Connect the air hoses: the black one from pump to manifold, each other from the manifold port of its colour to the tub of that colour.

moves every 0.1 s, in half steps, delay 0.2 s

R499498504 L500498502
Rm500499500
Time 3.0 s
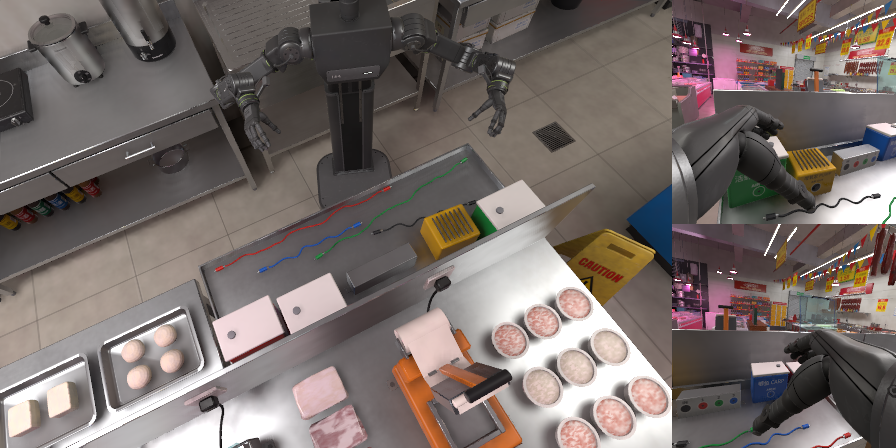C563 R439726441560565455480457412080t513490603i518589604m503590605r489590602l476588586e382758525 L604745460438560449459530586081t513510603i518411604m503411605r489410602l476412586e614769565

Ri498500500m500484499r500491501l500498501
Ri496500500m500463488r500464495l502480506
Ri496500500m501453468r502446473l505455497
R500500502i497500500m502464463r502456456l506448473
Rm501484473l504467460
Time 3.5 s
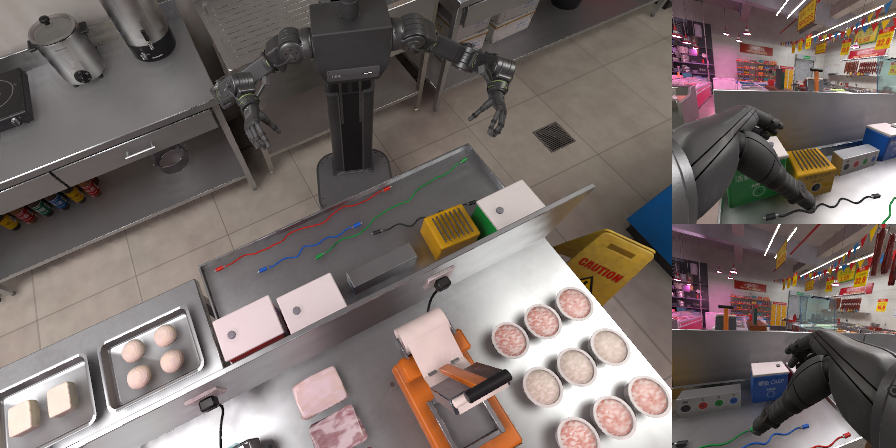C563 R439726441560566455480457412068t513490603i514589604m504553593r489554596l478566591e382758525 L604745460438560449459530586081t513510603i518411604m503411605r489410602l476412586e614769565

Rm501496488l501489468
Rm500499494l500500488
Rm500500496r500501496l500500496
Rr500501496l501501498 Lm500501500
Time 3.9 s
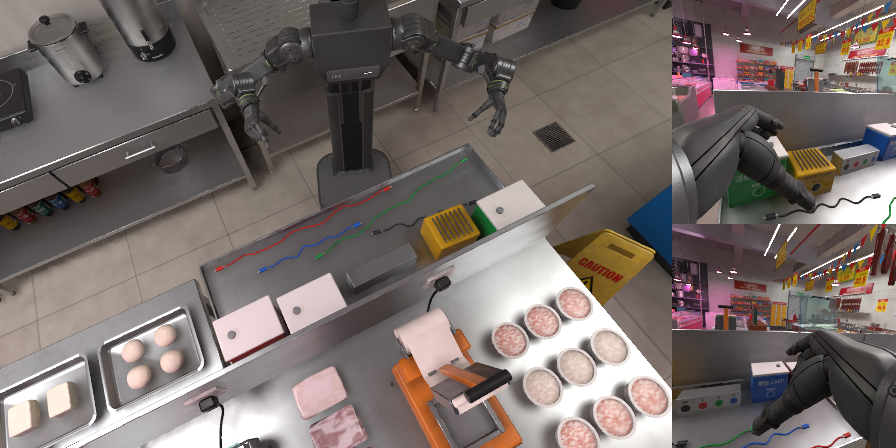C563 R439726441560566455480457412061t513489603i513589604m505537565r491533559l482532552e382758525 L604745460438560449459530586081t513510603i518411604m503411605r489410602l476412586e614768565

Rr500500498l501500498 Li498500500m500516499r500509501l500502501
Rr500500499l500500499 Li496500500m500537488r500536496l502520506
Li496500500m501547468r502554473l505545497
Li497500500m502536463r502544457l506552473
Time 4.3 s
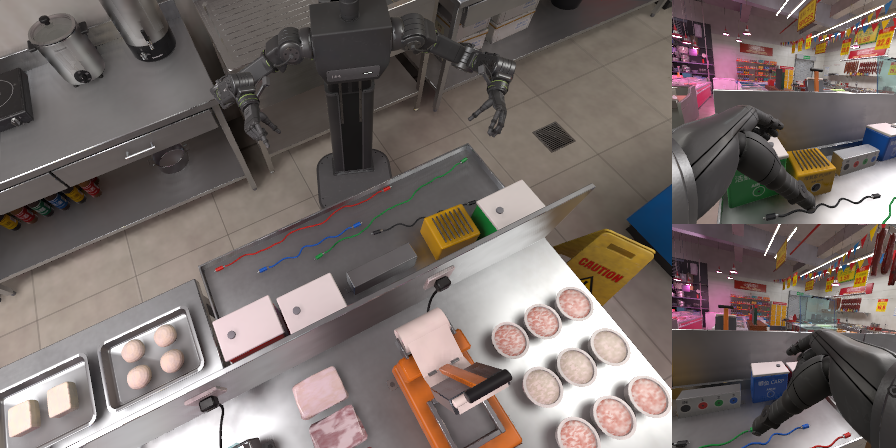C563 R439726441560566455480457412061t513489603i513589604m505537563r491533556l482532550e382758525 L604745460438560449459530586078t513510603i516411604m503428603r489423603l477417588e614768565

Lm501516473r502521462l504533460
Lm501504488l502511468
Lm500501494l500500488
Lm500500496r500500498l501500498
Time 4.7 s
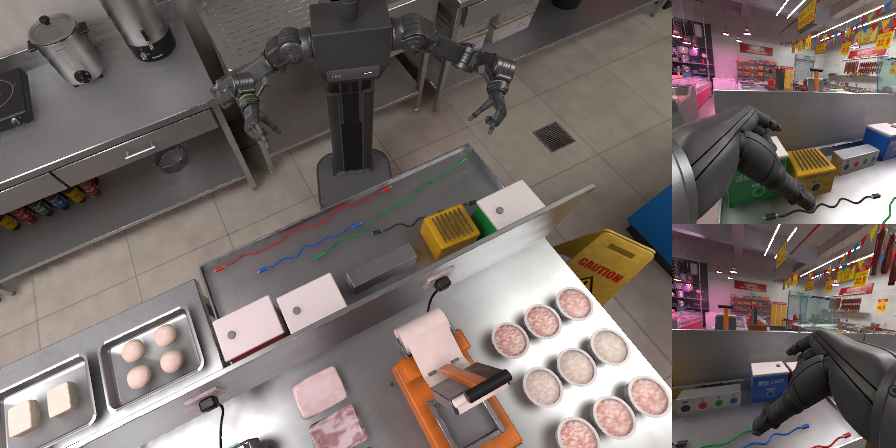C563 R439726441560566455480457412061t513489603i513589604m505537563r491534556l482532550e382758525 L604745460438560449459530586061t513511603i513411604m505463567r491467560l482468554e614769565

R499492504 L499494504m500500497r500500498l500500498
R499478504e500480500 L499480504l500500498e500482500
R500460502e500462500 L499460504r500500498e500464500
R500444502e500446500 L500444502l500499499e500446500
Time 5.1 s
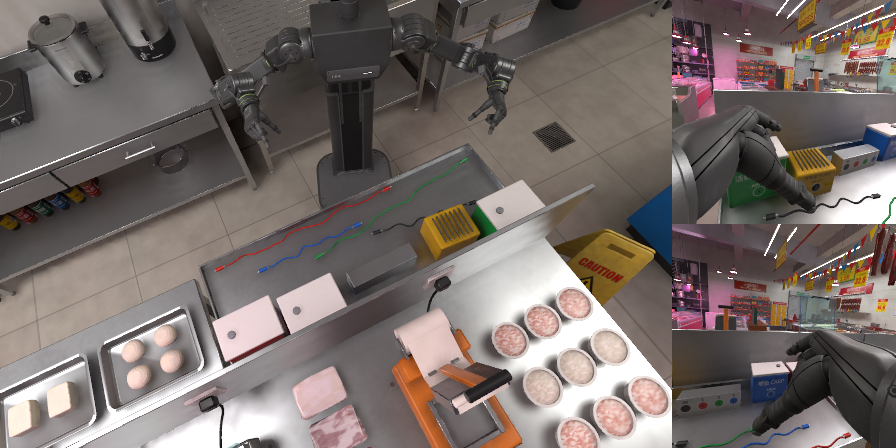C563 R439725441560566455480457412061t513489603i513589604m505537563r491534556l482532550e382758525 L604745460438560449459530586061t513511603i513411604m505463563r491467558l482468551e615768564

R500440502e500440500 L500438502e500440500
R500446502e502446502 L500444502r500499499e498442502
R500460502e502462502 L500460502e498458502
Re502482500
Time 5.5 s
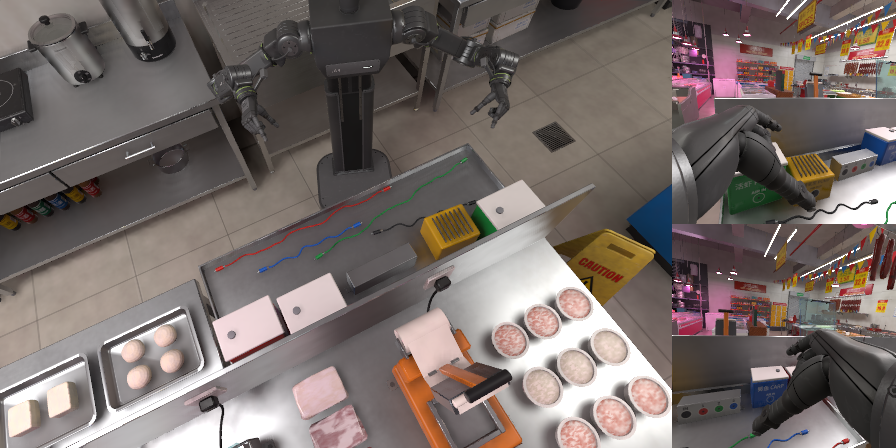C563 R439716441560566455480457412061t513489603i513589604m505537563r491534556l482532550e382749525 L604735460438560449459530586061t513511603i513411604m505463562r491467556l482467550e615760564

R499490504
hold
hold
hold
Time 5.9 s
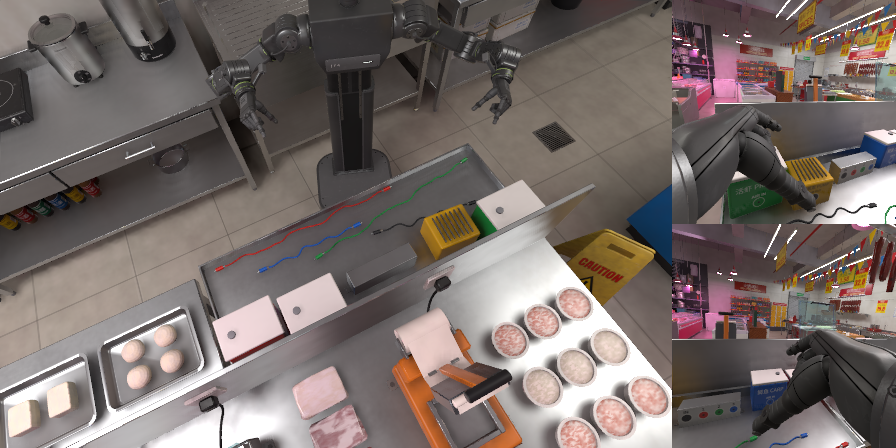C563 R439714441560566455480457412061t513489603i513589604m505537563r491534556l482532550e382747525 L604734460438560449459530586061t513511603i513411604m505463562r491466556l482467550e614757565

B500501500
B500506500
B499516501
B498527502
B498538503
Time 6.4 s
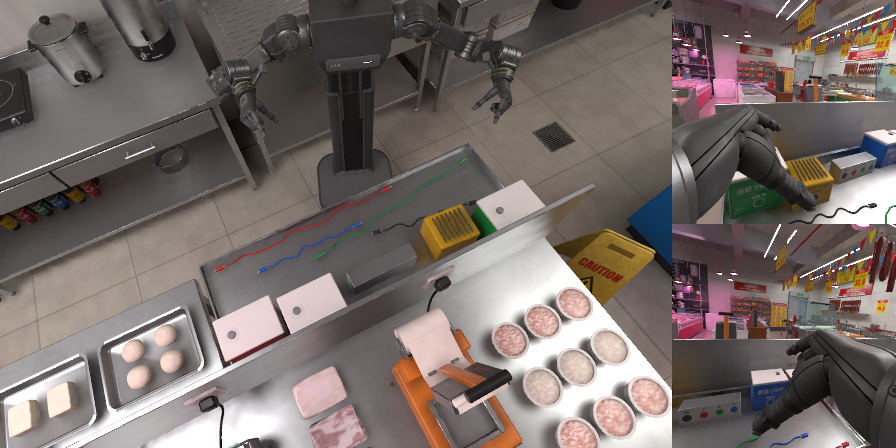C563 R441714441561565455480457412061t513489603i513589604m505537563r491534556l482532550e385747525 L605733461438560449459531586061t513511603i513411604m505463562r491466556l482467550e617757565

B497546503
B497554504
B496559504
B497563504
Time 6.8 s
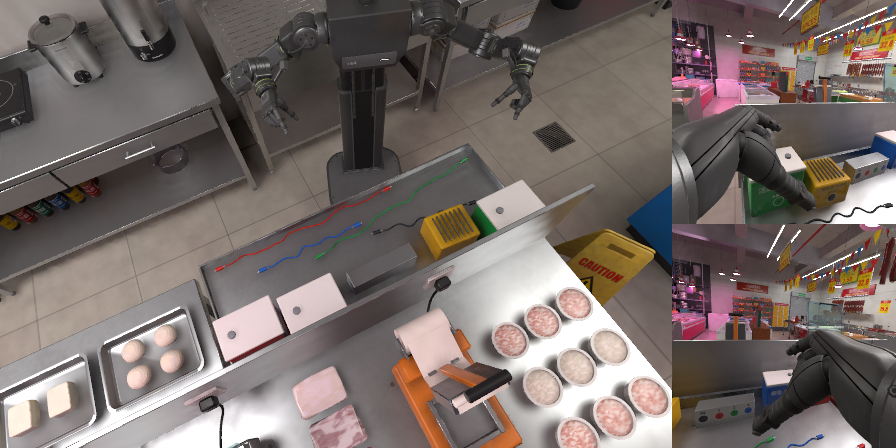C563 R462714443561566455481457412061t513489603i513589604m505537563r491534556l482532550e404747526 L626733464439560449458530586061t513511603i513411604m505463562r491466556l482467550e635757569

B496564504
B496564505
B496561505
B497557504
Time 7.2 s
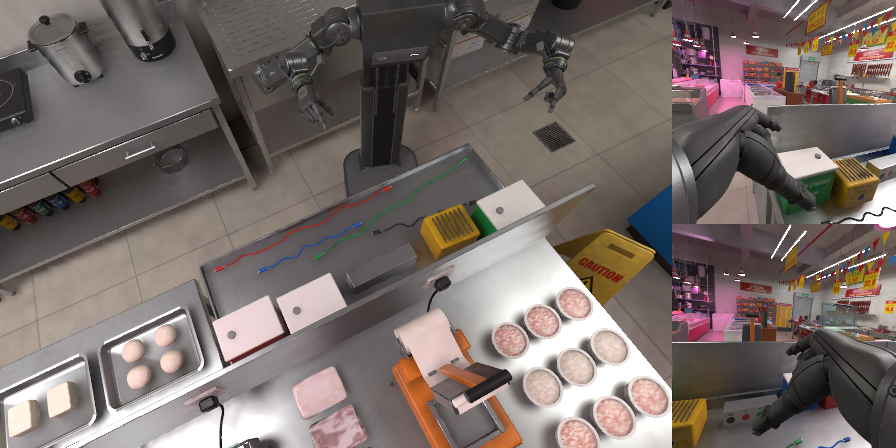C563 R490714447561566456482457411061t513489603i513589604m505537563r491534556l482532550e431747529 L654734470439560448457530585061t513511603i513411604m505463562r491466556l482467550e662757574

B497551503
B498543503
B498534502
B499524502
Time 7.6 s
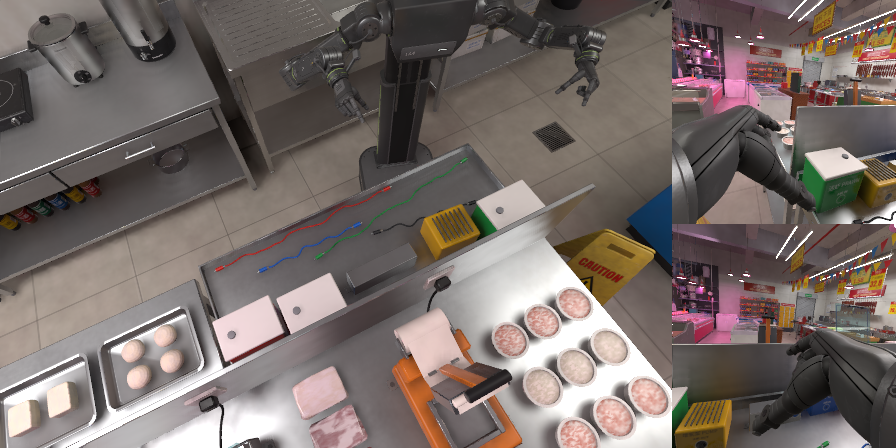C563 R514714450562566457483457411061t513489603i513589604m505537563r491534556l482532550e453747532 L678734475440560447456530585061t513511603i513411604m505463562r492466556l482467550e684757579

B499513501
hold
hold
hold
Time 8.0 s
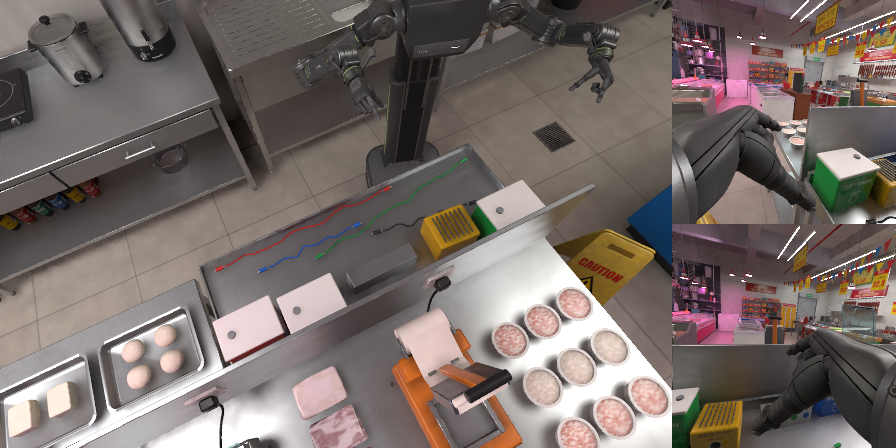C563 R521714451562566457484457411061t513489603i513589604m505537563r491534556l482532550e460747533 L685734476440560447456530584061t513511603i513411604m505463562r491466556l482467550e690757581

hold
hold
R518508501t500503501i500498501 L496508499502500500500t500497501i500502501
R529524497502498500500t500508501i500492501 L483516495504502503500t500492501i500508501
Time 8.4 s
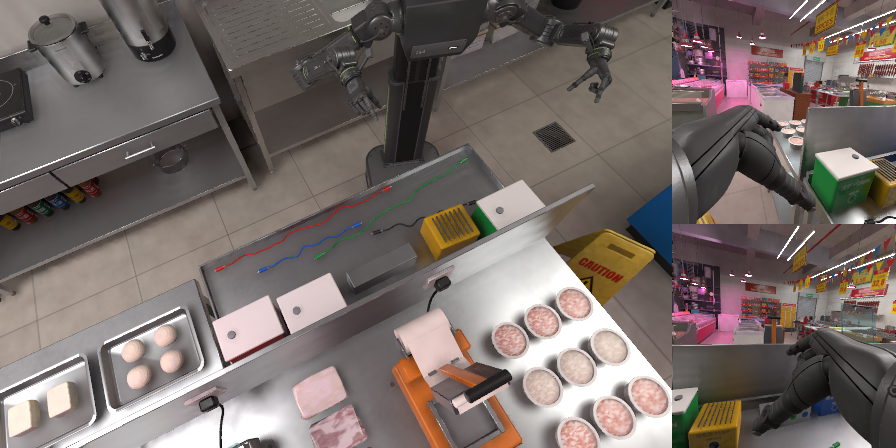C563 R519714450562565457483457411061t513489603i513589604m505537563r491534556l482532550e459747532 L683733476440560447456530584061t513511603i513411604m505463562r491466556l482467550e690757581

R547542491506496501500t500511501i500489501 L463528489507502503500t500489501i500511501
R562558485508496502500t500512500i500488500 L452540483511502504500t500488500i500512500
R581574481510494502500t500511500 L441552476517504507500t500489500
R596586478514494503500t500512500i500492499 L434562473520504510500t500488500i500508499
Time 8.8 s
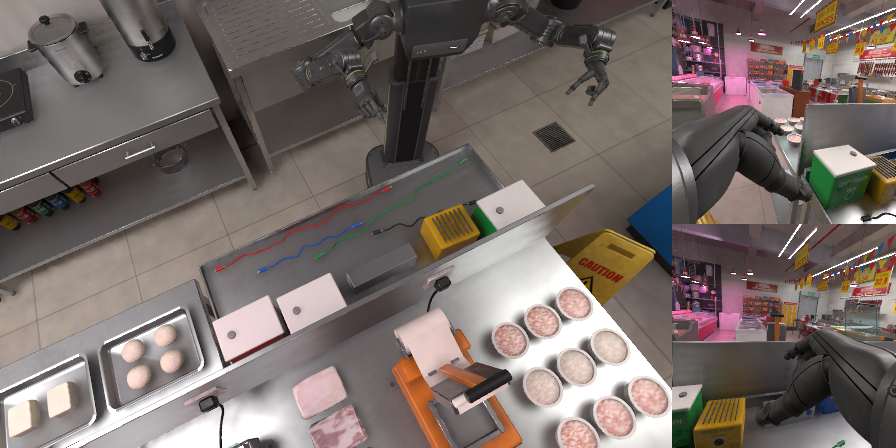C563 R526719449562567459485459410044t513500605i513577606m505537563r491534556l482532550e460747530 L680737474439561449456527586044t513500605i513423606m505463562r491466556l482467550e690757580

R605592475516492501500t500514500i500488500 L426568469524506511500t500493500
R609594474516490501500t500512500i500487500 L421574468528506512500t500495500i500506500
R611596475518488501500t500510500i500488500 L417574466530506514500t500496500i500505500
R611596475518488503500t500507500i500495500 L415576465532506514500t501479496i501521496m500500498r500500498l500500499
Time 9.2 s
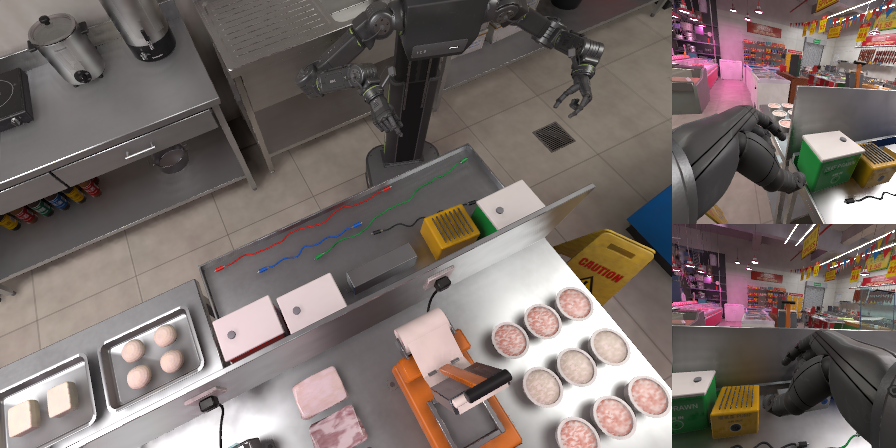C563 R543735445563571468489467406020t513517605i513562605m505537563r491534556l482532550e466752522 L667749469433563460458512590029t513489605i513432605m505463562r491466556l482467550e692756577

R613598475520488504500t500502500i500496500 L415576465534506515500t500500499i500502500m501500500r500500499l500501500
R613598475520488504500t500499500i500499500 L417578466534508515500t500503500m500500501
R613598475520488504500t501512497i501486497m500500499r500500498l501501499 L417578466534508515500m500500501r500500501
R611596475520488504500t500502500i500499500m501500500r500500499l501500500 L417578464535508517500
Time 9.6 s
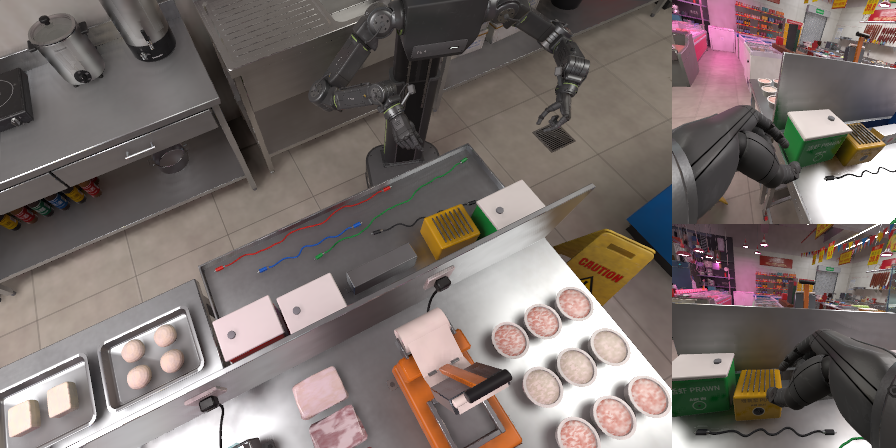C563 R558748441564574478495475403014t513520605i513558605m505537563r491534556l482532550e479761513 L656759464428563472460495592020t513483604i513438605m506463562r492466555l482467550e694755568

R611596475520490504500t501513497i501489497m500500499l500500499 L417578464536506515500
R611598475520490504500t499495501i499506501m500500501r500500501l500500501 L415578463534506515500
R611598473518490503500 L413576465532508514500
R611598475518490503500i499507502 L413576465530508514500
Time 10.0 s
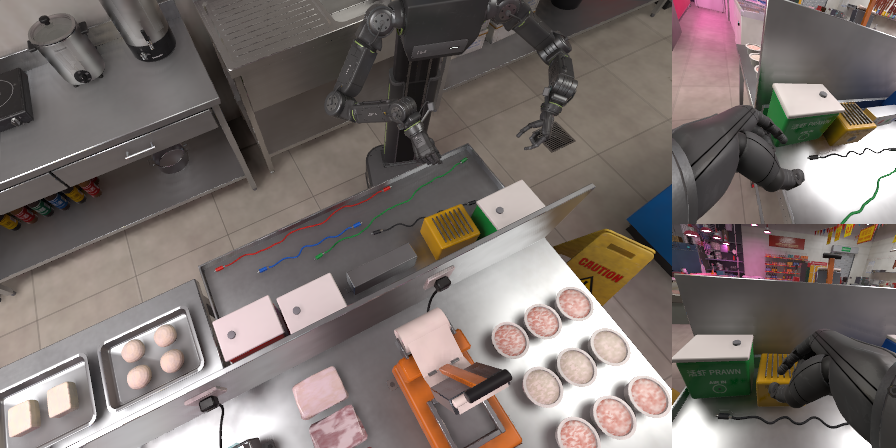C563 R575763438563577490501486401001t513529603i514550604m505537562r491534555l482533549e493767507 L643772459421560486465474590025t513487604i513435605m505463562r492466556l482468550e690760556

R610598477516490503500 L415574467528506512500
R608598480516492501500t500499500m500500499 L419572468526506511500
R599594484512492500500 L430566472521504508500
R585586492510494500500 L441560476517504507500
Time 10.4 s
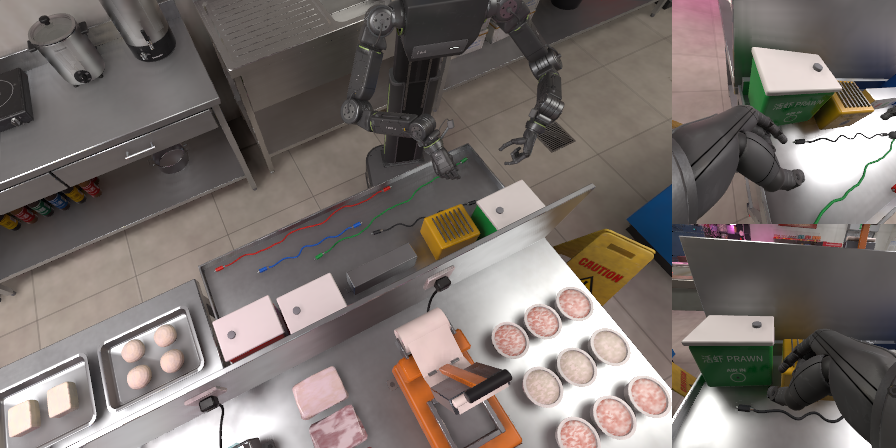C563 R592779434562579500506495400012t512522604i513557606m505537563r491534556l482533550e508770503 L630784453417555499471458586025t513487604i513435605m505463562r492466556l482468550e682766545

R567570499506496501500 L456550485
R548554503 L469540492
R530534504 L480524496504500501500
hold
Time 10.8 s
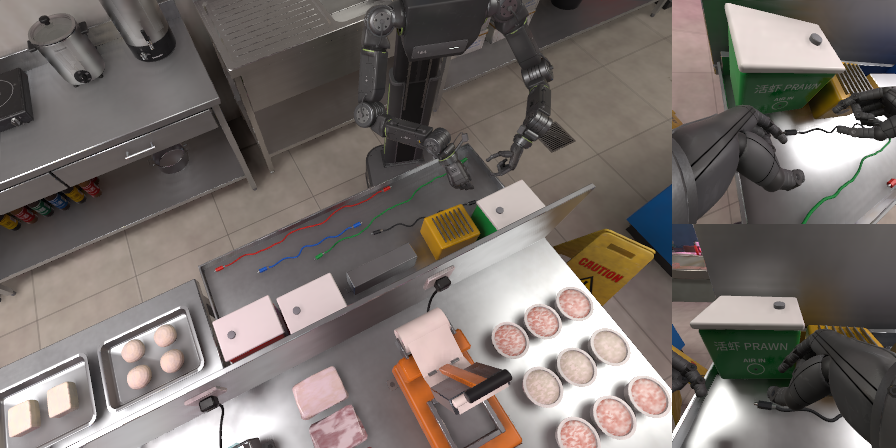C563 R604791433561579505509500400012t512522604i513557606m505537562r491534556l482533550e518772503 L622792450415552504474451583025t513487604i513435605m505463562r492466556l482468550e676770540

hold
hold
hold
hold
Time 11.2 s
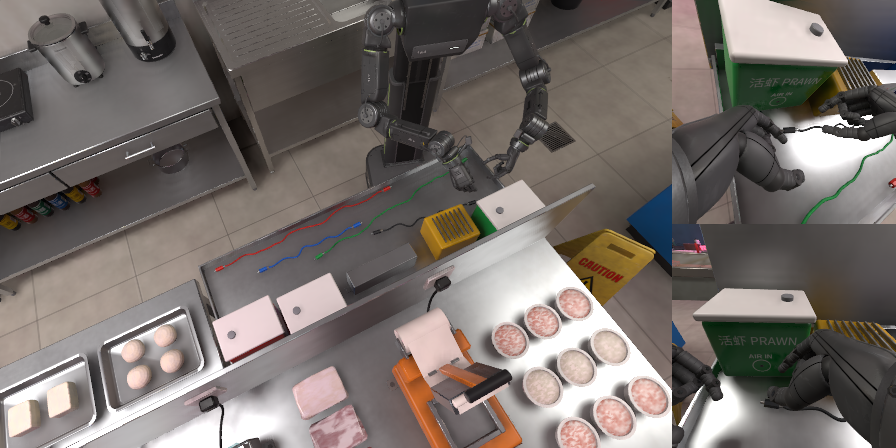C563 R606793433561579506509500400012t512522604i513557606m505537562r491534556l482533550e520773503 L621794449415552505474450582025t513487604i513435605m505463562r492466556l482468550e674771539

hold
hold
R497496504 L497498504
R495496503
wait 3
R498512502
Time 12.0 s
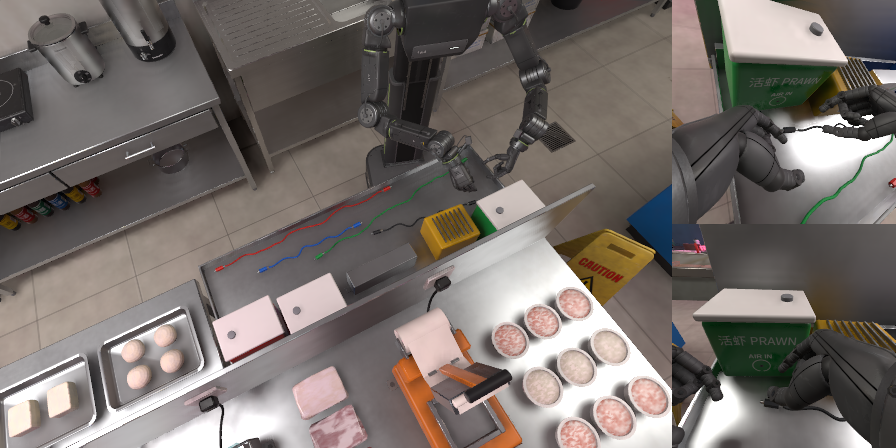C563 R606793433561579505509500400012t512522604i513557606m505537562r491534556l482533550e520773503 L621794450415552505474450582025t513487604i513435605m505463562r492466556l482468550e674771539

R498528498
R499550496500502498500
R498568491
R496586489500502498500
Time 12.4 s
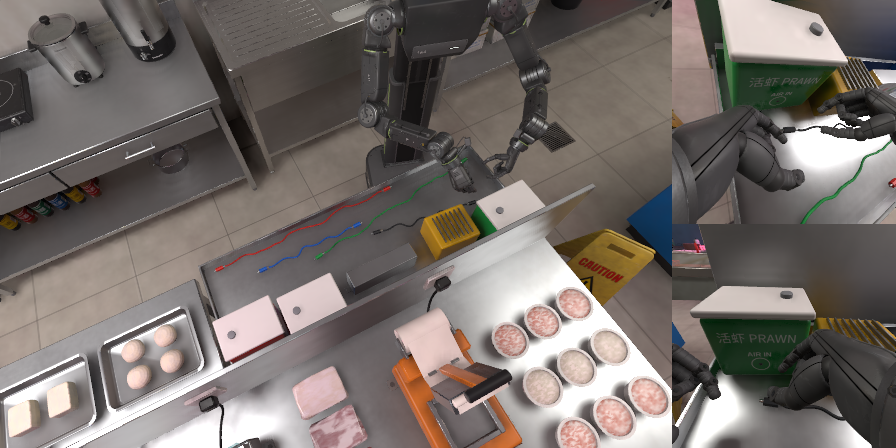C563 R606796433561579505509500400012t512522604i513557606m505537562r491534556l482533550e520773504 L621794450415552505474450582025t513487604i513435605m505463562r492466556l482468550e674771539

R496596487500502498500
R496596489500502498500e518502501
R496588491500502498500
R495572493
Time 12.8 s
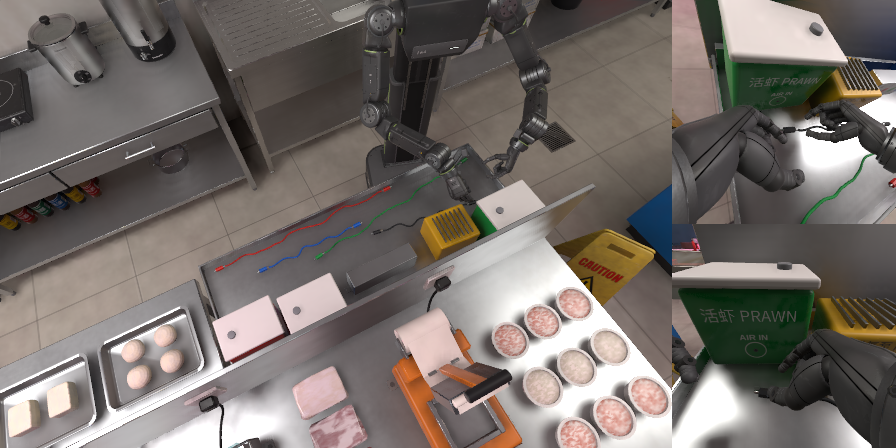C563 R606810431562578506508500400012t512522604i513557606m505537562r491534556l482533550e523775506 L621794450415552505474450582025t513487604i513435605m505463562r492466556l482468550e674771539

R495556495
R497534504500492500500
R498518510500482500500
R498508512500470500500
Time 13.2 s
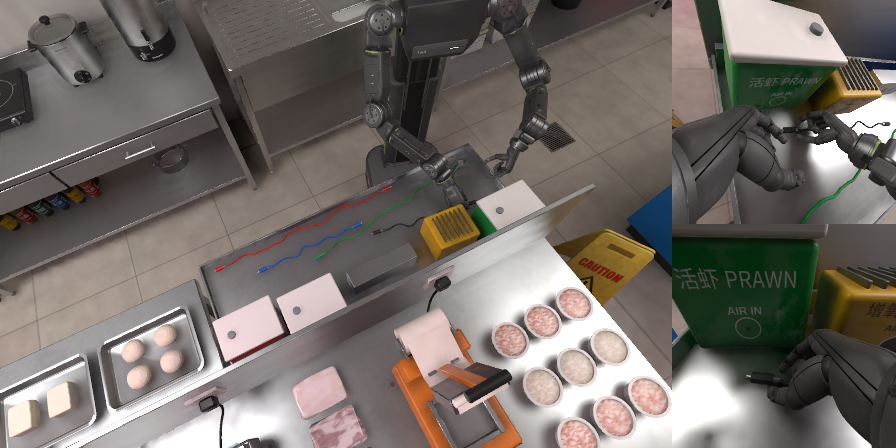C563 R605820430563577506510500400012t513522604i513557606m505537562r491534556l482533550e525774505 L621794450415552505474450582025t513487604i513435605m505463562r492466556l482468550e674771539

R498510510500466500500
R497516506502472500500
R497522504i499498500
R497522506502492502500t498499501
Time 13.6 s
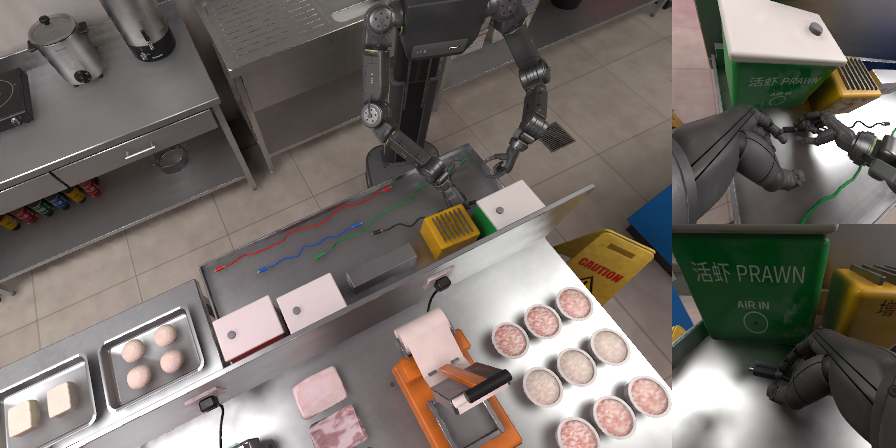C563 R605820431562577514523499403012t514523604i513558606m505537562r491534556l482533550e522770500 L621794450415552505474450582025t513487604i513435605m505463562r492466556l482468550e674770539

Rt496499501
Ri498499500
R499522506t495498500
Rt494498500
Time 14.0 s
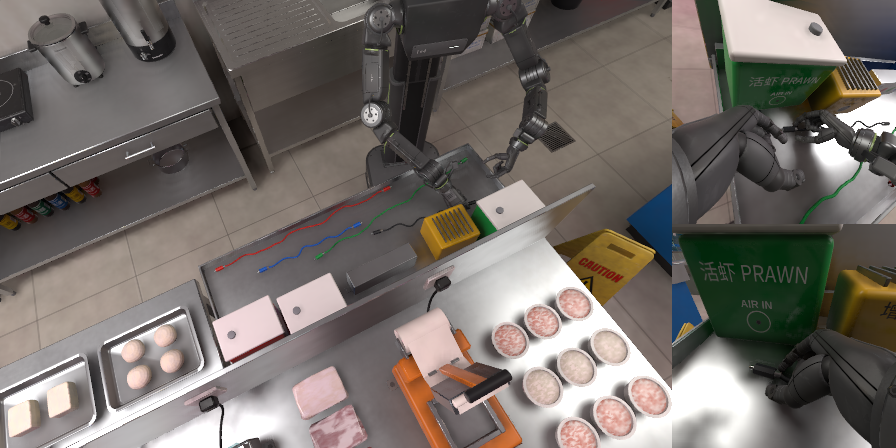C563 R605820431562577516527498404011t515523605i514557606m505537562r491534556l482533550e522769499 L621794450415552505474450583025t513487604i513435605m505463562r492466556l482468550e674770539

hold
Rt493498500i497498499
R499518506
R499514504503498505500t492498499
R500510502
R500508500t492498500
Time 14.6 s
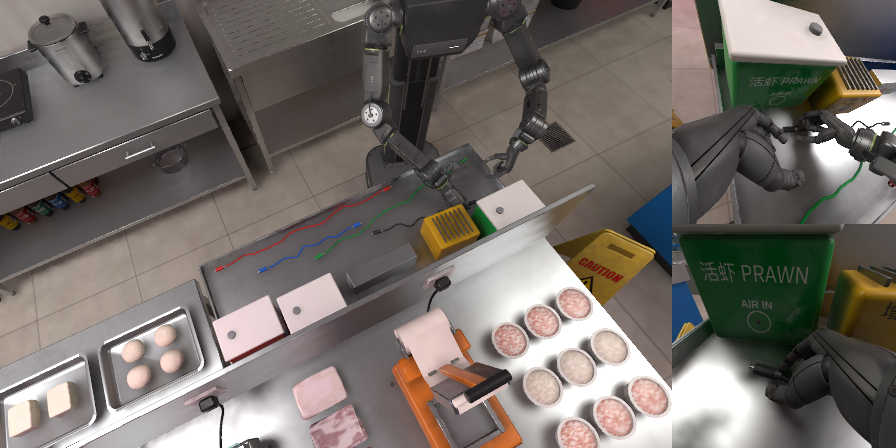C563 R605820430562577516527499404012t515522605i513557605m505537562r491534556l482533550e523769498 L621794450415552505474450582025t513487604i513435605m505463562r492466556l482468550e674771539

R498504500501498504500t497506499i500496499r500500499l500500499
R498502498t499517496i502487497m500500498r500500498l500500498
R498510500t501526491i504479492m500500497r500500497l501500498
R500518500t500521492i503483493l501500498
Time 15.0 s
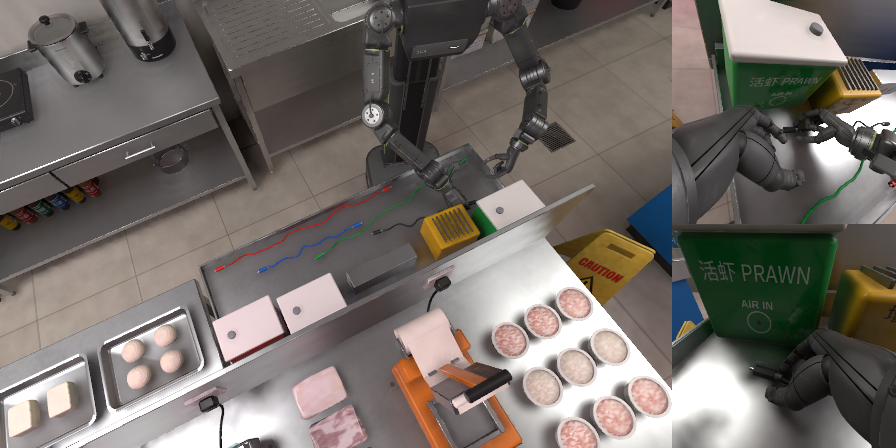C563 R605820430560578517528500404011t515522604i513554604m505537562r491534555l482533550e523768498 L621794450415552505474450582025t513487604i513435605m505463562r492466556l482468550e674771539

R500518502500500502500t499510497i501493498m500500497r500500498l501501498
Rt498500501i499501501r500500498
Rt497494502i498507502m500500497r500500498l500500498
Rt497495502i498506502m500500499r500501498l500500499
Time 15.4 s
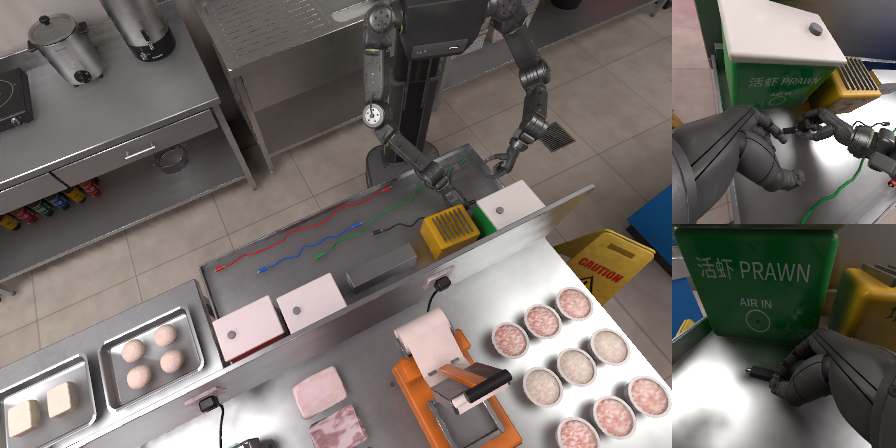C563 R605821429560578517528500404000t516531602i514547603m505537558r492534553l482534547e524768497 L621793450415552505474450583025t513487604i513435605m505463562r492466556l482468550e674770539

Rm500500501r500501500
Rm500500503r500501502l500500502
Rt497499501i499503502
Rt498508498i500494499r500500501
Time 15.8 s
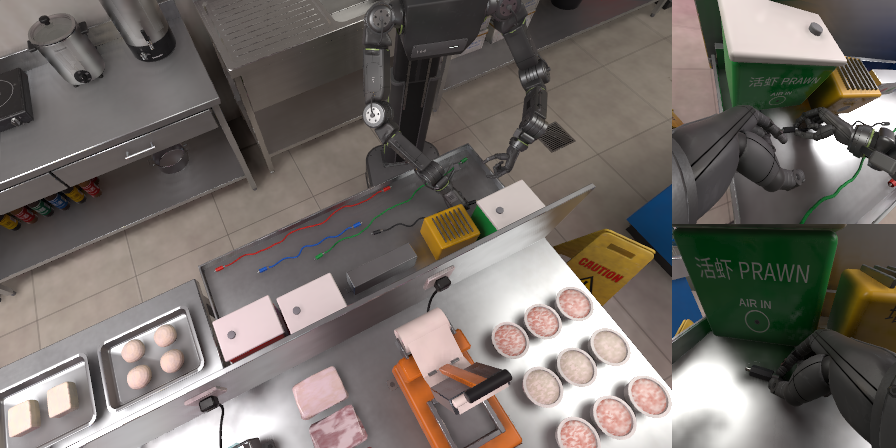C563 R605821429560578517528500404000t516530603i514547603m505537557r492534551l482534546e524768497 L621794450415552505474450582025t513487604i513435605m505463562r492466556l482468550e674770539

Rt499519492i502484493m500500499r500500499l500500499
Rt501527486i504477487m500500497r500500498l500500498
Rt500527486i503477486r500500498
Ri500477487m500500497r500500498l501501498
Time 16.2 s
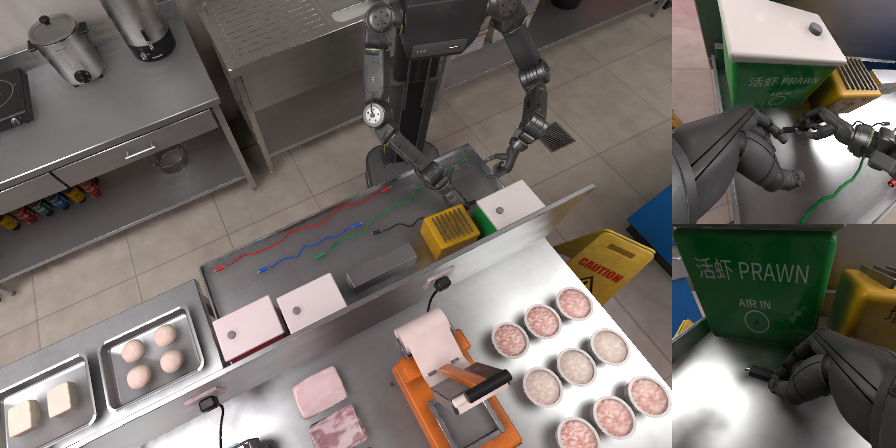C563 R605821429560578517528500404000t518531603i518546604m505537559r492534552l482534547e524768497 L621794450415552505474450582025t513487604i513435605m505463562r492466556l482468550e674771539

Rt500527487r500500498
Ri504476487m500500498r500500498l500501498
Rt501527486i504476486m500500498r500501498
Rl500500498
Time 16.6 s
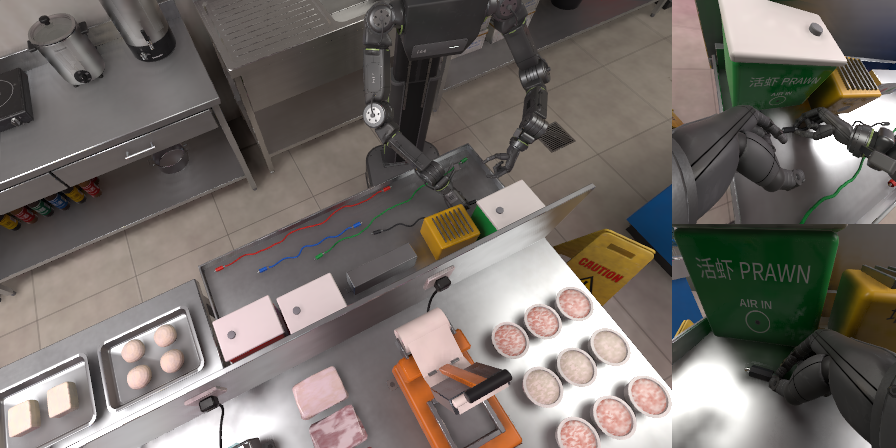C563 R606821429560578517528499404000t516532603i514546604m505537555r492534550l482534545e524768497 L621794450415552505474450583025t513487604i513435605m505463562r492466556l482468550e674771539

R499516506t501528486i504475486m500501498r500501498
R499506504
R497492504i504475486r500501499l500501500
R497482504
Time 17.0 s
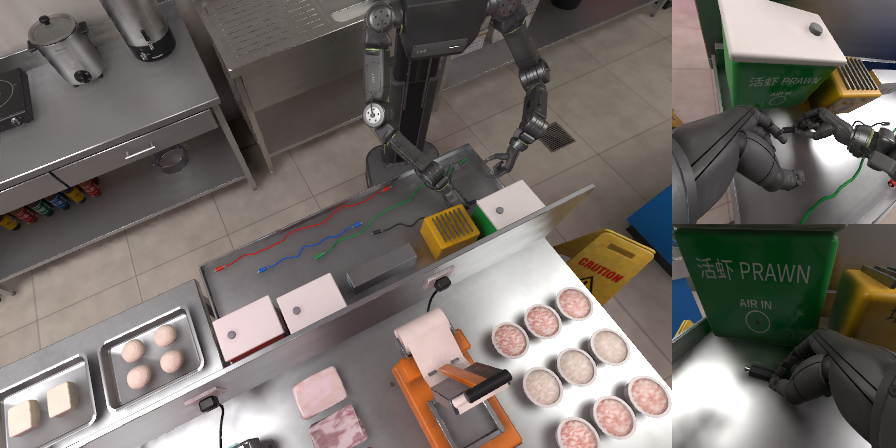C563 R605821429560578517528499404000t516532603i515547604m505538553r492535548l482535543e524768497 L621794450415552505474450582025t513487604i513435605m505463562r492466556l482468550e674771539

R498474502
R497468504t500525488i504476488
R497472506t500517493i503483493l500500499
R499480506t499513496i502488496
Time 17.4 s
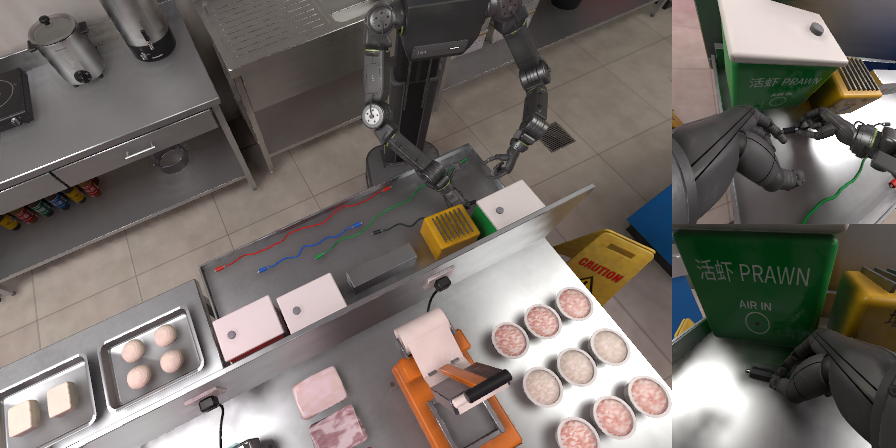C563 R605819429559579517528500404000t516532603i514547604m505538553r492536547l482535543e522768497 L621794449415552505474450582025t513487604i513435605m505463562r492466556l482468550e674771539

hold
Rt499514495i502487495
hold
hold
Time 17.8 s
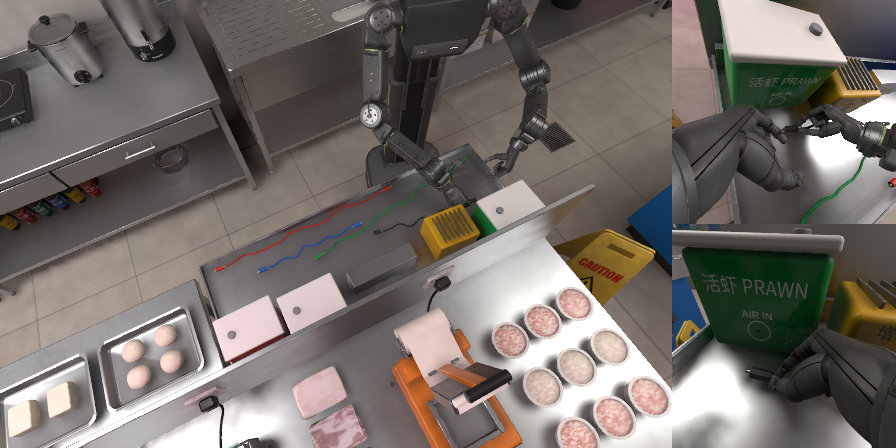C563 R605816429559579517528500404000t516532604i514547605m505538552r492536547l481535542e521768497 L621794450415552505474450582025t513487604i513435605m505463562r492466556l482468550e674771539

R498498502
hold
hold
hold
R493494507500498500500 L496512491
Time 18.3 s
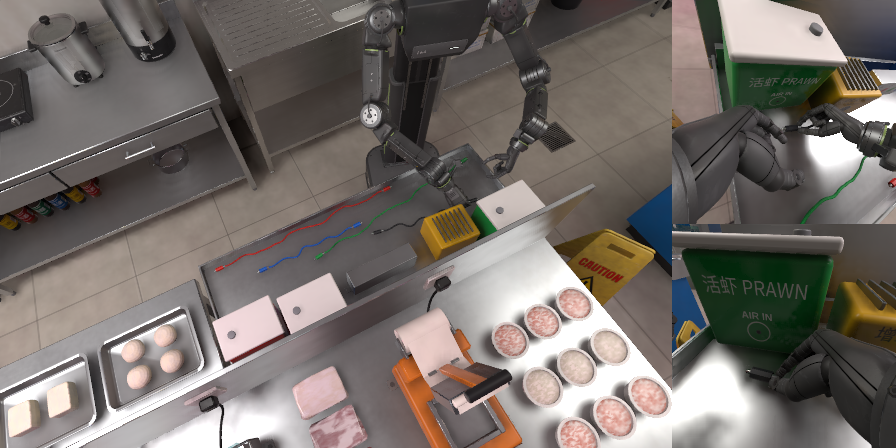C563 R605816429559579517528500404000t515532604i513547605m505538552r492536547l481535542e521768497 L621794450415552505474450582025t513487604i513435605m505463562r492466556l482468550e674771539

R486490511500496500500 L494526478
R474490517500492500500 L490548459500498498500
R467490522500490500500 L486564446500496498500
R465494522500490500500 L479572441499494496500
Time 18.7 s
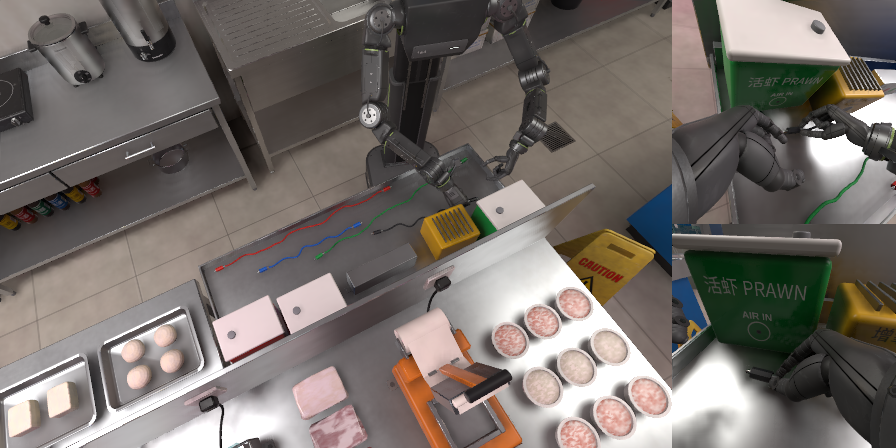C563 R604815430559579518529500404000t515532604i513547605m505538552r492536547l481535542e519768498 L621797447415552505474450582025t513487604i513435605m505463562r492466556l482468550e672771537

R470496521500492500500e463494503 L471574448
R479496514 L464562463
L463548481
L471530492500498498500
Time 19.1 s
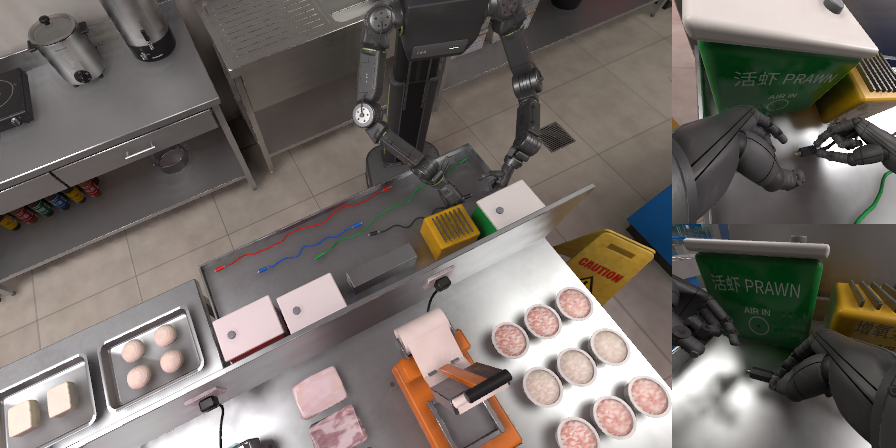C563 R599814433558579521534500406000t515532604i513547605m505538552r492536547l481535542e513767498 L617808438415553503472450582025t513487604i513435605m505463562r492466556l482468550e665773531

hold
hold
hold
hold
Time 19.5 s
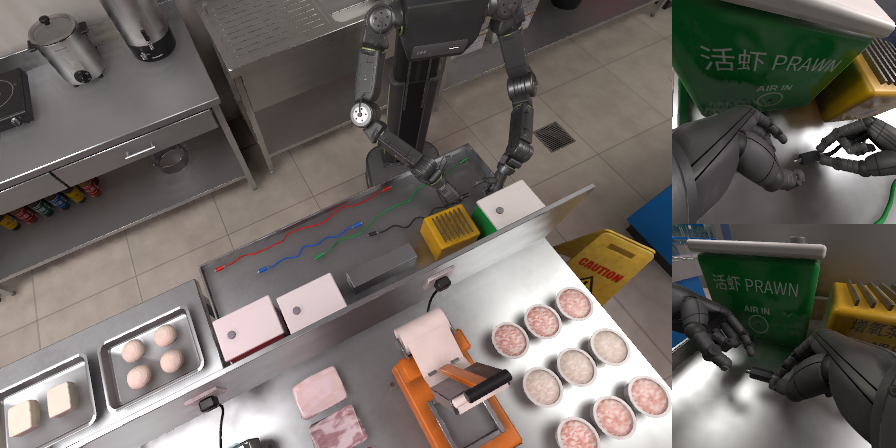C563 R598814433558579521534500406000t515532604i513547605m505538552r492536547l481535542e512767498 L614812437415553503471450582025t513487604i513435605m505463562r492466556l482468550e661774529

hold
L468510498t500495500i500504500
L443520497
L442520497t500495500i500504500
Lt500496500i500504500
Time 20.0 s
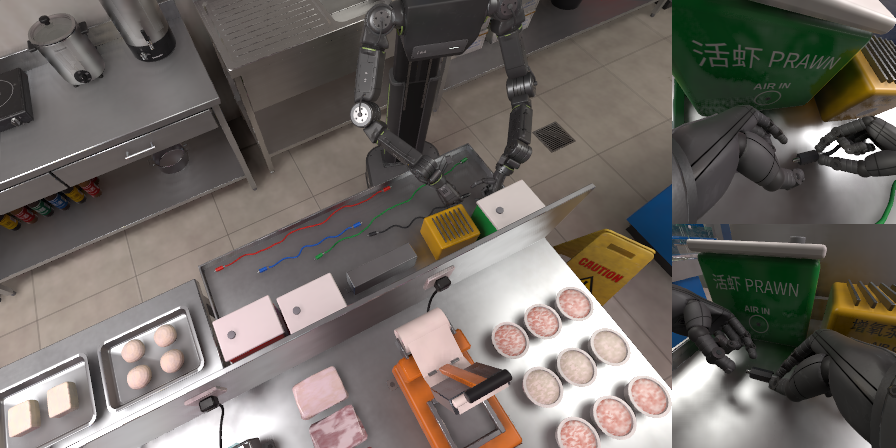C563 R599814433558579521534500406000t515532604i513547605m505538552r492536547l481535542e512767498 L610813437415553503471450581021t513484604i513438605m505463562r492466556l482468550e659775528

Lt500497500
Lt500497500i500504500
Lt500497500i500504500
Lt500496500
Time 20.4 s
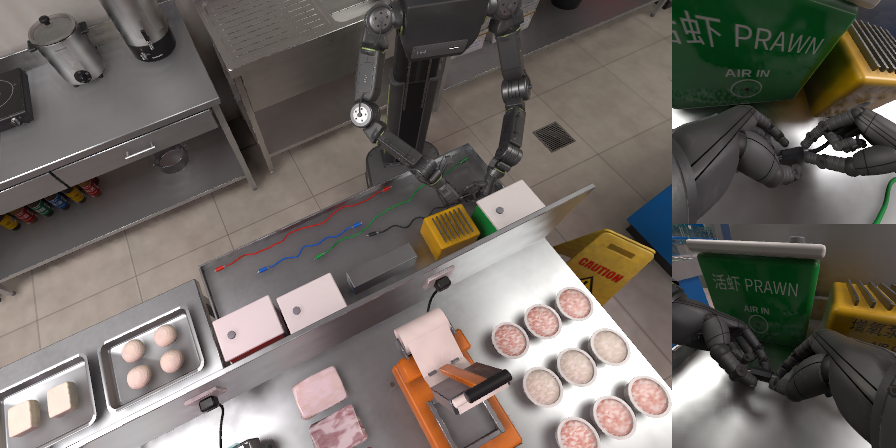C563 R598814433558579521534500406000t515532604i513547605m505538552r492536547l481535542e512767498 L606815436415553502471450581015t513480604i513442605m505463562r492466556l482468550e656775528

Li500504500
Lt500496500i500504500
Lt500496500i500504500
L500498502i500504500
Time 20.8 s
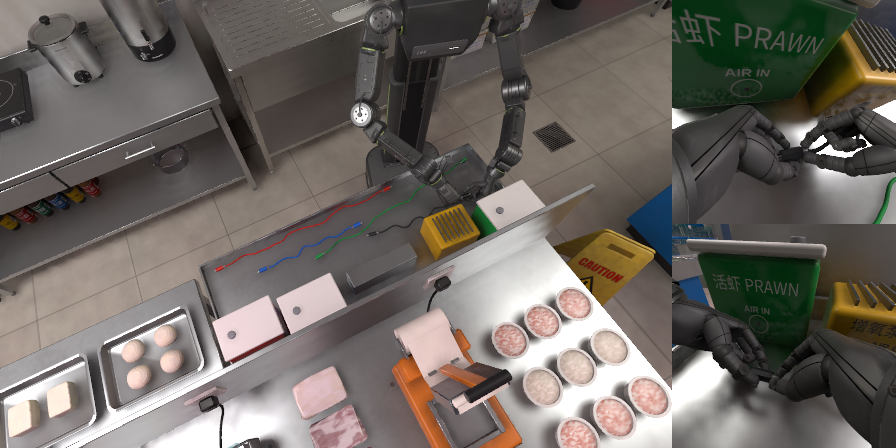C563 R598814433558579521534500406000t515532604i514547605m505538552r492536547l481535542e512767498 L606815436416553502471450581009t513476604i513446605m505463562r492466556l482468550e656775528

Lt499496500i500504500
Lt499498500i499500500
Lt500491497i501509497m500500499r500500499l501499499
Lt502482493i503518492m500500497r500500497l501499498
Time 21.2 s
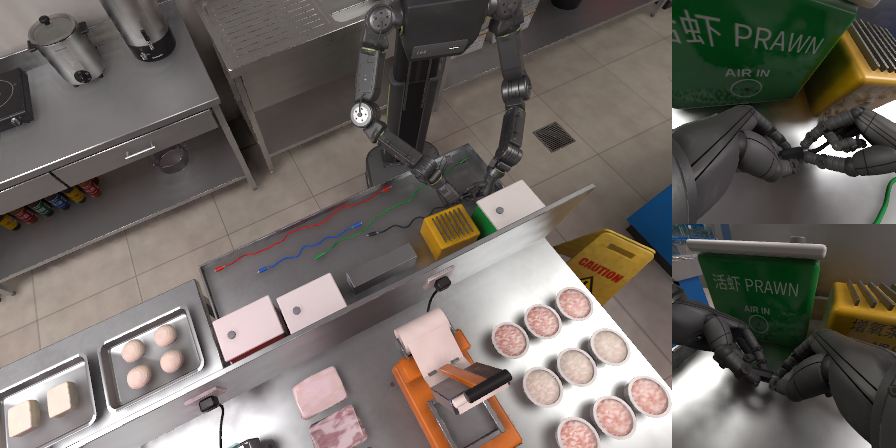C563 R598814433558579521534500406000t515532604i514547605m505538552r492536547l481535542e512767498 L606815436416553502471450581005t513473605i513448606m505463562r492466556l482468550e656775528

Rl500500501 Lt503475489i505525488
Rt498509497i501492497m500500502r500499501 Lm500500497l501500498
Rt498500499i500500499m500499505r499500503l501498504 Li505524488m500500497r500500498l500500498
Rt497494500i499506500m500498507r500498506l501497505 Lr500500498
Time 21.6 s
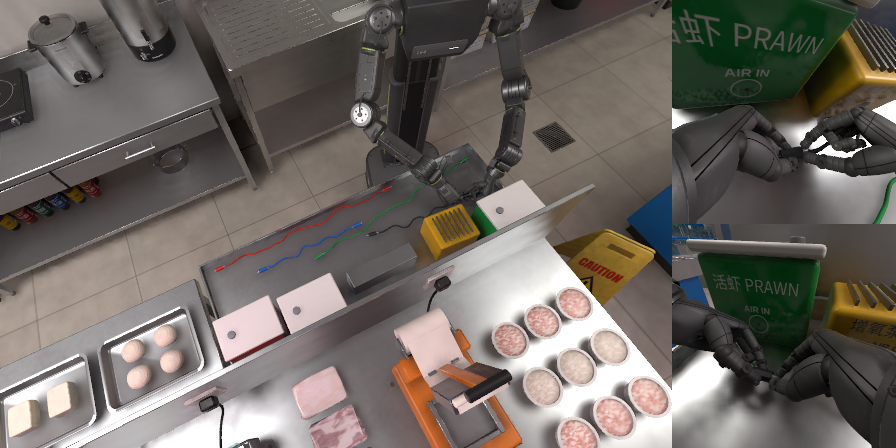C563 R598814433558579521534500406000t515532604i514547605m505538553r492536547l481535543e512767498 L606815436416553502471450581002t513471604i513450605m505463559r492466553l482467548e656775528

Rt497493500i499507501m500499507l501498506 Lm500500497r500500498l500500498
R498498502t497493500i499506501r500499503
Rt499497500i500502500r500500502 Lm500500498r500500498l500499498
Rm500500502r500500502l500500501 Lm500500498r500500498
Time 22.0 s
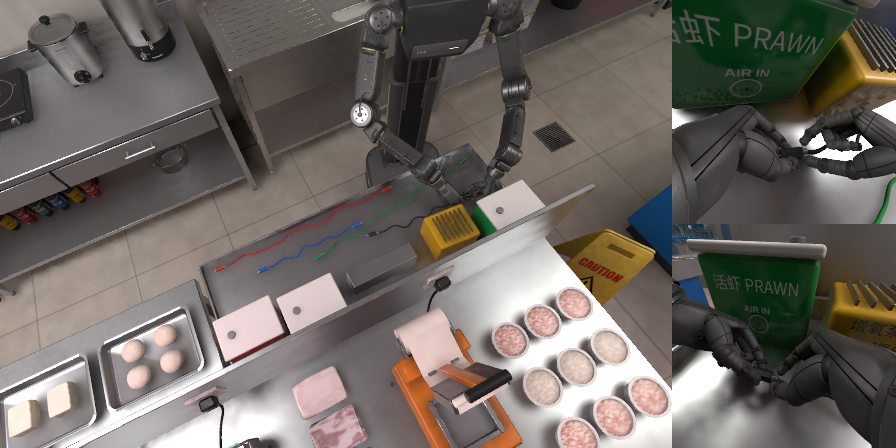C563 R598814433558579521534500406007t513525604i513554605m506536561r492534553l482533549e512767498 L606815436416553502471450581002t513471604i513450605m505463556r492466551l482467546e656775528

Rt500501500l500500501
R501500504 Lm500500498r500499498l500499498
R501502504r500500501
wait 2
Lm500499499r500499499
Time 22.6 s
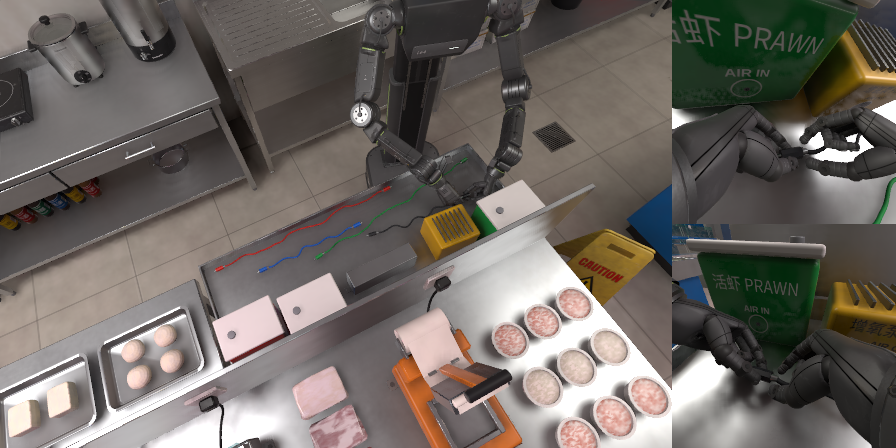C563 R598814433558579521534500406007t512525604i513554605m506536563r492534555l482533550e512767498 L606815436416553502471450581002t513471604i513450605m506463553r492466548l482465543e656775528

R500498502
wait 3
Rt501502500i500499500
Rt500504500i500497500
Rt500504500
Rt500504500i500497500
Rt500504500i500497500
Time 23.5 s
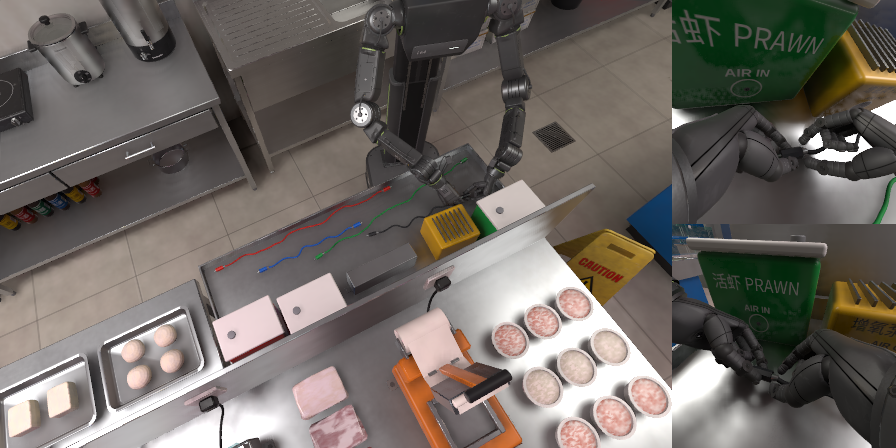C563 R598815433558579521534500406004t513527604i513552605m506536563r492534555l482533550e513767498 L606815436416553502471450581003t513471604i513450605m506462552r492465547l482465543e656775528

Rt500504500i500497500
Rt500504500i500496500
Rt500505500i500499500
Rt500506500i500501500
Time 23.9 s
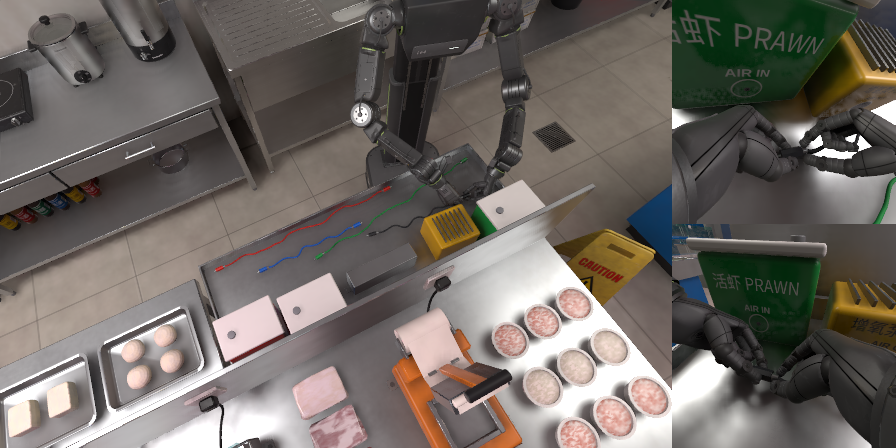C563 R598815433558579521534500406000t512530605i513549605m506536563r492534555l482533550e513767498 L606815436416553502471450581003t513471604i513450605m506462552r492465547l482465543e656775528

Rt501507500
Rt501508499
Rt501508498i501497499
Rt502516493i502485495m500500498r500500499l500500499
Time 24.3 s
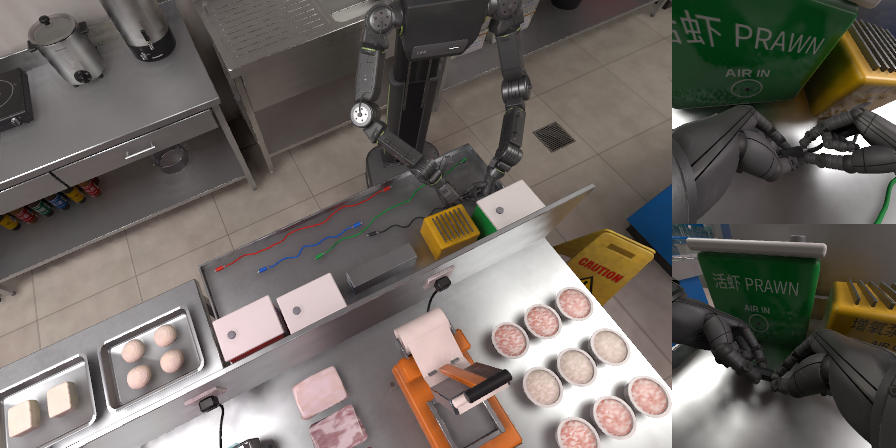C563 R598814433558579521534500406000t512533606i513551606m506536563r492534555l482533550e512767498 L606815436416554502470450581003t513471604i513450605m506462552r492465547l482465543e656775528

Rt504527486i505474488m500500497r500500497l501500498
Rt505534480i506468482
Rt505534481m500500497l501500498
Rt505533481m500500497r500500498l500500498
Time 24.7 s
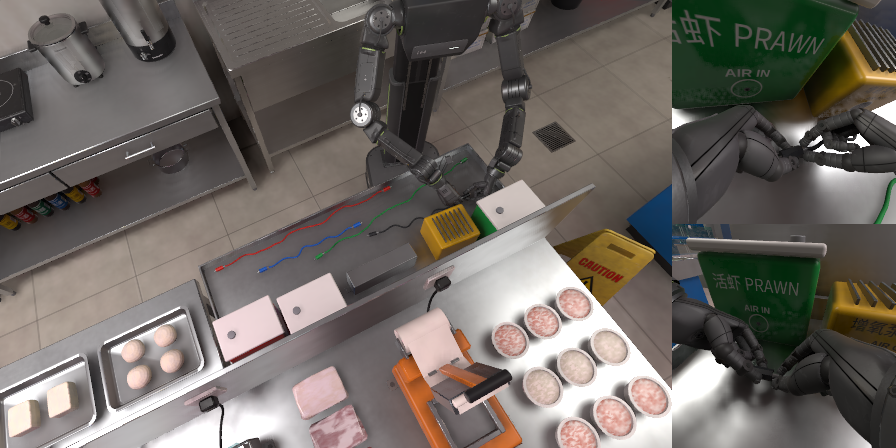C563 R598814433558579521534500406000t512535605i513550605m506536561r492534554l482533549e512767498 L606815436416554502471450581003t514471604i513450605m506462552r492465547l482465543e656775528

Rr500500498
Rm500500497r500500498l500500498
Rr500500498
Rm500500497r500500498l500501498
Rr500500498
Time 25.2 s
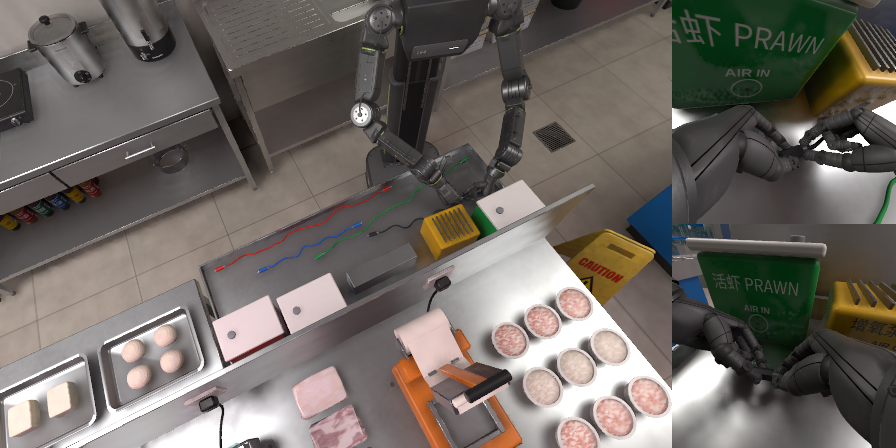C563 R598814433558579521534500406000t512535605i514550606m506537556r492534550l482533546e513767498 L606815436416554502470450581003t514471604i513450605m506462552r492465547l482465543e656775528

Rm500500498r500501498l500501498
Rm500501498
hold
Rr499501499l500501499
R502500502
hold
Rr500501499
hold
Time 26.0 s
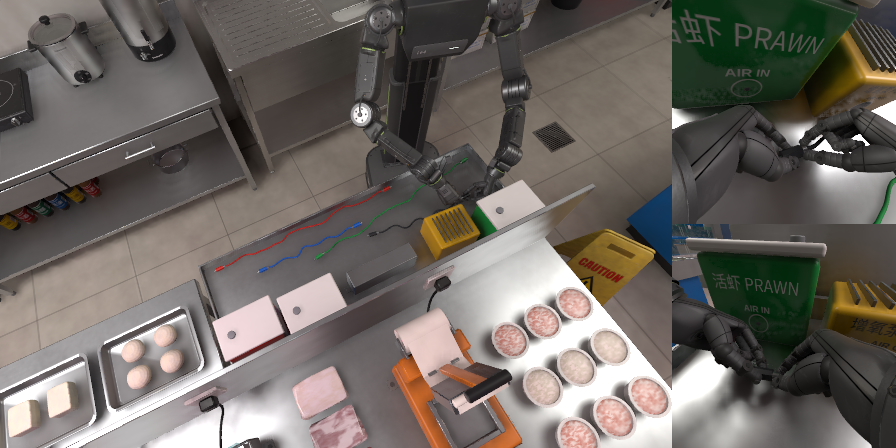C563 R598815433558579521534500406000t512535605i514550606m506538553r491535547l482535543e513767498 L606815436416554502470450581003t514471604i513450605m506462552r492465547l482465543e656775528

R501498504
hold
hold
hold
Lt500486495i503514495
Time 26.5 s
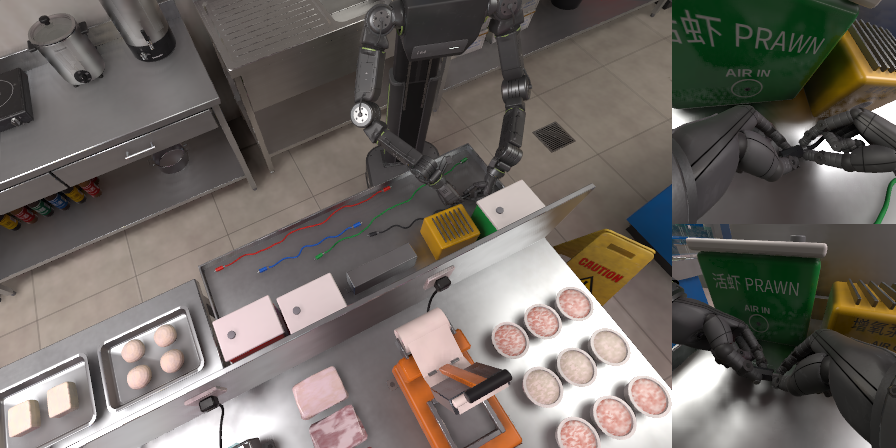C563 R599814433558579521534500406000t512535605i514550605m506538553r492536547l482535543e513767498 L606815436416554502470450581003t514471604i513450605m506462552r492465547l482465543e656775528

Lt500499500i500501500
Lt500501500i500499500
Lt500501500i499499500
Lt500501499i500498499
Rt504530483i505471484 Lt501501500i500497500
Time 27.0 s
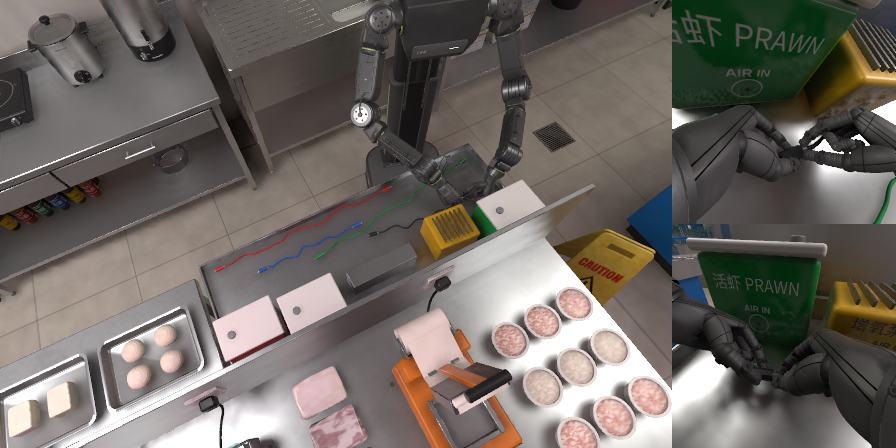C563 R599815433558579521534500406000t512535605i514550605m506538553r492536547l482535543e513767498 L606815436415553502471450581007t514475605i513448605m506462552r492465547l482465543e656775528

Rt503523490i504478491 Lt500508499i500492500m500500502r500501502l500500501
Rt502516493i502484494 Lt499510500i499492501m500501506r500501505l500502505
Li499493501m500501507r500501504l500501504
Lt499503500m500501506l501502503
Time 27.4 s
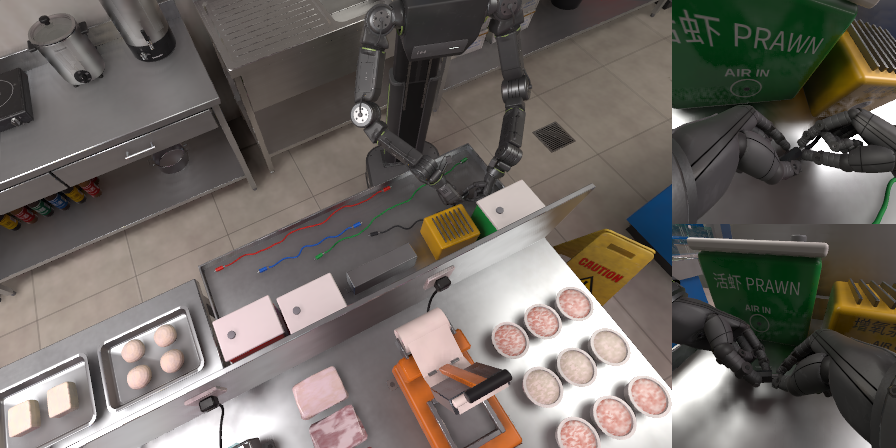C563 R599815433558579521534500406000t512535605i513550606m506538553r492536547l482535543e513767498 L606815436415553502471450581014t514479604i513443605m506462553r492465548l482465543e656775528

Lm500500504r500500502l501501502
Ll501501502
Lm500500502l500500502
Lr500500502
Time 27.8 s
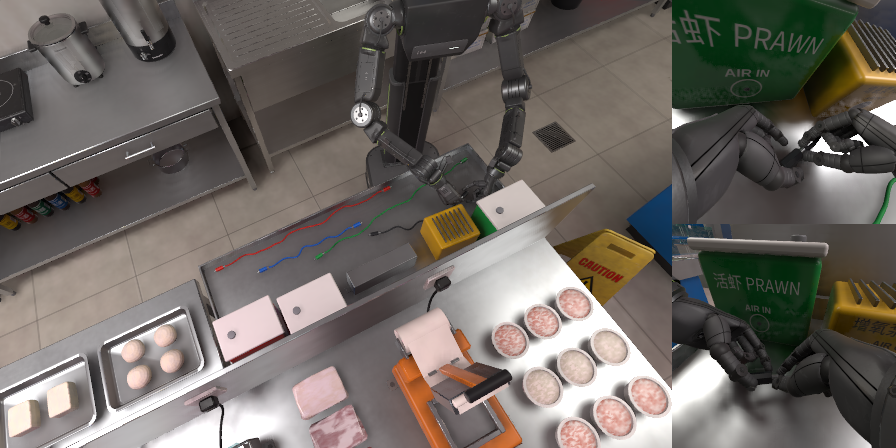C563 R599815433558579521534500406000t512535605i513550605m506538553r492536547l482535543e513767498 L606815436416553502471450581021t513484604i512438606m506463561r492466553l482468548e656775528

L502498502l500500501
L509494504l500500501
L522488504r500500502
L538482505
L550466514
L559440532
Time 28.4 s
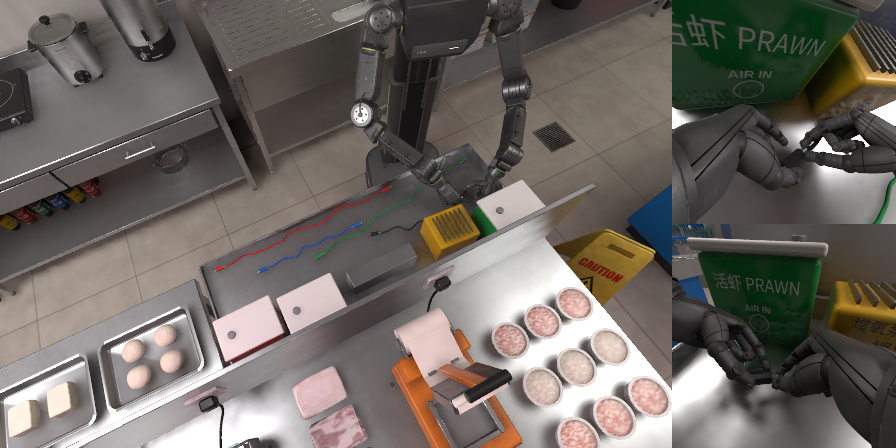C563 R599815433558579521534500406000t512535605i513550605m506538553r492536547l482535543e513767498 L608814436416554502471450581021t513484604i512438606m506463562r492466555l482467550e658775528

L562418551
L561404563
L552412559
L535438541
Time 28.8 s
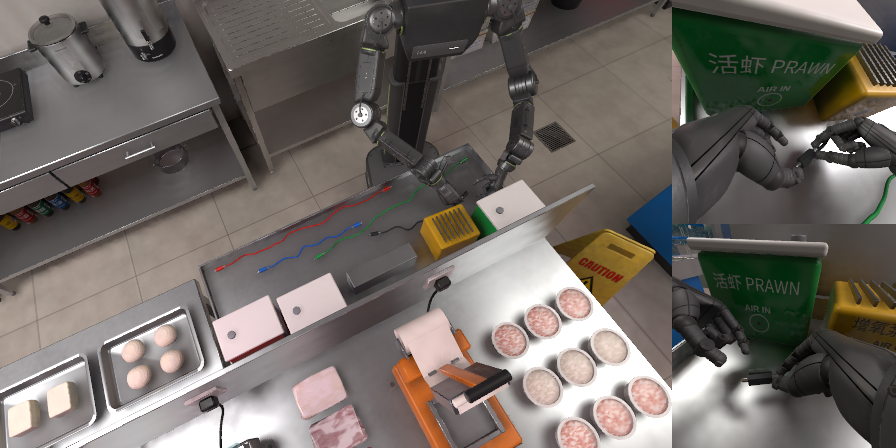C563 R599815433558579521534500406000t512535605i513550605m506538553r492536547l482535543e513767498 L616806441416554502470450581021t513484604i512438606m506463562r492466556l482467550e667773534

hold
hold
L499494504
hold
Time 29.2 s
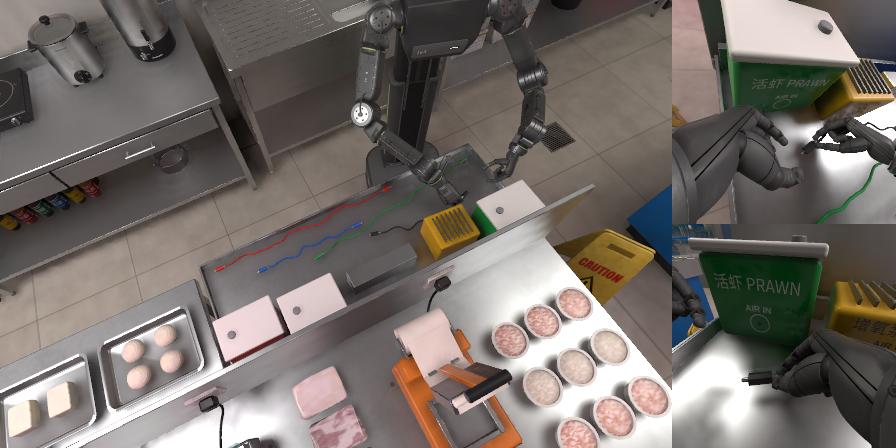C563 R599815434558579521534500406000t512535605i513550605m506538553r492536547l482535543e513767498 L622796447416554502470450581021t513484604i512438606m506463562r492466556l482467550e673771538

hold
L498488502t500496500i501508499
R496498501 L494480499t500490500
R484494501505508497500 L486472489
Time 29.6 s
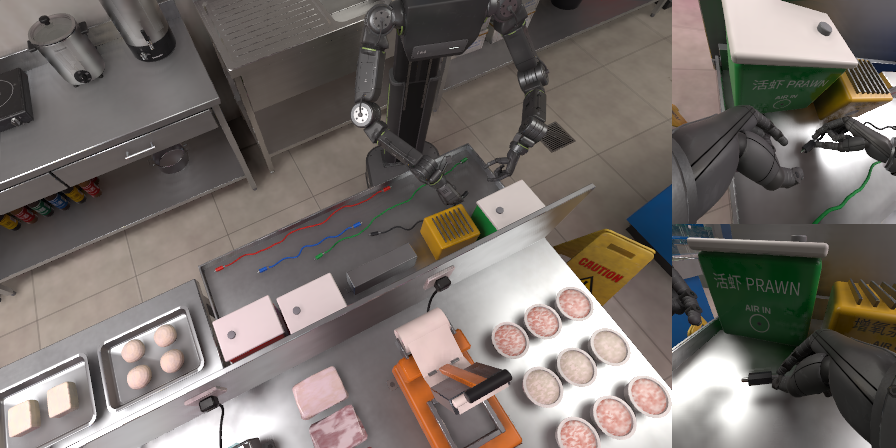C563 R599815433558579521534500406000t512535605i513550605m506538553r492536547l482535543e513767498 L622796447415553502471450581020t513484604i512439606m506463562r492466556l482467550e673771538

R469492500511518496500 L473470481498500500500t500497500i500504500
R459490500518528493500 L459474468495502495500t500497500
R453490499522536494500 L445480459491504492500i500502500
R453494499524538492500 L434480451488506488500t501487496i502512496m500500498r500500498l500500499
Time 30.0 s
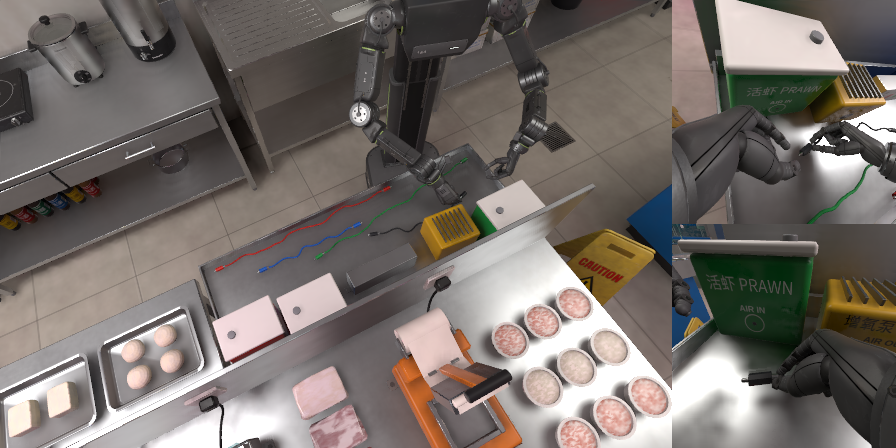C563 R596814433560577521527504404000t512535605i513550605m506538553r492536547l482535543e510768500 L619792444416554502471451582008t513476604i513447605m506463562r492466556l482467550e671771535

R453494499524540492500 L425478447485508485500t500499500i500501500m499500500r499500500l501500500
R455496500526542493500 L421474446481508482500t500490497i501510497m500500499r500500499l500500499
R457496502526542493500 L419470446479510480500t499505502i499494502m500500501r500500501l500500501
R461496501526542493500 L418466448478510479500m500500501
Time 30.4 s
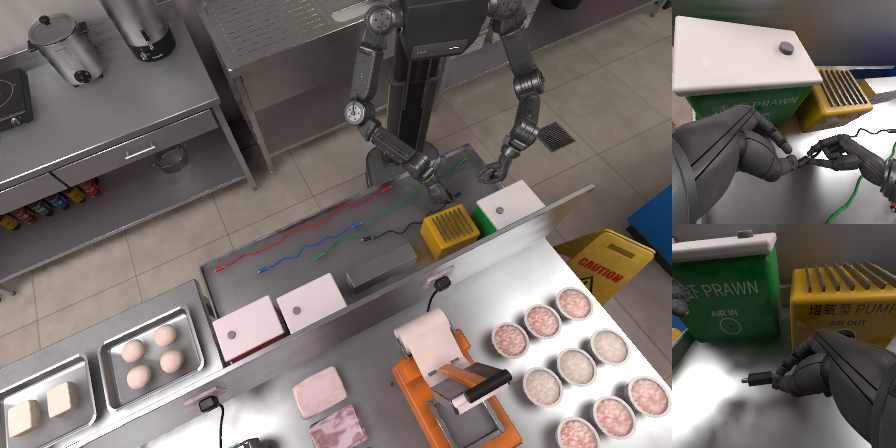C563 R589813433567572517507516402000t512535605i513550605m506538553r492536547l482535543e506770504 L609789436420560502471458586000t513470603i514453604m505463561r492466555l482467549e664770525

R461496501526540493500 L421466446478512477500
R463496501526540493500 L424466442476512477500
R463494501526540493500 L427468437476512477500
R463496501526542493500 L432472432476512479500
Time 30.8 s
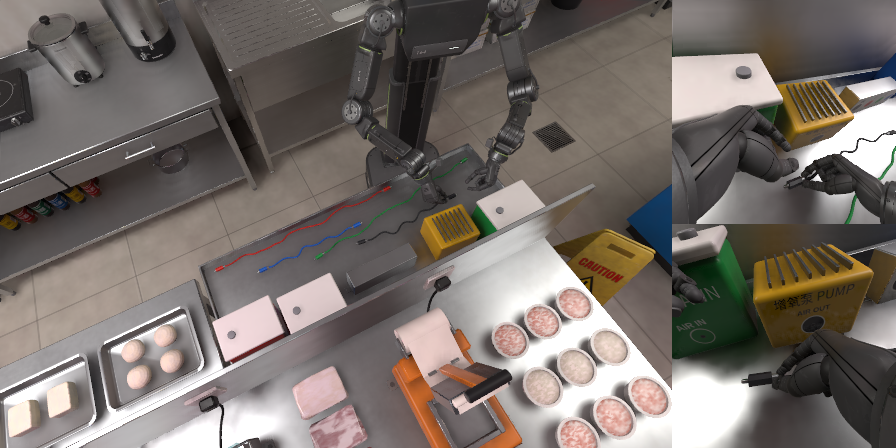C563 R583812432573567511487530406000t512535605i513550605m506538553r492536547l482535543e505772508 L597785427427569499472472592005t513473604i513448605m505463562r492466556l482467550e656767515

R463496501526542493500 L437476427478510479500
R463496501526542493500 L446480422478510479500
R463496503524542492500 L452488420479510480500
R463494503524540492500 L460502423481508482500
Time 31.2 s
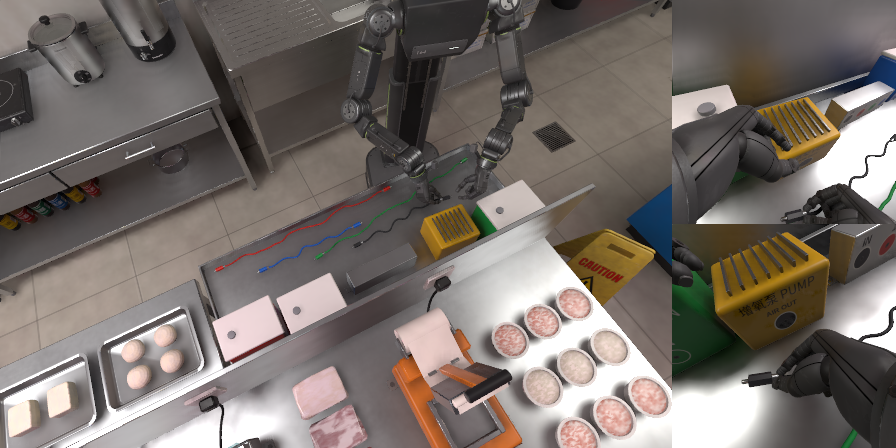C563 R577812432577563504468544416000t512535605i513550605m506538553r492536547l482535543e504774511 L587781415436576495476486596005t513473604i513448605m505463562r492466556l482467550e646761506

R461496503526540493500e495502507 L468518433485506485500
R459494500526540493500 L477532449490504490500
R458494498526542493500 L486540467493502495500
R462496487526542493500 L494540480
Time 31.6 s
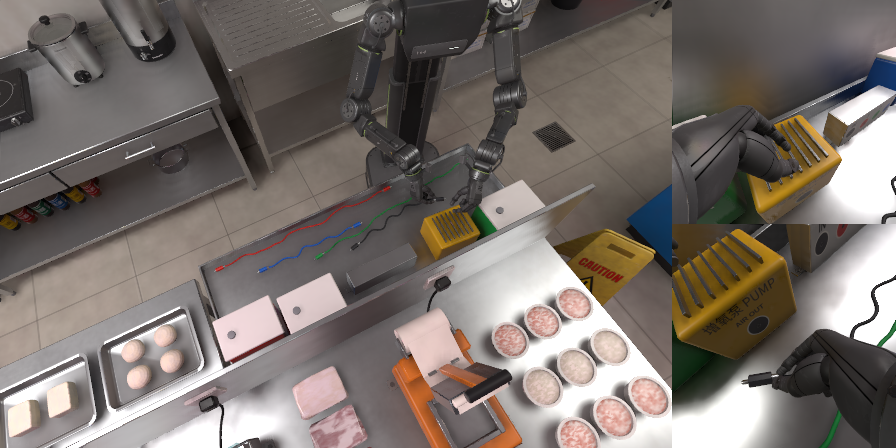C563 R571811431580560495454556431000t512535605i513550605m506538553r492536547l482535543e503775512 L582783404442581491479496598005t513473604i513448605m505463562r492466556l482467550e636754499

R470498476524538492500 L498536491
R483500464517528495500 L500528498
R495502462 L502522500
R502500470504508499500 L502518502
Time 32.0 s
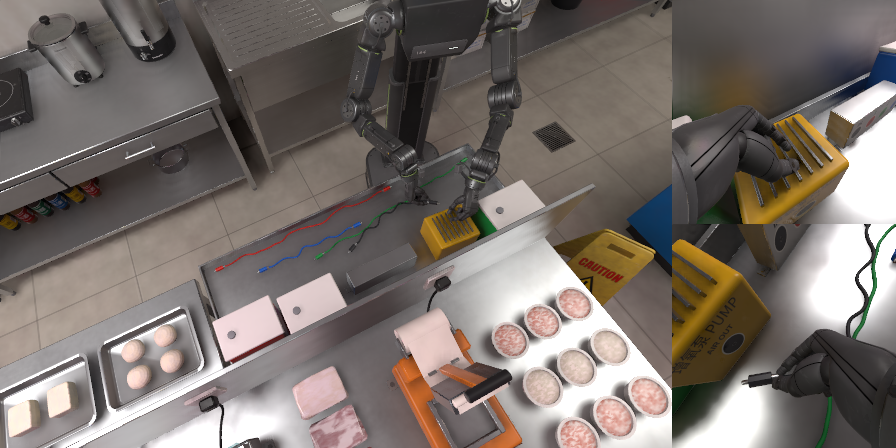C563 R566811428580558487444566450000t512535605i513550605m506538553r492536547l482535543e505775511 L581789401443581490480498598005t513473604i513448605m505463562r492466556l482467550e632753498

L502514502
L501512504
hold
L500510502500500498500
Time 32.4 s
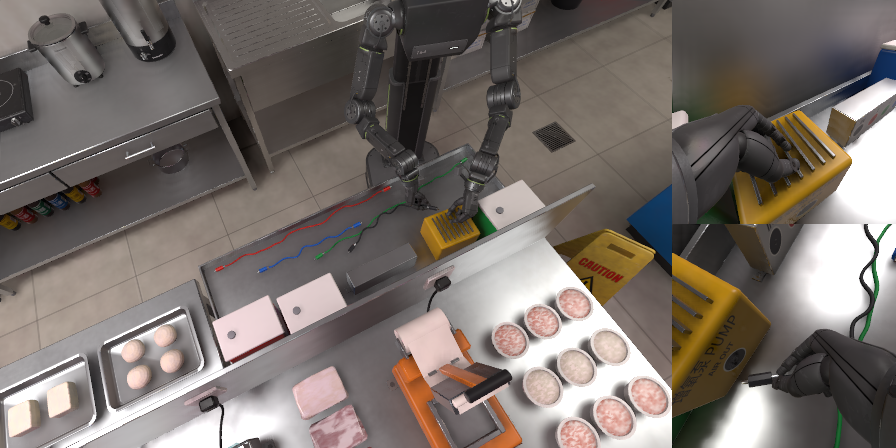C563 R566811424580558485443567453000t512535605i513550605m506538553r492536547l482535543e508774508 L581791401443581490480498598005t514473604i513447605m505463562r492466556l482467550e632753498

Li499501500
Lt498502501
Lt497503501i499502500
hold
Lt497504501
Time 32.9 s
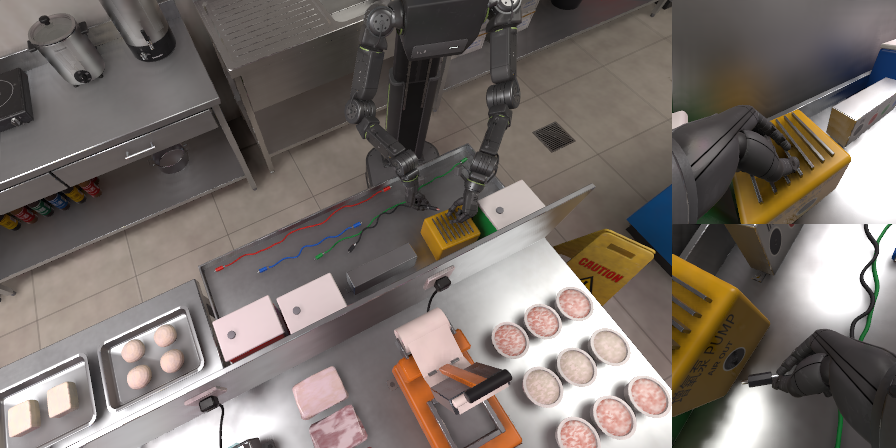C563 R566811424580558485442567453000t512535605i513550605m506538553r492536547l482535543e508774508 L581791401443581490480498598004t514472604i513447606m505463562r492466556l482467550e632753497

R500500500
Lt497505501i500503499
Lt496506501
Lt496507501i499504498
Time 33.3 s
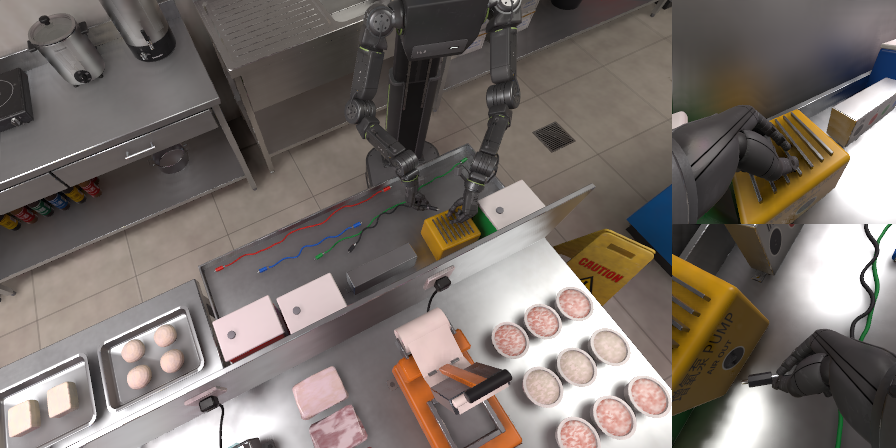C563 R566811424580558485442567453000t512535605i513550605m506538553r492536547l482535543e508774508 L581791400443582490480499598003t514470604i513446606m505463562r492466556l482467550e632753497

Lt496508501
L501510506t497509502
Lt498509502i500503499
Lt500505502i500504499
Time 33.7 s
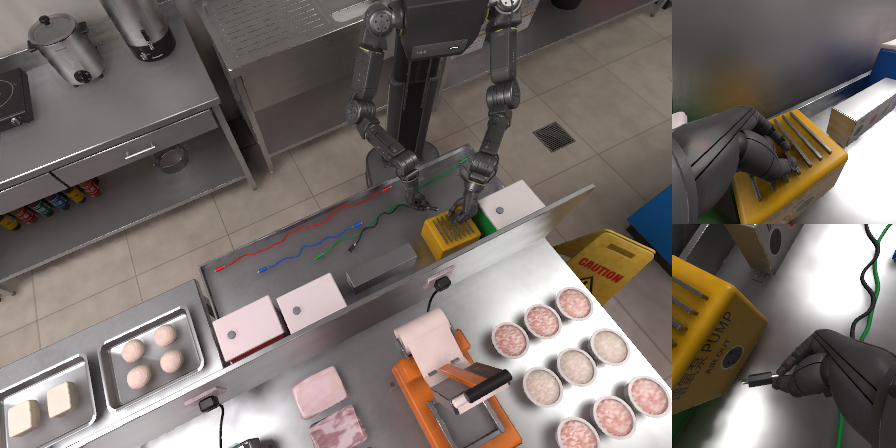C563 R566811424580558485443567453000t512535605i513550605m506538553r492536547l482535543e508774508 L581791400443582490480499598003t511471603i513447605m505463562r492466556l482467550e631753497

R500498500502506502500 Lt502494498i501511497m500500498r500500498l500500499
R503500496507516503500 Lt504485495i503518494m500500497l501500498
R503500494511524504500 Lt504484494i503518493r500500497
R505500493513530505500 Lt503490497i502511496m500500497l501499498
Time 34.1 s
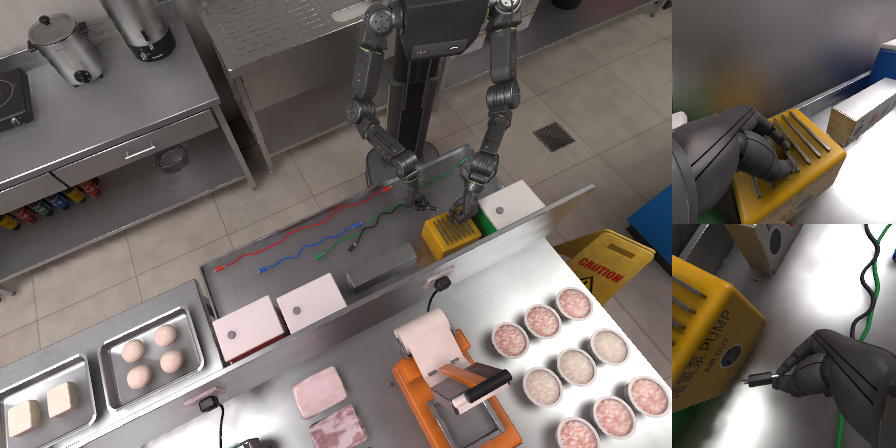C563 R566811424579559484442567454000t512535605i513550605m506538553r492536547l482535543e509774508 L581791401443581490480499598002t510471603i513449605m505463561r492466555l482467550e632753498

R505500493513534507500 Lt500509503i498491503m500500502r500500502l500500501
R507500493513536507500 Lm500500502r500500502
R505500493513536507500 Li498491503m500500503
R505500493515534507500t502511496i502490497m500500501r500500501e531488475 Lt500507502i498490503r500500501l500500501
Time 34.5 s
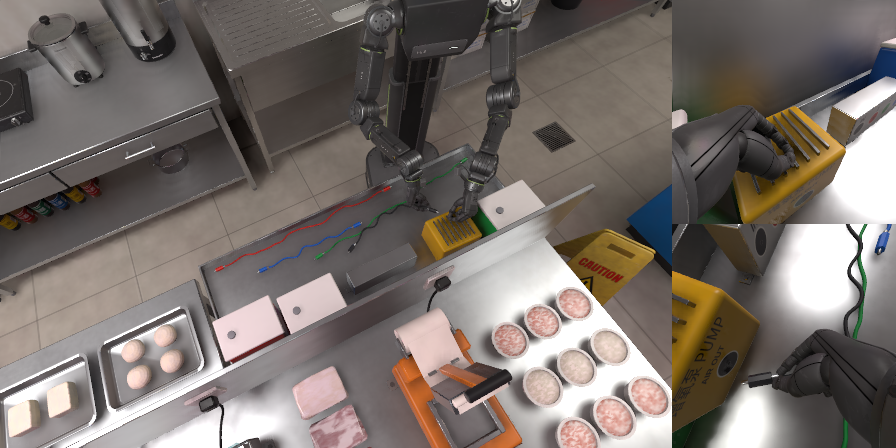C563 R567811422575562476434568468000t512535605i513550605m506538553r492536547l482535543e513774506 L581791401443582490480498598000t513467603i515456603m505463560r492466554l482467549e632753498

R505500493513530505500t501510497i501492498m500500502r500499502l500499502e521486476 Lt500506502i498489503m500500501
Rm500499503r500499503 Lt499505501i497487502
Rt502510497l501499502 Li497486503
Rm500500502 Lt500499500i497485503
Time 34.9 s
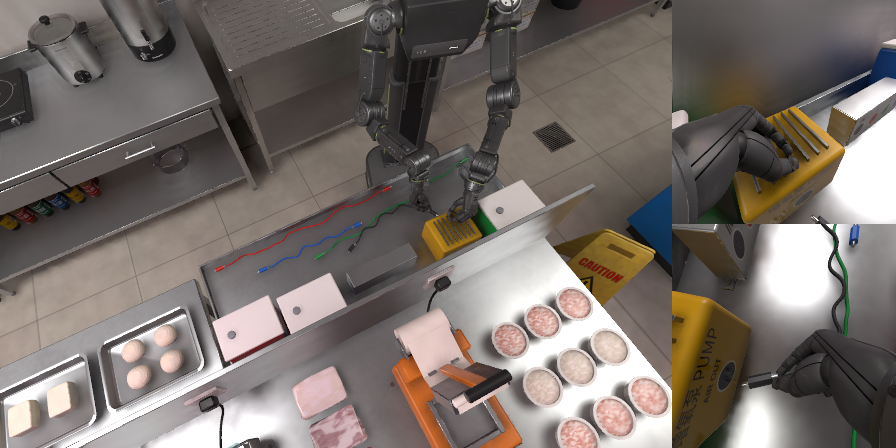C563 R567812421568566468428567486000t511535605i513550606m506537554r492535548l482534544e517773503 L581791401443582489480499598002t513474605i514455604m505463562r492466555l482467550e632753498

Ri501491497r500500501l501500501 Li497484503
Li497484503
Rm500500501 Li497483503
hold
Li497483503
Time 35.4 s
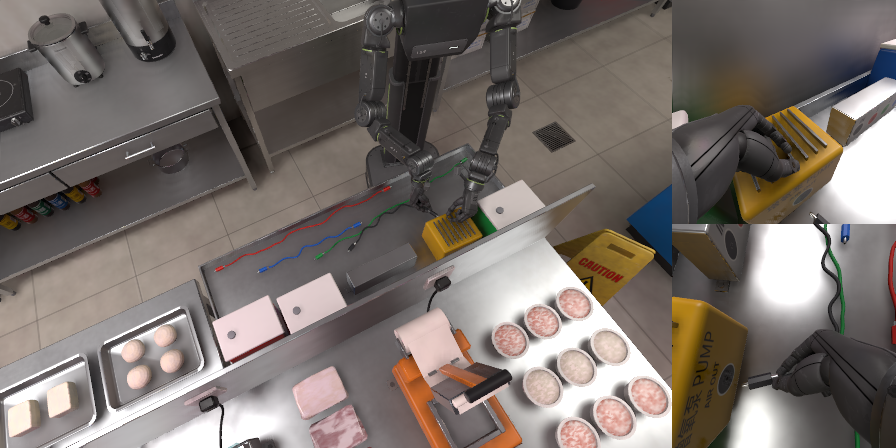C563 R567812421567567467427567488000t511535605i513550606m506537557r492535550l482534546e517772503 L581791401443582489480499598004t513474605i513450604m505463562r492466556l482467550e632754498

R500502498
Li497483503
hold
Li497484502
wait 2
R498500487 L502512500502496500500
R498500479 L502512502502492500500i497486501
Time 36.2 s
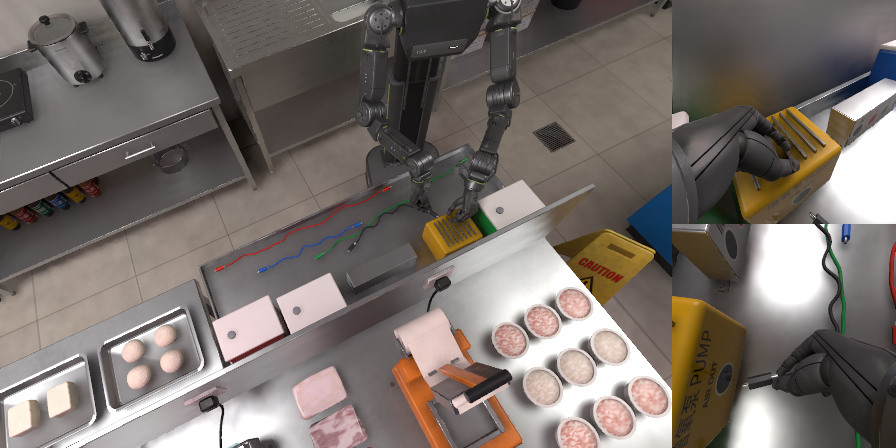C563 R567812421567567467427567488000t511535605i513550606m506537557r492535550l482534546e518772503 L581790401443581489480499598006t513474605i513447606m505463562r492466556l482467550e632753498

R501500476 L502514502
R504500480e504484480
R505500485e498482481 Li497488501
R504500489e496482481
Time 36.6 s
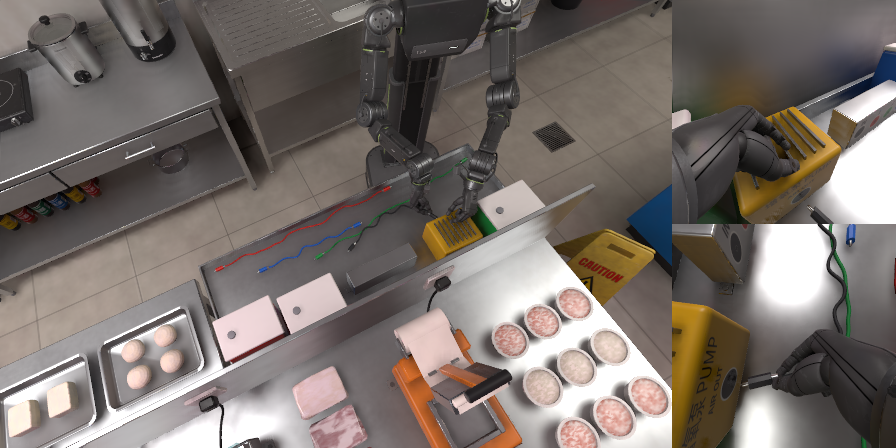C563 R567812417567567467427567488000t511535605i513550606m506537557r492535550l482534546e519771501 L581790401443581487477500597007t513474605i513446606m505463562r492466556l482467550e632754498

R505500487
R504500489 Li497490501
R504500489 L500514502
R504500491 L499514504i497491501
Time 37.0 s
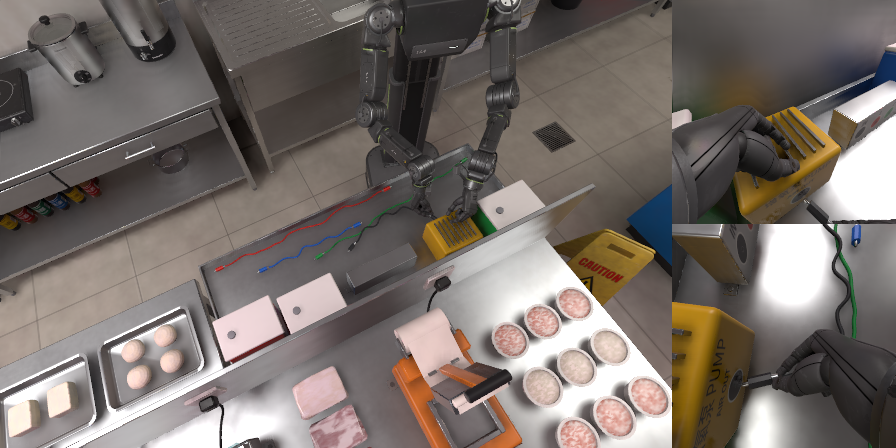C563 R568812415567567467427567488000t511535605i513550606m506537557r492535550l482534546e519768498 L581790401443581487477500597007t513474605i513445606m505463562r492466556l482467550e632754498

R505500495496498499500 Li497492501
R508498502492496498500
R509496506490494498500 Li497493501
R509496508488492498500 Li497494501
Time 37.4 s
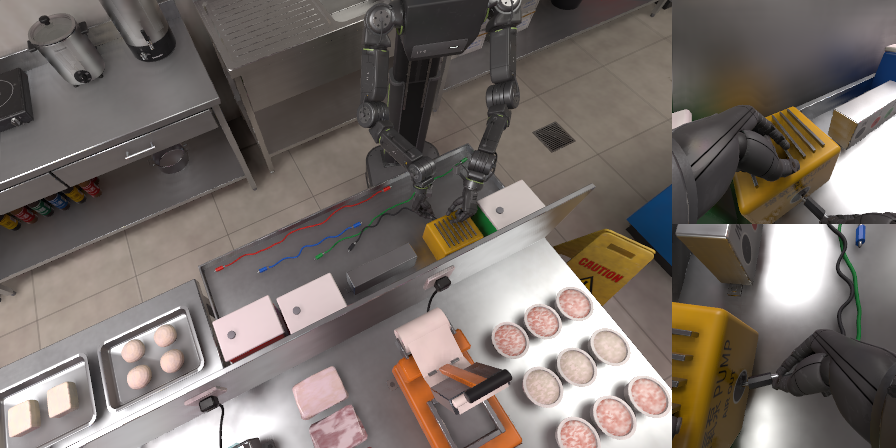C563 R569812414567566467427567487000t511535605i513550606m506537557r492535550l482534546e519768498 L581790401443581486477500597007t513474605i512444606m505463562r492466556l482467550e632754498

R509496506488492498500 Li498495501
R509496506488492498500 L502516502i498496501
R509496506488492498500 Li498497501
R509496506488492498500 Li498498501
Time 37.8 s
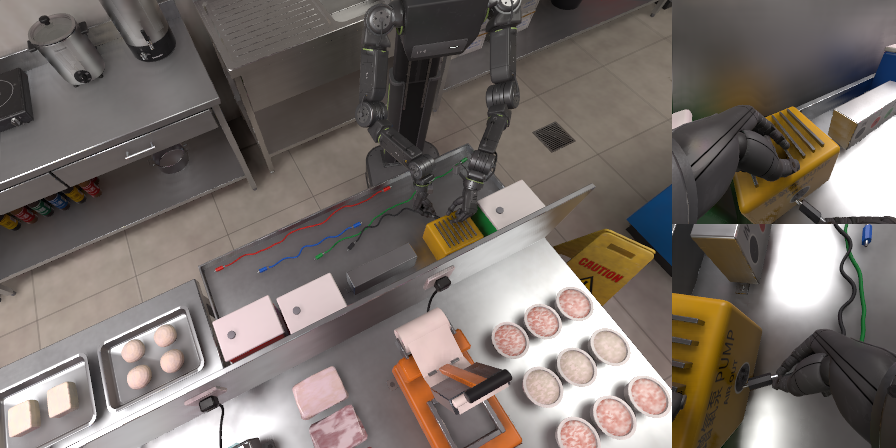C563 R571811416569563466429567480000t511535605i513550606m506537557r492535550l482534546e518770500 L581790401443581486477500597008t513474605i512444606m505463562r492466556l482467550e632754498

R511496506489492496500
R511496506489492496500 Li498498500
R507498503 Li498499499
R502500498 L499516506
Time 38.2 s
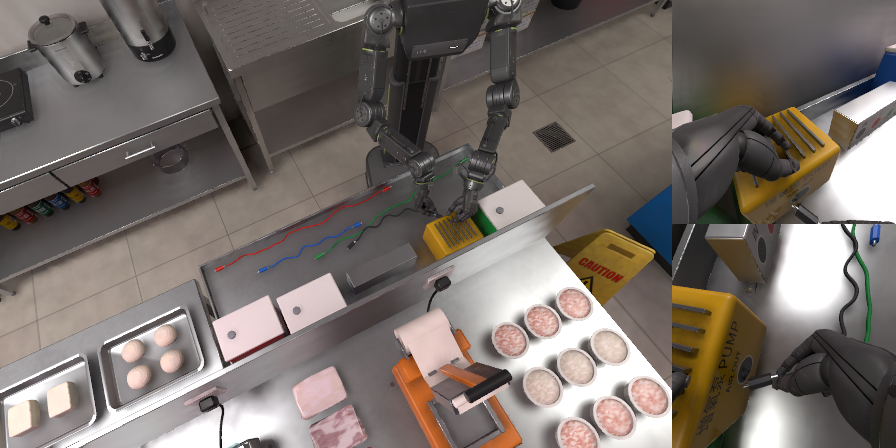C563 R572811416572560465431567473000t511535605i513550606m506537557r492535550l482534546e516771502 L581790401443581486477500597007t513474605i512445607m505463562r492466556l482467550e632754498

R501500496498498500500 Li499501499
hold
Li499503500
Li499504500
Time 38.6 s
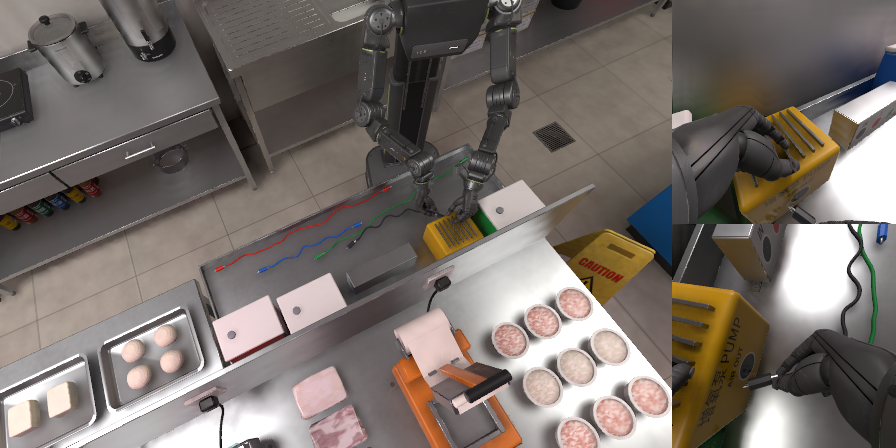C563 R573811416573559465432567470000t511535605i513550606m506537557r492535550l482534546e516771502 L581790401443581486477500597008t513474605i512444606m505463562r492466556l482467550e632754498

Li499505499
hold
Li500507498
hold
Li500507499
L498514508i500507499
hold
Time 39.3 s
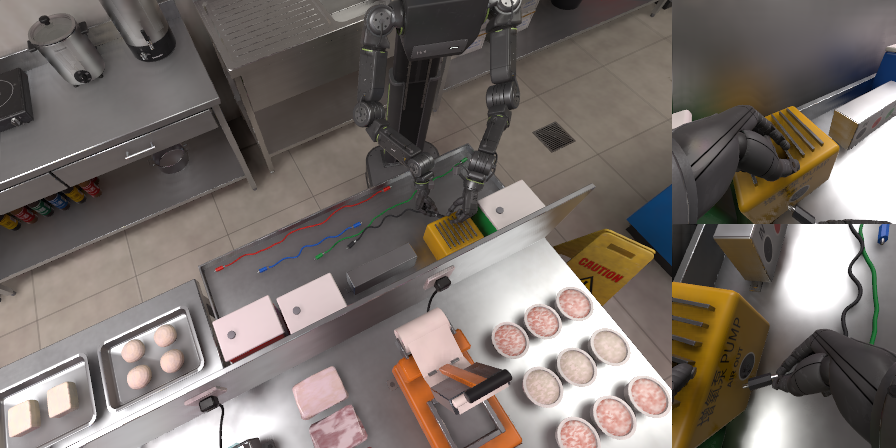C563 R573810416573559465432567470000t511535605i513550606m506537557r492535550l482534546e516771502 L581790401443581486476500597006t513474605i513446605m505463562r492466556l482467550e632754498

R500498502
hold
hold
Li499502500
R498500502 Li499501500
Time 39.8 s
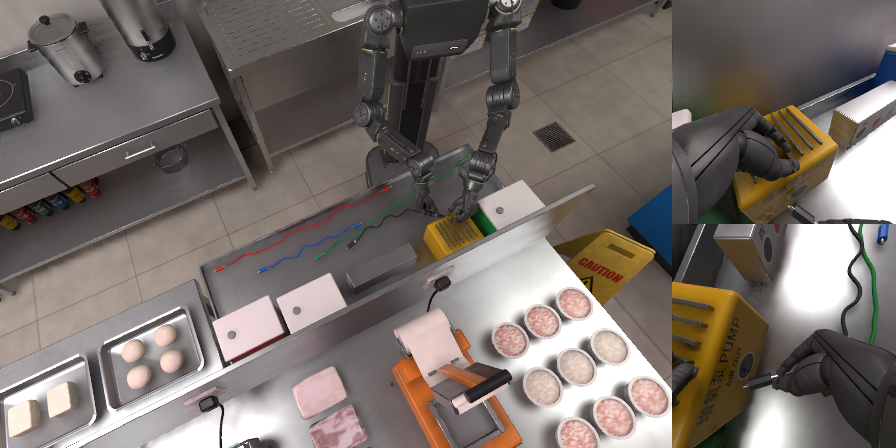C563 R573810416573559465432567470000t511535605i513550606m506537557r492535550l482534546e516771502 L581791401443581487477500597004t513474605i513450605m505463562r492466556l482467550e632754498

hold
Li499500500
hold
Li499500500
Li499500500
R500500500500498500500 Li499499500
R499498496500490500500 L499514504
R496498491500478500500 L502514502
R492498488500470500500
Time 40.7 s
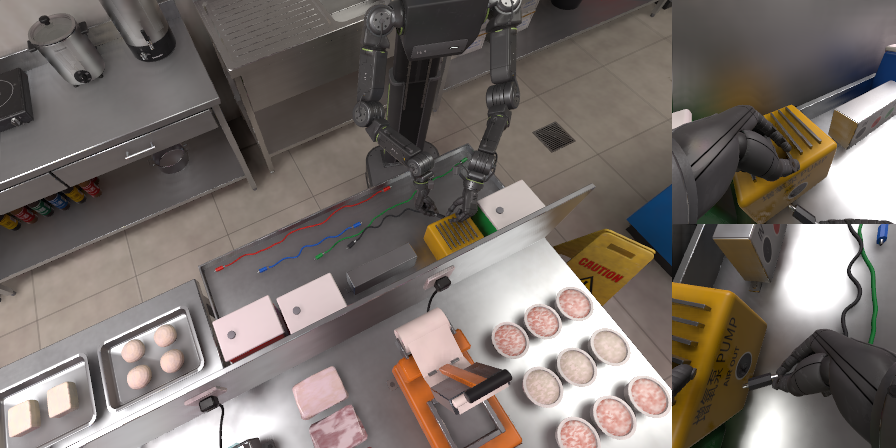C563 R573810416573559465432567470000t511535605i513550606m506537557r492535550l482534546e515771502 L581790401443581486476500597005t513474605i513449605m505463562r492466556l482467550e632754498

R490500486500464500500 L501516504i499499500
R490500486500464500500
R490498486498464500500
R491498496498474500500 L499516506504498499500i499498500
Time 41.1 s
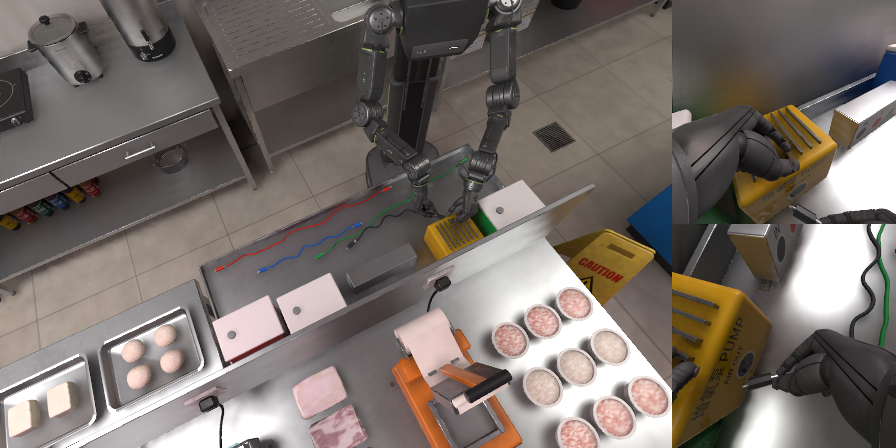C563 R572810414578559479438567458000t511535605i513550606m506537557r492535550l482534546e514769500 L581791400443581486477500597005t513474605i513449605m505463562r492466556l482467550e632754498

R491500504 Li498498501
R491500513500494500500
R493500517
hold
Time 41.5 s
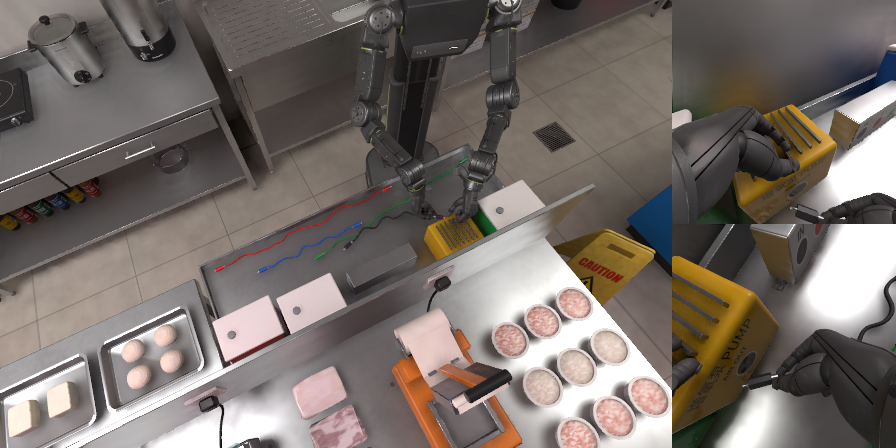C563 R570810414580559487443566451000t511535605i513550606m506537557r492535550l482534546e512767499 L581791400443581486476500597005t513474605i513448605m505463562r492466556l482467550e631754498

hold
hold
hold
R498500500504510501500
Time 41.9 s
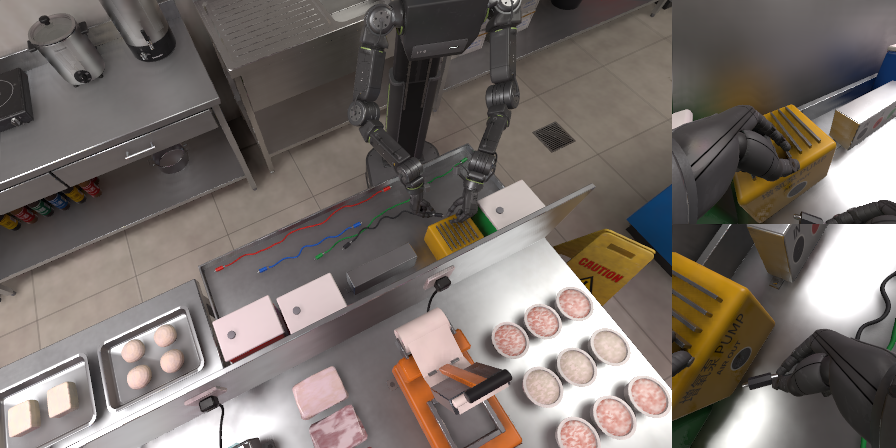C563 R570810416580559488444567451000t511535605i513550606m506537557r492535550l482534546e511768500 L581790400444581486476500597006t513474605i513447605m505463562r492466556l482467550e631754498

R496502499506520503500e505498497
R496502499507530503500
R496504499509532504500
R498504500509534504500 L499518506i499501500
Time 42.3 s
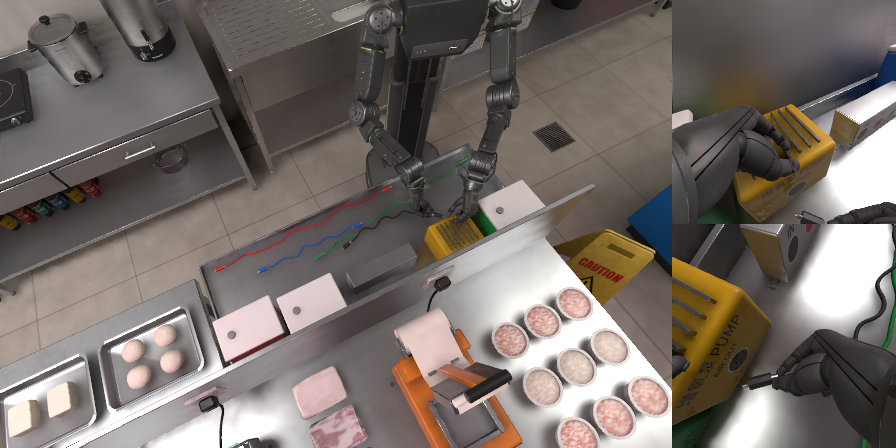C563 R569811416578560483439567457000t511535605i513550606m506537557r492535550l482534546e511768500 L581790400444581486476500597006t513474605i513446606m505463562r492466556l482467550e631754498

R498504500509534504500
R498504498509536504500 Li499502500
R496504497509536504500
R496504497511534506500 Li499503499
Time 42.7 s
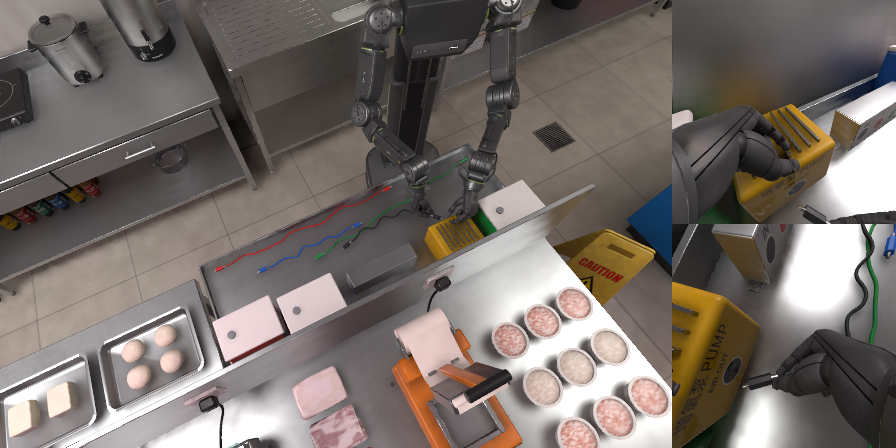C563 R569811415573562472432568472000t511535605i513550606m506537557r492535550l482534546e514769499 L581790400444581486476500597007t513474605i513446606m505463562r492466556l482467550e631754498

R498502498509532506500
R498502498507524503500 Li500504499
R500500500 Li500505499
hold
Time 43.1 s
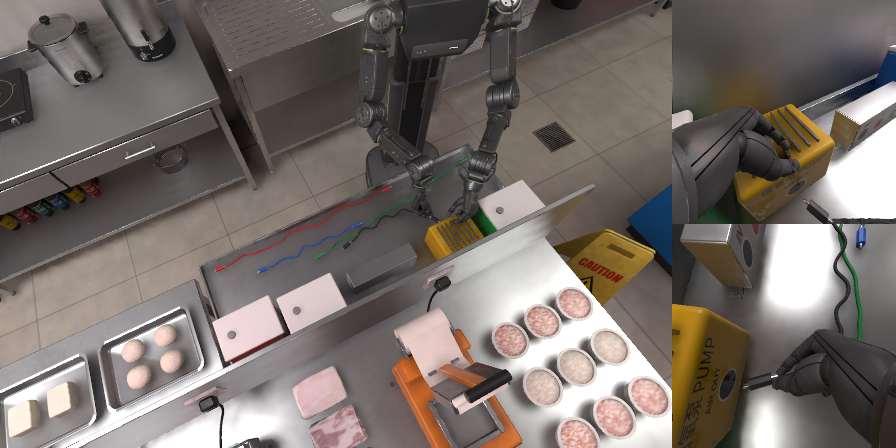C563 R568812415566566464426567488000t511535605i513550606m506537557r492535550l482534546e518769499 L581790400444581486476500597007t513474605i513445606m505463562r492466556l482467550e631754498

Li500506499
hold
Li500506499
R500500498 Li500506499
R502500492e503490486 Li499506499
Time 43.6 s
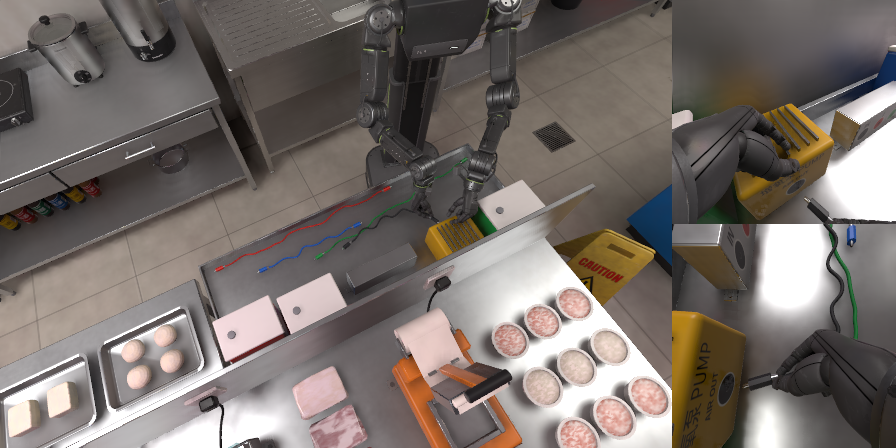C563 R568812415565566462426567491000t511535605i513550606m506537557r492535550l482534546e519768498 L581790400444581486476500597006t513474605i513447606m505463562r492466556l482467550e631754498

R505500483e506482479
R506500481e507478475
R506500481e508478477 Li499504499
R505500485e510482482 Li499503499
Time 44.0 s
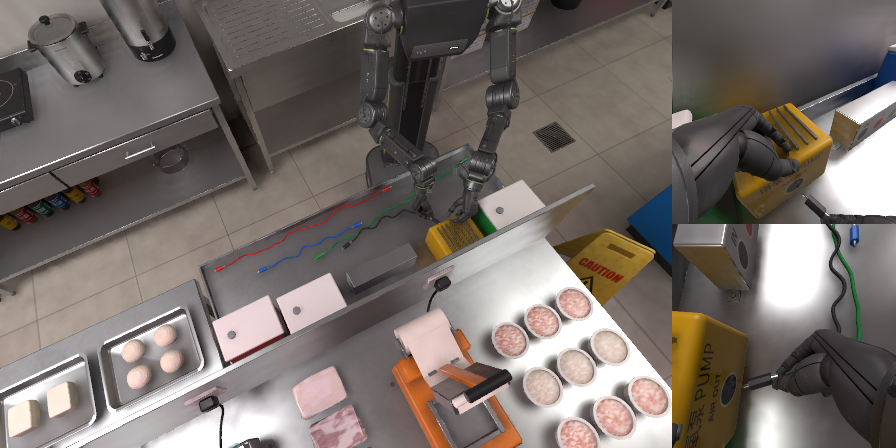C563 R569812413565566462426567491000t511535605i513550606m506537557r492535550l482534546e519767496 L581790400444581486476500597005t513474605i513450605m505463562r492466556l482467550e631754498

R507498487e511486486 Li499502499
R504498491e509486485 L498516510
R505498493e505488487 L498516512i499500499
R505498497498498500500e500492492 L498514510
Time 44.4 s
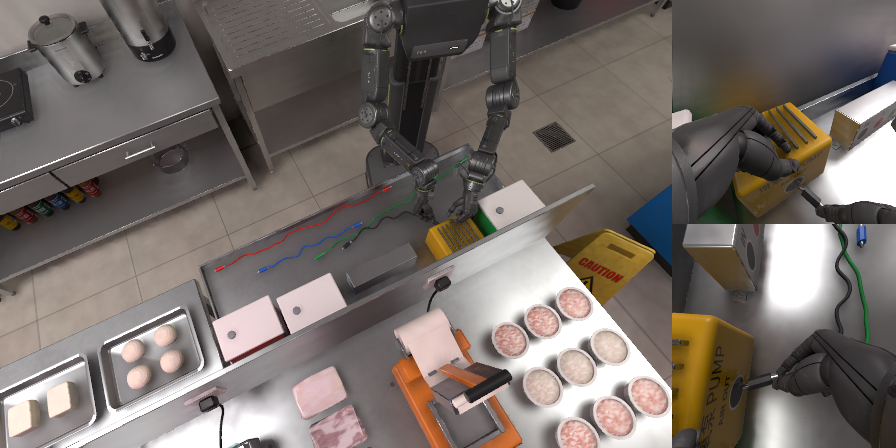C563 R570812410565566462426567491000t511535605i513550606m506537557r492535550l482534546e520764494 L581791400444581486476499597004t513474605i513451604m505463562r492466556l482467550e631754498

R508496502494494499500 Li498496501
R509494506492492498500 Li498494502
R511496508492490498500 L502500502i497493502
R509496508492490498500 Li497493502
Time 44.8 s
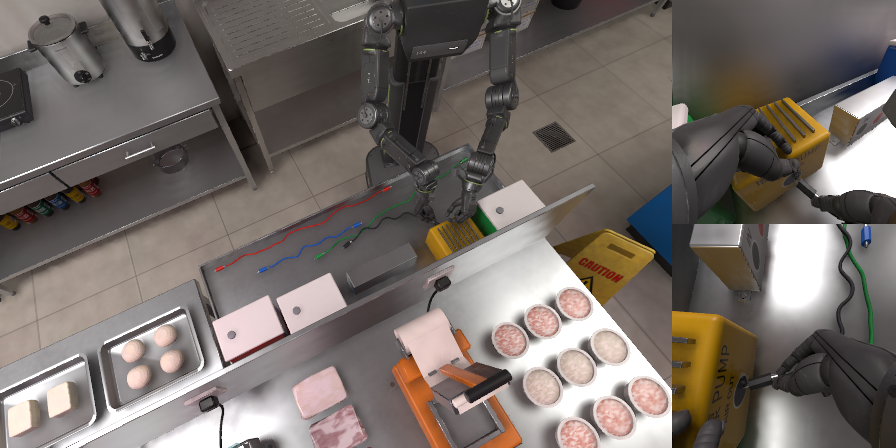C563 R571812410566565462427567488000t511535605i513550606m506537557r492535550l482534546e520764494 L580793401444582487476498597003t513474605i514453604m505463562r492466556l482467550e631755499

R509496508491488496500 Li497493502
R509496508491488496500 Li497492502
R511496508491490496500 L504502499i497491502
R511496508493490497500
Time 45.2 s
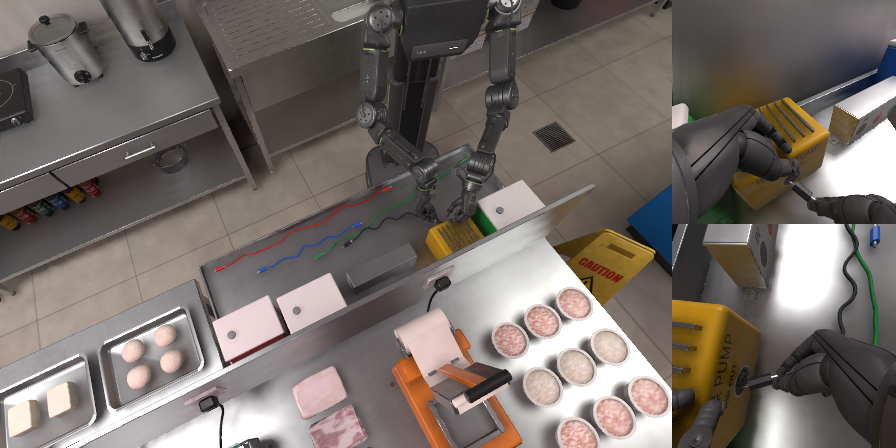C563 R572811411569563463428567480000t511535605i513550606m506537557r492535550l482534546e518765495 L580792401444582487476498597004t513474605i513452605m505463562r492466556l482467550e631755499

R511496508492490498500 Li497490501
R509496506492490498500
R509496506492490498500 Li496489501
R506498501494492497500 Li496488502
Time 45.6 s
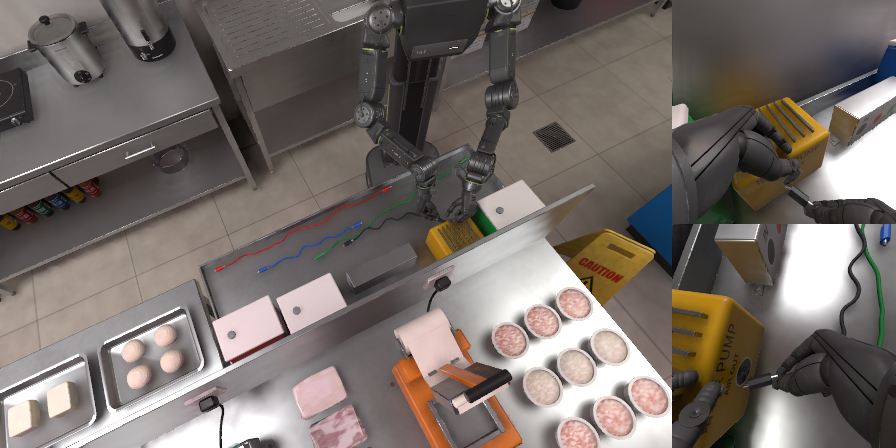C563 R574810412572560465431567474000t511535605i513550606m506537557r492535550l482534546e516766496 L580793401444582487476498597003t513474605i513452604m505463562r492466556l482467550e631755498

R504500499 L502500502i496487502
Li496486502
R502500498
Li496486502
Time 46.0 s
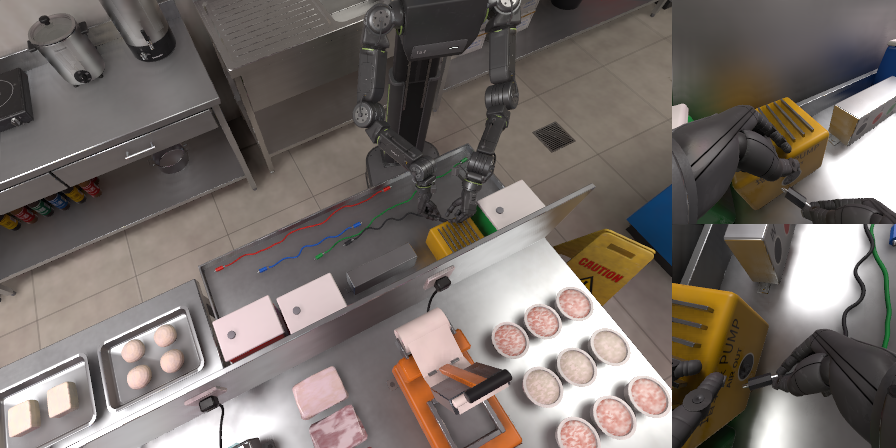C563 R574810412574558466432567470000t511535605i513550606m506537557r492535550l482534546e516767497 L580792401444582487476498597004t513474605i513450605m505463562r492466556l482467550e631755499

hold
hold
L504502499i496487501
Li496487501
R502500500
Li496486502
R502500500
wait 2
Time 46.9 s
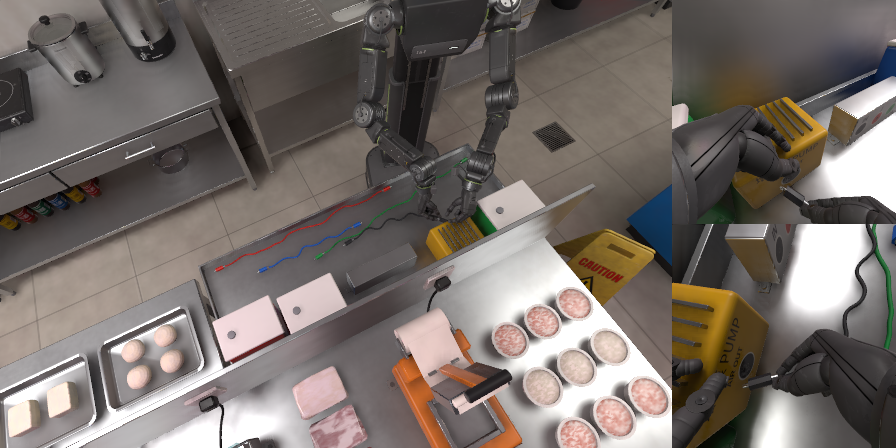C563 R574810412574558466433567470000t511535605i513550606m506537557r492535550l482534546e516766497 L580792402444582487476498597005t513474605i513448606m505463562r492466556l482467550e631755499

R499500496500490502500 L504504499500498500500i496487501
R496500491500478500500 L505506497
R492500486500470500500 L505508497500496500500
R491500484498466500500
R491498482498464500500 L504510499
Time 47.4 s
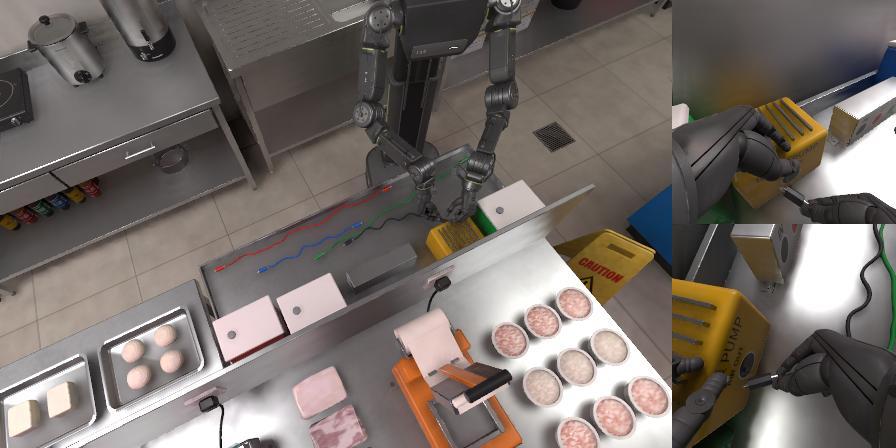C563 R574810411577558474436567463000t511535605i513550606m506537557r492535550l482534546e516765495 L580792401444582486475499597005t513474605i513449606m505463562r492466556l482467550e631755499

R491500484498464500500 Li496486501
R492500490500474500500
R494500501
R495500507 L504510499i496485501
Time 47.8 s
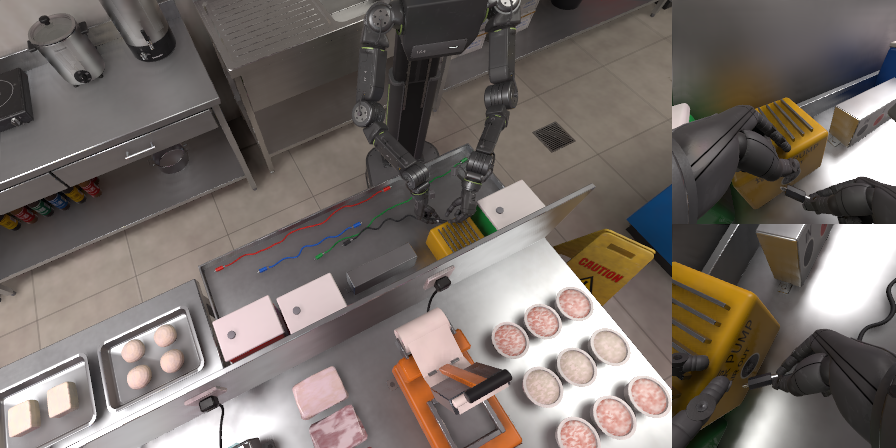C563 R573810409580558486443567452000t511535605i513550606m506537557r492535550l482534546e515762493 L580792401444581486474499597005t513474605i513449605m505463562r492466556l482467550e631755499

R496500511
R496500511
R496500511
Li496484501
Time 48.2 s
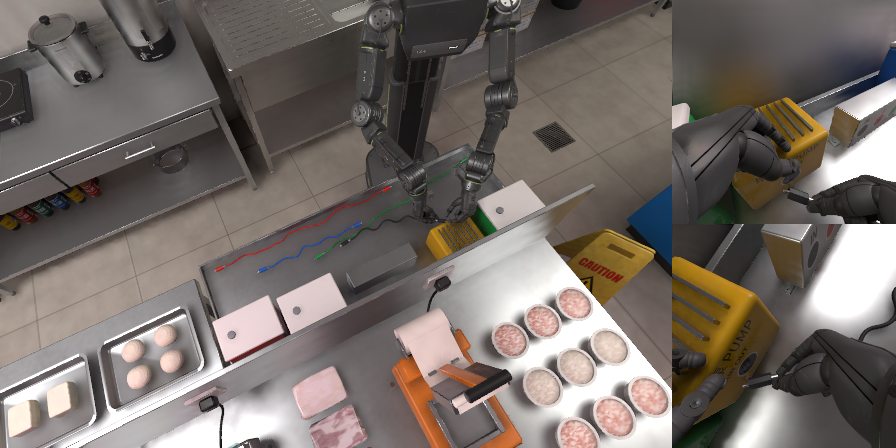C563 R572810410580558488444567451000t511535605i513550606m506537557r492535550l482534546e513763494 L580792401444581486474499597005t513474605i513449605m505463562r492466556l482467550e631755499

hold
hold
hold
R500502500504510501500 L506510499
R500502500506520503500 L506512499i495483502
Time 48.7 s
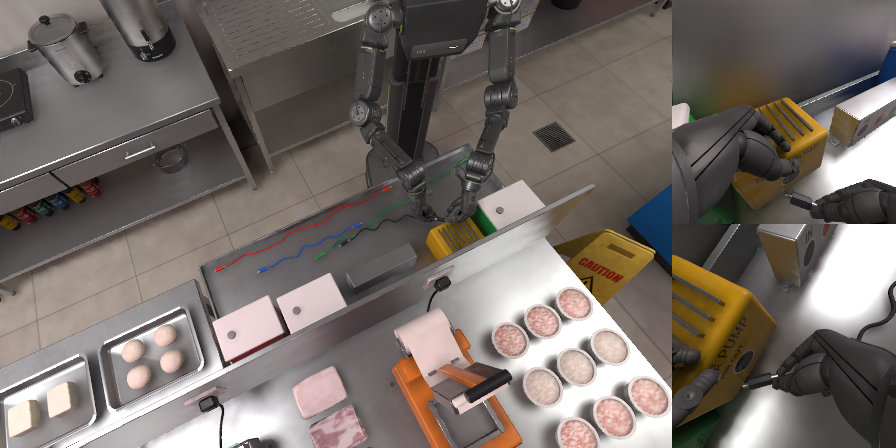C563 R571810411580558488444567451000t511535605i513550606m506537557r492535550l482534546e512763494 L580793401444582486474499597005t513474605i513449604m505463562r492466556l482467550e631755499

R498504500509528504500
R498504500509532504500 Li495482502
R500504500509532504500e513498494 L504514499
R500504500511534506500
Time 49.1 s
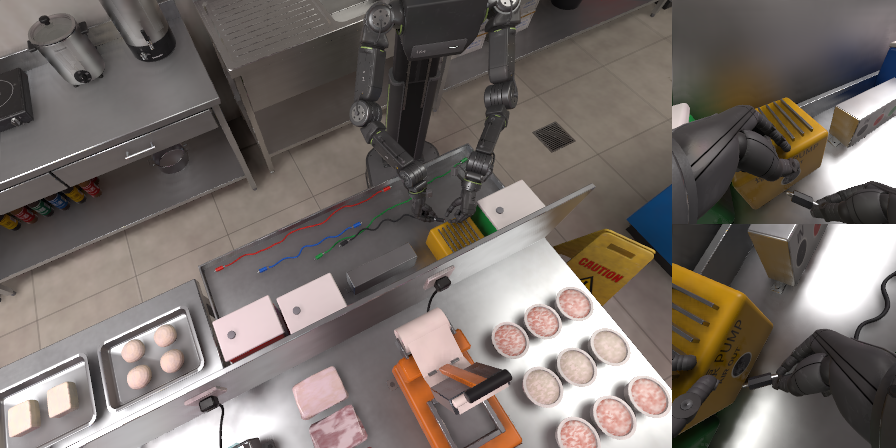C563 R571811411578560482439568459000t511535605i513550606m506537557r492535550l482534546e514764494 L580792401444581486474499597005t513474605i513448605m505463562r492466556l482467550e631755499

R500504498511534506500
R498504498511534506500
R498504498511534506500
R498504498509532504500 Li495482502
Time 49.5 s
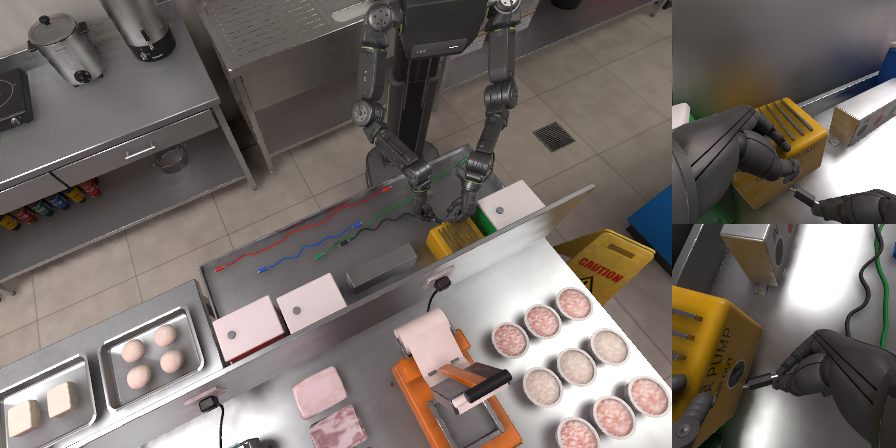C563 R570811411572563471430568476000t511535605i513550606m506537557r492535550l482534546e516763494 L580792401444581485474500597005t513474605i513448605m505463562r492466556l482467550e631755499

R499504496507524503500
R501504494
R506502491
R506502491 Li495481501
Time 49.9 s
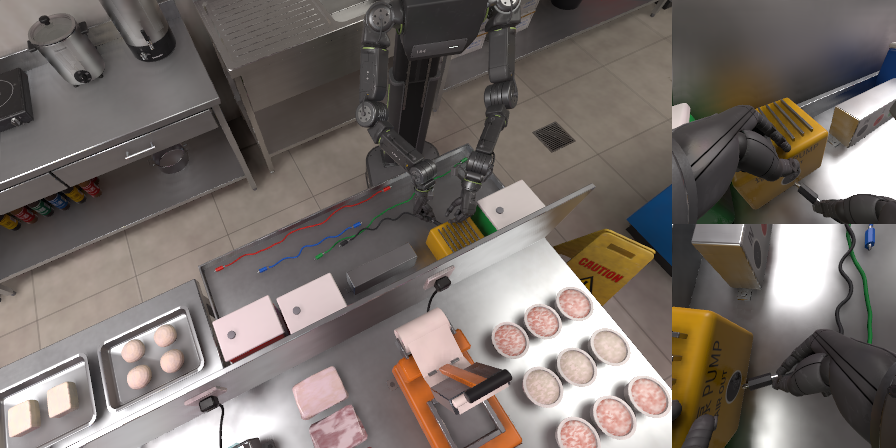C563 R570812410566566464427567489000t511535605i513550606m506537557r492535550l482534546e519763493 L580792401444581485474500597005t513474605i513449606m505463562r492466556l482467550e631755499

R506500489
R506500489 Li495480501
R506500489 L504514501
R506500491 L502514502
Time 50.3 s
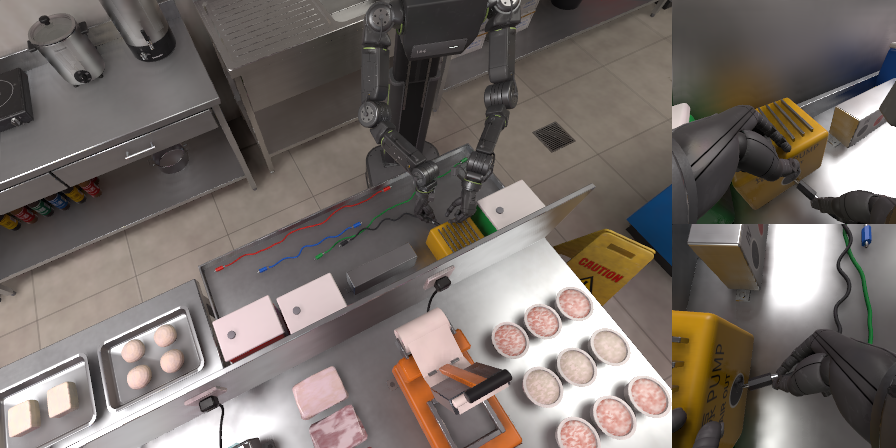C563 R570812409565566464426567490000t511535605i513550606m506537557r492535550l482534546e521762492 L580792401444581486474499597005t513474605i513449605m505463562r492466556l482467550e631755499

R507500495496496499500 Li495480501
R508498500494492499500
R510498502490490498500 L504514499
R511496504491488496500l500500501
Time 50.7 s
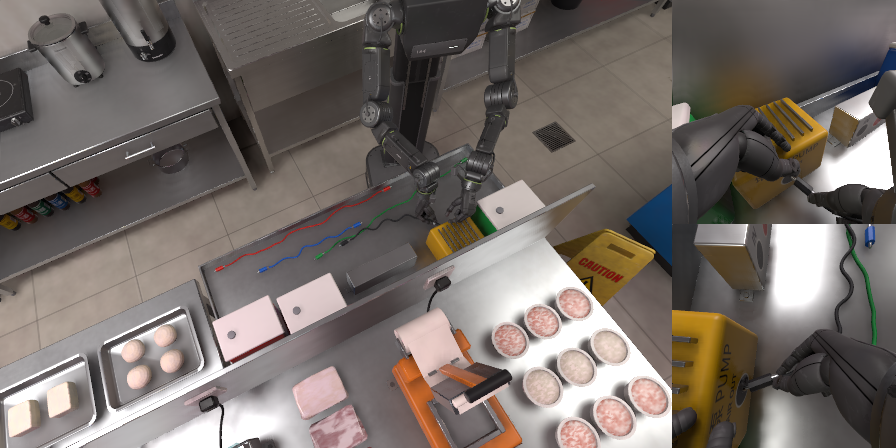C563 R571812408566566464427567489000t511535605i513550606m506537557r492535550l482534546e522762492 L580792402444581486474499597006t513474605i513448605m505463562r492466556l482467550e631755499

R513496505491486496500m500500501r500499501
R515494505489486496500t502510497 L505514497
R515496505489486496500t503511496i502489496
R515496505488486498500t503512496i502487496
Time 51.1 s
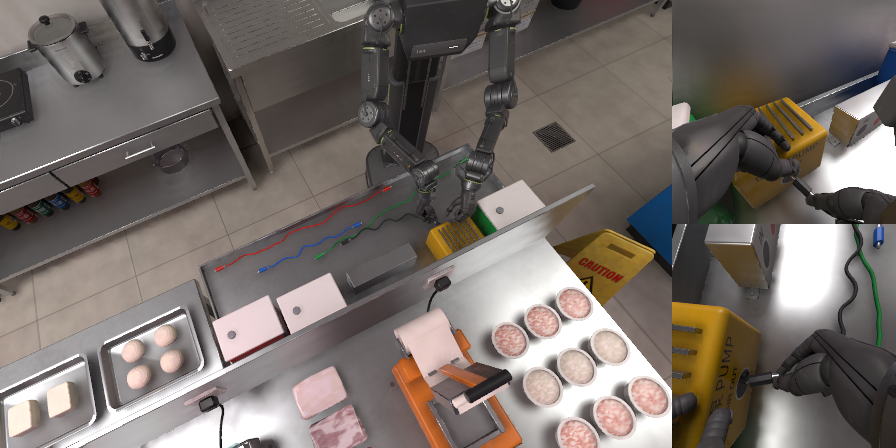C563 R572811409569563465429567480000t511535605i513551606m506537558r492534551l482534546e520763493 L580792402444581486474499597006t513474605i513447605m505463562r492466556l482467550e631755499

R515496505488486498500t503513495i503486495 L505514497
R516496503490488498500t503514495i503485495
R515498499493490497500t503516494i503483494
R509500494t503517493i502482493m500500499r500501499 L504514499
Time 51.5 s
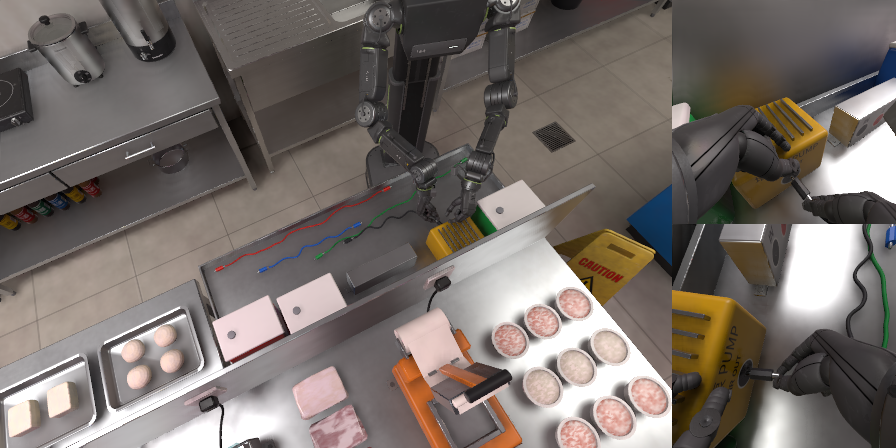C563 R574810410572560466431567472000t511536605i513551606m506537558r492534551l482534546e518765495 L580792402444581486474499597005t513474605i513448605m505463562r492466556l482467550e631755499

Rt503518493i502481493l500500499
Rt504519492i504480492
Rt504520491i504479492m500500499
Rt503522490i502478490r500500499
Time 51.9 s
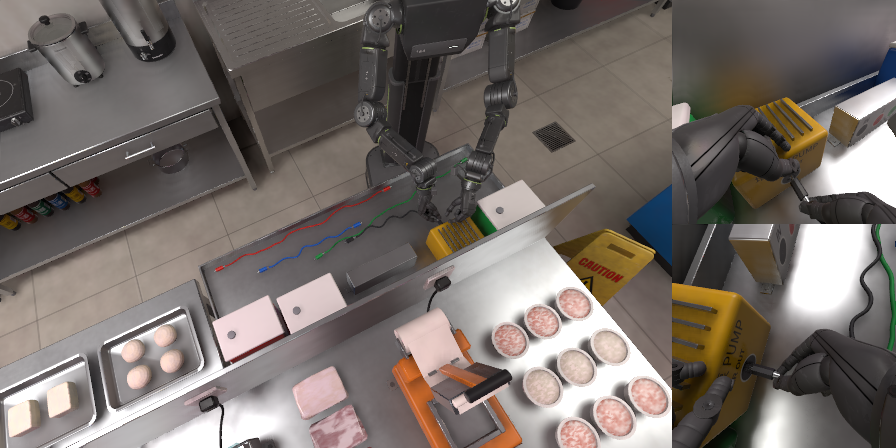C563 R574810410574559467433567469000t511535605i513551606m506537557r492535551l482534546e517765495 L580792402444581485474500597006t513474605i513448605m505463562r492466556l482467550e631755499

Ri497478490
R507502497t504524489i502476489m500500499l500500499
Rt505525488i504475489
Rt506526487i505474488m500500499r500500499
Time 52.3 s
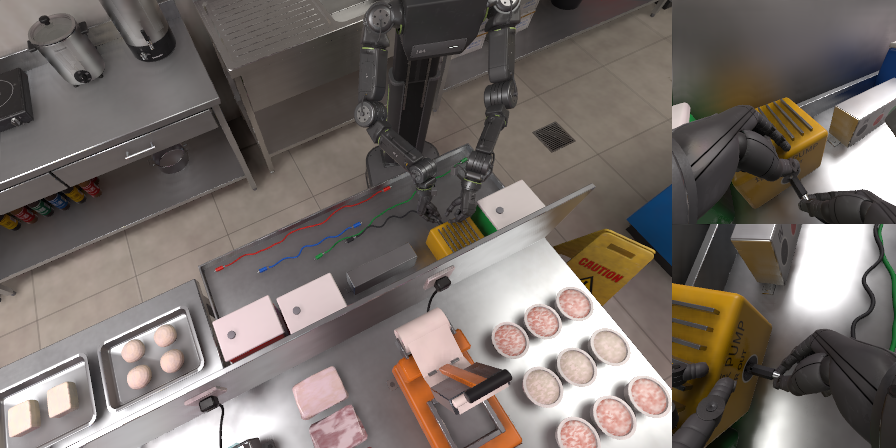C563 R575810410574558467433567469000t510536605i513551606m506537556r492535550l482534546e518765495 L580792402444581486474499597005t513474605i513448605m505463562r492466556l482467550e631755499

Rt506527487i505473487 L504514499
Rt506528486i505472486m500500499r500501499l500501499
Rt507529485i506471486 L505514497
Rt507530484i506470485m500500499 Li496482501
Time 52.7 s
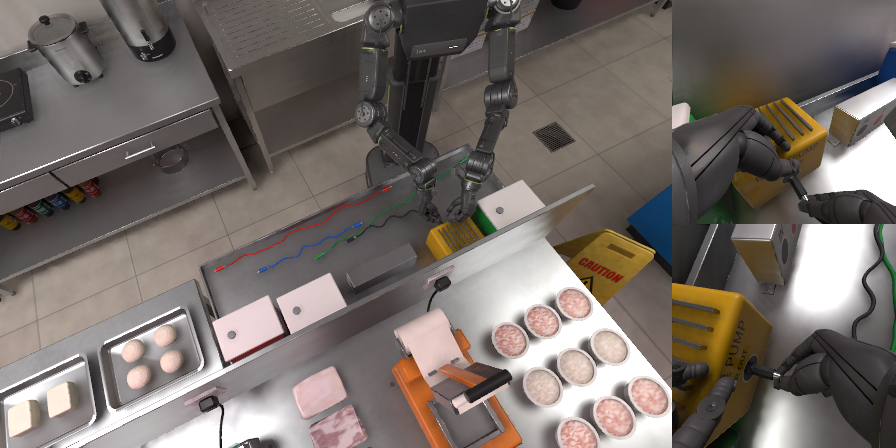C563 R575810410574558467433567469000t510536605i513551606m506537555r492535549l482534545e518765495 L580792402444581486474499597006t513474605i513448605m505463562r492466556l482467550e631755499

R505502495t507531483i506469484m500500499r500500499 L507516497
R508504489t507532482i507468483
R511502484t507533481i507468482m500501499l501500499 L504514501i495481502
R514502480 L502514502
R517500477m499500499r499501499l500500499 L499516504
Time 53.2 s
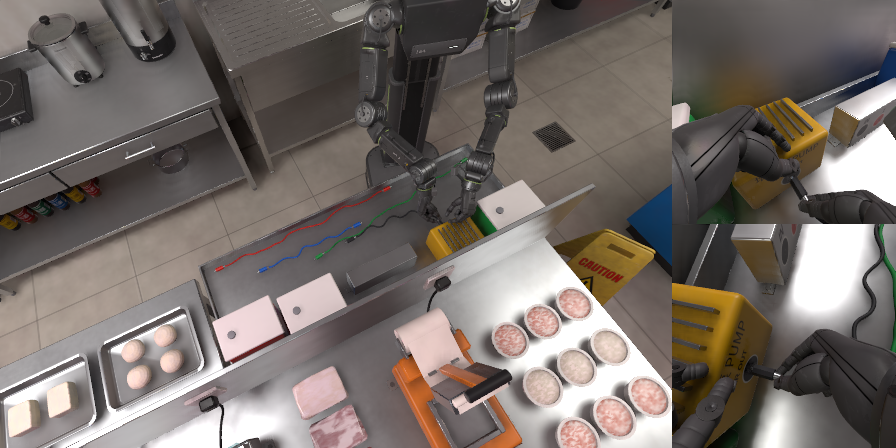C563 R574811410574559467433567469000t510536605i513551606m506537554r492536548l481535544e518765494 L580792402444581485474500597005t513474605i513448605m505463562r492466556l482467550e631755499

R519500475 L500516502
R520500471
R522500470 Li497486500
Rt509531482i507467482 Li497488500
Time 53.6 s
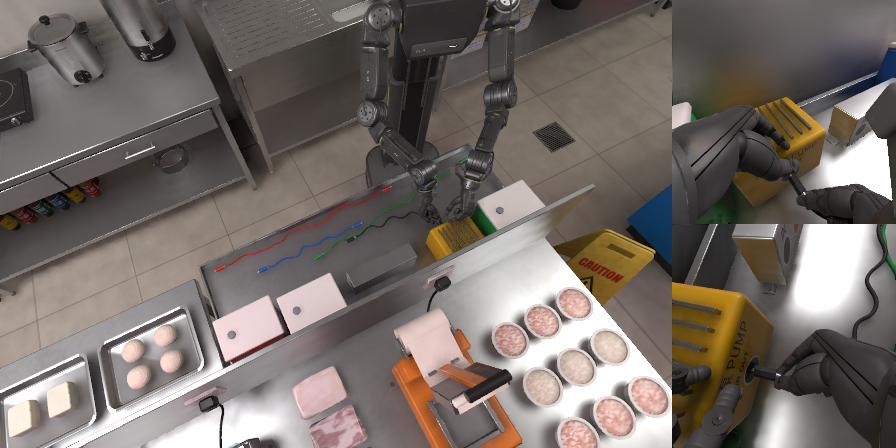C563 R575811408574559467432567469000t509536604i513551606m505538553r491536547l481535543e520764493 L580792403444581485474500597008t513474605i512444607m505463562r492466556l482467550e631756499

Li497490500
R515496485t511529483 Li497491500
R510498490 Li498493500
R508498489 Li498494500
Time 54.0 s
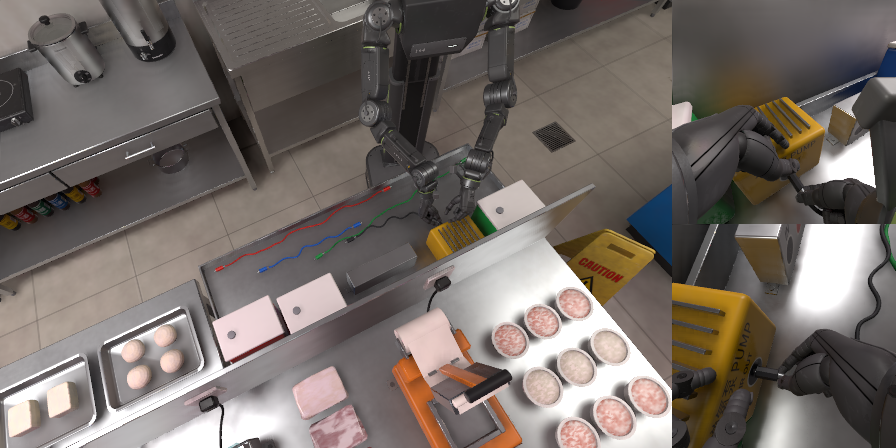C563 R576811408573559467432567470000t506538603i513552606m505538553r491536547l481535543e522763493 L580792403444582485474500597009t513474605i512442607m505463562r492466556l482467550e631756499

Li498495500
hold
L500516498i498495500
hold
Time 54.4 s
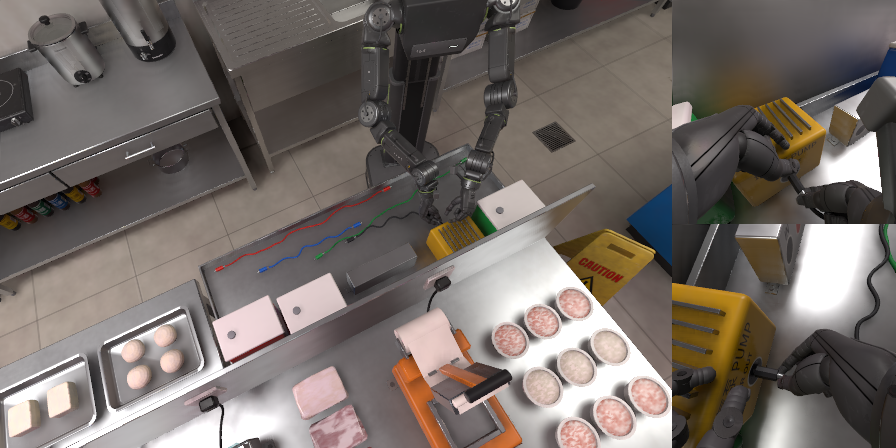C563 R576811408573559467432567470000t506538603i513552606m505538553r491536547l481535543e521763493 L580792402444581485474500597007t513474605i512445606m505463562r492466556l482467550e631756499

Li498496501
R508498489
R507498493 L503516494i498497501
R504500499e490500500 L506518491i498497501
R502500502 Li498497501
R499502506 L505518495i498496501
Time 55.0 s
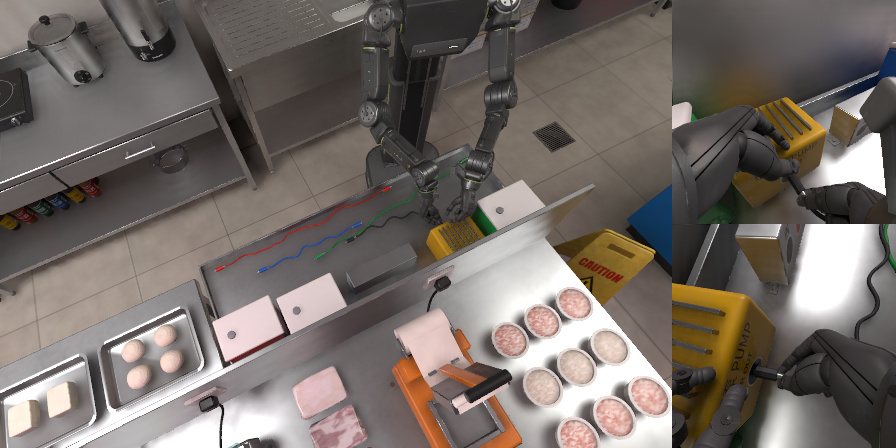C563 R576811408574559467432567470000t506538603i513552606m505538553r491536547l481535543e520764493 L580792402444581485474500597006t513474605i513447605m505463562r492466556l482467550e631755499

R499502506
hold
R499500504 Li497490501
hold
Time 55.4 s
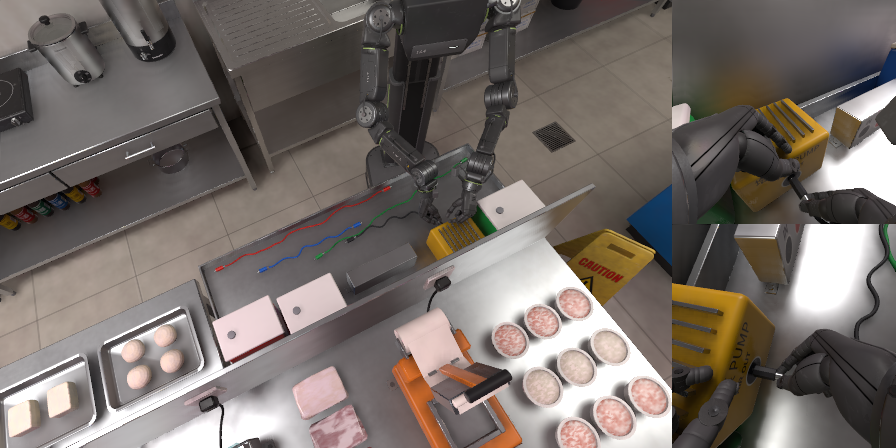C563 R575811408574559467433567469000t507538603i514551606m505538553r491536547l481535543e519764494 L581793401444581485474500597004t513474605i513452605m505463562r492466556l482467550e631755499

Li497488502
Li497487502
Rt509529483i506468482 L502512502t500502499i496484502
Rt508518491i504477489m500500502r500500501l501500501 L502504502t500504500i496480502e505492495
Rt506498499i501494497m500499503r500498505l501499503 L503490505t500504500i496479502e509492496
Rt505485501i499505500m500499508l501498506 L505474507t500503500i496478501
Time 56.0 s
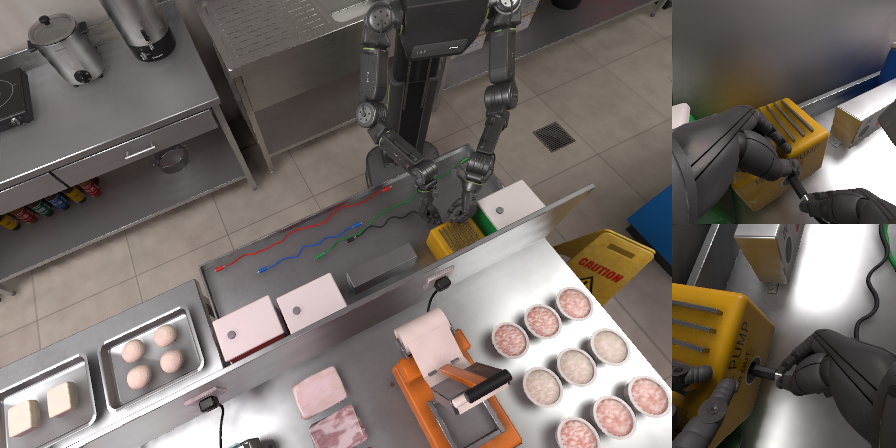C563 R575811409574558467433567469000t507538604i514551606m505538553r491536547l481535543e518764494 L580793401444581485474500597004t513474605i513451604m505463562r492466556l482467550e631755499

R497496504t505485501i499507500m500499505r500498506l500499504 L508456512i496478501
R490484508t503486500r500499504 L512444525i496480501
R479470512t501494500m500500502l500500501 L518442544
R461452521497498504500t500499500i500501500r500500502l500500501 L522456567500498502500i501508500
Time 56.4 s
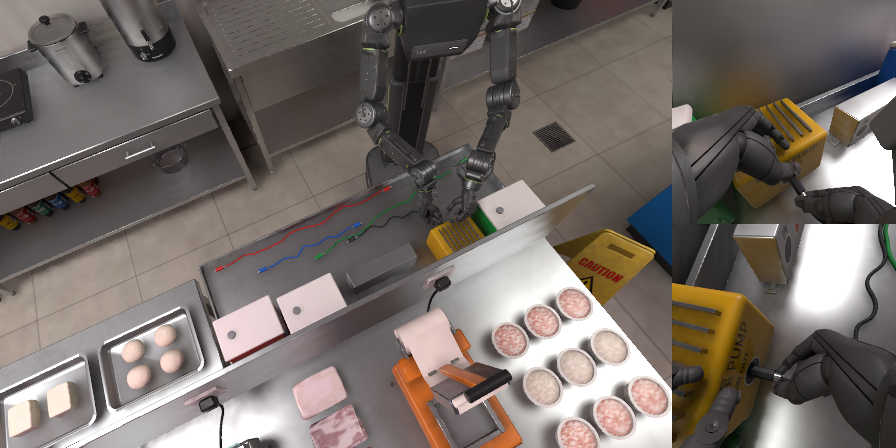C563 R575811409574558467433567469011t513523605i513556605m505536560r491534554l482533548e517764494 L581788402444582486474498597018t513478605i511430606m505463562r492466556l482467550e634755499

R441440529493496505500i500499500m500500502l500500501 L526476587497496504500i502515499
R416438537488494508500i500499500l500500501 L532496596497492507500i502514499
R396440543484490511500 L540510597497490507500
R383448547479488514500l501500501e378486550 L549522593496490509500i501503500e567554576
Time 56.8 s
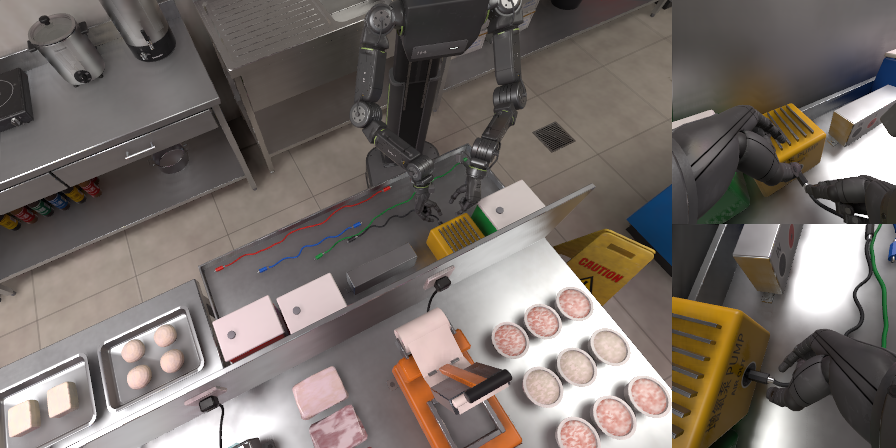C563 R569804411573559467432566467013t513521604i513557606m505536561r491534555l482533549e508765497 L584783411444581485473499596015t513478605i512438606m505463562r492466556l482467550e643762506

R374454549476486518500 L557526586497490507500
R372458549476486518500 L556528580498492508500i500501500
R374462549478486518500 L551526573499494506500
R385466545481488515500 L545524564
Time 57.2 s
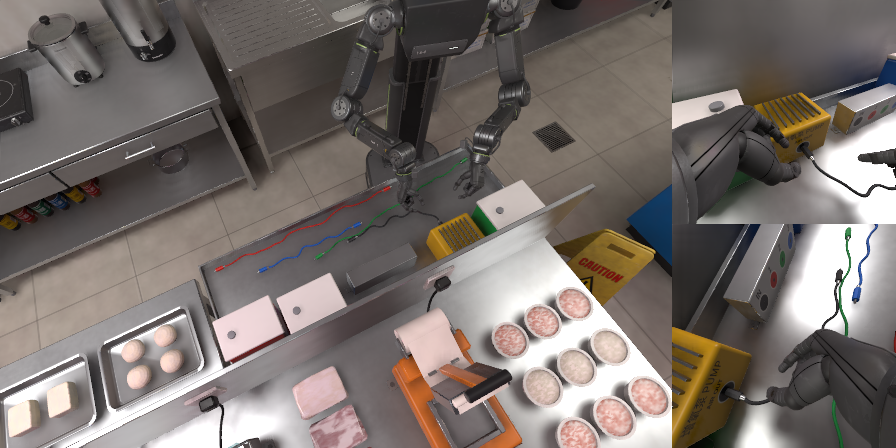C563 R551796417571561464430556456012t513521605i513557606m505536562r491534556l482533550e488762506 L591786425441578480467500594012t513478605i513443605m505463562r492466556l482467550e653770518

R399470539484490511500 L538520554
R419476531488492508500 L530516545
R441480523491494506500 L524512533
R464486516 L516508521
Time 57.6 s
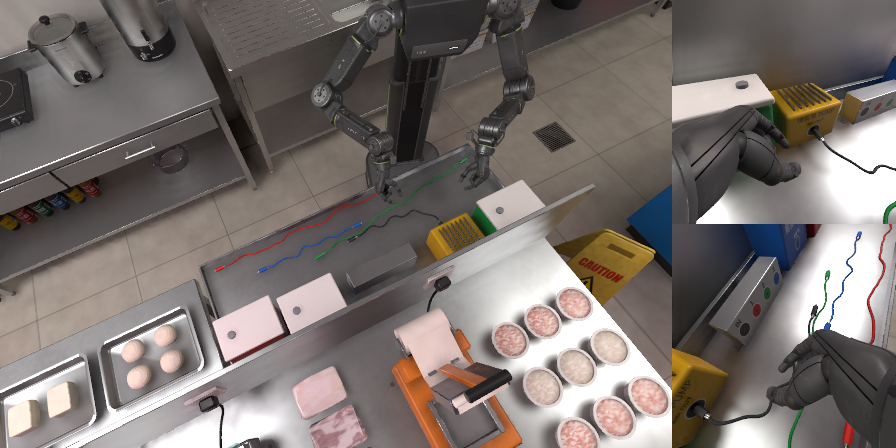C563 R533791424569562462429546446012t513521605i513557606m505536562r491534556l482533550e474756515 L598789434440577478465500594012t513478605i513443605m505463562r492466556l482467550e660774527

hold
R493496505
hold
hold
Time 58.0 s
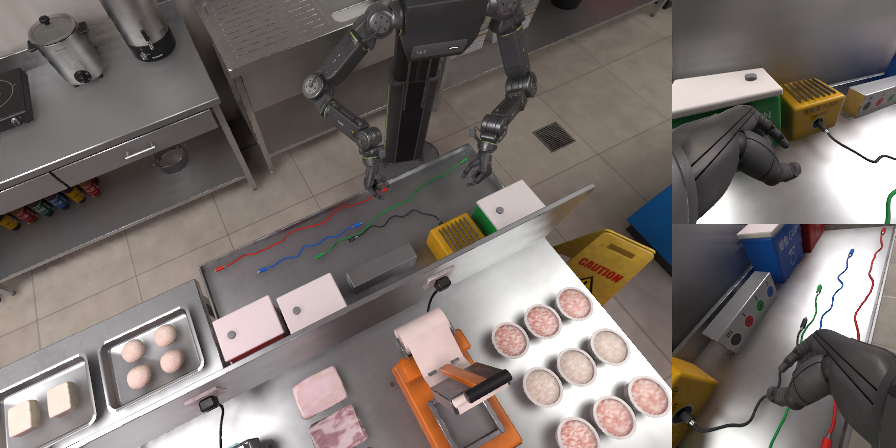C563 R527789426568562461429542443012t513521605i513557606m505536562r491534556l482533550e470754518 L600791437440577478465499594012t513478605i513443605m505463562r492466556l482467550e662774530

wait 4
R501498504 L504498503
hold
hold
hold
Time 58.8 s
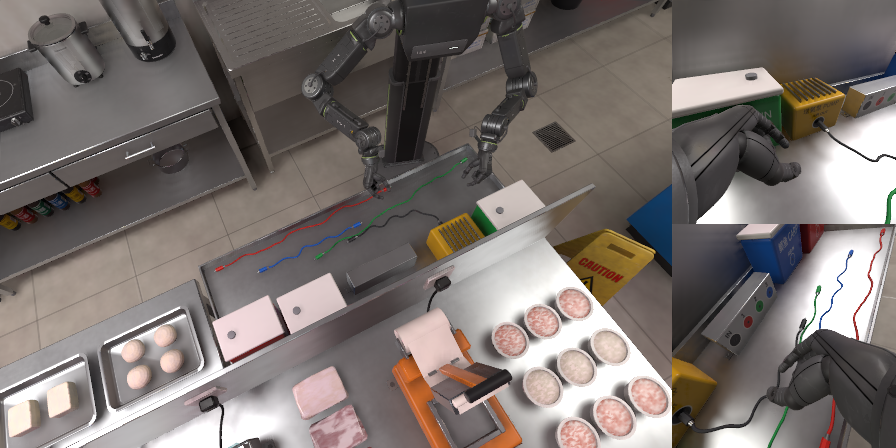C563 R526789426568562461429542444012t513521605i513557606m505536562r491534556l482533550e469754518 L600791437440577478465499594012t513478605i513443605m505463562r492466556l482467550e662774530

L502500502
B501497500
B504490500
B508481500
B511471500
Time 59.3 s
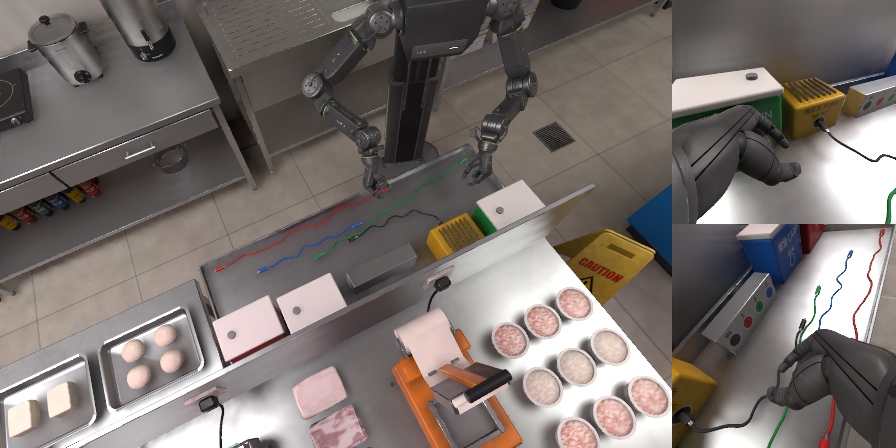C563 R526789426568562461429542443012t513521605i513557606m505536562r491534556l482533550e468754518 L600791437440577478465499594012t513478605i513443605m505463562r492466556l482467550e660774529

B515462500
B518455500
B521448499
B522443499
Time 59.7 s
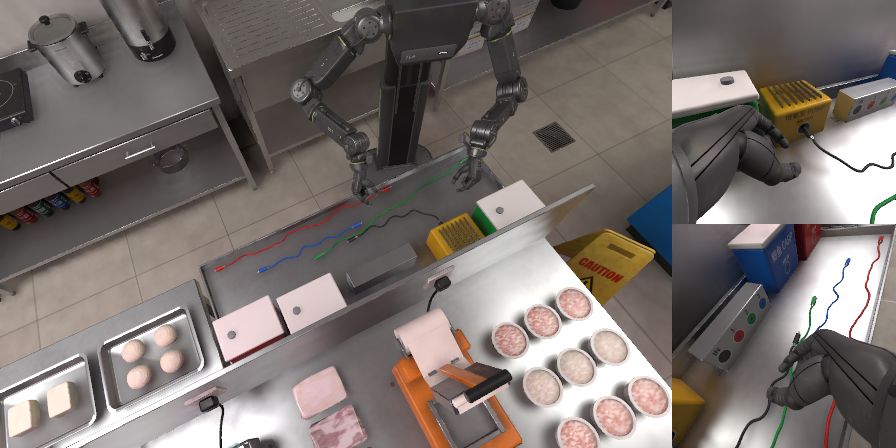C563 R511789418568562461429542444012t513521605i513557606m505536562r491534556l482533550e454754510 L585791429440577478465499594012t513478605i513443605m505463562r492466556l482467550e646774521

B524439500
B525437500
B525435499
B525436499
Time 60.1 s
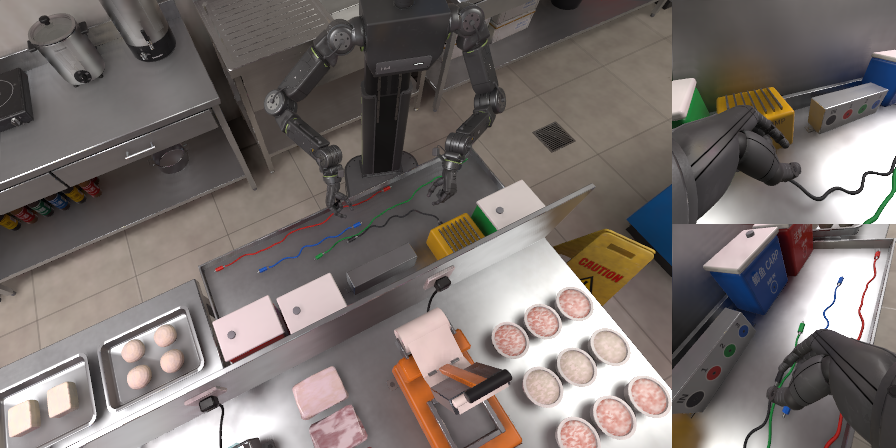C563 R483789403568562461429542444012t513521605i513557606m505536562r491534556l482533550e430754497 L557791414440577478465499594012t513478605i513443605m505463562r492466556l482467550e622774508

B524439500
B523443500
B521447500
B518453500
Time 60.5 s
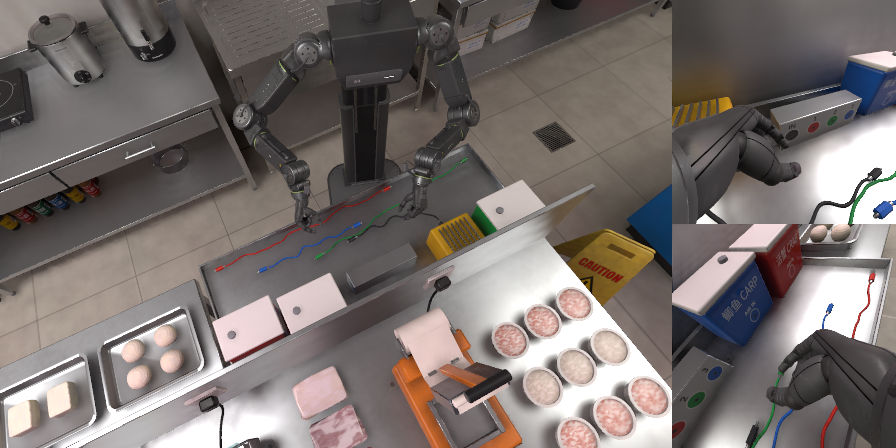C563 R461789392568562461429543444012t513521605i513557606m505536562r491534556l482533550e405754484 L535791403440577479466499594012t513478605i513443605m505463562r492466556l482467550e598774495

B515461500
B512470499
B509479499
B505489500
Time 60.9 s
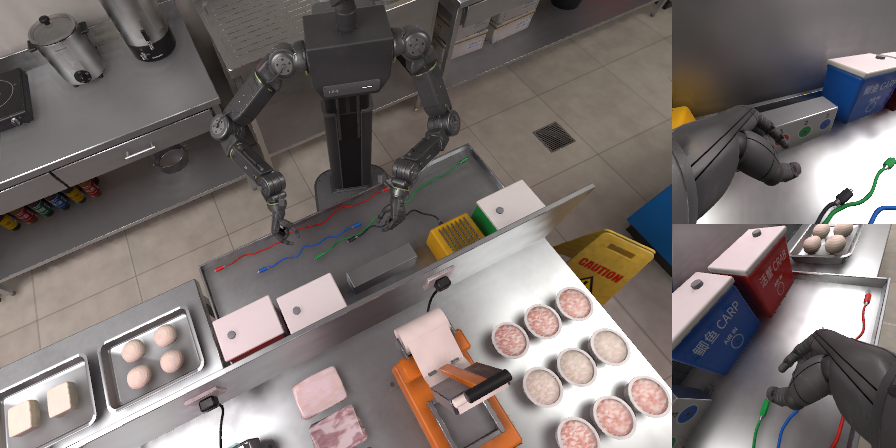C563 R445789383568562461429543444012t513521605i513557606m505536562r491534556l482533550e389754476 L519791394440577479466499594012t513478605i513443605m505463562r492466556l482467550e581774487

hold
hold
hold
hold
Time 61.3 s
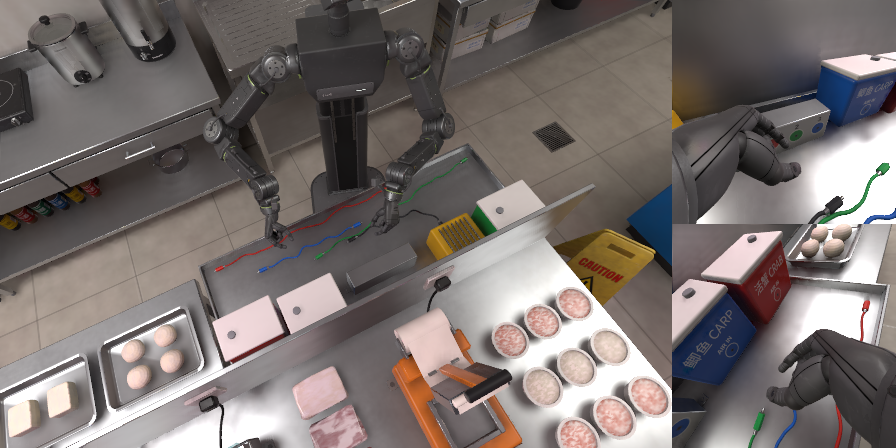C563 R443789382568562461429542444012t513521605i513557606m505536562r491534556l482533550e386754474 L517791393440577479466499594012t513478605i513443605m505463562r492466556l482467550e579774485

hold
hold
hold
hold
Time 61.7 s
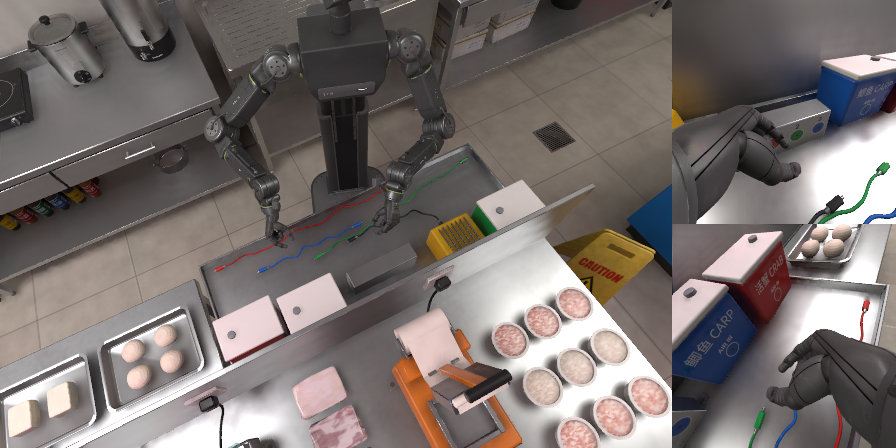C563 R442789382568562461429542444012t513521605i513557606m505536562r491534556l482533550e386754474 L517791393440577479466499594012t513478605i513443605m505463562r492466556l482467550e579774485

L510506514
L517518526500498502500
L530532543497494506500
L542542557497490507500
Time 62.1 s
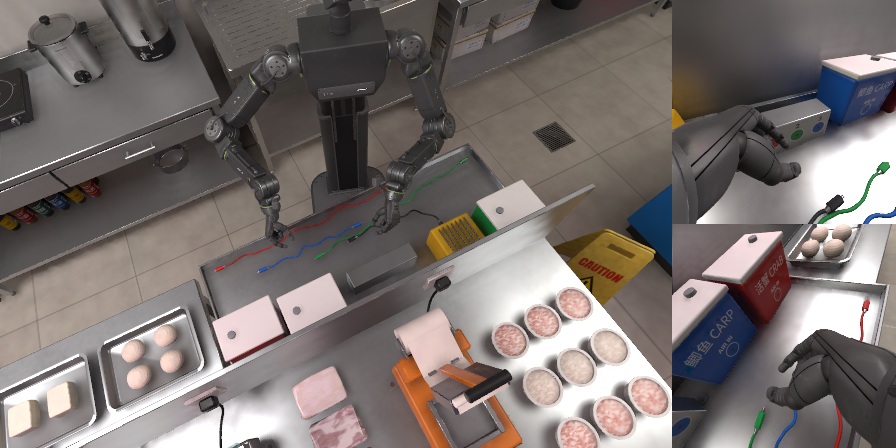C563 R443789382568562461429542444012t513521605i513557606m505536562r491534556l482533550e386754474 L518792394440577478465499594012t513478605i513443605m505463562r492466556l482467550e579774486

L553554571494488509500
L558562580494486511500
L555568576494488509500
L545570564497490507500
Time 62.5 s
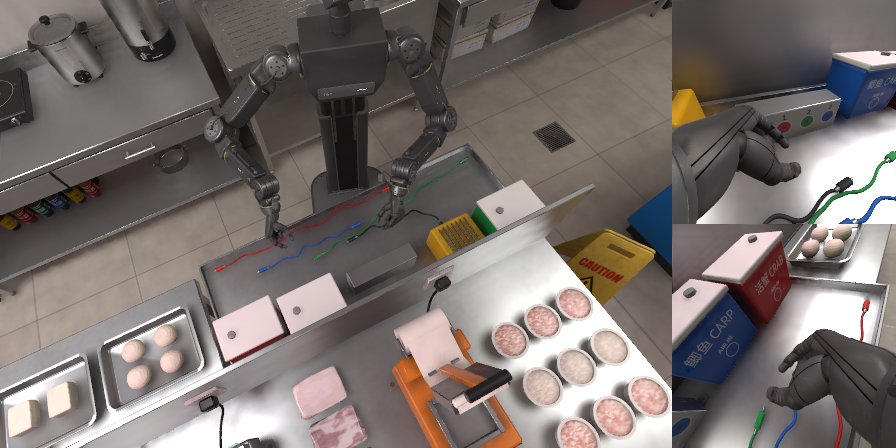C563 R443789382568562461429542444012t513521605i513557606m505536562r491534556l482533550e386754474 L524799403438574473460500592012t513478605i513443605m505463562r492466556l482467550e584777500

L530566543497492506500
L518556524
L508538512
hold
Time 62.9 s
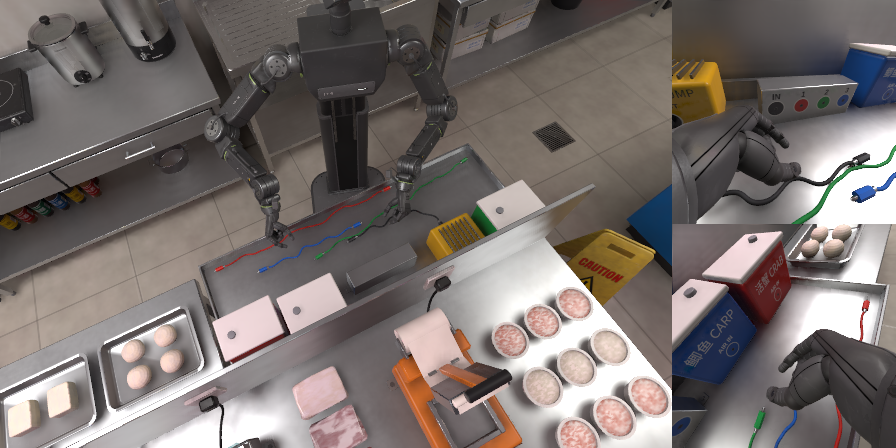C563 R443789382568562461429542444012t513521605i513557606m505536562r491534556l482533550e386754474 L530809411437571469456500590012t513478605i513443605m505463562r492466556l482467550e585779512

L501506504500500500500
hold
hold
hold
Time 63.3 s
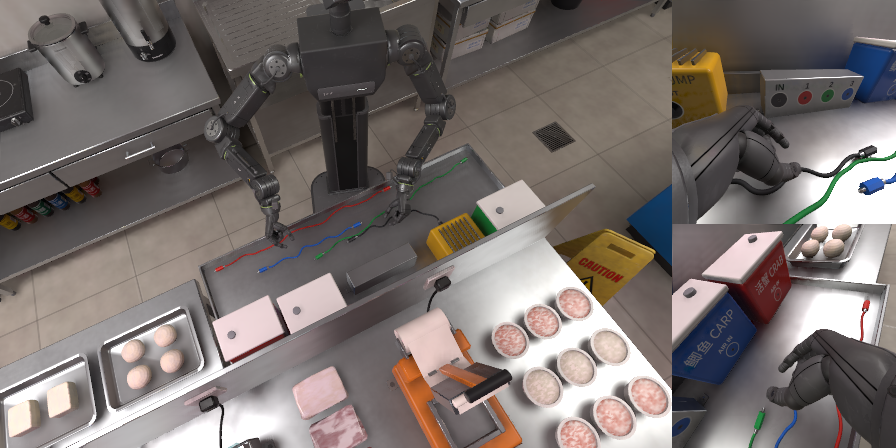C563 R443789382568562461429542444012t513521605i513557606m505536562r491534556l482533550e386754474 L530812411437571468455500590012t513478605i513443605m505463562r492466556l482467550e584779513

L490508500
L480516498
L470530496
L468538496
L476542497e473512491
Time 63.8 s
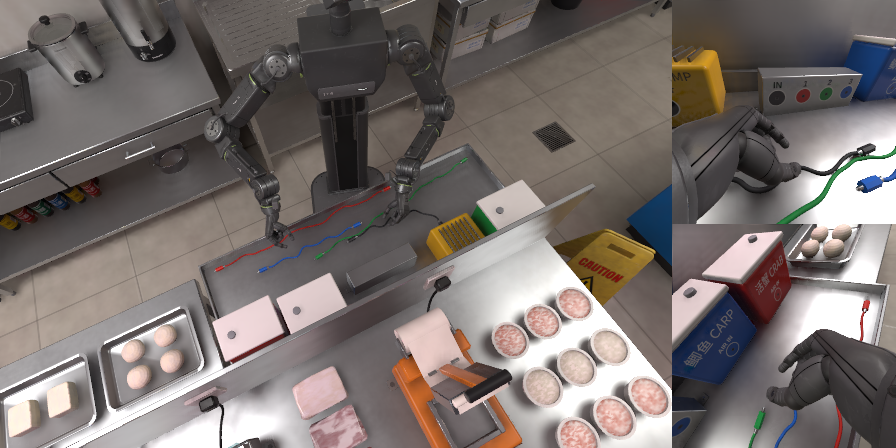C563 R443789382568562461429542444012t513521605i513557606m505536562r491534556l482533550e386754474 L528814411437571468455500590012t513478605i513443605m505463562r492466556l482467550e582780512

L486540499
L496528501
hold
hold
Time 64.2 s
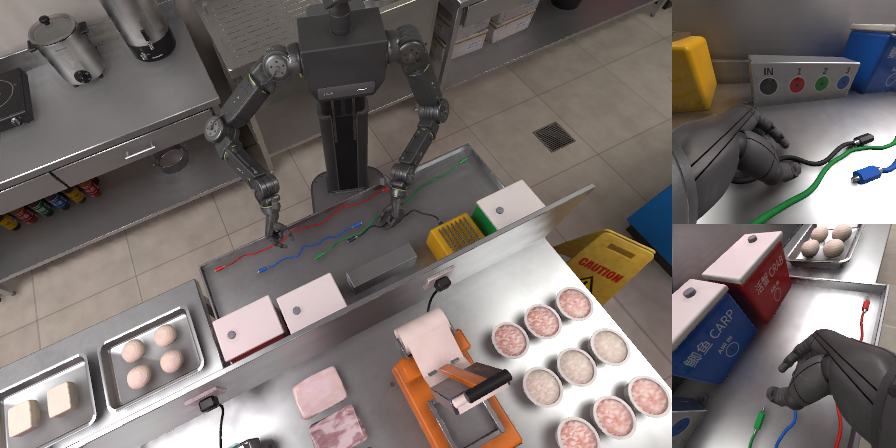C563 R443789382568562461429542444012t513521605i513557606m505536562r491534556l482533550e386754474 L525820410436570468456500590012t513478605i513443605m505463562r492466556l482467550e578782511

L500506502502500498500
L500504502t498500500
Li499501500
hold
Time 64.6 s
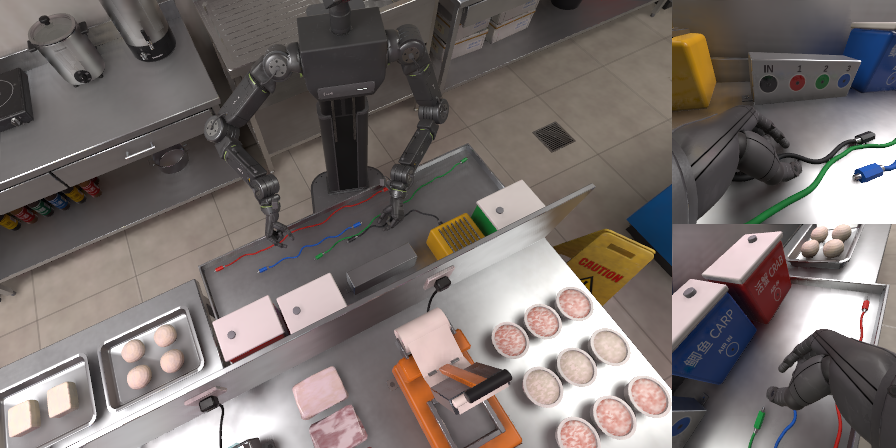C563 R443789382568562461429542444012t513521605i513557606m505536562r491534556l482533550e386754474 L525820410437571468455500590012t514478605i513443605m505463562r492466556l482467550e578782511

Lt498498500i499502500
Lt499495500i500505500
hold
Lt499499500i500502500
Lt500487496i502514496m500500499r500500499l500500499
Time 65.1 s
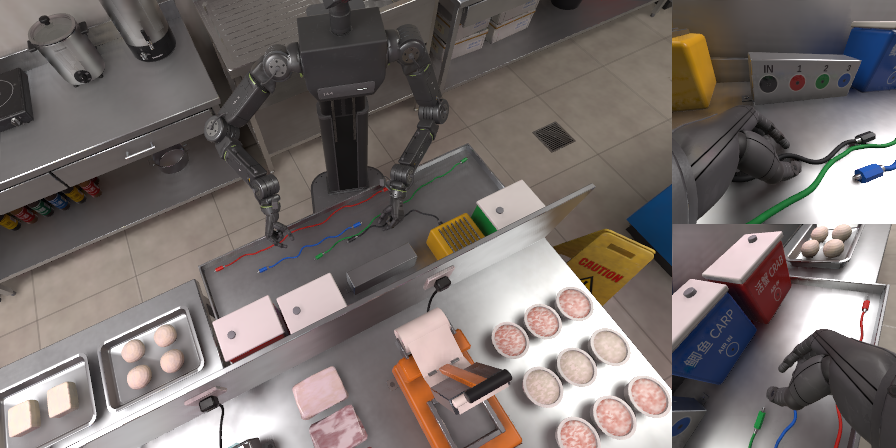C563 R443789382568562461429542444012t513521605i513557606m505536562r491534556l482533550e386754474 L525820410437571468455500590008t514475605i513445606m505463562r492466556l482467550e578782511

Lt502476490i504525489m500500497r500500497l500500498
Lt502470485i505530484l501500498
Lt501477489i504521489m500500497l501500498
L504502501i504520489m500500497r500500498l501499498
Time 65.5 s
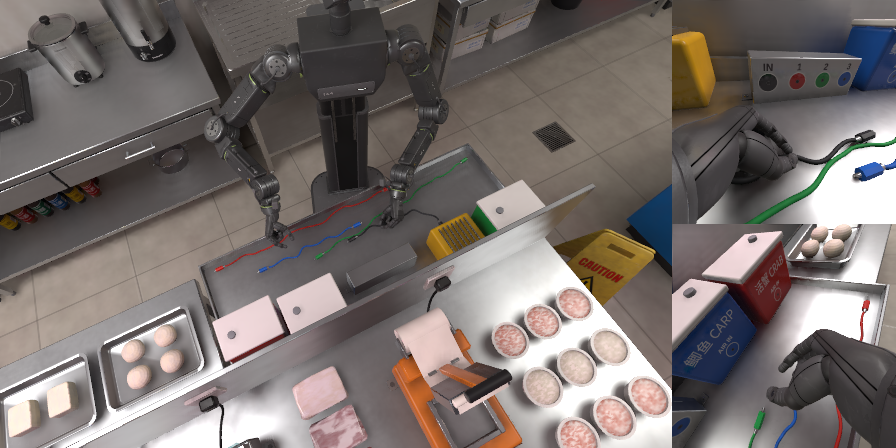C563 R443789382568562461429542444012t513521605i513557606m505536562r491534556l482533550e386754474 L525821410437571469456500590000t515467603i514455603m505463560r492466553l482467548e578782511

L510500490t501479490i504518490r500500498
L516502479t500484494i502514494m500500497r500500498l500500498
L520502469t500489496i502510496r500500498l500500498
L523500464t499493498i500506498m500500498r500500498
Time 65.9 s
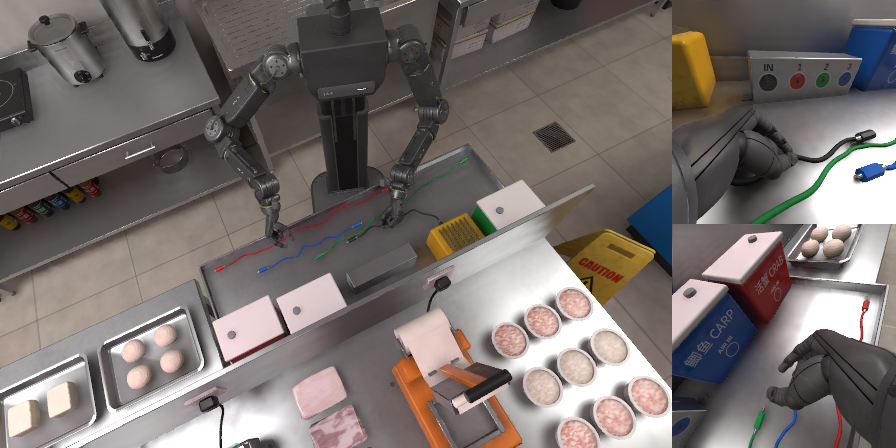C563 R442789382568562461429542444012t513521605i513557606m505536562r491534556l482533550e386754474 L526821409437571469456500590000t516466603i515455603m505463557r492466551l483467546e579782510

L523500464t497496499i496502500m500500498r500500498l500500498
L526502462t498498500i498501500m500499498r500499498l500499499
L526502462t499499500i499500500m500499500r499499499
L526504462t499499500i499499500m500500502r499499501l500499501
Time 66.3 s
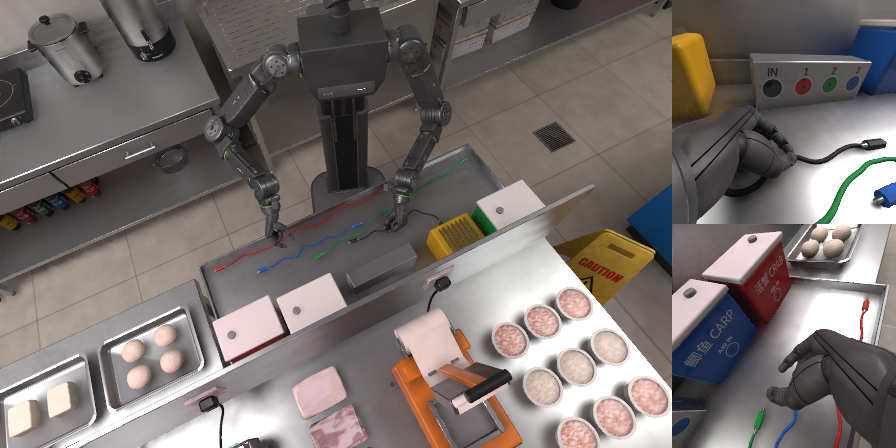C563 R442789382568562461429542444012t513521605i513557606m505536562r491534556l482533550e386754474 L529820404437571469456500590000t514466603i514456604m505463554r492466549l482466544e580780505

L519504473t499500500i499498501m500501503l500500502
L513504484t499500500m500501503r500500503
Lt499500500i500497501m500500503l500501502
Lr500500502
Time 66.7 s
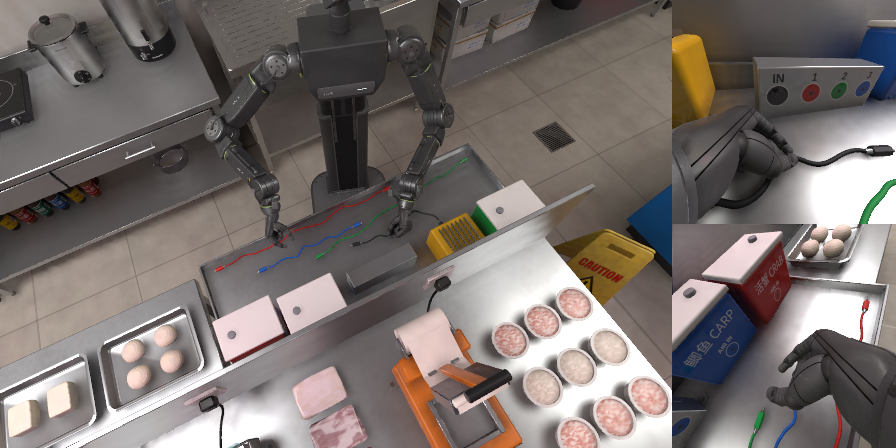C563 R443789382568562461429542444012t513521605i513557606m505536562r491534556l482533550e386754474 L532820399437571469456500590000t515468604i514455604m505463557r491465550l482466546e581779501

Lm500500502r500500502l501501502
Lt497500500m500500502
Li499498501r500501502
L502500502l500500501
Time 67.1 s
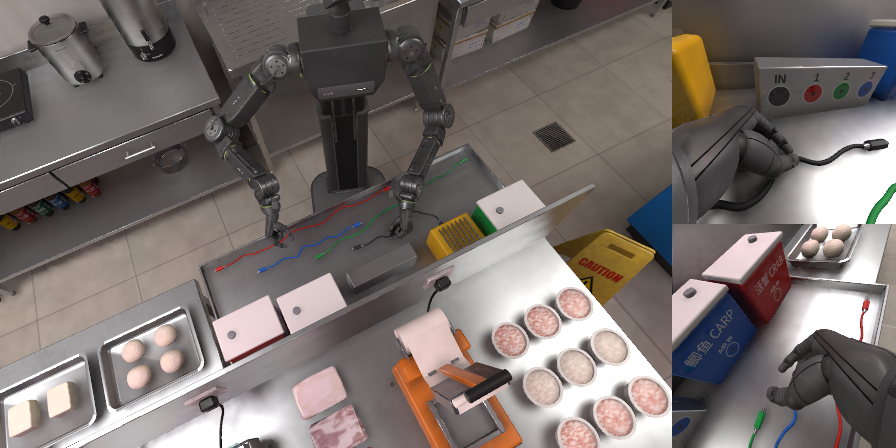C563 R443789382568562461429542444012t513521605i513557606m505536562r491534556l482533550e386754474 L532821399437571469456500590000t515469604i514454604m505463560r492466553l482467548e581779501

Lm500500501
hold
hold
hold
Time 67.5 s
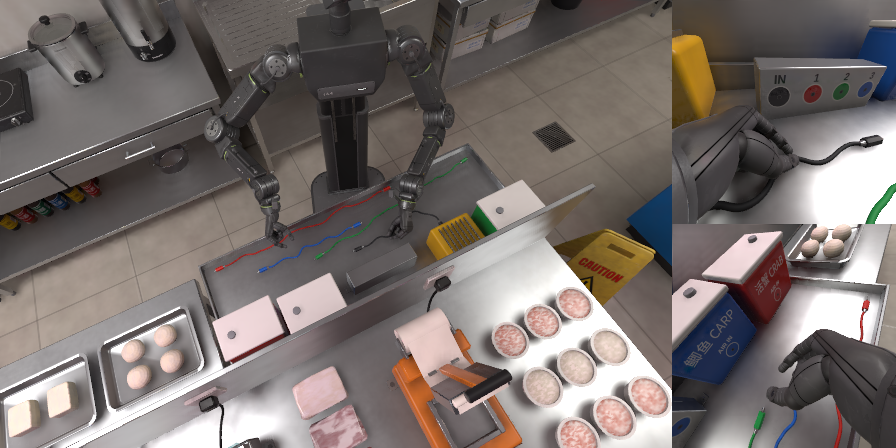C563 R443789382568562461429542444012t513521605i513557606m505536562r491534556l482533550e386754474 L532820399437571469456500590000t515469604i514454605m505463561r492466554l482467549e581779501

Lt498501500i500496500
Lt498506500i499493500m500500501r500500501l500500501
Lt498509500i499490500
Lt497509500i499491501m500500501r500500501
Lt497508500i499491501r500500501
Li499493501
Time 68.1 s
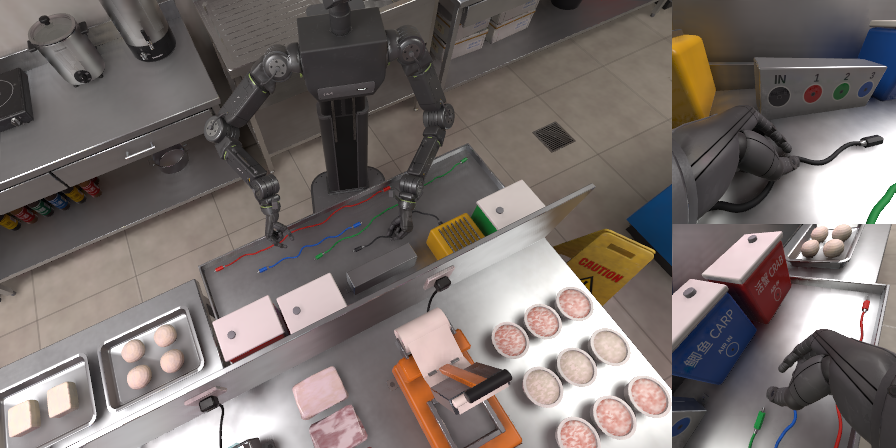C563 R443789382568562461429542444012t513521605i513557606m505536562r491534556l482533550e386754474 L532820399437571469456500590005t515474604i513449604m505463562r492466555l482467549e581779501

Lt497505500i499493501
L500500500t497503501
L502488500t498501501i499497501
L502470502t500487497i501511497m500500499r500500499l501500499
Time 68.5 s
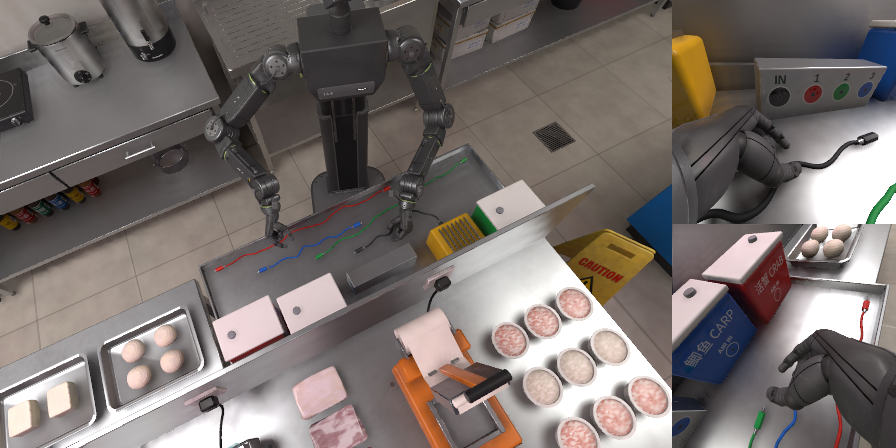C563 R443789382568562461429542444012t513521605i513557606m505536562r491534556l482533550e386754474 L532820399437571469456500590013t513479604i513443605m505463562r492466555l482467550e581779501

L509450506t502475491i504524491m500500497r500500497l501500498
L517436509t500501500i500500501m500500501r500499500l500500501
L528444516i498491503r500500501l500500501
L535460519i498488504
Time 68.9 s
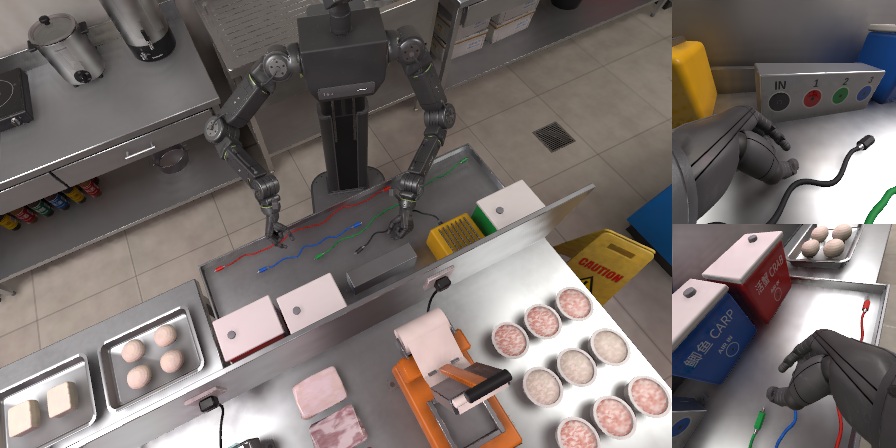C563 R443789381568562461429542444012t513521605i513557606m505536562r491534556l482533550e386754474 L533816399437571469455500590000t513465600i516456601m506463560r492466554l482467548e584778501

L530480516i499496500
hold
L509496506
hold
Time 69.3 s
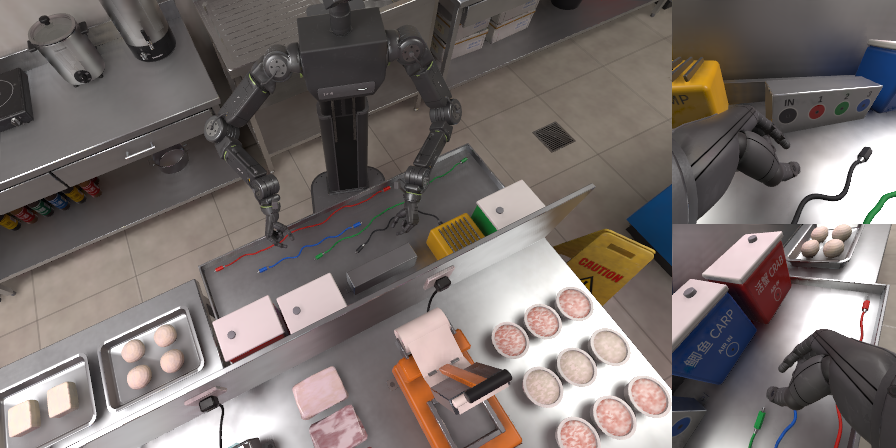C563 R443789382568562461429542444012t513521605i513557606m505536562r491534556l482533550e386754474 L537810401437571469455500590012t512478604i513444605m506463563r492466555l482467550e589775504

hold
hold
R518496503496494501500t500495500i500505500
R538492505489488504500t500492500i500509500
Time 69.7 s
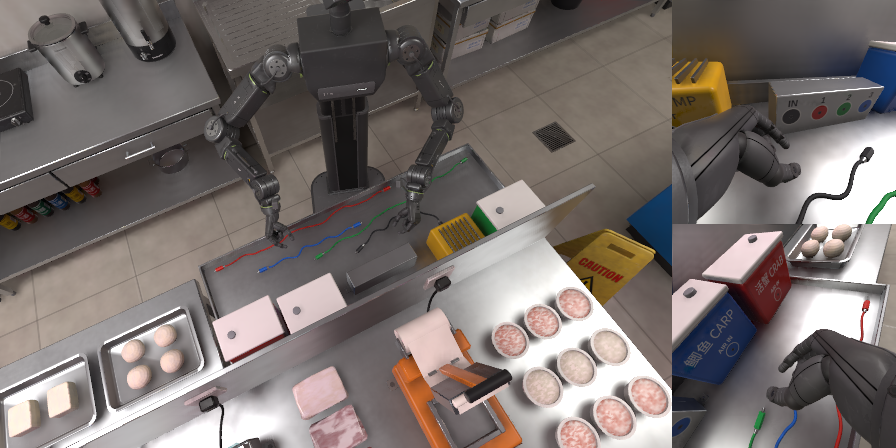C563 R443789382568562461429542444012t513521605i513557606m505536562r491534556l482533550e386754474 L538810401437571469456500590012t512478604i513444605m506463563r492466555l482467550e589775504

R562488508480480506500t500492500
R578486509474472507500
R584486510468466508500
R584486510466462510500
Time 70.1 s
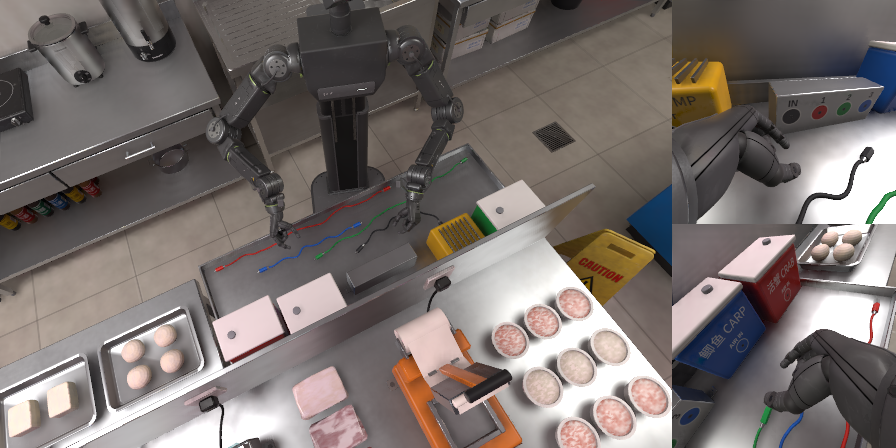C563 R450788382570561462433536435024t513514605i513565606m505536562r491534556l482533550e388756474 L538810401437571469456500590012t512478604i513444605m506463563r492466555l482467550e589775504

R579484511464462509500
R577484511464462509500
R576486509464462509500e516512491
R576486509466462510500
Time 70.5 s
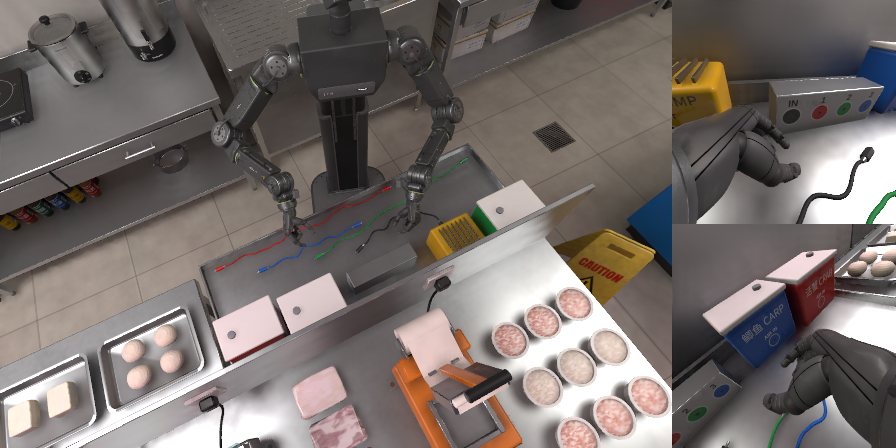C563 R463786384574558466447519418025t513513605i513566606m505536562r491534556l482533550e391759474 L538810401437571469456500590012t512478604i513444605m506463563r492466555l482467550e589775504

R576486509466462510500
R578486509466462510500
R582484510466462510500
R586482510466462510500
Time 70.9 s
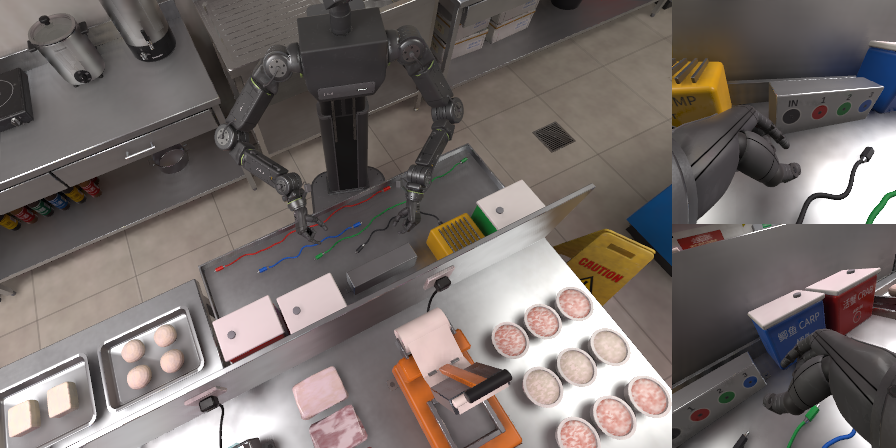C563 R476784385578556471466498406025t513513605i513566606m505536562r491534556l482533550e394761472 L538810401437571469456500590012t512478604i513444605m506463563r492466555l482467550e589775504

R577484511470468508500
R566488509477476506500
R544492506
R524494505493492503500
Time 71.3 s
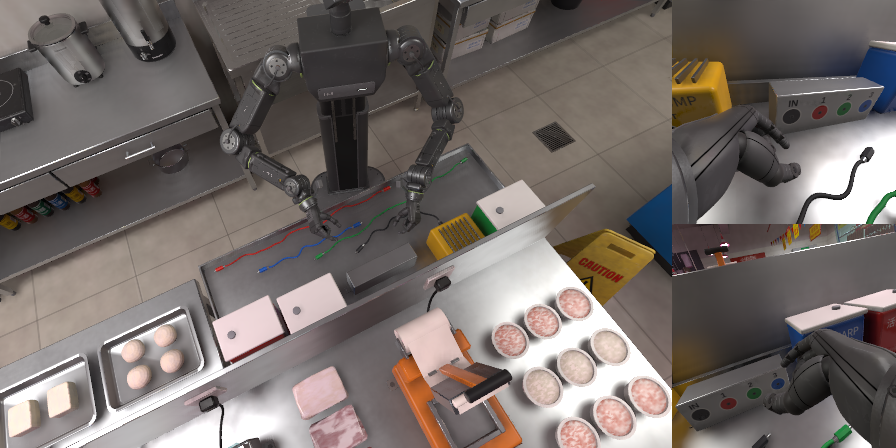C563 R487782386580555475481483403025t513513605i513566606m505536562r491534556l482533550e399763469 L538810401437571469456500590012t512478604i513444605m506463563r492466555l482467550e589775504

hold
hold
hold
hold
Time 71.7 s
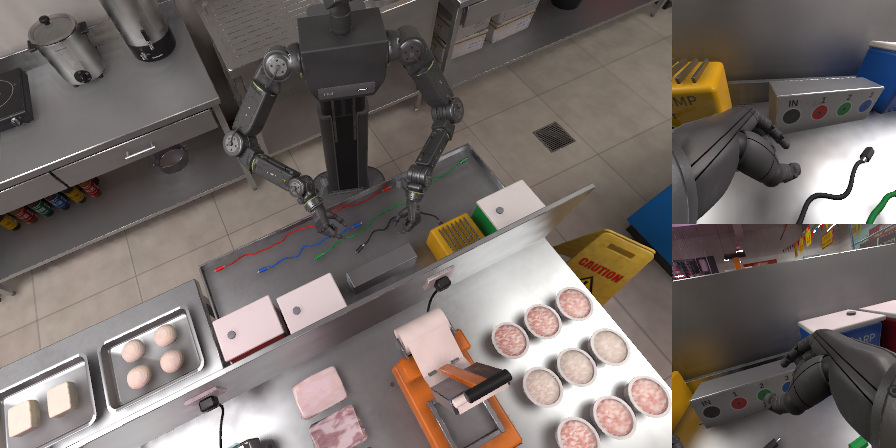C563 R490781387580556476485480403025t513513605i513566606m505536562r491534556l482533550e400764468 L538810401437571469456500590012t512478604i513444605m506463563r492466555l482467550e589775504

B500498501
B500493506
B500485512
B500477519
B501469524
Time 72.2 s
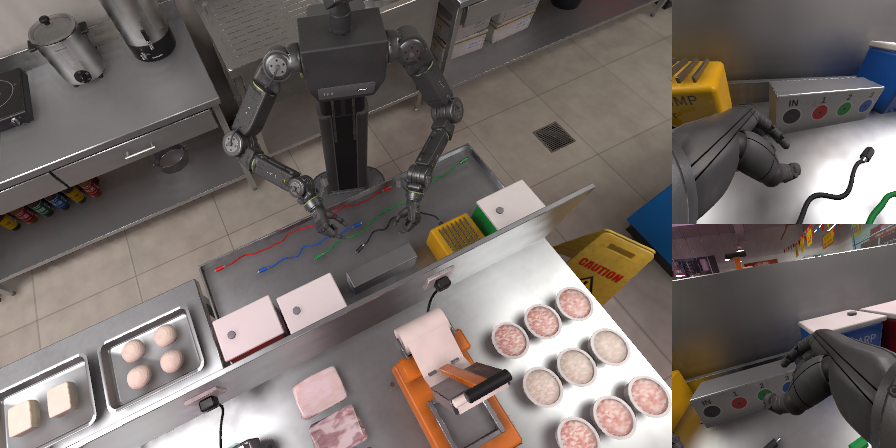C563 R490781386580556477486480403025t513513605i513566606m505536562r491534556l482533550e398764466 L538810402437571468455499589012t512478604i513444605m506463563r492466555l482467550e587775505

B501461530
B502454536
B502449541
B503444545
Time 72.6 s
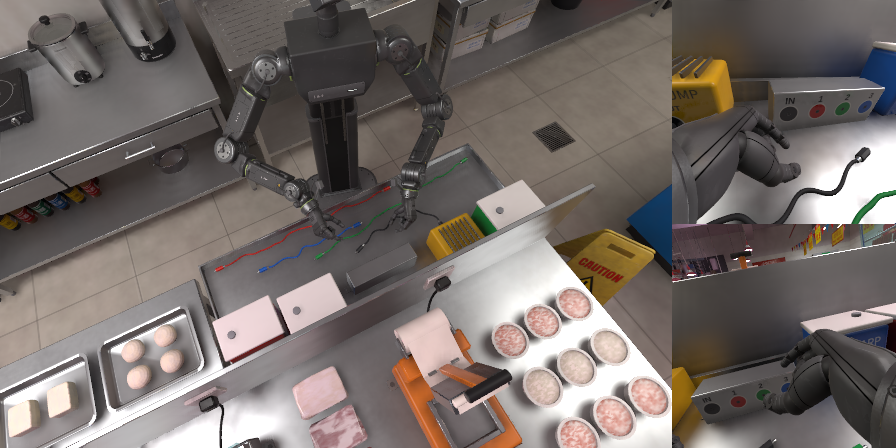C563 R487781385581556483494480402025t513513605i513566606m505536562r491534556l482533550e388764455 L533810403440571464448500585012t512478604i513444605m506463563r492466555l482467550e573775511

B503439548
B503435551
B503433554
B504431555
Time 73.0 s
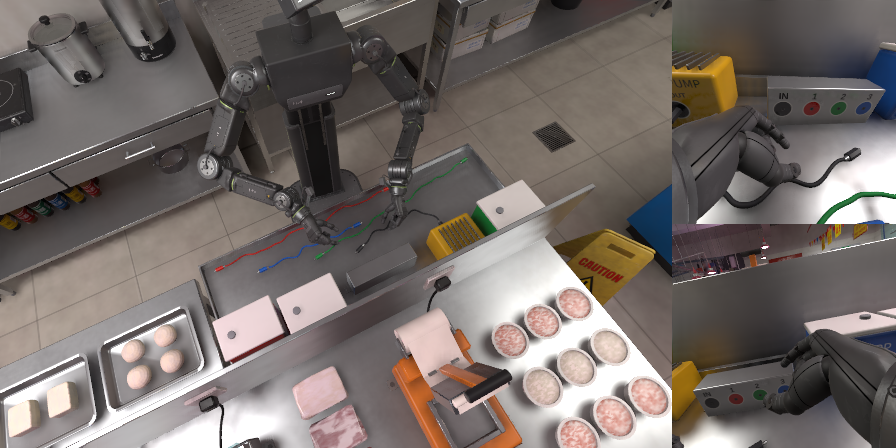C563 R482781381583556495507480402025t513513605i513566606m505536562r491534556l482533550e375764437 L526810406445571456437500578012t512478604i513444605m506463563r492466555l482467550e550775517

B504430556
B504430556
B504431555
B504433553
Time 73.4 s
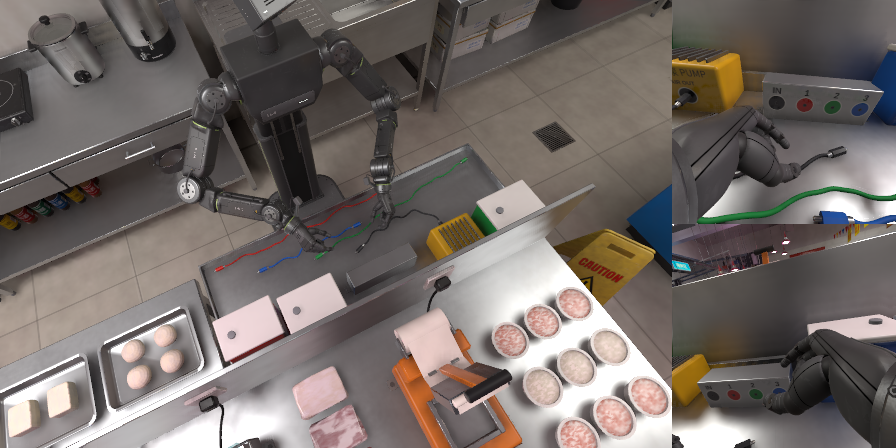C563 R478781375583555508523480405025t513513605i513566606m505536562r491534556l482533550e363764413 L517810407453571447425500566012t512478604i513444605m506463563r492466555l482467550e522775521

B503436551
B503439548
B502444545
B502450540
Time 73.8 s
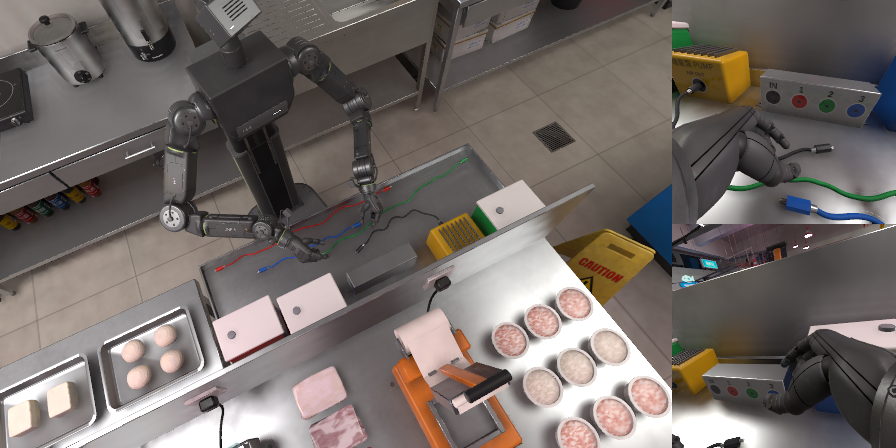C563 R474781369581555521537480409025t513513605i513566606m505536562r491534556l482533550e355764389 L508810406462571441416500554012t512478604i513444605m506463563r492466555l482467550e496775520

B501456535
B501463530
B501470524
B501478518
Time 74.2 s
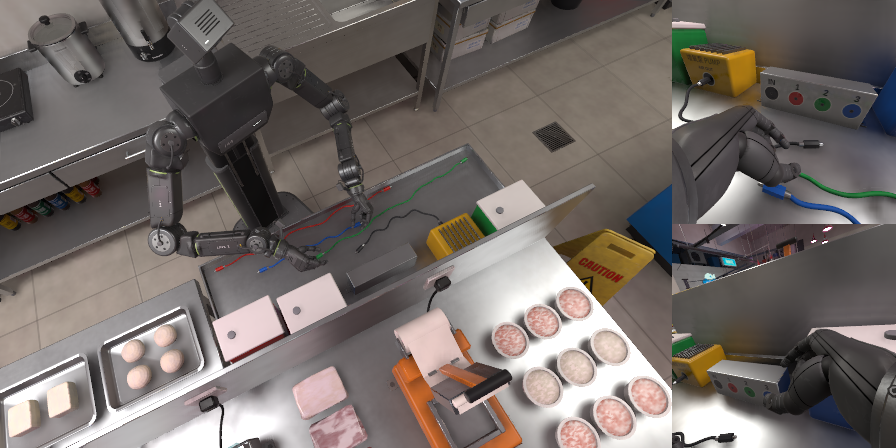C563 R472781364578555530547480414025t513513605i513566606m505536562r491534556l482533550e352764372 L501810405469571437410500544012t512478604i513444605m506463563r492466555l482467550e478775517

B500486511
B500494505
hold
hold
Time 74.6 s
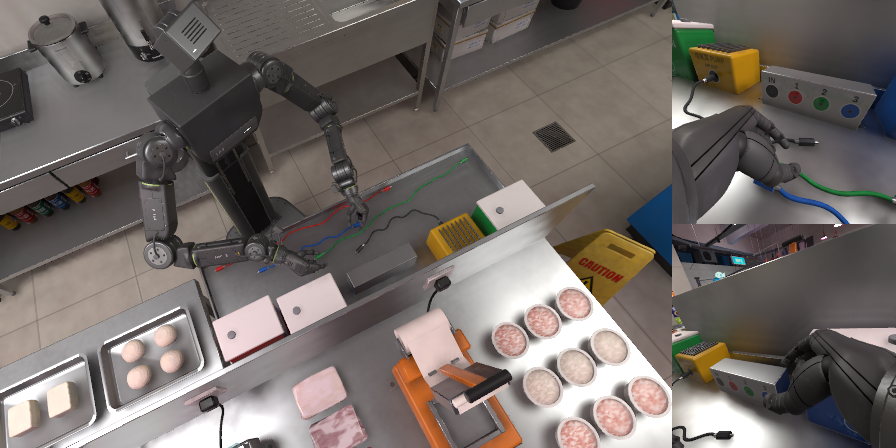C563 R471781362576555534551480416025t513513605i513566606m505536562r491534556l482533550e351764366 L499810404472571436408500540012t512478604i513444605m506463563r492466555l482467550e472775516

hold
hold
L496498499
hold
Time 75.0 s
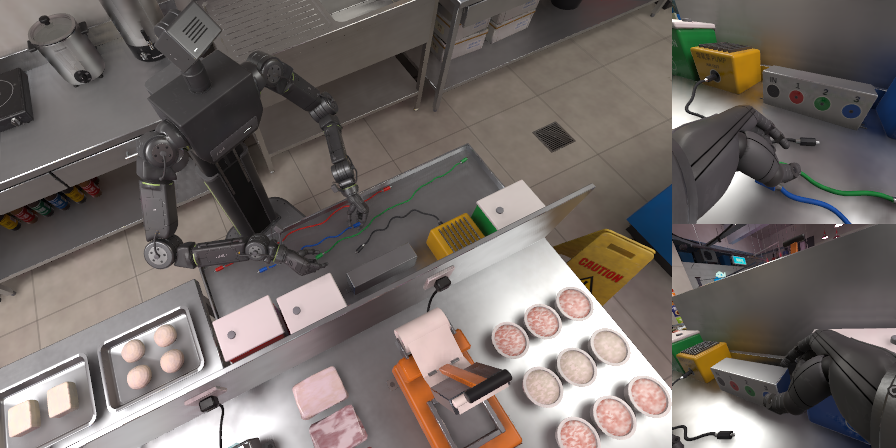C563 R472781362576556534551480416025t513513605i513566606m505536562r491534556l482533550e351764366 L499810405472571435408500540012t512478604i513444605m506463563r492466555l482467550e472775516

hold
hold
R510496512494494497500 L511496496502504498500
R520494522489488496500 L524494490502510498500
R534492535481480492500 L542492482505520495500
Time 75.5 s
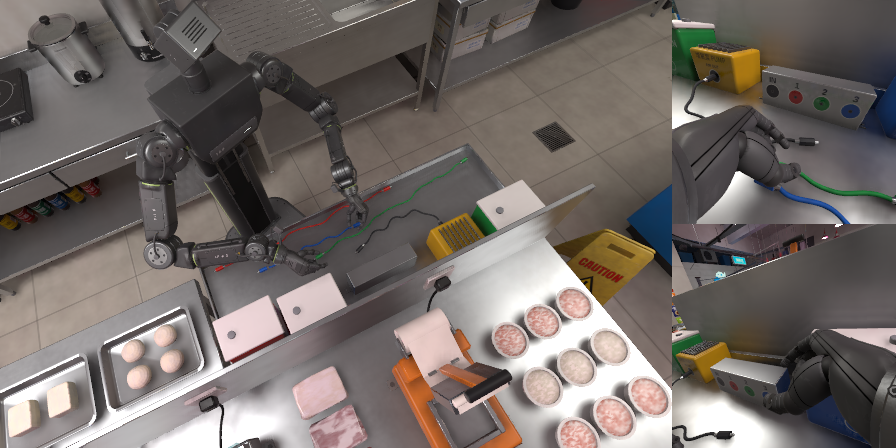C563 R472781362576556534551480416025t513513605i513566606m505536562r491534556l482533550e351764366 L499810405472571436408500540012t512478604i513444605m506463563r492466555l482467550e472775516

R541490541476474489500 L555490478507528493500
R544490545472470486500 L564486476511534494500
R544488545470468486500 L568488474512536492500
R544488547470468486500 L555500470512532492500
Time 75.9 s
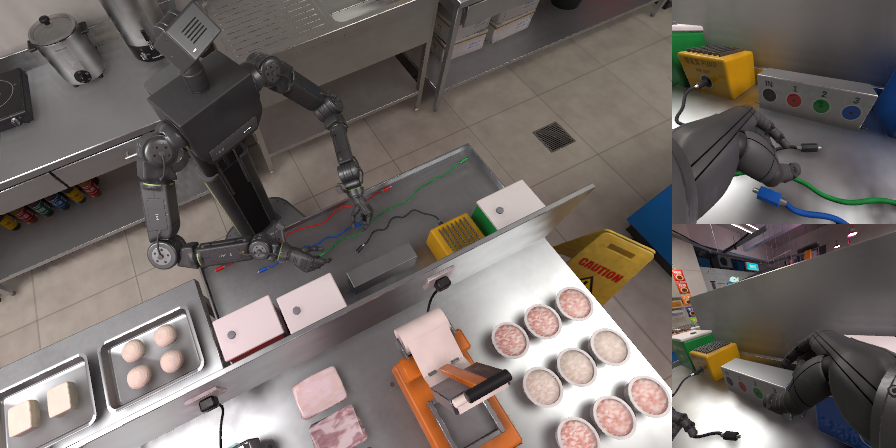C563 R477780367575556536558470425025t513513605i513566606m505536562r491534556l482533550e356764366 L505809402467574441413500549012t512478604i513444605m506463563r492466555l482467550e482768511

R544490547472470486500 L537514466509528494500
R537498542478474490500 L514524468505518495500
R528508532483482493500 L499526473
R516510521
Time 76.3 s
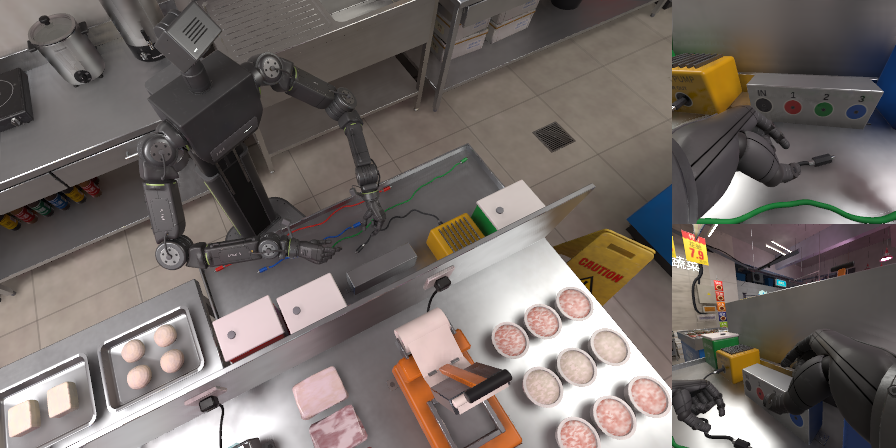C563 R485779375572556540568454443025t513513605i513566606m505536562r491534556l482533550e363763365 L513811397460578453423500564012t512478604i513444605m506463563r492466555l482467550e491760503

R508506512494494497500 L493510493
hold
hold
hold
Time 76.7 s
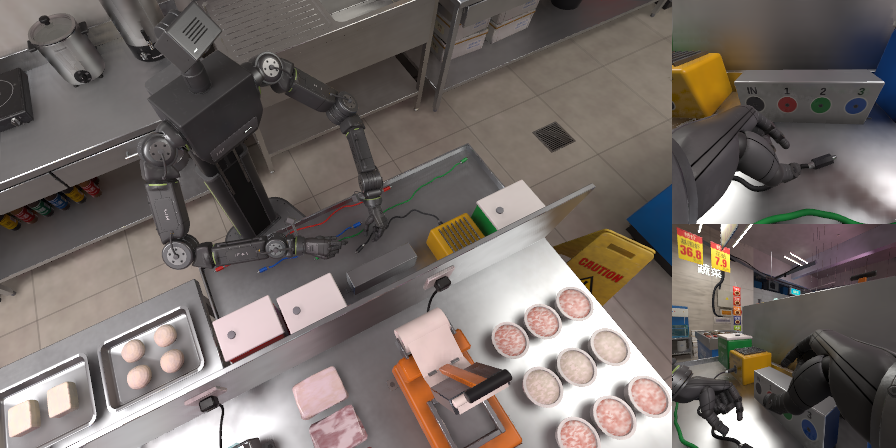C563 R487780378572557541569450448025t513513605i513566606m505536562r491534556l482533550e365763365 L513813395460579453424500566012t512478604i513444605m506463563r492466555l482467550e490761500

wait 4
L498496500
hold
hold
hold
L487506495500502500500
L478516490
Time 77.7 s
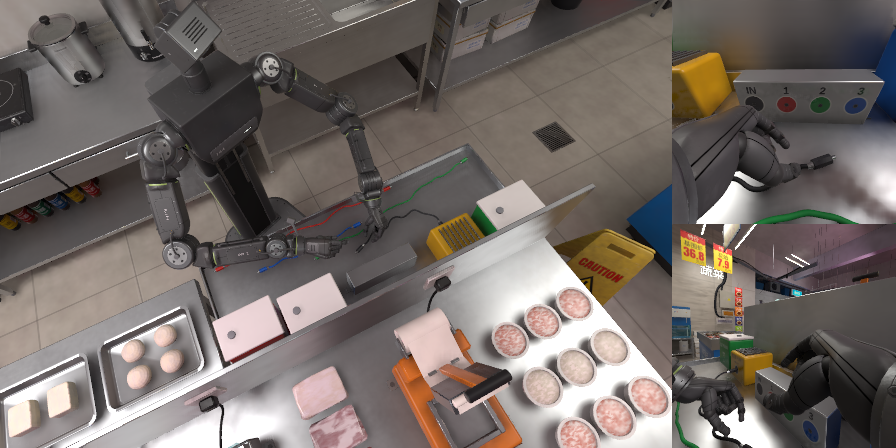C563 R487780378572556541569450448025t513513605i513566606m505536562r491534556l482533550e365763365 L513813394460579453424500565012t512478604i513444605m506463563r492466555l482467550e490761500

L467530483
L461540478500502500500
L469544484
L478542490
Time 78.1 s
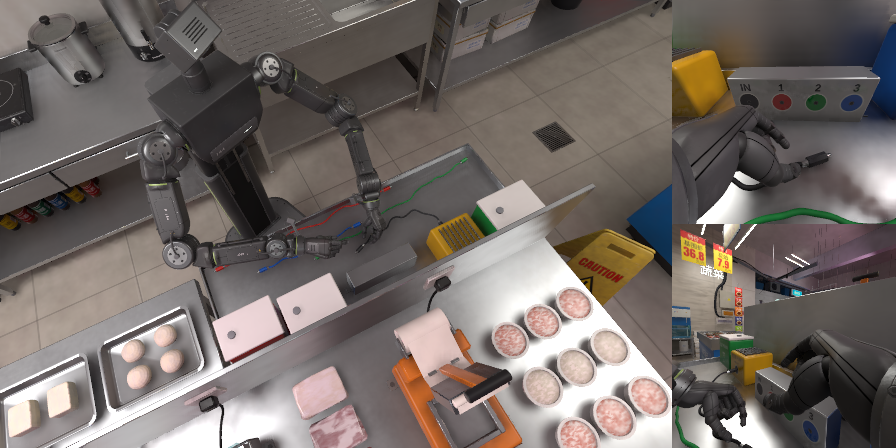C563 R487780378572556541569450448025t513513605i513566606m505536562r491534556l482533550e365763365 L510816393459579454425500566012t512478604i513444605m506463563r492466555l482467550e488763498

L489530496
Lt499500500
Li499499501
R500502498 Lt497500501
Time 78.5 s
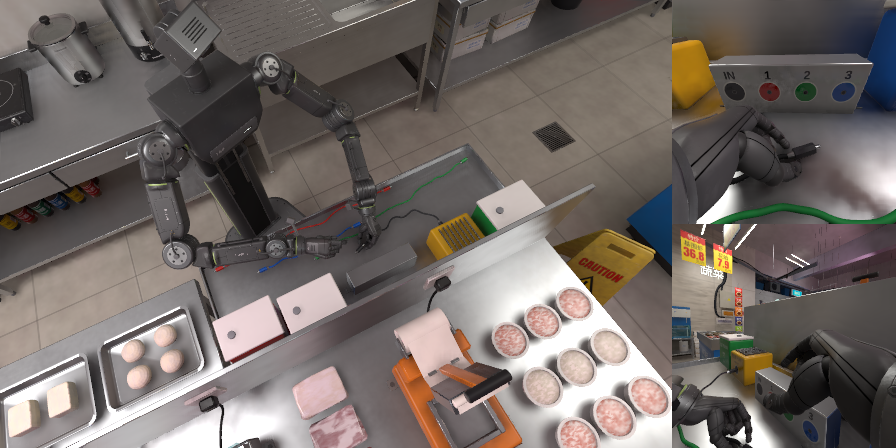C563 R487780378572556541569450448025t513513605i513566606m505536562r491534556l482533550e365763365 L507820391459578453425501566011t515478604i513444605m506463563r492466555l482467550e487765495

hold
L494516501504502501500t496500501
Lt495500500
Li498498501
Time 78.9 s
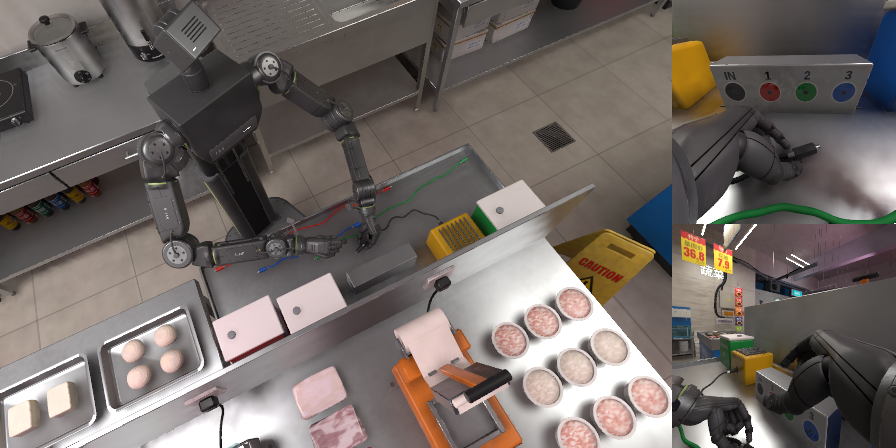C563 R487780378572556541569450448025t513513605i513566606m505536562r491534556l482533550e366763365 L507820391459578453425501566011t515478605i513445605m506463563r492466555l482467550e487765495

Lt494501500i498497501
R500502500 Lt496496499i499501500
R502512500 Lt497494499i500505500
R506526501
R511544504500502502500 Lt498495500
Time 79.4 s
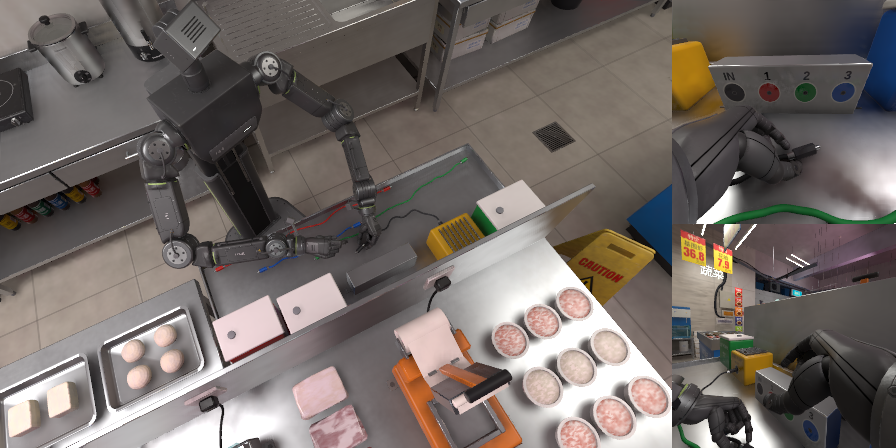C563 R487780378572556541569450448025t513513605i513566606m505536562r491534556l482533550e366763366 L507820391459579453426501567011t515477605i513445605m506463563r492466555l482467550e487764495

R515560507498502502500 L491518502t498496500i500506500
R518576512497502504500 Lt498496500i500506500
R520590512495500503500 Lt498495500i500507500
R522600512495500505500 Lt498495500i500509499
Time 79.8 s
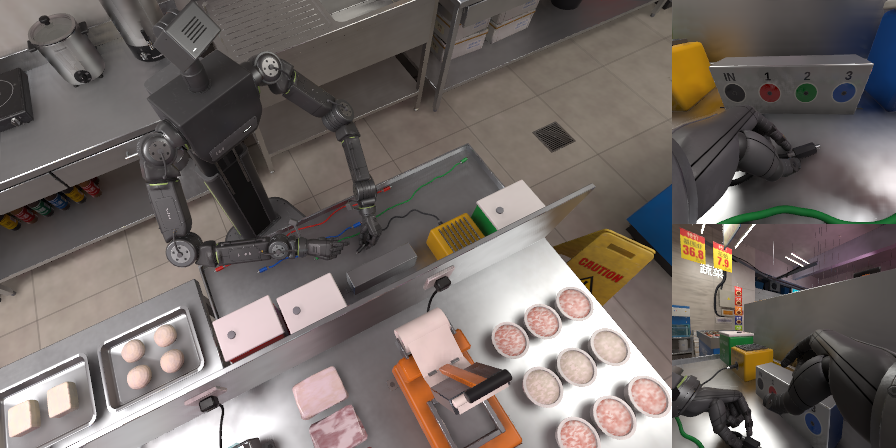C563 R489787379572557540569450448025t513513605i513566606m505536562r491534556l482533550e368767370 L507820391460579453426502567004t514472605i514448606m506463563r492466555l482467550e487764495

R524600513 L489516502504500503500t498495499i500510498
R528590516495502503500 L489502502504496503500t498494499
R531576518 L489486502504490503500t499492498i502514496m500500499
R531556518 L489470506504484501500t501481492i505526489m500500497r500500498l500500498
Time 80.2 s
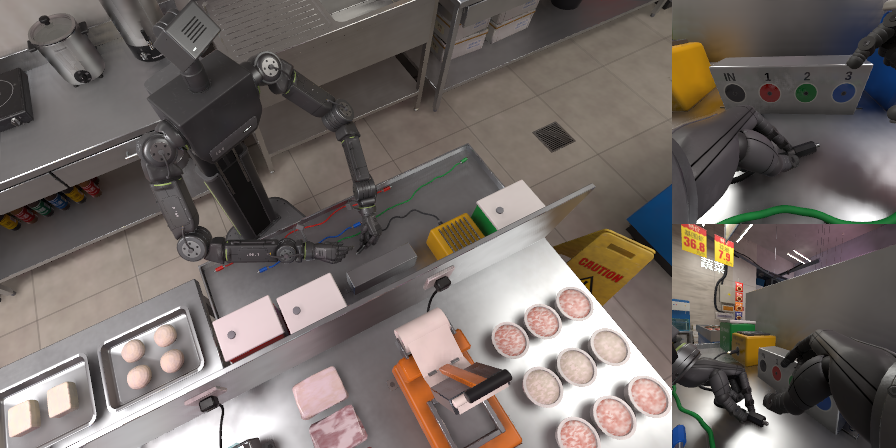C563 R492802380570559539570450449025t513513605i513566606m505536562r491534556l482533550e374773378 L507820391460578453425501567000t514468605i513450607m506463563r492466555l482467550e487765495

R525538517 L490458508502480500500t503470484i507536480
R516520513 L492460509500484500500i507534481m500500497r500500497l501500498
Lt501479491i505526488m500500497l501499498
Lt501485494i504521492r500500498
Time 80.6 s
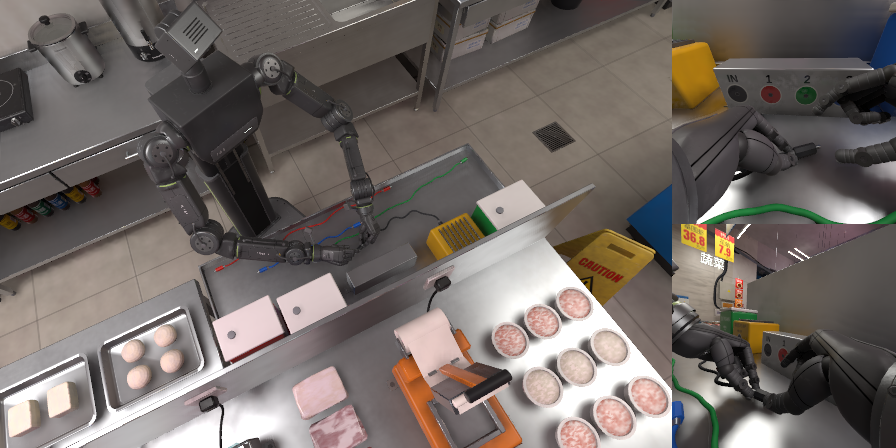C563 R497811383570560538570450450025t513513605i513566606m505536562r491534556l482533550e380775384 L506816391463579452421500561000t514467605i513453606m506463560r492466554l482467548e484767499

Lm500500497r500500498l500500498
Lr500500498l500500498
Lm500500497r500500498
R498500502502500502500t500504500i500497500 L498498502
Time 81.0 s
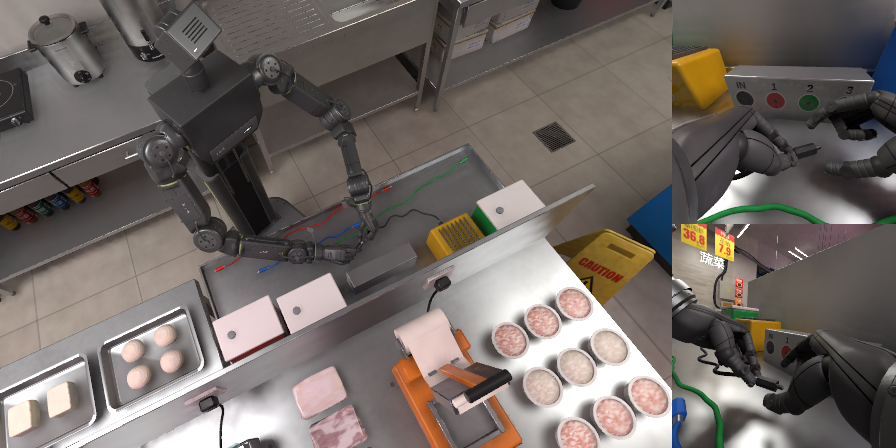C563 R498812383570560538570450449025t513513605i513566606m505536562r491534556l482533550e380776385 L506814392464579450419500558000t514469605i513454606m506463557r492466551l482466546e484768499

R503504505507502505500t500506500i500495500 Lt501483493m500500498r500499498l500500498
R509510508512502511500i500495500
R514516511518502514500t500505500i500494500
R514518511519502516500t500504500i500494500 Lm500499499r500499499l500499499
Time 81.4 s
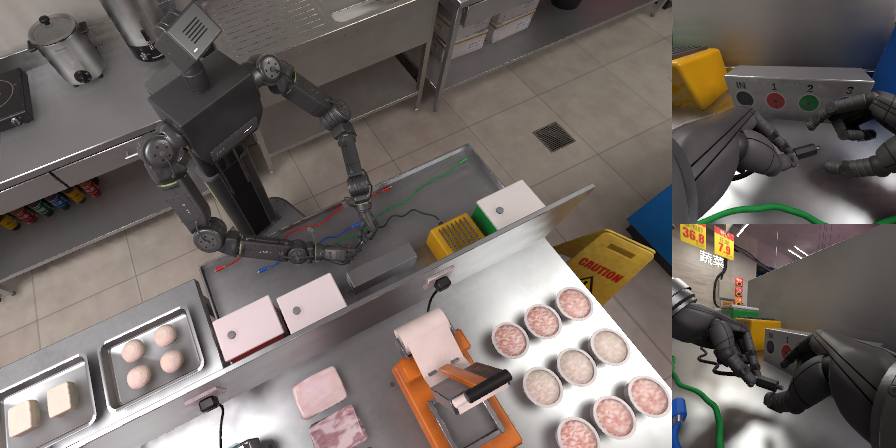C563 R498812384570561539571452448020t513517605i513562606m505536562r491534556l482533550e381775384 L506814392464579450419500558000t514469605i513454606m506463554r492466549l482466544e484768499

R511514508t500504500i500494500
Rt500504500i500494500
R500502502504502503500t500505500i500494500
Ri500494500 Lr499499499
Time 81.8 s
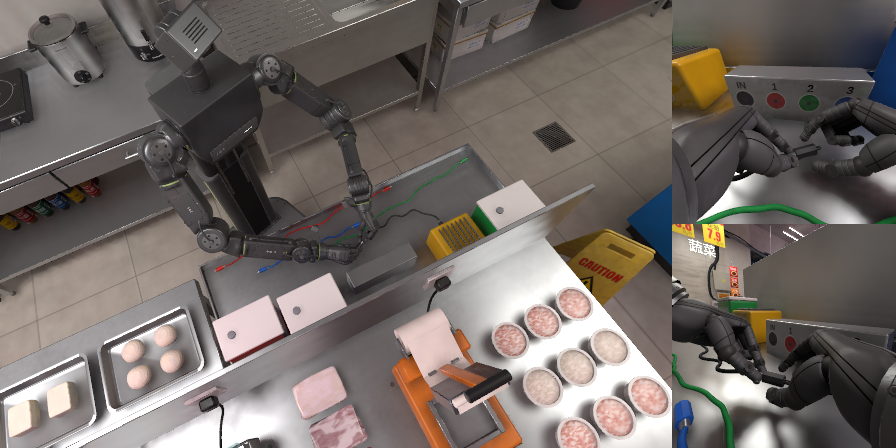C563 R501815385566562543573462444012t513521605i513556606m505536562r491534556l482533550e385773383 L506814392464579450419500558000t514469605i513454606m506462553r492465548l482465543e484768499

Rt500505500i501493500
Rt499505500i500498500
Rt500501500i501496499
Rt501510496i502487495m500500499r500500499l500500499
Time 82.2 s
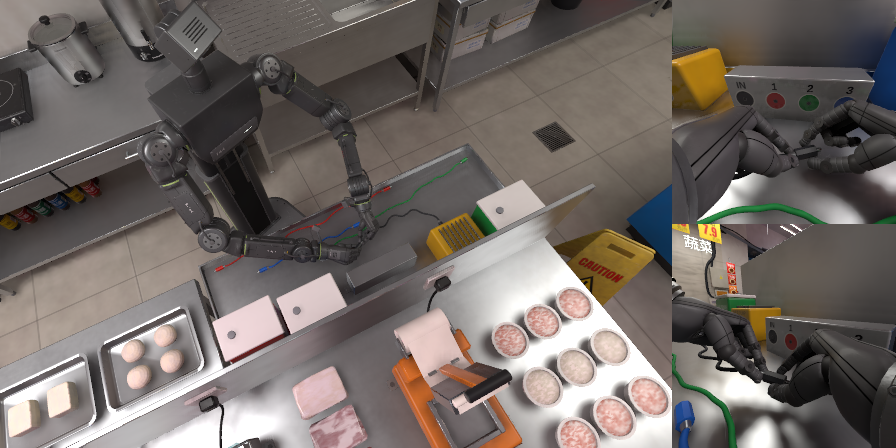C563 R501815385565562544573463443005t513526605i513551606m505536562r491534556l482533550e385773383 L506814392464579450419500558000t514469605i514454606m506462553r491464547l482465543e484768499

Rt502520492i504477490m500500498r500500497l500500498
Rt503527488i505472486m500500497
Ri505473486l501500498
Rm500500497r500500498l501500498
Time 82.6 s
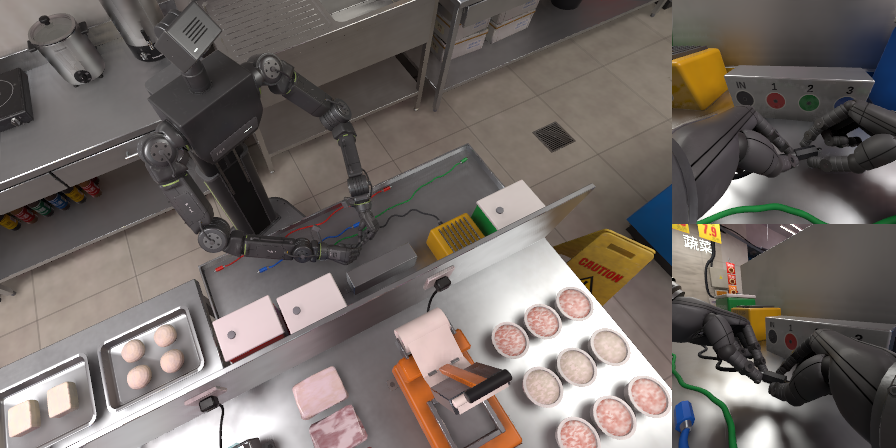C563 R501815385565562544573463443003t513527604i513549606m505536561r491534554l482533548e385773383 L506814392464579450419500559000t514469605i514455606m506462553r491464547l482465543e484768499

Rr500500498
Rm500500497r500500498l500500498 Lt500487496i502513495m500501502r500500501l500500501
Lt499498498i500501498m500500505r500501503l500501503
Rm500500497r500500498l500500498 Lt499505499i499493499m500502507r500502507l501502506
Lt499506500i499492499m500501507l500501504
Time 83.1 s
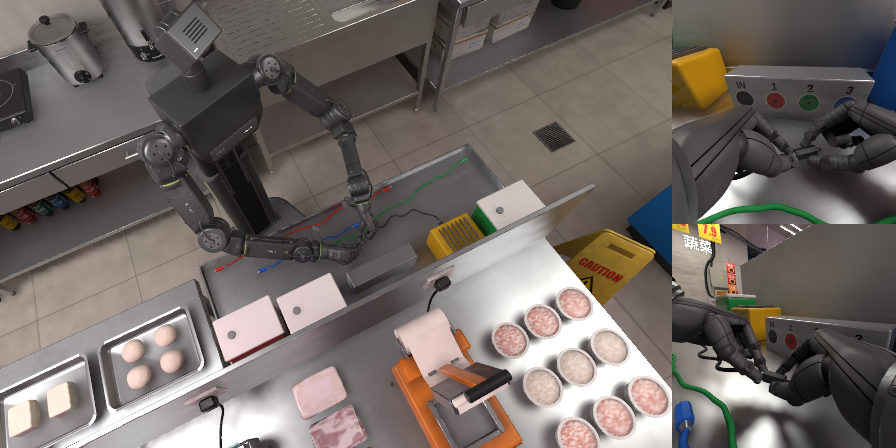C563 R501815385565562543573463443002t513528604i514549606m505536556r492533551l482533546e385773383 L506814392464579450419500559000t513470605i513454606m506463555r491464548l482466544e484768499

Lt500505500i499492499l500500502
Rt503525489m500501498r500501498l500501499 Lt500502500i500496500l500500501
Lr500500502l501500501
Li500500501
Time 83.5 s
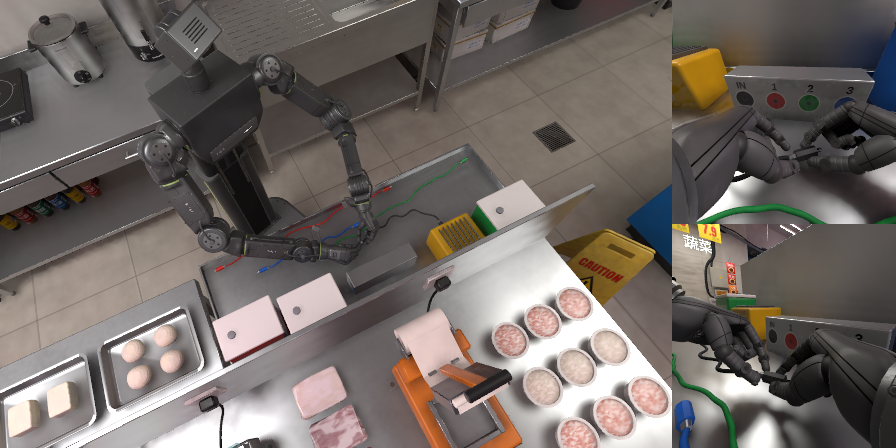C563 R501815386565562544573463443003t513528604i514549606m505537553r492534549l482534544e385773383 L506814392464579450419500558008t513475604i513446605m506464562r491466554l482467548e484768499

Ll500500501
Ll500500501
L498502500i500501500
hold
L496502499
hold
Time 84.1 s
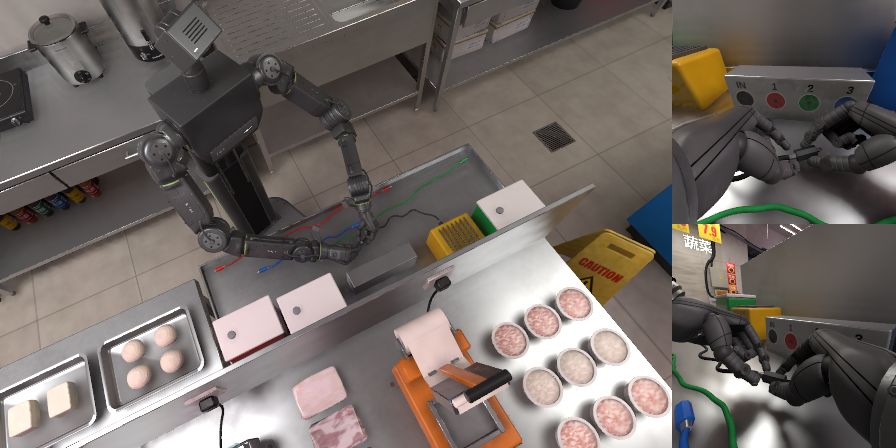C563 R501815385565562544573463443003t513528604i514549606m505538553r492534548l482534544e385773383 L506815391464579450419500558008t513475604i513446606m506464562r491466556l482467549e484768499

hold
L498500502
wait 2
Lt500496500i500506500
hold
Lt500496500i501506500
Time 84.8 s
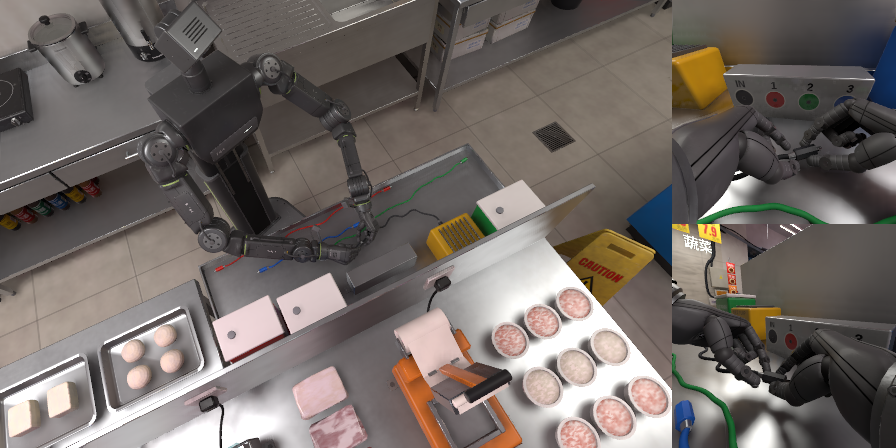C563 R501815386565562544573463443003t513528604i514549606m505538553r492534548l482534544e385773383 L506815391464579450419500558006t513475604i513447606m506464562r491466556l482467550e484768499

Lt500496500i501506499
Lt500499500i501506499
Lt500494498i501507497
Lt502483494i503518493m500500498r500500498l501500499
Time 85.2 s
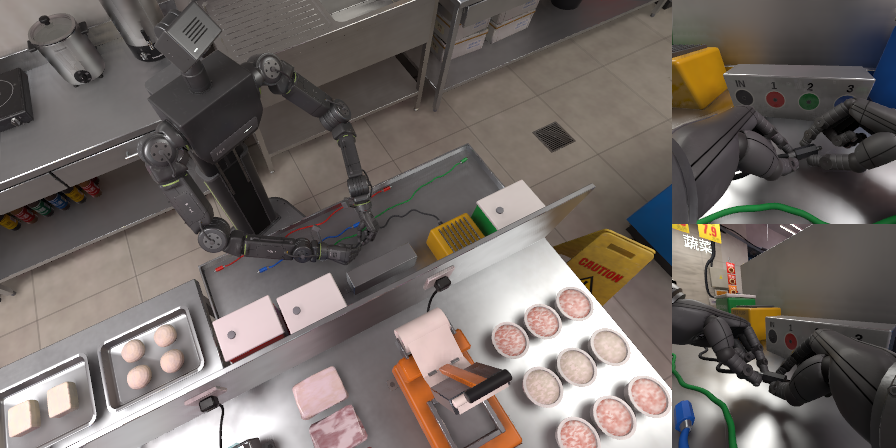C563 R501815385565562543573463443003t513528604i514549606m505538553r492534548l482534544e385773383 L506815392464579450419500558000t513472605i514454606m506464562r491466556l482467550e484768499

Lt503473488i505526486m500500497l501500498
Lt503472486i506528484r500500497
Lt503471486m500500497l501500498
Lt503471485i506528483m500500497r500500498l500500498
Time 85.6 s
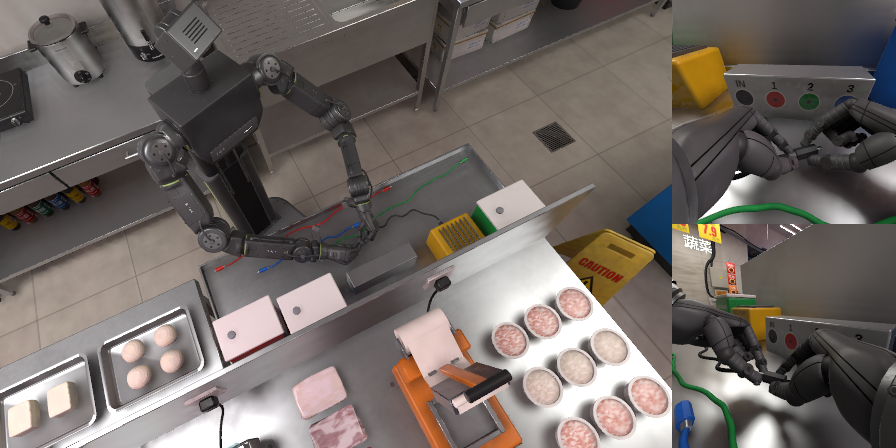C563 R501815385565562544573463443003t513528604i514549606m505538553r492534548l482534544e385773383 L506815392464579450419500558000t513470604i514456605m506464559r491466553l482467547e484768499

Lt503470485i506529482r500500498
Li507530482m500500497r500500498l500500498
Lt504469484i507531481r500500498
Lm500500498r500500498l500499498
Lt504468484m500499498r500500498
hold
Rt502513496i502486495 Lr500499498l500499499
Rt500499500i500499500
Ri500501500
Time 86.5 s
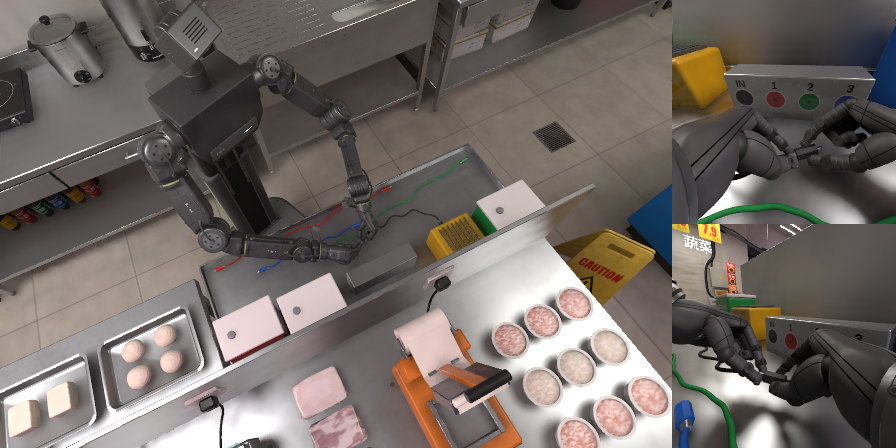C563 R501815385565562544573463443003t513528604i514549606m505538553r492534548l482534544e385773383 L506815392464579450419500558000t513470604i514456605m506463553r492466549l482466544e484768499

Rt500499500i500501500
Rt500499500i500502500
Rt500498500i500502500
Rt500492500i500509499m500499504r500500502l500499502
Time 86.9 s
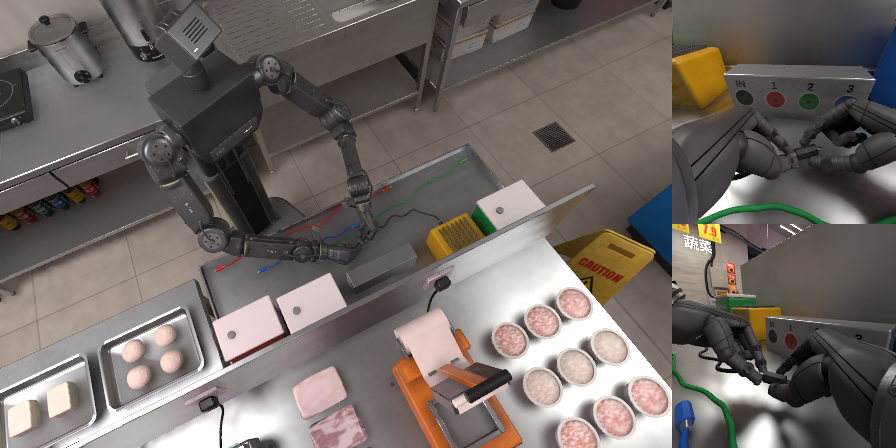C563 R501815385565562544573463443006t513525604i513551606m505538553r492534548l482534544e385773383 L506815392464579450419500558000t513470604i514456606m506463553r492466548l482465543e484768499

Rt500490500i500511499r500499505l501498503
Rt500493500i500509499m500498504l500499504
Rm500500505
Rm500500505r500500502
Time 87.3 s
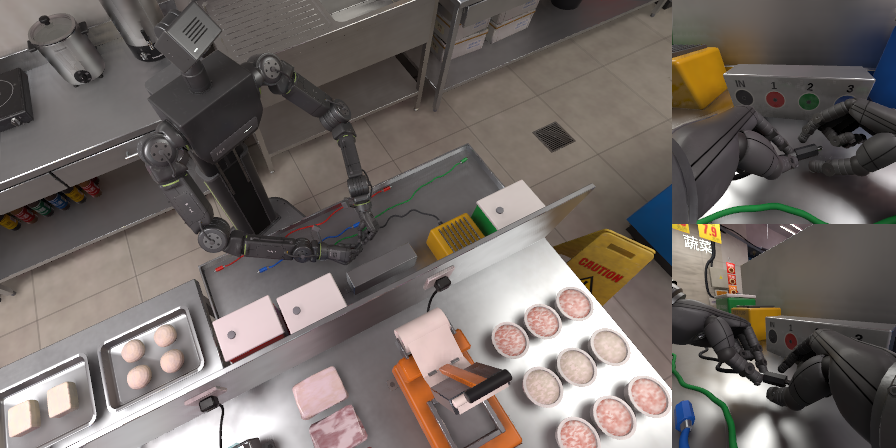C563 R501815386565562544573463443018t513518605i513560605m505536556r492533551l482533546e385773383 L506815391464579450419500558000t513470604i514456606m506463553r492466548l482465543e484768499

Ri499500500m500501504r500500502l500500501
Rl500500501
Rl501500501
R496496499m500500501r500501501l501500501
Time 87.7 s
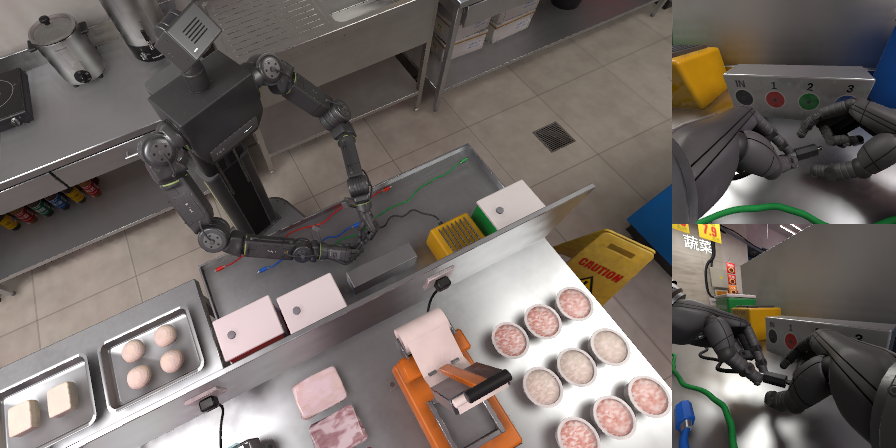C563 R501815386565562544573463443021t513516604i512563605m505537562r492533555l482533548e385773383 L506815391464579450419500558000t513470604i514456606m506463553r492466548l482465543e484768499

R491492494
R480486486l500500501
R468478475
R463456472
R466422475
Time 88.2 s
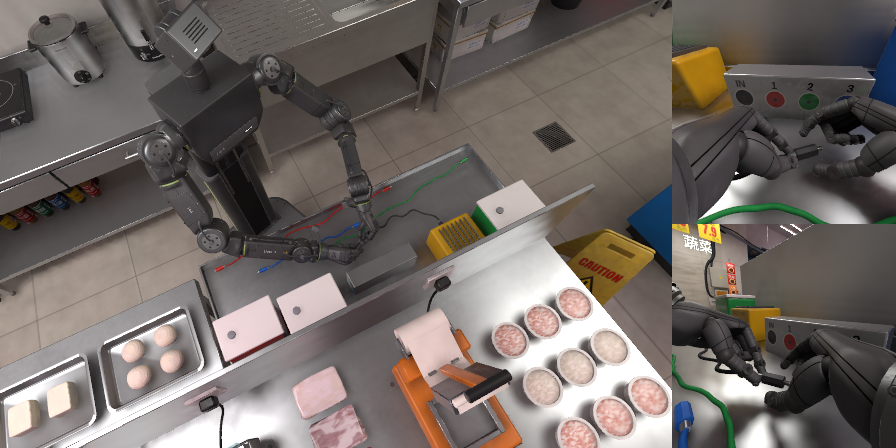C563 R499814384565562543573463443021t513516604i512563605m505536562r492534555l482533549e382772381 L506815392464579450419500558000t513470604i514456606m506463553r492466548l482465543e484768499

R473392481
R476374485e467436420
R482388490e477440430
R487424495e487456453 Le505494497
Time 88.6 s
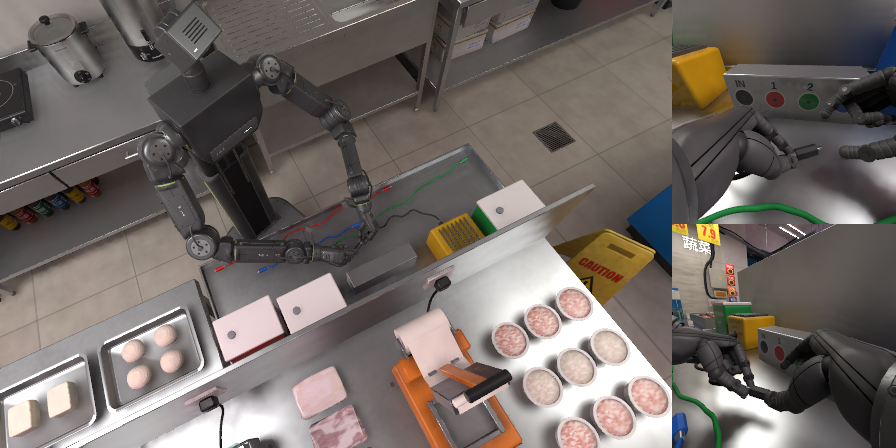C563 R495803380565562543573463443021t513516605i512563605m505536562r492534555l482533550e376767371 L506815391464579450419500558000t513470604i514456606m506463553r492466548l482465543e484768499

R492462498e496476477
Re500490492
hold
hold
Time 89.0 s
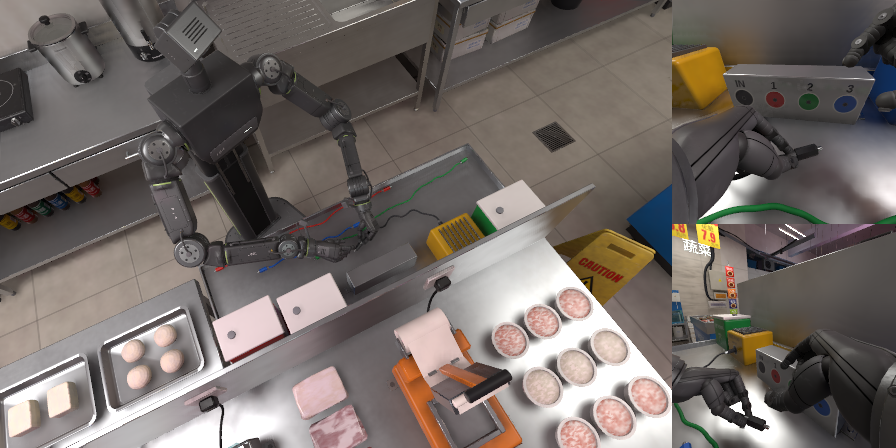C563 R493791379565562543573463443021t513516605i512563605m505536562r492534555l482533550e374762366 L506815391464579450419500558000t513470604i514456606m506463553r492466548l482465543e484767499

hold
R487488495t500497500i500503500
R472478488500504498500 L500496502500498500500
R443478477503510496500 L509494504500490502500
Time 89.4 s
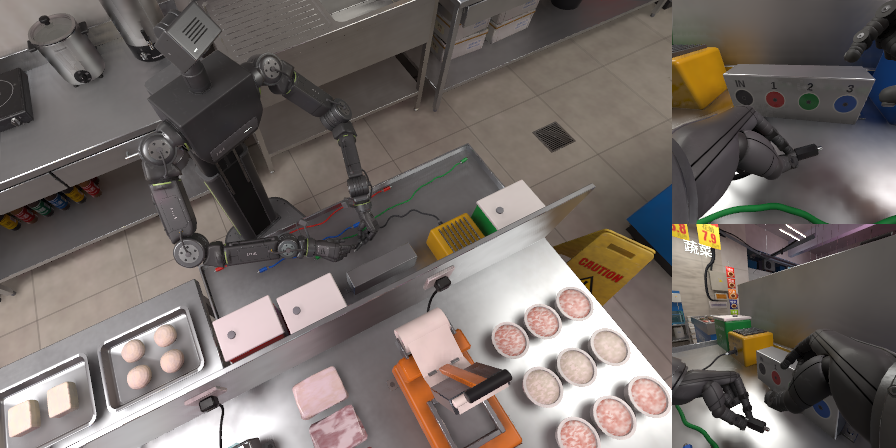C563 R493791379565562544573463443021t513516605i512563605m505536562r492534555l482533550e373761365 L506815391464579450419500558000t513470604i514456606m506463553r492466548l482465543e484767499

R417488468505518495500 L517490505501482504500
R390498456507528493500 L525488507501472506500
R371504449507536493500 L529488510500464508500
R362500443509542494500 L531490510500460508500
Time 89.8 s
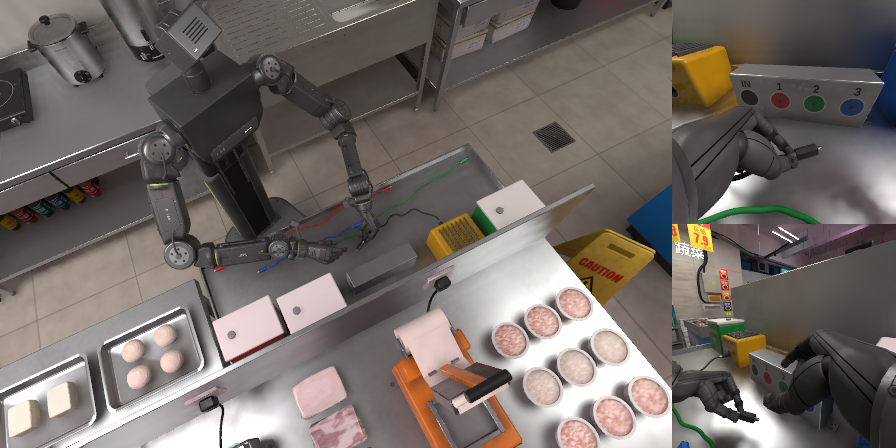C563 R483788374570560540568463437025t513513604i512565605m505536562r492534555l482533550e362764366 L508814392466578448415498552000t513470604i514456606m506463553r492466548l482465543e483768499

R361492441511548496500e370530562 L530494512500458510500
R365478439515550499500 L528494512500458510500
R373468439516550501500 L528496512500458510500
R383458441519548506500 L526494511500458508500
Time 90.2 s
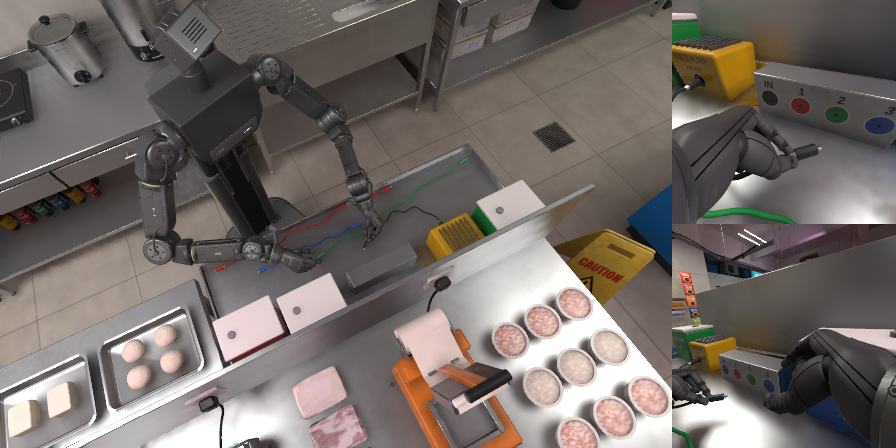C563 R462787365579556526550466421025t513513604i512565605m505536562r492534555l482533550e341769374 L513813393474577442406493533000t513470604i514456606m506463553r492466548l482465543e479772499

R391454444525546509500 L526496511502456509500
R396452447529544510500 L524494511502456509500
R402450448533542510500e436442482 L524496513502456511500
R408450450535540511500 L524496515500458510500
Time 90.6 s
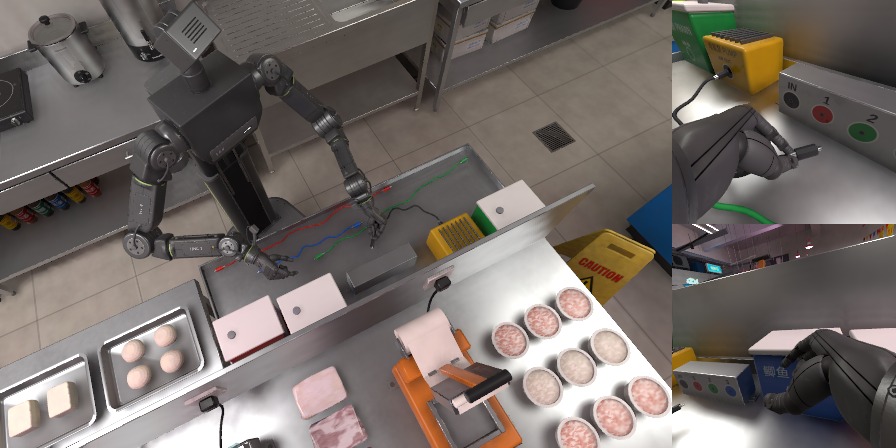C563 R445781355581557513530478407025t513513604i512565605m505536562r492534555l482533550e327765377 L518812395483576437401488511000t513470604i514456606m506463553r492466548l482465543e475775496

R410450450536536513500 L523494517500458510500e484508479
R414450451539534512500 L523494519500458508500e486506479
R414450449540532512500 L522492521500458508500e488506477
R413450446543532510500 L522492523502458509500
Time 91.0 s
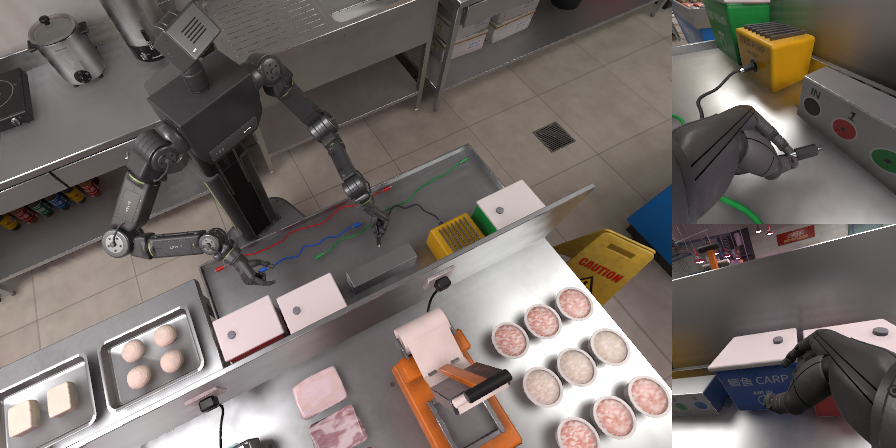C563 R431773346579560508512497401025t513513604i512565605m505536562r492534555l482533550e318754372 L522812397493575435402482489000t513470604i514456606m506463553r492466548l482465543e472777493

R411450442543532510500 L522490521502458511500
R416450439541530508500 L527492507502458511500
R425452437538526505500 L530494494500462508500
R438458443530520504500 L528498479501474506500
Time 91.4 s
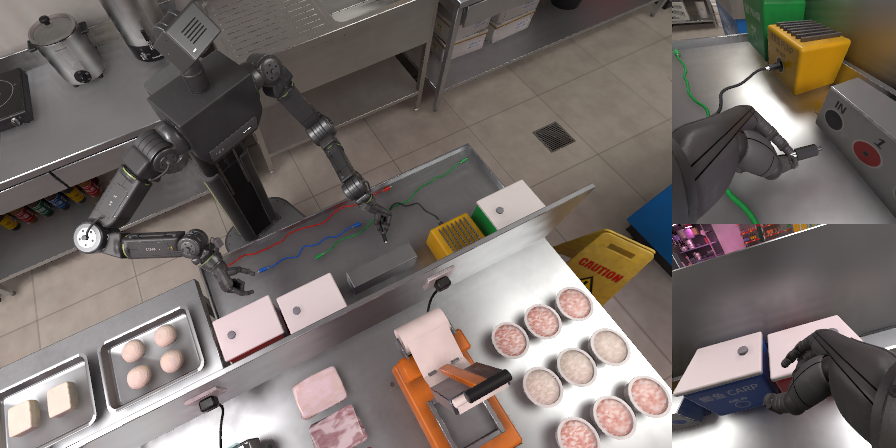C563 R418766337578563508495520402025t513513604i512565605m505536562r492534555l482533550e310735368 L526811399504576435408477468000t513470604i514456606m506463553r492466548l482465543e470777489

R452466452522516502500 L523500474
R469476472514510501500 L516500481
R482486486
L502500498500498500500
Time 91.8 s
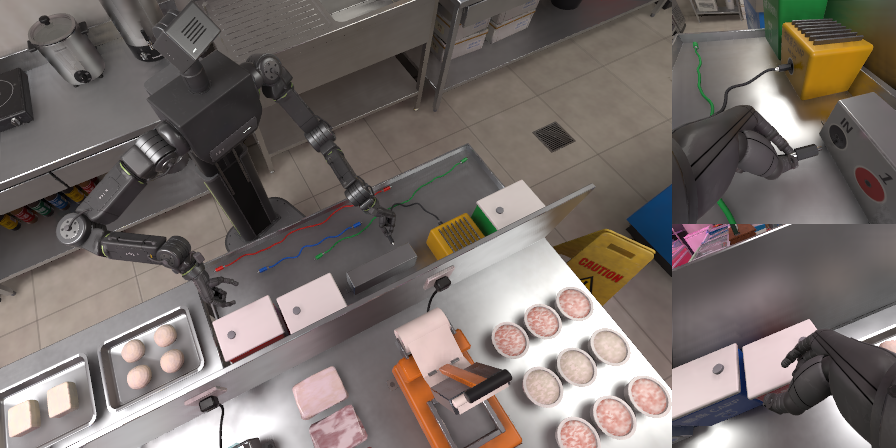C563 R410761329577563510485533407025t513513604i512565605m505536562r492534555l482533550e307730369 L530811396509576436413475458000t513470604i514456606m506463553r492466548l482465543e470776482

hold
hold
hold
hold
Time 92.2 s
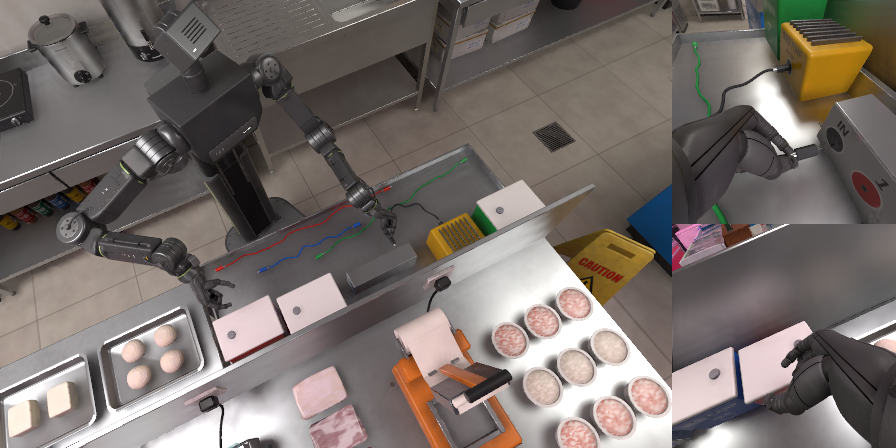C563 R408760328577562510484535407025t513513604i512565605m505536562r492534555l482533550e306730369 L530811395509576436413475457000t513470604i514456606m506463553r492466548l482465543e470775481

L502498502
L506498499
L514496492
L518496489
L517498487
L512498490
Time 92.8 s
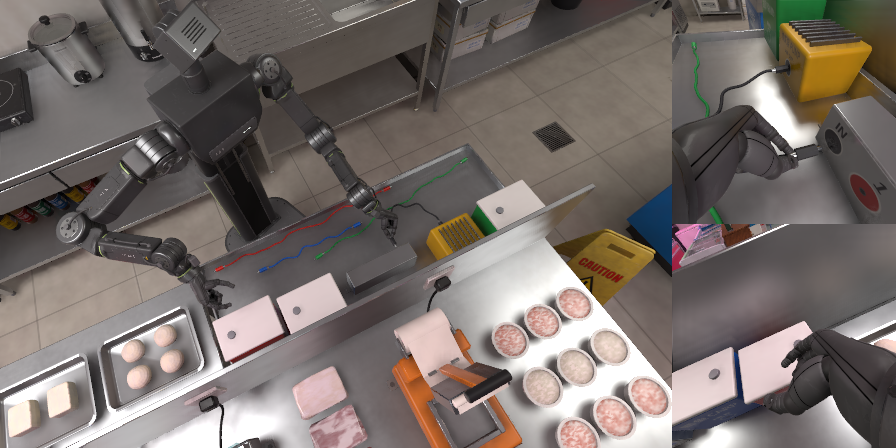C563 R408760328577562510484534407025t513513604i512565605m505536562r492534555l482533550e306730369 L532810394509576436413475457000t513470604i514456606m506463553r492466548l482465543e471774479

L508498491
L505498493
L503500493
L503498493
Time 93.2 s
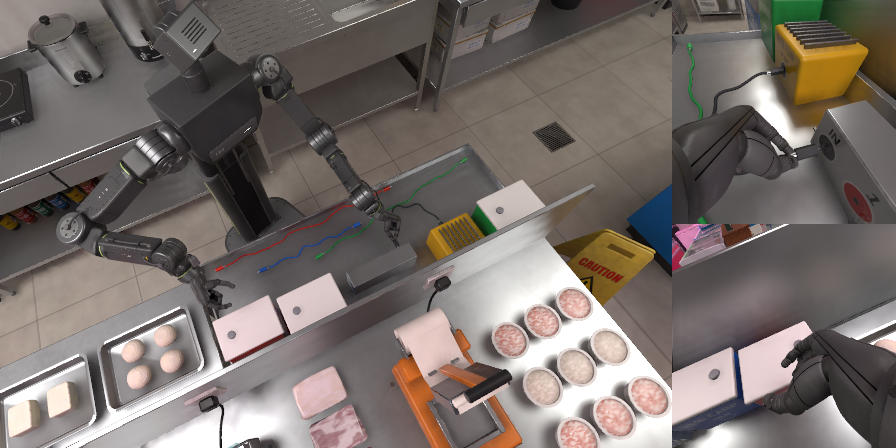C563 R409760328577562510484534407025t513513604i512565605m505536562r492534555l482533550e306731369 L534810392509576436413475457000t513470604i514456606m506463553r492466548l482465543e472773477

L503498493
L503498493
L501500494498502500500
L501500494
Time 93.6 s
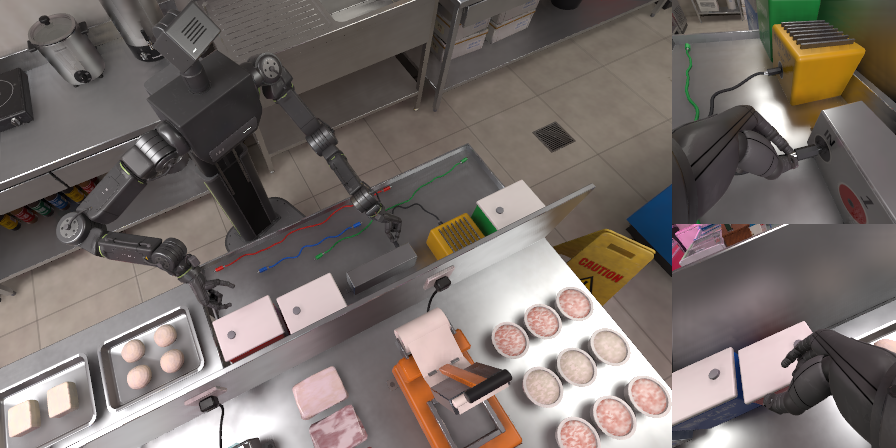C563 R408760328577562510484534407025t513513604i512565605m505536562r492534555l482533550e306731369 L534811391509577436413475457000t513470604i514455606m506463553r492466548l482465543e472772475

L502500492
L502500492
hold
hold
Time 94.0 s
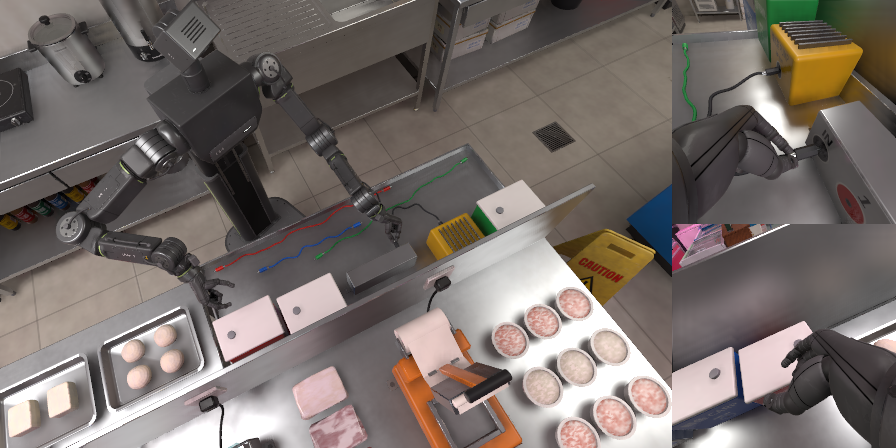C563 R408760328577562510484534407025t513513604i512565605m505536562r492534555l482533550e306730369 L534811390509576436413475458000t513470604i514455606m506463553r492466548l482465543e472772474

hold
L498498498
L496498499
L497498495
L500500490
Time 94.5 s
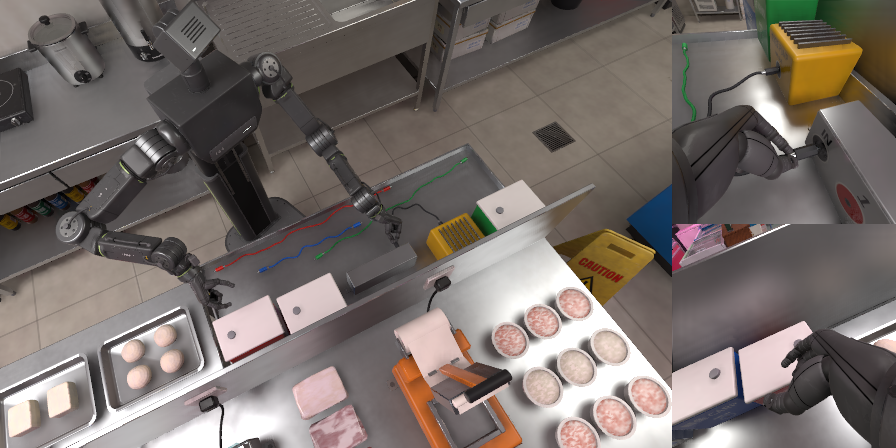C563 R408760328577562510484534407025t513513604i512565605m505536562r492534555l482533550e306730369 L534811390509576436413475458000t513470604i514455606m506463553r492466548l482465543e472772474

L503500484
L504500480
L507500477
L507500475
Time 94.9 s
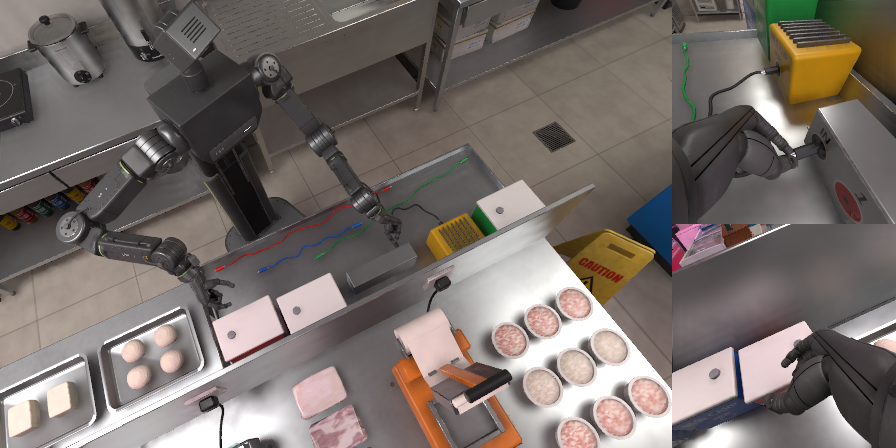C563 R408760328578562510484534407025t513513604i512565605m505536562r492534555l482533550e306730369 L534811390509576436413475458000t513470604i514455606m506463553r492466548l482465543e472772473

L508500471
L508500469
L505500473
hold
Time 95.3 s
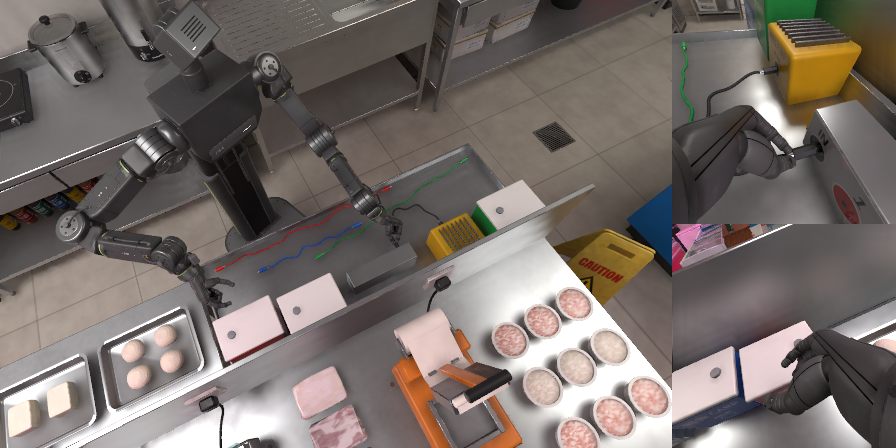C563 R409760329577562510484534407025t513513604i512565605m505536562r492534555l482533550e307730369 L535811388509576436413475457000t511469604i514455606m506463553r492466548l482465543e472770471

L503498484
L500498492
L496496501
L494496509e504508523
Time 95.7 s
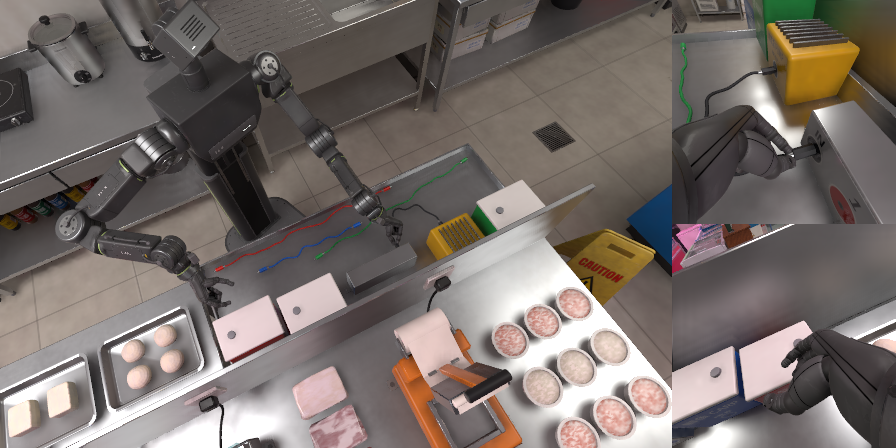C563 R408760329578562510484534407025t513513604i512565605m505536562r492534555l482533550e307730369 L535811388509576436413475457000t511469604i514455606m506463553r492466548l482465543e472770471

L494496509
hold
hold
hold
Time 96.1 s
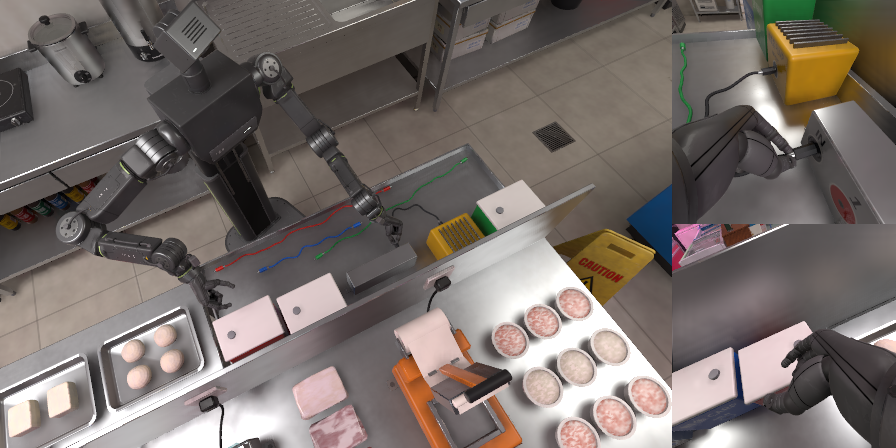C563 R409761327577563510484535408025t513513604i512565605m505536562r492534555l482533550e306730369 L535811388509576436413475458000t511469604i514455606m506463553r492466548l482465543e473771473

hold
hold
L499498504
hold
hold
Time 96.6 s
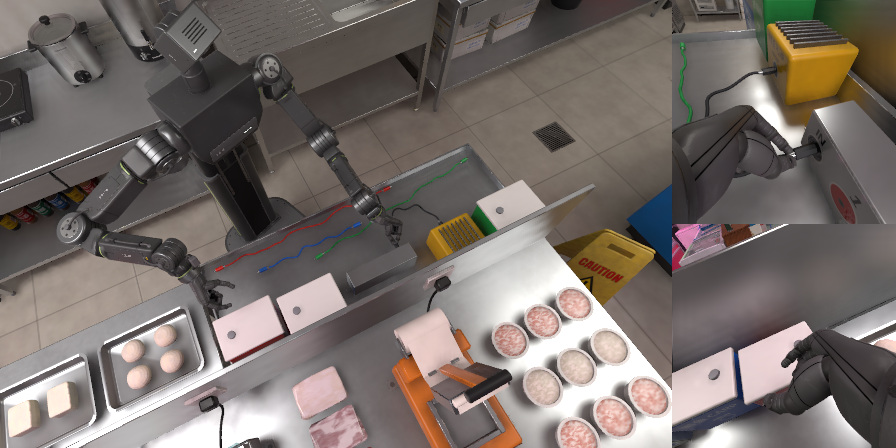C563 R409760328577562510484535407025t513513604i512565605m505536562r492534555l482533550e306731370 L534811388509576436413475458000t511469604i514455606m506463553r492466548l482465543e473771474

hold
Lt505471485i506531482r500499500
Lt504483492i504518491m500500503r500500501l500500501
Lt502500499i500499498m500501506r500501505l501502505
Lt501509500i499489499m500501507l501502506
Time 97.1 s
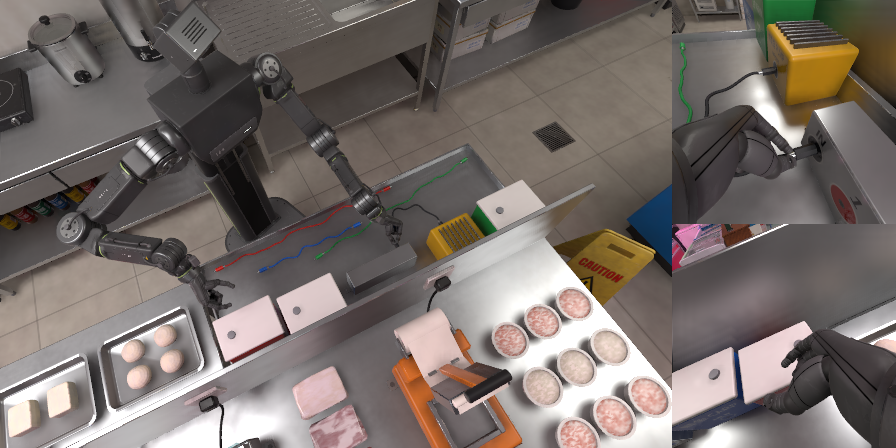C563 R409760328577562510484535407025t513513604i512565605m505536562r492534555l482533550e306731370 L535811389509576436413475458000t511469604i514455606m506463554r492465548l482465543e473771474

Lt501510501i499488500m500500505
Li499489500m500500504r500500502l500500503
Lt500503500i499496500r500500502
Ll500500501
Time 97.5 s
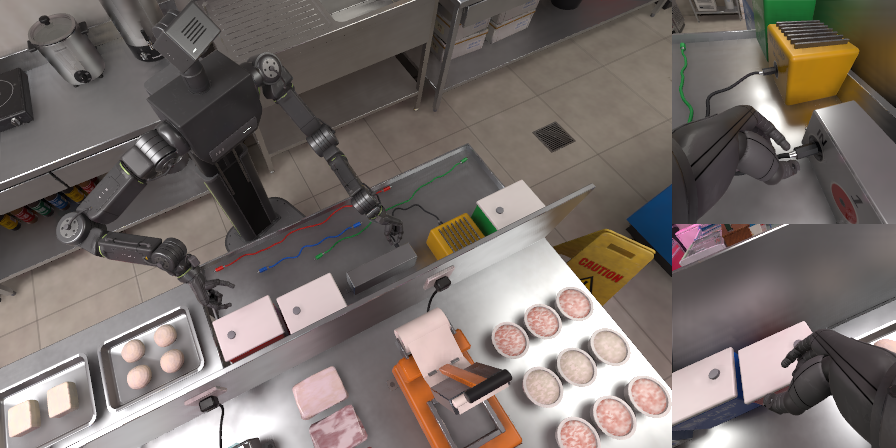C563 R408760328578562510484534407025t513513604i512565605m505536562r492534555l482533550e306731370 L534811389509576436413475458012t513478605i513443605m506463561r492466553l482467549e473771474

L500498502i500501500r500500502
hold
L498492508
L495480515
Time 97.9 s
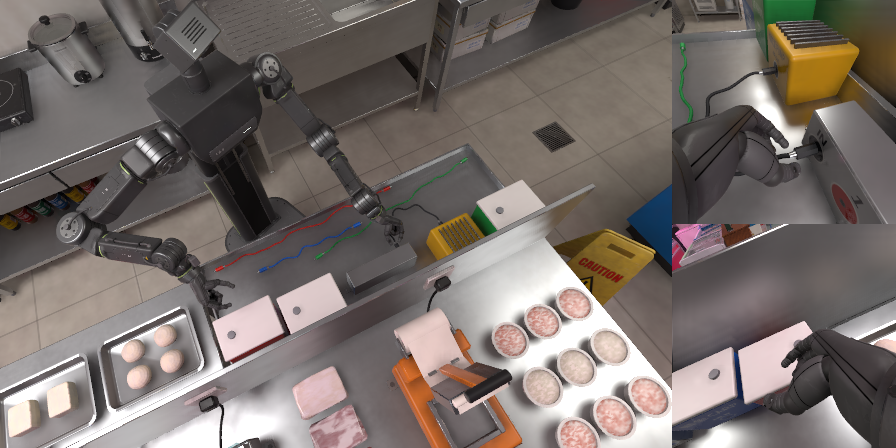C563 R409760328577562510484535407025t513513604i512565605m505536562r492534555l482533550e306730369 L534811389509576436413475458012t513478604i512443605m506464563r492466555l482467550e473771474

L490462522500502500500
L476446528498512498500
L461444523499524496500
L444462507497536493500
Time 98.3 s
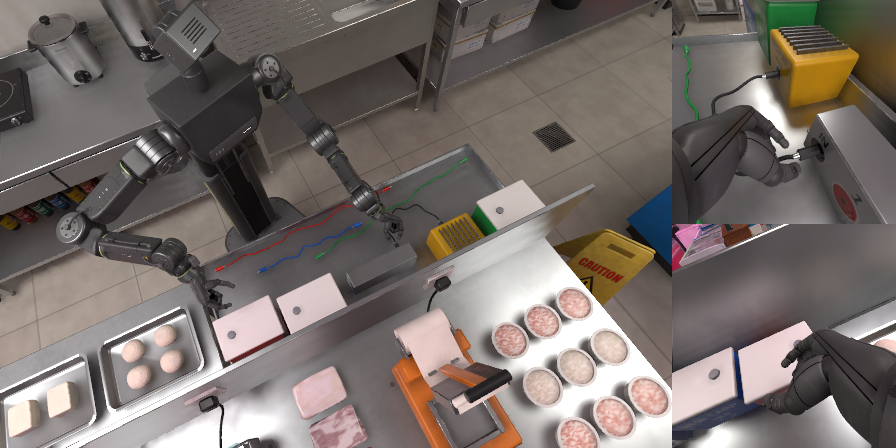C563 R409760328577562510484535407025t513513604i512565605m505536562r492534555l482533550e306730369 L533806391508576435412475459012t513478604i513443605m506464563r492466556l482467550e473773477

L430482493498544491500
L423496487498548491500
L423500487498550491500
L425500490496550491500e504506542
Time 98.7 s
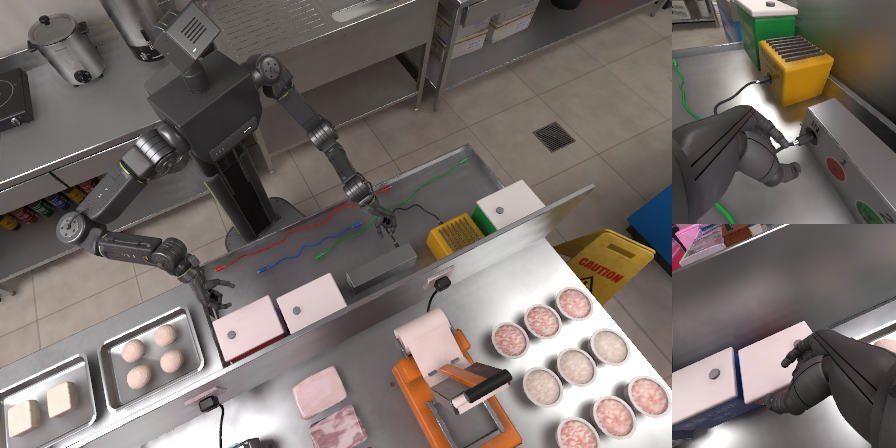C563 R408760328577562510484535407025t513513604i512565605m505536562r492534555l482533550e306730369 L522802391496575434404479481012t513478604i513443605m506464563r492466556l482467550e472775484

L427500490496550491500e509502540
L426502492496550491500
L427506490496550491500
L427510486498550491500
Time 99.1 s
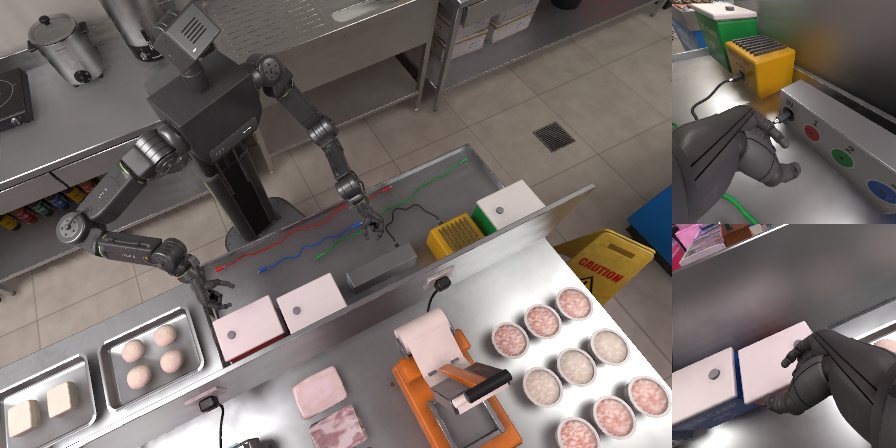C563 R409760328577562510484535407025t513513604i512565605m505536562r492534555l482533550e306730369 L511802389485575435401483504012t513478604i513443605m506464563r492466556l482467550e472776490

L424512483498550491500
L422516481498548491500
L422518481497544493500
L432516483497536495500
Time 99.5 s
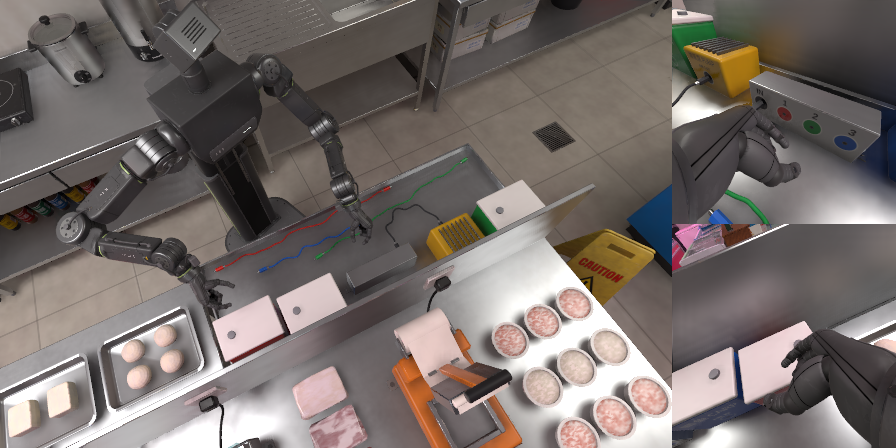C563 R409760328577562510484535407025t513513604i512565605m505536562r492534555l482533550e306730369 L499804386472575440405489530012t513478604i513443605m506464563r492466556l482467550e473776494

L448512486497526495500
L467508492498516498500
hold
hold
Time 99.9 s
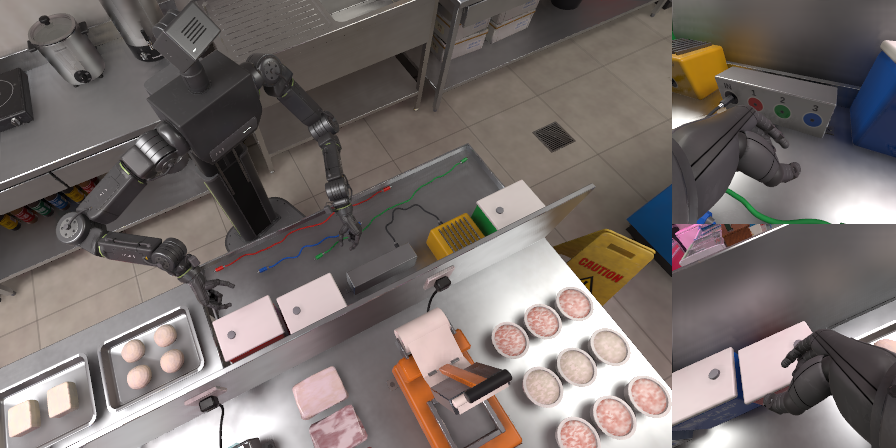C563 R408760328577562510484535407025t513513604i512565605m505536562r492534555l482533550e306730369 L490806383465575445411492545012t513478604i513443605m506464563r492466556l482467550e473776493

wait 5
L502498502
hold
hold
B501503500
B502513501
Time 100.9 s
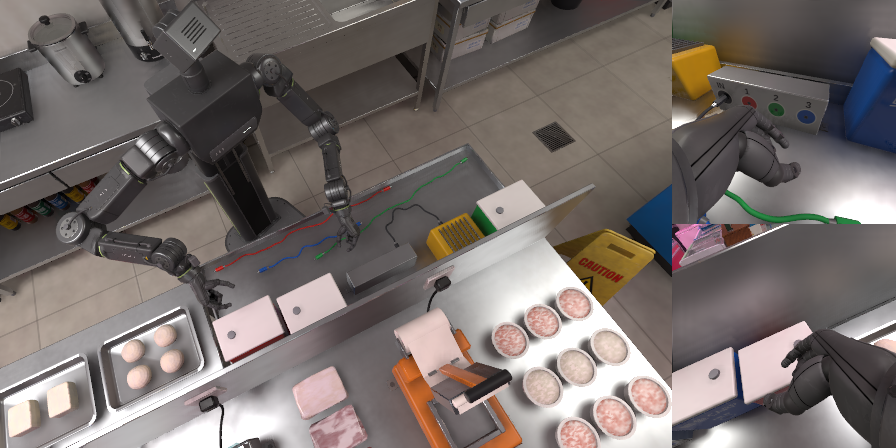C563 R409760328577562510484535407025t513513604i512565605m505536562r492534555l482533550e306730369 L489806383464575445412492546012t513478604i513443605m506464563r492466556l482467550e473776493

B504528503
B506540505
B506543506
L507500507 B505536505
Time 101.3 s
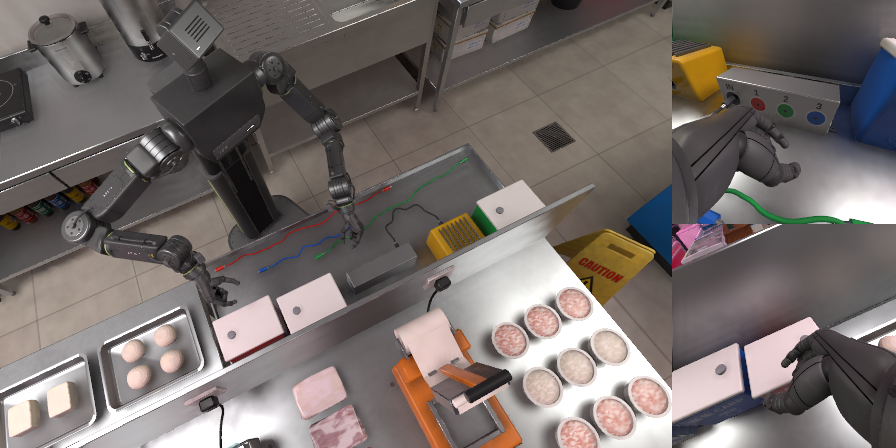C563 R417761334578562511485535407025t513513604i512565605m505536562r492534555l482533550e315730375 L497806389465576445411492545012t513478604i513443605m506464563r492466556l482467550e481776500

B502520502
hold
hold
hold
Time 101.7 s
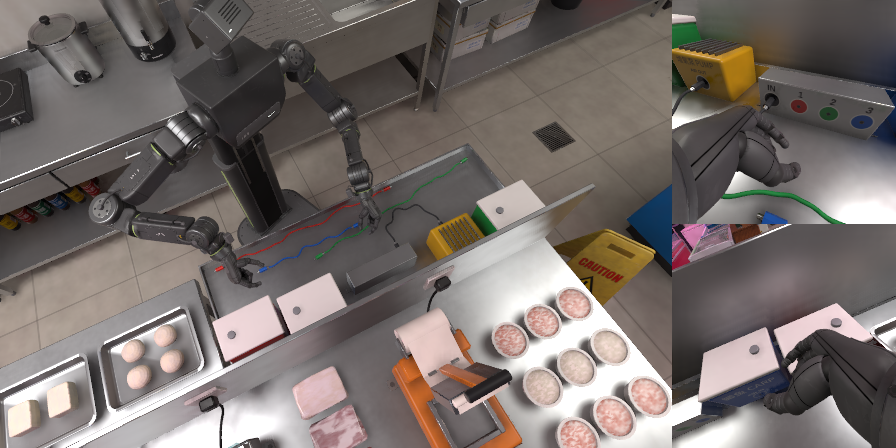C563 R428760343577563511485534407025t513513604i512565605m505536562r492534555l482533550e324731381 L508807399464575444411491545012t513478604i513443605m506464563r492466556l482467550e488776507

hold
hold
hold
hold
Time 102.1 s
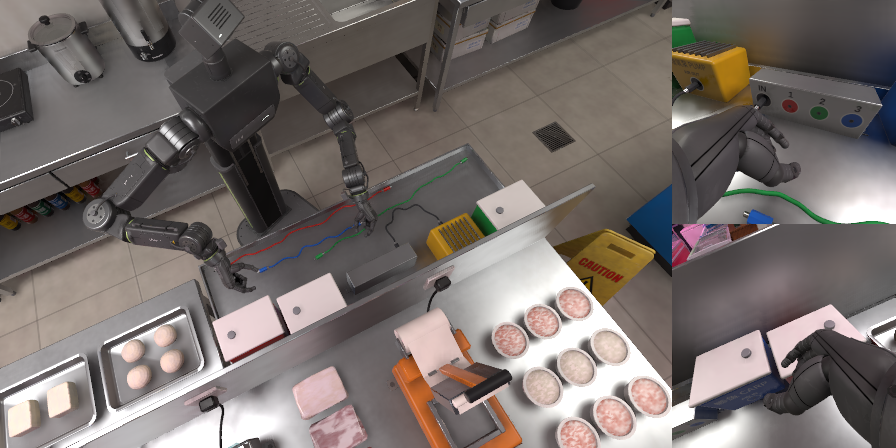C563 R426760341577562511486535407025t513513604i512565605m505536562r492534555l482533550e323730380 L506806397465575445411492545012t513478604i513443605m506464563r492466556l482467550e488776507

hold
hold
hold
hold
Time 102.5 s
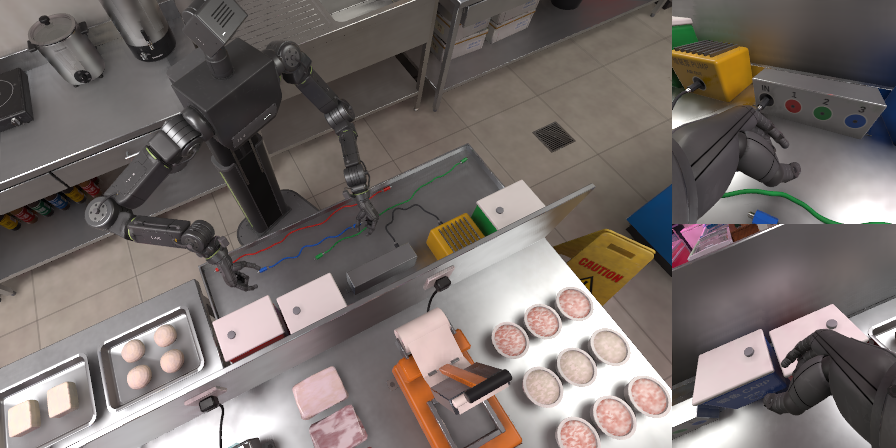C563 R426760341577562511486535407025t513513604i512565605m505536562r492534555l482533550e323730381 L506806397465575445411492545012t513478604i513443605m506464563r492466556l482467550e488776507

R512508512494496499500 L493500503500502500500
R523522519489490496500 L482498499500506498500
R535538527479482494500 L469500494498512498500
R545548533473474493500 L459498490498516498500
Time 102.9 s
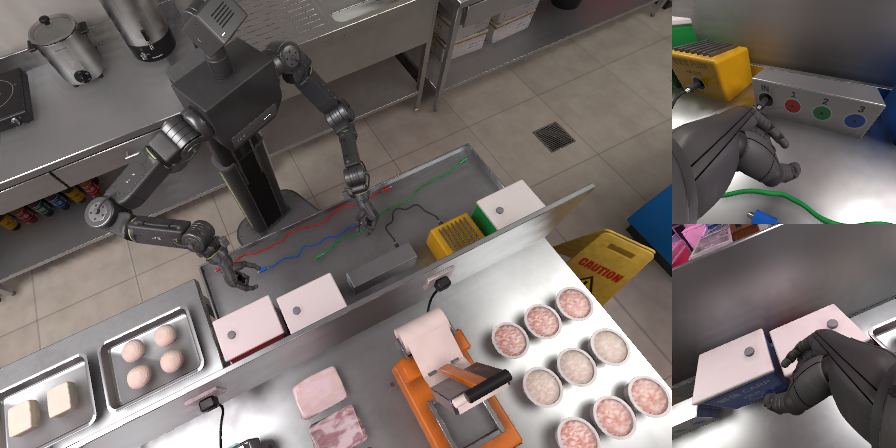C563 R427762342577562511487533406025t513513604i512565605m505536562r492534555l482533550e324730380 L505807397465576445411492546012t513478604i513443605m506464563r492466556l482467550e488776507

R548552536467470490500 L453500489499522496500
R550552538463468489500 L447498488499526496500
R550552538463466489500 L445498489499528496500
R548550538461466488500 L443500489497530495500
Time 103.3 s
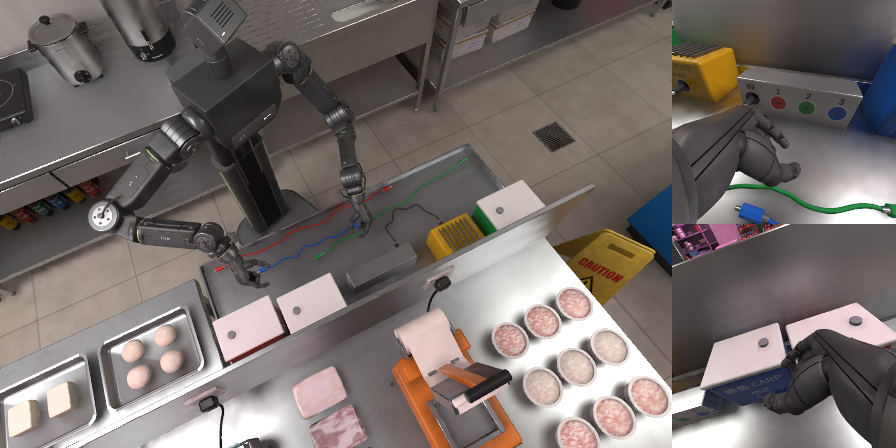C563 R434769346579560513502518402025t513513604i512565605m505536562r492534555l482533550e326734380 L499807395461576448416494554012t513478604i513443605m506464563r492466556l482467550e488776506

R548548536461464488500 L445500489497530493500
R546546535461466488500 L445500487497532493500
R544544535463466489500 L445500487499532494500
R544546535463466489500 L444500485499532496500
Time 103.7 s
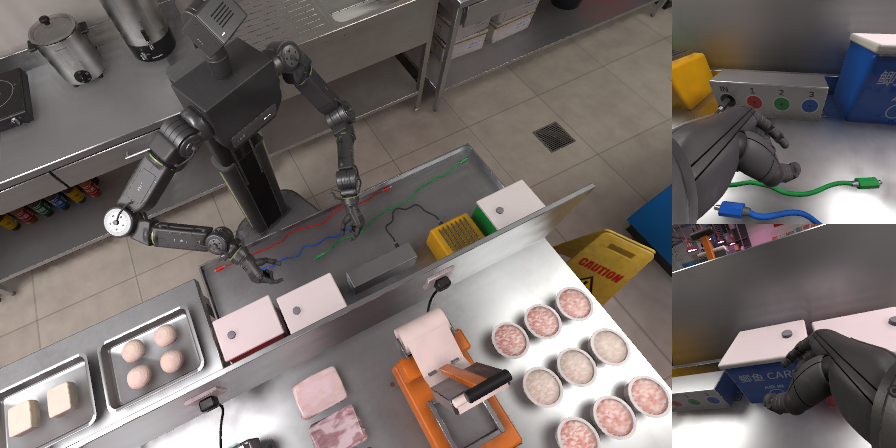C563 R442777351580558515521497402025t513513604i512565605m505536562r492534555l482533550e329747384 L490807393455577454426497567012t513478604i513443605m506464563r492466556l482467550e489775505

R545546533463466489500 L444508485499530496500
R547548533461466488500 L446516483499528496500
R548548536461466488500 L454524483499522496500
R548552538463466489500 L462528485
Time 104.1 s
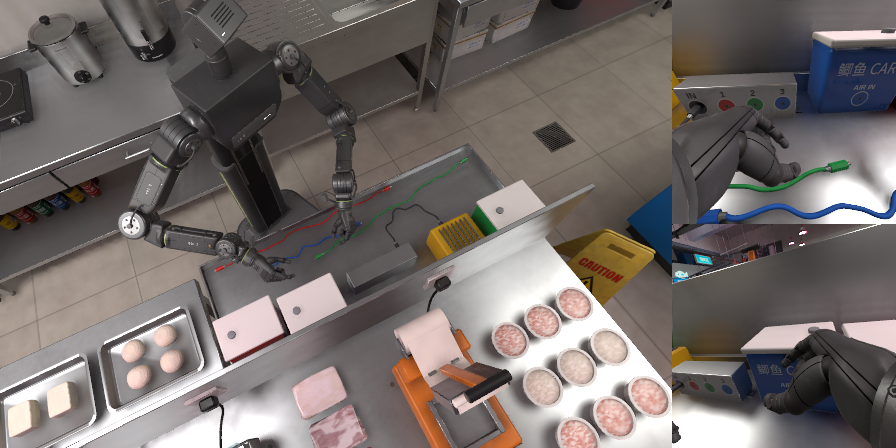C563 R449784356580557518537477410025t513513604i512565605m505536562r492534555l482533550e333756388 L481808390451578462438499578012t513478604i513443605m506464563r492466556l482467550e490774501

R552556538463466489500 L470526488
R550558538465468489500 L477520492
R543556533473474493500 L487514495500502500500
R532548526481482494500
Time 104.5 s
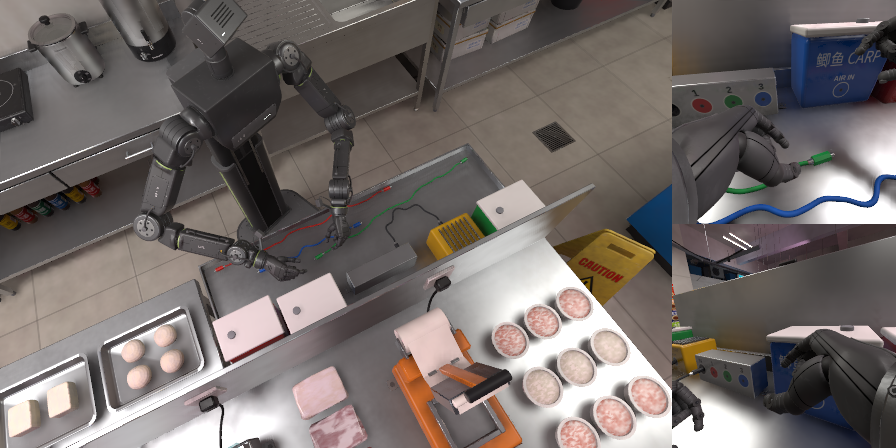C563 R457794362580556522551456426025t513513604i512565605m505536562r492534555l482533550e340765391 L476812388449579464442500582012t513478604i513443605m506464563r492466556l482467550e488775498

R519532516
R510518510494496499500
hold
hold
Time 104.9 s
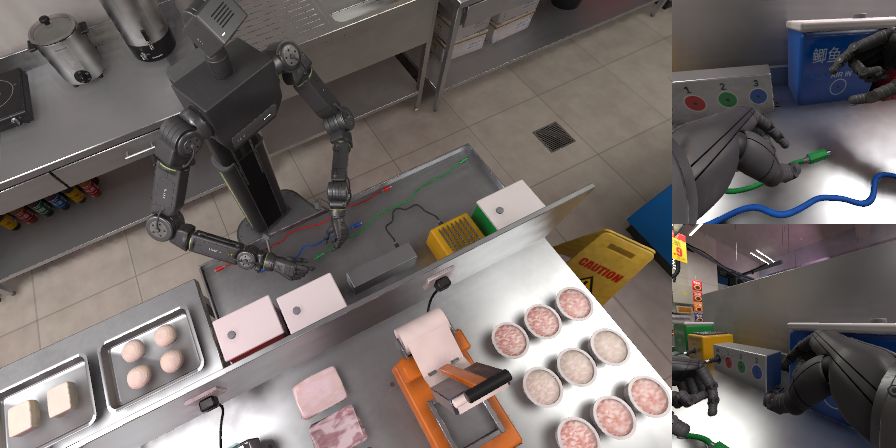C563 R461799365580556524554450432025t513513604i512565605m505536562r492534555l482533550e345769393 L475813387449579465443500582012t513478604i513443605m506464563r492466556l482467550e487775498

hold
L491508496
L482516488
L473530483500502500500
L469538480
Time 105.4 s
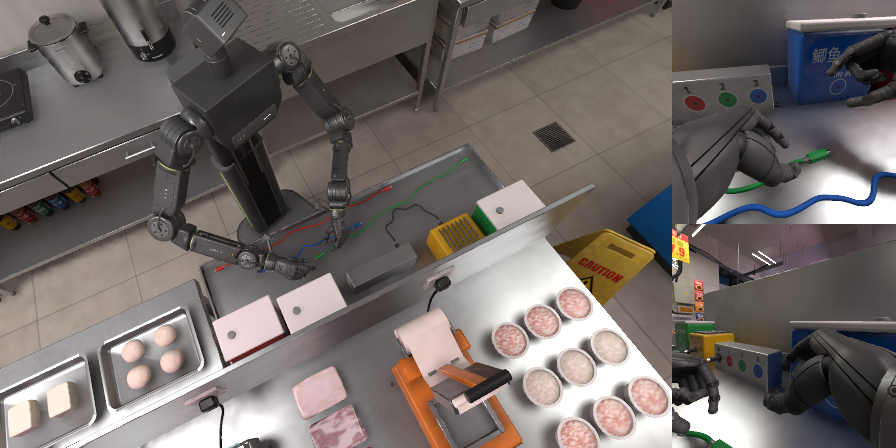C563 R461800365580556523555450433025t513513604i512565605m505536562r492534555l482533550e345769393 L475814387449579465443500582012t513478604i513443605m506464563r492466556l482467550e487775497

L474542485
L483540491
L492528498
L498518502
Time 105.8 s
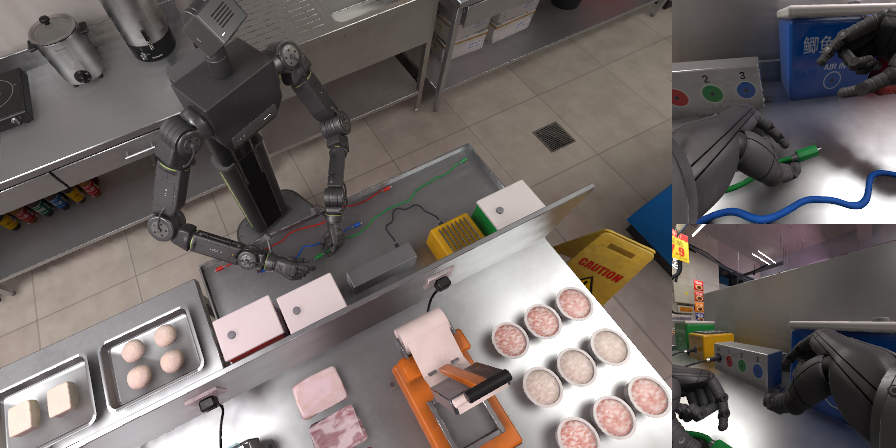C563 R461800365580556523555450433025t513513604i512565605m505536562r492534555l482533550e345769393 L471820384449579465444500583012t513478604i513443605m506464563r492466556l482467550e483776493

Lt499492498i501507498m499500499r500500499l500500499
Lt500480494i502519494m500500497r500500498l500500498
Lt501470487i504529487r500500497l501500498
Lt500476490i503522490m500500497l501500498
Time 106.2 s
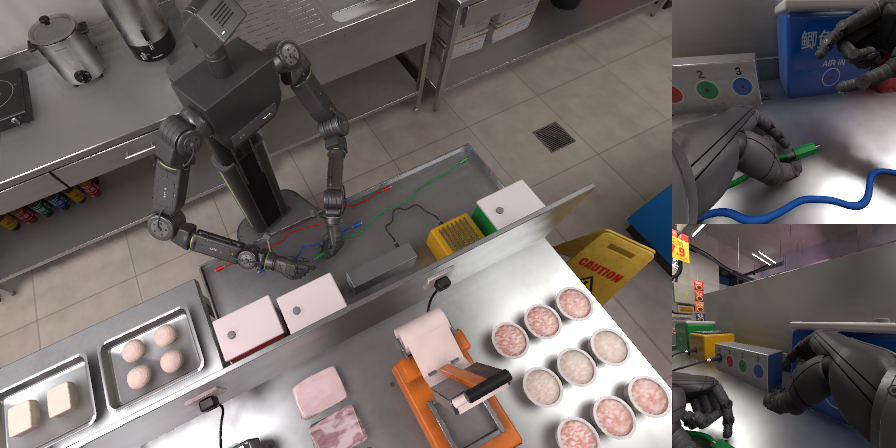C563 R461799365580556523555450433025t513513604i512565605m505536562r492534555l482533550e345769393 L471820383449578464444501583008t515475603i514445604m505464562r492466555l482467550e483776493

Lt499486495i502513495m500500497r500500498l501499498
Lt498495499i500505499r500500498
L497508504502498500500t497503501i499498501m500500497r500500498l500500498
L497504504502494500500t497505502i499497502r500500498l500500498e495504503
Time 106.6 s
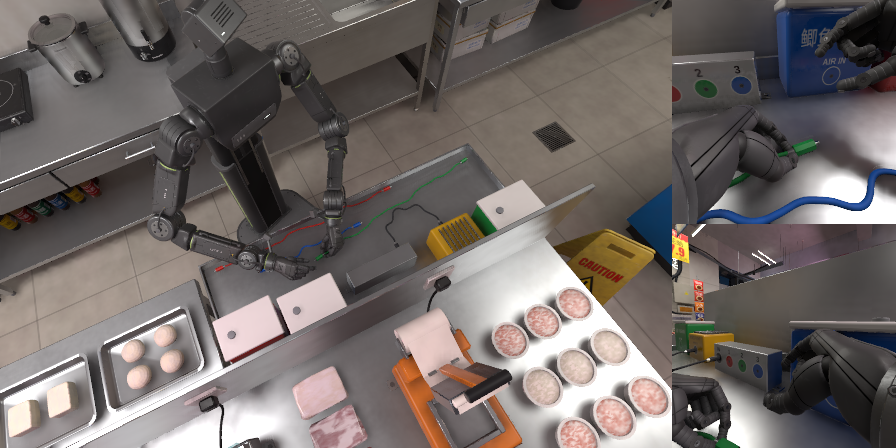C563 R461799365580556523554450433025t513513604i512565605m505536562r492534555l482533550e345769393 L470821383449578465444501583000t516467602i515452602m505464558r492466552l483467547e482777493

L498500502502490500500i499496502r500499498
L498496502500488500500t497504502m500500501r500499500
L498496502m500500502r500499501l500500501
L498496502500494498500i499497501m500500503r500500502l500500502
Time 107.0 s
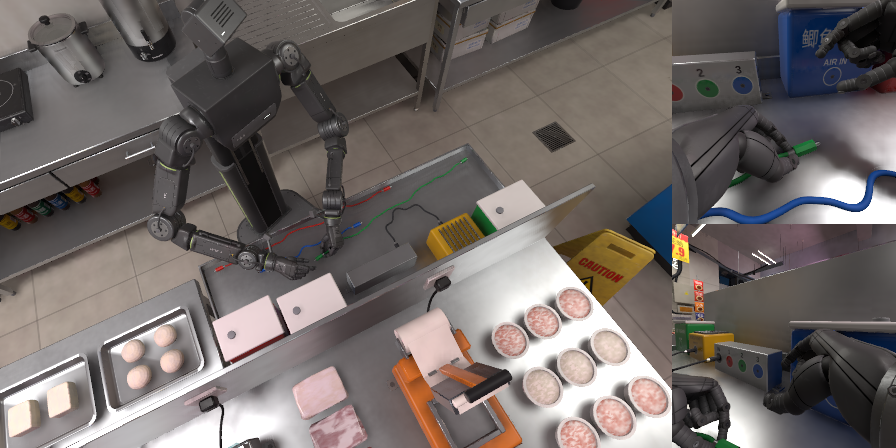C563 R461800365580556523555450433025t513513604i512565605m505536562r492534555l482533550e345769393 L470820383450578463441500581000t515470603i514452603m505464556r492466550l482466545e481777493

Li499498501m500500503r500500502l500500503
Lr500500502
Lt499505500i500496500m500500502r500500502
Ll500501501
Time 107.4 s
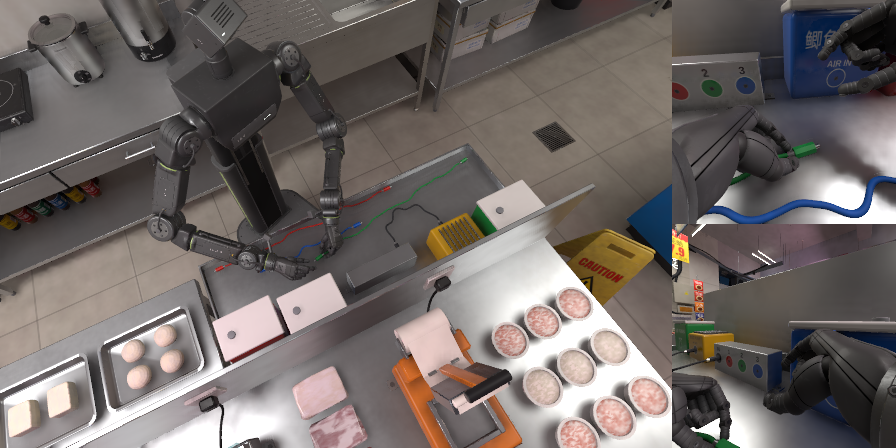C563 R461800365580556523555450433025t513513604i512565605m505536562r492534555l482533550e345769393 L470820383451579462438500579003t514472604i513448605m506464559r492466552l482466547e480778493

hold
L500502502
L500506502500502502500
L500510502t499500500i500502500
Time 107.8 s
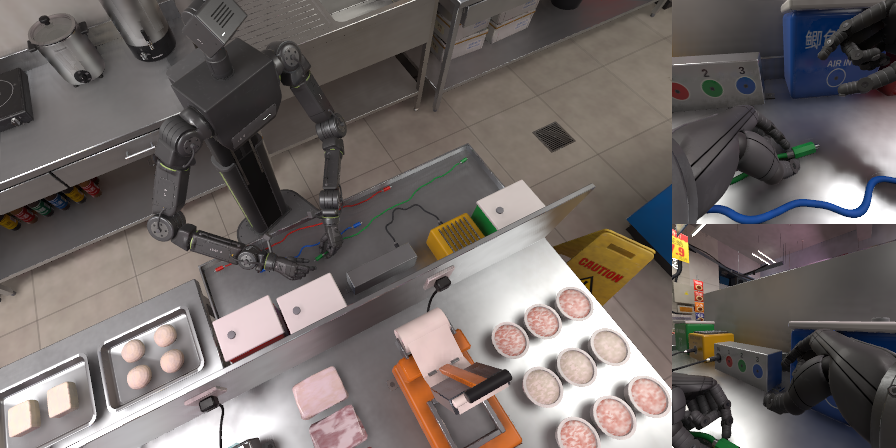C563 R461800365580556523555450433025t513513604i512565605m505536562r492534555l482533550e345769393 L470820383452579462438500579008t514475604i513445605m506464560r492466554l482467549e480778493

L500514502500504502500t499498500i500504500m500500499r500500499l500499499
R500500502 Lt499493498i500508498m500500497r500500498l501499498
L498514502500502500500
L497514504t499497499i500504499m500500497r500500498l501500498
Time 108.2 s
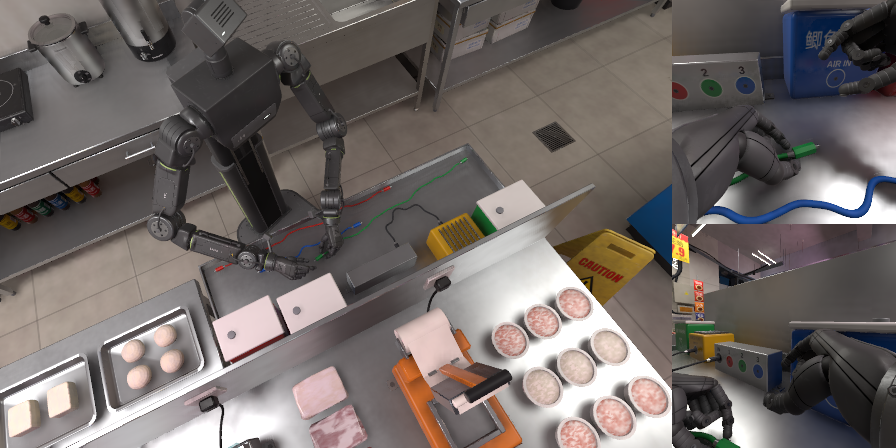C563 R461800365580556523555450433025t513513604i512565605m505536562r492534555l482533550e345769393 L470820383450578462440500580004t515472603i514448604m506464559r492466552l482466547e481778493

Lt498503501i499498501m500500497r500500498l500500498
Lt498502502i499498502m500499500l500500499
Lm500500502r500500501l500500501
Lt498501501i499499501m500500504r500500503l500500502
Lt498495499i500506499
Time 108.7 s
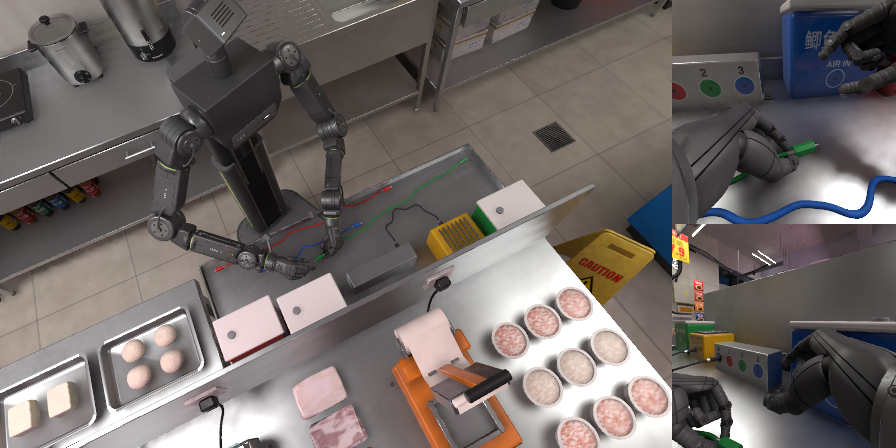C563 R461800365580556523554450433025t513513604i512565605m505536562r492534555l482533550e345769393 L470820383450578462440501580000t515470603i514451604m506463557r492466551l482466546e481778493

Lt499494498i501507498m500500501r499500500
Lt499493498i501508498m500500499
Lt499492497i501509497l500500499
Lt499491497i501510497m500500498r500499499
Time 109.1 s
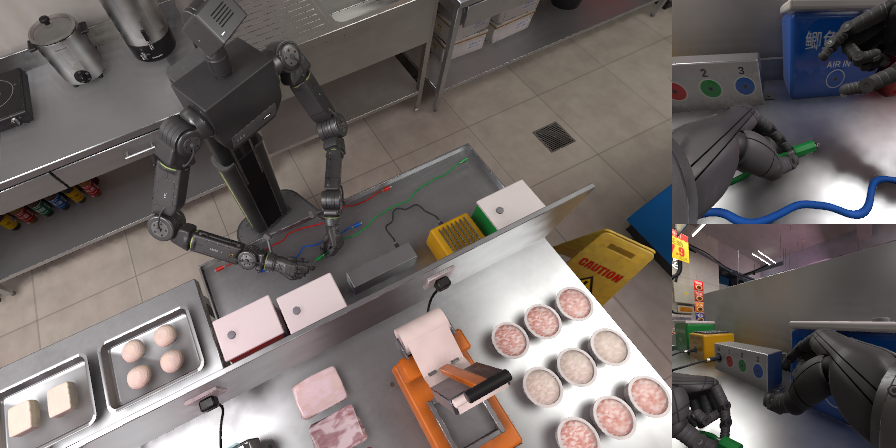C563 R461800365580556523555450433025t513513604i512565605m505536562r492534555l482533550e345769393 L471820383450578462440501580000t515469603i514451604m506464559r491466552l482466547e481778493

Lt499490496i501511496r500499499
Lt499489496i501512496l500500499
Lt499487495i501513495m500500499r500500499
L497504504
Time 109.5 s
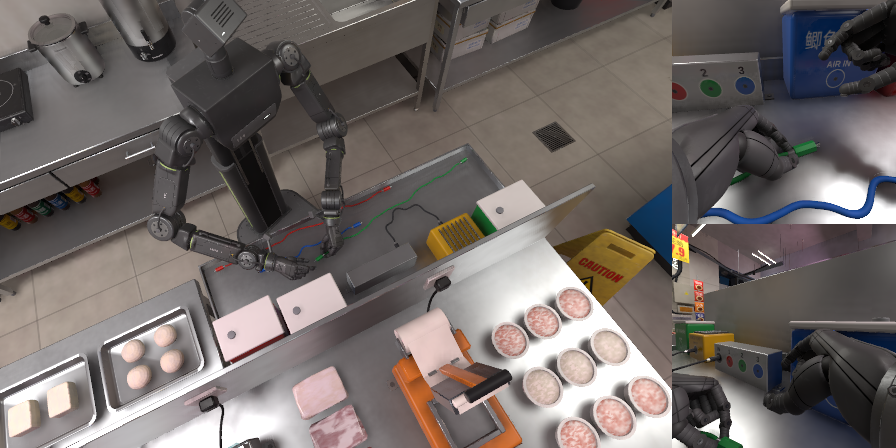C563 R461800365580556523555450433025t513513604i512565605m505536562r492534555l482533550e345769393 L471820383450578461440501580000t515468603i514452604m506463557r491465551l482466546e481778493

L500494502t500485494i503515494r500500499
L500484502t500484493i503516493m500499499l501500499
L500474502t500483493i502517492r500499499
L500468502t500481492i499518491m500499498r500499498l500499499
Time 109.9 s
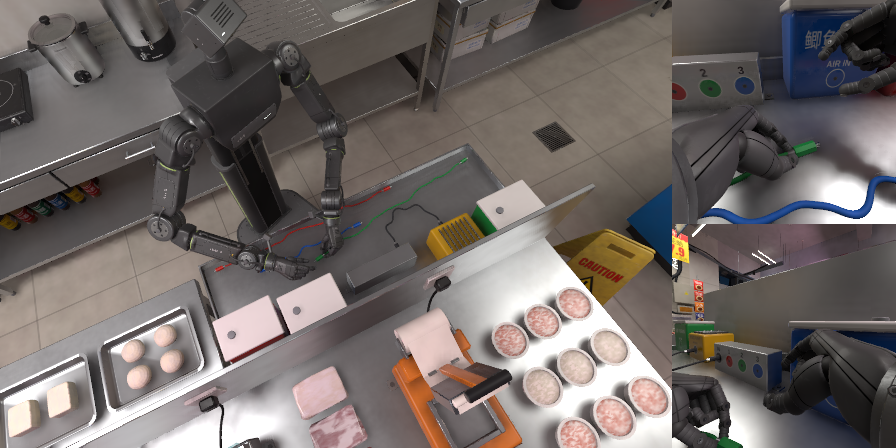C563 R461800365580556523555450433025t513513604i512565605m505536562r492534555l482533550e345769393 L470820383450578462440500580000t515468603i518453604m506463557r491465550l482466546e481778493

L499472504t500487496i497512495m500500498l500499498
L500480502t501489496i498511495m500500498r500499498
Lm500500498r500499498
Li501513495
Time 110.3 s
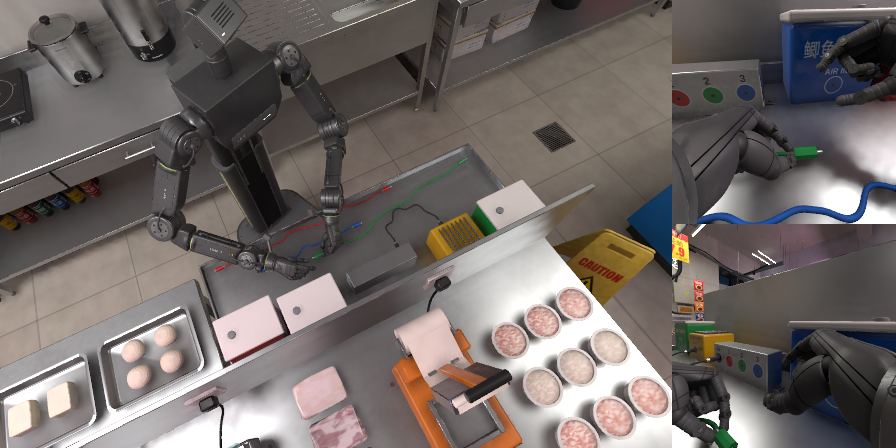C563 R461800365580556523554450433025t513513604i512565605m505536562r492534555l482533550e345769393 L470816383450578462440500580000t512467603i515452605m506463554r492464548l482465544e482777493

hold
hold
L499506504
L499516504
L499522504
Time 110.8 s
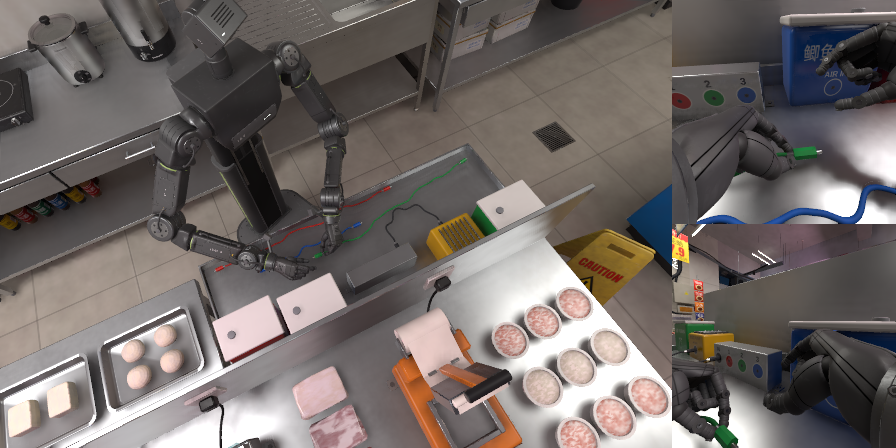C563 R461800365580556523555450433025t513513604i512565605m505536562r492534555l482533550e345769393 L470816382450578462440500580000t511468603i514453605m506462553r492464547l482465543e482777493

L501524504
L501518504
hold
hold
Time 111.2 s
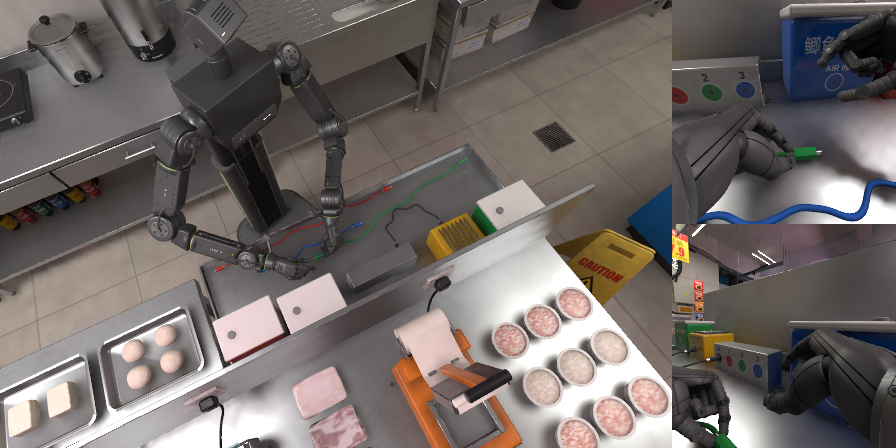C563 R461800365580556523555450433025t513513604i512565605m505536562r492534555l482533550e345769393 L471819383450578462440500580000t511468603i514453605m506462553r492464547l482465543e481778493

hold
hold
hold
hold
hold
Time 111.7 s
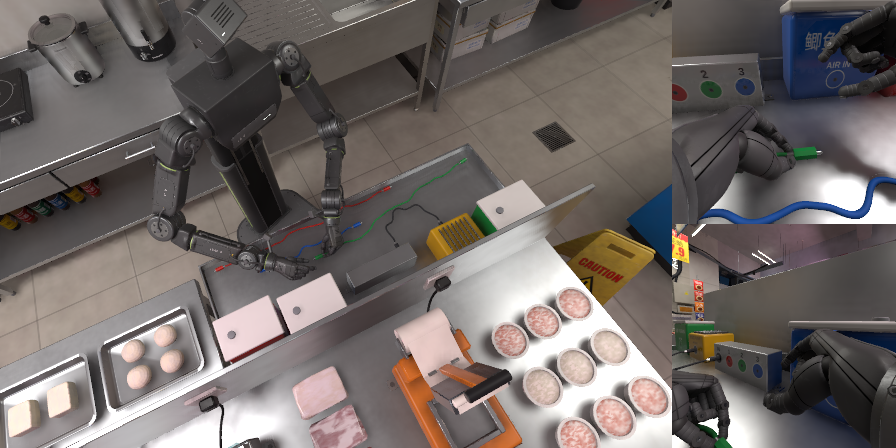C563 R461800365580556523555450433025t513513604i512565605m505536562r492534555l482533550e345769393 L471820383450578462440500580000t511468603i514453605m506462553r492464547l482465543e481778493

hold
L499500504
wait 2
Lt502490497i501510496
Lt502498499i500503498m500501504r500500502l501501502
Lt502507501i499494500m499501508r500503505l500501503
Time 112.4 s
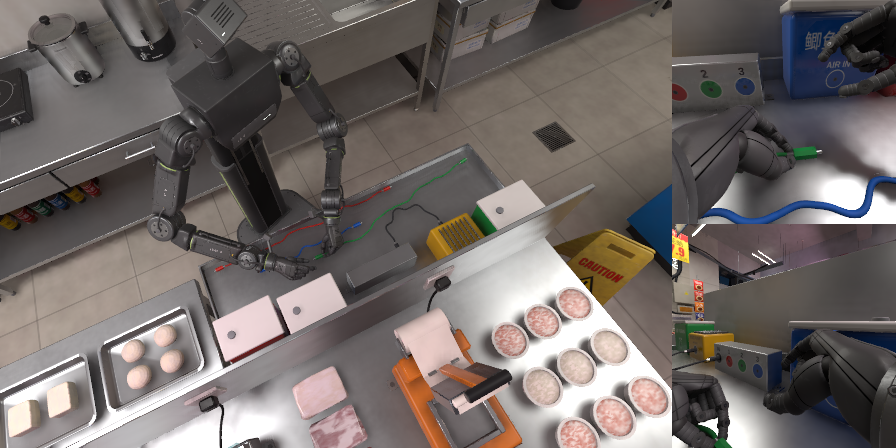C563 R461800365580556523555450433025t513513604i512565605m505536562r492534555l482533550e345769393 L470820383450578462440500580000t511468603i514453605m506462553r492464547l482465543e481778493

Lt502510501i499491501m499500506r500502504l500501506
Lt501510501i499491501m500500503
L500498502t500506501i499495501m500500502r500500502l500501503
Lm500500502l500500501
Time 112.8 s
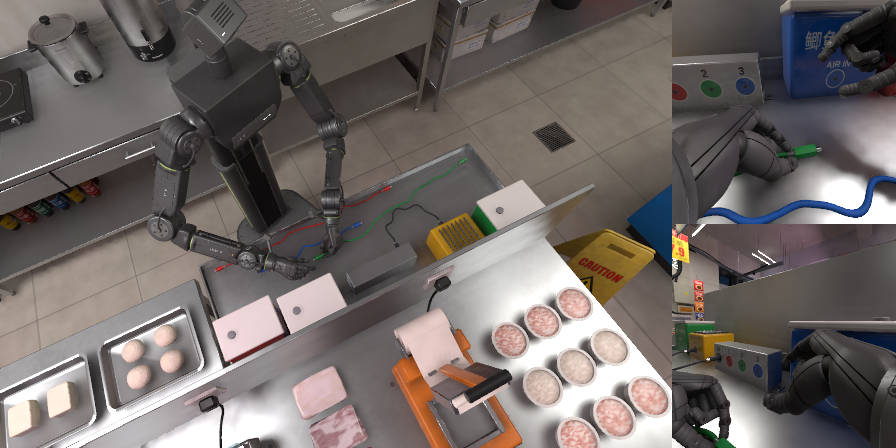C563 R461800365580556523555450433025t513513604i512565605m505536562r492534555l482533550e345769393 L470820383450578462440500580007t513475604i513446605m505463560r492466551l482467548e481778493

Lr500500502l501500501
Lm500500501r500500502
Lt499500500m500500501
Lr500500502
hold
L500492502
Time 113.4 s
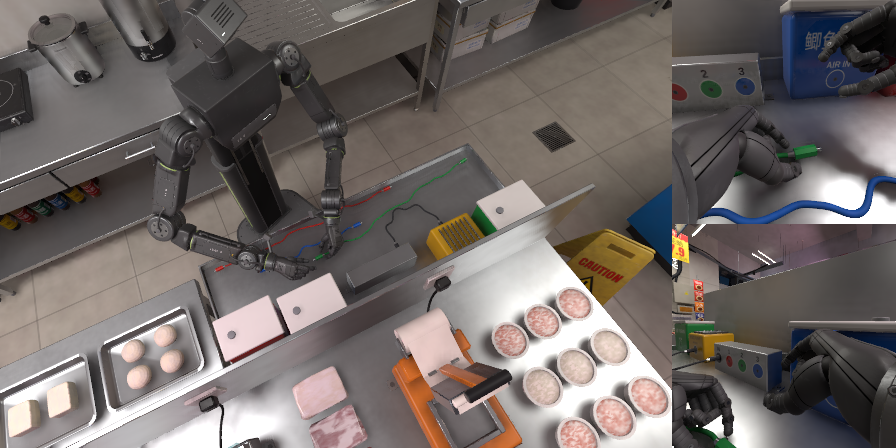C563 R461800365580556523555450433025t513513604i512565605m505536562r492534555l482533550e345769393 L470820383450578462440500580013t513479605i512443606m505463562r492466555l482467550e481778493

L499480504t499500499
L507470507
L515462515500500498500
L524466521
L528472524500498498500t500500501
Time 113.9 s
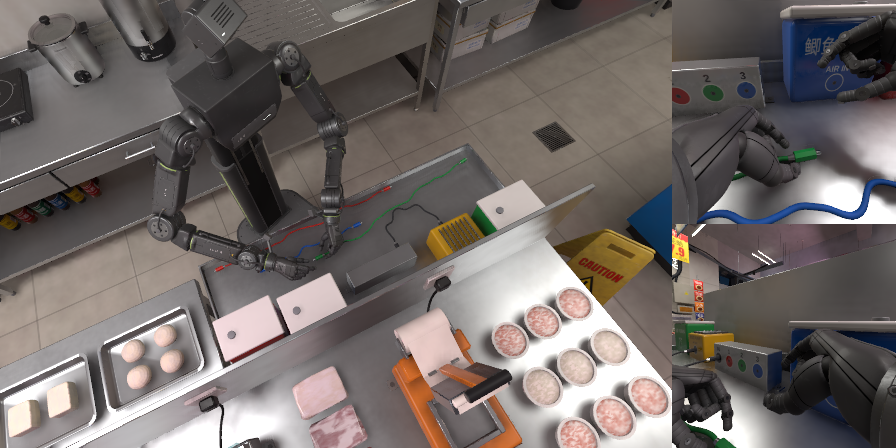C563 R461800365580556523554450433025t513513604i512565605m505536562r492534555l482533550e345769393 L471816384451578463440500580013t512478604i512443606m505463562r492466556l482467550e482777494

L524482521
hold
Lt501499500
hold
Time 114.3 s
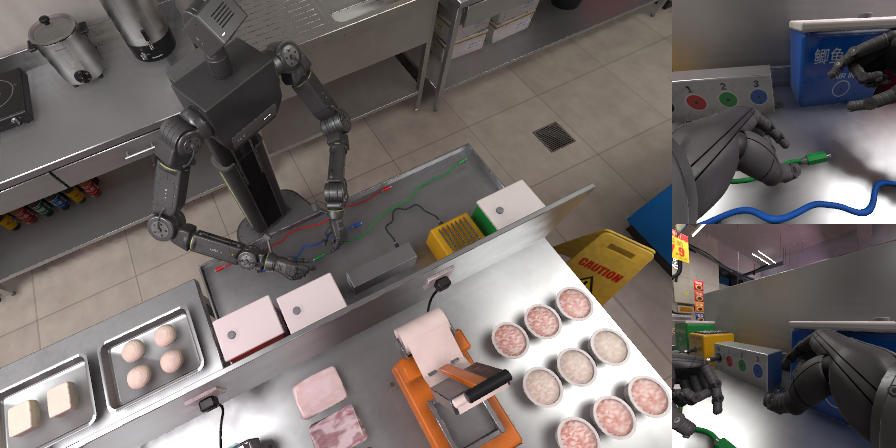C563 R461800365580556523555450433025t513513604i512565605m505536562r492534555l482533550e345769393 L475813386451579462439500579013t512479605i512443606m505463562r492466556l482467550e485777497

hold
hold
L493506497500506500500
L484516489500512502500
L473530481500520502500
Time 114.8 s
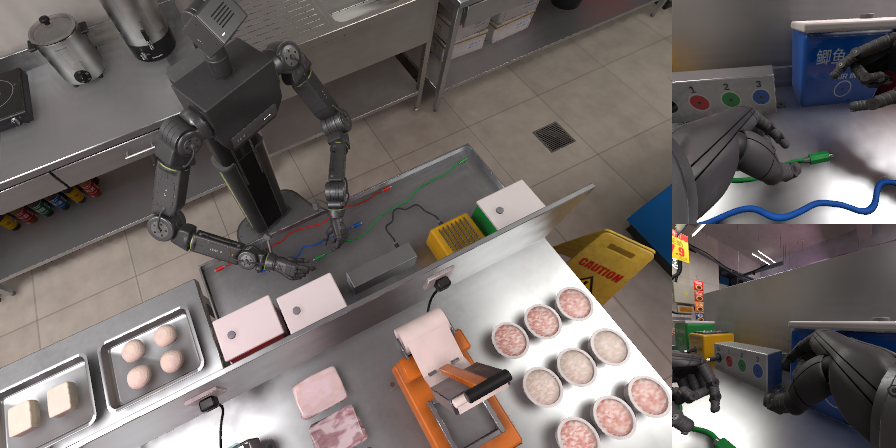C563 R461800365580556523555450433025t513513604i512565605m505536562r492534555l482533550e345769393 L475813387451579463439500580012t513478605i512443606m505463562r492466556l482467550e485776497

L472538476500524502500
L477542481500520502500e512480461
L486538489500514502500
L494526497
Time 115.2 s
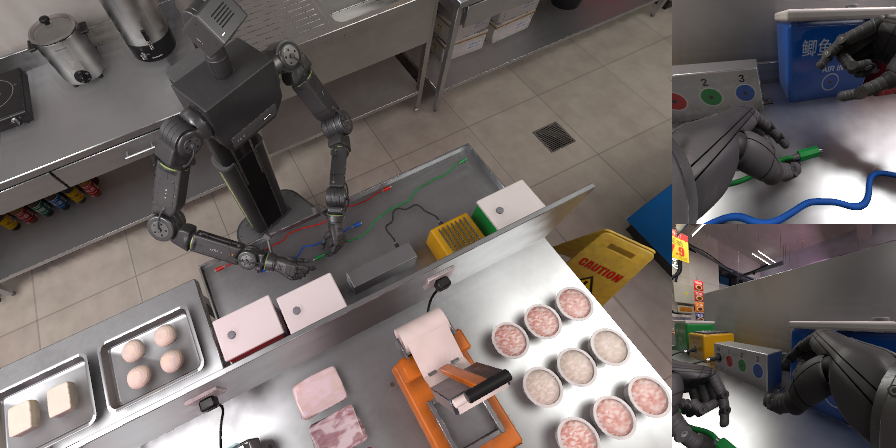C563 R461800365580556523554450433025t513513604i512565605m505536562r492534555l482533550e345769393 L471819383447578468448500586012t513478605i512443606m505463562r492466556l482467550e486774492

hold
hold
Lt498500500
Lt497500500
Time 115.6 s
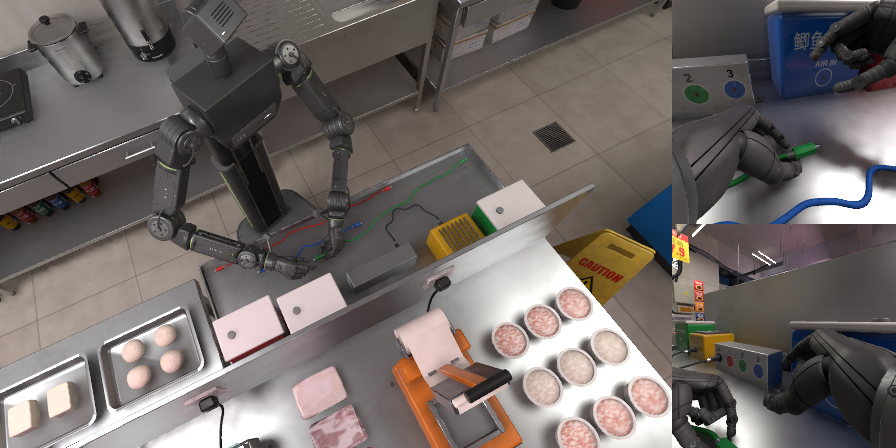C563 R461800365580556523554450433025t513513604i512565605m505536562r492534555l482533550e345769393 L471820382445578469451501587012t515478605i513444605m505463562r492466556l482467550e487773490

Li499499500
Lt497497500i499502500
Lt498495500i500504500
hold
Lt498493500i500505500
Lt498493500i500505500
Li500506500
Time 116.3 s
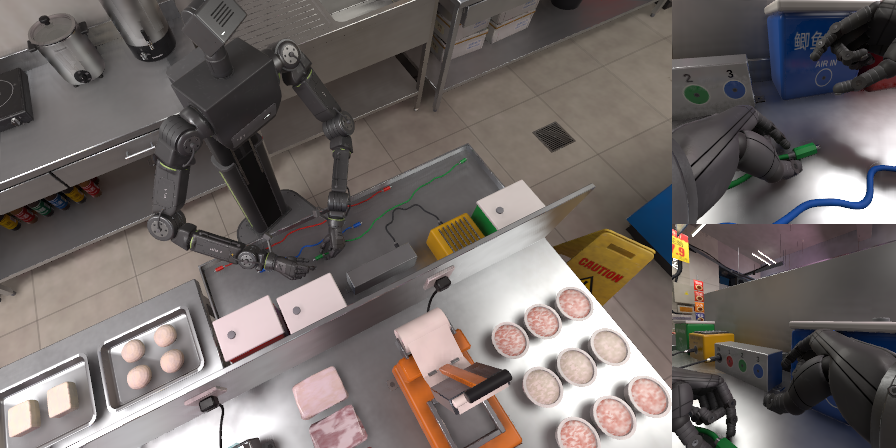C563 R461800365580556523555450433025t513513604i512565605m505536562r492534555l482533550e345769393 L471820382445578469451501587009t515476605i514445606m505463562r492466556l482467550e487773490

Lt498493499i500507499
Lt498492499i500508499
Lt498493499i500508499
Lt498498499
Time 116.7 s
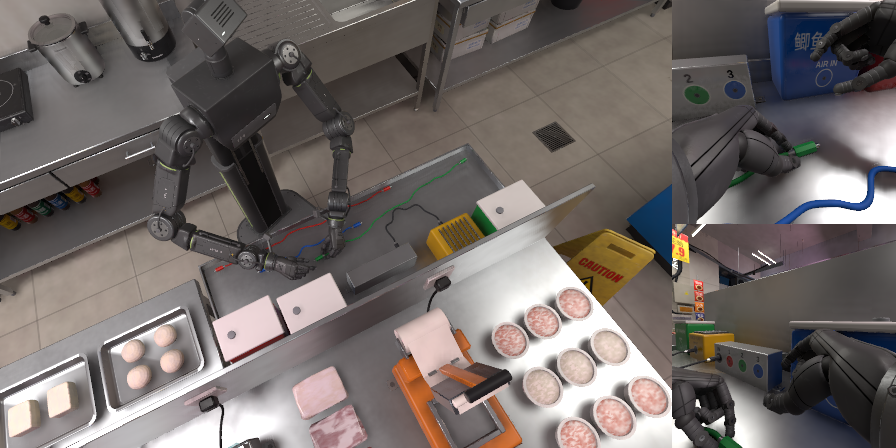C563 R461800365580556523554450433025t513513604i512565605m505536562r492534555l482533550e345769393 L471820382445578469451501587001t515469605i514448606m505463562r492466556l482467550e487773490

Lt499486495i501516494m500500499r500500499l500500499
Lt501474488i504528487m500500497r500500497l500500498
L495516507t503466481i507535479
Lm500500497l500500498
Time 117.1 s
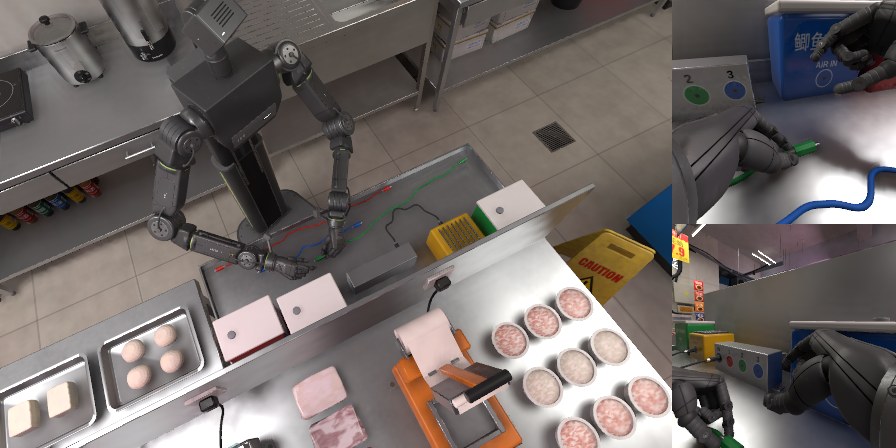C563 R461800365580556523554450433025t513513604i512565605m505536562r492534555l482533550e345769393 L471820382445578468451501587000t514466605i513450607m505463562r492466555l482467550e487773490

Lm500500497r500500498l501500498
Lr500500498
Lm500500497r500500498l501500498
hold
L497514507m500500498r500500498l500500498
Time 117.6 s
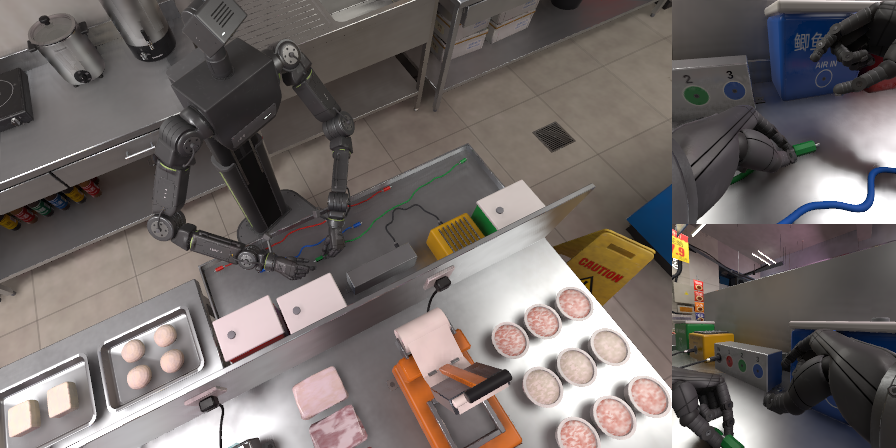C563 R461800365580556523554450433025t513513604i512565605m505536562r492534555l482533550e345769393 L471820382445578468451501587000t514464604i514450606m505463556r492466551l483467546e487773490

L497504507m500500498r500500498l500500498
L498492508
L499482506
L499472506m500499498r499499499l500499499
L501468504500500500500t503471485i507532483
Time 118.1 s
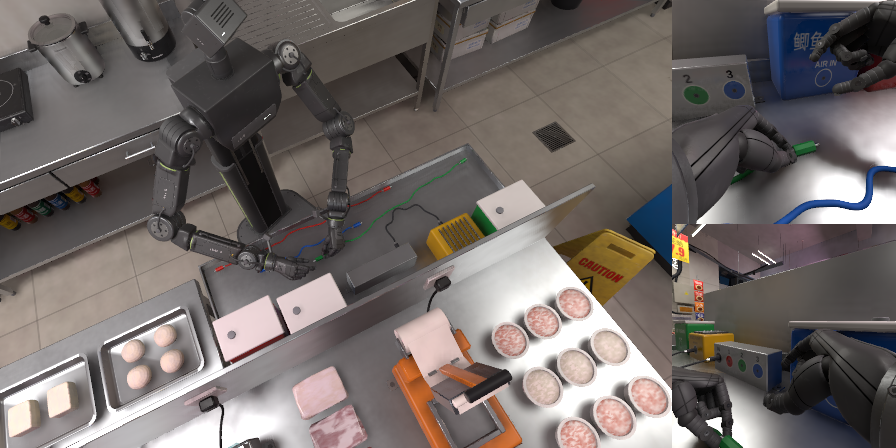C563 R461800365580556523555450433025t513513604i512565605m505536562r492534555l482533550e345769393 L471820382445578470451500587000t514464604i513450606m505463554r492466549l483467544e487773490

L499474504t501479490i504524489r500499499
L500482502t501484494i504519493r500499499l500499499
hold
Lr500499499
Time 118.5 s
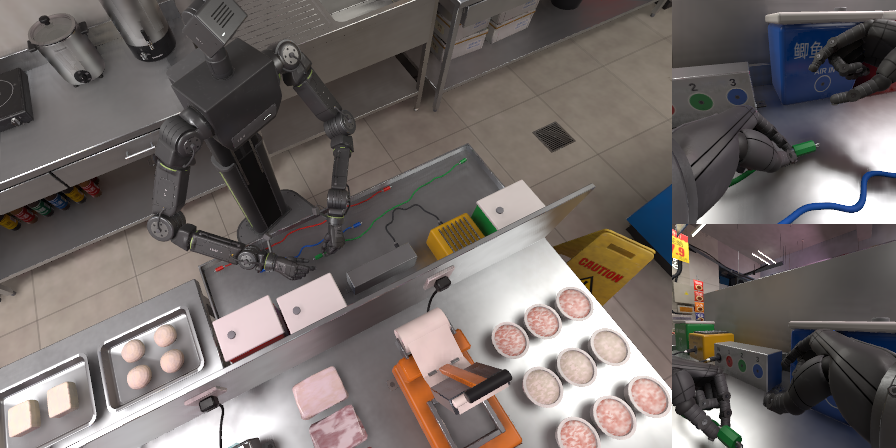C563 R461800365580556523555450433025t513513604i512565605m505536562r492534555l482533550e345769393 L471815383445578470451500587000t515465605i517450607m505462552r492465548l482466543e488772491

Li492514494r500499499
Lt502492496i495505497
Lt503493497i497506497m500500501r500499500
Lt506492496i501509495r500500501l500500501
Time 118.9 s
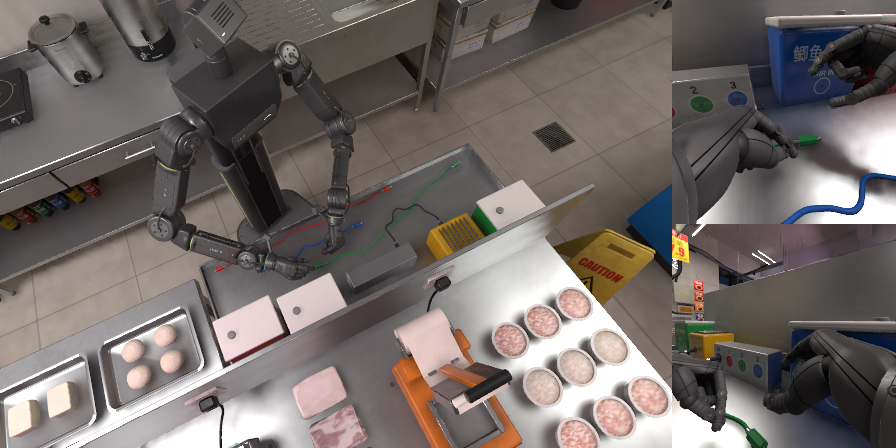C563 R461800365580556523555450433025t513513604i512565605m505536562r492534555l482533550e345769393 L471815382445578470451500587000t507455601i515463602m505462552r492464547l482465543e488772491

L505496507t507495498i501506497m500501502
L516492513500500498500t506506502i499495501m500500503r500502502l501501503
L525490519t506519504i498483504m500503506r500501504l501502505
L530488522t505523504i497479504m500501509r500502507l500501503
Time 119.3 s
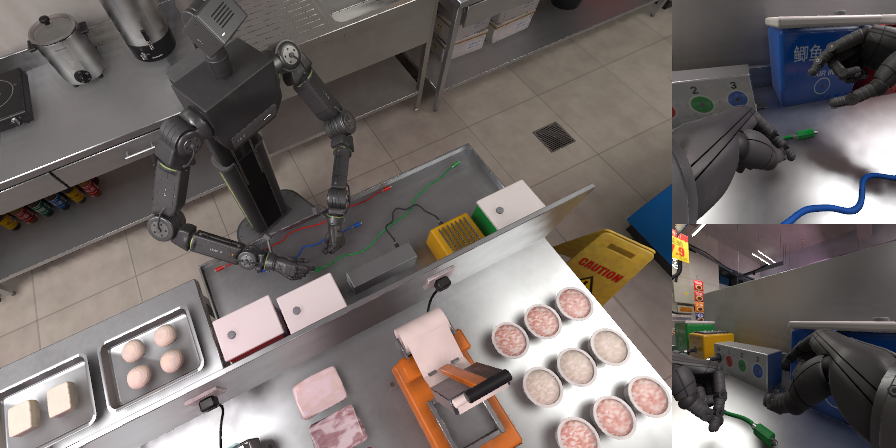C563 R461800365580556523555450433025t513513604i512565605m505536562r492534555l482533550e345769393 L471815383445578470451500587000t507455600i515464601m505462553r492465548l482465544e489772492

L527488519i498480504m500501507
Ll500500501
Li499496500m500500502
Li499499500m500500501
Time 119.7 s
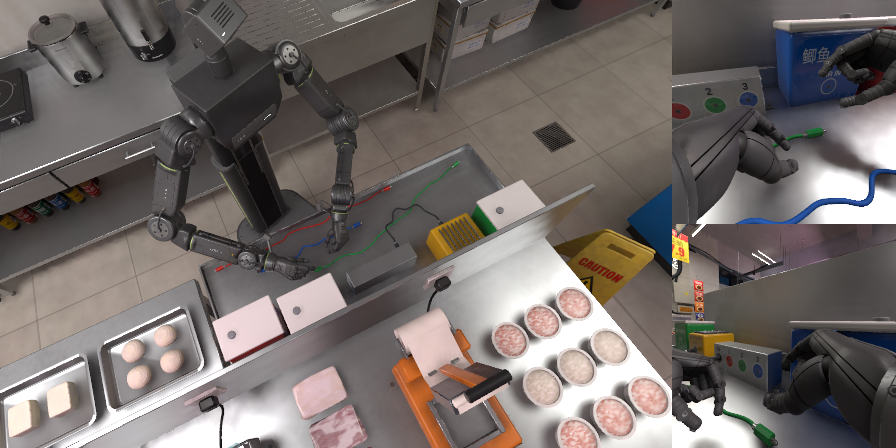C563 R461800365580556523555450433025t513513604i512565605m505536562r492534555l482533550e345769393 L475813386446579470451500587010t512477604i513444605m505463562r492467555l482466547e492771494

Ll500500501
Ll500500501
Ll500500501
L497500495l500500501
L493502484500502498500
L486506467498506500500
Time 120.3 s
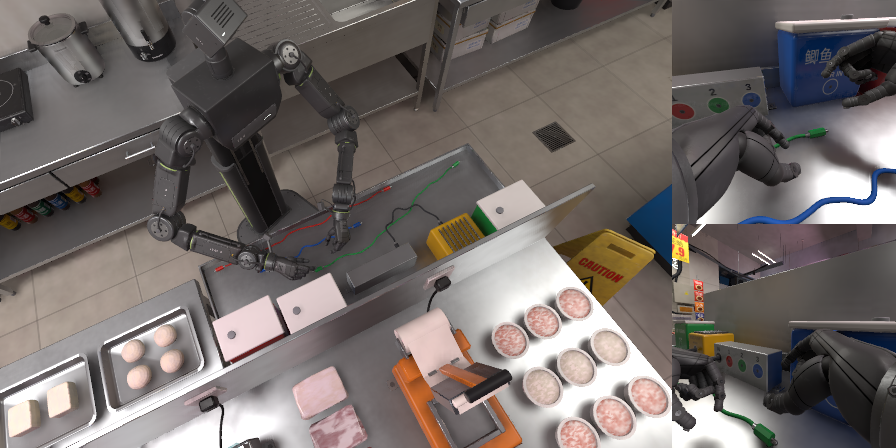C563 R461800365580556523555450433025t513513604i512565605m505536562r492534555l482533550e345769393 L476813386446579470451500587012t512478604i513443605m505463562r492467555l482467549e492771494

L482510448498508500500
L476514436498510500500
L474518432500512500500
L478522443500510500500
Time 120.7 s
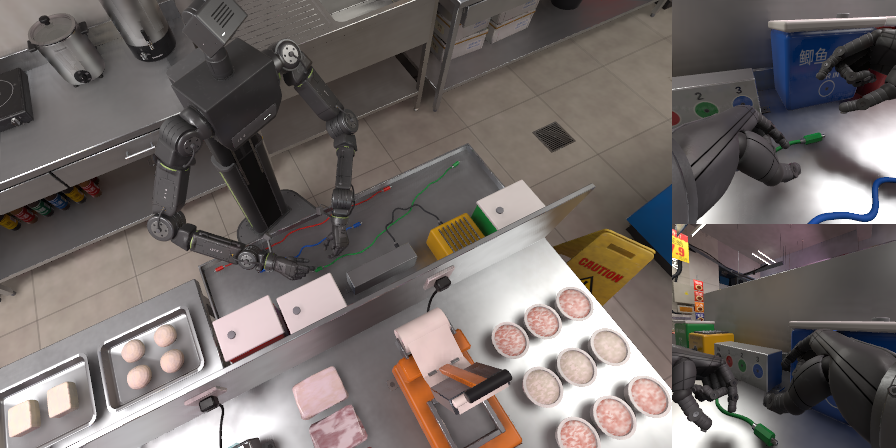C563 R461800365580556523555450433025t513513604i512565605m505536562r492534555l482533550e345769393 L473815379445578472454500589012t512478604i513443605m505463562r492467555l482467549e490770487

L485528462
L494526480
hold
L498508500498500500500
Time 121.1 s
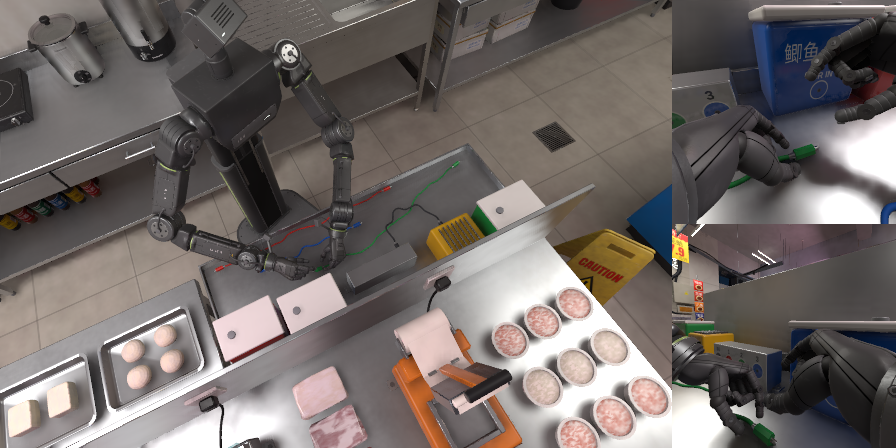C563 R461800365580556523554450433025t513513604i512565605m505536562r492534555l482533550e345769393 L471819371443578474458500591012t512478604i513443605m505463562r492467555l482467549e486767477

hold
hold
hold
hold
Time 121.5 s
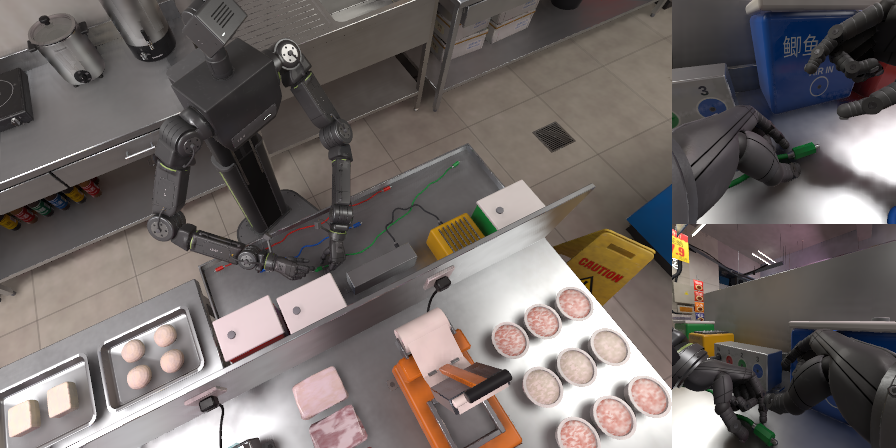C563 R461800365580556523555450433025t513513604i512565605m505536562r492534555l482533550e345769393 L471820371444578474459501591012t512478604i513443605m505463562r492467555l482467549e485767476

L500504502
L500508502
L500512502
L500516502
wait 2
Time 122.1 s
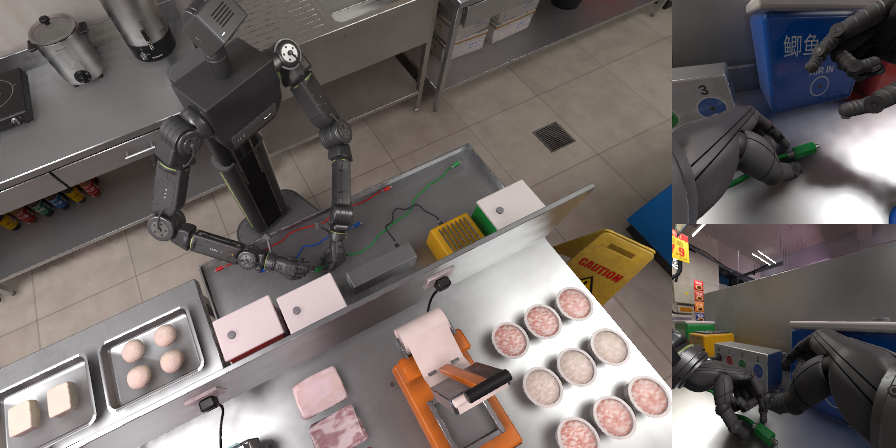C563 R460800365580556523554450433025t513513604i512565605m505536562r492534555l482533550e345769393 L471820371443578473459501591012t515478604i513444605m505463562r492467555l482467549e485767476

L497514504t497499500
Lt496499500
Lt495499500
Li498498501
Lt496497500i499500501
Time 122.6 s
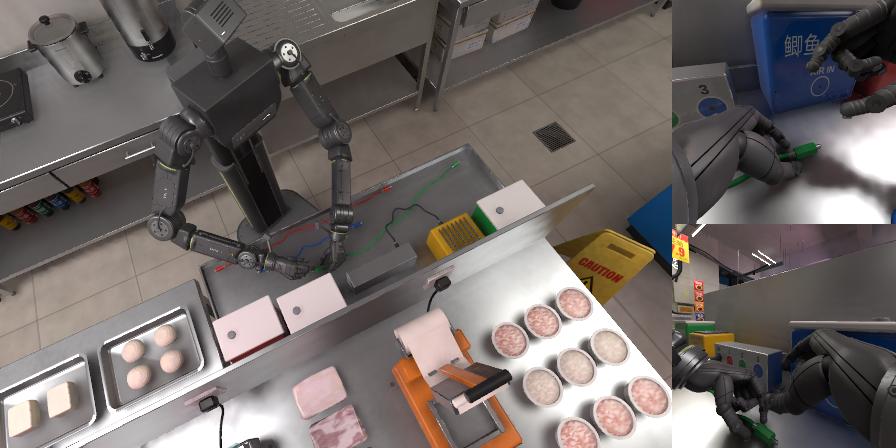C563 R461800365580556523554450433025t513513604i512565605m505536562r492534555l482533550e345769393 L471820370443578473458501591011t515478605i513445605m505463562r492467555l482467549e484767476

Lt497495500i499503501
Li499504500
Lt498494500i500505500
Lt498494500i500507500
hold
Lt497494499i500508499
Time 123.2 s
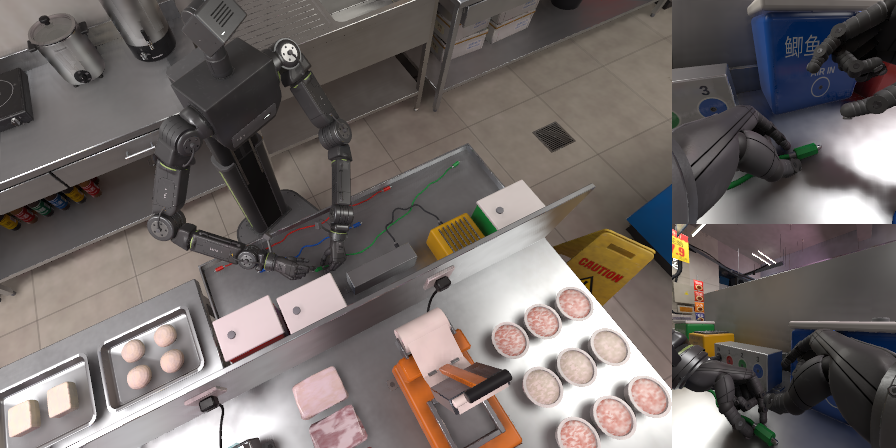C563 R461800365580556523554450433025t513513604i512565605m505536562r492534555l482533550e345769393 L471820370444578472458502591006t515474605i514447606m505463562r492467555l482467549e484767476

Lt498494499i501510498
Lt498494499
Lt498495500
Lt499489496i501516494m500500499
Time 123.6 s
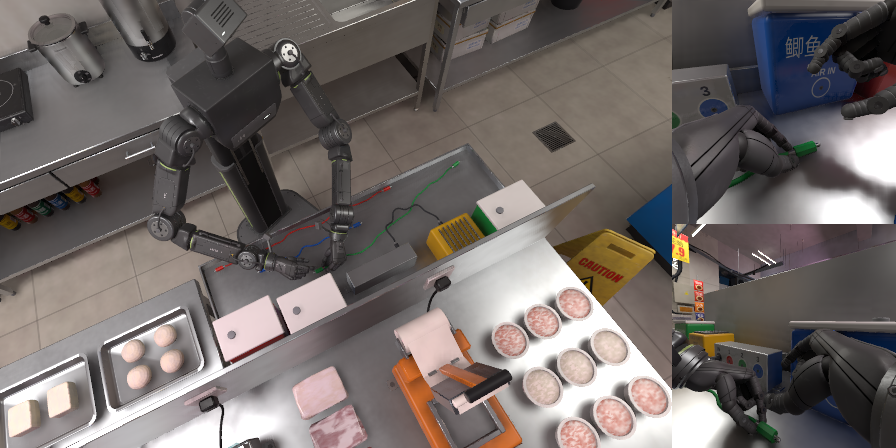C563 R461800365580556523554450433025t513513604i512565605m505536562r492534555l482533550e345769393 L471820370444578472458502591000t515468605i514450607m505463562r492467555l482467549e485767476

Lt501477489i504529487m500500497r500500498l501500498
Lt503469482i507538479
Lm500500497r500500497
Lm500500497l500500498
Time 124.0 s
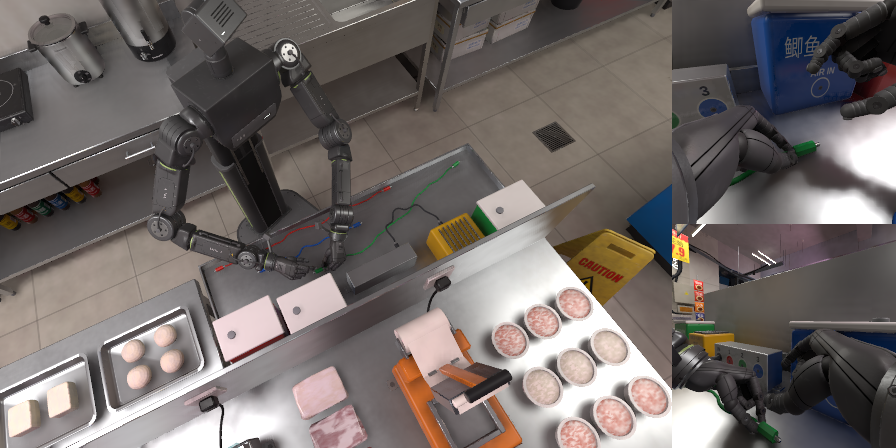C563 R460800365580556523554450433025t513513604i512565605m505536562r492534555l482533550e345769393 L471820370444578472458502591000t514466605i513451607m505463561r492467554l482467548e484767476

Lt503469482i507536479r500500498
Lm500500497r500500498l500500498
Lt503469482r500500498
L495514507
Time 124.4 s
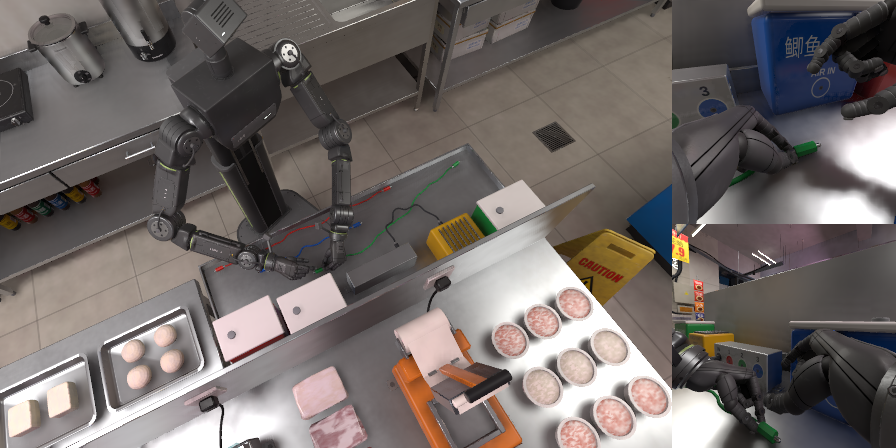C563 R461800365580556523554450433025t513513604i512565605m505536562r492534555l482533550e345769393 L471820370444578472458502591000t514466604i514452607m505463557r492467552l482467546e484767476

L497504507m500500498r500500498l500499498
L499494506
L499482506
L499474504m500499498r500499499l500499499
L499468504t503472485i507533482
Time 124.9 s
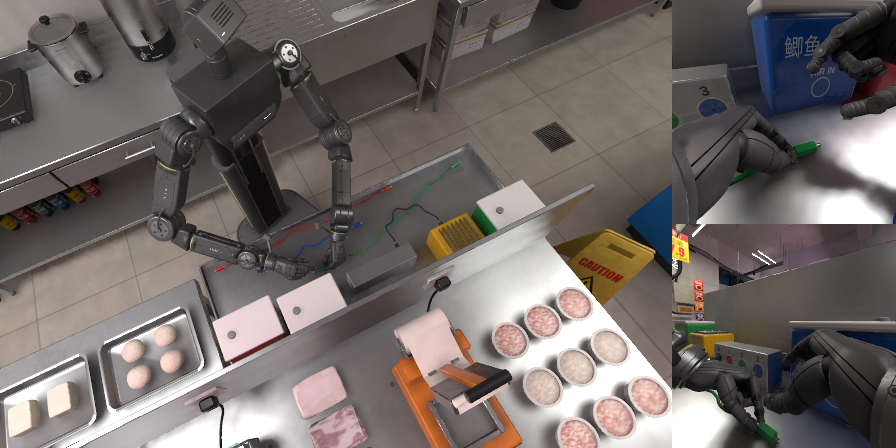C563 R461800365580556523554450433025t513513604i512565605m505536562r492534555l482533550e345769393 L471820370444578473458501591000t514466604i514452607m505463554r492467549l482466544e485767476

L499472504t501479491i505526489l500499499
Lt501485494i504521492r499499499
hold
Lt501483494
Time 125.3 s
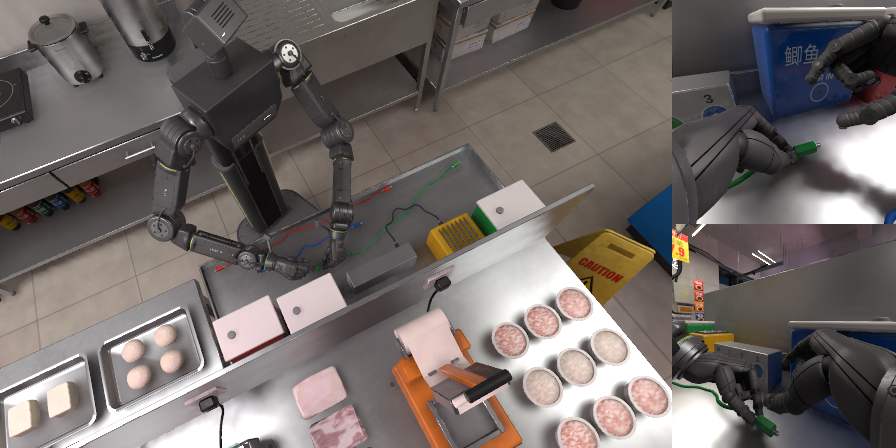C563 R461800365580556523555450433025t513513604i512565605m505536562r492534555l482533550e345769393 L471816371444578474458501591000t514466605i513452607m505462553r492466548l482465543e486767477

Lr500499499
hold
hold
R497506506513502507500 L500494508e510494502
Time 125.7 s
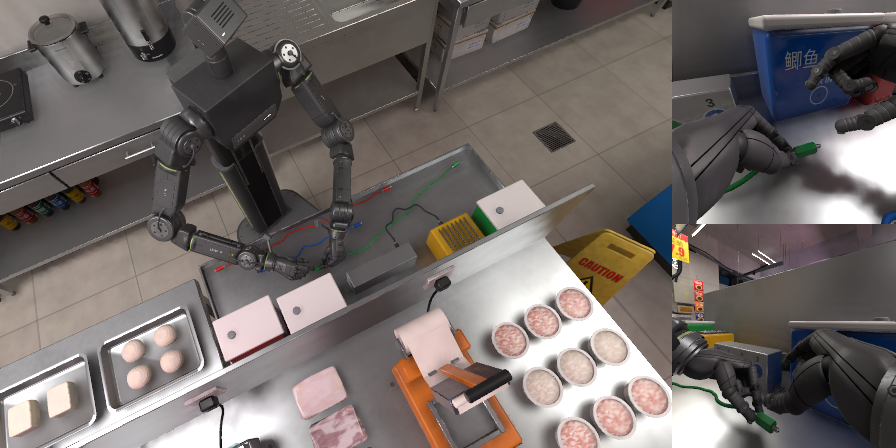C563 R461800365580556523555450433025t513513604i512565605m505536562r492534555l482533550e345769393 L471815370444578474458501591000t514467605i513452607m505462553r491465547l482464543e487767477

R495512505524506513500 L503490515
R495516507535508519500 L507490526
R495518507541510522500 L512494535
R495516507543510522500 L511496539502498500500
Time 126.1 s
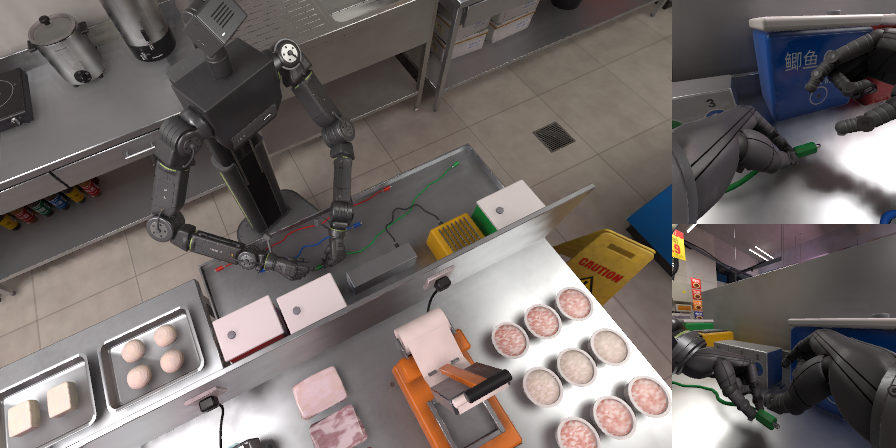C563 R460801365578557526555457428025t513513604i512565605m505536562r492534555l482533550e345767390 L471815371444578474458501591000t514467605i513452607m505462553r492465547l482464543e488766479

R493516507543510522500 L512498541
R491516506543510522500 L511498537
R491516504543510522500 L508498530
R493516505542508524500e520440441 L506498522
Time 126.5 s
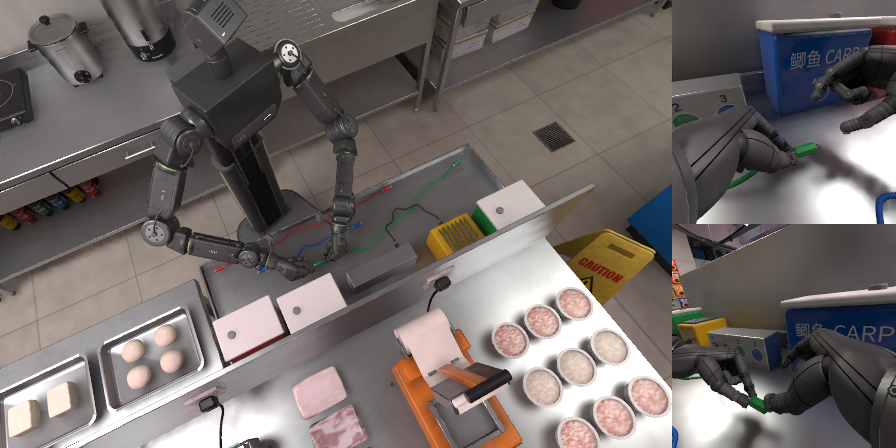C563 R459804366573559535555481418025t513513604i512565605m505536562r492534555l482533550e345760383 L473814377444579474458500591000t514467605i513452607m505462553r492465547l482464543e491768484

R493516505542508524500e526440442
R493516505542510524500e527440446
R493516505542510524500
R495516505540510524500
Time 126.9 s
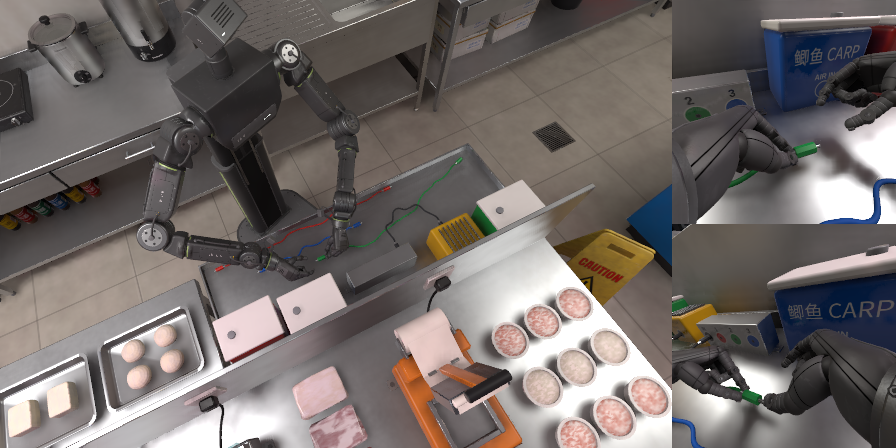C563 R459806367567558545552507415025t513513604i512565605m505536562r492534555l482533550e348752375 L474814380444579474458500591000t514467605i513452607m505462553r492465547l482464543e492768487

R498516508540510524500
R504514511540510524500
R508516514541510522500
R515516519531506516500
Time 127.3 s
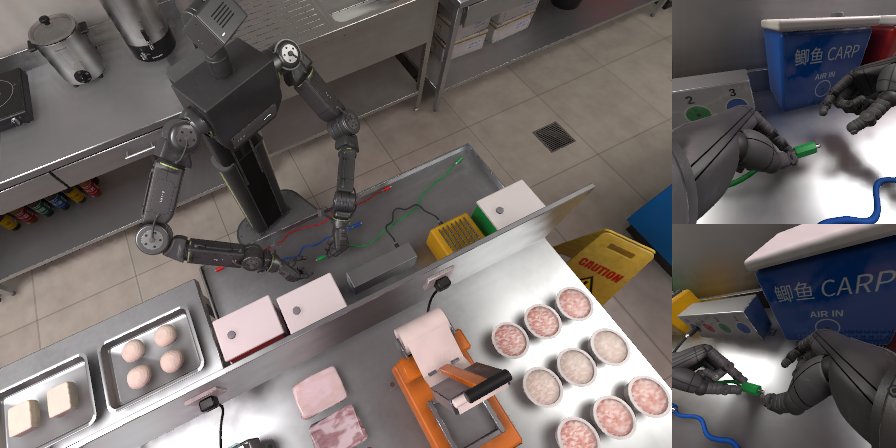C563 R458809368563556554544531416025t513513604i512565605m505536562r492534555l482533550e353745369 L474814380444579474458500591000t514467605i513452607m505462553r492465547l482464543e492768487

R518518524520504512500
R517514520
hold
hold
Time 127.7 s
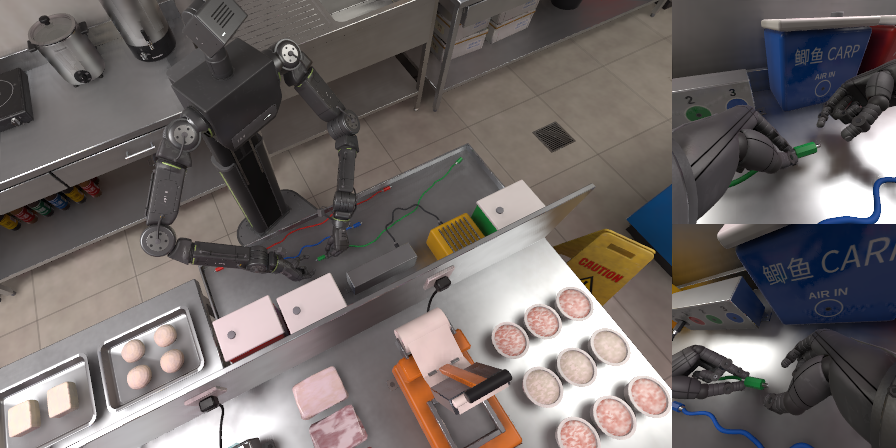C563 R460812370560552561538549421025t513513604i512565605m505536562r492534555l482533550e358744367 L474814380444579474458500591000t514467605i513452607m505462553r492465547l482464543e492768487

hold
R499500504500500500500
hold
R499498504
R503500507t500504500i500497500
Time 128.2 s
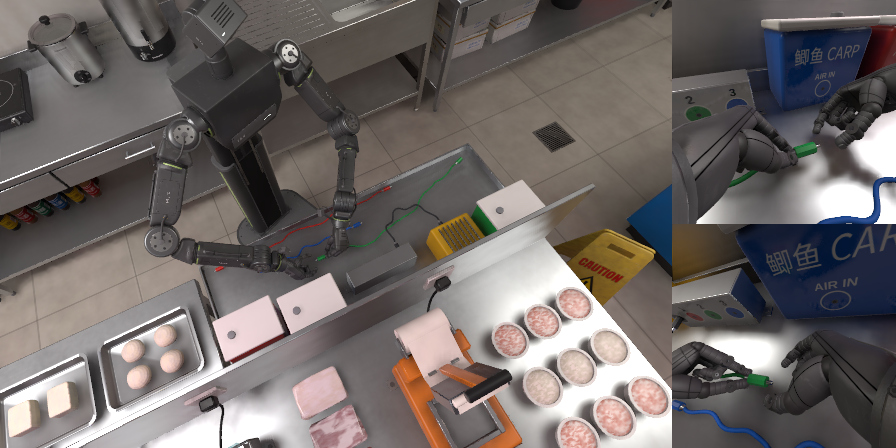C563 R461813371560552561537550422025t513513604i512565605m505536562r492534555l482533550e359744367 L474814380444578474458500591000t514467605i513452607m505462553r492465547l482464543e492768487

R522508521t500506500i500495500
R542516537
R542514537t500505500i500496500
Rt500504500i500496500
R512502512t500504500i500496500
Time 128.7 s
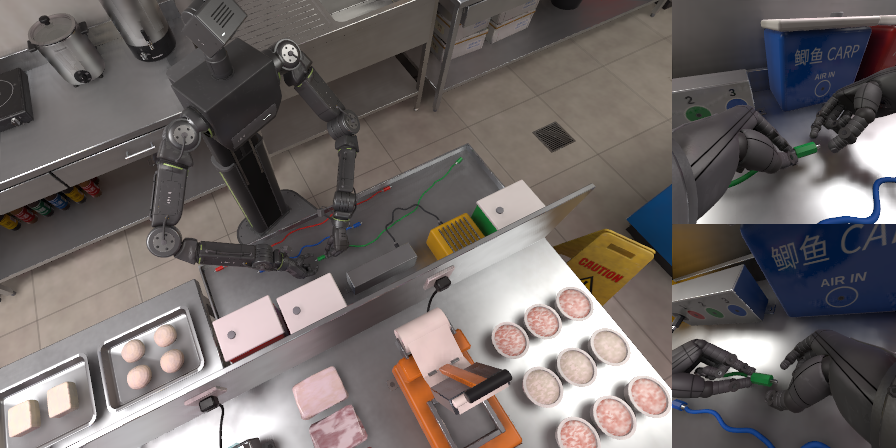C563 R464814374560552561537550422018t513518605i512561605m505536562r492534555l482533550e362748368 L474814380444579474458500591000t514467605i513452607m505462553r492465547l482464543e492768487

Rt500504500i500496500 L500498502
Rt500504500i500496500
Rt500504500i500496500
Rt500504500i500496500
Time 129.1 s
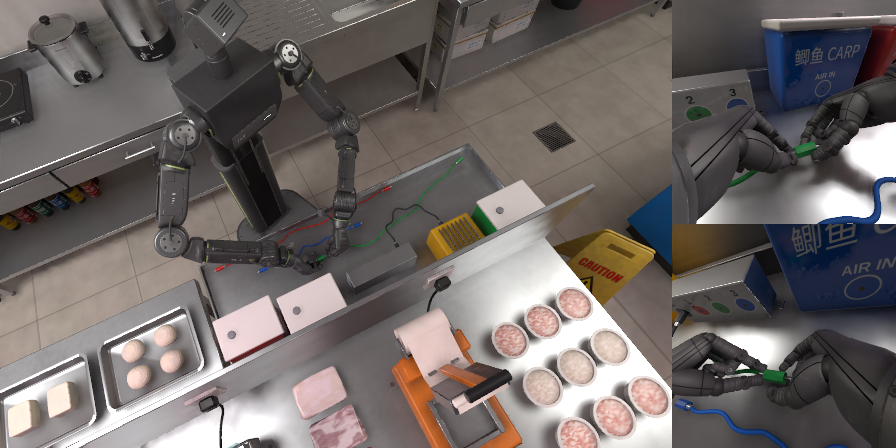C563 R467815376560552561537550422011t513523605i513557605m505536562r492534555l482533550e363750369 L474814380444578474458500591000t514467605i513452607m505462553r492465547l482464543e492768487

Rt499504500i500496500
Rt500505500i501495500
Rt500505500i500501500
Rt500501499i500498499
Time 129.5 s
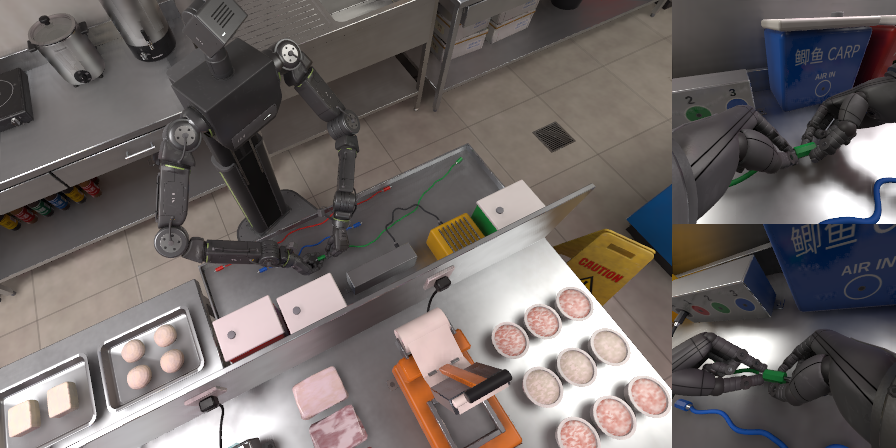C563 R467815376560552561537550422005t513527605i513553605m505536562r492534555l482533550e363750369 L474814380444578474458500591000t514467605i513452607m505462553r492465547l482464543e492768487

Rt501510496i502488496m500500499r500500499l500500499
Rt502519492i504478491m500500497r500500497l500500498
Rt503525489i505474488l501500498
Rt502522491i503477490m500500497l501500498 Lr500499500
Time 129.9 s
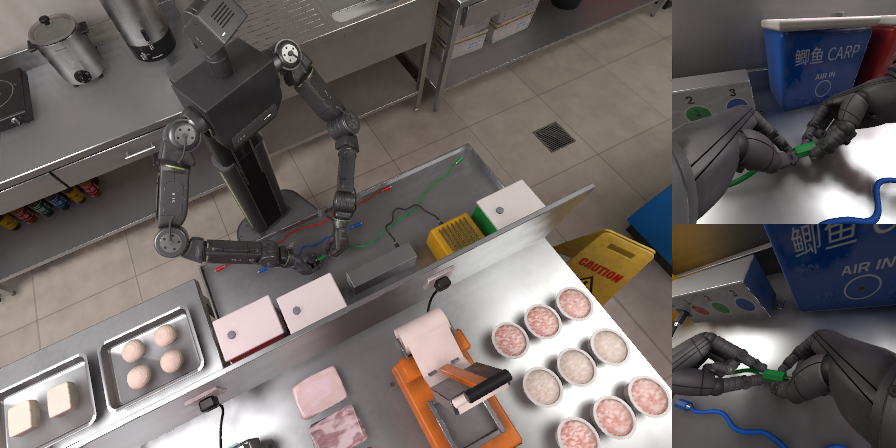C563 R467815376560552561537550422002t513530604i514552605m505537561r492534554l482533549e363750369 L474814380444578474458500591000t514467605i513452607m505462553r492465547l482464543e492768487

R501498504t502522490i501476489m500500497r500500498l501501498 Lt500487495i503516494m500500502r500500501l500500501
Rt502516493i502483493r500500498 Lt499498498i501504498m500501506r500501503l501502504
Rt502510497i502489497m500500497r500500498l500500498 Lt499507499i500496499m500500507r500502507
Rr500500498l500500498 Lt499508499i499494498m500500505r500501505l501502506
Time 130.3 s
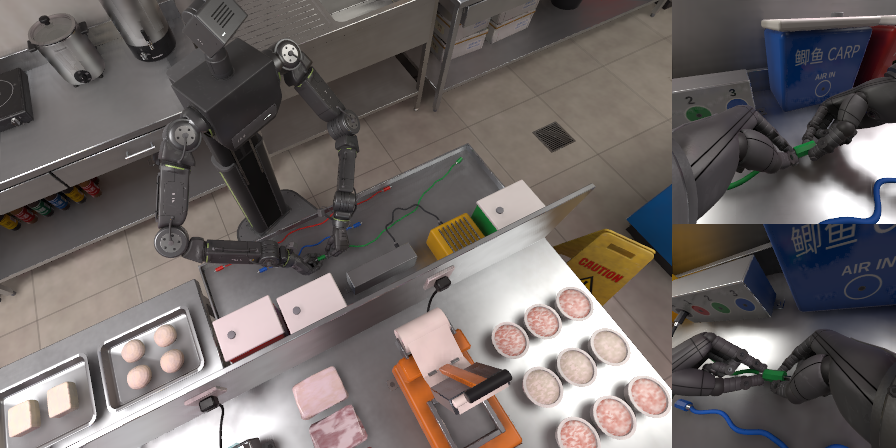C563 R467815376560552561537550422001t512530604i513551605m505537558r492534552l483534547e363750369 L474814380444578474458500591000t514467605i514452607m505462554r492464547l482465543e492768487

Rm500500497r500500498 Lt499508499i499494498m500499503l500501504
Rt502511496r500500498l500500498 Lt499504500i499496500m500500502r500500502
Lt500501500
Rm500501498r500501498l500501499 Li500500501r500500502l500500501
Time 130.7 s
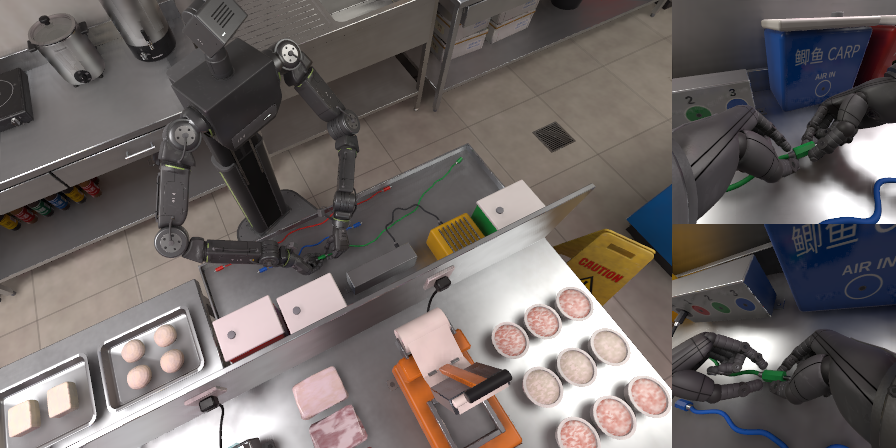C563 R467815376560552561537550422002t513529604i513551605m505537555r492534549l482534545e363750369 L474814380444578474458500591008t513475604i513447604m505462560r492466553l482467549e492768487

Lm500501501
hold
L500502502
Rr499501499 L498504502
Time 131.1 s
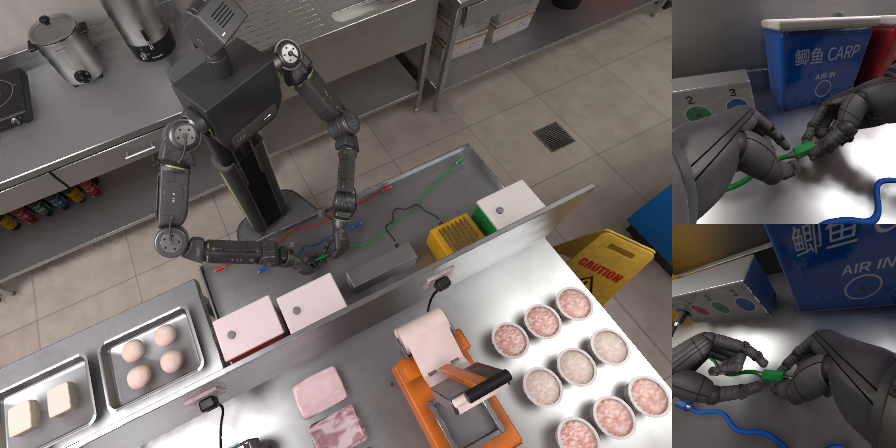C563 R467815376560552561537550422002t513529604i513551605m505538553r492535548l482535543e363750369 L474814380444579474458500591008t513476604i513446606m505463562r492466555l482467550e492768487

hold
hold
L497500504
hold
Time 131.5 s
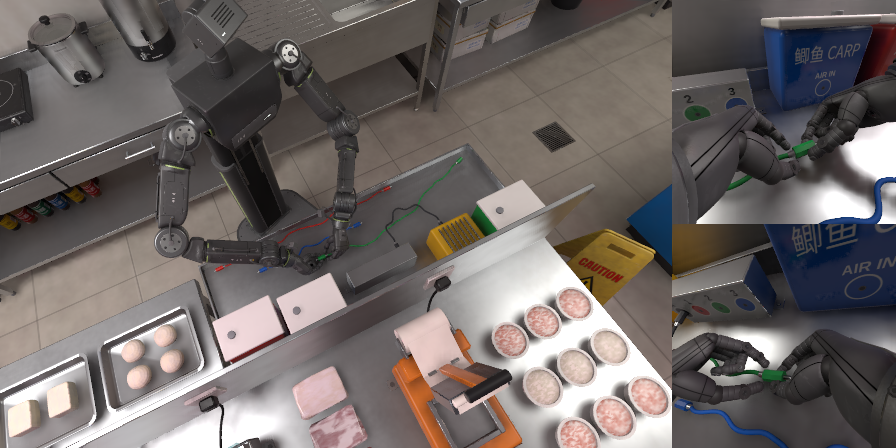C563 R467815376560552561537550422002t513529604i513551605m505538553r491536547l482535543e363750369 L474815380444578474458500591008t513476604i513446606m505464562r492466555l482467550e492768486

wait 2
Lt500496501i501506500
hold
Lt500496500i501506500
Lt500494500i500505500
Lt500494499i500501499
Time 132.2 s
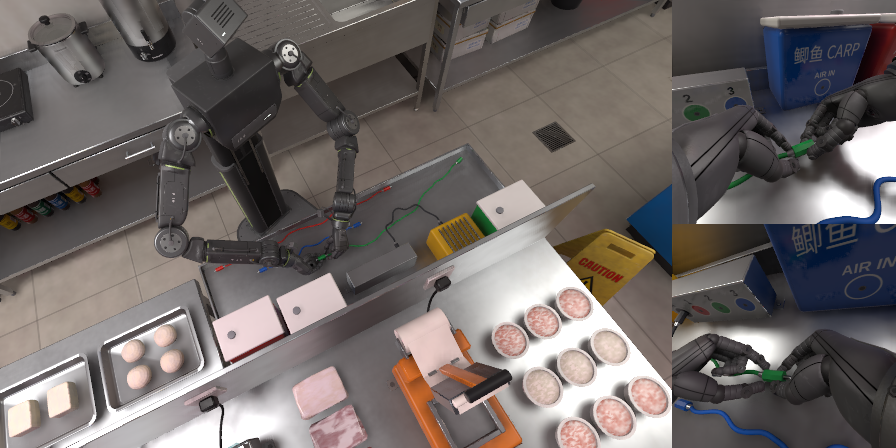C563 R467815376560552561537550422002t513529604i513551605m505538553r491536547l482535543e363750369 L474815380444578474458500591003t513473605i514450606m505464562r492466555l482467550e491768487

Lt500494500
Lt501491497i502512496l500500499
Lt501484493i503521492m500500497r500500498l501500498
L500498502t503478489i505527488
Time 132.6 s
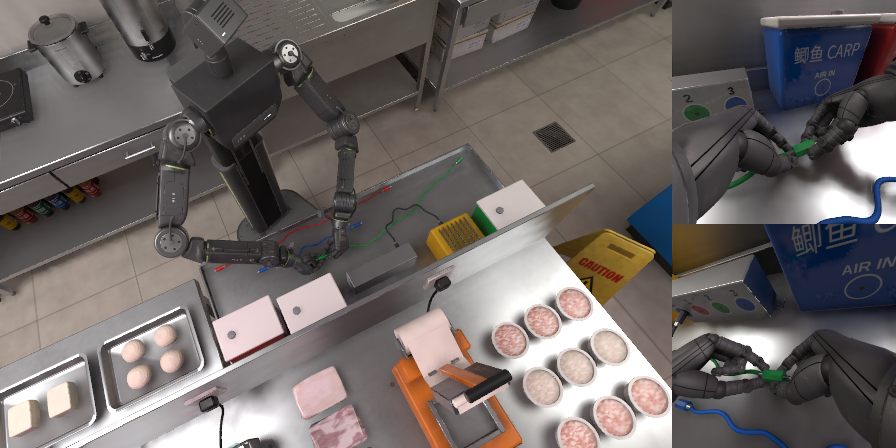C563 R467815376560552561537550422002t513529604i513551605m505538553r491536547l482535543e363750369 L474815380444579474458500591000t513468605i513451606m505463562r492466555l482467550e491768487

Lt501484493i502519492r500500498l501500498
Rt502514495i502487495 Lt501483492i502520491m500500497r500500498l501500498
Rt502512496i501490496 Lt501483493r500500498
Rt502515495i502487495 Lt501480491i502523489m500500497r500500498l500500498
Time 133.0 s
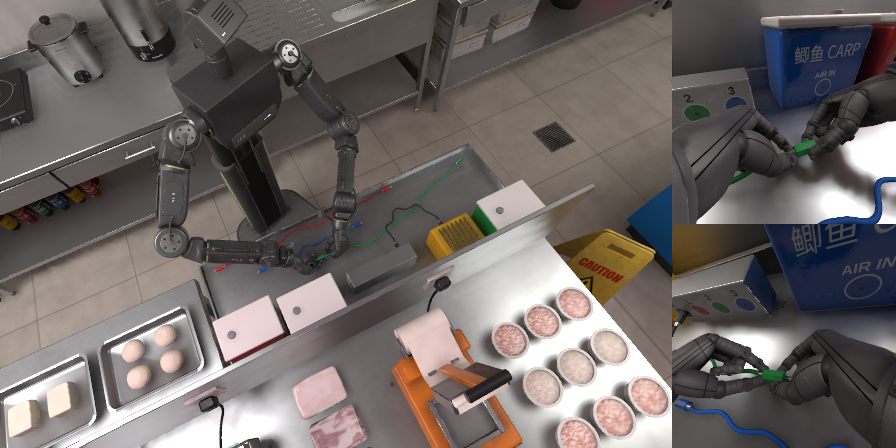C563 R467815376560552561537550422003t513529604i514551605m505538553r491536547l482535543e363750369 L474815380444579474458500591000t514468604i515454606m505463559r492466553l483467548e491768486

Rt502513496i502489496r500501500l500500499 Lt501479491m500500497r500500498l500500498
Rt502512497i502490497 Lt502478490i504523488r500500498
Rt502512496 Li504524488m500500498r500500498l500500498
hold
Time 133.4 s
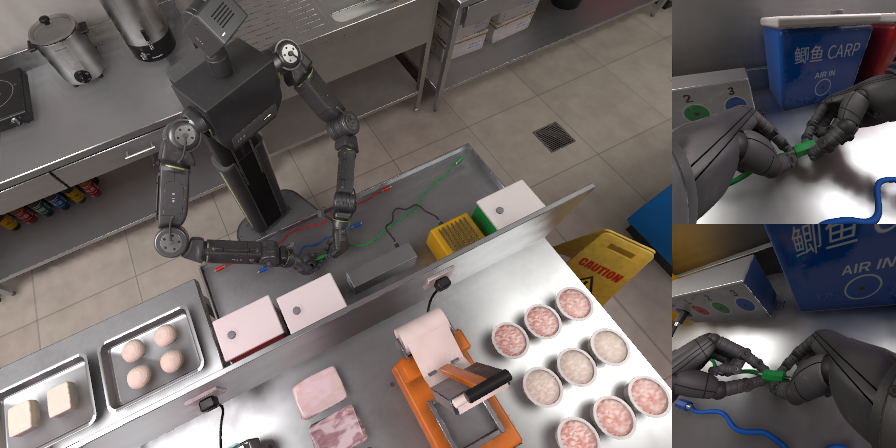C563 R467815376560552561537550422003t513529604i514551605m506538553r491536547l482535543e363750369 L474815379444579474458500591000t513468604i514455606m505463555r492466551l483467546e491768486

hold
Rt502513496i501488496 Lt502479491i504521489m500499499r500499499
Rt502515494i501485494 Lt501489496i502511495m500500502r500500501l500500502
Rt502511496i501489496 L499498504t500501499i500497499m500500503r499499504l500500503
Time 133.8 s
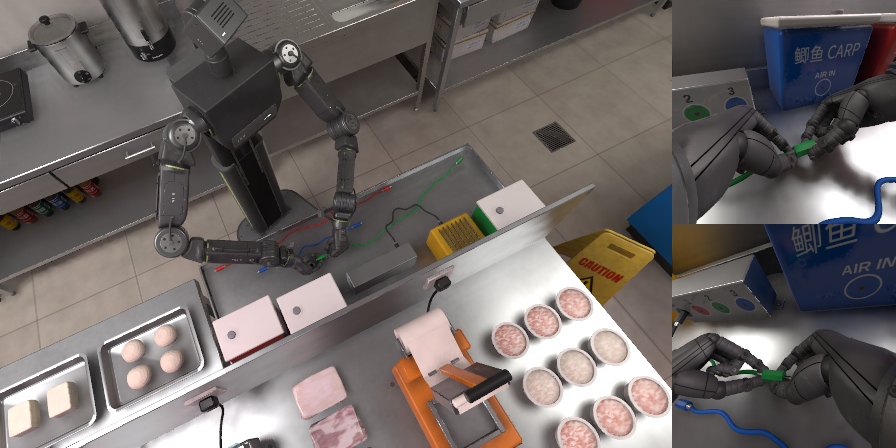C563 R467815376560552561537550422002t513529604i514551605m506538553r491536547l482535542e363750369 L474815379444579474458500591000t513468604i514455606m505463554r492466549l482467544e491768486

Lt499506500i499492500m500501507r500501505l500500505
Lt499507500i499492499l500500504
Lt500507501i499493500m500500504r500500503l500500503
Lt500503500i499497500m500500502r500500502
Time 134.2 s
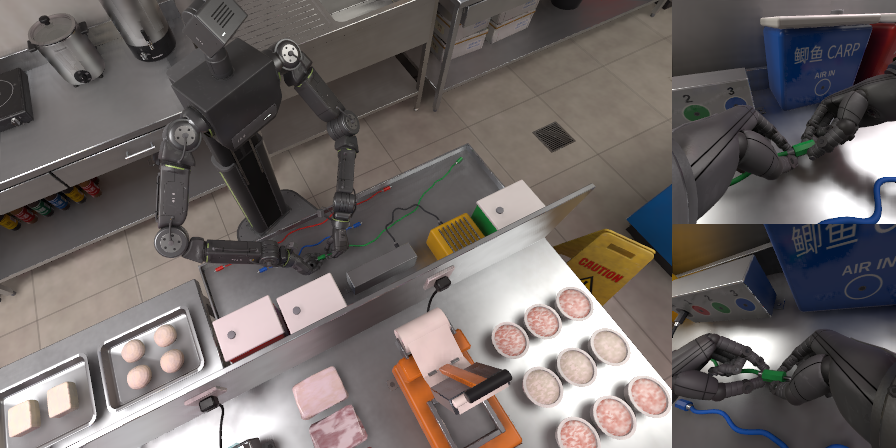C563 R467815376560552561537550422003t513529604i513551605m506538553r491536547l482535542e363750369 L474815380444578474458500591002t513471604i513450605m505464559r492466553l482467548e491768487

Lm500500502
Lt500499500i500501500
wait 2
L500496502
hold
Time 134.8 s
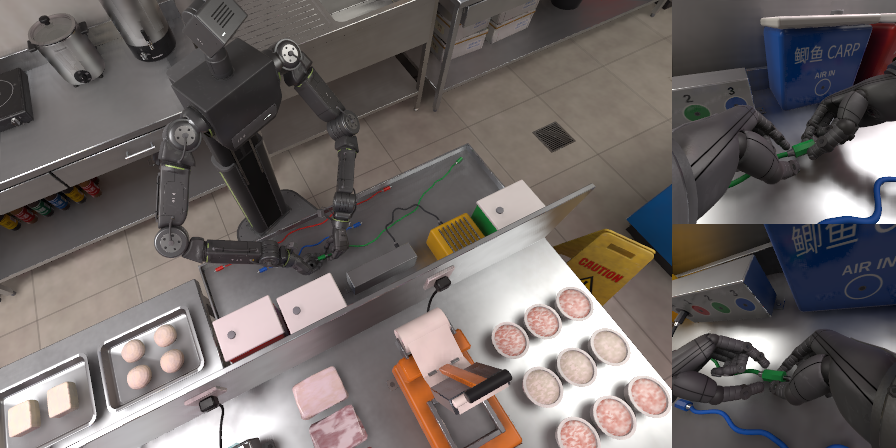C563 R467815376560552561537550422002t514529604i513551605m506538553r491536547l482535542e363750369 L474815380444578474458500591007t513475604i513446605m505464563r492467555l482467550e491768487

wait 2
Lt500498500i500501500
Lt500496500i500504500
Lt500496500
Lt500496500i501504500
Lt500496500i501504500
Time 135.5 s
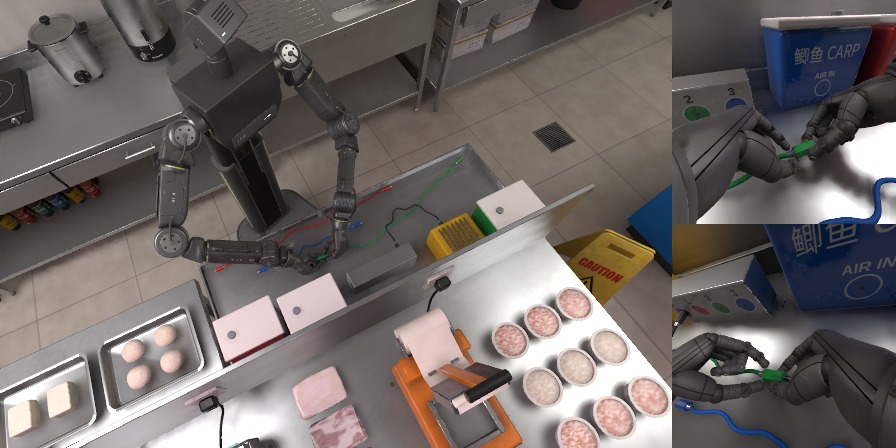C563 R467815376560552561537550422002t514529604i513551605m506538553r491536547l482535542e363750369 L474815379444578474458500591004t513473604i513448605m505464563r492467555l482467550e492768486

Lt500496500i501504500
Lt500496500i500502500
Rt500511496 Lt501491497i501509497m500500499
Lt501484494i502516494m500500497r500500498l501500498
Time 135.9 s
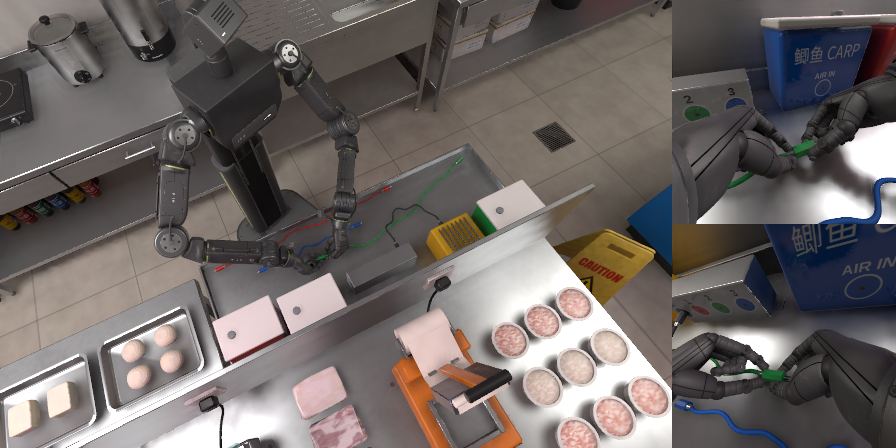C563 R467815376560552561537550422003t514529604i513551605m506538553r491536547l482535542e363750369 L474815379444578474458500591000t513469605i514451606m505464563r492467555l482467550e492768486

Lt502481492i503520492
Lm500500497r500500497
Lm500500497l500500498
Lr500500498
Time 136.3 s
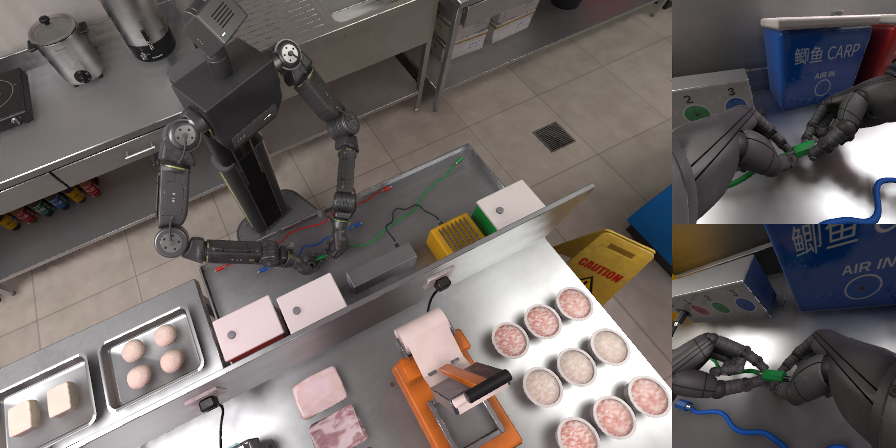C563 R467815376560552561537550422003t513529604i513551605m506538553r491536547l482535542e363750369 L474815379444579474458500591000t513468605i514453606m506464560r492467554l483467548e492768486

Lm500500497r500500498l500500498
hold
Lm500500497r500500498l501499498
hold
Rt502514495i502487495 Lm500500498r500500498l500500498
Rt503517494i503485494 Lt501478490i501521489m500499498r500499498l500500498
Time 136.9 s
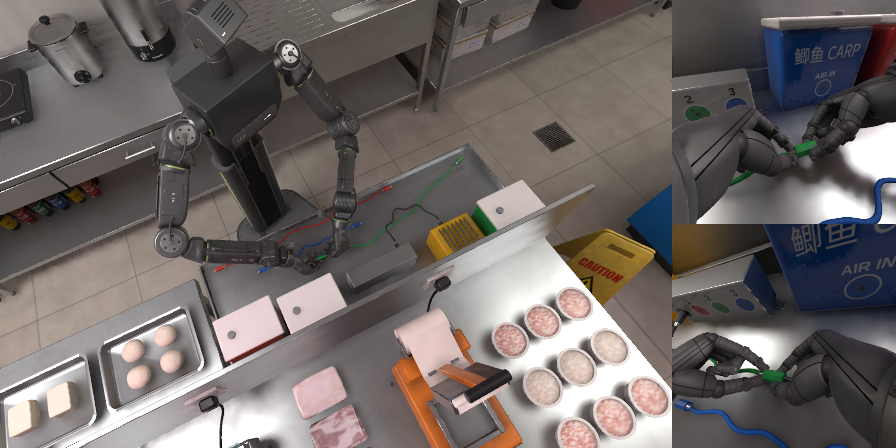C563 R467815376560552561537550422003t513529604i513551605m506538553r491536547l482535542e363750369 L474815379444579474457500591000t514468605i516453606m506464554r492467550l483466545e492768486

Rt502515495i502487495 Lt502474487i502525486
Rt501506499i501495499 Lt502472486i503527485m500499499l500499499
Rt500499500i500501500 Lr499499499
Rt500498500i500501500
Rt500498500i500502500
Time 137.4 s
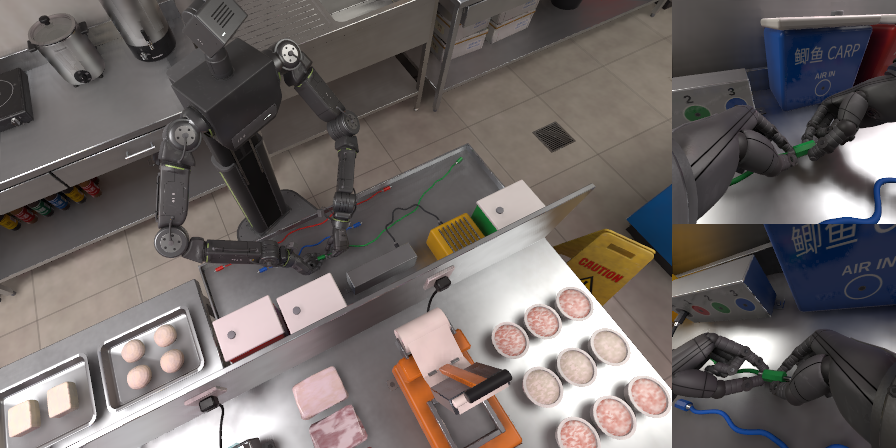C563 R467815376560552561537550422003t513528604i513551605m506538553r491536547l482535542e363750369 L474815379444579474458500591000t513467604i514453605m506462553r492466548l482466543e492768486

Rt500498500i500502500
Rt500495500i500505500m500500501r500500501l500500501
Rt500491500i500508500m500499504r500498503l501498502
Rm500500505r500497504l500499503
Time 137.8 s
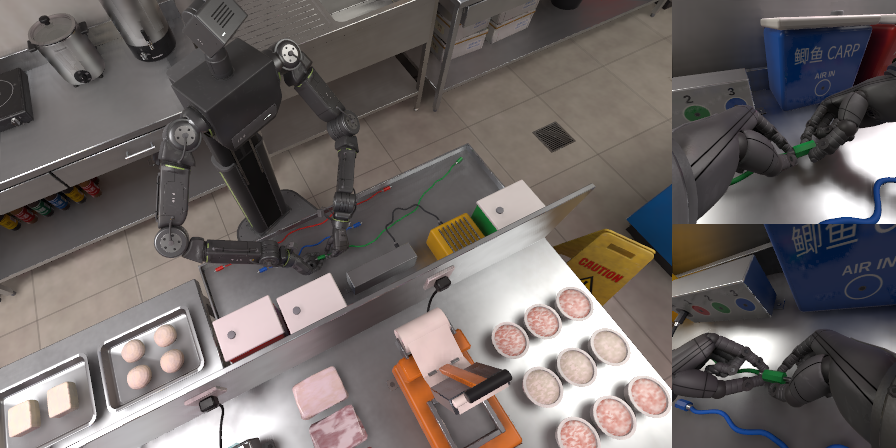C563 R467815376560552561537550422007t513526604i513553605m506538553r491536547l482535542e363750369 L474815379444578474458500591000t513467604i514453605m506462553r491465547l482466543e492768486

Ri500505500m500500505r500499504l501498504
Ri499502500m500500505r500500502l500500505
Rt500499500m500499504r500500502
Rm500499503r500500502
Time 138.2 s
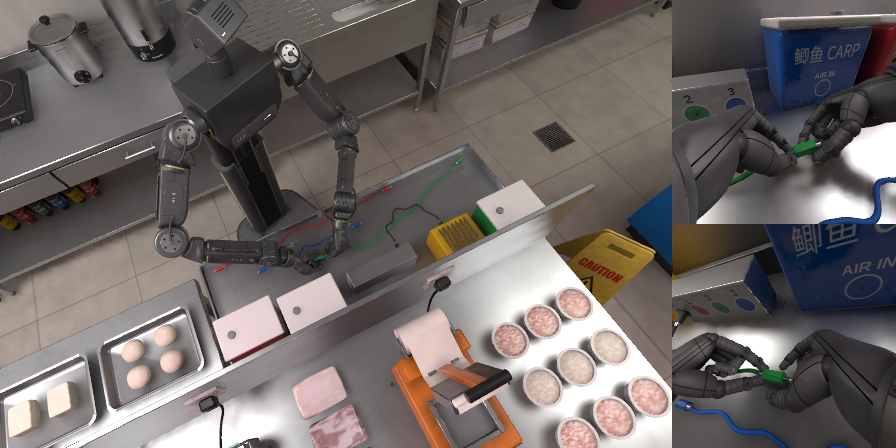C563 R467815376560552561537550422019t513518604i513561605m506537558r491534551l482533546e363750369 L474815379444578474458500591000t513467604i514453605m506462553r491465547l482466543e492768486

hold
Rm500500501r500500502l501500501
R494496499
R487492493
R475486483r500500501
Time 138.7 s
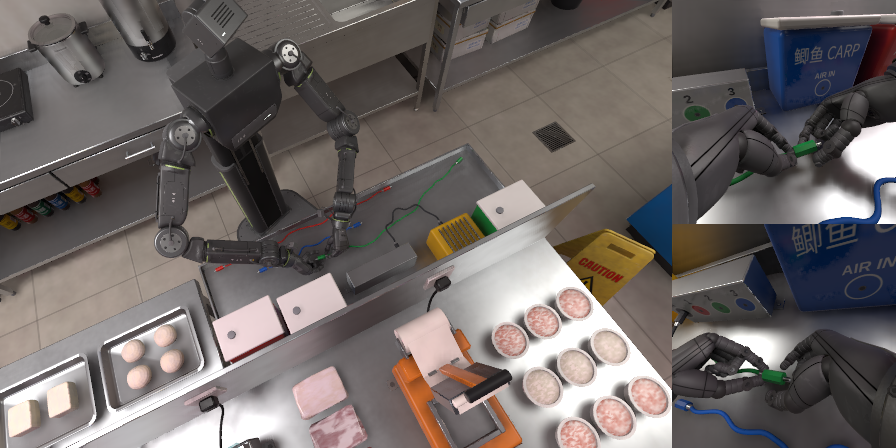C563 R467815376560552561537550422019t513517604i512562605m506536562r492534554l482533550e363750369 L474815379444578474458500591000t513467604i514453605m506462553r491465547l482466543e492768486

R464476475
R464444475e467448481
R470410478e459434480
R474384485e459426480
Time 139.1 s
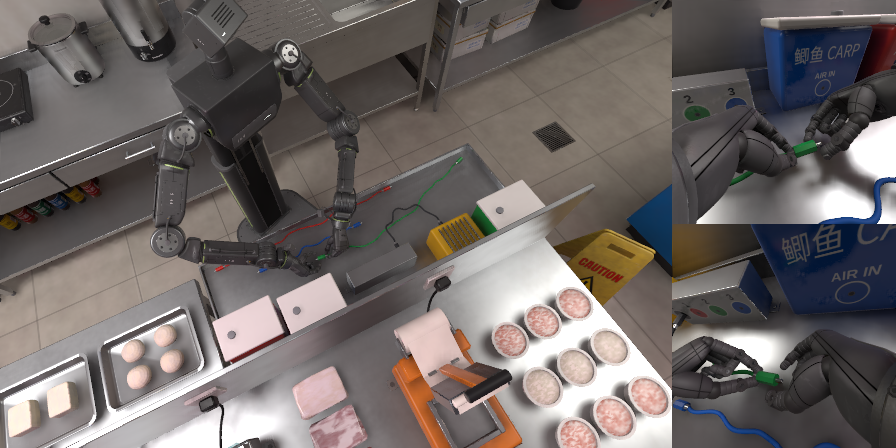C563 R463813373560552561537550421019t513517604i512562605m506536562r492534555l482533550e359745367 L474815379444578474458500591000t513467604i514453605m506462553r491465547l482466543e492768486

R480374490
R485402495
hold
hold
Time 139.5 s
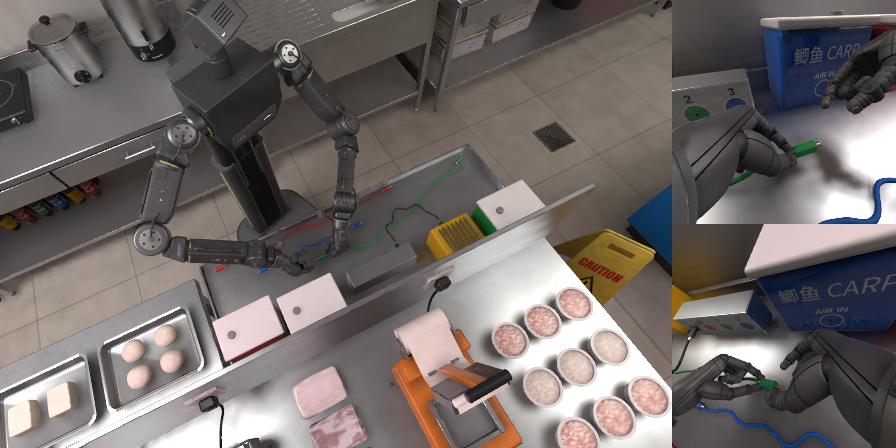C563 R459796370560552561537549421019t513517604i512562605m506536562r492534555l482533550e353735365 L474815379444578474458500591000t513467604i514453605m506462553r491465547l482466543e492768486

hold
hold
hold
hold
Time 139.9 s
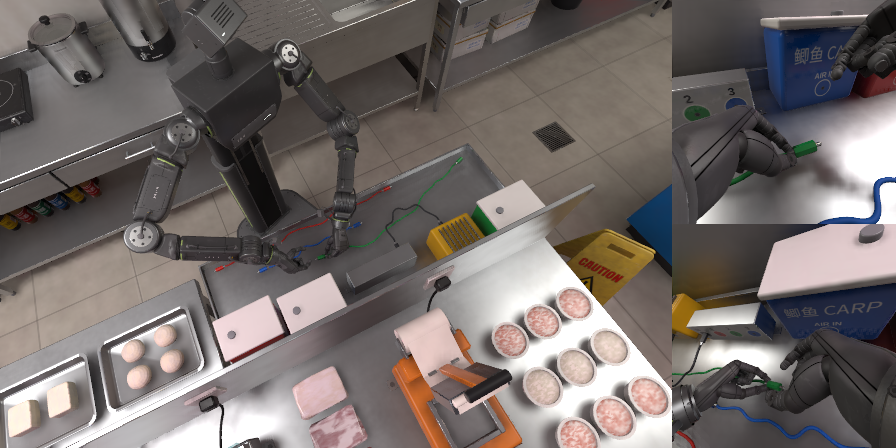C563 R458791369560552561537550422019t513517604i512562605m506536562r492534555l482533550e352733364 L474815379444578474458500591000t513467604i514453605m506462553r491465547l482466543e492768486

hold
R501498504
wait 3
R502486502t500497500i500503500
R502476500500502500500t500496500i500504500 L501496504500498500500
R505460497498506500500 L509494508500488500500
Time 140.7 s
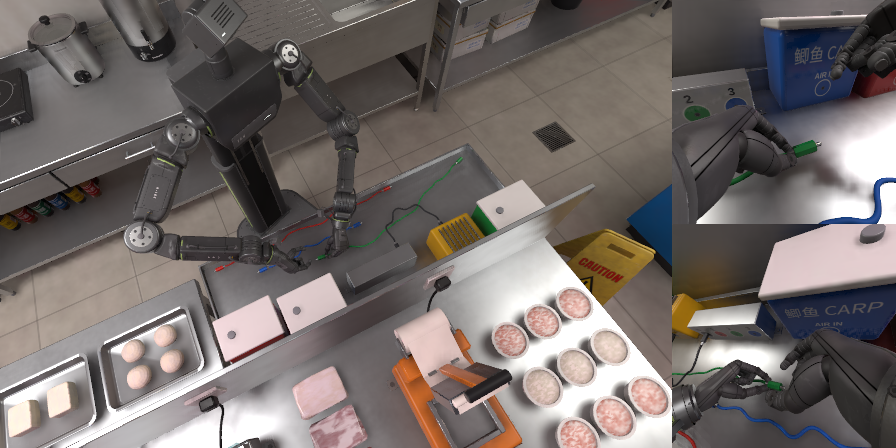C563 R459791370560552561537550422020t513517604i512562605m506536562r492534555l482533550e352733364 L474815379444578474458500591000t513467604i514453605m506462553r491465547l482466543e492768486

R508452491496514501500 L520490512502476502500
R515446485493520503500 L528488516502464502500
R523444478491526504500 L531490516501456504500
R527444475489530504500 L531492518501452504500
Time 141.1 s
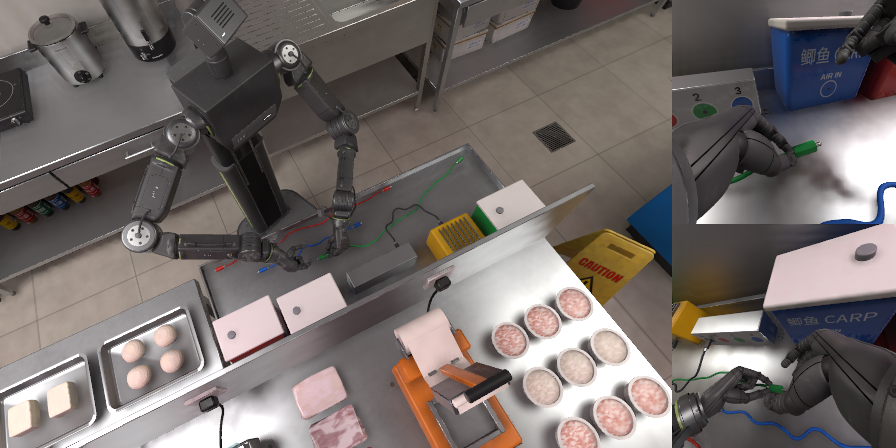C563 R460784368564553556531548418025t512513604i512565605m506536562r492534555l482533550e351732364 L477814381447578468447498585000t513467604i514453605m506462553r491465547l482466543e491770489

R528444471487534504500 L531494516501450504500t504472485i506528484r500499499l500499500
R528444471487534504500 L530494516501450504500t504469483i506530482
R528444469487534502500 L530494516501448504500
R528446471489532502500 L530494516501448504500r500499500
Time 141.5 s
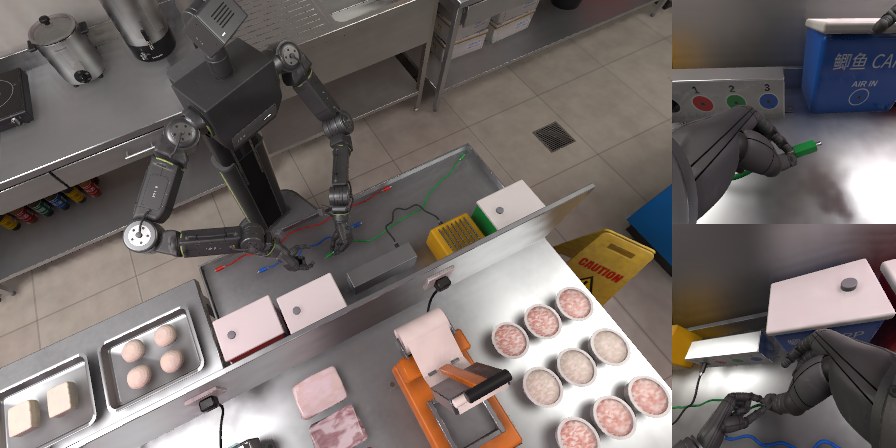C563 R464777363570557543518544412025t512513604i512566605m506536562r492534555l482533550e355732363 L481813382453577457429496571000t513467604i514453605m506462553r491465547l482465543e485776494

R525452474491526502500 L528494516502448502500
R523458478491520502500 L530494516502448502500e451522499
R518468483494514501500 L530494516501450504500
R510478490496510501500 L533494517501452504500
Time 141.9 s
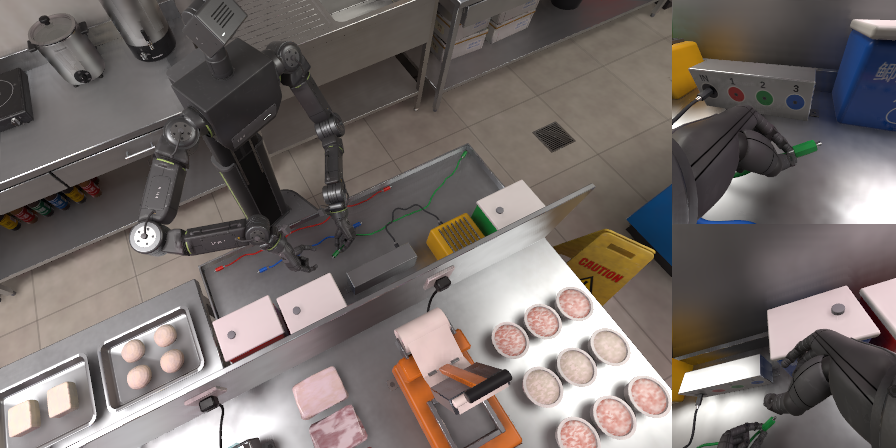C563 R468769358574560529504540408025t512513604i512566605m506536562r492534555l482533550e360732362 L486812384465577447413494549000t513467604i514453605m506462553r492464547l482465543e476780495

L531494516501456504500
L524496513502468502500
hold
hold
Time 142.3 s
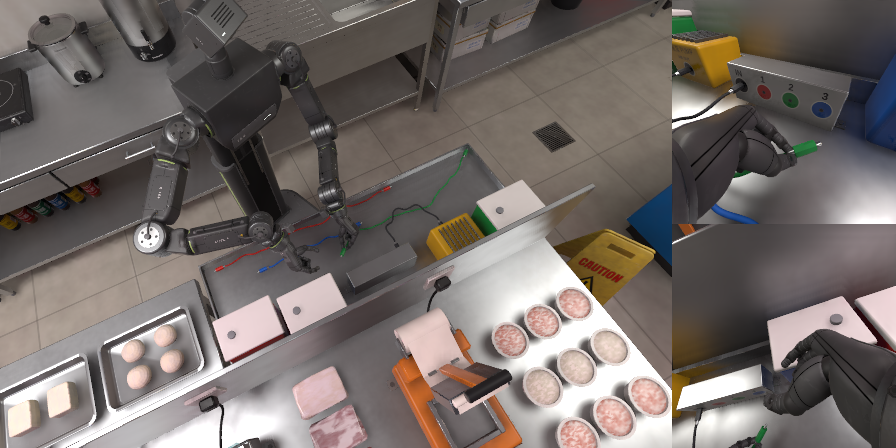C563 R470767356575561525500538408025t512513604i512566605m506536562r492534555l482533550e362732361 L491811386476577440404491527000t513467604i514453605m506462553r492464547l482465543e471782494

hold
hold
hold
L501498504
L503498505 B500499499
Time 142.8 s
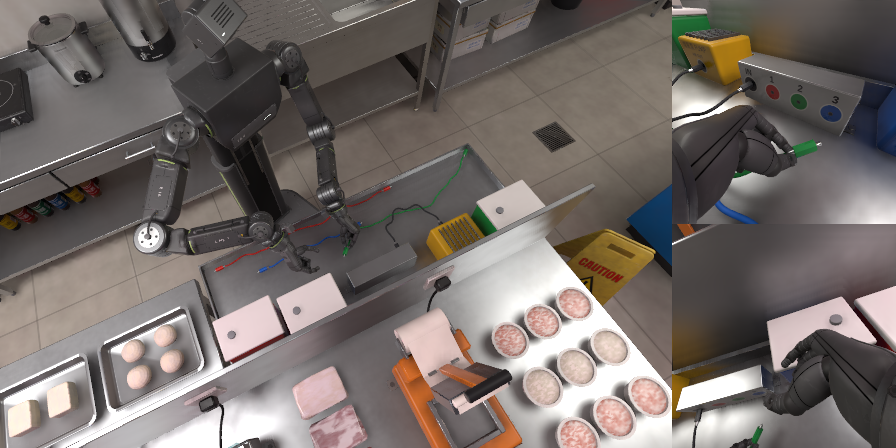C563 R470767356575561525499538408025t512513604i512566605m506536562r492534555l482533550e362732362 L492811386478577440403491524000t513467604i514453605m506462553r492464547l482465543e470783494

L505498507
L507498507 B500497498
L510498512500498500500 B499496497
L513498515 B499495496
L515498517 B499495496
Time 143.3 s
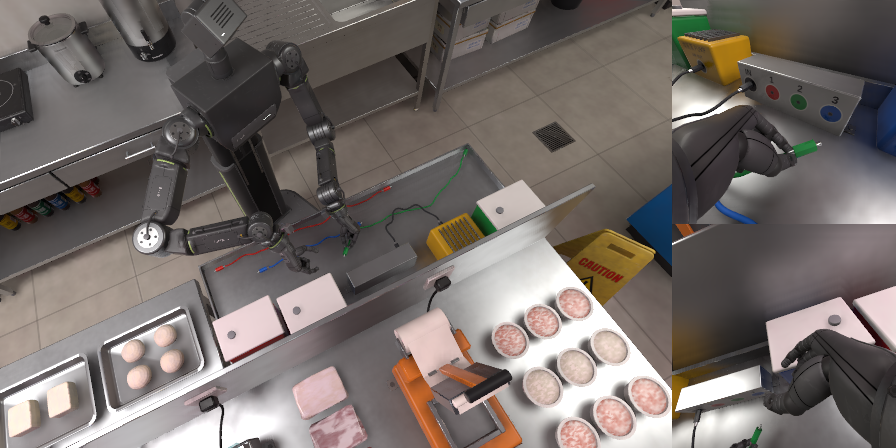C563 R469767355575561525499538408025t512513604i512566605m506536562r492534555l482533550e360732361 L492811386478577440403491524000t513467604i514453605m506462553r492464547l482465543e470783493

L521498520500498500500 B499494496
L524500523500496500500 B499494495
L526498525 B499493494
L529498528500496500500 B499492493
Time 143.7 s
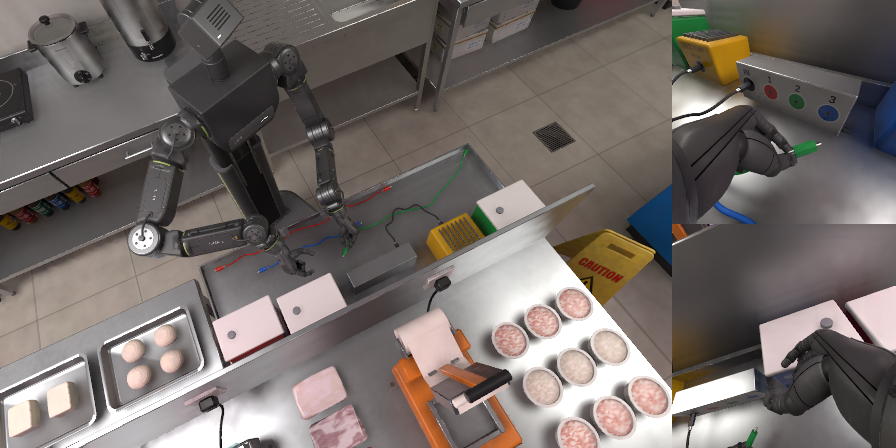C563 R465767353576561524498538408025t512513604i512566605m506536562r492534555l482533550e357732360 L491811386478577440403491524000t513467604i514453605m506462553r492464547l482465543e469783493

L533498531500496500500 B498491493
L535498531500496500500 B498490492
L536498533500496500500 B498489491
L540498536500494498500e523496529 B498488491
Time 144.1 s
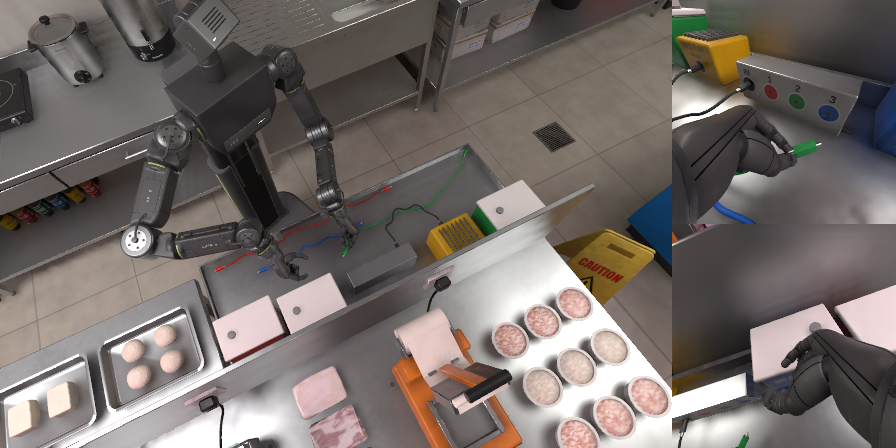C563 R460767350576561522496538408025t512513604i512566605m506536562r492534555l482533550e351732359 L491811385478577440403491524000t513467604i514453605m506462553r492464547l482465543e468783493

L541500539 B498488491
L545500541500494500500 B498488490
L547498544498494500500 B498487489
L550498546500494500500 B498486489
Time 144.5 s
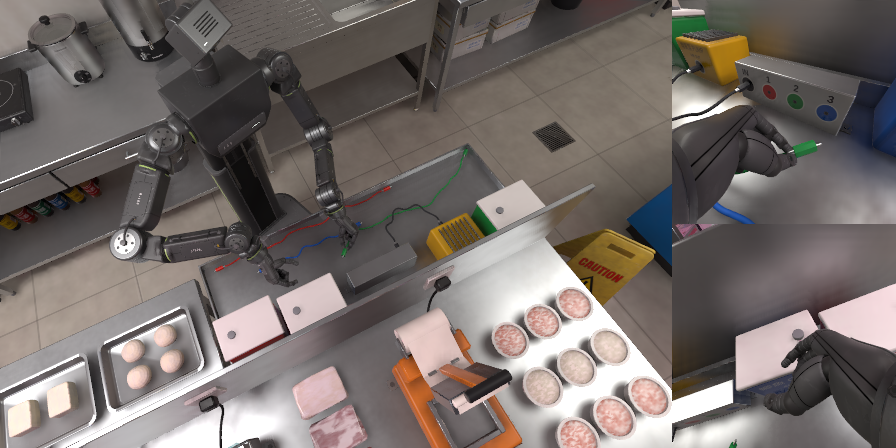C563 R452767345577561520494538408025t512513604i512566605m506536562r492534555l482533550e344732357 L491811385478577440403492524000t513467604i514453605m506462553r492464547l482465543e467782492

L550498546500494500500 B498486489
L552498547500494500500 B497485488
L556500549500492500500 B497485487
L555498551500492500500 B497484487
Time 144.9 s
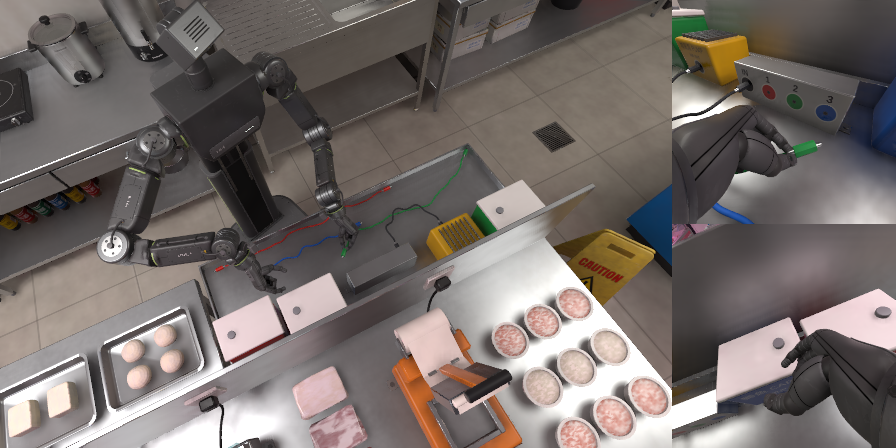C563 R443767339577561518491538408025t512513604i512566605m506536562r492534555l482533550e334732355 L490811385478577440403491524000t513467604i514453605m506462553r492464547l482465543e466782492

L557498554500492500500e527486542 B497484487
L559498554500492500500e530484543 B497484487
L561500555500492500500 B497484487
L563500555500492500500 B497483487
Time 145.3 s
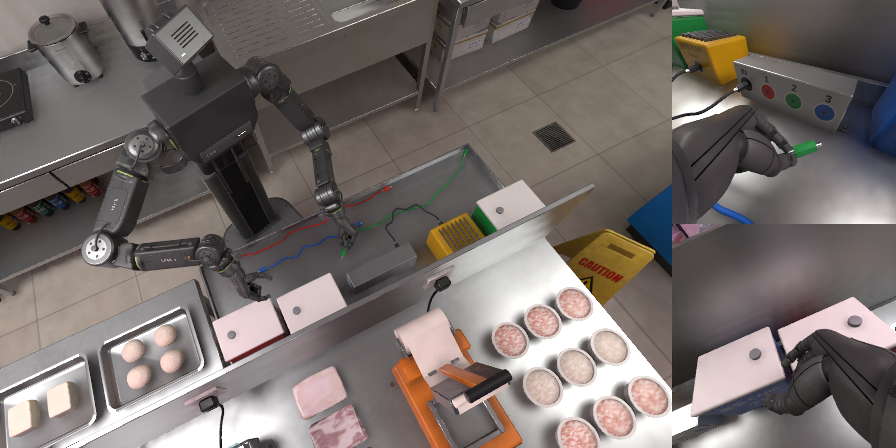C563 R432767334578561515487538409025t512513604i512566605m506536562r492534555l482533550e324732353 L490811385478577440403491524000t513467604i514453605m506462553r492464547l482465543e464780492

L562498557 B497482486
L562498557500492500500 B497482486
L562498557500492500500 B497483486
L564498557500492500500 B497483486
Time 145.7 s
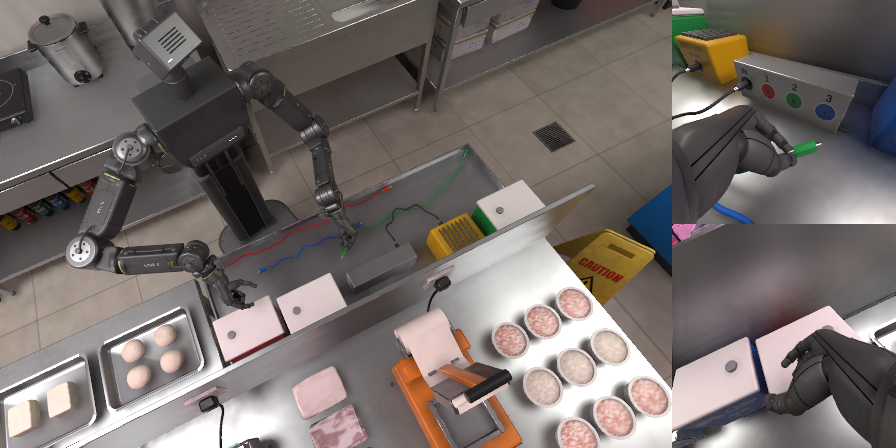C563 R420767328578561511483538409025t512513604i512566605m506536562r492534555l482533550e313732352 L490811385478577440403491525000t513467604i514453605m506462553r492464547l482465543e462777491

L564498559500492500500 B497482486
L566498560500492498500e527474542 B497482486
L564498557500492498500 B497482486
L564498557500492498500 B497483486
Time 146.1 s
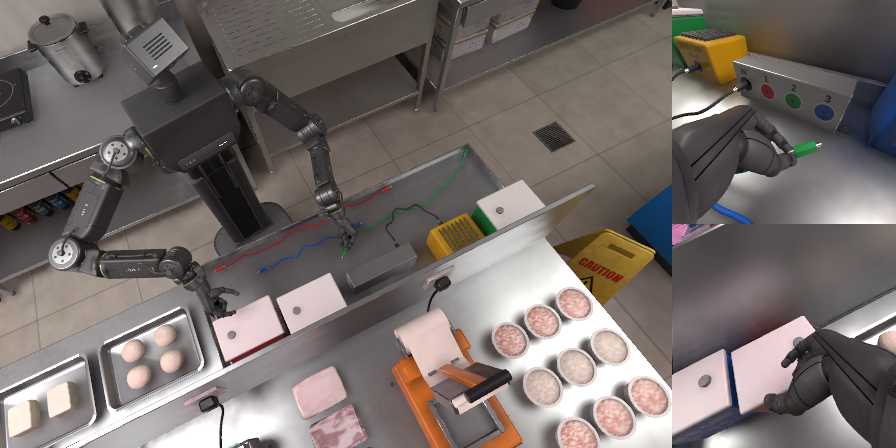C563 R407767323579561508480538410025t512513604i512566605m506536562r492534555l482533550e301732351 L490811385478577440403491525000t513467604i514453605m506462553r492464547l482465543e460774491

L562500557500492500500 B497483486
L562500557500492500500 B497483486
L562498557500492500500 B497482486
L560498556500492500500 B497483486
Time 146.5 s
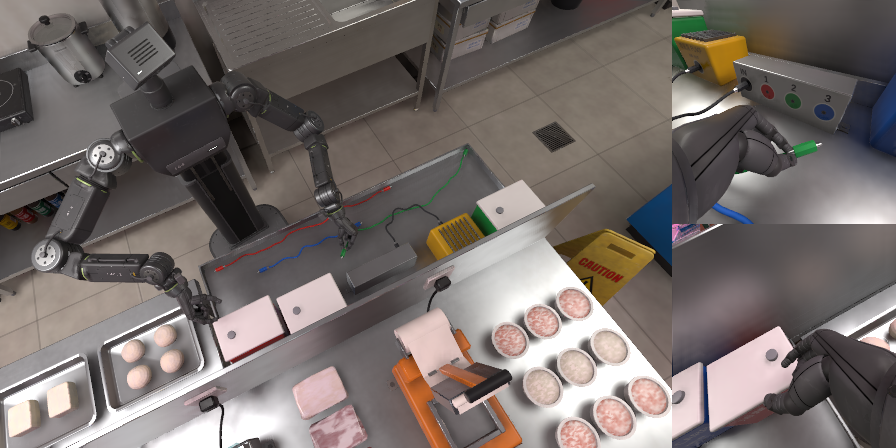C563 R395767318579561505476538411025t512513604i512566605m506536562r492534555l482533550e290732351 L490811384478577440403492524000t513467604i514453605m506462553r492464547l482465543e458770490

L559498554500492500500 B497483487
L559498554500492500500 B497484487
L559498552500492500500e523468531 B497484487
L557498552500492500500 B498485487
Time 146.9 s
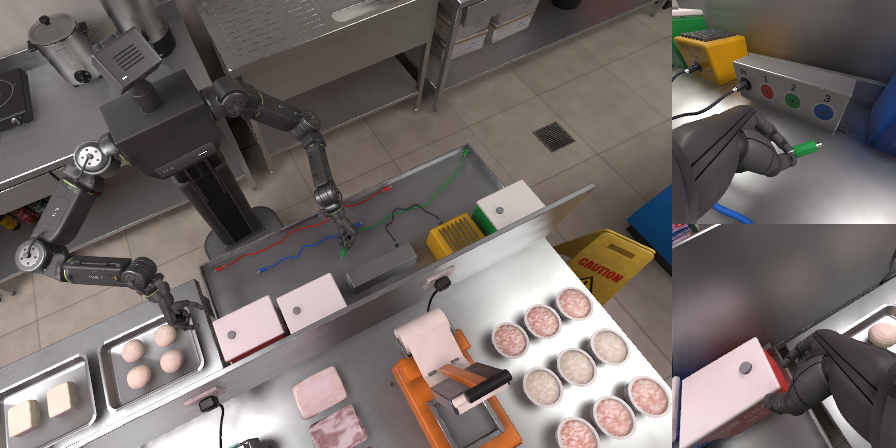C563 R381767313579561501472538412025t512513604i512566605m506536562r492534555l482533550e279732351 L490811385478577440403491524000t513467604i514453605m506462553r492464547l482465543e455766489

L556498549 B498485488
L554498547500494500500 B498486489
L552498547500494500500 B497486489
L550498546500492498500 B497486489
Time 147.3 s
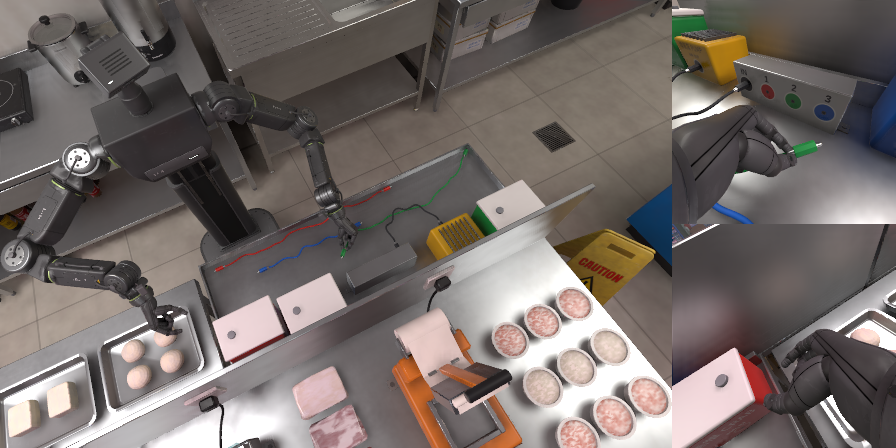C563 R371767310579561499469538413025t512513604i512566605m506536562r492534555l482533550e269732351 L490811384478577440403491524000t513467604i514453605m506462553r492464547l482465543e454761487

L547498544 B498487490
L543498541500494498500 B498488490
L543498539500494500500 B498488491
L542500537500494500500 B498489491
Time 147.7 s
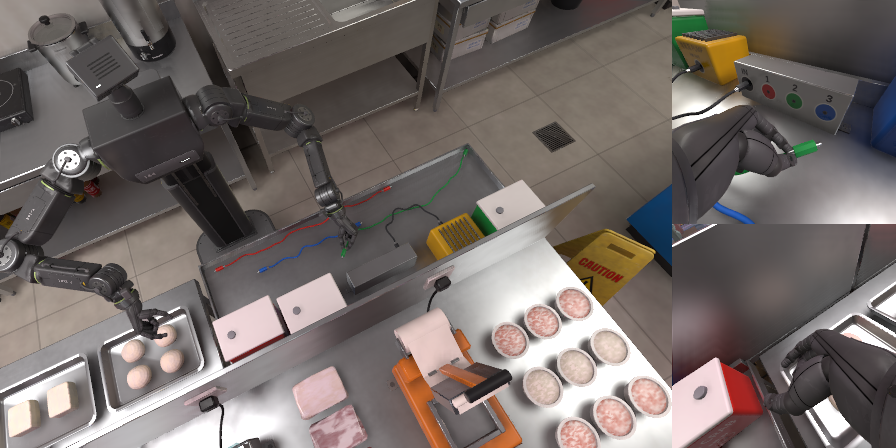C563 R361767308579561496466538414025t512513604i512566605m506536562r492534555l482533550e261732351 L490811385478577440403492524000t513467604i514453605m506462553r492464547l482465543e451757485

L538498536 B499490492
L536498533500496500500 B498491492
L533498531500496500500 B498491493
L529498528500496500500 B499492494
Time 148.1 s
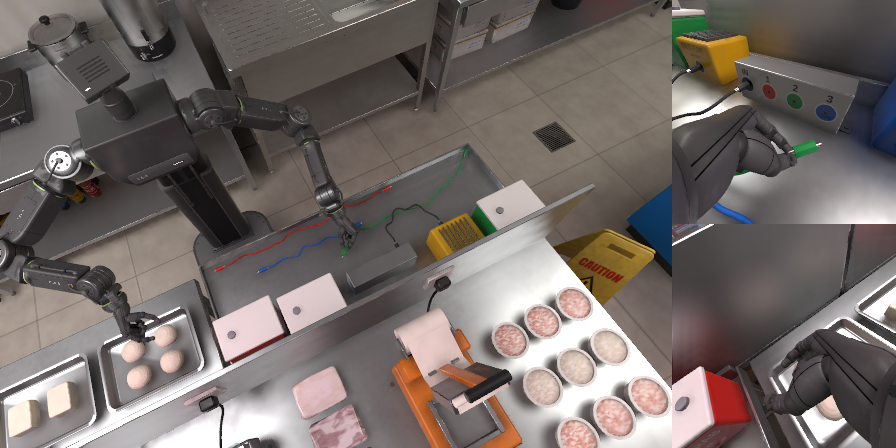C563 R353767306579561494464538415025t512513604i512566605m506536562r492534555l482533550e254732352 L491811385478577440403492524000t513467604i514453605m506462553r492464547l482465543e449754484

L526496525 B499493494
L524498523500496500500 B499494495
L521498520 B499494495
L519498520 B499495496
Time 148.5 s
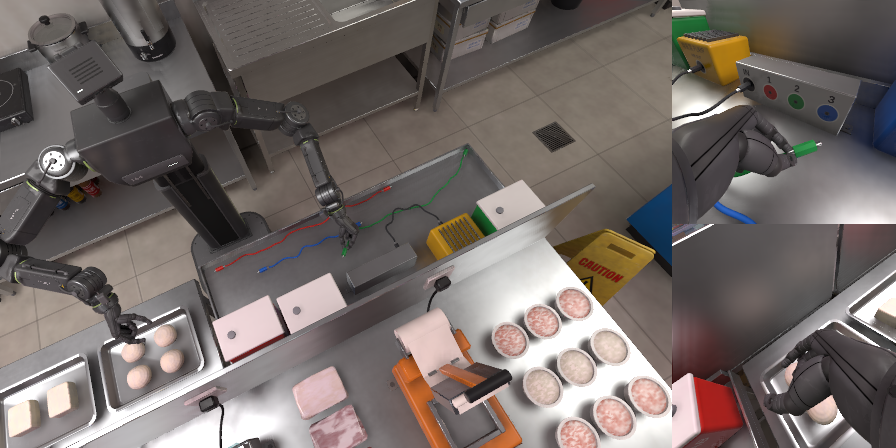C563 R347767305579561493463538416025t512513604i512566605m506536562r492534555l482533550e249732353 L491811385478577440403491524000t513467604i514453605m506462553r492464547l482465543e448751482

L513500515500498500500 B499496497
L512498512 B500497498
L508498510
B500499499
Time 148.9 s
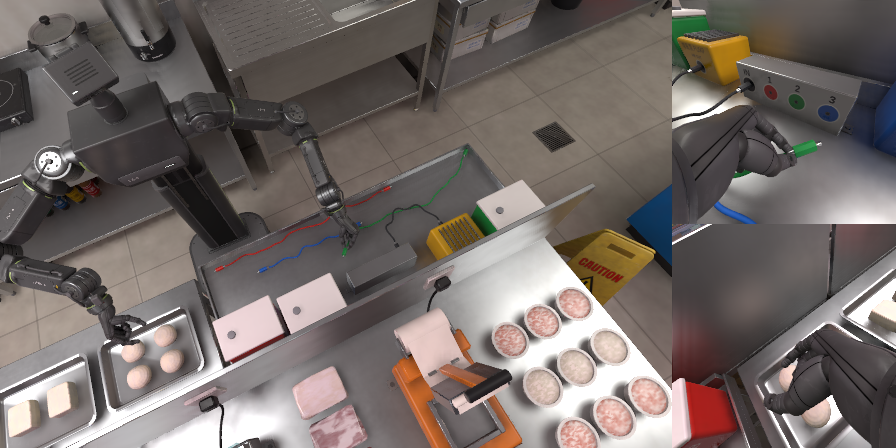C563 R343767304579561492462538416025t512513604i512566605m506536562r492534555l482533550e246732353 L491811386478577440403491524000t513467604i514453605m506462553r492464547l482465543e447750481

L503500505
L501498504
hold
hold
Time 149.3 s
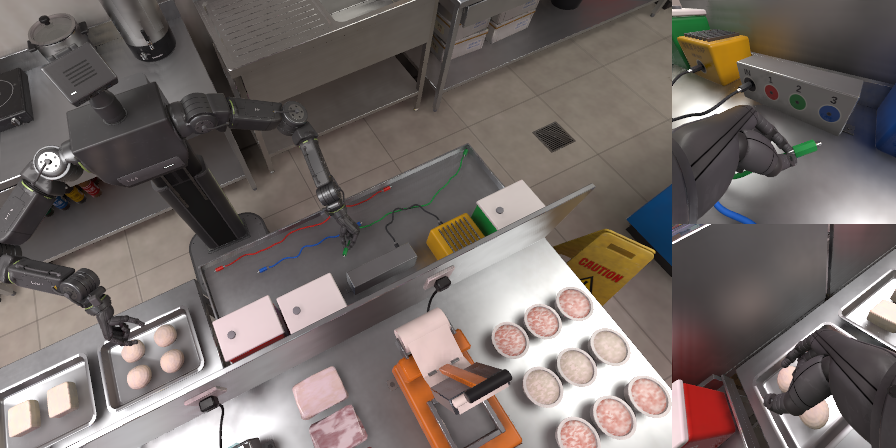C563 R343767304579561492461538416025t512513604i512566605m506536562r492534555l482533550e246732353 L492811386478577440403491524000t513467604i514453605m506462553r492464547l482465543e447749481

hold
L509496506500488500500
L520494510502474502500
L530494516501462504500
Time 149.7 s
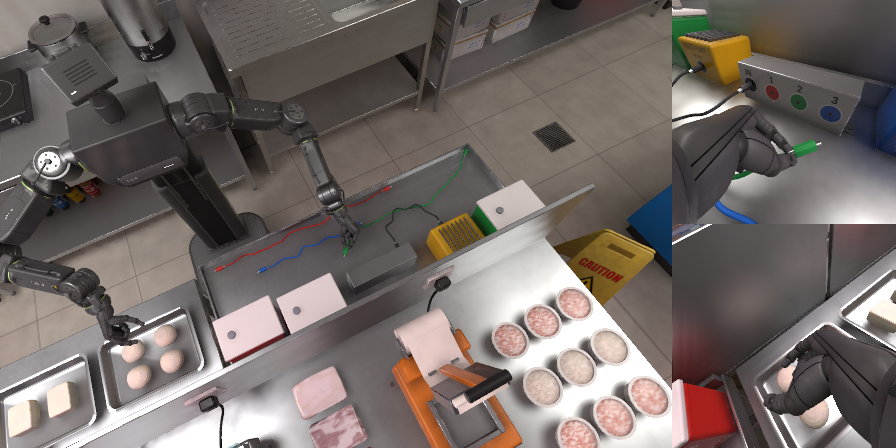C563 R343767304579561492461538416025t512513604i512566605m506536562r492534555l482533550e246732353 L492811386479577440403491523000t513467604i514453605m506462553r492464547l482465543e447749481

L533494517501454504500
L533494517501450504500
L532494512501448504500
L531496500502448502500
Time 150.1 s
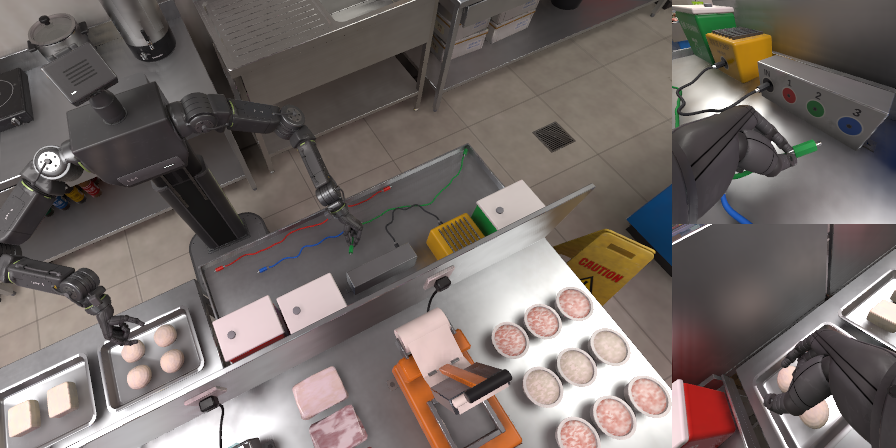C563 R343767304579561492461538416025t512513604i512566605m506536562r492534555l482533550e246732353 L498810388490577437401489502000t513467604i514453605m506462553r492464547l482465543e443756481

L529498485502450502500
L526500470502462502500
L523502464502476502500
L516502470
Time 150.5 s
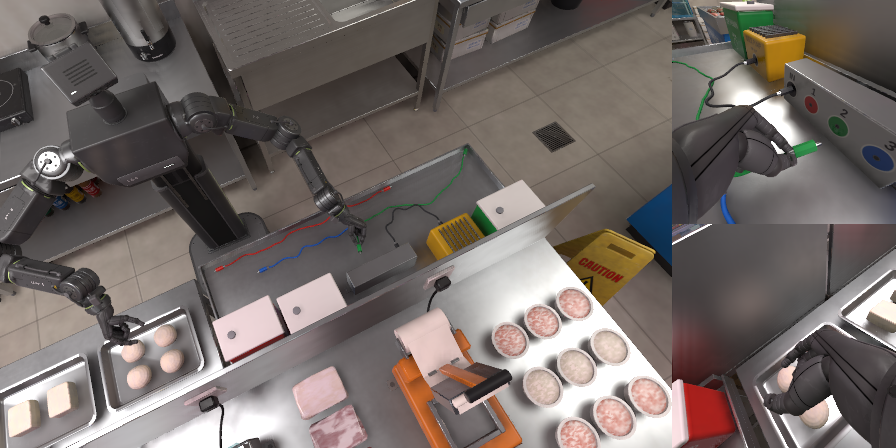C563 R342767304579561492461538416025t512513604i512566605m506536562r492534555l482533550e246732353 L503810387505578437404487476000t513467604i514453605m506462553r492464547l482465543e439764473

hold
hold
L498498500500498500500
hold
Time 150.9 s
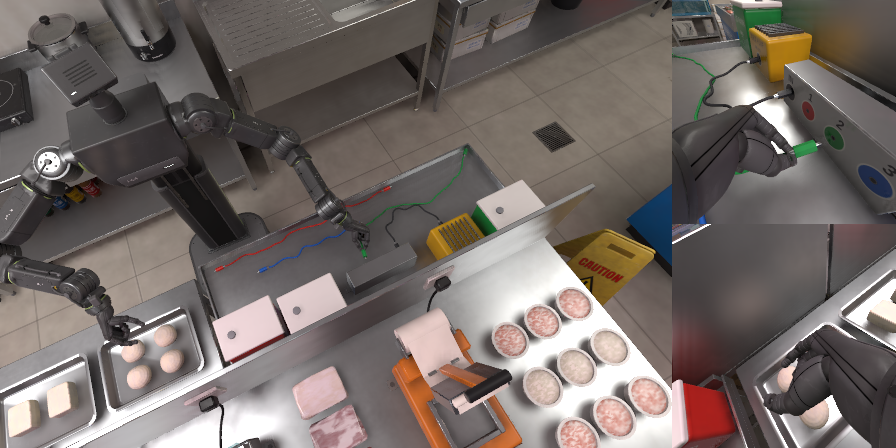C563 R343767304579561492461538416025t512513604i512566605m506536562r492534555l482533550e246732353 L505811383507578438405486471000t513467604i514453605m506462553r492464547l482465543e439765468

hold
hold
hold
hold
hold
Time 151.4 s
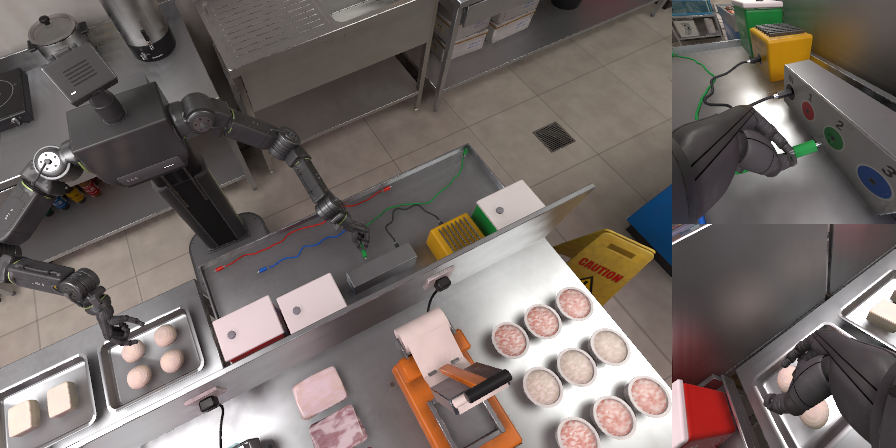C563 R342767304579561492461538416025t512513604i512566605m506536562r492534555l482533550e246732353 L505811383508578438405486471000t513467604i514453605m506462553r492464547l482465543e439765467

hold
L498498502
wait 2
L500502498
L503504493
L506508489
L509508487
L509506487
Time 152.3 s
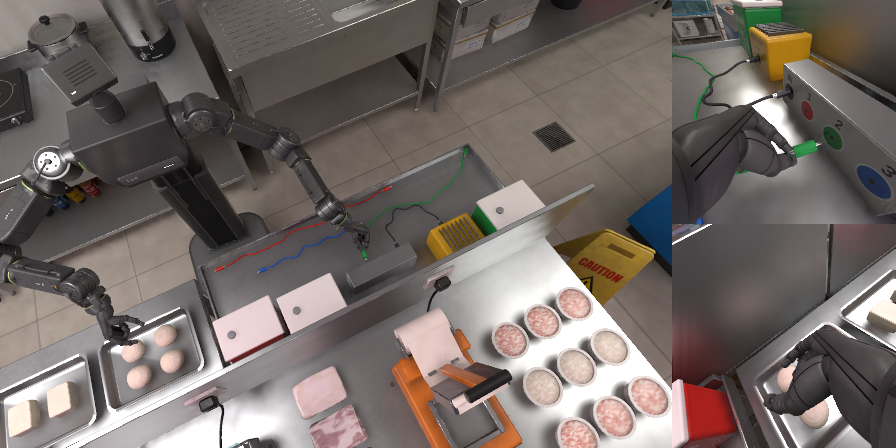C563 R342767304579561492461538416025t512513604i512566605m506536562r492534555l482533550e246732353 L506812382508578438405486471000t513467604i514453605m506462553r492464547l482465543e439766466

L506502489
L506500489
L504500489
L504498489e507494485
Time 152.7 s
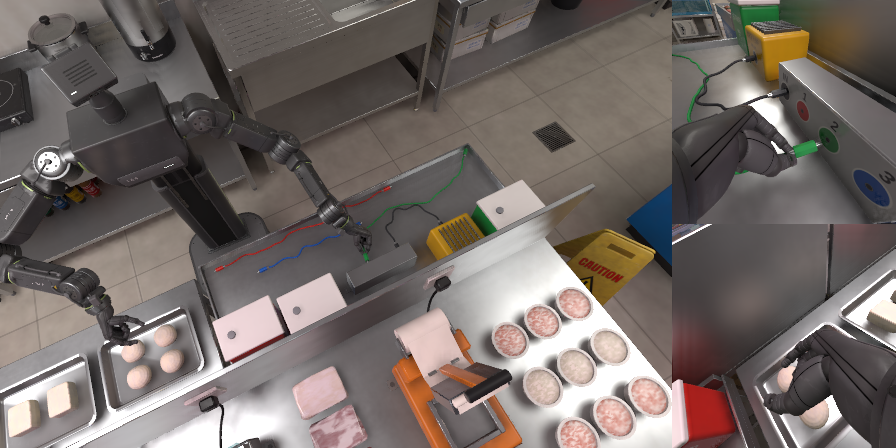C563 R343767304579561492461538416025t512513604i512566605m506536562r492534555l482533550e246732353 L507813380508578438405486471000t513467604i514453605m506462553r492464547l482465543e439766463

L504498491e507494487
L503498493
L502498492
L499496494500496500500
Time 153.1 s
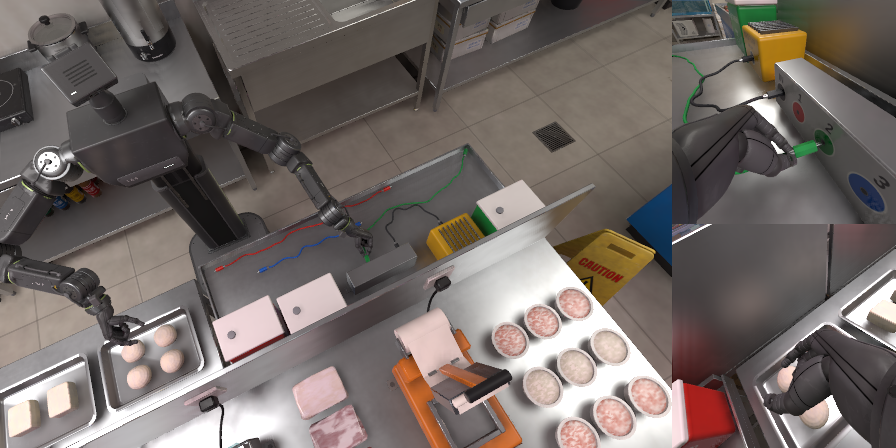C563 R342767304579561492461538416025t512513604i512566605m506536562r492534555l482533550e246732353 L508813378508578438405486471000t513467604i514453605m506462553r492464547l482465543e440765461

L495494495500492498500
L493492497500488498500
L491490494498486500500
L489490494498486500500
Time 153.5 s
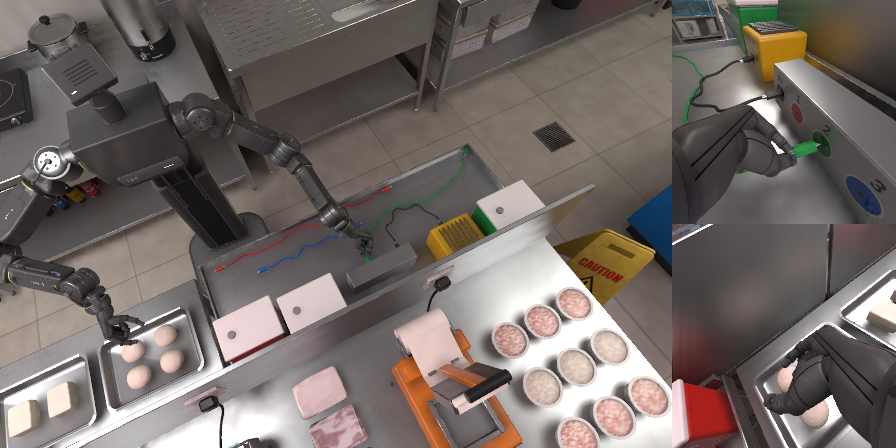C563 R343767304579561492461538416025t512513604i512566605m506536562r492534555l482533550e246732353 L508812378510578439406487468000t513467604i514453605m506462553r492464547l482465543e439766460

L489490494498486500500
L489490494500486500500
L489490494500486500500
L493494493
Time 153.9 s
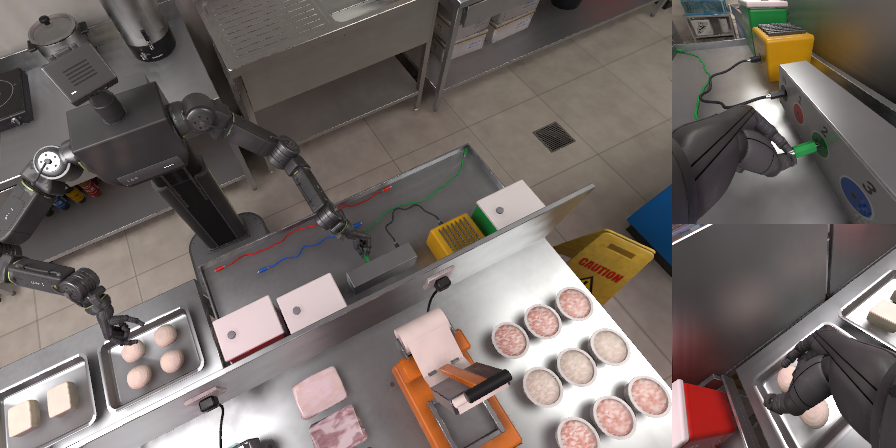C563 R343767304579561492461538416025t512513604i512566605m506536562r492534555l482533550e246732353 L507811377515578439409487461000t513467604i514453605m506462553r492464547l482465543e438768458

L496496491
hold
L499500494
hold
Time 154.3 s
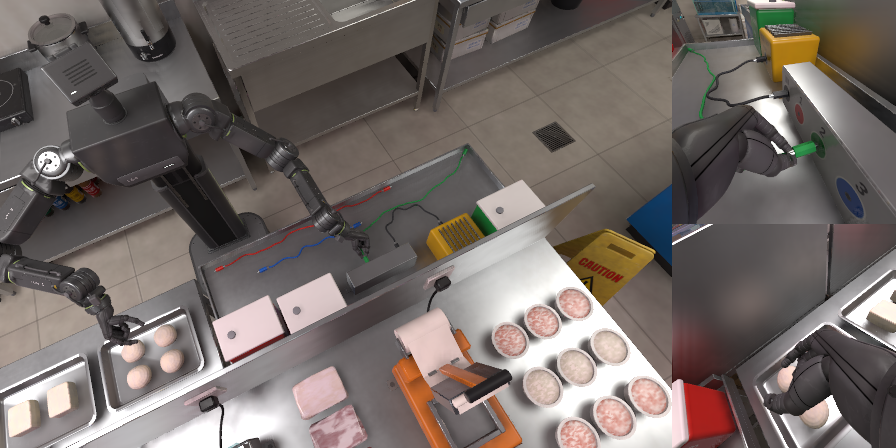C563 R342767304579561492462538416025t512513604i512566605m506536562r492534555l482533550e246732353 L506811377517578440411487457000t513467604i513453605m506462553r492464547l482465543e437768457

hold
hold
hold
L498498500
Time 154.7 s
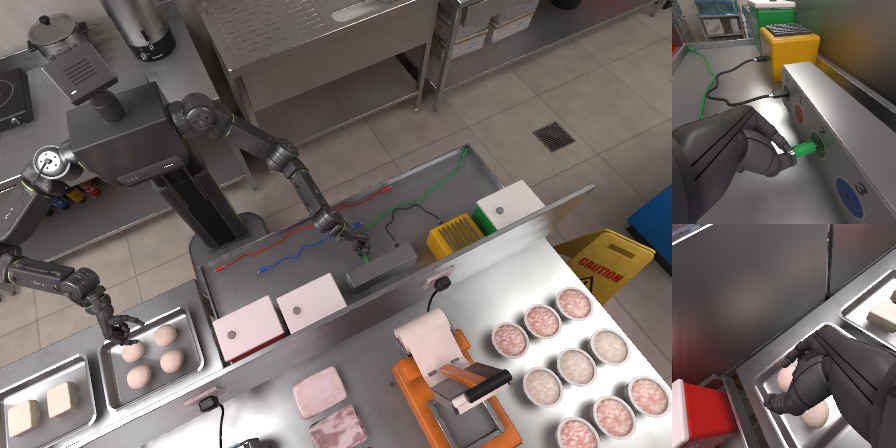C563 R342767304579561492462538416025t512513604i512566605m506536562r492534555l482533550e246732353 L506811376517578440411487457000t513467604i513453605m506462553r492464547l482465543e437768456

L500498502
L501498496
L502498490
L501498484
L502500478
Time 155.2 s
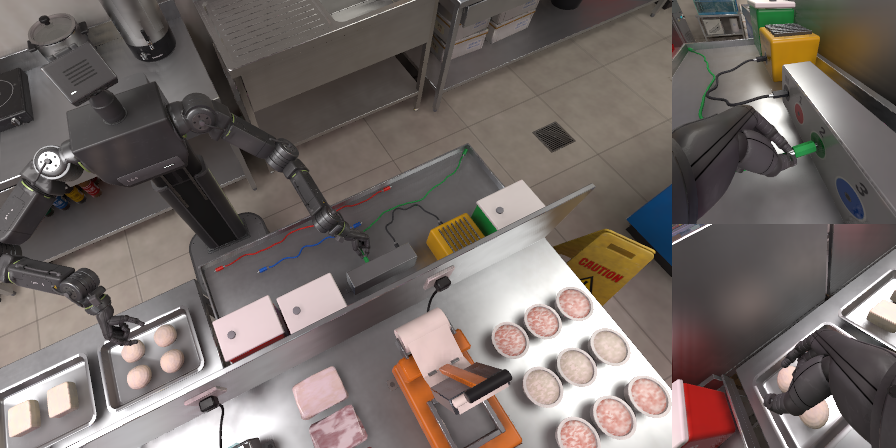C563 R342767304579561492461538416025t512513604i512566605m506536562r492534555l482533550e246732353 L506811376517578440411487457000t513467604i513453605m506462553r492464547l482465543e437768456

L505500474
L505500473
L506500471
L506500471
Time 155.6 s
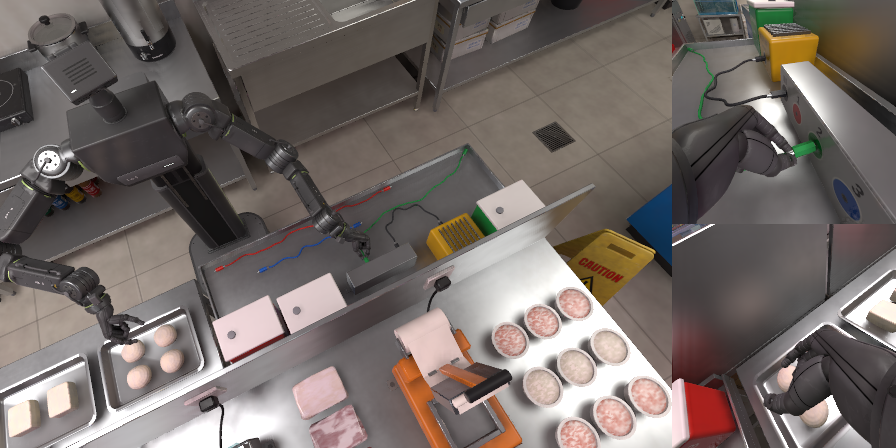C563 R342766304579561492462538416025t512513604i512566605m506536562r492534555l482533550e246732353 L507811375517579441411487456000t512467604i513453606m506462553r492464547l482465543e437768454

hold
hold
L503498482
L502496492
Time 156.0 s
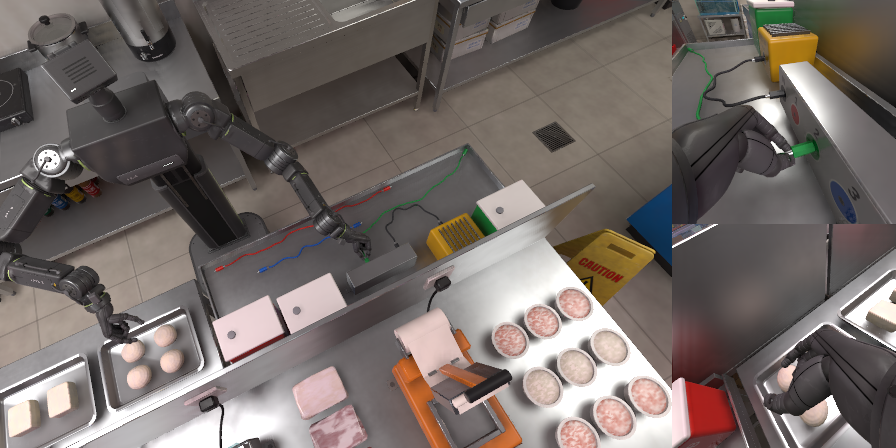C563 R342766305579561492462538416025t512513604i512566605m506536562r492534555l482533550e246732353 L507811375518579441411487456000t511466604i513452605m506462553r492464547l482465543e437768452

L498496502
L496496509
L494496509
hold
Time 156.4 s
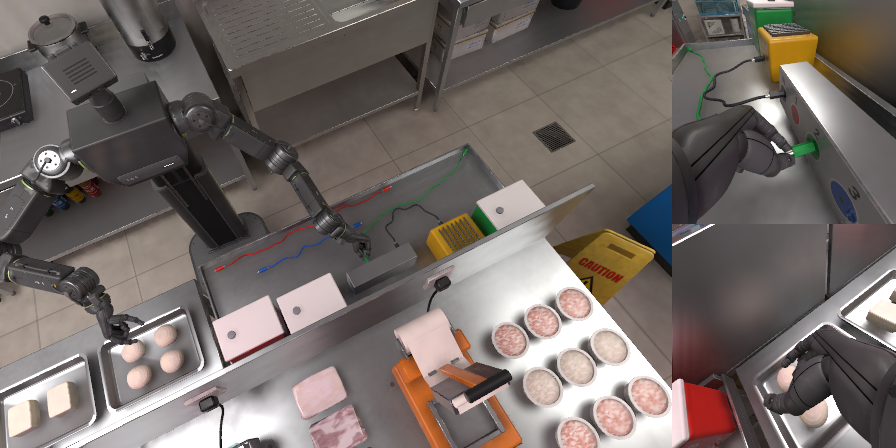C563 R342767304579561492461538416025t512513604i512566605m506536562r492534555l482533550e246732353 L507811375517578440411487456000t511466604i513453606m506462553r492464547l482465543e437768454

hold
hold
hold
hold
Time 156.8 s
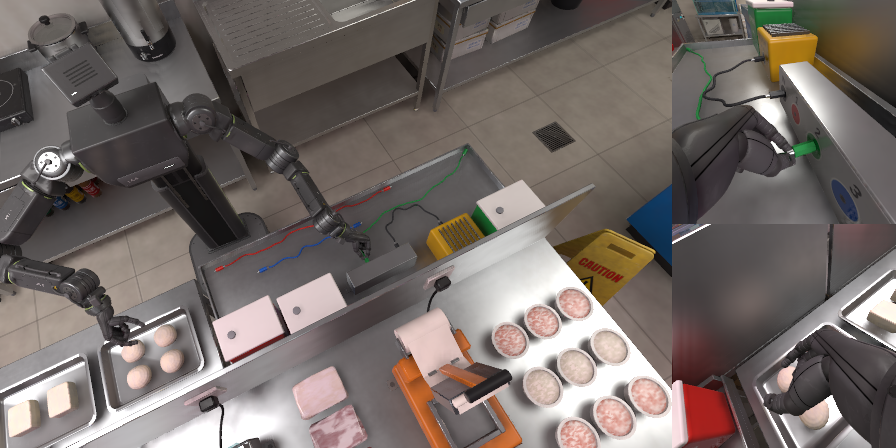C563 R343767304579561492461538416025t512513604i512566605m506536562r492534555l482533550e246732353 L507811375517578440411486457000t511466604i514453606m506462553r492464547l482465543e437769455

L497496504 B500500500
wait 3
R504502509500498500500 Lt505472485i506529483
R513506517500496500500 Lt503484492i503518491m500500503r500500501l500500501
R523514527500492498500 Lt502502499i500500498m500502505r500502505l500501503
R532518537502488498500 L495494505t501511501i499491500m500500506l501503505
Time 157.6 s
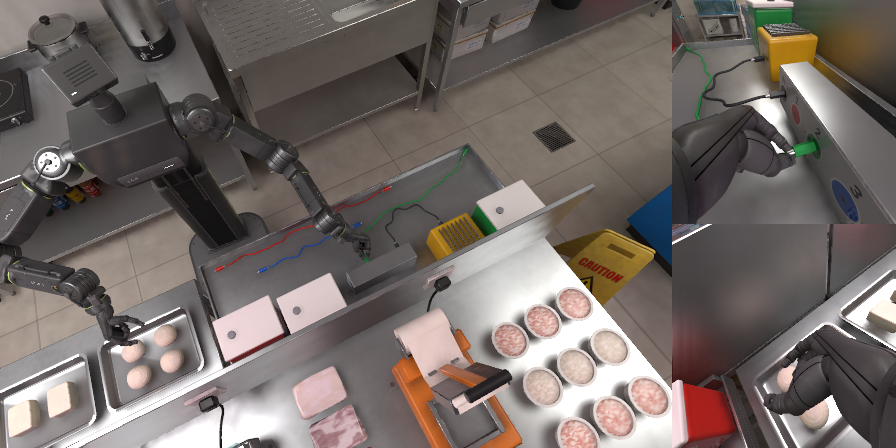C563 R343767304579561492462538416025t512513604i512566605m506536562r492534555l482533550e246732353 L507811375517578440411486457000t511466604i514453606m506462553r492464547l482465543e437768455

R540524544502484498500 L494480511t500512501i498491500m500500504l501502506
R549528552502480498500 L490464520i498491500m500500502
R556532558505474497500 L478446528500510498500t500504500i499497500m500500502r500500502l500500502
R563536563505470497500 L462438529498520498500l500500501
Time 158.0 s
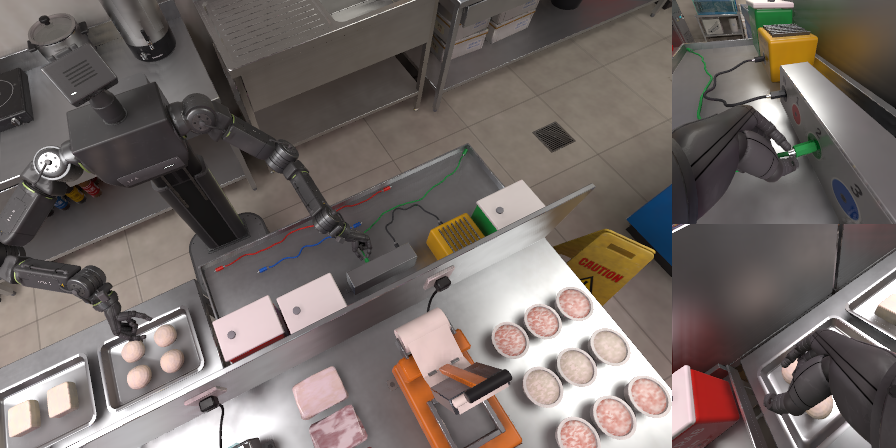C563 R348770310579561498467539414025t512513604i512566605m506536562r492534555l482533550e249735352 L506810376517578440411486457010t513476605i513444605m506463559r492466552l482467548e437768457

R565536565505468497500e535522488 L437452520498534498500m500500502
R567536566505466497500 L417474506498542498500r500500502
R565538565505466497500 L409494499499548496500m500500502
R563538563507464497500 L407504494499550496500e501482559
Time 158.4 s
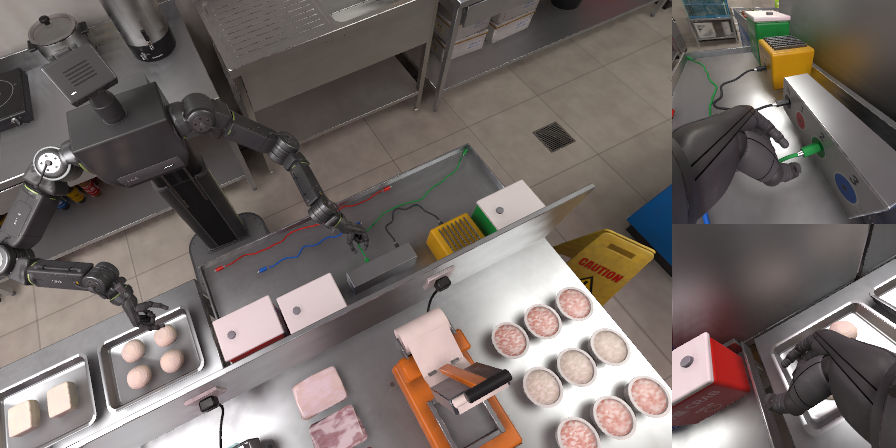C563 R358775320580560511481542411025t512513604i512566605m506536562r492534555l482533550e254739351 L500802380512578438407487467013t513478604i512442605m506463561r492466554l482467550e438766468

R563538563507464497500 L412508493499552496500
R563536563505464497500 L414510494499554496500
R563536563505464495500 L417510496499554496500
R565536564505464495500 L419510497497552495500
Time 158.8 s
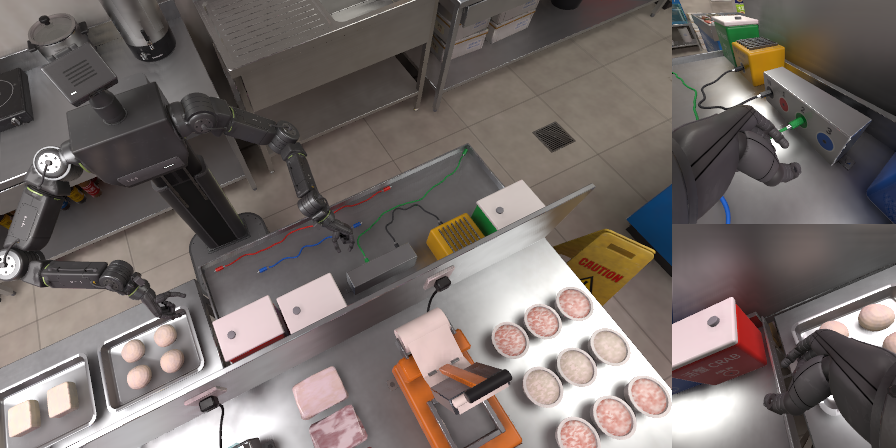C563 R368781330577558528499545411025t512513604i512566605m506536562r492534555l482533550e260743349 L486802378498577437401490492013t513478604i512443605m506463562r492466555l482467550e438764477

R565536564507464495500e557516489 L421510497496552497500
R567536566505464497500e561516487 L423508497498552498500
R567536566505466497500e565516490 L423506497498552498500
R567538566505468497500e569518493 L423506497499552496500
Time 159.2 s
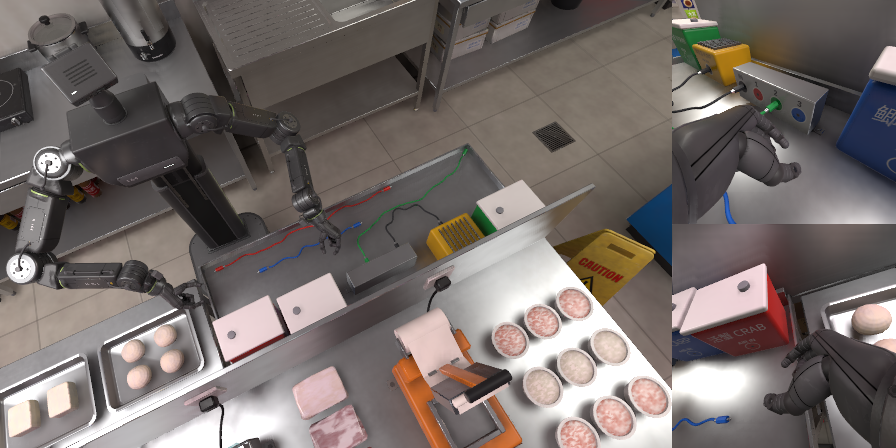C563 R378787340571555544517547414025t512513604i512566605m506536562r492534555l482533550e269746348 L474804377482577439402493519013t513478604i512443605m506463562r492466555l482467550e440759482

R563536563505472497500 L423506497499552496500
R558536558504476499500 L423506499499552496500
R549532550502480498500 L422504501499552496500
R541532542502484498500 L420504501497552495500
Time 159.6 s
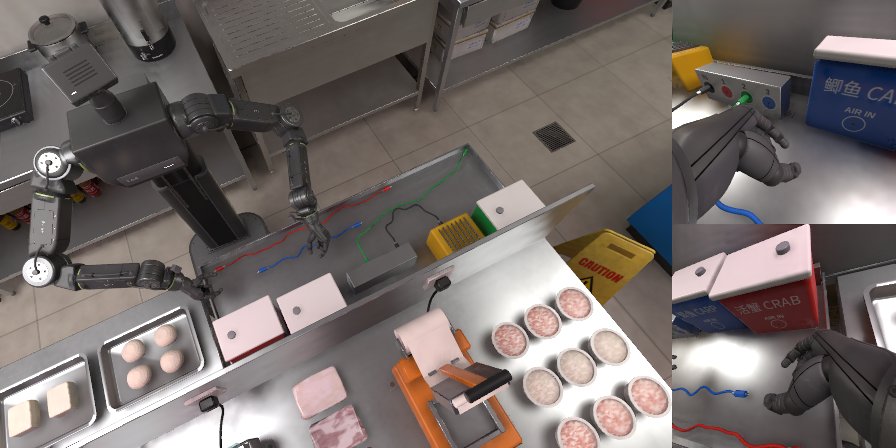C563 R388793350563553557532549419025t512513604i512566605m506536562r492534555l482533550e279749347 L462805377468577445411495545013t513478604i512443605m506463562r492466555l482467550e444753484

R528528532 L416502500497552495500
R518524522500494498500 L413504499499552496500
R510516514500496500500 L408506501499552496500
L404510500499550496500
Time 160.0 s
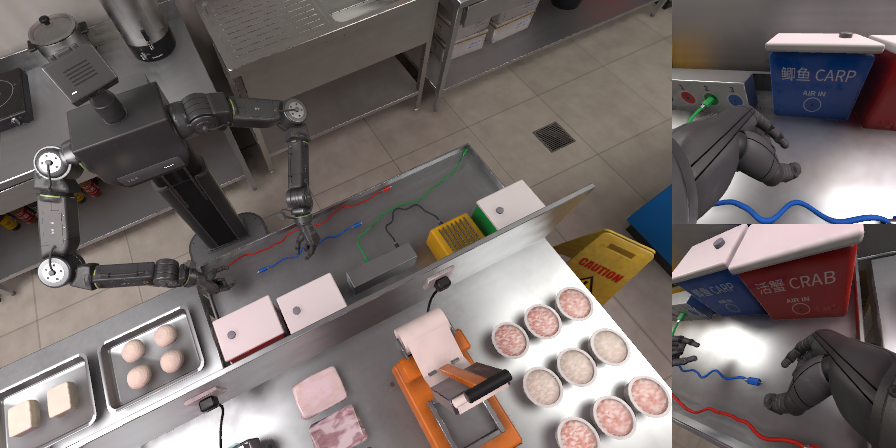C563 R395798357558552563539550423025t512513604i512566605m506536562r492534555l482533550e285752349 L449806377456578455426498567013t513478604i512443605m506463562r492466555l482467550e448746483

L403518497498548498500
L405526494498544498500
R498500502 L422530491498532498500
L439530490
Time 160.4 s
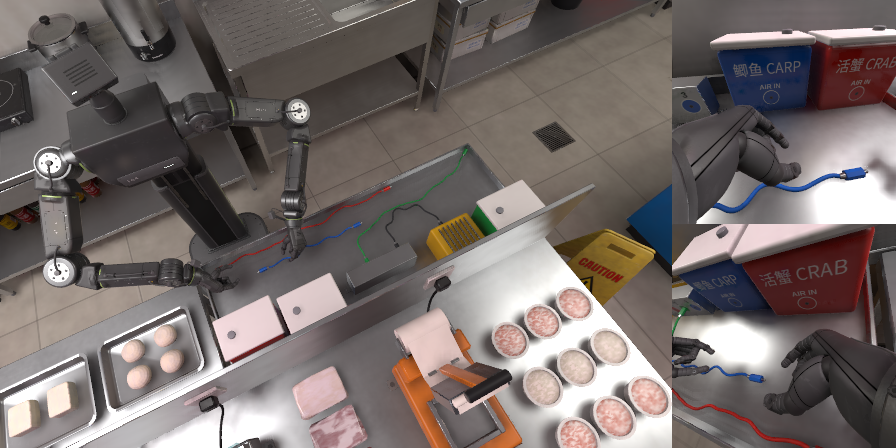C563 R396800358557552563540550423025t512513604i512566605m506536562r492534555l482533550e286752349 L435808376448579467446499584013t513478604i512443605m506463562r492466555l482467550e451744478

L461522492
hold
hold
hold
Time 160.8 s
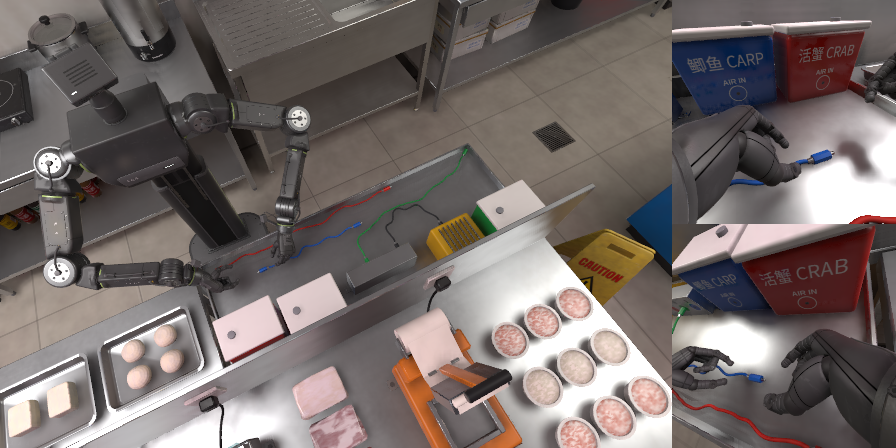C563 R396800358557552563540550423025t512513604i512566605m506536562r492534555l482533550e286753349 L426813375445579473456500590013t513478604i512443605m506463562r492466555l482467550e450748475

hold
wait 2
R496498499
R494498499 L496498499
hold
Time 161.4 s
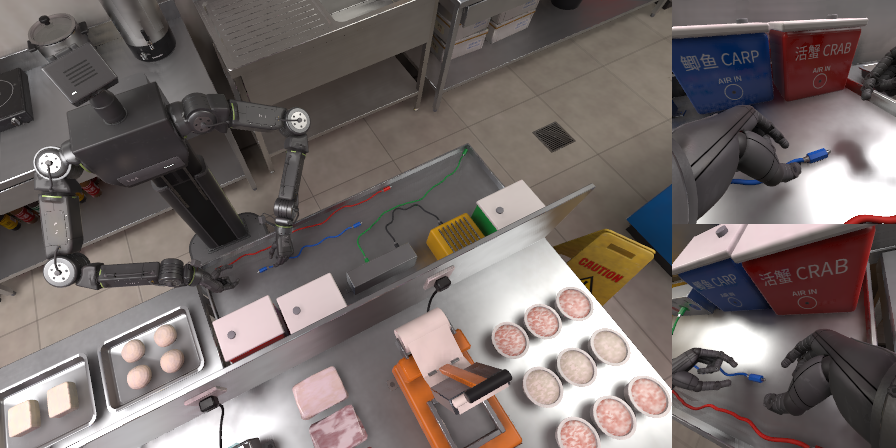C563 R396800358557552563540550423025t512513604i512566605m506536562r492534555l482533550e286752349 L425813375445579473456500590013t513478604i512443605m506463562r492466555l482467550e450748475

hold
hold
hold
L488508498
L479516492
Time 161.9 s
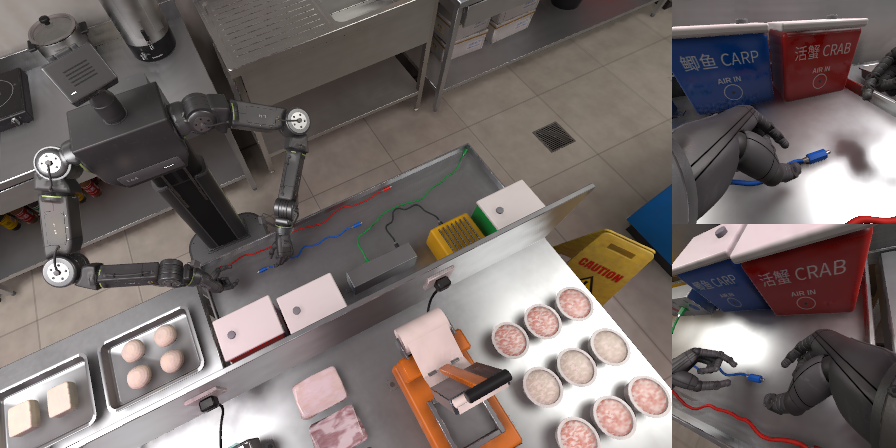C563 R395800358557552563540550423025t512513604i512566605m506536562r492534555l482533550e286752349 L425813374445579473456500590013t513478604i512443605m506463562r492466555l482467550e450748475

L468530486
L465538483
L472542488
L481540492
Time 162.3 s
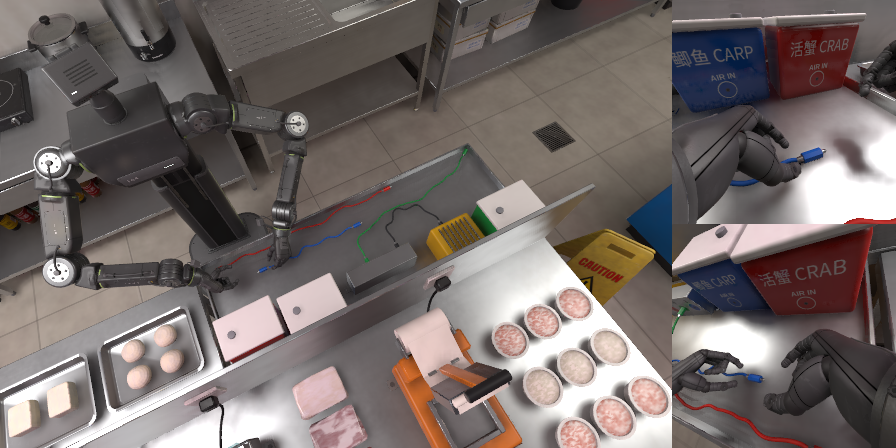C563 R395800358557552563540550423025t512513604i512566605m506536562r492534555l482533550e286752349 L422817373445579473456500590013t513478604i512443605m506463562r492466555l482467550e447754474

L490528498
hold
Lt498498500i500501500
Lt499491498i501509498m500500499r500500499l500500499
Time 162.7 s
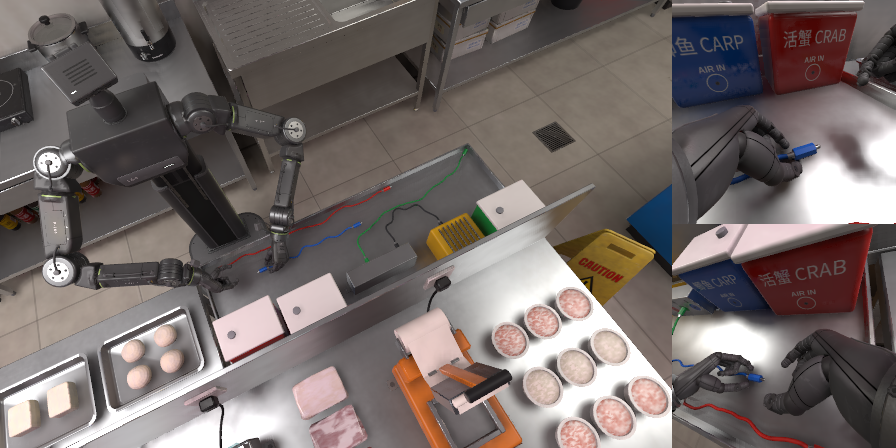C563 R395800358557552563540550423025t512513604i512566605m506536562r492534555l482533550e286752349 L420820371445579472456501590012t515478604i513444605m506463562r492466555l482467550e445757472

Lt499482494i502518494m500500497r500500497l500500498
Lt500475490i503524490l501500498
Lt499483494i502516494m500500497l501500498
Lt498493498i500506498m500500497r500500498l501499498
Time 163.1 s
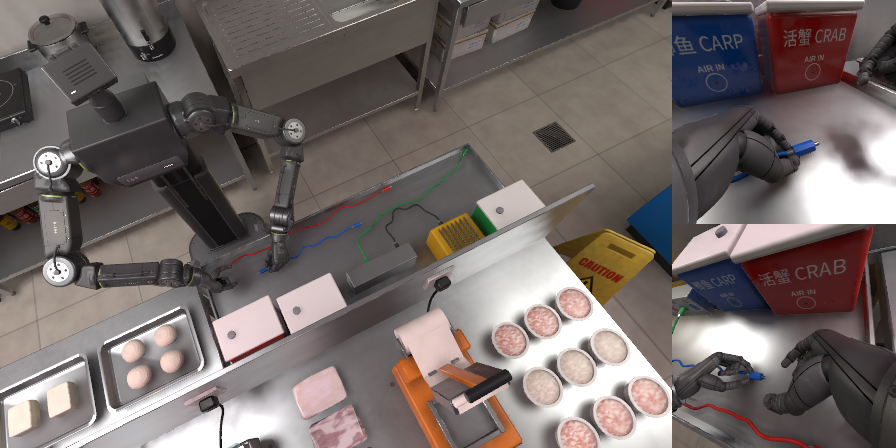C563 R395800358557552563540550423025t512513604i512566605m506536562r492534555l482533550e286752349 L420821371445579472456501590000t517468602i515453602m506463560r492466553l482467548e445757472

Lt496503501i497498501r500500498
Lt496506502i497495502m500500497r500500498l500500498
R502504500 Lt497500501i499501501r500499498l500500498
R508512502 Lt498489497i501510497
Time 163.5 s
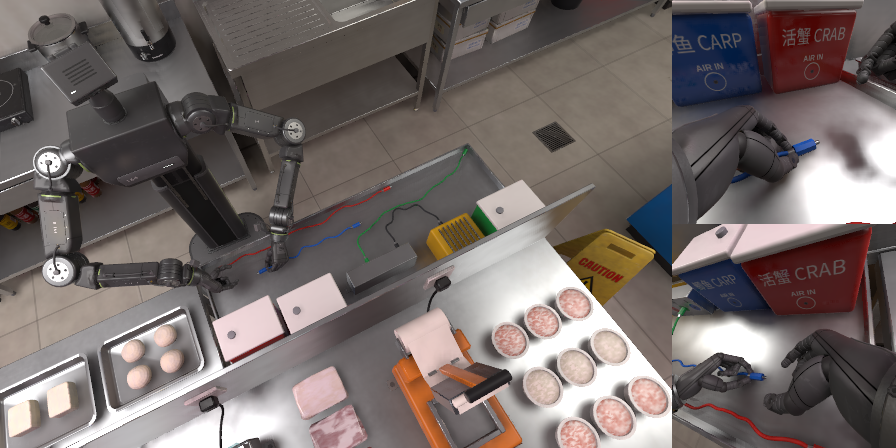C563 R395800358558552563540550423025t512513604i512566605m506536562r492534555l482533550e286752349 L420821371445579472456501590000t516469602i515452603m506463557r492466551l483466546e445757472

R516526503500502498500 Lt500478490i503520490l500499499
R524540503500504498500 Lt501475488i504523488m500499499r500499498l500499499
R531548506500506498500 Lt500476488m500499498
R536550513500508500500 Ll500499499
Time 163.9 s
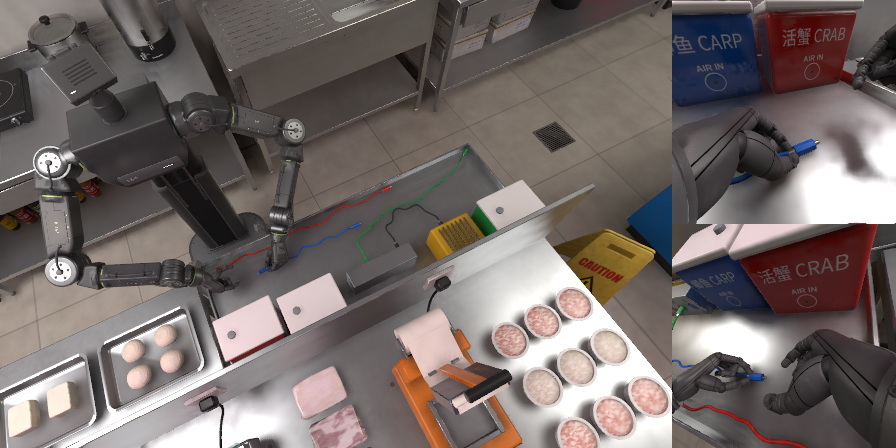C563 R397803358558551563539550423025t512513604i512566605m506536562r492534555l482533550e288754350 L420821371445579472456501590000t516468602i515453603m506463555r492465549l482466545e445757472

R537546519 Lt501476488i504523488l500499499
R532536525 Lm500500499
R526524521e528516516 L497506506
R515514515e517508507 L497490504t501475487i504524487r499499499
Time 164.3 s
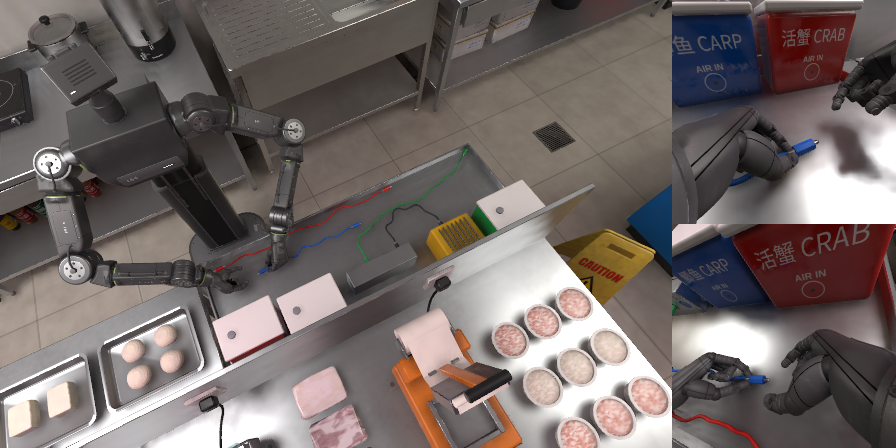C563 R402810360560551561537550422025t512513604i512566605m506536562r492534555l482533550e294759354 L420821371445579472456501590000t516468602i514453603m506462553r492464548l482465543e445757472

Re510502502 L494472501504502501500
L488458498502504500500
L485454495t500479491i503520491l500500499
L487466495t499487495i502513495m500500499
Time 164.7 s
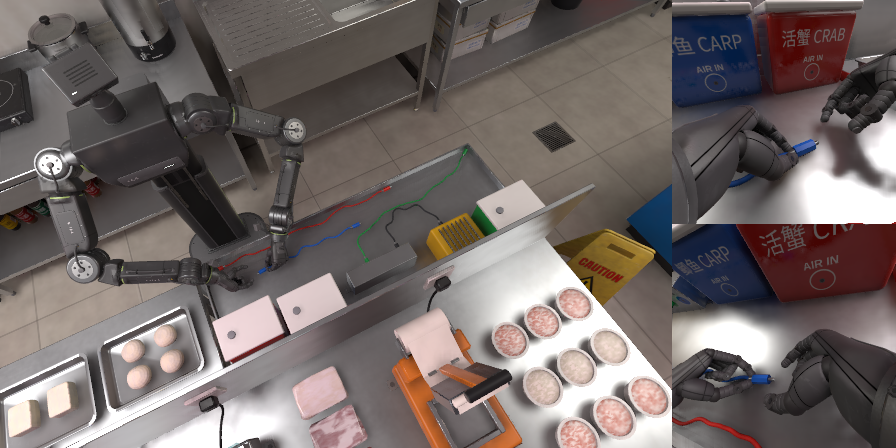C563 R405812362560551561537550422025t512513604i512566605m506536562r492534555l482533550e296760355 L420818371445579473456500590000t516468603i514453603m506462553r491463547l482464543e446756473

L490480498500502500500t498489497i501510497
Li501511496
Lt499488496
Lt499487495i502512495m500500501
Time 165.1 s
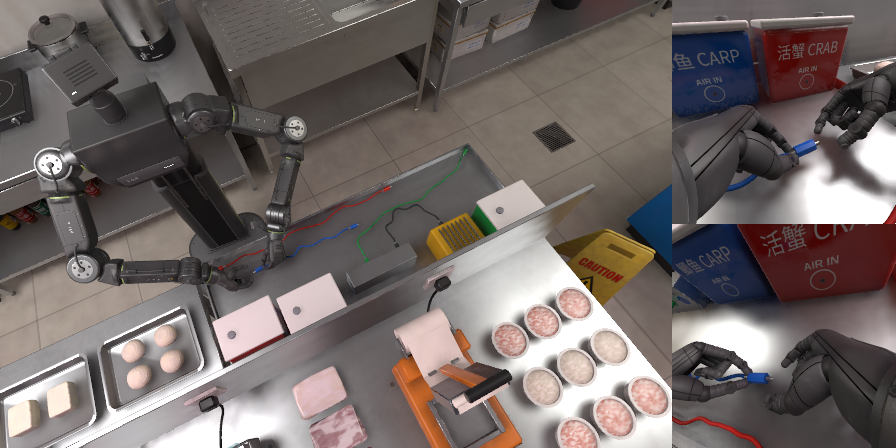C563 R405812362560551561537550422025t512513604i512566605m506536562r492534555l482533550e296760355 L418814370444579474458500591000t515469604i514453604m506462552r491463547l481465542e446755472

hold
R501500504t500504500i500497500
R523508517t500506500i500495500
R543516529
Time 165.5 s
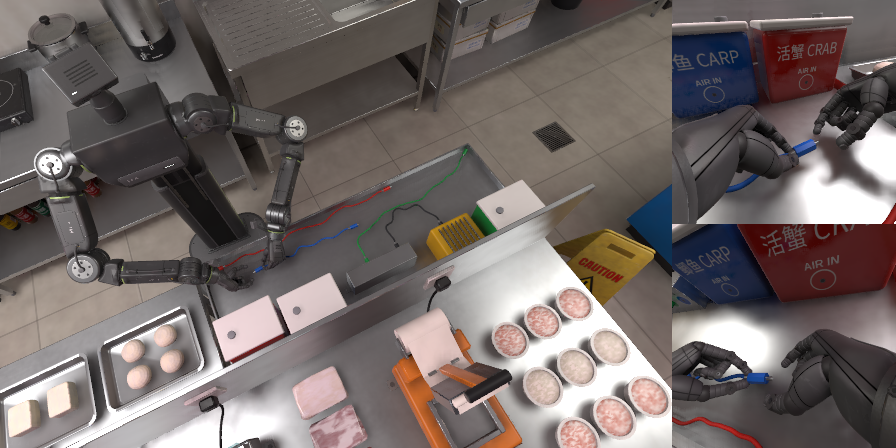C563 R405812362560551561537550422024t512514604i512565605m506536562r492534555l482533550e296760355 L418814370444579474458500591000t515468604i514453604m506462553r491463547l481465542e446755472

R541514528t500504500i500495500
R526508521t500504500i500495500
R510504510
Rt500504500i500495500
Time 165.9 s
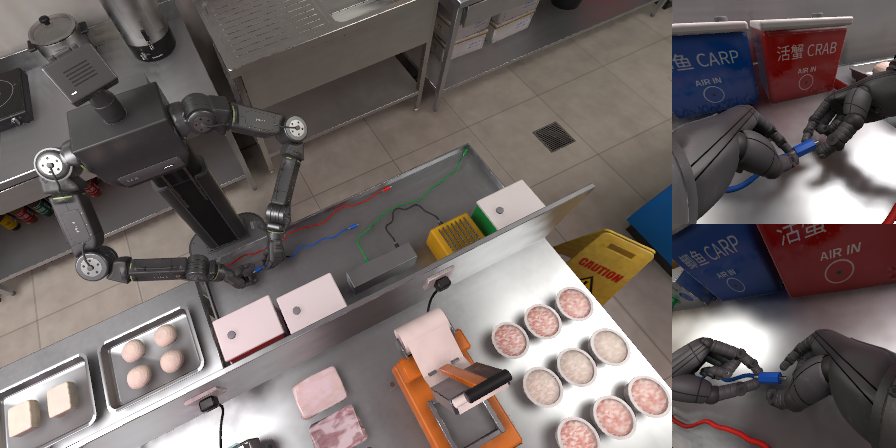C563 R411814366560551561537550422015t513520604i512559605m506536562r492534555l482533550e302762358 L418814370444579474458500591000t515468604i514453604m506462553r491463547l481465542e446755472

Rt500504500i500495500
Rt500504500i500495500
Rt500504500i501495500
Rt500504500i501495500
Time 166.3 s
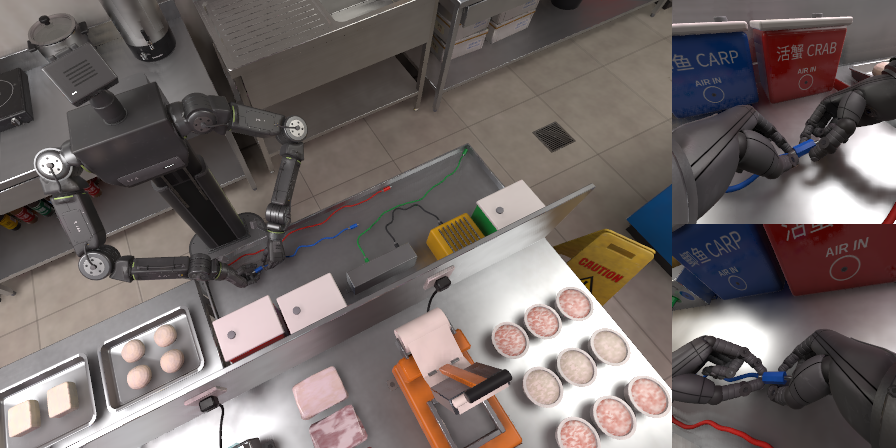C563 R411815366560551561537550422008t513524604i513553605m506536562r492534555l482533550e302763358 L418814370444579474458500591000t515468604i514453604m506462553r491463547l481465542e446755472

Rt500504500i501495500
Rt500501500i500499500
Rt501508497i501491496m500500499r500500499l500500499
Rt502517494i503483493m500500497r500500498l500500498
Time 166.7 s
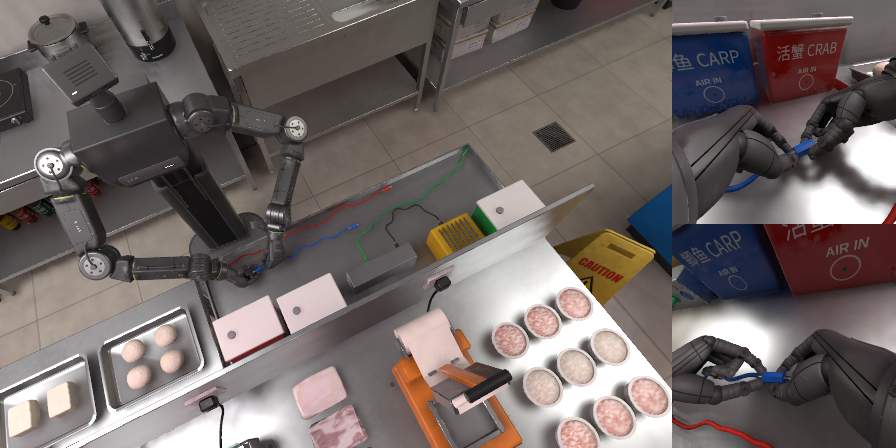C563 R411815366560551561537550422004t513526605i513551606m506536562r492534555l482533550e302763358 L418814370444579474458500591000t515468604i514453604m506462553r491463547l481465542e446755472

Rt502523490i504477489
R498498502m500500497r500500498l501500498
Rt502523490i503477489m500500497r500500498l501500498
Rr500500498 Lt498492497i501508497m500500502r500500501l501501502
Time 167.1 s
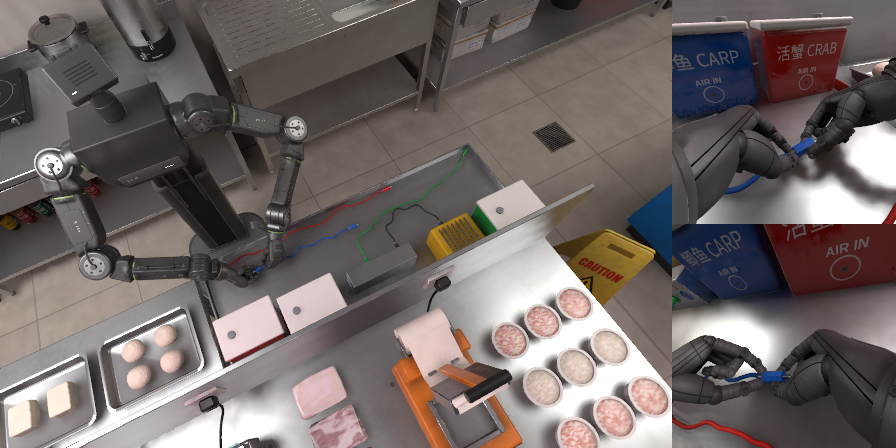C563 R411815366560551561537550422001t513529604i514549605m506536559r492534553l482533548e302763358 L418814370444579474458500591000t515468604i514453604m506462553r491463547l481465542e446755472

Rt503523490i504476488m500500497r500500498l500500498 Lt498500500i500500499m499500504r500502505l501503503
Rr500500498l500500498 Lt497506501i499494501m499502507l500501505
Rm500500497r500500498 Lt497507501i499494501m499501507r500502506l500501506
Rr500500498l500500498 Li499494501
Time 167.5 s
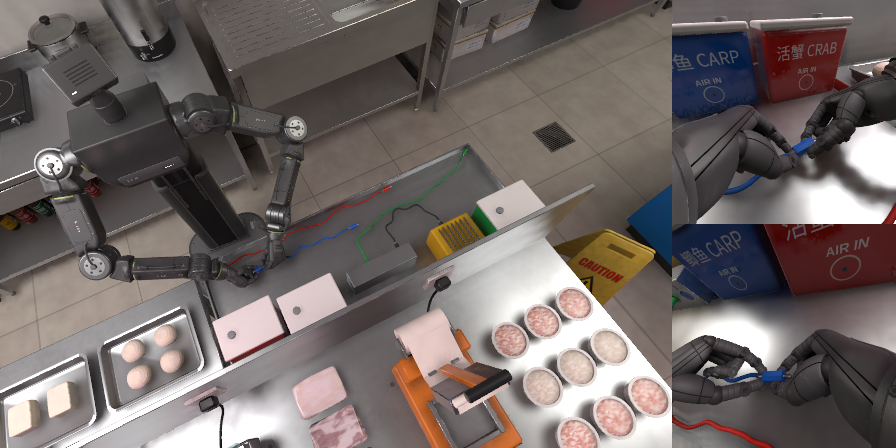C563 R411815366560551561537550422001t513529604i513549605m506537556r492534551l482533546e302763358 L418814370444579474458500591001t514470604i513451604m505463557r491465551l482467545e446755472

Li500498500m500500502l501501502
Rm500501499r500501498l500501499 Lt500501500m500500502r500500502l501500501
hold
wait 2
L496500501500494500500
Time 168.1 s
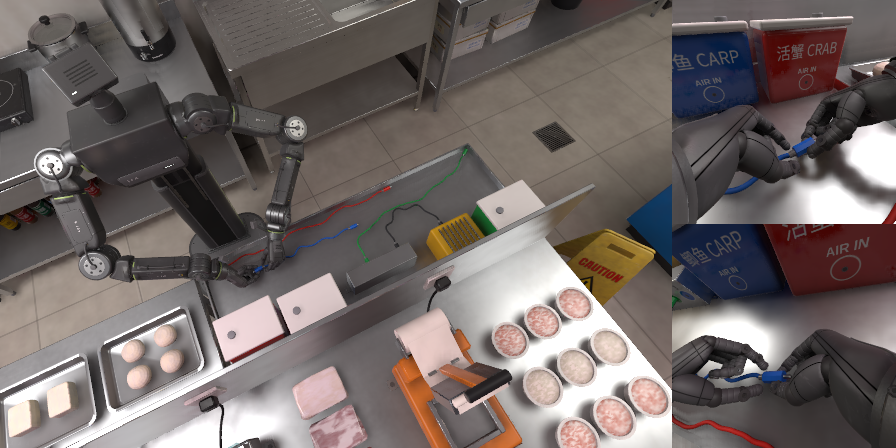C563 R411815366560551561537550422001t513529604i513549605m506538553r492535548l482534544e302763358 L418814370444579474458500591008t513475605i513446605m505464563r491466556l482467550e446755472

Rm500500499r500501499l500501499 L496502501500488500500e484518509
L496502501500488500500
hold
hold
hold
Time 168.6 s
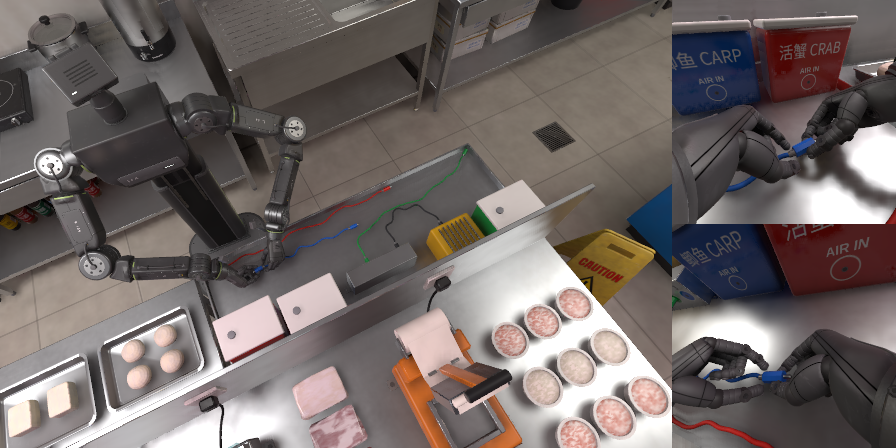C563 R411815366560551561537550422001t513529604i513549605m506538552r492536547l482535543e302763358 L418814370445579472454500589008t513475605i513446605m505464563r491466556l482467550e444757474

hold
hold
Lt500494500i500504501
hold
Lt500494500i500505500
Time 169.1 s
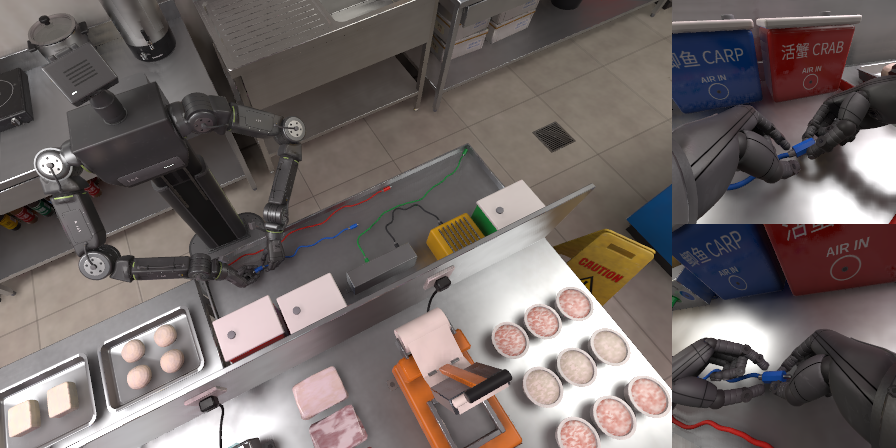C563 R411815366560551561537550422001t513529604i513549605m506538552r492536547l482535543e302763358 L418815370445579471453500588007t513475605i513447605m505464563r491466556l482467550e444757474

Lt500494499i501508499
Lt500494499
Lt500499500
Lt501488496i502511496m500500499r500500499l500500499
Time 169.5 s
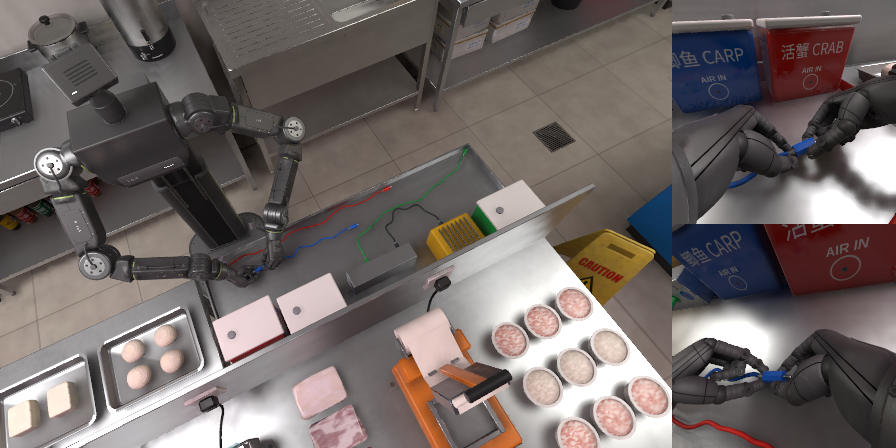C563 R411815366560551561537550422001t513529604i513549605m506538552r492536547l482535543e302763358 L418815370445579471453500588000t513469605i513452606m505464563r491466556l482467550e444757474

Lt502477491i504521490m500500497r500500497l500500498
Lt504469484i506529483
R498498502 Lm500500497l501500498
Li506528483m500500497r500500498l501500498
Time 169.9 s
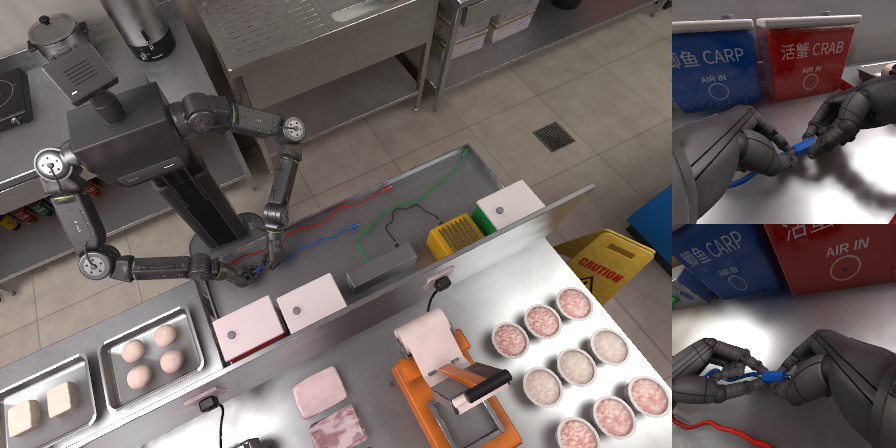C563 R411814366560551561537550422001t513529604i513549605m506538552r492536547l482535543e302763358 L418815370446579471453500588000t513467605i514454605m505464560r491466553l482467548e444757474

Lt503471484i506528483r500500498
Li506529483m500500497r500500498l500500498
Lr500500498l500500498
hold
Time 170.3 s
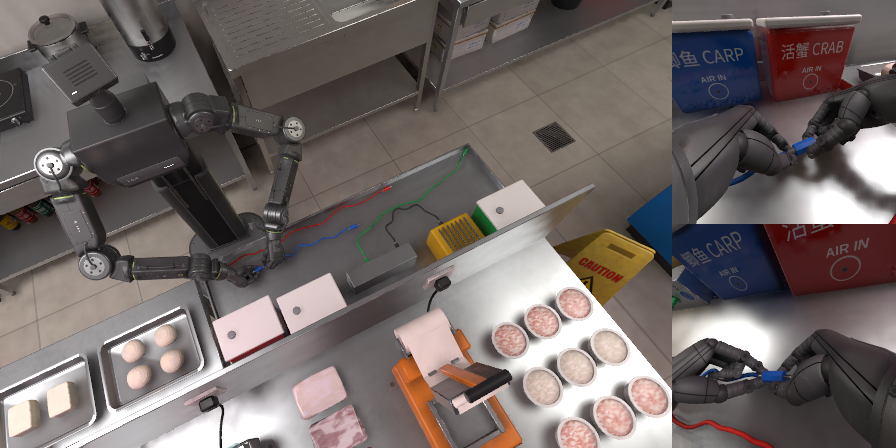C563 R411814366560551561537550422001t513529604i513549605m506538552r492536547l482535543e302763358 L418815370446579471453500588000t513466604i514455605m505464557r491466551l482467546e444757474

Lm500500498r500499498l500499498
Lt504470483m500500498r500499498
Li507530482m500500498
Lm500499498r500499498l500499499
Lt503473485i506527484m500500499r500499500
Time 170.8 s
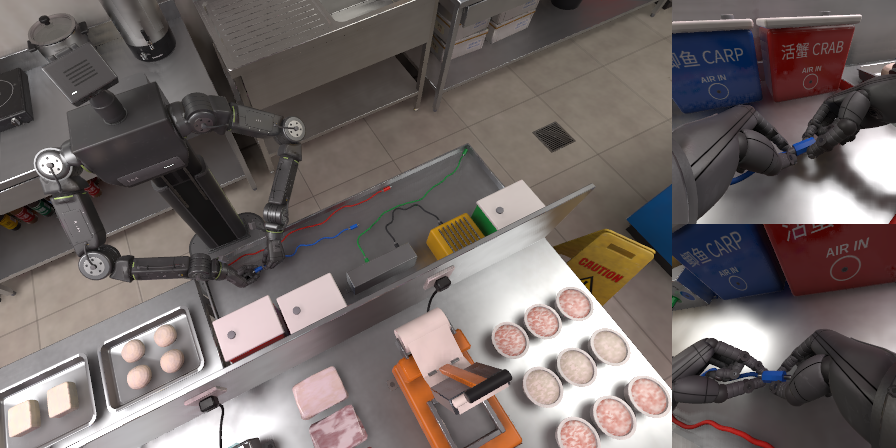C563 R411814366560551561537550422001t513529604i513549605m506538552r492536547l482535543e302763358 L418815370446579471453500588000t513466604i514455605m505463554r492465548l482466544e444757474

Lt501486493i503514493m500500502r500500502l500500501
Lt500502499i500498499m500501506r500501504l501502505
Lt500508500i499492500m500500505r500501507l500501504
Lt499509500i498491500
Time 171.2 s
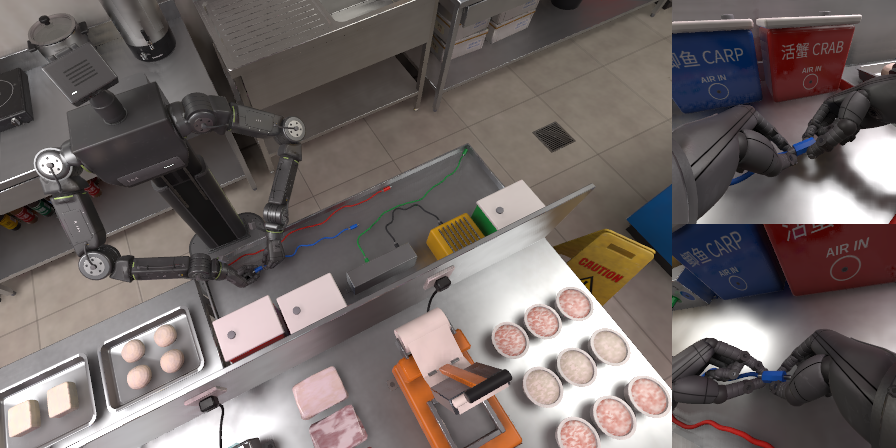C563 R411814366560551561537550422001t513529604i513549605m506538552r492536547l482535543e302763358 L418815370446579471453500588000t513468604i514454605m505464556r492465550l482466545e444757474

Lt499508501i498492501m500500502l500500501
L498498502t499503500i499497500m500500502l500500501
hold
Lt500499500i500501500m500500502l500500501
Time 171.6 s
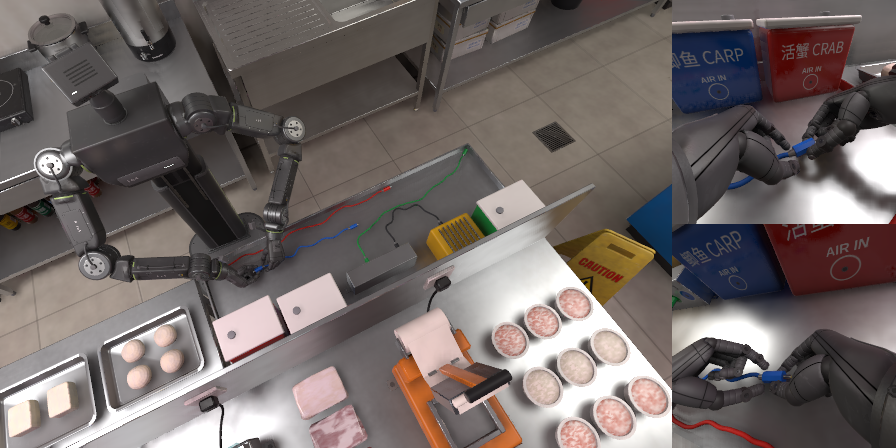C563 R411815366560551561537550422001t513529604i513549605m506538552r492536547l482535543e302763358 L418815370446579471453500588009t512476604i513446605m505463560r492466555l482467548e444757474

Ll501501502
L498496502
L498494502m500500501
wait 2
L496496501
hold
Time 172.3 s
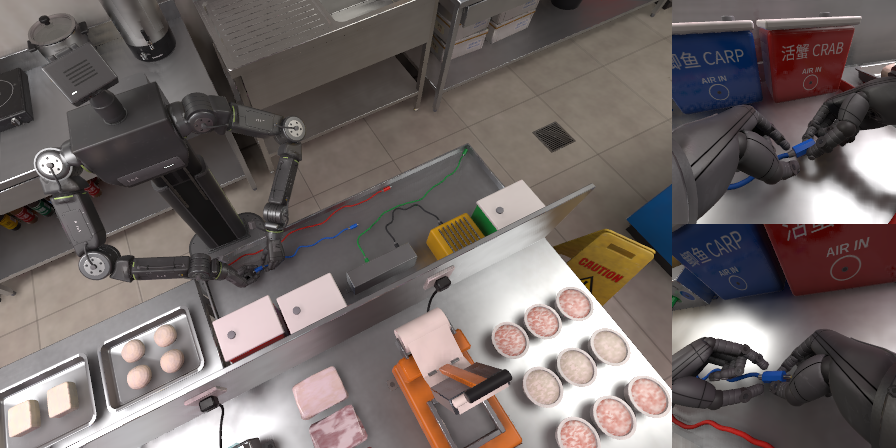C563 R411814366560551561537550422001t513529604i513549605m506538552r492536547l482535543e302763358 L418814370446579471453500588008t512475604i513446606m505464562r492466555l482468550e444757474

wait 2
Lt500498500i500504500
Lt501496500i501506500
Li501506500
Lt500496500i501506500
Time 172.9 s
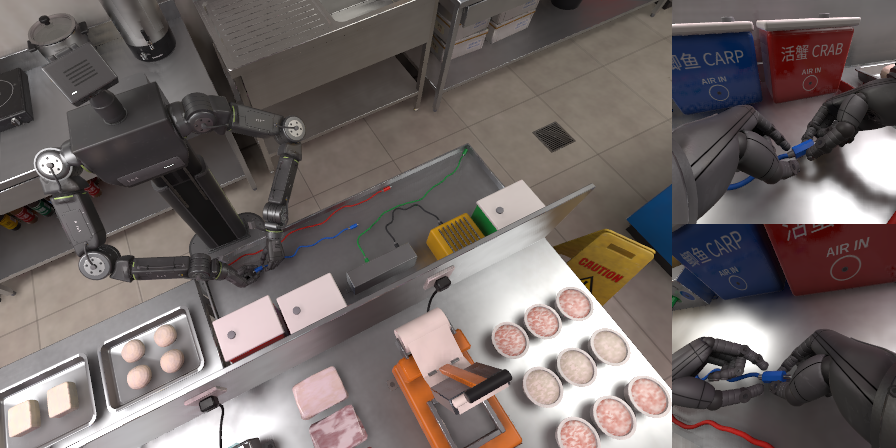C563 R411814366560551561537550422001t513529604i513549605m506538552r492536547l482535543e302763358 L418814370446579471453500588005t512474604i513449606m505464562r492466555l482468550e444757474

Lt500496500i500502500
Lt500496500i500500499
Lt500499500i501504499
Lt501491497i502514496m500500499r500500499l500500499
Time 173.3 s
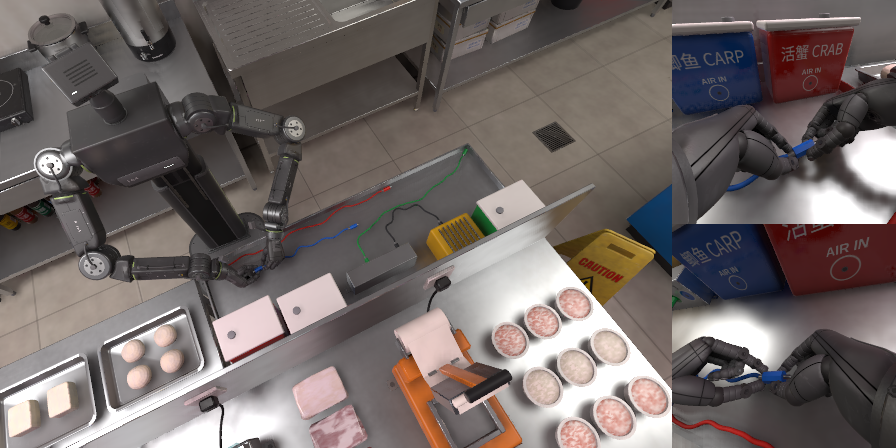C563 R411814366560551561537550422001t513529604i513549605m506538552r492536547l482535543e302763358 L418814370446579471453500588000t513470605i513451606m505464562r492466555l482468550e444757474

Lt501486494i503519493m500500497r500500497l500500498
Ll501500498
Lt501483494i503518492m500500497l501500498
Lt501481492i502521490m500500497r500500498l501500498
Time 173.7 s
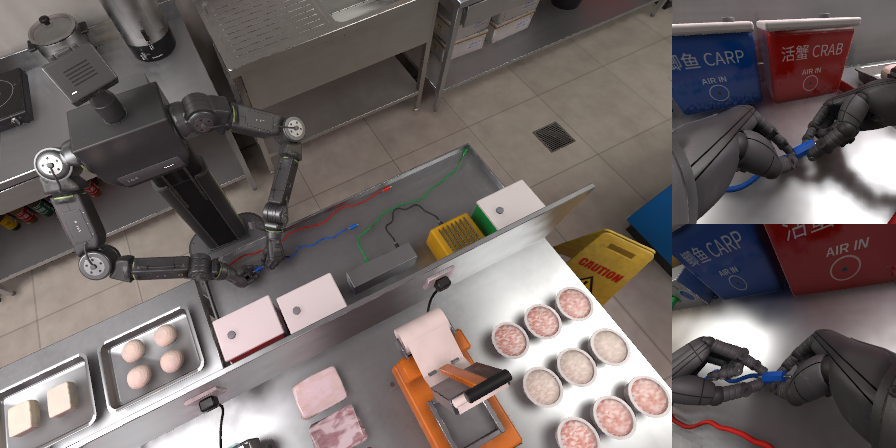C563 R411814366560551561537550422002t512529604i513549605m506538552r492536547l482535543e302763358 L418814370446579471453500588000t514470604i516454606m505464560r492466553l482467548e444757474

Lt501477490i502524488r500500498
Lt501485494i503517493m500500497r500500498l500500498
Li503516493r500500498l500500498
Lm500500497r500500498
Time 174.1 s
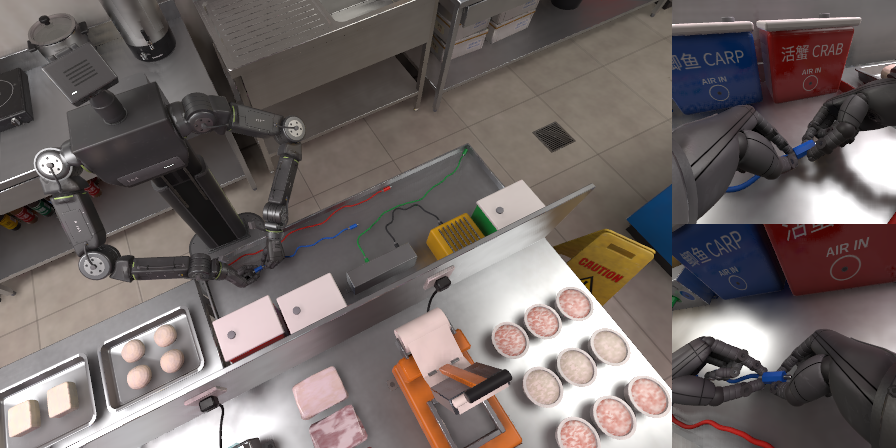C563 R411815366560551561537550422002t512529604i513549605m506538552r492536547l482535543e302763358 L418814370446579471453500588000t513470604i514455606m505463557r492466551l483467546e444757474

Lr500500498l500499498
hold
Lm500499498r500499498
Lt501485495m500499499
Lt501490497i502511496m500500501r500500501l500500501
L498498502t500498499i500500499m500503504r499499504l500500503
Lt500504500i499493500m500501505r500501504l500501506
Lt500505500i499492499m500500504
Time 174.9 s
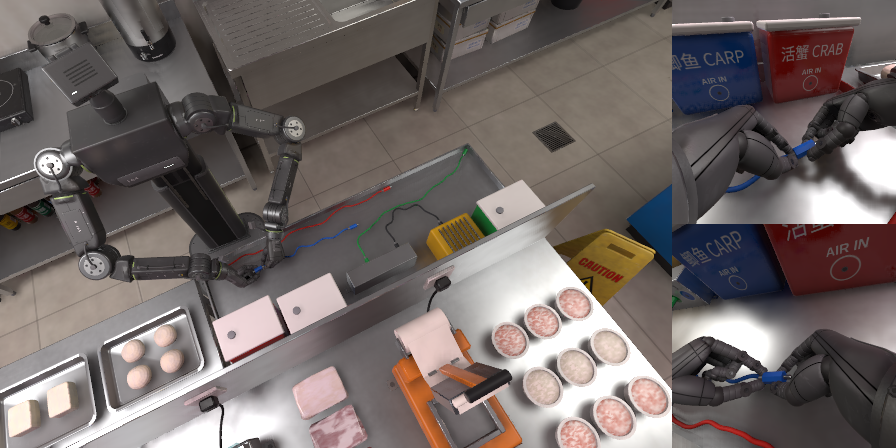C563 R411814366560551561537550422002t512529604i513549605m506538552r492536547l482535543e302763358 L418814370446579471453500588000t513470604i514454606m505463554r492466549l482466544e444757474

Lt500505500i499492499m500500503r500502503
Li500496500m500500502
Lt500501500i500499500m500500502r500500502
Rt505524489 Lm500500502
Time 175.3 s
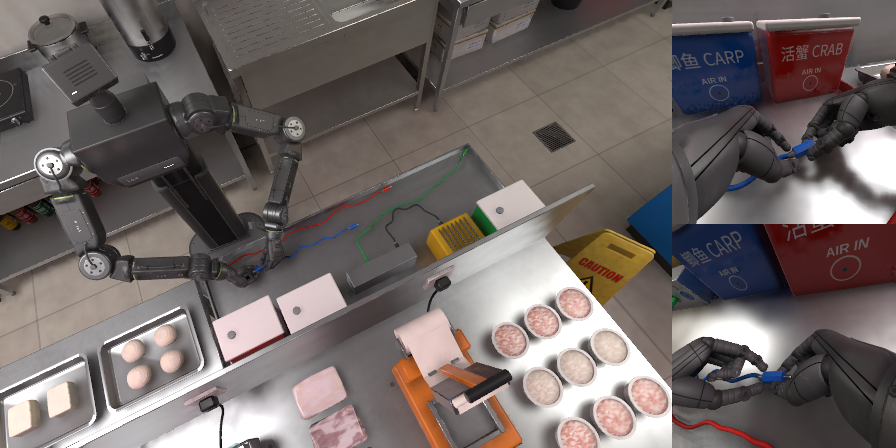C563 R411814366560551561537550422001t512529604i513549605m506538552r492536547l482535543e302763358 L418814370445579471453500588007t513475604i513446605m505464559r492467553l482467549e444757474

Lm500500502r500499501
hold
L498500502m500499501
L498502500r500500501
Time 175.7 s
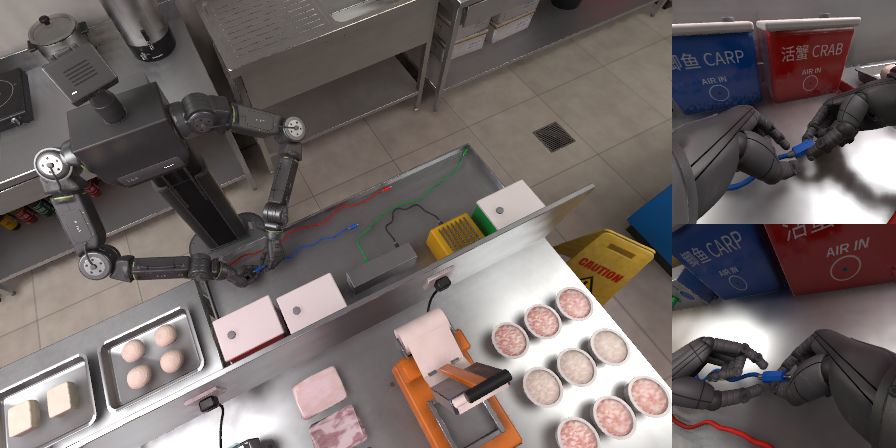C563 R411814366560551561537550422001t514529604i513549605m506538552r492536547l482535543e302763358 L418814370446579471453500588008t513475604i513446605m505464562r492467555l482467550e444757474

hold
Rt502523489
L498500502
hold
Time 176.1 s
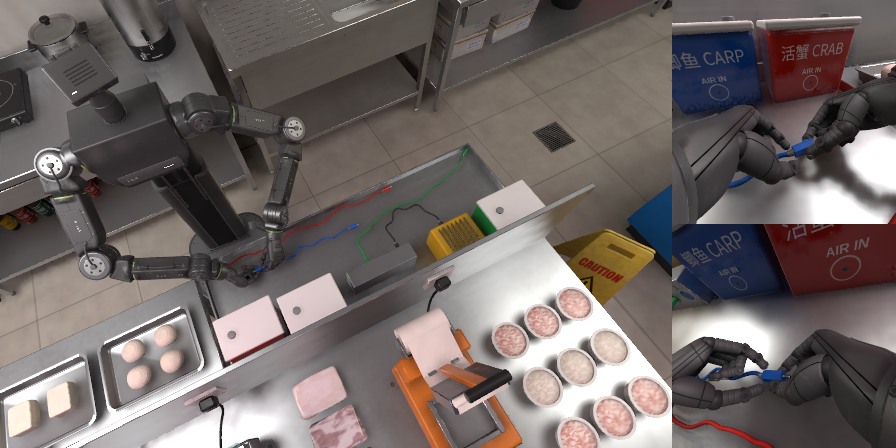C563 R411814366560551561537550422001t515529604i513549605m506538552r492536547l482535543e302763358 L418814370445579471453500588008t513475604i513446605m506463562r492467556l482467550e444757474

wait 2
Lt500498500i500501500
Rt501523490 Lt500496500i500503500
Lt500496500
Lt500496500i500503500
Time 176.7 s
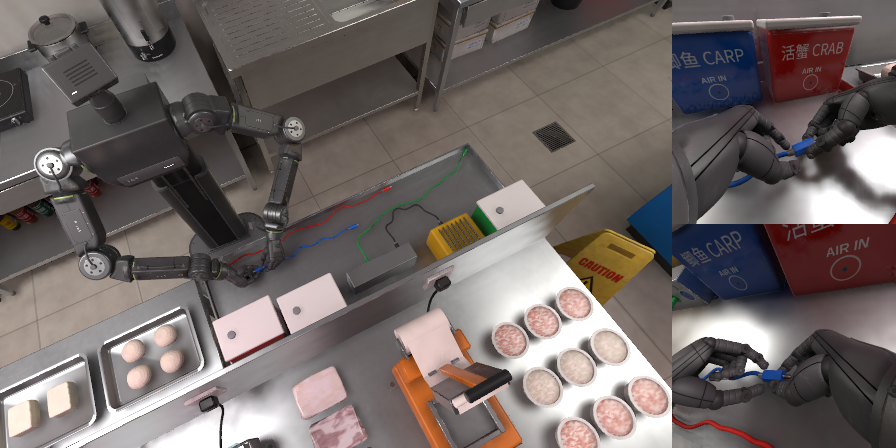C563 R411814366560551561537550422001t515529604i513549605m506538552r492536547l482535543e302763358 L418814370446579471453500588007t513475604i513446605m505463562r492467556l482467550e444757474

Lt499496500i500504500
Lt499496500
Lt500496500i501504500
Li500504500
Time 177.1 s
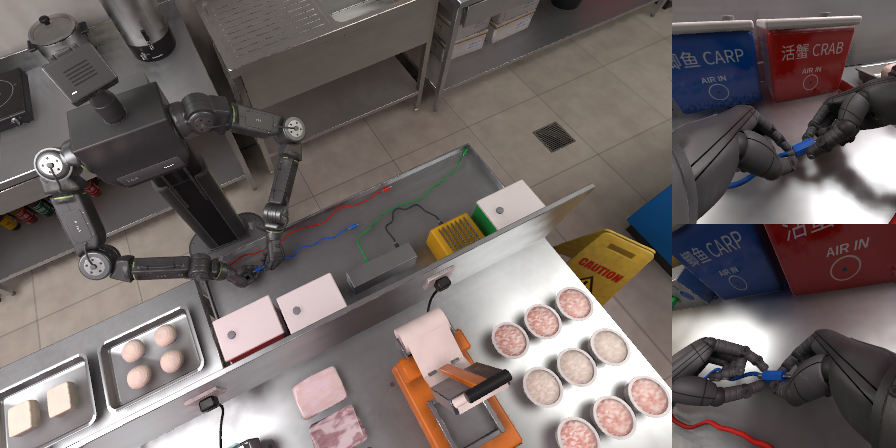C563 R411814366560551561537550422001t514529604i513549605m506538552r492536547l482535543e302763358 L418814370446579471453500588000t513470604i513450605m505463562r492467556l482467550e444757474

Lt501494498i501505498
Lt501485495i502514495m500500498r500500498l500499498
Lt502480492i503519492m500500497l501500498
Lt502480492r500500497l501500498
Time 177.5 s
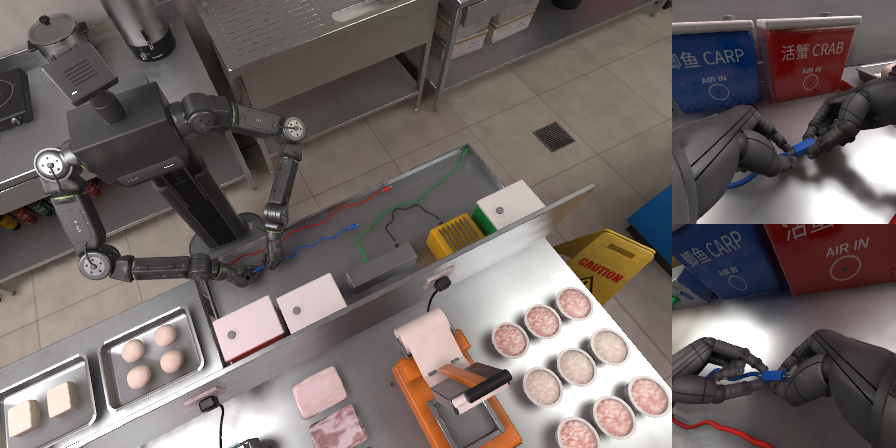C563 R411814366560551561537550422001t514529604i513549605m506538552r492536547l482535543e302763358 L418814370446579471453500588000t513468605i513452605m505463562r492467556l482467550e444757474

Li503520491m500500497l501500498
Lt502478490i501522489m500500497r500500498
Lt502475487i502525486r500500498l500500498
Lm500500497r500500498l500500498
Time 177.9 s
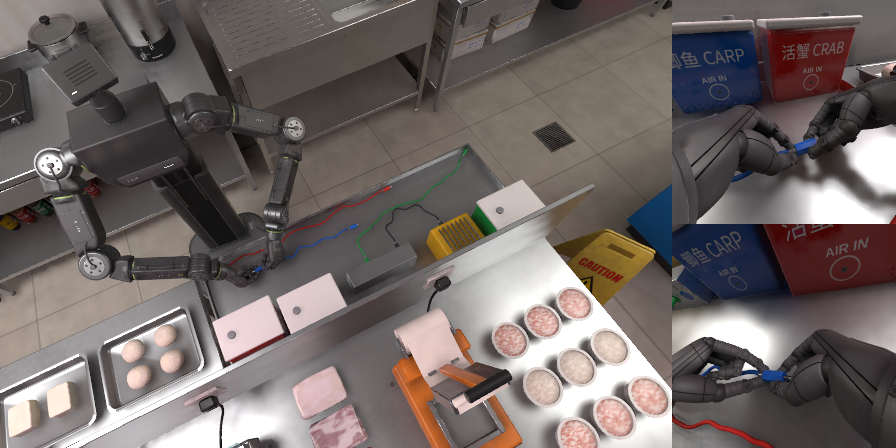C563 R411814366560551561537550422002t514529604i513549605m506537552r492536547l482535543e302763358 L418814370446579471453500588000t513467604i516452606m506463558r492467553l483467547e444757474

Li505525487r500500498
Lm500500498r500500498l500499498
Lm500500498r500500498
Rt500518493i503482492
Rt500506498i501493498
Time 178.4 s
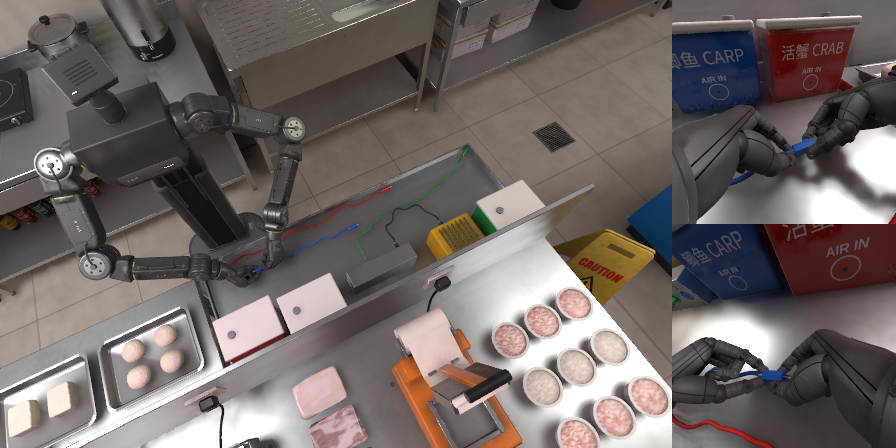C563 R411814366560551561537550422001t514529604i513549605m506537552r492536547l482535543e302763358 L418814370446579471453500588000t512466604i514453605m506463555r492467549l482466544e444757474

Rt500499500i499500500 Lm500499499r500499499l500499499
Rt500499500i496501500 Lt503478490i504522489m500499499
Rt500499500i498502500 Lt502485495i502515494
Rt500499500i499502500 Lr499499499
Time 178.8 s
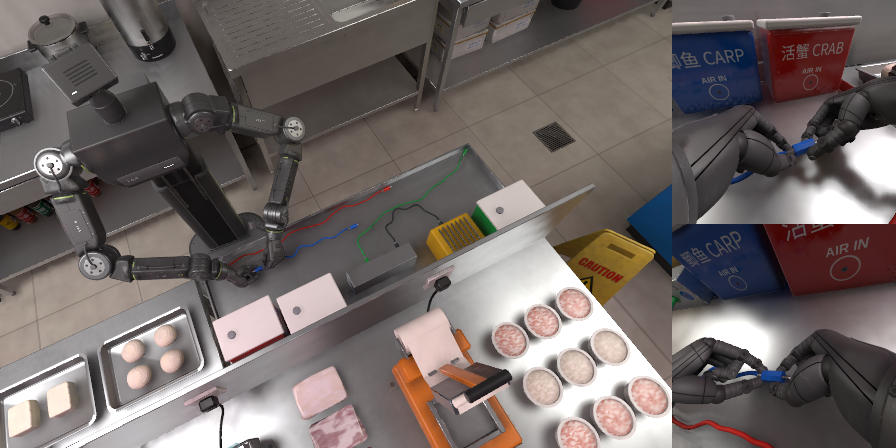C563 R411814366560551561537550422005t513526604i514550605m506537552r492536547l482535543e302763358 L418814370446579471453500588000t512466604i514453605m506462553r492466548l482465543e444757474

Rt500495500i499506500m500500502r500499501l500499501 Li503515494
Rt500490500i500510500m500498503r500498503
Ri500509500m500500505r500499505l500498504
Rt499495500m500499506
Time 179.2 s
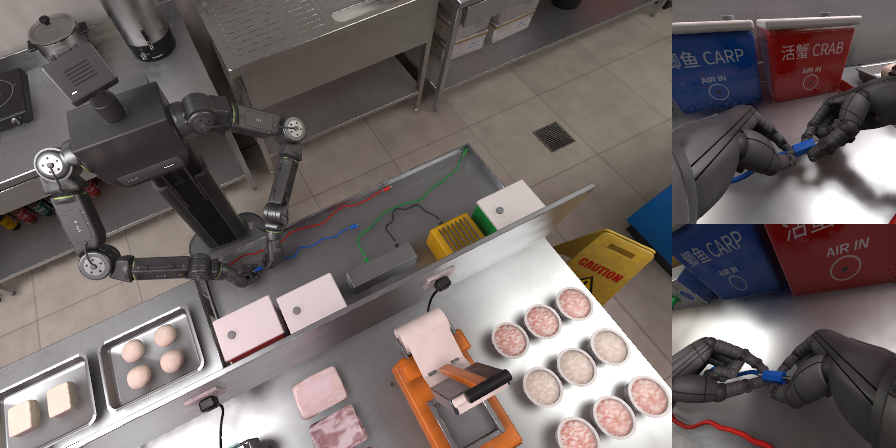C563 R411814366560551561537550422012t513522604i513556605m506537554r492535548l482534543e302763358 L418814370445579471453500588000t512466605i514452606m506462553r491465547l482465543e444757474

Rm500500505r500500502 Lt502484493i501517493r500499500
Ri500501500m499500505r500500502l501500504
Lt502483493i502518493
Li504518492
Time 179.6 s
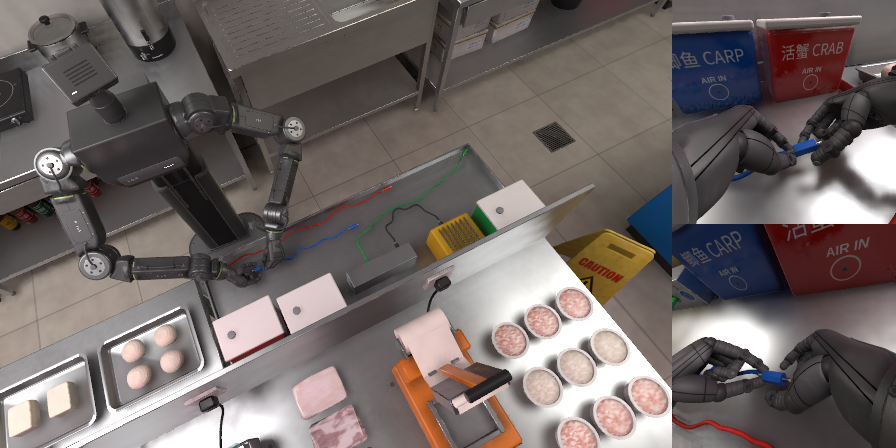C563 R411814366560551561537550422019t513517604i513562605m506536560r492534552l482533547e302763358 L418814370446579471453500588000t512467604i513452605m506462553r491465547l482465543e444757474

Rm500500501r500500502l500500501 Lt503482493i503518492r500499499
R493496497
R485492491
R471484480r500500501
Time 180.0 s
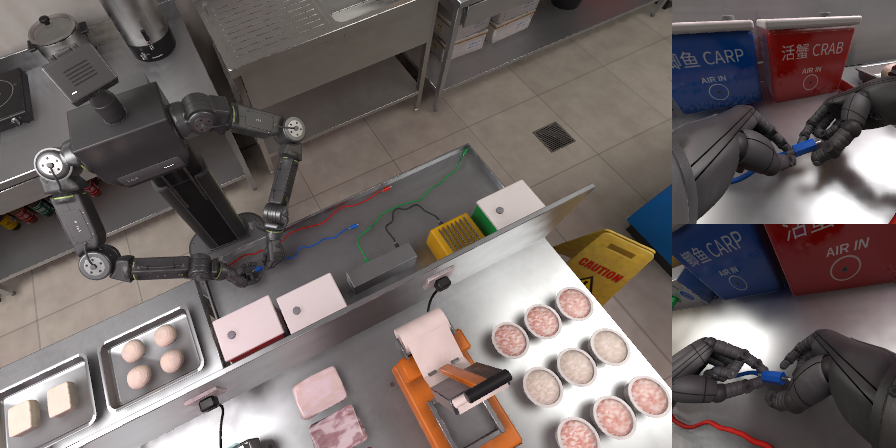C563 R411814366560551561537550422020t513517604i513562605m505536562r492534554l482533550e302763358 L418814370446579471453500588000t512467604i513453606m506462553r491464547l482465543e444757474

R463474472e464478475
R461442470e460466466
R468408477e461456462
R475382483e465448459
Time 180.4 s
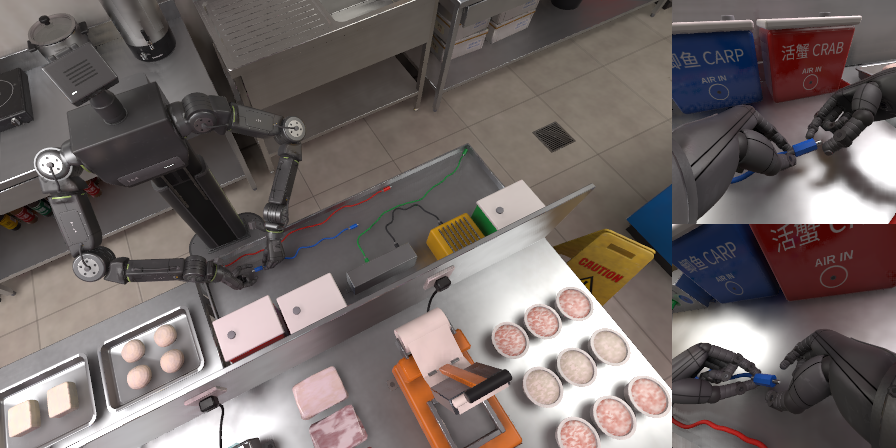C563 R407811363560551561536550422020t513517604i513562605m505536562r492534555l482533550e298760355 L418814370445579471453500588000t512467604i514453606m506462553r492464547l482465543e444757474

R478376488e471446462
R483406491e479458472
R489444496e489474484
hold
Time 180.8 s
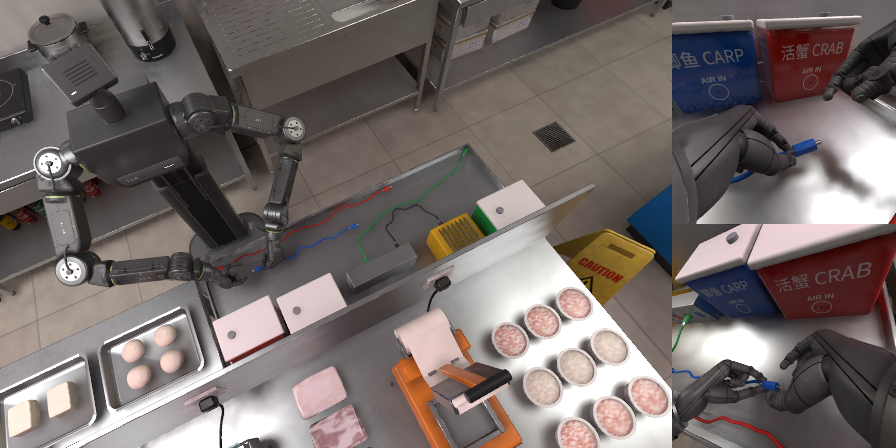C563 R403794360561552561536550421020t513517604i513562605m505536562r492534555l482533550e293753349 L418814370445579471453500588000t512467604i514453606m506462553r492464547l482465543e444757474

hold
hold
hold
R496488499t500497500i500503500
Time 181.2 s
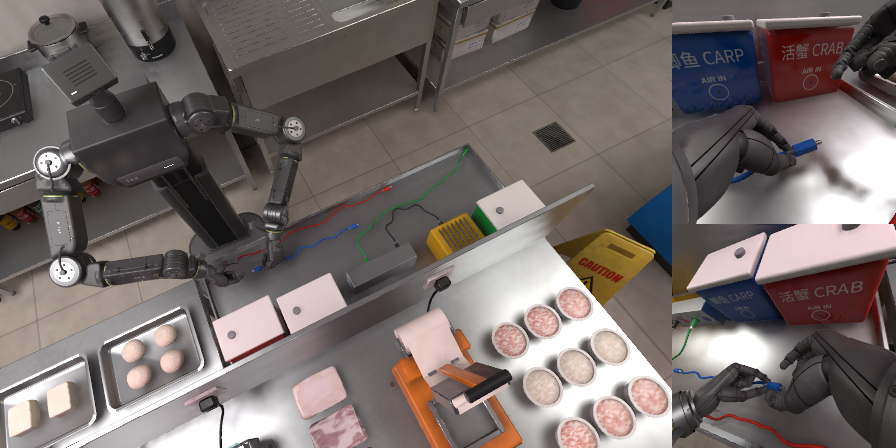C563 R403791360560551561537550422020t513517604i513562605m505536562r492534555l482533550e292751348 L418814370445579471453500588000t512467604i514453606m506462553r492464547l482465543e444757474

R492478498t500496500 L498498500500498500500
R481468492498504500500i500503500 L509494498500488500500
R468466488498506500500 L521490496502476502500
R451468478498510500500 L530488494502464502500
R437472469498512500500 L534490494501456504500
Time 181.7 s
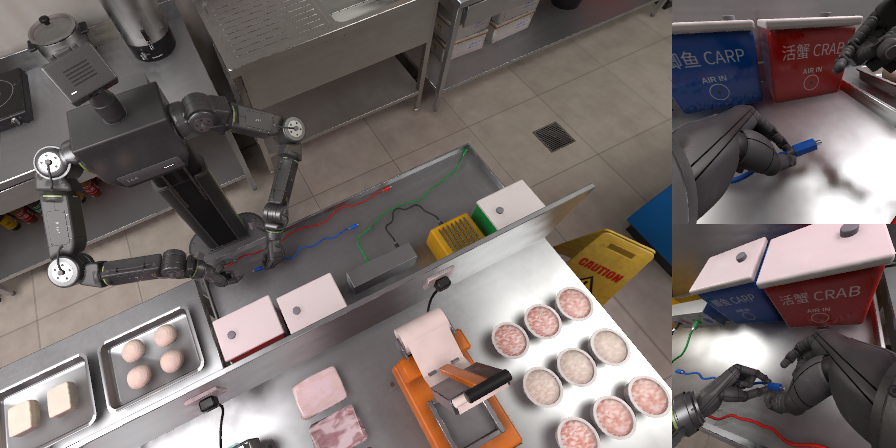C563 R402788359561551560536550421025t512513604i513565605m505536562r492534555l482533550e290750347 L419814370446579470450499587000t512467604i514453606m506462553r492464547l482465543e443759475

R424476463498516502500e430480495 L536492495501452504500t503480491i504519491
R416478459498520502500 L536494495501450504500t503477490i504522489
R411478456495522503500 L536494495501450504500t504475488i505525487
R409480456495524503500 L534496494503448505500t505472486i506528485
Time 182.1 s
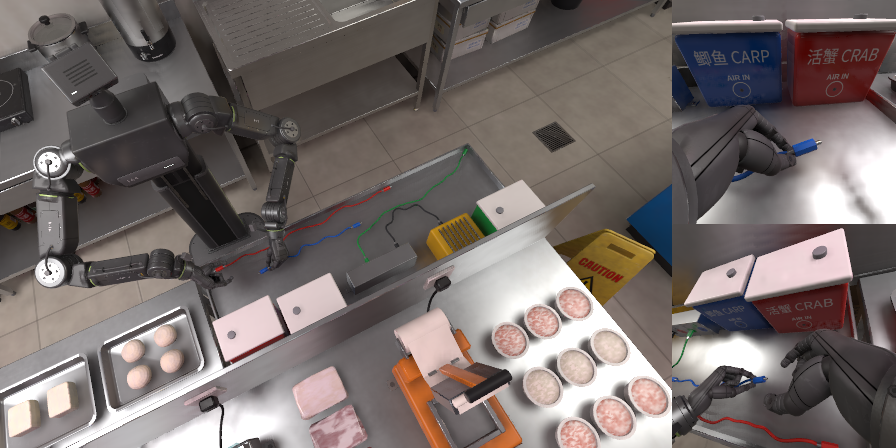C563 R393784354565552555530549418025t512513604i513566605m505536562r492534555l482533550e280747347 L424813368452578459433497574000t512466604i513453605m506462553r492464547l482465543e435766478

R409480456495524503500 L532496494503448505500t505470483i506530482e434552491
R409482456496524501500 L531496496504448503500t505469483
R415482457498520502500 L531494496502448502500
R422484462498518502500 L532494494501448504500i506531482
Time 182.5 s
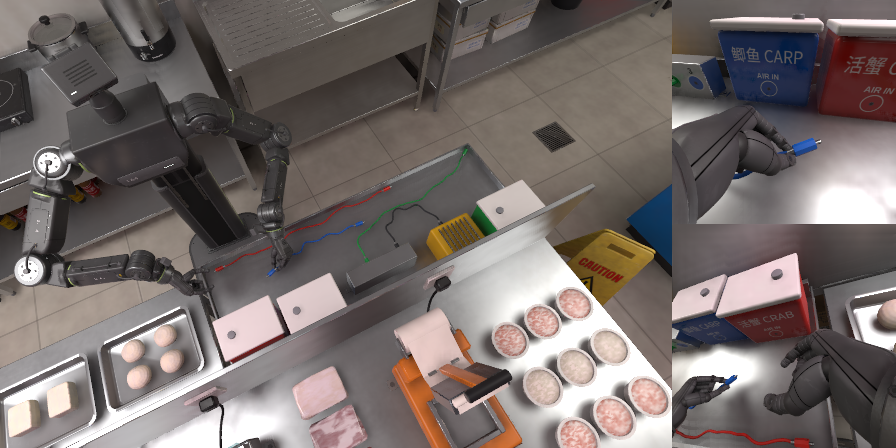C563 R379781346570555545519547414025t512513604i513566605m505536562r492534555l482533550e266745348 L430812367462577449416494553000t512466604i514453605m506462553r492464547l482465543e425774478

R431486466498514502500e442472513 L532494492501448504500
R442486473498512502500 L534494490501450504500
R454490477498510502500 L536494491501452504500
R465492483 L536494491501458504500
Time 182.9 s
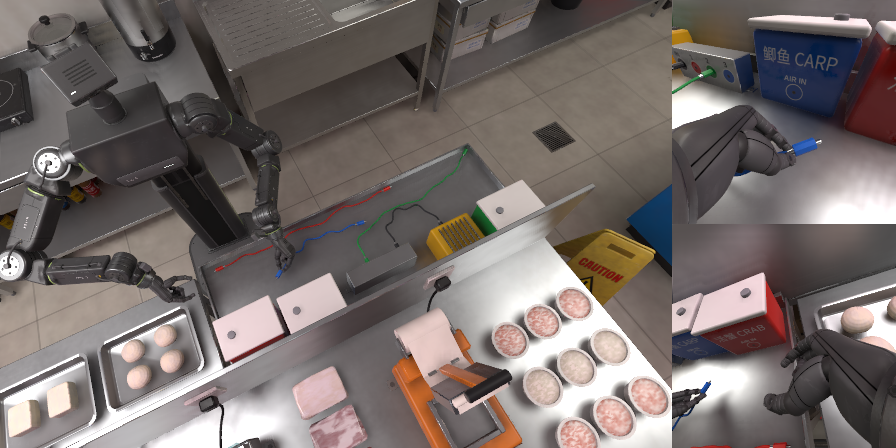C563 R367778339574556538510546412025t512513604i513566605m505536562r492534555l482533550e256741350 L436811366476577441405491528000t512466604i514453606m506462553r492464547l482465543e416780473

R476494489 L525496495502470502500
L515496497
hold
hold
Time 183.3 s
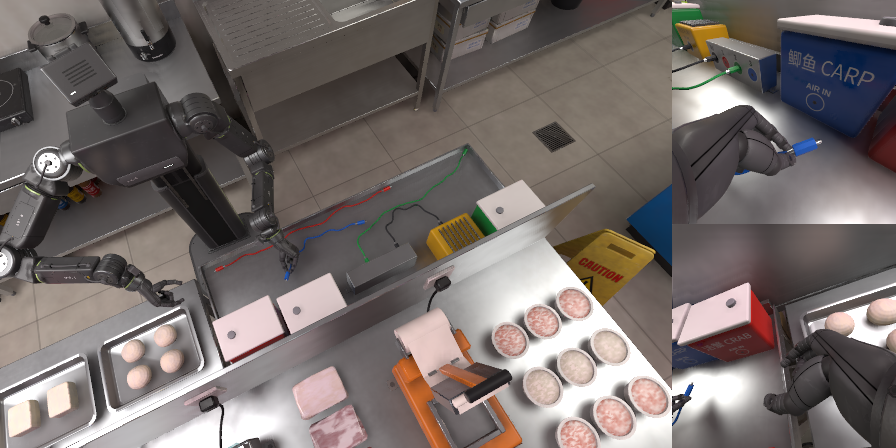C563 R362777336575556535507546411025t512513604i513566605m505536562r492534555l482533550e252739352 L441811364486577438401489508000t512466604i514453606m506462553r492464547l482465543e411783468

L500498502500498500500
hold
hold
hold
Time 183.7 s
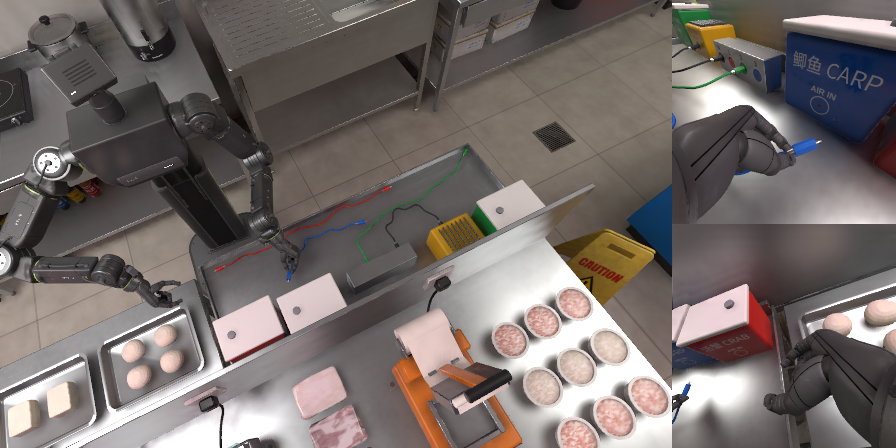C563 R362777336575556534507546411025t512513604i513566605m505536562r492534555l482533550e252739352 L442811364488577438401489506000t512466604i514453606m506462553r492464547l482465543e410784468

hold
R501500504 L502500502
hold
R501500504
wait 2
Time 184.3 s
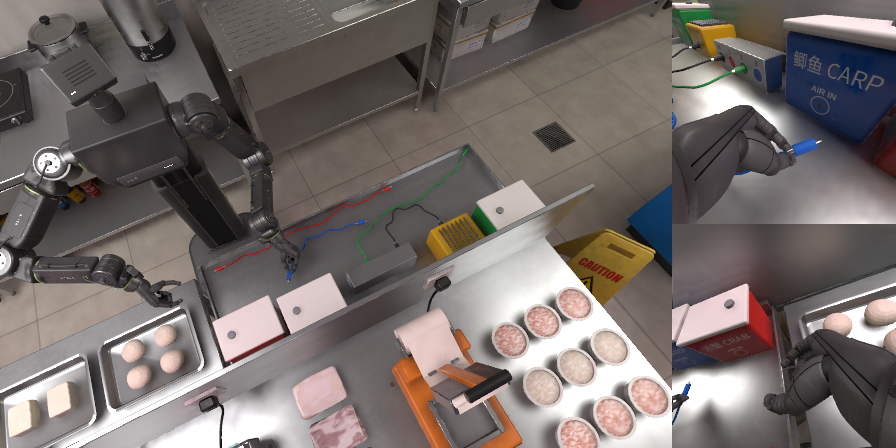C563 R362777336575556535507546411025t512513604i513566605m505536562r492534555l482533550e252739352 L442811364488577438401489506000t512466604i514453606m506462553r492464547l482465543e410784468

L502498502
hold
L505498505 B500499499
L507498507 B501497498
L508498510e511494506 B501496498
L510498512e513494509 B501496498
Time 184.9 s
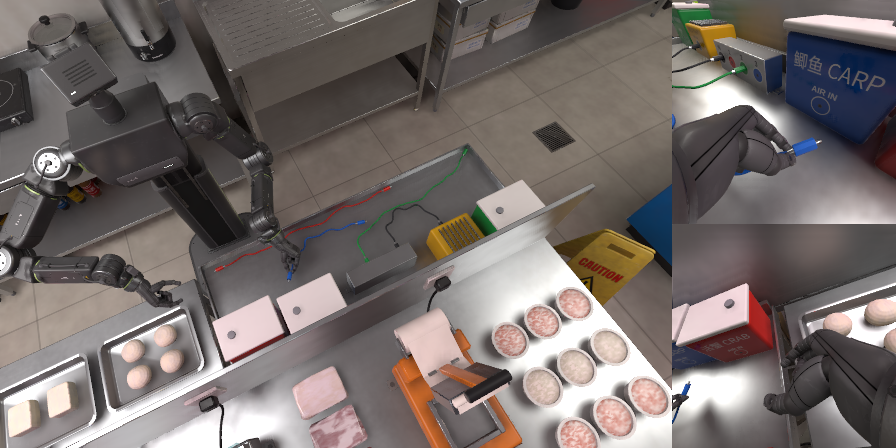C563 R361777336575557534506546411025t512513604i513566605m505536562r492534555l482533550e252739352 L442811364488577438401489506000t512466604i514453606m506462553r492464547l482465543e410783467

L513500515500498500500e512494511 B501495497
L519500518 B501494496
L522500521 B501493496
L524498523500498500500 B501492496
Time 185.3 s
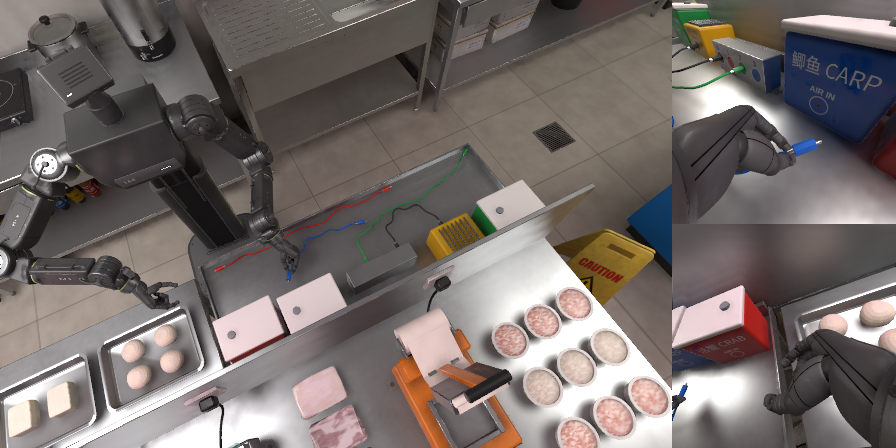C563 R359777335575556534506546411025t512513604i513566605m505536562r492534555l482533550e249739351 L442811364488577438401489506000t512466604i514453606m506462553r492464547l482465543e410783467

L528498526500496500500 B502491495
L529498528 B502490495
L531498528500496500500 B502489494
L535498531500496498500 B502488494
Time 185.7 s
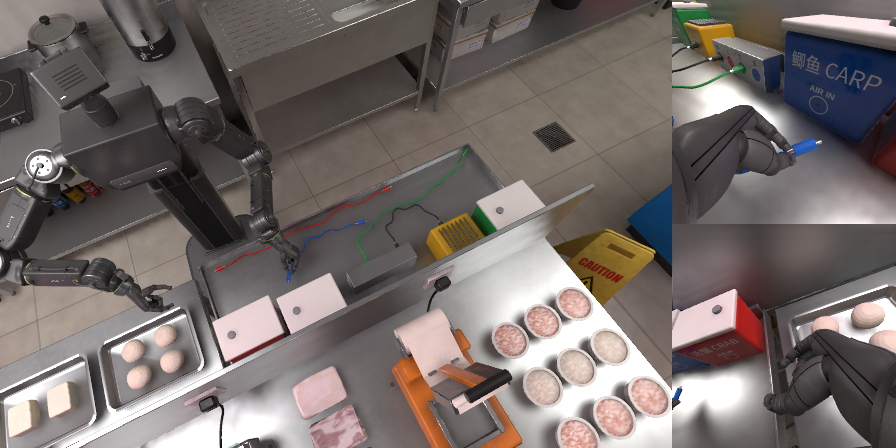C563 R354777332576556533504546411025t512513604i513566605m505536562r492534555l482533550e245739350 L441811363487577438401489506000t512466604i514453606m506462553r492464547l482465543e409781467

L536498533500496498500 B502488493
L540498536500496500500 B502487493
L543498539500496500500e521480528 B502487492
L545498541500496500500e523478531 B502486492
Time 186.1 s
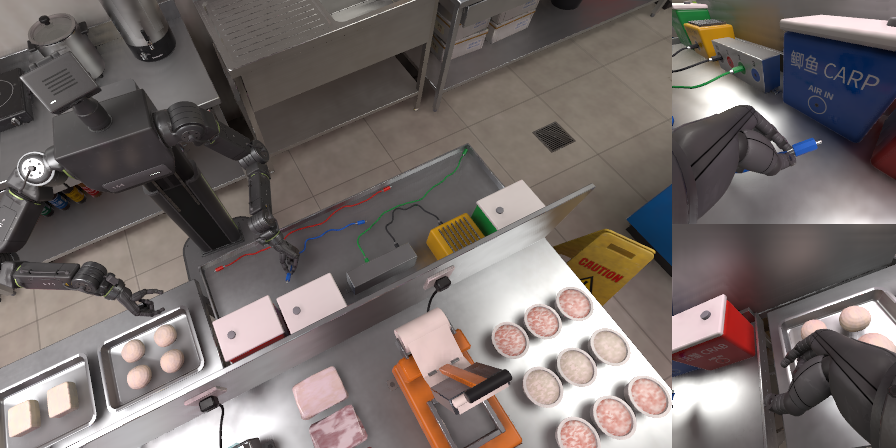C563 R347777329576556531503546411025t512513604i513566605m505536562r492534555l482533550e238739349 L441811363488577438401489506000t512466604i514453606m506462553r492464547l482465543e407780466

L547500542500494500500e523478531 B502485492
L549498542 B503485492
L549498544500494498500 B503485491
L550498544 B503484491
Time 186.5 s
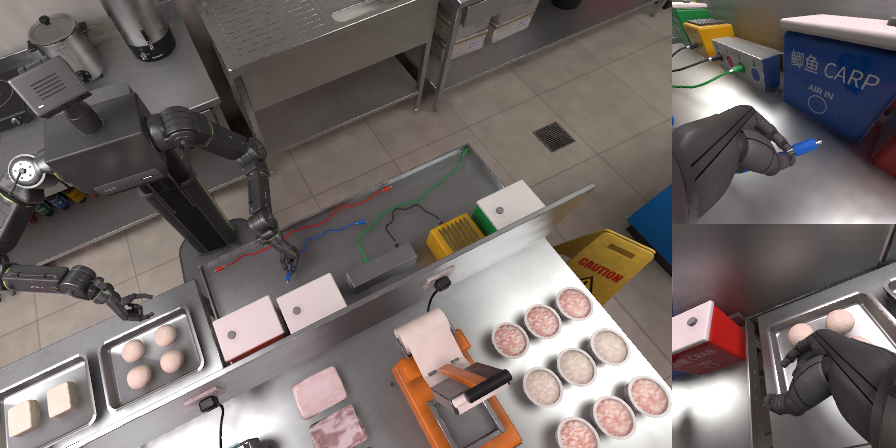C563 R339777325577556529501546411025t512513604i513566605m505536562r492534555l482533550e231739348 L441811363488577438401489506000t512466604i514453606m506462553r492464547l482465543e405776466

L554500547500494500500 B503483491
L554498549500494500500 B503483491
L554498549500494500500 B503483491
L556498549500494500500 B503483490
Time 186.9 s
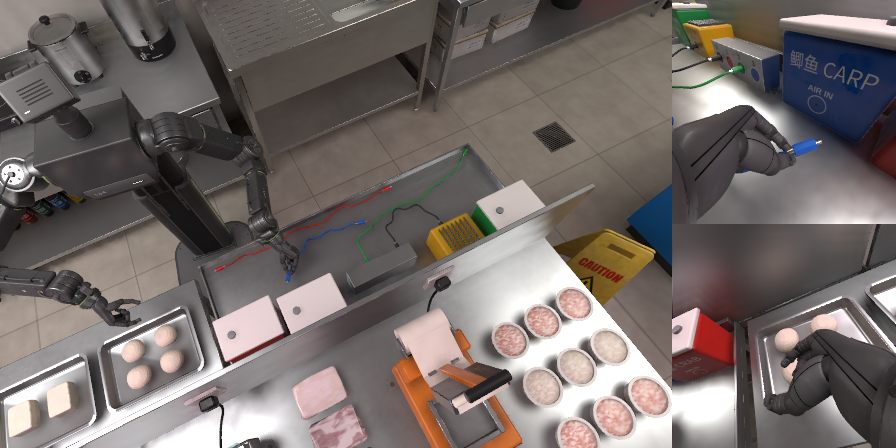C563 R330777321578556527498546411025t512513604i513566605m505536562r492534555l482533550e222739346 L441811363488577438401489506000t512466604i514453606m506462553r492464547l482465543e402773465

L556498549500494500500e521470530 B503483490
L558498550 B503482490
L557498552500494498500 B503482491
L556496549500494498500 B503482490
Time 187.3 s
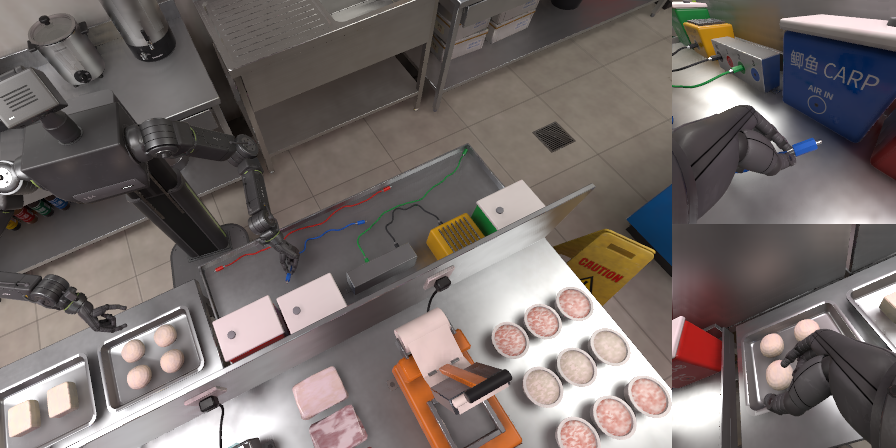C563 R320777317579556525496546411025t512513604i513566605m505536562r492534555l482533550e213739346 L441811363487577438401489506000t512466604i514453606m506462553r492464547l482465543e399768464

L556498549500494498500 B503483490
L556500549500494500500 B503483490
L556498549500494500500 B503483491
L556498549500494500500 B503483491
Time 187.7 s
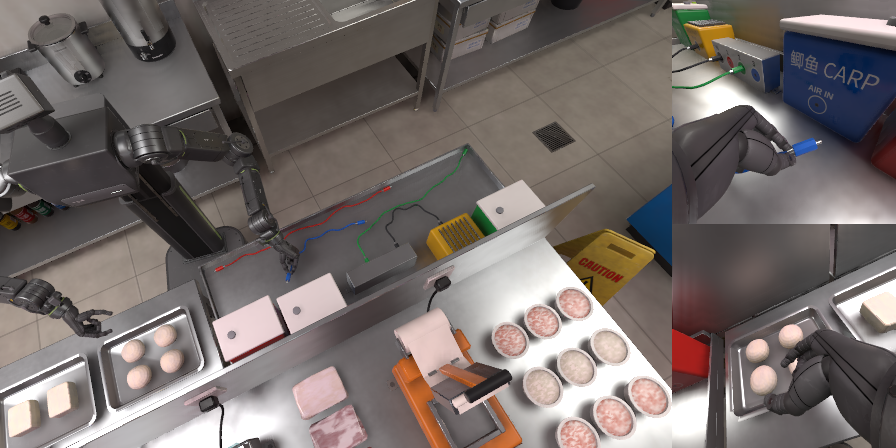C563 R309777313579556523493546411025t512513604i513566605m505536562r492534555l482533550e204739345 L441811363488577438401490506000t512466604i514453606m506462553r492464547l482465543e395764462

L554498549500494500500e519468520 B503483491
L554498547 B502483491
L552498547500494500500 B502484491
L550498546 B503485491
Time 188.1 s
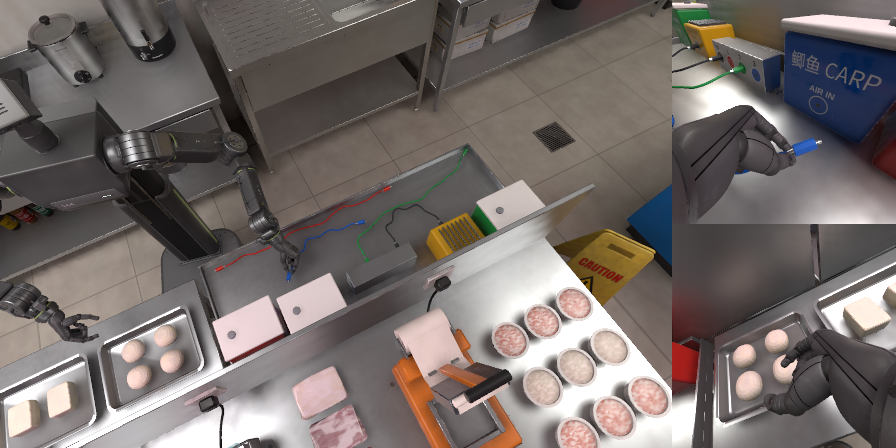C563 R300777310580556521491546412025t512513604i513566605m505536562r492534555l482533550e195739344 L442811364488577438401489506000t512466604i514453606m506462553r492464547l482465543e392760460

L549498544500494498500 B503485492
L547498540 B503486492
L545498539500494500500 B502486492
L543498539 B502487493
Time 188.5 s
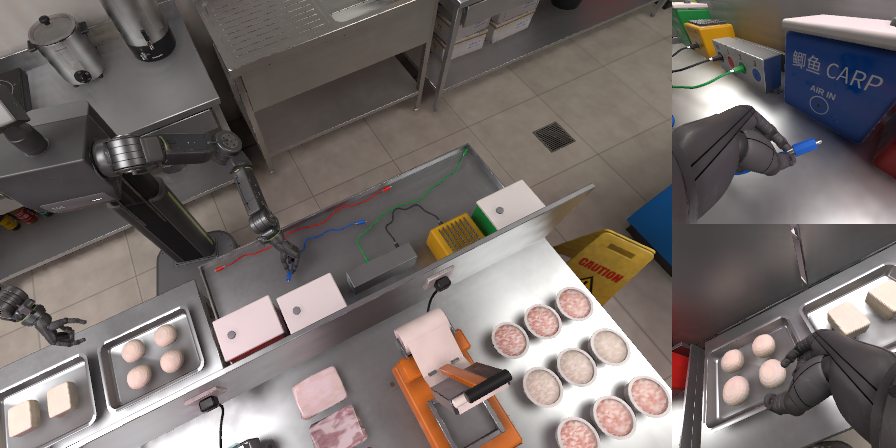C563 R291777307580556519488546412025t512513604i513566605m505536562r492534555l482533550e187739344 L442811364488577438401489506000t512466604i514453606m506462553r492464547l482465543e389756457

L541498539500496500500 B502487493
L540496536500496498500 B502488493
L536498533500496498500 B502489494
L533498531500496500500 B502490495
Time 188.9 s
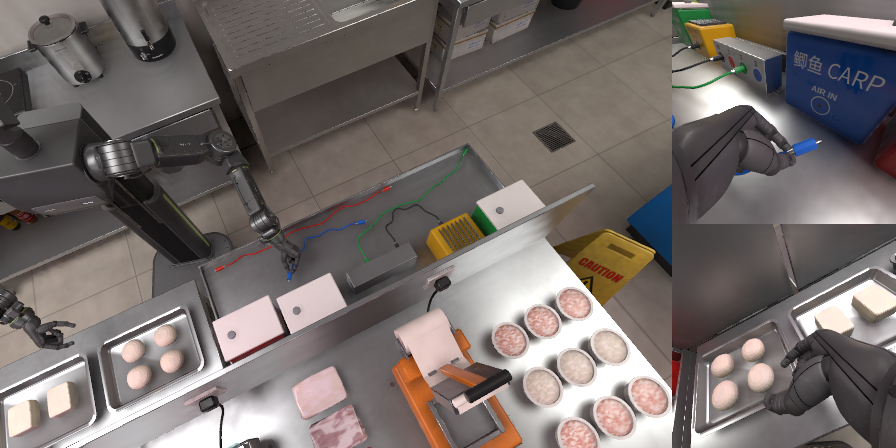C563 R283777305581556517486546412025t512513604i513566605m505536562r492534555l482533550e180739344 L442811364488577438401489506000t512466604i514453606m506462553r492464547l482465543e386752454

L531498528500496500500 B502491495
L530498526 B501491495
L526498523e514478501 B501492496
L522498523500498500500e512478500 B501493496
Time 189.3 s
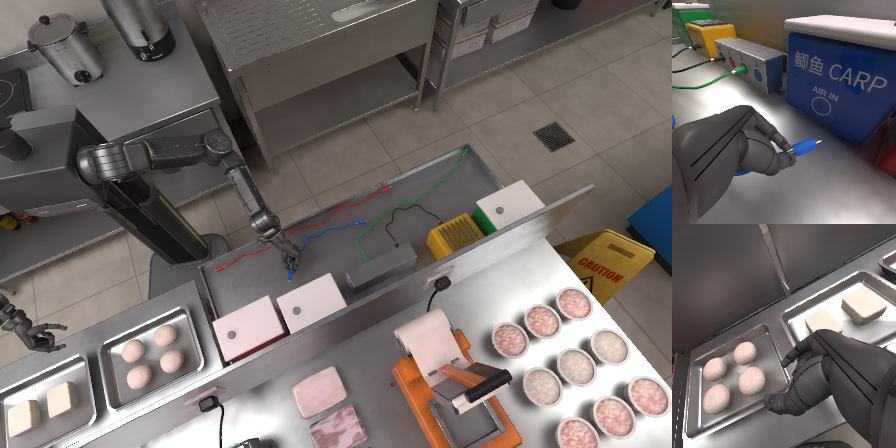C563 R278777304581557516485546412025t512513604i513566605m505536562r492534555l482533550e175739344 L443811364488577438401489506000t512466604i514453605m506462553r492464547l482465543e384749452

L519498520e510482500 B501495497
L517500518500498500500e508486500 B501495497
L513500515e506490501 B501496498
L510498510e504492501 B501497498
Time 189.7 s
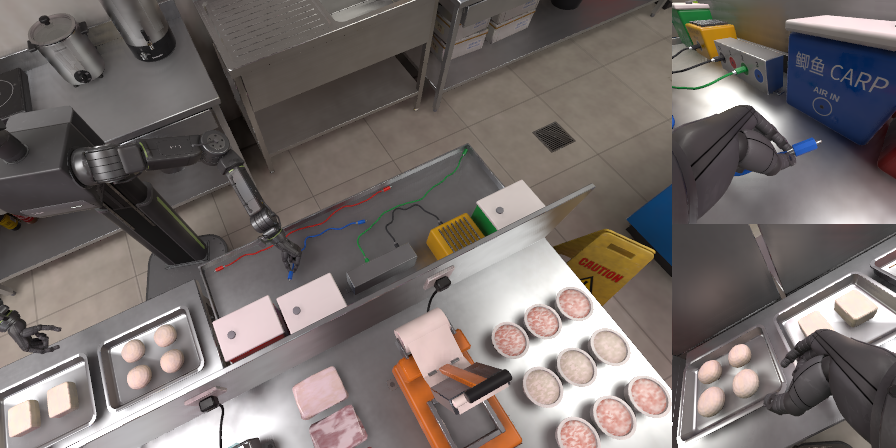C563 R274777303581556515484546412025t512513604i513566605m505536562r492534555l482533550e172739345 L443811365488577438401489506000t512466604i514453605m506462553r492464547l482465543e384746450

L505496507500498500500e502496500
L503498507e502498498
hold
hold
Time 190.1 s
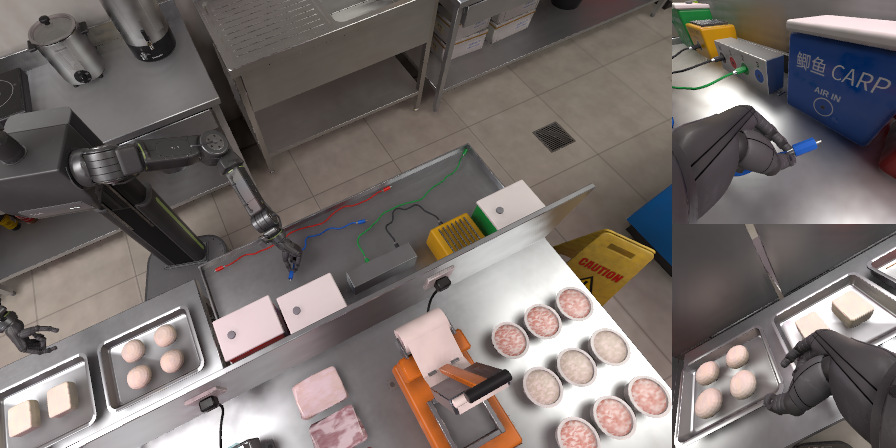C563 R273777302581556515484546412025t512513604i513566605m505536562r492534555l482533550e170739345 L444811365488577438401489506000t512466604i514453605m506462553r492464547l482465543e384745449

hold
hold
L509496498500490500500
L520494492500478502500
L527492487502466502500
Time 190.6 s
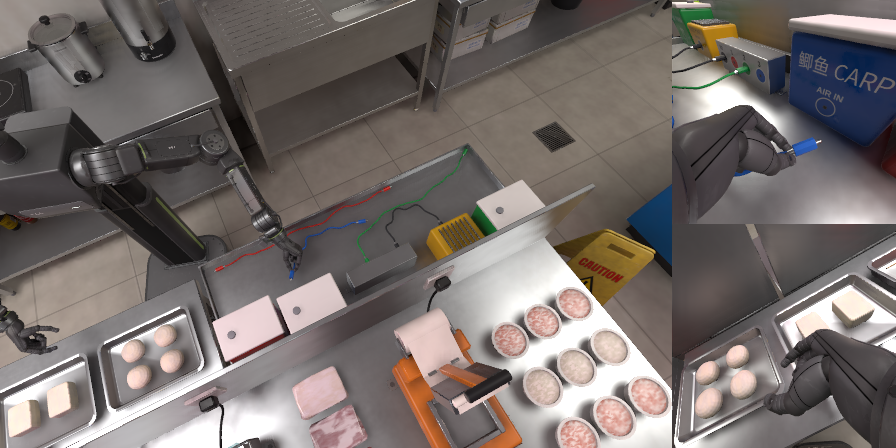C563 R273777302581557515484546412025t512513604i513566605m505536562r492534555l482533550e171739345 L444811366488577438401489505000t512466604i514453605m506462553r492464547l482465543e384745449

L530492481501460504500
L527496475501458504500
L525498468501458504500
L519500463502466502500
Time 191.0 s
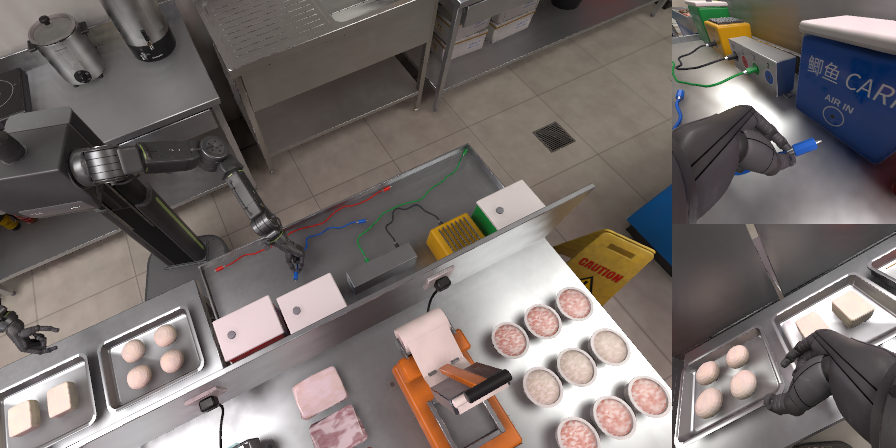C563 R273777302581557515484546412025t512513604i513566605m505536562r492534555l482533550e171739345 L448810363497578437401487489000t512466604i514453605m506462553r492464547l482465543e381753444

L517500465
L511500474
hold
hold
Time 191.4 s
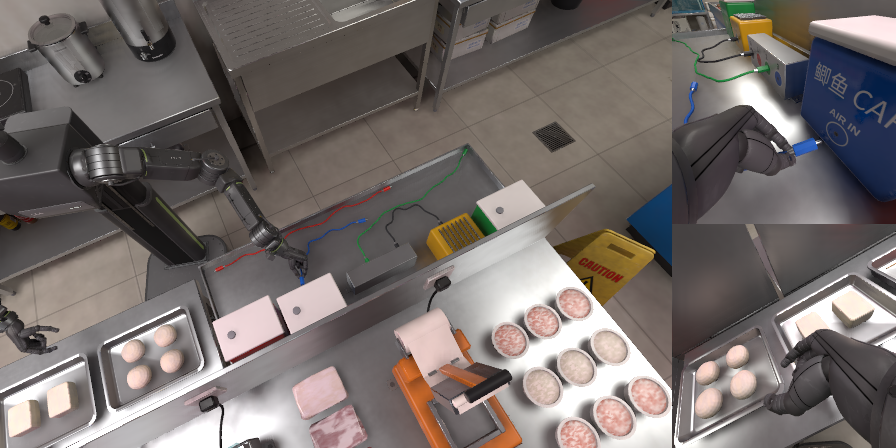C563 R273777302581557515484546412025t512513604i513566605m505536562r492534555l482533550e171739345 L452811358506578438405486472000t512466604i514453605m506462553r492464547l482465543e381759437

hold
hold
hold
hold
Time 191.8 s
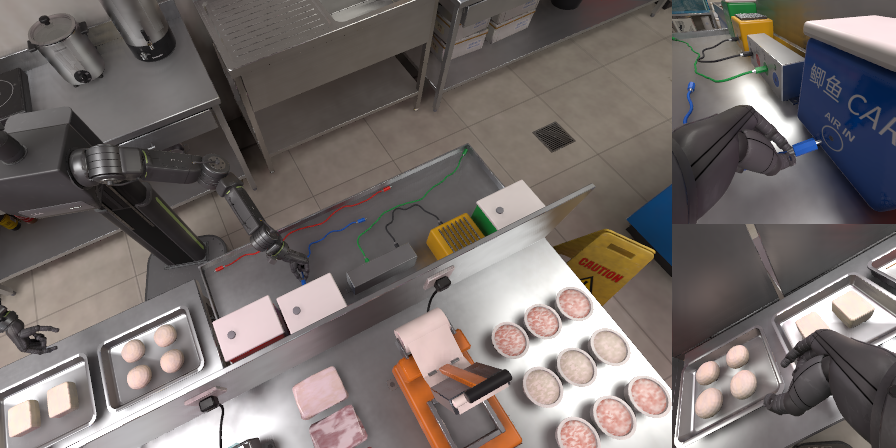C563 R273777302581557515484546412025t512513604i513566605m505536562r492534555l482533550e170739345 L453811357507578438405486472000t512466604i514453605m506462553r492464547l482465543e381759436

hold
hold
L496496501
hold
hold
L498498502
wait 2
L502504498
L505510493
L508516489
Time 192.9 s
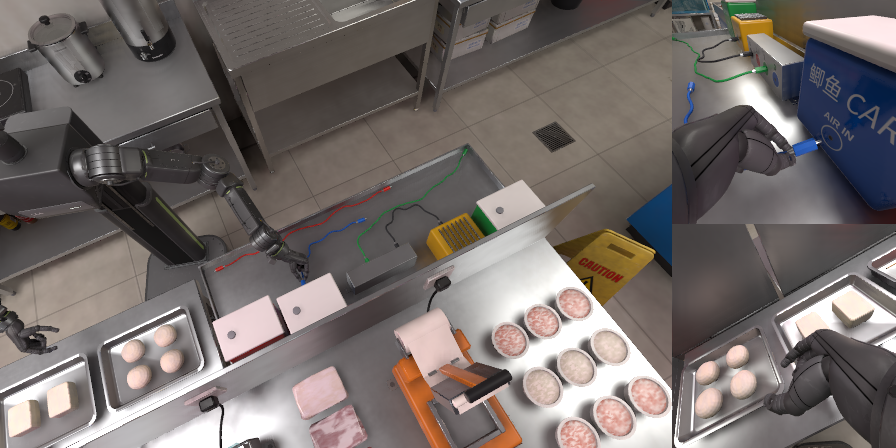C563 R273777302581557515484546412025t512513604i513566605m505536562r492534555l482533550e170739345 L453811356507578438405486472000t512466604i514453605m506462553r492464547l482465543e381759435

L511518488e507502477
L508512489e506500479
L506506491e507498483
L504500491
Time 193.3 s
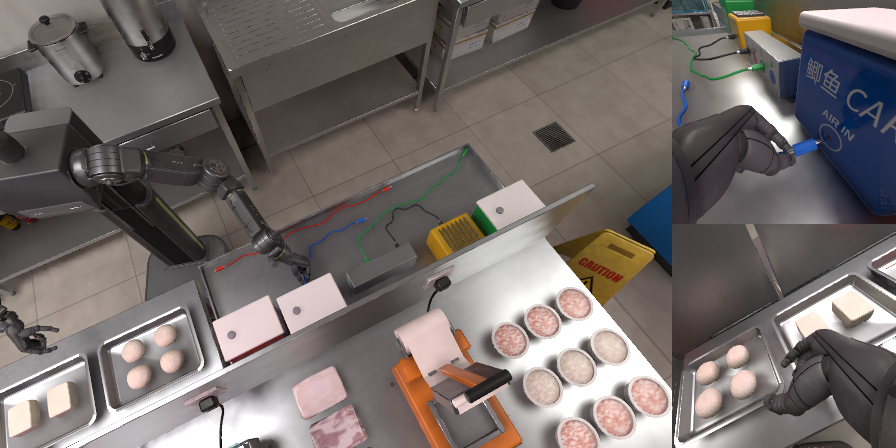C563 R273777302581557515484546412025t512513604i513566605m505536562r492534555l482533550e170739345 L454814355507578438405486472000t512466604i514453605m506462553r492464547l482465543e382760432

L504498491
L504498491
L504498491
L502498490
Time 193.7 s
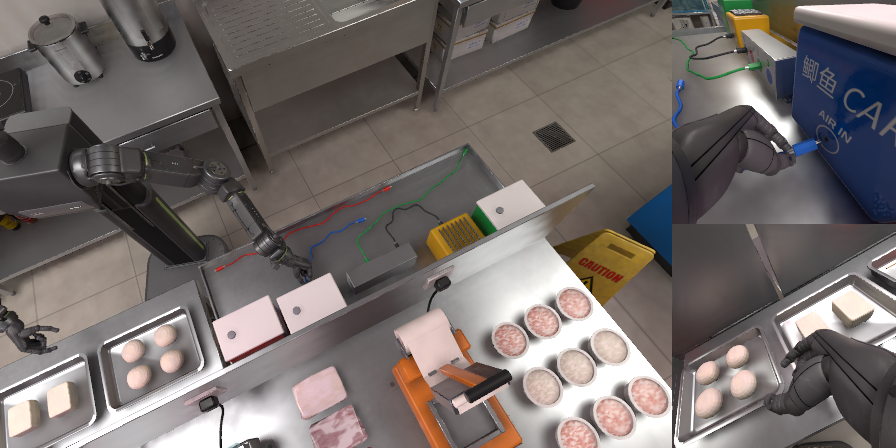C563 R273777302581557515484546412025t512513604i513566605m505536562r492534555l482533550e170739345 L455814353507578438405486472000t512466604i514453605m506462553r492464547l482465543e383760430

L502498492500498500500
L499494494500494500500
L495492495500490500500
L491488496500488500500
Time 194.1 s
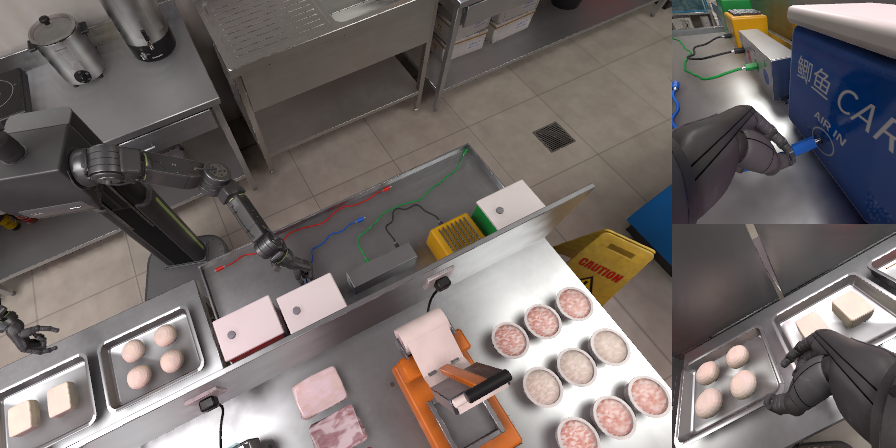C563 R273777302581557515484546412025t512513604i513566605m505536562r492534555l482533550e170739345 L456814351507578438405486471000t512466604i514454605m506462553r492464547l482465543e383760428

L489486496500486498500
L489486494498486498500
L489486494498486498500
L489486492498486500500
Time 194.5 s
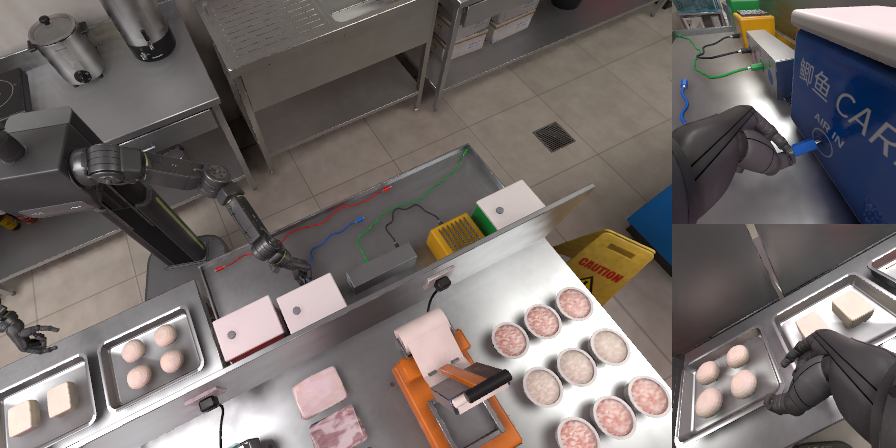C563 R273777303581557515484546412025t512513604i513566605m505536562r492534555l482533550e171739345 L455813351512578439408486464000t511466604i514454605m506462553r492464547l482465543e381762428

L489486492498486500500
L494490491
L496494487
hold
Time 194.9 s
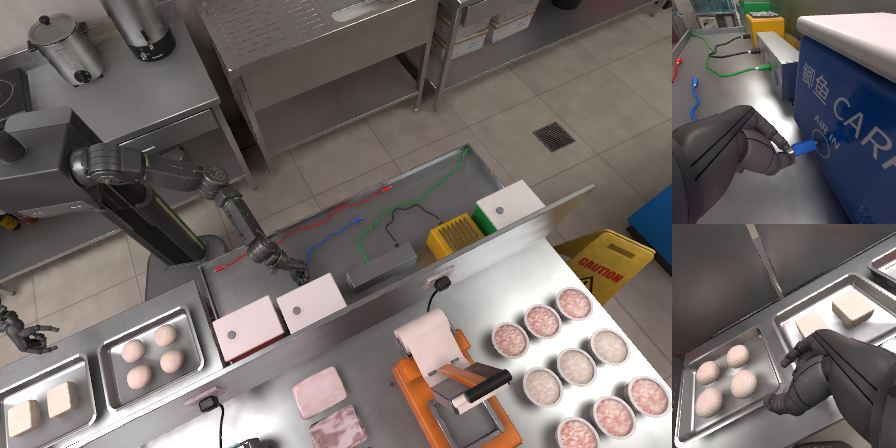C563 R273777303581557515484545412025t512513604i513566605m505536562r492534555l482533550e171739345 L454812351516578440410486458000t511465604i514454605m506462553r492464547l482465543e380764427

hold
L500498492500500500500
hold
hold
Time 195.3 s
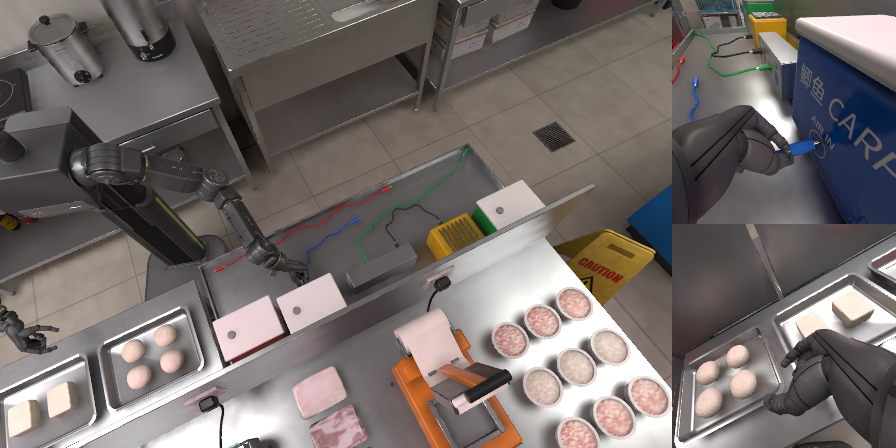C563 R273777302581557515484546412025t512513604i513566605m505536562r492534555l482533550e171739345 L454812350517578440411486457000t510464603i514454605m506462553r492464547l482465543e380764426

hold
L502496498500510498500
L508496502500520498500
L512496502498530500500
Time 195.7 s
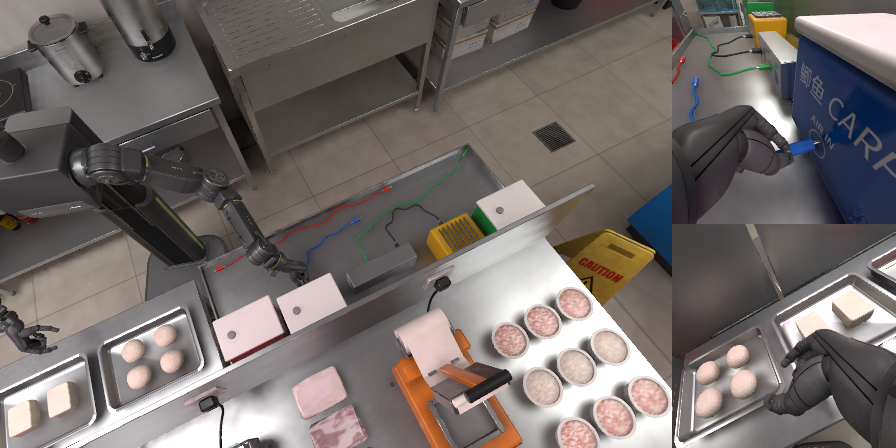C563 R273777303581557515484546412025t512513604i513566605m505536562r492534555l482533550e171739345 L454812350516578440411486457000t510464603i514454605m506462553r492464547l482465543e380764426

L514496503498534500500
L513498505498536500500
L511498504500534500500
L507496507500526500500
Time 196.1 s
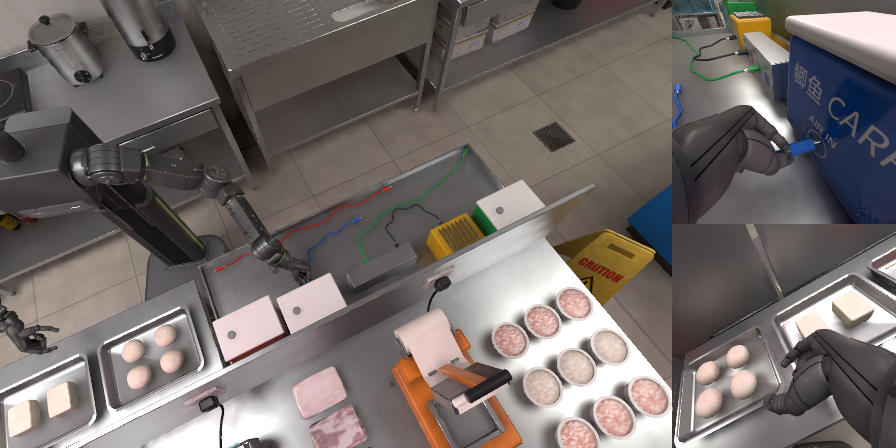C563 R273777303581557515484546412025t512513604i513566605m505536562r492534555l482533550e171739345 L456812350506578438405486472000t510464603i514454605m506462553r492464547l482465543e383760428

L500496510e516474513
L495496513
L493498515
L493498515
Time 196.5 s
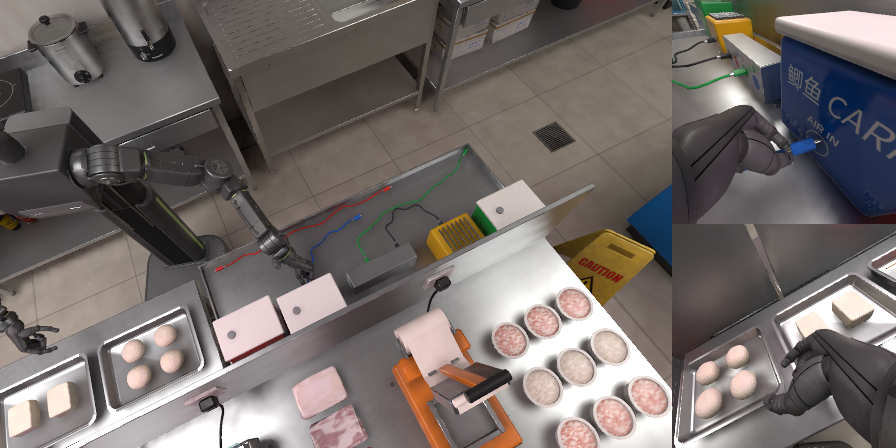C563 R273777302581557515484546412025t512513604i513566605m505536562r492534555l482533550e170739345 L456812351499578437402486483000t510464603i514454605m506462553r492464547l482465543e386755430

L493496513
hold
hold
L497498504
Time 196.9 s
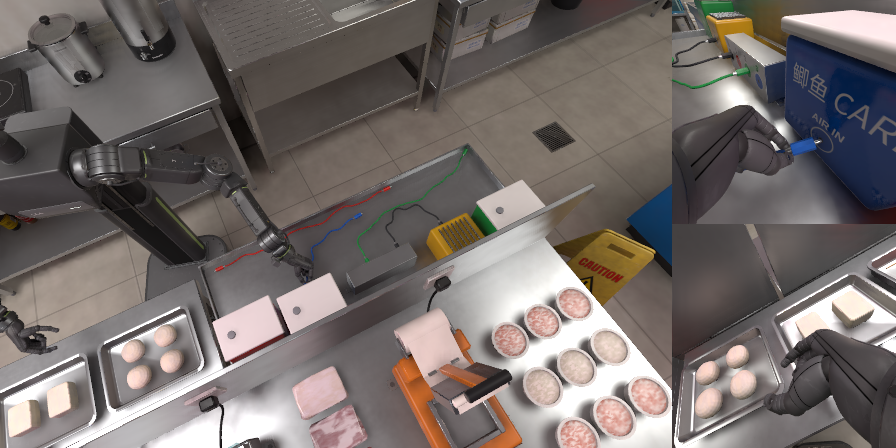C563 R273777302581557515484546412025t512513604i513566605m505536562r492534555l482533550e170739345 L455812353499578437402486483000t510464603i514454605m506462553r492464547l482465543e385755432

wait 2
L498504502506492501500
L500510502511484504500
L500514500515476507500
L502514498517474507500
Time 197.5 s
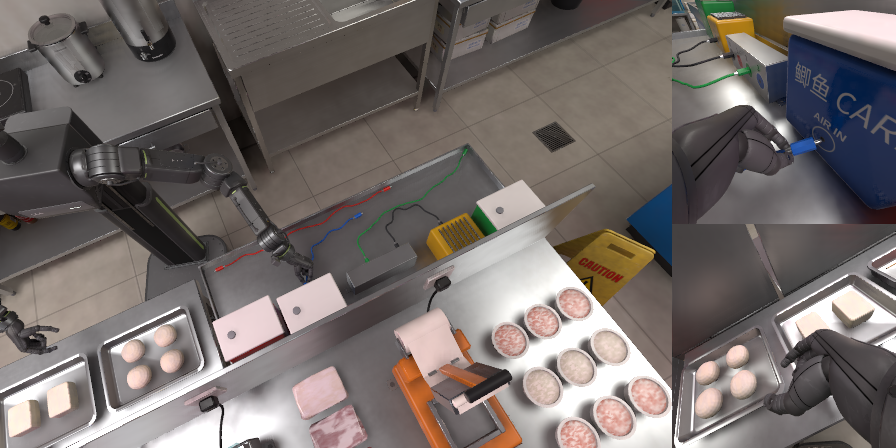C563 R273777302581557515484546412025t512513604i513566605m505536562r492534555l482533550e170739345 L455813353500579438403486482000t510464603i514454605m506462553r492464547l482465543e385756432

L500510498513480507500
hold
hold
hold
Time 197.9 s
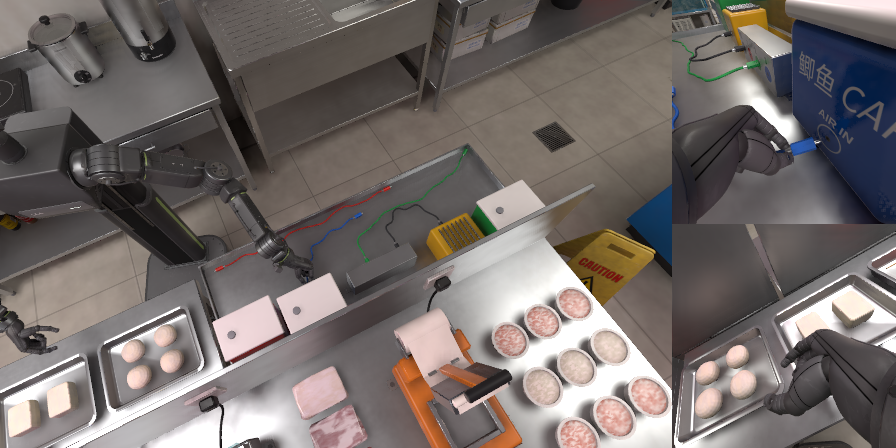C563 R273777302581557515484546412025t512513604i513566605m505536562r492534555l482533550e171739345 L456815353504583445406484469000t510464603i514454605m506462553r492464547l482465543e385757427

hold
hold
L500498500
hold
L500498498
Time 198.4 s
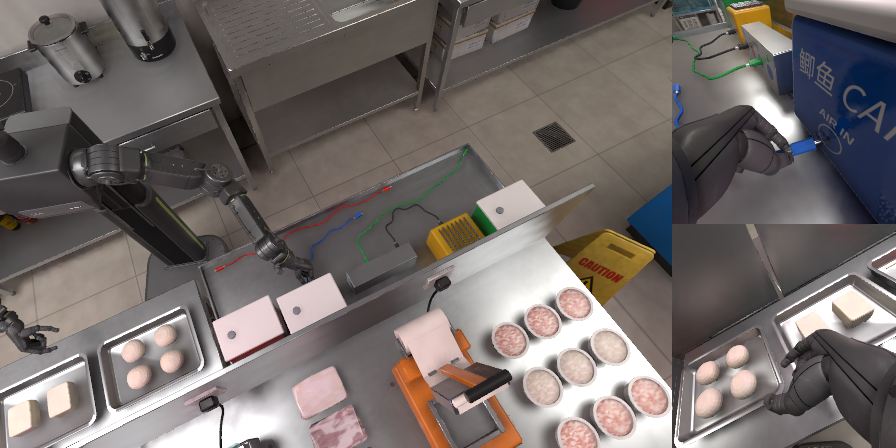C563 R273777302581557515484546412025t512513604i513566605m505536562r492534555l482533550e170739345 L456815353504584446407484467000t510464603i514454605m506462553r492464547l482465543e385758427

L500498498
L501498496
L501498494
L503498493
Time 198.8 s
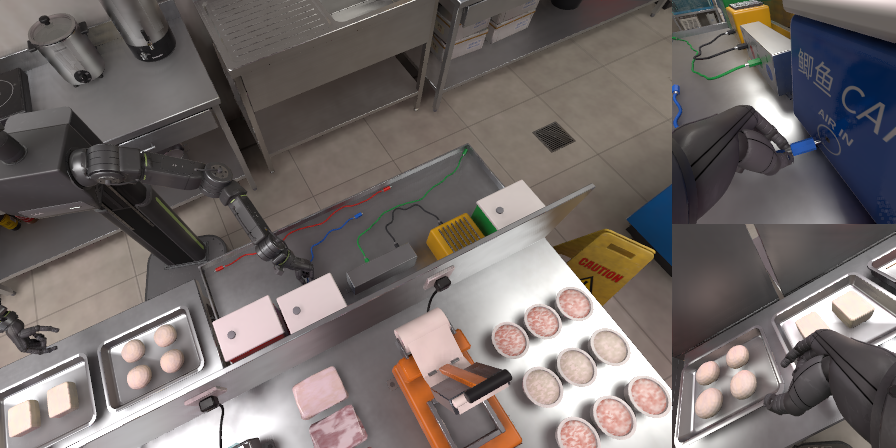C563 R273777302581557515484546412025t512513604i513566605m505536562r492534555l482533550e170739345 L456815353504584446407484468000t510464603i514454605m506462553r492464547l482465543e385758426

L502496492
L497496493498496498500
L493492495496494497500
L489490494493492495500
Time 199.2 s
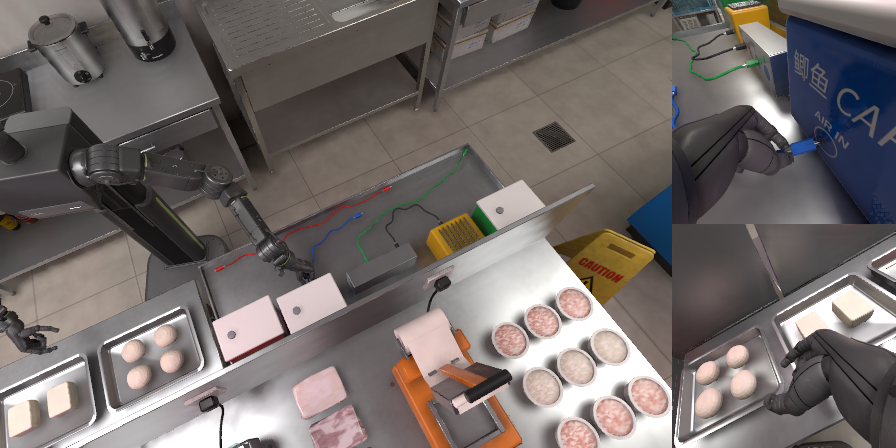C563 R273777302581557515484546412025t512513604i513566605m505536562r492534555l482533550e170739345 L457815352504584446407484467000t510464603i514454605m506462553r492464547l482465543e385758424

L489488494493492495500
L487488495493490495500
L487488495493490495500
L485488495493490495500
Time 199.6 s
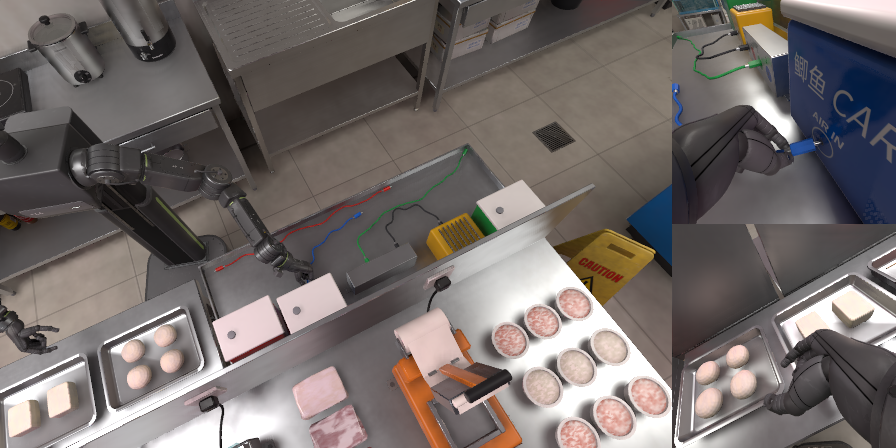C563 R273777302581557515484546412025t512513604i513566605m505536562r492534555l482533550e171739345 L456814351508582444408485464000t510464603i514454605m506462553r492464547l482465543e384760425

L487488493493490495500
L487486493491490494500
L487488493491492494500
L492490490
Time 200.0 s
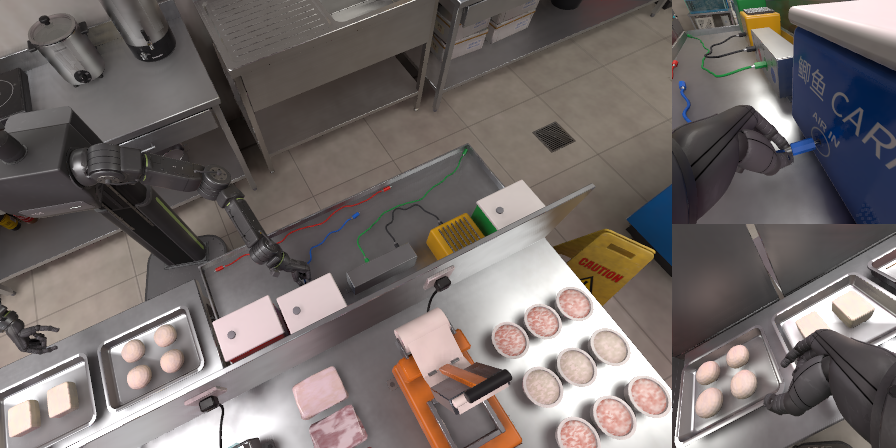C563 R273777303581557515484546412025t512513604i513566605m505536562r492534555l482533550e171739345 L454813350513580442410486459000t510464603i514454605m506462553r492464547l482465543e382762426

L496496489
hold
hold
hold
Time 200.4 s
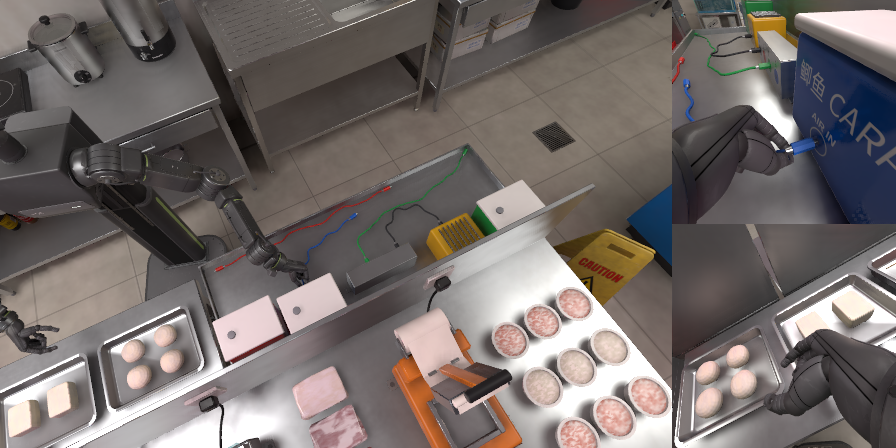C563 R273777303581557515484545412025t512513604i513566605m505536562r492534555l482533550e171739345 L453813350517579440411486457000t510463603i514454605m506462553r492464547l482465543e380763426

L500494492
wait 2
L498494489
L499492485
L499492482
L500490480
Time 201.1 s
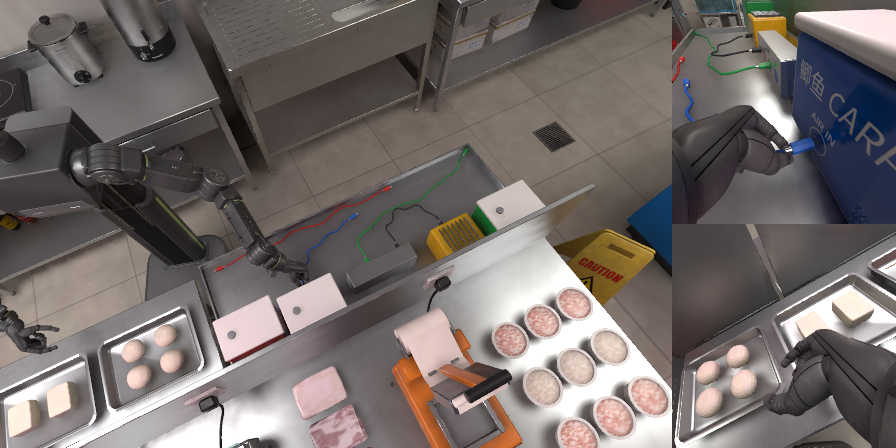C563 R273777303581557515484545412025t512513604i513566605m505536562r492534555l482533550e171739345 L453813350517578440411486457000t510463603i514454605m506462553r492464547l482465543e380763426

hold
L501492482
hold
hold
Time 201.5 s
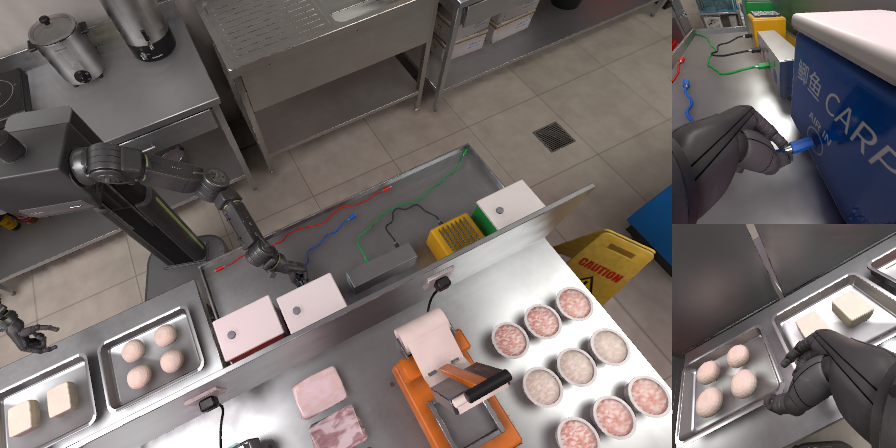C563 R273777303581557514484545412025t512513604i513566605m505536562r492534555l482533550e171739345 L453812349517579440411486457000t511461602i514454605m506462553r492464547l482465543e380764425

Lt506475485
hold
hold
hold
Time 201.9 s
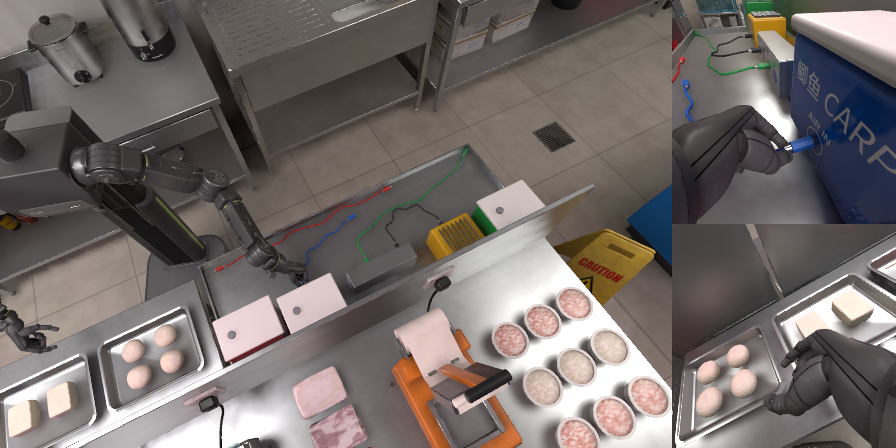C563 R273777303581557514484545412025t512513604i513566605m505536562r492534555l482533550e171739345 L453812349517579441411486457000t511461602i514454605m506462553r492464547l482465543e380764425

L503496482
L506496481
L508498479
hold
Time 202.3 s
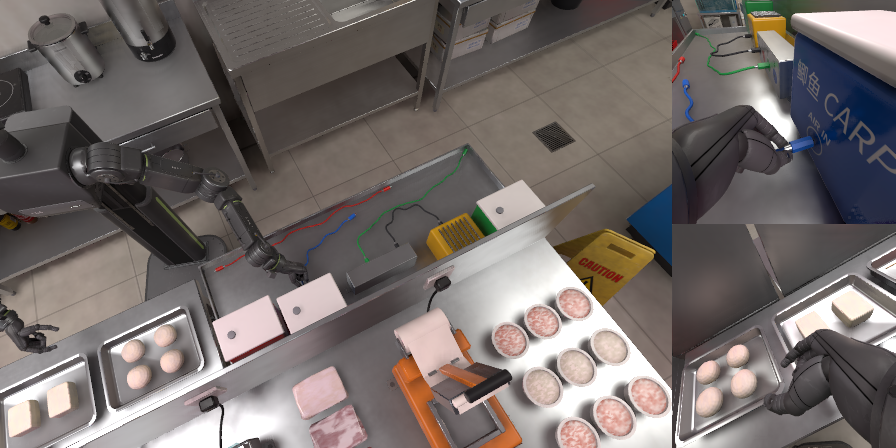C563 R273777303581557514484545412025t512513604i513566605m505536562r492534555l482533550e171739345 L453813349517579441411486457000t511461602i514454605m506462553r492464547l482465543e380764424

L506496479
hold
L504494480
hold
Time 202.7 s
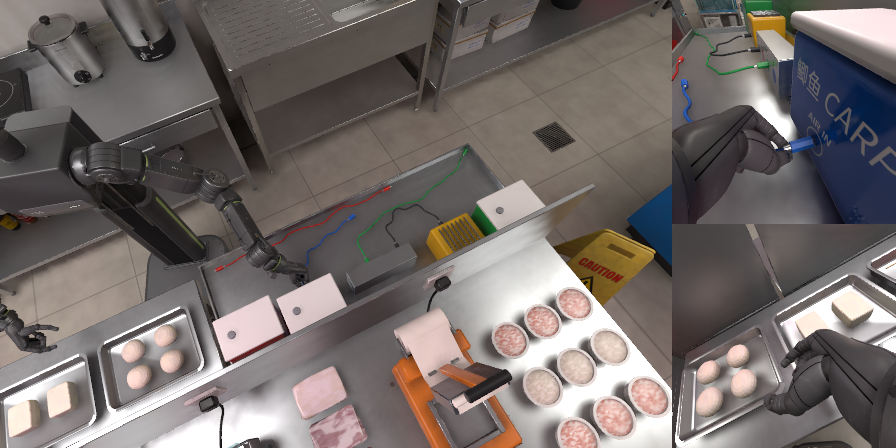C563 R273777303581557514484545412025t512513604i513566605m505536562r492534555l482533550e171739345 L454813348517578440411486457000t511460602i514454605m506462553r492464547l482465543e381764423

hold
L500492492i506527483
L499492496498500498500t506477487e506494501
L502486492
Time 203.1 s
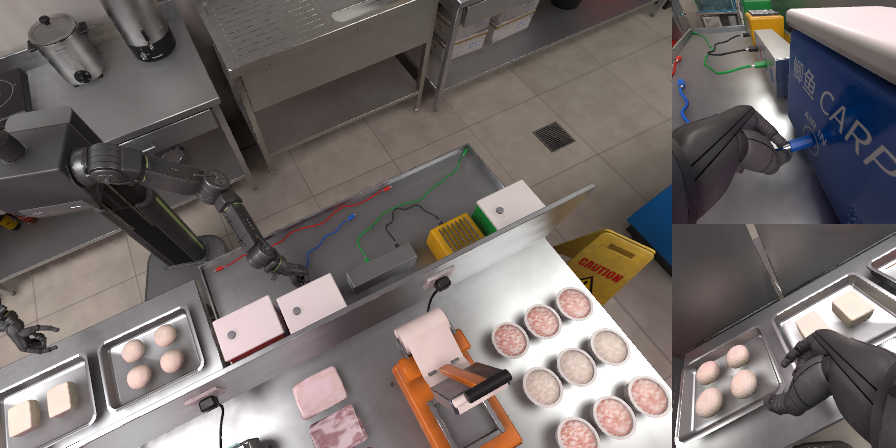C563 R273777303581557515484545412025t512513604i513566605m505536562r492534555l482533550e171739344 L454814348516579441411486456000t509458601i514456604m506462553r492464547l482465543e380764423

L499490496
L496490499
L495494503
L495496507
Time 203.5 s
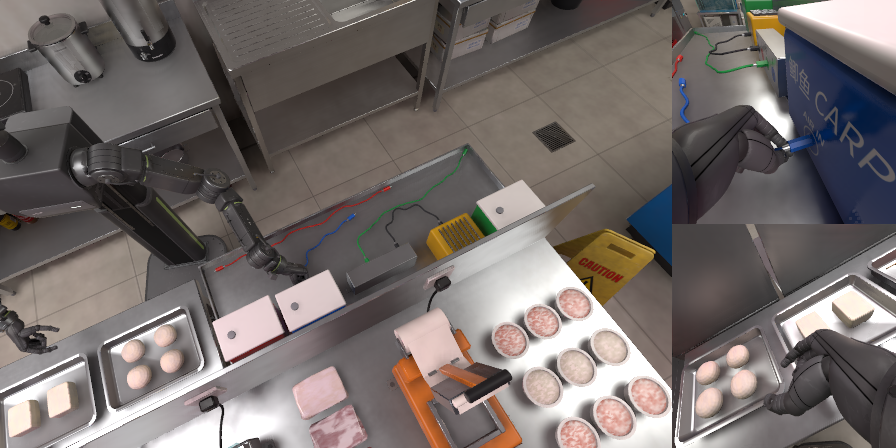C563 R273777302581557514484546412025t512513604i513566605m505536562r492534555l482533550e170739345 L454814347517578440411486457000t507457600i514458604m506462553r492464547l482465543e381763424

hold
Lt509480488
hold
hold
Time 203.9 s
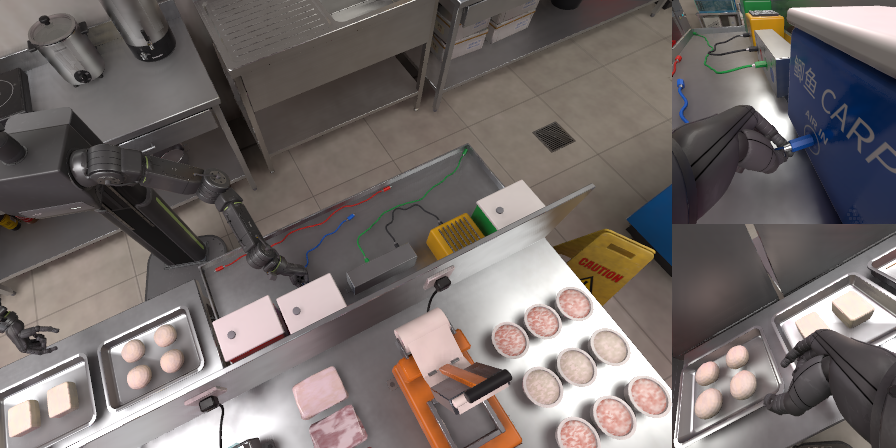C563 R273777302581557514484546412025t512513604i513566605m505536562r492534555l482533550e170739345 L454814348517578440411486457000t507457600i515458604m506462553r492464547l482465543e381763424

L497496504
hold
hold
Li505525485
hold
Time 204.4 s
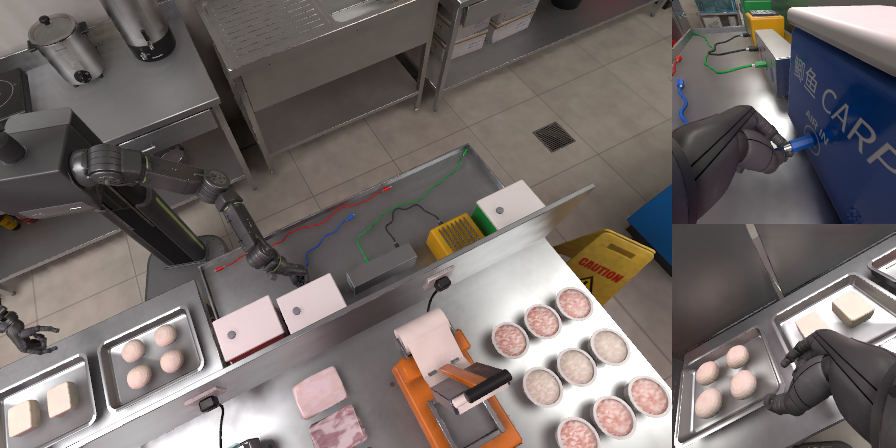C563 R273777302581557515484546412025t512513604i513566605m505536562r492534555l482533550e170739345 L454814348517578440411486457000t507457600i515458604m506462553r492464547l482465543e381763424

Lt508485492i504520489m500500501r500500501l500500501
Lt506501500i501505497m500499503r500503503l501501503
Lt505517503i498489501m500501507r500502505l501502506
Lt505520503i498486501m500502508r500502507l500501504
Lt505519503i498485501m500501506r500500507l500501503
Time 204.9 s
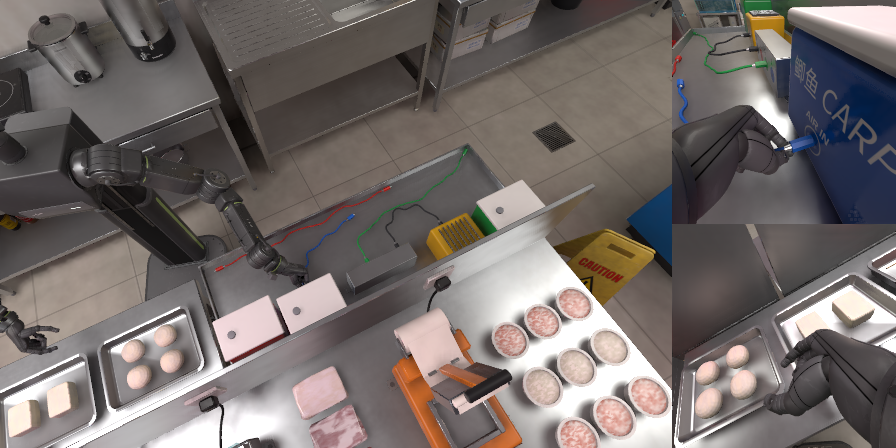C563 R273777302581557515484546412025t512513604i513566605m505536562r492534555l482533550e170739345 L454814348517578440411486457000t508461601i515456604m506462556r492466549l482466545e381763424

Lt502509502m500501503r500500504l500500503
Lt500503501i499497501l500500503
Li500501500l500500502
Li500502500
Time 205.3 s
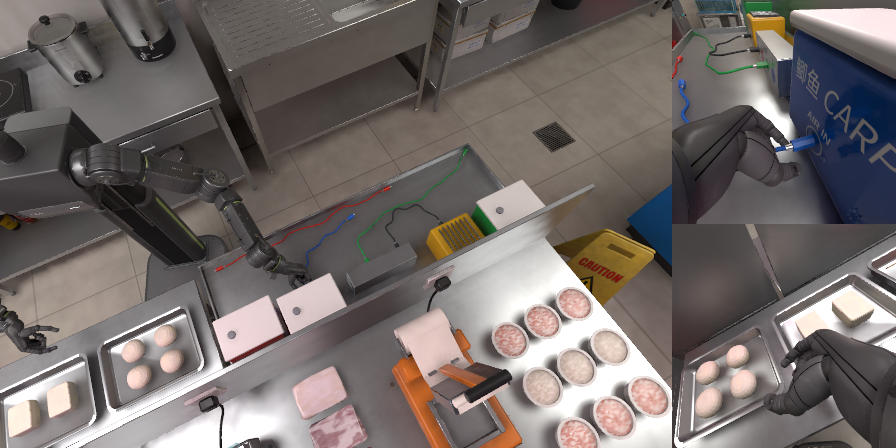C563 R273777302581557515484546412025t512513604i513566605m505536562r492534555l482533550e170739345 L454814348517578440411487457013t513478605i512441605m506464562r492466556l482467550e381763425

Lm499499500
L494486509
L490468518
L479450524500508500500
L464436526498520500500
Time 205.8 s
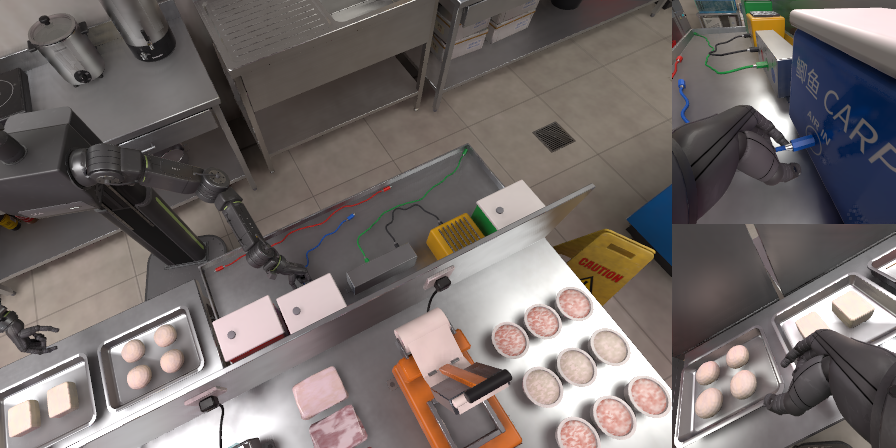C563 R273777302581557515484546412025t512513604i513566605m505536562r492534555l482533550e170739345 L453813348517578440411487457013t512478605i513443605m505463562r492466556l482467550e381763426

L447446512498532500500
L434466495498542498500e503470558
L427490486498548498500
L425506486496552497500
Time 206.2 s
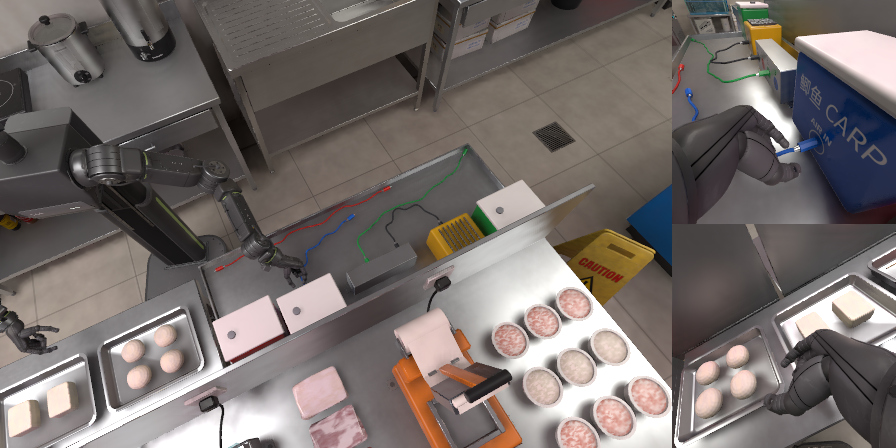C563 R273777303581556515484546412025t512513604i513566605m505536562r492534555l482533550e170739345 L448805351511578438407487466013t512478605i513443605m505463562r492466556l482467550e381759436

L425516488496552499500
L423522487496552499500
L427522486496546499500
L435520487498536500500
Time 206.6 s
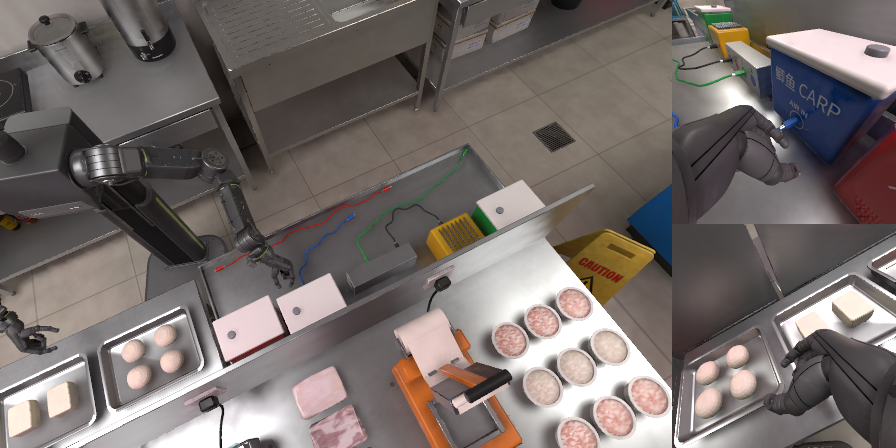C563 R273777302581556515484546412025t512513604i513566605m505536562r492534555l482533550e171739345 L436806349496577436401488492013t512478605i513443605m505463562r492466556l482467550e381756442

L453514491498524500500e507486507
L471506494
hold
hold
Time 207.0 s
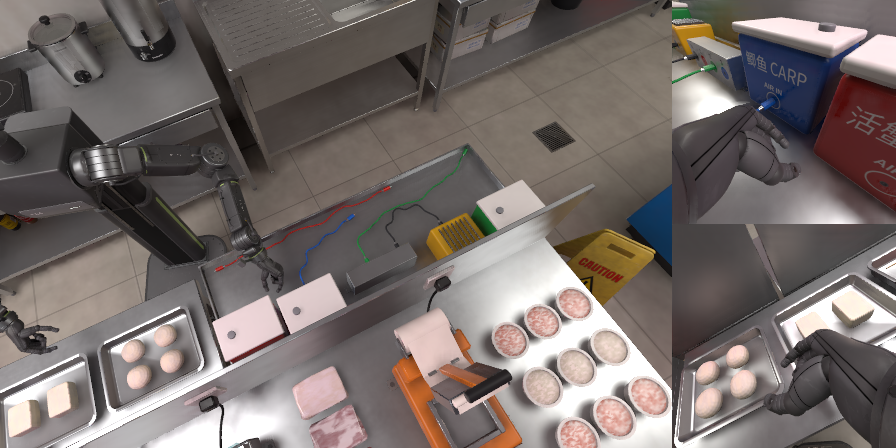C563 R273777302581557515484546412025t512513604i513566605m505536562r492534555l482533550e171739345 L427809346484576437401488511013t512478605i513443605m505463562r492466556l482467550e381754444

L498498502500502500500
hold
hold
hold
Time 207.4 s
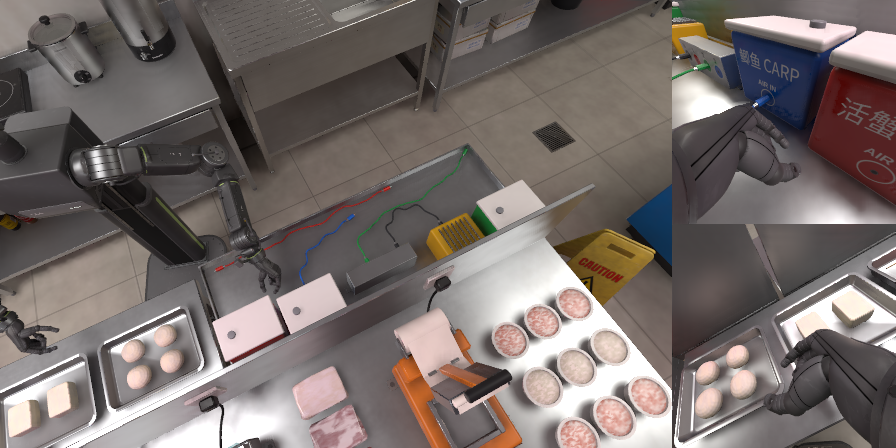C563 R273777302581557515484546412025t512513604i513566605m505536562r492534555l482533550e171739345 L426809346483576437401488513013t512478605i513443605m505463562r492466556l482467550e382753444

R498494502 L498494502
R498480502e500482500 L498480502e498484500
R498462502e500464500 L498462502e498466500
R498442502e500446498 L498442502e500448500
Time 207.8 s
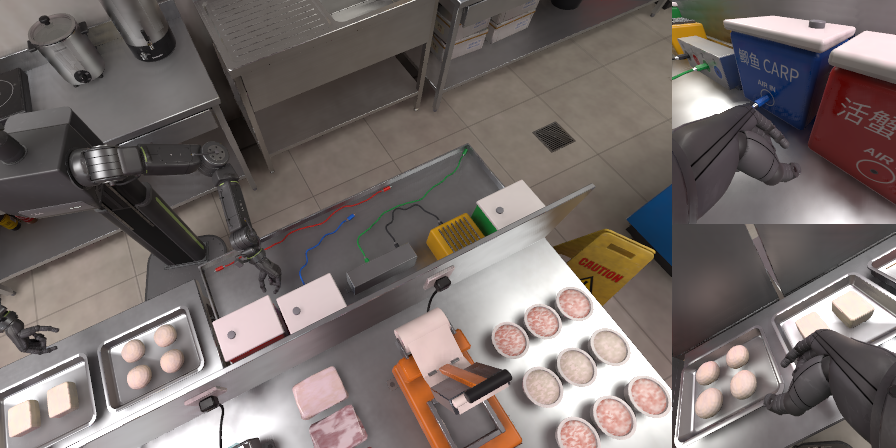C563 R273777302581557515484546412025t512513604i513566605m505536562r492534555l482533550e170739345 L426808346483576438402488513013t512478605i513443605m505463562r492466556l482467550e382752444

R497432504e500440498 L498430502e502440502
R498434502e500440498 L498432502e502440502
R498436502e500442498 L500436502e502442500
R500444502e500444498 L500444502e500446500
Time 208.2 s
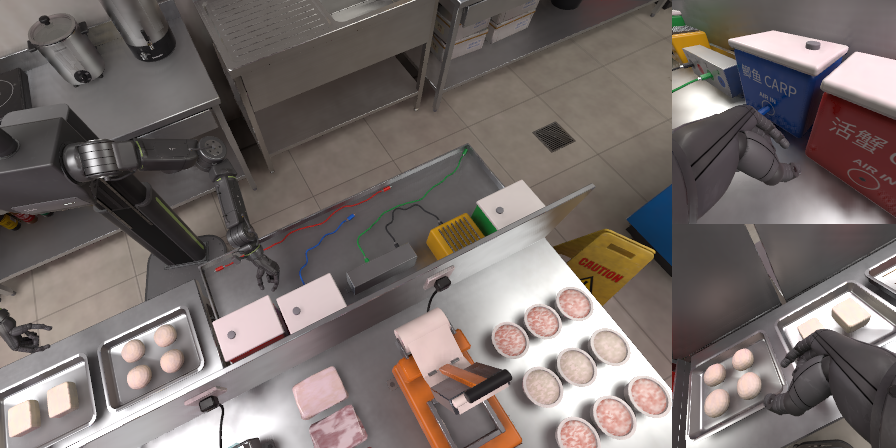C563 R273767302581556515484546412025t512513604i513566605m505536562r492534555l482533550e170730344 L426799346483576438402488513013t512478605i513443605m505463562r492466556l482467550e382744444

R500444502e500446500 L500444502e500446500
R500446502e502446500 L498446502e500446498
R498452502e502448502 L498452502e498448498
R498468502e502460502 L498466502e497462495
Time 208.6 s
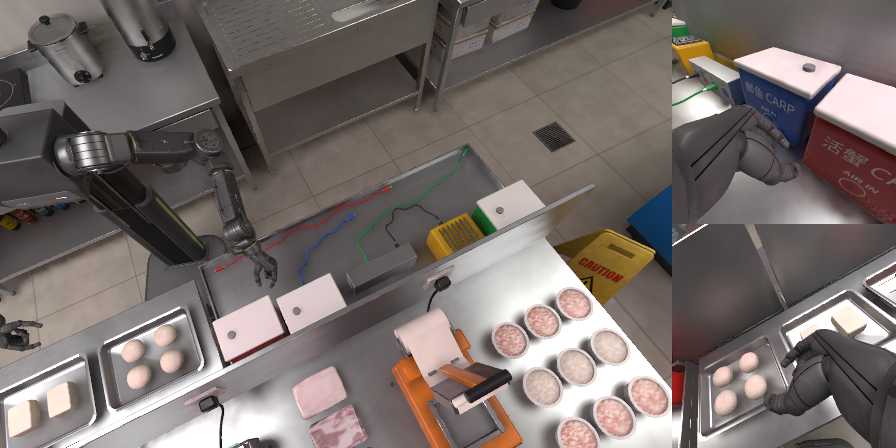C563 R273759302581556515484546412025t512513604i513566605m505536562r492534555l482533550e170722344 L426790346483576438402488513013t512478605i513443605m505463562r492466556l482467550e382736444

Le498476498
L498492502
hold
hold
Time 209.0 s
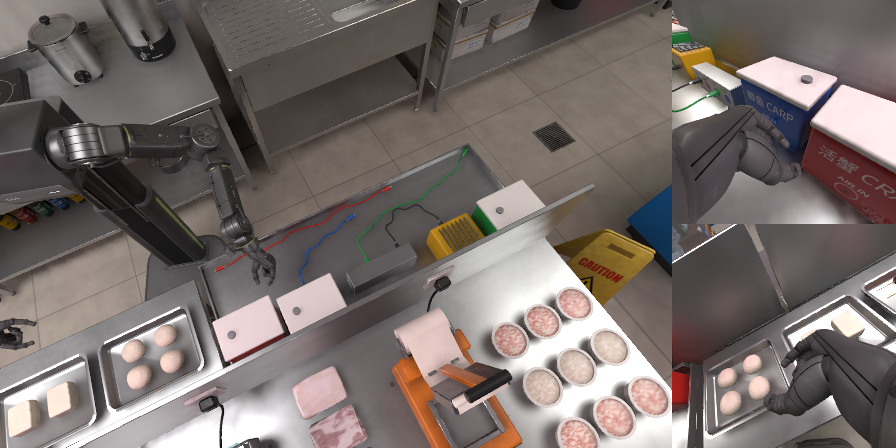C563 R273755302581557515484546412025t512513604i513566605m505536562r492534555l482533550e171717345 L426787346483576438402488513013t512478605i513443605m505463562r492466556l482467550e382731444

B500501502
B500503512
B500507527
B500510544
B499514557
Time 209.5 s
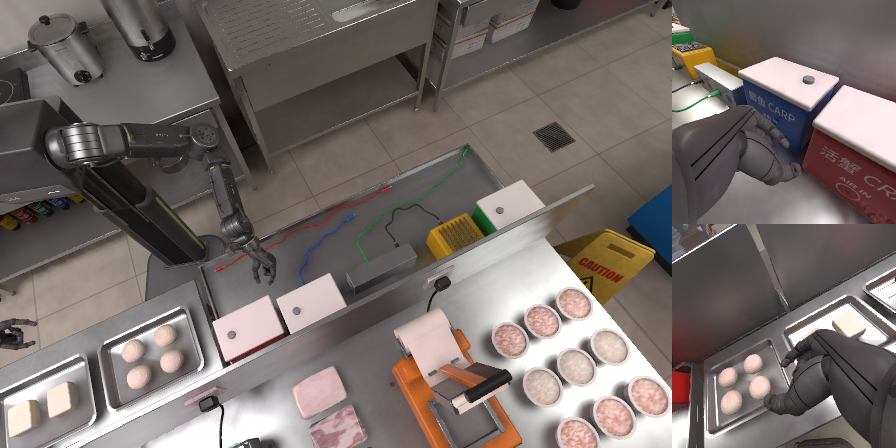C563 R276755302581556516486546412025t512513604i513566605m505536562r492534555l482533550e175717341 L428786350484576437401488511013t512478605i513443605m505463562r492466556l482467550e382731448

B498516566
B498517570
B498517570
B499516566
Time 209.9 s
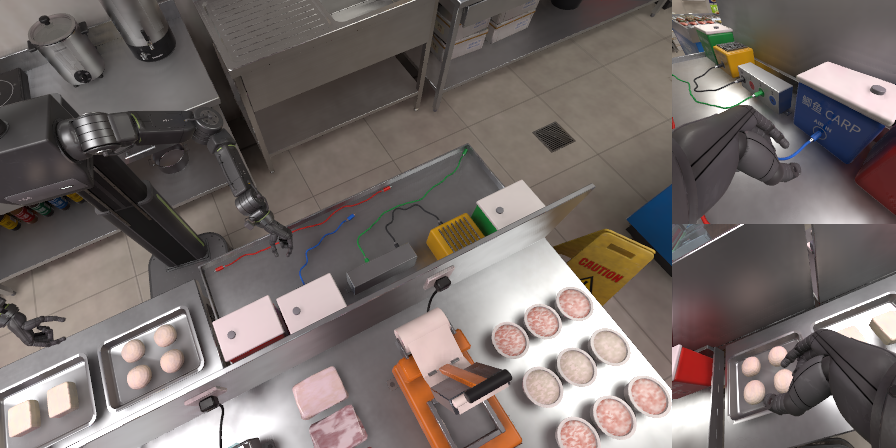C563 R302755307577556530501546411025t512513604i513566605m505536562r492534555l482533550e197717327 L444787379495576436401488494013t512478605i513443605m505463562r492466556l482467550e381731470

B499513557
B499510544
B499507529
hold
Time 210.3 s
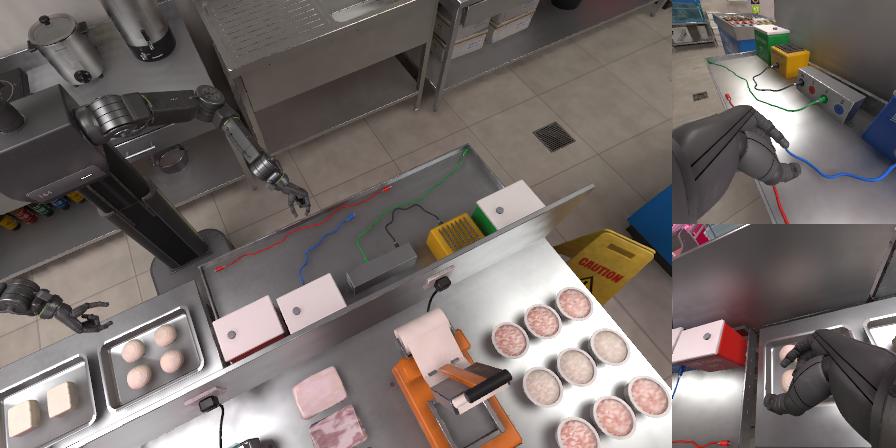C563 R329755317570557543517546413025t512513604i513566605m505536562r492534555l482533550e220717318 L455787414507576436404488476013t512478605i513443605m505463562r492466556l482467550e377731490

hold
hold
hold
hold
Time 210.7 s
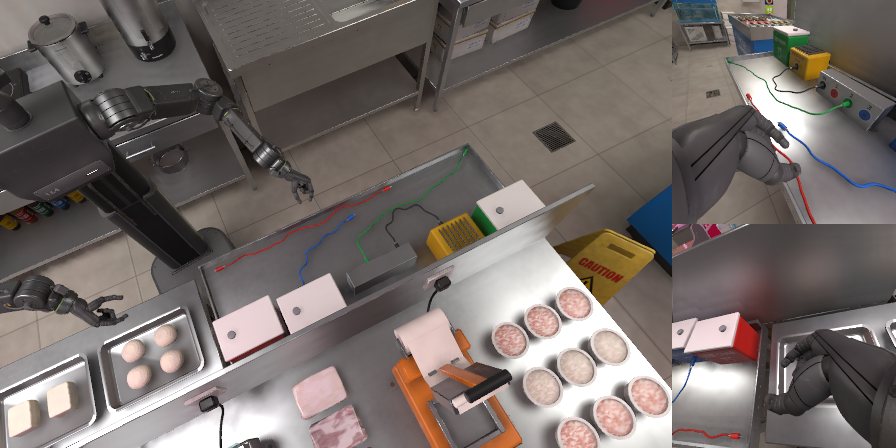C563 R333755319569557546520546413025t512513604i513566605m505536562r492534555l482533550e223717317 L456786420509576436405488472013t512478605i513443605m505463562r492466556l482467550e377731492

hold
hold
hold
hold
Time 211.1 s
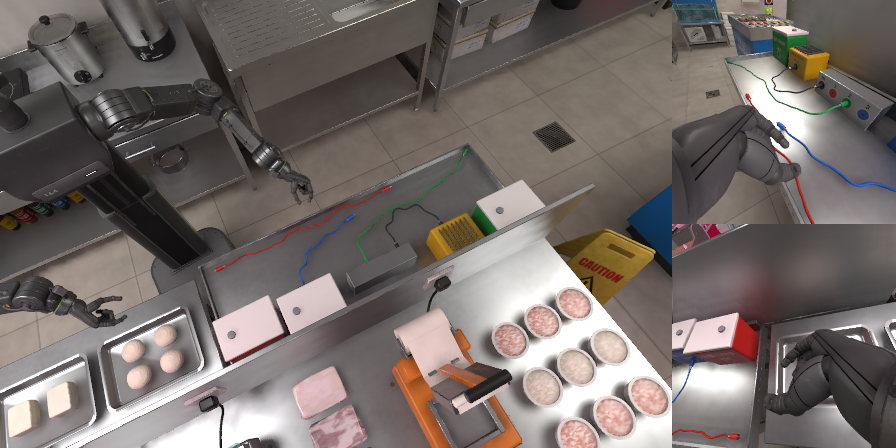C563 R333755319569557546520546413025t512513604i513566605m505536562r492534555l482533550e223717317 L456787420509576436405488472013t512478605i513443605m505463562r492466556l482467550e377731492

R501506506500498500500 L483502491500508500500
R506512513500496500500 L469506480500518498500
R512520523500494500500 L451512468498530498500
R517526530500492500500 L441514460498540498500
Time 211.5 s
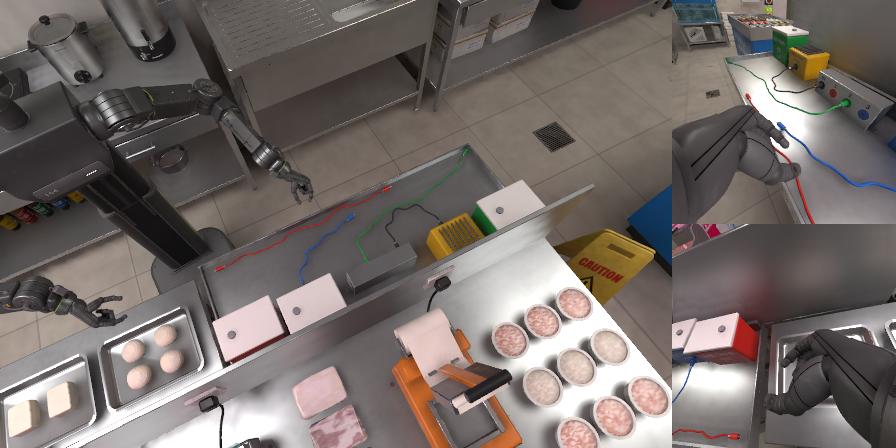C563 R334755319568557546521546413025t512513604i513566605m505536562r492534555l482533550e223717317 L455787419508576436404488474013t512478605i513443605m505463562r492466556l482467550e377730492

R521534537502488500500 L435516455498546498500
R526542544502484500500 L435516455498550498500
R531550549502478500500 L439516456498552498500
R534554554502474500500 L441516458496552497500
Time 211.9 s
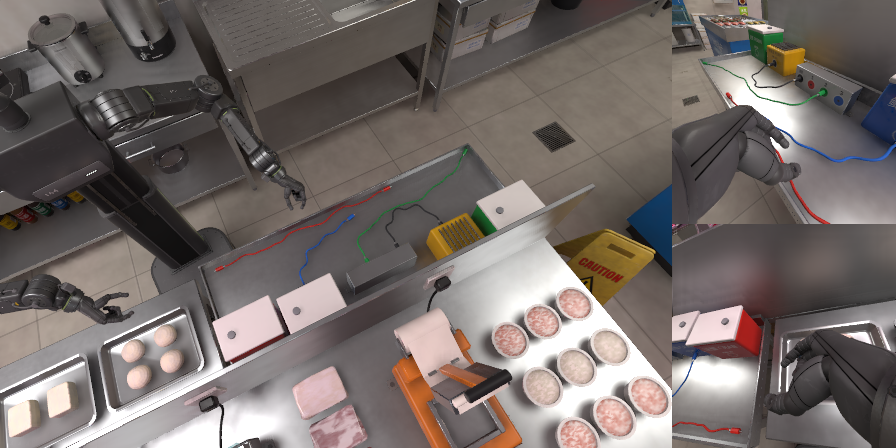C563 R336760324566556550525546415025t512513604i513566605m505536562r492534555l482533550e227721317 L446789413496576435401490494013t512478605i513443605m505463562r492466556l482467550e379726493

R538556558502472500500 L442514460496552497500
R538558558504470501500 L444514461496552497500
R539560561504470501500e557524501 L446512463499554496500
R539562561504470501500e559520501 L448512463499554496500
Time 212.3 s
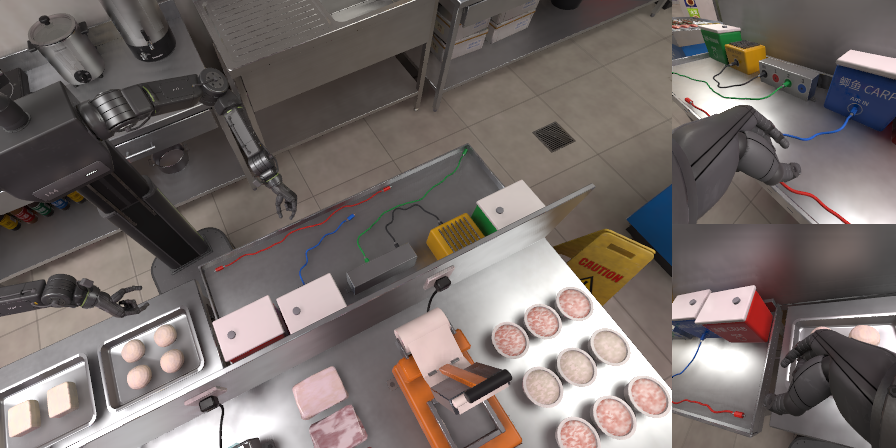C563 R342768332558556559536547419025t512513604i513566605m505536562r492534555l482533550e234725318 L437792406480575437403492521013t512478605i513443605m505463562r492466556l482467550e389717490

R539560561502470500500 L450510466499552496500
R538560558502472500500 L453510469499552496500
R534554554502476500500 L454508473499552496500
R529550550502480500500 L454508473501552496500
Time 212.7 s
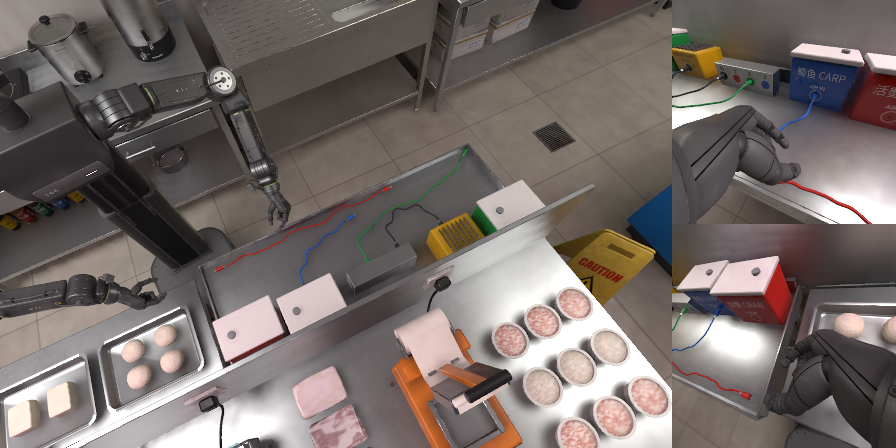C563 R348778342548555569548549427025t512513604i513566605m505536562r492534555l482533550e243729318 L429795399465575444412494548013t512478605i513443605m505463562r492466556l482467550e399709481

R525544541502484500500 L451508470500552498500
R518542534500486500500 L449510468500552498500
R513536525 L448512465500552498500
R507530518 L446512463501554496500
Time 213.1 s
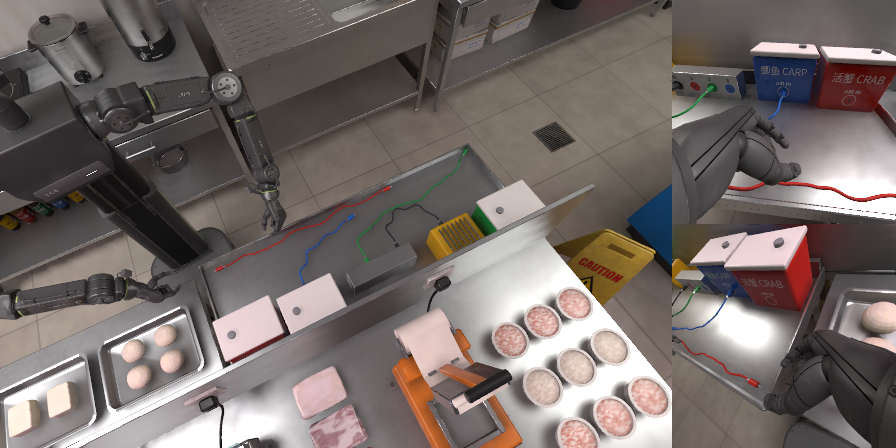C563 R353786350540554574556550434025t512513604i513566605m505536562r492534555l482533550e250732320 L422796395453576455428496569013t512478605i513443605m505463562r492466556l482467550e403709474

R502518509500498500500 L446512463501554496500
L444512461499554496500
R498502502 L446514461499552496500
R498500502 L443514458499552496500
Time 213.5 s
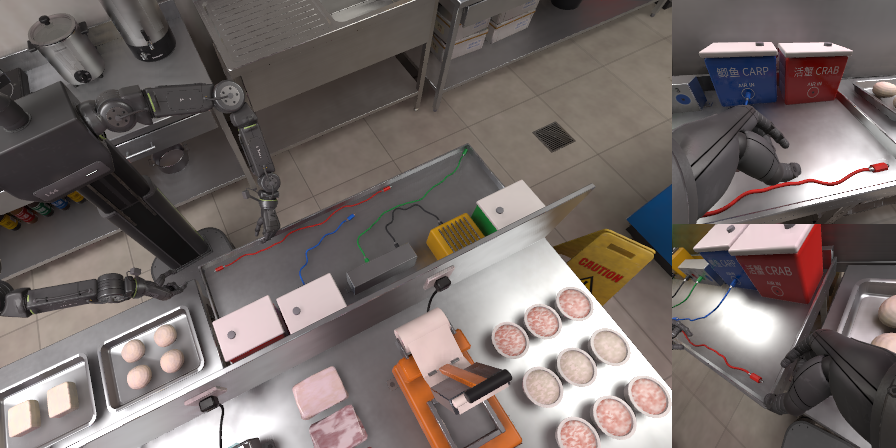C563 R354790352537554575558550435025t512513604i513566605m505536562r492534555l482533550e253734321 L414798389443576470450497587013t512478605i513443605m505463562r492466556l482467550e405713468

L441514458499552496500
L439514456499552496500
L435518455499552496500
L432522452499552496500
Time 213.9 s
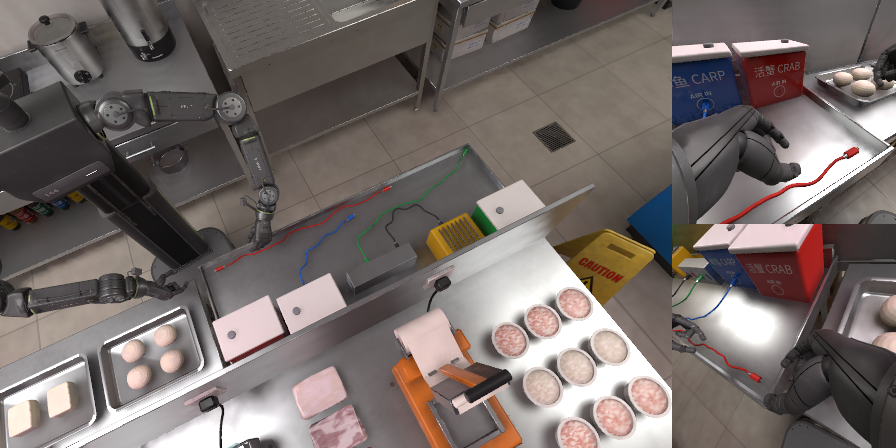C563 R354790352537554575558550435025t512513604i513566605m505536562r492534555l482533550e253734322 L405801383438577486476499597013t512478605i513443605m505463562r492466556l482467550e406718460

L430530452499550496500
L428536451498546498500
L439538460500534498500
L449536470
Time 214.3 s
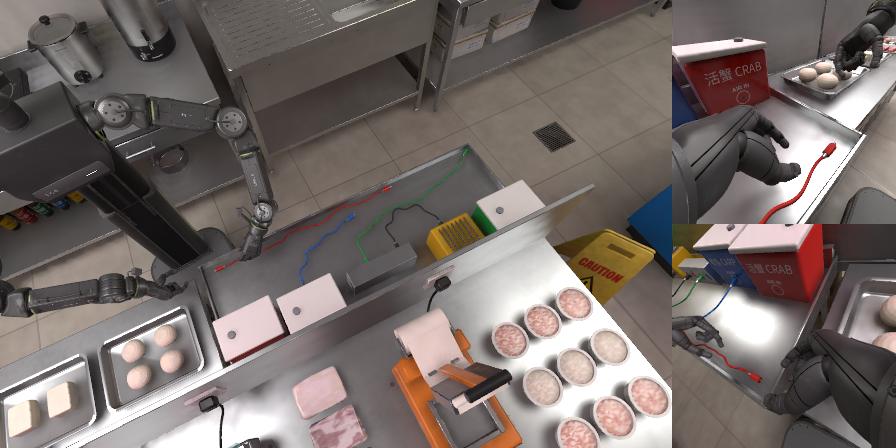C563 R354790352537554575558550435025t512513604i513566605m505536562r492534555l482533550e253734322 L395805376438578502503500600013t512478605i513443605m505463562r492466556l482467550e405724449

L467524483
hold
L490504498
hold
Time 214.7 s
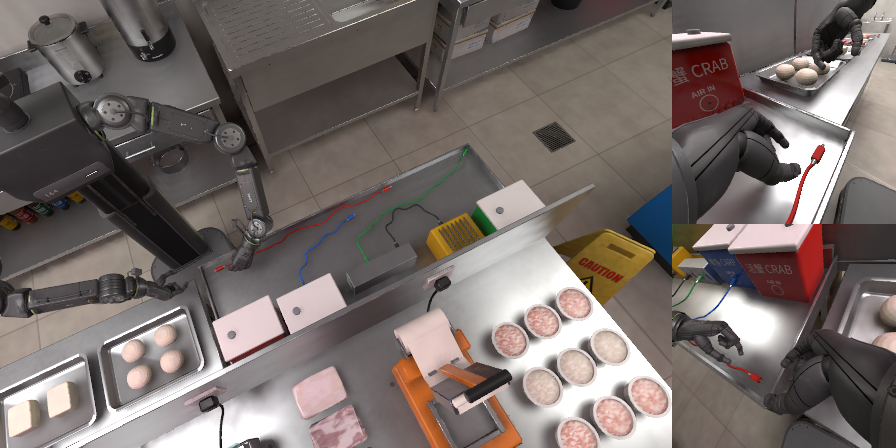C563 R354790352537554575558550435025t512513604i513566605m505536562r492534555l482533550e253734322 L388810372439579509515500599013t512478605i513443605m505463562r492466556l482467550e404728443

hold
hold
hold
hold
R496498501
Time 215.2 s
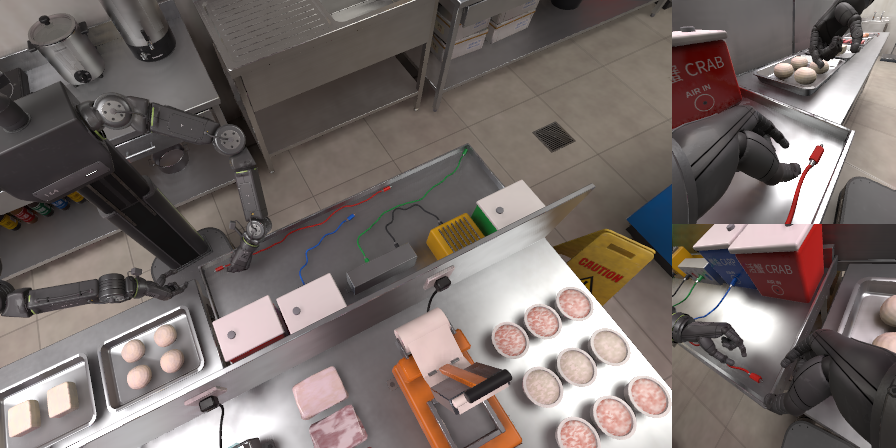C563 R354790352537554575558550435025t512513604i513566605m505536562r492534555l482533550e253734322 L388811371439579509515500599013t512478605i513443605m505463562r492466556l482467550e403728443

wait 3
L489508504
L478520506500502500500
L466534508500502502500
L459542510
L462544509500502502500
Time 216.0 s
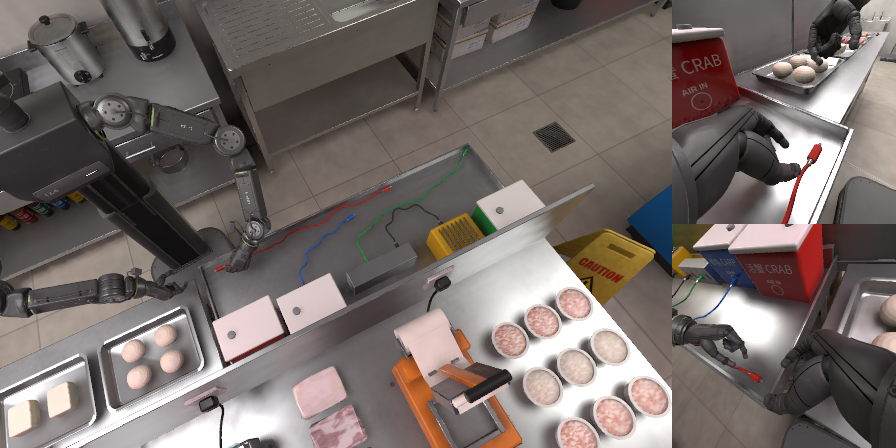C563 R354790352537554575558550435025t512513604i513566605m505536562r492534555l482533550e253734322 L386813372439579510515500599013t512478605i513443605m505463562r492466556l482467550e403730442

L470540506
L484528501498492500500
L494514497500482500500
L502506492500474500500
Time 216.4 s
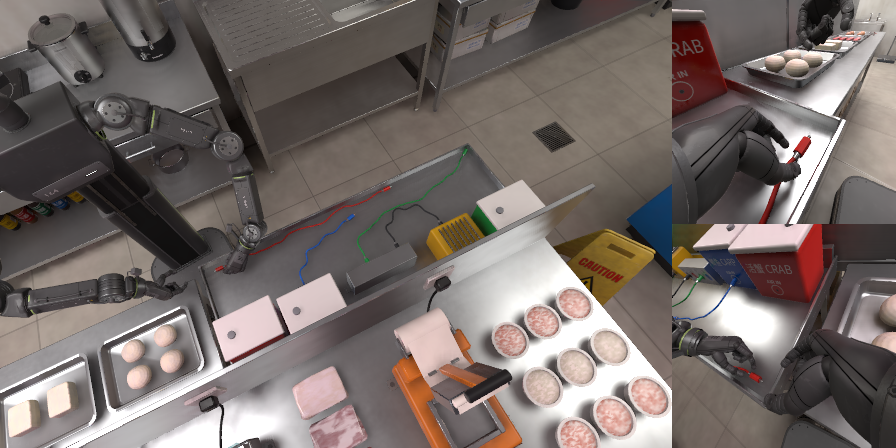C563 R354790352537554575558550435025t512513604i513566605m505536562r492534555l482533550e253734322 L381819373438578510515500599013t512478605i513443605m505463562r492466556l482467550e400734441

L502502490500470500500
L502500490500470500500
L504500491498468500500t498498499
L502500492498466500500
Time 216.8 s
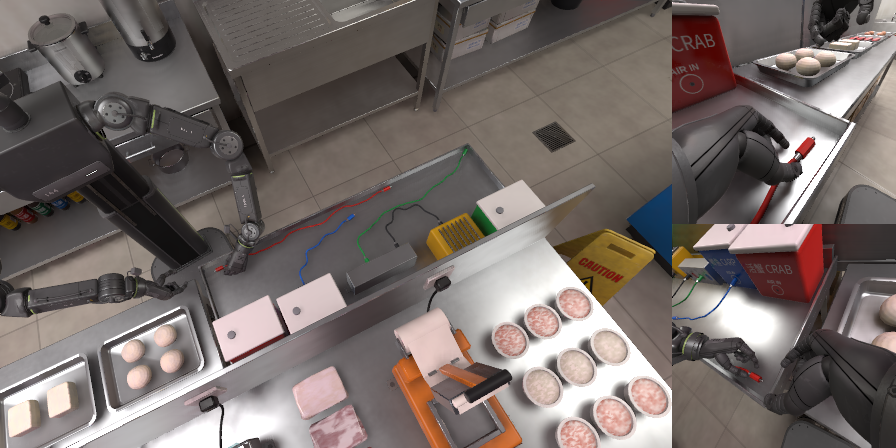C563 R354790352537554575558550435025t512513604i513566605m505536562r492534555l482533550e253734322 L381820371437578501501500600013t514479605i513444605m505463562r492466556l482467550e399734444

L501500496500462500500t497498499
L498500500500460500500
L498500500500460498500
L496500501500460498500
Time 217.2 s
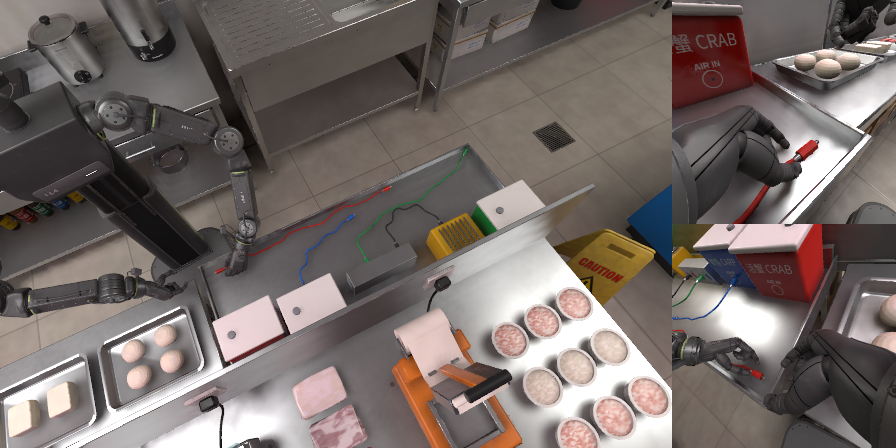C563 R354790352537554575558550435025t512513604i513566605m505536562r492534555l482533550e253734322 L382820370438578489483500599012t513478604i513444605m505463562r492466556l482467550e399734449

L496502501500462500500
L496508501500472500500
L496516499t499499500i500501500
L496516499t500492498i501508498m500500499r500500499l500500499
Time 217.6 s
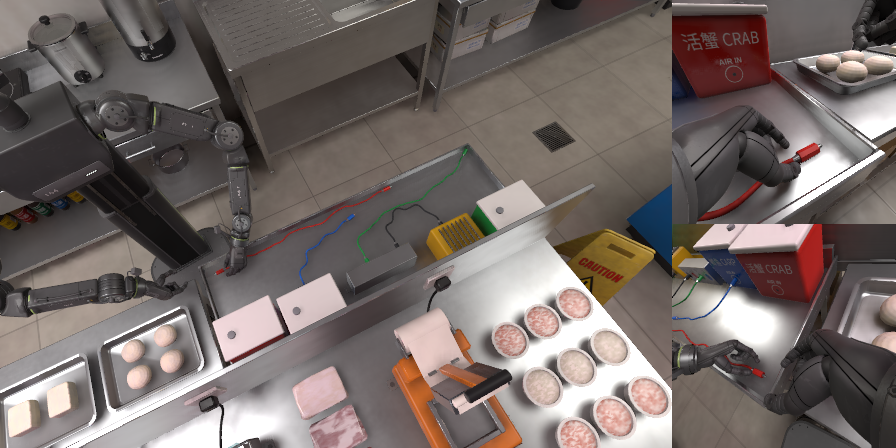C563 R354790352537554575558550435025t512513604i513566605m505536562r492534555l482533550e253734322 L382820370441578478464500593012t513478604i513444605m505463562r492466556l482467550e397735454

Lt501485496i502515495m500500497r500500497l501500498
Lt500480494i502520493
L495512503t499486495i501515495m500500497l501500498
Lt498496499i500504499m500500497r500500498l501500498
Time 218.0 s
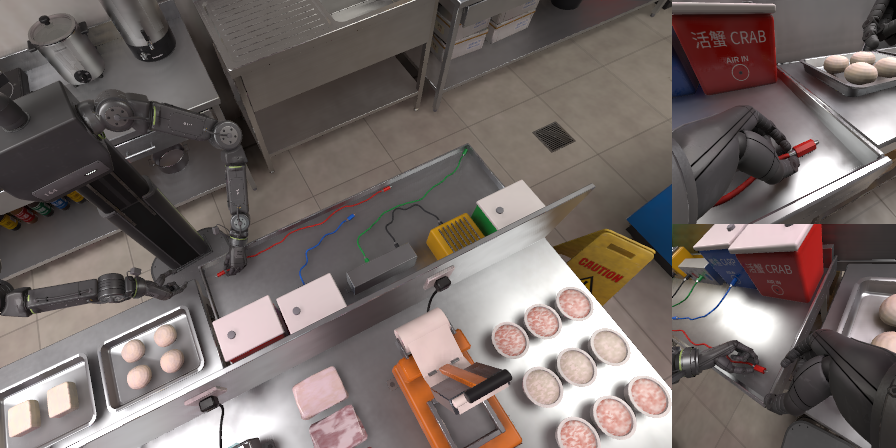C563 R354790352537554575558550435025t512513604i513566605m505536562r492534555l482533550e253734322 L382821369442578475461500592000t516469602i515453602m505463559r492466553l482467549e396736454

Lt498502501i500497501r500500498
Lt498501501i500499501m500500497r500500498l500500498
Lt499491497i501509497r500500498
Lt500481492i503519492l500500498
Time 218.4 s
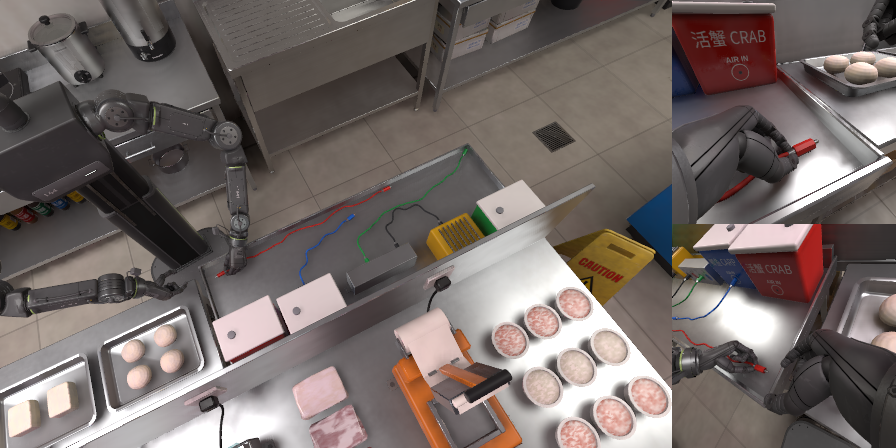C563 R354790352537554575558550435025t512513604i513566605m505536562r492534555l482533550e253734322 L382821369442578475461501592000t516469602i514452603m505463556r492467551l483467547e396736455

Lt501476489i504523489m500499499r500499498
Lm500499498l500499498
Lt501476488i504523488r500499498
Lt501475487i505524487
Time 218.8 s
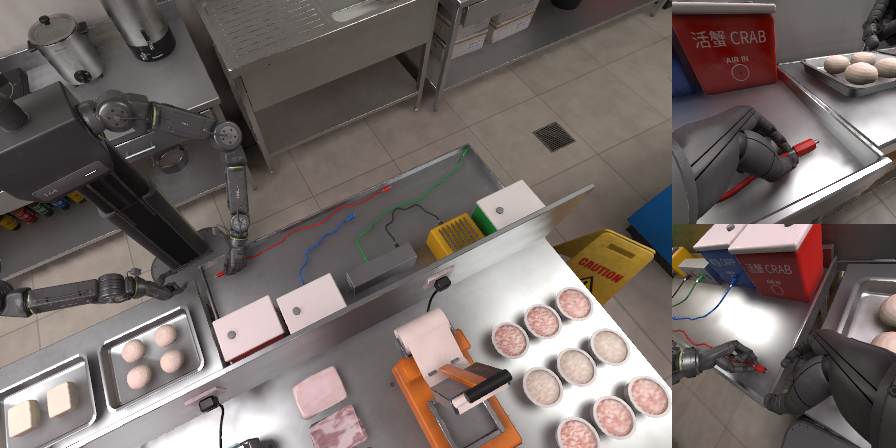C563 R354790352537554575558550435025t512513604i513566605m505536562r492534555l482533550e253734322 L382821369442578475461501592000t516468603i514453603m505462554r492466549l482467545e396736455

Ll500499499
hold
Lt501474487r499499499
L495510503
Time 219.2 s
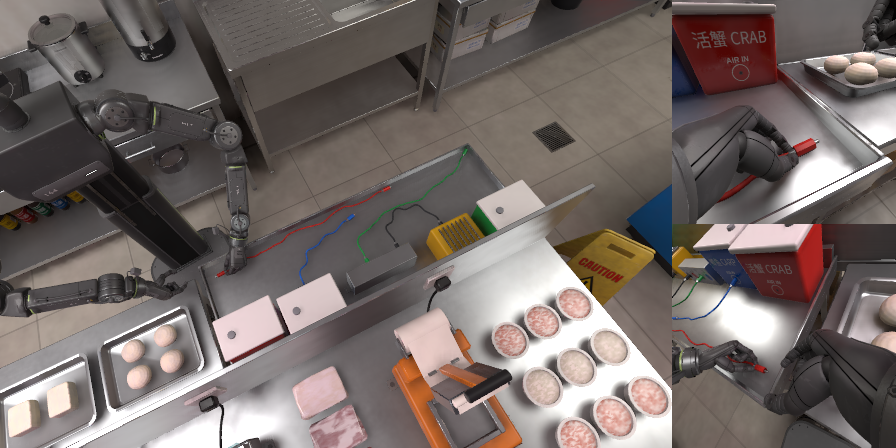C563 R354790352537554575558550435025t512513604i513566605m505536562r492534555l482533550e253734322 L382821369442578475461501592000t515468603i514453603m505462553r491465547l482465543e396736455

L496502501i505525486
L498492500r500499499
L498482500
L498474500500500500500
L496470499t501476488i505523488
R496498501 L496474501t500484494i503516494m500500499
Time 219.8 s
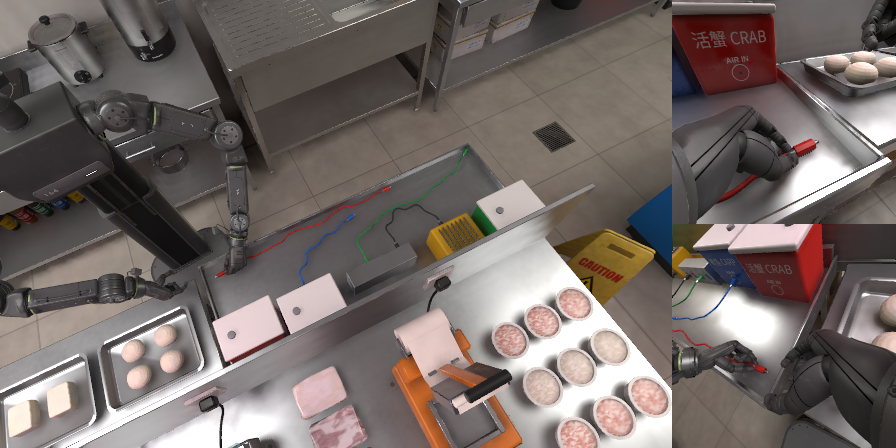C563 R354790352537554575558550435025t512513604i513566605m505536562r492534555l482533550e253734322 L382820369442578476461500592000t515468603i514453604m505462553r491464547l482465543e398735455

L496482501t499489496i502511496
Lt499488496
Lt499487496i502511496
hold
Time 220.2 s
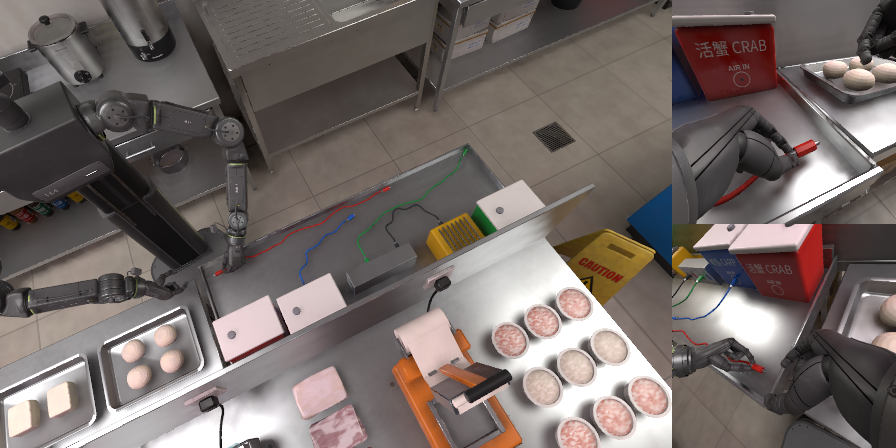C563 R354790352537554575558550435025t512513604i513566605m505536562r492534555l482533550e253734322 L382816369442578475461500592000t515469604i514454604m505462552r492464547l482465543e399732456

L498498502
Li502512495
L498500502t499486495i502513495
L498506502
L498514500
L498522500500498500500
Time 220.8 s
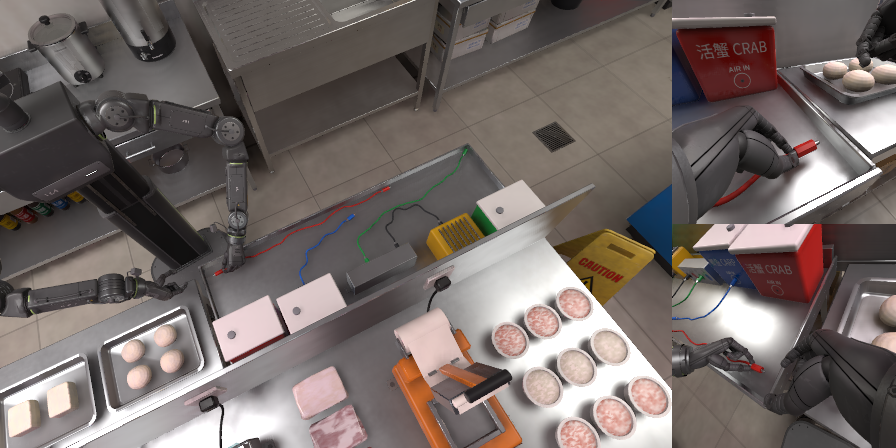C563 R354790352537554575558550435025t512513604i513566605m505536562r492534555l482533550e253734322 L382816369442578475461500592000t515469604i514454605m505462552r492464547l482465543e399732456

L498524500
hold
hold
L498502502
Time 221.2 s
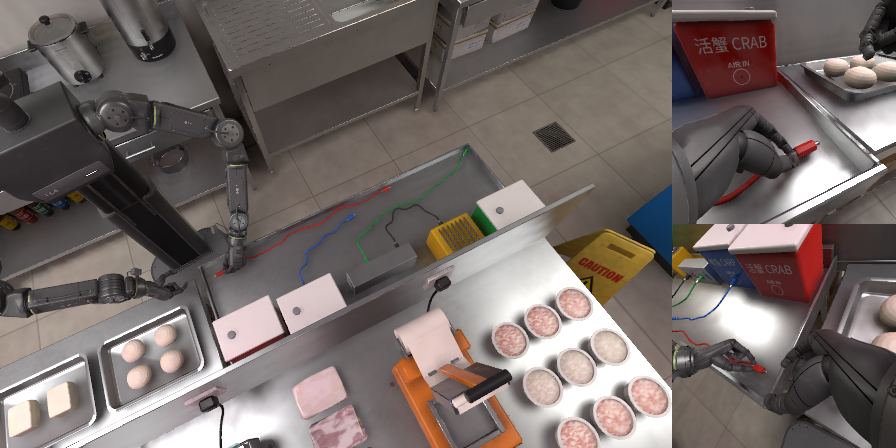C563 R354790352537554575558550435025t512513604i513566605m505536562r492534555l482533550e253734321 L382819369442578475461500592000t515469604i514454605m505462552r492464547l482465543e397735455

hold
hold
Lt499488496i502511496m500500501r500500501
Lt499496498i501502499m500502503r500501503l500500501
Lt498505499i499493500m500502506r500502507l501502505
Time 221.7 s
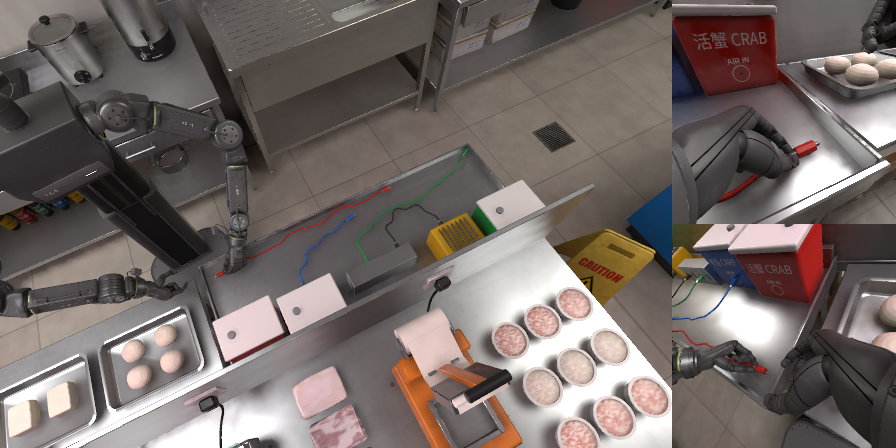C563 R354790352537554575558550435025t512513604i513566605m505536562r492534555l482533550e253734322 L382820369442578475460500592000t515469604i514454605m505462552r492464547l482465543e397735455

Lt498508500i499490500m500501509r500501505l500501504
Lt498509500i499490500l500501503
Lt499506501i499494501r500500502l500500501
Ll500500501
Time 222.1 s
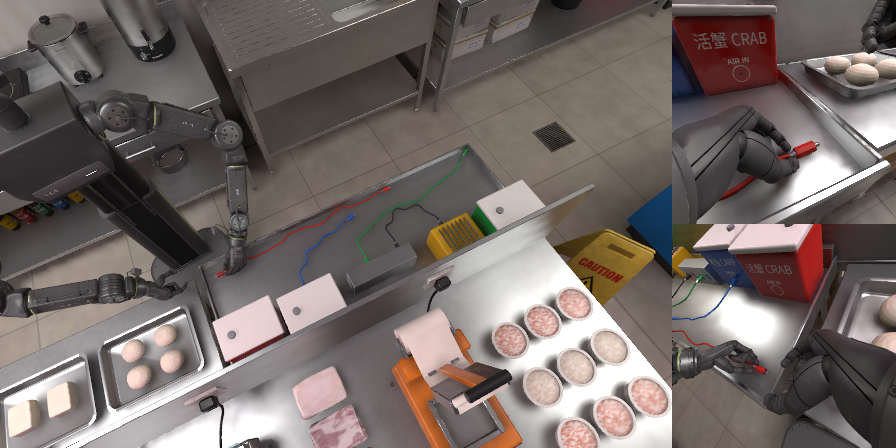C563 R354790352537554575558550435025t512513604i513566605m505536562r492534555l482533550e253734322 L382820369442578475460500592009t513476604i513445605m505464561r492466553l482467547e397735455

Lr500500502l500500501
Lt500499500i500501500l500500501
Lr500500501l500500501
Ll500500501
hold
L498492502
L498480502500498498500l501500501
L505470505500494498500
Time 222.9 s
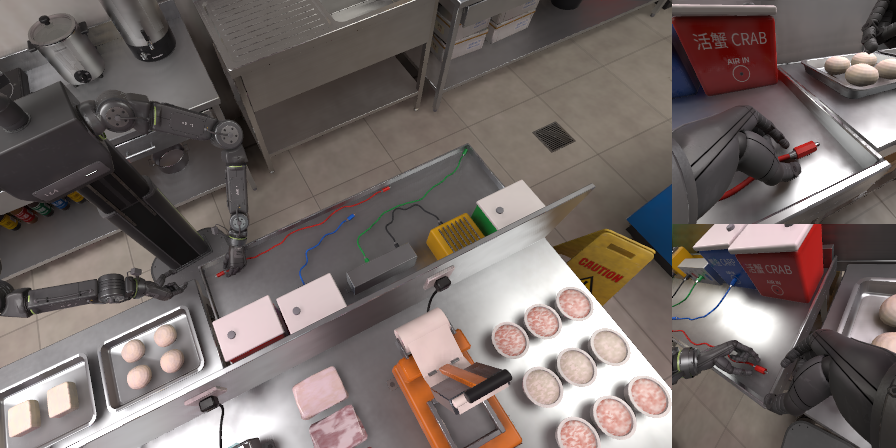C563 R354790352537554575558550435025t512513604i513566605m505536562r492534555l482533550e253734322 L382820369442578475460500592012t513478605i513443606m505464562r492466555l482467549e397735455

L514462513500486498500
L521466518500480498500
L524472523500480498500
L521480518500486498500
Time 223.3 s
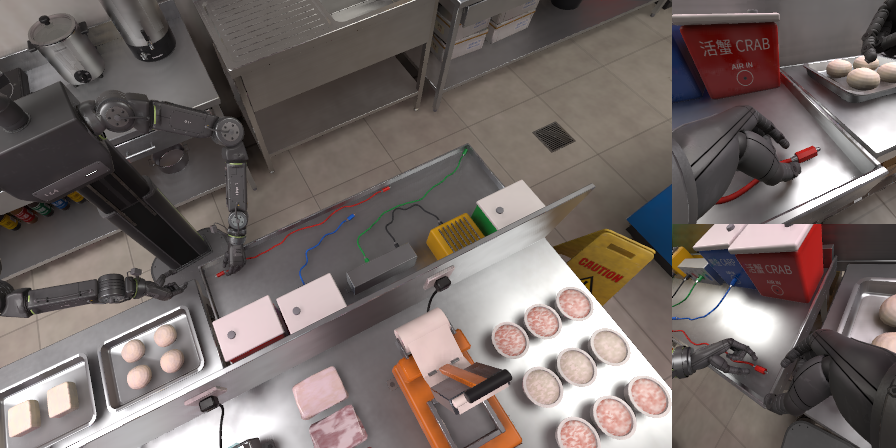C563 R354790352537554575558550435025t512513604i513566605m505536562r492534555l482533550e253734322 L383816370444578473456500590012t513478605i513443606m505464562r492466555l482467550e399731458

L512490512500492500500
hold
L502498502500498500500
hold
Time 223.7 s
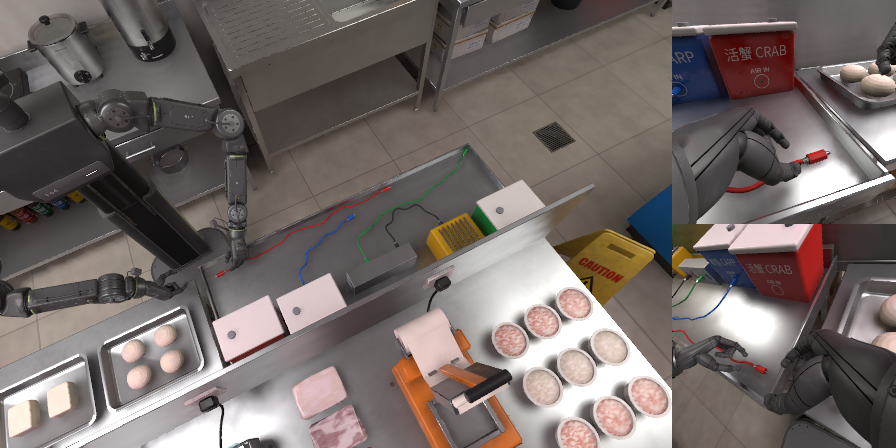C563 R354790352537554575558550435025t512513604i513566605m505536562r492534555l482533550e253734322 L386813372447579469450500586012t513478605i513443606m505464562r492466555l482467550e399730462

hold
hold
L487506495
L478516490500502500500
L467530483500504500500
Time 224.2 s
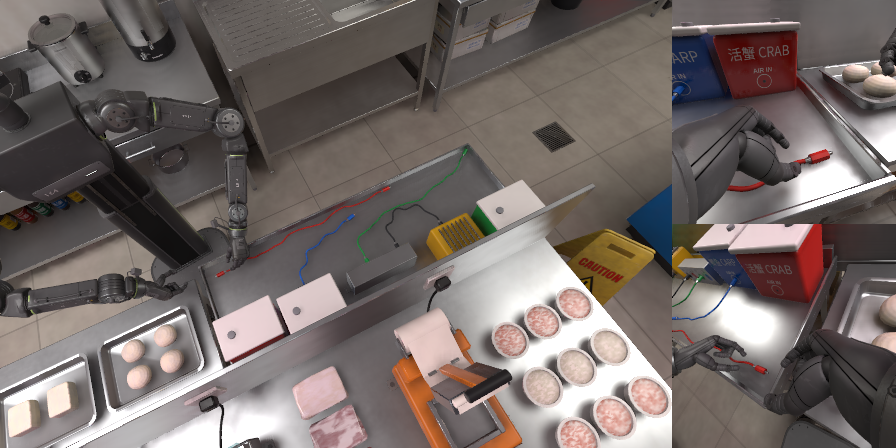C563 R354790352537554575558550435025t512513604i513566605m505536562r492534555l482533550e253734322 L387813372447579469449500586012t513478605i513443606m505464562r492466555l482467550e399730462

L465540481
L469542484500504502500
L480540490
L489528496
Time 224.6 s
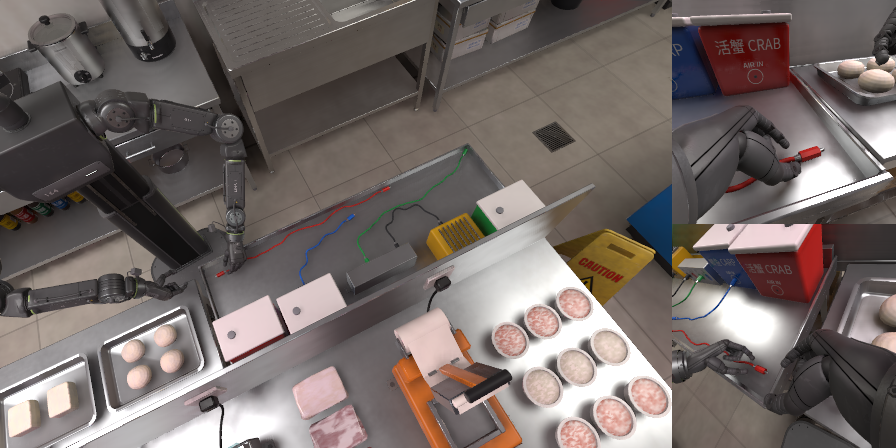C563 R354790352537554575558550435025t512513604i513566605m505536562r492534555l482533550e253734322 L382818369446579470451500587012t513478605i513443606m505464562r492466555l482467550e396735459

hold
Lt498500500
hold
L494514501t497501500
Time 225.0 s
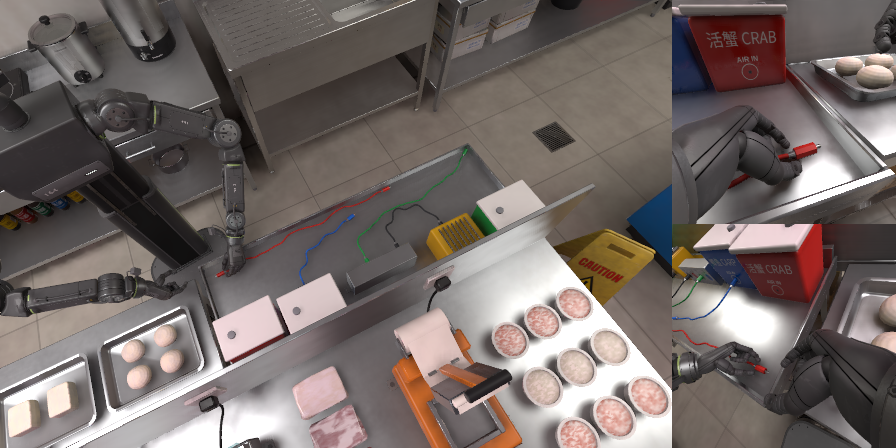C563 R354790353537554575558550435025t512513604i513566605m505536562r492534555l482533550e253734322 L381820369446578469451501587011t515477604i514444605m505464562r492466555l482467550e395737457

Lt496501500i498499500
Lt497498500i499501500
Lt497495500i499503500
hold
Lt497495500
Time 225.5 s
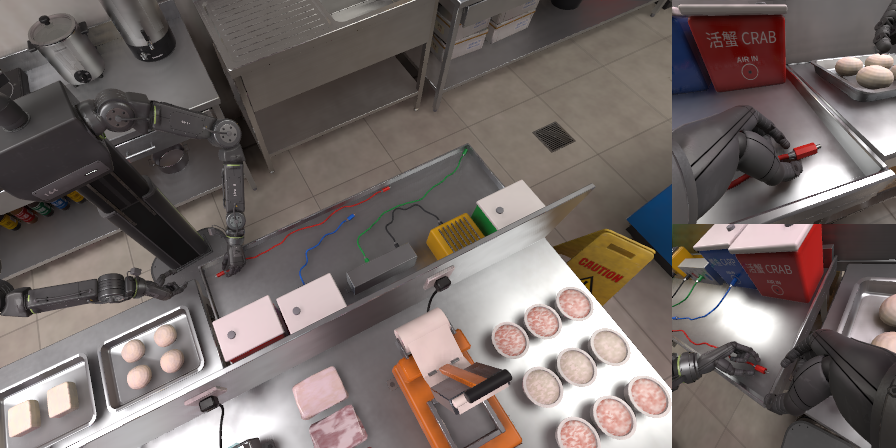C563 R354790352537554575558550435025t512513604i513566605m505536562r492534555l482533550e253734322 L382820369446578469451501587010t515477605i514445605m505464562r492466555l482467550e395737457

Lt497494499i499504500
Lt497494499
Lt497494499
Li500504500
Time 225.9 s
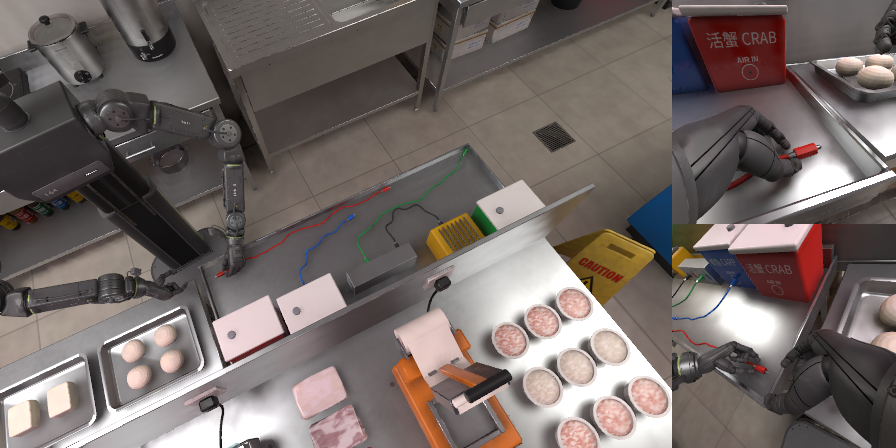C563 R354790352537554575558550435025t512513604i513566605m505536562r492534555l482533550e253734322 L382820368446578469451501587005t515473605i513446605m505464562r492466555l482467550e395737457

Lt498496500i500504500
Li500505500
Lt498496500i500505500
Lt498495500i500507500
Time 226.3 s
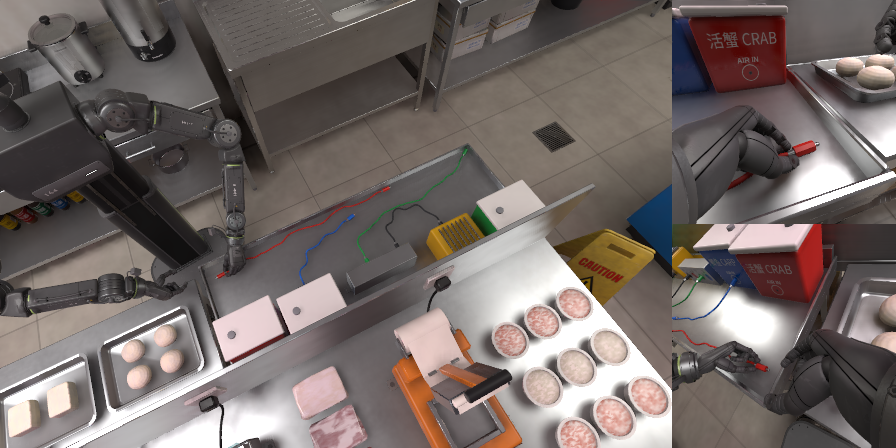C563 R354790352537554575558550435025t512513604i513566605m505536562r492534555l482533550e253734321 L382820368446578469451501587001t515469605i514447606m505464562r492466555l482467550e395738458

Lt498495500i500507500
Lt498499499i500505499
Lt499485494i502518493m500500499r500500499l500500499
L491516504t501473488i504530486m500500497r500500497l500500498
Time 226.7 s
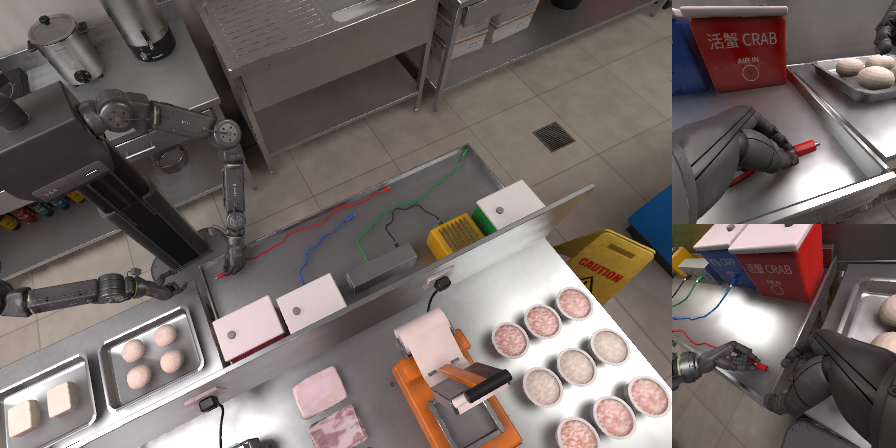C563 R354790352537554575558550435025t512513604i513566605m505536562r492534555l482533550e253734322 L382820368446578469451501587000t515467605i514449607m505464562r492466555l482467550e395737458

Lt503466482i506537479
Lm500500497l501500498
Lm500500497r500500498l501500498
Lr500500498
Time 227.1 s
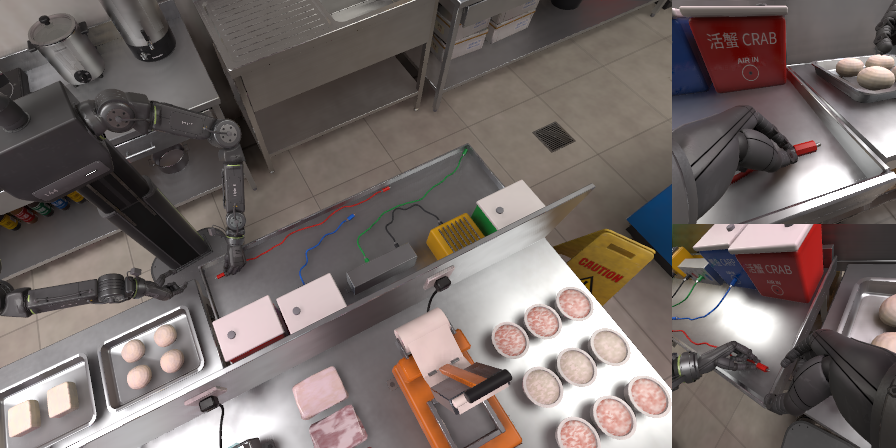C563 R354790352537554575558550435025t512513604i513566605m505536562r492534555l482533550e253734321 L382820368446578468451501587000t515464605i514450607m505464558r492466553l482467548e394738458

Lm500500497r500500498l500500498
hold
L491514506m500500498r500500498l500500498
L493504505
L495492505m500499498r500500498l500499498
L497482506
L497474504
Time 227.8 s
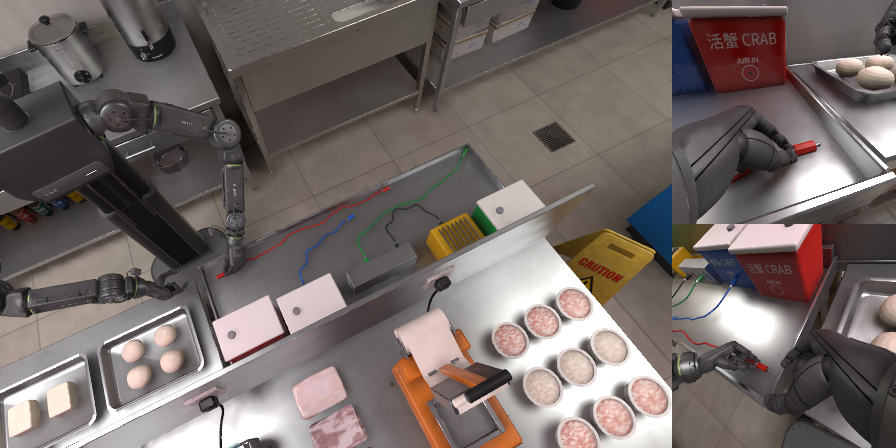C563 R354790352537554575558550435025t512513604i513566605m505536562r492534555l482533550e253734322 L381820368446578469451501587000t515464605i514450607m505464555r492466549l482467544e395737458

L498470502t502471484i506533482m500499499r500499499l500499499
L498474502t501479490i504525488
L498482502t500484493i503520492
Lr499499499
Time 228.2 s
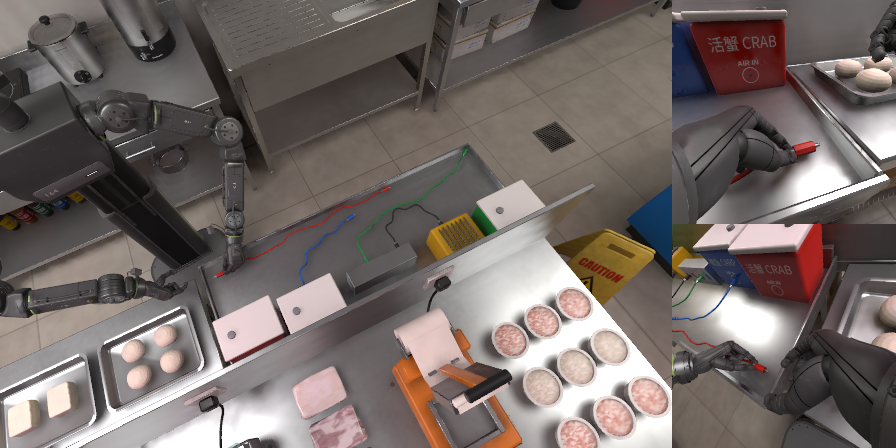C563 R354790352537554575558550435025t512513604i513566605m505536562r492534555l482533550e253734321 L381817369446578470451500587000t514464605i513450607m505462553r492466548l482465543e397734458

hold
hold
hold
L496506501
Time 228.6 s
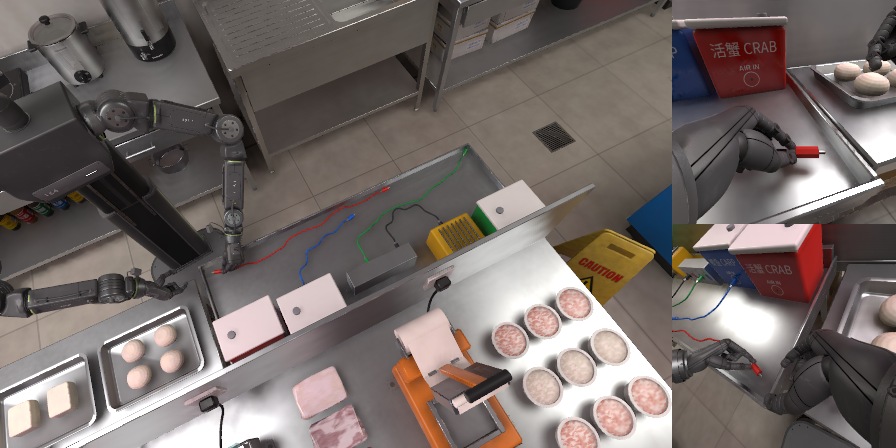C563 R354790352537554575558550435025t512513604i513566605m505536562r492534555l482533550e253734321 L382815369446578470451500587000t512465605i520452607m505462553r491465547l482465543e398733458

L496516501
L496522499
L498524500498500498500
L498518502
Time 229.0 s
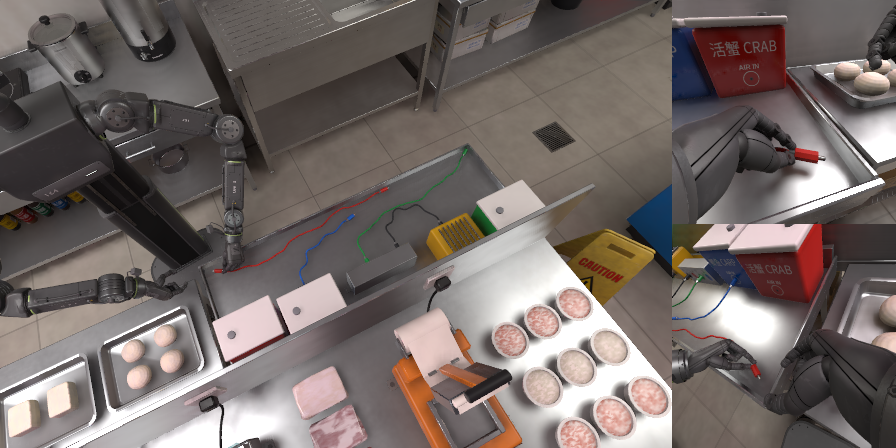C563 R354790352537554575558550435025t512513604i513566605m505536562r492534555l482533550e253734321 L381817369445578470451500587000t511465604i520452607m505462553r491465547l482465543e397734458

hold
hold
hold
hold
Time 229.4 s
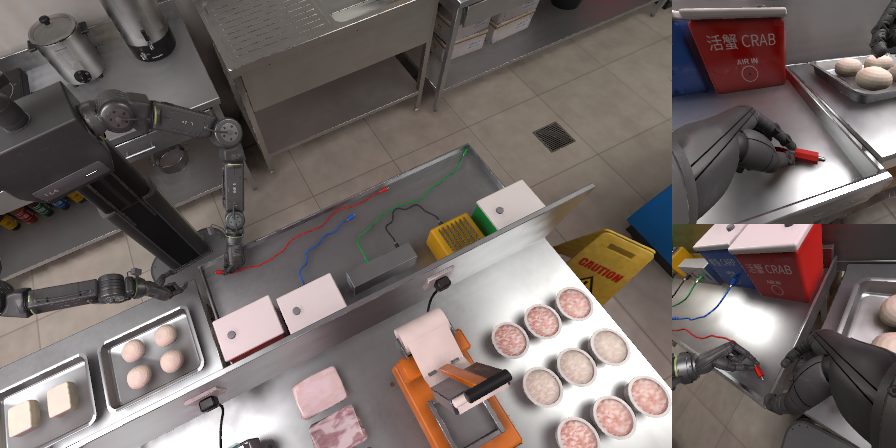C563 R354790352537554575558550435025t512513604i513566605m505536562r492534555l482533550e253734321 L381819369446578469451501587000t511464604i520452607m505462553r491465547l482465543e395736458

Lt503484494r500499500
Lt503491496i496513494m500501502r500500501l500500501
Lt502504499i495502497m500502506r500501503l501501504
Lt503512500i495493499m500500507r500502507l500501505
Lt504512500i498491499m500500508r500501505l501502506
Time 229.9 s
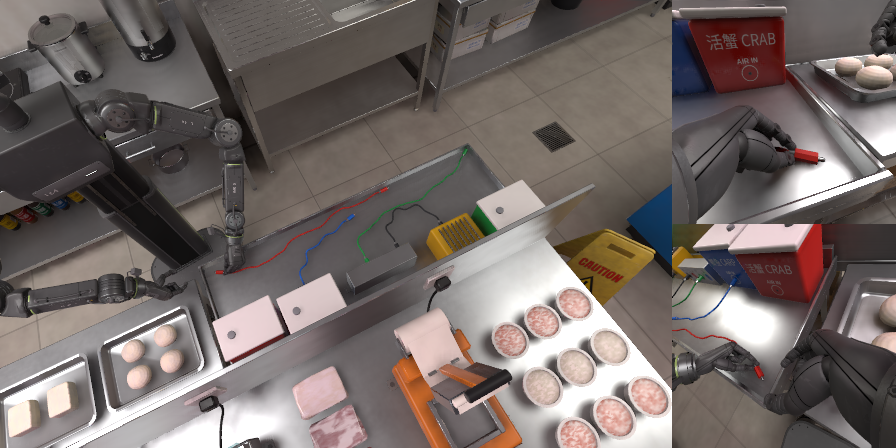C563 R354790352537554575558550435025t512513604i513566605m505536562r492534555l482533550e253734322 L381819369446578469451501587000t510465604i517452606m505462554r491464547l482465543e395736458

Lt503511500i498490500m500500505
Lt500505500i498495500r500500502
Lt500501500i499499500l500500501
Lt499499500r500500502
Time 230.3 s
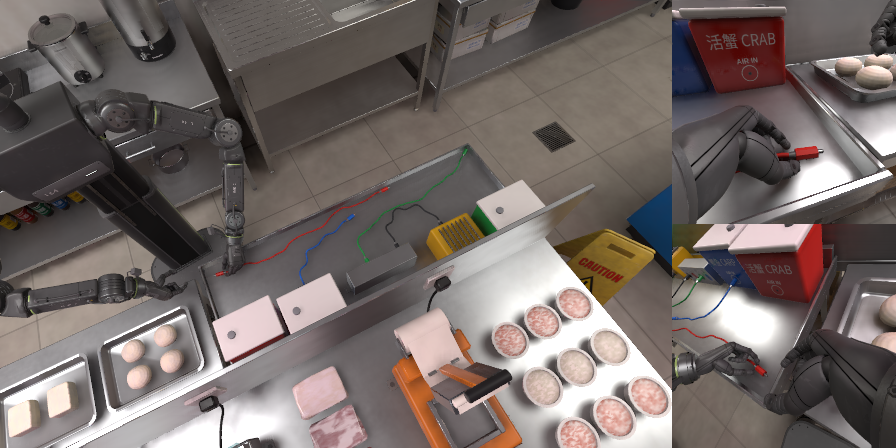C563 R354790352537554575558550435025t512513604i513566605m505536562r492534555l482533550e253734322 L381819369446578469451501587013t513478604i513443605m505463562r491466553l482467549e395736458

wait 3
L498496500
L500486500
L502476500
L509468508
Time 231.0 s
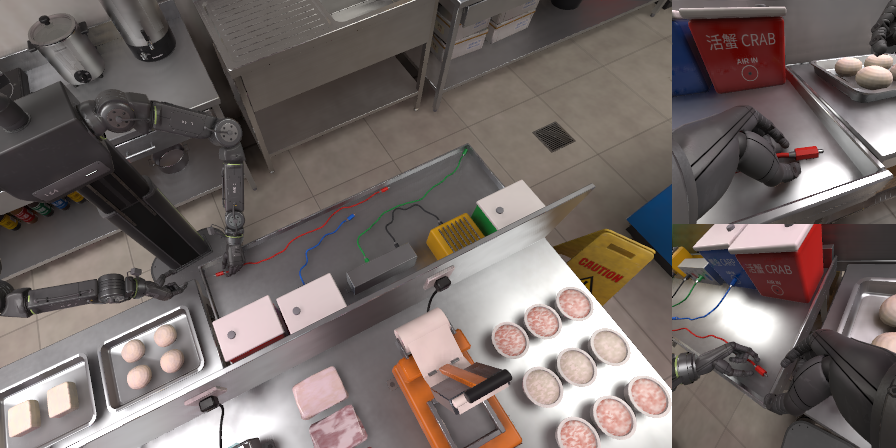C563 R354790352537554575558550435025t512513604i513566605m505536562r492534555l482533550e253734322 L381819369446578469451501587012t513478604i513443605m505463563r491466555l482467550e396736458

L518464514
L525470517
L525478519502502498500
L518488514
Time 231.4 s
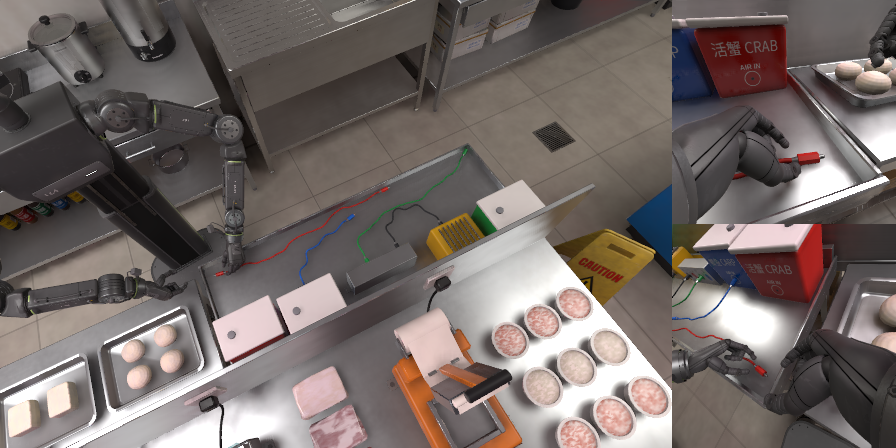C563 R354790352537554575558550435025t512513604i513566605m505536562r492534555l482533550e253734322 L383815370446579469451501587012t513478604i513443605m505463563r491466555l482467550e398732460

hold
L503496505500500500500
hold
hold
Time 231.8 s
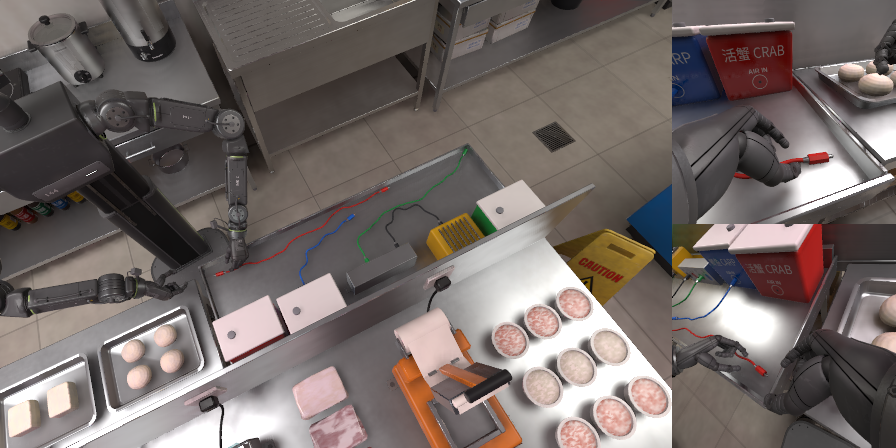C563 R354790352537554575558550435025t512513604i513566605m505536562r492534555l482533550e253734322 L386813372447579471452500588012t513478604i513443605m505463563r491466555l482467550e400729460

hold
L489508494500508500500
L480518486500516500500
L470530478500526500500e494528458
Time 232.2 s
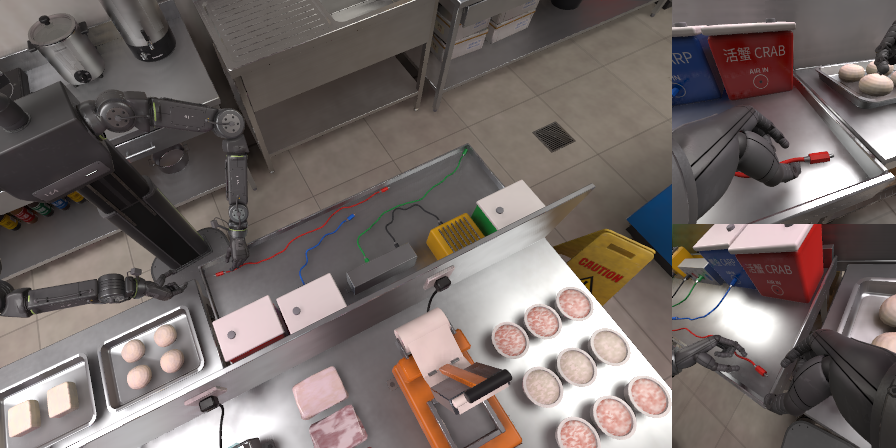C563 R354790352537554575558550435025t512513604i513566605m505536562r492534555l482533550e253734322 L386813372446579471452500588012t513478604i513443605m505463563r491466555l482467550e400729460

L468538475500532500500e489534449
L471542482500528502500e484536454
L482540490500520502500
L489530496
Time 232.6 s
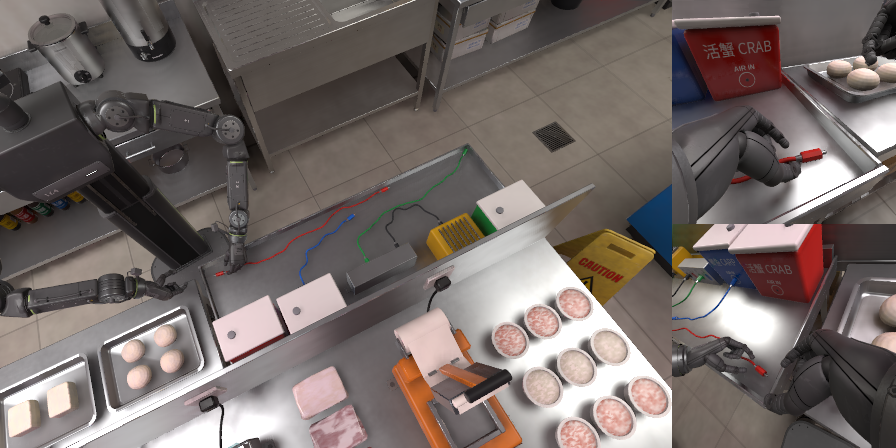C563 R354790352537554575558550435025t512513604i513566605m505536562r492534555l482533550e253734321 L382818369442579477464500593012t513478604i513443605m505463563r491466555l482467550e398734454

hold
L493514503500502498500t499493499i501506499m500500499
Lt500482495i502516495m500500497r500500498l500500498
Lt501472489i504526489l501500498
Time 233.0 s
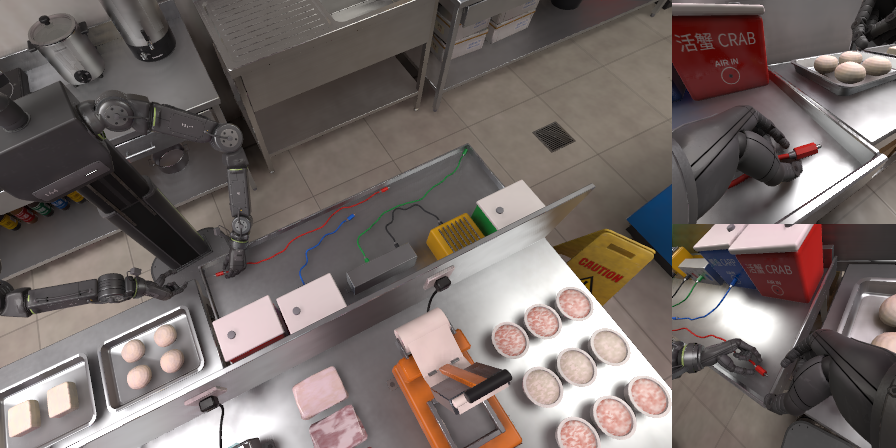C563 R354790353537554575558550435025t512513604i513566605m505536562r492534555l482533550e253734322 L381820368441578480470501595012t515478604i513444605m505463563r491466555l482467550e397736451

Lt500475489i503523489m500500497r500500498
Lt499487495i502512496m500500497r500500498l501499498
Lt498496499i501504500r500500498
L495506503t497504501i499496502m500500497r500500498l500500498
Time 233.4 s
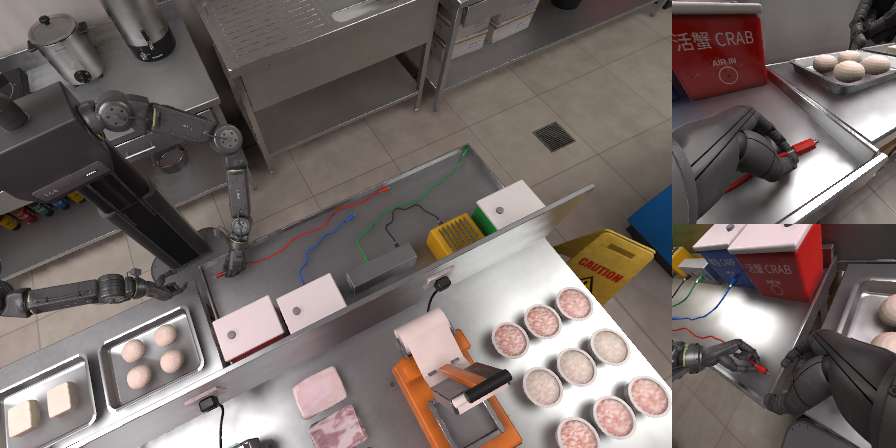C563 R354790352537554575558550435025t512513604i513566605m505536562r492534555l482533550e253734321 L381821368441578481470501595000t516468602i514453602m505463559r492466553l482467548e397736451

L496502501502498498500t496506502i498494502r500500498l500500498
L494498501502496498500m500500499r500499498
L496496499m500500502r500499500l500500501
L496496499500496498500m500500503r500500502
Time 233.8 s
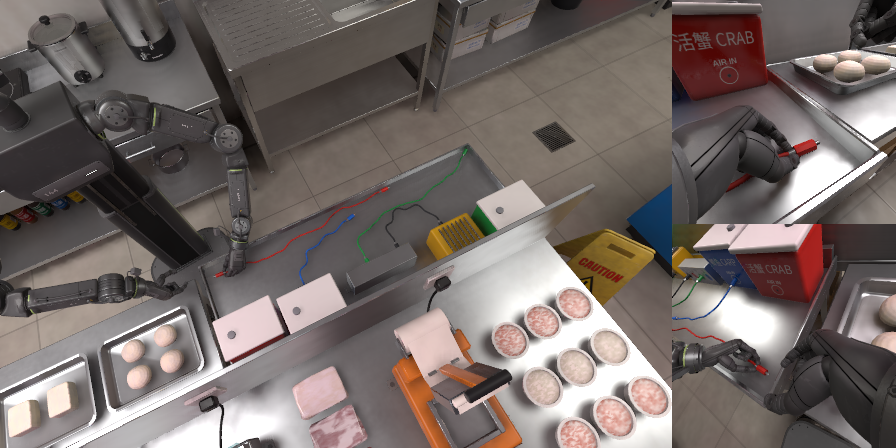C563 R354790352537554575558550435025t512513604i513566605m505536562r492534555l482533550e253734322 L381821368441578481470501595000t516470603i514452603m505463556r492466551l482466546e398736451

Lm500500504r500500503l500501502
Ll500500502
Lt498505501i499497501r500500502
Lm500500501
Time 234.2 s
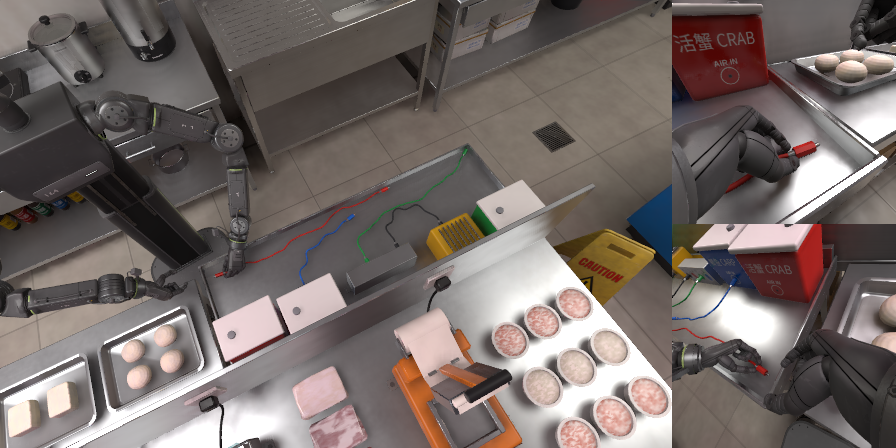C563 R354790352537554575558550435025t512513604i513566605m505536562r492534555l482533550e253734321 L381820367442579480468500595004t514472604i514448604m505463559r492466553l482467547e398735452

hold
Lt499499500i500502500
Lt500489497i502511497r500500499
Lt501478492i503521492m500500498r500500498l501500498
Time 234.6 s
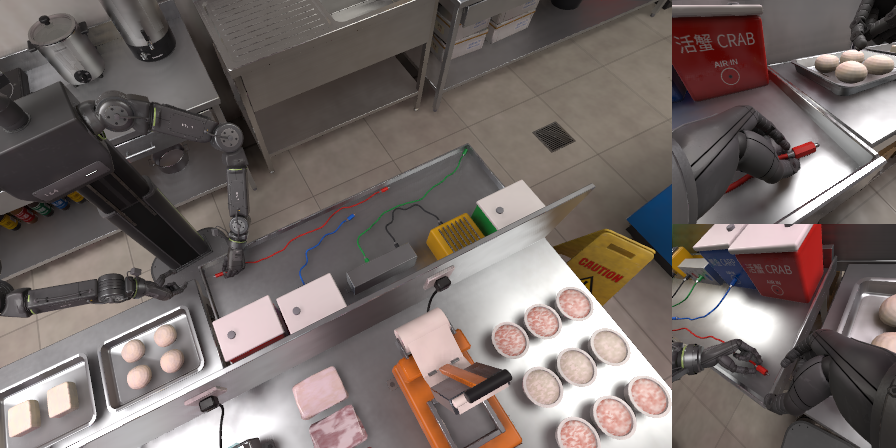C563 R354790352537554575558550435025t512513604i513566605m505536562r492534555l482533550e253734321 L381820368442579480468500595006t514474604i513446605m505464561r492466554l482466549e398735452

Lt502472486i505527486m500500497
Lt501481492i503518492r500500498
Lt500489496i502510496m500500497r500500498l500500498
Lt500491497i501509497r500500498
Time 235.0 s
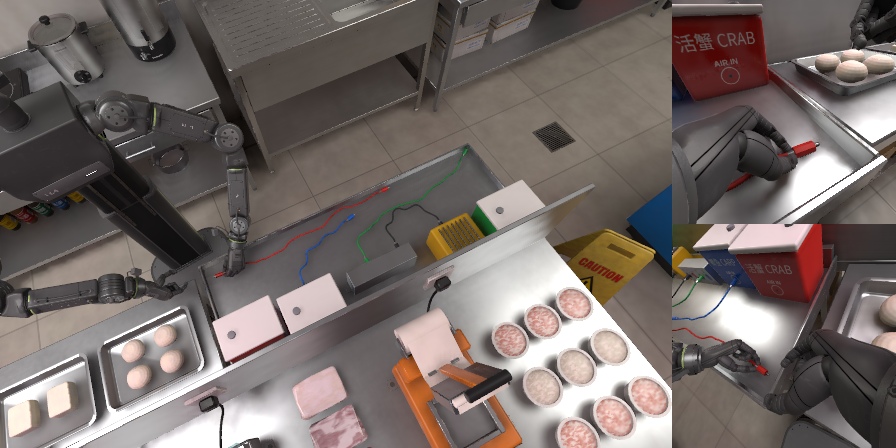C563 R354790352537554575558550435025t512513604i513566605m505536562r492534555l482533550e253734321 L381820368442579480468500595000t514468603i514453604m505463558r492466552l482466547e398735452

Lt499490496i500510496m500500497r500500498l500500498
L498498502t500489496r500500498
hold
Lm500499498r500499498l500499498
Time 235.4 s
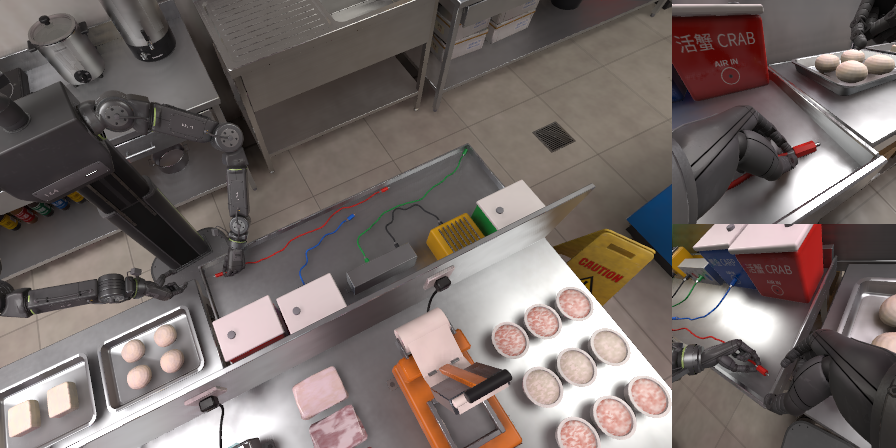C563 R354790352537554575558550435025t512513604i513566605m505536562r492534555l482533550e253734321 L381820368442579480468500595000t514468603i514452604m506463555r492466550l482466545e398735452

L498496500
L498490500
L498482500
L498474500r499499499l500499500
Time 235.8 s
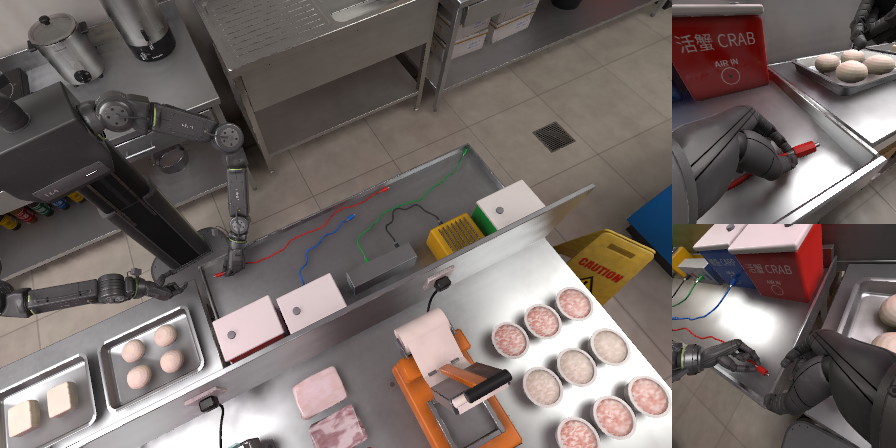C563 R354790352537554575558550435025t512513604i513566605m505536562r492534555l482533550e253734321 L381820368442579480468500595000t514468603i514452604m506462553r492465548l482466543e398735452

L496474501
L498476502
L498482502
hold
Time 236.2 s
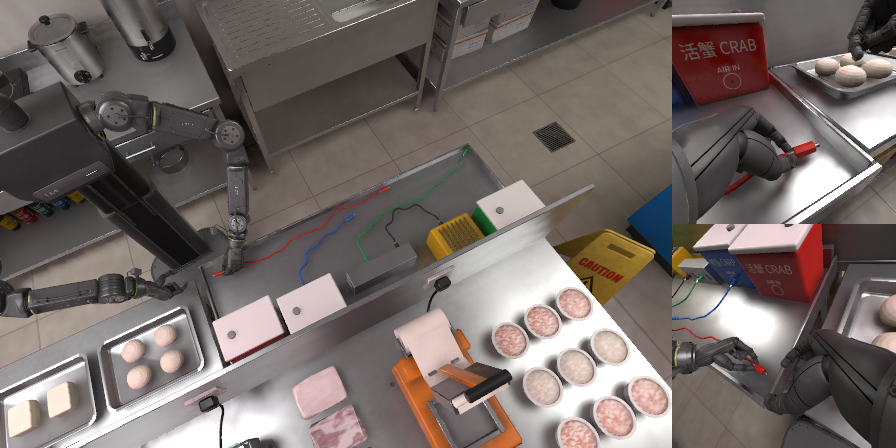C563 R354790352537554575558550435025t512513604i513566605m505536562r492534555l482533550e253734321 L381816367442579480468501595000t514468603i514452604m506462553r491464547l482465543e400732453

hold
hold
hold
R506510499500506500500 L496490497500498500500
R515522499500514500500 L497482495
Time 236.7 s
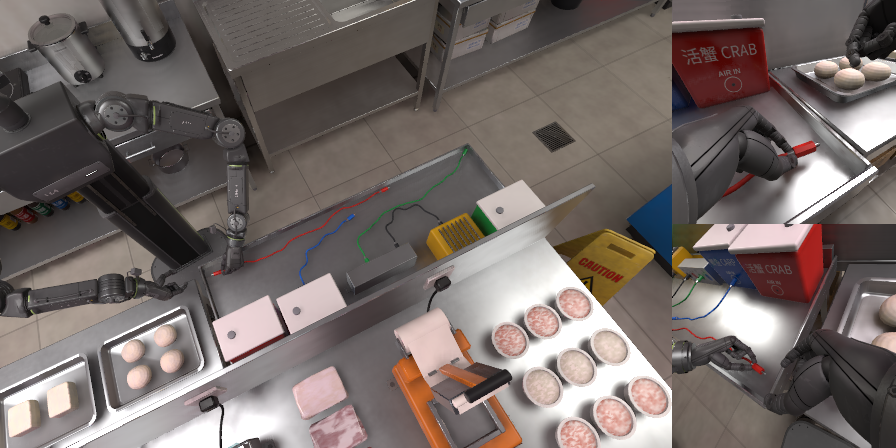C563 R354790352537554575558550435025t512513604i513566605m505536562r492534555l482533550e253734321 L381815368442579480468500595000t514468603i514452604m506462553r491464547l482465543e401731453

R525536499500526502500 L494472491500494500500
R533546500498534502500 L490468486500492502500
R538550505497540504500e526560556 L489464482500488502500
R538550513497540504500 L489464482500488502500
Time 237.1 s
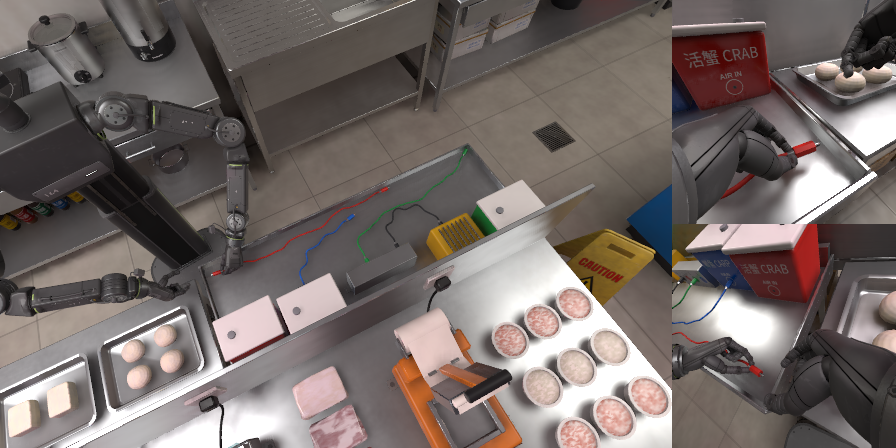C563 R357794352543554572552550431025t512513604i513566605m505536562r492534555l482533550e254739325 L380813367442579479466500594000t514468603i514452604m506462553r491464547l482465543e402729453

R535544519497530504500 L491466484500490500500
R528534522498520502500 L492472486500492500500
R519522518 L493482493
hold
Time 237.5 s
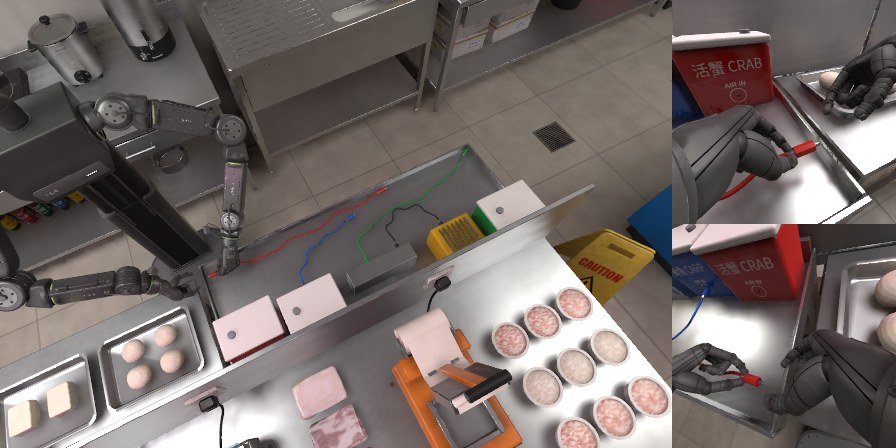C563 R363802353554556563538551422025t512513604i513566605m505536562r492534555l482533550e259747334 L379808364443579475460500592000t514468603i514452604m506462553r491464547l482465543e404725452

hold
hold
hold
R521508516t500503500i500497500
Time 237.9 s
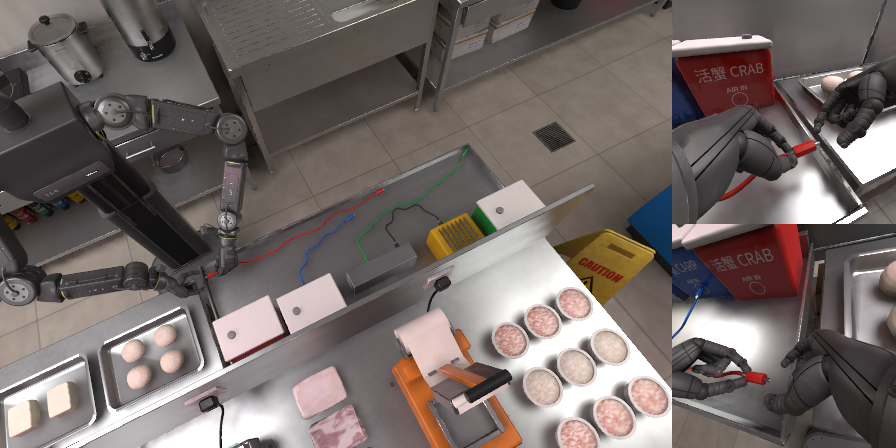C563 R366804355556557561535550421025t512513604i513566605m505536562r492534555l482533550e260749336 L379806363444579475459500591000t514468603i514452604m506462553r491464547l482465543e405724451

R543514531t500505500i500495500
R543514531i500495500
R528508522t500504500i500495500
Rt500504500i500495500
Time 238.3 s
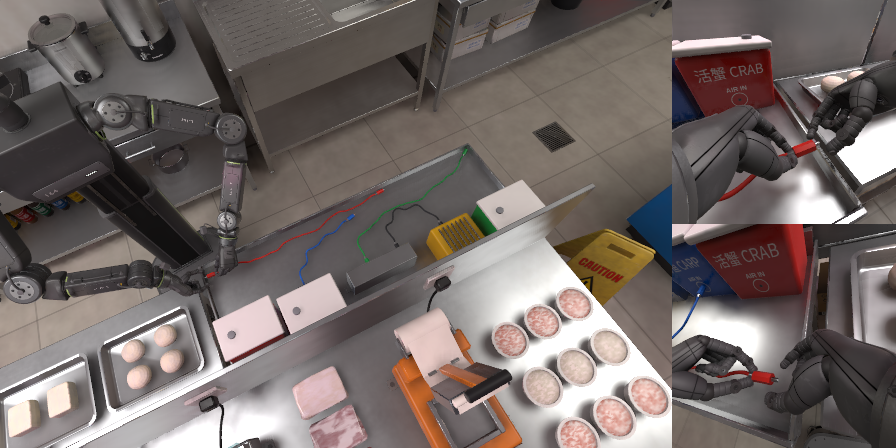C563 R370805358556556561535550421019t512517604i513562605m505536562r492534555l482533550e265750339 L379806363444579475459500591000t514468603i514452604m506462553r491464547l482465543e405724451

Ri500495500
Rt500503500i500495500
Rt500503500i500495500
Rt500504500i500495500
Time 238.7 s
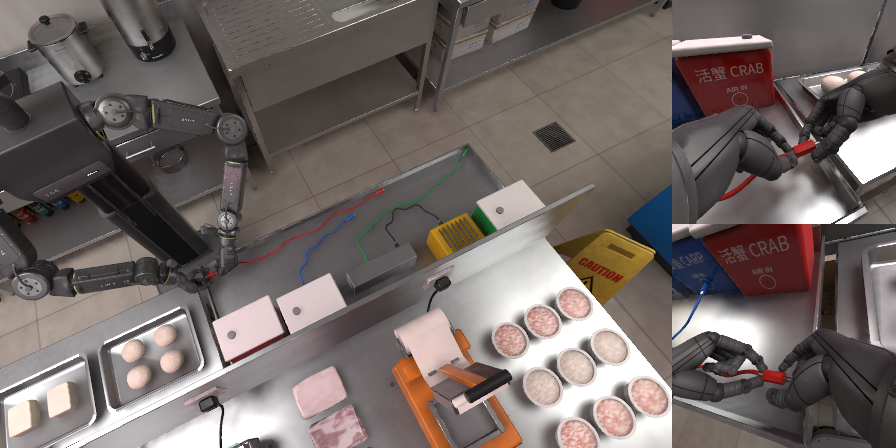C563 R372806359556557561535550421013t513520604i513556606m505536562r492534555l482533550e267750340 L379806363444579475459500591000t514468603i514452604m506462553r491464547l482465543e405724451

Rt500504500i500494500
Rt500504500i500494500
Rt500504500
Rt500504500i500500499
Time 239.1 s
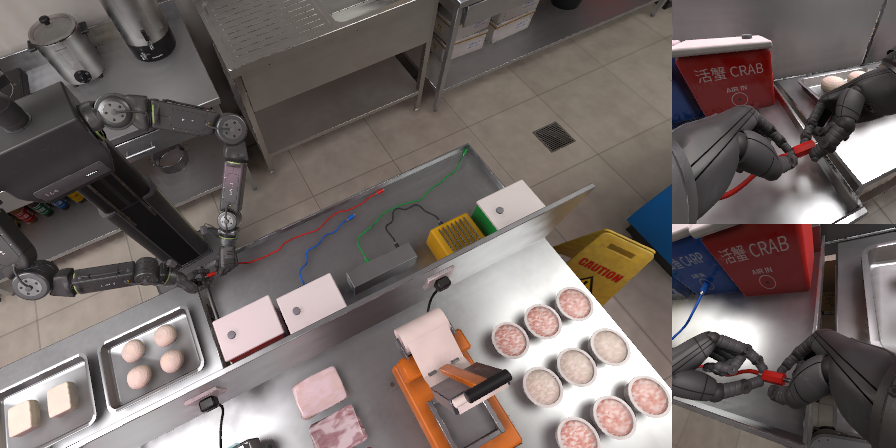C563 R372806359556557561535550421006t513525604i513551606m505536562r492534555l482533550e267750341 L379806363443578475459500591000t514468603i514452604m506462553r491464547l482465543e405724451

Rt500505498i501492497
Rt501514495i503482493m500500498r500500498l500500498
Rt502522491i505473488m500500497
Rt503524490i506473487r500500497l501500498
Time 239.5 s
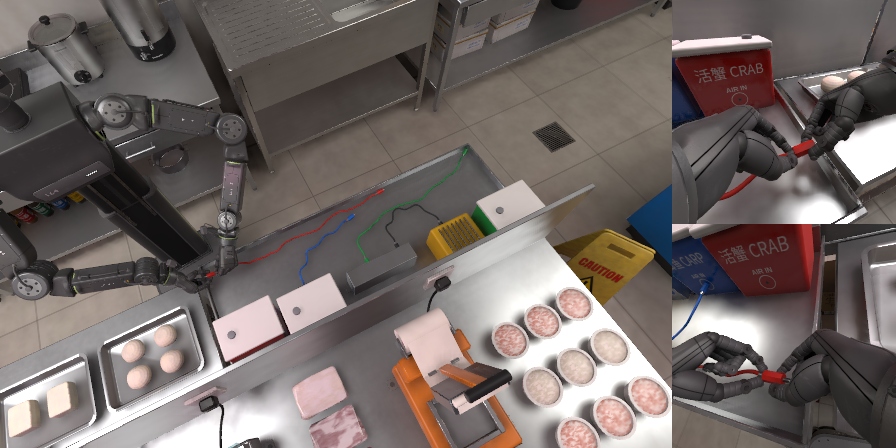C563 R372806359556557561535550421003t513527604i513549605m505536562r492534555l482533550e267750341 L379806363443578475459500591000t514468603i514452604m506462553r491464547l482465543e405724451

Ri505474487m500500497l501500498 Lt500492497i501508497m500500501r500500501l500501501
Rt503524490m500500497r499500498 L498498500t499499500i500501500m500500502r500500503l501502503
Rr499500498l500500498 Lt499505501i499495501m500502506r501502507l501502506
Rm500500497r500500498l500500498 Lt499506501i499494501m500501507r500501504l500501503
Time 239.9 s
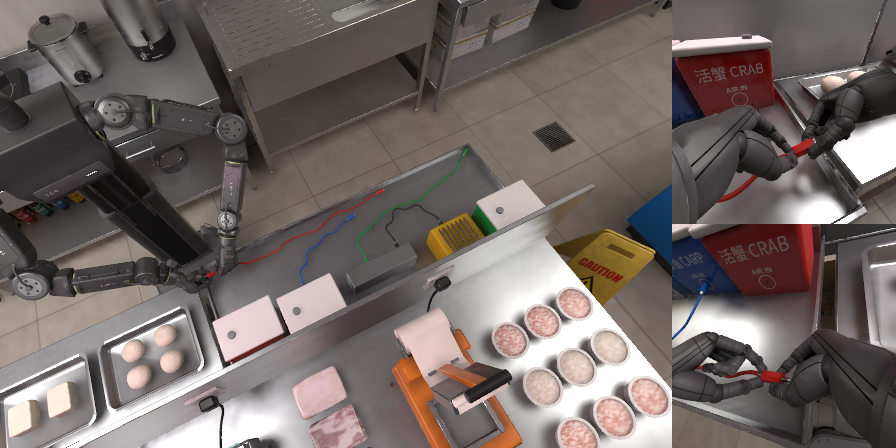C563 R372806359556557561535550421002t513527604i514547605m505537558r492534552l483533547e267750341 L379806363443578475459500591000t514469603i514452604m506462554r491464548l482466544e405724451

Lt499506501i499494501l500500502
Rm500500497r500501498l500501498 Lm500499504r500500502l500500501
Lt500501500i500499500
Ll500500501
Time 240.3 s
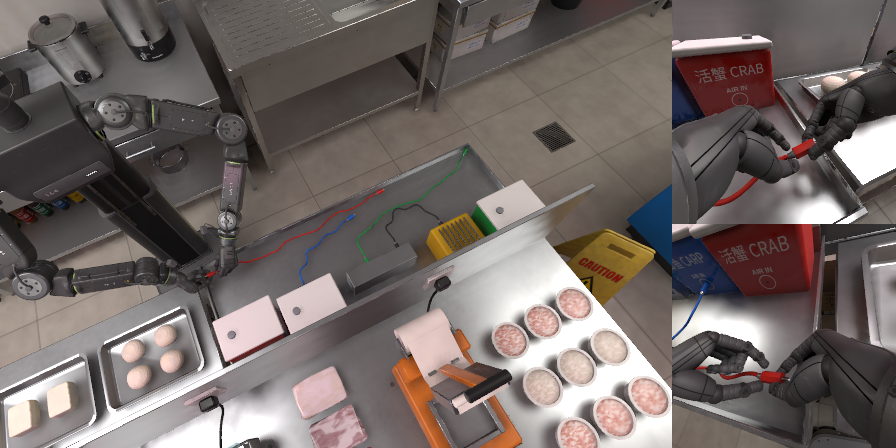C563 R372806359556557561535550421002t513527604i514547605m505537555r492534549l482534544e267750341 L379806363444579475459500591008t513476605i513446605m506463561r492466553l482467548e405724451

Rm500501498r500501498l500501499 Li500501500r500500501l500500501
Lr500500501
hold
Ll501500501
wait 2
Lt500496500i501504500
Li501505500
Lt500496500
Lt500496500i500505500
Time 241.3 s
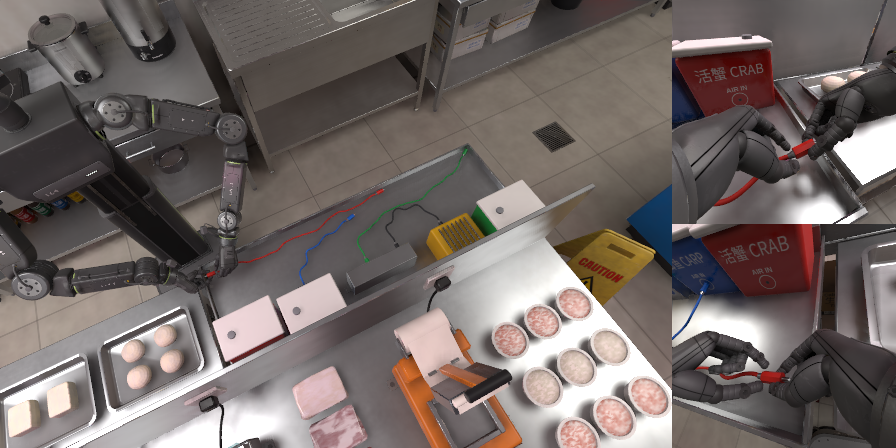C563 R372806359556557561535550421003t513527604i514547605m505538553r492535547l482535543e267750341 L379806363443579475459500591004t513473604i513449605m506463562r492466555l482467550e405724451

Lt500496500i500505500
Lt500501500
Lt500495499i501505499
Lt501484495i503515494m500500498r500500499l500500499
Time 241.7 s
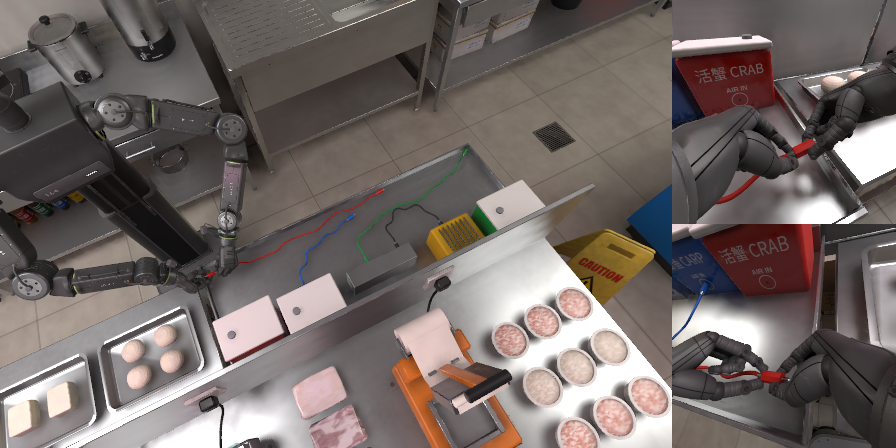C563 R372806359556557561535550421003t513527604i514547605m505538553r492535547l482535543e267750341 L379806363444579475459500591001t513471605i513453606m506463562r492466555l482467550e405724451

Lt503474489i505524488m500500497r500500497l500500498
Lt503470486i505528484
Lt503471485i505529483m500500497l501500498
Lr500500498l501500498
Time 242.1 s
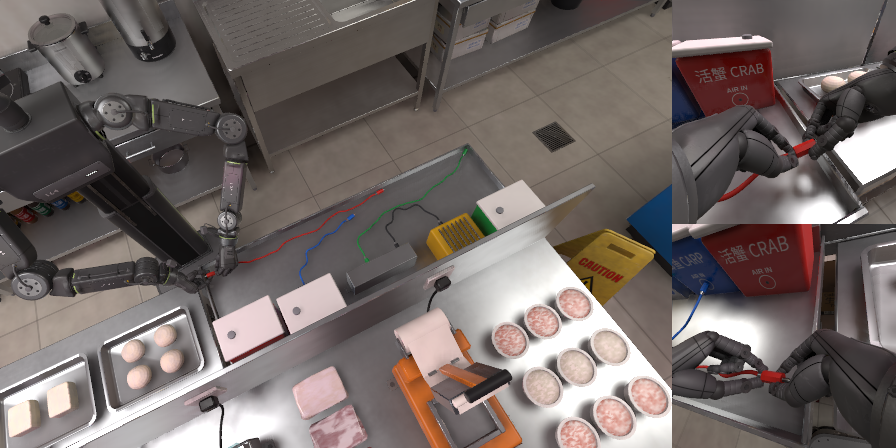C563 R372806359556557561535550421003t513527604i514547605m505538553r492535547l482535543e267750340 L379806363444579475459500591000t513469604i514455606m506463560r492466553l482467548e405724451

L496498499t503471485m500500497r500500498
Li506529483r500500498l500500498
Lt504470484i507530482m500500497r500500498l500500498
Lr500500498
Lt504469483i507531481m500500498r500500498l500500498
Lm500500498r500499498
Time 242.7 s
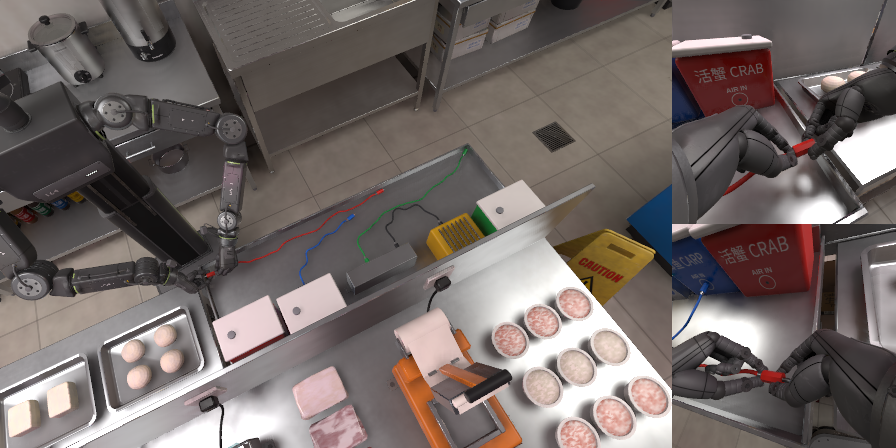C563 R372806359556557561535550421003t513527604i514547605m505538553r492535547l482535543e267750340 L379806363444579475459500591000t513468604i514455606m506463555r492466549l482467545e405724451

hold
Lt503471485i506529483l500499500
Lt502482492i504518491m500500502r500500502l500500502
Lt500498498i500501498m500501504r500501503l500501503
L498498502t499507500i499492500m499501508r500501507l500501505
Lt500507500i499492500
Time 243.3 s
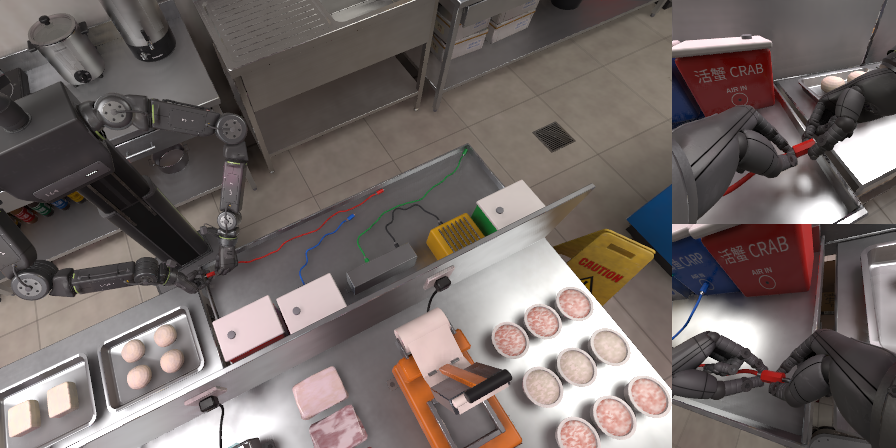C563 R372806359556557561535550421003t513527604i514547605m505538553r492535547l482535543e267750340 L379806363444579475459500591000t513469604i514454605m506463555r492466550l482467545e405724451

Lt500507501i499492500
Lt500503500i499496500m500500502l500500502
Li500499500
Lt500499500m500500501
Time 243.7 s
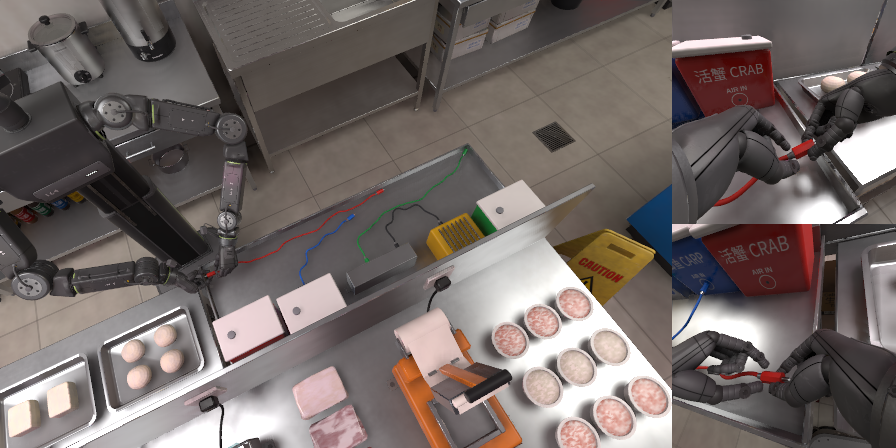C563 R372806359556557561535550421003t513527604i514547605m505538553r492535547l482535543e267750341 L379806363443578475459500591009t513476604i513446605m505464562r492466555l482467550e405724451

Li500501500
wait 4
Lt500496500i500504500
Lt500495500
Li501505500
Lt500495500i501505500
Lt500501500i501505500
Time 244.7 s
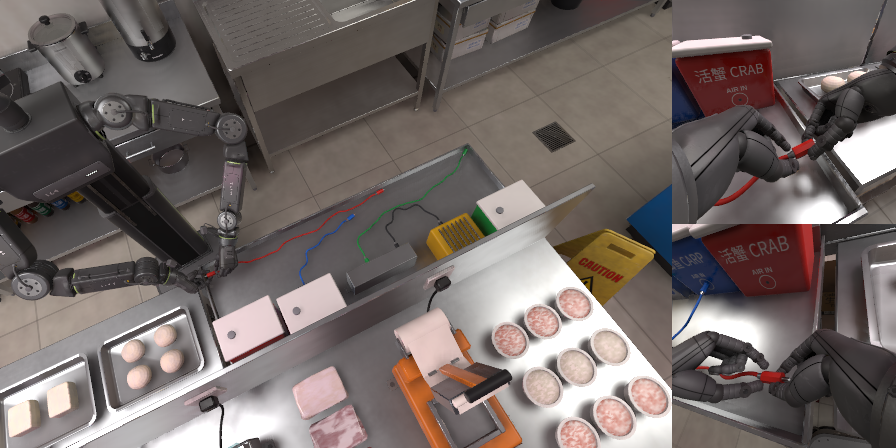C563 R372806359556557561535550421003t513527604i514547605m505538553r492535547l482535543e267750341 L379806363444579475459500591003t513472605i513449605m505464563r492466555l482467550e405724451

Lt500501500i500505500
L496498499t501491497i501508497m500500499
Rt504525489i505476487r500501499 Lt501483495i502514494m500500497r500500498l501500498
Lt502482494i503514493
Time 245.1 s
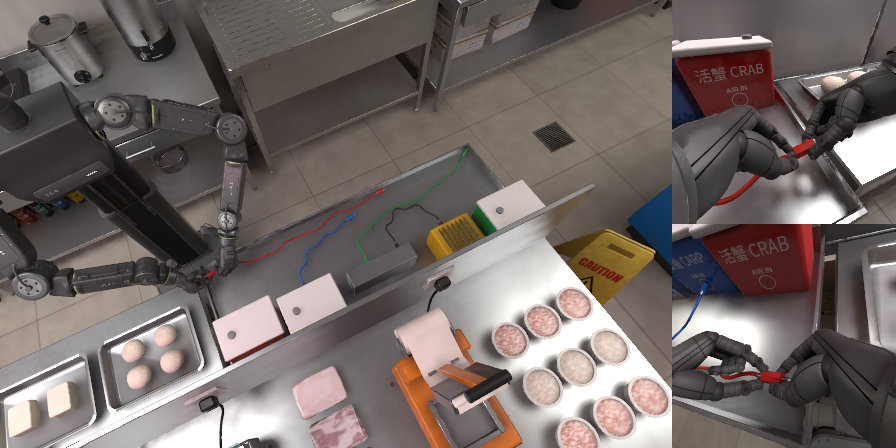C563 R372806359556557561535550421003t513527604i514547605m505538553r492535547l482535543e267750341 L379806363444579475459500591001t513472605i513454606m505464563r492466555l482467550e405724451

Lm500500497r500500497
Lm500500497l501500498
Lt501482493i501518492r500500498
Lt501479491i501521490m500500497r500500498l500500498
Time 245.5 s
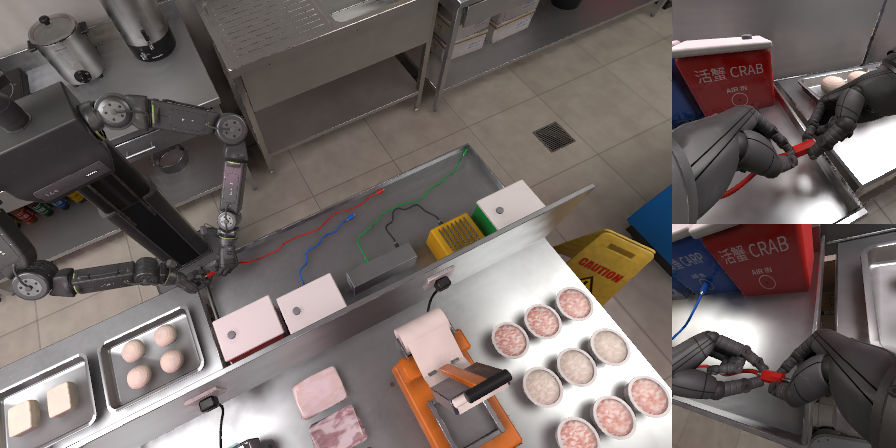C563 R372806359556557561535550421003t514527604i514547605m505538553r492536547l482535543e266750340 L379806363444579475459500591000t514468604i516453605m505464559r492466553l483467548e405724451

Lt502476489i502524488r500500498l500500498
Lm500500497r500500498
Lt503477489r499500498l500500498
Lm500500498r499500498l500499498
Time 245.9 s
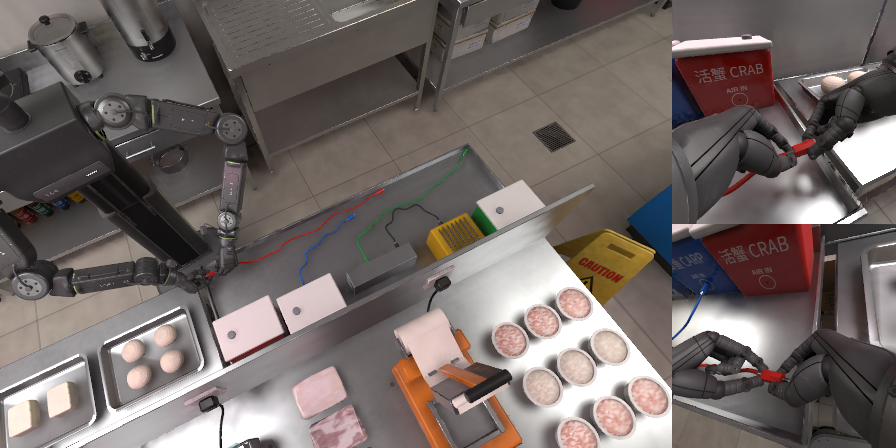C563 R372806359556557561535550421003t514527604i514547605m505538553r492536547l482535543e267750340 L379806363444579475459500591000t513468604i514454605m505464556r492466550l483467546e405724451

Rt501516495i503485494
Rt500503499i500497499 Lt503476488i505524487m500499499r500499499
Rt500499500i499501500
Rt500499500 Lt504472486i506527484m500499499r500499499l500499499
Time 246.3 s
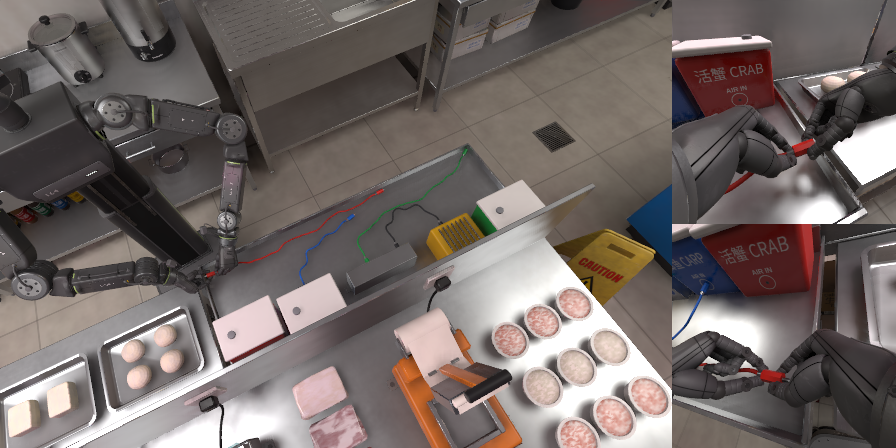C563 R372806359556557561535550421004t514526604i515548606m505538553r492536547l482535543e267750340 L379806363444579475459500591000t513467604i514454605m505463554r492466548l482466544e405724451

Rt500498500i499501500 Li506528484r500499499
Rt500498500i500502500 Lt504472485i506528483
Rt500493500i500509500m500499502r500499502l500500501 Lr500499499l500499500
Rt499491500i499513500m500500504r500499503l501498503
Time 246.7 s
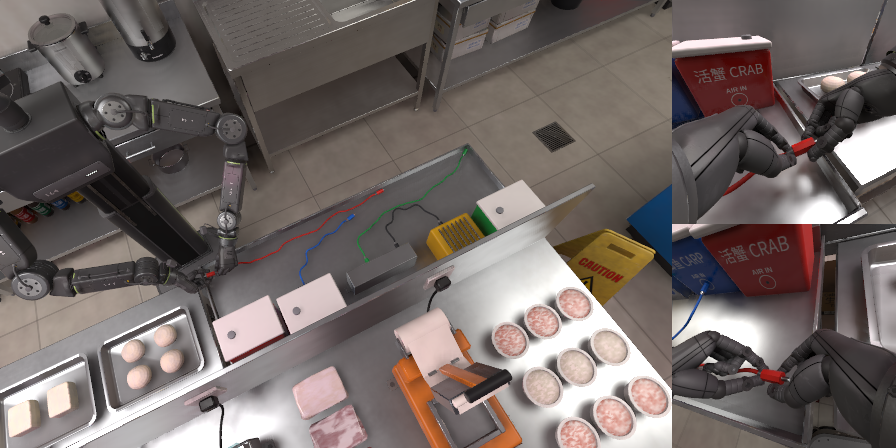C563 R372806359556557561535550421007t514523604i513550606m505538553r492536547l482535543e267750341 L379806363443578475459500591000t513467604i514454605m505462553r492465547l482465543e405724451

Rt499494500m500498505r500498506l500498504 Lt504473486i506527484r500499500
Rm500500506l500499502 Lt502481492i504520491m500500499r500499500
Rm500500505l500500501 Lt502486495i503515494
Rm500500504r500500502l500500501
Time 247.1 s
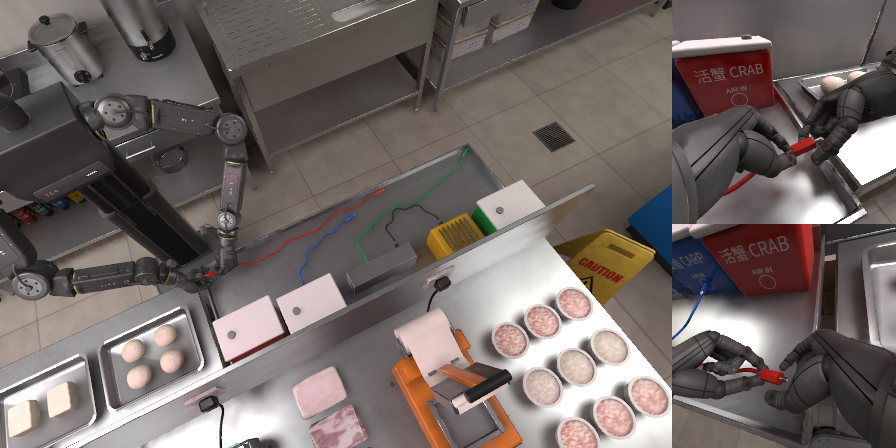C563 R372806359556557561535550421020t513517604i512562606m505536558r492534552l482533547e267750341 L379806363443578475459500591000t513467604i514454605m505462553r492464547l482465543e405724451

Rm500500502
Rm500500502r500500502l500500501 Lt501484494i497516493
R496498499t500502500l500500501 L498498502t501481492i496518491
R491494494l501500503 Lt502479491i498520490m500500501
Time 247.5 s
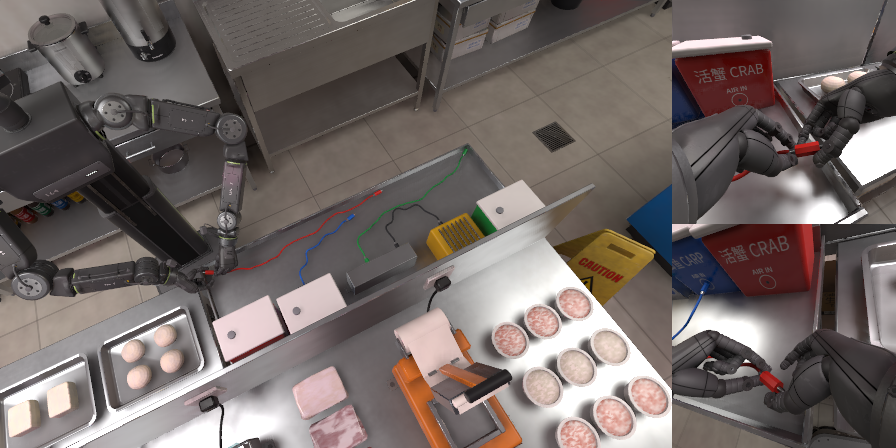C563 R372806359556557561535550421022t513515604i512562606m505536562r492534554l482533548e267750341 L379806363444579475459500591000t513467604i519454606m505462552r492464547l482465543e405724451

R482488488r500500501 Lt504485495i502515494
R470480478e473484472
R456468465
R440448452
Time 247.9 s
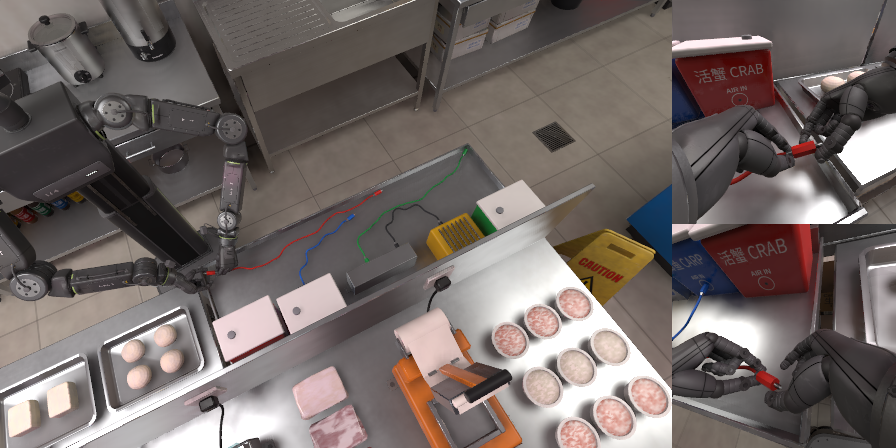C563 R370805358556557561535550421020t513516604i512562606m505536563r492534555l482533550e265750339 L379806363443578475459500591000t509467604i514454606m505462553r492464547l482465543e405724451

R427432443
R420418438
R425422443e424448442
R446444461
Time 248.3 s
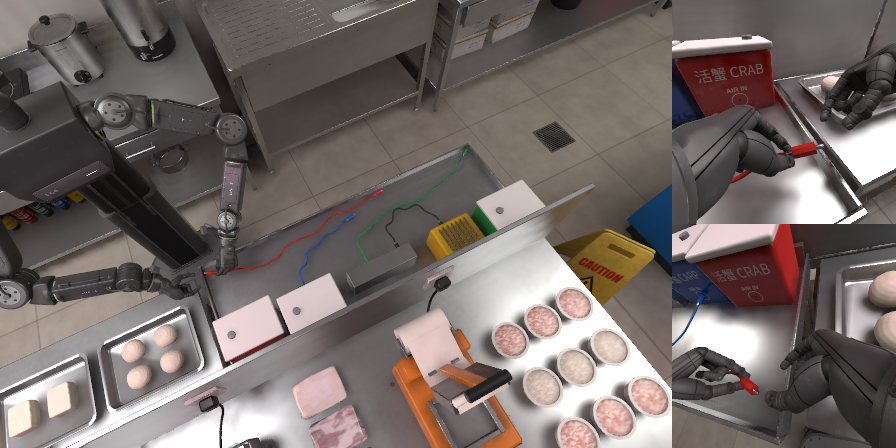C563 R361796349556557560535550421020t513517604i512562606m505536563r492534556l482533550e254745331 L379806363443578475459500591000t509467604i514454606m505462553r492464547l482465543e405724451

hold
hold
hold
hold
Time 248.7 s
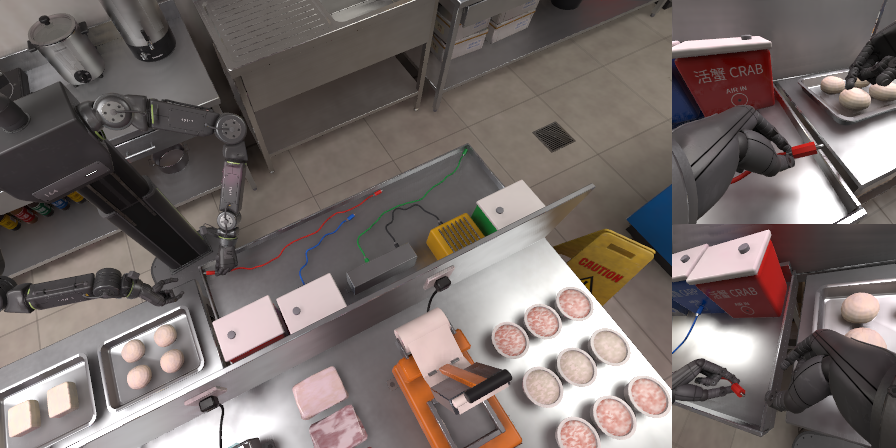C563 R354789344556557561535550421020t513517604i512562606m505536563r492534556l482533550e248740326 L379806363444579475459500591000t509467604i514454606m505462553r492464547l482465543e405724451

hold
R491488496t500496500i500503500
R482478490498502500500 L498498500500498500500
R465470479496506499500t500497500 L507498493502488502500
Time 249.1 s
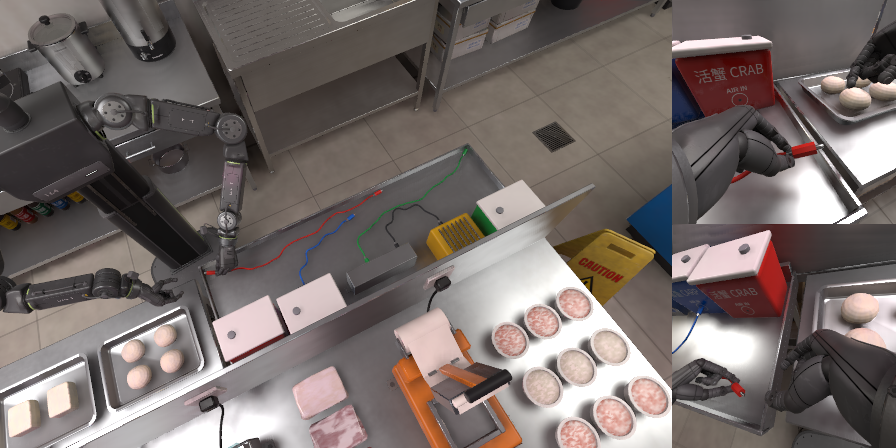C563 R354789344556557561535550421021t513516604i512563606m505536563r492534556l482533550e247740326 L379806363443579475459500591000t509467604i514454606m505462553r492464547l482465543e405724451

R449466468492512498500 L519498485505476507500
R431468454488518498500 L526500481506466511500
R415470445484524497500 L528502479506458511500
R404474439482528497500e405480508 L528504479506454513500
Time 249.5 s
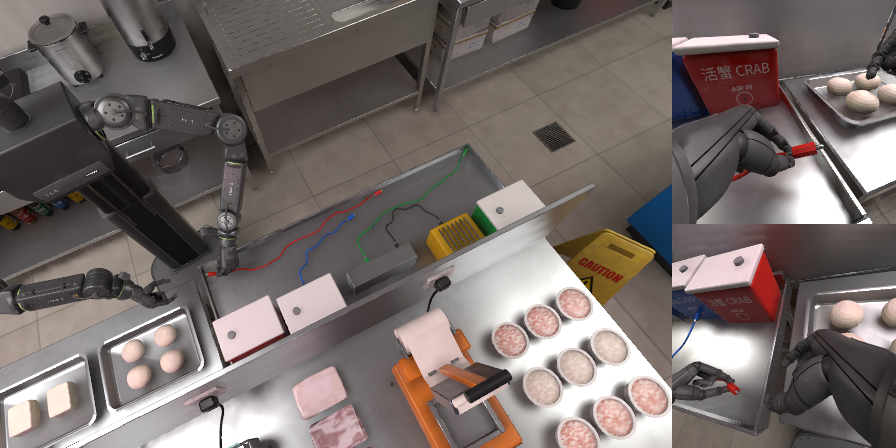C563 R348784340559558556531547418025t513513604i512565606m505536563r492534556l482533550e240738325 L381806361444577471451497587000t509467604i514454606m505462553r492464547l482465543e405724450

R398476436480532496500e402478514 L528506481508452514500
R397476433480536496500e405476516 L526506483508452514500
R397478431480538498500e411474519 L526506483508450514500
R397476431484540499500 L524506482508450514500
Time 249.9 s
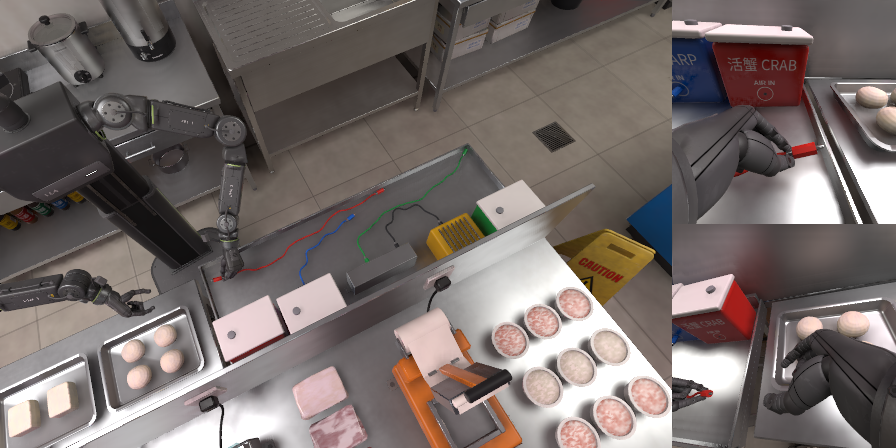C563 R334780329568562540518538409025t513513604i512565606m505536563r492534556l482533550e225735326 L386806357447574460432490572000t509467604i514454606m505462553r492464547l482465543e404726449

R400476430485540501500 L523506484508450514500e495510483
R400472430490540500500 L521506484508450514500e496510481
R401470430494540501500 L521504484508450514500
R404464428498540500500 L521504484508450514500
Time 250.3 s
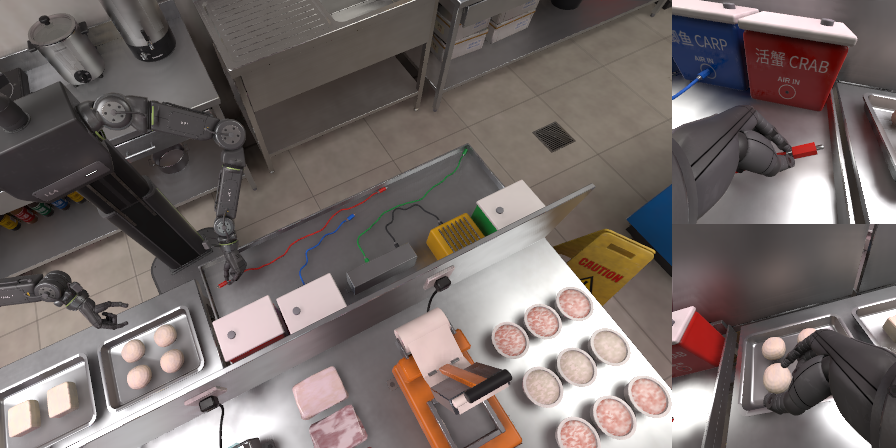C563 R319777317574565519498531405025t513513604i512565606m505536563r492534556l482533550e212730329 L390808354453572449416481551000t509467604i514454606m505462553r492464547l482465543e403728447

R406460427500538500500 L521504484508452514500
R406460427502536498500 L521504484508452514500
R407460425505534497500 L521504484506452513500e485526483
R409462425507530497500 L523504484506450513500e481528480
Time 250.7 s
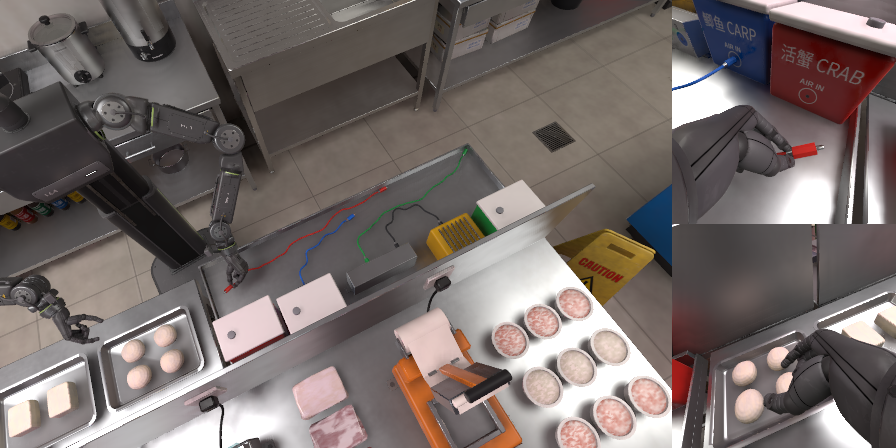C563 R304771305576564504479530407025t513513604i512565606m505536563r492534556l482533550e202721331 L394808351462571441408473527000t509467604i514454606m505462553r492464547l482465543e402730444

R409462425507528497500 L524504482508450514500e478532479
R409464425505520497500 L524506480507450516500e474536477
R412466426 L523506476507450516500
R420470431 L524506470508450514500
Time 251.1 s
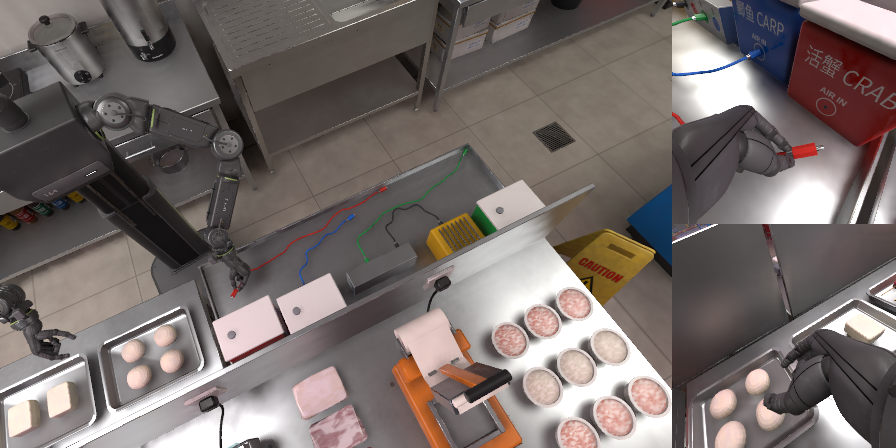C563 R290766292577563494466534412025t513513604i512565606m505536563r492534556l482533550e194709333 L398809348473571435406465501000t509467604i514454606m505462553r492464547l482465543e399734441

R430472442 L525504464506454513500e468538455
R444478454 L524506460504466509500
R458482465 L522506461503478507500t505483493i503518492
R473488481 L516504472
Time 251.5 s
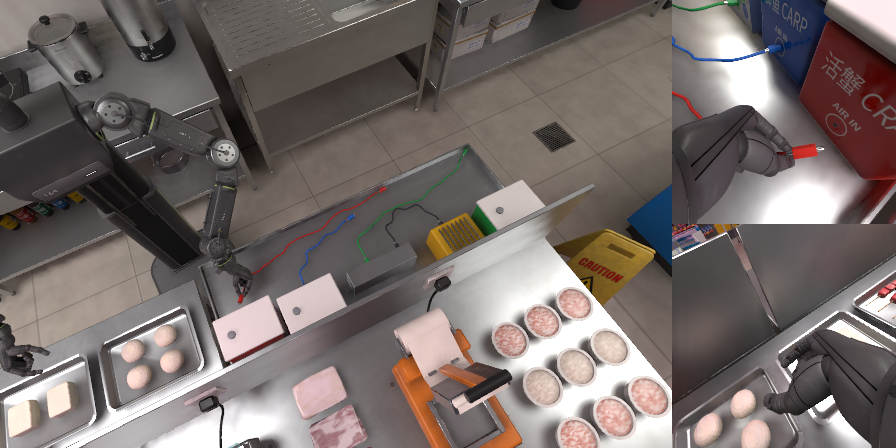C563 R279762282578563493464535413025t513513604i512565606m505536563r492534556l482533550e190700335 L403810342484571432412459478000t509467604i514454606m505462553r492464547l482465543e395740435

Lt505485494i503516493
hold
hold
hold
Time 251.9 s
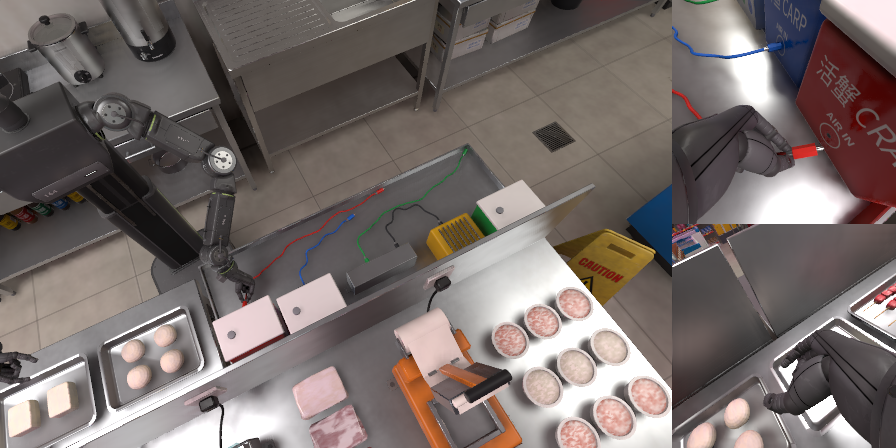C563 R276760279578563493464535413025t513513604i512565606m505536563r492534556l482533550e188697336 L405811339486572432414457473000t509467604i514454605m505462553r492464547l482465543e393741432

hold
hold
R502500502 L502500502
R503500505 L503500505
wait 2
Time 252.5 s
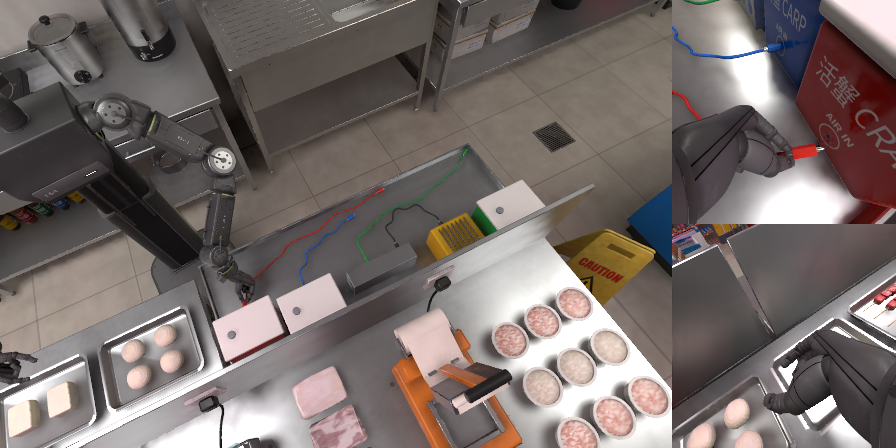C563 R276761279578563493464535413025t513513604i512565606m505536563r492534556l482533550e189698336 L405811338486572432413458473000t509467604i514454605m505462553r492464547l482465543e393741432

hold
hold
R500498502 L502504498507494503500
L505510495513488507500
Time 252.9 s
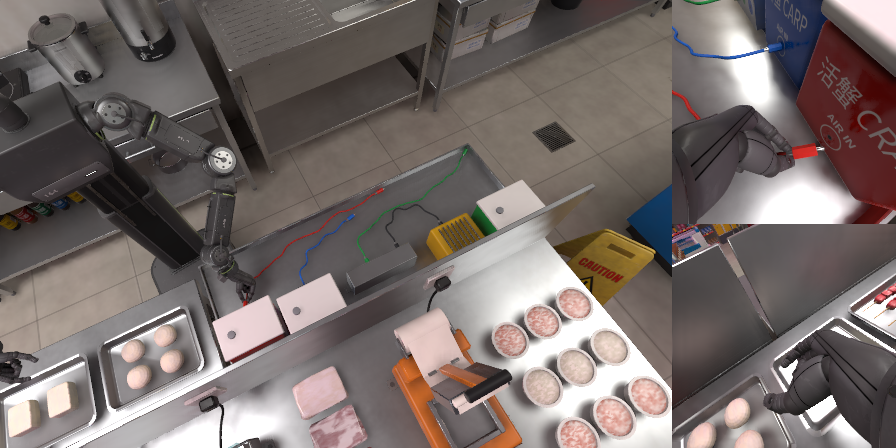C563 R276761280578563493464535413025t513513604i512565606m505536563r492534556l482533550e189698336 L405811339486572432413458473000t510467604i514454605m505462553r492464547l482465543e393741432

L508514491519482508500
L510516492519482508500
L507512493515486507500
hold
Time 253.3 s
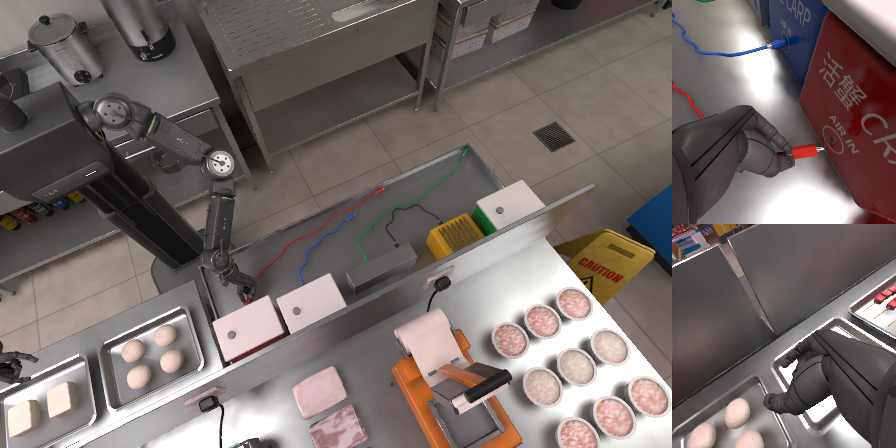C563 R276761279578563493464535413025t513513604i512565606m505536563r492534556l482533550e189698336 L406813338488576436417457464000t510467604i514454605m505462553r492464547l482465543e392742427

hold
hold
hold
hold
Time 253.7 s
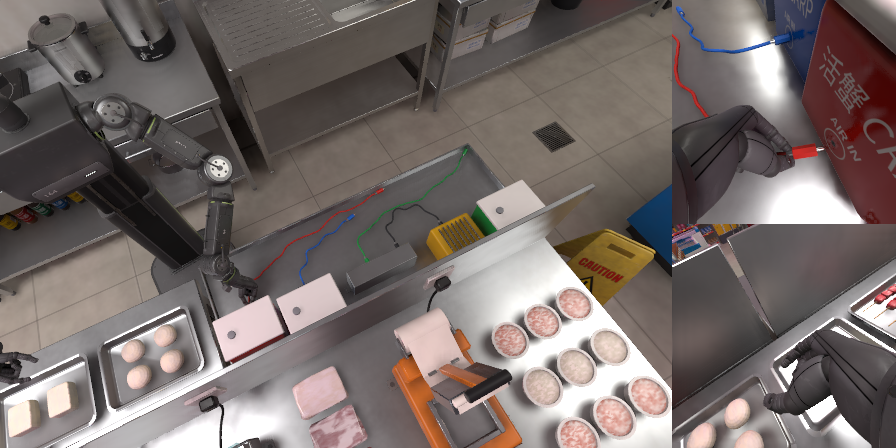C563 R276761279578563493464535413025t513513604i512565606m505536563r492534556l482533550e189698336 L407814337489578439420457459000t510467604i514454605m505462553r492464547l482465543e391742424

L504500499
L507500493
L508500491
L508500491
L506498491
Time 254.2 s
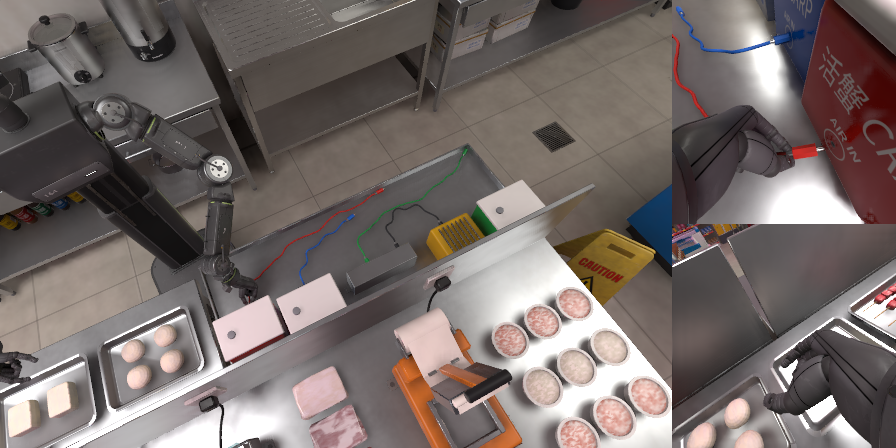C563 R276761279578563493464535413025t513513604i512565606m505536563r492534556l482533550e189698336 L407814336489578439420457459000t510467604i514454605m505462553r492464547l482465543e391742423

L506498491
L503498493
L503498493
L501496496498498498500
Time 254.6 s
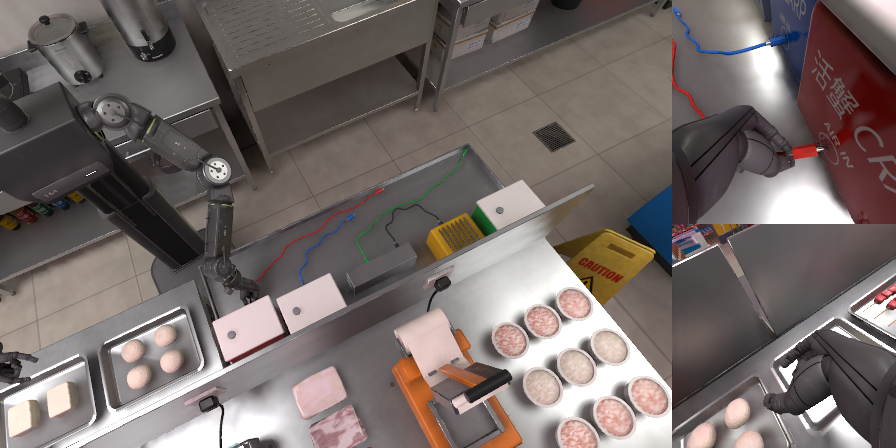C563 R276761279578563493464535413025t513513604i512565606m505536563r492534556l482533550e189698336 L409814335489578439420457459000t510467604i514454605m505462553r492464547l482465543e390742421

L498494498494498497500
L494492497493496495500t505482493i503519492
L493490497491496494500t506479491i504522490
L491490496491496494500t506476489i505525487
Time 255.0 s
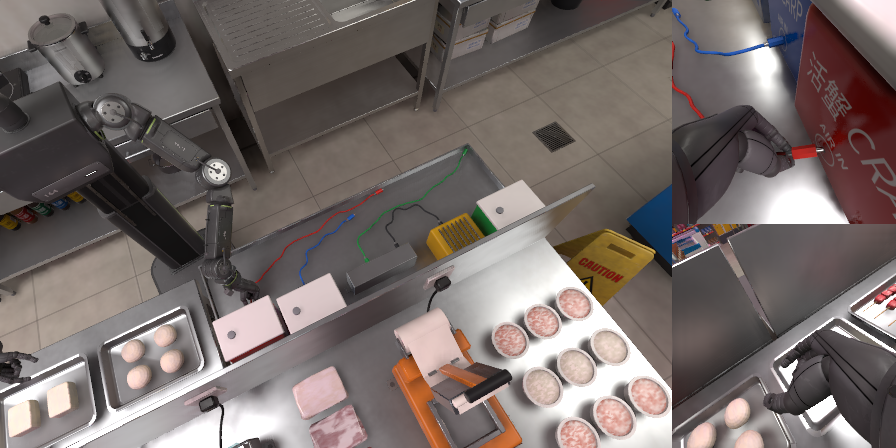C563 R276761280578563493464535413025t513513604i512565606m505536563r492534556l482533550e189698336 L409814334490578438419457459000t509467604i514454605m505462553r492464547l482465543e390742421

L491490496491496496500t506474487i505528485
L493490497491496496500t507471485i506530482
L493488497491496496500t508470484i507531481
L491488496491498494500
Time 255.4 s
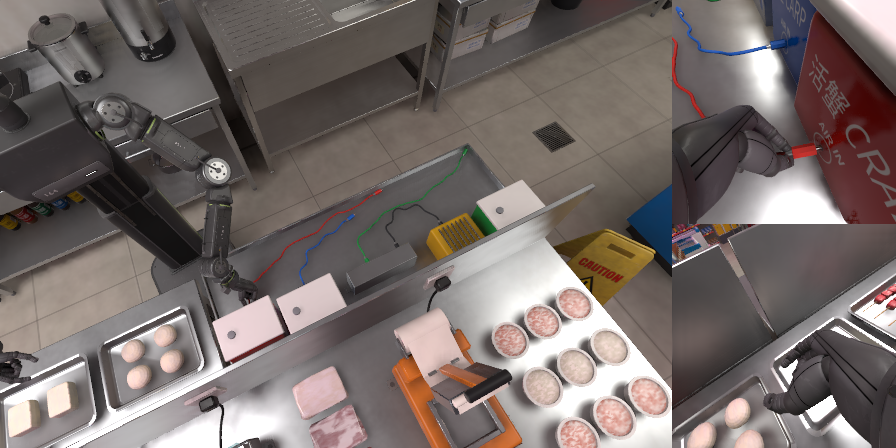C563 R276760280578563493464535413025t513513604i512565606m505536563r492534556l482533550e189698336 L408813334493575435419458459000t509466604i514454606m505462553r492464547l482465543e389743423

L491490496491498494500t508470483
L495492493e489510504
L500496492494498497500e488512500
Le488510498
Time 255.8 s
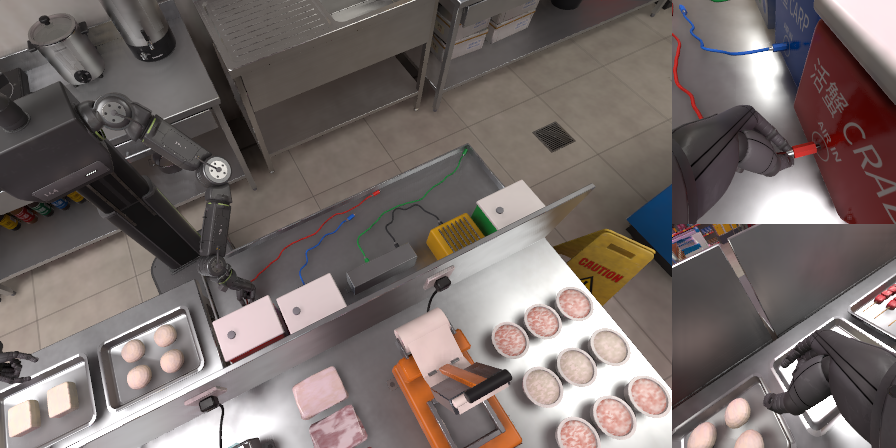C563 R276760280578563493464534413025t513513604i512565606m505536563r492534556l482533550e189698336 L406812334497573431419458460000t509466604i514454606m505462553r492464547l482465543e389744424

hold
hold
hold
hold
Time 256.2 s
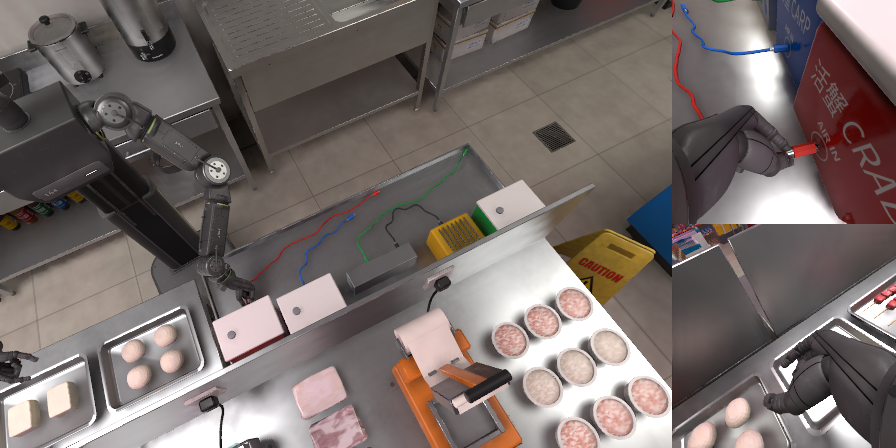C563 R276760280578563493464534413025t513513604i512565606m505536563r492534556l482533550e189698336 L407812334498572431419458459000t509466604i514454606m505462553r492464547l482465543e388745424

L498496489
L496494487
L496494481
L496492479
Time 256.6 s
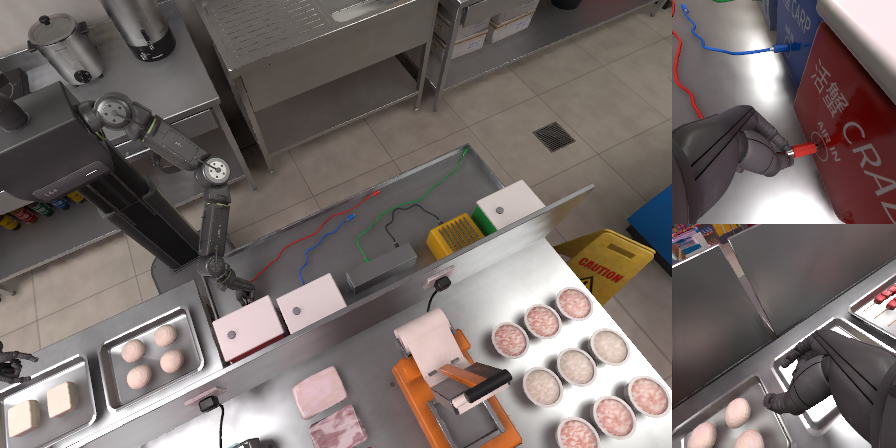C563 R276760280578563493464534413025t513513604i512565606m505536563r492534556l482533550e189698336 L407812333498572431419458459000t509465604i514454606m505462553r492464547l482465543e387745424

hold
hold
Lt507471484
hold
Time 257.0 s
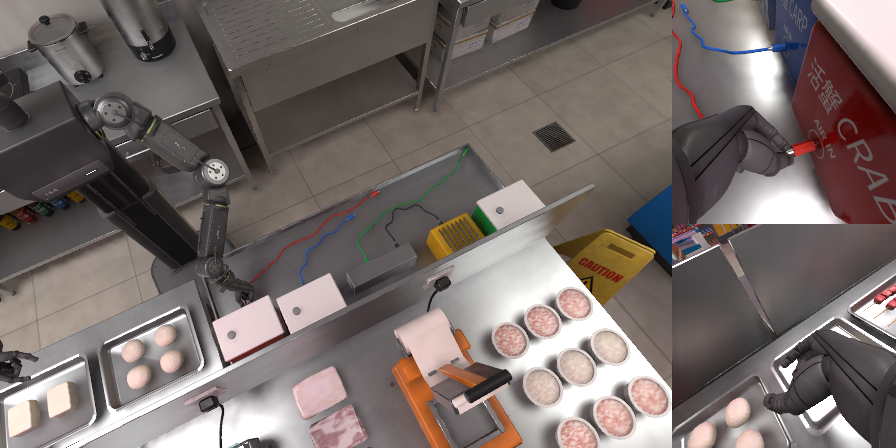C563 R276760280578563493464534413025t513513604i512565606m505536563r492534556l482533550e189698336 L406811332498572431419458459000t510464603i513454606m505462553r492464547l482465543e387745423

hold
L503496484
L503496482
L504496480
L506496479
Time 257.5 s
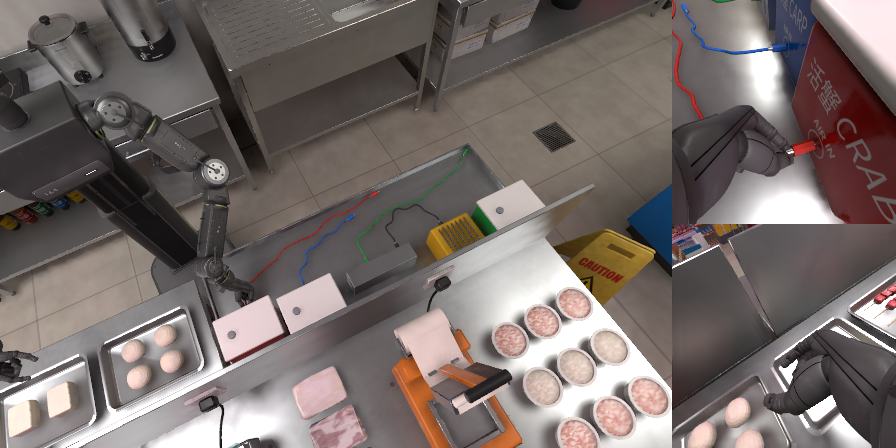C563 R276760280578563493464534413025t513513604i512565606m505536563r492534556l482533550e189698336 L406811332498572431419458459000t510464603i513454606m505462553r492464547l482465543e387745423

hold
hold
hold
hold
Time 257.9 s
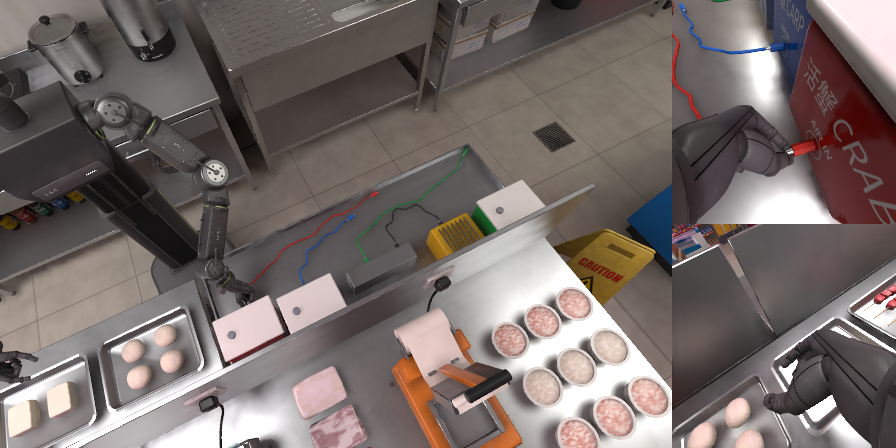C563 R276760280578563493464534413025t513513604i512565606m505536563r492534556l482533550e189698336 L407812331498572431419458459000t510464603i513454606m505462553r492464547l482465543e387745422

hold
hold
L498496498
L500496502
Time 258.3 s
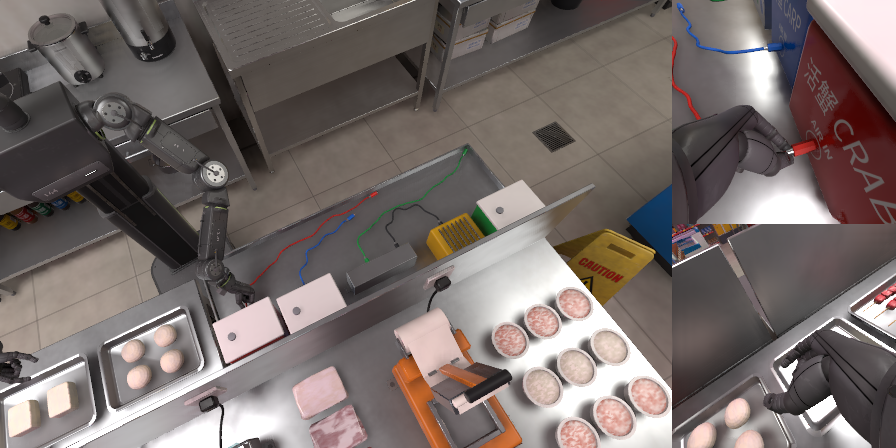C563 R276761280578563493464535413025t513513604i512565606m505536563r492534556l482533550e189698336 L407812330498572431419458459000t510464603i514454606m505462553r492464547l482465543e387745421

L499498506
L498500510
hold
hold
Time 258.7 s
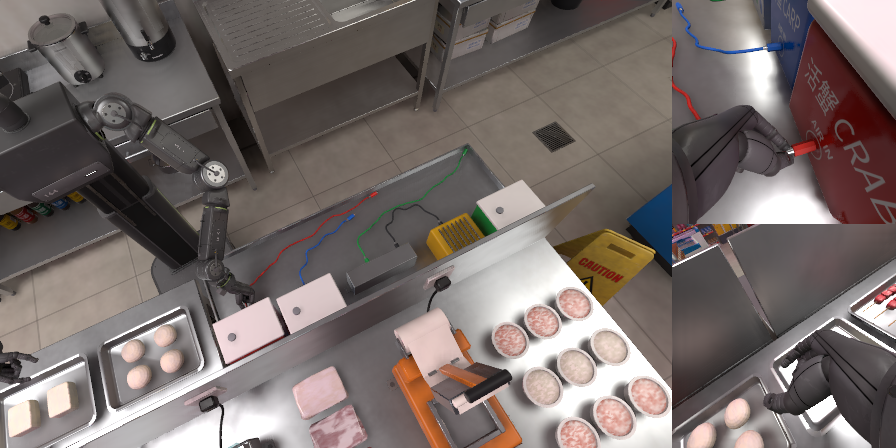C563 R276761279578563493464535413025t513513604i512565606m505536563r492534556l482533550e189698336 L407812330498572431419458459000t510464603i514454606m505462553r492464547l482465543e387745422

hold
hold
L499498506
hold
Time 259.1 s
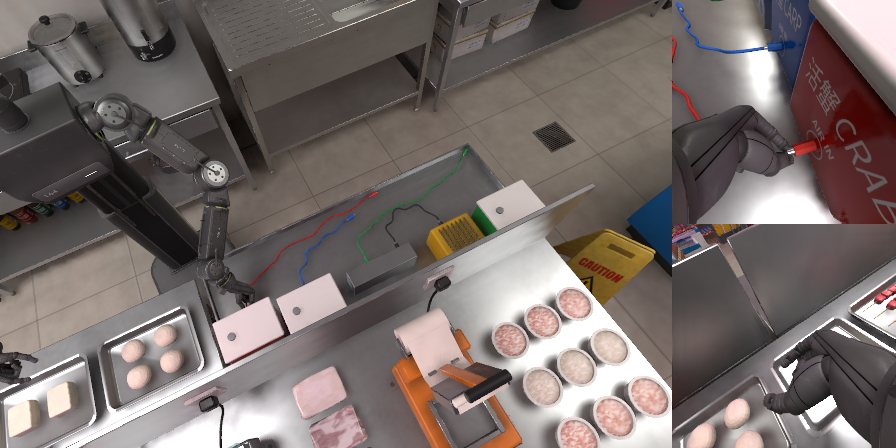C563 R276761279578563493464535413025t513513604i512565606m505536563r492534556l482533550e189698336 L407812331498572430419458460000t510464603i514455606m505462553r492464547l482465543e387745422

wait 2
Lt507472485
Lt505483491i504520489m500500502r500501501l500500501
Lt503505499i500498498m500503504r500501503l500501502
Lt503520501i499482500m500501508r500503506l501502506
Lt503523501i499478500r500502507l500502504
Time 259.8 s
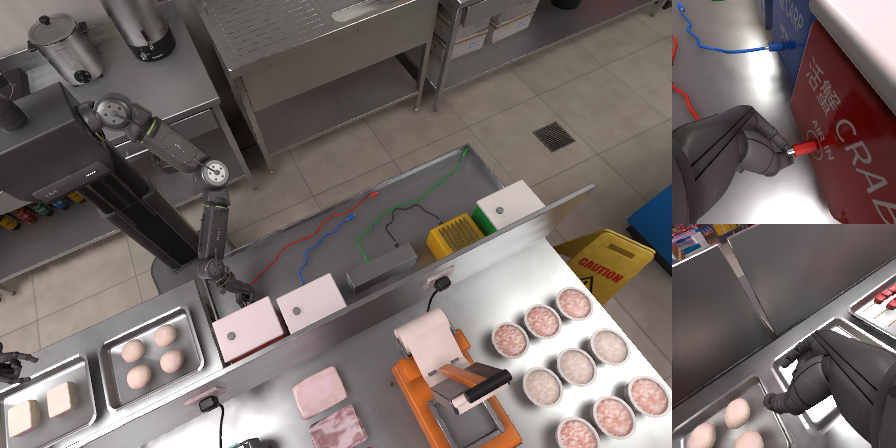C563 R276761279578563493464535413025t513513604i512565606m505536563r492534556l482533550e189698336 L407812331498572430419458460000t509465603i514455605m505462554r492464548l482465543e387745423

Lt501520501i499479500r500501505
Lt500509500i499492500m500500502l500500502
Lt500502500i500499500l501500502
Li500502500m500500501r500500501
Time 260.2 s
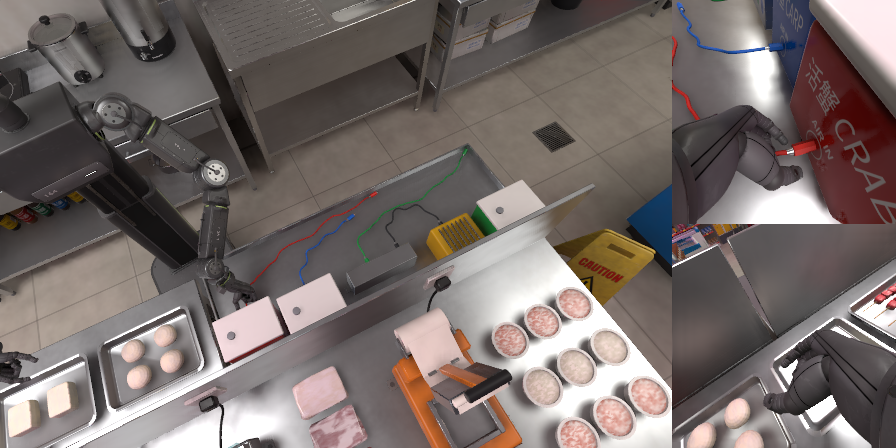C563 R276761280578563493464535413025t513513604i512565606m505536563r492534556l482533550e189698336 L406812331498572430419458460026t513487604i513433605m505463561r492467555l482467548e387745423

Li500502500
L499496504
L500484512
L498468520500502500500
L492444529498506502500
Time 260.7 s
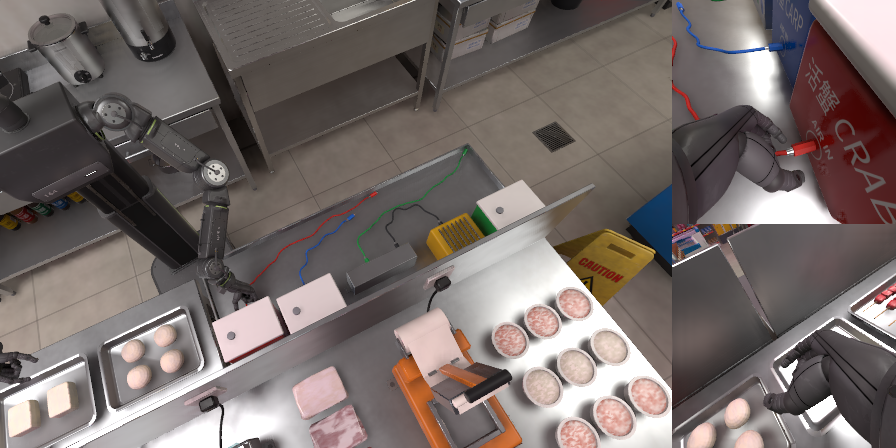C563 R276761279578563493464535413025t513513604i512565606m505536563r492534556l482533550e189698336 L406812331498572430419458460026t513488604i512434605m505464562r492467556l482467550e387745423

L478430530496514501500e537476550
L445436522493524503500e530480545
L411452507493534505500e516488532
L386474498491542506500e504500521
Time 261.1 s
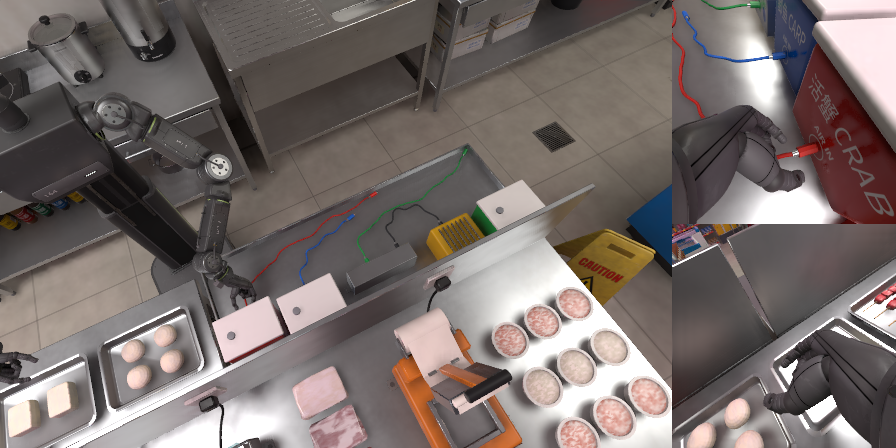C563 R276761279578563493464535413025t513513604i512565606m505536563r492534556l482533550e189698336 L405804335495571430417458463026t513487604i512434605m505464562r492467556l482467550e392742430

L376486496491546506500e497506518
L374494498489548506500e495508515
L375498502489548506500e493510513
L375502504488548508500e490510508
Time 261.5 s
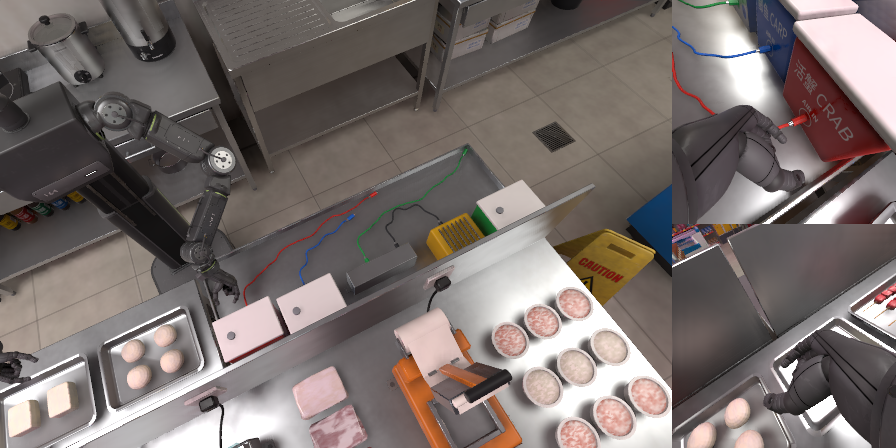C563 R276761279578563493464535413025t513513604i512565606m505536563r492534556l482533550e189698336 L385799334476567430412454486026t513487604i512434605m505464562r492467556l482467550e392743433

L373502502488548508500e487512502
L380502501491542506500e485514495
L390502501491536504500
L410502501493528505500
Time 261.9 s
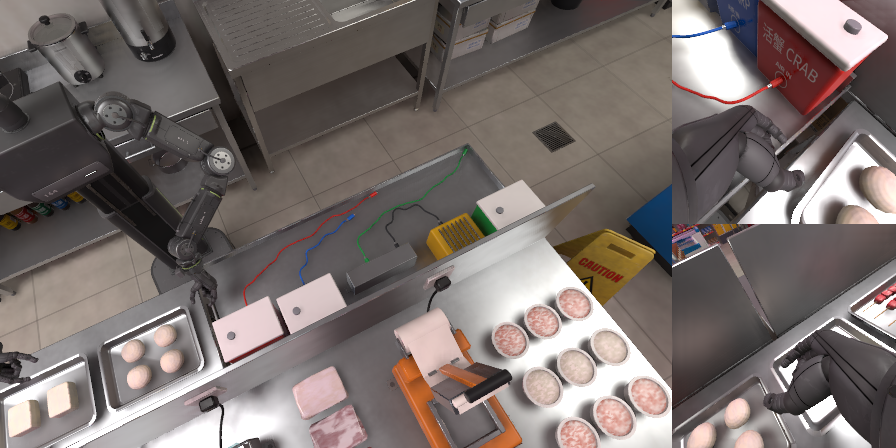C563 R276760280578563493464535413025t513513604i512565606m505536563r492534556l482533550e189698336 L368799334459562434413451508026t513487604i512434605m505464562r492467556l482467550e390745434

L431500501495520503500
L457500502
L477500502
hold
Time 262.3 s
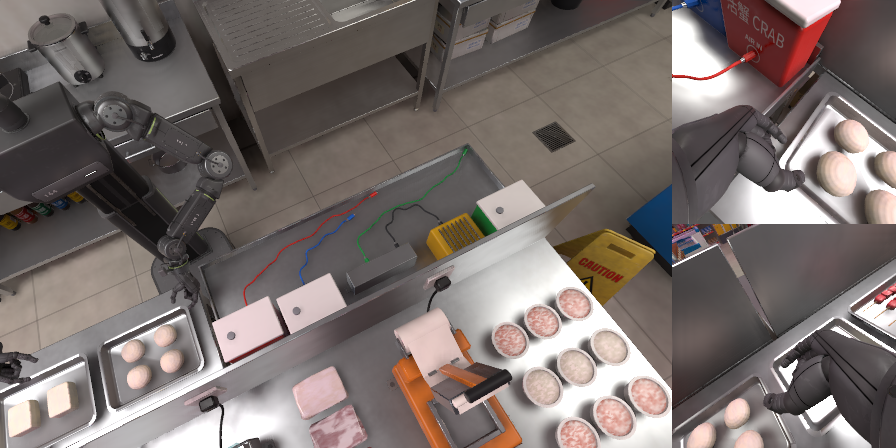C563 R276761279578563493464535413025t513513604i512565606m505536563r492534556l482533550e189698336 L353799334448559438416450522026t513487604i512434605m505464562r492467556l482467550e387747433

hold
hold
hold
B500502500
B500507499
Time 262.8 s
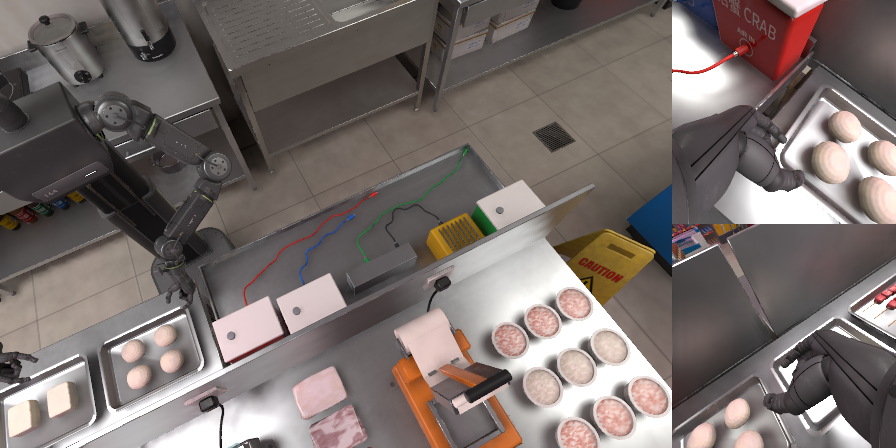C563 R276761279578563493464535413025t513513604i512565606m505536563r492534556l482533550e189698336 L351800334447559439417450524026t513487604i512434605m505464562r492467556l482467550e387747433

B501513499
B501518498
B502522498
B502527498
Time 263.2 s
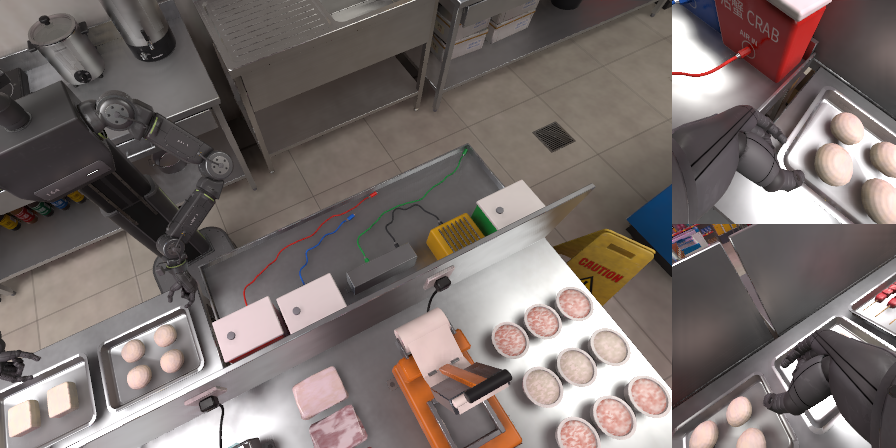C563 R279761282578563493464535413025t513513604i512565606m505536563r492534556l482533550e193698338 L355800336447559439417450524026t513487604i512434605m505464562r492467556l482467550e391747435

B502532498
B502537497
B503541496
B504546496
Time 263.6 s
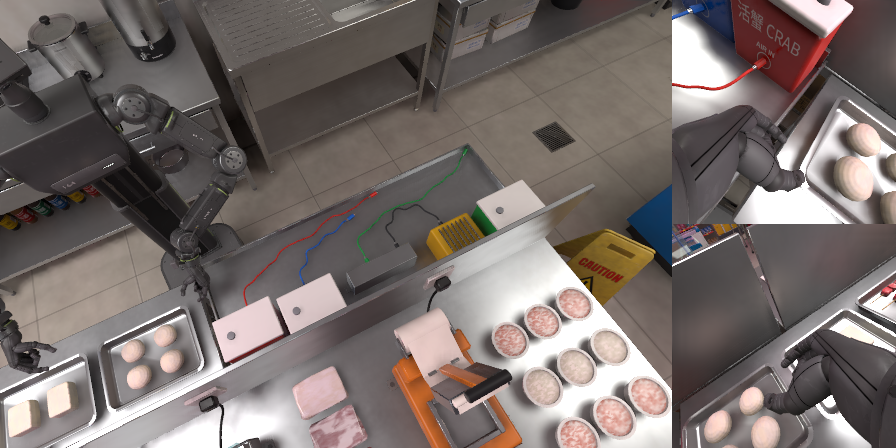C563 R290761288578563492463535414025t513513604i512565606m505536563r492534556l482533550e203698345 L366800341446559440417450525026t513487604i512434605m505464562r492467556l482467550e403747440

B504550496
B504553495
B504557495
B504560495
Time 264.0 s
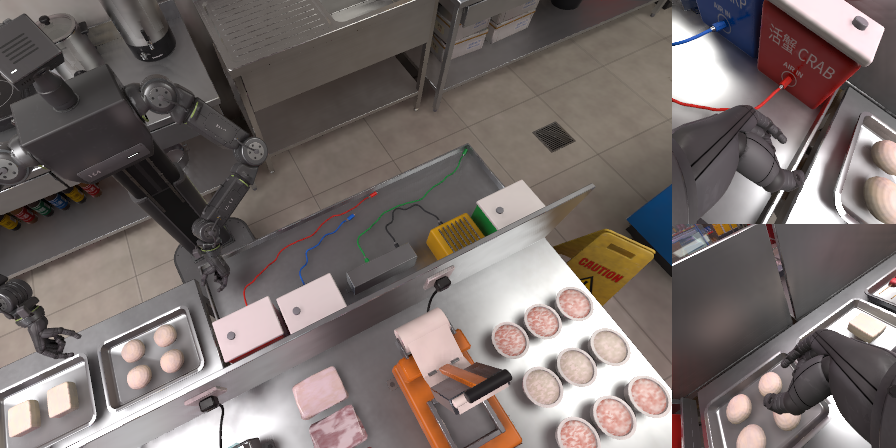C563 R307761298577563491462535414025t513513604i512565606m505536563r492534556l482533550e221698356 L383800350446559440417450526026t513487604i512434605m505464562r492467556l482467550e421747448

B504563494
B504566494
B505569494
B505571494
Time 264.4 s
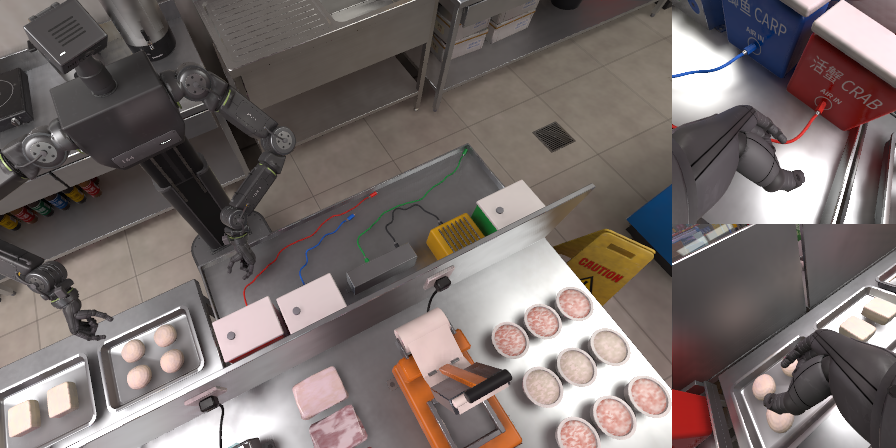C563 R327761310577563490461535415025t513513604i512565606m505536563r492534556l482533550e243698370 L405800361445559441418450527026t513487604i512434605m505464562r492467556l482467550e445747459

B505573493
B505574493
B506575494
B506576494
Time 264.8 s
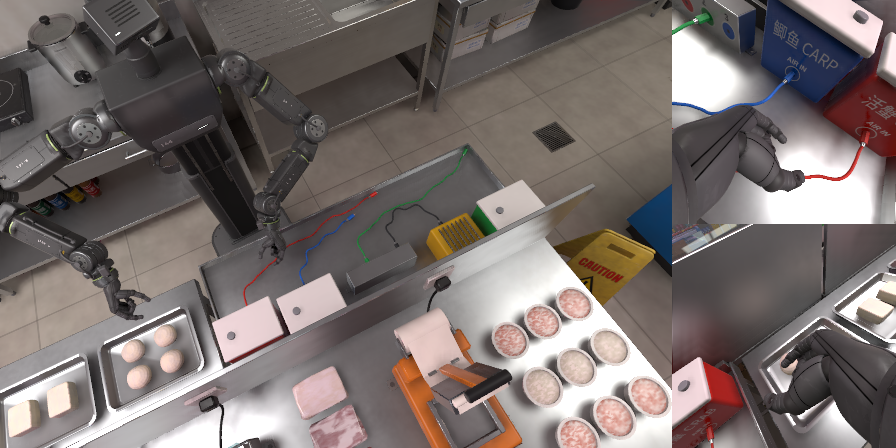C563 R353761324577563488459535416025t513513604i512565606m505536563r492534556l482533550e269698385 L431800373443559442418450529026t513487604i512434605m505464562r492467556l482467550e472747470

B505576493
B505576493
B505576493
B506576494
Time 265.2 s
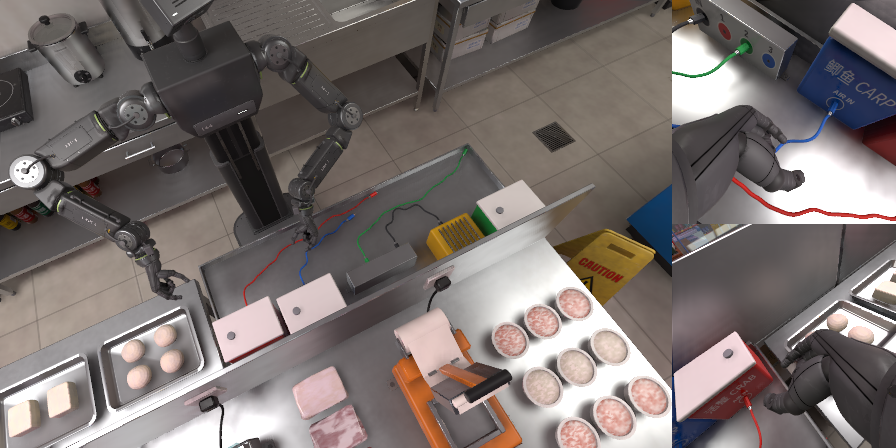C563 R379761337577563487457535416025t513513604i512565606m505536563r492534556l482533550e296698401 L459800386442559443419450530026t513487604i512434605m505464562r492467556l482467550e502747481

B506575494
B505573494
B505572493
B505570494
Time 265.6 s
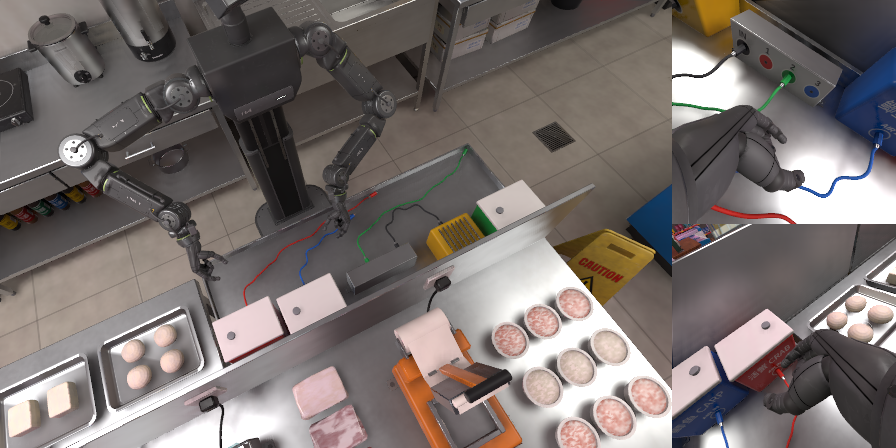C563 R406761351576563485456535417025t513513604i512565606m505536563r492534556l482533550e324698415 L486800397441559445420450532026t513487604i512434605m505464562r492467556l482467550e531747492

B505567494
B504564494
B504562494
B504559495
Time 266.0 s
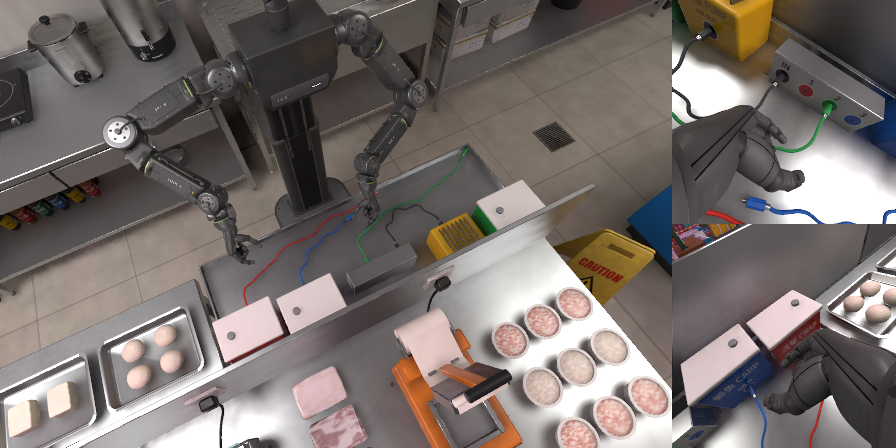C563 R430760362576563484454534418025t513513604i512565606m505536563r492534556l482533550e349698428 L511800408440559446420450533026t513487604i512434605m505464562r492467556l482467550e557747501

L500498502 B504555495
B504551496
B504547496
B503543496
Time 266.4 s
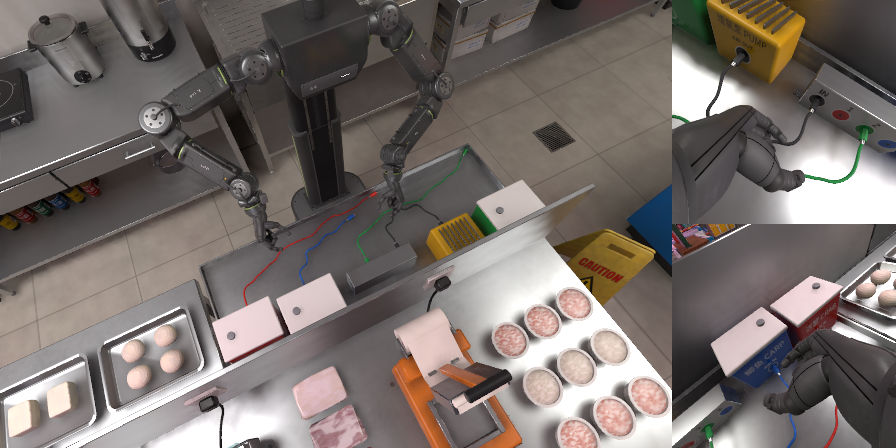C563 R450760371576563483453534419025t513513604i512565606m505536563r492534556l482533550e370698438 L532800416439559446421450534026t513487604i512434605m505464562r492467556l482467550e579747509

B502539496
B502535497
B502530498
B502525498
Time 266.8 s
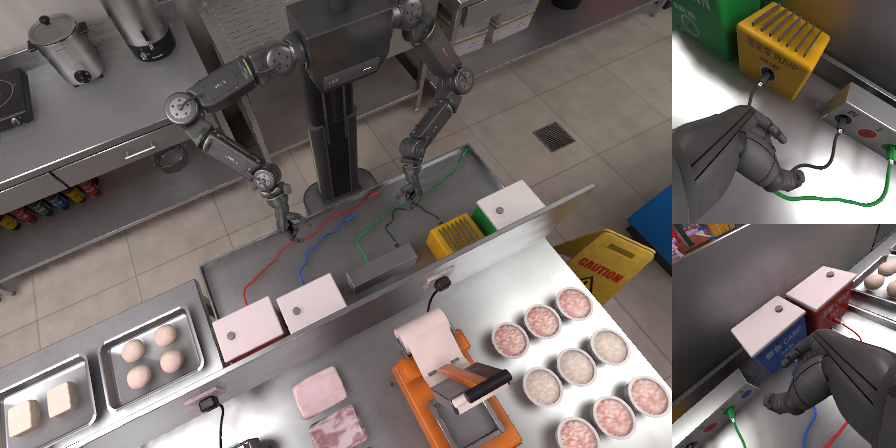C563 R464760378576563482452534419025t513513604i512565606m505536563r492534556l482533550e385698446 L546800421439559447421450535026t513487604i512434605m505464562r492467556l482467550e595747514

B501519498
B501514499
B501509499
B501505499
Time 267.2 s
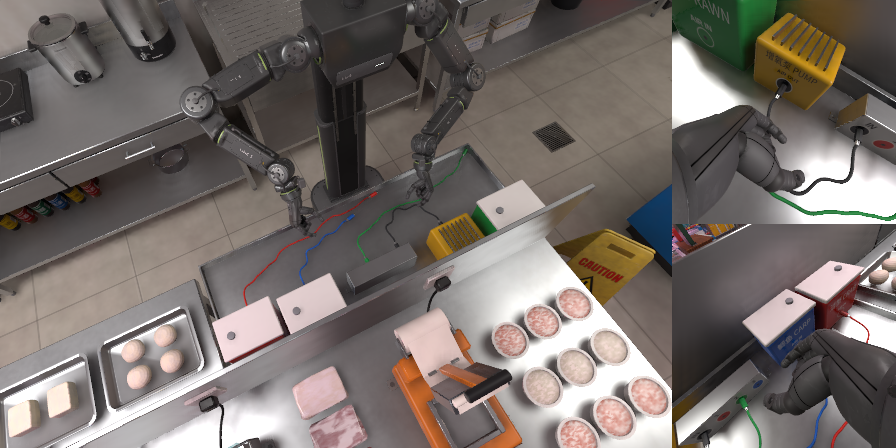C563 R472760381576563482452534419025t513513604i512565606m505536563r492534556l482533550e393698449 L554800424439559447421450536026t513487604i512434605m505464562r492467556l482467550e603747516

hold
hold
hold
hold
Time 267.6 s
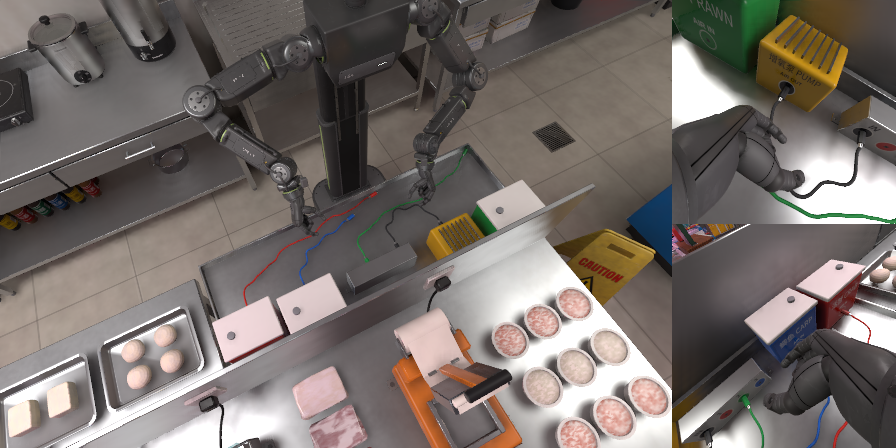C563 R472761381576563482452535420025t513513604i512565606m505536563r492534556l482533550e394698450 L555800424439559448421450536026t513487604i512434605m505464562r492467556l482467550e604747516

hold
R506514511498492502500t500502500i500497500 L493498503500502500500
R508530520495484503500t500506500i500494500 L483498505
R510550531491472504500 L470498506498506502500
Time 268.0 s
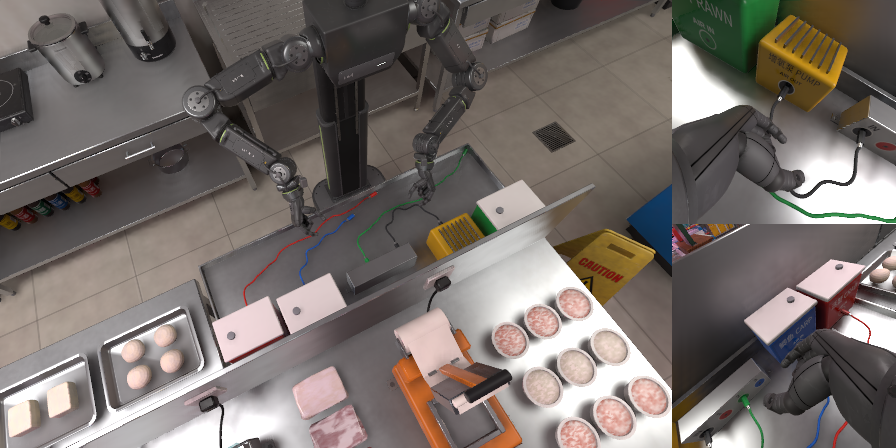C563 R472761381576563482452534419024t513514604i512565606m505536563r492534556l482533550e394698450 L555800424439559448421450536026t513487604i512434605m505464562r492467556l482467550e604747516

R512560535487462504500t500505500i500494500 L460498507498508502500
R513566539487456506500t500504500 L449496509495512503500
R515566540485452505500t500504499i501494499m500500499l500500499 L441496509495516503500
R515564538484450507500t501514496i502484495m500500498r500500498l500500498 L433496509495520503500
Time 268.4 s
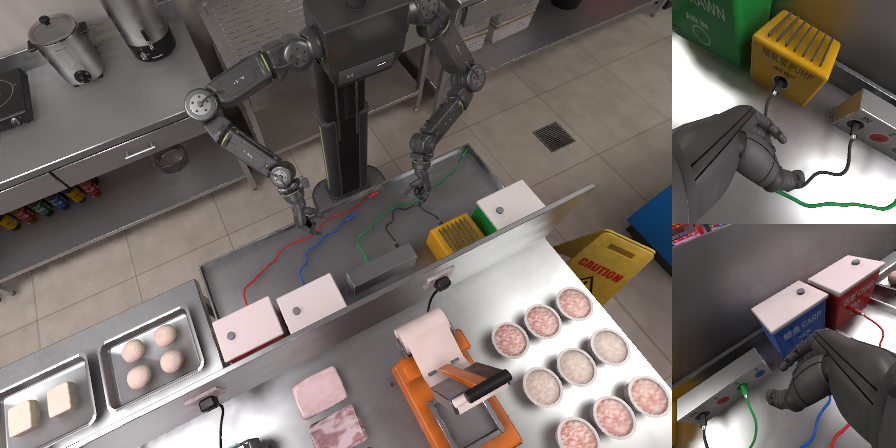C563 R474769386577564492466529410015t513520604i512558606m505536563r492534556l482533550e394701450 L549799424436558449423450539026t513487604i512434605m505464562r492467556l482467550e602749516

R513562537484450507500t500502499i500497499m499500500r499500500l500500499 L425496510495524505500e481508480
R514558535484450507500t499498501i499504501m500500501l500500501 L418496511495526505500e482506478
R514556535484450507500t499494502r500500501l500500501 L414494512493528505500e480506476
R514554533485450505500 L414494512493528505500
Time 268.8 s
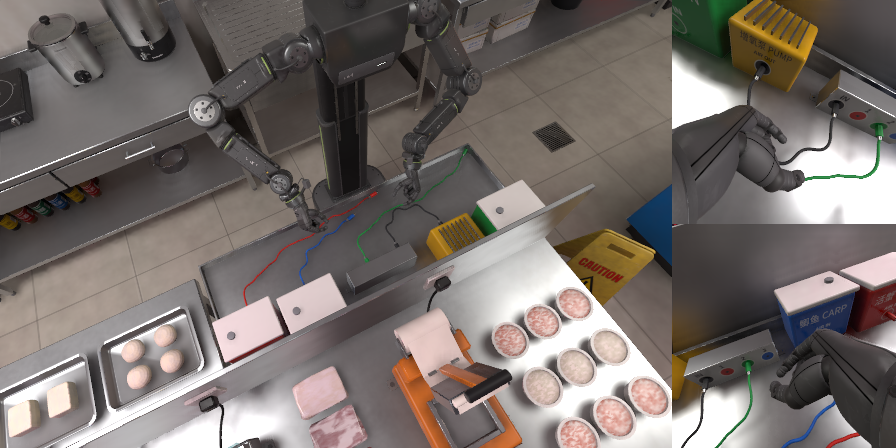C563 R476779392575566506490520403006t513525603i513552604m505536562r491534555l482533549e396705449 L538799426430555455429449549026t513487604i512434605m505464562r492467556l482467550e599750514

R514554533485450505500 L418494511493526505500
R514554533485452505500i500501500 L425496510495524505500
R516556534484452507500 L431496509495520503500
R516558536484450507500 L439500509497516504500
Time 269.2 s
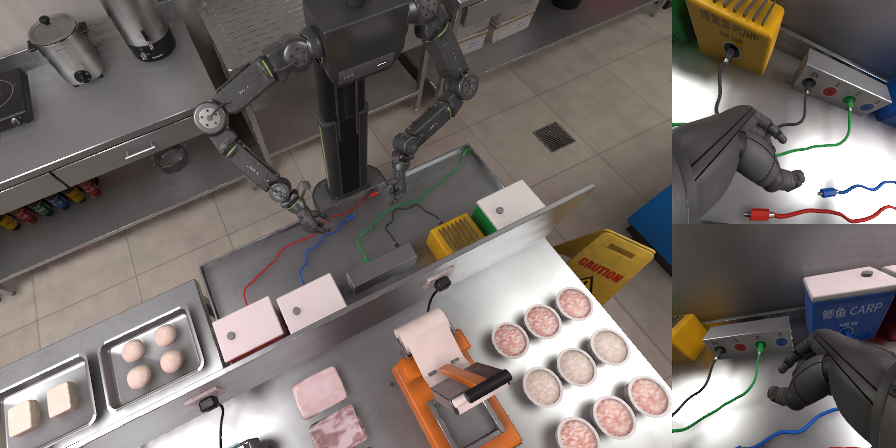C563 R478789397568570521519511402011t512522604i513556605m505536563r492534555l482533550e398709447 L523798427422552465439450561026t513487604i512434605m505464562r492467556l482467550e596752510

R516558536484450507500 L449502509497512504500
R517562538484450507500 L464508507498508502500
R519564538484450507500 L474512507
R525570541484452507500
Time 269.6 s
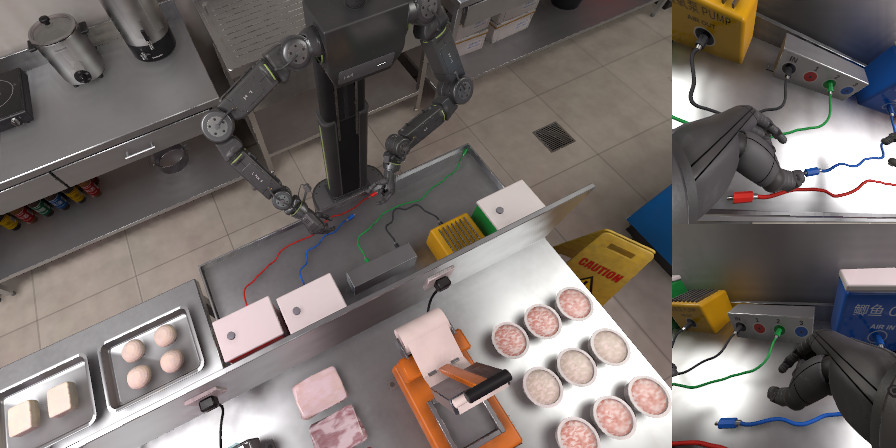C563 R480798402560574531541505409012t512522604i513556605m505536563r492534555l482533550e402714443 L516798428420551469443450565026t513487604i512434605m505464562r492467556l482467550e592754508

R529570542486456508500 L493508505500502500500
R531564539489468506500
R526552532
R519534520498492502500
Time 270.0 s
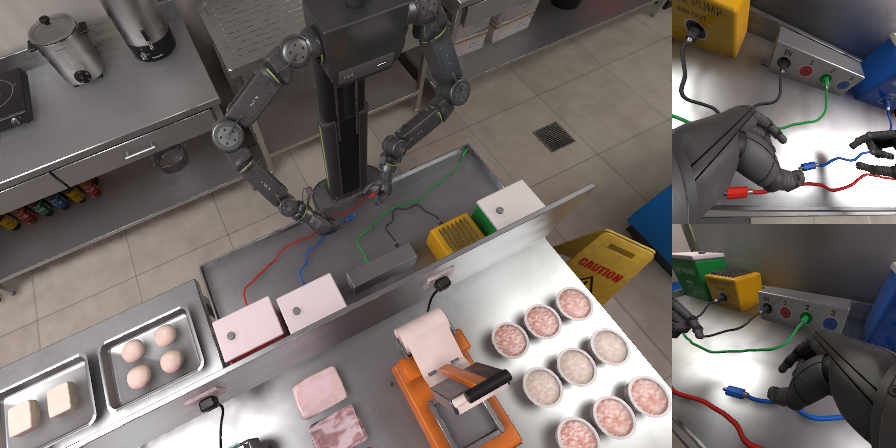C563 R483809408549578539561500421012t512522604i513556605m505536563r492534555l482533550e409720440 L514800428419551470444450566026t513487604i512434605m505464562r492467556l482467550e590754508

R510518512
hold
L502498502
hold
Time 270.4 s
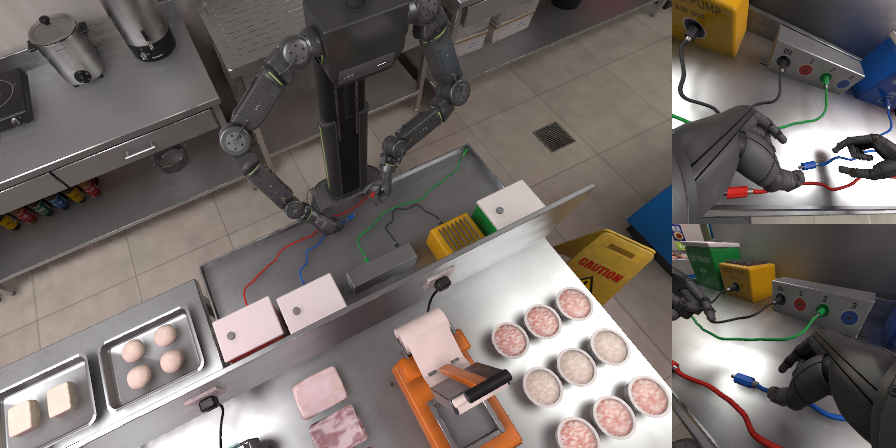C563 R485813410547579540564500423012t512522604i513556605m505536563r492534555l482533550e411724440 L514800428419551470444450566026t513487604i512434605m505464562r492467556l482467550e590754508

hold
R502498502
hold
hold
R502498502
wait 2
R510506510
R521516518
R531528528
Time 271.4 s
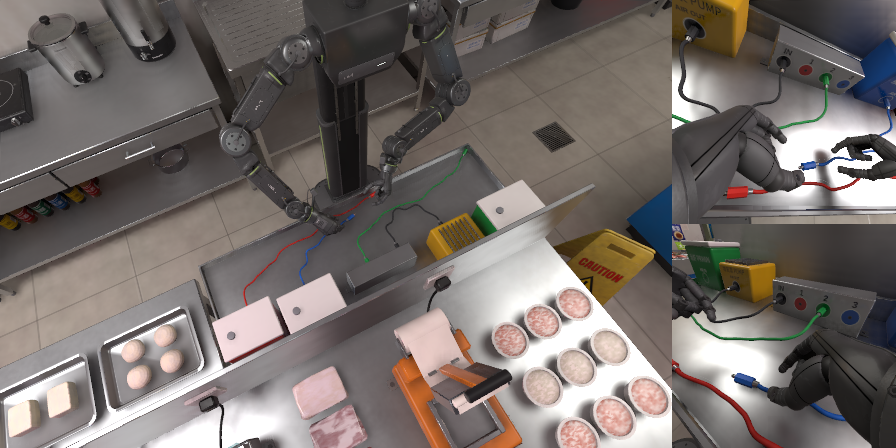C563 R486813411547579540564500423012t512522604i513556605m505536563r492534555l482533550e411724440 L514800428419551470444450566026t513487604i512434605m505464562r492467556l482467550e590754508

R536538533
R531542528
R521542520
R510530512
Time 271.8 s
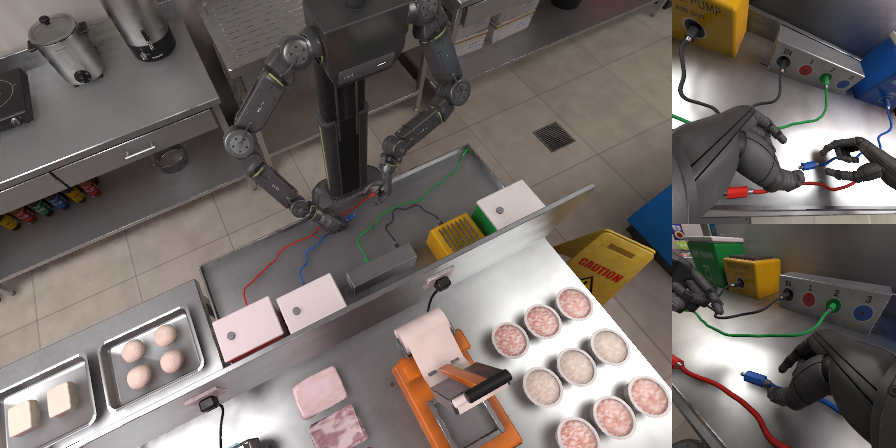C563 R490818415547579540564500423012t512522604i513556605m505536563r492534555l482533550e414729441 L514800428419551470444450566026t513487604i512434605m505464562r492467556l482467550e590754508

hold
hold
R502516509500500502500i499502501
Rt498505499i500496499m500500499
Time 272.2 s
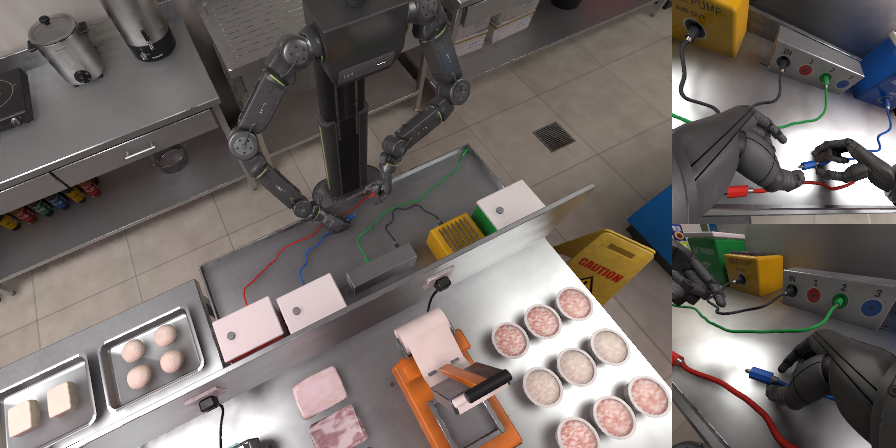C563 R491820415548578539564499423011t515522604i514556605m505536563r492534555l482533550e415731442 L514800429419551470444450566026t513487604i512434605m505464562r492467556l482467550e590754508

R502516509t499514497i501488497m500500497r500500498l500500498
Rt499522493i502480493 L500500500
Rt500527488i503475488m500500497r500500497l501500498 L494508499e498500491
Rt500523489i503478489m500500497l501500498 L489520496500502500500e488502488
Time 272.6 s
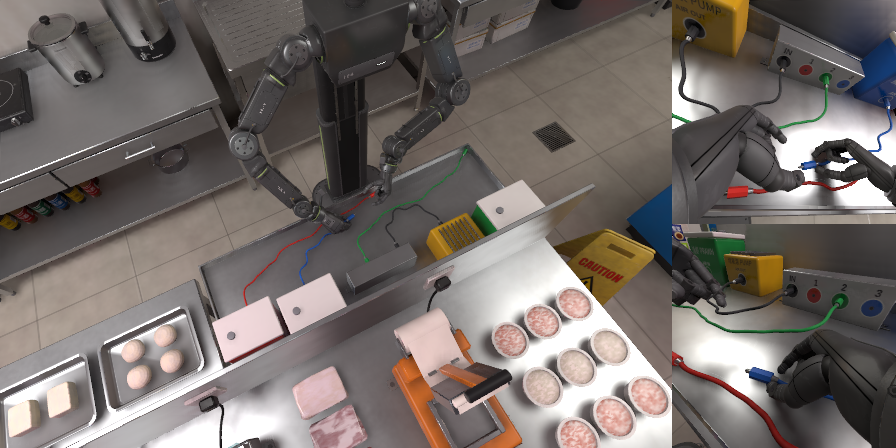C563 R492821415548579539564499423000t516531602i514548603m505537560r492534554l482533549e415732442 L514800428419551470444450566026t513487604i512434605m505464562r492467556l482467550e590754508

Ri504478489r500500498 L479534492500504500500e479504484
Rm500500497r500500498l500500498 L474546487500506498500
Rt500522489r500500498l500500498 L466548485500506498500
Rt501523488i504476488m500500497r500500498 L460546484500506498500
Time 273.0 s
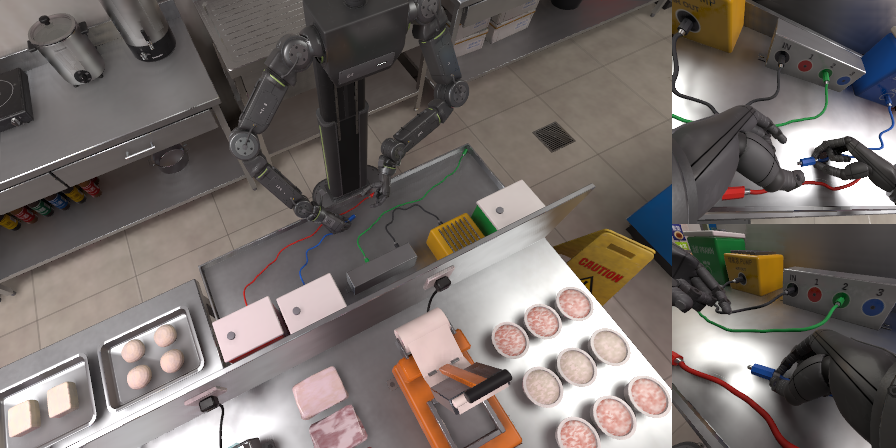C563 R492821415548579539564499423000t516533602i515548603m506537557r492534552l483533547e415732442 L511804427419551472445450567026t513487604i512434605m505464562r492467556l482467550e587755506

Rr500500498l500500498 L460536486
R497510506m500500498r500500498 L465526489
R497494506502502502500t501524488m500501498l500501498 L477516493
R497478506r500501499
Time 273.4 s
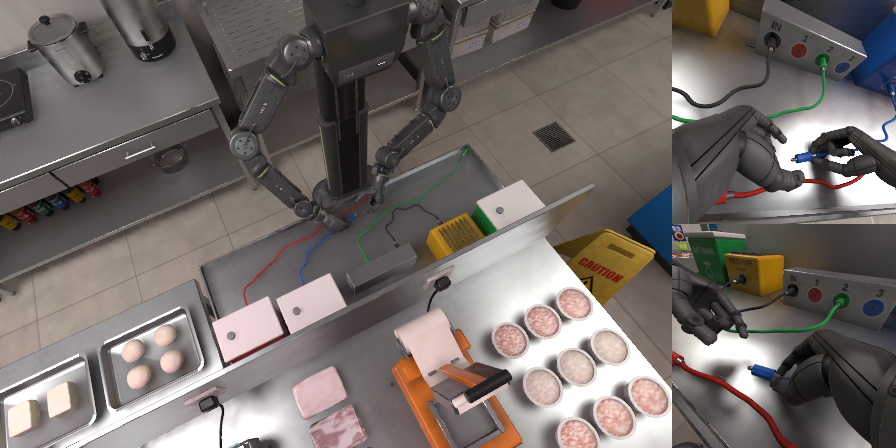C563 R492821415548579539564499423000t516532602i514548603m506537554r492534549l482533544e415732442 L505811425418551474447450568026t513487604i512434605m505464562r492467556l482467550e580757503

R495460507500504502500i504475487
R495450505500506500500t501523489i505478489r499501499l500501499
R495460505t500519492i503481492
Rt501522490i504478490r499501499
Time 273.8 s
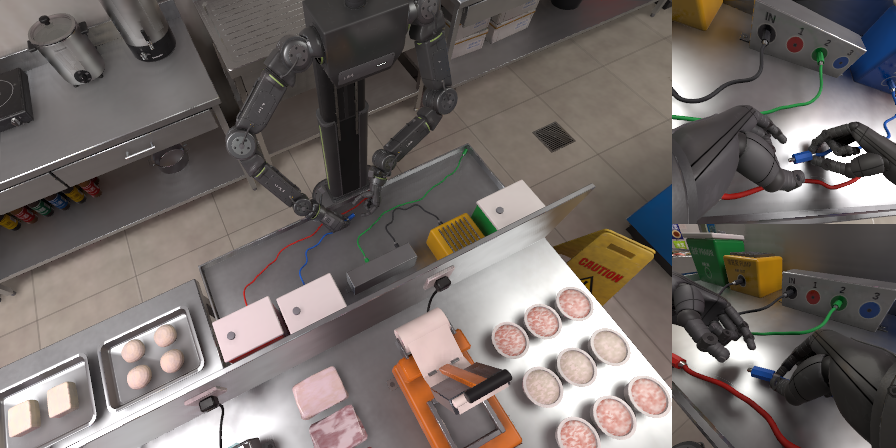C563 R491817416548579538562500422000t515532603i514548604m506538553r492535548l482534543e412728442 L504812424418552474447450568026t513487604i512434605m505464562r492467556l482467550e579757502

R499488504t501521491i504480491r500501499
Rt499514495i502487495m500501499l500501500
Rt499513496i502489496r500501499
hold
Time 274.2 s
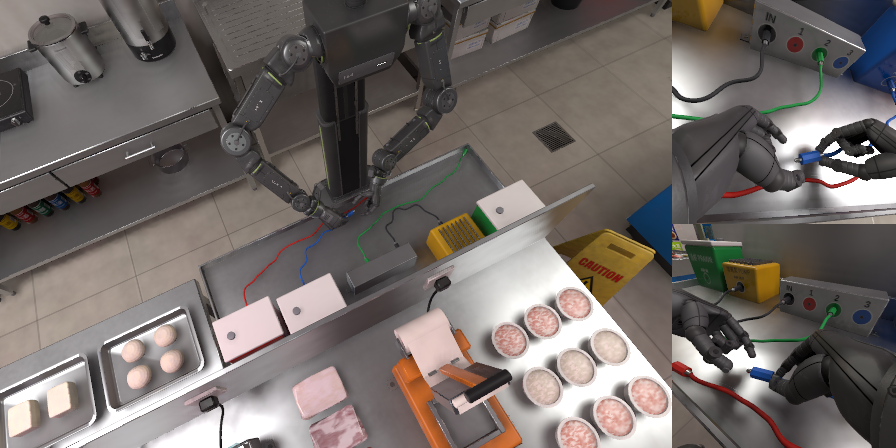C563 R491814416549579538561500421000t515531604i514547604m506538552r491535547l482535542e411726443 L504812424418552474447450568026t513487604i512434605m505464562r492467556l482467550e579757503

Ri500488495 L500500502t500499500i500502500
Rm500499501 L479506492508498510500t500495500i500505500
Rt499513495 L455516481521496520500
L451516478521496520500i500505500
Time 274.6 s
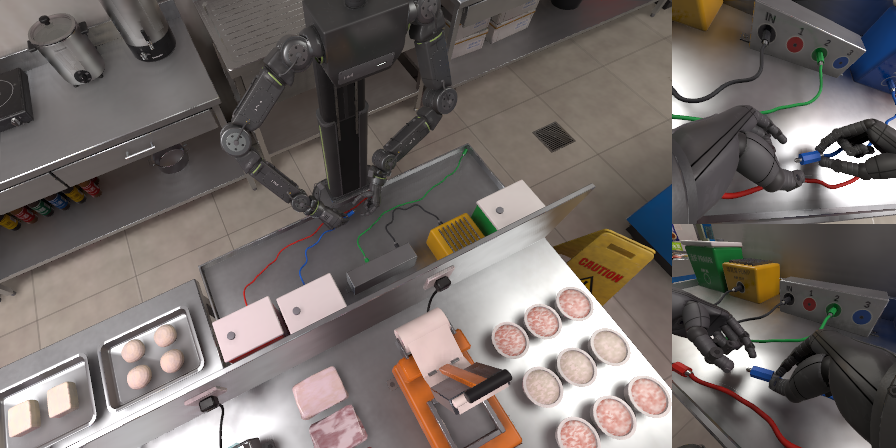C563 R491814416549579538561500421000t515531604i514547605m506538552r491536546l481536542e410726443 L503812424418551474447449568024t513486604i512436605m505464562r492467556l482467550e578757502

L466510485515498515500t500496500i500504500e472490464
L485504493i500504500e490492478
Lt500497500i500504500
Lt500497500i500504500
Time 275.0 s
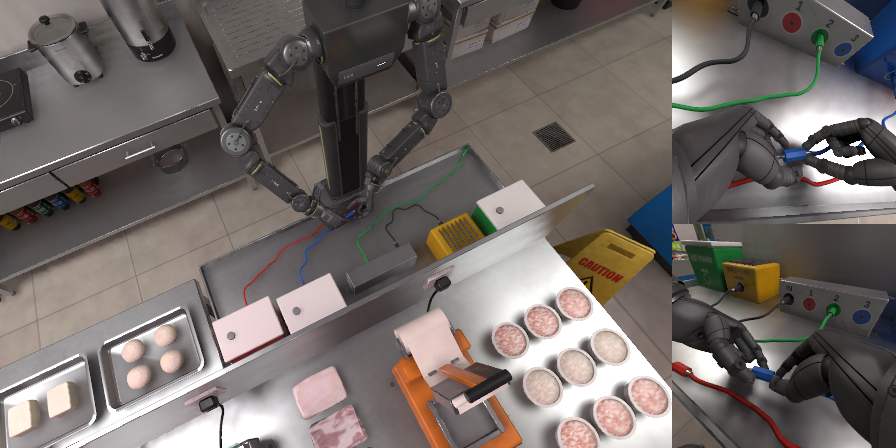C563 R491814416549579538561500421000t515531604i514547605m506538553r491536546l481536542e410726443 L497814421414545477451439562016t513481604i513441605m505464562r492467556l482467550e573756497

R502498502 Lt500497500i500504500
Lt499496500i500505500
Li500505500
Lt500496500i501505500
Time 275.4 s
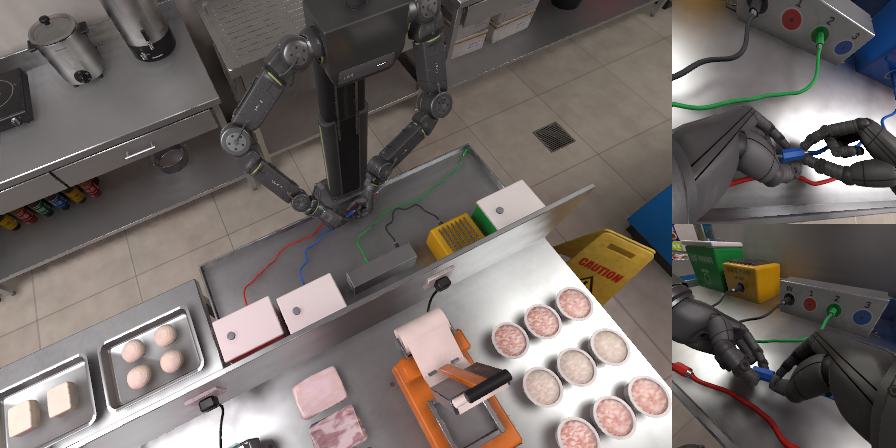C563 R491814416549579538561500421000t515531604i514547605m506538553r491536546l481536542e410726443 L497814421414545478452438562011t513478604i513446605m505464562r492467556l482467550e573756496

Lt500496500i500505500
Li500502500
Lt500499500i500503499
Lt501489497i502513495m500500499r500500498l500500499
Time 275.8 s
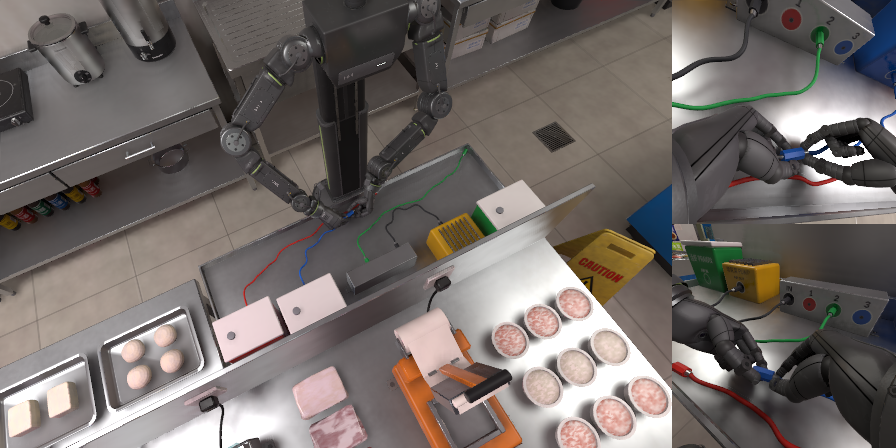C563 R491814416549579538561500421000t515531604i514547605m506538553r491536546l481536542e410726442 L497814421414545478452438562005t512474604i513449606m505464562r492467556l482467550e573756496

Lt502480492i504522490m500500497l500500498
Lt503475489i505525487r500500497
Rt499511496i502490496m500500501r500500501l500499501 Lm500500497l500500498
Rt498503499i500497499m500499504r500497503l501499502 Li505525487m500500497r500500498l500500498
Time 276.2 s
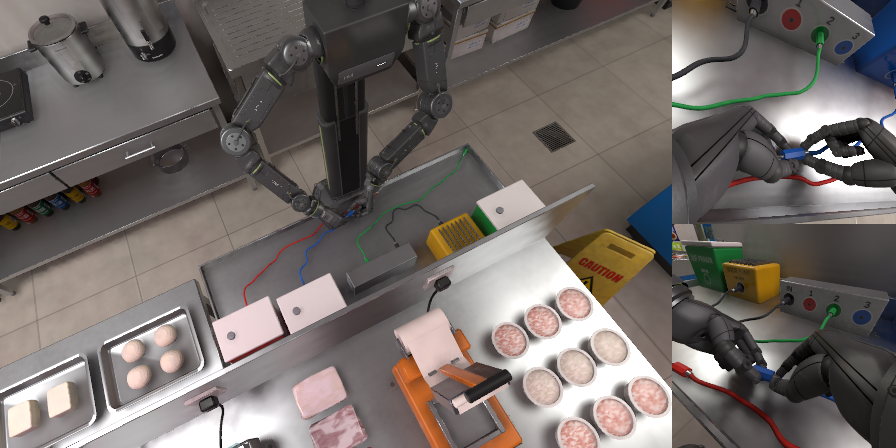C563 R491814416549579538561500421000t515531604i514547605m506538553r491536546l481536542e410726442 L497814421414545478451438562002t513472604i514451605m505463560r492467554l482467548e573756496

Rt498496500i499504500m500499508r500498505l501498504 Lr500500498
Rt498494501i499506501m500500505r500499507l501498506 Lm500500497r500500498l501499498
Rt498494500i499506501m500500503r500500506
Rm500500502 Lm500500497r500500498l500499498
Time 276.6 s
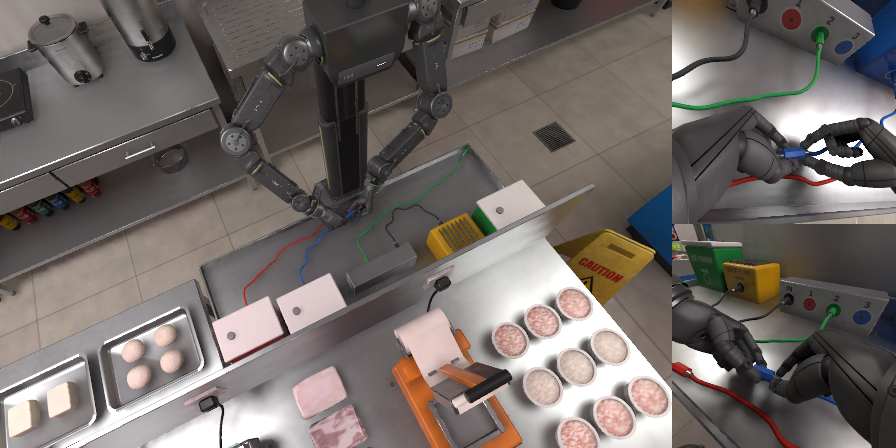C563 R491814416549579538561500421002t514528604i513551605m506536559r492534552l482533546e410726443 L497814421414545478452438562002t513472604i513452605m505463557r492467551l482467546e573756496

Ri500501500
Rl500500501
Rt500501500m499500502 Lm500499498r500499498l500499499
R502500502
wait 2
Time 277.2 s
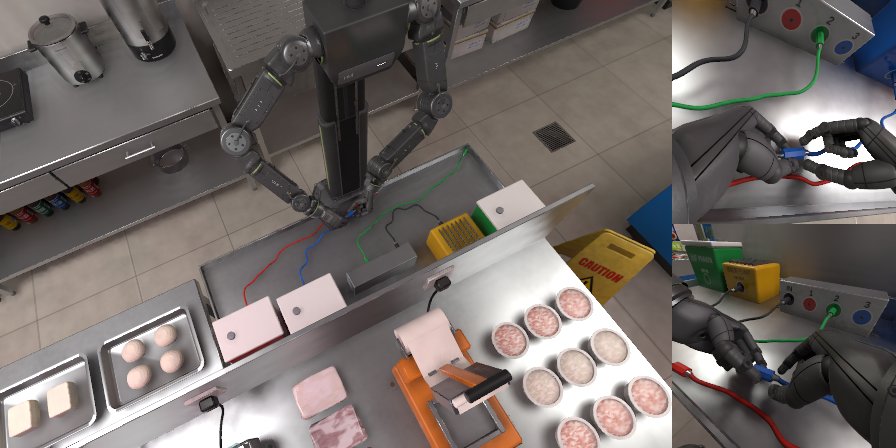C563 R491814416549579538561500421007t513525604i513554605m505536562r492534555l482533550e410726442 L497814421414545478452438562003t513472604i513452605m505462553r492466548l482465543e573756496

Lr499499499l500500499
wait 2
Rt500503500i500496500
Rt500504500i500495500
Rt500504500i500495500
Rt500504500i501495500
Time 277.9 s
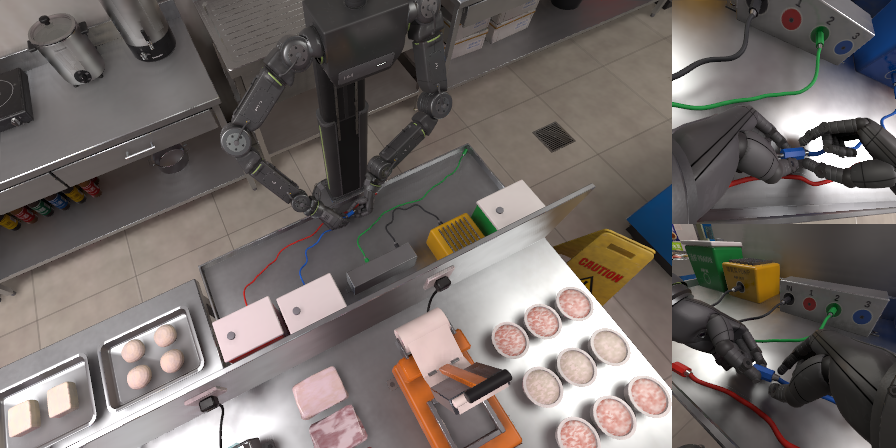C563 R491814416549579538561500421003t513527604i513551606m505536562r492534555l482533550e411727442 L497814421414545478452438562003t513472604i513452605m505462553r491465547l482465542e573756496

Rt500504500i501495500
Rt500504500i501494500
Rt500505500i500499500
Rt500506500i500500499
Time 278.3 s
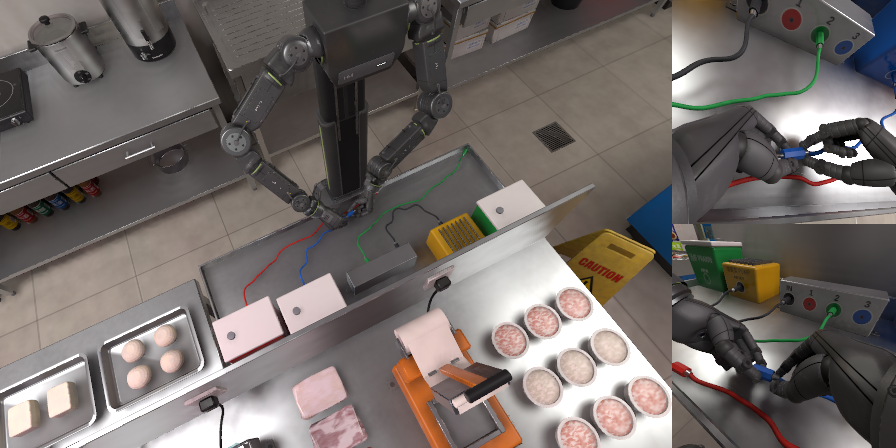C563 R491814416549579538561500421000t513530605i514548606m505536562r492534555l482533550e411727442 L497814421414545478451438562003t513472604i513451605m505462553r491465547l482465542e573756496

Rt500508499i500500499
Rt501513496i502485495m500500499
Rt503525489i505472487m501500498r500500498l500500498
Rt505534481i508463478m501500497l501500498
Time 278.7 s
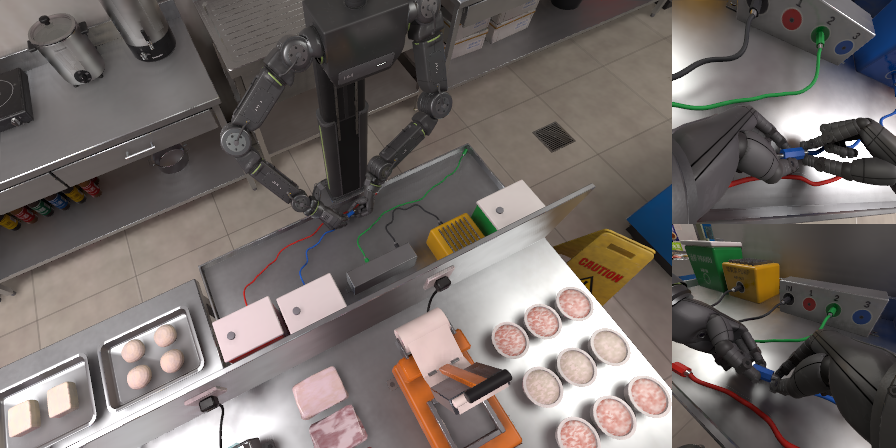C563 R491814416549579538561500421000t512531606i513547606m505536562r492534555l482533550e411726442 L497814421414545477451438562003t513472604i513451605m505462553r491465547l482465542e573756496

Rt505535481i508464478r500500497
Rm500500497l501500498
Rr500500498
Rm500500497r500500498l500500498
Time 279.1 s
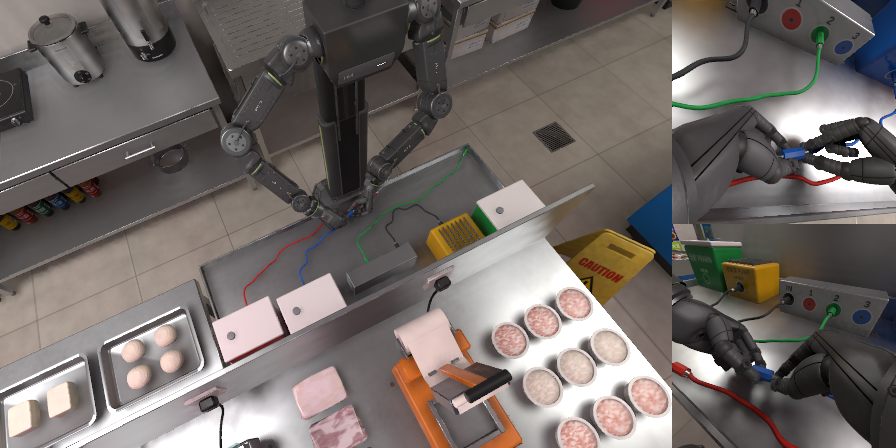C563 R491814416549579538561500421000t512532605i514545606m506536559r492534552l483533547e411727442 L497814421414545477451438562003t513473604i513452605m505462553r491465547l482465542e573756496

Rr500500498l500500498
Rm500500497r500500498
hold
Rm500500498r500501498l500501498
hold
Lt502484494i503517493r500499500
Rm500501499r500501499l500501499 Lt501496499i501504499r500499500
Lt500501500i500499500r500501500
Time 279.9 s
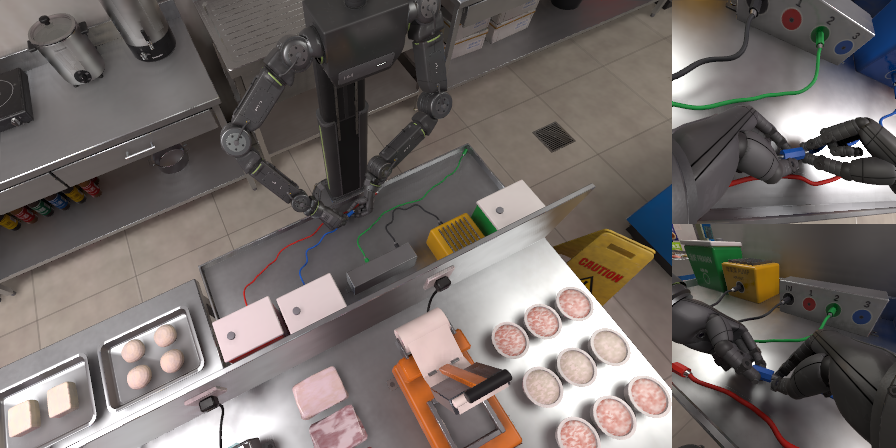C563 R491814416549579538561500421000t512532605i514545606m506536554r492534549l482534544e411727443 L497814421414545477451438562003t513473604i513452605m505462553r491465547l482465542e573756496

Lt500501500i500498500r500501500
Lt500500499i500498500
Rr500501499 Lt500500499i499497500
Lt500504500i499492500m500500502r500500501l500501501
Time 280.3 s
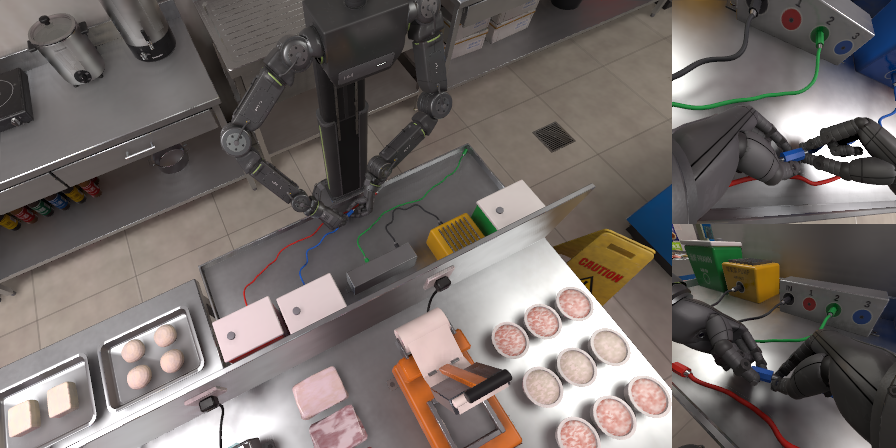C563 R491814416549579538561500421000t512532605i514545606m506537553r492535548l482535543e411727443 L497814421414545478452438562008t512477604i513450605m505462553r492465547l482465542e573756496

Lt500508500i499489500m500503504r500501503l500501503
Lt500509500m500500504r500501506l500502505
Lt500507500m500502504l500500504
Lt500501500i500498500m500500505l500500502
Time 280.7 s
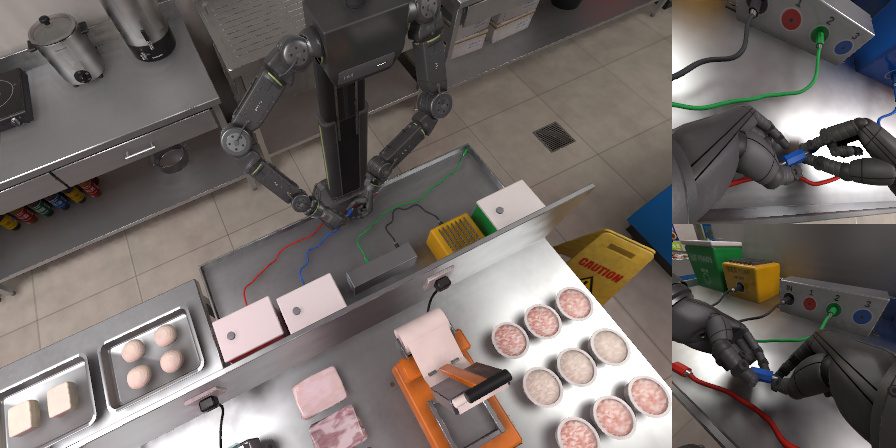C563 R491814416549579538561500421000t512532605i514544606m506537553r492536547l482535543e411727443 L497814421414545478452438562019t512484604i512440605m505464556r492466550l482466545e573756496

Lt500498500m500500505r500500502l500500501
Lt500497500r500500502l500500501
hold
L503498505t500498500r500500502l501501502
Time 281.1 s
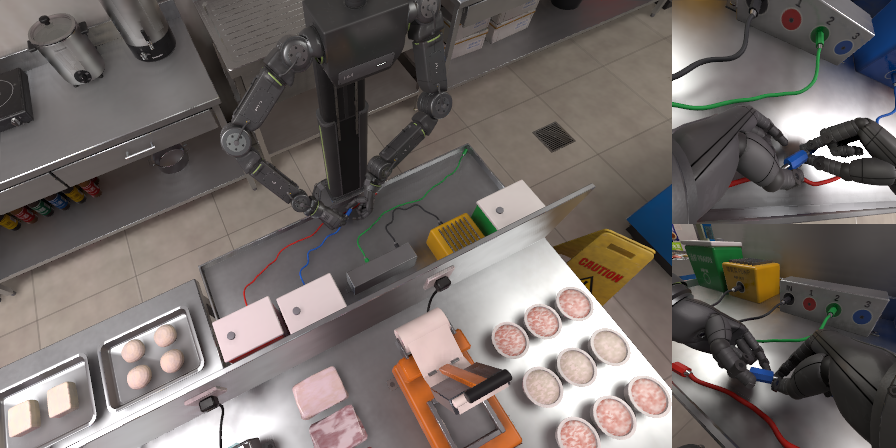C563 R491814416549579538561500421000t511532605i514544606m506537553r492536547l482535543e411727442 L497814421414545478452438562022t512485604i512438605m505464561r492467554l481466548e573756496

L509494506t500498500l501501502
L518490510t500497500
L536486515
L553476522
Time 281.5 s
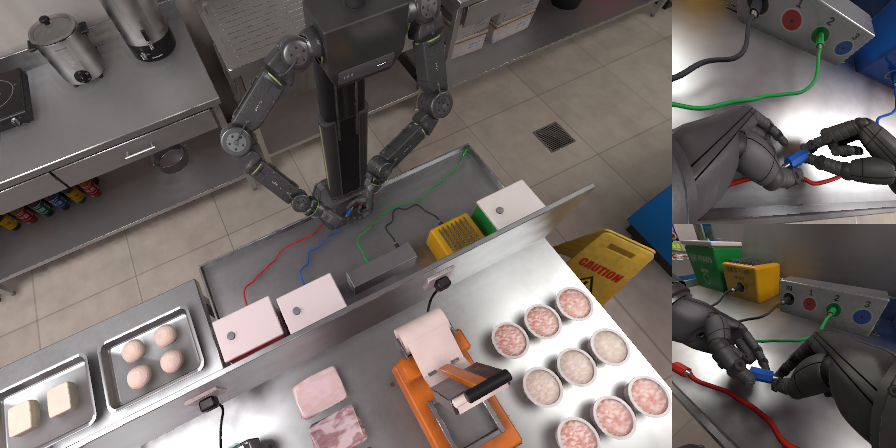C563 R491814416549579538561500421000t511532605i514544606m506537553r492536547l482535543e411727442 L498814422414545477451438562021t513484604i512438605m505464562r492467556l482467550e574756497

L576460531t500498500
L590442538500500500500e599472533
L600430542t500501500e611462538
L594430541e603458536
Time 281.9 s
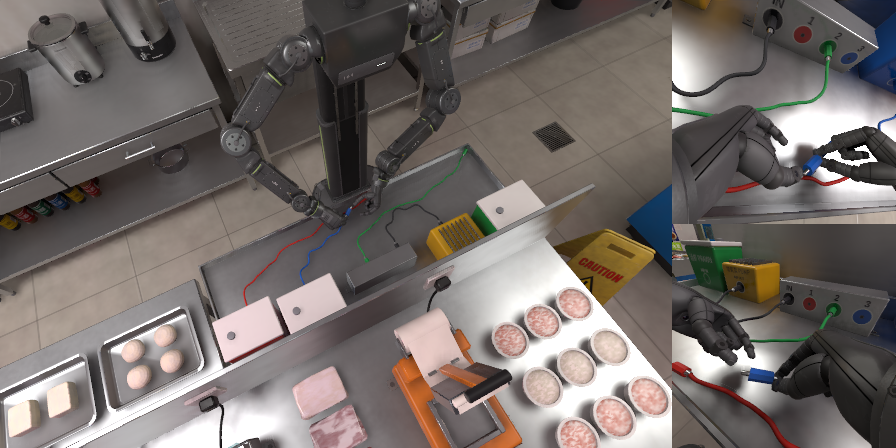C563 R491814416549579538561500421000t511532605i514544606m506537553r492536547l482535543e411727443 L507809425414545477451438562019t513482604i512438605m505464562r492467556l482467550e585754501

Rt505532482i507469480 L565450531e572468526
Rt504524489i505476487m500501499 L537470519
Rt503516494i503484493
hold
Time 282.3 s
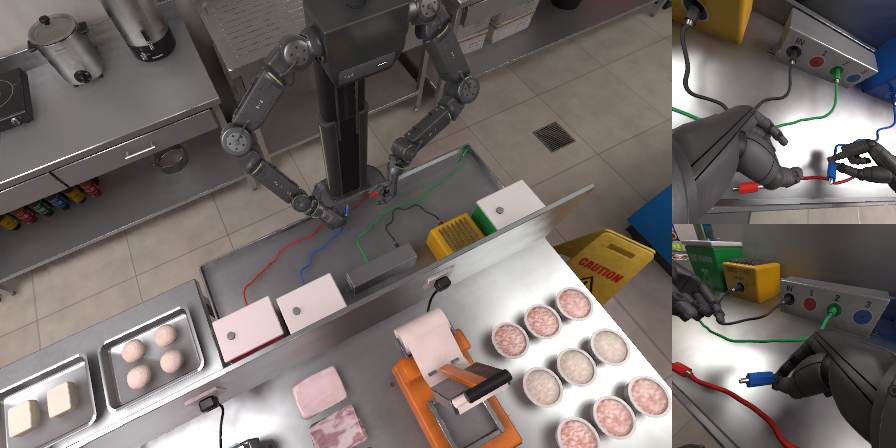C563 R491814416549579538561500421000t512533605i514542605m506538553r492536547l482535543e411727443 L519800430414546477451438562020t512483604i512438605m505464562r492467556l482467550e597749506

hold
hold
L507488503t500503500i500496500
R500498500500502500500 L515476505
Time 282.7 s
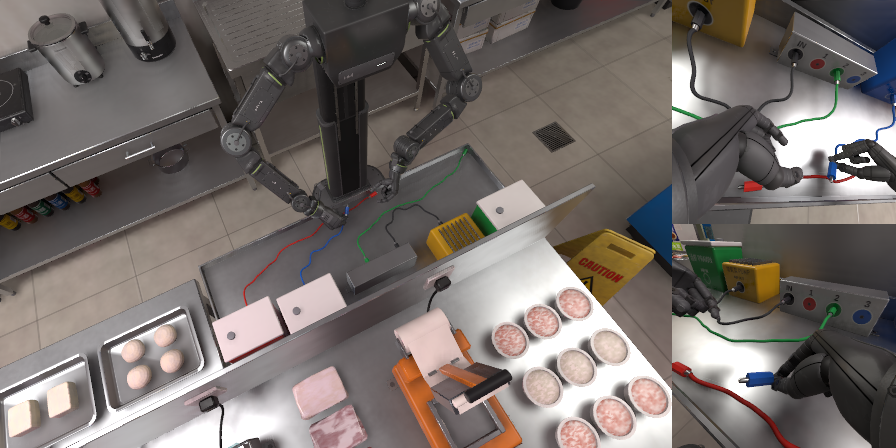C563 R491814416549579538561500421000t512533605i514542605m506538552r492536547l482535543e411727443 L520800430414545477451438562020t512484604i512438605m505464562r492467556l482467550e598749506

R498498489500512500500 L531466506t500503500i500497500
R494496477502524500500 L547464509
R494496468504536499500 L569464513498498498500
R493496464506544499500 L588466517497496495500e563456533
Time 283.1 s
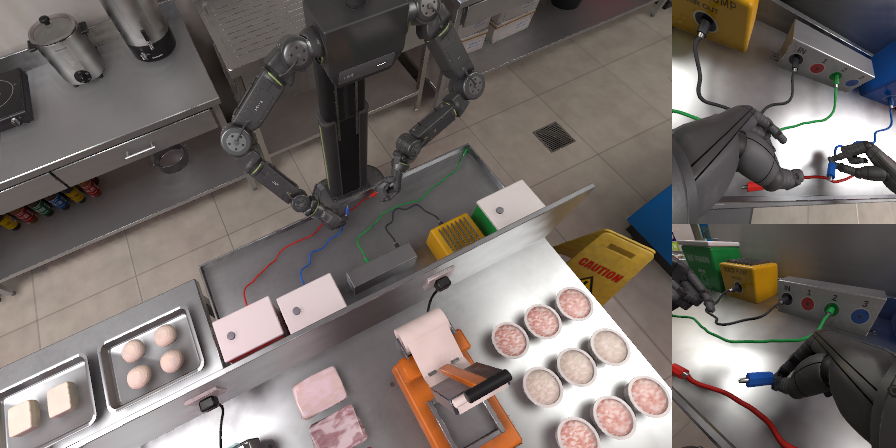C563 R490814414551579536557500418000t512533605i514542605m506538552r492536547l482535543e410727443 L523796431414545477451438562025t512486604i512434605m505463562r492467556l482467550e602746507

R492498466506550499500 L602466522494492491500e565456545
R492498466506552499500t503520491i504480490 L608466523490488486500e560458556
R492500470506552499500t504523489i505477488 L609466525487482481500e551464565
R492498470506552499500t503520492i504481491 L611466526486480479500
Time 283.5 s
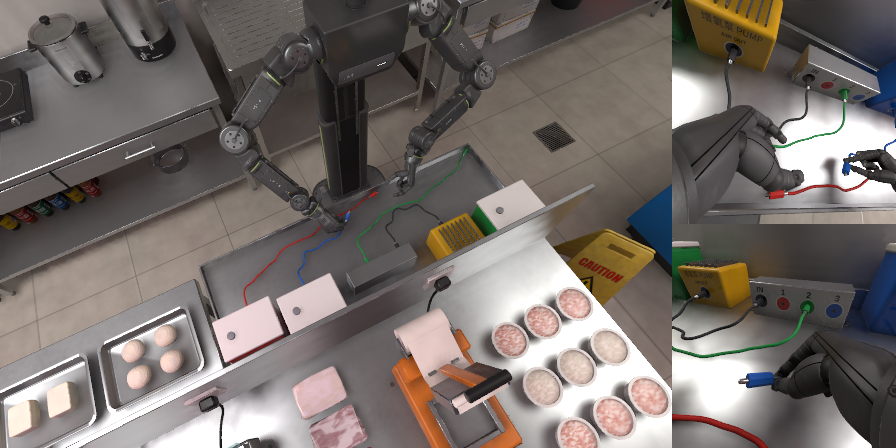C563 R490813408558577525536503407000t511533605i514542605m506538552r492536547l482535543e408731449 L538791433417548473447442561025t512487604i512434605m505463562r492467556l482467550e611740514

R491498472504552499500t504523490i505478489 L611464526484478477500
R491498472504552499500t504526488i505475486 L611462526485476475500
R491498472505552497500t505529485i506473483 L609460525485474475500
R493496472507552497500t505532483i507470481e519544549 L607458525487472475500e531460559
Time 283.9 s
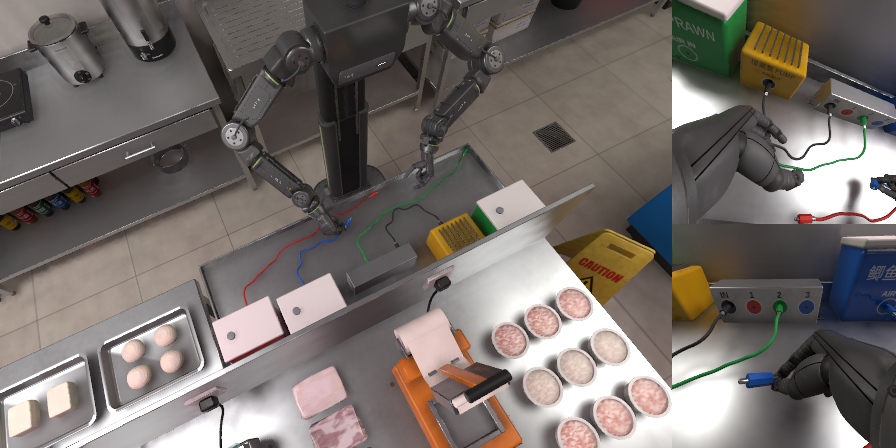C563 R489813403564576511510506401000t512532605i514541605m506538552r492536547l482535543e408738458 L555786437427555461434454559025t512487604i512434605m505463562r492467556l482467550e618735525

R493496474506552499500t505530485i506473483e524544543 L607456525488472477500
R493494474506552499500t505532483i507470481e529542540 L605456524492472478500
R495494475506552499500t505529485i506473483e535544539 L605456524493472482500
R495494473504552499500t504526488i505475486e542546537 L605456526497474485500
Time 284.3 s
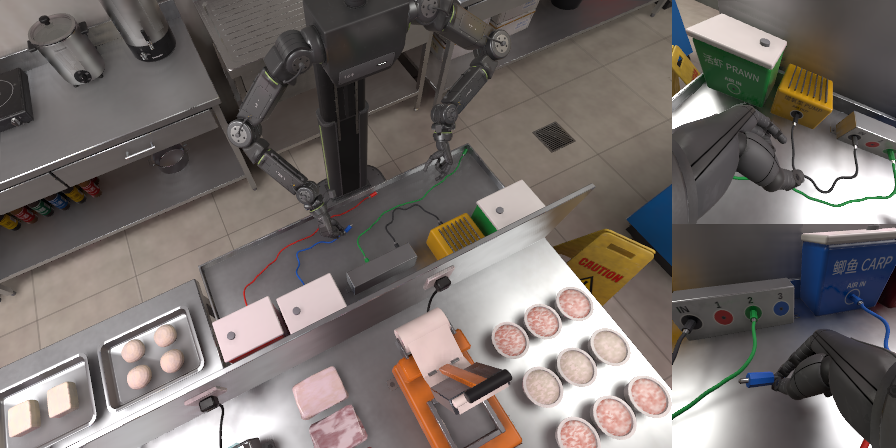C563 R488813398566575496483510402000t512533605i514541605m506538552r492536547l482535543e411745465 L572779440441561447420466550025t512487604i512434605m505463562r492467556l482467550e623728534

R497494473506552499500t504523490i505478488e547546531 L607456527498474489500
R499492473506552499500t504526488i505475486e552544526 L607458527499474494500
R499492473507552497500t505529485i506472483e555542521 L607458527500474498500
R499492473507552497500t504528487i505474485e560540516 L607460527502476500500
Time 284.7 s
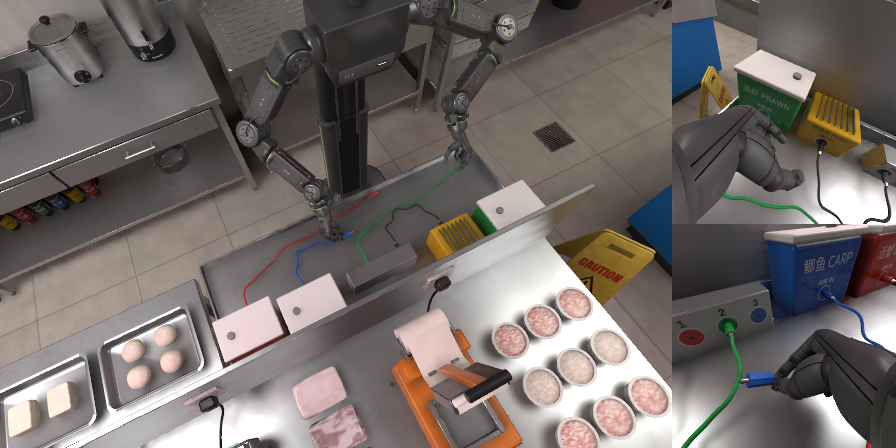C563 R488812393563575481457513411000t512533605i514541605m506538552r492536547l482535543e418751471 L589773444453564439412472539025t512487604i512434605m505463562r492467556l482467550e626719541

R499492471504552499500t504525489i505477487e565538511 L609460527502476502500
R502492470506552499500t504527488i505475486e571536503 L608460529503478505500
R503492466506552499500t503523490i504478488e576534496 L606462529501478506500
R505494464506552499500t503520492i504481491e582530489 L601466528500480508500
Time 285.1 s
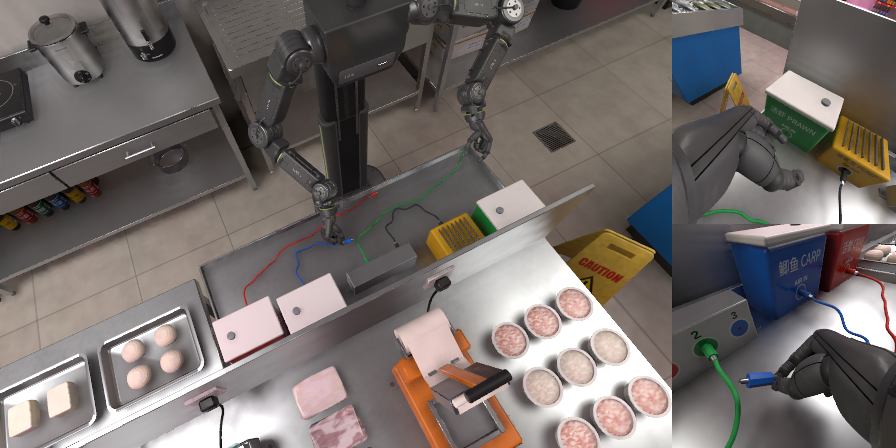C563 R487811388556576467434517427000t511533605i514541605m506538552r492536547l482535543e427757473 L606767448460564434408471527025t512487604i512434605m505463562r492467556l482467550e629708548

R508496461506552499500t503518493i503482492e587526480 L589470525501484506500
R512496458504550499500t503520491i504480490e589520472 L577472521501488506500
R517498456504538499500t504524489i505477488 L560478518501492504500
R517500456502524498500t504527488i505475486 L546482515501494504500
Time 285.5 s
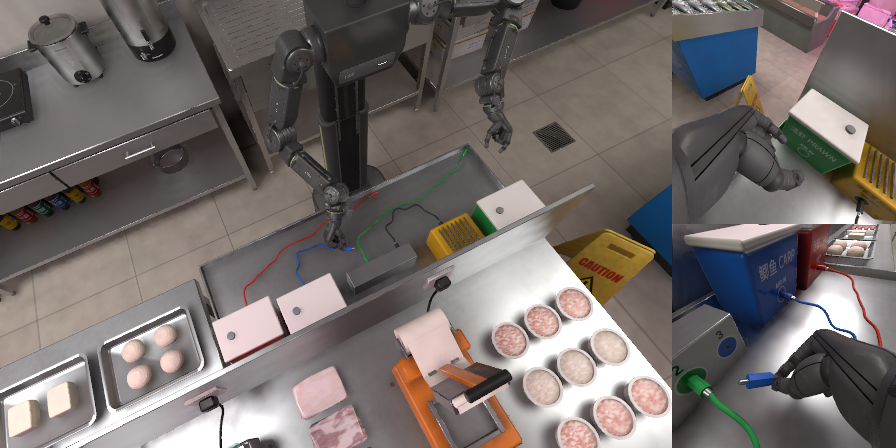C563 R488810382546577455417520448000t511533605i514541605m506538552r492536547l482535543e439762471 L621762452464563431407467518025t512487604i512434605m505463562r492467556l482467550e629698554

R512500468t504525489i505477487 L527488509500496502500
Rt503522491i504480490 L513492507
Rt503519493i503483492
Rt503517493i503484492
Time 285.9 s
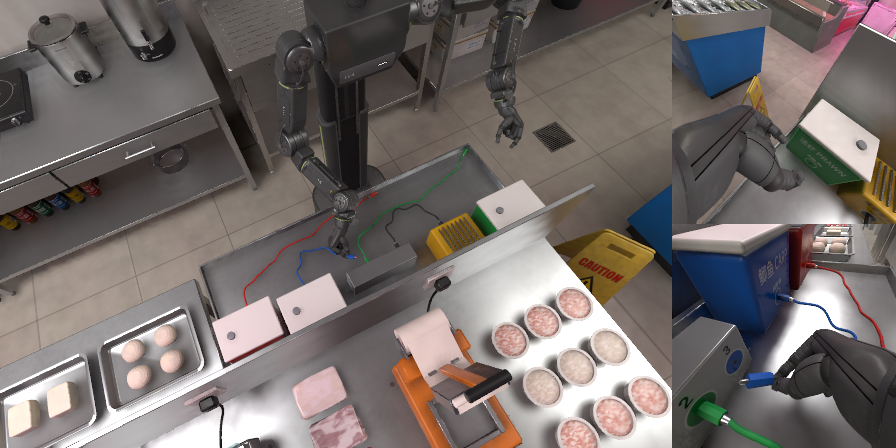C563 R491811376542577452412521457000t511533605i514541605m506538552r492536547l482535543e447762466 L627760453465562430407466516025t512487604i512434605m505463562r492467556l482467550e629695556

hold
hold
hold
hold
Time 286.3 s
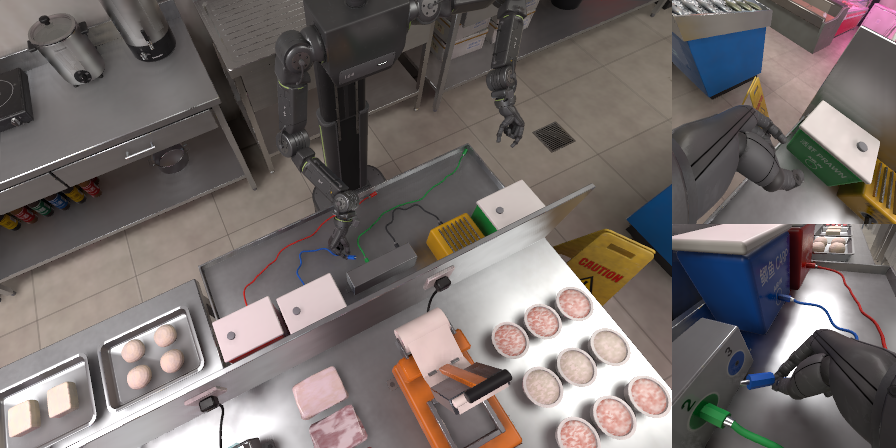C563 R491811376542577452412521457000t511533605i515542605m506538552r492536547l482535543e447762466 L628760454465562430407466516025t512487604i512434605m505463562r492467556l482467550e629695556

R496500499
R494500499 L494500501
hold
hold
R496500501
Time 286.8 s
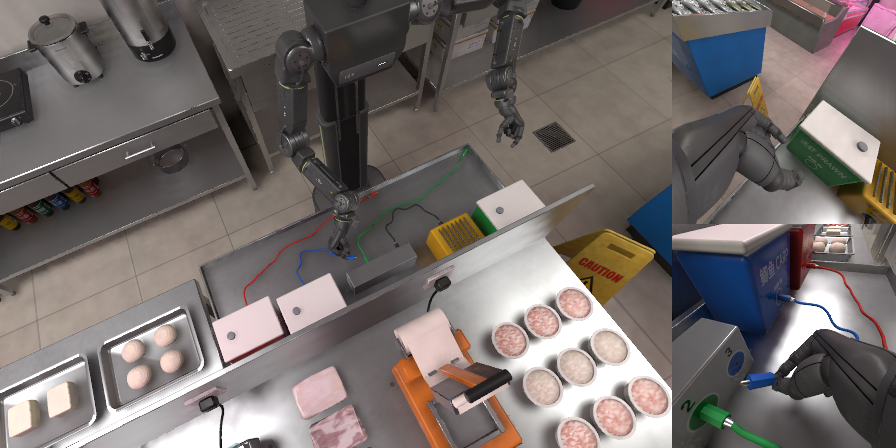C563 R491811375542577452412521457000t511533605i515542605m506538552r492536547l482535543e447762466 L627760453465562430407466516025t512487604i512434605m505463562r492467556l482467550e629695556

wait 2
R495504495500502500500
R494510487500506500500
R494516480500508500500
R492518478500508500500
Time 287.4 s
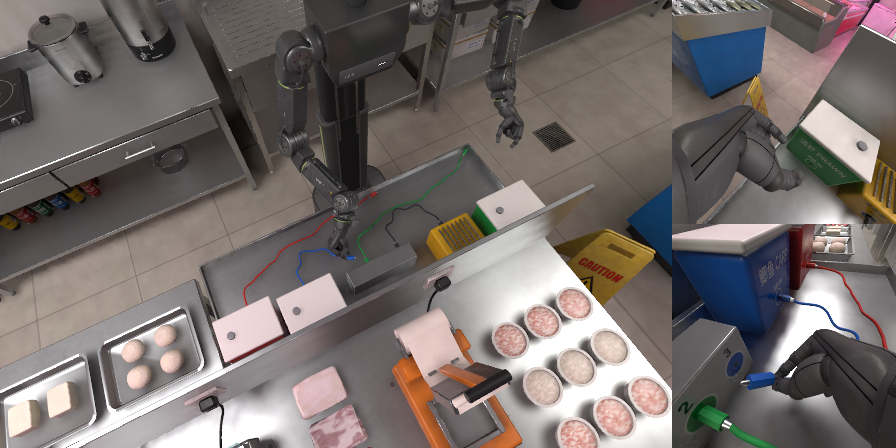C563 R490811375541577451412520457000t511533605i515542605m506538552r492536547l482535543e448762466 L627761453465562430407466516025t512487604i512434605m505463562r492467556l482467550e629695556

R492518476500508500500
R492516478500508500500
R493512484
hold
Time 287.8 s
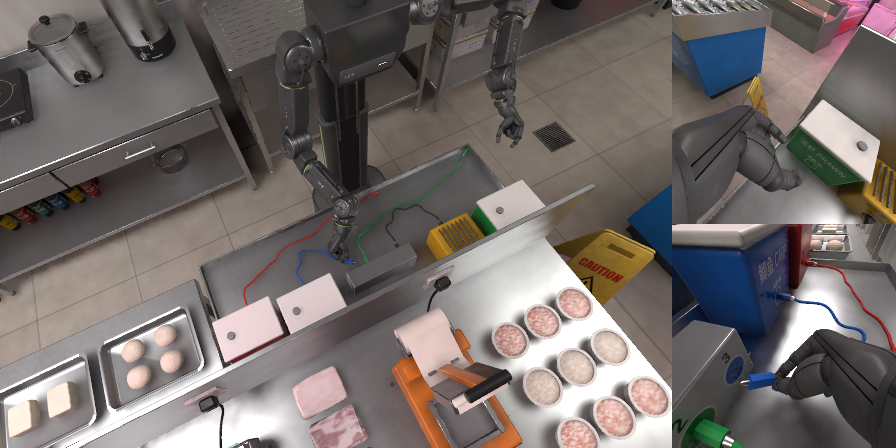C563 R489814371539577450410520461000t511533605i515542605m506538552r492536547l482535543e451762463 L627761453465562430407466516025t512487604i512434605m505463562r492467556l482467550e629695556

hold
hold
hold
R498500502507508503500
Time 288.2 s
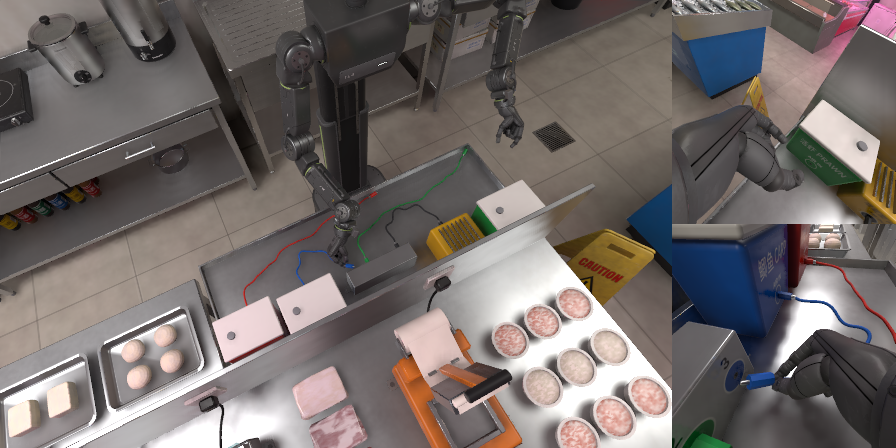C563 R489815370538577449409520463000t511533605i515541605m506538552r492536547l482535543e452761462 L627761453465562430407466516025t512487604i512434605m505463562r492467556l482467550e629695556

R499498504515516507500
R501496504520524510500
R501496504524526511500
R501496504526528511500
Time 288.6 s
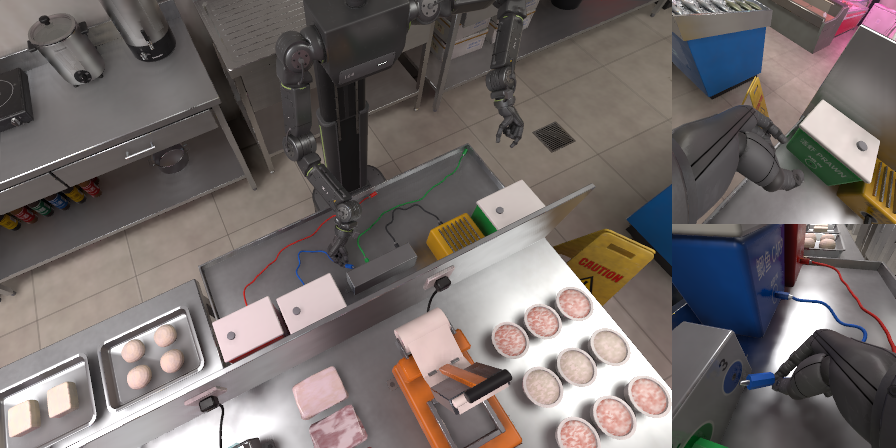C563 R489815370533581451407520470000t511533605i515542605m506538552r492536547l482535543e455761460 L627760453465562430407466516025t512487604i512434605m505463562r492467556l482467550e629695556

R502494502526528511500
R502492500524528511500e591484481
R500494502524528511500t503519493i503482492e620482491
R501496506526528511500e634472493
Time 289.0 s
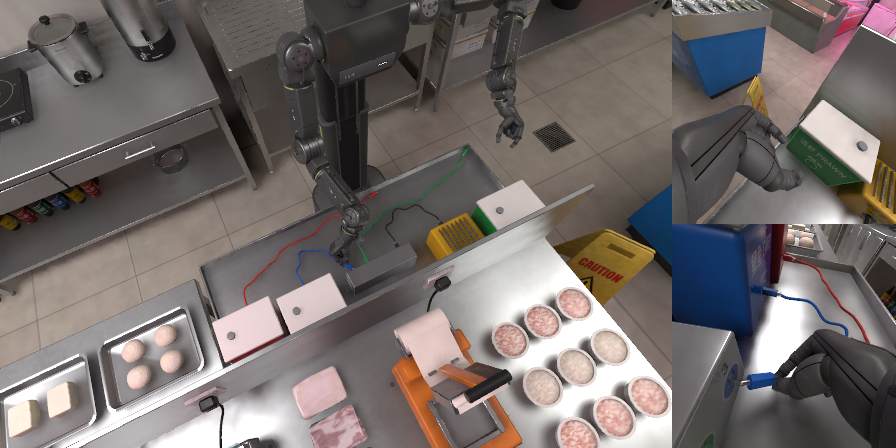C563 R489815370521589458402517487000t511533605i515541605m506538552r492536547l482535543e464759456 L627761453465562430407466516025t512487604i512434605m505463562r492467556l482467550e629695556

R502500511526526513500t504522491i504479489e623462483 L498498502
R504502513520518510500t505525489i505476487e589464483
R504502509513510507500t505528486i505474484e552476486
R501502506t505526488i505475486
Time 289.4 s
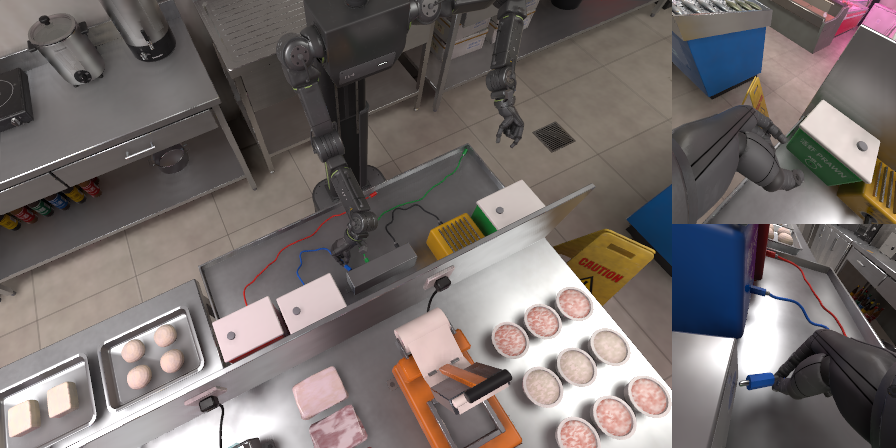C563 R489815371510594468401512502000t511533605i514541605m506538552r492536547l482535543e483755454 L627761453465562430407466516025t512487604i512434605m505463562r492467556l482467550e629695556

Rt504523490i504478489
Rt504517494i503484493
hold
hold
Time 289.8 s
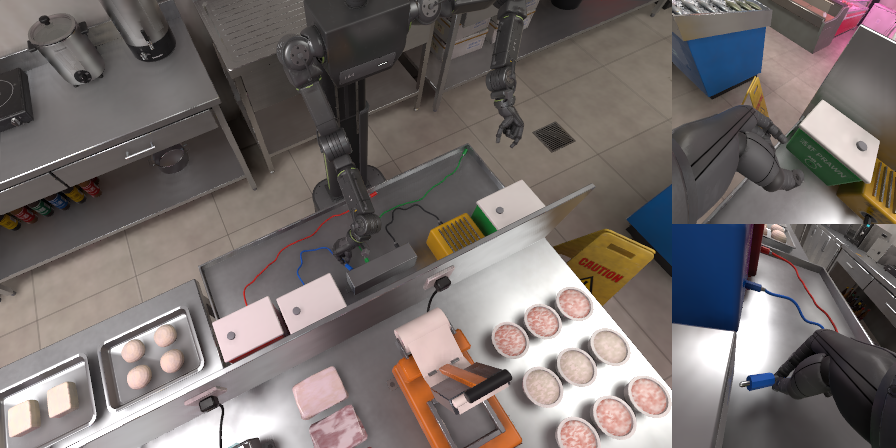C563 R489815372509595471401510504000t511533605i514541605m506538552r492536547l482535543e485753454 L627760453465562430407466516025t512487604i512434605m505463562r492467556l482467550e629695556

Rt504518493
hold
R496498497
R497496493
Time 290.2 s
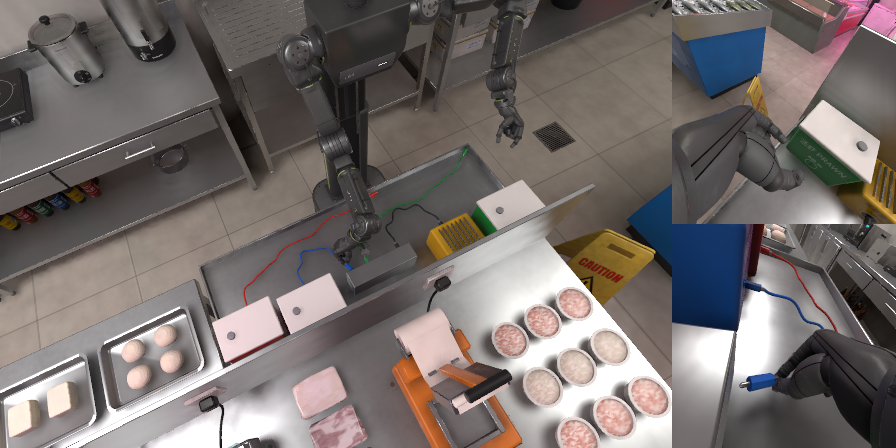C563 R489815372508595471401510504000t510532605i514541605m506538552r492536547l482535543e485753454 L627760453465562430407466516025t512487604i512434605m505463562r492467556l482467550e629695556

R499496494
R499498494
R501498496
R501498494
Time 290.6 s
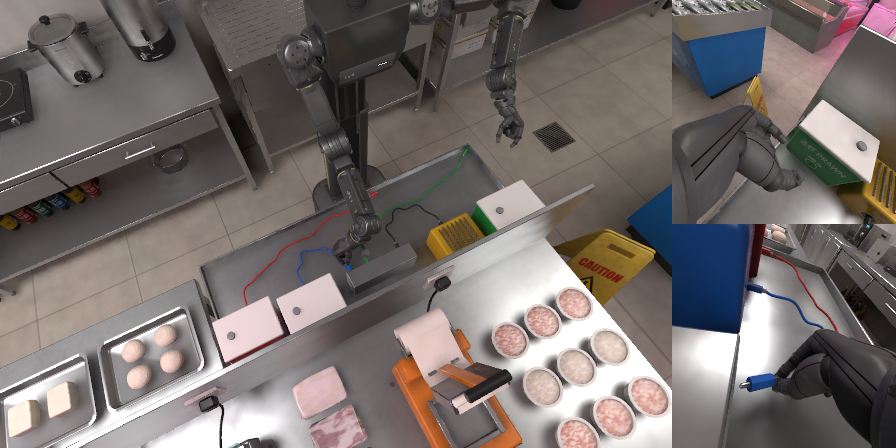C563 R489815371508595470401510504000t510532605i514541605m506538552r492536547l482535543e485753453 L627760453465562430407466516025t512487604i512434605m505463562r492467556l482467550e629695556

R502498492e493492482
R502498492e491492482
R501498494496494497500e482504497
R500496498491488494500t504519493i503482492
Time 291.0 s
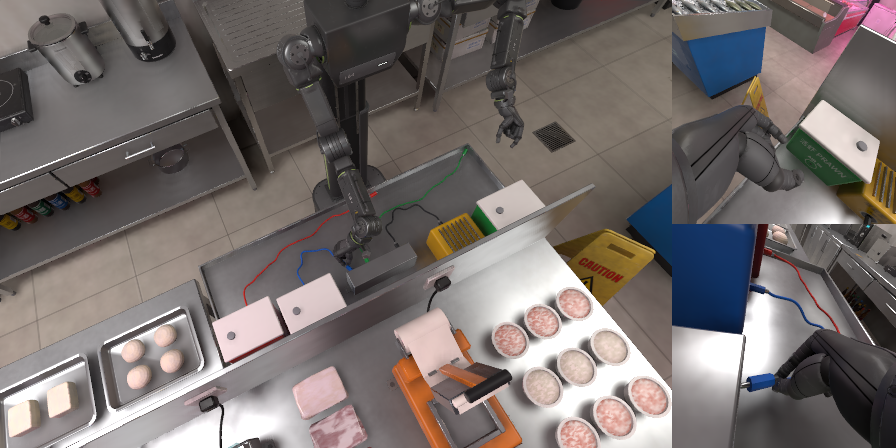C563 R490815370508595470401510504000t510532605i514541605m506538552r492536547l482535543e485752451 L627760453465562430407466516025t512487604i512434605m505463562r492467556l482467550e629695556

R500494500485482493500t504522491i504479489e463530532
R502494502482478490500t505526489i505476487e454534536
R503494505482476490500t505529486i505473484
R505494505482476488500t506531484i506470482
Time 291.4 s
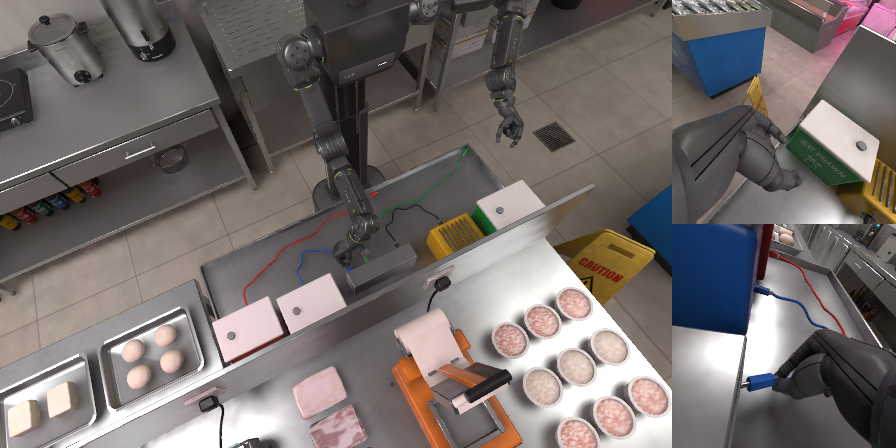C563 R490814369513593466401513497000t510533605i514542605m506538552r492536547l482535543e480755454 L627760453465562430407466516025t512487604i512434605m505463562r492467556l482467550e629695556

R505494505482476490500t507533482i507468479
R506492503480476490500
R506492503480476490500
R506492503480476490500
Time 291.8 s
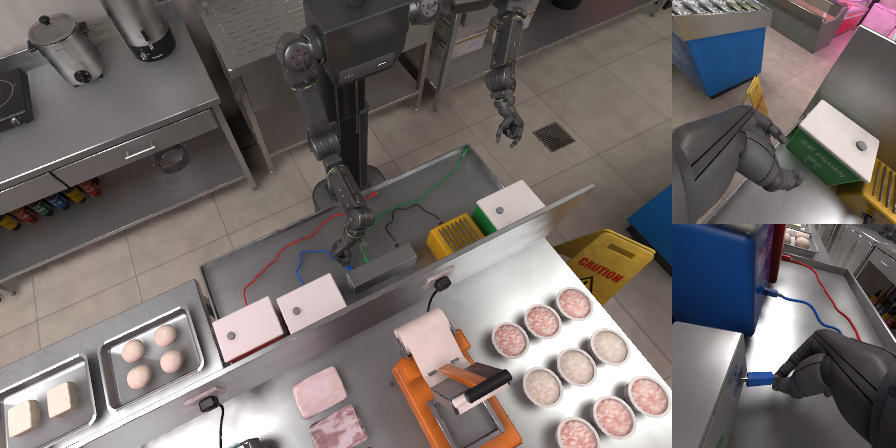C563 R490814370522589460403517484000t511534605i514543606m506538552r492536547l482535543e475760461 L627760453465562430407466516025t512487604i512434605m505463562r492467556l482467550e629695556

R506492503480476488500e454516530
R506492503480476490500e441514521
R506492503480474490500i508465478e432510515
R506492501480474490500e429508511
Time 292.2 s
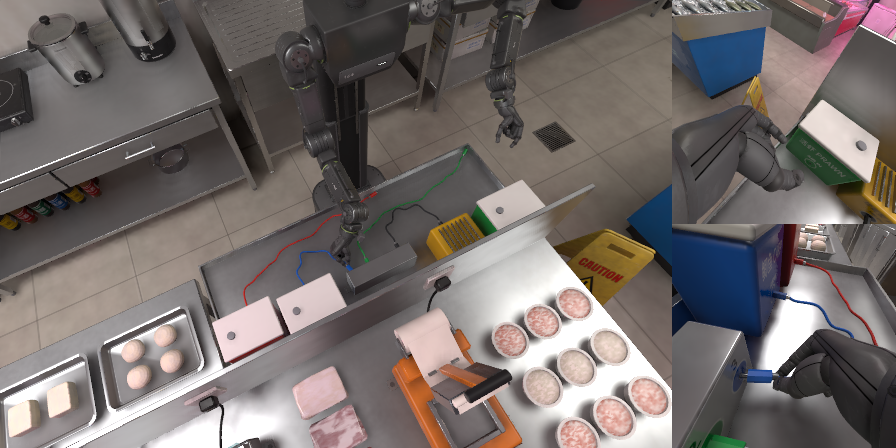C563 R491813370532583455406520471000t510534604i514545606m506538552r492536547l482535543e468762466 L627760453465562430407466516025t512487604i512434605m505463562r492467556l482467550e629695556

R508494502485480491500e442502503
R508498500i508464477e458498494
R507498497
hold
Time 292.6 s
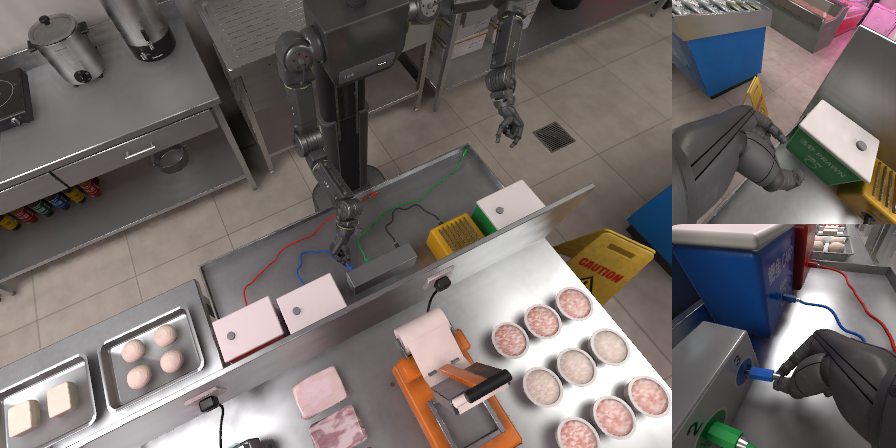C563 R492812370540578452411521460000t510534604i514546606m506538552r492536547l482535543e459763466 L627760453465562430407466516025t512487604i512434605m505463562r492467556l482467550e629695556

hold
hold
R508494500
R512492500e493498493
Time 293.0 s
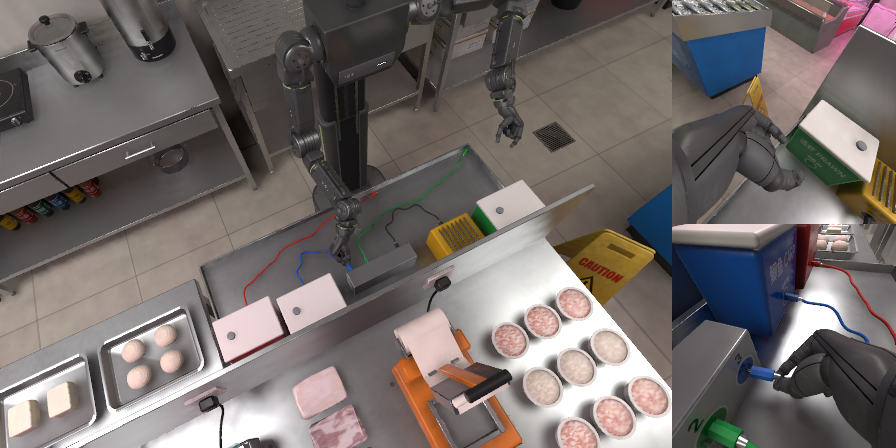C563 R492813370540578452411521459000t510534604i514546606m506538552r492536547l482535543e458763466 L627760453465562430407466516025t512487604i512434605m505463562r492467556l482467550e629695556

R514490501e490496490
R514490501e488496488
R513492498e494496489
hold
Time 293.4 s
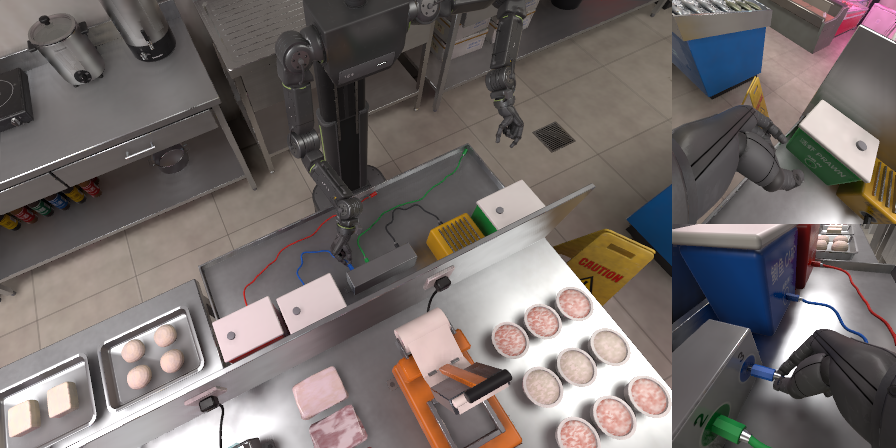C563 R493812370540578452411521459000t510534604i513546606m506538552r492536547l482535543e456763465 L627760453465562430407466516025t512487604i512434605m505463562r492467556l482467550e629695556

R509496496
hold
hold
R502500498
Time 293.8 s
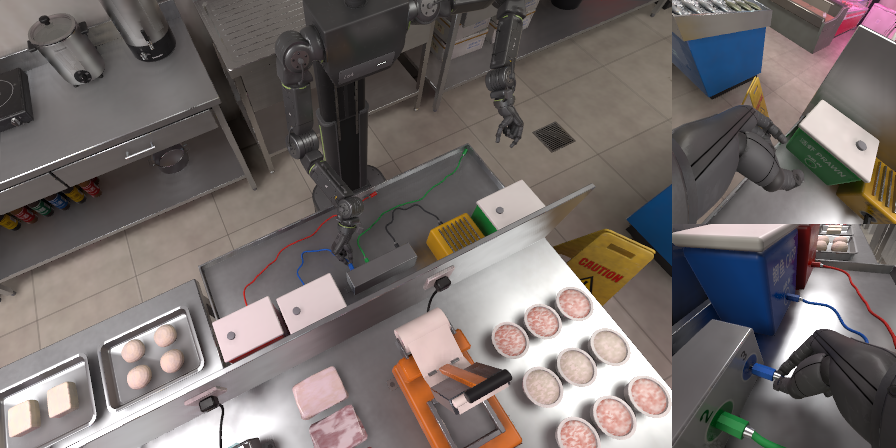C563 R493811371540578452411521459000t510534604i513546606m506538552r492536547l482535543e456762464 L627760453465562430407466516025t512487604i512434605m505463562r492467556l482467550e629695556

R498502500
R501502496
R503502493
R509500487
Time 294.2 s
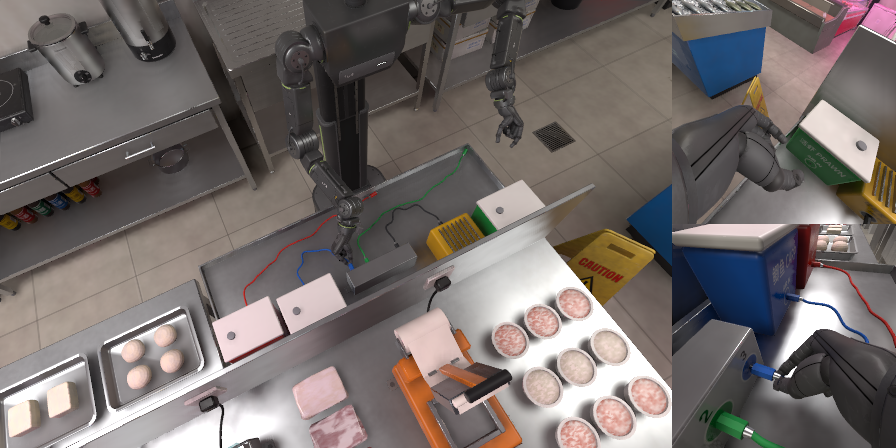C563 R493812370541578452411521459000t510534604i514546606m506538552r492536547l482535543e456762464 L627760453465562430407466516025t512487604i512434605m505463562r492467556l482467550e629695556

R511498484e502492478
R514498480
R517498477
R517498473
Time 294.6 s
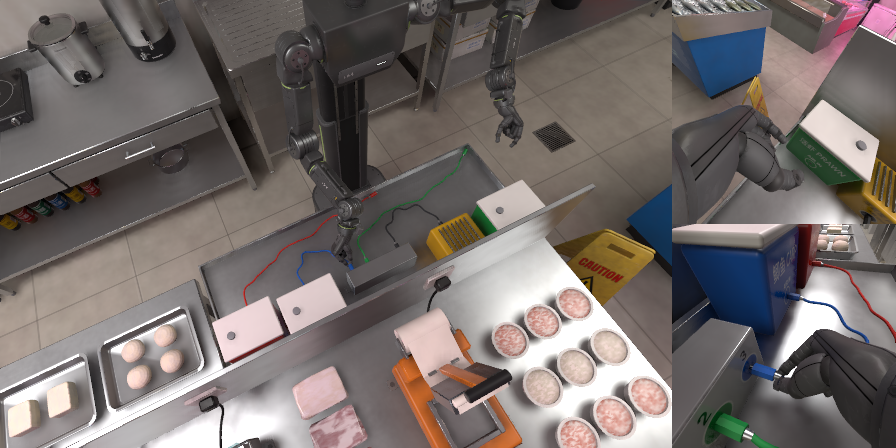C563 R493812370540578452411521459000t510534604i514546606m506538552r492536547l482535543e456762462 L627760454465562430407466516025t512487604i512434605m505463562r492467556l482467550e629695556

R520496471
hold
R516498481
R511496488
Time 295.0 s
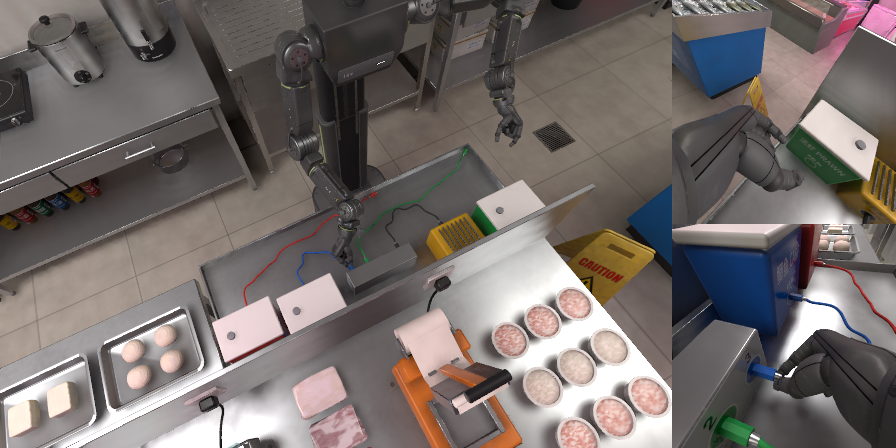C563 R494812368540578452411521459000t510534604i513546606m506538552r492536547l482535543e457761460 L626760454465562430407466516025t512487604i512434605m505463562r492467556l482467550e629695556

R505496495
R502494502
R498494508
R500496510
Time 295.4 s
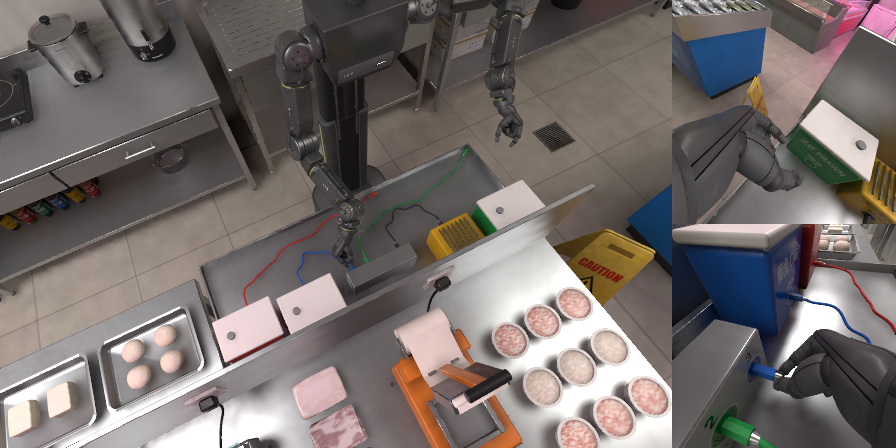C563 R494812369540578452411521459000t510534604i514546606m506538552r492536547l482535543e456761461 L627760454465562430407466516025t512487604i512434605m505463562r492467556l482467550e629695556

R500496508
hold
R501496506498498500500
hold
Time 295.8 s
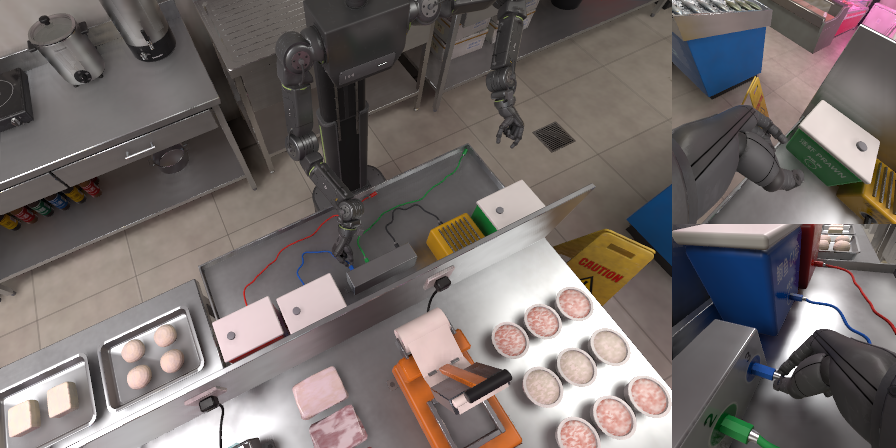C563 R494812369541578452411521459000t510534604i514546606m506538552r492536547l482535543e455762463 L627760453465562430407466516025t512487604i512434605m505463562r492467556l482467550e629695556

hold
R499498504
R497498506
hold
R497498506
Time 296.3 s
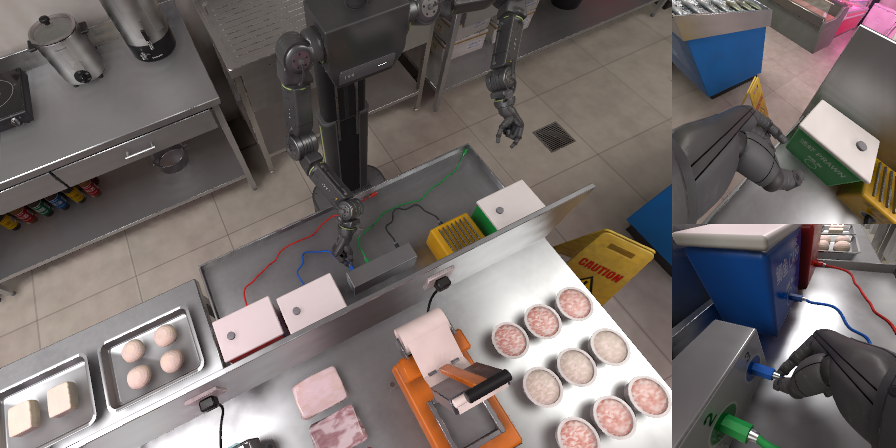C563 R494812369541577451411521459000t510534604i514546606m506538552r492536547l482535543e455762463 L627760453465562430407466516025t512487604i512434605m505463562r492467556l482467550e629695556

hold
hold
R498498502500500500500
hold
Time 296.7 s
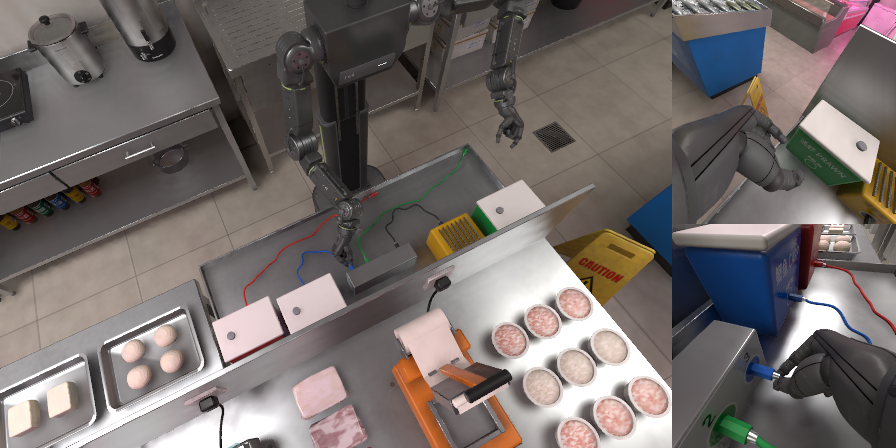C563 R493812369541577451411521458000t510534604i514546606m506538552r492536547l482535543e455762463 L627760453465562430407466516025t512487604i512434605m505463562r492467556l482467550e629695556

hold
R499498504
R498498502500500500500
hold
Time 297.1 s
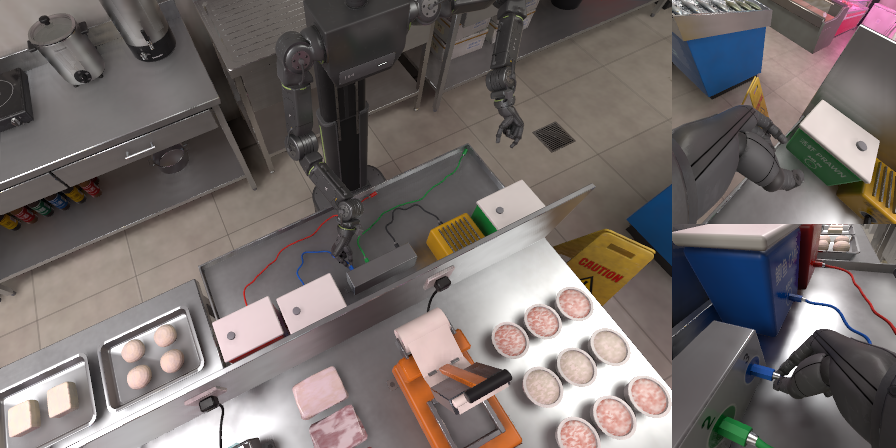C563 R493812369541577451411521459000t510534604i514545606m506538552r492536547l482535543e455762463 L627760453465562430407466516025t512487604i512434605m505463562r492467556l482467550e629695556

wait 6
R498498502500500500500
Rt506530483i507466479m500499501
Rt505517492i504479490m500499504r500499502l500500502
Rt503498499i500500498m500500506r500498505l500499503
Rt503489500i499511499m500499507l501498506
Rt503488500i499513499m500500505l500499503
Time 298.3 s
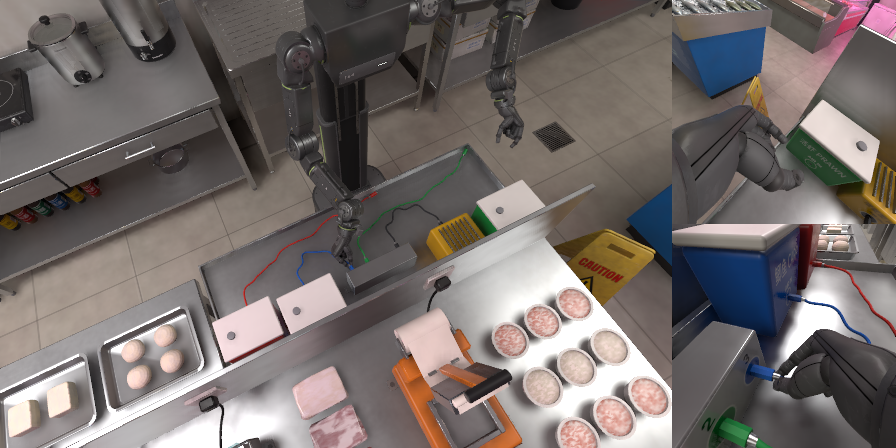C563 R493812369540578451411521460000t510533604i514545606m506537555r492535548l482535544e455762462 L627760453465562430407466516025t512487604i512434605m505463562r492467556l482467550e629695556

Rt502489500i499513499m500500502r500500502
R498500502t500496500i499505500m500500502r500500502l500500501
Ri500500501l501499502
Rr500500502
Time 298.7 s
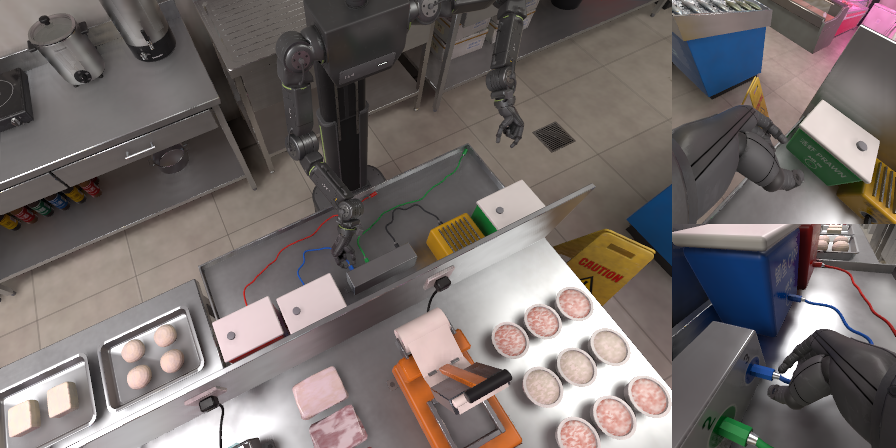C563 R493812369540578451411521459014t513521604i513558604m506537560r492534553l482533547e455762462 L627760453465562430407466516025t512487604i512434605m505463562r492467556l482467550e629695556

hold
R497494506l500500501
R493480513498498500500r500500501
R488464522498494500500
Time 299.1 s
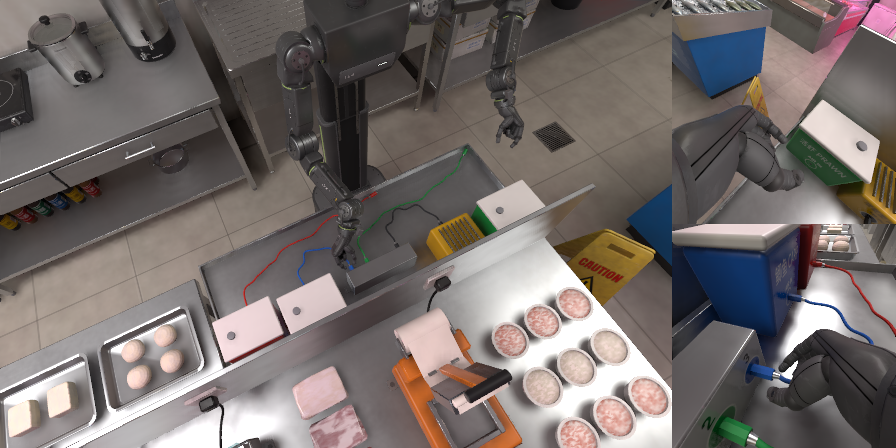C563 R493812369540578451411521459013t513522604i513557606m506537562r492534555l483532549e455762463 L627760453465562430407466516025t512487604i512434605m505463562r492467556l482467550e629695556

R482452529496484497500
R479448535496474497500
R478454539496464497500
R482464539494458497500
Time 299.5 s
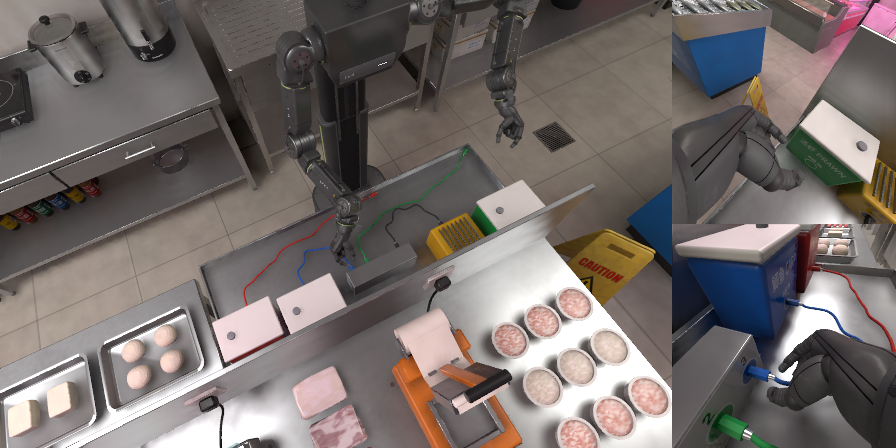C563 R491806373544577453414521454013t513522604i513557606m506537562r492534555l482532550e449763466 L627760453465562430407466516025t512487604i512434605m505463562r492467556l482467550e629695556

R488478540494454497500e410482523
R492490543493452497500
R494498544493450497500
R492502543494450497500
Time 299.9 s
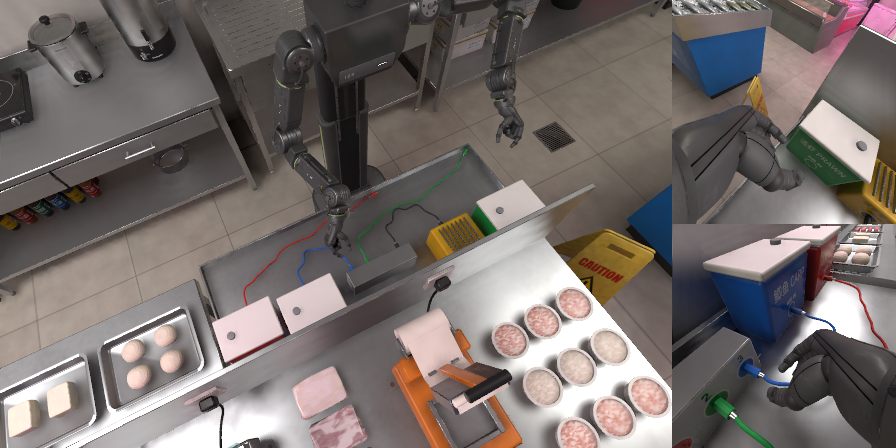C563 R490802378553575461425520437013t513522604i513557606m506537562r492534555l482532550e436761471 L627760453465562430407466516025t512487604i512434605m505463562r492467556l482467550e629695556

R488504542494450497500
R484504542494452497500
R481506543493452497500
R479508545494454497500
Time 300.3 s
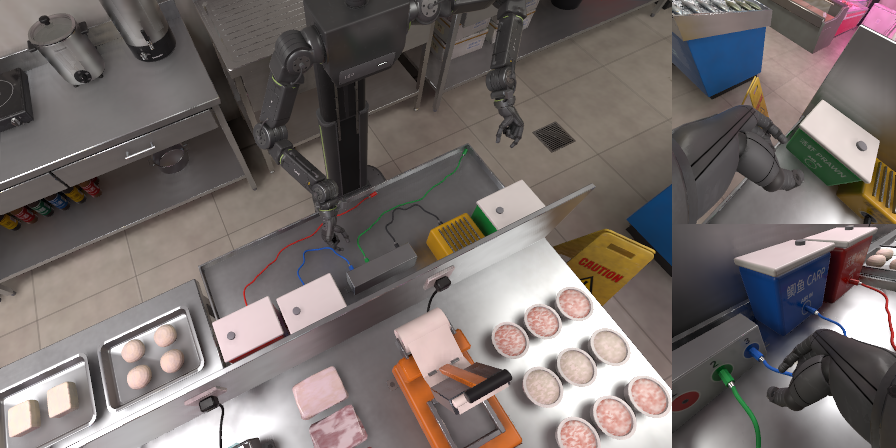C563 R489802385563573474444519419013t513522604i513557606m506537562r492534555l482532550e423756472 L627760453465562430407466516025t512487604i512434605m505463562r492467556l482467550e629695556

R479508545494458497500
R484506540496464497500
R488504528
hold
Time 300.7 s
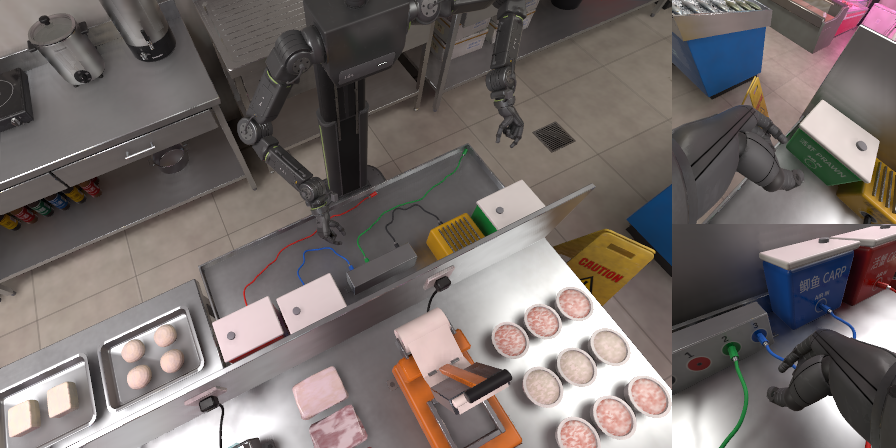C563 R486803392569572487465516408013t513522604i513557606m506537562r492534555l482532550e413748472 L627760453465562430407466516025t512487604i512434605m505463562r492467556l482467550e629695556

hold
hold
hold
hold
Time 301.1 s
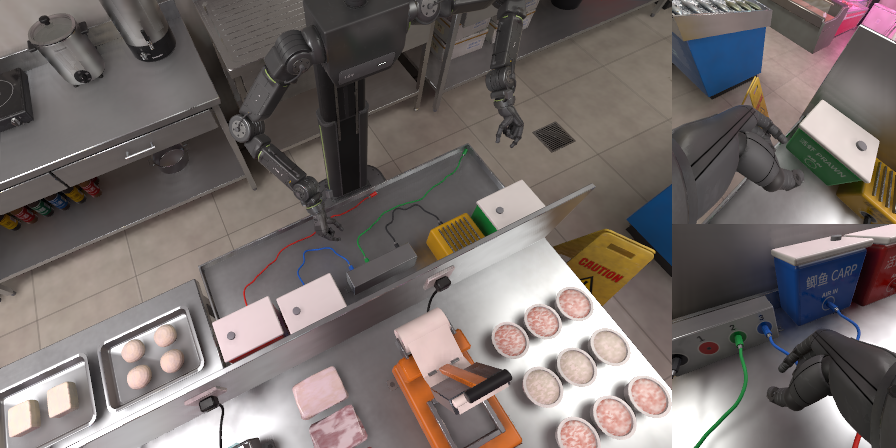C563 R485803394570571492472516405013t513522604i513557606m506537562r492534555l482532550e410746471 L627760453465562430407466516025t512487604i512434605m505463562r492467556l482467550e629695556

B498501508
B495504524
B492507541
B490508547
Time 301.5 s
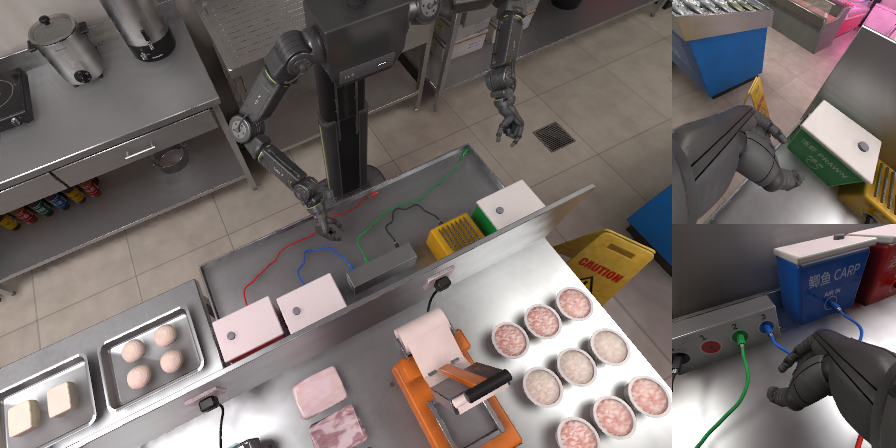C563 R489804394570571494475516404013t513522604i513557606m506537562r492534555l482532550e412746470 L629760457467563429407466513025t512487604i512434605m505463562r492467556l482467550e628695561

L503500507500500500500 B491507540
B495504524
hold
L494498491
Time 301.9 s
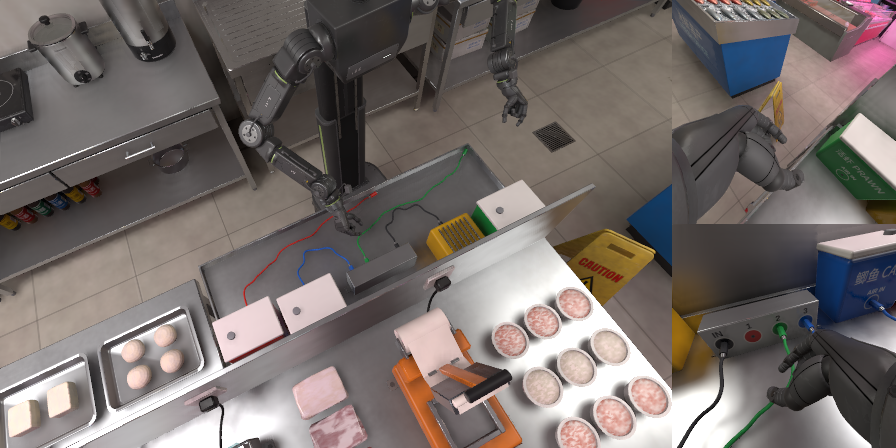C563 R506803400570571501486516402013t513522604i513557606m506537562r492534555l482532550e420746464 L638760478475562426406466503025t512487604i512434605m505463562r492467556l482467550e625695579

hold
hold
hold
R498496508498498500500
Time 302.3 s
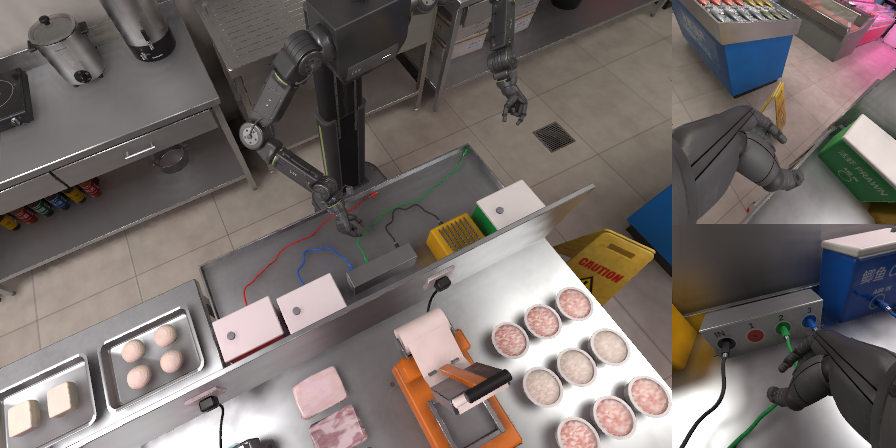C563 R505804398570571502486516402013t513522604i513557606m506537562r492534555l482532550e420746464 L637760476475563426406466502025t512487604i512434605m505463562r492467556l482467550e625695578

R495500515498488500500
R491502525496476497500
R487504534496464497500
R484504540494456497500
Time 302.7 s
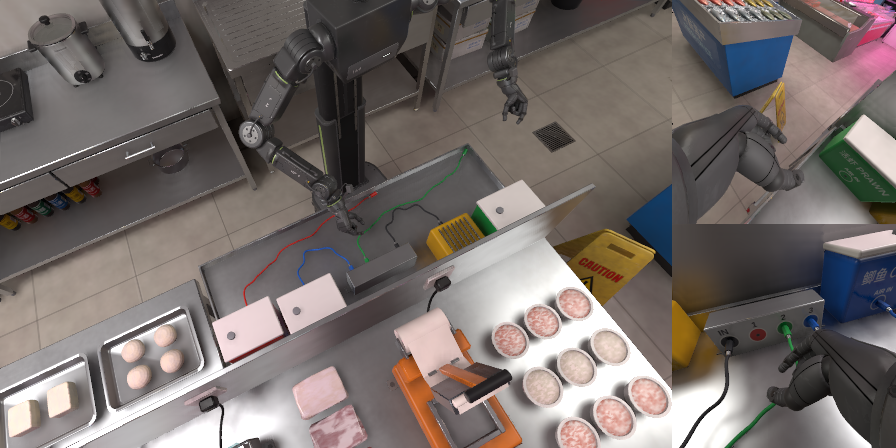C563 R505804401570571506493515401013t513522604i513557606m506537562r492534555l482532550e419744463 L637760477475563426406466502025t512487604i512434605m505463562r492467556l482467550e625695579

R484502540494452497500 L498498502
R484502540495450495500
R485502536495450495500
R485502534495450495500
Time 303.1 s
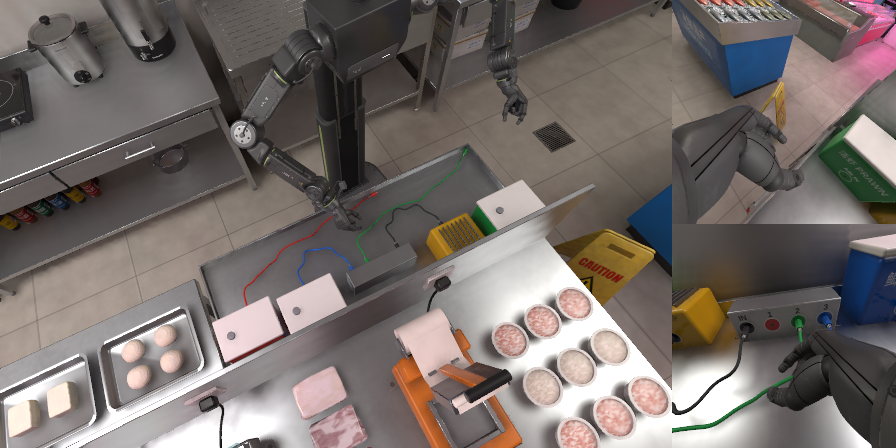C563 R503804407569570519515512402013t513522604i513557606m506537562r492534555l482532550e414735456 L637760477475563426406466502025t512487604i512434605m505463562r492467556l482467550e625695579

R484500531494450497500
R482500531494450497500
R480500531494452497500
R481500533494450497500
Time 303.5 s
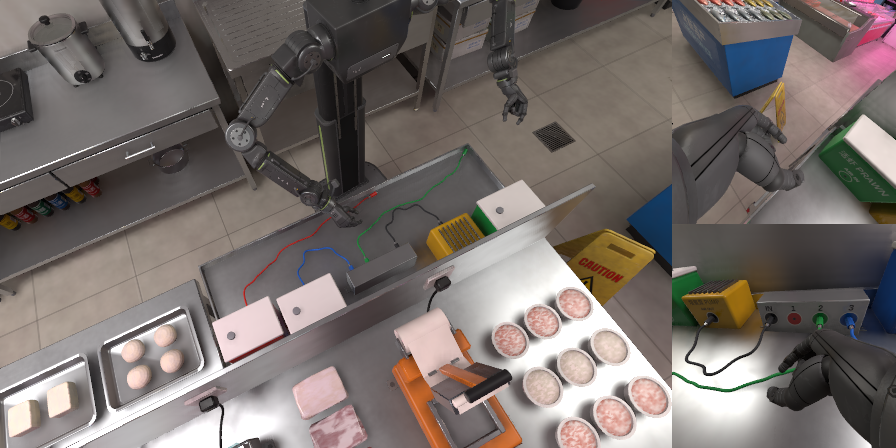C563 R502804412563569535541508409013t513522604i513557606m506537562r492534555l482532550e415724443 L637760477475563426406466502025t512487604i512434605m505463562r492467556l482467550e625695579

R483502535494450497500
R485502536494450497500
R487502538494450497500
R488504539494448497500
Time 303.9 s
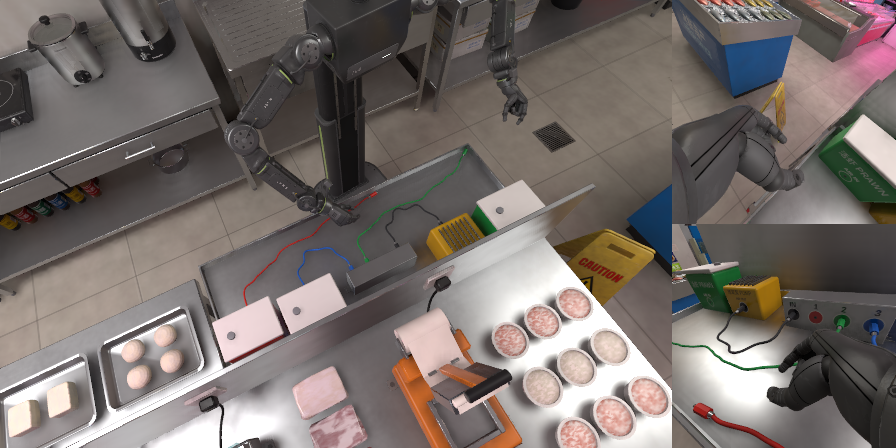C563 R499805418554569548563504422013t513522604i513557606m506537562r492534555l482532550e418718436 L637760477475563426406466502025t512487604i512434605m505463562r492467556l482467550e625695579

R488512540494448497500
R488522539494450499500
R490532531496462499500
R494538521496476499500
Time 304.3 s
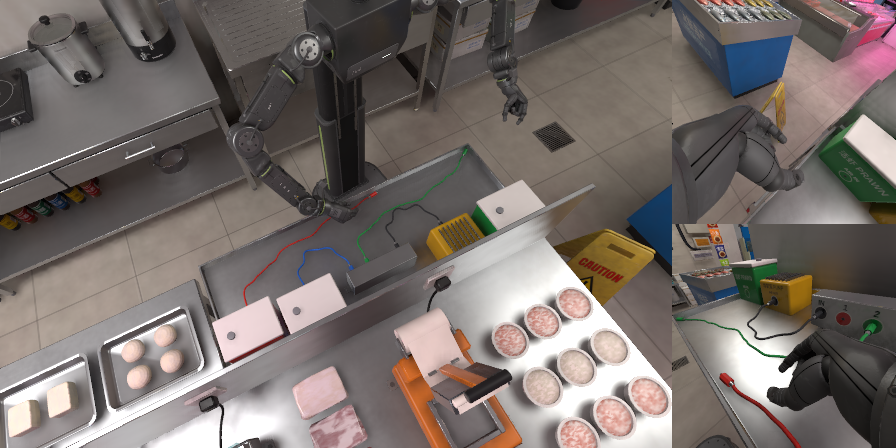C563 R497806424541570558581501442013t513522604i513557606m506537562r492534555l482532550e422717432 L637760477475563426406466502025t512487604i512434605m505463562r492467556l482467550e625695579

R496530511498488500500
R498518508
hold
hold
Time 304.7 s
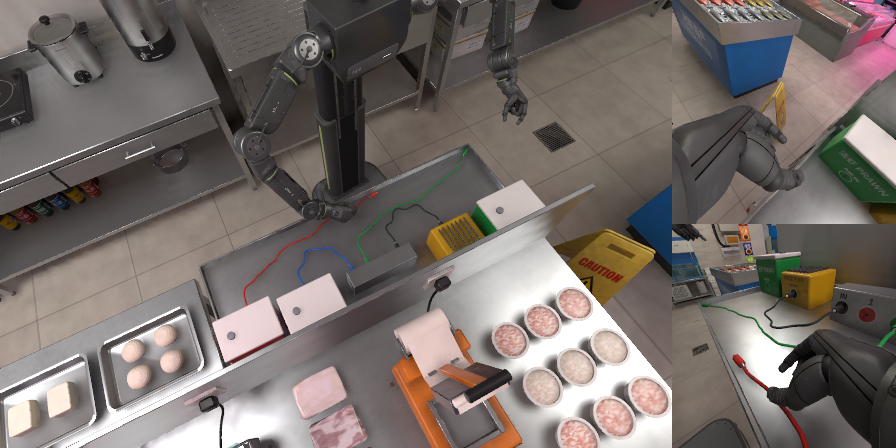C563 R496811426535571561587500451013t513522604i513557606m506537562r492534555l482532550e425721431 L637760477475563426406466502025t512487604i512434605m505463562r492467556l482467550e625695579

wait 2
R505508507
R510518514
R515532519
R515540519500500498500
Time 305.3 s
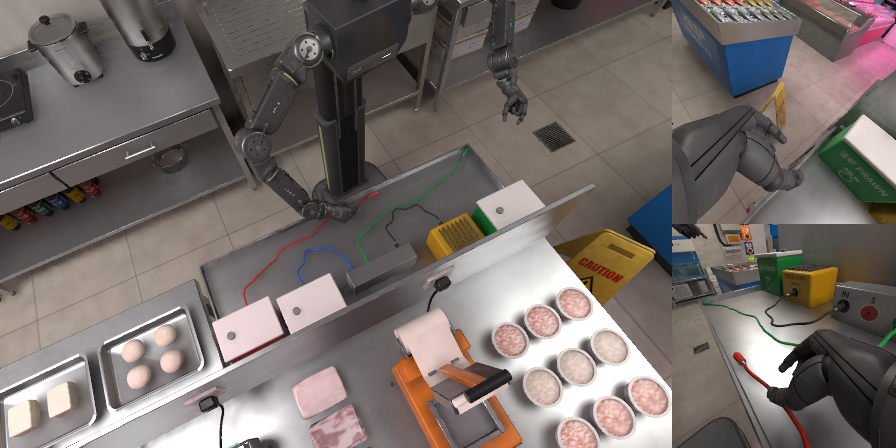C563 R497812427535571561587500451013t513522604i513557606m506537562r492534555l482532550e426722431 L637760477475563426406466502025t512487604i512434605m505463562r492467556l482467550e625695579

R511544516
R506540509
R503528507500500500500
hold
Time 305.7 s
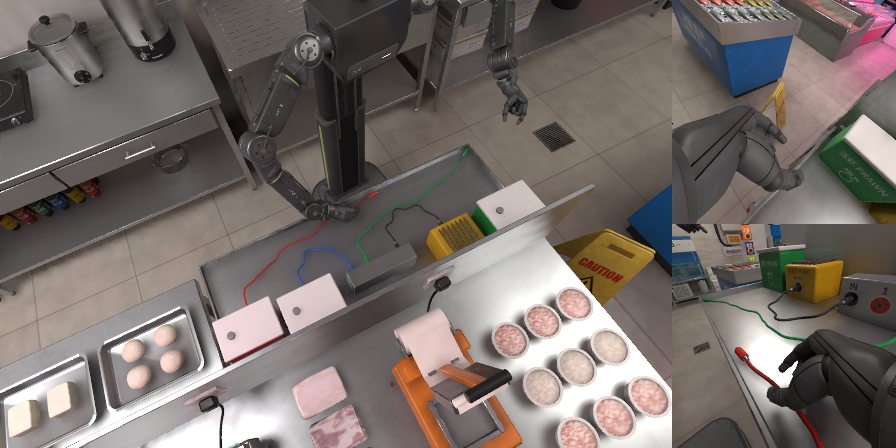C563 R499818429535570562587500451013t513522604i513557606m506537562r492534555l482532550e430727433 L637760477475563426406466502025t512487604i512434605m505463562r492467556l482467550e625695579

hold
hold
Rt498501500
Ri499501500
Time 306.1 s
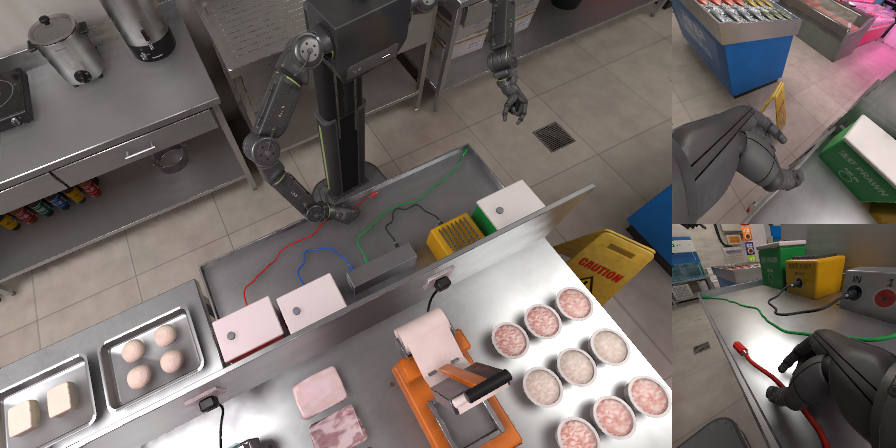C563 R499820429535571561587499451012t514521604i513556605m506537562r492534555l482532550e430728433 L637760477475563426406466502025t512487604i512434605m505463562r492467556l482467550e625695579

Rt498502500i499498500
Rt498504500i499495500
Rt499505500
Ri500496500
Rt500505499i501492498
R495506505t501517494i503481493m500500498r500500498l500501498
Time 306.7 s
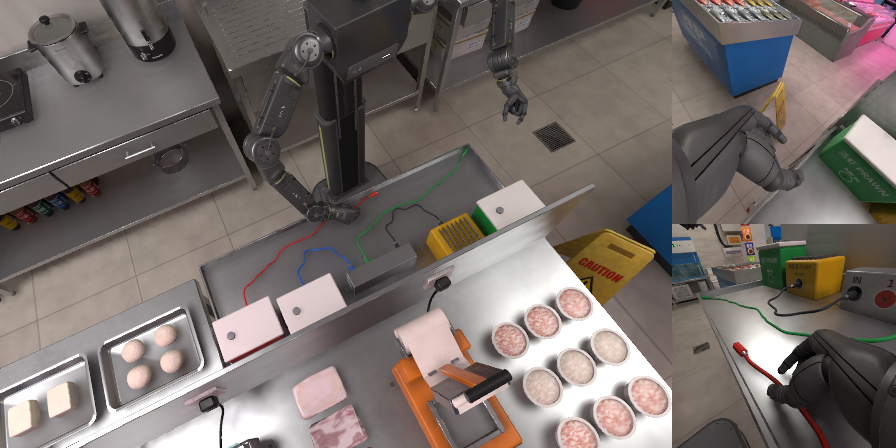C563 R500820429535571561587499451007t514525604i513554606m506537562r492534555l482532550e430728433 L637760477475563426406466502025t512487604i512434605m505463562r492467556l482467550e625695579

Rt502527488i505472486m500500497l501500498
Rt501525488i504477487r500500497l501500498
Rt500518492i503483491m500500497l501500498
Rt500516493i503484492r500500498l500500498
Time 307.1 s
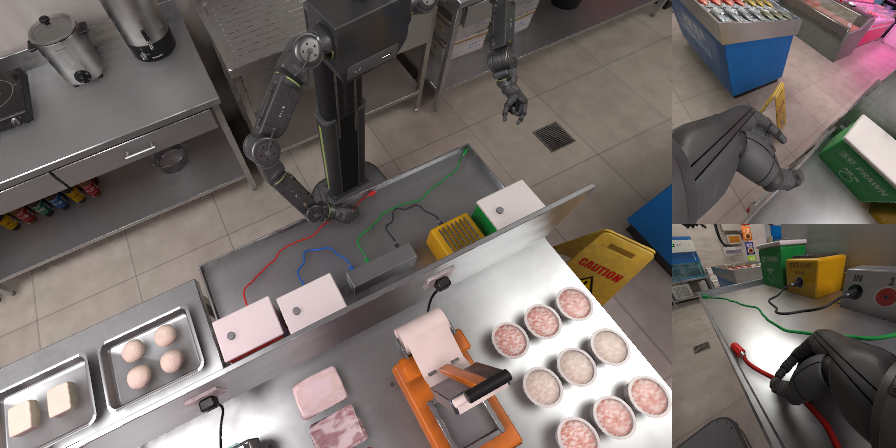C563 R499821430535570562587500451000t515533603i515545603m506537559r492534553l483533548e431729433 L637760477475563426406466502025t512487604i512434605m505463562r492467556l482467550e625695579

R500500498t500512496i502487495m500500497r500500498l500500498
R505500485500506500500t499508498i501491497r500500498l500500498
R512500470500510500500t498505499i500494498m500500497r499500498
R516500458500514500500t497504499i498496499r499500498l500500498
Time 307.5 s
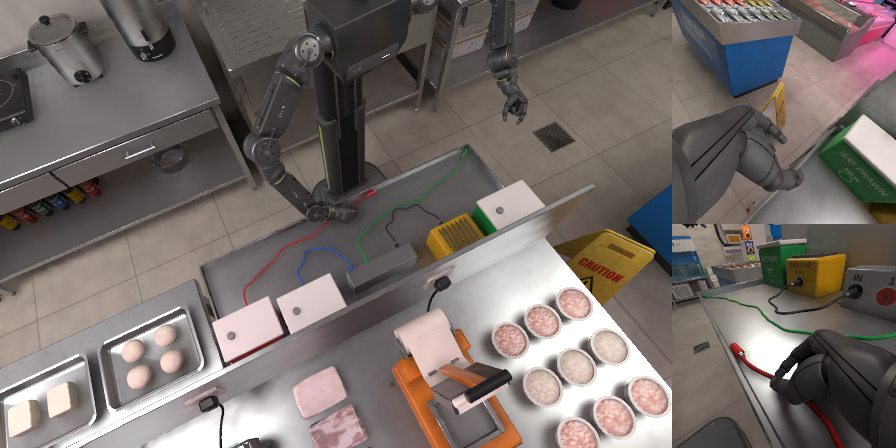C563 R499821429535571562587500450000t516532603i516544604m506537556r492534551l483533546e431729433 L637760477475563426406466502025t512487604i512434605m505463562r492467556l482467550e625695579

R519502453500516500500t498502499i500498499r500501498l500501499
R520502451500518500500t498502500i500499500r500501499
R519502453500518500500t498501500m500500502r500501501l500501501
R513502464i500501501m500500503r500500502l500500502
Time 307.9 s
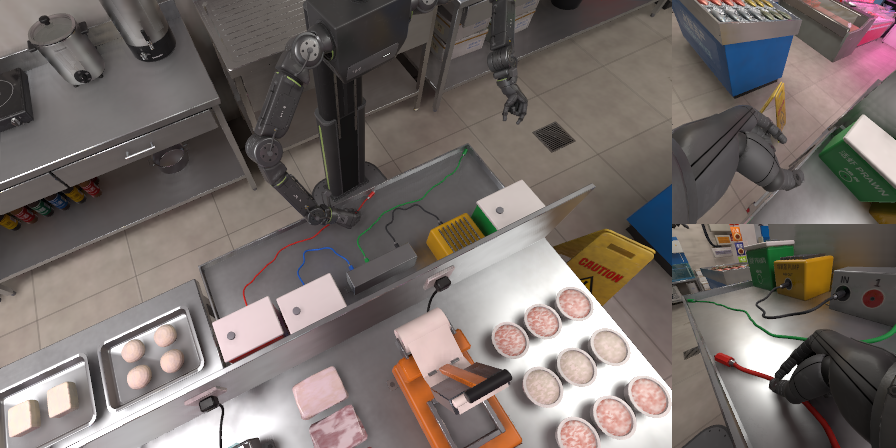C563 R502821423540570559583500444000t515530604i514544604m506537554r492534549l482534544e433730432 L637760477475563426406466502025t512487604i512434605m505463562r492467556l482467550e625695579

Rt497501500m500500503r500500502
R504502491m500500503r500500502l500500502
R501502496r500500502l500500502
Rm500500502
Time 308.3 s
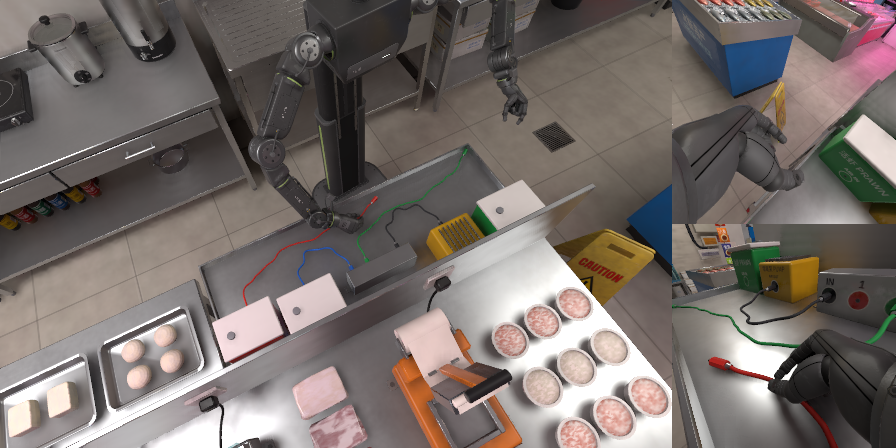C563 R504821418543570557580500440000t516530605i515544605m506537558r492535551l482534546e434730432 L637760477475563426406466502025t512487604i512434605m505463562r492467556l482467550e625695579

Rr500500502
Rm500500502
R498500500l501499501
hold
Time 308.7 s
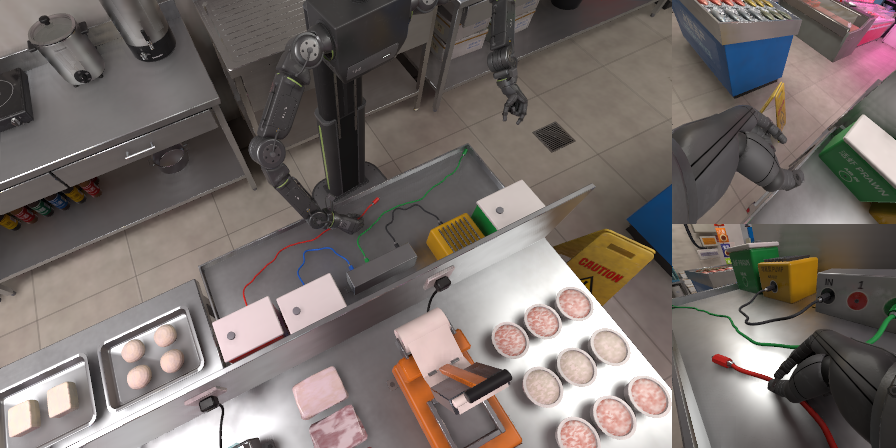C563 R504821418543570557580500439000t516530605i515544605m506537560r492534553l482534548e434730432 L637760477475563426406466502025t512487604i512434605m505463562r492467556l482467550e625695579

hold
Ri499501500
hold
hold
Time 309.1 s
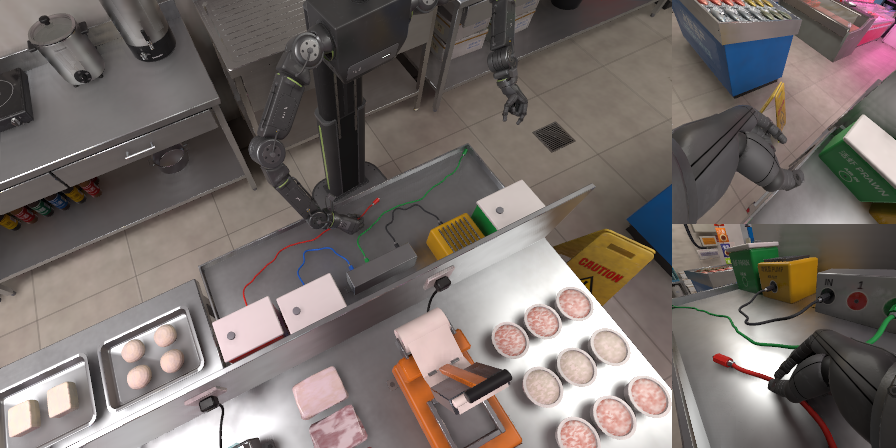C563 R504820418543570557580500439000t516530605i514544605m506537561r492534554l482533549e434730432 L637760477475563426406466502025t512487604i512434605m505463562r492467556l482467550e625695579

R498500502
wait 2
Rt498499500i500503501r500499501
Rt498495500i499508501m499500501l500500501
Rt498492500i499511501r500500501
Rt498492500i499511500m500500501r500500501l500500501
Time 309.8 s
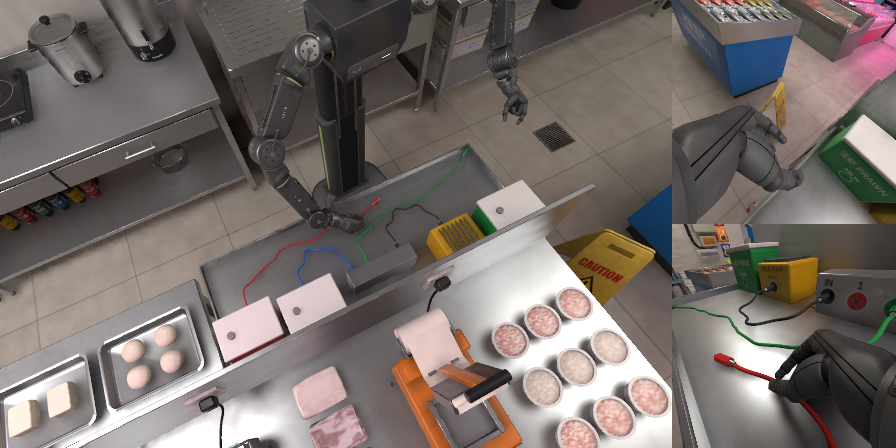C563 R504820418543570557580500439000t515530604i514545605m506537561r492534554l482533549e434730432 L637760477475563426406466502025t512487604i512434605m505463562r492467556l482467550e625695579

Rt498493500i499510500
Rt497494500i498509500
hold
hold
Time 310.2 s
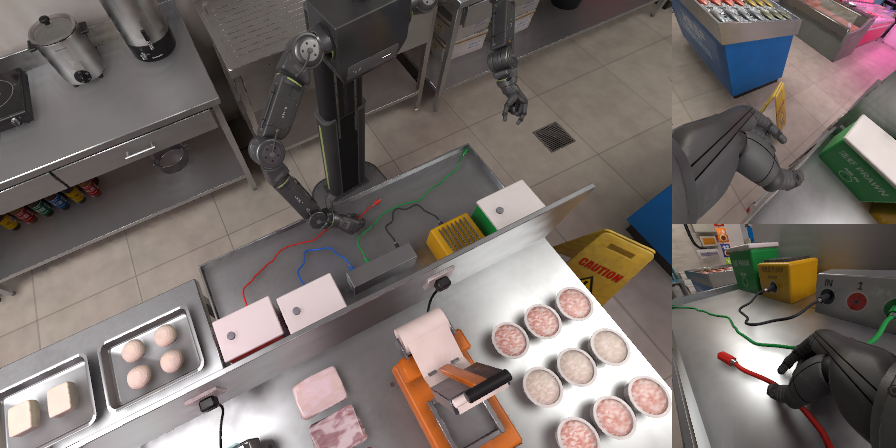C563 R504820418543570557580500439010t514523604i513555605m505537562r492534555l482533550e434730432 L637760477475563426406466502025t512487604i512434605m505463562r492467556l482467550e625695579

Rt499507499i500497500
R498500500t501519495i503484496m500500498r500500498l500500498
R498486500t502530489i504474490m500500497
R498468500t502526488i504476489r500500497l501500498
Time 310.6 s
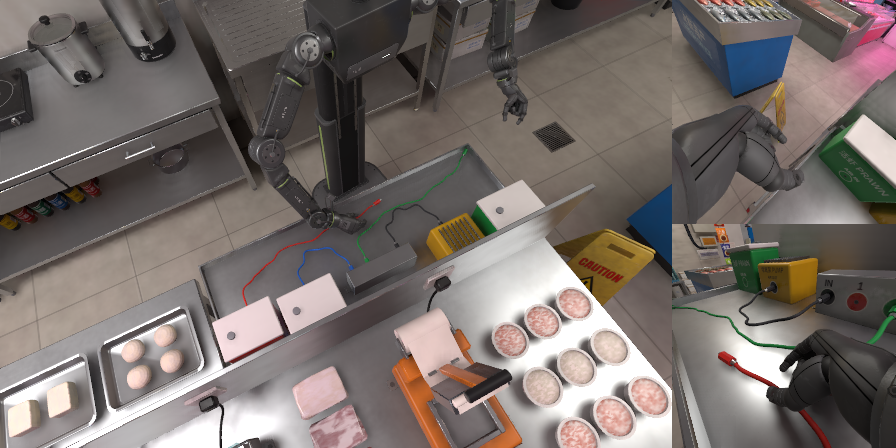C563 R504820418543570557580500439011t513524604i513557605m506537562r492534555l482533550e434730432 L637760477475563426406466502025t512487604i512434605m505463562r492467556l482467550e625695579

R493448495t499485504i498512504m500500502r500500502l500500501
R486436487r500500502
R480446478
R475462471500500500500i498505501l500500501
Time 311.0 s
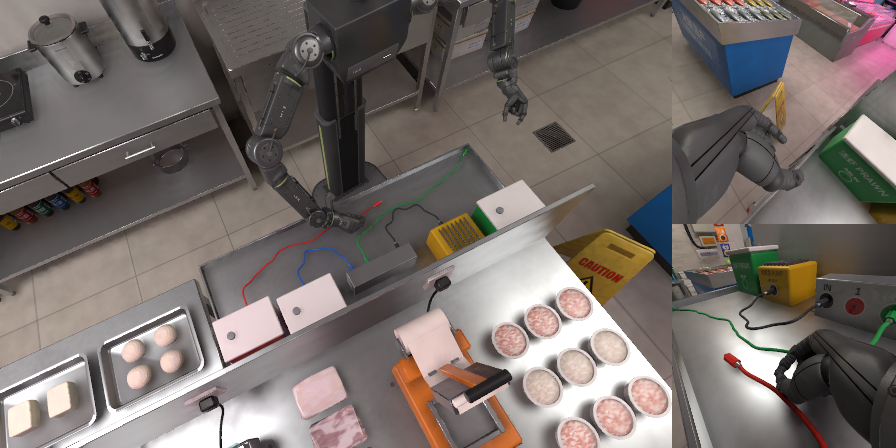C563 R504816417543570556580500439000t512534602i515548603m506537561r492534554l482533549e431725431 L637760477475563426406466502025t512487604i512434605m505463562r492467556l482467550e625695579

R480480476
R487492485
hold
hold
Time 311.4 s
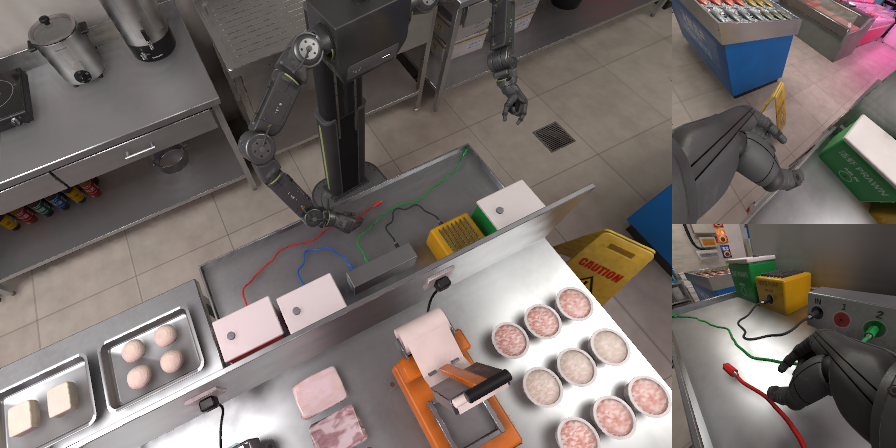C563 R501810413543571556579500439012t513522604i513556605m506537562r492534555l482533550e429722430 L637760477475563426406466502025t512487604i512434605m505463562r492467556l482467550e625695579

hold
R513496496498500502500
R530492492
R552488484493500505500
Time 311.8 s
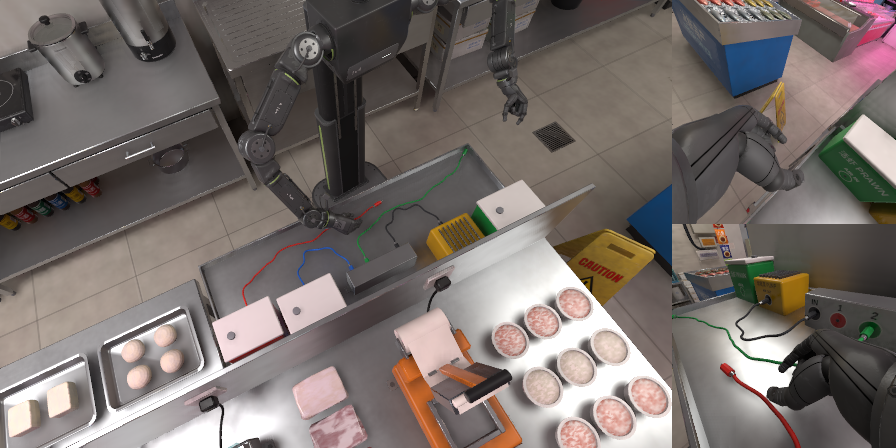C563 R501810413543571556579500439012t513522604i513556605m506537562r492534555l482533550e429721430 L637760477475563426406466502025t512487604i512434605m505463562r492467556l482467550e625695579

R563484480491502506500
R563484480491502506500
R556484482493502505500
R535490488
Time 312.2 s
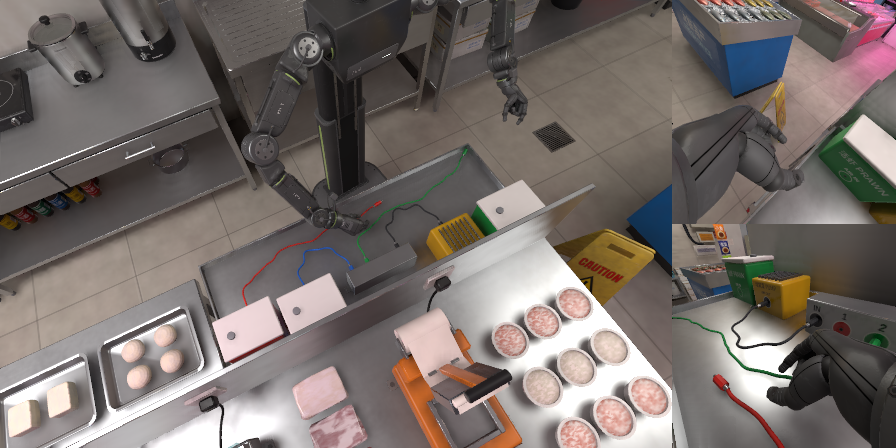C563 R509808410541574553579500439012t513522604i513556605m506537562r492534555l482533550e433721427 L637760477475563426406466502025t512487604i512434605m505463562r492467556l482467550e625695579

R519494496
hold
hold
hold
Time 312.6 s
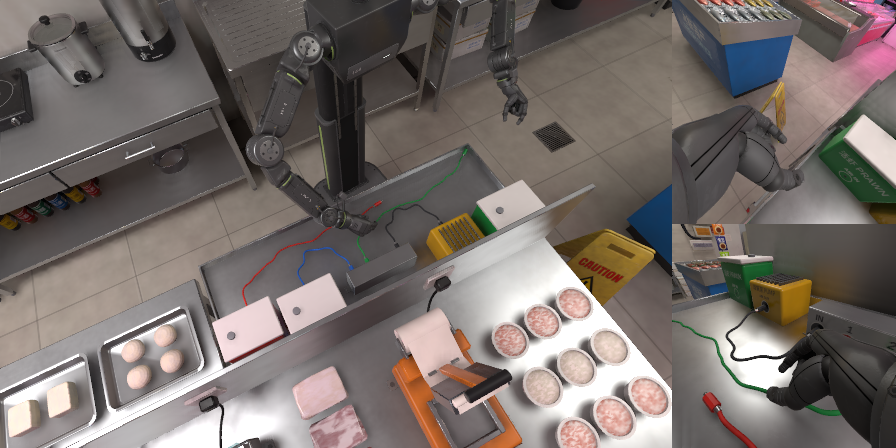C563 R514807408540575552579500439012t513522604i513556605m506537562r492534555l482533550e435720425 L637760477475563426406466502025t512487604i512434605m505463562r492467556l482467550e625695579

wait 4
R500498502
hold
hold
B500503496
B499512483
R499500504 B499524466
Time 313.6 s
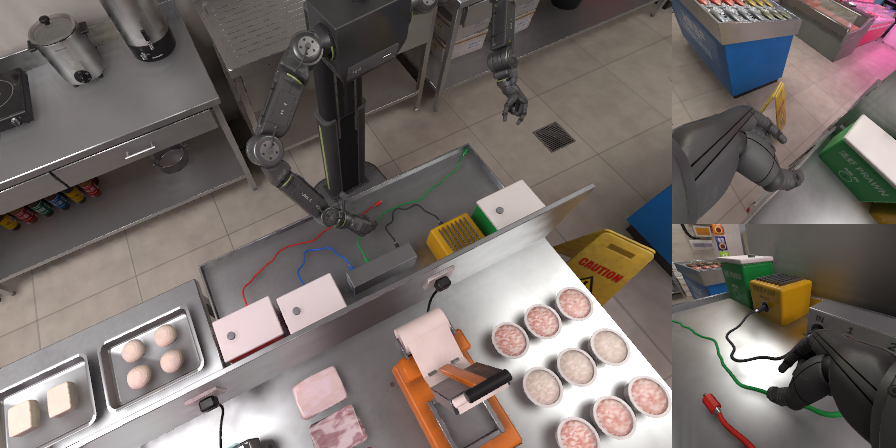C563 R514807408541575552579500438012t513522604i513556605m506537562r492534555l482533550e435720426 L637760476475563426406466503025t512487604i512434605m505463562r492467556l482467550e625695578

B499536450
B500544439
B500548433
B500547434
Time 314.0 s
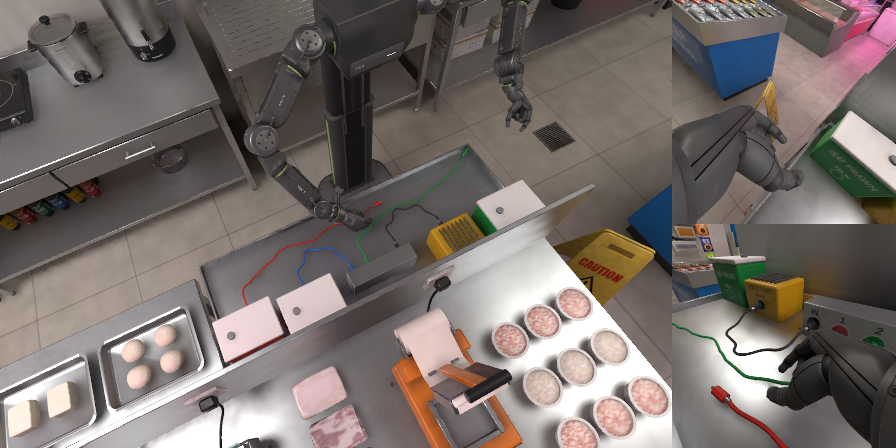C563 R508807417548575545568500427012t513522604i513556605m506537562r492534555l482533550e433720443 L641760465464563431408466517025t512487604i512434605m505463562r492467556l482467550e641695569

B500542441
B500534453
B499522468
B499509486
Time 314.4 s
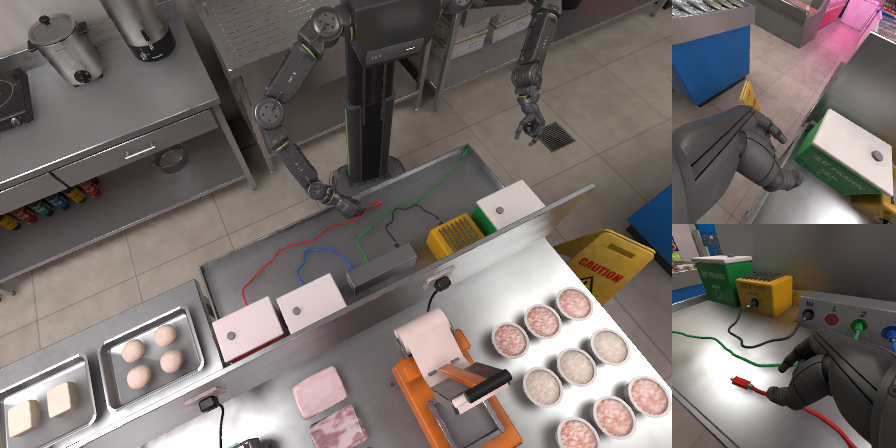C563 R505807425554575537556500417012t513522604i513556605m506537562r492534555l482533550e435721465 L643761453454563437411466531025t512487604i512434605m505463562r492467556l482467550e661695553

hold
hold
hold
hold
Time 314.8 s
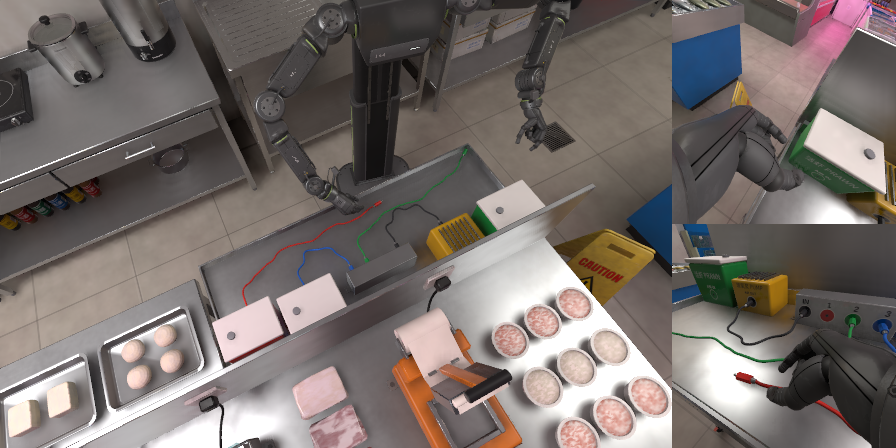C563 R503807426555575536554500416012t513522604i513556605m506537562r492534555l482533550e435721468 L642760450453563438412466533025t512487604i512434605m505463562r492467556l482467550e664695551

hold
R511498498500500502500 L485506501500502500500
R517500495498500502500 L463512501500504502500
R526504493497500504500 L433520497500508502500
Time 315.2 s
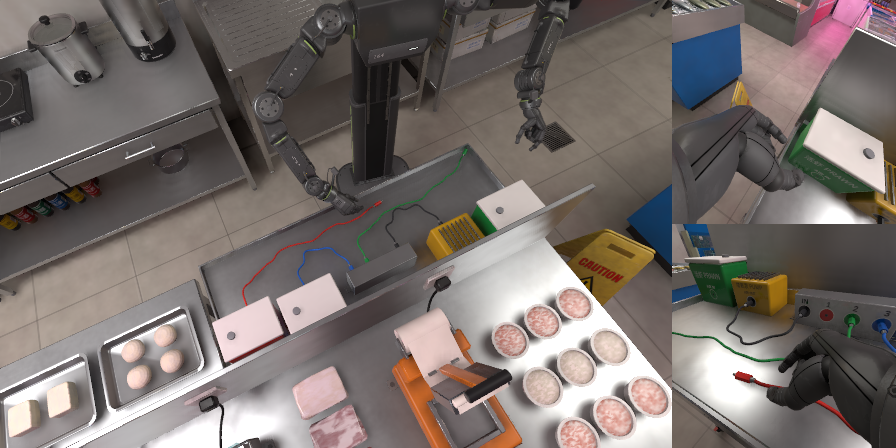C563 R504807426555575536554500416012t513522604i513556605m506537562r492534555l482533550e435720468 L642761450452563438412466533025t512487604i512434605m505463562r492467556l482467550e664695551

R534510492497500506500 L411530495501512504500
R537520499497500507500 L389538493501516504500
R533528506495500507500 L373544492501522506500
R528528512 L365548492501524506500
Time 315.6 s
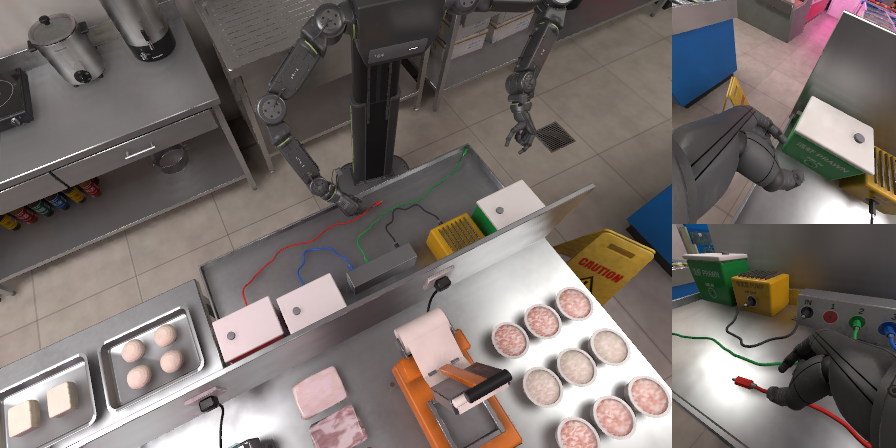C563 R509808425553577535554500416012t513522604i513556605m506537562r492534555l482533550e438722466 L630765449448562441415464538025t512487604i512434605m505463562r492467556l482467550e663702547

R520524512497500504500 L359550491502528509500
R512516511 L357550491502528509500
L355550490502530509500e463584438
R501504504 L357552491502530509500
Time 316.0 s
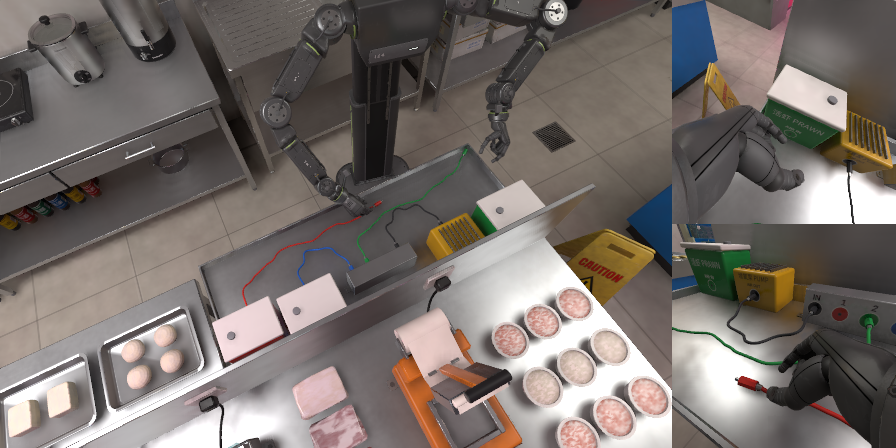C563 R512812426551579534554500416012t513522604i513556605m506537562r492534555l482533550e440725466 L609772448438561450422461548025t512487604i512434605m505463562r492467556l482467550e660715539

L357550491502532511500
L357550491502532511500
L357550491502530511500
R500498502 L357550491502530509500e434570432
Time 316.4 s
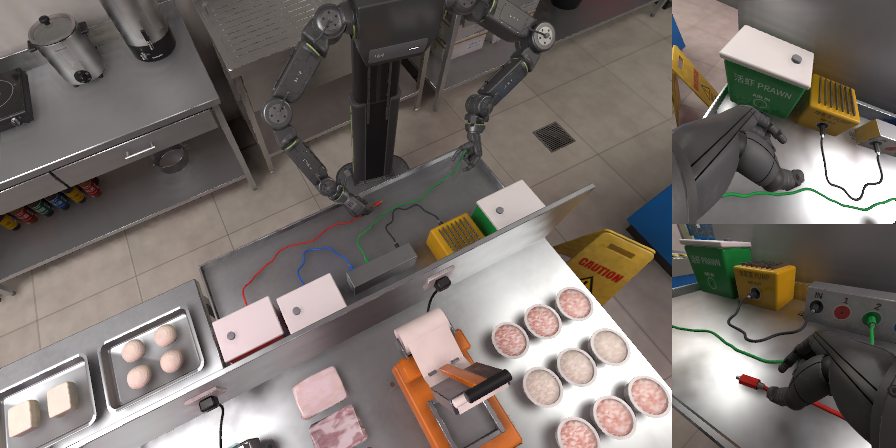C563 R513813427551579533554500416012t513522604i513556605m506537562r492534555l482533550e441725466 L587781446428558461433456560025t512487604i512434605m505463562r492467556l482467550e653728530

L357550491502528509500e428564431
L357550491503528507500e424560430
L359550491503526507500e417558435
L371548491501522506500e417552443
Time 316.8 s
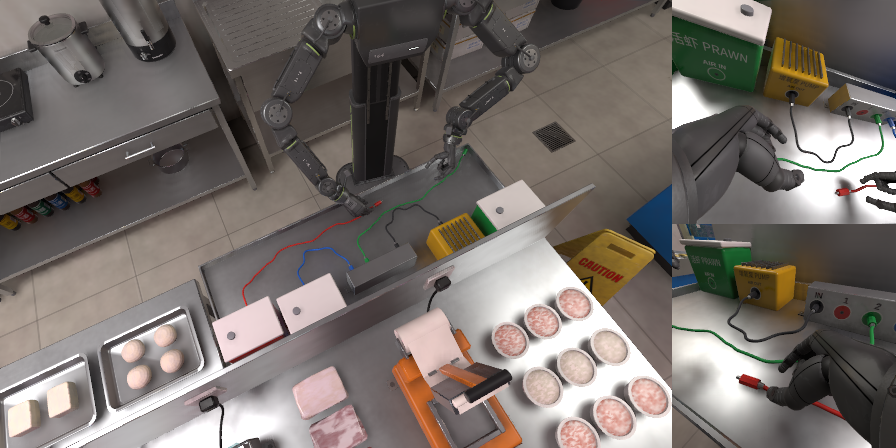C563 R513813427551579533554500416012t513522604i513556605m506537562r492534555l482533550e440725466 L564789444420554474445452569025t512487604i512434605m505463562r492467556l482467550e643739520

L387546494501518506500
L413542495501512504500
L437538498502508502500
L463526501
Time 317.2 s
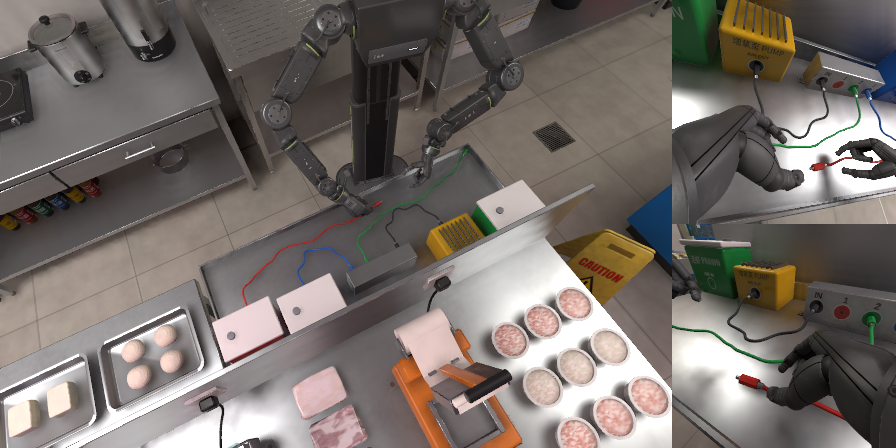C563 R512813427551579534554500416012t513522604i513556605m506537562r492534555l482533550e440725466 L546796443416552483454450574025t512487604i512434605m505463562r492467556l482467550e631746512

L481514502500502500500
hold
hold
hold
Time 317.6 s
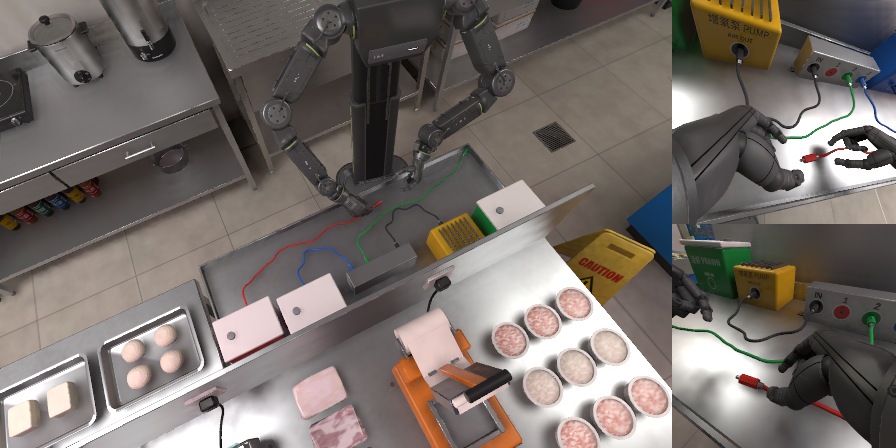C563 R512813427551579534554500416012t513522604i513556605m506537562r492534555l482533550e440725466 L541799442416552485456450574025t512487604i512434605m505463562r492467556l482467550e626749511

hold
hold
L504498503
hold
hold
L504498501
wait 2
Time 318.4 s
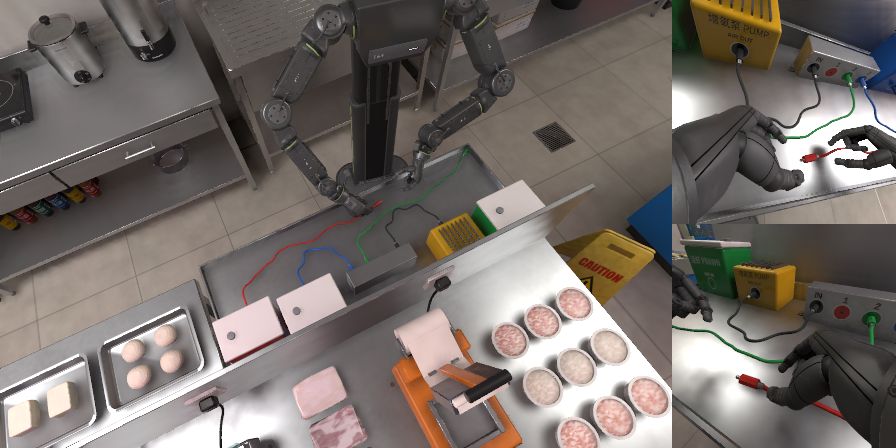C563 R512813427551579534554500416012t513522604i513556605m506537562r492534555l482533550e440725466 L541799442416552485456450574025t512487604i512434605m505463562r492467556l482467550e627749511

L502500502
hold
R505504505
R512512511
R521524516
R528536522
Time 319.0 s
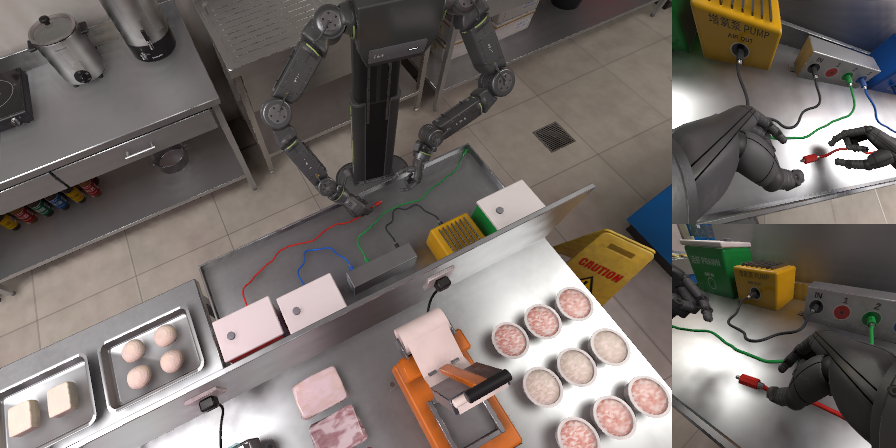C563 R513813427551579534554500416012t513522604i513556605m506537562r492534555l482533550e441726466 L541799442416552485456450574025t512487604i512434605m505463562r492467556l482467550e627749511

R529542520500498498500
R519542516
R512534511
hold
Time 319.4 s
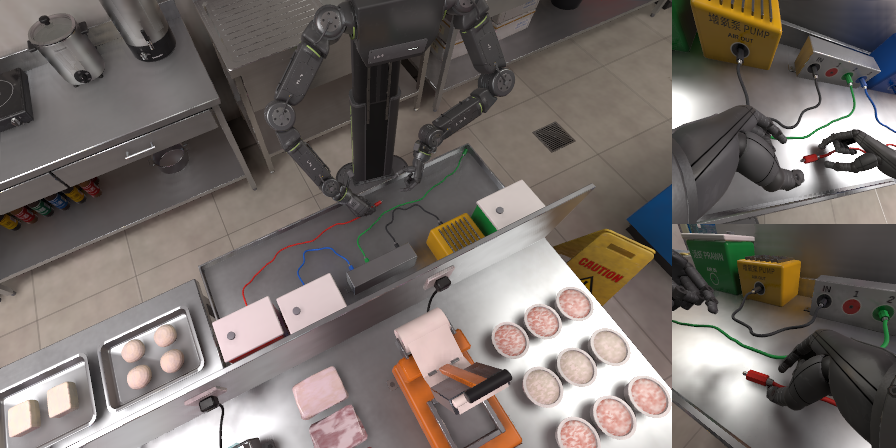C563 R516819429552579534555500416012t513522604i513556605m506537562r492534555l482533550e444731467 L541799442416552485456450574025t512487604i512434605m505463562r492467556l482467550e627749511

R503518507500500502500t498501500
Rt497501500
Rt496501500i498502501
Rt495500500i498503501
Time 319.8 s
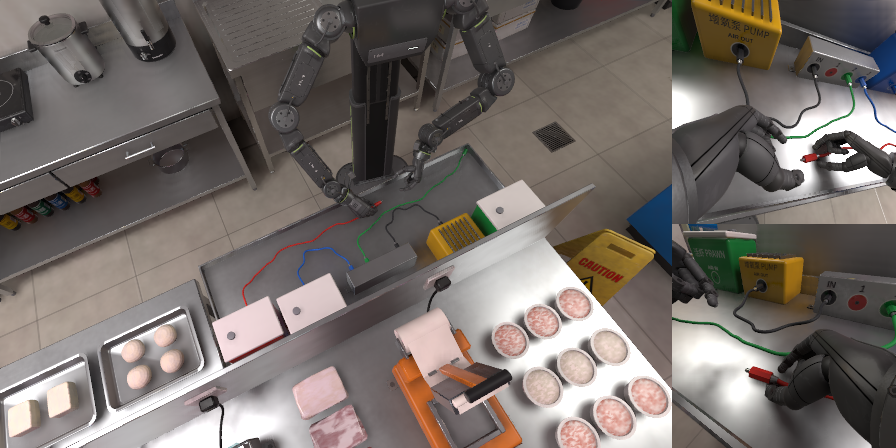C563 R517820429552578534555499416012t515522604i514555605m506537562r492534555l482533550e445732467 L541799443416552485456450574025t512487604i512434605m505463562r492467556l482467550e627749511

hold
Rt496505500i499498501 L498502500
Rt497505500 L494508497
Ri499497501 L491516494500498500500
Rt497506500i499495500 L487522491
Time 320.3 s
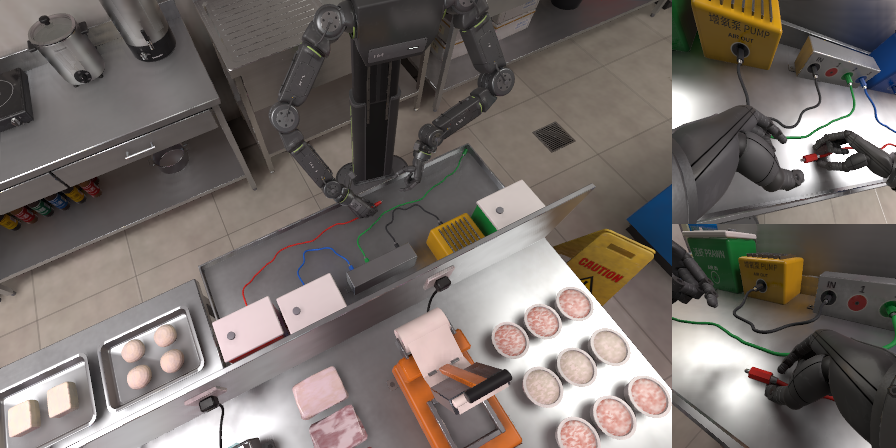C563 R517820429552578533555499416010t516522605i514554605m506537562r492534555l482533550e445732467 L541800443416552485456450574025t512487604i512434605m505463562r492467556l482467550e626749510

Rt497506500i500495500 L486530489500496500500
Rt497506500i500494500 L482536486500496498500
Rt497507499i500493499 L476540485500494498500
Rt497507499i500493499 L472540484e457516490
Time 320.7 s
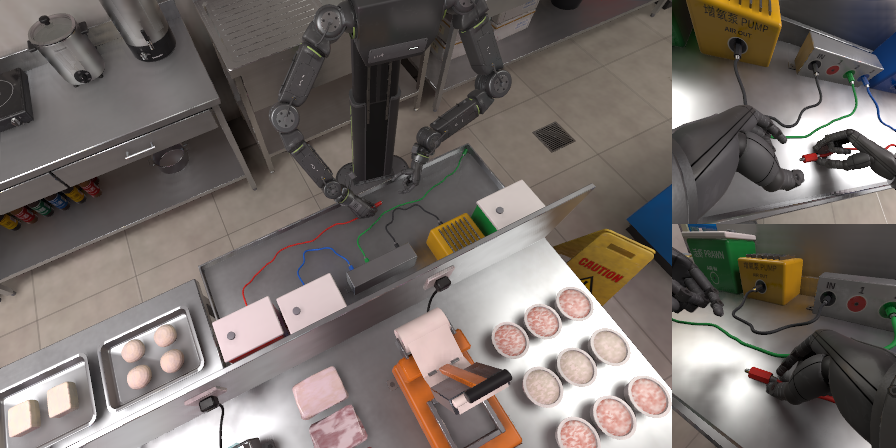C563 R517820429553578533555499416004t516528605i514551606m506537562r492534555l482533550e445732467 L539803441416552484455450574025t512487604i512434605m505463562r492467556l482467550e622751510

R500510512t497507499i500492498 L470534486e457514490
R500494512t498507498i500491497 L469528490500496500500e459512490
R502478511502498502500t500519492i503478491m500500498r500500498l500501499 L473522493
R500462508t502529484i506467482m500500497l501500498 L476518495
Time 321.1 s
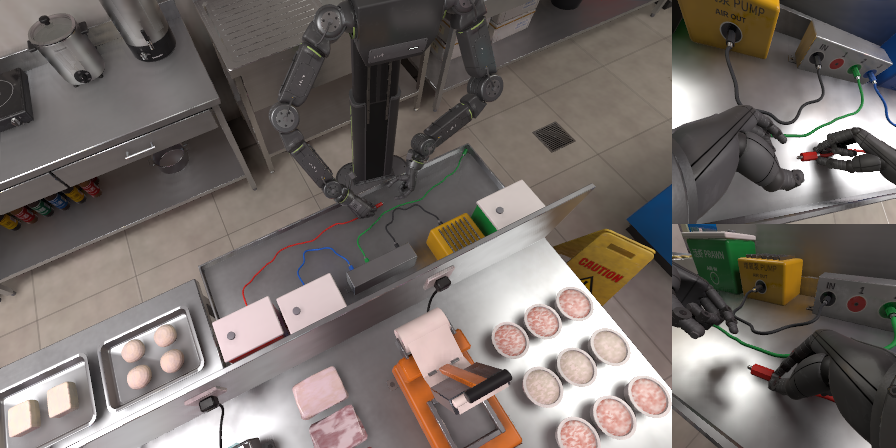C563 R517820429552578533555499416000t515532605i514550607m506537562r492534555l482533550e445732467 L535809438417552482453450573025t512487604i512434605m505463562r492467556l482467550e616754509

R501456504t503529484r500500497 L482510501
Rt502525488i506472486m500500497l501500498
Rt502528486i506470484r500500498l500500498
Rt501521491i505476490m500500497r500500498l500500498
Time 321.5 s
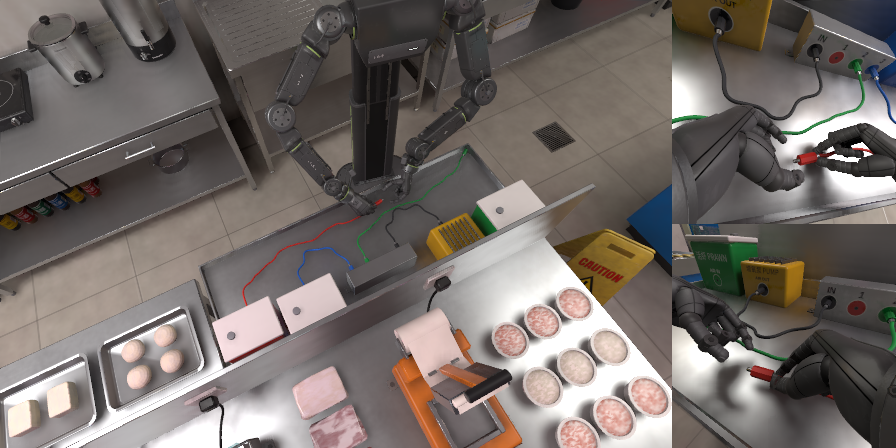C563 R517815430552579534555500417000t514533605i513548606m506537559r492534553l483533548e442728466 L531812437417552481452450572025t512487604i512434605m505463562r492467556l482467550e612755508

Rt500516494i503481493r500500498l500500498 L502500500
Rm500500497r500500498
R502498502t500518493i503481492r500500498l500501498
Rm500500498r500500498 L492504498504500503500t500496500i500504500
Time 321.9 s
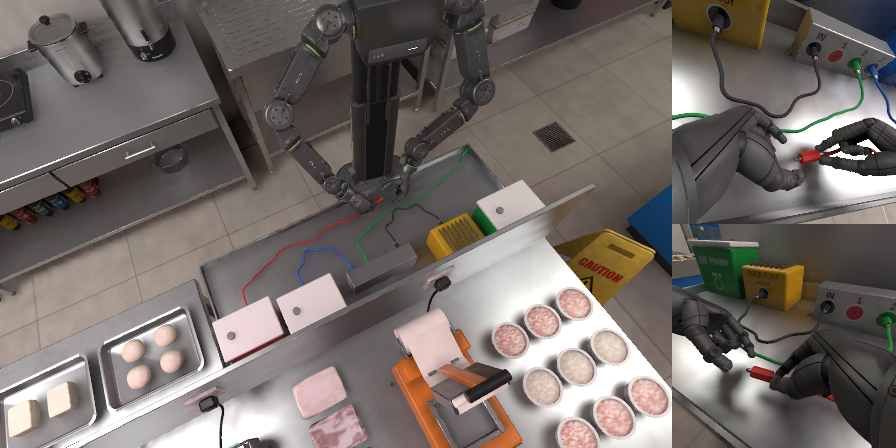C563 R517814430552579534555500417000t515532605i515547607m506537556r492534550l482533546e442727466 L531812437417552481452450572025t512487604i512434605m505463562r492467556l482467550e612755508

L468514488514498511500t500495500i500505500
Rm500501498r499501499l500501499 L451522480523498519500t500495500
L455518481t500496500i500505500
L474510489512498511500t500496500i500505500
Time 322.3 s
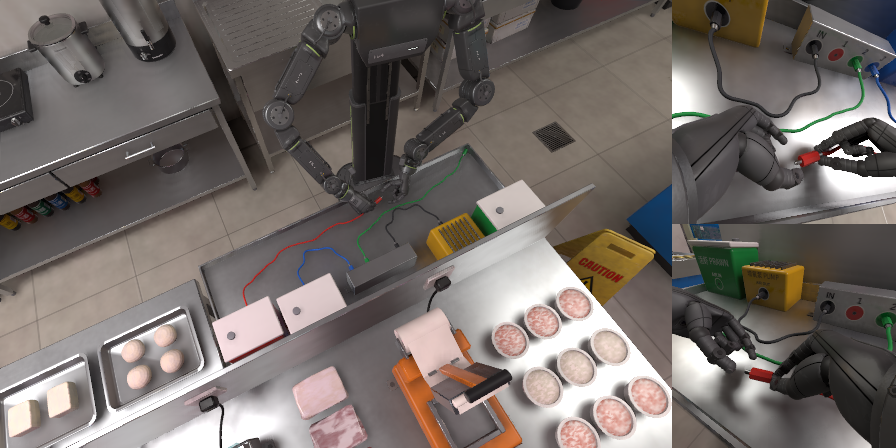C563 R517814430551579534555500417000t513532605i514547606m506537554r492534548l482534544e442727466 L529813436416551483453446570020t512483604i512438605m505463562r492467556l482467550e608755505

hold
Rr500501499l500501499 Lt500497500i500505500
Lt500496500i500505500
Li500505500
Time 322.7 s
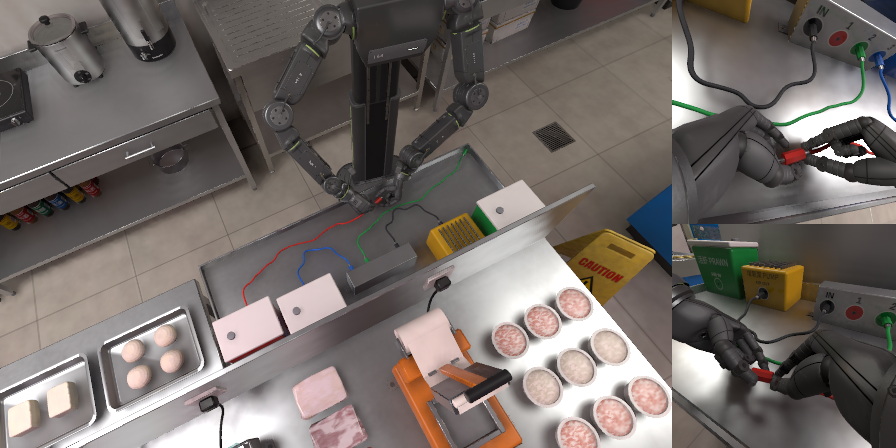C563 R517814430552579534555500417000t513532605i514547606m506538553r491534548l482535543e442727466 L524815434413547485456438565013t513479604i513443605m505463562r492467556l482467550e605754503

Lt500496500i500505500
Lt500496500i501505500
Lt500498500i501505500
Lt500501500
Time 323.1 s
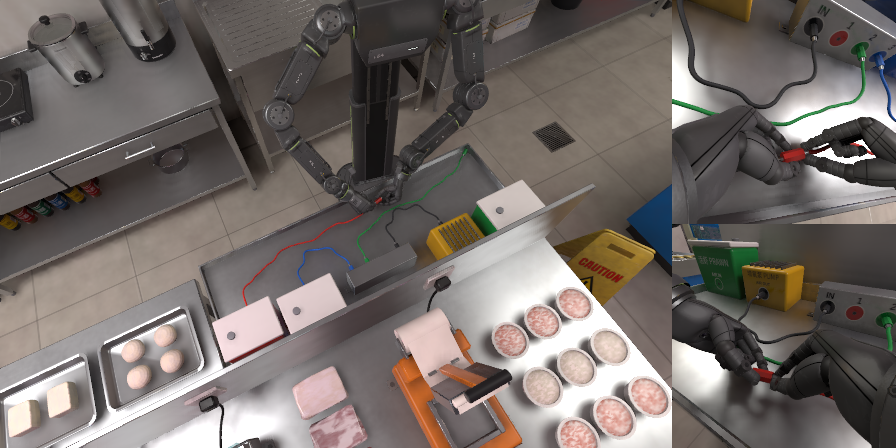C563 R517814430552579534555500417000t513532605i514547606m506538553r491535547l482536543e442727466 L524815434413546485456438565007t512476604i513449605m505463562r492467556l482467550e605754503

Lt501492498i501508497r500500499
Lt502481494i503516493m500500498r500500498l500500498
Lt503472488i504523487m500500497r500500497
Li504523488l501500498
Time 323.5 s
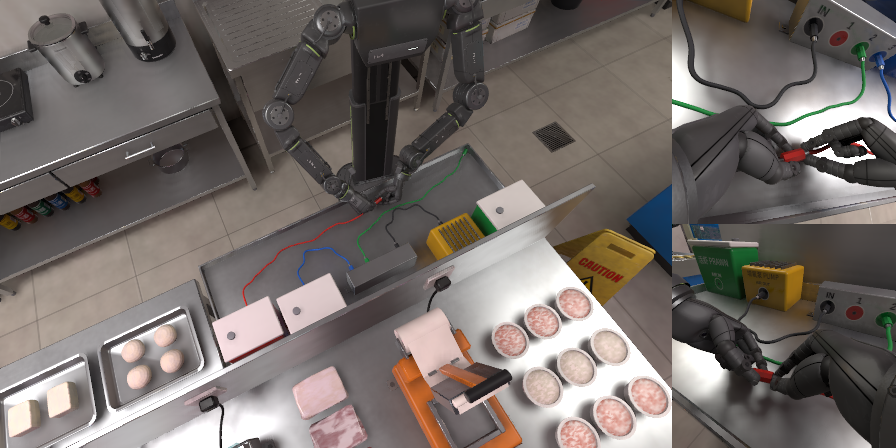C563 R517814430552579534555500417000t513532605i514547606m506538553r491535547l482536543e442727466 L524815434413546485456438565005t513475604i514452605m505463562r492467555l482467550e605754503

Rt501517493r500501500 L500498502t502477491i502521490m500500497r500500497l501499498
Rt500511496i501488495m500499503r500500501l500500501 Lt502486496i501514495
Rt500500498i500499498m500500505r500499503l501498504 Lt502489497i501511496m500500497r500500498l500500498
Rt500494499i499506499m500498507r500499505l501497505 Lr500500498l500500498
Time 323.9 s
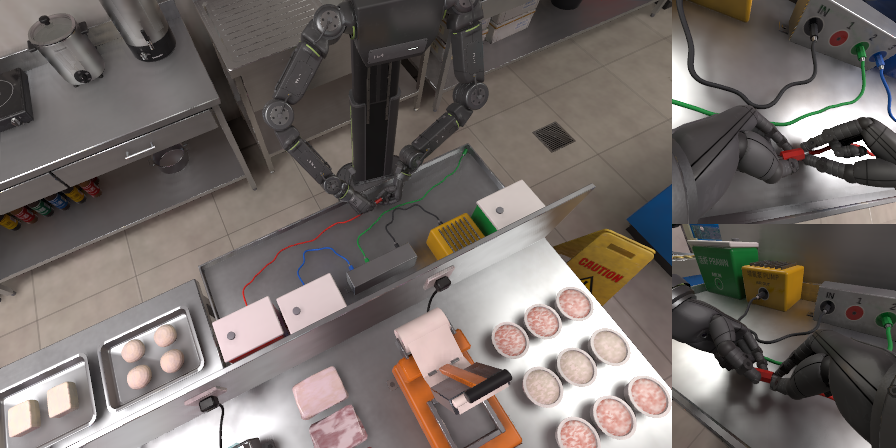C563 R517814430552579534555500417000t513532605i514547606m506538553r492536547l482536543e442727466 L524815434413547485456438565003t512473604i514452605m506463558r492467552l483467547e605754503

Rt500493500i499506499m500499507l501498505 Lm500500497r500500498
Rt500493500i499506499r500500503 Lr500500498l500500498
Rt500497500i500503500l500500502
Rr500500502 Lm500499498r500499498l500499499
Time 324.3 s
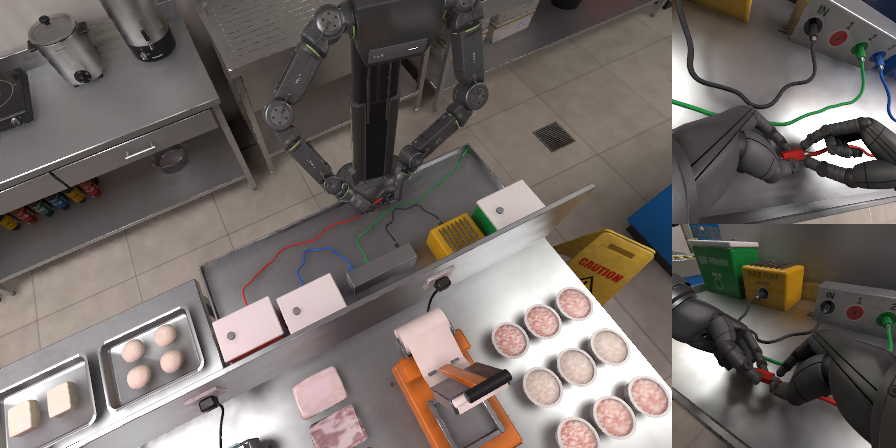C563 R517814430552579534555500417005t513526604i513552605m506536561r492534552l482533548e442727466 L524815434413547485456438565004t512474604i513451605m506463555r492467550l482466545e605754503

Rt500501500l500500501
Rr500500502l500500501
hold
R502502502
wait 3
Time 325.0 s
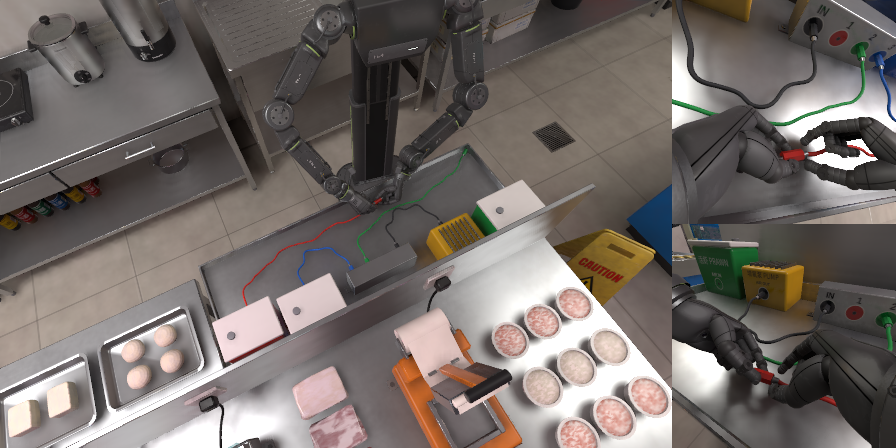C563 R517814430552579534555500417008t513525604i513554605m506536562r492534555l482533550e442727466 L524815434413547485456438565005t512474604i513451605m506462553r492466548l482465544e605754503

R502500502
hold
Rt500503500i500498500
Rt500504500i500496500
Rt500504500
Rt500504500i500496500
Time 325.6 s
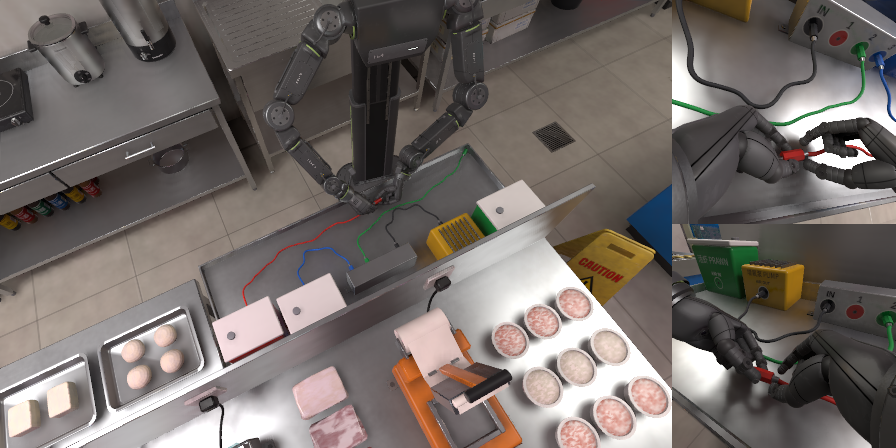C563 R517815430552579534555500417005t513527604i513552605m506536562r492534555l482533550e442728466 L524815434413547485456438565005t512474604i513451605m506462553r492466548l482465544e605754503

Rt500504500i501496500
Rt500504500i501496500
Rt500499500i501495500
Rt501507498i501494498
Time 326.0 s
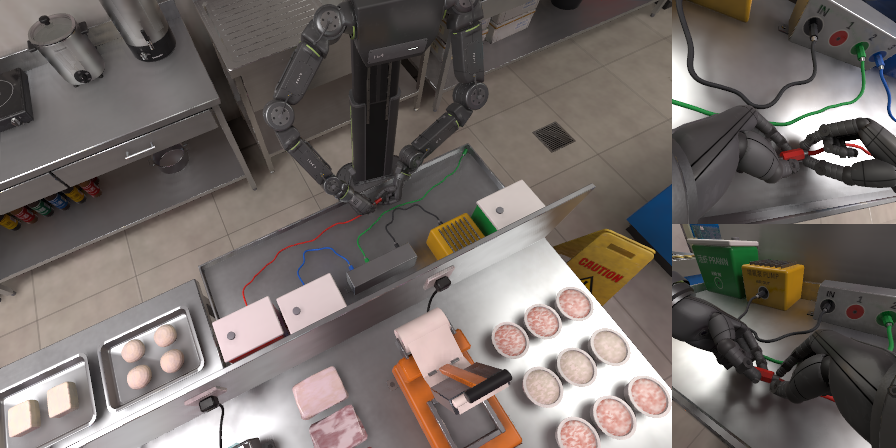C563 R517815430552579534555500417000t513530605i514548606m506536562r492534555l482533550e442728466 L524815434413547485456438565005t513474604i513451605m506462553r492466548l482465544e605754503

Rt502520492i503482492m500500498r500500498l500500498
Rt503531485i505473484m500500497l501500498
Rt504532483i506470482r500500498
Rm500500497r500500498l501500498
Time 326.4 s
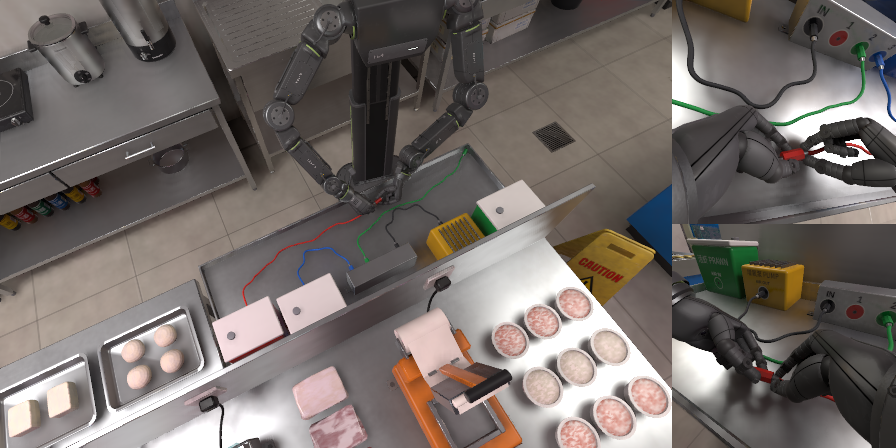C563 R517815430552579534555500417000t512532604i514547605m506537560r492534553l482533548e442728466 L524815434413547485456438565005t513474604i513451605m506462553r492466548l482465544e605754503

Rm500500497r500500498
Rr500500498l500500498
Rm500500497r500500498l500500498
Rr500500498
Rm500500498r500500498l500500498
Rm500500498r500500498
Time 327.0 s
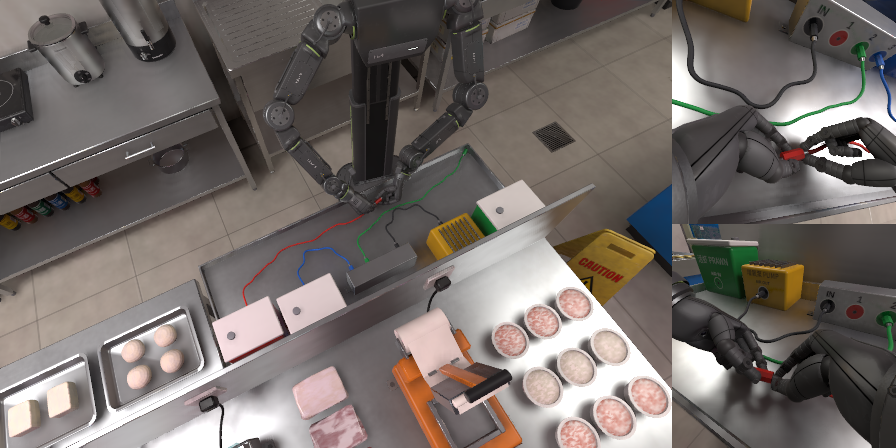C563 R517815430552579534555500417000t513532604i514547605m506537555r492534550l482533545e442728466 L524815434413547485456438565005t513474604i513451605m506462553r492466548l482465544e605754503

Rr500501498l500501498
Rm500501498
hold
R504498503r499501499l500501499
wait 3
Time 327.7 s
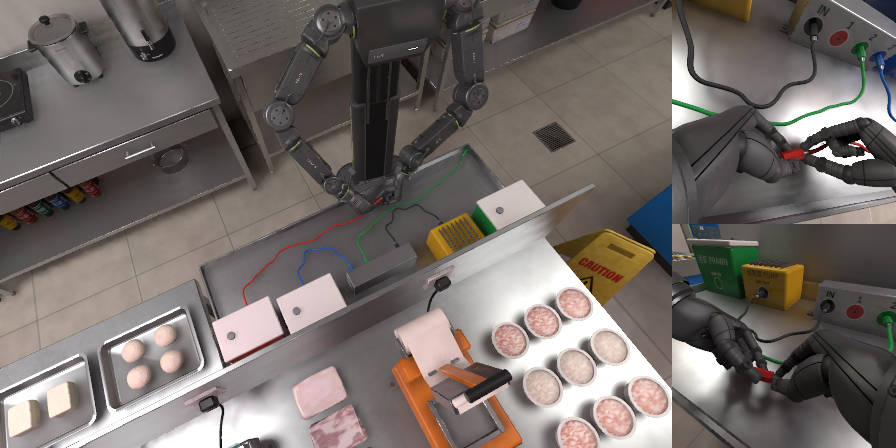C563 R517815430552579534555500417000t513532604i514547605m506538553r492535547l482534543e442727466 L524815434413547485456438565005t513474604i513451605m506462553r492466548l482465544e605754503

Rt503527486i505473485m500500501l500500501
Rt501513494i502487493m500499504r500499503l500500502
Rt500498499i499502499m499499508r501498507l501498506
Rt500493500i499506500m500499505l501499504
Rt500492501i499507500l500499502
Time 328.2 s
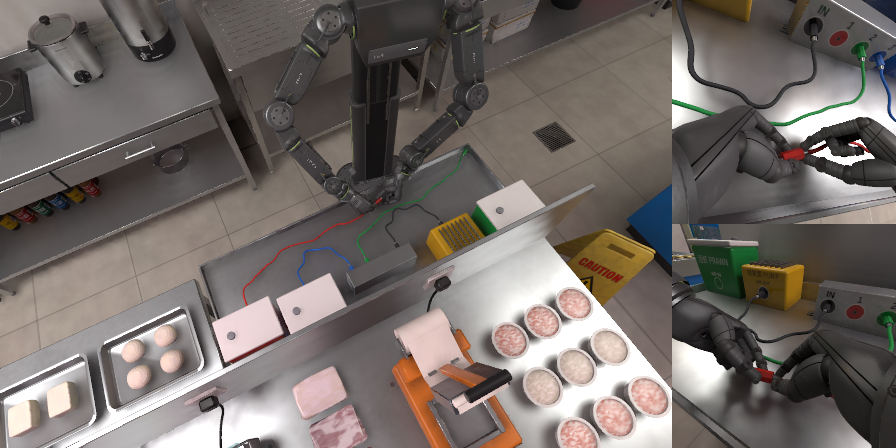C563 R517815430552579534555500417000t512532604i513548605m506537557r491534550l482534545e442727466 L524815434413547485456438565005t513474604i513451605m506462553r492466548l482465544e605754503

Rt500493501m500500502r500500502l500500501
Rt501498500i500502500l500500501
Rr500500501l500500503
Rt500501500m500500502l500500501
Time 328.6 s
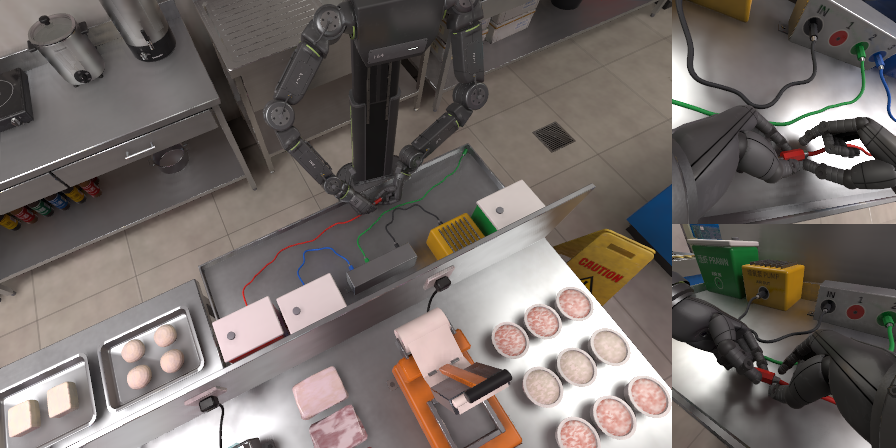C563 R518815430552579534555500417008t513524604i513554605m505536561r492534555l482533549e442728466 L524815434413546485456438565005t513474604i513451605m506462553r492466548l482465544e605754503

Rl500500501
hold
R502500502
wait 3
Rt500503500i500498500
Rt500504500i500496500
Rt500504500
Rt500504500i500496500
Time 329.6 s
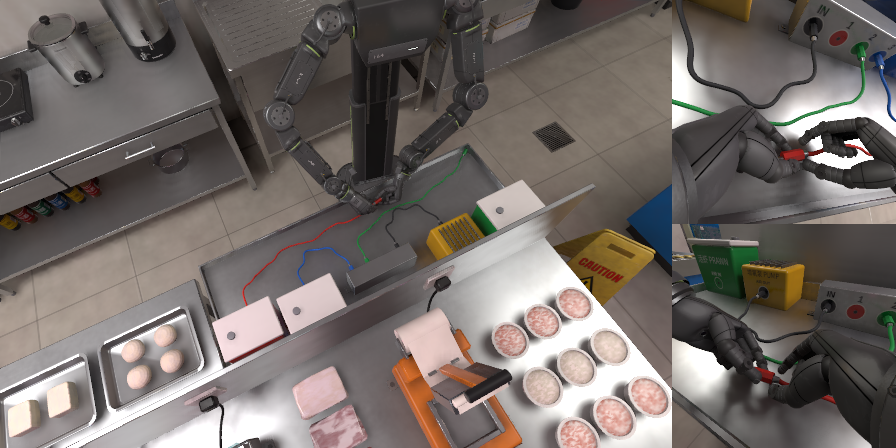C563 R518815430552579534555500417006t513526604i513553605m506536562r492534555l482533550e442728466 L524815434413547485456438565005t513474604i513451605m506462553r492466548l482465544e605754503

Rt500504500i500496500
Rt500502500i500496500
Rt500499500i501495500
Rt500502499i500498499
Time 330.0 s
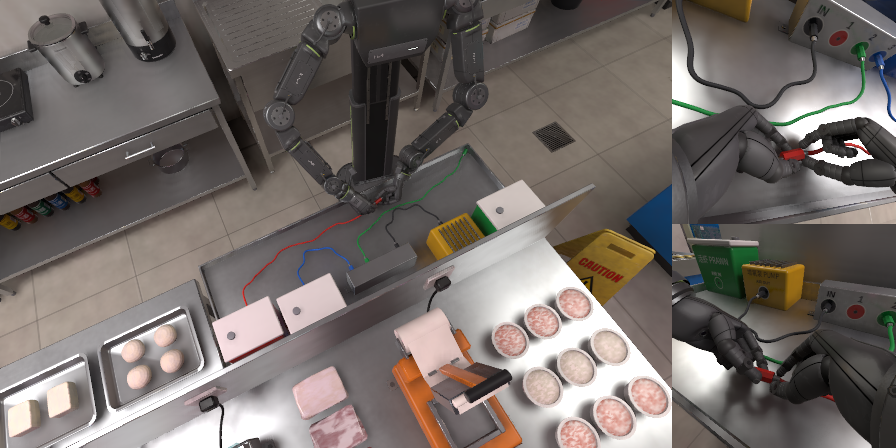C563 R518815430552579534555500417000t513530605i513548605m506536562r492534555l482533550e442728466 L524815434413547485456438565005t513474604i513451605m506462553r492466548l482465544e605754503

Rt501516495i502487495m500500499r500500499l501500499
Rt503527488i505477487m500500497r500500498l500500498
Rt504532483i506470482r500500497l501500498
Rm500500497l500500498
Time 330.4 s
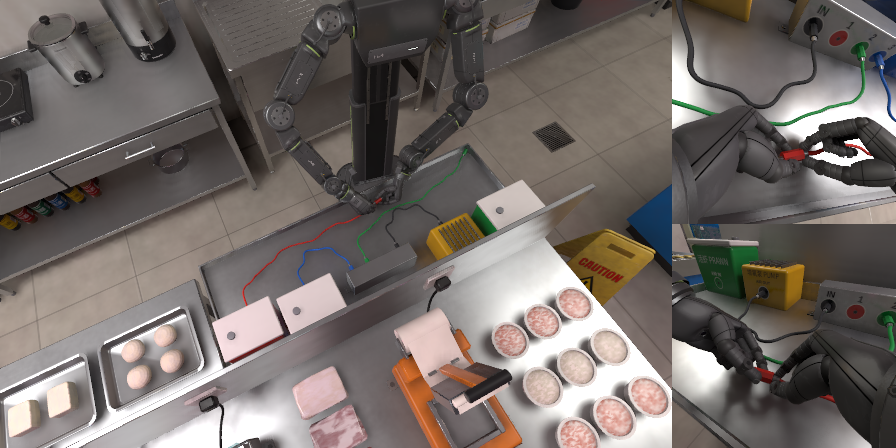C563 R518815430552579534555500417000t513531604i514547605m506536561r492534554l482533549e442728466 L524815434413547485456438565005t513474604i513451605m506462553r492466548l482465544e605754503

Rm500500497r500500498l501500498
Rt504530484r500500498
Rm500500497r500500498l500500498
Ri506470482r500500498
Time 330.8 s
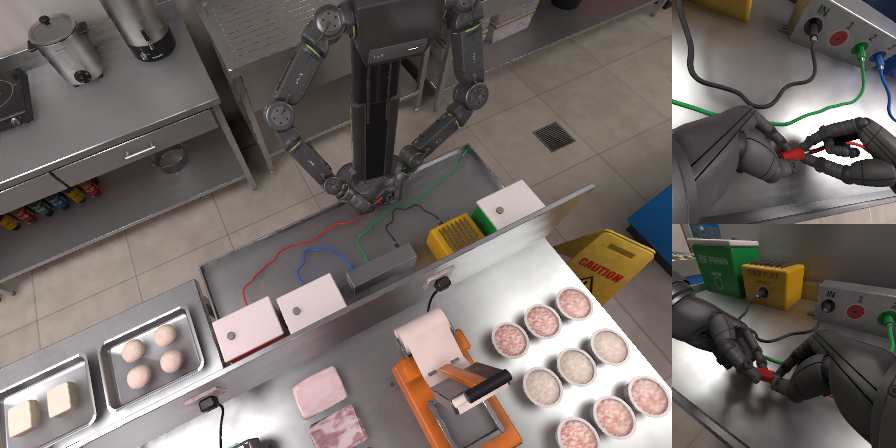C563 R518815430552579534555500417000t513532604i514547605m506537557r492533551l483533546e442728466 L524815434413547485456438565005t513474604i513451605m506462553r492466548l482465544e605754503

hold
Rm500500498r499501498l500501498
hold
Lt501491497i501508497r500499499l500500499
Rm500501498r500501499l500501499 Lt500497499i500502499r500499500l500500499
Lt500501500i500499500r500501500l500500501
Lt500502500i500499500r500501500l500500501
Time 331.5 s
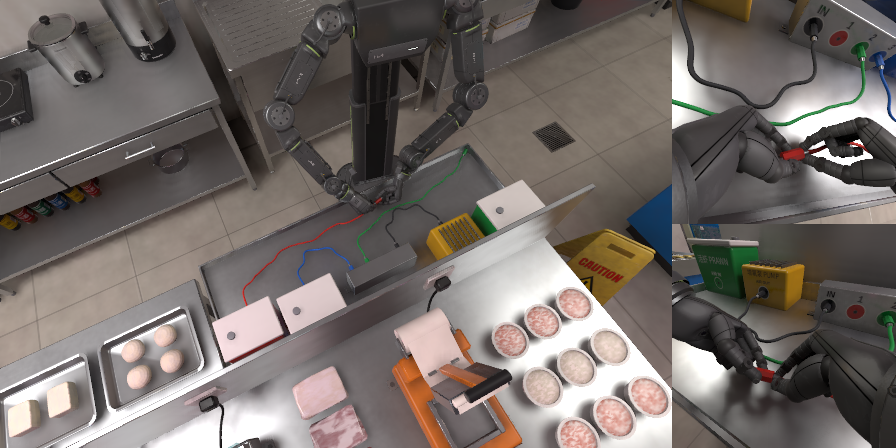C563 R518815430552579534555500417000t513532604i514547605m506537554r491534548l482534543e442728466 L524815434413547485456438565005t513474604i513451605m506462553r492465547l482465543e605754503

Lt500502500i500499500
Lt500502500i500498500
Lt500506500i499493500m500500502r500500501l500500501
Rr500501499 Lt500508500i499489500m500502503r500499504l500500502
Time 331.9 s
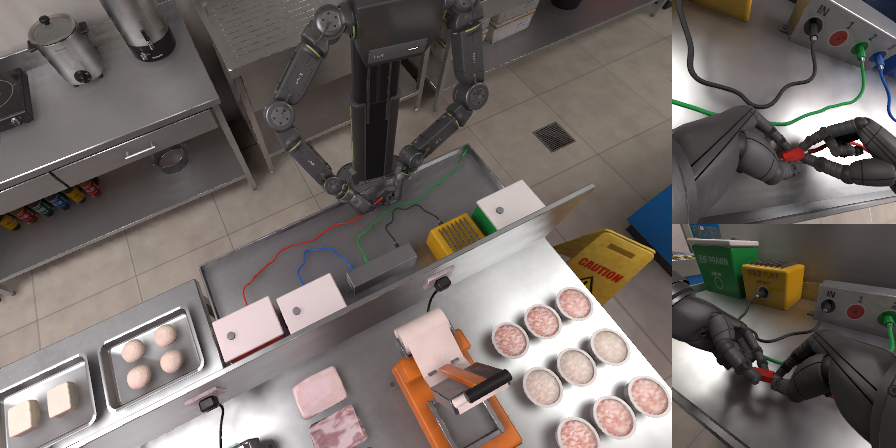C563 R518815430552579534555500417000t513532604i514547605m506538553r492535548l482535543e442728466 L524815434413546485456438565008t513477604i513449605m506462553r492466548l482465544e605754503

Lt500506500m500501506r500500504l501501504
Li500495500m500500504l500501503
Lm500500505r500500502l500500502
Lm500500504l500500501
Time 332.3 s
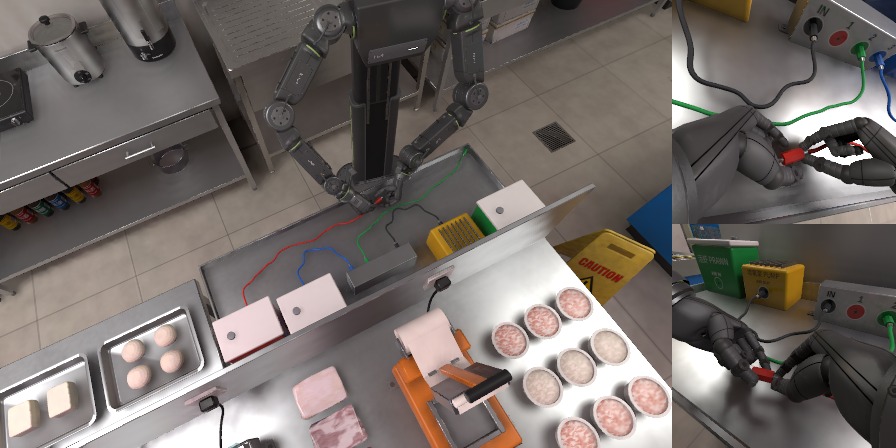C563 R518815430552579534555500417000t513532604i514547605m506538553r492536547l482535543e442728466 L524815434413546485456438565020t513483604i512438605m506463558r492466552l482466547e605754503

Lr500500502l500500501
Ll500500501
L504498503r500500503l501501502
L509496504
L519492508
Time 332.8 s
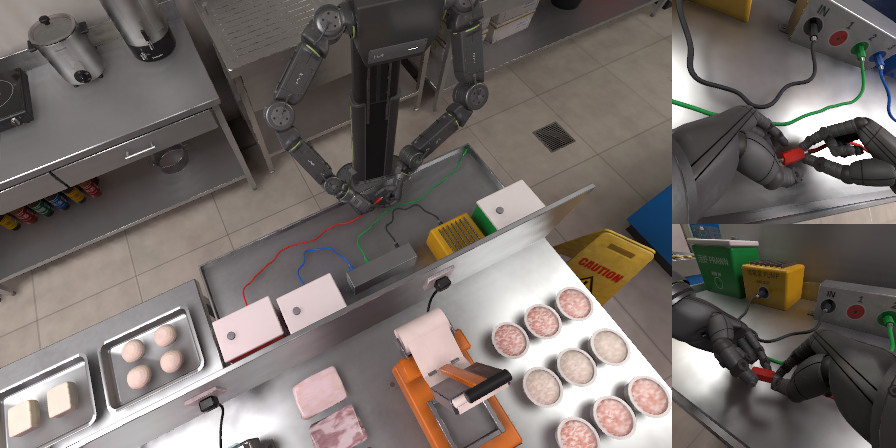C563 R518815430552579534555500417000t513532604i514547605m506538553r492536547l482535543e442728466 L524815434413546485456438565020t513484604i513438605m506464562r492466554l482466549e605754503

L534486513
L548474517e555488509
L553442518e572478506
L553410518e583468504
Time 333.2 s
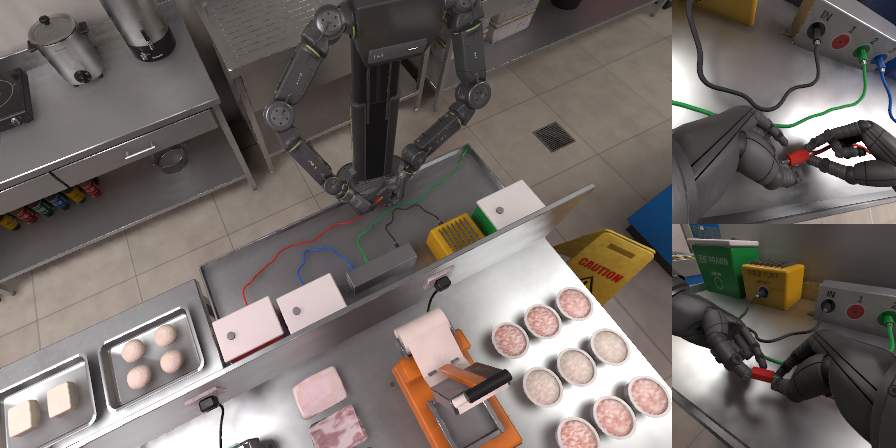C563 R518815430552579534555500417000t513532604i514547605m506538553r492536547l482535543e442728466 L528814435413547485456438565020t513484604i513438605m506464562r492466556l482467550e609754504

L552386516e585460502
L548386517e577458501
L534414513
L518450510
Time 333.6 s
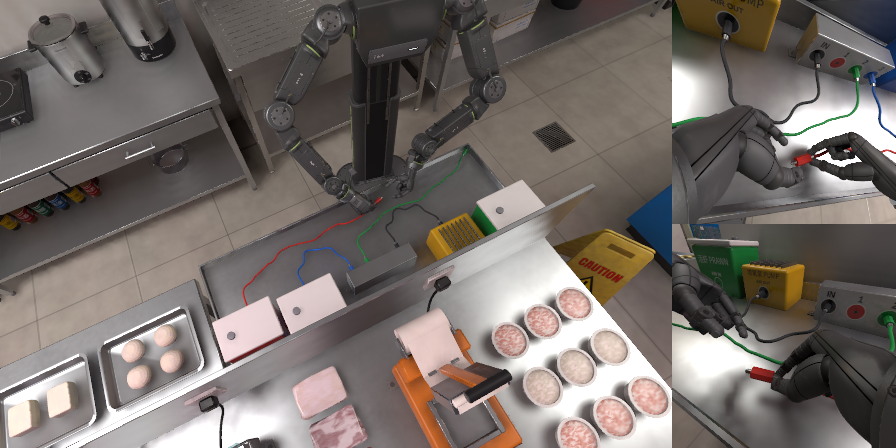C563 R518815430552579534555500417000t513532604i514547605m506538553r492536547l482535543e442728466 L536799438413547485456439565020t513484604i513438605m506463562r492466556l482467550e622749505

hold
hold
hold
hold
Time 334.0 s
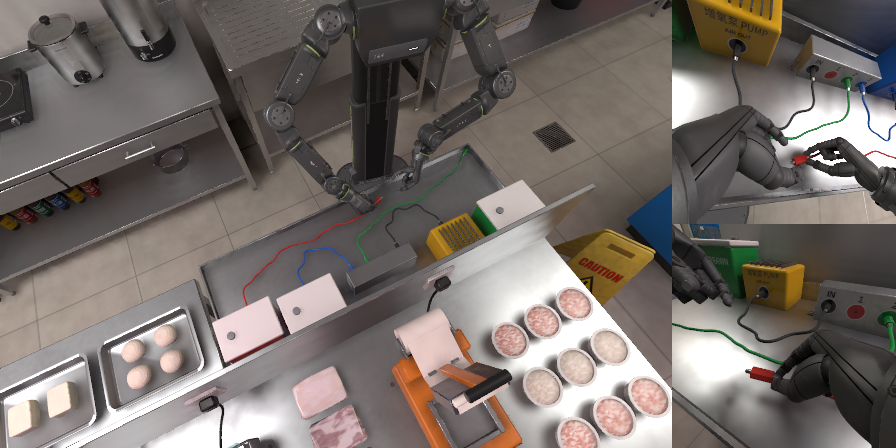C563 R518815430552579534555500417000t513532604i514547605m506538553r492536547l482535543e442728466 L538793438413547485456438565020t513484604i513438605m506463562r492466556l482467550e626746505

L507488503t500503500i500497500
R500498500 L515478505i500496500
R498494489502510500500 L531470506498498498500
R494492478502522500500 L548468507497494495500
R492492468504536499500 L566466509495492493500
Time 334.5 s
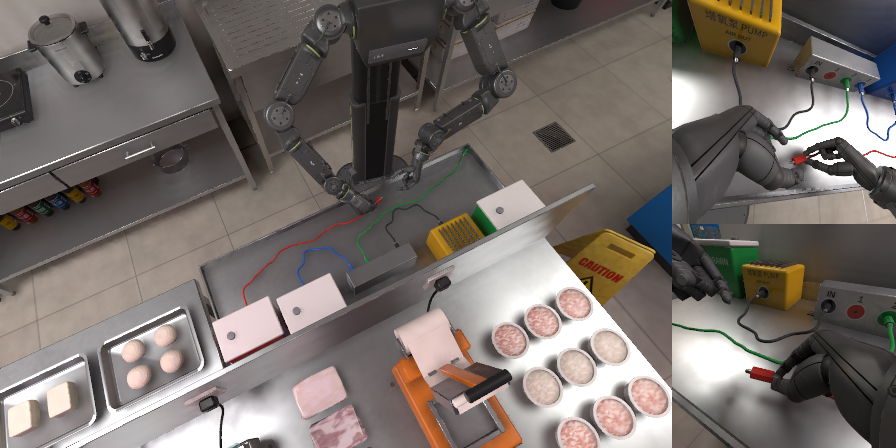C563 R518815430552579534555500417000t513532604i514547605m506538553r492536547l482535543e442728466 L539791439413547485456438565024t513486604i512435606m506463562r492466556l482467550e628745506

R490492466504544499500 L581466512493490493500
R491494464504548499500 L595468514494488491500e564466539
R492494466504548499500 L603470516492486488500e565462543
R492496468504550499500 L607472517492484488500e565458545
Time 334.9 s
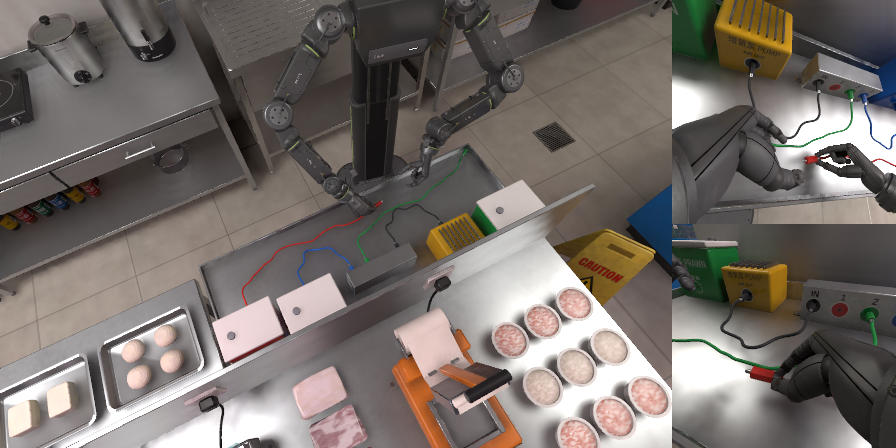C563 R517814425557578526540502408000t513532604i514547605m506538553r492536547l482535543e440729469 L549786440415549480451442565025t512487604i512434605m506463562r492466556l482467550e635742511

R492496468507550497500 L609474515492482488500
R494496470507550497500 L609476515492482488500
R494494470507550497500 L609476515492482486500
R495494473504550499500 L609474515492482486500
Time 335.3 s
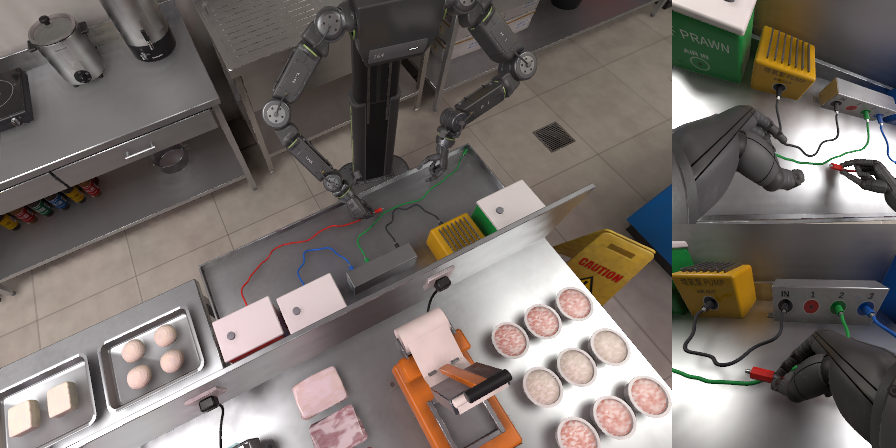C563 R516813419563577513515505401000t513532604i514547605m506538553r492536547l482535543e439735475 L566782442421553471442447562025t512487604i512434605m506463562r492466556l482467550e645735518

R495494473504550499500 L609472515492480486500
R495494473504552499500 L609470515494480487500e545446550
R495494473506552499500e524538523 L608468513494480489500e542442547
R497494473506552499500e529534518 L606466512494480489500e540440544
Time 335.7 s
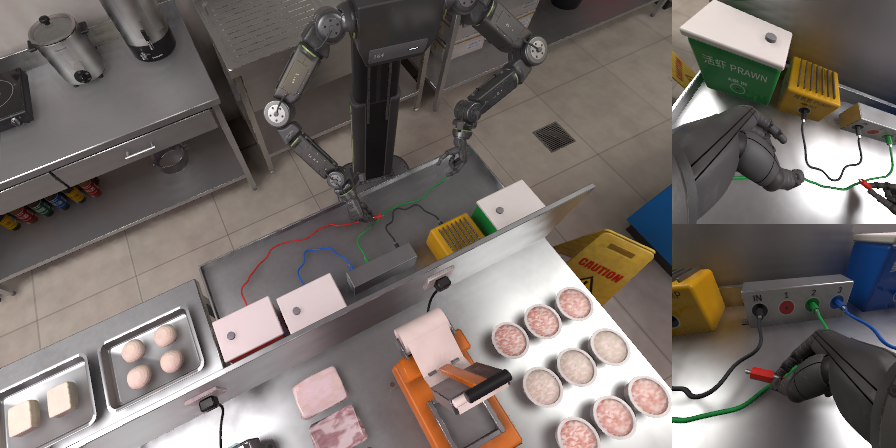C563 R515813414565576498489508401000t513532604i514547605m506538553r492536547l482535543e441741481 L583779444428558462433454558025t512487604i512434605m506463562r492466556l482467550e652729527

R497494473504550499500e532532512 L606464512496480491500
R499494473504550499500 L606464512496480491500
R499494473504550499500 L606464512498480491500
R499494471506550499500 L606464512497482493500
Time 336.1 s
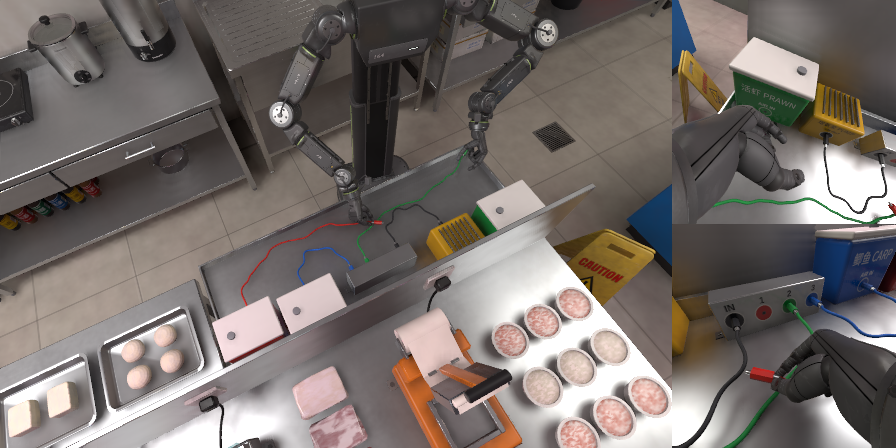C563 R515812409563576483463511408000t513532604i514547605m506538553r492536547l482535543e445746484 L600774445436560453424460551025t512487604i512434605m506463562r492466556l482467550e658719534

R500492469506550499500 L606464510497482493500
R500492469507550497500 L606464510497484495500
R502492468505552497500 L606464510499484496500
R504494466504552499500 L602466510499484496500
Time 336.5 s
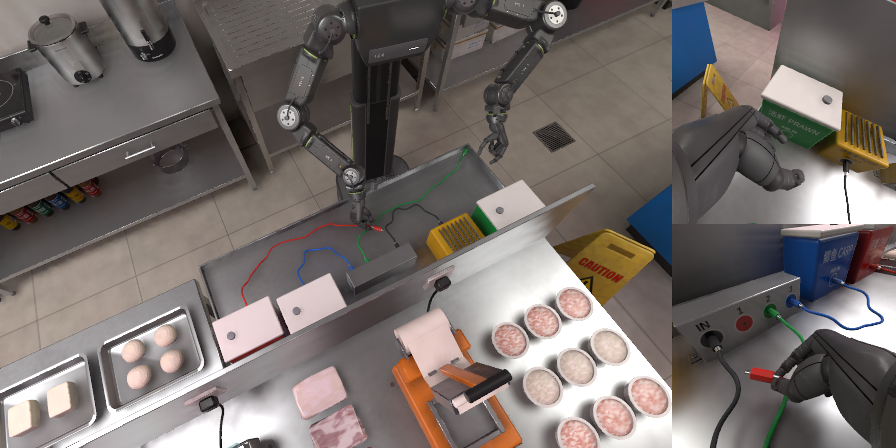C563 R514811403558576470440515421000t513532604i514547605m506538553r492536547l482535543e452751484 L617768447443562446418463544025t512487604i512434605m506463562r492466556l482467550e662709541

R505496462504552499500e572518477 L596466508498486498500
R508496459506550499500 L584470508498488498500
R513496456504546499500 L572474508498490498500
R515498454504536499500 L558480505
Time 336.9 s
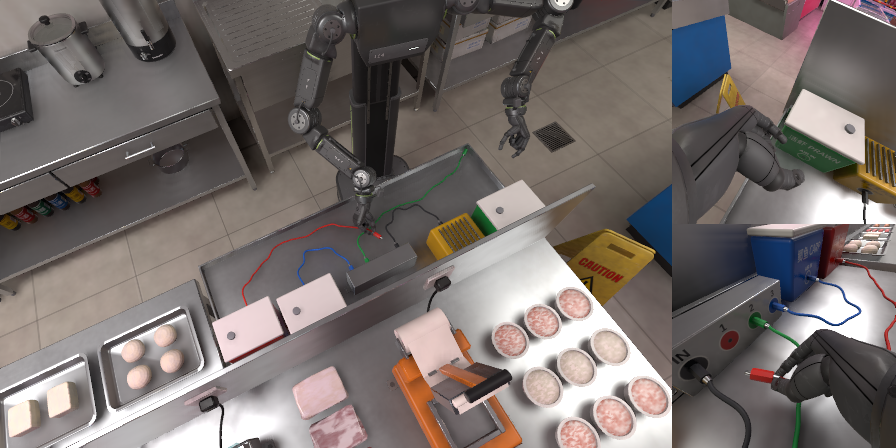C563 R515810397549576458421517441000t513532604i514547605m506538553r492536547l482535543e463754482 L633763448449563441414465538025t512487604i512434605m506463562r492466556l482467550e663701547

R516500458 L544484504
R510500469 L528488503
L512492502500498500500
hold
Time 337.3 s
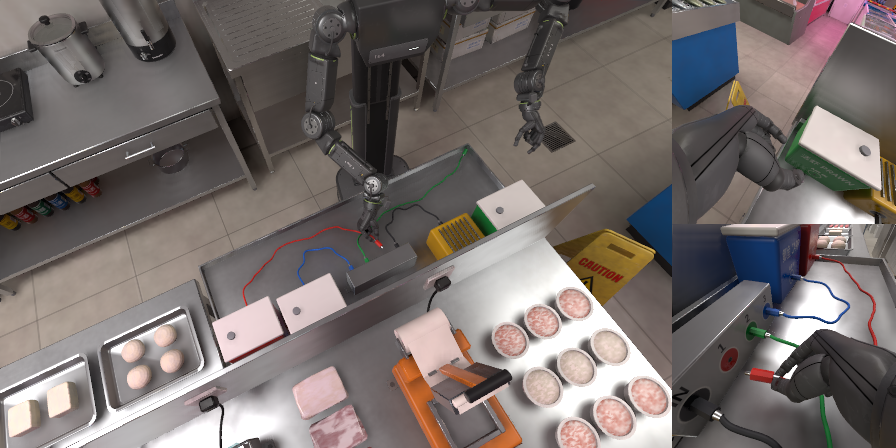C563 R517811390541577451412519457000t513532604i514547605m506538553r492536547l482535543e473754477 L642761448451563439413466535025t512487604i512434605m506463562r492466556l482467550e664697550

hold
L497498504
hold
hold
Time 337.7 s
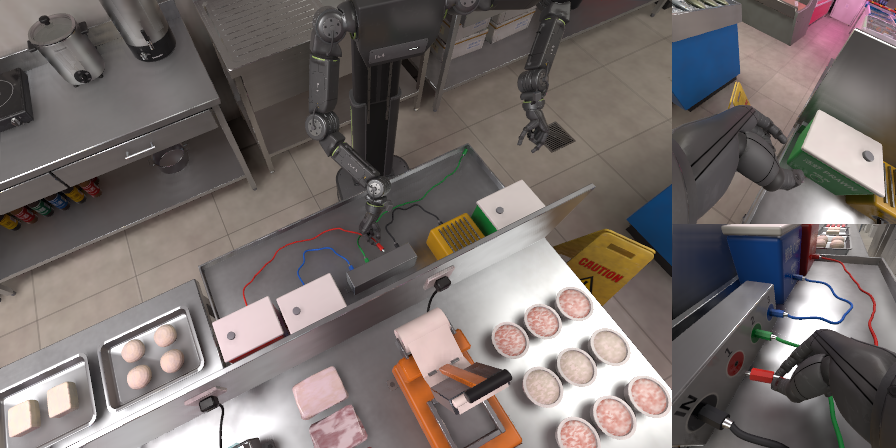C563 R518811389540577451412519457000t513532604i514547605m506538553r492536547l482535543e474754476 L643760449451563439413465534025t512487604i512434605m506463562r492466556l482467550e664696550

hold
L496498501
R494500501 L493498503
hold
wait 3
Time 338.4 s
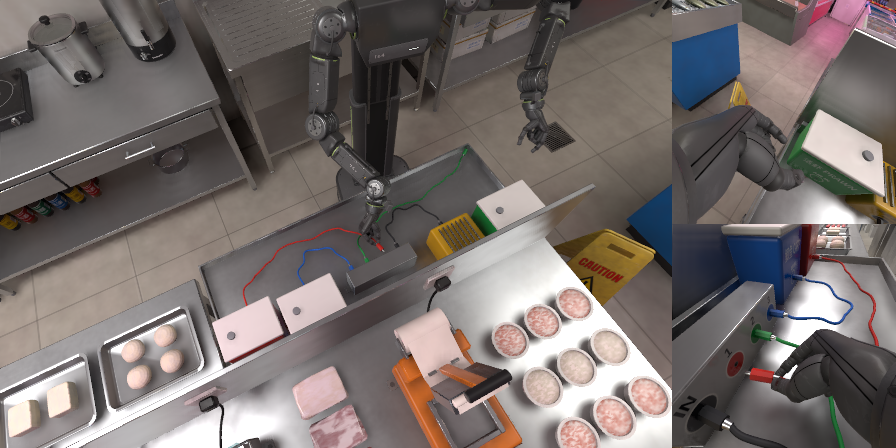C563 R517811388540577451412519457000t513532604i514547605m506538553r492536547l482535543e474754476 L643760449451563439413465534025t512487604i512434605m506463562r492466556l482467550e664696550

R497500495
R496502489
R495502485
R495502483
R497502485
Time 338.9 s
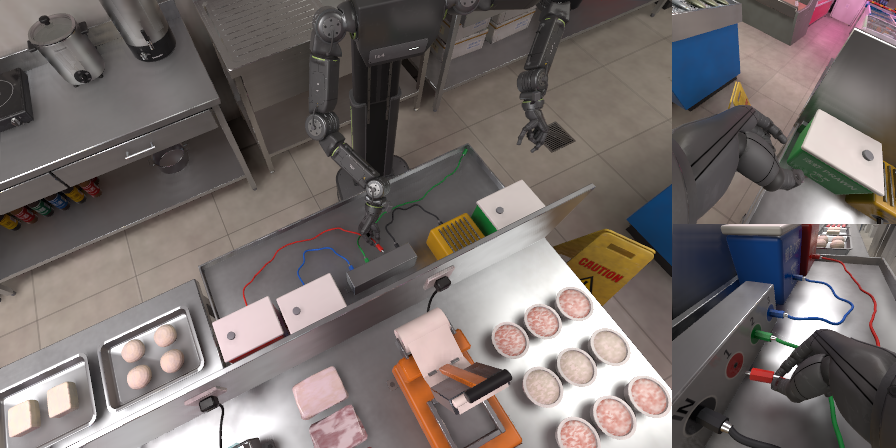C563 R517811387540577451412519457000t513532604i514547605m506538553r492536547l482535543e475753475 L643760449451563439413465534025t512487604i512434605m506463562r492466556l482467550e664696550

R498500487
R500500490
R502498492
R502498492
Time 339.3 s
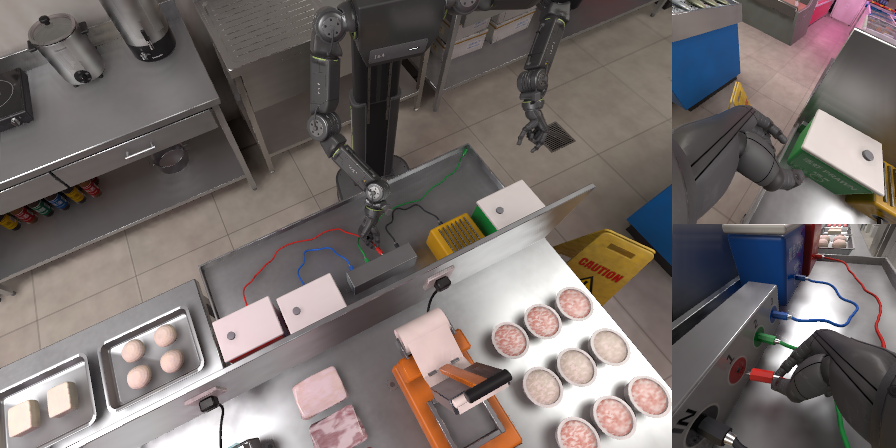C563 R517812385540577451412519457000t513532604i514547605m506538553r492536547l482535543e476753474 L643760449451563439413465534025t512487604i512434605m506463562r492466556l482467550e664696550

R502498492
R504498491
R503498493
R505498495
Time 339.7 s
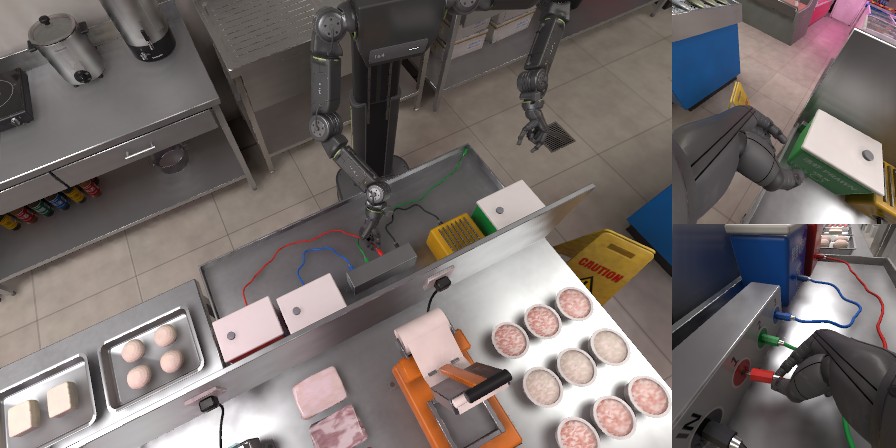C563 R518812383540577451412519457000t513532604i514547605m506538553r492536547l482535543e478752473 L643760449451563439413465534025t512487604i512434605m506463562r492466556l482467550e664696550

R506496499
R508496502
R510494502500502500500
R510494502 L498500500
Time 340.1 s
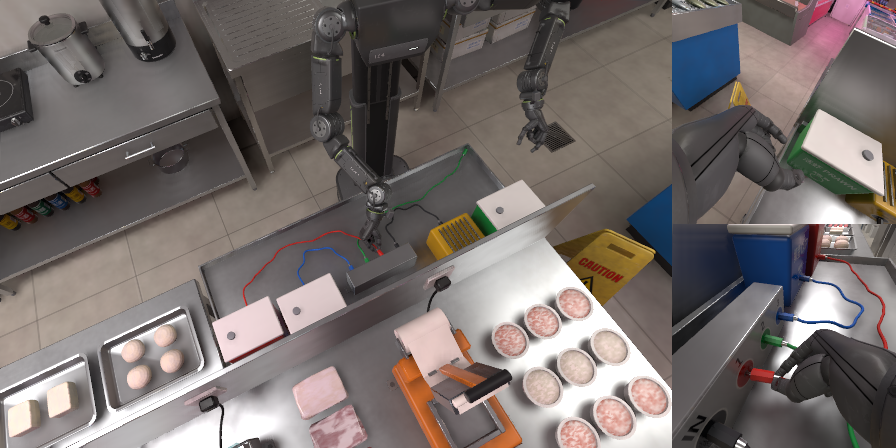C563 R518811383540577451411519458000t513532604i514547605m506538553r492536547l482535543e479752473 L643760449451563439413465534025t512487604i512434605m506463562r492466556l482467550e664696550

R510494502
R508496500
R507498497
hold
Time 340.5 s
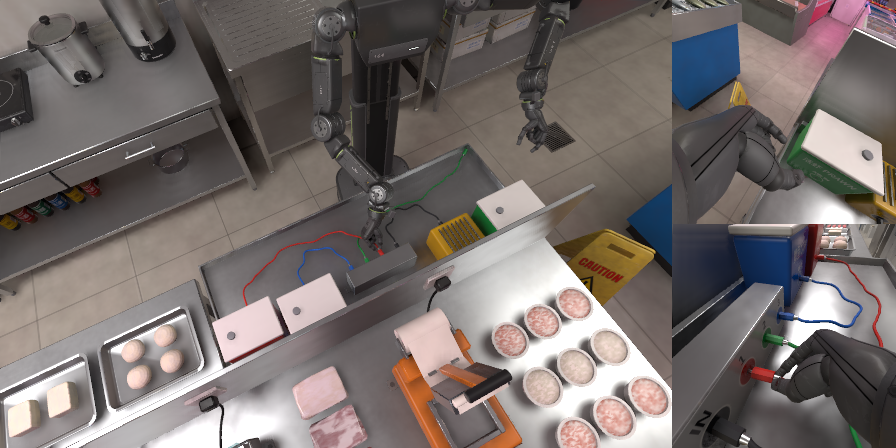C563 R519811383539578451411519458000t513532604i514547605m506538553r492536547l482535543e480752473 L643760449451563439413465534025t512487604i512434605m506463562r492466556l482467550e664696550

hold
hold
R502498498
R502498502
R504500499
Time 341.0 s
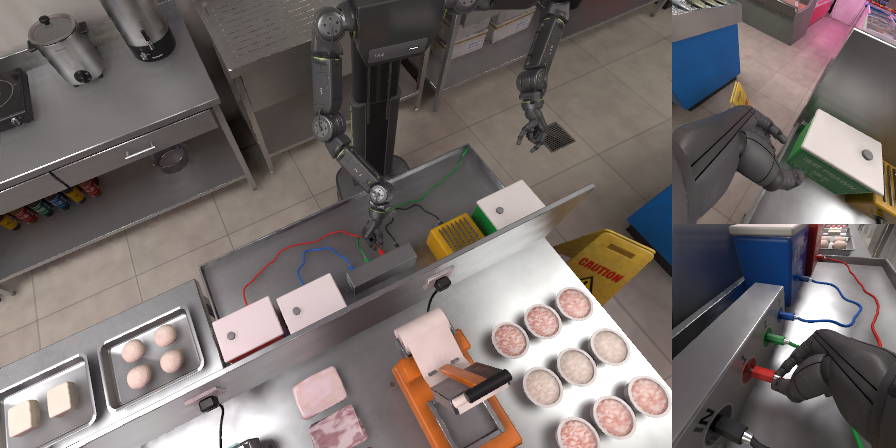C563 R520811383539578451411519459000t512532604i513547605m506538553r492536547l482535543e480752472 L643760449452563439413465534025t512487604i512434605m506463562r492466556l482467550e664697550

R507500493
R511500488
R511500484
R514500482
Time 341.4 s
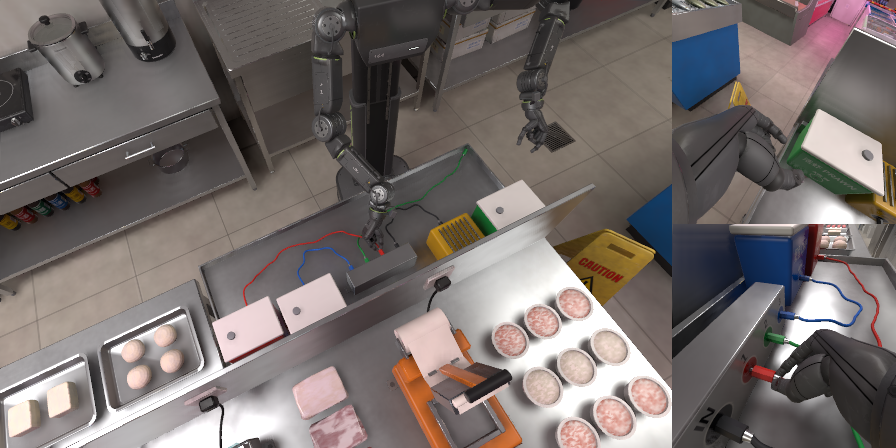C563 R520811383539578451411519459000t512532604i513547605m506538553r492536547l482535543e481752472 L643760449452563439413465534025t512487604i512434605m506463562r492466556l482467550e664697550

R514500478
R517498477
R519498475
hold
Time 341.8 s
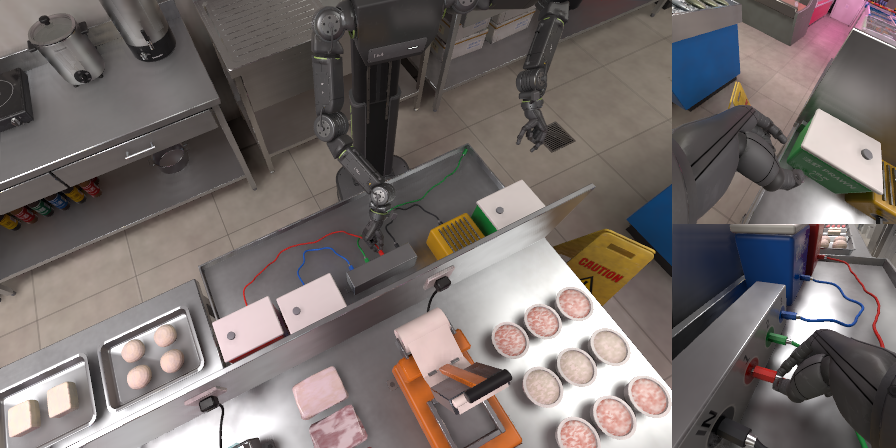C563 R520811381539578451411519459000t511533604i513547605m506538553r492536547l482535543e483751471 L642760449452563439413466534025t512487604i512434605m506463562r492466556l482467550e664697550

hold
R512498488
R507496495
R504496503
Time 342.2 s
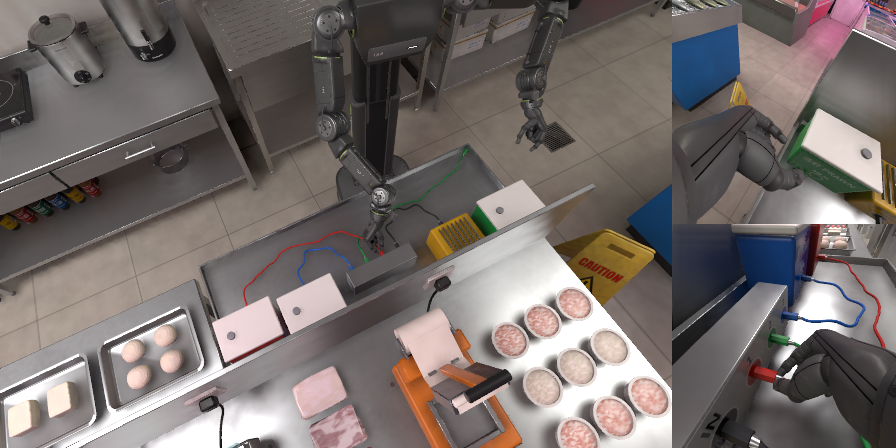C563 R520811381539578451411519459000t510533603i513548605m506538553r492536547l482535543e484750470 L642760450452563439413466534025t512487604i512434605m506463562r492466556l482467550e664697550

R500496510e478504508
R500496510
hold
hold
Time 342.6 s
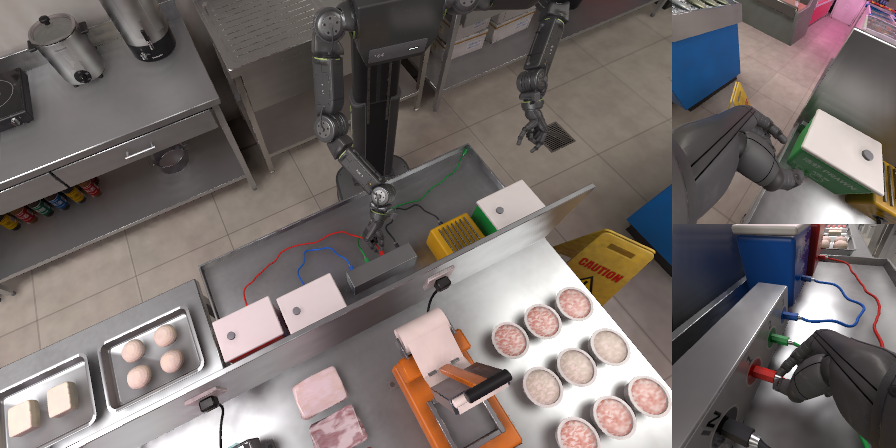C563 R521811382539578451411519459000t511533604i513547605m506538553r492536547l482535543e481751471 L643760448452563439413465534025t512487604i512434605m506463562r492466556l482467550e664697550

hold
hold
hold
R498498502500500500500
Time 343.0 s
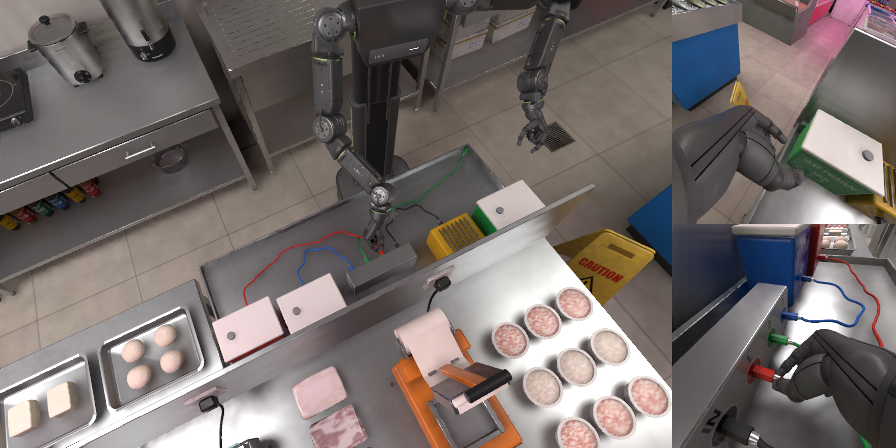C563 R521811382539577451411519459000t512533604i514547605m506538553r492536547l482535543e481751471 L643760448451563439413465534025t512487604i512434605m506463562r492466556l482467550e664696550

hold
R497498504
hold
R499498504
Rt504523489i505475487m500500501r500500501l500500501
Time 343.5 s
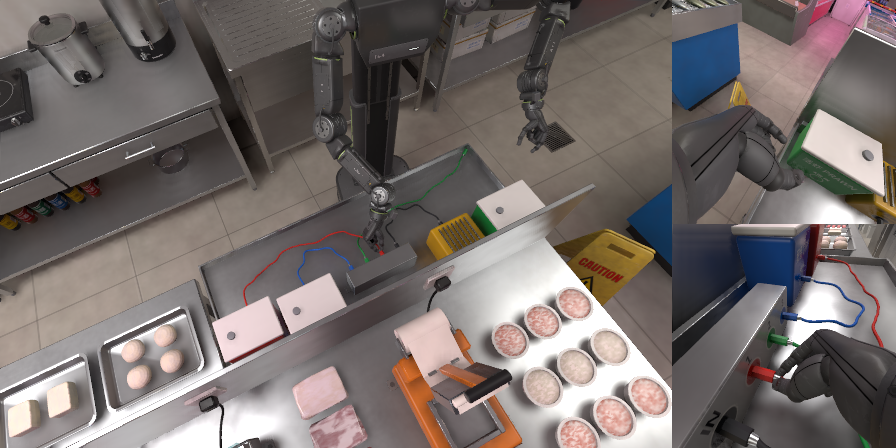C563 R520811382539578450411519459000t511533604i514547605m506538553r492536547l482535543e481751471 L643760448451563439413465534025t512487604i512434605m506463562r492466556l482467550e664696550

Rt502507497i501492496m500499504r500499505l500499503
Rt501492500i499506499m500500506r500499504l500499504
Rt501489501i499509500m500499508r500499506l501498506
Rt501488501i499510500r500499504
Rt500493501i499506501r500499504
Rt500498500i500502500r500500502
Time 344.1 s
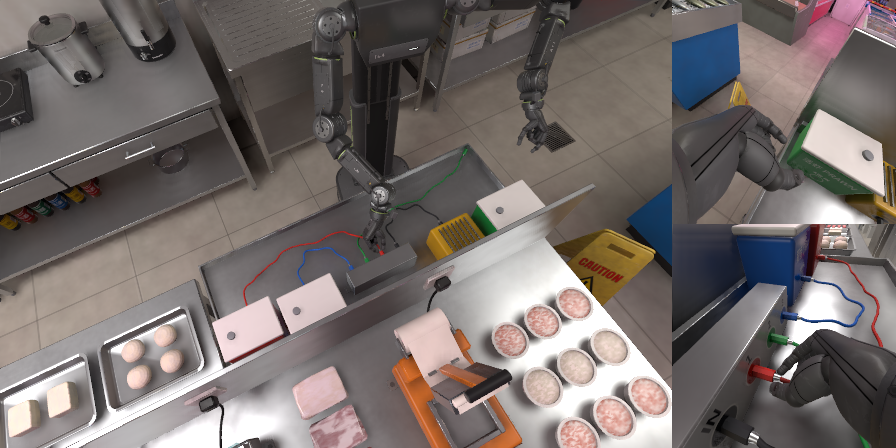C563 R521811382539578451411519459010t513524604i513555605m506537561r492534553l482533549e481751471 L643760449451563439413465534025t512487604i512434605m506463562r492466556l482467550e664696550

hold
Rt500501500i500499500
hold
R494486509
R488472518498498500500
R484456530498490500500
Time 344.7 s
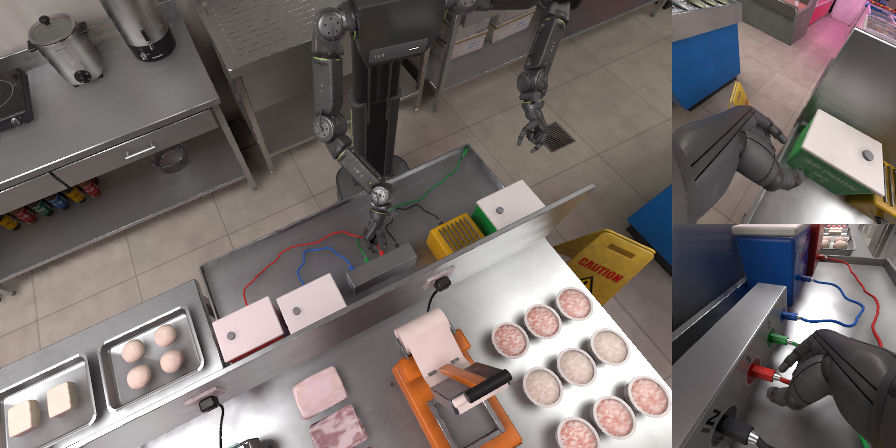C563 R521810382539578451411519459012t513522605i512557605m506536562r492534555l482533550e480751472 L643760449451563439413465534025t512487604i512434605m506463562r492466556l482467550e664696550

R482444539498480500500
R485448546496470499500
R492460553496460501500
R500476555494454501500
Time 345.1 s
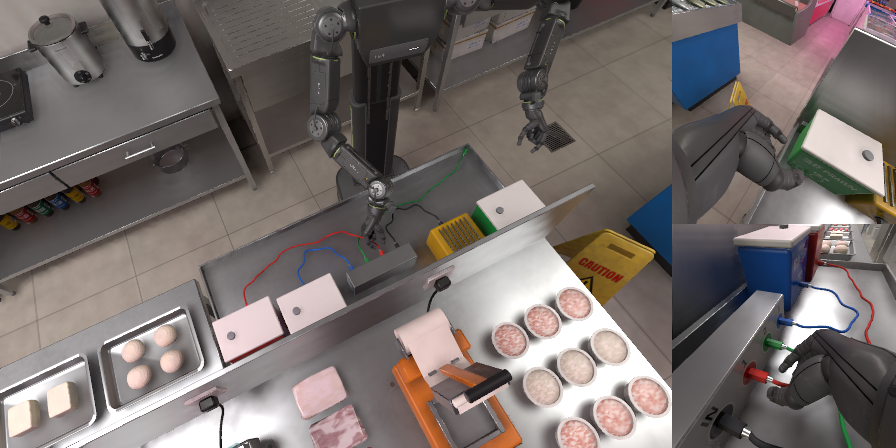C563 R519803387543577453414518452012t513522605i512557605m506536562r492534555l482533550e471752475 L643760449451563439413465534025t512487604i512434605m506463562r492466556l482467550e664696550

R505488556494450501500e424488524
R507494556494450499500
R504496556496450499500
R499494557496450499500
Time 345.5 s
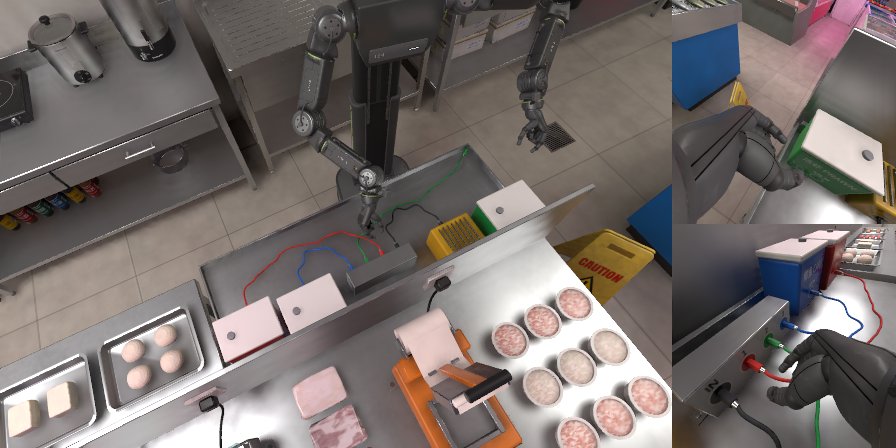C563 R519800395552576461427516434012t513522605i512557605m506536562r492534555l482533550e458751480 L643760449451563439413465534025t512487604i512434605m506463562r492466556l482467550e664696550

R495492556496450501500
R495490560494450499500
R496490562496450499500
R498490561496456499500
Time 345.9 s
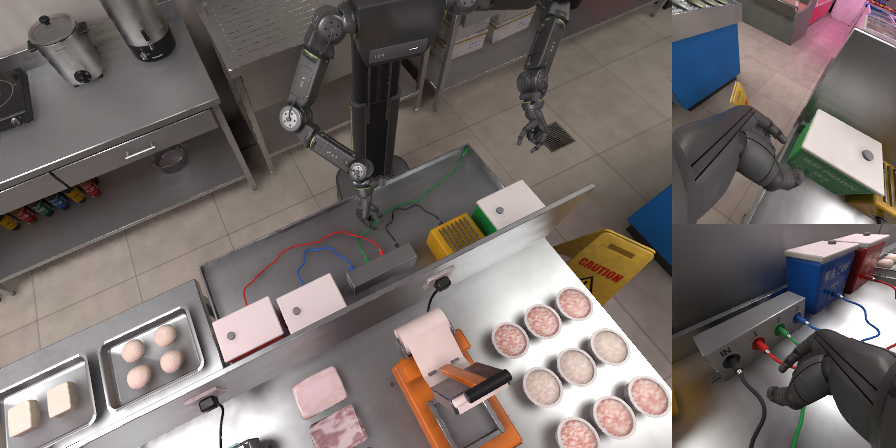C563 R520799403560576474446514417012t513522605i512557605m506536562r492534555l482533550e448748483 L643760449451563439413465534025t512487604i512434605m506463562r492466556l482467550e664696550

R500492555496462499500
R500494541498474500500
hold
hold
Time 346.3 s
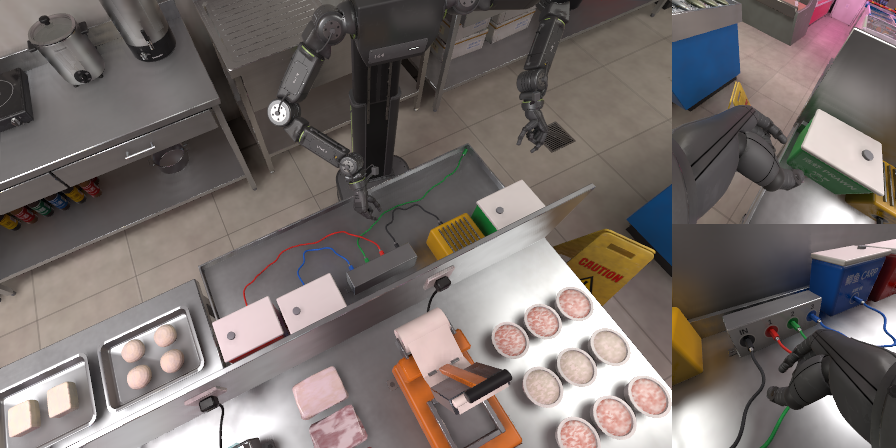C563 R519798412565575486467512406012t513522605i512557605m506536562r492534555l482533550e440743485 L643760449451563439413465534025t512487604i512434605m506463562r492466556l482467550e664696550

hold
hold
hold
hold
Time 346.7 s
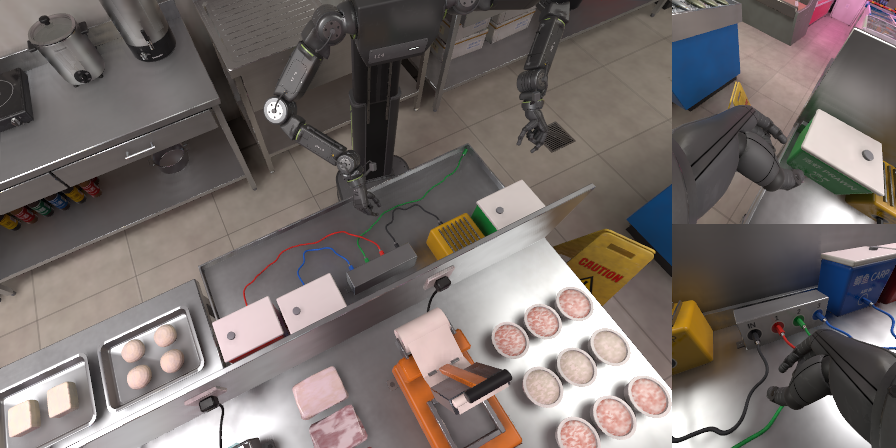C563 R520798415565575489471512405012t513522605i512557605m506536562r492534555l482533550e439742485 L643760449451563439413465534025t512487604i512434605m506463562r492466556l482467550e664696550

R500500502
R502500500
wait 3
R498498502
hold
hold
B500502502
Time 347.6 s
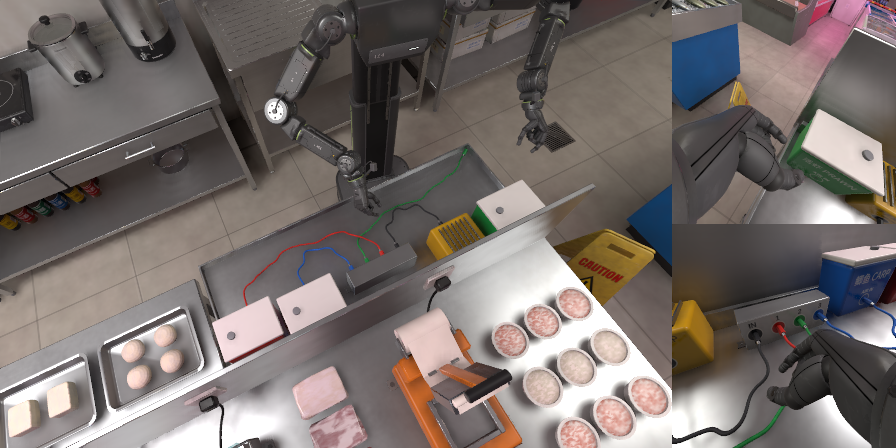C563 R520798414565575489471512405012t513522605i512557605m506536562r492534555l482533550e440743485 L643760449451563439413465534025t512487604i512434605m506463562r492466556l482467550e664696550

B500509508
B500520518
B500533528
R511496506498500502500 B499543537
Re499496496 B498551543
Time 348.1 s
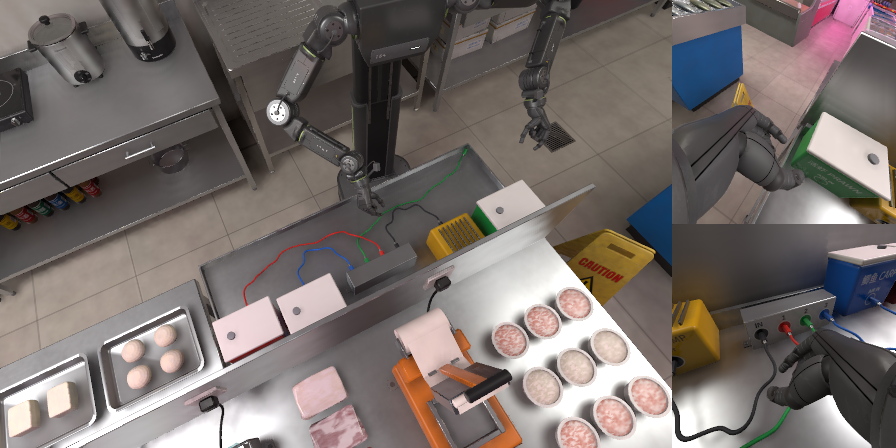C563 R528798415566575492474512404012t513522605i512557605m506536562r492534555l482533550e450743482 L650760453454563437411466531025t512487604i512434605m506463562r492466556l482467550e671696558

B497556548
B497559550
B498558550
R496500501 B498555547
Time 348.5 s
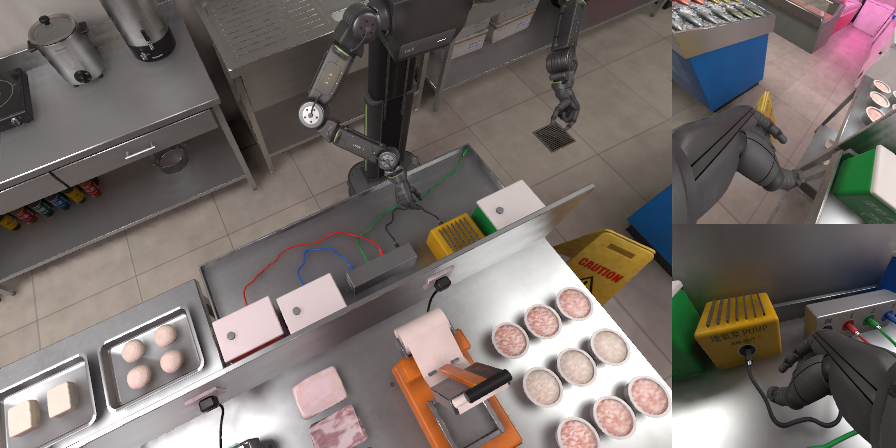C563 R568798422566575500487511401012t513522605i512557605m506536562r492534555l482533550e481742478 L684760476462563432408465519025t512487604i512434605m506463562r492466556l482467550e690696583

B498549542
B498541535
L492496500500500498500 B499530527
B500518516
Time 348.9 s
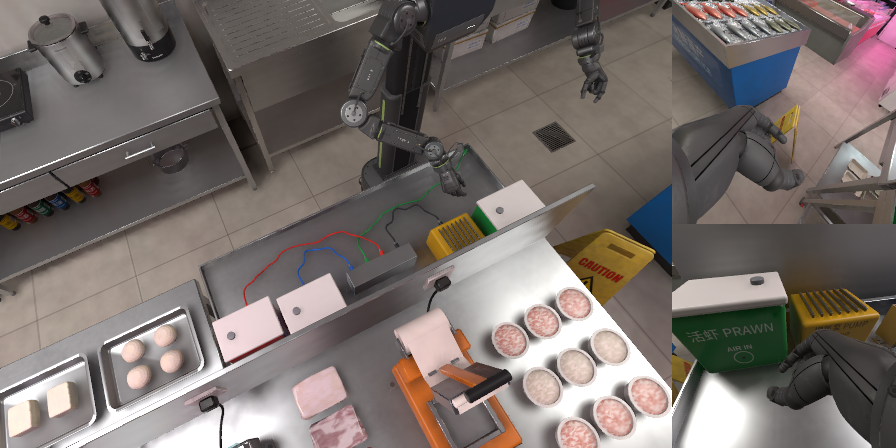C563 R606798435565575508500511401012t513522605i512557605m506536562r492534555l482533550e510742478 L714761504471563427407465507025t512487604i512434605m506463562r492466556l482467550e704696609

hold
L491496494
R494500497
hold
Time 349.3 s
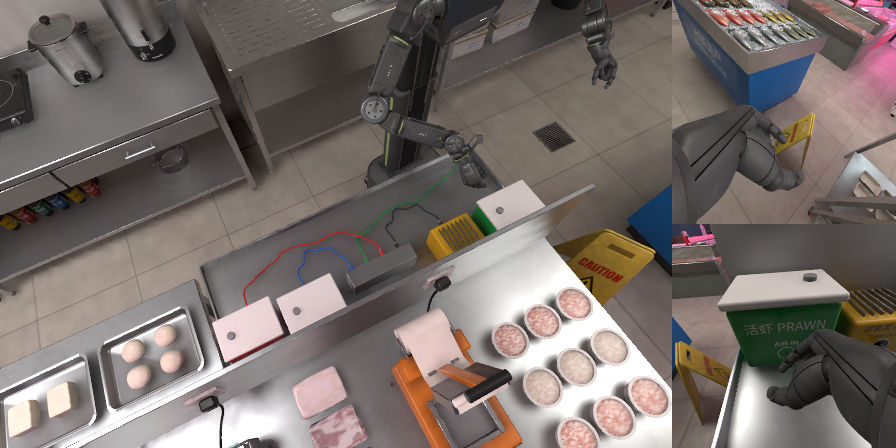C563 R617798440565575511504511401012t513522605i512557605m506536562r492534555l482533550e517742478 L721760513475563426406466503025t512487604i512434605m506463562r492466556l482467550e707697614

hold
hold
hold
hold
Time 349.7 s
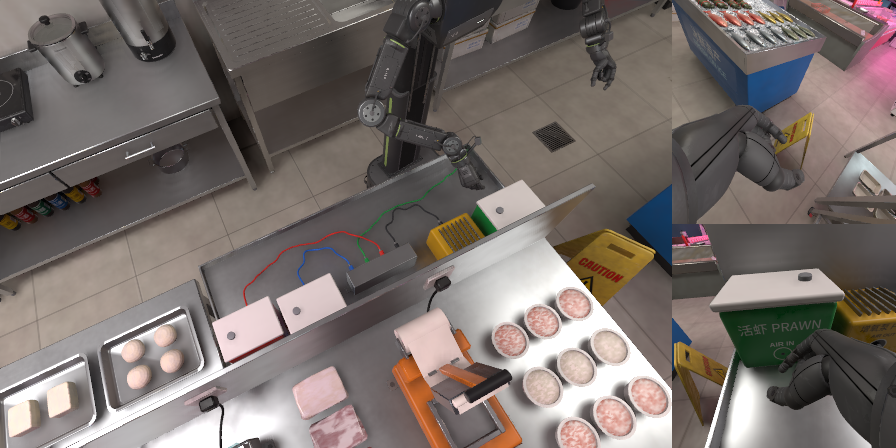C563 R616798439565575511504511401012t513522605i512557605m506536562r492534555l482533550e517742478 L721760512475563427406466503025t512487604i512434605m506463562r492466556l482467550e707696614

hold
hold
hold
hold
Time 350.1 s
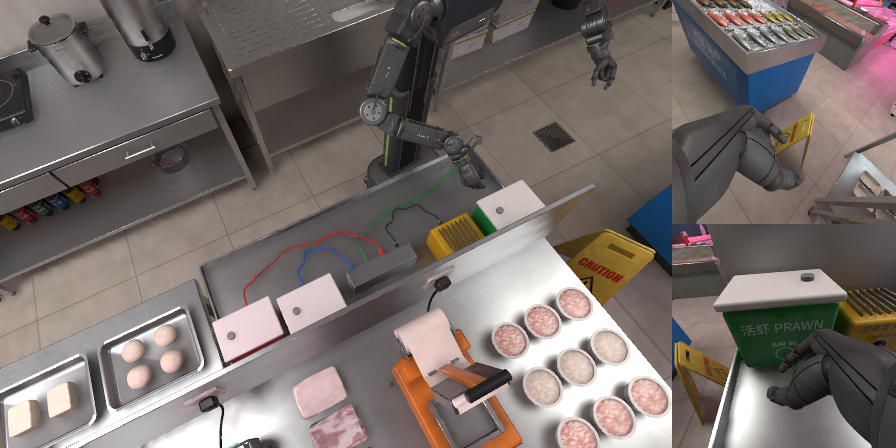C563 R616798439565575511504511401012t513522605i512557605m506536562r492534555l482533550e517742478 L721760512475563427406466503025t512487604i512434605m506463562r492466556l482467550e707696614

R495502513498492500500 L484504499500502500500
R491506525498484500500 L466508496502504500500
R485508538498474500500 L441516489502508500500
R481510545496466499500 L419522484504512503500
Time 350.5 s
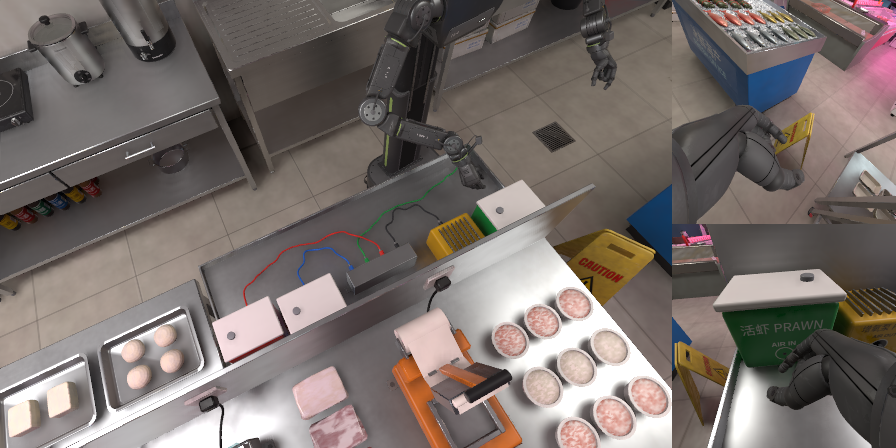C563 R616798440565575512506511401012t513522605i512557605m506536562r492534555l482533550e516742478 L720761512474563427406466504025t512487604i512434605m506463562r492466556l482467550e707697614

R481510547496460499500 L398528480504518503500
R483510546496458499500 L385532476506522503500
R485510544496456499500 L375536474506526503500
R486508542496456499500 L371538473507530503500
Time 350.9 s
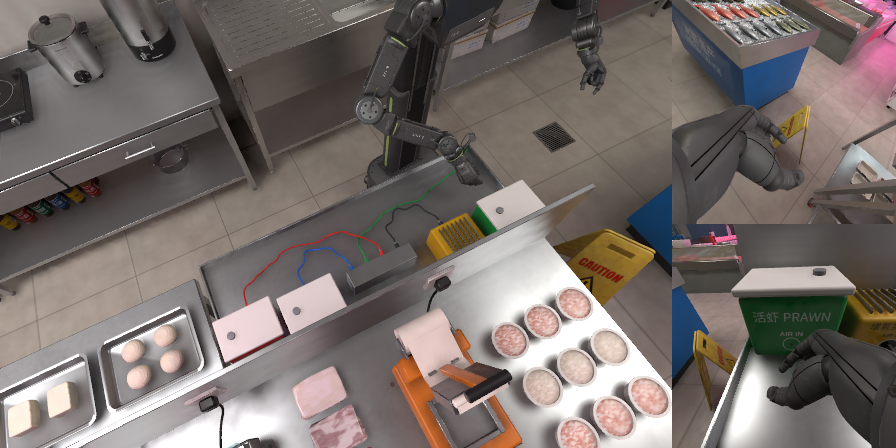C563 R614800447562575522523509403012t513522605i512557605m506536562r492534555l482533550e512738477 L708764509469564430407465509025t512487604i512434605m506463562r492466556l482467550e708702611

R486510540496456499500 L369538473507532505500
R486508540496458497500 L367538472507532505500
R487508538496458497500 L367538472507534505500e493570442
R487508538496458499500 L365538472509534506500
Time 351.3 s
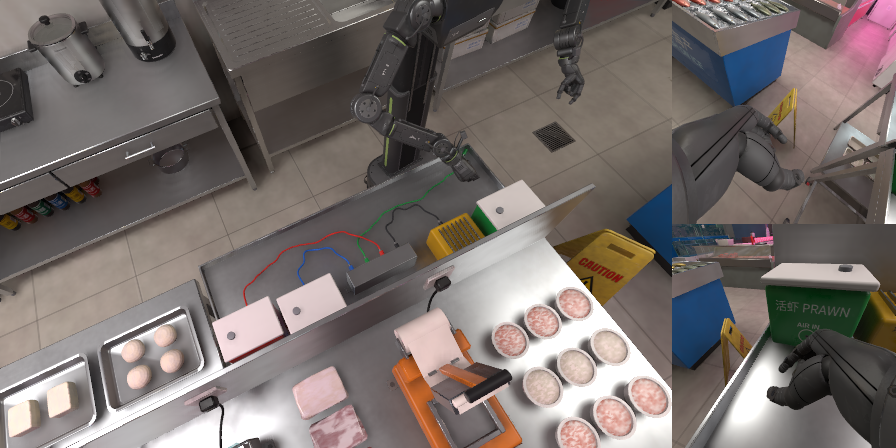C563 R611802454555576535547506412012t513522605i512557605m506536562r492534555l482533550e511733473 L686771504456566439411462523025t512487604i512434605m506463562r492466556l482467550e707713605

R487508538496458499500 L367538472509534506500
R487508538496458499500 L367538470509534506500
R487508538496458499500 L367538472509534504500
R486508540496458499500 L367538472509534504500e468568421
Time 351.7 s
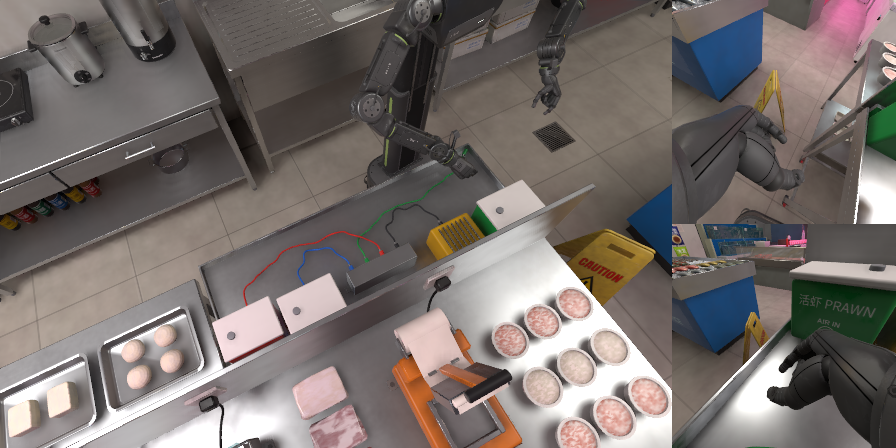C563 R610803460548576543563504423012t513522605i512557605m506536562r492534555l482533550e513726467 L667776500445567449416458535025t512487604i512434605m506463562r492466556l482467550e705724595

R486508542496456499500 L367538472507534505500e463566417
R487510544496456499500 L367540472507532505500e457562414
R489514545496456501500 L367540472507530505500
R491518547496458501500 L371540473507528503500
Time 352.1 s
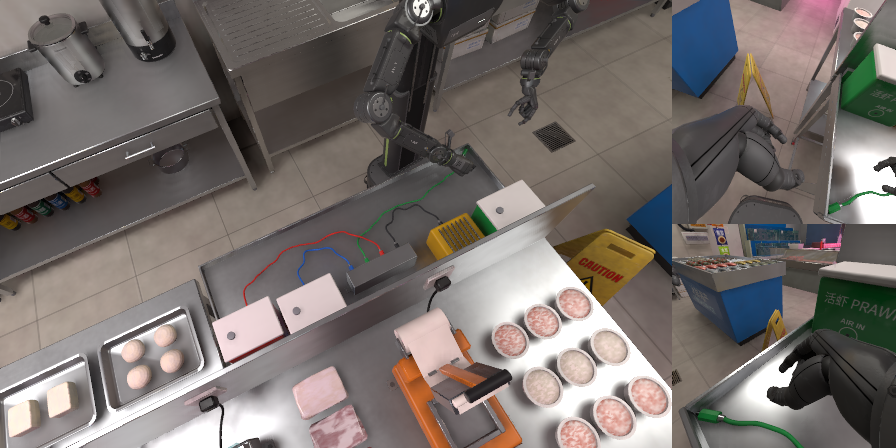C563 R608804466538577551579502439012t513522605i512557605m506536562r492534555l482533550e519720461 L647783496436567463425455548025t512487604i512434605m506463562r492466556l482467550e700735582

R497526548496460501500 L383538475506524503500
R503532549496464499500 L398536480504518503500
R508534544496474499500 L421532487502512502500
R510532534 L443528491502508500500e466522465
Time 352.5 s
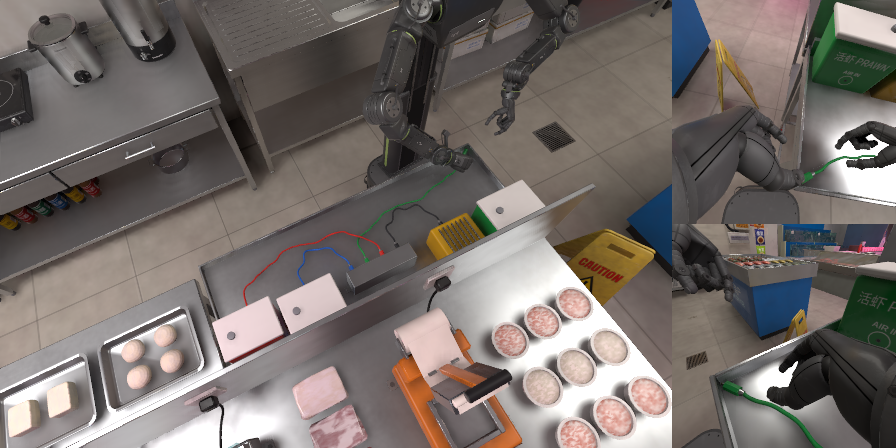C563 R606808473526578557591501458012t513522605i512557605m506536562r492534555l482533550e526718457 L627789491430567475433451556025t512487604i512434605m506463562r492466556l482467550e691744571

R508522524 L466520496
hold
hold
hold
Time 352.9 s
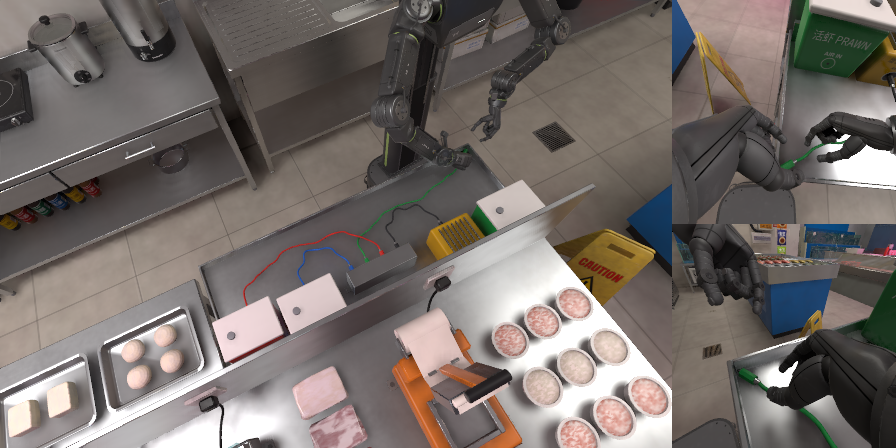C563 R607812478521579558594500466012t513522605i512557605m506536562r492534555l482533550e530721457 L618793489429567479436450559025t512487604i512434605m506463562r492466556l482467550e687747567

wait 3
L501500504
R501498504 L503500505
hold
hold
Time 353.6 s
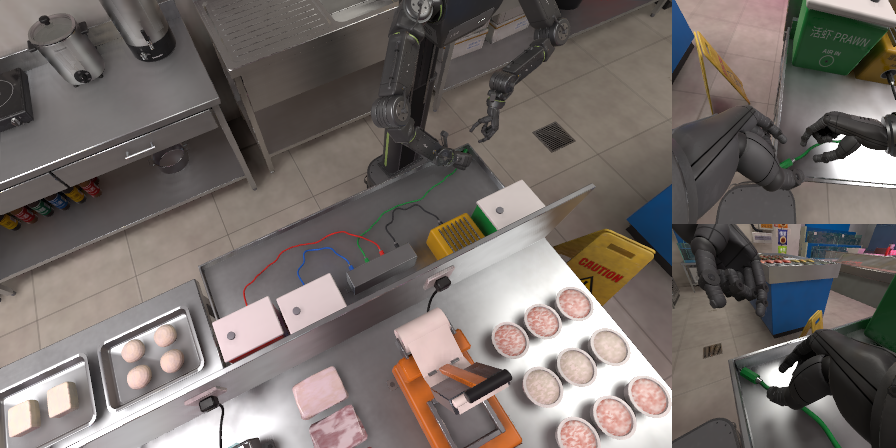C563 R607813478521579558594500466012t513522605i512557605m506536562r492534555l482533550e530722457 L618794489429567479436450559025t512487604i512434605m506463562r492466556l482467550e687747567

hold
hold
R504508511 L500498502
R510516520
R517526530
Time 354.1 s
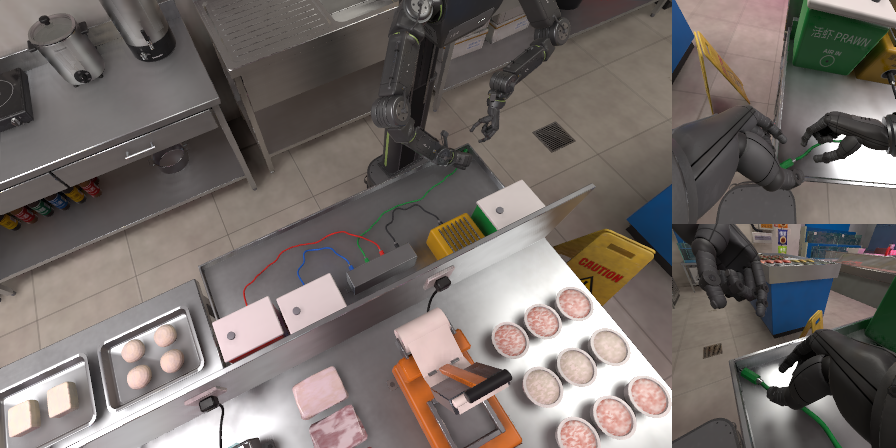C563 R607813479521579558594500466012t513522605i512557605m506536562r492534555l482533550e530722458 L618794490429567479436450559025t512487604i512434605m506463562r492466556l482467550e687747567

R522532535500498500500
R518536532
R514534523500500500500
R510524512500504500500
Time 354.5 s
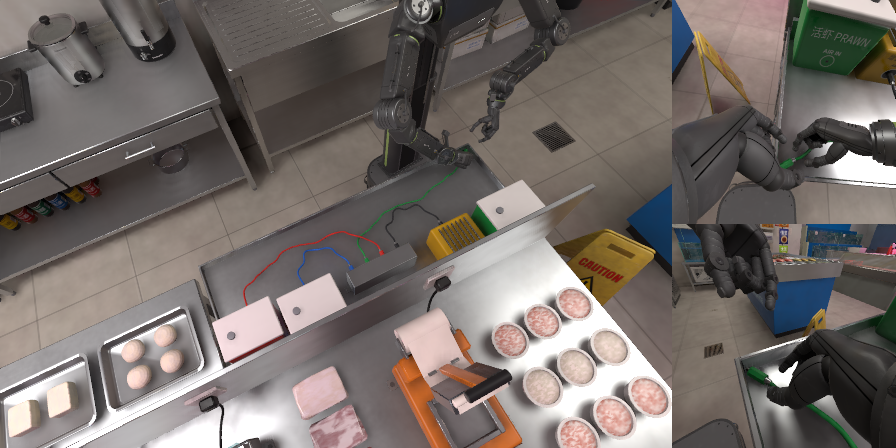C563 R610817483521579558594500467012t513522605i512557605m506536562r492534555l482533550e532727460 L618794490429567479436450559025t512487604i512434605m506463562r492466556l482467550e687747567

R510512502500510500500
R511506498500514500500
R511504496500516500500
R511504498500522500500
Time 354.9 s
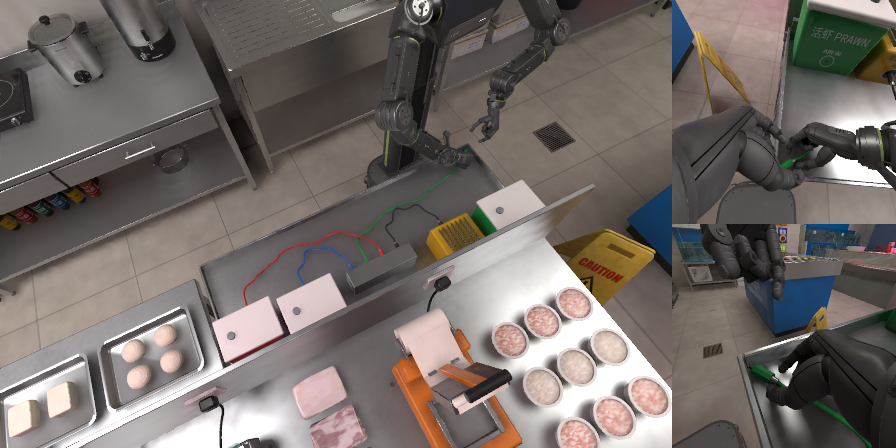C563 R612820484523579558593500463012t514521605i513555605m506536562r492534555l482533550e532730462 L618794490429567479436450559025t512487604i512434605m506463562r492466556l482467550e687747567

R511504498500524500500t498501500
R506510499500520502500t497502500i499504501
R502518500t497502499
Rt496503499i499505501
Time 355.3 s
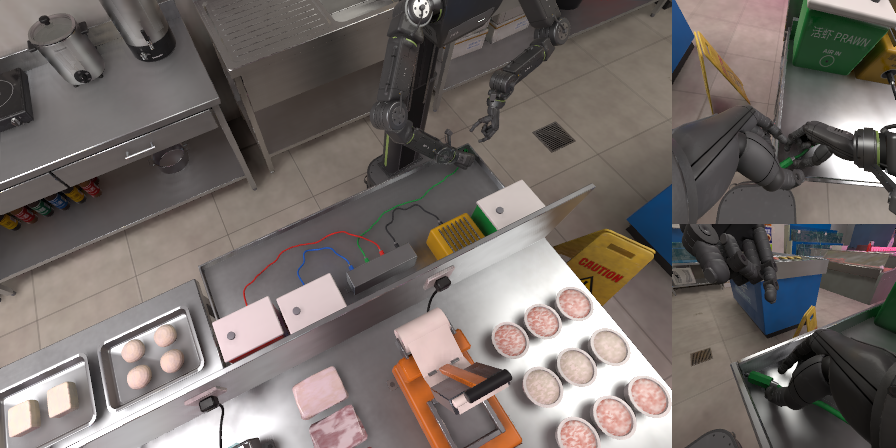C563 R613820483529578555588500453013t514520605i513554605m506536562r492534555l482533550e528734465 L618794490429567479436450559025t512487604i512434605m506463562r492466556l482467550e687747567

R502518502498504500500t496504499
Ri498506501
Rt495505499i498507501
Rt494505499i497508501
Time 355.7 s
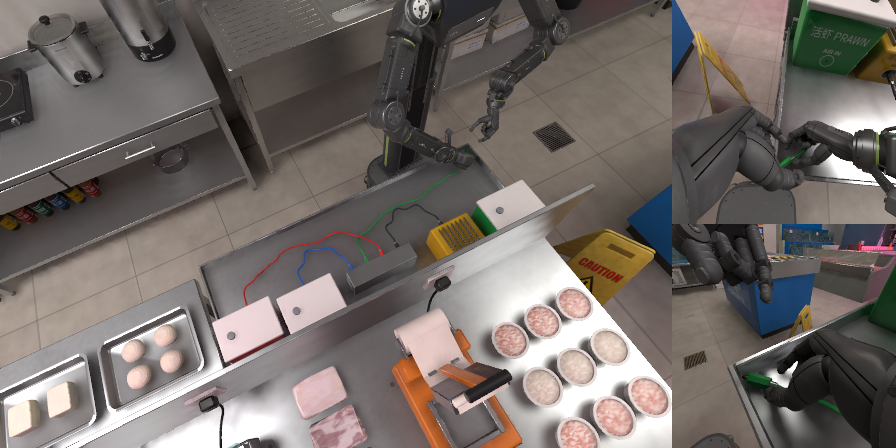C563 R614820483531578554587500451012t515520604i514553605m506536562r492534555l482533550e527735467 L618794490429567479436450559025t512487604i512434605m506463562r492466556l482467550e687747567

Ri497509501
Rt493505499
R499514504500498502500t497507499i499499500
R497512504500494502500t498508498i500496499m500500499r500500498l500500499
R495508505498490502500t498507499i500495499m500500498l500500498
R493504507498490502500r500500498
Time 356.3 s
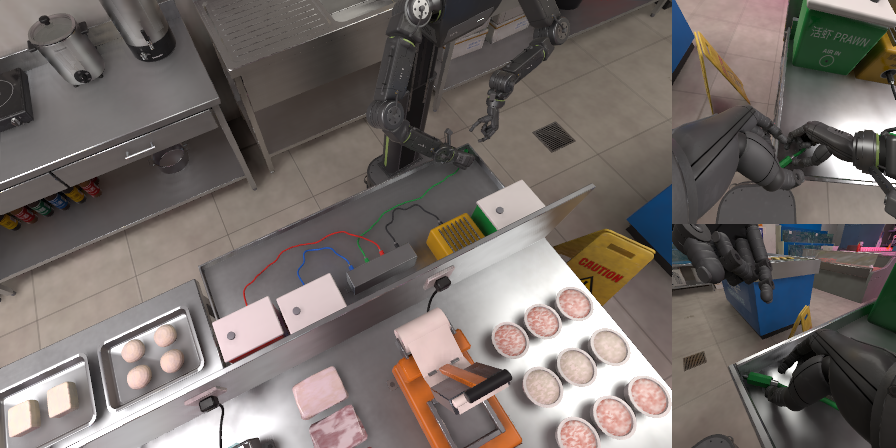C563 R613820483530578555588500452011t515521604i514554604m506536562r492534555l482533550e528735466 L618794490429567479436450559025t512487604i512434605m506463562r492466556l482467550e687747567

R490500510500488502500m500500498r500500498
R488500510500490502500i500497500
R491506506500492502500t498502500i500497500m500500498l500501499
R495514505r500501499
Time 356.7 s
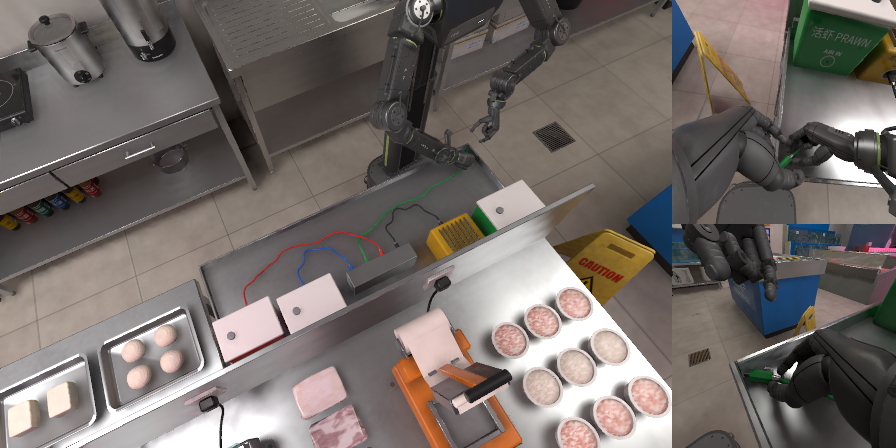C563 R613820484527578556590500457002t515529603i514550604m506536560r492534553l482533548e529733464 L619794490429567479436450559025t512487604i512434605m506463562r492466556l482467550e687747567

R497516504t498495501i499503501l500501499
Rm500500501
Rr500499501l500499501
Rm499500502r500499502
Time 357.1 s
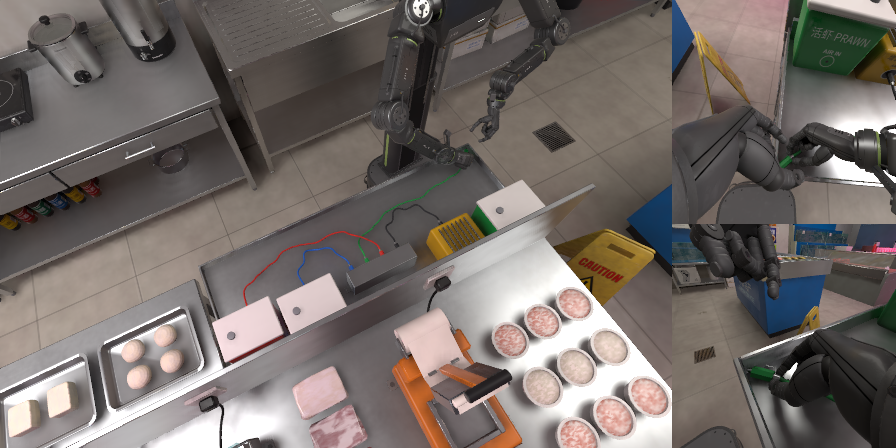C563 R612821484526578556591500459001t515529603i514549604m506536558r492535552l482534547e531732464 L618794490429567479436450559025t512487604i512434605m506463562r492466556l482467550e687747567

hold
hold
Rt498502500i500498500m500500501l501500501
Rl501500500
Rm500500499r500500499
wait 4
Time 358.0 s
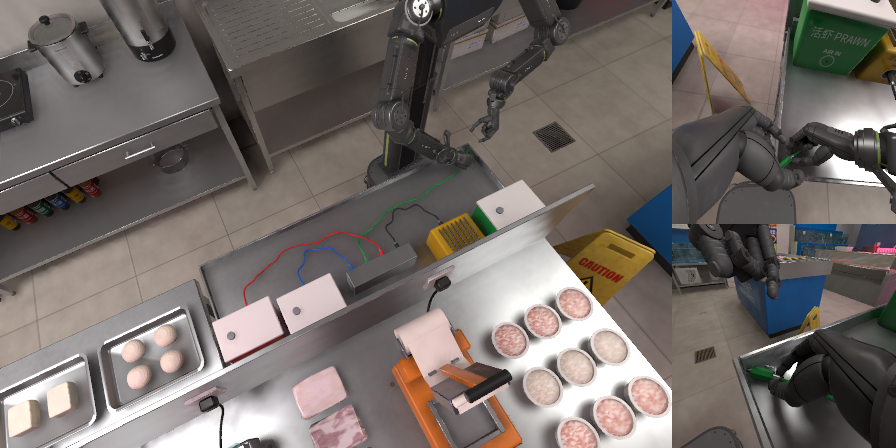C563 R612821484526578556591500459001t516529603i515548604m505536559r492534553l483533548e531732463 L618794490429567479436450559025t512487604i512434605m506463562r492466556l482467550e687747567

hold
R497508506
R499498504
R499486504
R499476504t498503499i499497499
R500470502t499505499i500495499l500501499
R500472502t500506498i501494498m500500499r499501499
R500478502t500507498i501493498m500500498r499501498l500500498
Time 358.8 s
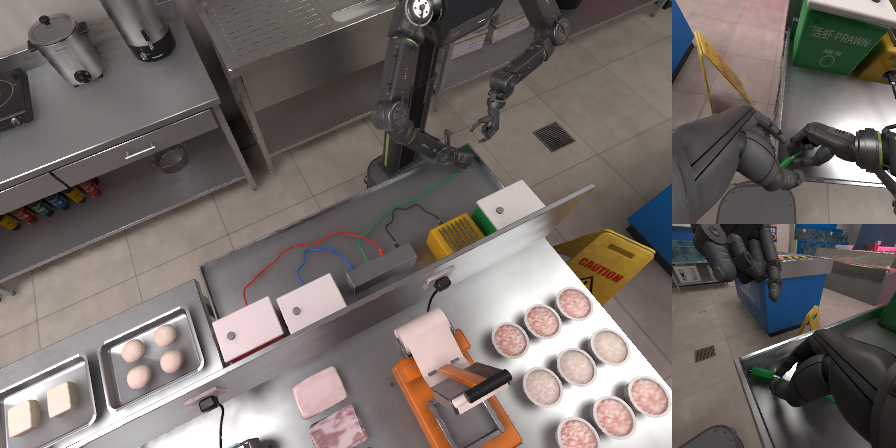C563 R612819484525579556591501459000t514530603i514548604m505536559r492534553l483533548e529731463 L618794489429567479436450559025t512487604i512434605m506463562r492466556l482467550e687747567

Rt500509497i501492497m500500497r500500498l500500498
Rt500510497i501491497r500500498
Rt501511496i502490496m500500497r500500498l500500498
Rr500500498l500501498
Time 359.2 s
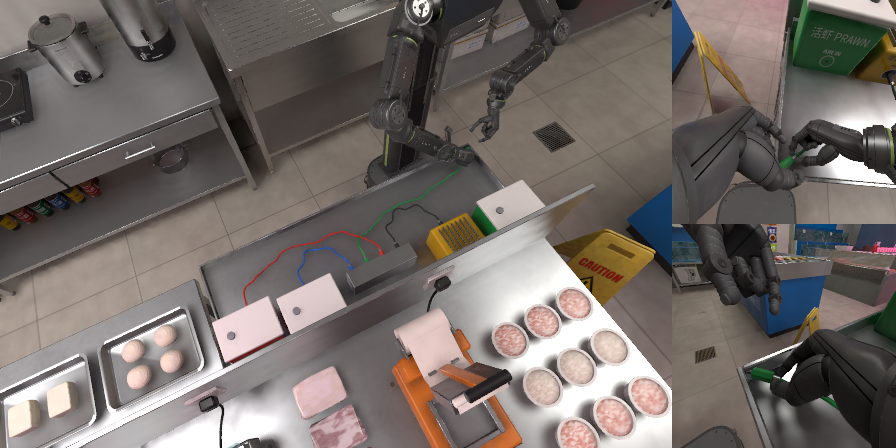C563 R612816484525579556591500459000t514530603i514547604m505536557r492534551l482533546e528729462 L618794490429567479436450559025t512487604i512434605m506463562r492466556l482467550e687747567

Rm500500498r500501498
Rm500501498
R496494497r500501499l500501499 L496506499500494502500
R490488488r500501499 L487516491498486502500
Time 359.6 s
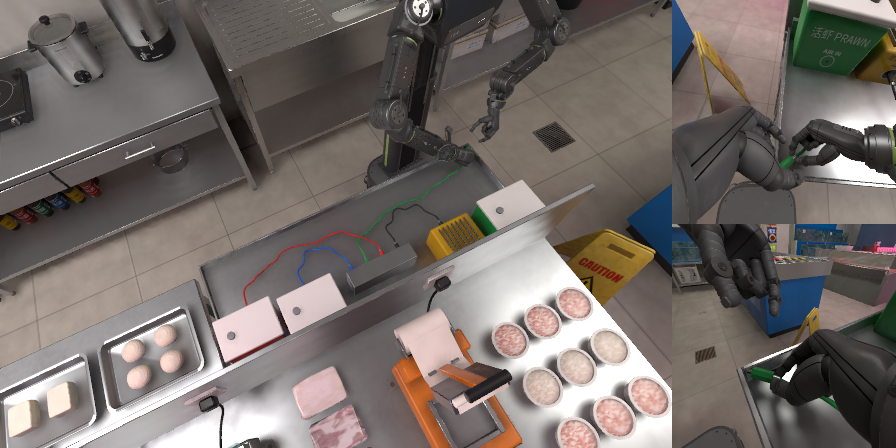C563 R612816484525579556591500459000t514530603i514546604m505537554r492535548l482534544e528729462 L618794490429567479436450559025t512487604i512434605m506463562r492466556l482467550e687747567

R479480473500498500500 L480528486497474504500
R468476457 L473534483495464503500
R458472443 L469538480495456503500
R455472438500498498500 L465540479495452503500
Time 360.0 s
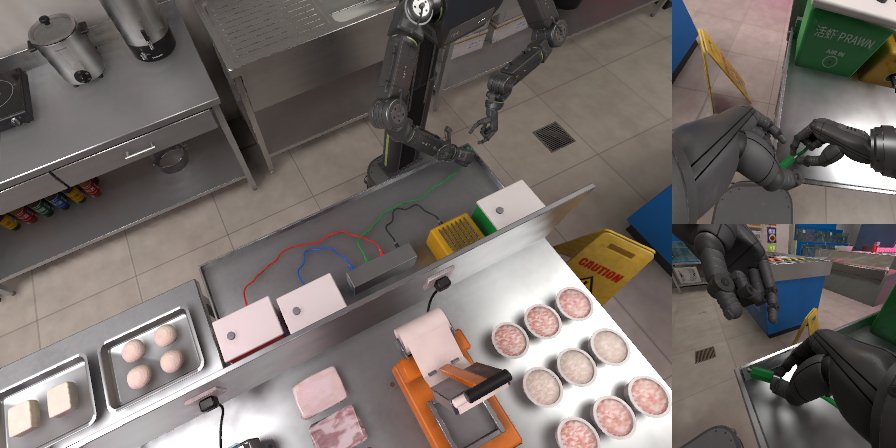C563 R611814482525579556591500459000t514531603i514547604m505537553r492536547l482535543e528725460 L617796488430566473432450554025t512487604i512434605m506463562r492466556l482467550e682751567

R456474443 L464540477495458503500e423542495
R462480452500498500500 L465538479496470501500
R474484464 L473528483
L483518491
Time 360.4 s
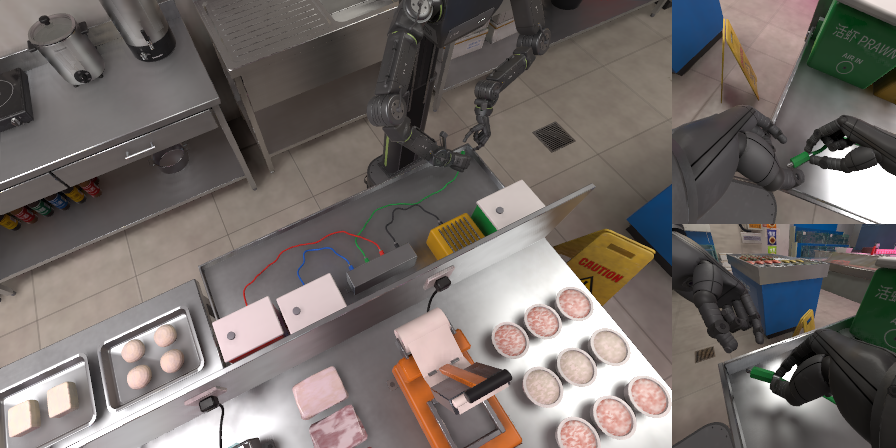C563 R604810472525578557592500460000t514531603i514546604m505537553r492536547l482535543e526718457 L612803483437564456423449538025t512487604i512434605m506463562r492466556l482467550e671758567

hold
R498498500
hold
hold
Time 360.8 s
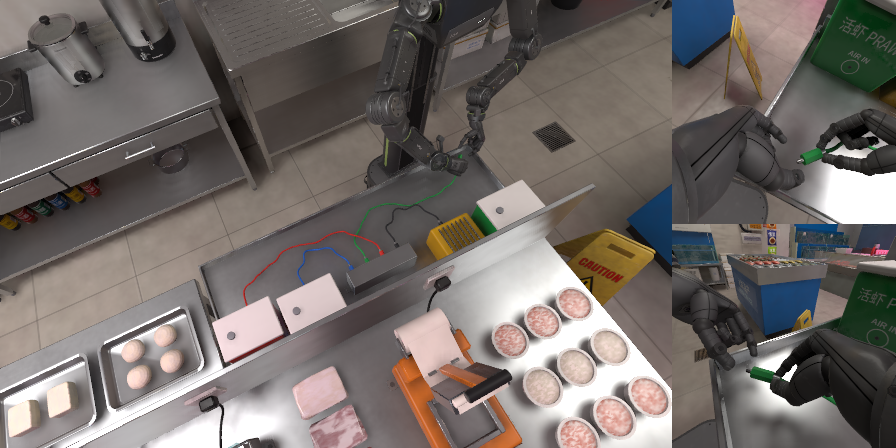C563 R602808468524579557592500460000t514531603i514546604m505537553r492536547l482535543e526716456 L609806481439564453421450535025t512487604i512434605m506463562r492466556l482467550e667759566

L490504490505496507500t500496500i500503500
L482510478512492512500t500494500i500506500
L474514468515488517500
L472514468517486520500t500496500i500506500
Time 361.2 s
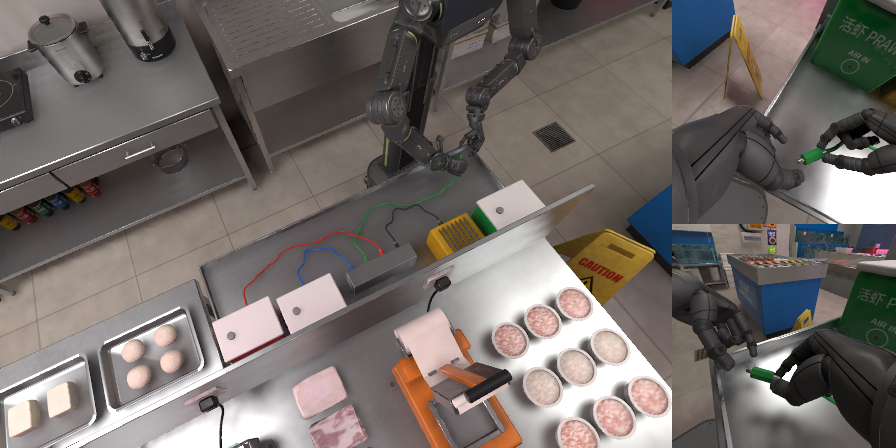C563 R601808468524579557592500460000t514531603i514546604m505537553r492536547l482535543e526716456 L608806481438563453421448534023t513485604i512436606m506463562r492466556l482467550e666760565

L478510477t500496500i500506500
Lt500496500i500506500
Lt500496500i500506500
Lt500496500i501506500
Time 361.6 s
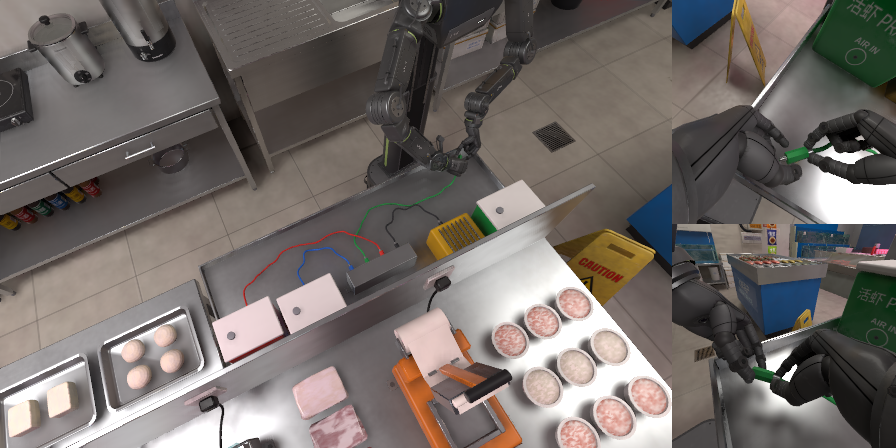C563 R601808468524579557592500461000t514531603i514546604m505537553r492536547l482535543e526716456 L604808476436561454424439524014t513479604i513443606m506463562r492466556l482467550e661760561

L502500502t500496500i501506500
Lt500496500i501506500
Lt500496500i500504500
Lt500495499i501507498
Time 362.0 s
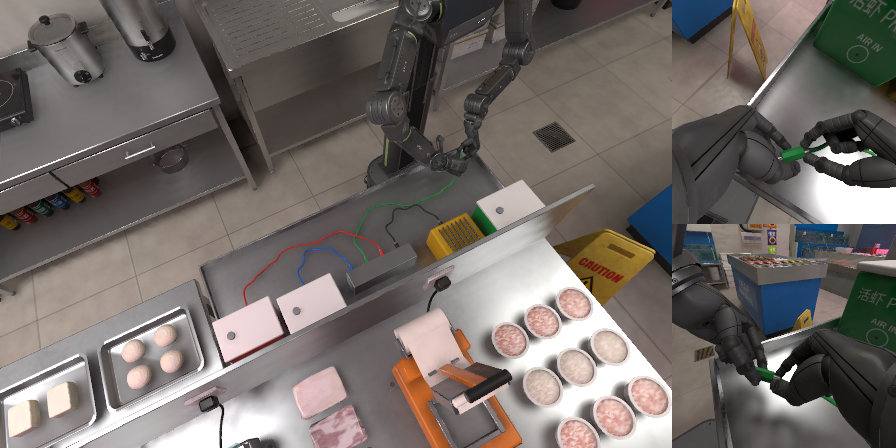C563 R601808468524579557592500460000t514531603i514546604m505537553r492536547l482535543e526716456 L604808475436561454425439524006t513475605i513449606m506463562r492466556l482467550e661760560

Lt502485495i503516493m500500498r500500498l500500498
Lt503476490i505525487m500500497
Lt503474488i505525486r500500497
Lt503474488i505526486m500500497l501500498
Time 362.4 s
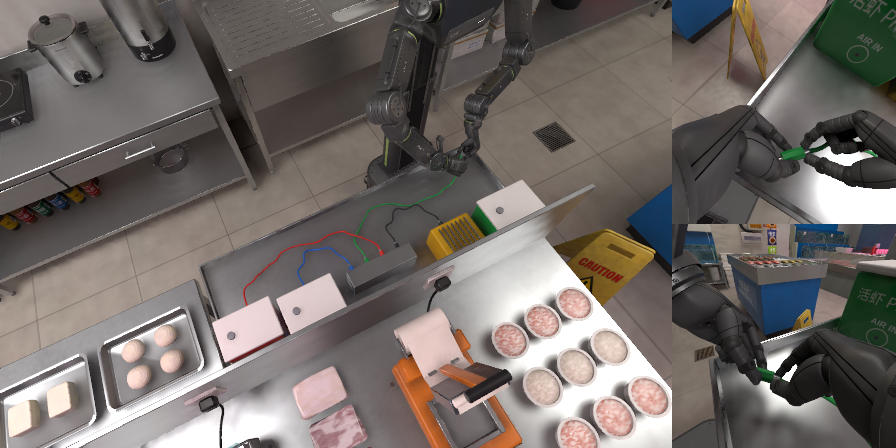C563 R601808468524579557592500461000t514530603i514546604m505537553r492536547l482535543e526716456 L604808475436561454425439524004t513474605i514452606m506463561r492466555l482467549e661760560

Lt503474489i505526487r499500498
Rt500507498i501494498m500500502r500500501l500500501 Lm500500497r499500498l501500498
Rt499500500i499501500m500498504r500497503l500499502 Lr500500498l500500498
Rt499495501i499506501m500499508r500498505l501498506
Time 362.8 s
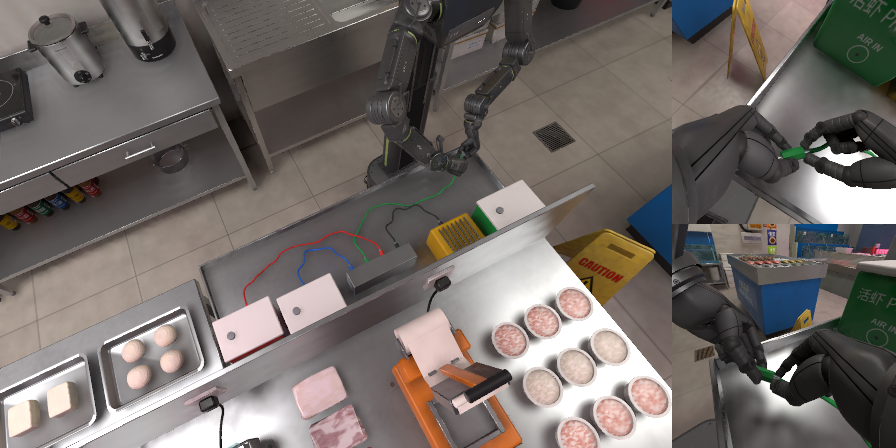C563 R601808468524579557592500460000t514530603i514546604m505537553r492536547l482535543e526716456 L604808475436561454425439524003t513473604i513452605m506463558r492466552l483467547e661760560

Rt499495501i498507501l500498504 Lm500500498r500500498l500500498
Rt499495501i499506501r500500503
Rt499498501m500500502l500500501
Rt500499500i500501500r500500502l501500501 Lm500499498r500499498l500499499
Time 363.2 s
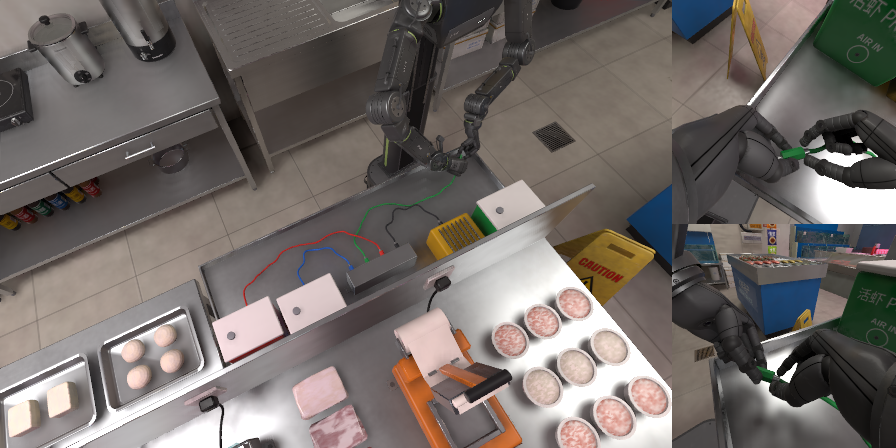C563 R601808468524579557592500460005t513526604i513553605m505536561r492534552l482533548e526716456 L604808475436561454425439524003t513473604i513452606m506463555r492466550l482467545e661760560

Rm500500501
R500502502i500499500r500500502l500500501
Rl500500501
R500502502l500500501
hold
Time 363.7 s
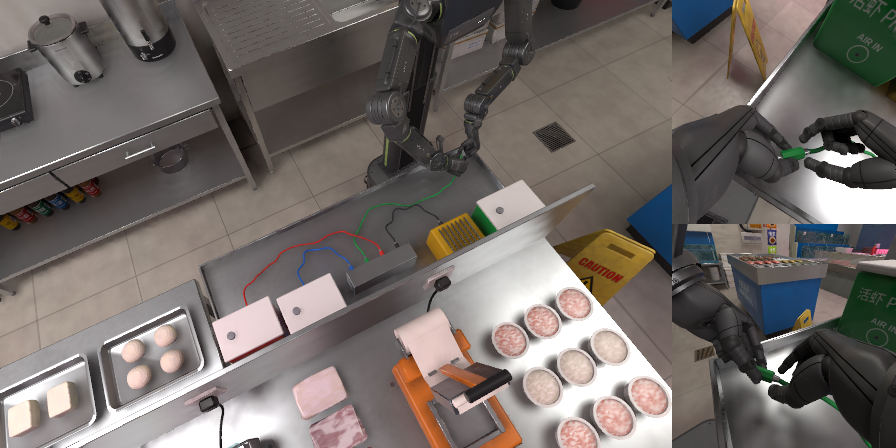C563 R601809468524579557592500461008t513525604i513554605m505536562r492534555l482533549e526716456 L604808475436561454425439524003t513473604i513452606m506462553r492465548l482466544e661760560

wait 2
Rt500504500i500495500
hold
Rt500504500i501495500
Rt500504500i501495500
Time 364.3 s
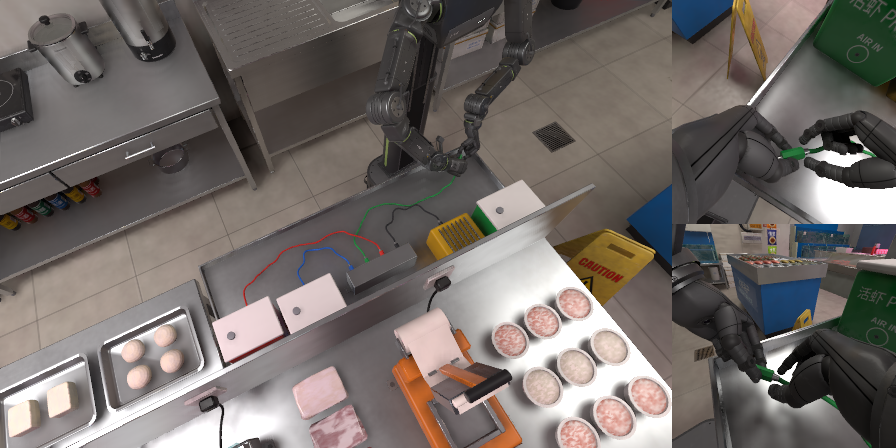C563 R601809468524579557592500461003t513527604i513550605m505536562r492534555l482533550e526716456 L604808475436561454425439524003t513473604i513452606m506462553r492465548l482466544e661760560

Rt500504500i501495500
Rt500504500i500495500
Rt500504499i500495498
R502500502t501514495i502485494m500500498r500500498l500500499
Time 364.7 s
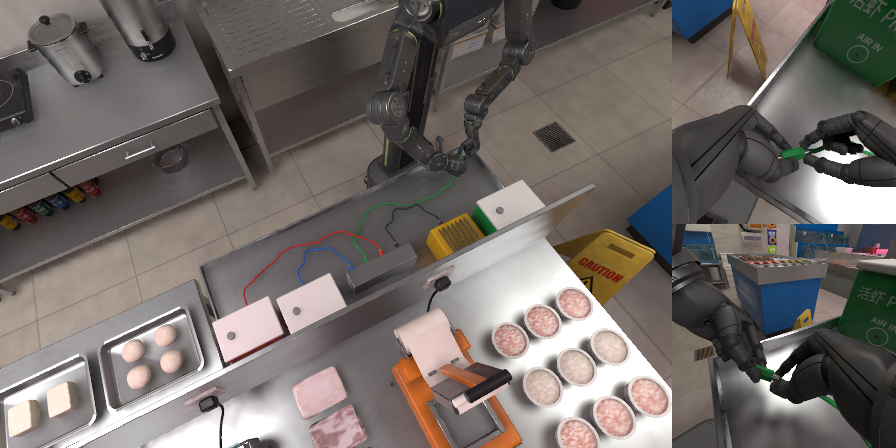C563 R601809468524579557592500460000t513529605i514547606m505536562r492534555l482533550e526716456 L604808475436561454425439524003t513473604i513452606m506462553r492465548l482466544e661760560

Rt501517494i503482493m500500497l501500498 L500498502
Rr500500497
Rt502517494i503483493m500500497l501500498
Ri502482492m500500497r500500498l500500498
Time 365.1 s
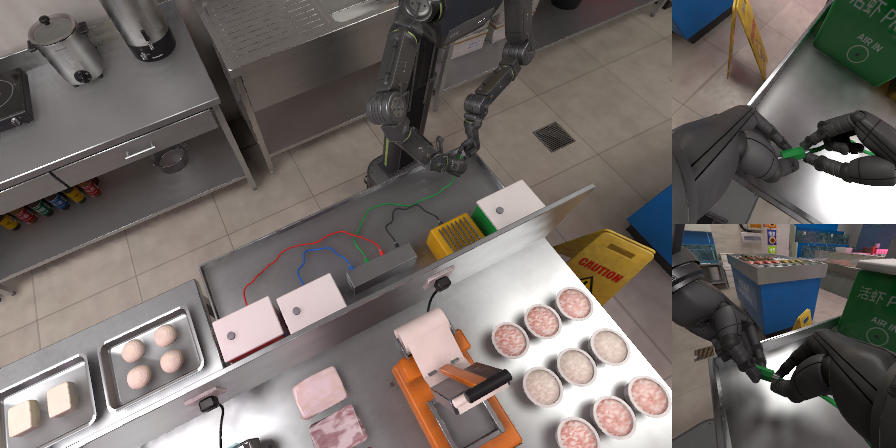C563 R601809468524579557592500460000t513531604i515545606m505536560r492534553l483533548e526716456 L604808475436561454425439524003t513473604i513452606m506462553r492465548l482466544e661760560

Rr500500498l500500498
Rm500500497r500500498l500500498
hold
Rm500500498r500500498l500500498
hold
Rm500501498r500501498l500501498
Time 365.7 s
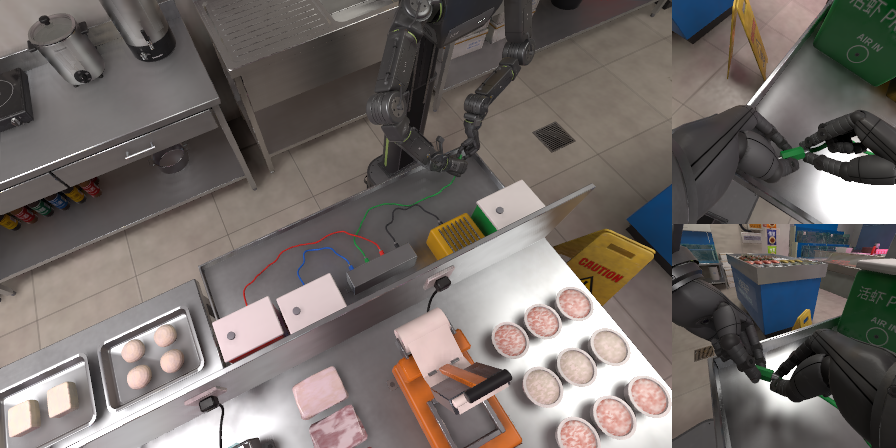C563 R601809468524579557592500460000t513531605i515544606m505536555r492533549l482533544e526716456 L604808475436561454425439524003t513473604i513452606m506462553r492465548l482466544e661760560

hold
Lt502485495i503515494
Lt500499500i500502500
Rr499501499l500501500 Lt500501500i499499500
Rt502521492i503479490 Lt500501500i499499500
Lt500501499i500498499
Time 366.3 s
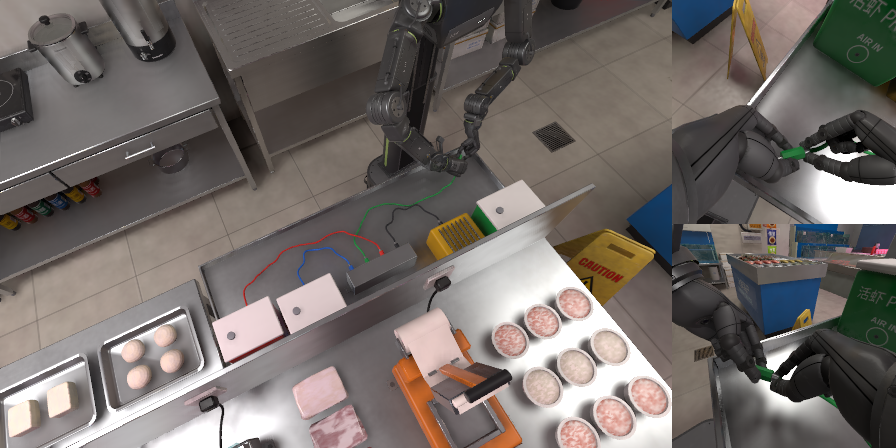C563 R601809468524579557592500460000t513531605i515544606m505537553r492534548l482534543e526716456 L604808475436561454425439524005t513474605i514451606m506462553r492465548l482466544e661760560

Rr500501499 Lt500502499i500498499
Rt503521491 Lt500507499i499491499m500500502r500500502l500500501
Ri504478489 Lt500511500i499488500m500500504r500501503l500501503
Rt503522491 Lt500508500m500500504
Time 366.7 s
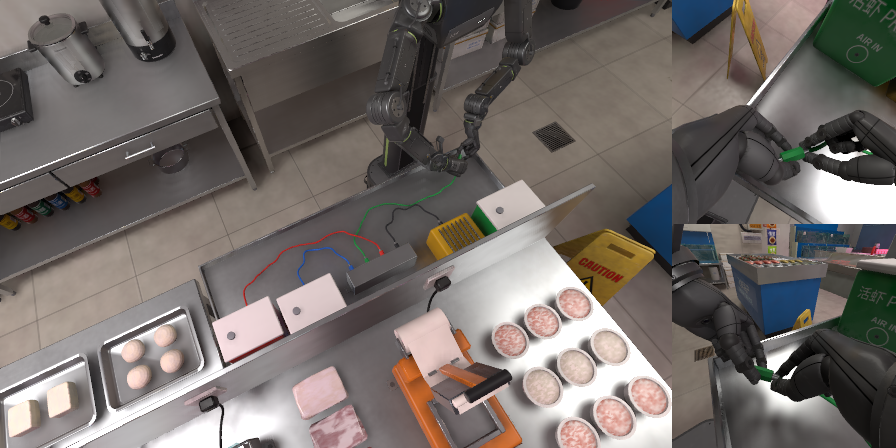C563 R601809468524579557592500460000t512532605i514544606m505537553r491535547l482535543e526716456 L604808475436561454425439524009t513477604i513449605m506462553r492465548l482466544e661760560

Rt503523490i505477488 Lt500502501i500495500m499500505r500500505l500501505
Ri504476488 Lm499500505r500500504
Lm500501504
Rt504524489i505476487 Lm500501503r500500502
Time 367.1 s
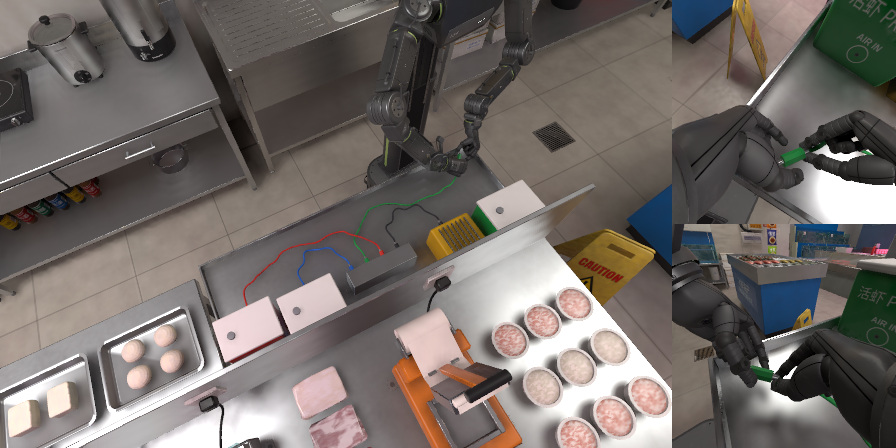C563 R601809468524579557592500460000t512532604i514544606m505537553r492536547l482535543e526716456 L604808475436561454425439524022t513485604i512438605m505463559r492466554l482468549e661760560

Rt504525488i505475486
Rt504526488i505474486 L503498505
L508494510
Rt504527487i505474485 L515488517
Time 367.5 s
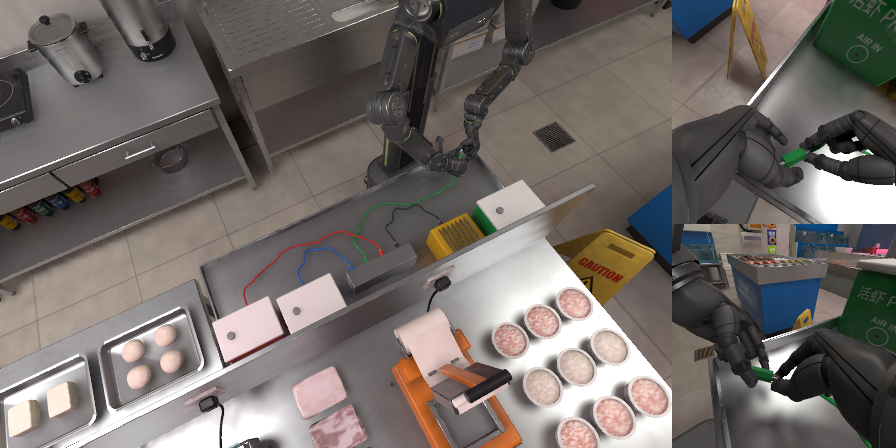C563 R601809468524579557592500460000t512532604i514543605m505537553r492536547l482535543e526716456 L604808475436561454425439524021t513484605i513437605m505464562r492466555l482467550e661760560

L527478530e535494519
Rt505528486i506473484 L540462534e550488526
Rt504529486i505473484 L561438534e566480527
Rt505529485 L576418531e576472527
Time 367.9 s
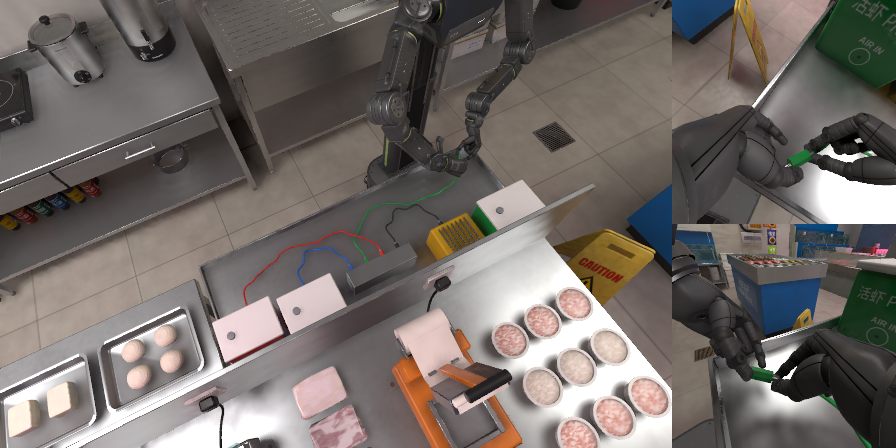C563 R601809468524579557592500460000t512532605i514543605m505537553r492536547l482535543e526716456 L607806478436561454425439524021t513484605i513437605m505464562r492466555l482467550e665760563

Rt505530485i506472483 L585406527e581464526
Rt505530484 L575414523
Rt505531484i506471482 L552440516
L527468509
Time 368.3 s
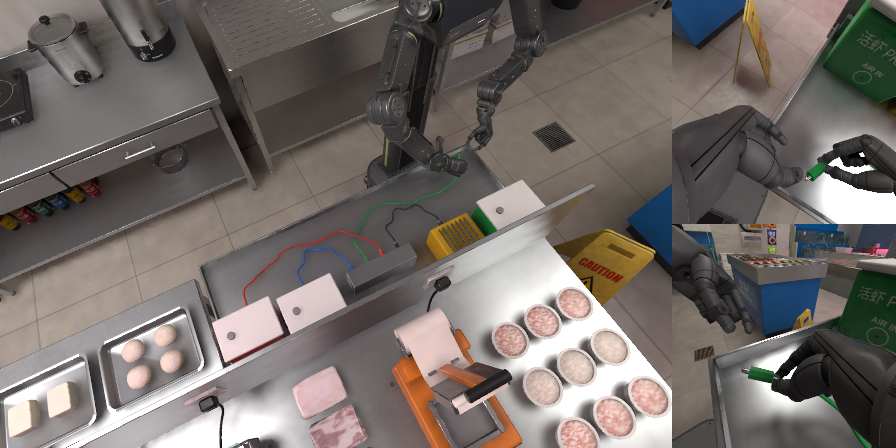C563 R601809468524579557592500460000t512532604i514542605m505537553r492536547l482535543e526716456 L618795482436561454425439523021t513484605i513437605m505464562r492466555l482467550e676755568

Rt505532483i506470481
hold
hold
hold
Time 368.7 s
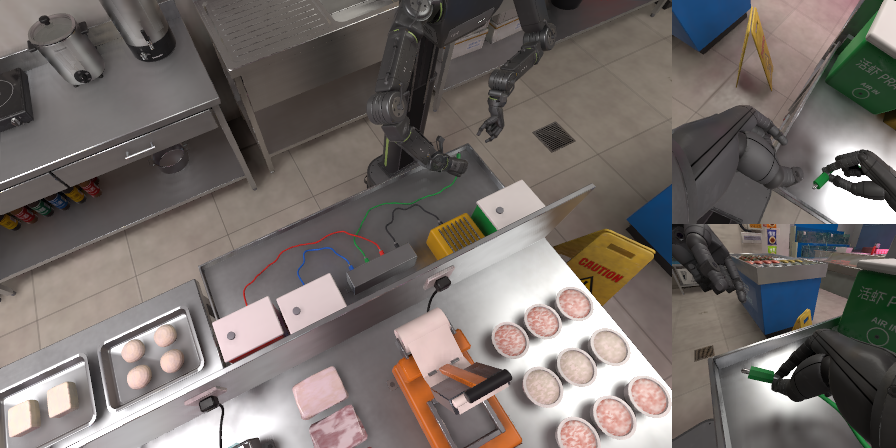C563 R602809468524579557592500460000t511532604i514542605m505537553r492536547l482535543e526716456 L623789484436561454425439524021t513484605i513437605m505464562r492466555l482467550e679753569

L504488503t500503500i500497500
R500498502 L507480503
R503498494500512500500 L519472506
R505498485502524500500 L533472508500498500500
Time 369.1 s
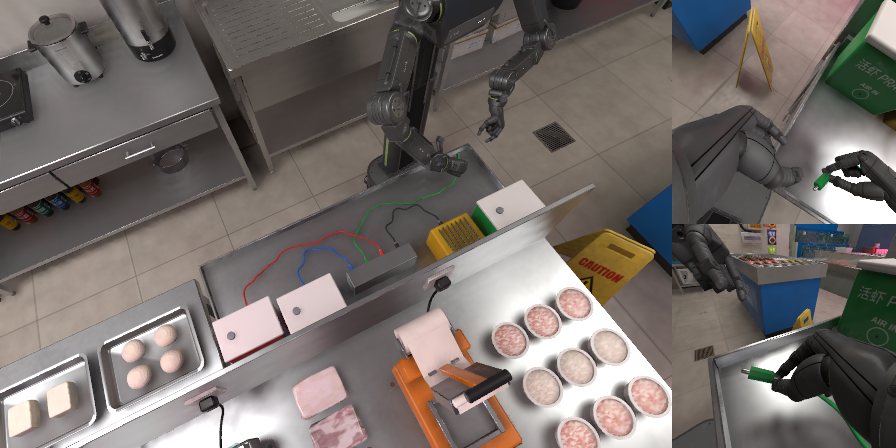C563 R601809468524579557592500460000t511532604i515542605m505537553r492536547l482535543e526716456 L623788484436561454425439524022t513485605i513436605m505464562r492466555l482467550e680753569

R508498479502538500500 L553476512
R508500477502544498500 L568480515498496498500e545472529
R506500479502548498500 L582486518497496495500e552466537
R506502479504550501500 L590490519497494495500e553462543
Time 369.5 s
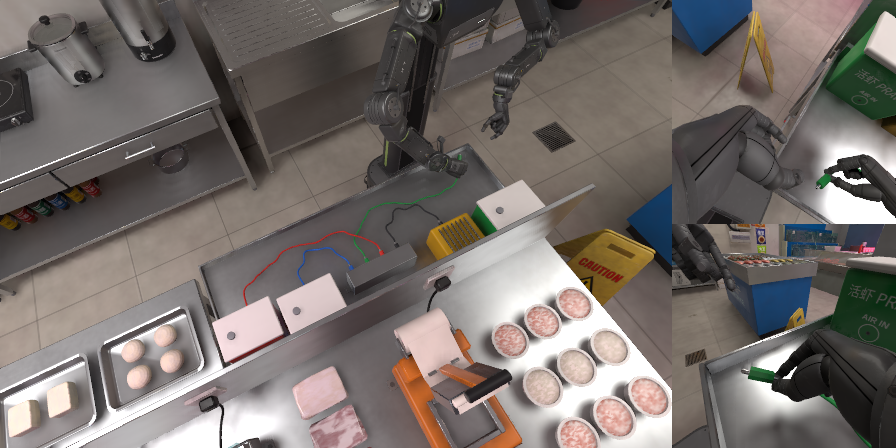C563 R603809466531578554586501449000t511532604i515542605m505537553r492536547l482535543e521719459 L628784485436561453425439523025t512486605i513435605m505464562r492466555l482467550e684751571

R504502478504550501500 L596492521497494495500e552458549
R504502480504550501500 L598494521497494495500e547456550
R502502480504550501500 L600494521495494493500e545454551
R500502480502552500500 L600494521495494493500
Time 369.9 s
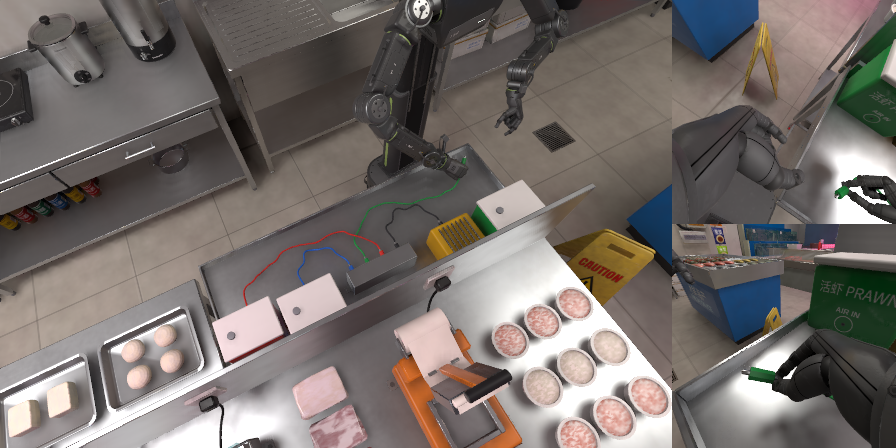C563 R605809462544577546570502429000t511532604i515542605m505537553r492536547l482535543e512729469 L642783487439562451422441522025t512487605i513435605m505464562r492466555l482467550e692744579

R498502479502552500500e476578603 L600494521495494493500
R498502479502554500500e487574601 L598494521495492495500
R500502480502554500500e499570598 L592494520497494495500
R502502480504554501500e510568596 L586494517497494495500
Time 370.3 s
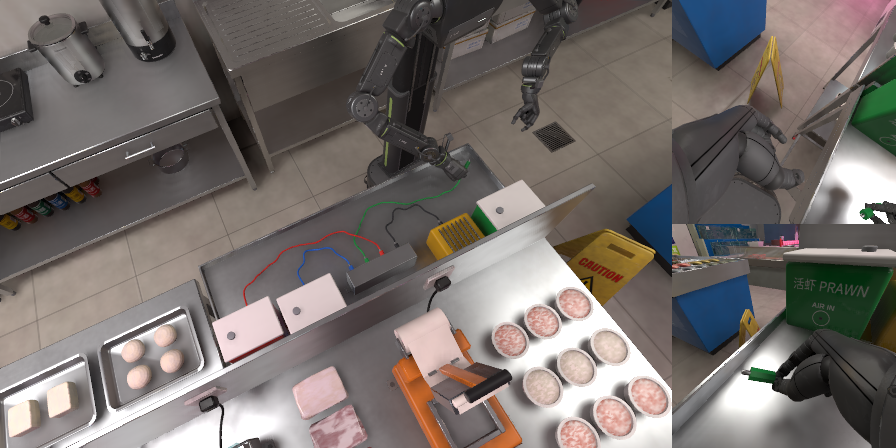C563 R606810459554576535550504413000t511533604i515542605m505537553r492536547l482535543e508740484 L657782490443563447420444521025t512487605i513435605m505464562r492466555l482467550e698737587

R502502480504552501500 L575494514
R501500482502552500500 L563496512498496498500
R503500482502552500500 L551496512
R504500480502552500500 L539498510498498498500
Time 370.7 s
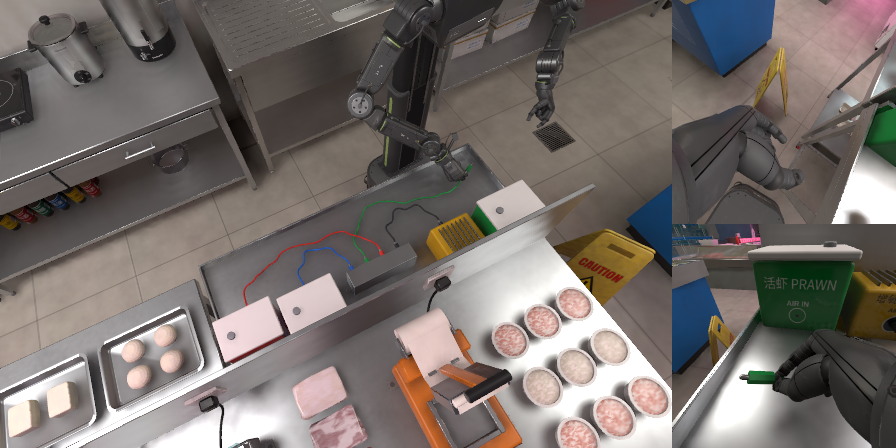C563 R606810455561576521525507403000t510533604i515542605m505537553r492536547l482535543e509750498 L671782493445563445418446519025t512487605i513435605m505464562r492466555l482467550e702731592

R504498478502552498500
R506498479504552501500 L511498504
R508500477504550501500
R508498477504548501500
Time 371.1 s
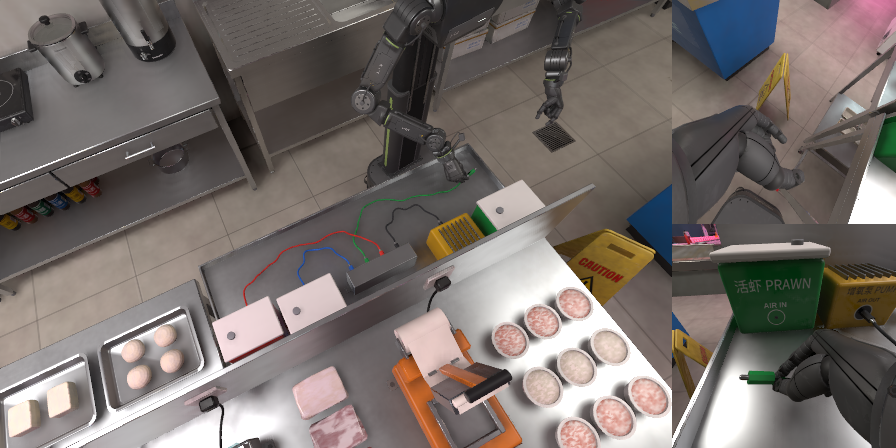C563 R607810451565576505498508400000t510533604i515542605m505537553r492536547l482535543e516758511 L677781494446563444418447519025t512487605i513434605m505464562r492466555l482467550e703729594

R507500483502534500500
R504498491
Rt506528486i506473484
Rt505520491i504481490m500501499r500501500l500500499
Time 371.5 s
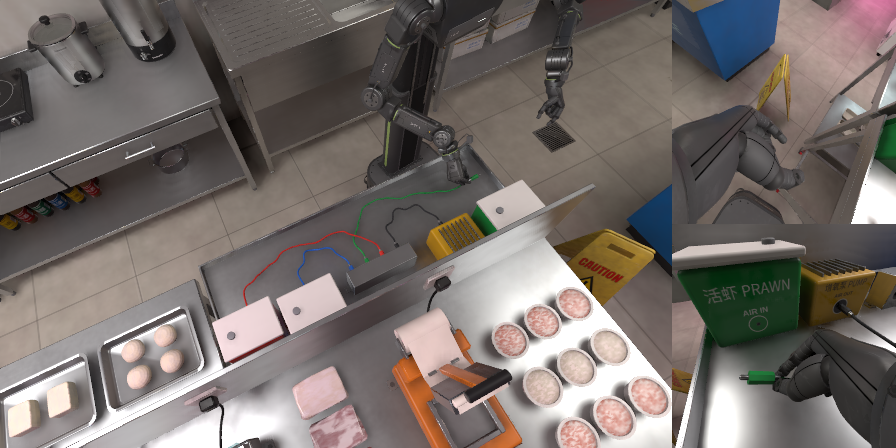C563 R608810448564576492475510404000t510533604i515542605m505537553r492536547l482535543e525763518 L677781494447563444417447519025t512487605i513434605m505464562r492466555l482467550e703729594

Rt504515495i503486494
hold
hold
Rt504516494
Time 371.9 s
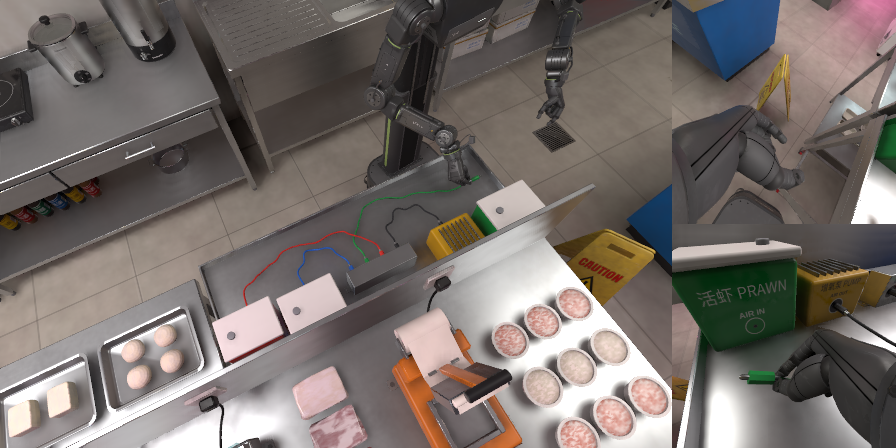C563 R608810447564576490473510404000t510532604i514542605m505538552r492536547l482535542e526763518 L677781494447563444417447519025t512487605i513434605m505464562r492466555l482467550e703729594

hold
Rl500500501 L496498499
hold
hold
hold
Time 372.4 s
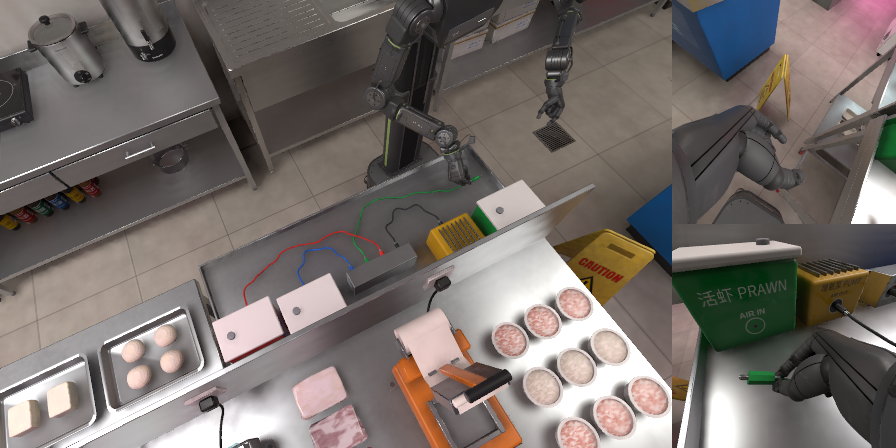C563 R608810447564576490473510404000t510532604i514542605m505538552r492537547l481535542e526763518 L677781494447563444417447519025t512487605i513434605m505464562r492466555l482467550e703729594

L498500502
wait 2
R498500500
B500501500
R496500497 B500502499
R494498497 B500503499
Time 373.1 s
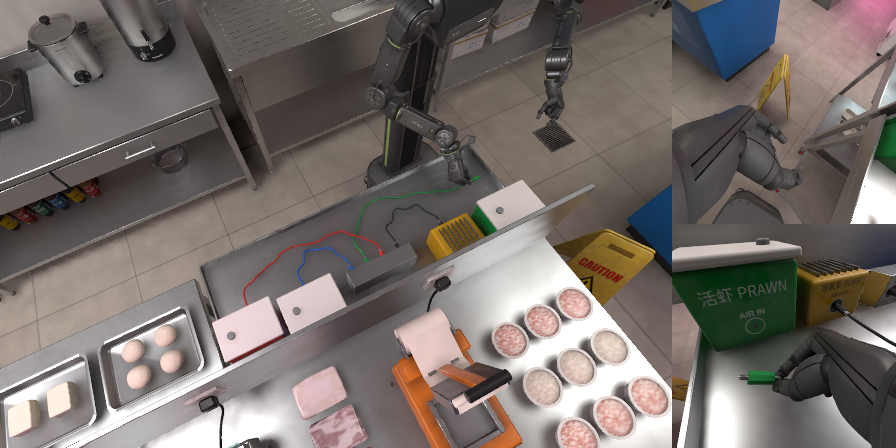C563 R608810447564576490473510404000t510532604i514542605m505538552r492537547l481535543e526763518 L677782494447563444417447519025t512487605i513434605m505464562r492466555l482467550e703729594

R494498497 B499504499
R493498495 B499505499
R491498494 B499506498
R489498492 B500506498
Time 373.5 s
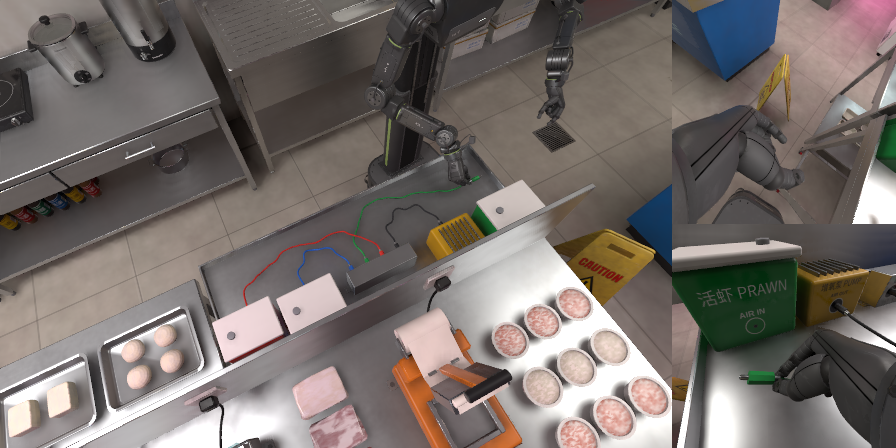C563 R609810447564576490473510404000t510532604i514542605m505538552r492537547l481535543e527763519 L678782495446563444417447519025t512487605i513434605m505464562r492466555l482467550e704729595

R490500490 B500507497
R488500488500498500500 B499508497
R486500487 B499509497
R484498487e483492480 B499510497
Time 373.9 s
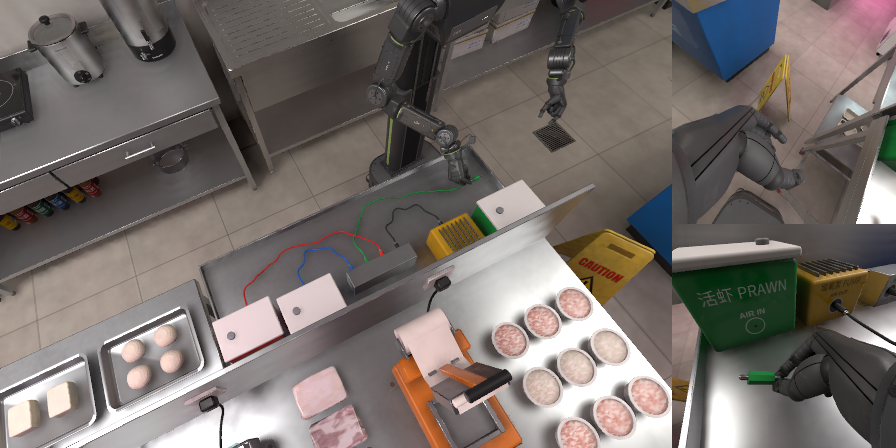C563 R609811447564576490472510404000t510532604i514542605m505538552r492537547l481535543e528762520 L680782496446563445418447519025t512487605i513434605m505464562r492466555l482467550e707729595

R484498487498498500500 B499511496
R483498484 B499512496
R481498484500498500500 B499512496
R481498482 B499513496
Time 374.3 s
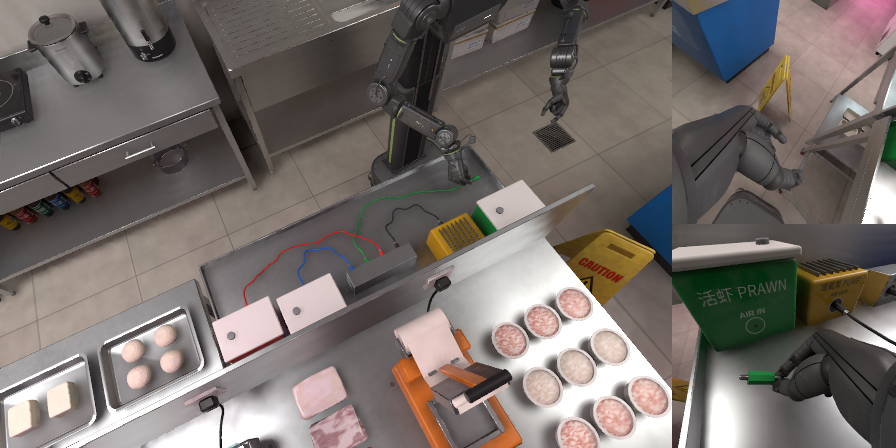C563 R609810447564576489473510404000t510532604i514542605m505538552r492537547l481535543e529761521 L682782498445563445418447520025t512487605i513434605m505464562r492466555l482467550e711729597

R479498480500496500500 B498514495
R479498480 B498514495
R478498479 B498515495
R476500479500498500500 B499515495
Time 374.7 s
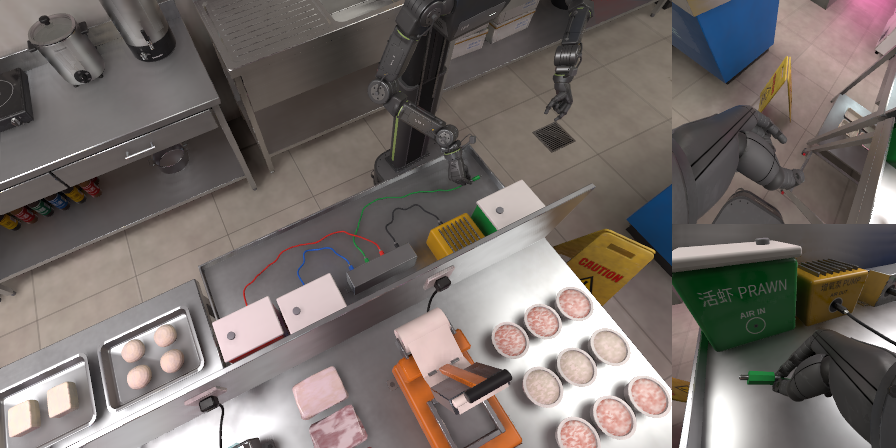C563 R609810448564576490473510404000t510532604i514542605m505538552r492537547l481535543e530760522 L686782500445563446418447521025t512487605i513434605m505464562r492466555l482467550e716729599

R476500477 B499516495
R476498475500496500500 B499516495
R474498475 B498517495
R474498475500496500500 B498517494
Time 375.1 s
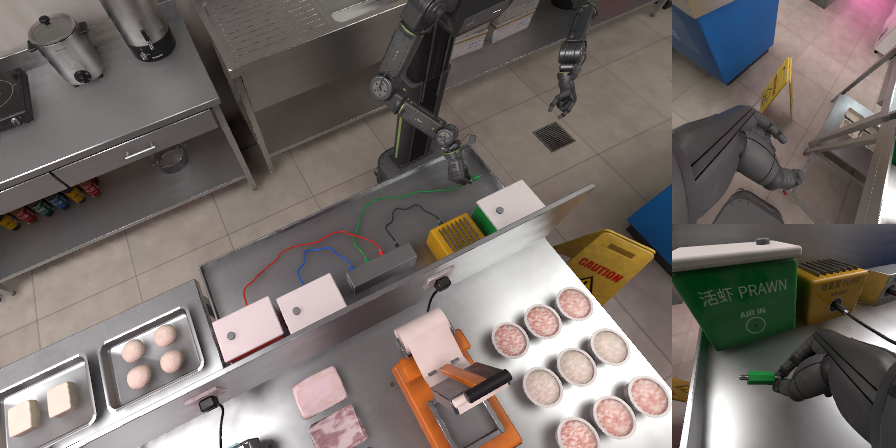C563 R609810448564576490472510404000t510532604i514542605m505538552r492537547l481535543e532758524 L690782502444563447418447523025t512487605i513434605m505464562r492466555l482467550e721729601

R474498477 B498517494
R474498477500496500500 B498517494
R474500475 B498518494
R475500473 B499518494
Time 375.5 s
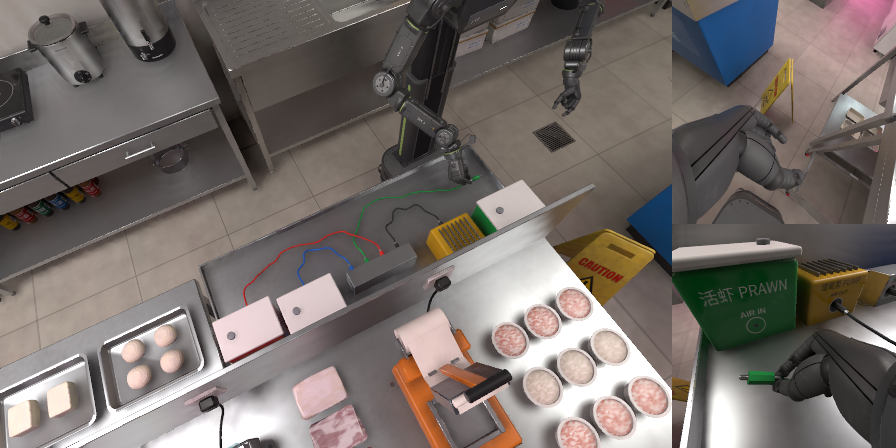C563 R609810448564576490473510404000t510532604i514542605m505538552r492537547l481535543e535756526 L695781505443563448419447524025t512487605i513434605m505464562r492466555l482467550e728729603

R475498473500498500500 B499518494
R474498475500496500500 B498518495
R472498474 B498518494
R472498476e483478470 B498517494
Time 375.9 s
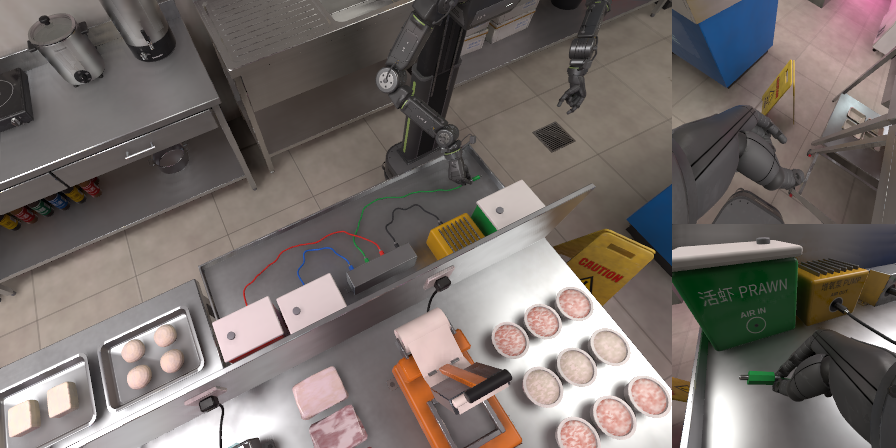C563 R609810448564576490472510404000t510532604i514542605m505538552r492537547l481535543e538754528 L700782507442563449419447525025t512487605i513434605m505464562r492466555l482467550e734729605

R472498474500498500500 B498517494
R472500474500496500500 B498517495
R472500474 B499517494
R474498475 B499517494
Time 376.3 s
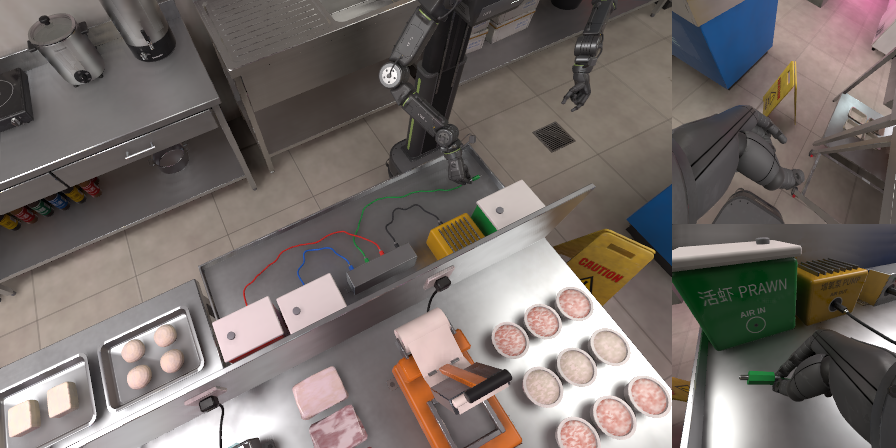C563 R609810448564576490473510404000t510532604i514542605m505538552r492537547l481535543e540750529 L705781510441563450420447527025t512487605i513434605m505464562r492466555l482467550e741729607

R476498475500498500500 B498517495
R476498475 B498516495
R476498479500496500500 B499515495
R476498479 B499515495
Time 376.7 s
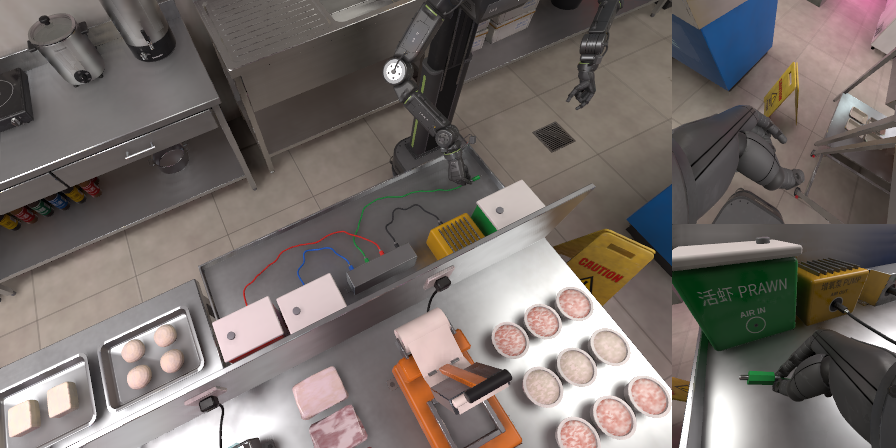C563 R609810448564576490472510404000t510532604i514542605m505538552r492537547l481535543e544747530 L710782513440563451420447528025t512487605i513434605m505464562r492466555l482467550e747729609

R476498477 B498515495
R479498480500498500500 B498514495
R479498482498498500500 B499513496
R481498482 B499512496
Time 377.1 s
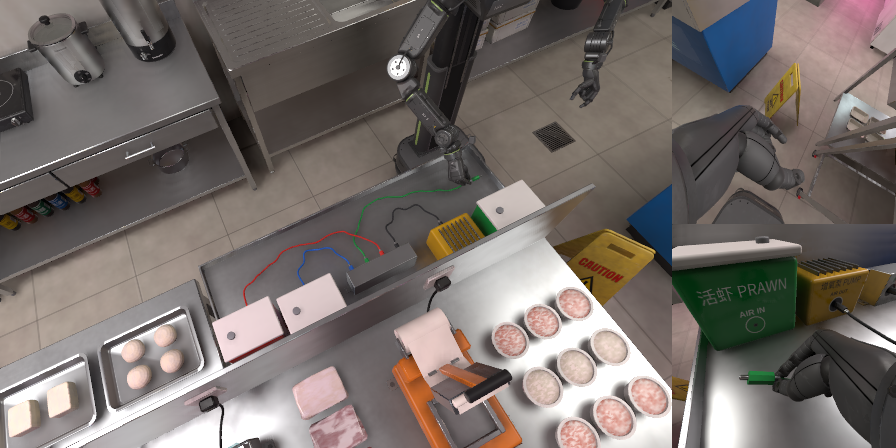C563 R608810448564576490472510404000t510532604i514542605m505538552r492537547l481535543e547745531 L713782514440563452421447529025t512487605i513434605m505464562r492466555l482467550e752729610

R481500482500498500500 B499512496
R483498482500498500500 B499511496
R483498484 B499511497
R484498487500498500500 B499510497
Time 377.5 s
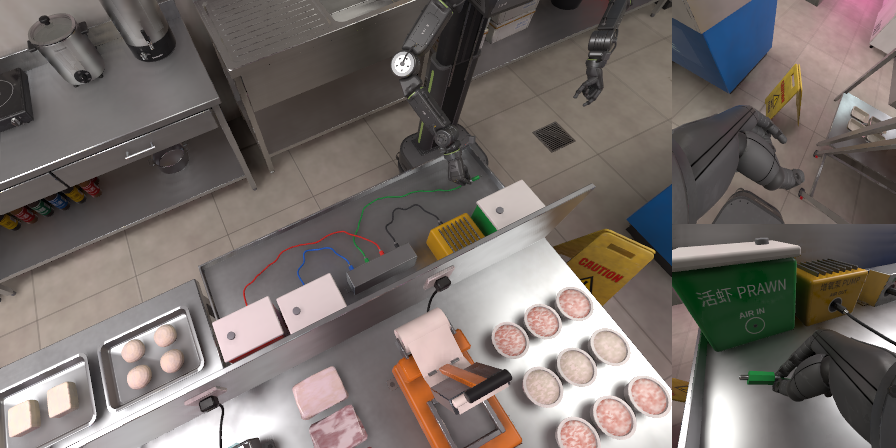C563 R608810447564576490472510404000t510532604i514542605m505538552r492537547l481535543e550742531 L717782516439563452421447530025t512487605i513434605m505464562r492466555l482467550e757729611

R486498489500498500500 B499509497
R488498489 B499507497
R488498489500498500500 B499507498
R489498492 B500506498
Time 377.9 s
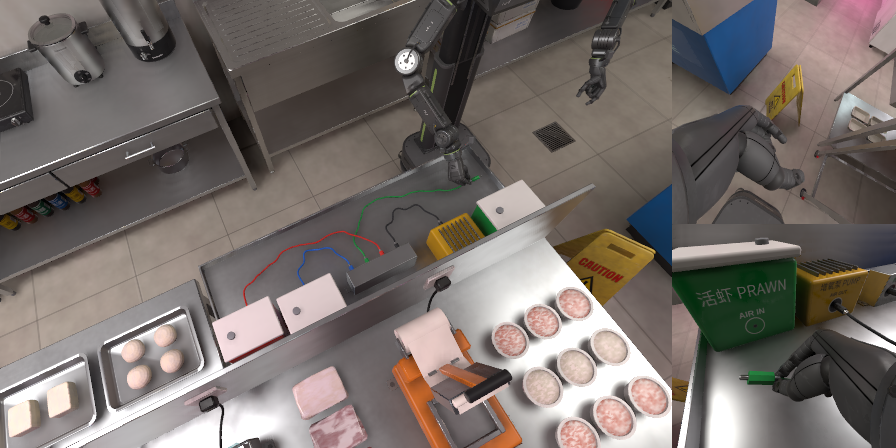C563 R608810447564576490473510404000t510532604i514542605m505538552r492537547l481535543e552740531 L719782517439563453421447531025t512487605i513434605m505464562r492466555l482467550e760729612

R491498492 B500505498
R493498495 B500504498
R493500495 B499504499
R494498499
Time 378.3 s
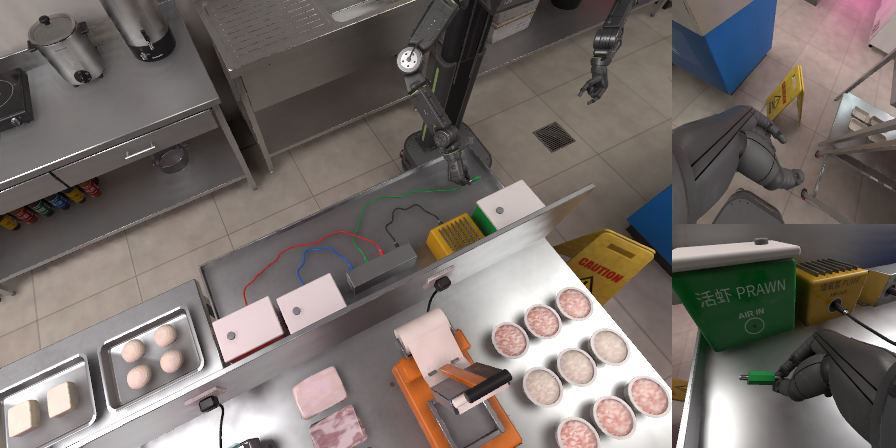C563 R608810447564576490473510404000t510532604i514542605m505538552r492537547l481535543e554739531 L721782518438563453421447531025t512487605i513435605m505464562r492466555l482467550e762729613

hold
R498498502
hold
hold
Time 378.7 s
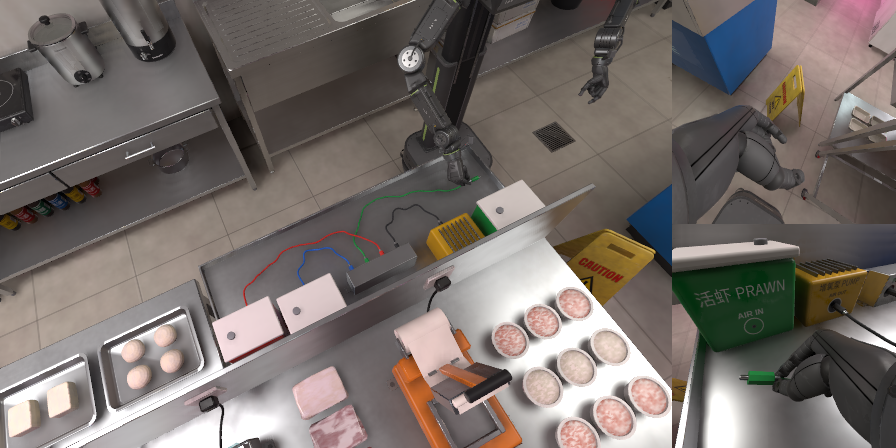C563 R608810447564576490473510404000t510532604i514542605m505538552r492537547l481535543e554738531 L721781518438563453421447531025t512487605i513434605m505464562r492466555l482467550e763729613

hold
hold
R507498495500512500500
R511500486502524500500
R512500480504536501500
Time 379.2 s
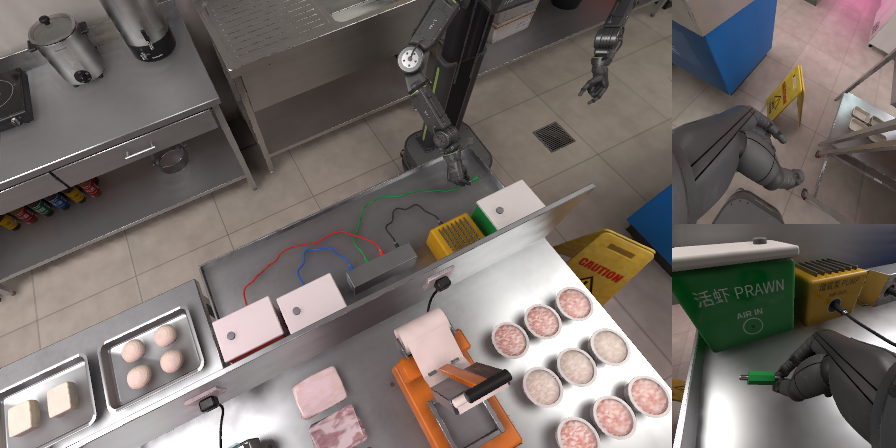C563 R608810447564576490472510404000t510532604i514542605m505538552r492537547l481535543e554739531 L721782518438563453421447531025t512487605i513434605m505464562r492466555l482467550e763729613

R510498478504544501500t504517493i503484492
R510496480504546501500
R510496480502548500500t505521492i504481491
R510496480502548500500t505523490i504478489
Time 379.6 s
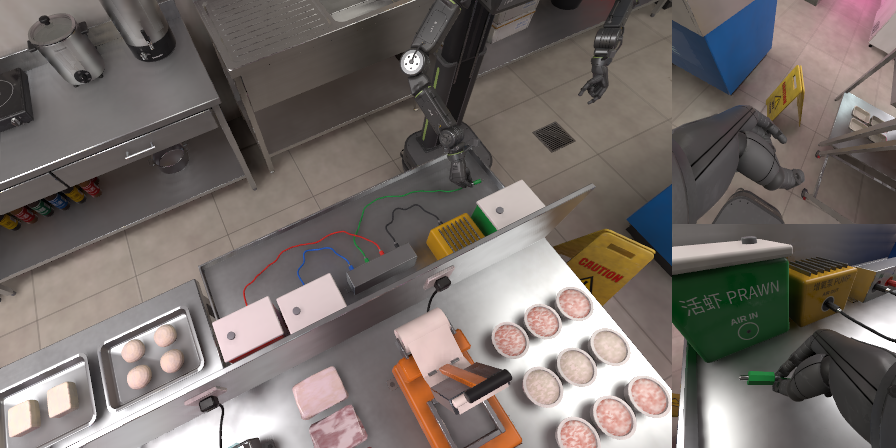C563 R610810443561577480456512411000t510532604i514542605m505538552r492537547l481535543e562748535 L721782518438563453421447531025t512487605i513435605m505464562r492466555l482467550e763729613

R510496480502548500500t506526488i505475486
R513498476504548501500t506529485i506473483
R515500474504546501500t507532483i507470481
R516502470502536500500
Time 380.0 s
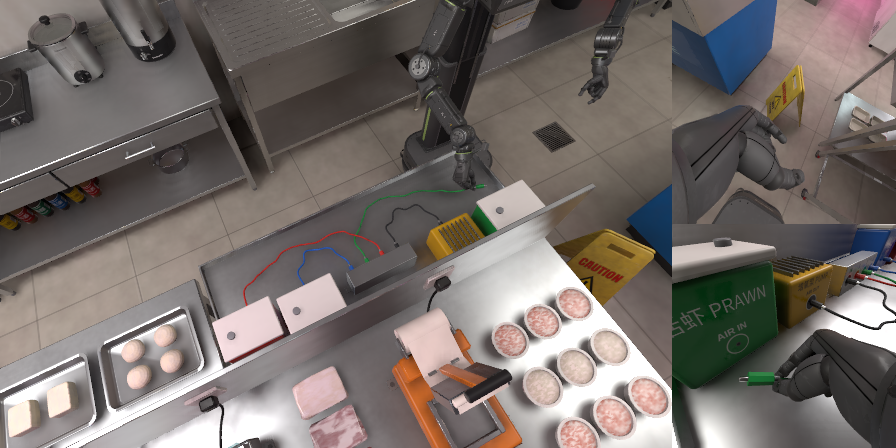C563 R611810439555577467436513425000t510532604i514542605m505538552r492537547l481535543e573755538 L721781518438563453421447531025t512487605i513434605m505464562r492466555l482467550e763729613

R518502469
R513502476t506529485i506473483
Rt505521491i504480490l500500499
Rt504516494i503485493
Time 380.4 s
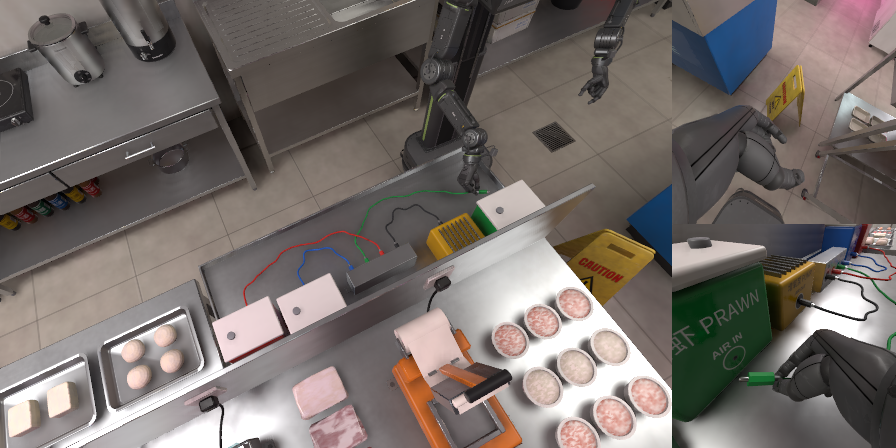C563 R613811435548578459423514438000t510532604i514542605m505538552r492537547l481535543e582757535 L721782518438563453421447531025t512487605i513434605m505464562r492466555l482467550e763729613

R500498500
Rl501500500
hold
R500498500502502500500
R500500500506510503500
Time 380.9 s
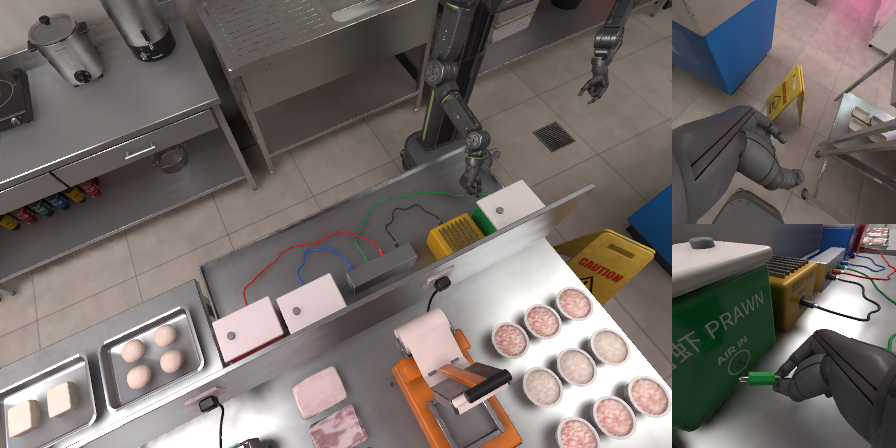C563 R614811433547578458423514438000t510532604i514542605m505538552r492537547l482535542e583756534 L721782518438563453421447531025t512487605i513434605m505464562r492466555l482467550e763729613

R500504498511520506500e526496481
R500506498515526507500
R498506498517530509500
R499506496518532510500
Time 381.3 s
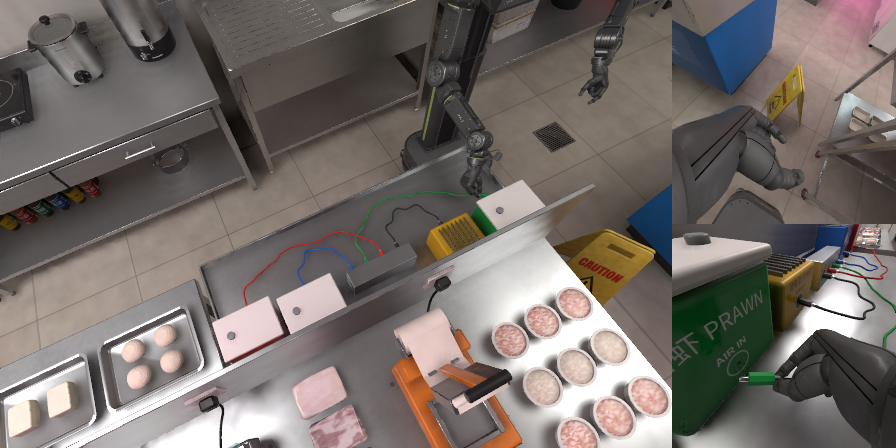C563 R614812433542581459418515445000t510532604i514542605m505538552r492537547l482535542e586756532 L721782518438563453421447531025t512487605i513434605m505464562r492466555l482467550e763729613

R499508496518532510500
R499508496519534508500
R499508496519532508500
R499506496519532508500
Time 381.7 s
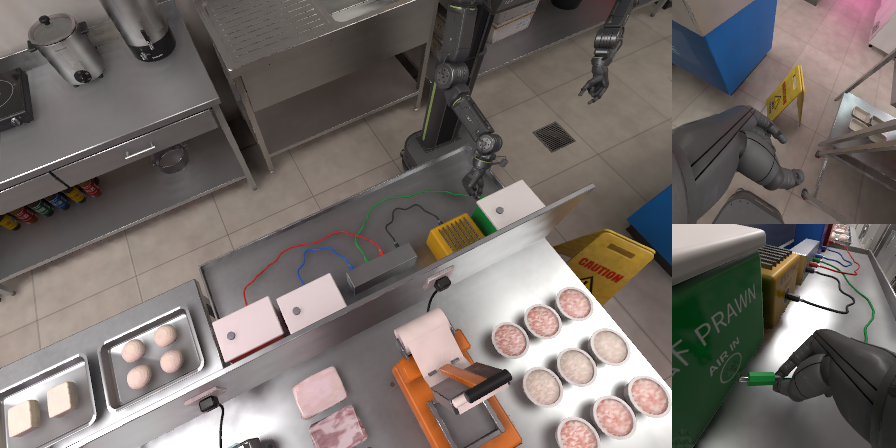C563 R614813432531586460409515461000t510532604i514542605m505538552r492537547l482535542e594754527 L721782518438563453421447531025t512487605i513434605m505464562r492466555l482467550e763729613

R499506496517530509500
R500502498513522507500
hold
hold
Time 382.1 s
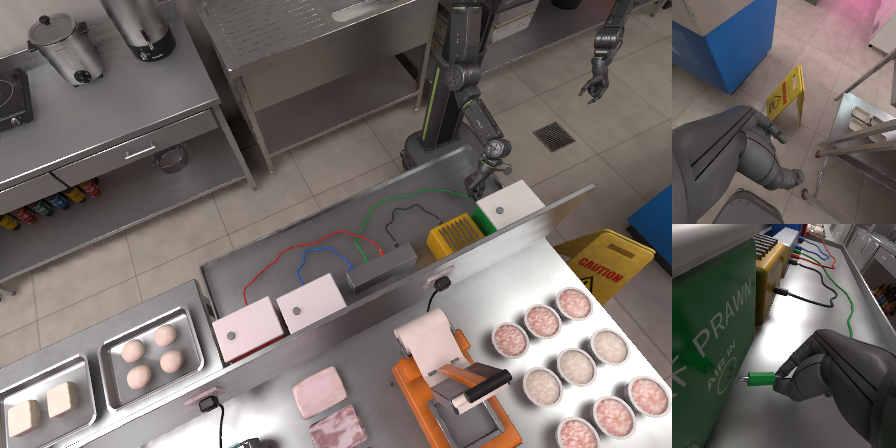C563 R613815431522591464404514477000t510532604i514542605m505538552r492537547l482535542e602750521 L721782518438563453421447531025t512487605i513434605m505464562r492466555l482467550e763729613

hold
R497500504500502500500
hold
hold
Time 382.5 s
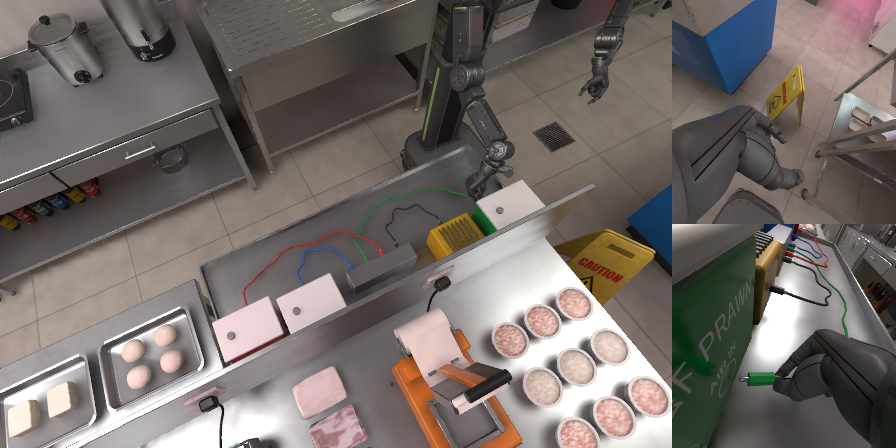C563 R613815431520592465403514480000t510532604i514542605m505538552r492537547l482535542e603749520 L721782518438563453421447531025t512487605i513434605m505464562r492466555l482467550e763729613

hold
hold
hold
R498496502
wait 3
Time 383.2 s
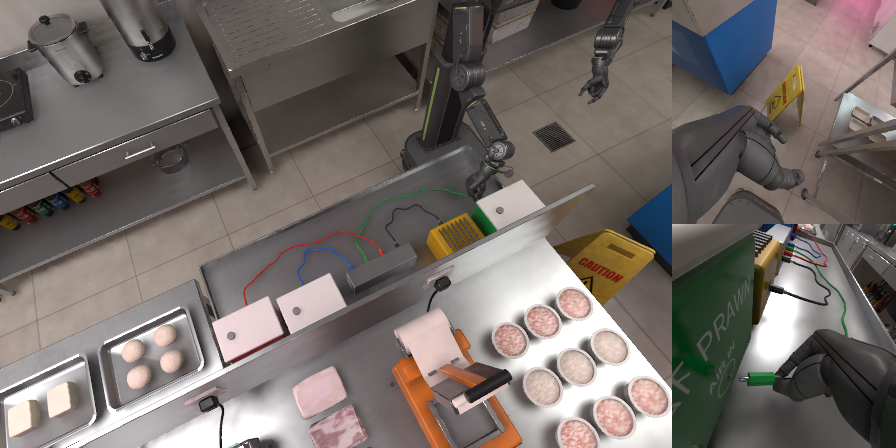C563 R613815431520592465403514480000t510532604i514542605m505538552r492537547l482535542e603749520 L721782518438563453421447531025t512487605i513434605m505464562r492466555l482467550e763729613

R498500498
R501500494
R503500493
R503498493
R503498493
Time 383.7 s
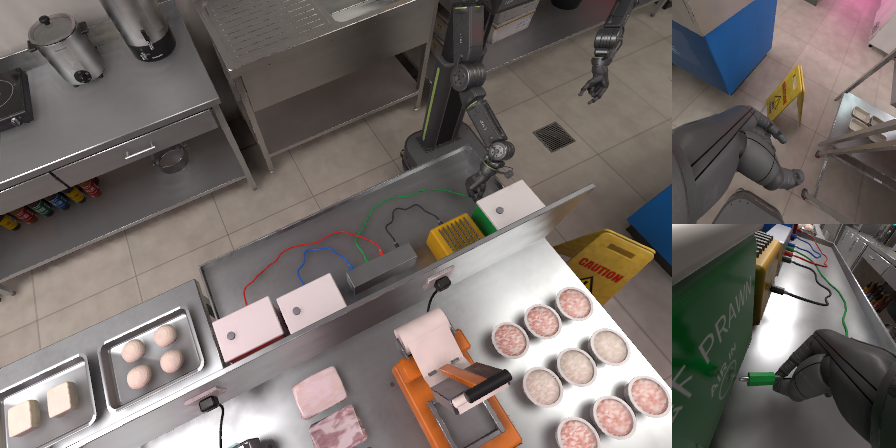C563 R614815430520591465403514480000t510532604i514542605m505538552r492537547l482535542e604748519 L721782518438563453421447531025t512487605i513434605m505464562r492466555l482467550e763729613

R503498493
R503496493
R503498493
R505496497494496499500
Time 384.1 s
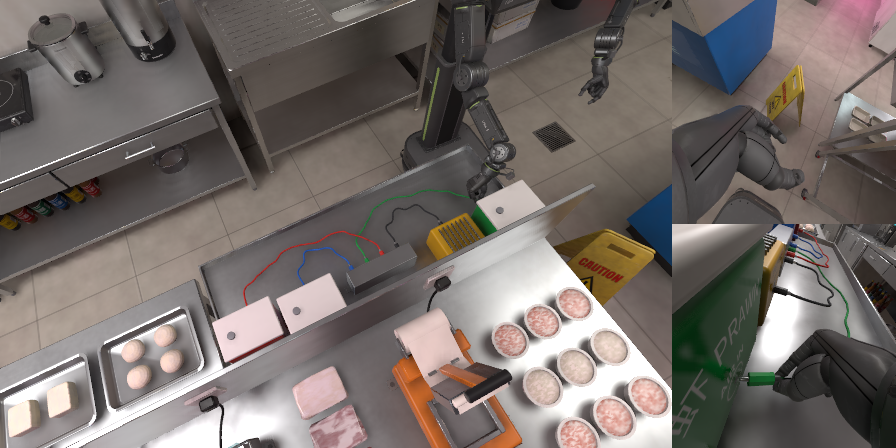C563 R614815429520592465403514480000t510532604i514542605m505538552r492537547l482535542e606746517 L721782518438563453421447531025t512487605i513434605m505464562r492466555l482467550e763729613

R506496501489490496500
R507492505483486495500
R509492508481484494500t505519493i504482492
R509492508481484494500t505522491i504479490
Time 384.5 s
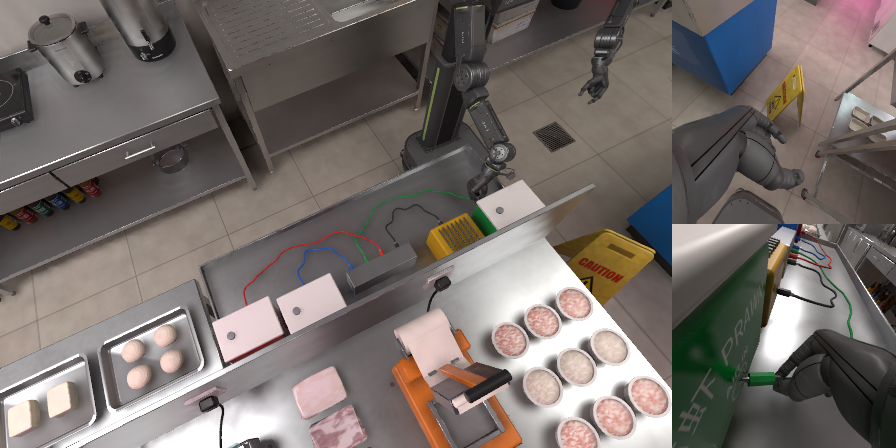C563 R615815428522590462404514477000t510533604i514542605m505538552r492537547l482535542e604748519 L721782518438563453421447531025t512487605i513434605m505464562r492466555l482467550e763729613

R509492506481484494500t506524489i505476487
R511492506479484494500t506527487i506472484
R511490506479484492500t507530484i507470481
R511490506479484492500t507531483i507469480
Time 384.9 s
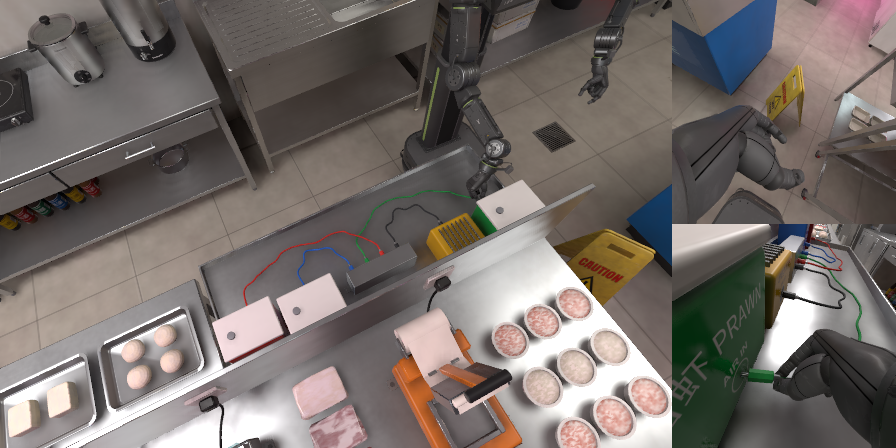C563 R616814429529584455407514466000t510534604i514542605m505538552r492537547l482535542e599752524 L721781518438563453421447531025t512487605i513434605m505464562r492466555l482467550e763729613

R511492504481484492500
R510494502485488495500
R509498498
hold
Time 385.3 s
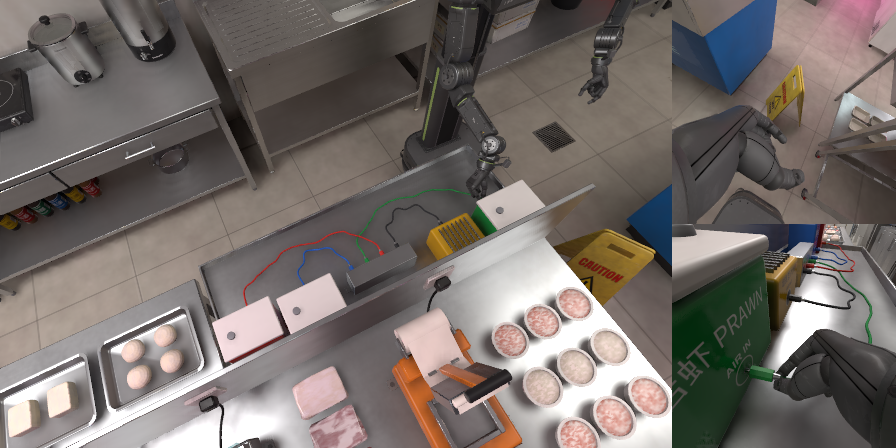C563 R617813430535579450410514459000t510534604i514542605m505538552r492537547l482535542e595755529 L721781518438563453421447531025t512487605i513435605m505464562r492466555l482467550e763729613

hold
hold
hold
R509494496
R511494494
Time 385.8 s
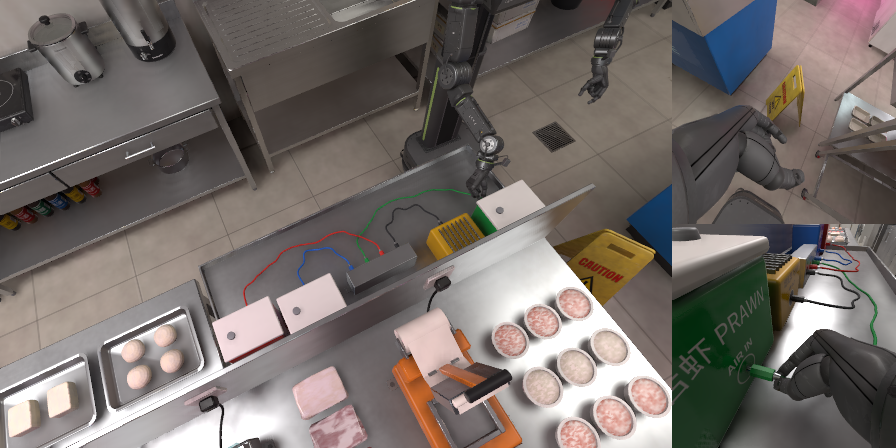C563 R617813429536578449410514458000t510534604i514543605m505538552r492537547l482535542e595755529 L721781518438563453421447531025t512487605i513434605m505464562r492466555l482467550e763729613

R516494493
R518494489
hold
hold
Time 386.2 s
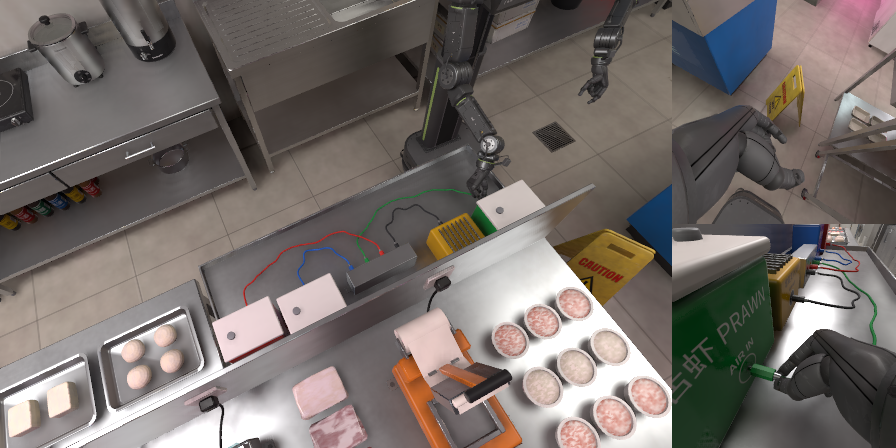C563 R618813429536578449410514458000t510535604i514543605m505538552r492537547l482535542e596755528 L721781518438563453421447531025t512487605i513434605m505464562r492466555l482467550e763729613

R510494492
hold
Rt507529484
hold
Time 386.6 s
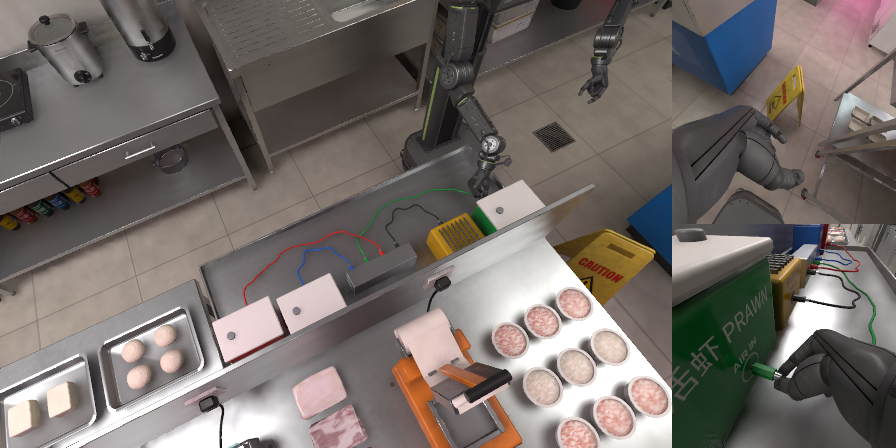C563 R619813429536578449410514458000t510535603i514543605m505538552r492537547l482535542e597755528 L721781519438563453421447532025t512487605i513435605m505464562r492466555l482467550e763729613

hold
R508496489
R509498487
R509498485
R511496484
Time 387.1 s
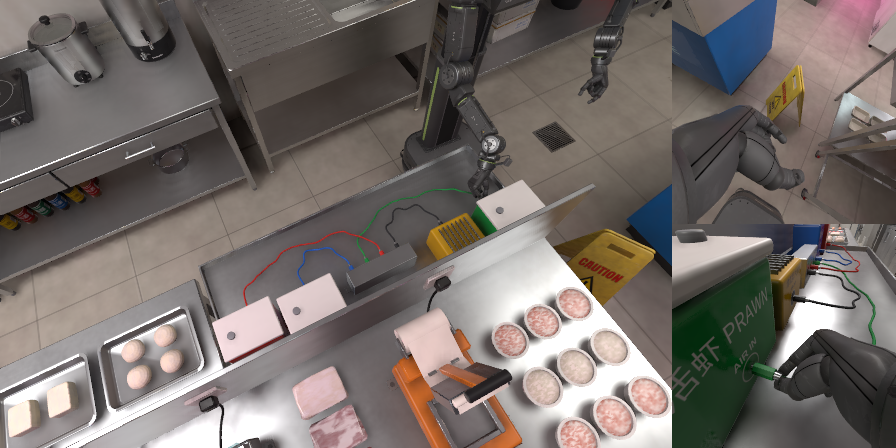C563 R619813429536578449410514458000t510535603i514543605m505538552r492537547l482535542e597755528 L721781519438563453421447531025t512487605i513434605m505464562r492466555l482467550e763729613

R511496484
hold
hold
hold
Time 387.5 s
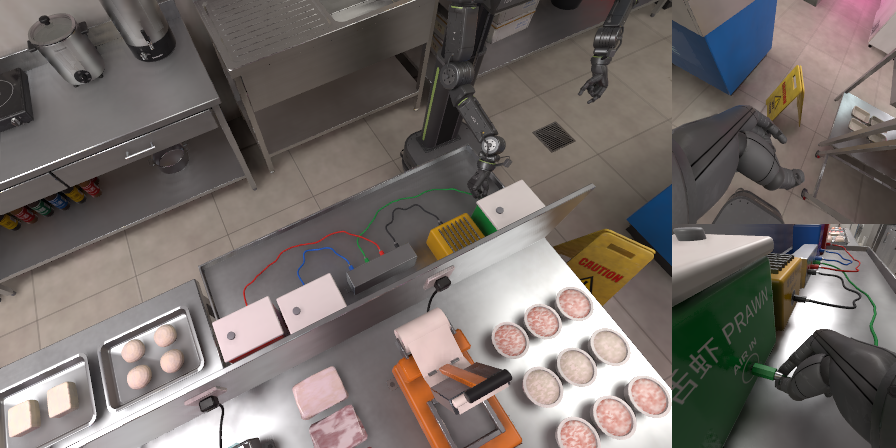C563 R618813429536578449410514458000t509537603i514543605m505538552r492537547l482535542e597755527 L721781519439563453421447532025t512487605i513434605m505464562r492466555l482467550e763729613

hold
R515494487
R515494485
R518492483
R520494483
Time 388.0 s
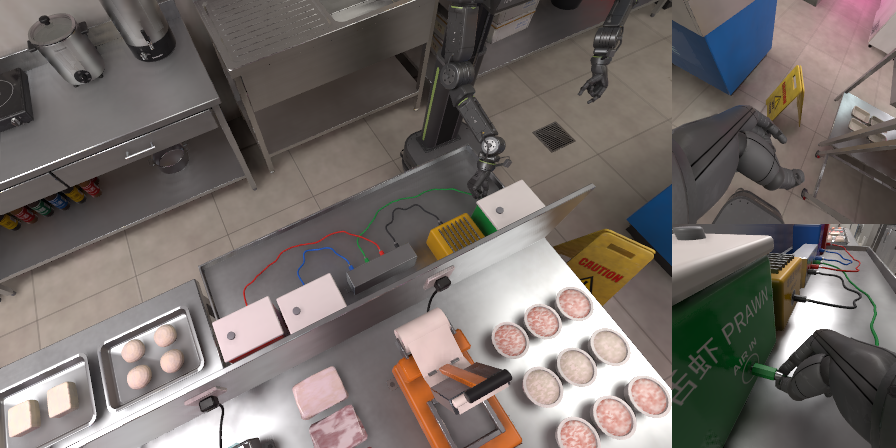C563 R619813428536578449410514458000t509537603i514543605m505538552r492537547l482535542e597754527 L721781519439563453421447532025t512487605i513435605m505464562r492466555l482467550e763729613

R520492483
hold
R512492488
hold
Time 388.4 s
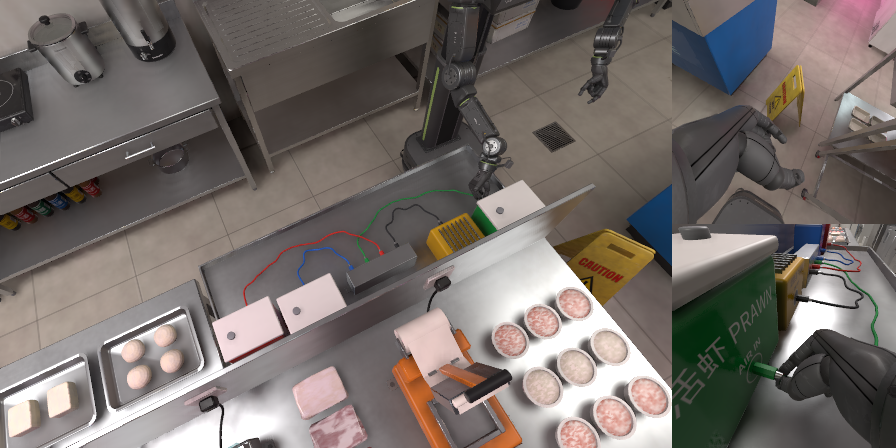C563 R619813428535579449410514458000t509537602i514543605m505538552r492537547l482535542e598754526 L721781518439563453421447531025t512487605i513434605m505464562r492466555l482467550e763729613

hold
R510494492
R507494495
R502496498
R500496502
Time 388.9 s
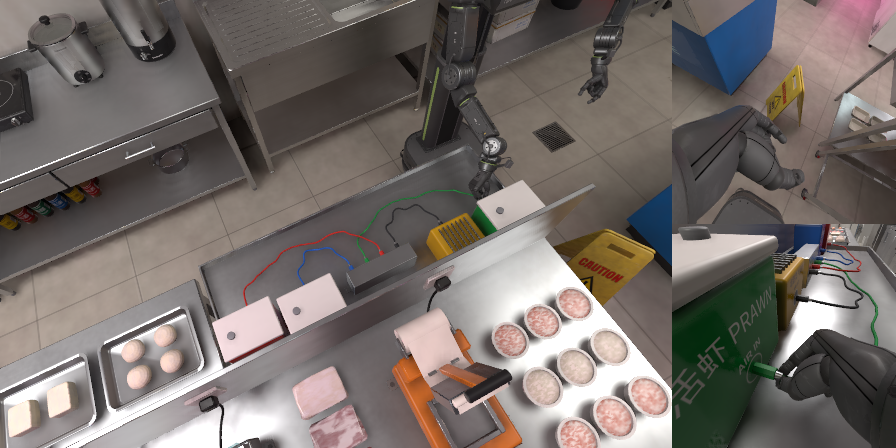C563 R619813428536578449410514458000t509537602i514543605m505538552r492537547l482535542e598754527 L721781518439563453421447531025t512487605i513435605m505464562r492466555l482467550e763729613

R497498506
R496498509
R496498509
R497498507
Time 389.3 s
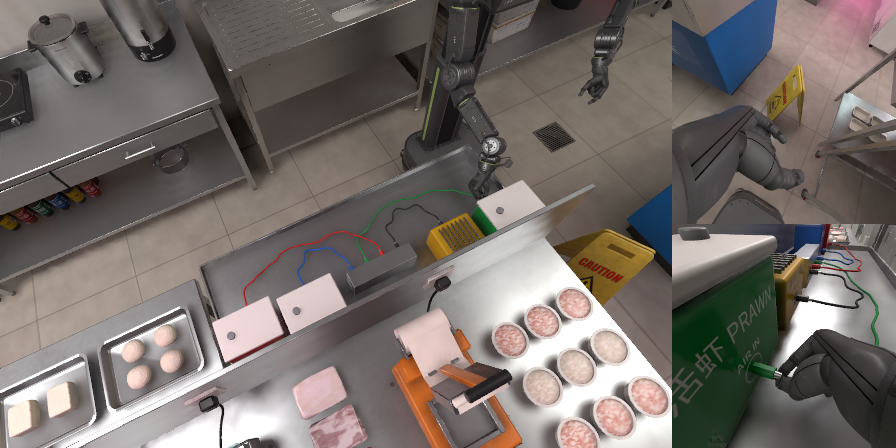C563 R619813428536578449410514458000t509537603i514542605m505538552r492537547l482535542e597755528 L721782518438563453421447531025t512487605i513434605m505464562r492466555l482467550e763729613

hold
hold
hold
hold
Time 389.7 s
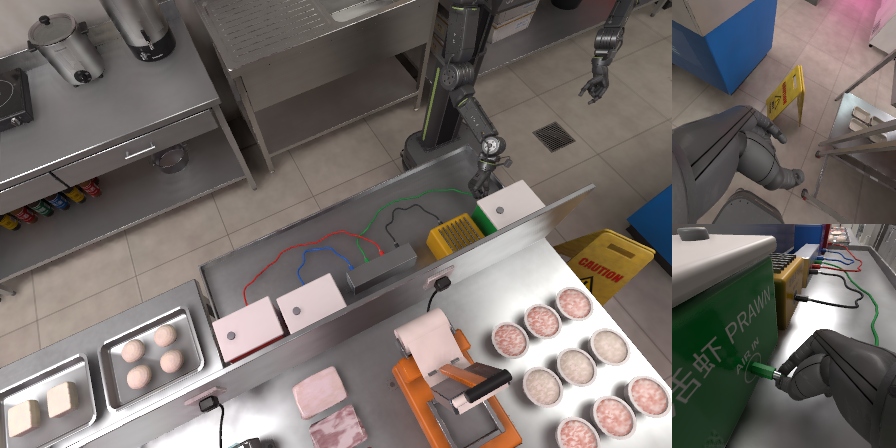C563 R619813428536578449410514458000t509537603i514542605m505538552r492537547l482535542e596755528 L721782518438563453421447531025t512487605i513434605m505464562r492466555l482467550e763729613

hold
Ri507470481
Rt506518491i504479488m500499503r500499501l500500501
Rt504500499i501498497m500498506r500498505l501499504
Rt504487502i499513500m500499509l500499505
Rt503484502i498515500l501498506
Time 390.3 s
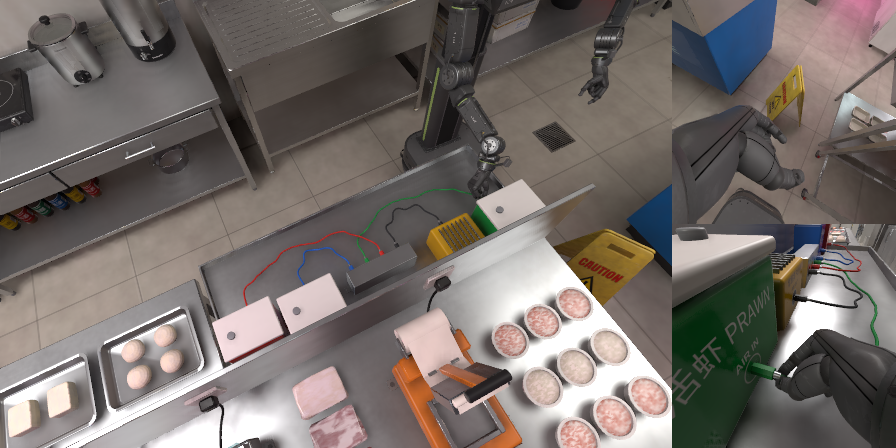C563 R619813429536578449410514458000t510537602i514543605m505537555r492536548l482535543e596755529 L721782518438563453421447531025t512487605i513434605m505464562r492466555l482467550e763729613

Rt502485502i498515501m500500504r500500502
Rt500493501i499507501r500500503
Rt500499500i500501500m500500501r500500502l500500501
Rr500500502l500500501
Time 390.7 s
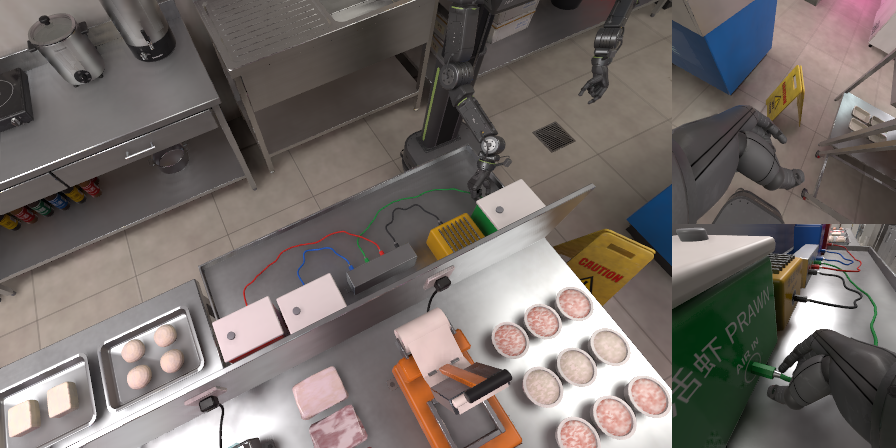C563 R619813429536578449410514458014t513521605i513558605m505537562r492535553l483533549e596755529 L721782518438563453421447531025t512487605i513434605m505464562r492466555l482467550e763729613

Rr500500502
R497496504r500499503
R494484509
R491470515e473504511
R489448524500496498500
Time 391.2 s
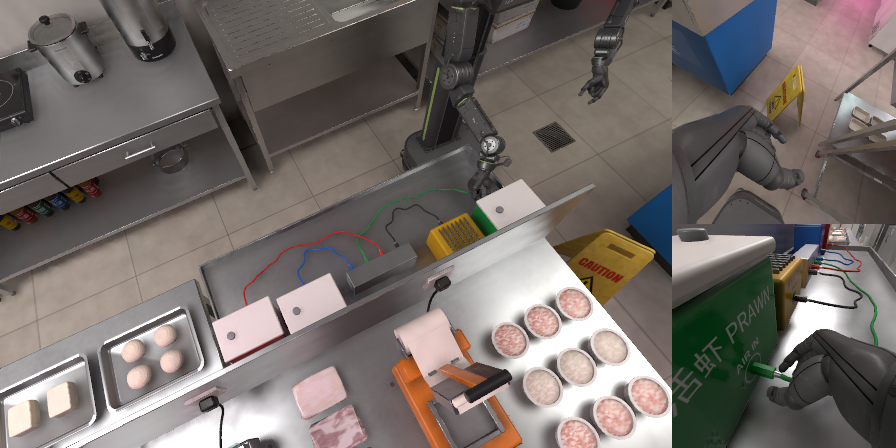C563 R618812429536578449410514458012t513522604i513557605m505537562r492534557l482533550e596756529 L721782518438563453421447531025t512487605i513434605m505464562r492466555l482467550e763729613

R487430534501492496500r500500499
R485412544500484492500
R487398555501476486500
R492390564501468482500e399494548
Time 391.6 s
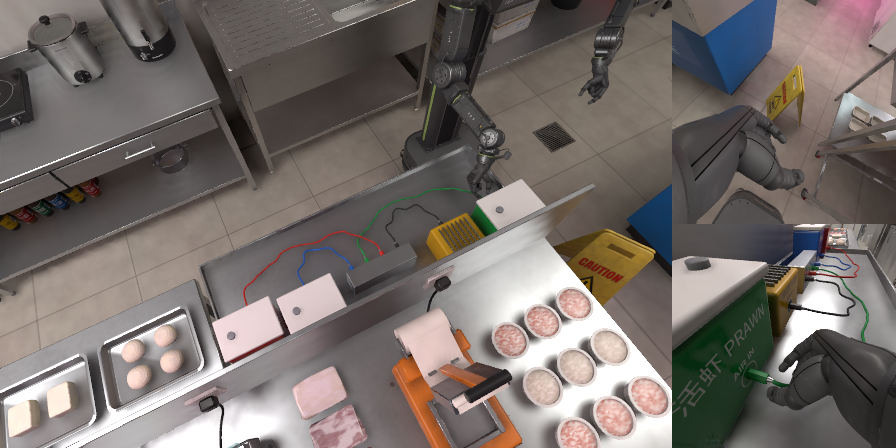C563 R617803433539578450412515455012t513522604i513557605m505537562r492533556l482533550e588757534 L721782518438563453421447531025t512487605i513434605m505464562r492466555l482467550e763729613

R497386571500462480500e394482545
R496388575500458480500
R491388576500456478500
R481392576502458478500
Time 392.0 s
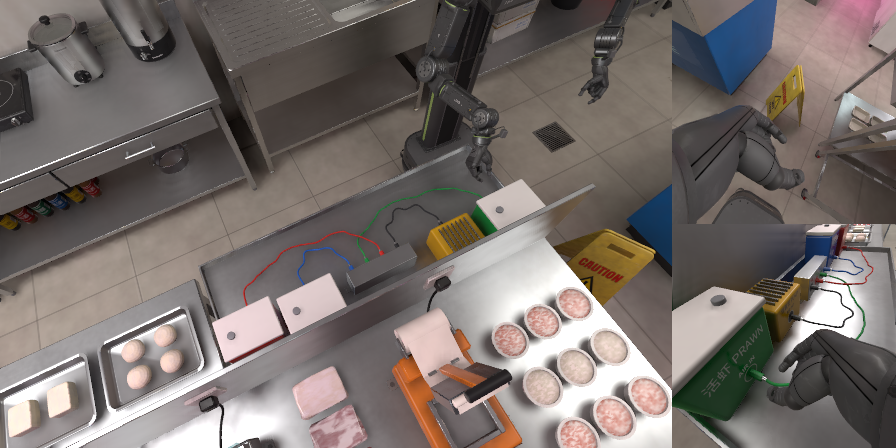C563 R616787443554573458423523441012t513522604i513557605m505537562r492533556l482533550e572756541 L721781518438563453421447531025t512487605i513434605m505464562r492466555l482467550e763729613

R473394574502460480500
R473404568501464482500
R474414558501470486500
R481430547500478488500e437452520
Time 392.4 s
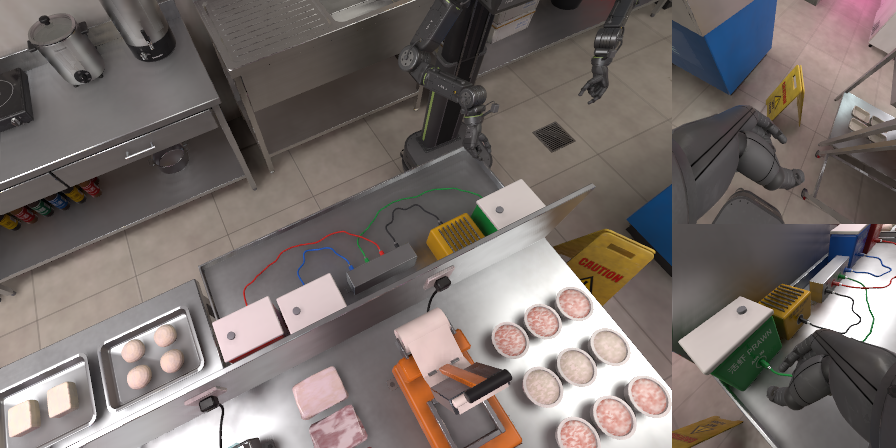C563 R613771455569567472439531427012t513522604i513557605m505537562r492533556l482533550e556749547 L721782518438563453421447531025t512487605i513434605m505464562r492466555l482467550e763729613

R487446536500484492500
R492464523
hold
hold
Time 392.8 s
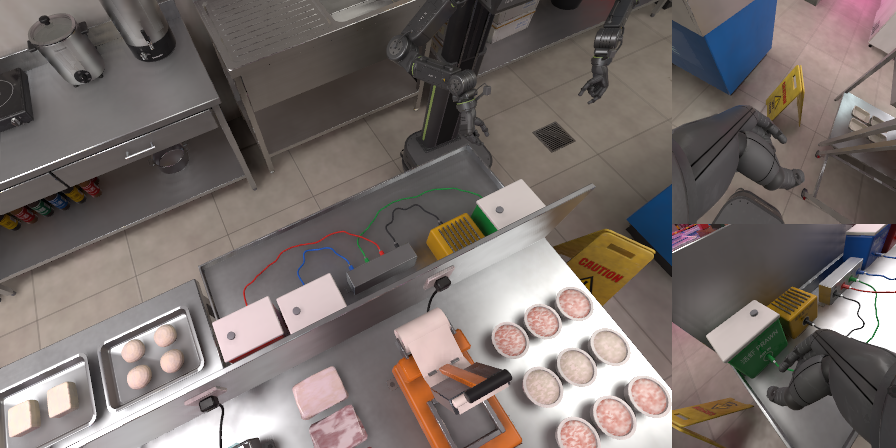C563 R611761461574563479449534421012t513522604i513557605m505537562r492533556l482533550e547742550 L721781518438563453421447531025t512487605i513434605m505464562r492466555l482467550e763729613

hold
hold
hold
hold
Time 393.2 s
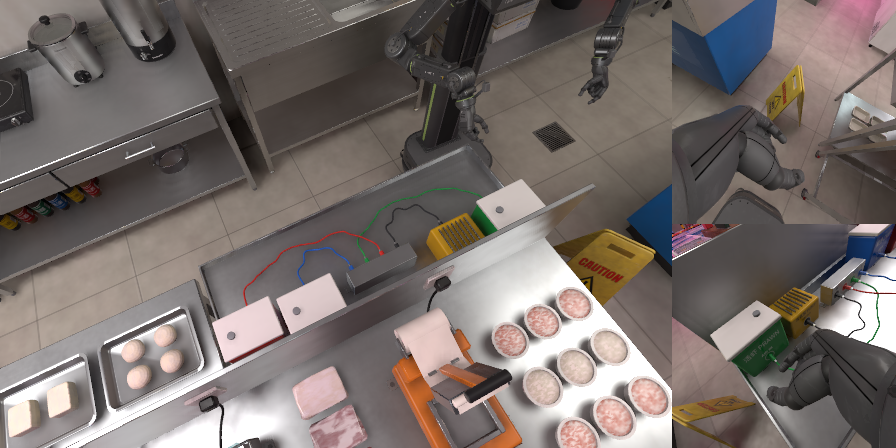C563 R610760461575563479450534421012t513522604i513557605m505537562r492533556l482533550e547742550 L721782518438563453421447531025t512487605i513434605m505464562r492466555l482467550e763729613

hold
hold
hold
hold
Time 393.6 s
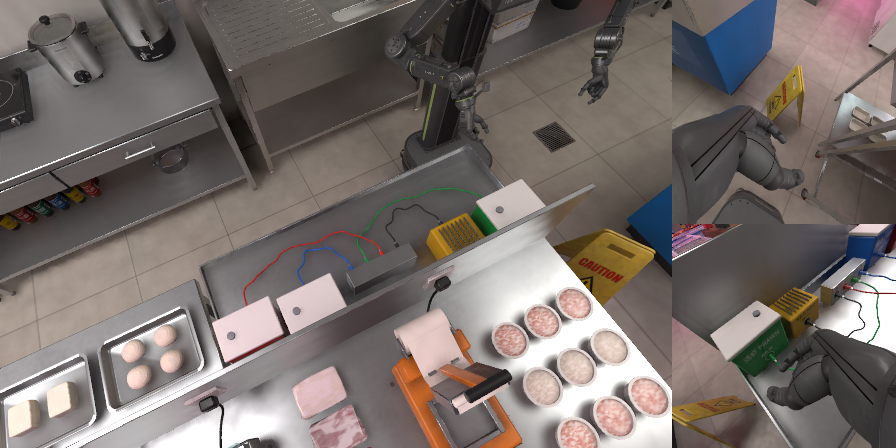C563 R610760461575563479450534421012t513522604i513557605m505537562r492533556l482533550e547742550 L721782518438563453421447531025t512487605i513434605m505464562r492466555l482467550e763729613

hold
hold
hold
hold
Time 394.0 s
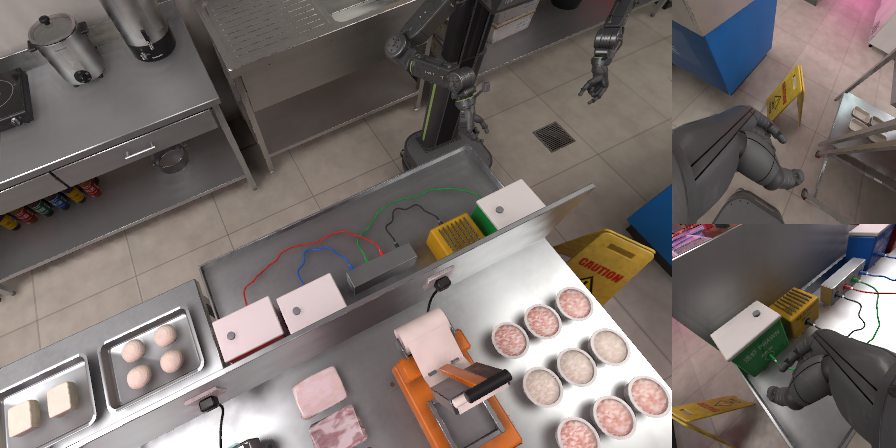C563 R610760461575563479450534421012t513522604i513557605m505537562r492533556l482533550e547742550 L721782518438563453421447531025t512487605i513434605m505464562r492466555l482467550e763729613

done
